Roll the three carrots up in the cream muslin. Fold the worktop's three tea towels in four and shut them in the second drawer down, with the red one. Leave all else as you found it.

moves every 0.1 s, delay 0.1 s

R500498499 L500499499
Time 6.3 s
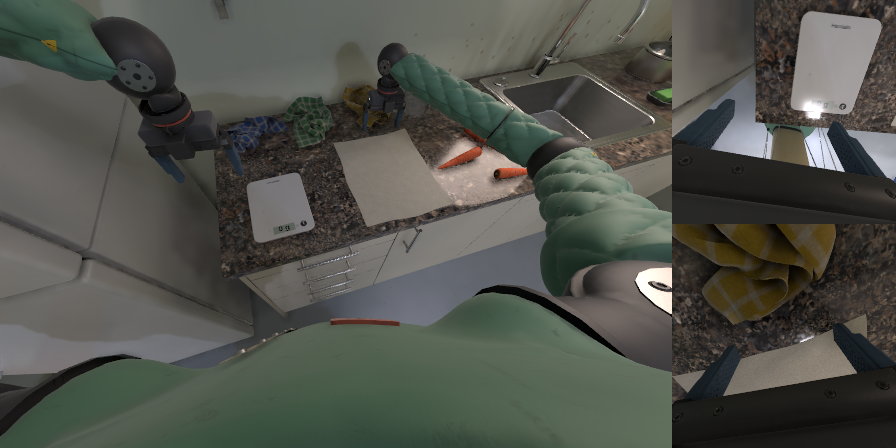C559 R538640436500600500599500517110e629598348 L432592335500600500599500517110e348460279 E490559

E508490
E527465
L499499498 E553430
E577399
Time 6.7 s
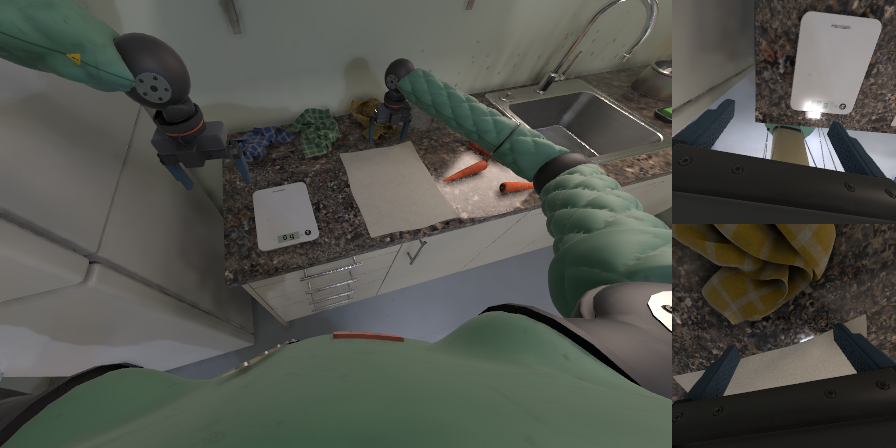C553 R555641430500600500600500509110e638599335 L441594339500600500600500509110e352462290 E495553

E590381
E588383
E571406
E545441
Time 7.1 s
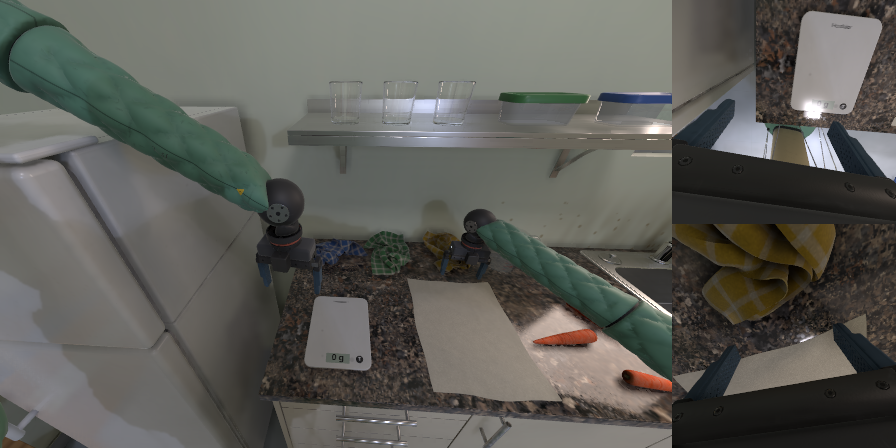C526 R622651391500600500596500473110e665610273 L482604346500600500596500473110e382472332 E515526

hold
hold
hold
hold
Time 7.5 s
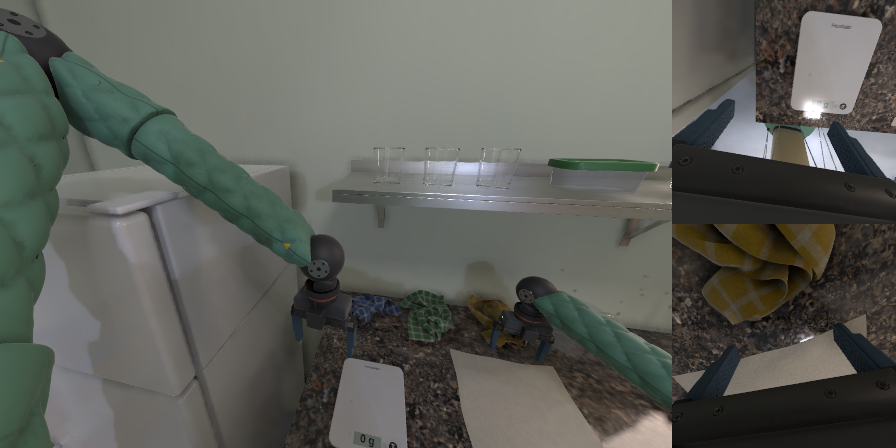C520 R635654380500600500594500465110e668612259 L492607347500600500594500465110e391475341 E520520

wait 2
E497501
E480507
E450518
E415531
E384542
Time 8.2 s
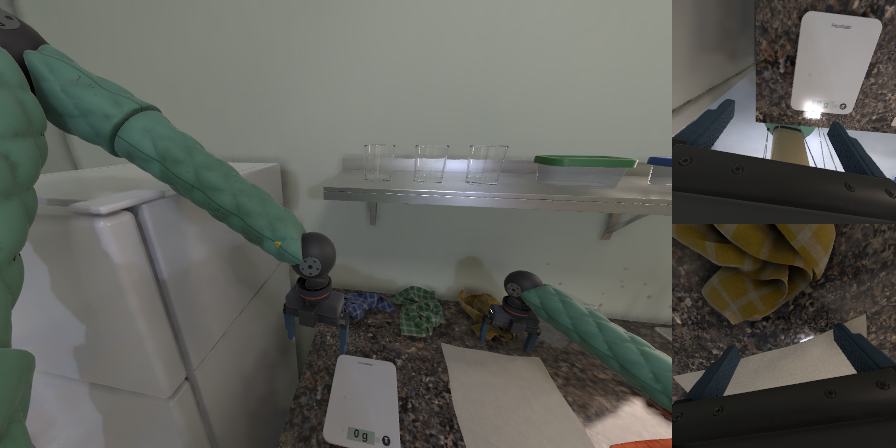C522 R618653394500600500597500475110e664611277 L479606346500600500597500475110e380474329 E514522

E368548
E366548
E381543
E412532
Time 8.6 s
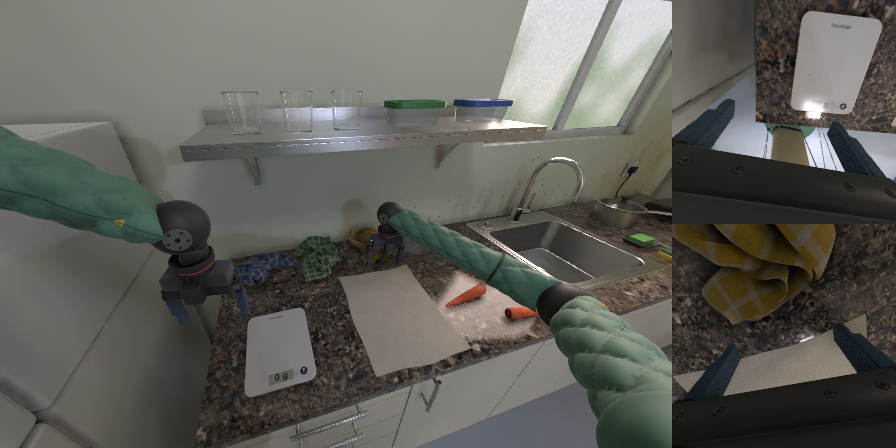C533 R517649433500600500596500527110e615607355 L421602321500600500596500527110e344469257 E484533

hold
hold
hold
hold
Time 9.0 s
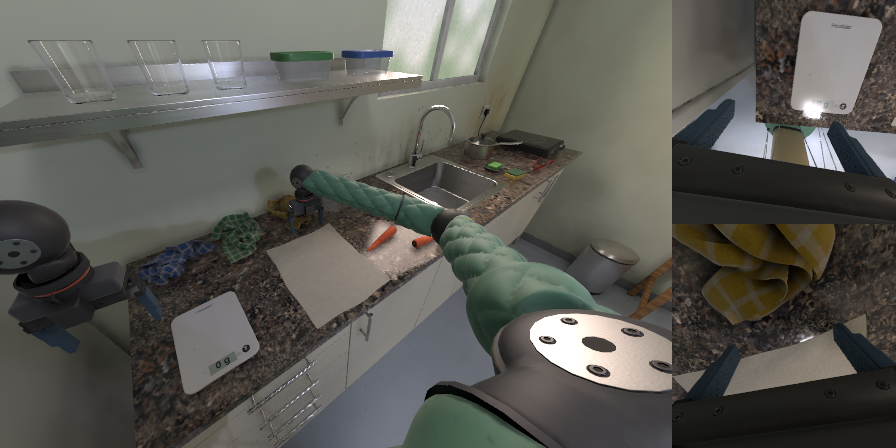C538 R468647433500600500587500549110e582605380 L401600302500600500587500549110e341467221 E470538

hold
hold
hold
R503486494
R506474491
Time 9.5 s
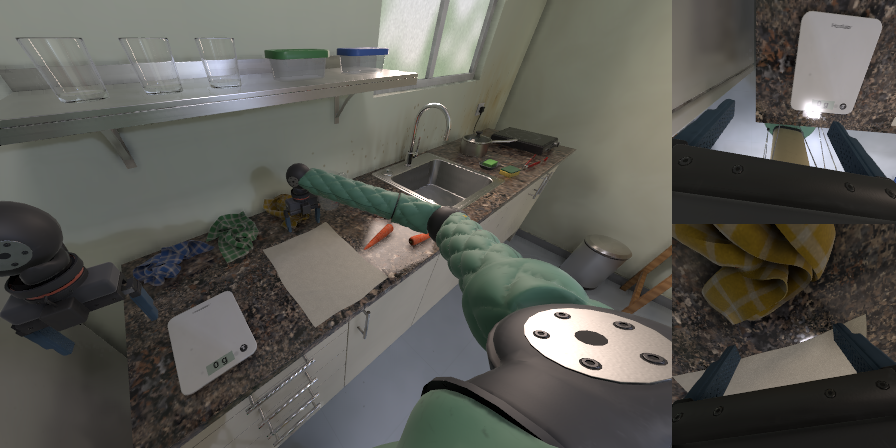C538 R467645432500600500587500549110e582604380 L401600301500600500587500549110e341467220 E470538

R508467489
R507468488
R510468485
R513468482
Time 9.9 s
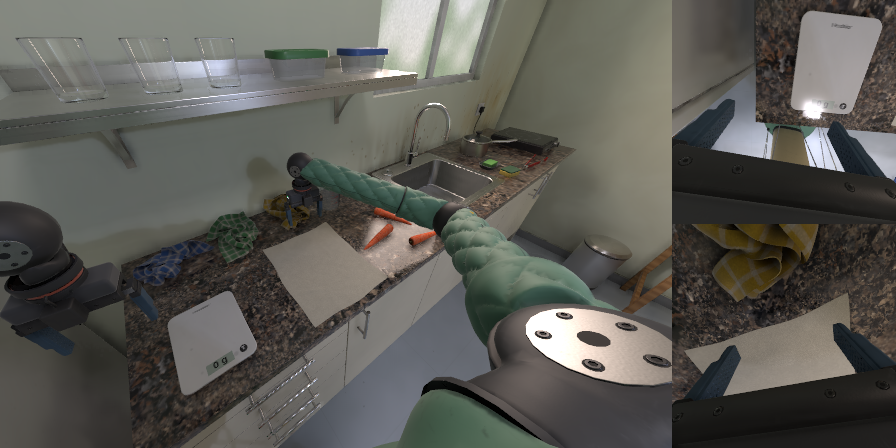C538 R471633428500600500587500549110e586600381 L401600301500600500587500549110e341467221 E470538

R515467480e513484502
R514468480e514475504
R515468480e514474504
R514468479e514474503
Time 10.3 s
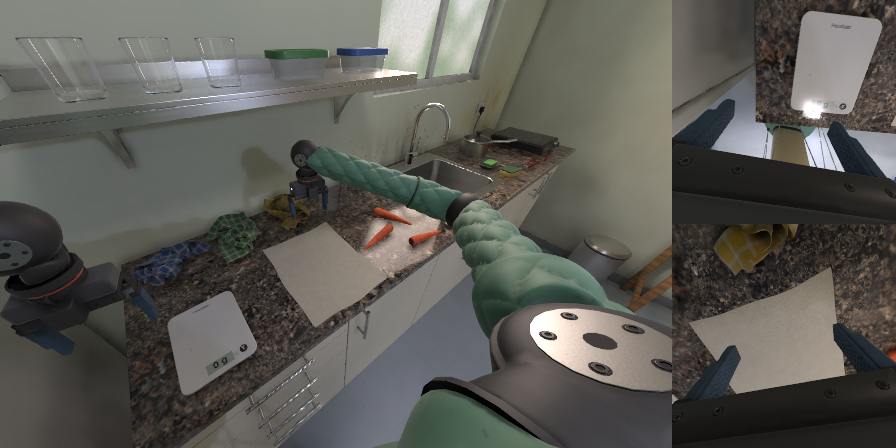C538 R477620420500600500587500549110e594591381 L401600301500600500587500549110e341467221 E470538

R514468479e512473503
R514470481e511478501
R509481487
hold
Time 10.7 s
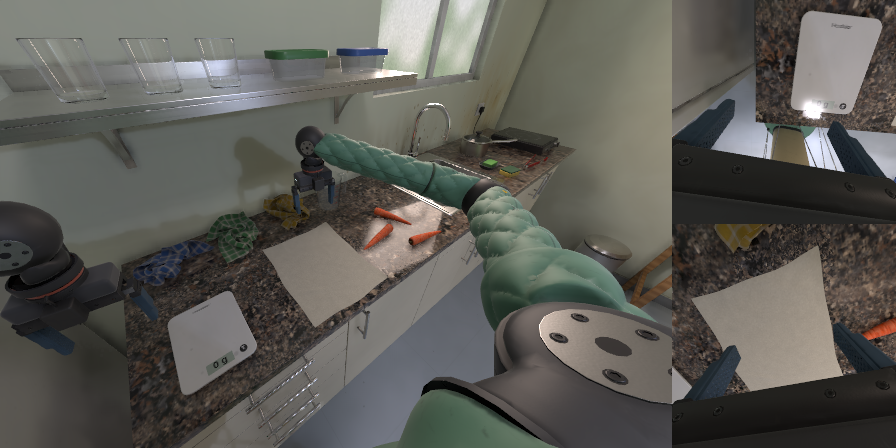C538 R482609413500600500587500549110e601583381 L401600302500600500587500549110e341467221 E470538

hold
R499499499
hold
hold
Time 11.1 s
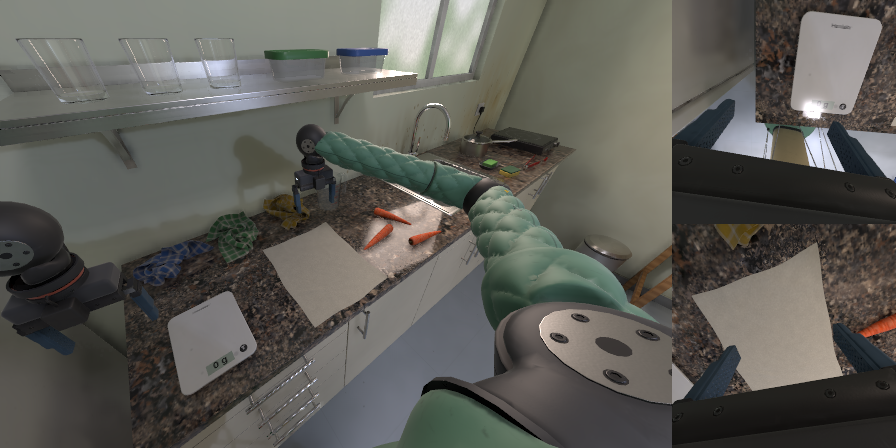C538 R482610413500600500587500549110e601583381 L401600302500600500587500549110e341467221 E470538

R500497497
R500496496
R499496497
hold
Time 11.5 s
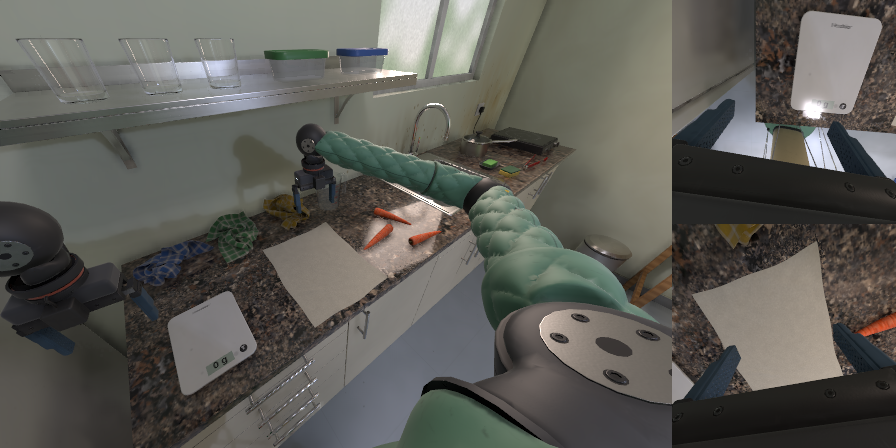C538 R482609412500600500587500549110e601582381 L401600302500600500587500549110e341467221 E470538

hold
hold
hold
B500497501
B499491502
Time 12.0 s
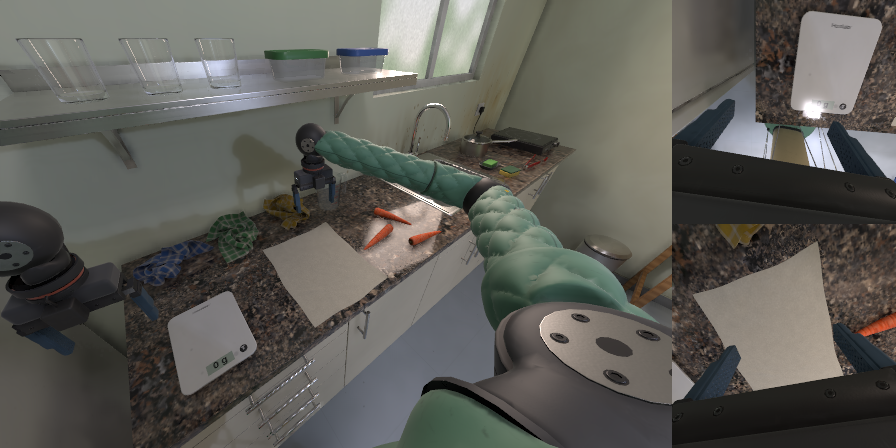C538 R482609412500600500587500549110e601582381 L401600302500600500587500549110e341467221 E470538

B498484503
B497478504
B496471505
B496464506
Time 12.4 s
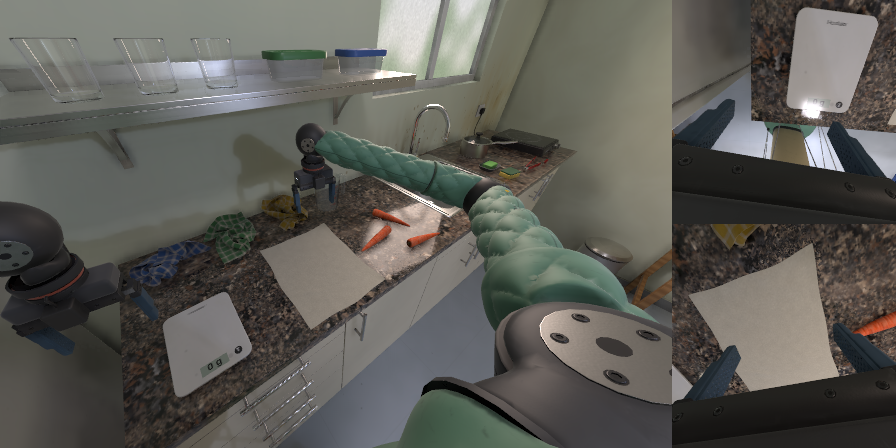C538 R482609412500600500587500549110e603582382 L401600302500600500587500549110e343467222 E470538

B495458508
B495453509
R501499499 B494449509
B494445510
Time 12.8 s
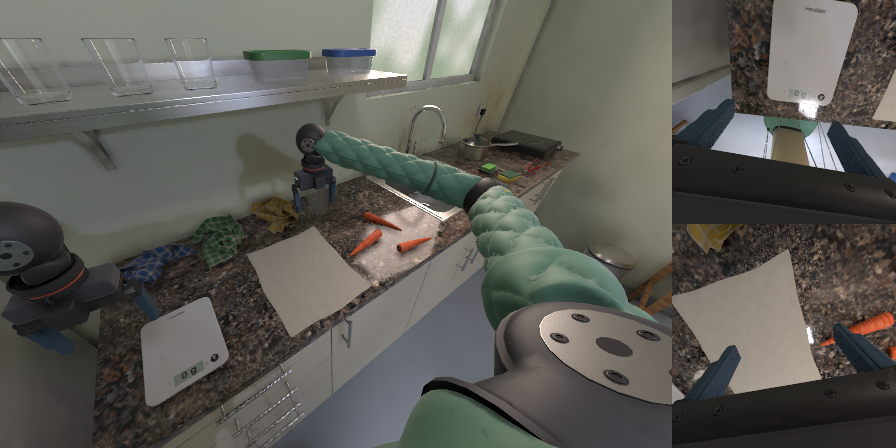C538 R482609412500600500587500549110e601582381 L401600302500600500587500549110e341467221 E470538

B493442510
B493440510
B493438511
B493437512
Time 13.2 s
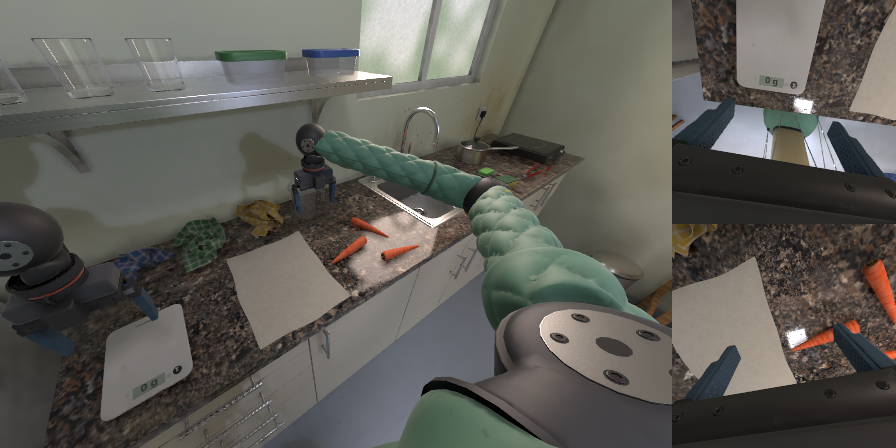C538 R482609412500600500587500549110e603582383 L401600302500600500587500549110e344467222 E470538

B493438511
B493439511
B494442510
B494445510
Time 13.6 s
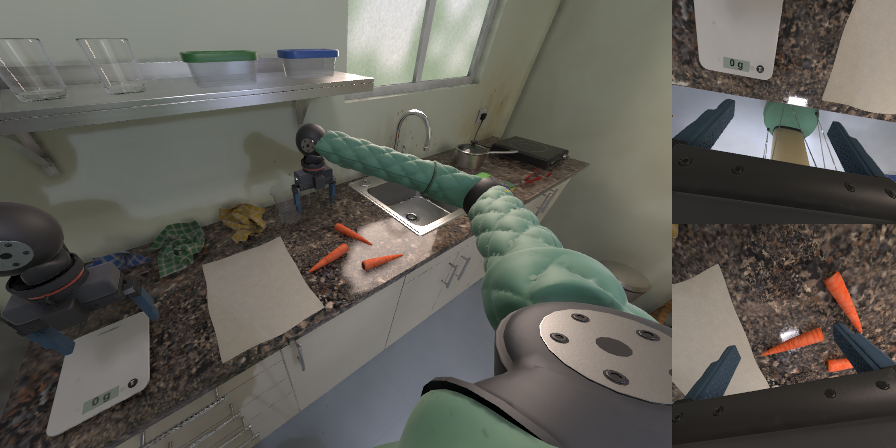C538 R482609412500600500587500549110e602582382 L401600302500600500587500549110e343467221 E470538

B494447509
B494452509
B495458508
B496464506
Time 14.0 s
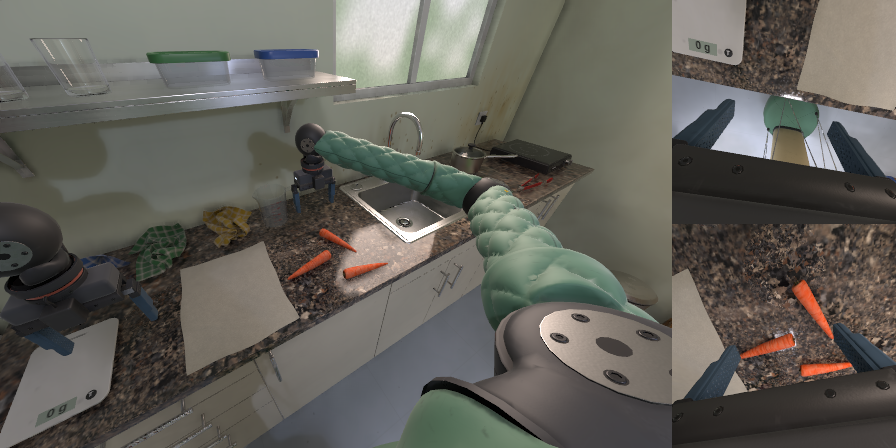C538 R481609412500600500587500549110e601582382 L401600301500600500587500549110e342468220 E470538

B497470505
B497476504
B498483503
B499491502
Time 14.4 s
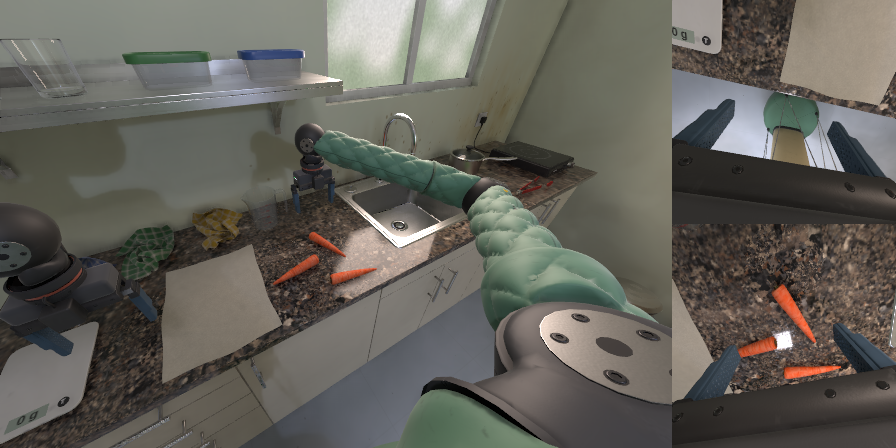C538 R481609412500600500587500549110e600582381 L400600301500600500587500549110e340468220 E470538

hold
hold
hold
hold
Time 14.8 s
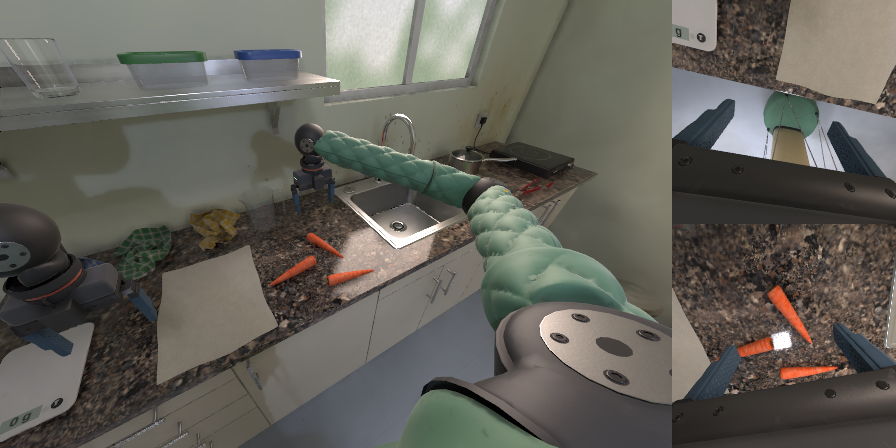C538 R481609412500600500587500549110e600582381 L400600301500600500587500549110e340468220 E470538

hold
hold
E516508
R499498498 E544521
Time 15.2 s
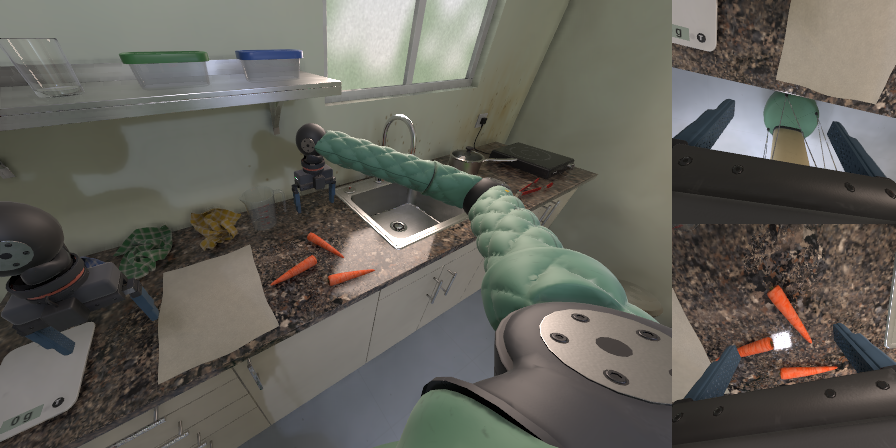C538 R482609412500600500587500549110e601582381 L401600302500600500587500549110e341467221 E470538

E574535
E590543
E584540
E558528
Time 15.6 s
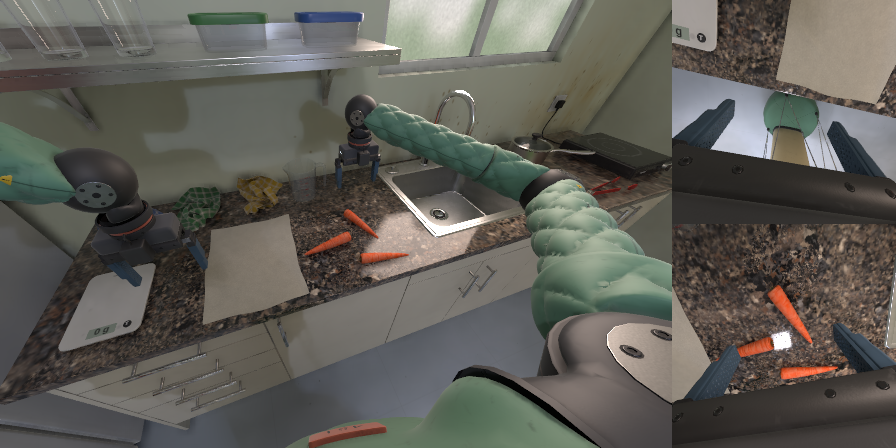C544 R524606412500600500596500528110e633580355 L420597323500600500596500528110e343465258 E483544

hold
hold
hold
hold
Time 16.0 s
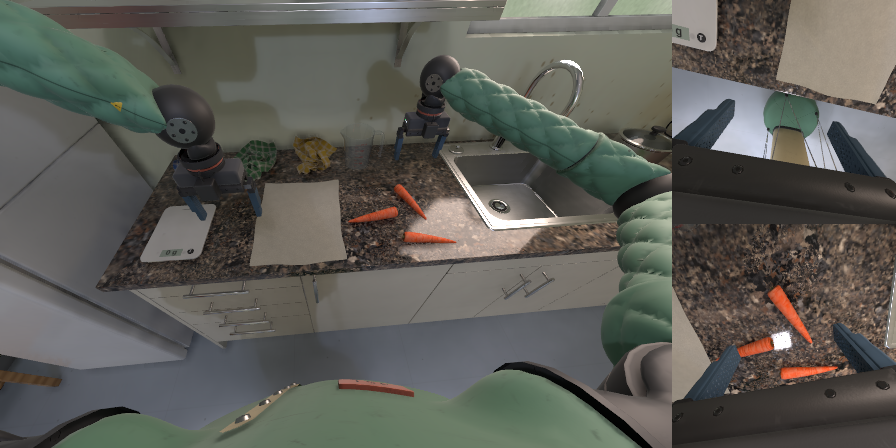C550 R560605405500600500600500509110e655578327 L440595338500600500600500509110e352463290 E495550

hold
hold
R501517497500493500496
R503537495500485500500
R504549494500482500496
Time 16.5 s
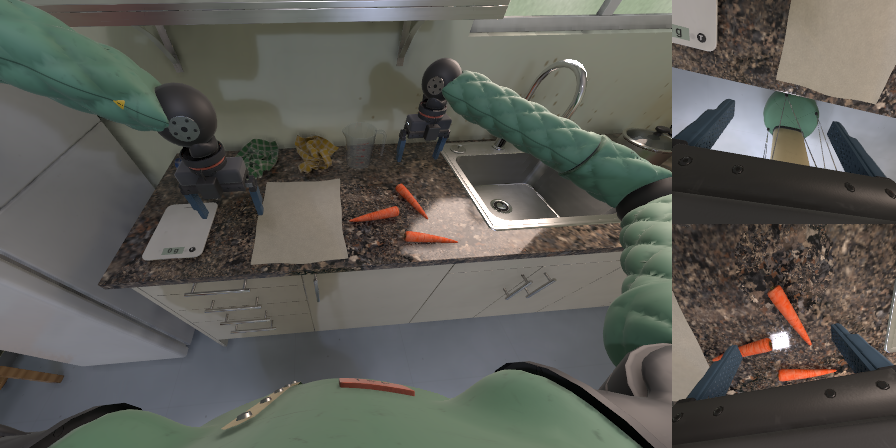C550 R561612404500600499598500518106e656581325 L441596338500600500600500509110e352463290 E495550

R504546495501482500500
R504545495501482500496
R504544494500483500500
R502536496500489500496e499510497
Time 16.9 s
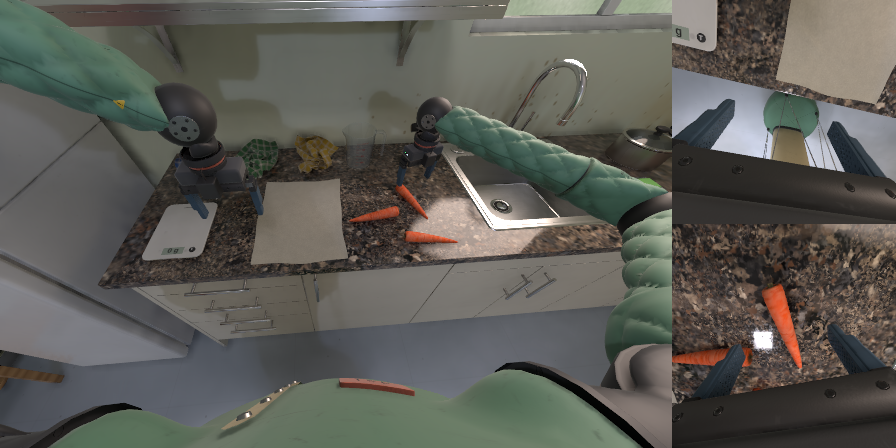C550 R563632402500600500590500543098e658587320 L441595338500600500600500509110e352463290 E495550

R500524498
R499518499501499500496
R499519498500500500500
R499518499500500500496
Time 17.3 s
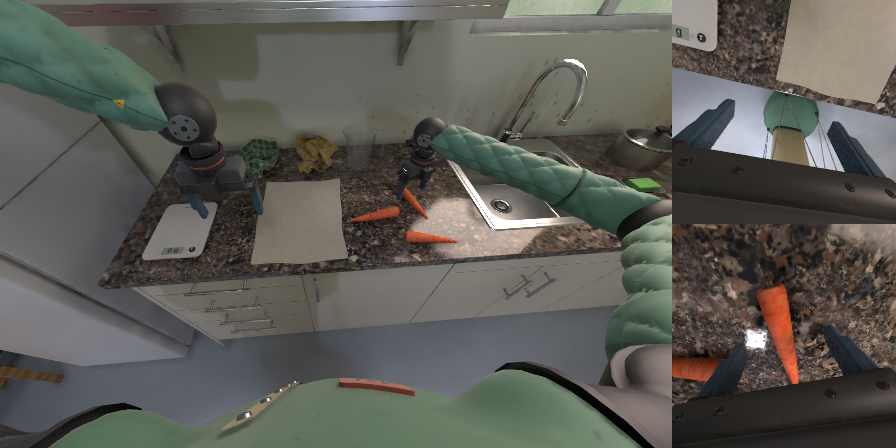C550 R563641402500600500589500546090e658589319 L441595338500600500600500509110e352463290 E495550

R499517499
R499510499500500500496
R499503499
R499498499501500500496
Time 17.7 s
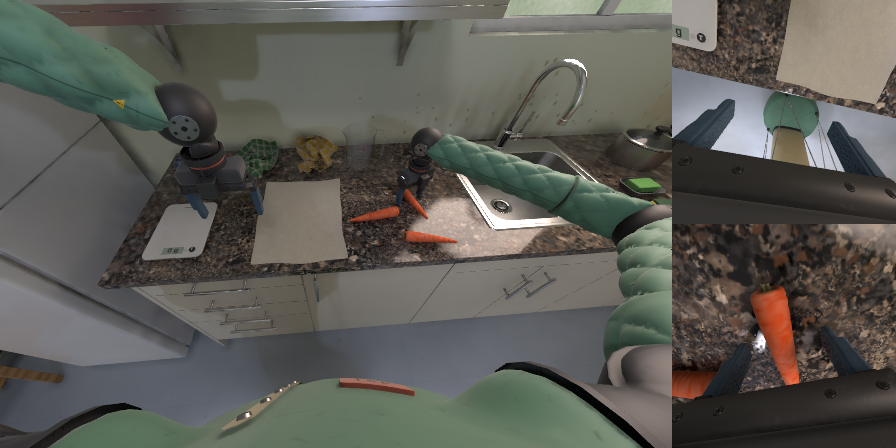C550 R563647402500600499589500546082e658591318 L441595338500600500600500509110e352463290 E495550

hold
R499498499500500500496
hold
R500498499500500500496
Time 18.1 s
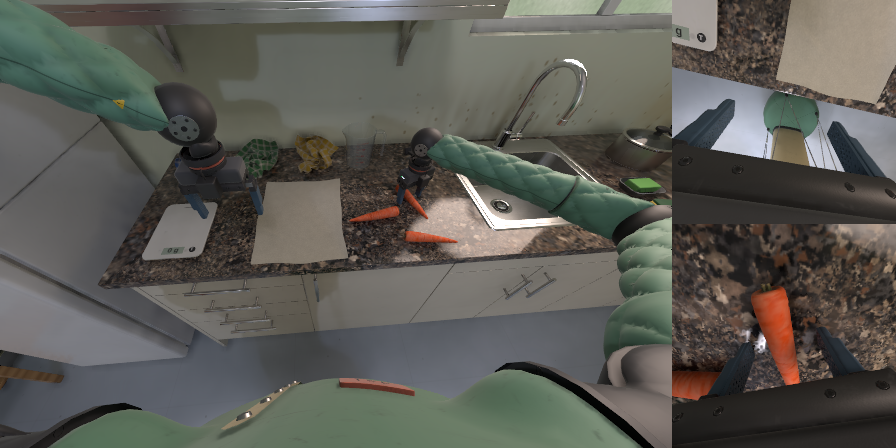C550 R563647402500600500589500546074e658591318 L441595338500600500600500509110e352463290 E495550

hold
R499498499500500500496
hold
R499498499500500500496
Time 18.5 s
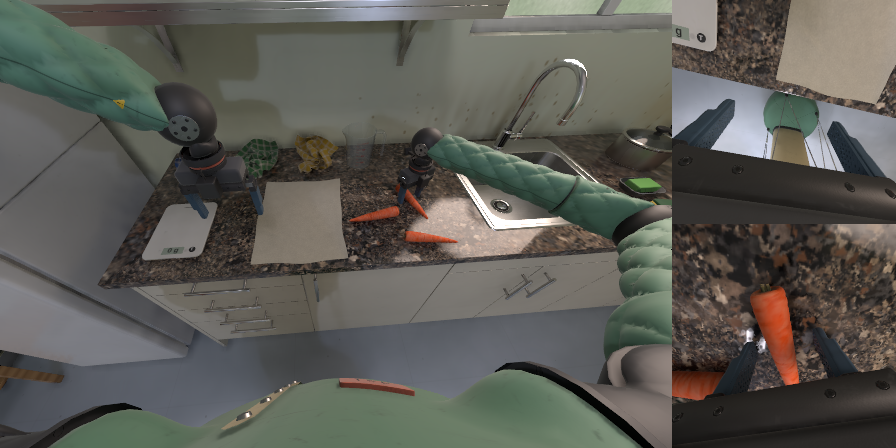C550 R563647402500600500589501546066e658591318 L441595338500600500600500509110e352463290 E495550

hold
R499498499500500500496
hold
R499498499500500500496
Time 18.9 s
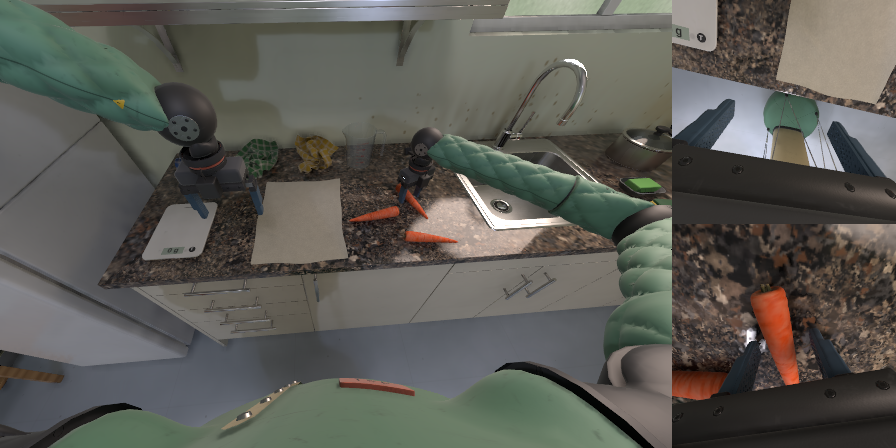C550 R563647402499600500589501546058e658591318 L441595338500600500600500509110e352463290 E495550

hold
R499498499501500499496
hold
R499498499500500500496
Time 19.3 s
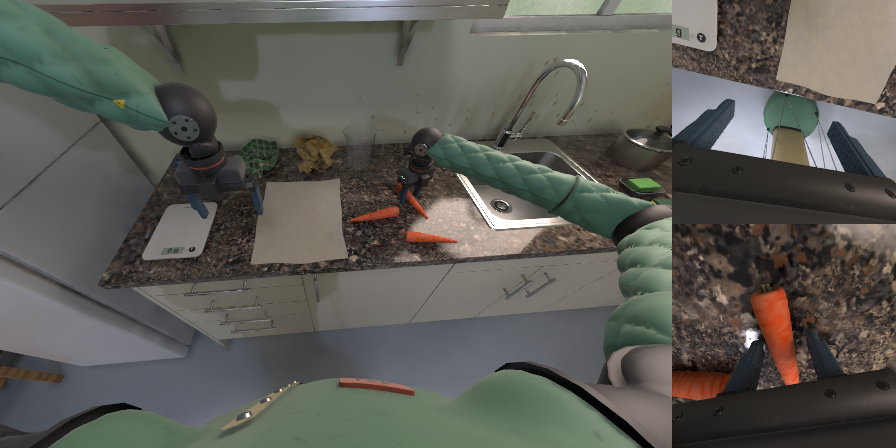C550 R563647402500600500589500546050e658591318 L441595338500600500600500509110e352463290 E495550

hold
R500499499500500500496
hold
R499498498500500500496
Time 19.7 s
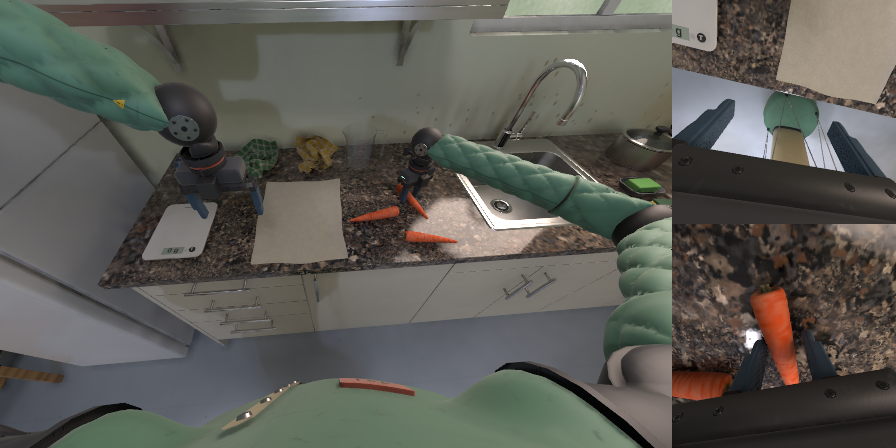C550 R563647402500600500589500546042e658591318 L441595338500600500600500509110e352463290 E495550

hold
R499498499500500500496
hold
R499499499500500500496
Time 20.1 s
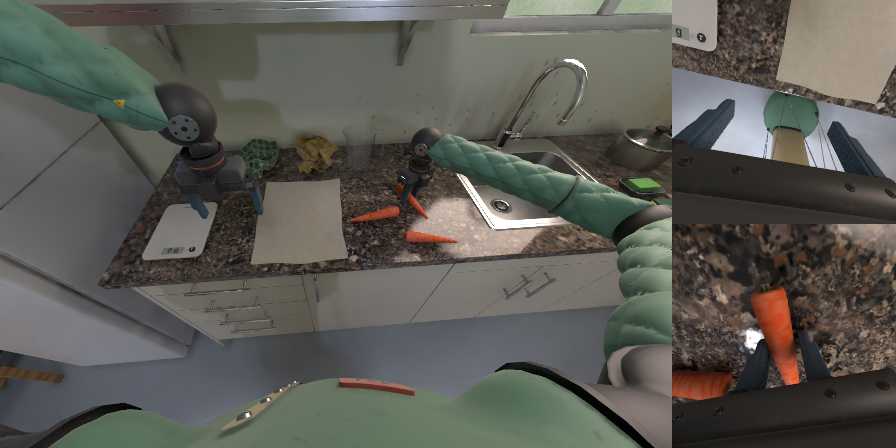C550 R563647402500600500589500546034e658591318 L441595338500600500600500509110e352463290 E495550

hold
R499498499500500500496
hold
R499498499500500500496
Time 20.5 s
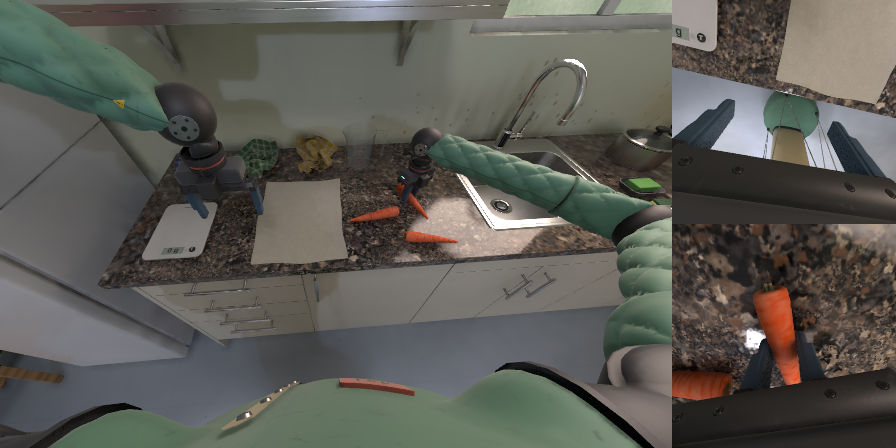C550 R563647402500600499589501546027e658591318 L441595338500600500600500509110e352463290 E495550

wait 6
R500498499
hold
hold
hold
R497487499
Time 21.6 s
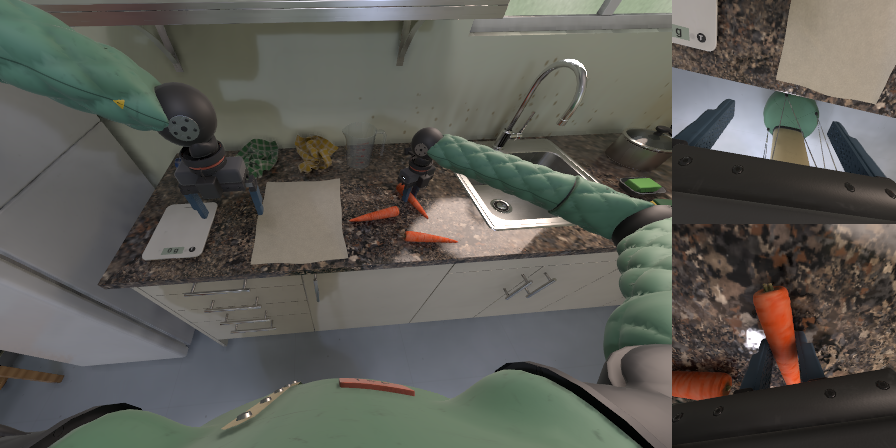C550 R563647402500600499589501546027e658591318 L441595338500600500600500509110e352463290 E495550

R495476499
R493470499
R490472498500499499500
R477476498500493500500
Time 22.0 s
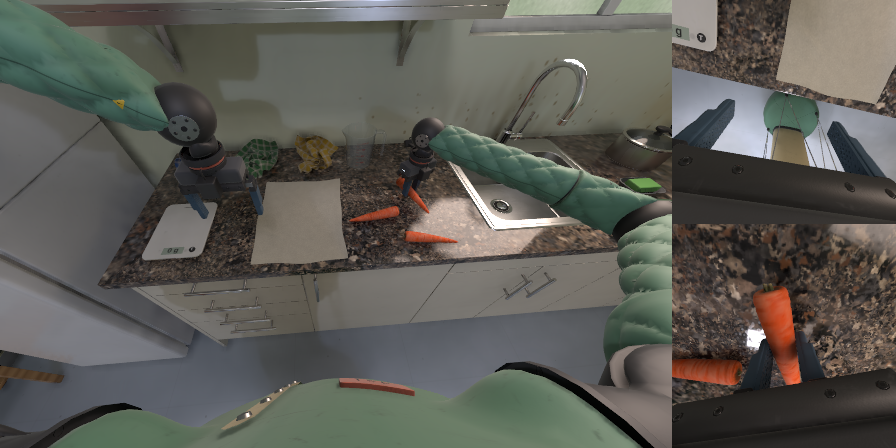C550 R561637402500600500588500547027e657589321 L440595338500600500600500509110e352463290 E495550

R463482497500486500500
R454486497500483500500e471502530
R452487497500482500500
R452492496500482500500
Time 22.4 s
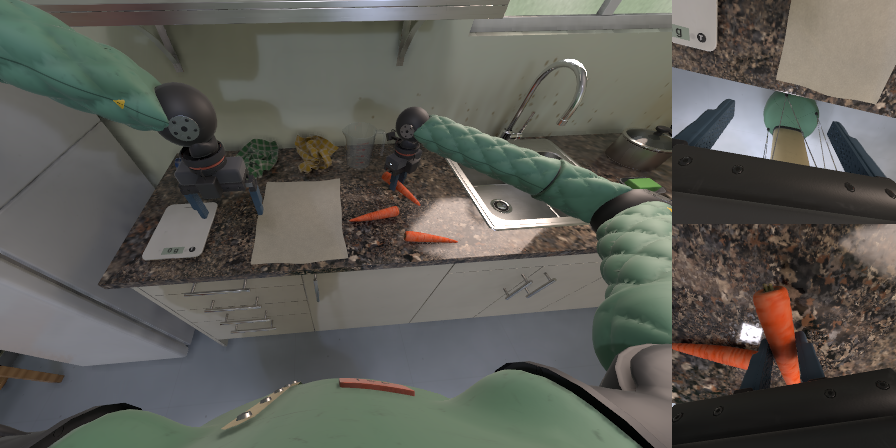C550 R545631401500600499576500564027e648589330 L441595338500600500600500509110e352463290 E495550

R452497494501482500500
R452500494501482500500
R453500494500483500500
R453499495500483500500
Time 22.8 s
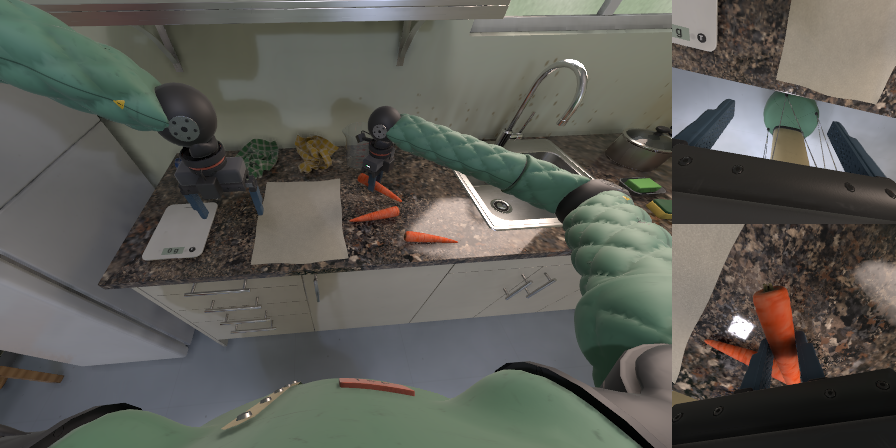C550 R525631399500600500558500582027e635592340 L441595338500600500600500509110e352463290 E495550

R453500495500483500500e463503524
R452500495500482501500
R453500495500482501500
R454500494501483500500
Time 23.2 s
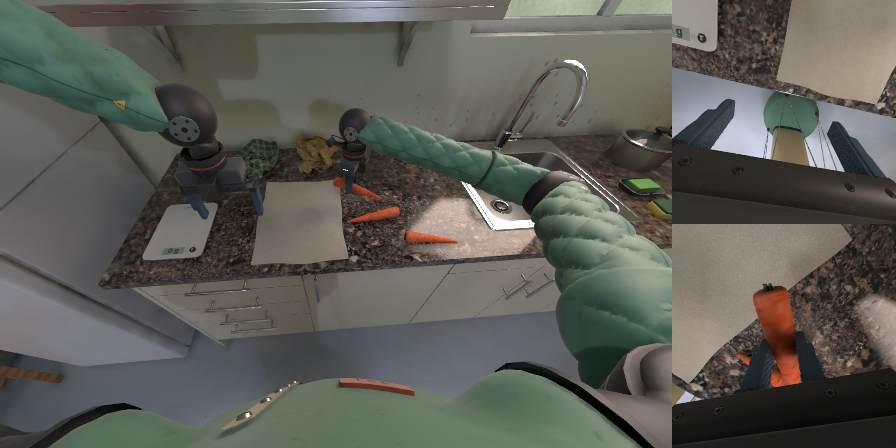C550 R506632398500600499536501593027e621593349 L441596338500600500600500509110e353463290 E495550

R454499495501483500500
R454500495500483500500
R453501494500482500500
R453500494500482501500
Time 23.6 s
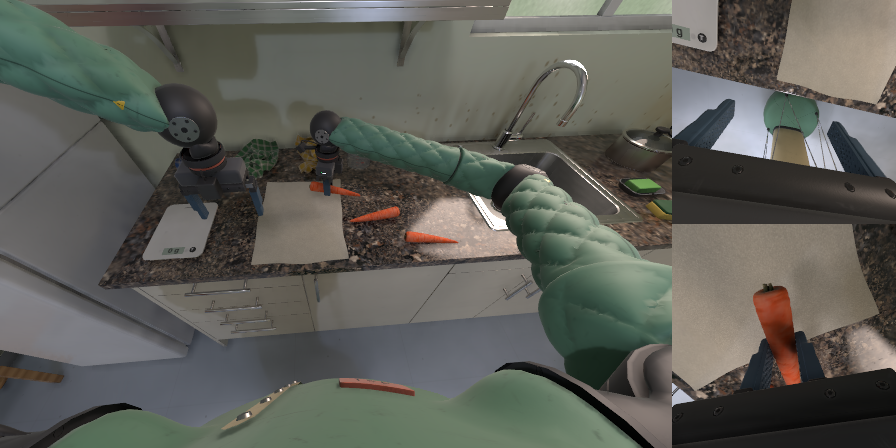C550 R487633396500600500511500599027e605594356 L441596338500600500600500509110e353463290 E495550

R456500495500484501500e460498515
R463506496500489500500
R471511497501494500500
R476515497501497501500
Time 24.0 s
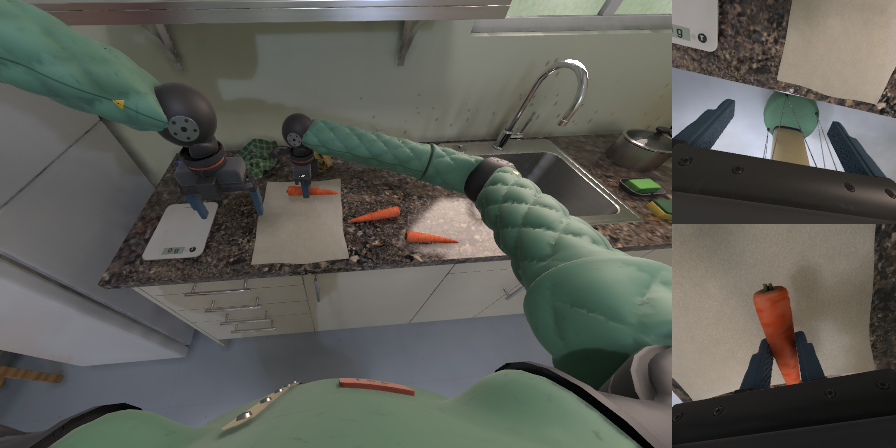C550 R471635395501600500495500600027e592594361 L441595338500600500600500509110e353463289 E495550

R478514497500498501500
R486513497
R495510498
R501508499501500500500
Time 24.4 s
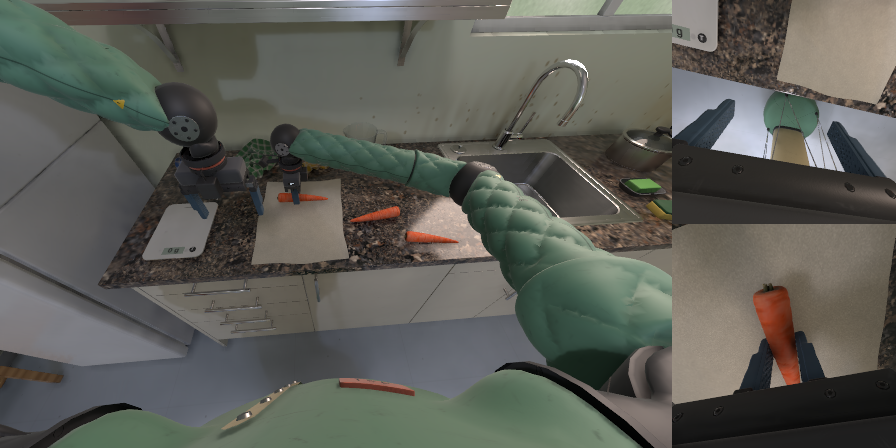C550 R465641394500600499493501600027e586597361 L441595338500600500600500509110e354463289 E495550

R502508499
R501508499
R501508499
hold
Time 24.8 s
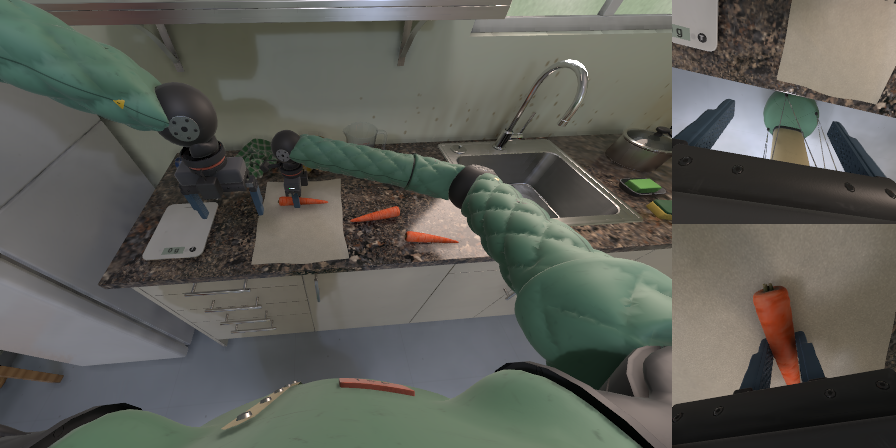C550 R465645394500600500493500600027e586599361 L441595338500600500600500509110e353463289 E495550

R501501499
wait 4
R502498500
R503498500
hold
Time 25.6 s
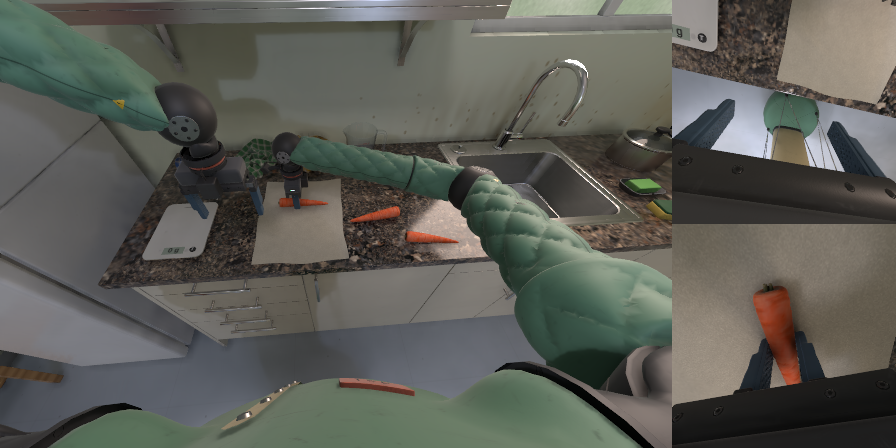C550 R465646394500600500493500600027e587599360 L441595338500600500600500509110e353463289 E495550

hold
hold
R501499499500500500518
hold
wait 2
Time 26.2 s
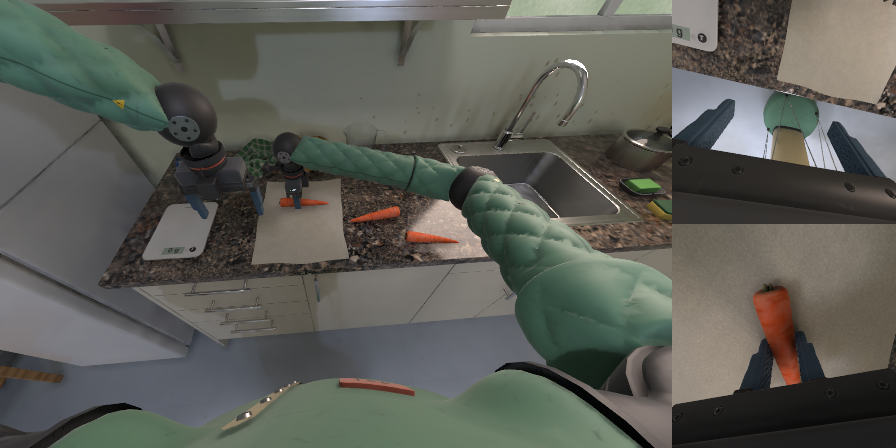C550 R465646394500600500493500600044e587599360 L441595338500600500600500509110e353463289 E495550

hold
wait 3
R502487499500500500503
R503475499500500500505
R503469499
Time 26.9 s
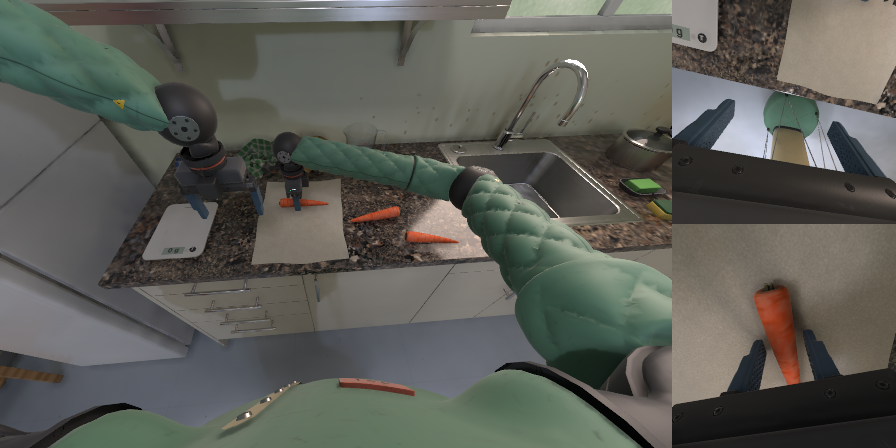C550 R466643394500600500493500600050e587597361 L441595338500600500600500509110e353463289 E495550

R503471499
R502481499
R502492499
L501499499
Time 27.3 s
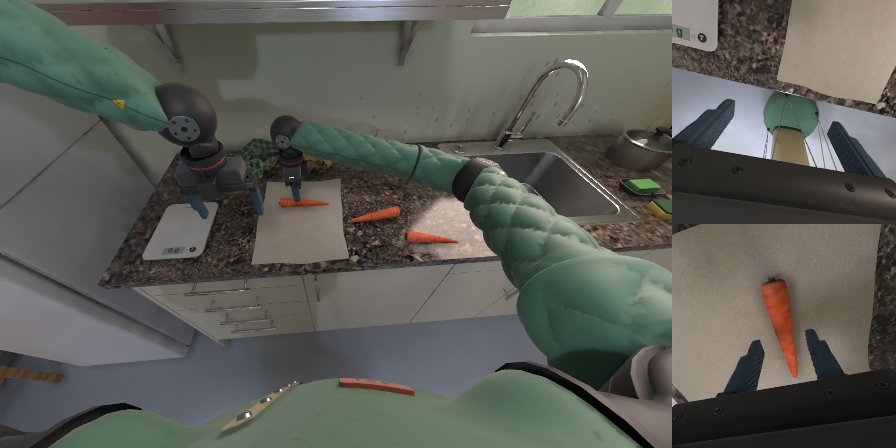C550 R466634394500600500493500600050e587594362 L441595338500600500600500509110e353463290 E495550

hold
R504498498500500500504
R516494492
R529490486500501500506
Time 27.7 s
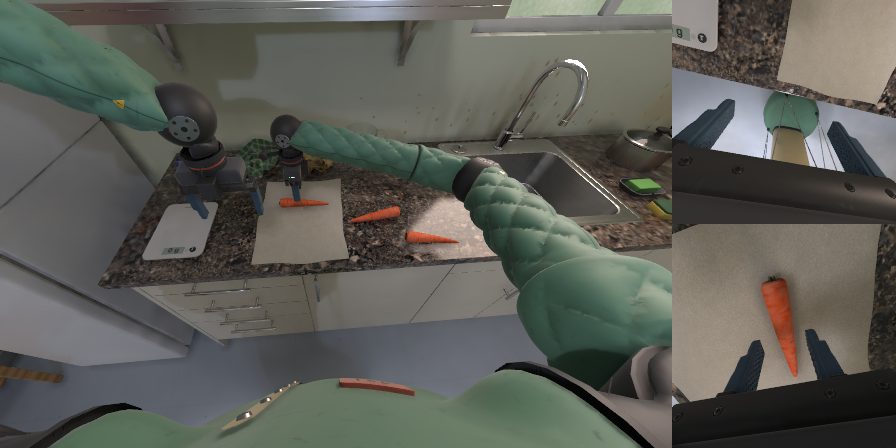C550 R467634394500600500493500600054e589594362 L441596338500600500600500509110e353463289 E495550

R538488483500502501500e535496491
R539489483500502501503
R539489483
R538490482499501499500
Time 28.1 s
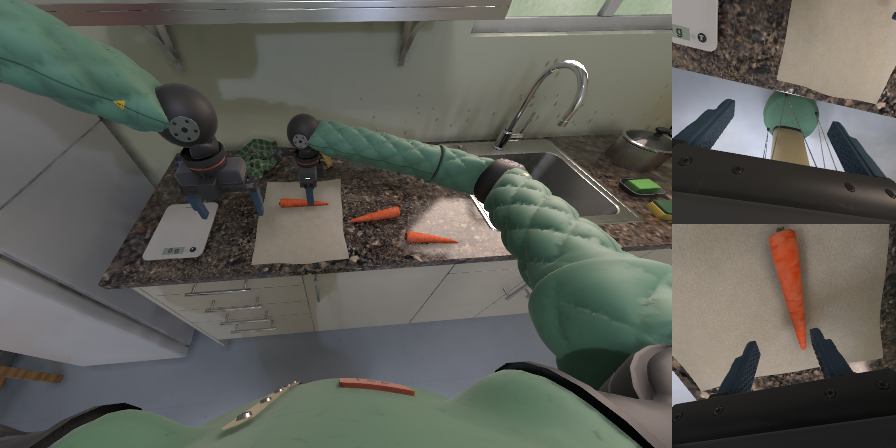C550 R482630388499600500495500600060e605592357 L441596338500600500600500508110e353463290 E495550

R543493483500502499500
R548498482500503500500
R552500482
R554500481499502500500
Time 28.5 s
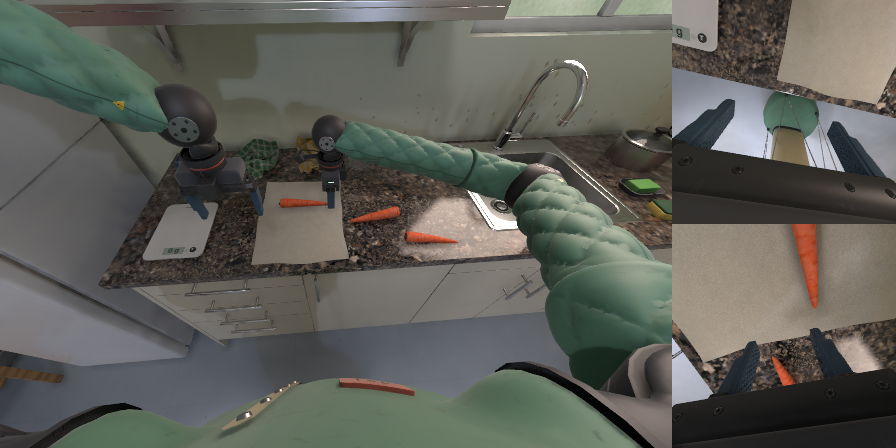C550 R500629381500600500498500600060e623592348 L441596338500600500600500509110e353463290 E495550

R553500481499502500500
R554501481500503500500
R551501482
R552501482500502499500e544489466
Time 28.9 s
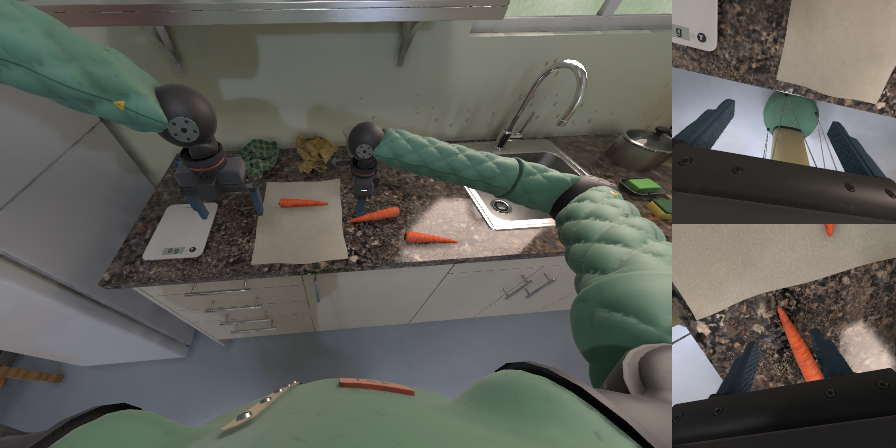C550 R521629373499600500501500600060e643590335 L441596338500600500600500509110e352463290 E495550

R551500482499502499500e543486465
R552500482499503500500
R552500481500503500500
R551501481
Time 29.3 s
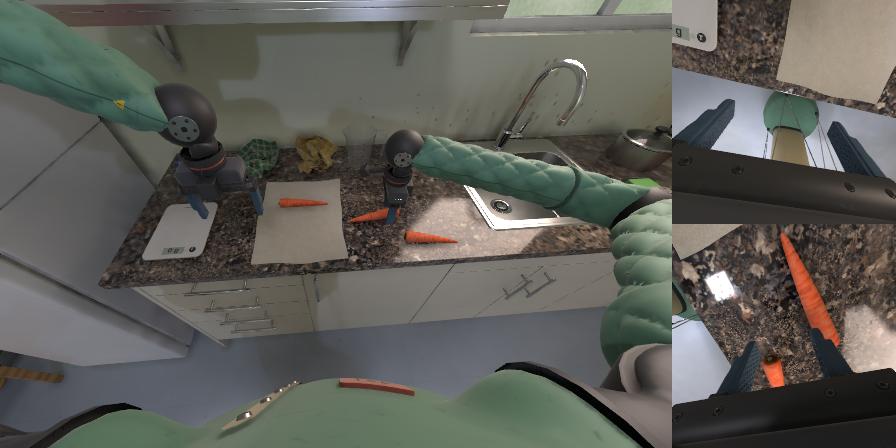C550 R542630366499600500504500600060e661583318 L441596338500600500600500509110e352463290 E495550

R551501481500502499500
R548502483
R537506487499502500500
R521512492
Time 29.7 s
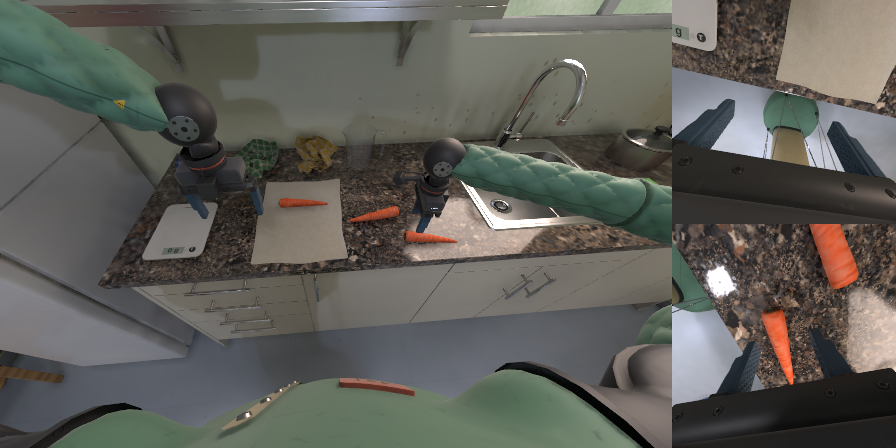C550 R562631360500600500507500600060e675576300 L440595338500600500600500509110e352463290 E495550

R513517495
R511518496
R508518497
R503519498
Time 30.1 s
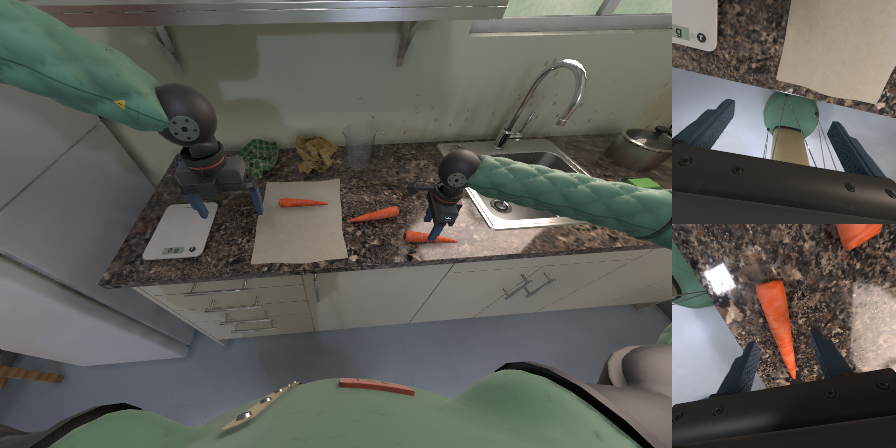C550 R568638358500600499508501600060e678576294 L440596338500600500600500509110e352463290 E495550

R499519498
R498518498
R499511499
hold
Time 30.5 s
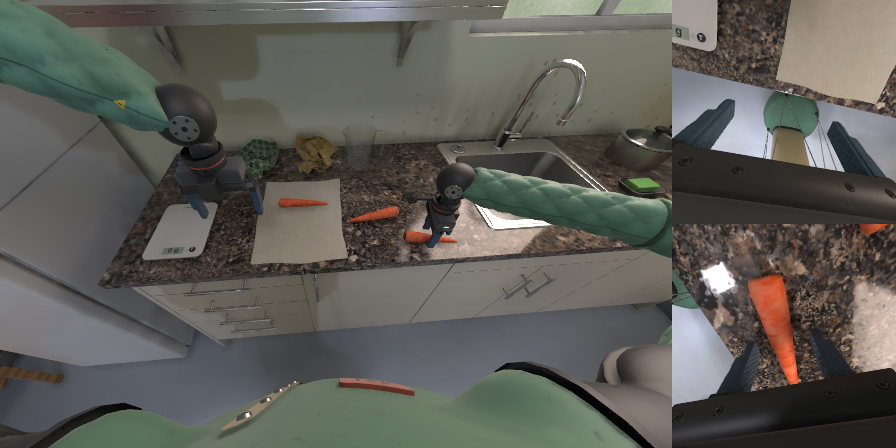C550 R569646358500600499508501600060e677579294 L440596338500600500600500509110e352463290 E495550

hold
R499498499501500500496
hold
hold
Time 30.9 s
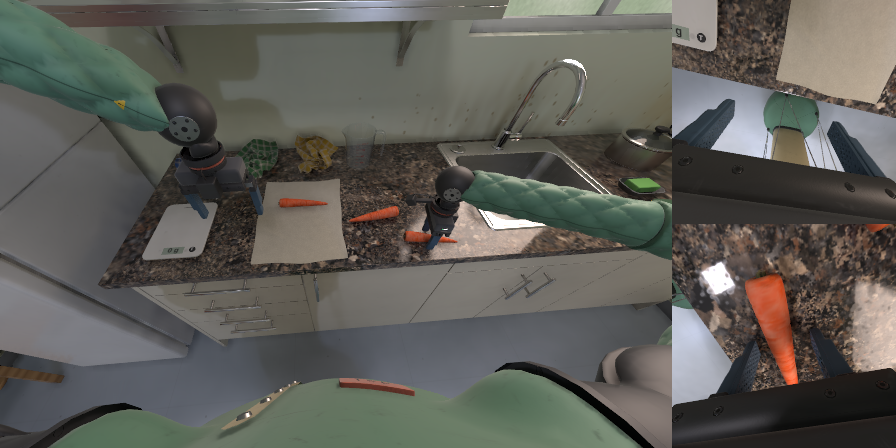C550 R569647358499600500508500600056e677578294 L440596338500600500600500509110e352463290 E495550

R499499499500500499496
hold
R499499499500500500496
hold
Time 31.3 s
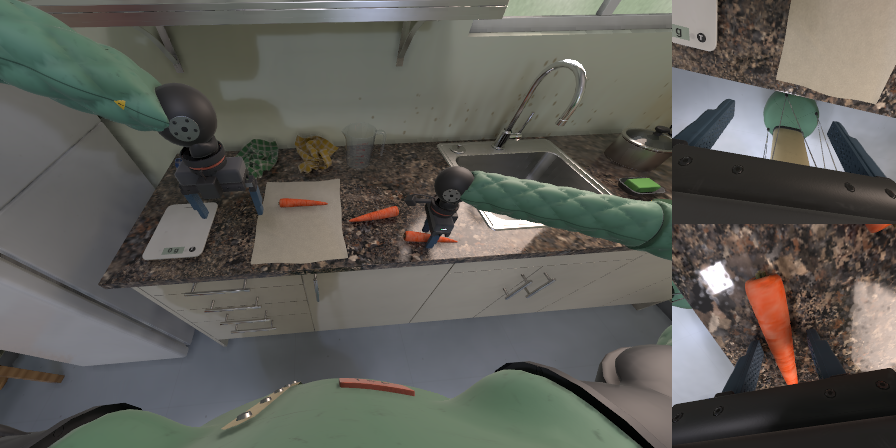C550 R569647358500600500508500600048e677579294 L440596338500600500600500509110e352463290 E495550

R499498498500500500496
hold
R499498499500500500496
hold
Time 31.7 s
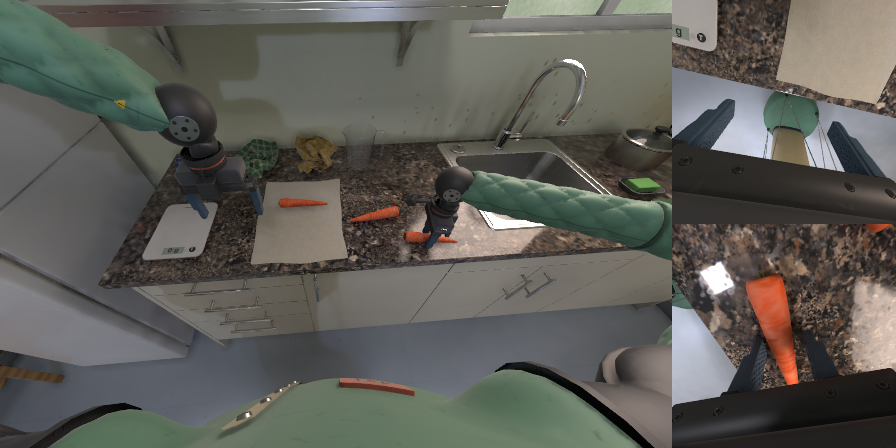C550 R569647358500600500508500600040e677579294 L440596338500600500600500509110e352463290 E495550

R499498499500500500496
hold
R499499499500500500496
hold
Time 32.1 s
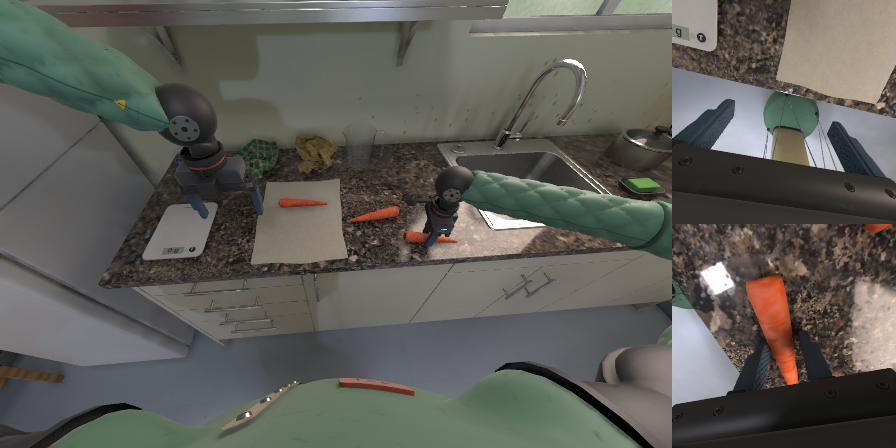C550 R569647358500600500508500600032e677579294 L440596338500600500600500509110e352463290 E495550

R500499499500500500496
hold
R499498499500500500496
hold
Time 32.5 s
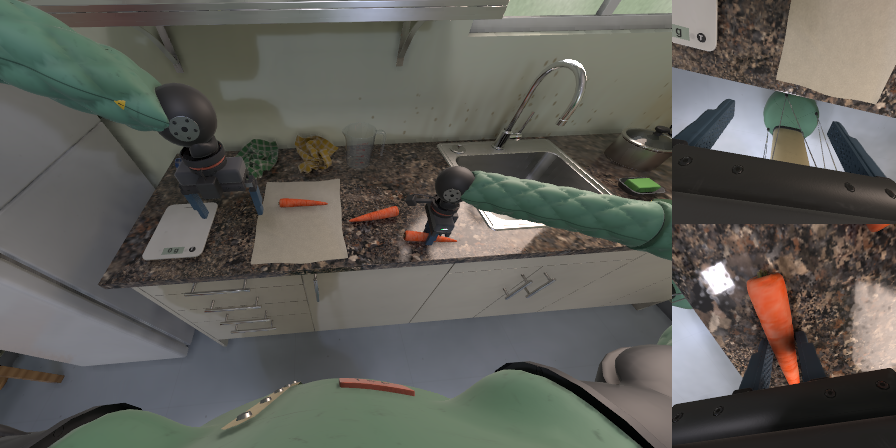C550 R569647358500600500508500600025e677579294 L440596338500600500600500509110e352463290 E495550

R499498499500500500496
hold
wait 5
R497498499e497500506
hold
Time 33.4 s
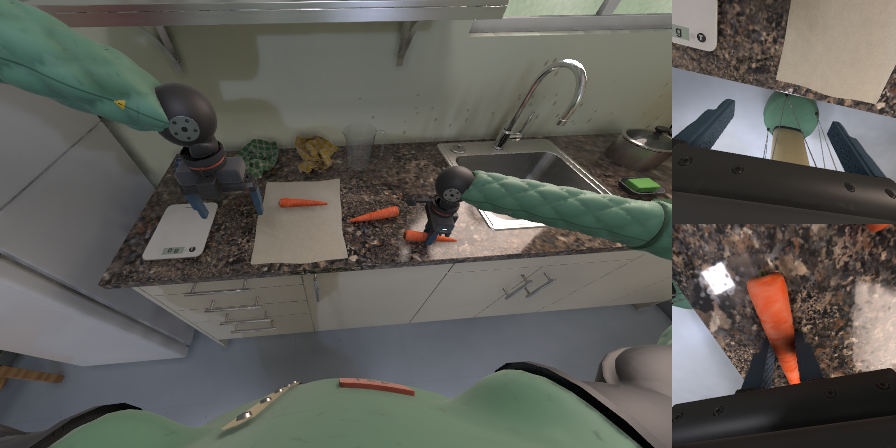C550 R569647358500600499508501600025e677578295 L440596338500600500600500509110e352463290 E495550

hold
hold
R498490499
R496482500
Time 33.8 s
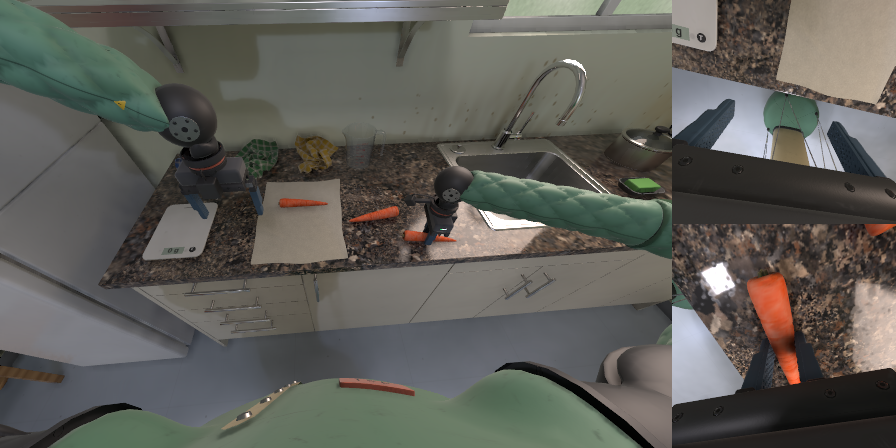C550 R568646358499600499508501600025e677578295 L440596338500600500600500509110e352463290 E495550

R495477501
R494478500
R494478500
R493479501
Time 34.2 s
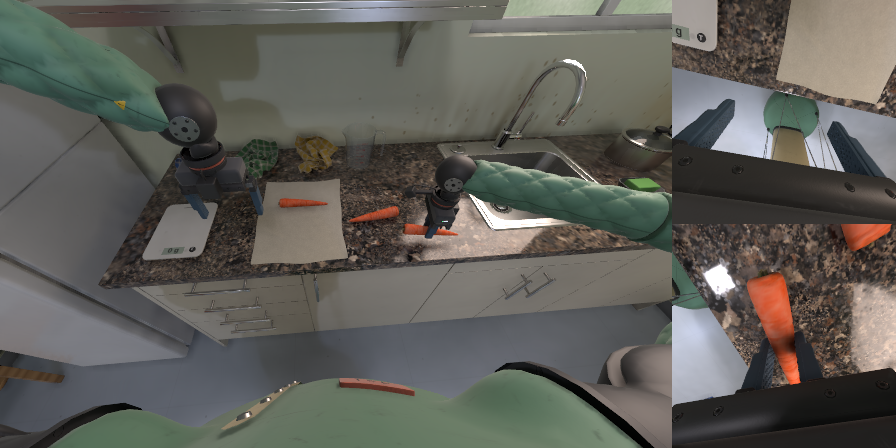C550 R566638358500600500508500600025e676577296 L440596338500600500600500509110e352463290 E495550

R483482504500499500500
R473486506500498499500
R466488508
R465489508500498500500
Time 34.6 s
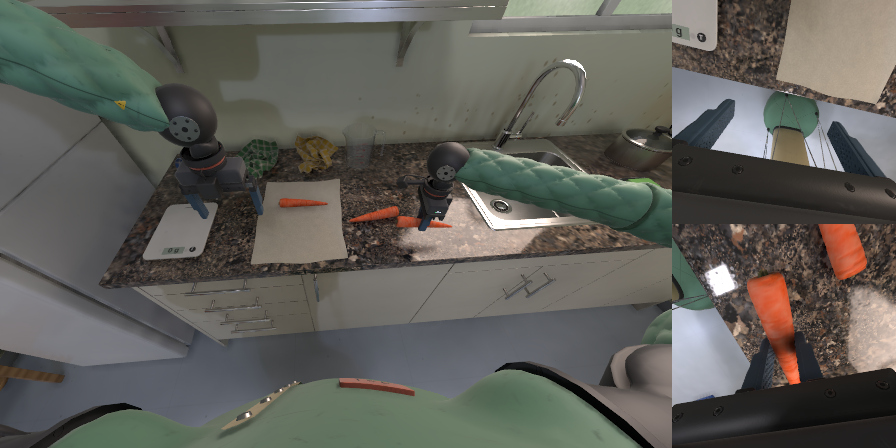C550 R557632361500600499506501600025e670579307 L440596338500600500600500509110e352463291 E495550

R464489508e473509536
R464489508501498500500
R460492509501498500500
R455498510500497500500
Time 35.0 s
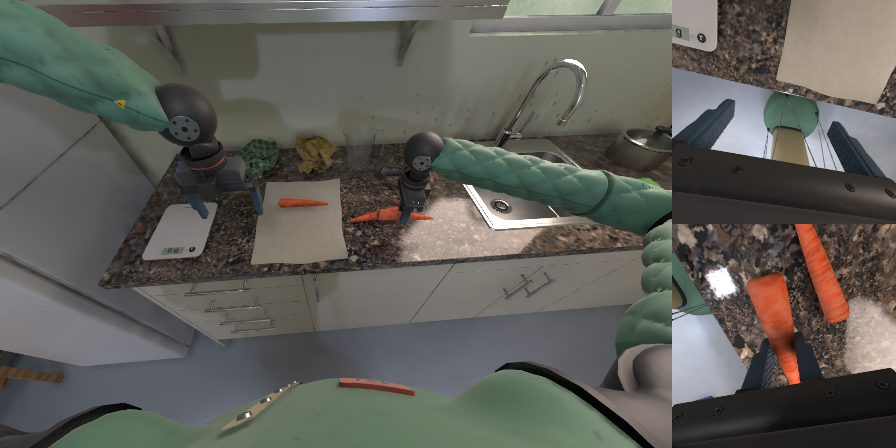C550 R542628365500600500503500600025e659583320 L440596338500600500600500509110e352463290 E495550

R451501511
R451502512500498500500
R451501512501498501500
R451500511501498501500
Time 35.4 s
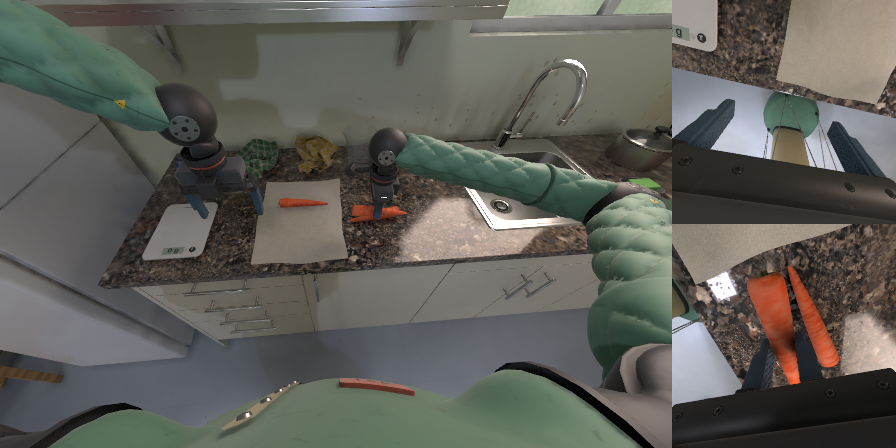C550 R523629370500600499500501600025e643589335 L441596338500600500600500509110e352463290 E495550

R452500511501498500500
R452501511501498500500e454507530
R452501511500498500500
R453501512500498500500
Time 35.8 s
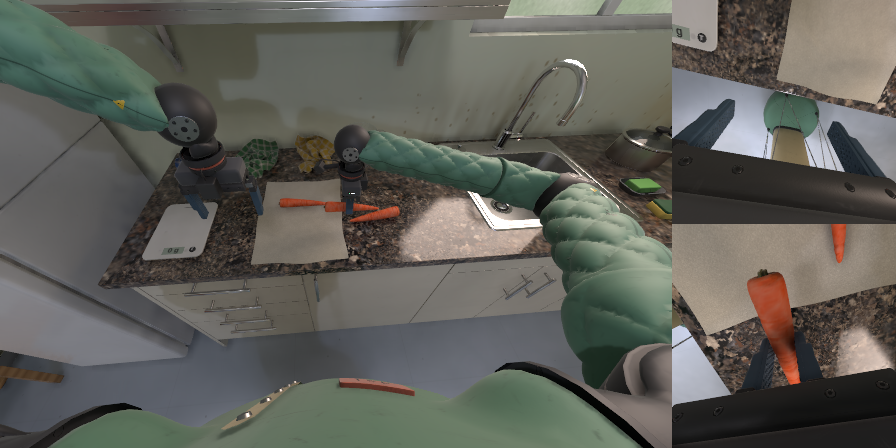C550 R503630375500600500497500600025e624592348 L441595338500600500600500509110e353463290 E495550

R453501512500498501500
R453501512501498501500
R452501512501498500500
R454501511501498500500
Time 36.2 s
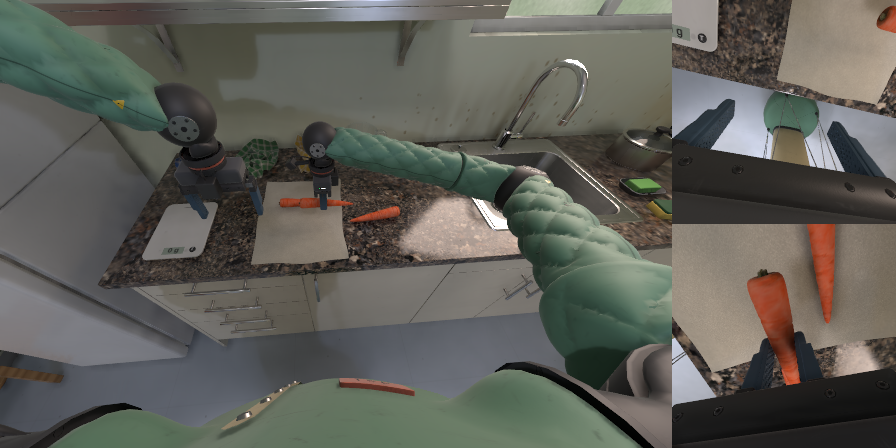C550 R483631380500600500494500600025e605594356 L441596338500600500600500509110e353463289 E495550

R461506507
R470511504
R475515503
R477514502
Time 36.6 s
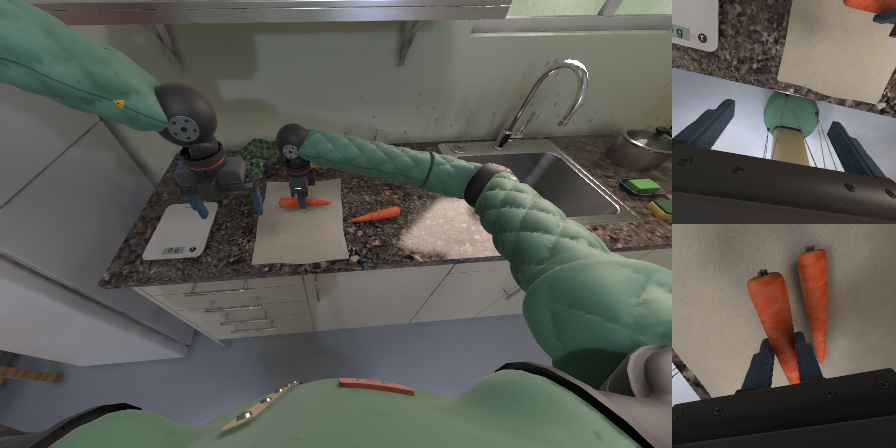C550 R469636383500600500493500600025e592597360 L441596338500600500600500509110e353463289 E495550

R485509500
hold
hold
hold
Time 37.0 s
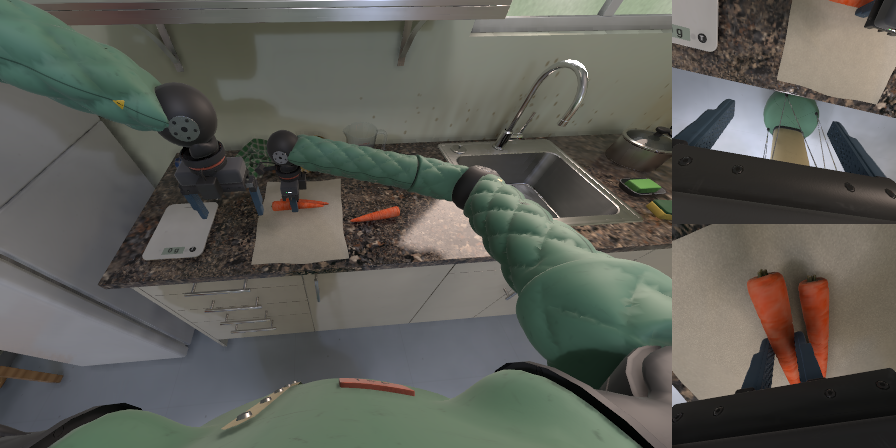C550 R465639384500600500493500600025e588598360 L441596338500600500600500509110e353463289 E495550

hold
hold
R502498500
R503498500
hold
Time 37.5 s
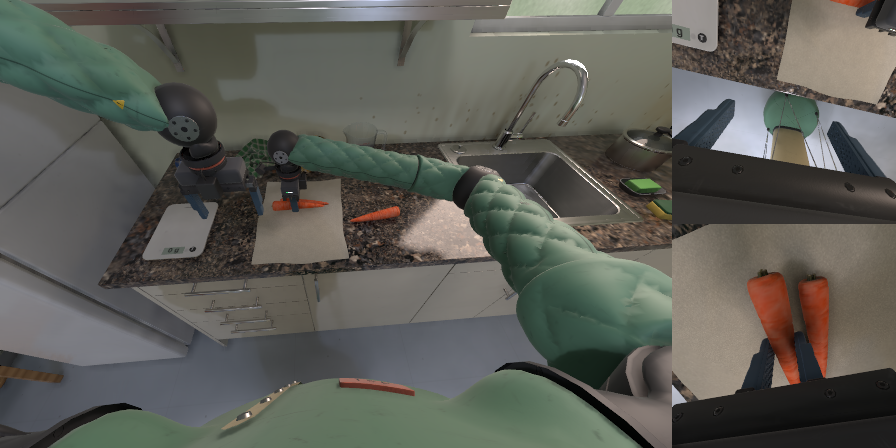C550 R466638384500600500493500600025e588598360 L441596338500600500600500509110e353463289 E495550

hold
hold
R501503499
R501508500
R501512501e498503499
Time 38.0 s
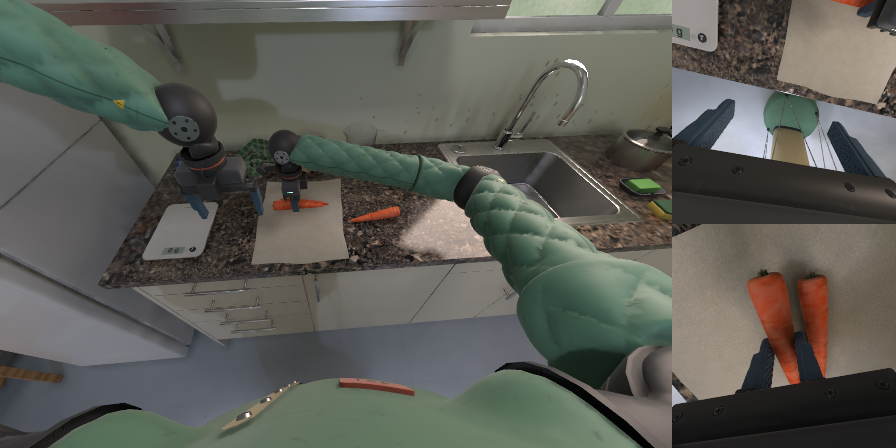C550 R466640384500600500493500600025e589599360 L441596338500600500600500509110e353463290 E495550

R501511501500501500500
R501510501
R500510500
hold
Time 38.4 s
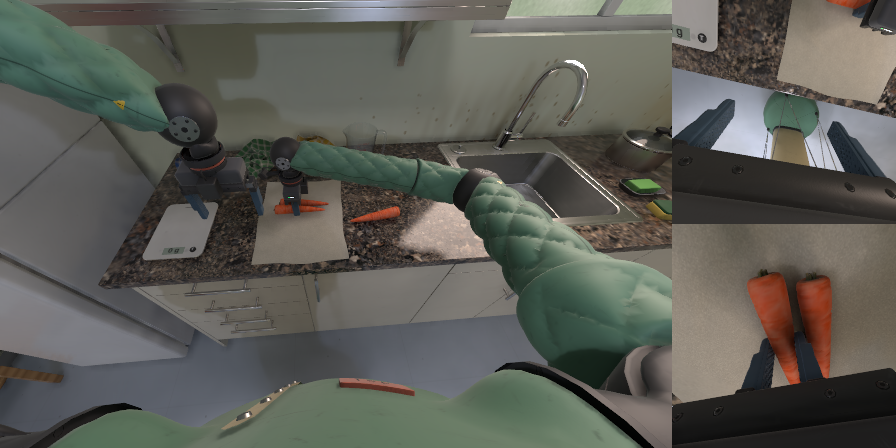C550 R466645385500600500494500600025e589601359 L441596338500600500600500509110e353463290 E495550

R501501499
hold
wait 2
R501498498500500500510
R501498497500500500508
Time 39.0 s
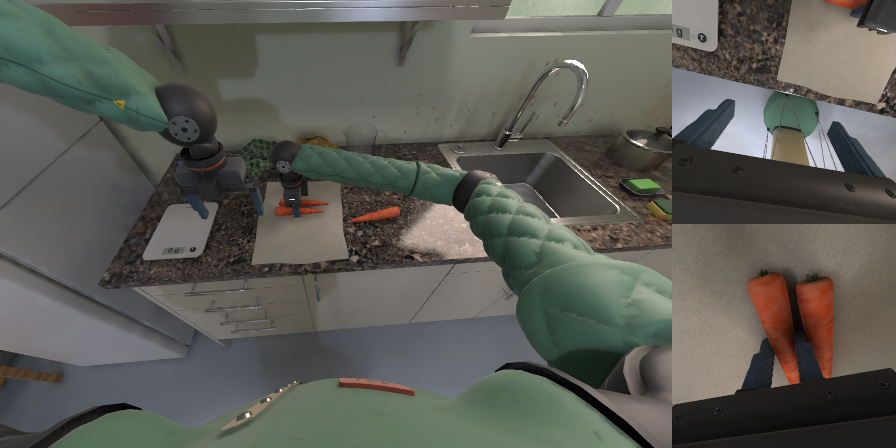C550 R466646385500600500494500600025e589601359 L441596338500600500600500509110e353463290 E495550

hold
R501499498
R501498498
R501491499
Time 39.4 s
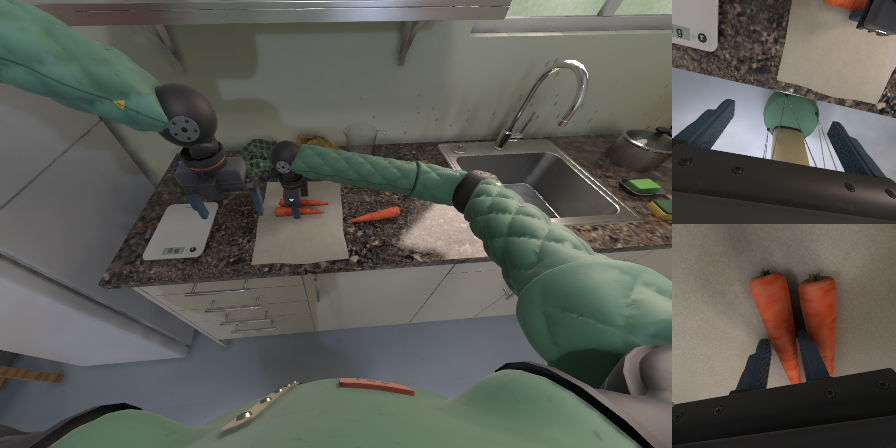C550 R466646384500600500494500600033e589601359 L441596338500600500600500509110e353463290 E495550

R501483499
R501479499
R501479499
R501479499
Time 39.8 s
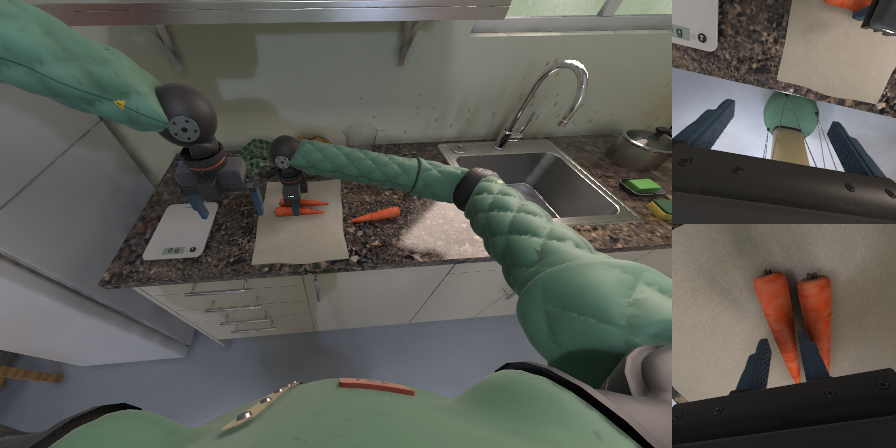C550 R466640384500600500494500600033e589598360 L441596338500600500600500509110e353463290 E495550

R501481499
R501487499
R501494499
hold
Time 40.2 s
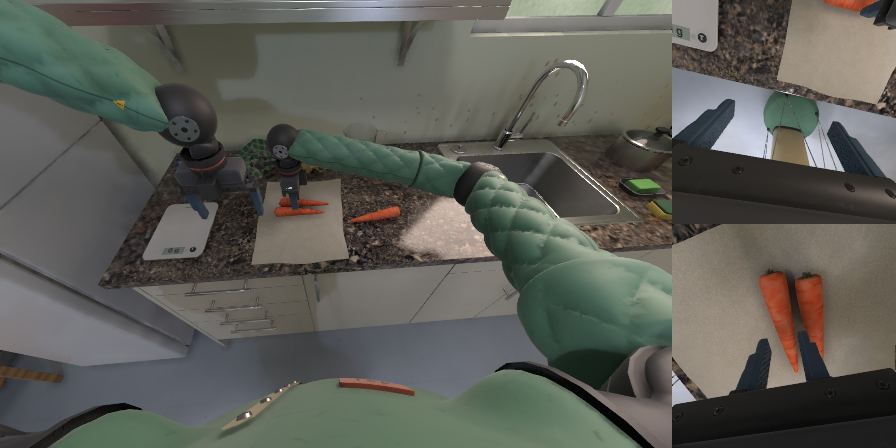C550 R466634384500600500494500600033e588596361 L441596338500600500600500509110e353463290 E495550

hold
R519493499500499500509
R537489499500498500518
R547486500500497500500
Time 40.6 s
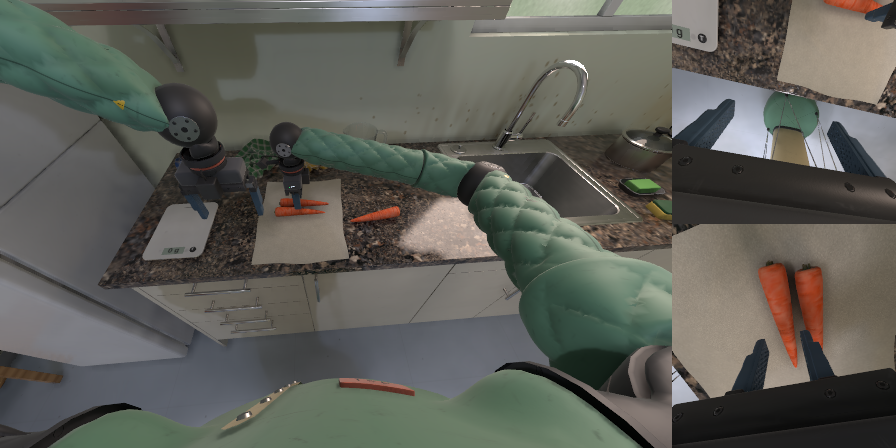C550 R473632384500600500493500600051e596595360 L441596338500600500600500509110e354463290 E495550

R548488499500496500500
R552491498500496500500
R555497497500496500504e549494481
R558500497500496500500e552492478
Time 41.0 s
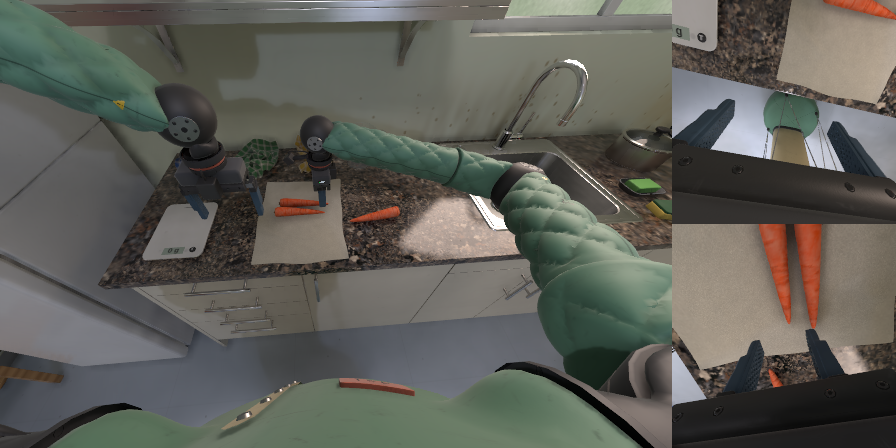C550 R493629384500600500487500599055e614592353 L441596338500600500600500509110e353463290 E495550

R559501497499495500503
R559500496499495500500
R559500496500496500500
R559501497500496500500
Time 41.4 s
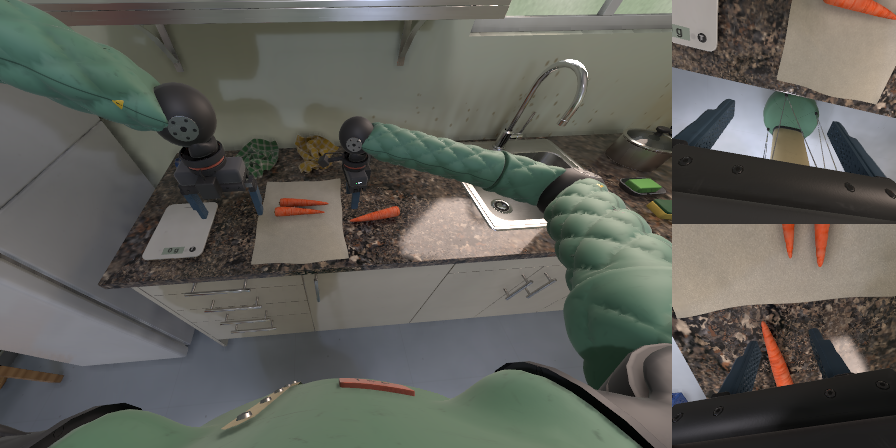C550 R517630383500600500481500598058e635588342 L441595338500600500600500509110e352463289 E495550

R554501497500496500500
R536499498
R514499498500499499503
R500499499
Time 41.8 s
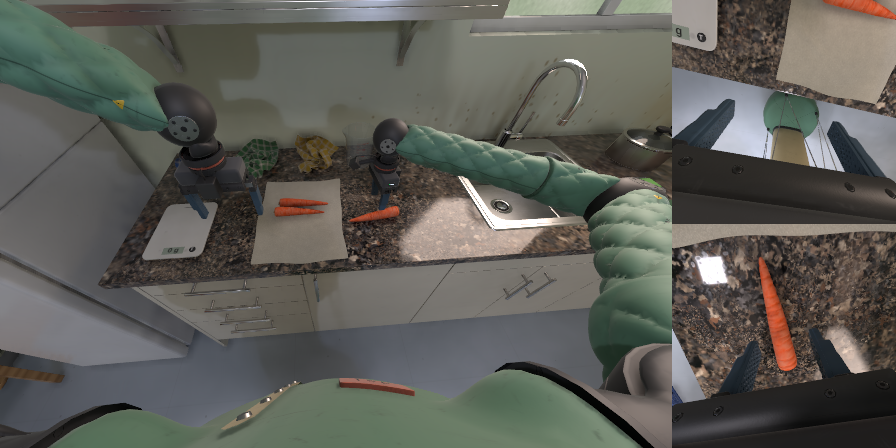C550 R531630382499600500477500597059e647586333 L440595338500600500600500509110e352463290 E495550

hold
hold
hold
hold
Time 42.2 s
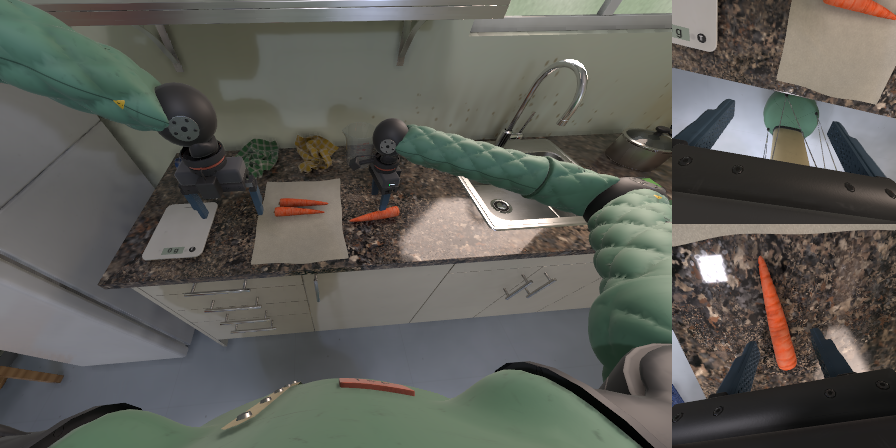C550 R531630382500600500477500597061e647586333 L441596338500600500600500509110e352463290 E495550

hold
hold
R499499499
R498499499
hold
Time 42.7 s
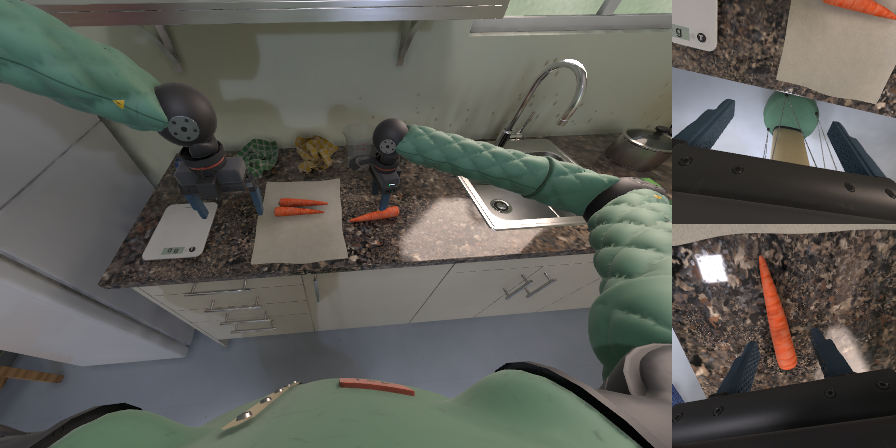C550 R531630382500600500477500597061e647586333 L441595338500600500600500509110e352463290 E495550

hold
hold
R505506499
R511513499
R515517498
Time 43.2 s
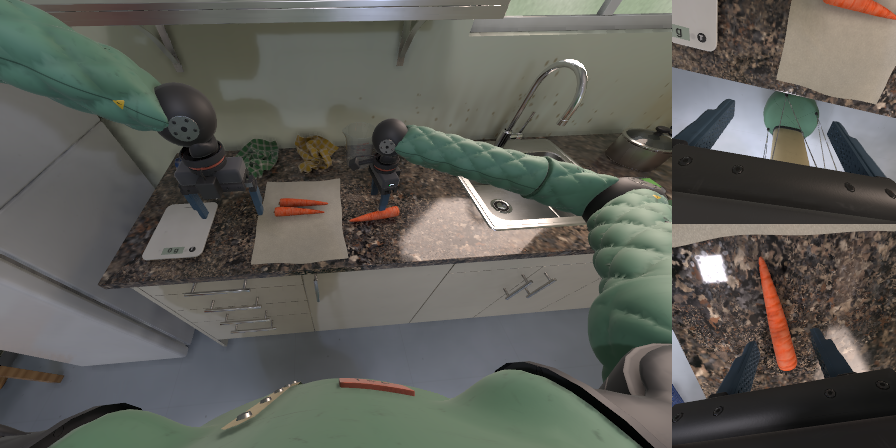C550 R532632382500600500477500597061e648586331 L441595338500600500600500509110e352463290 E495550

R514517498
R508517499
R502517499e499505499
R499516499
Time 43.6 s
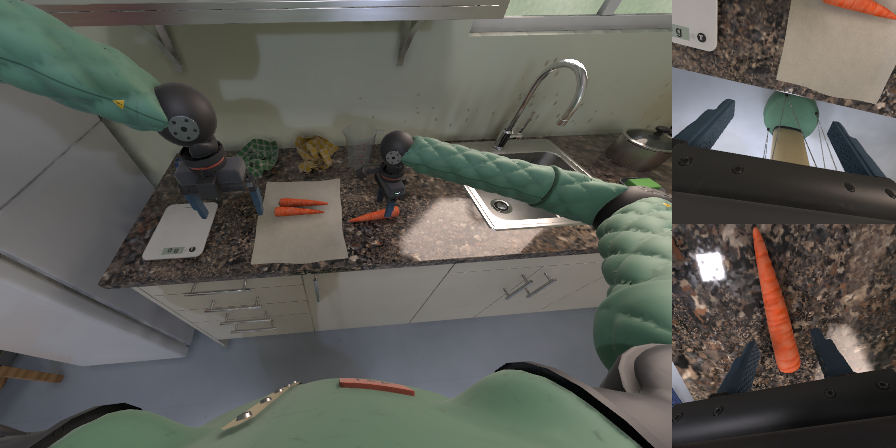C550 R537640382500600500477500597061e650588328 L441595338500600500600500509110e352463290 E495550

R499515499
R499510499
hold
R500498499
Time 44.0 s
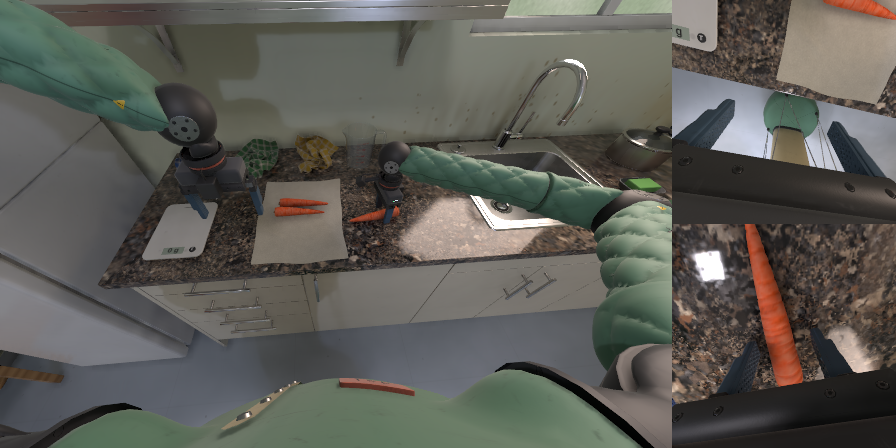C550 R537646382500600500477500597061e650590328 L441596338500600500600500509110e352463290 E495550

R500498498500500500496
hold
hold
R500498500500500500496
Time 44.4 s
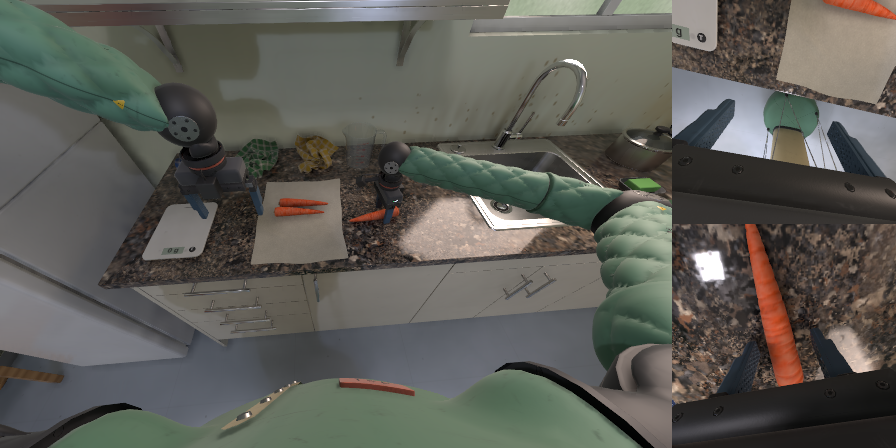C550 R537645382500600500477500597057e650590328 L441595338500600500600500509110e352463290 E495550

hold
R499498499500500500496
hold
R499499499500500500496
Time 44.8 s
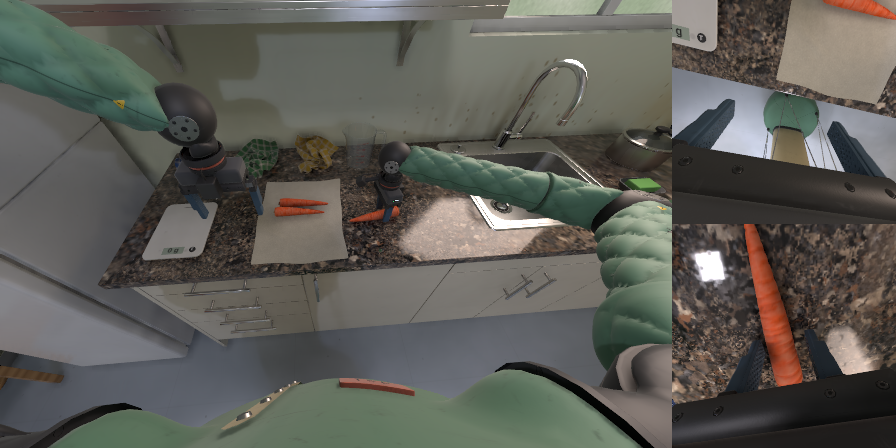C550 R537645382500600500477500597049e650590328 L441595338500600500600500509110e352463290 E495550

R500499499
R500499499500500500496
hold
R500498499501500500496
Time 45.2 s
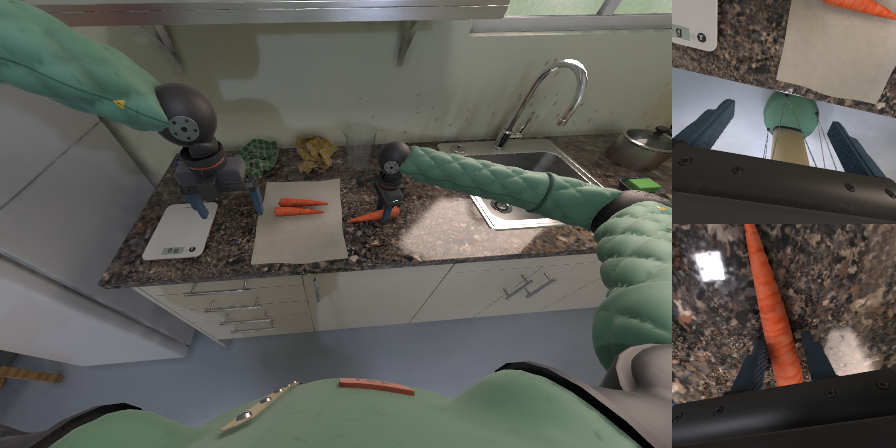C550 R537645382500600499477501597040e650590328 L441595338500600500600500509110e352463290 E495550

hold
R499499499500500500496
R499499499
R499499499500500500496
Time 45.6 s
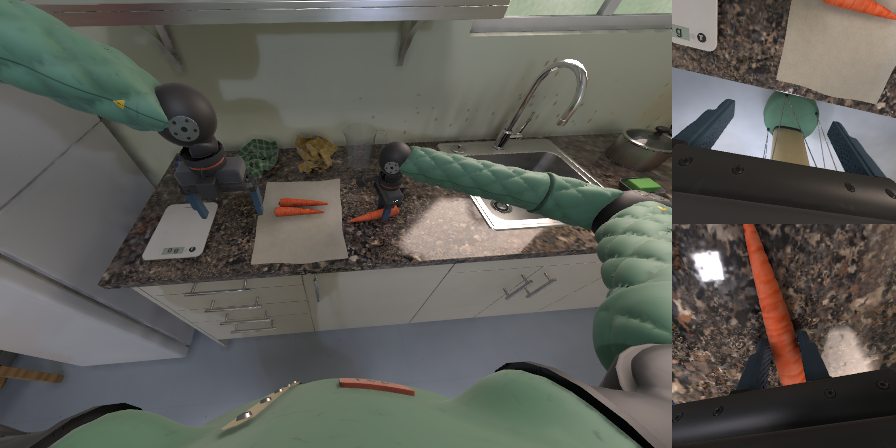C550 R537645382500600500477500597032e650590328 L441595338500600500600500509110e352463290 E495550

hold
R500498499500500500496
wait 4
R498490499
R496482499
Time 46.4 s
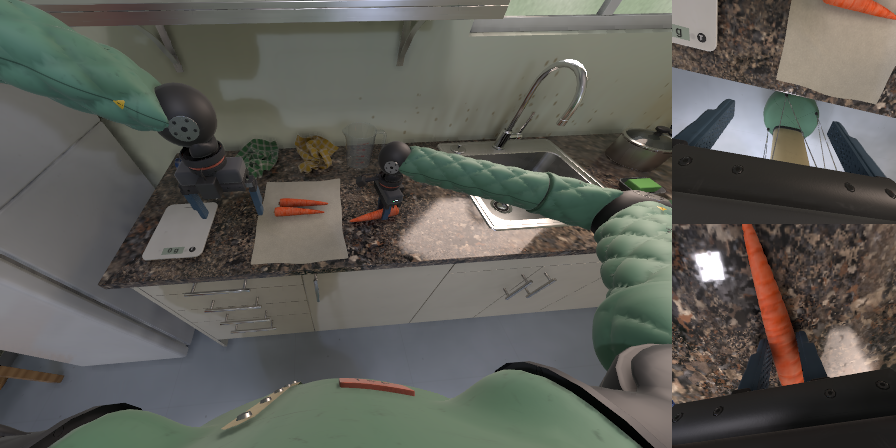C550 R537645382500600500477500597030e650589328 L441595338500600500600500509110e352463290 E495550

R495478500
R495478500
R496478500
R493478500
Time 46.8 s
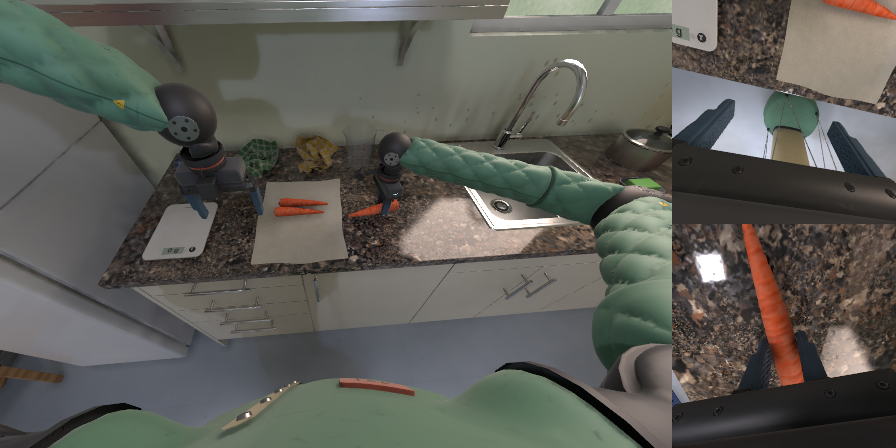C550 R535637382500600500477500597030e649587330 L441595338500600500600500509110e352463290 E495550

R484479501500502500500
R473479503500503500500
R467480504500503500500
R465482504500503500500
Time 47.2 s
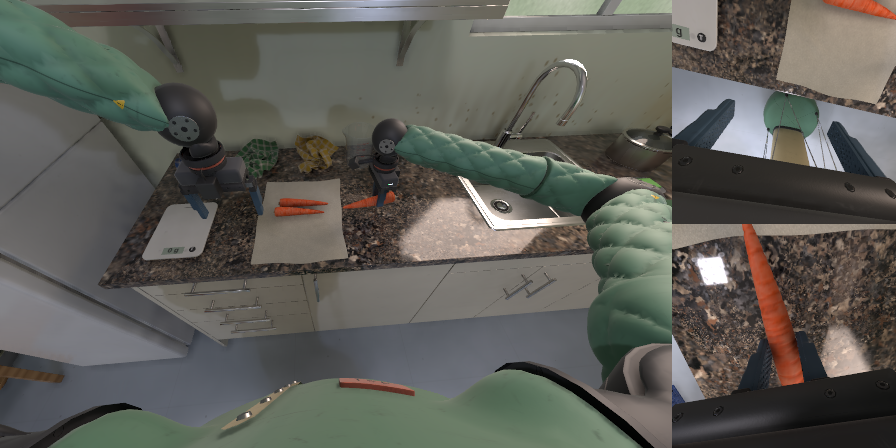C550 R528629384500600500479500598030e642586337 L441595338500600500600500509110e352463290 E495550

R460488505500504500500e463501528
R455495505500504500500
R451499505501504500500
R450500506501504500500
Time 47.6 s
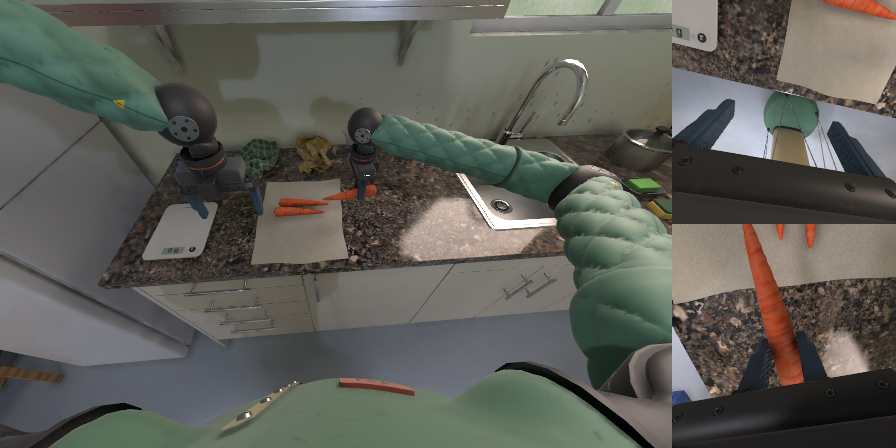C550 R511626386500600499485501599030e627587348 L441595338500600500600500509110e353463290 E495550

R450500506500504500500
R452500505500503500500
R452500505501503500500
R453500505501503501500
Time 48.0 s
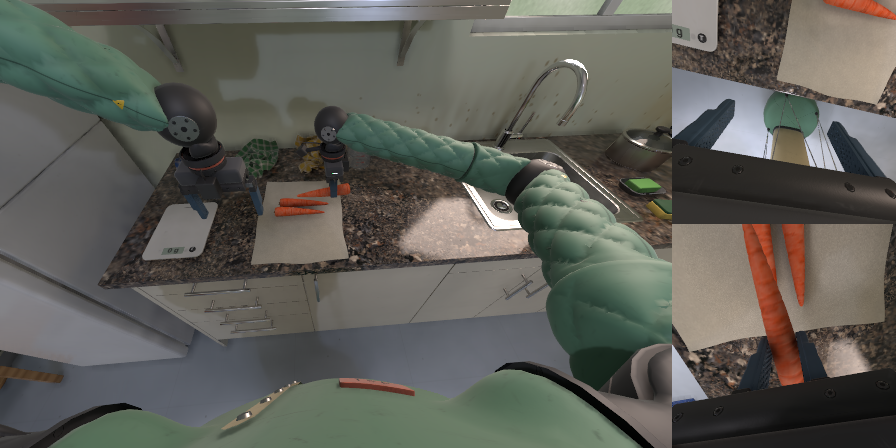C550 R491626389501600499490501599030e608590357 L441596338500600500600500509110e353463289 E495550

R465504503500503501500
R478508500
R486510499501501500500
R489509499501501500500e486504503
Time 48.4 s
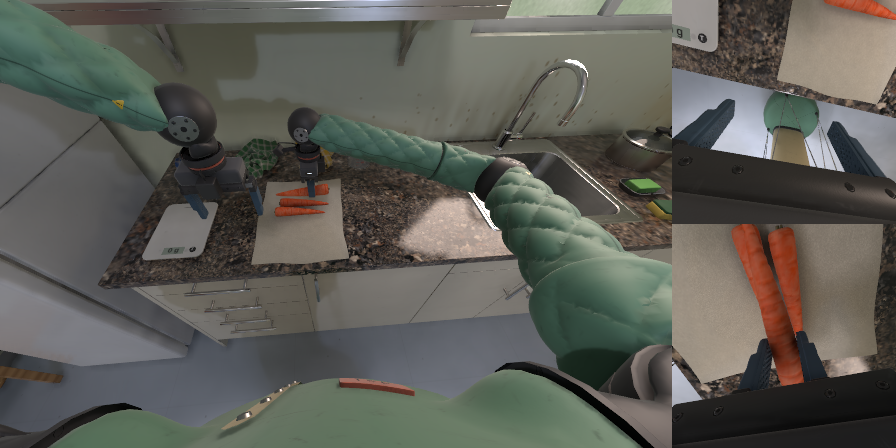C550 R478628390500600499493501600030e599592359 L441596338500600500600500509110e353463289 E495550

R492506499e490503502
Re494501501
hold
hold
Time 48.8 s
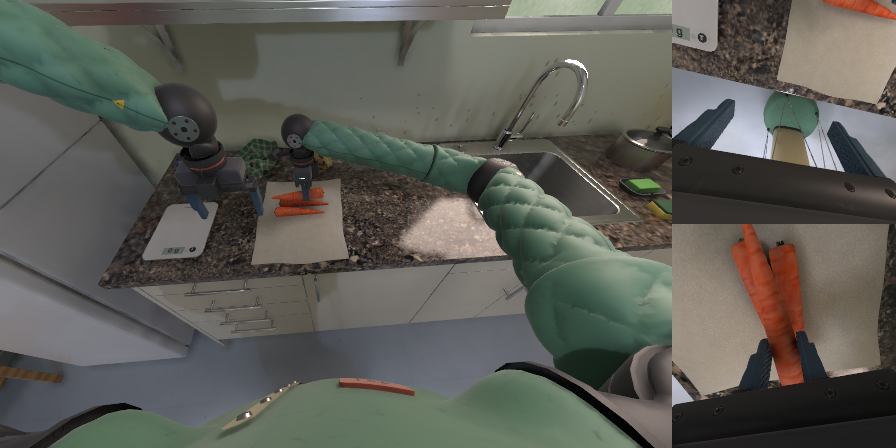C550 R474632390500600500494500600030e596593360 L441596338500600500600500509110e353463290 E495550

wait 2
R502498499
hold
R502498499
hold
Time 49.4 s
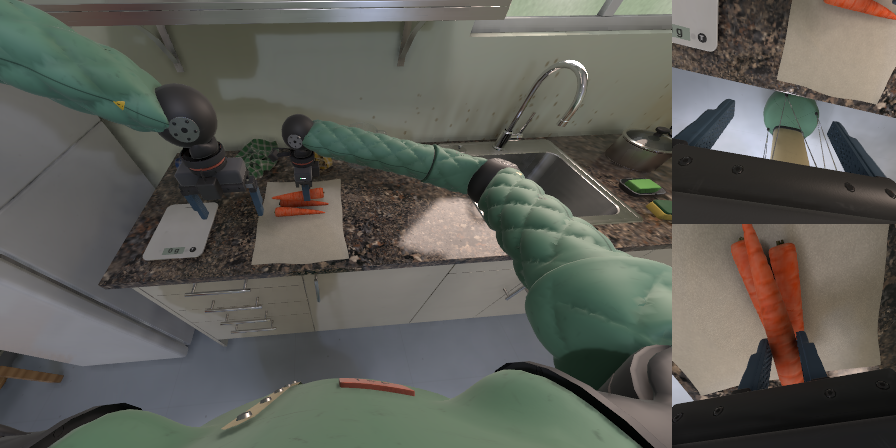C550 R475632390500600500494500600030e596593360 L441596338500600500600500509110e353463290 E495550

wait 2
R502503498
R502507498
R502510498
R501509499
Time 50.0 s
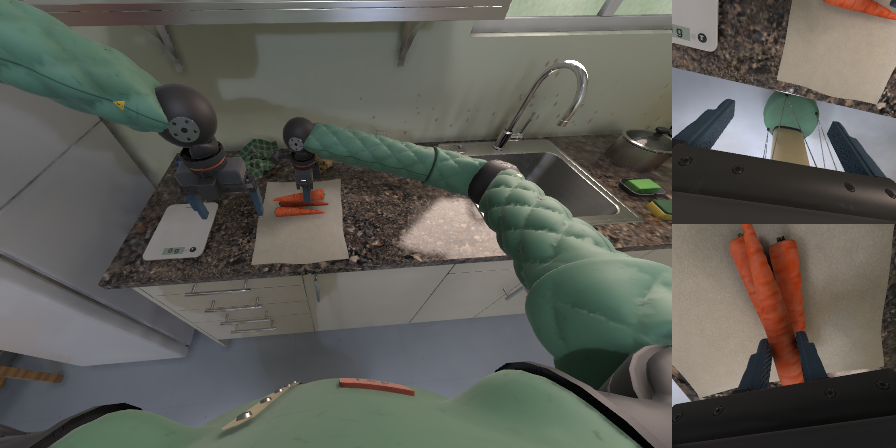C550 R475634390500600500494500600030e596594360 L441596338500600500600500509110e353463290 E495550

R501509499
R501509499
R502509499
R502508499
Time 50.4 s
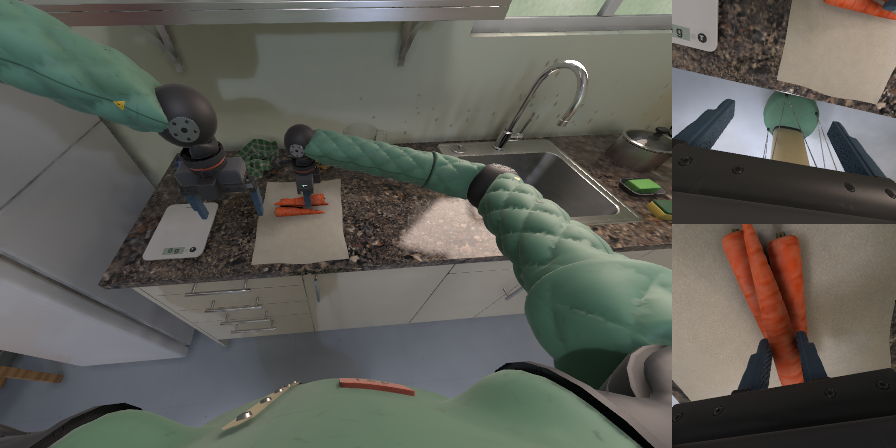C550 R475639390500600500494500600030e597596358 L441596338500600500600500509110e353463290 E495550

R502505498
hold
hold
hold
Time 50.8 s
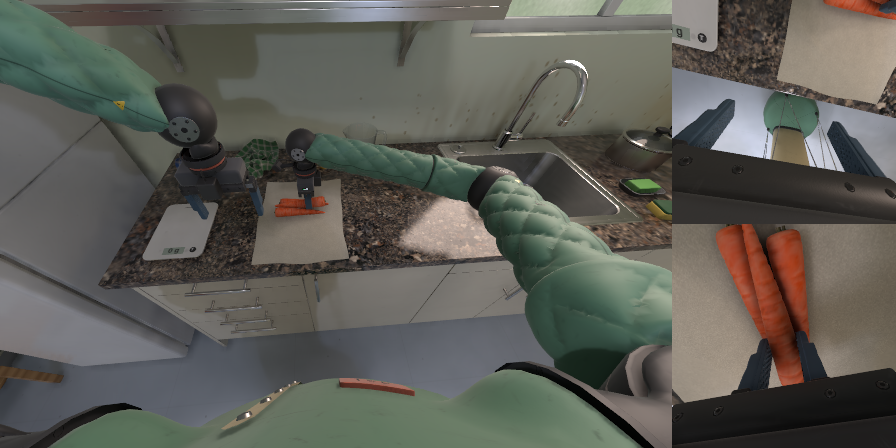C550 R476641390500600500494500600030e597597358 L441596338500600500600500509110e353463290 E495550

hold
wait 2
R501498499500500500515
hold
hold
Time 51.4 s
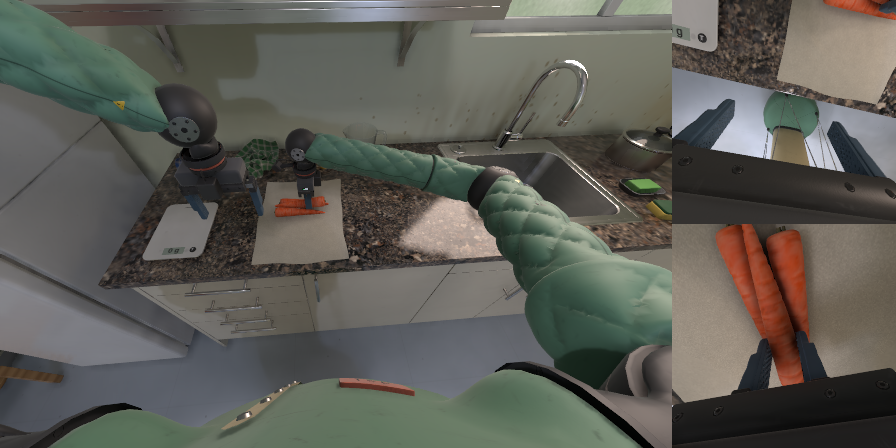C550 R476641390500600500494500600045e597597358 L441596338500600500600500509110e353463290 E495550

hold
hold
hold
R501493499
R502482500
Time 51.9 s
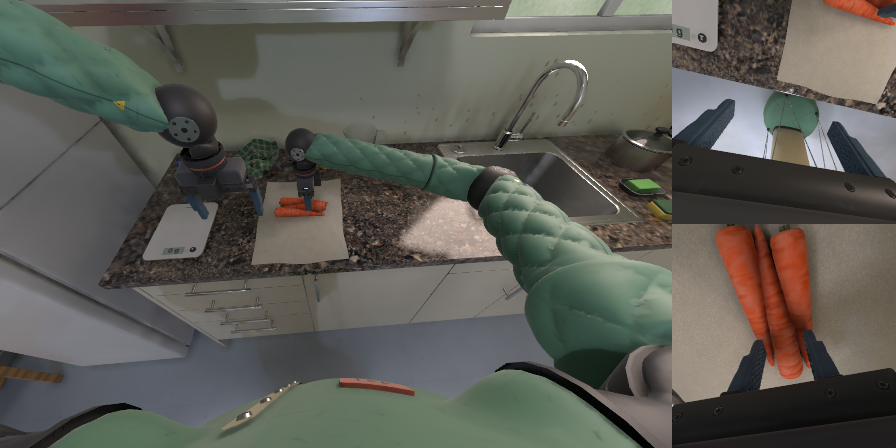C550 R476641390500600500494500600045e597597358 L441596338500600500600500509110e353463290 E495550

R502473500
R503471499
R502476499
R502487499
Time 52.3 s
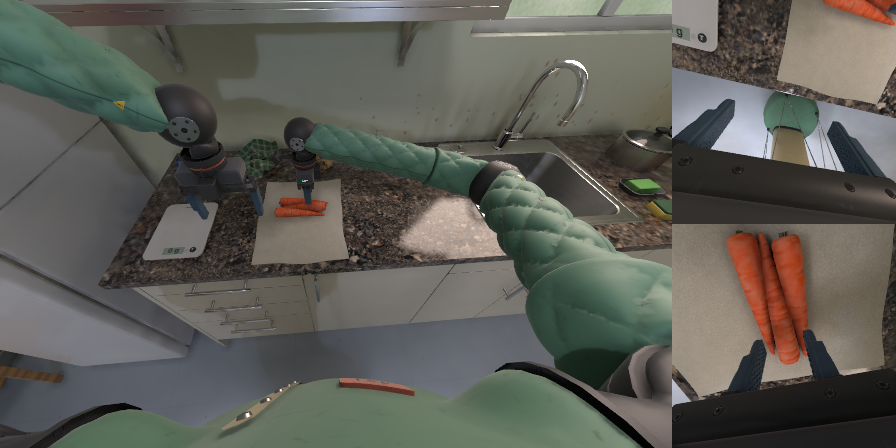C550 R476631390500600500494500600045e597593360 L441596338500600500600500509110e353463290 E495550

hold
hold
hold
R504499504500508500500 L501505512500500500492e491524517
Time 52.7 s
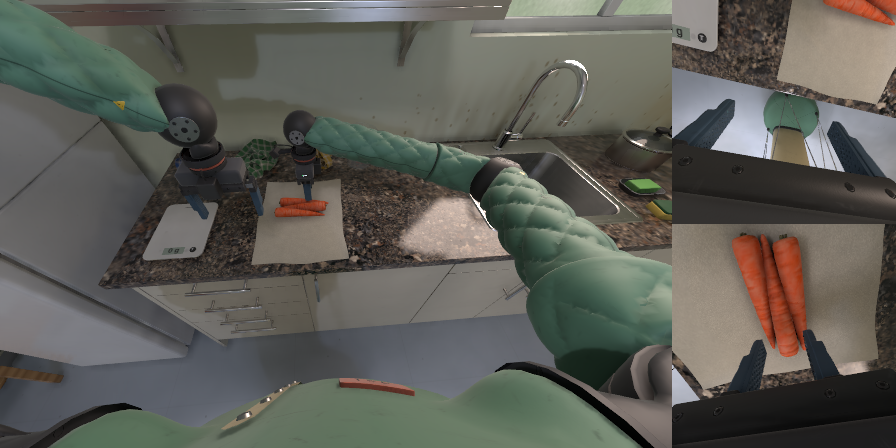C550 R476629390500600500494500600045e597592360 L441596338500600500600500509110e353463290 E495550

R508498510500515500500 L500511526500500500485e482543527
R509499514500519500500 L499516534e479553532
R509498513500519501500 L499515534500500500492e488542530
R509498512500519501500 L500515532e500527528
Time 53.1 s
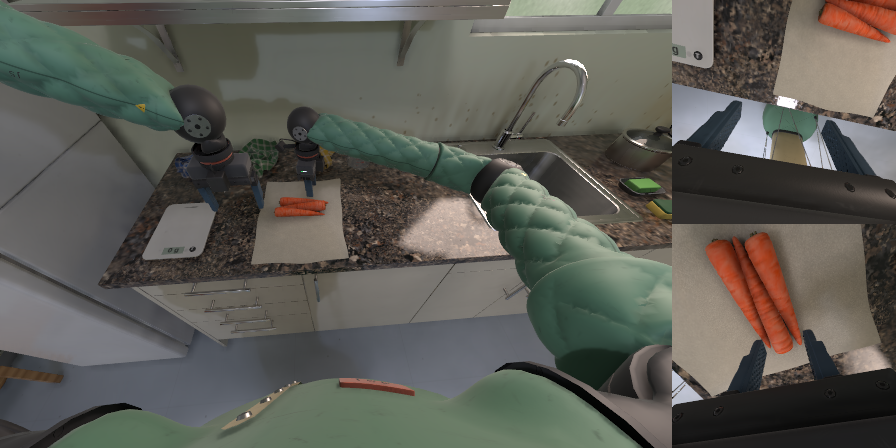C550 R479629395500600500518500598045e599593359 L440602350500600499600500509087e346479299 E495550

R511497511500518500500 L501514531501501500493e509516526
R511497511500519500500 L501514532e512515526
R510497512501519500500 L500514532501500500492e512516525
R509498513501519500500 L499514533e511517525
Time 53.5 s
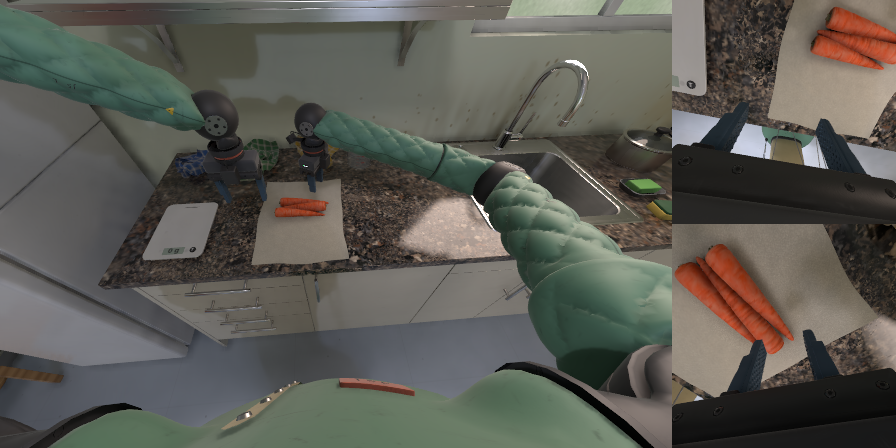C550 R483629400500600500543500590045e600594358 L440608364500600499600500508072e349484307 E495550

R509498513500518500500 L498514533501500500493e512517525
R509498512500518500500 L499514533e513517525
R509498511500518500500 L500515532501500500492e514518525
R510498512500519500500e499501500 L500514533e514519525
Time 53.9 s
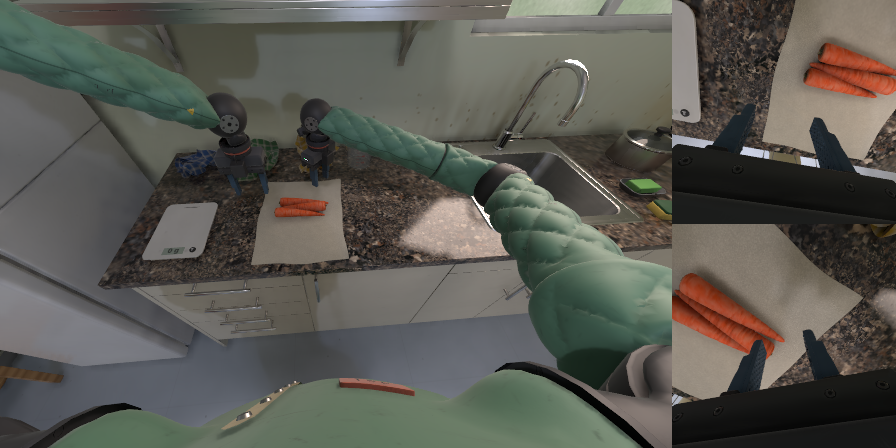C550 R486628405500600500565500576045e601595357 L439615377500600500600500508057e353489315 E495550

R510497512500519500497 L500514532500500501493e513520525
R510497512501519500500 L500514533e514521525
R509498512500519500500 L499515533501501500492
R509498512500518500500 L499514532e511525523
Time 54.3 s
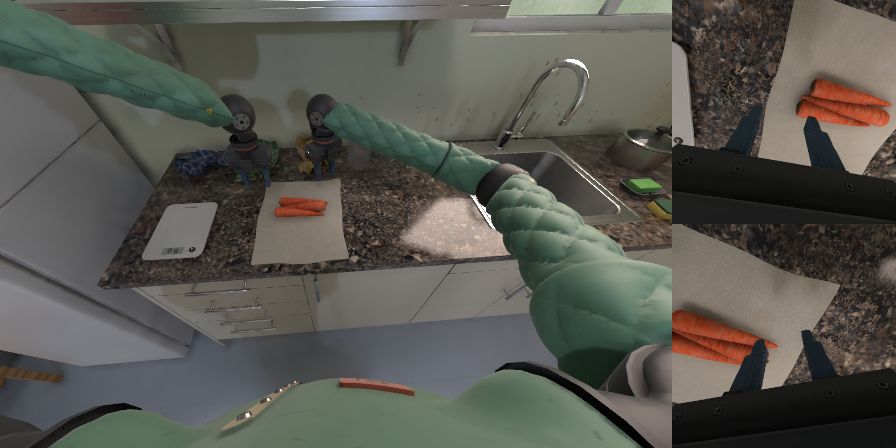C550 R490628411500600500583500556042e602595357 L438621391500600500600500508042e358495322 E495550

R508498512500518500500 L499514532501500500500e508532523
R506504513501516500500 L501515530e505538522
R504510513500513500500 L501511520e504532517
R502507508500507500500 L501504508
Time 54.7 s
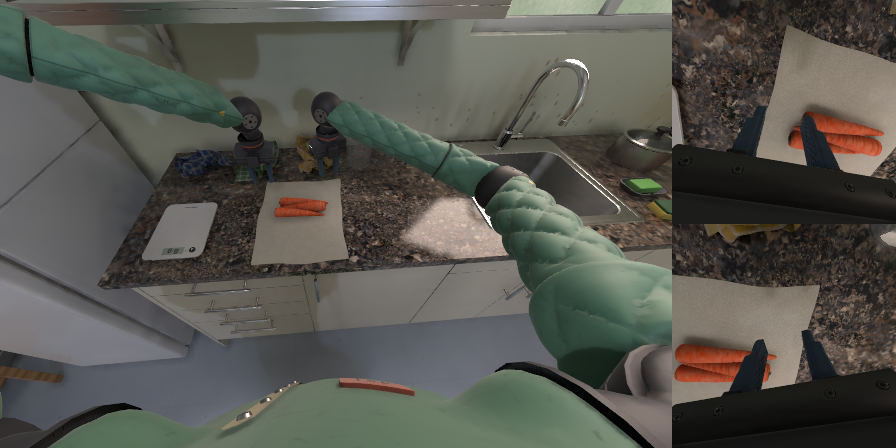C550 R492630416500600500594500535042e601597356 L438628403500600500600500507042e359506328 E495550

hold
hold
hold
hold
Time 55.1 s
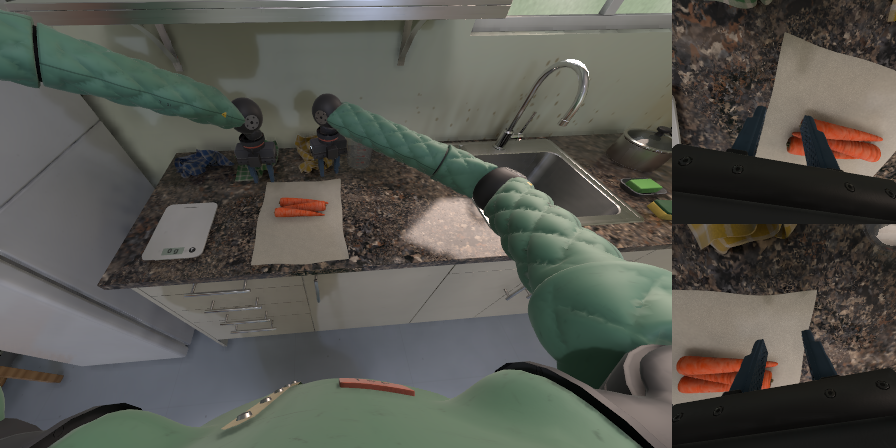C550 R492631417500600500594500533042e601597356 L438628403500600500600500508042e359506328 E495550

hold
R500500500 L501499500
L502498499
R500499499 L502497499
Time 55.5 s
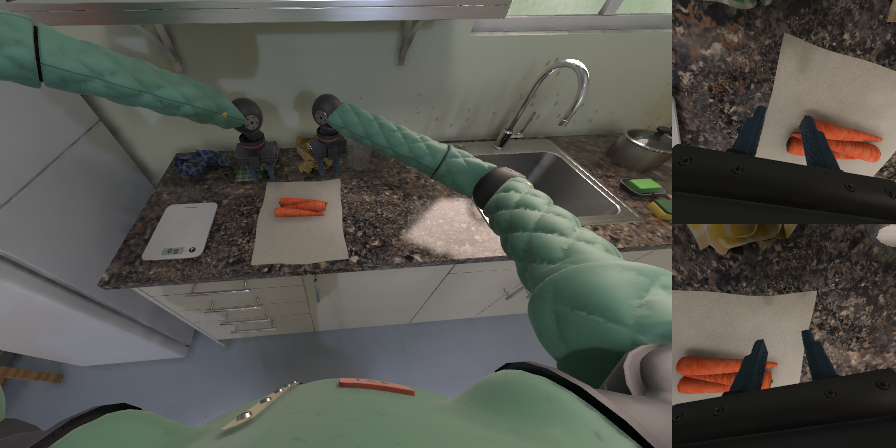C550 R492631417500600500594500533042e601597356 L438628403500600500600500508042e359506328 E495550

hold
hold
hold
L490492482
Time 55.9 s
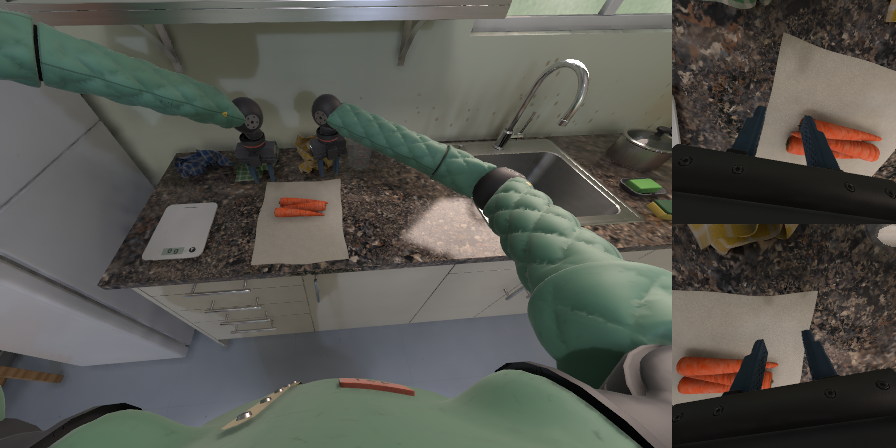C550 R492631417500600500594500533042e601597356 L439627403500600500600500508042e359506329 E495550

L480485466
L474481457e470494471
L473480456e469496469
L473481456e471497468
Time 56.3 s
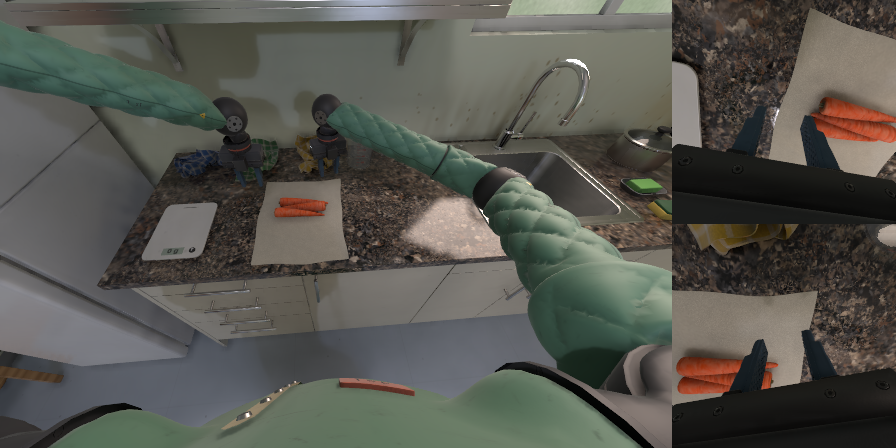C550 R492631417500600500594500533042e601597356 L429621388500600501600500508042e346501315 E495550

L475482459e472497467
L475482459e472499465
L476481459e472501463
L475481457
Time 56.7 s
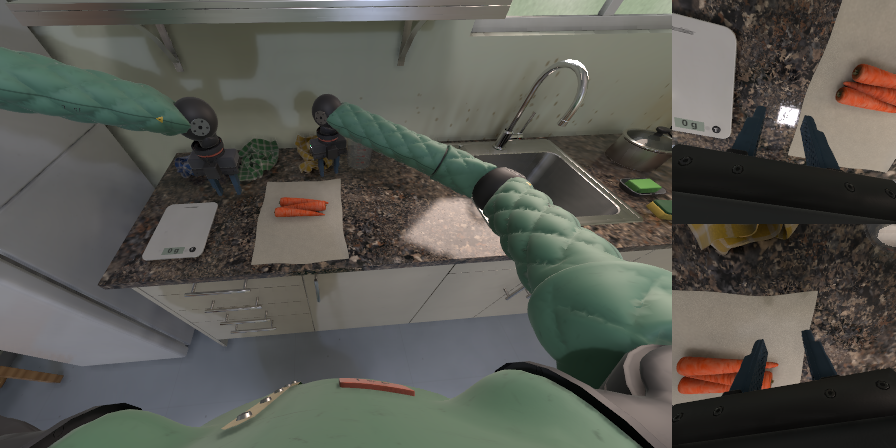C550 R492631417500600500594500533042e601597356 L419614372500600501600500508042e333499298 E495550

L475482457
L474481457
L474481457
L475481458
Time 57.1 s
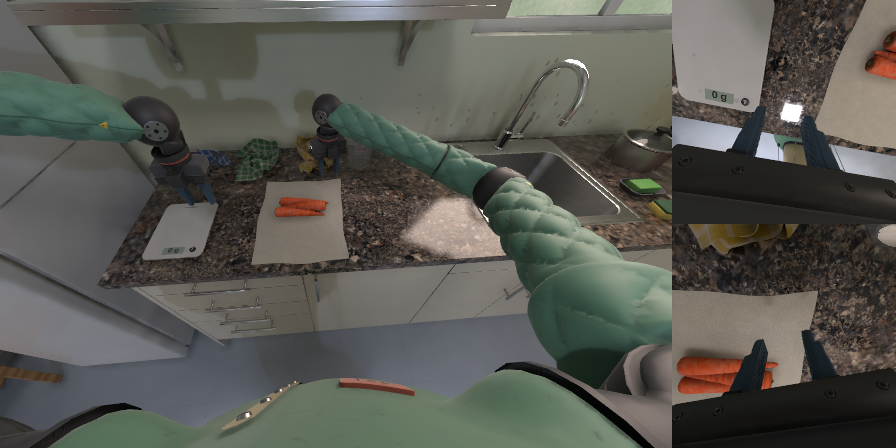C550 R492631418500600500594500533042e601597357 L409608357500600501600500507042e324500283 E495550

L477482462e476519455
L485488475
L495495490
hold
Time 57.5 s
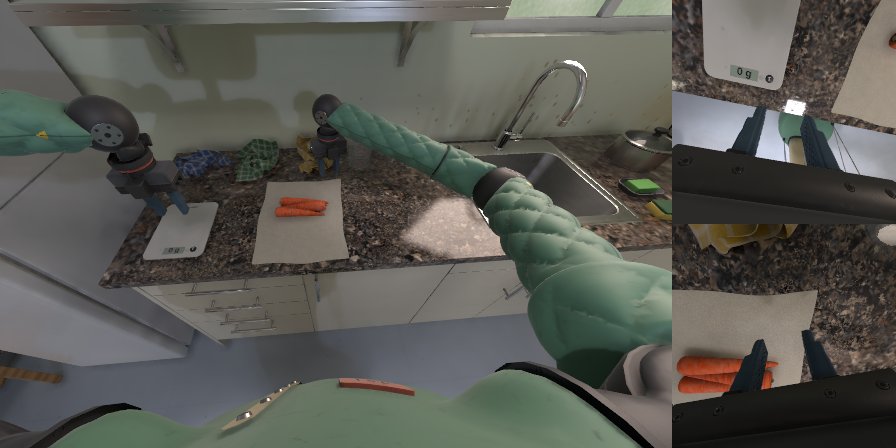C550 R493631418500600500594500533042e602597358 L401603345500600501600500507042e314508263 E495550

hold
hold
hold
L500497496
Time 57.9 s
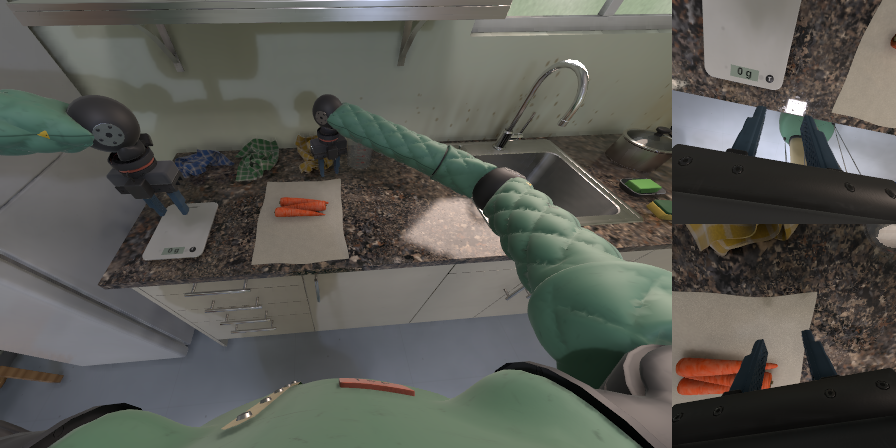C550 R492631418500600500594500533042e601597357 L401603345500600500600500508042e314507262 E495550

L500497496
hold
L501498499
hold
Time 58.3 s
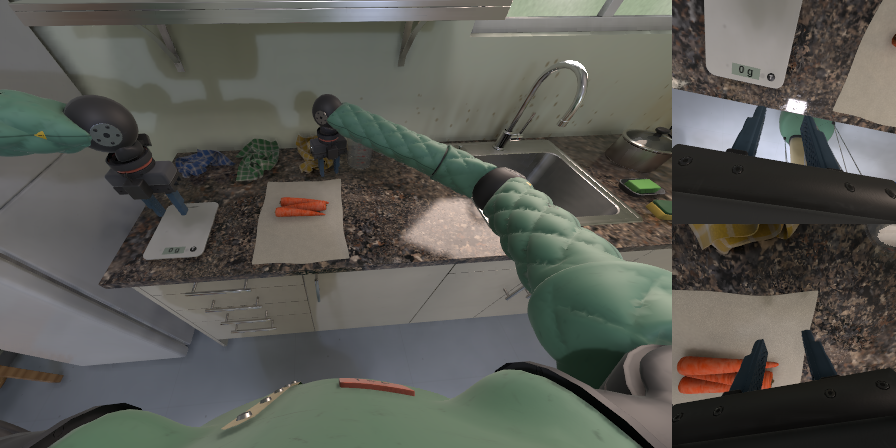C550 R492631418500600500594500533042e601597357 L401602345500600500600500508042e314508262 E495550

hold
hold
hold
L502498498500499499500
L503498498500497498500
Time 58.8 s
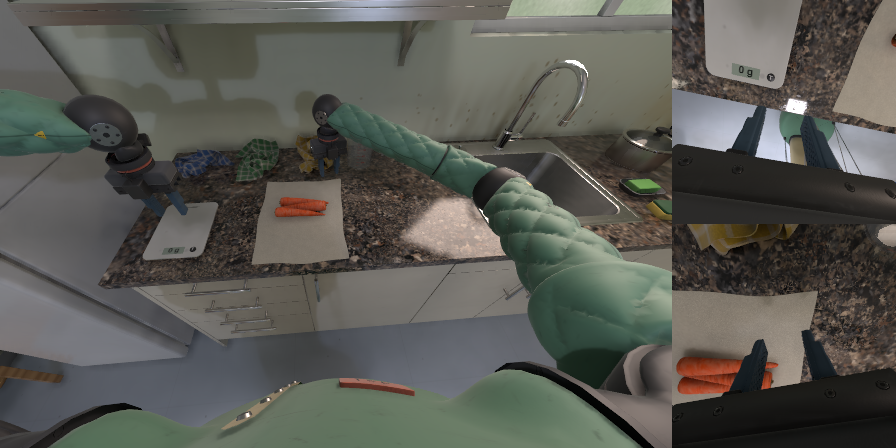C550 R492631418500600500594500533042e601597357 L401602345500600500600500508042e313508262 E495550

L503497498500496497500e501500503
L504497498500495495500e501498501
L505497497500493494500e500497498
L505496497500492494500e500501499
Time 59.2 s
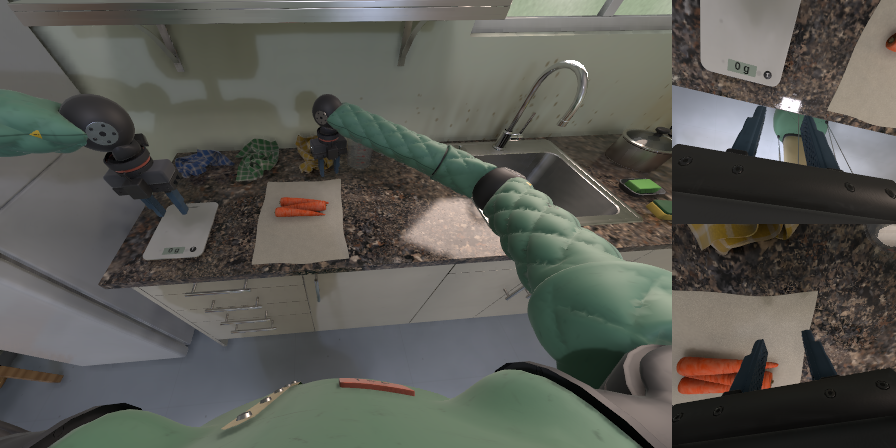C550 R492631418500600500594500533042e601597357 L402602344506600500599494514042e313508259 E495550

L506495497500491493500e499501497
L507495497499490491500e499500496
L508494498499488490500e499500495
L509493499499487489500e498501494
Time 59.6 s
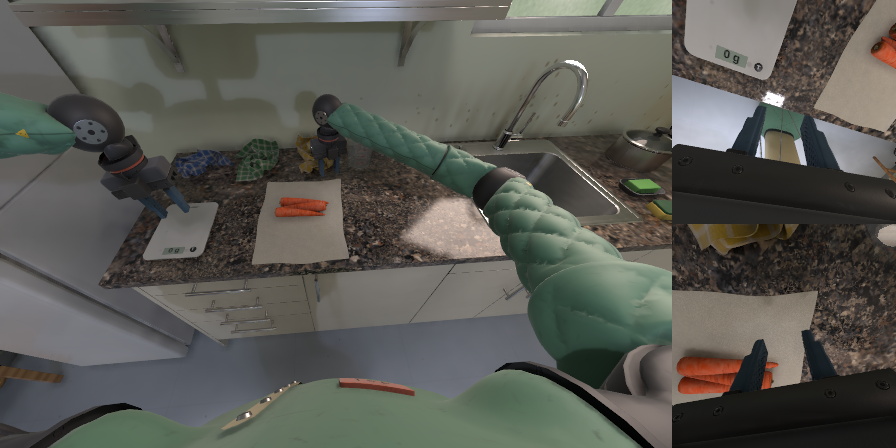C550 R492631418500600500594500533042e601597357 L404601344517599501595483527042e311509255 E495550

L510492499499486489500e497502493
L510490499499484487500e498502491
L510489500499483486500e498503490
L511487502498482485500e497506491
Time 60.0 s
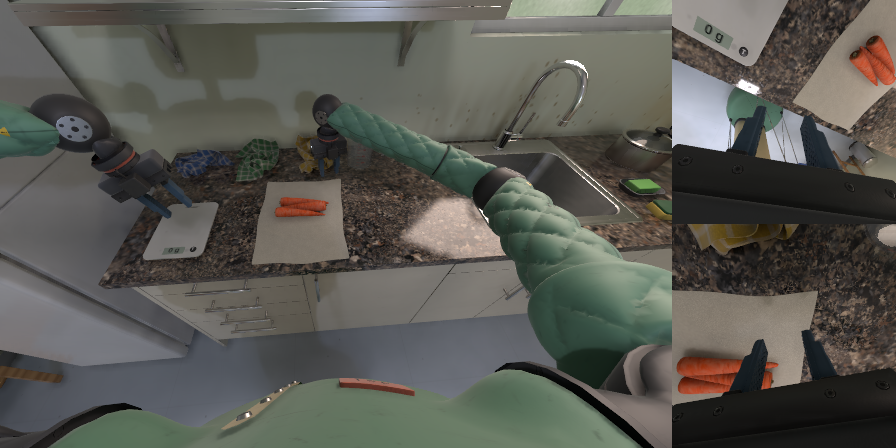C550 R492631418500600500594500533042e601597357 L408598344533594505583469547042e309511248 E495550

L511486503497481484500e497506491
L511484505497480482500e497506489
L510482506497479481500e497507488
L510481508496479481500e496508489
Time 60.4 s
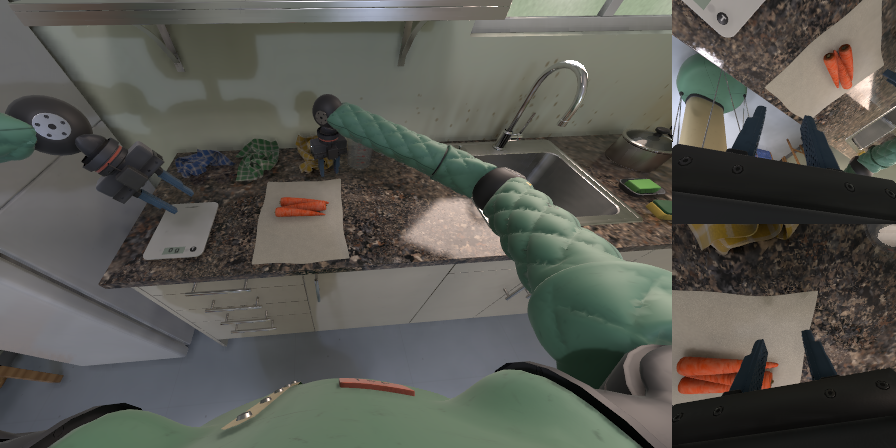C550 R492631418500600500594500533042e601597357 L412592346552585513558454568042e307515241 E495550

L509479509495478479500e497510490
L507477511494477478500e496511488
L505474513493476477500e495514487
L502474514493476476500e496515488
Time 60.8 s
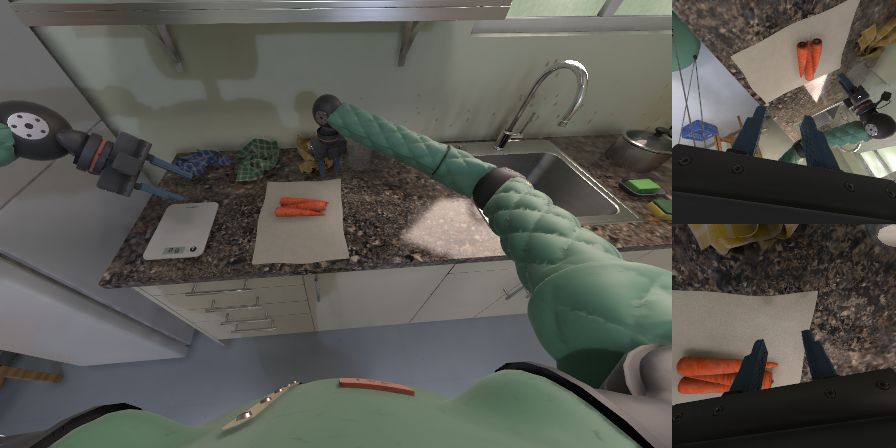C550 R492631418500600500594500533042e601597357 L415584351568568526518449584042e305521234 E495550

L500473515492476474500e497517490
L497472515491477473500e496519489
L494472516490477472500e497519491
L491473517489477472500e497520492
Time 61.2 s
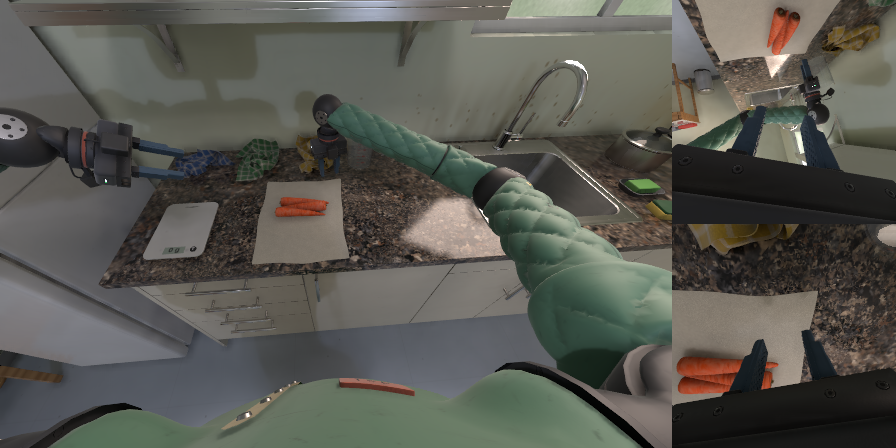C550 R493631418500600500594500533042e601597357 L415574358578545544472463588042e304528228 E495550

L488474518489477471500e497524493
L485476518488477470500e497528494
L482479518487478469500e498529497
L481482518486479468500
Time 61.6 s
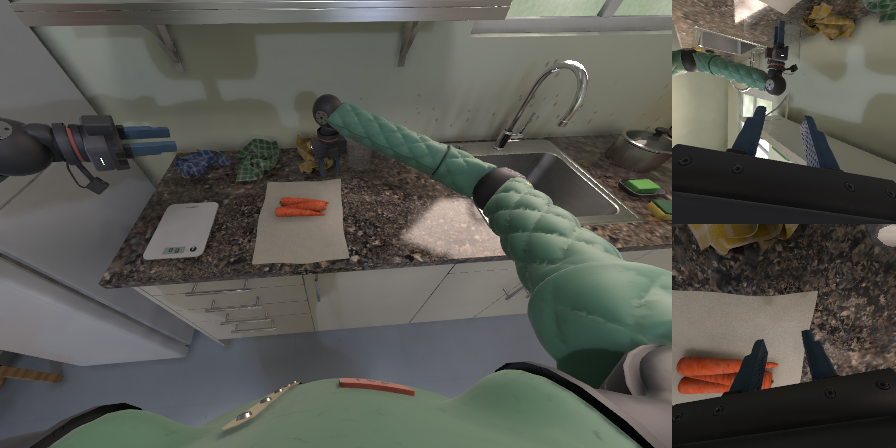C550 R493631418500600500594500533042e601597357 L409564367574523563435497576042e303536225 E495550

L479486519485479467500
L478489519484479467500
L477494518484480467500
L477498516484481466500
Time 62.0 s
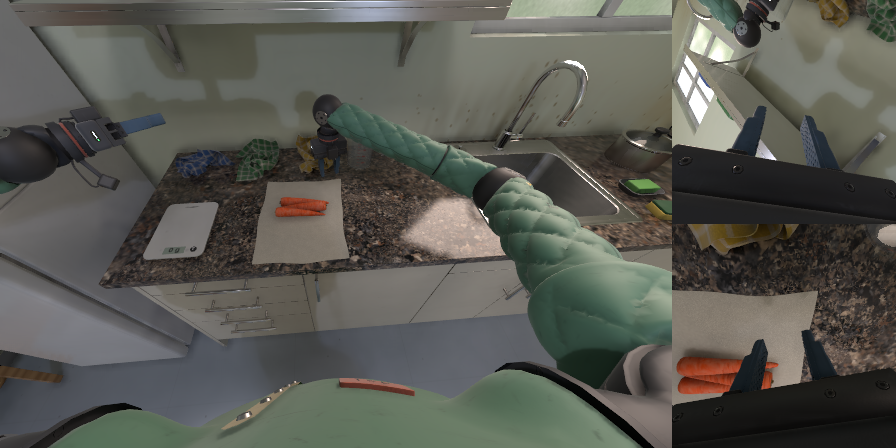C550 R493631418500600500594500533042e602597357 L401559377559507580426545550042e303546225 E495550

L478503514485482465500e500534507
L480508513484483466500e501535509
L484511513484484467500e502537513
L488516514483485467500e503539517
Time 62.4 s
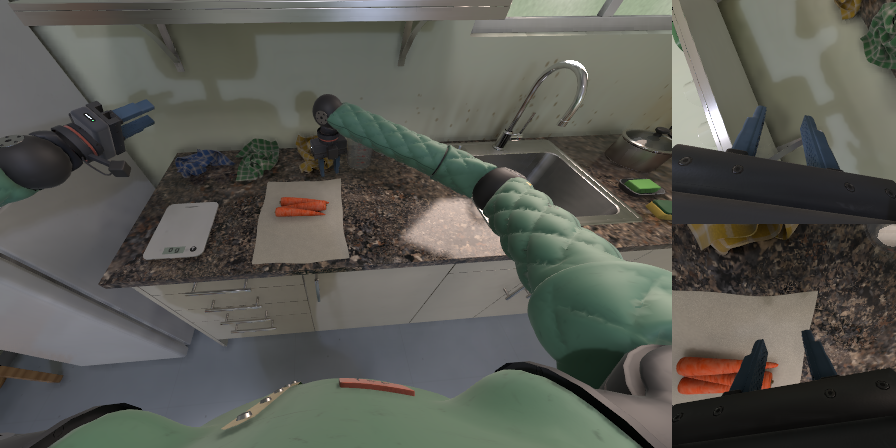C550 R493631418500600500594500533042e602597357 L392561385540503592450585519042e303558228 E495550

L492519514482486468500e504537521
L496522512481487469500e504534521
L499525511480486469500e506531526
L501527510480485469500e506529526
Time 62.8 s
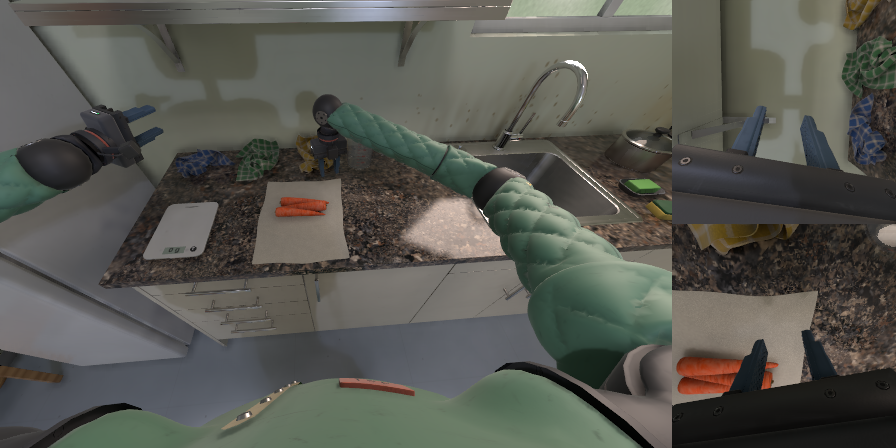C550 R493631418500600500594500533042e602597357 L389570391525514596494599488042e304569235 E495550

L504528509479485469500e507529528
L507529508478484469500e509527533
L511529507477483469500e509526535
L514528504478483471500e511523536
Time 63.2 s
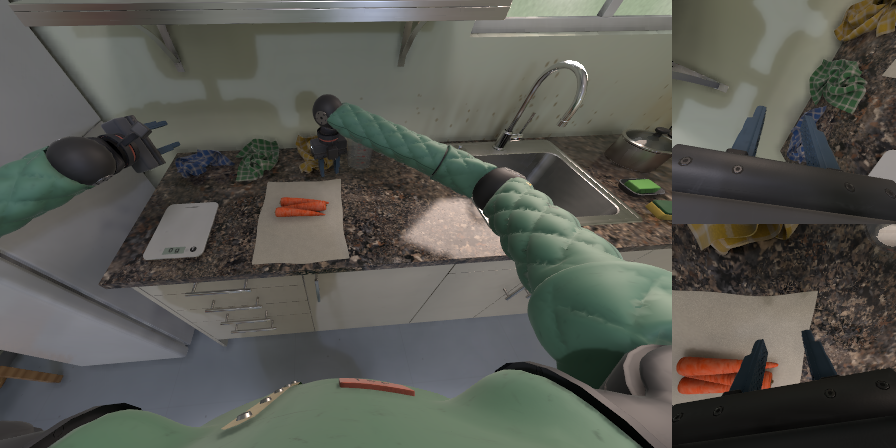C550 R493631418500600500594500533042e601597357 L391583395514534593541583463042e307578246 E495550

L518528501477484473500e512521537
L522526498477484475500e512518537
L525524495477484477500e513516538
L527521492477485480500e513514537
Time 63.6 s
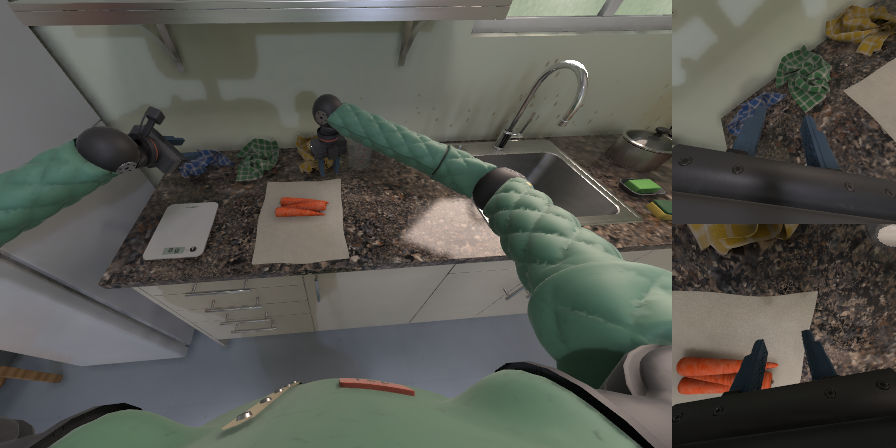C550 R493631418500600500594500533042e601597357 L398595395511558581577546456042e311584259 E495550

L527518490478486483500e514511537
L528515488478487486500e514509537
L528513486479487488500e514506536
L527510484480488491500e514503535
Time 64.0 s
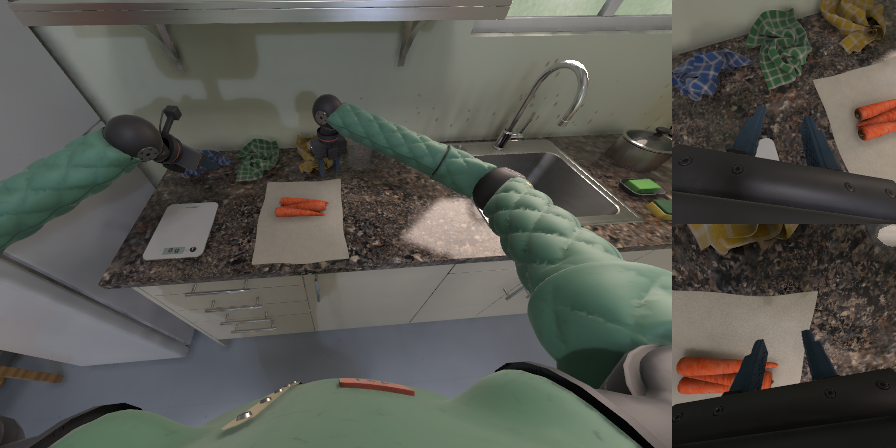C550 R492631418500600500594500533042e601597357 L409603391513578562592513464042e315587272 E495550

L525507483480488493500e515502535
L524504482481489494500e515501533
L523502482482490496500e515502531
L520500483483491498500e515501530
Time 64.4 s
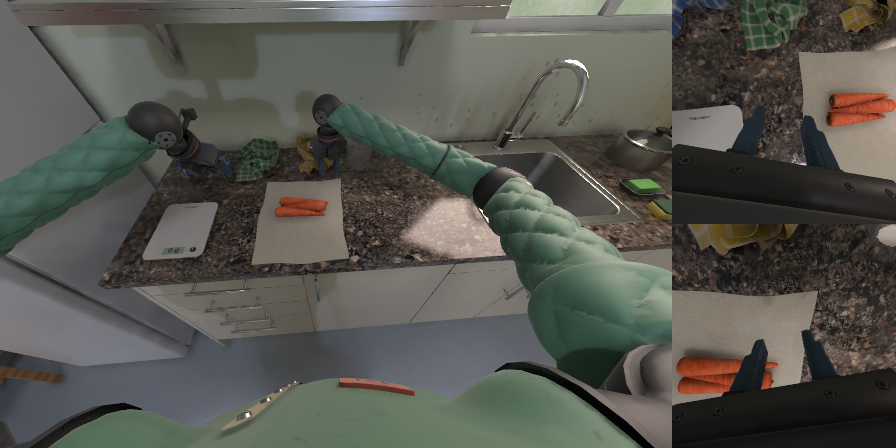C550 R492631418500600500594500533042e601597357 L419606385513590541598496479042e320586283 E495550

L518499483485491500500e515499529
L516497484486491501500e512497526
L515496484487493501500e512496524
L513494485489494502500e512496522
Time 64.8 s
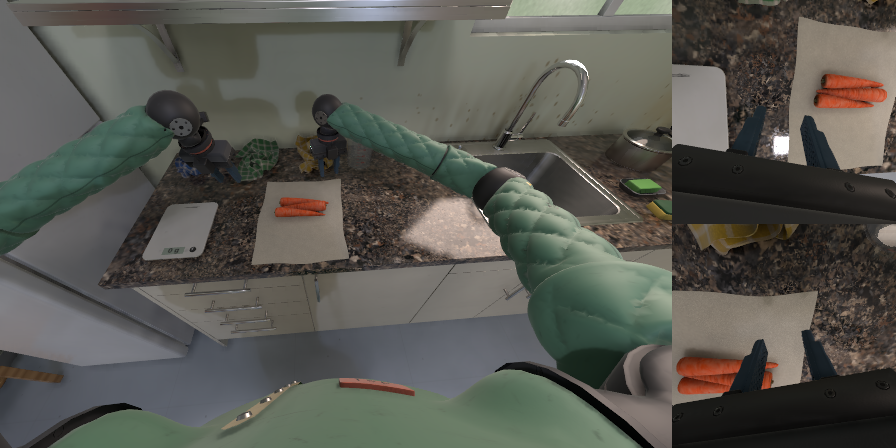C550 R492631418500600500594500533042e601597357 L425606378509597523599492493042e324584292 E495550

R501498499 L512494486490494502500e512497521
L510494487491494503500e511497519
L508495489492495503500e510498517
L507494490493497503500e509498515
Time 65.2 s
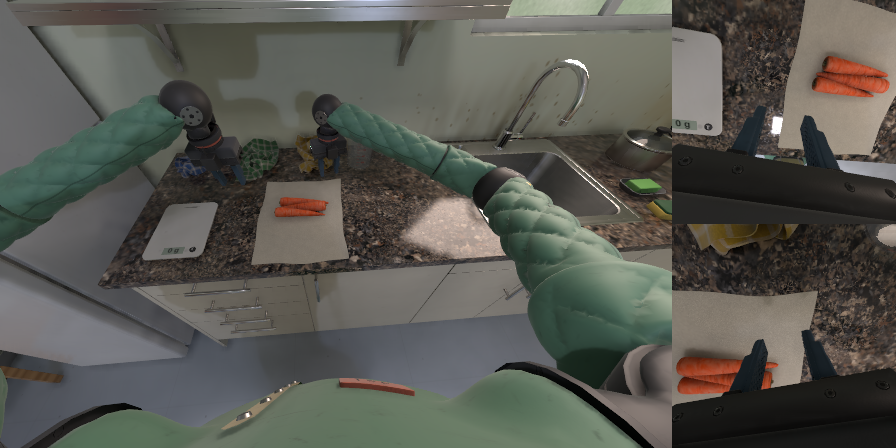C550 R492631418500600500594500533042e601597356 L429604373504599509600495502042e328582299 E495550

L506495491494497502500e508498513
L505495493495497502500
L504496494497498502500
L503496496498499502500
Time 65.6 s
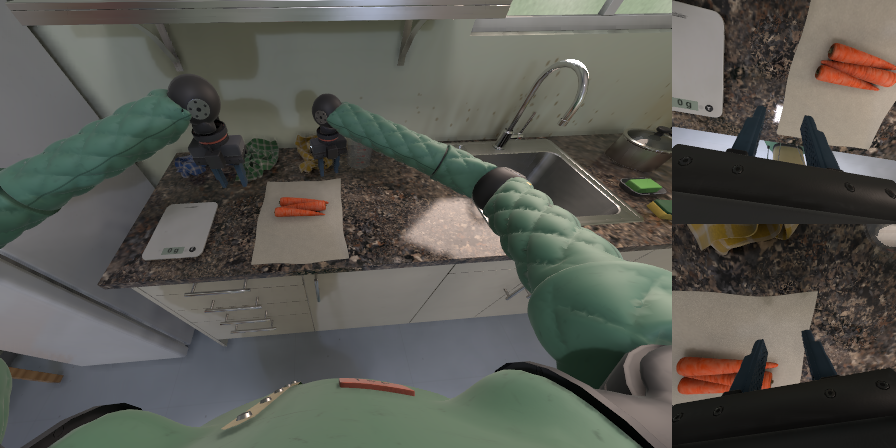C550 R492631418500600500594500533042e601597357 L431603370501600502600499507042e329580302 E495550

L503497497
hold
hold
hold
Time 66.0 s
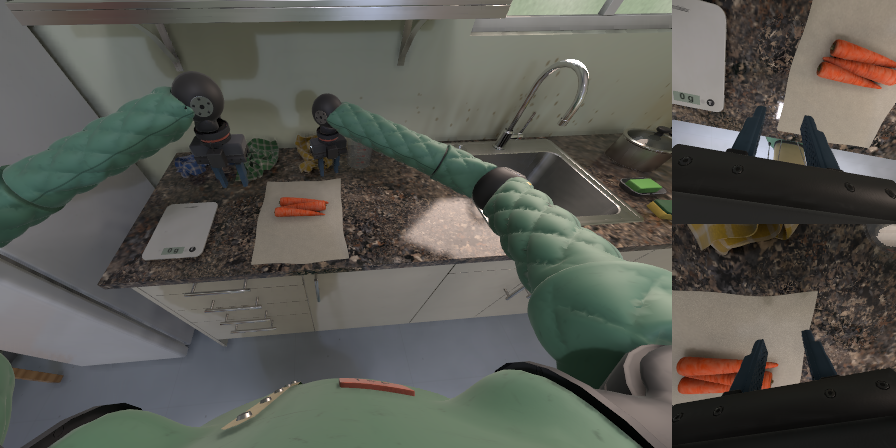C550 R492631418500600500594500533042e601597357 L432602369500600500600500507042e330580303 E495550

hold
hold
hold
L502499500
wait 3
R502501501500503500500 L504509514e504491509
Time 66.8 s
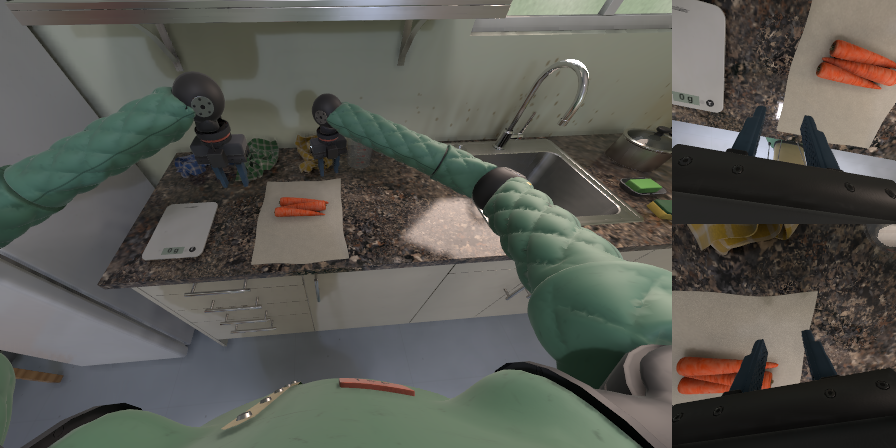C550 R492631418500600500594500533042e601597356 L432602370500600500600500507042e330580303 E495550

R502504504501505500500 L507520530e510493516
R503507506501506500500 L508526538e516503520
R503508506500507500500 L508528539
R502507505500507501500 L508527539500500500500
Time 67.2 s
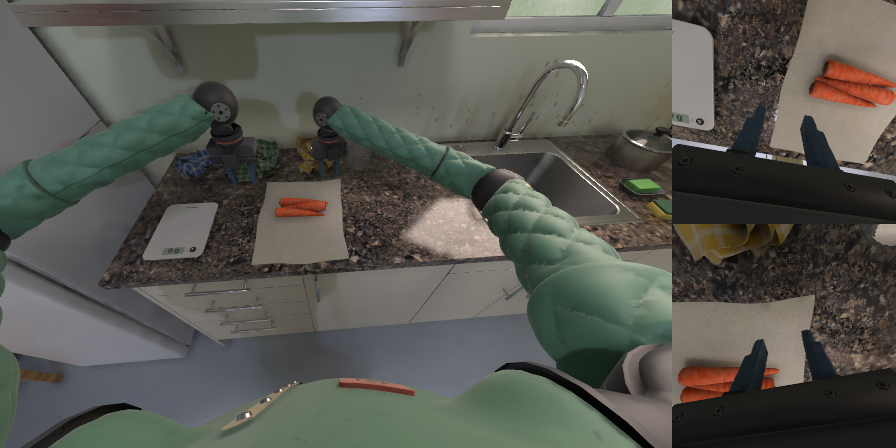C550 R493634420500600500597500525042e600599356 L434613384500600500600500507042e335580310 E495550

R502505505500506501500 L508525538
R502505504500506500500 L508526538
R502505505500506500500 L508526537
R502506505501506500500 L508526537
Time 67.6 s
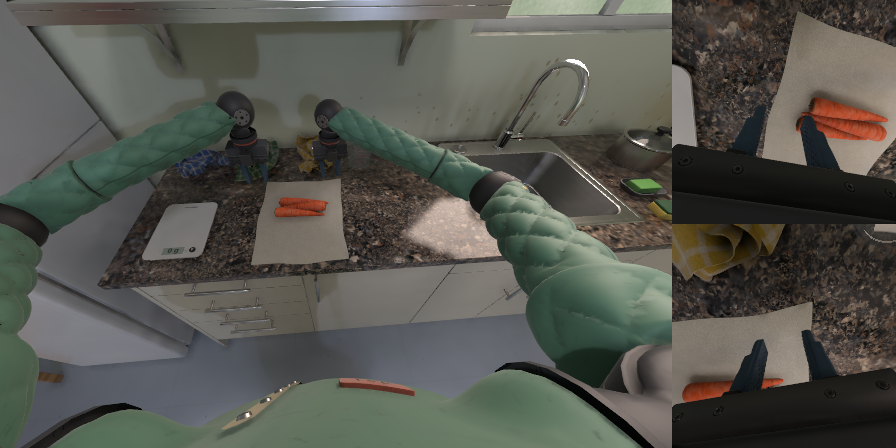C550 R493637422500600500599500517042e599600355 L437624399500600499600500507042e343585317 E495550

R503506506501506500500 L508526539e527509523
R503506505500506500500 L509526540
R502506505500506500500 L508525537
R501508504 L507523527
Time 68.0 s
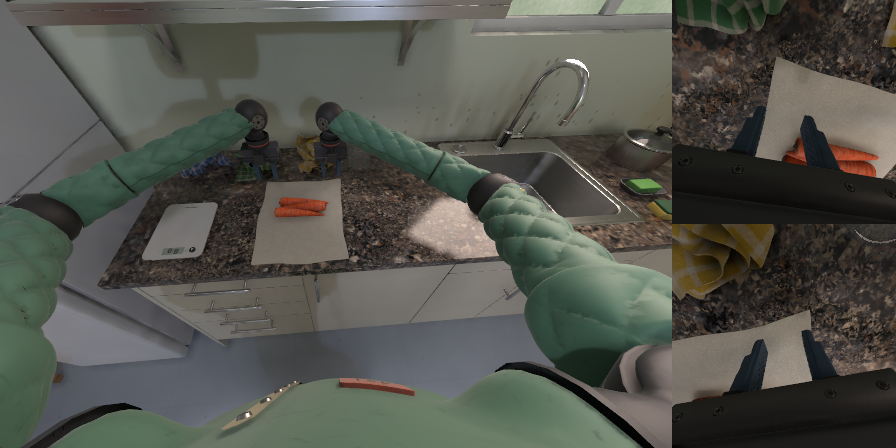C550 R494640425500600500600500508042e598602355 L440636415500600499600500507042e352589324 E495550

R501508502 L504519517
R501509501 L503518511
R500509501 L502517510
R500507501 L502512506
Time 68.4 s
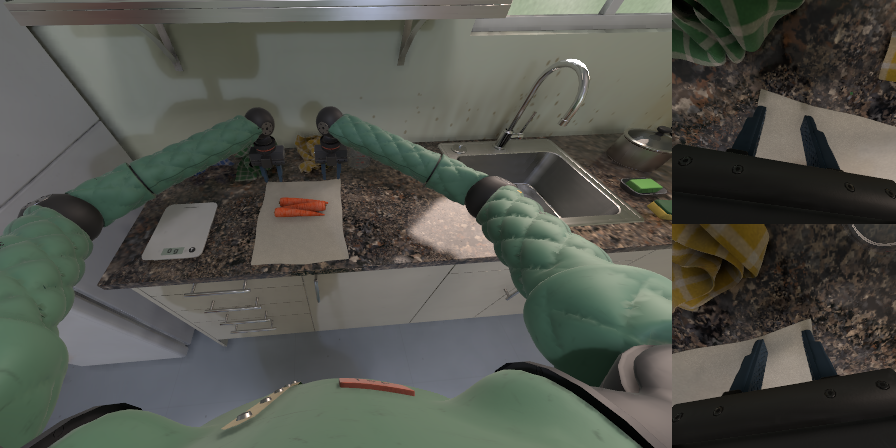C550 R494644426500600500600500507042e598603354 L441644421500600499600500507042e357592327 E495550

R501505500 L502507503
R501503499 L501504500
R501503499 L501503499
R501503499 L501502498
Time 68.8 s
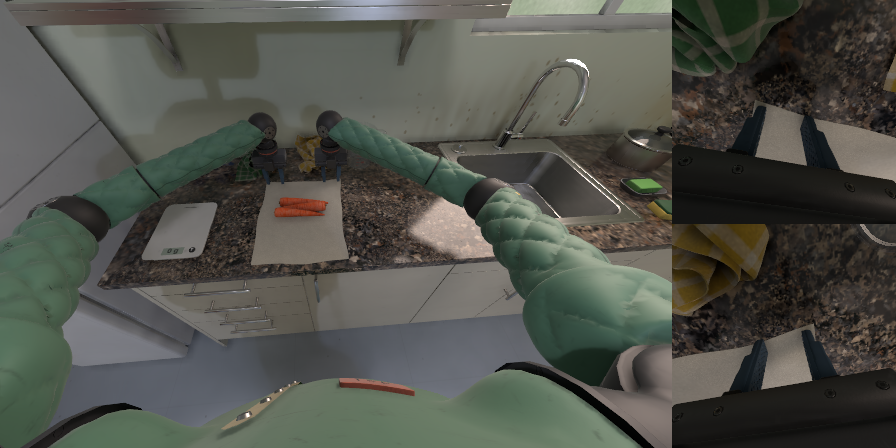C550 R494647426500600500600500507042e597604354 L441647422500600500600500507042e357593327 E495550

R501503499 L501502499
L501501499
hold
hold
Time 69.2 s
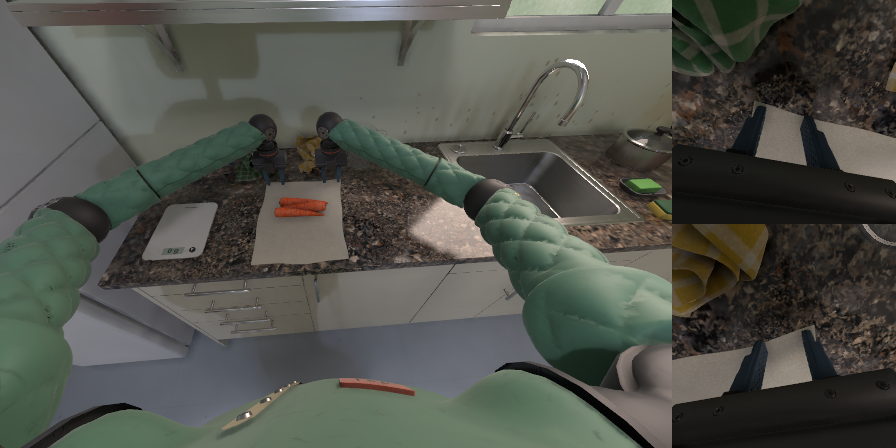C550 R494647427500600500600500507042e597605354 L441647423500600500600500507042e358594327 E495550

R499501499500500500495 L502501499500500500494
R498501499500500500490 L503501499500500500490
R497501498 L504501499
R498501498500500500490 L504501499500500500493
R498501498500500500494 L504501499
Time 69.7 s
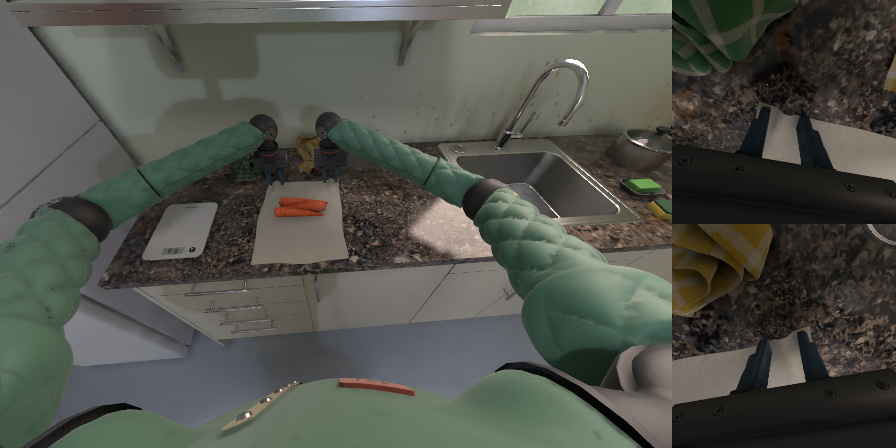C550 R492647426500600500600500507029e596605355 L442647423500600500600500507025e358594328 E495550

R498501499500500500491 L504500499500500500495
R498501499 L504500499
R498501499500500500495 L504500499500500500494
R497500498 L504500499
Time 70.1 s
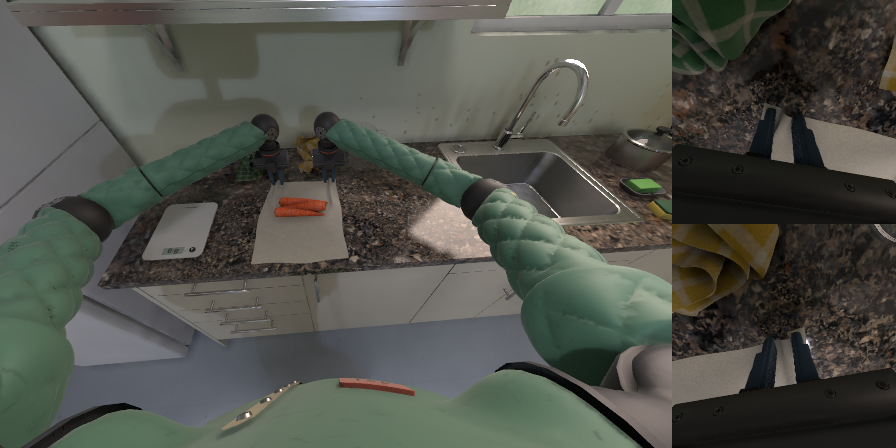C550 R491647426500600500600500507015e595605355 L443647423500600500600500507014e359594328 E495550

R497500498500500500495 L504500499500500500496
R497500498 L505500499
R497500498500500500497 L505500499500500500497
R497500498 L505500499
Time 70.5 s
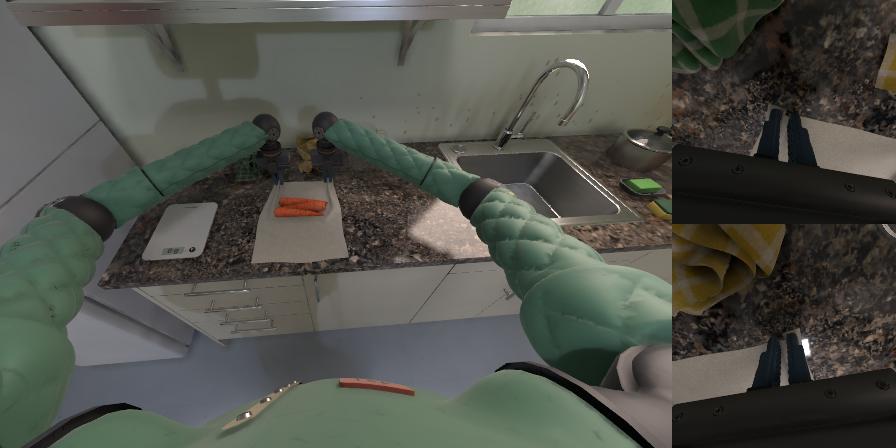C550 R490647426500600500600500507008e594605355 L444647423500600500600500507009e360594328 E495550

R497500498 L504500499
L503500499
L502500499500500500497
hold
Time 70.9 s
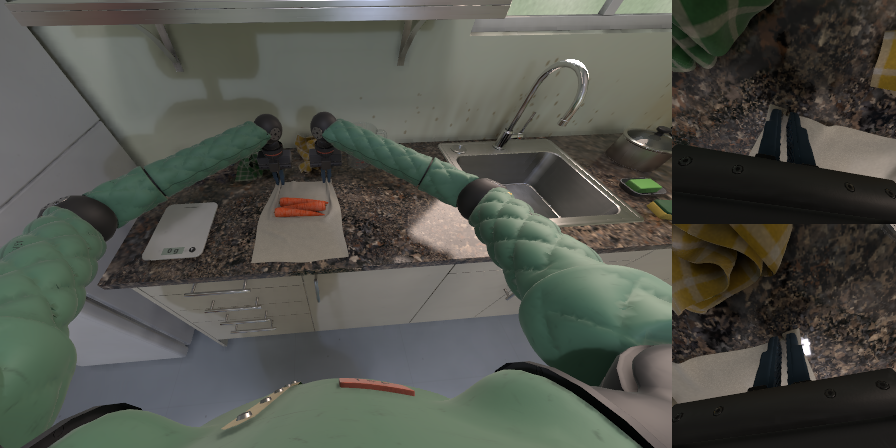C550 R489647426500600500600500507008e593605355 L445647423500600500600500507009e360594329 E495550

hold
hold
hold
hold
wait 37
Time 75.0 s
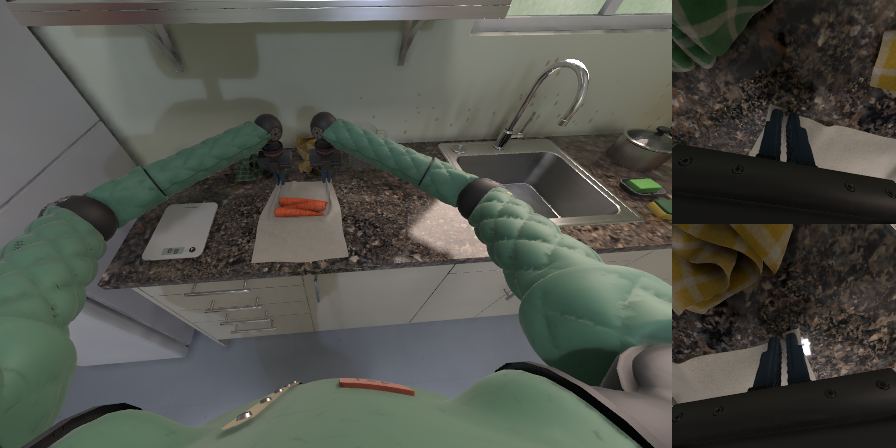C550 R489647426500600500600500507008e593605355 L445647423500600500600500507008e360594329 E495550

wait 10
R501493497502500501500e499496502 L501493497502500500500e502497503
R501486496504500501500 L501486495504500500500
R502481495505500501500 L500480494505500501500
R502481493505500501500 L501480493505500501500
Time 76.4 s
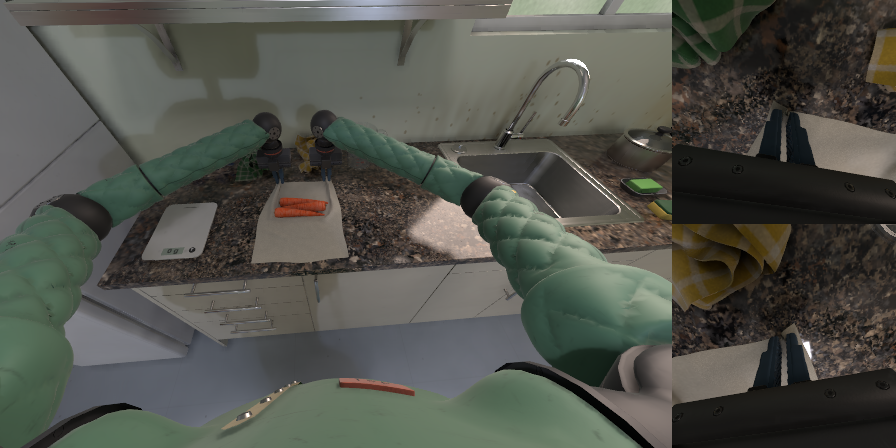C550 R489643425499600505600500507008e596603355 L445643421500600504600500507008e358592327 E495550

R502480491507500501500 L501479491507500500500
R501479489509500501500 L502480489508500500500
R501478488509500500500 L502479488509500501500
R502479487509500500500 L502479487510500501500
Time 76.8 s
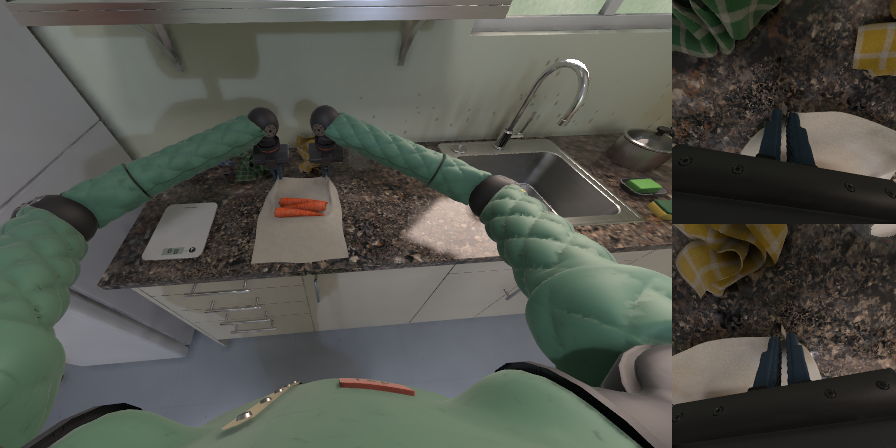C550 R490635421499599516600500507008e601601354 L446635418499599515600500507008e353590324 E495550

R502481485510500501500 L502481485510500501500
R502483482510500501500 L502483482510500501500
R502484480510500501500 L502483480510500501500
R503485479509500501500 L502484480510500501500e489497491
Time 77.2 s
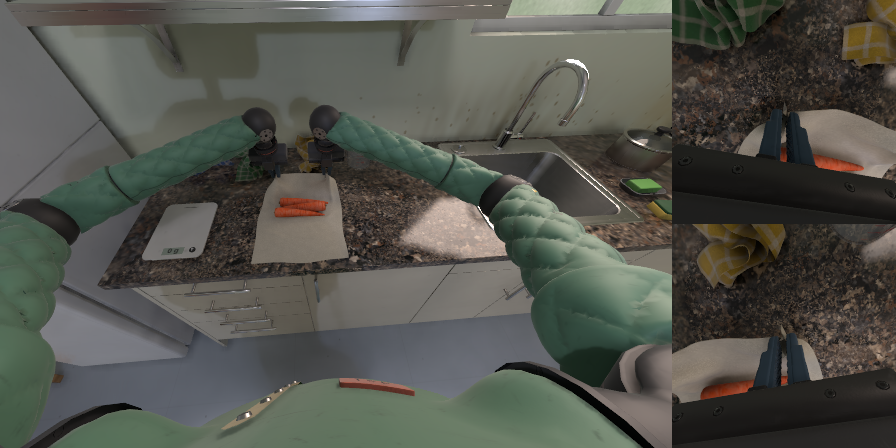C550 R490628415498595530600500507008e606600353 L446628411498595530600500507008e347589319 E495550

R502488479509500501500e510499496 L502488480509500500500e490498491
R503491479510500501500 L503491479509500500500
R502492479510500501500 L503493478509500501500
R502494478509500501500 L503493478510500501500
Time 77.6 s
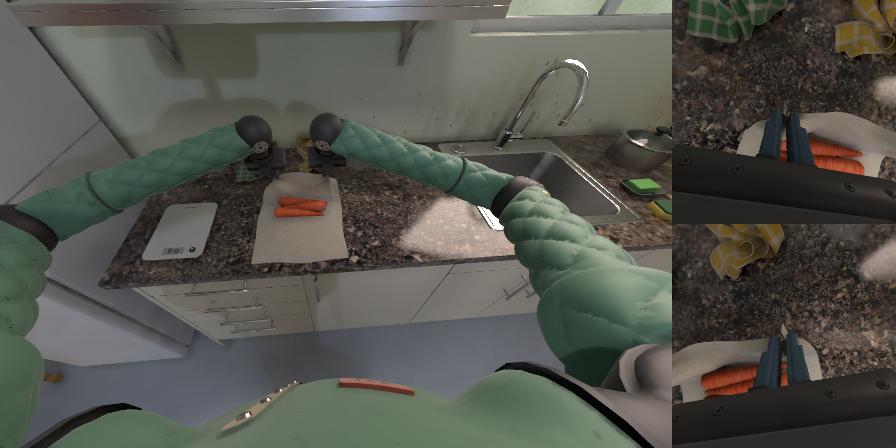C550 R491625407496590543600501507008e612600351 L447625403497591542600500507008e341588315 E495550

R503497479509500500500 L502496479510500501500
R503501479510500500500 L502501478510500501500
R502502479510500501500 L503503479509500501500
R502504478510500501500e507507493 L503503479509500501500
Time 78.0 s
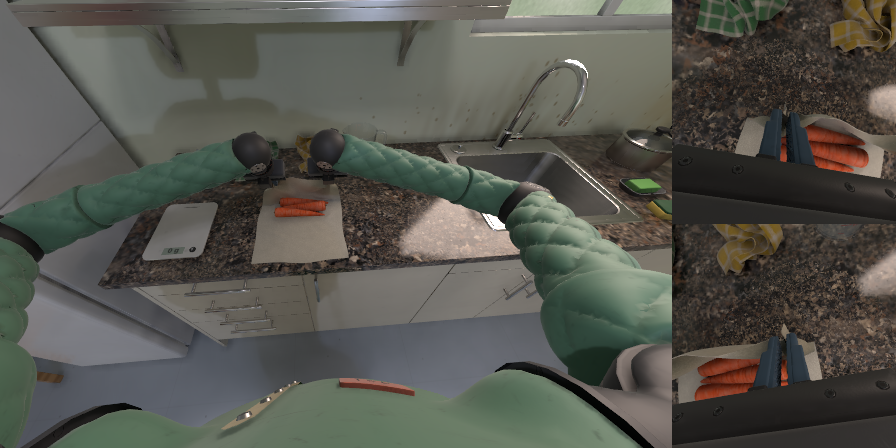C550 R491625398496584555600500507008e615603348 L447625395496584554600500507008e337590309 E495550

R503505480510500501500e507507493 L503505480510500501500
R503507482509500501500e506508493 L502508481510500501500e495509488
R502509482509500501500e505510492 L502509482510500501500e495509489
R501509483510500501500 L502508483510500501500e497510489
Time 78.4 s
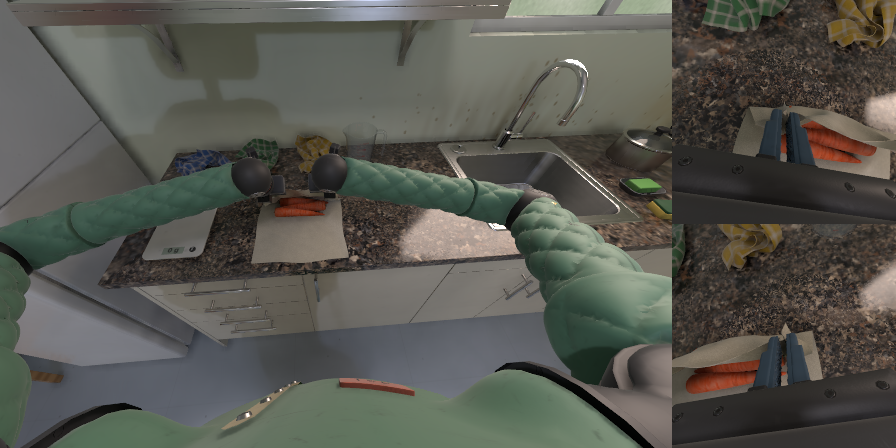C550 R492627391495575565600501507008e618606345 L448627388495575565600500507008e334593304 E495550

R502510484509500501500 L502510484509500501500e499512490
R502510486508500500500 L502509486508500500500e498511490
R502510487508500500500 L502510487507500500500
R502510487507500501500 L502510487507500500500
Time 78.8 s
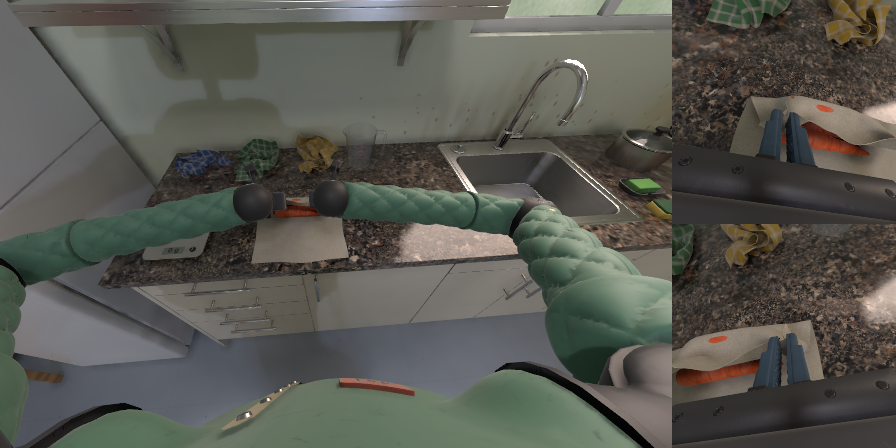C550 R492632386494567574600500507008e620610342 L448632382495567574600500507008e333597299 E495550

R502510486506500501500 L502510487507500501500
R502509487505500500500 L503509486506500501500
R501506490503500500500 L502506490
hold
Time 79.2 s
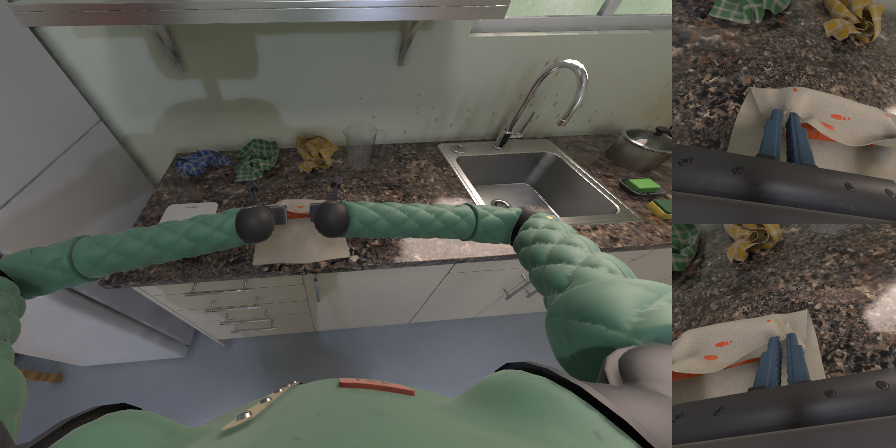C550 R493636381494562578600500507008e621613339 L449636378494561579600500507008e332602296 E495550

R501499499
hold
hold
R501500496 L502501495
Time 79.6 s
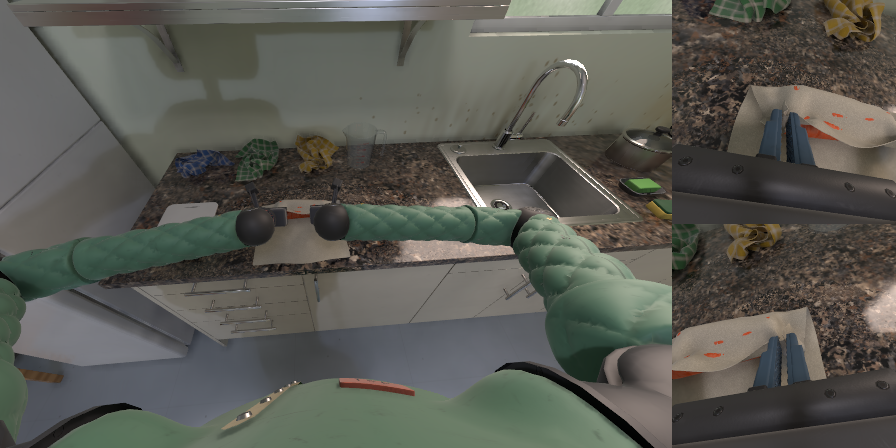C550 R493636381494562579600500507008e621614339 L449636378494562579600500507008e332602295 E495550

R502503492 L502503492
R502504490 L502504490
R502504491 L501503491
R501505492e500502498 L501505491
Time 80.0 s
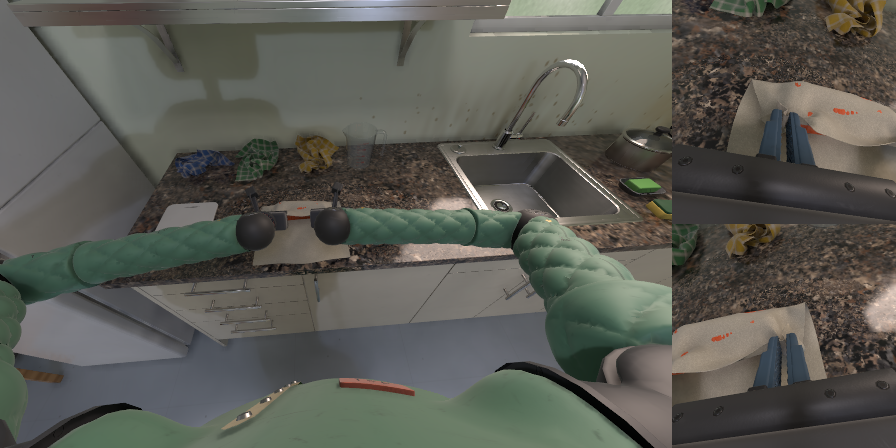C550 R493638378494562579600500507008e621615338 L449638374494562579600500507008e332603294 E495550

R501507492e500502498 L502506493
R501507493e500503498 L502507493
R502507493e501504497 L502507493
L501504495
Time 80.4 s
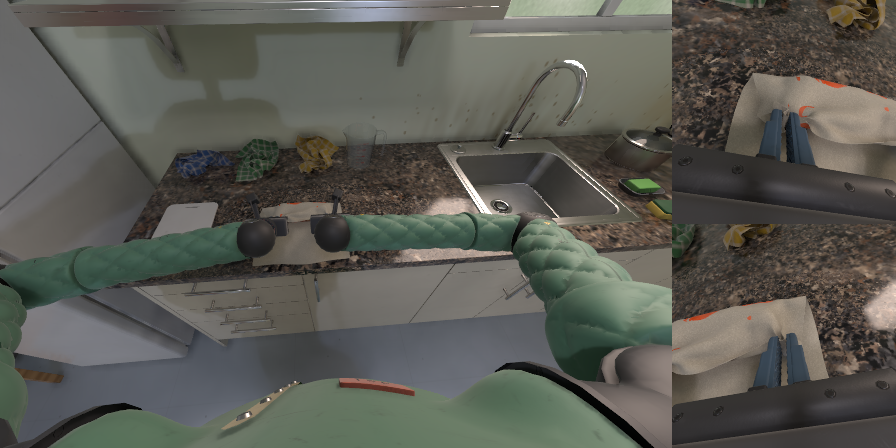C550 R493641375494562579600500507008e621616337 L449641372494562579600500507008e332605293 E495550

R501500497
hold
hold
hold
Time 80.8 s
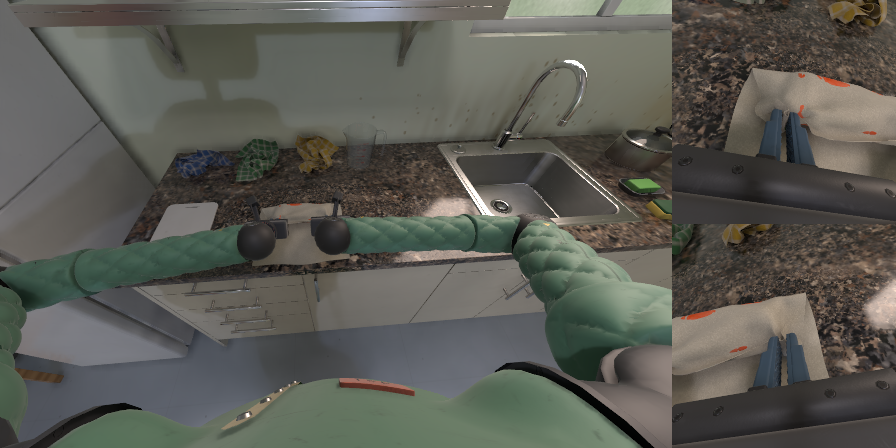C550 R493642375494562579600500507008e621617337 L449642372494562579600500507008e332605292 E495550

R503499500501500500506 L499498499500500500503
R505499500501500500513 L497498499500500500514
R506499499 L496499499
R506498499500500500511 L496499499500500500510
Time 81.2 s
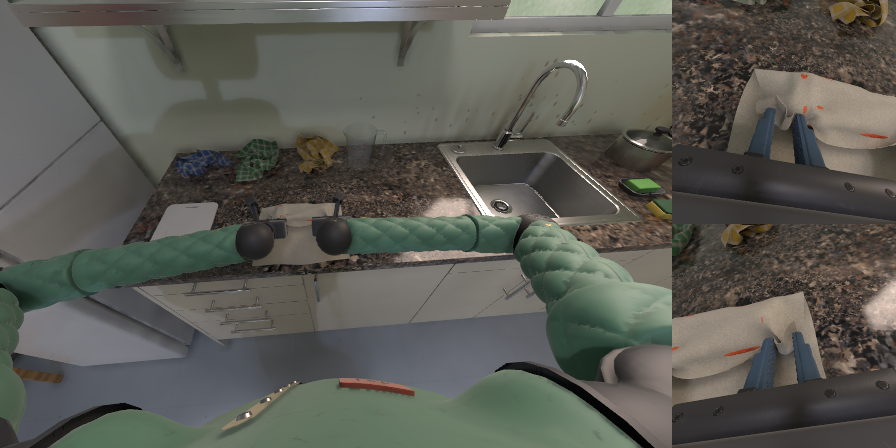C550 R494642375494561579600500507021e623617336 L448642372495562579600500507022e331604291 E495550

R506499499 L496499499e497494500
R505499500 L496498498
R504499500 L498498499
R503498498 L500499498
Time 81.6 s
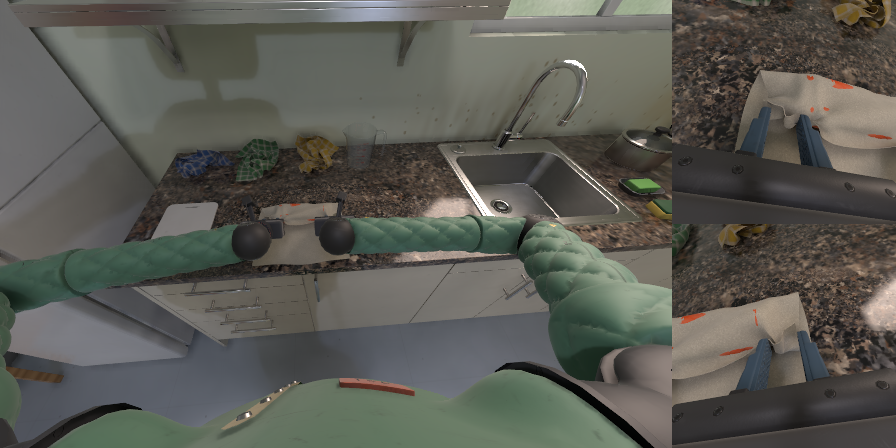C550 R496642375494561579600500507033e624616335 L446642371495562579600500507032e329602290 E495550

R502497492499500500500 L501497493499500500500
R503495487498500500500 L501495486498500500500
R503494484497500500500e501499500 L501494483498499500500
R504493483497500500500e501498501 L501493483497499500500
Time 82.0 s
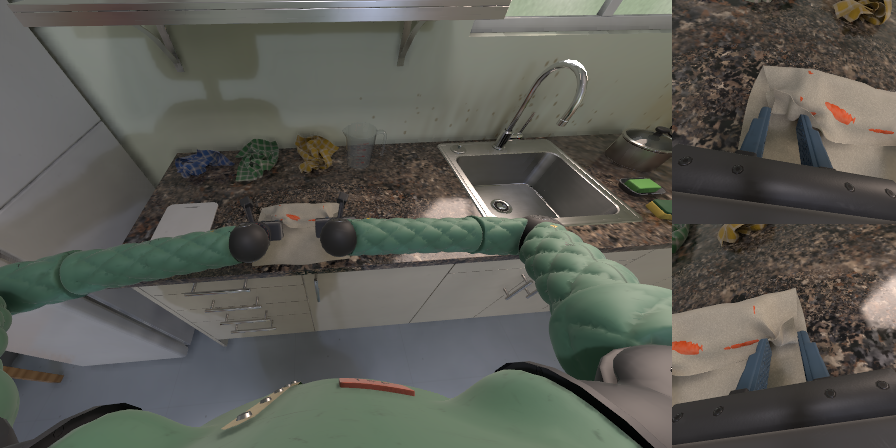C550 R497640371494563577600500507033e625616335 L446641367494563577600500507032e329602289 E495550

R503488484492500500500e498495504 L501488484491500500500
R503483484485500499500e496493507 L501482484485500499500
R503479484482500499500e494490509 L501478484482500499500
R503480484483500499500 L501480484483500499500
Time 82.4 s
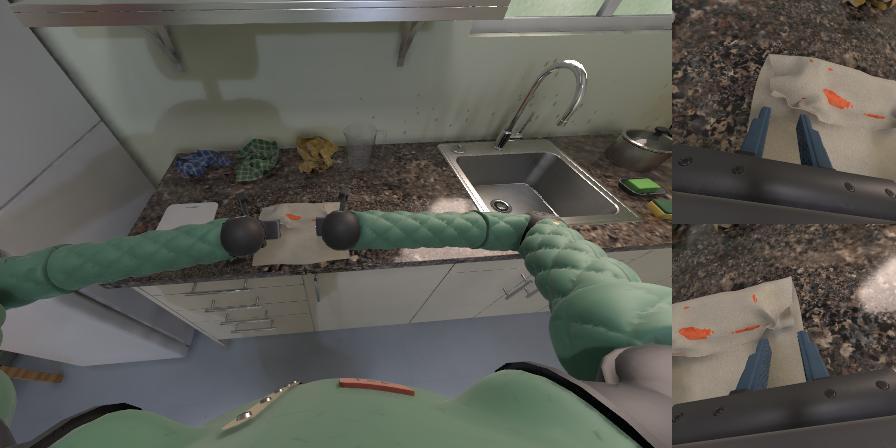C550 R498635365495575565600501507033e624614337 L446635361495576565600500508032e328597292 E495550

R503486489489500499500 L501486489489500499500
R502494495495500499500
hold
hold
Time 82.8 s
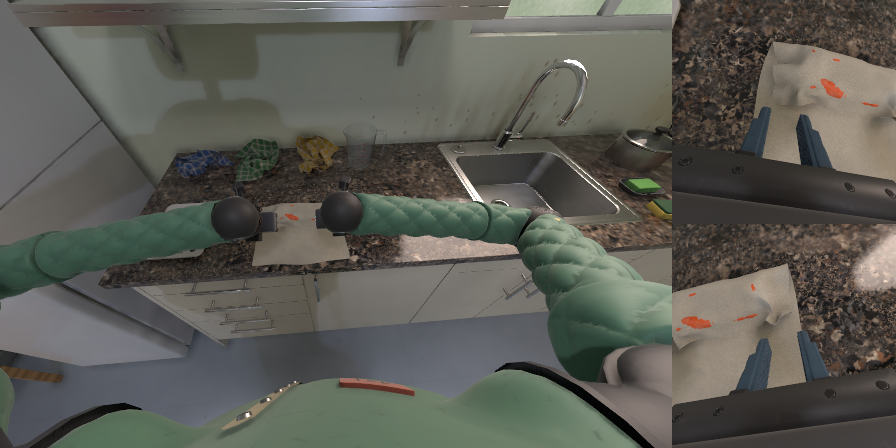C550 R498631362495582557600500507033e623613339 L446632358496582558600500508032e328595293 E495550

hold
hold
hold
hold
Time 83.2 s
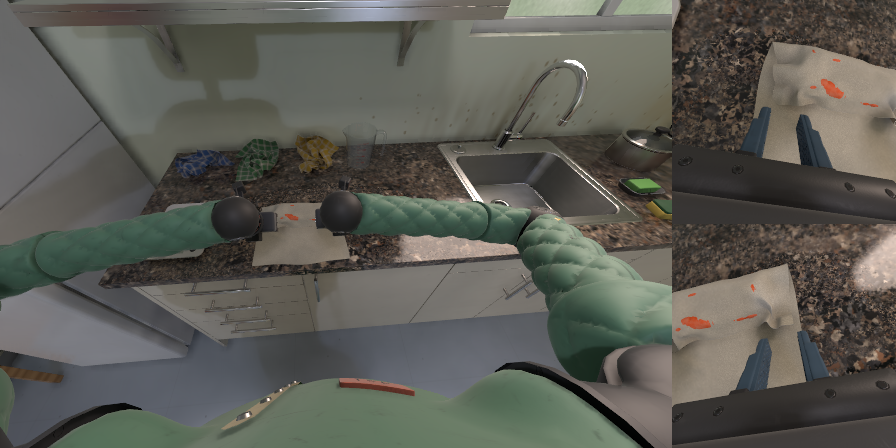C550 R498632362496582557600500507033e623612339 L446632358496582558600500508032e328595293 E495550

hold
hold
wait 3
Re500499498 L502499499e501497502
R501499499e501497497 Le501495501
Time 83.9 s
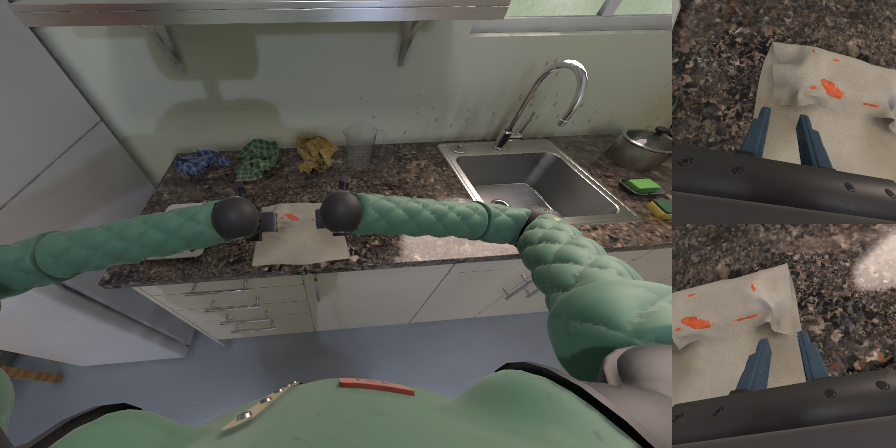C550 R498632362496582557600500507033e623613339 L446632358496582558600500508032e328595293 E495550

Re502494496 L501499499e501493499
R501500499e502492495 L501500498e501493497
Re503489494 Le502491497
R501500499e503488493 Le502490497
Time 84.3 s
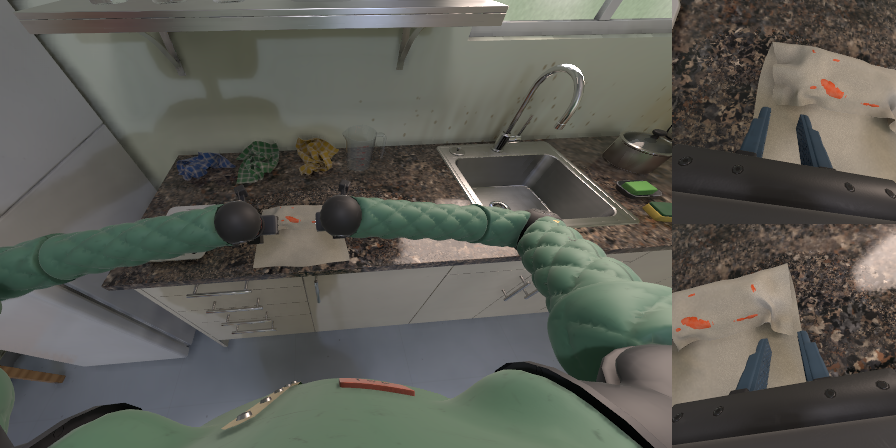C550 R498636362496582557600500507033e623614337 L446636358496582558600500508032e328596292 E495550

Re503487493 Le502489496
Re503486493 Le502488496
Re503486493 Le502488497
Re502487493 Le502488497
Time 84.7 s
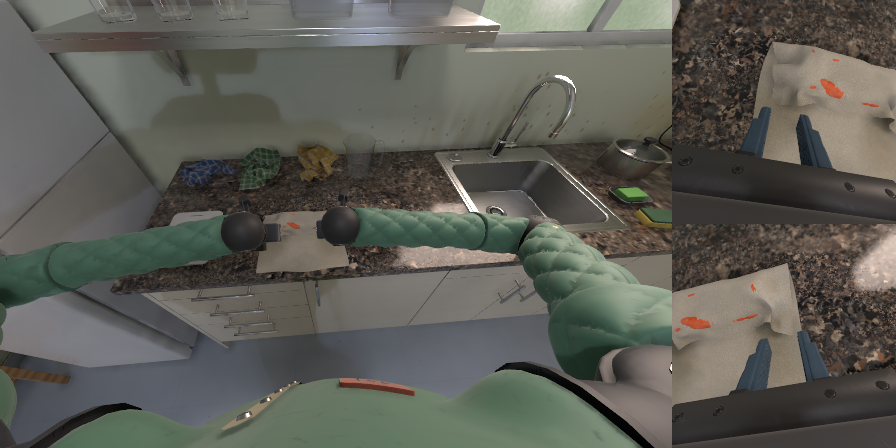C550 R498645362496582557600500507033e625617334 L446645358496582558600500508032e328599290 E495550

Re502487493 Le502487497
Re501486494 Le503487497
R501498498e501487495 L501498499e503489498
Re501490496 Le502492499
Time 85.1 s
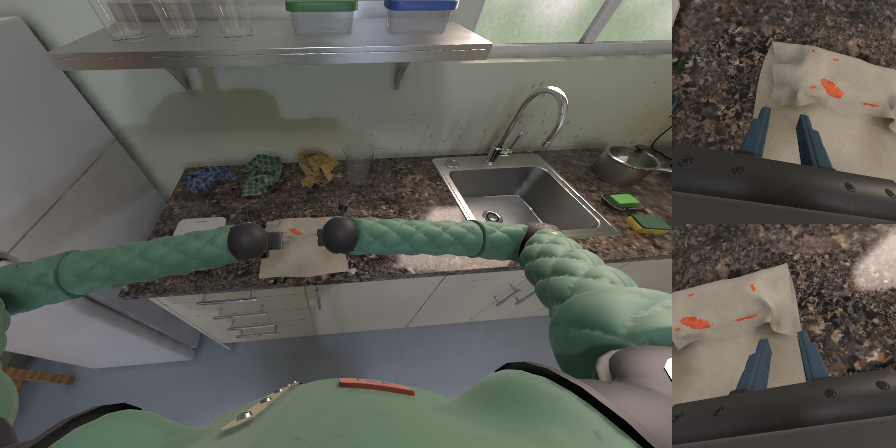C550 R498653362496582557600500507033e625620331 L446653358496582558600500508032e329603288 E495550

Re500493498 L501498499e502494500
Le502496501
hold
hold
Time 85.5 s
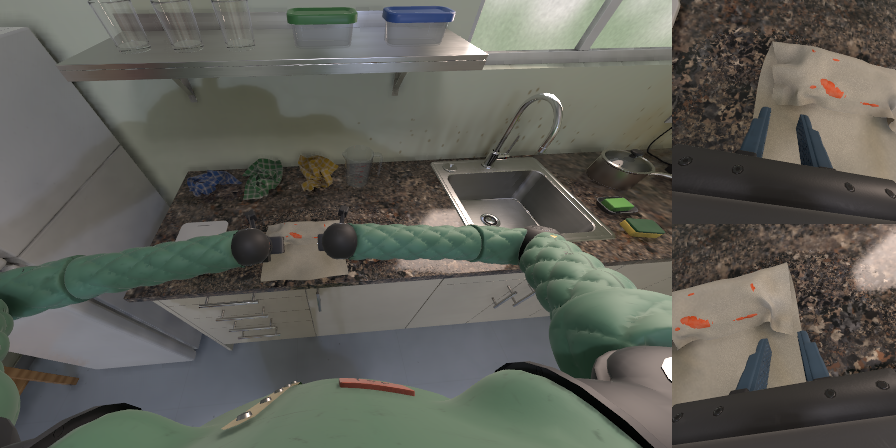C550 R498657362496582557600500507033e626622330 L446657358496582558600500508032e329604288 E495550

hold
hold
R501504489495500500503 L501504489495500500504
R501510480490500500506 L501510479490500500507
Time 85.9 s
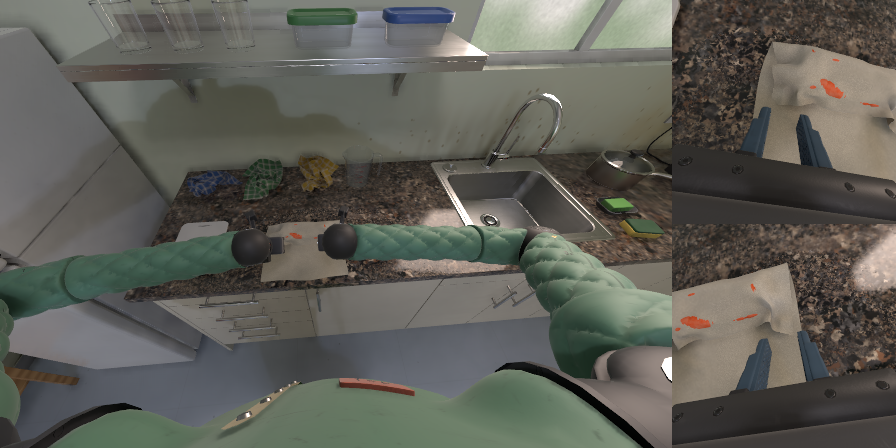C550 R498657361496583556600500507035e626622330 L446657357496583556600500508032e329604288 E495550

R500513474488500499500 L501513474487501499500
R500513474488500499504 L501513474487501499504
R501513474488500499500e497506497 L500513475488500499500
R501514475488500499500 L501514475488500500500
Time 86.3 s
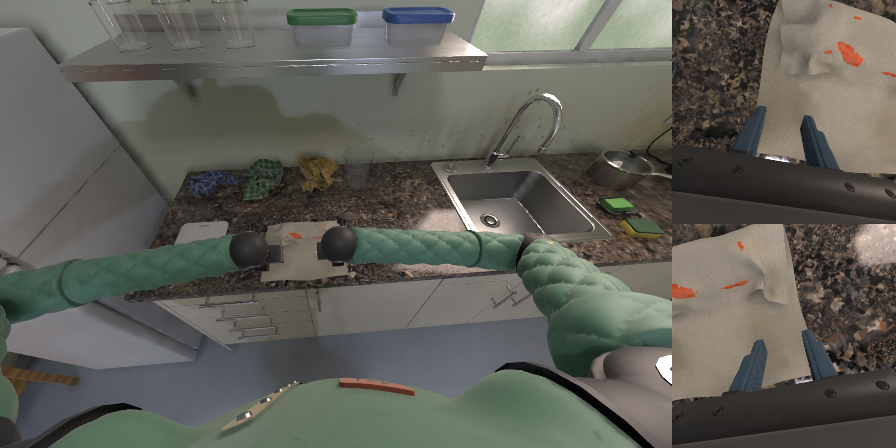C550 R498663351497591541600500507043e625626328 L446663347497591541600500507042e328605286 E495550

R502516479492500499500 L501516479492500500500
R502517485 L502517485
R502514491 L502513491e501503499
R501507496 L502507496
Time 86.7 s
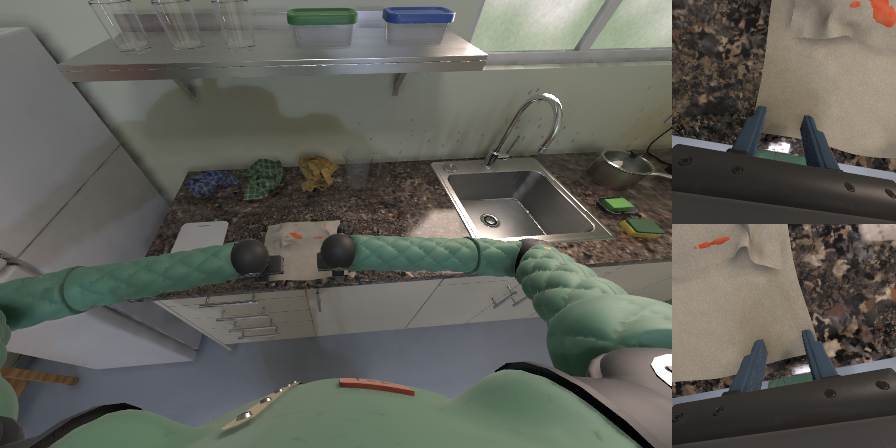C550 R498670345498594534600500507043e625629325 L446670341497594534600500507042e329607284 E495550

R501504499 L501504499
R501504500 L501504499
hold
R501500499
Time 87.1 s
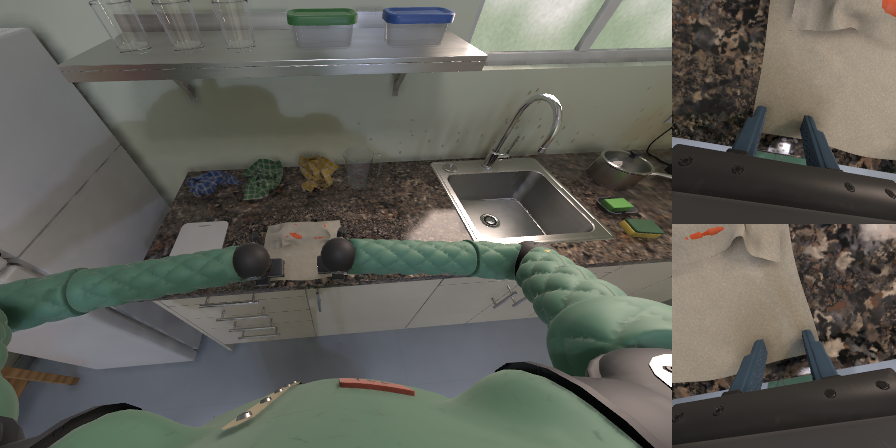C550 R498672345498594534600500507043e625630325 L446672341497594534600500507042e329608284 E495550

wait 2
R500500499500500500494 L502500499499500500495
R498500499500500500490 L504500499499500500490
R497500499500500500490 L505500500500500500500
R497500499500500500490 L504500500500500500493
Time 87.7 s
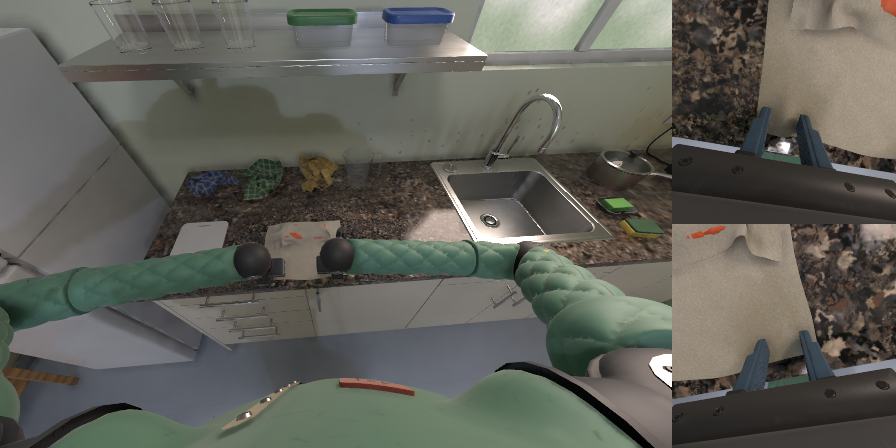C550 R497672345498594534600500507033e623630325 L447672341498594534600500507032e329608285 E495550

R498499499 L504500499
R497499499500500501490 L505500499500500500495
R497499499500500501492 L505500499
R497499499500500500490 L505499500500500500494
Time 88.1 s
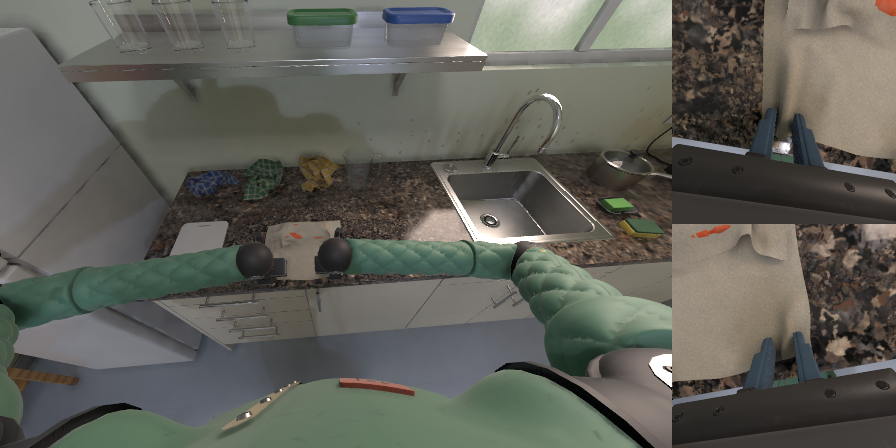C550 R496672345497594534600500507019e622631325 L448672341498594533600500507020e330609286 E495550

R497499499 L505499499
R498499499500500500494 L504500499500500500493
R498499499500500500494 L504499499500500500493
R498499498 L505499499
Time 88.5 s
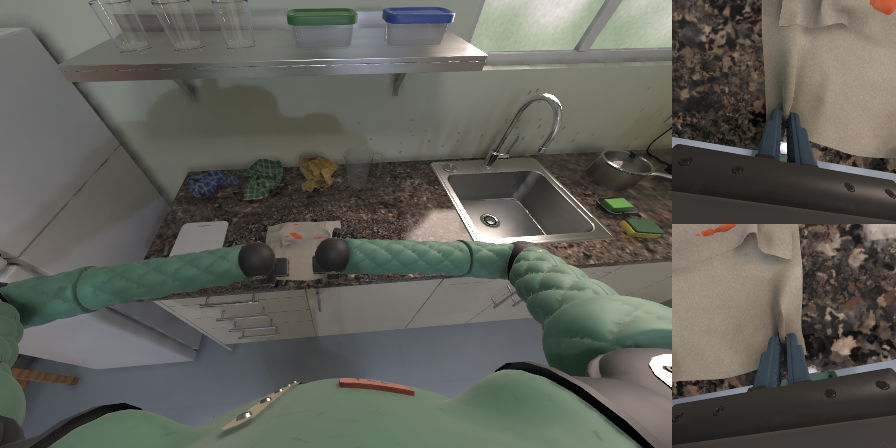C550 R494672344498594534600500507008e621631326 L450672341498594533600500507009e331610287 E495550

hold
R500499499
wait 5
R501499498
hold
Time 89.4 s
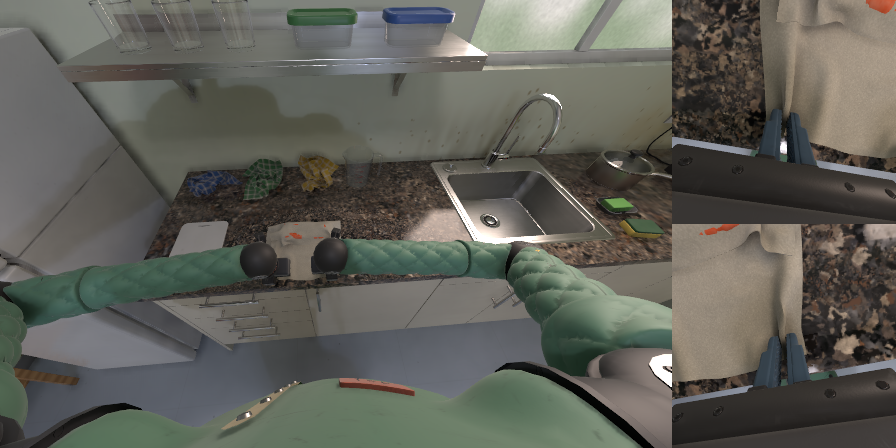C550 R494672344498594534600500507008e620632326 L450672341498594533600500507009e332610287 E495550

hold
hold
R501492501e500494505 L501492501
R501484502e500492508 L500485503
R501480504e499491509 L500480504
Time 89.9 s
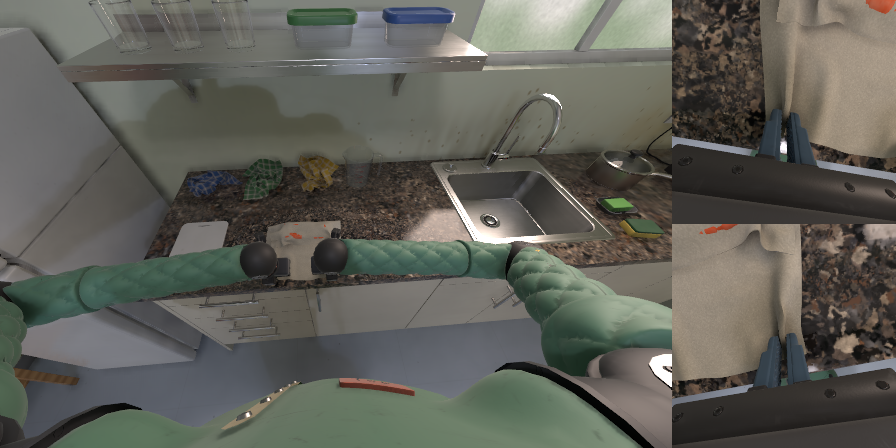C550 R494670345498594534600500507008e620630327 L450670341498594533600500507009e332609288 E495550

R501480504 L500479504
R501478506499500500500 L500477506
R501475509 L500476509498500500500
R500475511498500500500 L501475511
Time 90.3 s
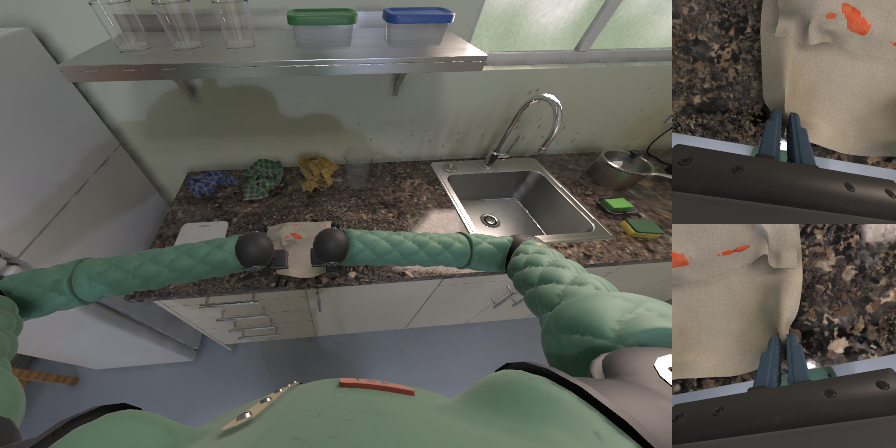C550 R494661347498594533600500507008e619627330 L450662344498594533600500507009e331606290 E495550

R500476511497500500500 L501475512498500500500
R500478512497500500500 L500478511497500500500e502487514
R500482512498500500500 L500482512497500500500e502489513
R500485512498500500500 L500485512498500500500
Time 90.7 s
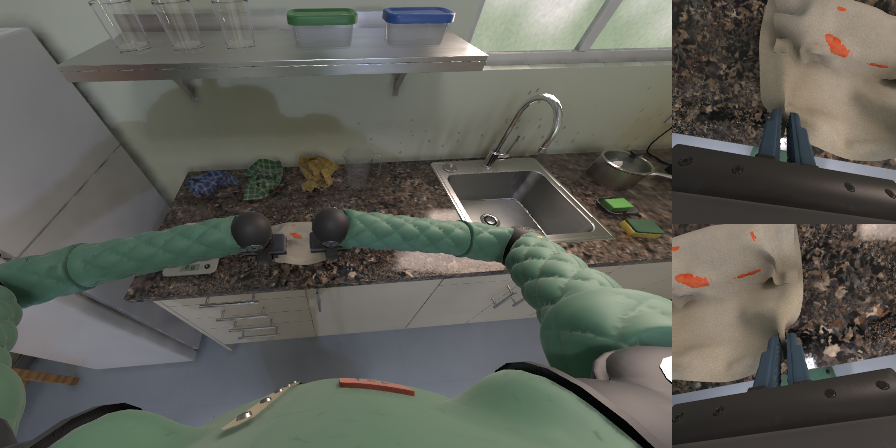C550 R494652352498595530600500507008e618623334 L450653349498596529600500507009e331601294 E495550

R500484512498500500500e497489510 L500485512498500500500
R500485512498500500500e497489509 L500484512498500500500
R500485512498500500500e497490508 L500484512497500500500
R500487513497500500500 L500487513497500500500
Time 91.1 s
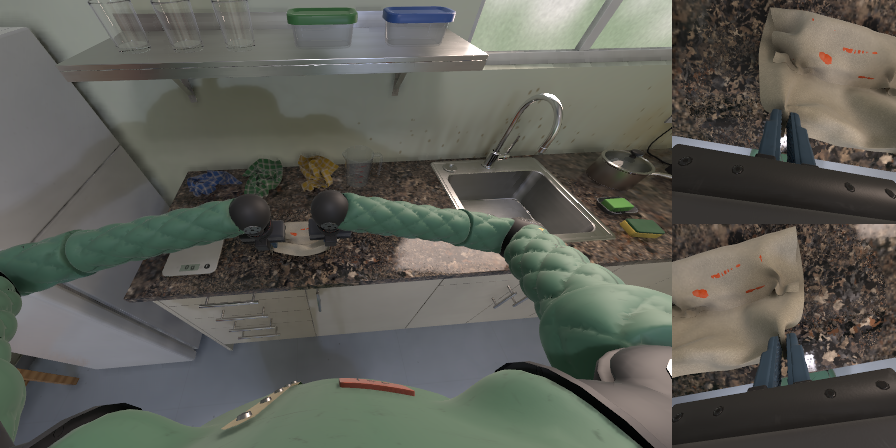C550 R493647357498596527600500507008e617619337 L449647354498596526600500507009e332598298 E495550

R500488515496500500500 L501488514496500500500
R500490515496500499500 L501489515496500500500
R500489515496500500500 L500489516496500500500
R500489515496500500500e498482513 L499490515496500500500
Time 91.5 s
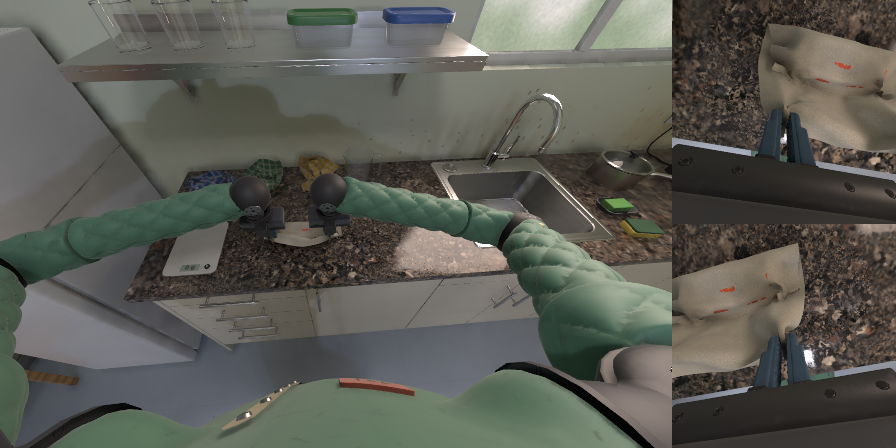C550 R493643363499598522600500507008e615617340 L449643360499598521600500507009e334596301 E495550

R500489515496500500500e501474516 L499489515497500500500
R500489516497500500500e499477514 L500489515497500500500
R499490516497500500500 L500490516496500500500
R500490516496500500500 L500490517496500500500
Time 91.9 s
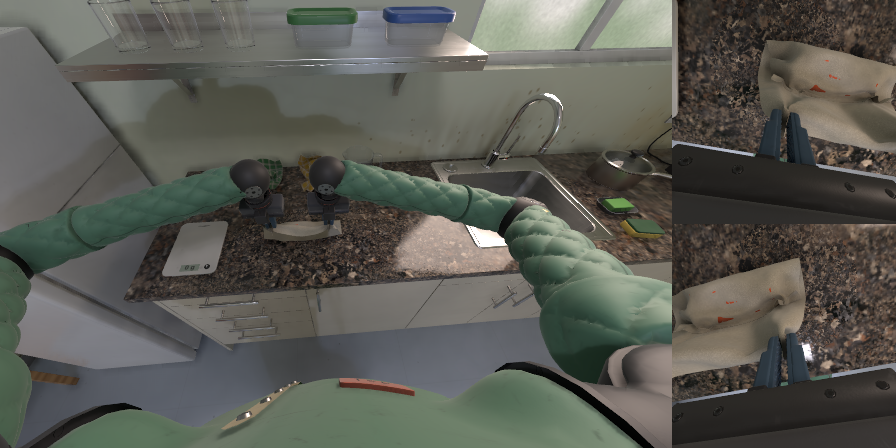C550 R492639370499599517600500507008e615608345 L448639367499599516600500507009e336594305 E495550

R500490517496500500500 L500489517497500500500
R500488520496500500500 L500487519496500500500
R499487521496500500500e493481513 L500486521496500500500
R499486520495500500500e495472516 L499486521496500500500
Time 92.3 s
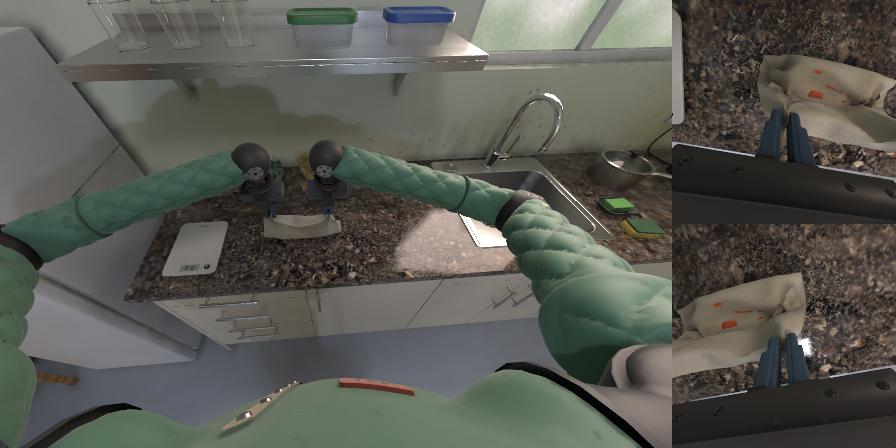C550 R492635377499599511600500507008e613607347 L448636373499599511600500507009e338593308 E495550

R500487517496500499500e496477513 L499488517496500500500
R500491509e495490507 L500492509
R501495502499500500500 L501495502499500500500
hold
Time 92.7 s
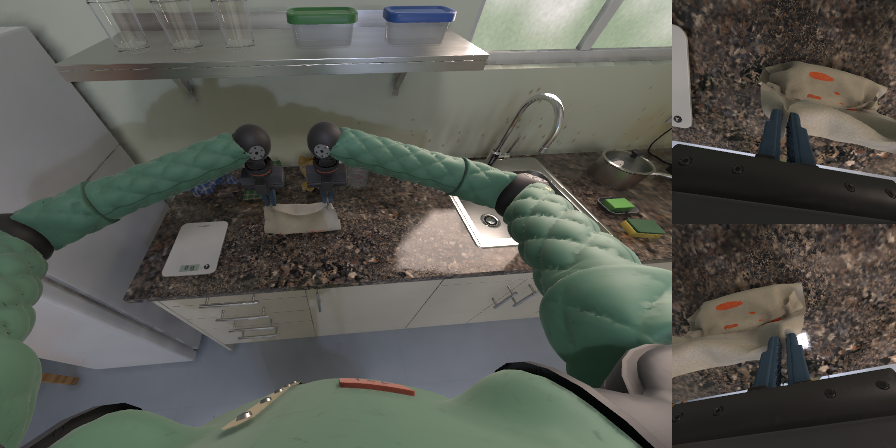C550 R491631384500600506600500507008e612597351 L447631380499600505600500507009e341590312 E495550

hold
hold
L502499500
hold
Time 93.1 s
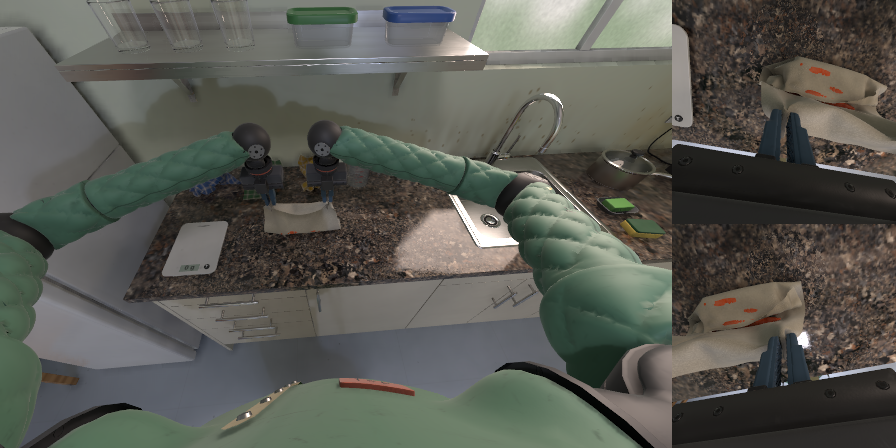C550 R491631384500600505600500507008e612598352 L447631381499600505600500507009e341590313 E495550

L502499500
L502499500
hold
hold
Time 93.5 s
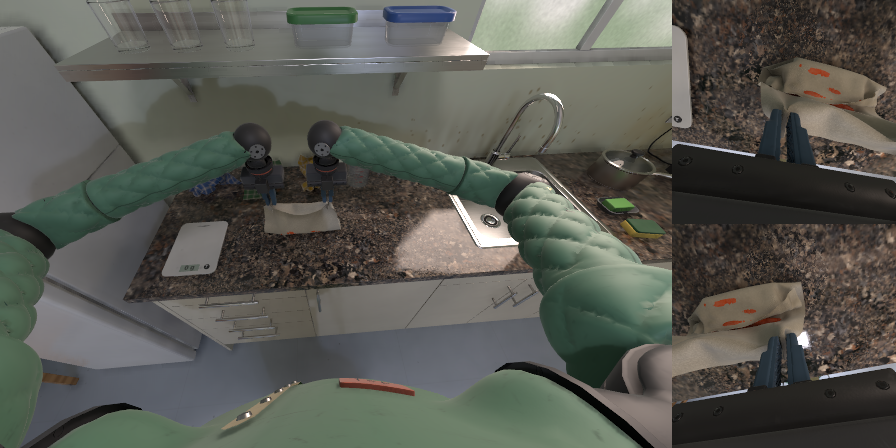C550 R491631384500600505600500507008e612598351 L447631381499600505600500507009e341590313 E495550

R501499499
R500499503499500500500 L500498502499500500500
R500499510497500500500 L500498509496500499500
R500499515495500500500 L500499516495500499500e511497513
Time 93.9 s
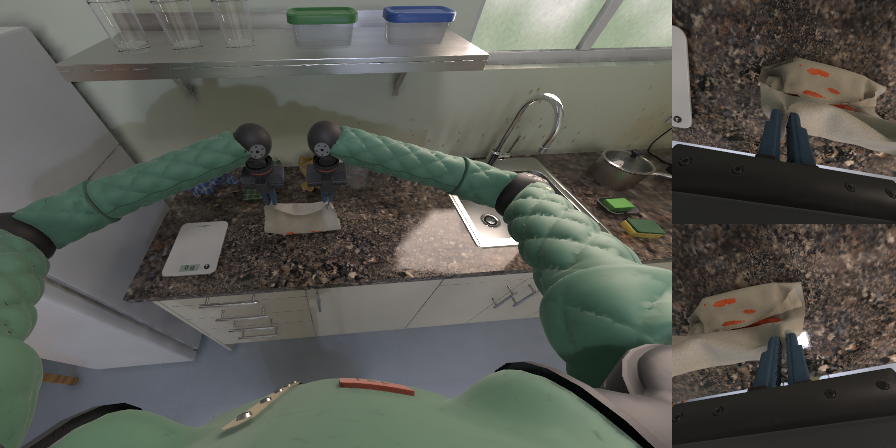C550 R491631385500600504600500507008e611597352 L447631382500600504600500507009e342590314 E495550

R500499517494500500500 L500499518494500500500e513498515
R499500517494500500500 L500500518494500500500e514499515
R499503517494500499500 L500503517494500500500e515503514
R500506518494500499500 L499505518494500500500
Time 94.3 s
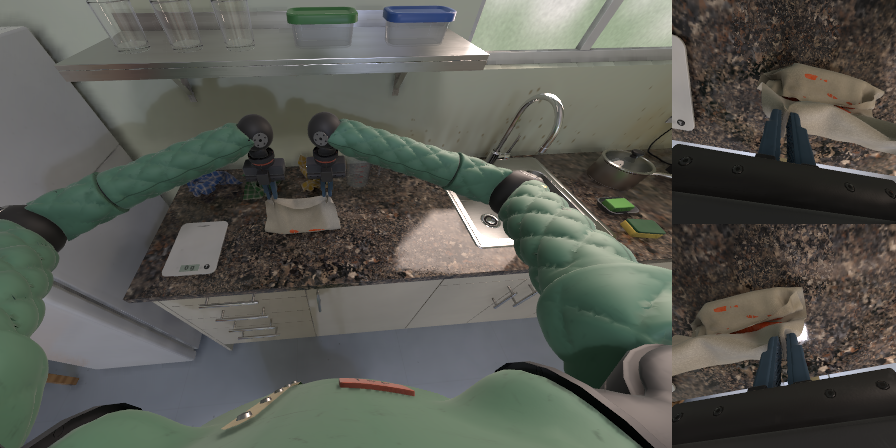C550 R490631392500600496600500507008e607597353 L447632389500600495600500507009e346589318 E495550

R500507518494500500500 L499507518494500500500
R500509518494500500500 L500509518494500499500
R499512517494500500500e484498507 L500512517494500499500
R499515517493500499500e485490509 L500514517494500500500
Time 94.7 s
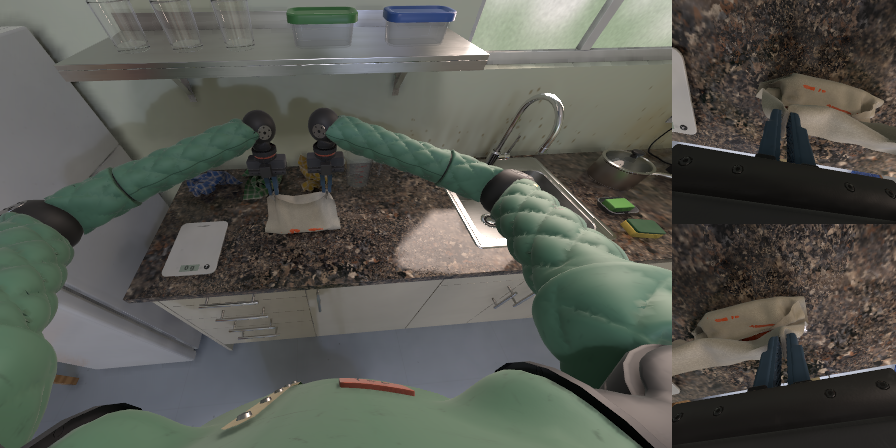C550 R490635400501599486600500507008e603597355 L446636397501599486600500507009e351591322 E495550

R500514517493500499500e485488510 L499515516493500500500
R500515516493500500500e483497507 L500516515493500500500
R500518513493500500500e480505505 L500518513493500500500
R500519512494500500500 L500518512493500500500
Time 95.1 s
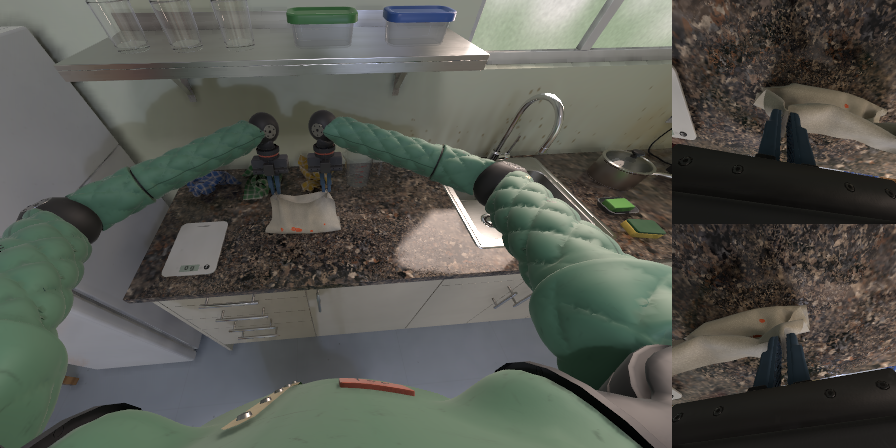C550 R489642407502597476600500507008e598595357 L446643404502597475600500507009e357593326 E495550

R500520512494500499500 L500520512493500499500
R500519510494500500500 L500520510494500499500
R500520508494500500500 L500520508495500500500
R500520506495500500500 L500519506496500500500
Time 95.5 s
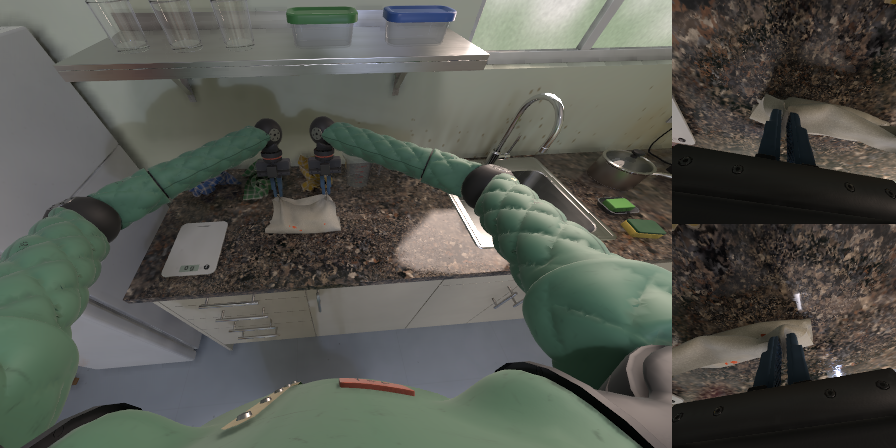C550 R489651412502594467600500507008e593598358 L445652409503594466600499507009e364597329 E495550

R500519505496500499500 L501519506496500500500
R501518504496500499500 L500519504496500500500
R500518502497500500500 L501518502497500500500
R500518501498500500500 L501518501498500500500
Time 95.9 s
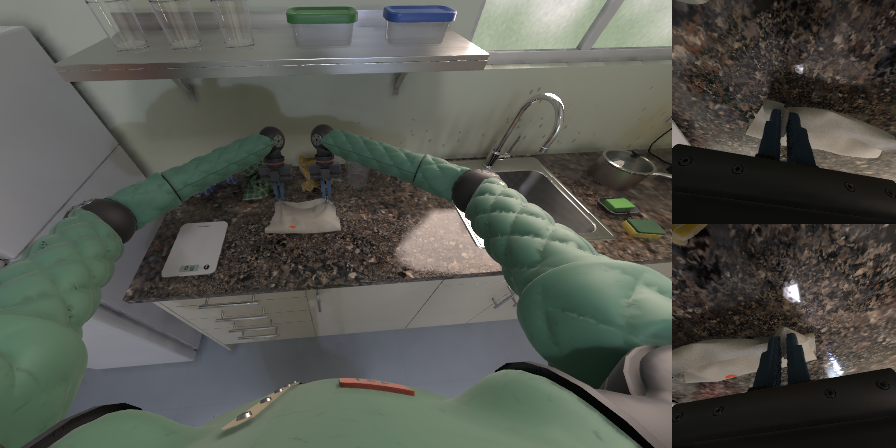C550 R489660414503592460600500507008e588602358 L445660411503592460600500507009e368600331 E495550

R501518500498500500500 L501518500498500500500
R501514500 L500514499e515505508
R501507499 L501506499
L501499500500500500500
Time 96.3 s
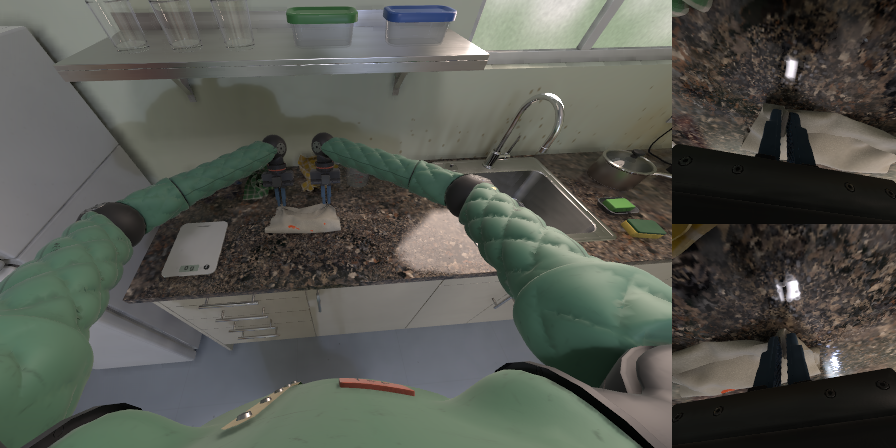C550 R489667414503591458600500507008e586604357 L445667411503591458600500507009e370602331 E495550

hold
hold
hold
hold
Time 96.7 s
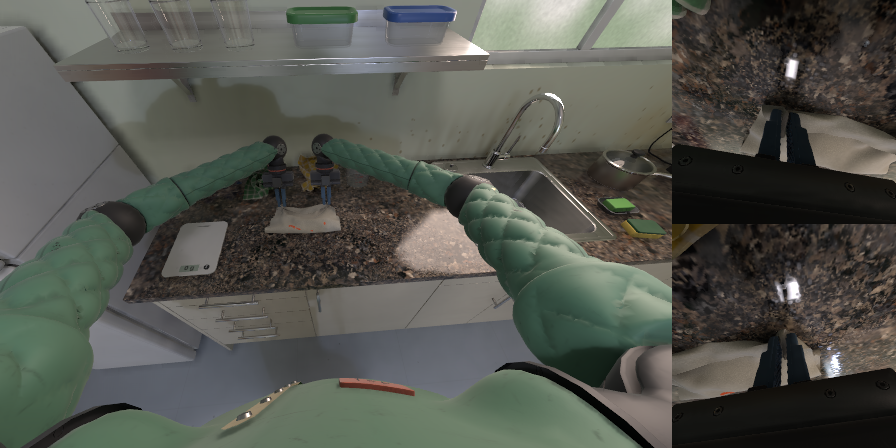C550 R489667414503591458600500507008e586604357 L445667412503590458600500507009e370602331 E495550

L500498498
hold
hold
hold
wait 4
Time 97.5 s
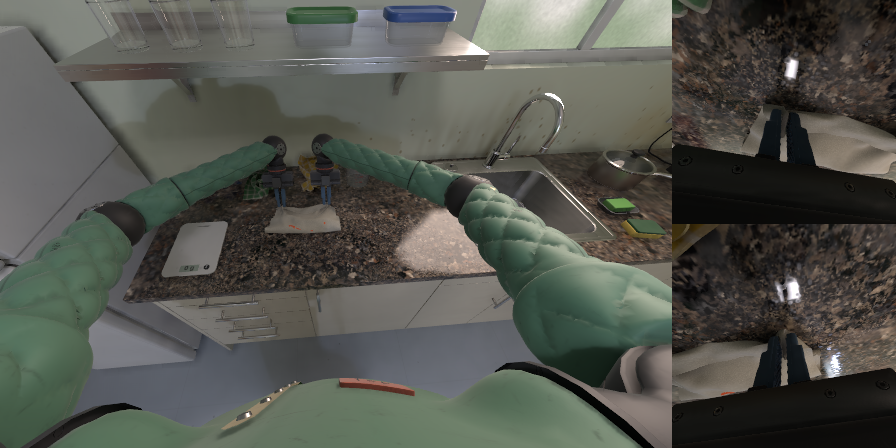C550 R489667414503591458600500507008e586604357 L445667411503590458600500507009e370602331 E495550

hold
hold
hold
hold
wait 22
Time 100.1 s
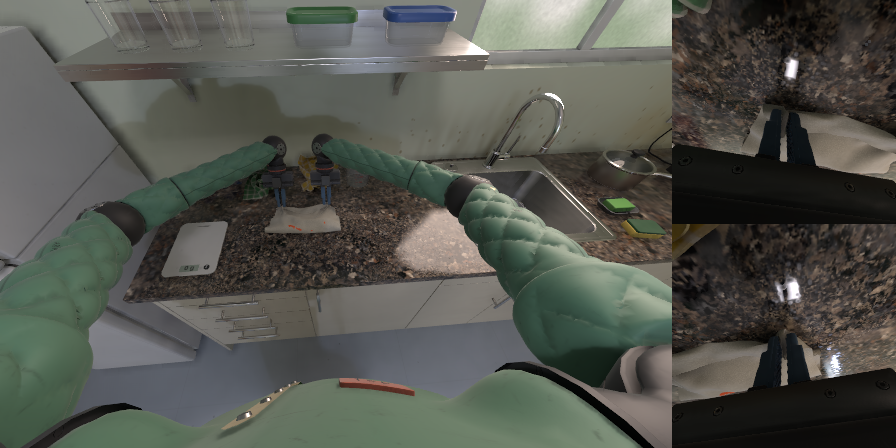C550 R489667414503591458600500507008e586604357 L445667411503590458600500507009e370602331 E495550

hold
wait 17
R503498500500500500505 L499498499
R504497500500500500514 L497497500500500500514
R505497501 L496497500
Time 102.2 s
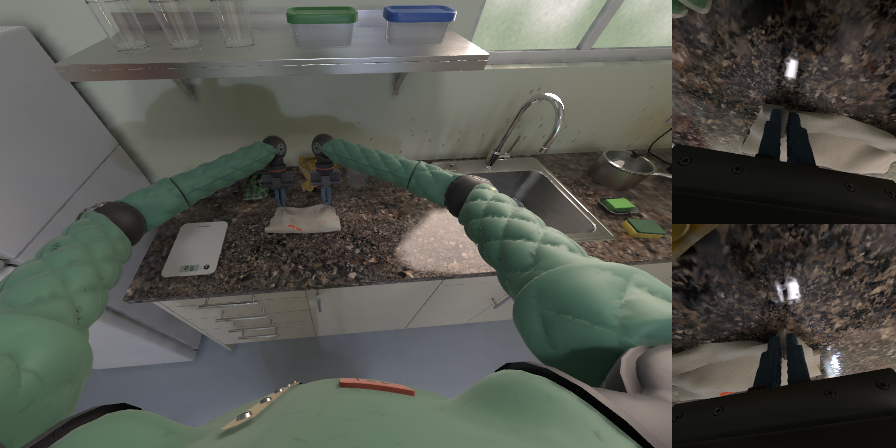C550 R489667415503591458600500507008e586604357 L444667411503590457600500507009e370602331 E495550

R506498501500500500518 L496497500500500500525
R506498501 L496498500
R506498501 L496497500
hold
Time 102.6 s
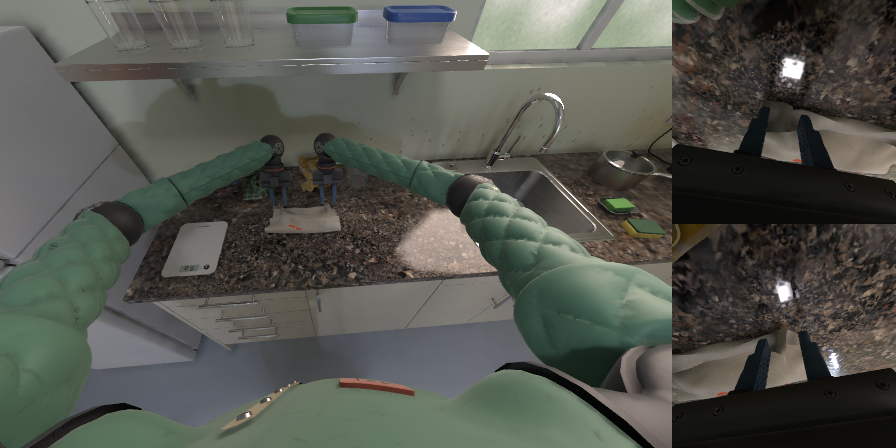C550 R491666415503591458600500507034e587604357 L442667412503590457600499507034e369601331 E495550

R502498500 L499498500
R501496504e487496505 L500497504
R502495509e485494506 L499496509
R502495512e482494507 L498495512
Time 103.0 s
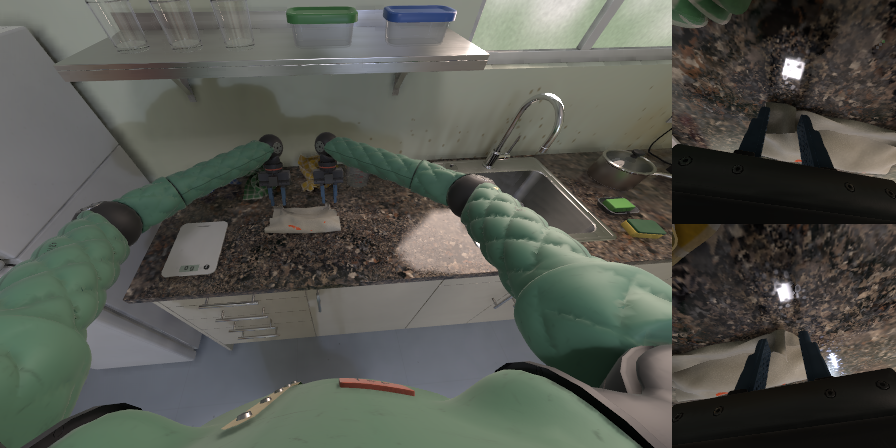C550 R492666417503591458600500507034e586602358 L442666414503590457600499507034e370601332 E495550

R501494511 L498494512501500501500
R501487507505500501500 L500486508505500501500
R502479502510500501500 L501478504510500501500
R503475499512500501500 L500474502512500501500
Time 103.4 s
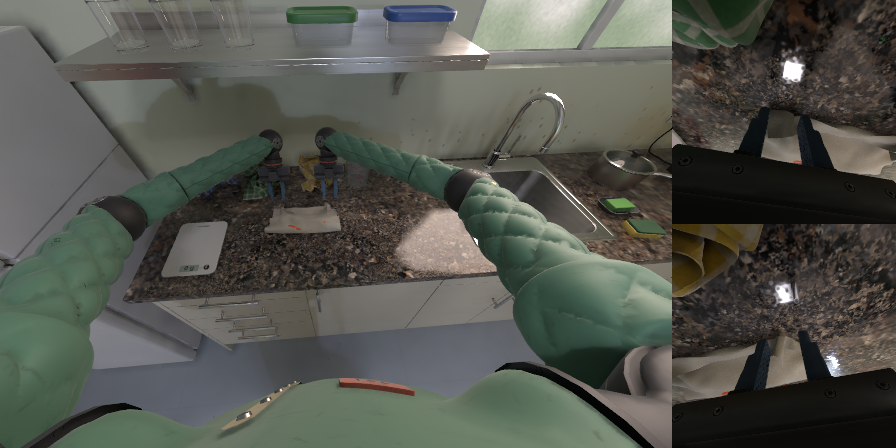C550 R492663421503592462600500507034e588599358 L441663417503592461600500507034e369598331 E495550

R503475499512500501500 L500475501512500501500
R502484499508500501500 L500484501
L501494501503500500500
R500500500
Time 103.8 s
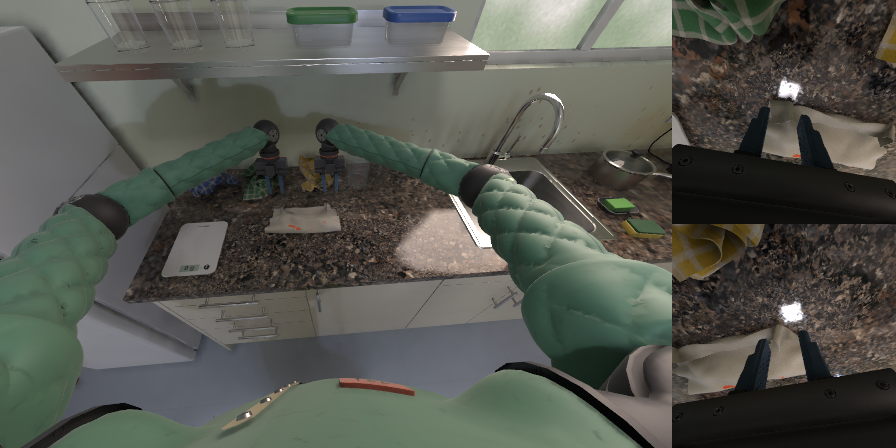C550 R493655422502597475600500507034e593597359 L440655419502596474600500507034e365596331 E495550

hold
hold
hold
R501497497 L500497496
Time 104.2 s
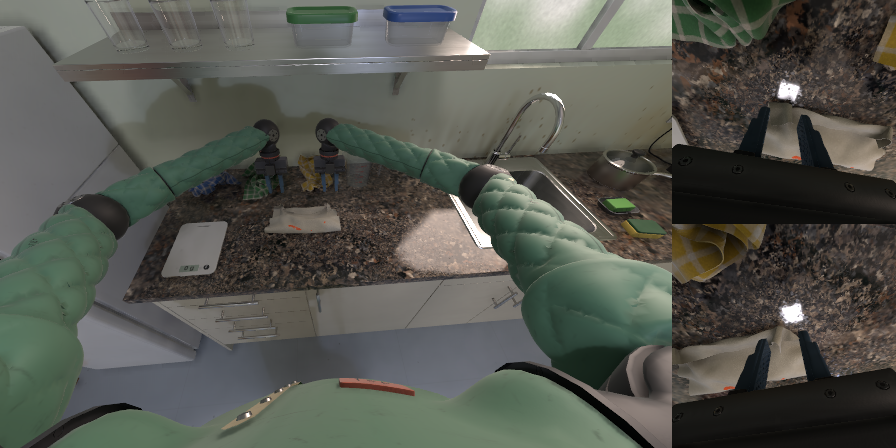C550 R493655421502597474600500507034e593597358 L441655419502596474600500507034e365596330 E495550

R501497497
hold
R501498499
hold
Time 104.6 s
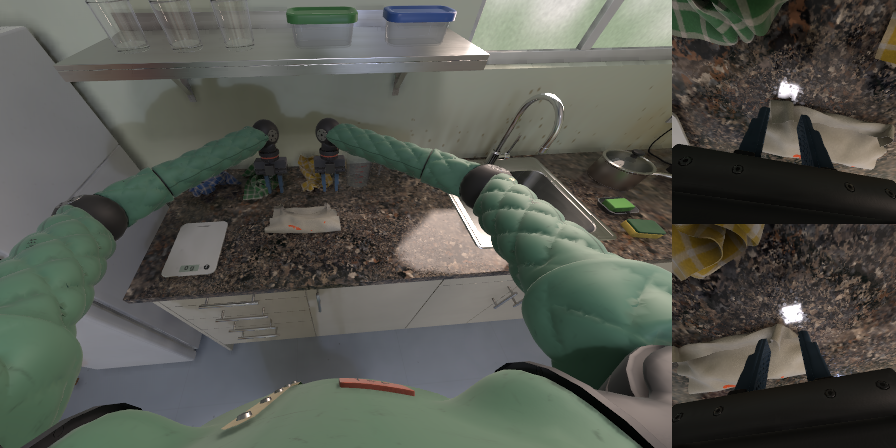C550 R493655421502597475600500507034e594597358 L440655419502597474600500507034e364596330 E495550

hold
R512494493503495501500 L502494493503507499510e501496503
R524489486506491502503 L503490487506513499519
R531485482507488502500e533492492 L505487484507517499500
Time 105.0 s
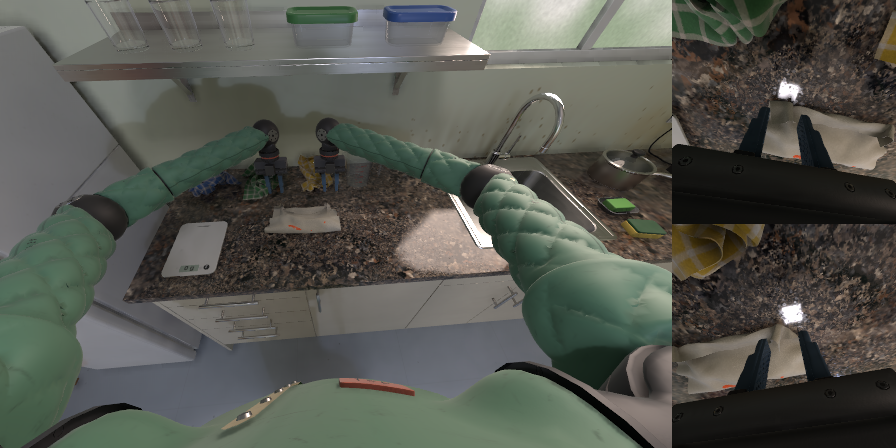C550 R496654419502597477599501512034e600596356 L441654417501597476600499501044e362594328 E495550

R530485482507488502500 L506487484507517498509
R529486484507488502500 L505488485507517498500
R529487484506488502503 L503490486507517498509
R528486484506488502500 L503489486507517498500
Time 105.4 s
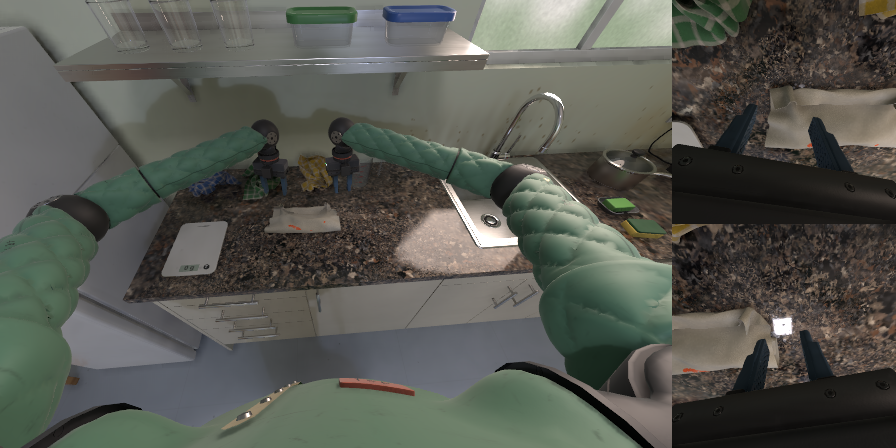C550 R507648413502599488596501528041e615592352 L442650412499599486597498477070e355592326 E495550

R528486484507488502500 L504489485507517498509
R528487484507488502500 L504489485507517499500
R528487484506488502500 L505489485507517499505
R523491485504490501500 L507494487505518499500
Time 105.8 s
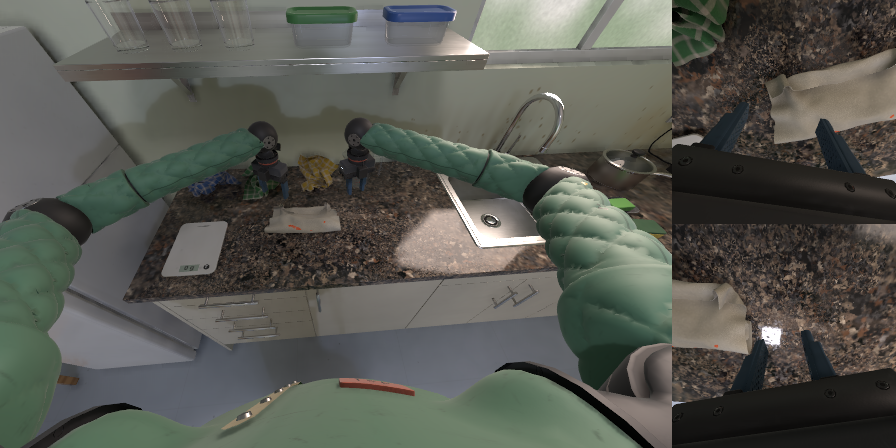C550 R519643407501600498589500545040e630589344 L443646406499600497589500454085e350590321 E495550

R518496488501492500500e514495492 L510500488501518499504
R514499490500493500500 L512504489500519499500
R514499491500493500500 L511504491500519500504
R514499490500493500500 L511503490500519500500
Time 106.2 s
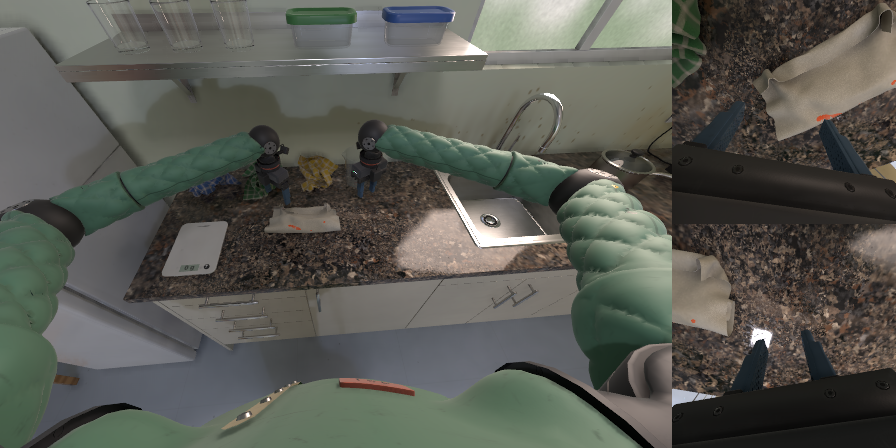C550 R526642403500600501584500555040e637587340 L447646402500600500573500432093e349591322 E495550

R515498489500493500500 L512502489500519500504e507498507
R515498489500493500500 L512502488500519500500
R515498489500493500500 L511502488500519500505
R515499489499493500500 L510503489500520500500
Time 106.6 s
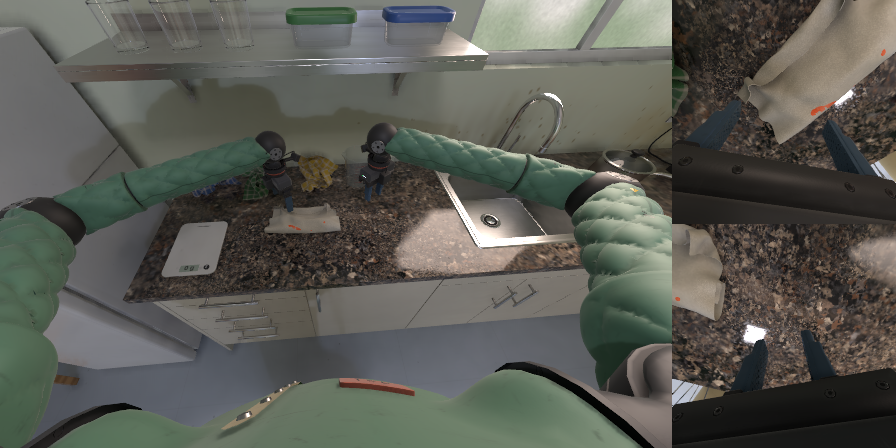C550 R532642399500600501578500563040e643586335 L452648398500600500552500415102e350590323 E495550

R514499489500493500500 L510504490500519500504
R514499490500493500500 L511504490500519500500
R513499490500493500500 L511503490500519500504
R514498490500493500500 L511502489500519500500
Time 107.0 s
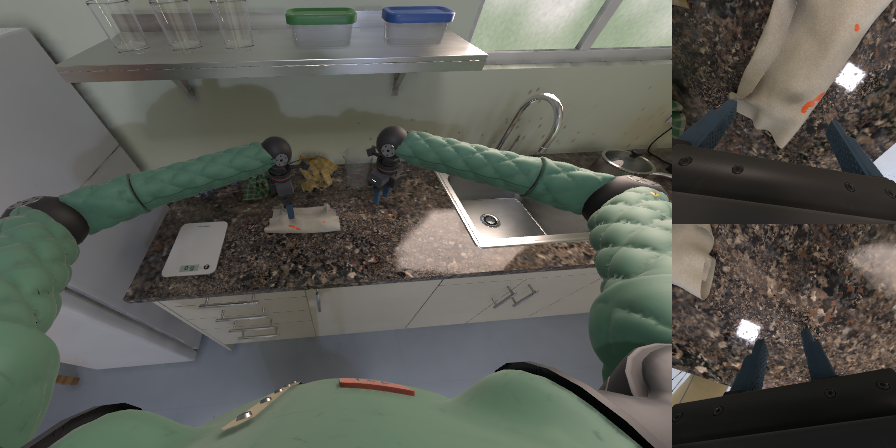C550 R538642395500600500571500571040e648584331 L456650394499600500527500404110e351590324 E495550

R513498490500494500500 L510502490500518500500
R508498493500496500500 L506501493500512500500
hold
hold
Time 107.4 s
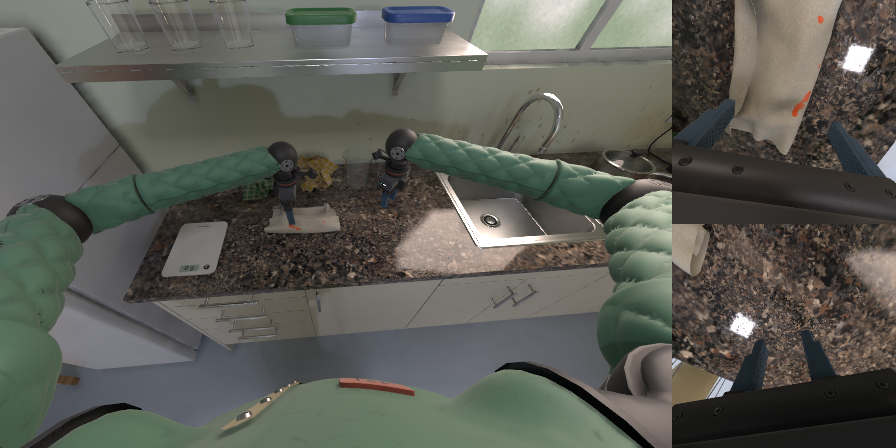C550 R542642392499600500565500576040e652583328 L460651391499600500507500400110e352590325 E495550

hold
R499498499
hold
R499498499 L499499499
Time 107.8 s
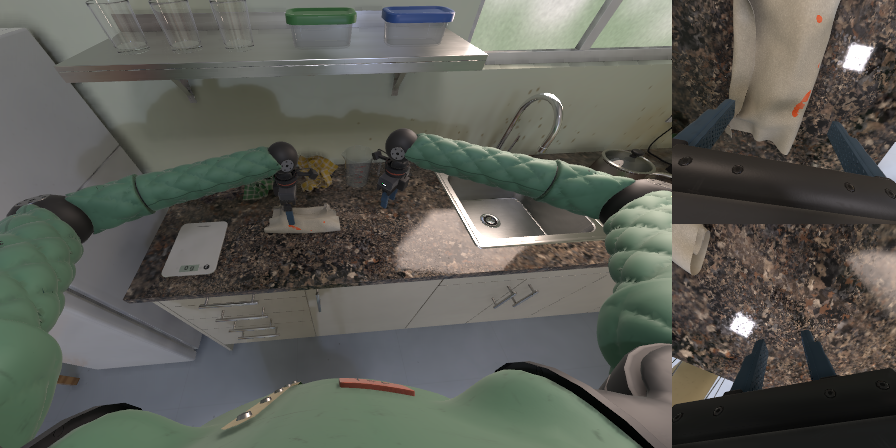C550 R542642392499600500565500576040e652583328 L460651391499600500507500400110e352590325 E495550

R498499499
hold
L498499499
R499498499
L500500499500500500497
R499498499 L507507499
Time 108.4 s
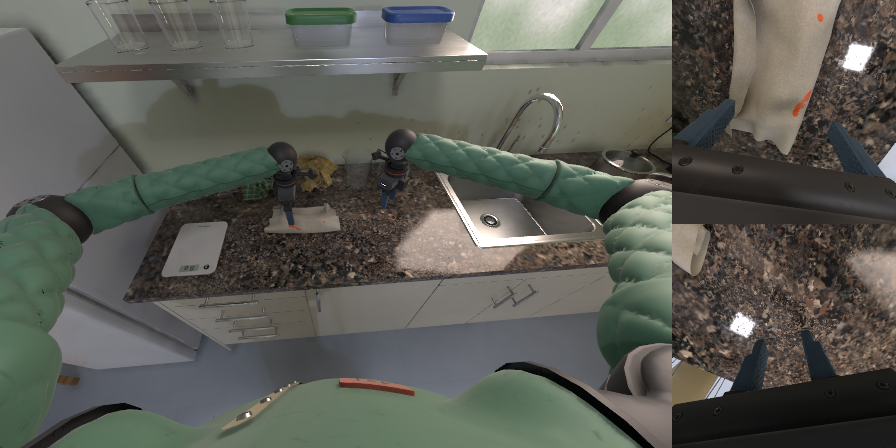C550 R542642392499600500566500576040e651584328 L459652392499600500507500400110e352590325 E495550

L514514499
L518518498500500500497
L516519499e517511509
L510519499500500500497e513510506
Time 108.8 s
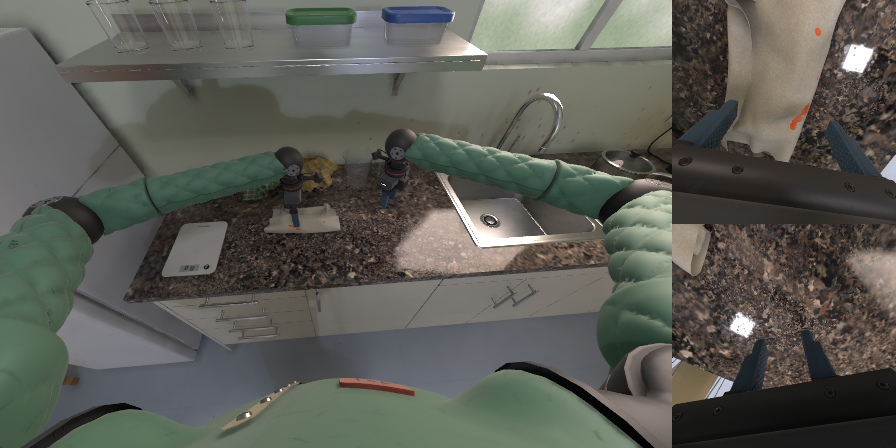C550 R542642393499600500566500576040e651584328 L464657392499600500507500400104e356593327 E495550

L503517499e508509502
L499516498500500499497e505509500
L498516498
L499517499501500500497
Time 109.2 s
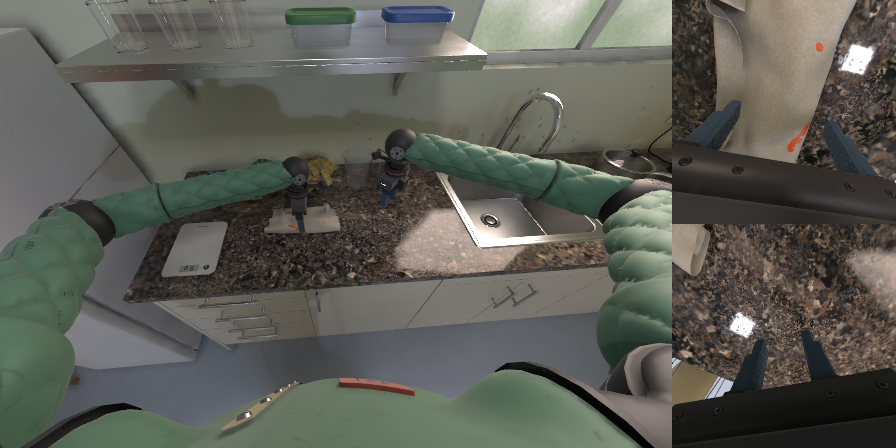C550 R542642392499600500566500576040e651584328 L467665392500600499507500400098e359597327 E495550

L500516499
L500510499500500500497
hold
hold
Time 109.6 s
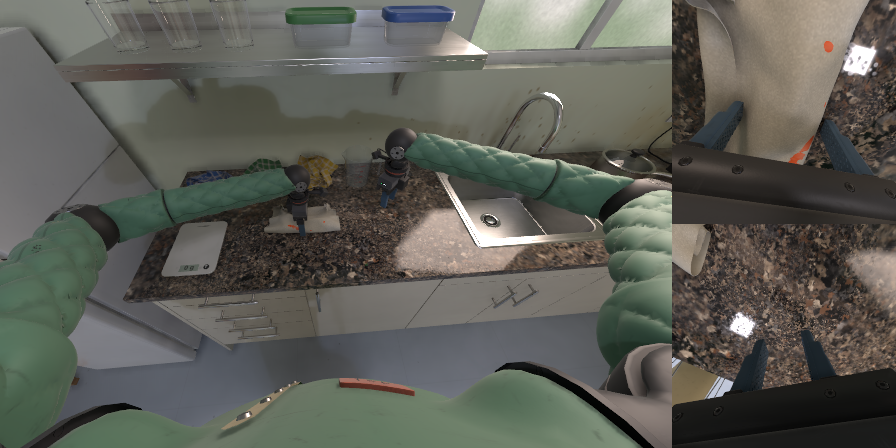C550 R542642392499600500566500576040e651583328 L467671392499600500507500400092e360599326 E495550

L499498499500500500497
hold
L499498499500500500497
hold
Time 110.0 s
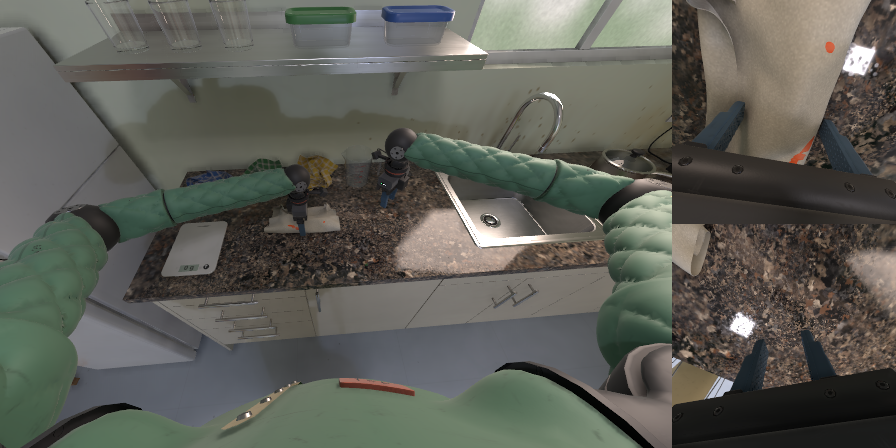C550 R542642392499600500566500576040e651583328 L467671392499600500507500400086e360599327 E495550

L499499499501500500497
hold
L499499498500500500497
hold
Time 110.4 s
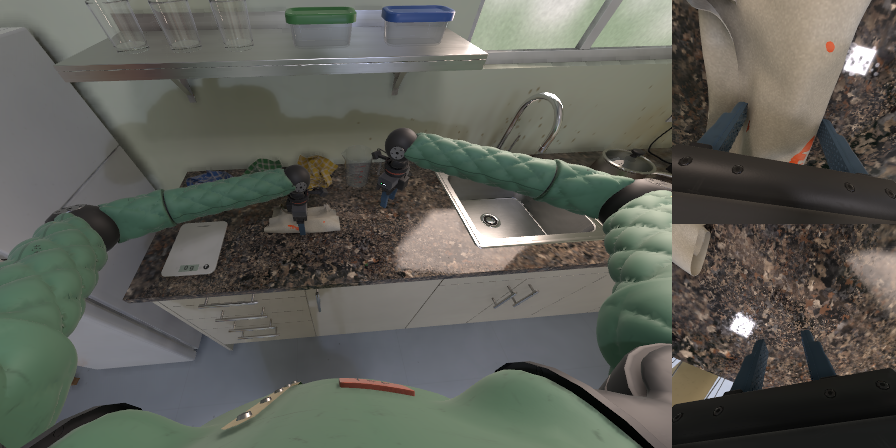C550 R542642392499600500566500576040e651583328 L467671392499600500507500400080e359599326 E495550

L500498499500500500497
hold
L499498499500500500497
hold
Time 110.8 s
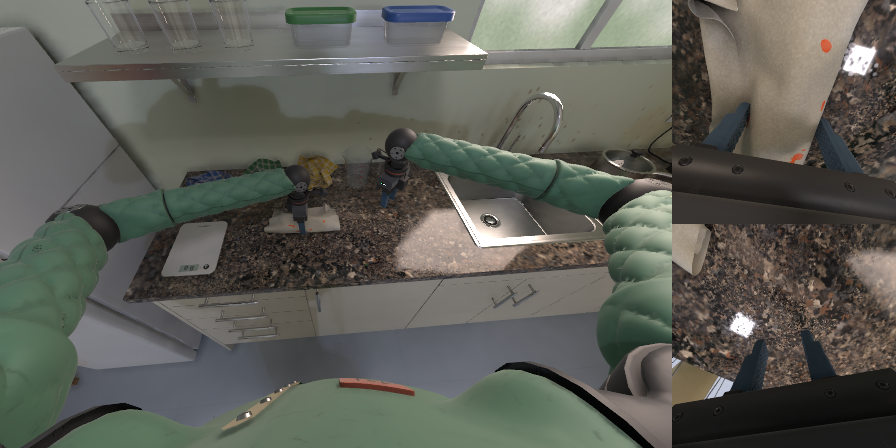C550 R542642392499600500566500576040e651583328 L467671392499600500507500400076e360599327 E495550

L499498499500500499497
hold
hold
L500498498500500500497
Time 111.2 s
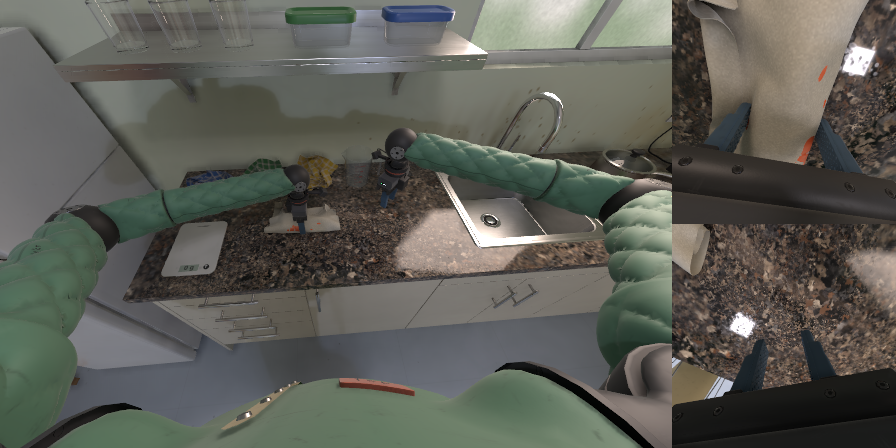C550 R542642392499600500566500576040e651583328 L467671392500600500507500400075e359599326 E495550

hold
hold
L499498499
hold
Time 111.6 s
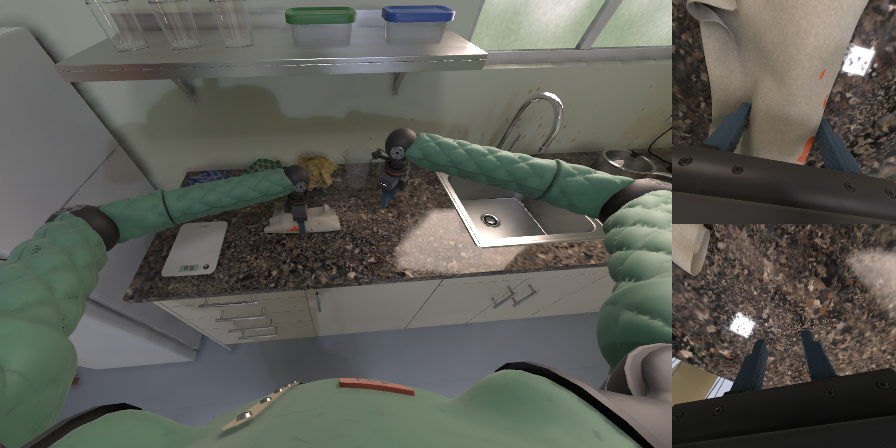C550 R542642392499600500566500576040e651583328 L467671391500600500507500400075e359599326 E495550

hold
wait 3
L499490499
L499481499
L499475499
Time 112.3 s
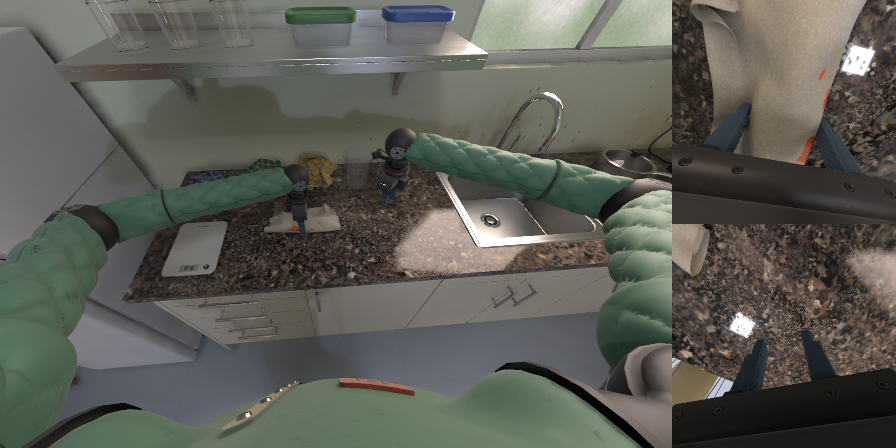C550 R542642392499600500566500576040e651583328 L467667391500600500507500400075e359598326 E495550

L499476498
L499476499
L499475499
L499476499
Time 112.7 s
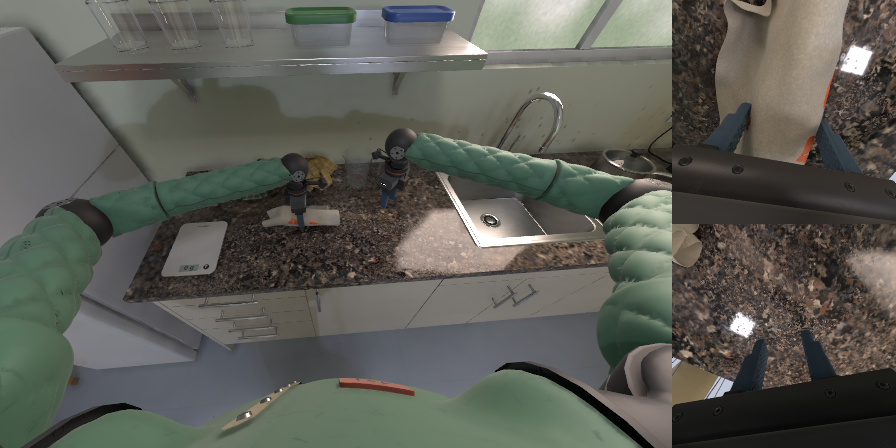C550 R542642392499600500566500576040e651583328 L467658391500600500507500400075e358594327 E495550

L499477499
L499477499e502489506
L499477499
L499484499
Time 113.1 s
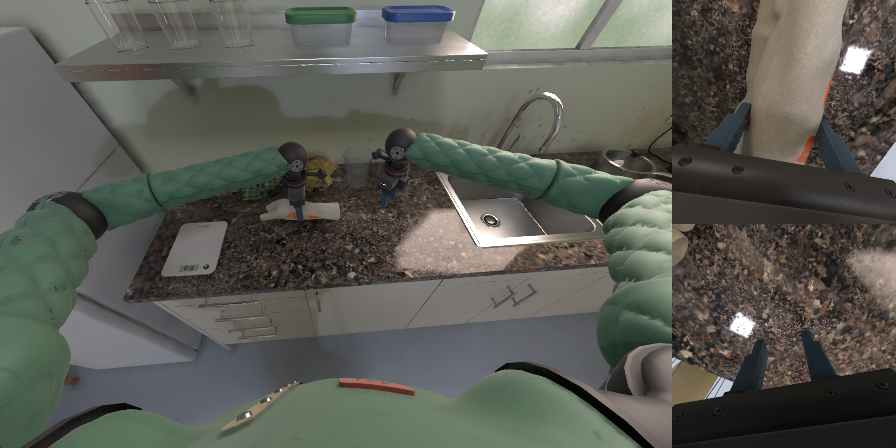C550 R542642392499600500566500576040e651583328 L467649392500600500507500400075e357590329 E495550

hold
hold
hold
hold
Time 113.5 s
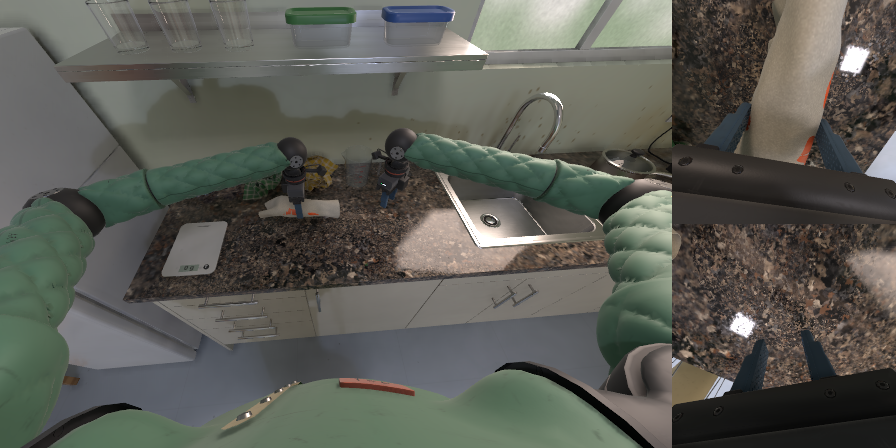C550 R542642392499600500566500576040e651583328 L467648392500600500507500400075e357589329 E495550

hold
hold
hold
hold
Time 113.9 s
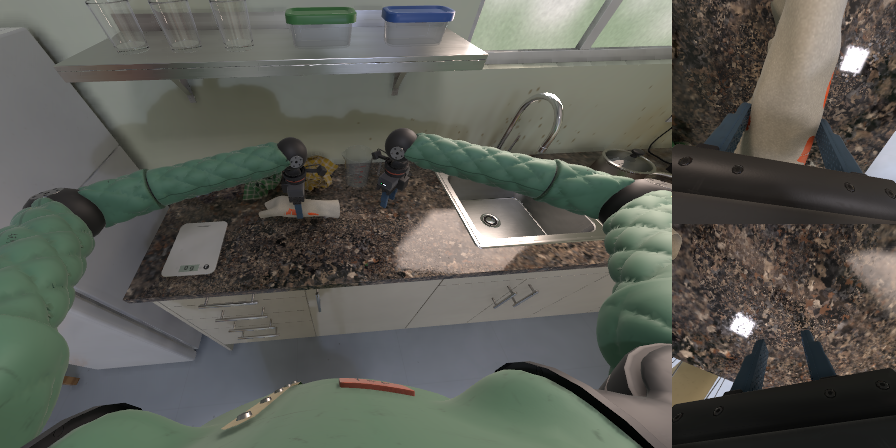C550 R542642392499600500566500576040e651583328 L467648391500600500507500400075e357589329 E495550

hold
hold
hold
hold
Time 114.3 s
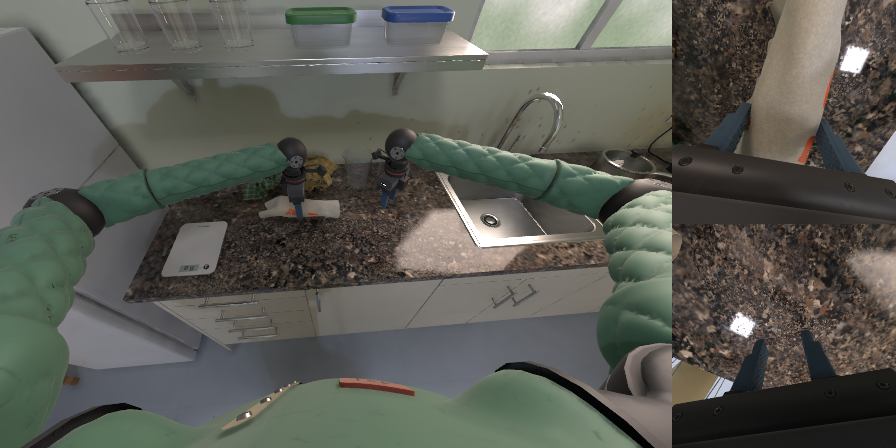C550 R542642392499600500566500576040e651583328 L467648392500600500507500400075e357589329 E495550

hold
hold
hold
hold
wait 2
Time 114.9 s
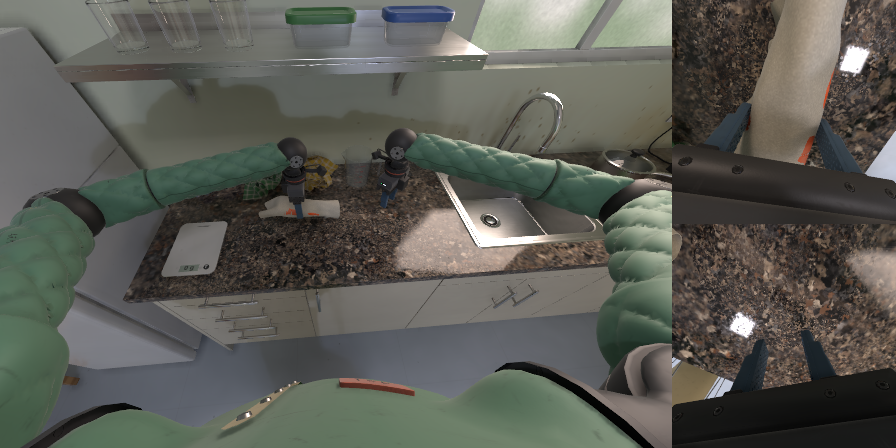C550 R542642392499600500566500576040e651583328 L467648391500600500507500400075e357589329 E495550

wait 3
L496498496501492500500
L492498492501484500500
L489498490500480500500
L489498491500480500500
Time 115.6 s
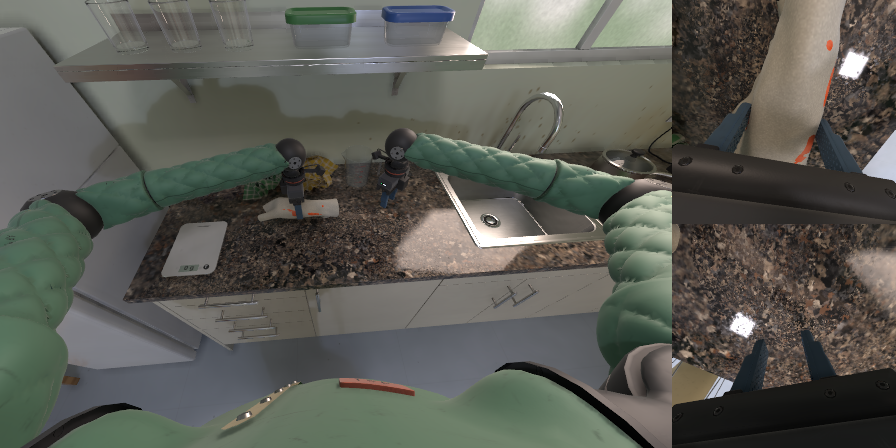C550 R542642392499600500566500576040e651583328 L465649390500600500521500402075e354591326 E495550

L490499492500480500500
L490499491500480500500
L490499491500481500500
L490499491500481500500
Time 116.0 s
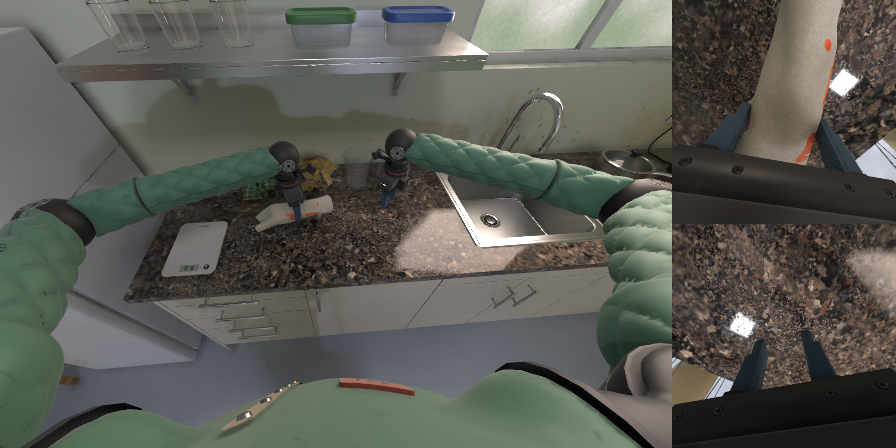C550 R542642392499600500566500576040e651583328 L461649387500600500548500412075e351593322 E495550

L490499491500480500497
L490499491500480500500e495503494
L490498492500480500500
L490498492500480500500
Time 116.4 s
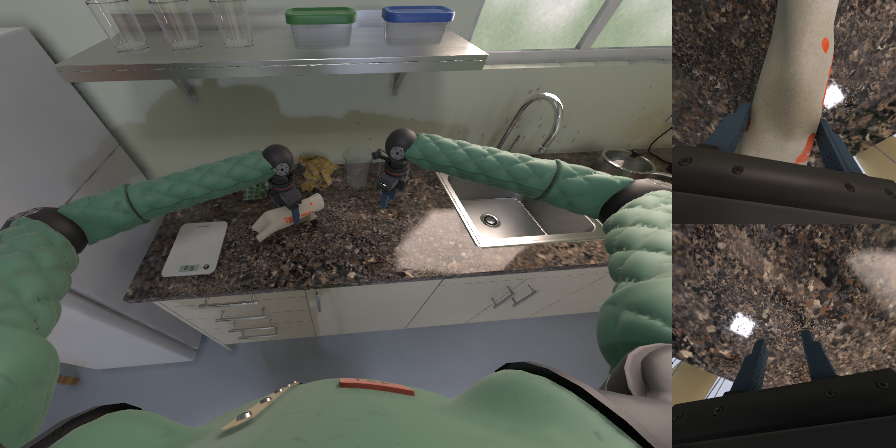C550 R542642392499600500566500576040e651584328 L457649384500600500571500429075e348594319 E495550

L490499491500480500500
L489499491500480500500
L490499491500481500500
L490499491500481500500
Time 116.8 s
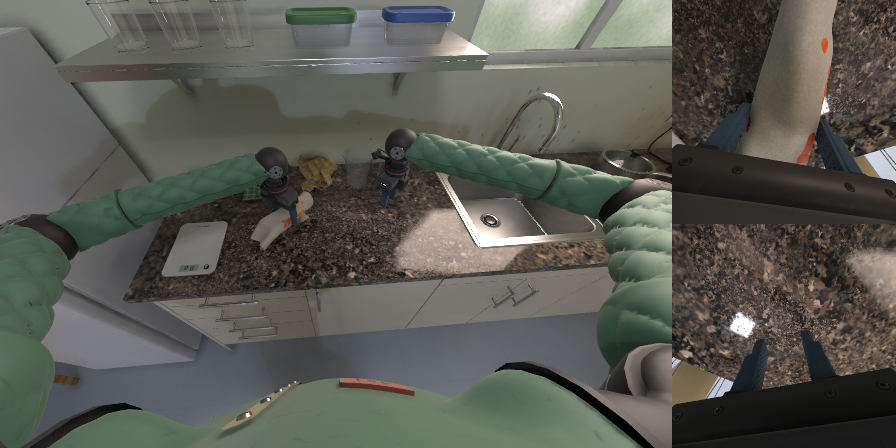C550 R542642393499600500566500576040e651584328 L453649381500600500588500452075e345596315 E495550

L490498491500480500500
L490499491500480500500
L490499491500480500500e496504493
L490499491500480500500e496502494
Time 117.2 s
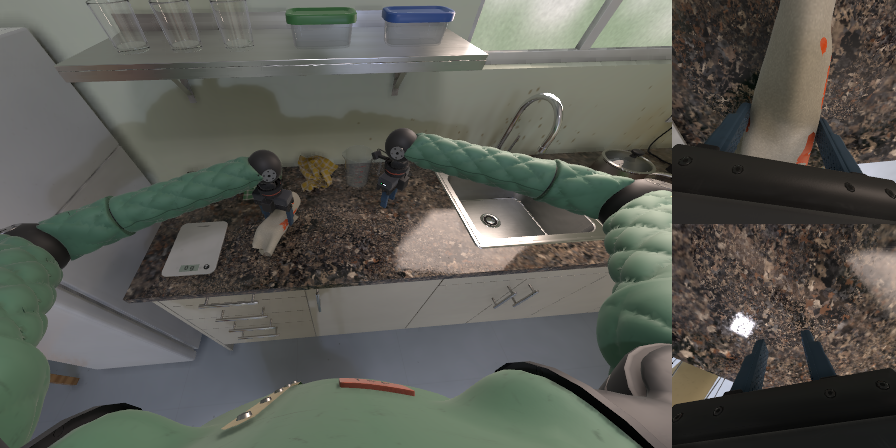C550 R542642393499600500566500576040e652584328 L450650377500600500598500478075e342598310 E495550

L490498491500480500500
L490500492500482500500
L488503494500488500500
L487507496
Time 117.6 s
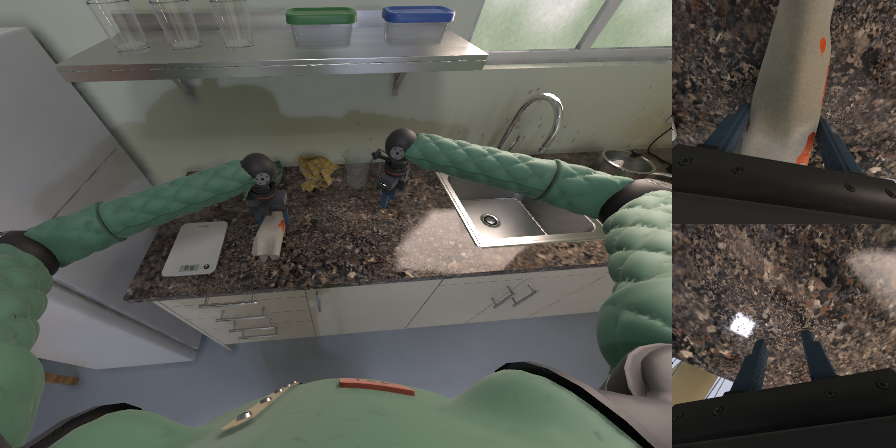C550 R542642393499600500566500576040e652584328 L446650375500600500600500505074e339599306 E495550

L486508498
L486509498
L485509498500500500500
L485509497
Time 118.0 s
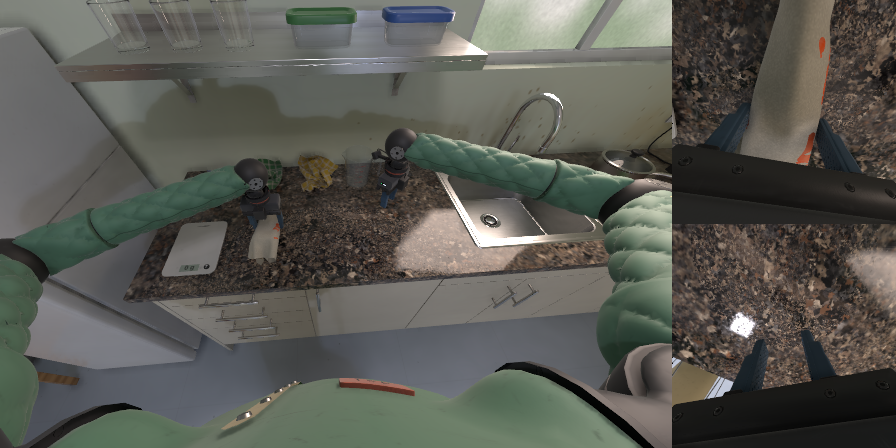C550 R542642393499600500566500576040e652584328 L440654374500600500600500507074e336599302 E495550

L486508498
L487507498
L488507498
L488507498
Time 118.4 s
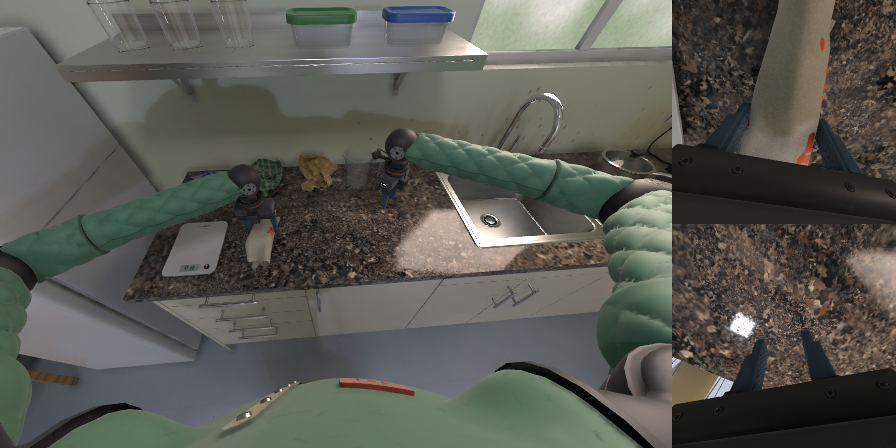C550 R542642393499600500566500576040e652584329 L434658374500600500600500507074e333599298 E495550

L488507498
L488506498
L488506498
L487506498
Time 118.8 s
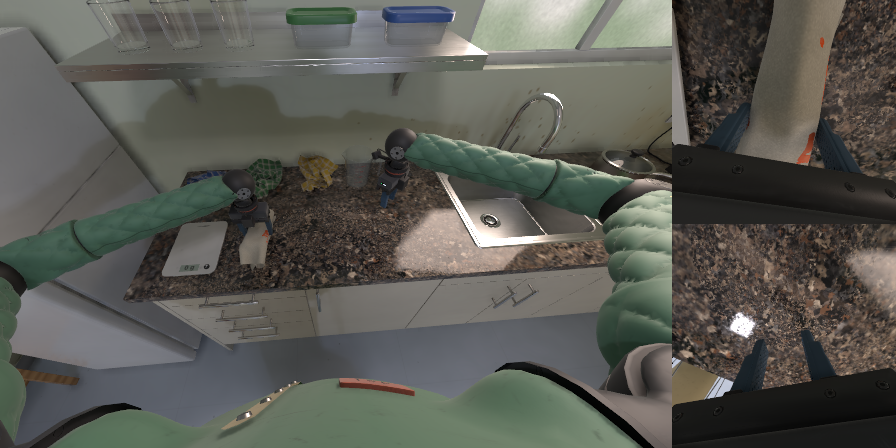C550 R542642393499600500566500576040e652584329 L430662373500600500600500507074e330599294 E495550

L487506498
L488505498e497498497
L489505498e498498498
L488505498e498499497
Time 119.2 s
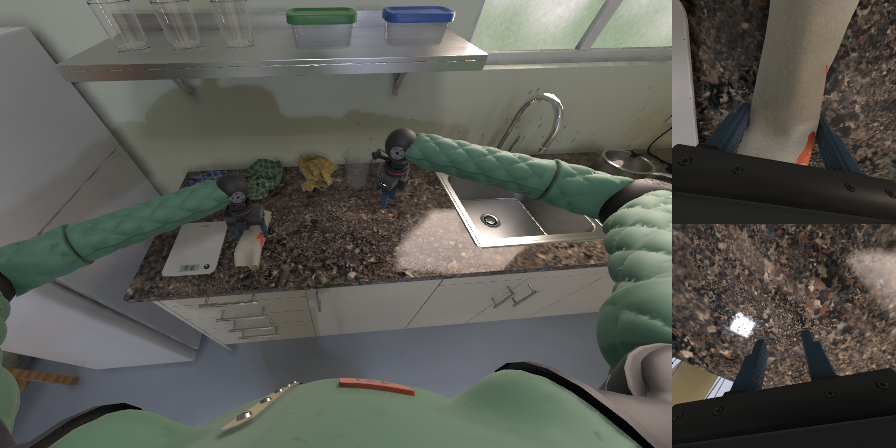C550 R542642393499600500566500576040e652584329 L425665373500600500600500507074e328598291 E495550

L488505497e498501496
L488505497e498501496
L488504498e498500497
L487503498
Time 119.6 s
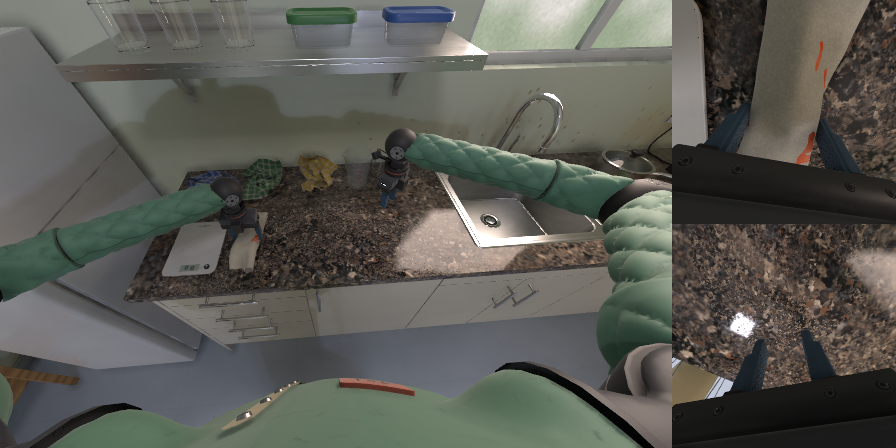C550 R542642393500600500566500576040e652584329 L420668372500600500600500507074e326597288 E495550

L487502498
L488502498
L490502499
L493502499500500500497
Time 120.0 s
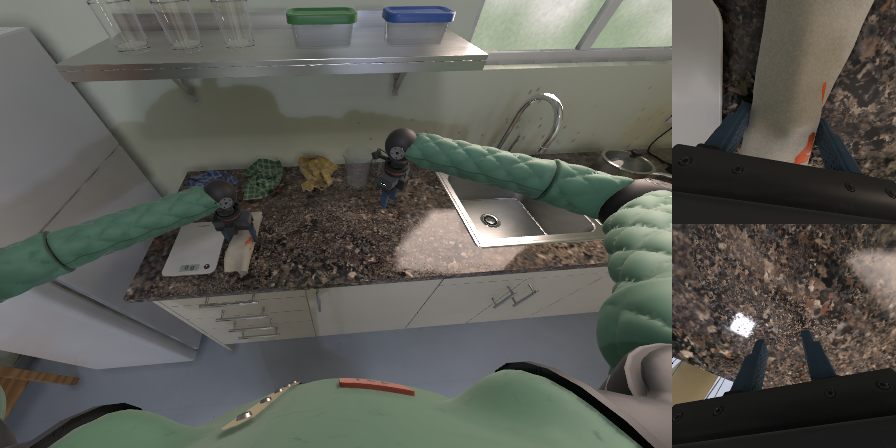C550 R542642393500600500566500576040e652584329 L414669372500600500600500507074e324596285 E495550

L496500499
hold
hold
hold
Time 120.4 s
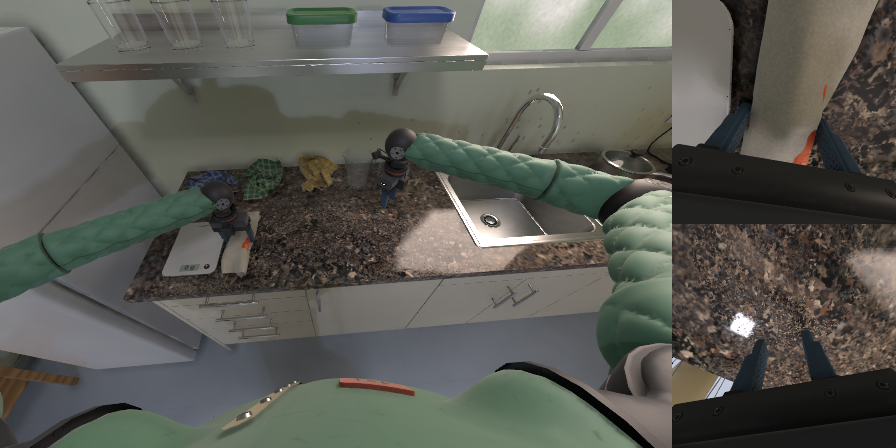C550 R542642393500600500566500576040e652584329 L413670372500600500600500507074e324596284 E495550

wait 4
L502498499
hold
hold
hold
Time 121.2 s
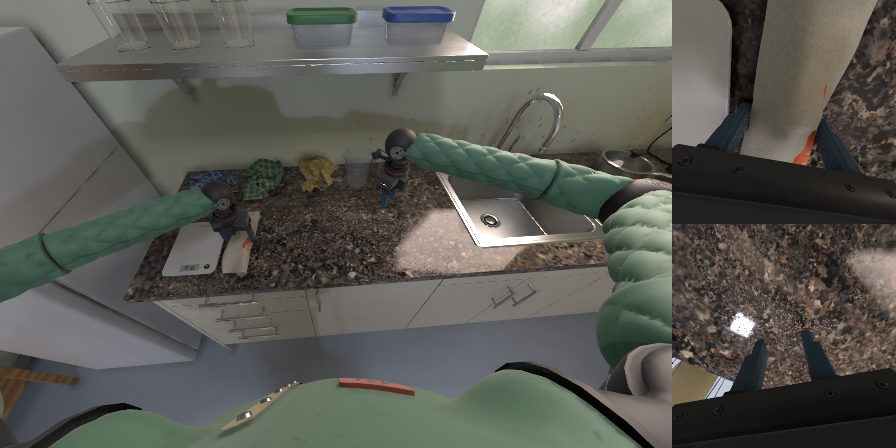C550 R542642393500600500566500576040e652584329 L413670372500600500600500507074e324596285 E495550

hold
hold
hold
hold
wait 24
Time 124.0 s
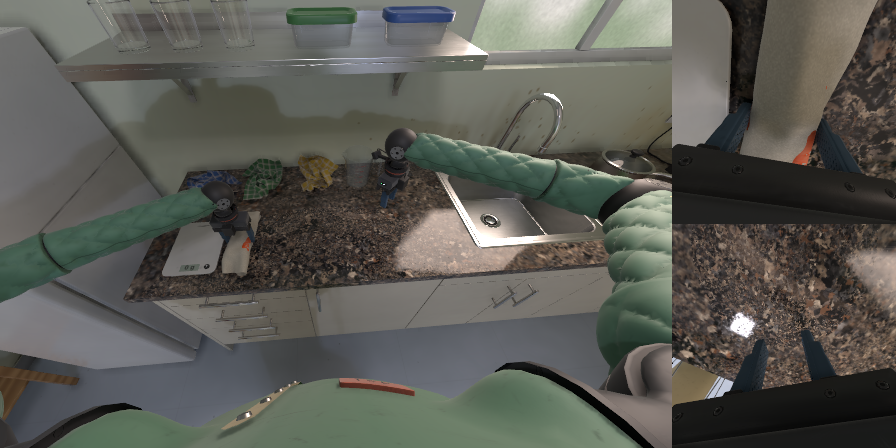C550 R542642393500600500566500576040e652584329 L413670372500600500600500507074e324596285 E495550

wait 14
L500498499500500500490
L501499499500500500490
L501499499500500500490
L502499498
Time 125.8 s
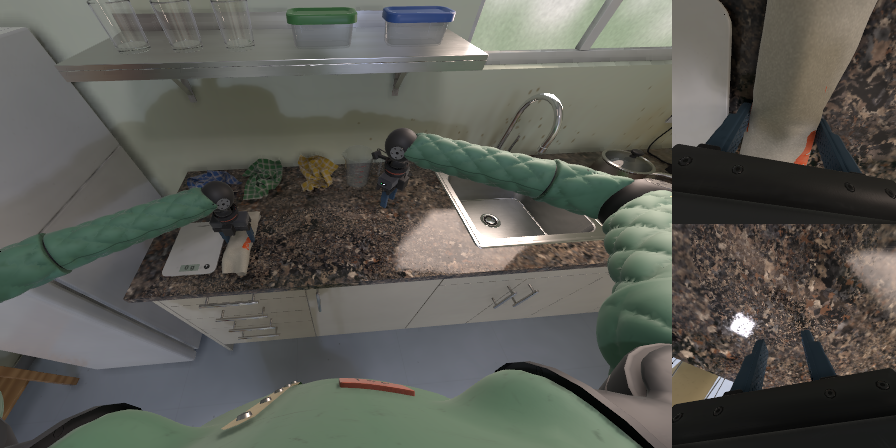C550 R542642393500600500566500576040e652584329 L413670372500600500600500507073e324596285 E495550

L502499499500500500515
L502499499
hold
hold
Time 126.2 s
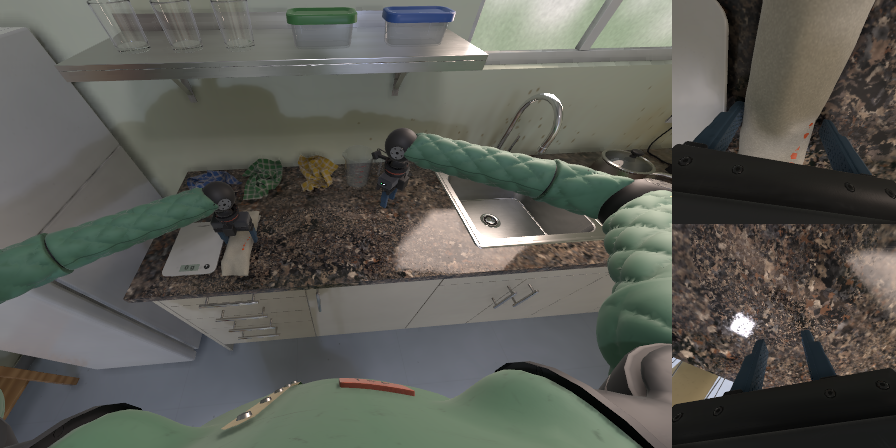C550 R542642393500600500566500576040e652584329 L414670372500600500600500507088e324596285 E495550

L501497499
L501491499
L501484499
L500479499
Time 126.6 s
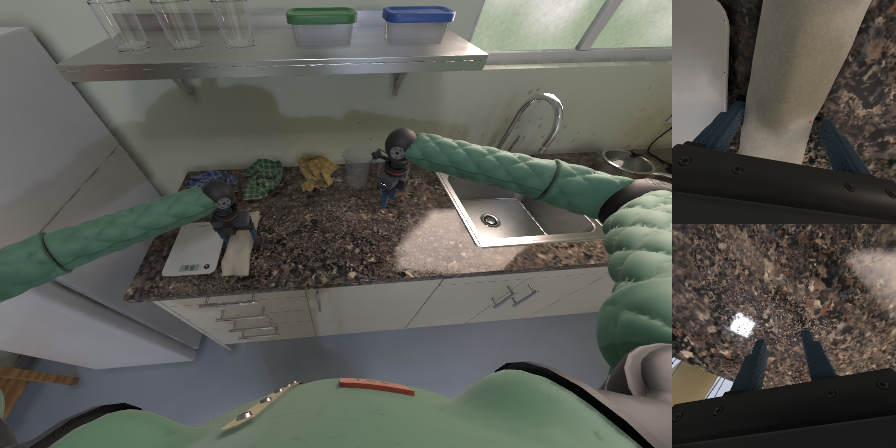C550 R542642393500600500566500576040e652584329 L414668372500600500600500507088e324595285 E495550

L500478499
L500479499
L500480498501500500497
L500483492507500501500
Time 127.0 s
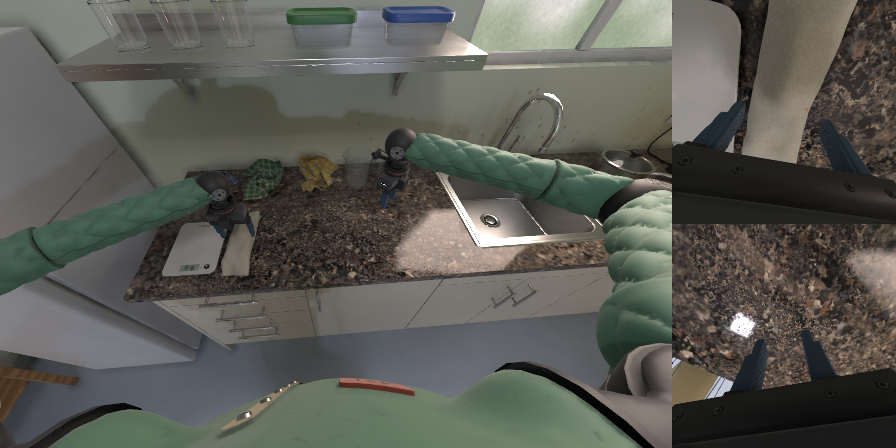C550 R542642393500600500566500576040e652584329 L414660372500600500600500507088e322593285 E495550

L500486485514500501500
L500488480518500501500
L500488480518500501497e487491476
L500487481518500501500
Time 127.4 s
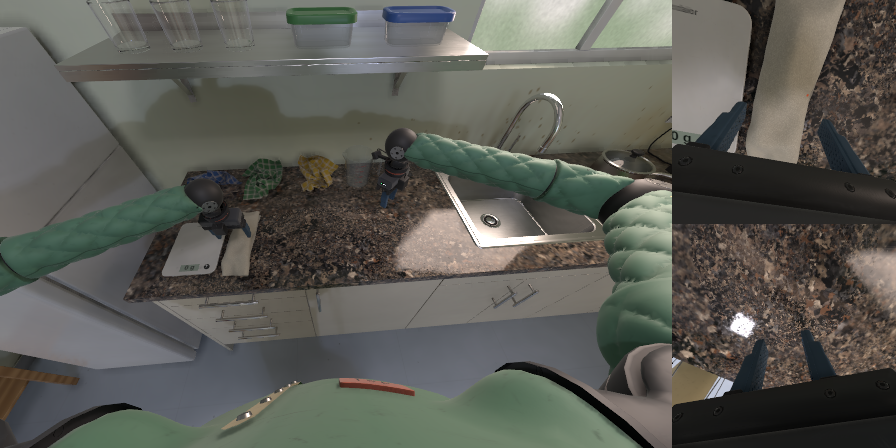C550 R542642393500600500566500576040e652584329 L414655366498598522600500507082e317589275 E495550

L500487481518500501500
L501487481519500501500
L501488481519500501500
L500494480519500502500
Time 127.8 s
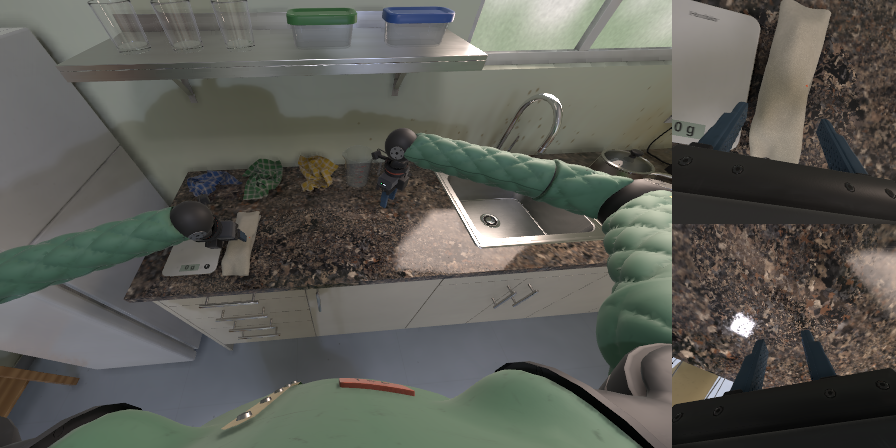C550 R542642393500600500566500576040e652584329 L414650358497588547600500507082e312586263 E495550

L499500479519500502497
L499503478520500502500
L499503478520500501500
L499503478520500501500
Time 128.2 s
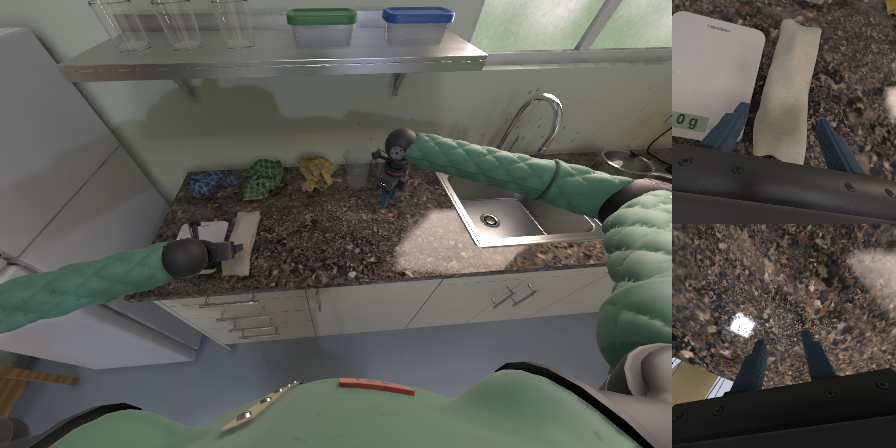C550 R542642393500600500566500576040e652584329 L413651350495572569600500507079e309586251 E495550

L499502479520500502500
L499503478520500502500
L500502479519500501500e500505486
L501500486512500501500e500504493
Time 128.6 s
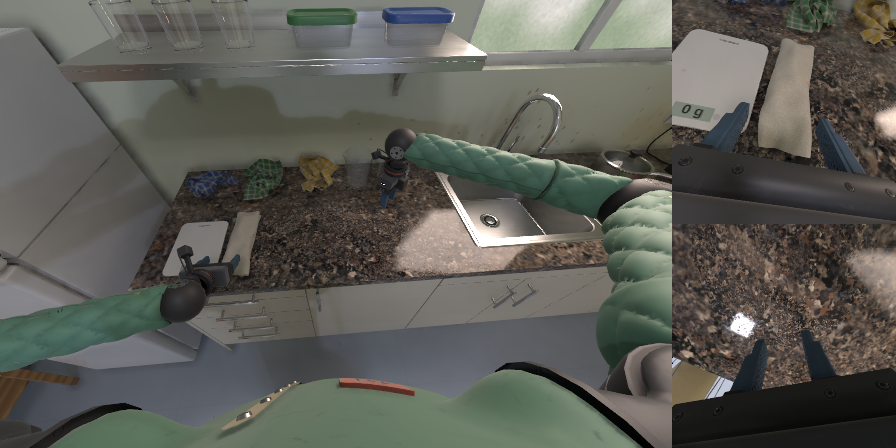C550 R542642394500600500566500576040e652584330 L412652342494551586600500507079e308587242 E495550

L501499494505500501500
L501499499
hold
hold
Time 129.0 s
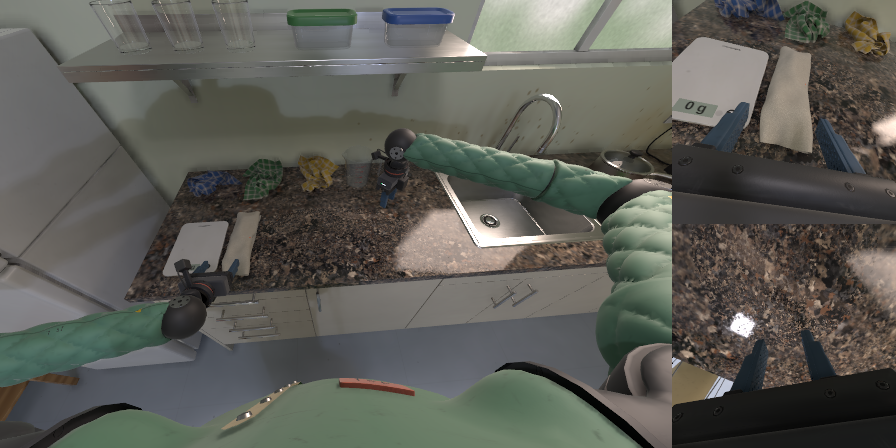C550 R542642394500600500566500576040e652584330 L412653341493547588600501507079e308588241 E495550

hold
L498491513495500499507
L496485528490500499513
L494480537487500499500
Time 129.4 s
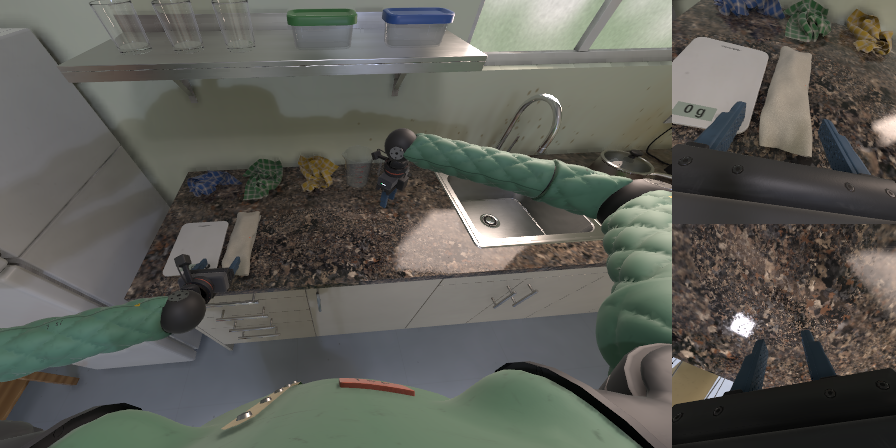C550 R542642394500600500566500576040e652584330 L411650346494553585600500507092e308586244 E495550

L495480537486500499506
L494479537486500499500
L495479536487500499506e503493530
L494480534487500499500
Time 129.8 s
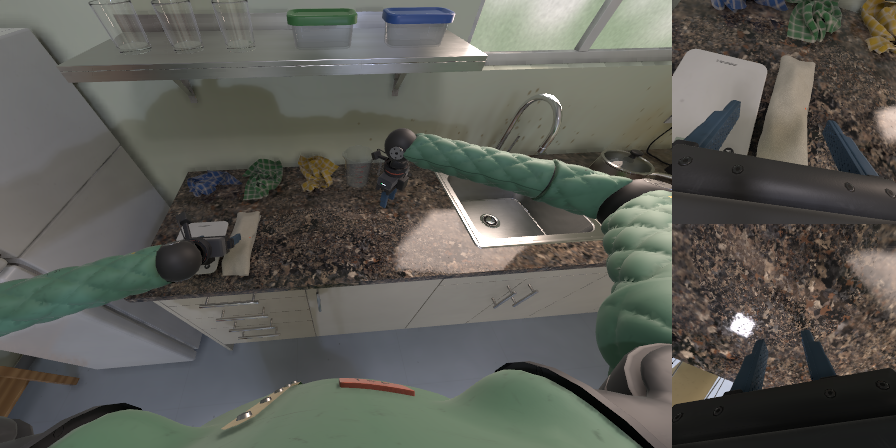C550 R542642393500600500566500576040e652584329 L409643361494568573600500507104e308582253 E495550

L495480534487500499506
L495480534487500499500
L494481535487500499500
L491489537488500499500
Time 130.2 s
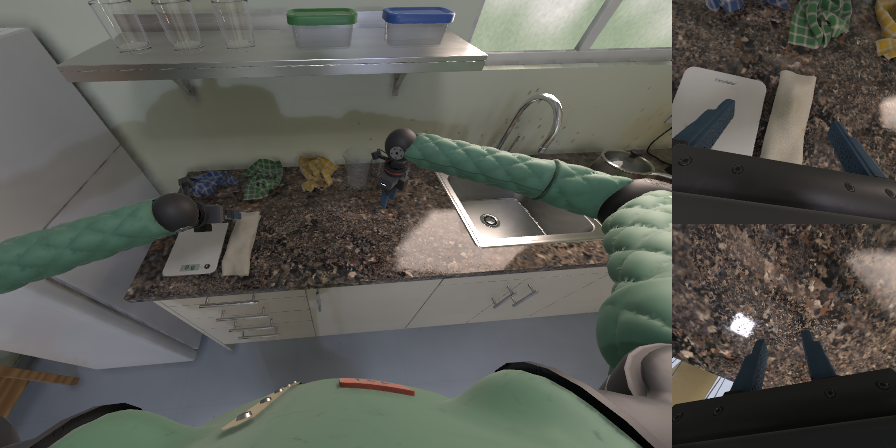C550 R542642393500600500566500576040e652584329 L406635376496580559600500507110e311581264 E495550

L487498539489500499500
L485503540489500500500e513505534
L485504540490500500500e514504535
L486503540490500500500
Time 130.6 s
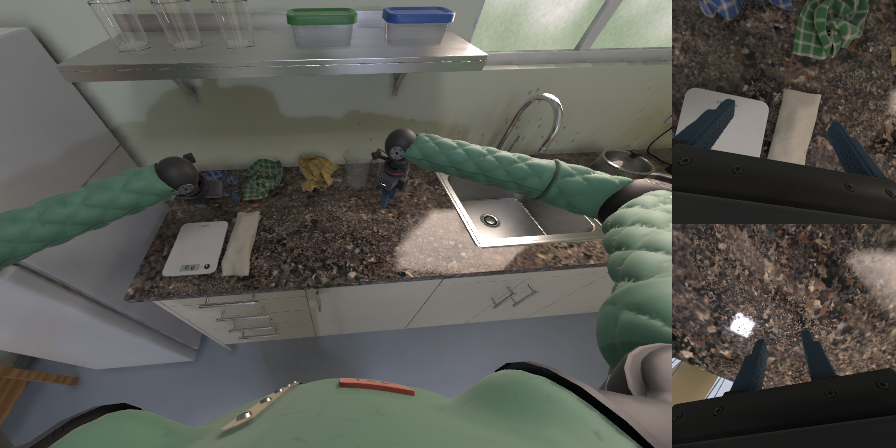C550 R542642393500600500566500576040e652584329 L400636392497589546600500507110e315581276 E495550

L486503539490500499500
L486502539490500499500
L485503539491500500500
L485503540491500500500
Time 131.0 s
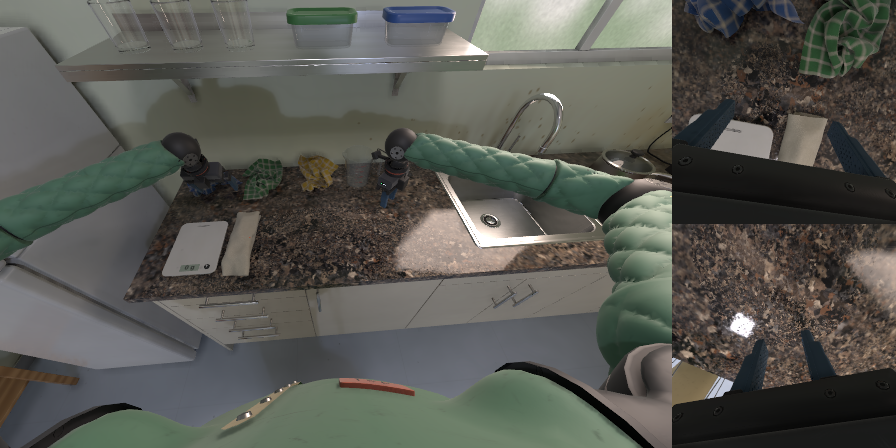C550 R542642393500600500566500576040e652584329 L394638409498595532600500507110e321583288 E495550

L485503540490500500500e525503541
L486503540490500499500e527502542
L487501537491500499500e528502541
L492501523494499500500
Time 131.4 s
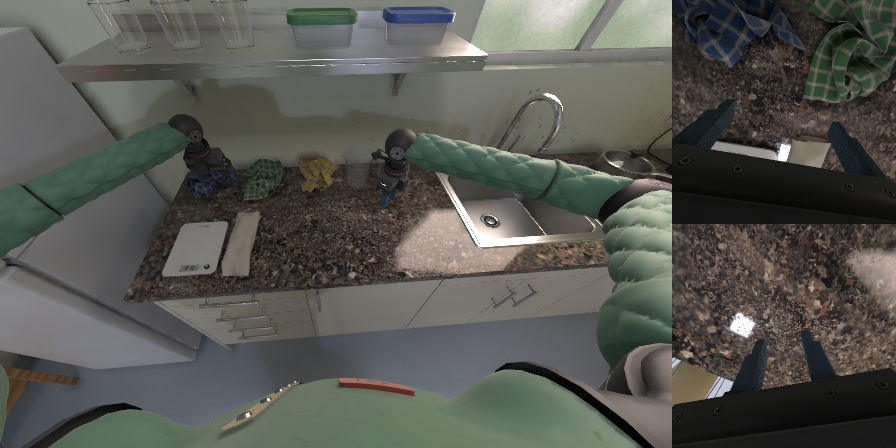C550 R542642393500600500566500576040e652584328 L388640425499598518600499507110e330584302 E495550

hold
hold
hold
L500498499
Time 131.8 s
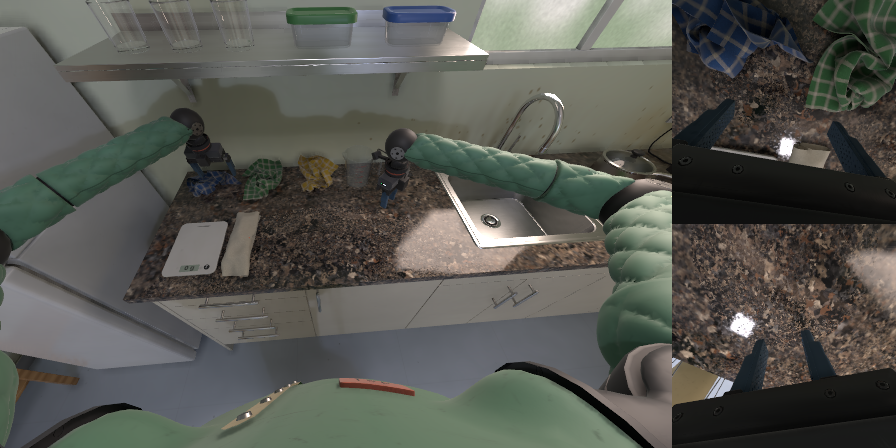C550 R542642392500600500565500576040e652583328 L387640427499599517600500507110e331584304 E495550

hold
L502500500500504500494
L505502500499512501500
L507503500498517502489
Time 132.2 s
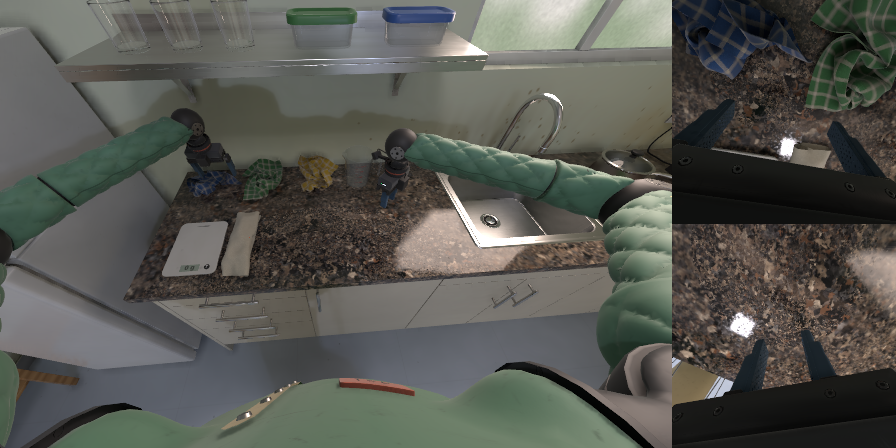C550 R542642393500600500566500576040e652584328 L388641428500599516600500500104e332584304 E495550

L508503499498519502500
L508503499498519501494
L507504499497519501500
L507504499497519502495
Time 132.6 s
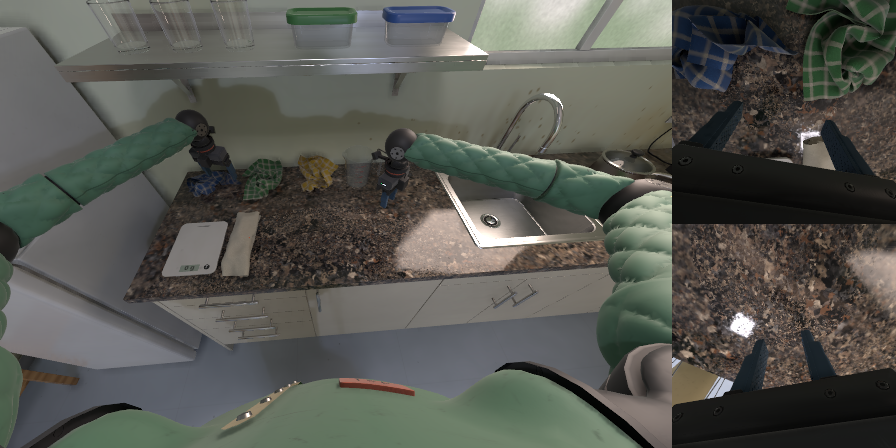C550 R542642392500600500566500576040e652584328 L391643428501599512596502473093e333584307 E495550

L507504500498519502500
L507503500498518501494e511500514
L507503499497518501500e511499514
L507503499497519502495
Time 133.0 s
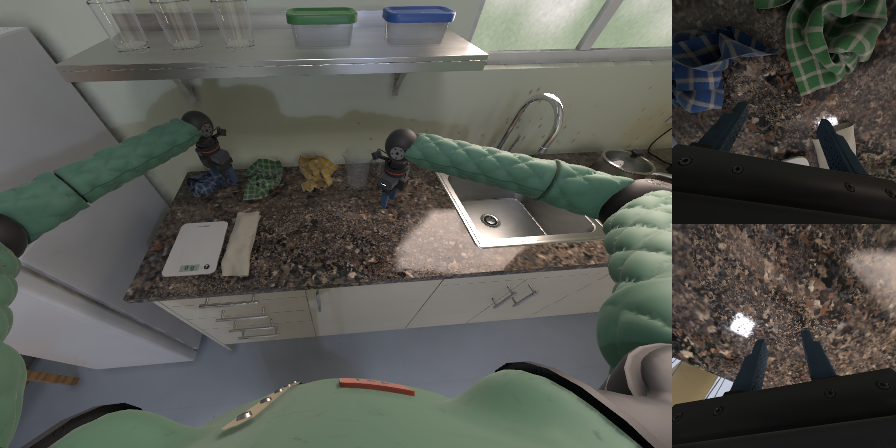C550 R542642392500600500566500576040e652584328 L393645428502600508586502449082e335583309 E495550

L507504499498519502500
L507504500498519501494
L507504499498519501500
L507503499498519502495
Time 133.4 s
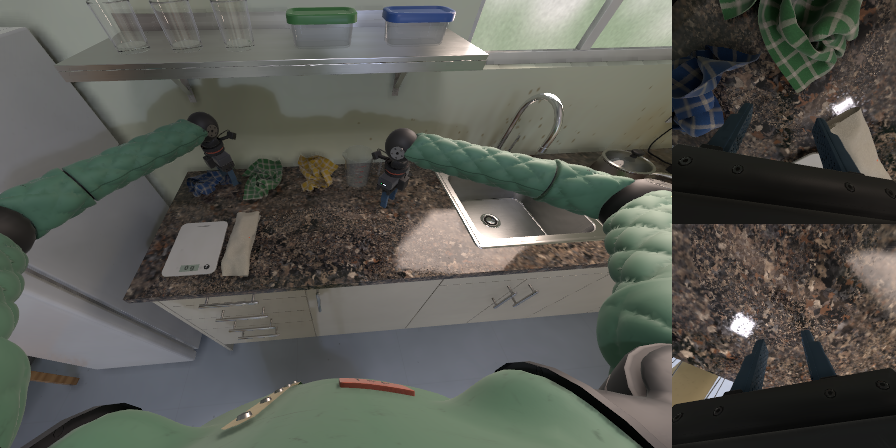C550 R542642392500600500566500576040e652583328 L396647428502600504568502427071e338583312 E495550

L507503499498518502500
L507504500497519502494
L506504500497519501500
L506505500498519501497e513500514
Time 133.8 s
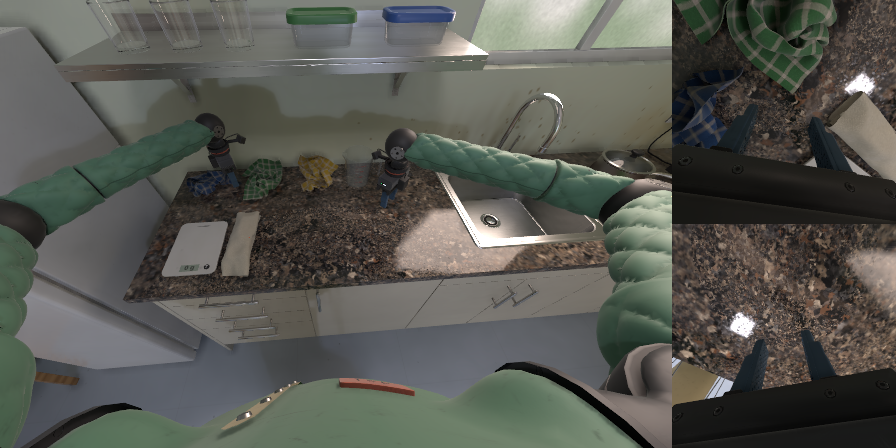C550 R542642392500600500566500576040e652583328 L399649429500600500547500412060e340584315 E495550

L505507500499519501500
L504508500500520500497
L503508500500520500500
L503508500500520500497
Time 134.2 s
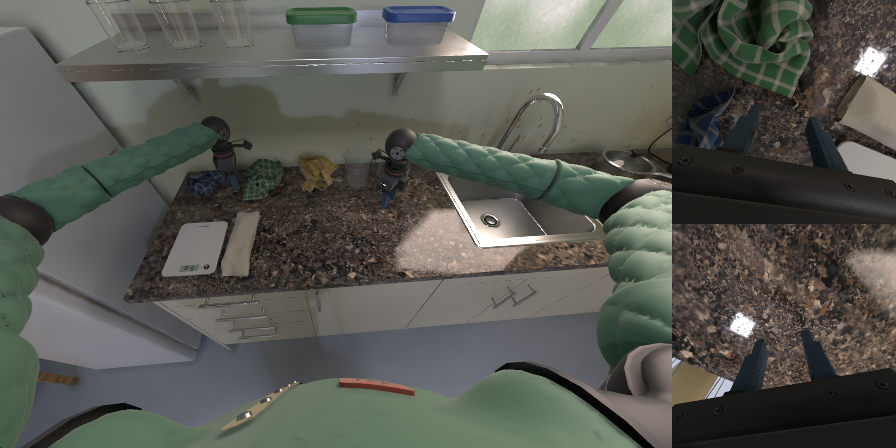C550 R542642392499600500566500576040e652584328 L400653429500600499520500402054e342584317 E495550

L503508500501519500500
L503509500501520500497
L503508500500520500500
L504508500500520500497
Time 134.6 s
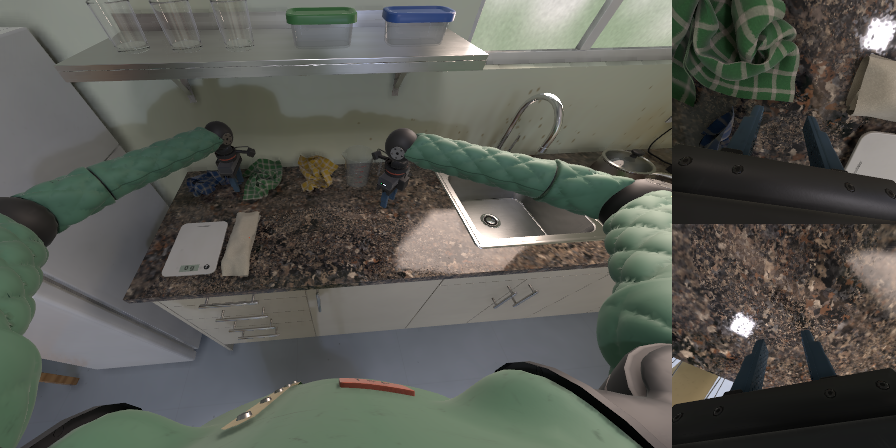C550 R542642392500600500566500576040e652583328 L402657430500600500492500400048e343585317 E495550

L504509500500519500500e511503510
L504509500500519500497
L503508500500520500500
L503508500500520500497
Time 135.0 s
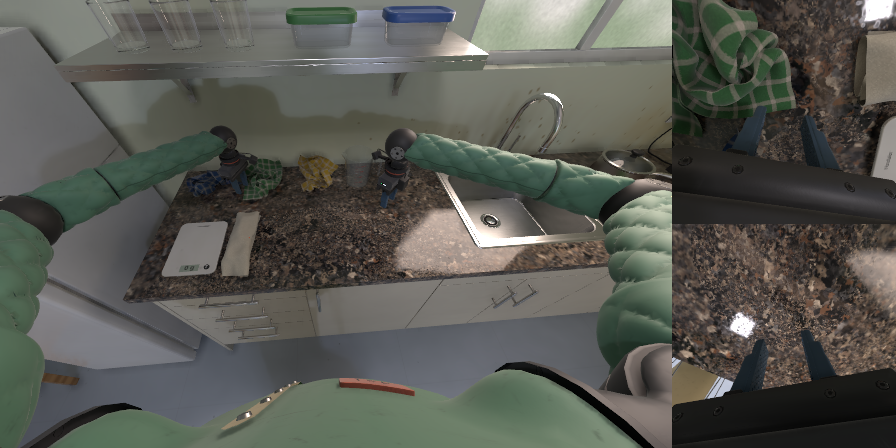C550 R542642392499600500566500576040e652583328 L403661430500600500465500407042e344585319 E495550

L503508500501520500500
L503508500501519500497
L503509500500520500500
L503511500500516500500
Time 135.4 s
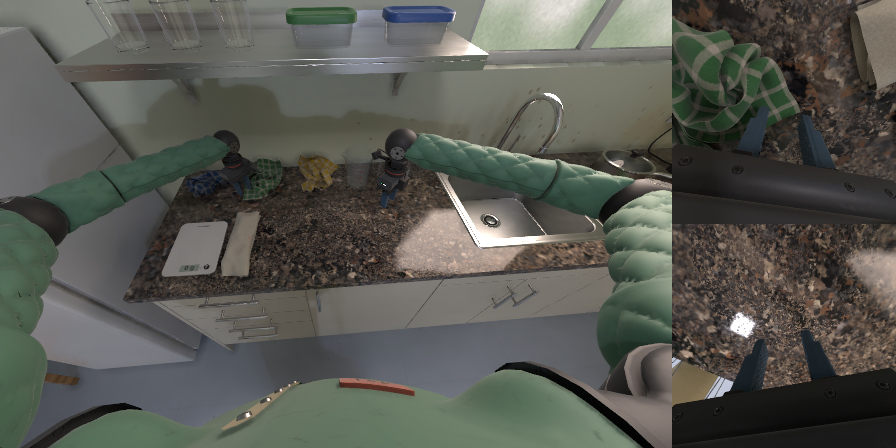C550 R542642392499600500566500576040e652583328 L404665431500600500440500420036e346586319 E495550

L502514499
L500514499
L499509499
L500504499e509502508
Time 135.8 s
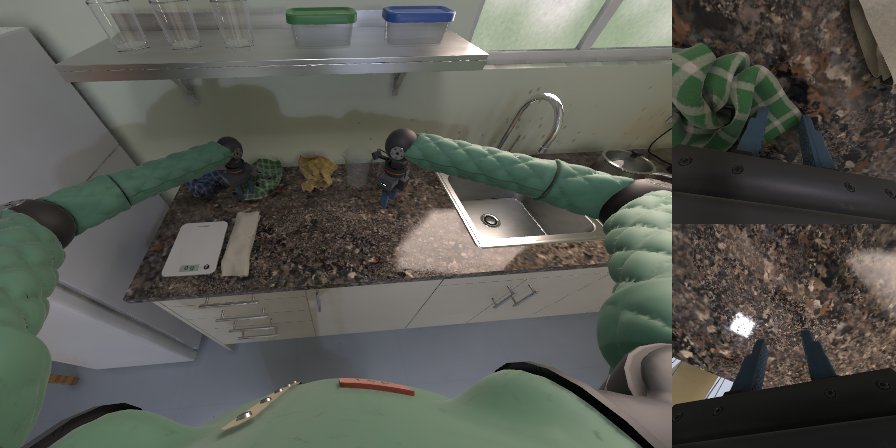C550 R542642392499600500566500576040e652583328 L405671431500600500434500425036e347589320 E495550

L500504499
L500502499
hold
hold
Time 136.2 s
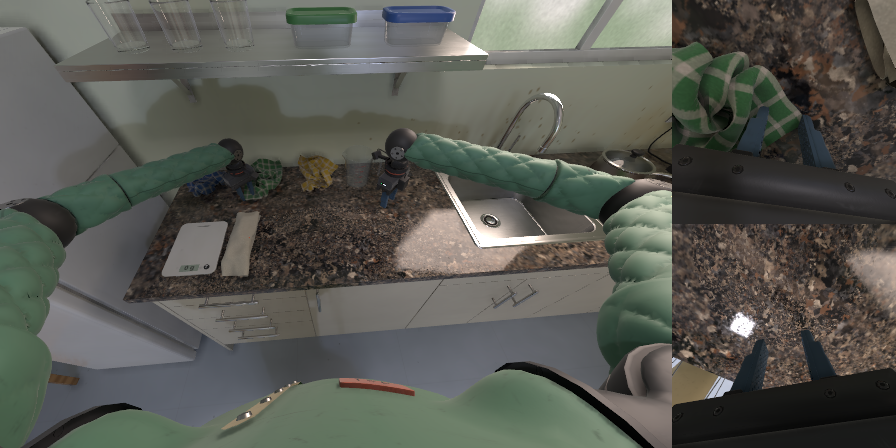C550 R542642392499600500566500576040e652583328 L405672431500600500435500424036e347588320 E495550

L501500500500500500496
L501500500500500500490
L502500501
L501500501500500500497
L501500501
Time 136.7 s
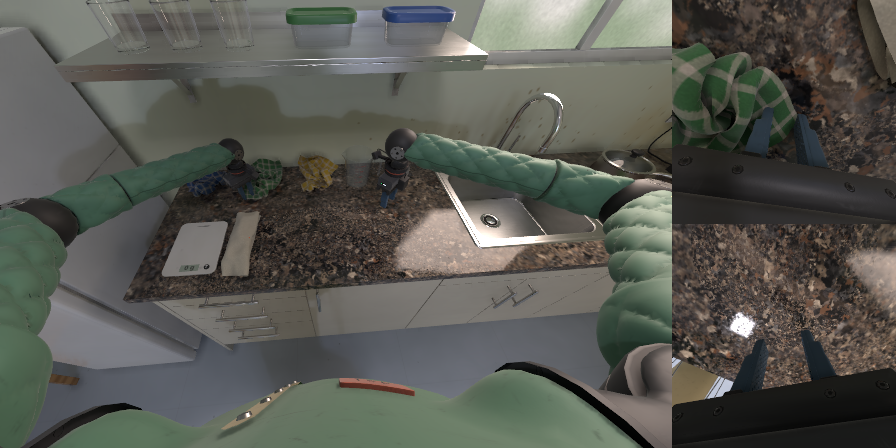C550 R542642392499600500566500576040e652584328 L405672432500600500434500424023e348589321 E495550

L501500500500500500495
L501500501
L502500501500500500496
L502500501
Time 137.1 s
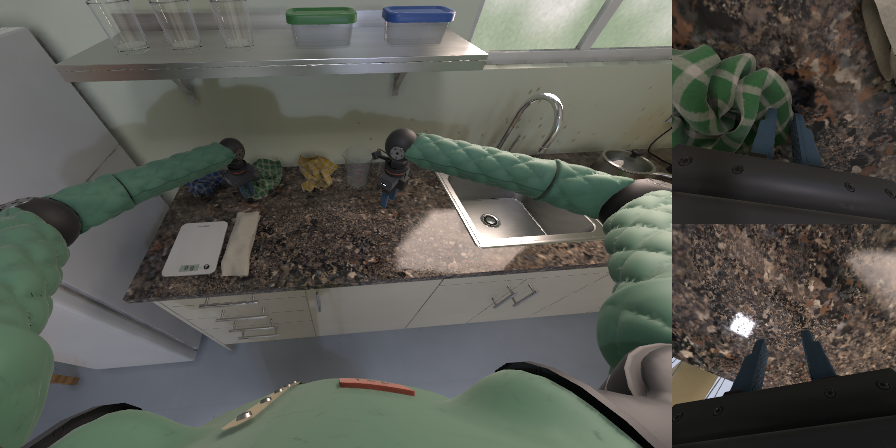C550 R542642392499600500566500576040e652584328 L406672432500600500434500425014e349589322 E495550

L502500501500500500493
L502500501500500500493
L502500501500500500495
hold
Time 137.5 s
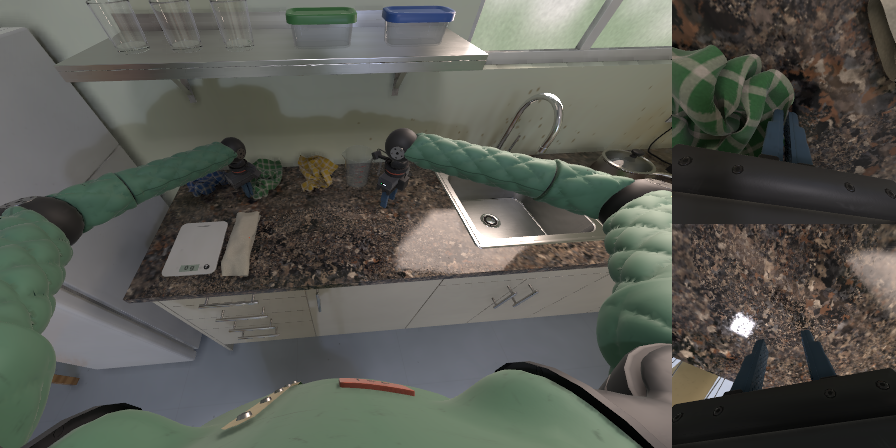C550 R542642392499600500566500576040e652584328 L407672433500600500434500425004e350589322 E495550

hold
hold
hold
hold
L505487498
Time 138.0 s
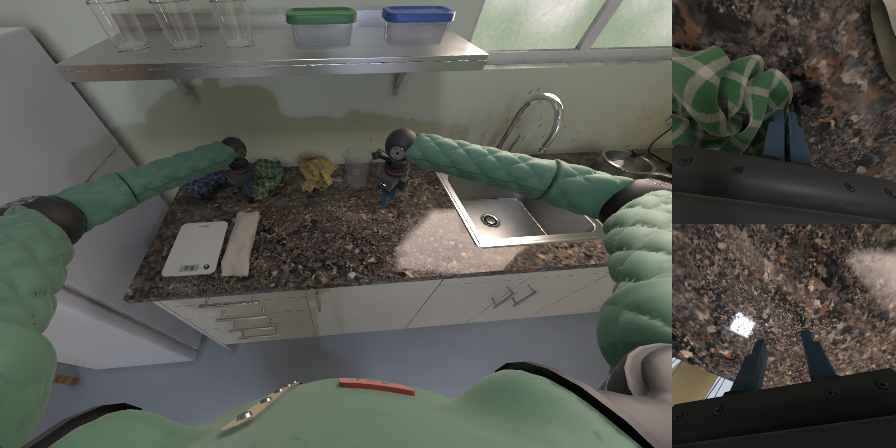C550 R542642392499600500566500576040e652584328 L407672433500600500434500425002e350589323 E495550

L509474497
L512464497
L512466495
L512465496
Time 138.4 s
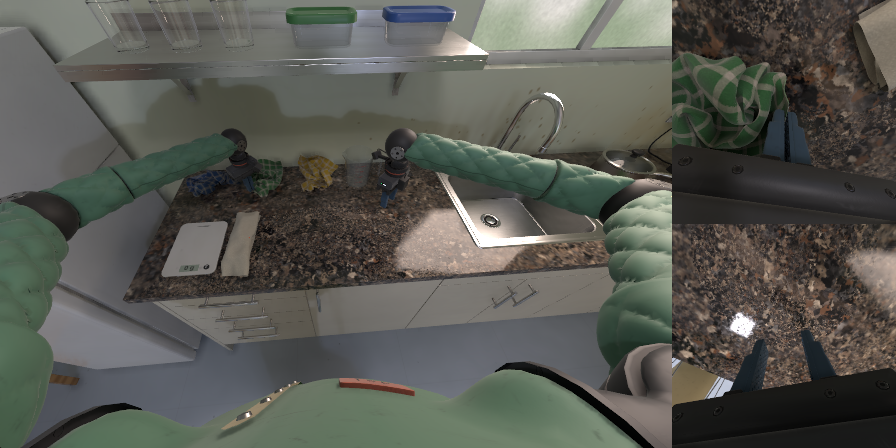C550 R542642392499600500566500576040e652583328 L411661432500600500434500425002e348585323 E495550

L513466495e506487510
L518468491500496498500e505491508
L525470485500492496500e503496504
L529471481499490495500e503500503
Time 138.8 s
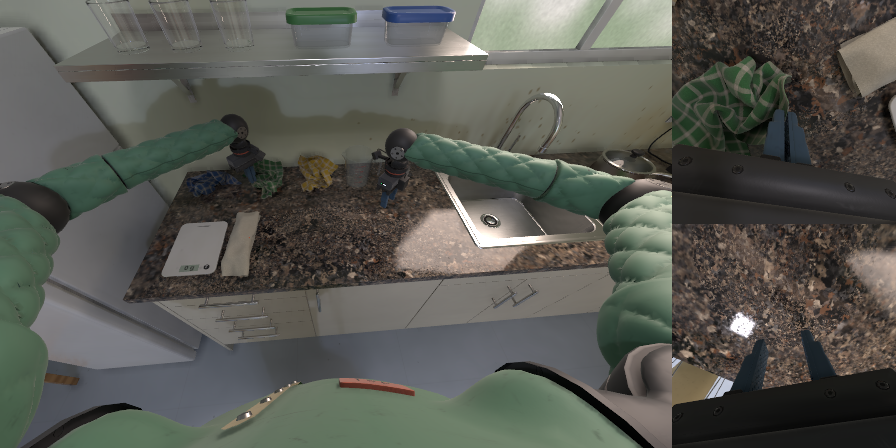C550 R542642392499600500566500576040e652583328 L418648429502600501438502421002e347580323 E495550

L531471480499489495500e504499504
L531471481499489495500e505499505
L530471482499489495500
L530472481499490495500
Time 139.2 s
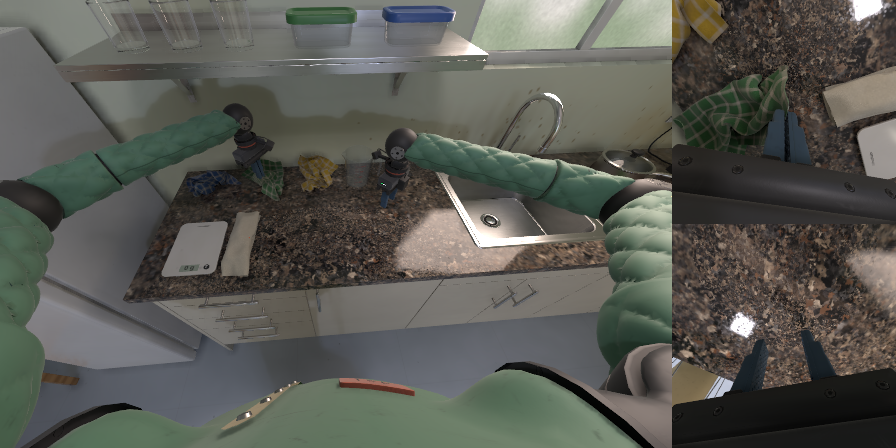C550 R542642392499600500566500576040e652583328 L431637422509600500451505413002e346579323 E495550

L530472481500490494500
L529476476499490494500
L528481472498491493500
L529483469498491493500
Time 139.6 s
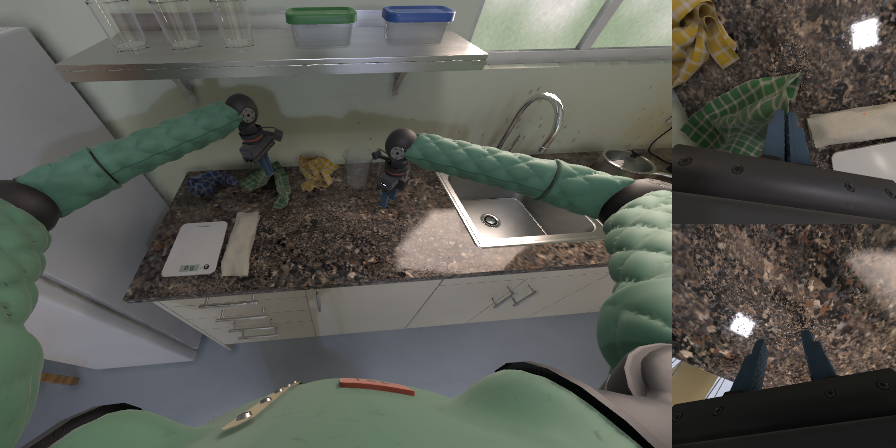C550 R542642392499600500566500576040e652583328 L443627413517599501464507407002e345579321 E495550

L528484469498492492500e499503498
L527484469498492492500e499503498
L527484470498492493500
L528484469498491493500
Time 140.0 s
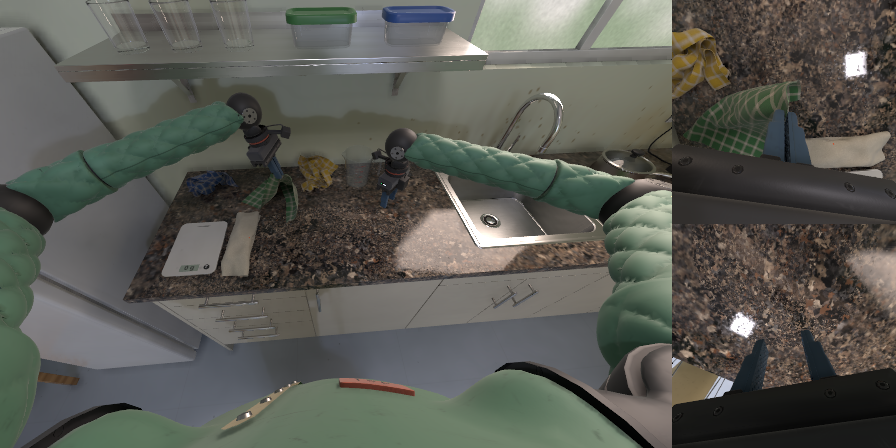C550 R542642392499600500566500576040e652584328 L455621400526596501476508403002e343580319 E495550

L528483470498491493500
L527483470498492492500
L528483470498492492500
L524477473498493492500
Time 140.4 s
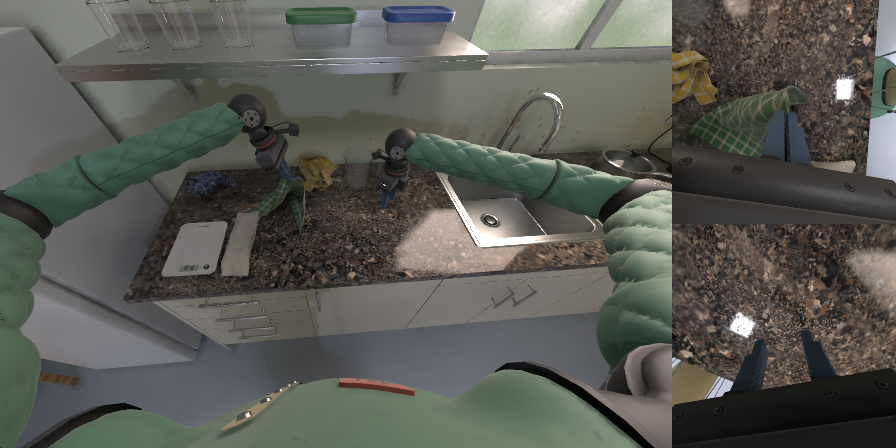C550 R542642393499600500566500576040e652584328 L466615389536593503489507401002e342582318 E495550

L520470476498495492500
L517466478498496492500
L518466478498496492500
L518466478498496492500e501496503
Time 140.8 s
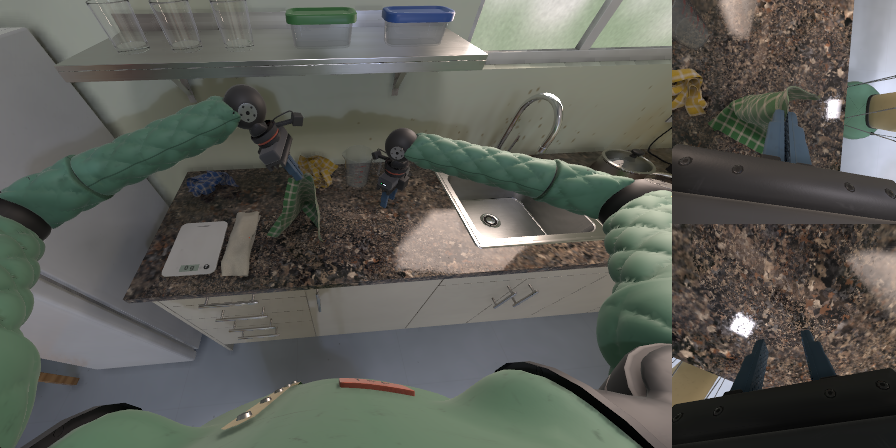C550 R542642393499600500566500576040e652584328 L474603380545589503497505400002e342581318 E495550

L517466479498496492500e501496503
L517465478498496491500e503498503
L518466477498496491500e503499503
L517467478498495492500
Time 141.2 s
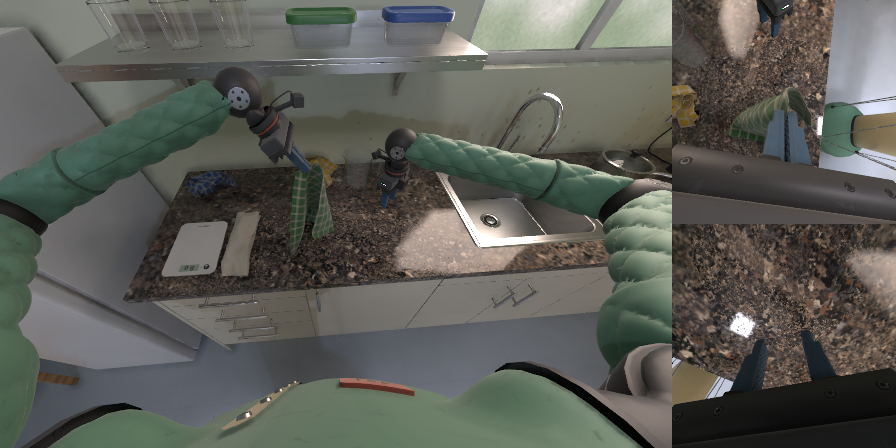C550 R542642393499600500566500576040e651584328 L482589371555583504503503400002e341579319 E495550

L516466479498496492500
L512466484499498493500
L507466489499499495500
L503466492500500496500
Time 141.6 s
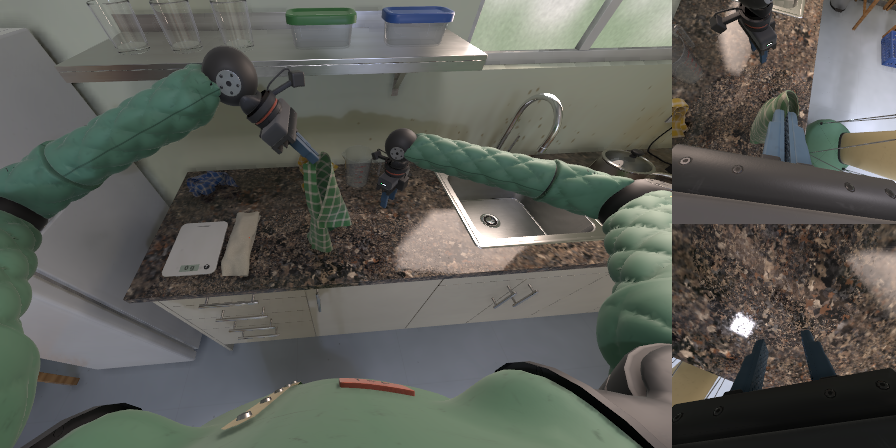C550 R542642393499600500566500576040e651584329 L487576365562578505507500400002e342576320 E495550

L502468492500500496500
L503467491501500496500
L503467491500500497500
L503466491500500497500e502488506
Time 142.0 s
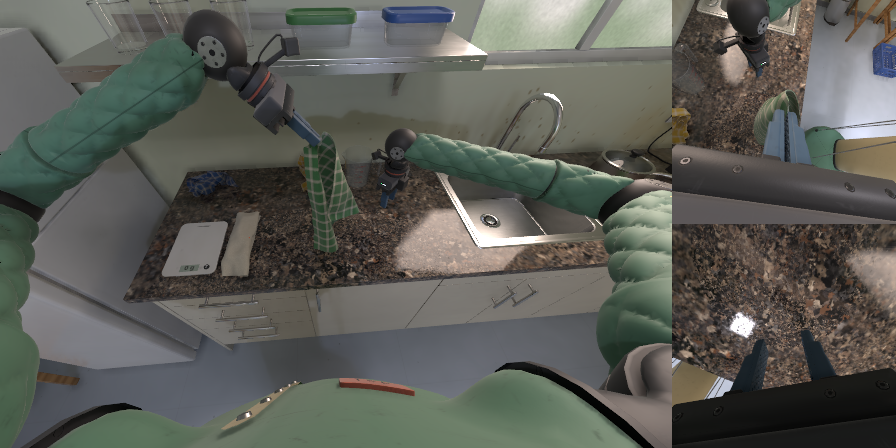C550 R542642393499600500566500576040e652584328 L488563362566575505507501400002e343572322 E495550

L503466492500500496500
L503465492501500496500
L503468492500500497500
L501480494500500498500
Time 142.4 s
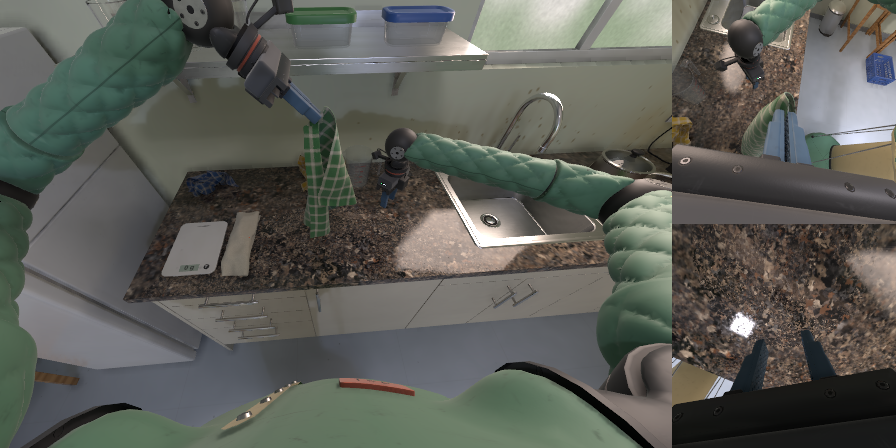C550 R542642393499600500566500576040e651584329 L490549359569572505507501400002e344566324 E495550

hold
hold
hold
hold
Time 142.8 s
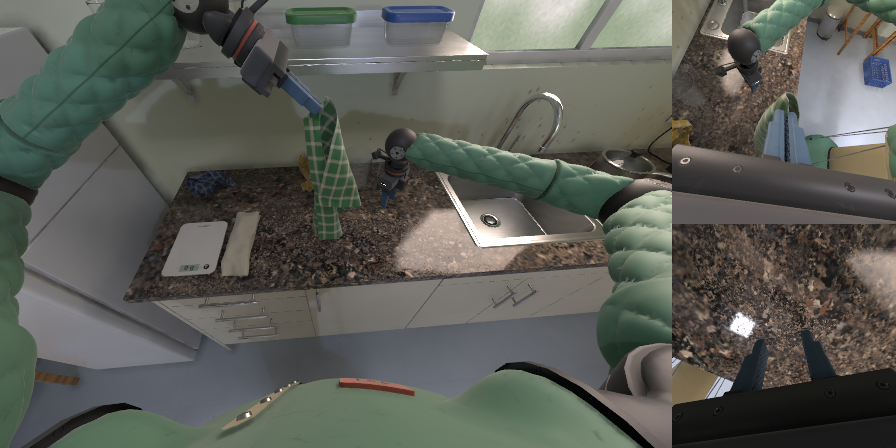C550 R542642393499600500566500576040e651584328 L490548359570571505507500400002e344566325 E495550

hold
L499499498
hold
hold
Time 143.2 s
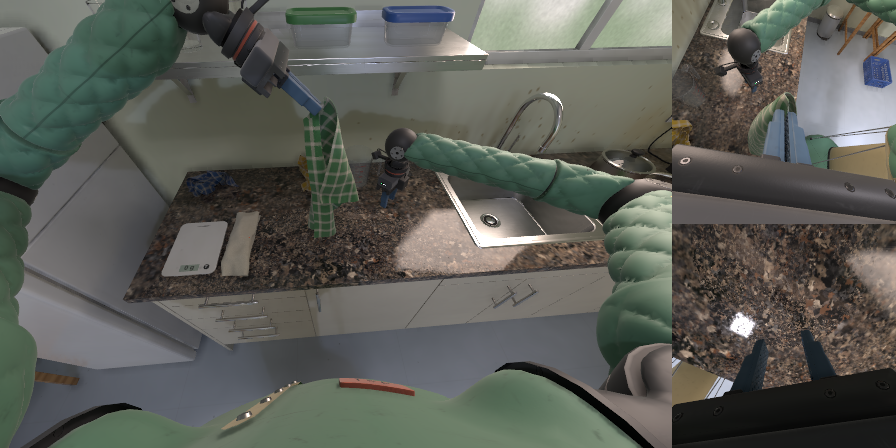C550 R542642393499600500566500576040e651584328 L490548359570571505507500400002e344566325 E495550

hold
hold
hold
L499498498
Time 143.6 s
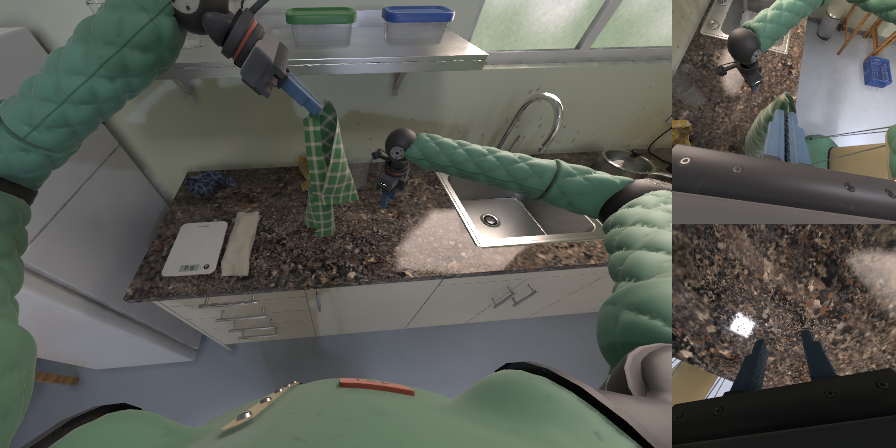C550 R542642393499600500566500576040e651584328 L490548359570571505507500400002e344566325 E495550

hold
hold
hold
hold
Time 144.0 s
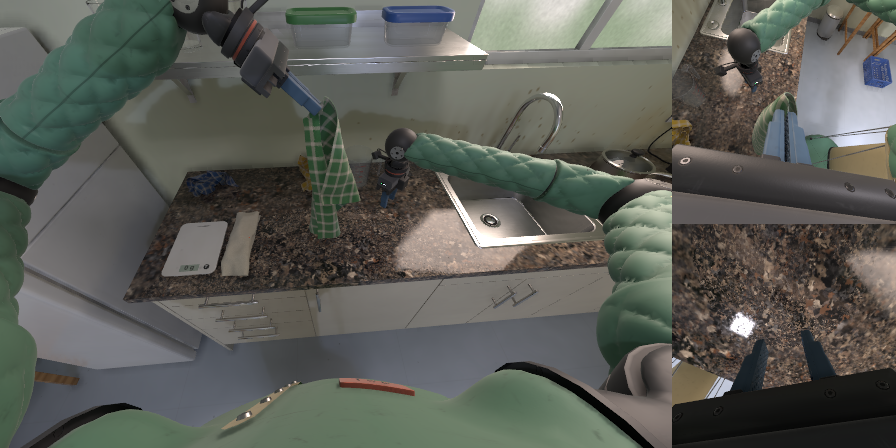C550 R542642393499600500566500576040e651584328 L490548359570571505507500400002e344566325 E495550

hold
hold
hold
hold
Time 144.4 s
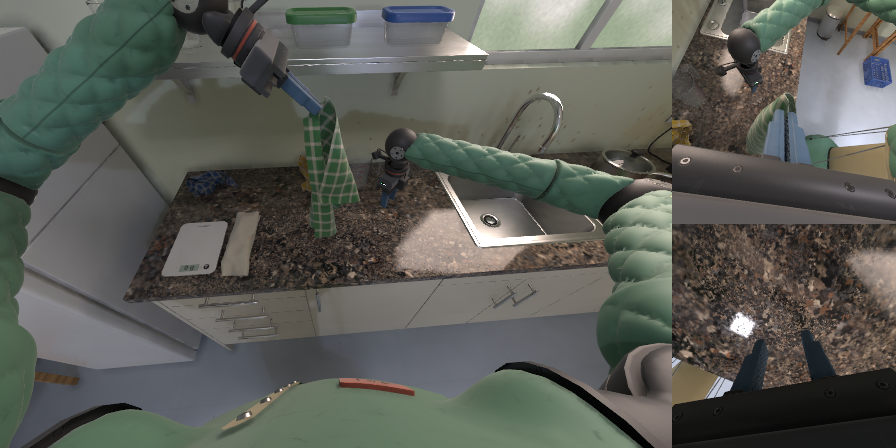C550 R542642393499600500566500576040e651584328 L490548359570571505507500400002e344566324 E495550

hold
hold
hold
hold
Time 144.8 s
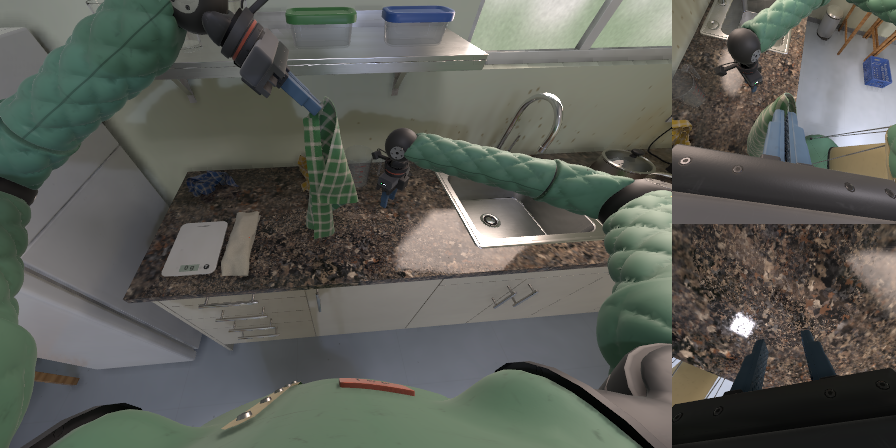C550 R542642393499600500566500576040e651584328 L490548359570571505507500400002e344566324 E495550

hold
hold
hold
hold
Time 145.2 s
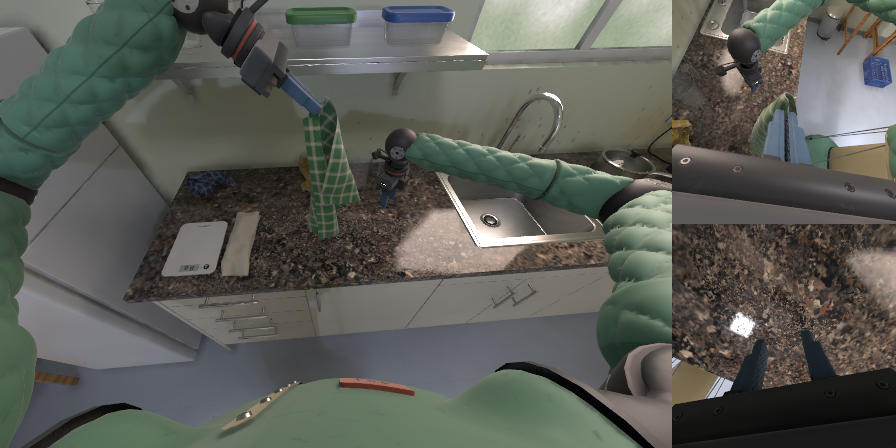C550 R542642393499600500566500576040e651584328 L490548359570571505507500400002e344566324 E495550

hold
hold
hold
hold
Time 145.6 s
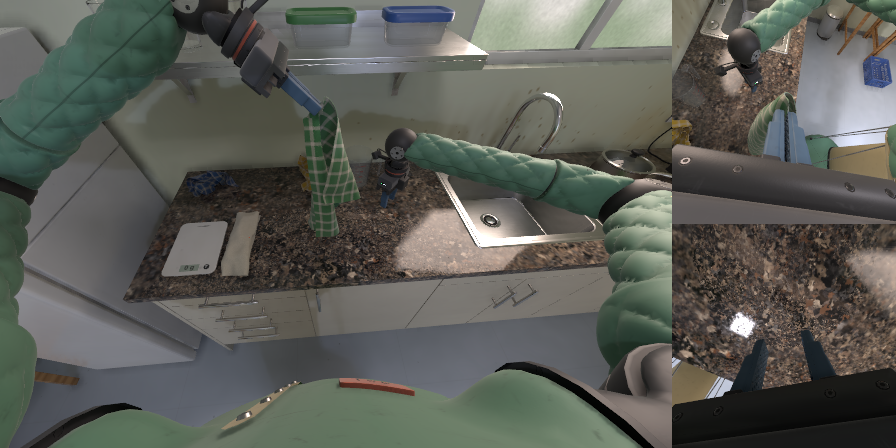C550 R542642393499600500566500576040e651584328 L490548359570571505507500400002e344566324 E495550

hold
hold
hold
hold
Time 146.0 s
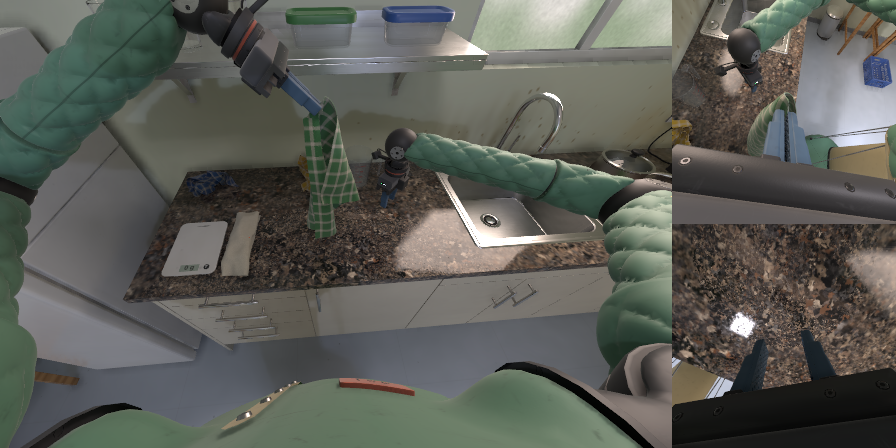C550 R542642393499600500566500576040e651584328 L490548359570571505507500400002e344566324 E495550

hold
hold
hold
hold
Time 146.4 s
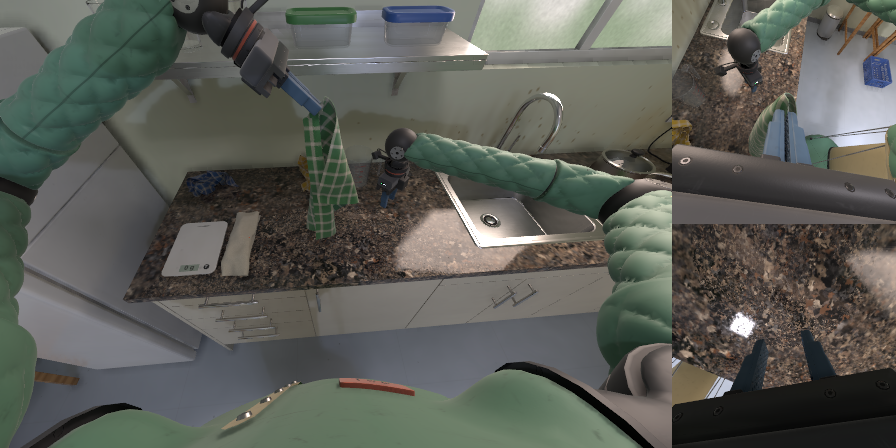C550 R542642393499600500566500576040e651584328 L490548359570571505507500400002e344566324 E495550

hold
hold
hold
hold
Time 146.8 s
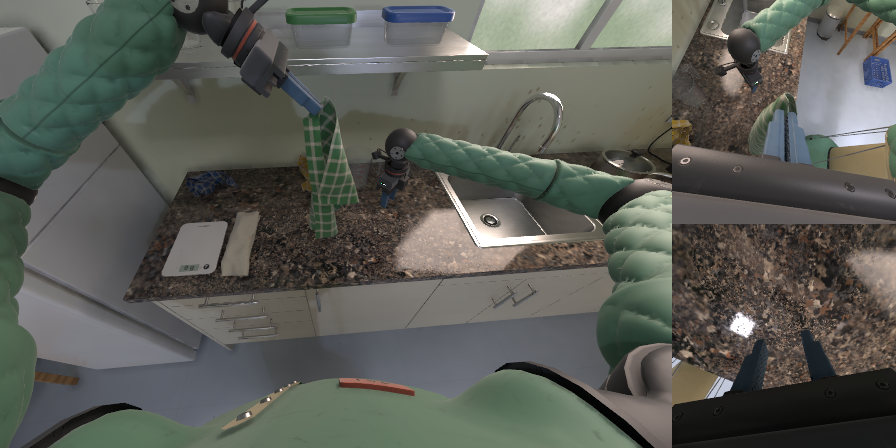C550 R542642393499600500566500576040e651584328 L490548359570571505507500400002e344566324 E495550

hold
hold
hold
hold
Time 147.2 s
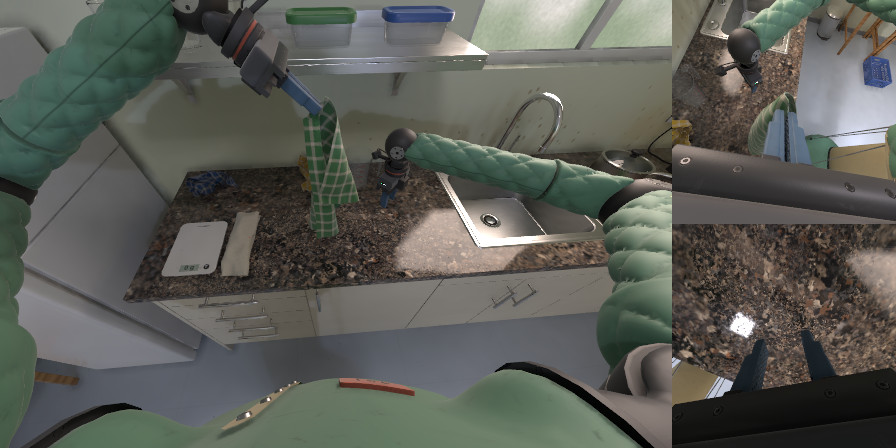C550 R542642393499600500566500576040e651584328 L490548359570571505507500400002e344566324 E495550

hold
hold
hold
hold
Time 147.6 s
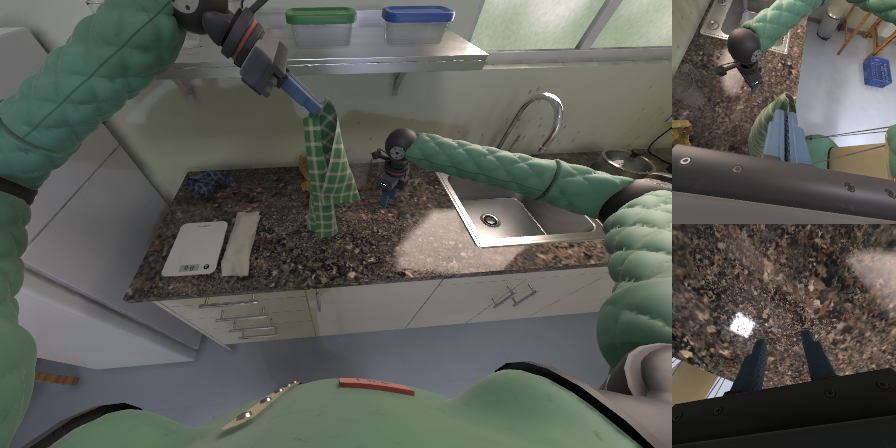C550 R542642393499600500566500576040e651584328 L490548359570571505507500400002e344566324 E495550

hold
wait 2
R495496494505501504503 L499500502500494500500
R490494489510501509500 L499500507500488500500
R489492486512501512500e515501483 L500500508500485500500
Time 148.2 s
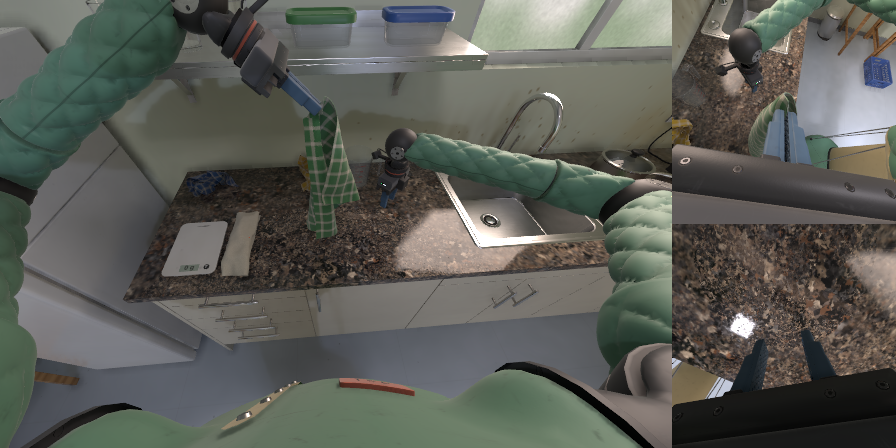C550 R541642391496600504566499575043e654584325 L490548360570571508512500401002e344565324 E495550

R489492485512501512500 L500500508501484499500
R489491486512502512500 L500501508501484500500
R488492486512502512500 L499501509500485500500
R488492487512501512500 L499500510500485500500
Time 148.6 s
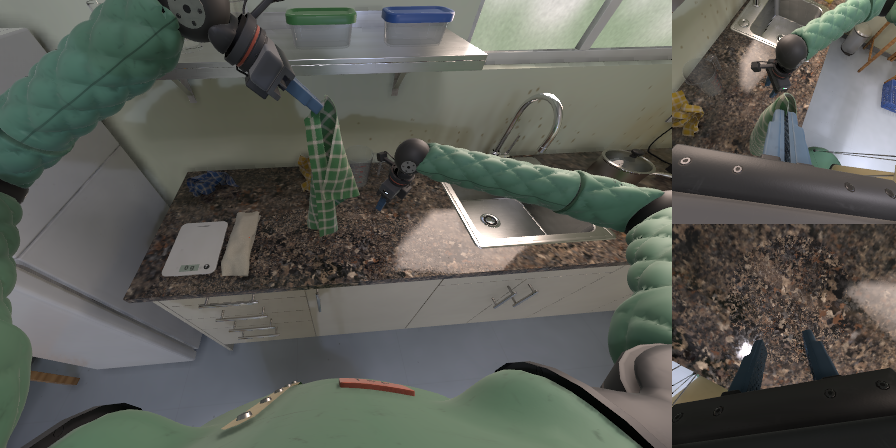C550 R536639386480596522568498573043e661584317 L490549364566571524533501406002e343562324 E495550

R488492487512501512500 L498501509500485500500
R488491487512501512500 L498501508500485500500
R488491486512501512503 L498500508500485500500
R489491485513502512500 L499500508500484500500
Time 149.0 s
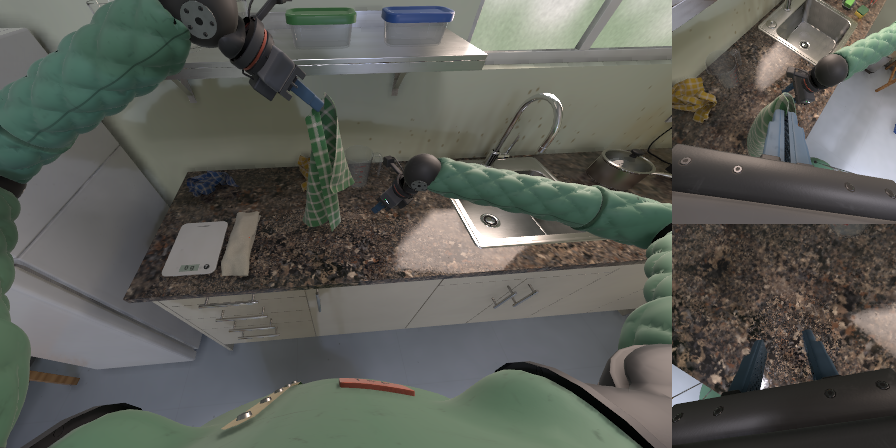C550 R532636382465586538570497572043e667586308 L489550368560571537552500415002e344560326 E495550

R489491485513502513500 L499501508501484500500
R489490485513501513500 L498501508501485500500e506495506
R488489486512501512500 L497501508500485500500
R489490486512501512500 L497501508500485500500
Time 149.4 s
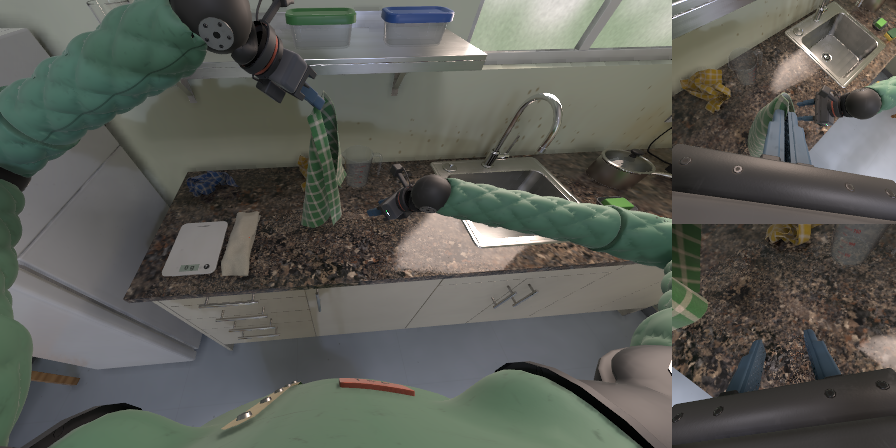C550 R527632376452570553572497570046e671590300 L489551373550571549569501428002e346557328 E495550

R489490486512501512500 L497501508500485500500
R489490485513502512500 L498500508500485500500
R489489485513502512503 L498501507500484500500
R489489484512501512500 L498501507501484500500
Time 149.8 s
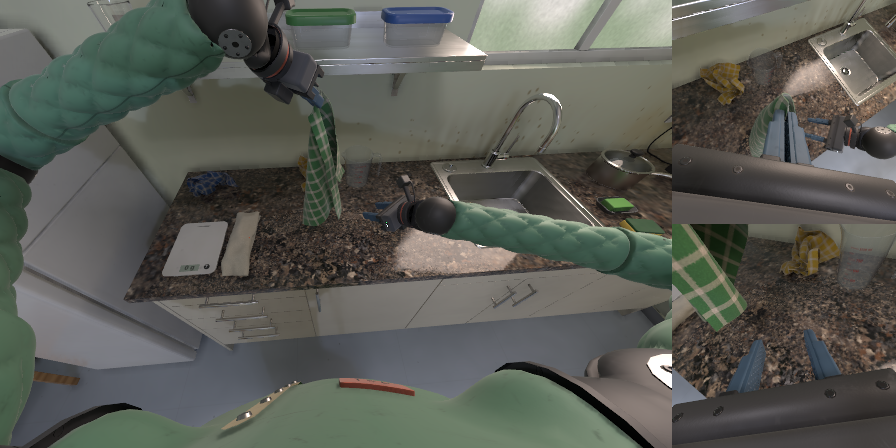C550 R523629371444552564574497567046e672597291 L489552377539571558583500444002e351555332 E495550

R490489484512501512500 L498500507501485500500
R490489484513502512500e496528480 L497501507500485500500
R489489484513502512500e494532478 L497501507500485500500
R489489485513501512500 L497500507500484500500
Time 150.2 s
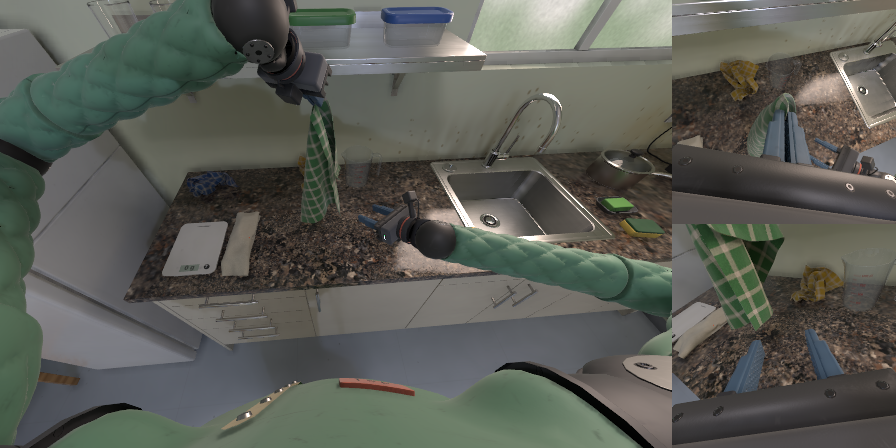C550 R519624365438530573576498565049e671607282 L488553380526571565593500463002e356553337 E495550

R490489484512501512500 L497500507500484500500
R491489484512502512500e492526483 L497501506500485500500e515495511
R492490484512502512500e483544466 L497501505500486500500
R494492490508501508500e484539470 L497500503500491500500
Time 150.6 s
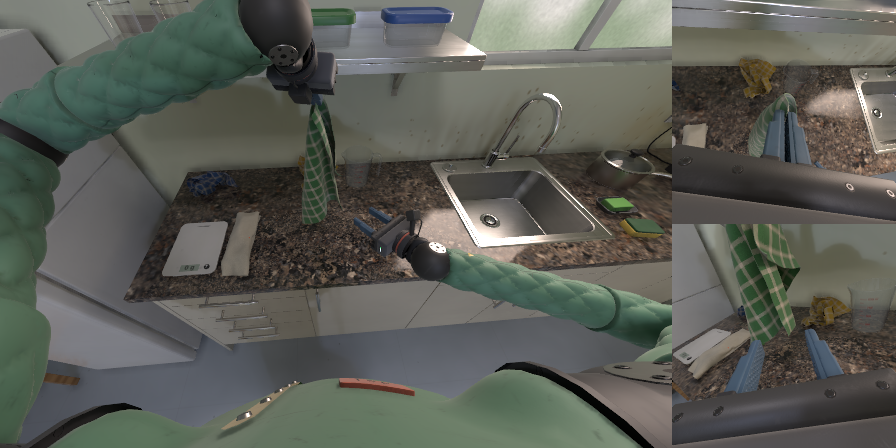C550 R516620359436507577577500564049e668619272 L487554384511571569599500484002e362550341 E495550

R497498494504501504500
R499497498 L498497499
hold
hold
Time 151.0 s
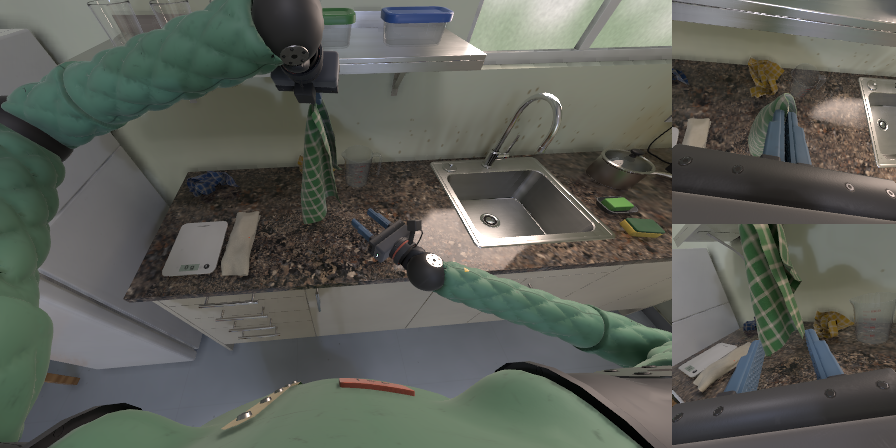C550 R515619358437500577577500563049e665626266 L487554385507571570599500489002e363550342 E495550

hold
R499500499
hold
hold
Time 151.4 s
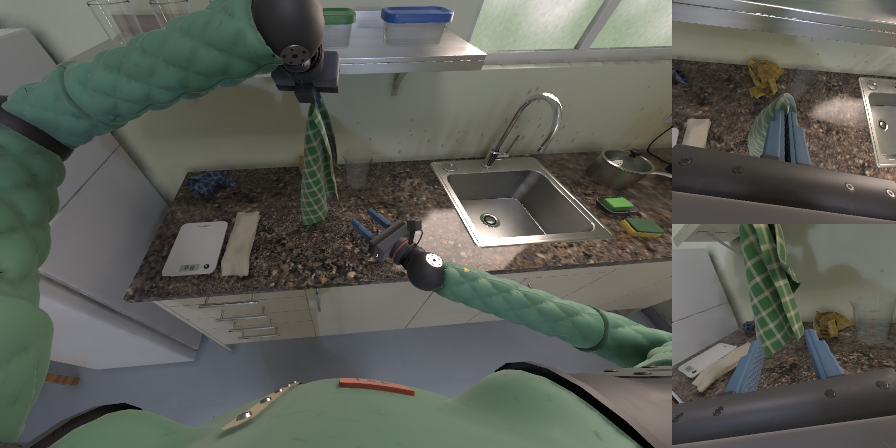C550 R515619358437500577577501563049e665626266 L487554385507571570599500489002e363550342 E495550

hold
hold
hold
hold
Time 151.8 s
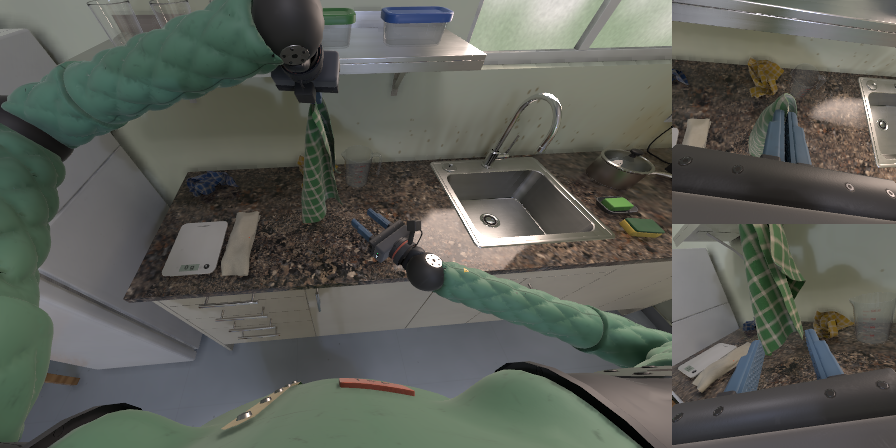C550 R515619358437500577577501563049e665626266 L487554385507571570599500489002e363550342 E495550

hold
hold
hold
hold
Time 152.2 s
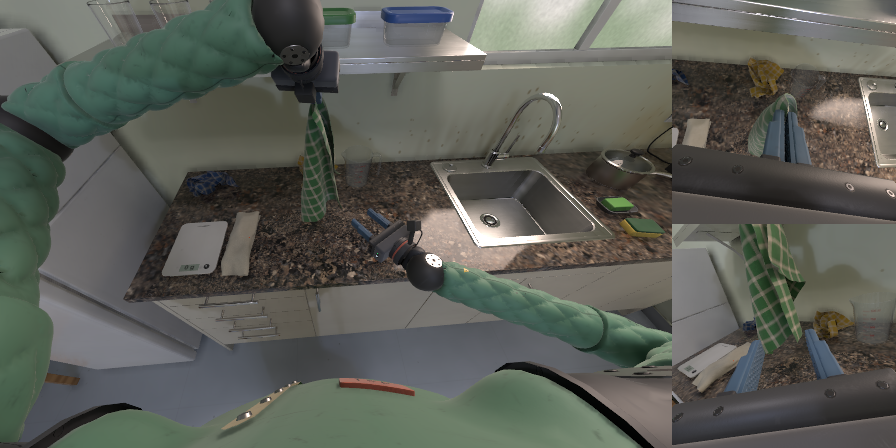C550 R515620358437500577577501563049e665626266 L487554385507571570599500489002e363550342 E495550

hold
hold
hold
hold
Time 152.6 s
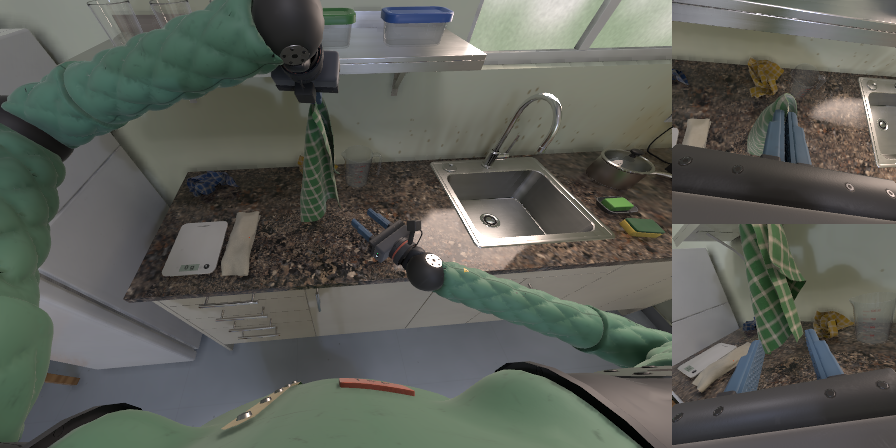C550 R515620358437500577577501563049e665626266 L487554385507571570599500489002e363550342 E495550

hold
hold
hold
hold
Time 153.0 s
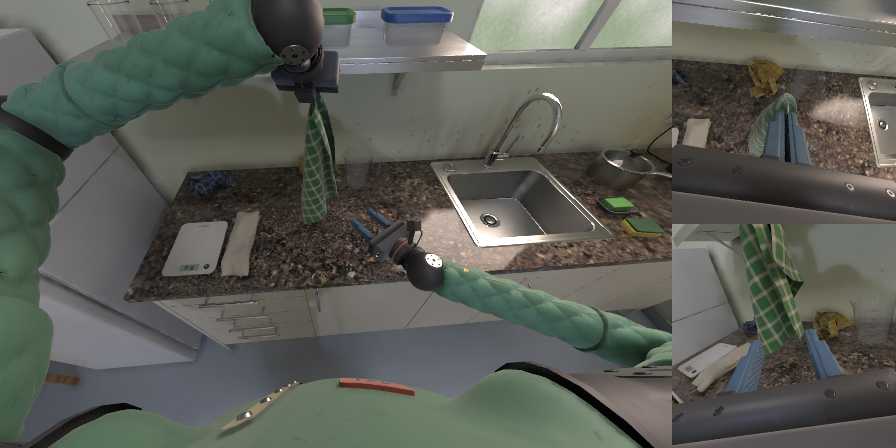C550 R515620358437500577577501563049e665626266 L487554385507571570599500489002e363550342 E495550

hold
hold
hold
hold
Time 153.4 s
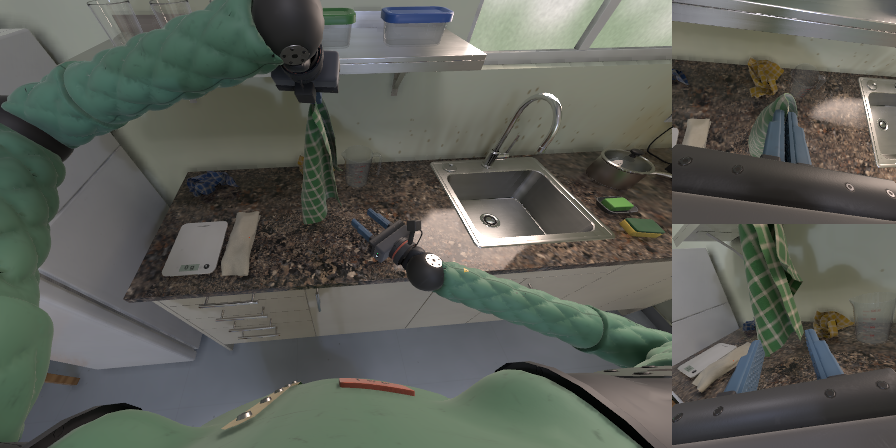C550 R515620358437500577577501563049e665626266 L487554385507571570599500489002e363550342 E495550

hold
hold
hold
hold
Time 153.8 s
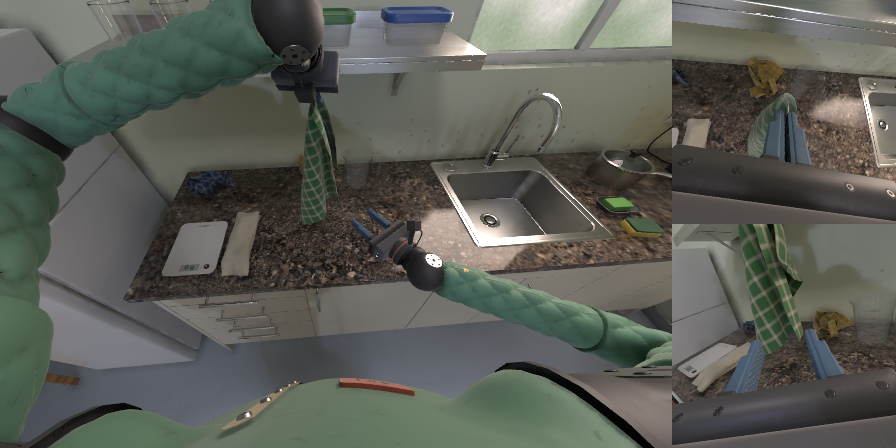C550 R515620358437500577577501563049e665626266 L487554385507571570599500489002e363550342 E495550

hold
hold
hold
hold
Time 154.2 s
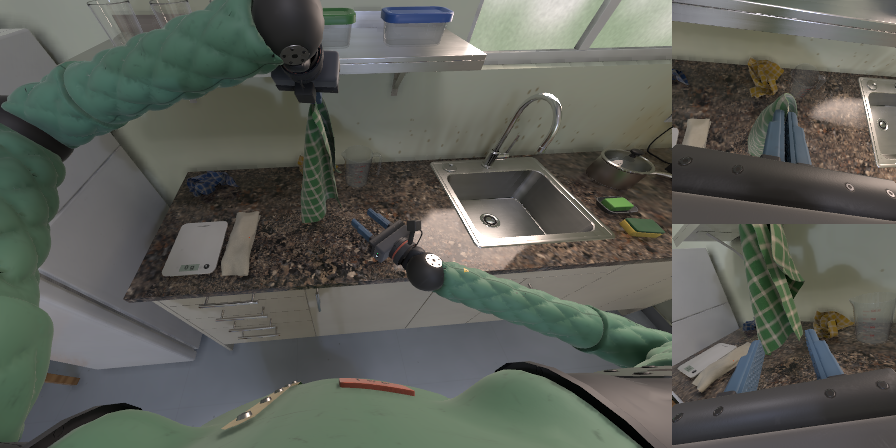C550 R515620358437500577577501563049e665626266 L487554385507571570599500489002e363550342 E495550

hold
hold
hold
hold
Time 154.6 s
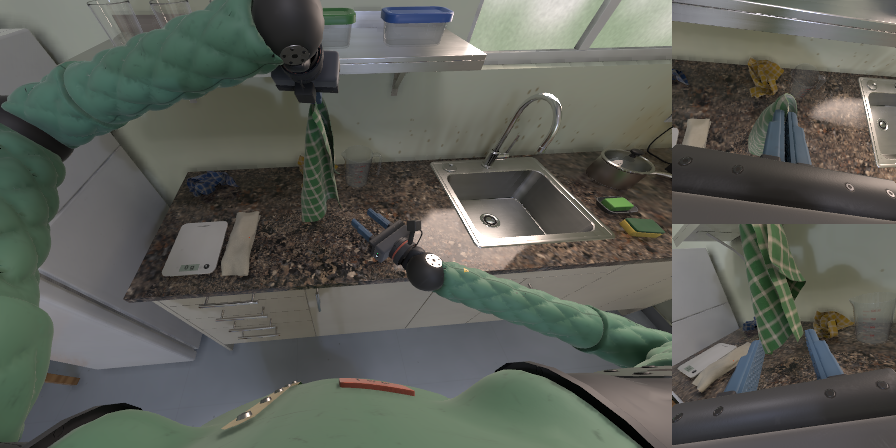C550 R515620358437500577577501563049e665626266 L487554385507571570599500489002e363550342 E495550

hold
R494504504500505500500
R489509510500510500496
R485512513500513500500
R486512514500513499493
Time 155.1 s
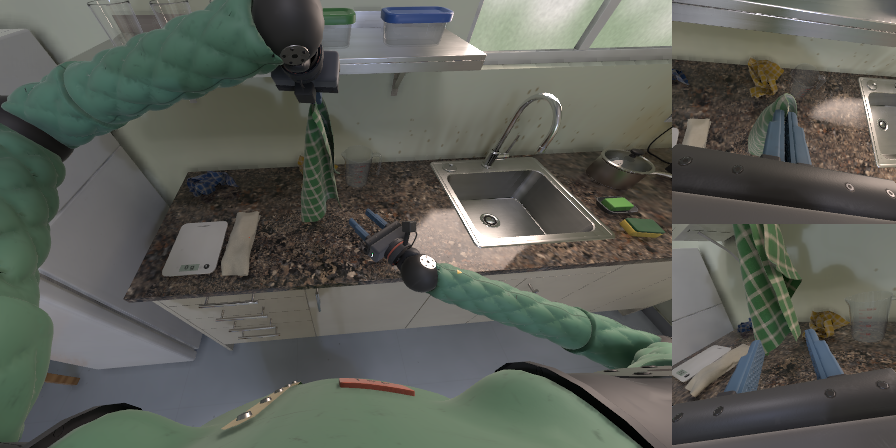C550 R512622361444500583583501556049e656637267 L487554385507571570599500489002e363550342 E495550

R487512513500513500500e463535507
R487512513500513500500e461535506
R487511513500513500500e458535504
R488511512500512500500e459532503
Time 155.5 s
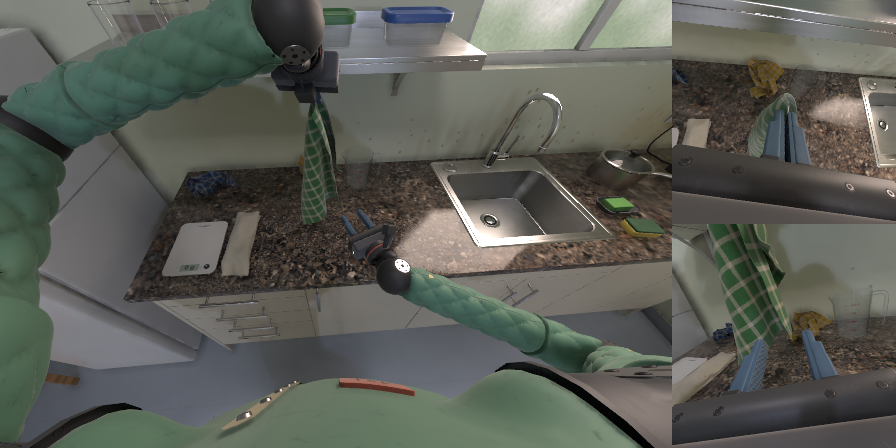C550 R507628367460500592592501540042e641651268 L487554384507571570599500489002e363550342 E495550

R492506506500508500500
R496501501500503500497
hold
R500499499500500500500
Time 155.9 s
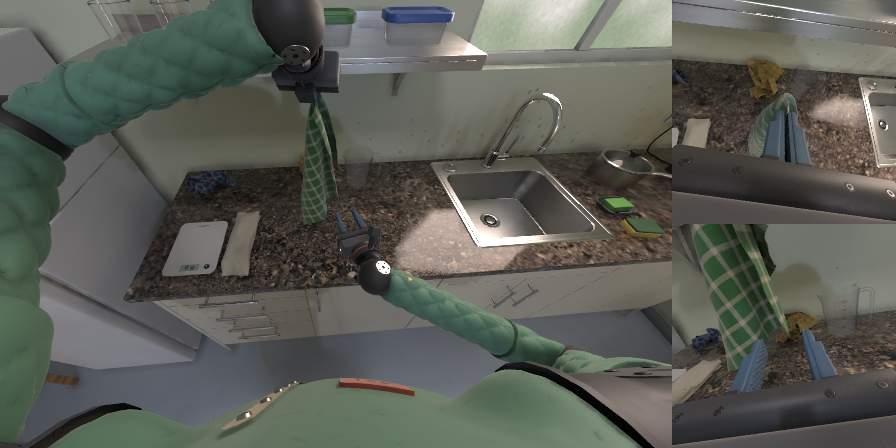C550 R505630369468500595595501532042e635656268 L487554384507571570599500489002e364550342 E495550

hold
hold
hold
hold
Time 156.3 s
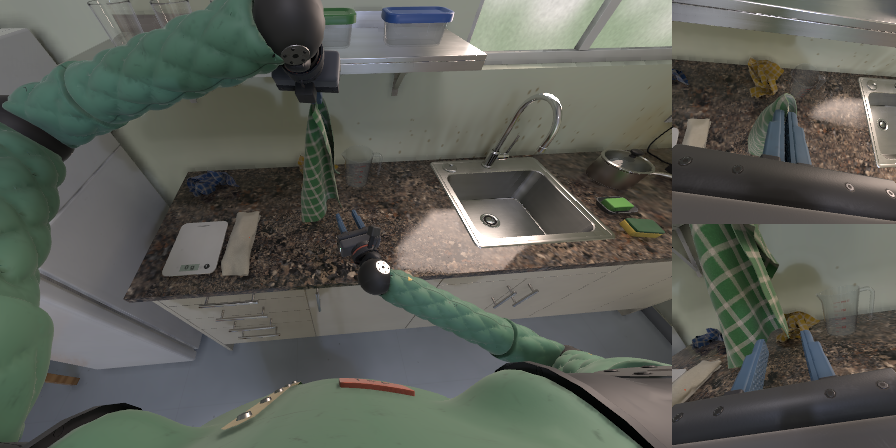C550 R505630370469500595595501531039e634656268 L487554384507571570599500489002e364550342 E495550

hold
hold
hold
R497499504
R495499510
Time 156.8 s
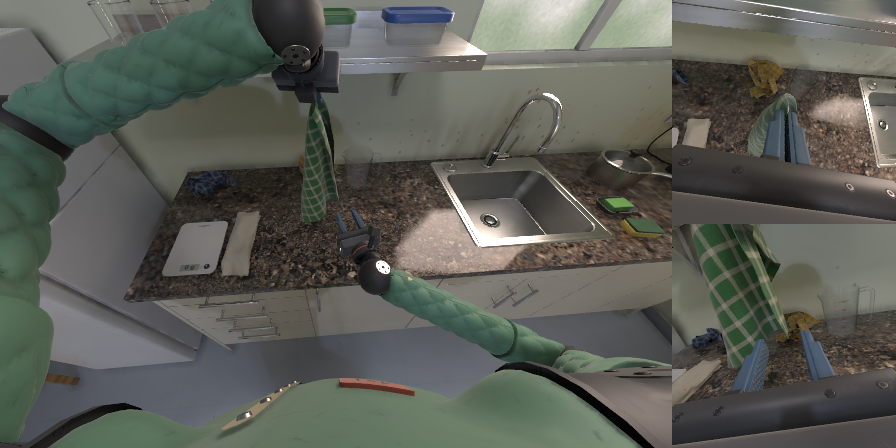C550 R504630370468500595595501532039e634657268 L487554384507571570599500489002e364550342 E495550

R494499514
R494499514
R494498514
R494499513e492500516
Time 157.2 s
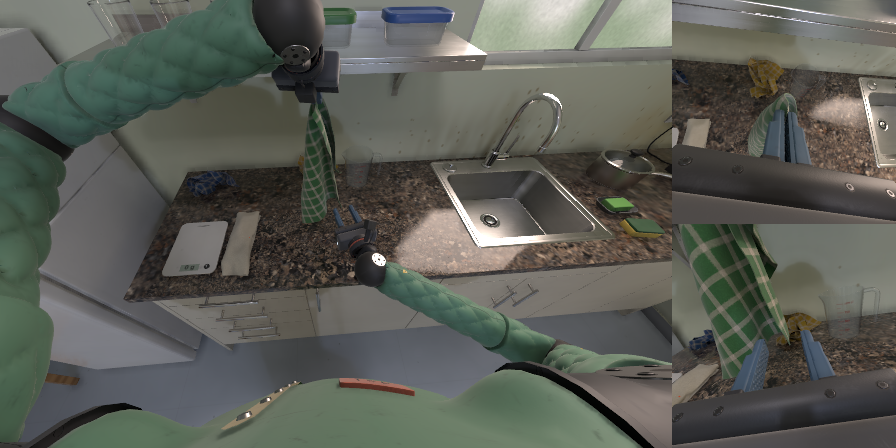C550 R503630375468500595595501532039e632657271 L487554385507571570599500489002e364550342 E495550

R494499513e493499516
R494499513e492499515
R494499513e491501514
R495500512e492501513
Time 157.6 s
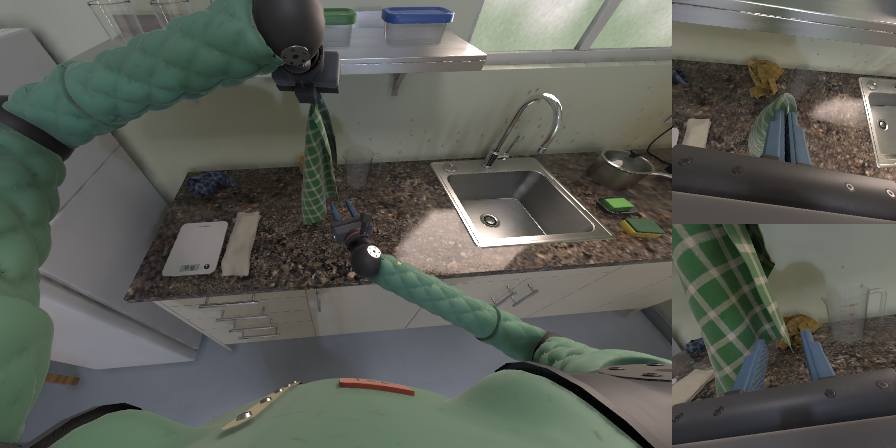C550 R500631382469500595595501531039e628658277 L487554384507571570599500489002e364550342 E495550

R496498507
hold
hold
R500499498500500500461
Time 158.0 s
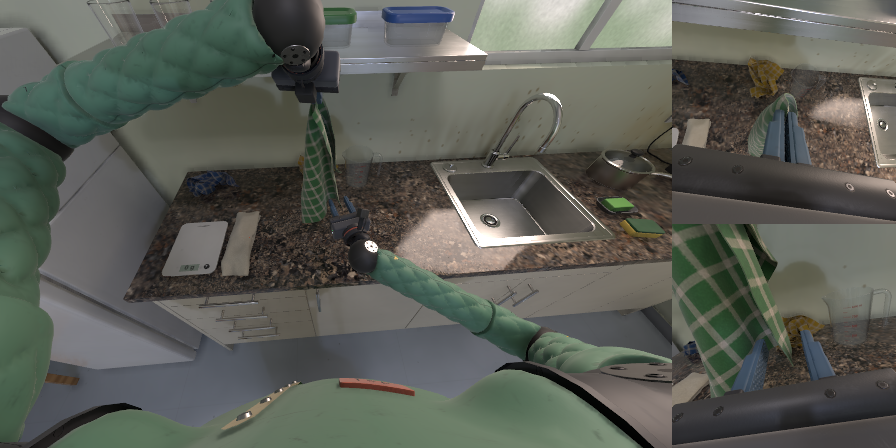C550 R499630384468500595595501532039e627658278 L487554384507571570599500489002e364550342 E495550

hold
hold
hold
hold
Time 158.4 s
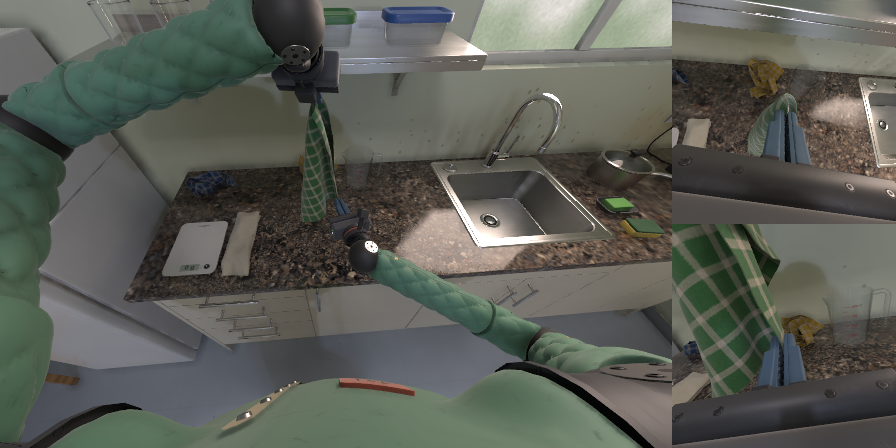C550 R499631384469500595595501531002e627658278 L487554384507571570599500489002e364550342 E495550

hold
hold
hold
hold
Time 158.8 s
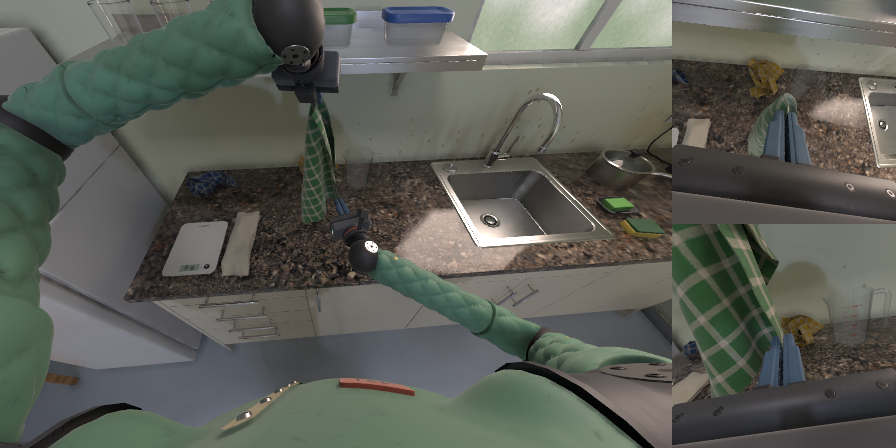C550 R499631384469500595595501531002e627658278 L487554384507571570599500489002e364550342 E495550

hold
hold
hold
hold
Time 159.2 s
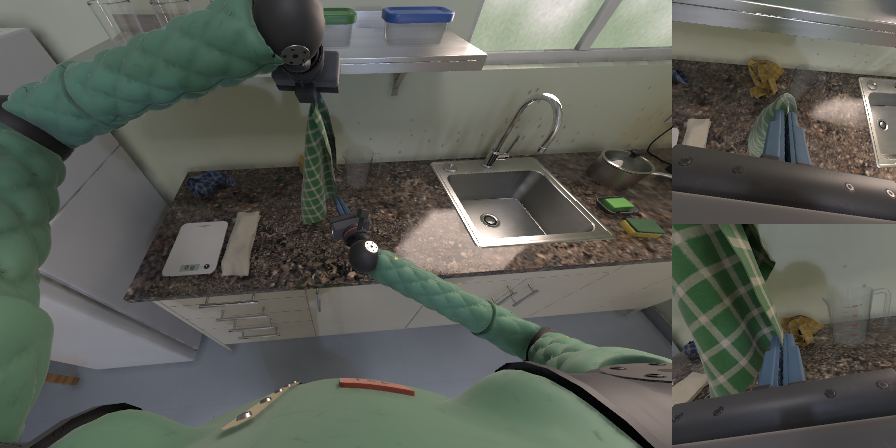C550 R499631384468500595595501532002e627658278 L487554384507571570599500489002e364550342 E495550

hold
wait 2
R508497498498497495500 L495501496497495496500
R516496496496493490500 L491504493493491491500
R521494496494491488500 L490506492490489489500
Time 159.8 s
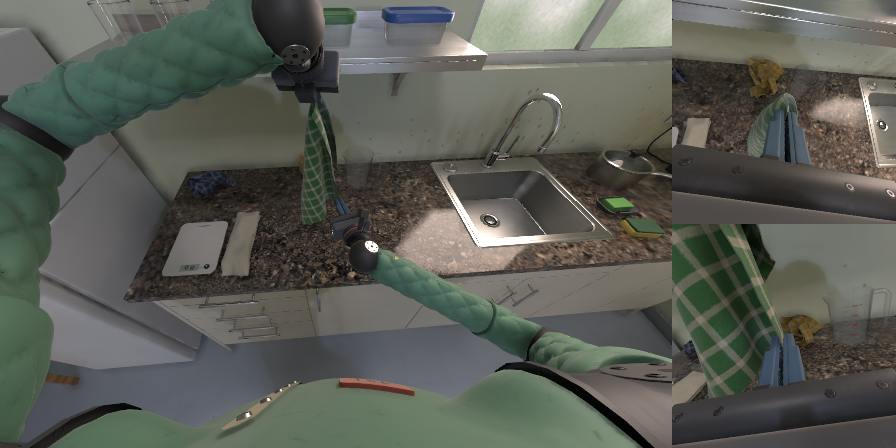C550 R502630384466503594594497534002e634652281 L486554384507573568600496494002e363552341 E495550

R521494495494491489500 L490507493490490489500
R520492496494491489500 L490507493490489489500
R519492496494491488500 L489508492490489488500
R518491496494491488500e535446522 L490508492490489488500
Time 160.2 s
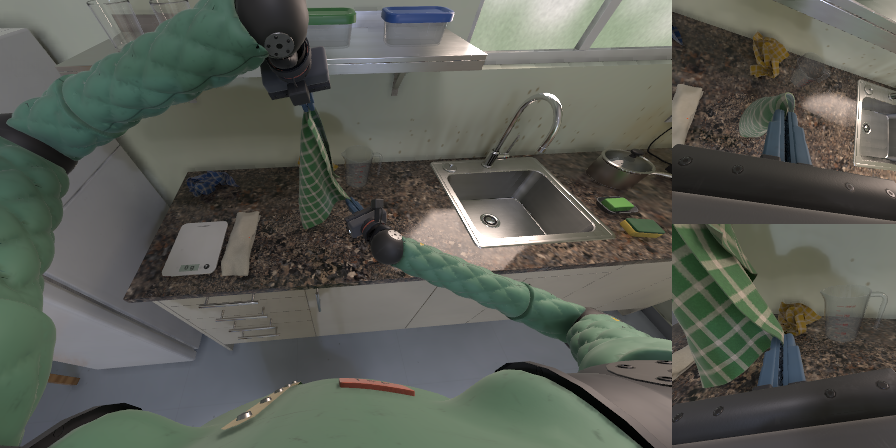C550 R510628382456517588588486546002e651634287 L482558381510581558598481510002e360559339 E495550

R518491496494491488500 L490509492490490488500
R517491495494491488500 L491508493491490489500
R517491495493491488500 L491509493491489489500
R518490495493491488500 L492509492490489489500e491518491
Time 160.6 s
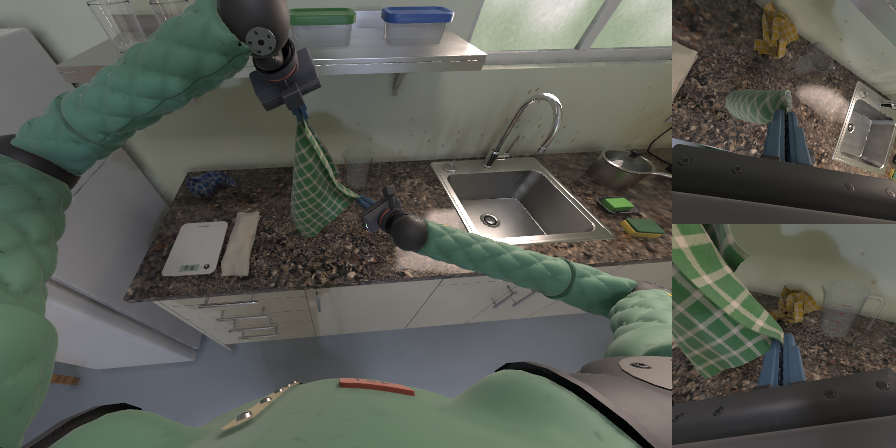C550 R517625381450532581578477558002e664612293 L479562379516586549590468528002e357567335 E495550

R517490495494492489500 L492511492490490489500
R517489495494491488500 L492511493490489488500
R516488495494491488500 L493511493490489488500
R515488495494491488500 L493511493490489488500
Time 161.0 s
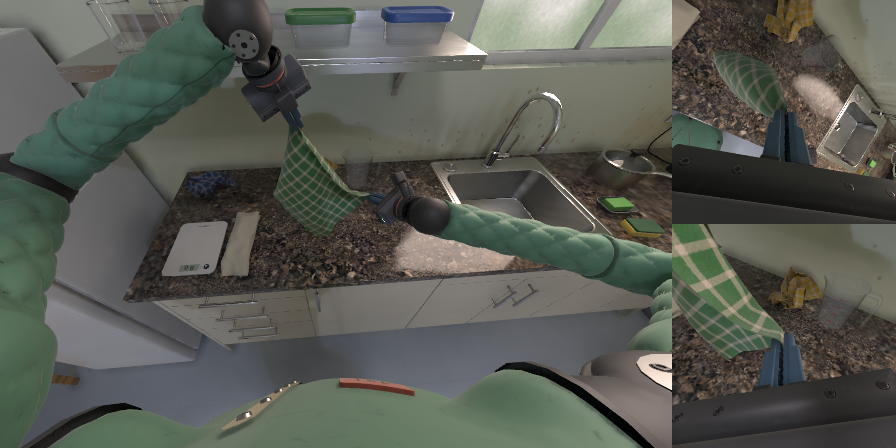C550 R525621380447547571566470569002e672594295 L476566376523589539579459546002e352574331 E495550

R514489495494491488500 L494511492491489489500
R515487495494491488500 L494512493491489489500
R515487495493491489500 L495512493490490488500
R514487495493492489500 L495513493490490488500
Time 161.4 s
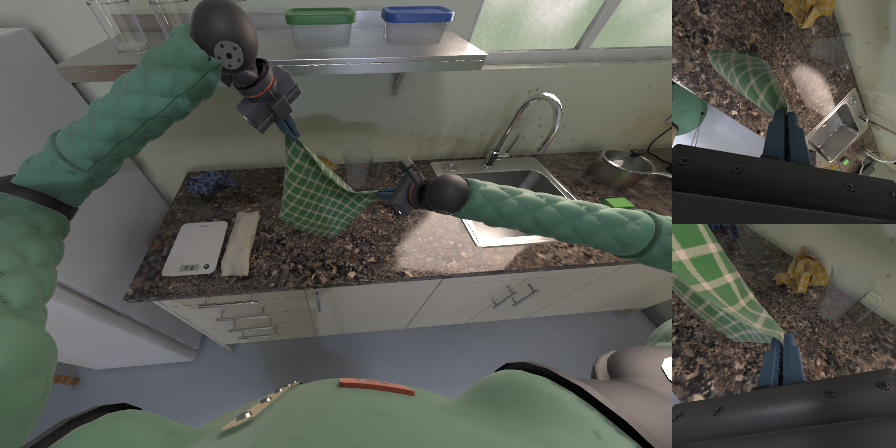C550 R531617378448561560552467579002e676580295 L474572374532589531564455563002e349582326 E495550

R513487495494492488500 L496513493490490488500
R512487495494491488500 L496513493491489489500
R513486495494491488500 L496514493490489489500
R512486495494491488500 L497514493490489488500
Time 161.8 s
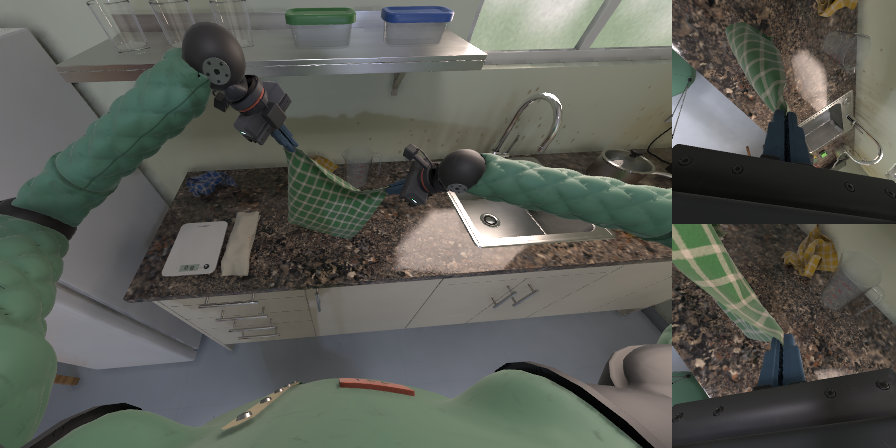C550 R537612376453574548537467587002e677572296 L473577372542587524546456577002e345591319 E495550

R511486495494491488500 L498514493491489488500
R511485494494491488500 L498514493491489488500
R511484494494492489500 L498514493490490489500
R510484494493492489500 L499515493490490488500
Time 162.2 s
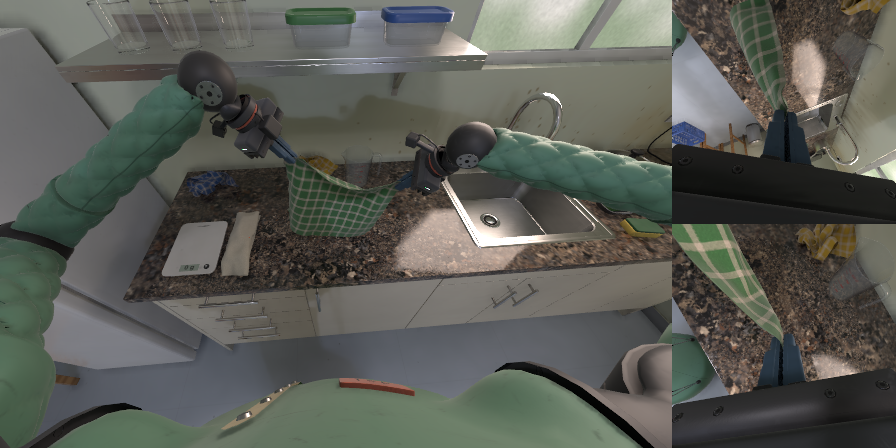C550 R543607374460584536520470593002e677567299 L472584369553582520526462589002e342599311 E495550

R509484495493491488500e493489518 L500515494490489488500
R509484495494491488500e491489519 L500516494490489488500
R509483495494491488500e490492519 L501516494490489489500
R508484494494492488500 L502516493491490489500
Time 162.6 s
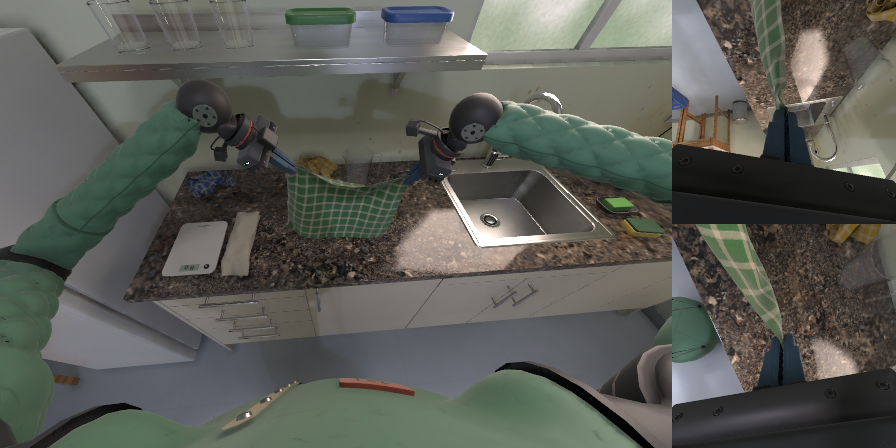C550 R547601373471593524505476597002e675563304 L472591367563576517507473596002e340608302 E495550

R507484495494492489500 L502514494492490489500
R504489496496495493500 L501510495494493493500
R501495498499498497500
hold
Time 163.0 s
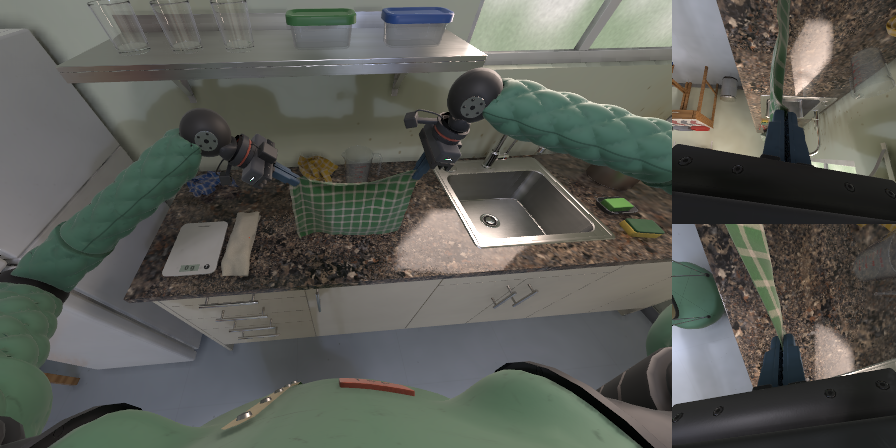C550 R550596372481597515493483598002e673561308 L474596366570570518493482598002e339613296 E495550

R499499499
hold
hold
hold
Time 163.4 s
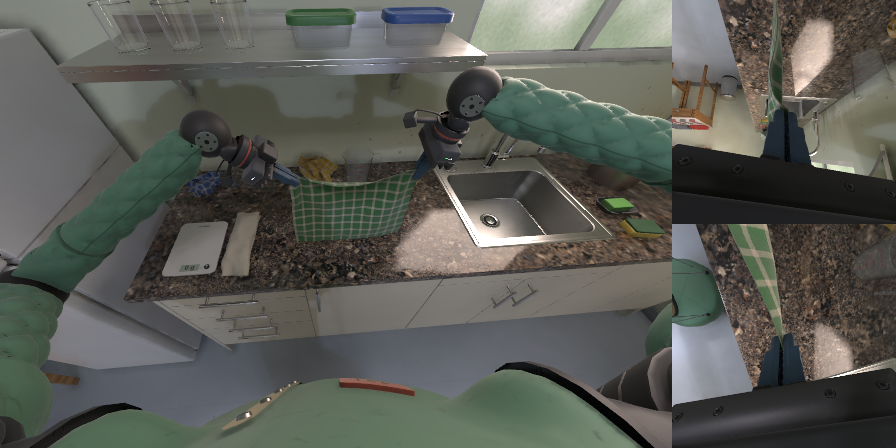C550 R550596372481597516493483598002e672561309 L473596366569570518493482598002e339613297 E495550

R498498498
hold
hold
hold
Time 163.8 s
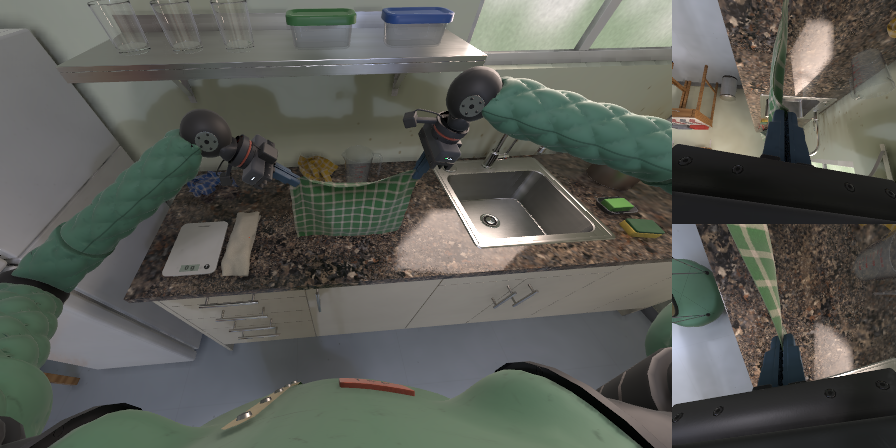C550 R549596372481597516493483598002e672561309 L474596366569570518493482598002e339613297 E495550

hold
hold
hold
hold
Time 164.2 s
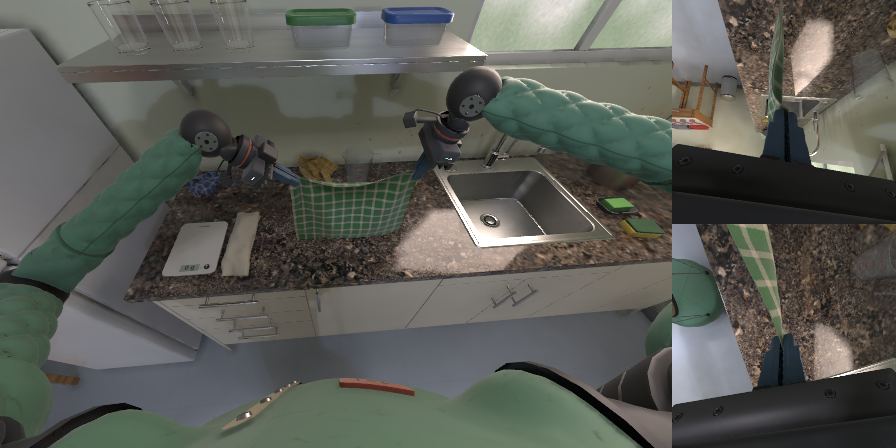C550 R549596372481597516493483598002e672561309 L474596366569570518493482598002e339613297 E495550

hold
hold
hold
hold
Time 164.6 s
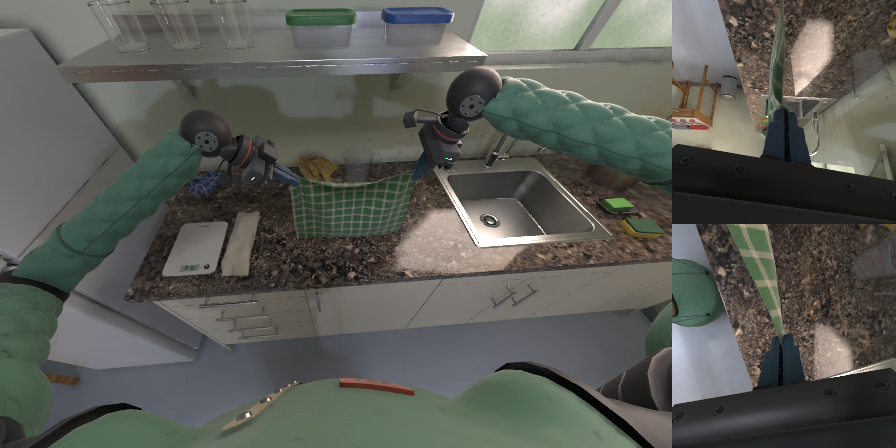C550 R549596372481597516493483598002e672561309 L474596366569570518493482598002e339613297 E495550

hold
hold
hold
hold
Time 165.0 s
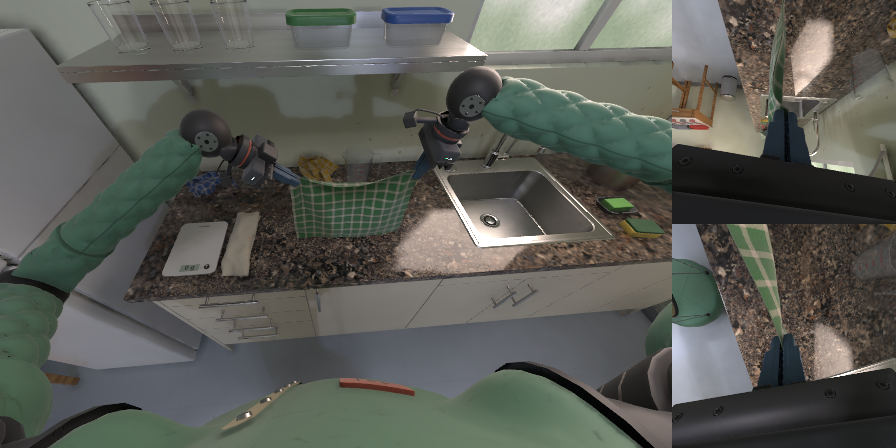C550 R549596372481597516493483598002e672561309 L474596366569570518493482598002e339613297 E495550

hold
hold
R500502486496500499500 L500502485497500499500
R502505472493500499500 L500505472493500499500
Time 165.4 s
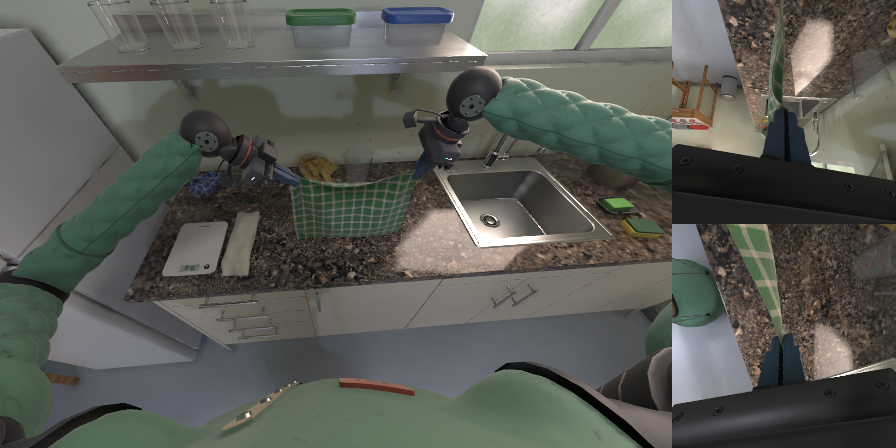C550 R549597370481597514493484599002e672561308 L474597364570570517493484598002e339613296 E495550

R503506464491500499500 L500506464491500499500
R503505463491500499500 L500506463491500499500
R503506465491500499500 L500506465492500499500
R503506465491499500500 L500507466492500499500
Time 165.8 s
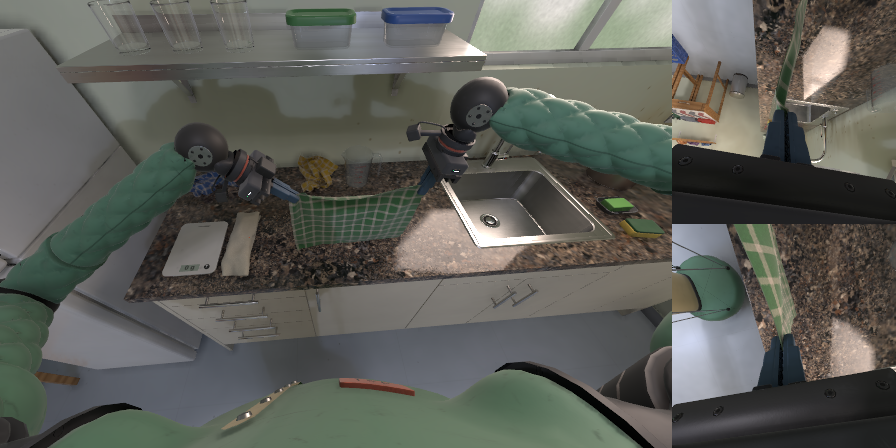C550 R551600356482598503493496600002e675562304 L474600350571570509492496600002e336615290 E495550

R503506466491500500500 L501507466491501499500
R503506467491500499500 L501507467491500499500
R502507473492500499500 L501507472492500500500
R500506480494500499500e501499500 L500506480494500500500
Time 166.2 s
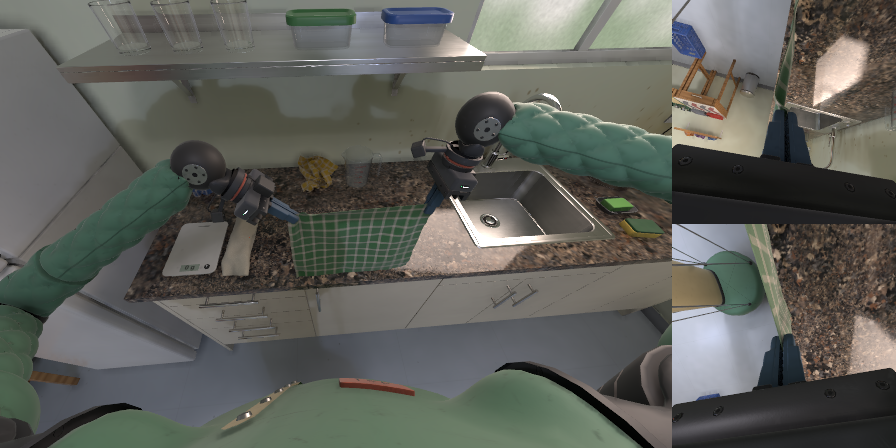C550 R553603344483598491493508599002e677562300 L475603338571570501492507599002e333616285 E495550

R500506484495500500500 L500506483495501500500
R500506485495500500500 L500507485495500499500
R500506484495500499500 L500506485495500499500
R500506483495500499500 L500506484495500500500
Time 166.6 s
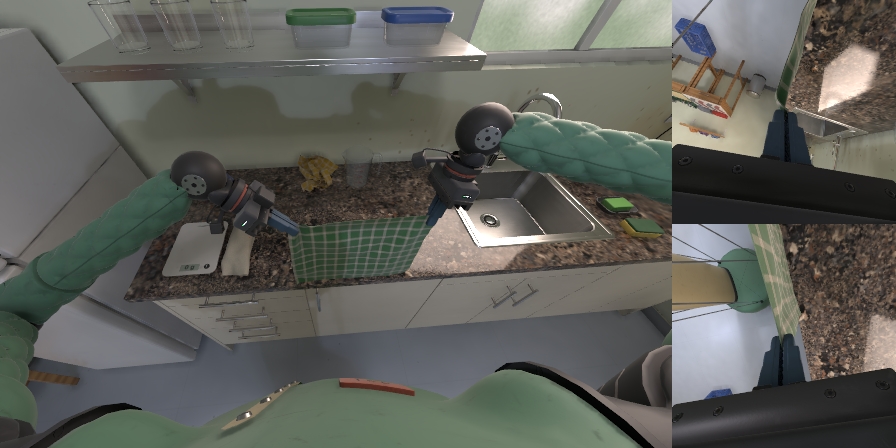C550 R553606338483597484493515599002e678561298 L475606332572569495493514599002e333617282 E495550

R500506483495500500500 L500506483495500500500
R500507484495500500500 L500507484495500500500
R500509489 L500509489
R500511495 L499511495500501500500
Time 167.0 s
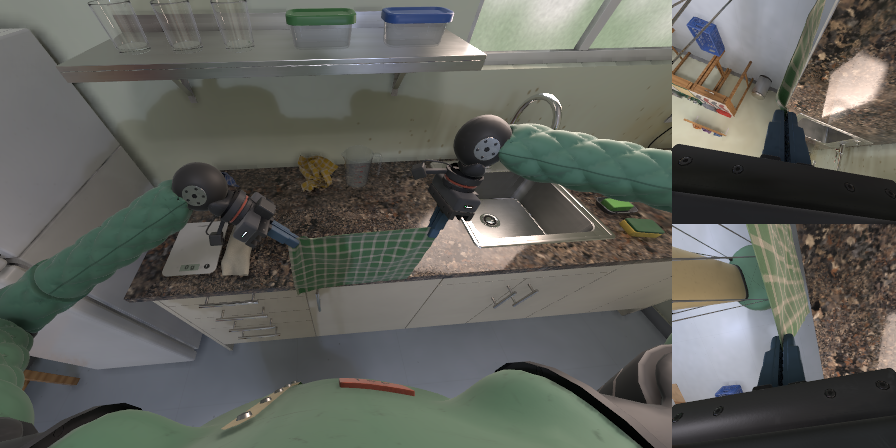C550 R553609332484596478493521598002e679563297 L476609326572569491493520598002e332618280 E495550

R499512498501500500500 L499513498
R499512498 L499513498501500500500
R499512498502500500500 L499512498
R500512498 L499512497502499500500
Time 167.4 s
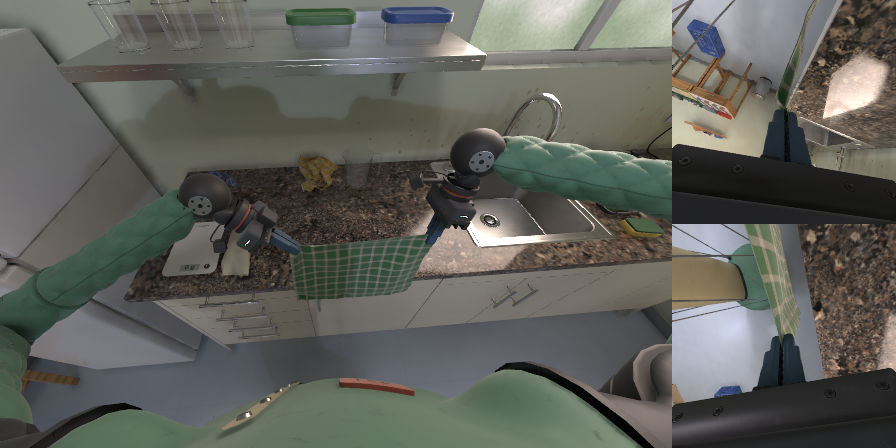C550 R553615332484597480493519598002e679564296 L476615326572569492493519598002e331619276 E495550

R500512497 L499513497
R499511498501500500500 L499512498502500500500
R498507505502500500500 L499508506
R498504512502500500500 L498504512501500500500
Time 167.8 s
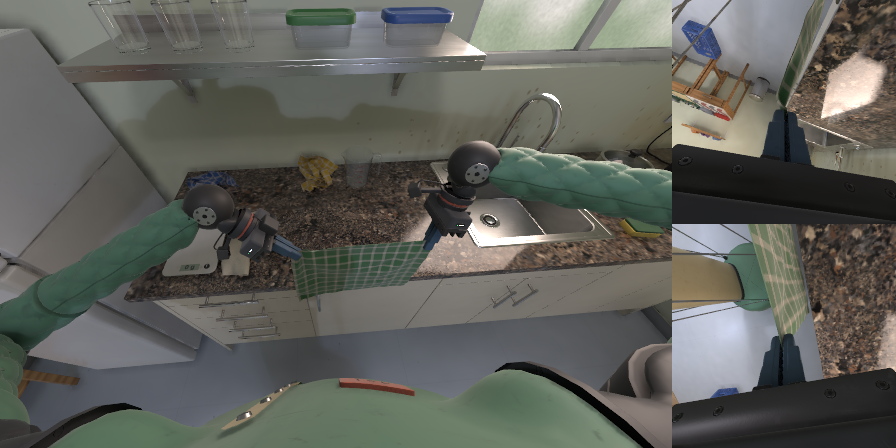C550 R553620332483597482493518598002e679566296 L476620327572570494493516598002e331621274 E495550

R498502516502500500500 L498502516501500500500
R498502517502500500500 L498502516502500500500
R498501516502500500500 L498501516502500500500
R498501515502500500500 L497501516502500500500
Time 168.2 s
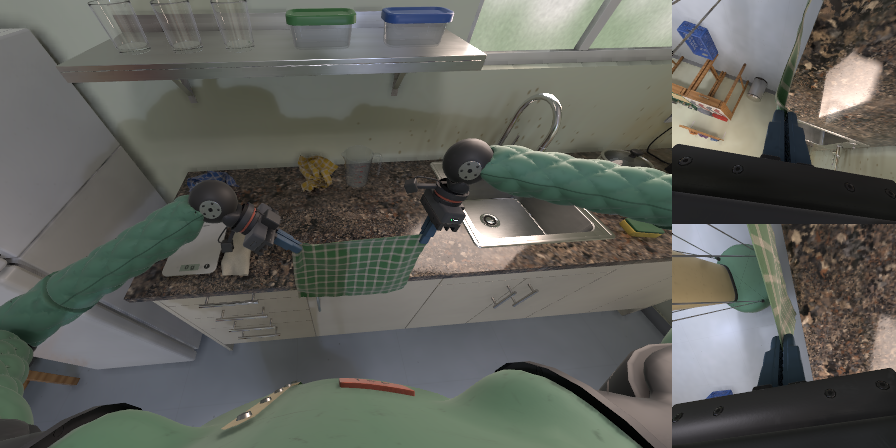C550 R553621339483597484493515599002e678567298 L475621333571570495493515599002e332622276 E495550

R498503516 L497504517
R498506518 L498507517
R498508519 L498508519
R497509519e490505515 L498508519
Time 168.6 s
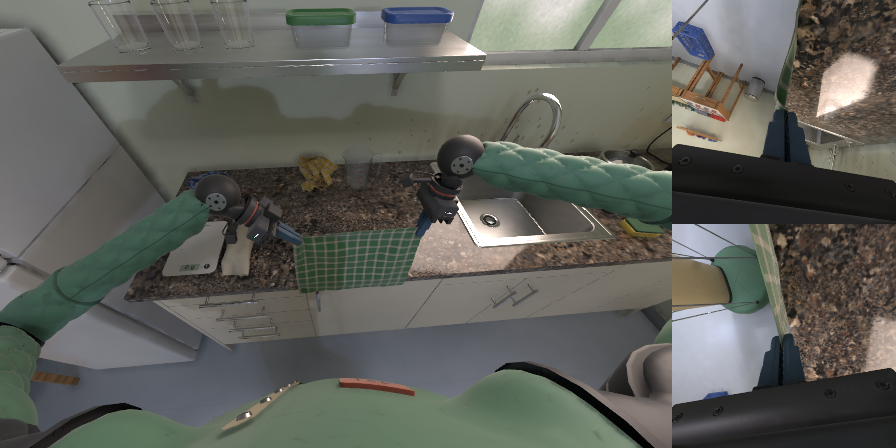C550 R552624347483597485493514599002e675569302 L474624341571570495493514599002e334623278 E495550

R497508519 L497508519
R498508519 L497508518
R498510518500500500500 L497510518
R498513518499500500500 L498513519499499500500
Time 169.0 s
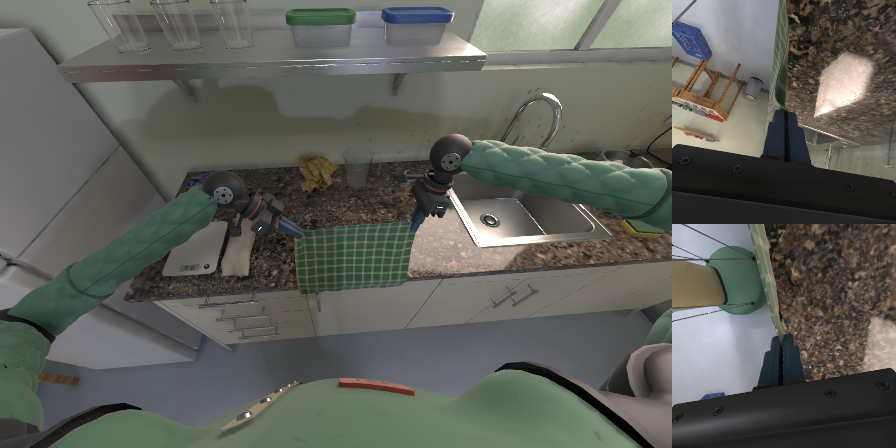C550 R552628355483597485493514599002e673571305 L474628349572570495493514599002e337624280 E495550

R498515519 L498515519
R498515519499500499500 L498516519498500500500
R498514519499500499500 L497516519
R497514518498500500500 L497515518499500500500
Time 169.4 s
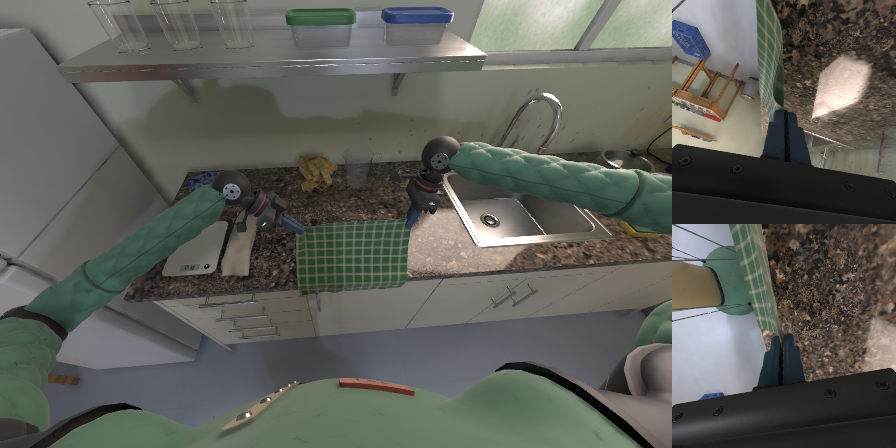C550 R551635363484597482493517598002e669575310 L473635358572570494493516598002e340627282 E495550

R497513515498500500500 L498513515498500500500
R498512511498500500500 L499512511497500500500
R498512510497500500500 L498512510497500500500
R499512510497500499500 L498512510497499500500
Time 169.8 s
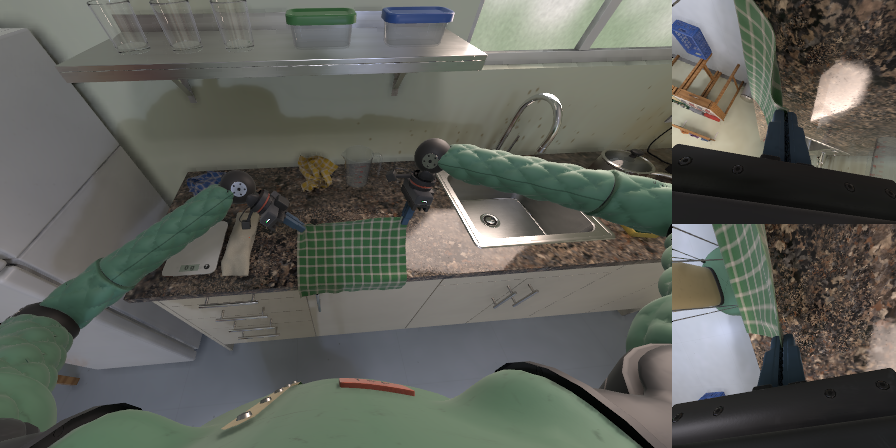C550 R551640368484596480493520598002e667577312 L473640363572569491493519598002e342628284 E495550

R498512510497500499500e488507514 L498512510497500500500
R498512510497500500500e489506513 L498512511497500499500
R498512510497500500500 L498512510497500499500
R499511509 L498511509
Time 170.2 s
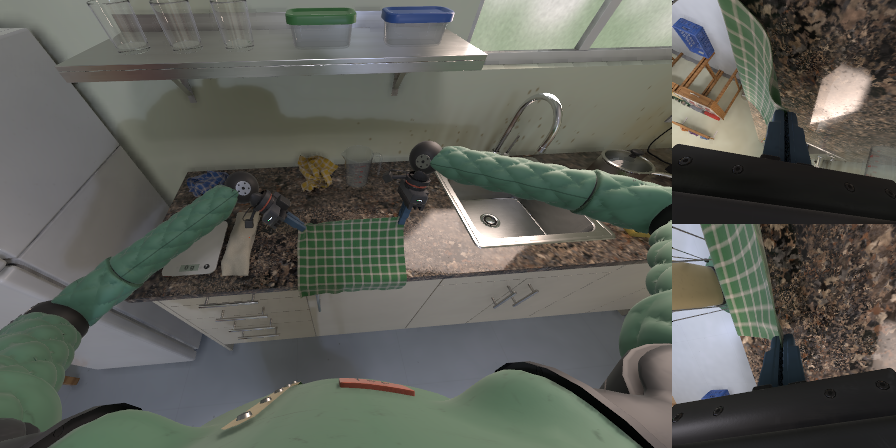C550 R550646374484595474493525597002e663580317 L472646368572568488493524597002e345630286 E495550

R499507505499500499500 L499506505499500500500
L499502501
hold
hold
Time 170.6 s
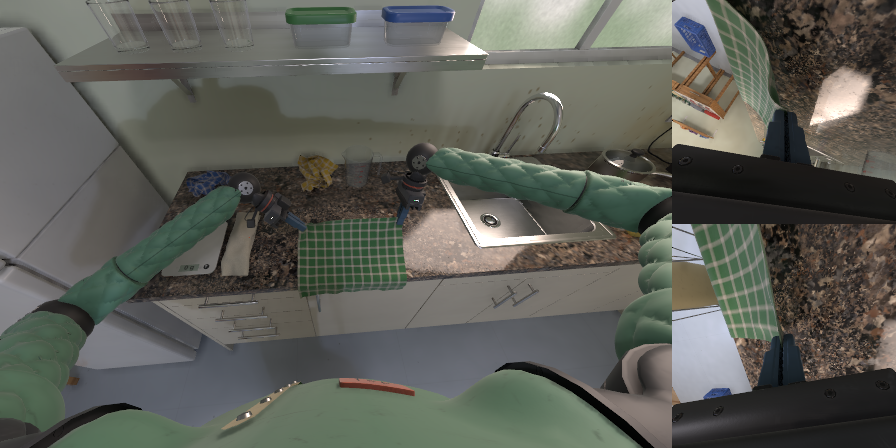C550 R550648375485595473493526596002e662581318 L472648369572568487493525597002e346631286 E495550

hold
hold
L499499500
R500498500 L499498500
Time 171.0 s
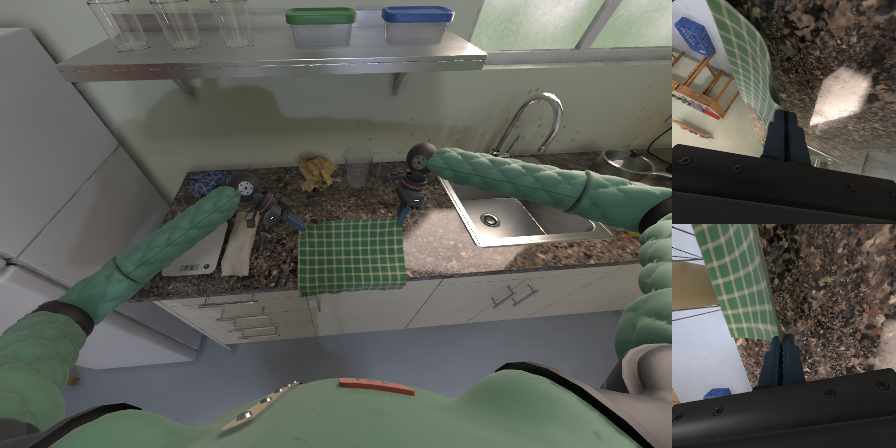C550 R550648375485595473493526596002e662581318 L472648370572568487493525597002e346631286 E495550

hold
hold
hold
R499501503498500500500 L499501503498500500500
R498502508497500500500 L499503508497500500500
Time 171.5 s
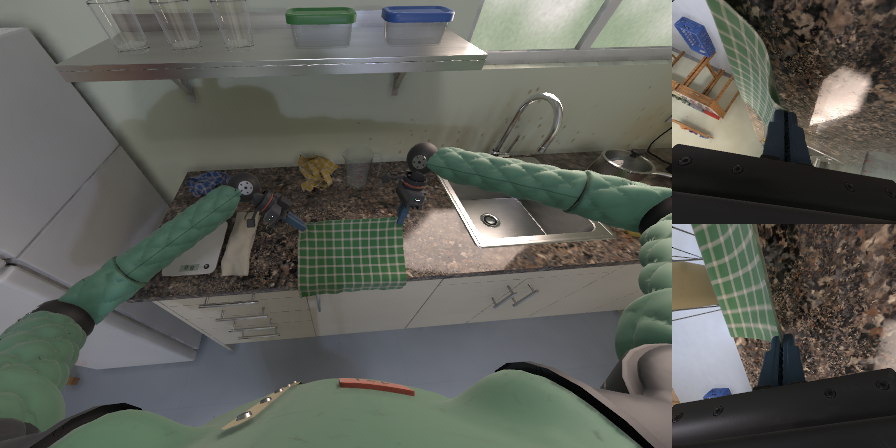C550 R550649376485595473493526596002e661581318 L472648370572568487493526596002e346631287 E495550

R498504510497500500500 L499504511497500500500
R498503510497500500500 L498503511497500500500
R499503510497500500500 L498503510497500500500
R499502510497500499500 L498503509497500500500
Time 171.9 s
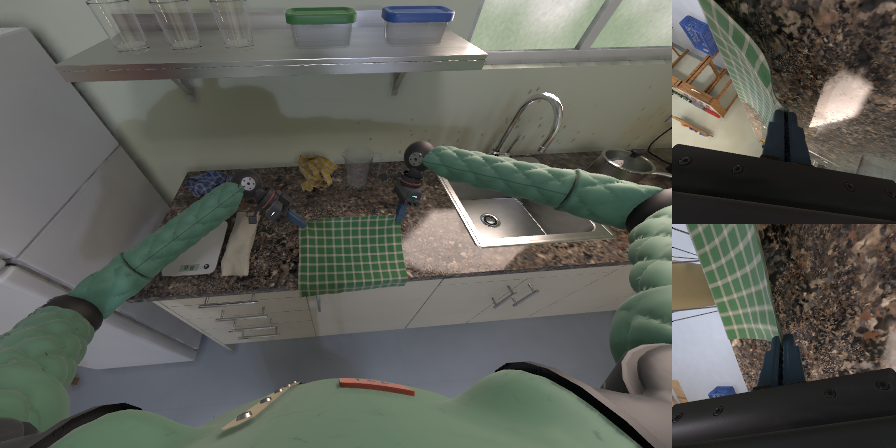C550 R550651380484594468493531595002e658583321 L472650375572567484493530595002e349631290 E495550

R498502509497500499500 L498503509497500500500
R498503509497500500500 L498503509497500499500
R499505508498500500500 L499505508497499499500
R499507506498500500500 L499507506
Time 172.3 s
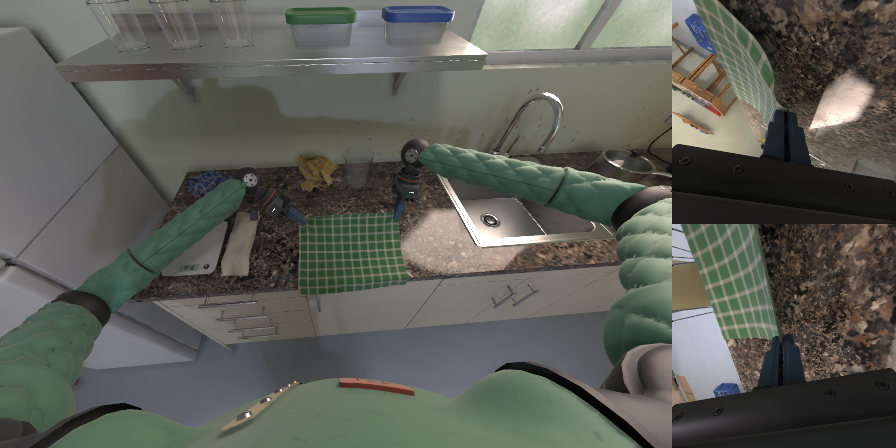C550 R550653385485592465493535593002e655584324 L472652379573566481493534594002e352632292 E495550

R499507504498500499500 L499507505498500500500
R499507504498500499500 L498507504498500500500
L499504502498500500500
R499500500499500500500 L499501500
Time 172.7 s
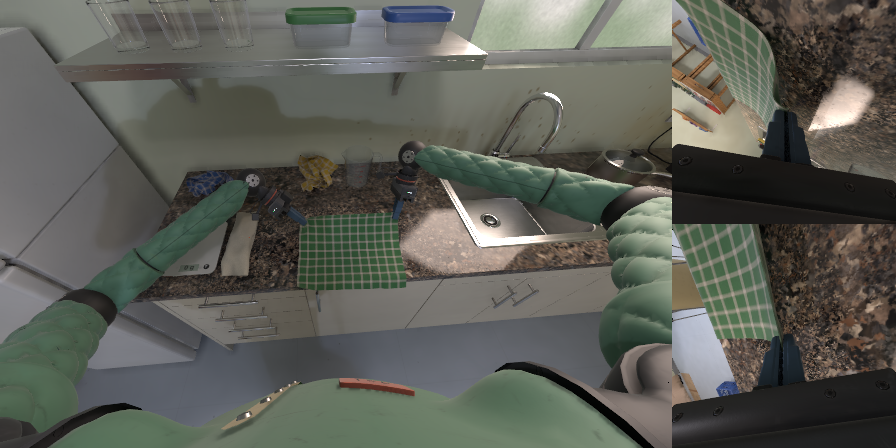C550 R549656386485591462493537593002e653586326 L471656381573565479493537593002e353633293 E495550

R499498499
hold
hold
R499499506499500500500 L499500503499500500500
R498501513498500500500 L498501507498500500500
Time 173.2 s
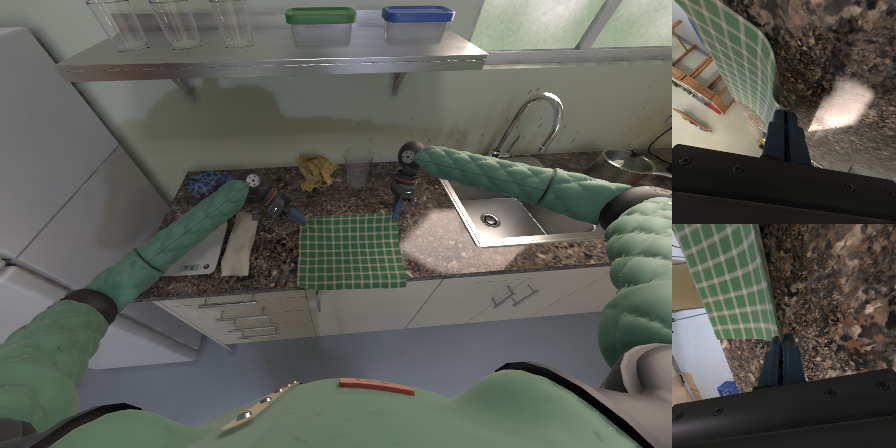C550 R549656387485591462493538592002e652586327 L471656381573565479493537593002e354633294 E495550

R498502517498500500500e483502516 L498502510498500500500
R497502517498500499500 L498502511498500500500
R498501516498500499500 L498502510497500500500
R498501514498500500500 L498501509
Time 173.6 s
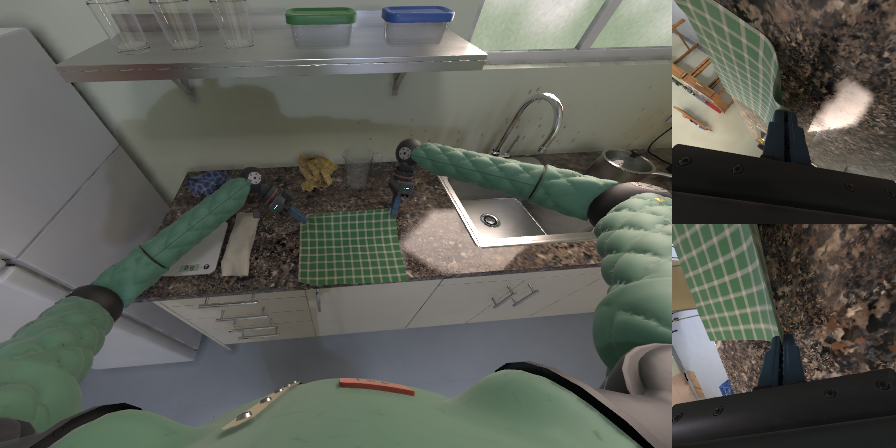C550 R549657394486590459493541591002e647587331 L471657386573565477493540591002e357633296 E495550

R498501512 L499501509
R499501510 L499501509500500500500
R499501509 L498501508
R498501509 L498501508
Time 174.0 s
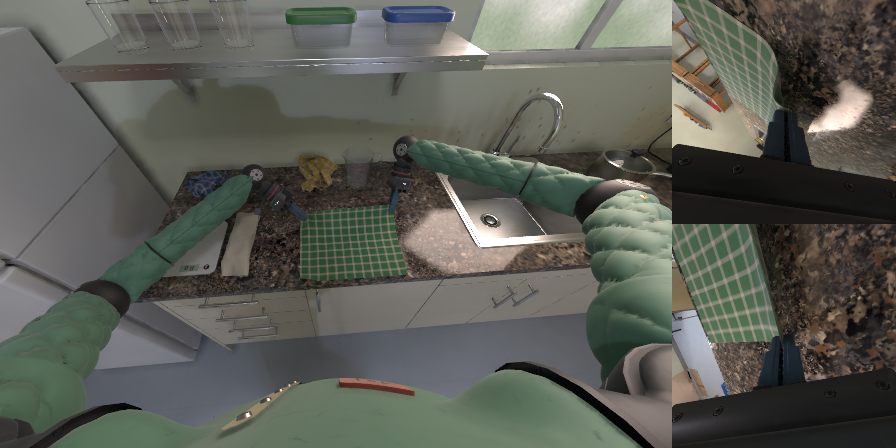C550 R549659399485589457493542590002e644588333 L471658390573564476494542591002e359633299 E495550

R498501509 L498502509
R499500508 L498501508
R500495499503500500500 L499496502503500500500
R500490490506500500500 L500489495506500500500
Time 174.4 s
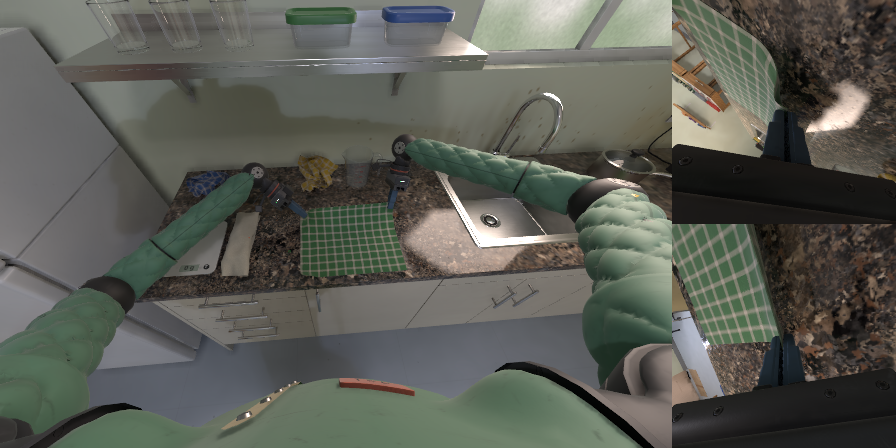C550 R548659403485589458493542591002e643588334 L470659393573564476493541591002e360633300 E495550

R501486483508500500500 L500486490508500500500e493496497
R501485482508500500500 L500485489509500500500
R500486483508500501500 L499487490508500501500
R500487485508500501500 L500488490508500501500
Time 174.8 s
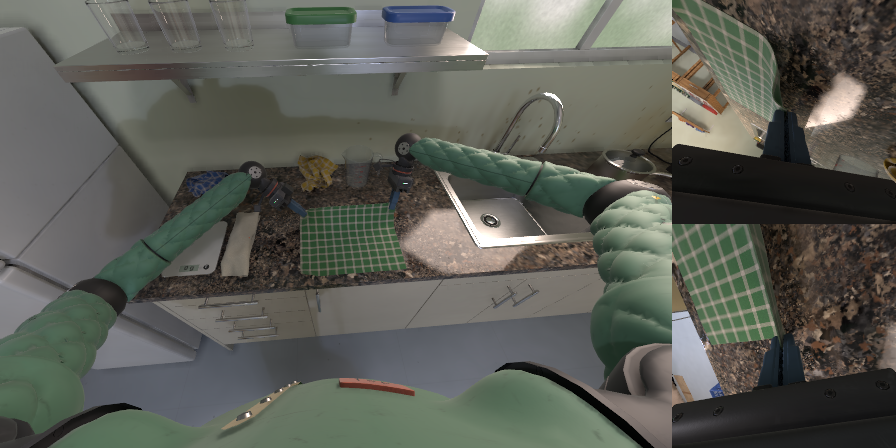C550 R549655397485594468493532595002e650585329 L471654390572567484493530595002e355631298 E495550

R501489485509500501500 L500490489508500501500
R500491483509500501500e512495489 L500491486509500502500
R501492481510500501500e513494488 L500491485510501503500
R501491481510500501500 L500491484510501503500
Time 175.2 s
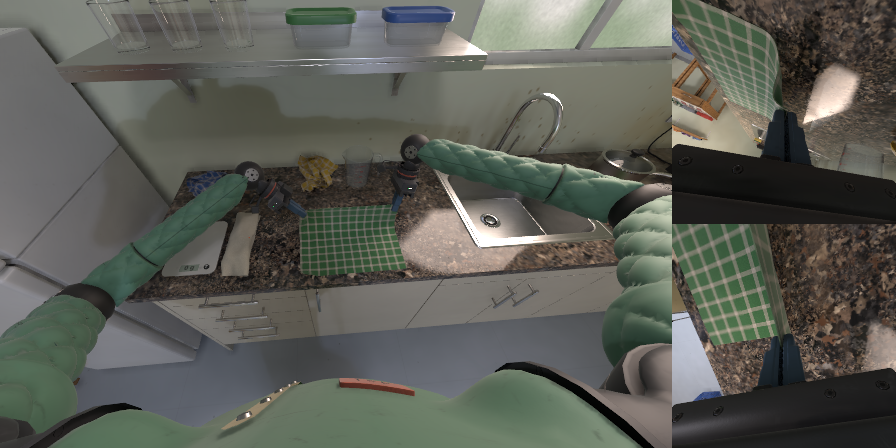C550 R549651391484597480493519598002e657582322 L471651386571570492493519598002e351630294 E495550

R501491481510500501500 L500492484510501503500
R500492482509500501500 L500493485509500503500
R500496481509500501500 L500496484509500503500
R500499481509500501500 L500499484509500503500
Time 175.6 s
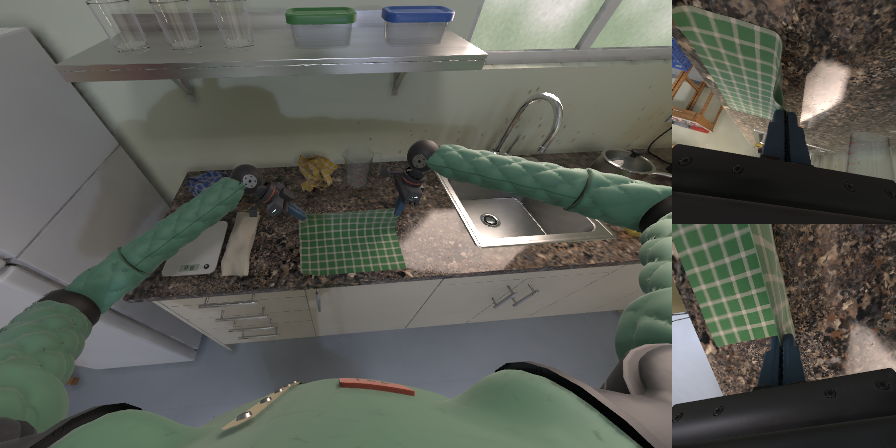C550 R550648384483598493493505600002e664580316 L471648380567574501493505600002e346628290 E495550

R501500480509500500500 L501501483509500503500
R501500480509500500500 L500500483509500503500
R501500480509500501500 L500500482509500503500
R501501480509500501500 L500501482509500503500
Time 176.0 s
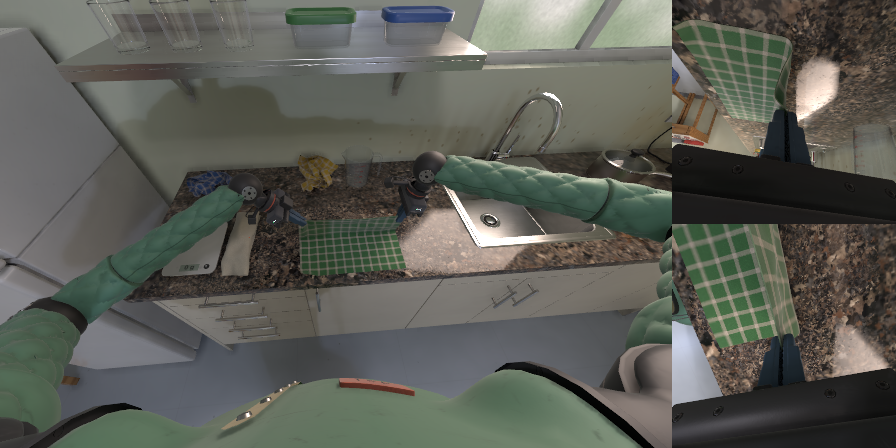C550 R550649376482598506493493599002e669579308 L472648374564576511493492599002e343628285 E495550

R500503481509500501500 L501504483508500503500
R500507482508500501500 L500507484508499503500
R501510483508500501500 L500510483508499503500
R501510484508500500500 L500510483508500502500
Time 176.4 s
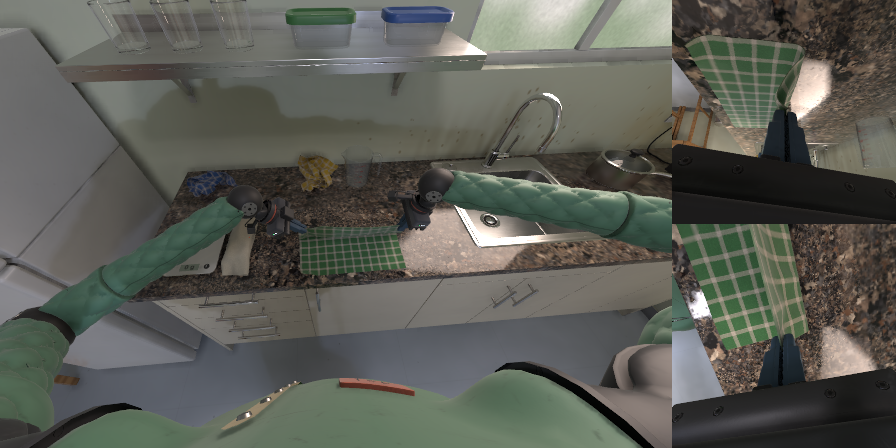C550 R551651369481597518493481598002e673579302 L472651367560577520493480598002e340630279 E495550

R500509483509500500500 L500510483508500503500
R500507484508500500500 L500508484508499503500e497502489
R500504489505500501500 L500505489
hold
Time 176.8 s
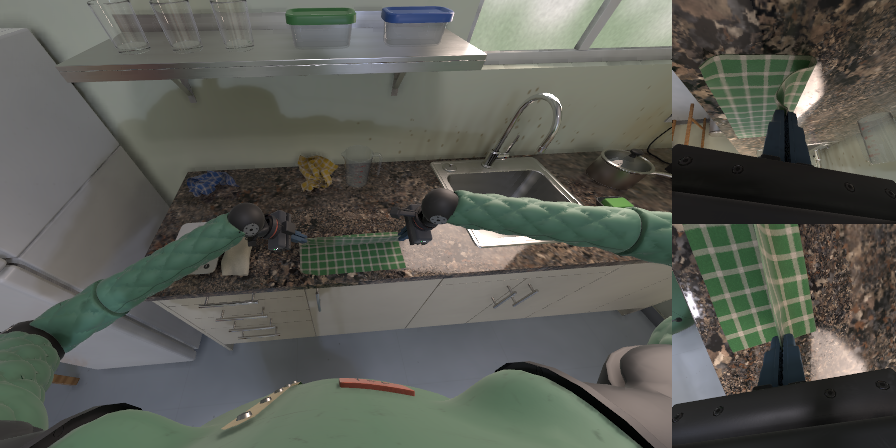C550 R551655363480594528493470595002e675580297 L473655361557577529493469595002e338631274 E495550

R499500499
hold
hold
hold
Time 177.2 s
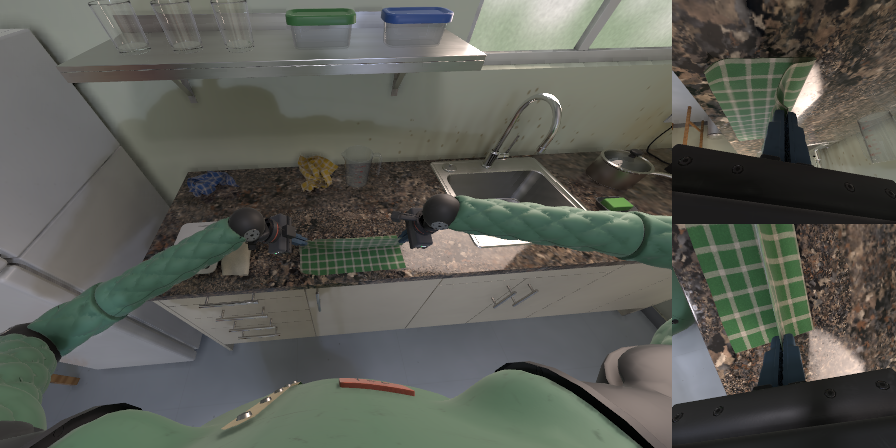C550 R551656363480594528493470595002e675581297 L473656361557577529493469595002e339631274 E495550

L499498498501500500500
R499498498
R499498498 L499499498
hold
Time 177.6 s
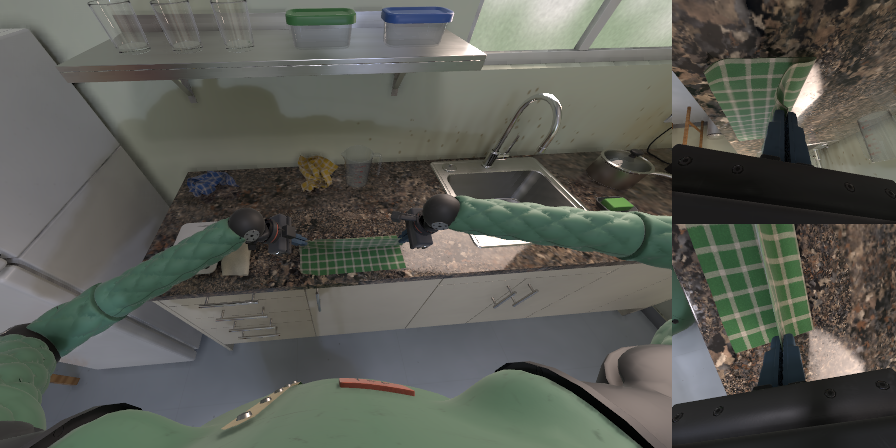C550 R551655363480594529493470595002e675581297 L473655361557577530493469595002e338631274 E495550

hold
hold
R500503494505500500500 L500503493502500500500
R501508489509500500500 L502507488505500501500
R502510485510500500500 L502510485506500501500
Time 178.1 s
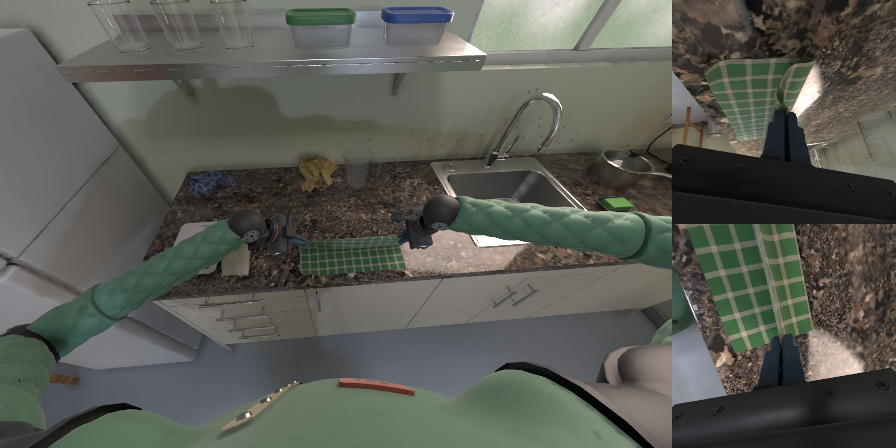C550 R551657361480593532493466594002e676581294 L473657359557576531493467594002e338632271 E495550

R502509485510500501500 L502510485506500501500
R501509486510500501500 L502511486506499501500
R501510487510500501500 L502511486506499501500
R501509489509500500500e501504494 L501509488505500501500
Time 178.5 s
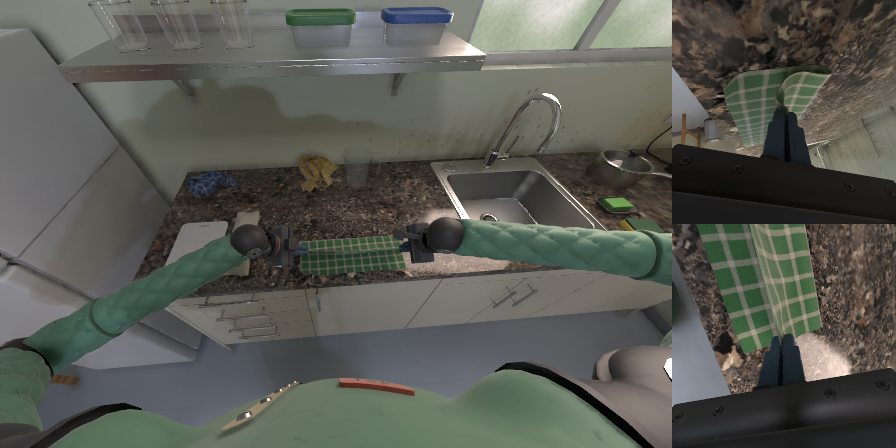C550 R552661357479587545494453588002e678583289 L474661354555574537493459591002e338635265 E495550

R501508491508500500500 L500508490504500501500
R500507493507500501500 L499508491503500501500
R499508491506500501500 L499507491503500500500
R499506491506500500500 L500506491504500500500
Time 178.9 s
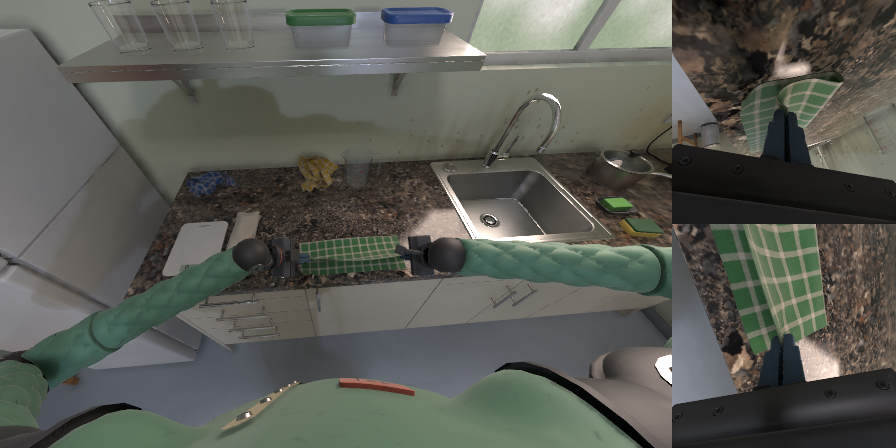C550 R553665353478582554494444583002e679585286 L474665351555573541494454589002e338637260 E495550

R499506491507500500500 L500507491504500500500
R500505493506500500500 L500506492
R500503494504500501500 L499504493502500500500
R499502495 L499502494
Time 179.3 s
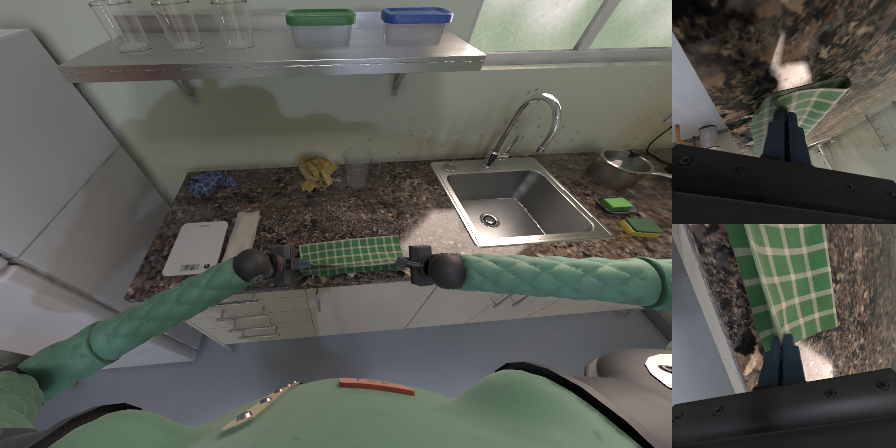C550 R553668351478577560494438578002e680587283 L475668348555571544494451587002e338638256 E495550

R499502495502500500500 L499502495e499499499
R499501497 L500501496e500499502
hold
hold
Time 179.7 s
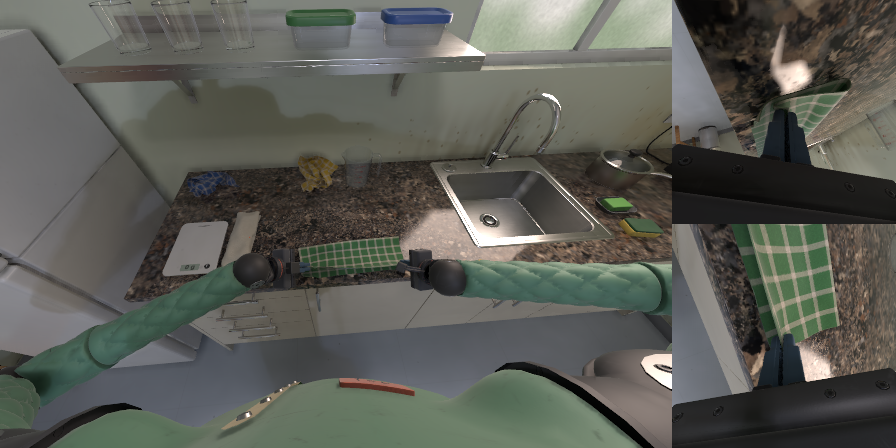C550 R553669349478576562495436577002e680587283 L475669346555571545494450586002e338638256 E495550

L499499499
R500498499500500500510 L499499499501500500510
R500497500500500500508 L499499500501500500508
R499497501501500500518 L499498501500500500518
R499497501 L499498502
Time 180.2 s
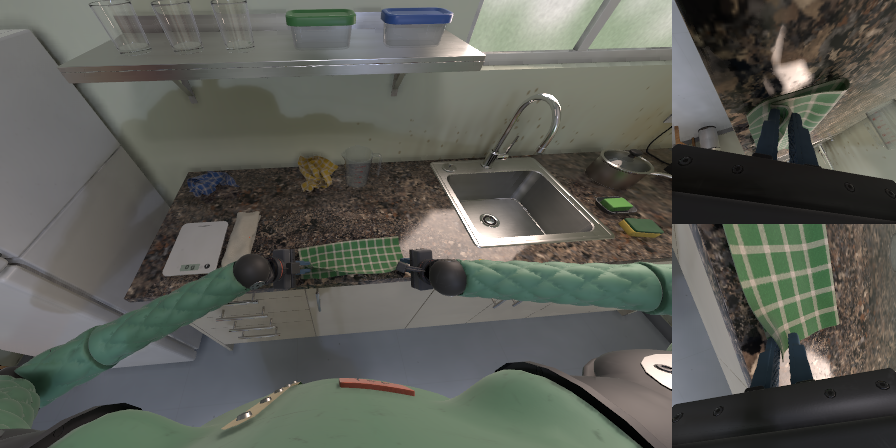C550 R553669350477575562495436576010e680587283 L475669347554571545494450586010e338638256 E495550

R499497501 L499498502
hold
R499497499 L498498499
R500493494 L495494496
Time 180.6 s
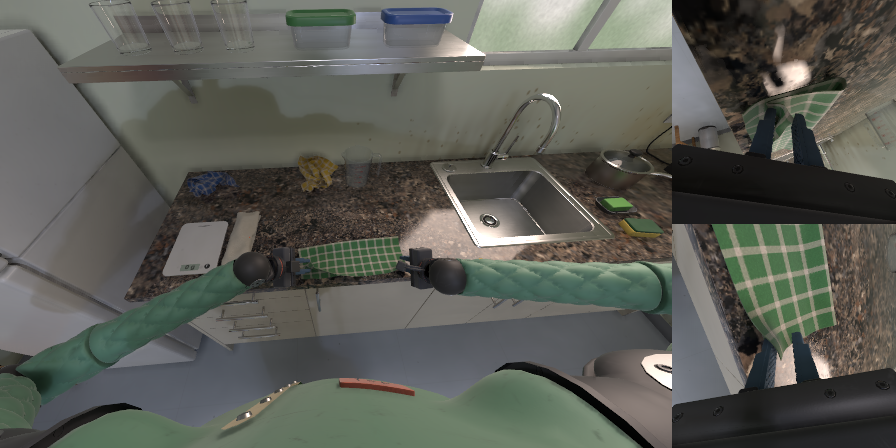C550 R553668350477575562495436576020e680587283 L475668347555571545494450586020e338638256 E495550

R502488490 L492489493
R503485488 L490486491
R504484489499500500507 L489485491500500500506
R507484497494500500500 L487484495495499501500
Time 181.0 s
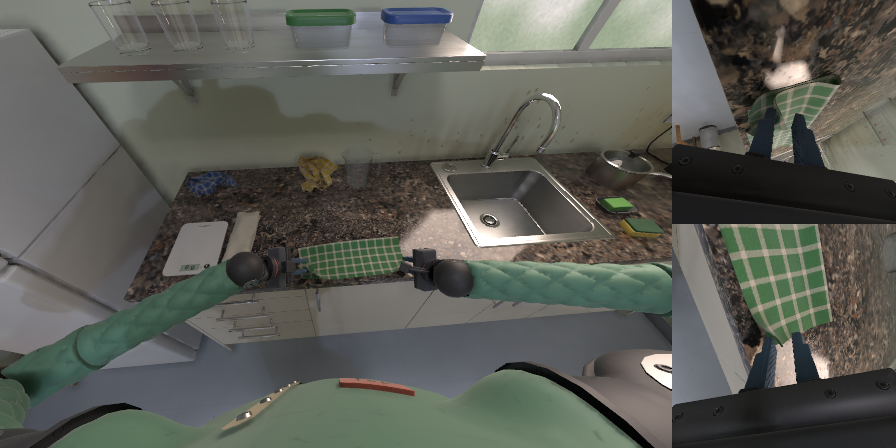C550 R554663346477575562495436577020e682583280 L471664344554571545494450586020e334634254 E495550

R510483507489500500513 L487482499490498503513
R512481513486499500500 L486480502488498504500e495484525
R511481513485499500507 L486480502487498505507e494483527
R511481511485499500500 L486480501487498505500
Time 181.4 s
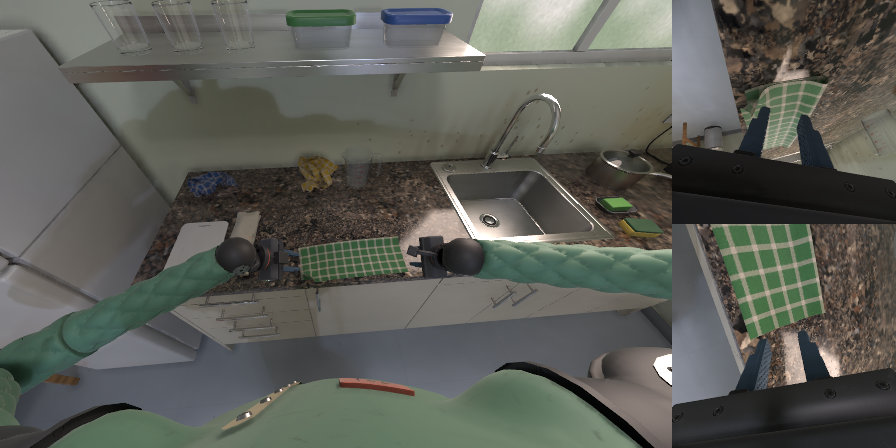C550 R559656350477585547494450587040e684575280 L466657345549580535494463593040e331628262 E495550

R510481509486499500500 L487479499488498504500
R506486505491499500500 L491486498493499502500
R502493501496500500500
hold
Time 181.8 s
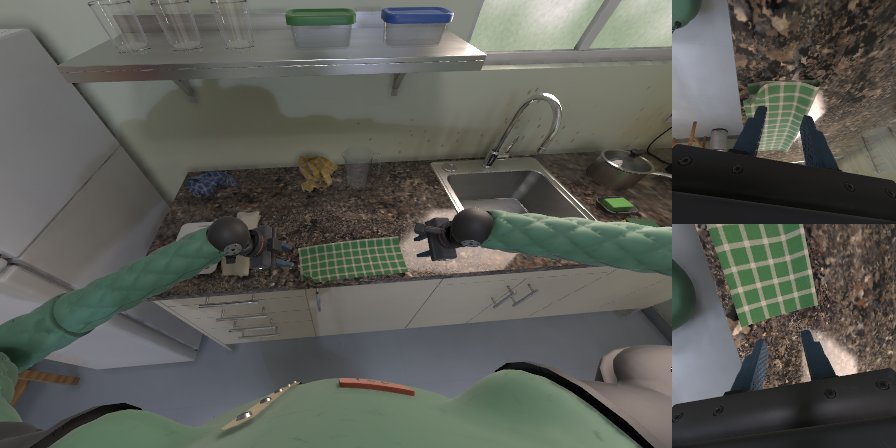C550 R562651353476591535493463593040e685570280 L462651344546585526493474596040e330624266 E495550

hold
hold
hold
R499499500 L499499500
R499499500 L499500501
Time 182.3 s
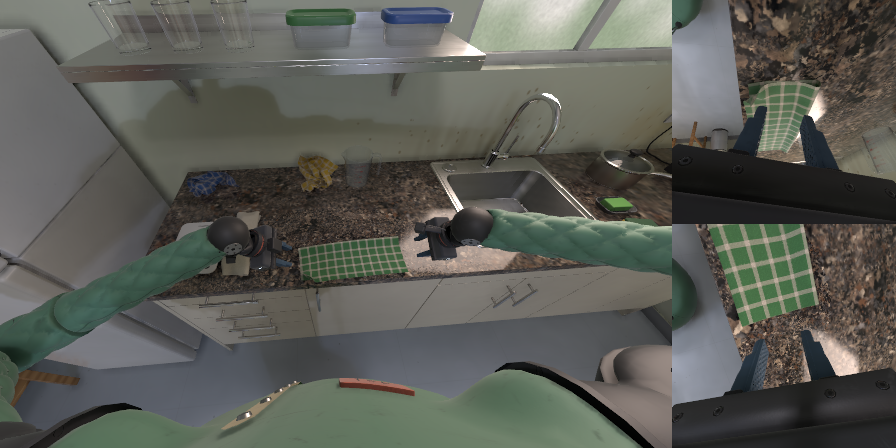C550 R562651353476591535494463593040e684570280 L462651345546585526493474596040e330624267 E495550

hold
hold
hold
R498501500497507500500 L505502499500499502496
R497503502494515500500 L511505500500499503493
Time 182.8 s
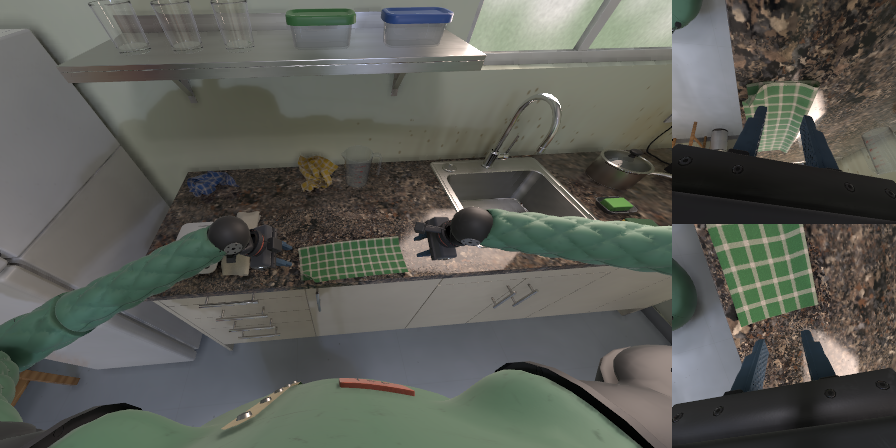C550 R562652353477591535494463593040e684571281 L462652345546585527493473596040e331625267 E495550

R496504503493519500500 L515507502499499503500
R497503503493519499500 L513508502499499503497
R496503503493519499500 L513507501500499503500
R496503502493519499500e488512522 L514507500500499503496
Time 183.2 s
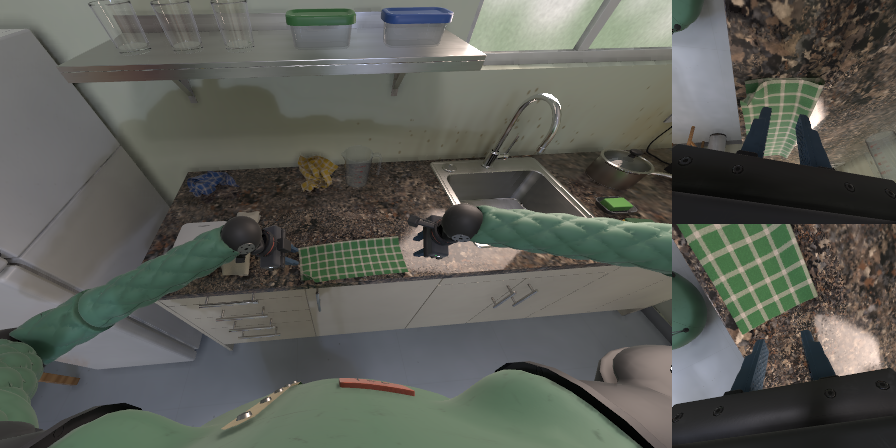C550 R561654355485594530519473594040e680576288 L468655346541587526493474596030e338631272 E495550

R496503501493519499500e489510521 L513507500500499503500
R496502502493519499500 L514507500500499503497
R496503502493519500500 L513507501500499503500
R496503502493519500500 L514506502500499503497
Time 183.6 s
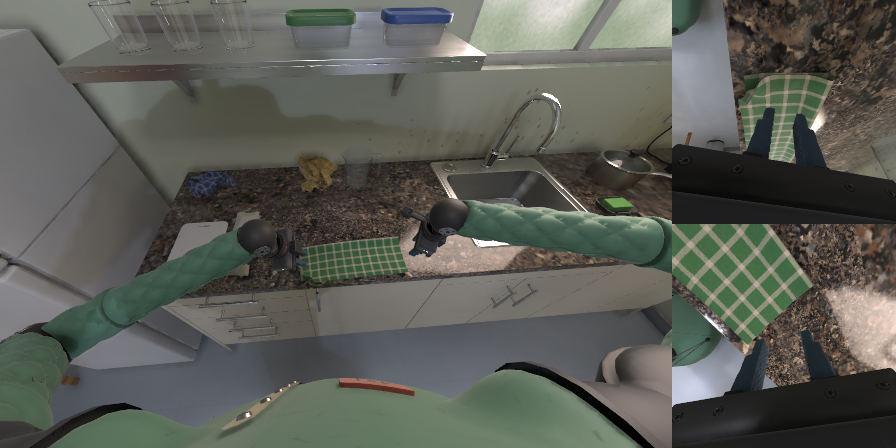C550 R560655356493597524543482588040e676580294 L474659347537589527493474596023e345636277 E495550

R496503502492519500500 L514507501500500503500
R495503502493518499500 L512507501500500503500
R495503502494517500500 L506508499
R494503501496516501500 L500508496e502501501
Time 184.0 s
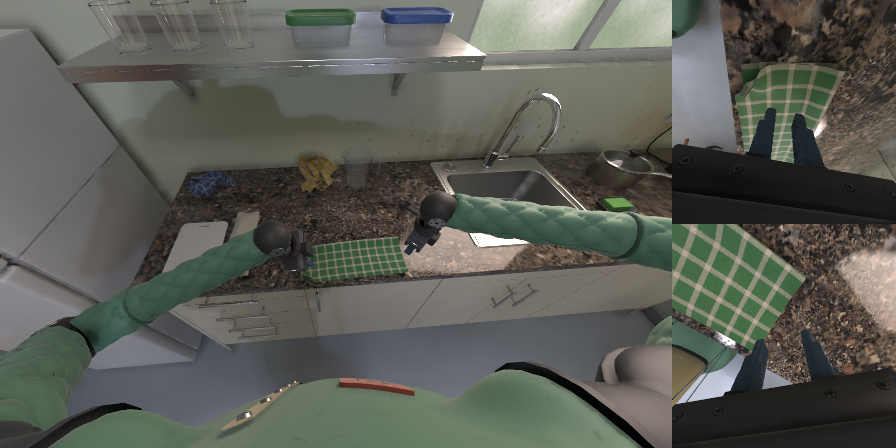C550 R558657357499599515565490575040e672585300 L479662348533591527494474596020e350640280 E495550

R495503500497516501500 L496508494e497499497
R494503500497515501500 L496508494e497500496
R495503501497515501500 L497508495
R495503501497515501500 L497508495
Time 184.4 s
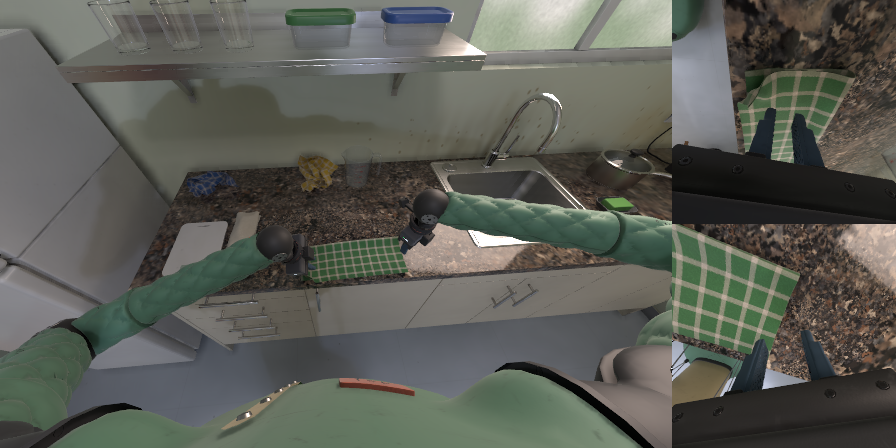C550 R556659358499600510580495559040e670588302 L479666346533591527494474596020e349640278 E495550

R495504501497515501500 L497508495
R494504501497515501500e493506509 L496508494
R494504501497514502500 L492505491
R494505500497512503500 L488501488
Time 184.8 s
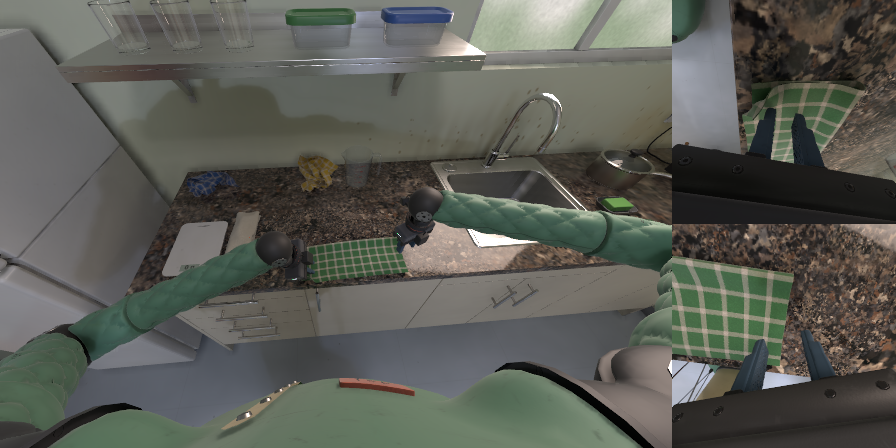C550 R554661359500600505591498541040e668590304 L478669344533591527494474596020e347640274 E495550

R495506500497511504500 L486499486
R495506500498510504500 L487499486
R495506501498511504500 L487500486
R495506501497511504503 L487499486e487490490
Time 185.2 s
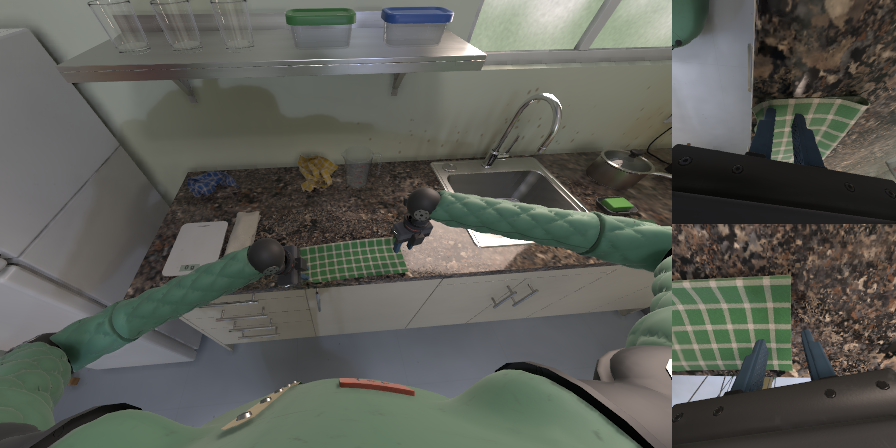C550 R553664359495600502596505526040e668592304 L473670339533591527494474596020e342637269 E495550

R496506501497511503500 L486500486e487490490
R496506501498510503500 L485498487500500500505e487489490
R496505500499506502500 L484490492498500500500e487486496
R498503499 L481480500495500500506
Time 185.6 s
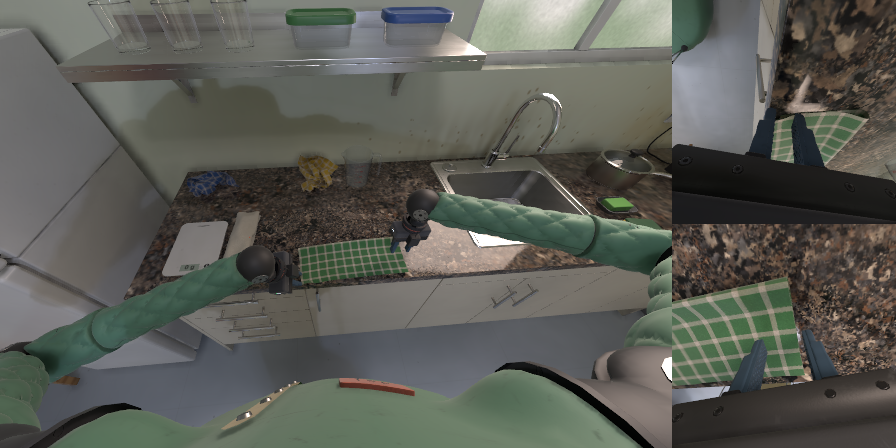C550 R551667360490600499599510511043e667594303 L467669334533591527494474596025e336632264 E495550

R499502499 L479475505494500500500
R500503499 L479475504494500499505
R500502499 L480474504494500499500
R500502498 L479474504494500500505
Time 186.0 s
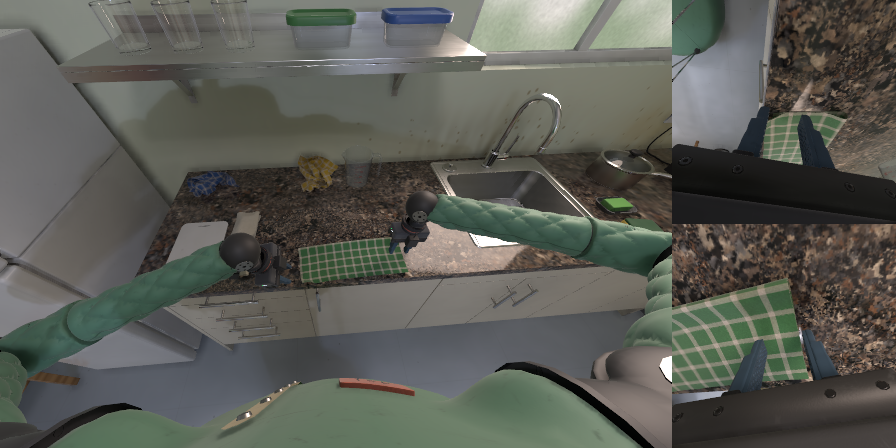C550 R551669360490599499599510511043e667595303 L459660336534592519493482598035e330624266 E495550

R499502499 L480474505494500500500
R499502499 L481477504494500500500
R500503499 L488484502496500499500
R500503499
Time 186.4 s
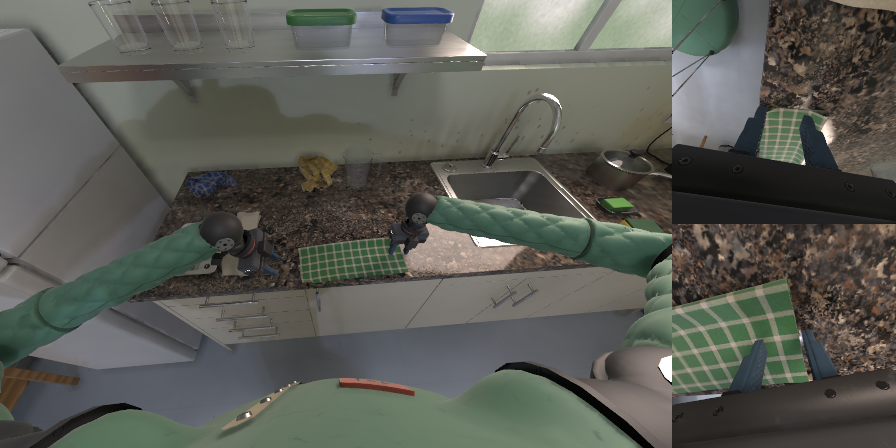C550 R551670360490599499599510511043e667595303 L451650338534593512493490599040e326617267 E495550

R500503499
R499503499
hold
L499499499
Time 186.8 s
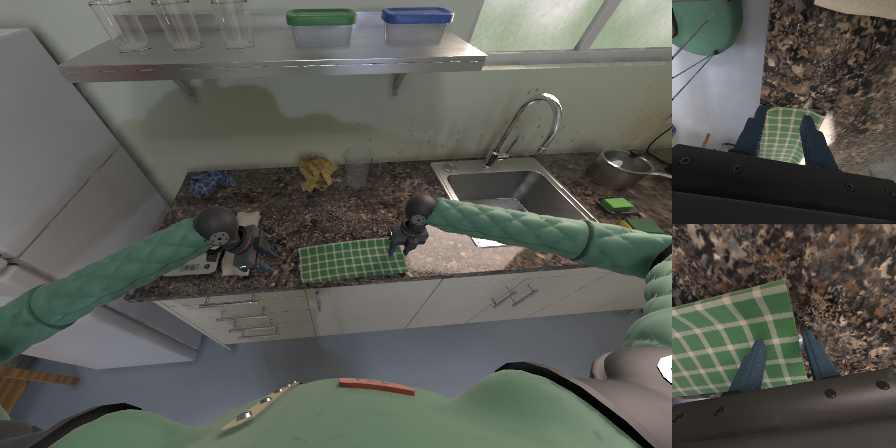C550 R551672360490600499599510511043e667596303 L451650338534593511493491599040e326617267 E495550

hold
hold
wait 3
L501498498
hold
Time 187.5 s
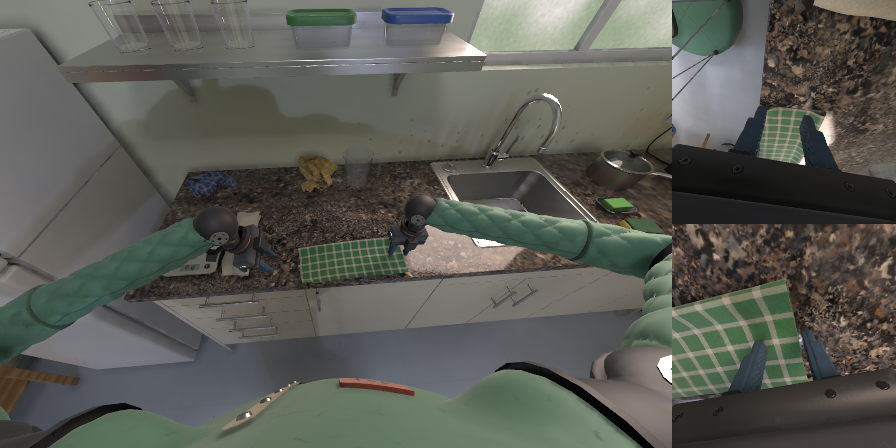C550 R551672360490600499599510511043e667596303 L451650338534593511493491599040e326617267 E495550

L500499499
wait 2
R499500499500500502495
R498499499500500502490
R497499499500500503500
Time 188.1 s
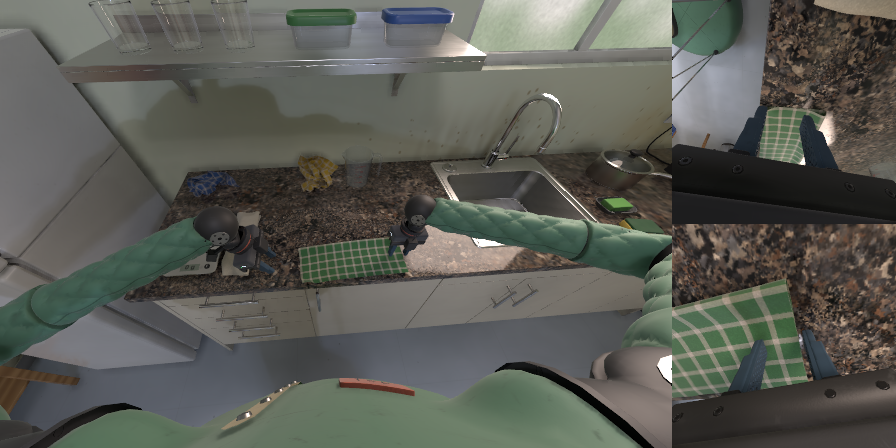C550 R551672360489599499599511511038e667596303 L451650338534593511493491599040e326617267 E495550

R496499499500500503496
R496499498
R496499498500500502495
R497500498500500502500
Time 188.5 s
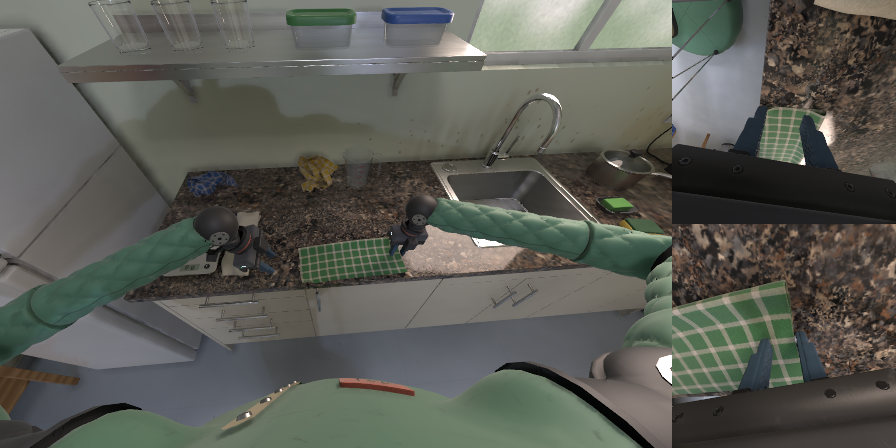C550 R550672360487599499599513511024e667596302 L451650338534593511493491599040e326617267 E495550

R497499499500500503496
R497499498
R497500498500500502495
R497500499499500502500
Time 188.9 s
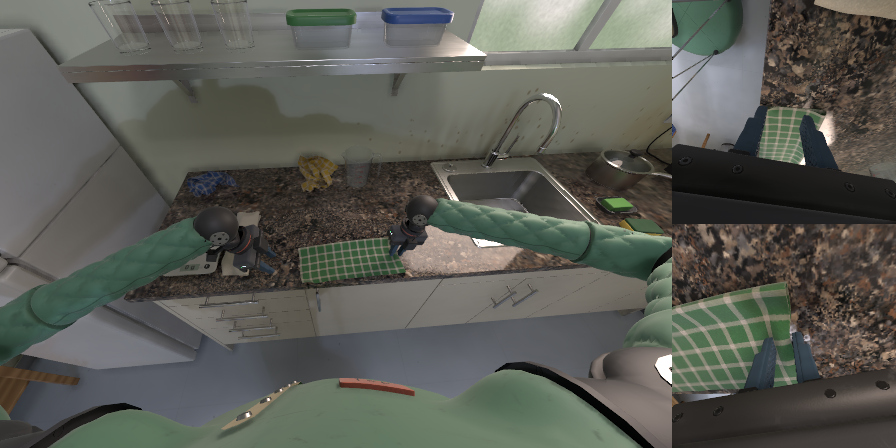C550 R549672360484599499598516511017e667596302 L451650338534593511493491599040e326617267 E495550

R497500499499500502500
hold
hold
hold
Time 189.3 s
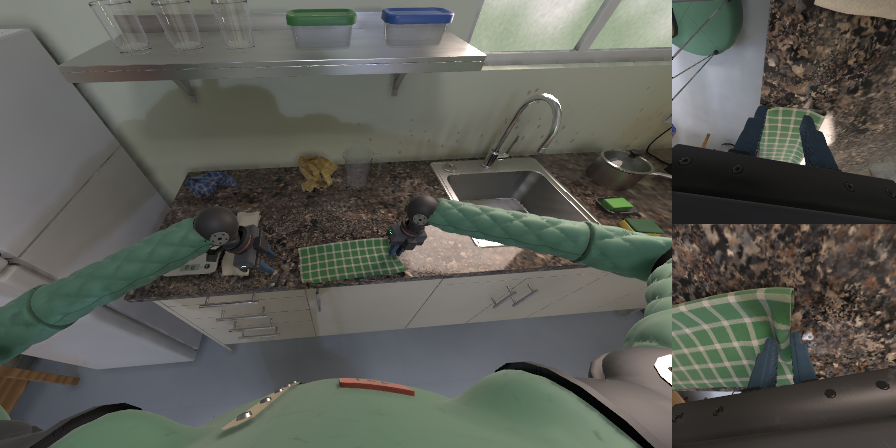C550 R548672360482598498598519510016e667597302 L451650338534593511493491599040e326617267 E495550

R500500499501500501492
R500500499501500501492
R500500499500500500492
hold
hold
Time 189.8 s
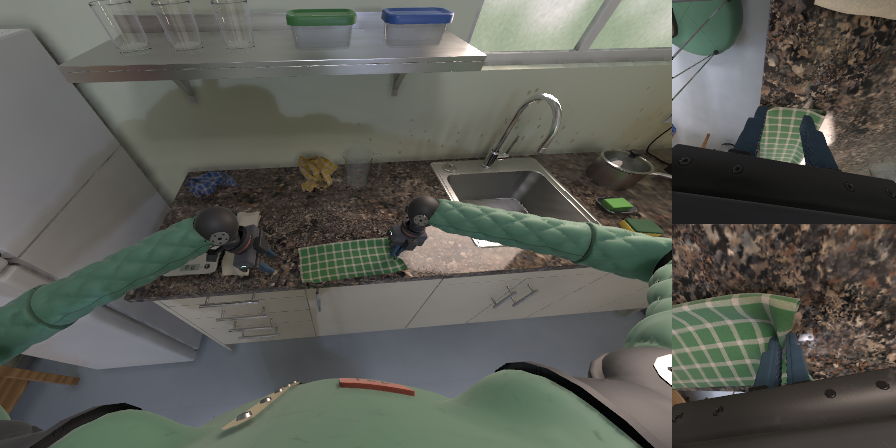C550 R548672360481598498598519511007e668597302 L451650338534593511493491599040e326617267 E495550

hold
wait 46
R499494499
R498489499
R498486499500501500495
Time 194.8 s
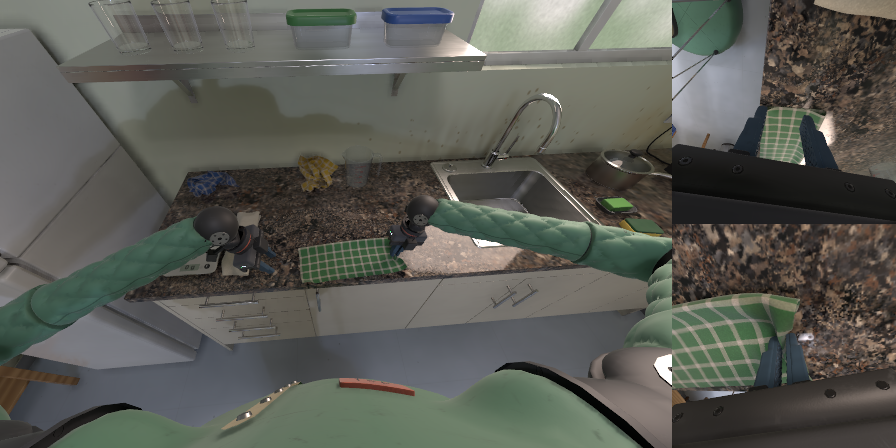C550 R548671360481598498598519511007e668596302 L451650338534593511493491599040e326617267 E495550

R498485499
R498485499
R498487499
R498492499
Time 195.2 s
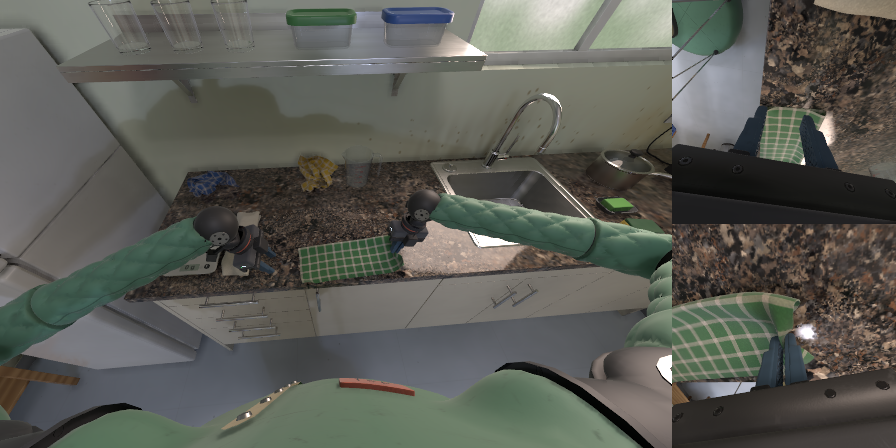C550 R547665360481598498598519510005e668595302 L451650338534593511493491599040e326617267 E495550

R499496499
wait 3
R500498499
hold
R500498499
hold
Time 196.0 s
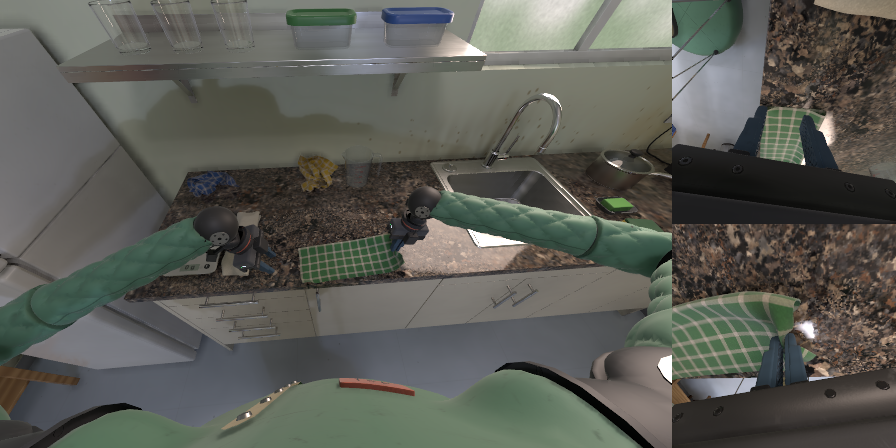C550 R547664360481598498598519510005e668594302 L451650338534593511493491599040e326617267 E495550

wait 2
R494491498501499498500 L490499496502507503500
R488484497501499497500 L479500492503514505500
R484480497501499496500 L473500491504517506500
R484481497501499496500e486502521 L473500491504517506500e485476492
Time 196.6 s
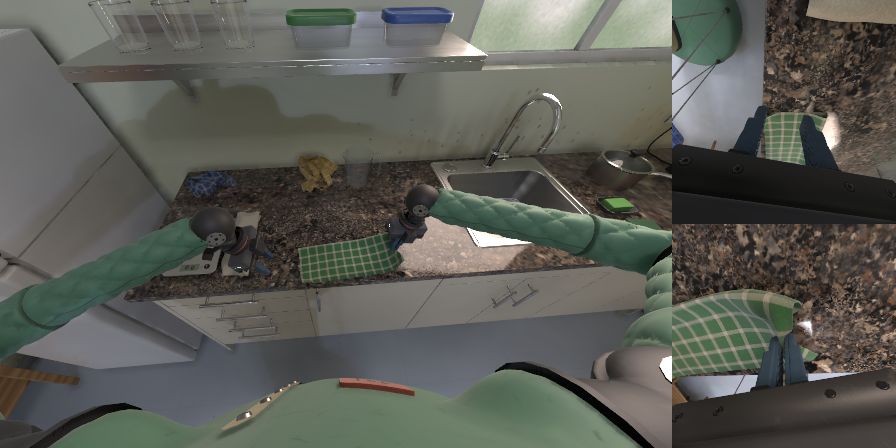C550 R544660359483599499598517511005e665595306 L446650336531595509506488599040e321611264 E495550

R481480497501499494500e481502527 L473500492504518506500
R478479496501499493500 L474500492503518506500
R476479496500499493500 L474501492503517506500
R476480496500500493500 L474500492504517506500
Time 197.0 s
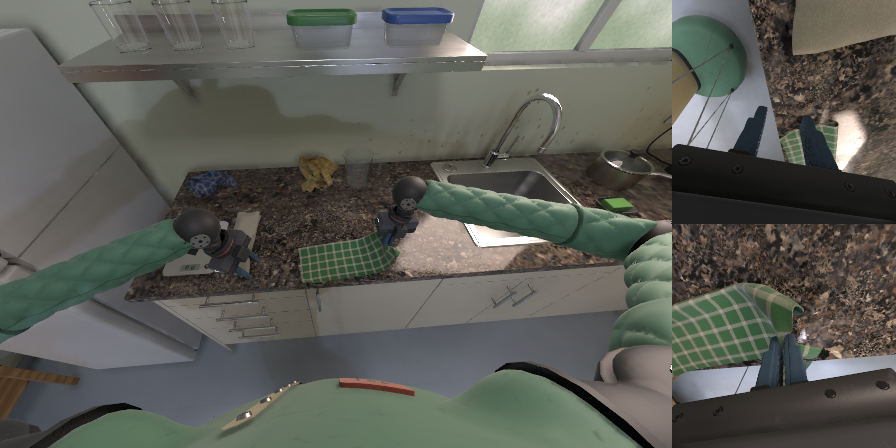C550 R536652358491600500599509512005e658596317 L435651333525596507531485594040e316601259 E495550

R477483496501500493500 L477500493504515506500
R478488496501500493500 L481499494503513505500
R478490496501500493500 L483499494502512505500
R479492496500500493500 L484500494502512504500
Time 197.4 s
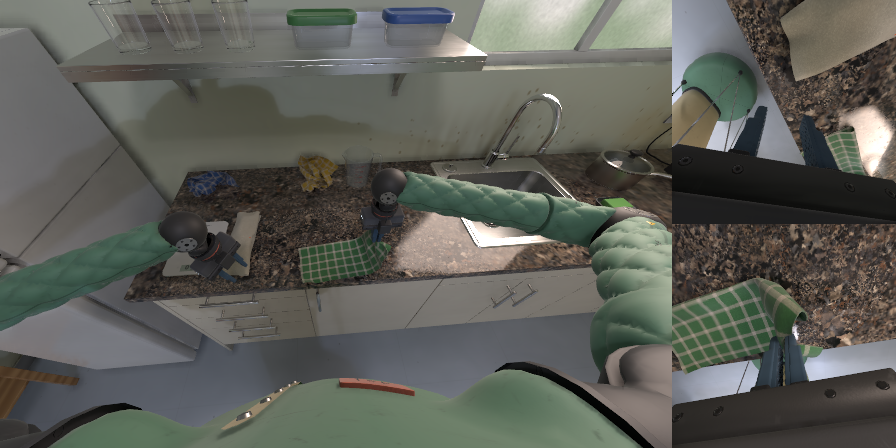C550 R527647357501600500599499512005e647599328 L426651331519598508551483584040e312594254 E495550

R480492496500500493500 L484500494503511504500
R479492495500500493500e468501527 L484499494503512504500
R475497495501500492500e464490534 L480499494503514505500
R470502495501500491500e457479541 L477499493504516506500
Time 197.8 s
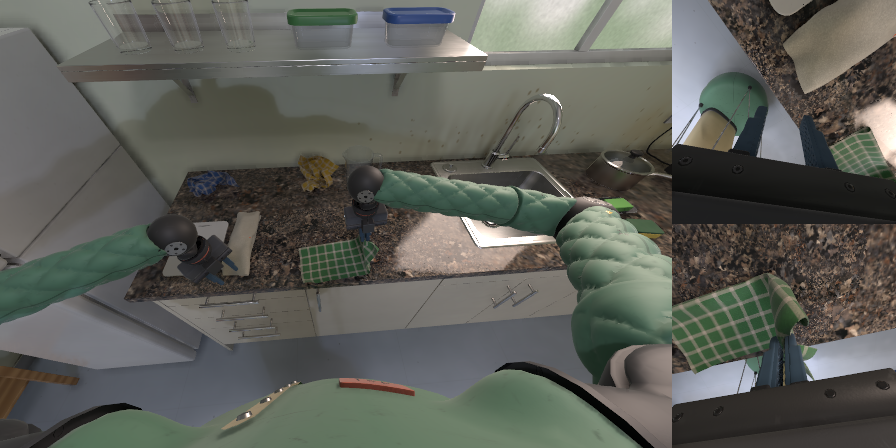C550 R518644356511599501599489512005e634599339 L419651329515598508566484573040e309587249 E495550

R468506495501500490500e452471544 L475500493504517507500
R469506495501500490500e450469541 L475500492504517507500
R472509495501500491500e451469536 L476500493504517506500
R474512495501500491500e449469533 L476499492504517506500
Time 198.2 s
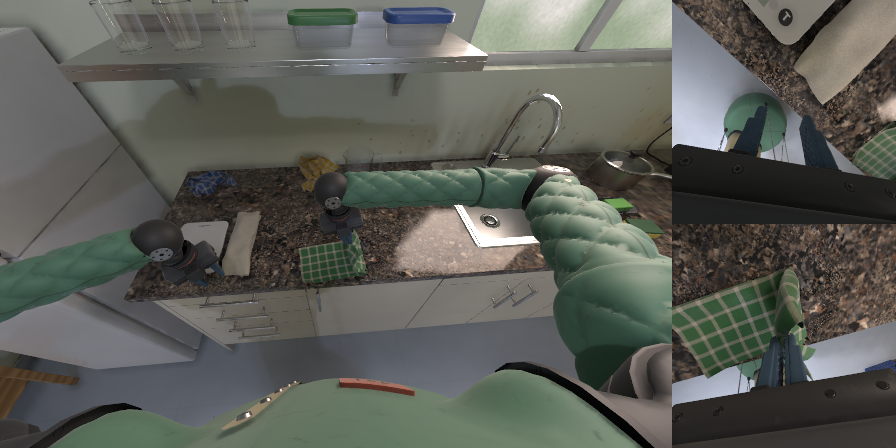C550 R505647354525597502596475512005e615586356 L409652326508599511583487555040e306578242 E495550

R475515494500500491500e446467531 L476499492504518506500
R475516495500500491500e442468528 L475499492504518507500
R477515496501500491500e444472523 L475499493504517507500
R478516496501500491500e445480518 L475499493504517507500
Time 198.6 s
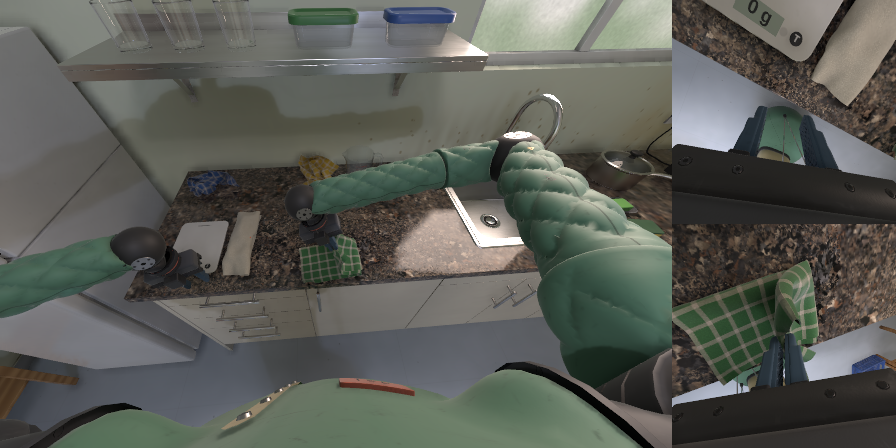C550 R494653352538593503592462512005e593573367 L398652324503599515595492531040e304567234 E495550

R480516496501500492500e450494511 L476499493503517506500
R482516496500500492500e453495509 L478499493503517506500
R490510497500500495500e468498505 L486499495502511504500
R497502499e486499502
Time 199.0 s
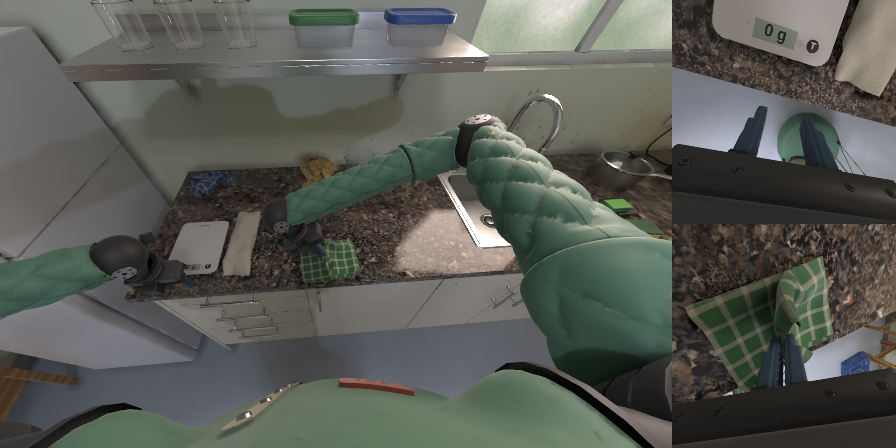C550 R487661351548587503587452512005e577570371 L389653321499598520600499508040e303558228 E495550

hold
hold
hold
hold
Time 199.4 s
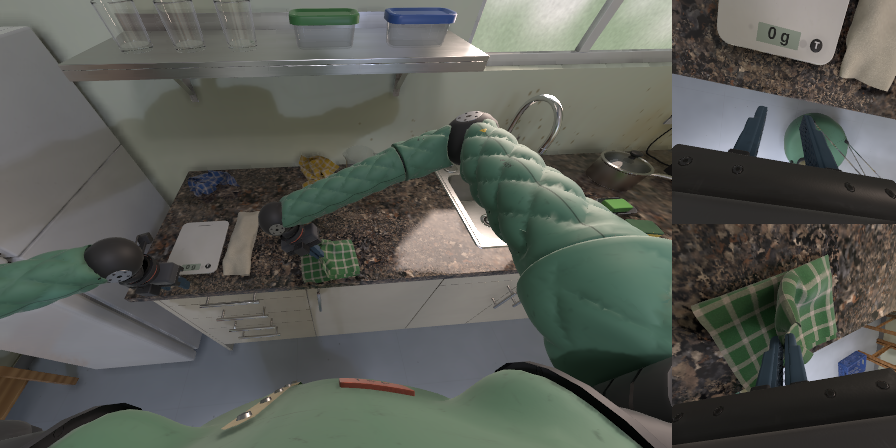C550 R486661351548587504587451511005e576570371 L389652321499598520600500507040e303558228 E495550

hold
hold
R502499499
hold
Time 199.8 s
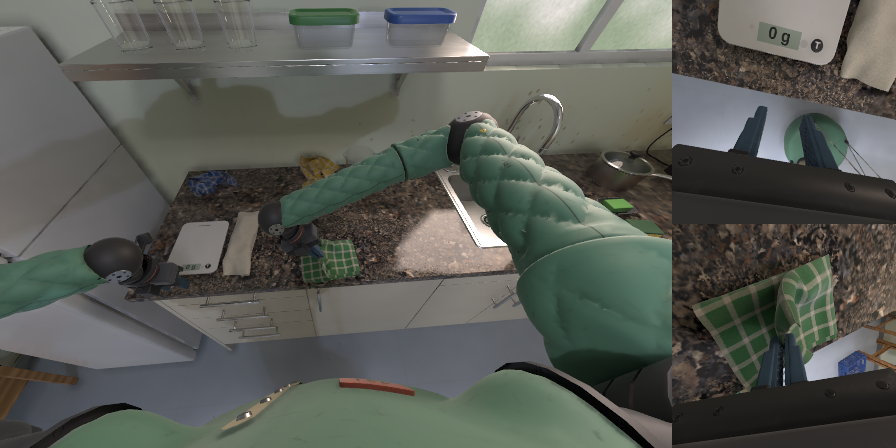C550 R486661351549587504587451511005e576570371 L388653321499598520600500507040e303558228 E495550

hold
hold
R496502498501500495500e476492504
R491506497501500491500e458485506
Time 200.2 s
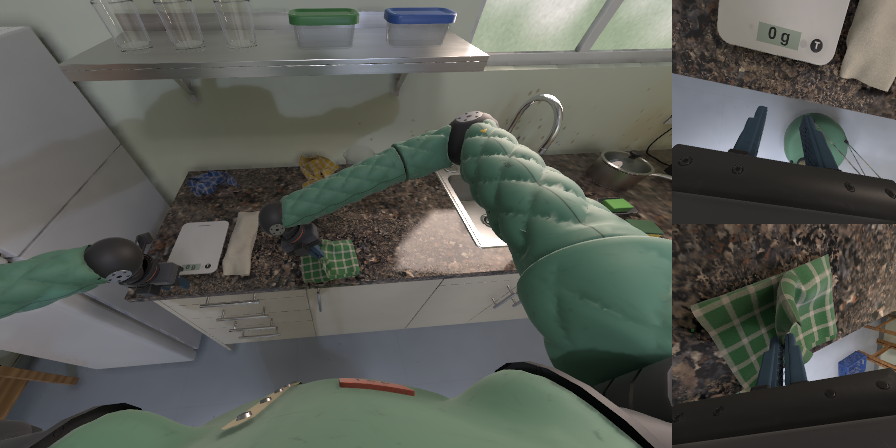C550 R486661351549587504587451511005e574569371 L388652321499598520600500507040e303558227 E495550

R488508497501500489500e452487505
R489507498501500489500e454492502
R492506498501500490500e458491501
R494504498501500491500e463491500
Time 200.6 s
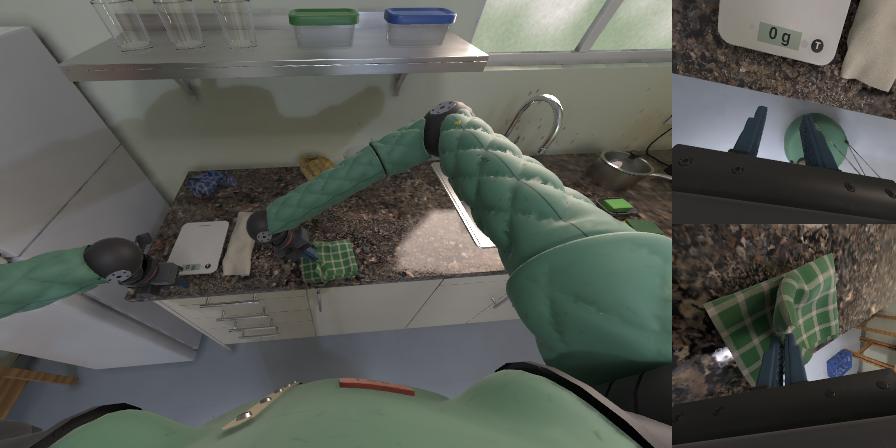C550 R482665351562579505578438511005e556564373 L389653321499598520600500507040e304558228 E495550

R495503498501500492500e466499498
R495503498501500492500e471506497
R497502498500500495500e482505498
R499500499e491503499
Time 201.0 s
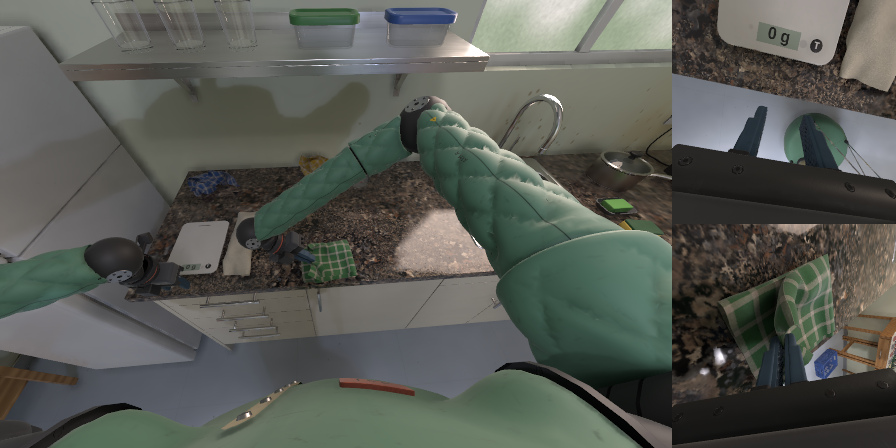C550 R479667350570571505570430510004e546563372 L389653321499598520600500507040e304559228 E495550

L501498499
hold
hold
R503497499500500500510
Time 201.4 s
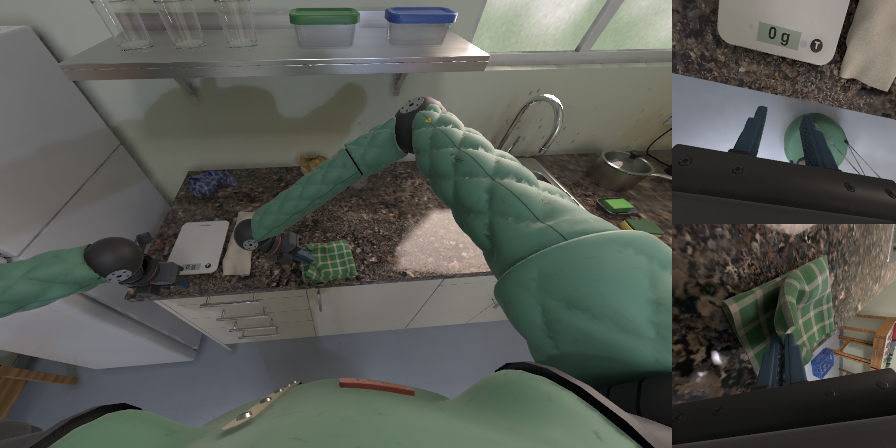C550 R479666350571571505570429510004e546563372 L389652321499598520600500507040e304558228 E495550

R504496499500500500524
R505495500
R505495500
hold
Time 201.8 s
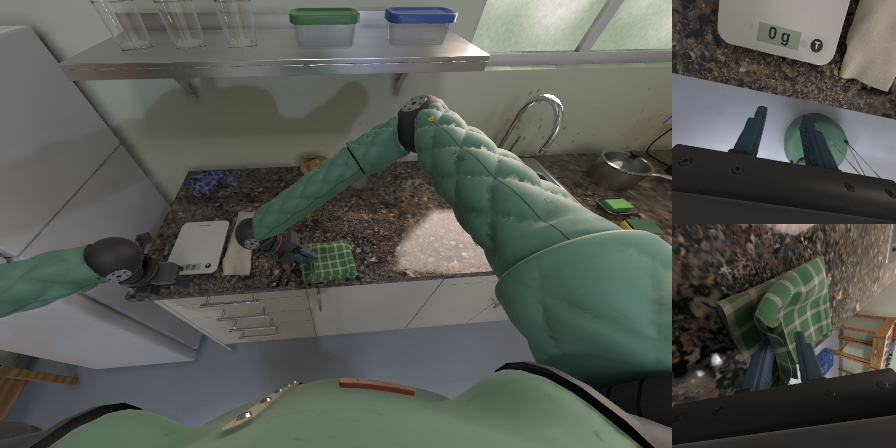C550 R480665351571571505570429510028e548562373 L389652321499598520600500507040e304558228 E495550

R501498499
R496498498e488497499
R492498498e482491499
R489497498e477490498
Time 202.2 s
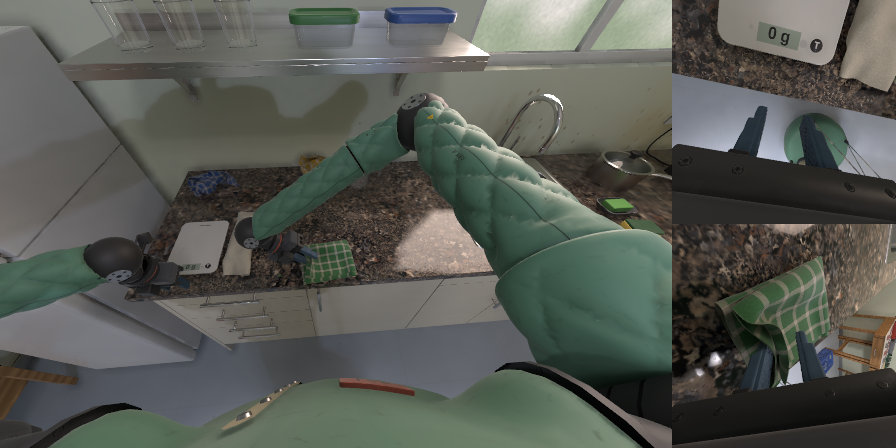C550 R479665350571571505570429510028e545559372 L389652321499598520600500507040e303558227 E495550

R488497498e479491498
R488497498e480497497
R490498498
R490497498
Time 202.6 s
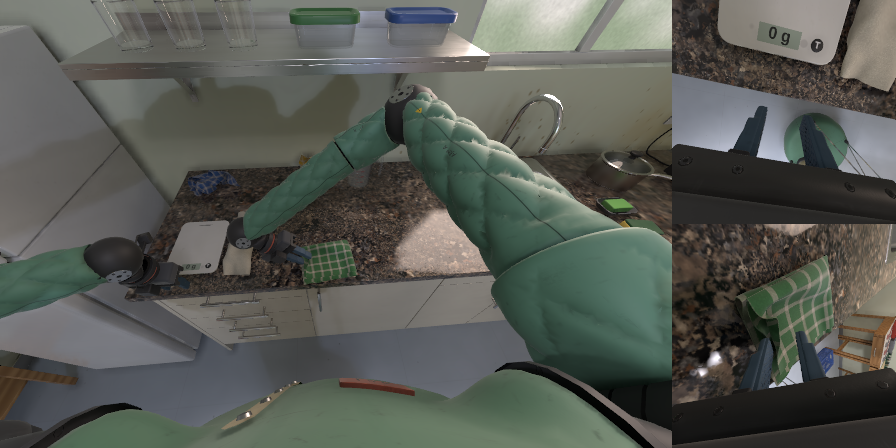C550 R474665350571570505570429510028e539557372 L389653321499598520600500507040e304559228 E495550

R491498498500500501500
R493493499500500506500
R496489499500500512500
R499487500499500515500
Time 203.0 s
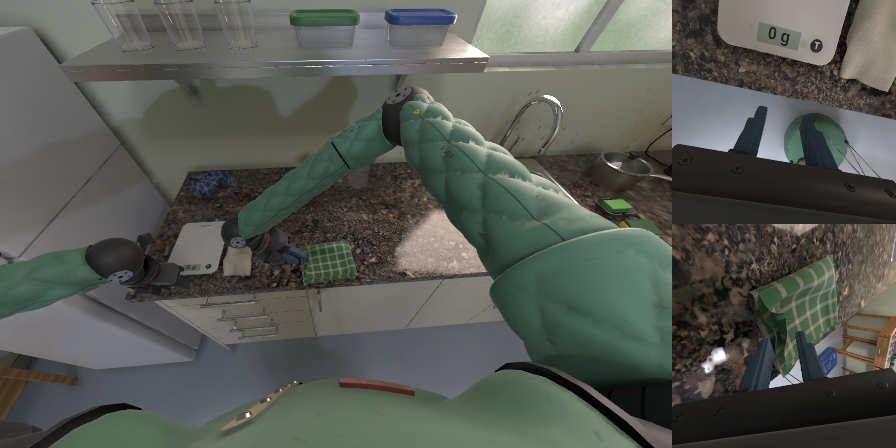C550 R471663350565576505575435510028e541556372 L389653321499598520600500507040e304559228 E495550

R500488500499500515500
R499487500499500516500
R498487499499500516500e534505502
R498486499499500515500e534508501
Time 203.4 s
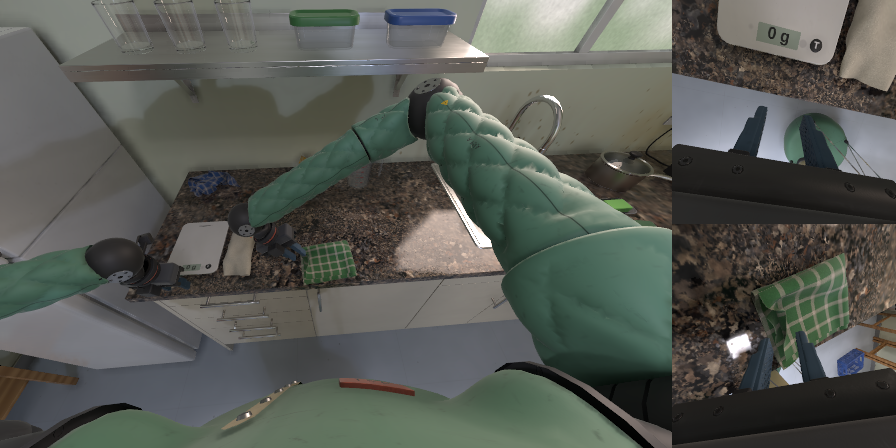C550 R469657350547588504588453511028e555554373 L389653321499598520600500507040e303559228 E495550

R498488500499500514500e529506500
R499491500499500509500
R500496499499500504500
hold
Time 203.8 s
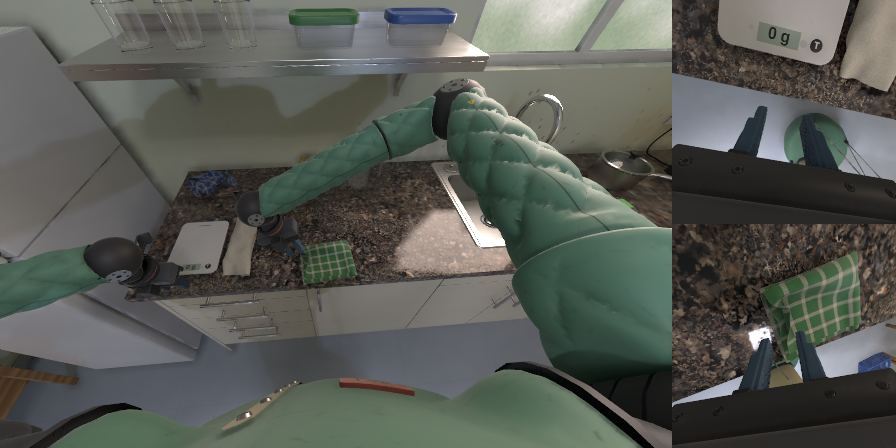C550 R468654350534594503593466512028e564555373 L388652321499598520600500507040e303558228 E495550

hold
B500499500
B500491500
B500476500
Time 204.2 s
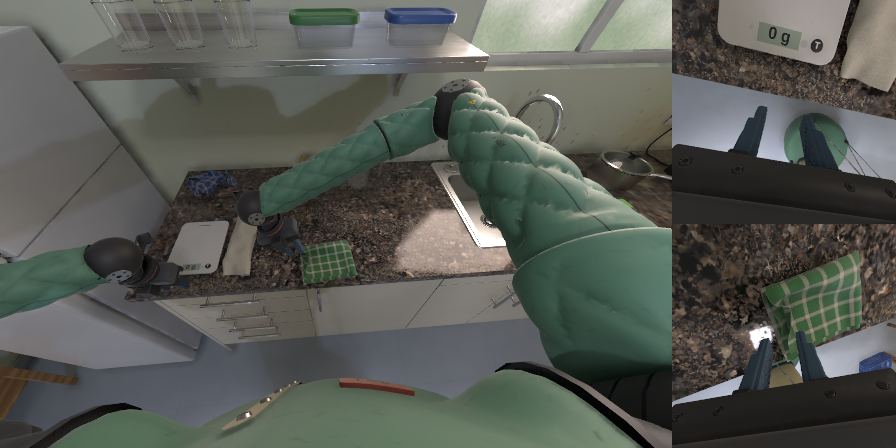C550 R469654350535594503593465512028e566555373 L389653321499598520600500507040e305558228 E495550

B500461501
B500450501
B501443502
B502444503
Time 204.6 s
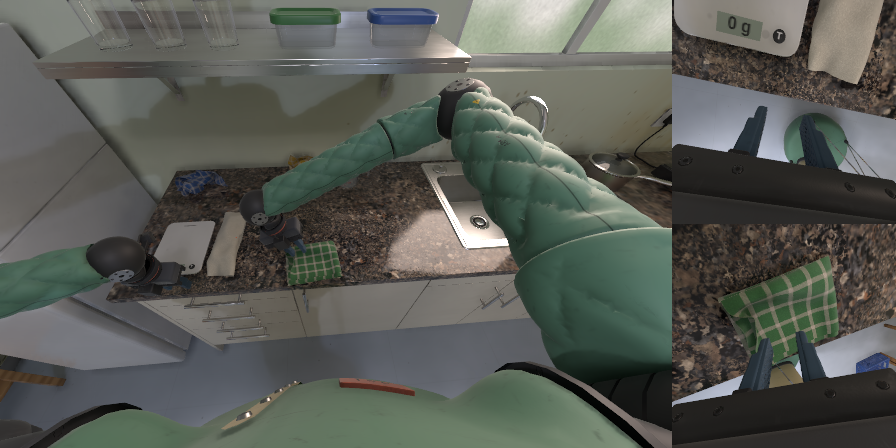C550 R470654350534594503593466512028e567554373 L391652321498598520600500507040e305559229 E495550

B501452501
B500467499
R492500498 B499484498
hold
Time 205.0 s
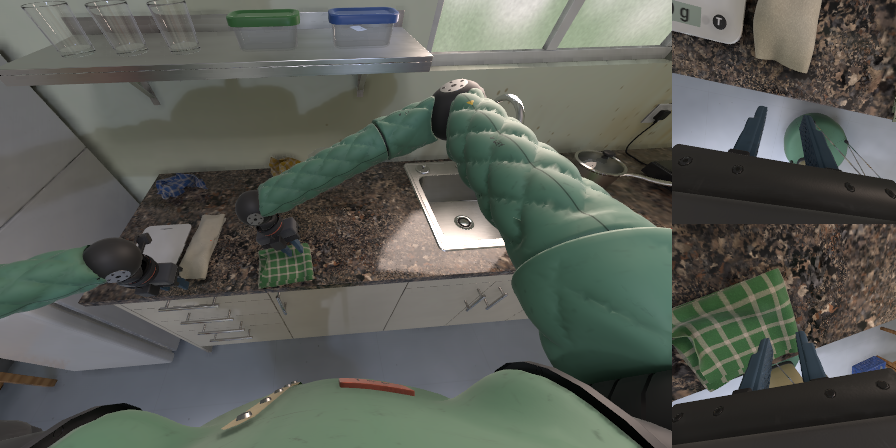C550 R466654350534594502593466512028e559555373 L386652321498598520600501507040e299557226 E495550

hold
hold
hold
hold
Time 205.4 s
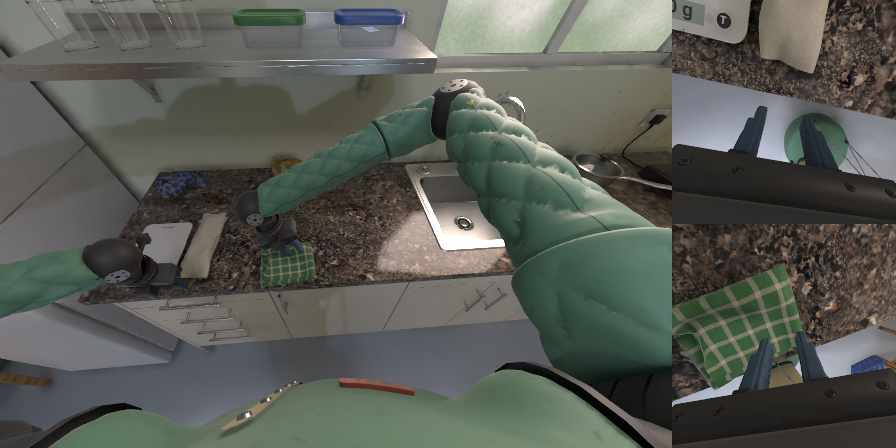C550 R469654350535594503593465512028e566555374 L389653321499598520600500507040e305558228 E495550

hold
hold
hold
hold
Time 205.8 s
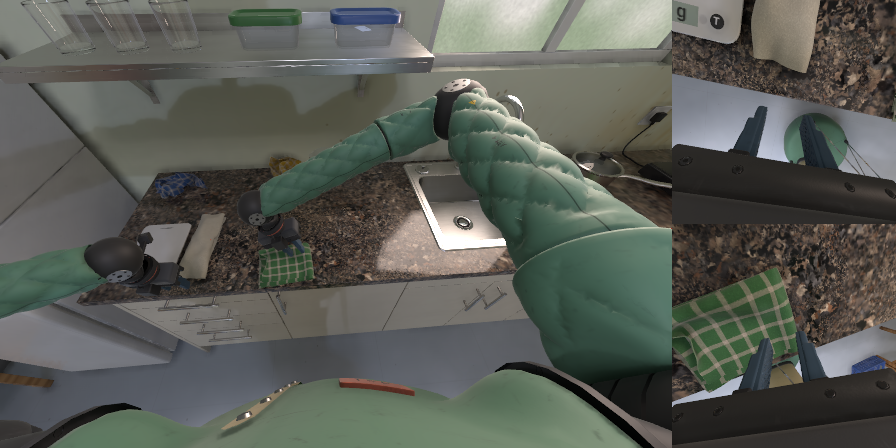C550 R468654350534594502593466512028e563555373 L388652321499598520600500507040e303558227 E495550

hold
R520493507499497503503 L498505493503504502500
R540488516499495507504 L494512487506509504503
R552485520498493509500e567486493 L492516483507512505500
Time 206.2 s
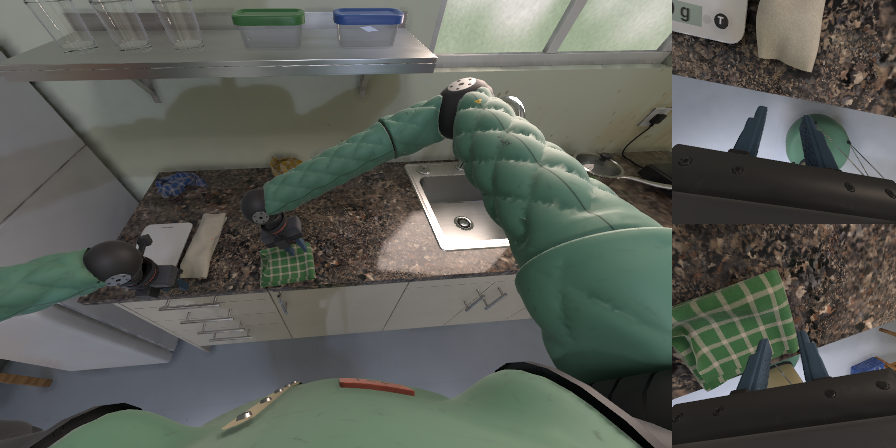C550 R476652353530595503594470516032e576553372 L388655319498597524600502501042e305556225 E495550

R550485518498493508503 L492515483507512505500
R548485519498493508500 L490517483507511505500
R545485519498493508500 L488516484507511505500
R545487519498493507500e559492480 L489518484507511505500
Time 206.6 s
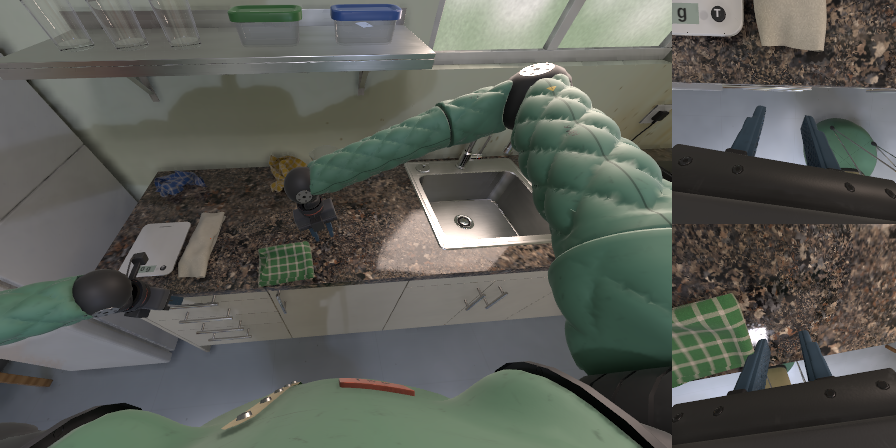C550 R494645362518598503595482526035e602547367 L382661313496594534598510485043e302548220 E495550

R546486519499494507504e559491476 L489517483507511505500
R547485519499494508500e559492473 L490516484508511505500
R549487519498493508503e559499469 L491518483507512505503
R548483520498493508500e554493468 L491513484507511505500
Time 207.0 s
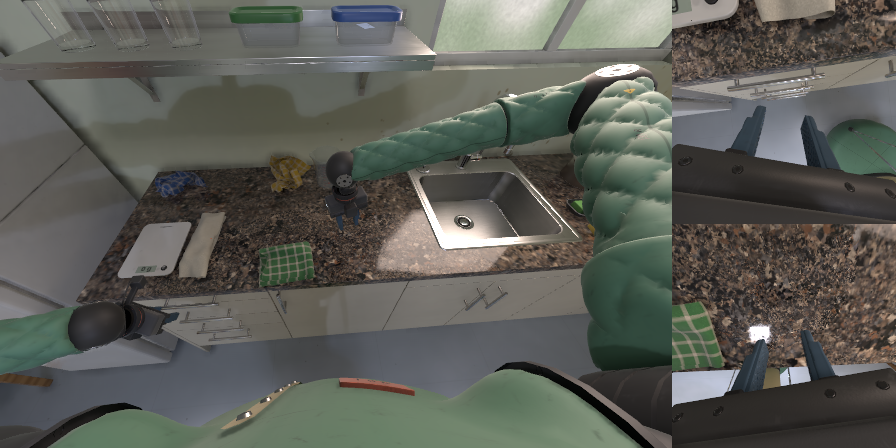C550 R513641370507600502593493535042e628545355 L378670307496590544594519471043e303544218 E495550

R546489517498494507500 L492519484507511505500
R528490510499496505500 L493521490508512508500
R511495504 L494528496509512510500
R500499500 L496532501509512511500
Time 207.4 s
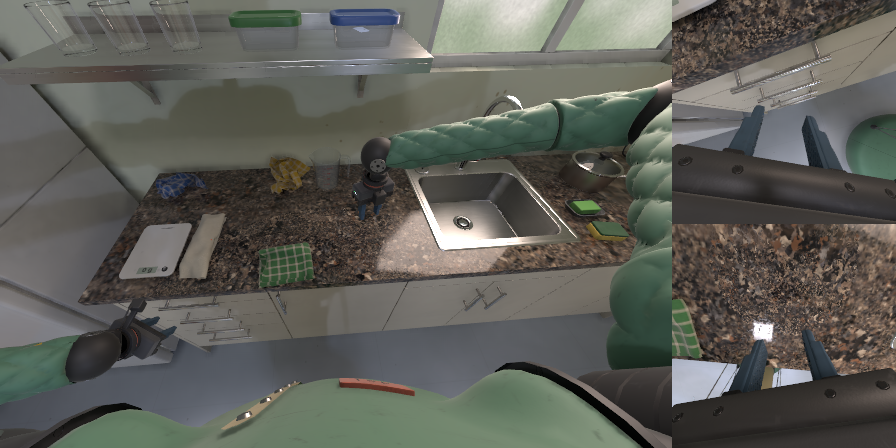C550 R524638375499600500591501541042e640544346 L373679303495584554585532459046e302547219 E495550

L496532502509512512500
L498532501509512512500
L499531500509511512500
L500530500509512512500
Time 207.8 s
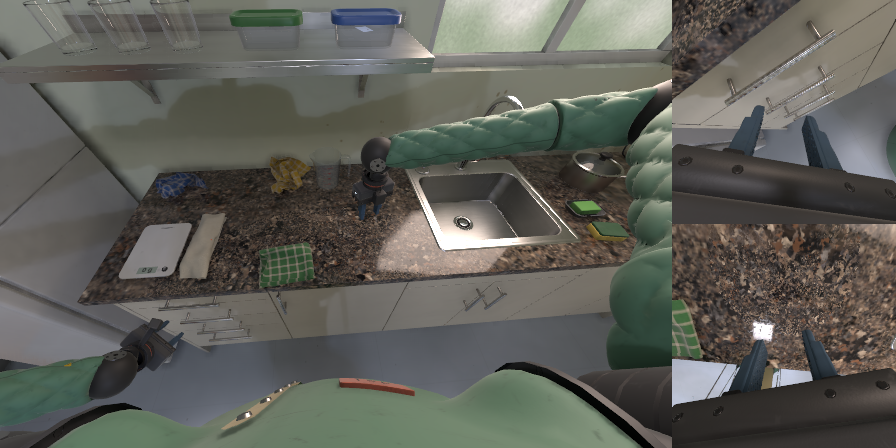C550 R525638375500600500591500541042e642544345 L373693304492575566571551451046e303561221 E495550

L499530500509512513500
L498531501509512512500
L498532500509512512500
L499531500509512512500
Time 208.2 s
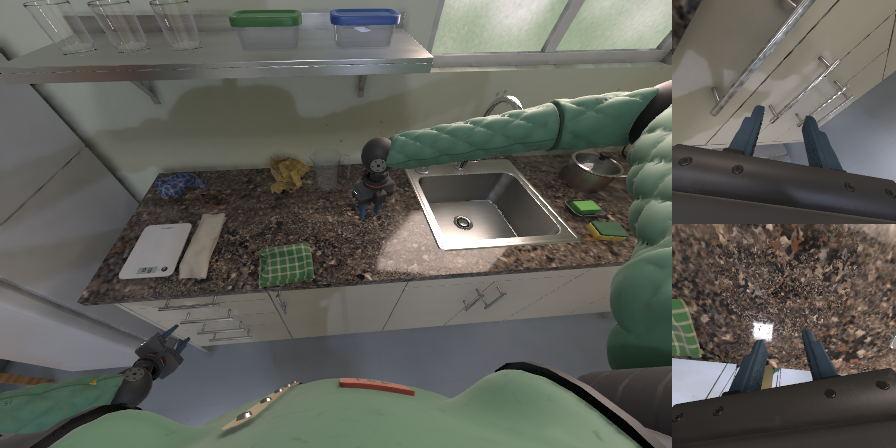C550 R524638375500600500591500541042e641544346 L371706304492564576551568447046e304575223 E495550

L499530501509511512500
L500527505509509512500
L501525508508507512500
L501522510507506511500e509531510
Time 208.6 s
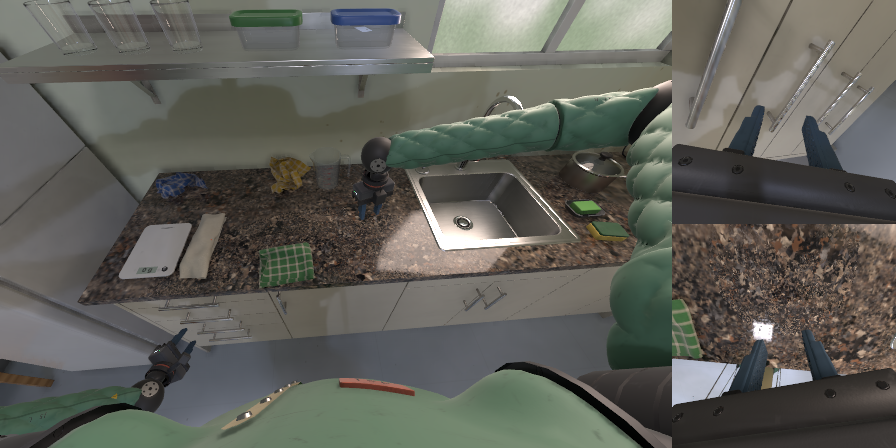C550 R525638375500600500591500541042e642544346 L371718306493553584532581451046e308589225 E495550

L501522511506506511500
L501522512507505511500
L502523511507505512500
L502523510507506512500
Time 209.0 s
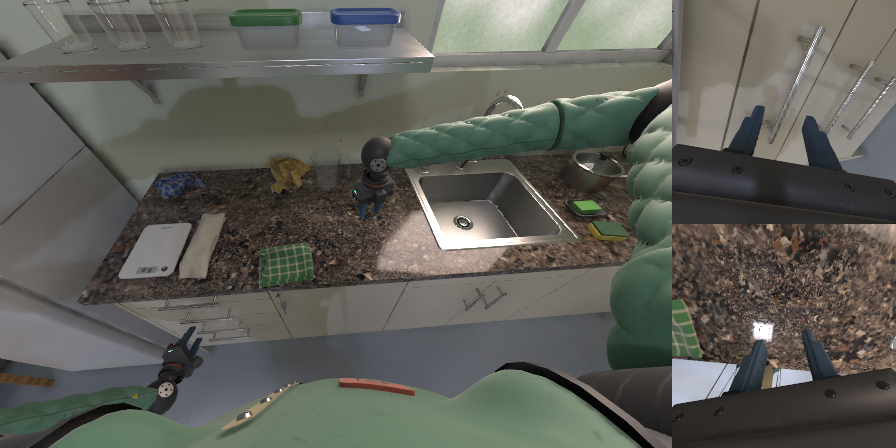C550 R524637375500600500591500541042e641544345 L372728311493544590514589457046e312601228 E495550

L501521510506505511500
L501513506504503507500
hold
hold
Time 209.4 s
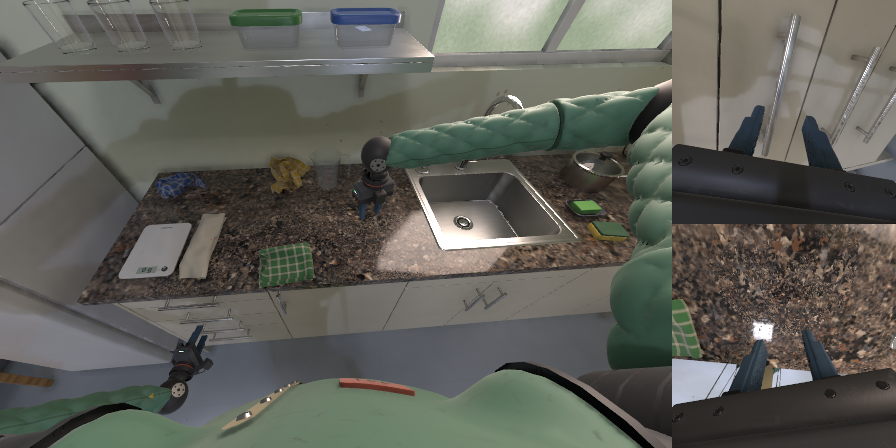C550 R524637375500600500591500541042e641544345 L372734314493538592503593462046e316608229 E495550

hold
hold
L501498506500500500497
L501497512500500500494
L502497515
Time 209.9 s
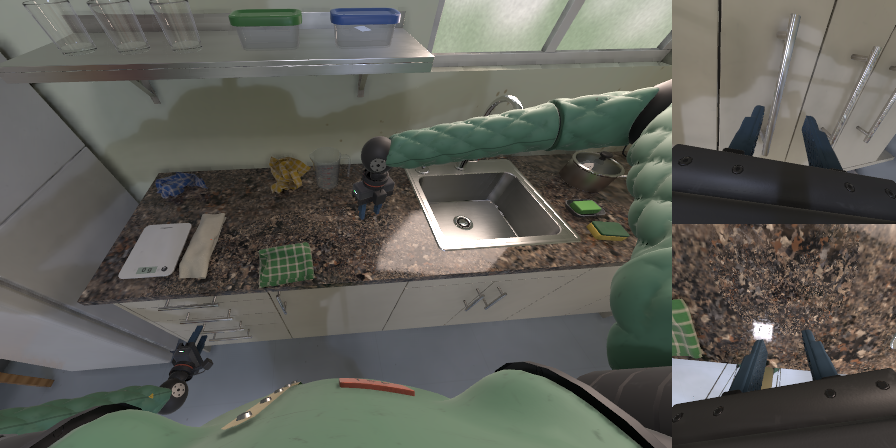C550 R524637375500600500591500541042e641544346 L372734316493538592503593462046e316608230 E495550

L502498514500499500500
L502500513
L501501511
L500502510
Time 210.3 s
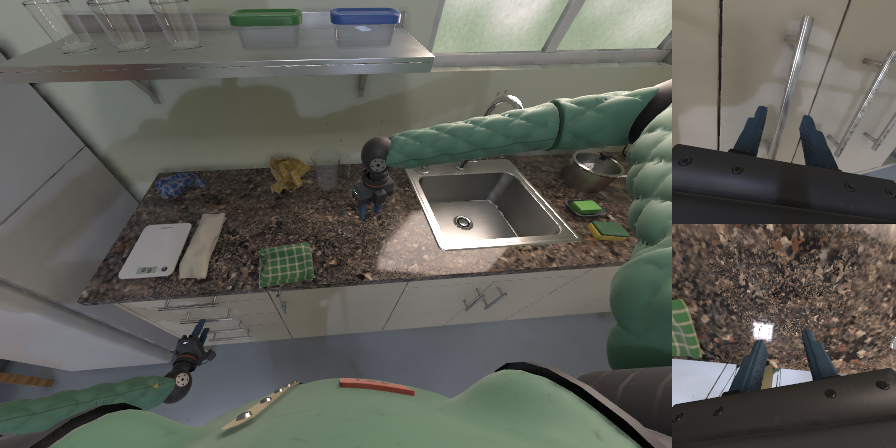C550 R524637375500600500591500541042e641544345 L372734321492538592503593462040e317610232 E495550

L500503510
L500503511
L499503510
L499501507
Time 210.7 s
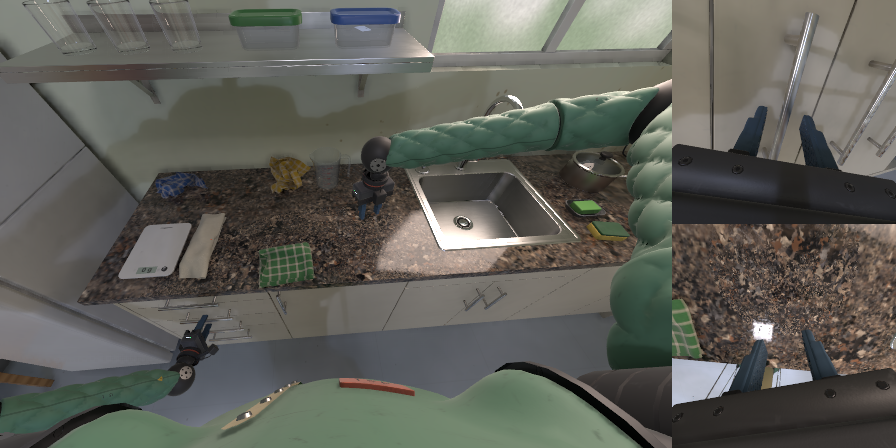C550 R524637375500600500591500541042e641544345 L372736326492538592503593462040e318612233 E495550

hold
hold
L501498499500500500460
hold
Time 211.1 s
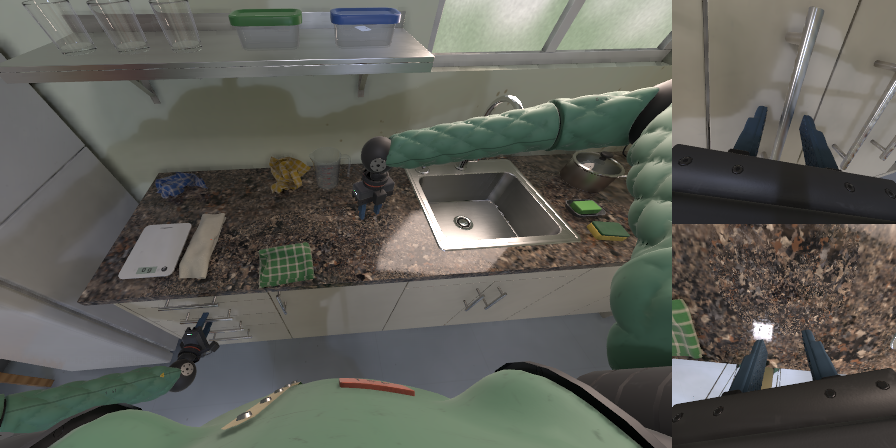C550 R524637375500600500591500541042e641544345 L372737327492538592503593462040e318612233 E495550

hold
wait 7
L502497500
hold
hold
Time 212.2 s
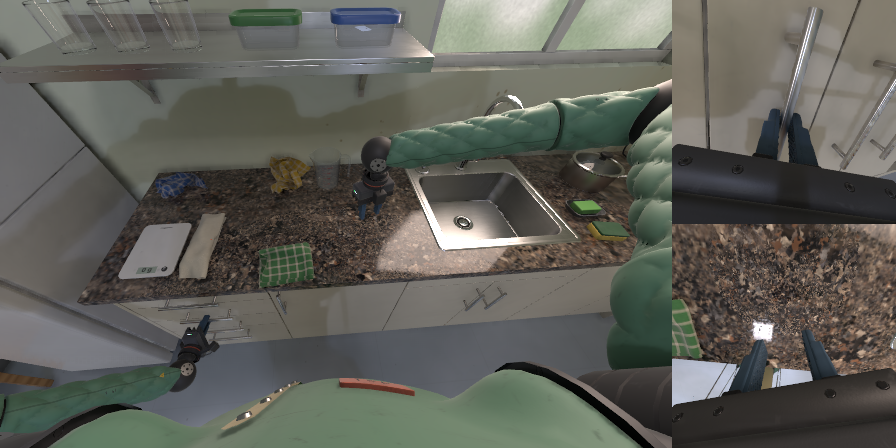C550 R524637375500600500591500541042e642544345 L372737327492538592503592462012e318612233 E495550

L502497497
L502497494e500499503
L503497490
L503497488
L503497486
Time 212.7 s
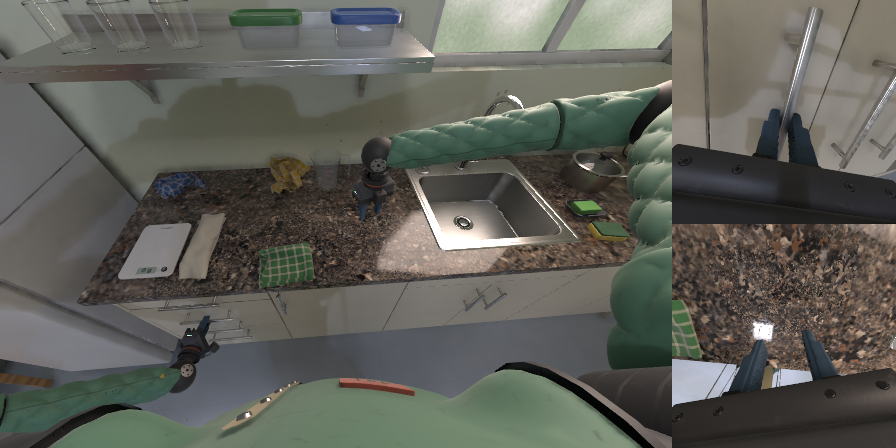C550 R525638374500600500591500541042e642544345 L372737326492538592503593462012e318612233 E495550

L504497482
L505497472
L505497463
L506497460
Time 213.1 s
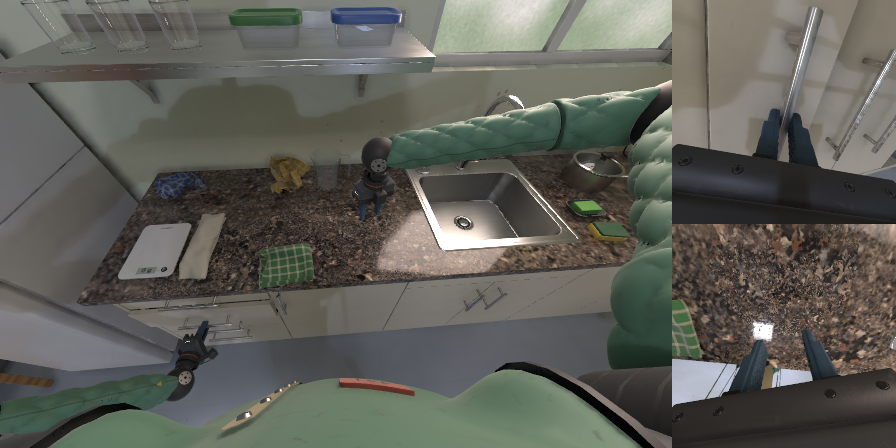C550 R525637374500600500591500541042e642543344 L373737317492538592503593462012e317611230 E495550

L505497463
L505497465
L505497465e499497494
L505497465
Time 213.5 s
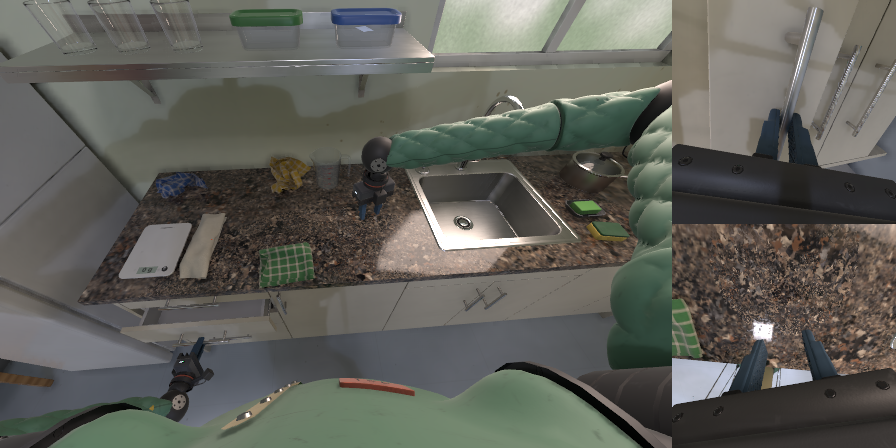C550 R525638375500600500591500541042e642544345 L374737304492538592503593462012e317610226 E495550

L506497464
L506497463
L506497463
L506497463
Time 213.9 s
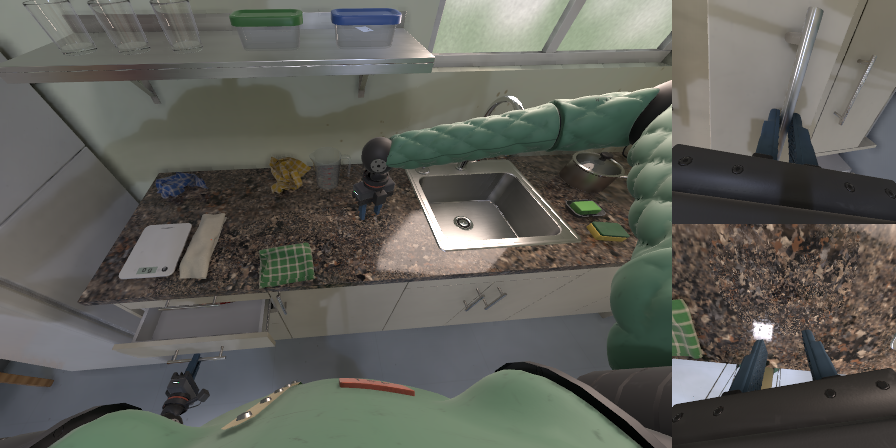C550 R525638375500600500591500541042e642544345 L375737290492538592503593462012e317609222 E495550

L506497463
L506497463
L506497464e500500494
L506497464e500500495
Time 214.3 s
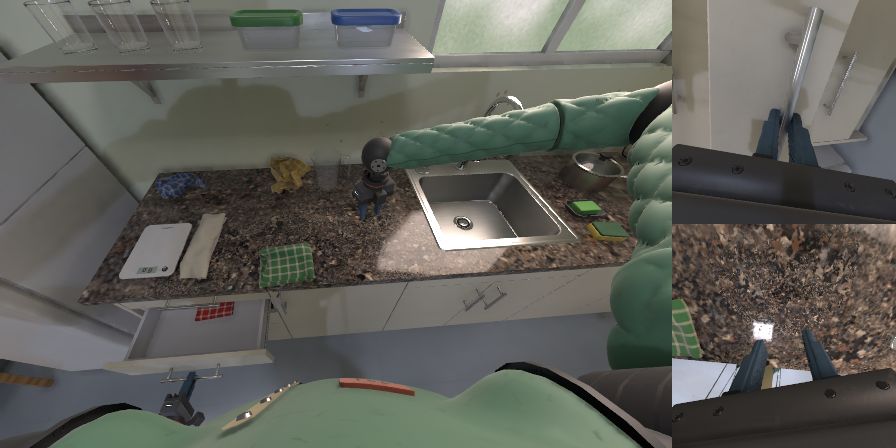C550 R525638375500600500591500541042e642544345 L376737276492538592503593463012e317608219 E495550

L506497464
L506497463
L506497464
L506497471
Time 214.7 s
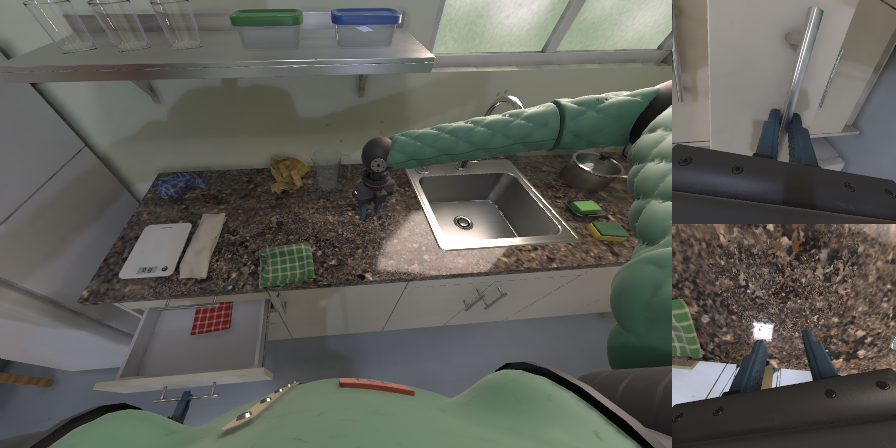C550 R525637375500600500591500541042e642544345 L377737263492538592503593463012e317609215 E495550

L505497479
L505497485
L505497486
L505497485
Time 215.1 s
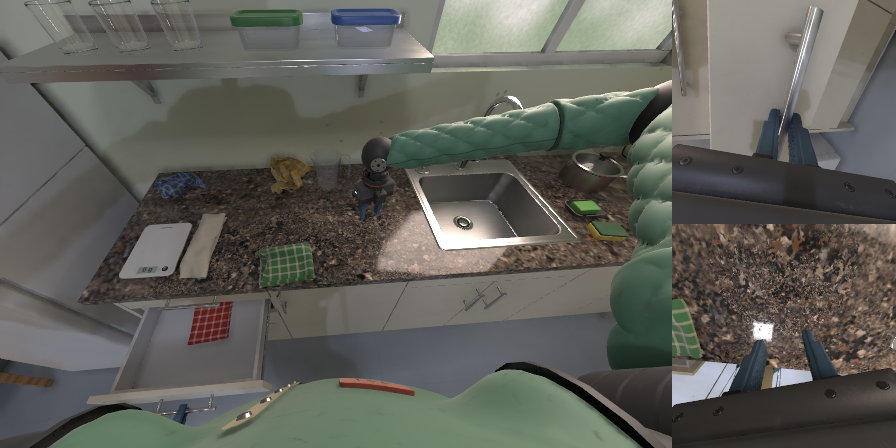C550 R525638375500600500591500541042e642544346 L378737257492538592503593462012e317609213 E495550

L505497486
L505497489
hold
L504497497
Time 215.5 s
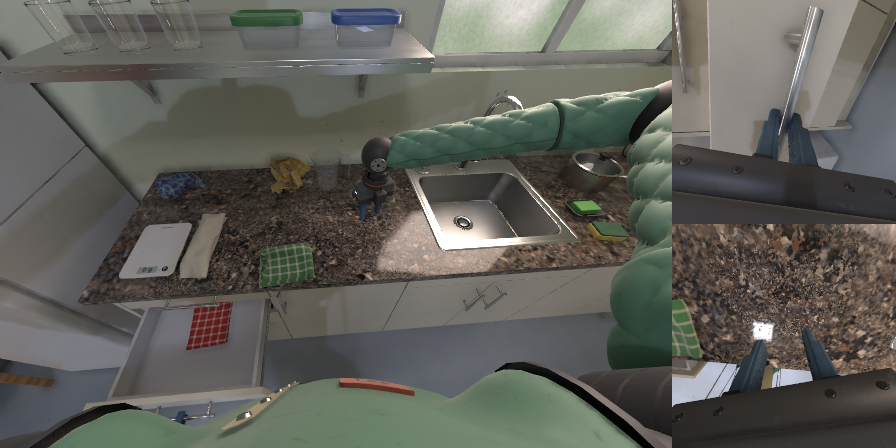C550 R525638375500600500591500541042e642544346 L378737253492538592503593462012e318609213 E495550

hold
L504497498500501500528
hold
hold
hold
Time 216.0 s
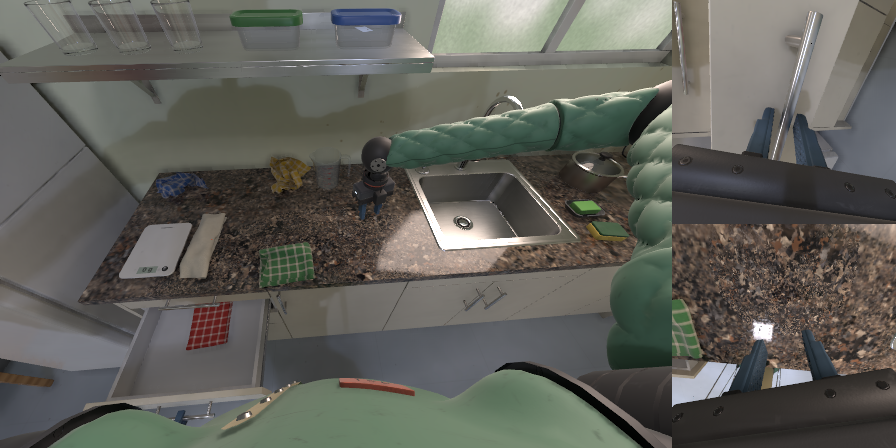C550 R525638375500600500591500541042e641544346 L378736253492538592503593462040e317609212 E495550

L500499498
L500497493
L501494488
L502493484
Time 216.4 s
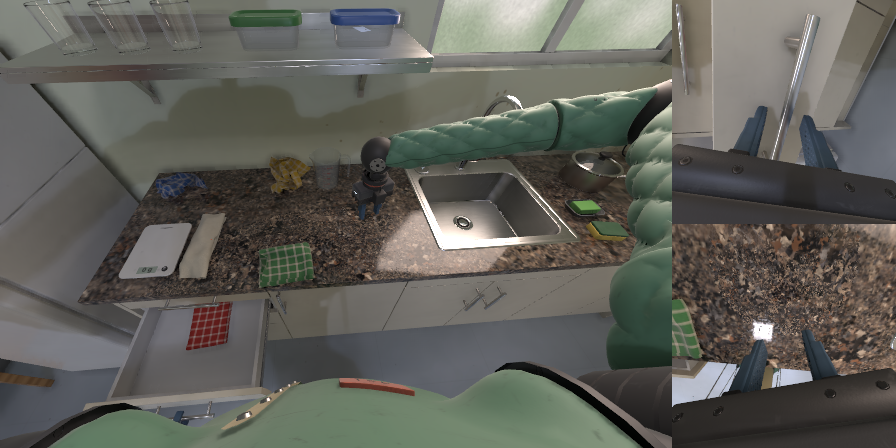C550 R524638375500600500591500541042e641544346 L378735251493538592503593462040e317609212 E495550

L502492484
L502492484
L502493485
L502496491
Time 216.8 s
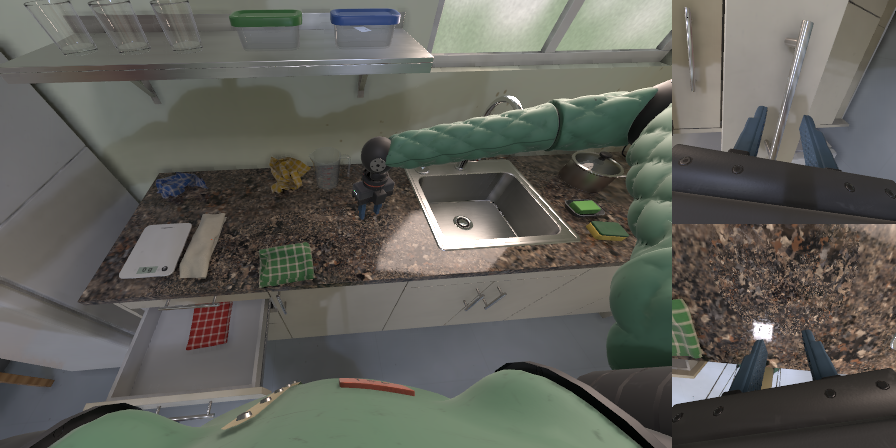C550 R524638375500600500591500541042e641544346 L379733245493538592503593462040e316607210 E495550

hold
hold
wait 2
L501483502494502503500
L501469504488505507500e481460511
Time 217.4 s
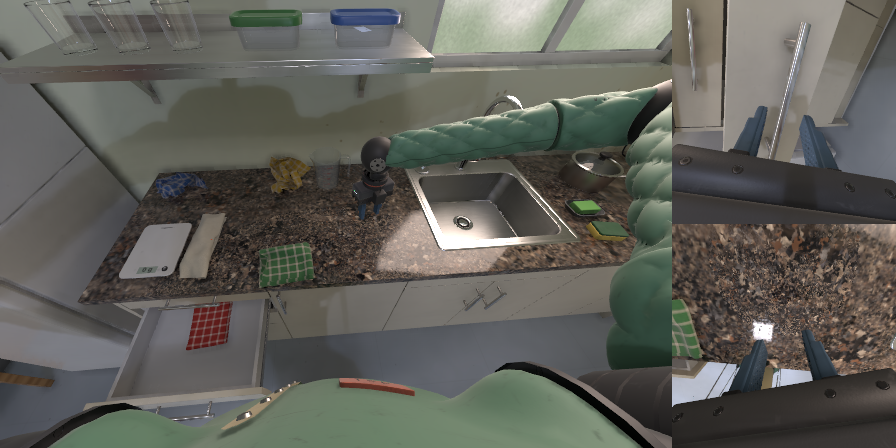C550 R524638375500600500591500541042e641544346 L379733244493538592502592462040e315605210 E495550

L500461506485507509500
L501461506485507510500
L501460505485507510500
L502463506485508509500
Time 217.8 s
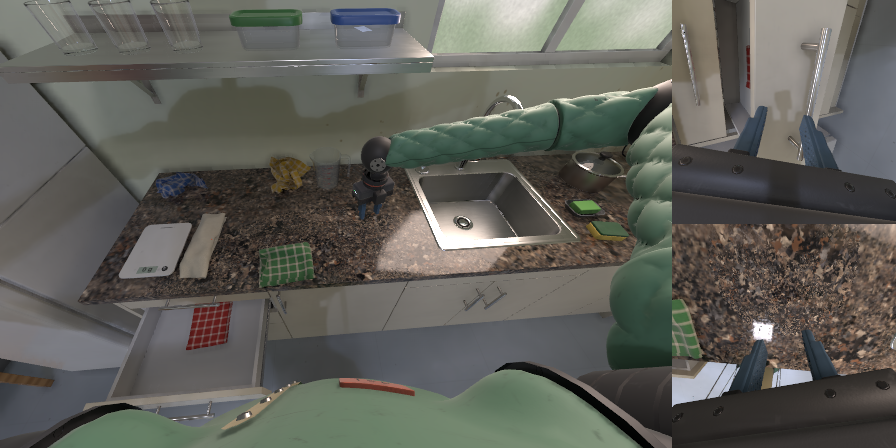C550 R524638375500600500591500541042e641544346 L379717247494556582487581444040e307584214 E495550

L504471512486509507500
L507480518487511506503
L509485522488512506500
L508486523488513506500
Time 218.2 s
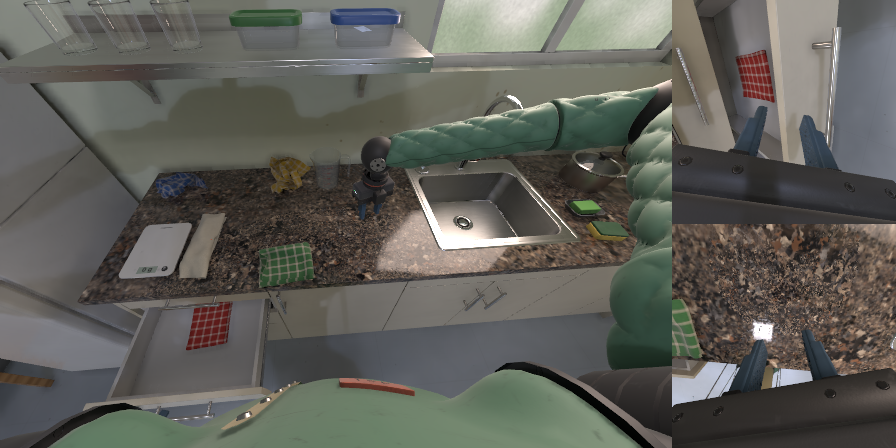C550 R524637375500600500591500541042e641544346 L381707252498571570470567432043e304569216 E495550

L509486522487513506500
L509485522487513506500
L509485521488512506500
L508485521488512506503
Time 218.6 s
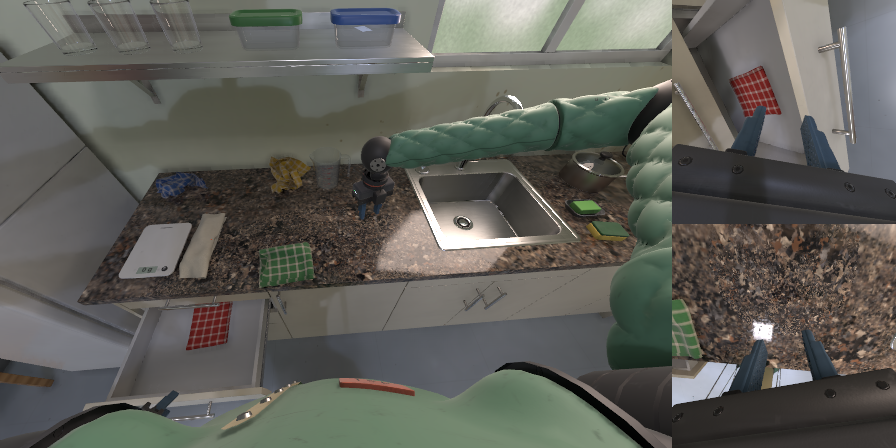C550 R524637375500600500591500541042e641544346 L384702261502583556452550428043e303560218 E495550

L508485521488512505500
L509484521487513505505
L508485521487513506500
L508485520488512506500
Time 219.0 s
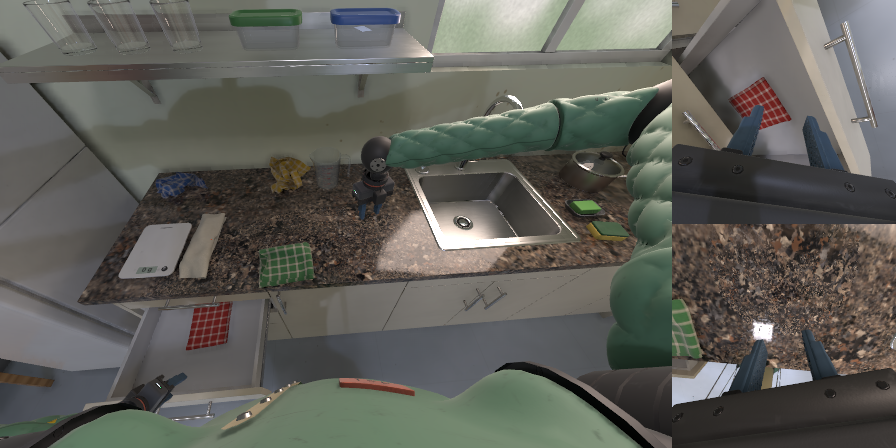C550 R524637375500600500591500541042e641544346 L387696271504592540436533430048e303556219 E495550

L507485521488512506500
L508485520487512506500
L507485520487512506500
L507485519488512505503
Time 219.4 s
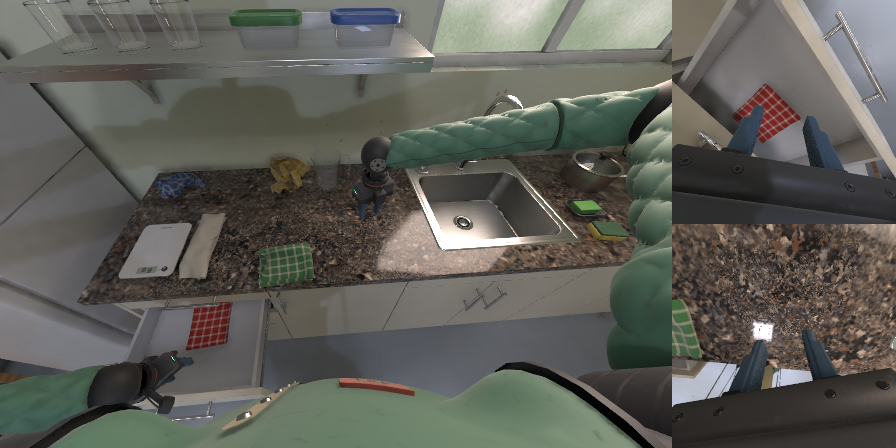C550 R524637375500600500591500541042e641544346 L390690279501597523423515438048e303559221 E495550

L505489511492508503500
hold
hold
hold
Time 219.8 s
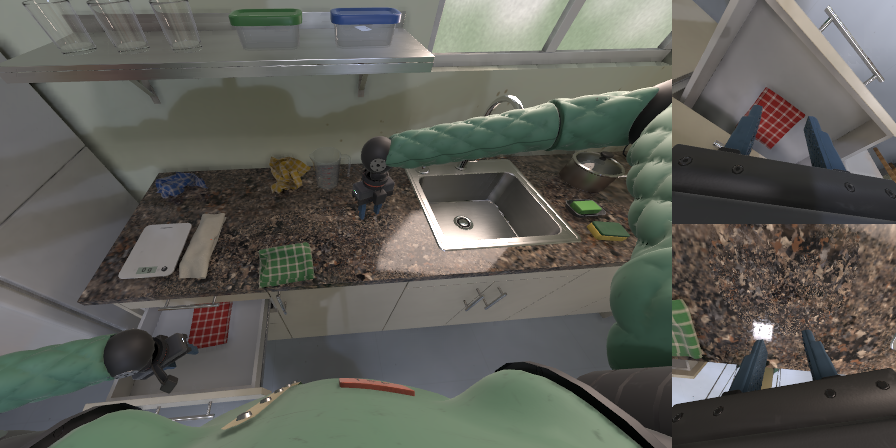C550 R524637375500600500591500541042e641544345 L391687283499599513417507444051e303561223 E495550

L501499499
hold
hold
hold
hold
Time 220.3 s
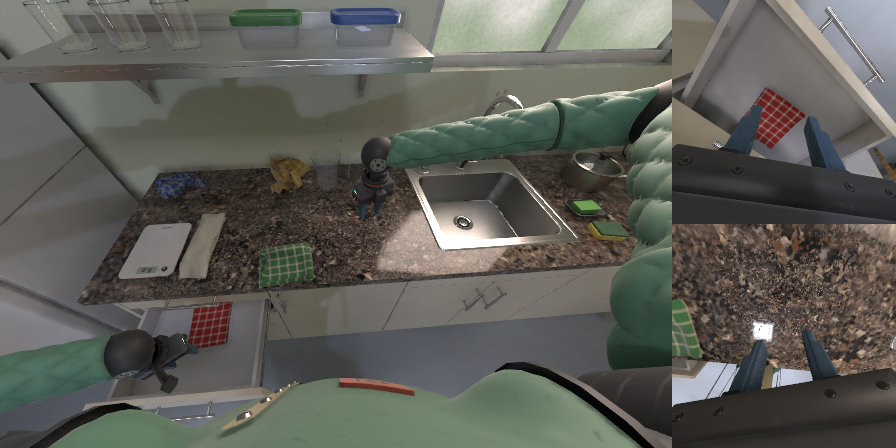C550 R524637375500600500591500541042e641544345 L391687284499599514417507444051e303561223 E495550

hold
hold
L503485512496504500500
L504471526492508500500
L505462534490510500500
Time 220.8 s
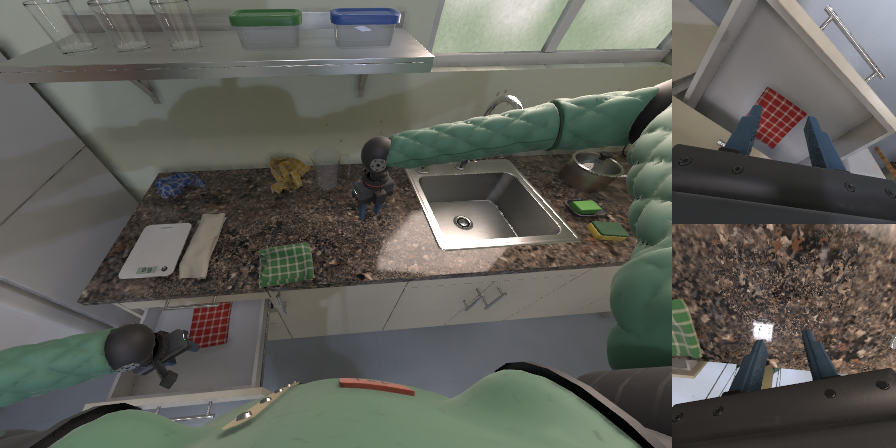C550 R524637375500600500591500541042e641544346 L392682289500600509414504448051e303561224 E495550

L506463534491509501500
L513469532494507501500
L521476530498506500500
L526479529500505500500e505532528
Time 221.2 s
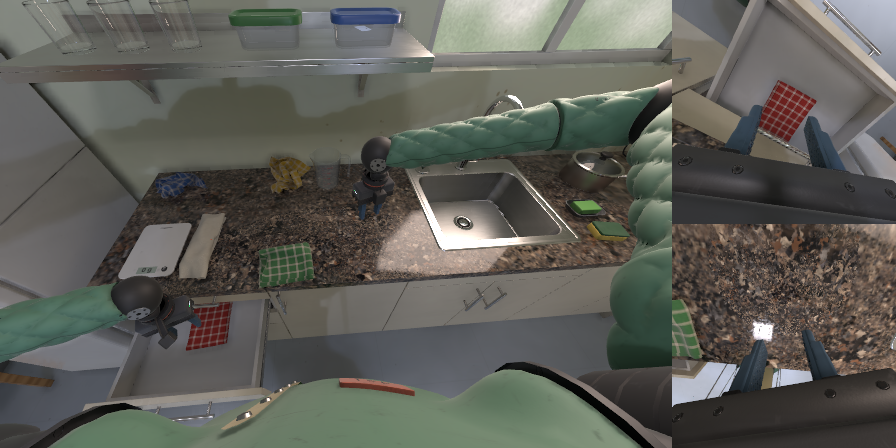C550 R524637375500600500591500541042e641544345 L397669302500600500409500458051e303568231 E495550

L526480528500504500500e507532531
L527481529500504500500e509533534
L527481529500504500500
L527480529500504500500
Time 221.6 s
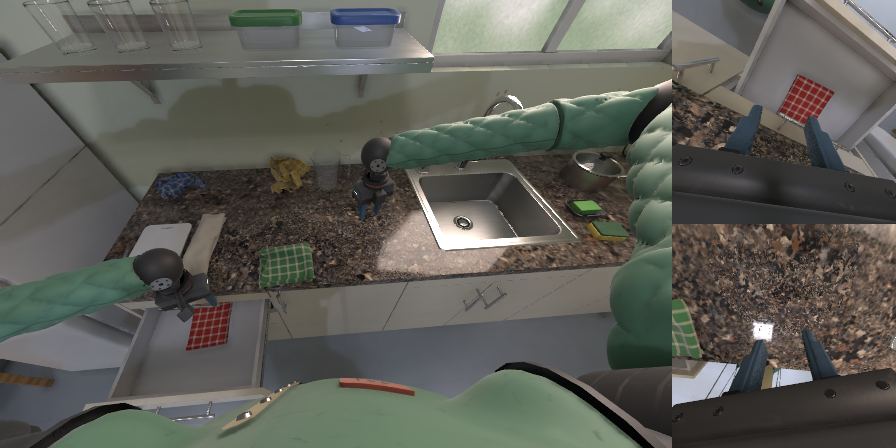C550 R524638375500600500591500541042e641544345 L407662314500600499407500463051e307581243 E495550

L527482528500504501497
L533488525500504501500
L541493524501503502500
L545496523501502502500
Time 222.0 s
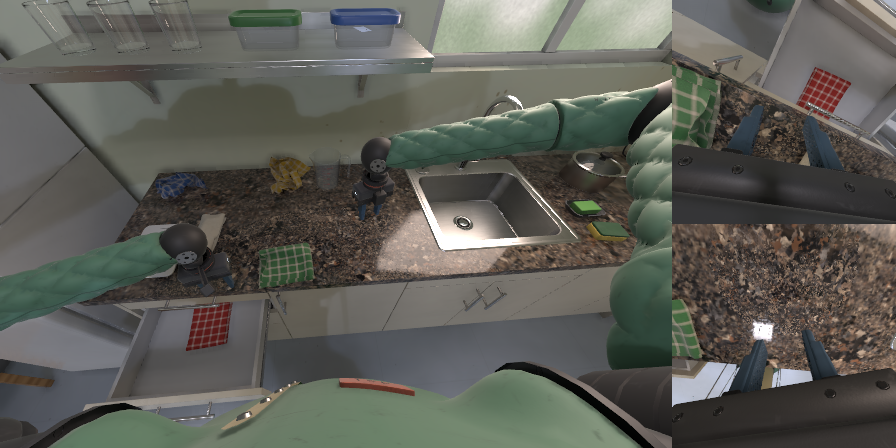C550 R524638374500600500591500541042e641544345 L420657325499600499405499468048e314595259 E495550

L546497523500502502500
L546497523500503502500
L546497522500503502500
L545496522500502502500
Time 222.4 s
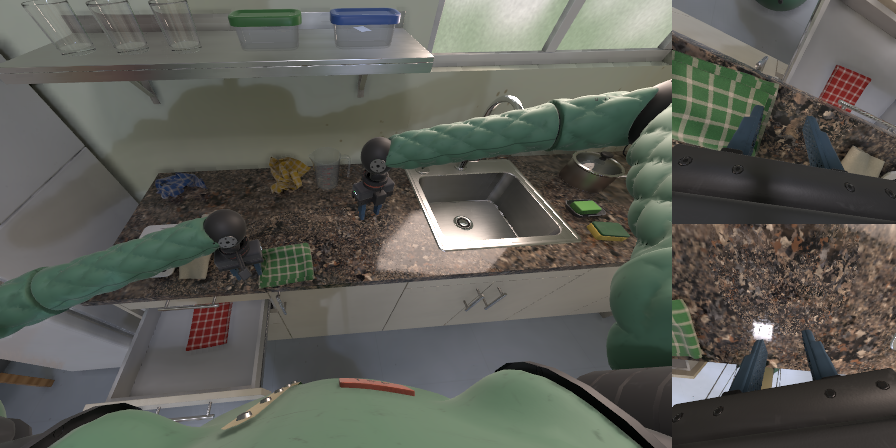C550 R524638374500600500591500541042e641544345 L438657334496600499404496472048e328610279 E495550

L545496522500502502497
L545496522500503502500e542517550
L545497523500503502500e539501555
L546496523500502502500e537487559
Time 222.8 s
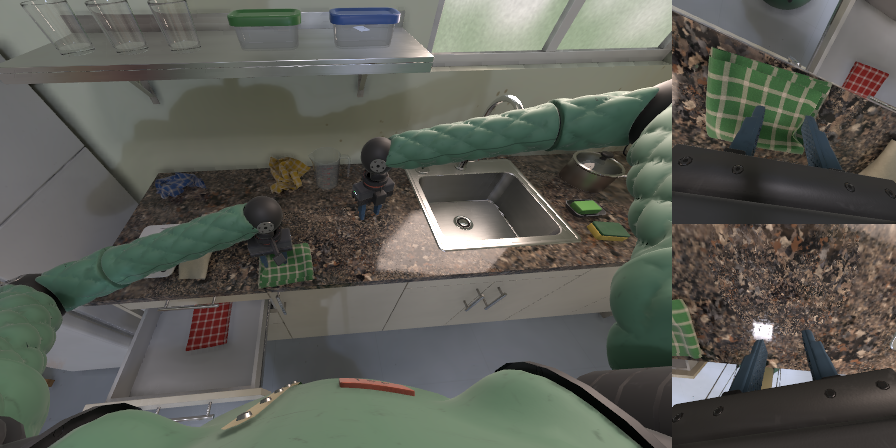C550 R524638374500600500591500541042e641543345 L457655344493600499403493475045e344616300 E495550

L542496521500502502500e535482554
L527497513e524489533
hold
hold
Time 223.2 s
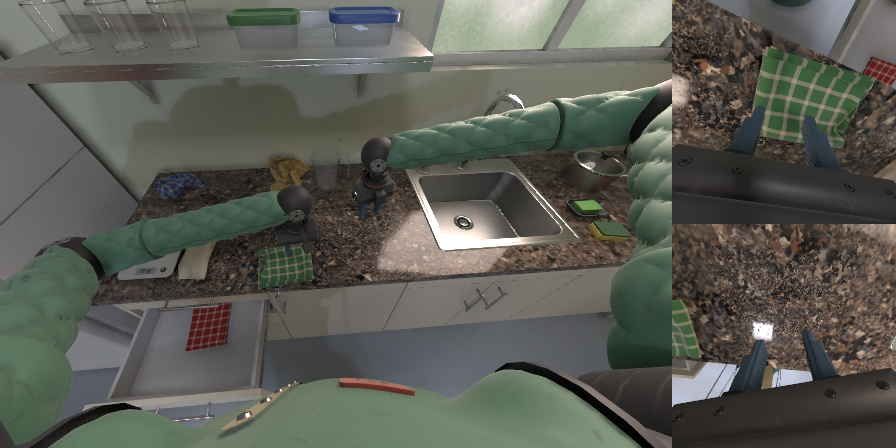C550 R524638373500600500591500541042e640543344 L468655349491600499403491477045e353611313 E495550

hold
hold
hold
hold
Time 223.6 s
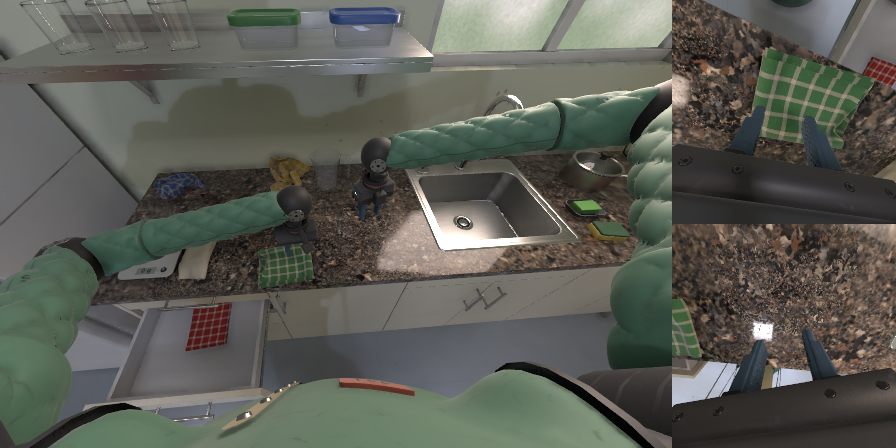C550 R524638374500600500591500541042e641543345 L468655350491600499403491477045e353611314 E495550

L499499500
hold
hold
L499499498
hold
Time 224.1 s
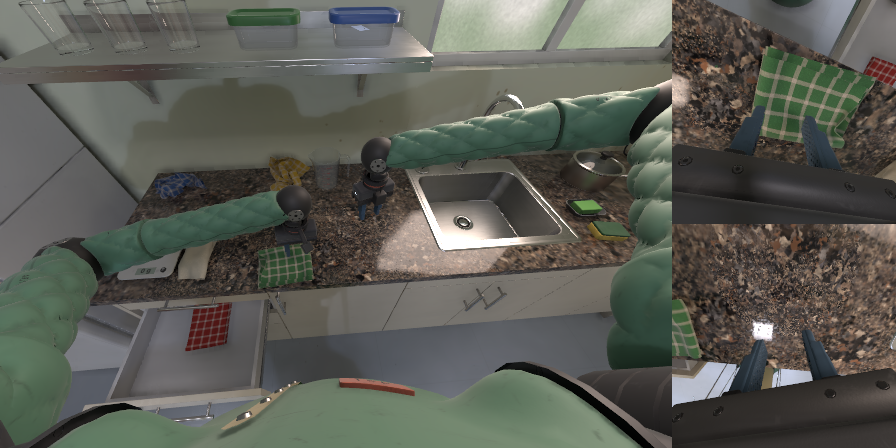C550 R524638374500600500591500541042e640543344 L468655350492600499403491477045e353611313 E495550

L502504500500501501500
L507513503499502503500
L511521505498503504500e519503515
L513523506498503505500e519495521
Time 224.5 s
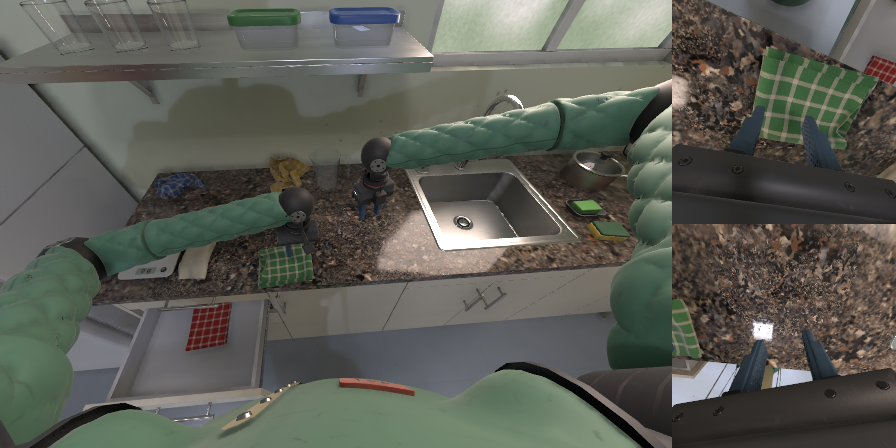C550 R524638374500600500591500541042e641543345 L470659351489599498403489479045e357612316 E495550

L510520506499502504500e515492519
L505515502e509497509
L500512499
L499510498
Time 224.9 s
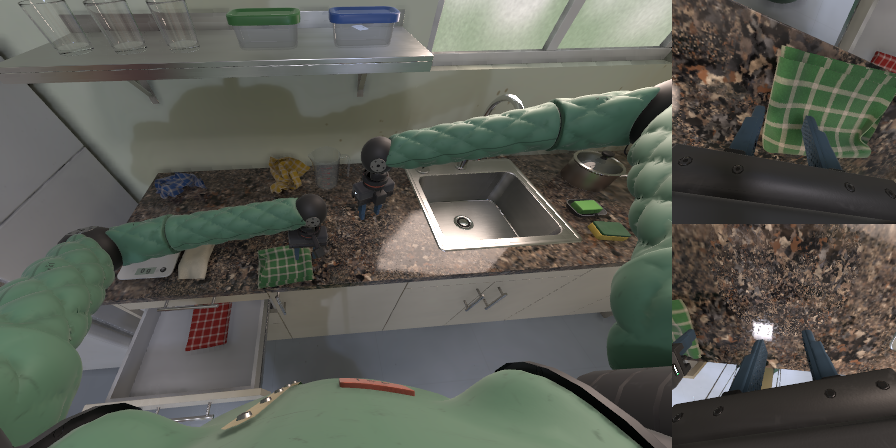C550 R524638374500600500591500541042e640543344 L472667352484599497403484482045e360611320 E495550

L499509498
L499507499
L499505499
L500504499
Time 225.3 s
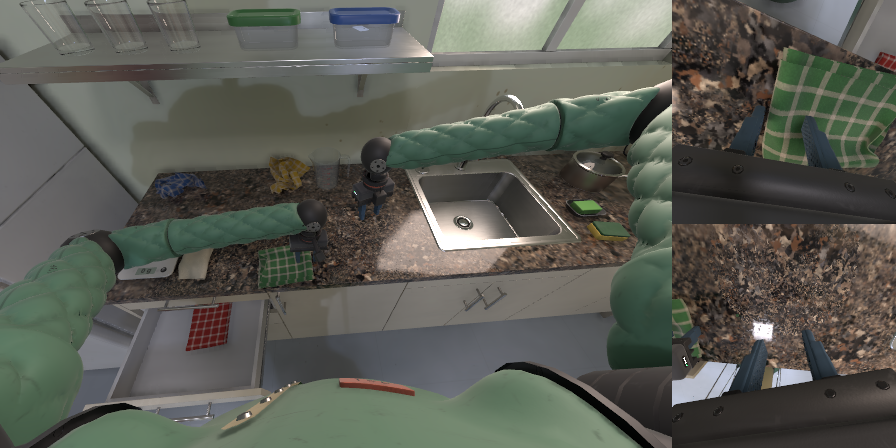C550 R524638374500600500591500541042e640543344 L473671353485599497403484482045e360612319 E495550

L500502499
hold
hold
L498500499500500501496
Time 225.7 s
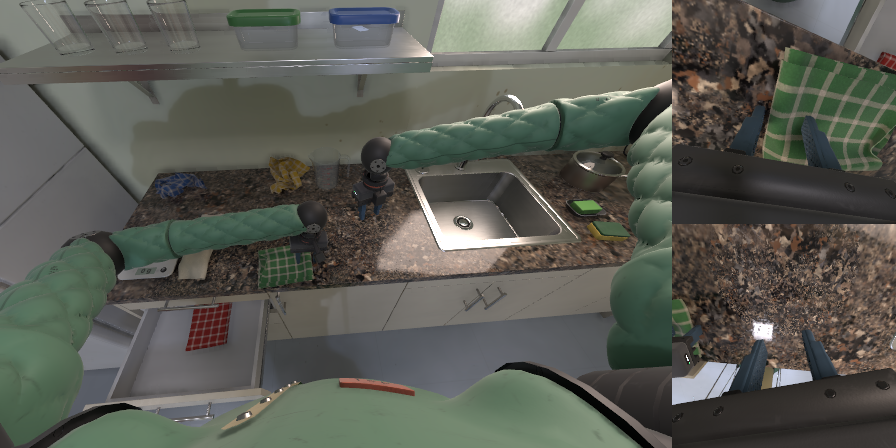C550 R524638374500600500591500541042e640543344 L473672353485599497403484482045e360613319 E495550

L497500499500500502491
L496500498499500503500
L496500498499500504495
L495500498
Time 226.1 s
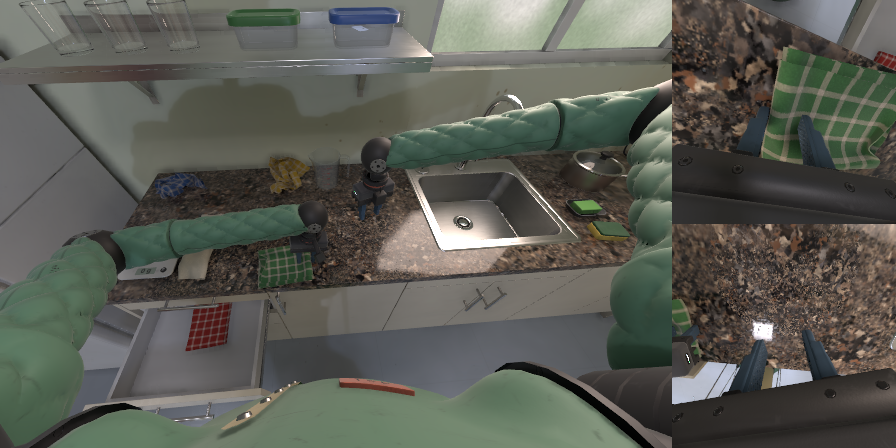C550 R524638374500600500591500541042e640543344 L472672352481598496404481482031e361612320 E495550

L495500498500500503494
L494500498499500504500
L495500498499500504494
L496500498499500503500e503494507
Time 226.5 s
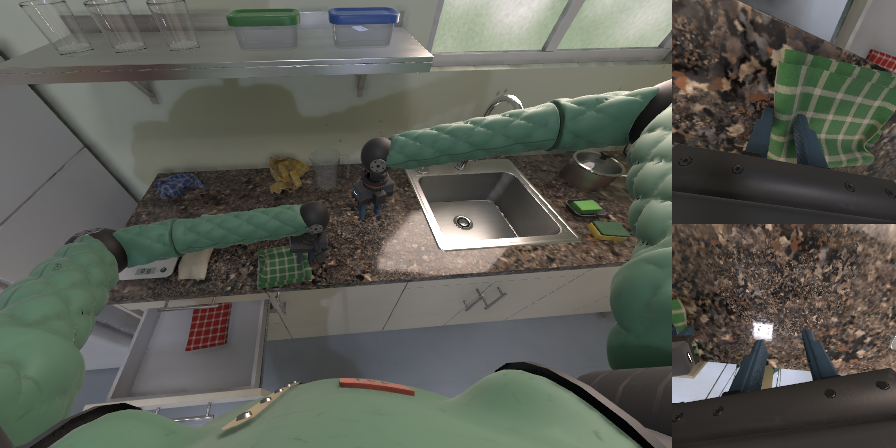C550 R524638374500600500591500541042e640543344 L470672352477597495404477482020e362612321 E495550

L496500498500500503490e503490509
L496500499500500502490e502493506
L497500499500500501494e502497503
L498500499500500500494
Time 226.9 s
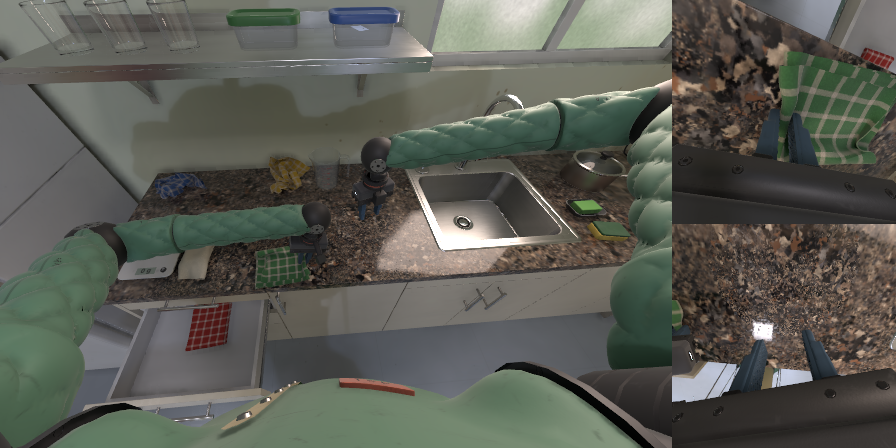C550 R524638374500600500591500541042e640543344 L469672352475597495405474482010e362609323 E495550

L499499498500500500495
L499499499500500500495
L499499499500500500495
hold
hold
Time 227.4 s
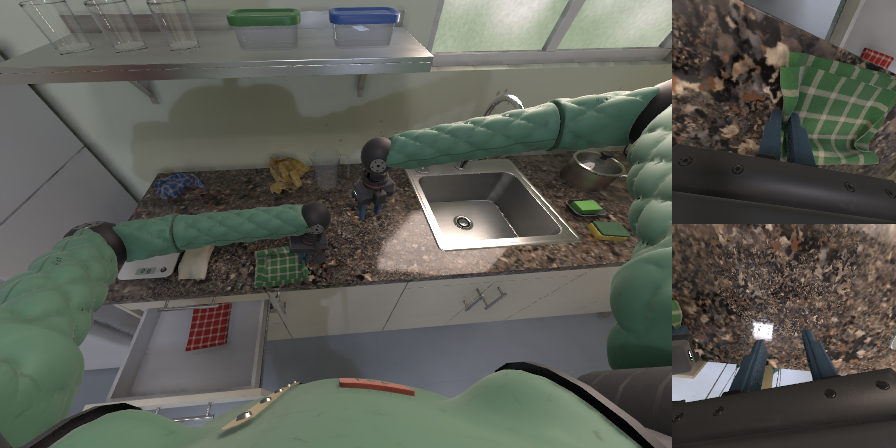C550 R524638374500600500591500541042e640543344 L469672352475597495405474482008e362609323 E495550

hold
L498493499e500488507
L496486498e498477512
L496481499e497477511
L496482498
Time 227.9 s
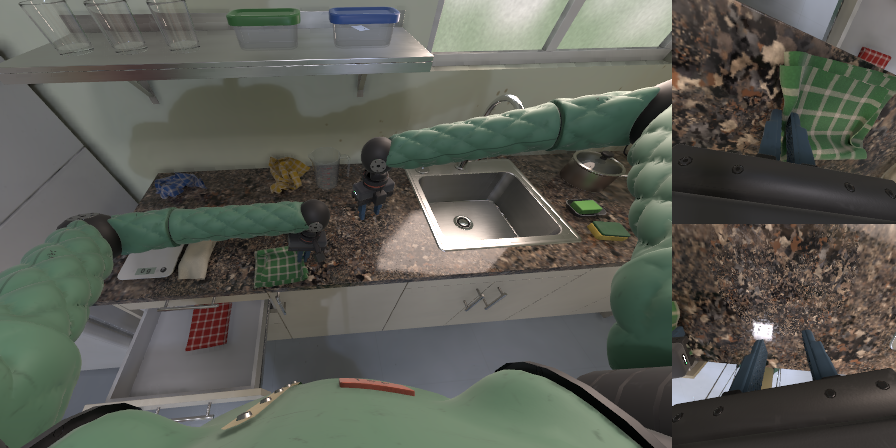C550 R524637374500600500591500541042e640543344 L469667352475597495405474482008e360602326 E495550

L496482499
L495482498e497482506
L495482499e498474510
L496482499e498476509
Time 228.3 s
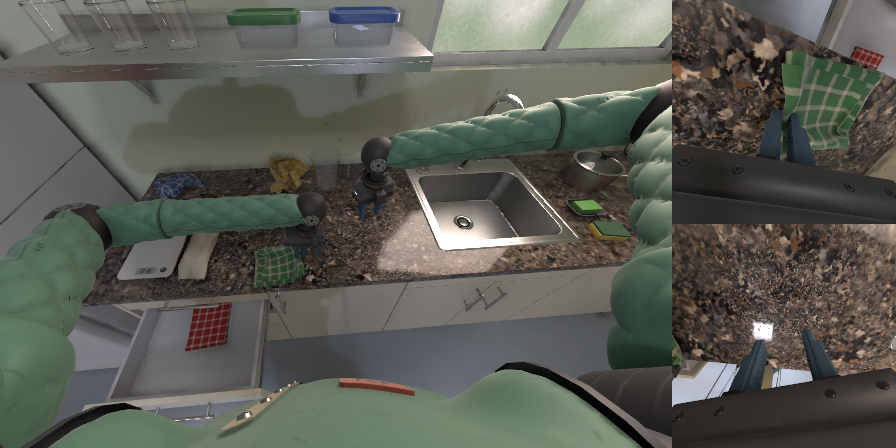C550 R524637374500600500591500541042e641543344 L467661352475597495405474482008e359595328 E495550

L498489498
hold
L499499499
hold
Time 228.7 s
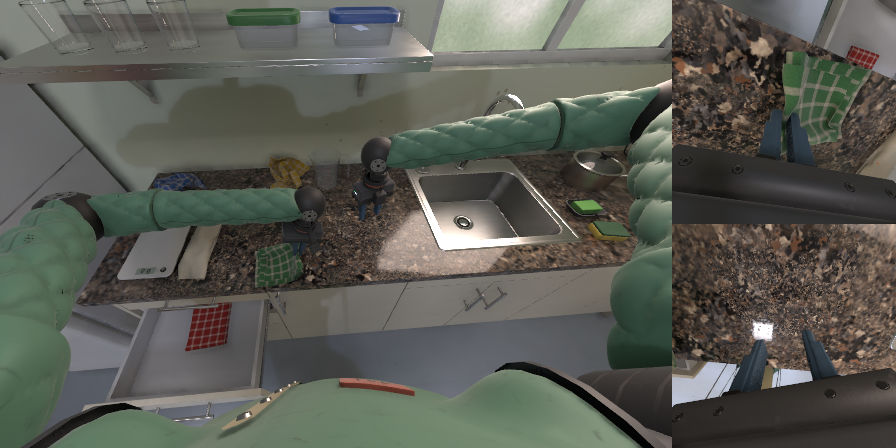C550 R524637374500600500591500541042e640543344 L467658352475597495405474482008e358592329 E495550

L498497499
L495489498500500498500
L491479497501501496500
L488474496502501495500
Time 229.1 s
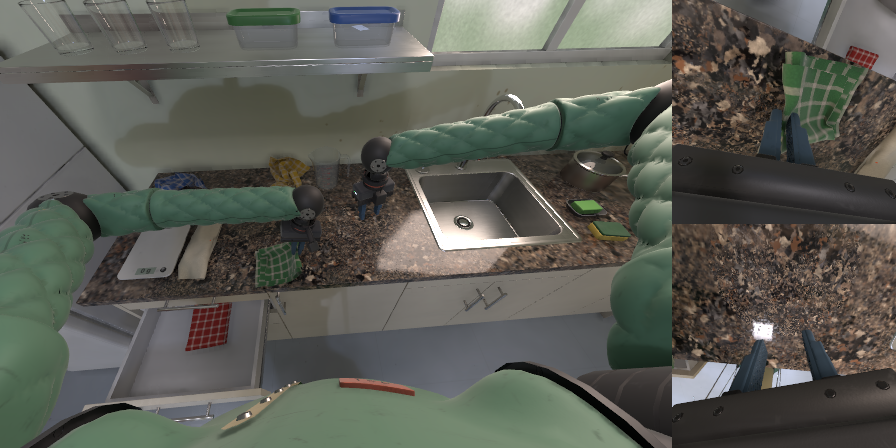C550 R524638373500600500591500541042e640543344 L465654351477597496404477482008e355590327 E495550

L487473495502502494500
L487474496501501494500
L488473497501501495500
L489476495501502496500
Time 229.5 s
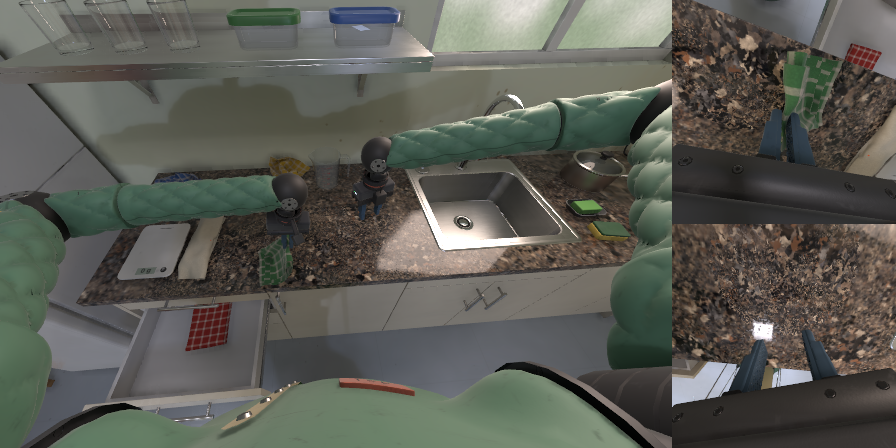C550 R524637374500600500591500541042e641543344 L460644350485599498402485484008e347584322 E495550

L489478494500502496500
L489480492500502496500
L489479492500501496500
L489479492500502496500
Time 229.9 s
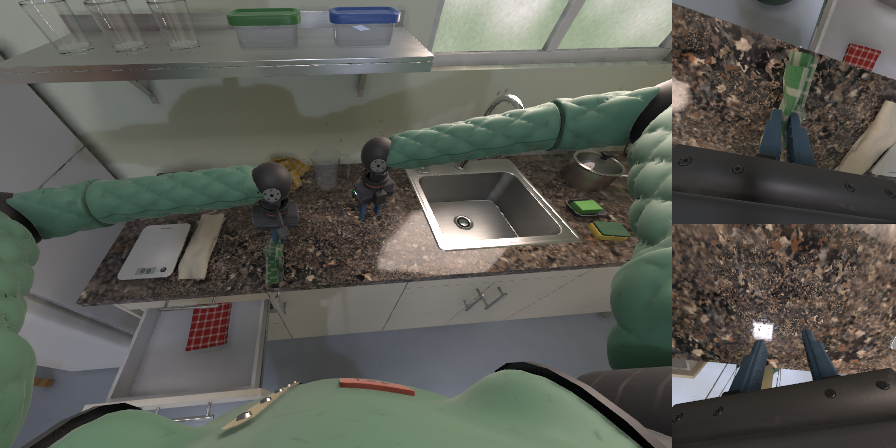C550 R524638374500600500591500541042e641543344 L456635348491600499401491486008e339580316 E495550

L489479492500502497500
L489479492500502497500
L488480491500502497500
L480487488500501497500
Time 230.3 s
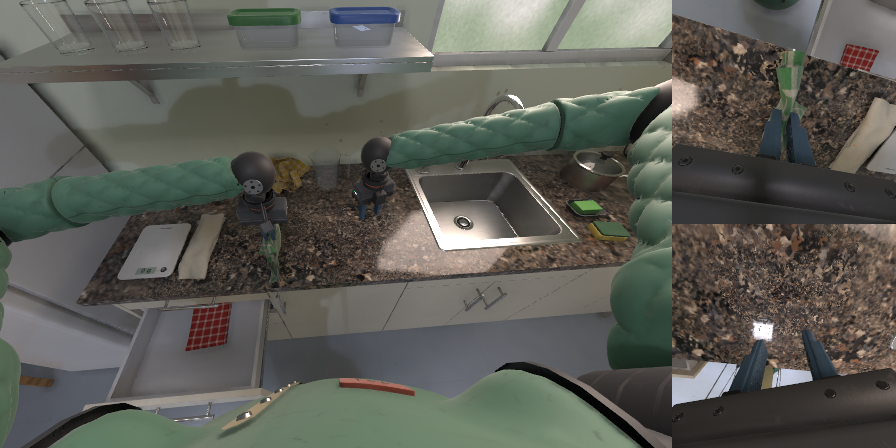C550 R524637374500600500591500541042e641543344 L451627345495600499401495489008e333576310 E495550

L471494485500501498500
L465499483500501499500
L464499483
L465499483500501499500
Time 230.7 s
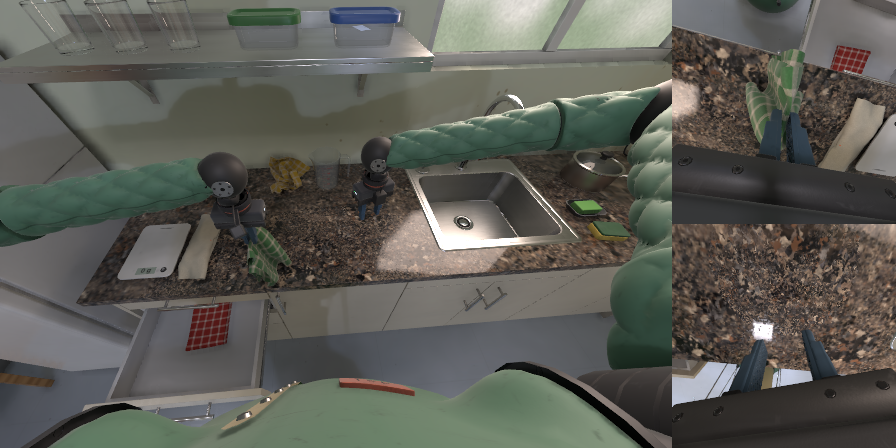C550 R524637374500600500591500541042e641543344 L438626339498600500400498490008e322573295 E495550

L466499483e476488459
L466499483500501499500e478486458
L467498483
L465499483500501500500
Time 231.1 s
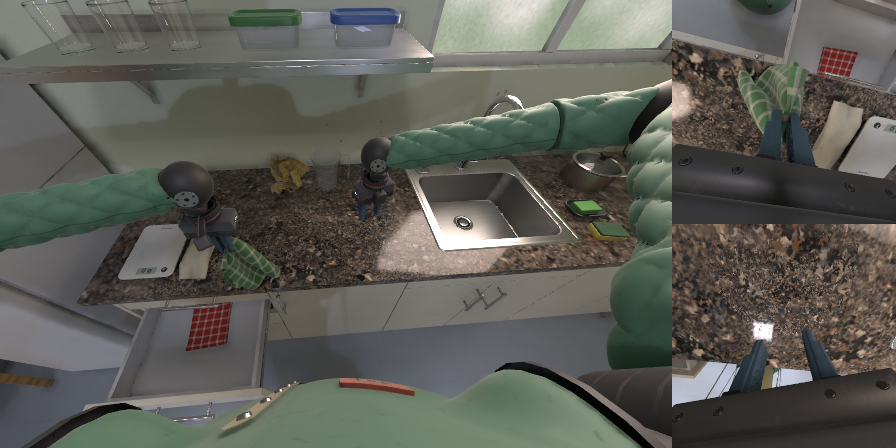C550 R524638374500600500591500541042e641544345 L424627333499600500400499492008e312567276 E495550

L465499483500501500500
L465501482
L466504481
L466506480
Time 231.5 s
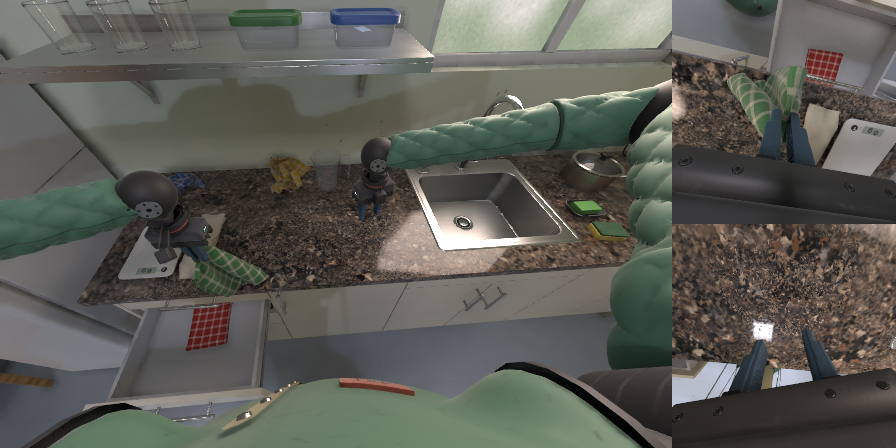C550 R524638374500600500591500541042e641544345 L409628326500600500400500493008e305562255 E495550

L467505480
L466505480
L466506480
L466506480
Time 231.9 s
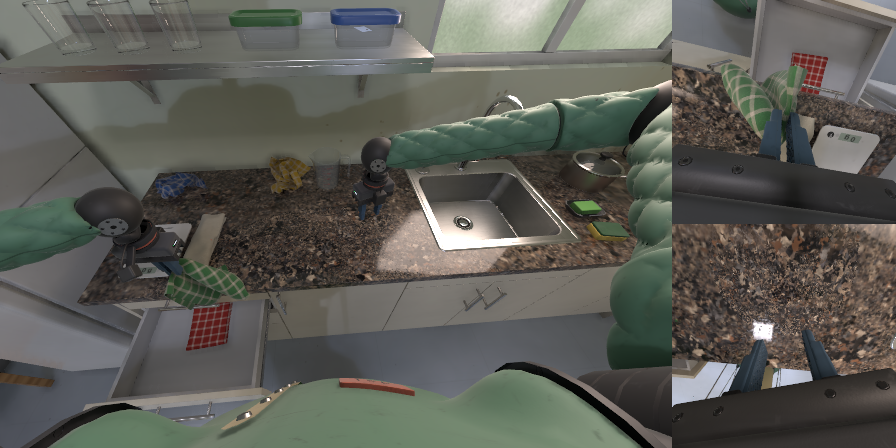C550 R524638374500600500591500541042e641544345 L395631319500600500400500493008e302556236 E495550

L465506480
L466505480
L466505480
L466505480
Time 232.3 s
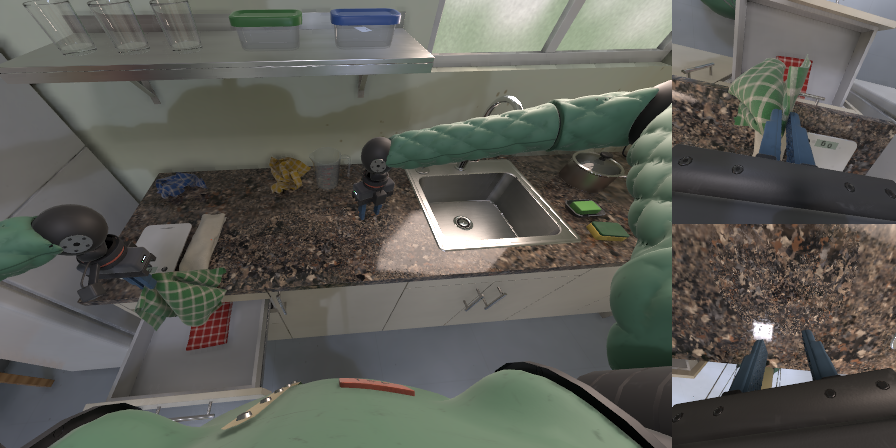C550 R524638375500600500591500541042e641544345 L381633311500600500400500493008e303548217 E495550

L466507481500500500500e504487465
L470513482e504491472
L473520483e504494481
L476524483
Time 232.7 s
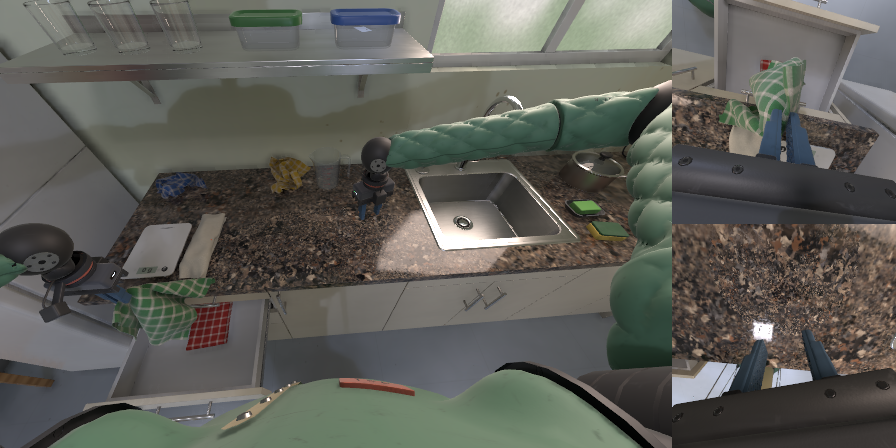C550 R524638375500600500591500541042e641544346 L368639304500600500400500493008e305542203 E495550

L476525483
L477524483
L476524483
L476525483
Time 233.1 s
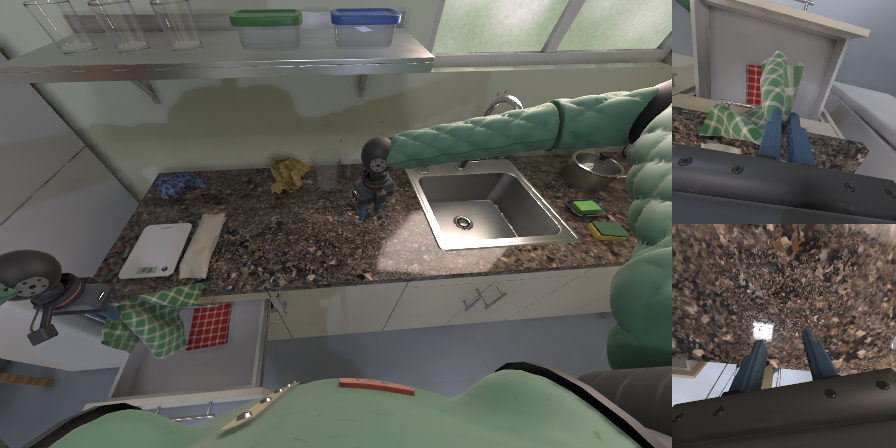C550 R525638375500600500591500541042e641544346 L357650297500600500400500493008e306538197 E495550

L476524483
L476524483e501499495
L476525483e501502497
L476524484
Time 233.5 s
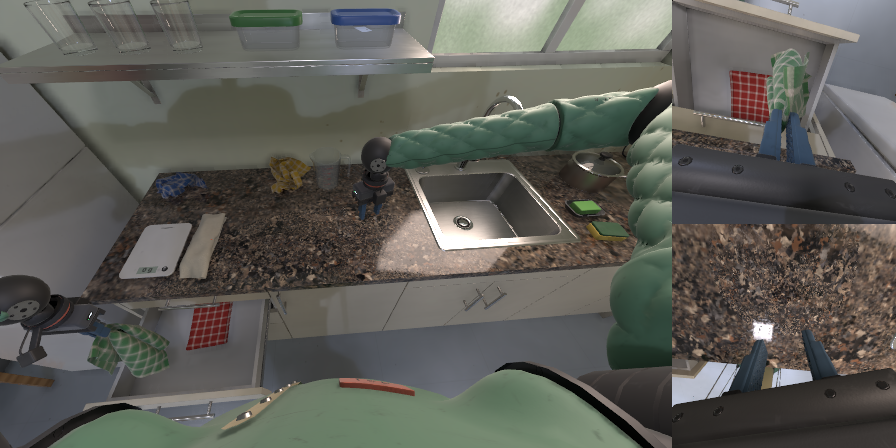C550 R525638375500600500591500541042e641544346 L347661291500600500400500493008e308536193 E495550

L476525483
L483521488
L490521492
L493520495
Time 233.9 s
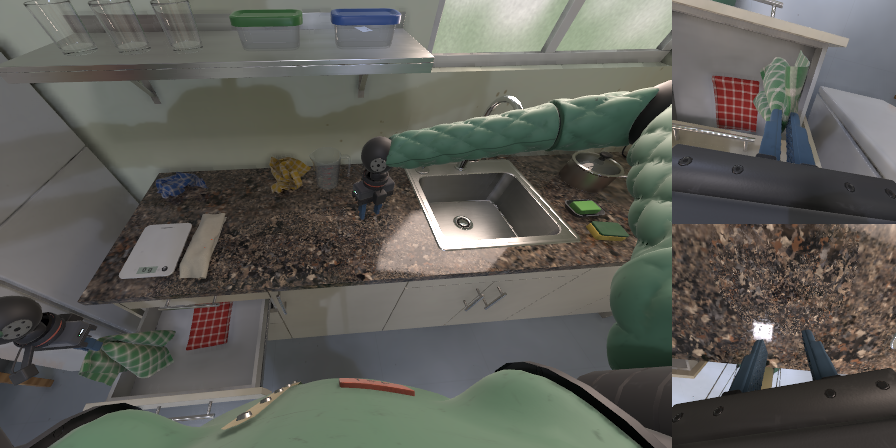C550 R525638375500600500591500541042e642544346 L339671286500600500400500493008e308536194 E495550

L493520496
L493520496
L493520496
L493519496
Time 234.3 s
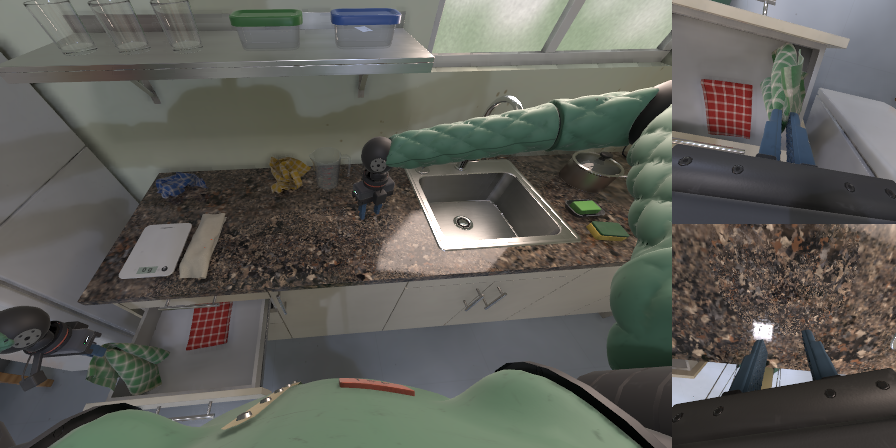C550 R525638375500600500591500541042e642544346 L336680285500600500400500493008e306538198 E495550

L493520495
L493520495
L493519495
L496511497
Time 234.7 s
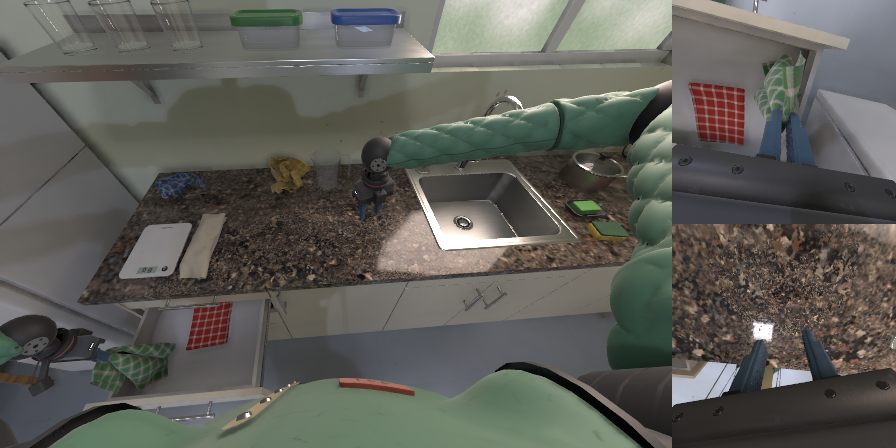C550 R525638375500600500591500541042e642544346 L333689283500600500400500493008e305541202 E495550

hold
L501498499
L501498499
hold
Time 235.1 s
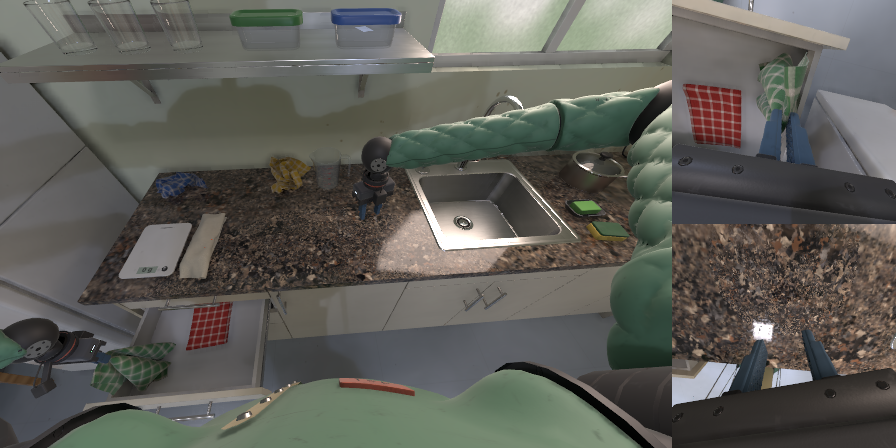C550 R525638375500600500591500541042e642544345 L332690283500600500400500493008e305541203 E495550

hold
hold
L502498500e499505500
hold
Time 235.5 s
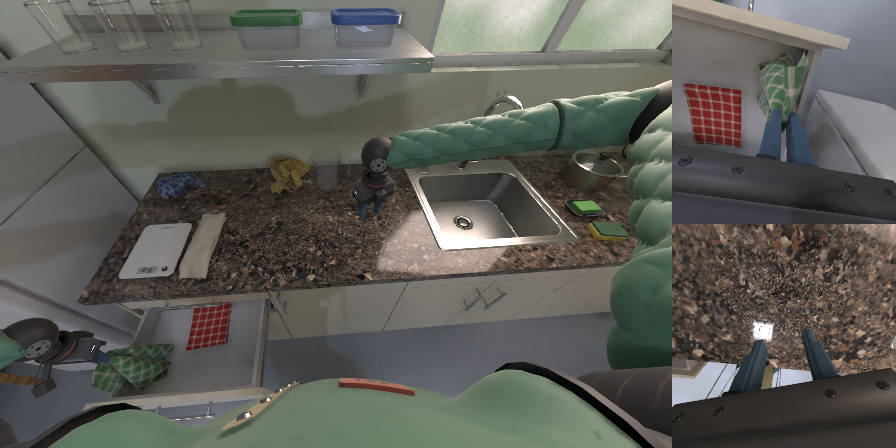C550 R525638375500600500591500541042e642544346 L333690283500600500400500493008e305541202 E495550

hold
hold
hold
hold
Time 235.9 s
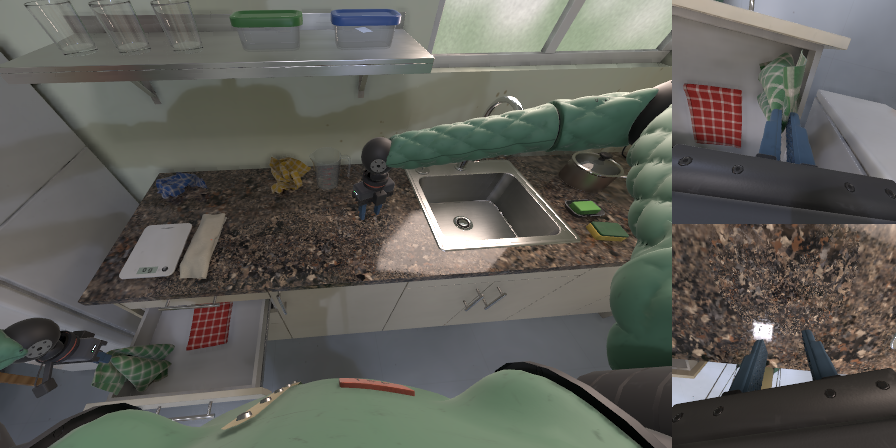C550 R525638375500600500591500541042e642544346 L333690283500600500400500493008e305542202 E495550

hold
hold
hold
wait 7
L504482500
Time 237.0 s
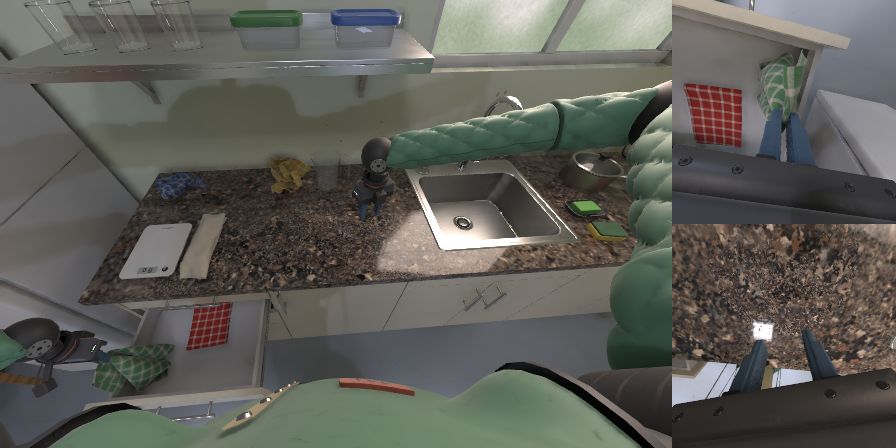C550 R525638375500600500591500541042e642544346 L333690283500600500400500493008e305542202 E495550

L507467501
L509458501
L509459501
L508458502
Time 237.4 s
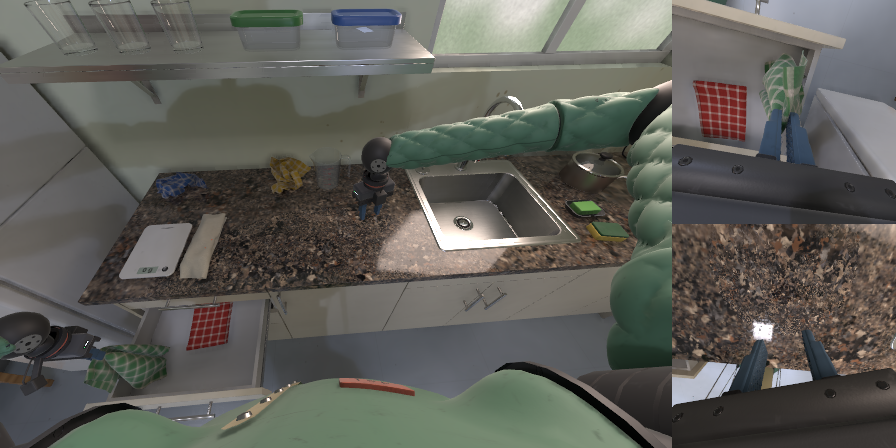C550 R525638375500600500591500541042e642544345 L335678284500600500400500493008e307536194 E495550

L508459502e506492483
L508460502e506494483
L509459503e506495484
L512457506500497500500
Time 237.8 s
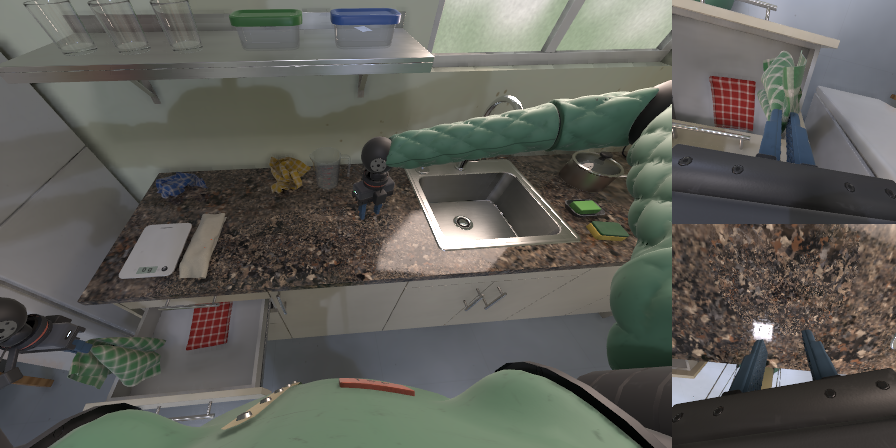C550 R525637375500600500591500541042e641544346 L338661285500600500400500493008e310531186 E495550

L515456509500494500500
L517455511500493500500
L517455511500493500500e501503498
L517456511500493500500e500506500
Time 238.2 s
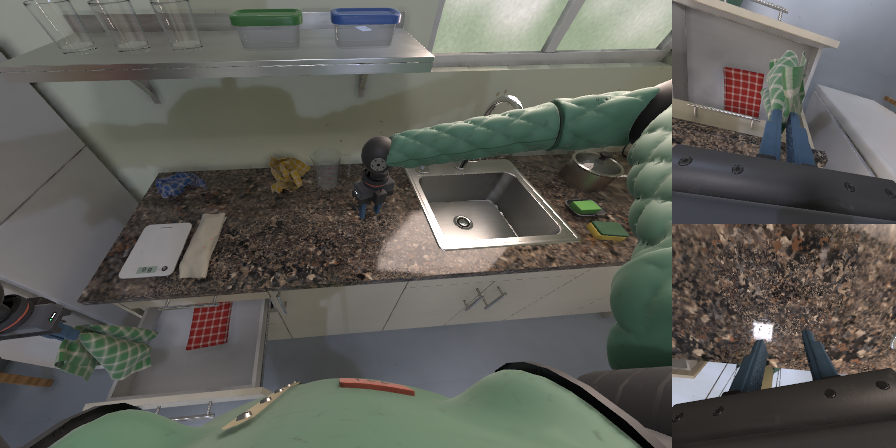C550 R525637375500600500591500541042e641544346 L344644289500600500401500485008e312529182 E495550

L517455511500493500500e499506502
L517456511500493500500e497505504
L518455511500493499500e497507508
L518455512500492499500e495508510
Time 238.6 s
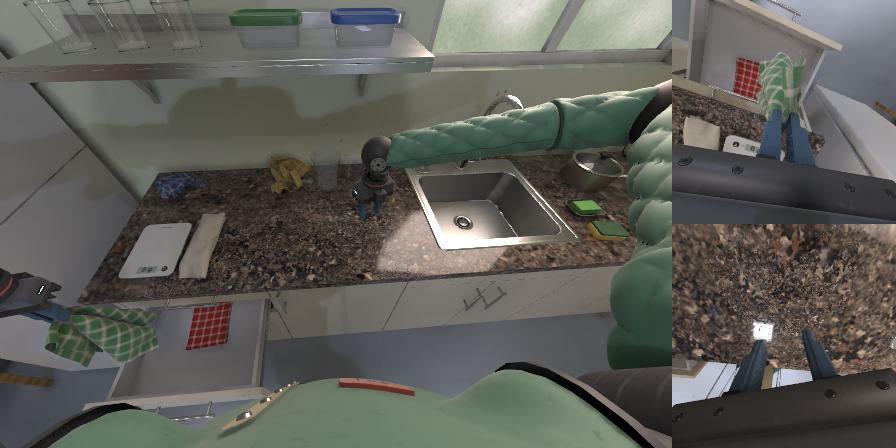C550 R524638375500600500591500541042e641544346 L350626294500600500403500475008e312530180 E495550

L519457512499492500500e492510513
L525464515499491499500
L532476517499490497500
L537480520499488496500
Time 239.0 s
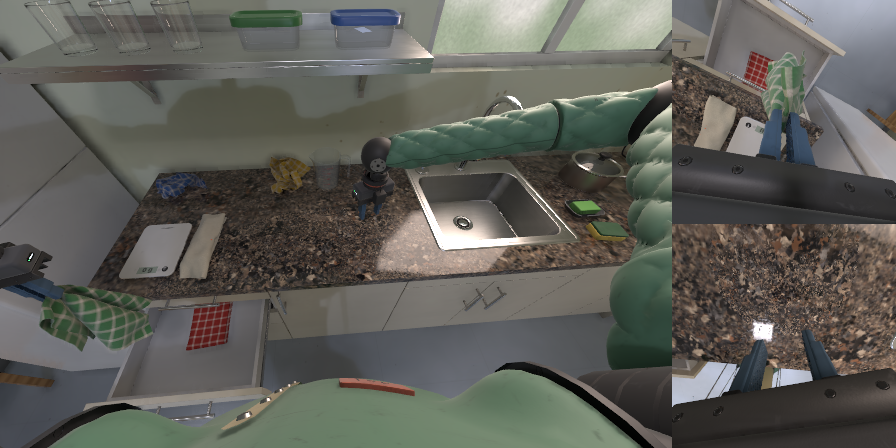C550 R524638375500600500591500541042e641544346 L359611300501600499407501463008e309534187 E495550

L537481520499488496500
L537481520499488496500
L537481519500488496500
L538480519500488496500
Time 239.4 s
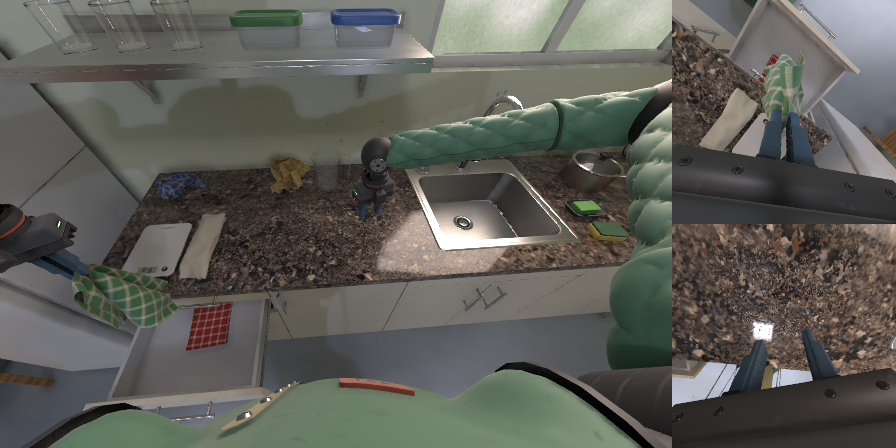C550 R524638375500600500591500541042e641544345 L374603308507600499415505448007e305540202 E495550

L538480519500488495500
L537480520499488495500
L537481521499488496500
L537481520499488496500
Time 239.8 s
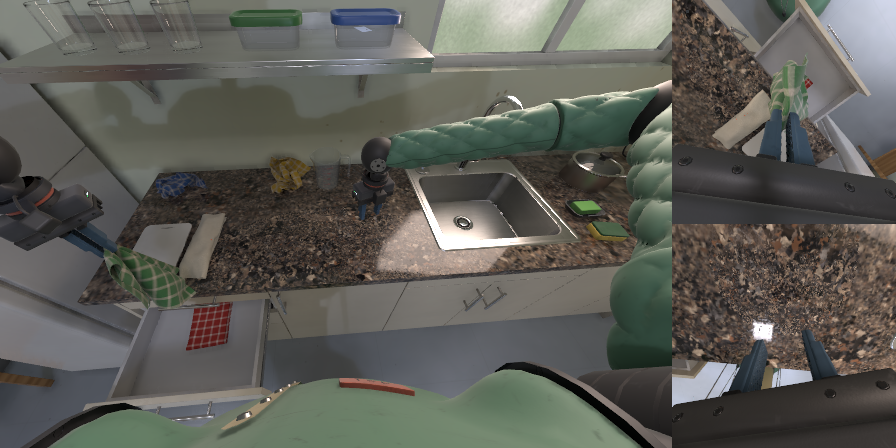C550 R524638375500600500591500541042e641544346 L389595317513599500426510433007e302546221 E495550

R502499499501500501500 L537481520499488496500
R506497498505499504500 L540485521499488495500
R511496498510497507500 L543490522498488495500e504514561
R513495497513496509500 L545493521497489495500
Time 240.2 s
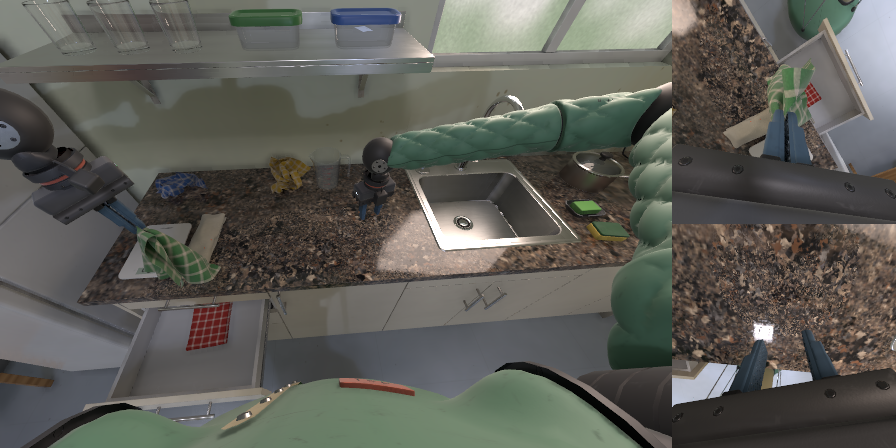C550 R526637374497600504591501542042e647544341 L404589326519598501439512421002e303552242 E495550

R513495497513497510500 L545492521497489495500
R513494498512497510500 L544493522497489494500
R513494498513497509500 L543494523497488494500
R512494498513496509500 L543494523497488494500
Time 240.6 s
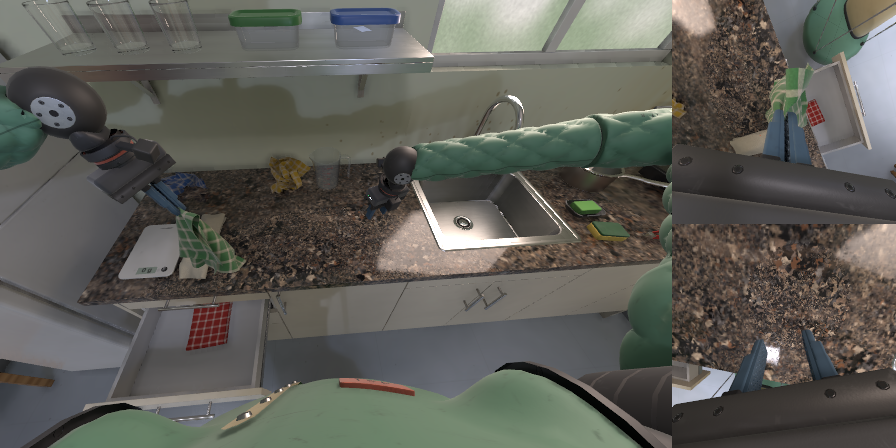C550 R530636374483596522588505547042e658547329 L422587335527596500454512412002e307557266 E495550

R511494497513496510500 L543493523497488495500e520509555
R512493497513496510500 L545492523497488494500e522507554
R513494497513497510500 L544493523497489494500e524507551
R513494497513497510500 L543493522497489494500
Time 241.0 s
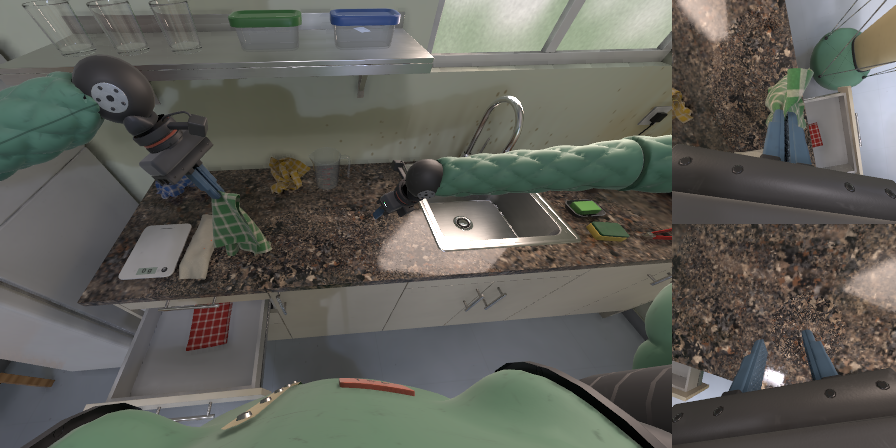C550 R535634373469588537585508553042e669552315 L439585345534594500471511405002e315560286 E495550

R513492497513497510500 L543493523497488495500
R512493496513496510500 L544493523497488495500
R511493496513496510500 L542493523498489495500
R503495494514496510500e513510475 L534494520498492495500
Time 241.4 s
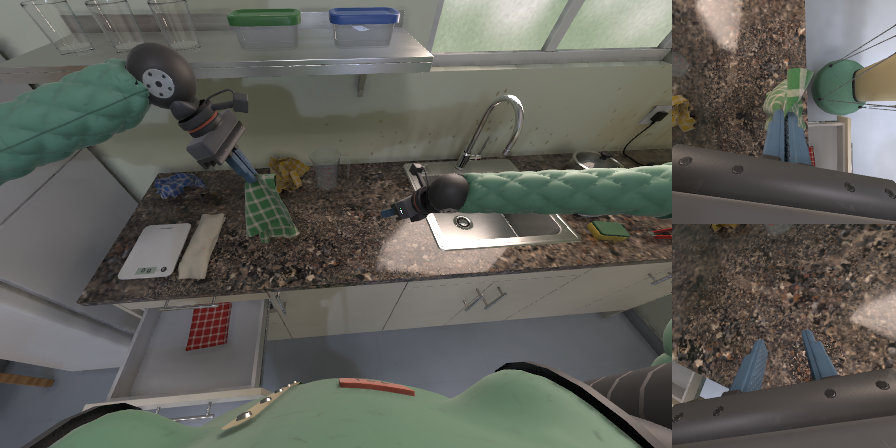C550 R540631372456574550581509558042e678556299 L457582355540592501487507401002e325563304 E495550

R495497490515496511500 L526495519499494496500
R489499488515496511500 L520496517499496497500e518502523
R489499487514496511500 L518496516499496498500e518501522
R490498487514496511500e502520489 L519496515499496498500e518502521
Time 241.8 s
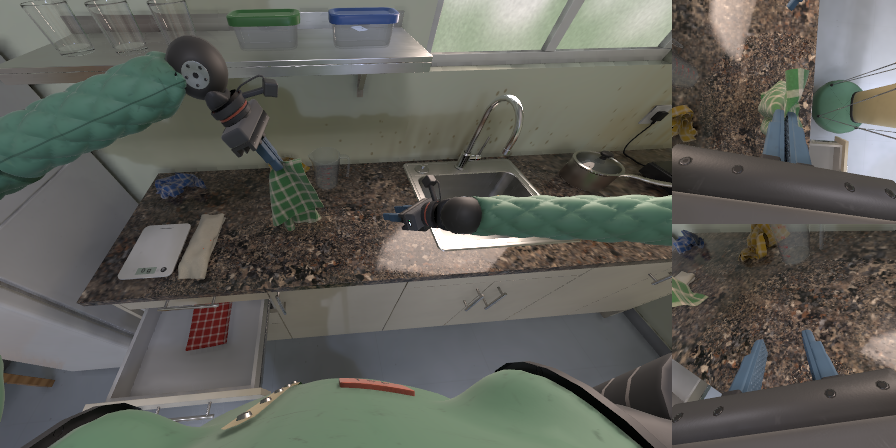C550 R538630369443556560576508564042e681562291 L468581363544590503495505400002e332563313 E495550

R491499487514497511500e502521489 L520497515498496497500e519504521
R491499488514497510500e500522492 L519497515498497497500
R491498488514496510500e499523492 L517497515499497498500
R491498489514496510503e499523493 L517497514499497498500
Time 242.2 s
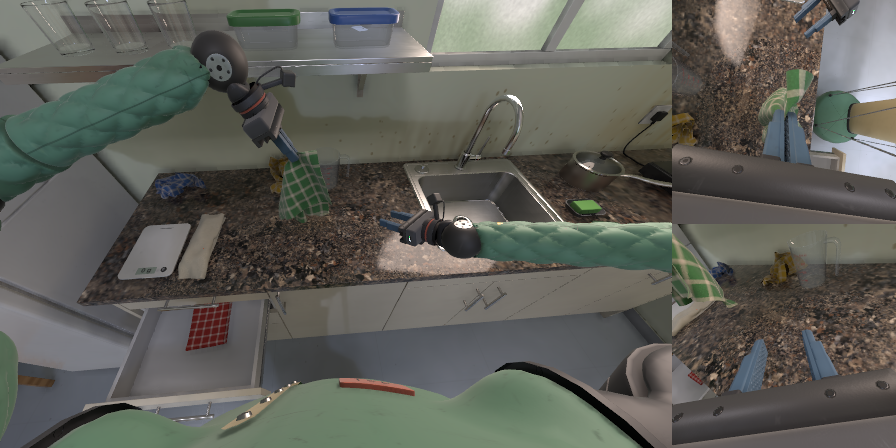C550 R534631365433535566572507569042e682571285 L476580370547588502500503400002e339564321 E495550

R491498487514496510500 L519497514499496498500
R491497487515496511500 L519496516499496498500
R491498486515496511500 L520496516499496498500
R492498487513497509500 L516496513499497498500
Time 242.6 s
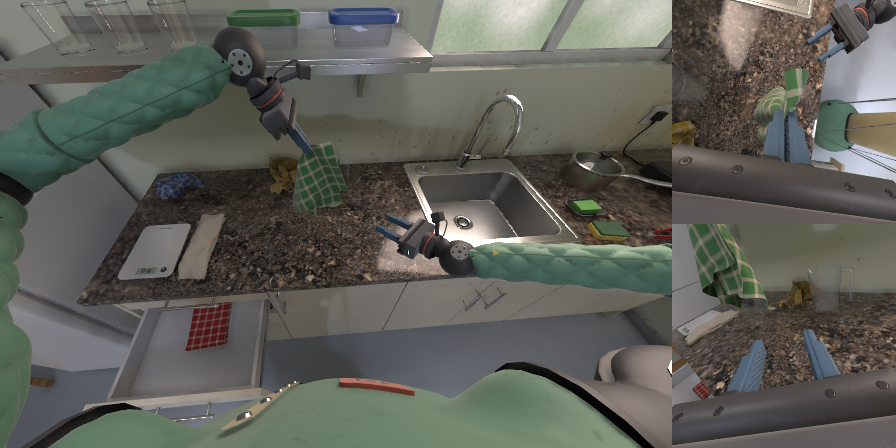C550 R531630360426511567567503574045e682580281 L484579377549587503505501400002e346564328 E495550

R495497492507498505500 L508497506
hold
hold
hold
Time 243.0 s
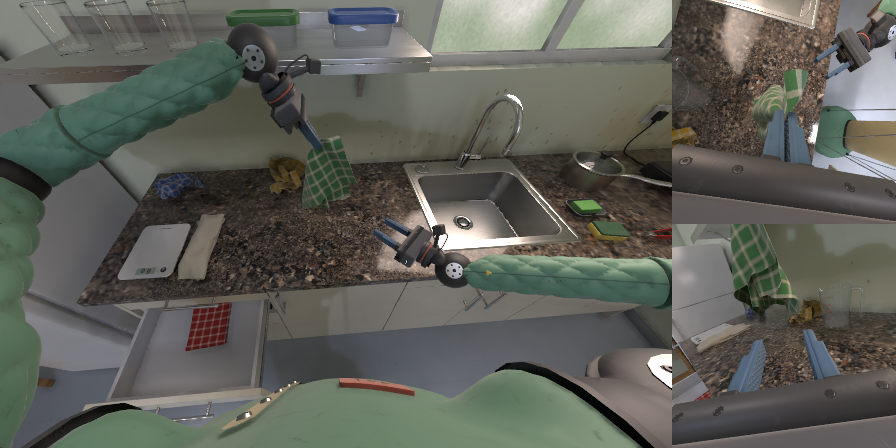C550 R530630357424500565565500576045e681583281 L487579379550587503507500400002e348565329 E495550

hold
hold
R499499499 L498499499
R498499499
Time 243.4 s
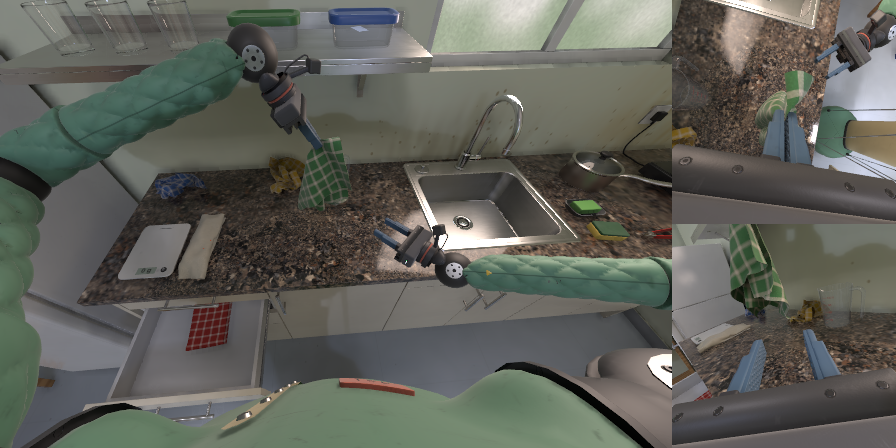C550 R530630357424500565565500576045e681583281 L487579380550587504507500400002e348565330 E495550

hold
hold
hold
hold
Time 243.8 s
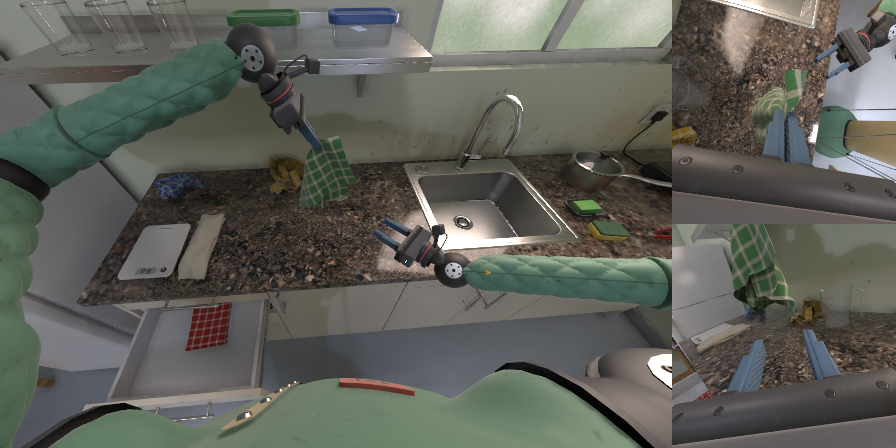C550 R529630357424500565565500576045e681583281 L487579379550587504507500400002e348565329 E495550

hold
hold
hold
hold
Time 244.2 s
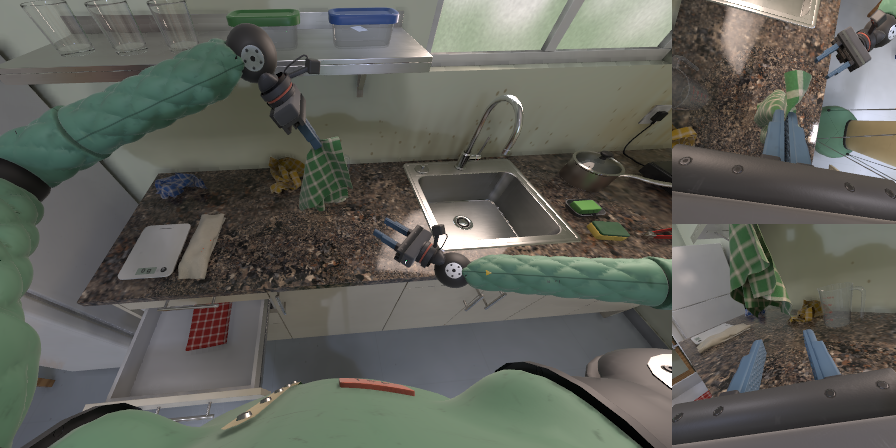C550 R529630357424500565565500576045e681583281 L487579379550587504507500400002e348565329 E495550

hold
hold
hold
hold
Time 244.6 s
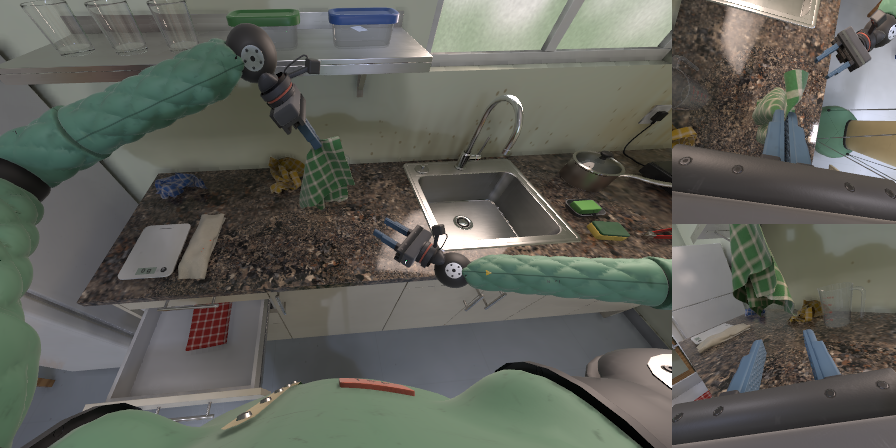C550 R529630357424500565565500576045e681583281 L487579379550587504507500400002e348565329 E495550

hold
hold
hold
hold
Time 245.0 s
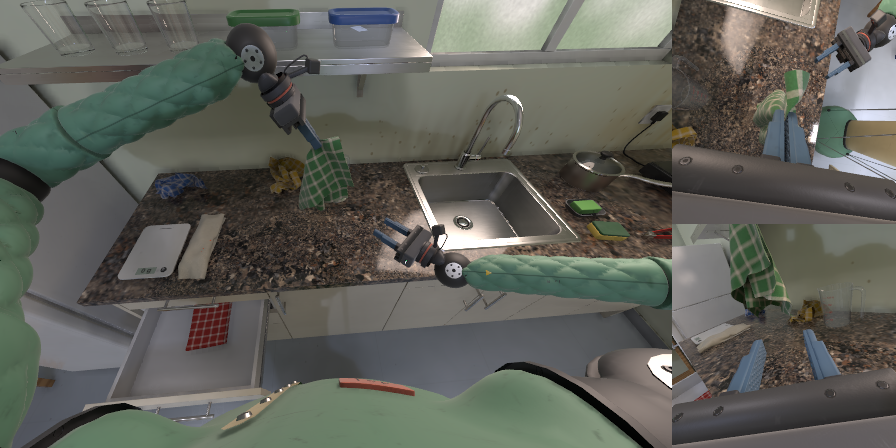C550 R529630357424500565565500576045e681583281 L487579379550587504507500400002e348565329 E495550

hold
hold
hold
hold
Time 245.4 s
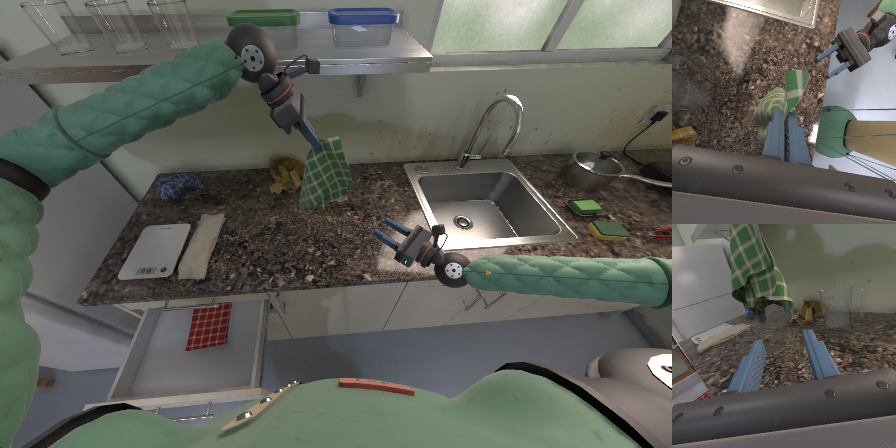C550 R529630357424500565565500576045e681583281 L487579379550587504507500400002e348565329 E495550

hold
hold
hold
hold
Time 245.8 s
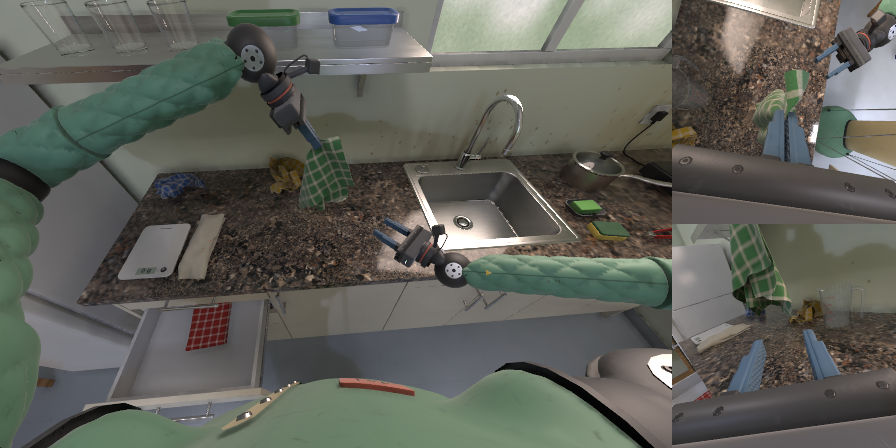C550 R529630357424500565565500576045e681583281 L487579379550587504507500400002e348565329 E495550

hold
hold
hold
hold
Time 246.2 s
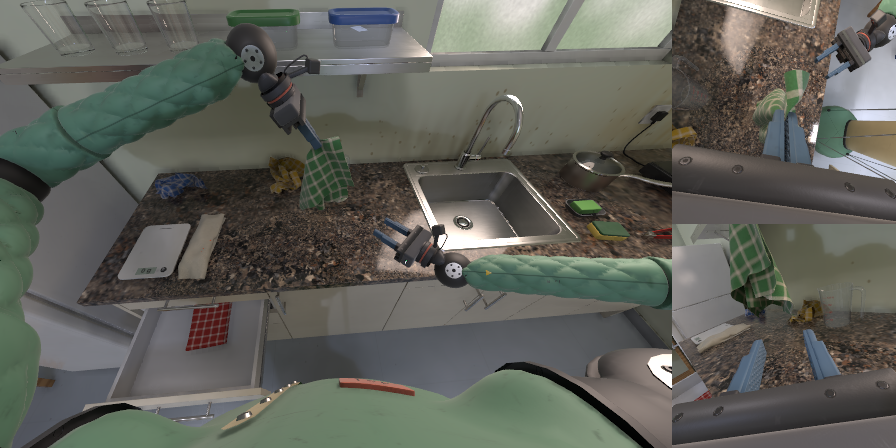C550 R529630357424500565565500576045e681583281 L487579379550587504507500400002e348565329 E495550

hold
hold
hold
hold
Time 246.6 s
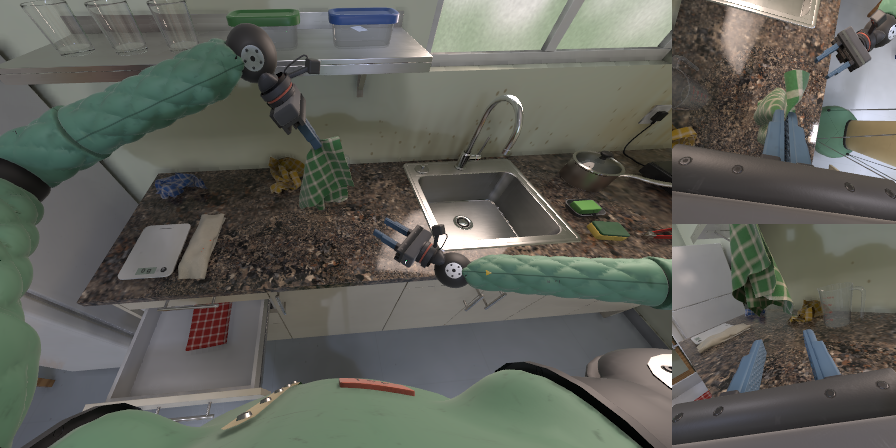C550 R529630357424500565565500576045e681583281 L487579379550587504507500400002e348565329 E495550

hold
hold
hold
hold
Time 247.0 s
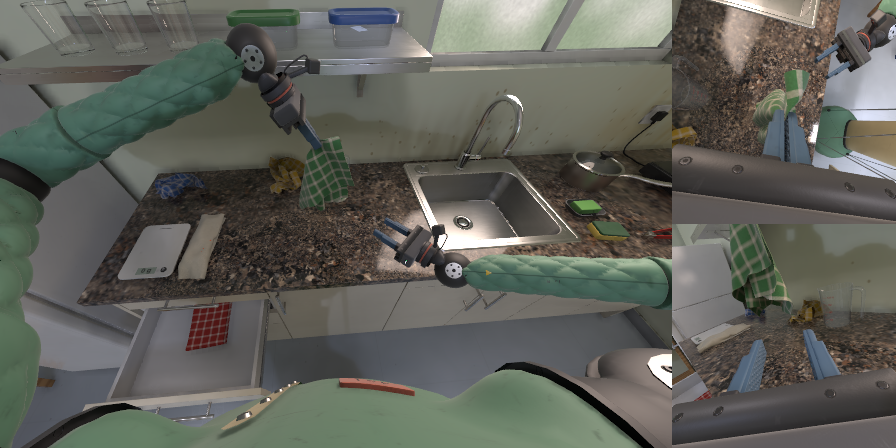C550 R529630357424500565565500576045e681583281 L487579379550587504507500400002e348565329 E495550

hold
hold
hold
hold
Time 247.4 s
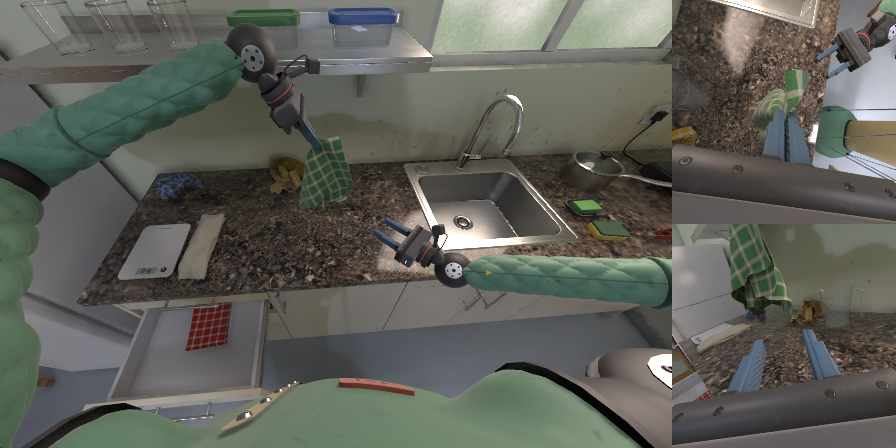C550 R529630357424500565565500576045e681583281 L487579379550587504507500400002e348565329 E495550

hold
hold
hold
hold
R492498501502499502500 L497494495500505499500
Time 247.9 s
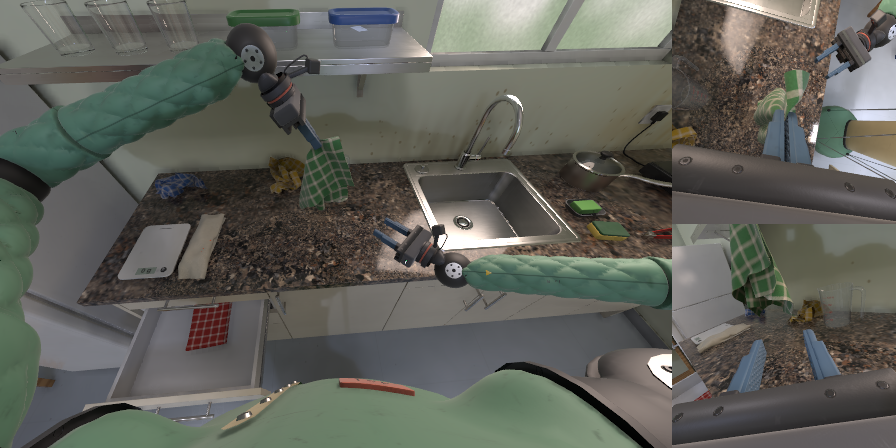C550 R529630357424500565565500576045e681583281 L487579379550587504507500400002e348565329 E495550

R485496503503497503500 L496490491500511499500
R481496504503496504500 L495488490500514500500
R481495504502496504500 L496488491500514500500
R482496504503496504500 L496488491500514500500
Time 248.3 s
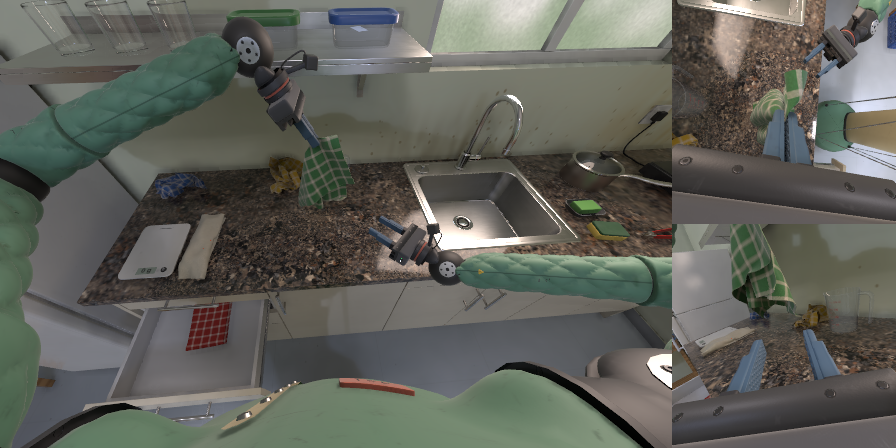C550 R524629359422495562562501578045e678589286 L486576377550587496492500400002e348564330 E495550

R483495503503496504500 L495488490500514500500
R482495503503496504500 L495488490500514500500
R482495503503496504500 L495488490500514500500e505496505
R482496504503497504500e487512519 L495488490500513500500
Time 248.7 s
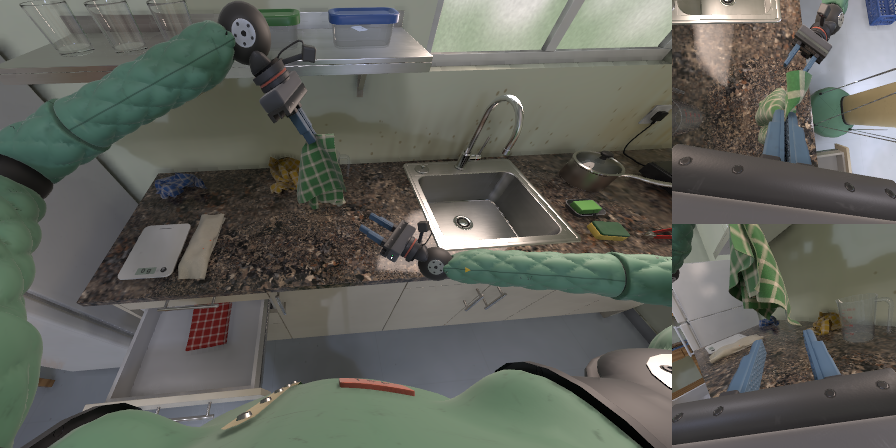C550 R517628361419488557558501582045e673594291 L484571373548586486473500404002e349563330 E495550

R482496504502497504503 L494487490500514500500
R482495504502496504500 L494488491500514500500
R482495504503496504500 L495488491500514500500
R482495503503496504500 L495488490500514500500
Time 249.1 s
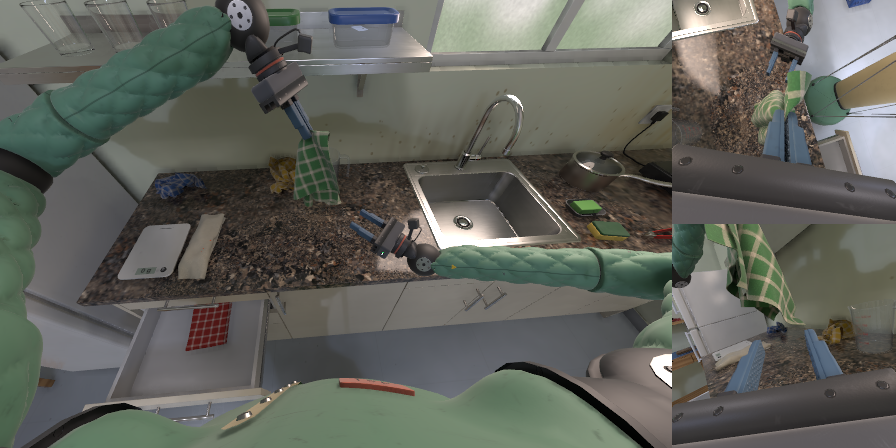C550 R510627363417481553553502585048e669598297 L483567370545587477455500411002e351561332 E495550

R482496503503496504500 L495488490500514500500
R482496503503496504500 L495488490500514500500
R481496504503496504500 L495488491500514500500
R482496504502497504500 L494488491500514500500
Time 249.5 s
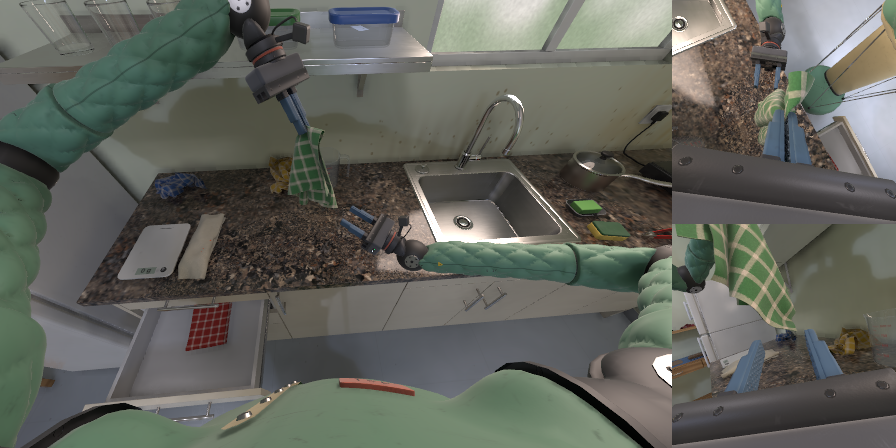C550 R503626365416474547548501588048e663602303 L481562367539587469438500421002e353561334 E495550

R482495503502497504500 L494488491500514500500
R483495503503496504500 L494488491500513500500
R482495504503496504500 L494488491500514500500
R483496504503497504500 L494488491500514500500e509494507
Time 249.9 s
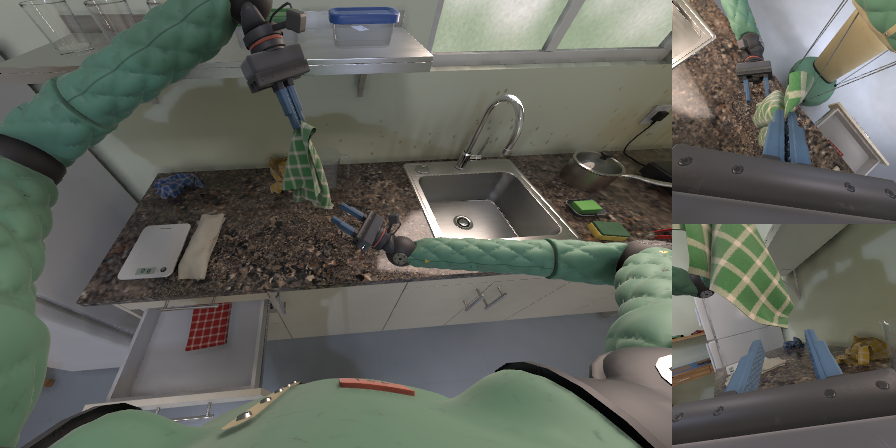C550 R496624367415467541544500590048e658606309 L479558364533587462424500435002e356559336 E495550

R484496503502497504500 L495489491500513500500e504487504
R489497501 L496492494500508500500e503489503
R495498499501499501500 Le501496501
hold
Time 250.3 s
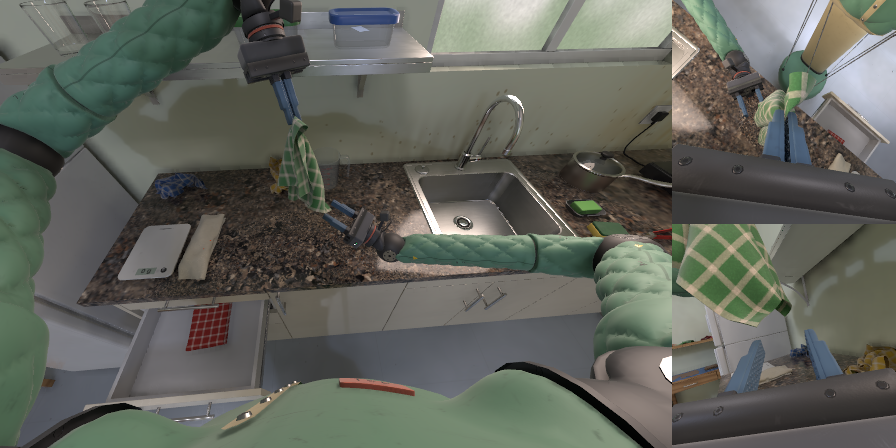C550 R491623368415463538541500591048e654608312 L478555361527587458415500447002e357555336 E495550

L499497498
hold
hold
hold
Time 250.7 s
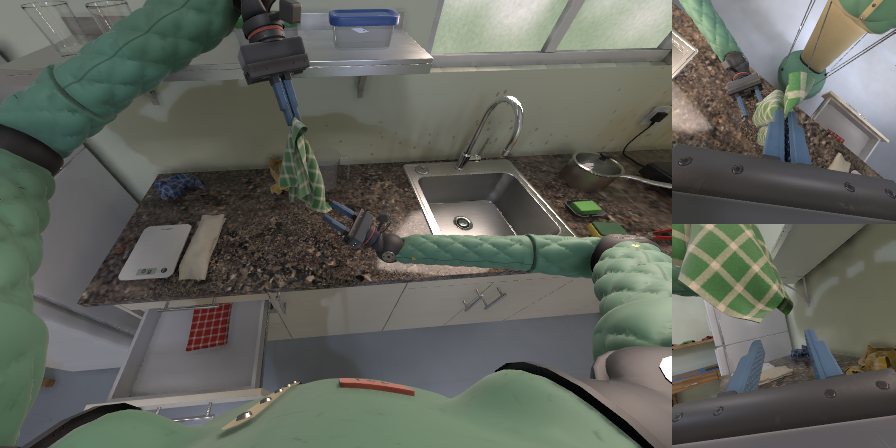C550 R491624368415462537540500591048e653608313 L478556361527586458415500447002e357556336 E495550

hold
hold
hold
hold
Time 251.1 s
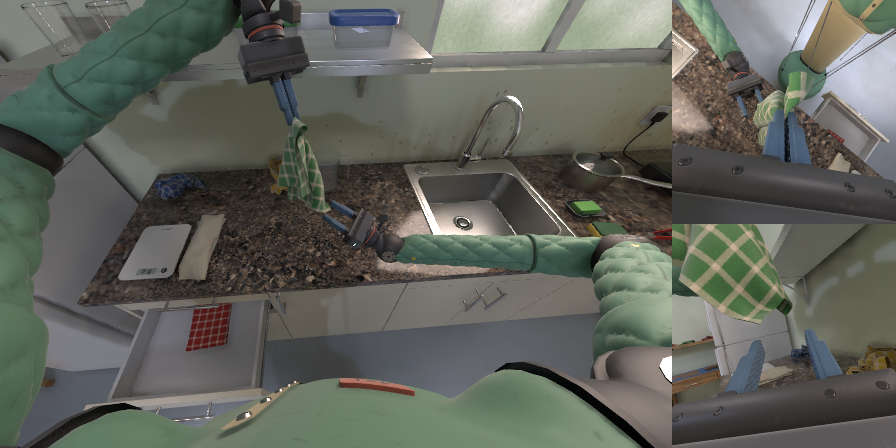C550 R492624368415462537540500591048e653608313 L478556361527586458415500447002e357556336 E495550

hold
hold
hold
hold
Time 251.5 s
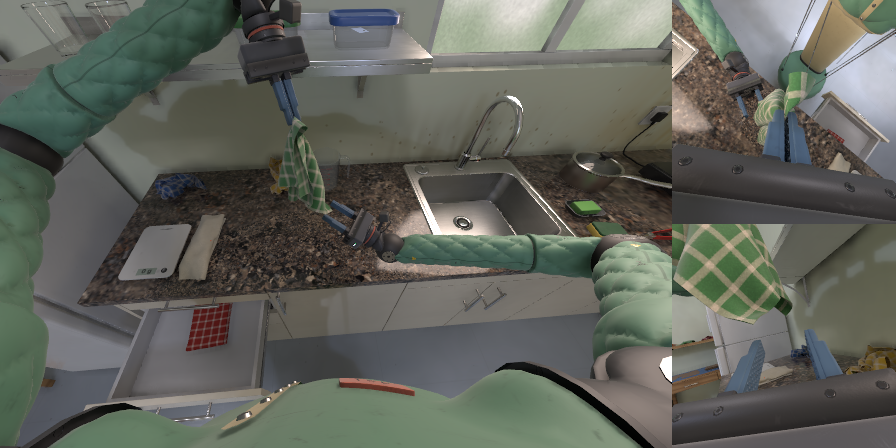C550 R492624368415462537540500591048e653608313 L478556361527586458415500447002e357556336 E495550

hold
hold
hold
hold
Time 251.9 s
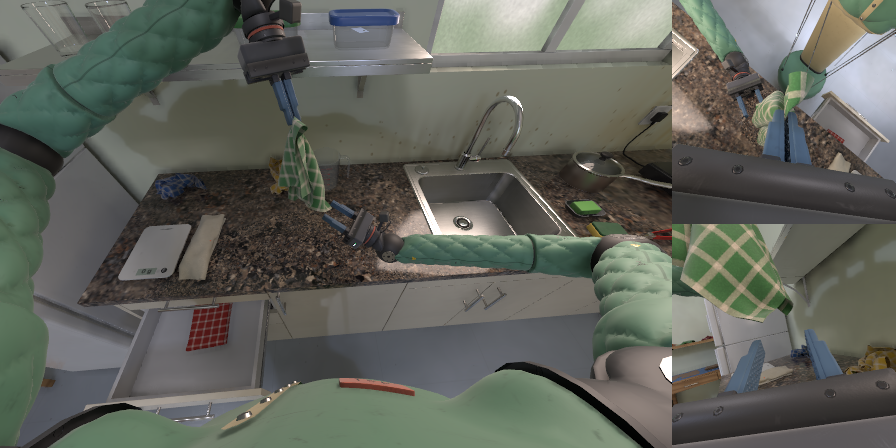C550 R492624368415462537540500591048e653608313 L478556361527586458415500447002e357556336 E495550

hold
hold
hold
hold
hold
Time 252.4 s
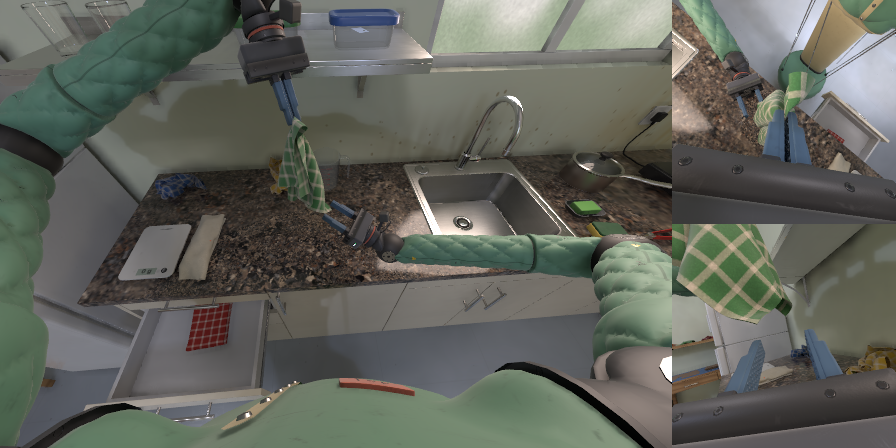C550 R492624368415462537540500591048e653608313 L478556361527586458415500447002e357556336 E495550

hold
hold
R501498497506504498500
R503497495513508497500
R505497493516510496500
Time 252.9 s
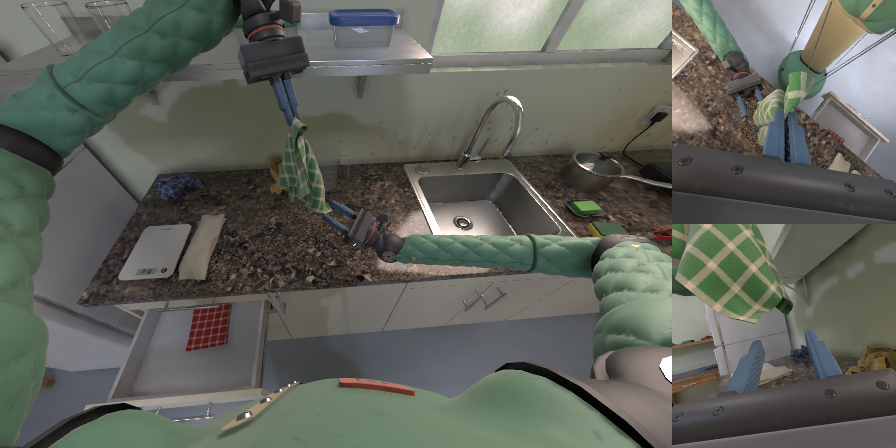C550 R492624368416462538543495590048e654609311 L478556361527586458415500447002e357556336 E495550

R505496493516510496497
R505496494516510496500
R504497494517510496500
R504497494517510496500
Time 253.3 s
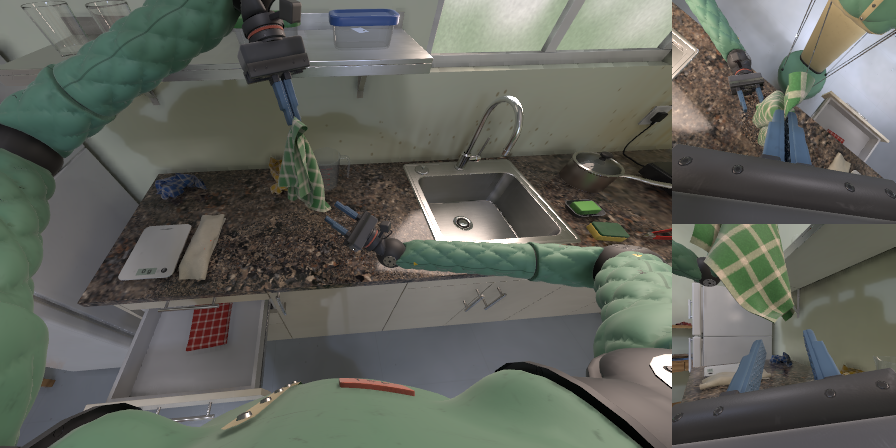C550 R494623366419458541553475581045e654612308 L478556361527586458415500447002e357556336 E495550

R504497494516510496500
R505497493516510496500
R505496493516510497496
R504496493516510497500
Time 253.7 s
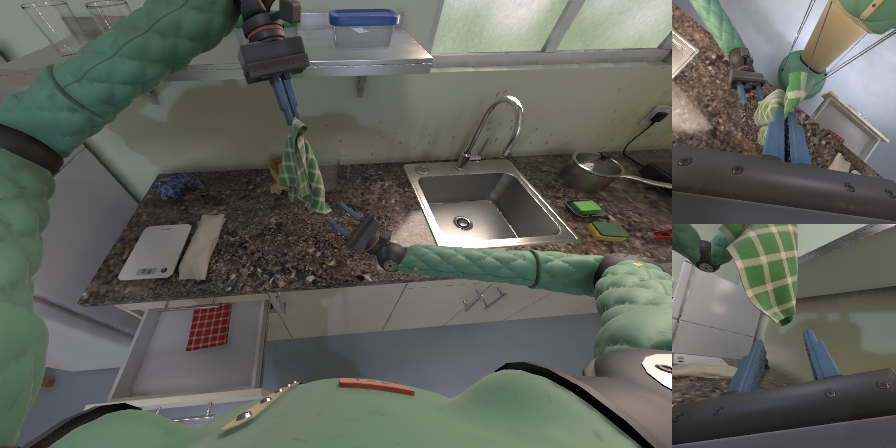C550 R497622364422453541562452562045e655616303 L478556361527586458415500447002e357556336 E495550

R504497493516510496495
R504497493516510496500
R504497493516510496500
R502497495510506498500
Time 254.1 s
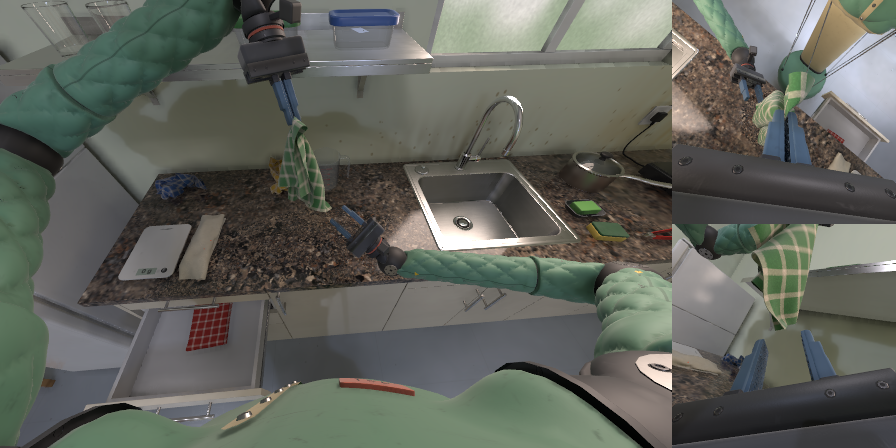C550 R499622361426447541567437540040e655619300 L478556361527586458415500447002e357556336 E495550

hold
hold
hold
R499499499
R496497500
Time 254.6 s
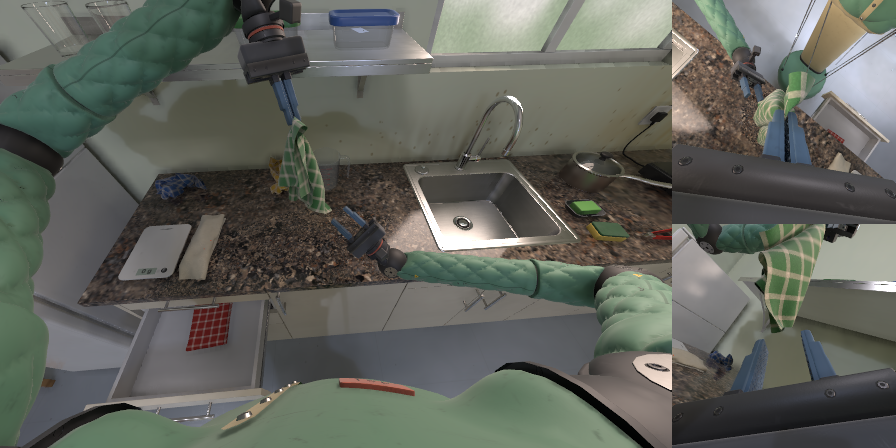C550 R499621361427445540567434534040e655619300 L478556361527586458415500447002e357556336 E495550

R492493502e493503511
R488490503
R486489504
R486489504
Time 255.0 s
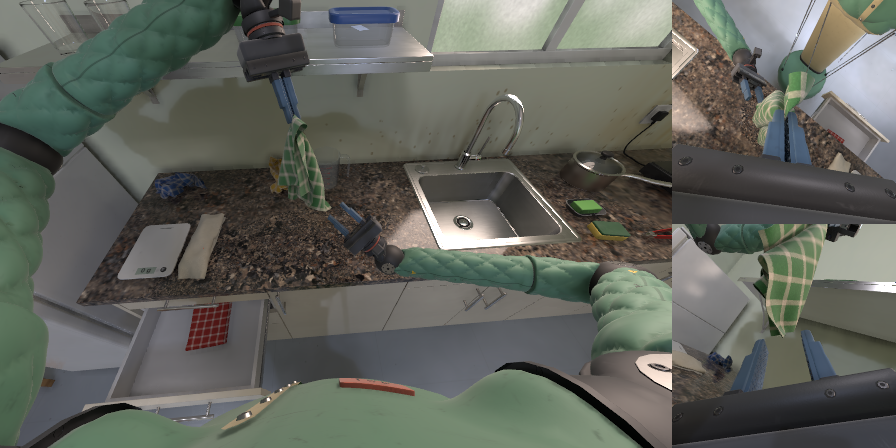C550 R496617363427445540567434534040e653619303 L478555361527586458415500447002e357555337 E495550

R486489503
R490491502
hold
hold
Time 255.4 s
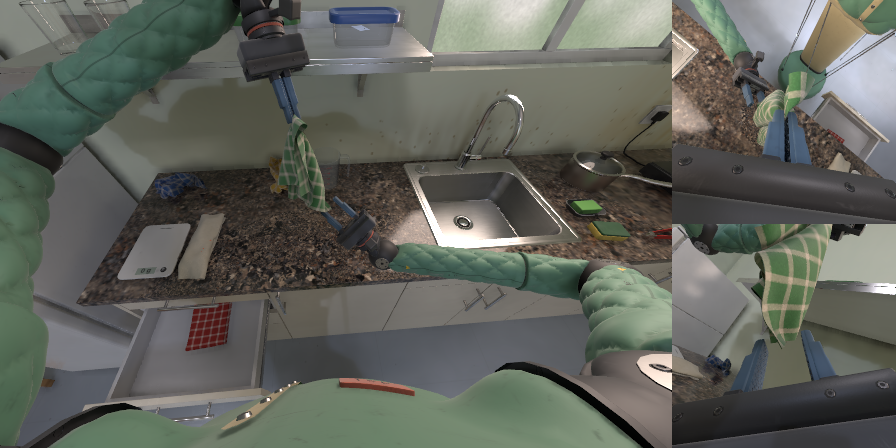C550 R492614364427445540567434534040e650621305 L478555361527586458415500447002e357555337 E495550

hold
R499499499500500500460
hold
hold
hold
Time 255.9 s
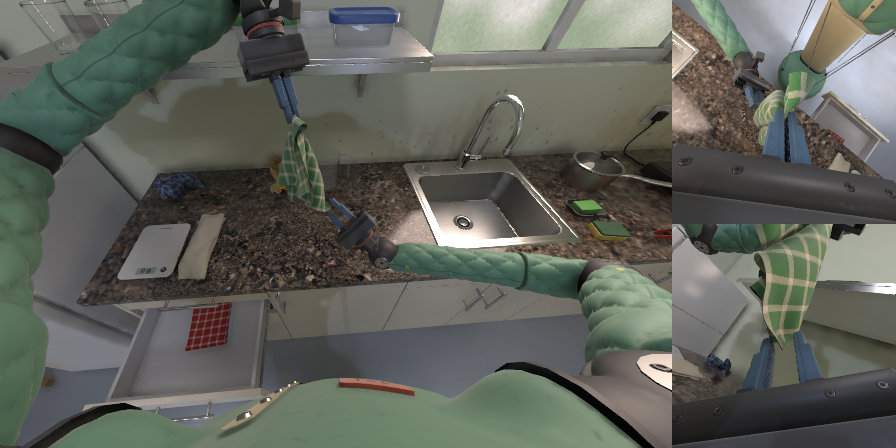C550 R492615364427445540567434534003e650621305 L478555361527586458415500447002e357555337 E495550

hold
hold
hold
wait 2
R503493504494502497500 L496503500499495500500
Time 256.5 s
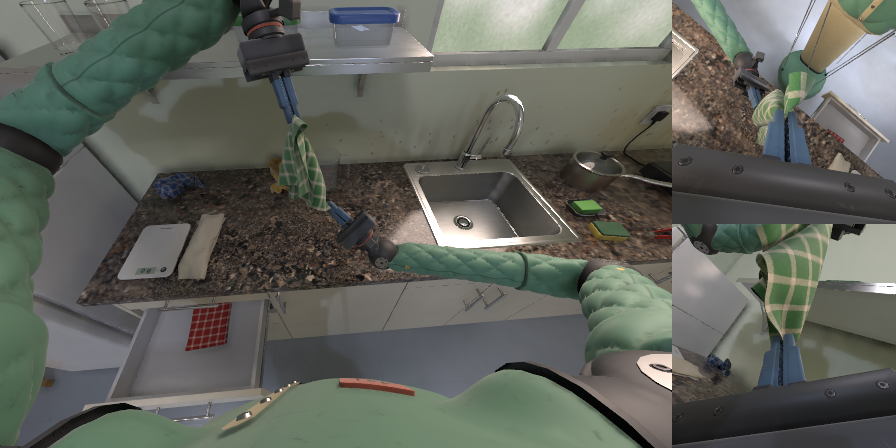C550 R492615364427445540567434534002e650621305 L478555361527586458415500447002e357555337 E495550

R508487509488505494500 L494506503499490499500
R511484511485506492500 L492508504499488498500
R511485510484505492500 L491507503499487498500
R510485510484505493500e512485498 L491508503499487499500
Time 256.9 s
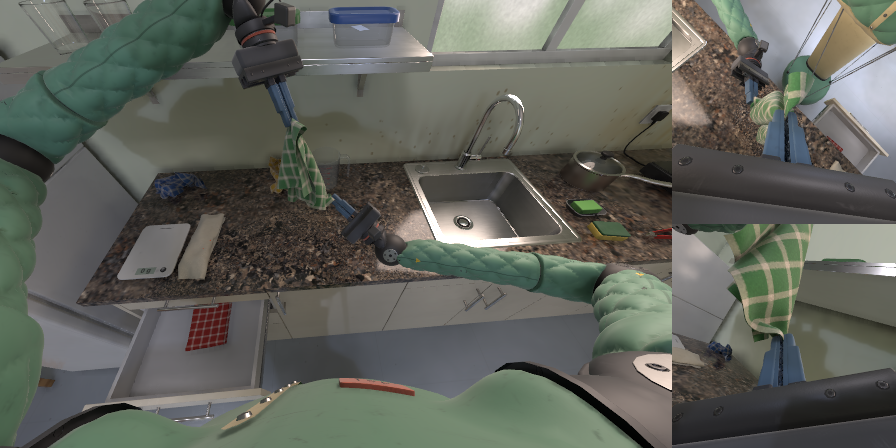C550 R496609369425461554564435542002e656618300 L475558363535585461425500434002e352558332 E495550

R511485510484505493500 L492509505499487499500
R510485510484505493500 L492509505499487499500e488505489
R510486510484505492500 L492508505499487498500e486505487
R511485510484505492500 L492507504499487498500
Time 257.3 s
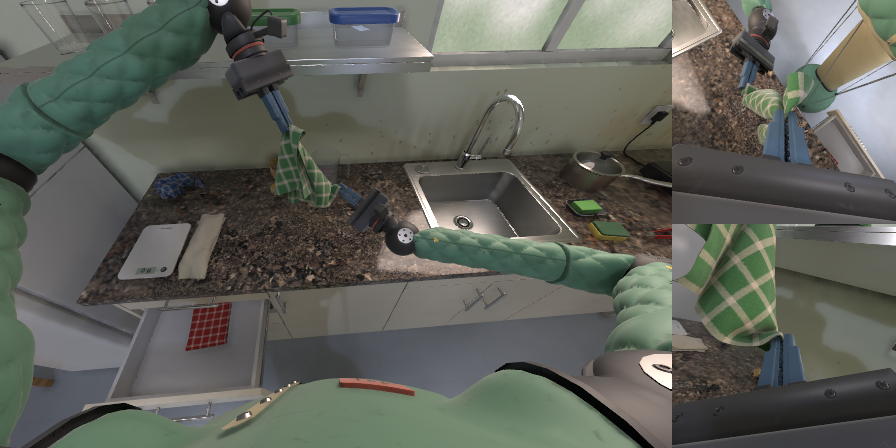C550 R500604373427483566561440552002e661606303 L472562366543584467438500421002e345559327 E495550

R511486510484505492500 L492508504499487498500
R511487509484505493500 L492508504499487499500
R511486509484505493500 L491508505499487499500
R512486509484505492500 L492508504500488498500
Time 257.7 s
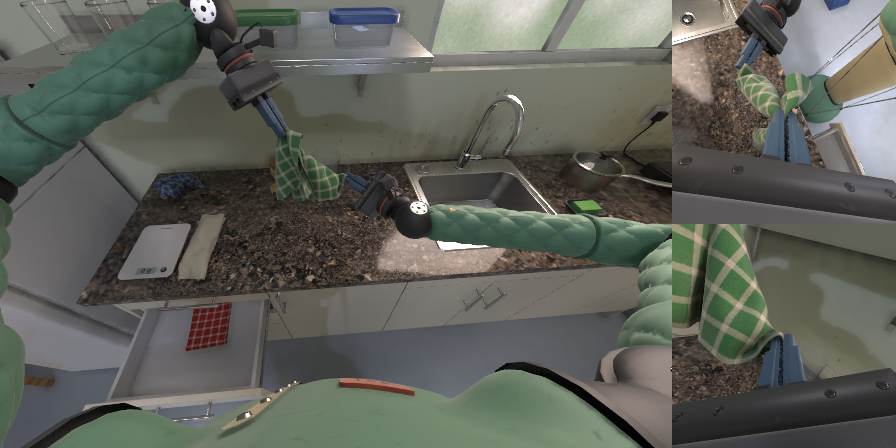C550 R506599378431505573559446560002e665589309 L469566368550583474454500411002e340562321 E495550

R511485508483505492500 L492508504500487498500
R507485506482505495500 L493508502499487498500
R504484505482506498500 L494509502498488498500
R502484504482506500500 L495509501498488498500
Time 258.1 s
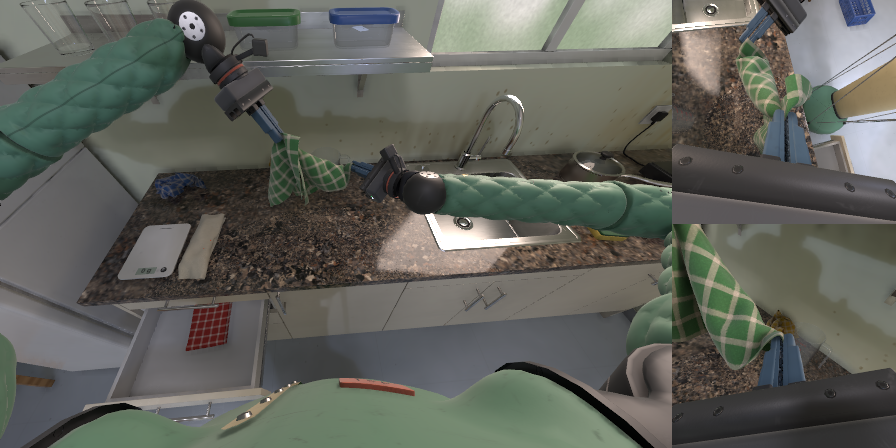C550 R509593381438527573561457567002e666574315 L467570370556581482470499405002e335564315 E495550

R501484503481506501500e493472517 L496508501499488498500
R501484503481505501500 L496508500499488498500
R501483503481505500500 L496509500499488498500e493503490
R501483502482505500500 L495509500499488498500
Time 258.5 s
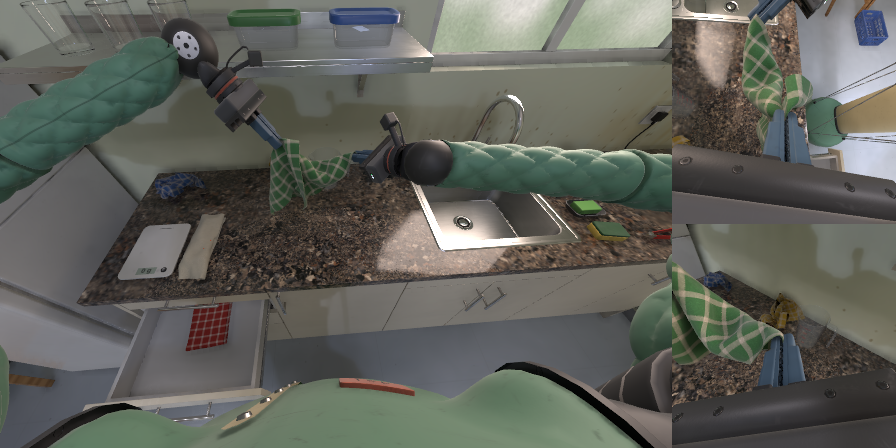C550 R510587383443545568566476571002e664562320 L465574371560579490487498401002e331566310 E495550

R501483502482506500500 L495508500498488498500
R502483502482506500500 L495508501498489498500
R502482502481506500500 L496509501498488498500
R502483502481506500500 L496509501499488498500
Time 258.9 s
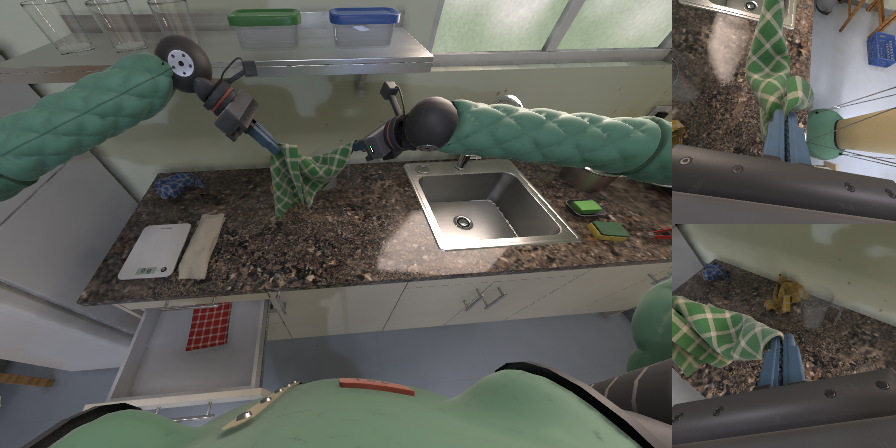C550 R511580384448562559572495569002e662554324 L464578372564577499503495400002e327567305 E495550

R501483501482506501500e490481513 L496508500499489499511
R501484500484507501500 L497504500499493499500
R501485499486509501500 L499500499500497500524
R501487499486510501500 L500499499
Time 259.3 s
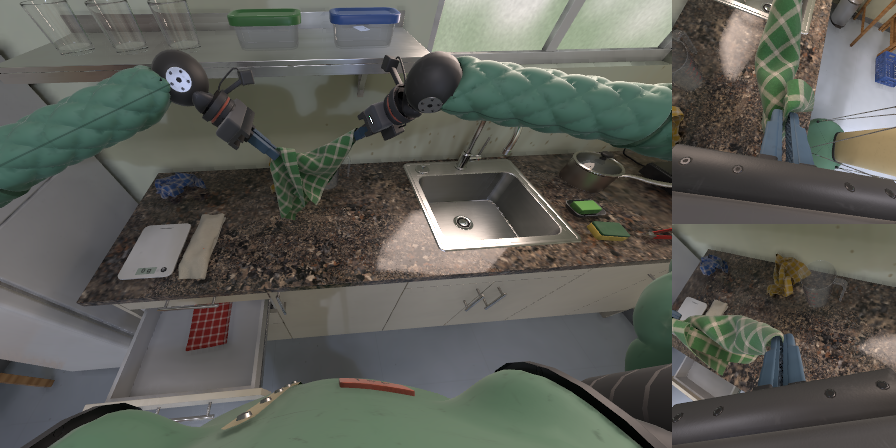C550 R511574385453574548579511560002e659547328 L462581372564576505514494401027e325568301 E495550

R500487499487510502500 L501499499500500500513
R500487499487510502500
R500487498487511502500 L499499498500499500500
R499488497486512502500 L494504494501494500500
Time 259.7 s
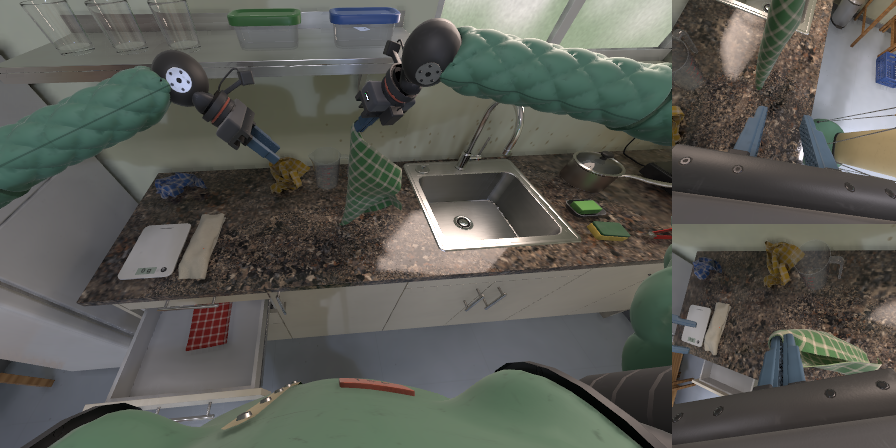C550 R511570385457581540586523545002e655543331 L462581372564576505514494401040e325568301 E495550

R497489495486513502500 L487510490502487499500
R495490494486514502500 L483514488503484499500
R494490494487515502500 L482515487503483499500
R495491495487515502500e487493512 L483515488502483498500e486500472
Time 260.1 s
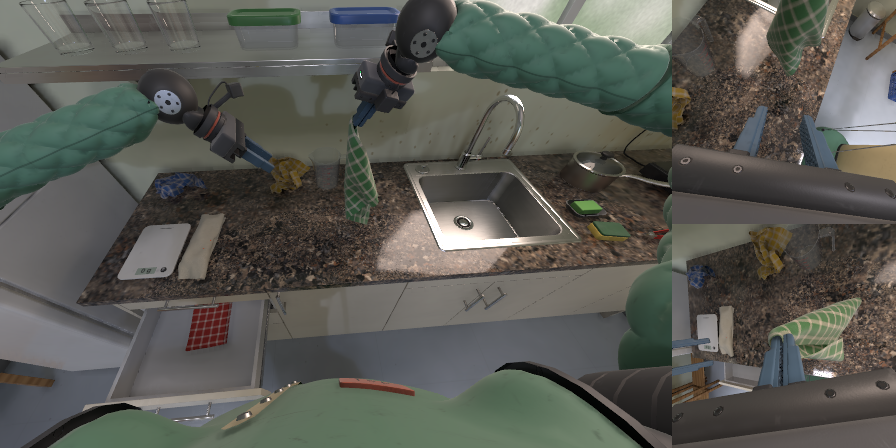C550 R510566383462587532592533522002e651540335 L457587368563575520534497406040e318568289 E495550

R496491496487514503500e488493511 L484515489502483498500e487500473
R497491496486514503500 L484514490502483499500e489500475
R497492495486515503500 L484514489502483499500
R496491495486515503500 L483514488502483499500
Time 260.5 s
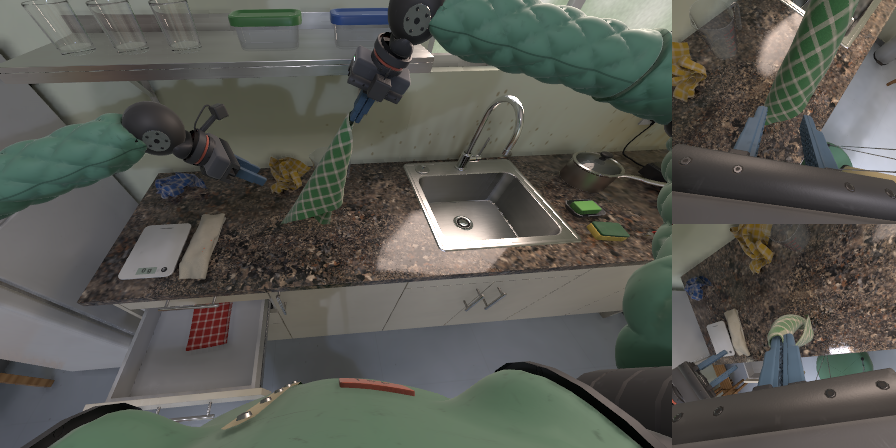C550 R508563382464591522592538495002e648537339 L449593365557573537556498417040e312567277 E495550

R496490495487514503500 L483514488503484499500
R496490495486514502500 L483514488503484499500
R496491494486514502500 L485515488503484498500
R495493495487513501500 L494517491507488495500
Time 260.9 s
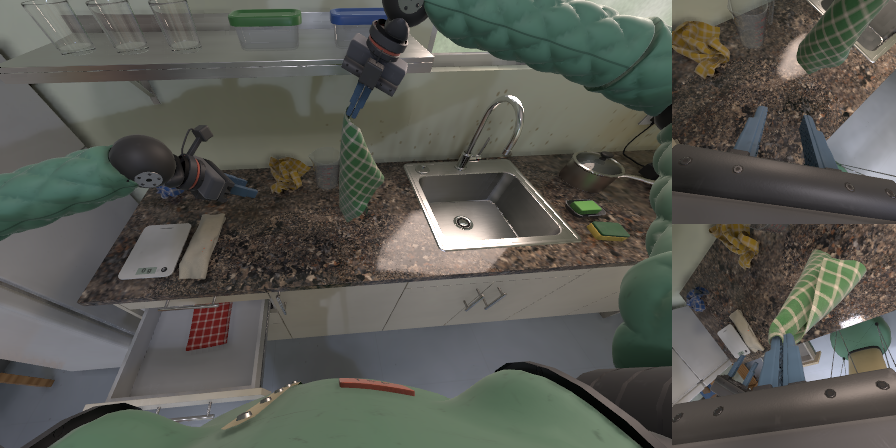C550 R506560381464593511588537470002e644536342 L442600360549570552573500432040e309568265 E495550

R496495496488511499500 L506519493511494491500
R496496496488510498500 L511521494514498489500
R496496496488511497500 L512522494515498489500
R496496496489510497500e486494509 L511521494515498489500e501521487
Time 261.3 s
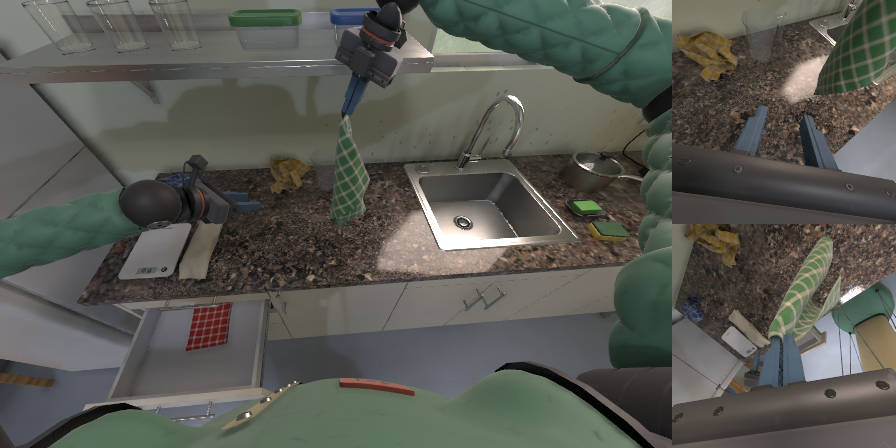C550 R504558379468595500582528451002e640534345 L445608358553553566577501437040e308575257 E495550

R496496496489510498500 L511520493514498489500e502522490
R496495496489510498500 L510518493514499490500e504525491
R497496496489509498500 L510519493514499490500e506531490
R497496496490509498500 L509517494513498490500e508535489
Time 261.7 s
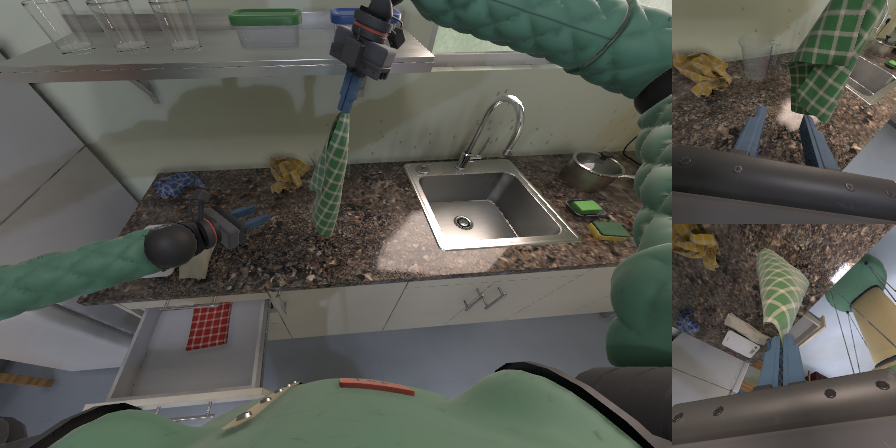C550 R501557378470595490575517436002e636531348 L449617356558531575579501438040e309584252 E495550

R497496496490509498500 L509516494512498491500e510539488
R496496496490509498500 L509517493513498491500e512543486
R496496496490508498500 L508517493513498490500e515545484
R496496496491508498500 L508516493513498490500e517545483
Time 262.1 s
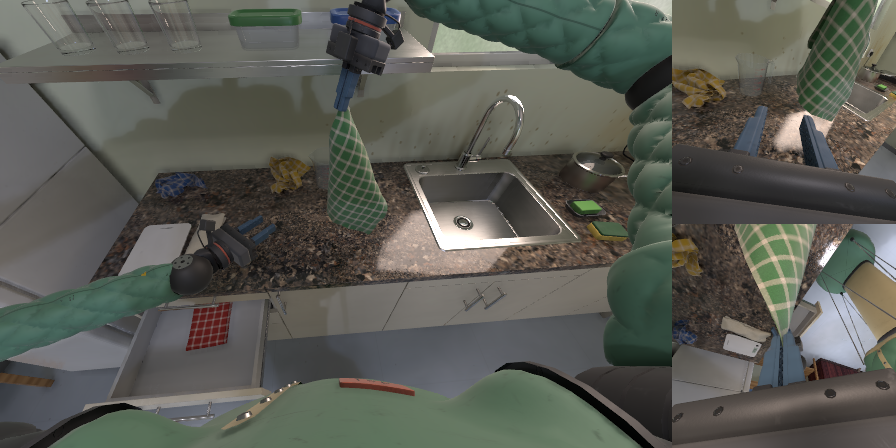C550 R499556377471594480567505426002e633530350 L452624354559509580581500441040e313600245 E495550

R498496497494506499500 L506510495509499494500
hold
R502499499499500500500
R502499499 L501498499
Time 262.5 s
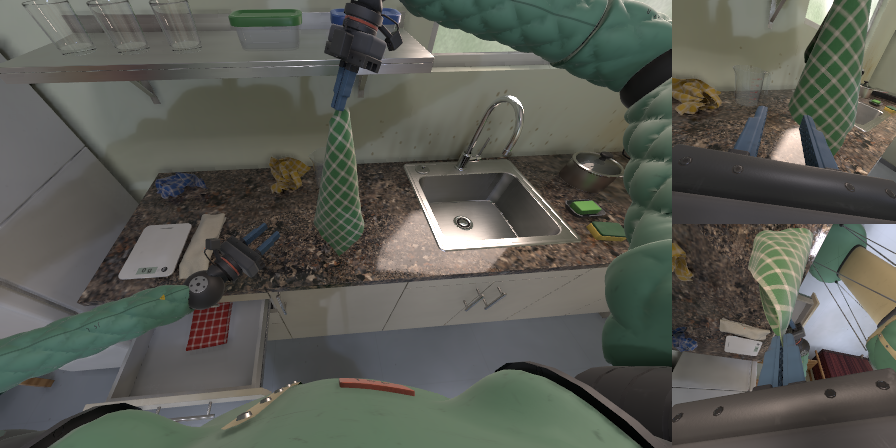C550 R499555377471593476563500422002e632530350 L453628353559500581581500441040e316608241 E495550

hold
hold
hold
hold
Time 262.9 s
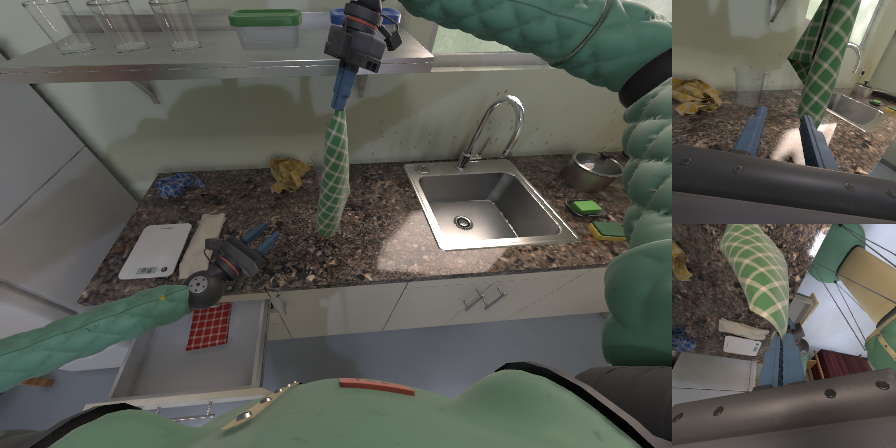C550 R498556377471593476563500423002e632530350 L453628352559500581581500441040e316608241 E495550

hold
R503498498 L503498499
R504498498
hold
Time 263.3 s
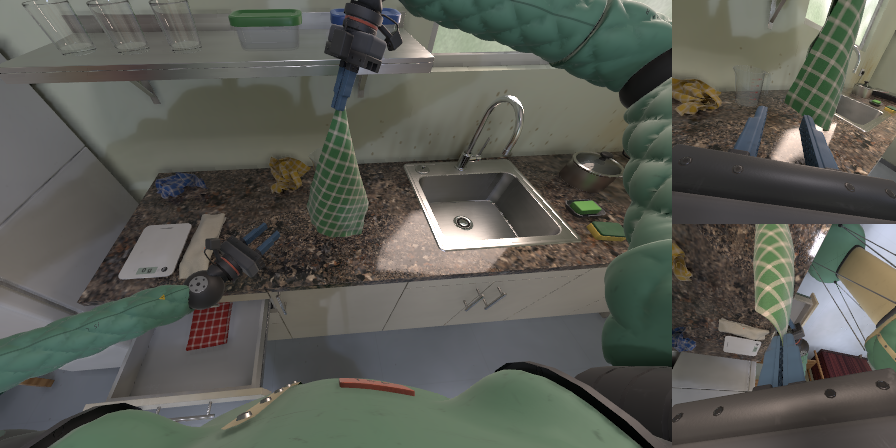C550 R499555377471593476563500423002e632530350 L453628352559500581581500441040e316608241 E495550

R502499499
hold
hold
hold
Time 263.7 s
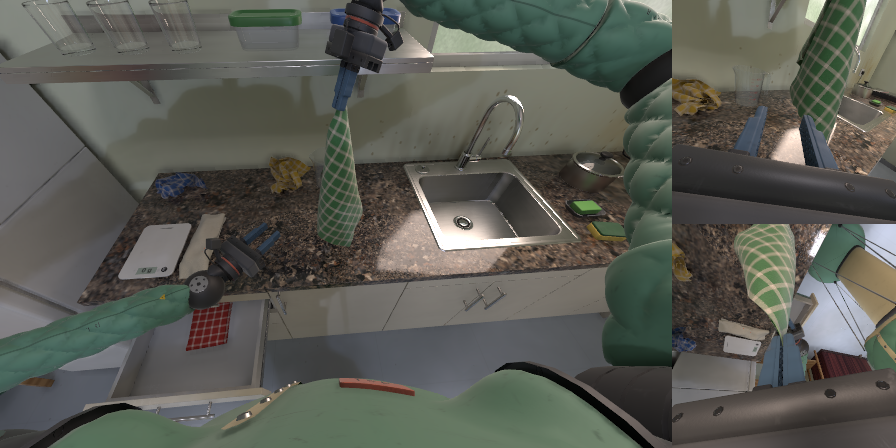C550 R499555377471593476563500423002e632530350 L453627352559500581581500441040e316608241 E495550

hold
hold
hold
hold
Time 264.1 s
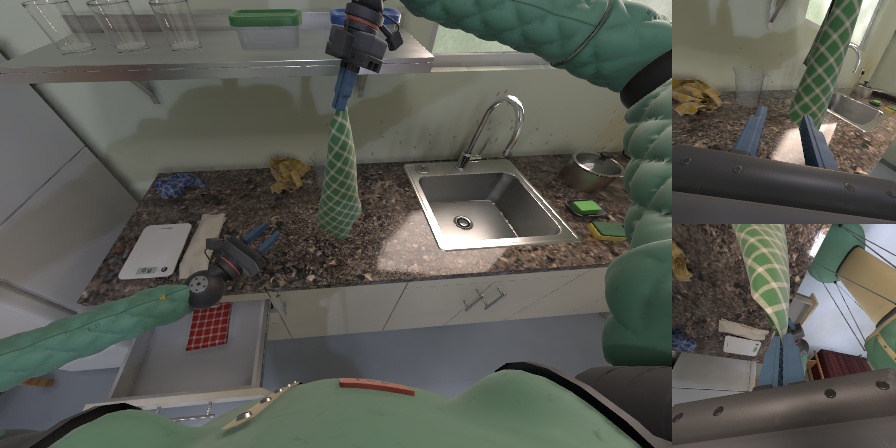C550 R499555377471593476563500423002e632530350 L453627352559500581581500441040e316608241 E495550

hold
hold
hold
hold
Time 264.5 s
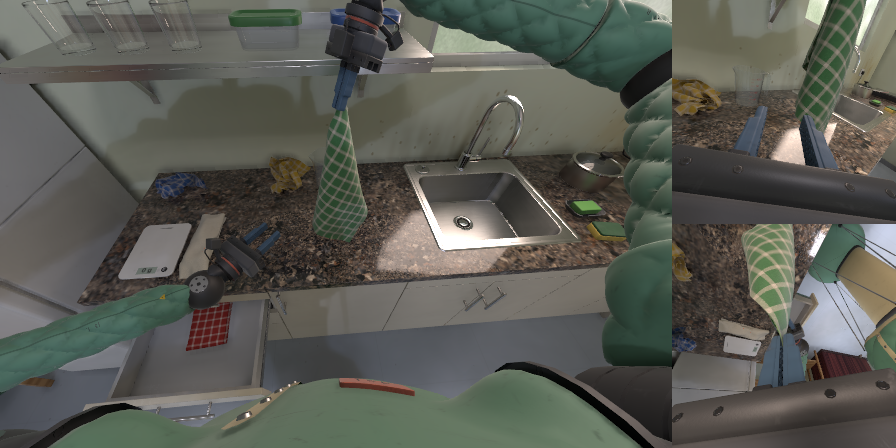C550 R499555377471593476563500423002e632530350 L453627352559500581581500441040e316608241 E495550

hold
hold
hold
hold
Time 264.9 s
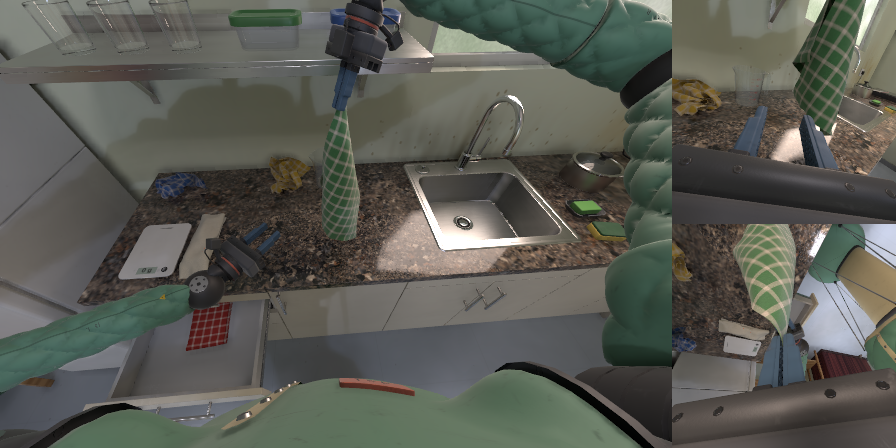C550 R499555377471593476563500423002e632530350 L453627352559500581581500441040e316608241 E495550

hold
hold
hold
hold
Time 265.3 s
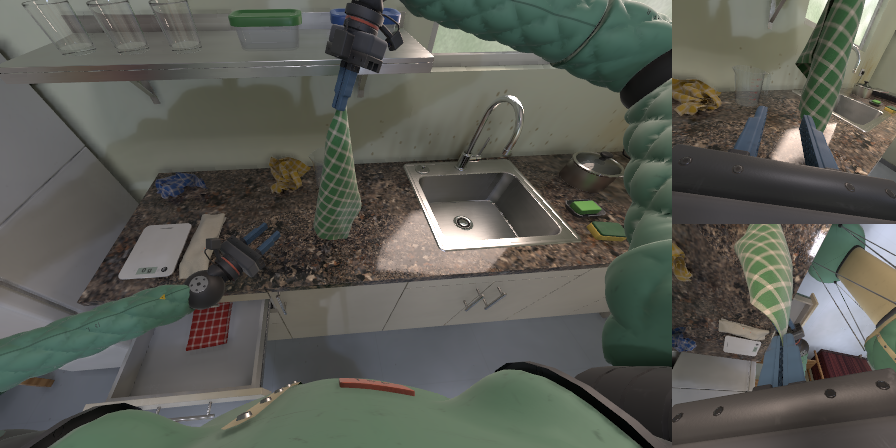C550 R499555377471593476563500423002e632530350 L453627352559500581581500441040e316608241 E495550

hold
hold
hold
hold
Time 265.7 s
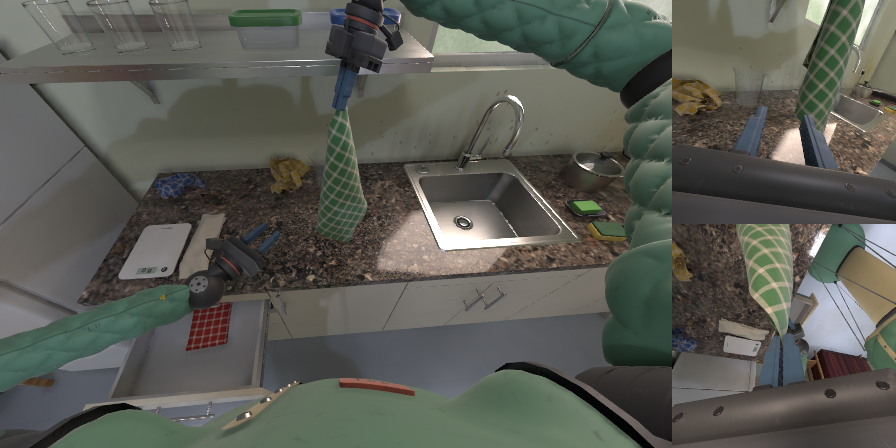C550 R499555377471593476563500423002e632530350 L453627352559500581581500441040e316608241 E495550

hold
hold
hold
hold
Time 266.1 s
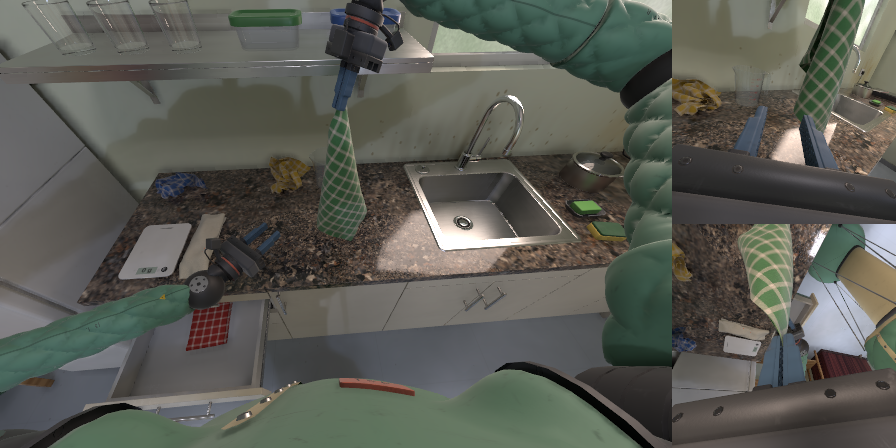C550 R499555377471593476563500423002e632530350 L453627352559500581581500441040e316608241 E495550

hold
hold
hold
hold
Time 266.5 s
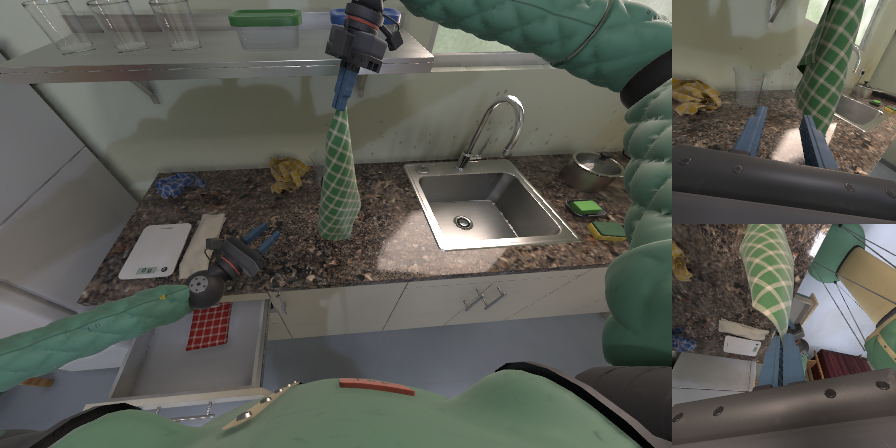C550 R499555377471593476563500423002e632530350 L453627352559500581581500441040e316608241 E495550

hold
hold
hold
hold
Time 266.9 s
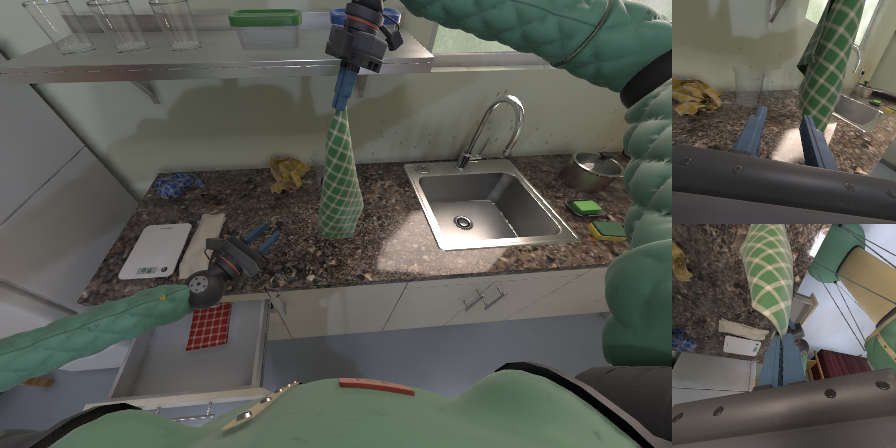C550 R499555377471593476563500423002e632530350 L453627352559500581581500441040e316608241 E495550

hold
hold
hold
hold
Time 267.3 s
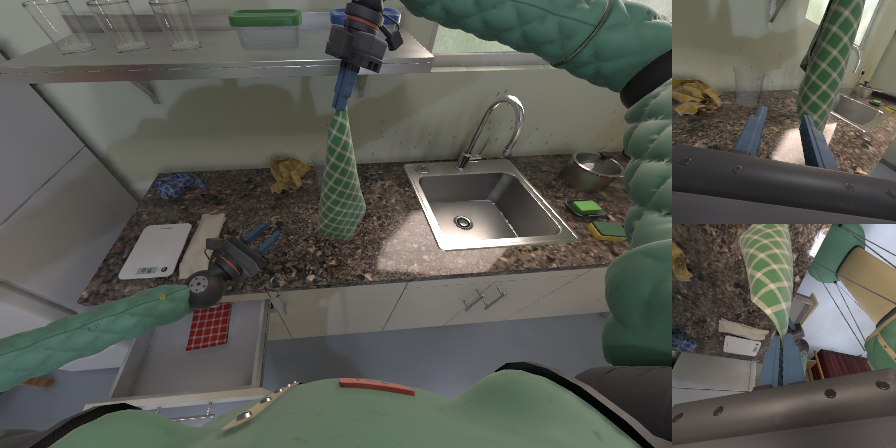C550 R499555377471593476563500423002e632530350 L453627352559500581581500441040e316608241 E495550

hold
hold
hold
hold
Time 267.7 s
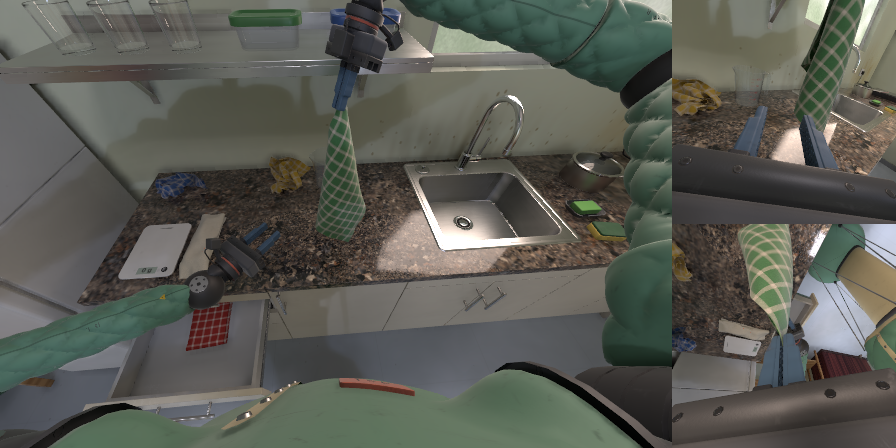C550 R499555377471593476563500423002e632530350 L453627352559500581581500441040e316608241 E495550

hold
hold
hold
hold
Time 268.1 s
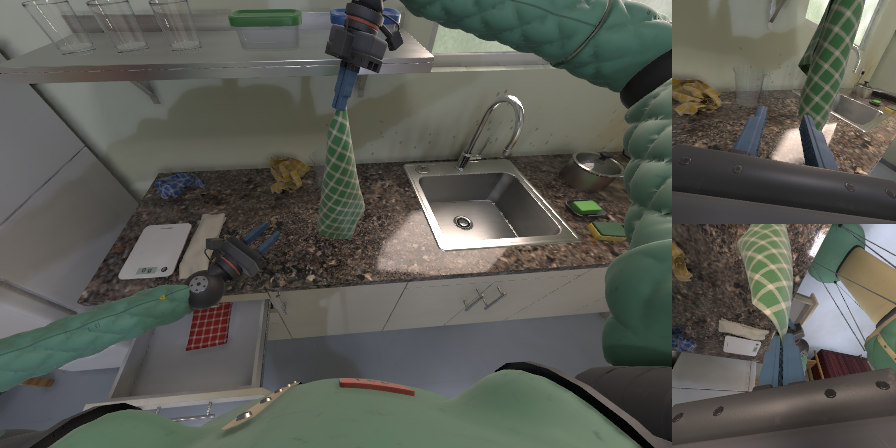C550 R499555377471593476563500423002e632530350 L453627352559500581581500441040e316608241 E495550

hold
hold
hold
hold
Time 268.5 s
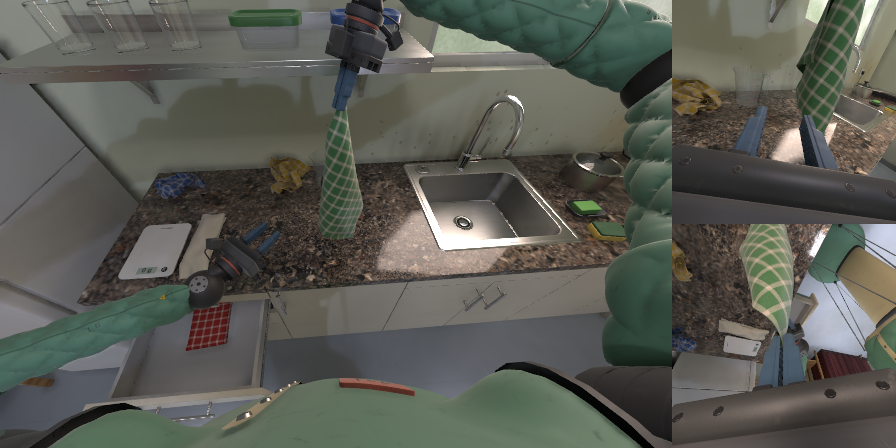C550 R499555377471593476563500423002e632530350 L453627352559500581581500441040e316608241 E495550

hold
hold
hold
hold
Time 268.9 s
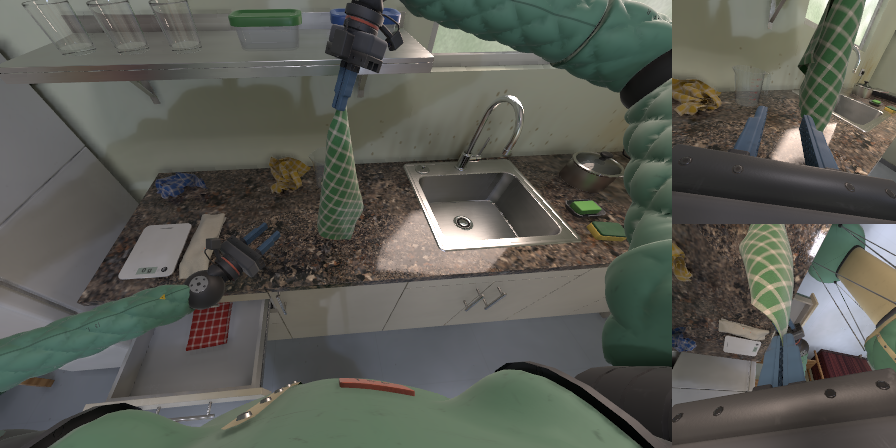C550 R499555377471593476563500423002e632530350 L453627352559500581581500441040e316608241 E495550

hold
hold
hold
hold
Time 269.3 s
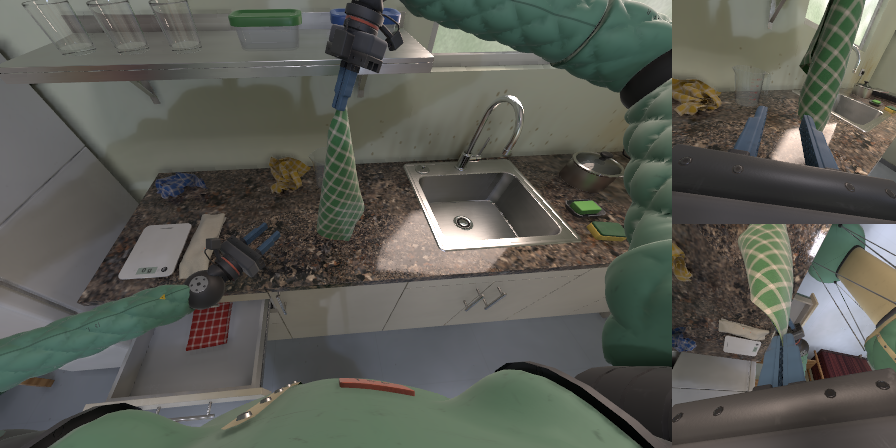C550 R499555377471593476563500423002e632530350 L453627352559500581581500441040e316608241 E495550

hold
hold
hold
hold
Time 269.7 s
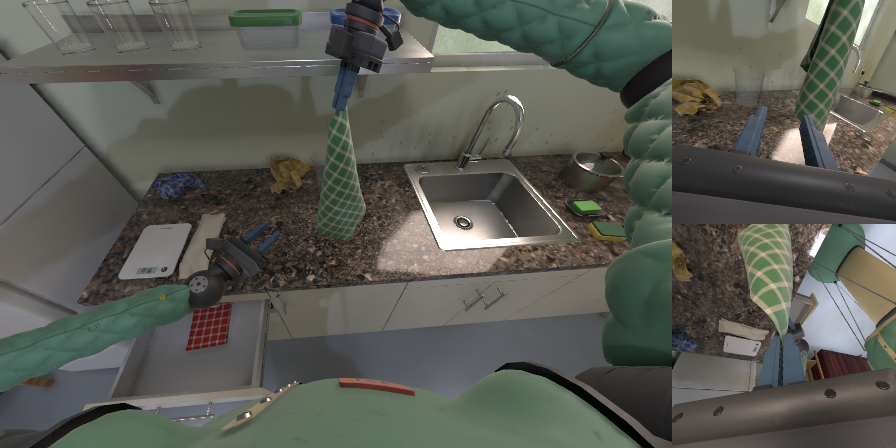C550 R499555377471593476563500423002e632530350 L453627352559500581581500441040e316608241 E495550

hold
hold
hold
hold
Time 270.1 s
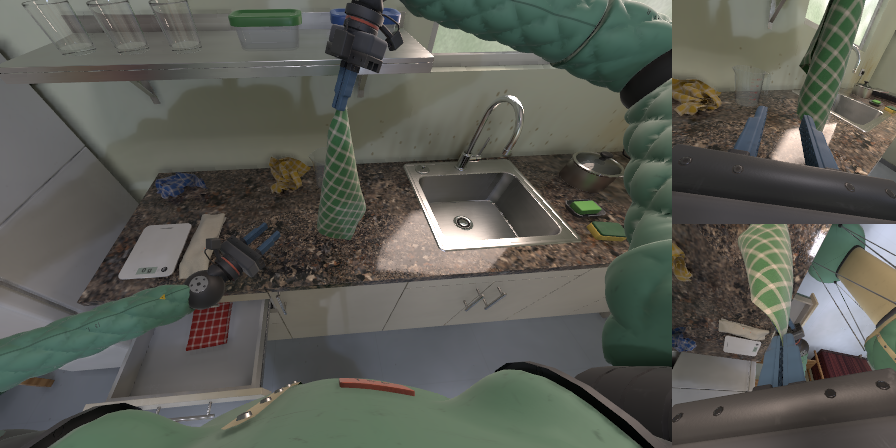C550 R499555377471593476563500423002e632530350 L453627352559500581581500441040e316608241 E495550

hold
hold
hold
hold
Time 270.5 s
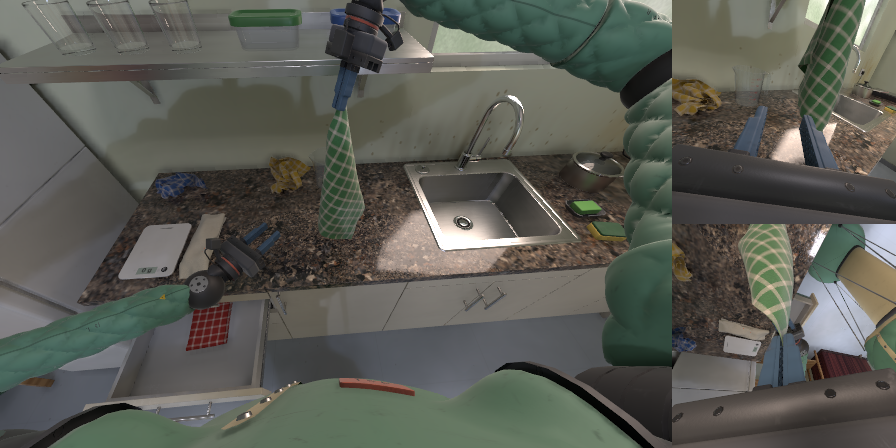C550 R499555377471593476563500423002e632530350 L453627352559500581581500441040e316608241 E495550

hold
hold
hold
hold
R502495499504500496500
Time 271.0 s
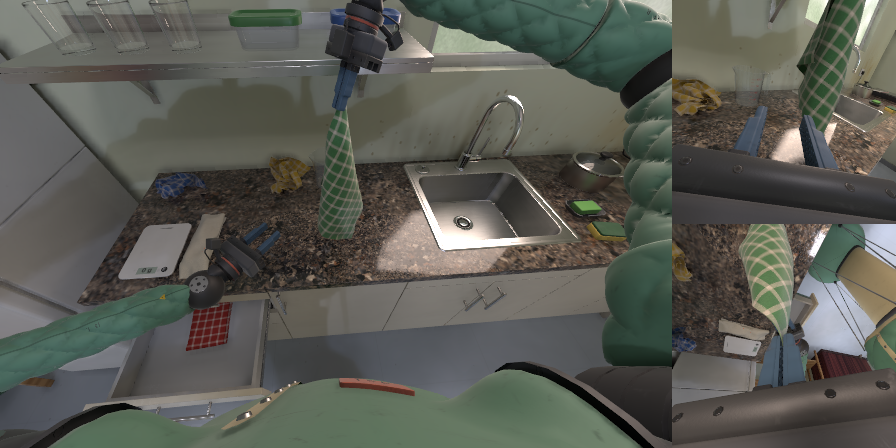C550 R499555377471593476563500423002e632530350 L453627352559500581581500441040e316608241 E495550

R502492499507500492500
R501489498509500489500
R501489498509500489500
R501489499509501489500
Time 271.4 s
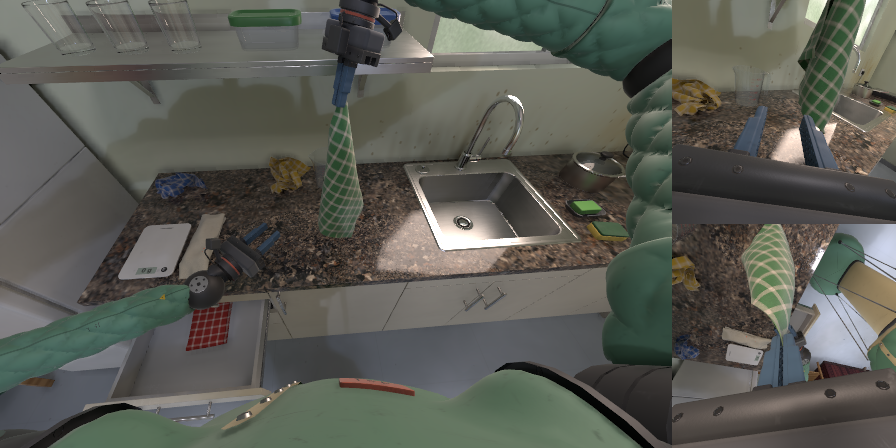C550 R499553377482597485563500423002e628523351 L453627352559500581581500441040e316608241 E495550

R502490499509501490500
R503489500509500489500
R503490500508498490500 L502499499
R502493499505489494500 L505499498500501500500
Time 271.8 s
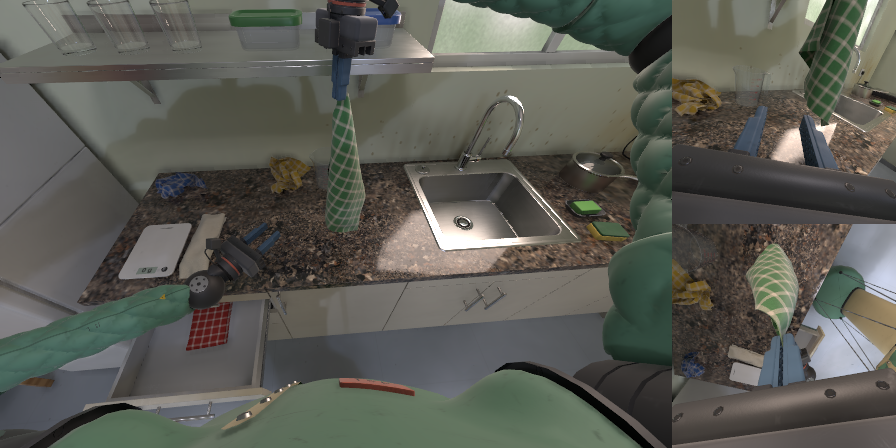C550 R499549377496600497563500423002e622514352 L454627353559500581581500441040e316608242 E495550

R502497498502479498500e493501504 L508499497501501499500
R502498499500473500500 L510499497501502499500
R502498499500472500500 L511499496501502499500
R502499499500472500500 L510498496501502499500
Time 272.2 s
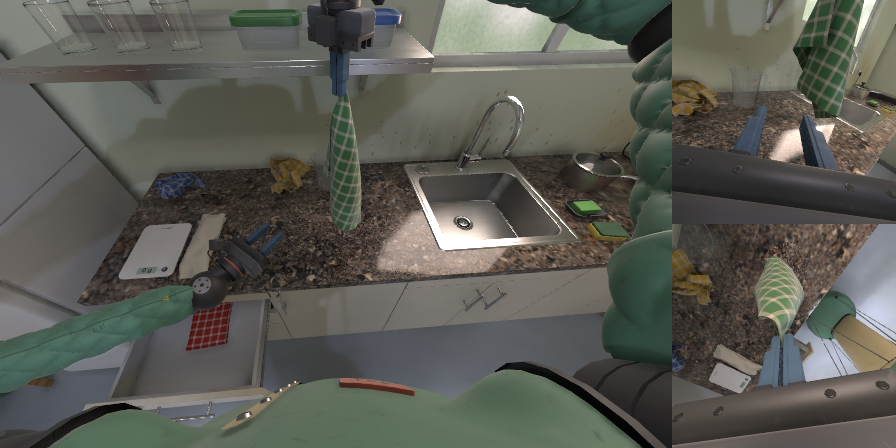C550 R500548377500600500583500445002e622515353 L456628352560498580580500440040e318611242 E495550

R501499498500473500500 L510498496
R501499498500472500500 L510499496501502499500
R501498498500471500500e496508504 L510499496502502499500
R501499498500471500500 L510499496
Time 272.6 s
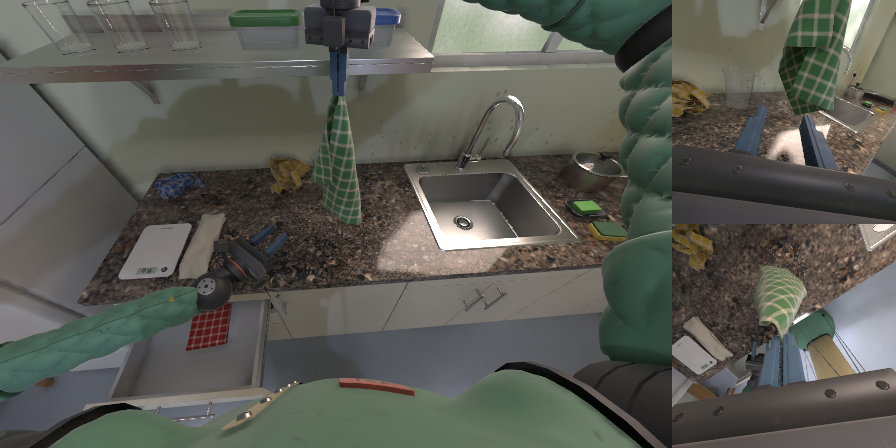C550 R500548377500600500598500481002e621518354 L460628351562496578578499438040e320615242 E495550

R501499498500473500500 L510499496501502500500
R501499499500472500500 L510499496501502499500
R502498499500472500500 L509499496501502499500
R502499499500472500500e497503502 L510499496501502499500e505508505
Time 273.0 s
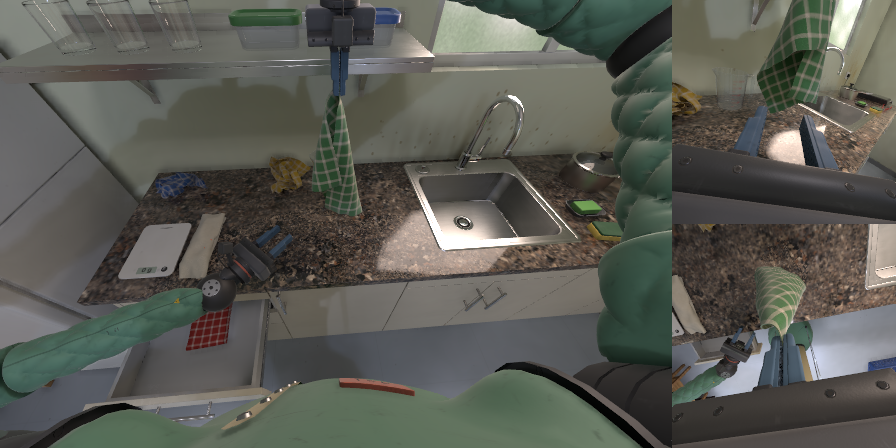C550 R499548377500600500598500520002e620521355 L463628350564494577577500436040e322618242 E495550

R501499499500472500500e500490498 L510498496501502499500e505507506
R501498499500473500500 L510499496501502499500
R501497498500475500500e498502502 L510499496
R501499498500475500500 L510499496502502499500
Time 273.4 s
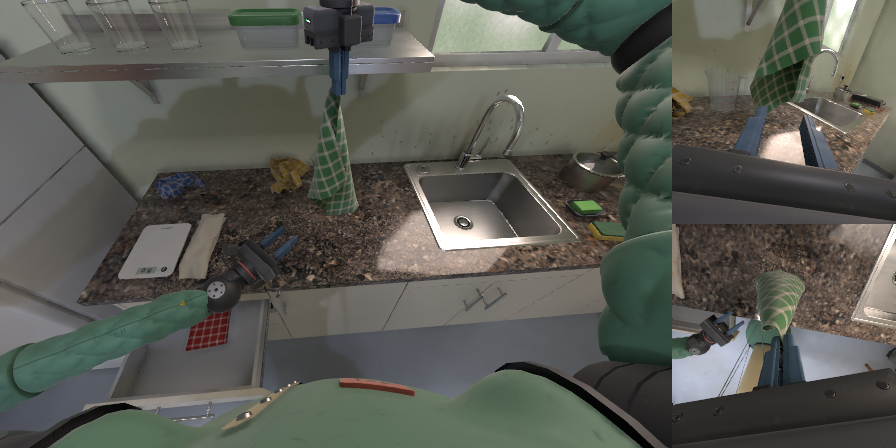C550 R499548377501600500583500556002e620519355 L467628348566493575575499434040e323620243 E495550

R502499499500476501500 L510498497
R502499499500476501500 L510499497501502499500
R502499499501476500500e498504502 L510499496
R501499498501475500500e497491499 L510499496501502499500
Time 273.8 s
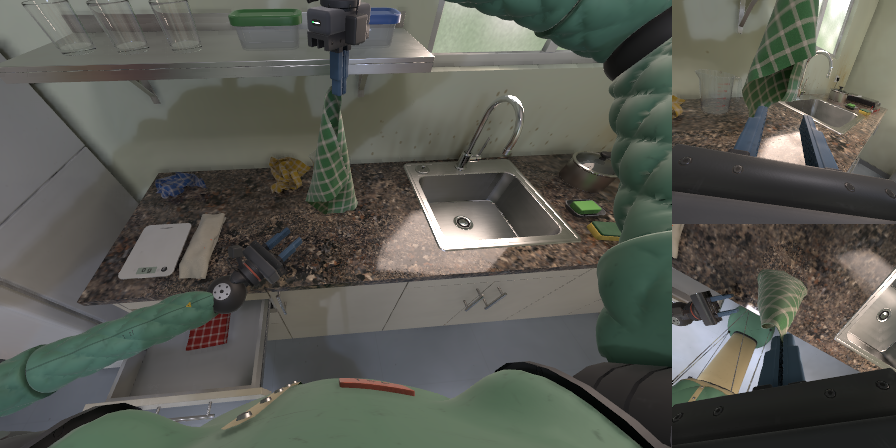C550 R500548377500600500559500581002e620521355 L471627347567490573573499432040e326624244 E495550

R501498498500475500500e500487497 L510499495502502499500
R501497498500476500500 L510499495
R501499498500475500500 L510499496501502500500
R502499499500475500500 L510499497501502499500
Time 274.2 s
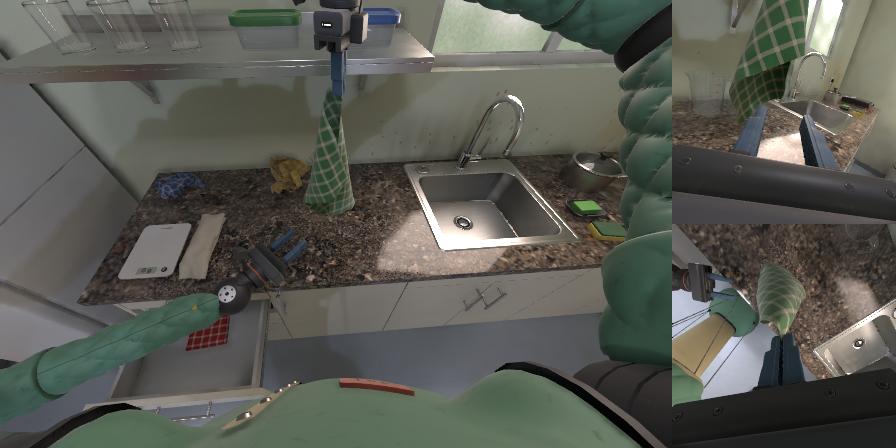C550 R499548377500600500527500596002e621519355 L474628346569488572572500431040e328628244 E495550

R502500500500476500500 L510499498501502499500
R502499499500476500500 L510499496501502499500e506508505
R501498498500477500500e497506503 L509498496
R501498498500480500500 L506499497
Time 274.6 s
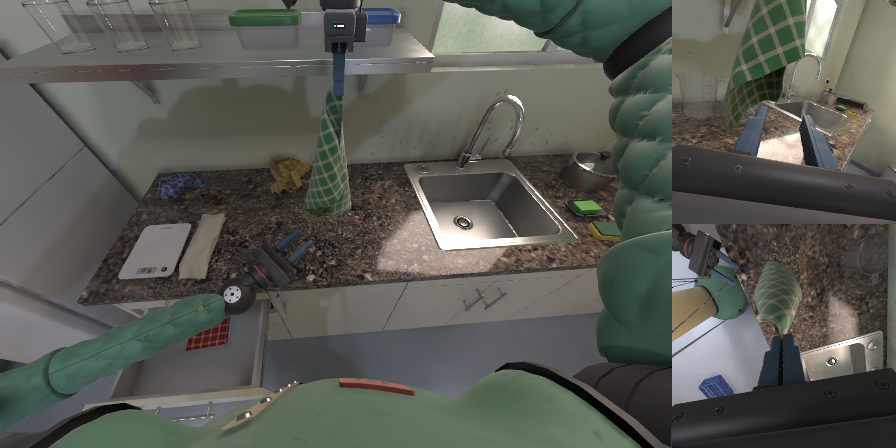C550 R499548377500600500493500600002e620521355 L478628345571486569570500429040e330630244 E495550

R501498498500485500500e500494499
R501499498500487500500e501488497
R502498499501488501500
R502498499500488501500
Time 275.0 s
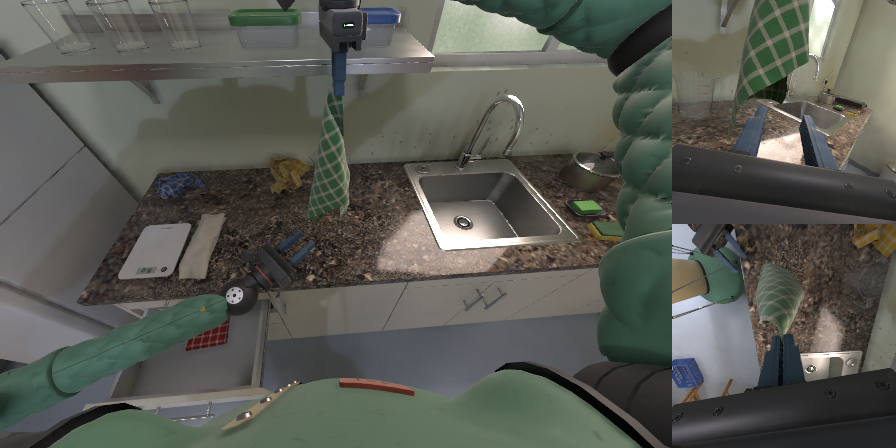C550 R499548377501600500471500596002e621518354 L478628345571486569570500428040e330631244 E495550

R502499499500489500500
R501499499500493500500
R501499499500497500500
hold
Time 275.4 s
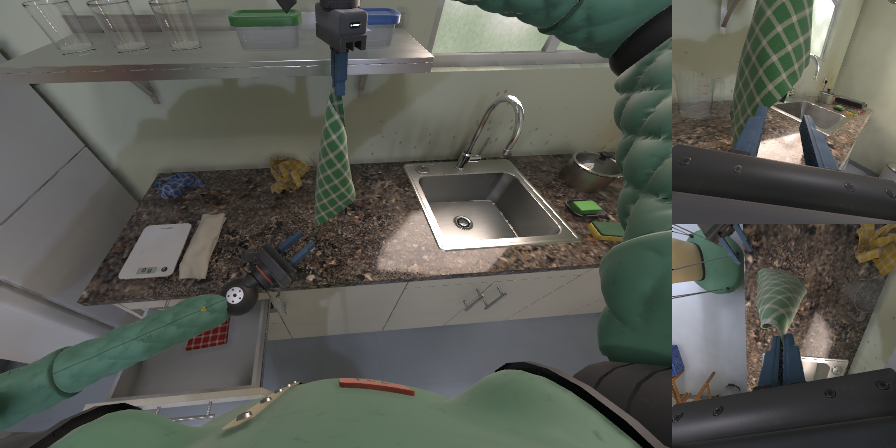C550 R499548377500600500459500591002e620519355 L478628345571486569570500428040e330631244 E495550

hold
hold
hold
hold
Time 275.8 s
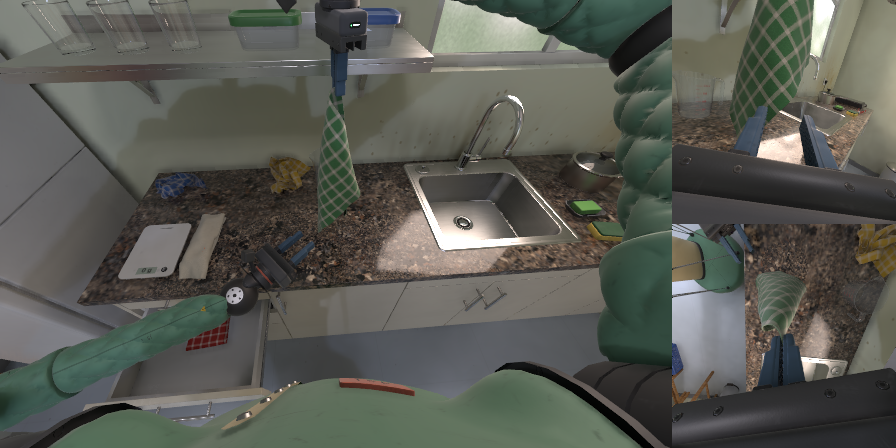C550 R499548377500600500459500591002e621519355 L478628345571486569570500428040e330631244 E495550

hold
hold
hold
hold
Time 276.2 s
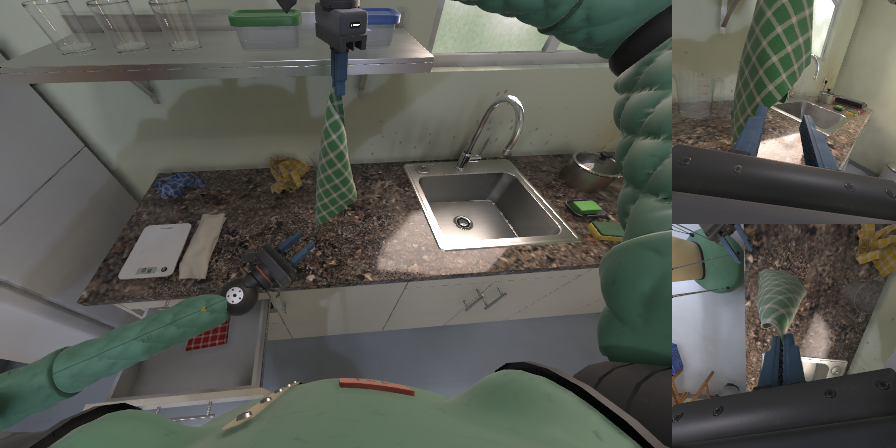C550 R499548377500600500459500591002e620519355 L478628345571486569570500428040e330631244 E495550

hold
hold
hold
hold
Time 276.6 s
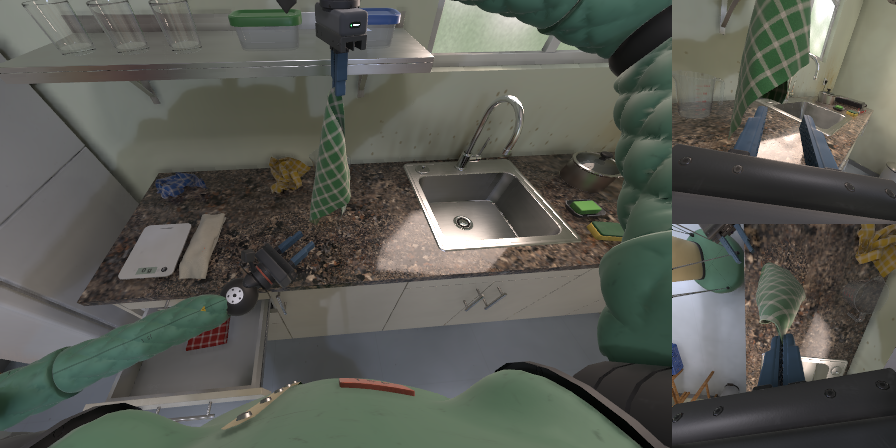C550 R499548377500600500459500591002e620519355 L478628345571486569570500428040e330631244 E495550

hold
hold
hold
hold
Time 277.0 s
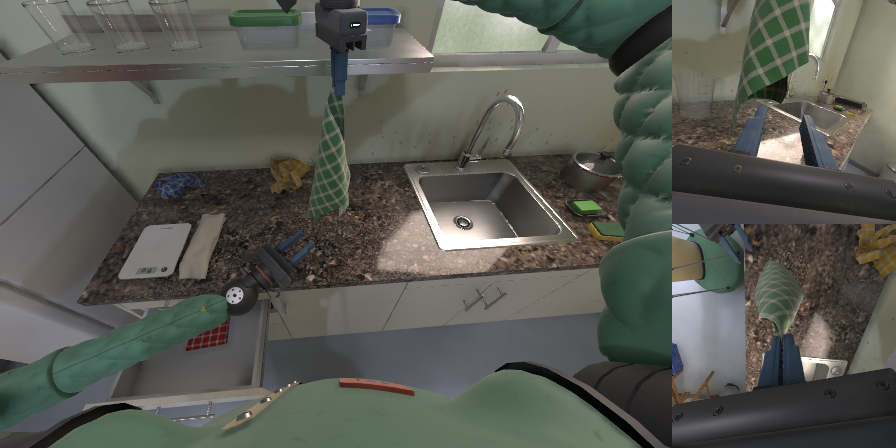C550 R499548377500600500459500591002e620519355 L478628345571486569570500428040e330631244 E495550

hold
hold
hold
hold
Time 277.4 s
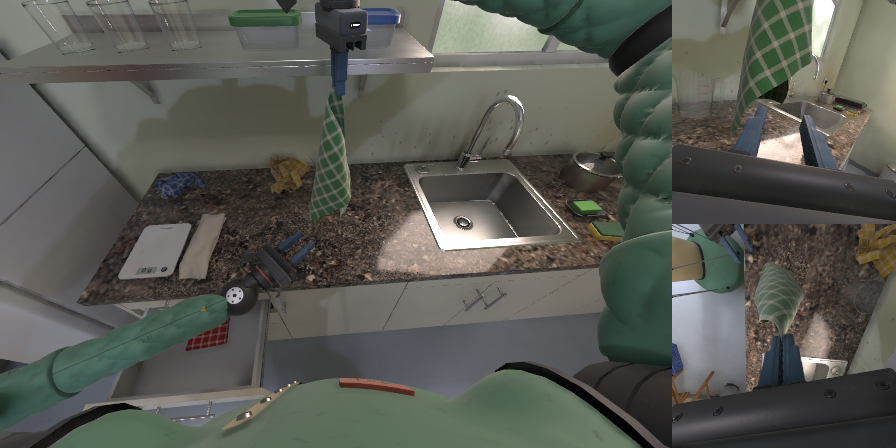C550 R499548377500600500459500591002e620519355 L478628345571486569570500428040e330631244 E495550

hold
hold
hold
hold
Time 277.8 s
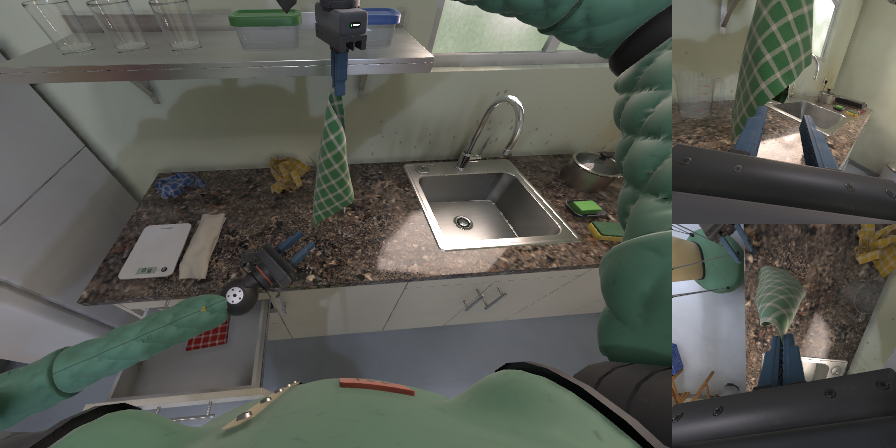C550 R499548377500600500459500591002e620519355 L478628345571486569570500428040e330631244 E495550

hold
hold
hold
hold
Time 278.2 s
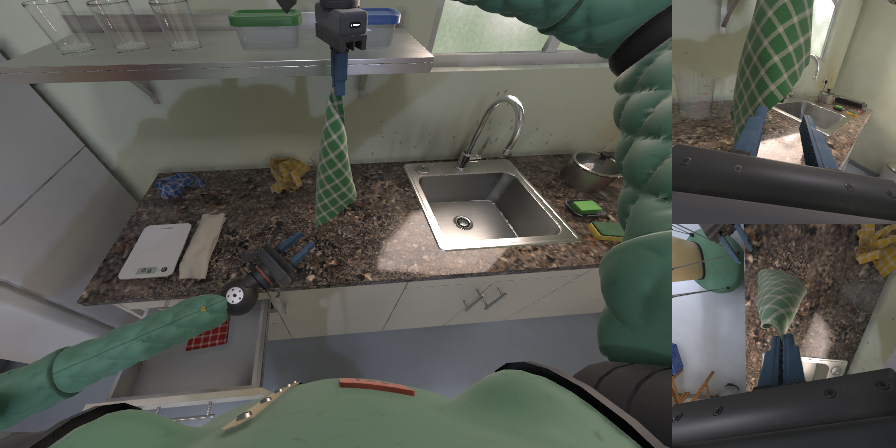C550 R499548377500600500459500591002e620519355 L478628345571486569570500428040e330631244 E495550

hold
L511499503500494500500
L520500507500487500500
L526502509499483501500
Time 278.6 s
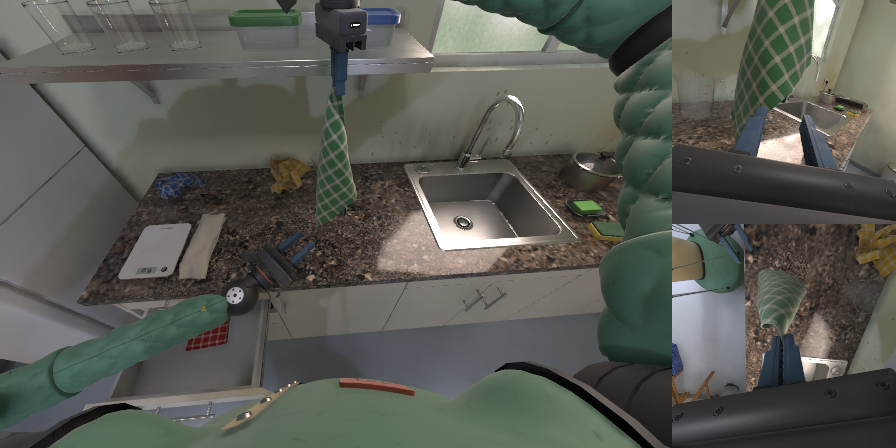C550 R499548377500600500459500591002e621519355 L481628346567486573574500432040e335635248 E495550

L525503509498482502500
L525502508498482501500e542536523
L525502508498483501500e547538521
Re498500501 L524501508498483501500e551539517
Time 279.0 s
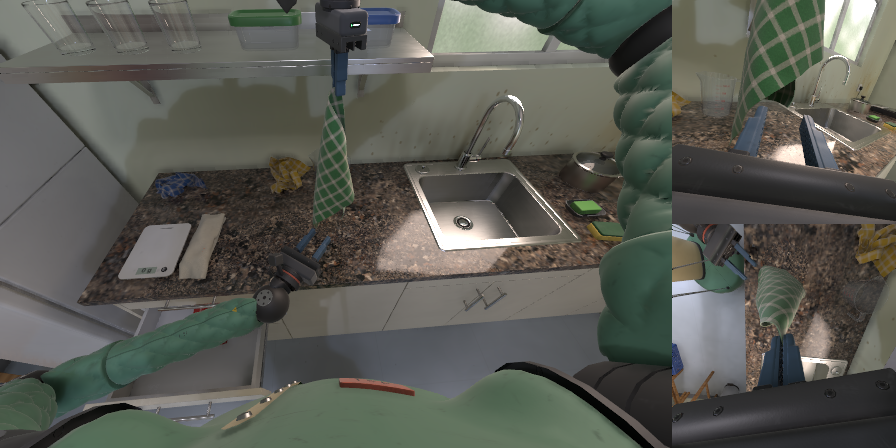C550 R499548377500600500459500591002e620519354 L490629350547488587588500452040e351650256 E495550

L523502508498483501500e554538512
L519500511498486501500
L514499514499491501500
L511497516499493500500
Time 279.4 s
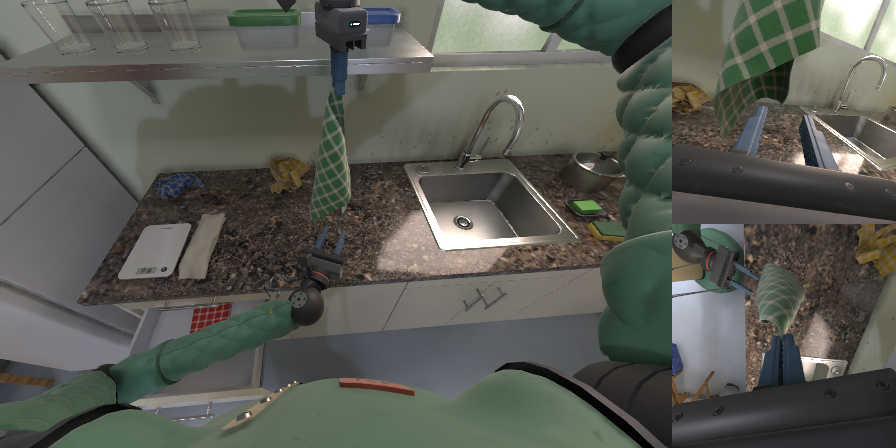C550 R499548377500600500459500591002e620518354 L499630355528492596596500472040e369662260 E495550

L510498516499493500500
L510498516499493500500
L510498514499494500500e525508515
L507498509
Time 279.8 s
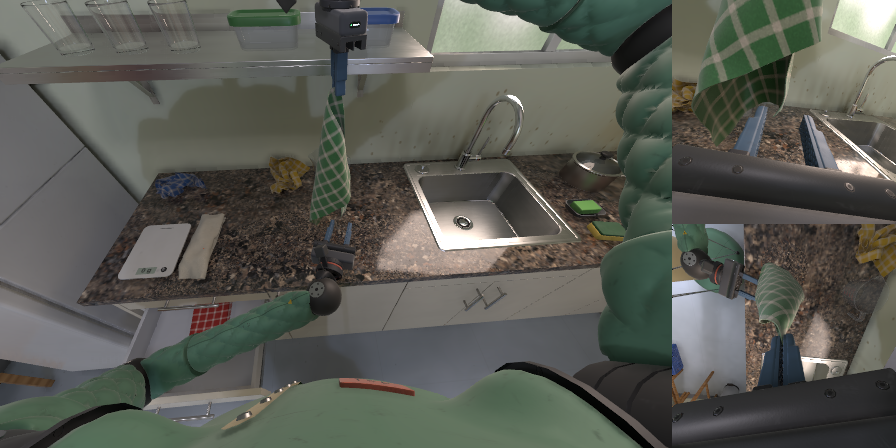C550 R499548377500600500459500591002e620518354 L503630361519493598598500481040e381667264 E495550

hold
hold
hold
hold
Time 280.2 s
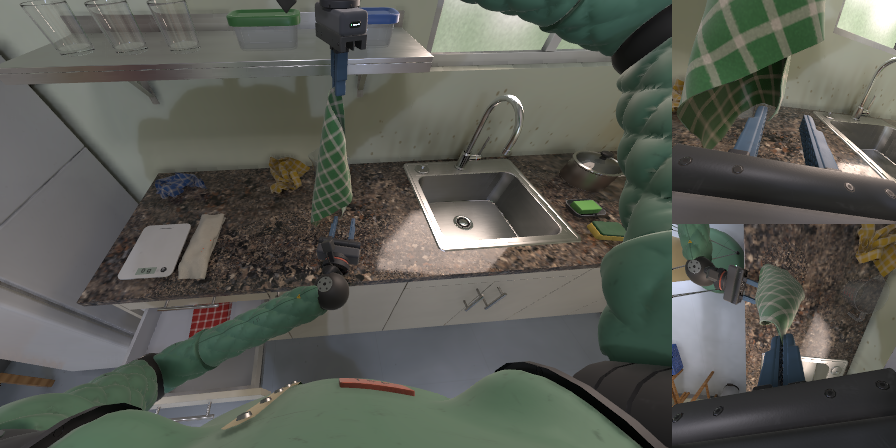C550 R499548377500600500459500591002e620518354 L504629363517493598598500483040e382667266 E495550

hold
hold
hold
L498499499
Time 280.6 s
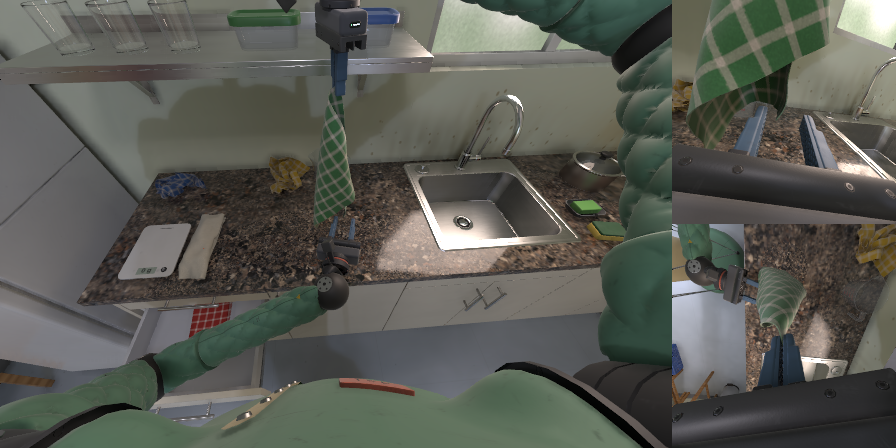C550 R499548377500600500459500591002e620518354 L504629363517493598598500482040e382667266 E495550

hold
hold
hold
hold
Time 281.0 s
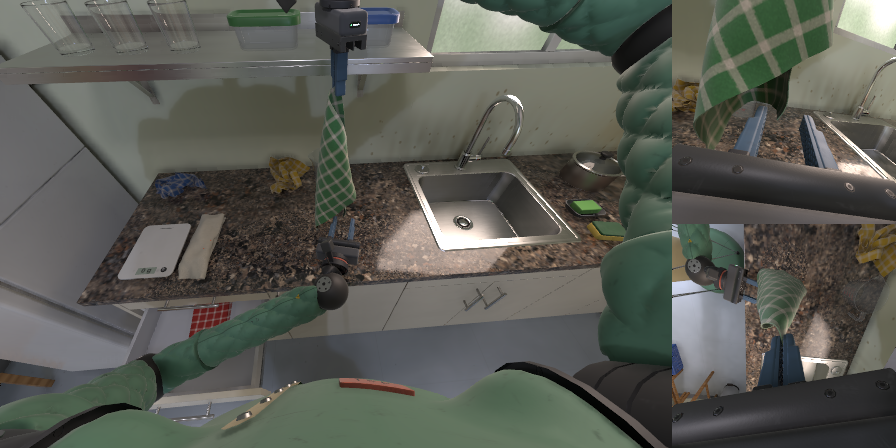C550 R499548377500600500459500591002e620518354 L504629363517493598598500482040e381667266 E495550

hold
L500498506
L501498513
L502497517
L503497516e505497516
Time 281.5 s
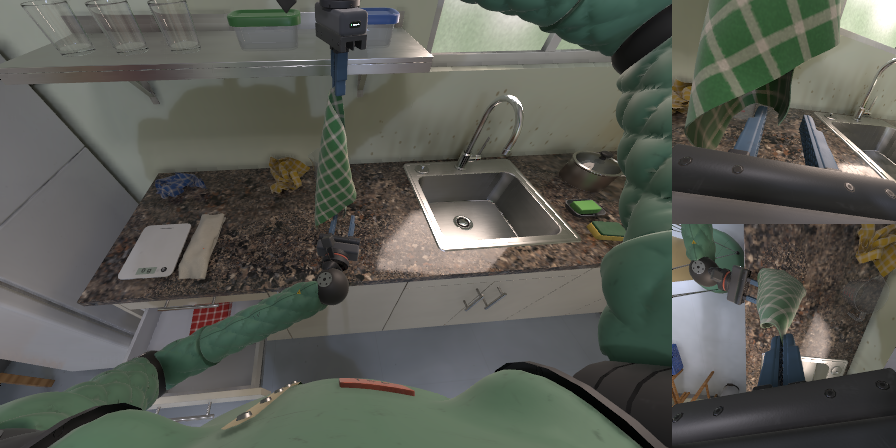C550 R499548377500600500459500591002e620518354 L504629368517493598598500483040e383667268 E495550

L503497517e505496517
L503498516e505497516
L501498509e504498510
Le501498506
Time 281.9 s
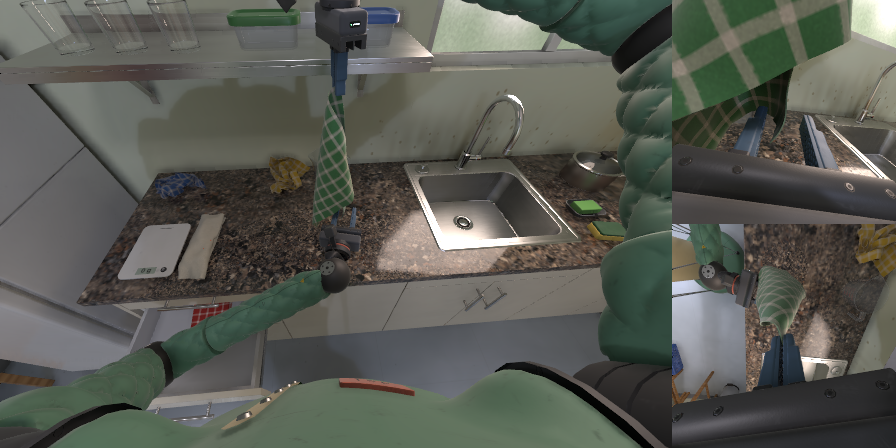C550 R499548377500600500459500591002e620518354 L506629374517493598598500483040e384666273 E495550

L499498499
L499498499500500500460
hold
hold
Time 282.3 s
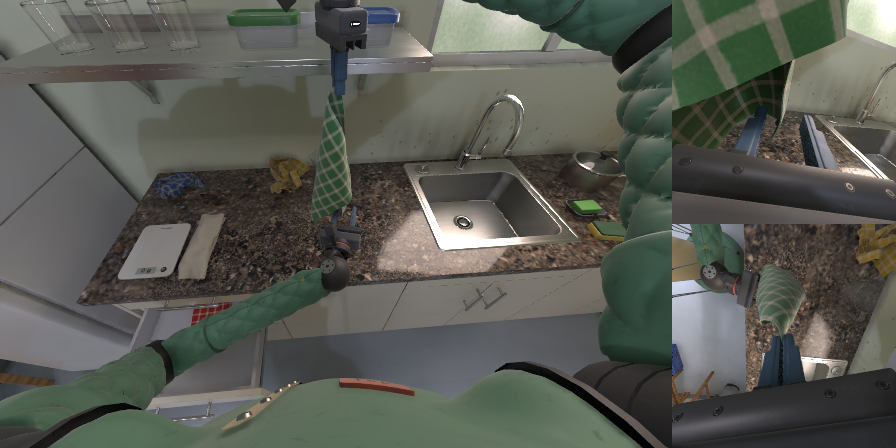C550 R499548377500600500459500591002e620518354 L506628374517493598598500483032e384665273 E495550

hold
hold
hold
hold
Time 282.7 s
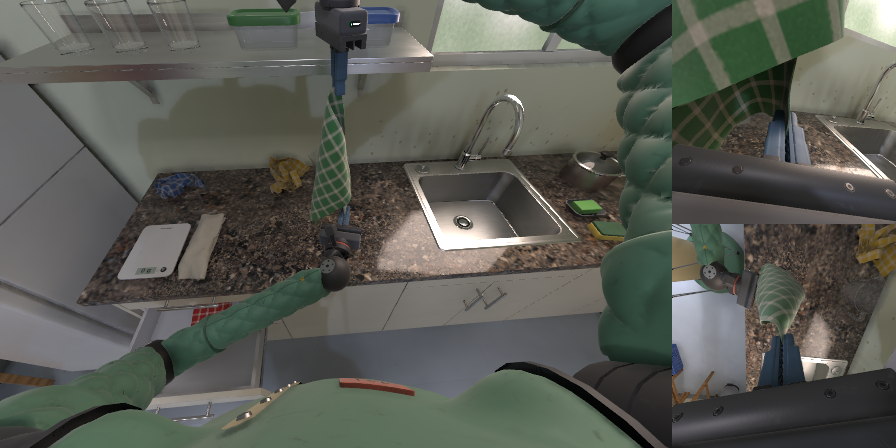C550 R499548377500600500459500591002e620518354 L506629374517493598598500483002e384665273 E495550

hold
hold
hold
hold
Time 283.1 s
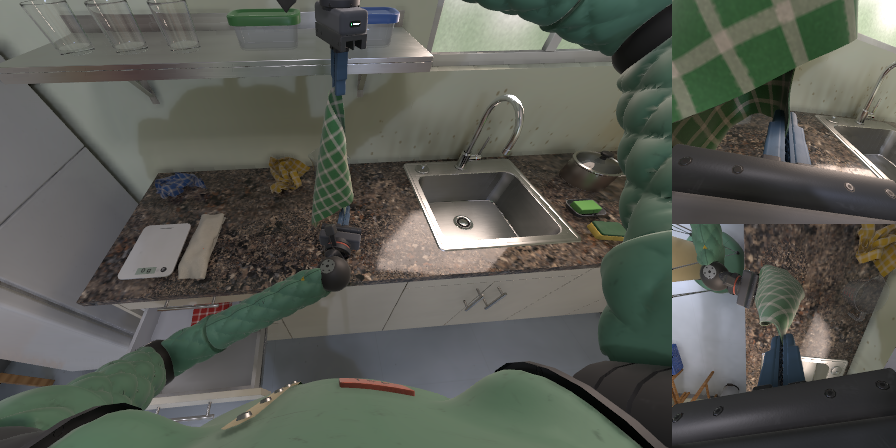C550 R499548377500600500459500591002e620518354 L506628374517493598598500483002e384665273 E495550

hold
hold
hold
hold
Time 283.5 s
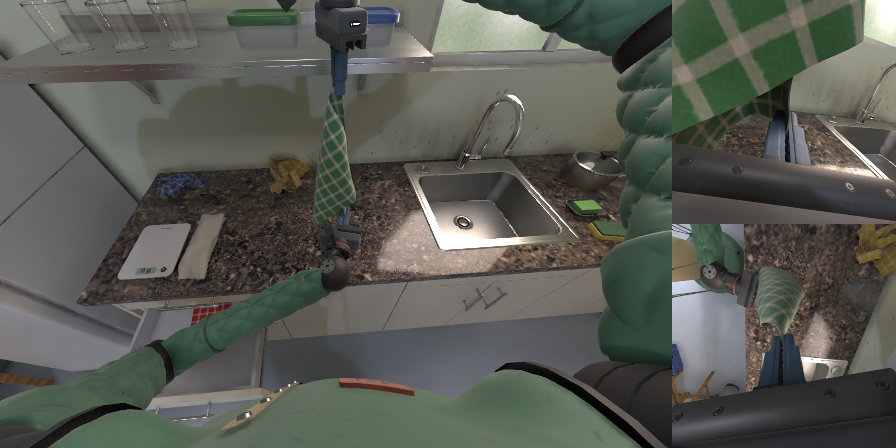C550 R499548377500600500459500591002e620518354 L506629374517493598598500483002e384665273 E495550

hold
R499499498500512500500 L495496498498502501500
R499499498500525500500 L490494499496505502500
R498498498500530500500 L487492499494507502500
R498498498500531500500e499491498 L487492499494508502500
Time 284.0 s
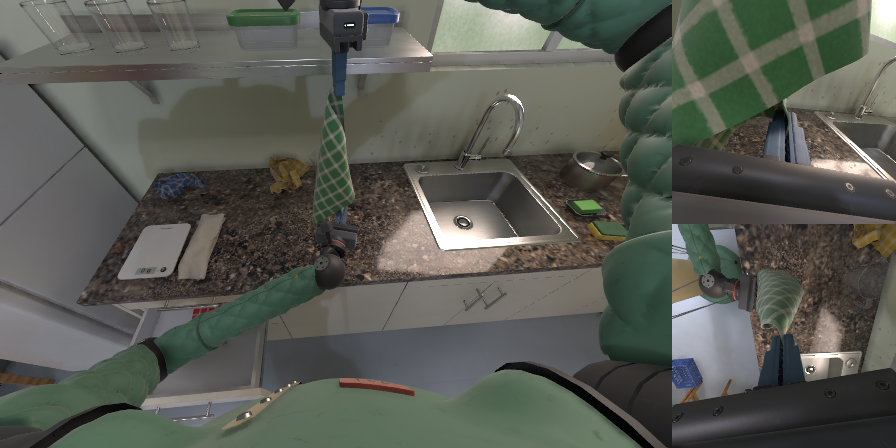C550 R499548377500600500486500599002e620517353 L503627374523499597597501477002e378662275 E495550

R498498498500531500500 L487491499494508502500
R499498499500532500500 L487491499494508502500
R500498499500531500500 L488492499494507503500
R501498499500532500500 L488492499493507503500e470471516
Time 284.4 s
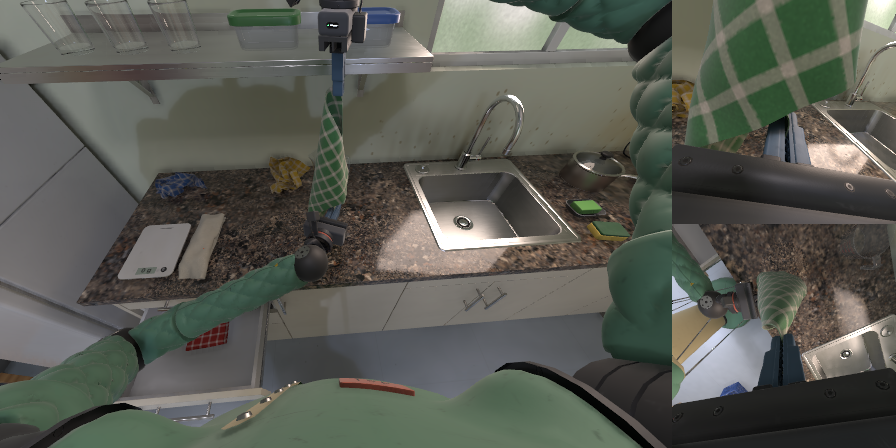C550 R499548377500600500530500595002e621513352 L498624374533508594594502467002e367653279 E495550

R500499498500532500500 L488492499493508503500e470469516
R500499498500532500500 L488492499494508502500e470469514
R499498498500531500500 L488493499494508502500
R500498498500532500500e498492498 L488491499494508502500
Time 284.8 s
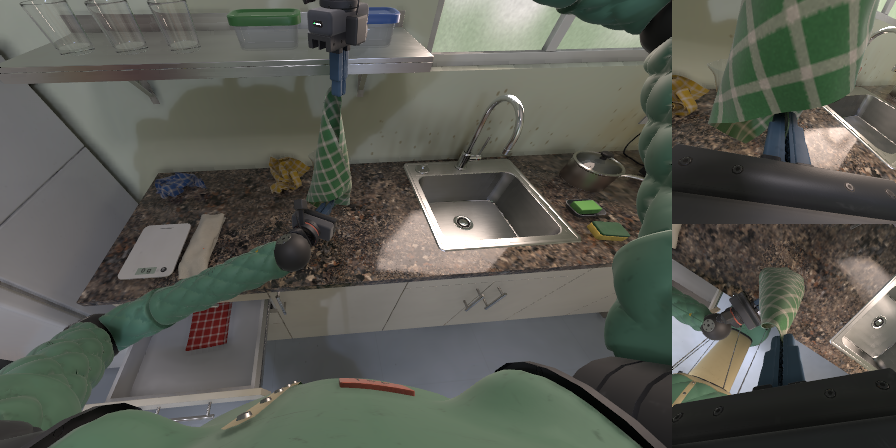C550 R499548377500600500568500573002e621509350 L493622374542517589590501457002e355641283 E495550

R500498498500532500500 L488492498493508502500
R501499498500531500500 L487493498493507503500
R506502496500525503500 L486495495493506504500
R512505494499521505500 L485496492492505505500
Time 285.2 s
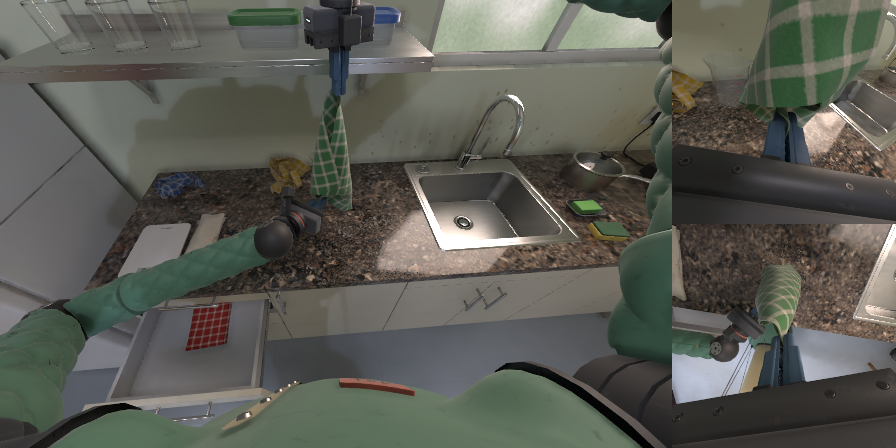C550 R500548376499600500592501539002e623506348 L488619374549527583586500449002e345628287 E495550

R516507492499519507500e523510490 L485497490491505506500
R516508491498518507500 L485496490491506506500
R516509491498518507500 L485496490491507506500
R515510492497518506500 L484497490491507507500
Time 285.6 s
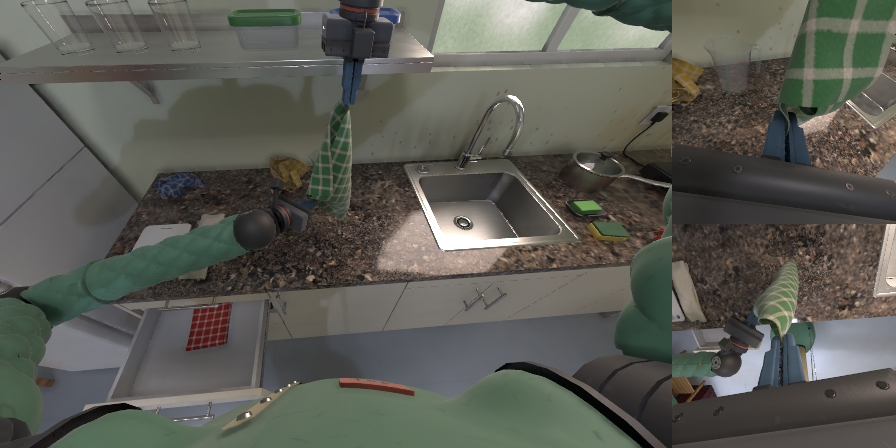C550 R506552374489599499599511513002e633510343 L481619370553541574582500442002e335614288 E495550

R513510492497518506500 L485495491491507507500
R512511492497518506500 L485495491491508507500
R513511492496517507500 L486494490491508507500
R513511491496517507500e520513487 L486493490492509507500e485460504
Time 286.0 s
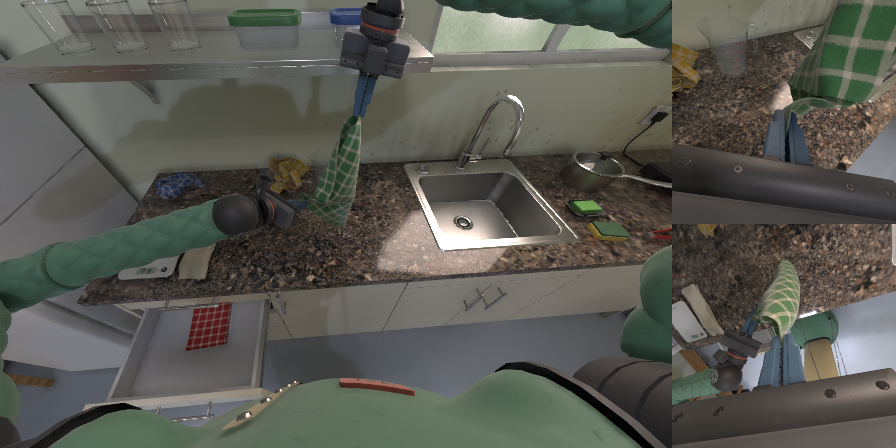C550 R511557371480598498597519487002e643515338 L474617367555555563575500434002e327599288 E495550

R512511491495517506500e519510487 L487493490492509507500
R512512491495518506500e517513488 L487492490492509508500
R512513491495517506500e518517488 L487492490493509508500
R511513492495517506500e517516488 L487492491493509508500
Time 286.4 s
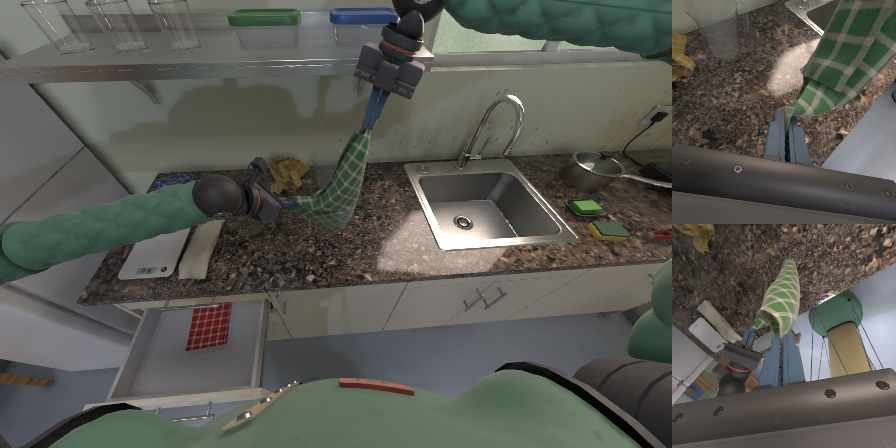C550 R516563368472596498589526463002e651519331 L469614363556567550567500425002e322585289 E495550

R510514492494517506500e516515488 L487492491493510508500
R510513492493517506500e517515487 L488491491493510509500
R510514491493516506500e516515487 L488491491494510509500
R510515491493517506500 L489490491494510509500
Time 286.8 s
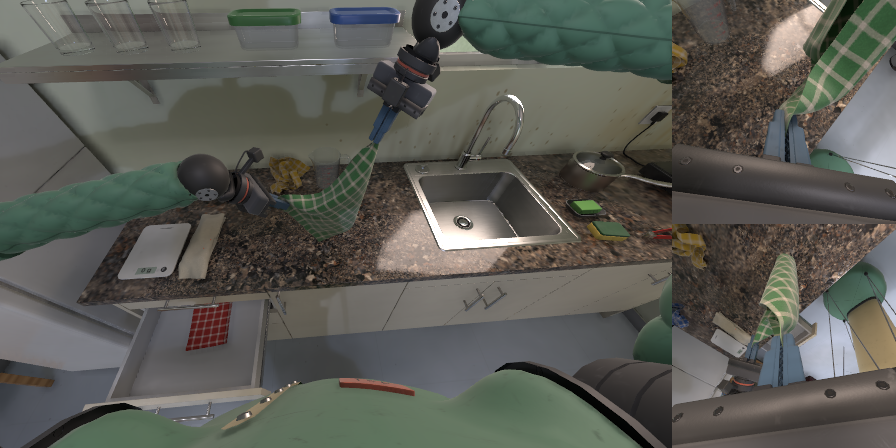C550 R520569365463593497575528440002e659525324 L463611360553577535556500417002e319575289 E495550

R509515491493516506500 L489490491494510509500
R509515491492516506500 L489489490494510510500
R508516491491516506500 L489489490495510510500
R508516491491516506500 L490489491496511510500
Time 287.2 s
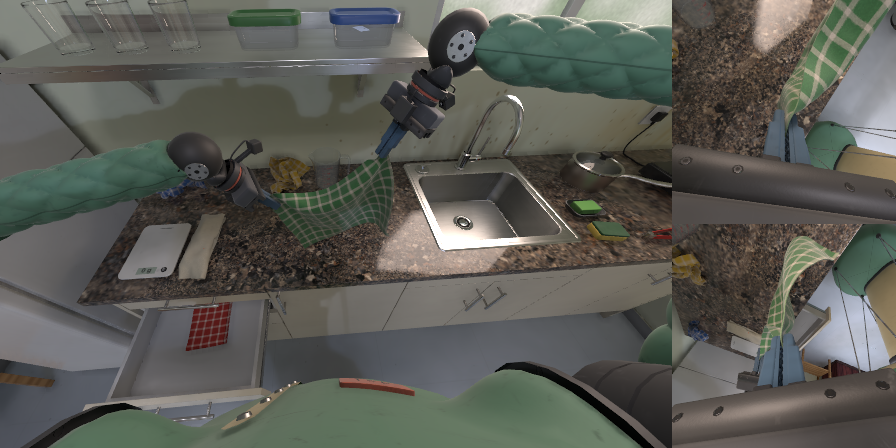C550 R523576362455589496557526422002e666531318 L459607356546586522544500410002e319569292 E495550

R507517491491516506500 L490488492496511510500
R507517491491516506500 L490488492496511510500
R506518491491515506500 L491487491496511510500
R506518491490515506500e509510487 L491487491497511510500
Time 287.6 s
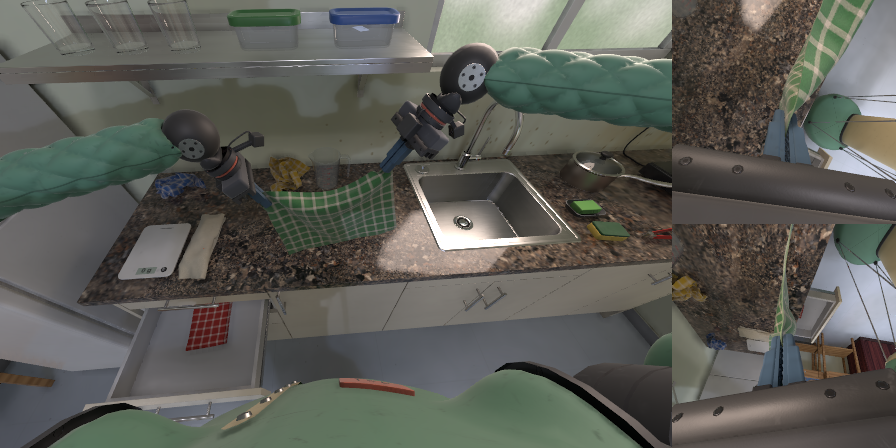C550 R526584359446584496536518408002e671537310 L454603353536593511529500404002e320564295 E495550

R505518491490515506500e508511488 L492486491498511510500
R504519490489515506500e507512489 L492486491498511511500
R503519490489514505500 L493486492498511511500
R503518491489513505500 L493486493498511510500
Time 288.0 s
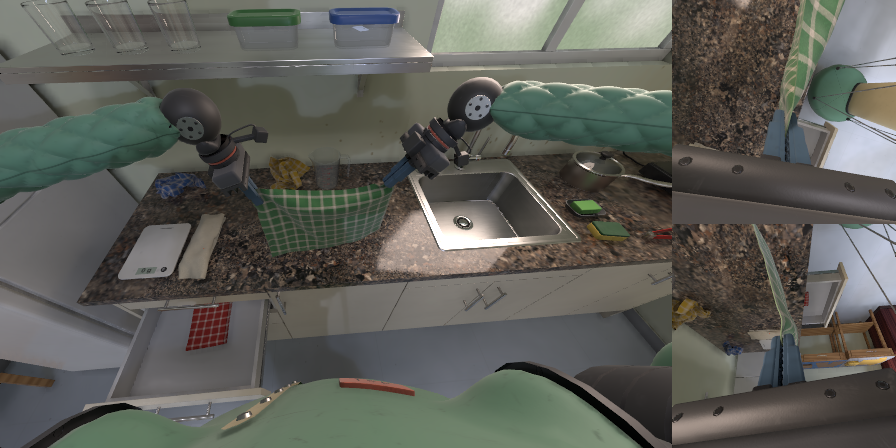C550 R528592355439579495515506401002e675541304 L451597350523597504514500401002e323559301 E495550

R501511494493509503500 L496491494499507507500
L498495497
hold
hold
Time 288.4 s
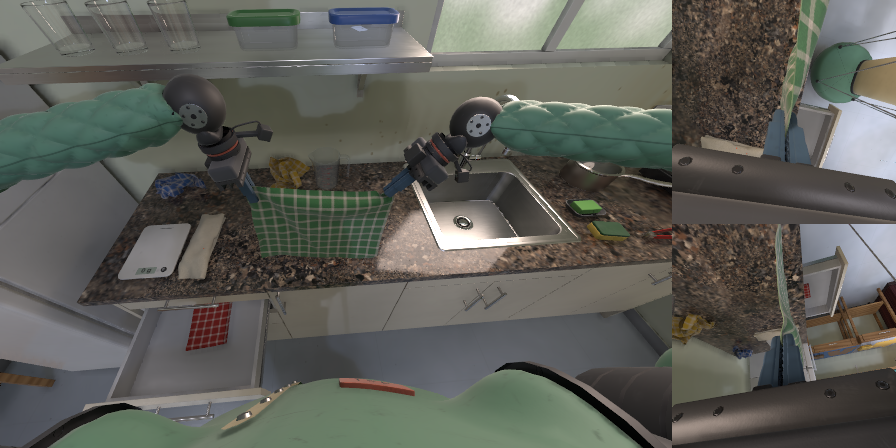C550 R528595354436577495507500400002e676543302 L450595349517599501507500400002e324556303 E495550

hold
hold
R500499498
hold
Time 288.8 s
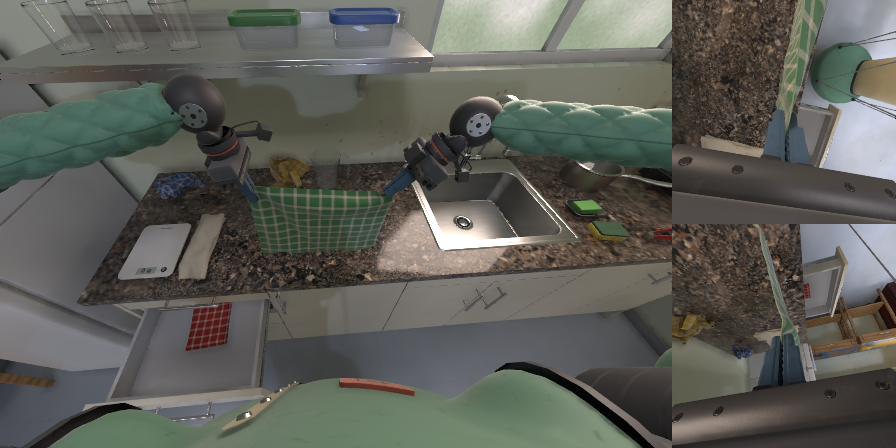C550 R528595354436577495507500400002e677543302 L450595349517598501508500400002e324557303 E495550

hold
hold
R498498499
R497499499
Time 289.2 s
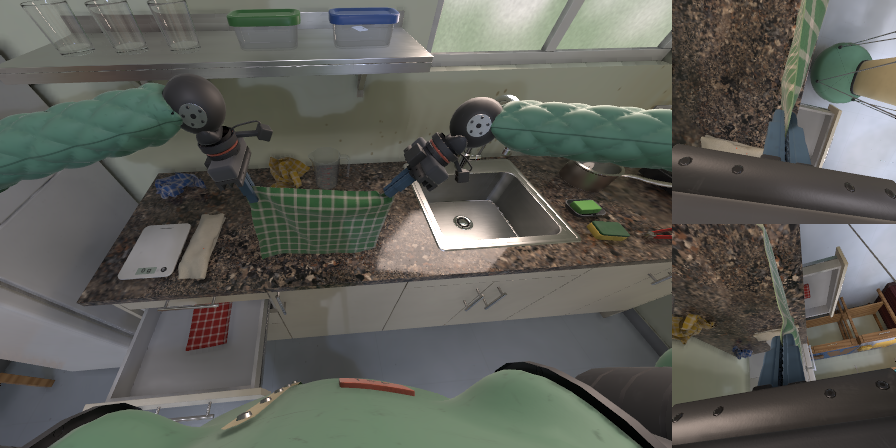C550 R528595354436577495507500400002e677543302 L450595349517599501508500400002e324557303 E495550

R497499499
R498499499
hold
hold
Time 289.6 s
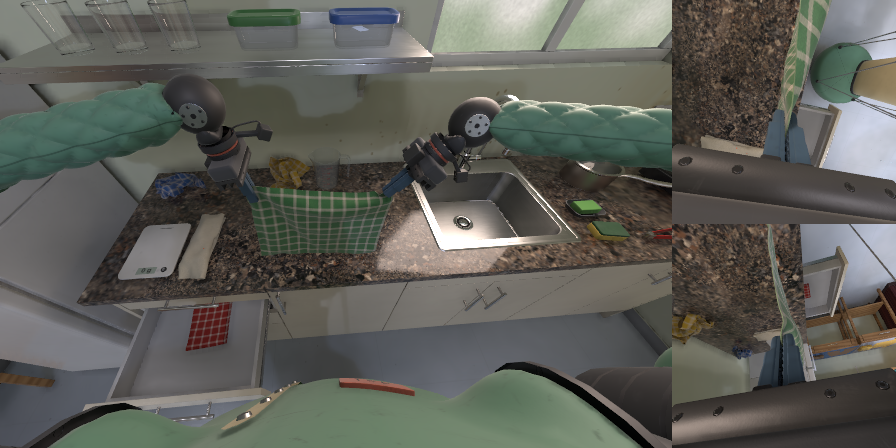C550 R528595354436577495507500400002e676543303 L450595349517598501508500400002e324557303 E495550

hold
hold
hold
hold
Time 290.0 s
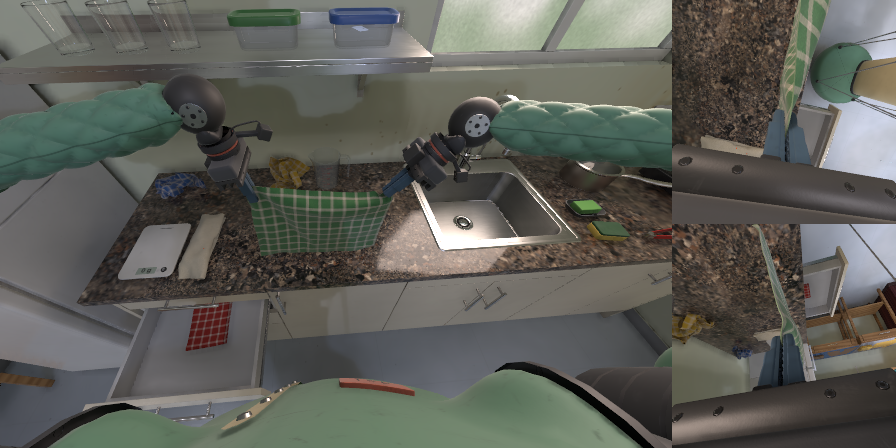C550 R528595354436577495507500400002e676543303 L450595349517599501508500400002e324557303 E495550

hold
hold
hold
hold
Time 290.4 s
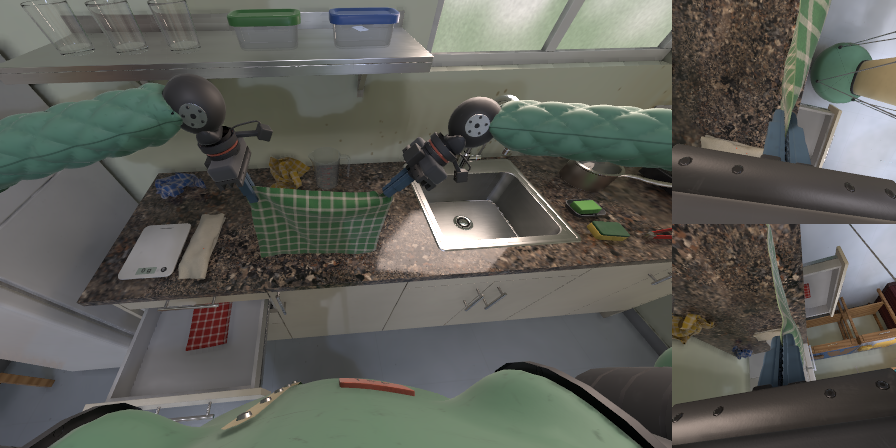C550 R528595354436577495507500400002e676543303 L450595349517598501508500400002e324557303 E495550

hold
hold
hold
hold
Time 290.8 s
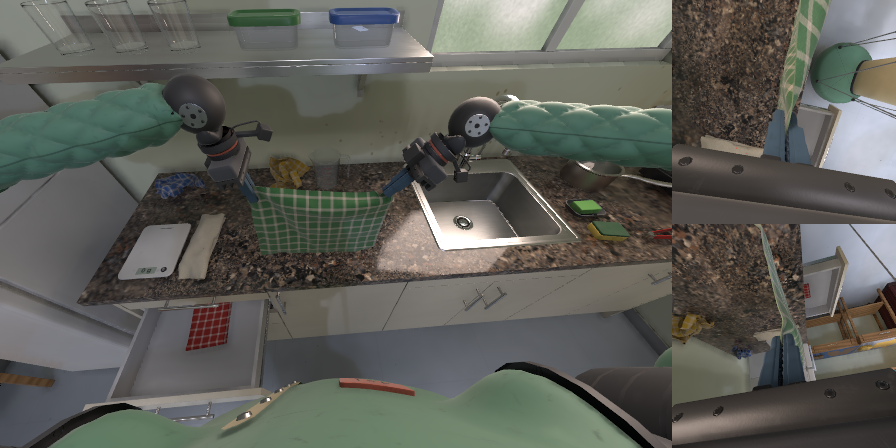C550 R528595354436577495507500400002e676543303 L450595349517598501508500400002e324557303 E495550

hold
hold
hold
hold
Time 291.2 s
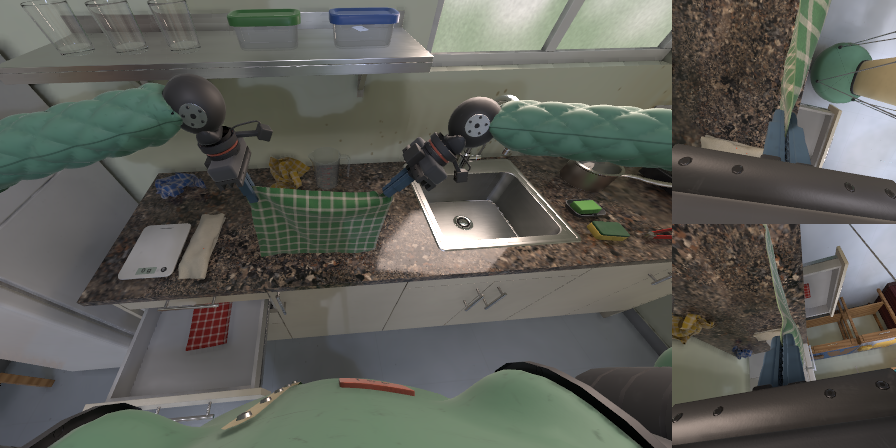C550 R528595354436577495507500400002e676543303 L450595349517598501508500400002e324557303 E495550

hold
hold
hold
hold
hold
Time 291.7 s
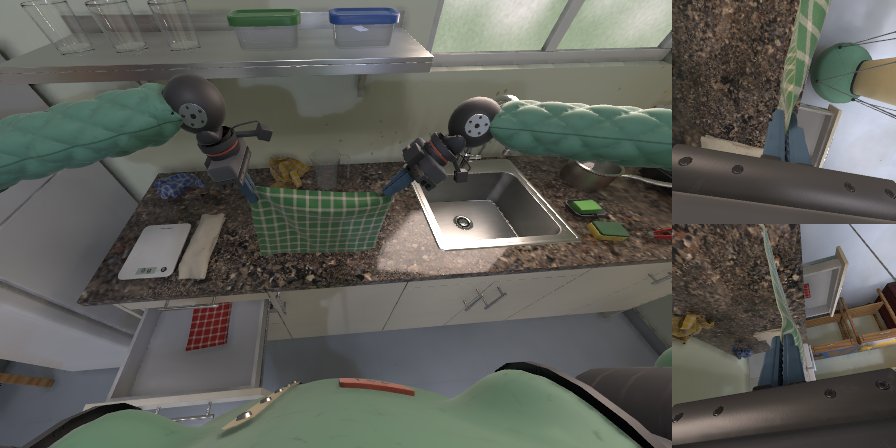C550 R528595354436577495507500400002e676543303 L450595349517598501508500400002e324557303 E495550

hold
R500503492498500500500 L499504492498501500500
R501508486496500500500 L499509485496501499500
R502511482495500500500 L499512482495500499500
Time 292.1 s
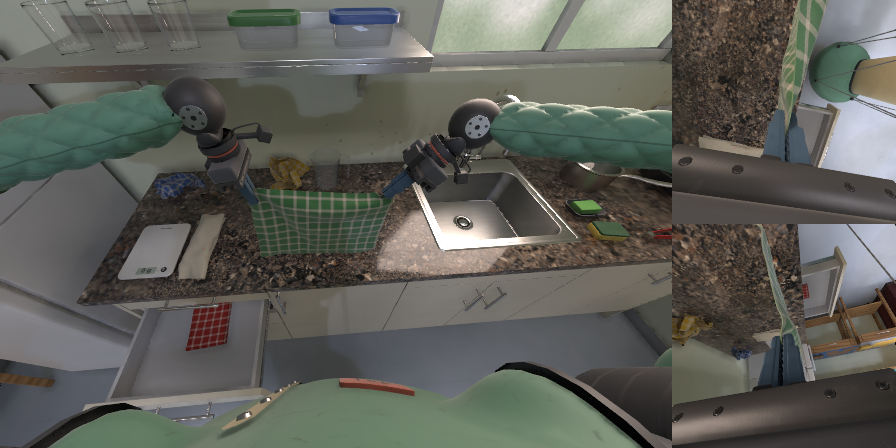C550 R528597352436577493507497400002e677544302 L450597347518598499507497400002e324558302 E495550

R502512482495500500500 L499511482495500500500e499506498
R502512483495500499500 L499511482495500500500e499505498
R502512484495500499500 L499511484495500499500e500504498
R501512493495500499500 L499512493496500499500e501508500
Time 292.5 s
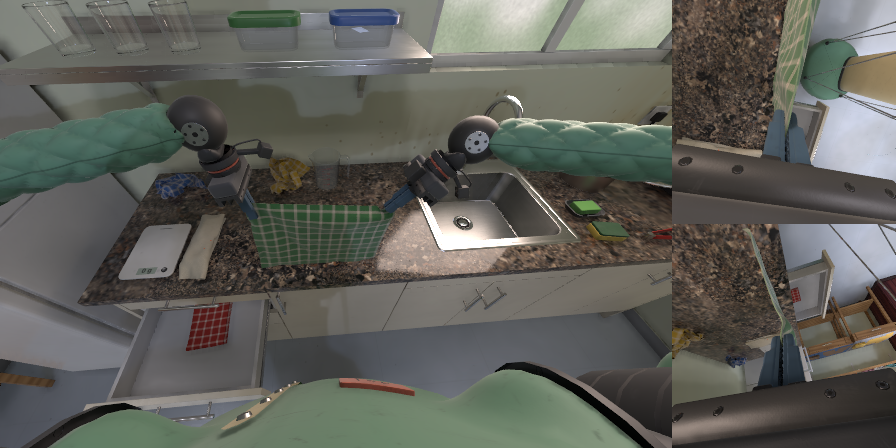C550 R529602345436576488507490401002e678546300 L450603340518598492507490401002e323559300 E495550

R500511503496500500500 L499511502496500500500e504508505
R499510509497500500500 L499511508496500500500
R499512509497500499500 L499512509497500500500
R498511509497500499500 L498511509497500499500
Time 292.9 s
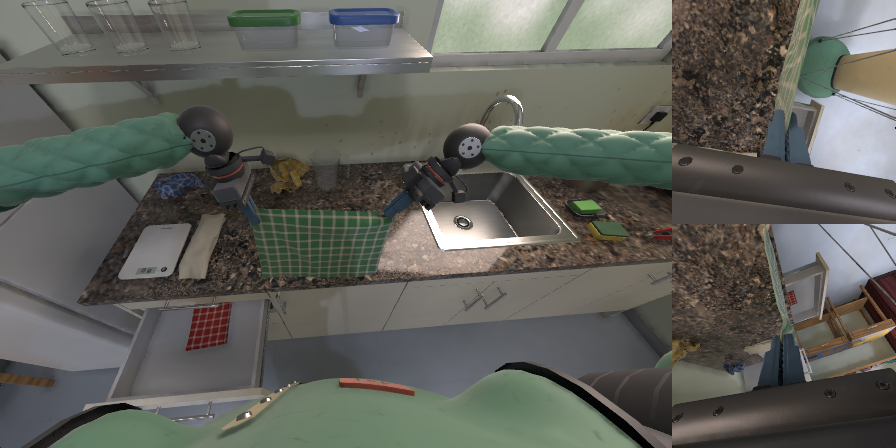C550 R529608348437576484507485401002e676548303 L450608343518597487507485401002e324562302 E495550

R498510509497500500500 L498511509
R498510512498500500500 L498511512498500500500
R498509515 L498509515498500500500
R498509518499500499500e489501519 L498509519498500500500
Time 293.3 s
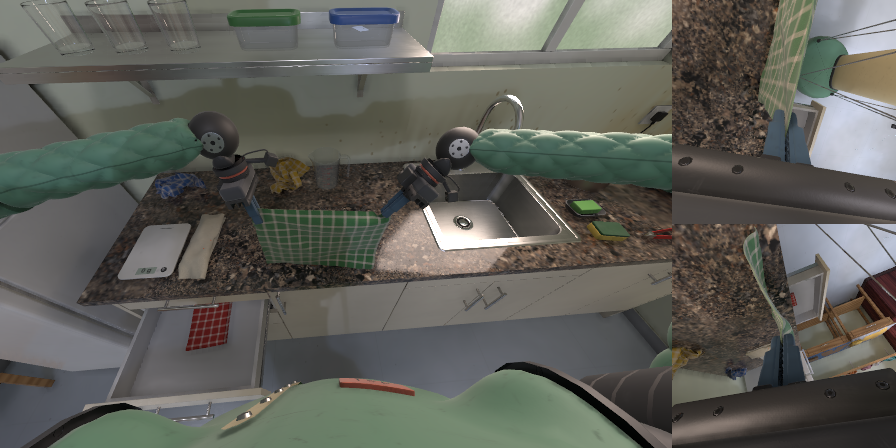C550 R528612353437575481507482402002e674549307 L449613348519597483507482402002e325565303 E495550

R498509519498501500500e489500518 L498509519
R498509519498501500500e489502517 L498509519499500500500
R498510519498500500500 L497509519499500500500
R498512518 L498512518498500500500
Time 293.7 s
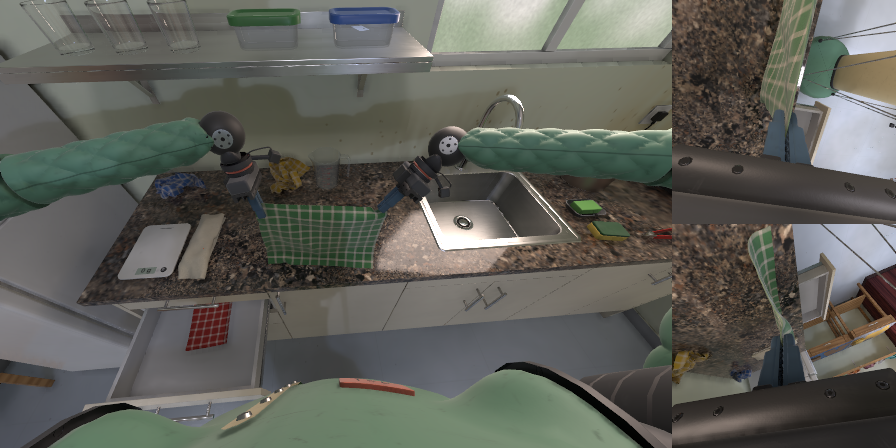C550 R528617362437575479507479402002e671550312 L449617356519596481507479402002e328567306 E495550

R498514517499500499500 L498515517
R498516517498500499500 L498516517498500499500
R498516518 L497516518
R498516518498500500500 L498517518498500500500e511508512
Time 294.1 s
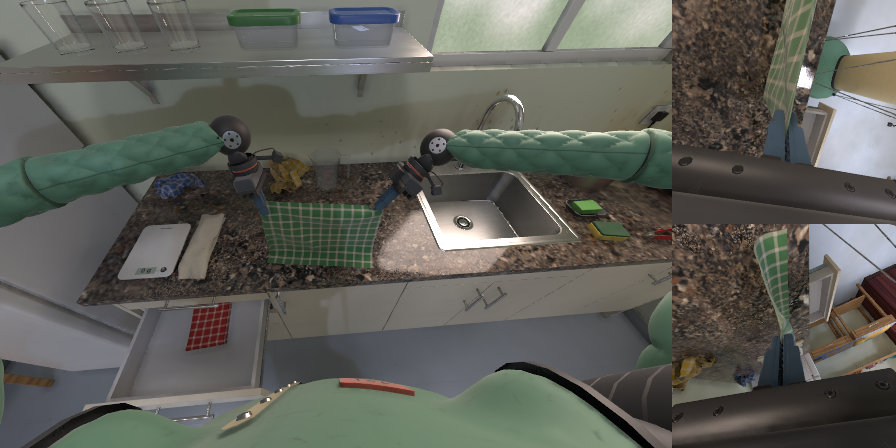C550 R527623368437575477507477403002e668552316 L448623363519596478507477403002e330569308 E495550

R498516518 L498516518e512507513
R498517518498501500500 L498516518498500500500e512507513
R498516518 L498516518
R498516518498500499500 L498516518498500499500
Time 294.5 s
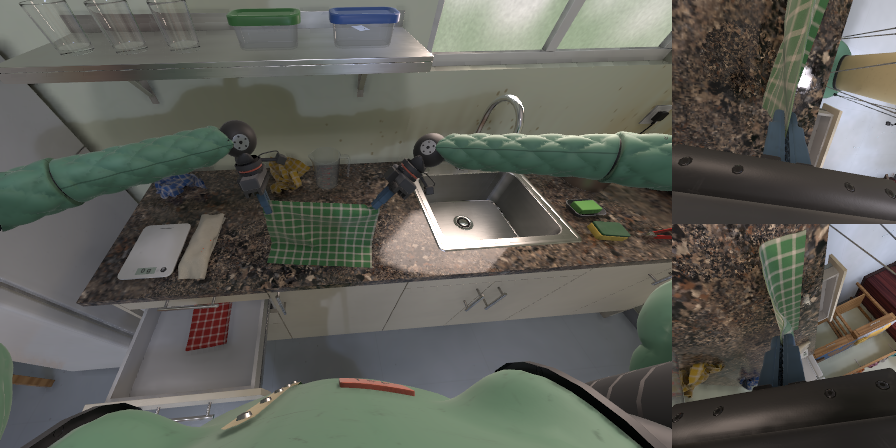C550 R527631377437574476507474404002e663556322 L448631372519595476507474404002e334572312 E495550

R498516518498500499500 L498516518
R497516518498500500500 L497517518498500500500
R498516518498500500500e483509518 L497516518498500500500
R498516517497500499500 L498516517497500500500
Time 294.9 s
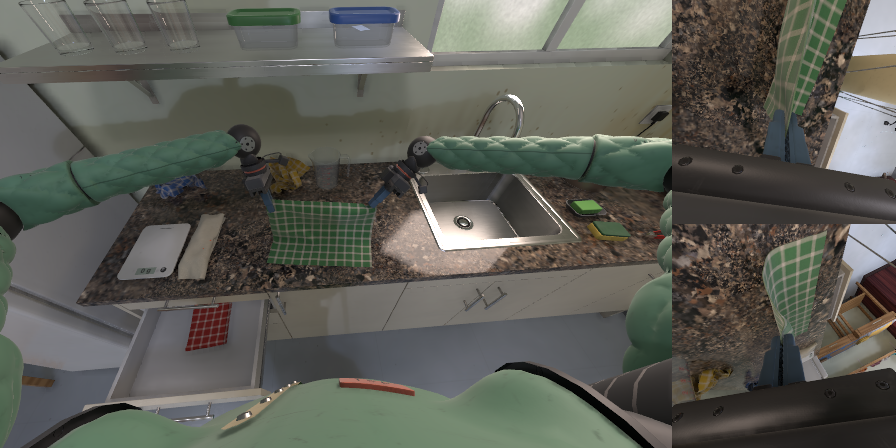C550 R526638385437573473507471405002e658560327 L447638380520594473507471405002e338576315 E495550

R499515519497500499500 L498516518497500500500
R498515518497500500500 L498516518497500500500
R498515518498501500500 L499515518498500500500
R498516517498501499500 L498515517498500500500e517507515
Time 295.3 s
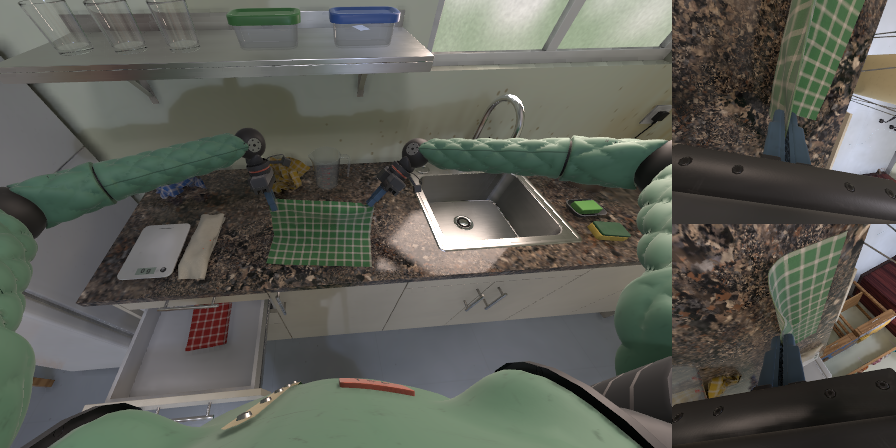C550 R525645393437572470507467406002e653563332 L446645387520593468507467406002e343580319 E495550

R498515517497500499500 L498515517497500500500
R498515517 L498515518497500499500
R498515517497500500500 L498515517498500500500
R499509511 L499509510499500500500
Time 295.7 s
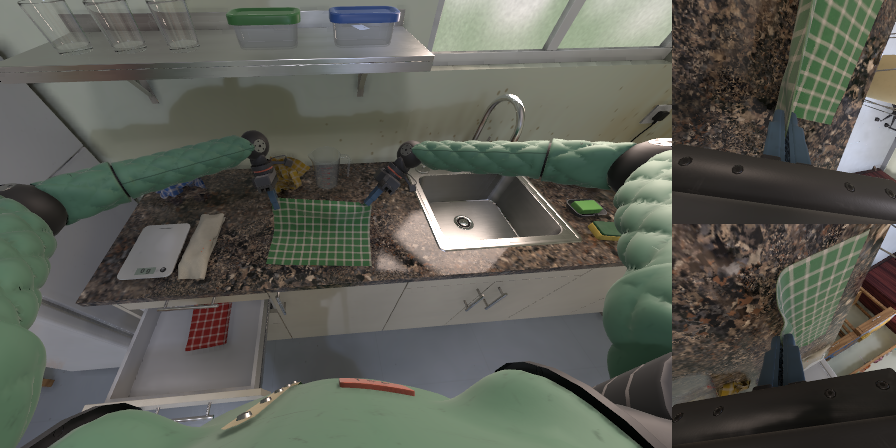C550 R525652400438571467507463407002e647568337 L446652395520591465506463407002e348582323 E495550

R499502503 L499502503
hold
hold
hold
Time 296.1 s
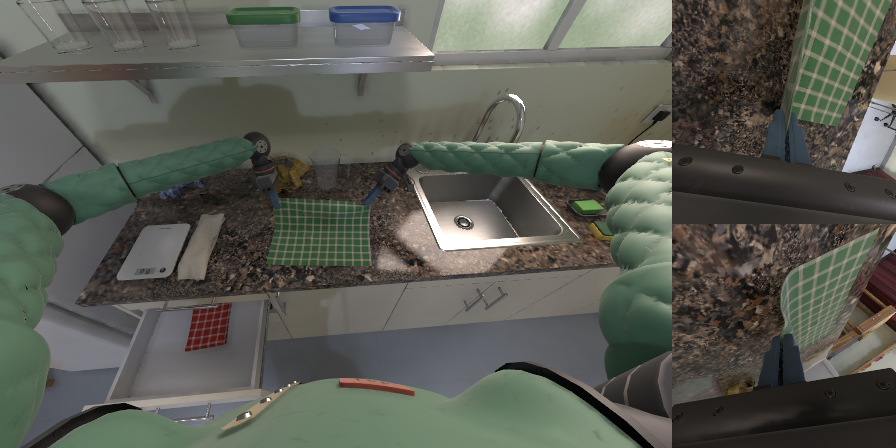C550 R525653401438571467507462408002e646568337 L446653396520591465507463407002e348582323 E495550

hold
hold
R500499500 L499499500
hold
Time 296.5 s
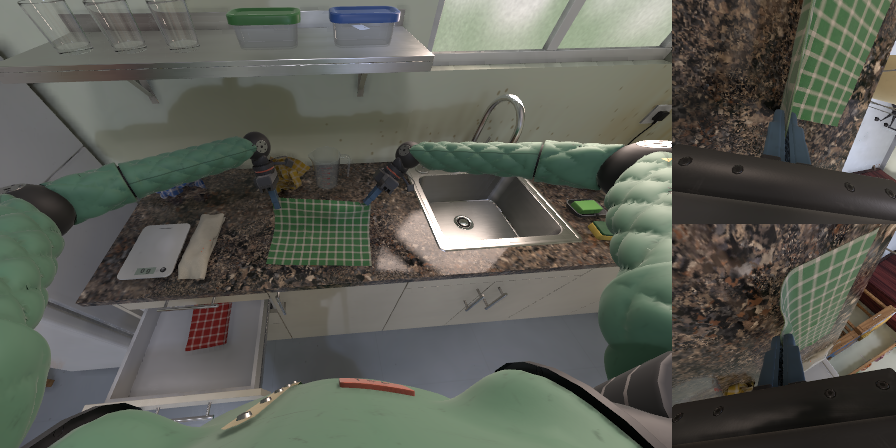C550 R525653401438571467507462408002e646568338 L446653396520591465507463407002e348582324 E495550

hold
hold
R499494490505500500500e501495500 L499496493504502500500
R499489482509501500500 L498495488509504500500
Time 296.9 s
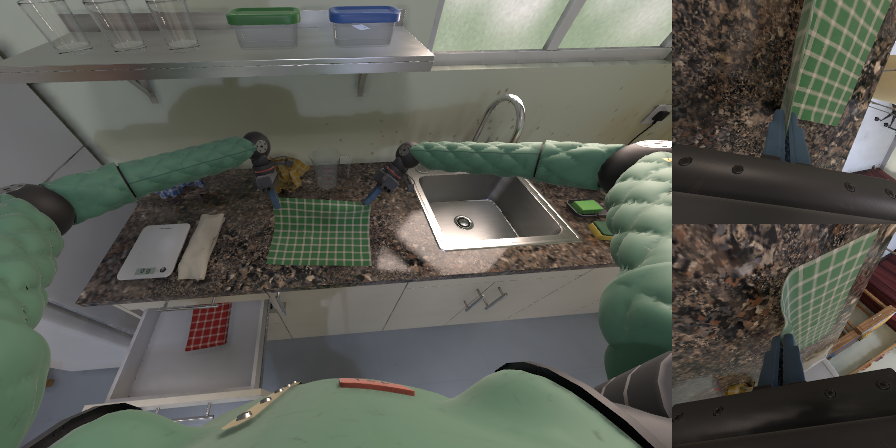C550 R525652400438571468507464407002e647567337 L446653395520592466506464407002e348582323 E495550

R499485477512502499500 L498493484512505500500
R499485477511502499500 L498493484511505500500
R499485478511501500500 L498493485511505500500
R499488479511501500500 L498495486511505500500
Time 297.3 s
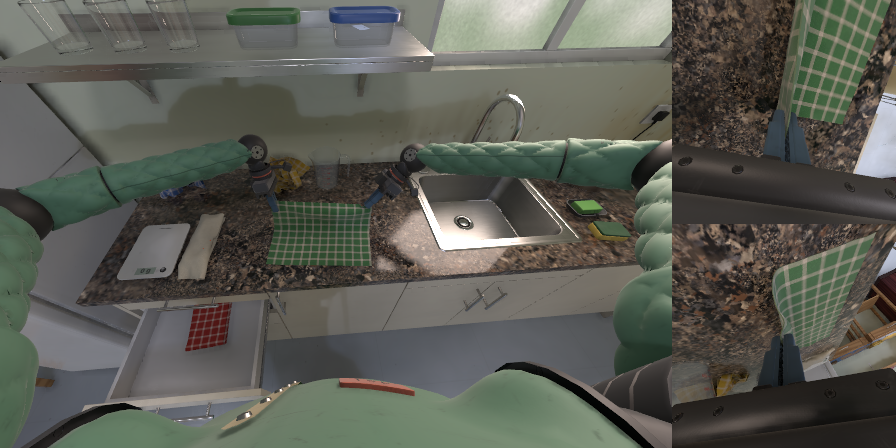C550 R525647392437576482504480402002e655562330 L445650390517596480499480402002e341580318 E495550

R498493479511501500500 L498498486512503500500
R498497478511501500500 L498500484512502500500e488498487
R498499478511500499500 L498501483511501499500
R498500478511500499500 L498500483511500499500
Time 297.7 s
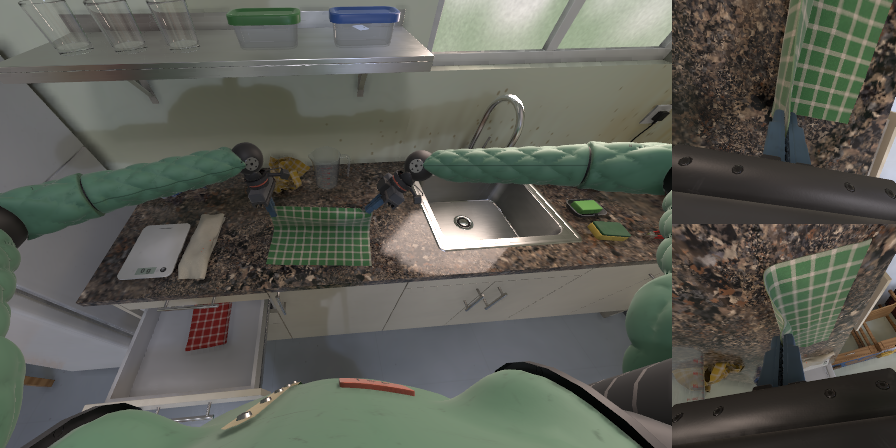C550 R524646384438578494503495400002e660559325 L445650384517598495496496400002e335579311 E495550

R497500478511500499500e504495496 L497501483512500499500
R498501478510500500500 L498501484512500499500
R498504479510500499500 L498505484511500500500
R499509480509500499500 L499507485511500500500
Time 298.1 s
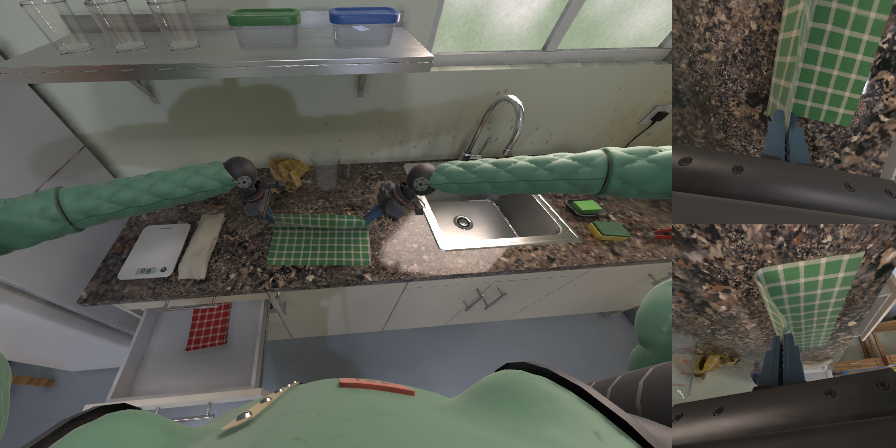C550 R524647375438579506503510401002e664557321 L444652378518598511496512401002e329580304 E495550

R499511481509500499500 L499508487511500499500
R499511480509500499500 L500509487511500499500
R499510480509501498500 L499509486510500500500
R499511480509501498500 L499509486511500500500
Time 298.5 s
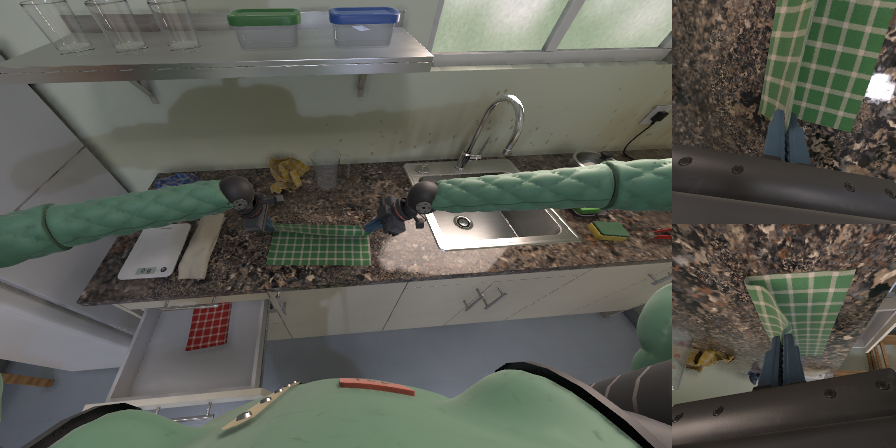C550 R523652368440578516503523403002e666561318 L444656373518595526496527404002e325583297 E495550

R499511482509500499500 L499509487510500499500
R499513484508500500500e504527489 L499509489510500499500
R499513486508500500500e504533486 L500510490509500500500
R499513486507501500500e504533485 L500509490509500500500
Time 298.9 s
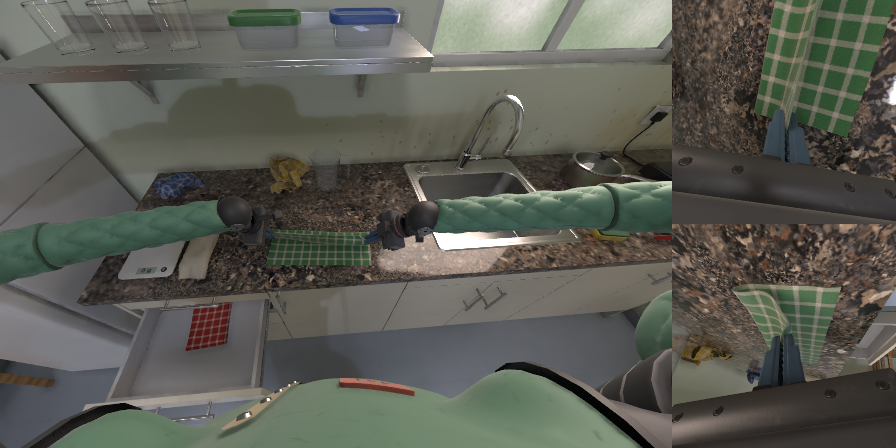C550 R523657362441577525503533406002e669571313 L444660369519590538496540408002e323586291 E495550

R500513486508501500500e502533484 L500510490509500500500
R500513486508501499500e502531484 L499509490510500499500
R500511488507500499500e501526487 L500508491509500499500
R499508491505500500500e500520490 L499507493507500500500
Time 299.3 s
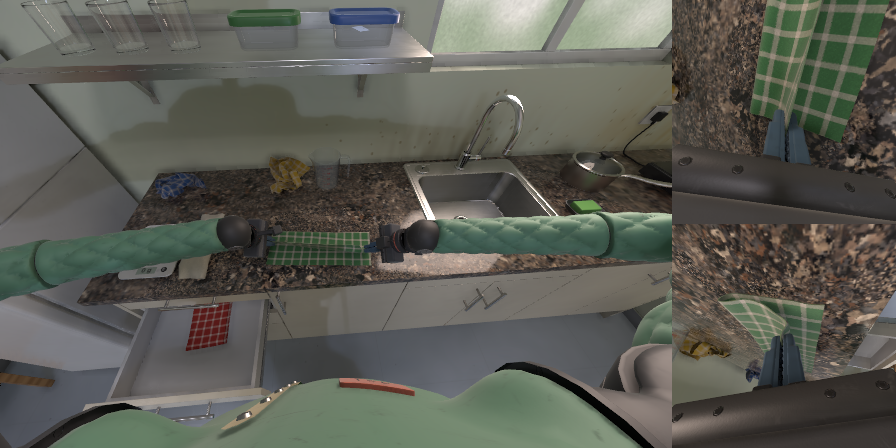C550 R523663357442574533503543410002e670583306 L443664365520585550496551414002e321591285 E495550

R499508493504500500500e500517492 L499507495507499500500
R499508494504500500500e499517492 L499506495507500500500
R500508494505500500500e499516492 L500506494507500500500
R500508493505500501500e500514492 L500505494507500500500
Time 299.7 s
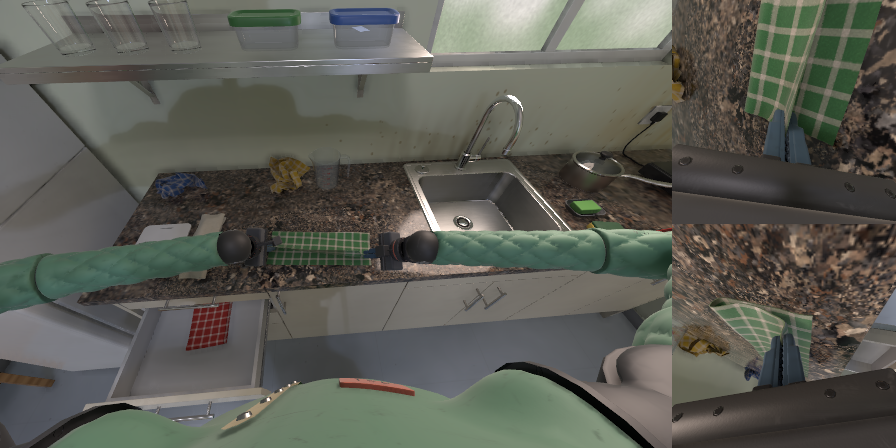C550 R523666355442572537503548412002e671590301 L443667364520580557497559419002e321594282 E495550

R500507493e499513493 L500505495506500499500
R500506494503500500500e498512494 L499504495505500499500
Re498508497
R500501498
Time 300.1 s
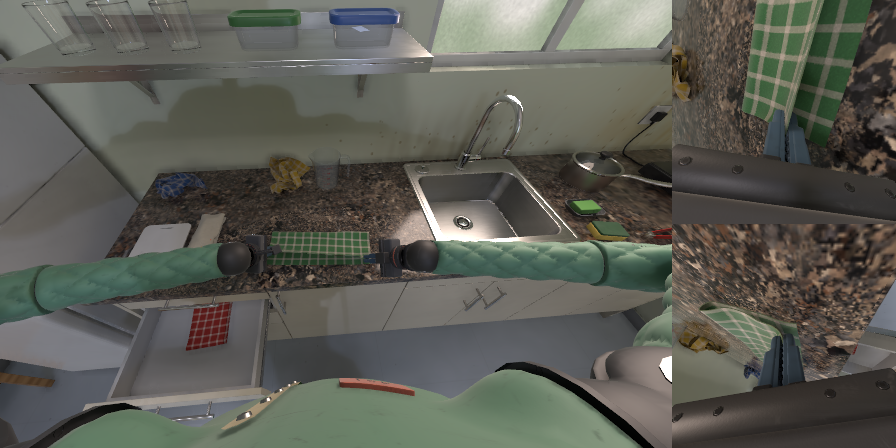C550 R523669353441570540503551414002e671594298 L443669362520576562497564423002e320596279 E495550

L500499500
hold
hold
hold
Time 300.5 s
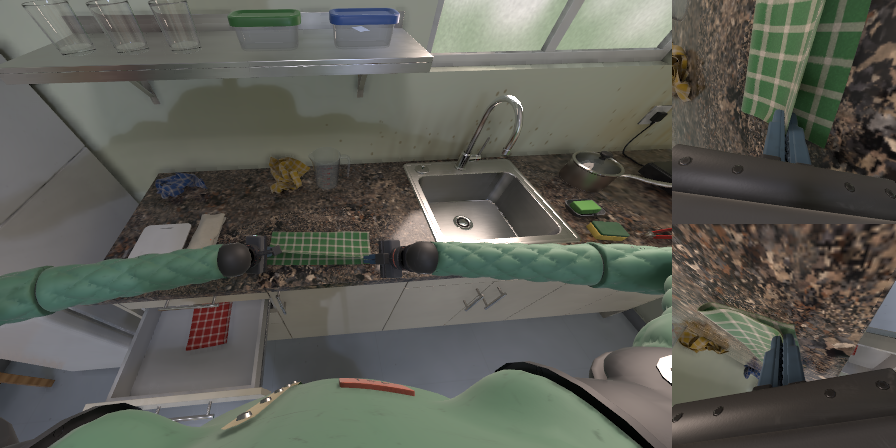C550 R523669353441570540503551414002e671594297 L443669362520576562497564423002e321596279 E495550

hold
R500498500500500500510 L500498500501500501510
R500498501500500500518e498505500 L500498501501500501518
R499497502e498507499 L500497502500500500500
R499498501e498507499 L500498501
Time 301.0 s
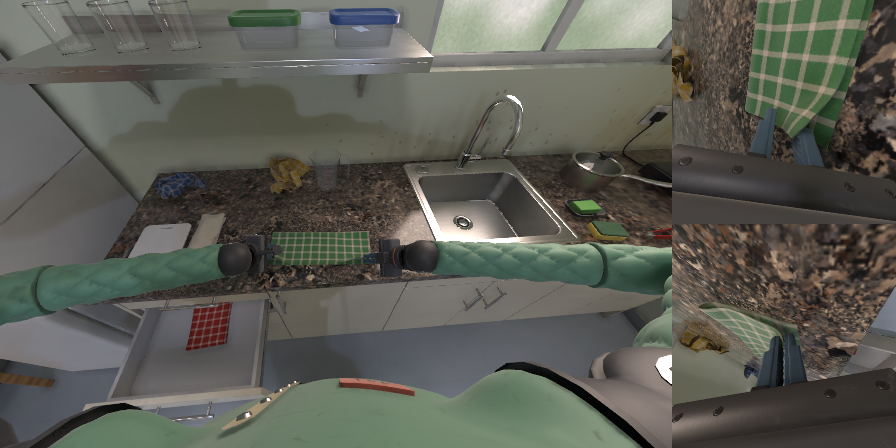C550 R523669354441570540503551414020e671595297 L443669363520575563497564424020e321596280 E495550

hold
R501498499 L500498499
R504494497 L499494495
R506491495e504499493 L498490492
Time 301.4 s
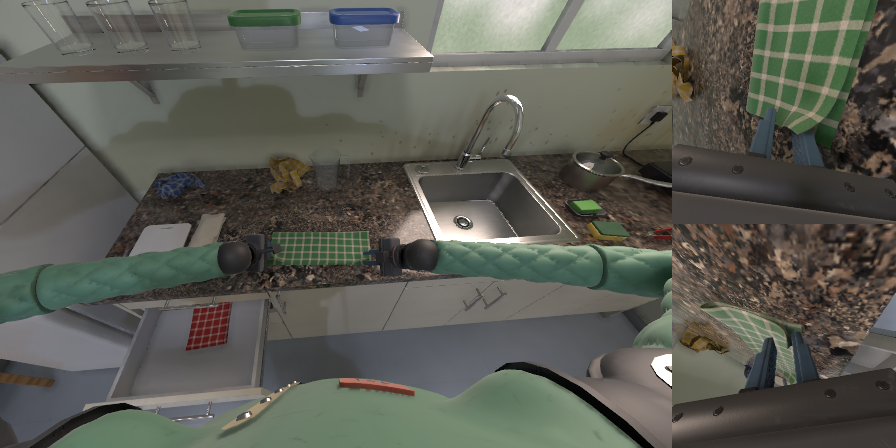C550 R523668354441570540503551414020e671595295 L443668363520576562497564423020e320596279 E495550

R507489493e505499490 L497488490
R508489492e505498490 L497488489
R509489493e506495491 L497488490
R509489494e506496490 L497488490
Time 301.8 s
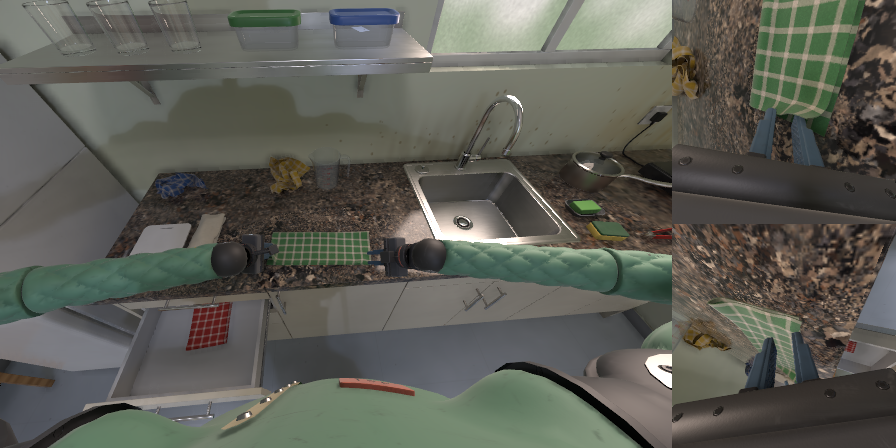C550 R527664352441570540503552414020e674594290 L442663359520575563497564423020e318593277 E495550

R512487493e508494486 L497486489
R516485492e511491482 L495483488
R519484491 L494481487
R517484491 L495481487
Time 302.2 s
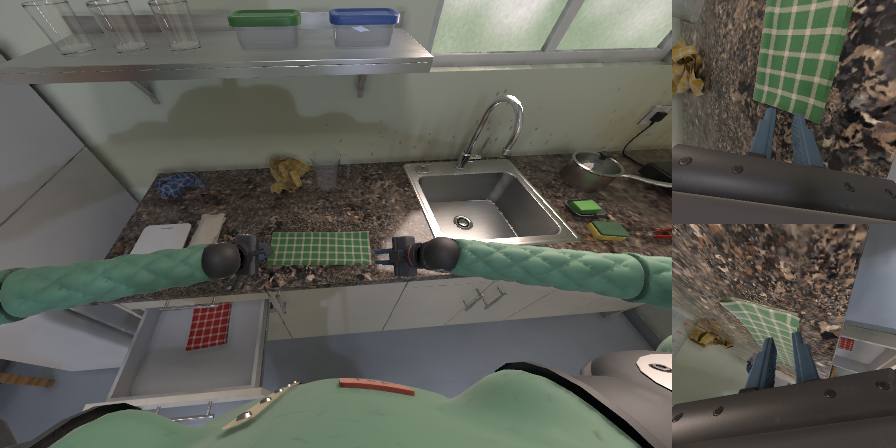C550 R533658349441570540503551414020e679589283 L440657355520576562497564423020e315589273 E495550

R510490494 L497488491
R504496498 L498495497
R500499500
hold
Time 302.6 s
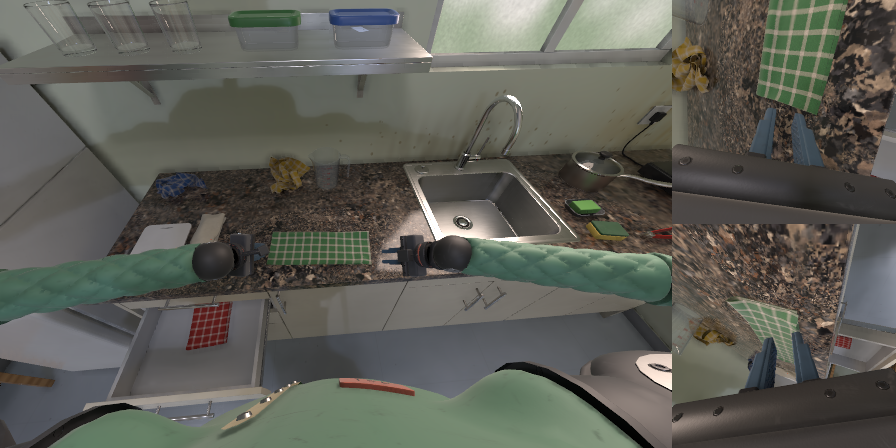C550 R535656348441570540503551414020e681586281 L439654353520576562497564423020e314588272 E495550

R501498499500499499503 L502498499500501501503
R509494500501495495500 L511495500497505504500e507498520
R517489503502490491503 L521493501494509507506e514497536
R522486505502487489500 L527491503492512510500
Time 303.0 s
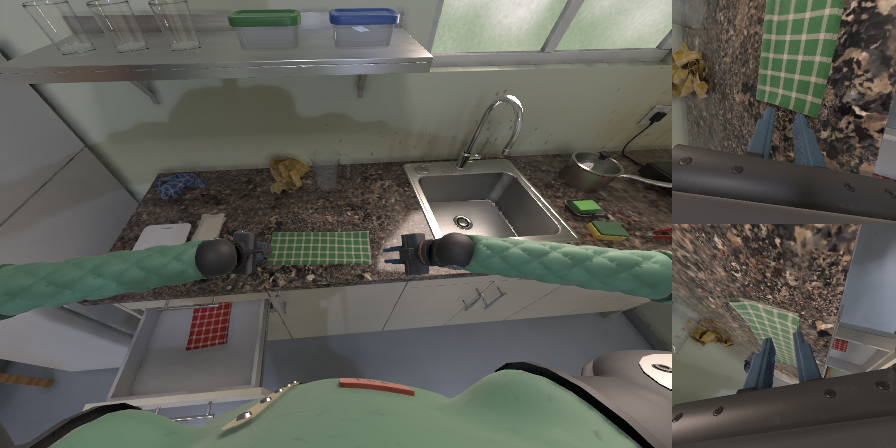C550 R539654349443574537512552415026e682581281 L444653354520579558489561421026e317587279 E495550

R523486506501486488503 L527492503491512510504
R523486505501486488500 L527491503491512510500
R522486505502486488500 L527491502491512510503
R522486505502486488500 L526490502492513510500
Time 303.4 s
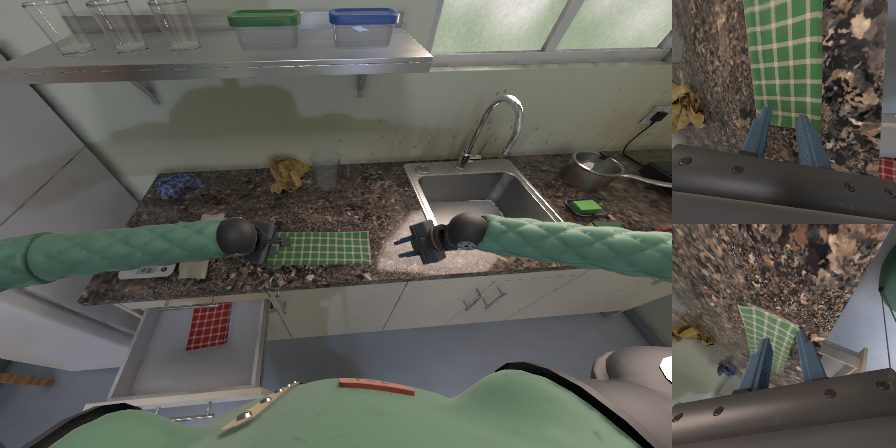C550 R548649351450582528537550422029e684572279 L455650355517588544467547419033e326586296 E495550

R521486505501486488505 L525490502492513510503
R522485505501486488500 L525490502492512510500
R522486505501486488503 L525490502491512510503
R522485505502486488500 L525490502491512511500
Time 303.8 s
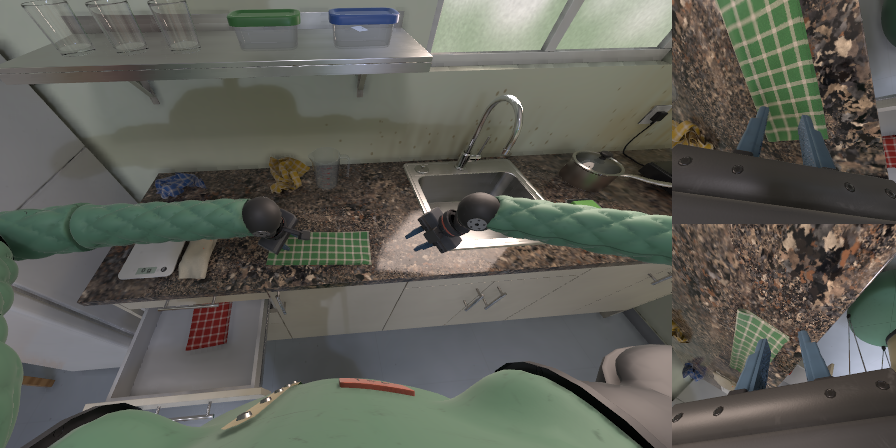C550 R558644353459589520560543432037e685567278 L465647356510594531447532422039e337583314 E495550

R522485506502486488503 L525489503492513511503e536486543
R522486506502486488500 L524490503492512510500e537485540
R522485506502486488500 L525491503492513509500
R521486504501484490500 L529499503493515508500
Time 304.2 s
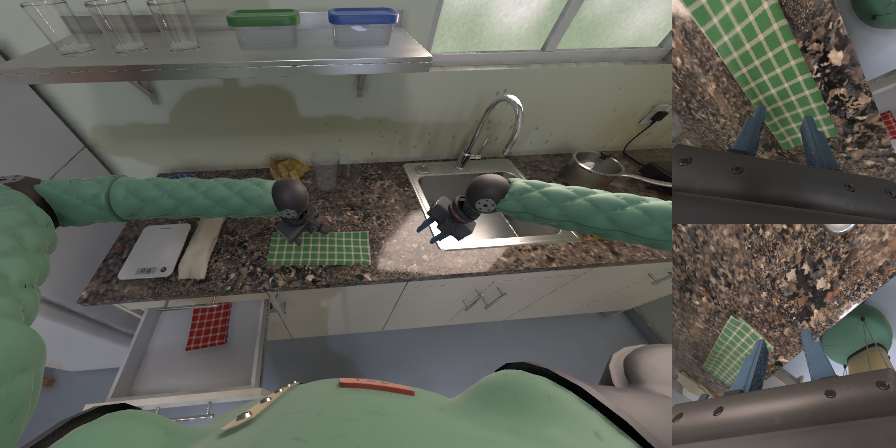C550 R567638356471594516578533448040e686564277 L476643358501598519430514430042e351577330 E495550

R518488503501483494500 L533508504494517505500
R517489503501482496500 L536513505495518504500
R517488504501481496500 L536513506495518503500
R517488504500481496500 L536512505495519503500
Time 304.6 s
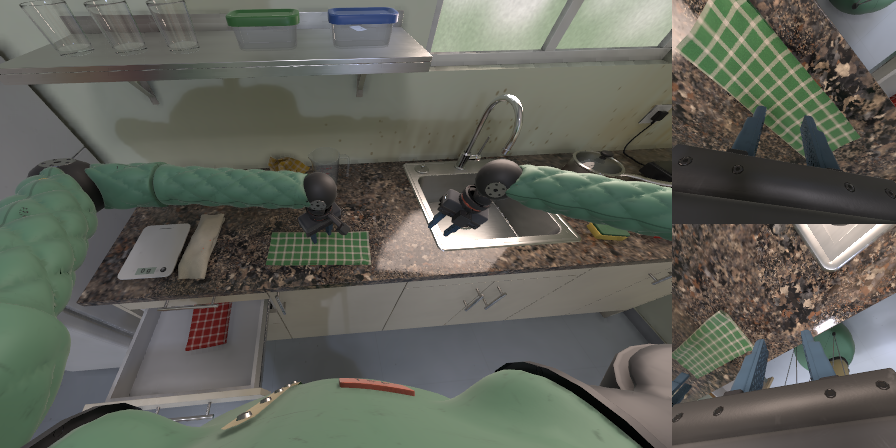C550 R574634358474596510591527470040e686561275 L490648360497599511414503449042e367578341 E495550

R517489503500482496500 L535512505496519503500
R517489502500482497500 L534513505496518503500
R517488503501481497500 L535513505496518503500
R517488503501481496500 L535512505495518503500
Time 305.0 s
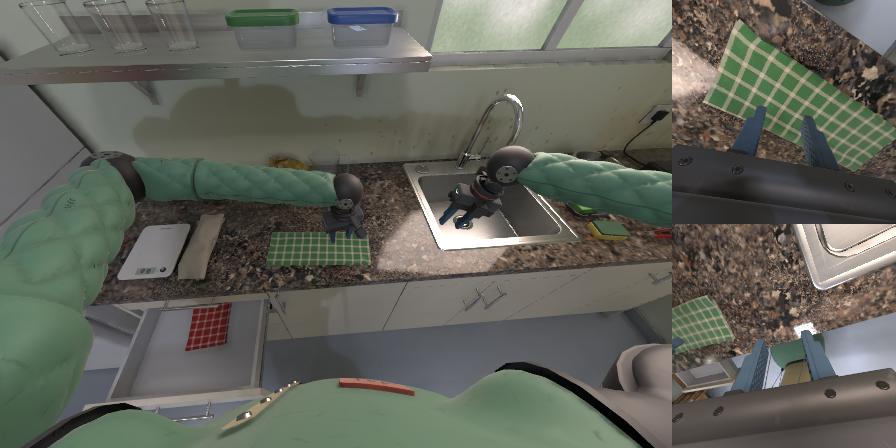C550 R582630359477597504597523495040e687559273 L505654362495600505404496474042e383580349 E495550

R518489503501482496500 L535512505495519504500
R517489503500482496500 L534512506496519504500e547501516
R517489503500483496500e499497504 L533513505496517503500e545503513
R510492502500489498500 L522513503498510501500e531506507
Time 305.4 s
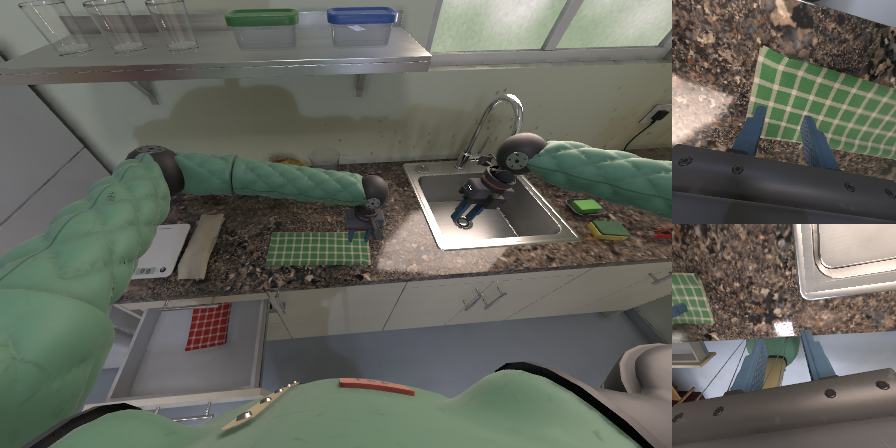C550 R589626361482598499596518521040e687557272 L519659365490599501401490500042e400580355 E495550

L510515500499504500500
L501515499
L501515499
L502516499
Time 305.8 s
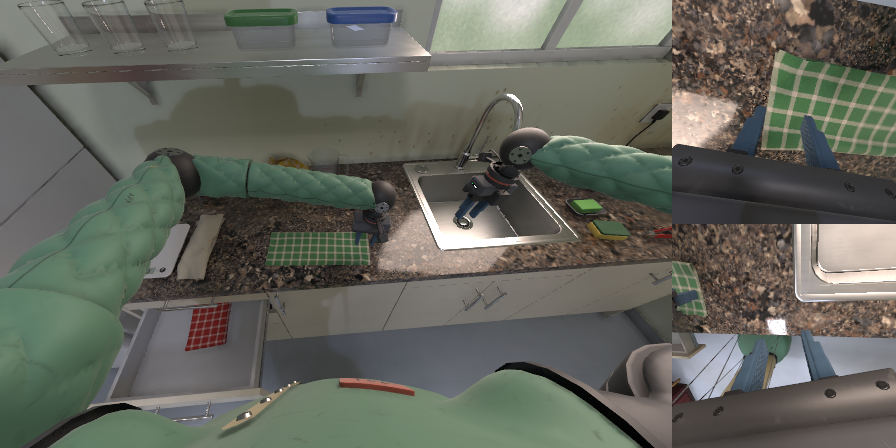C550 R590625361482598498595518524040e687556272 L522666366490599500401490504042e404583355 E495550

L503515499
L501511499
L500506499
L499504499
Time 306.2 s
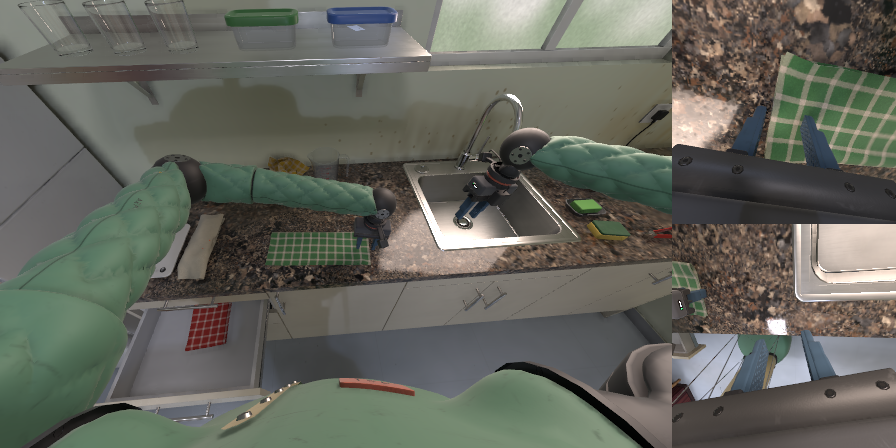C550 R590625361482598498595518524040e687556272 L523671366490599500401490504042e406586354 E495550

L499503499
hold
hold
hold
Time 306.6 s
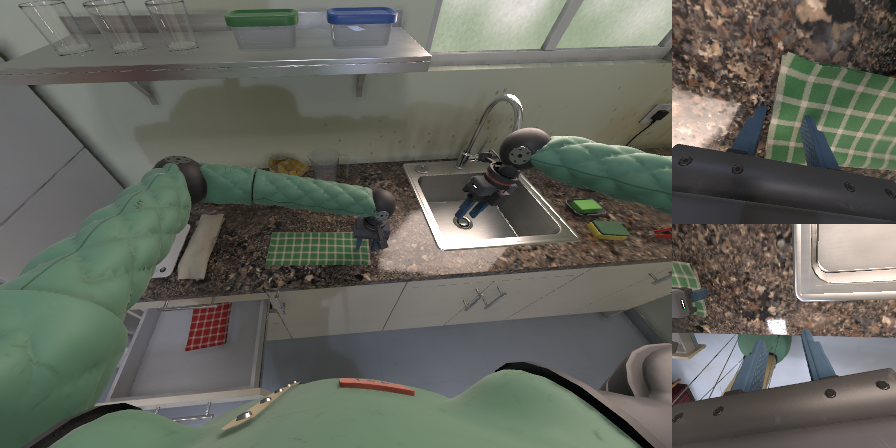C550 R590625362482598498595518524040e687556272 L523672366490600500401490504042e406587354 E495550

L498501499500500501496
L496500499500500502492
L496500499500500503500
L495500499500500503488
L495500499500500503500
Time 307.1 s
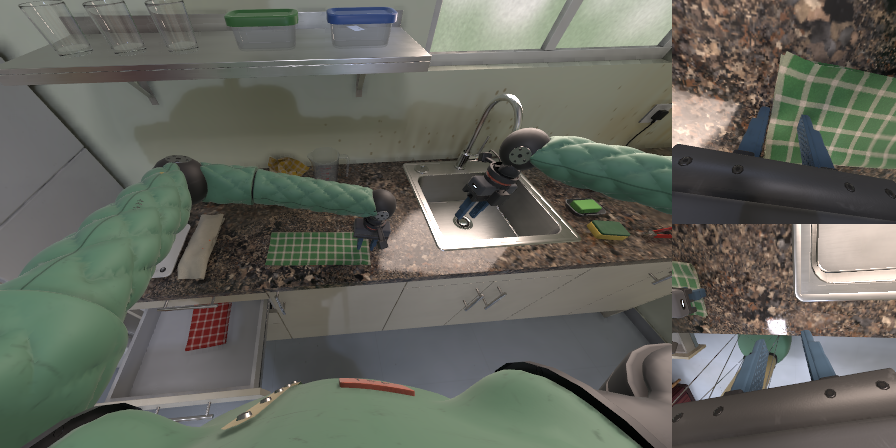C550 R590625362482598498595518524040e687556272 L522672366488599500401488504029e406586355 E495550

L495500499500500502495
L495500499500500502500
L495500499501500503495
L495500499
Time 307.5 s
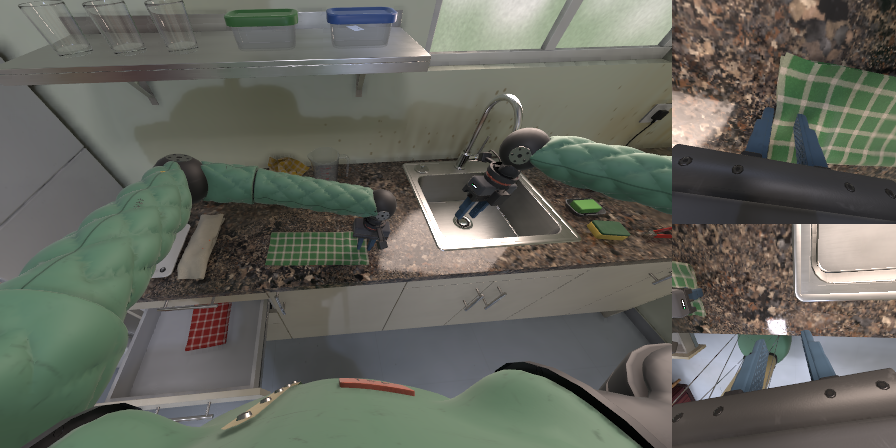C550 R590625362482598498595518524040e687556272 L521672366486599500401486504020e407586355 E495550

L496500499500500503495
L495501499500500503500
L496500499500500503500
hold
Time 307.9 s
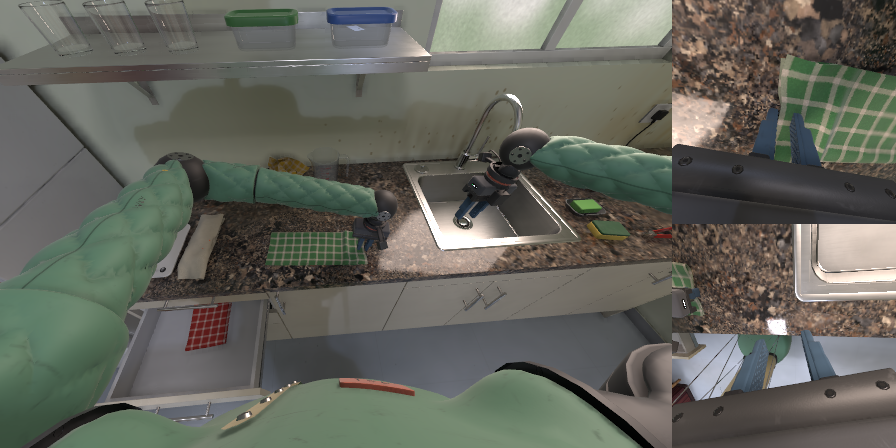C550 R590625362482598498595518524040e687557272 L520672366482598501402482504016e408585355 E495550

L497501499500500501492
L497501499500500501492
hold
hold
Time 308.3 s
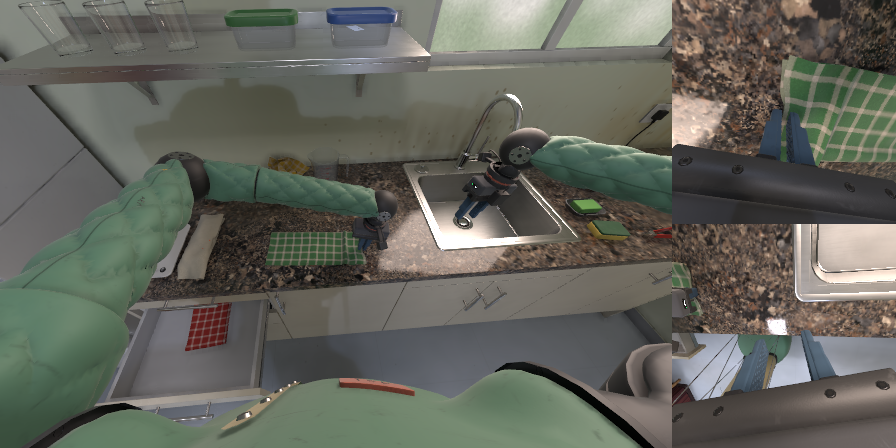C550 R590625362482598498595518524040e687556272 L520672366481598500402481504008e408585355 E495550

hold
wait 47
L499495499500500496500
L499491499500500493500
L499487499500500491495
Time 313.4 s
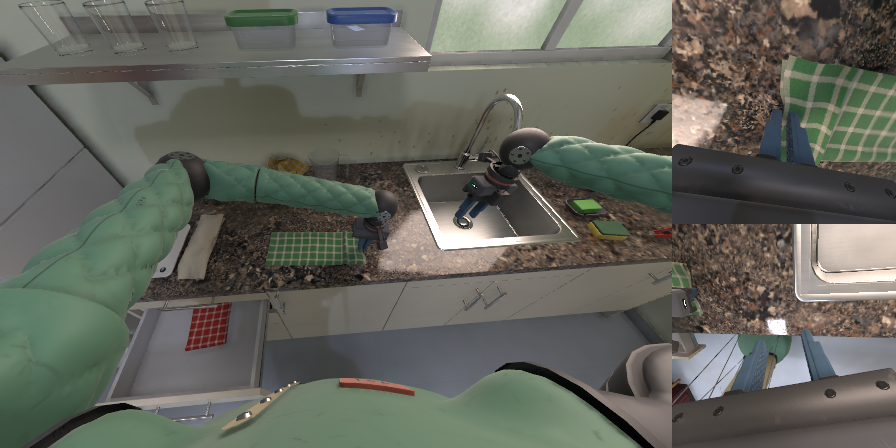C550 R590625362482598498595518524040e686556272 L519671366484599500401484504007e405585354 E495550

L500486499500500491500
L501486499500500491500
L501487499500500491500
L501491499500500494500
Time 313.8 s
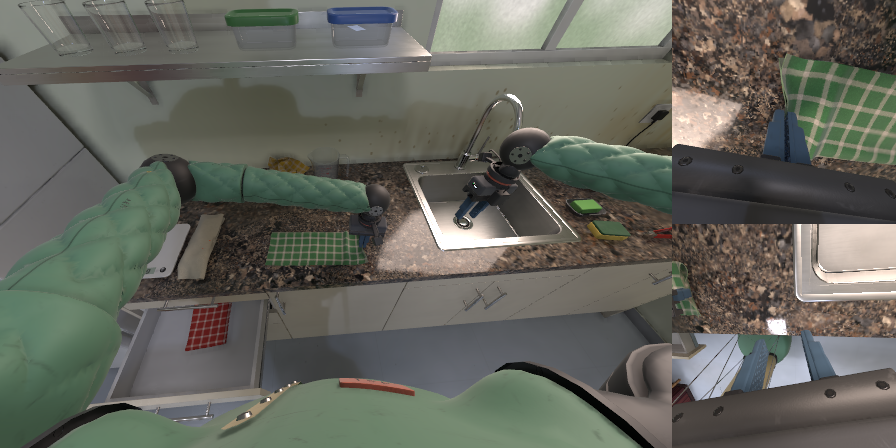C550 R590625361482598498595518524040e687556272 L520666366496600500400496504002e398585352 E495550

hold
hold
hold
hold
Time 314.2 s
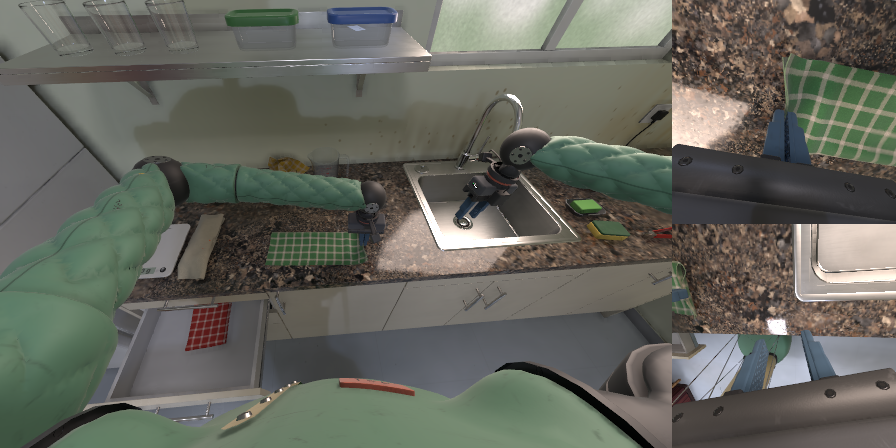C550 R590625361482598498595518524040e687556272 L520665366500600500400500504002e397586352 E495550

hold
L498498498
hold
L499498498
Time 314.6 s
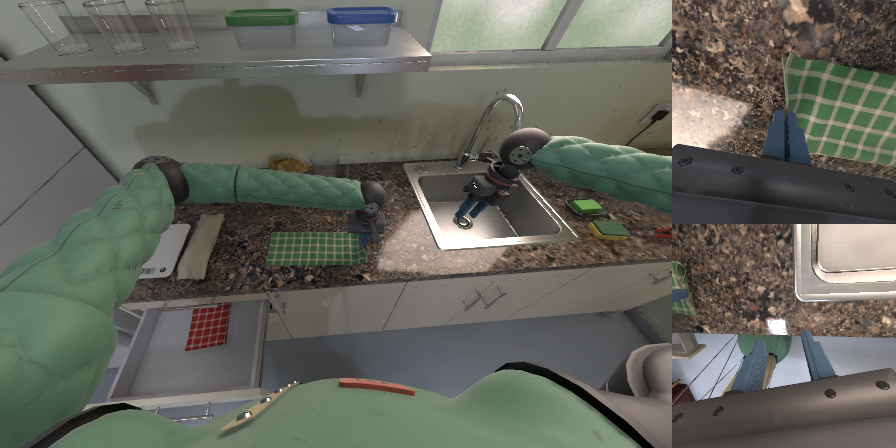C550 R590625361482598498595518524040e687556272 L520665366500600500400500504002e397586352 E495550

hold
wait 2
L494491499500500502500
L489482499500500505500
L486477499500500506500
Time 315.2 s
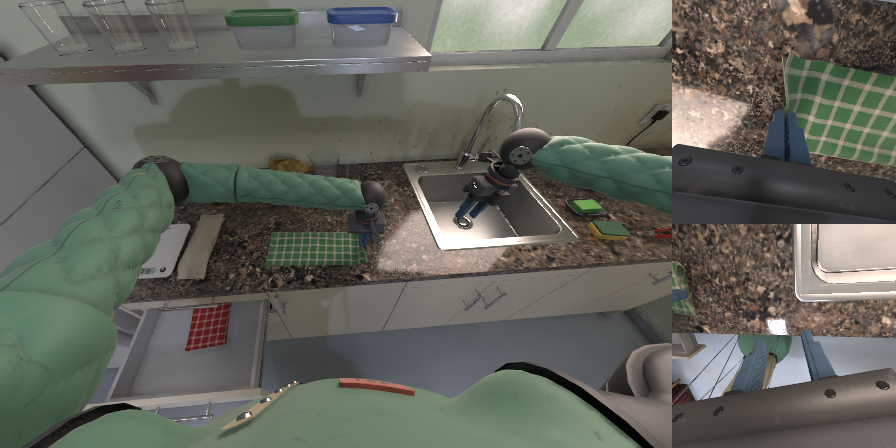C550 R590625361482598498595518524040e687556272 L519663366498600500400498504002e396583353 E495550

L486478499500500507500e504481506
L486478499500500507500e505480506
L487478499500500506500
L483480499
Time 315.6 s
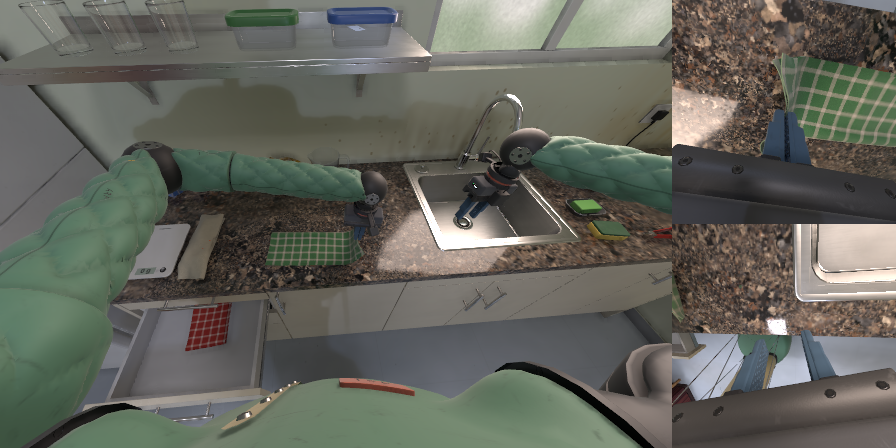C550 R590625361482598498595518524040e687556272 L514654366489599500401489504002e396575354 E495550

L480482500500500499500
L477483500500500496500
L477483499500500495500
L477482500500500496500
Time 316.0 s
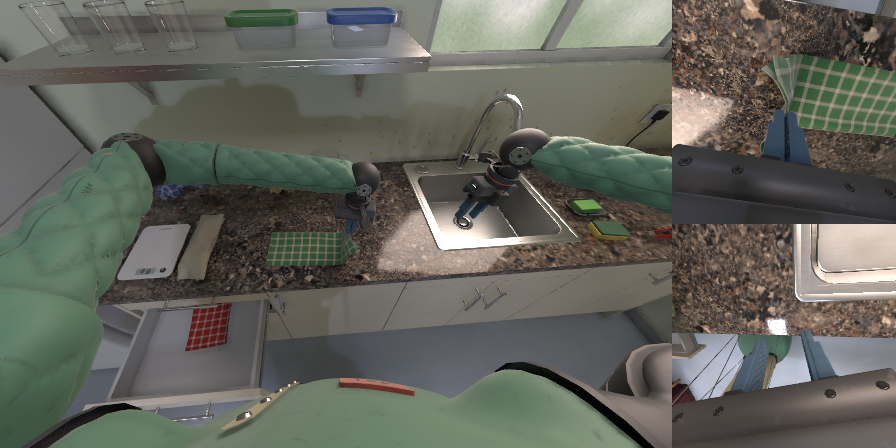C550 R590626361482598498595518524040e687556272 L506647366491600500401491504002e385572351 E495550

L478483500500500496500
L477487500500500495500
L474491499499500493500
L471493500499500493500
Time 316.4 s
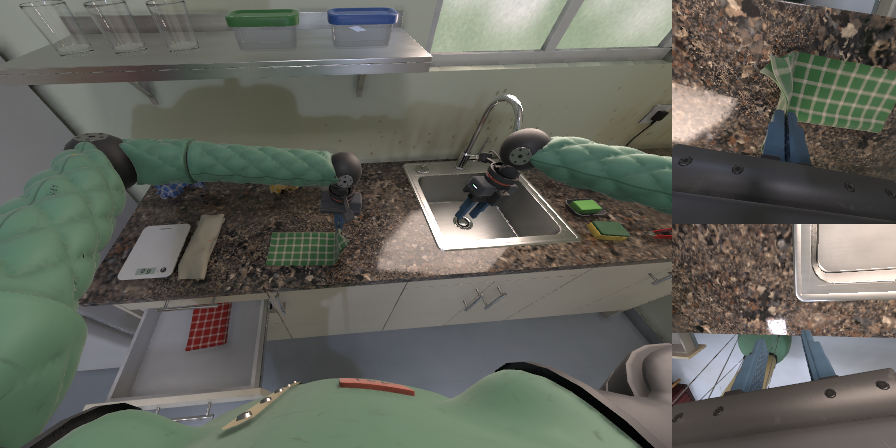C550 R590626361482598498595518524040e687556272 L497642366497600500400497504002e372570346 E495550

L471493500500500492500
L472493500500500493500
L473494499500500493500e468500479
L473499500499500492500
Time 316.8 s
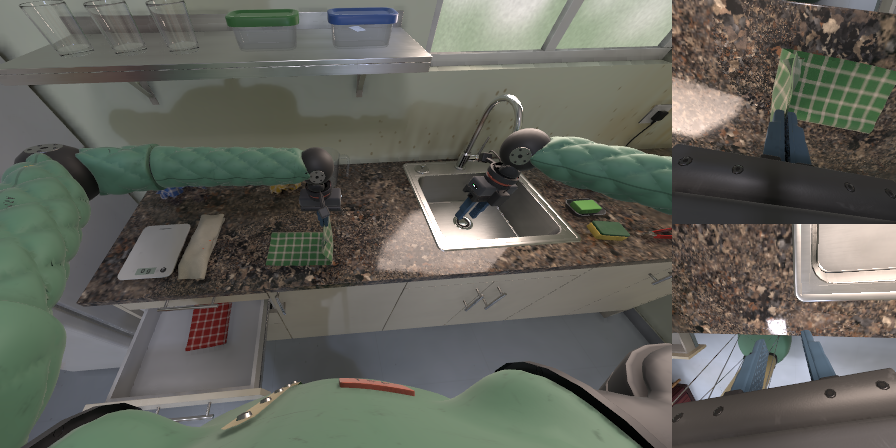C550 R590625361482598498595518524040e688556272 L487640367507600500400507504002e361571338 E495550

L473503500499500491500
L472506500500499491500
L472506500500499491500
L471506500500500491500
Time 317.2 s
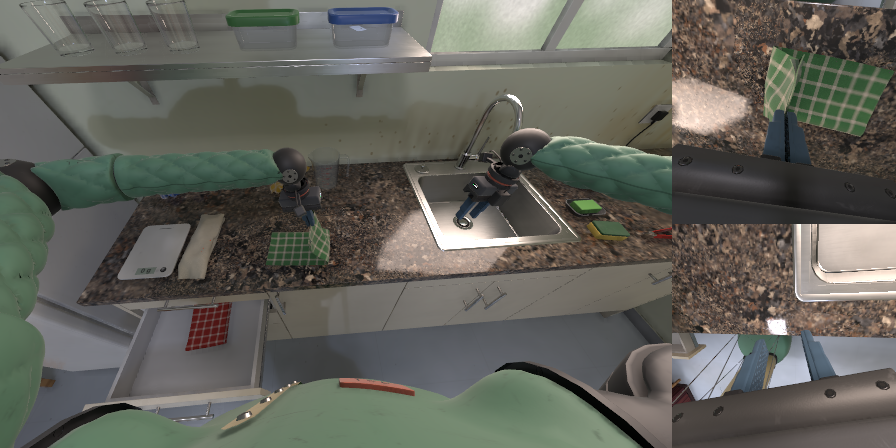C550 R591625362482598498595518524040e688556272 L475641367520598499402520504002e344573324 E495550

L473506499500500491500
L475509499500500490500
L477513499500500490500
L477514500500500490500e482510474
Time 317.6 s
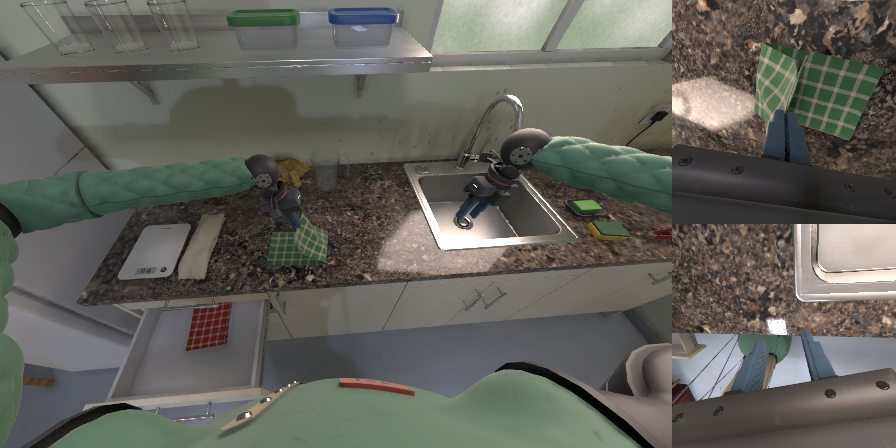C550 R591625362482598498595518524040e688556272 L465645368533595499406533504002e333577311 E495550

L477515501500500490500e483508475
L477515500500500490500
L478515500500500490500
L482514499500500490500
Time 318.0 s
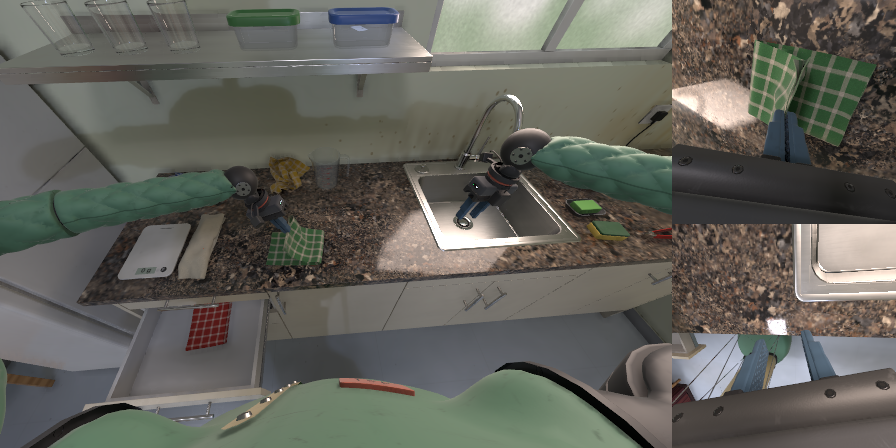C550 R591625362482598498595518524040e688556272 L456651368545589498411545504002e326580300 E495550

L485514499500500491500
L487514499500500492500
L487514500500500492500
L487515500499500492500
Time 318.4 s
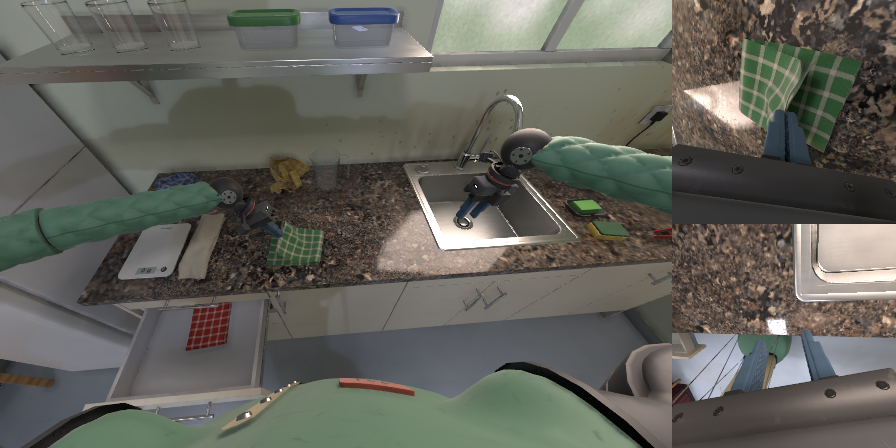C550 R591625362482598498595518524040e688556272 L450657369556583498417556503002e322583292 E495550

L487514499499500492500
L489512499500500493500
L492509499501500494500
L494508499500500496500
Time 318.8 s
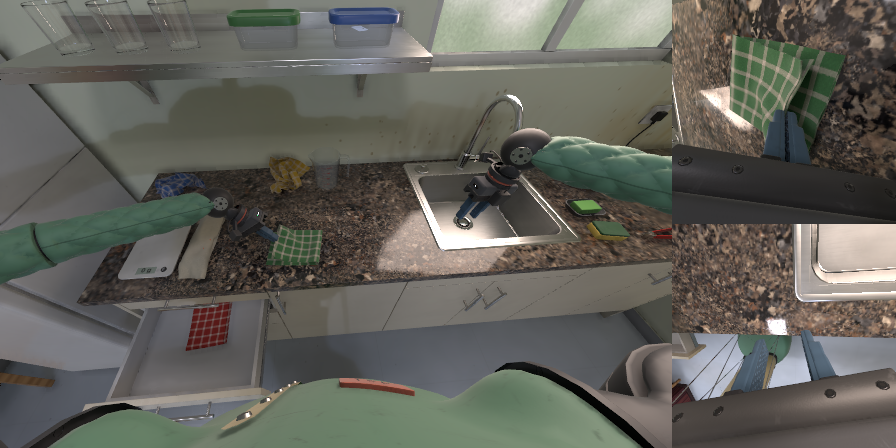C550 R591625362482598498595518524040e688556272 L446663369564577497423564503002e321587287 E495550

L494508499500500496500e501505499
L494508499500500496500
L494508499500500496500
L496505499
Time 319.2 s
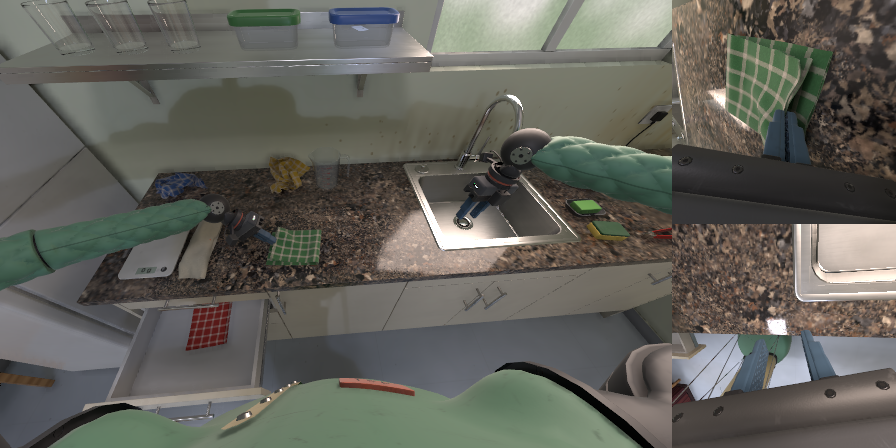C550 R591625362482598498595518524040e688556272 L443667369568573497427568503002e320589285 E495550

hold
hold
hold
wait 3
L500499499500500499500
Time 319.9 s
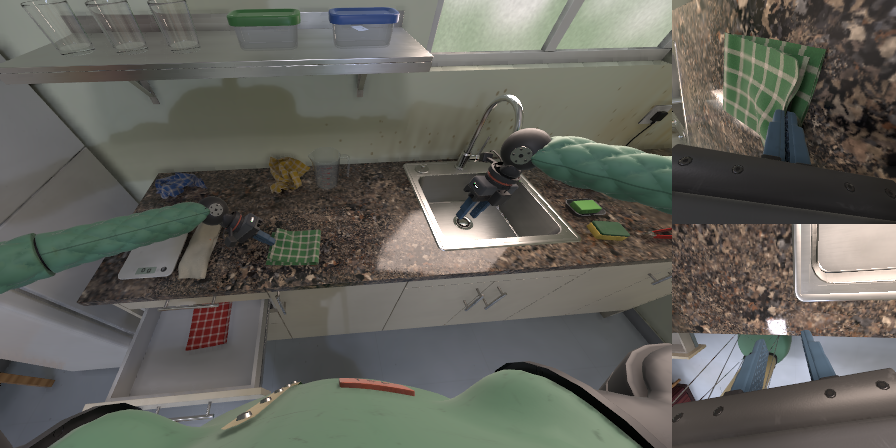C550 R591625362482598498595518524040e688556272 L443668369569572497428569503002e320589285 E495550

hold
hold
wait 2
L497499499
L494499499
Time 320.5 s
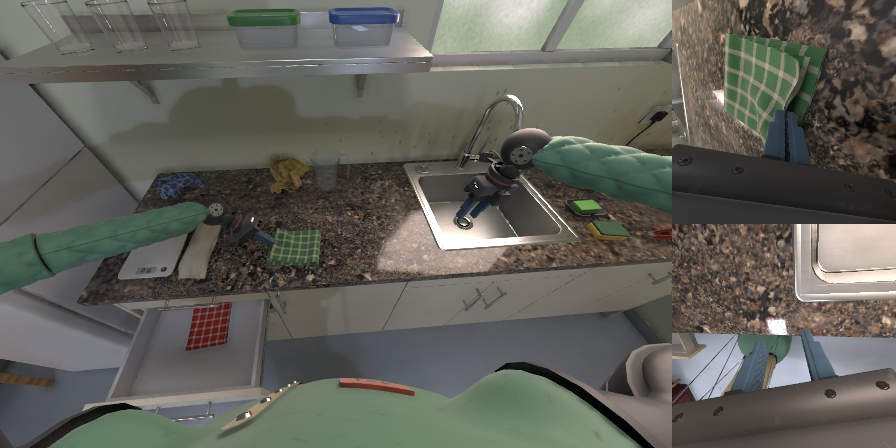C550 R591625362482598498595518524040e688556272 L443668369570572497428570503002e320589285 E495550

L493500499
L494500499500500500510
L497499499500500500509
L500497499500500500520
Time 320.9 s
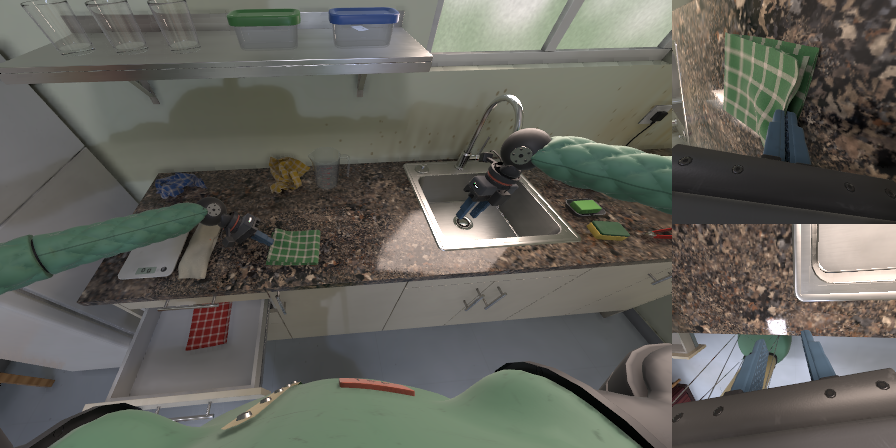C550 R591625362482598498595518524040e688556272 L441668369570572497428570503004e320589283 E495550

L502496499
L502496499
hold
hold
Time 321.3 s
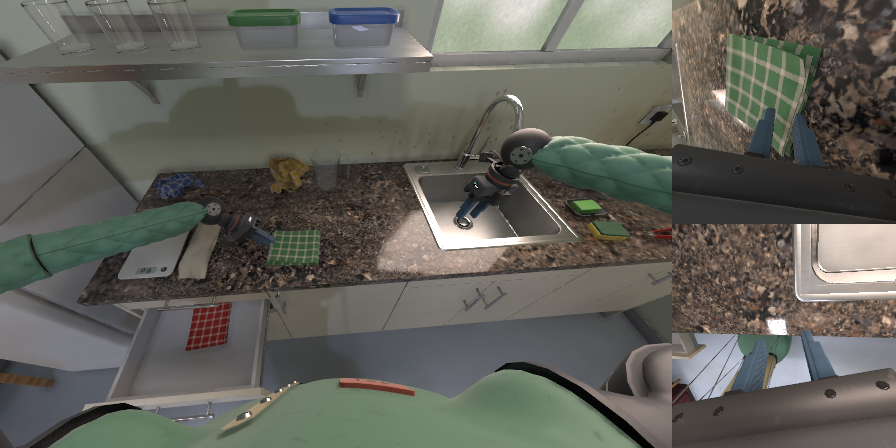C550 R591625362482598498595518524040e688556272 L442667369570572497428570503022e320589284 E495550

L497495499
L493492499
L491491499
L492492498500500501507
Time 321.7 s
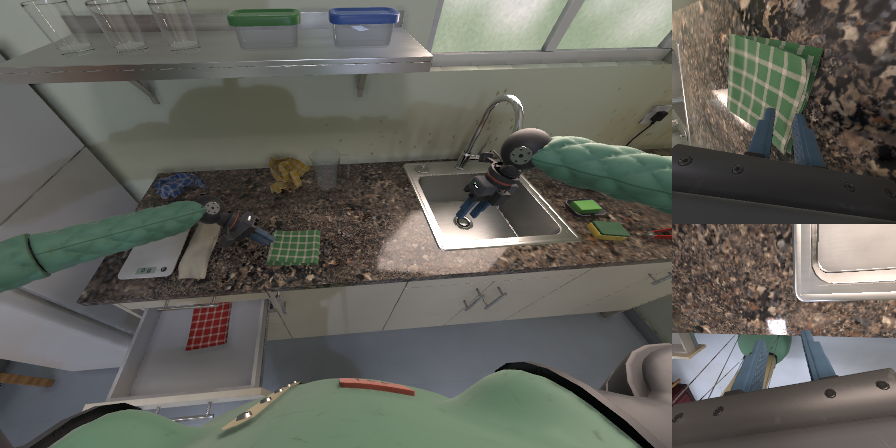C550 R591625362482598498595518524040e688556272 L440665369570572497428570503022e319588282 E495550

L498494498500500507500
L503496499501500515514
L507497500501500519500e511487529
L507498499501500519507e512487530
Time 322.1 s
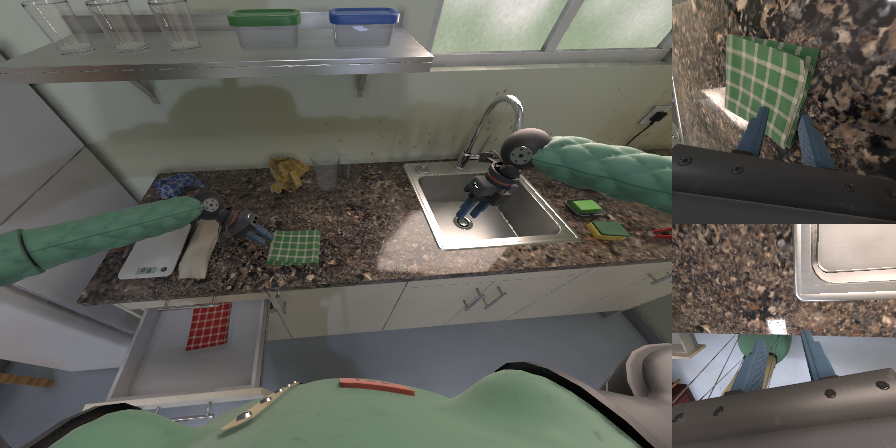C550 R591625362482598498595518524040e689556272 L440664369562578497422562503036e319585285 E495550

L507497499501500519500
L506497498501500519506
L506496499500500519500
R499498498 L505496498500500519507
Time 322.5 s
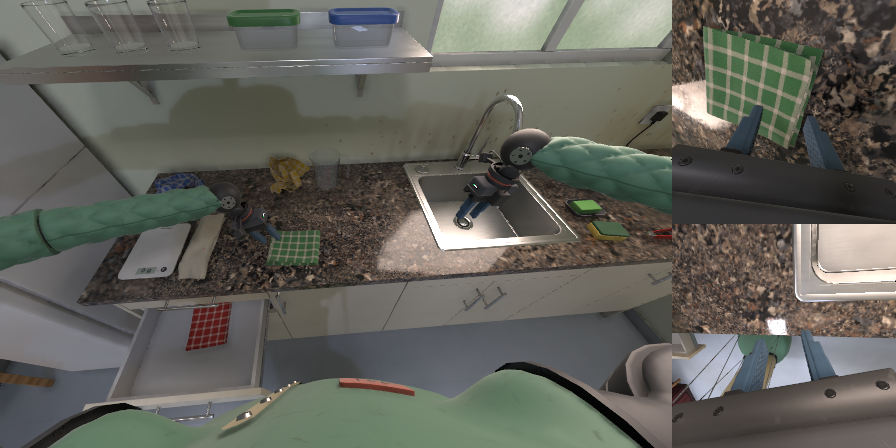C550 R591625362482598498595518524040e688556272 L443663369536593499407536504049e325580299 E495550

L505496499501500520500
L505496499501500519500
L504496499500500512500
L501498498
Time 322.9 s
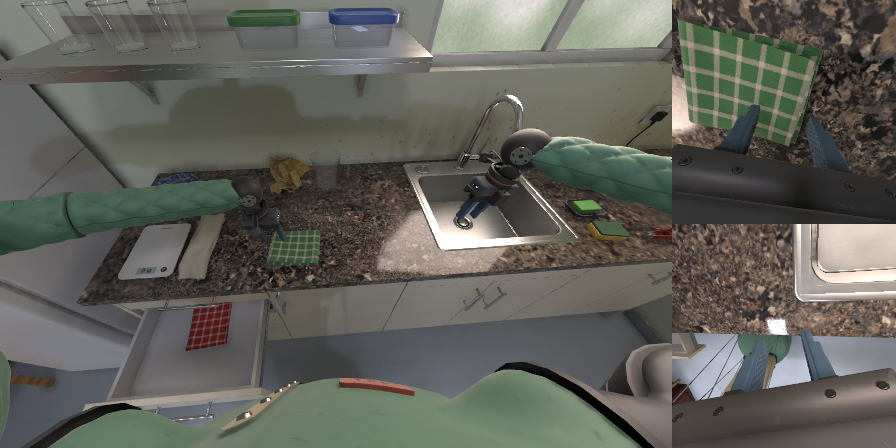C550 R591625362482598498595518524040e688556272 L445662369510599499401510504056e332578310 E495550

hold
hold
hold
hold
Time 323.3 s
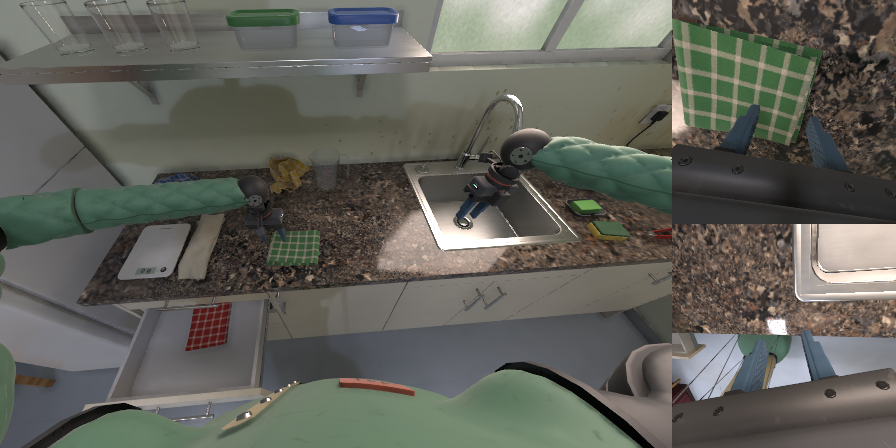C550 R591625362482598498595518524040e688556272 L445662369509600499400509504056e332578310 E495550

L499506498
L499514497
L498518496e504506503
L498518496e503507502
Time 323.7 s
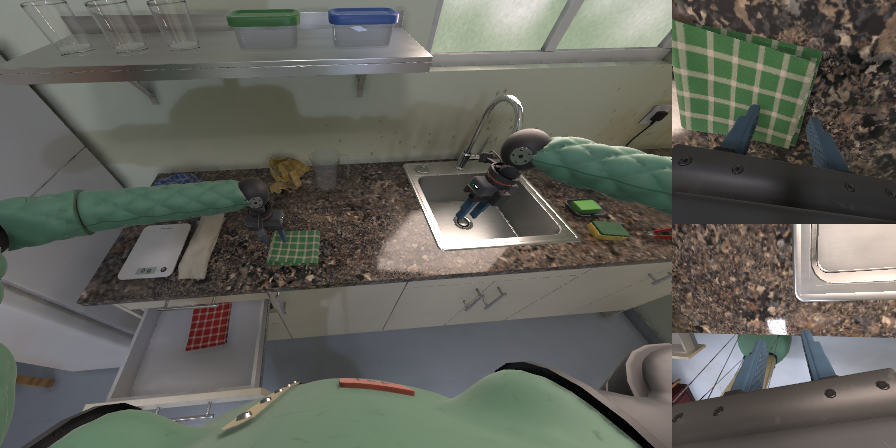C550 R591626362482598498595518524040e688556272 L445666368509600499400509504056e333579310 E495550

L498512497e503506502
L499508498
L499503499501500500500
L499503499
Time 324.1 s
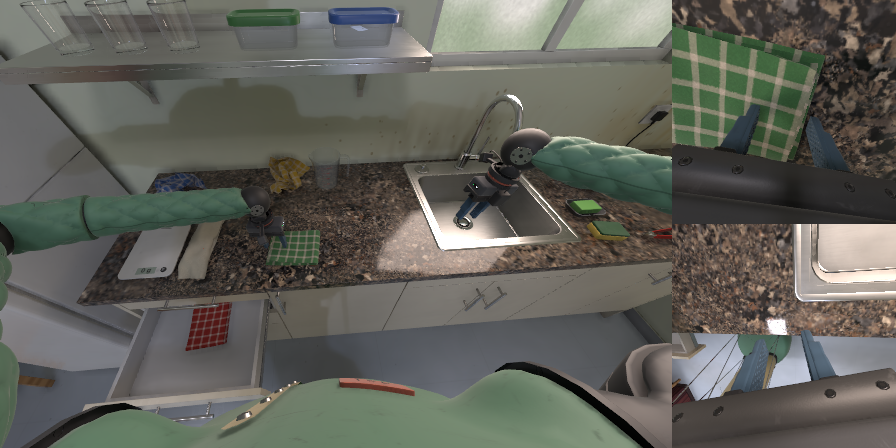C550 R591625362482598498595518524040e688556272 L445671368509600499400509504056e333581310 E495550

L499503499
L499503499
L499502499
hold
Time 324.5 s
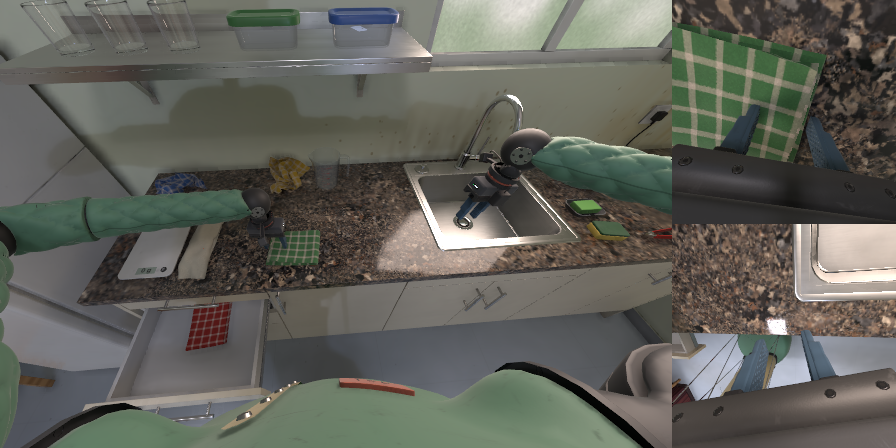C550 R591625362482598498595518524040e688556272 L445672368508600500400508504056e333581310 E495550

hold
L500502499500500499495
L502502499500500499491
L503502498
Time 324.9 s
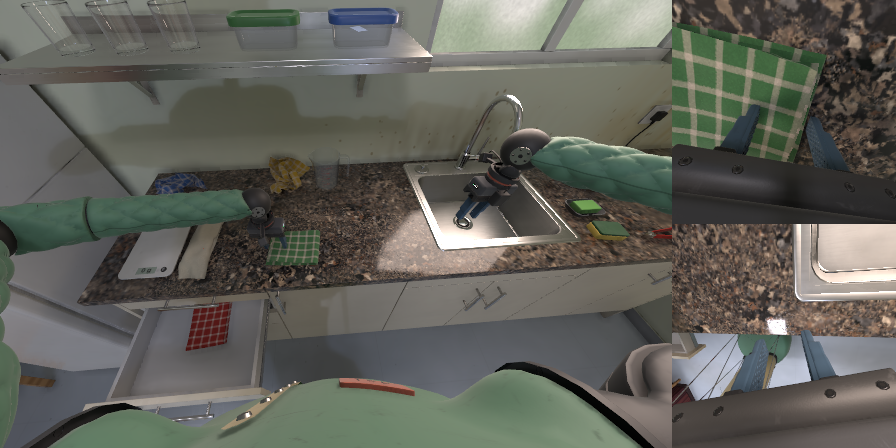C550 R591625362482598498595518524040e688556272 L444672368508600500400508504054e333581310 E495550

L504501498500500498494
L505501498
L504501498500500497494
L504501498500501497500
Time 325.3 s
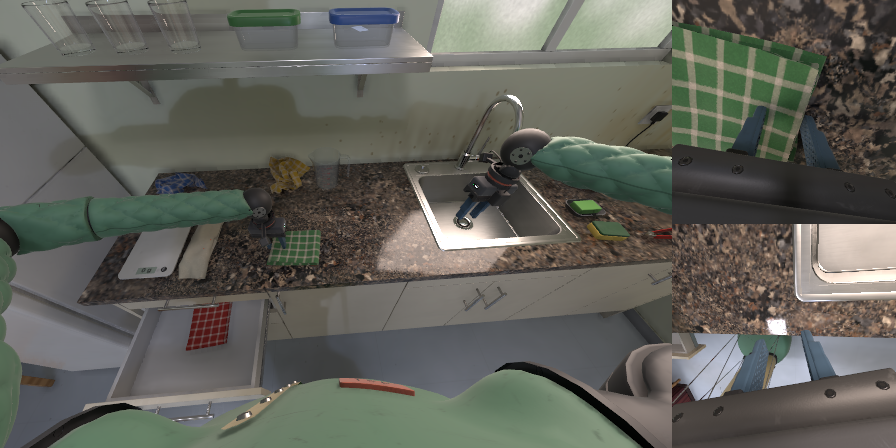C550 R591625362482598498595518524040e688556272 L446672368509600500400509503037e334582311 E495550

L503501498500501497500
hold
L502501499500500498500
hold
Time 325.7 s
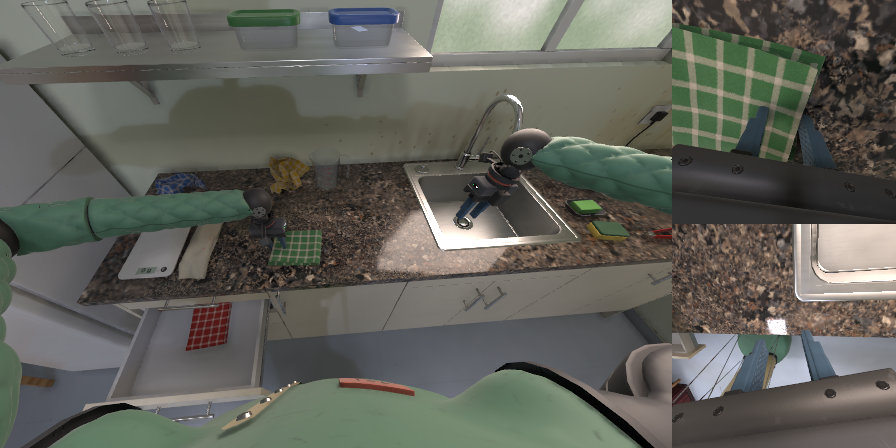C550 R591625362482598498595518524040e688556272 L447672368510599499401510504037e334582310 E495550

hold
L503501498500500498506
L504500498500500498512
L505500498
L502500499500500499506
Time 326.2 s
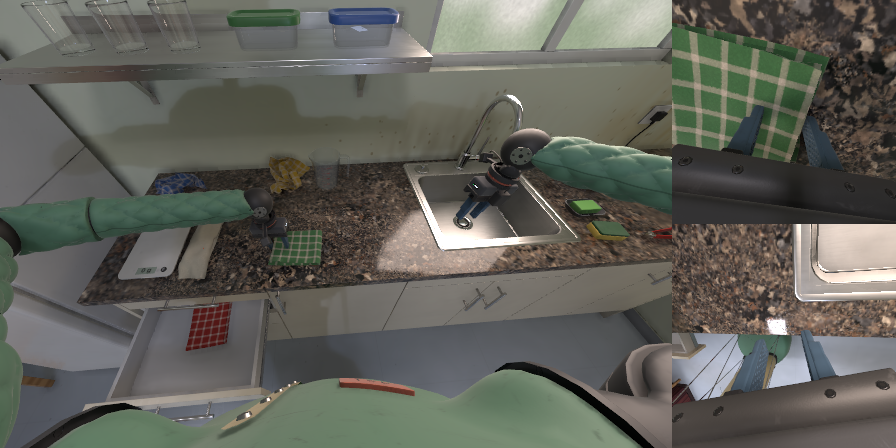C550 R591625362482598498595518524040e688556272 L448672368511599499401511504050e334582311 E495550

L503499499
L502499499
hold
L501499498500500500500
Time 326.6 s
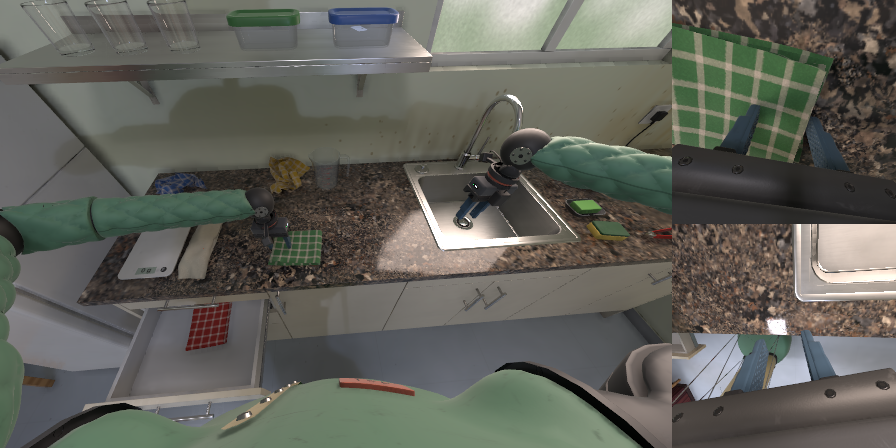C550 R591625362482598498595518524040e688556272 L449672368511599499401511504056e335583311 E495550

L500500498500500502500
L500501499500500503500
L499502499500500504500
L499503499501500504500
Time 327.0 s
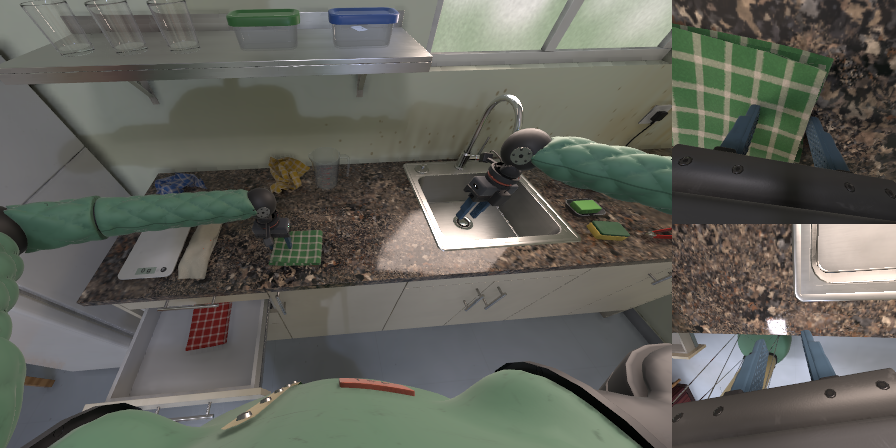C550 R591625362482598498595518524040e688556272 L449672367508600499400508504055e336583313 E495550

hold
hold
hold
L500502499500500500496
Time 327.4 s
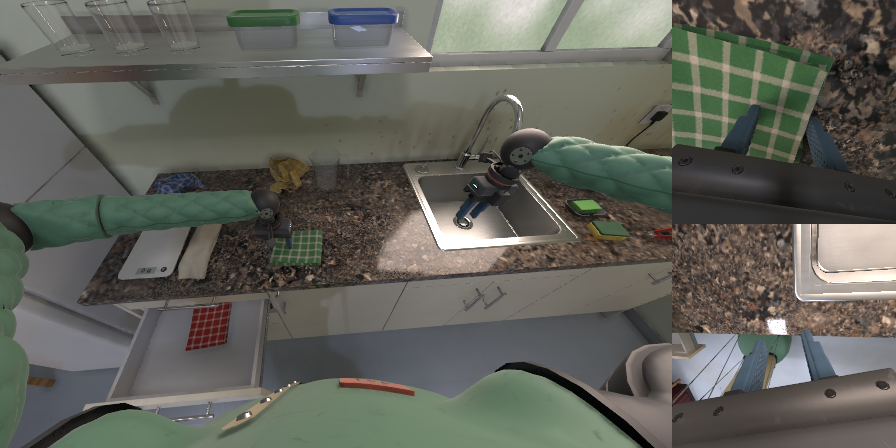C550 R591625362482598498595518524040e688556272 L449672368505600500400505504055e337583314 E495550

L501502499500500500490
L502502499
L502502498500500499496
L502502498
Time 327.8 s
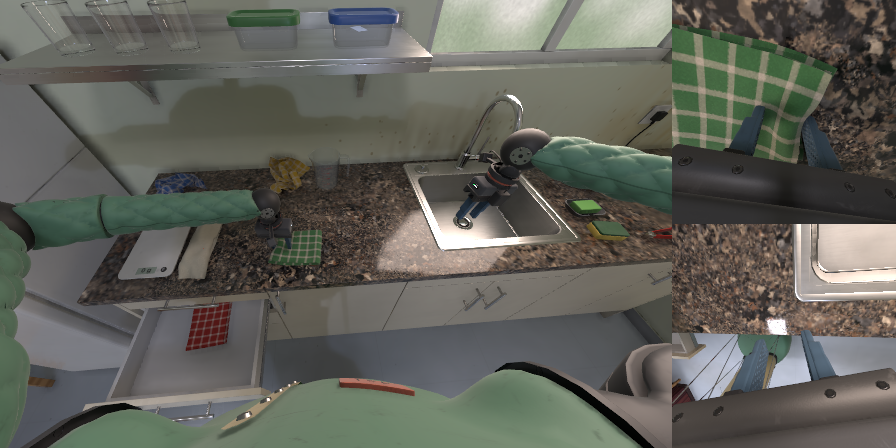C550 R591625362482598498595518524040e688556272 L450672368506600500400506504041e337583314 E495550

L501502498500500500495
L502502498500500499500
L502502498
hold
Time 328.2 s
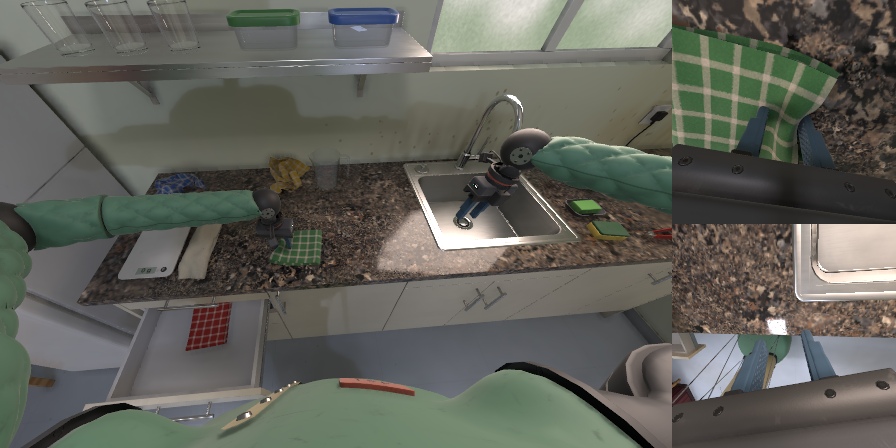C550 R591625362482598498595518524040e688556272 L451672368507600500400507504037e338583314 E495550

hold
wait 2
L501502498499500499495
L503502498499500499490
L503502498500500498500
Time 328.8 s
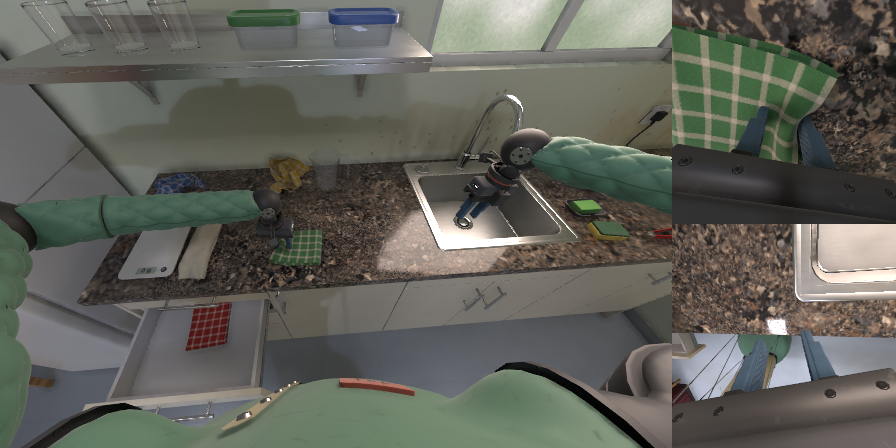C550 R591625362482598498595518524040e688556272 L452672367507600499400507504027e338584315 E495550

L502502499500500498495
L502502498
L502502498500500499490
L504502498
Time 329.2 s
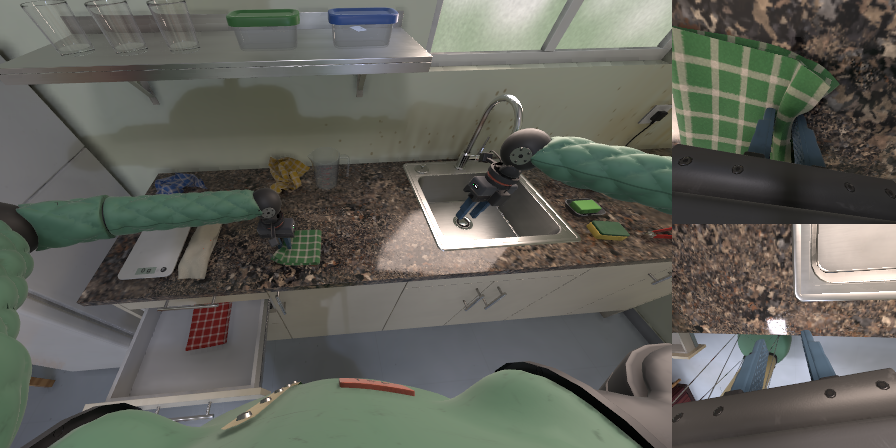C550 R591625362482598498595518524040e688556272 L453672367509600499401509504014e338584315 E495550

L504502499500500499494
L503501499500500500494
L501502499500500500495
hold
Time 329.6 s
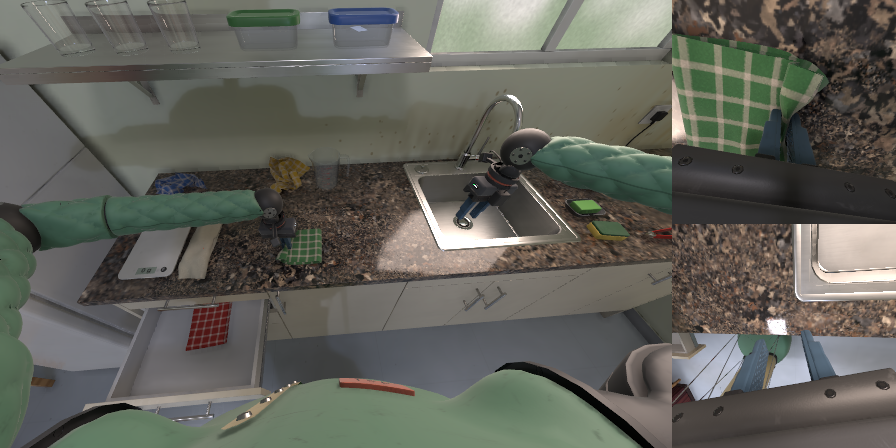C550 R591625362482598498595518524040e688556272 L455672367510599499401510504008e339584315 E495550

hold
L500496498500500502500
L501490498500500503500
L501485499501500503500
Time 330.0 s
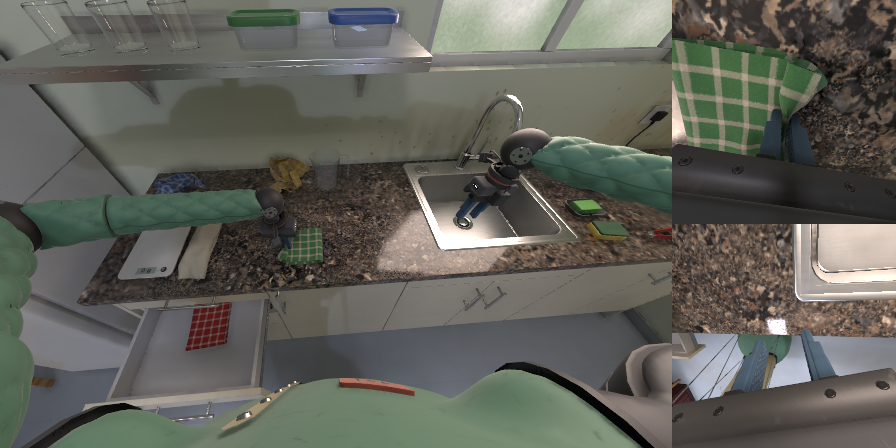C550 R591625362482598498595518524040e688556272 L455671367509600499400509504008e339584315 E495550

L501483499501500503500
L500483499500500504500
L501483498500500504500e508490512
L501483498500500504500
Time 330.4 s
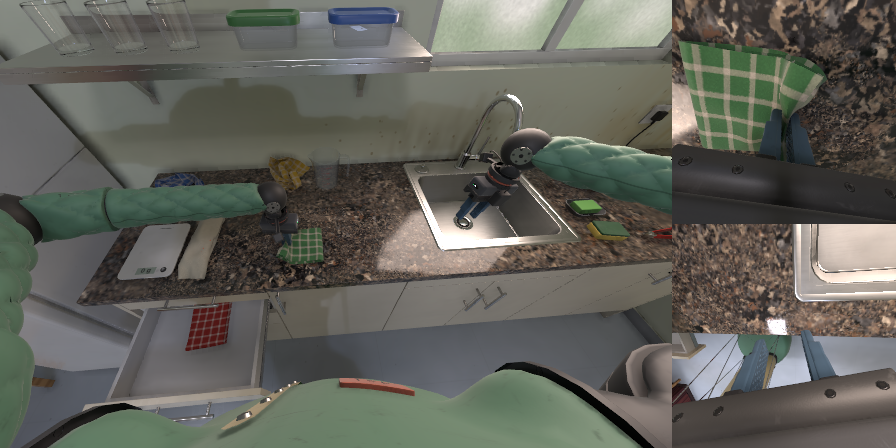C550 R591625362482598498595518524040e688556272 L456664367503600500400503504008e340580319 E495550

L500485499500500504500
L499490499
hold
L499498499
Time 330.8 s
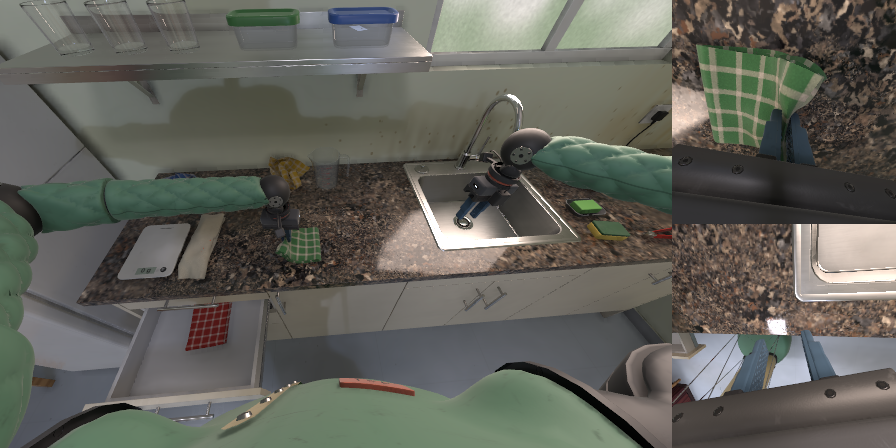C550 R591625362482598498595518524040e688556272 L456660367500600500400500504008e341577320 E495550

hold
L501497499
L505490499
L510480499
L513475498
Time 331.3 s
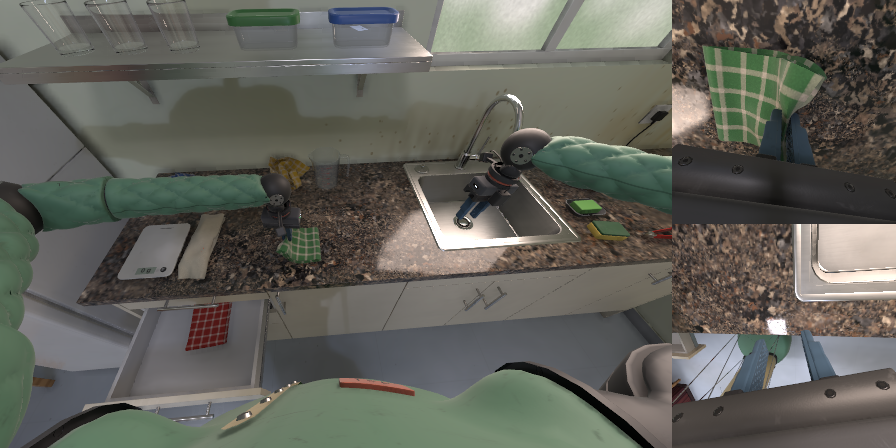C550 R591625362482598498595518524040e688556272 L458656367500600500400500504008e343576322 E495550

L514474498
L514475498
L512474498
L508474496
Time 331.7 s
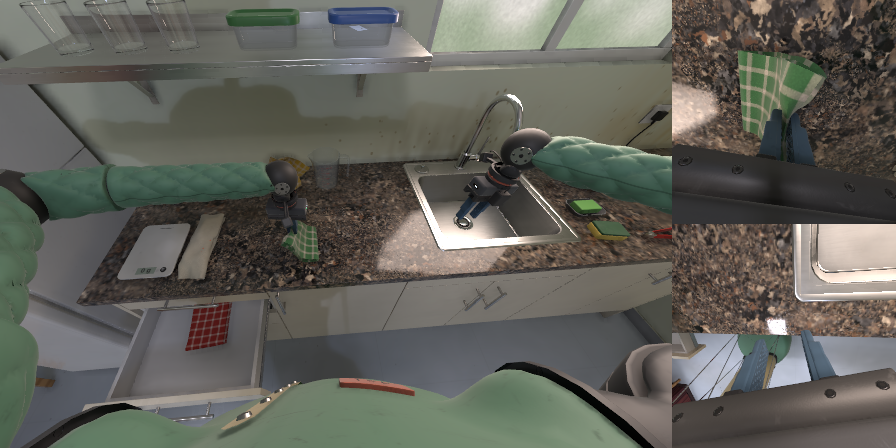C550 R591625362482598498595518524040e688556272 L464646367500600500400500504008e345573326 E495550

L505472494500499500500
L503472492500498500500e502487505
L502472492500498500500e502485505
L502473493500498500500
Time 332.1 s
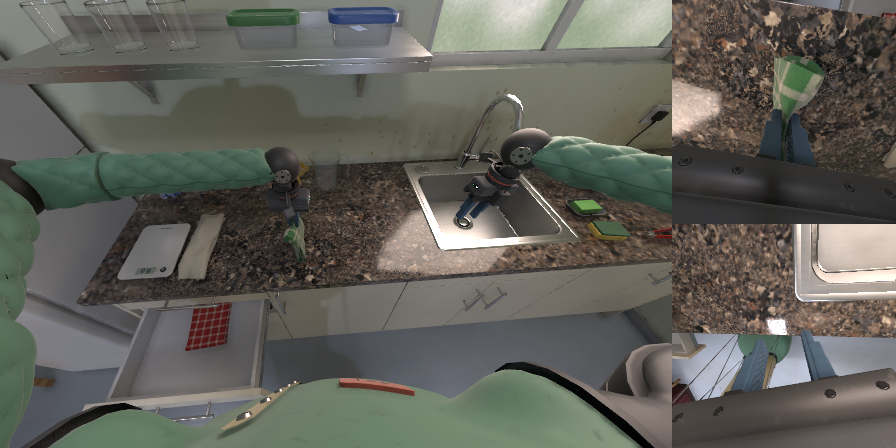C550 R591625362482598498595518524040e688556272 L466636364500600500400500502008e346567327 E495550

L500474492500498500500
L489481485500497500500
L477488477499497500500
L469492472500497500500
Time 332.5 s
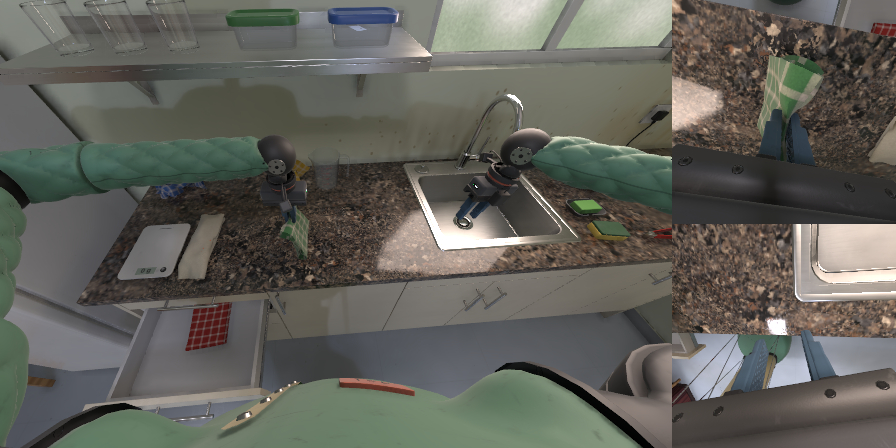C550 R591626361482598498595518524040e687556271 L462628358500600500400500498008e340564322 E495550

L468493472500497500500
L468493472500497500500
L469494473499497501500
L468496476
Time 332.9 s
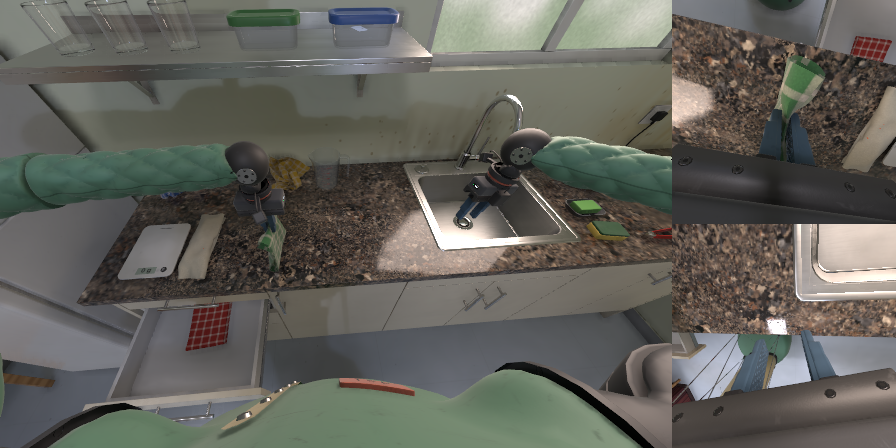C550 R591625362482598499595518524040e688556272 L450625348500600500400500494008e329562310 E495550

L466499480e474495466
L464500482500499500500e475494463
L464500482
L463500481
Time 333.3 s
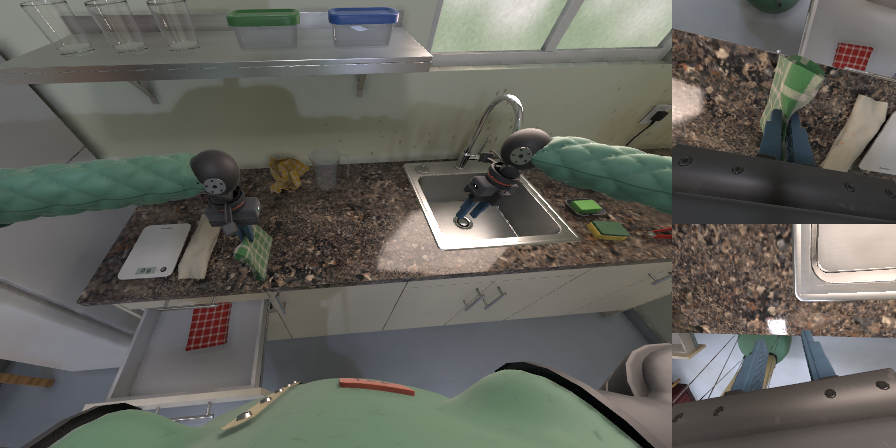C550 R591625362482598498595518524040e688556272 L435625341500600500400500493008e318560294 E495550

L463500481
L464500482
L465500482
L464501482
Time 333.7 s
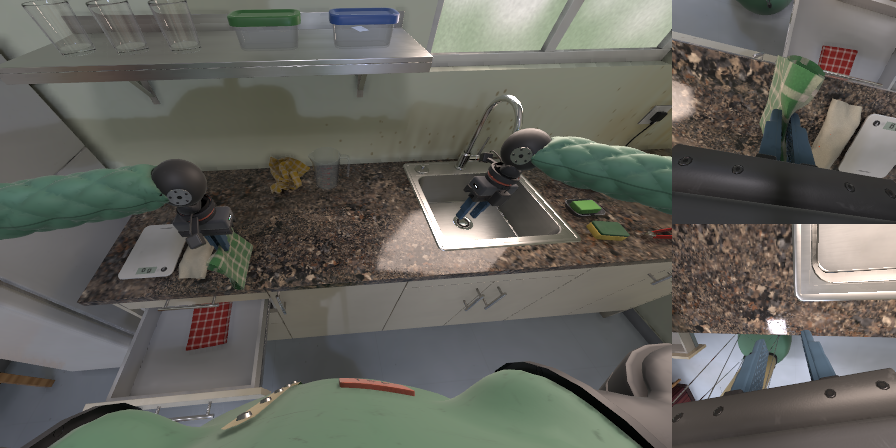C550 R591625362482598499595518524040e688556272 L421626334500600500400500493008e310558276 E495550

L463501481
L463504479
L463507478
L462510477
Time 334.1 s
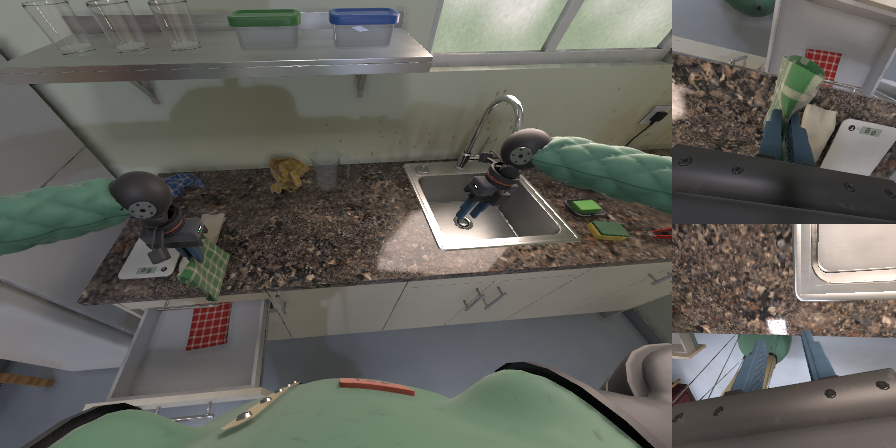C550 R591625362482598498595518524040e688556272 L406628326500600500400500493008e304556254 E495550

L463510477
L463510477
L462510477
L462510477
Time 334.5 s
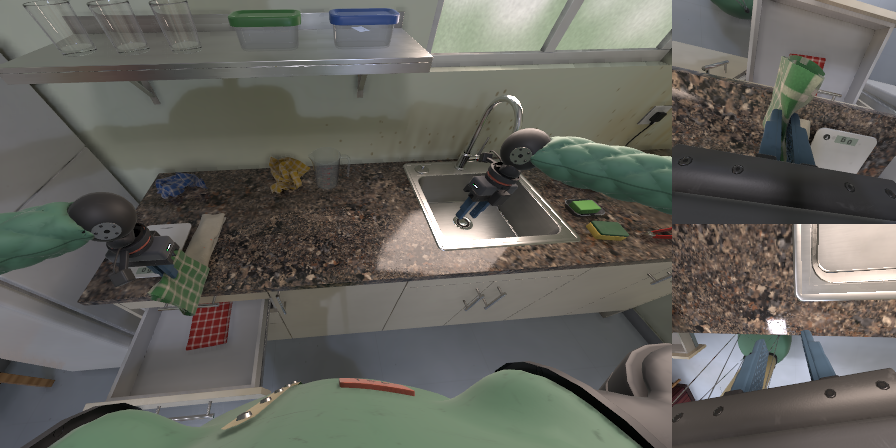C550 R591625363482598498595518524040e689557273 L391633317500600500400500493008e301553231 E495550

L463509477
L463510477
Re498502505 L465512477e504492458
L480520479
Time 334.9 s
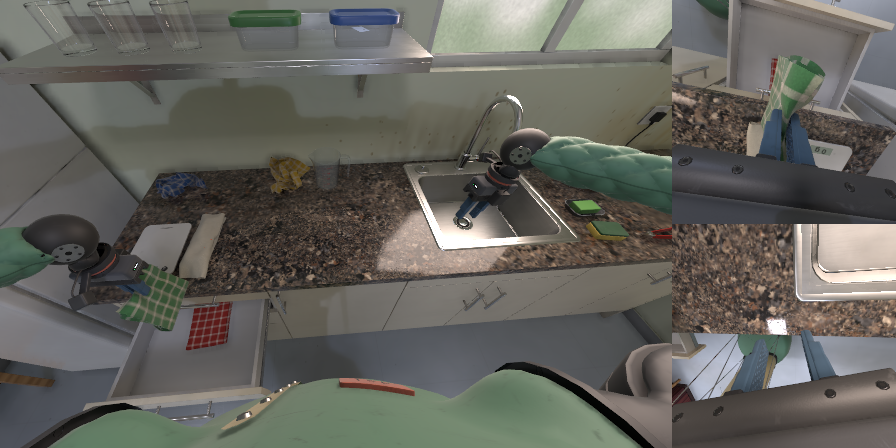C550 R591625363482598498595518524040e689557273 L376637308500600500400500493008e302548211 E495550

L496529482
L505535483
L507535483
L507535483
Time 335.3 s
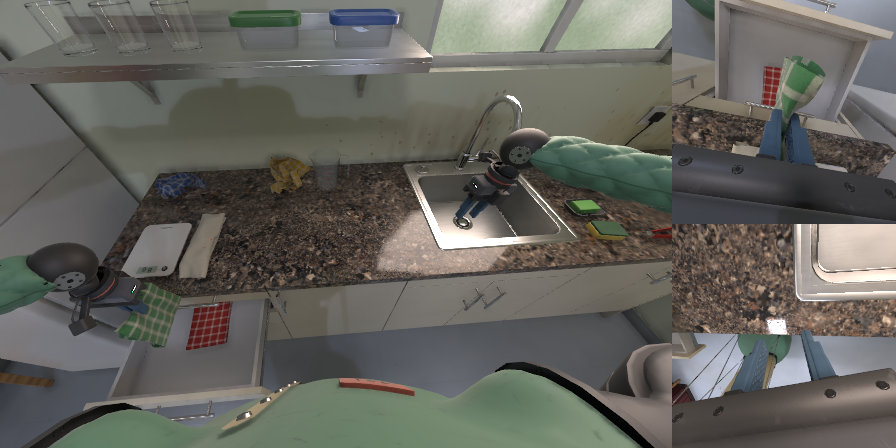C550 R591625363482598498595518524040e688557274 L376651301500600500400500493008e303548210 E495550

L507535482
L506534482
L507534483
L513531488
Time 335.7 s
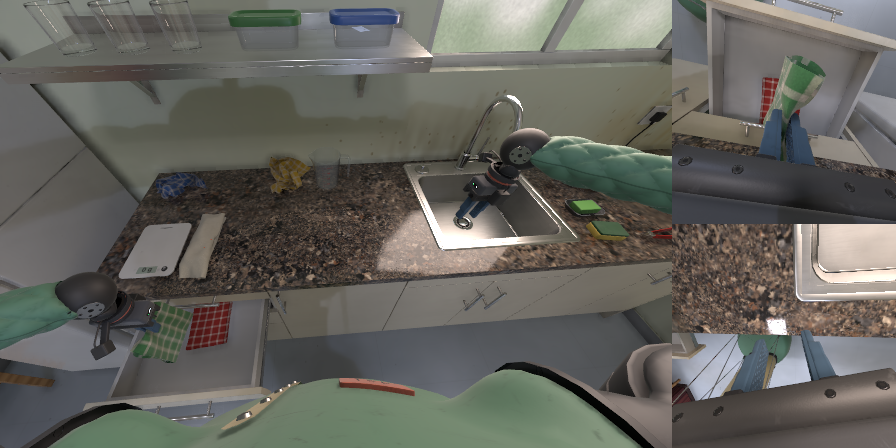C550 R591625363482598499595518524040e689557274 L378666295500600500400500493008e302550214 E495550

L520528493
L524526496
L525525497
L525525497
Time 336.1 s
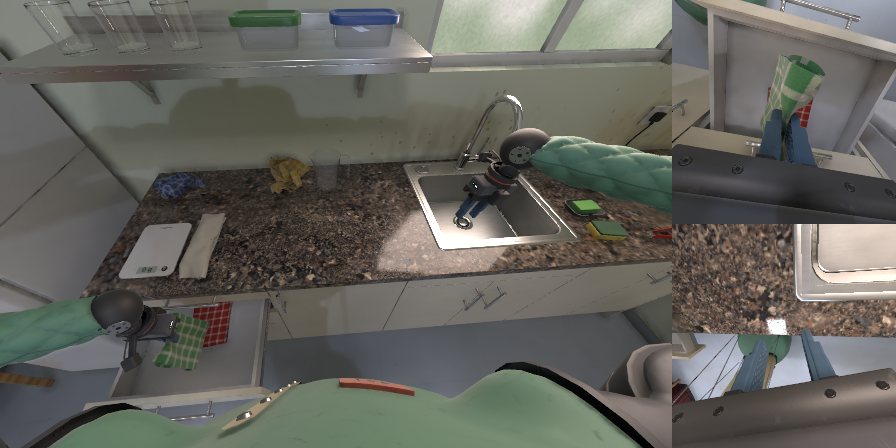C550 R591625363482598498595518524040e688557274 L387677293500600500400500493008e302558227 E495550

L525525496e502521539
L524524496e504521539
L525525496e505523539
L524526496e507526536
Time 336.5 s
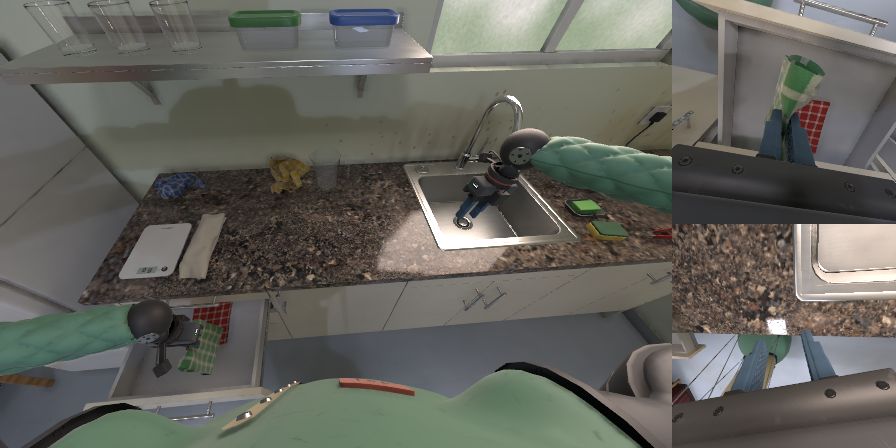C550 R591625363482598498595518524040e688557273 L397688291500600500400500493008e303567241 E495550

L523524497e508525534
L514514497e506515523
L506504498e502506510
L500499499
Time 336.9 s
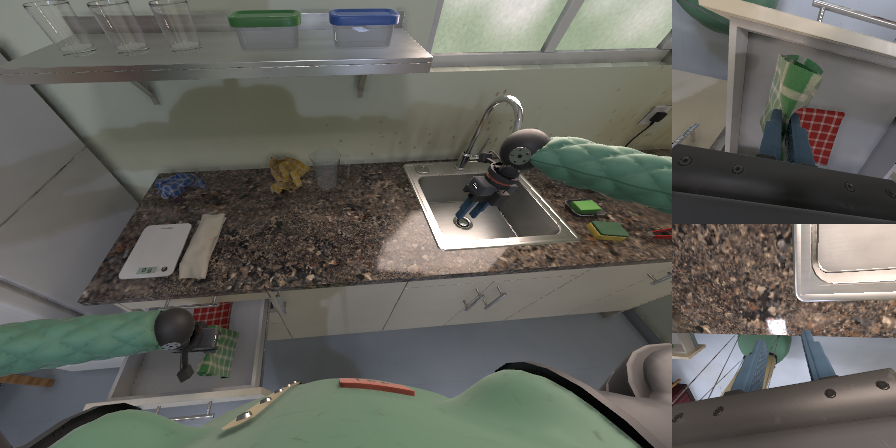C550 R591625362482598498595518524040e688556273 L404695290500600500400500493008e305573250 E495550

hold
hold
hold
hold
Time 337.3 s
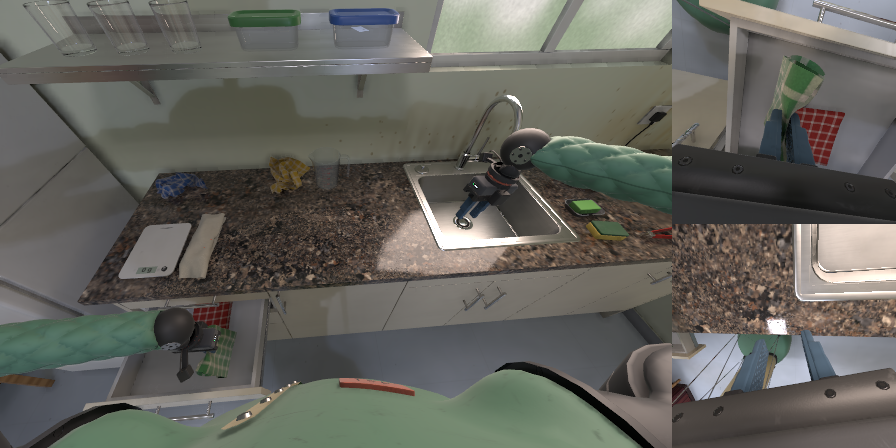C550 R591625363482598499595518524040e688556273 L404695290500600500400500493008e305573250 E495550

hold
hold
L499499500
hold
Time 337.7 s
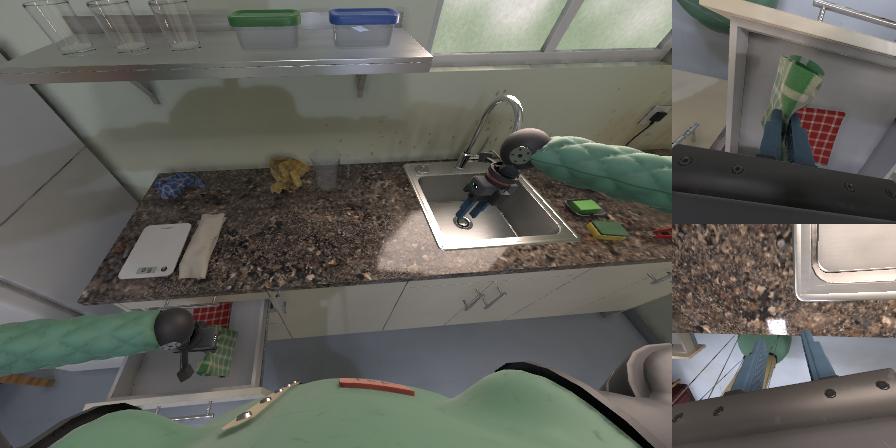C550 R591625363482598498595518524040e688556273 L404695290500600500400500493008e305573250 E495550

hold
hold
L500500499
hold
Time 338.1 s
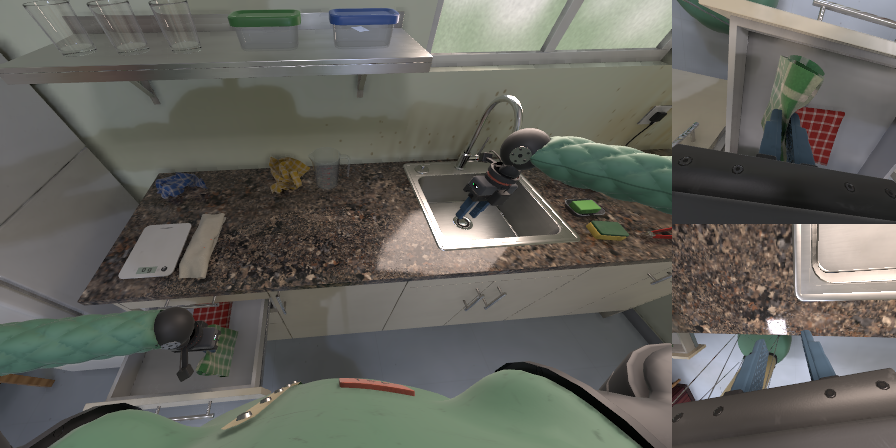C550 R591625363482598498595518524040e688557273 L404695291500600500400500493008e305573250 E495550

L500499499
hold
hold
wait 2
L507507498
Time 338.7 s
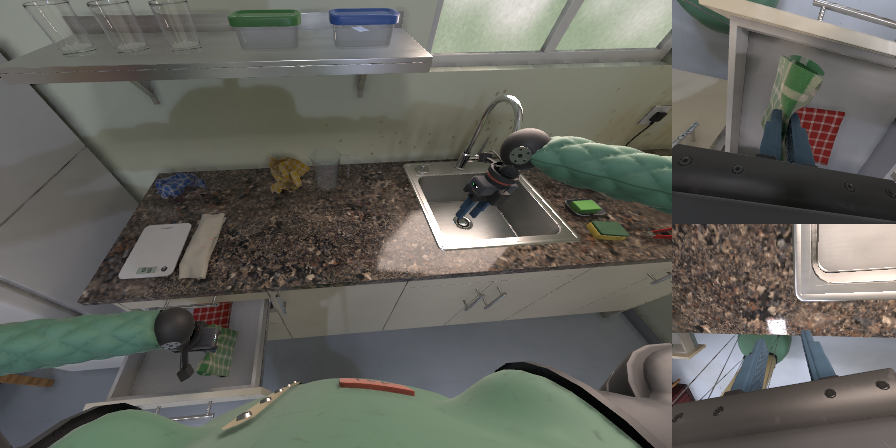C550 R591625363482598498595518524040e688556273 L404695291500600500400500493008e305573250 E495550

L515515498
L520519498
L519519498
L519519497
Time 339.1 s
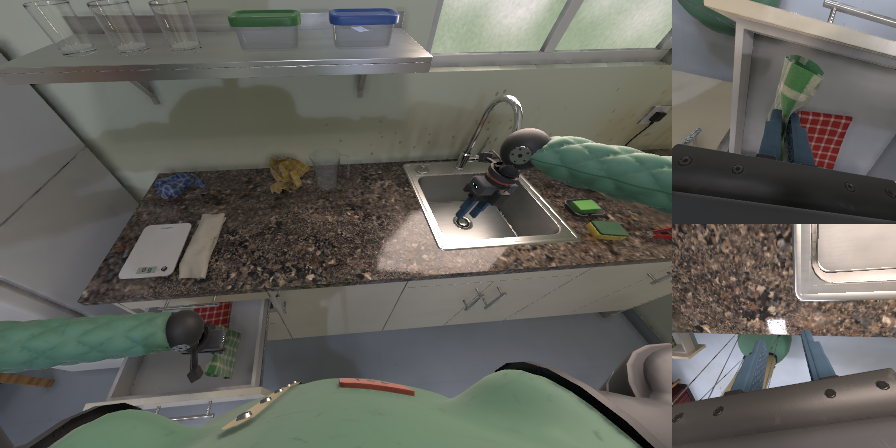C550 R591625363482598498595518524040e688557273 L410701290500600500400500493008e308581258 E495550

L519519497
L520518497
L518518497
L508518498
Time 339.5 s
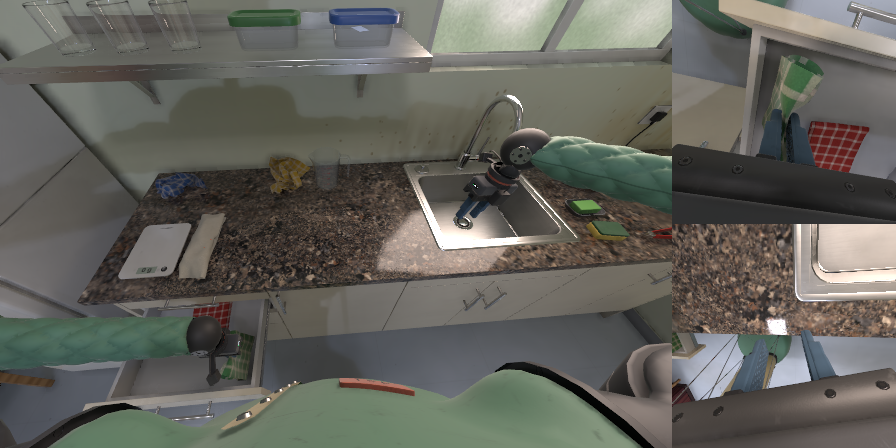C550 R591625362482598498595518524040e688556273 L418709289500600500400500493008e313591266 E495550

L498516499
L494516499
L493516499
L490513498
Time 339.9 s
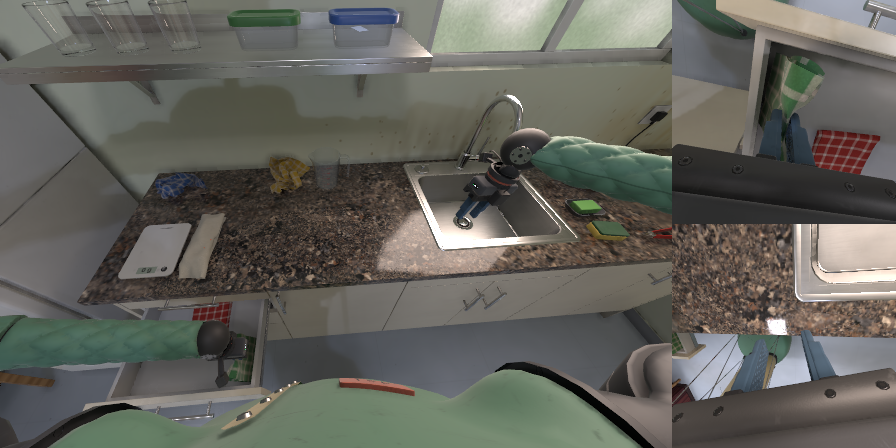C550 R591625362482598498595518524040e688556273 L417717289500600500400500493008e314594267 E495550

L486512498
L485511498
L485511498
L485511498e498496499
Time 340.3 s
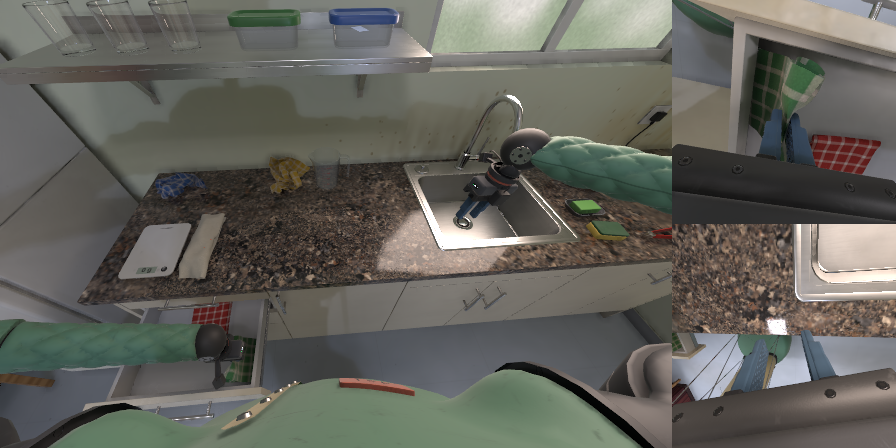C550 R591625362482598498595518524040e688556273 L412722289500600500400500493008e313593265 E495550

L485511498
L484513498
L483514497
L483515498
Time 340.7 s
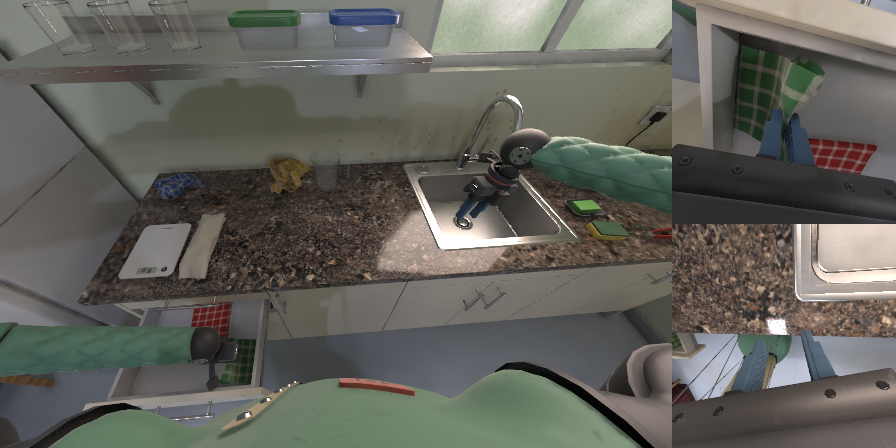C550 R591625362482598498595518524040e688556273 L406727288500600500400500493008e313592263 E495550

L484515498
L484515498
L484515498
L486514498
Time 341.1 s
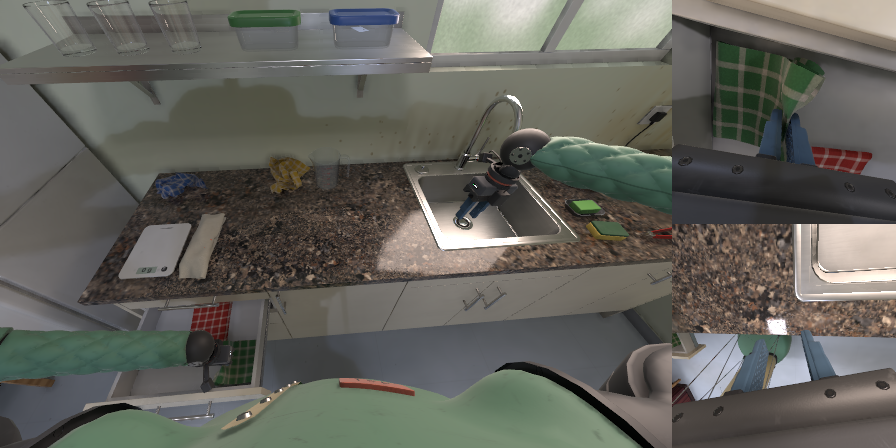C550 R591625363482598498595518524040e688556273 L400734288500600500400500493008e312592261 E495550

L489512498
L490511499
L490511499
L490511498
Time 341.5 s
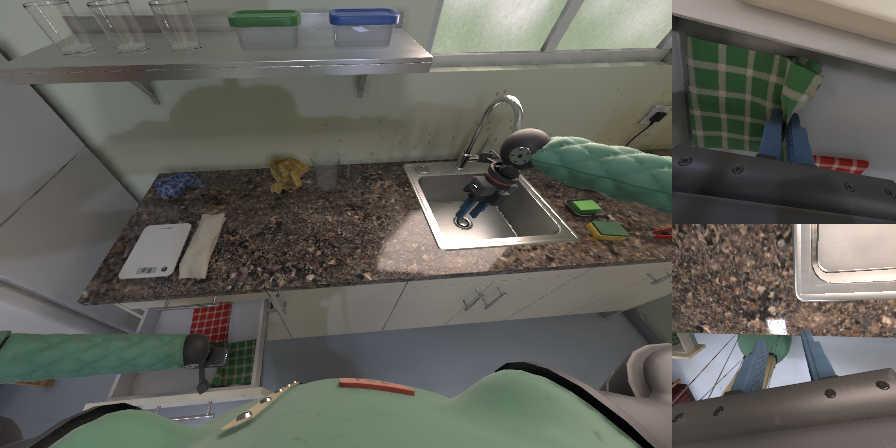C550 R591625363482598498595518524040e688556273 L395739288500600500400500493008e313593261 E495550

L490510498
L492509499
L493507499
L495507499
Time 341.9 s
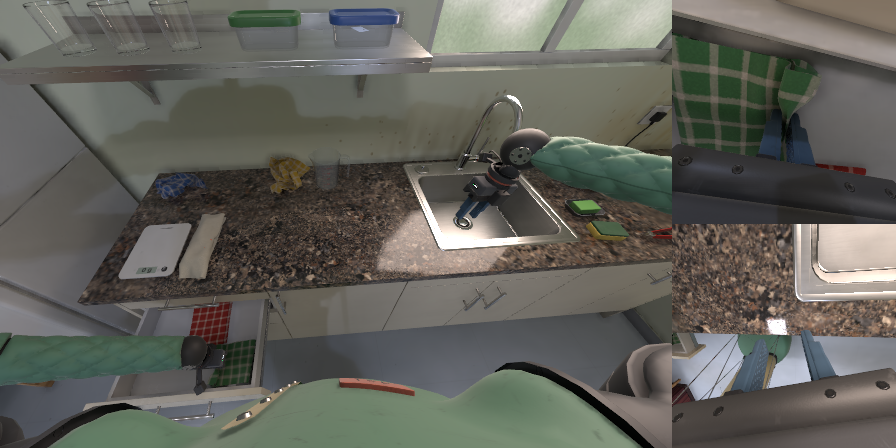C550 R591625363482598498595518524040e688556273 L392743287500600500400500493008e313594261 E495550

L495506498
L496506498
hold
hold
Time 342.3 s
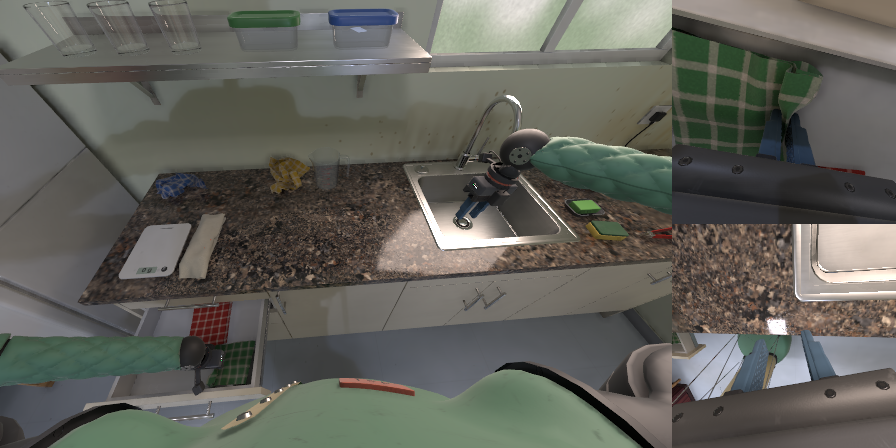C550 R591626363482598498595518524040e688557273 L390744288501600500400501493008e312594261 E495550

hold
L497501498
L497498498500500501510
L496498499500500500505
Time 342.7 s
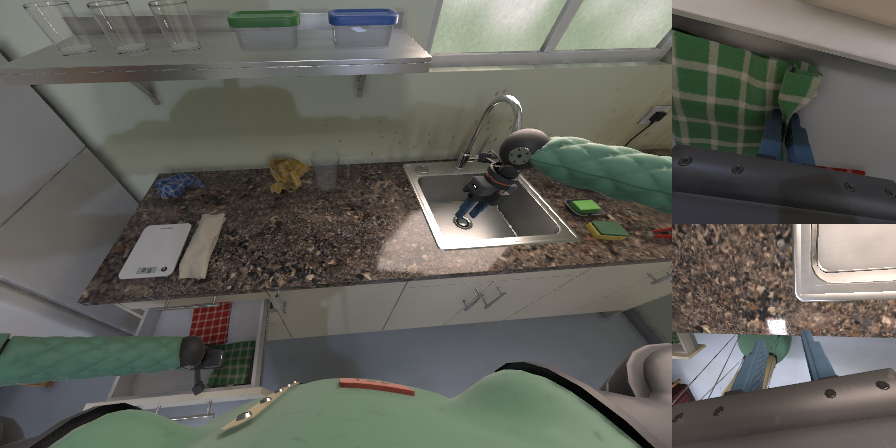C550 R591626363482598498595518524040e688557273 L390744287500600500400500493008e312593260 E495550

L495498499500500500508
L493498498
L494498498500500500516
L493498499
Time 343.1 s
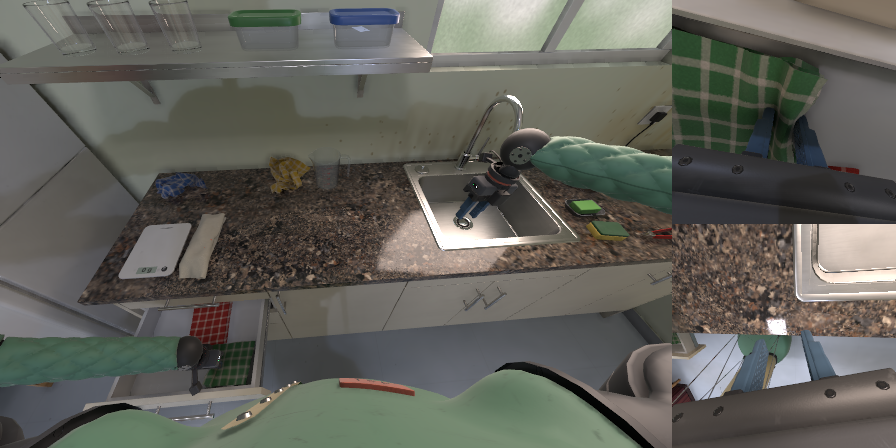C550 R591625363482598498595518524040e689556273 L388743287500600500400500493035e312592259 E495550

L493499499500500500513
L493499499
L493499499500500500512
L493499499
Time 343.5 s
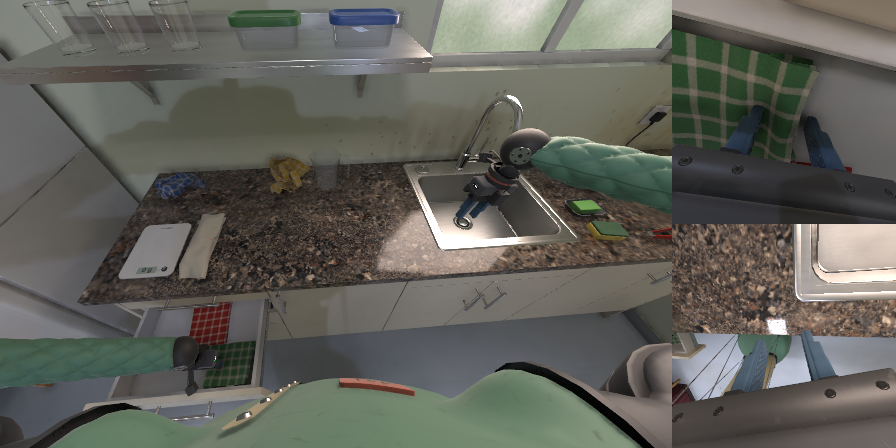C550 R591625363482598498595518524040e688556273 L385743287501600500400501493060e311590258 E495550

L494499498
L496499499
L498498499
L499490499
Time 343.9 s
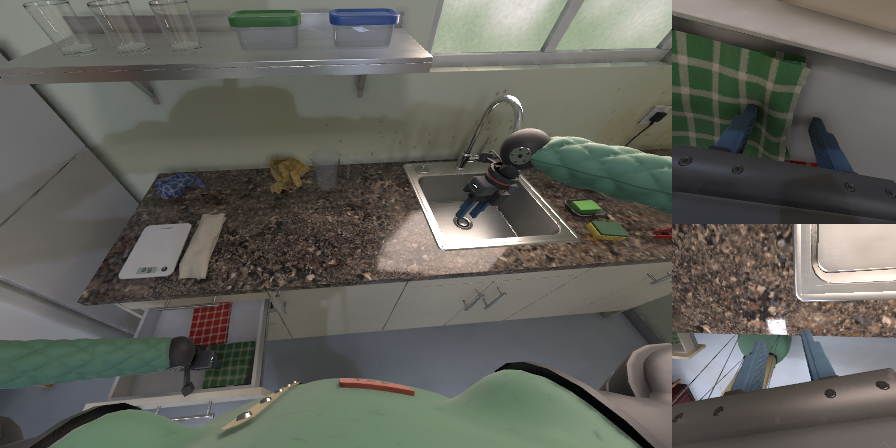C550 R591625363482598498595518524040e688556273 L383743287501600500400501493062e311590257 E495550

L499480499
L499475499
L499475499
L499474499e494483493
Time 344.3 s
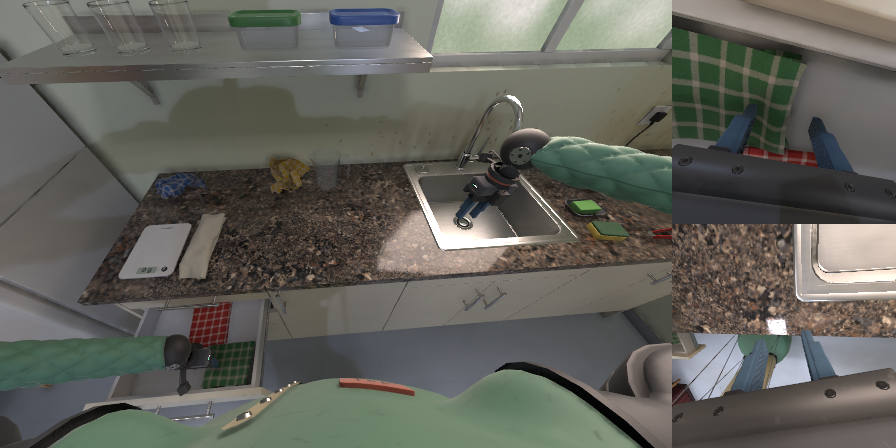C550 R591625363482598498595518524040e688556273 L383736287501600500400501493062e308584253 E495550

L499474500e495484494
L499474499
L499476499
L499484499
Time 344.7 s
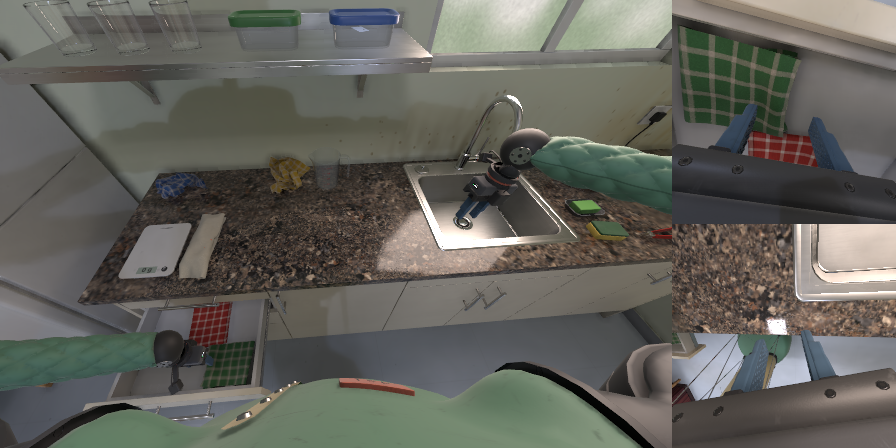C550 R591625363482598498595518524040e688556273 L383725287501600500400501493062e306577248 E495550

hold
L500499499
hold
R497499500501499499497 L499497500500499500496
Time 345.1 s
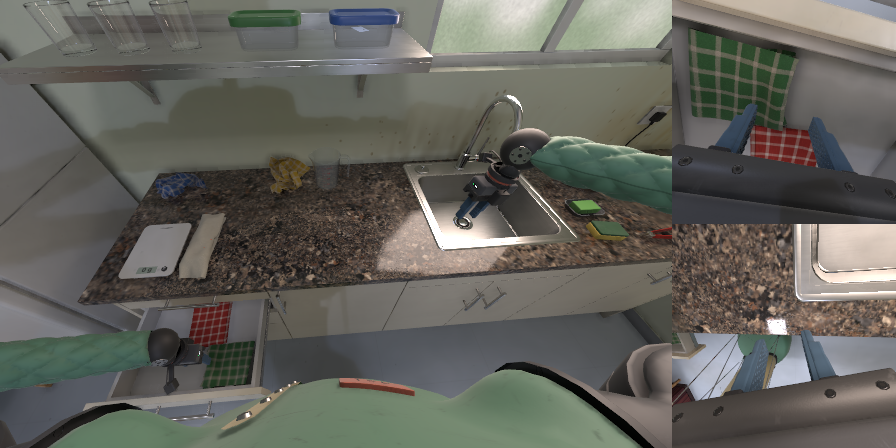C550 R591625363482598498595518524040e688557273 L382723287501600500400501493062e305576247 E495550

R484499504502496499497 L498488500500497500500
R470498509502492499500 L495477500500496500493
R461499512502490499500 L494472500500495500500
R460499513503490499497 L494471501500494500496
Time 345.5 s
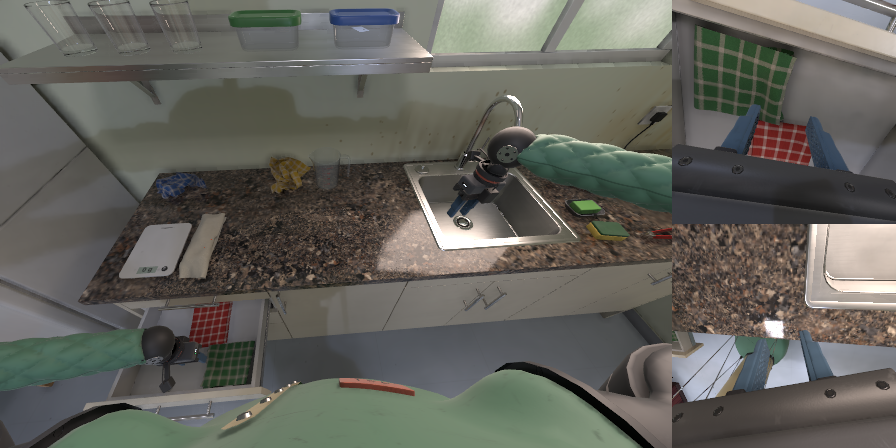C550 R581625366484599499593516533037e685561284 L381715287500600500401500488055e304571242 E495550

R460499513503490499500 L494471501500493500500
R461498512503490500500 L494471500500494500496
R461498512503490500500e478512542 L494471500500494500500
R461498512504490499496 L494471500500494500497
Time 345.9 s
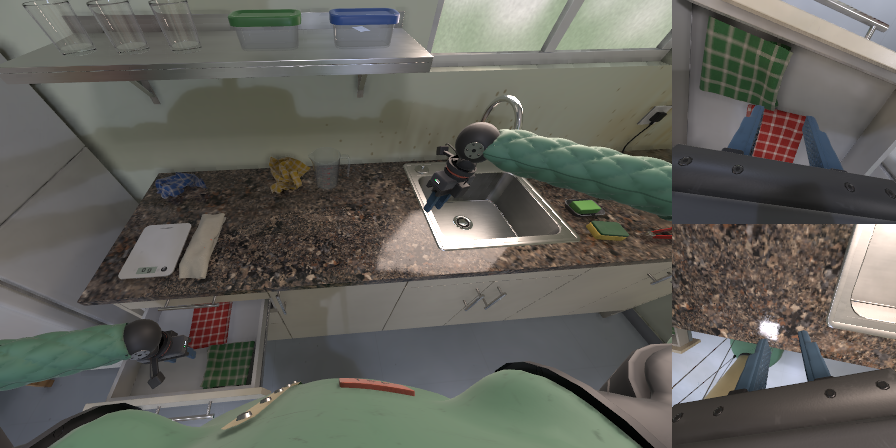C550 R565625372485599501587513547034e678566299 L379703287501600500402501479047e302564233 E495550

R461499512504491499500 L494471500500494500500
R461499512503491499500 L495471500500494500496
R461499512503490500500 L495471501500494501500
R461499513503490500500 L495471501500493500500
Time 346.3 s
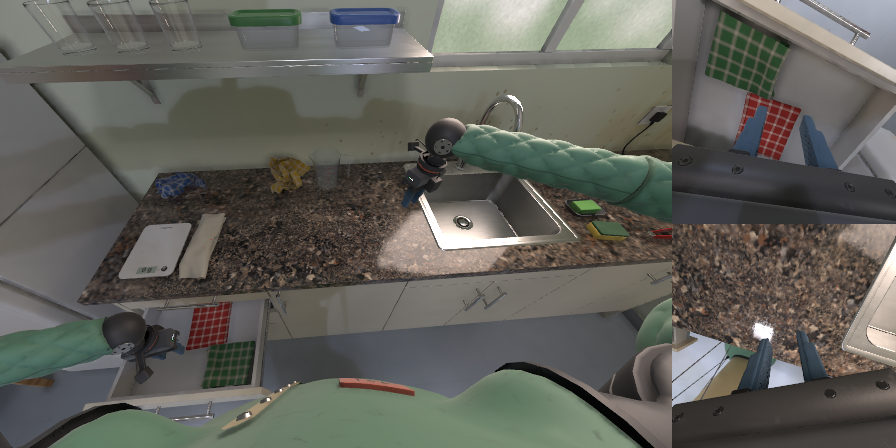C550 R549625377486599503580510559030e668571315 L376692288500600500404500471040e302557224 E495550

R460500515503489499500 L495473502500491499500
R458501516502489498497e462507543 L497476502500488498500
R457503516502489498500 L497478504499486498500
R455503516502489498500 L498478504499486497500
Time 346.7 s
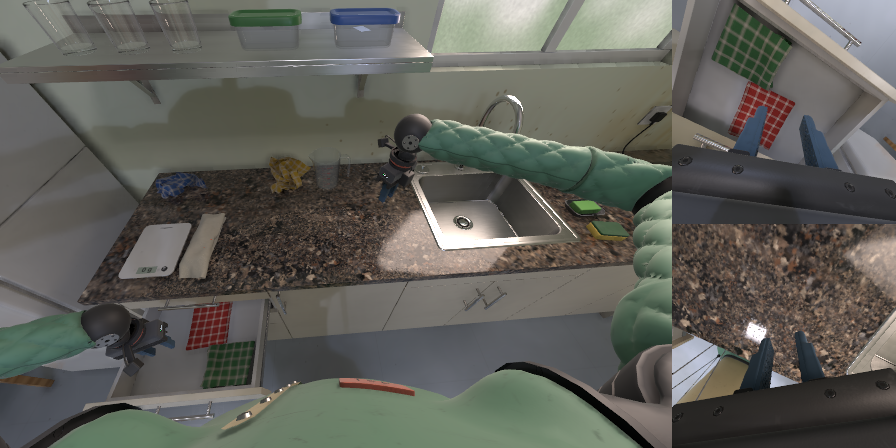C550 R532626384487599504570506571027e654575331 L374682289503600500410502456040e302552216 E495550

R457503516502489498500 L498479504499486497500
R457502517502488498500 L499478504499486497500
R458502516502489498500 L498478504499486498500
R456502516502488498500e454502533 L498477504500486498500e502497487
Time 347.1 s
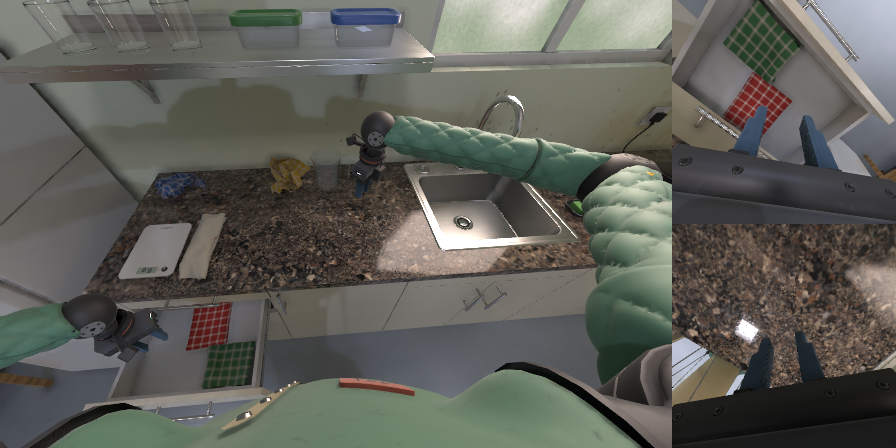C550 R514628391490599504558502581027e638578345 L373674291507600499421505439040e303549210 E495550

R458502516502489498500 L498478504500487497500
R457501517502489498500 L498477504499486497500
R456502516502489498500 L498478504499486497500
R456502517502488498500 L498478504499486497500
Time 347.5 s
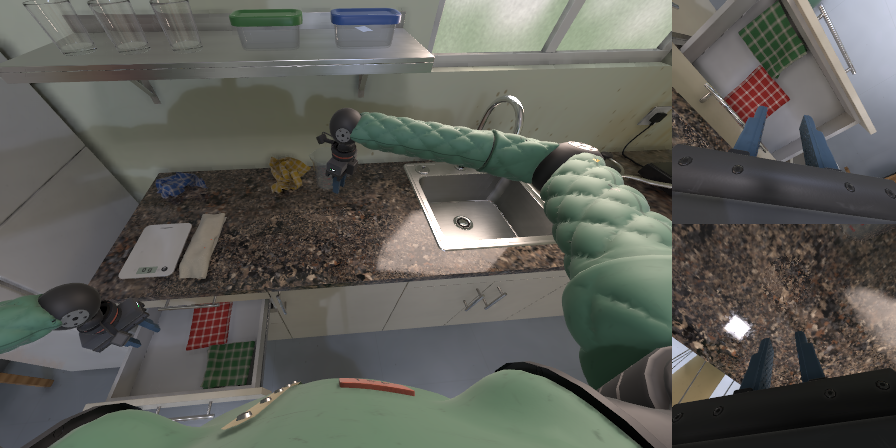C550 R496629398493600505545499590027e620578356 L372665293511599500435507424040e305547203 E495550

R456502517503488498500 L498478504499486497500
R458502517502489498500e452498520 L499478504499486497500
R466504514501492499500e458498516 L502480506499486496500
R474506513501494499500 L505483509499485494500
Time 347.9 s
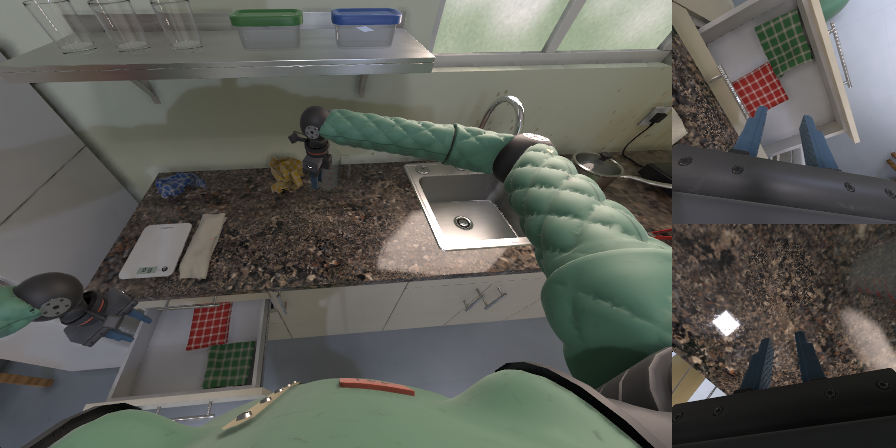C550 R479631405495600506530496595027e603577363 L372657295516599501452509413040e306545198 E495550

R478508513501495499500 L507485510498484493500
R478507513500495499500 L507485509498484493500
R477508513500495499500 L507484510498483493500e499506500
R478507513500495499500 L506484510499483492500e501506500
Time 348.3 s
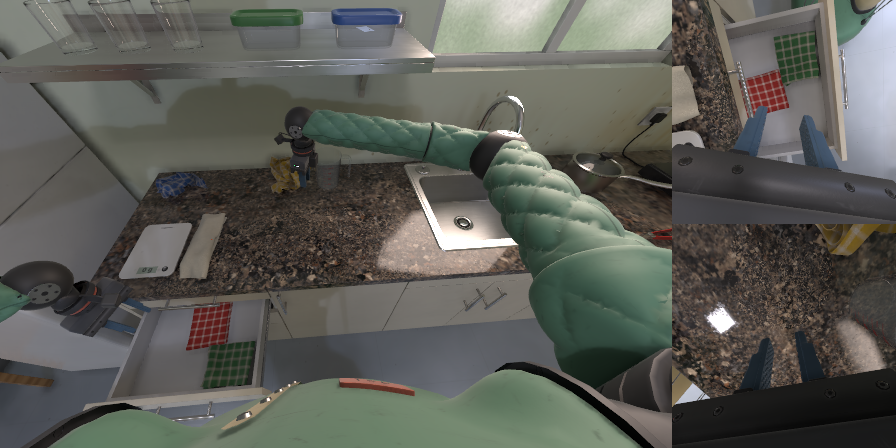C550 R469635411496600505523496597027e591578366 L374651300525597503474510404040e307545196 E495550

R478507512500495499500 L507484510499484492500
R478507512500495499500 L507485509498485493500
R477508513500495499500 L507484510498484493500
R477507514500496499500 L506484511498484493500
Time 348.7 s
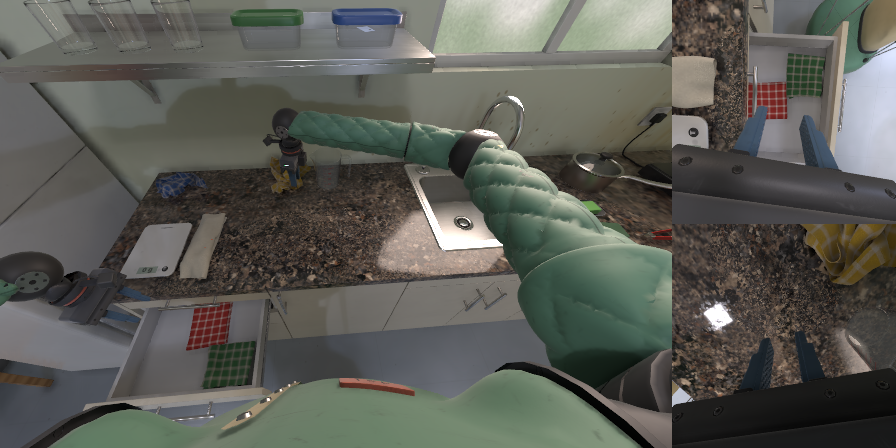C550 R460639417498600504516496599027e580579369 L377646304534594507498509400040e307546195 E495550

R478507513500496499500 L506484510499484492500
R478507512500495499500 L506485510499484492500
R478507512500495499500 L506484509498484493500
R478507512500495499500 L506484510498484493500
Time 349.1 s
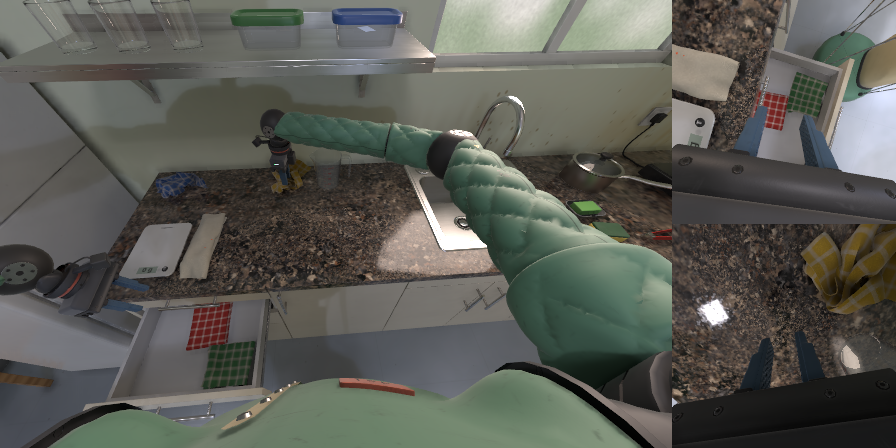C550 R450642422499600503509497600027e567580370 L379640309541590514521505402040e308545193 E495550

R477508513500495499500e460501500 L507484511498484493500
R478508513500496500500e460500500 L507485511499484492500
R482511513500497500500 L510487511501486492500
R486515513 L512489511504489492500
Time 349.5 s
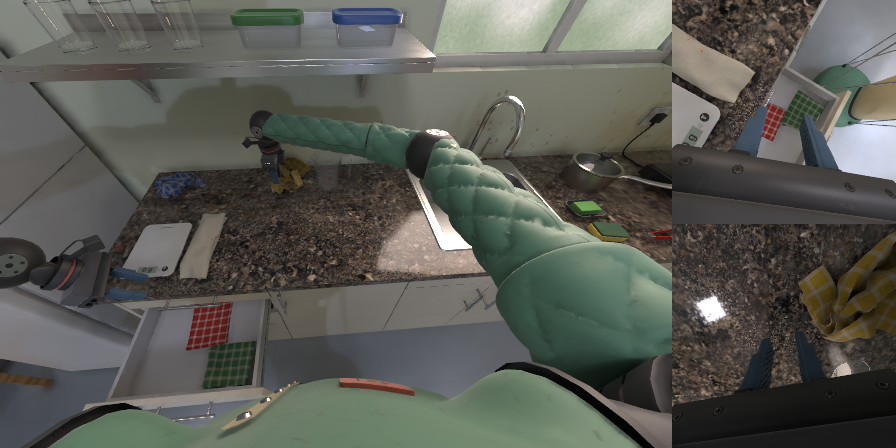C550 R441647428500600502504498600027e555580370 L381634314547586522542500409040e308545191 E495550

R488518513 L514491511505491492500
R488518513 L514491511505491492500
R489518512 L514491510505491493500e498505504
R488519512501500500500 L514491511505491493500e498506505
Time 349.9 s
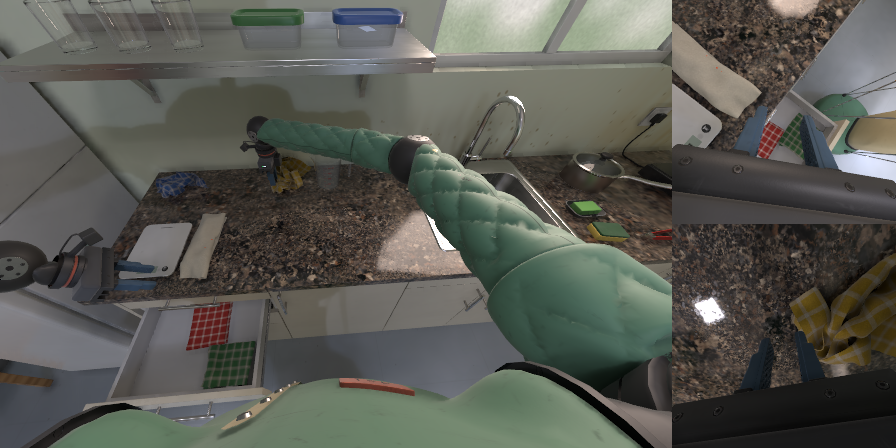C550 R435655434500600502503498600027e544584368 L387631319552578534554501416040e309546191 E495550

R488518513 L513491511506491492500
R488517511 L512491510505492492500
R493509507 L508493506503495495500
hold
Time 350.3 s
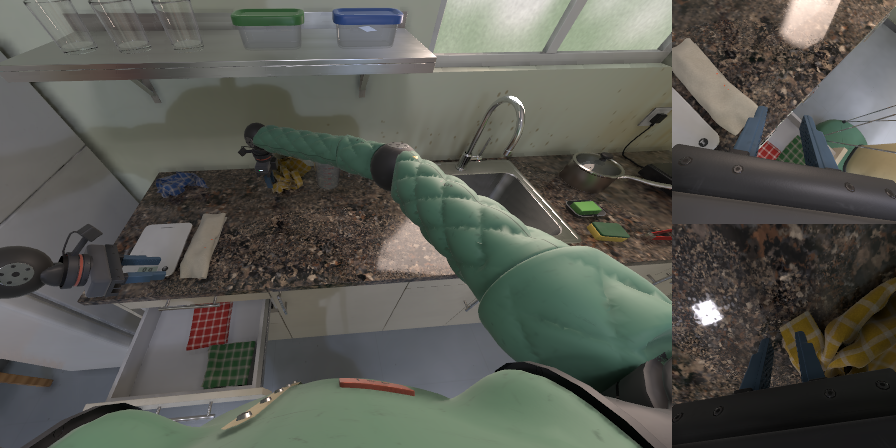C550 R431662439501600502503498600027e535586366 L391628323555571544563500422040e309547191 E495550

hold
R502498498
hold
hold
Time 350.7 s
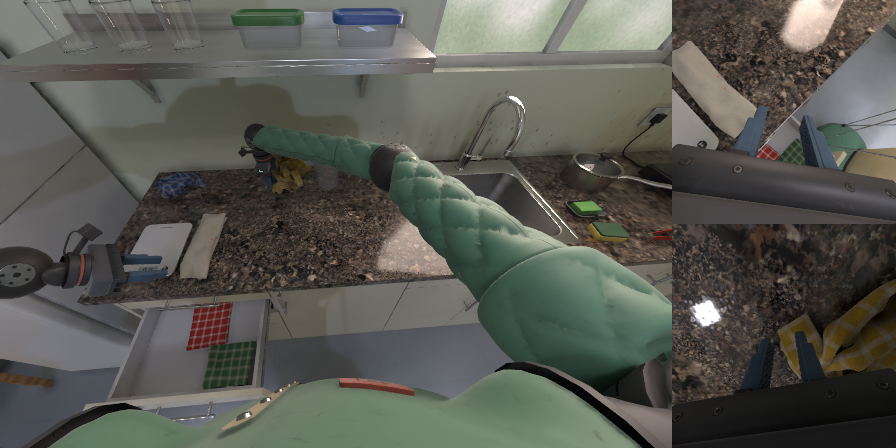C550 R431662439500600503503497600027e535586366 L391628323555571545563500422040e309547191 E495550

L502499499
R501498498 L503499498
R502498498
hold
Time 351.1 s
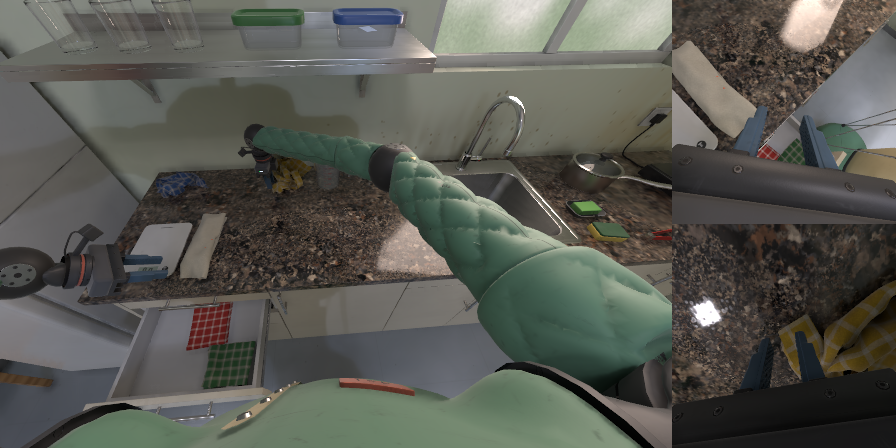C550 R431662439500600503503497600027e535586366 L391628323555571544563500422040e309547191 E495550

L502498499
hold
R501502499
R501510500
R502517500
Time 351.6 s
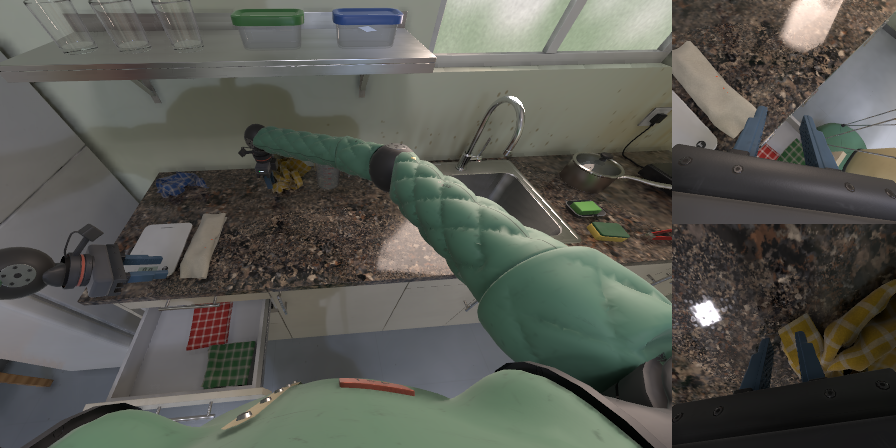C550 R431663439500600503503497600027e534587366 L391628323555571544563500422040e309547191 E495550

R502519500
R503515500
R502509499 L502498499
R502504500
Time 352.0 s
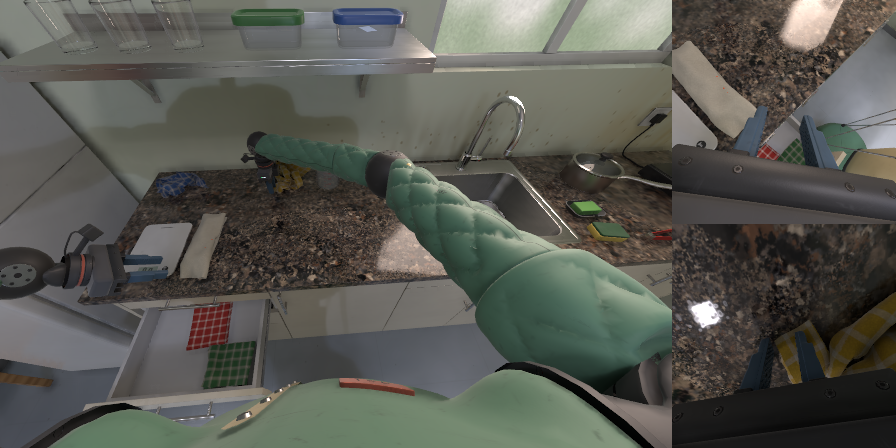C550 R431671439500600502503498600027e533591364 L391628323555571544563500422040e309547191 E495550

R501501499
R501502499
R501502498
R501502499
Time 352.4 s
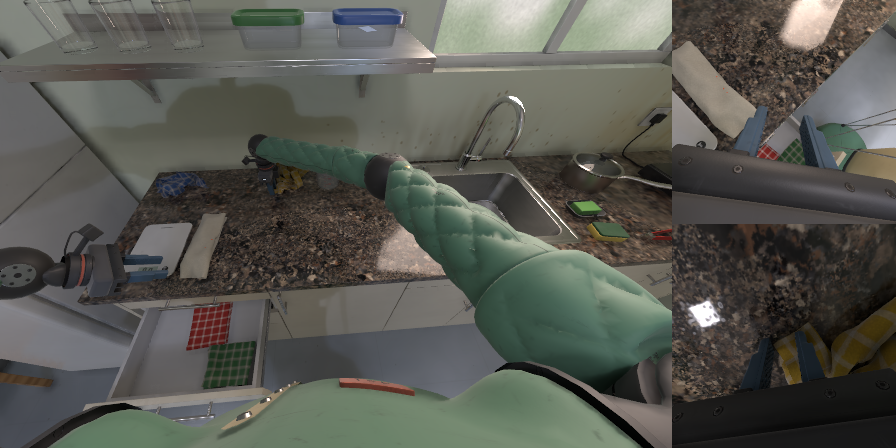C550 R431672440500600503503497600027e532591364 L391628323555571544563500422040e309547191 E495550

hold
hold
hold
hold
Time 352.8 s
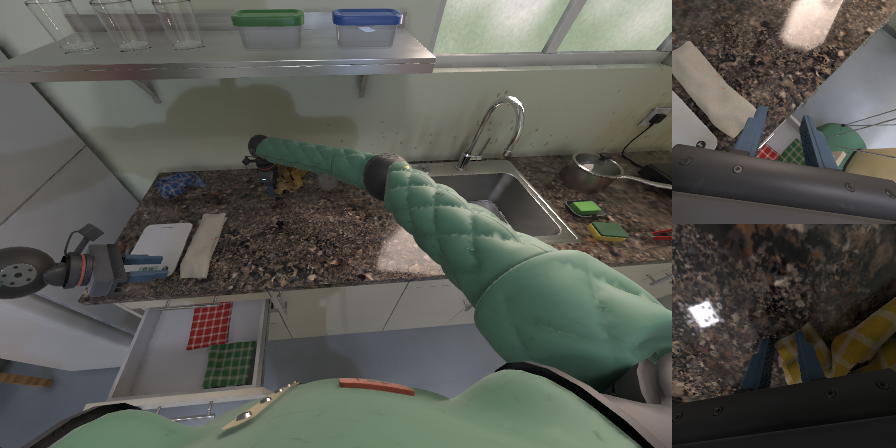C550 R431672440500600503503497600027e532591364 L391628323555571544563500422040e308547192 E495550

hold
hold
R502501499502500500497e490499498
R502500499503500500495
R502500500
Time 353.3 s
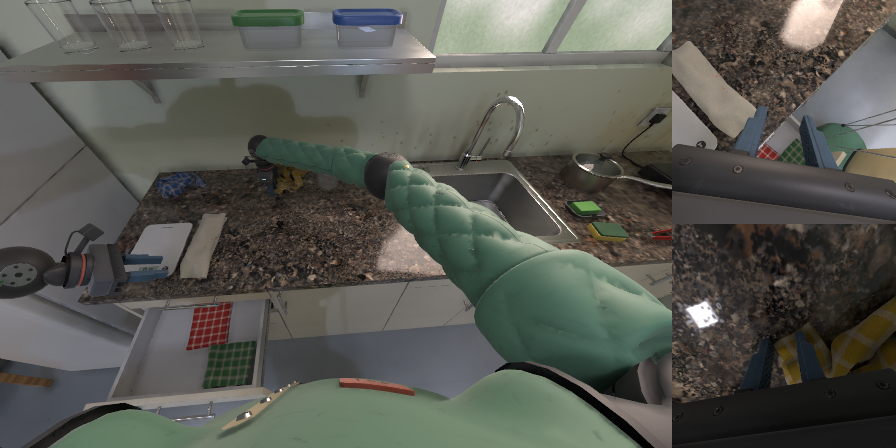C550 R431672440501600505503495600026e533590365 L391628323555571544563500422040e308547192 E495550

R501500501501500501493
R501500501501500501500
R502500500501500500497
R502500500501500500500
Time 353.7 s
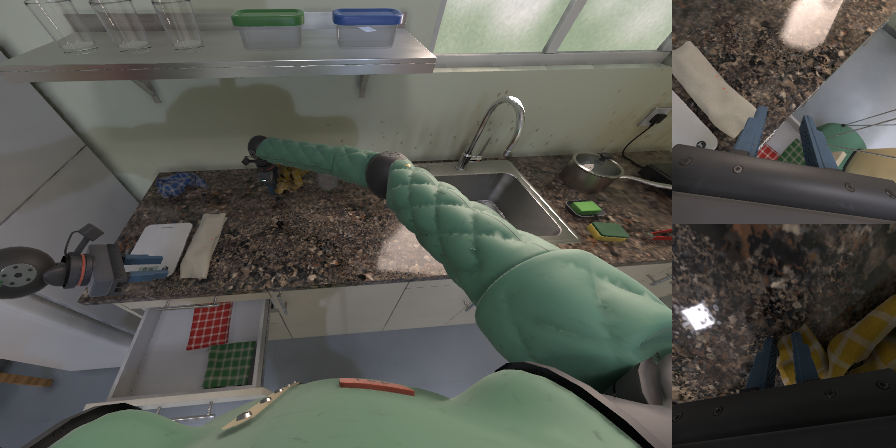C550 R431672441500600507503493600016e533590365 L391628323555571544563500422040e309547192 E495550

R502500500501500500496
R502500501501500500500
R502499502
hold
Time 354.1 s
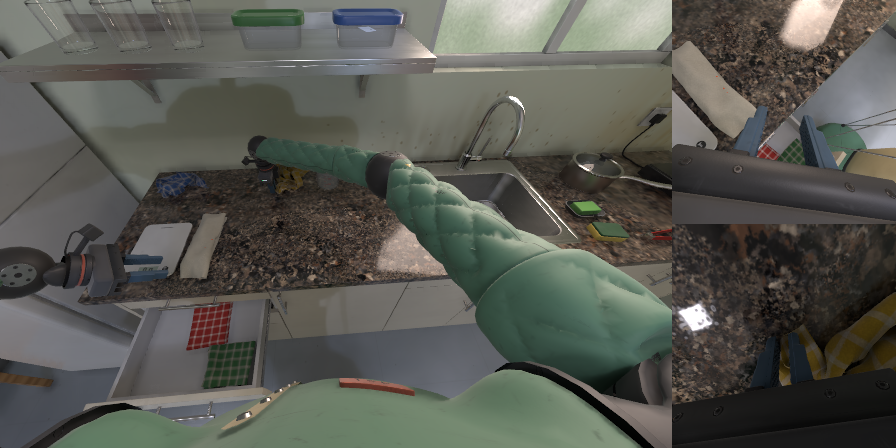C550 R431672442500600508503492600012e533590365 L391628323555571544563500422040e309547192 E495550

hold
hold
R502499499500500500494
R502499499500500500494
R502499499500500500495
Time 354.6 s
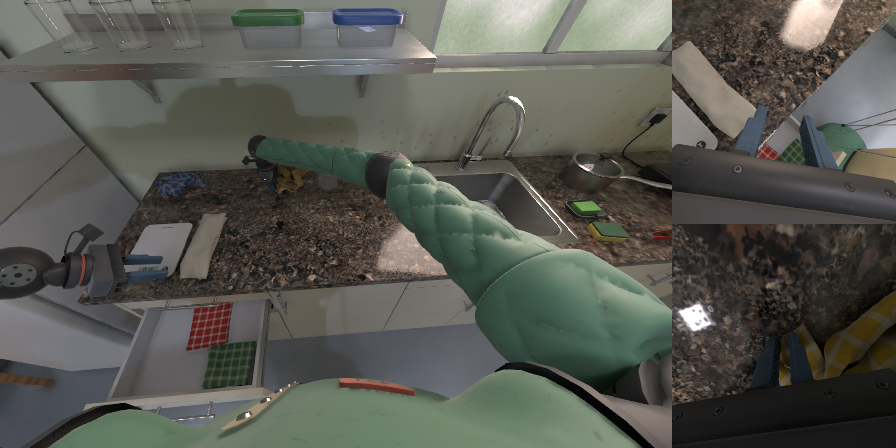C550 R431672442500600508503492600003e533590364 L391628323555571544563500422040e309547191 E495550

hold
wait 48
R501491496499500500500
R500483493497500500500
R500478491496500501500
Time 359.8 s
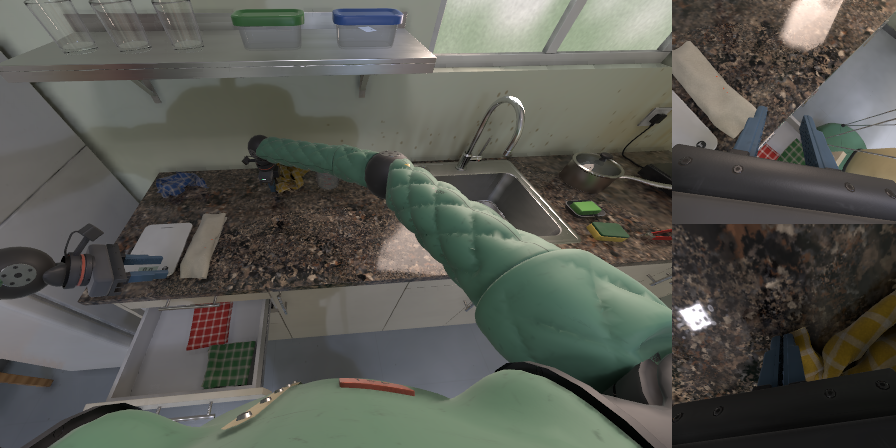C550 R431670441501600507503493600002e533589365 L392628323555571544563500422040e309547191 E495550

R500478491496500501500
R500478492496500500500
R499478492496500500500
R499485494
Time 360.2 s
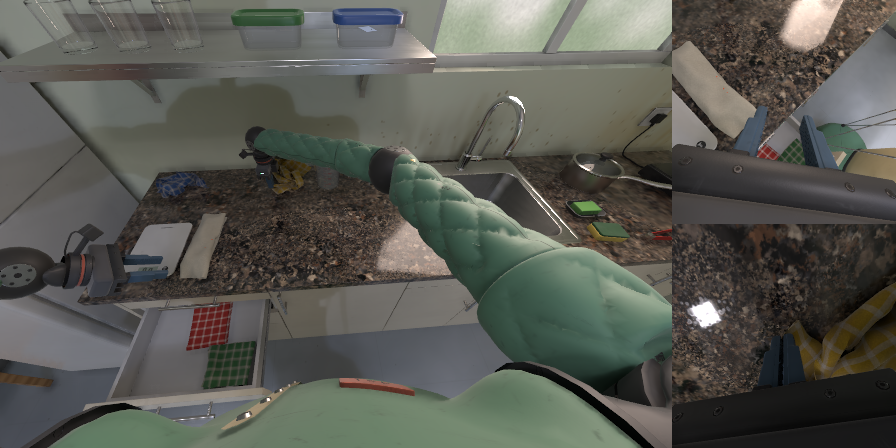C550 R431662438500600501503499600002e535586366 L391628323555571544563500422040e308547191 E495550

hold
hold
hold
hold
hold
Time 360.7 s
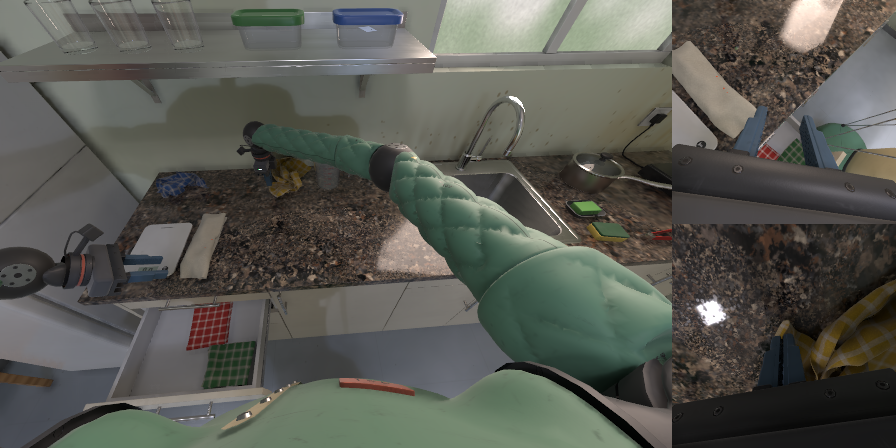C550 R430660437500600500503500600002e535586366 L392628323555571544563500422040e309547191 E495550

R502498498
hold
R502498499
hold
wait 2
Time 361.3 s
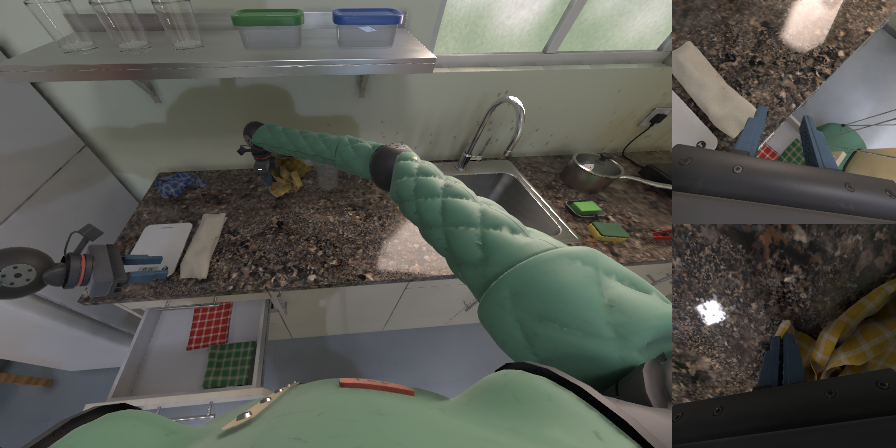C550 R431660437500600500503500600002e535586366 L391628323555571544563500422040e309547191 E495550

R502488490e497494501
R502478482
R503471478
R503471477
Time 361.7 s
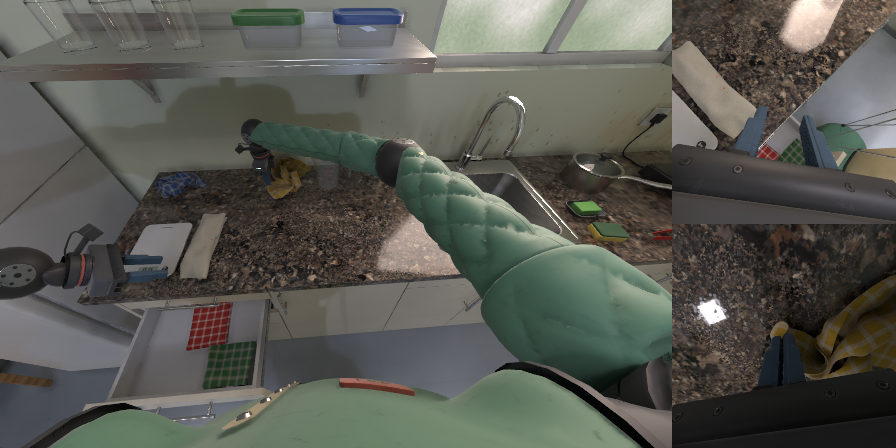C550 R431654432500600500503500600002e541583368 L392628323555571544563500422040e309547191 E495550

R502472477
R502474478
R502474478
R503474478e503490503
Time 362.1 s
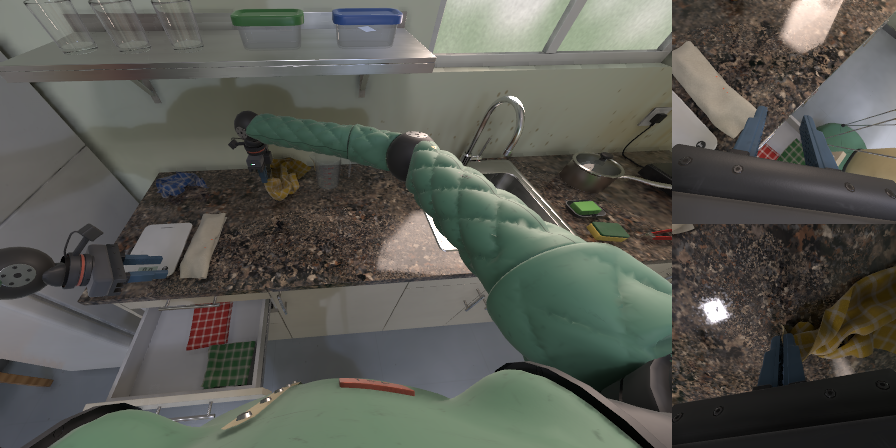C550 R431643423500600500503500600002e547580370 L391628323555571544563500422040e308547191 E495550

R507476475
R511479472
R515482471
R515482471
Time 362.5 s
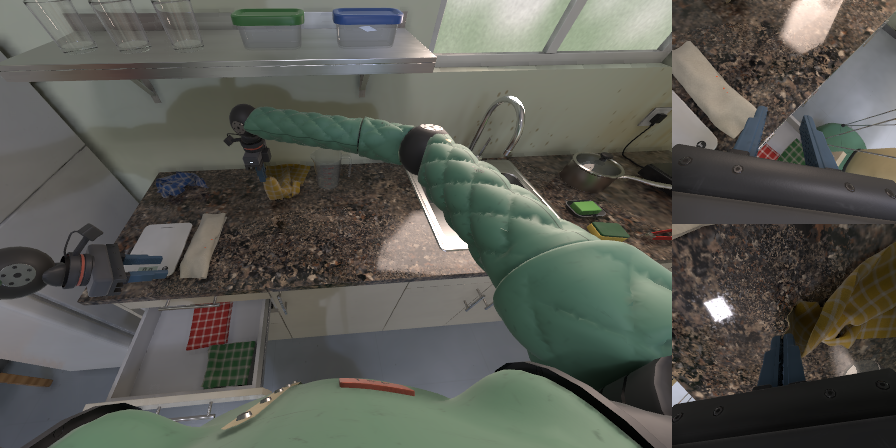C550 R435635413500600501503499600002e555576371 L391628323555571544563500422040e309547191 E495550

R514482471
R513482471e511495501
R514482471
R515480471 L502499499501499500500
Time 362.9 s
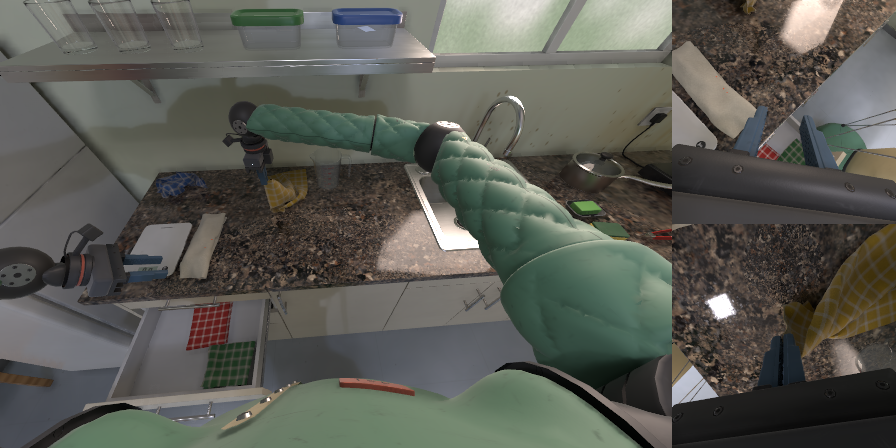C550 R440628401500600500503500600002e564574371 L391628323555571544563500422040e308547191 E495550

R517475475 L507498502503498498500
R519469480 L511497504505498495500
R521466483 L514497506506498493500
R520466483 L514497506506497493500
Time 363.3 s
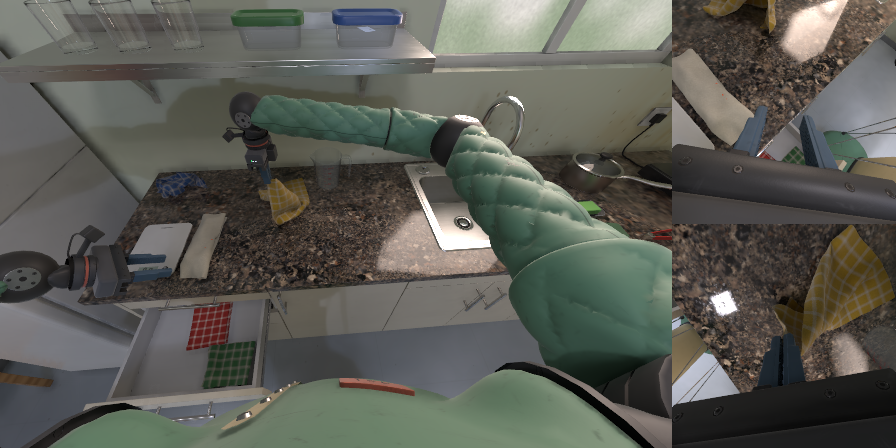C550 R447617393500600500503500600002e572571371 L394628325558564550565500424040e308547193 E495550

R521466483e513484501 L514496506506497493500
R520465482 L513496505506497493500
R521464482 L514496505506497493500
R521465482 L515496506507496494500
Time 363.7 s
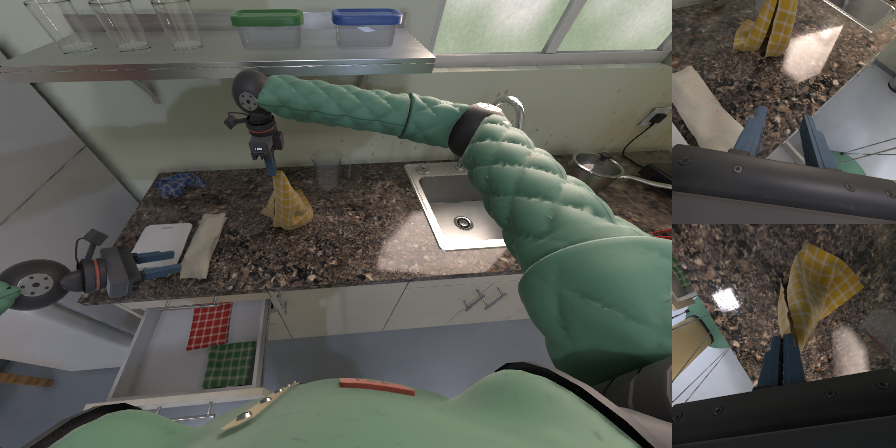C550 R455603386500600500503500600002e580564371 L399627327562554557568500427040e307549195 E495550

R523465488 L518497507507496494500
R525466492e515481499 L522498508507496493500
R526467495e519466498 L525498509507496493500
R526468495e519463497 L524498509507496494500e496517523
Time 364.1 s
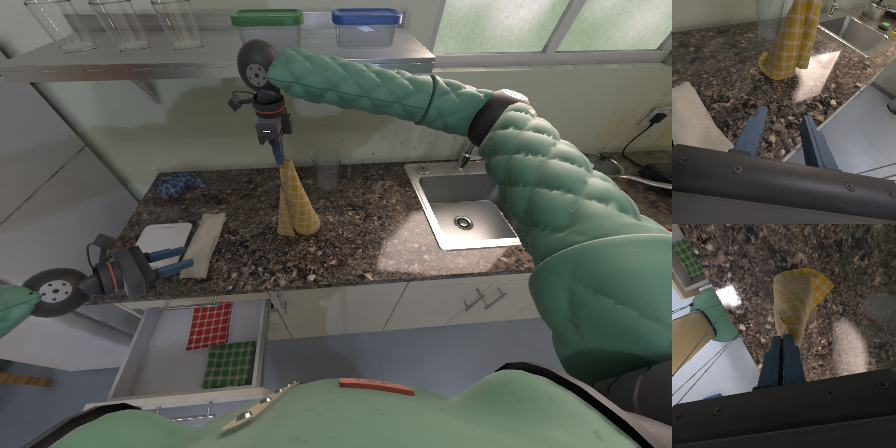C550 R464589382500600500503500600002e589554371 L407626331563542566572500431040e306551201 E495550

R521473496 L520497506506497495500e497518516
R517479495 L518497504505498496500e498520513
R513482496 L516497504505498497500e497513516
R514481497 L515498504504497496500e497507523
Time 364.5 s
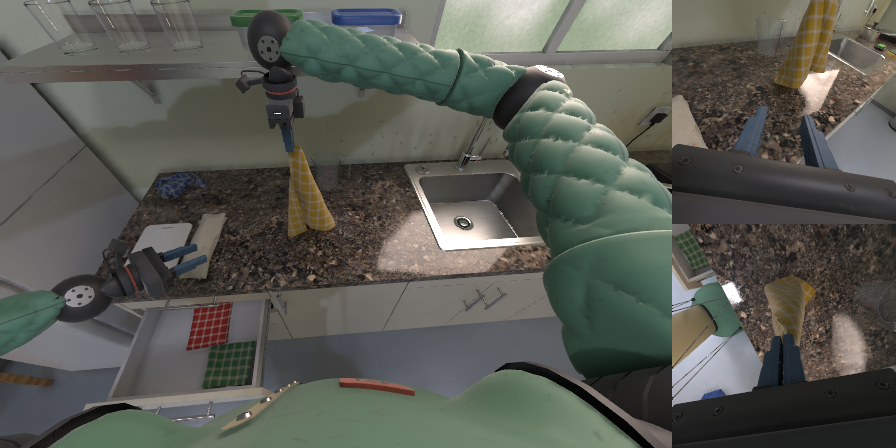C550 R471581381500600500503500600002e595547369 L413627334563533571575501433040e305558206 E495550

R518478497e511485496 L516498505505497495500e496498533
R524471496e518468493 L520498507506497495500
R526467495e518467492 L523497507507496494500
R526468494e517478492 L524498506507496494500e498493557
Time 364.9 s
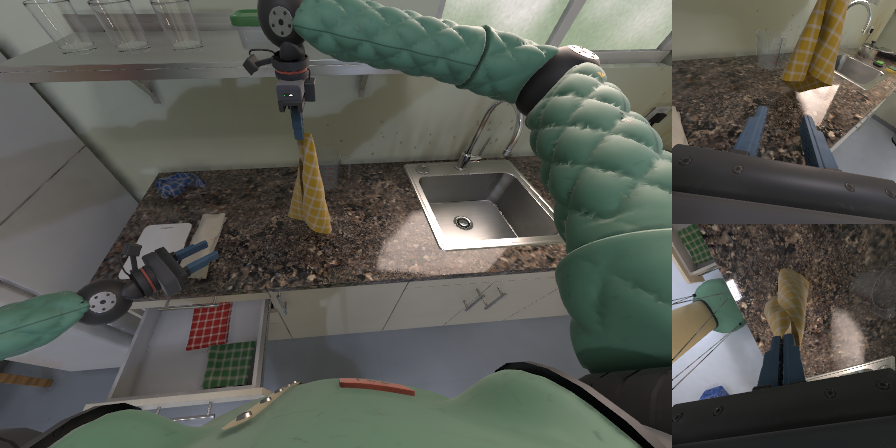C550 R479571380500600500503500600002e603537366 L419627337561523576578500437040e303556220 E495550

R521474495 L525499506506497495500e500499555
R515482498 L525499506505499497500e502504550
R511486499 L526499506504499497500e503507548
R511486499 L527499506504499497500e505510548
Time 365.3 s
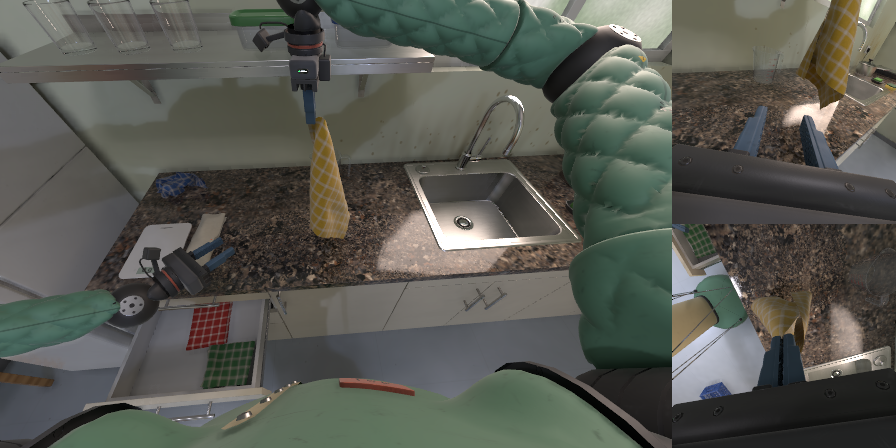C550 R485562379500600500503500600002e608532363 L429627339560513579579501439040e303556239 E495550

R511487498 L527500505504499497500e506515543
R512486498e506486495 L527499505504500497500e508517539
R512487498e507478493 L526499504504500498500e508518534
R512485498e507480494 L527498504504499498500e509521535
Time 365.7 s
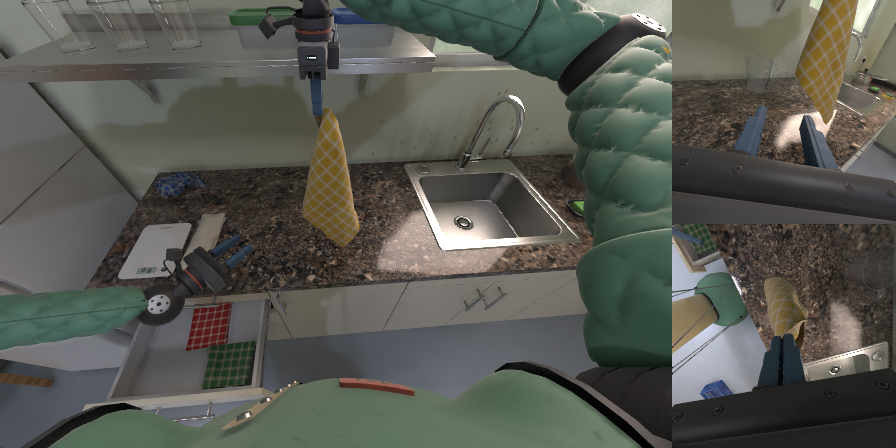C550 R489557378500600500503500600002e612526360 L440627342560507580580500440040e306563253 E495550

R512486498 L527499504504499497500
R512487498 L527500506503499497500
R512487499 L527499507504499497500
R512487499 L527499506504499497500
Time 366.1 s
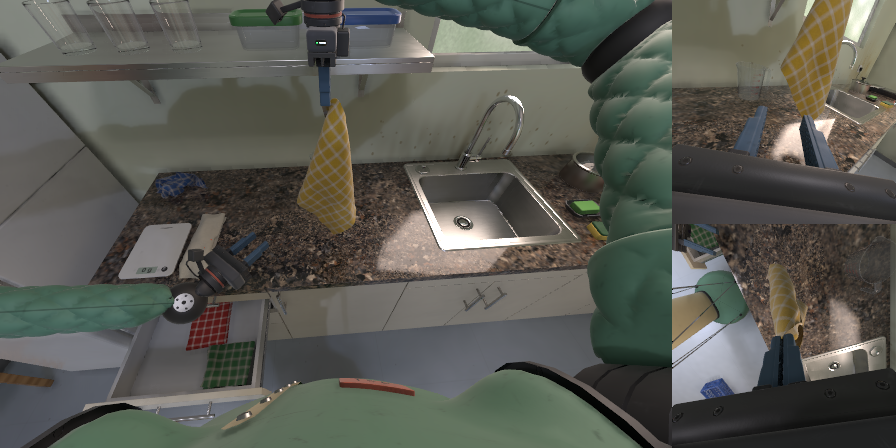C550 R494552378500600500503500600002e616522358 L450627345559500581581500441040e310571268 E495550

R512487499 L526499505504500498500
R511487498 L525499504503500498500
R507491498 L516499501
L507499499501499499500
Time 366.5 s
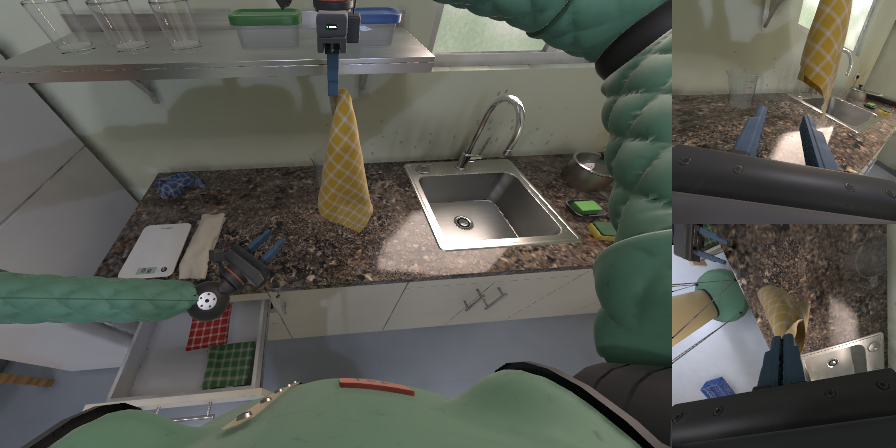C550 R497548378500600500503500600002e618521356 L459627346559495581581500441040e315577279 E495550

R501498498
hold
hold
hold
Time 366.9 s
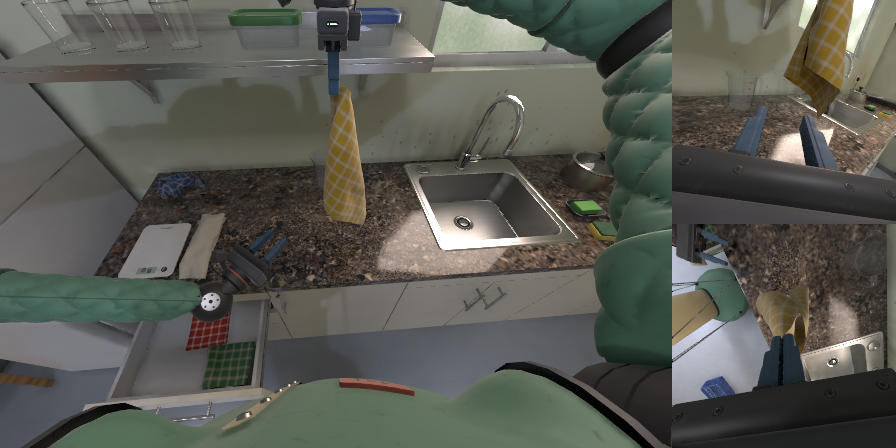C550 R497548378500600500503500600002e618521356 L459627346558494581581500442040e316578279 E495550

hold
hold
hold
hold
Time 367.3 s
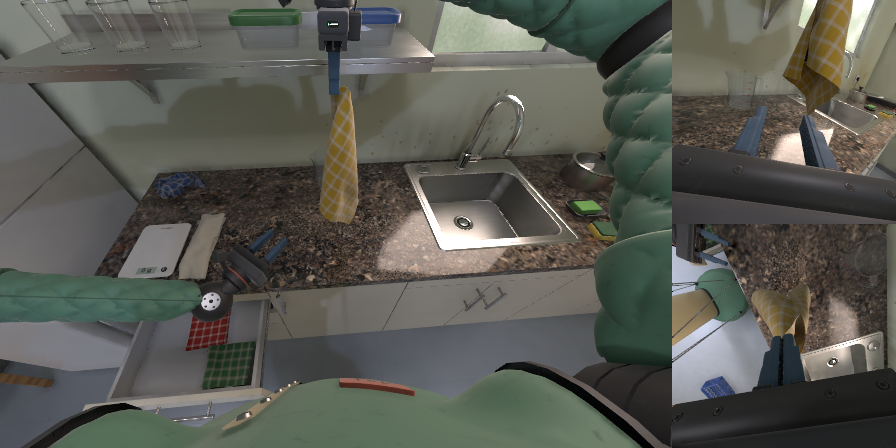C550 R497548378500600500503500600002e618521356 L459627346558495581581500442040e315578279 E495550

hold
hold
hold
hold
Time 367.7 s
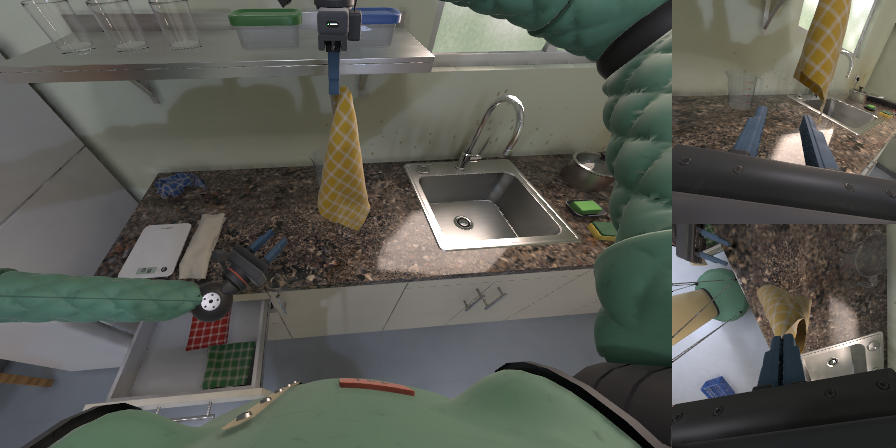C550 R497548378500600500503500600002e618521356 L459627346558494581581500442040e316578279 E495550

hold
hold
hold
hold
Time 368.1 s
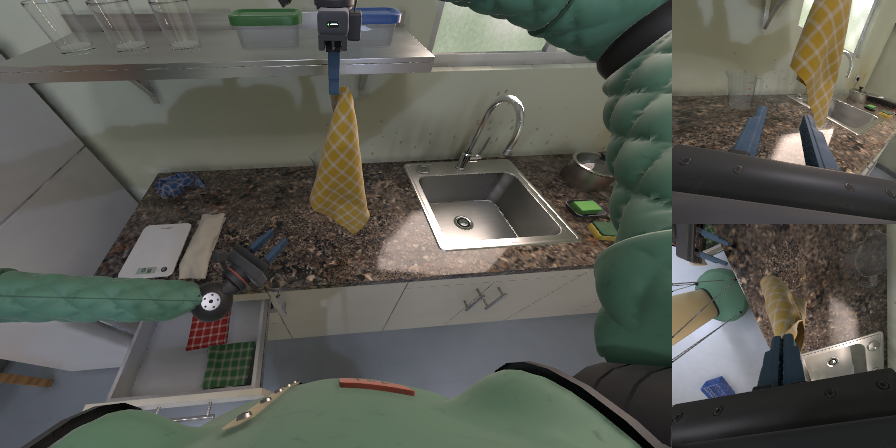C550 R497548378500600500503500600002e618521356 L459627346558495581581500442040e316578279 E495550

hold
hold
hold
hold
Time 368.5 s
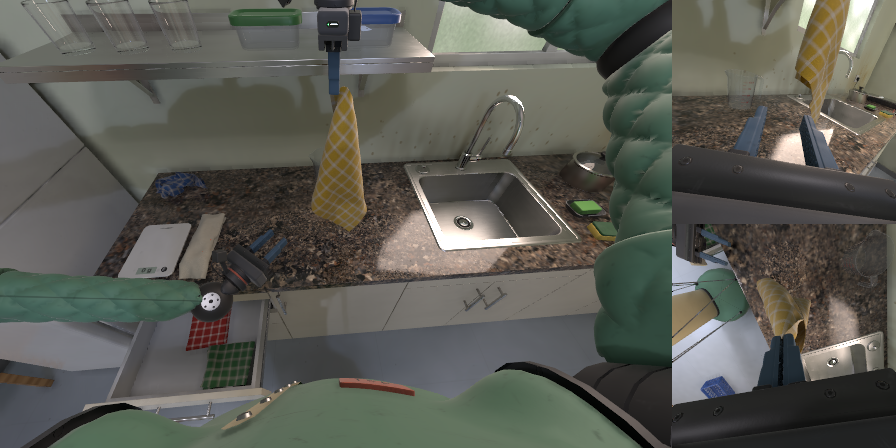C550 R497548378500600500503500600002e618521356 L459627346558494581581500442040e316578279 E495550

hold
hold
hold
hold
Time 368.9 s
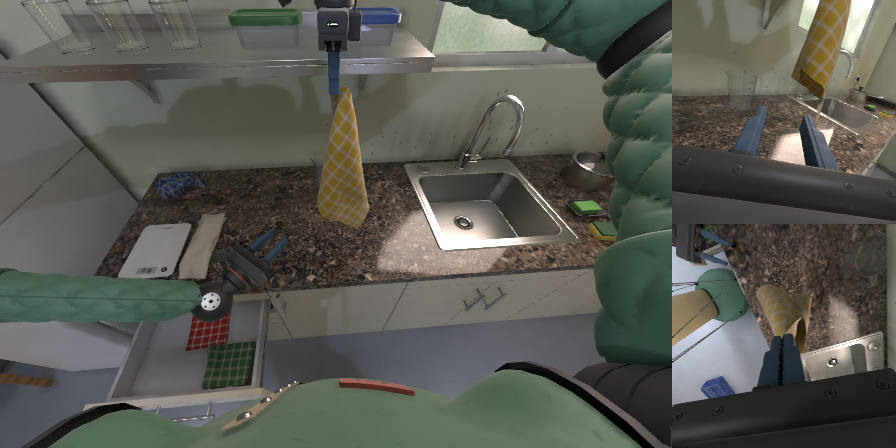C550 R497548378500600500503500600002e618521356 L459627346558494581581500442040e316578279 E495550

hold
hold
hold
hold
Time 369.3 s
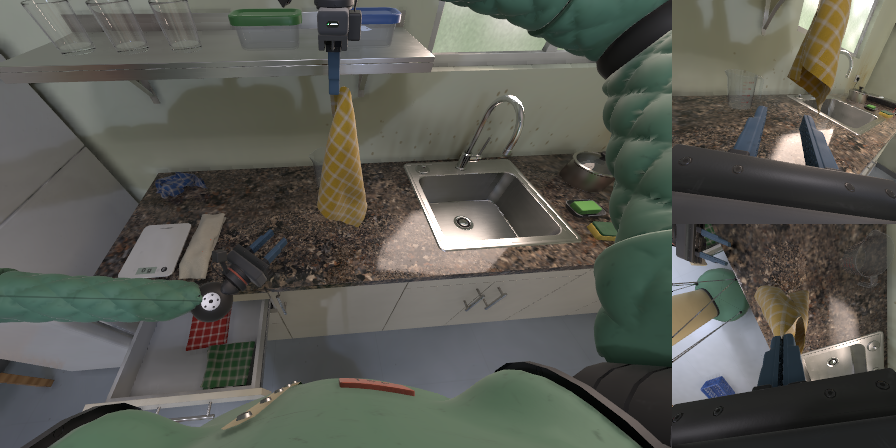C550 R497548378500600500503500600002e618521356 L459627346558494581581500442040e316578279 E495550

hold
hold
hold
hold
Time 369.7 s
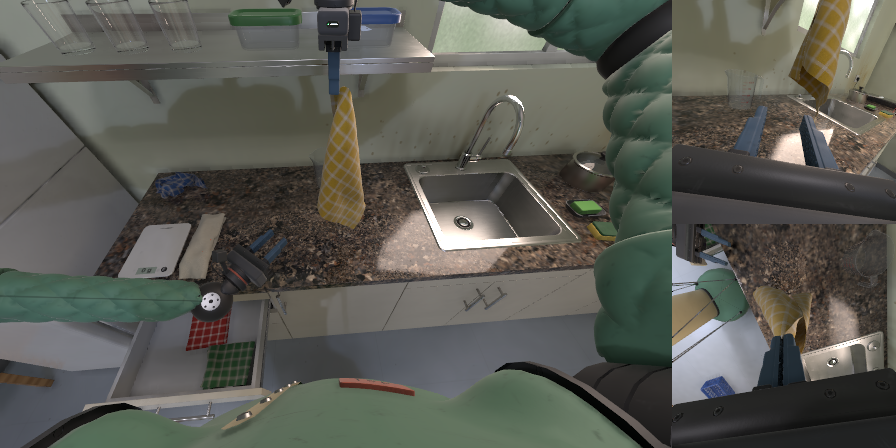C550 R497548378500600500503500600002e618521356 L459627346558494581581500442040e316578279 E495550

hold
hold
hold
hold
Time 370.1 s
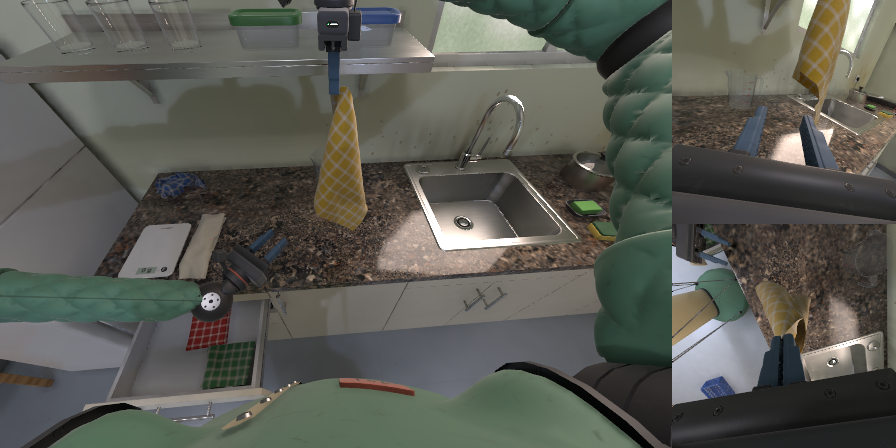C550 R497548378500600500503500600002e618521356 L459627346558494581581500442040e316578279 E495550

hold
hold
hold
hold
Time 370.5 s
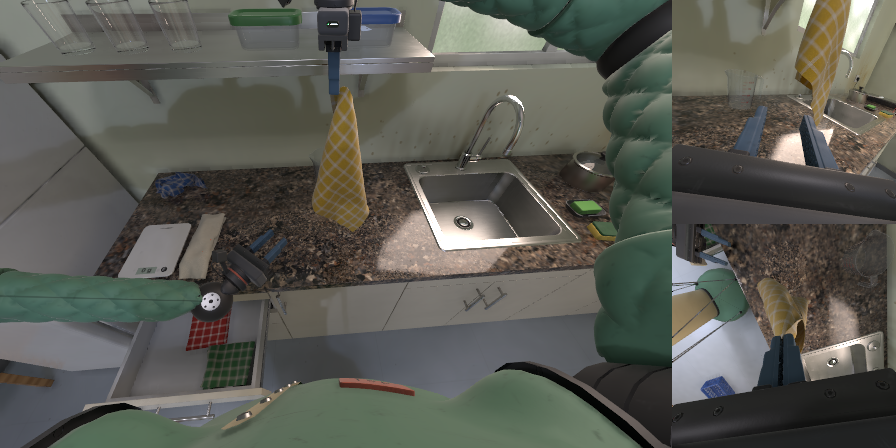C550 R497548378500600500503500600002e618521356 L459627346558494581581500442040e316578279 E495550

hold
hold
hold
hold
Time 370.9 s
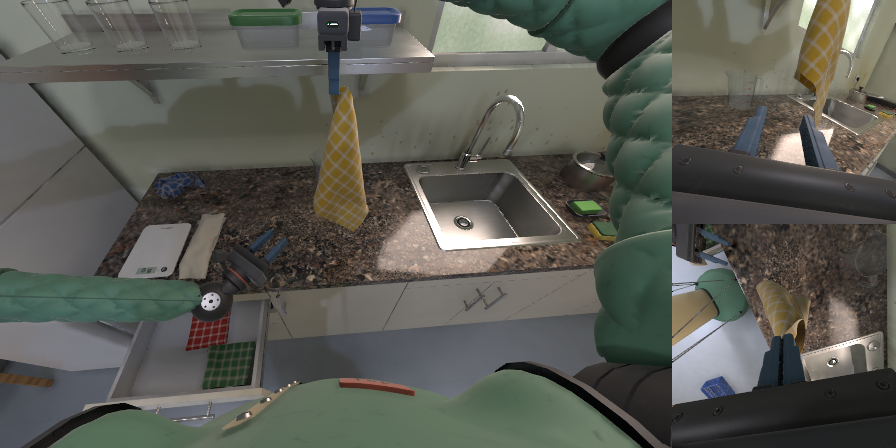C550 R497548378500600500503500600002e618521356 L459627346558495581581500442040e316578279 E495550

hold
hold
hold
hold
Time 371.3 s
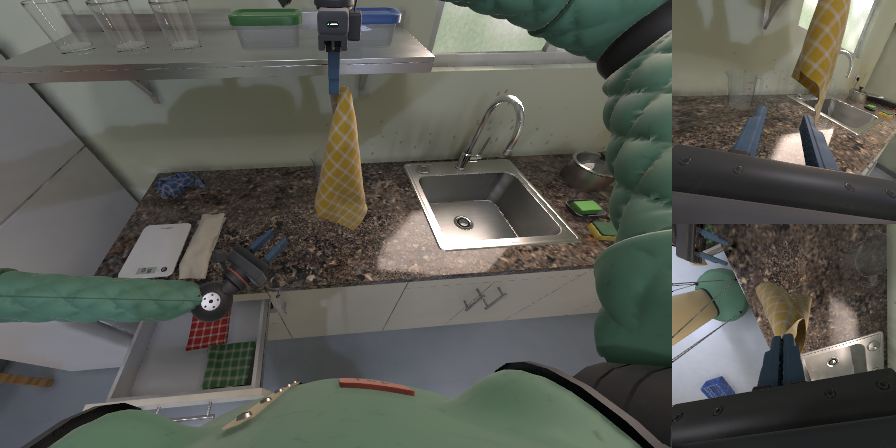C550 R497548378500600500503500600002e618521356 L459627346558494581581500442040e316578279 E495550

hold
hold
hold
hold
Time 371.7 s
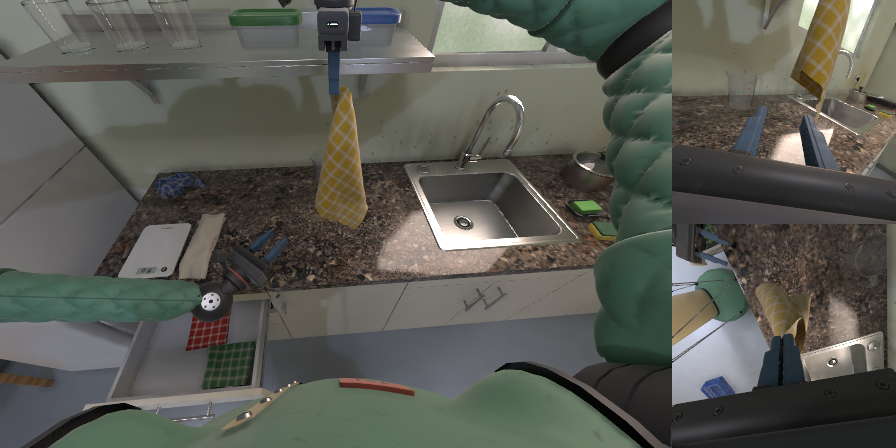C550 R497548378500600500503500600002e618521356 L459627346558494581581500442040e316578279 E495550

hold
hold
hold
hold
hold
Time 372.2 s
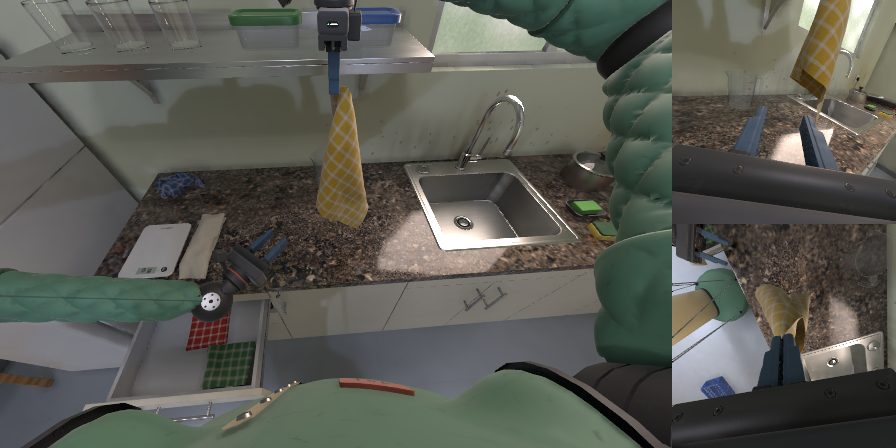C550 R497548378500600500503500600002e618521356 L459627346558494581581500442040e316578279 E495550

hold
hold
hold
L512499505501499500500e511504521
L523500510501497500500
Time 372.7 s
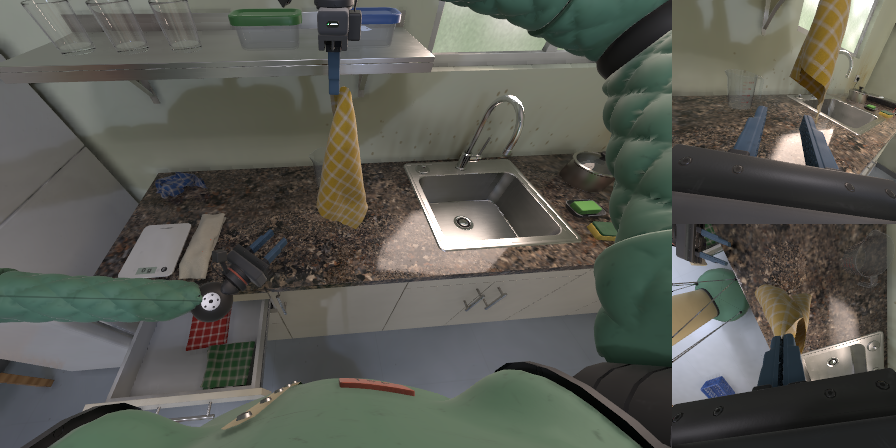C550 R497548378500600500503500600002e618521356 L459627347558494581582500442040e317578281 E495550

L530501514501496500500
L528501514501496500500
L528500513501496499500
L528500511501495499500e528517536
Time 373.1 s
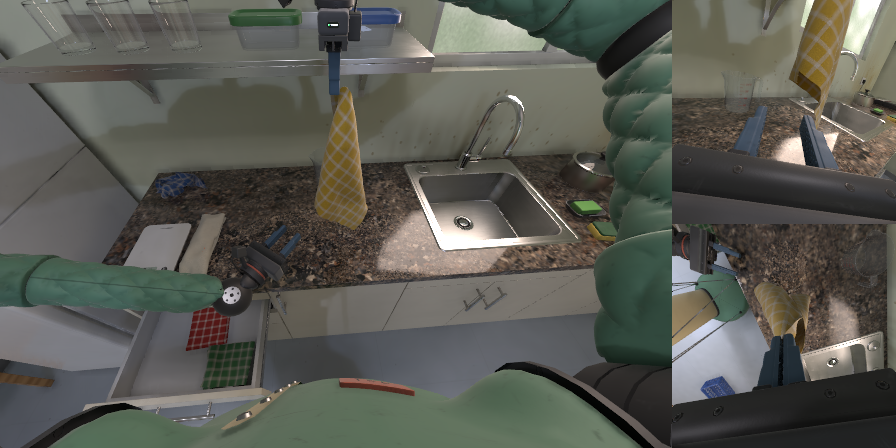C550 R497548378500600500503500600002e618521356 L470628352554493584584501446040e326586296 E495550

L528500511501495499500e530516536
L526501511501496500500
L517500507
L508499502500499500500
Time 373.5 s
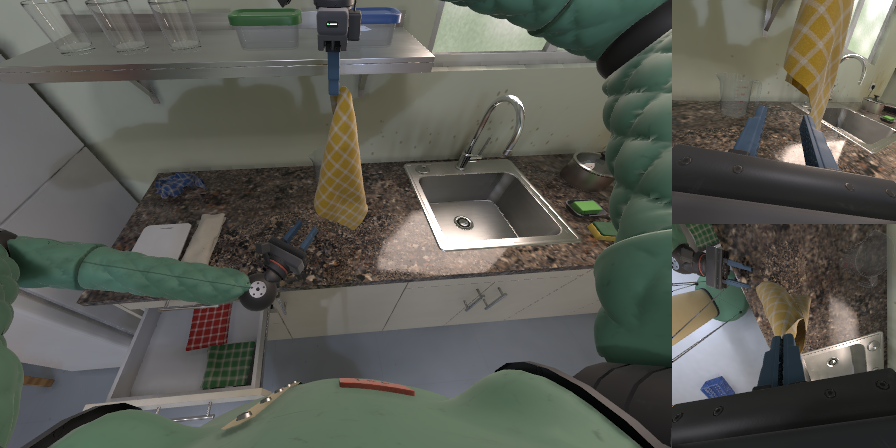C550 R497548378500600500503500600002e618521356 L480629357549491587587500451040e336592307 E495550

hold
hold
hold
hold
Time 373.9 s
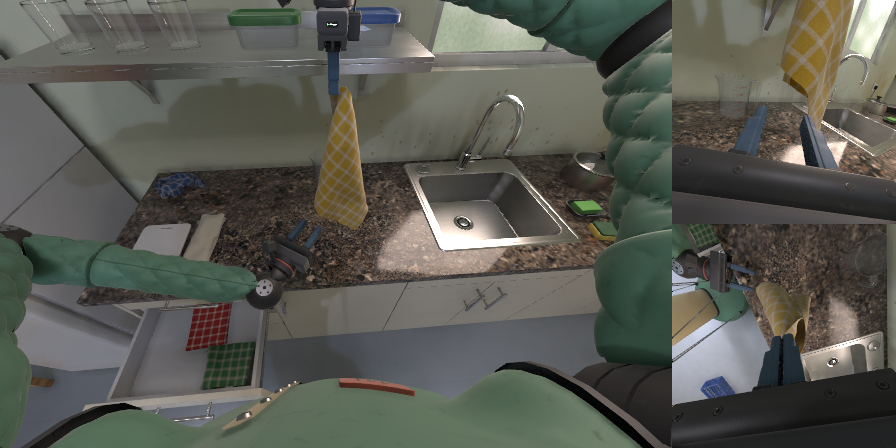C550 R497548378500600500503500600002e618521356 L481629358548491587588500452040e337592307 E495550

hold
hold
hold
L505498508504503498500
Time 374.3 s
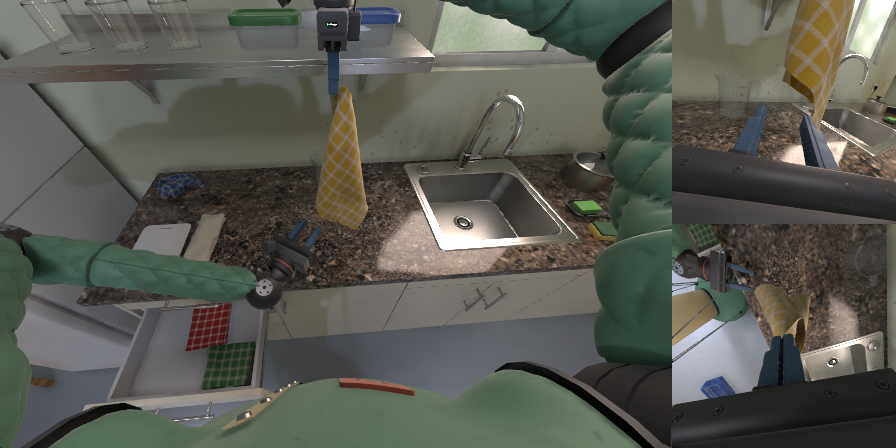C550 R497548378500600500503500600002e618521356 L481629358548491587588500452040e337592307 E495550

L509497518508506495500
L510496523510508494500
L510496523510508494500e509499512
L510496523510509494500
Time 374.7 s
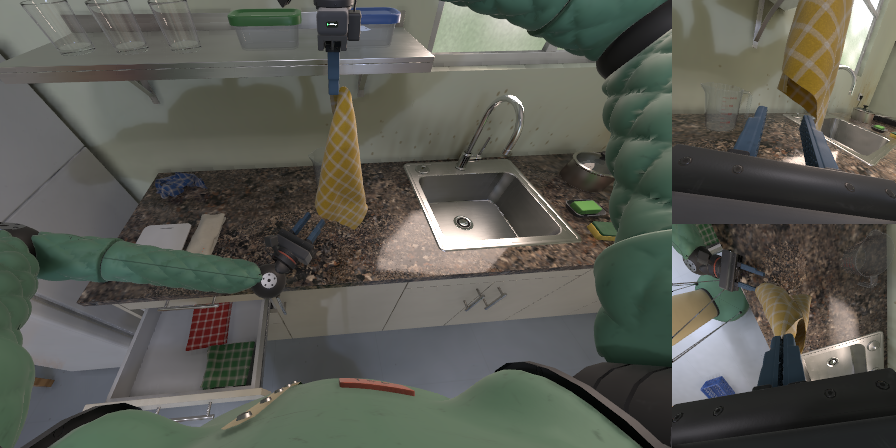C550 R497548378500600500503500600002e618521356 L484628366555477580583500443040e339592310 E495550

L511496521509508494500
L512495518505505496500
L512493515
L513491515
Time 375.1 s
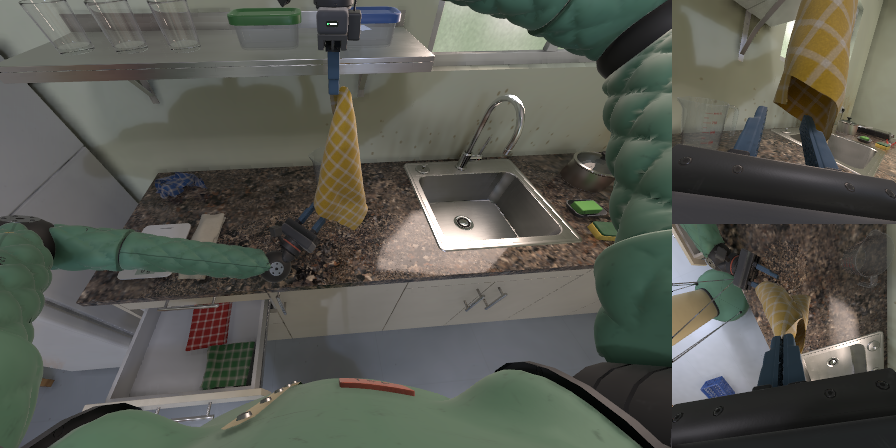C550 R497548378500600500503500600002e618520355 L489626374559467574578500437040e343593314 E495550

L514491515e514497516
L513492515e514496516
L513492514
L509494508
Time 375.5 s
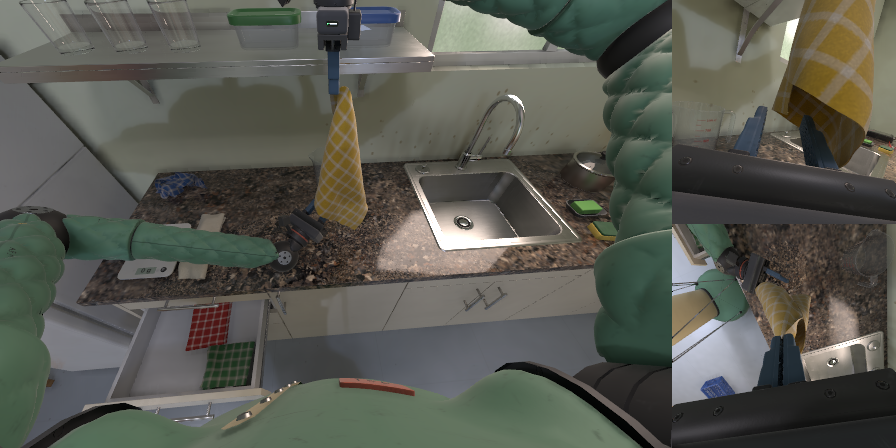C550 R497548378500600500503500600002e618520355 L494623381559467574578500437040e348591319 E495550

hold
hold
L500499498501500500500
L500499499
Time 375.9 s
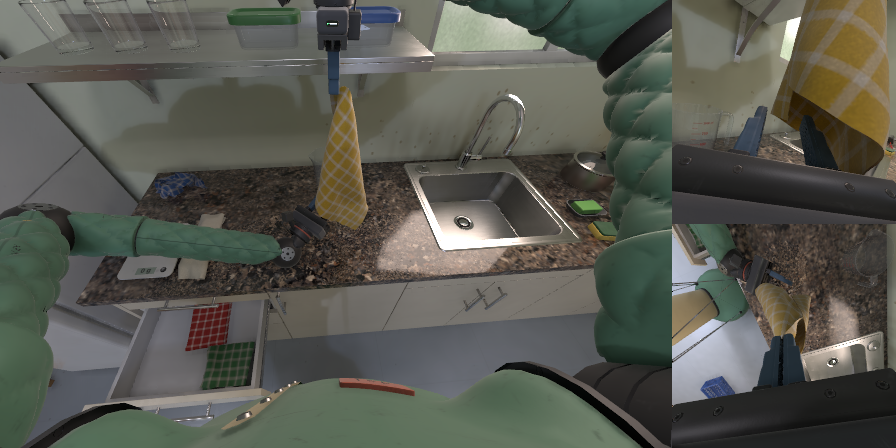C550 R497548378500600500503500600002e618520355 L495623382559467574578500437040e348591320 E495550

hold
hold
hold
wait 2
L504497502
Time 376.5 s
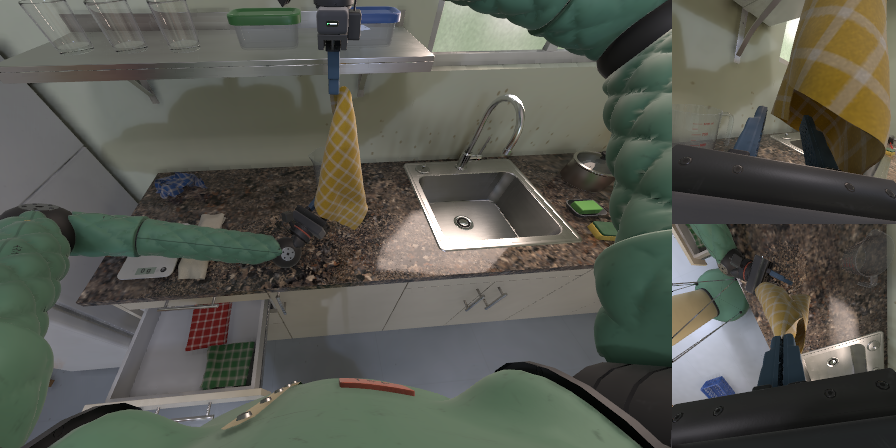C550 R497548378500600500503500600002e618520355 L495623382559467574578500437040e348592320 E495550

L508495507
L510494509
L510494509
L510494509
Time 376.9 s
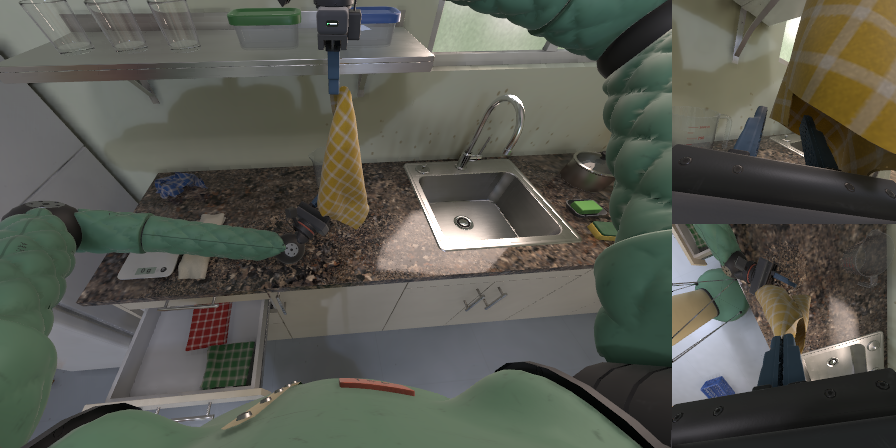C550 R497548378500600500503500600002e618520355 L498621385559467574578500437040e351592322 E495550

L509494509
L506496505
hold
hold
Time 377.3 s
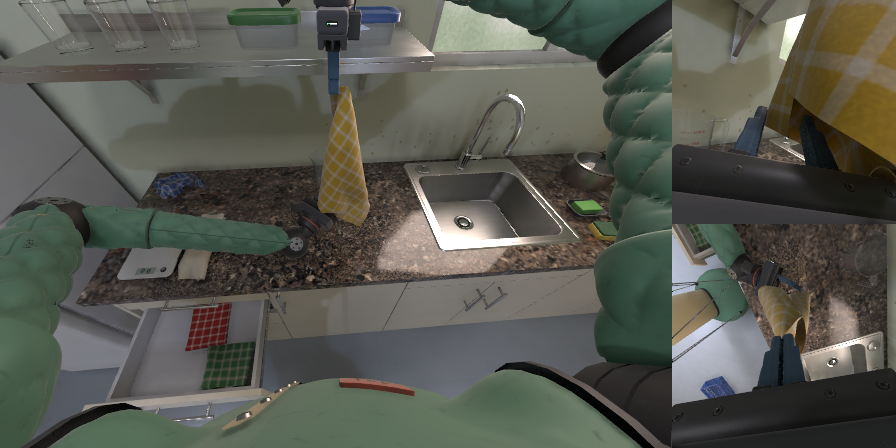C550 R497548378500600500503500600002e617520355 L500620388559467574578500437040e353591324 E495550

L500498498500500500460
hold
hold
hold
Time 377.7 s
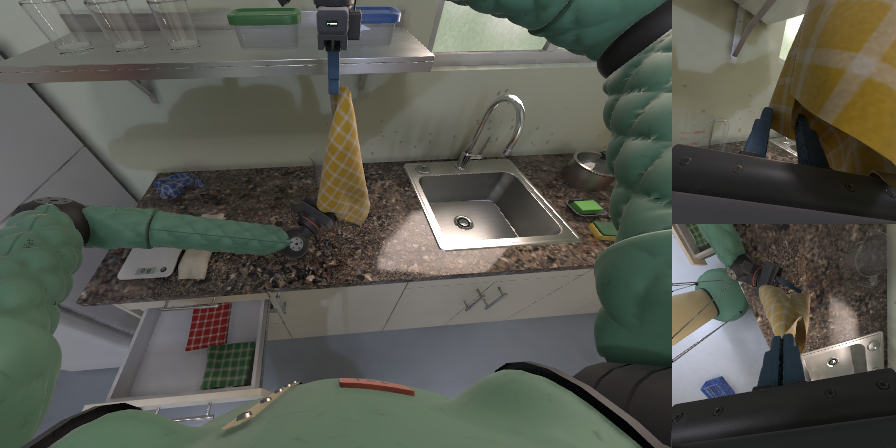C550 R497548378500600500503500600002e618520355 L500620388559467574578500437006e353591324 E495550

hold
hold
hold
hold
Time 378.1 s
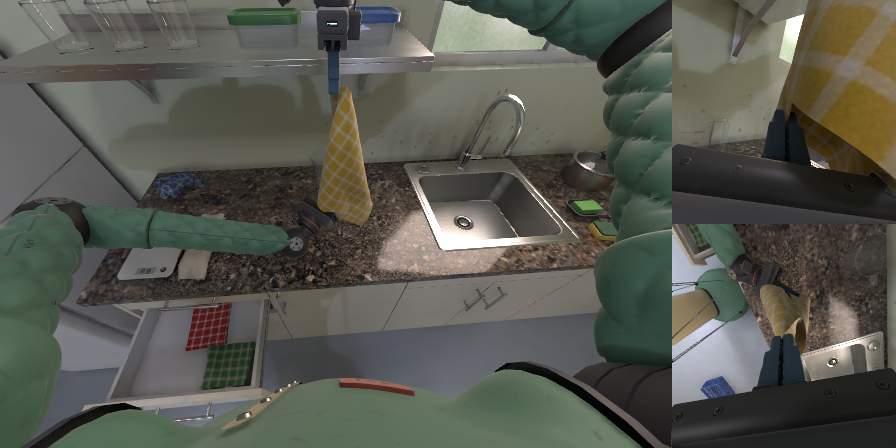C550 R497548378500600500503500600002e618520355 L500620388559467574578500437002e353591324 E495550

hold
hold
L500499499
hold
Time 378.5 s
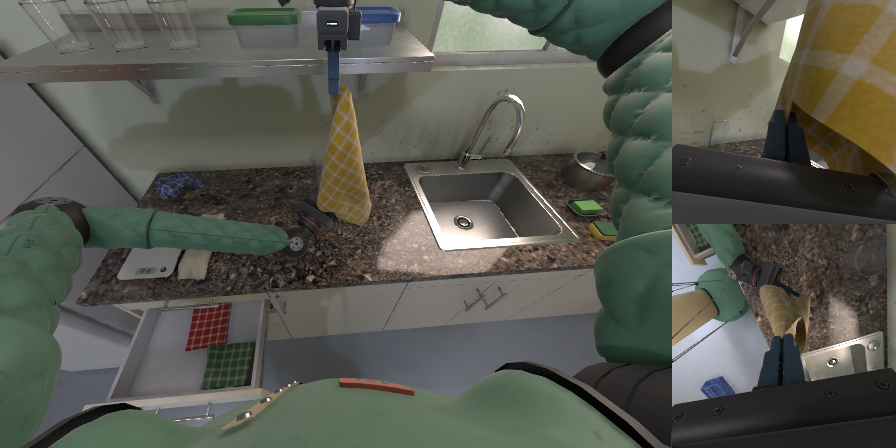C550 R497548378500600500503500600002e618520355 L500620388559467574578500437002e353591324 E495550

hold
hold
hold
hold
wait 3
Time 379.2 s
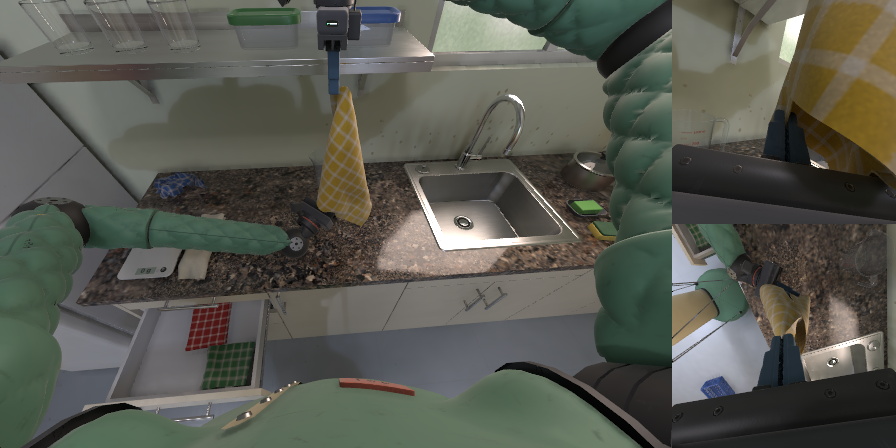C550 R497548378500600500503500600002e618520355 L500620388559467574578500437002e353591324 E495550

hold
R500499498500490500500 L497497498498505505500e493481502
R500499498500479500500e497505503 L494495497496511510500
R500498498500473500500e499493499 L491494498494514513500
R500498498500474500500e499490498 L491495497493514513500
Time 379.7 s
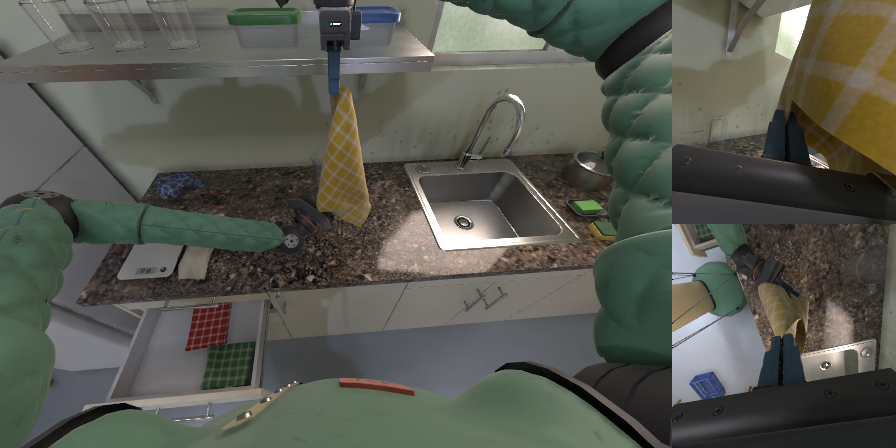C550 R497548377500600500485500599002e618519355 L498619388568475569572504430002e347580323 E495550

R500498498500474500500 L492495496492513513500
R500499499500474500500 L492495496492513513500
R501499500500473500500 L492495498492512514500
R501499499500474500500e497509504 L493495498492512514500
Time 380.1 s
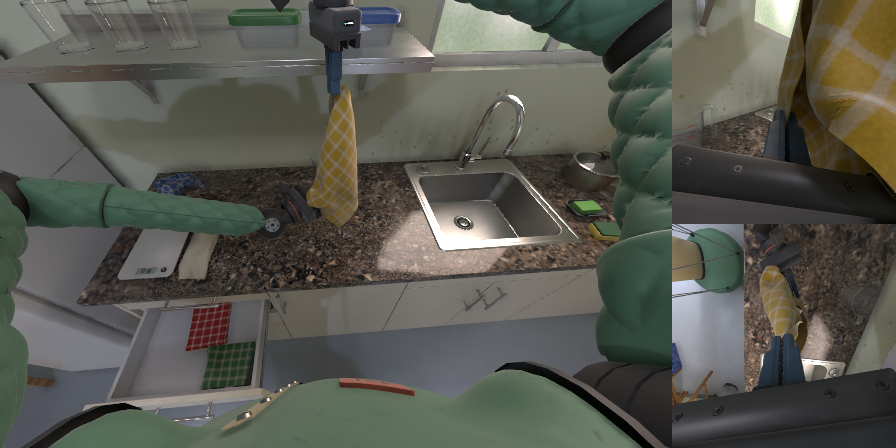C550 R497548378500600500450500586002e618520356 L495618387582495557557508418002e341565321 E495550

R502498499500474500500 L493495498491511515500
R501498498501474500500e500499500 L493495496491510515500
R501498498501473500500e500492498 L494494495491510516500
R501498498500474500500 L495494494491510516500
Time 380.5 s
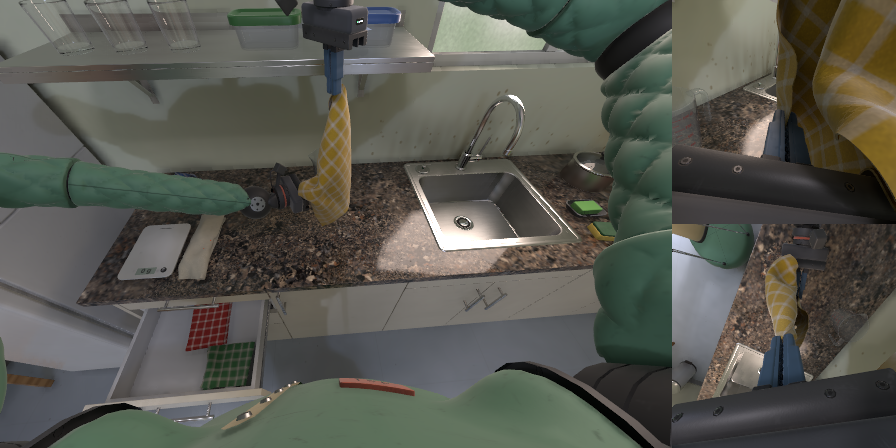C550 R497548377500600500421500562002e618518354 L491617386588519543543507410002e337550318 E495550

R501498498500474500500e497505503 L495494495491509516500
R501500499500474500500 L493495497492508516500
R501499499500474500500 L493495497492507516500
R501499499500476500500 L494496496492506515500
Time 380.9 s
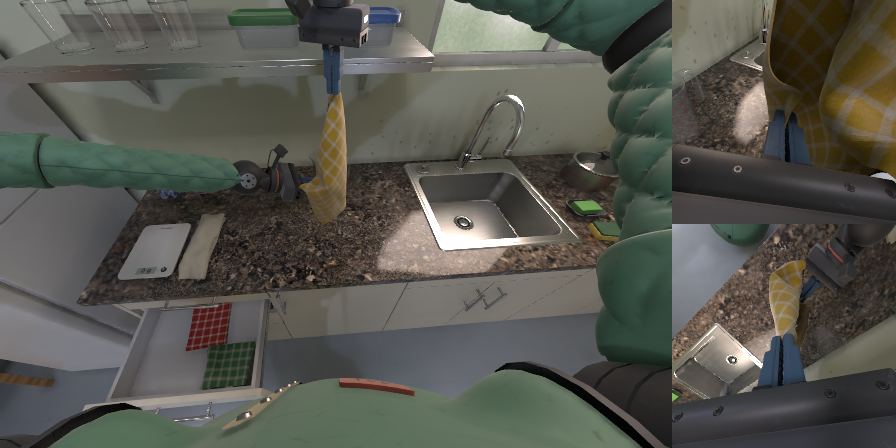C550 R497548378500600500406500533002e618519355 L488615386586540530531504405002e336546317 E495550

R501498499500485501500 L497496496495504510500
R502498498500494501500 L501497497498502504500
hold
hold
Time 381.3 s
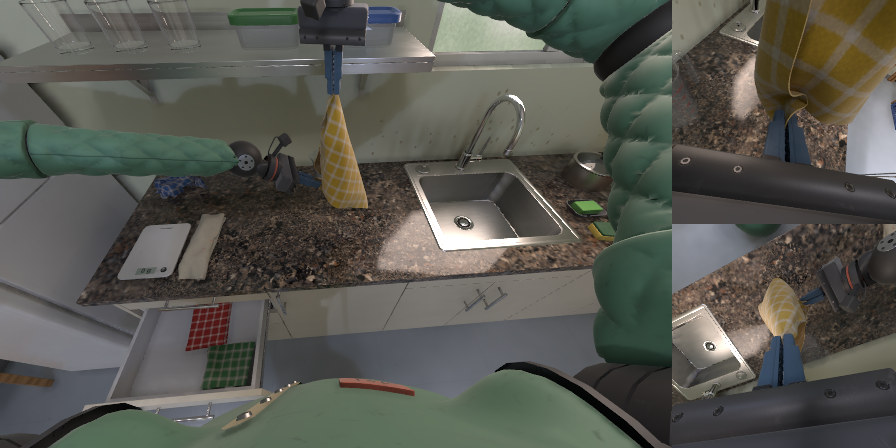C550 R497548377500600500401500510002e618521355 L486615385581554522525501403002e336543316 E495550

hold
hold
hold
R501499499 L503499498
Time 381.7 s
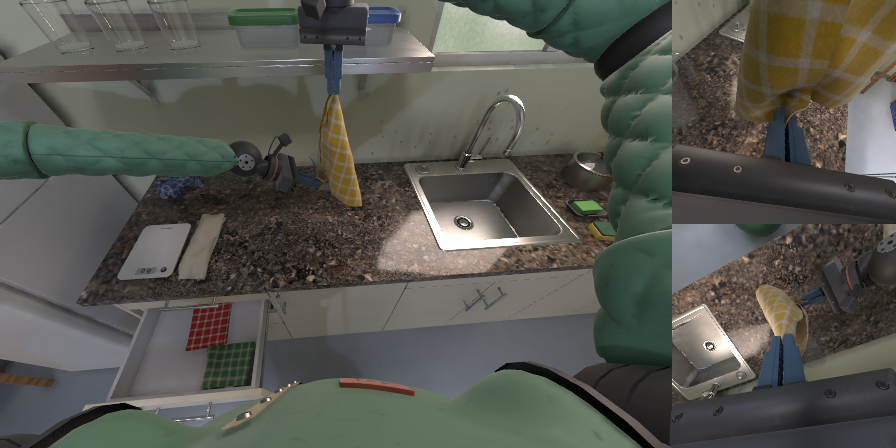C550 R497548378500600500401500511002e618521356 L486615385581554522525501403002e336544316 E495550

hold
R501499498
hold
hold
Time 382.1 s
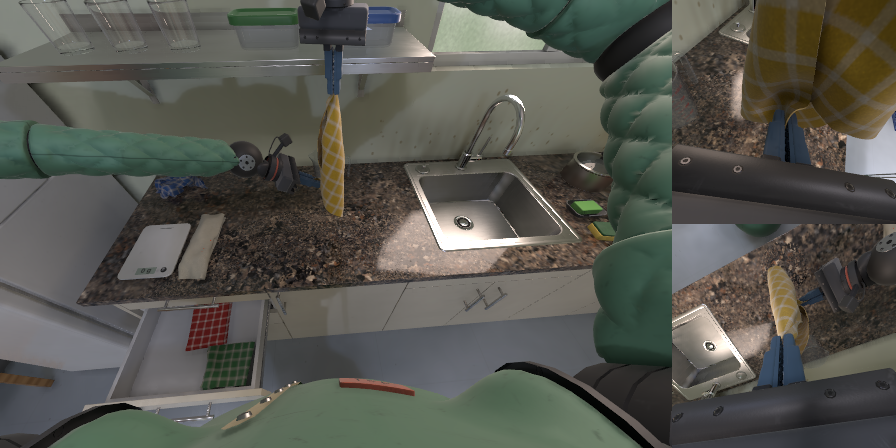C550 R497548377500600500401500511002e618522356 L486615385581554522525501403002e336543316 E495550

hold
hold
hold
hold
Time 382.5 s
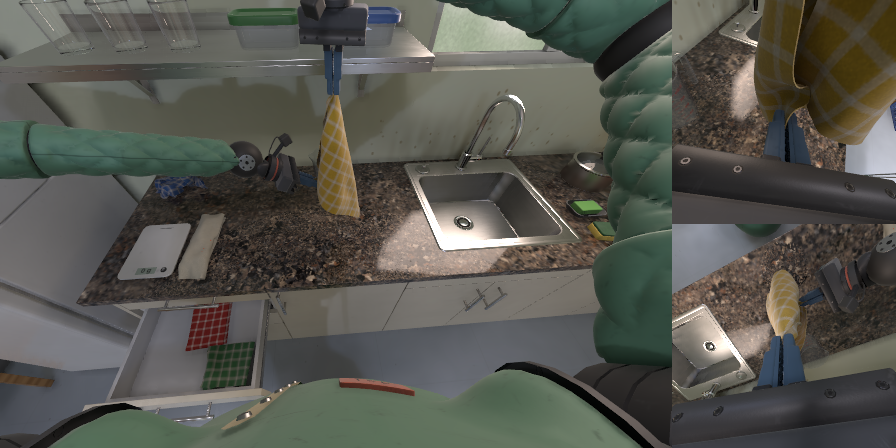C550 R497548377500600500401500511002e618522356 L486615385581554522525501403002e336543316 E495550

hold
hold
hold
hold
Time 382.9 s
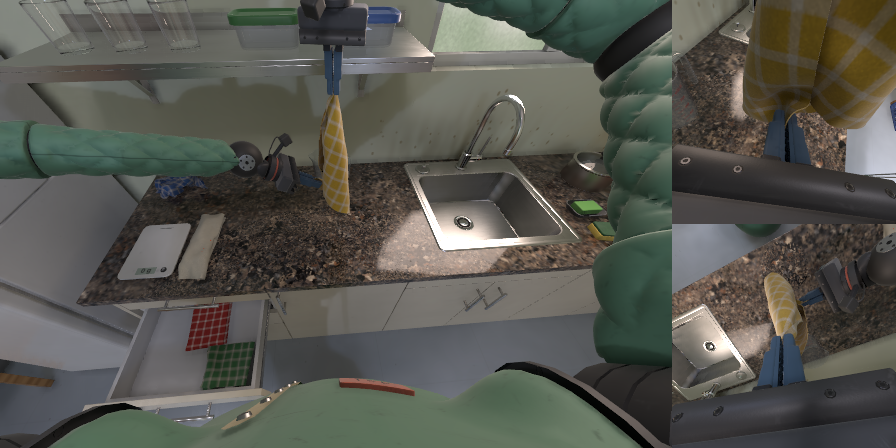C550 R497548377500600500401500511002e618522356 L486615385581554522525501403002e336543316 E495550

hold
hold
hold
hold
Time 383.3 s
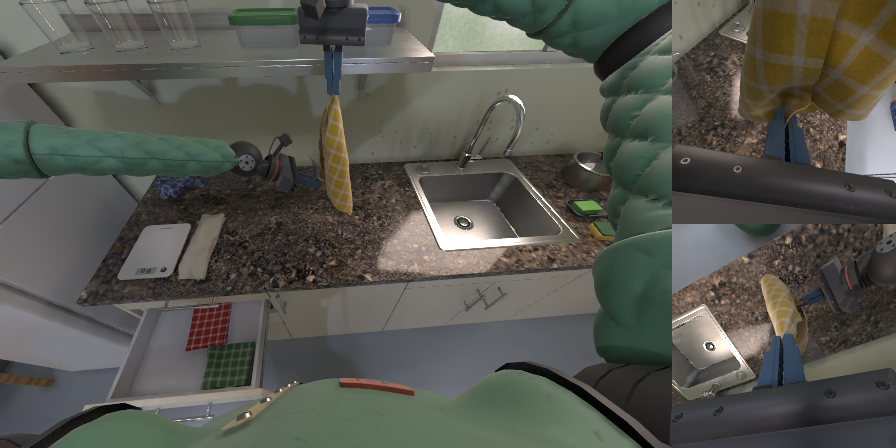C550 R497548377500600500401500511002e618522356 L486615385581554522525501403002e336543316 E495550

hold
hold
hold
hold
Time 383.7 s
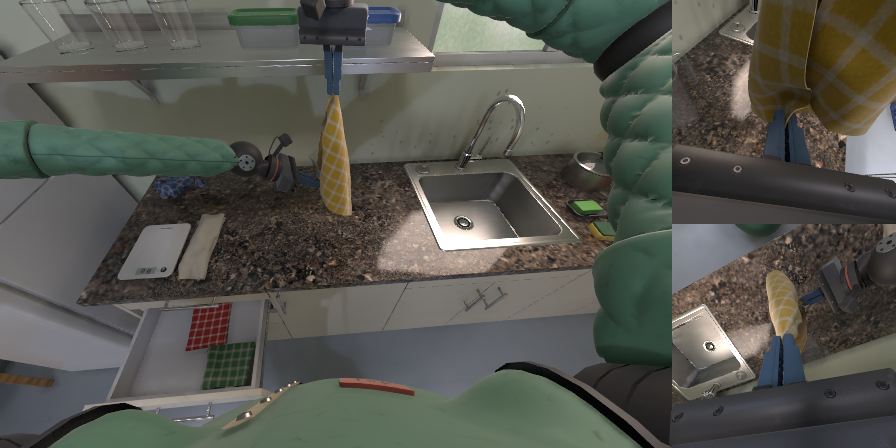C550 R497548377500600500401500511002e618522356 L486615385581554522525501403002e336543316 E495550

hold
hold
hold
hold
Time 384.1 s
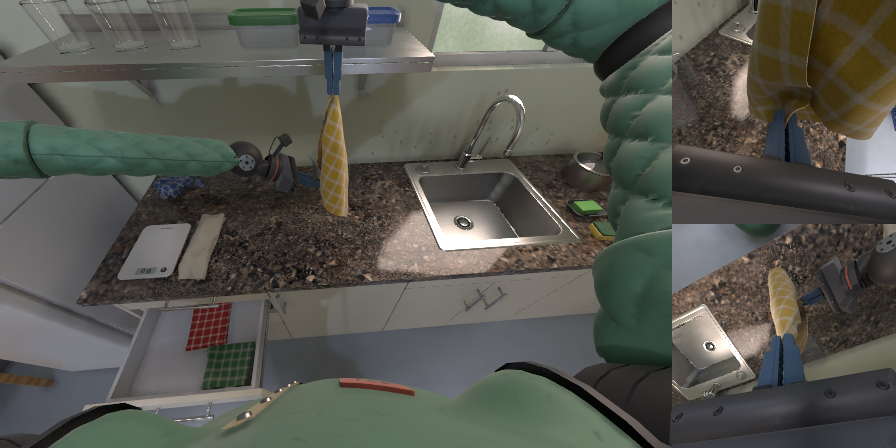C550 R497548377500600500401500511002e618522356 L486615385581554522525501403002e336543316 E495550

hold
hold
hold
hold
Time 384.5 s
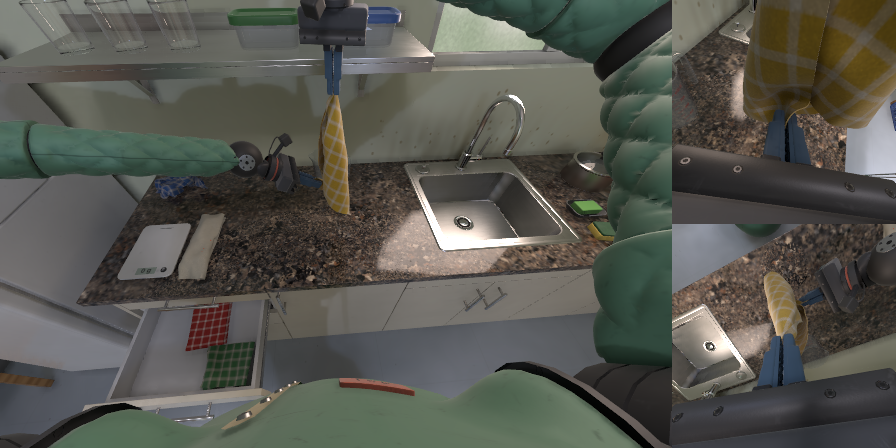C550 R497548377500600500401500511002e618522356 L486615385581554522525501403002e336543316 E495550

hold
hold
hold
hold
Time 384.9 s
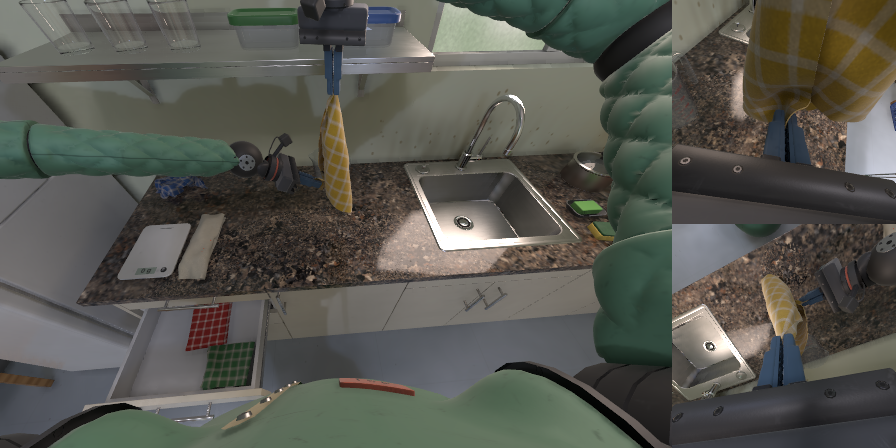C550 R497548377500600500401500511002e618522356 L486615385581554522525501403002e336543316 E495550

hold
hold
hold
hold
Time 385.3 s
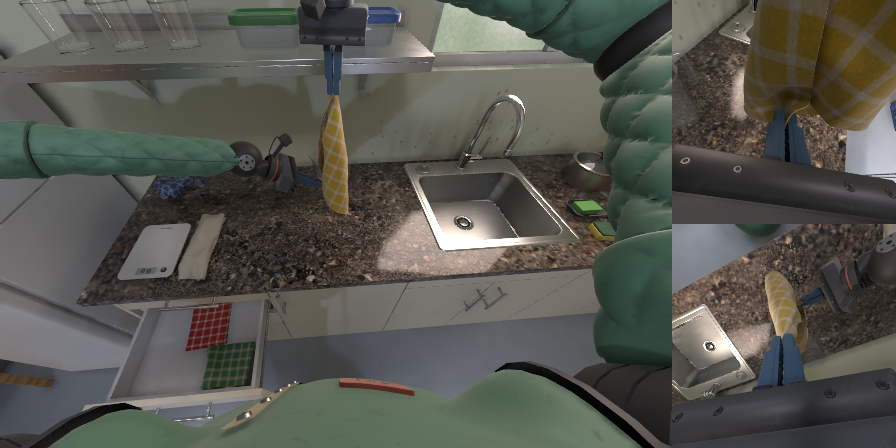C550 R497548377500600500401500511002e618522356 L486615385581554522525501403002e336543316 E495550

hold
hold
hold
hold
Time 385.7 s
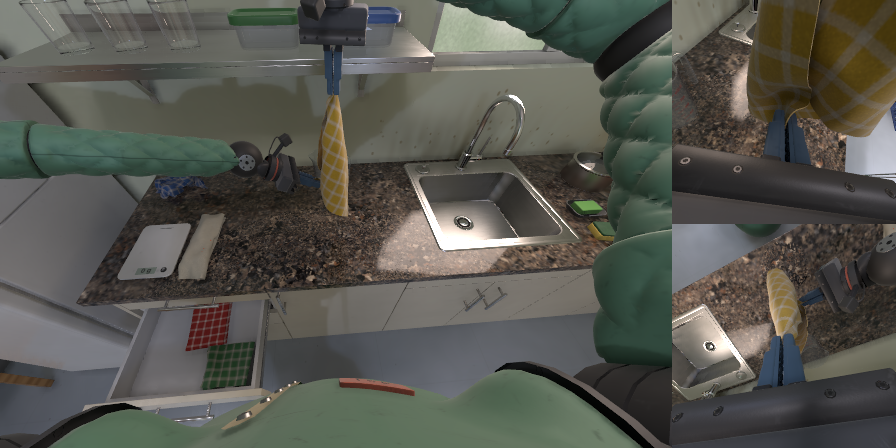C550 R497548377500600500401500511002e618522356 L486615385581554522525501403002e336543316 E495550

hold
hold
hold
hold
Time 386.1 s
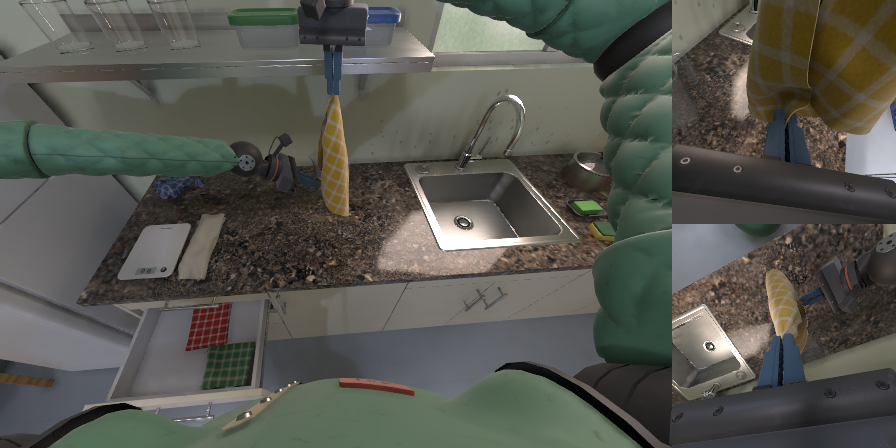C550 R497548377500600500401500511002e618522356 L486615385581554522525501403002e336543316 E495550

hold
hold
hold
hold
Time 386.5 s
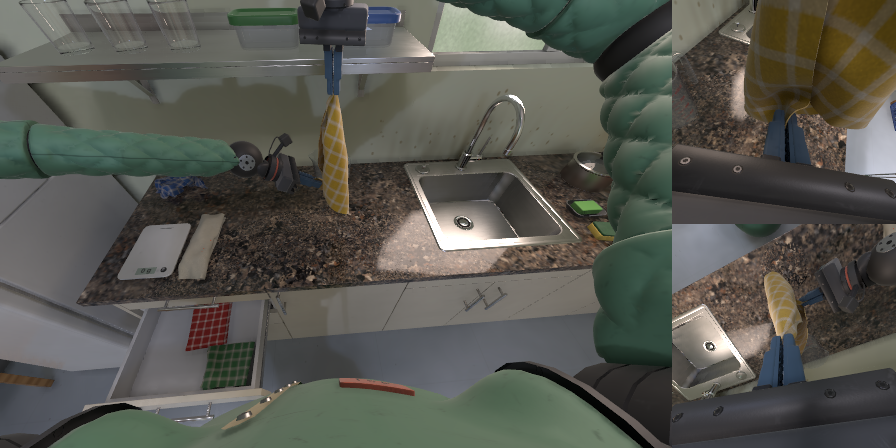C550 R497548377500600500401500511002e618522356 L486615385581554522525501403002e336543316 E495550

hold
hold
hold
R508502495501495501500e507506498 L494499493499501504500
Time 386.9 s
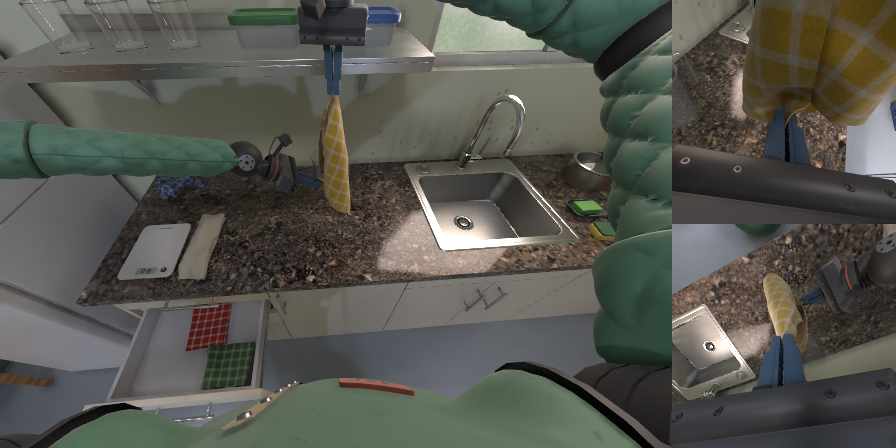C550 R497548377500600500401500511002e618522356 L486615385581554522525501403002e336543316 E495550

R516506492502490503500e518511493 L486499488499502508500
R521508489502487504500 L482498485499502510500
R520508488502487504500 L484497484498502510500e497486495
R519510489502487504500 L483496484498502510500
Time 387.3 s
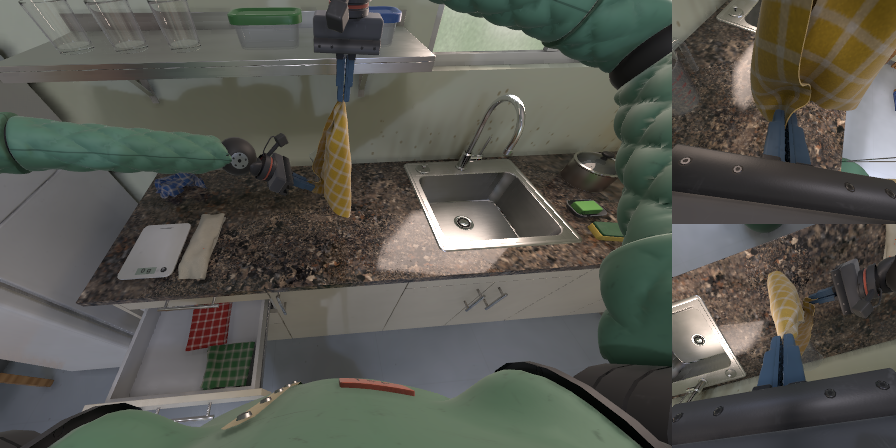C550 R503551374495600502400495495002e627525352 L479614380575563519523502403002e333536313 E495550

R518512491502487504500 L482496485498502510500
R517513491501488504500 L483496486498502510500
R517513490501488504500 L484494486498503510500
R516514490502488504500 L484493486498503510500e499486496
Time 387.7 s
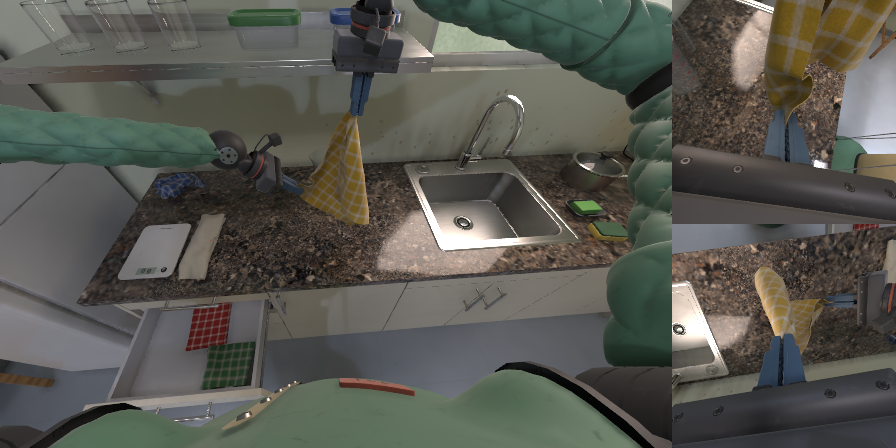C550 R510557371489599503403490477002e636533347 L472613375566573515520502402002e331530309 E495550

R516515490502487504500 L484492485498502510500
R515516490502487504500 L485491484498502510500
R515516490502487504500 L486490484498502510500
R514517490502488503500 L487489485499502510500
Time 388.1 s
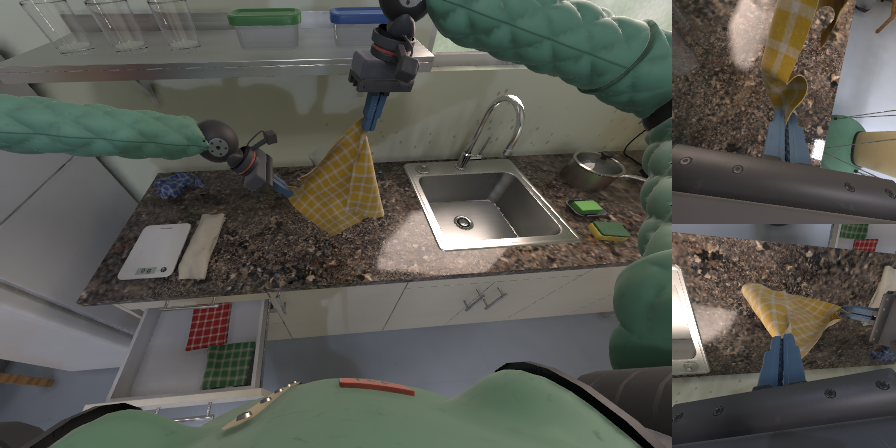C550 R515563368484599504409486462002e643538342 L466610370557581512517502401002e330524306 E495550

R513518490502488504500e518515485 L487489485499502510500
R512520490502487504500e517516485 L486489485498502510500
R511519490502488504500 L488488485498503510500
R511521490502488504500 L488487484498503510500e504482499
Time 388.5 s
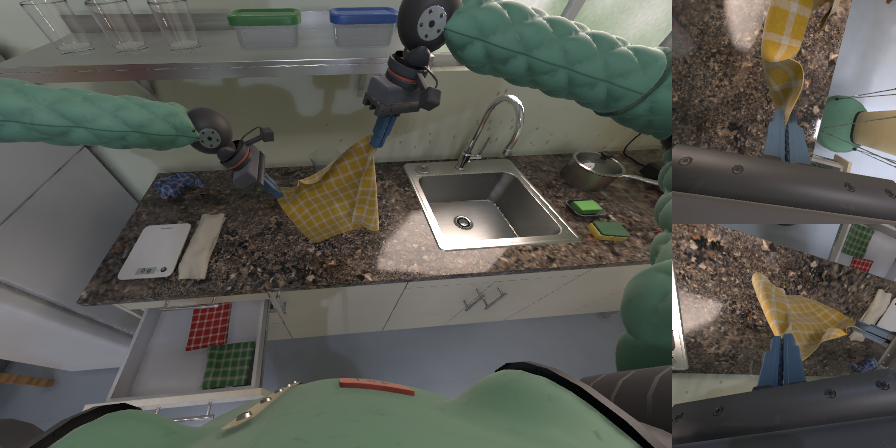C550 R521572364477597503419483444002e653546334 L459605364545589508513503401002e329516302 E495550

R510520491502488504500 L490486485498502509500
R509521490502487504500 L491485485498502509500
R508522490502487504500 L491485485498502510500
R506523490502487504500 L492484485498502510500
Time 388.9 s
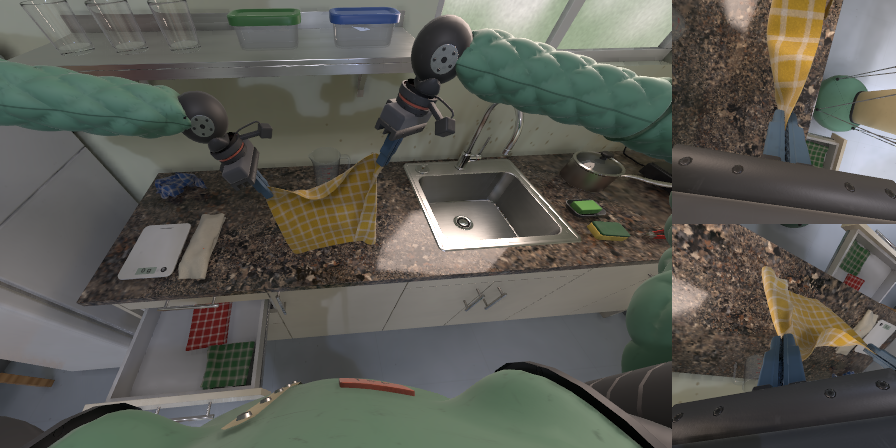C550 R525582360471596501432480430002e659552327 L455600358533594505510502401002e330509300 E495550

R505523490502488504500 L493484485498502510500
R504523490502488503500 L494483485498502510500
R503522491502489503500 L495484485498502509500e513480505
R501513494501492502500 L497489490499502506500e510486505
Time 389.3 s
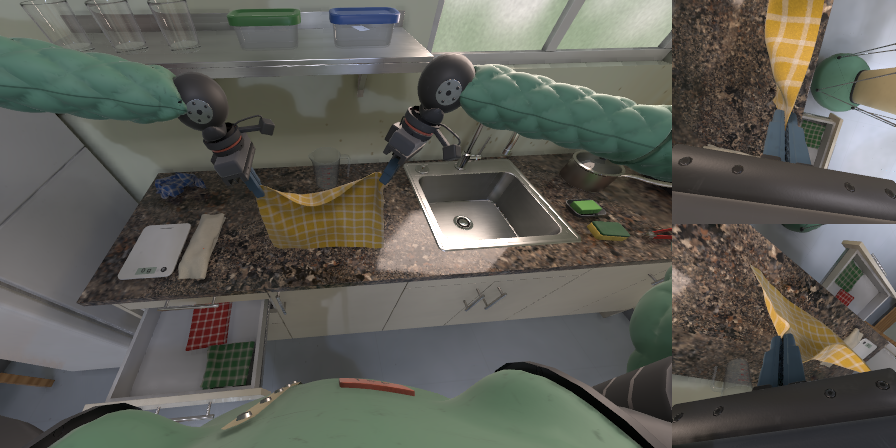C550 R526591357467594498445479419002e663558322 L453594352520598502508500400002e333501300 E495550

R501505497500497501500
hold
hold
R498498498 L499499499
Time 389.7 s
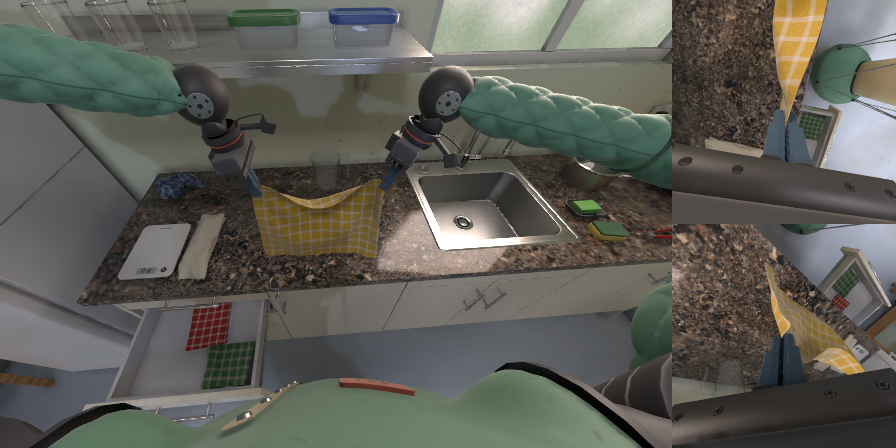C550 R527593357466594497448479417002e664559321 L452593352517598501507500400002e333500300 E495550

hold
hold
hold
hold
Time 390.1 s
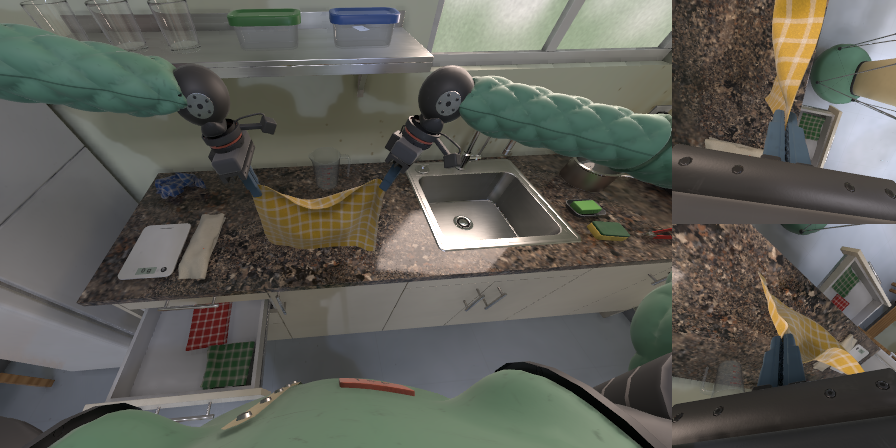C550 R526593356466594497448479417002e664559321 L452593351518598501507500400002e334500300 E495550

hold
R499499499 L498499499
R498499499
hold
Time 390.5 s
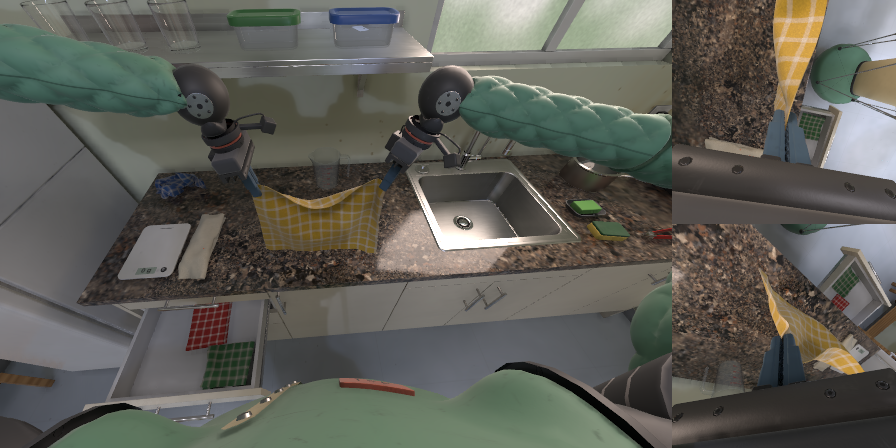C550 R526593357466594497448479417002e664559321 L452593352518598501507500400002e333500300 E495550

hold
hold
hold
hold
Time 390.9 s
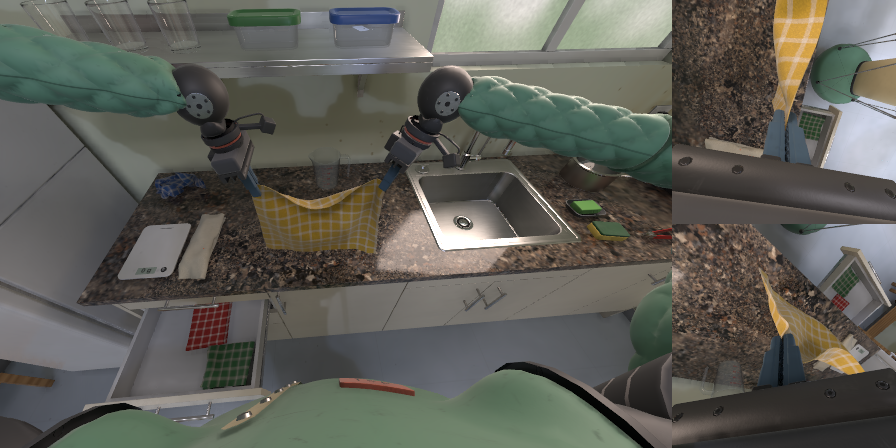C550 R526593357466594497448479417002e664559321 L452593352518598501507500400002e333500300 E495550

hold
hold
hold
hold
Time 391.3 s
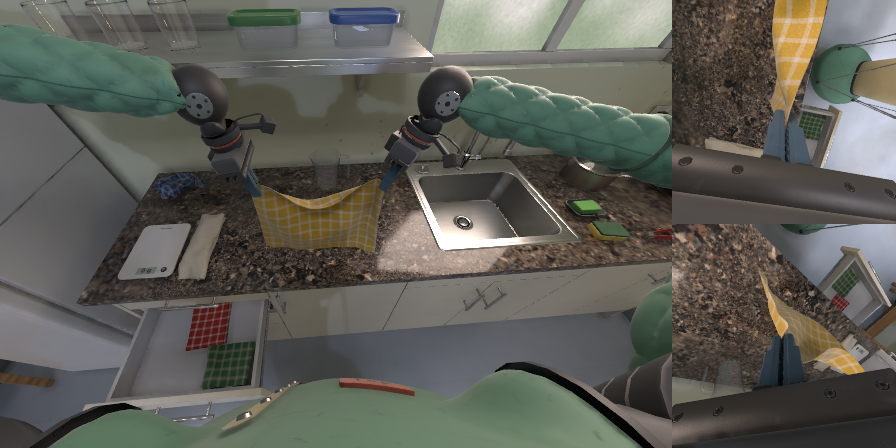C550 R526593357466594497448479417002e664559321 L452593352518598501507500400002e333500300 E495550

hold
hold
hold
hold
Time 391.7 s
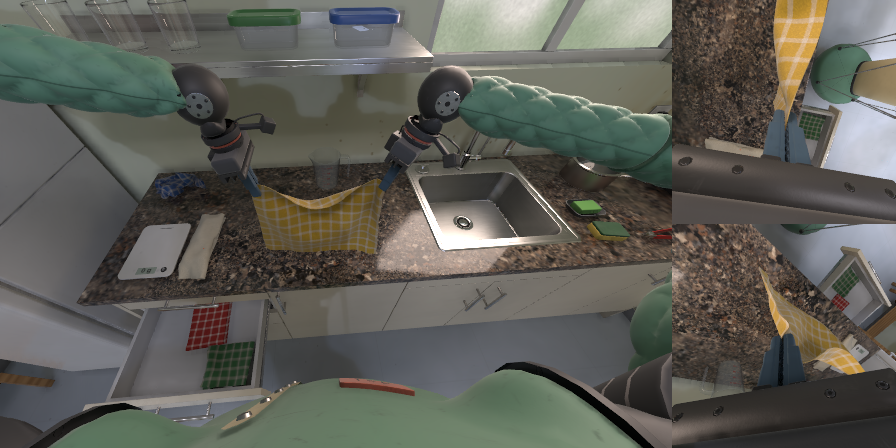C550 R526593357466594497448479417002e664559321 L452593352518598501507500400002e333500300 E495550

hold
hold
hold
hold
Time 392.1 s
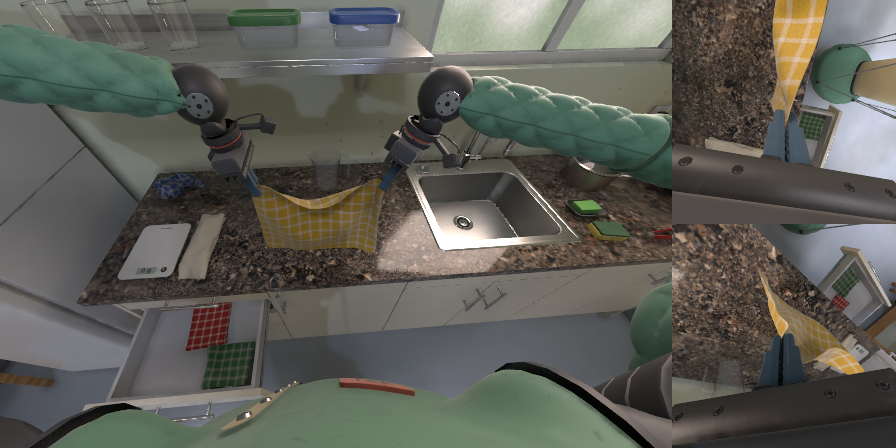C550 R526593357466594497448479417002e664559321 L452593352518598501507500400002e333500300 E495550

hold
hold
hold
hold
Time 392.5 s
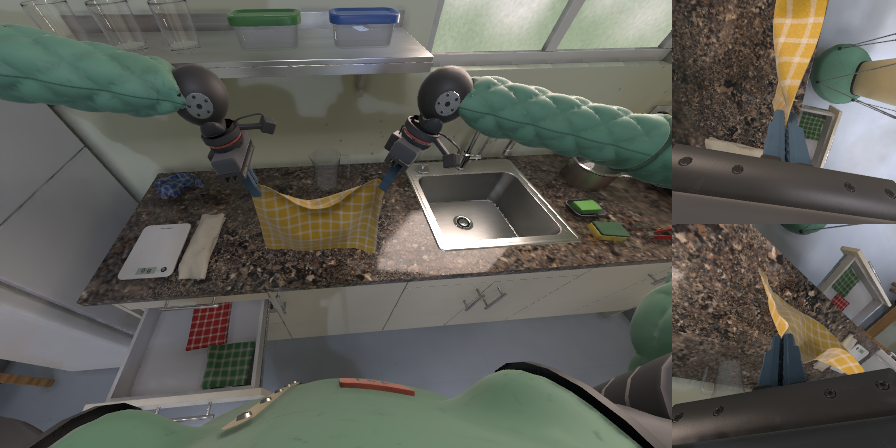C550 R526593357466594497448479417002e664559321 L452593352518598501507500400002e333500300 E495550

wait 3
R501502494500499500500 L498502494
R503505489499498500500 L497505489499500500500
R504507486499497500500 L497507485498500500500
R504507486499497500500 L498507485498500500500
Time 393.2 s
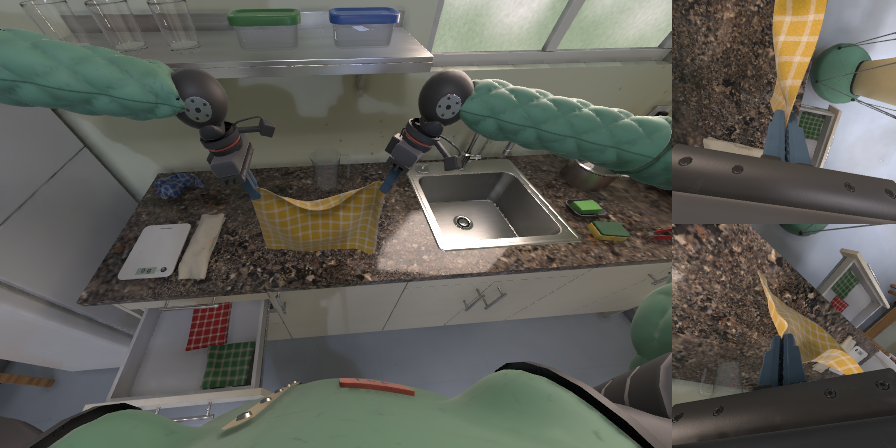C550 R527595354466594496449478417002e665560319 L451595349518598500507499400002e332501299 E495550

R504507487499498500500 L497507486498500500500
R504507487499498500500e502502496 L497507487498500499500
R504507487499498500500e502500496 L497508487498500499500
R503507487499498500500 L497507487498500500500
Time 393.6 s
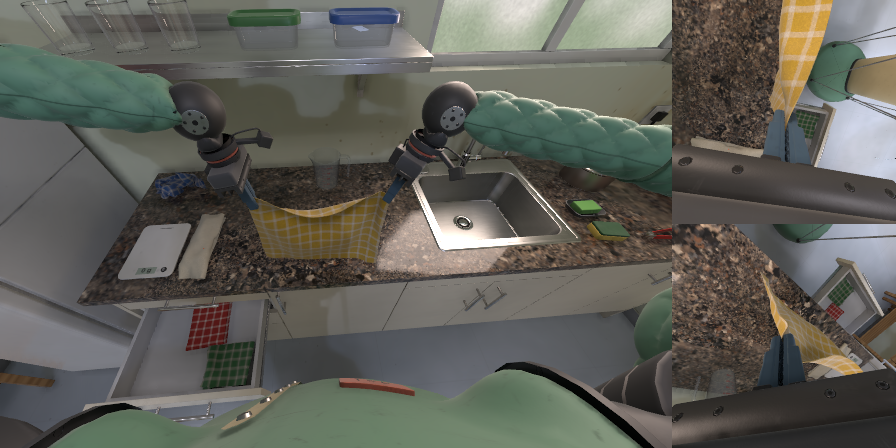C550 R529598349466594494452477415002e667561316 L450598344518598498507496400002e330504298 E495550

R502503492 L498504491
R501501496500499500500
R500499499
hold
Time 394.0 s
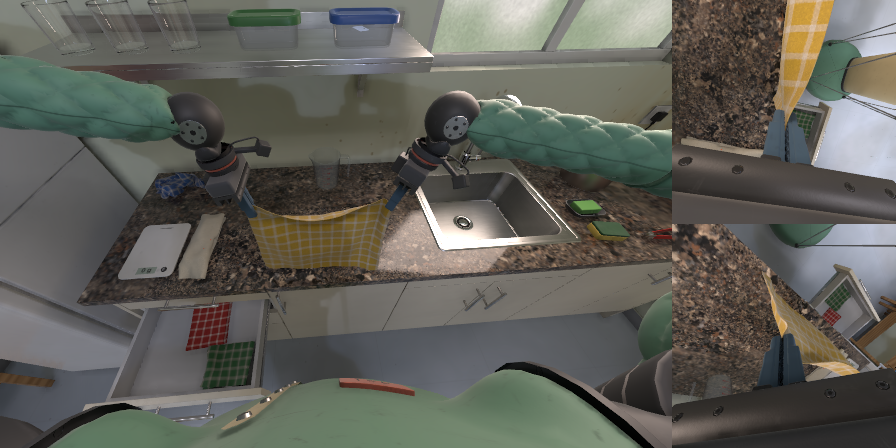C550 R530600347466594493453476415002e668561315 L450600342518598496507495400002e330504298 E495550

hold
hold
hold
hold
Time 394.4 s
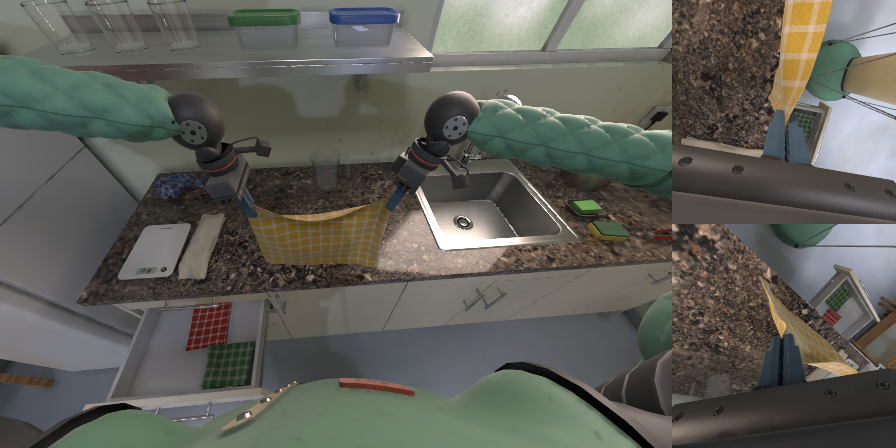C550 R530600347466594493453476415002e668561315 L450600341518598496507495400002e330504298 E495550

hold
hold
hold
hold
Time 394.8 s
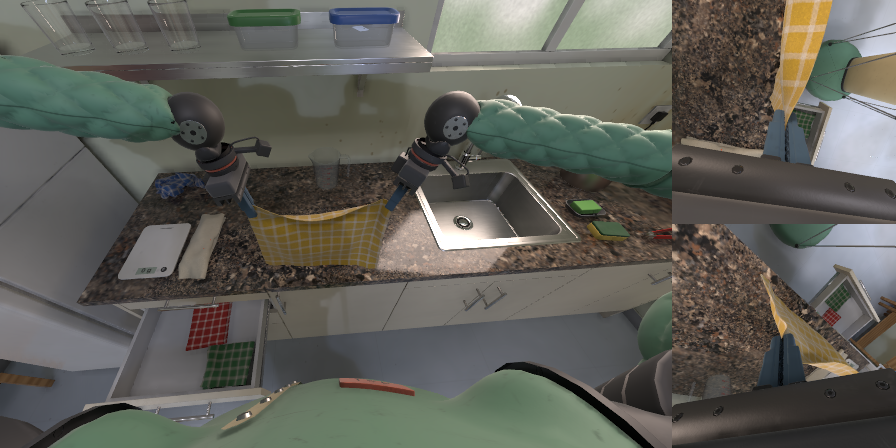C550 R530600347466594493453476415002e668561315 L450600342518598496507495400002e330504298 E495550

hold
hold
hold
hold
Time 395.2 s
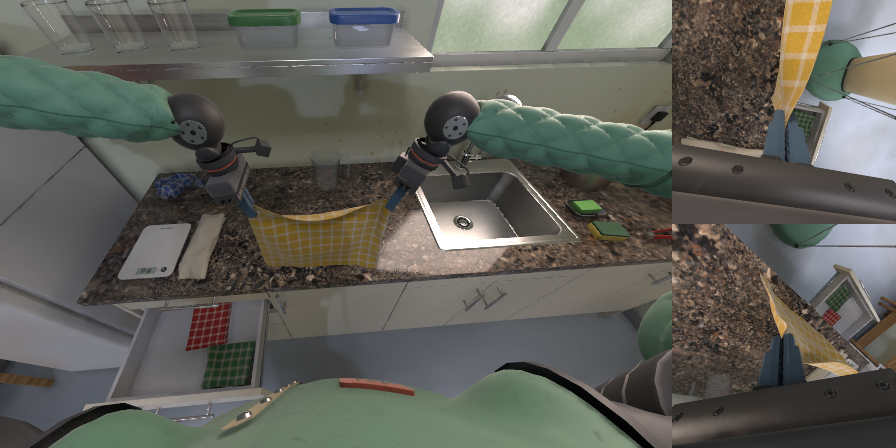C550 R530600347466594493453476415002e668561315 L450600341518598496507495400002e330504298 E495550

hold
hold
R500502500499500500500 L498503500499500500500
R501506502497501500500 L497507502497500500500e503504508
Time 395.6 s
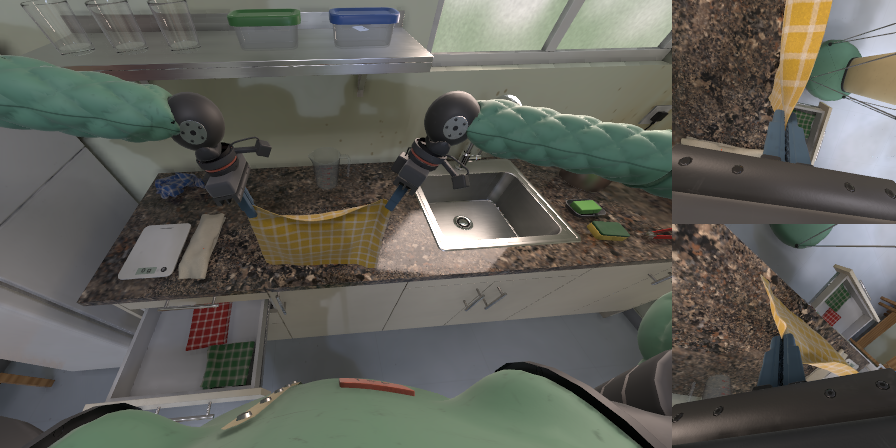C550 R530600347466594492453476415002e668561315 L450600342518598496507495400002e330505298 E495550

R501509504496502499500 L497509503497500499500e504504508
R501509504496502499500 L497508504497500499500e505506509
R501509503496501500500 L497508503497500500500
R501508504496501500500 L497508504497501500500
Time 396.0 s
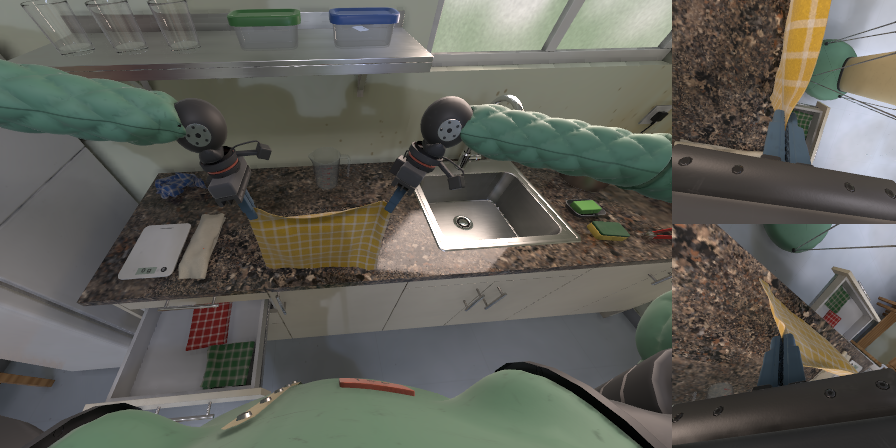C550 R530604349467594488451472417002e668562316 L449604343519598492507490401002e330506299 E495550

R500507508497502499500 L498507507497501500500
R499506512497503499500 L498507511497500500500
R499506515497504499500 L498507514498500500500
R499506514497504499500 L498507515498500500500
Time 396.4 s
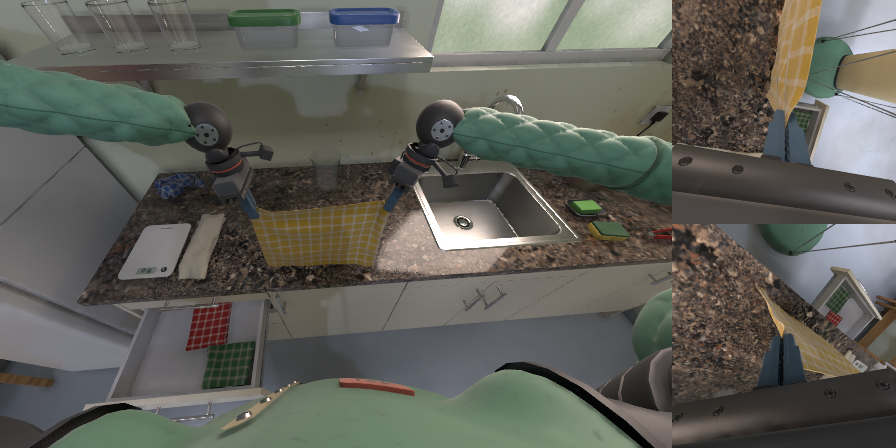C550 R530608354467593484448468421002e666565318 L448608348519597487507486401002e332509303 E495550

R499506514497503499500 L499506515498500500500
R498506514496503499500 L499505515498500500500e509505514
R498506514496503499500 L498506514498500500500e509506514
R498507515497504499500 L498507514498500499500e509507514
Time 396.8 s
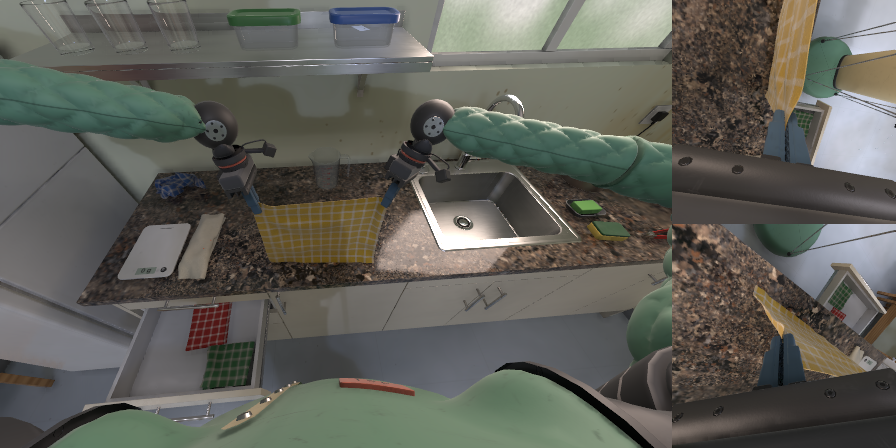C550 R530611360467592480444464425002e663566320 L448611355518597484507483402002e334510307 E495550

R499511517497504499500 L498511516498500499500
R498515518497504499500 L498515518498500500500
R498517519497504499500 L498518519498500500500
R498517519497504499500e487507513 L498517519498500500500
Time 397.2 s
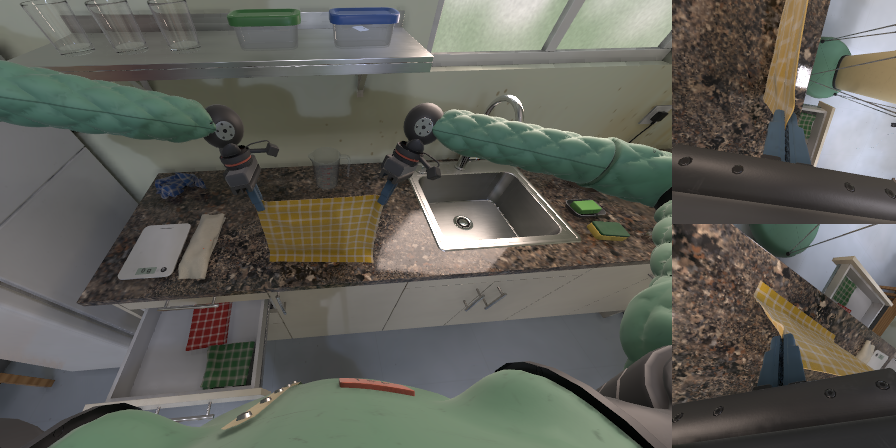C550 R529617368467592478439462430002e660569323 L447617362519596481506479402002e337514312 E495550

R498517519497504499500 L498517519498500500500
R498517519497504499500 L498517519e513512519
R499517519497504499500 L498517518499500500500e514512519
R498517519497504498500 L498517519498500500500e514513519
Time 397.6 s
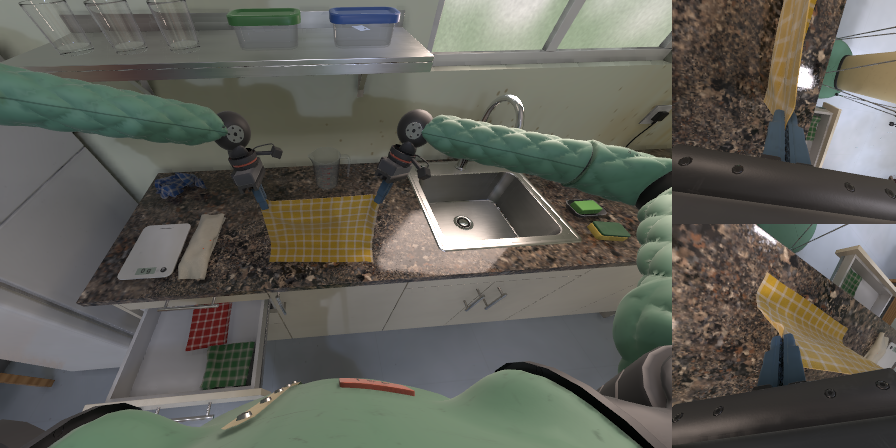C550 R529625376467591475435459436002e657572327 L447625370519596478506477403002e341518317 E495550

R498516519497504498500 L497517519e513516518
R498517520497505499500 L497518520498500500500e513517518
R498517520498504499500 L498517520e515517519
R498518520498503499500 L498518520498500500500e515518519
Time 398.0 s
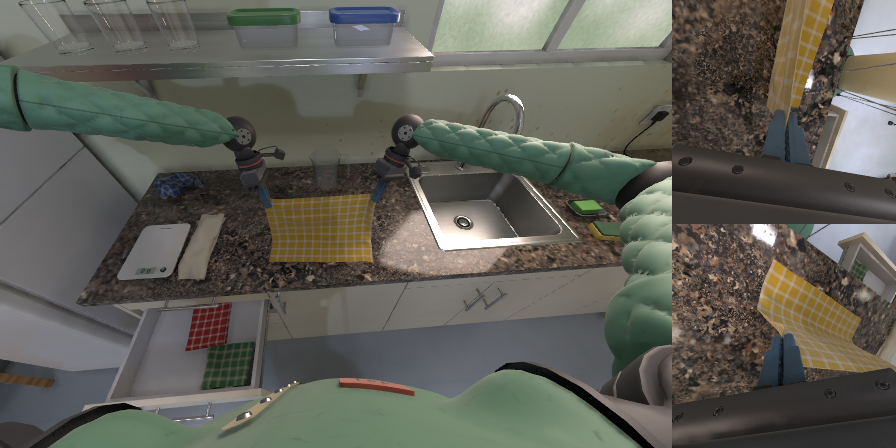C550 R528632384467591473431458442002e652575330 L446632379519595475507474404002e345523323 E495550

R498518520497503498500 L498517520e516518519
R498518520497504498500 L498518520498500500500e515519518
R498517520498504499500 L498518520e516520518
R498516521498503499500 L498518520498500500500e517519518
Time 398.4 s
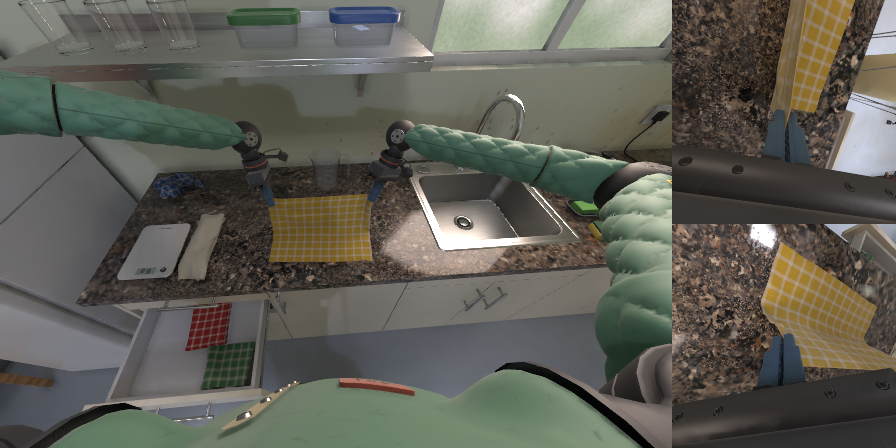C550 R528640393468590470427456447002e647578334 L445640388520594473506471404002e349529328 E495550

R498518520497503499500 L497518520e518520518
R498517521497503499500 L497517520498500500500e517522517
R498518520498503498500 L497518520e518521517
R498516519498503498500 L498517519499500500500
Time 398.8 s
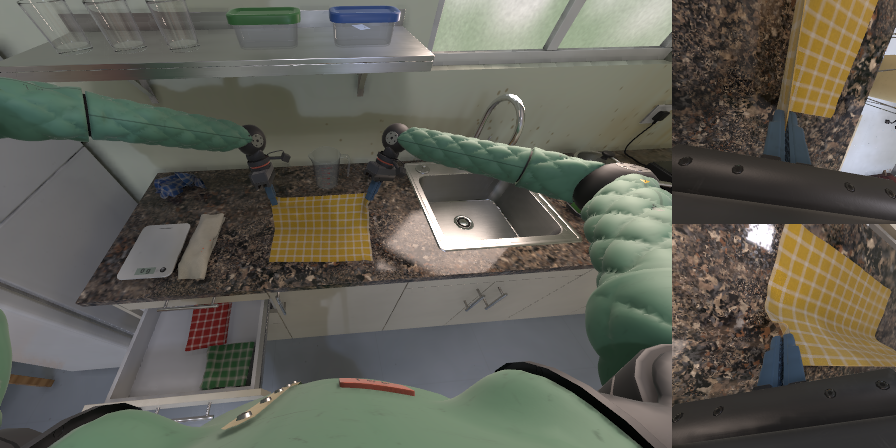C550 R527648402468589468425455452002e641582338 L444648396520593470506468405002e354535333 E495550

R499510511 L499510511499500500500
hold
L499497499
L499497498
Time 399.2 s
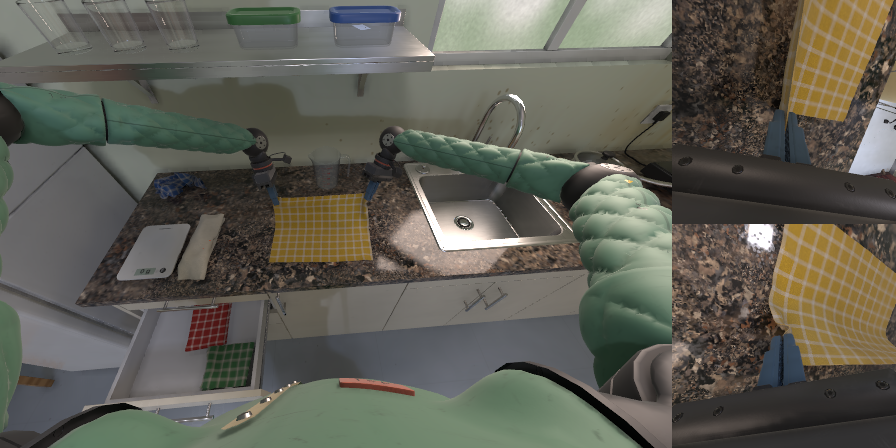C550 R527651405468589467424455453002e639583339 L445651399520593469506468406002e356537334 E495550

hold
hold
R499497493505499501500 L499496494504501500500
R500494484509498503500 L500493488507502500500
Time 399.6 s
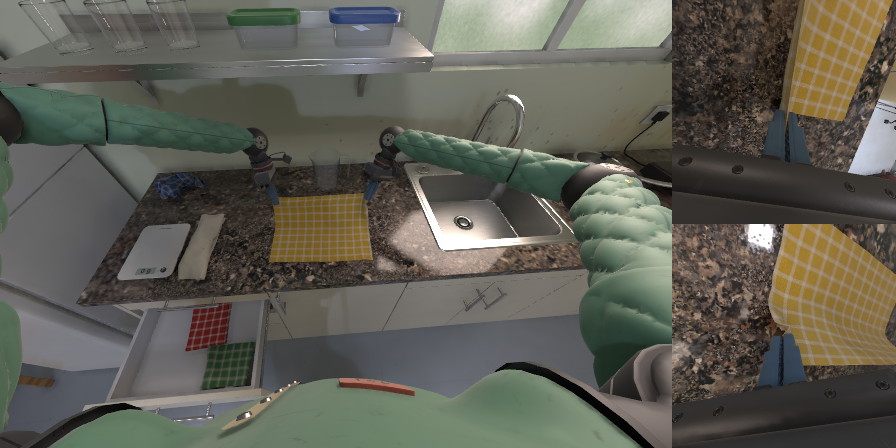C550 R527651404468589469424456452002e640583339 L444651399520594471506469405002e356537334 E495550

R501490479512497504500 L500490484509502500500
R501489478512497504500 L501489484509502501500e494491494
R500490479512497503500 L500490485509503501500e494492494
R500493480512497503500 L500492486509503501500e492499493
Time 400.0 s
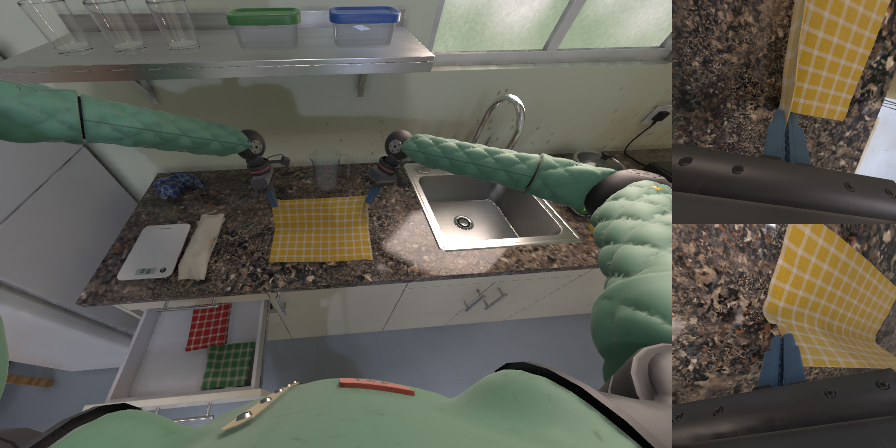C550 R527648396464592483428461442002e649581332 L445647393518597483503482402002e350531330 E495550

R499496481512497502500 L499497484510502500500e487510490
R498500482512496501500 L498500483510500500500e486510489
R497501481512495501500 L498501481511500500500e487505489
R498501479512495501500 L498501481511500500500e486509488
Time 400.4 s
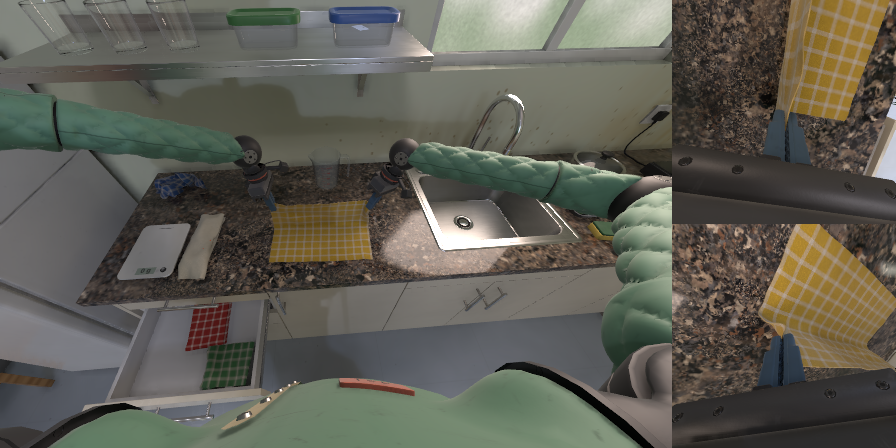C550 R527647389463593497433471432002e655581326 L444647387518598496502496400002e344532324 E495550

R499501479512496500500 L499501480512500500500e485516487
R500501480512496500500 L499501480512500500500e487515488
R499505481512495500500 L499505481511500500500
R500509482512495500500 L500508483511500500500
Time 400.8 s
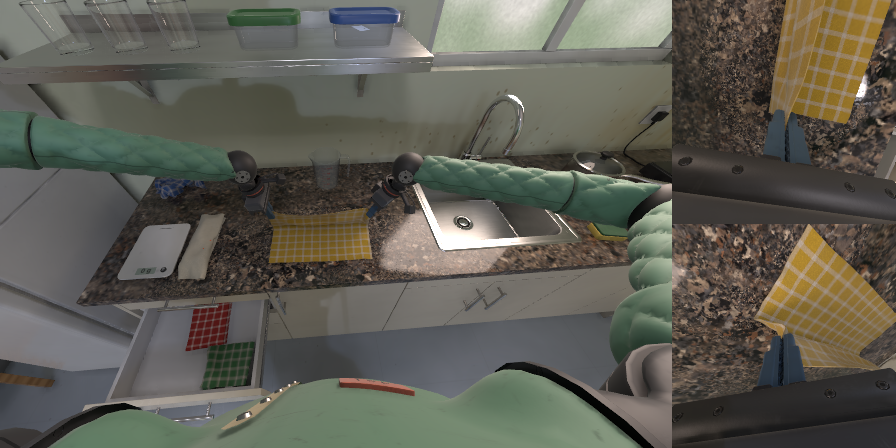C550 R527649382463592510438483424002e660581321 L444648380518598512502512401002e337536318 E495550

R500510483512495499500 L500511483511500500500
R500511483512495499500 L500511483511500500500
R500511483512495499500 L500511482511500501500
R500510483512495499500 L500510483511500501500
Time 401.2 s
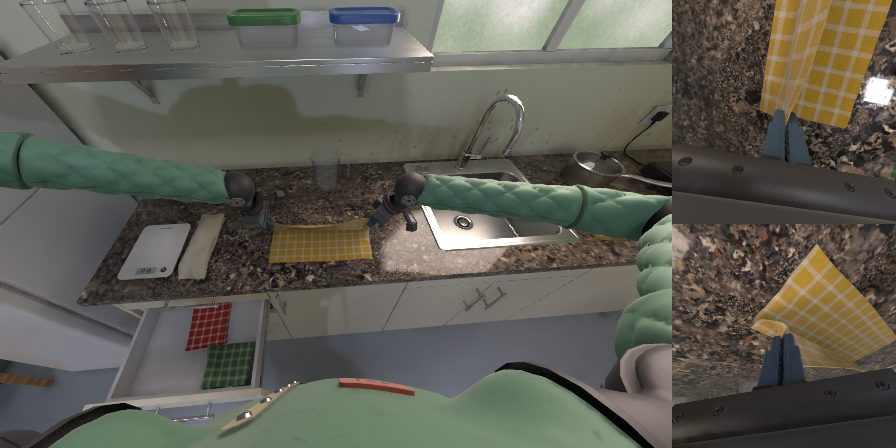C550 R527654375462590523443497418002e663584315 L444653373517595527502527404002e333541313 E495550

R500509484511495499500 L500510484510500500500
R500510486511495499500 L500511486510500500500
R500511486510496499500 L500512486509500500500
R500512487510496498500 L500512487509500500500
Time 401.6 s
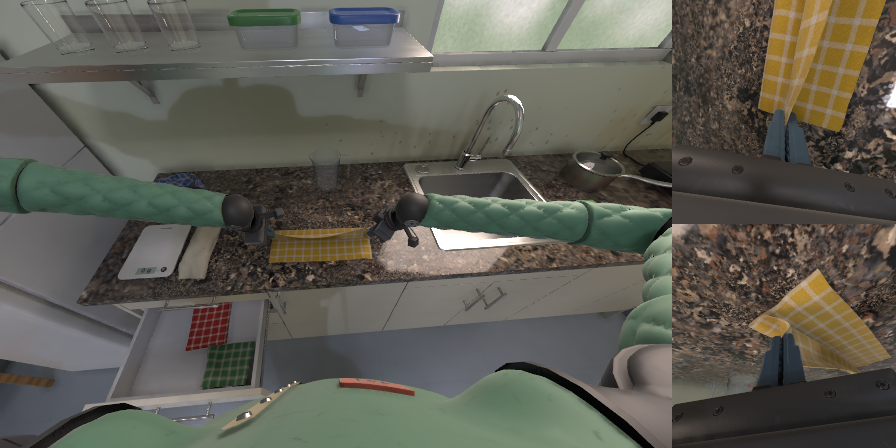C550 R527658370462586534449511415002e665587311 L444658368517590540501540408002e329550310 E495550

R500512487510496498500 L500512487509500500500
R499511488510496499500 L500512488509500500500
R499509489509496499500 L500510489509500500500e498518496
R500507491507497498500 L500508491508500500500
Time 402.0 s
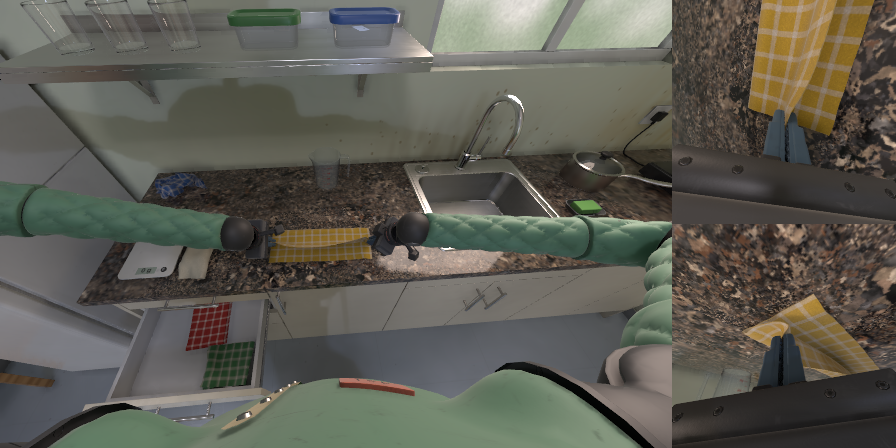C550 R527663365461581543454524414002e666591307 L444663363517585550501551414002e327558307 E495550

R500506493506498498500 L500507494507500500500
R500508494506498499500 L500508494506500500500
R500507494507497499500 L500507494507500500500
R500506494506497499500 L500506494507500500500
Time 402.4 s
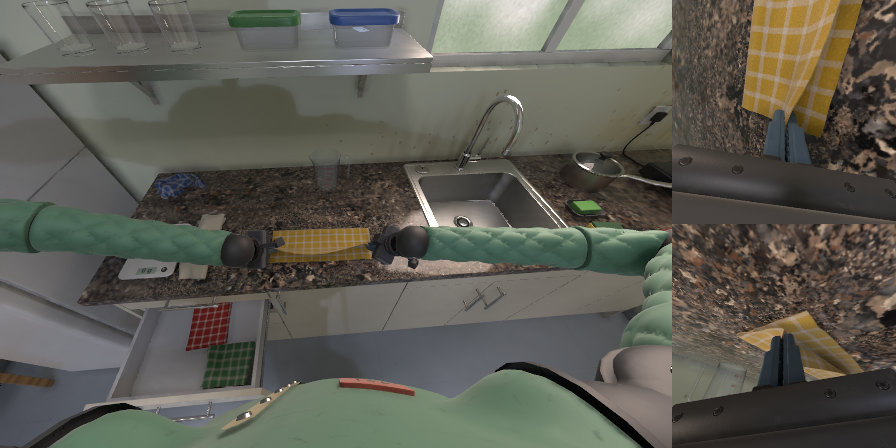C550 R527667363461578549458532415002e666594305 L445667361517580558501559419002e326565305 E495550

R500505494505498499500 L500505494505500500500
R500503496503499499500 L500503496504500500500
R500503497502499499500 L500503497503500500500
R500503497 L500503497503500500500
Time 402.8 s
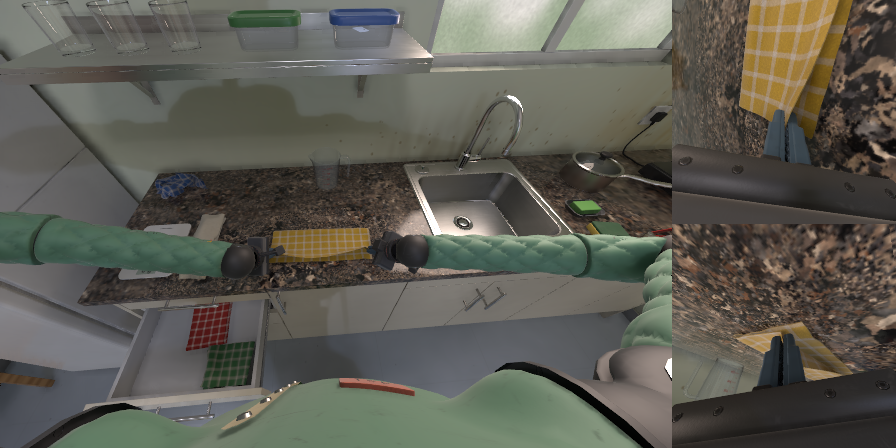C550 R527669362461576552460537416002e666596304 L445669360517576563501563423002e326569303 E495550

hold
R500500498501500500500
hold
hold
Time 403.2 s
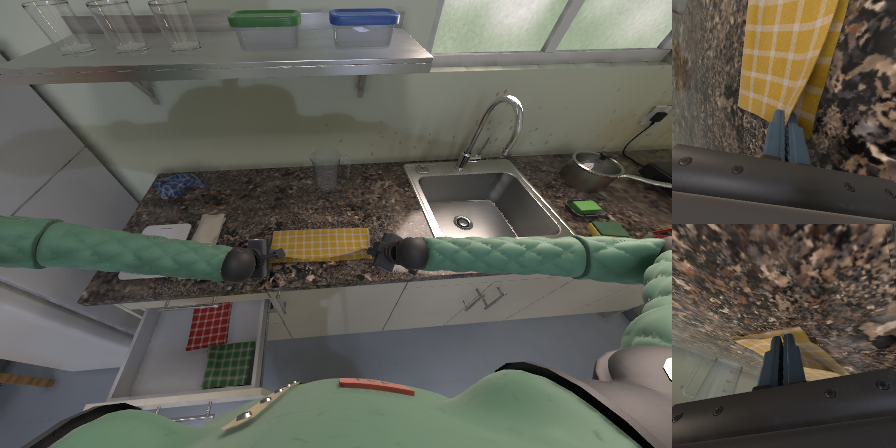C550 R527670361461576553461538416002e666596304 L445670360517575564501564424002e326570303 E495550

hold
R500498498 L499499502
R500498497 L499500504
L500500503
R499499498
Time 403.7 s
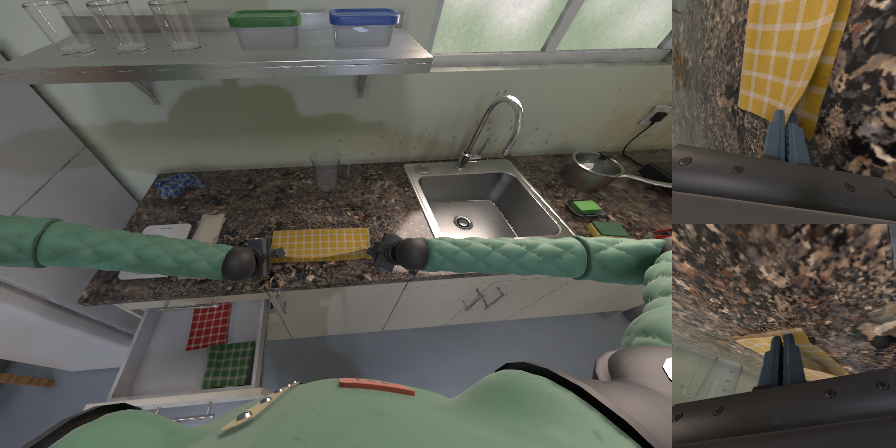C550 R527669361461576553460538416002e667596303 L444670361517575564501564424002e326570303 E495550

hold
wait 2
R501498500500500500508 L500498500500500500510
R501498501500500500518 L500497501500500500518
R501498501 L500497502
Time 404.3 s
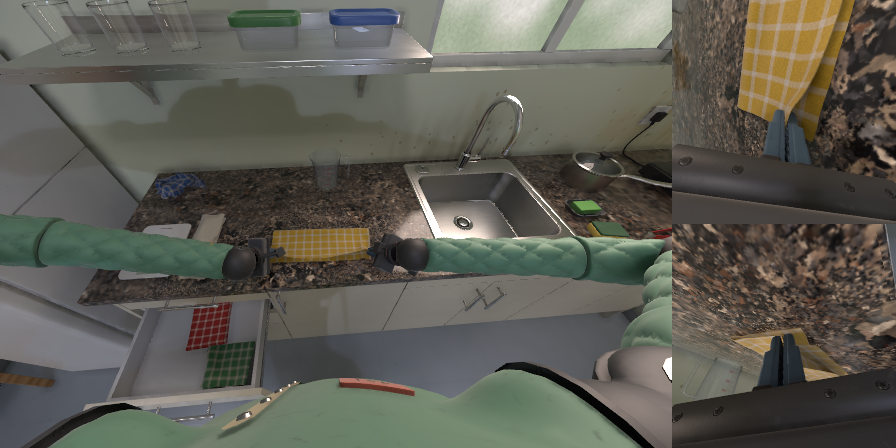C550 R527669361461576553460538416004e667596303 L445670361517575564501564423010e326570303 E495550

R501498501 L499498500
hold
R500497499 L499498499
R502493495 L499494495
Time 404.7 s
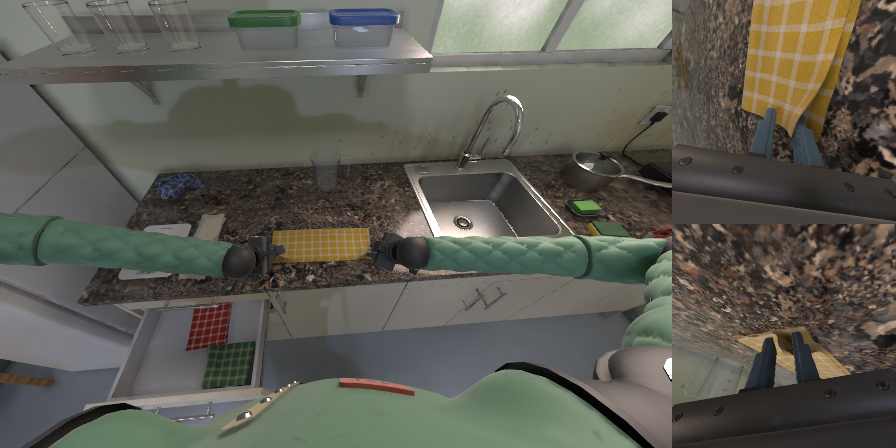C550 R527669362461576553460538416020e667596303 L444669362517575564501564423020e326570303 E495550

R505488492 L498488490
R507485489 L497485487e495490496
R509484489 L497484486
R512485490 L496483487
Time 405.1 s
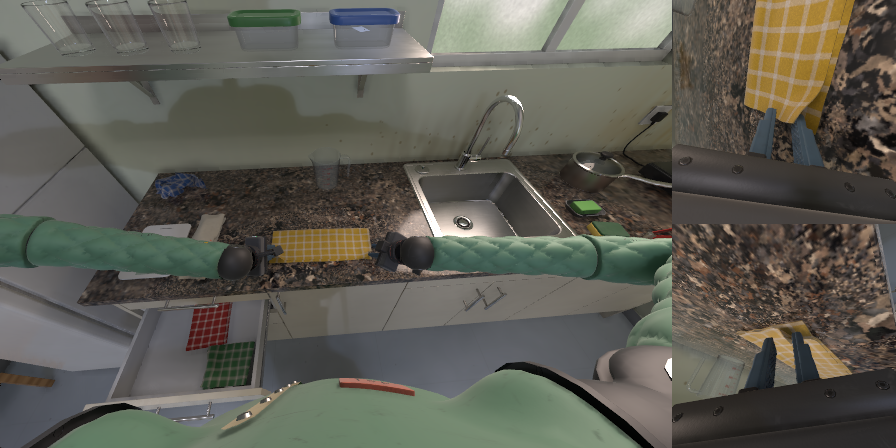C550 R529665359461576553460538416020e669593301 L444665359517575564501564423020e324568301 E495550

R516485492 L495482487
R518484492 L495481487
R517484492 L495482488
R511489494 L497488492
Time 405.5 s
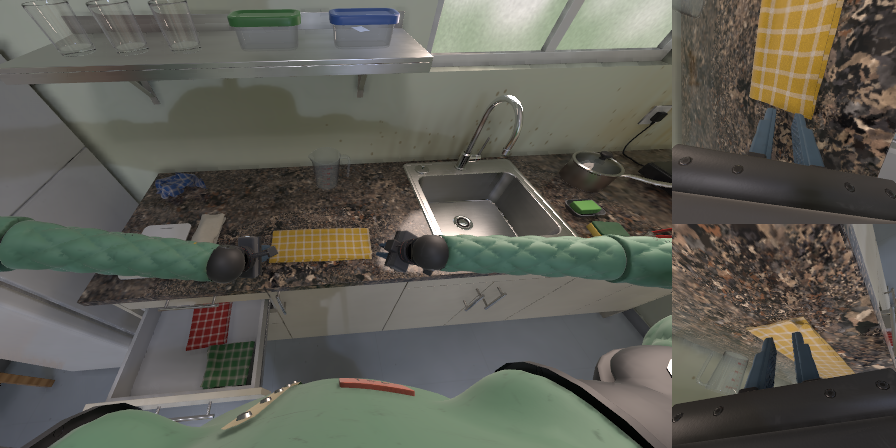C550 R536658355461576553460538416020e676585294 L442657353517575564501564423020e320563295 E495550

hold
hold
hold
hold
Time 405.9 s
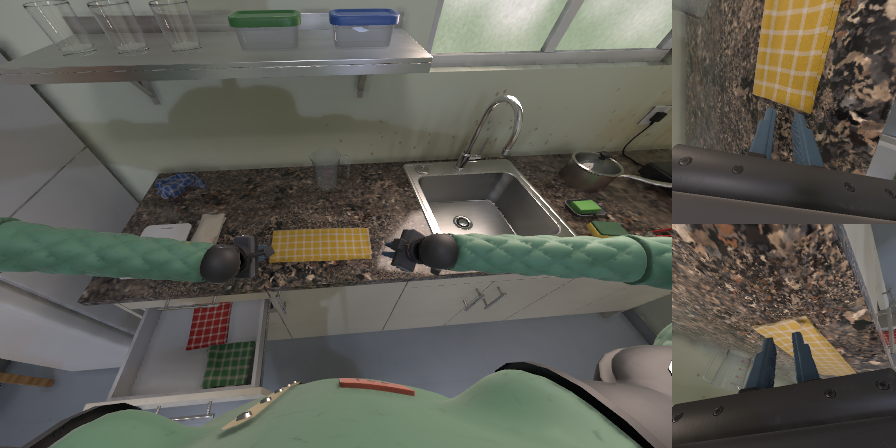C550 R538657355461576553460538416020e676584293 L441656353517575564501564423020e320563295 E495550

R511493501495505501503 L508496500497505504500
R523487503491511502505 L516492502494509507503e517480531
R529484505489514502500 L522490505493511508500e522473539
R530485505488515502500 L522491506492511509505
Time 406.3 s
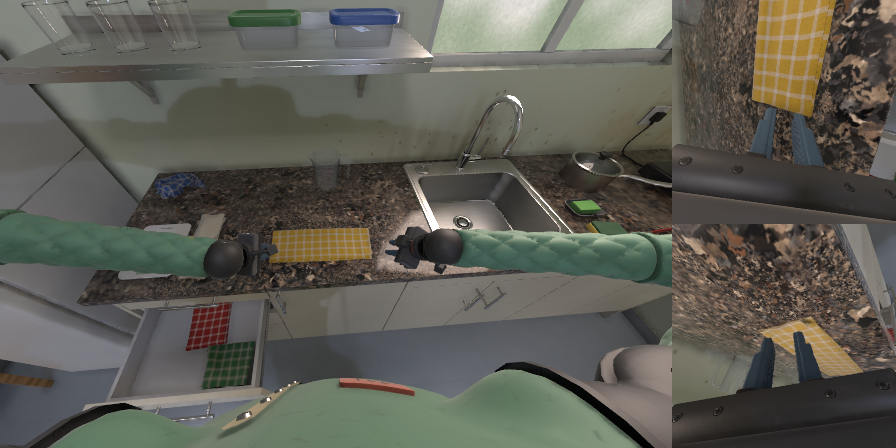C550 R544654356465579550452530418025e680578290 L446654353517579558491560421023e325557304 E495550

R528485504488514502500 L522491506492511509500
R528484504488514502505 L521491505492511509500
R527484503488514502500 L520491504492511508500
R528483504488515502500 L519491505492512508500e528478530
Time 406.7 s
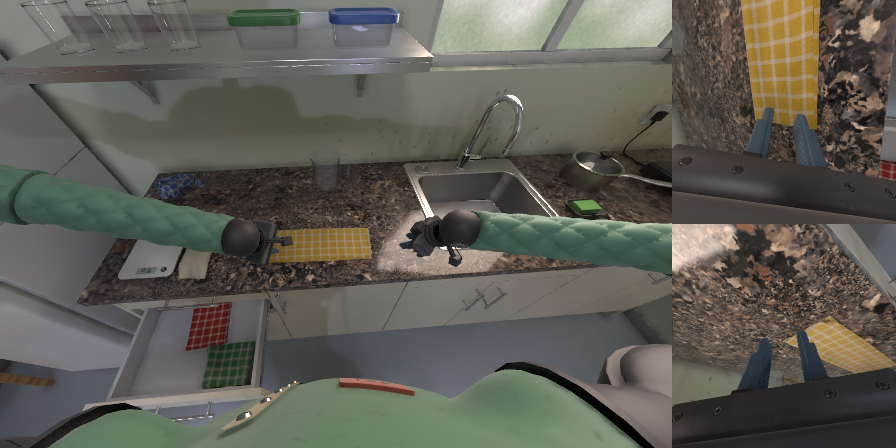C550 R555648358471586542435515425030e683570284 L454651356515587547472549418025e335546318 E495550

R527483503489515503500 L519491505492511508500e529479529
R526484504489514503505 L519491504492511508504
R527484504488514502500 L520490505492511508500
R527484504488514502500 L520490505492512509506
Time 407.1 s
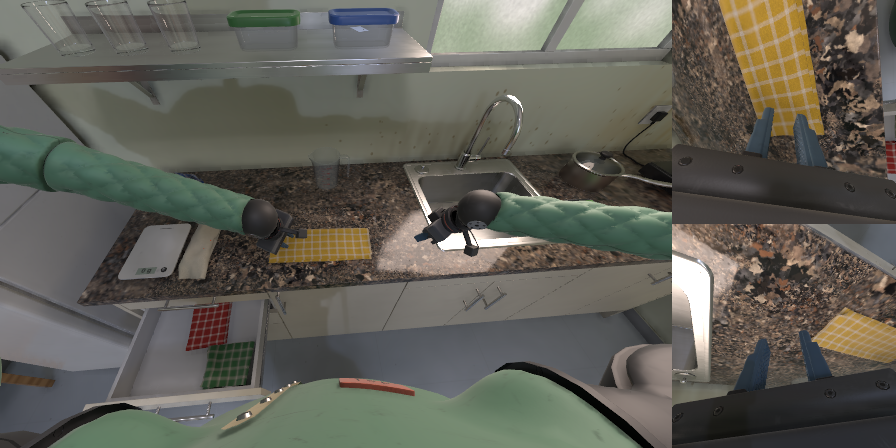C550 R567642360476591533420501439035e686564278 L462648358511593534453535419029e347536329 E495550

R526484503489514502500 L519491505493511509500
R526484503488514502505 L519491505493511508500
R526483503488514502500 L519491505492511508500
R524483504489516503500 L519491505492512508500
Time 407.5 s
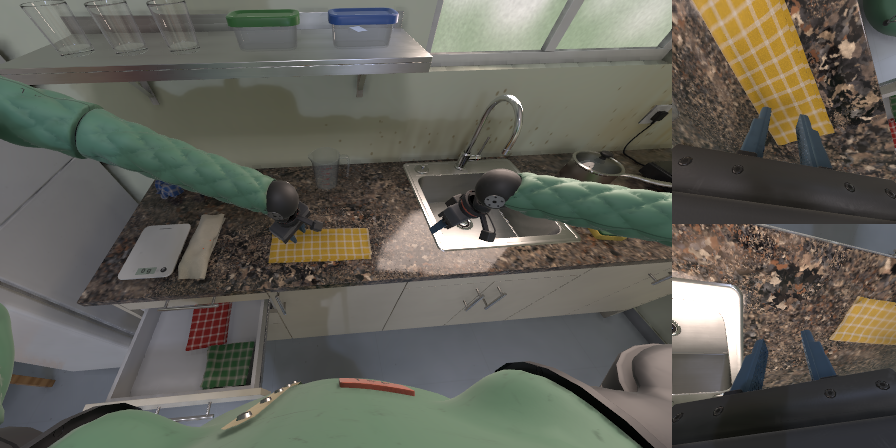C550 R578636361478595521410489457040e687559272 L470645361504597523437520425031e361527338 E495550

R515489502489525504500 L524498505494513506500e539490522
R506495500490535506500 L530506505496514503500e541500523
R499498499491540506500 L533511505496515502500
R498498498491542506500 L533512505496516502500
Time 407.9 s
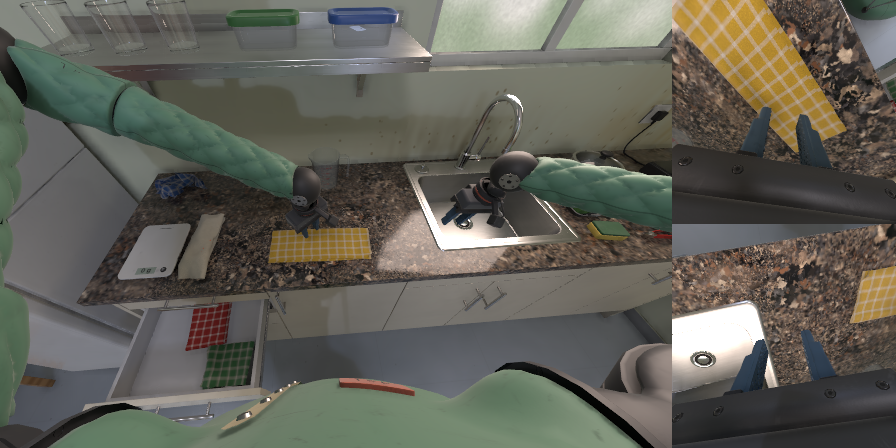C550 R583633363478596516402478498040e688557271 L481645363500599515423509437031e376524347 E495550

R498499498490542507500 L533512505497516501500
R499499498490542507500 L533511505497515501500
R499498499491543507500 L534511505497515502500
R499498499491541506500 L533511505496515502500e540512516
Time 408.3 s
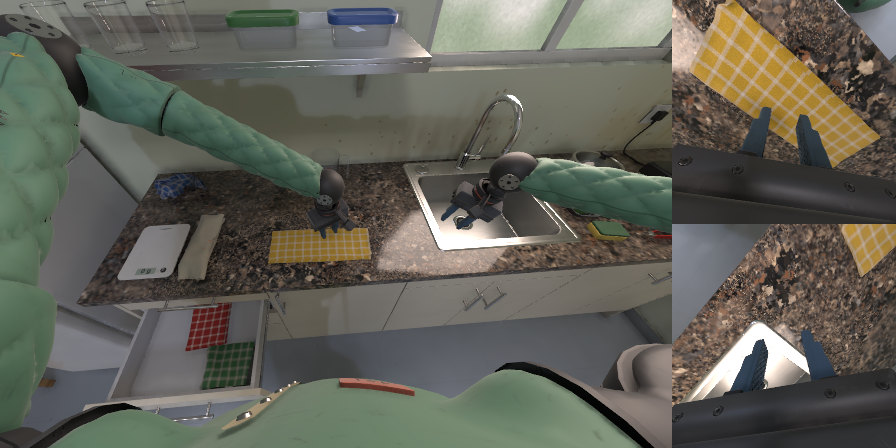C550 R583633362478596515422473556040e688558270 L495651366500600509411504455031e391529354 E495550

R499498498491542507500 L533511504496516501500
R499499498490542507500 L533511505497516501500
R499499499491542507500 L532511505497516501500
R498498499491542507500 L532511505497515502500
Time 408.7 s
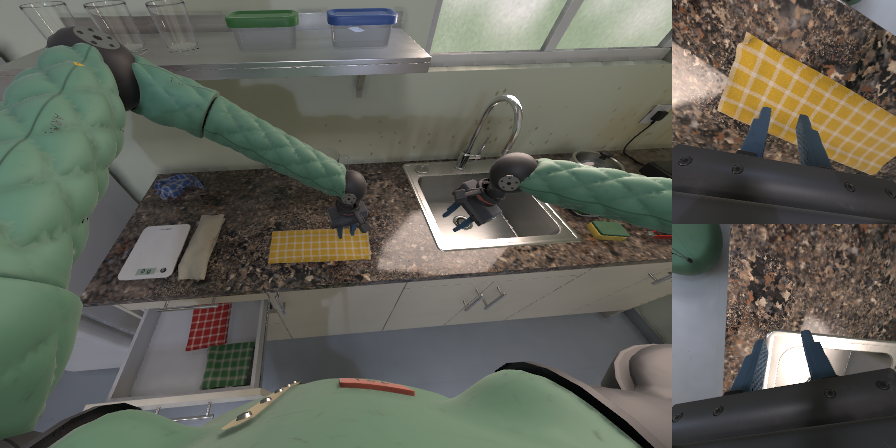C550 R583633362478596515470478593040e687558270 L509656368498600504403499477031e405534359 E495550

R498498499491542507500e499501506 L532510506497515502500e540518510
R499498498490541506500 L532511505497515501500e539518508
R500497499492535505500 L522513503498510500500
R499498498494527505500 L509514500
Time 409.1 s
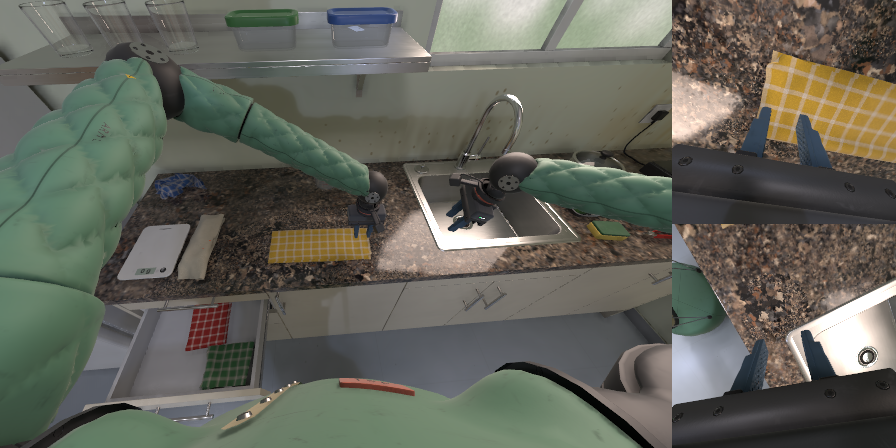C550 R582633362479596516528491595040e687558271 L522661371496600500400496498031e417539361 E495550

R498498499495525504500 L502515499500500500500
R498498499494523504500 L501515498
R498499499494523504500 L501516499
R499499499495522503500 L502515499
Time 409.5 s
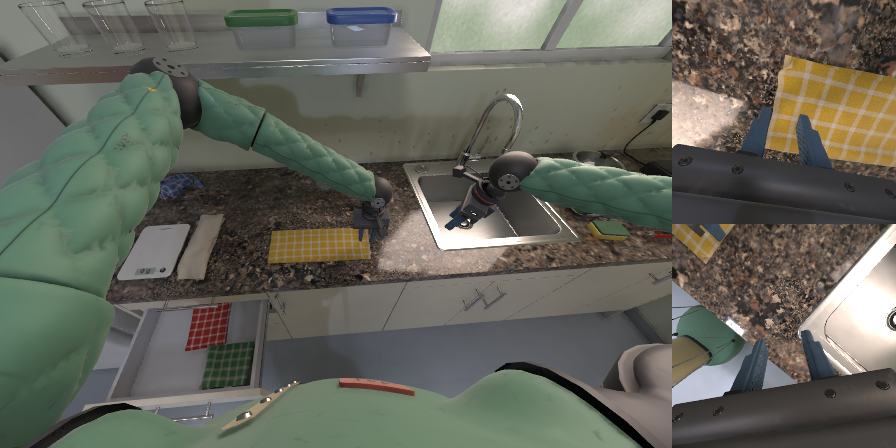C550 R582632362478596515560501580040e687558271 L524668371496600499400496499031e420545362 E495550

R500499499497514502500 L501511499e508513501
Re499500504 L500506499e507507501
R499498498 L499503499
L499502499
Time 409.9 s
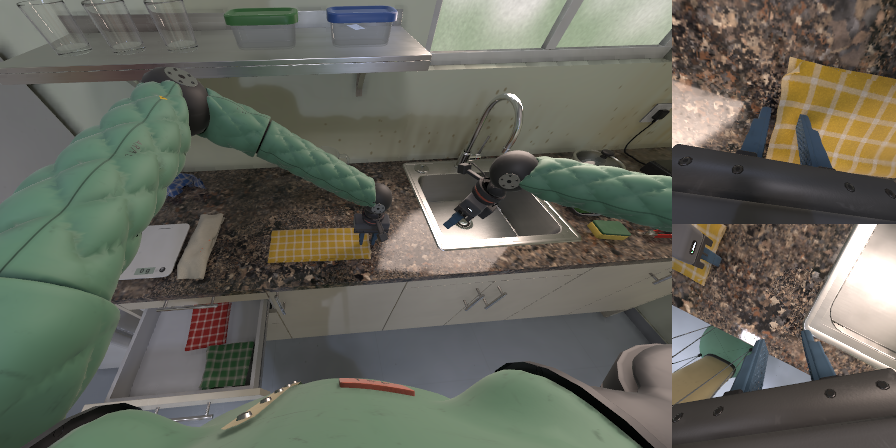C550 R582633362478596515573506569040e687557271 L524672371496600499400496498031e421546362 E495550

hold
L499502499
hold
hold
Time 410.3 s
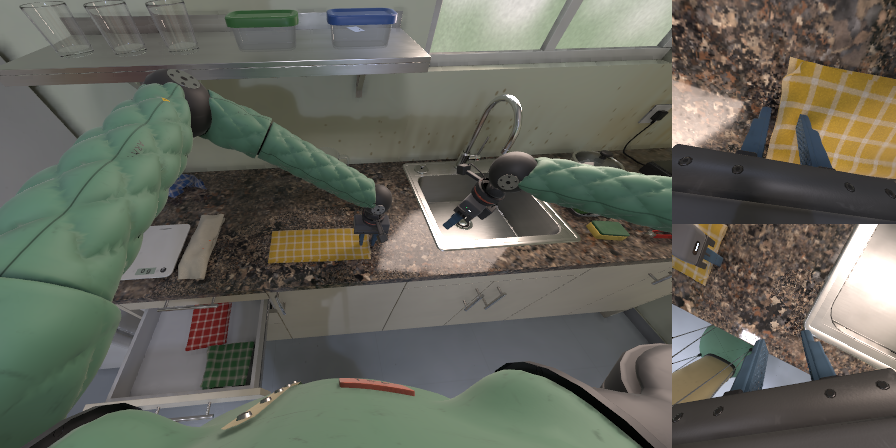C550 R582633362478596515572505569040e687558271 L525673371496600499400496498031e422547362 E495550

L498502499500500500497
L497502499
R499498499 L496501499500500500493
L496501499500500500491
L496502499500500501500
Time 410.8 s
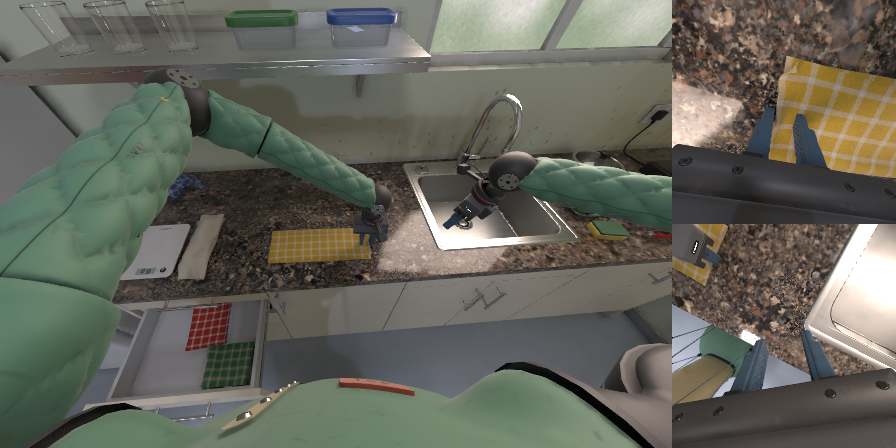C550 R582633362478596515572505569040e687558271 L524672371495600499400495498020e421547362 E495550

L496502498500500501496
L496502498500500501500
L496502498500500501494
L495501499
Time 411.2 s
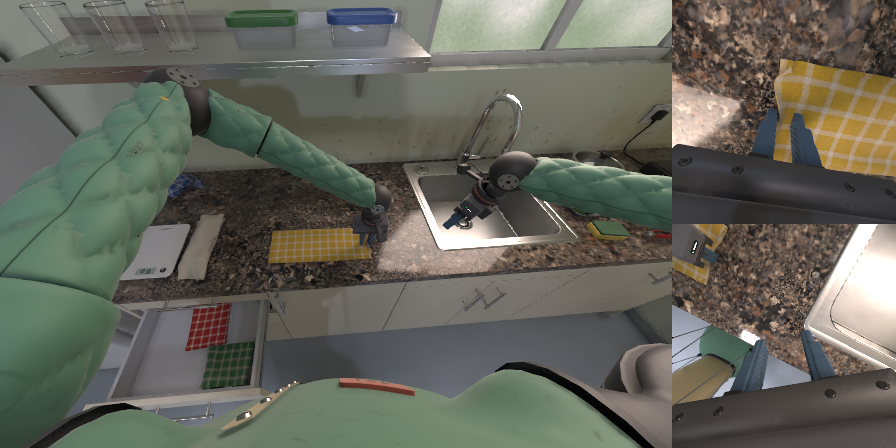C550 R582633362478596515572505569040e687558271 L523672371494600499400493498012e422546362 E495550

L495501499
L496501499500500500494
L497501498500500500494
L498502498
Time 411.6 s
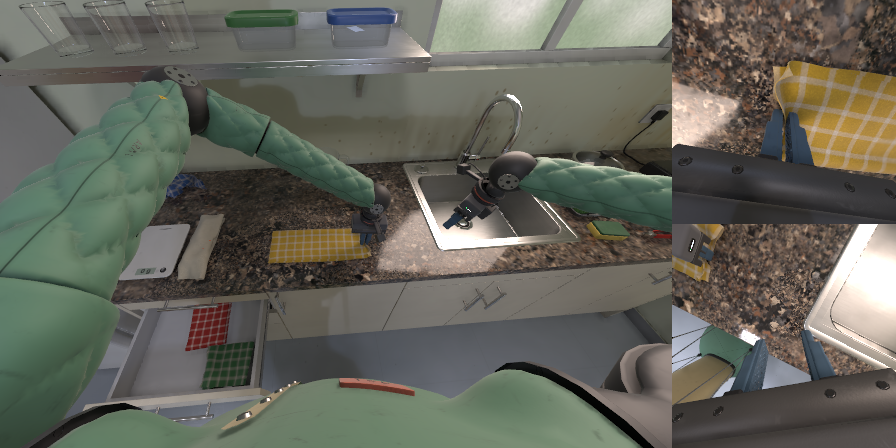C550 R582633362478596515572505569040e687558271 L522672371493600499400493499006e421546362 E495550

hold
hold
L498502498500500500490
hold
L499503498
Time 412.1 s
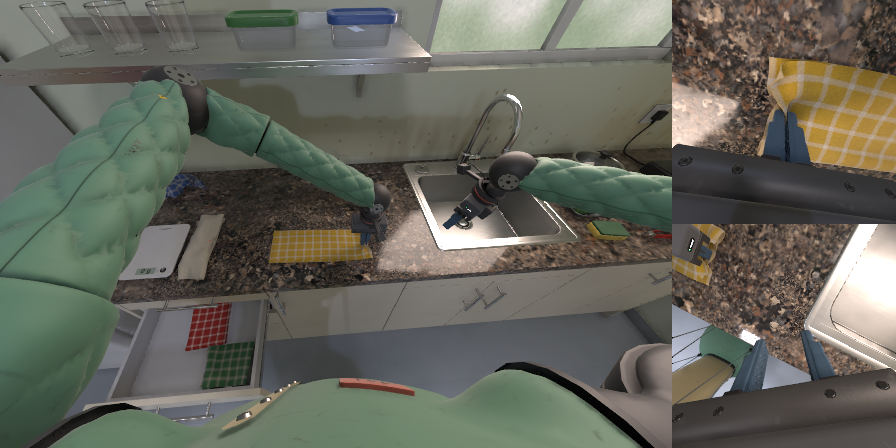C550 R582633362478596515572505569040e687558271 L522672371493600499400493499002e421546362 E495550

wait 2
L499496499500500498500
L498491499500500497500
L498487499501500497500
L498485498501500497500
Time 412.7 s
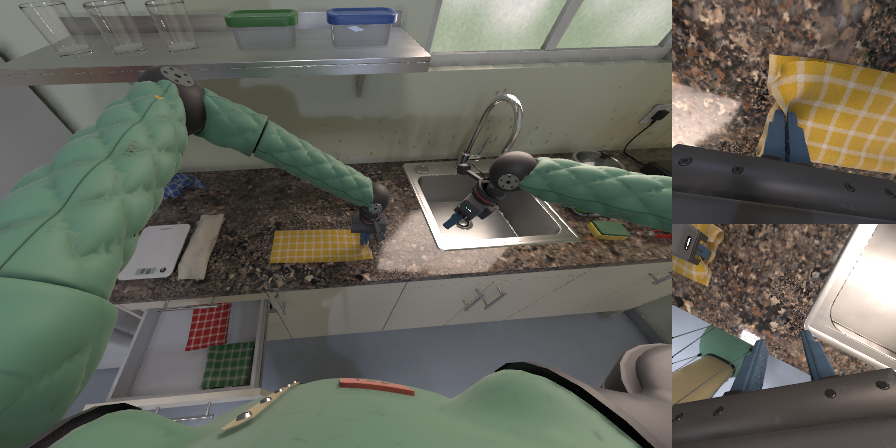C550 R582633362478596515572505569040e687558271 L521670371496600499400496499002e418545362 E495550

L499485498500500497500e494495499
L498487498500500497500
L499491499500500498500
L499495499
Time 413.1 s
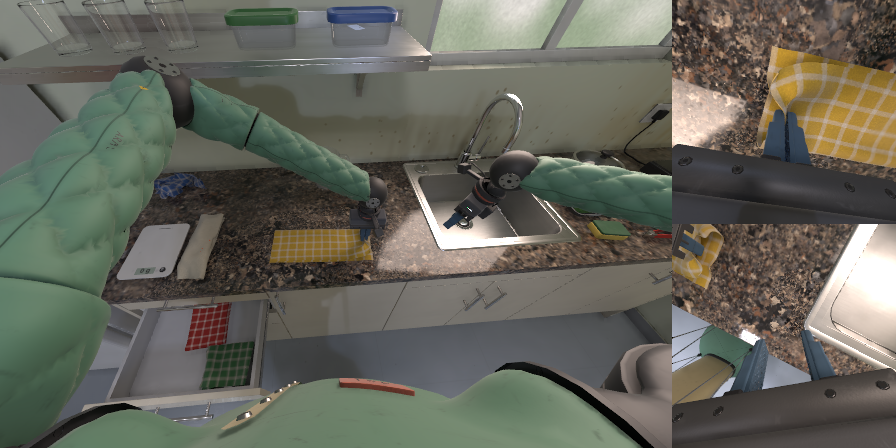C550 R582632362478596515572505569040e687557271 L521664371500600500400500499002e415541361 E495550

hold
hold
hold
hold
L500505499
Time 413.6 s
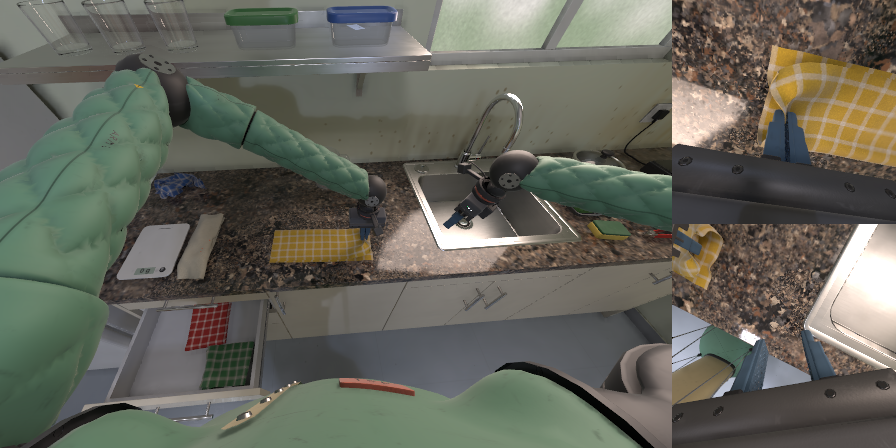C550 R582632362478596515572505569040e687557271 L521664371500600500400500499002e415541361 E495550

L501511499
L502515499
L502513499500500500510
L502509499500500500508
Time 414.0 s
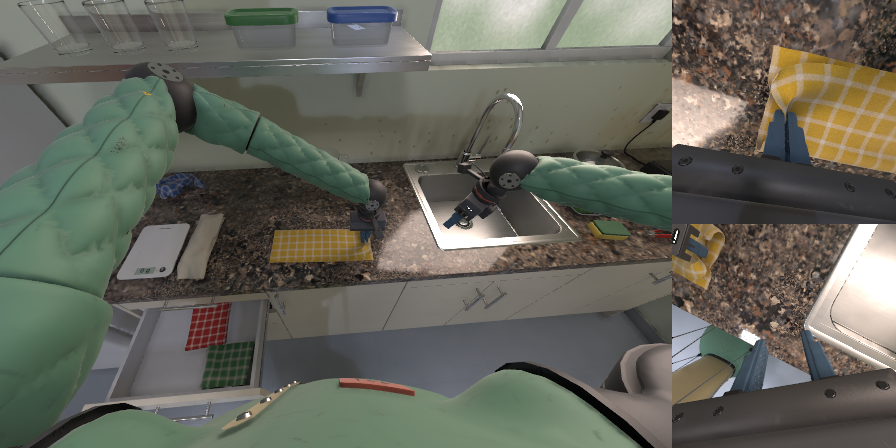C550 R582632362478596515572505569040e687558271 L522670371500600499400500499008e416545361 E495550

L503502499500500499512
L503498499
L503498499500500500520
L503498499
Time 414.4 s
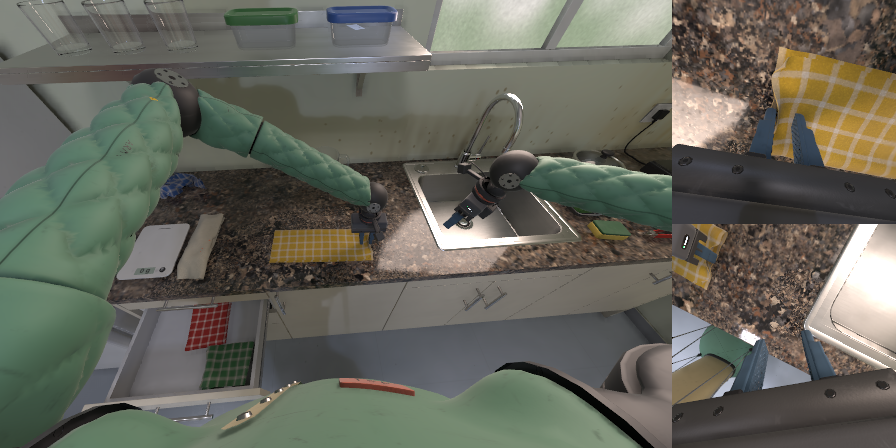C550 R582632362478596515572505569040e687557271 L524671371500600499400500499030e417547362 E495550

L504498499500500500510
L504498499e508502501
L503499498
hold
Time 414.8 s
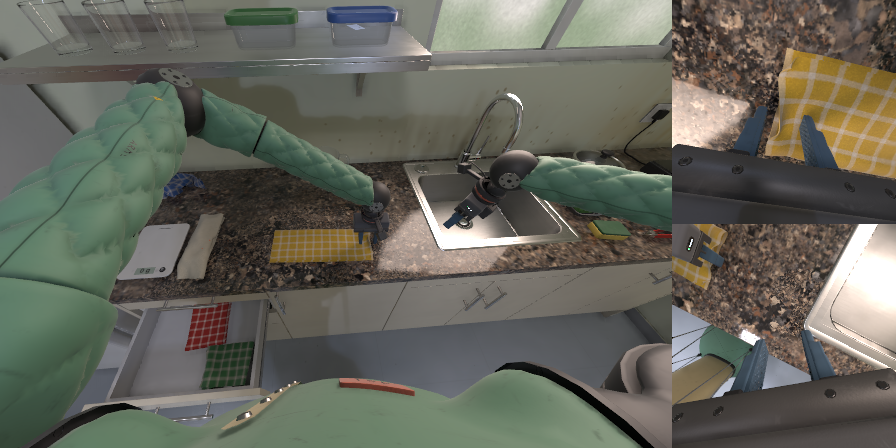C550 R582632362478596515572505569040e687558271 L526670371500600499400500499040e419546362 E495550

hold
L499498499
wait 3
L496500499501500503500
L494500499501500505500
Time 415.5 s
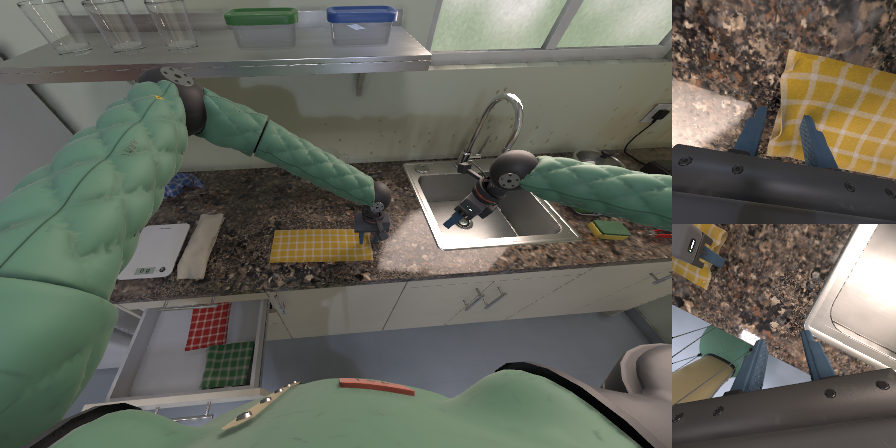C550 R582632362478596515572505569040e687558271 L526670371500600499400500499040e420546362 E495550

L495501499500500504500
L497502499
L498504499
L499503499
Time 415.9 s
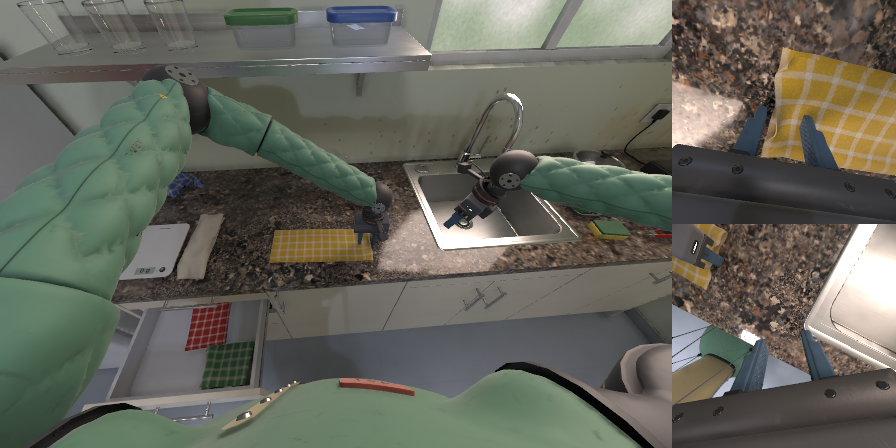C550 R582632362478596515572505569040e687558271 L524672371495600499400495499040e421546362 E495550

hold
hold
hold
L498502499500500501496
L497502499500500501492
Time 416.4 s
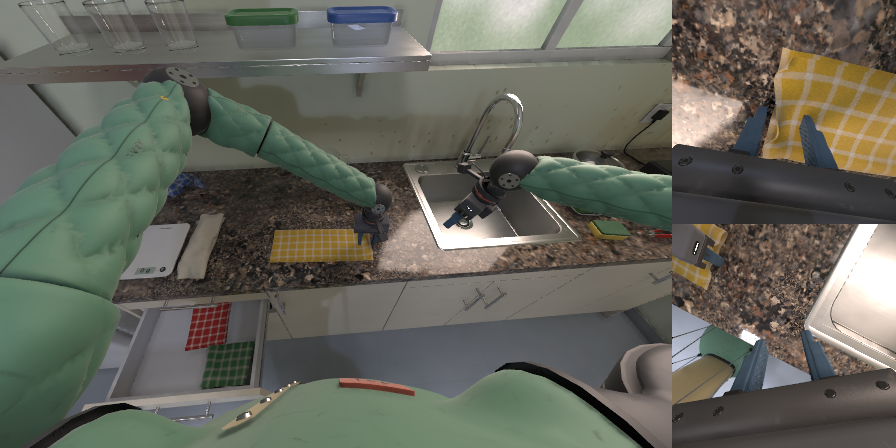C550 R582632362478596515572505569040e687558271 L524672371496600499400496499040e422546362 E495550

L496502499
L495502499500500502489
L495502499
L495502499500500502495
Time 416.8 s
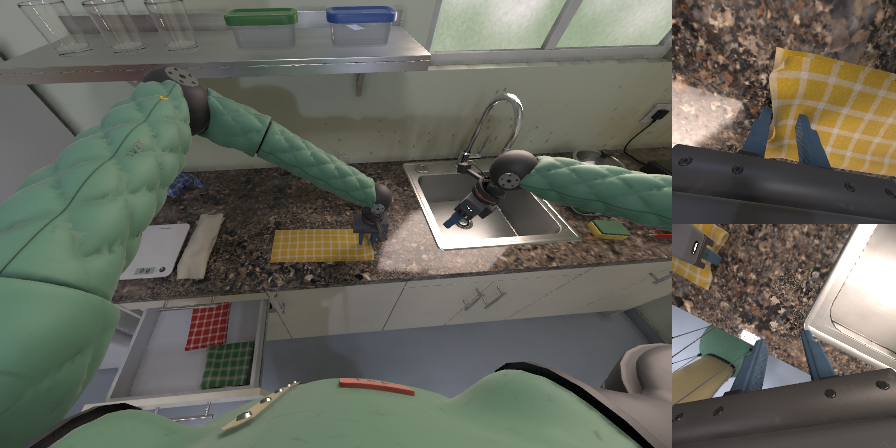C550 R582632362478596515572505569040e687558271 L524672371494600500400494499029e422546362 E495550

L494502499
L494502499500499502500
hold
hold
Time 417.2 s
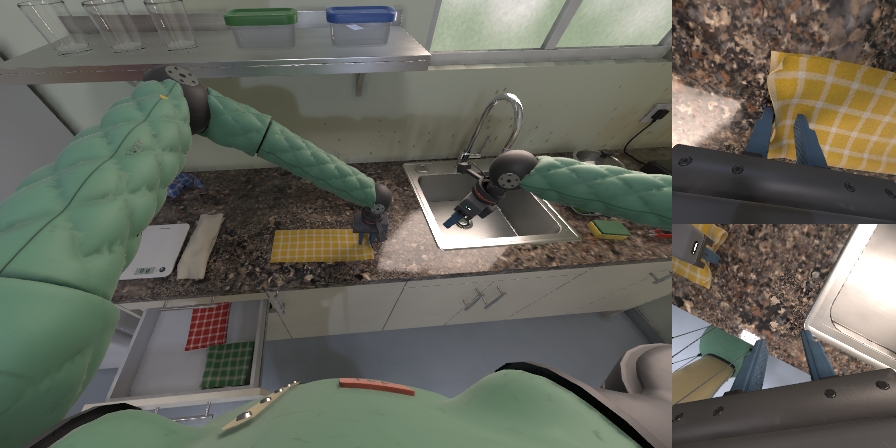C550 R582632362478596515572505569040e687558271 L523672371494600500400494498025e421546362 E495550

hold
L495502499500500502495
L494502499500500503490
L493502498
L493502498500500503495
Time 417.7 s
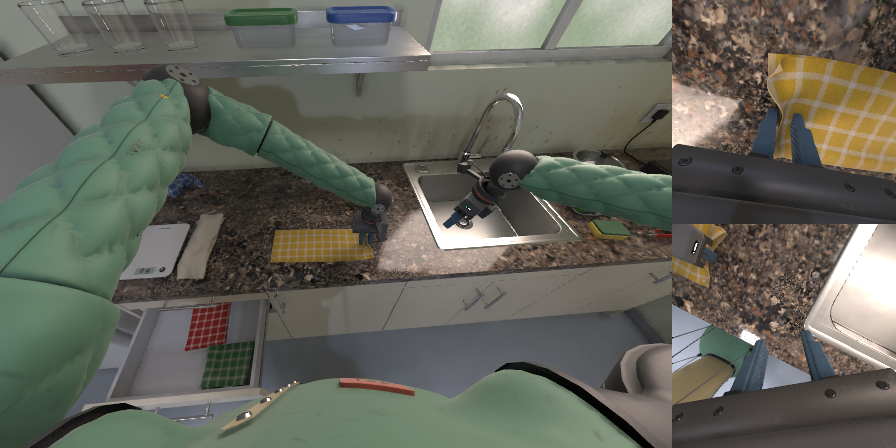C550 R582632362478596515572505569040e687558271 L522672371492600500400492499016e422545362 E495550

L494501499
L495501499
L495501499500500501494
L496501499500500501494
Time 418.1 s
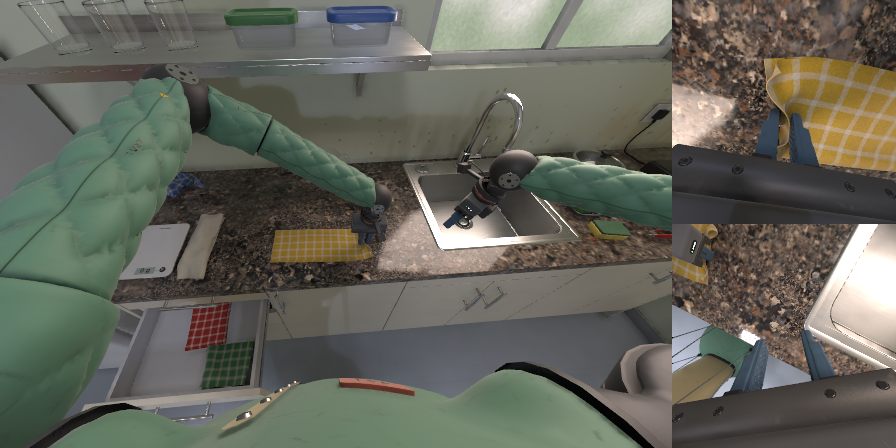C550 R582632362478596515572505569040e687558271 L521672371490600500400490499006e422545362 E495550

L498501498
hold
hold
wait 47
L499496498500500498500
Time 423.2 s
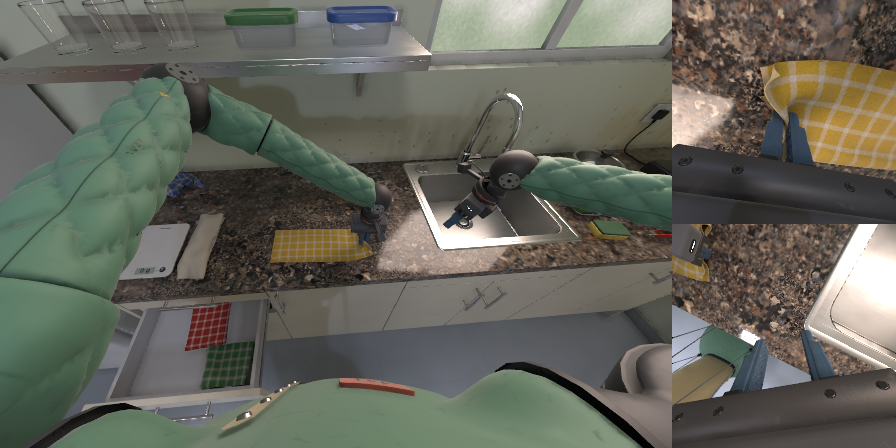C550 R582632362478596515572505569040e687558271 L521672371490599500401490499005e422545362 E495550

L499490498500500496500e492499499
Re499500504 L498486499500500495495e491497499
L498484499500500495500
L499483499500500495500
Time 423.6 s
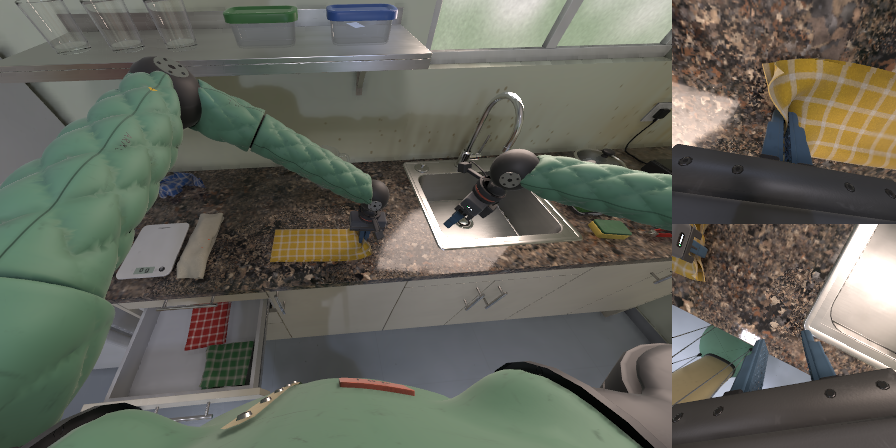C550 R582632362478596515572505569040e687558271 L520668371495600500400495499003e417543361 E495550

L499487498500500495500
L499490499
hold
hold
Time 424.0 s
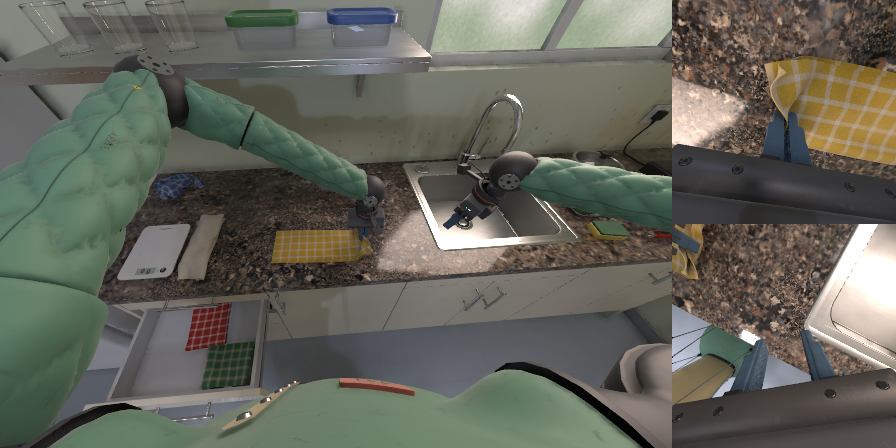C550 R582633362478596515572505569040e687558271 L521664371500600499400500499003e414542361 E495550

hold
hold
hold
hold
hold
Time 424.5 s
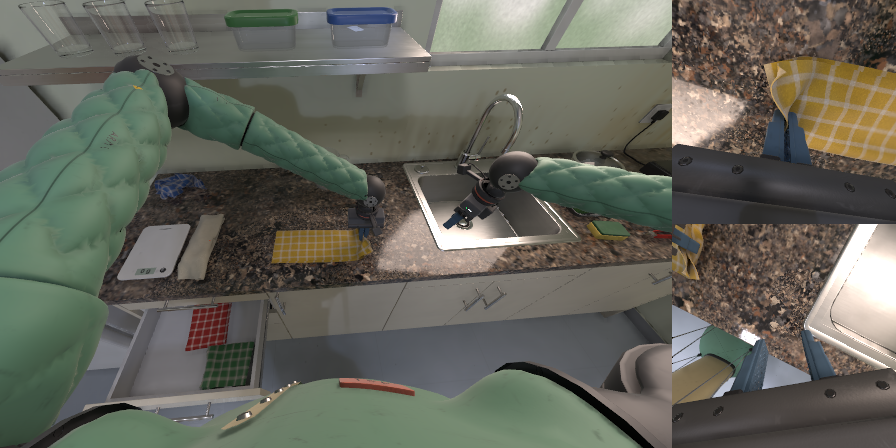C550 R582633362478596515572505569040e687558271 L520665371500600499400500499003e414542361 E495550

hold
L498499499
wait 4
L495491499500500502500
L490484499500500504500
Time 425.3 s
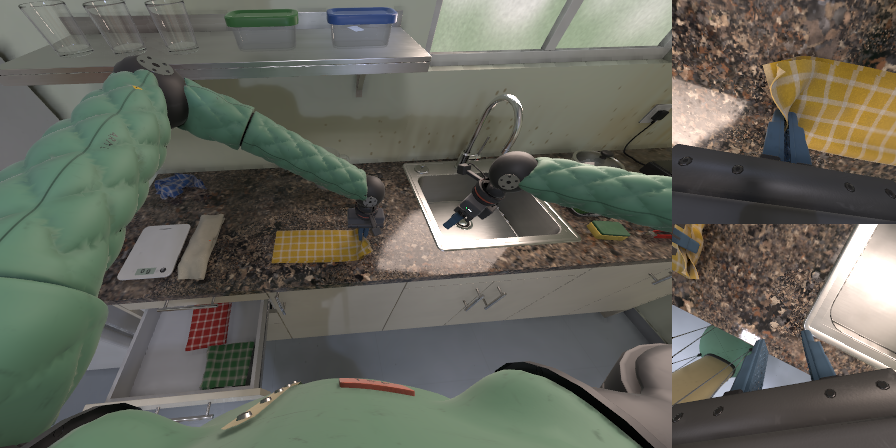C550 R582633362478596515572505569040e687558271 L520665371499600499400499499003e413541361 E495550

L487480499500500506500
L487481497500500507500e508486500
L487480498500500507500e509485500
L487481498500500506500e504486499
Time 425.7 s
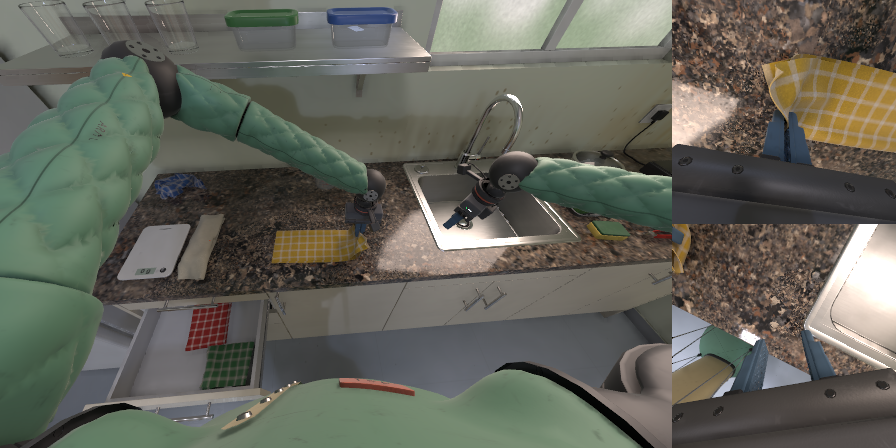C550 R582633362478596515572505569040e687558271 L515657371491600500400491499003e414533360 E495550

L484482499500499502500e492489497
L480484499500499499500
L478483499500500497500
L478483498500500496500
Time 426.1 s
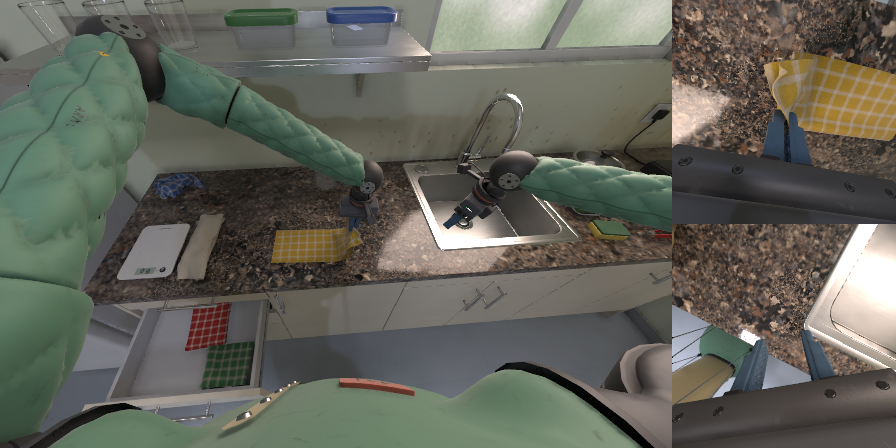C550 R582632362478596515572505569040e687558271 L508650371489599500401489498003e406527358 E495550

L478484498500500496500
L479484499500500496500
L478487498500500495500e472499491
L475491498500500493500e465500488
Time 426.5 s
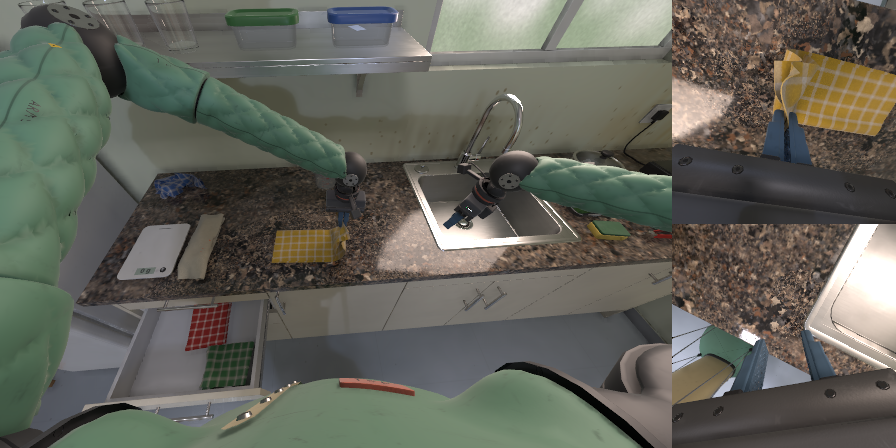C550 R583632362478596515572505569040e687557271 L501644371495600500400495498003e393524354 E495550

L473494498500500492500
L473494498500500493500
L473493498500500493500
L473494498500500492500
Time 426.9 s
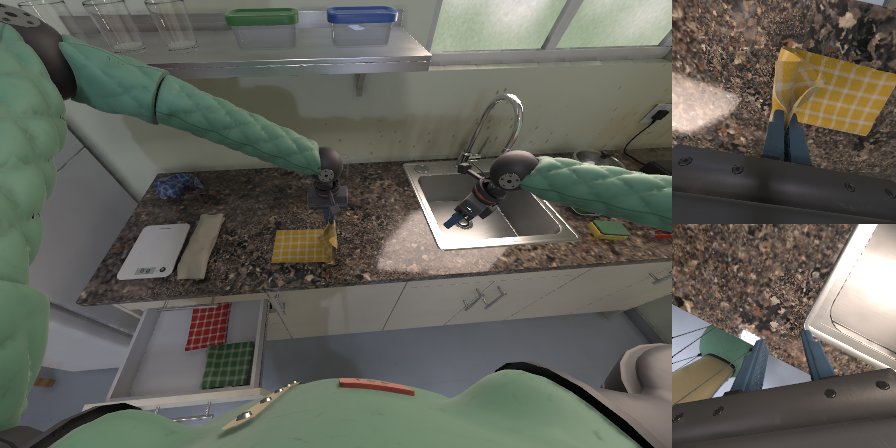C550 R583632362478596515572505569040e687558271 L490641370505600500400505498003e376525347 E495550

L473498498500500491500e463512482
L473503498500500491500e466513482
L474505498500500491500
L474506499500500491500
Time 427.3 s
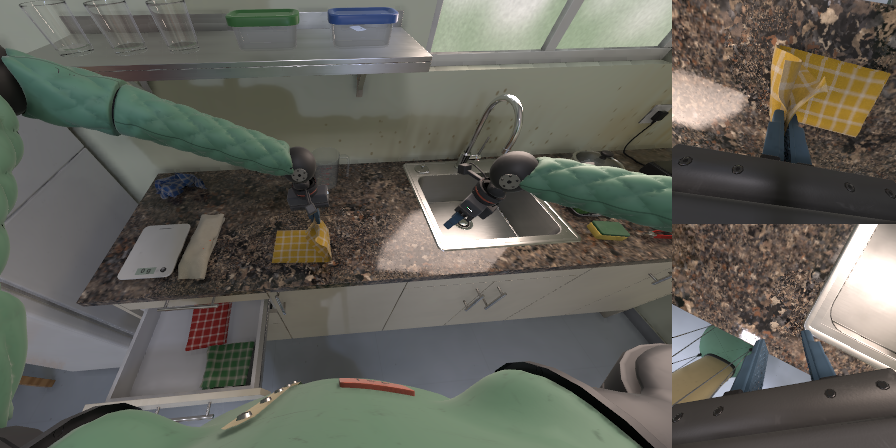C550 R583632362478596515572505569040e688558271 L480642370517599500401517499003e360529338 E495550

L473505499501500491500
L474506498501500491500
L475508498500500490500
L478511498500500490500e474520479
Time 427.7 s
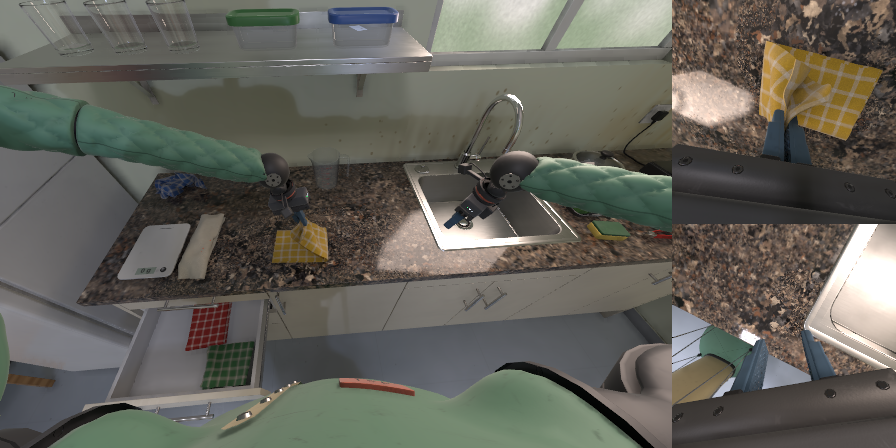C550 R583632362478596515572505569040e688558271 L469645370529596500404529499003e346536328 E495550

L479513498500500490500
L480513499500500490500
L480514499500499490500
L479514498501499490500
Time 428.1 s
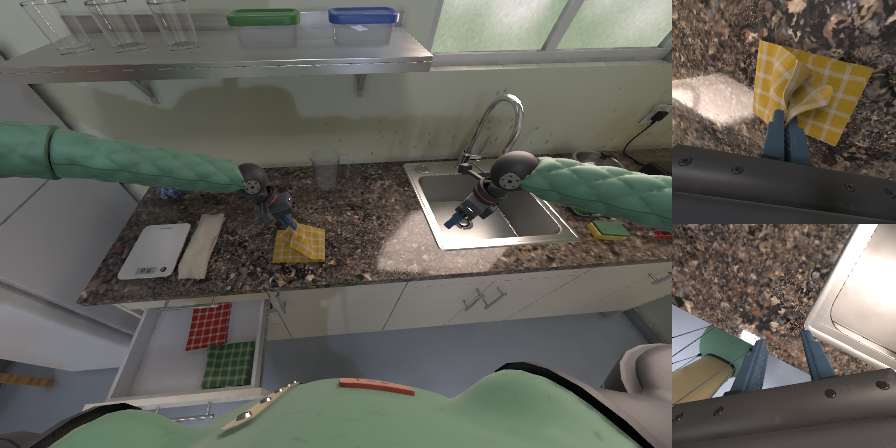C550 R583632363478596515572505569040e688557271 L461650370542591500409542499003e335545318 E495550

L482513498501500491500
L485513498501500491500e489522485
L488513499500500491500
L488513499500500491500
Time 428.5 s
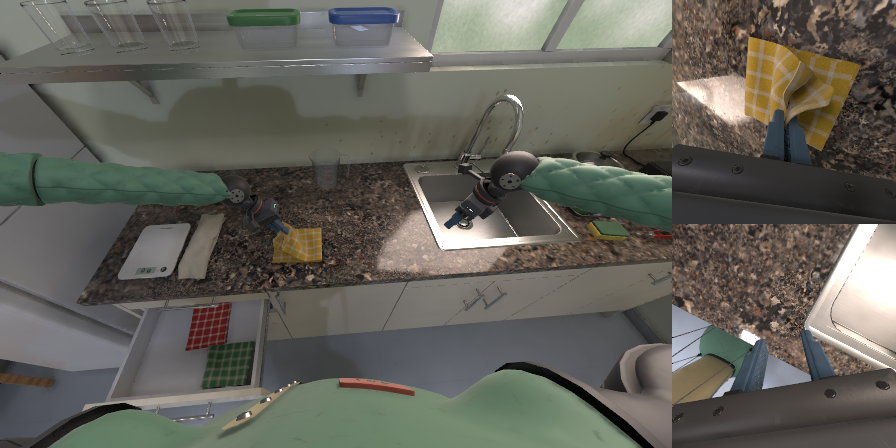C550 R584633363478596515572505569040e688557271 L454657370554584501416554499003e329554310 E495550

L488514499500500492500
L488513498501500492500
L489511498501500493500
L491509498500500494500
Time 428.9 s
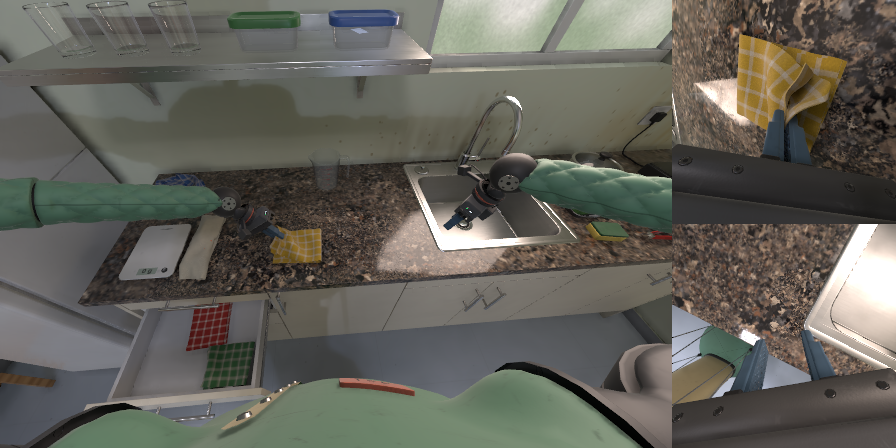C550 R584634363478596515572505569040e688558271 L450663370563578501422563499003e324563302 E495550

L494507499500500496500
L494507499500500496500
L494507498500500496500
L494506499500500496500e499513496
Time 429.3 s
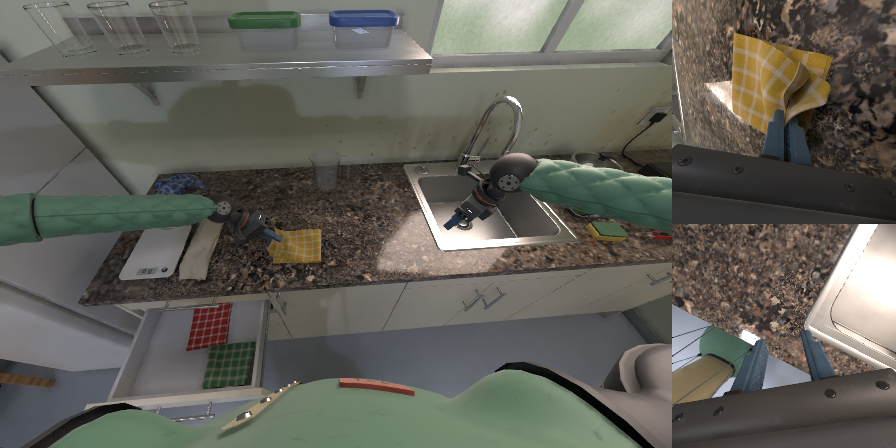C550 R584634363478596515572505569040e688558271 L447667370567574500426567499003e323568299 E495550

L496504499e501507501
L497501499
hold
hold
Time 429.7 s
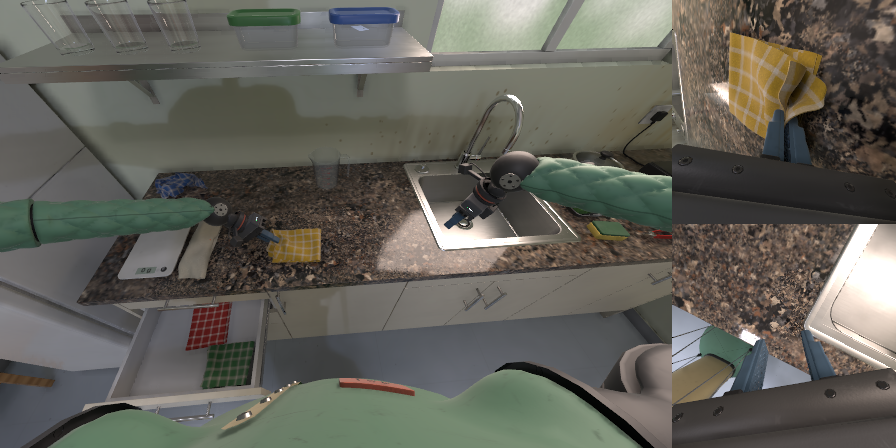C550 R584632363478596515572505569040e689557271 L446667370569572500428569499003e322568298 E495550

hold
hold
L500499499
hold
L500499499
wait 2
L507490499500500502500
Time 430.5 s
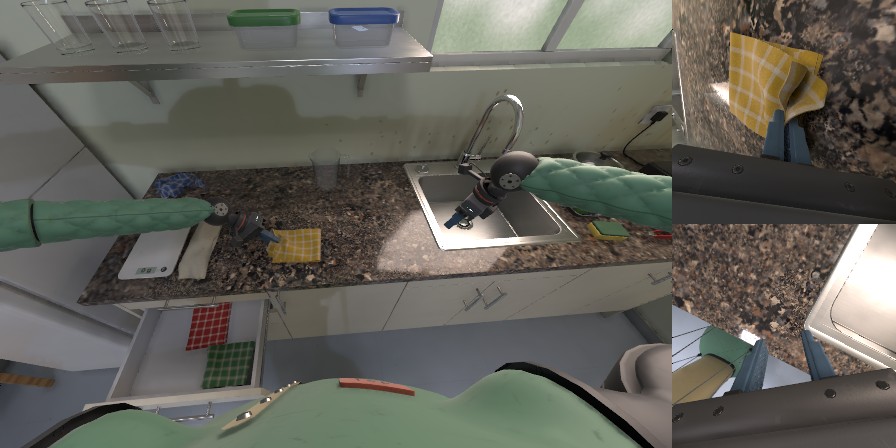C550 R584632363478596515572505569040e689558271 L446668370569572500428569499003e322568298 E495550

L514482499500500504500
L519476499500500506500e512478523
L518477499500500507500e513475524
L518476500500500507500e515474525
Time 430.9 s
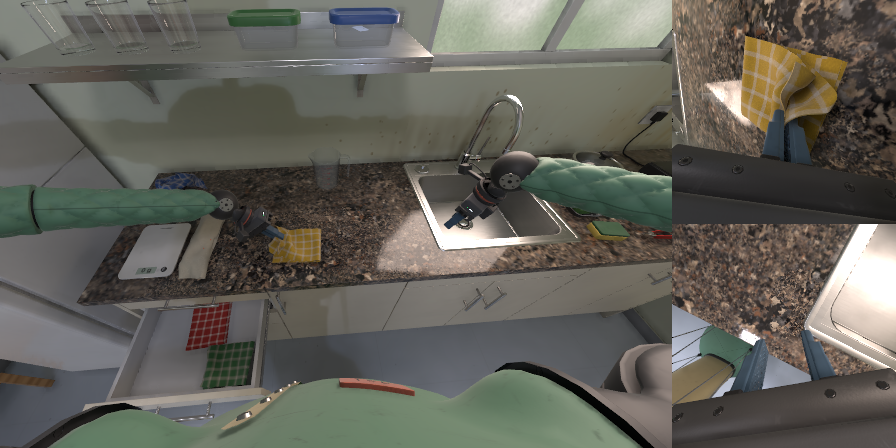C550 R584633363478596515572505569040e689558271 L453660370564577501423564499003e326560305 E495550

L518477499500500507500
L519479499500500507500
L519481499500500508500
L520482499500500508500
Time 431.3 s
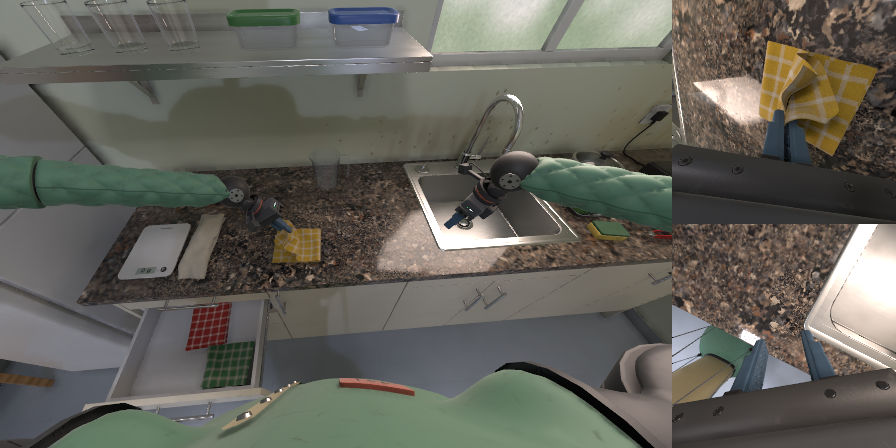C550 R584632363478596515572505569040e688558271 L460652370556583501417556499003e330552311 E495550

L520481499500500509500e525476528
L520481499500500509500e527476528
L520481499500500509500e528478527
L520482498500500509500e529479526
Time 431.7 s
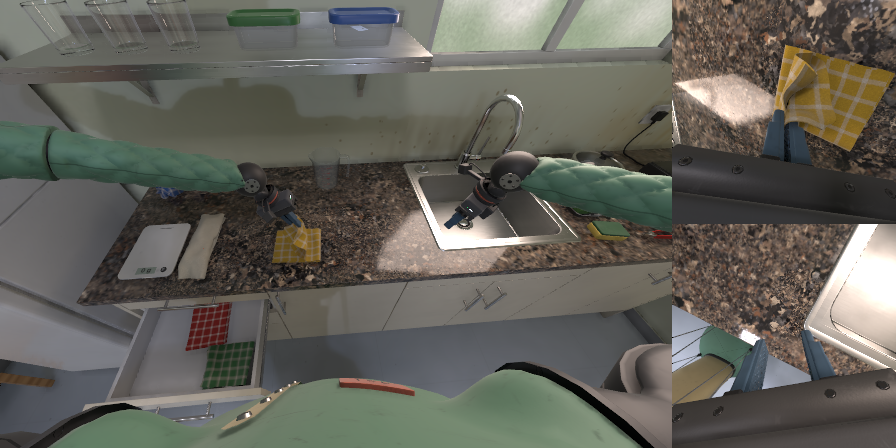C550 R583632362478596515572505569040e688558271 L469644370544590501410544499003e341539323 E495550

L517483499499500507500e526483522
L503494499500501502500e509497508
L488507499500500497500e491512494
L479514498500500493500e481522485
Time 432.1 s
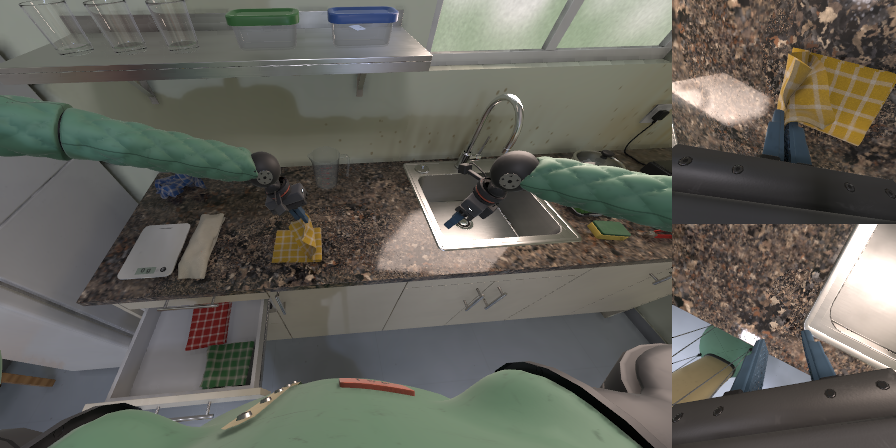C550 R583633362478596515572506569040e687558271 L471642370540591500409540499003e343536326 E495550

L477515498500500492500e480524483
L478516498501500492500
L481515498501500493500
L484517498500500493500
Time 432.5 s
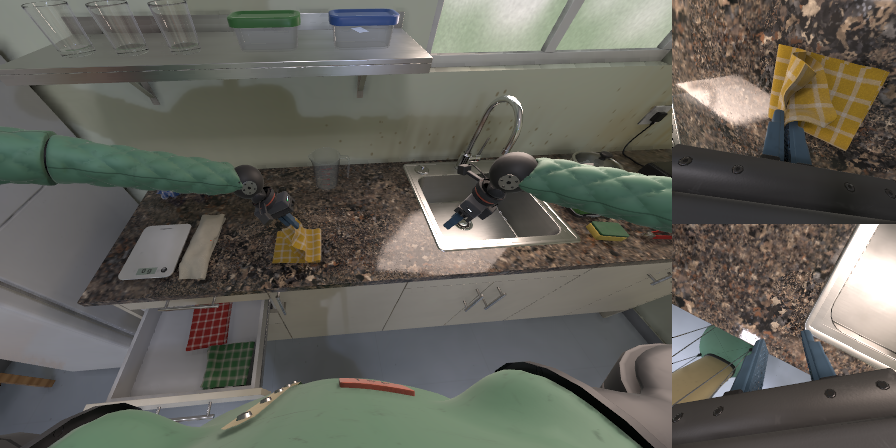C550 R584633362478596515572505569040e689558271 L463650370550586500414550499003e335546318 E495550

L487516499500500493500
L486517499500499492500
L486517498501500492500e489526485
L485517498501500492500e491525486
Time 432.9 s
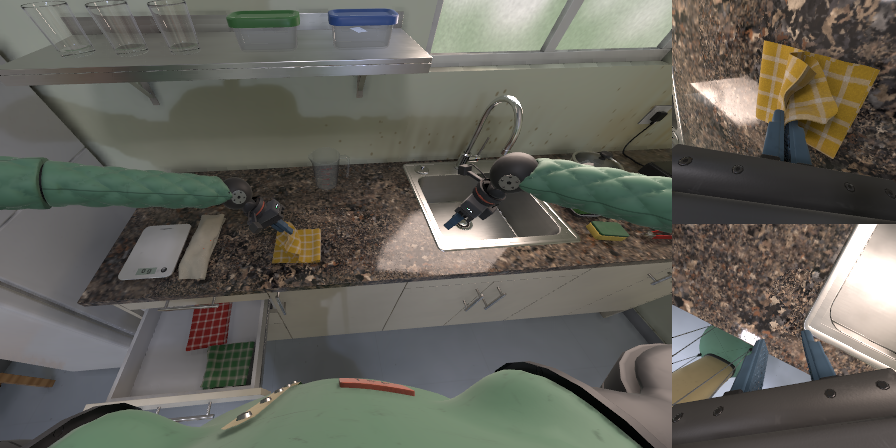C550 R583633363478596515572505569040e688558271 L458657370559581501419559499003e329555310 E495550

L487517499500500492500e493525488
L490514499500500494500e494521490
L493512499500500496500
L495509498501500497500
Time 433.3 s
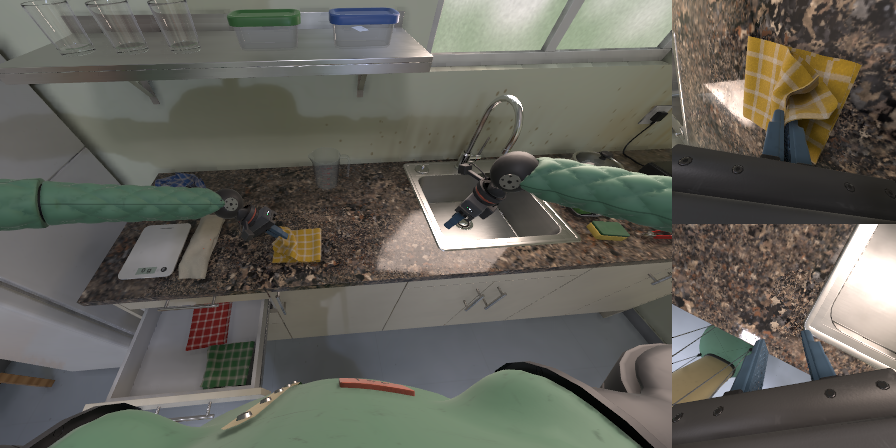C550 R584632363478596515572505569040e689557271 L454663370566576500424566499003e326562306 E495550

L495509499500500496500
L494509499500500496500
L494509498500499497500
L497505498501499498500
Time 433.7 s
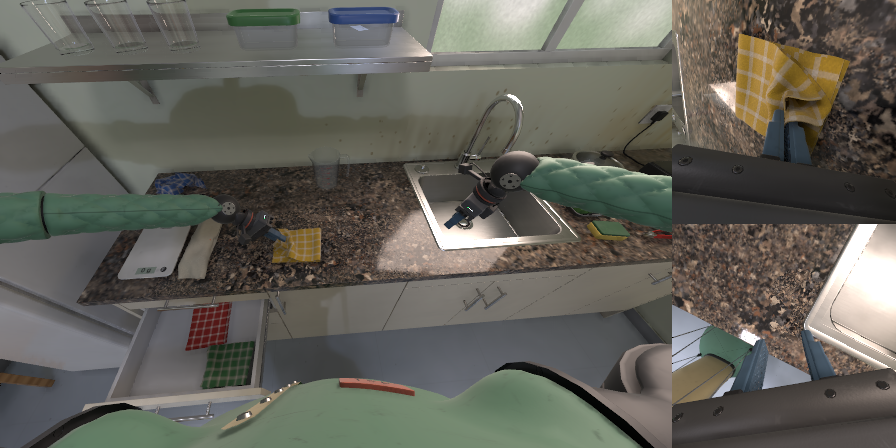C550 R584632363478596515572505569040e688557271 L452667370569572501428569499003e325567302 E495550

L499501499500500499500
hold
hold
hold
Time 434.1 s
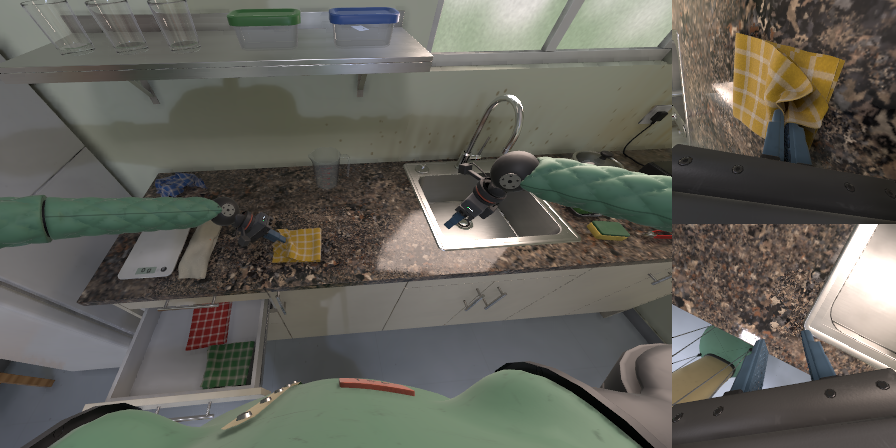C550 R584632363478596515572505569040e689557271 L452667370569572501428569499003e325568302 E495550

L499499498
hold
L498499499
L496499499500500499500
L493500499500500498500
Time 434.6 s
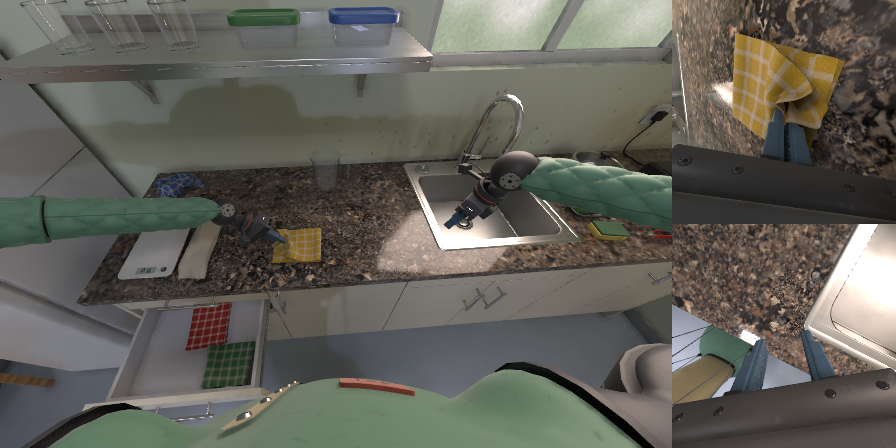C550 R584632363478596515572505569040e688557271 L452667370569572501428569499003e324569301 E495550

L490500498500500497500
L490499499501500497511
L495498499
L501496499500500499525e503499505
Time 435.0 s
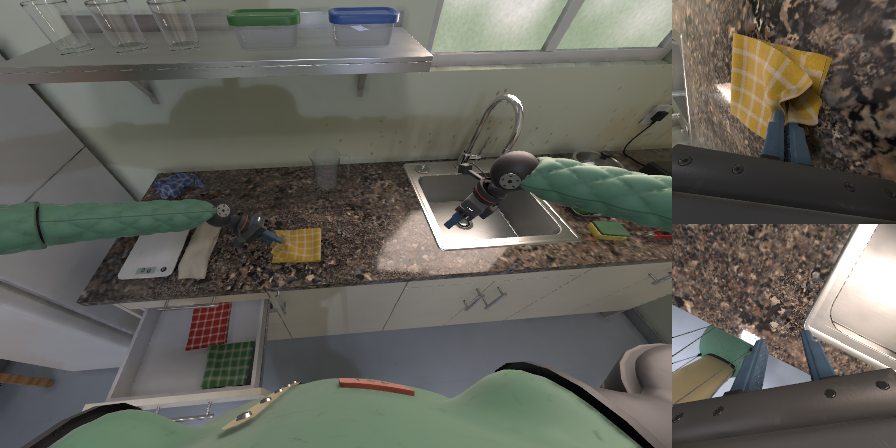C550 R584632363478596515572505569040e689557271 L448668370572570501430572499009e322571297 E495550

L503495499e504498507
L503496499
L502497499
L500497499
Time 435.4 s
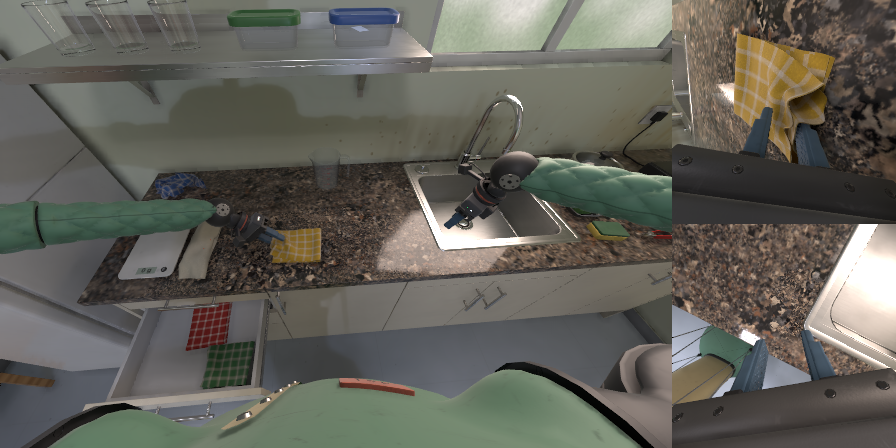C550 R584633363478596515572505569040e688558271 L449667370572569501431572499028e323570299 E495550

L494496499
L490495498
L487494498
L487493498
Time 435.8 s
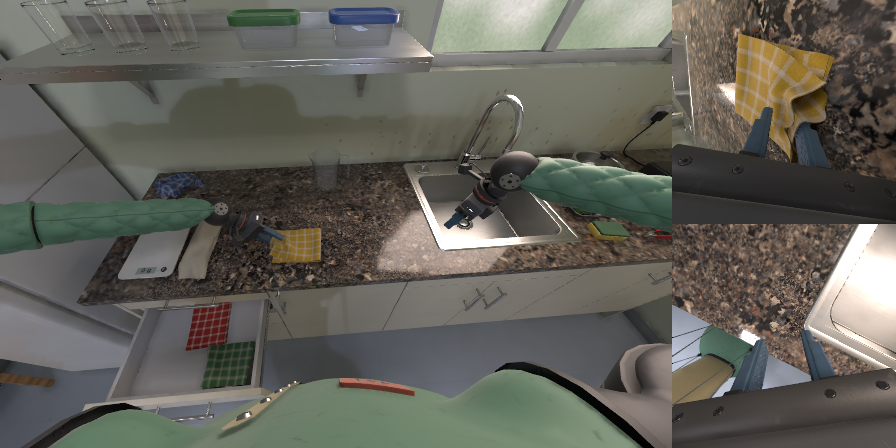C550 R584632363478596515572505569040e689558271 L447665370572569501431572499028e321569296 E495550

L487493499
L488493499
L489491499e498497497
L490488499e497493497
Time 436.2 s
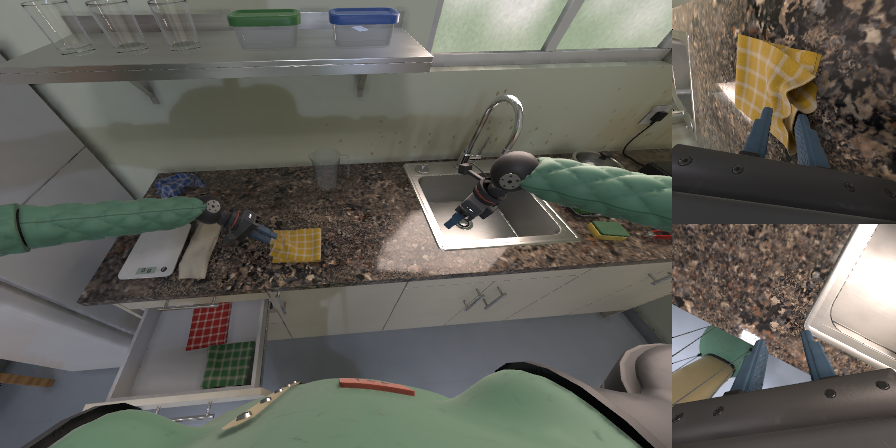C550 R584632363478596515572505569040e689558271 L442663370572569501431572499028e319568292 E495550

L491486499
L491487498500500501505
L497492498500500507500
L503498499500500514505
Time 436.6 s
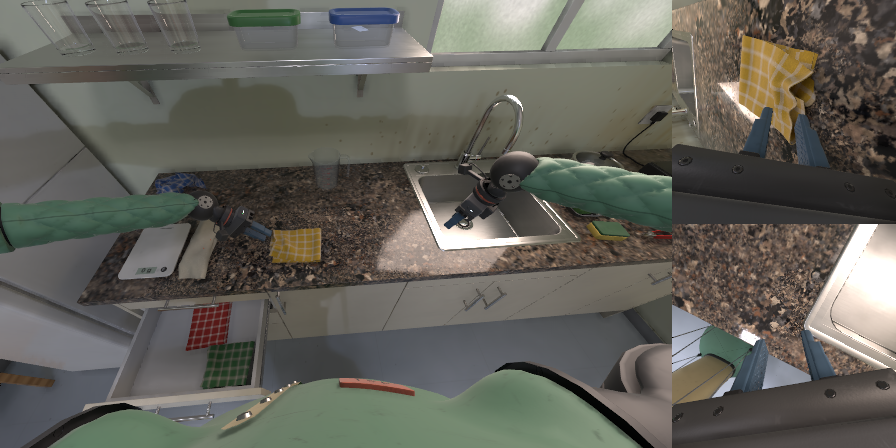C550 R584633363478596515572505569040e689558271 L439658370571570501430571499033e317564291 E495550

L507501500500500518500
L506502500499500518505e519474535
L506501499499500518500e520473535
L506500499500500518505e523475536
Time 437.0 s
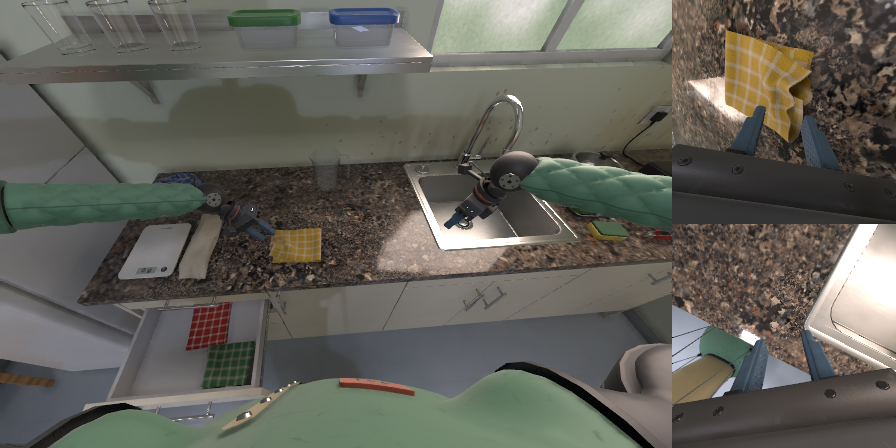C550 R584633363478596515572505569040e689558271 L441660370553585500415553498043e324553303 E495550

L505500498500500518500
L505499498500501518505
L504500498499501518500
L505500499499500518505
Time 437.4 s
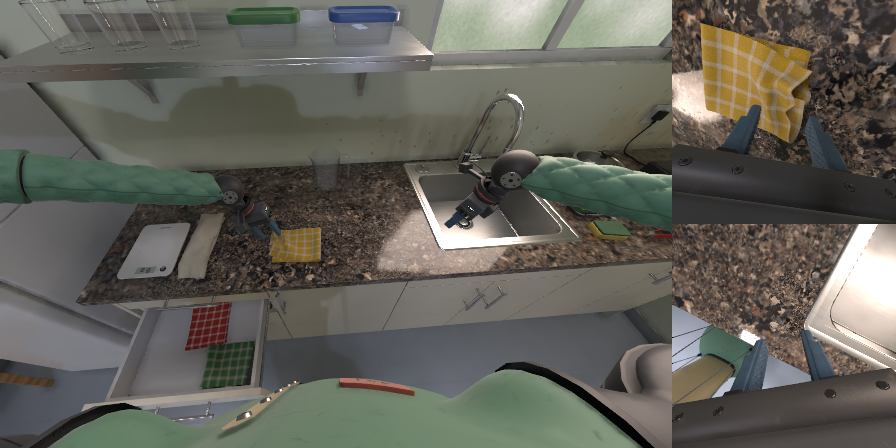C550 R584632363478596515572505569040e688557271 L443659370530595500405530499053e333544315 E495550

L505500499500500518500e529493532
L505499499500500517500e525502527
L502499499500500511500e516506517
hold
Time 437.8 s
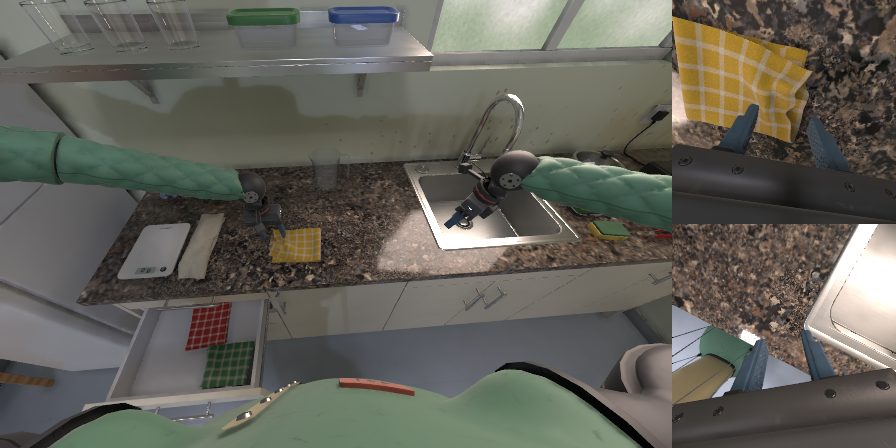C550 R583632362478596515572505569040e688558271 L445660370506600499400506498058e341543324 E495550

hold
hold
L498504500500500501494
L497510502500500502489
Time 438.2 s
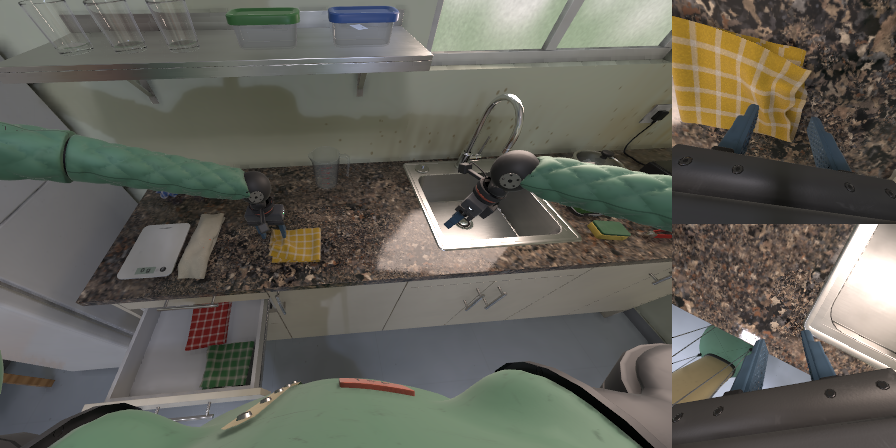C550 R583632362478596515572505569040e688557271 L445660370505600500400505498058e342543325 E495550

L496513503500500502500
L496513504500500502495
L495513504500500502500
L495512503500500502500
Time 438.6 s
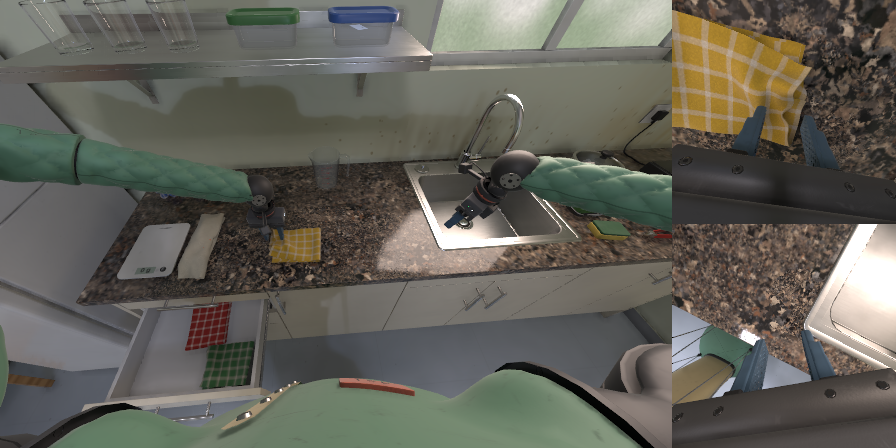C550 R583632362478596515572505569040e688557271 L444665372501600499400501498042e344546327 E495550

L496509501
L498506499
L499504499
L499505499
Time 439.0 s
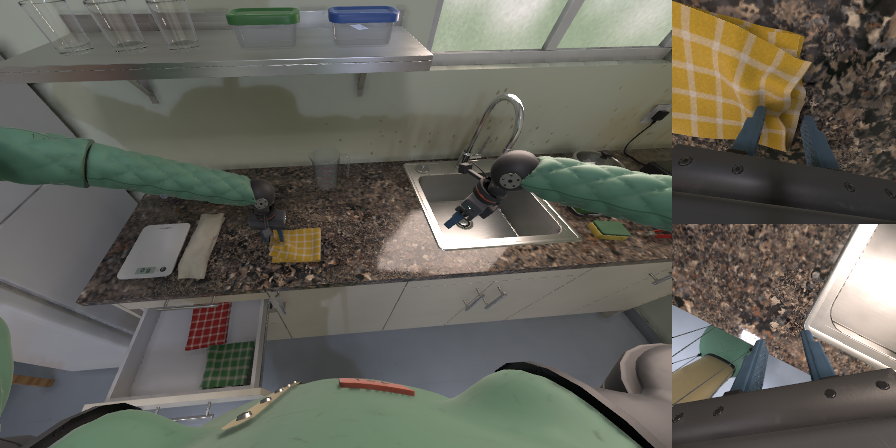C550 R583632362478596515572505569040e688557270 L443669372500600499400500498042e345548328 E495550

L499505499
L499504499e507502506
L500502499e507501506
hold
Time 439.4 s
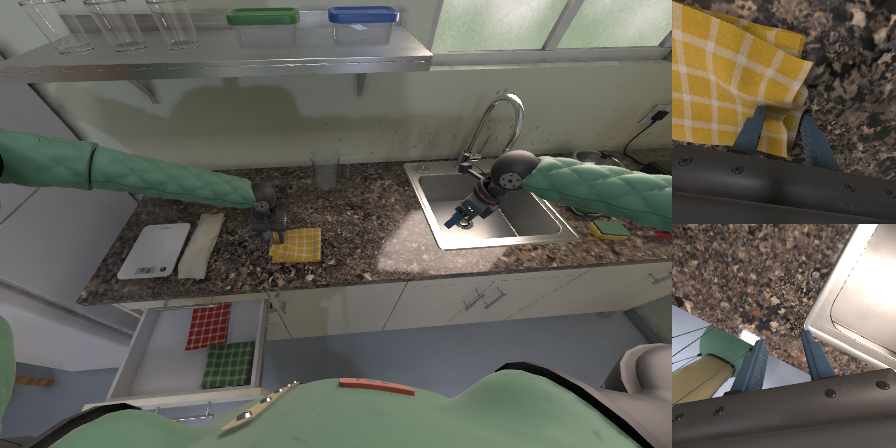C550 R583632362478596515572505569040e688557271 L443672373500600499400500498042e346549328 E495550

hold
hold
hold
L500500499500500500493
L502500499500500500486
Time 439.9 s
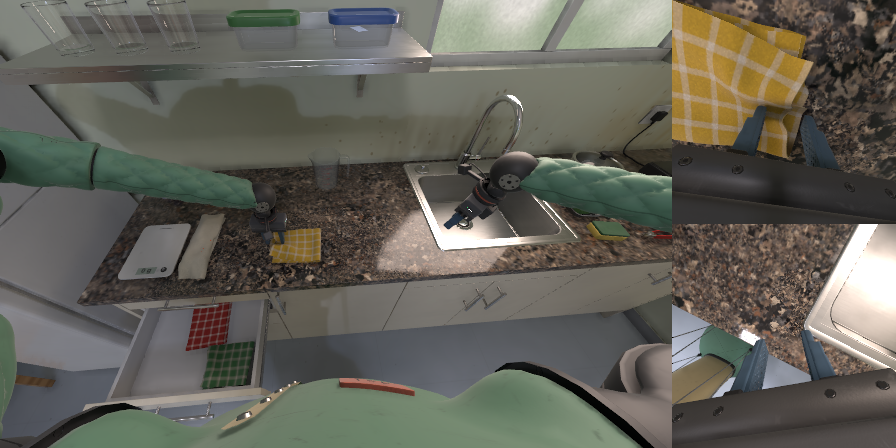C550 R583633363478596515572505569040e688558271 L443672373500600499400500498042e346549329 E495550

L504500499
L504500499500500500490
L504500499
L503500498500500500494
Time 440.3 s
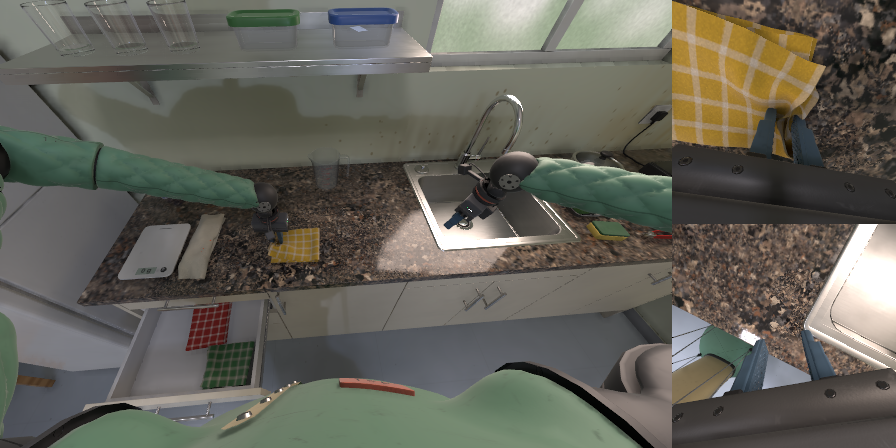C550 R583633363478596515572505569040e688558271 L445672373501600499400501498020e347549329 E495550

L503500498
L503500499500500501493
L504500499500500500493
L504500499500500500500
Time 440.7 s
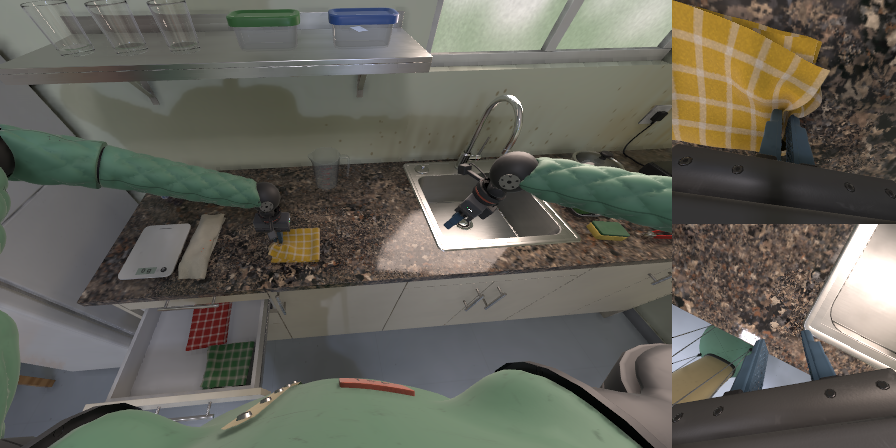C550 R583633363478596515572505569040e688558271 L447672373500600499400500498007e348549331 E495550

hold
hold
L499501498
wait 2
L502493498500500494500
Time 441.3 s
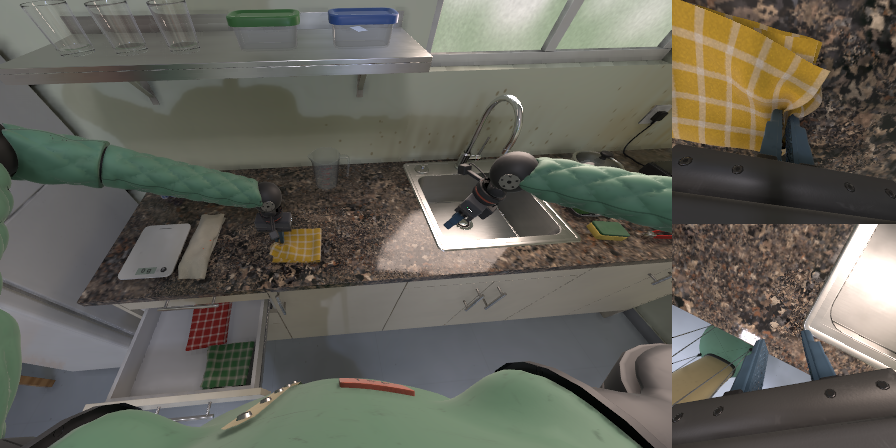C550 R583633362478596515572505569040e688558271 L447671373500600499400500498007e348549331 E495550

L505484498501500488500
L506479499501500486500
L507477499501500485495
L507478499500500487500
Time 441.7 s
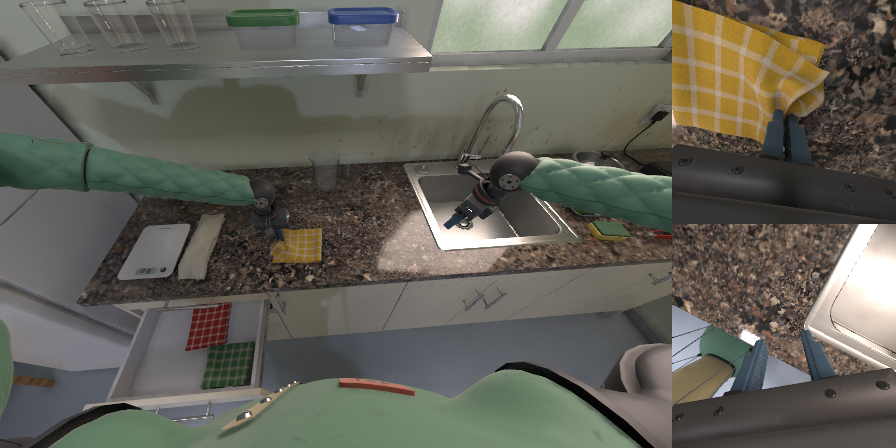C550 R583633362478596515572505569040e688557270 L450665373515599500401515498004e340550323 E495550

L507479498500500490500e492498492
L508479499500500492500e495497495
L508479499500500492500
L506478500500500492500
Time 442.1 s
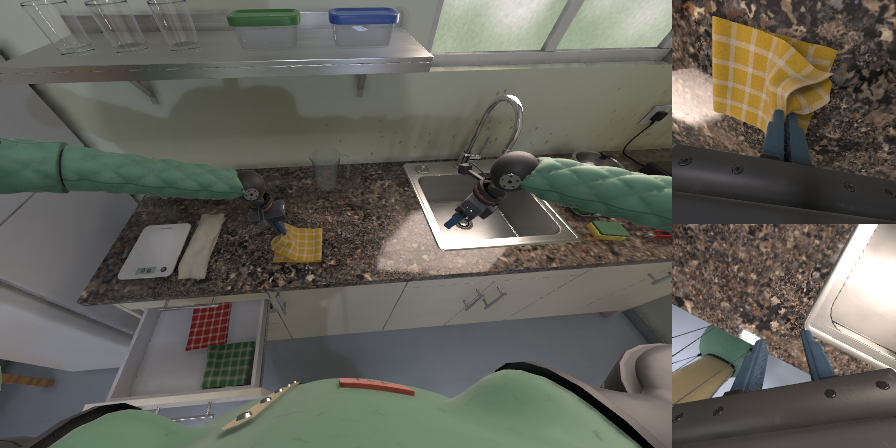C550 R584632363478596515572505569040e688557271 L453657373529596500404529499003e336549319 E495550

L504480499500500492500
L503486499500500494500
hold
hold
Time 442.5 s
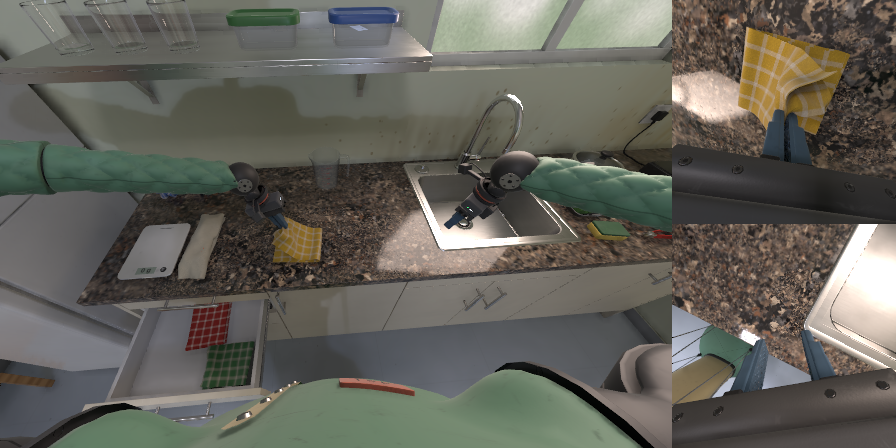C550 R583632363478596515572505569040e688557271 L455650373537593500407537498003e333549316 E495550

hold
hold
hold
hold
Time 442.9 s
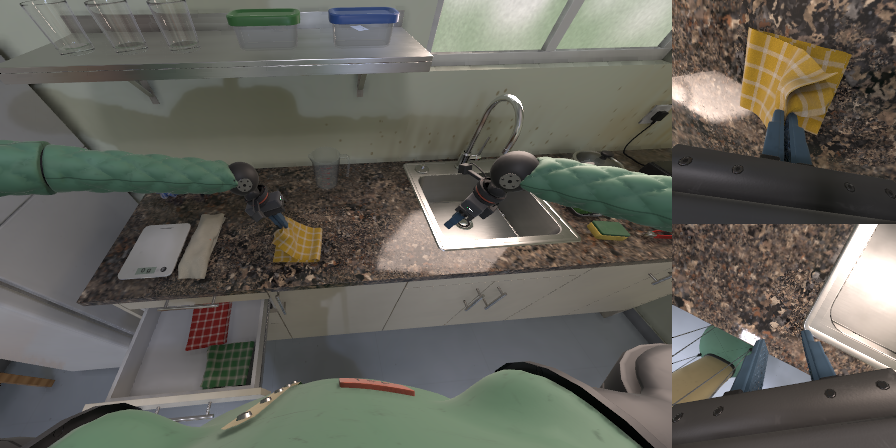C550 R583632362478596515572505569040e688557271 L455650373537593500407537498003e333549316 E495550

hold
hold
R512496499 L511492498500500504500
R525494499 L522484499500500507500e526484528
R534493499 L531479499500500510500
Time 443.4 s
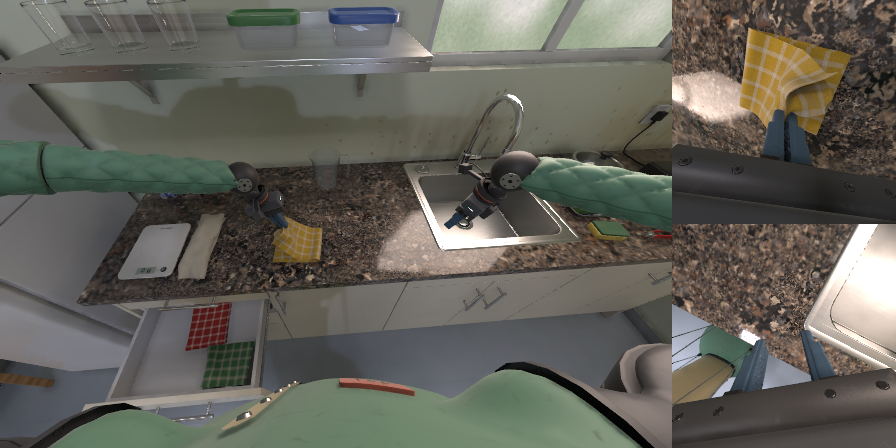C550 R585632363478596515572505569040e689557270 L456650373536593500407536498003e335548317 E495550

R534493499 L530480499500500510500
R532492499 L528481499500500510500
R529492499 L527481499500500510500
R517494499 L527487499500500510500e543484532
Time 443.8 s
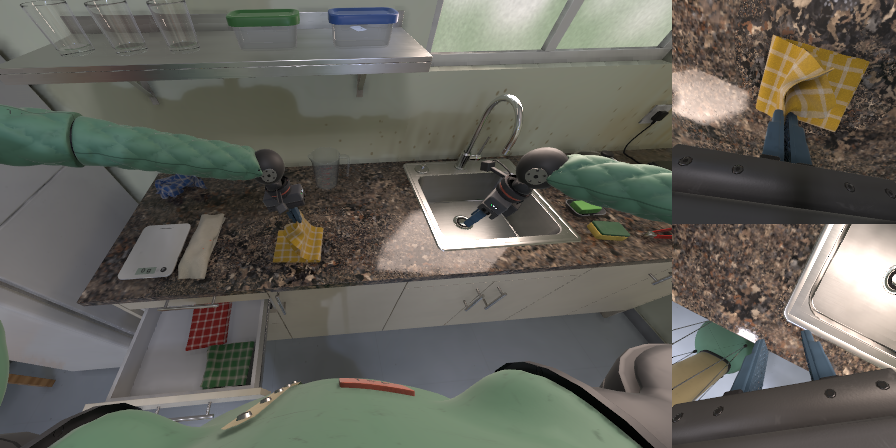C550 R600630363478596515572506569040e691550257 L470641373521598500402521498003e350538333 E495550

L529494499500500510500e547487533
L531497500500500510500e551489533
L532497500500501510500e550490530
L532497500500500510500e552493528
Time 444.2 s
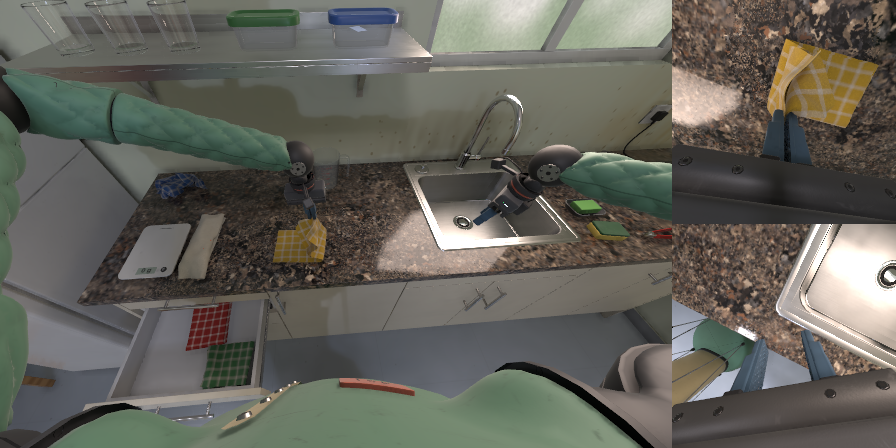C550 R603629363478596515572505569040e691550256 L482639373507600500400507498003e369532344 E495550

L531497499500500510500e551493525
L529502499500500509500e551498523
L527508499500500509500
L526512499500500509500
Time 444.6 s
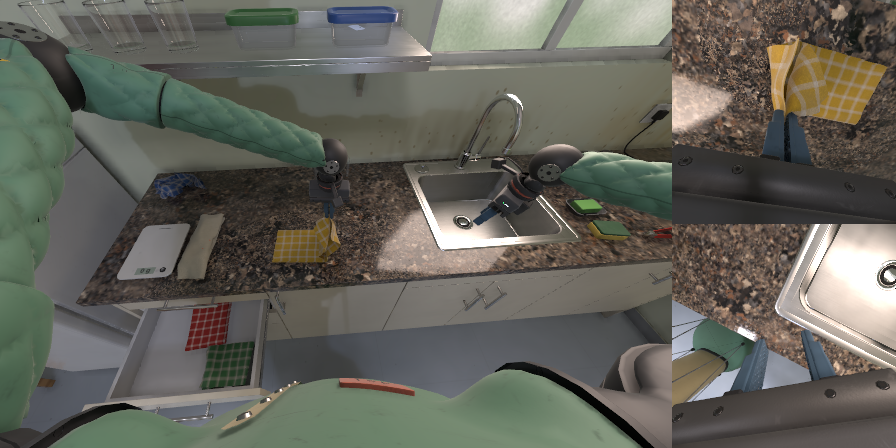C550 R603629362478596515572505569040e690550256 L495639373494600499400494498003e388530353 E495550

L527512499500500509500
L527512499500500509500
L527512499500500509500e554508514
L524515499501500509500
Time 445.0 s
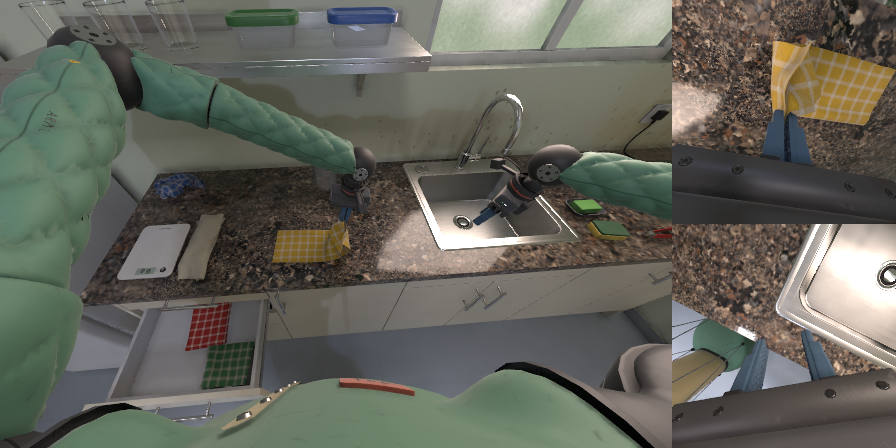C550 R602629362478596515572505569040e690550256 L506645374481598499402481498003e408532359 E495550

L520517499501500508500
L517520498500500507500
L516519499500500507500
L516520499500501507500
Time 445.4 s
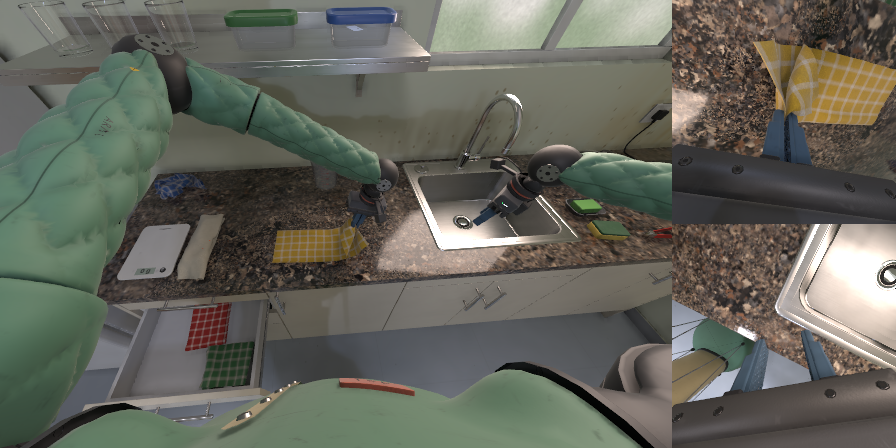C550 R602629362478596515572505569040e690550256 L514653374470595499405470498003e423537362 E495550

L516519500500501507500e541517503
L514518499500500506500e536518502
L511516499501500505500e531516501
L509515499501500504500e526516500
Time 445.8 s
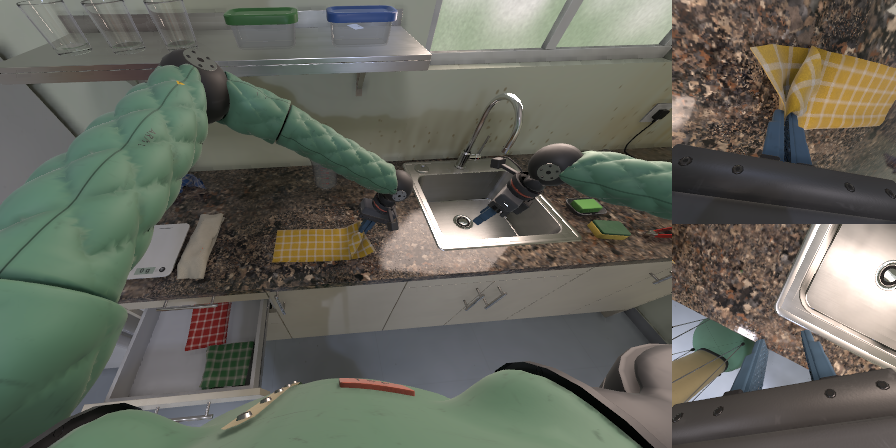C550 R602629362478596515572505569040e690550256 L521661374461592498408461499003e436542363 E495550

Re499503505 L508516499500500504500e527519500
R499498499 L508515499500500504500
L508512500500500504510
L503511498500500503509
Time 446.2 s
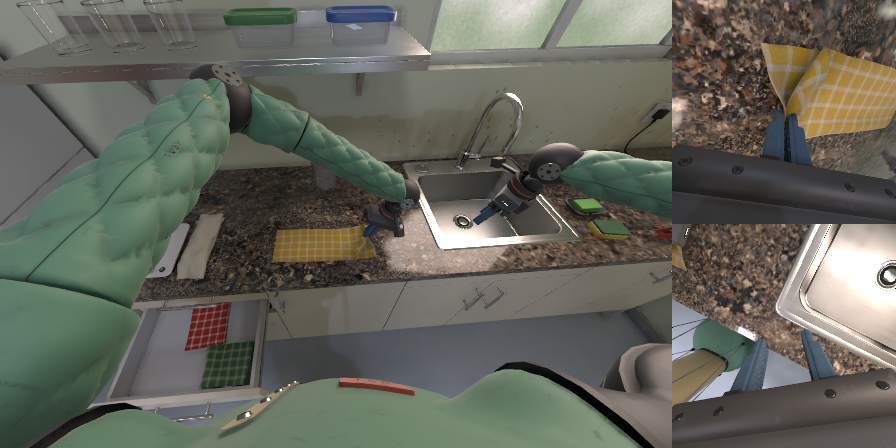C550 R602629362478596515572505569040e690550256 L524668374456590498410456499003e444549363 E495550

L499501499500500501521
L495497499
L495497499
hold
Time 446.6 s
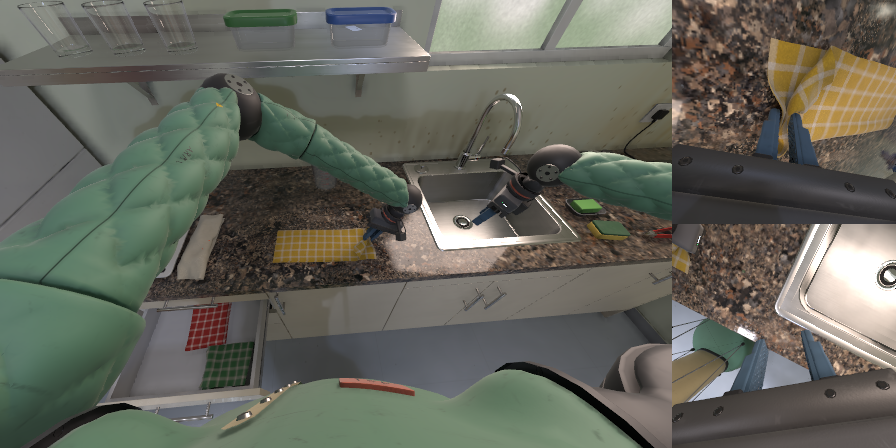C550 R602629362478596515572505569040e690550256 L524669374454589498411454499023e444549362 E495550

L500498499
L505497499
L509495499
L512494499
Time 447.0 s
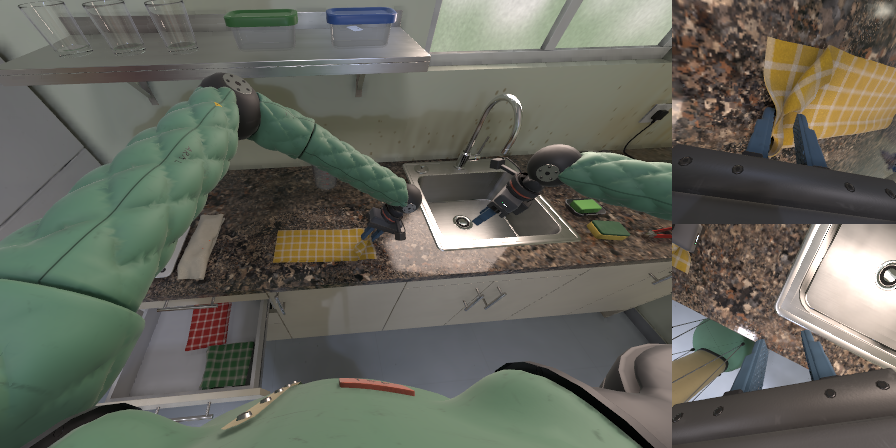C550 R602629362478596515572505569040e690550256 L525669374454589498411454499024e446549362 E495550

L512494499
L512494498e517503499
L511494498501500499500
L505493499501500493500
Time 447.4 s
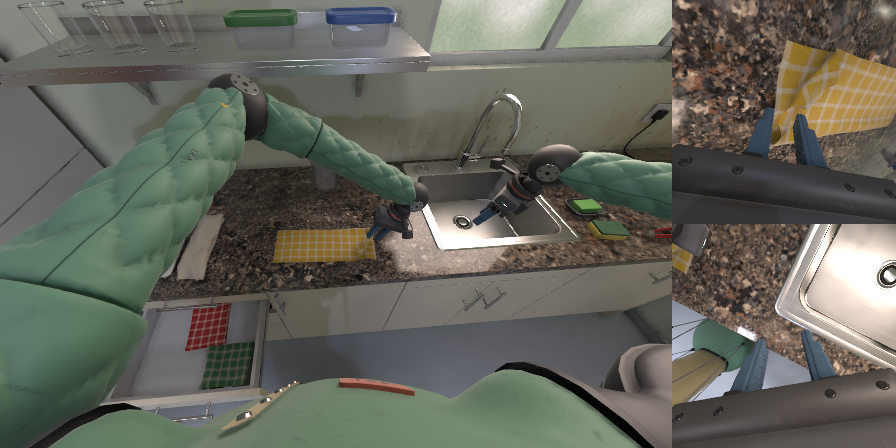C550 R602628362478596515572505569040e690550256 L530667374455589498411455499024e450548362 E495550

L498491499500500487500
L493490499500500484500
L493490498501500483500
L494489498501500483500e461503500
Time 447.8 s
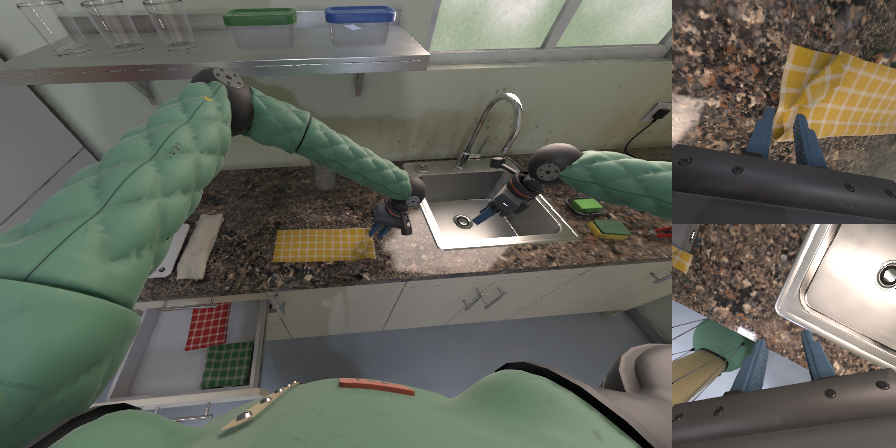C550 R602628362478596515572505569040e689550256 L530664374470596499404470499024e435546363 E495550

L496489498500500483500e464505499
L496489498500500483500e462506498
L496490498500500484500e463509497
L496493498500500490500
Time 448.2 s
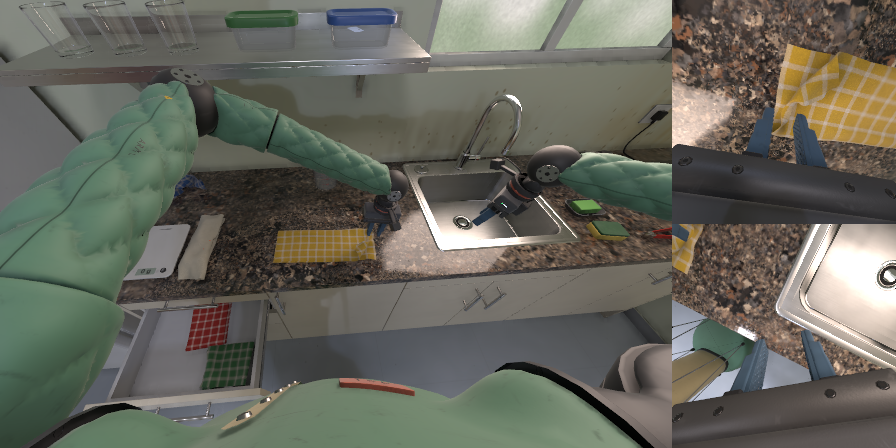C550 R602630362478596515572505569040e690550256 L529661373494600499400494498024e418548362 E495550

L497497498500500496500
hold
hold
L489502499500500500496
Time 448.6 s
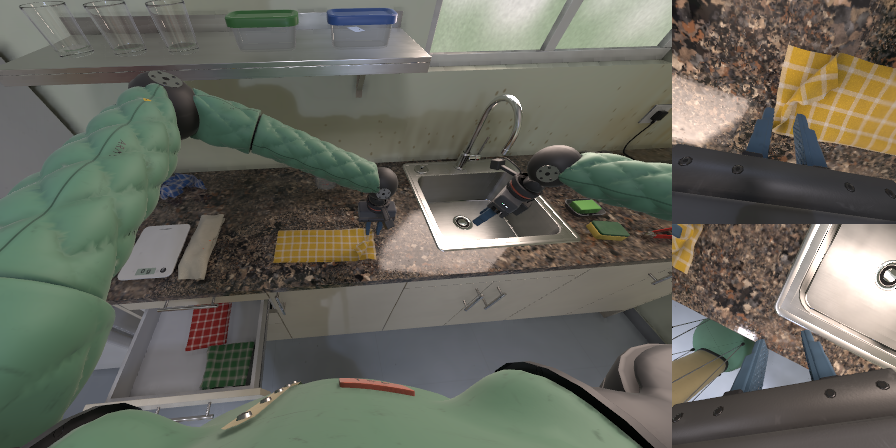C550 R602629362478596515572505569040e690550256 L529660373500600499400500498024e416548361 E495550

L477505499500500500492
L469507499
L469507500500500500496e481504497
L470507499e483503496
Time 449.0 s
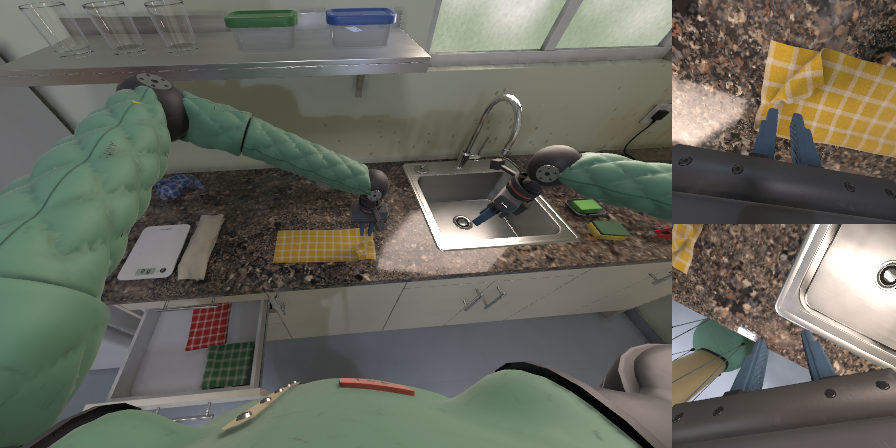C550 R602629362478596515572505569040e690550256 L520662373500600499400500499012e406549360 E495550

L472507500e483504496
L481508499e491506498
Re499504506 L489511498e498510499
L495511497
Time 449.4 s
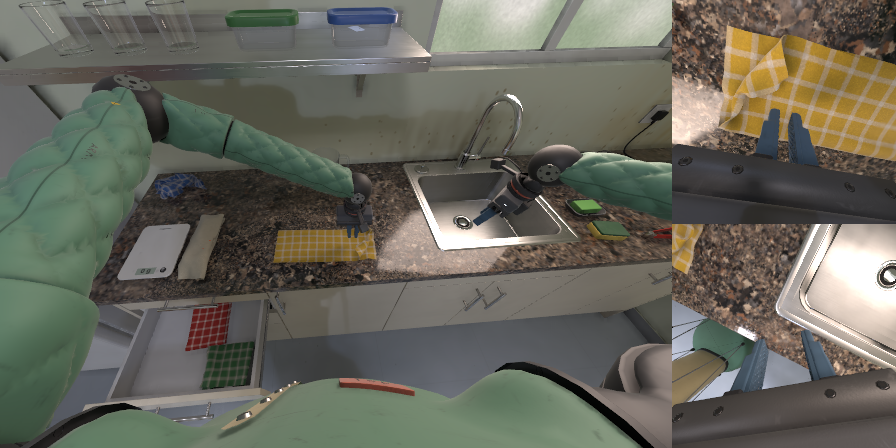C550 R603629362478596515572505569040e691550256 L511665374500600499400500498012e401549359 E495550

L495510498
L495511498
L495510497
L501506494
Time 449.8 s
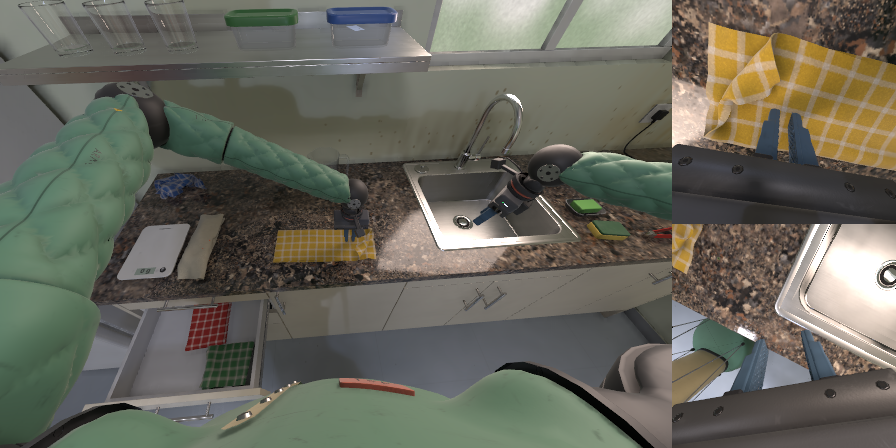C550 R602629362478596515572505569040e690550256 L509671373500600499400500499012e400552358 E495550

L507501491
L512499489
L513499489
L513499489
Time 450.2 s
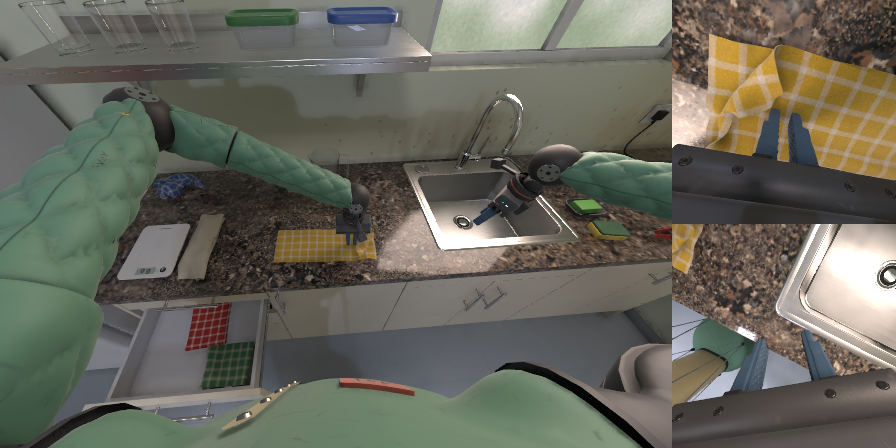C550 R603629362478596515572505569040e690550256 L512672370500600499400500498012e404554359 E495550

L512499489
L511498489e514503503
L511498489e515503503
L512498489e515503503
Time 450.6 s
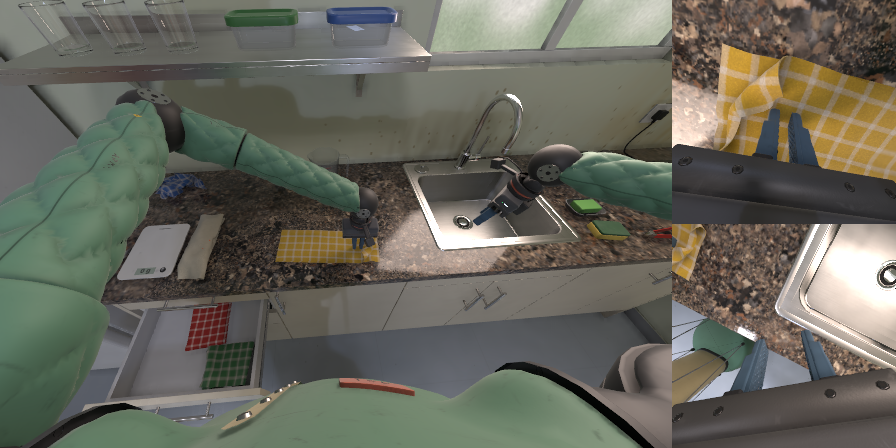C550 R602629362478596515572505569040e690550256 L517672366500600499400500499012e408554360 E495550

L512499489e516504503
L512499490e516504503
Re499503505 L512499490e514506502
L511498489
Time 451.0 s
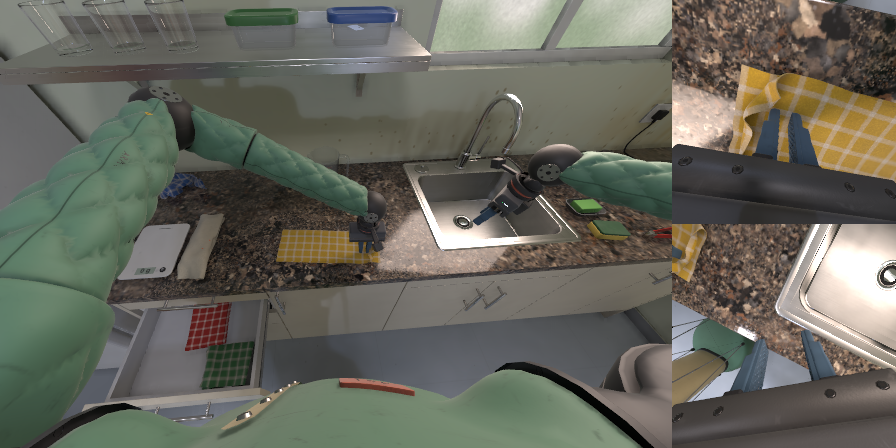C550 R602628362478596515572505569040e690550256 L523671362500600499400500499012e413553361 E495550

L511498489
L512500489
L512499489
L512498489
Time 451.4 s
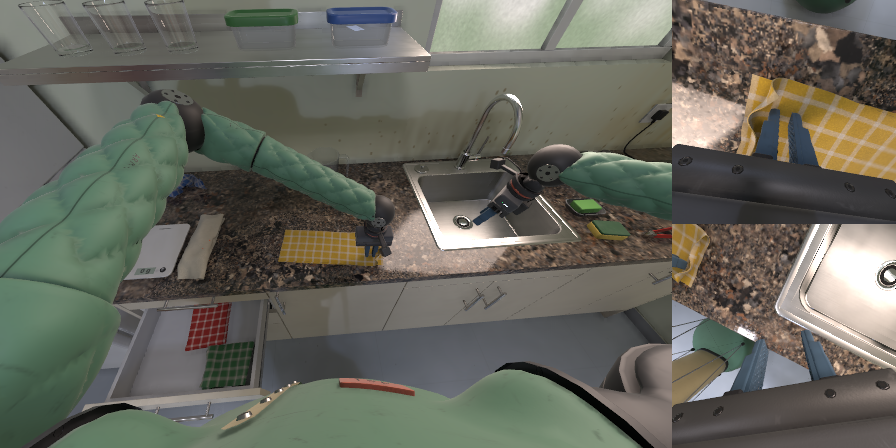C550 R602629362478596515572505569040e690550256 L528672358500600499400500499012e418556362 E495550

L512498489
L512499489
L510498490
L506491494
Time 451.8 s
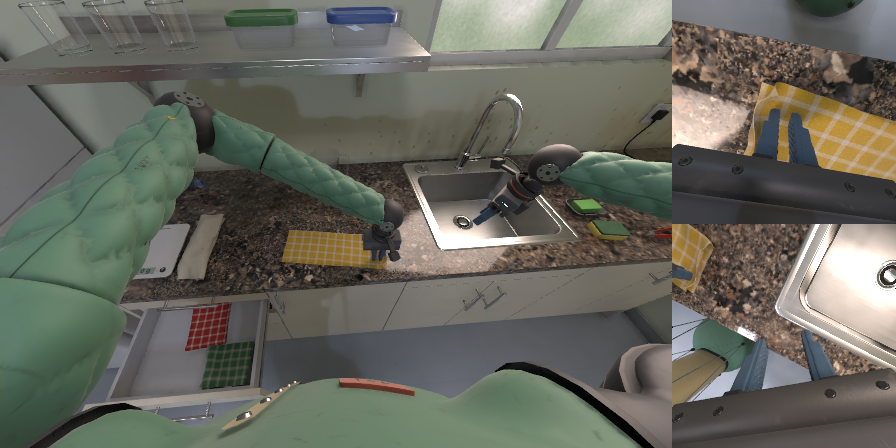C550 R602629362478596515572505569040e690550256 L533672354500600499400500499012e422557362 E495550

L503483499
L501479502e503489501
Re499502505 L500478502e502488501
L500478502e501488501
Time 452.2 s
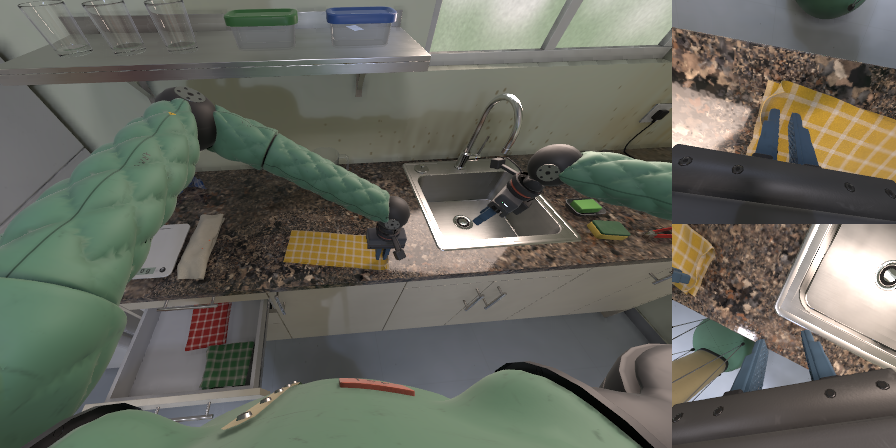C550 R602628362478596515572505569040e690550256 L534665354500600499400500498012e422551362 E495550

Re499499506 L500479502e501491500
L499488501
L499492500
hold
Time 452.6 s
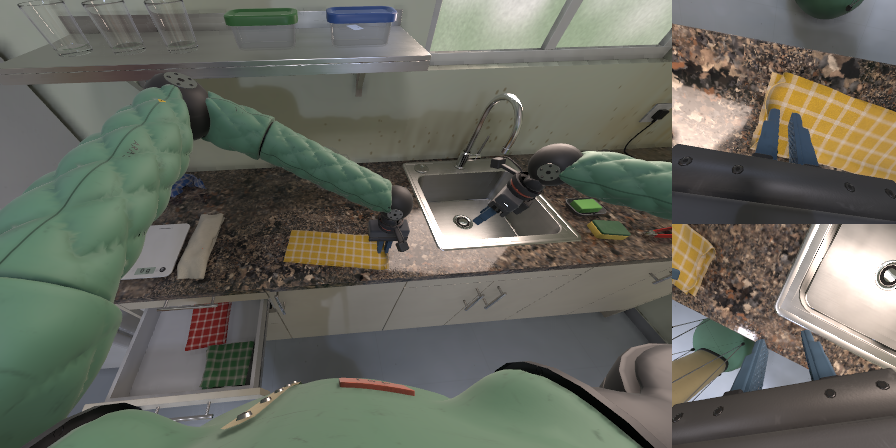C550 R602629363478596515572505569040e690550256 L535660355500600499400500499012e421549362 E495550

hold
hold
hold
L482497501500500500504
L464495503500500500509
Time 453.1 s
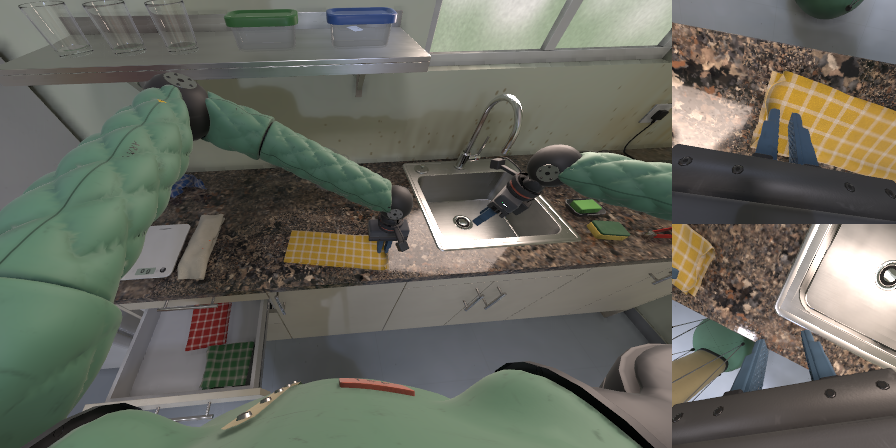C550 R602629362478596515572505569040e690550256 L535659355500600499400500498012e421549362 E495550

L453493505e461492494
Re499503505 L453493504500500500504
L453493505
L456496504500500500505e462496490
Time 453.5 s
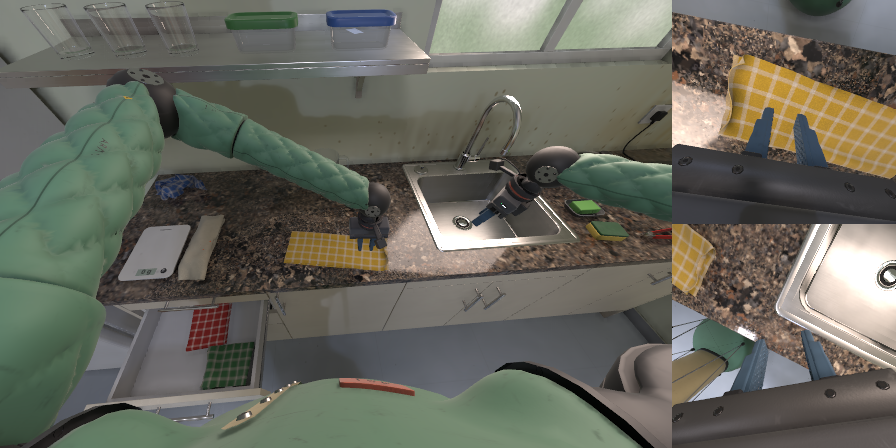C550 R602629362478596515572505569040e690551256 L516658357500600499400500498025e402545359 E495550

L456492506e464490489
L455495505
L458499505500501499500
L458503505500503499500
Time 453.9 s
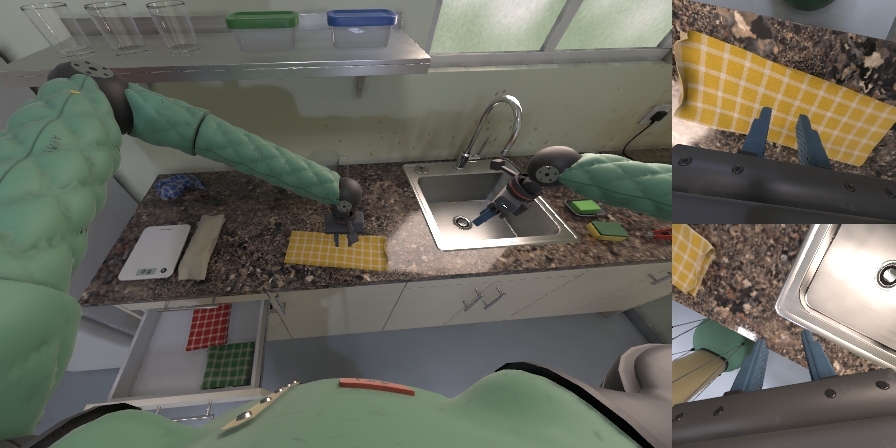C550 R603630363478596515572505569040e690550256 L499657360500600499400500498030e385542353 E495550

L460504506500503499500
L460505506500503499500e469502485
L461506505500503498500e472500485
L462505506500503498500e472503484
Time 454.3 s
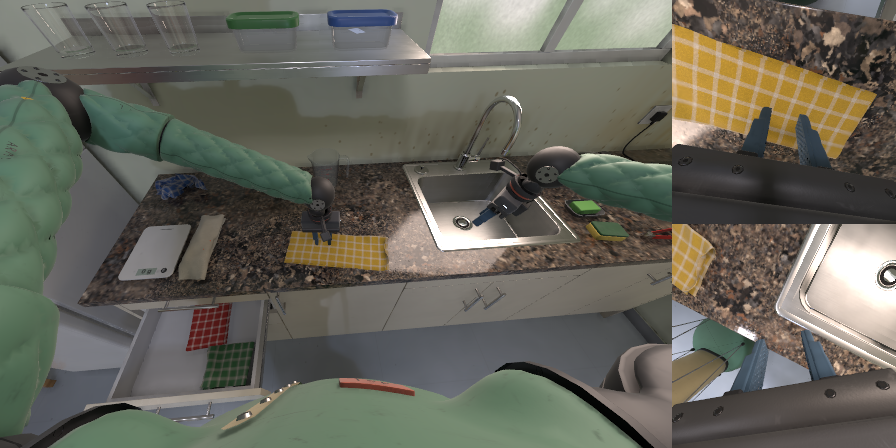C550 R603629363478596515572505569040e691550256 L483658363502600499400502503030e371541346 E495550

L462504506500503498500e471503483
L461506505500503499500e473506483
L460505506500503499500e473504482
L463506506500503498500e476504483
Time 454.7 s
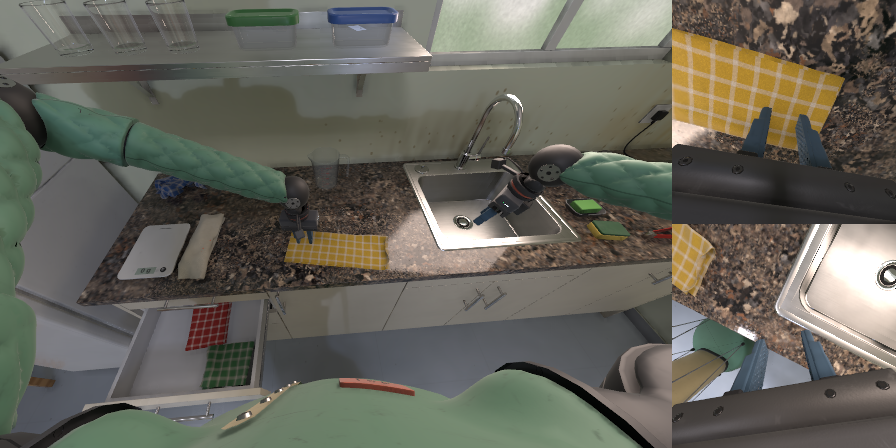C550 R603629363478596515572505569040e691550256 L467660366505600499400505507030e357541338 E495550

L474509503
L486511500
L494513498
L495512499
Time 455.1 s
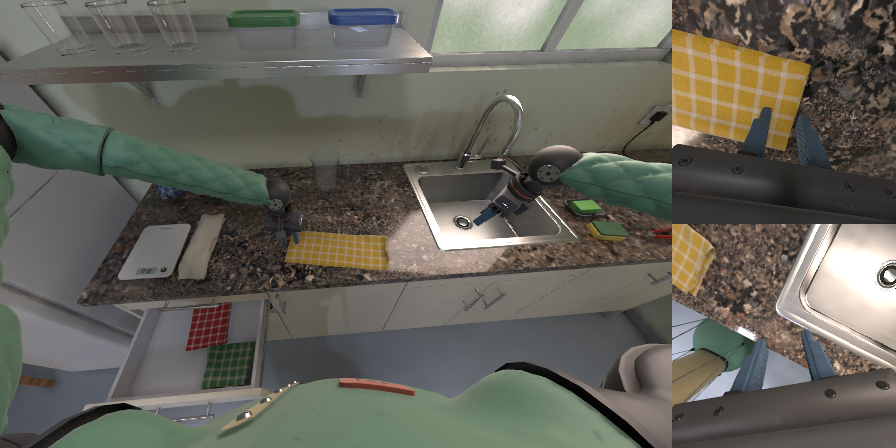C550 R603629363478596515572505569040e691550256 L459665367506600499401506509030e353544334 E495550

L496507499
hold
hold
hold
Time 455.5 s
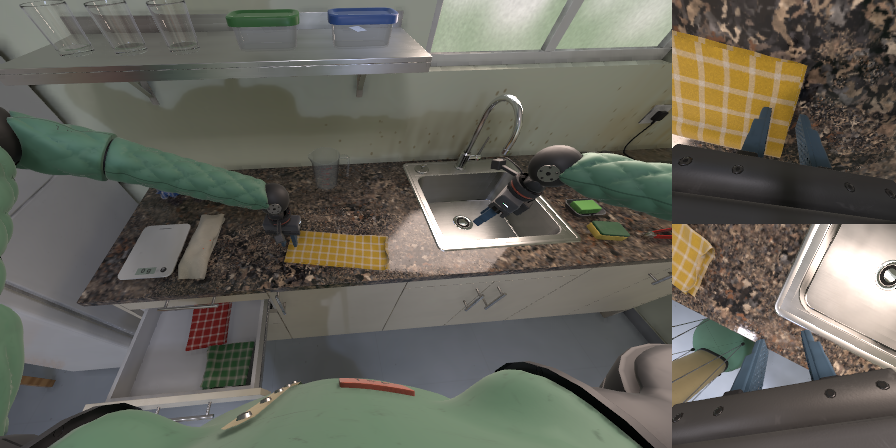C550 R603629363478596515572505569040e691550256 L457668367506600499401506509030e352545334 E495550

L499506499
L499512499
L499512499
L499507499
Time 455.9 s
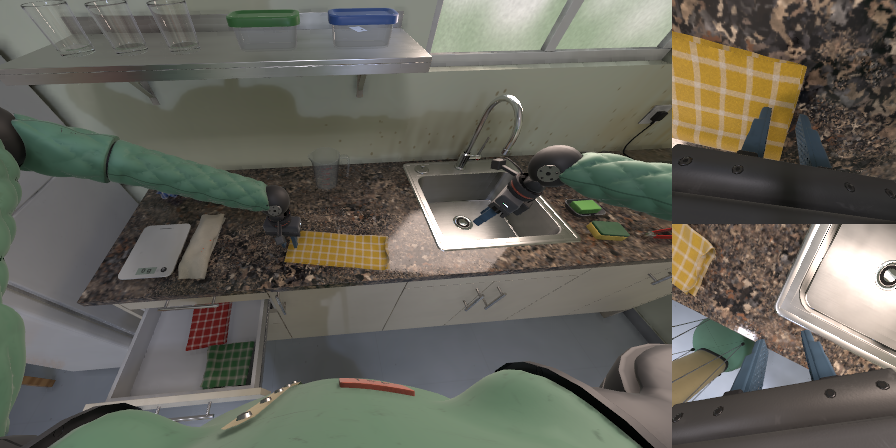C550 R603629363478596515572505569040e691550256 L457671367506600499401506509030e353548335 E495550

L499504498
L499502498
L500502498
hold
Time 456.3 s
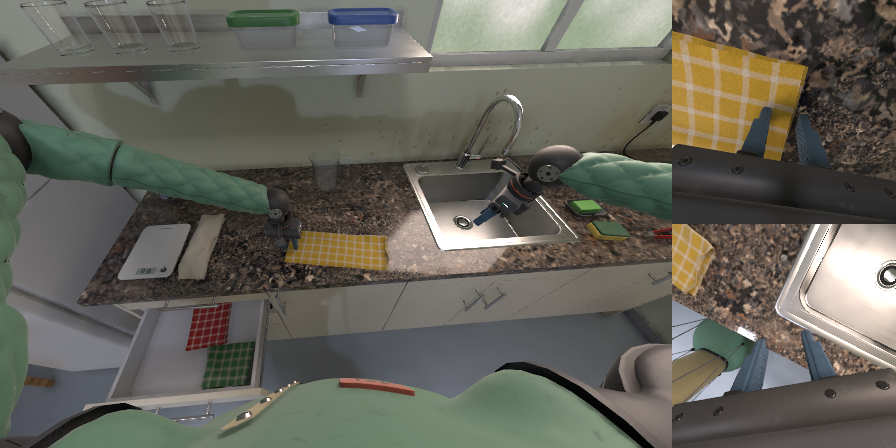C550 R603629363478596515572505569040e691550256 L457673367506600499401506509030e353548335 E495550

hold
L500502498500500499496
L501502498500500499493
L502502498
L503502498499500499496
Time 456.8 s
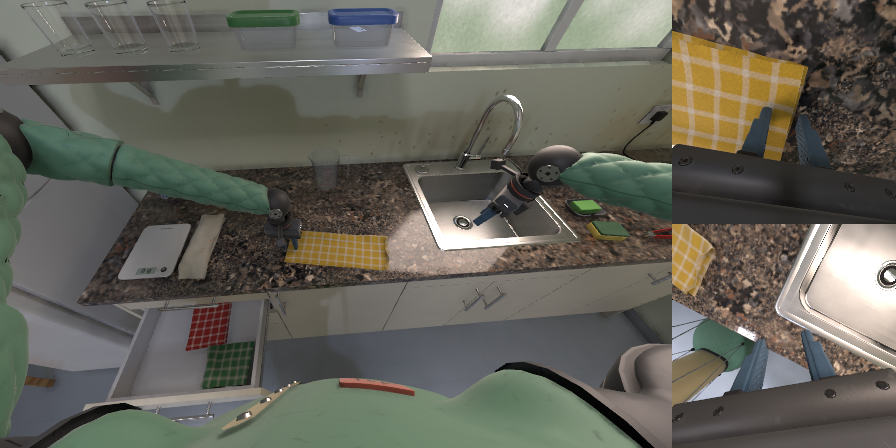C550 R603629363478596515572505569040e691550256 L458673367506600499401506509024e353549335 E495550

L502502498500500498500
L502502498500500498496
L502502498500500498500
L502502498499501498495
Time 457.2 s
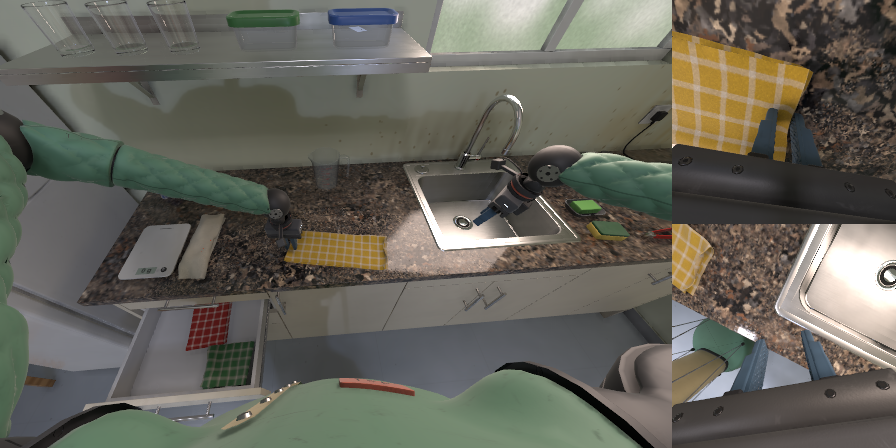C550 R603629363478596515572505569040e691550256 L458673367508600499401508509017e353549335 E495550

L503501498
L503501497500500499493e506500505
L502501498500500500494e506500505
L500501498500500500495
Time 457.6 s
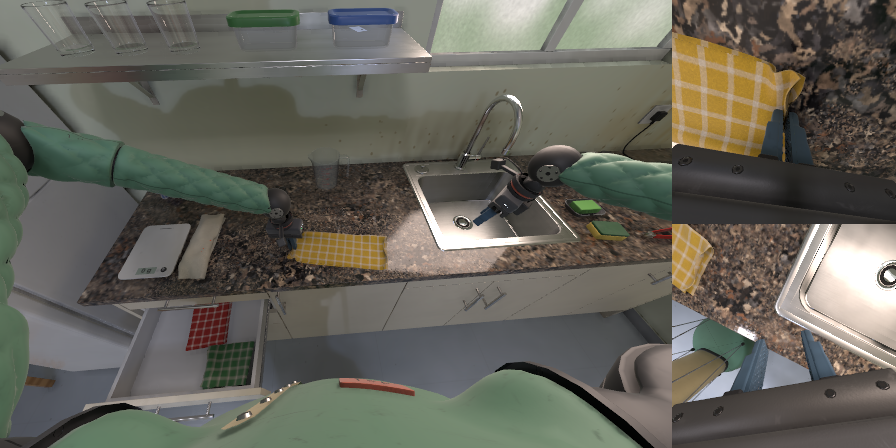C550 R603629363478596515572505569040e691550256 L460672367510600499401510510004e353548335 E495550

hold
hold
hold
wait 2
L499496498500500502500
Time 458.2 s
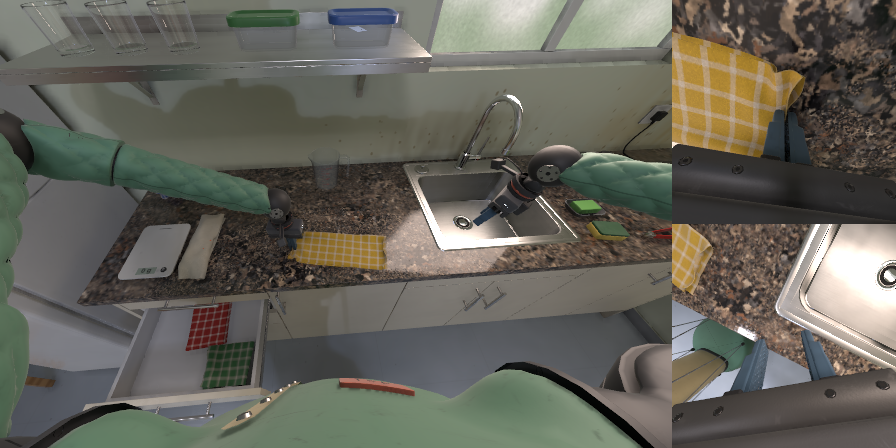C550 R603629363478596515572505569040e691550256 L460672367510600499401510510002e353549335 E495550

L499490498500500504500
L500486498501500505500
L500485498501500505500
L499485498500500504500
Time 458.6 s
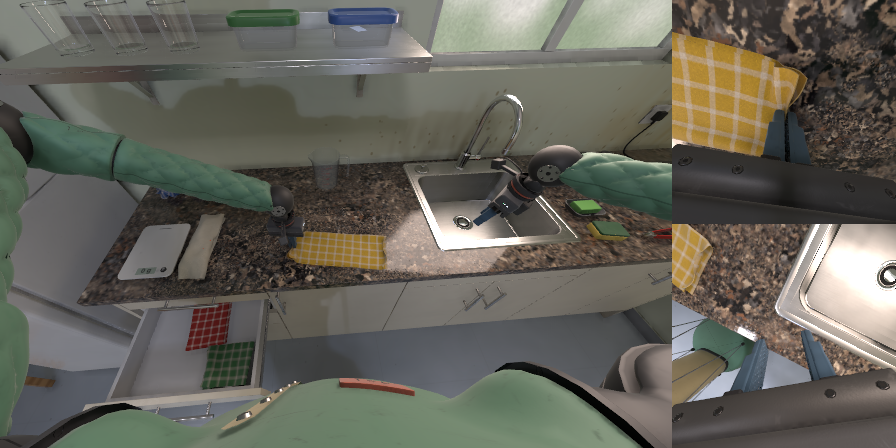C550 R603629363478596515572505569040e691550256 L460668366504600499401504510002e355545336 E495550

L499486499500500504500
L499490499
hold
hold
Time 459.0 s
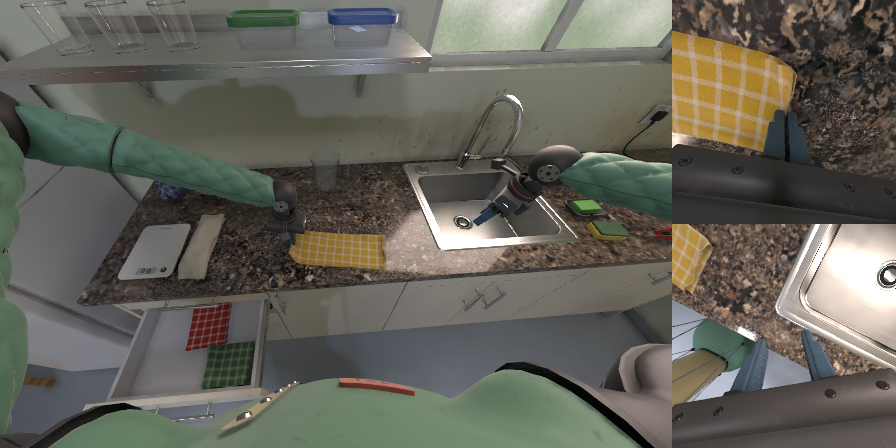C550 R603629363478596515572505569040e691550256 L460664367500600499400500510002e356542337 E495550

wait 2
L504491498500499498500
L509484497500499495500
L512479497500499494500e497494498
L511480497499499493500e498494498
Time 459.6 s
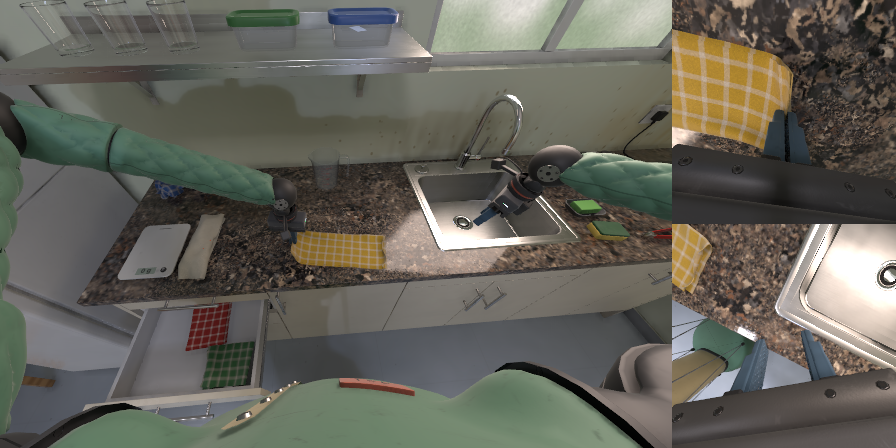C550 R603629363478596515572505569040e691550256 L462661366504600499401504509002e355541336 E495550

L511479498499499493500e496496497
R500498499 L511480497499499494500
R503496499 L515481497500499497500
R508494500 L519483497500500501500
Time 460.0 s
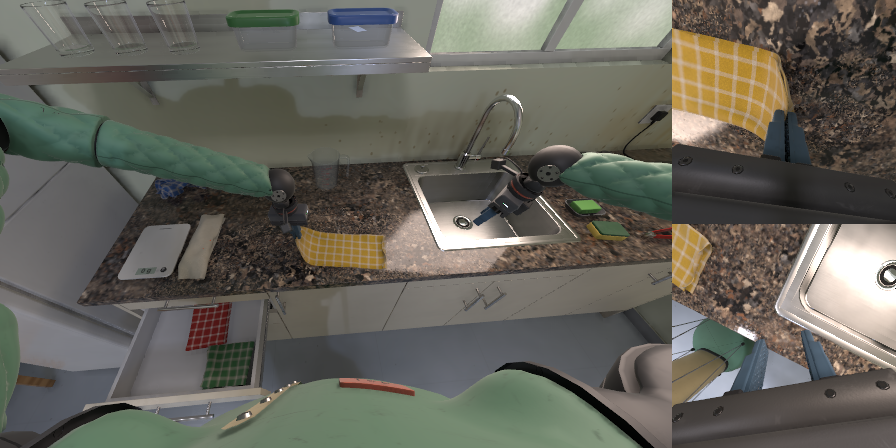C550 R603629363478596515572505569040e691550255 L467653366513599498401513508002e354539335 E495550

R512492500 L521483497500500504500
R513492500 L521482498501500505500
R511493499 L521483497501500504500
R511492499 L521483497500500504500e527488516
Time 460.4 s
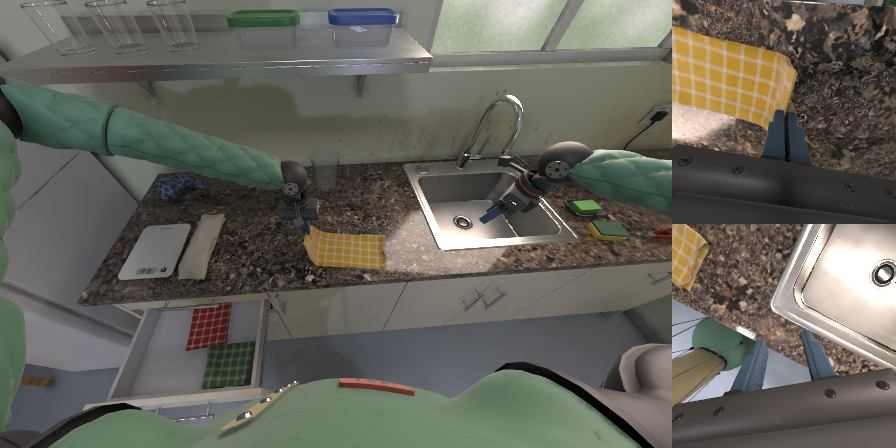C550 R608627363478596515572506569040e691548252 L476646365508600499401508508002e363534341 E495550

R511492500 L521487497500500505500e533489518
R512492500 L524490497501500506500e537491520
R513492500 L526493497501500506500e539494520
R514492500 L526494497500500506500e543496520
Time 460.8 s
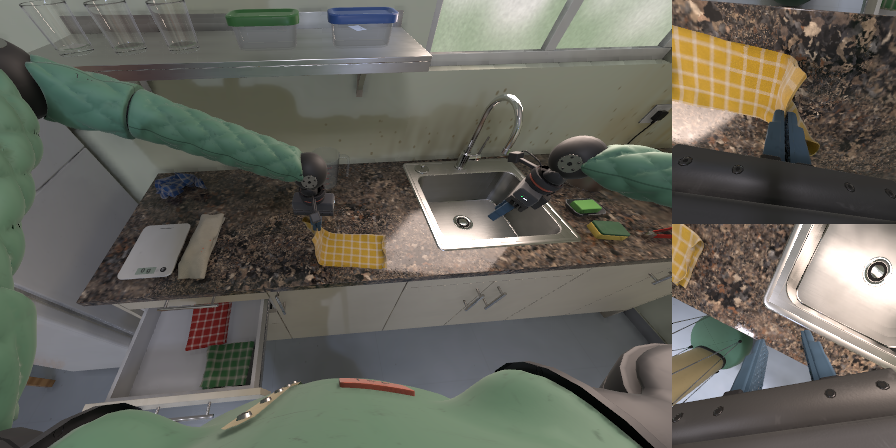C550 R613624363478596515572506569040e692546249 L486641364500600500400501508002e376529347 E495550

R513492500 L526494497500500507500e544495519
R512492500 L526494497501500507500e542494517
R507495499 L525498496501500507500
R502496499 L526502496501500507500
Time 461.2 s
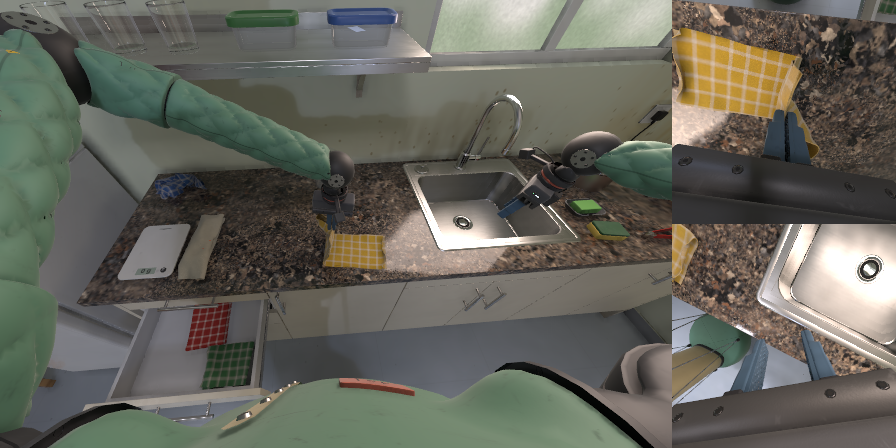C550 R619622364478596515572505569040e691545246 L496640363491600500401491508002e392526354 E495550

L526505497501500507500
L526506497501500507500
L525506497501500507500e548506512
L526506496501500507500e550504510
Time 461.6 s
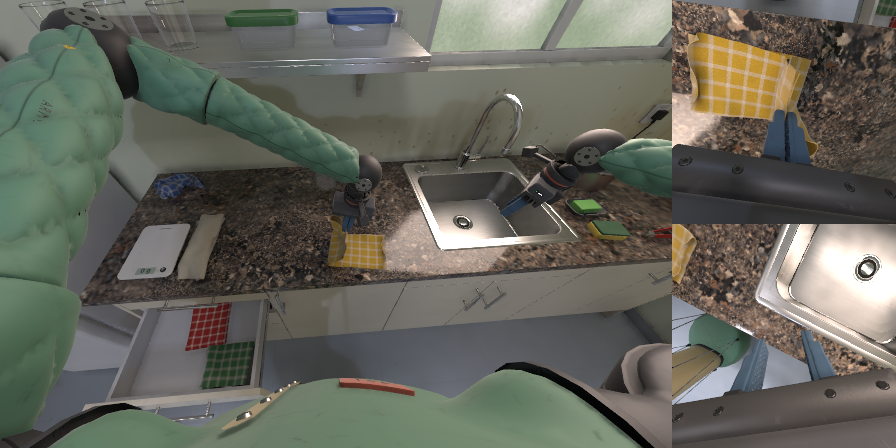C550 R619621364478596515572505569040e691545246 L507642362481598501402481508002e409527359 E495550

L524509496501500507500
L522512497501500508500
L520513497500500507500
L520514497500500507500
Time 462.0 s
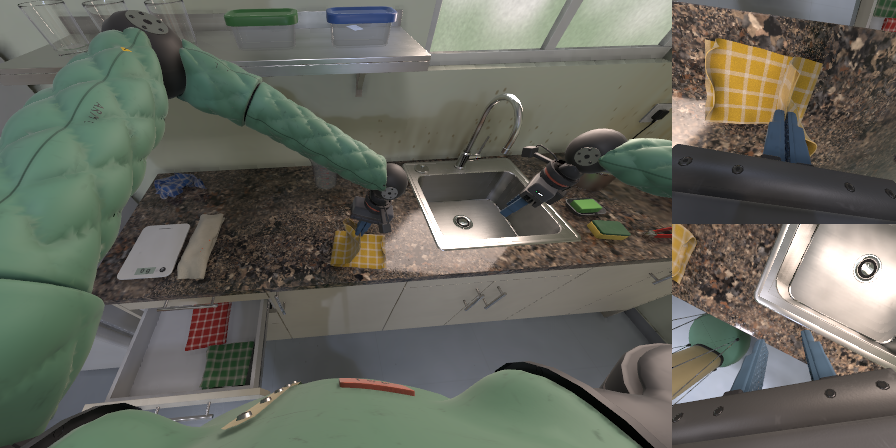C550 R618621364478596515572505569040e691545246 L517646362470595502405470507002e426529361 E495550

L519514498501500507500
L519514498501500507500
L516514497501500507500e542513500
L513514497501500507500e539513499
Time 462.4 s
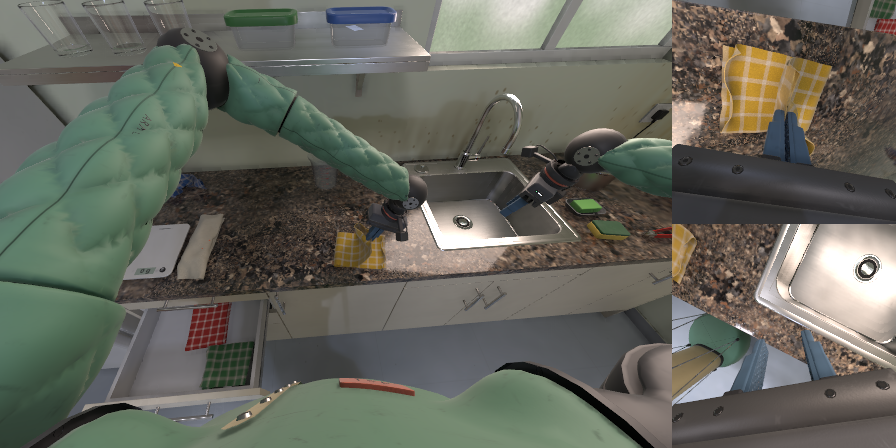C550 R618621364478596515572505569040e691545246 L525653361461592502408461507002e441534362 E495550

L512514498501500507500
L511514498501500506500
L510515498501501506500e526528499
Re501502506 L510514498501501506500e519538499
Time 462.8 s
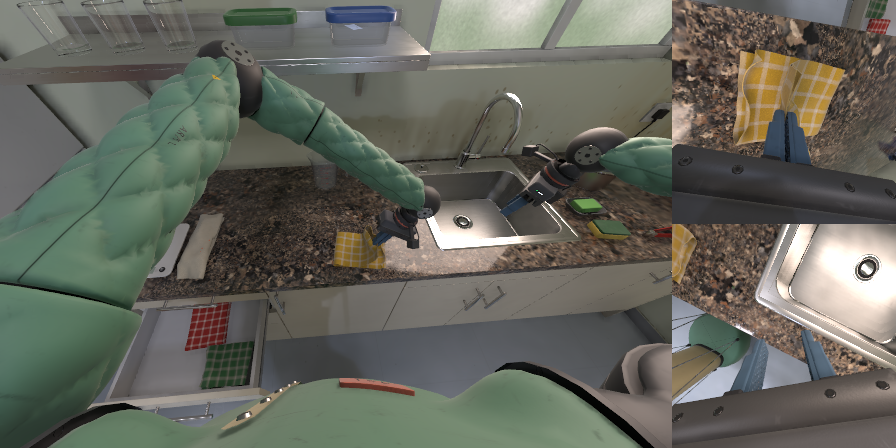C550 R618621364478596515572505569040e690545246 L530659361452588503412452507002e452540362 E495550

Re500502505 L509511498501500505500e515538499
L507509498501500504500e514530498
L507507499501500503500e513526498
Re500504505 L507507498500500503500e513526497
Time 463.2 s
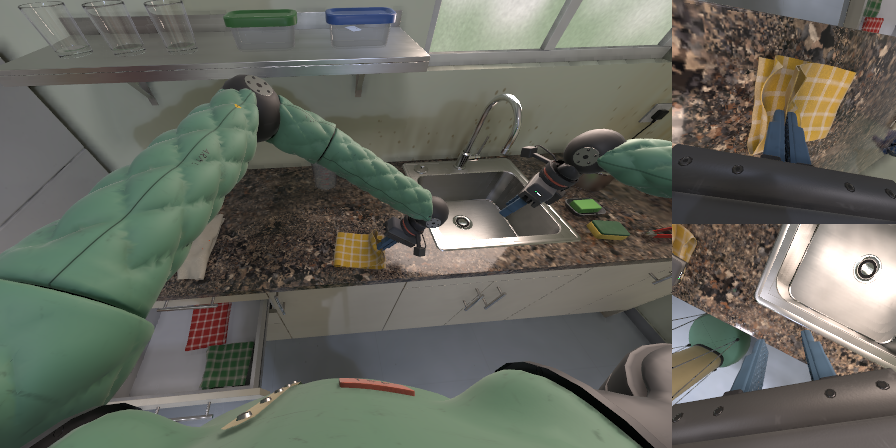C550 R618622364478596515572505569040e690546246 L534665360447584504416446507002e456552361 E495550

L506508498500500503500
L506505499501500503500
L503506498
L501500499500500501500
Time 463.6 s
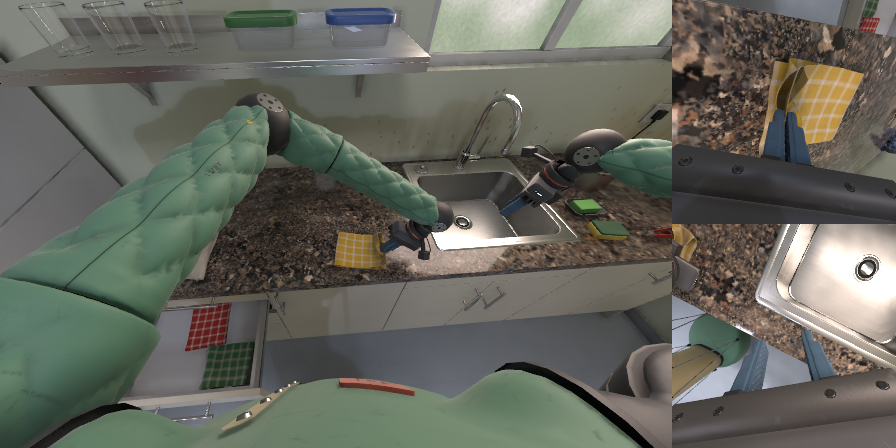C550 R618622364478596515572505569040e690546246 L537668360443582504418443506002e460557360 E495550

L499498499
hold
hold
hold
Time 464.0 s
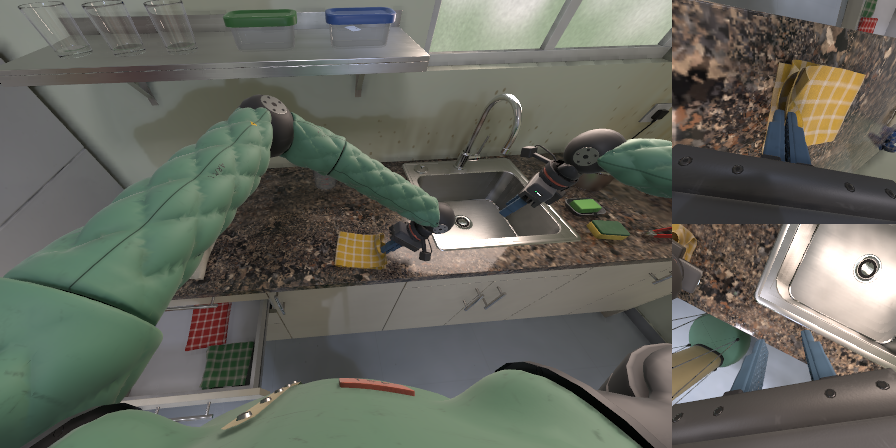C550 R618621364478596515572505569040e690545246 L537668360443582504418443506002e460557360 E495550

R499498498
R498498498
hold
hold
hold
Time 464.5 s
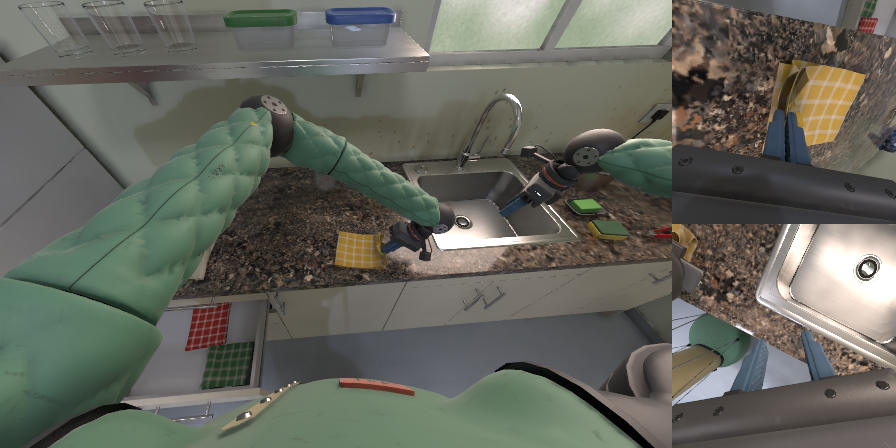C550 R618621364478596515572505569040e690545246 L537668360443582504418443506002e460557360 E495550

L501500499500500501500
L503502498500500502500
L505502498500500503500
L505502499
L505501499501500502500
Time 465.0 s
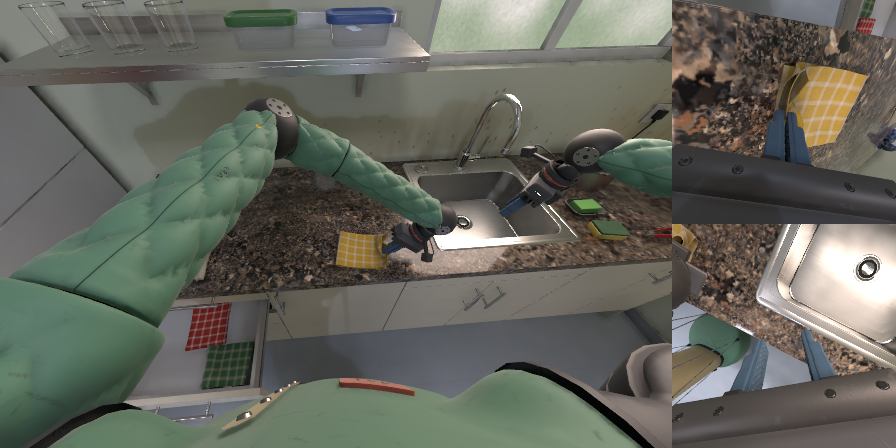C550 R618621364478596515572505569040e690545246 L539669360440580503420440506002e464559360 E495550

L503501498501500502510
L500499499500500502509
L497497500500500501520
L495496500
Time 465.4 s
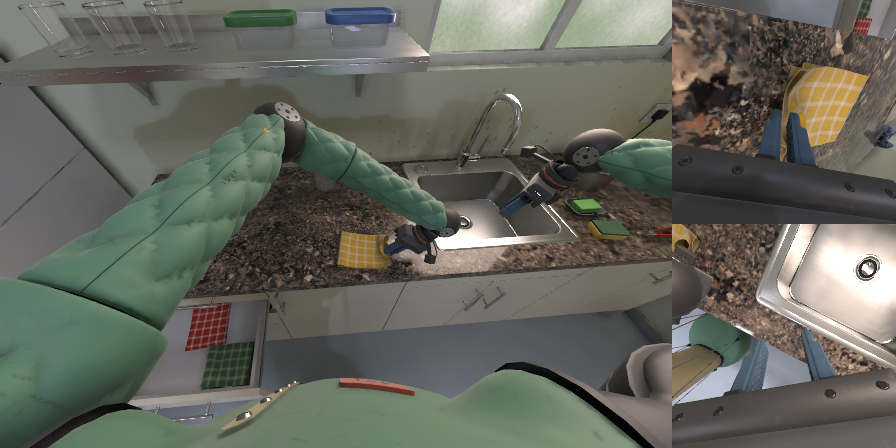C550 R617621364478596515572505569040e690545246 L540670360438579503422438506011e465559359 E495550

L495496499
hold
L499498499
L503498499
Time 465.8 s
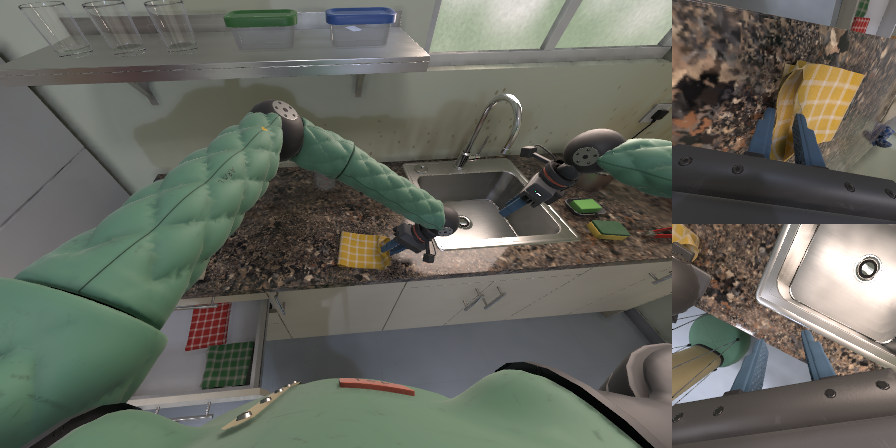C550 R618621364478596515572505569040e690545246 L539669360438579504422438506022e465559359 E495550

L506497498
L508497498
L507497498
L507498498
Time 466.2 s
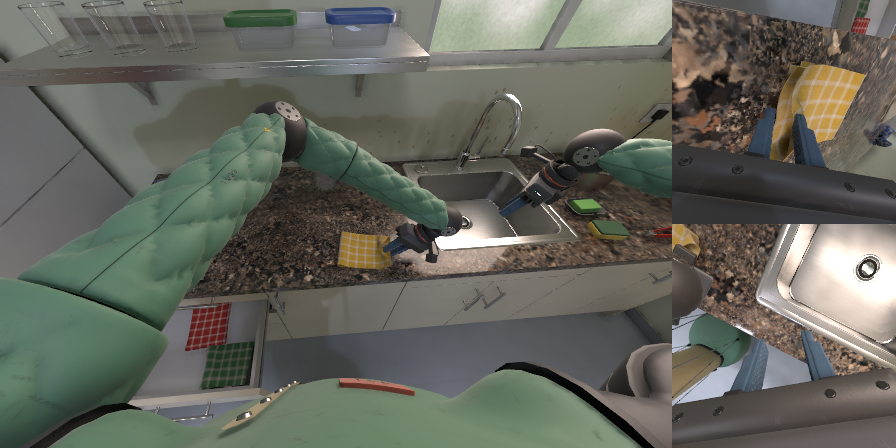C550 R618621364478596515572505569040e690545246 L541669360438579504422438506022e466559359 E495550

L508497498
L507492498
L506485498e509496498
L505482499e509492498
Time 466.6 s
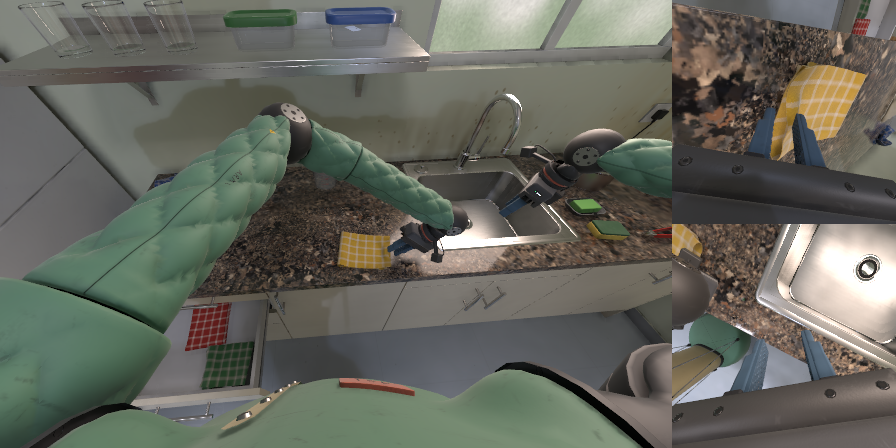C550 R617621364478596515572505569040e690546246 L545667359438579504422438506022e469558358 E495550

L504482499500500499507
L498487499500500493500
L491494500499500487514
L487496502499500483500
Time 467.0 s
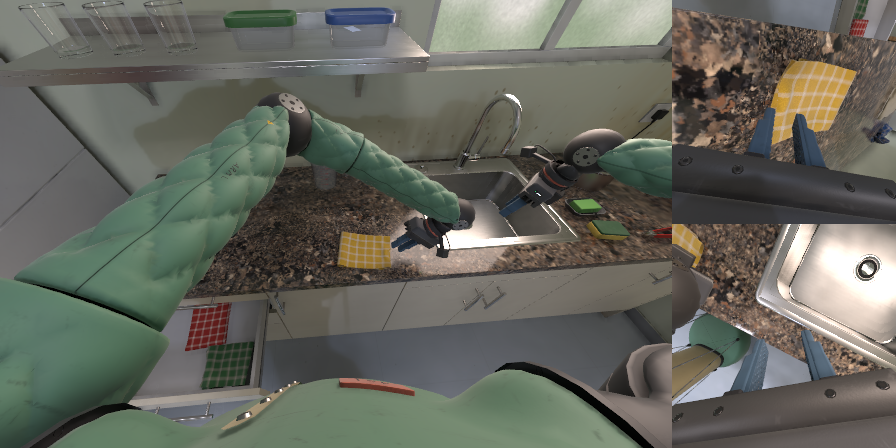C550 R617621364478596515572506569040e690546247 L545661360443582504418443506036e462555360 E495550

L487497501499500482507
L488497501499500482500e459504505
Re500502504 L489496501498500483508e458504504
L489495500498500483500e458507502
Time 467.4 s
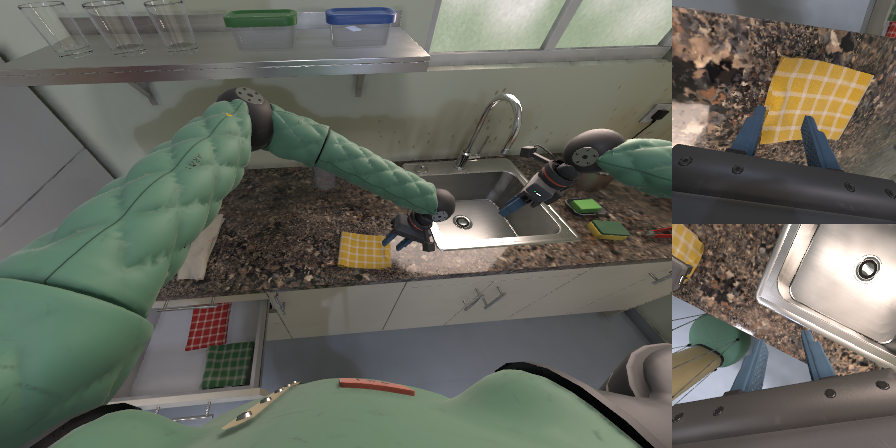C550 R618622364478596515572505569040e691546246 L541662360465594502406465507051e444555362 E495550

L489497500499500483507e456510501
L489493501499500482500
L489497500499500484500
L492495500499500489500
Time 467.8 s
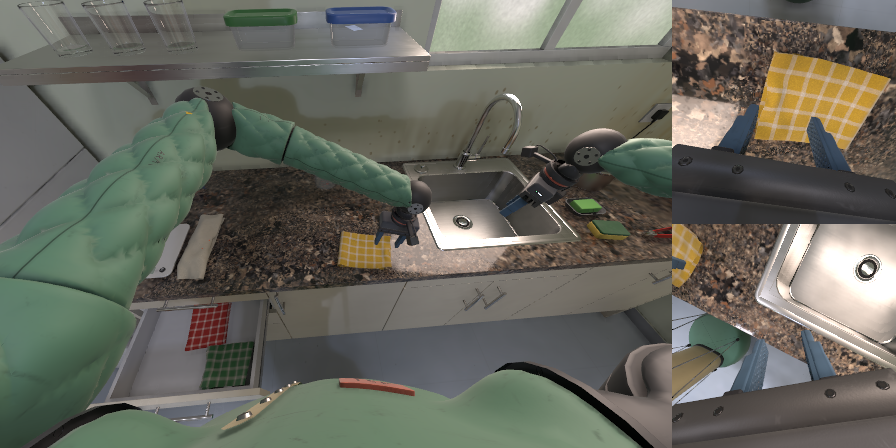C550 R618620364478596515572505569040e691545246 L537658361489599500401489508058e424556363 E495550

L497498499
hold
hold
L501507499500500500503
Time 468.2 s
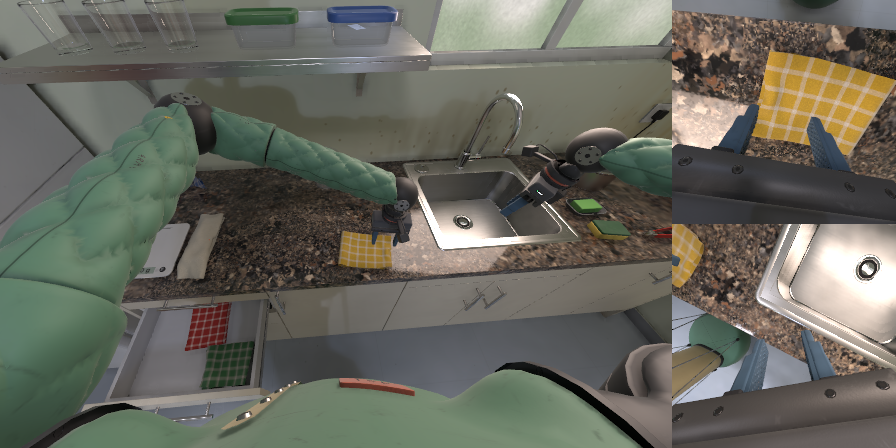C550 R618621364478596515572505569040e691545246 L537658361495600500400495508058e421557362 E495550

L501516499500501500504
L501521499500502500500
L501520499
L501517499500501500500
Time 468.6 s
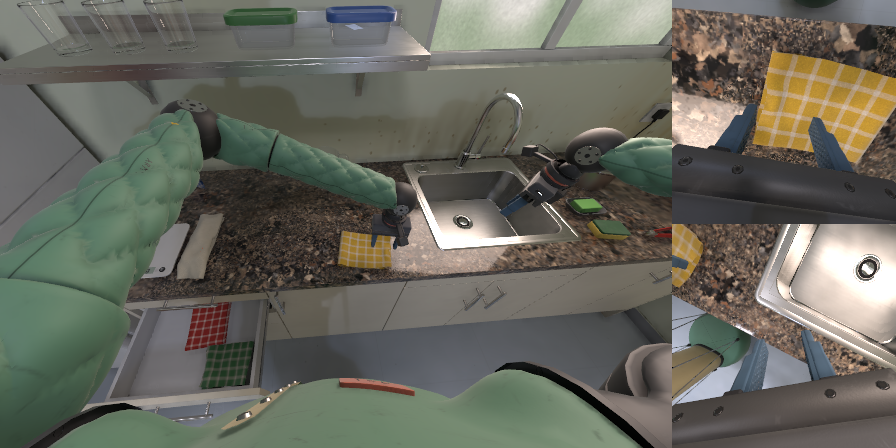C550 R618621364478596515572505569040e691545246 L537665361495600500401495510062e423562362 E495550

L500514499e512509500
L500509499e510505500
L499505498e508505500
L499502499e504508499
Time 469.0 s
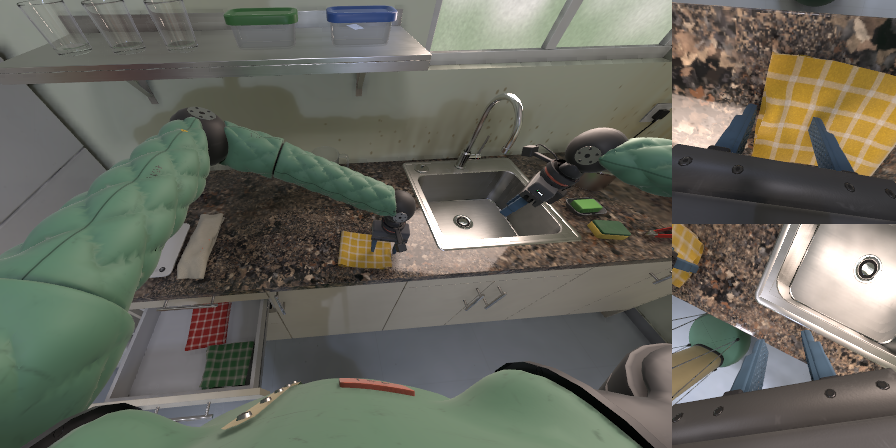C550 R618621364478596515572505569040e691545246 L538671361495600499401495510062e425564362 E495550

L499502499
L499502499
L498503499
L499502499
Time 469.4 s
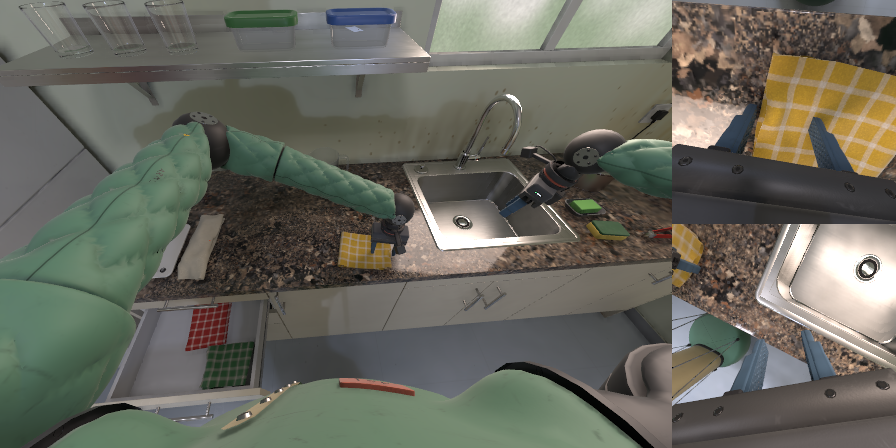C550 R618621364478596515572505569040e691545246 L538672362495600500401495510062e424566362 E495550

hold
hold
L497502499500500501495
L496501499500500501490
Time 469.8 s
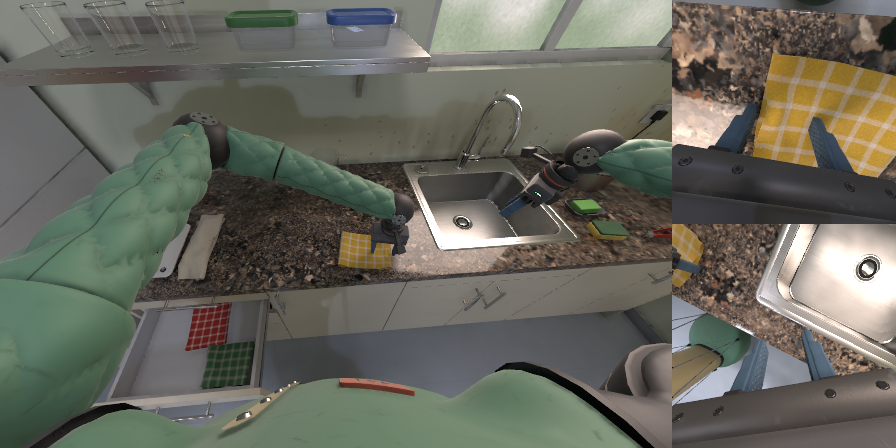C550 R618621364478596515572505569040e691545247 L538672362495600500401495510062e425566362 E495550

L495501499
L495501499500500501494
L494501499
L495501499500500501496
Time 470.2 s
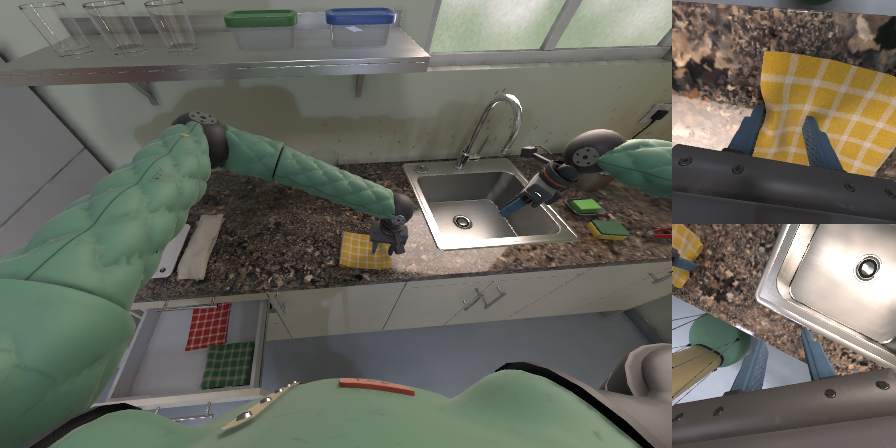C550 R618621364478596515572505569040e691545247 L537672362494600500401494511047e424565362 E495550

L494501499
L495501499500500501494
L495501499500500502500
L496501499
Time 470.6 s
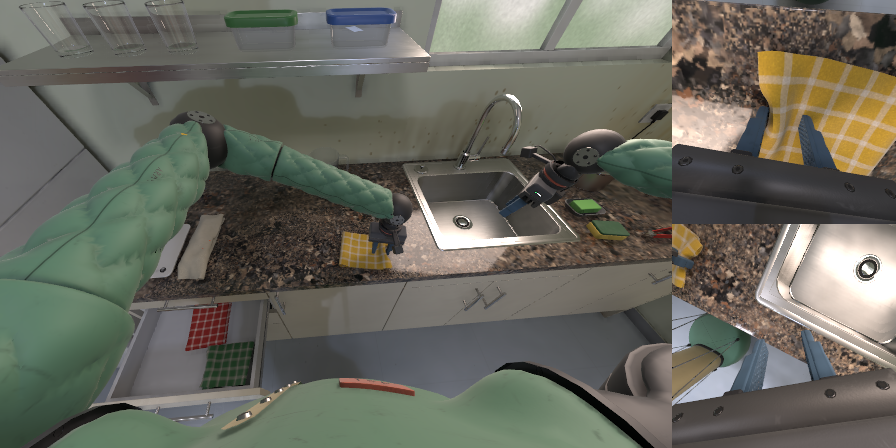C550 R618621364478596515572505569040e691545247 L535672362493600500401493511037e424565362 E495550

hold
L496502499
hold
hold
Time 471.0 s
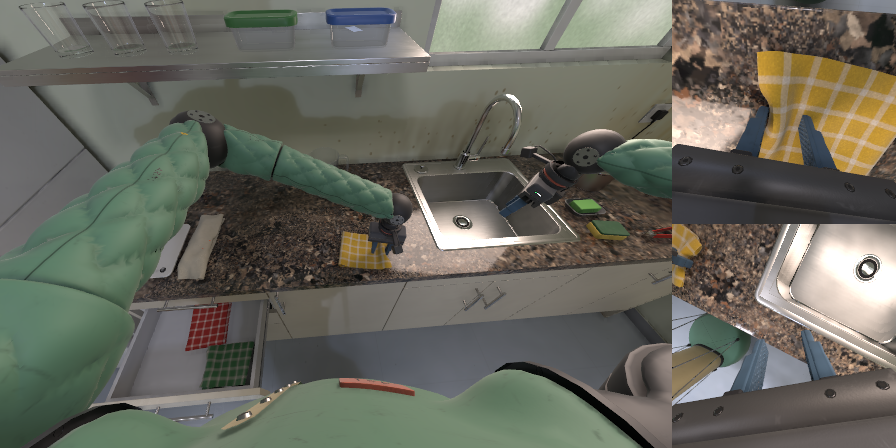C550 R618621364478596515572505569040e690545247 L535672362493600500401493511037e423565362 E495550

L496502499500500502495
L495501499500500502490
L494502499500499503500
L494501499501499503494
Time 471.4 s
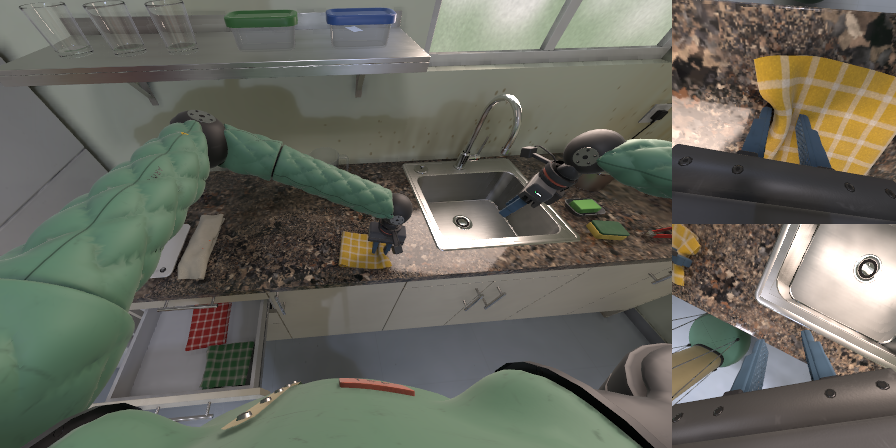C550 R618621364478596515572505569040e691545247 L534672362492600500401492511028e423565362 E495550

L494501499501500503500
L495501499500500502490
L493501499
L492501499500500501493
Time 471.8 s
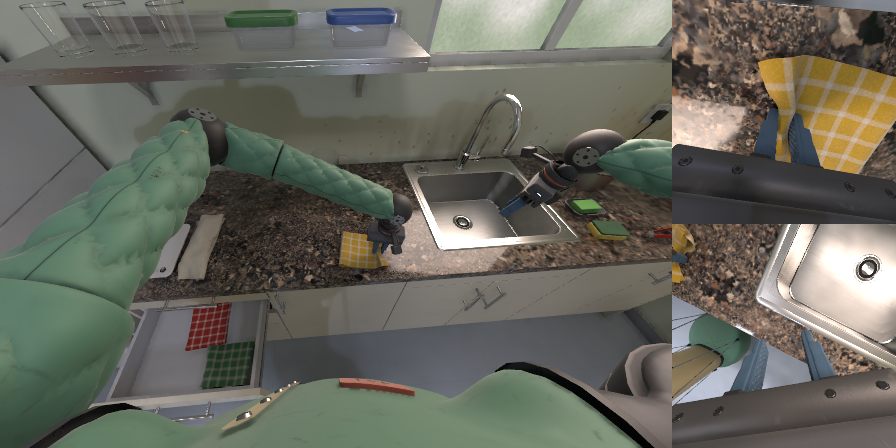C550 R618621364478596515572505569040e691545246 L533672362489599500401489510014e424564362 E495550

L493501499500500501493
L496503499500500500495
L498503499500500500495
L498503498500500500495
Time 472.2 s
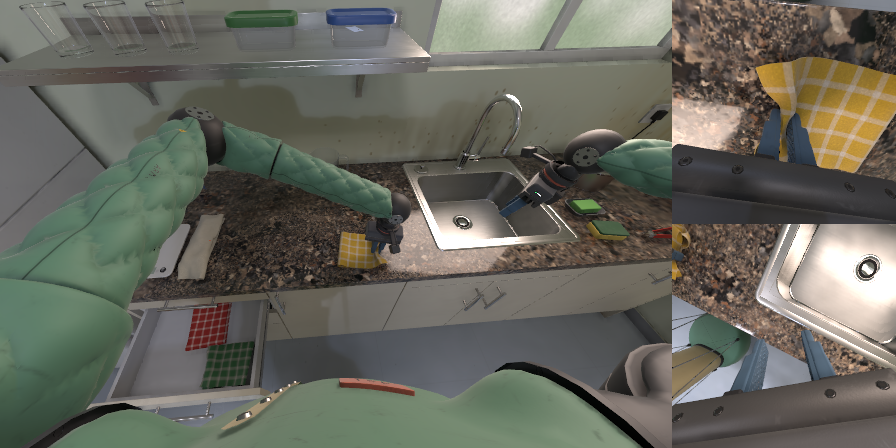C550 R618621364478596515572505569040e691545247 L531672363488599500401488510009e423563362 E495550

hold
hold
hold
L498497499500500498500
L497490499500500496500
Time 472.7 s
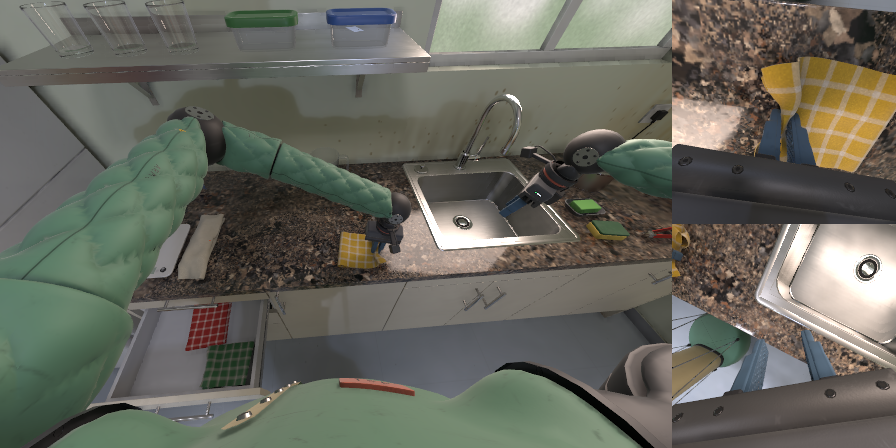C550 R618622364478596515572505569040e691545247 L531672363488599501401488510008e423563362 E495550

L497486498500500495500
L498483498499500495500e493494500
L498481499499500496500e494492500
L498481499500500496500
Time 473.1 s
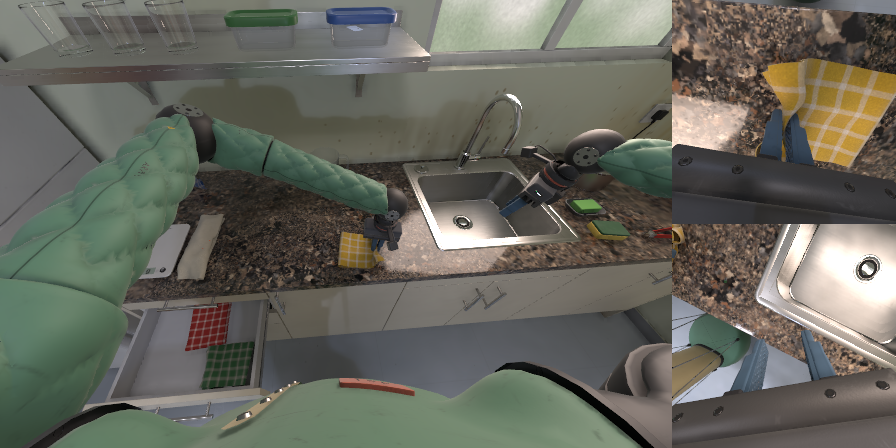C550 R618621364478596515572505569040e691545246 L531665362494600500401494510006e417559361 E495550

L498482498500500496500
L498483499499500496500
L498488499499500497500
hold
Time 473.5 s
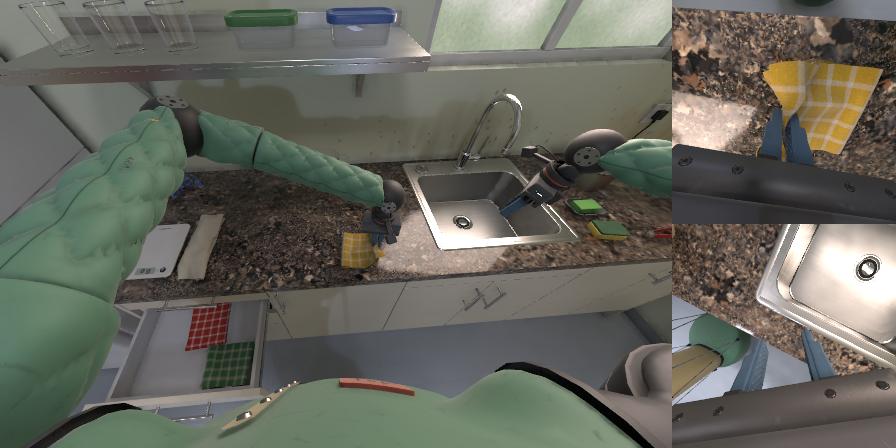C550 R618621364478596515572505569040e691545246 L530660362499600499401499510006e413558361 E495550

hold
hold
hold
L497489499
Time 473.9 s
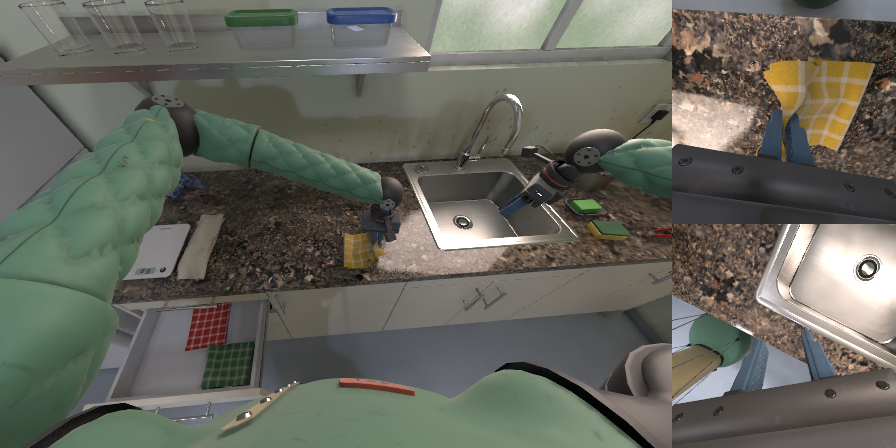C550 R618621364478596515572505569040e691545246 L530659362500600499401500510006e412557361 E495550

L494479498
L492474498501499500500
L492474497
L490474498500498500500
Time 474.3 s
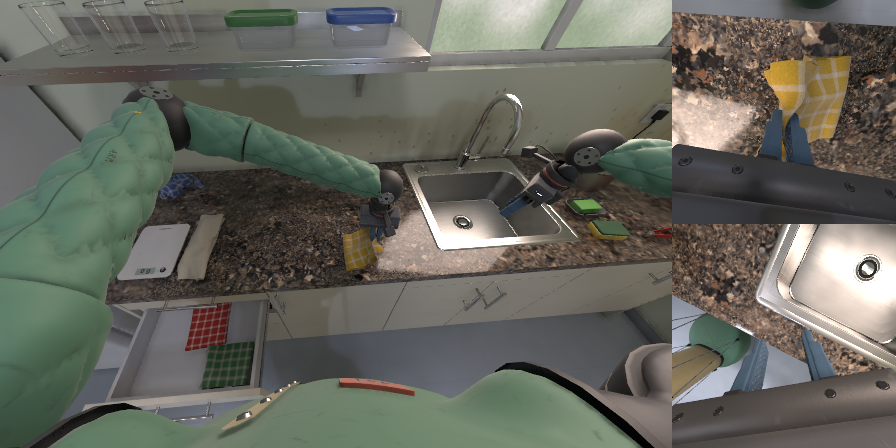C550 R618621364478596515572505569040e691545246 L528650362500600500400500509006e409552360 E495550

Re500503506 L487474498e489486498
L485475498e488486498
Re500503506 L485475498500499500500e488486497
L482475498e486486496
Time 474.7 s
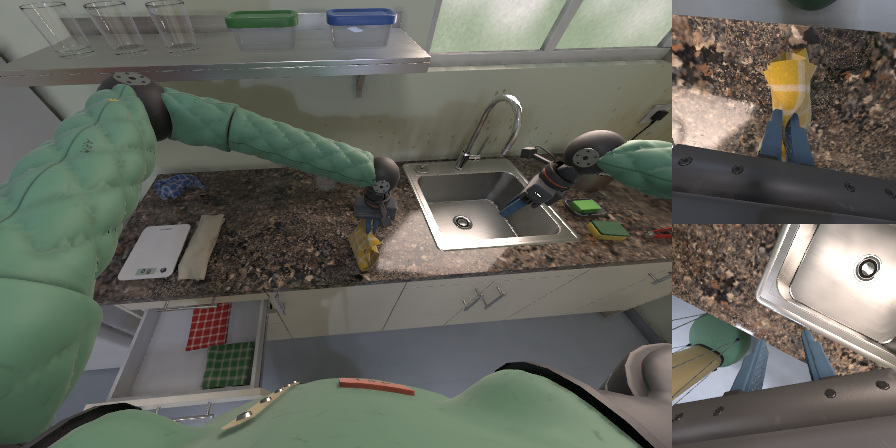C550 R618622364478596515572505569040e691545246 L522641362500600500400500507006e402546359 E495550

L480478497500498500500
L478475498
L476480496
L469482495500499500500
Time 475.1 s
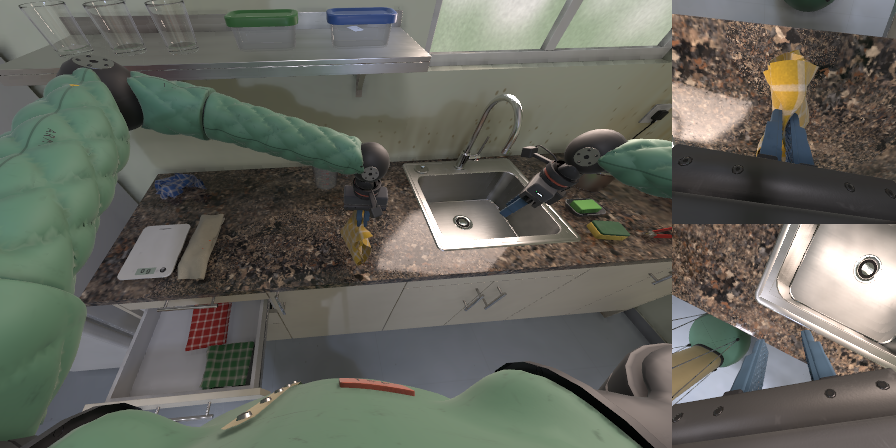C550 R618621364478596515572505569040e691545246 L514631361500600500400500506006e393539356 E495550

L462484493
L457486492500498500500e462492484
L460488492e468492485
L474492495e482495491
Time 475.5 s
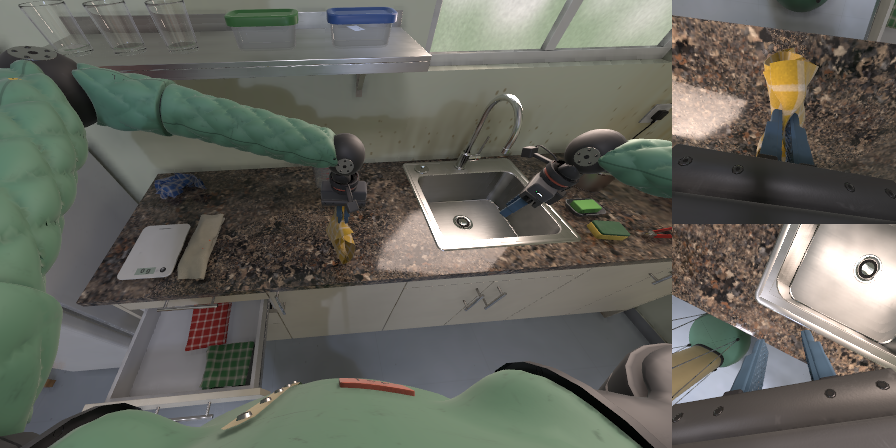C550 R618621364478596515572505569040e691545246 L498626359500600500400500503006e377535349 E495550

L490496497499500500500
hold
hold
hold
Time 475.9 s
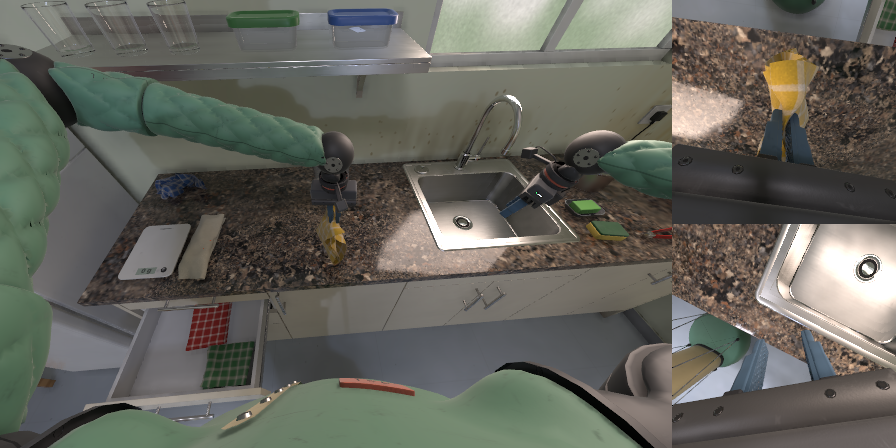C550 R619622364478596515572506569040e691545246 L496626358500600499400500504006e375535348 E495550

hold
L498498498
hold
hold
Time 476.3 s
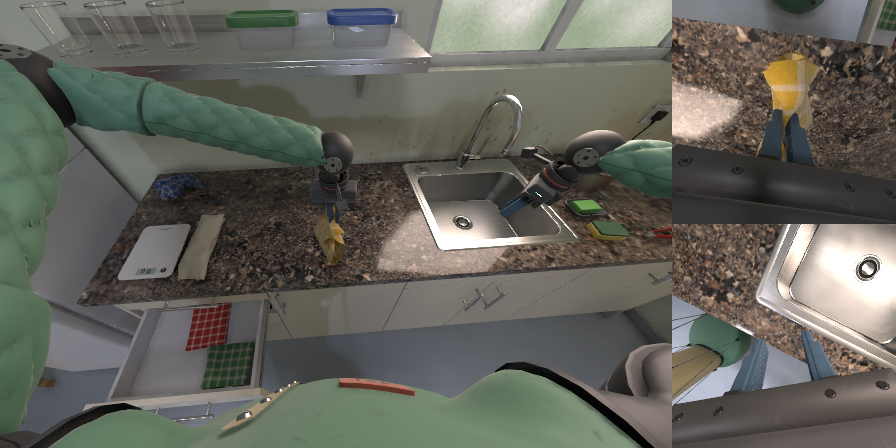C550 R619622364478596515572505569040e691545246 L496625358500600499400500504006e375535348 E495550

hold
hold
hold
hold
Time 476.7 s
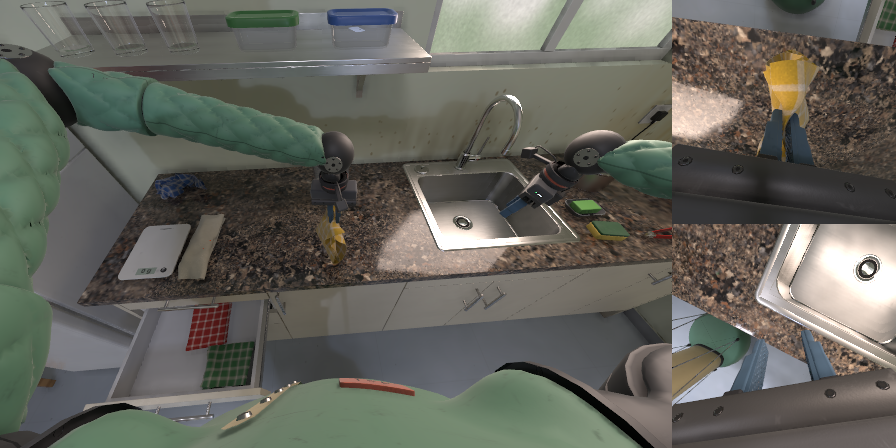C550 R619622364478596515572505569040e691545246 L496626358500600499400500504006e375535348 E495550

hold
hold
hold
L481498494
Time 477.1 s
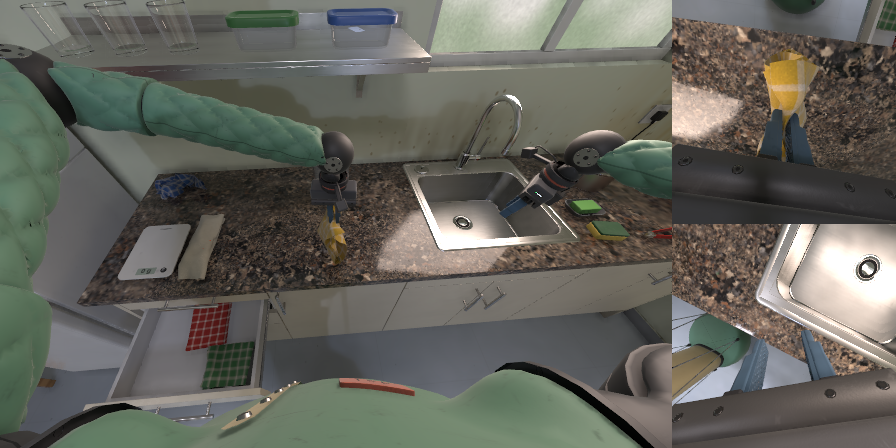C550 R619622364478596515572505569040e691545246 L496625358500600499400500504006e375535348 E495550

L463498490500499500500
L452497487
L451497486e459499474
L453498486500499500500e464497474
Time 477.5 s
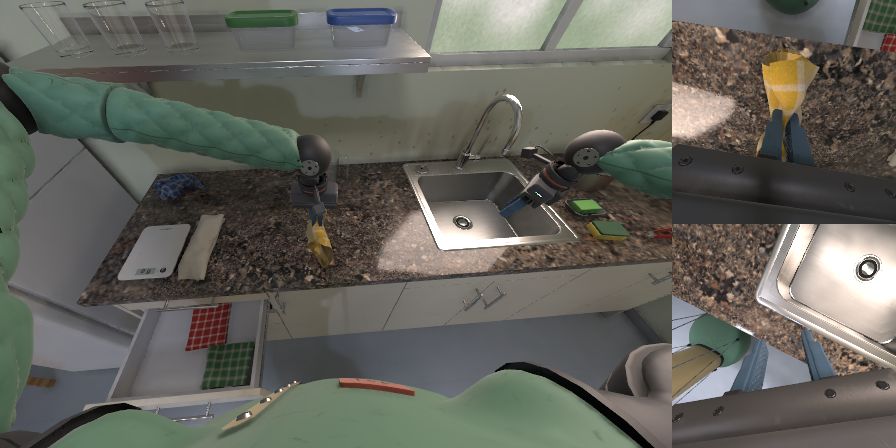C550 R618621364478596515572505569040e691545246 L479625354500600499400500503006e359535338 E495550

L456498487
L456497488500499500500
L454498487500499500500
L454498487e465501465
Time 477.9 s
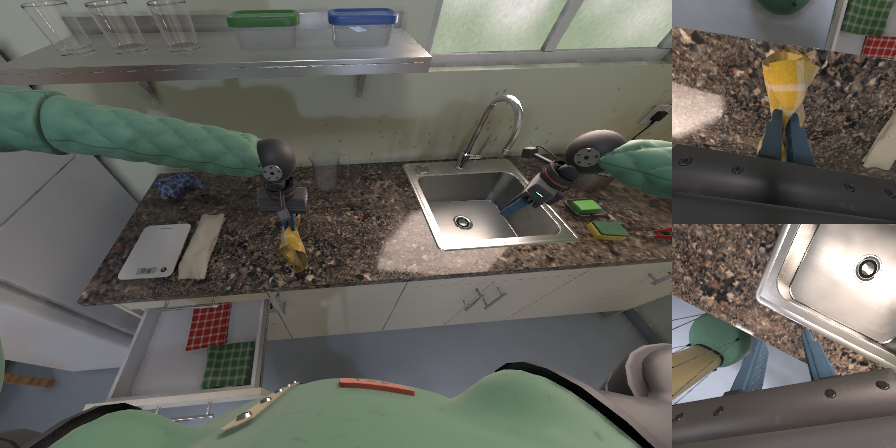C550 R619621364478596515572505569040e692545246 L462624349500600499400500501006e342534325 E495550

L453498486500499500500e465500462
L454499485e466502461
L456500482500498500500
L456501481
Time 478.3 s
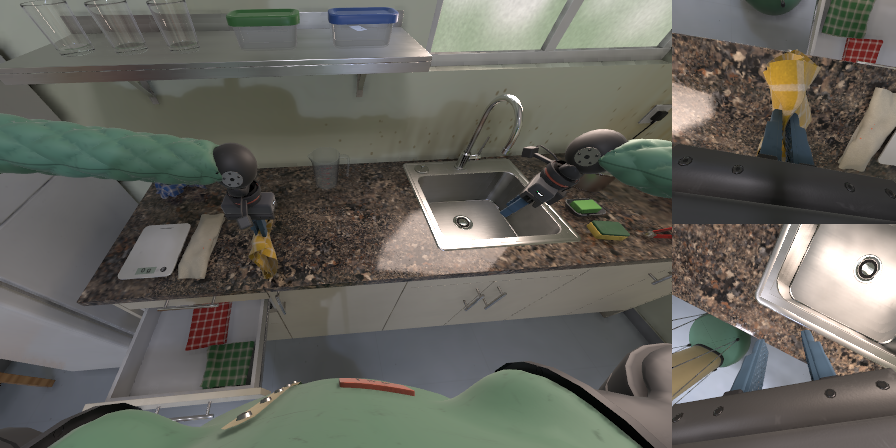C550 R619621364478596515572505569040e692545247 L443624344501600500400501499006e327535307 E495550

L457502481
L457502482500499501500
L457501481e475505453
L457501481500499500500e477506450
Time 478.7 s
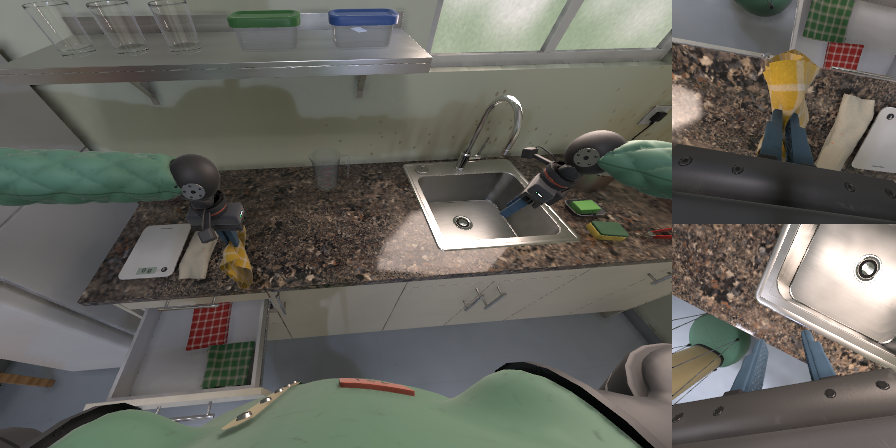C550 R620621364478596515572505569040e692545247 L426625337500600500400500498006e315538287 E495550

L457501481500499500500e478507448
L456502480
L457502481500499500500
L458506479
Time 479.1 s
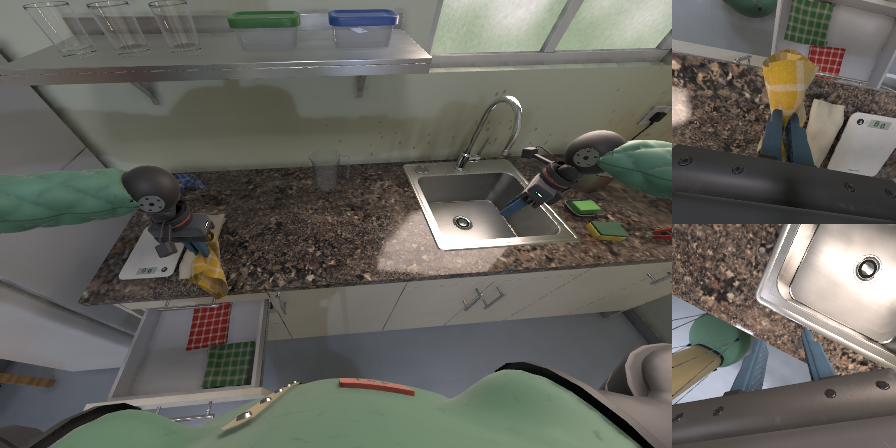C550 R620622364478596515572505569040e692546247 L409627329501600500400501497006e305543263 E495550

L459508478500499500500
L460510477500499501500
L459510476
L460510477500499500500
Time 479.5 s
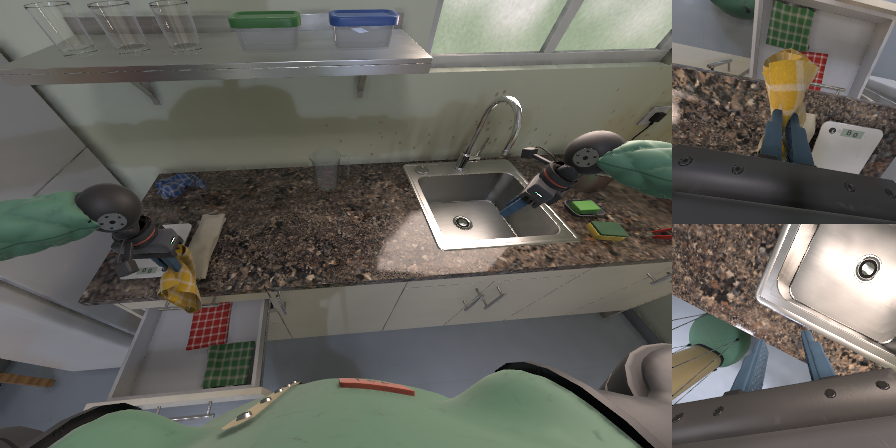C550 R620622365478596515572505569040e693546248 L392631321500600500400500496006e301549237 E495550

L460510477500498500500
L460510477e502513444
L459510476e505515444
L461509477500499500500e508514450
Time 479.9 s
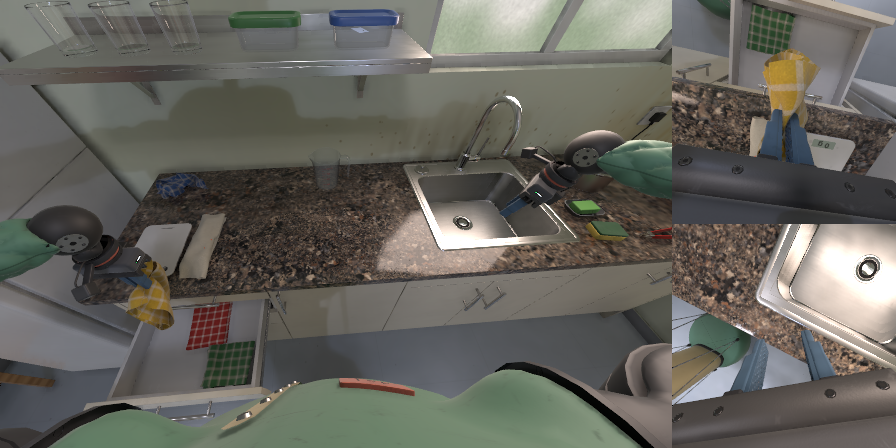C550 R620621365478596515572505569040e693546248 L376635312500600500400500494006e302555212 E495550

L461511477e509510452
L465518478e509507460
L470525479e508505469
L474528481e507504476
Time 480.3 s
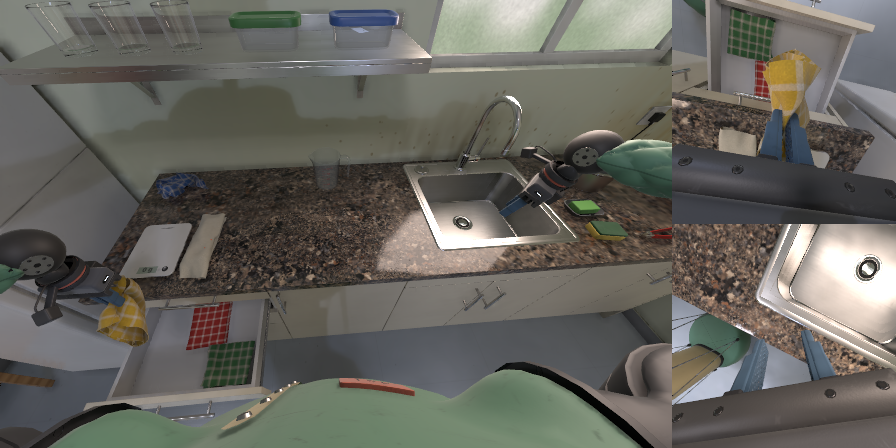C550 R620621365478596515572505569040e693546249 L362642303501600500400501493006e306559194 E495550

L475529481
L475529481e505493485
L474529480e504490488
L473529480e503488489
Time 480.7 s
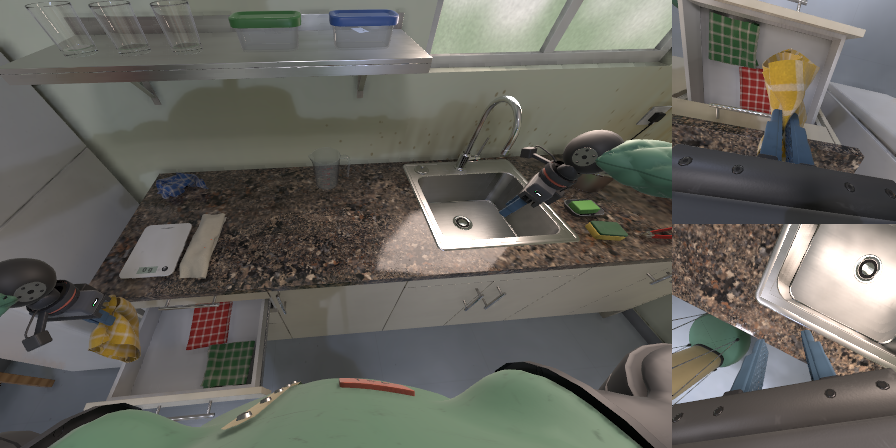C550 R620621365478596515572505569040e693546249 L351655296500600499400500493006e309557185 E495550

L474530481e501486496
L481529485
L488530488e495488512
L491528492e494490517
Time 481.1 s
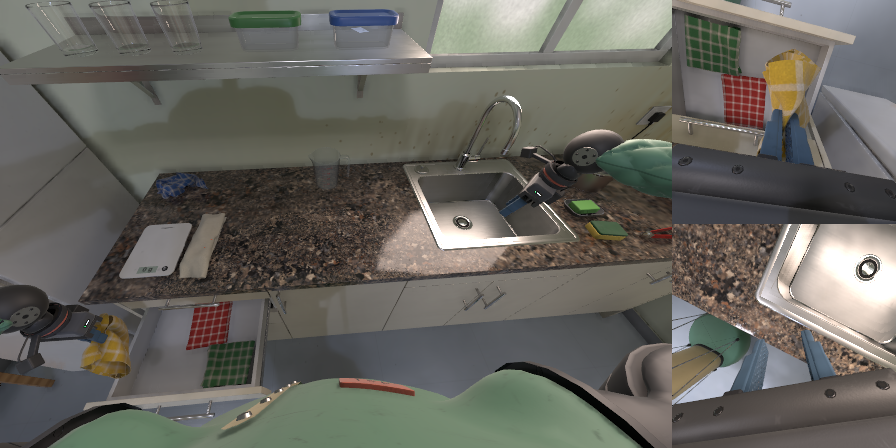C550 R620621366478596515572505569040e693546249 L343667290500600499400500493006e309552185 E495550

L492529492e494493518
L492528492e493494520
L492529491e494495520
L491529490e494497521
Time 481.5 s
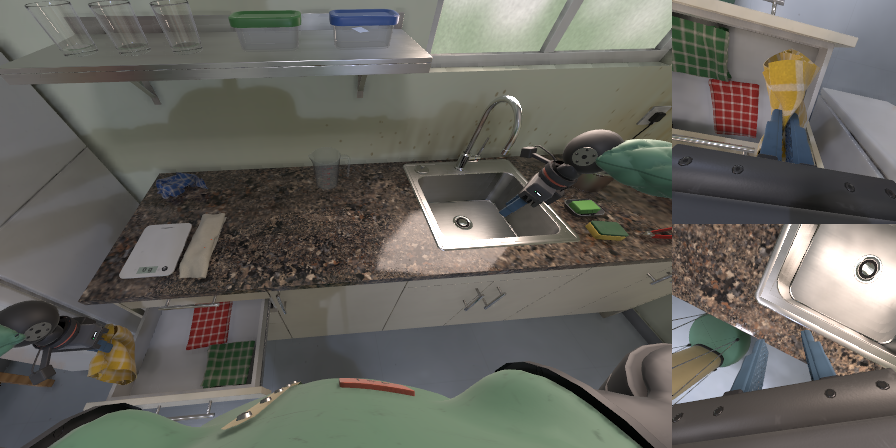C550 R620621365478596515572505569040e693546249 L340680287500600499400500493006e306549192 E495550

Re499500503 L492527491e494496523
L495517494
hold
hold
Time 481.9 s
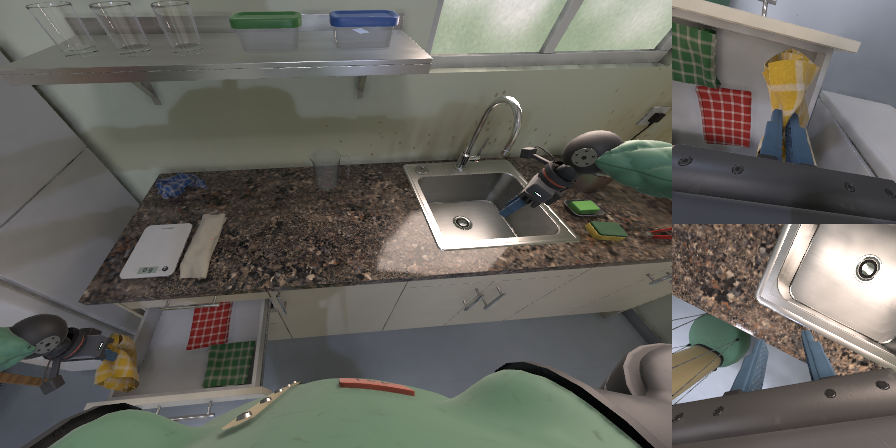C550 R620622365478596515572505569040e693546249 L337688285500600499400500493006e305548198 E495550

hold
hold
hold
hold
L501499500
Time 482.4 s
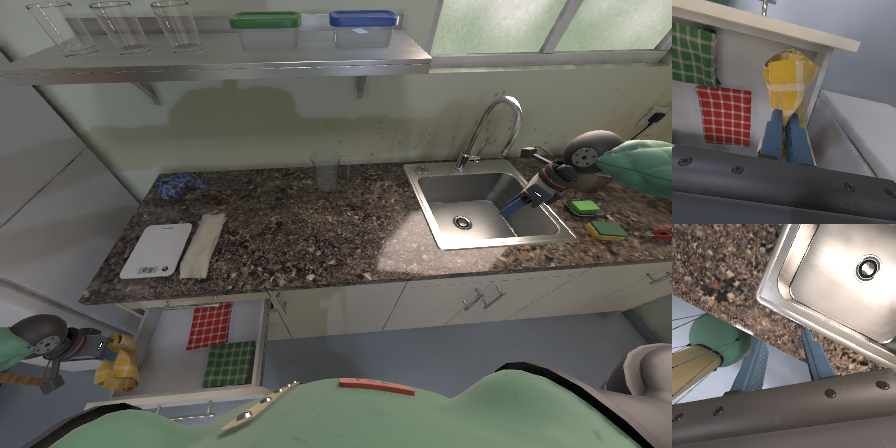C550 R620622365478596515572505569040e693546249 L337688285500600499400500493006e305548198 E495550

hold
hold
hold
hold
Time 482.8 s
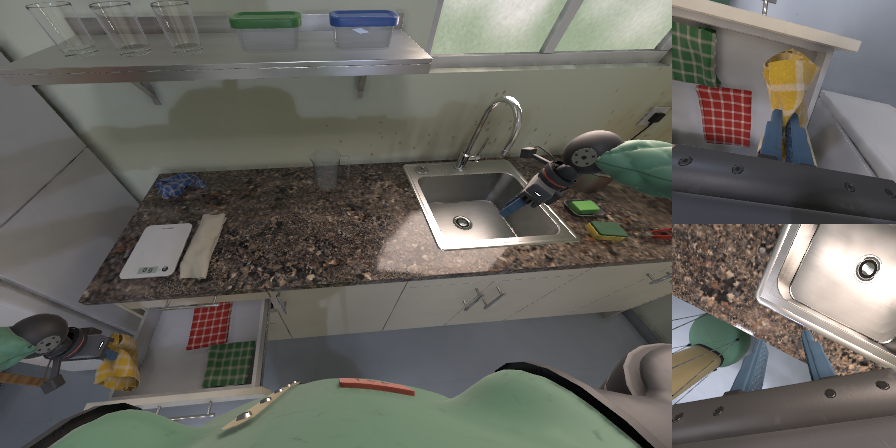C550 R620622365478596515572505569040e693546249 L338688285500600499400500493006e305548198 E495550

hold
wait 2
L496507499
L492515498
L490519498
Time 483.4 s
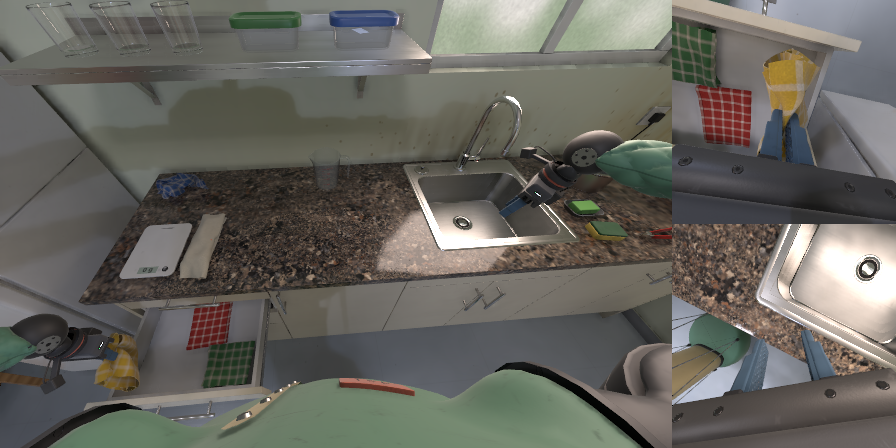C550 R620622365478596515572505569040e693546249 L336690285500600499400500493006e304549200 E495550

L490519498
L490519498
L490519497
L492518498
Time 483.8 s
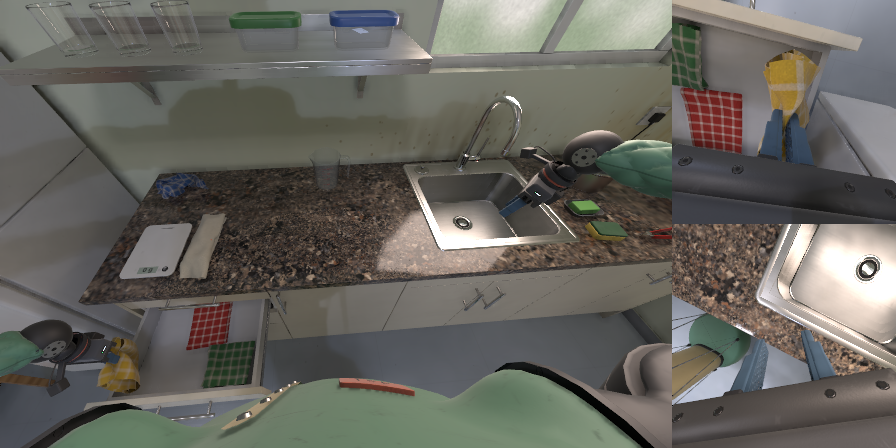C550 R620622365478596515572505569040e693546249 L332699284500600499400500493006e303550206 E495550

L494519498
L494520499
L495520499
L497516499
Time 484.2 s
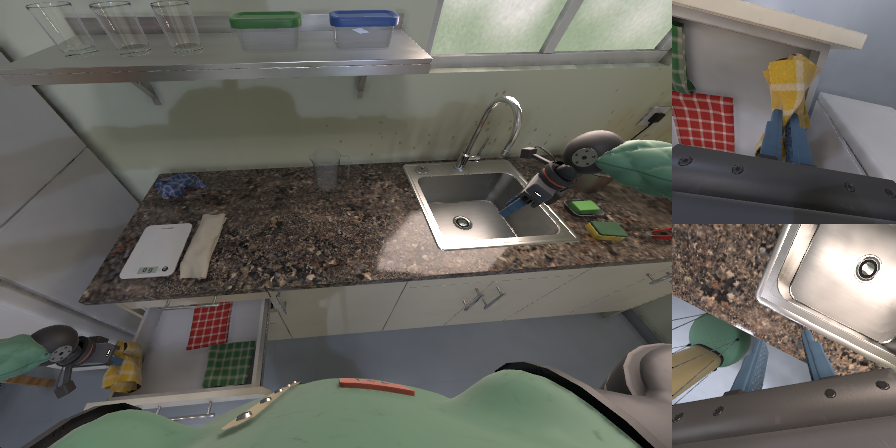C550 R620622365478596515572505569040e693546249 L330706284500600499400500493006e303552211 E495550

L501511499
L503509499
L505508500
L508507500
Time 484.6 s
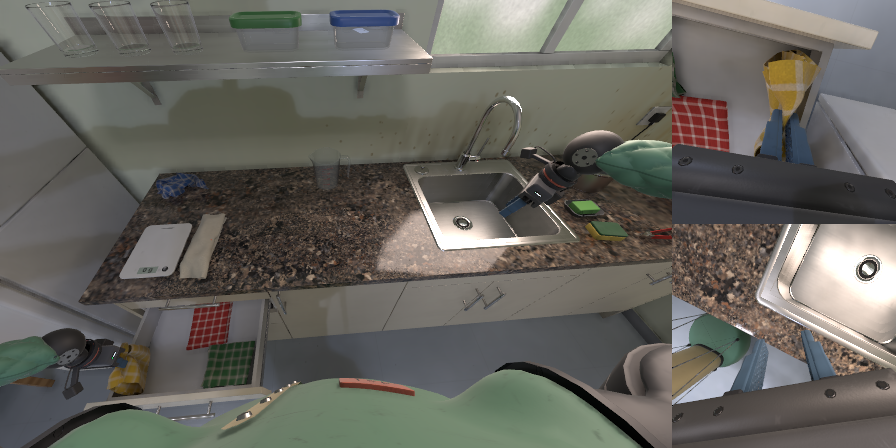C550 R620622365478596515572505569040e693546248 L330713284500600499400500493006e302555217 E495550

L511505500
L514504500
L514504500
L513504500
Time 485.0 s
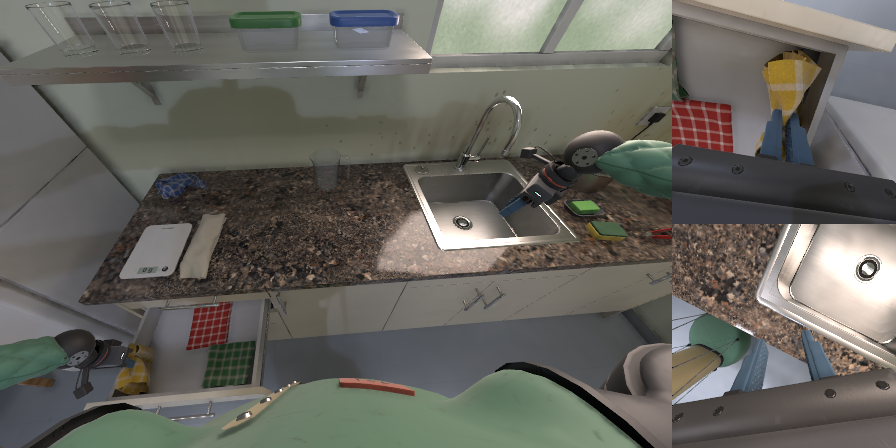C550 R620622365478596515572505569040e693546249 L334715284500600499400500493006e302557221 E495550

L513504500
L512504500
L512505500
L512505500
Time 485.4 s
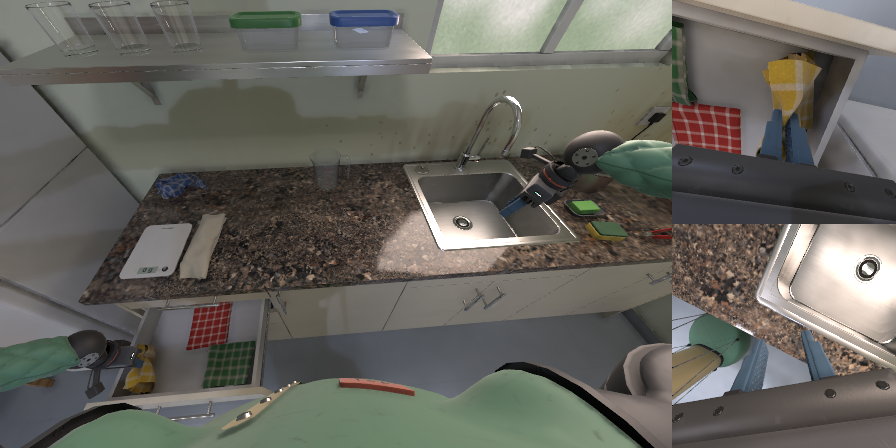C550 R620622365478596515572505569040e693546248 L339717284500600499400500493006e302558224 E495550

L513505501e501508509
L512505501
L511507499
L510506500
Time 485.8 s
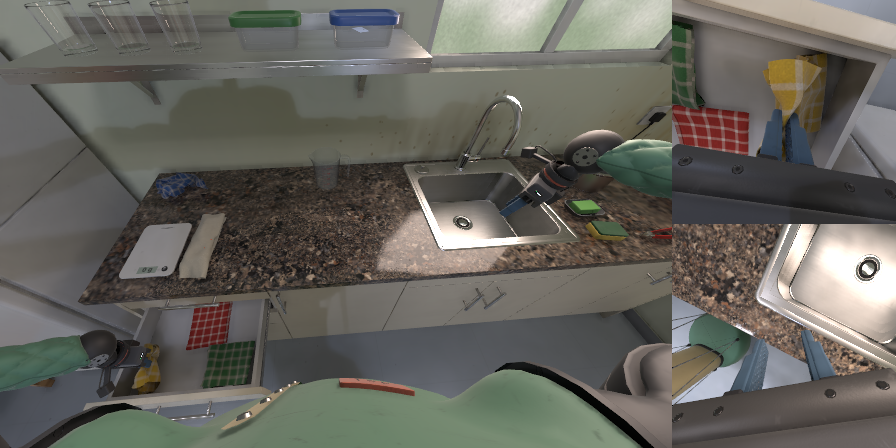C550 R620621365478596515572505569040e693546248 L344720285500600499400500493006e302561228 E495550

L511507500
L510507500
L509507500
L506504500
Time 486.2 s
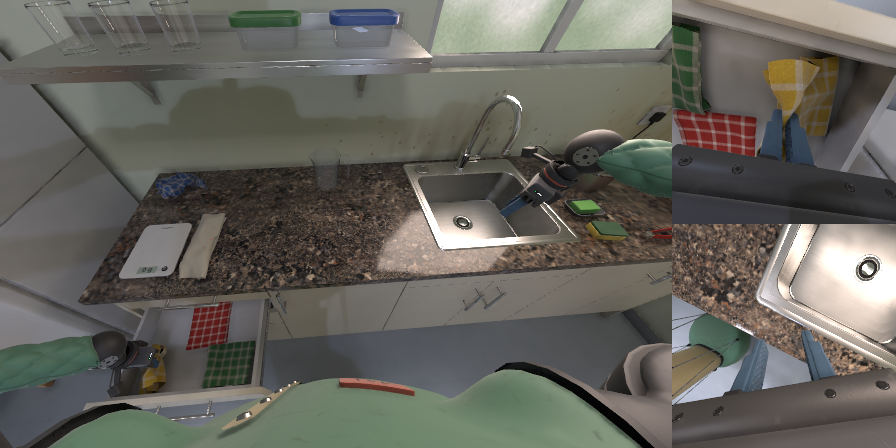C550 R620621365478596515572505569040e693546248 L348723285500600499400500493006e302564232 E495550

hold
hold
hold
L504504499
L508509500
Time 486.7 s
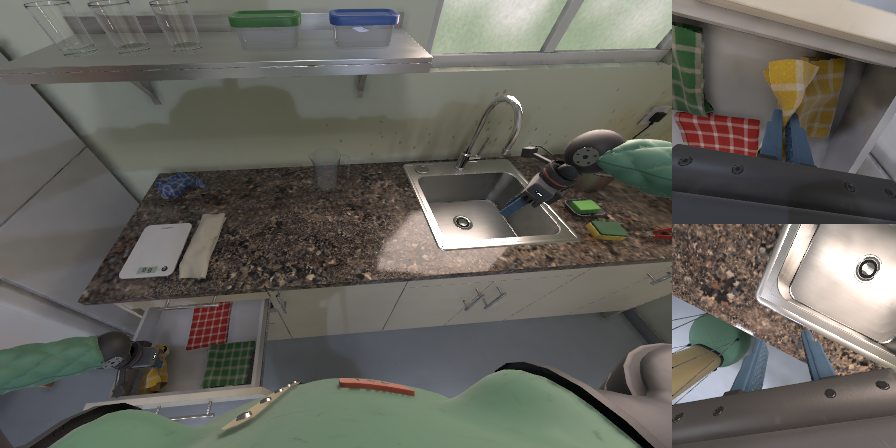C550 R620621365478596515572505569040e693546248 L349724285500600500400500493006e302565234 E495550

L510511500
L509511501
L509511501
L509511500
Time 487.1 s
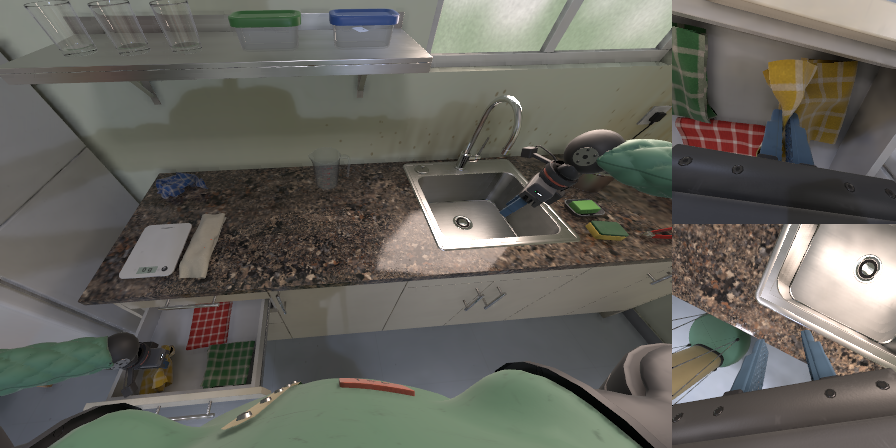C550 R620621365478596515572505569040e693546248 L353729286500600499400500493006e303569239 E495550

L508510499
L508510500
L507510500
L507511500
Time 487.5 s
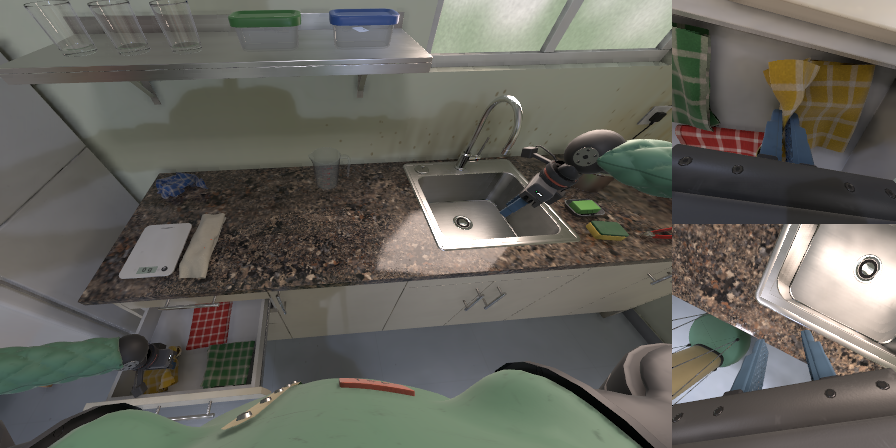C550 R620621365478596515572505569040e693546248 L356734286500600499400500493006e304573243 E495550

L506511500
L506510500
L506510500
L505509499
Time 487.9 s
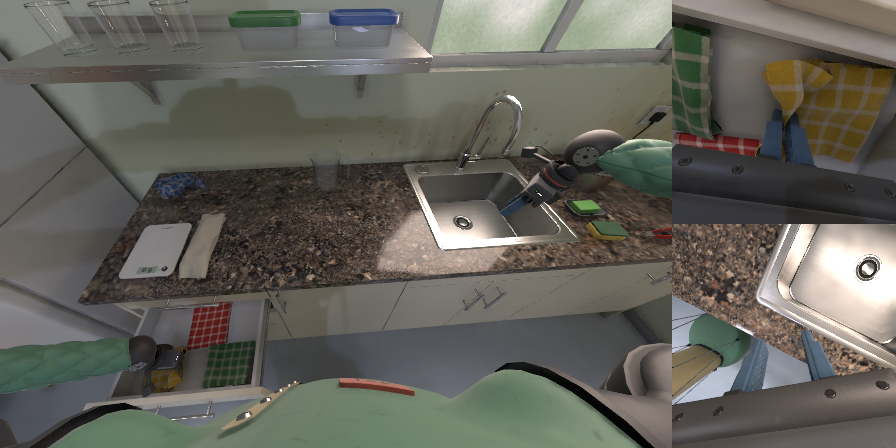C550 R620621365478596515572505569040e693546248 L359738286500600499400500493006e305577247 E495550

L504509499
L503508500
L502505500
hold
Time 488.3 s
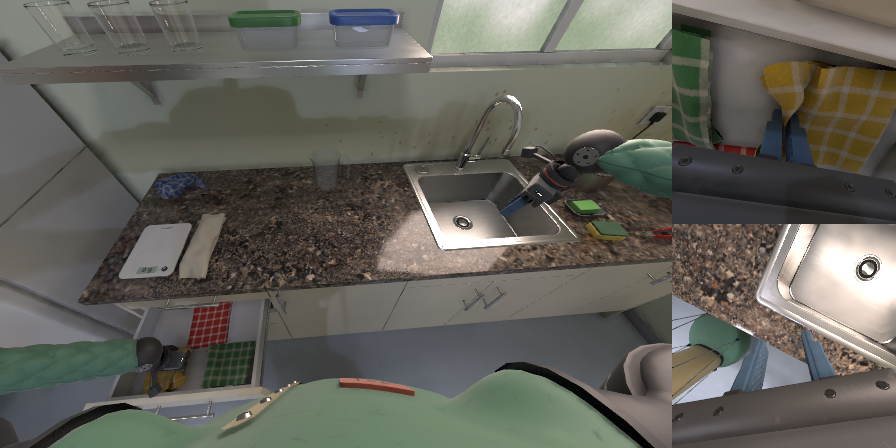C550 R620621365478596515572505569040e693546248 L360742286500600499400500493006e306580249 E495550

hold
L502500501
L503499503500500500509
L505499502
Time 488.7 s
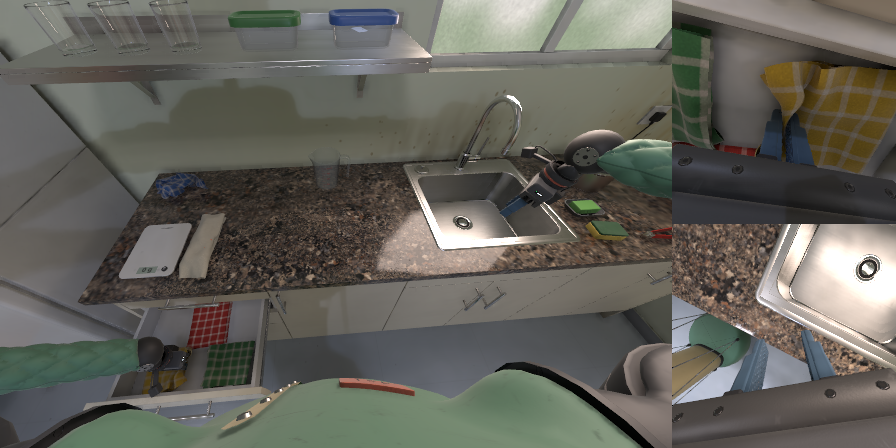C550 R620621365478596515572505569040e693546248 L361742287500600499400500493006e306580249 E495550

L507500501500500500525
L508500500
L508499500500500500515
L508499499
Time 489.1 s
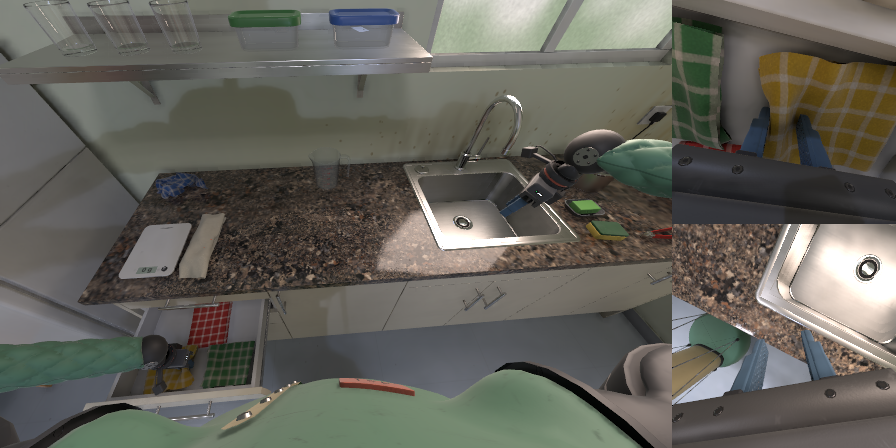C550 R620621365478596515572505569040e693545248 L364742287500600499400500493042e307581250 E495550

L508500499500500500516
L507500499
L507500500
hold
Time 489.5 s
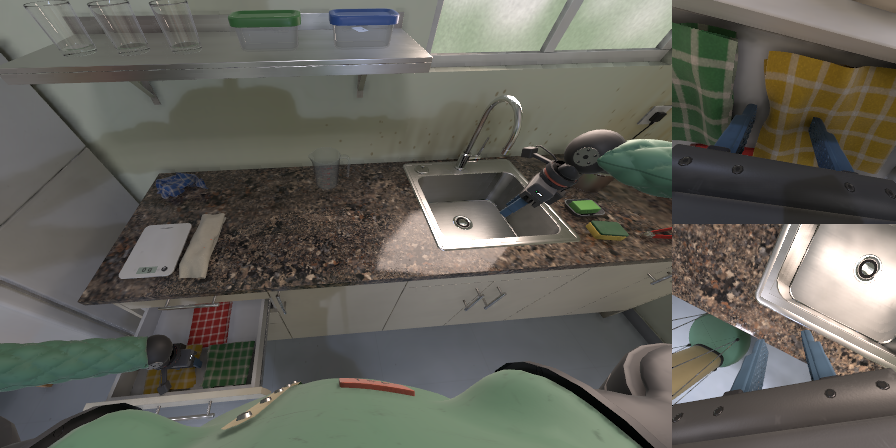C550 R620621365478596515572505569040e693545248 L367742287500600499400500493062e307583252 E495550

L502498500
L501490499
L502481499
L502476499
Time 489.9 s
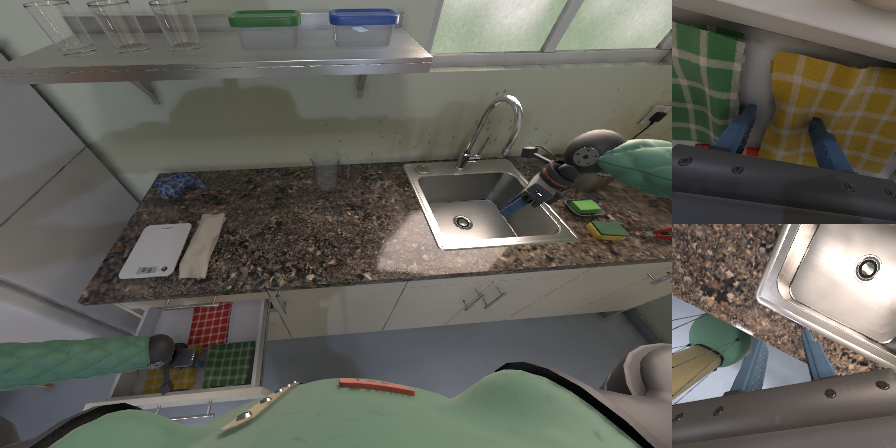C550 R620621365478596515572505569040e693545248 L368740287500600499400500493062e307581250 E495550

L502475500
L500469501
L499463501
L497460500
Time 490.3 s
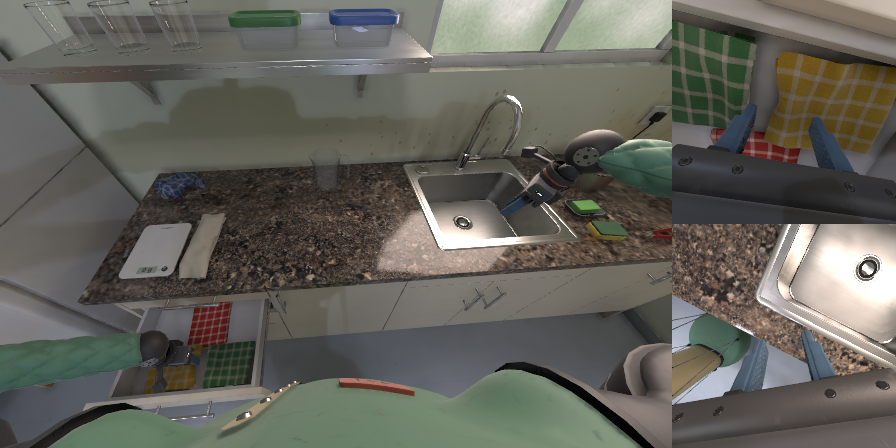C550 R620621365478596515572505569040e693545248 L369728288500600499400499493062e304573243 E495550

L497459501
L497458501
L498461501
L498475500
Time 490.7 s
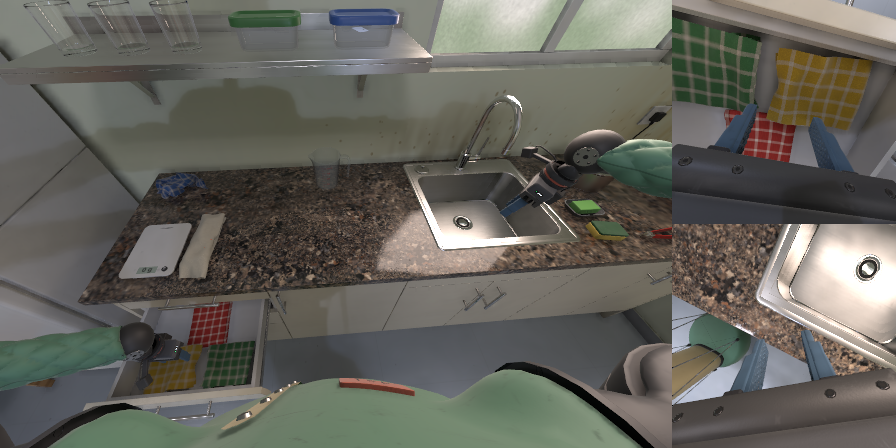C550 R620621365478596515572505569040e693546248 L367712289500600499400500493062e302564232 E495550

hold
hold
hold
L500499499
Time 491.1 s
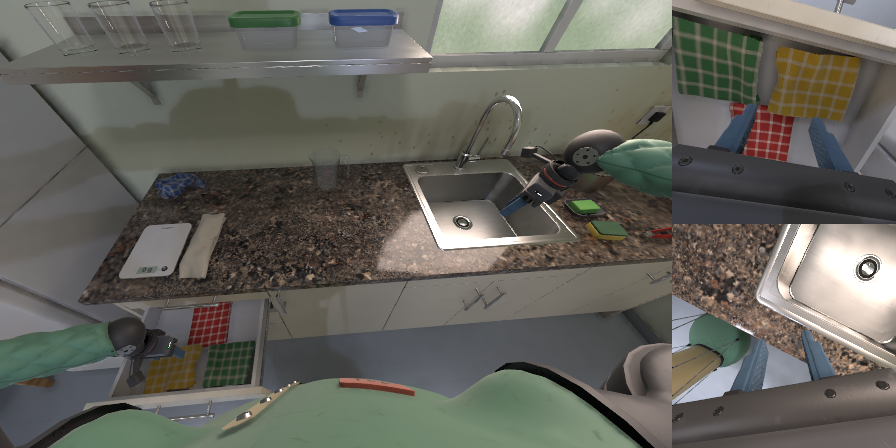C550 R620621365478596515572505569040e693546249 L367708289500600499400500493062e302562231 E495550

hold
L500499498
hold
hold
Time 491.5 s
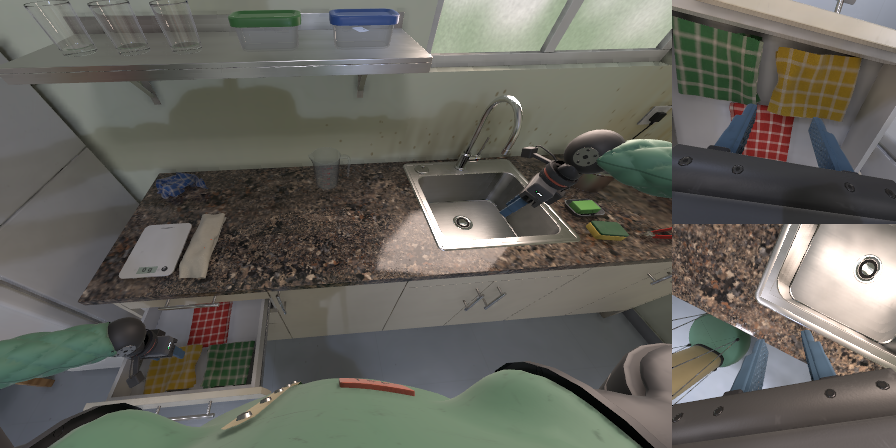C550 R620621365478596515572505569040e693546248 L367708289500600499400500493062e302562231 E495550

hold
L500486499501494500500
L500473498501489500500
L499465497500487500500
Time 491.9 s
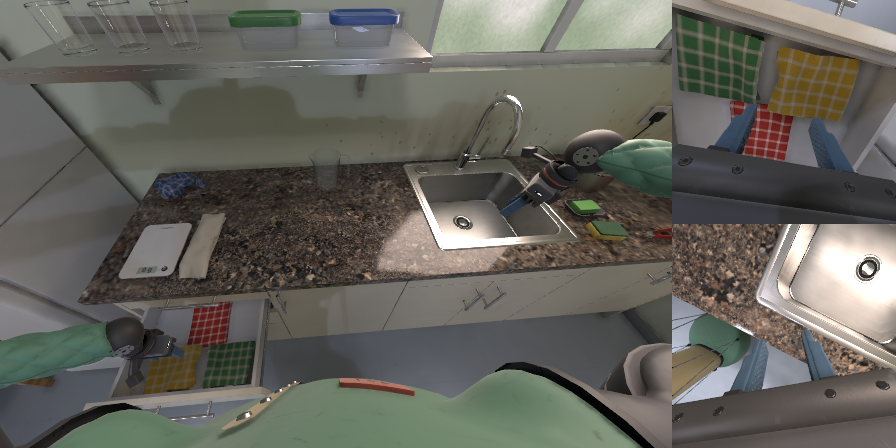C550 R620621365478596515572505569040e693546248 L367703288500600500401500486062e302559227 E495550

L500467497500487500500
L500468498500487500500
L500467499500487500495
L498465502500484499500
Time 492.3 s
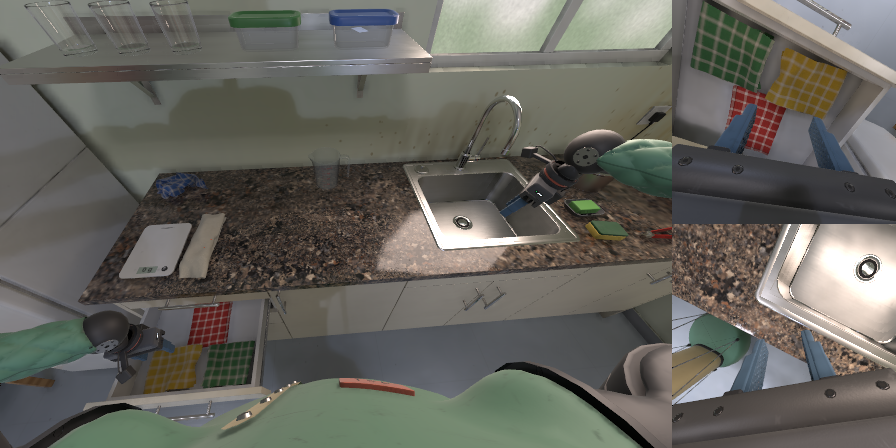C550 R620621365478596515572505569040e693546249 L367689288500600500405500468061e302553218 E495550

Re501502504 L497465505500482499492e502490478
L496463507500480500500e503492479
L497463508500480500496e503493482
L496462507500480500500e503493482
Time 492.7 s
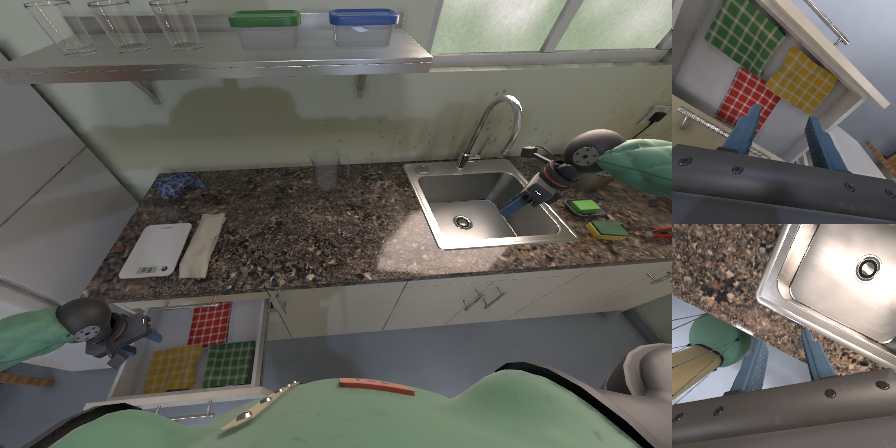C550 R620621365478596515572505569040e693546248 L366674291500600500418500443049e303548208 E495550

L496464508500480500496e503495484
L496463508500480500500e503495485
L496465508500480500497e503497488
L493468514500480500500e501499494
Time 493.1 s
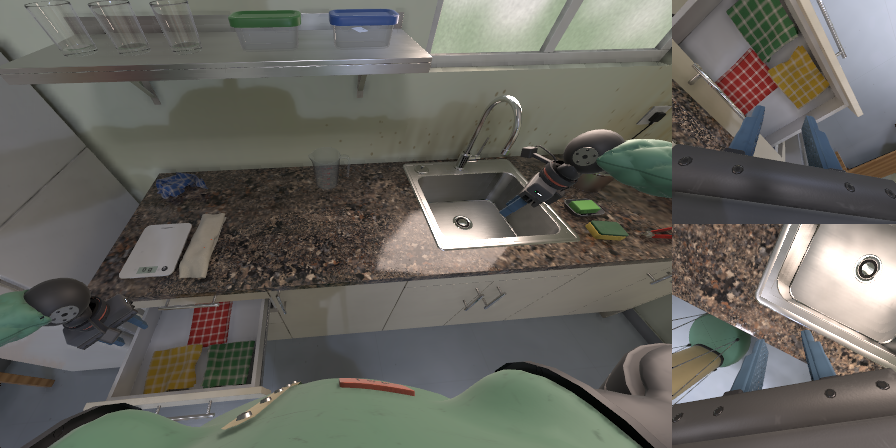C550 R620621365478596515572505569040e693546249 L364659295501600500437500422042e304546200 E495550

L490473520500480500496e500503504
L489475524500480500500e498504508
L489476524500480500497
L489475524500480500500
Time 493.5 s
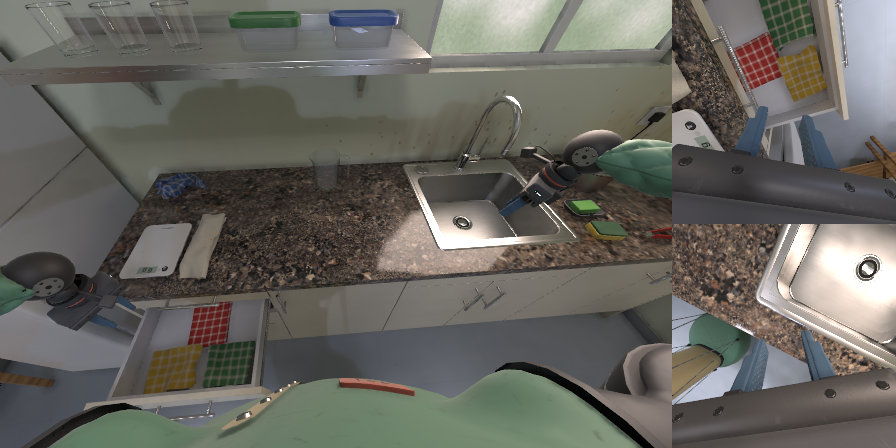C550 R620622366478596515572505569040e693546249 L361650303501600500459500409035e304547200 E495550

L489475524500480500497
L489475524500481500500
L488476525500480500500
L486483529500480500500
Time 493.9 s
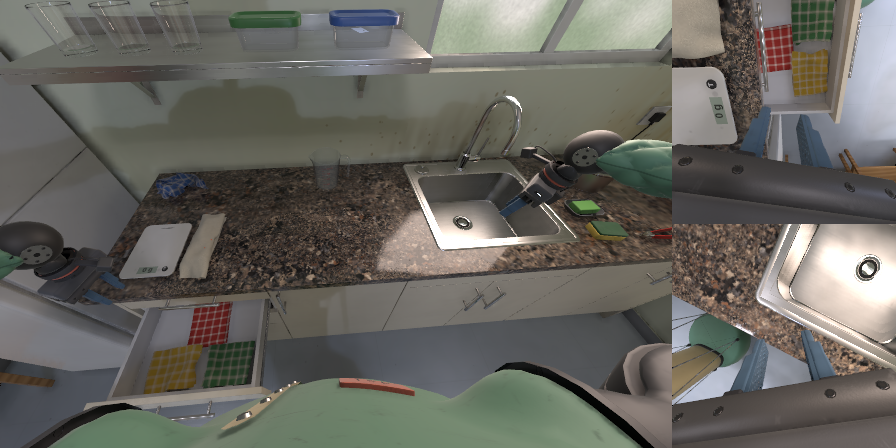C550 R620621365478596515572505569040e693546249 L356639314501600500490500401032e303548205 E495550

L484493533500480500500
L483497537500480500500
L483497537500480500500
L483496536500480501500
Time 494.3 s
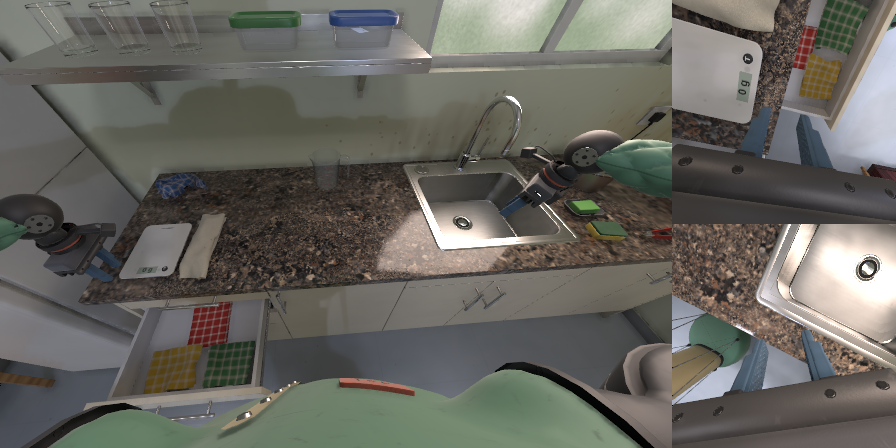C550 R620622365478596515572505569040e693546248 L349637329501600500518499402032e302550216 E495550

L483497535501481501500
L483497536501481501500
L483496535501480500500
L484497535500480500500
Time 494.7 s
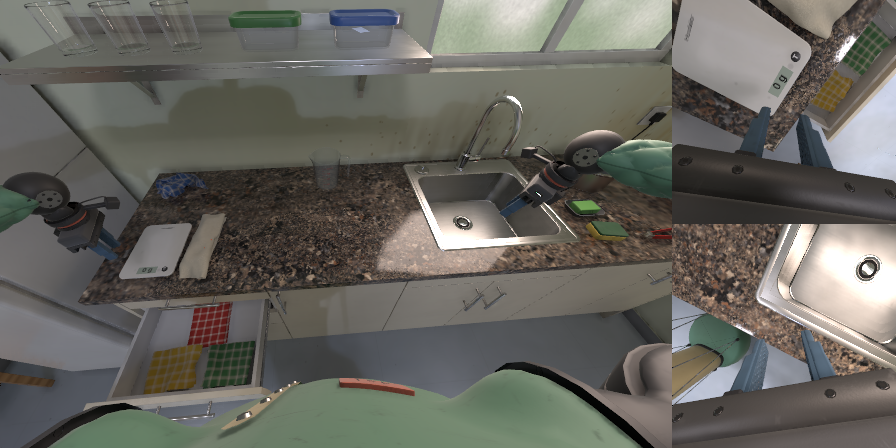C550 R620621365478596515572505569040e693545248 L342636344501600500545500411032e301552228 E495550

L484497536500481500500
L483497537500480500500
L483497535501480501500
L484499535501480501500e503502535
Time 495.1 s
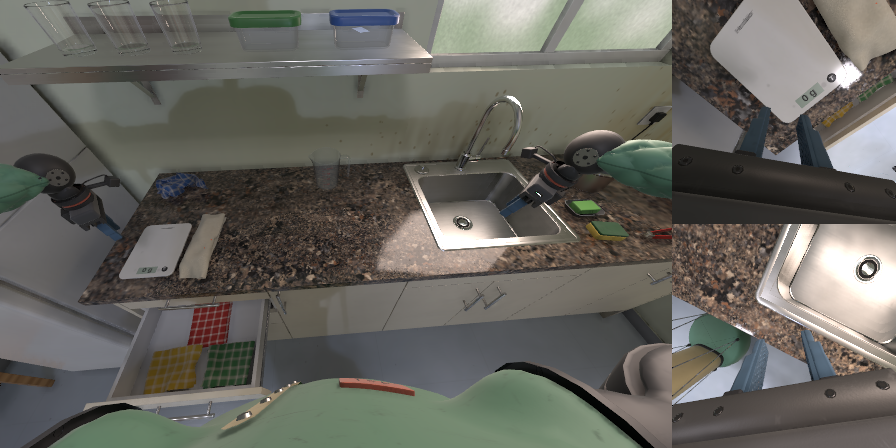C550 R620621365478596515572505569040e693545248 L336636357501600500566499425032e302553237 E495550

L485501532500481500500e503501533
L485501532500480500500
L485502532500480501500
L486502533501480501500
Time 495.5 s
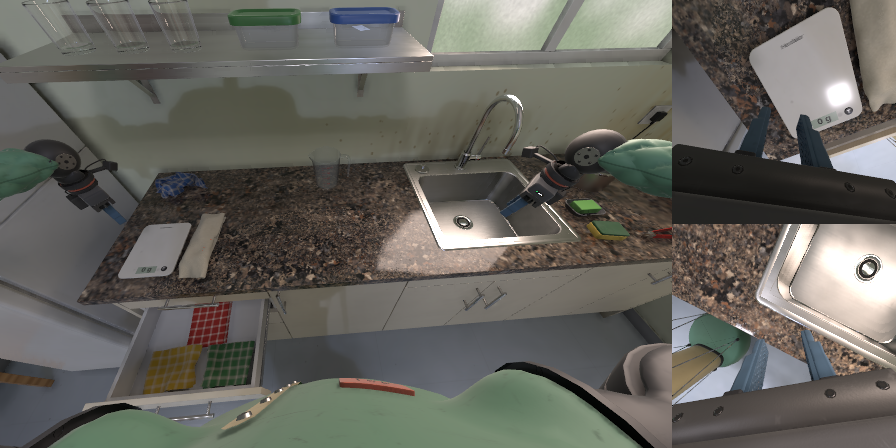C550 R620621365478596515572505569040e693545247 L329636373501600500586499449032e303554252 E495550

L486504532501480500500
L486503531501481500500
L486502532500481500500
L486502532500480501500
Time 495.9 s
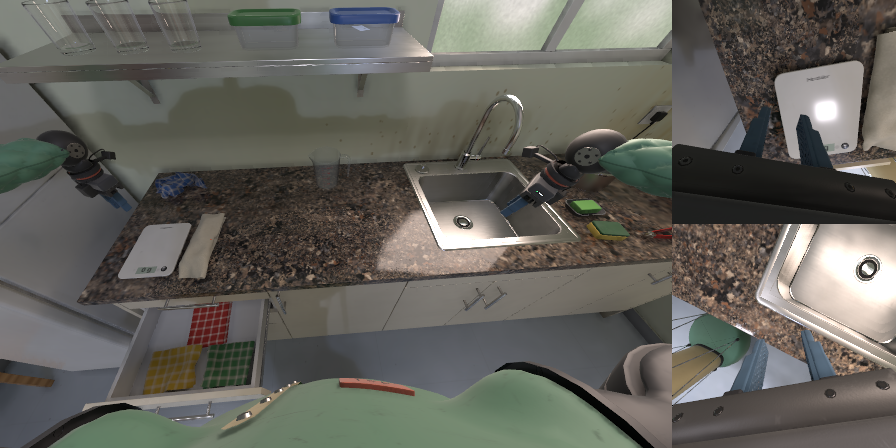C550 R620621364478596515572505569040e693545247 L323638386501600500597499475032e306556263 E495550

L485502532500480501500e512503538
Re500502506 L485502532501480501500e512503536
L486503532501480500500e513504536
L487505528501482500500
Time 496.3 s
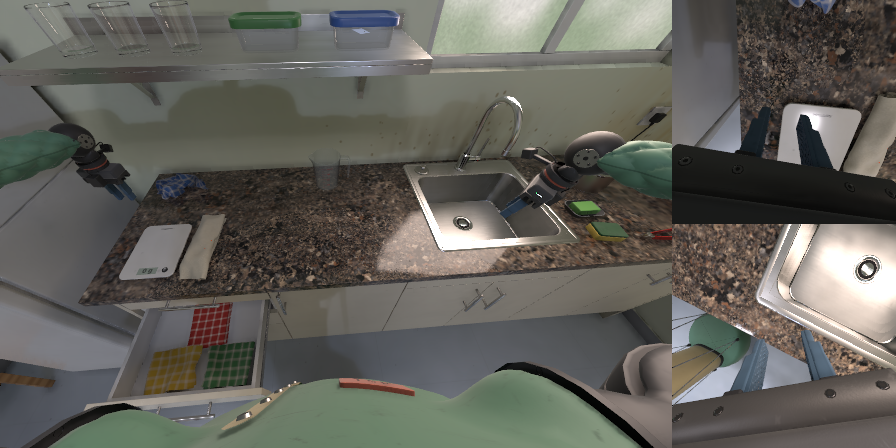C550 R620621364478596515572505569040e693545247 L317640400500600500600500504032e310557276 E495550

L488503525501484501500
L489505522500485501500
L490507522500485500500
L489506522500485500500
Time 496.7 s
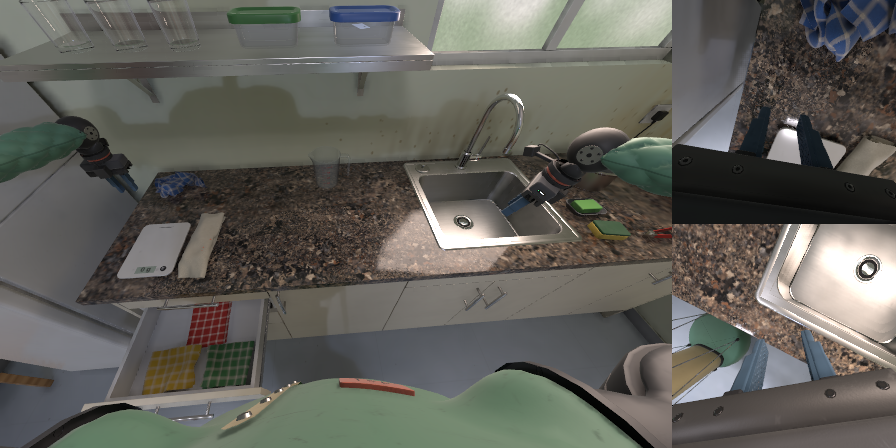C550 R620620364478596515572505569040e693545246 L312642410500600500597500525032e315559286 E495550

L489506523501484500500
L490506523501485501500
L490506521500486501500
L493503513500491501500e516504526
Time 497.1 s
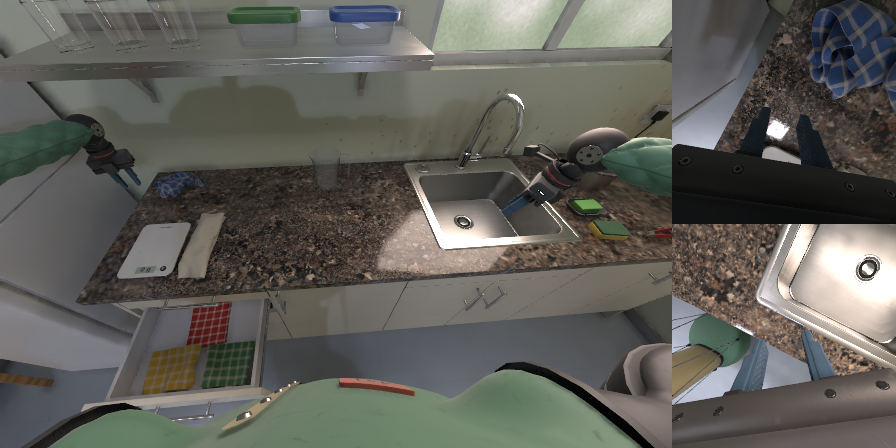C550 R620620364478596515572505569040e693545246 L308645419500600500589500545032e320562296 E495550

hold
L499498498501499500500
hold
L500499500500499500500
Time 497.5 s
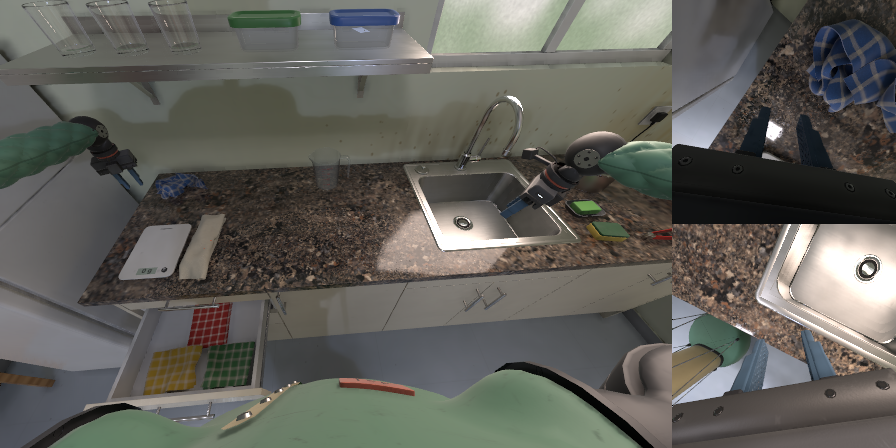C550 R620622364478596515572505569040e693545246 L307647421500600500587500549032e321563297 E495550

L499504507500494500500
L498510514500488500500
L497513518500484500500
L497513518500484500497
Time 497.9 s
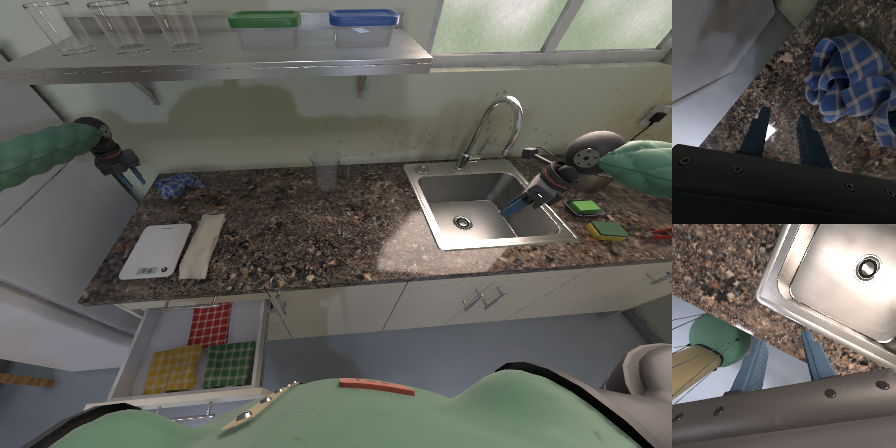C550 R620622364478596515572505569040e693545246 L306651426500600500579500561032e326566304 E495550

L496512517500484501500
L496511516501485501500
L498506509501490500500
hold
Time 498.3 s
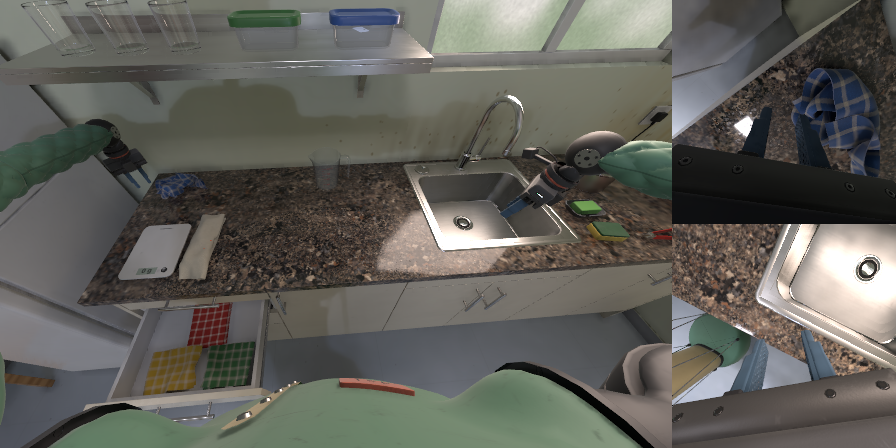C550 R620622364478596515572505569040e693545245 L305656432500600500566500575029e332569311 E495550

hold
hold
hold
hold
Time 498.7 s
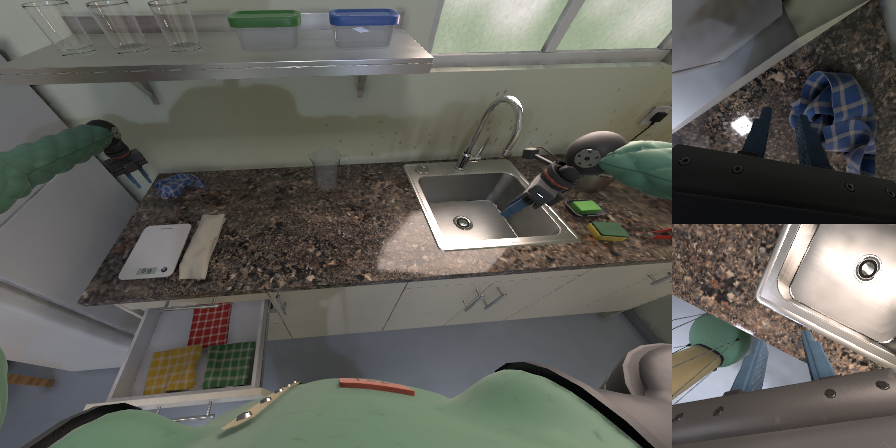C550 R620622364478596515572505569040e693545246 L305656432500600500565500576029e332569311 E495550

hold
hold
L503500501505502495500
L507501504511503489497
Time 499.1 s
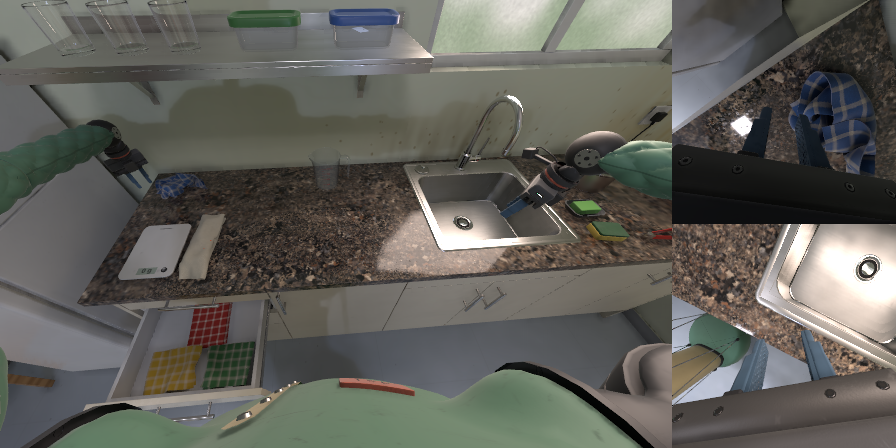C550 R620622364478596515572505569040e693545246 L306656433502600503566497575029e331570310 E495550

L508503504514504486500e496512492
L509502504514504486500
L508502504514504486500
L509501505515504485500
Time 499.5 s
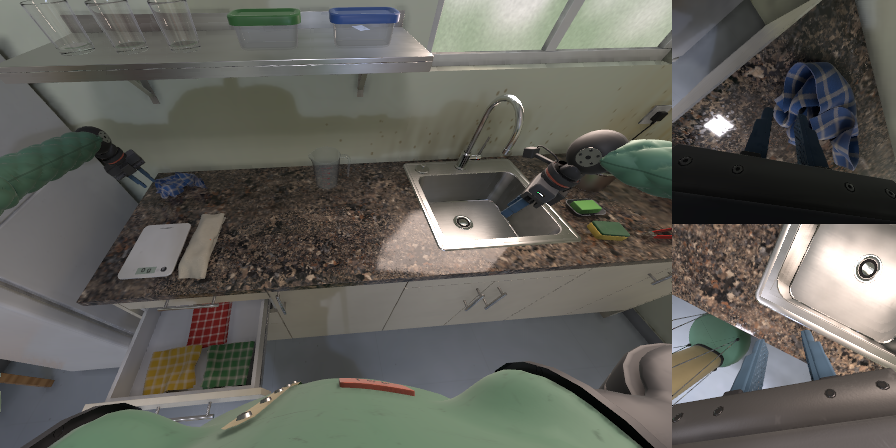C550 R620621364478596515572505569040e693545246 L309656435522595521567470568026e327573304 E495550

L509502504514504485500
L509501504514504486497
L510501504514504486500
L509500504514503486500
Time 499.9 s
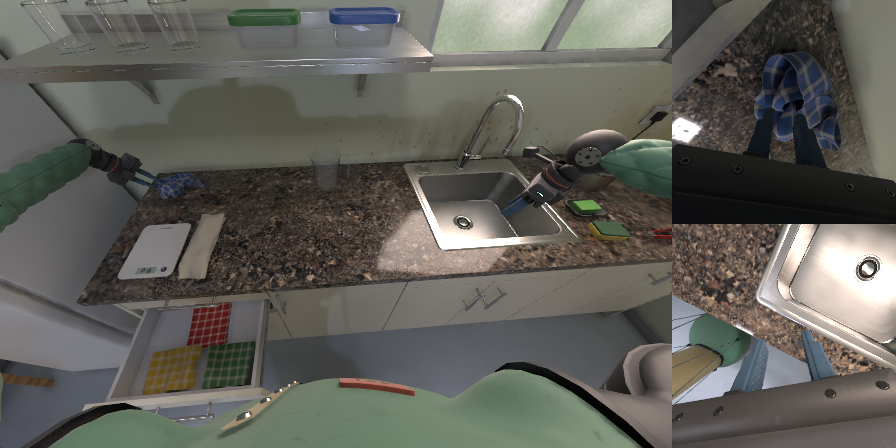C550 R620621364478596515572505569040e693545246 L313658437542583536562445556023e326581299 E495550

L509500504514503485500
L508500503514503486500
L506500501509503491500
hold
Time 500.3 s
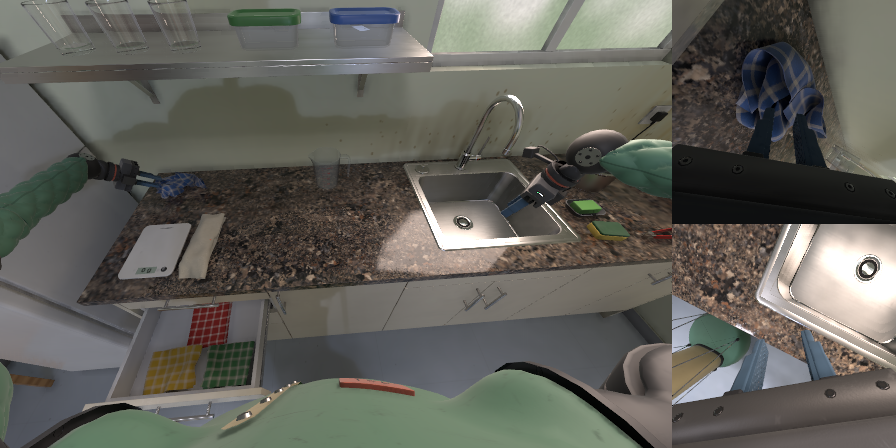C550 R620621364478596515572505569040e693545246 L316659439557568547552426543023e328589298 E495550

hold
hold
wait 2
L501498499
hold
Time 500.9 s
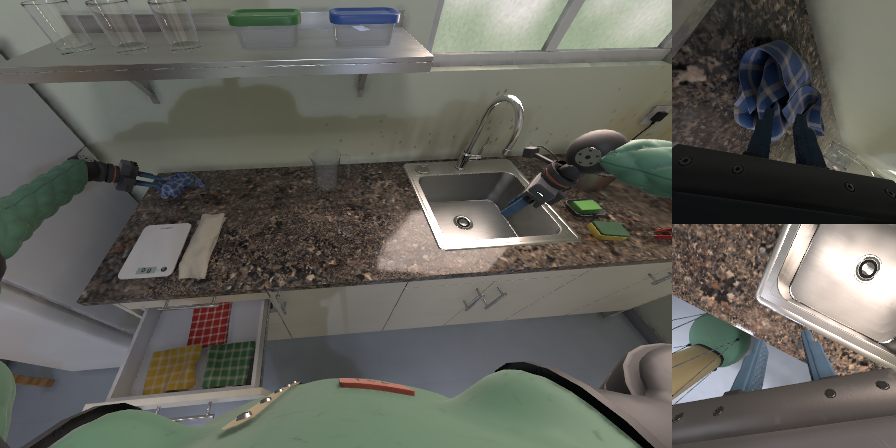C550 R620621364478596515572505569040e693545246 L316658439557567547552426542023e328589298 E495550

L501497499
hold
hold
hold
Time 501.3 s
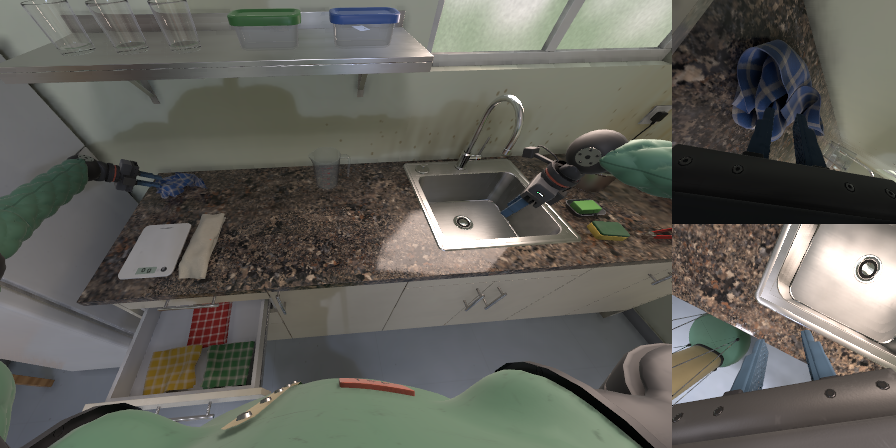C550 R620621364478596515572505569040e693545246 L316658439557567547552426542023e328589298 E495550

L504502501
L508506504
L510508506
L510507506
L510507505
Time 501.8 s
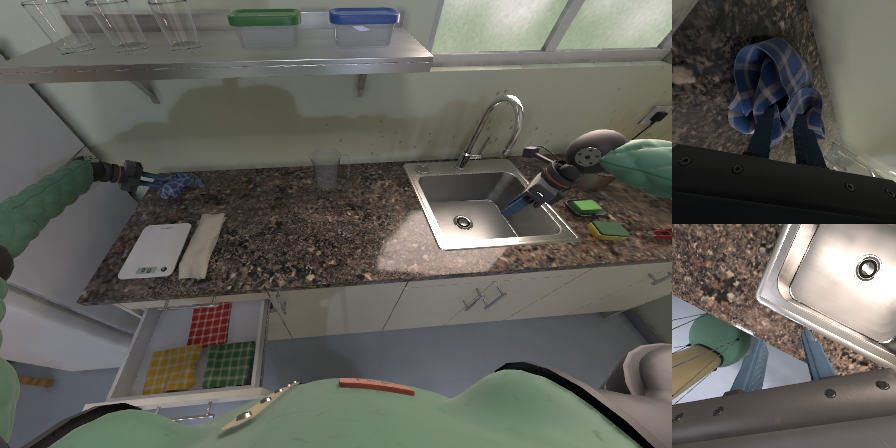C550 R620621364478596515572505569040e693545246 L319661442557567547552426542023e331591301 E495550

L509506504
L506504502
L502500500
hold
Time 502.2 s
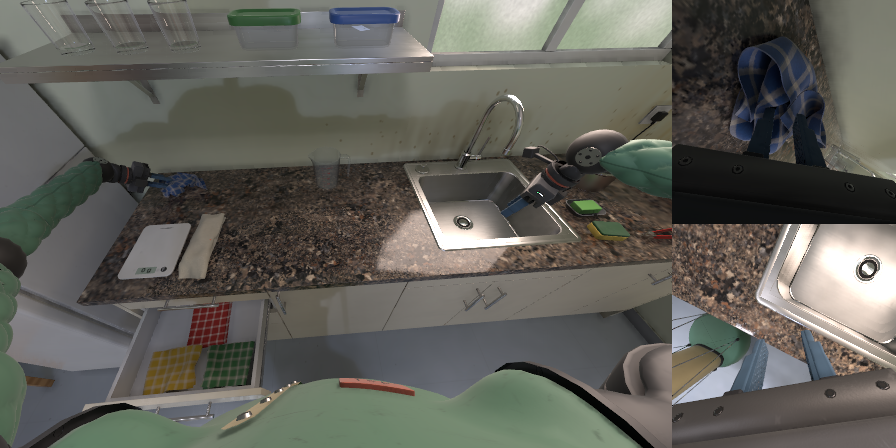C550 R620621364478596515572505569040e693545246 L322663443558567547552426542023e332592302 E495550

hold
hold
hold
L500499499
hold
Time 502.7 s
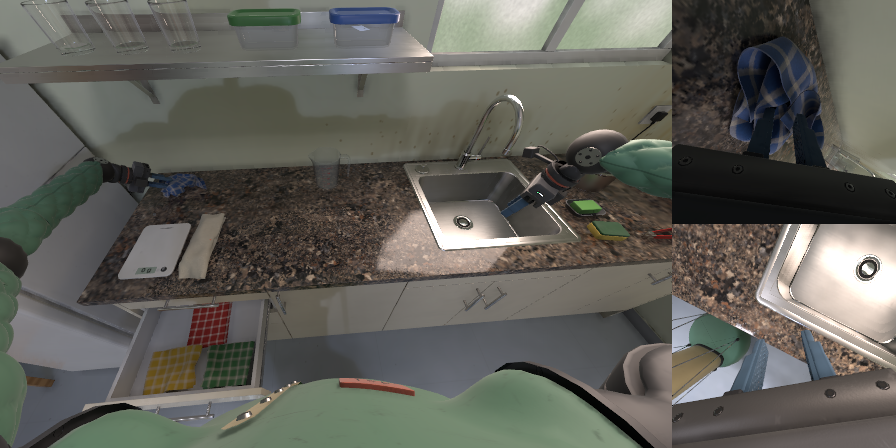C550 R620621364478596515572505569040e693545246 L322663444557567547552426542023e332592303 E495550

hold
hold
L499501498
L499503499
L500504499
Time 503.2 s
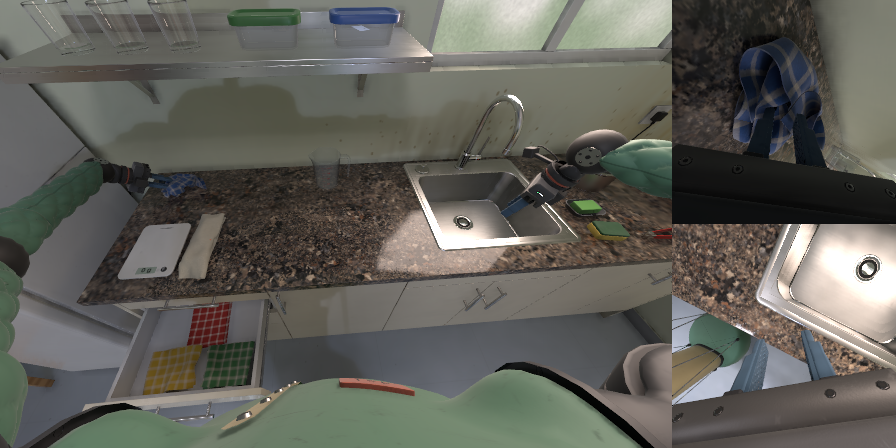C550 R620621364478596515572505569040e693545246 L321664444557567547552426542023e333593303 E495550

L500503500e512500514
L500502499500500500497
hold
hold
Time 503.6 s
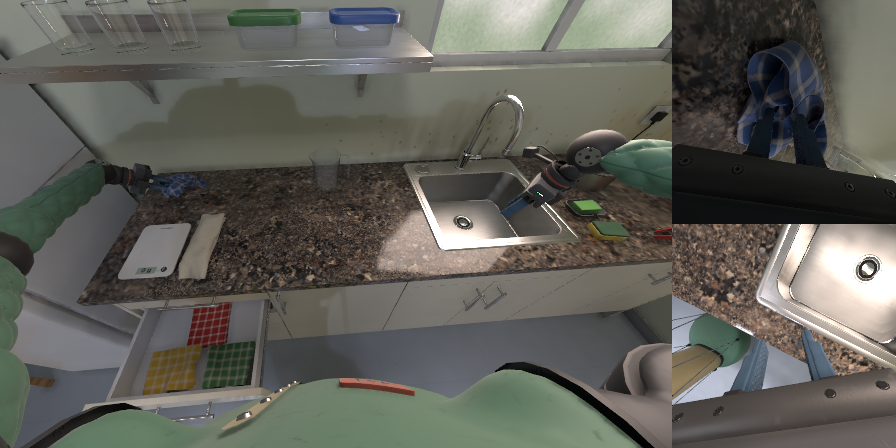C550 R620621364478596515572505569040e693545246 L321666444557567547552426542020e334592304 E495550

hold
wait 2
L500500498495500506500
L499502498491500512504
L499501498488500515500
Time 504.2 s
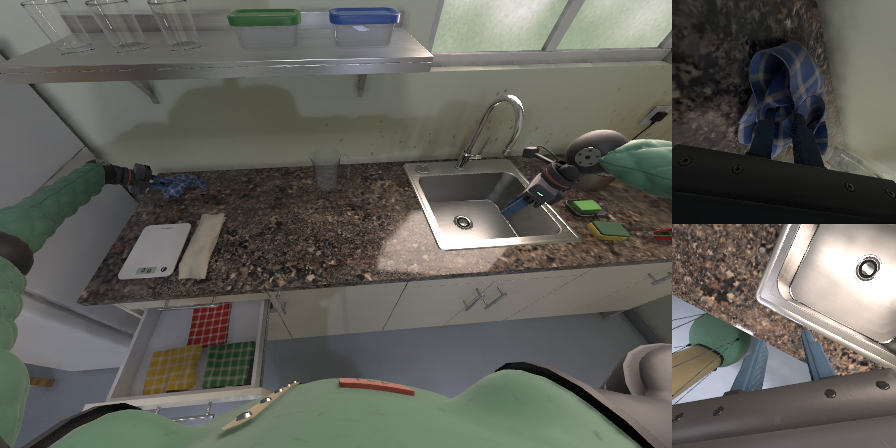C550 R620621364478596515572505569040e693545246 L321666444554572544556430545020e333590305 E495550

L498502497488500515506
L498502497487500516500
L499503497487500516500
L500502497488500515500
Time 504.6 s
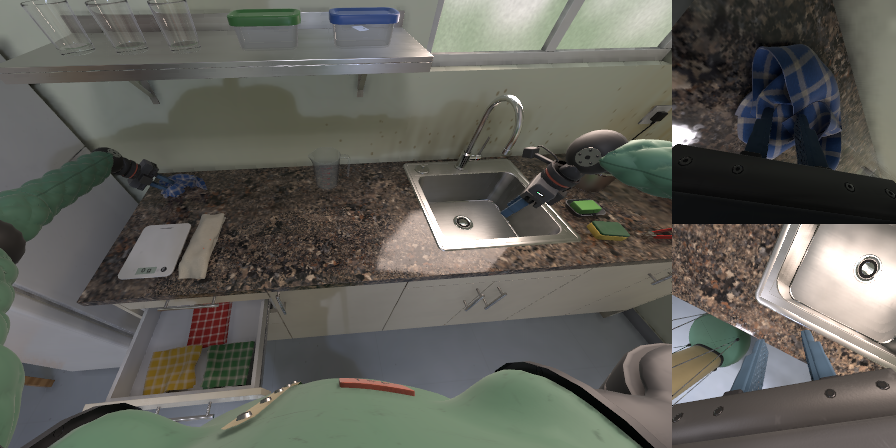C550 R620621364478596515572505569040e693545246 L320668443536588530569453555026e334583310 E495550

L498501497489500514500
L498500497492500510500
L499499498497500504503
L499499498499500501503
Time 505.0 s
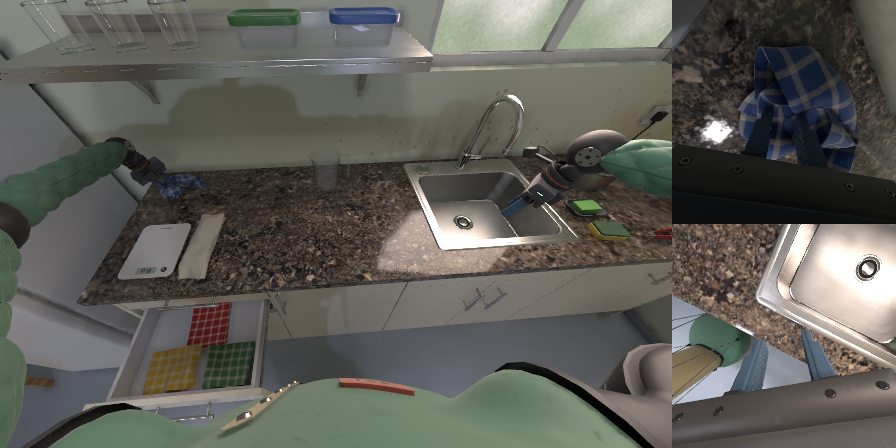C550 R620621364478596515572505569040e693545246 L320669443521596518575472560026e336580314 E495550

L499499498500500500503
L500499499500500500497
hold
hold
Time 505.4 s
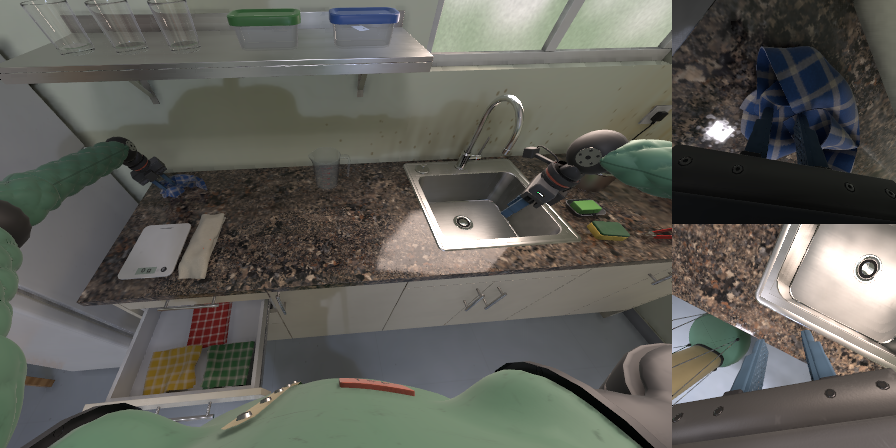C550 R620621364478596515572505569040e693545246 L320669443521596518575473560026e337580314 E495550

hold
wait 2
L500498498500500500503
L500498498501500499497
L501499499505500494500
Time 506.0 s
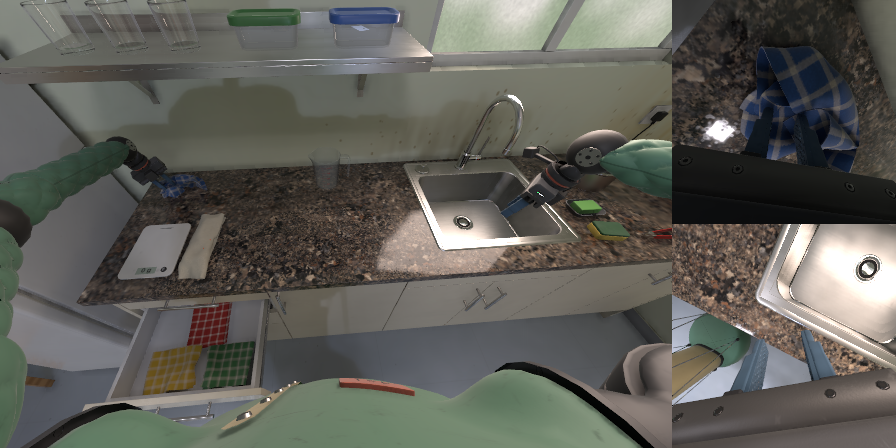C550 R620621364478596515572505569040e693545246 L320669443521596518575472560029e337580314 E495550

L502500500509500489490
L502500500511500487500e503515498
L502500500511500486497
L501499500512499486500
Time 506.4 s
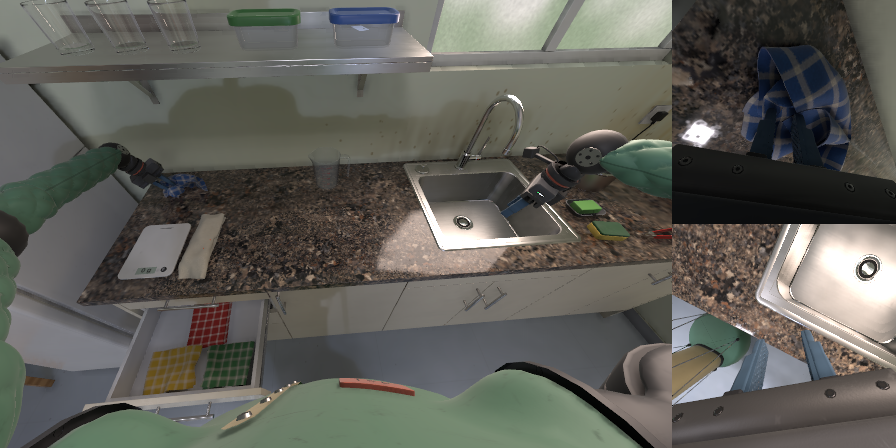C550 R620621364478596515572505569040e693545246 L321669443536588530569453555016e334584309 E495550

L502500500512500486497
L502500500512500486500
L503500500511500486500
L502501499507500491500
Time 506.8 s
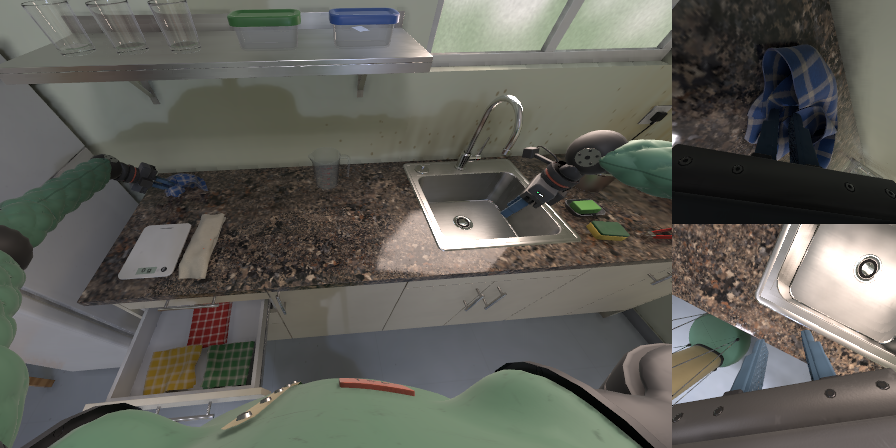C550 R620621364478596515572505569040e693545246 L321669444552573543557432546013e334592306 E495550

hold
hold
hold
L502499500499500501511
L503496501498500502523
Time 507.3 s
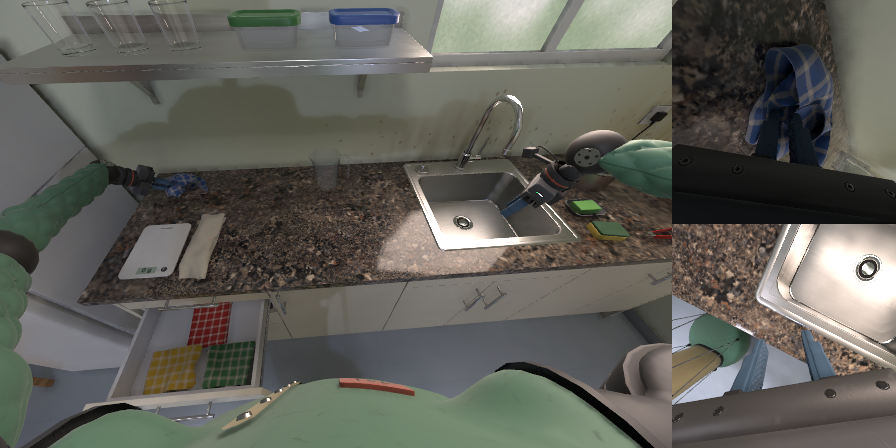C550 R620621364478596515572505569040e693545247 L321669444554571545555429544013e334593306 E495550

L505496502496500504500
L504501501494500507507
L505501502491500510500
L504503501488500513500
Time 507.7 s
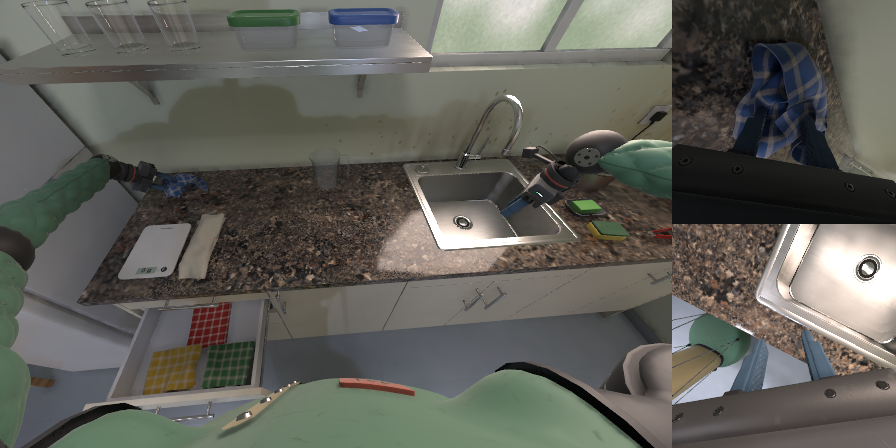C550 R620621364478596515572505569040e692545247 L322667446549577541560436548041e334589308 E495550

L504504501487500515500e515482527
L503504500487500516500e517483529
L502504499487500516500
L502505499487500516500
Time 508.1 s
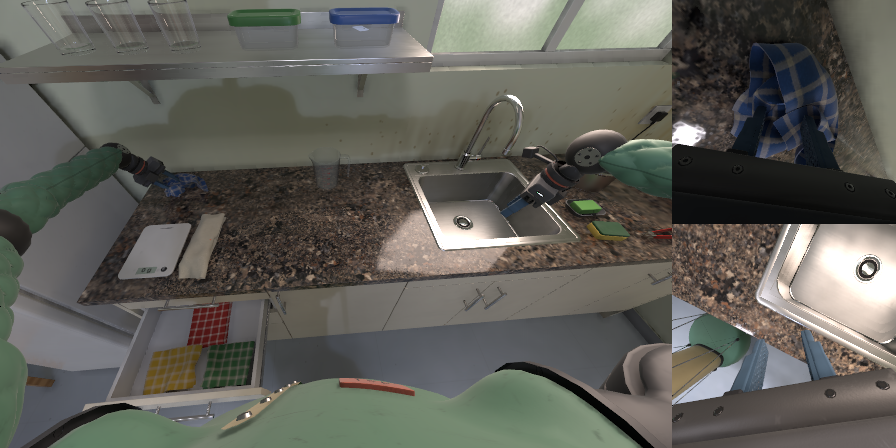C550 R620621364478596515572505569040e693545246 L323668446532591527571459557042e337581314 E495550

L501504499488500515500
L501503499489500513500
L501502499493500508500
L499500498497500504500
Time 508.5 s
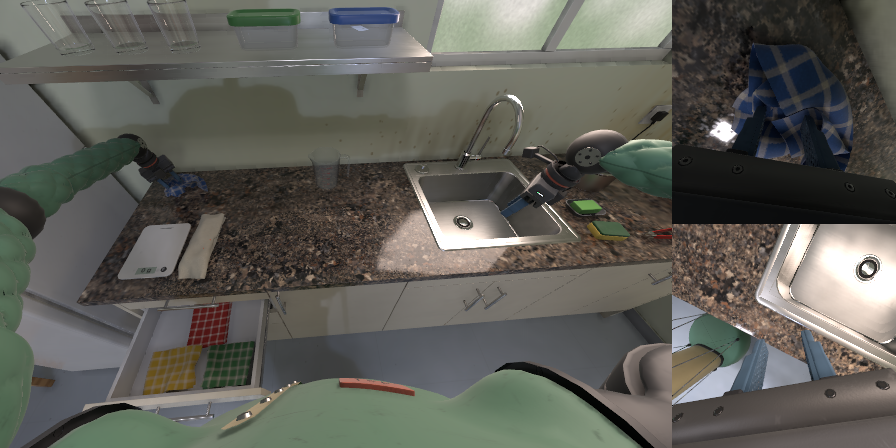C550 R620621364478596515572505569040e692545246 L324670446513598512576482562042e343578321 E495550

hold
hold
hold
hold
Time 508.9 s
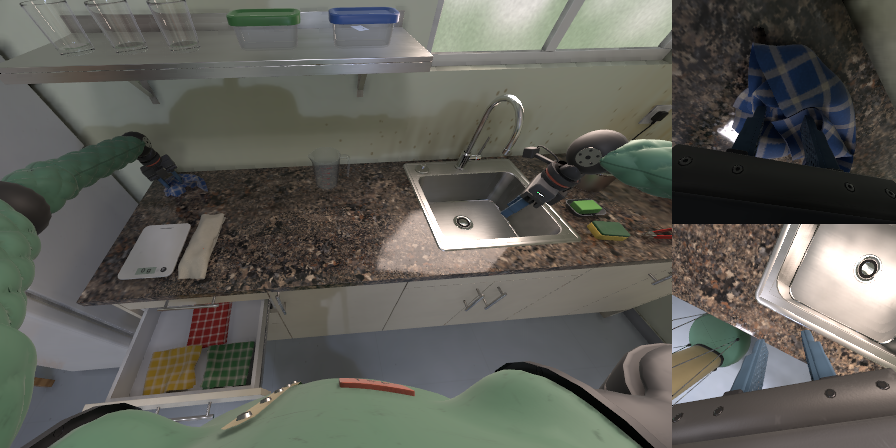C550 R620621364478596515572505569040e693545246 L324670446511599510577485562042e343578321 E495550

hold
L499500498499500501496
L498500497498500501490
L498500497499500501500
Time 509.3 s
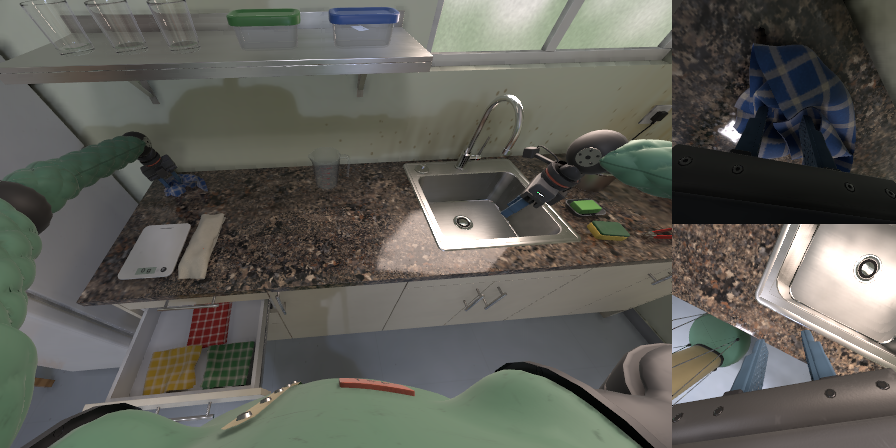C550 R620621364478596515572505569040e693545246 L324670446510599509577486562032e344578322 E495550

L498499497501500500496
L497499496501500499500
L497499496502500498495
L497499496502500497500
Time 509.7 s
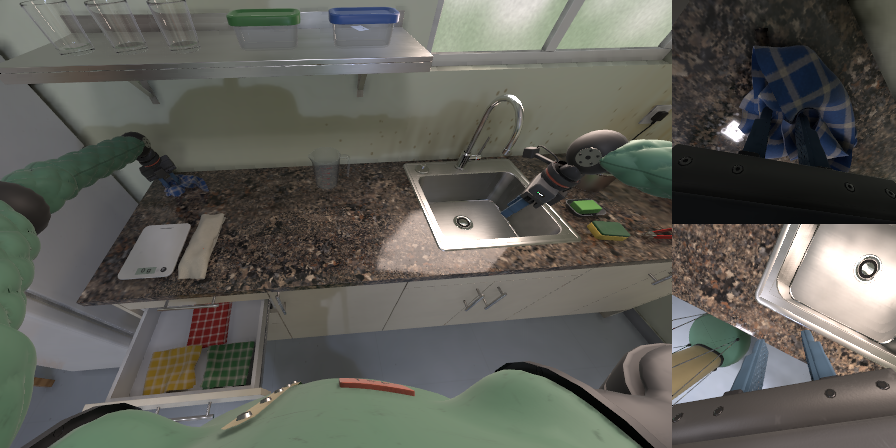C550 R620621364478596515572505569040e693545245 L323670445511599510577485562023e342578320 E495550

L497499496503500497495
L497499497503500496500
L497499497503500496500
hold
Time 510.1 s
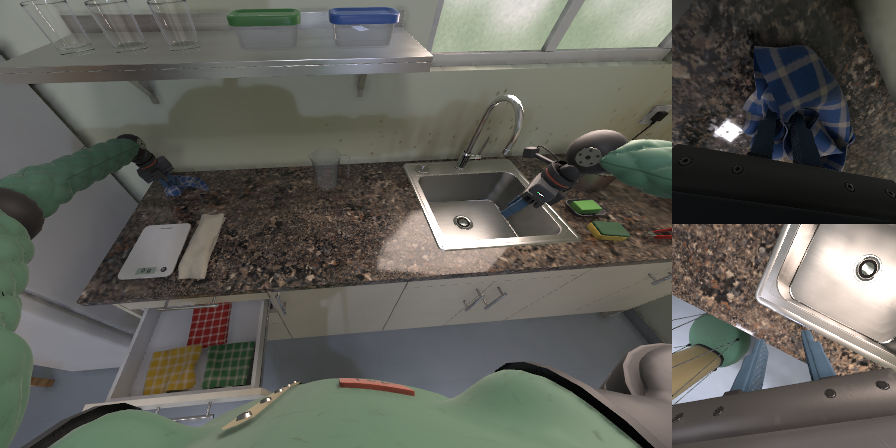C550 R620621364478596515572505569040e693545246 L322670445516598514576479562019e340579318 E495550

L499499498501500499500
hold
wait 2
L500497498500500500497
L499496498500500500504
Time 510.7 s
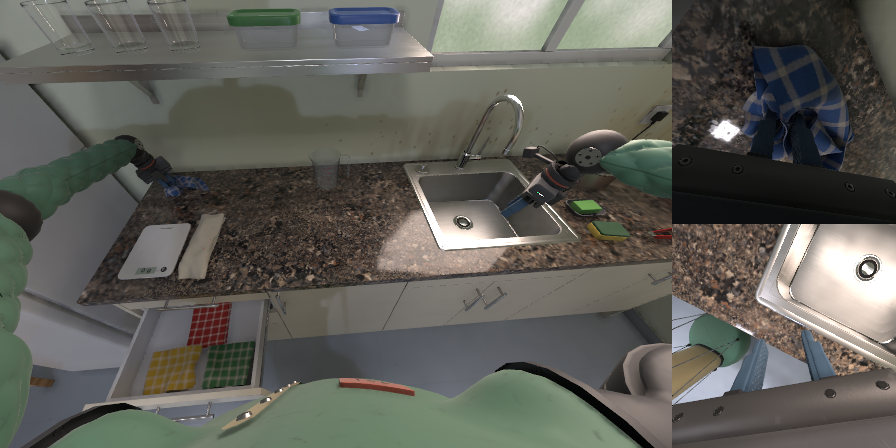C550 R620621364478596515572505569040e693545246 L322670445517597514576478561019e340579318 E495550

L499495498
L499494498
L499493498500500500490
L499494498500500500494
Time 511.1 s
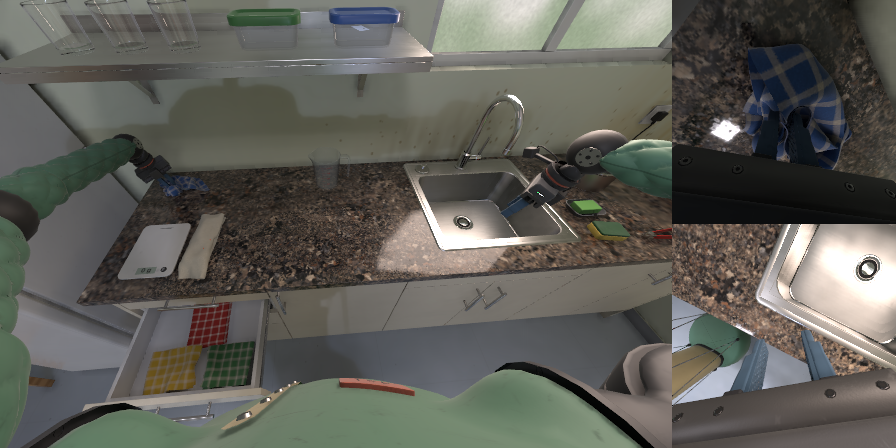C550 R620621364478596515572505569040e693545246 L321668444517597514576478561006e339578317 E495550

L500496498500500500508
hold
hold
hold
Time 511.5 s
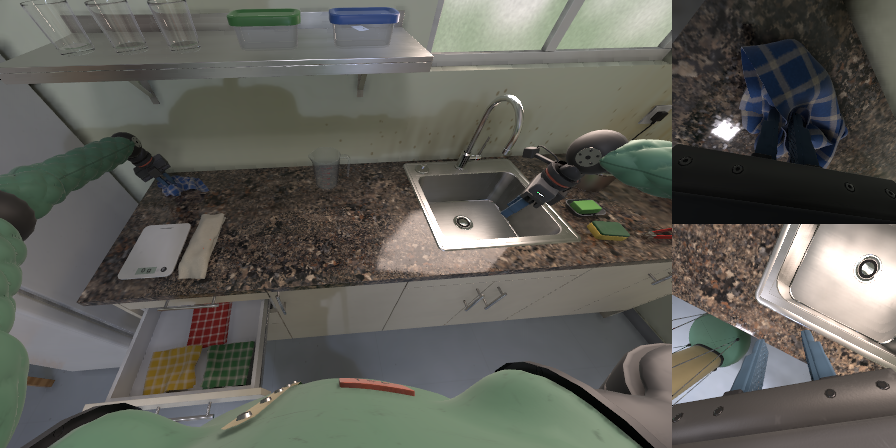C550 R620621364478596515572505569040e693545246 L322667444517598514576478561013e339578317 E495550

hold
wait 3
L499497498
L500495498
L500494498
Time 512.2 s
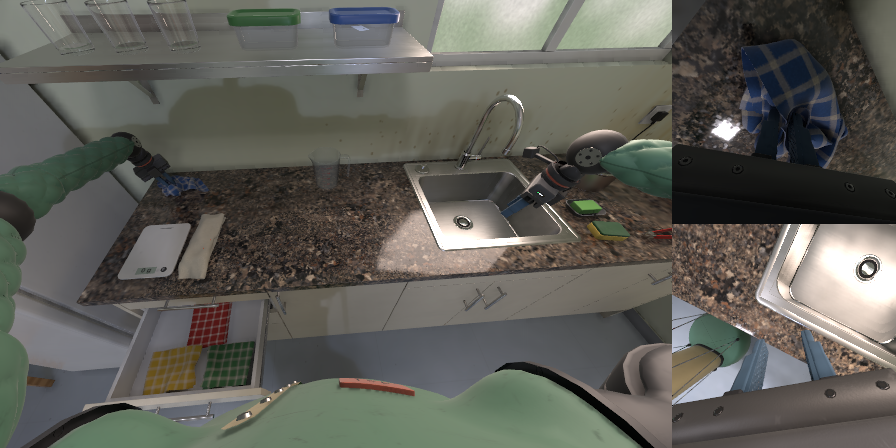C550 R620621364478596515572505569040e693545246 L321667444517598514576478561013e338577316 E495550

L500494498
L499494498
L499494499
hold
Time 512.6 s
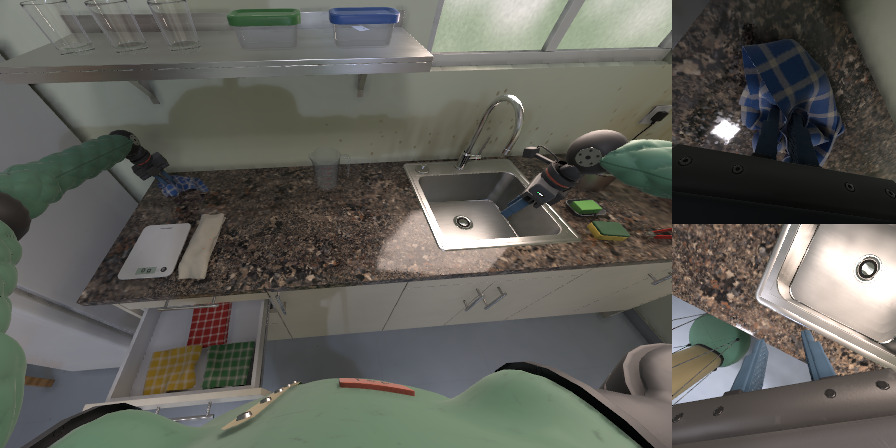C550 R620621364478596515572505569040e693545246 L321665444517598514576478561013e338576316 E495550

hold
L500499498
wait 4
L500497498
L500495498
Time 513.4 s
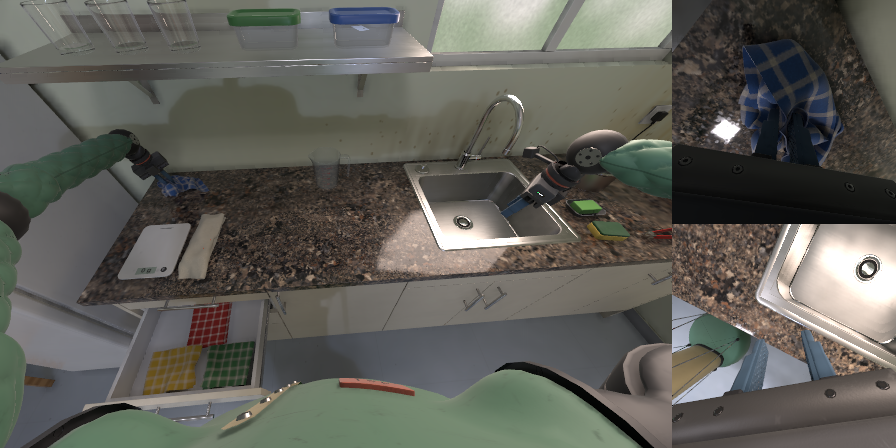C550 R620621364478596515572505569040e693545246 L321665444517598514576478561013e338576316 E495550

L500493499
L500493499
L500493499
L500494498
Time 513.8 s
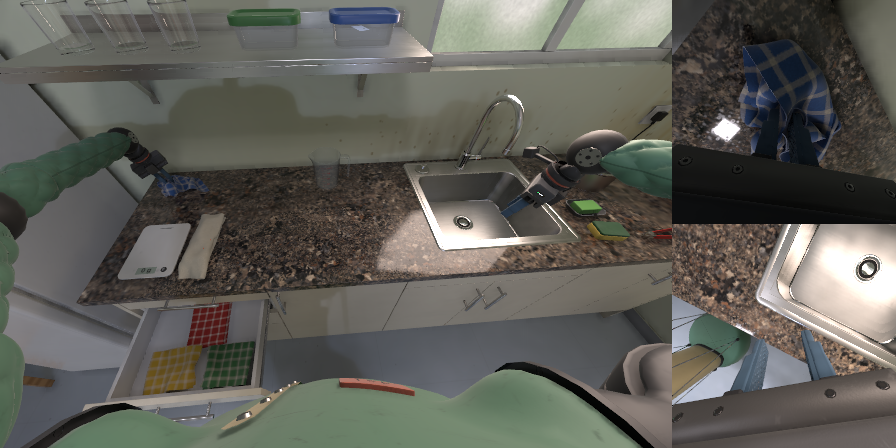C550 R620621364478596515572505569040e693545246 L321663444517598514576478561013e337575315 E495550

hold
hold
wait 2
L500497499
L500496499501500500494
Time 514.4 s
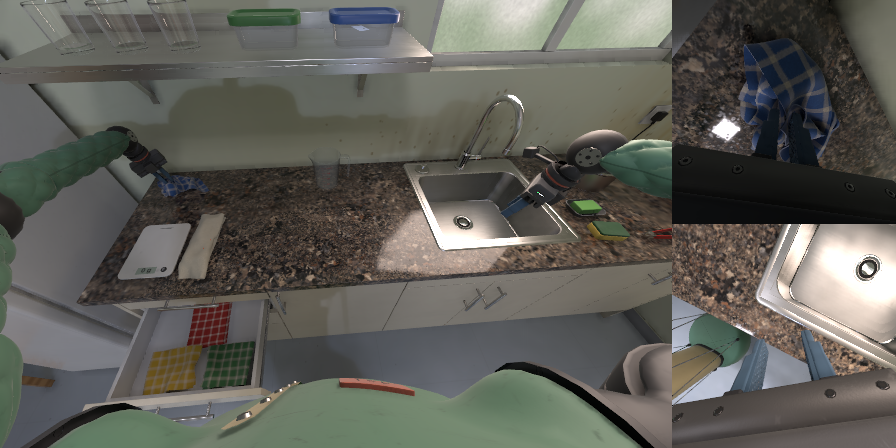C550 R620621364478596515572505569040e693545246 L322662444517598514576478561013e337575315 E495550

L500496498501500500494
L499498498500500500494
L500499498500500500494
L500499499
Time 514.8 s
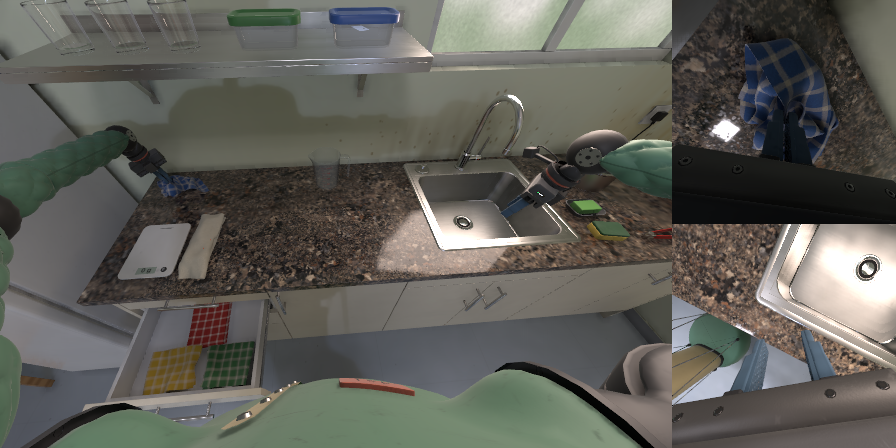C550 R620621364478596515572505569040e693545246 L322661444517597515576478561003e336575315 E495550

hold
hold
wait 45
L500491497e506497507
L500483496e503492506
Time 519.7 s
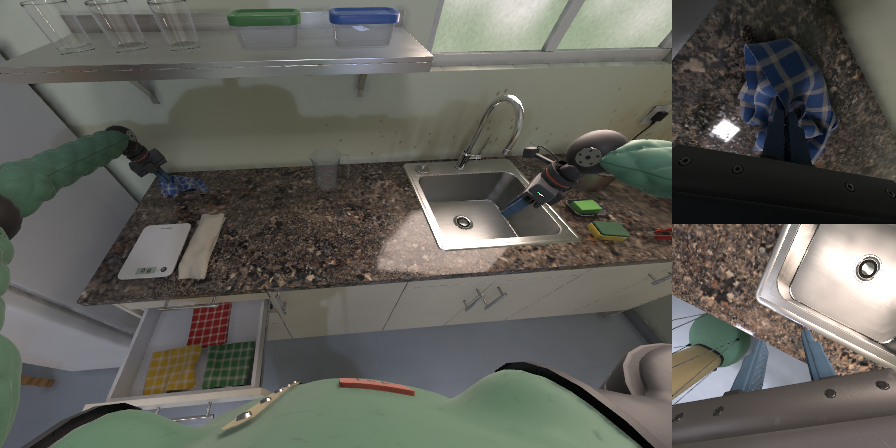C550 R620621364478596515572505569040e693545245 L322661444517597515576478561003e336574314 E495550

L500477495
L500479494
L500479495
L500480497
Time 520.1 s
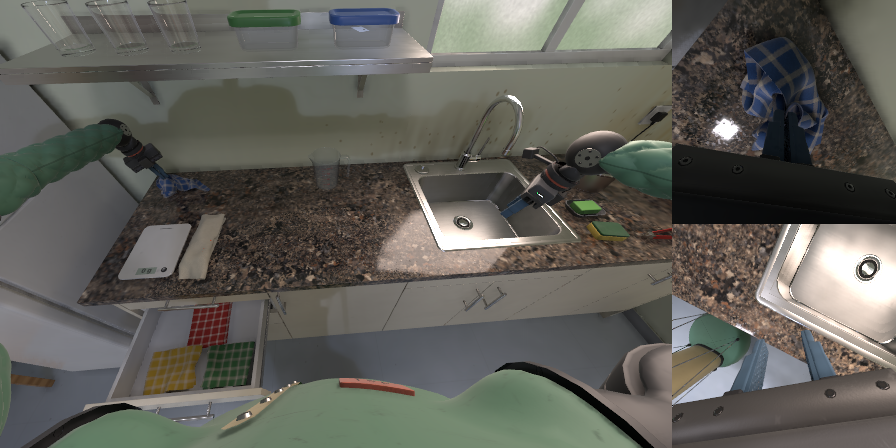C550 R620621364478596515572505569040e693545246 L322652443517597515576478561003e332570312 E495550

L500487497
hold
hold
hold
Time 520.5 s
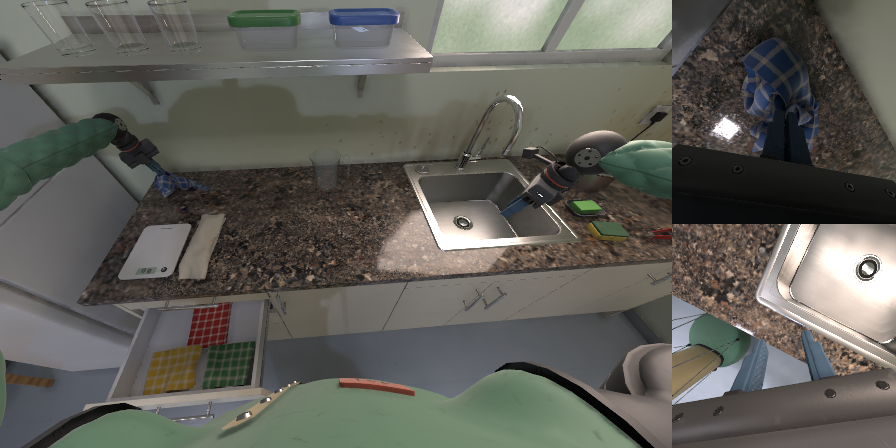C550 R620622364478596515572505569040e693545246 L322650442517597515576478561003e331568311 E495550

hold
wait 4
L499506500
L499513501
L500517502
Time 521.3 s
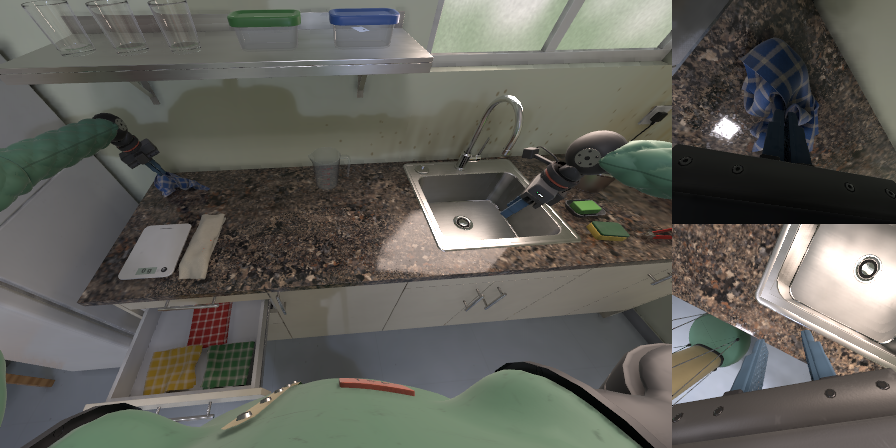C550 R620621364478596515572505569040e693545246 L322651443517597515576478561003e333570312 E495550

L500516502
L500517502
L500516501
L499510500
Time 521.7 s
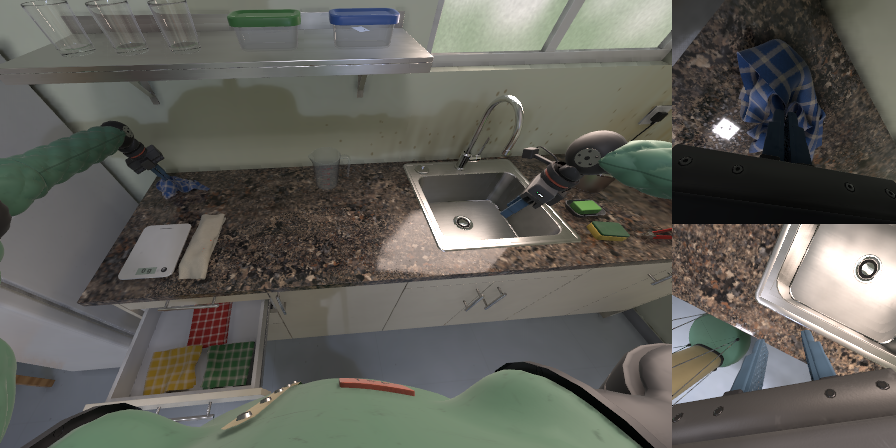C550 R620622364478596515572505569040e693545246 L322659444517597515576478561003e336574314 E495550

L499502499500500500509
hold
hold
hold
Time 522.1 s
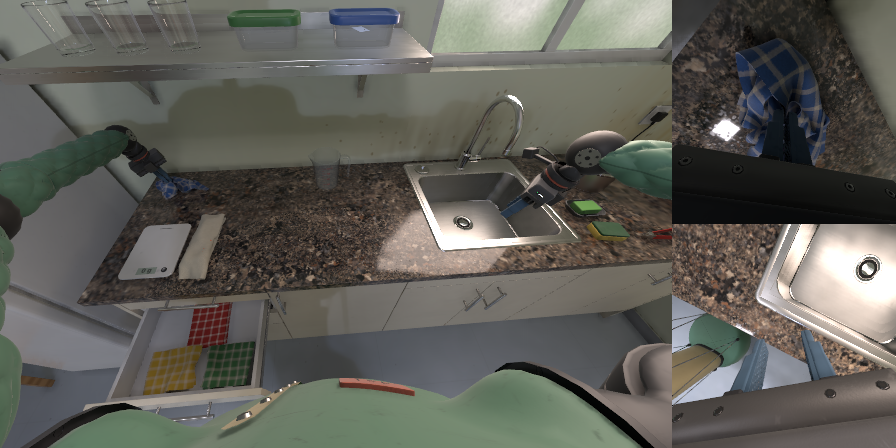C550 R620621364478596515572505569040e693545246 L321661444517597515576478561012e336575315 E495550

hold
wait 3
L500497498
L500495498
L500494499
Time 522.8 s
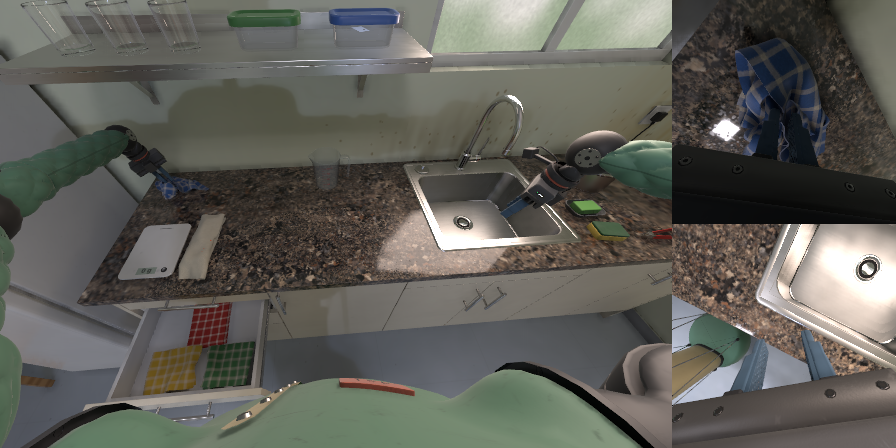C550 R620621364478596515572505569040e693545246 L321661444517597515576478561012e336574315 E495550

L500494499
hold
hold
hold
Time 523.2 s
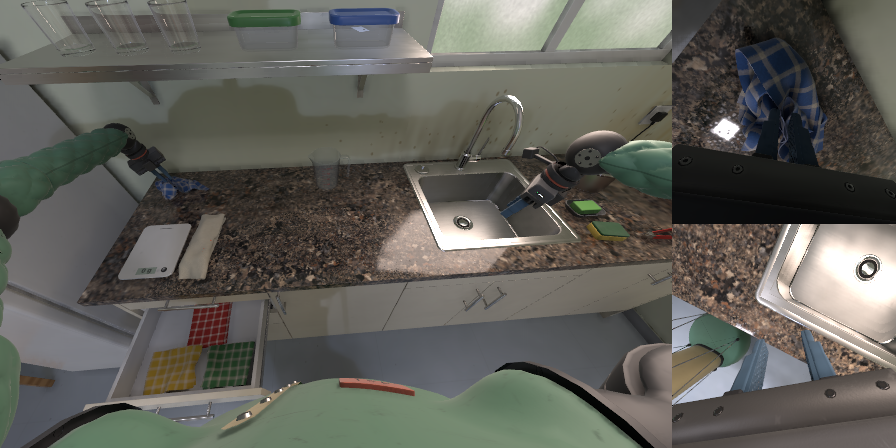C550 R620621364478596515572505569040e693545246 L321659444517597515576478561012e336574315 E495550

hold
L500498498500500500488
hold
hold
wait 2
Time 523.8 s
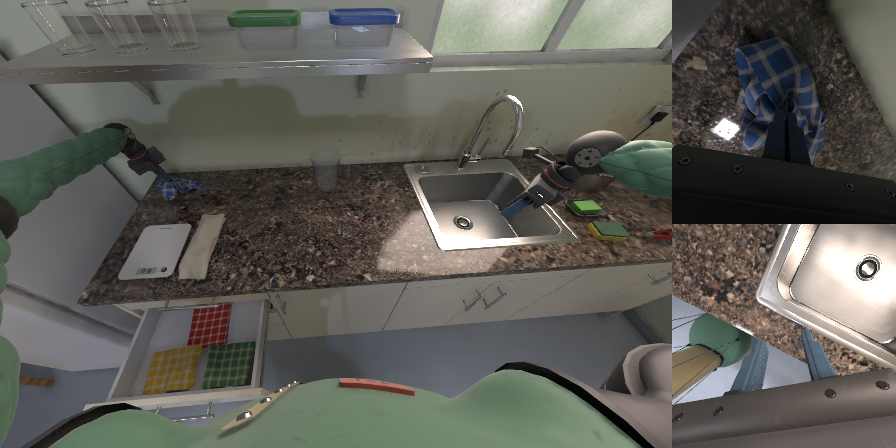C550 R620621364478596515572505569040e693545246 L322659444517597514576478561002e336574315 E495550

hold
hold
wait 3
L500489497e505496507
L500480495e500491502
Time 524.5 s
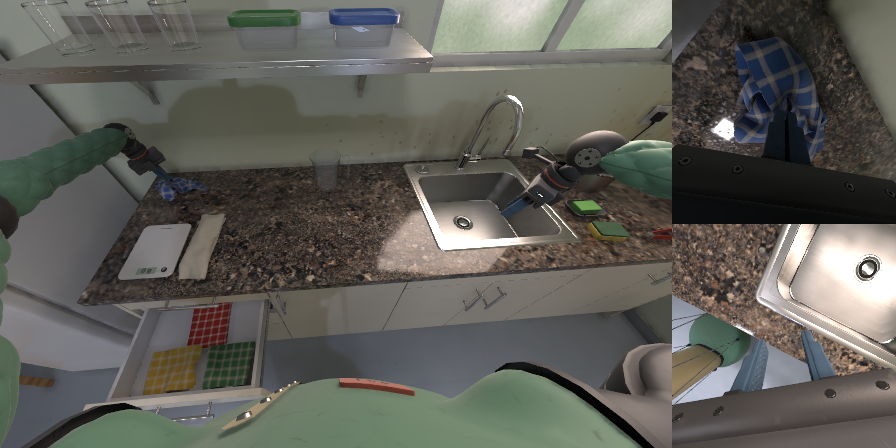C550 R620621364478596515572505569040e693545246 L322659444517597514576478561002e335573314 E495550

L499474494e499490502
L500474494
L500475495
L500478495
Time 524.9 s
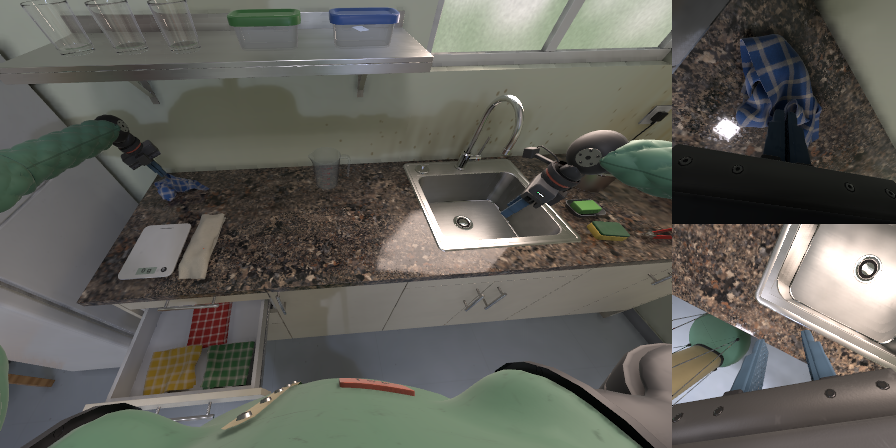C550 R620621364478596515572505569040e693545246 L322649443517597515576478561002e331568311 E495550

L500485497
L500493498
hold
hold
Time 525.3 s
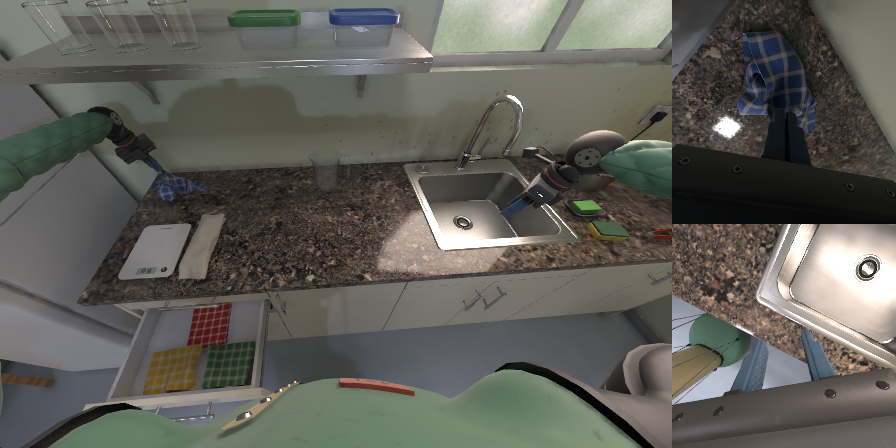C550 R620621364478596515572505569040e693545246 L322645442517597514576478561002e330566310 E495550

hold
hold
L503490494506498502500
L505482490512496503500
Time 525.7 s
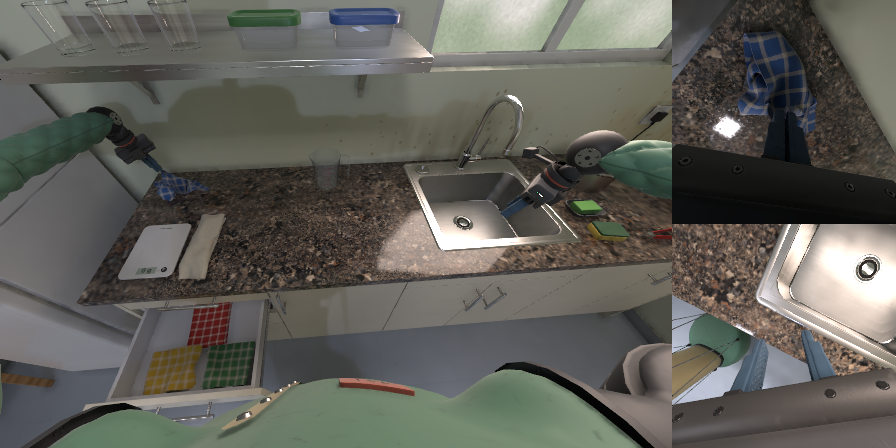C550 R620621364478596515572505569040e693545245 L322644441516597517576477561002e328566307 E495550

L505476486516494504500
L508477487516495503500e479492468
L514480491515496504500e485493476
L520484496513497505500e491495485
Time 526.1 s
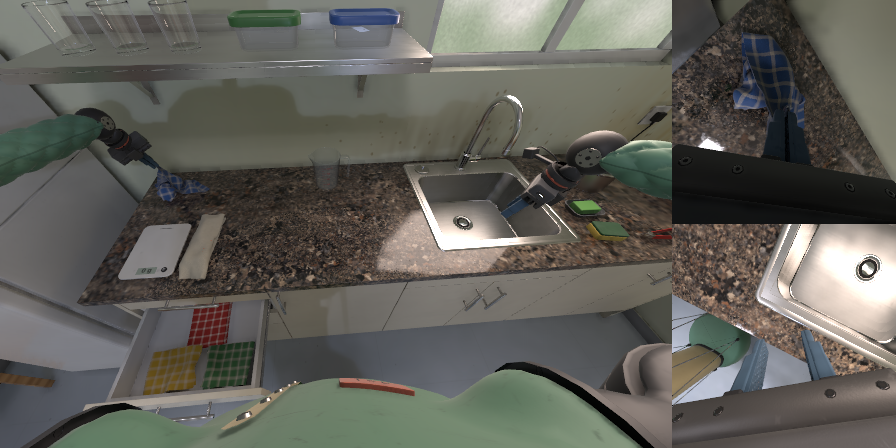C550 R620621364478596516572505569040e693545246 L326635437508592538573468561002e318561291 E495550

L524486499512497506500e494496489
L524485498512497505500
L523485497512497505500
L525485497512497505500
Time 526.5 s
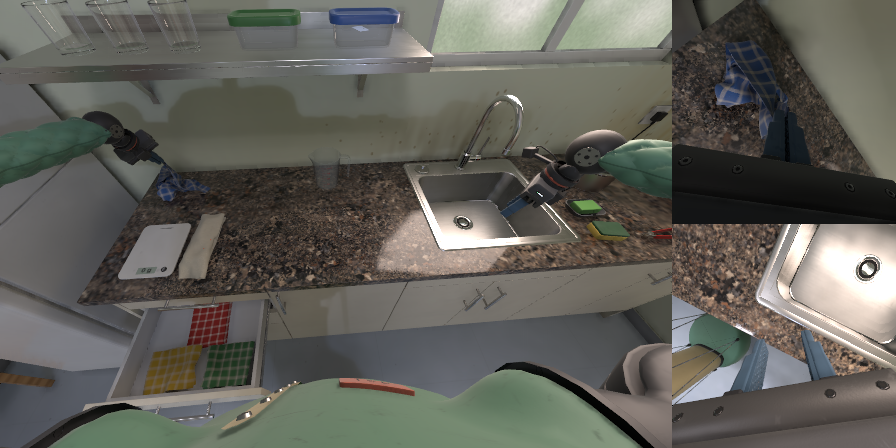C550 R620621364478596515572506569040e693545246 L335630437499585553573464558002e314559284 E495550

L532487498508497503500
L540490500504498500500e506500513
L546492503502499499500e509501519
L546493504e510500521
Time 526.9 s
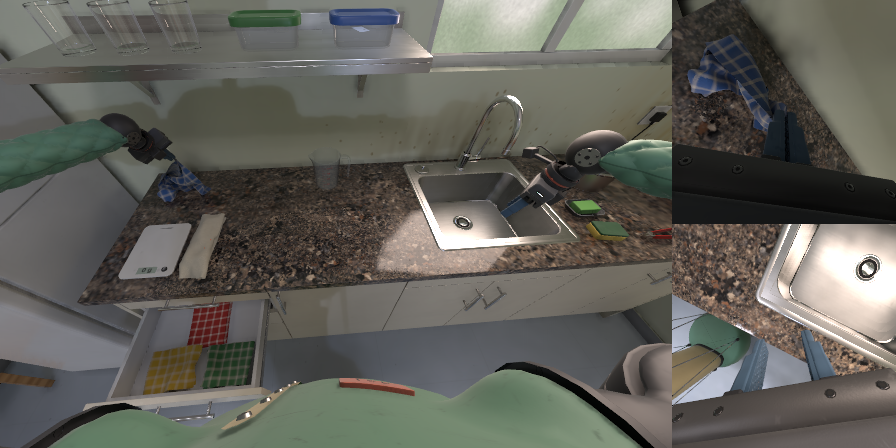C550 R620621364478596515572505569040e693545247 L350626437495580560572461558002e314559286 E495550

L546493503501499499500
L545492503502499499500
L544493501
L544493501501500499500e513503523
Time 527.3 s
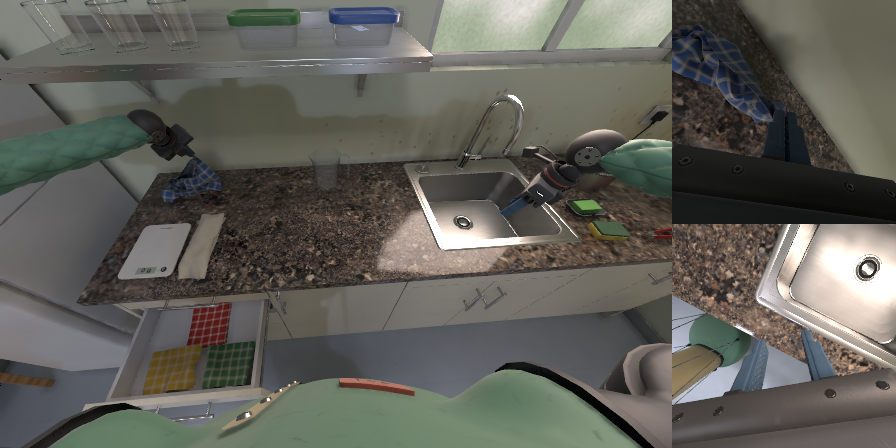C550 R620621364478596515572505569040e692545246 L369623439495579561571460558002e317559291 E495550

L545494501501499498500e514500525
L544497501
L544499500500499498500
L544499500500500497500
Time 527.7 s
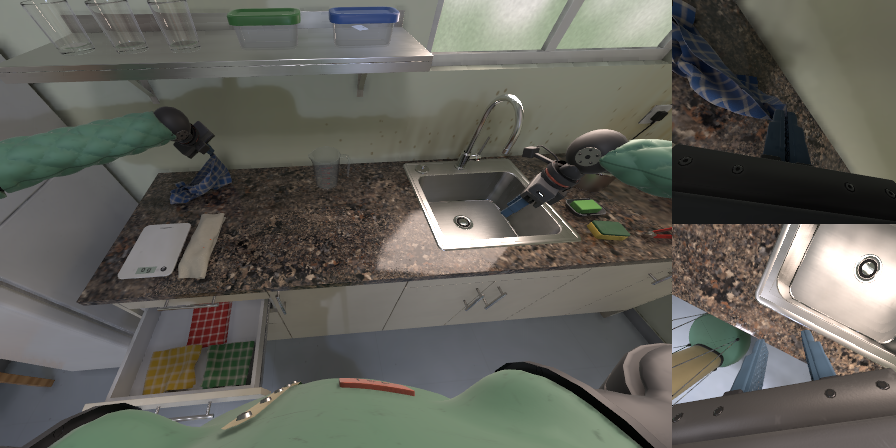C550 R620621364478596515572505569040e692545246 L388622440496579562569458558002e322559300 E495550

L542499500501500497500e516506523
L544499499501500497500e517504524
L544498499500499497500e519503526
L544499499500499497500
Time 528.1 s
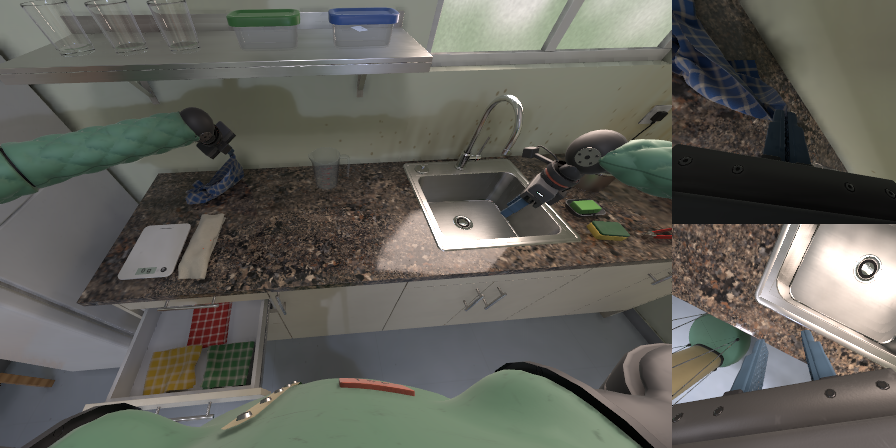C550 R620621364478596515572505569040e692545246 L406622440499579562567455559002e327561308 E495550

L543498500500499497500
L541499499
L525498499
L509499499501500499500
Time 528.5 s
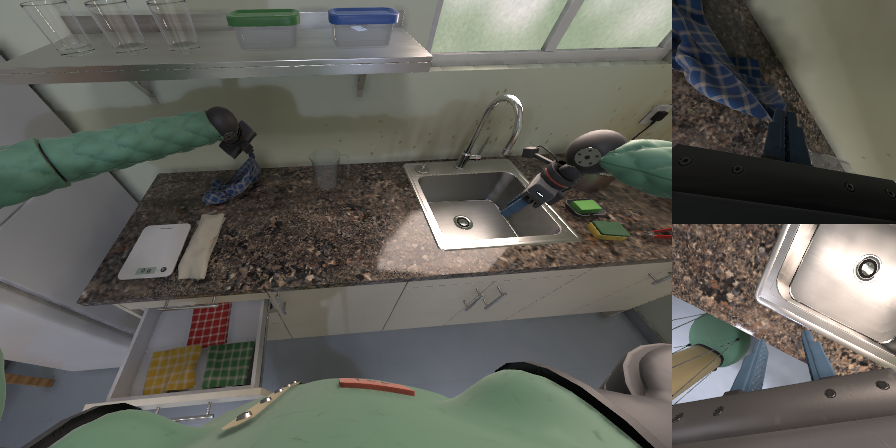C550 R619621364478596515572505569040e692545246 L420622440500579562566454559002e332563314 E495550

Le504498505
hold
hold
hold
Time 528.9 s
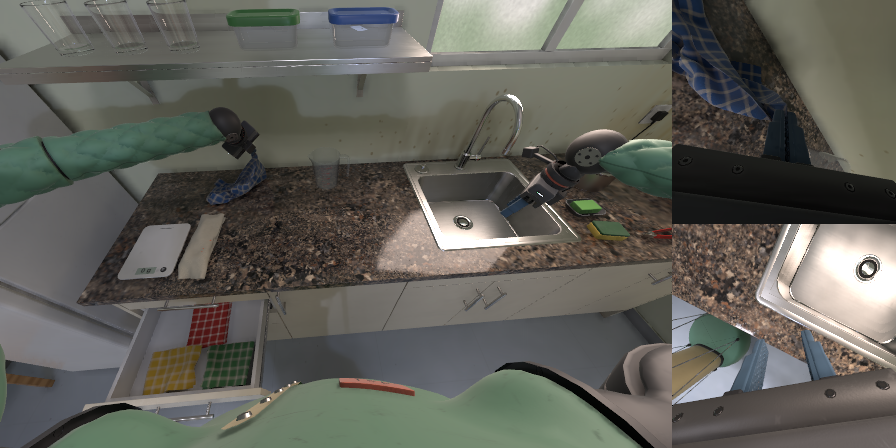C550 R619621364478596515572505569040e692545246 L421622440500578562565453559002e333562315 E495550

hold
hold
hold
L516495492499500499500
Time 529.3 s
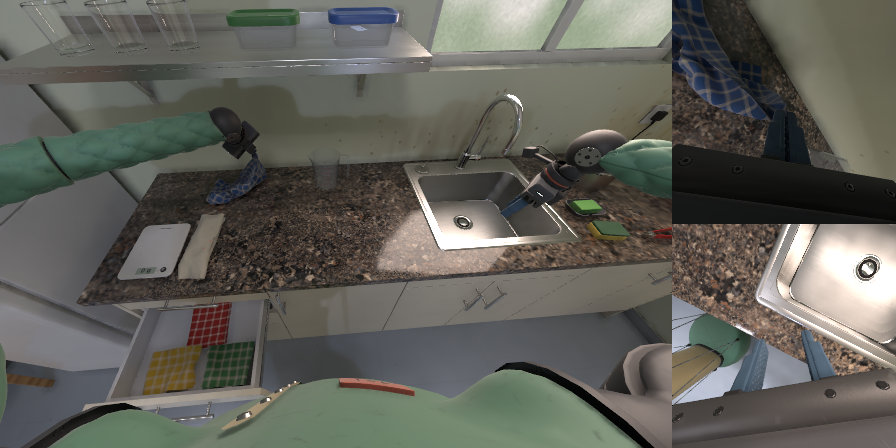C550 R619621364478596515572505569040e692545246 L421622440500578562566453559002e333562315 E495550

L532492486499499497500
L543490483499499496500
L542490483499500496500e517502518
L542490484499500497500e518500519
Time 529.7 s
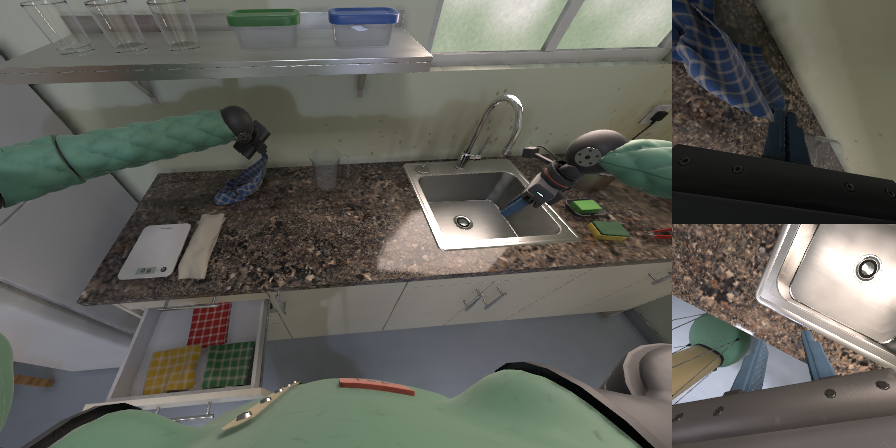C550 R620621364478596515572505569040e692545246 L435619435503579561563451560002e336563318 E495550

L539491483499499497500e519501519
L533488479498499497500
L524484474497500497500
L519482472497500497500
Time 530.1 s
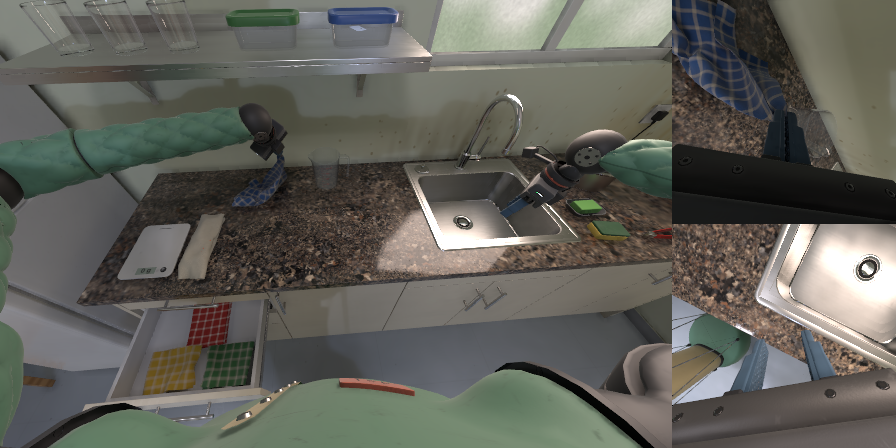C550 R619621364478596515572506569040e692545246 L450615426506581559561451562002e341562324 E495550

L519482472497500497500e507495507
L520482472497500498500e509493509
L520483473497500498500e509493509
L521483472496499498500
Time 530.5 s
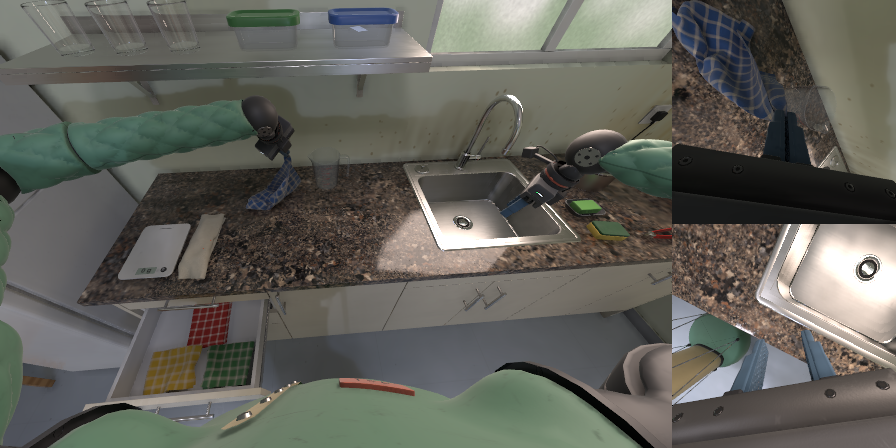C550 R619621364478596515572505569040e692545246 L459608415508583555559451564002e343559325 E495550

L519482473496499498500
L515477473495500498500
L511472474493500499500
L510469474492500499500e509482509
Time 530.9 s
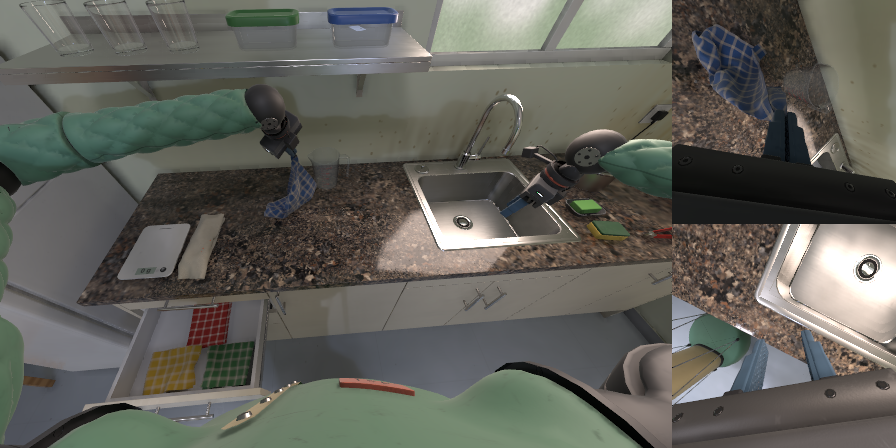C550 R619621364478596515572505569040e692545246 L466599405510587549558455568002e344556327 E495550

L510469476492500499500
L511468475492500499500
L510469475492500499500
L509470475492500499500
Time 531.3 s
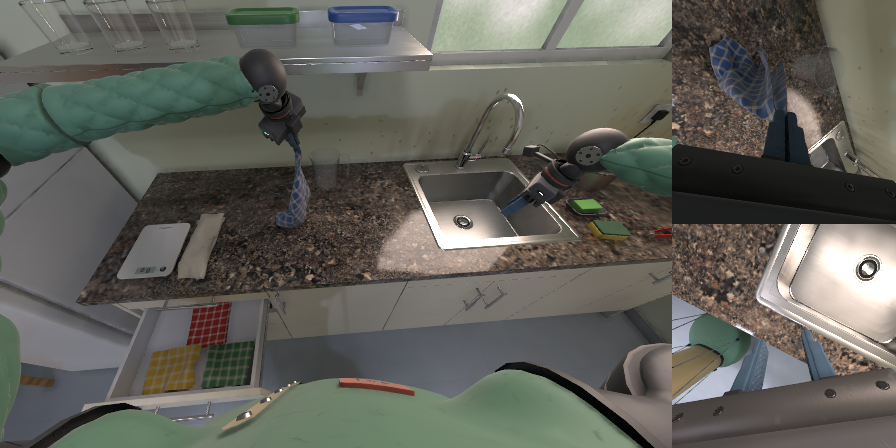C550 R619620364478596515572505569040e692545246 L470586395511591539557462573002e346548329 E495550

L509469476492500499500
L508465479491500499500e511483509
L506462483491500500500e512478509
L504460485491500500500
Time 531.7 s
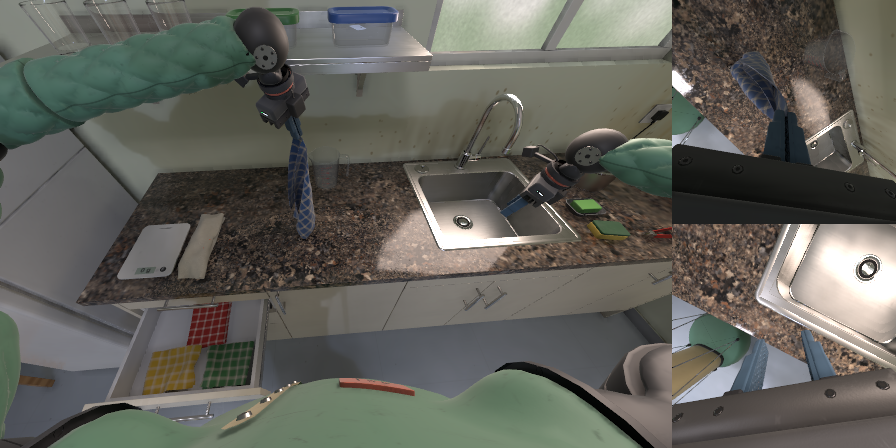C550 R619621364478596515572505569040e692545246 L474573387512595528557470577002e349541331 E495550

L504460484491500500500
L504460485491501500500
L505459485491501501500
L504460485491500501500
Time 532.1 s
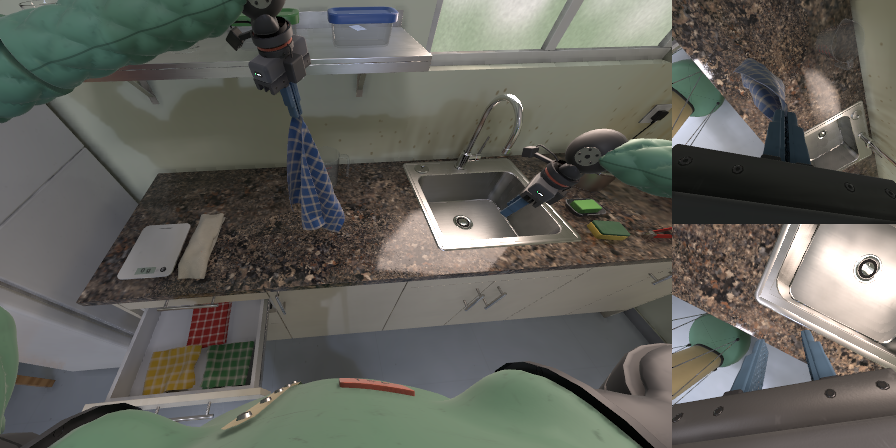C550 R619621364478596515572505569040e692545246 L476559382512598518558479579002e352535333 E495550

L504462486492500500500
L502475489494500500500
hold
L498498498
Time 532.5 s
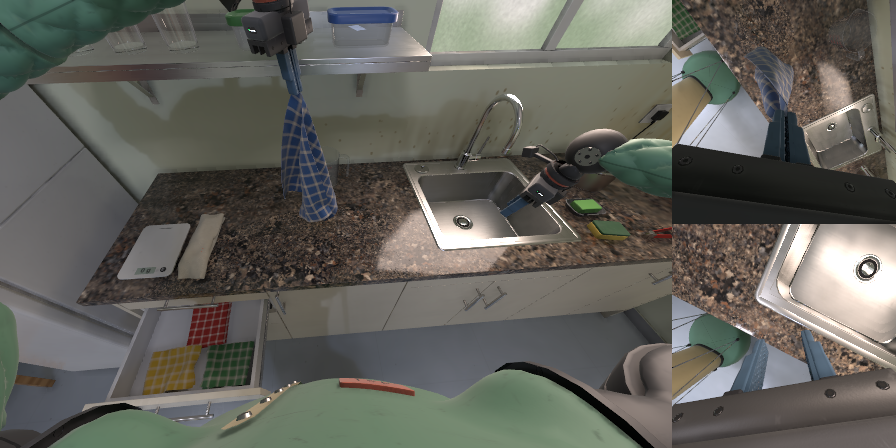C550 R619621364478596515572505569040e691545246 L477547377511599508558487581002e356528335 E495550

hold
hold
hold
L498499498
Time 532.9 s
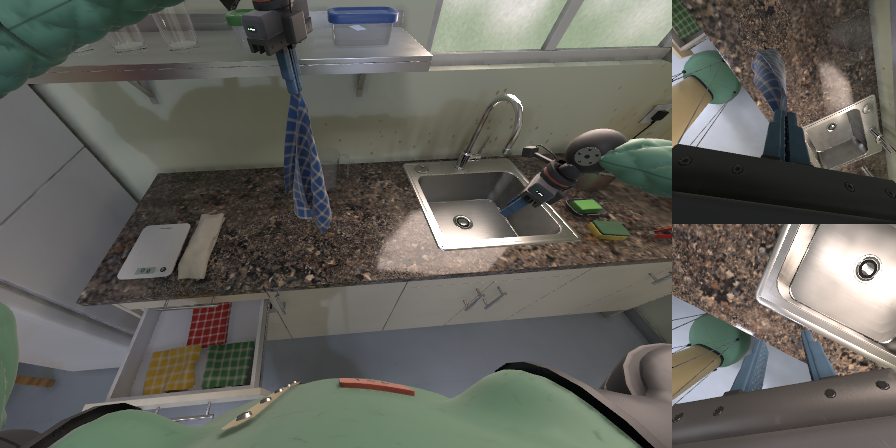C550 R619621364478596515572505569040e692545246 L477547377511599508558487581002e356528335 E495550

hold
L498499498
hold
hold
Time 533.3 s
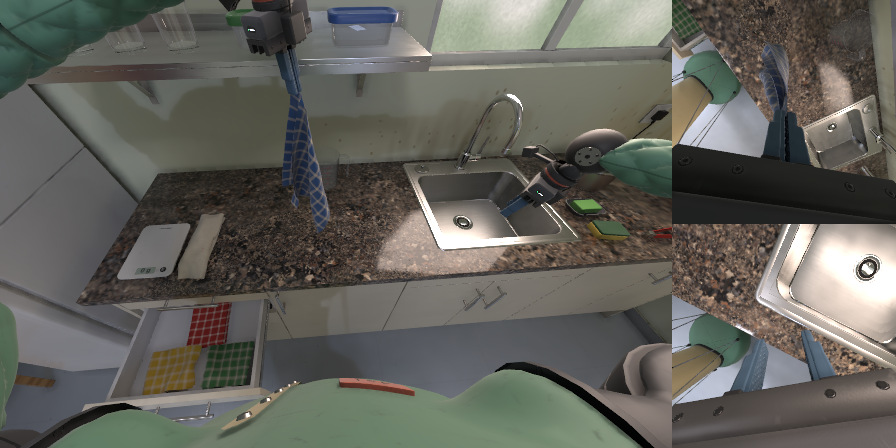C550 R619621364478596515572505569040e692545246 L477547377511599508558487581002e355528335 E495550

hold
hold
hold
hold
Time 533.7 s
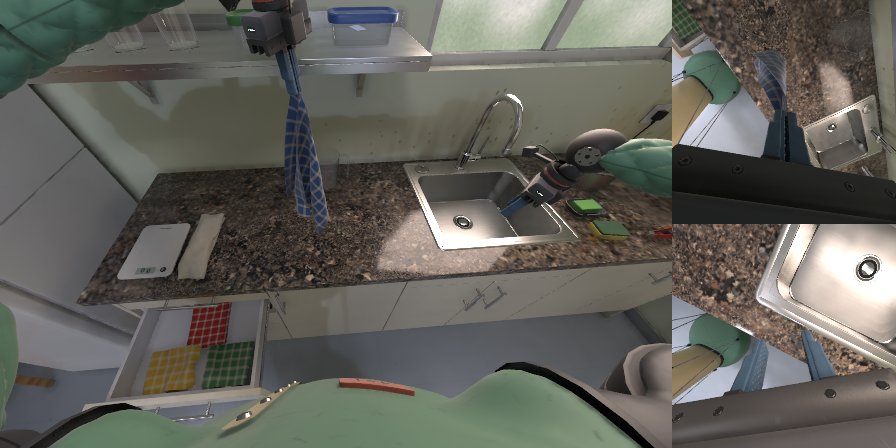C550 R619621364478596515572505569040e692545246 L477547377511599508558487581002e356528335 E495550

hold
hold
hold
hold
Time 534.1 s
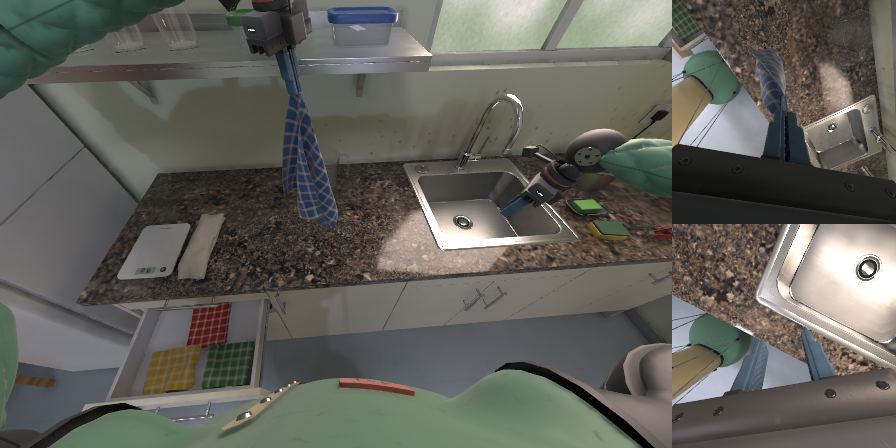C550 R619621364478596515572505569040e692545246 L477547377511599508558487581002e356528335 E495550

hold
hold
hold
hold
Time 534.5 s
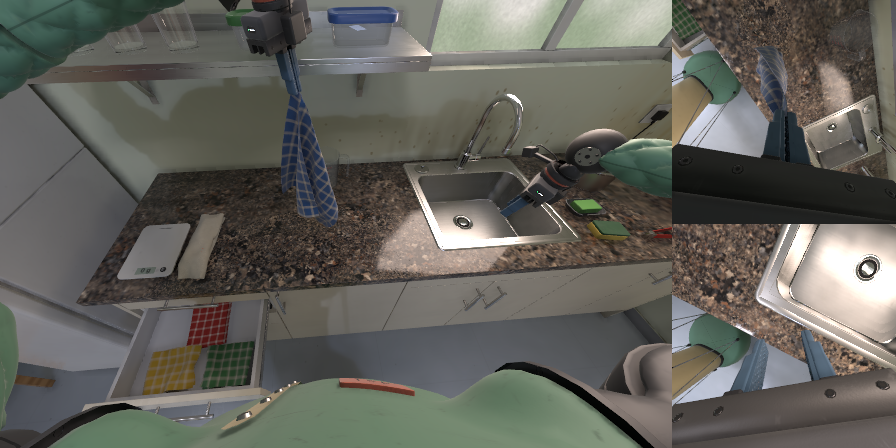C550 R619621364478596515572505569040e692545246 L477547377511599508558487581002e356528335 E495550

hold
hold
hold
hold
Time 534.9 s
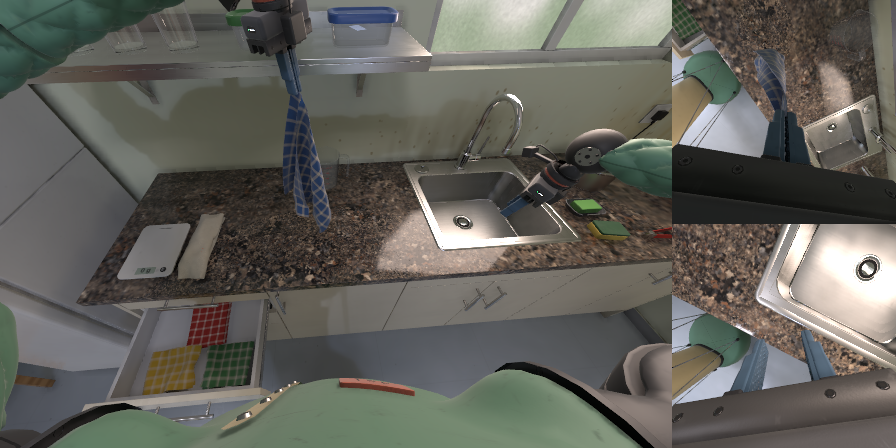C550 R619621364478596515572505569040e692545246 L477547377511599508558487581002e356528335 E495550

hold
hold
hold
hold
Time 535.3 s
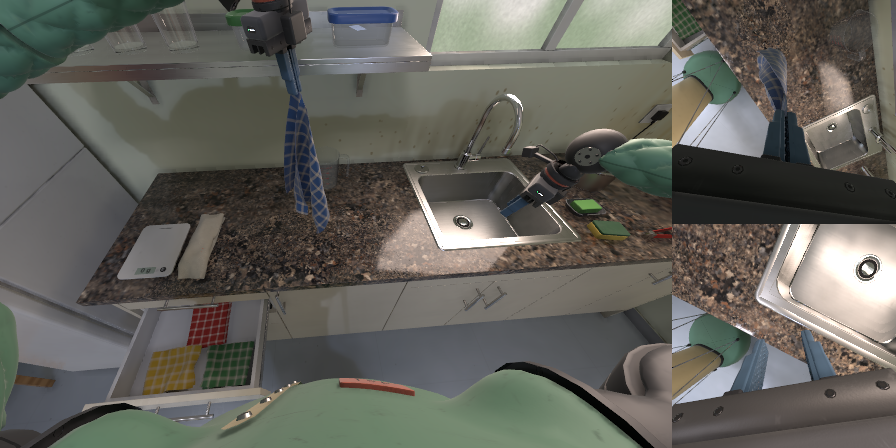C550 R619621364478596515572505569040e692545246 L477547377511599508558487581002e356528335 E495550

hold
hold
hold
hold
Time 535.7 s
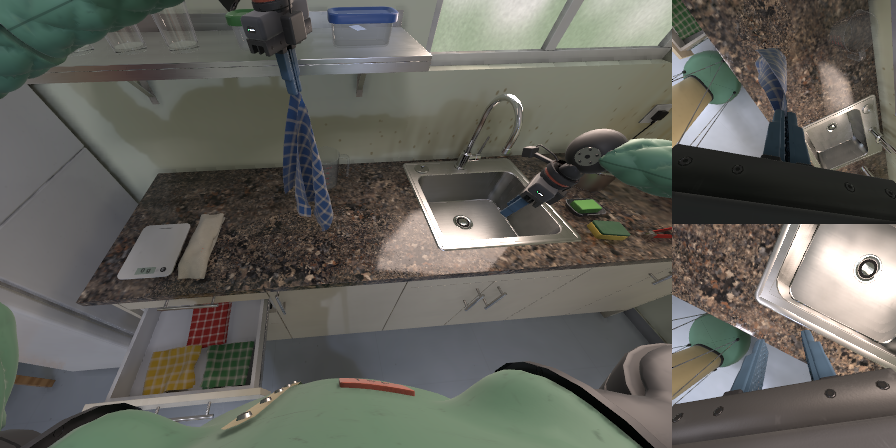C550 R619621364478596515572505569040e692545246 L477547377511599508558487581002e356528335 E495550

hold
hold
hold
hold
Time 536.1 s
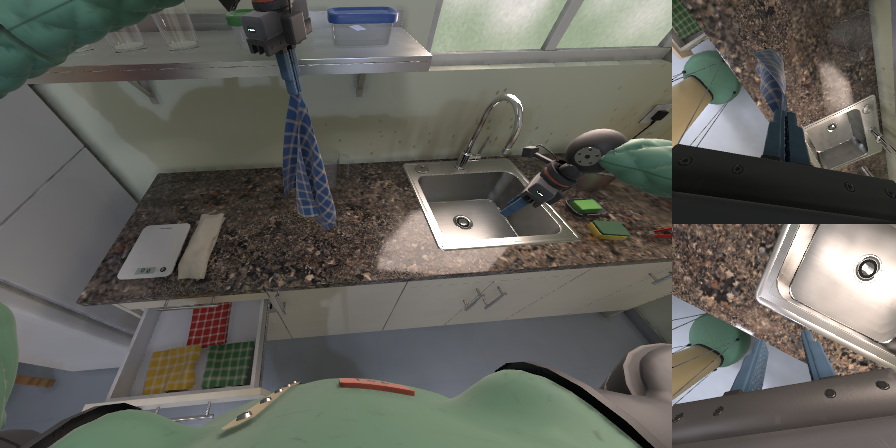C550 R619621364478596515572505569040e692545246 L477547377511599508558487581002e356528335 E495550

hold
hold
hold
hold
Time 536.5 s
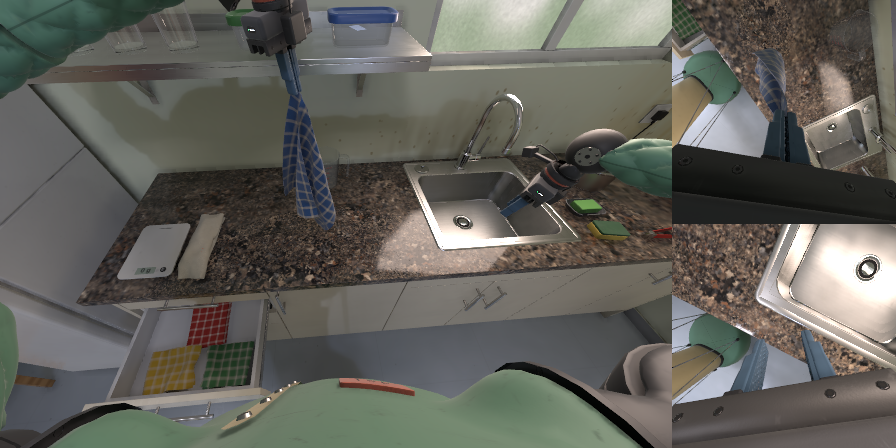C550 R619621364478596515572505569040e692545246 L477547377511599508558487581002e356528335 E495550

hold
hold
hold
hold
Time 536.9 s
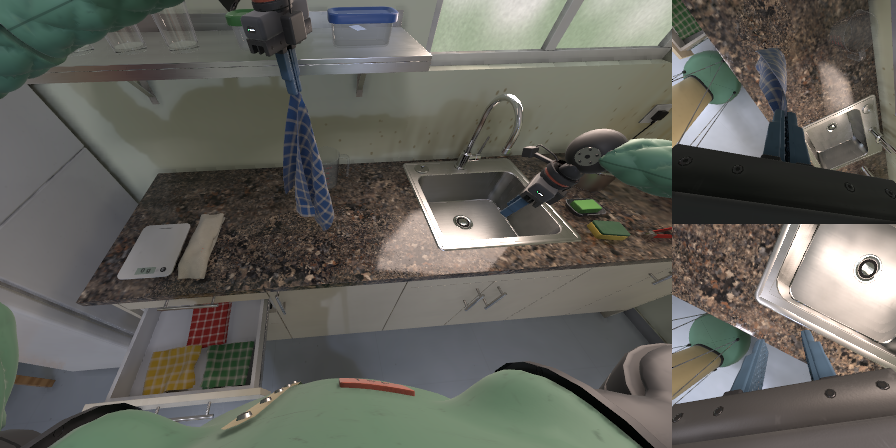C550 R619621364478596515572505569040e692545246 L477547377511599508558487581002e356528335 E495550

hold
hold
hold
hold
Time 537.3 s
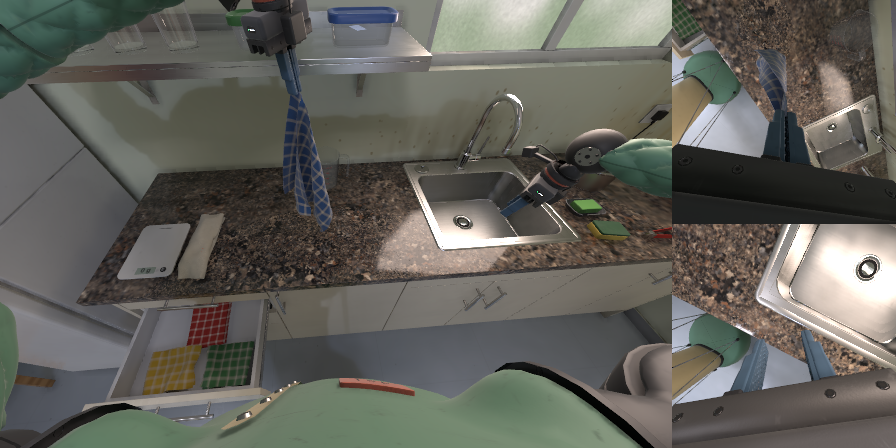C550 R619621364478596515572505569040e692545246 L477547377511599508558487581002e356528335 E495550

hold
hold
hold
hold
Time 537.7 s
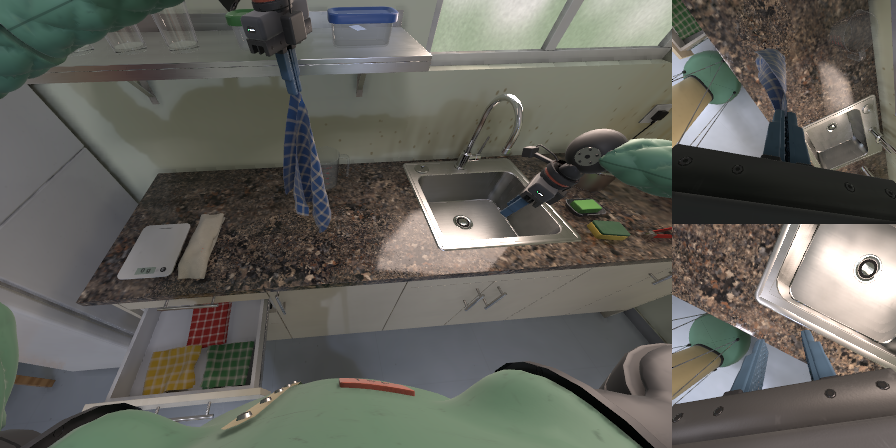C550 R619621364478596515572505569040e692545246 L477547377511599508558487581002e356528335 E495550

hold
hold
hold
hold
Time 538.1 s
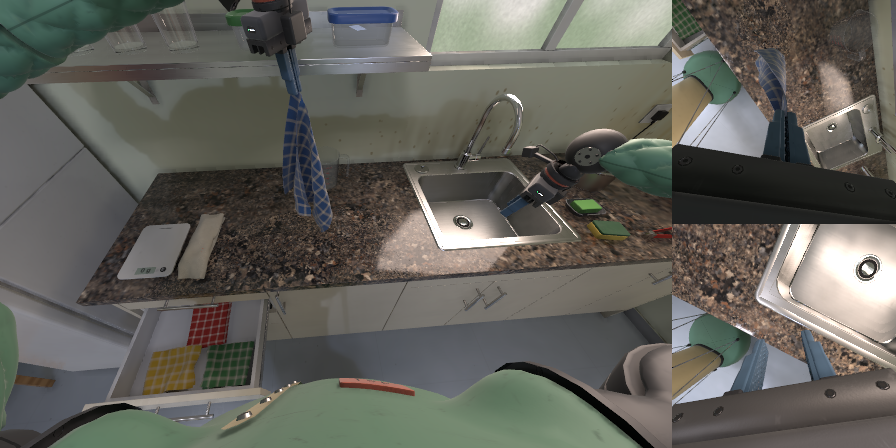C550 R619621364478596515572505569040e692545246 L477547377511599508558487581002e356528335 E495550

hold
hold
hold
hold
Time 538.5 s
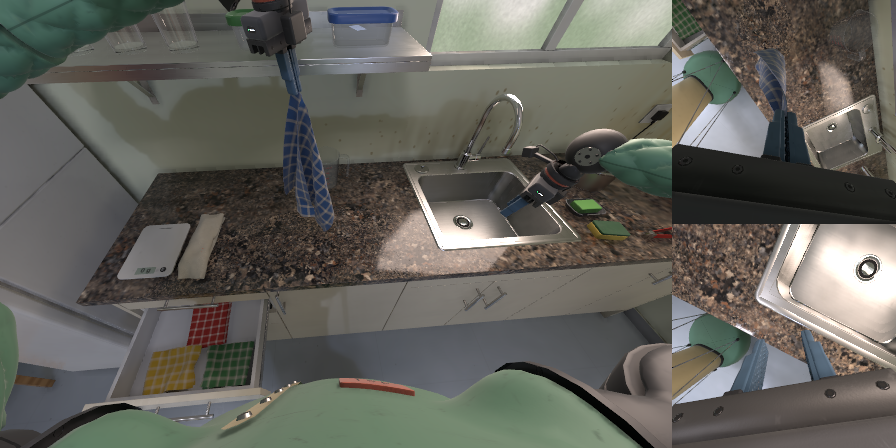C550 R619621364478596515572505569040e692545246 L477547377511599508558487581002e356528335 E495550

hold
hold
hold
hold
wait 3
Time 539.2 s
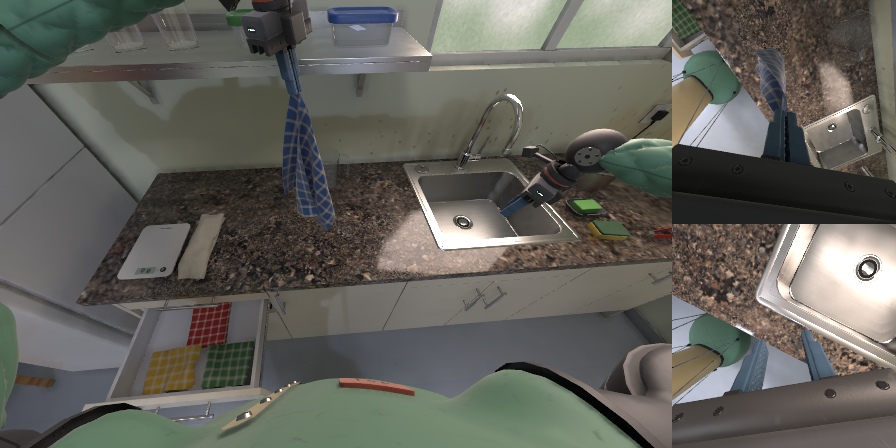C550 R619621364478596515572505569040e692545246 L477547377511599508558487581002e356528335 E495550

hold
hold
hold
hold
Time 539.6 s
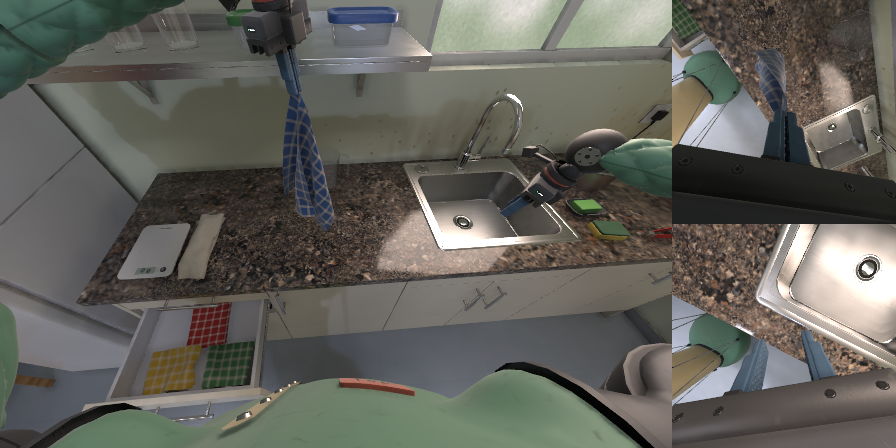C550 R619621364478596515572505569040e692545246 L477547377511599508558487581002e356528335 E495550

hold
hold
hold
hold
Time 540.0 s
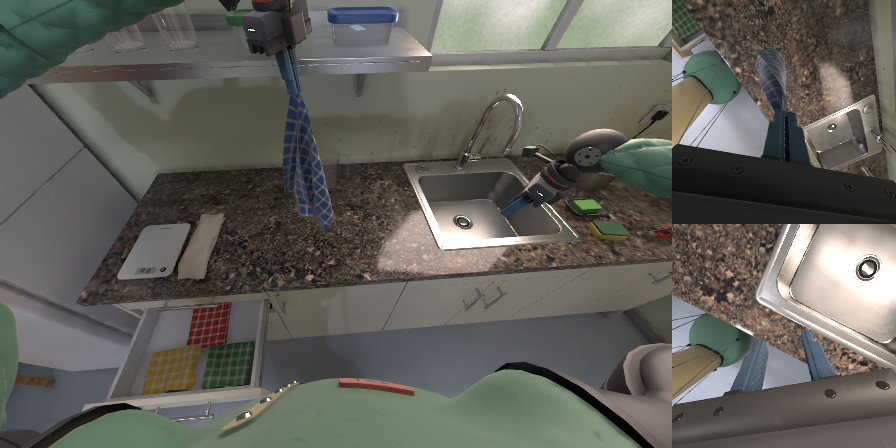C550 R619621364478596515572505569040e692545246 L477547377511599508558487581002e356528335 E495550

hold
hold
hold
hold
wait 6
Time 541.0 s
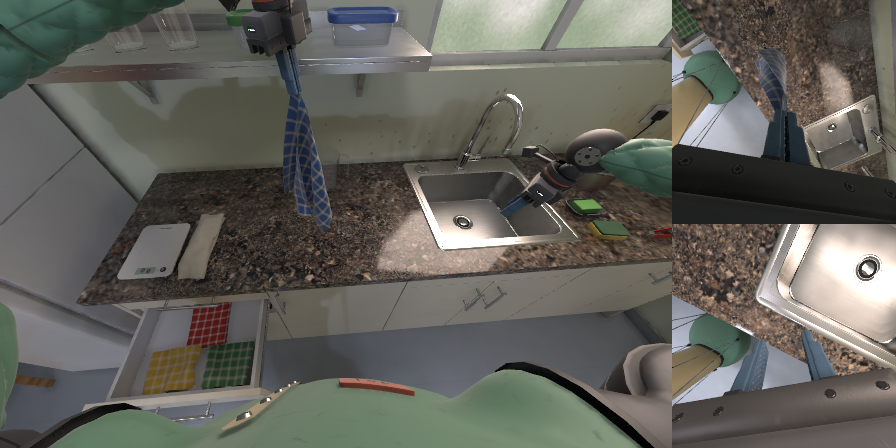C550 R619621364478596515572505569040e692545246 L477547377511599508558487581002e356528335 E495550

hold
hold
hold
hold
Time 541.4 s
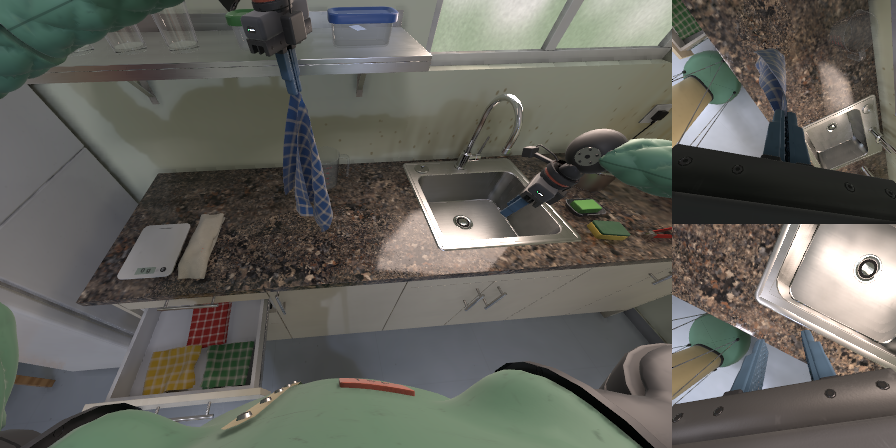C550 R619621364478596515572505569040e692545246 L477547377511599508558487581002e356528335 E495550

hold
hold
hold
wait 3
R482498498504500503500
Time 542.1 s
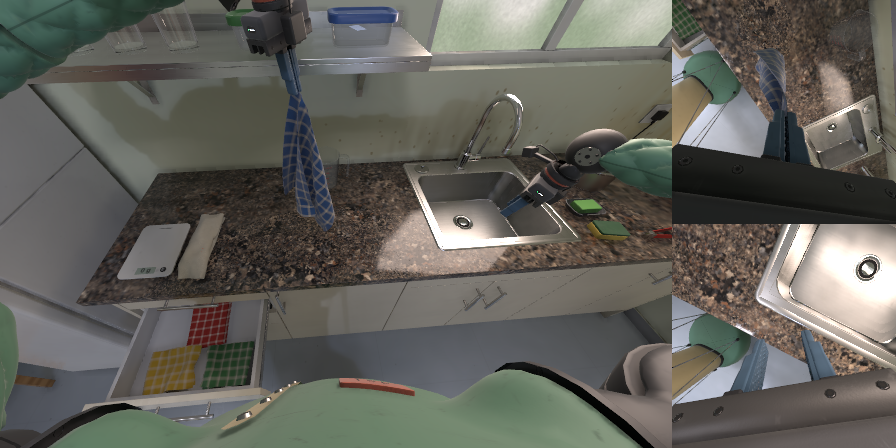C550 R619621364478596515572505569040e692545246 L477547377511599508558487581002e356528335 E495550

R464498497508500507497
R455498496510500509500
R455498497510500510500
R455498497510500510500
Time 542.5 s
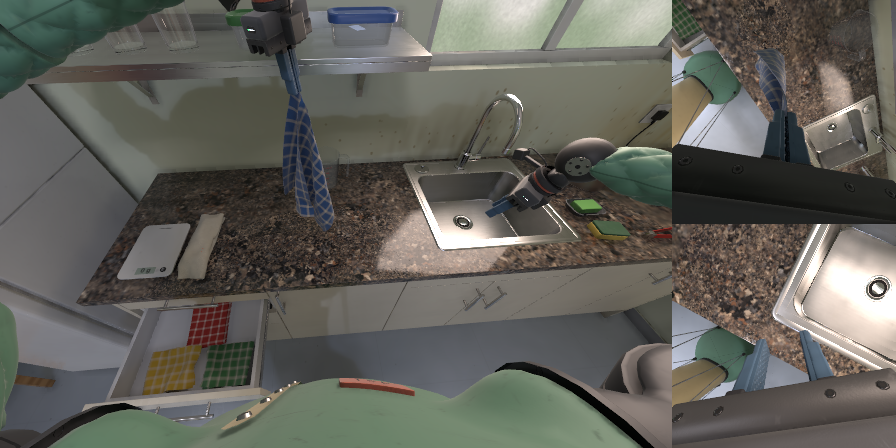C550 R603621363468591527572505569037e692545246 L477547377511599508558487581002e355528335 E495550

R456498497510499509500
R456497497510499509500
R455497497510500510497
R456497496510500510500
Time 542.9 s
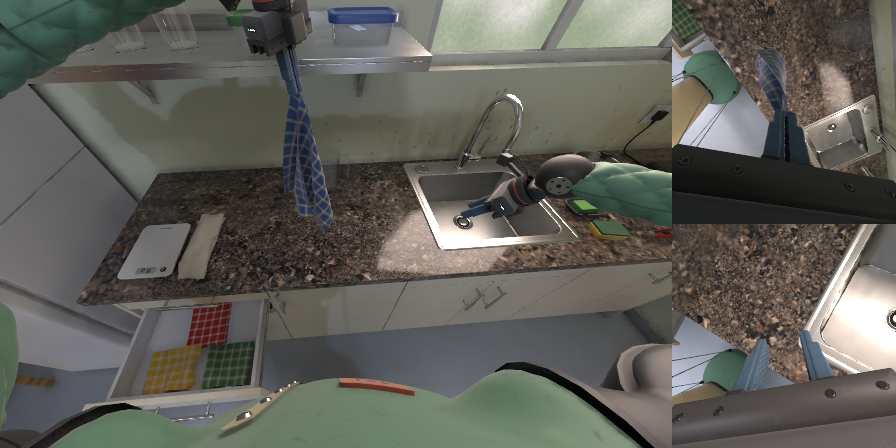C550 R586621363457582538571504570034e692547250 L477547377511599508558487581002e356528335 E495550

R456497496510500509500
R456497496510499509500
R455498496510499509500
R457499495511500510500
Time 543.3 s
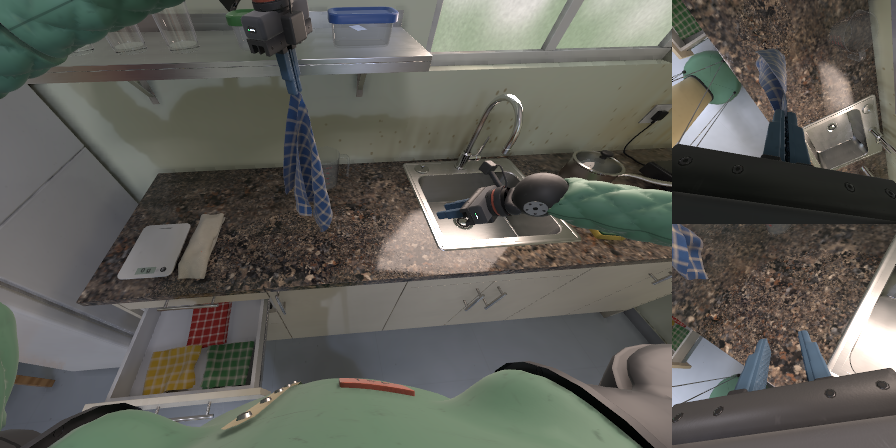C550 R568620362447569549570503572034e691551256 L477547377511599508558487581002e356528335 E495550

R458501495512500511500
R461501494511500511500
R465502494510499510500
R466502494511499510497
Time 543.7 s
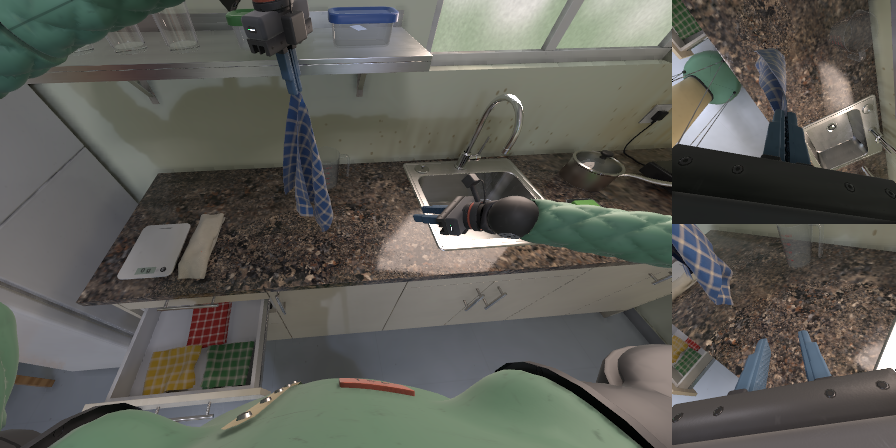C550 R552621360438553558569503572034e689558264 L477547377511599508558487581002e356528335 E495550

R466501494511500510500
R465501494510500510500
R464501494511500510500
R462501493512500511500
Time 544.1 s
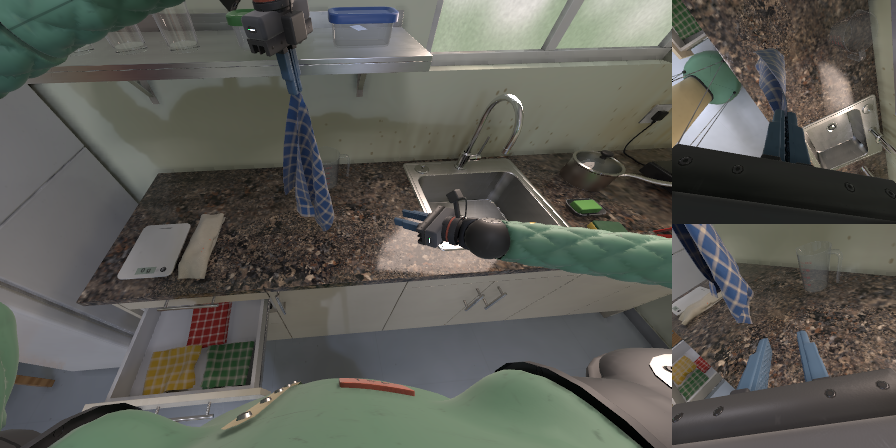C550 R538622358431534564568502573031e686571271 L477547377511599508558487581002e356528335 E495550

R460501493513500512500e482557517
R459501493513499512500
R458501493511499510500
R461501494507499506500
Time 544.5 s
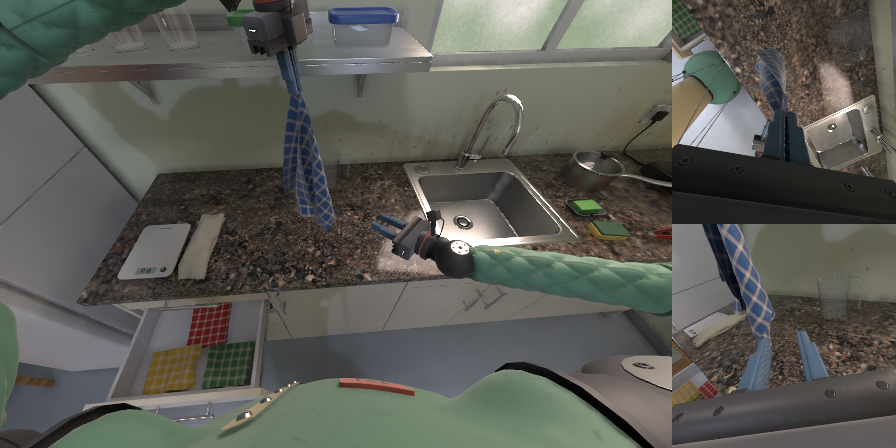C550 R522623356427512567568501574031e679594276 L477547377511599508558487581002e356528335 E495550

R461500496504499504500
R461500497503499503497e473537524
R461500497503499502500
R462501497503499502500
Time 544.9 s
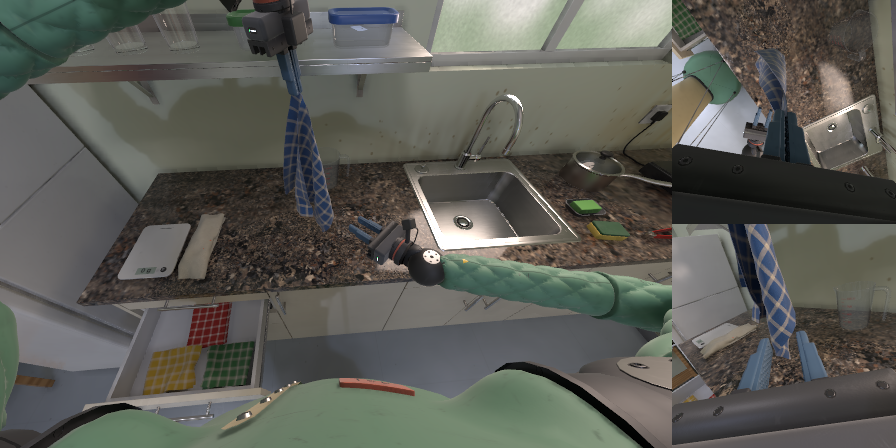C550 R507624355425505567567500575028e668611285 L478548377511599508558487581002e356528335 E495550

R462501497502499502500
R462501496502499503500e468532521
R471500497502499502500
R486499498
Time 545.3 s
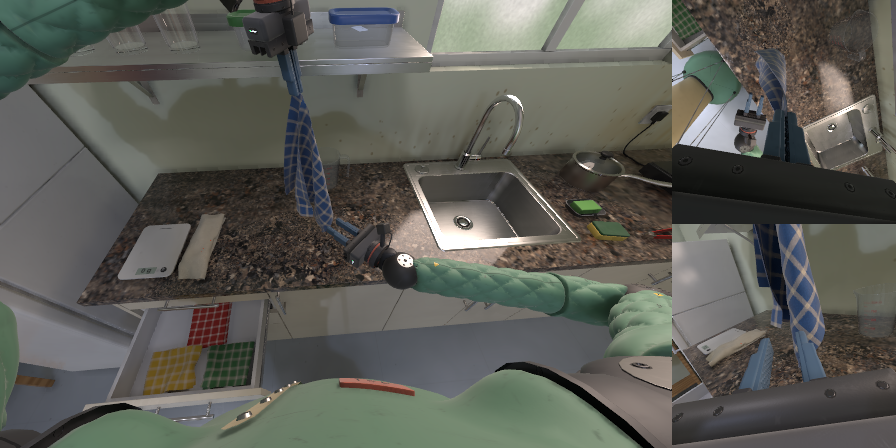C550 R493625354425500566566500575028e657624291 L478548377511599508558487581002e357528335 E495550

hold
R500499498
hold
hold
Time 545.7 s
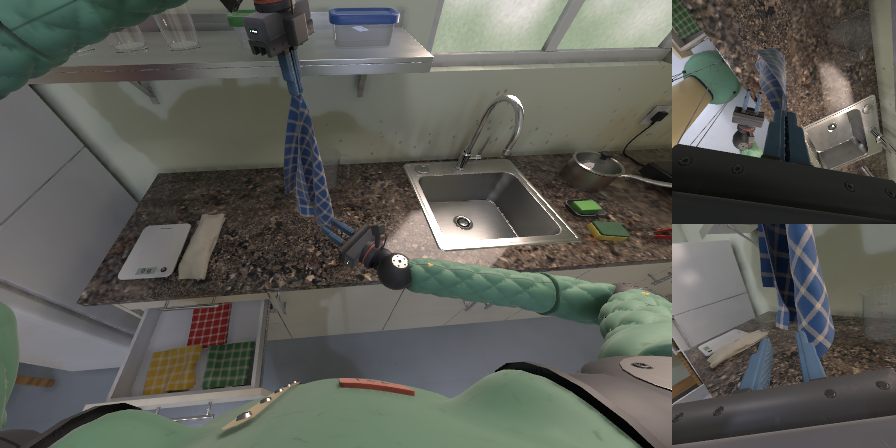C550 R492625354424500566566500576028e656624292 L478548377511599508558487581002e357528335 E495550

hold
R499500499
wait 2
R500499499
hold
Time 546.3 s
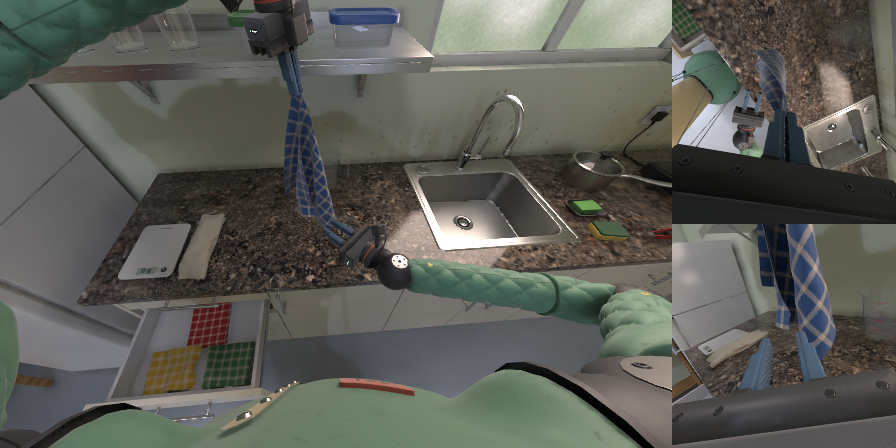C550 R492625354424500565565500576028e656624292 L478548377511599508558487581002e357528335 E495550

R499499499
hold
hold
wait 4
R490499506
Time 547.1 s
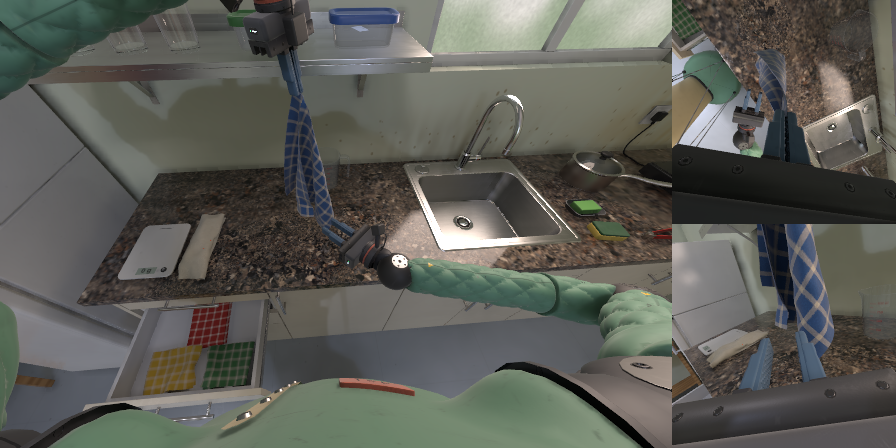C550 R492625354424500565565500576028e656624292 L478548377511599508558487581002e357528335 E495550

R480500513500500500497
R474501517
R475501517
R479499515e479505523
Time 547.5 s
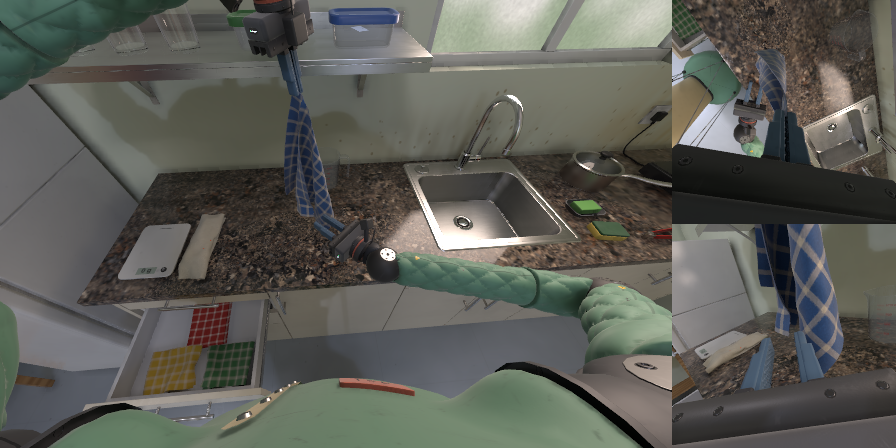C550 R483626361424500565565500576025e648629299 L478548377511599508558487581002e357528335 E495550

R483498512e483502521
R485498510
R487499509
R491499506
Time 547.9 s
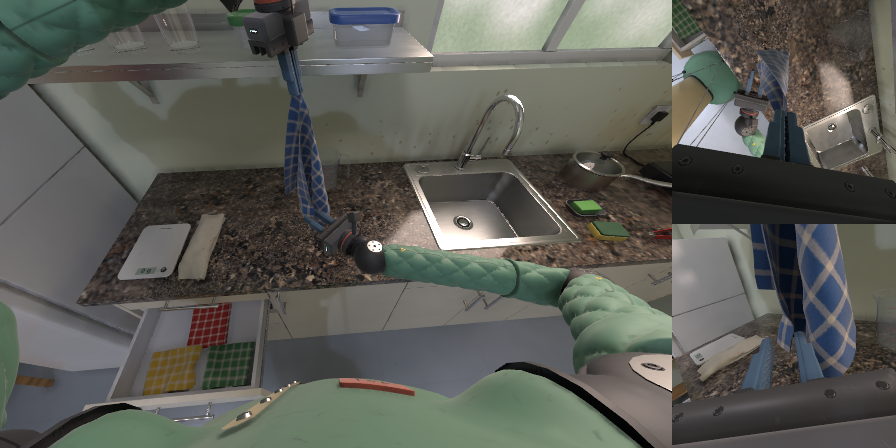C550 R477626366424500566566500576025e642630305 L478548377511599508558487581002e357528335 E495550

hold
hold
hold
hold
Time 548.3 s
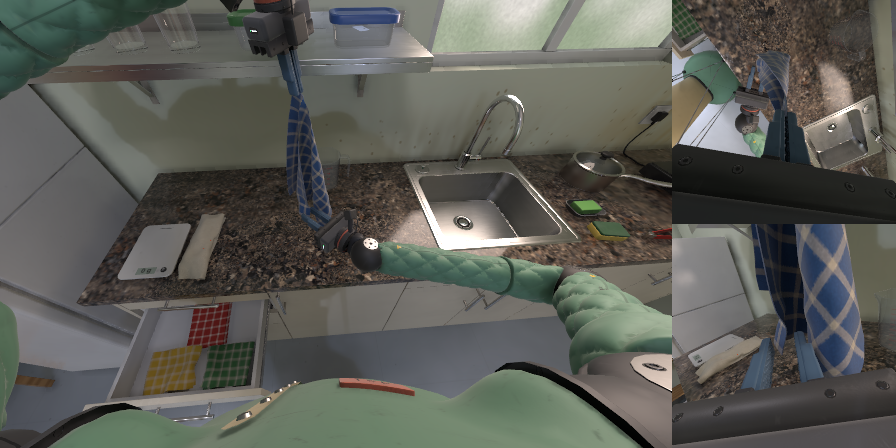C550 R476626367424500565565500576025e641631306 L478548377511599508558487581002e357528335 E495550

hold
hold
hold
hold
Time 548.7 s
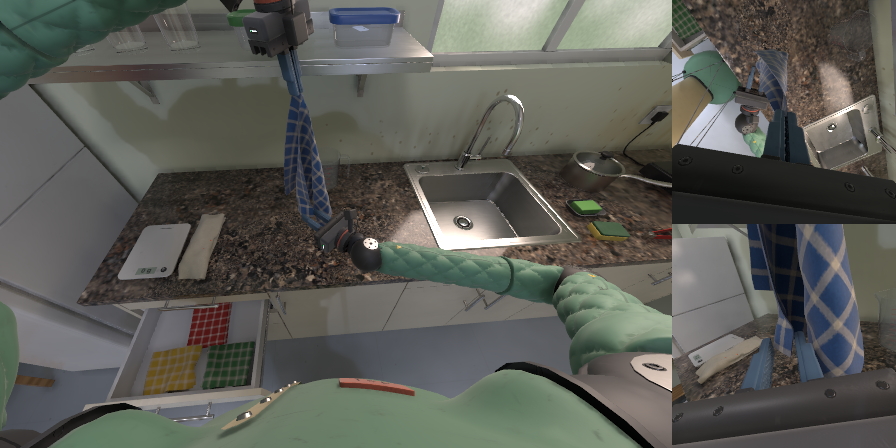C550 R476626367424500565565500576025e641631306 L478548377511599508558487581002e357528335 E495550

hold
hold
hold
hold
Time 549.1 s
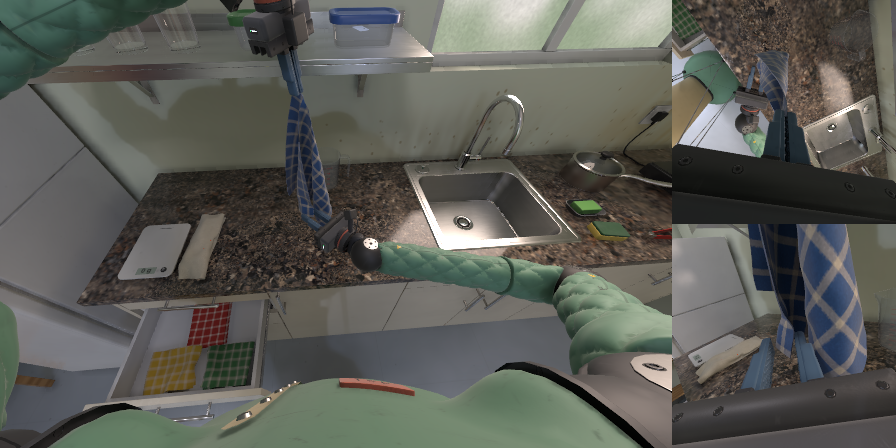C550 R476626367424500565565500576025e641631306 L478548377511599508558487581002e357528335 E495550

hold
hold
hold
hold
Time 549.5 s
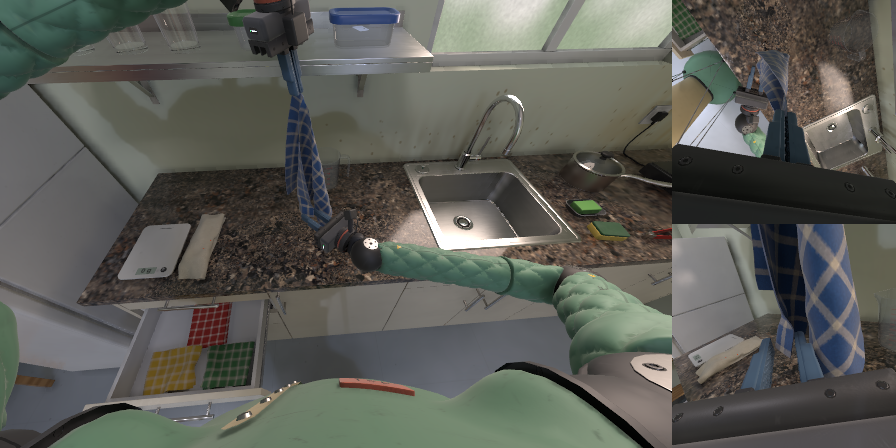C550 R476626367424500565565500576025e641631306 L478548377511599508558487581002e357528335 E495550

hold
hold
hold
hold
hold
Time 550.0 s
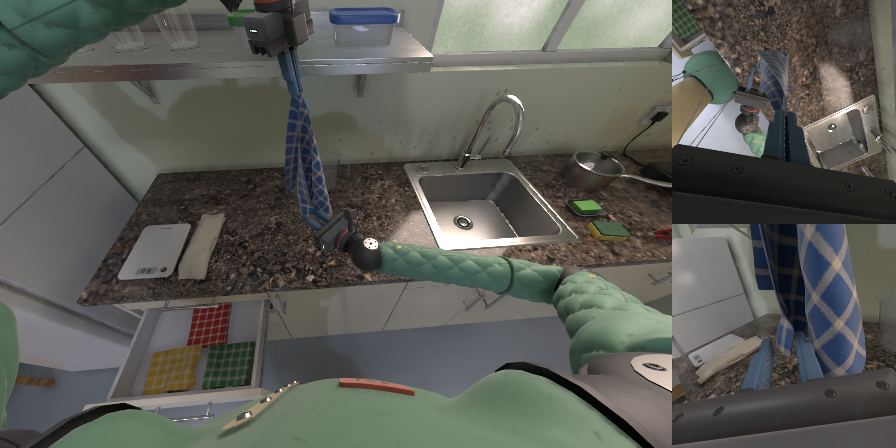C550 R476626367424500565565500576025e641631306 L478548377511599508558487581002e357528335 E495550

hold
hold
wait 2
R500498499500500500475
hold
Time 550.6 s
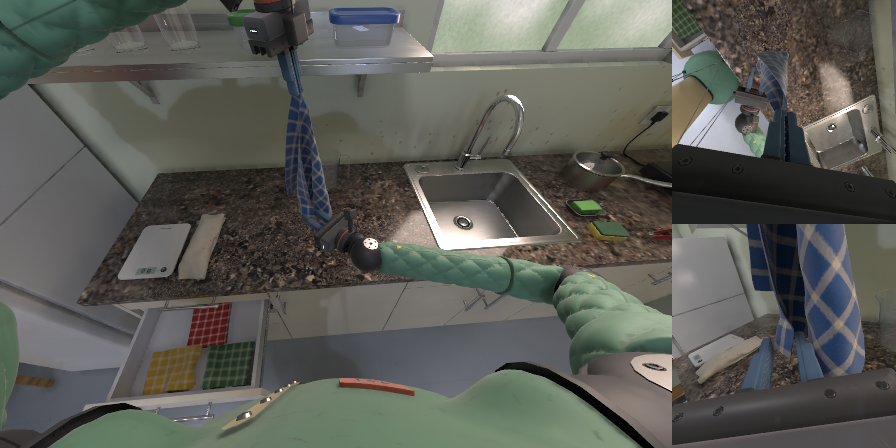C550 R476626367424500565565500576025e641631306 L478548377511599508558487581002e357528335 E495550

hold
hold
hold
hold
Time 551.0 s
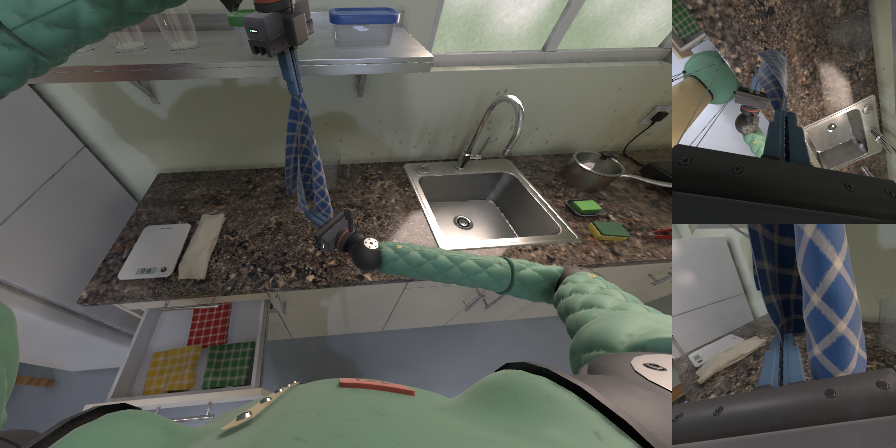C550 R477626367424500565565500576002e641630306 L478548377511599508558487581002e357528335 E495550

hold
hold
hold
hold
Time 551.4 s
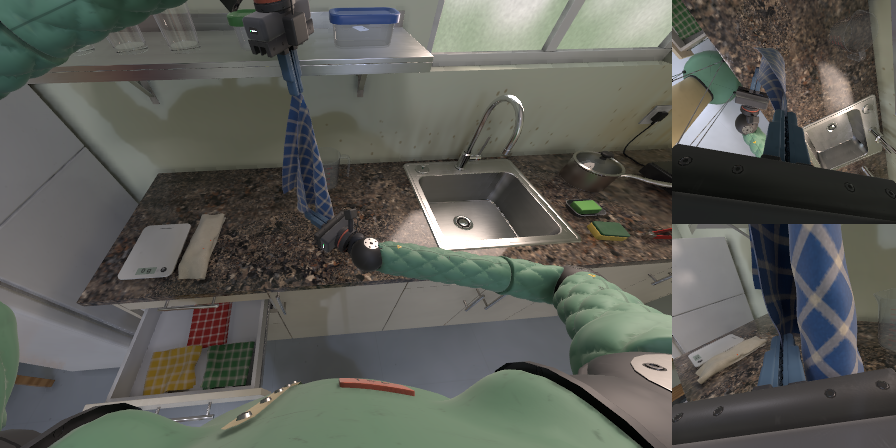C550 R477626367424500565565500576002e641630306 L478548377511599508558487581002e357528335 E495550

hold
hold
hold
hold
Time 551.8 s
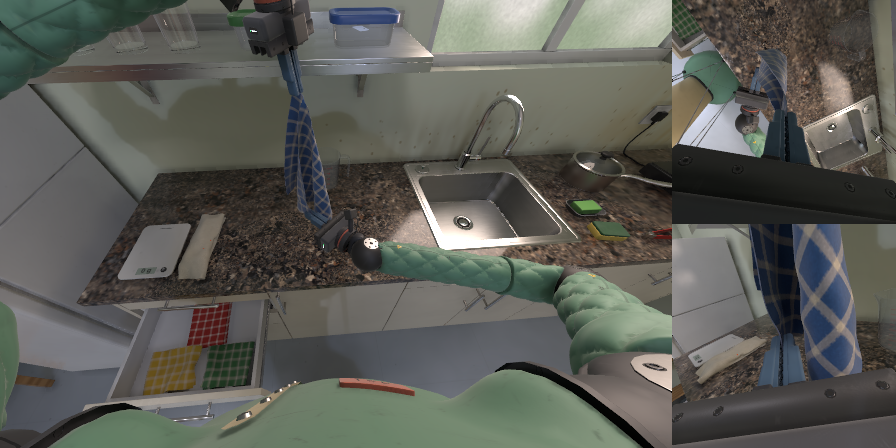C550 R477626367424500565565500576002e641630306 L478548377511599508558487581002e357528335 E495550

hold
hold
hold
hold
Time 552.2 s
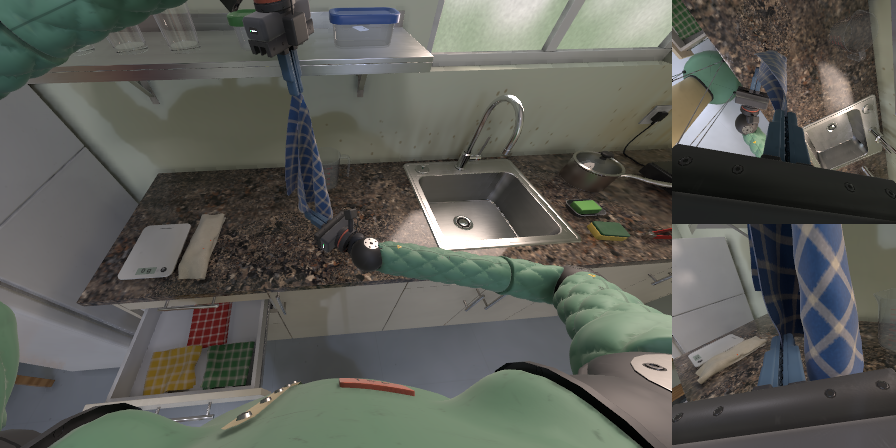C550 R477626367424500565565500576002e641630306 L478548377511599508558487581002e357528335 E495550

hold
hold
hold
hold
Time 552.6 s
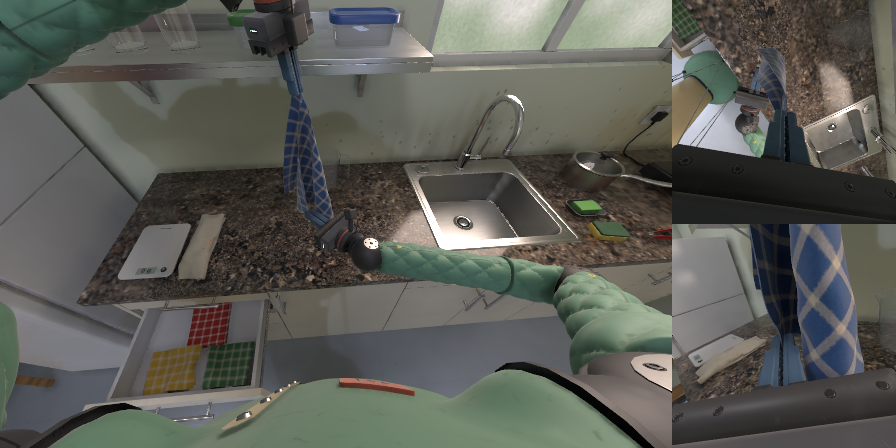C550 R477626367424500565565500576002e641630306 L478548377511599508558487581002e357528335 E495550

hold
hold
hold
hold
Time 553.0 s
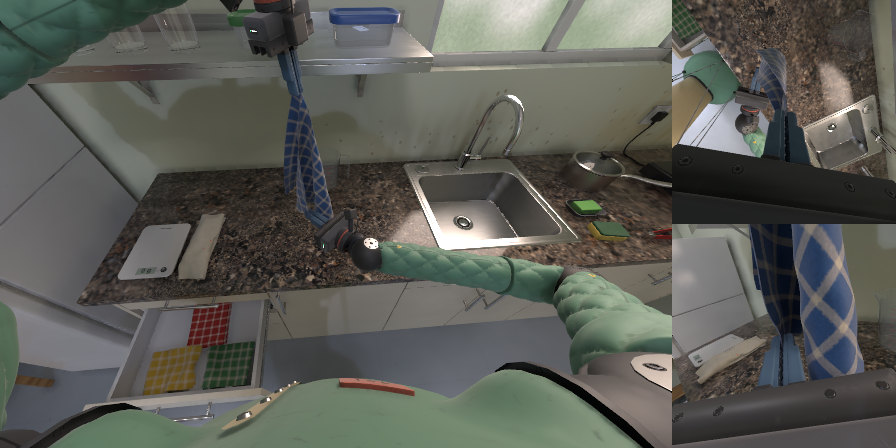C550 R477626367424500565565500576002e641630306 L478548377511599508558487581002e357528335 E495550

hold
hold
hold
hold
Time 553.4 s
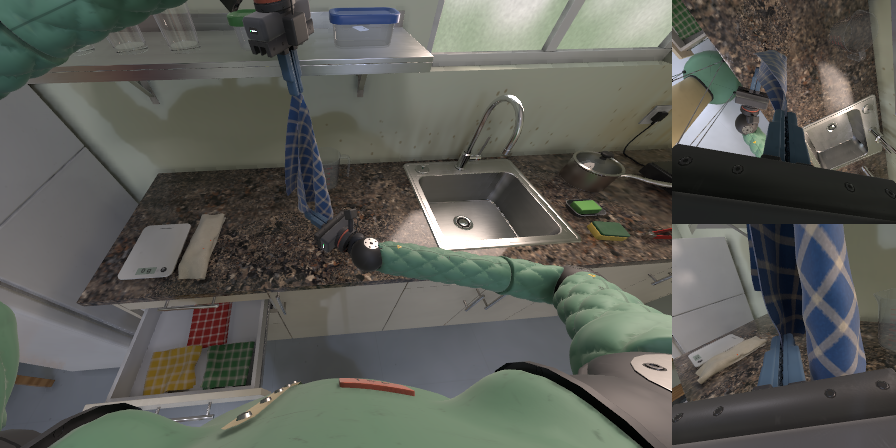C550 R477626367424500565565500576002e641630306 L478548377511599508558487581002e357528335 E495550

hold
hold
hold
hold
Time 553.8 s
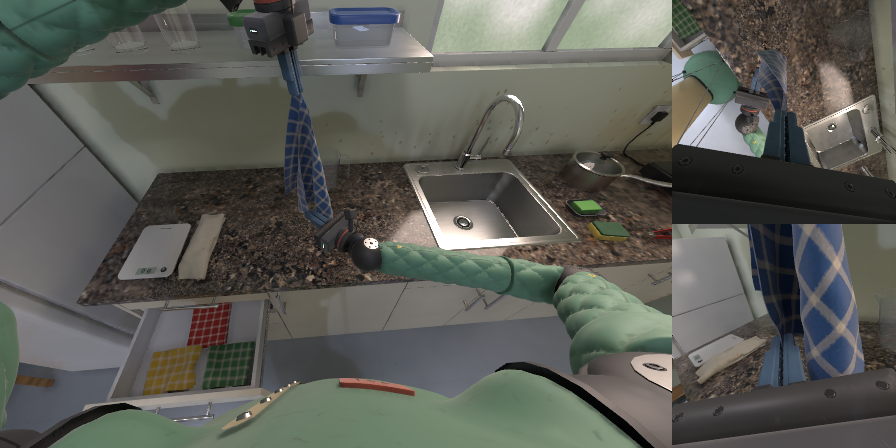C550 R477626367424500565565500576002e641630306 L478548377511599508558487581002e357528335 E495550

hold
hold
hold
hold
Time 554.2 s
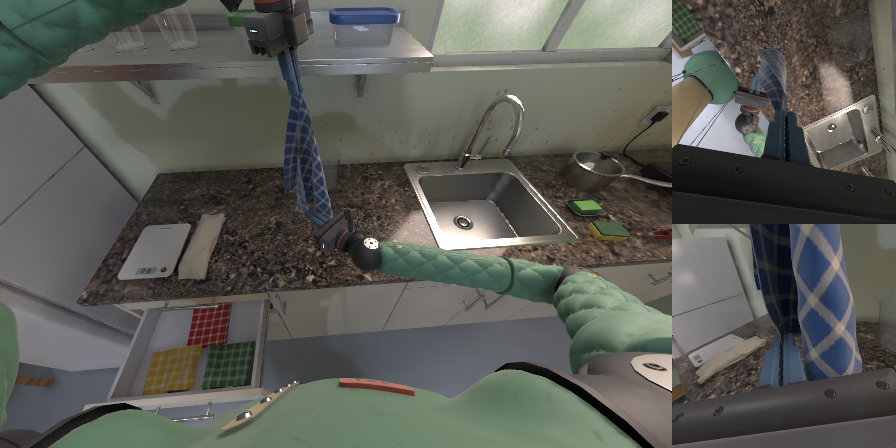C550 R477626367424500565565500576002e641630306 L478548377511599508558487581002e357528335 E495550

hold
R507495492497499495500 L493500500499499499500
R516492487493498490500 L488501502499497498500
R521491487491497487500 L484503501498496497500
R519493490490497488500 L485503497498496497500
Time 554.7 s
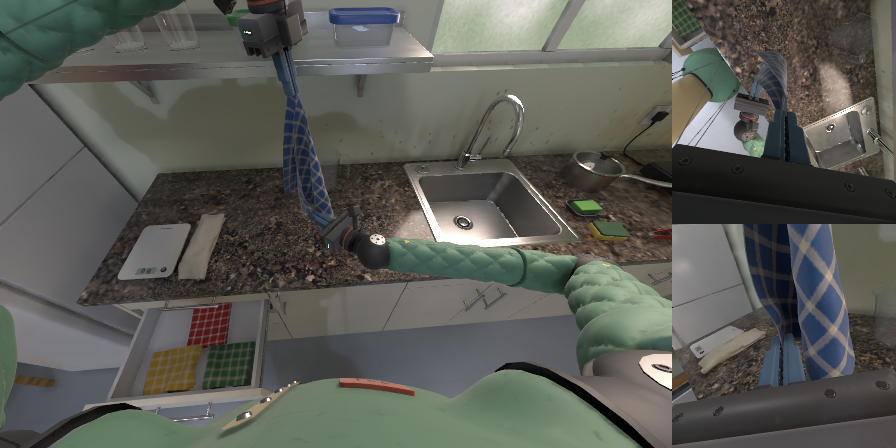C550 R482624363424513563564499577002e648618311 L474549378513599507555487583002e354530333 E495550

R519494492490498488500e518446522 L485504495498496496500
R519494493490498487500 L486504495498496496500
R519494494491497486500 L486505494498496497500e486510490
R518494495491497487500 L487505494498496497500e487508490
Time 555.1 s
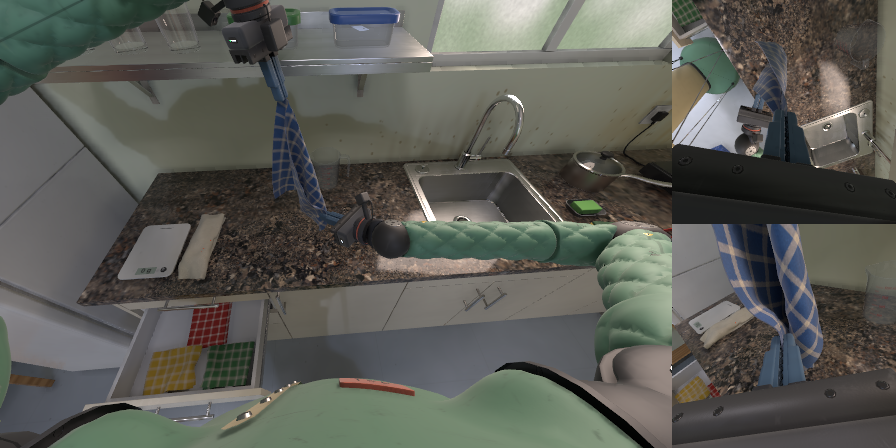C550 R490622361426534558561499579002e655597318 L469551376518598505549487586002e347533328 E495550

R518493496490497487500 L488506493498496497500
R518493496490498487500 L488507492498496497500
R517492496490498487500 L488508492498496497500
R516493497490498488500 L488508492498496496500
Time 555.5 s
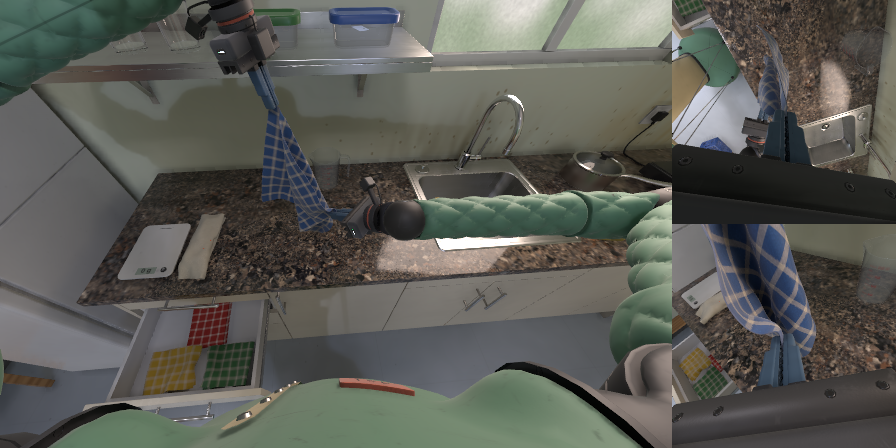C550 R497620359432554550559499581002e659579322 L464554374522598503544487589002e342536323 E495550

R516492498490497487500 L488509492498496496500
R515492498491497488500 L489509492498497497500
R515490497493495489500 L490510491498496497500
R515490498495494490500 L490510491498496497500
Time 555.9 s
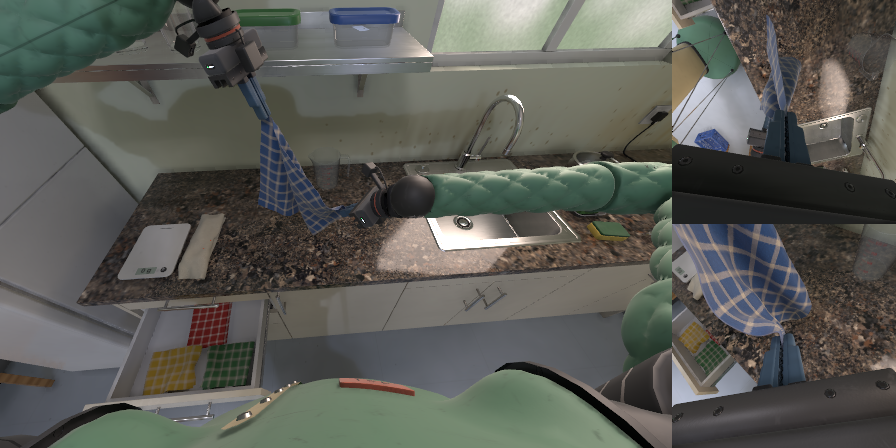C550 R504617359440570539555500584002e661564323 L460559371526596502539488591002e336540318 E495550

R515490498496492491500e503471500 L491510491498496497500
R515490498497491492500e504472498 L491510491498496496500
R513490498497491492500 L492511490498496496500
R513489499497492492500 L492511490498496497500
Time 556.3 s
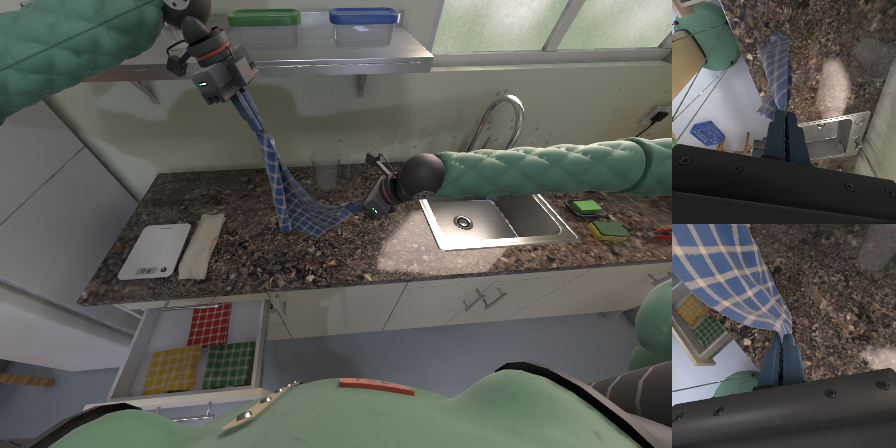C550 R510614359445578529545498589002e663553322 L456564368531595501533488594002e331545312 E495550

R512489499497492492500 L493512491498496497500
R512489499497491492500 L494513491498496497500
R512489499497491492500 L494513490498496496500
R512489499498491492500 L494513490498496497500
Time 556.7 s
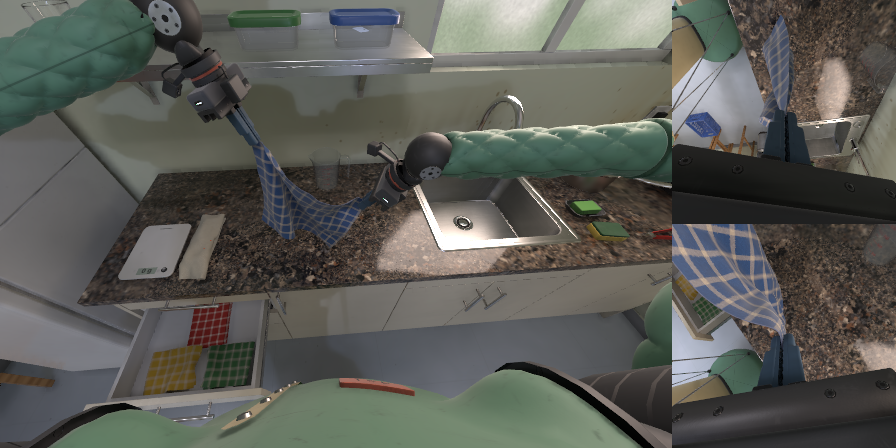C550 R516609359451585519533498594002e665547321 L454570365535594500527490596002e327549306 E495550

R511488499498491492500 L495513490498496497500
R510487499497491492500 L496513490498497497500
R509487499497492492500 L496514491498496496500
R509487499497492492500 L496515490498496496500
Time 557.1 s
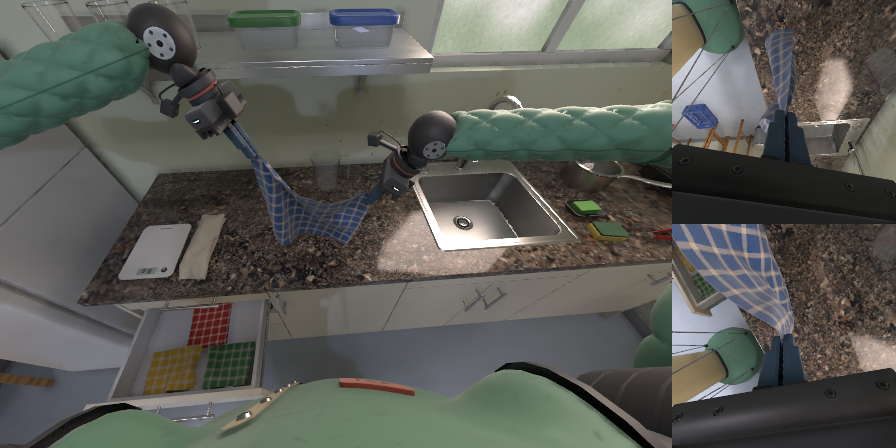C550 R520605359459591511521498598002e664542321 L452576362539592499522491597002e323553301 E495550

R509487500498491492500 L497515490498496497500
R509487500498491492500 L498514490498496497500
R508486499497491492500 L499515490498496497500
R507486498497492492500 L499515490498496496500
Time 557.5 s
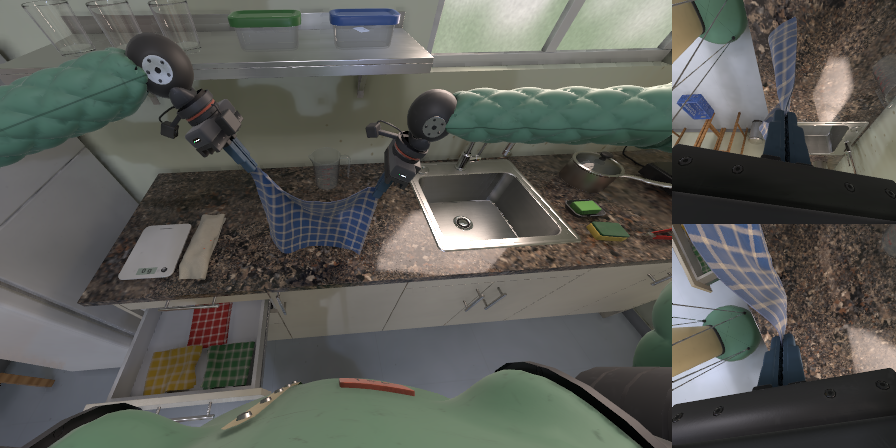C550 R524600359468595503509500600002e662537323 L451582358544590499516493599002e320556296 E495550

R506486499497492492500e490488511 L500515490498496496500
R506486499497491492500e488485511 L500515491498496497500e496507492
R505486499497491492500e488488512 L502515490498496497500
R504485500498492493500e488490512 L502514491498497497500
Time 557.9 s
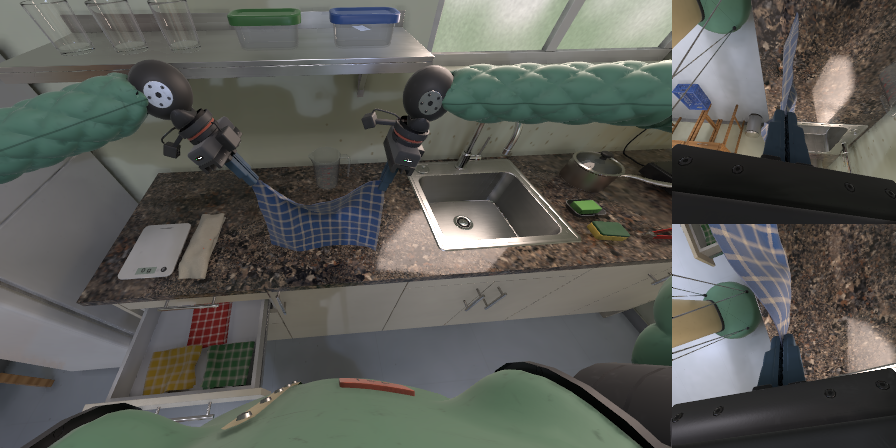C550 R526594359479598496497504600002e659531326 L451588355548588499510496599002e318558291 E495550

R503490499499495496500 L501510493499498498500
R502496499499498498500
hold
R501499499
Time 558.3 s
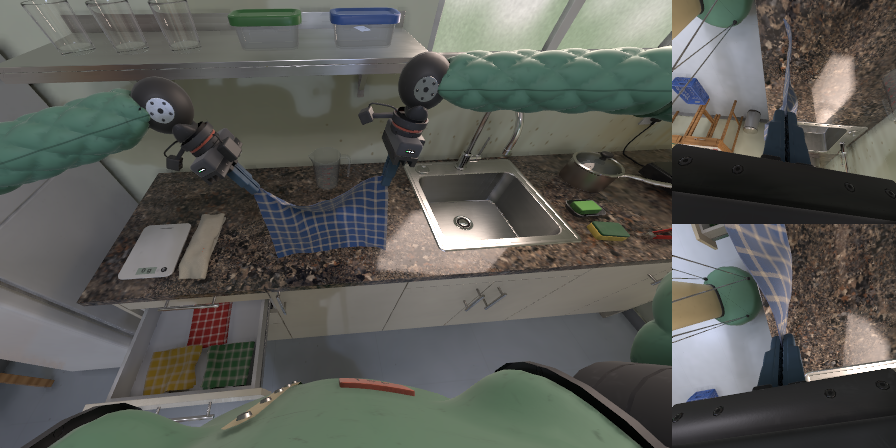C550 R527592359484598493493506600002e657529328 L451592353550587499508496600002e317560289 E495550

hold
hold
L502498499
R501498498
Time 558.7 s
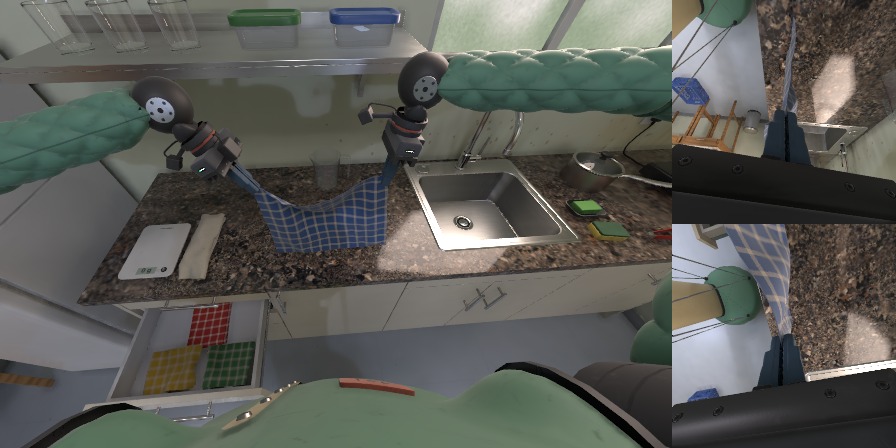C550 R527592359483598493493506600002e657529328 L451591353550587499508496600002e317560289 E495550

hold
L501499499
hold
hold
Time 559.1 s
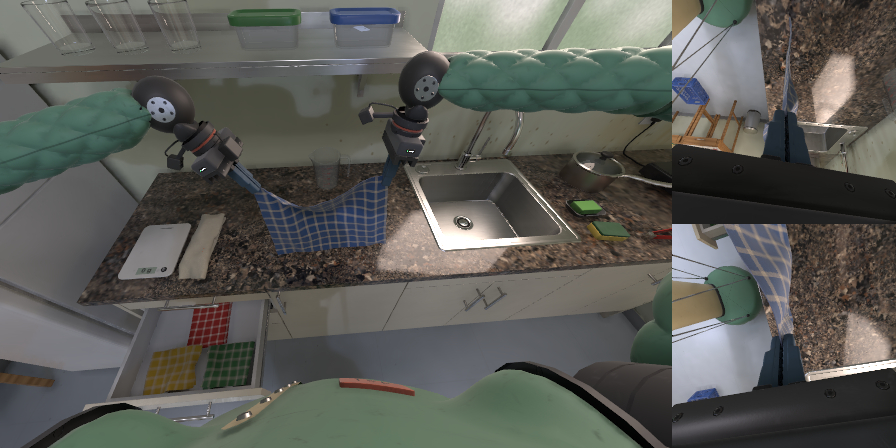C550 R527592359483598493493506600002e657529328 L452591353550587499508496600002e317560290 E495550

hold
hold
hold
hold
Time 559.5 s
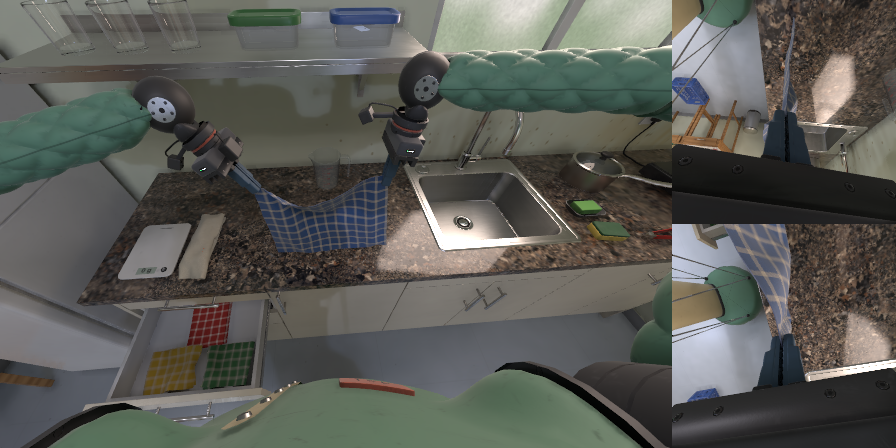C550 R527592359483598493493506600002e657529328 L452591353550587499508496600002e317560290 E495550

hold
hold
hold
hold
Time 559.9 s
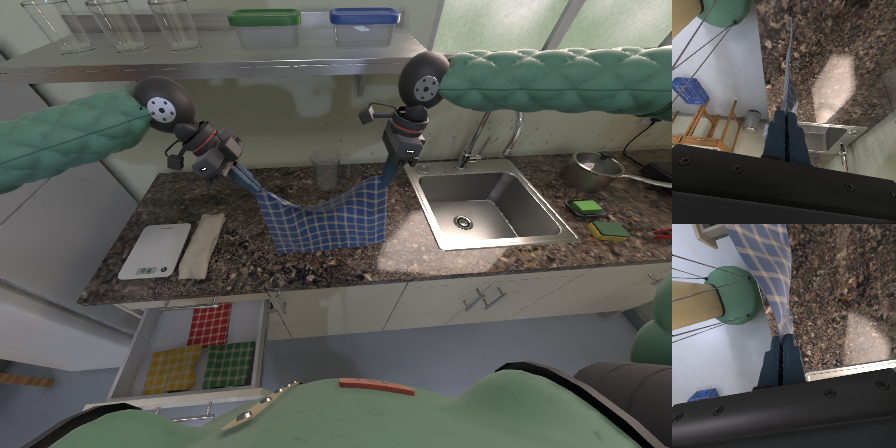C550 R527592359483598493493506600002e657529328 L452591353550587499508496600002e317560290 E495550

hold
hold
hold
hold
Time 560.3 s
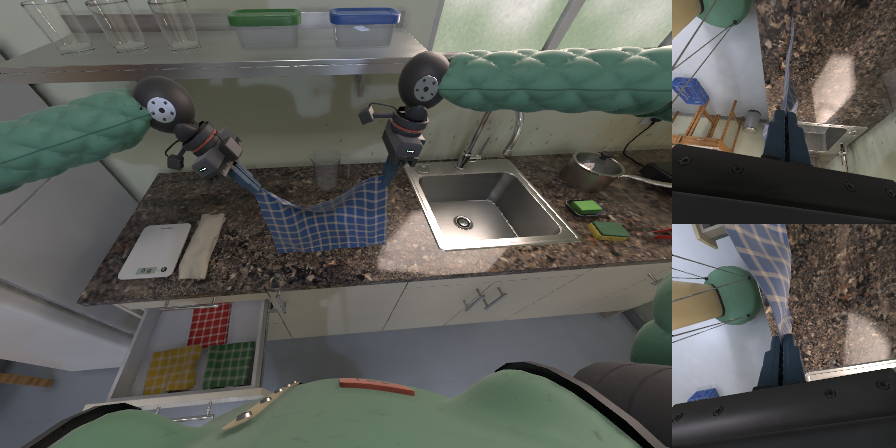C550 R527592359483598493493506600002e657529328 L452591353550587499508496600002e317560290 E495550

hold
hold
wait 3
R502503494500499499500 L500502494499499500500
R504507489500499498500 L499507489498498500500
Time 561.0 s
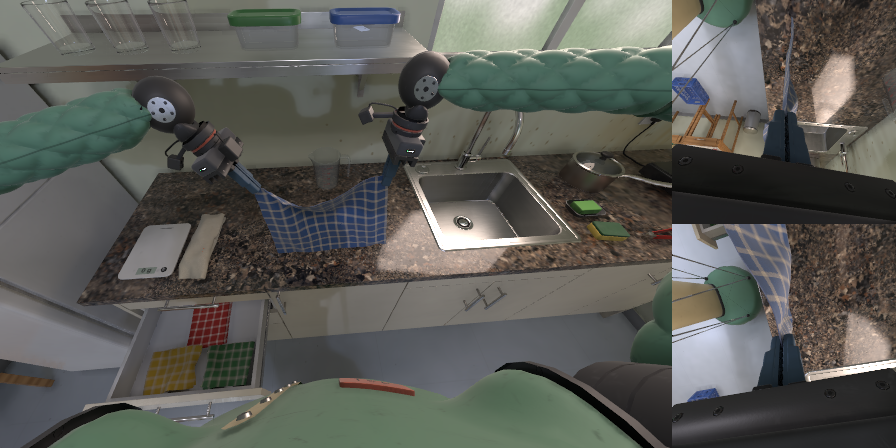C550 R527592359483598493493506600002e657530327 L452592353550587499508496600002e317560289 E495550

R505510486499500498500 L498509486498497500500
R505509486499500498500 L497509486498498500500
R505509487499500497500 L497509486498498500500
R505509488 L498509487497498500500
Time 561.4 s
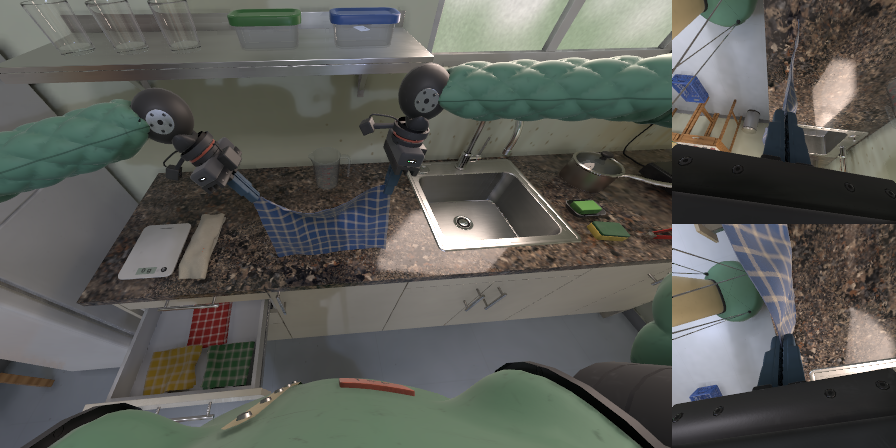C550 R529596354486599492493507600002e658531327 L451596348550587498505499600002e315561285 E495550

R505510487499500497500 L498509487497498500500
R505510487499499497500 L498509487498498500500
R505509487499499497500 L498509487498497500500
R505508488e499502501 L498509487498498500500
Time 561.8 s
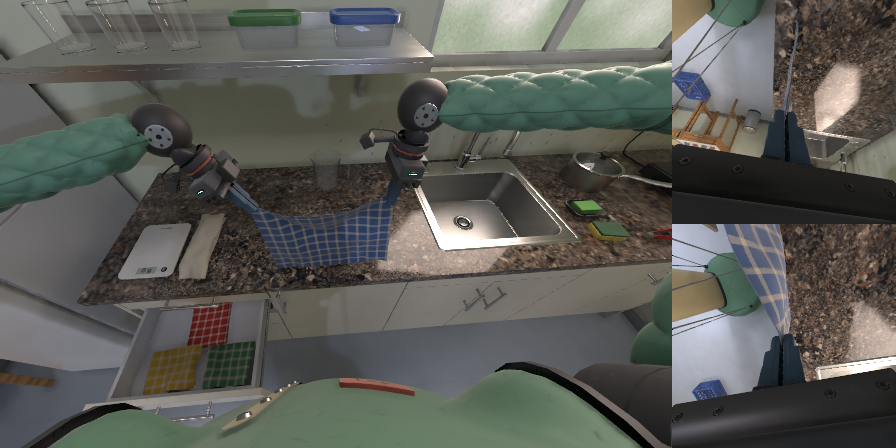C550 R531601350491599491493508599002e658533327 L450600343550587497502503600002e313562281 E495550

R503505491500500499500 L499505491
L500501495
hold
hold
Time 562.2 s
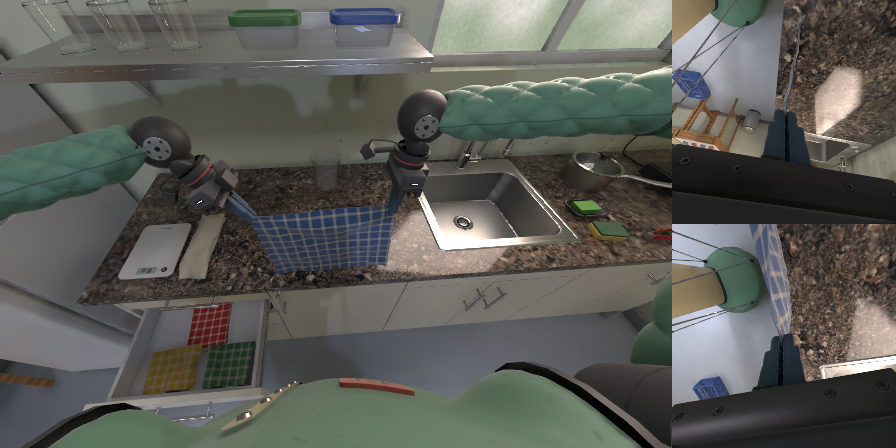C550 R532603347492599491493509599002e659532327 L449602341550587496501504600002e313563280 E495550

hold
L501498499500499500500
hold
hold
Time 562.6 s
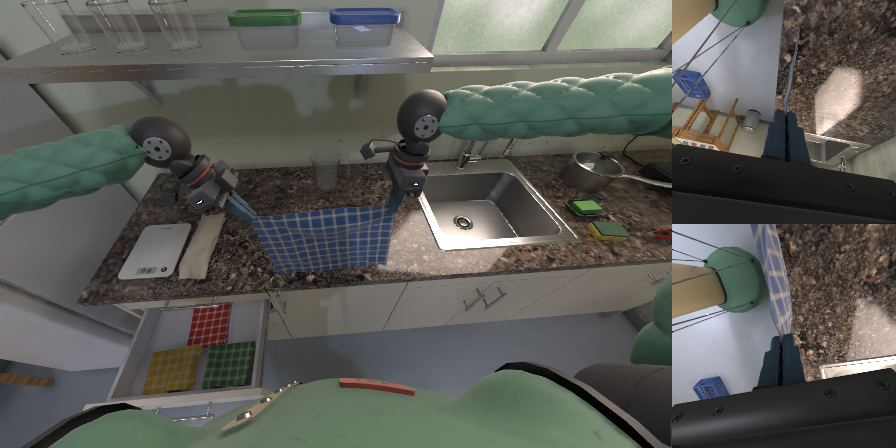C550 R532603347492599491493509599002e659532327 L449602341550587496501504600002e313563280 E495550

hold
hold
hold
hold
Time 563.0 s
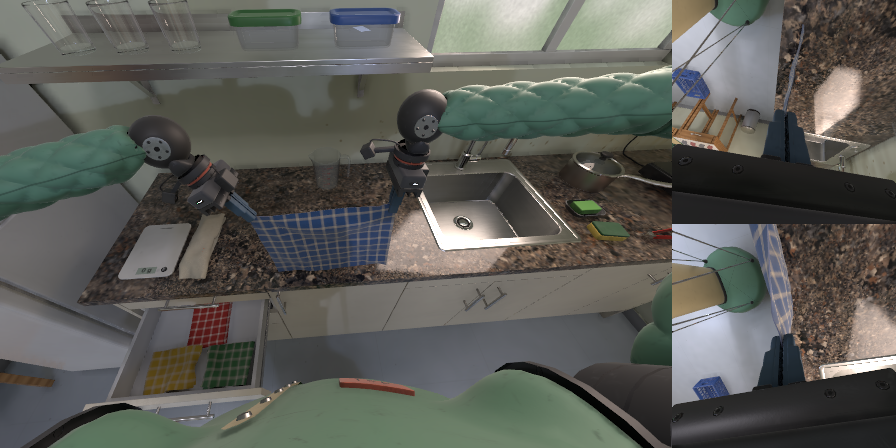C550 R532603347492599491493509599002e659532327 L449602341550587496501504600002e313563280 E495550

hold
hold
hold
hold
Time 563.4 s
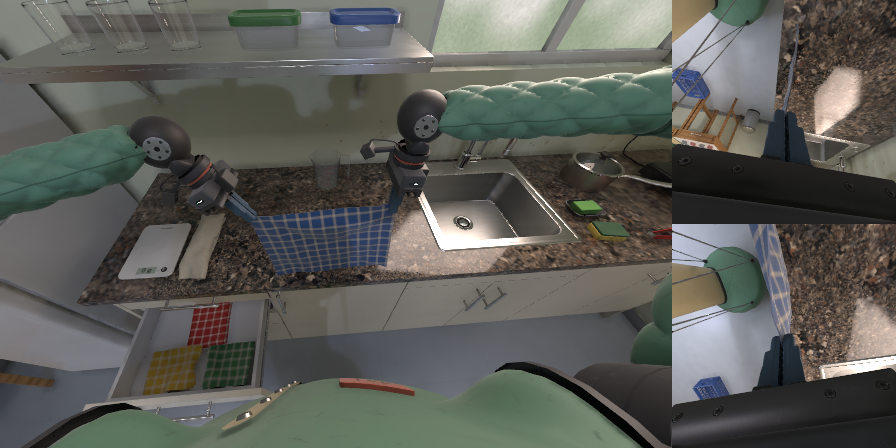C550 R532603347492599491493509599002e659532327 L449602341550587496501504600002e313563280 E495550

hold
hold
hold
R501505502498500500500 L500505502498500501500
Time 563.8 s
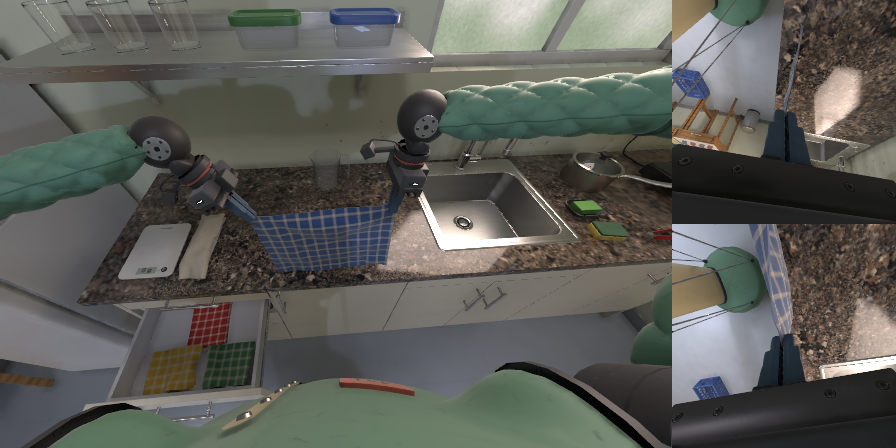C550 R532603347492599491493509599002e659532327 L449602341550587496501504600002e313563280 E495550

R501511504497500500500 L500512505497500502500
R500515506496500500500 L500515506496500502500
R500514507497500500500 L501514507496500502500
R500511509498500500500 L500511509497500502500
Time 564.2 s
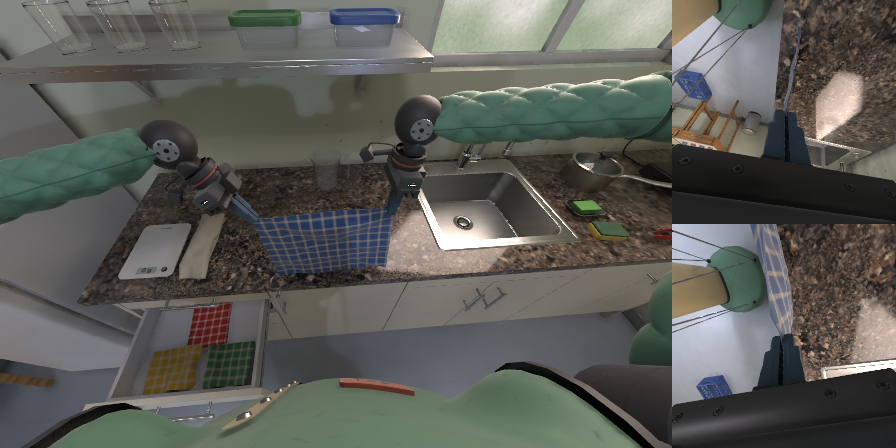C550 R532608349492599486493513599002e657536329 L449607343548587492501509600002e315565283 E495550

R500508510498500500500 L500508510
R499506511 L499506511
R499506512499500499500 L499506512499500500500
R499507514499500499500e489502511 L499507514498500500500
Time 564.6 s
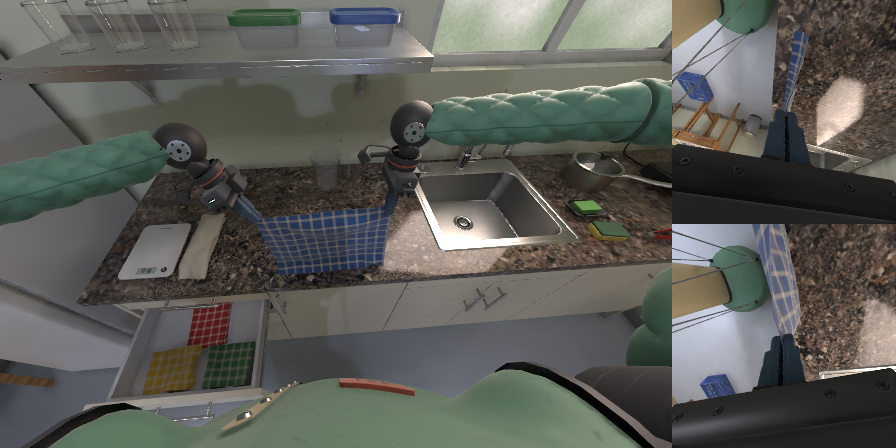C550 R531611354492598484493515599002e656537331 L449611348547588490501511599002e316567286 E495550

R499507517498500500500e490502510 L499507516498500500500e508504514
R499508518498500500500 L499508518498500500500e508503515
R499509518498500500500 L499508518498500500500
R499513519498500500500 L499513520497500500500
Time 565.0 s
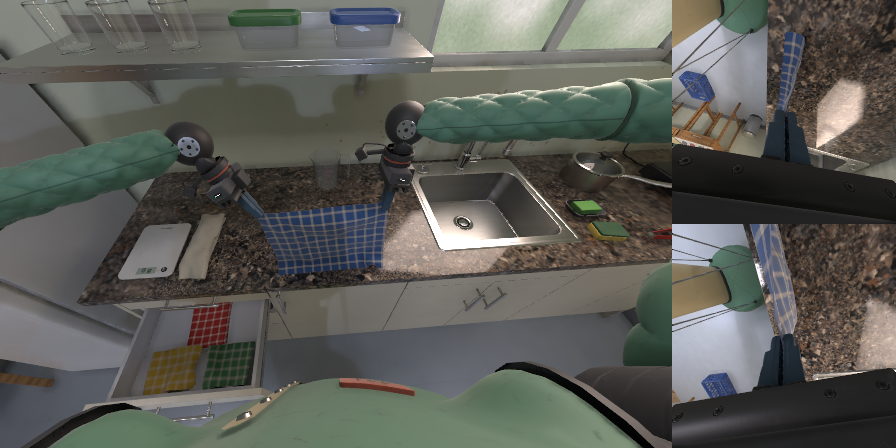C550 R531615361493598481493518598002e653538334 L448614355547587487501514599002e319568291 E495550

R499516522498500500500 L499516522
R499519524498500500500 L499520524498500500500
R498520524498500500500e484510515 L498520524498499500500
R498520524498500500500e482509516 L499520524498499500500
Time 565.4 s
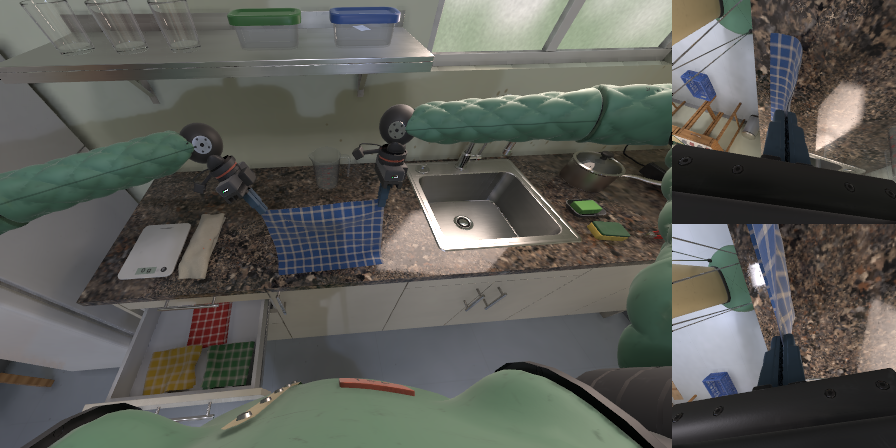C550 R530622371493597478493522597002e648542338 L447622364547587484501518598002e322572296 E495550

R498519524498500500500e482509516 L499519524498500500500
R499520525498500500500 L499519525498500500500
R499521524498500500500 L499520524498500500500
R499522523498500500500 L498521523498500500500
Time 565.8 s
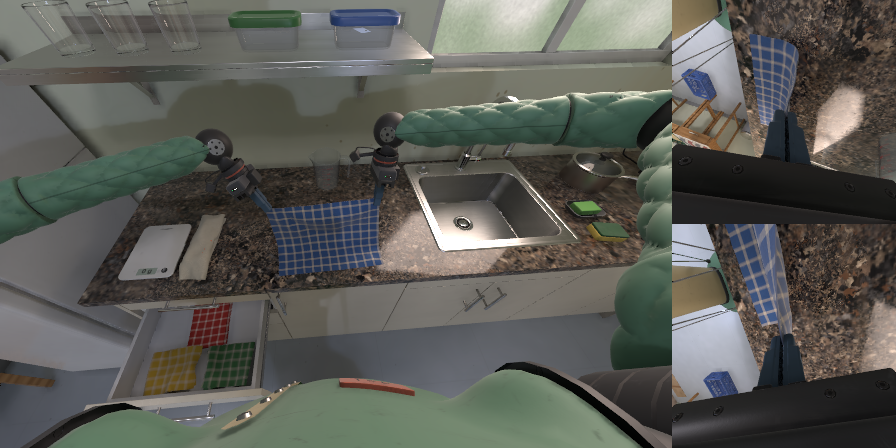C550 R529632381493596474493525596002e643547343 L447632375548586481501521598002e327577301 E495550

R499520523498500500500 L498521522497500500500
R499521522497500500500 L498521522497499500500
R499521522497500499500 L499521522497499500500
R499521522497500499500e478514515 L499521522498500500500
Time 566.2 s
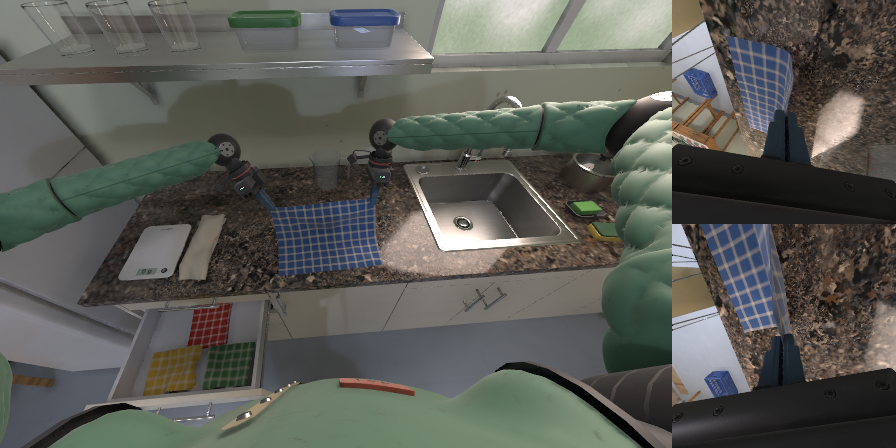C550 R529641391493595470493529595002e637553347 L446641384548585477501525597002e332581306 E495550

R498521522498500500500e476512516 L500521522498500500500
R499521522498500500500 L499521522497500500500e520514520
R499519520498500500500 L499519520497500500500e521510521
R499511513 L499511514
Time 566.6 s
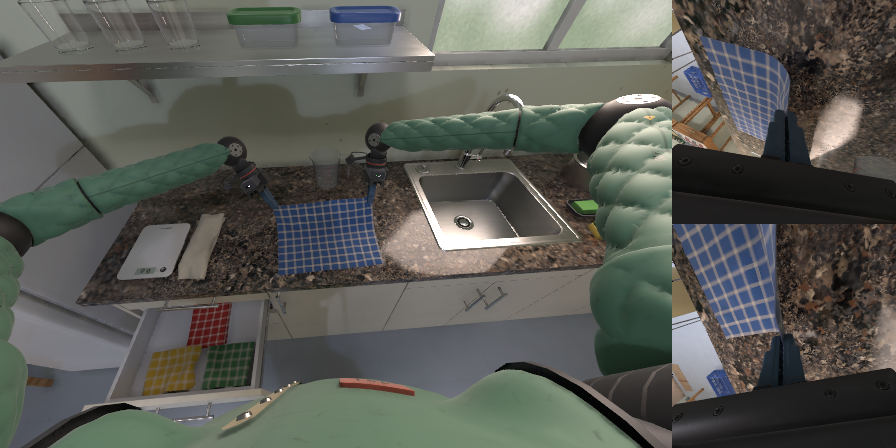C550 R528649400494594466493533594002e630555351 L445649394548583473501530595002e338584312 E495550

hold
R501498499500500500500
hold
hold
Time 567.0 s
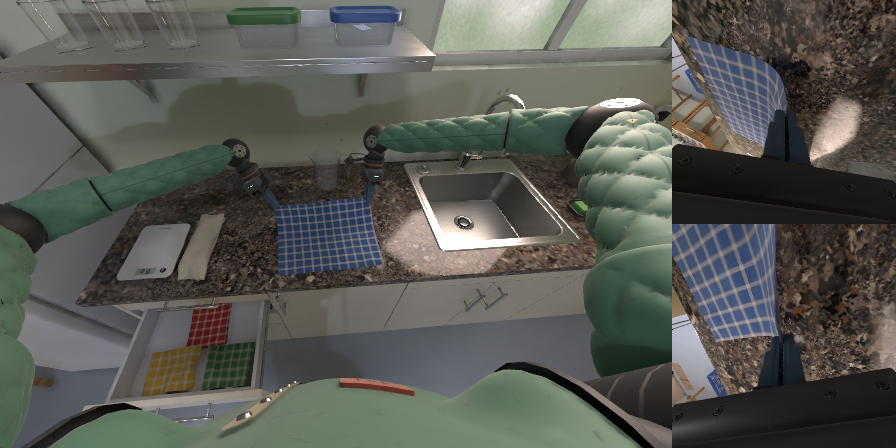C550 R528652402494594466493534594002e629556352 L445651396548583473501530595002e339585313 E495550

hold
hold
R503496491504499500500 L504496488504500500500
R506493482508499501500 L507492476508499501500
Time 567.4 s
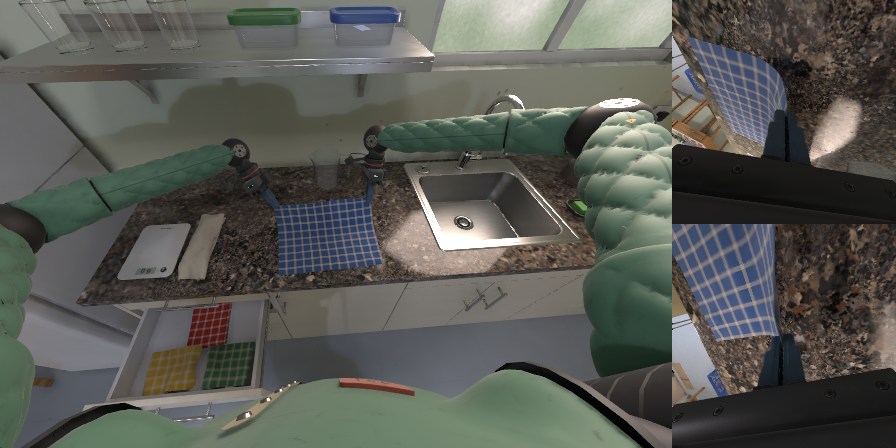C550 R528652402494594466493534594002e630556351 L445652396548583473501530595002e338585312 E495550

R508490476510498501500 L508489468510499501500
R508490475509498501500 L508489468510499500500
R507491476509498501500 L508490469510499500500
R507493479509498501500 L507492472510499501500
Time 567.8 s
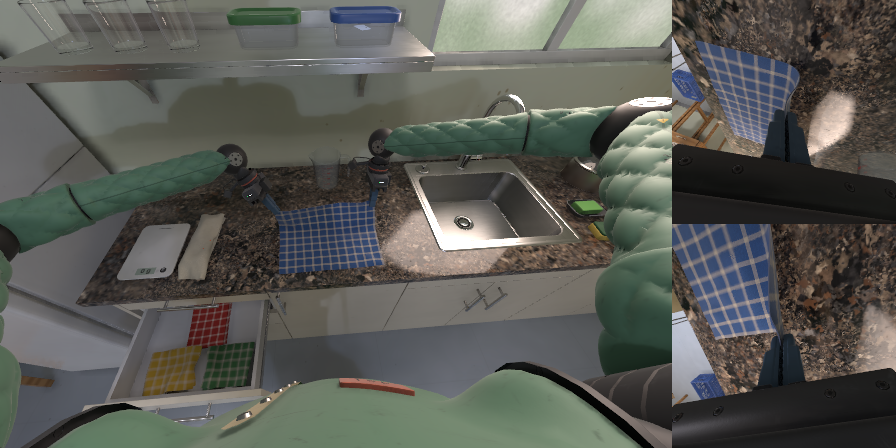C550 R531649394493597479490521597002e640553345 L448648384548587486500516599002e330583303 E495550

R505496481509499501500 L506496476510500501500
R504499481510500501500 L504499478510501501500e492498489
R502501480510500501500e510499492 L503501480510502501500e493498490
R502500479510500501500e510498492 L502500480511502501500
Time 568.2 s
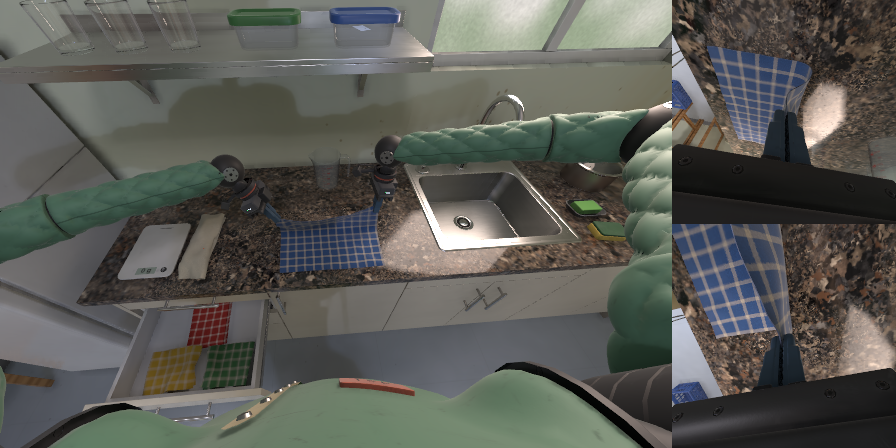C550 R532648386492599492489507599002e646551340 L450647375546589499500501600002e326581297 E495550

R503500478510500501500 L502500479511502501500
R503501479510500501500 L502501479511502501500
R502504481510500501500 L503504481512502502500
R503509483511500501500 L502509483512502503500
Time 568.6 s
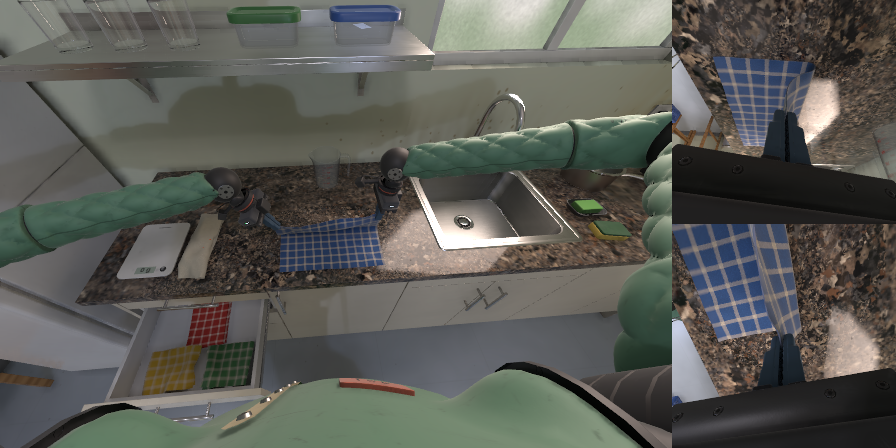C550 R533648378491599506489493599002e652551335 L451647367545589511503486599002e322581291 E495550

R502510484511500502500 L502510484512502503500e498504492
R502510484512500502500 L502510484512502504500
R503510483512500501500 L502510483513502504500
R502510482511500501500 L502511483512502503500
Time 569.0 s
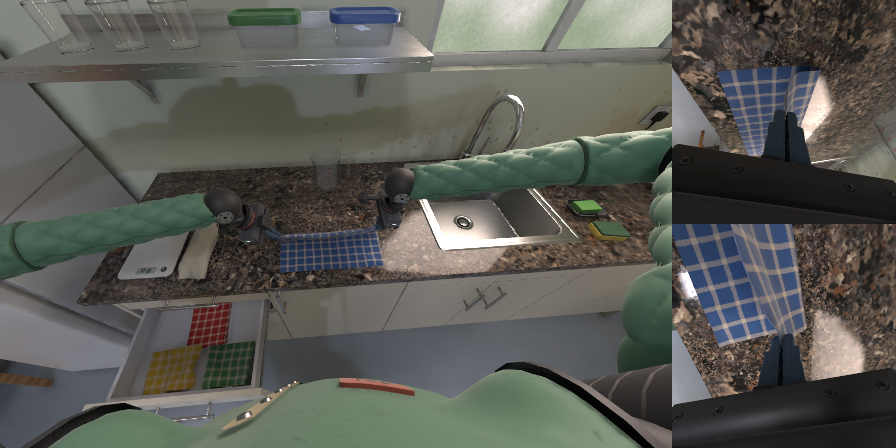C550 R534653372489597522490477597002e655556331 L452652361541588525507469595002e320584286 E495550

R502510484511500501500 L502510484512501503500
R502511486512500501500 L502511485511501503500
R502512487512500502500 L502512486511501504500
R501512487512500502500 L501512487510501504500
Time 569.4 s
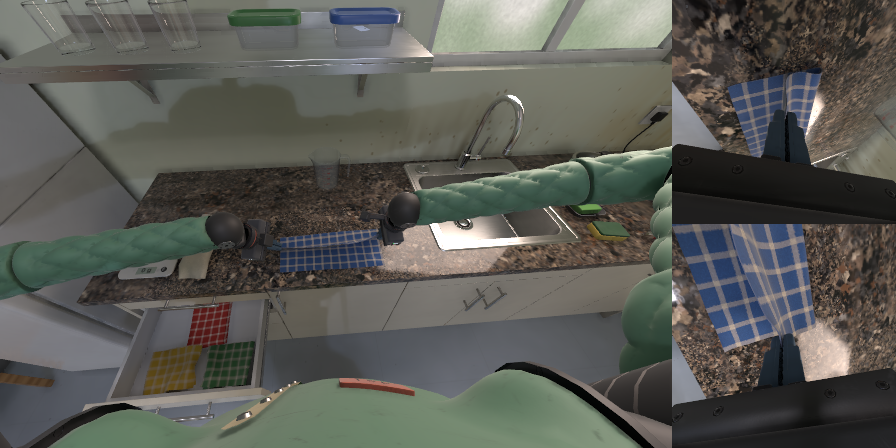C550 R535658366488592537490462592002e658563328 L452657355538584538510455589002e319589281 E495550

R501511487512500501500 L501512487510500503500
R501511486512500501500 L501512487510500503500
R502510488510500501500 L501511488509500503500e503512495
R502510490509500501500 L502510490508500503500
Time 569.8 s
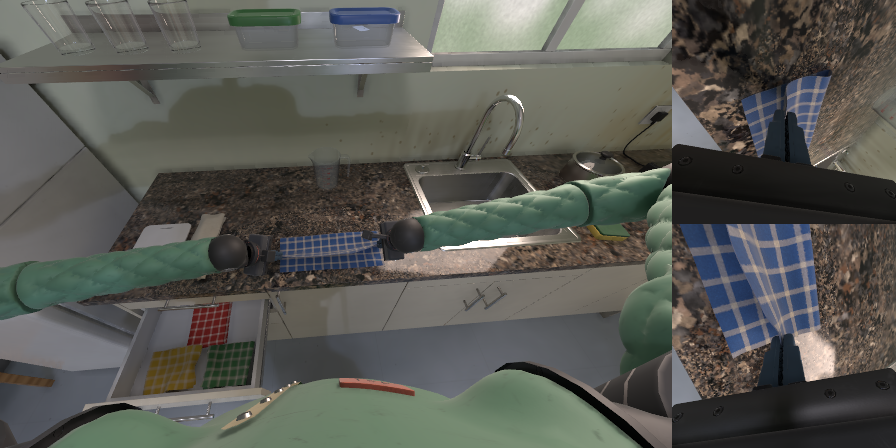C550 R535663361486585551491447585002e660571324 L453662350534580549513444582002e319595277 E495550

R501510492509500501500e499514498 L501510492507500504500
R501510492509500501500e498513498 L501509493506500504500e505518494
R500505495e499508500 L500505495504500502500
R500501497 L500501497
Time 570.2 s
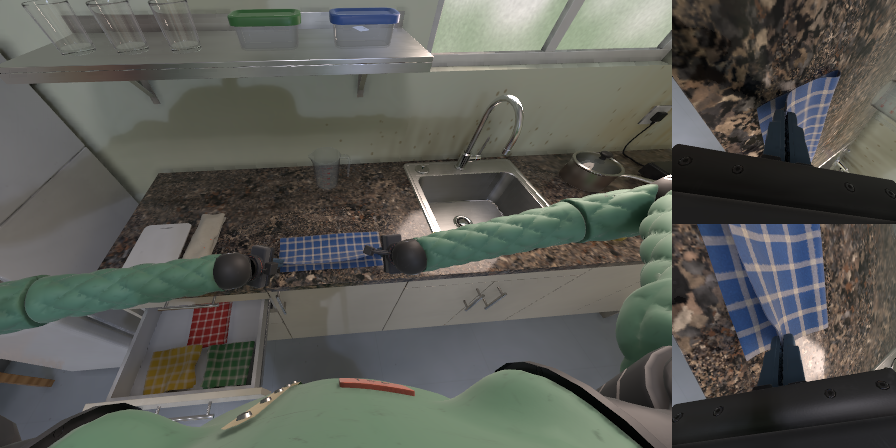C550 R536667358485578561492438578002e660576323 L453667347531577556516437576002e320600274 E495550

hold
hold
hold
R501500497501500500500 L502500499
R502501494501501500500 L502501498501502501500e503508498
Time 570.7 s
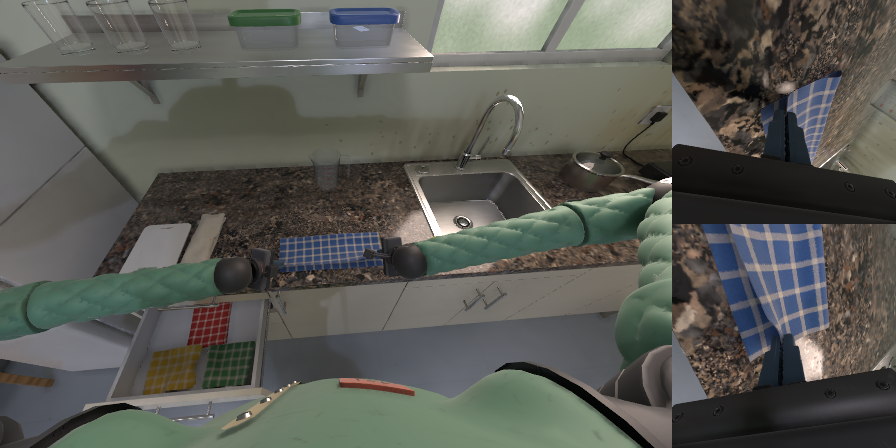C550 R535667358485578561492437578002e660576323 L453667347531576557516437576002e320600274 E495550

R503503493501502500500 L502502498e502510495
R503503493501502500500 L502502498502503501500e503510495
R503502493501502500500 L503502499
R503502494501502500500 L502502499502502500500
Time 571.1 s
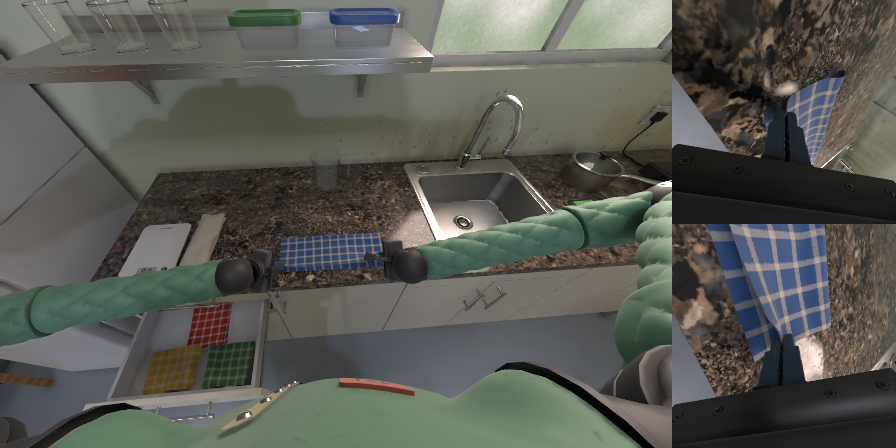C550 R537669356486577562493436577002e660578322 L454668347532576557520436574002e321604272 E495550

R502501496
hold
hold
hold
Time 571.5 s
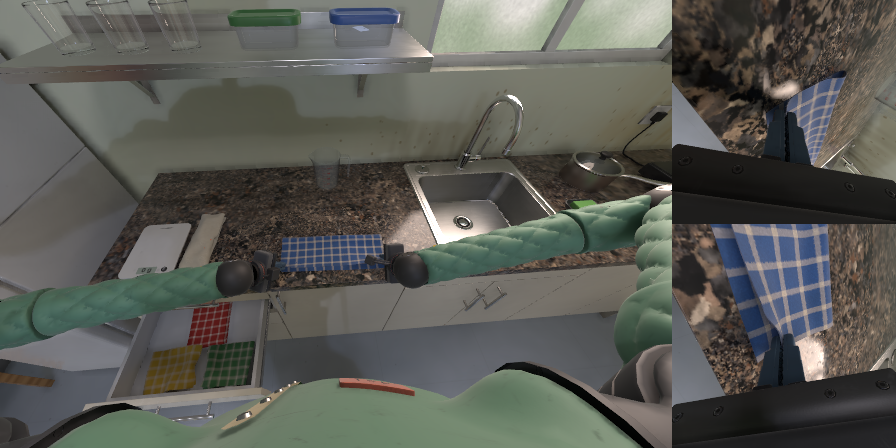C550 R537669355487577563495436577002e660579322 L454669347533575558520435573002e321604271 E495550

R500498500500500500510 L501498500500500500510
R500497501500500500518 L501497500500500500518
R500497502 L501497501
R500498501 L501497501
hold
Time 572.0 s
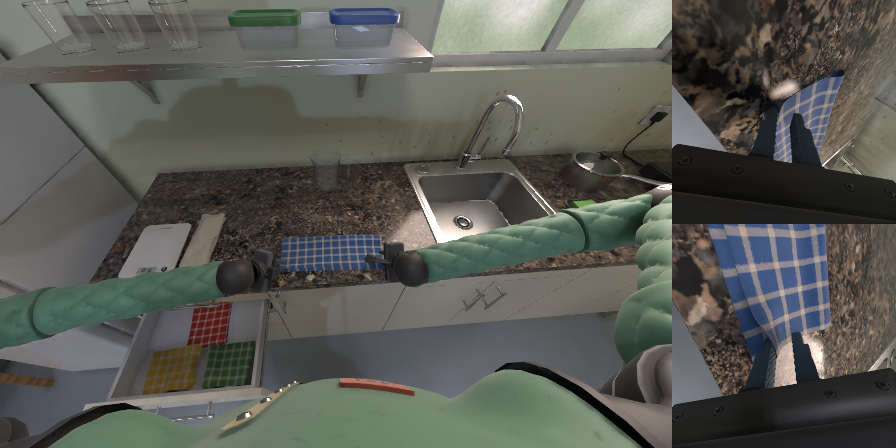C550 R537669356487577563494436577020e660579322 L454668348533575557520435573020e321604272 E495550

R500498499 L500497499
R501494495 L498493495
R502488490 L495488491
R503484487 L494485488
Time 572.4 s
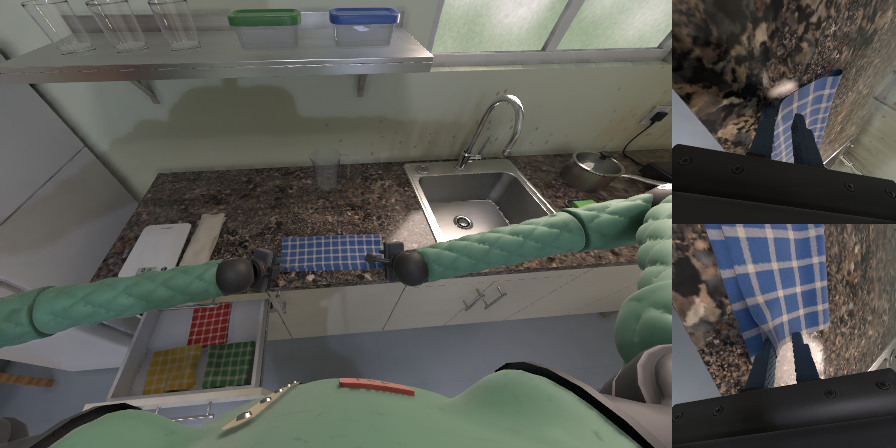C550 R537667355487577563495436577020e661578320 L454666347533575557520435573020e320603270 E495550

R502486487 L494486488
R501491492 L497491492
hold
hold
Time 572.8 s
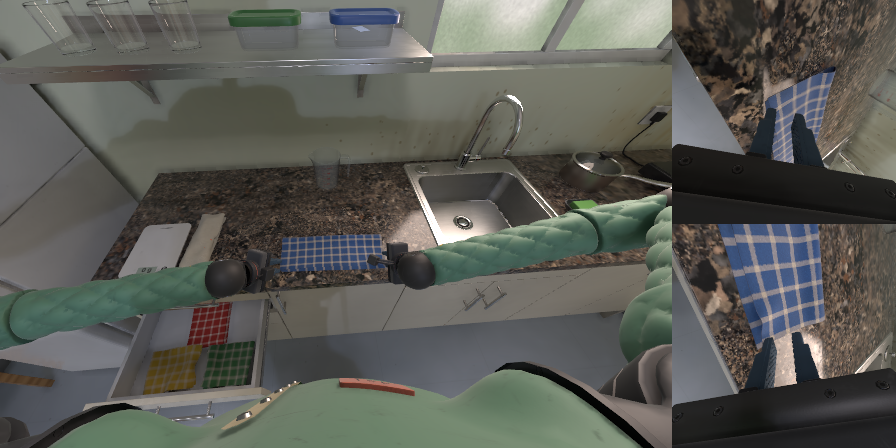C550 R538663352487577563495436577020e663577320 L452662344533575558520435573020e318600269 E495550

hold
hold
hold
R511489500497499502500 L500496501498507504500
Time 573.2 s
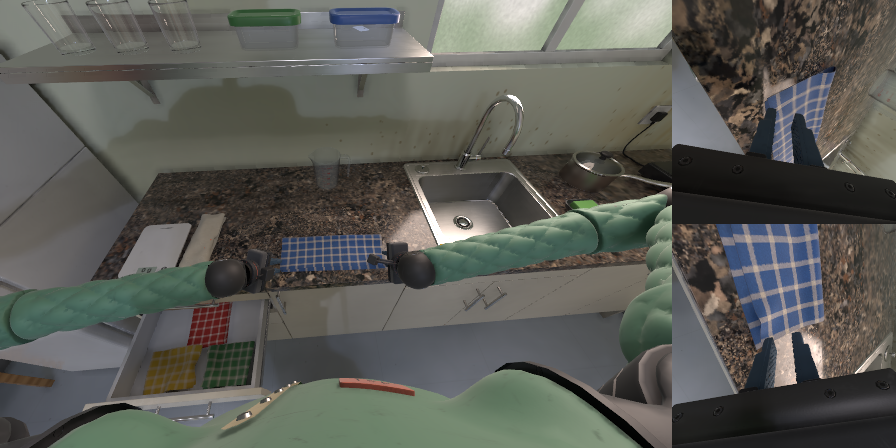C550 R538663351487577563495436577020e663577319 L452662344533575557520435573020e318600268 E495550

R521481502493498504500e525469475 L500495504497513507503
R527476504490498505500 L501493507496515509500
R527476504490498505500 L501494506496516509504e502481524
R526476504490498505500 L500494506495516509500e502480525
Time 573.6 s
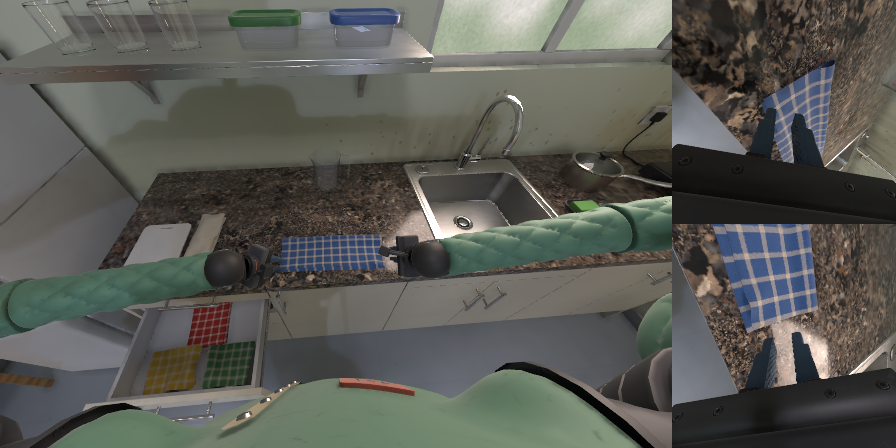C550 R546656353482582554496444583020e674564306 L452661346534581549538441571024e318594276 E495550

R525476504490498505500 L499494506495516509500e504482524
R525476504490498505500 L499494506495516509500e505485524
R527477504490498505500 L499495506496515509500e506486524
R535479505490498504500 L500498505496515509503
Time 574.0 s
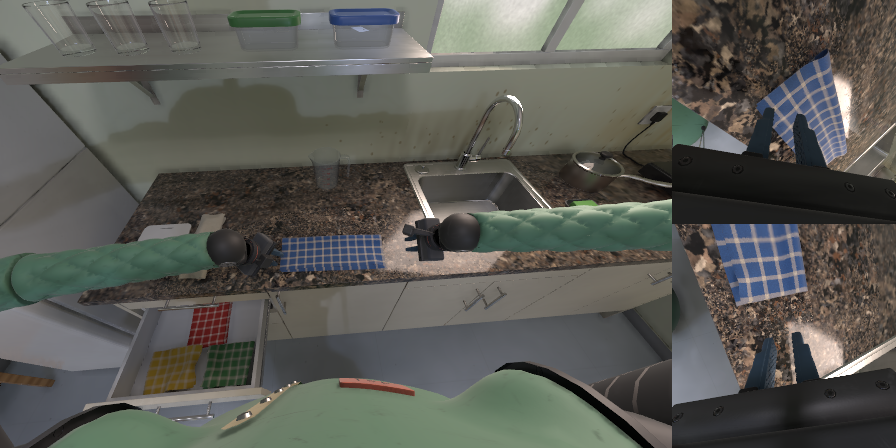C550 R556647355474587542497456590020e683555289 L452659349533588535561452563024e319587284 E495550

R544479506490498504500 L501500506496515509500
R551481506490498505500 L501503507495516509500
R552481506490498505500 L501502507495516509500
R549481506490498505500 L501503507496515509500
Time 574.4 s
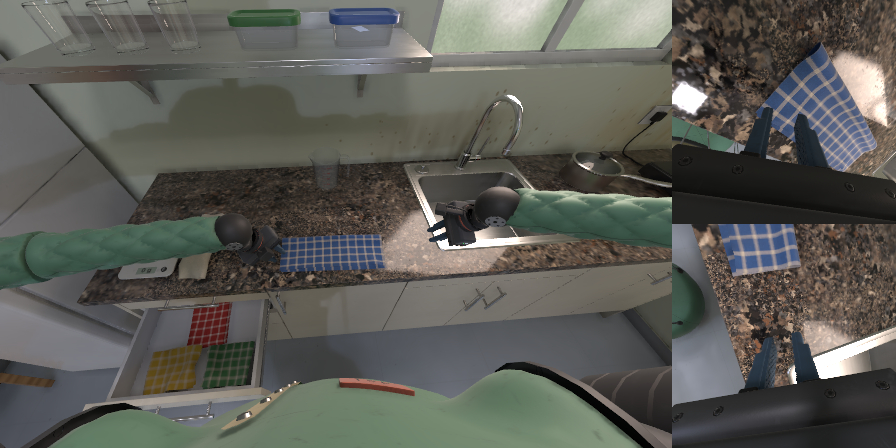C550 R575639357468590528497469595020e690552267 L452660352528593523579464550027e323584294 E495550

R549480507489498504500 L500503507496515509500
R550480507489498504500 L500503508496516509500e516492528
R548481507490498504500 L500502508496515509503e516491528
R550480506490498505500 L500502508496516509500
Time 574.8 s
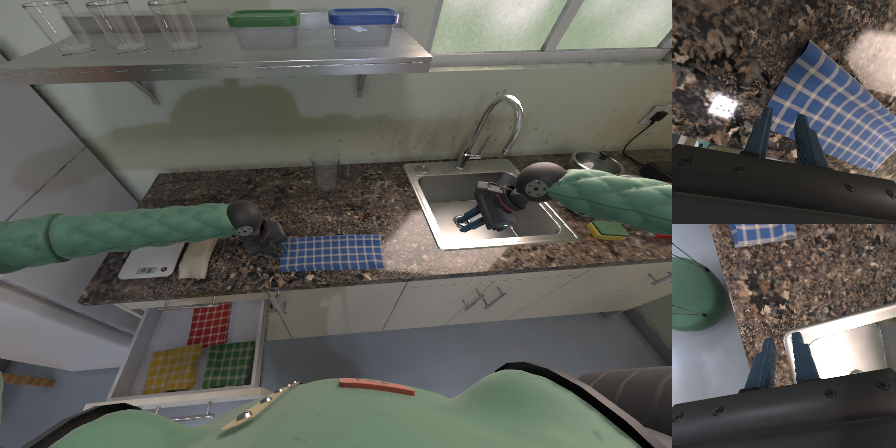C550 R596632361461591514496483598020e692552254 L453662355519597512592478533027e328581304 E495550

R549481506490498505500 L500502507496515509500
R549480506490498504500 L500502507495515509500
R546481506491498504500 L500501507496514508500
R528487503494499502500 L499501504497509505500
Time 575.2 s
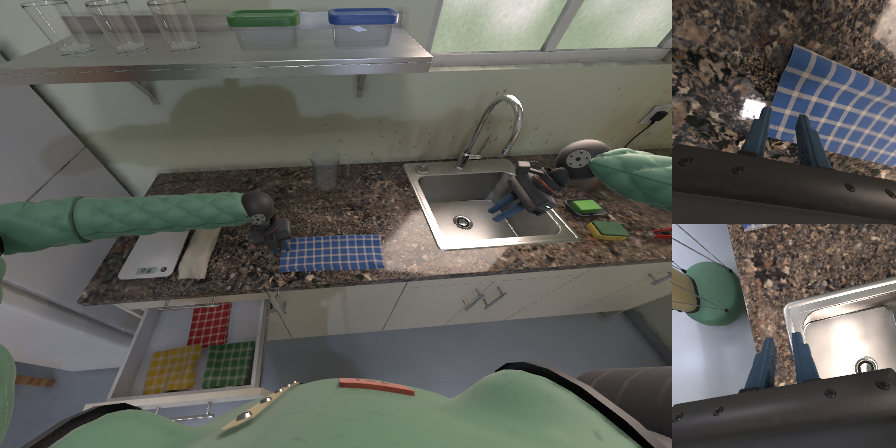C550 R616624364454589500494496600020e692552249 L453663359509600503599491513030e334578313 E495550

R511493500 L498499501499504502500
hold
hold
R498499498500500500500
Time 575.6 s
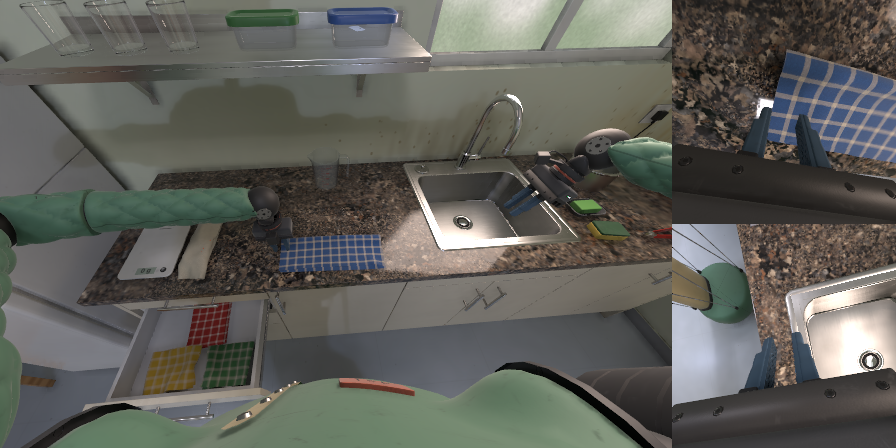C550 R621622364453588497493500600020e692552249 L452663359506600501600494507030e335578313 E495550

hold
L500500499
L499500499
R499498499
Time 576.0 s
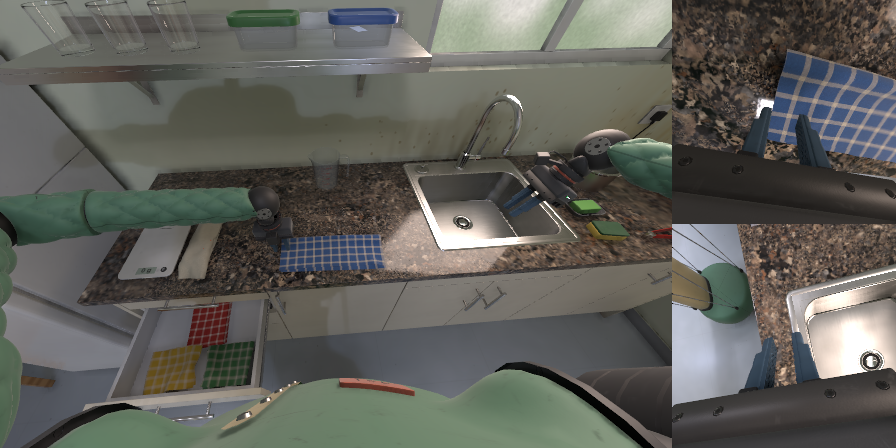C550 R621622364453588496493500600020e692552249 L453663359506600501600494507030e335578314 E495550

hold
hold
hold
L499507499
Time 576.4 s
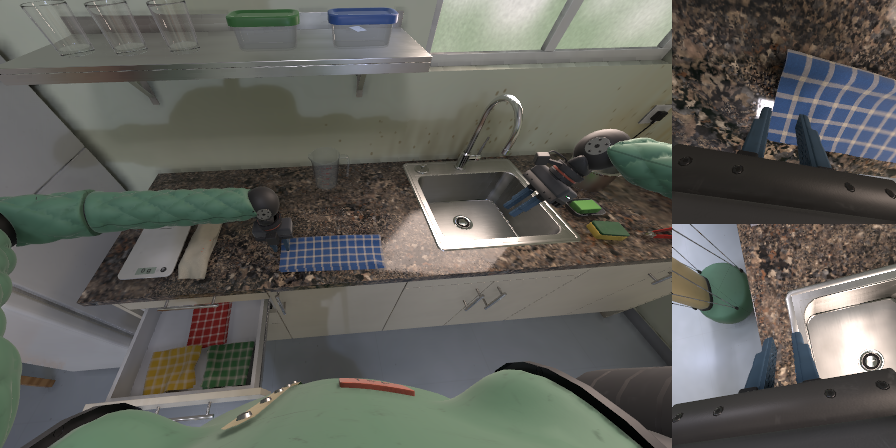C550 R621622364453588496493500600020e692552249 L452663359506600501600494507030e335578313 E495550

L499515499
L499519499e507508505
L500517499
L500512499
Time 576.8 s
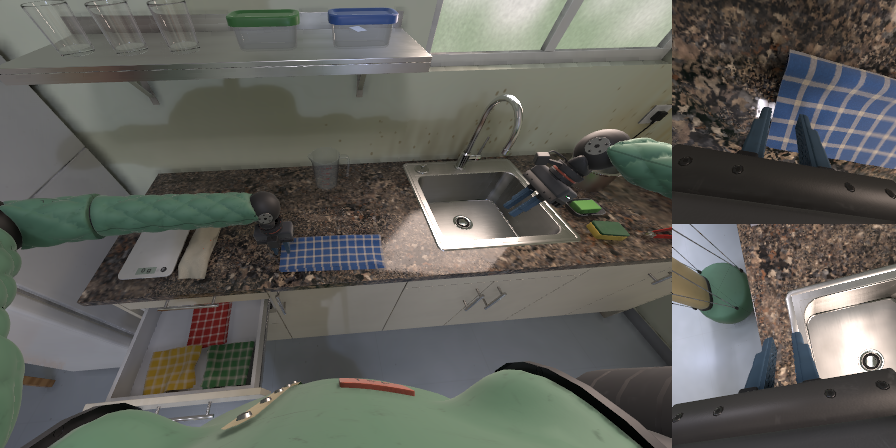C550 R621622364453588496493500600020e692552249 L452669360506600501600494507030e336581314 E495550

L499507498
L499504499
L499503499
L499502499
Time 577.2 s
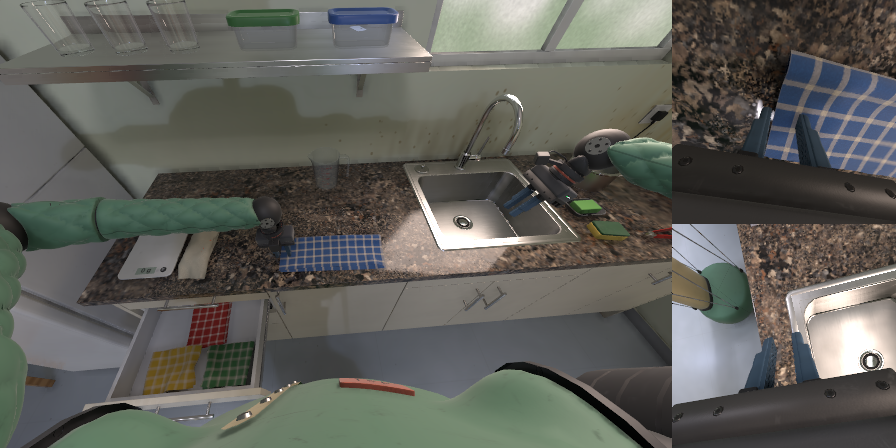C550 R621622364453588496493500600020e692552249 L452672359506600501600494507030e336582314 E495550

hold
hold
L500502499500500499497
L501502499500500499493
L502502499
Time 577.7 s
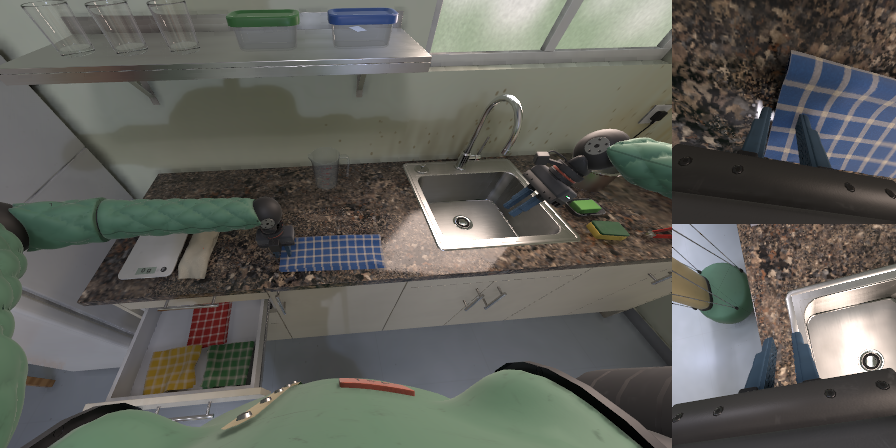C550 R621622364453588496493500600020e692552249 L452672360506600501600494507030e336582314 E495550

L502502499501500499497
L502502499501500498500
L502502499500500498495
L502502499
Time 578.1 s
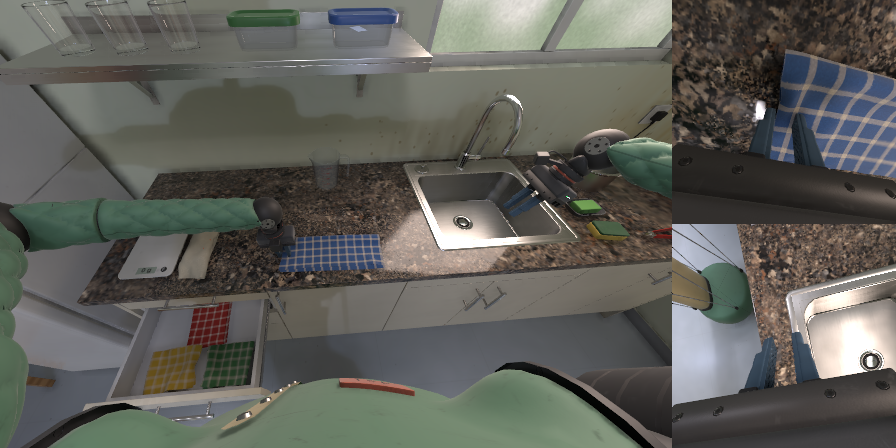C550 R621622364453588496493500600020e692552249 L453672360507600501599493507017e336583314 E495550

L502502499500500499500
hold
hold
L500502499
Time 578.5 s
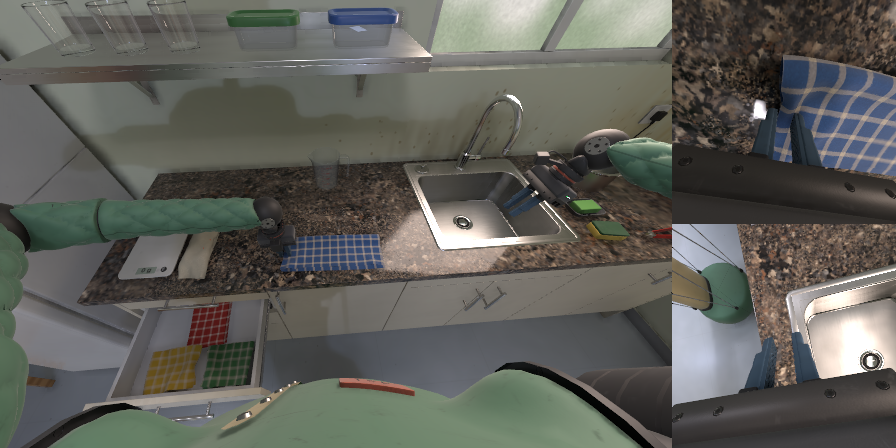C550 R621622364453588496493500600020e692552249 L454672360508600501599492507017e337583314 E495550

hold
L500502499500500500495
L502501499
L503501499501500499491
L501501499501500499493
L499501498500500500500
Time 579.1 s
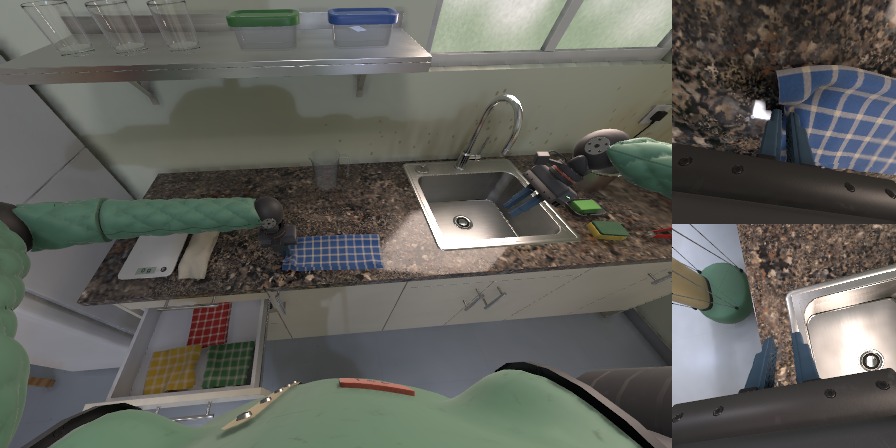C550 R621622364453588496493500600020e692552249 L455672360509600502599491507004e337583314 E495550

hold
L498502498500500500495
hold
hold
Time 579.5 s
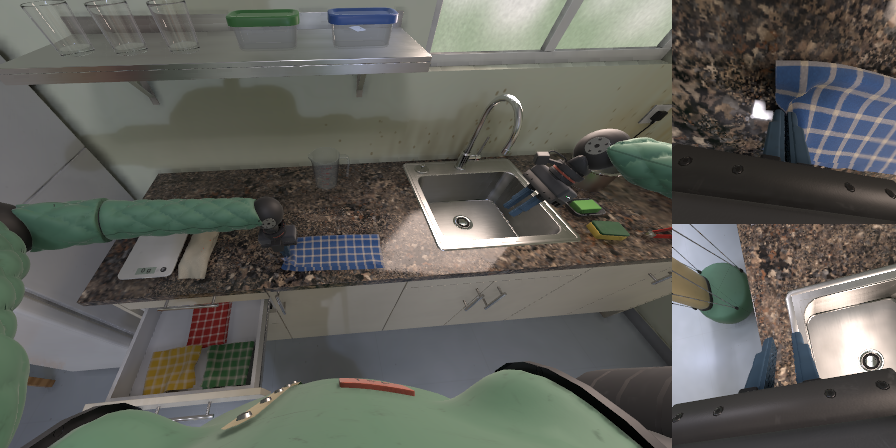C550 R621622364453588497493500600020e692552249 L455672360509600502599491507002e337583314 E495550

L499502499
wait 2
L499496499
L499491499
L500486499500500499500
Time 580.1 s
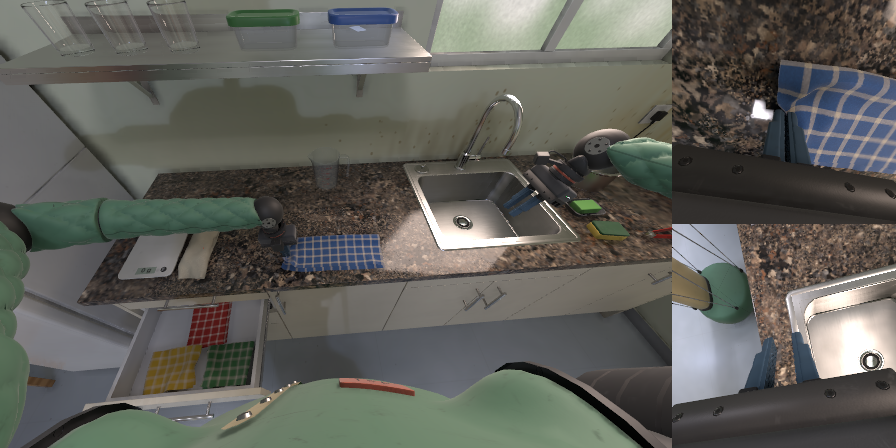C550 R621622364453588496493500600020e692552249 L455671360509600501599491507002e337582314 E495550

L500484498
L500484498
L501486499e502493505
L500491499500500499500e502495504
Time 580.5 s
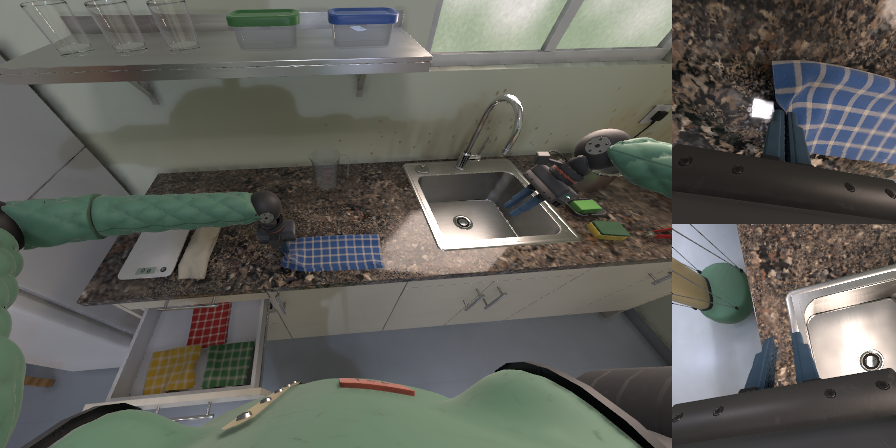C550 R621622364453588497493500600020e692552249 L455665360510600502599490507002e336580314 E495550

L500496499
L499499499
R499498499
hold
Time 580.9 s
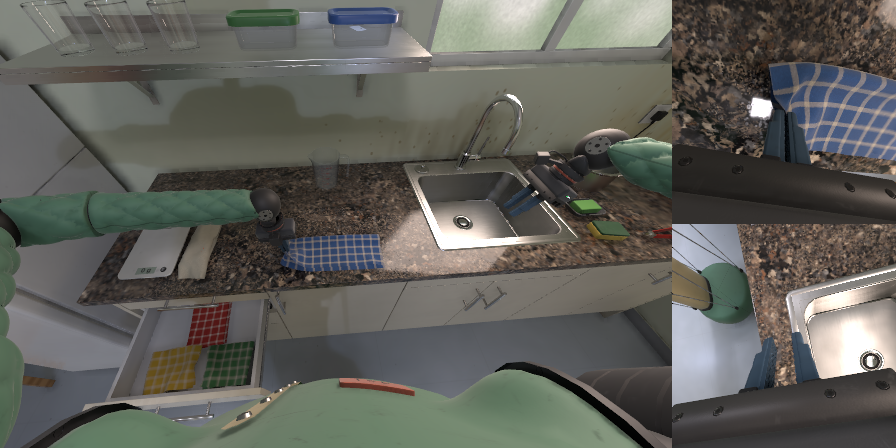C550 R621622364453588496493500600020e692552249 L456664360510599501599490507002e336579314 E495550

hold
L505491499
L510484499500500499500
L514479500500500498500
L513480499
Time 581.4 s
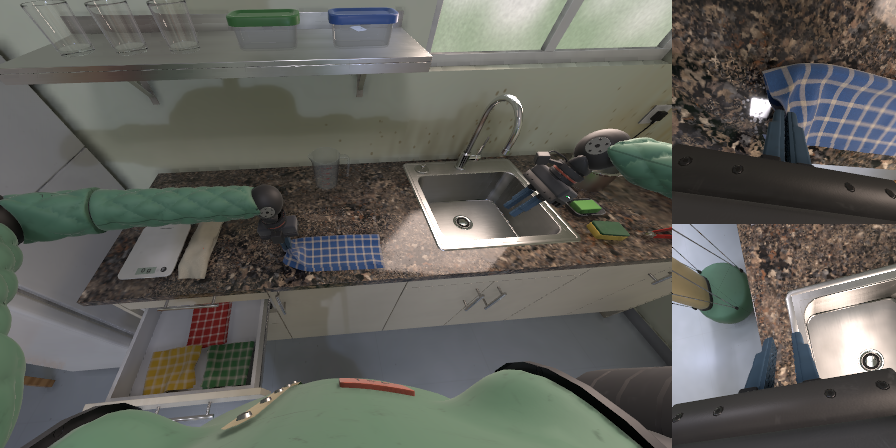C550 R621622364453588496493500600020e692552249 L459659360511599501599488507002e337578316 E495550

L513479499500501498500
L514479499
L520478500500501501500e519492522
L527476500500501504500e528490531
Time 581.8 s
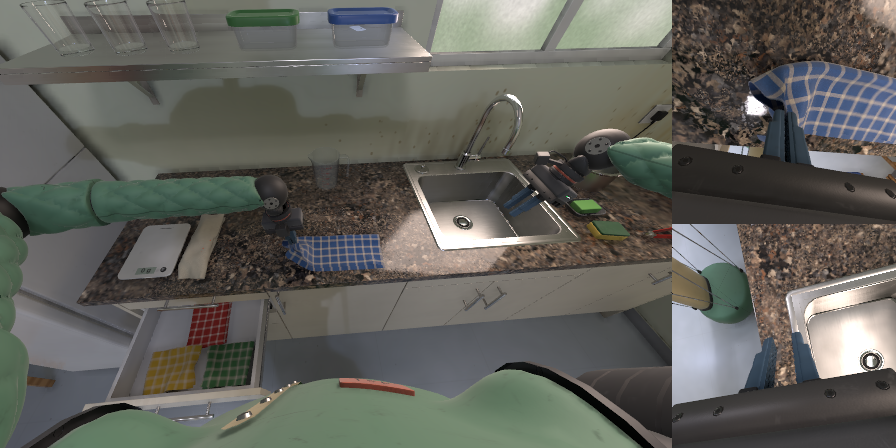C550 R621622364453588496493500600020e692552249 L466651360512599501599488506002e341575321 E495550

L531476501500501506500e535488536
L531477501500501506500
L529482500500501507500
L526489499500501507500
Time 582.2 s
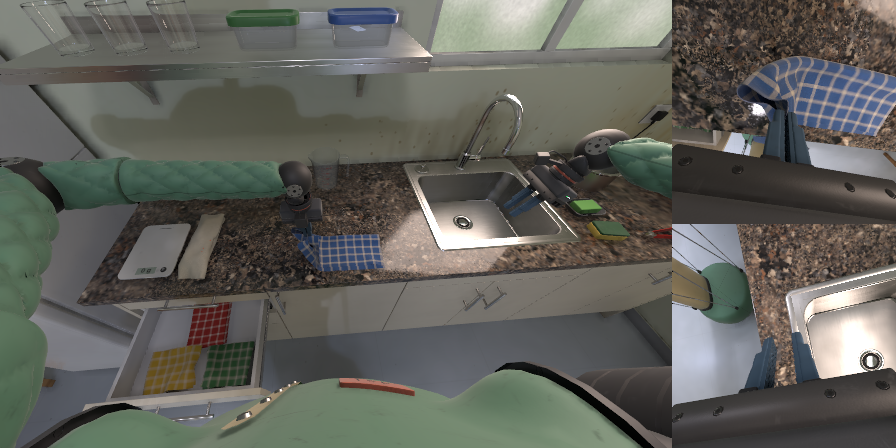C550 R621622364453588496493500600020e691552249 L478643360503600501600497504002e354571333 E495550

L526493499500501507500
L525494499500501507500
L526493500500501507500
L526493500500501507500
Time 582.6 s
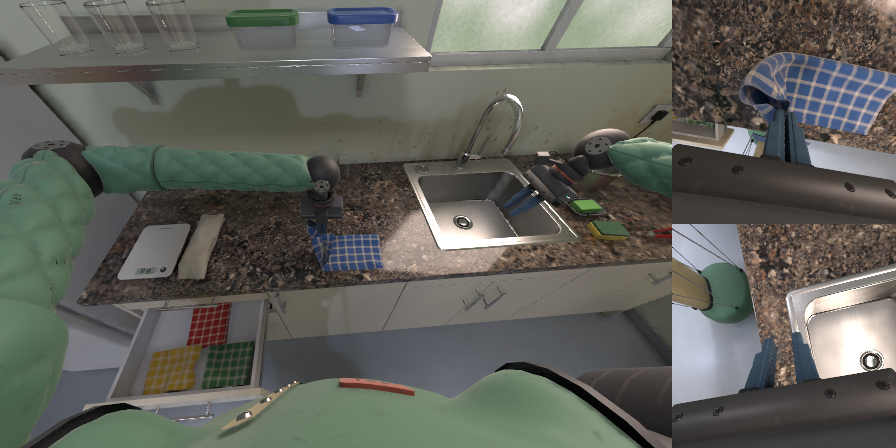C550 R621622364453588496493500600020e691552249 L489640361493600501600507502002e369569344 E495550

L526498500500501508500e545495524
L526503500499501509500e547496523
L526505500499501509500
L526505500500500509500
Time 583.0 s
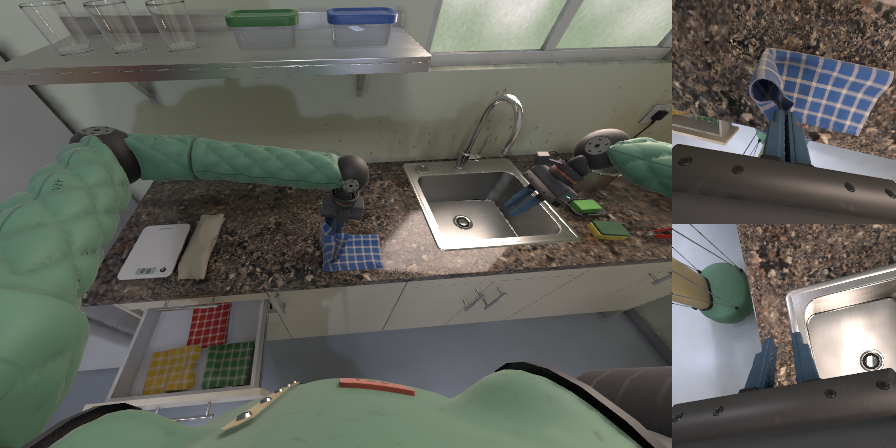C550 R621622364453588496493500600020e691552249 L500641361481598499598519501002e386568352 E495550

L525505500500500509500
L525506500500501508500
L523508499500501508500
L520511499500500509500e545500511
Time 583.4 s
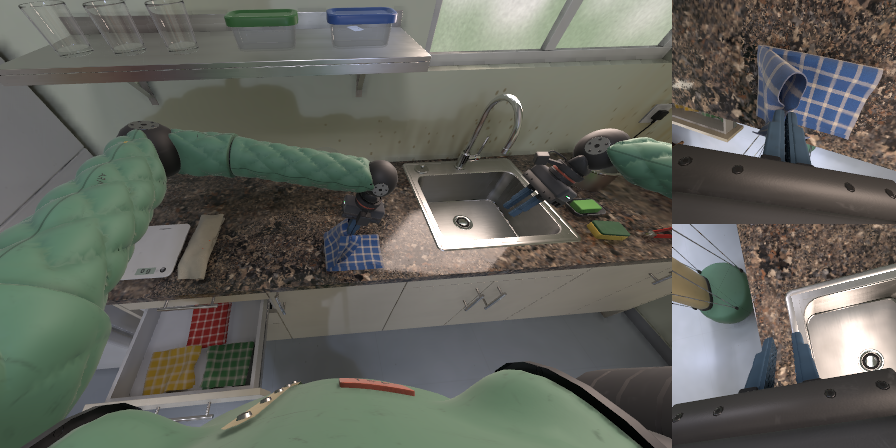C550 R620622364453588496493500600020e691552248 L511644361469595499595531500002e403568358 E495550

L518511499500500509500e547490511
L518511500500500509500e548485510
L518511500500500509500e547490507
Re499500508 L517511500500500508500e545491505
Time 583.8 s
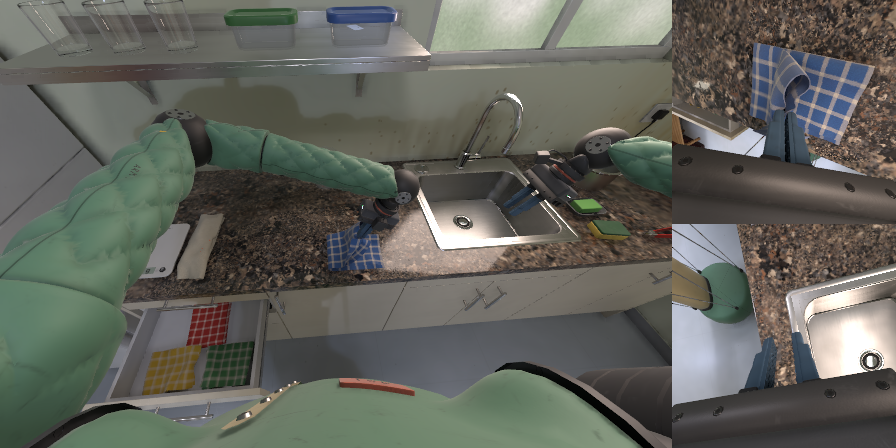C550 R620622364453588496493500600020e691552248 L518650362457590499590543500002e421564361 E495550

L510506499500500505500e531495503
L503501499e514499501
Le505502500
hold
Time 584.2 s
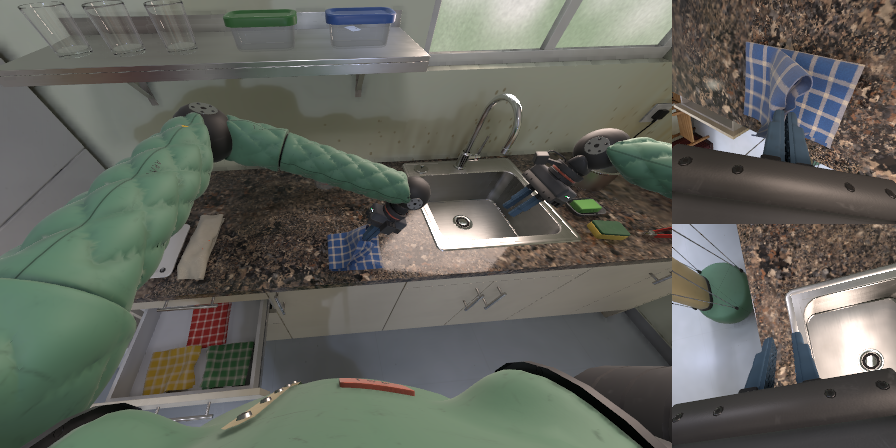C550 R620622364453588497493500600020e690552248 L521652362453588499588547500002e426562362 E495550

hold
hold
hold
hold
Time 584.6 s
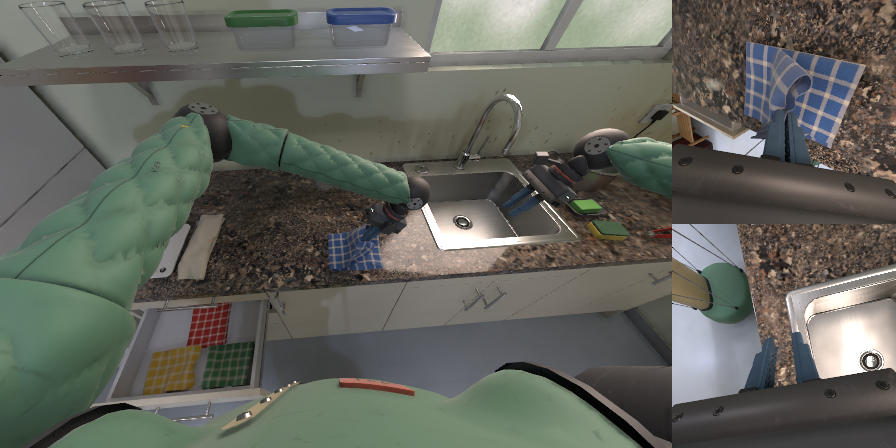C550 R620622364453588496493500600020e691552248 L521652362453588499588547500002e427562362 E495550

L499498499
hold
hold
hold
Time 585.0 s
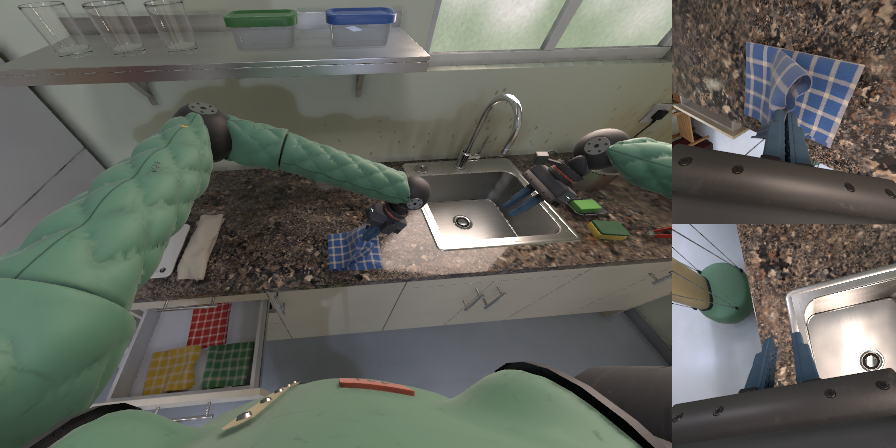C550 R620622364453588496493500600020e690552248 L521652362453588499588547500002e427562362 E495550

hold
L505503497500500503500e521502501
L512508496499499507500e536497501
L516511495499499509500e549491501
L515509496500499508500e545496499
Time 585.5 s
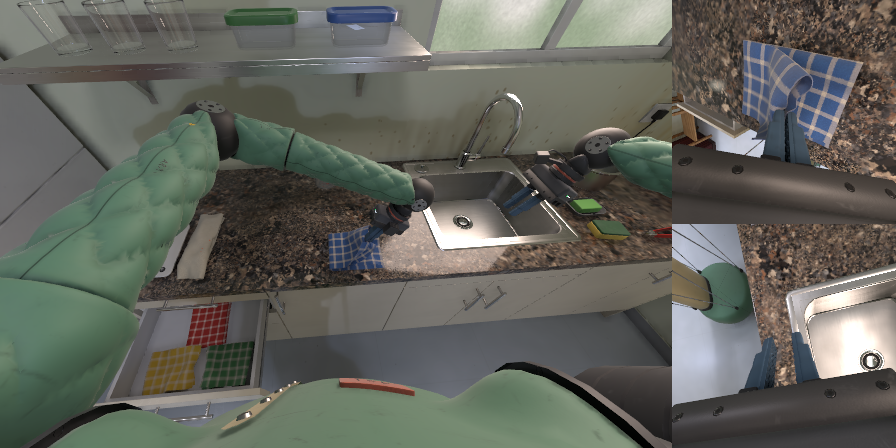C550 R620622364453588496493500600020e691552248 L524654361447585498585553500002e438559363 E495550

L512510495500500507500e536505498
L509506496500500506500
L507508496500500505500
L507506497500500504500
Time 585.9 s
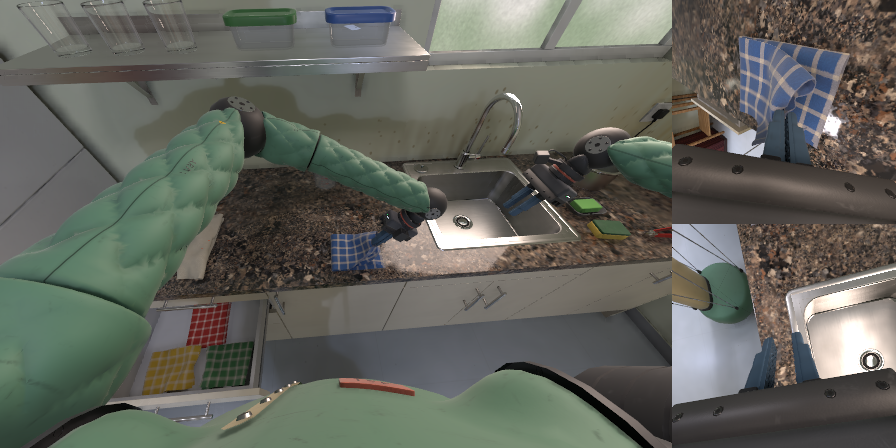C550 R620622364453588496493500600020e690552248 L529657360439579497579561500002e448560362 E495550

L508507496500500504500
L508507496500500505500
L506504497
hold
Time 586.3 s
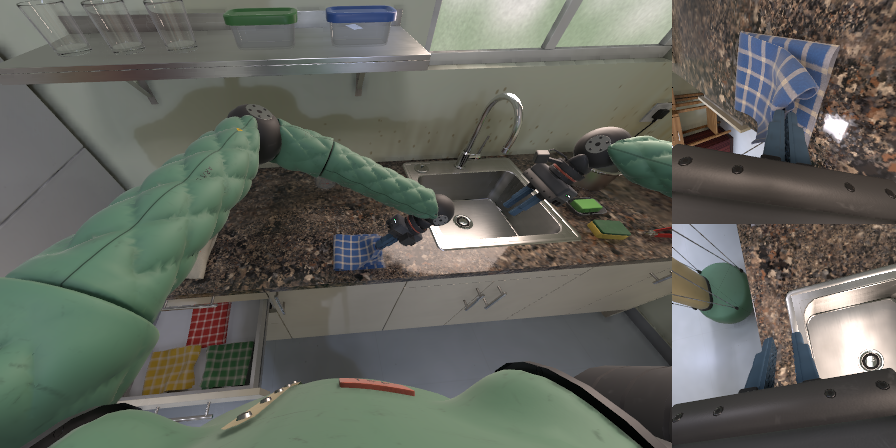C550 R620621364453588496493500600020e690552248 L533661359434575497575566500002e455563361 E495550

hold
hold
hold
hold
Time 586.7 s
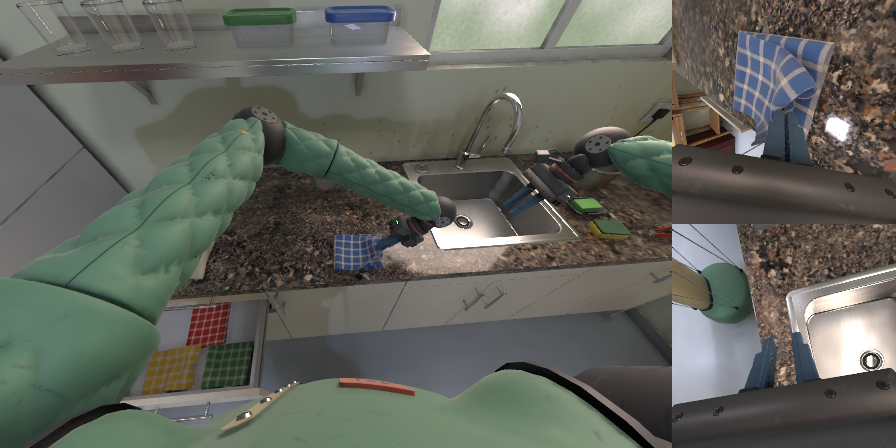C550 R620621364453588496493500600020e690552248 L533661359434575497575566500002e455563361 E495550

L499499499
L498499499
hold
hold
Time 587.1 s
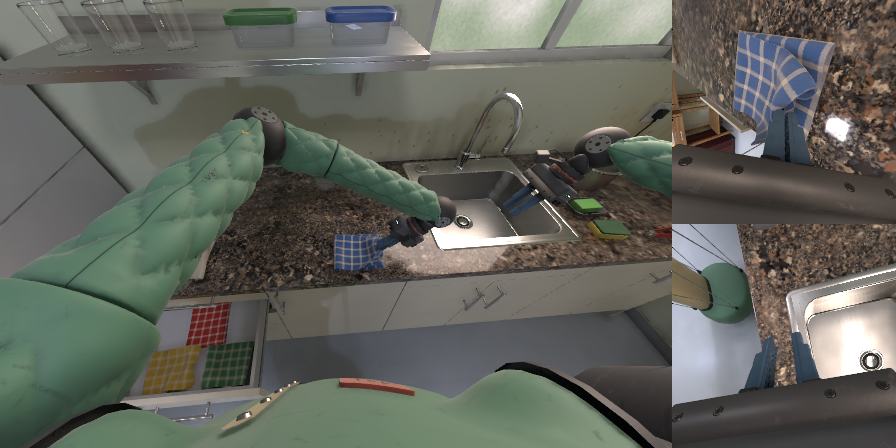C550 R620622364453588496493500600020e690552248 L532661359434575497575566500002e454563361 E495550

hold
L500503499500500501500
L501507499500500502500
L502509499500500503500
L501508500
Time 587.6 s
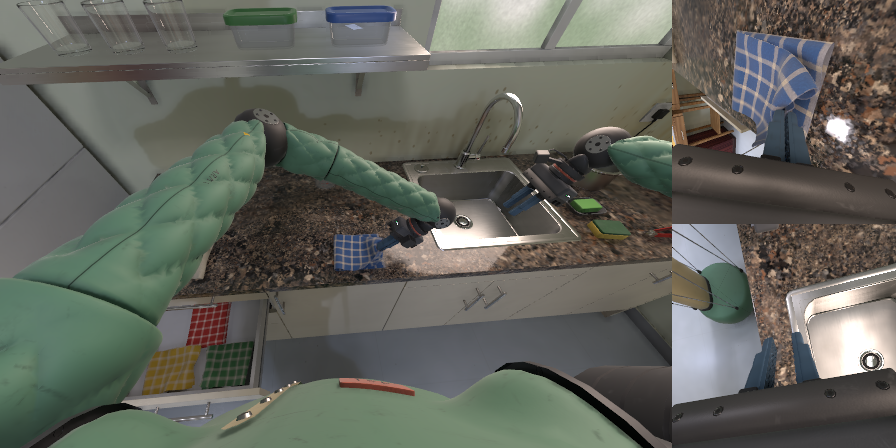C550 R620621364453588496493500600020e690552248 L533663359433574497574567500002e457565360 E495550

L500507501500500502500
L499505502
L499503503500500501500
L498502503500500501500
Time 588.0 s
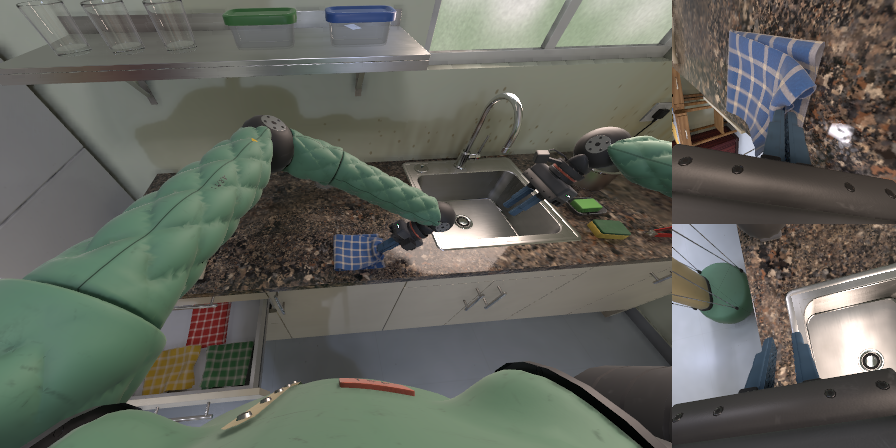C550 R620622364453588496493500600020e690552248 L533666360431572497572569500002e459567360 E495550

L498502503
L499502504
L499501504
L499501503
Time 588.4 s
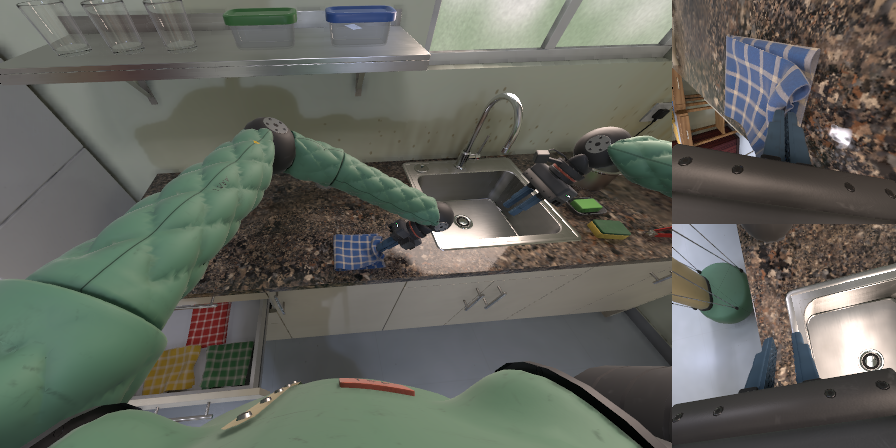C550 R620621364453588496493500600020e690552248 L533668362431572497572570500002e459568359 E495550

L499500501
hold
hold
hold
L498498499500500500510
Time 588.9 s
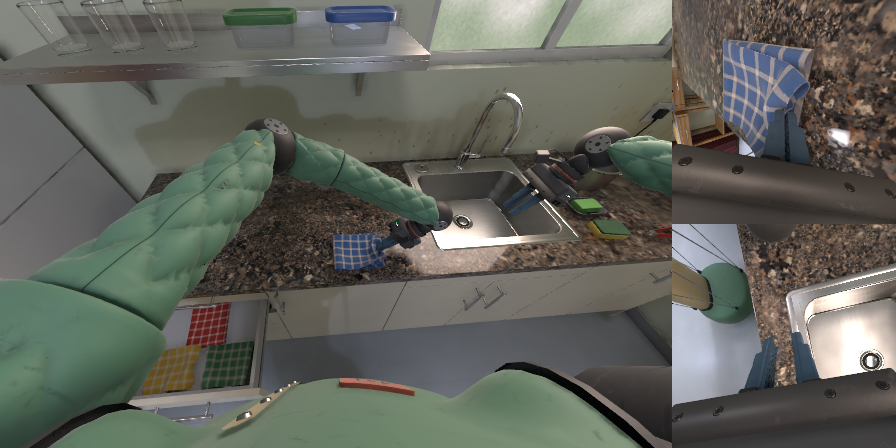C550 R620621364453588496493500600020e690552248 L533668363431572497572569500002e459568359 E495550

L497497499500500500520
L496496499
L496496499
hold
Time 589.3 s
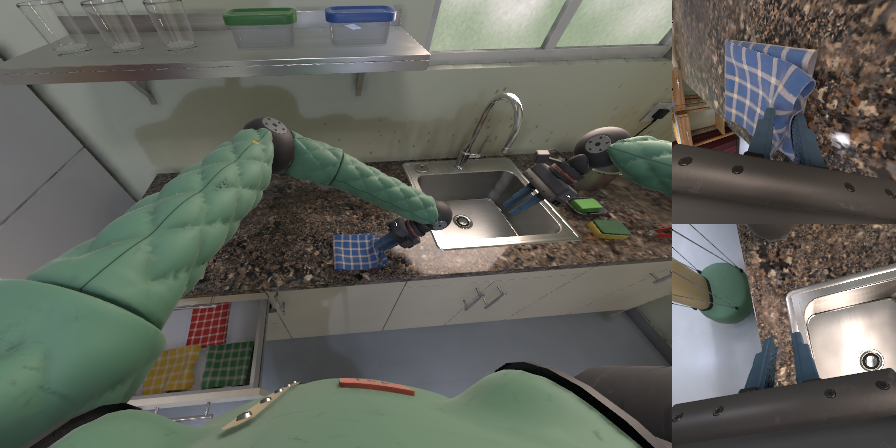C550 R620621364453588496493500600020e690552248 L532667363431572497572569500022e458567360 E495550

L500497499
L505493499e513499497
L509488500e516496497
L512484500
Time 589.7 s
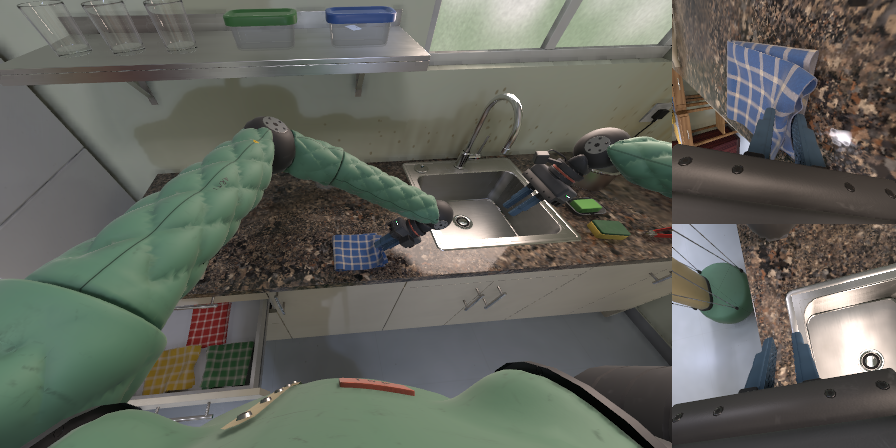C550 R620623364453588497493500600020e690552248 L534666363430572496572570500022e460567359 E495550

L512486499
L508489499
hold
hold
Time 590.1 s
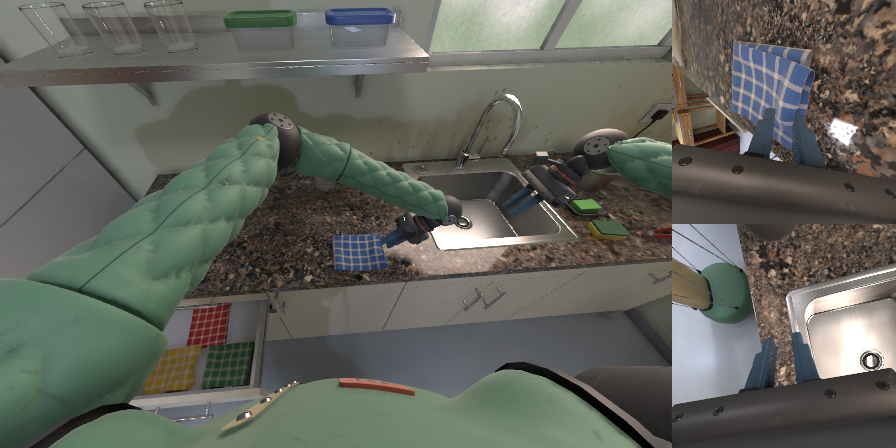C550 R619623364453588497493500600020e690552249 L538662363431572497572570500022e462565359 E495550

hold
hold
L497497498501500494507
L496496498502499487513
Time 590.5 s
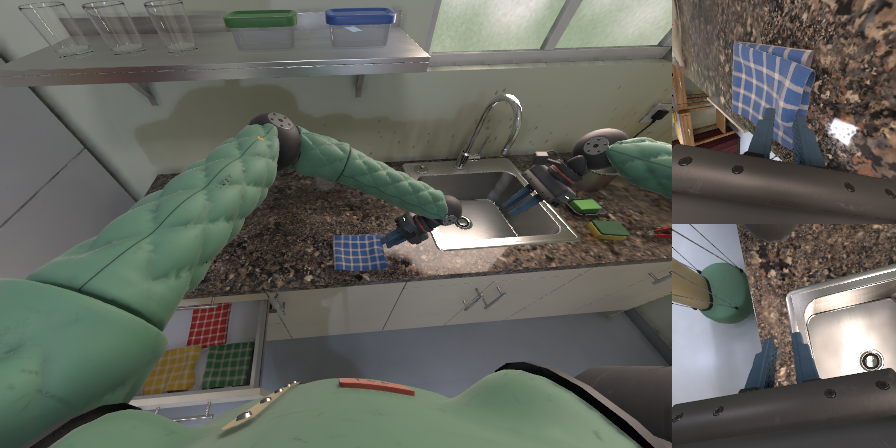C550 R619623364453588496493500600020e690552249 L537662363432573497573568500022e461565359 E495550

L494495499502499483500
L495494498501499482519
L495494498501499483500e468499504
L495495498501499483506
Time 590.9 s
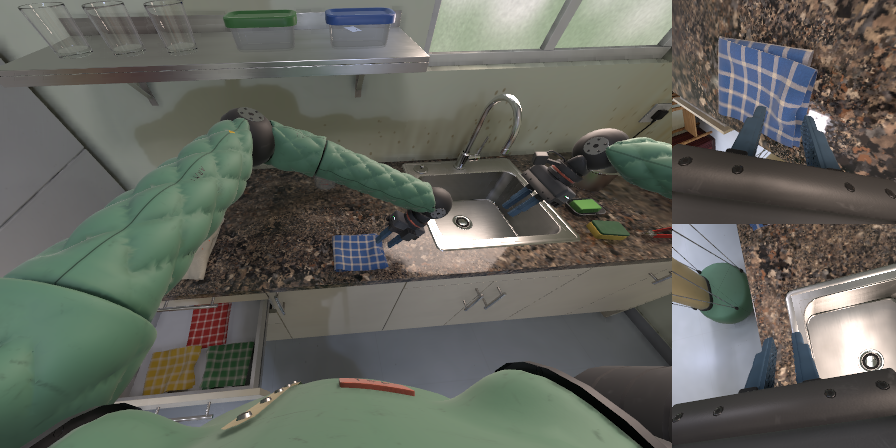C550 R620622364453588497493500600020e690552248 L536660363452588498588548503042e445562362 E495550

L495498499502499483500
L495499499502498483507
L494502498501498484500
L493502498501499484507
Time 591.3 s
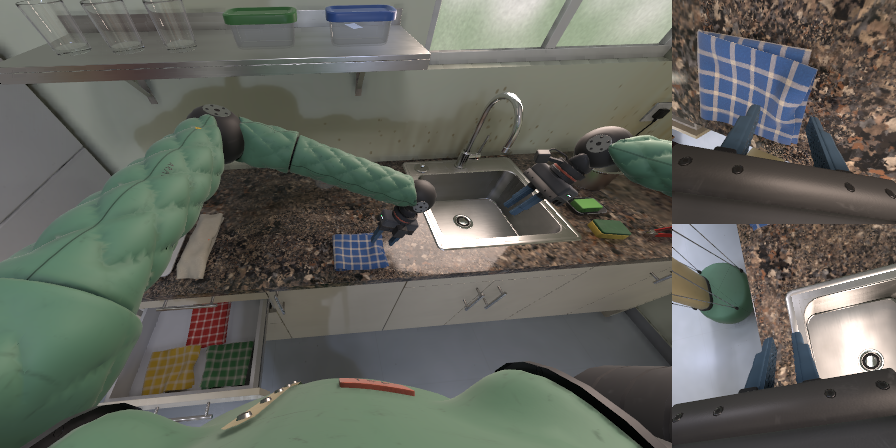C550 R620621364453588496493500600020e690552248 L534659363474597499596526506055e429564362 E495550

L493503498501499483500
L494502499501499484500e467513494
L495500499501499490500
hold
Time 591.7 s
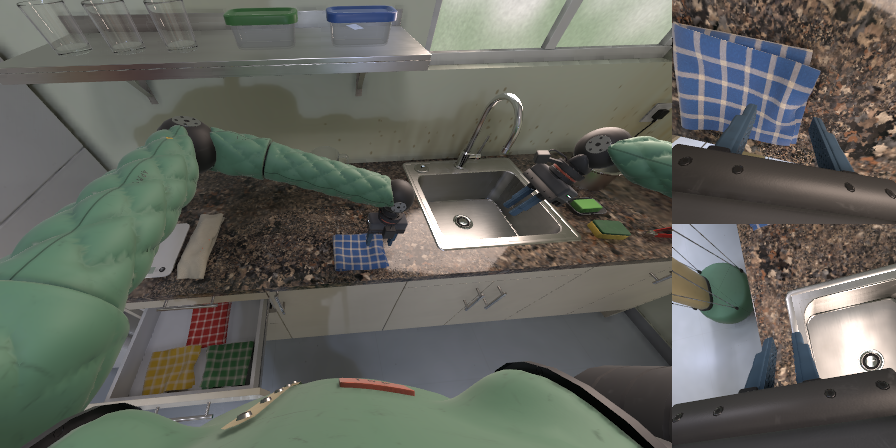C550 R620622364453588497493500600020e691552248 L532662363494600500600506507062e415568360 E495550

L500500498500500499500
hold
L500500499
L499507499
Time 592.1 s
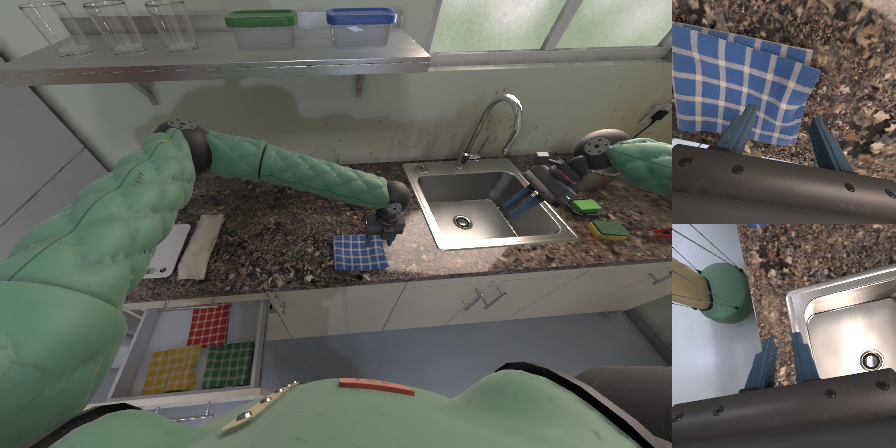C550 R620623364453588496493500600020e690552248 L532662363495600500600505507062e414569360 E495550

L499514499
L499518499
L500518499
L500514499
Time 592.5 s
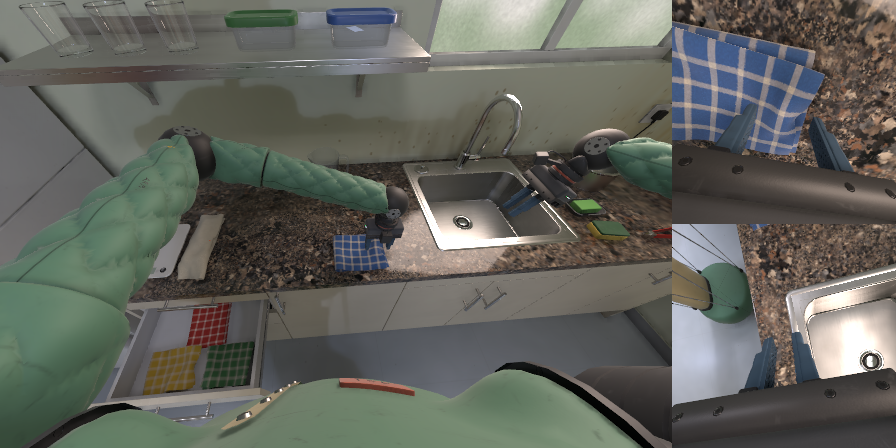C550 R620622364453588496493500600020e691552248 L533669363495600500600505507062e415574359 E495550

L500509499
L500505499
L499505499
L499503499
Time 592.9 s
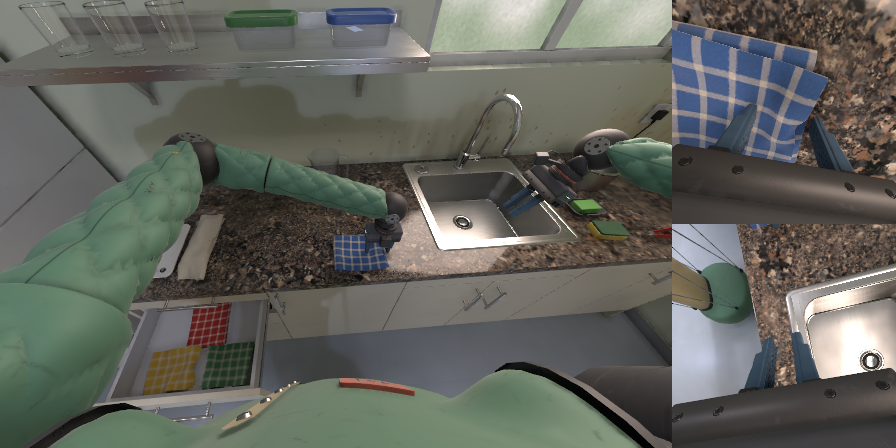C550 R620622364453588497493500600020e691552248 L533672363495600500600505507062e416576359 E495550

hold
hold
L498502499500500501495
L496502499500500501490
L495502499e505500501
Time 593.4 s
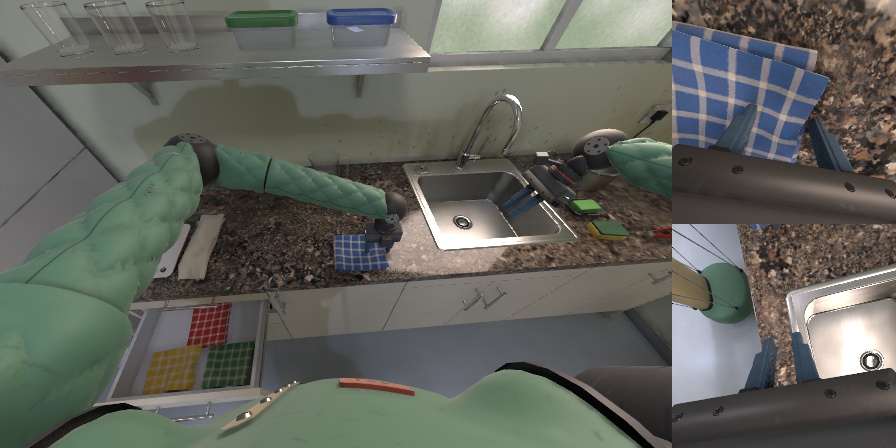C550 R620622364453588496493500600020e691552249 L533672363495600500600505507061e416576359 E495550

L494502498500500501494
L494502498
L494502498500500501495
L494502498500500502500
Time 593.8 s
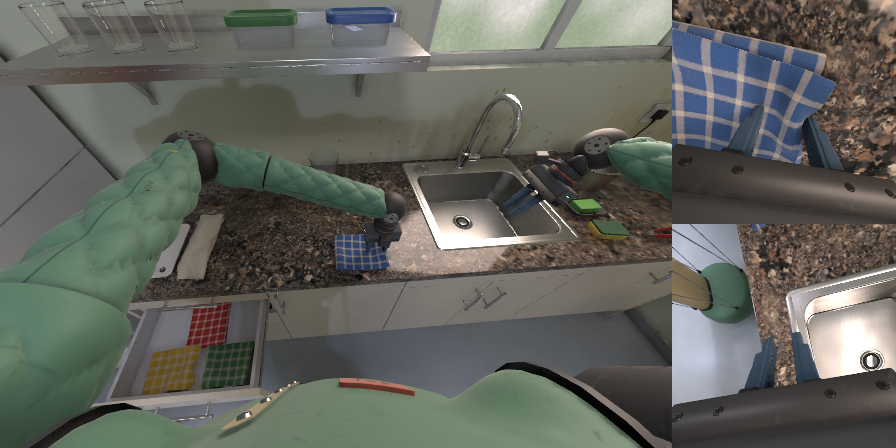C550 R620622364453588496493500600020e690552249 L531672363494600500600506507042e415575359 E495550

L494502499500500502495
L494502499
L494502499500500501494
L494502498500500502500
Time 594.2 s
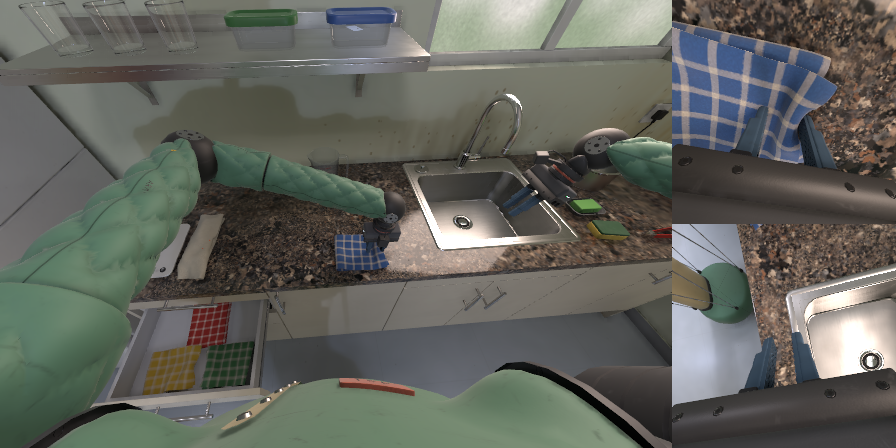C550 R620622364453588497493500600020e690552249 L530672363493600500600507507032e415574359 E495550

L494502498500500502495
L494502498500500502500
L495502498500500502500
L495502498
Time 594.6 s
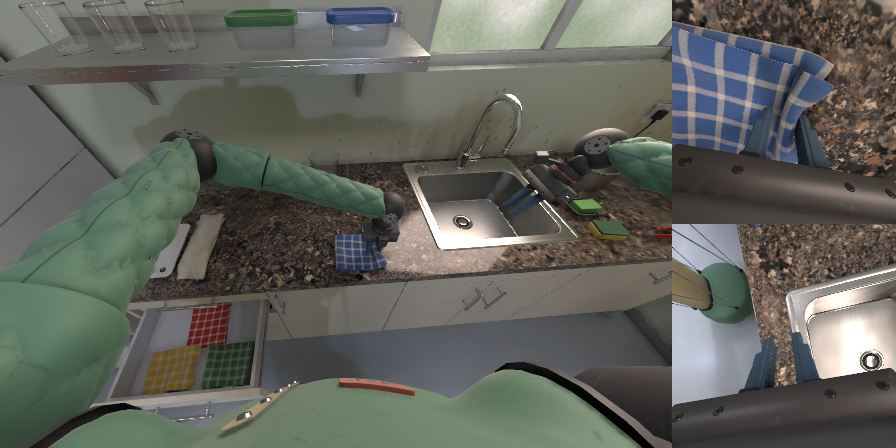C550 R620622364453588496493500600020e691552249 L529672363491600500599509507027e415574359 E495550

hold
hold
hold
hold
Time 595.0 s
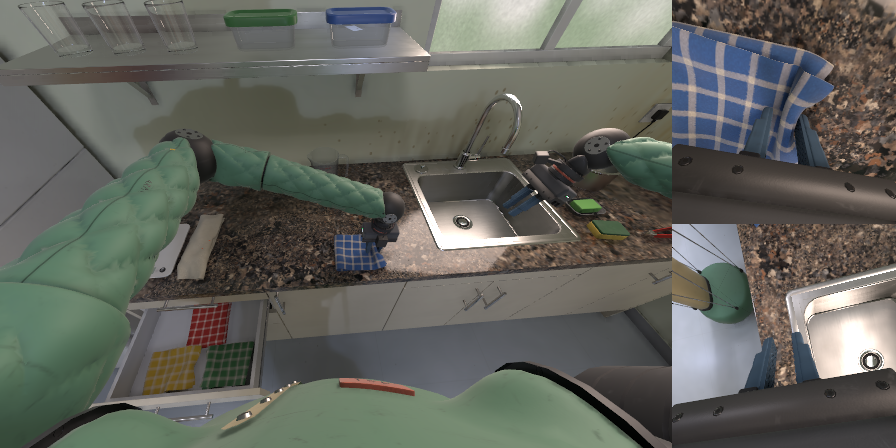C550 R620622364453588496493500600020e690552249 L529672363491600500599509507027e415574359 E495550

L495502499500500502495
L494502499500500503490
L492502498500500503490
L490502498500500502490
L491502498
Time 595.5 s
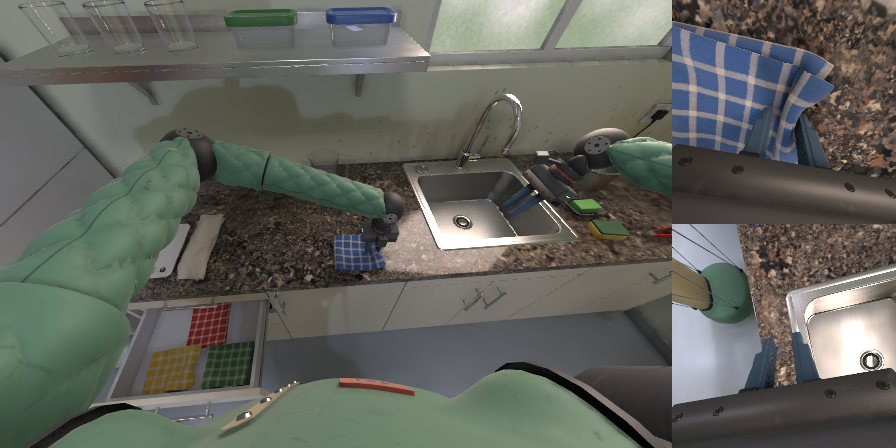C550 R620622364453588497493500600020e690552249 L528672363489599500599511507028e414573359 E495550

hold
L496501499500500501491
L498501499500500501491
L498501499500500501491
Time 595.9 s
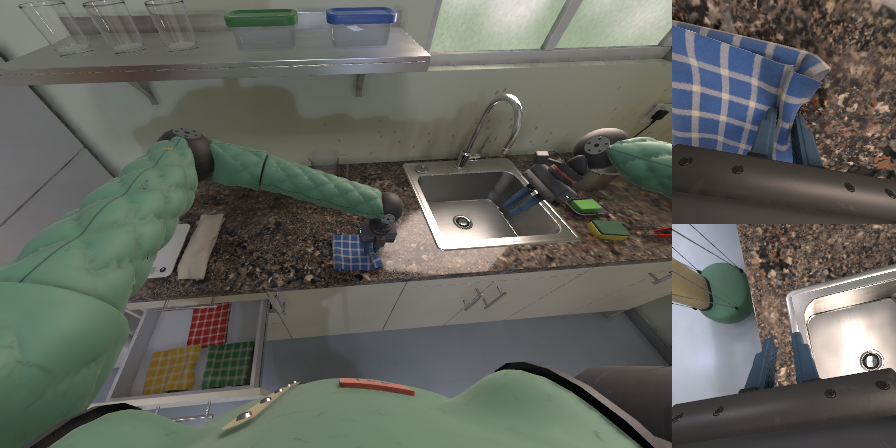C550 R620622364453588496493500600020e691552249 L526672363488599499599512507018e414573359 E495550

L498501499500500501493
L498502499500500500494
hold
hold
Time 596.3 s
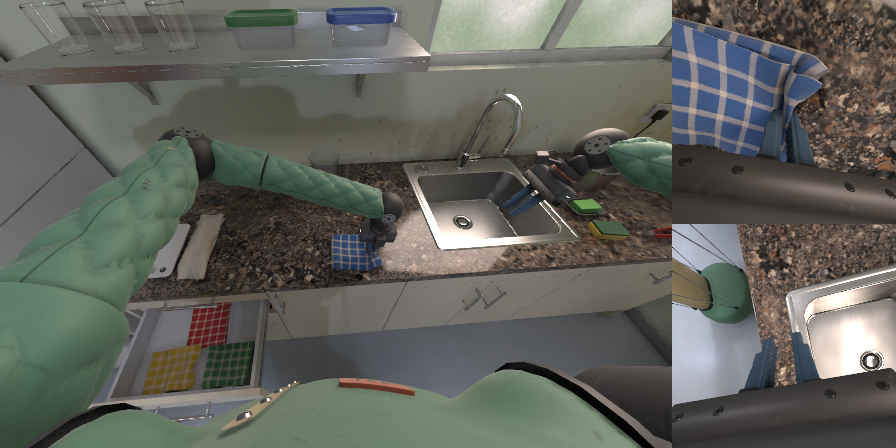C550 R620622364453588496493500600020e691552249 L526672363488599499599512507008e414573359 E495550

hold
hold
L498493499500503498500
L498484499501505496500
L498478499501506494500e491490500
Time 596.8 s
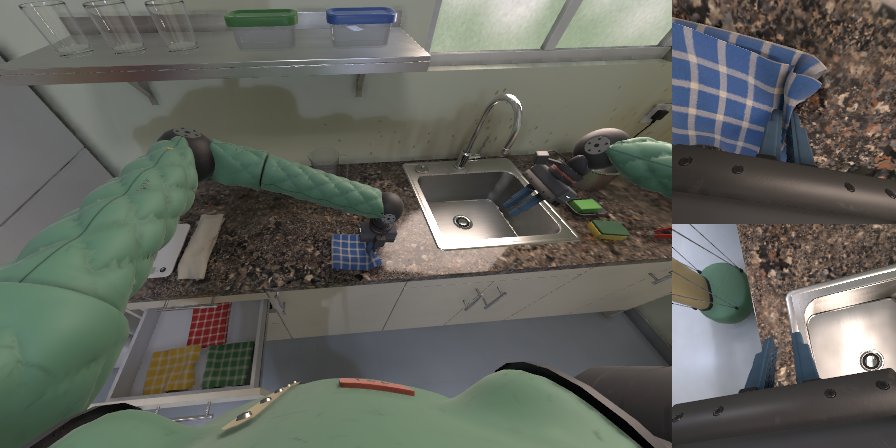C550 R620622364453588496493500600020e690552249 L526670363490599500599510505007e412572359 E495550

L499476498500507494500
L499475498500507494500
L499477498500506495500
L499486499500504497500
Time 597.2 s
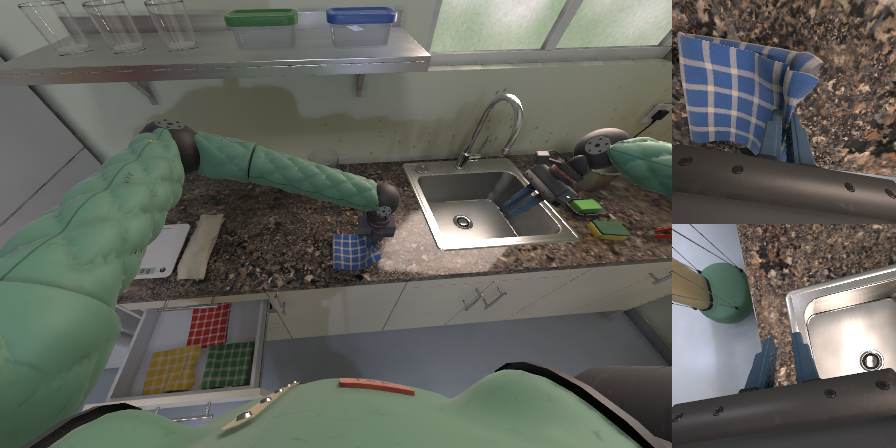C550 R620622364453588497493500600020e691552248 L526661362498600501600502495007e406567359 E495550

L500494499
hold
hold
hold
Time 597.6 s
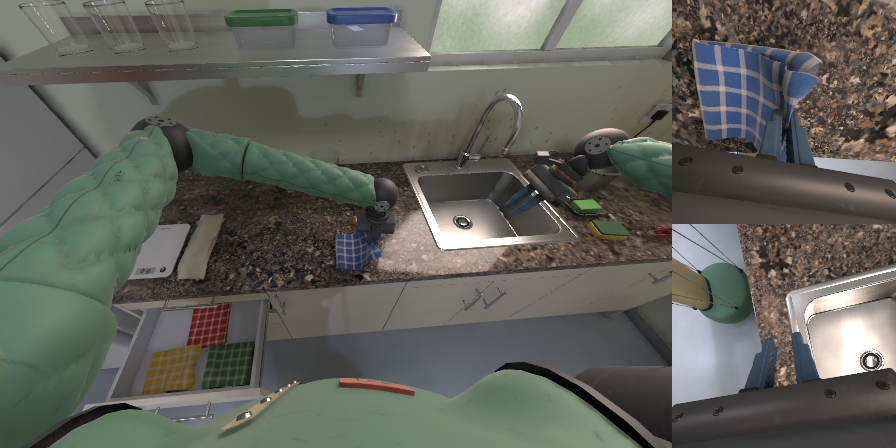C550 R620622364453588496493500600020e691552248 L526659362500600501600501493007e405567359 E495550

L495487498500501500500
L492476498500502500500
L491470499500502499500e493483500
L491471498500503500500
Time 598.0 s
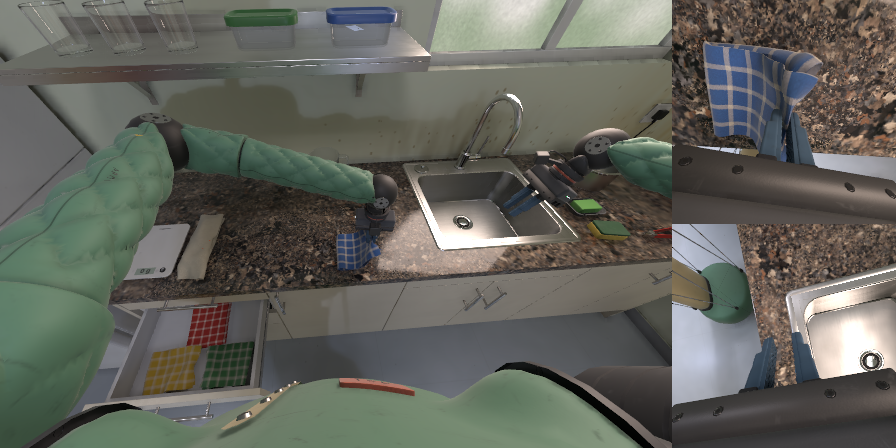C550 R620622364453588496493500600020e691552248 L525653362500600501600500491007e402562358 E495550

L488470498500504500500
L485469497500504500500
L483468498500505500500
L482469498500506500500e488480497
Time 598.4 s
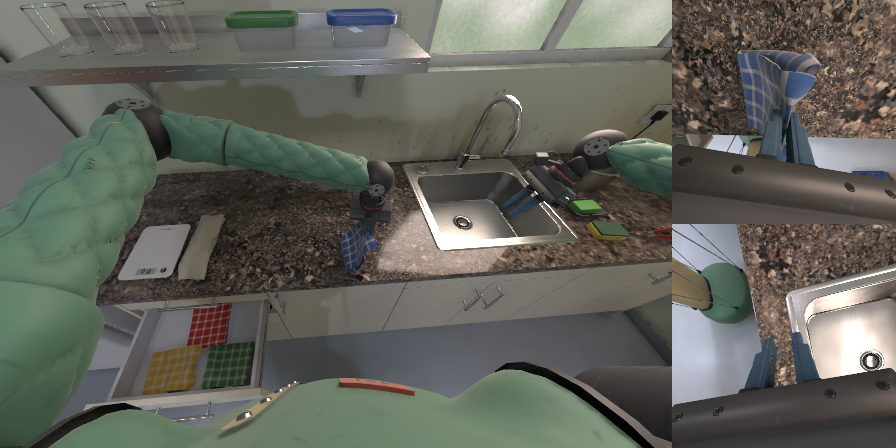C550 R620623364453588496493500600020e691552248 L520642362500600501599500486007e396555357 E495550

L479471497500507500500e484481496
L477474495500508500500
L475476495499509500500
L473476495500511500500
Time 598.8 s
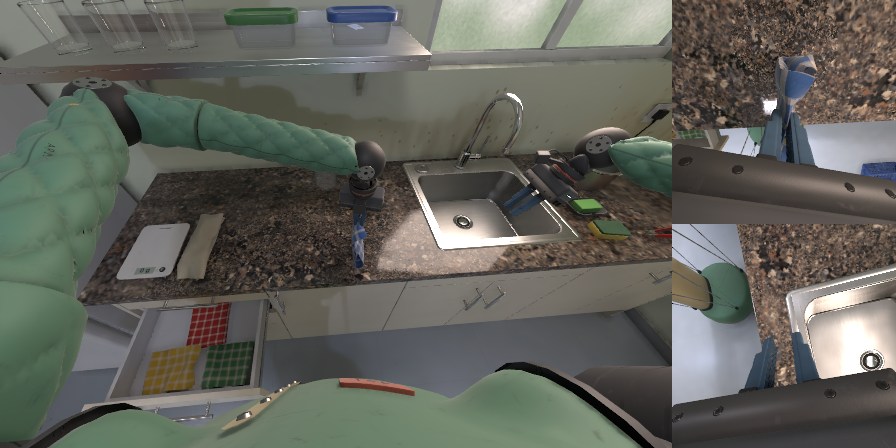C550 R620621364453588496493500600020e691552248 L512630361500600501597500476007e386546354 E495550

L467482493500514500500
L459488491500517500500e466492484
L455491490500519501500e464492482
L457492490500518501500e465494481
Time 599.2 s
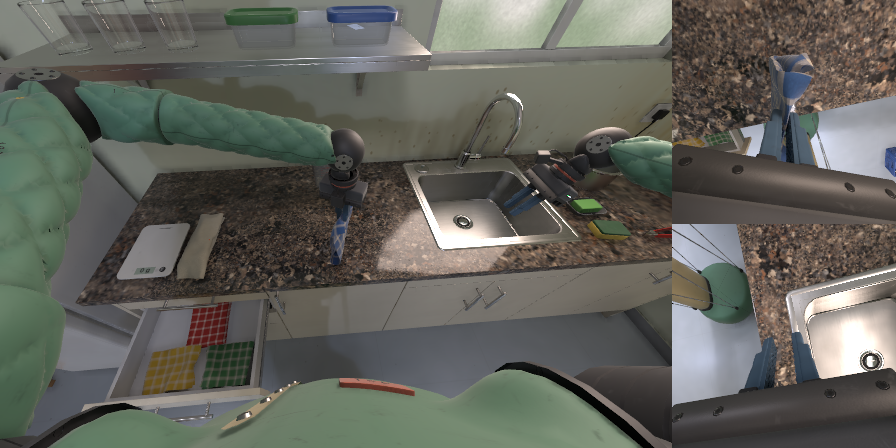C550 R620622364453588496493500600020e691552248 L497624359501600501590500456007e371542347 E495550

L472496492499512500500e480498488
L489498496e495500497
Re499496509 Le504500503
L501500499500500501500
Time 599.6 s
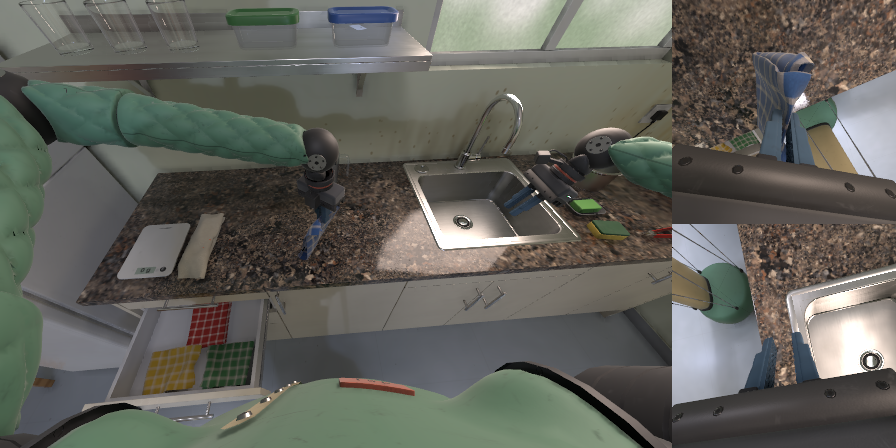C550 R621623364453588497493500600020e692552249 L489623357501600500583500444007e366542344 E495550

hold
hold
hold
hold
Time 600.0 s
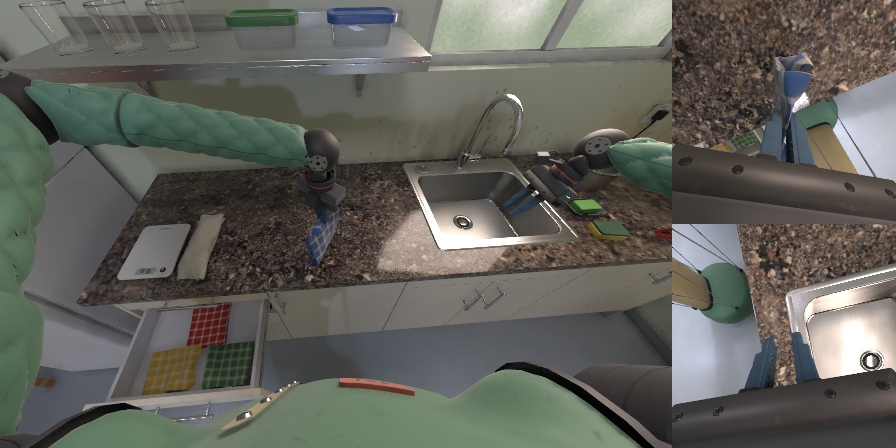C550 R621622364453588496493500600020e691553248 L488623356500600500583500444007e365541343 E495550

hold
hold
hold
hold
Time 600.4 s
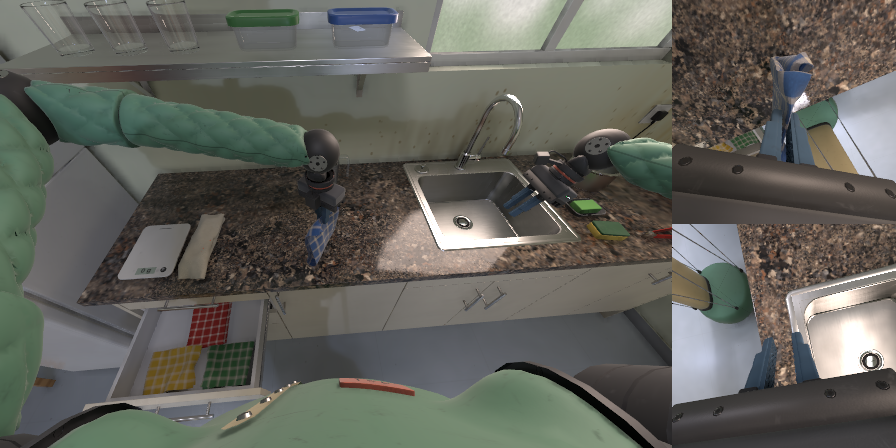C550 R621622364453588496493500600020e691553249 L489623357500600500583500444007e366541344 E495550

L484498495500508500500
L468498491500516500500
L458498488501520499500
L459499488500520499500
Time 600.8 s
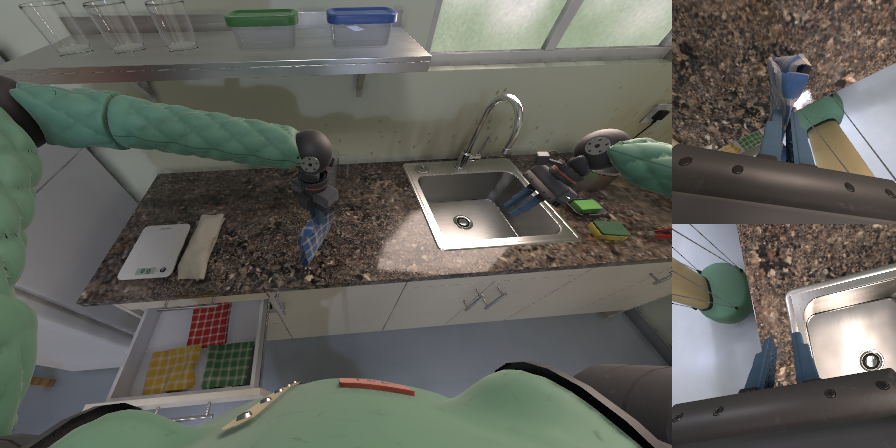C550 R620622364453588496493500600020e691553248 L480623354500600500574500433007e355541336 E495550

L461499489500519500500e472499477
L463499489500519501500e473498477
L463499489500520501500e471499474
L462499489500520500500e471498471
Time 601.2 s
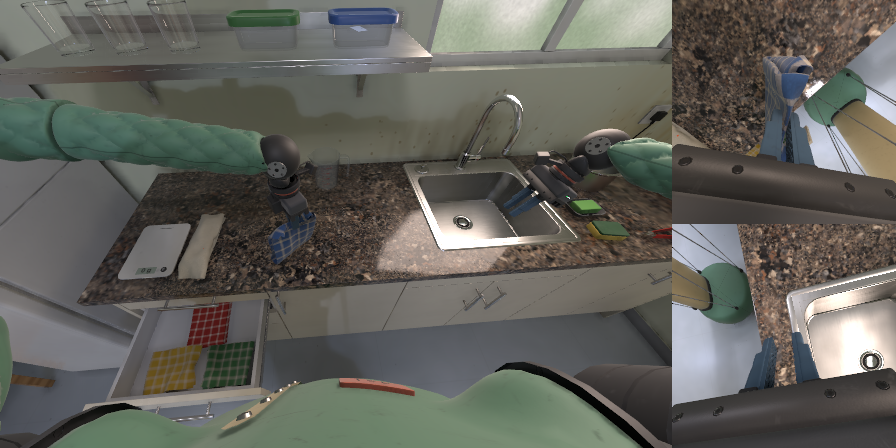C550 R621622364453588497493500600020e692553249 L465623351501600501553500415007e342541325 E495550

L461499489500519500500
L460498488500519500500
L460500485500520500500
L461500483500520500500
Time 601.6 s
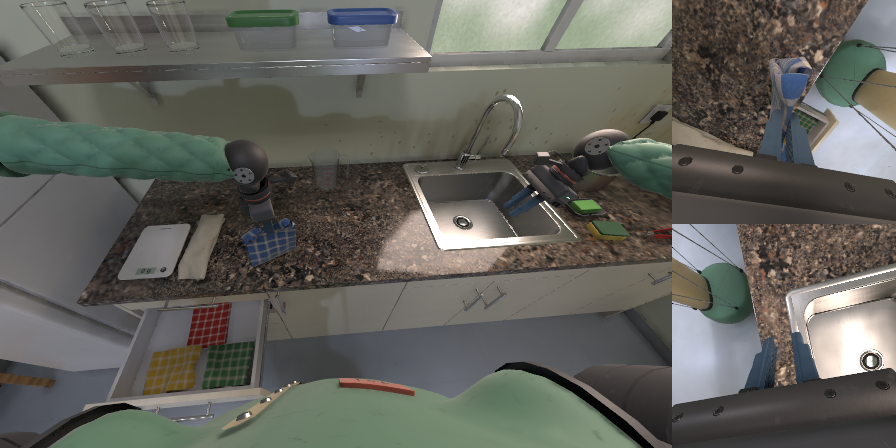C550 R621622364453588497493500600020e692553249 L450623346501600500528500404007e329540310 E495550

L461500481500520500500
L463500481500519501500e476501463
L462501482500519501500e477500461
L461500482500520500500e478501457
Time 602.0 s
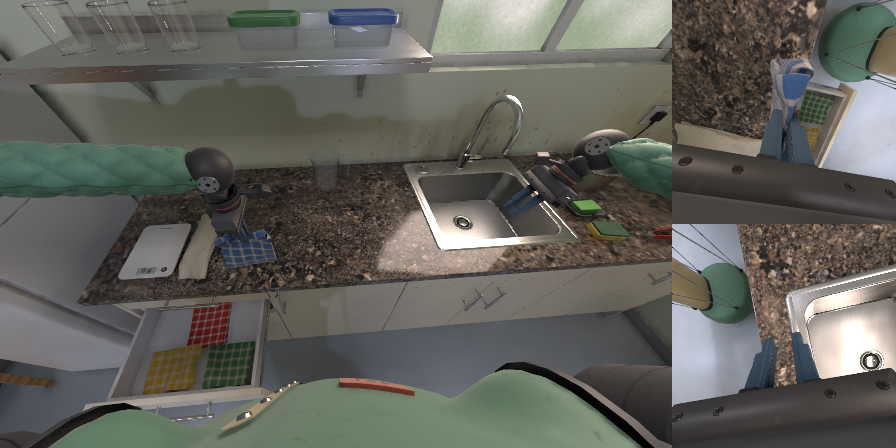C550 R622622364453588497493500600020e692553249 L435623339501600500500500400007e317541293 E495550

L461500481500520500500
L462500481500519500500
L462501481500519501500
L461501481500519501500
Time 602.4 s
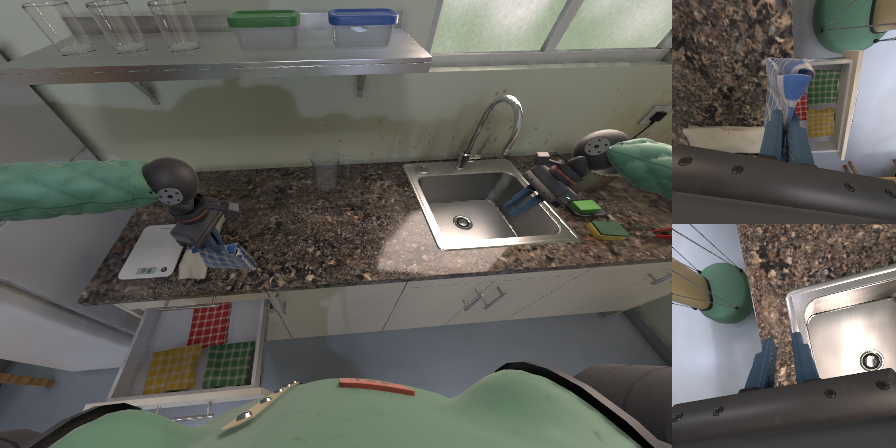C550 R622622364453588497493500600020e692553249 L419624333501600500473501404007e308544272 E495550

L463504479500519500500
L464507478500518500500
L464509477500517500500
L464509477500516500500
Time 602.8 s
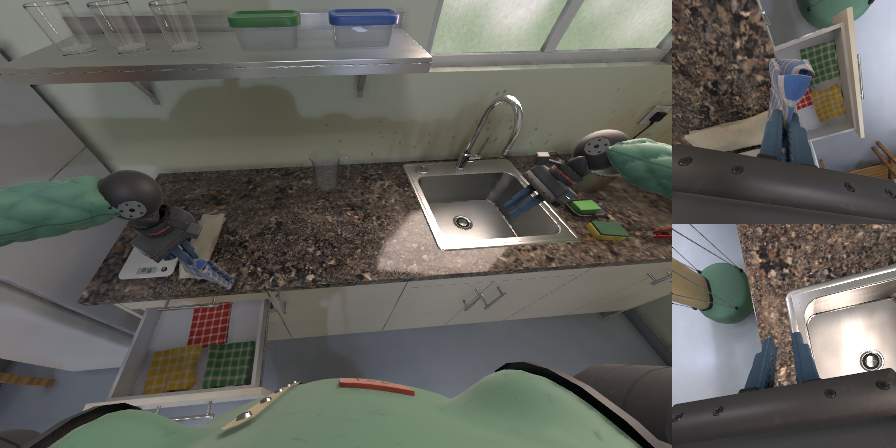C550 R622622365453588497493500600020e692553250 L406626325501600500451501413007e303547255 E495550

L465508477500516500500
L464509477500517501500
L464509477500517501500
L464509477500517500500
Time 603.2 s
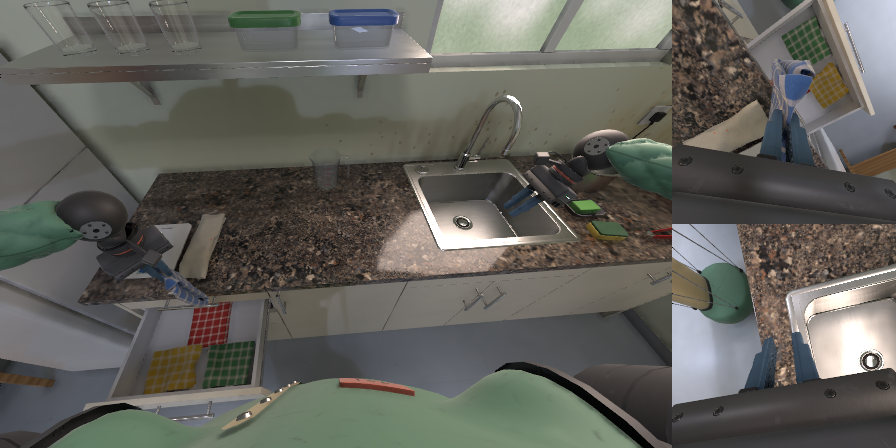C550 R622622365453588497493500600020e692553250 L390630316501600500430500428007e301552226 E495550

L464509476500517500500e505510447
L468510477500516500500
L481519480500515500500
L494529482500513500500
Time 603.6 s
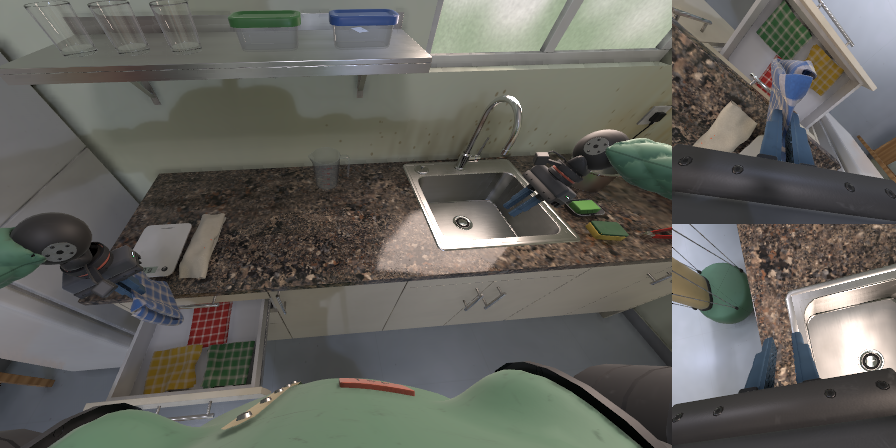C550 R622622365453588497493500600020e692553251 L377634307501600500416501446006e303555206 E495550

L502536484500513501500
L504535485500512501500
L505536484500513500500
L504534483500512500500
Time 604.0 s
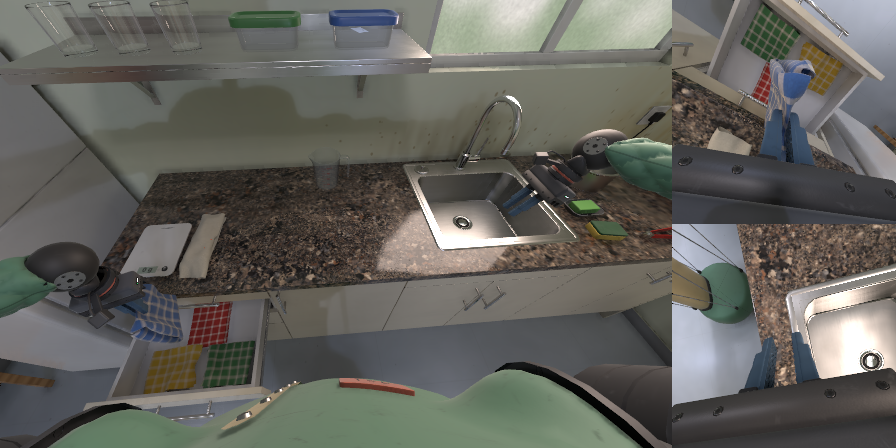C550 R622622366453588496493500600020e692552251 L377649301500600499407500462006e303554207 E495550

L504535482500512500500e499503509
L504534483501512500500e498501513
L510529488501509500500e496499524
L517522492500506500500e496500534
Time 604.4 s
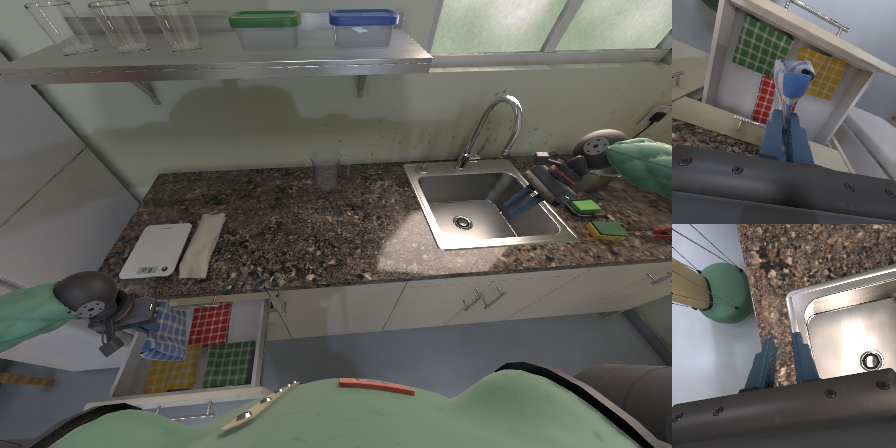C550 R622622365453588497493500600020e692553251 L379664294500600499402500479006e302554212 E495550

L522519496500504499500
L522518497500504499500
L522518495500504500500
L521518494500504500500
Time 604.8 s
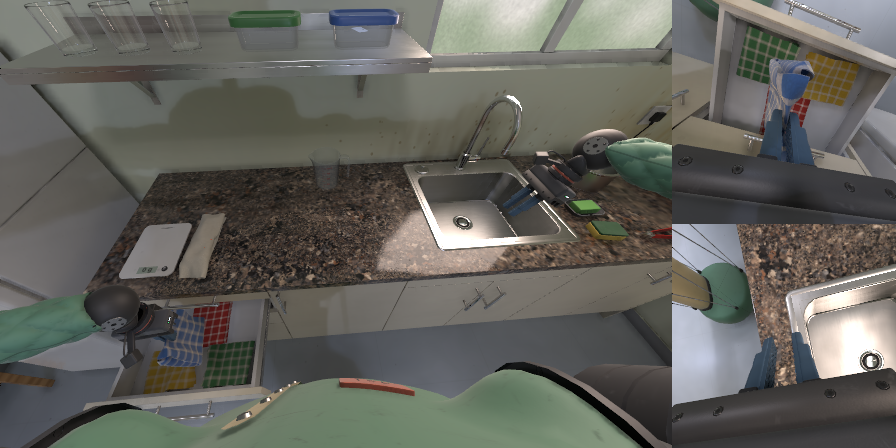C550 R622622365453588496493500600020e692552251 L388672293500600499401500485006e301556227 E495550

L521518495500503500500e501514534
L521518495500503500500e503518534
L523518496500503500500e504519537
L523516498e505517538
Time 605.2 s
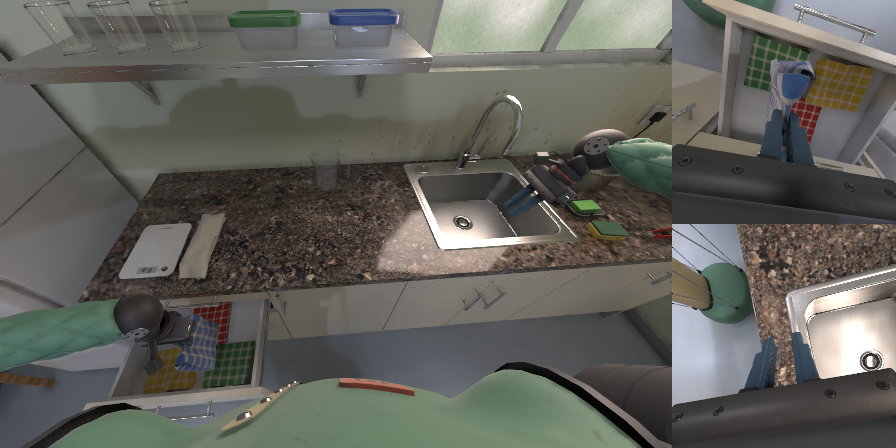C550 R622622365453588496493500600020e692553251 L397680291500600499401500489006e302562240 E495550

L522513499500502499500e507515537
L521512499500502499500
L522513499500502500500
L520512498501502500500
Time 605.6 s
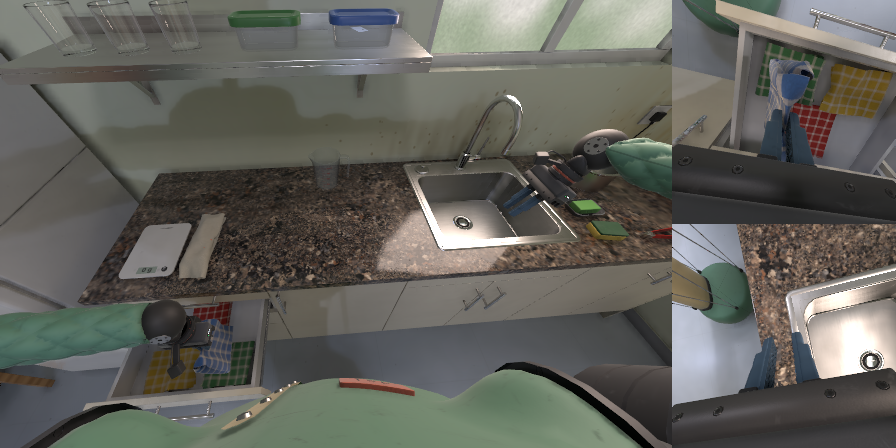C550 R622622365453588496493500600020e692553250 L406686290500600499400500492006e305569253 E495550

L513508498
hold
hold
hold
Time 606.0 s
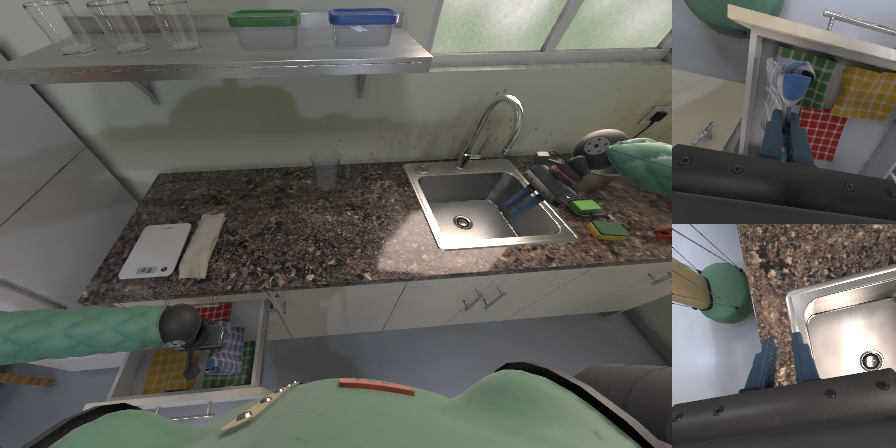C550 R622622365453588496493500600020e692553250 L410689290500600499400500493006e306571257 E495550

hold
hold
hold
hold
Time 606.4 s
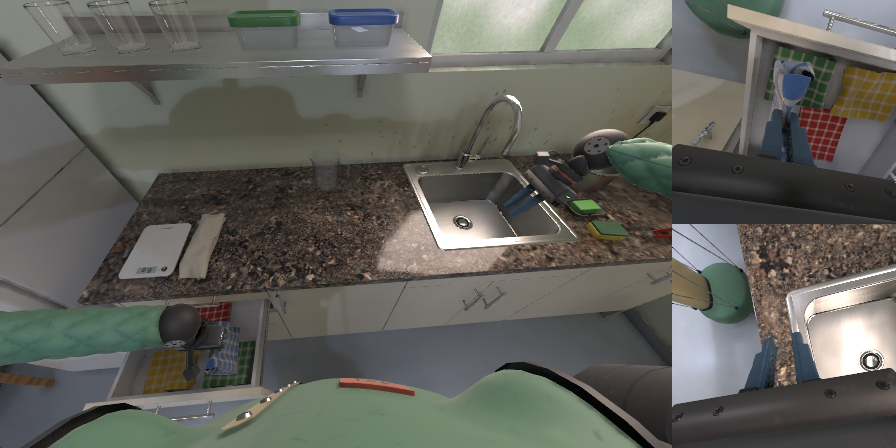C550 R622622365453588496493500600020e692553250 L410689290500600499400500493006e306571258 E495550

hold
L502507497
L504514496
L506518495
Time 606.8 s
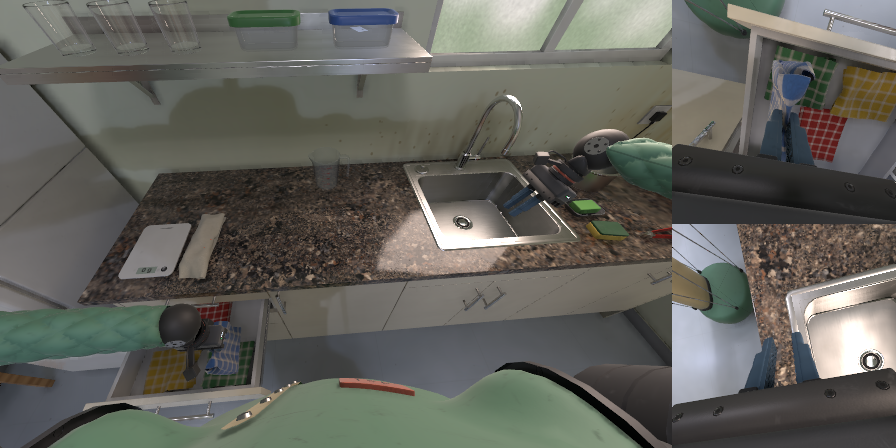C550 R622622365453588496493500600020e692553250 L411691290500600499400500493006e307573260 E495550

L505517495
L505517495
L505517495
L504515496
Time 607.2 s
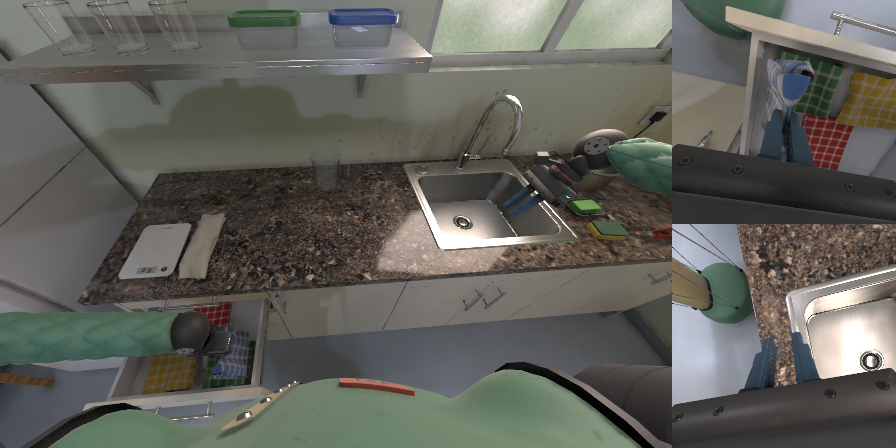C550 R622622365453588496493500600020e692553250 L413698288500600499400500493006e309579264 E495550

L501514497
L499514498
L500513498
L497511499
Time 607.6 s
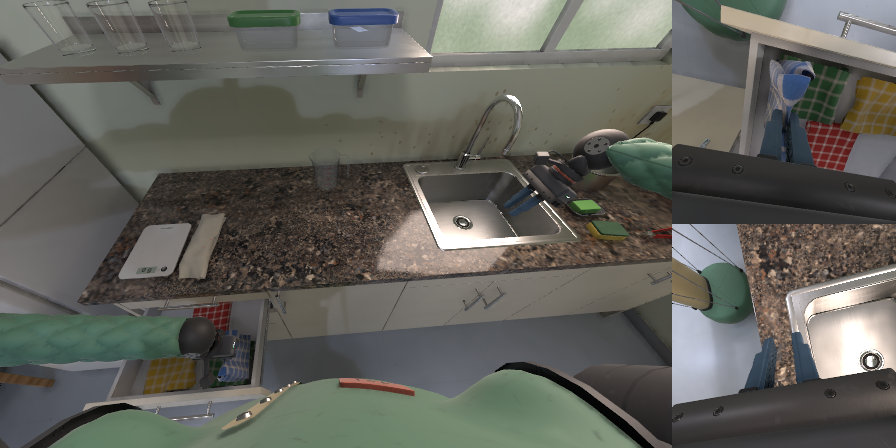C550 R622622365453588496493500600020e692553250 L414705287500600499400500493006e310582266 E495550

L493508499
L491508499
L491508498
L488509499
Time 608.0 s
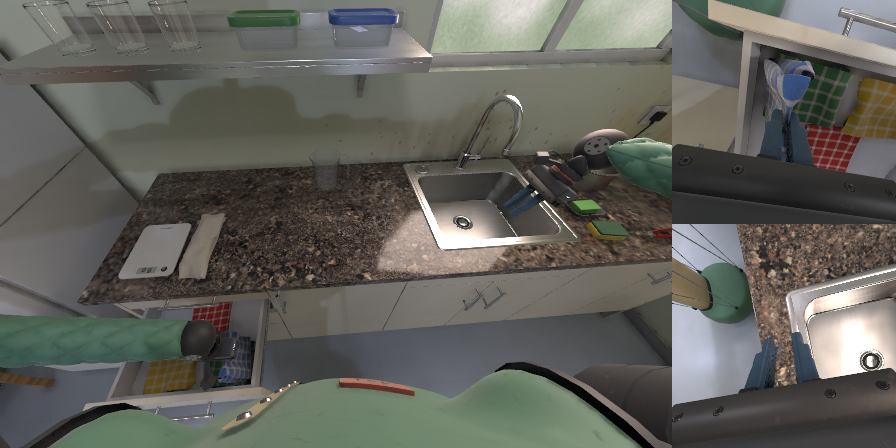C550 R622622365453588496493500600020e692553250 L412708287500600499400500493006e310582265 E495550

L485510499
L484511499
L485510499
L486510500e499502493
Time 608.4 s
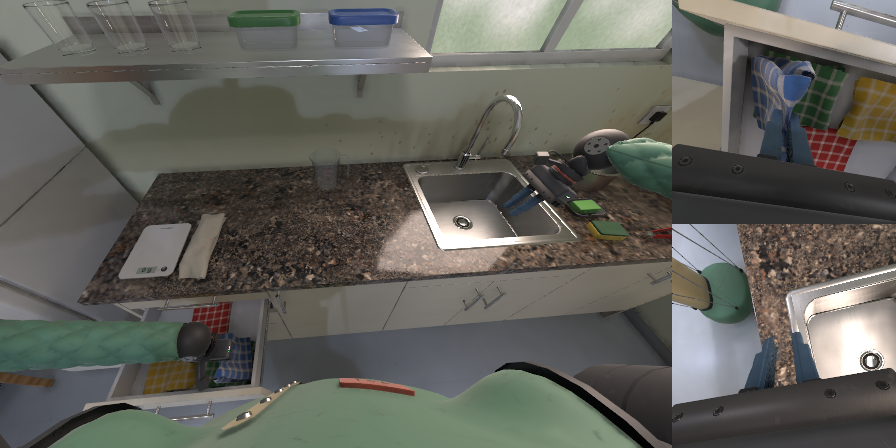C550 R622622365453588496493500600020e692553250 L406713287500600499400500493006e309582262 E495550

L488509500e499503492
L489509499e500503495
L490509499e500501498
L490509500
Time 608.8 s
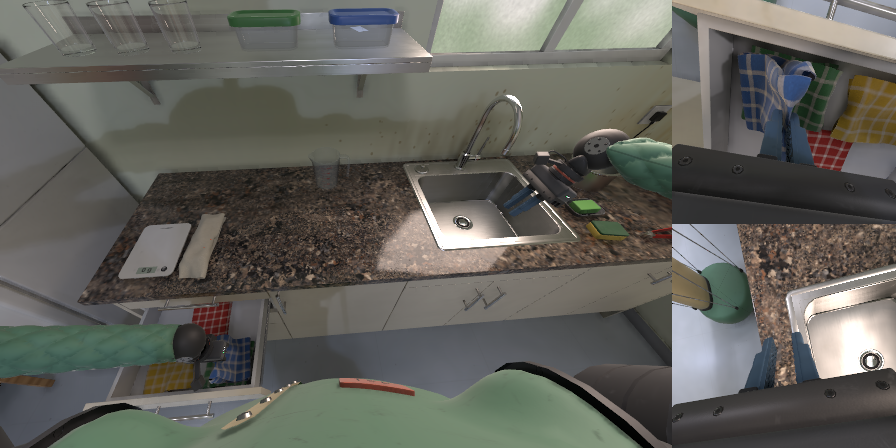C550 R622622365453588497493500600020e692552250 L402717288500600499400500493006e309582259 E495550

L490508500
L493505500
hold
hold
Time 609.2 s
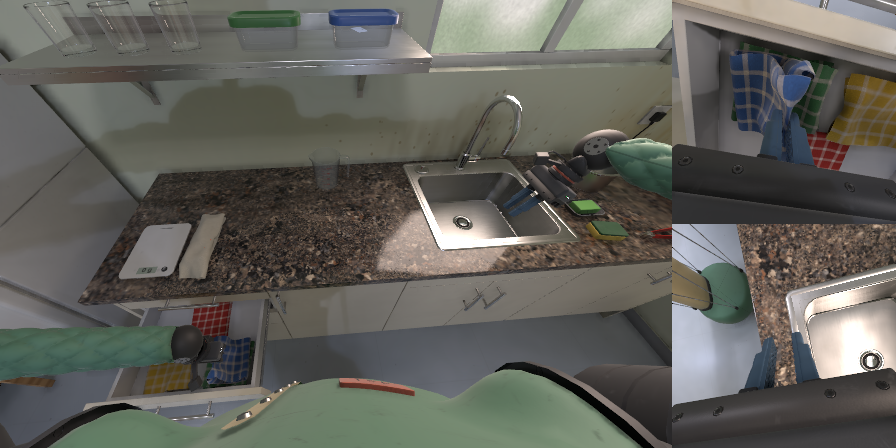C550 R622622365453588496493500600020e692553250 L399720288500600499400500493006e308582259 E495550

L500499499
hold
hold
L500500499
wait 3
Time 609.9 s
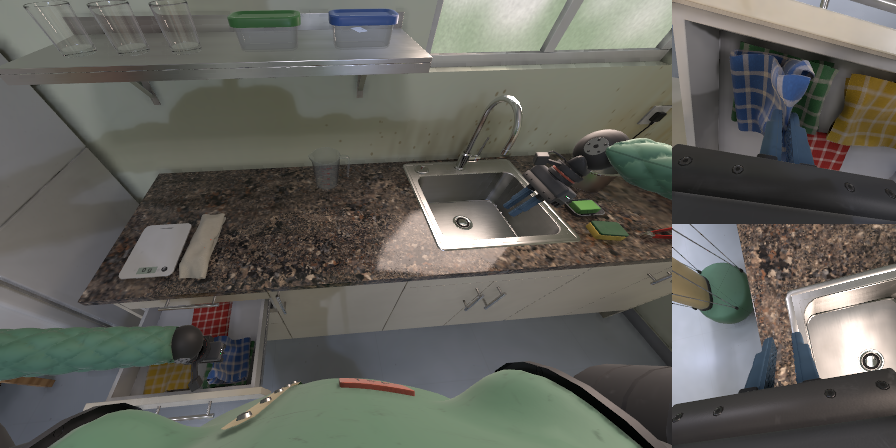C550 R622622365453588496493500600020e692553250 L399720288500600499400500493006e309583259 E495550

hold
L496505499
L492510500
L490512500
L489512499
L490512499
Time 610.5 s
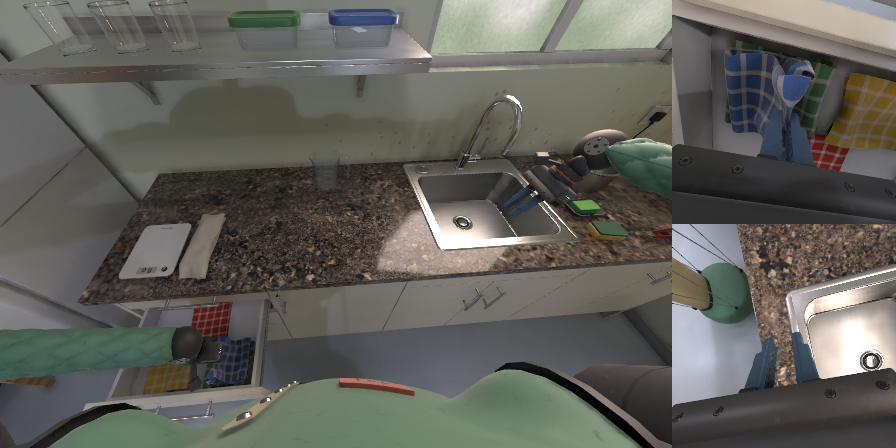C550 R622622365453588496493500600020e692553250 L396724288500600499400500493006e309583259 E495550

L490513499
L491512499
L492511499
L493510499
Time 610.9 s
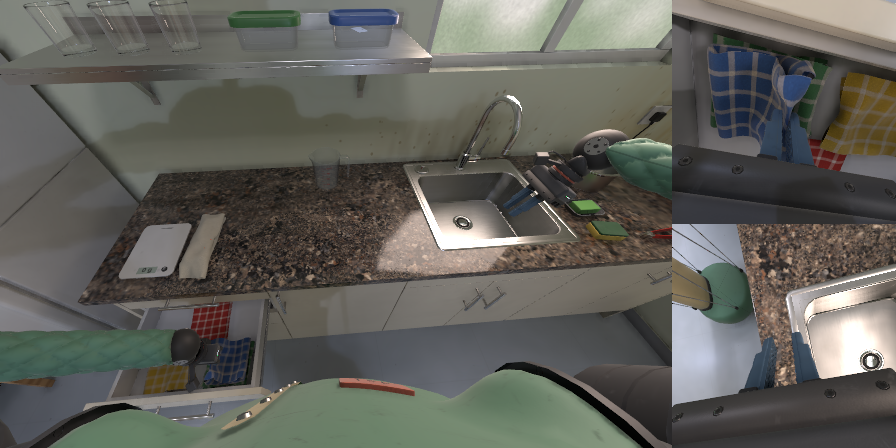C550 R622622365453588496493500600020e692553250 L392730288500600499400500493006e309585259 E495550

L493510499
L493510499
L493510499
L493511499
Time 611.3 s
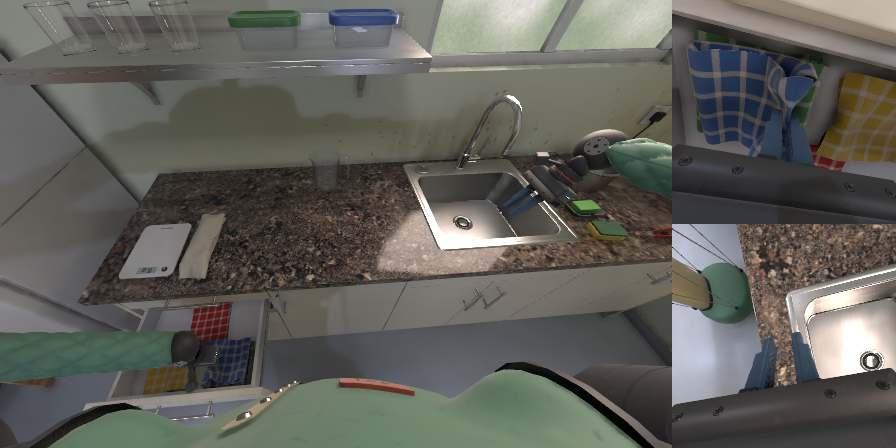C550 R622622365453588496493500600020e692553250 L390734288500600499400500493006e310586259 E495550

L494511499
L495510499
L495509499
L497506499
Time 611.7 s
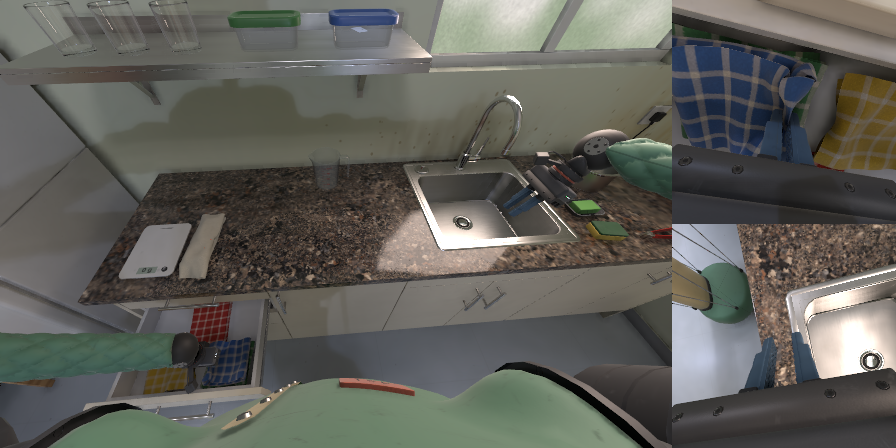C550 R622622365453588496493500600020e692553250 L387739288500600499400500493006e311588260 E495550

hold
L499500499500500500500
L499499499
hold
L496500499
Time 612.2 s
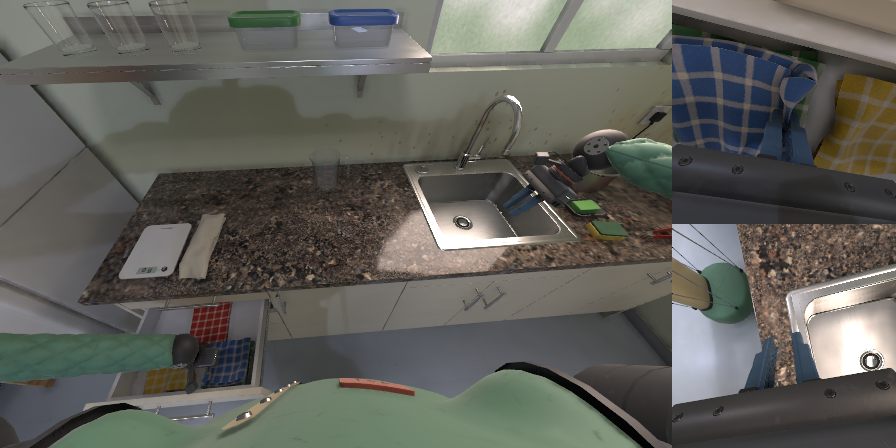C550 R622622365453588496493500600020e692553250 L387740288500600499400500493006e311589260 E495550

L493501499500500500509
L491500499
L491500499500500500522
L491500498
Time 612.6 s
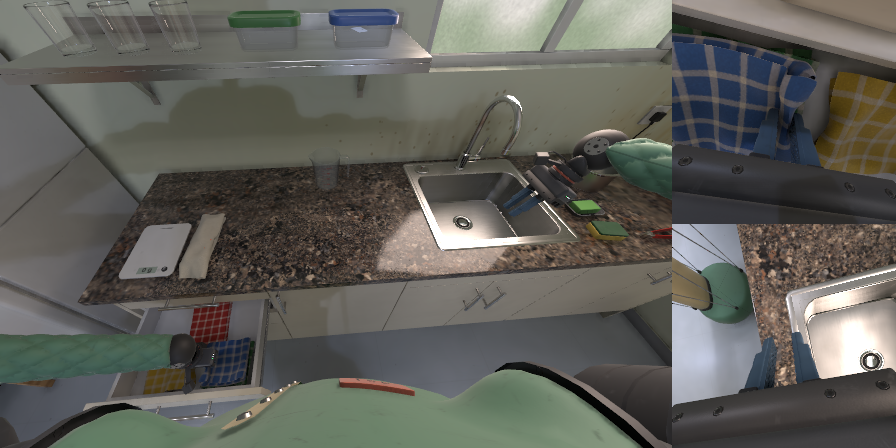C550 R622622365453588496493500600020e692553250 L384740288500600499400500493031e310587259 E495550

L491500498500500500516
L491499498
L492499499500500500515
L492500499
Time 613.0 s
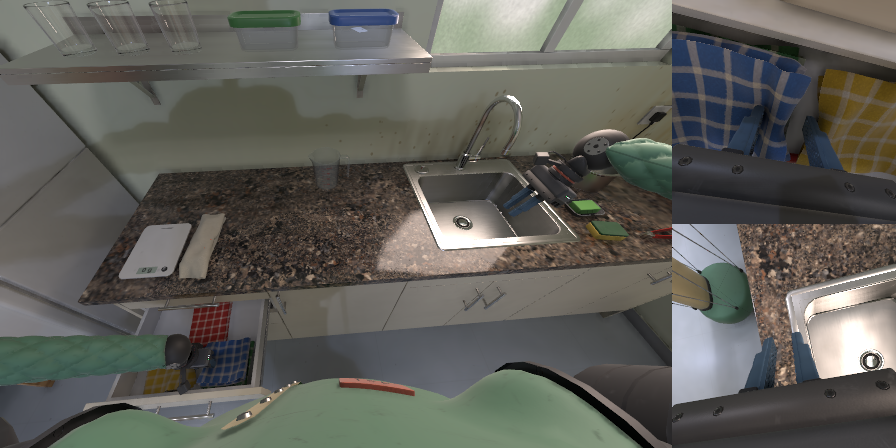C550 R622622365453588496493500600020e692553250 L380740287500600499400500493062e309586258 E495550

L492500499
hold
L498498499
L499493499
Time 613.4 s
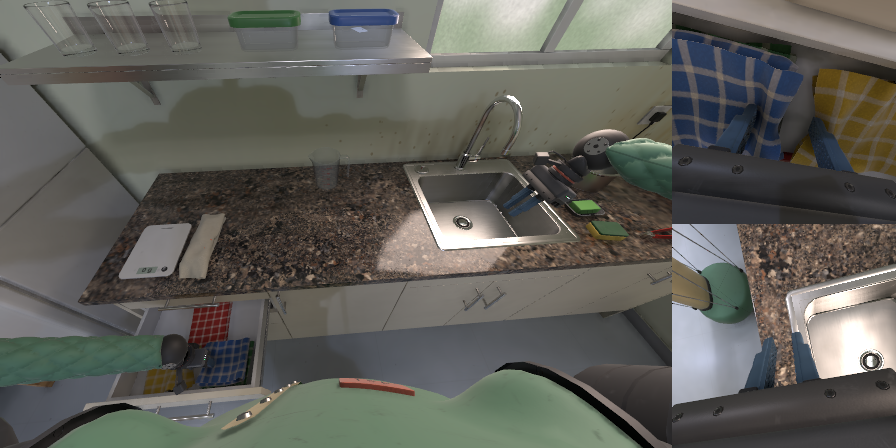C550 R622622365453588496493500600020e692553250 L379740287500600499400500493062e309585257 E495550

L498487499
L498484499
L498483500
L498483500
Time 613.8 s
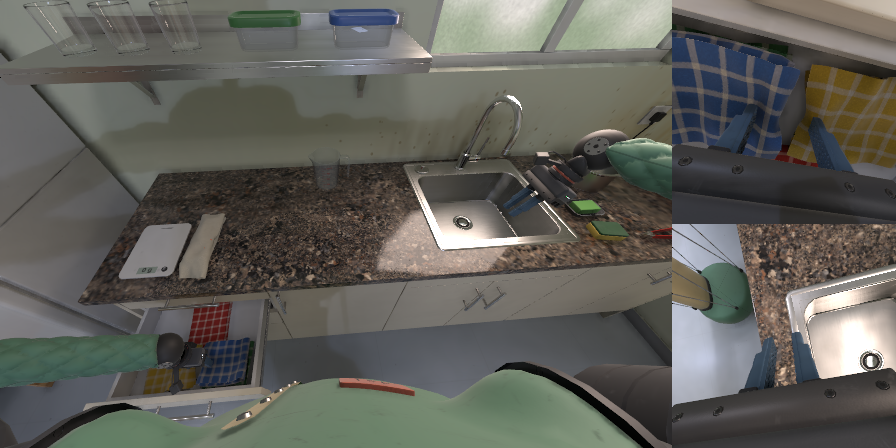C550 R622622365453588496493500600020e692553250 L378734287500600499400500493062e307581254 E495550

L498482500
L500474500
L503465501
L504459501
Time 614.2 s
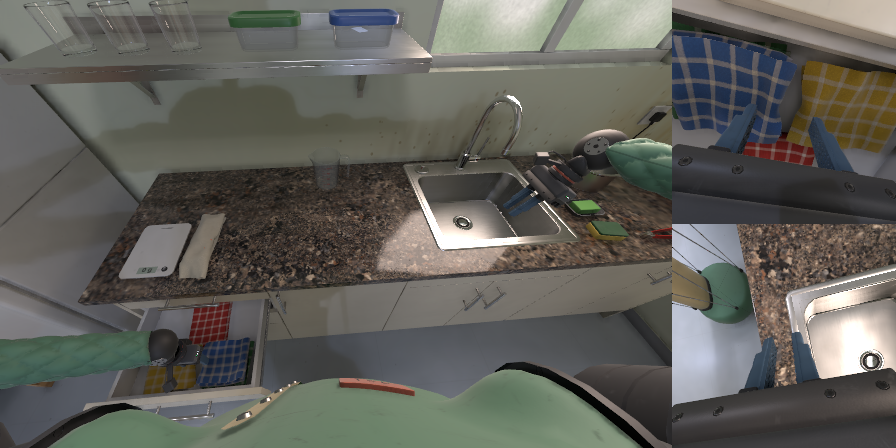C550 R622622365453588496493500600020e692553250 L378724288500600499400500493062e305575248 E495550

L505459501
L505460501
L505461501
L503476501
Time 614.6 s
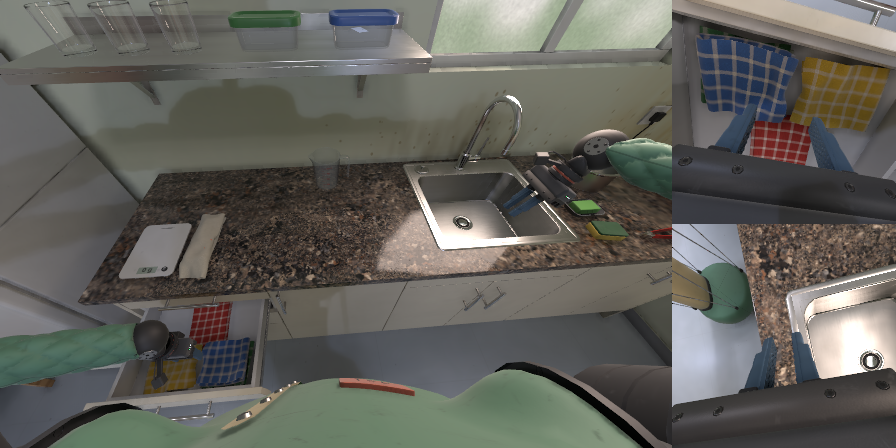C550 R622622365453588497493500600020e692553251 L380708288500600499400500493062e303567239 E495550

L501491500
hold
hold
L499499499
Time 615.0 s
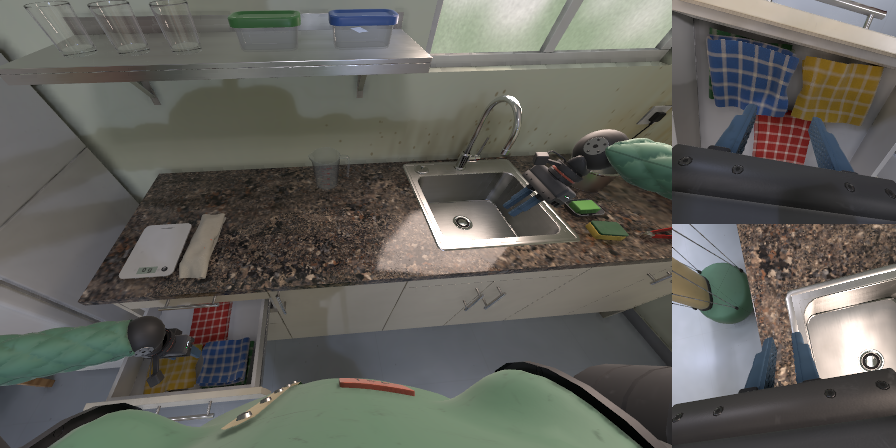C550 R622622365453588496493500600020e692553251 L381706289500600499400500493062e302566238 E495550

hold
hold
L499499499
hold
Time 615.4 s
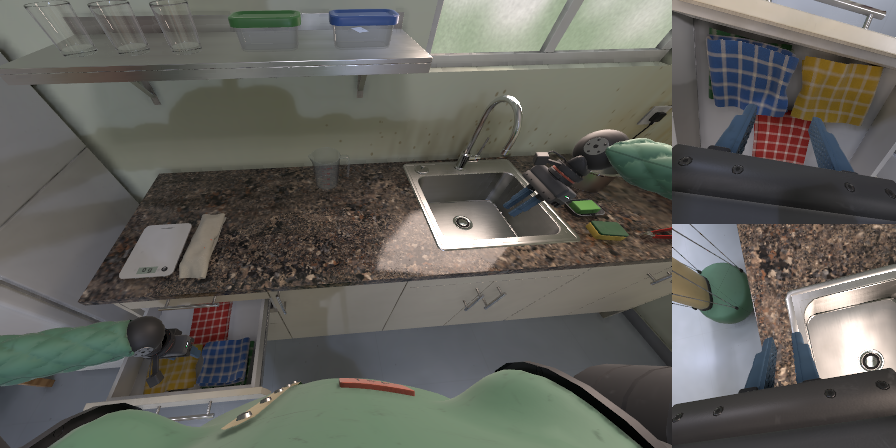C550 R622622365453588496493500600020e692553251 L381705289500600499400500493062e302566238 E495550

hold
hold
L498494491504494500497
L496489482508487499495
L495487476510484499500
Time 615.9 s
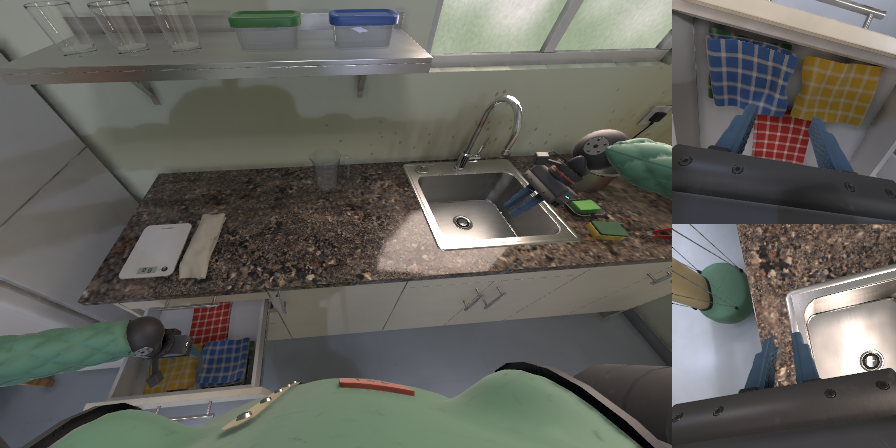C550 R622622365453588496493500600020e692552250 L380704286500600502401500488058e302563232 E495550

L495487477511484499500
L495487478510484499500
L495488479510483498496
L497494482510485497500
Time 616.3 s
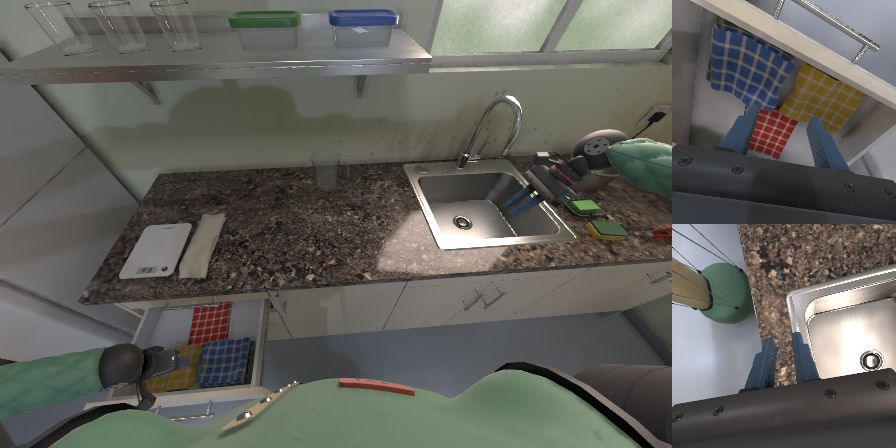C550 R622622365453588497493500600020e692553251 L378699278499599516406505465053e302556220 E495550

L498500482510486496500
L499503482510486496500
L499504481510486495497
L498504481510486495500
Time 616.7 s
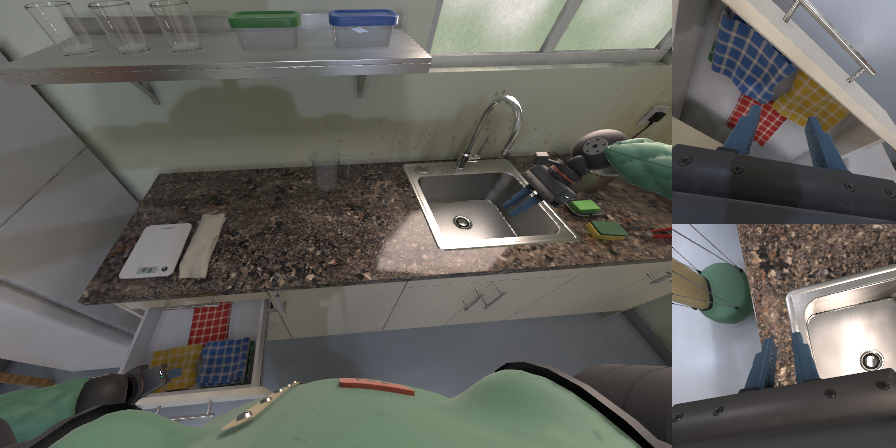C550 R622622365453588496493500600020e692553251 L377699271500595530416516448050e302554215 E495550

L498503482510487495500
L499503482510487495500
L498503482511486495496
L498503482510486495500
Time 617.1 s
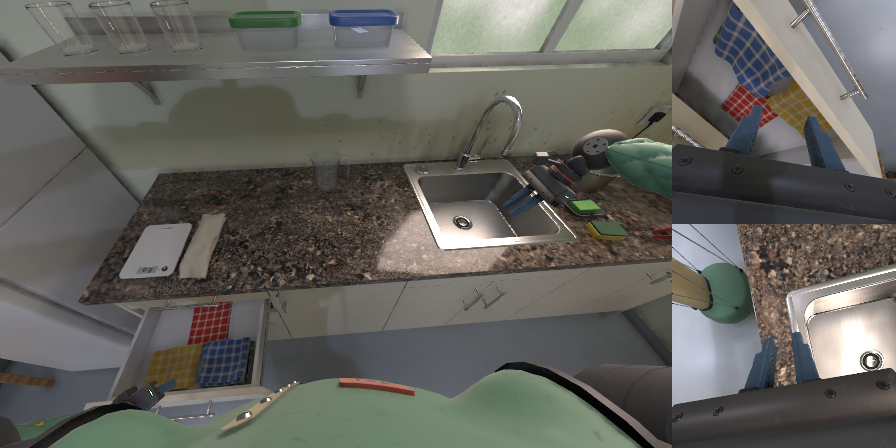C550 R622622366453588497493500600020e692553251 L377701264500590543429530437046e302554215 E495550

L498504482510486495500
L499508483511487494500
L501513483513488492497e501523516
L501516484513489491500e502528515
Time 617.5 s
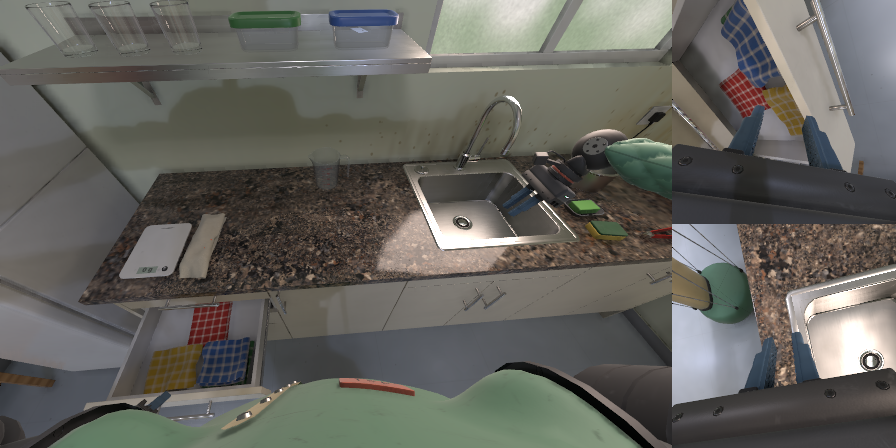C550 R622622366453588496493500600020e692553252 L376703257497583556444545430043e302560219 E495550

L501517483513488490500e503532512
L501517482514487489500
L501520480515487489497
L501517482514488490500
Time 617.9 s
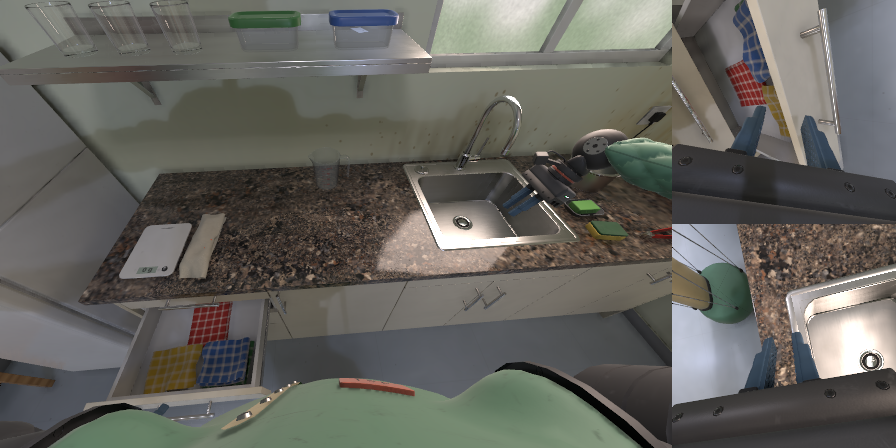C550 R622622366453588496493500600020e692553251 L377710250498572570463564433040e303573224 E495550

L500515485513489491500
L501521487513490490500
L500525492513492491500
L500528495514493491500
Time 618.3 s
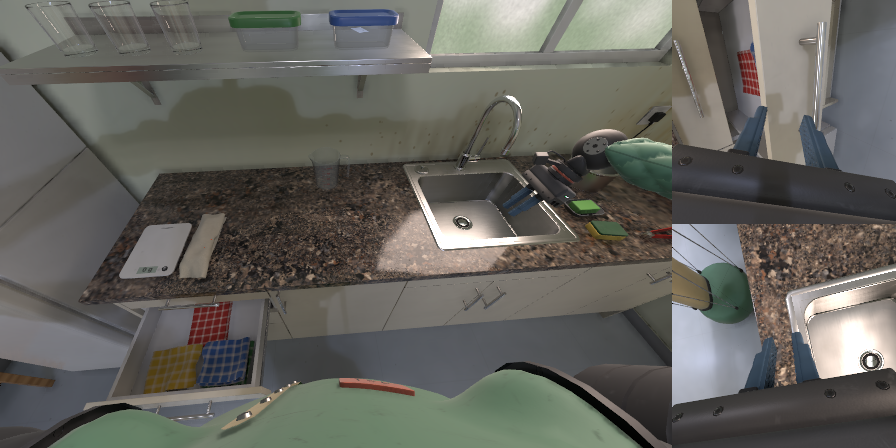C550 R622622366453588497493500600020e692553252 L377718245496558581482580442040e307590227 E495550

L500528496514493491500
L500528495513493490500
L500526495512494491500
L500517496508496495500
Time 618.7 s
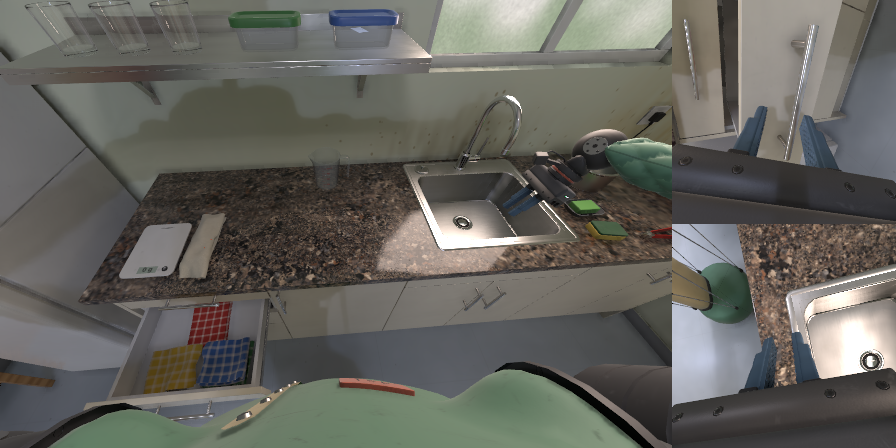C550 R622622366453588496493500600020e692552251 L377729244494542591499591458040e315608229 E495550

hold
hold
hold
hold
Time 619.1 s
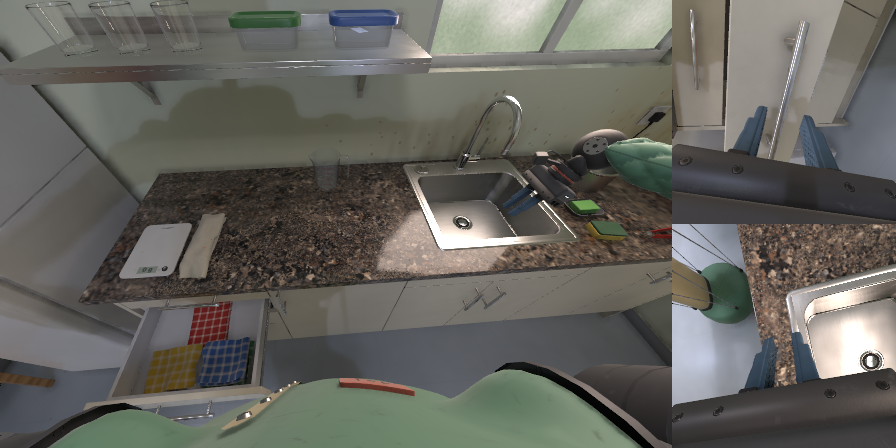C550 R622622366453588496493500600020e692552252 L377732243493537592502593463040e316611229 E495550

hold
L499500500
hold
L499500500
L499500499
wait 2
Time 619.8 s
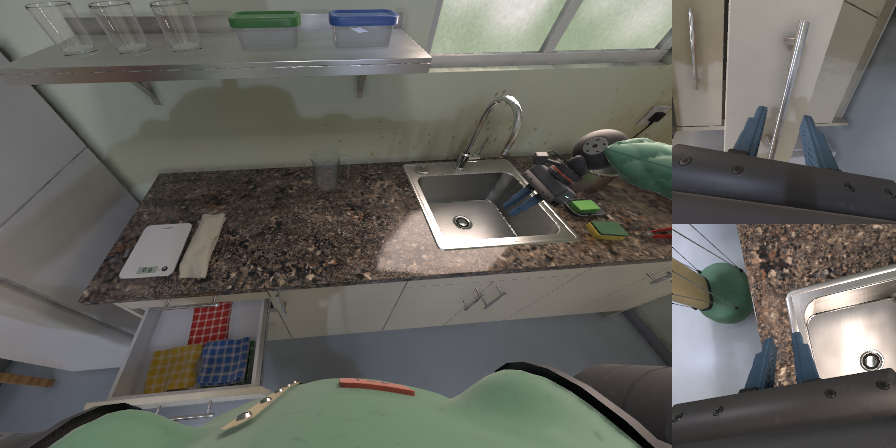C550 R622622366453588496493500600020e692552252 L377733243493538592502593462040e316611229 E495550

L499504510500500500495
L498508520500500500490
L497509525
L498509523
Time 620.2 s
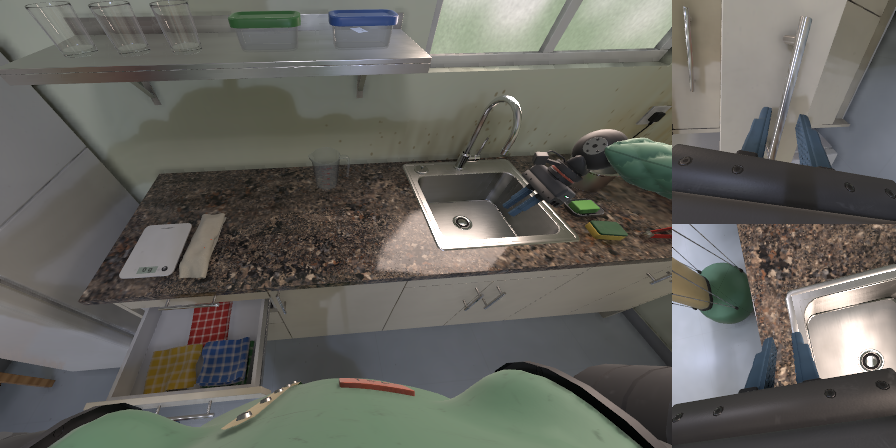C550 R622622366453588496493500600020e692552252 L377735250493538592502593462030e316612230 E495550

L498506515
hold
hold
L500499499500500499470
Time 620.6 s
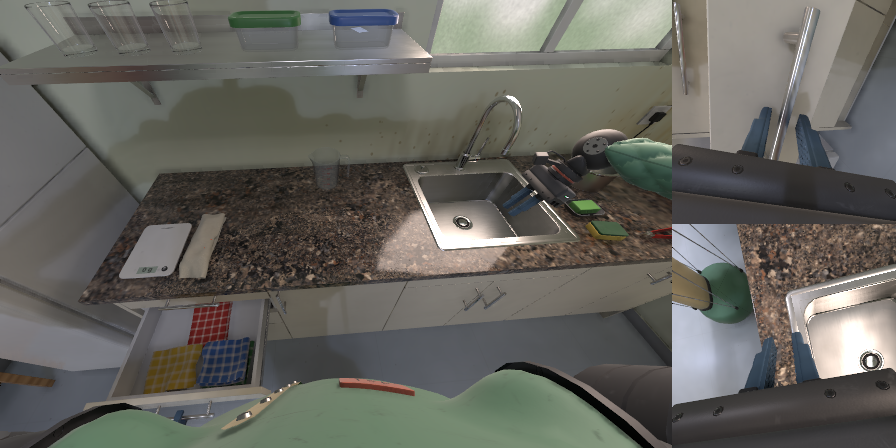C550 R622622365453588496493500600020e692552251 L376737254493538592502593462030e317612231 E495550

hold
hold
hold
hold
hold
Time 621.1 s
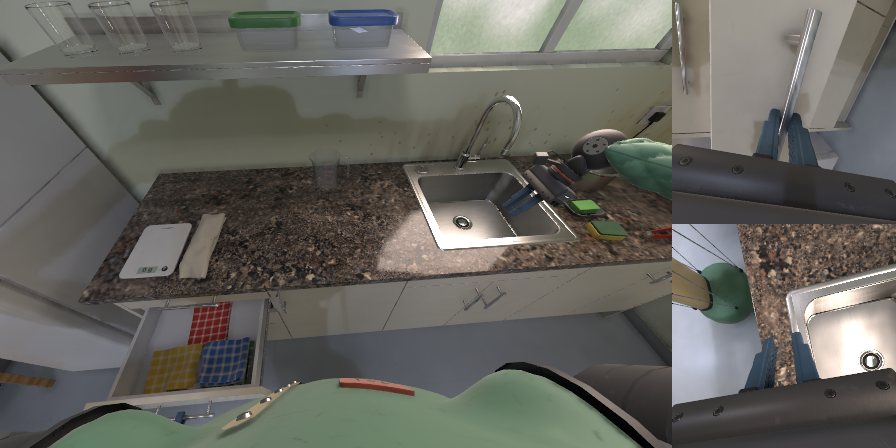C550 R622622366453588496493500600020e692552252 L376737254493538592503593462012e316612231 E495550

L499500505
L498500512
L498500522
L497500530
L496500535e498496512
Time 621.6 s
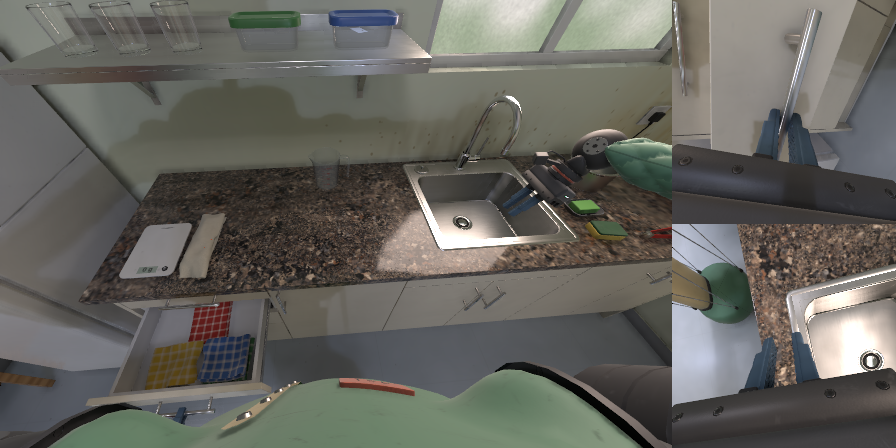C550 R622622366453588497493500600020e692552252 L376737259493538592503593462012e316611233 E495550

L496500535e499497513
L496500534501500500500e499497512
L496500533
L496500533
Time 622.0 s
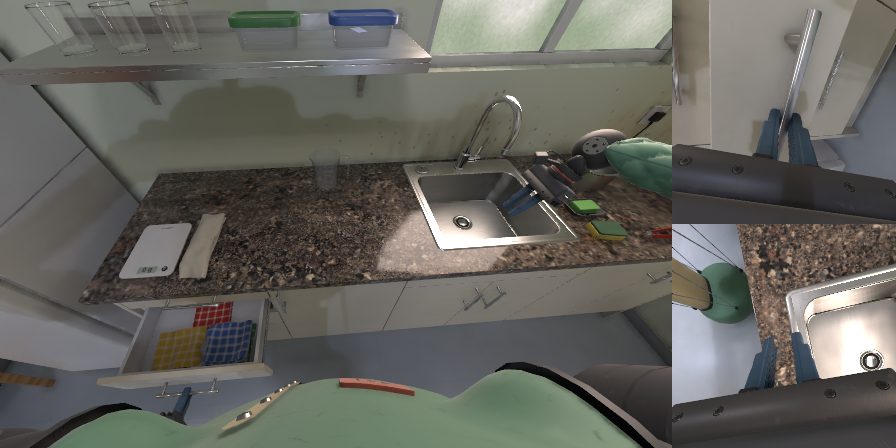C550 R622622366453588496493500600020e692552252 L375737273493538592503593462012e315609237 E495550

L496500533
L496500534
L496500534
L496500533e501499513
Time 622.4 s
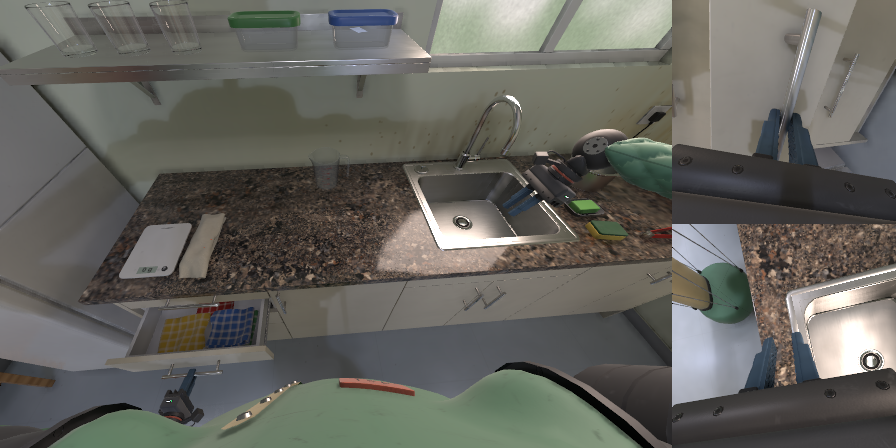C550 R622622366453588497493500600020e692552252 L374737286493538592503593462012e314607240 E495550

L496500533
L496500533
L496500533
L496500533
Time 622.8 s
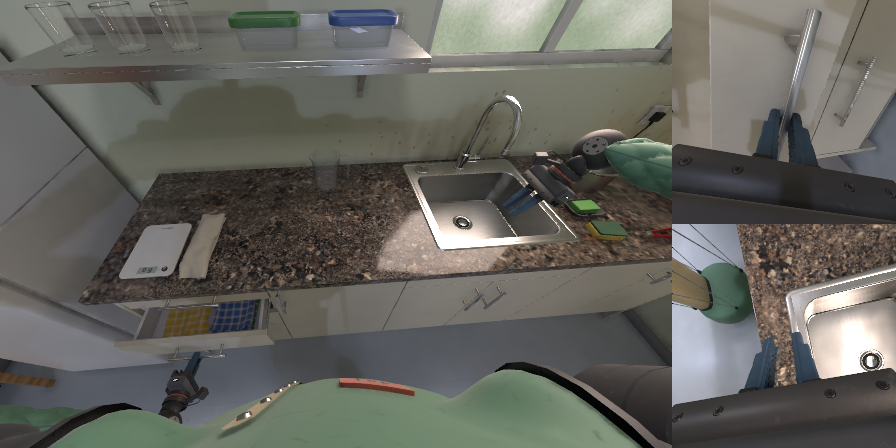C550 R622623366453588496493500600020e692552251 L373737299493538592503593462012e315607244 E495550

L496500533
L496500533e502501514
L496500533
L496500526
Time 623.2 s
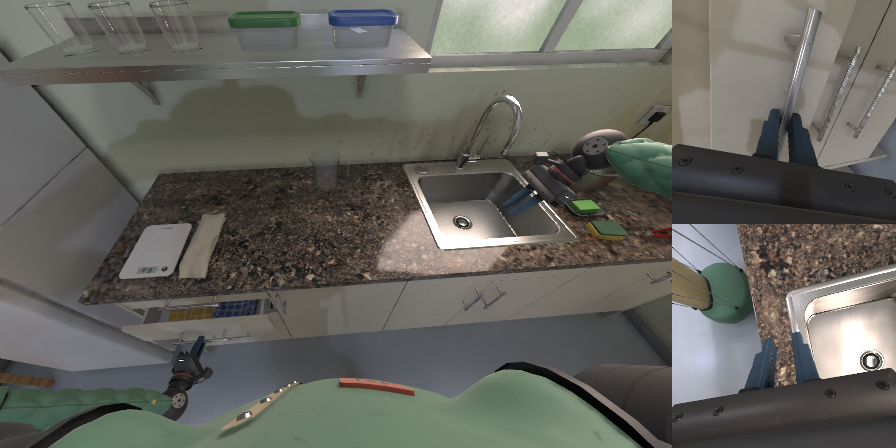C550 R622622365453588496493500600020e692553251 L372737312493538592503593462012e315607248 E495550

L497500520
L497500515
L497500515
L497500516
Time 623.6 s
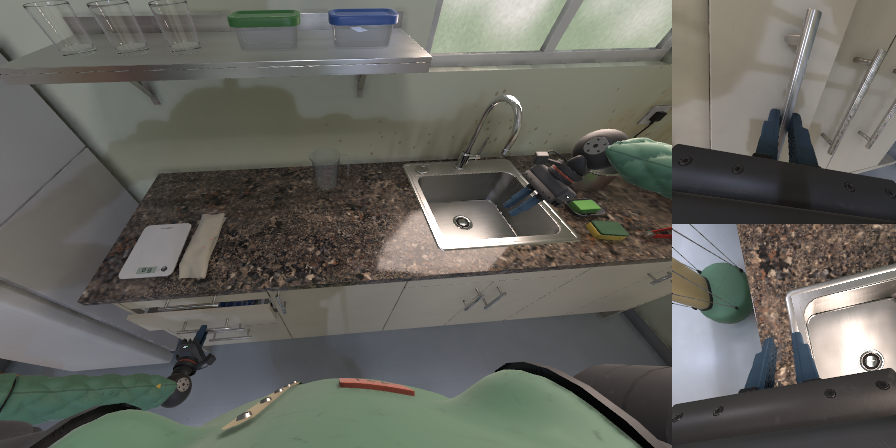C550 R622622365453588496493500600020e692553251 L371737320493538592503593462012e315607250 E495550

L497500516
L497500513
L497500508
L498500503
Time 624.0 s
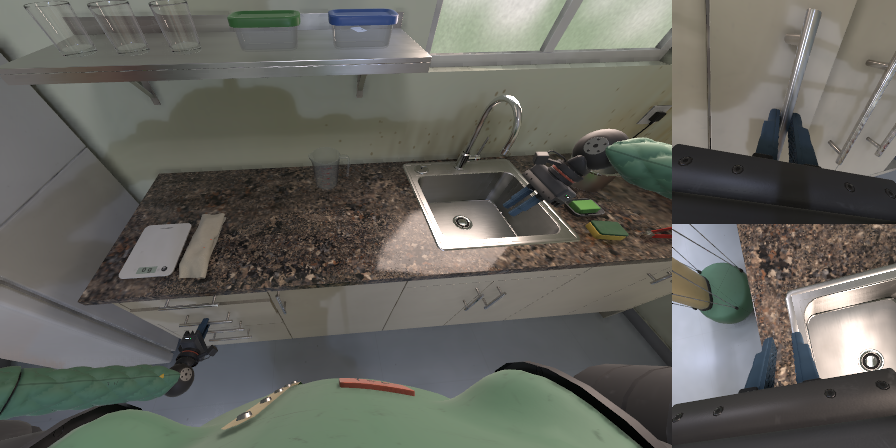C550 R622622365453588496493500600020e692552251 L371737326494537592503593463012e316607252 E495550

L498500500
L498500501e502501506
L498500503
L498500503
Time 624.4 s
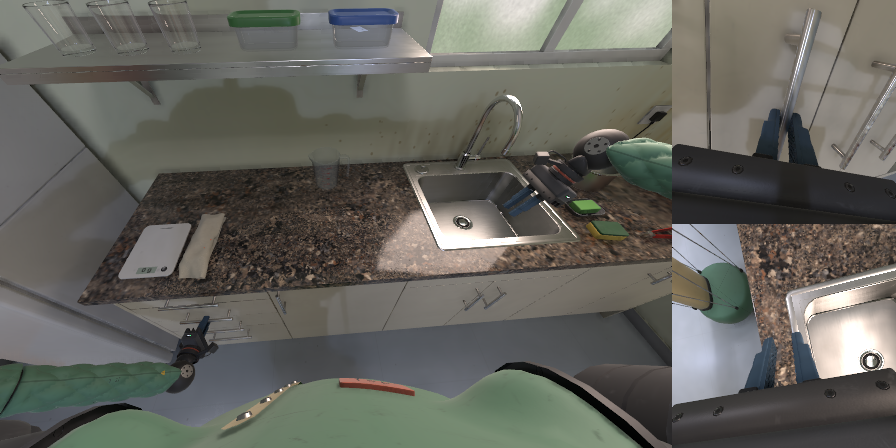C550 R622622365453588497493500600020e692553251 L371737327494537593503593463012e316607253 E495550

hold
hold
hold
L498500501500500500528
L498500498
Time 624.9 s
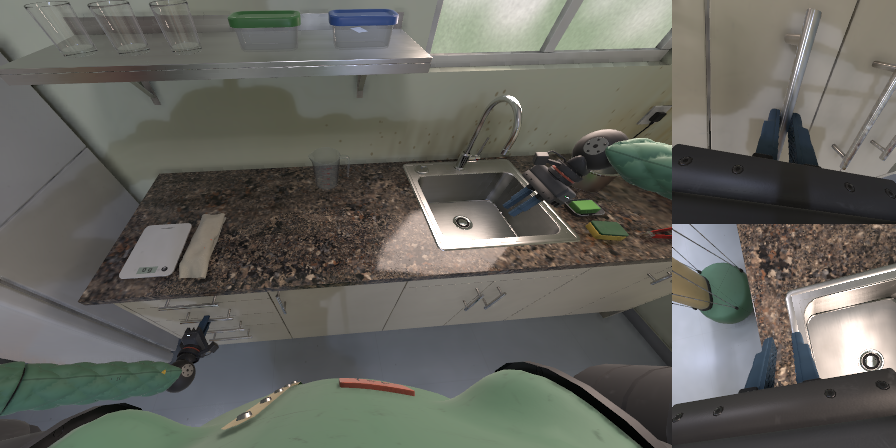C550 R622622365453588496493500600020e692553251 L371737328494537593503593463012e316607253 E495550

L499496489
L500491478
L501488471
R499498498500500500515 L502487470500500500510
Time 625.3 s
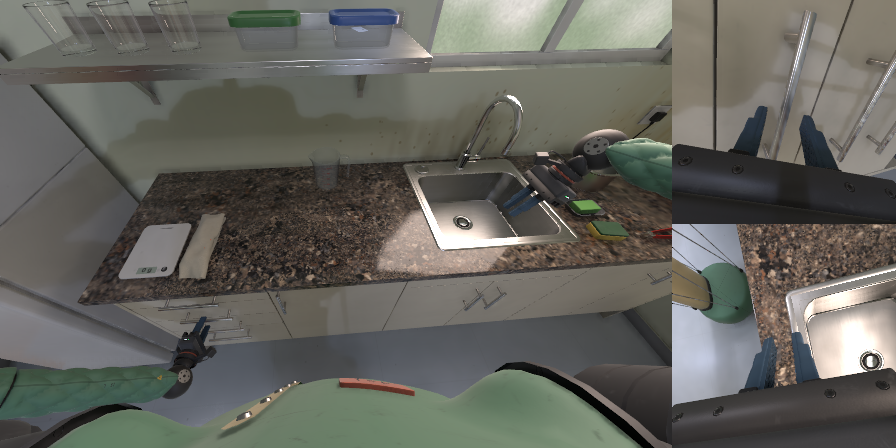C550 R622622365453588496493500600020e692553250 L371734320493538592503593462040e315605249 E495550

L502484470
R500499499500500500530 L503482467500500500510e493487489
L503480467
R499498499500500500515 L502480466501500500510
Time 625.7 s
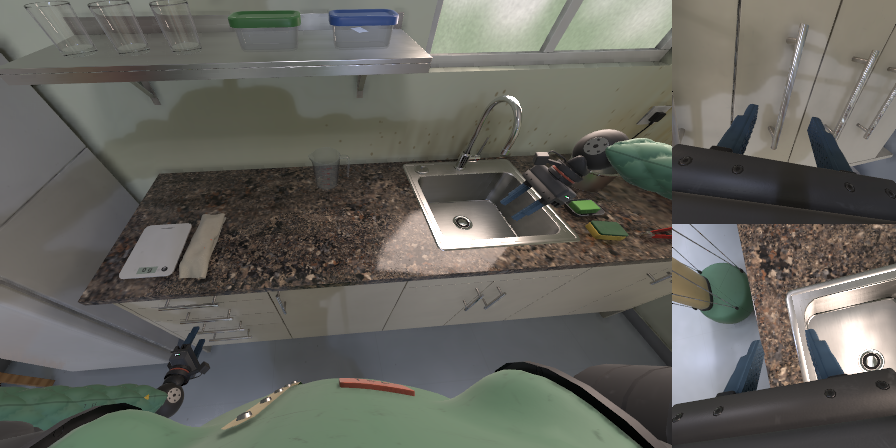C550 R622622365453588496493500600050e692553251 L372727308493538592503592462060e311599244 E495550

R499498499 L502480466
R499498499501500500515 L502480466500500500510
L503479466
L503481468
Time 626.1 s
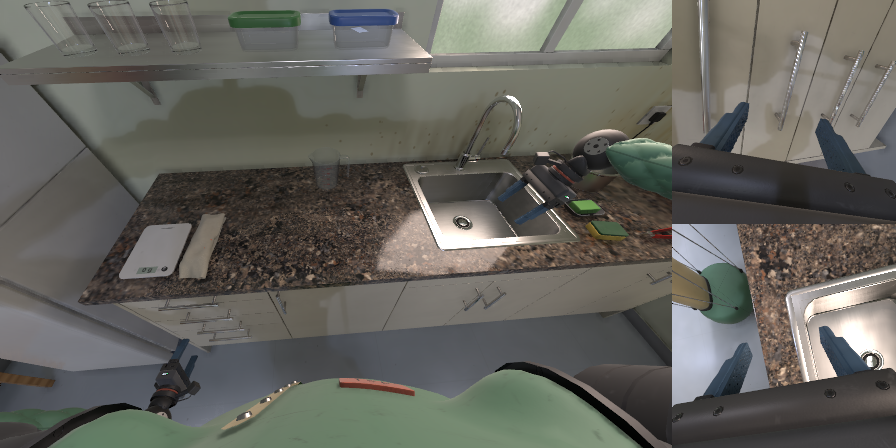C550 R622622365453588497493500600080e692553251 L373719294493538592503592462080e309593237 E495550

L501488478
hold
hold
hold
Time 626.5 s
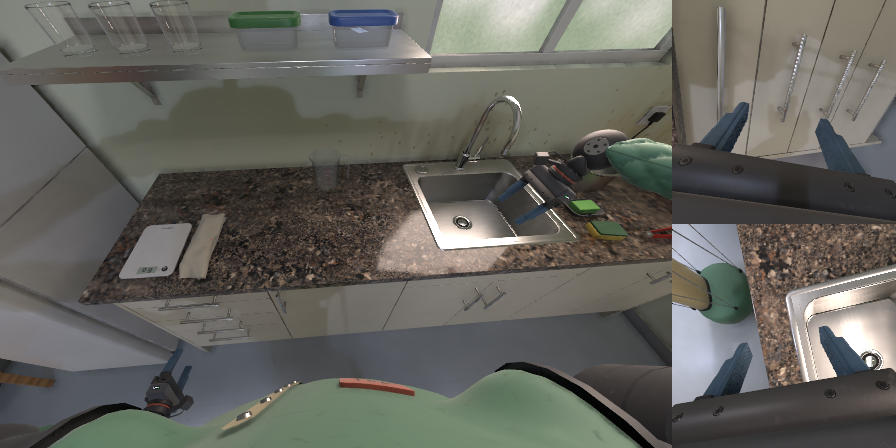C550 R622622366453588497493500600080e692553251 L373716289493538592503593462080e308591235 E495550

hold
L500499499
R499498498
hold
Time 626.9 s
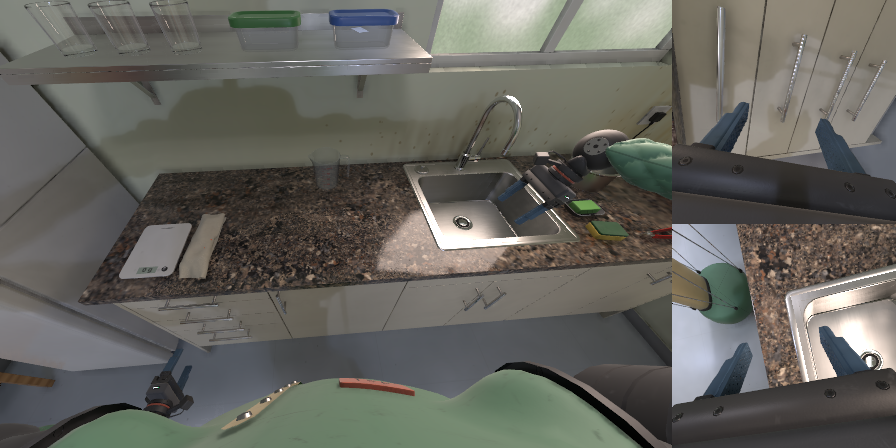C550 R622622365453588497493500600080e692553251 L374716289493538592503593462080e308591234 E495550

hold
R499499499
hold
hold
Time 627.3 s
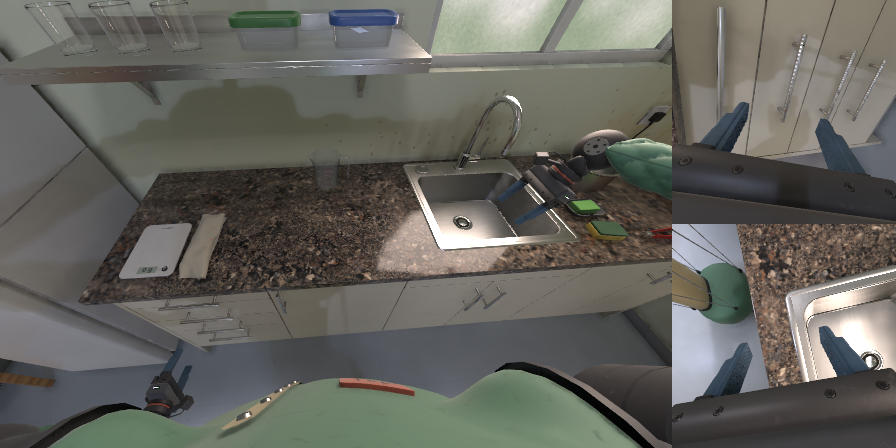C550 R622622365453588497493500600080e692553251 L374716289493538592503593462080e308591234 E495550

hold
hold
hold
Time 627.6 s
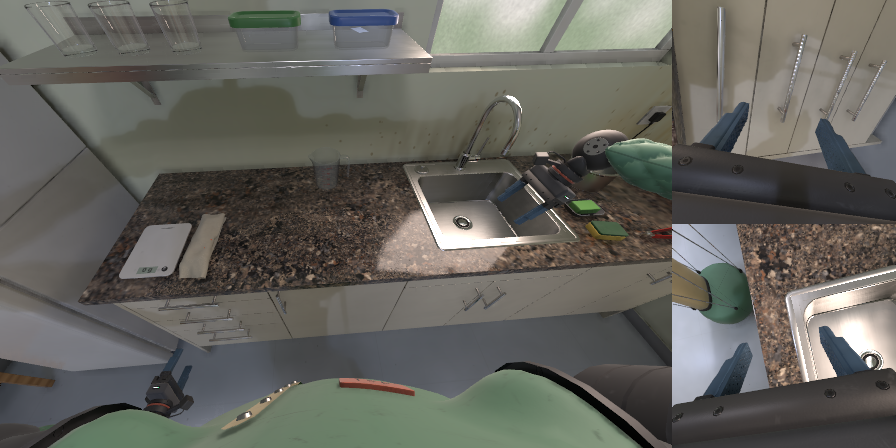C550 R622622365453588497493500600080e692553251 L374716289493538592503593462080e308591234 E495550

hold
hold
R499498499
done
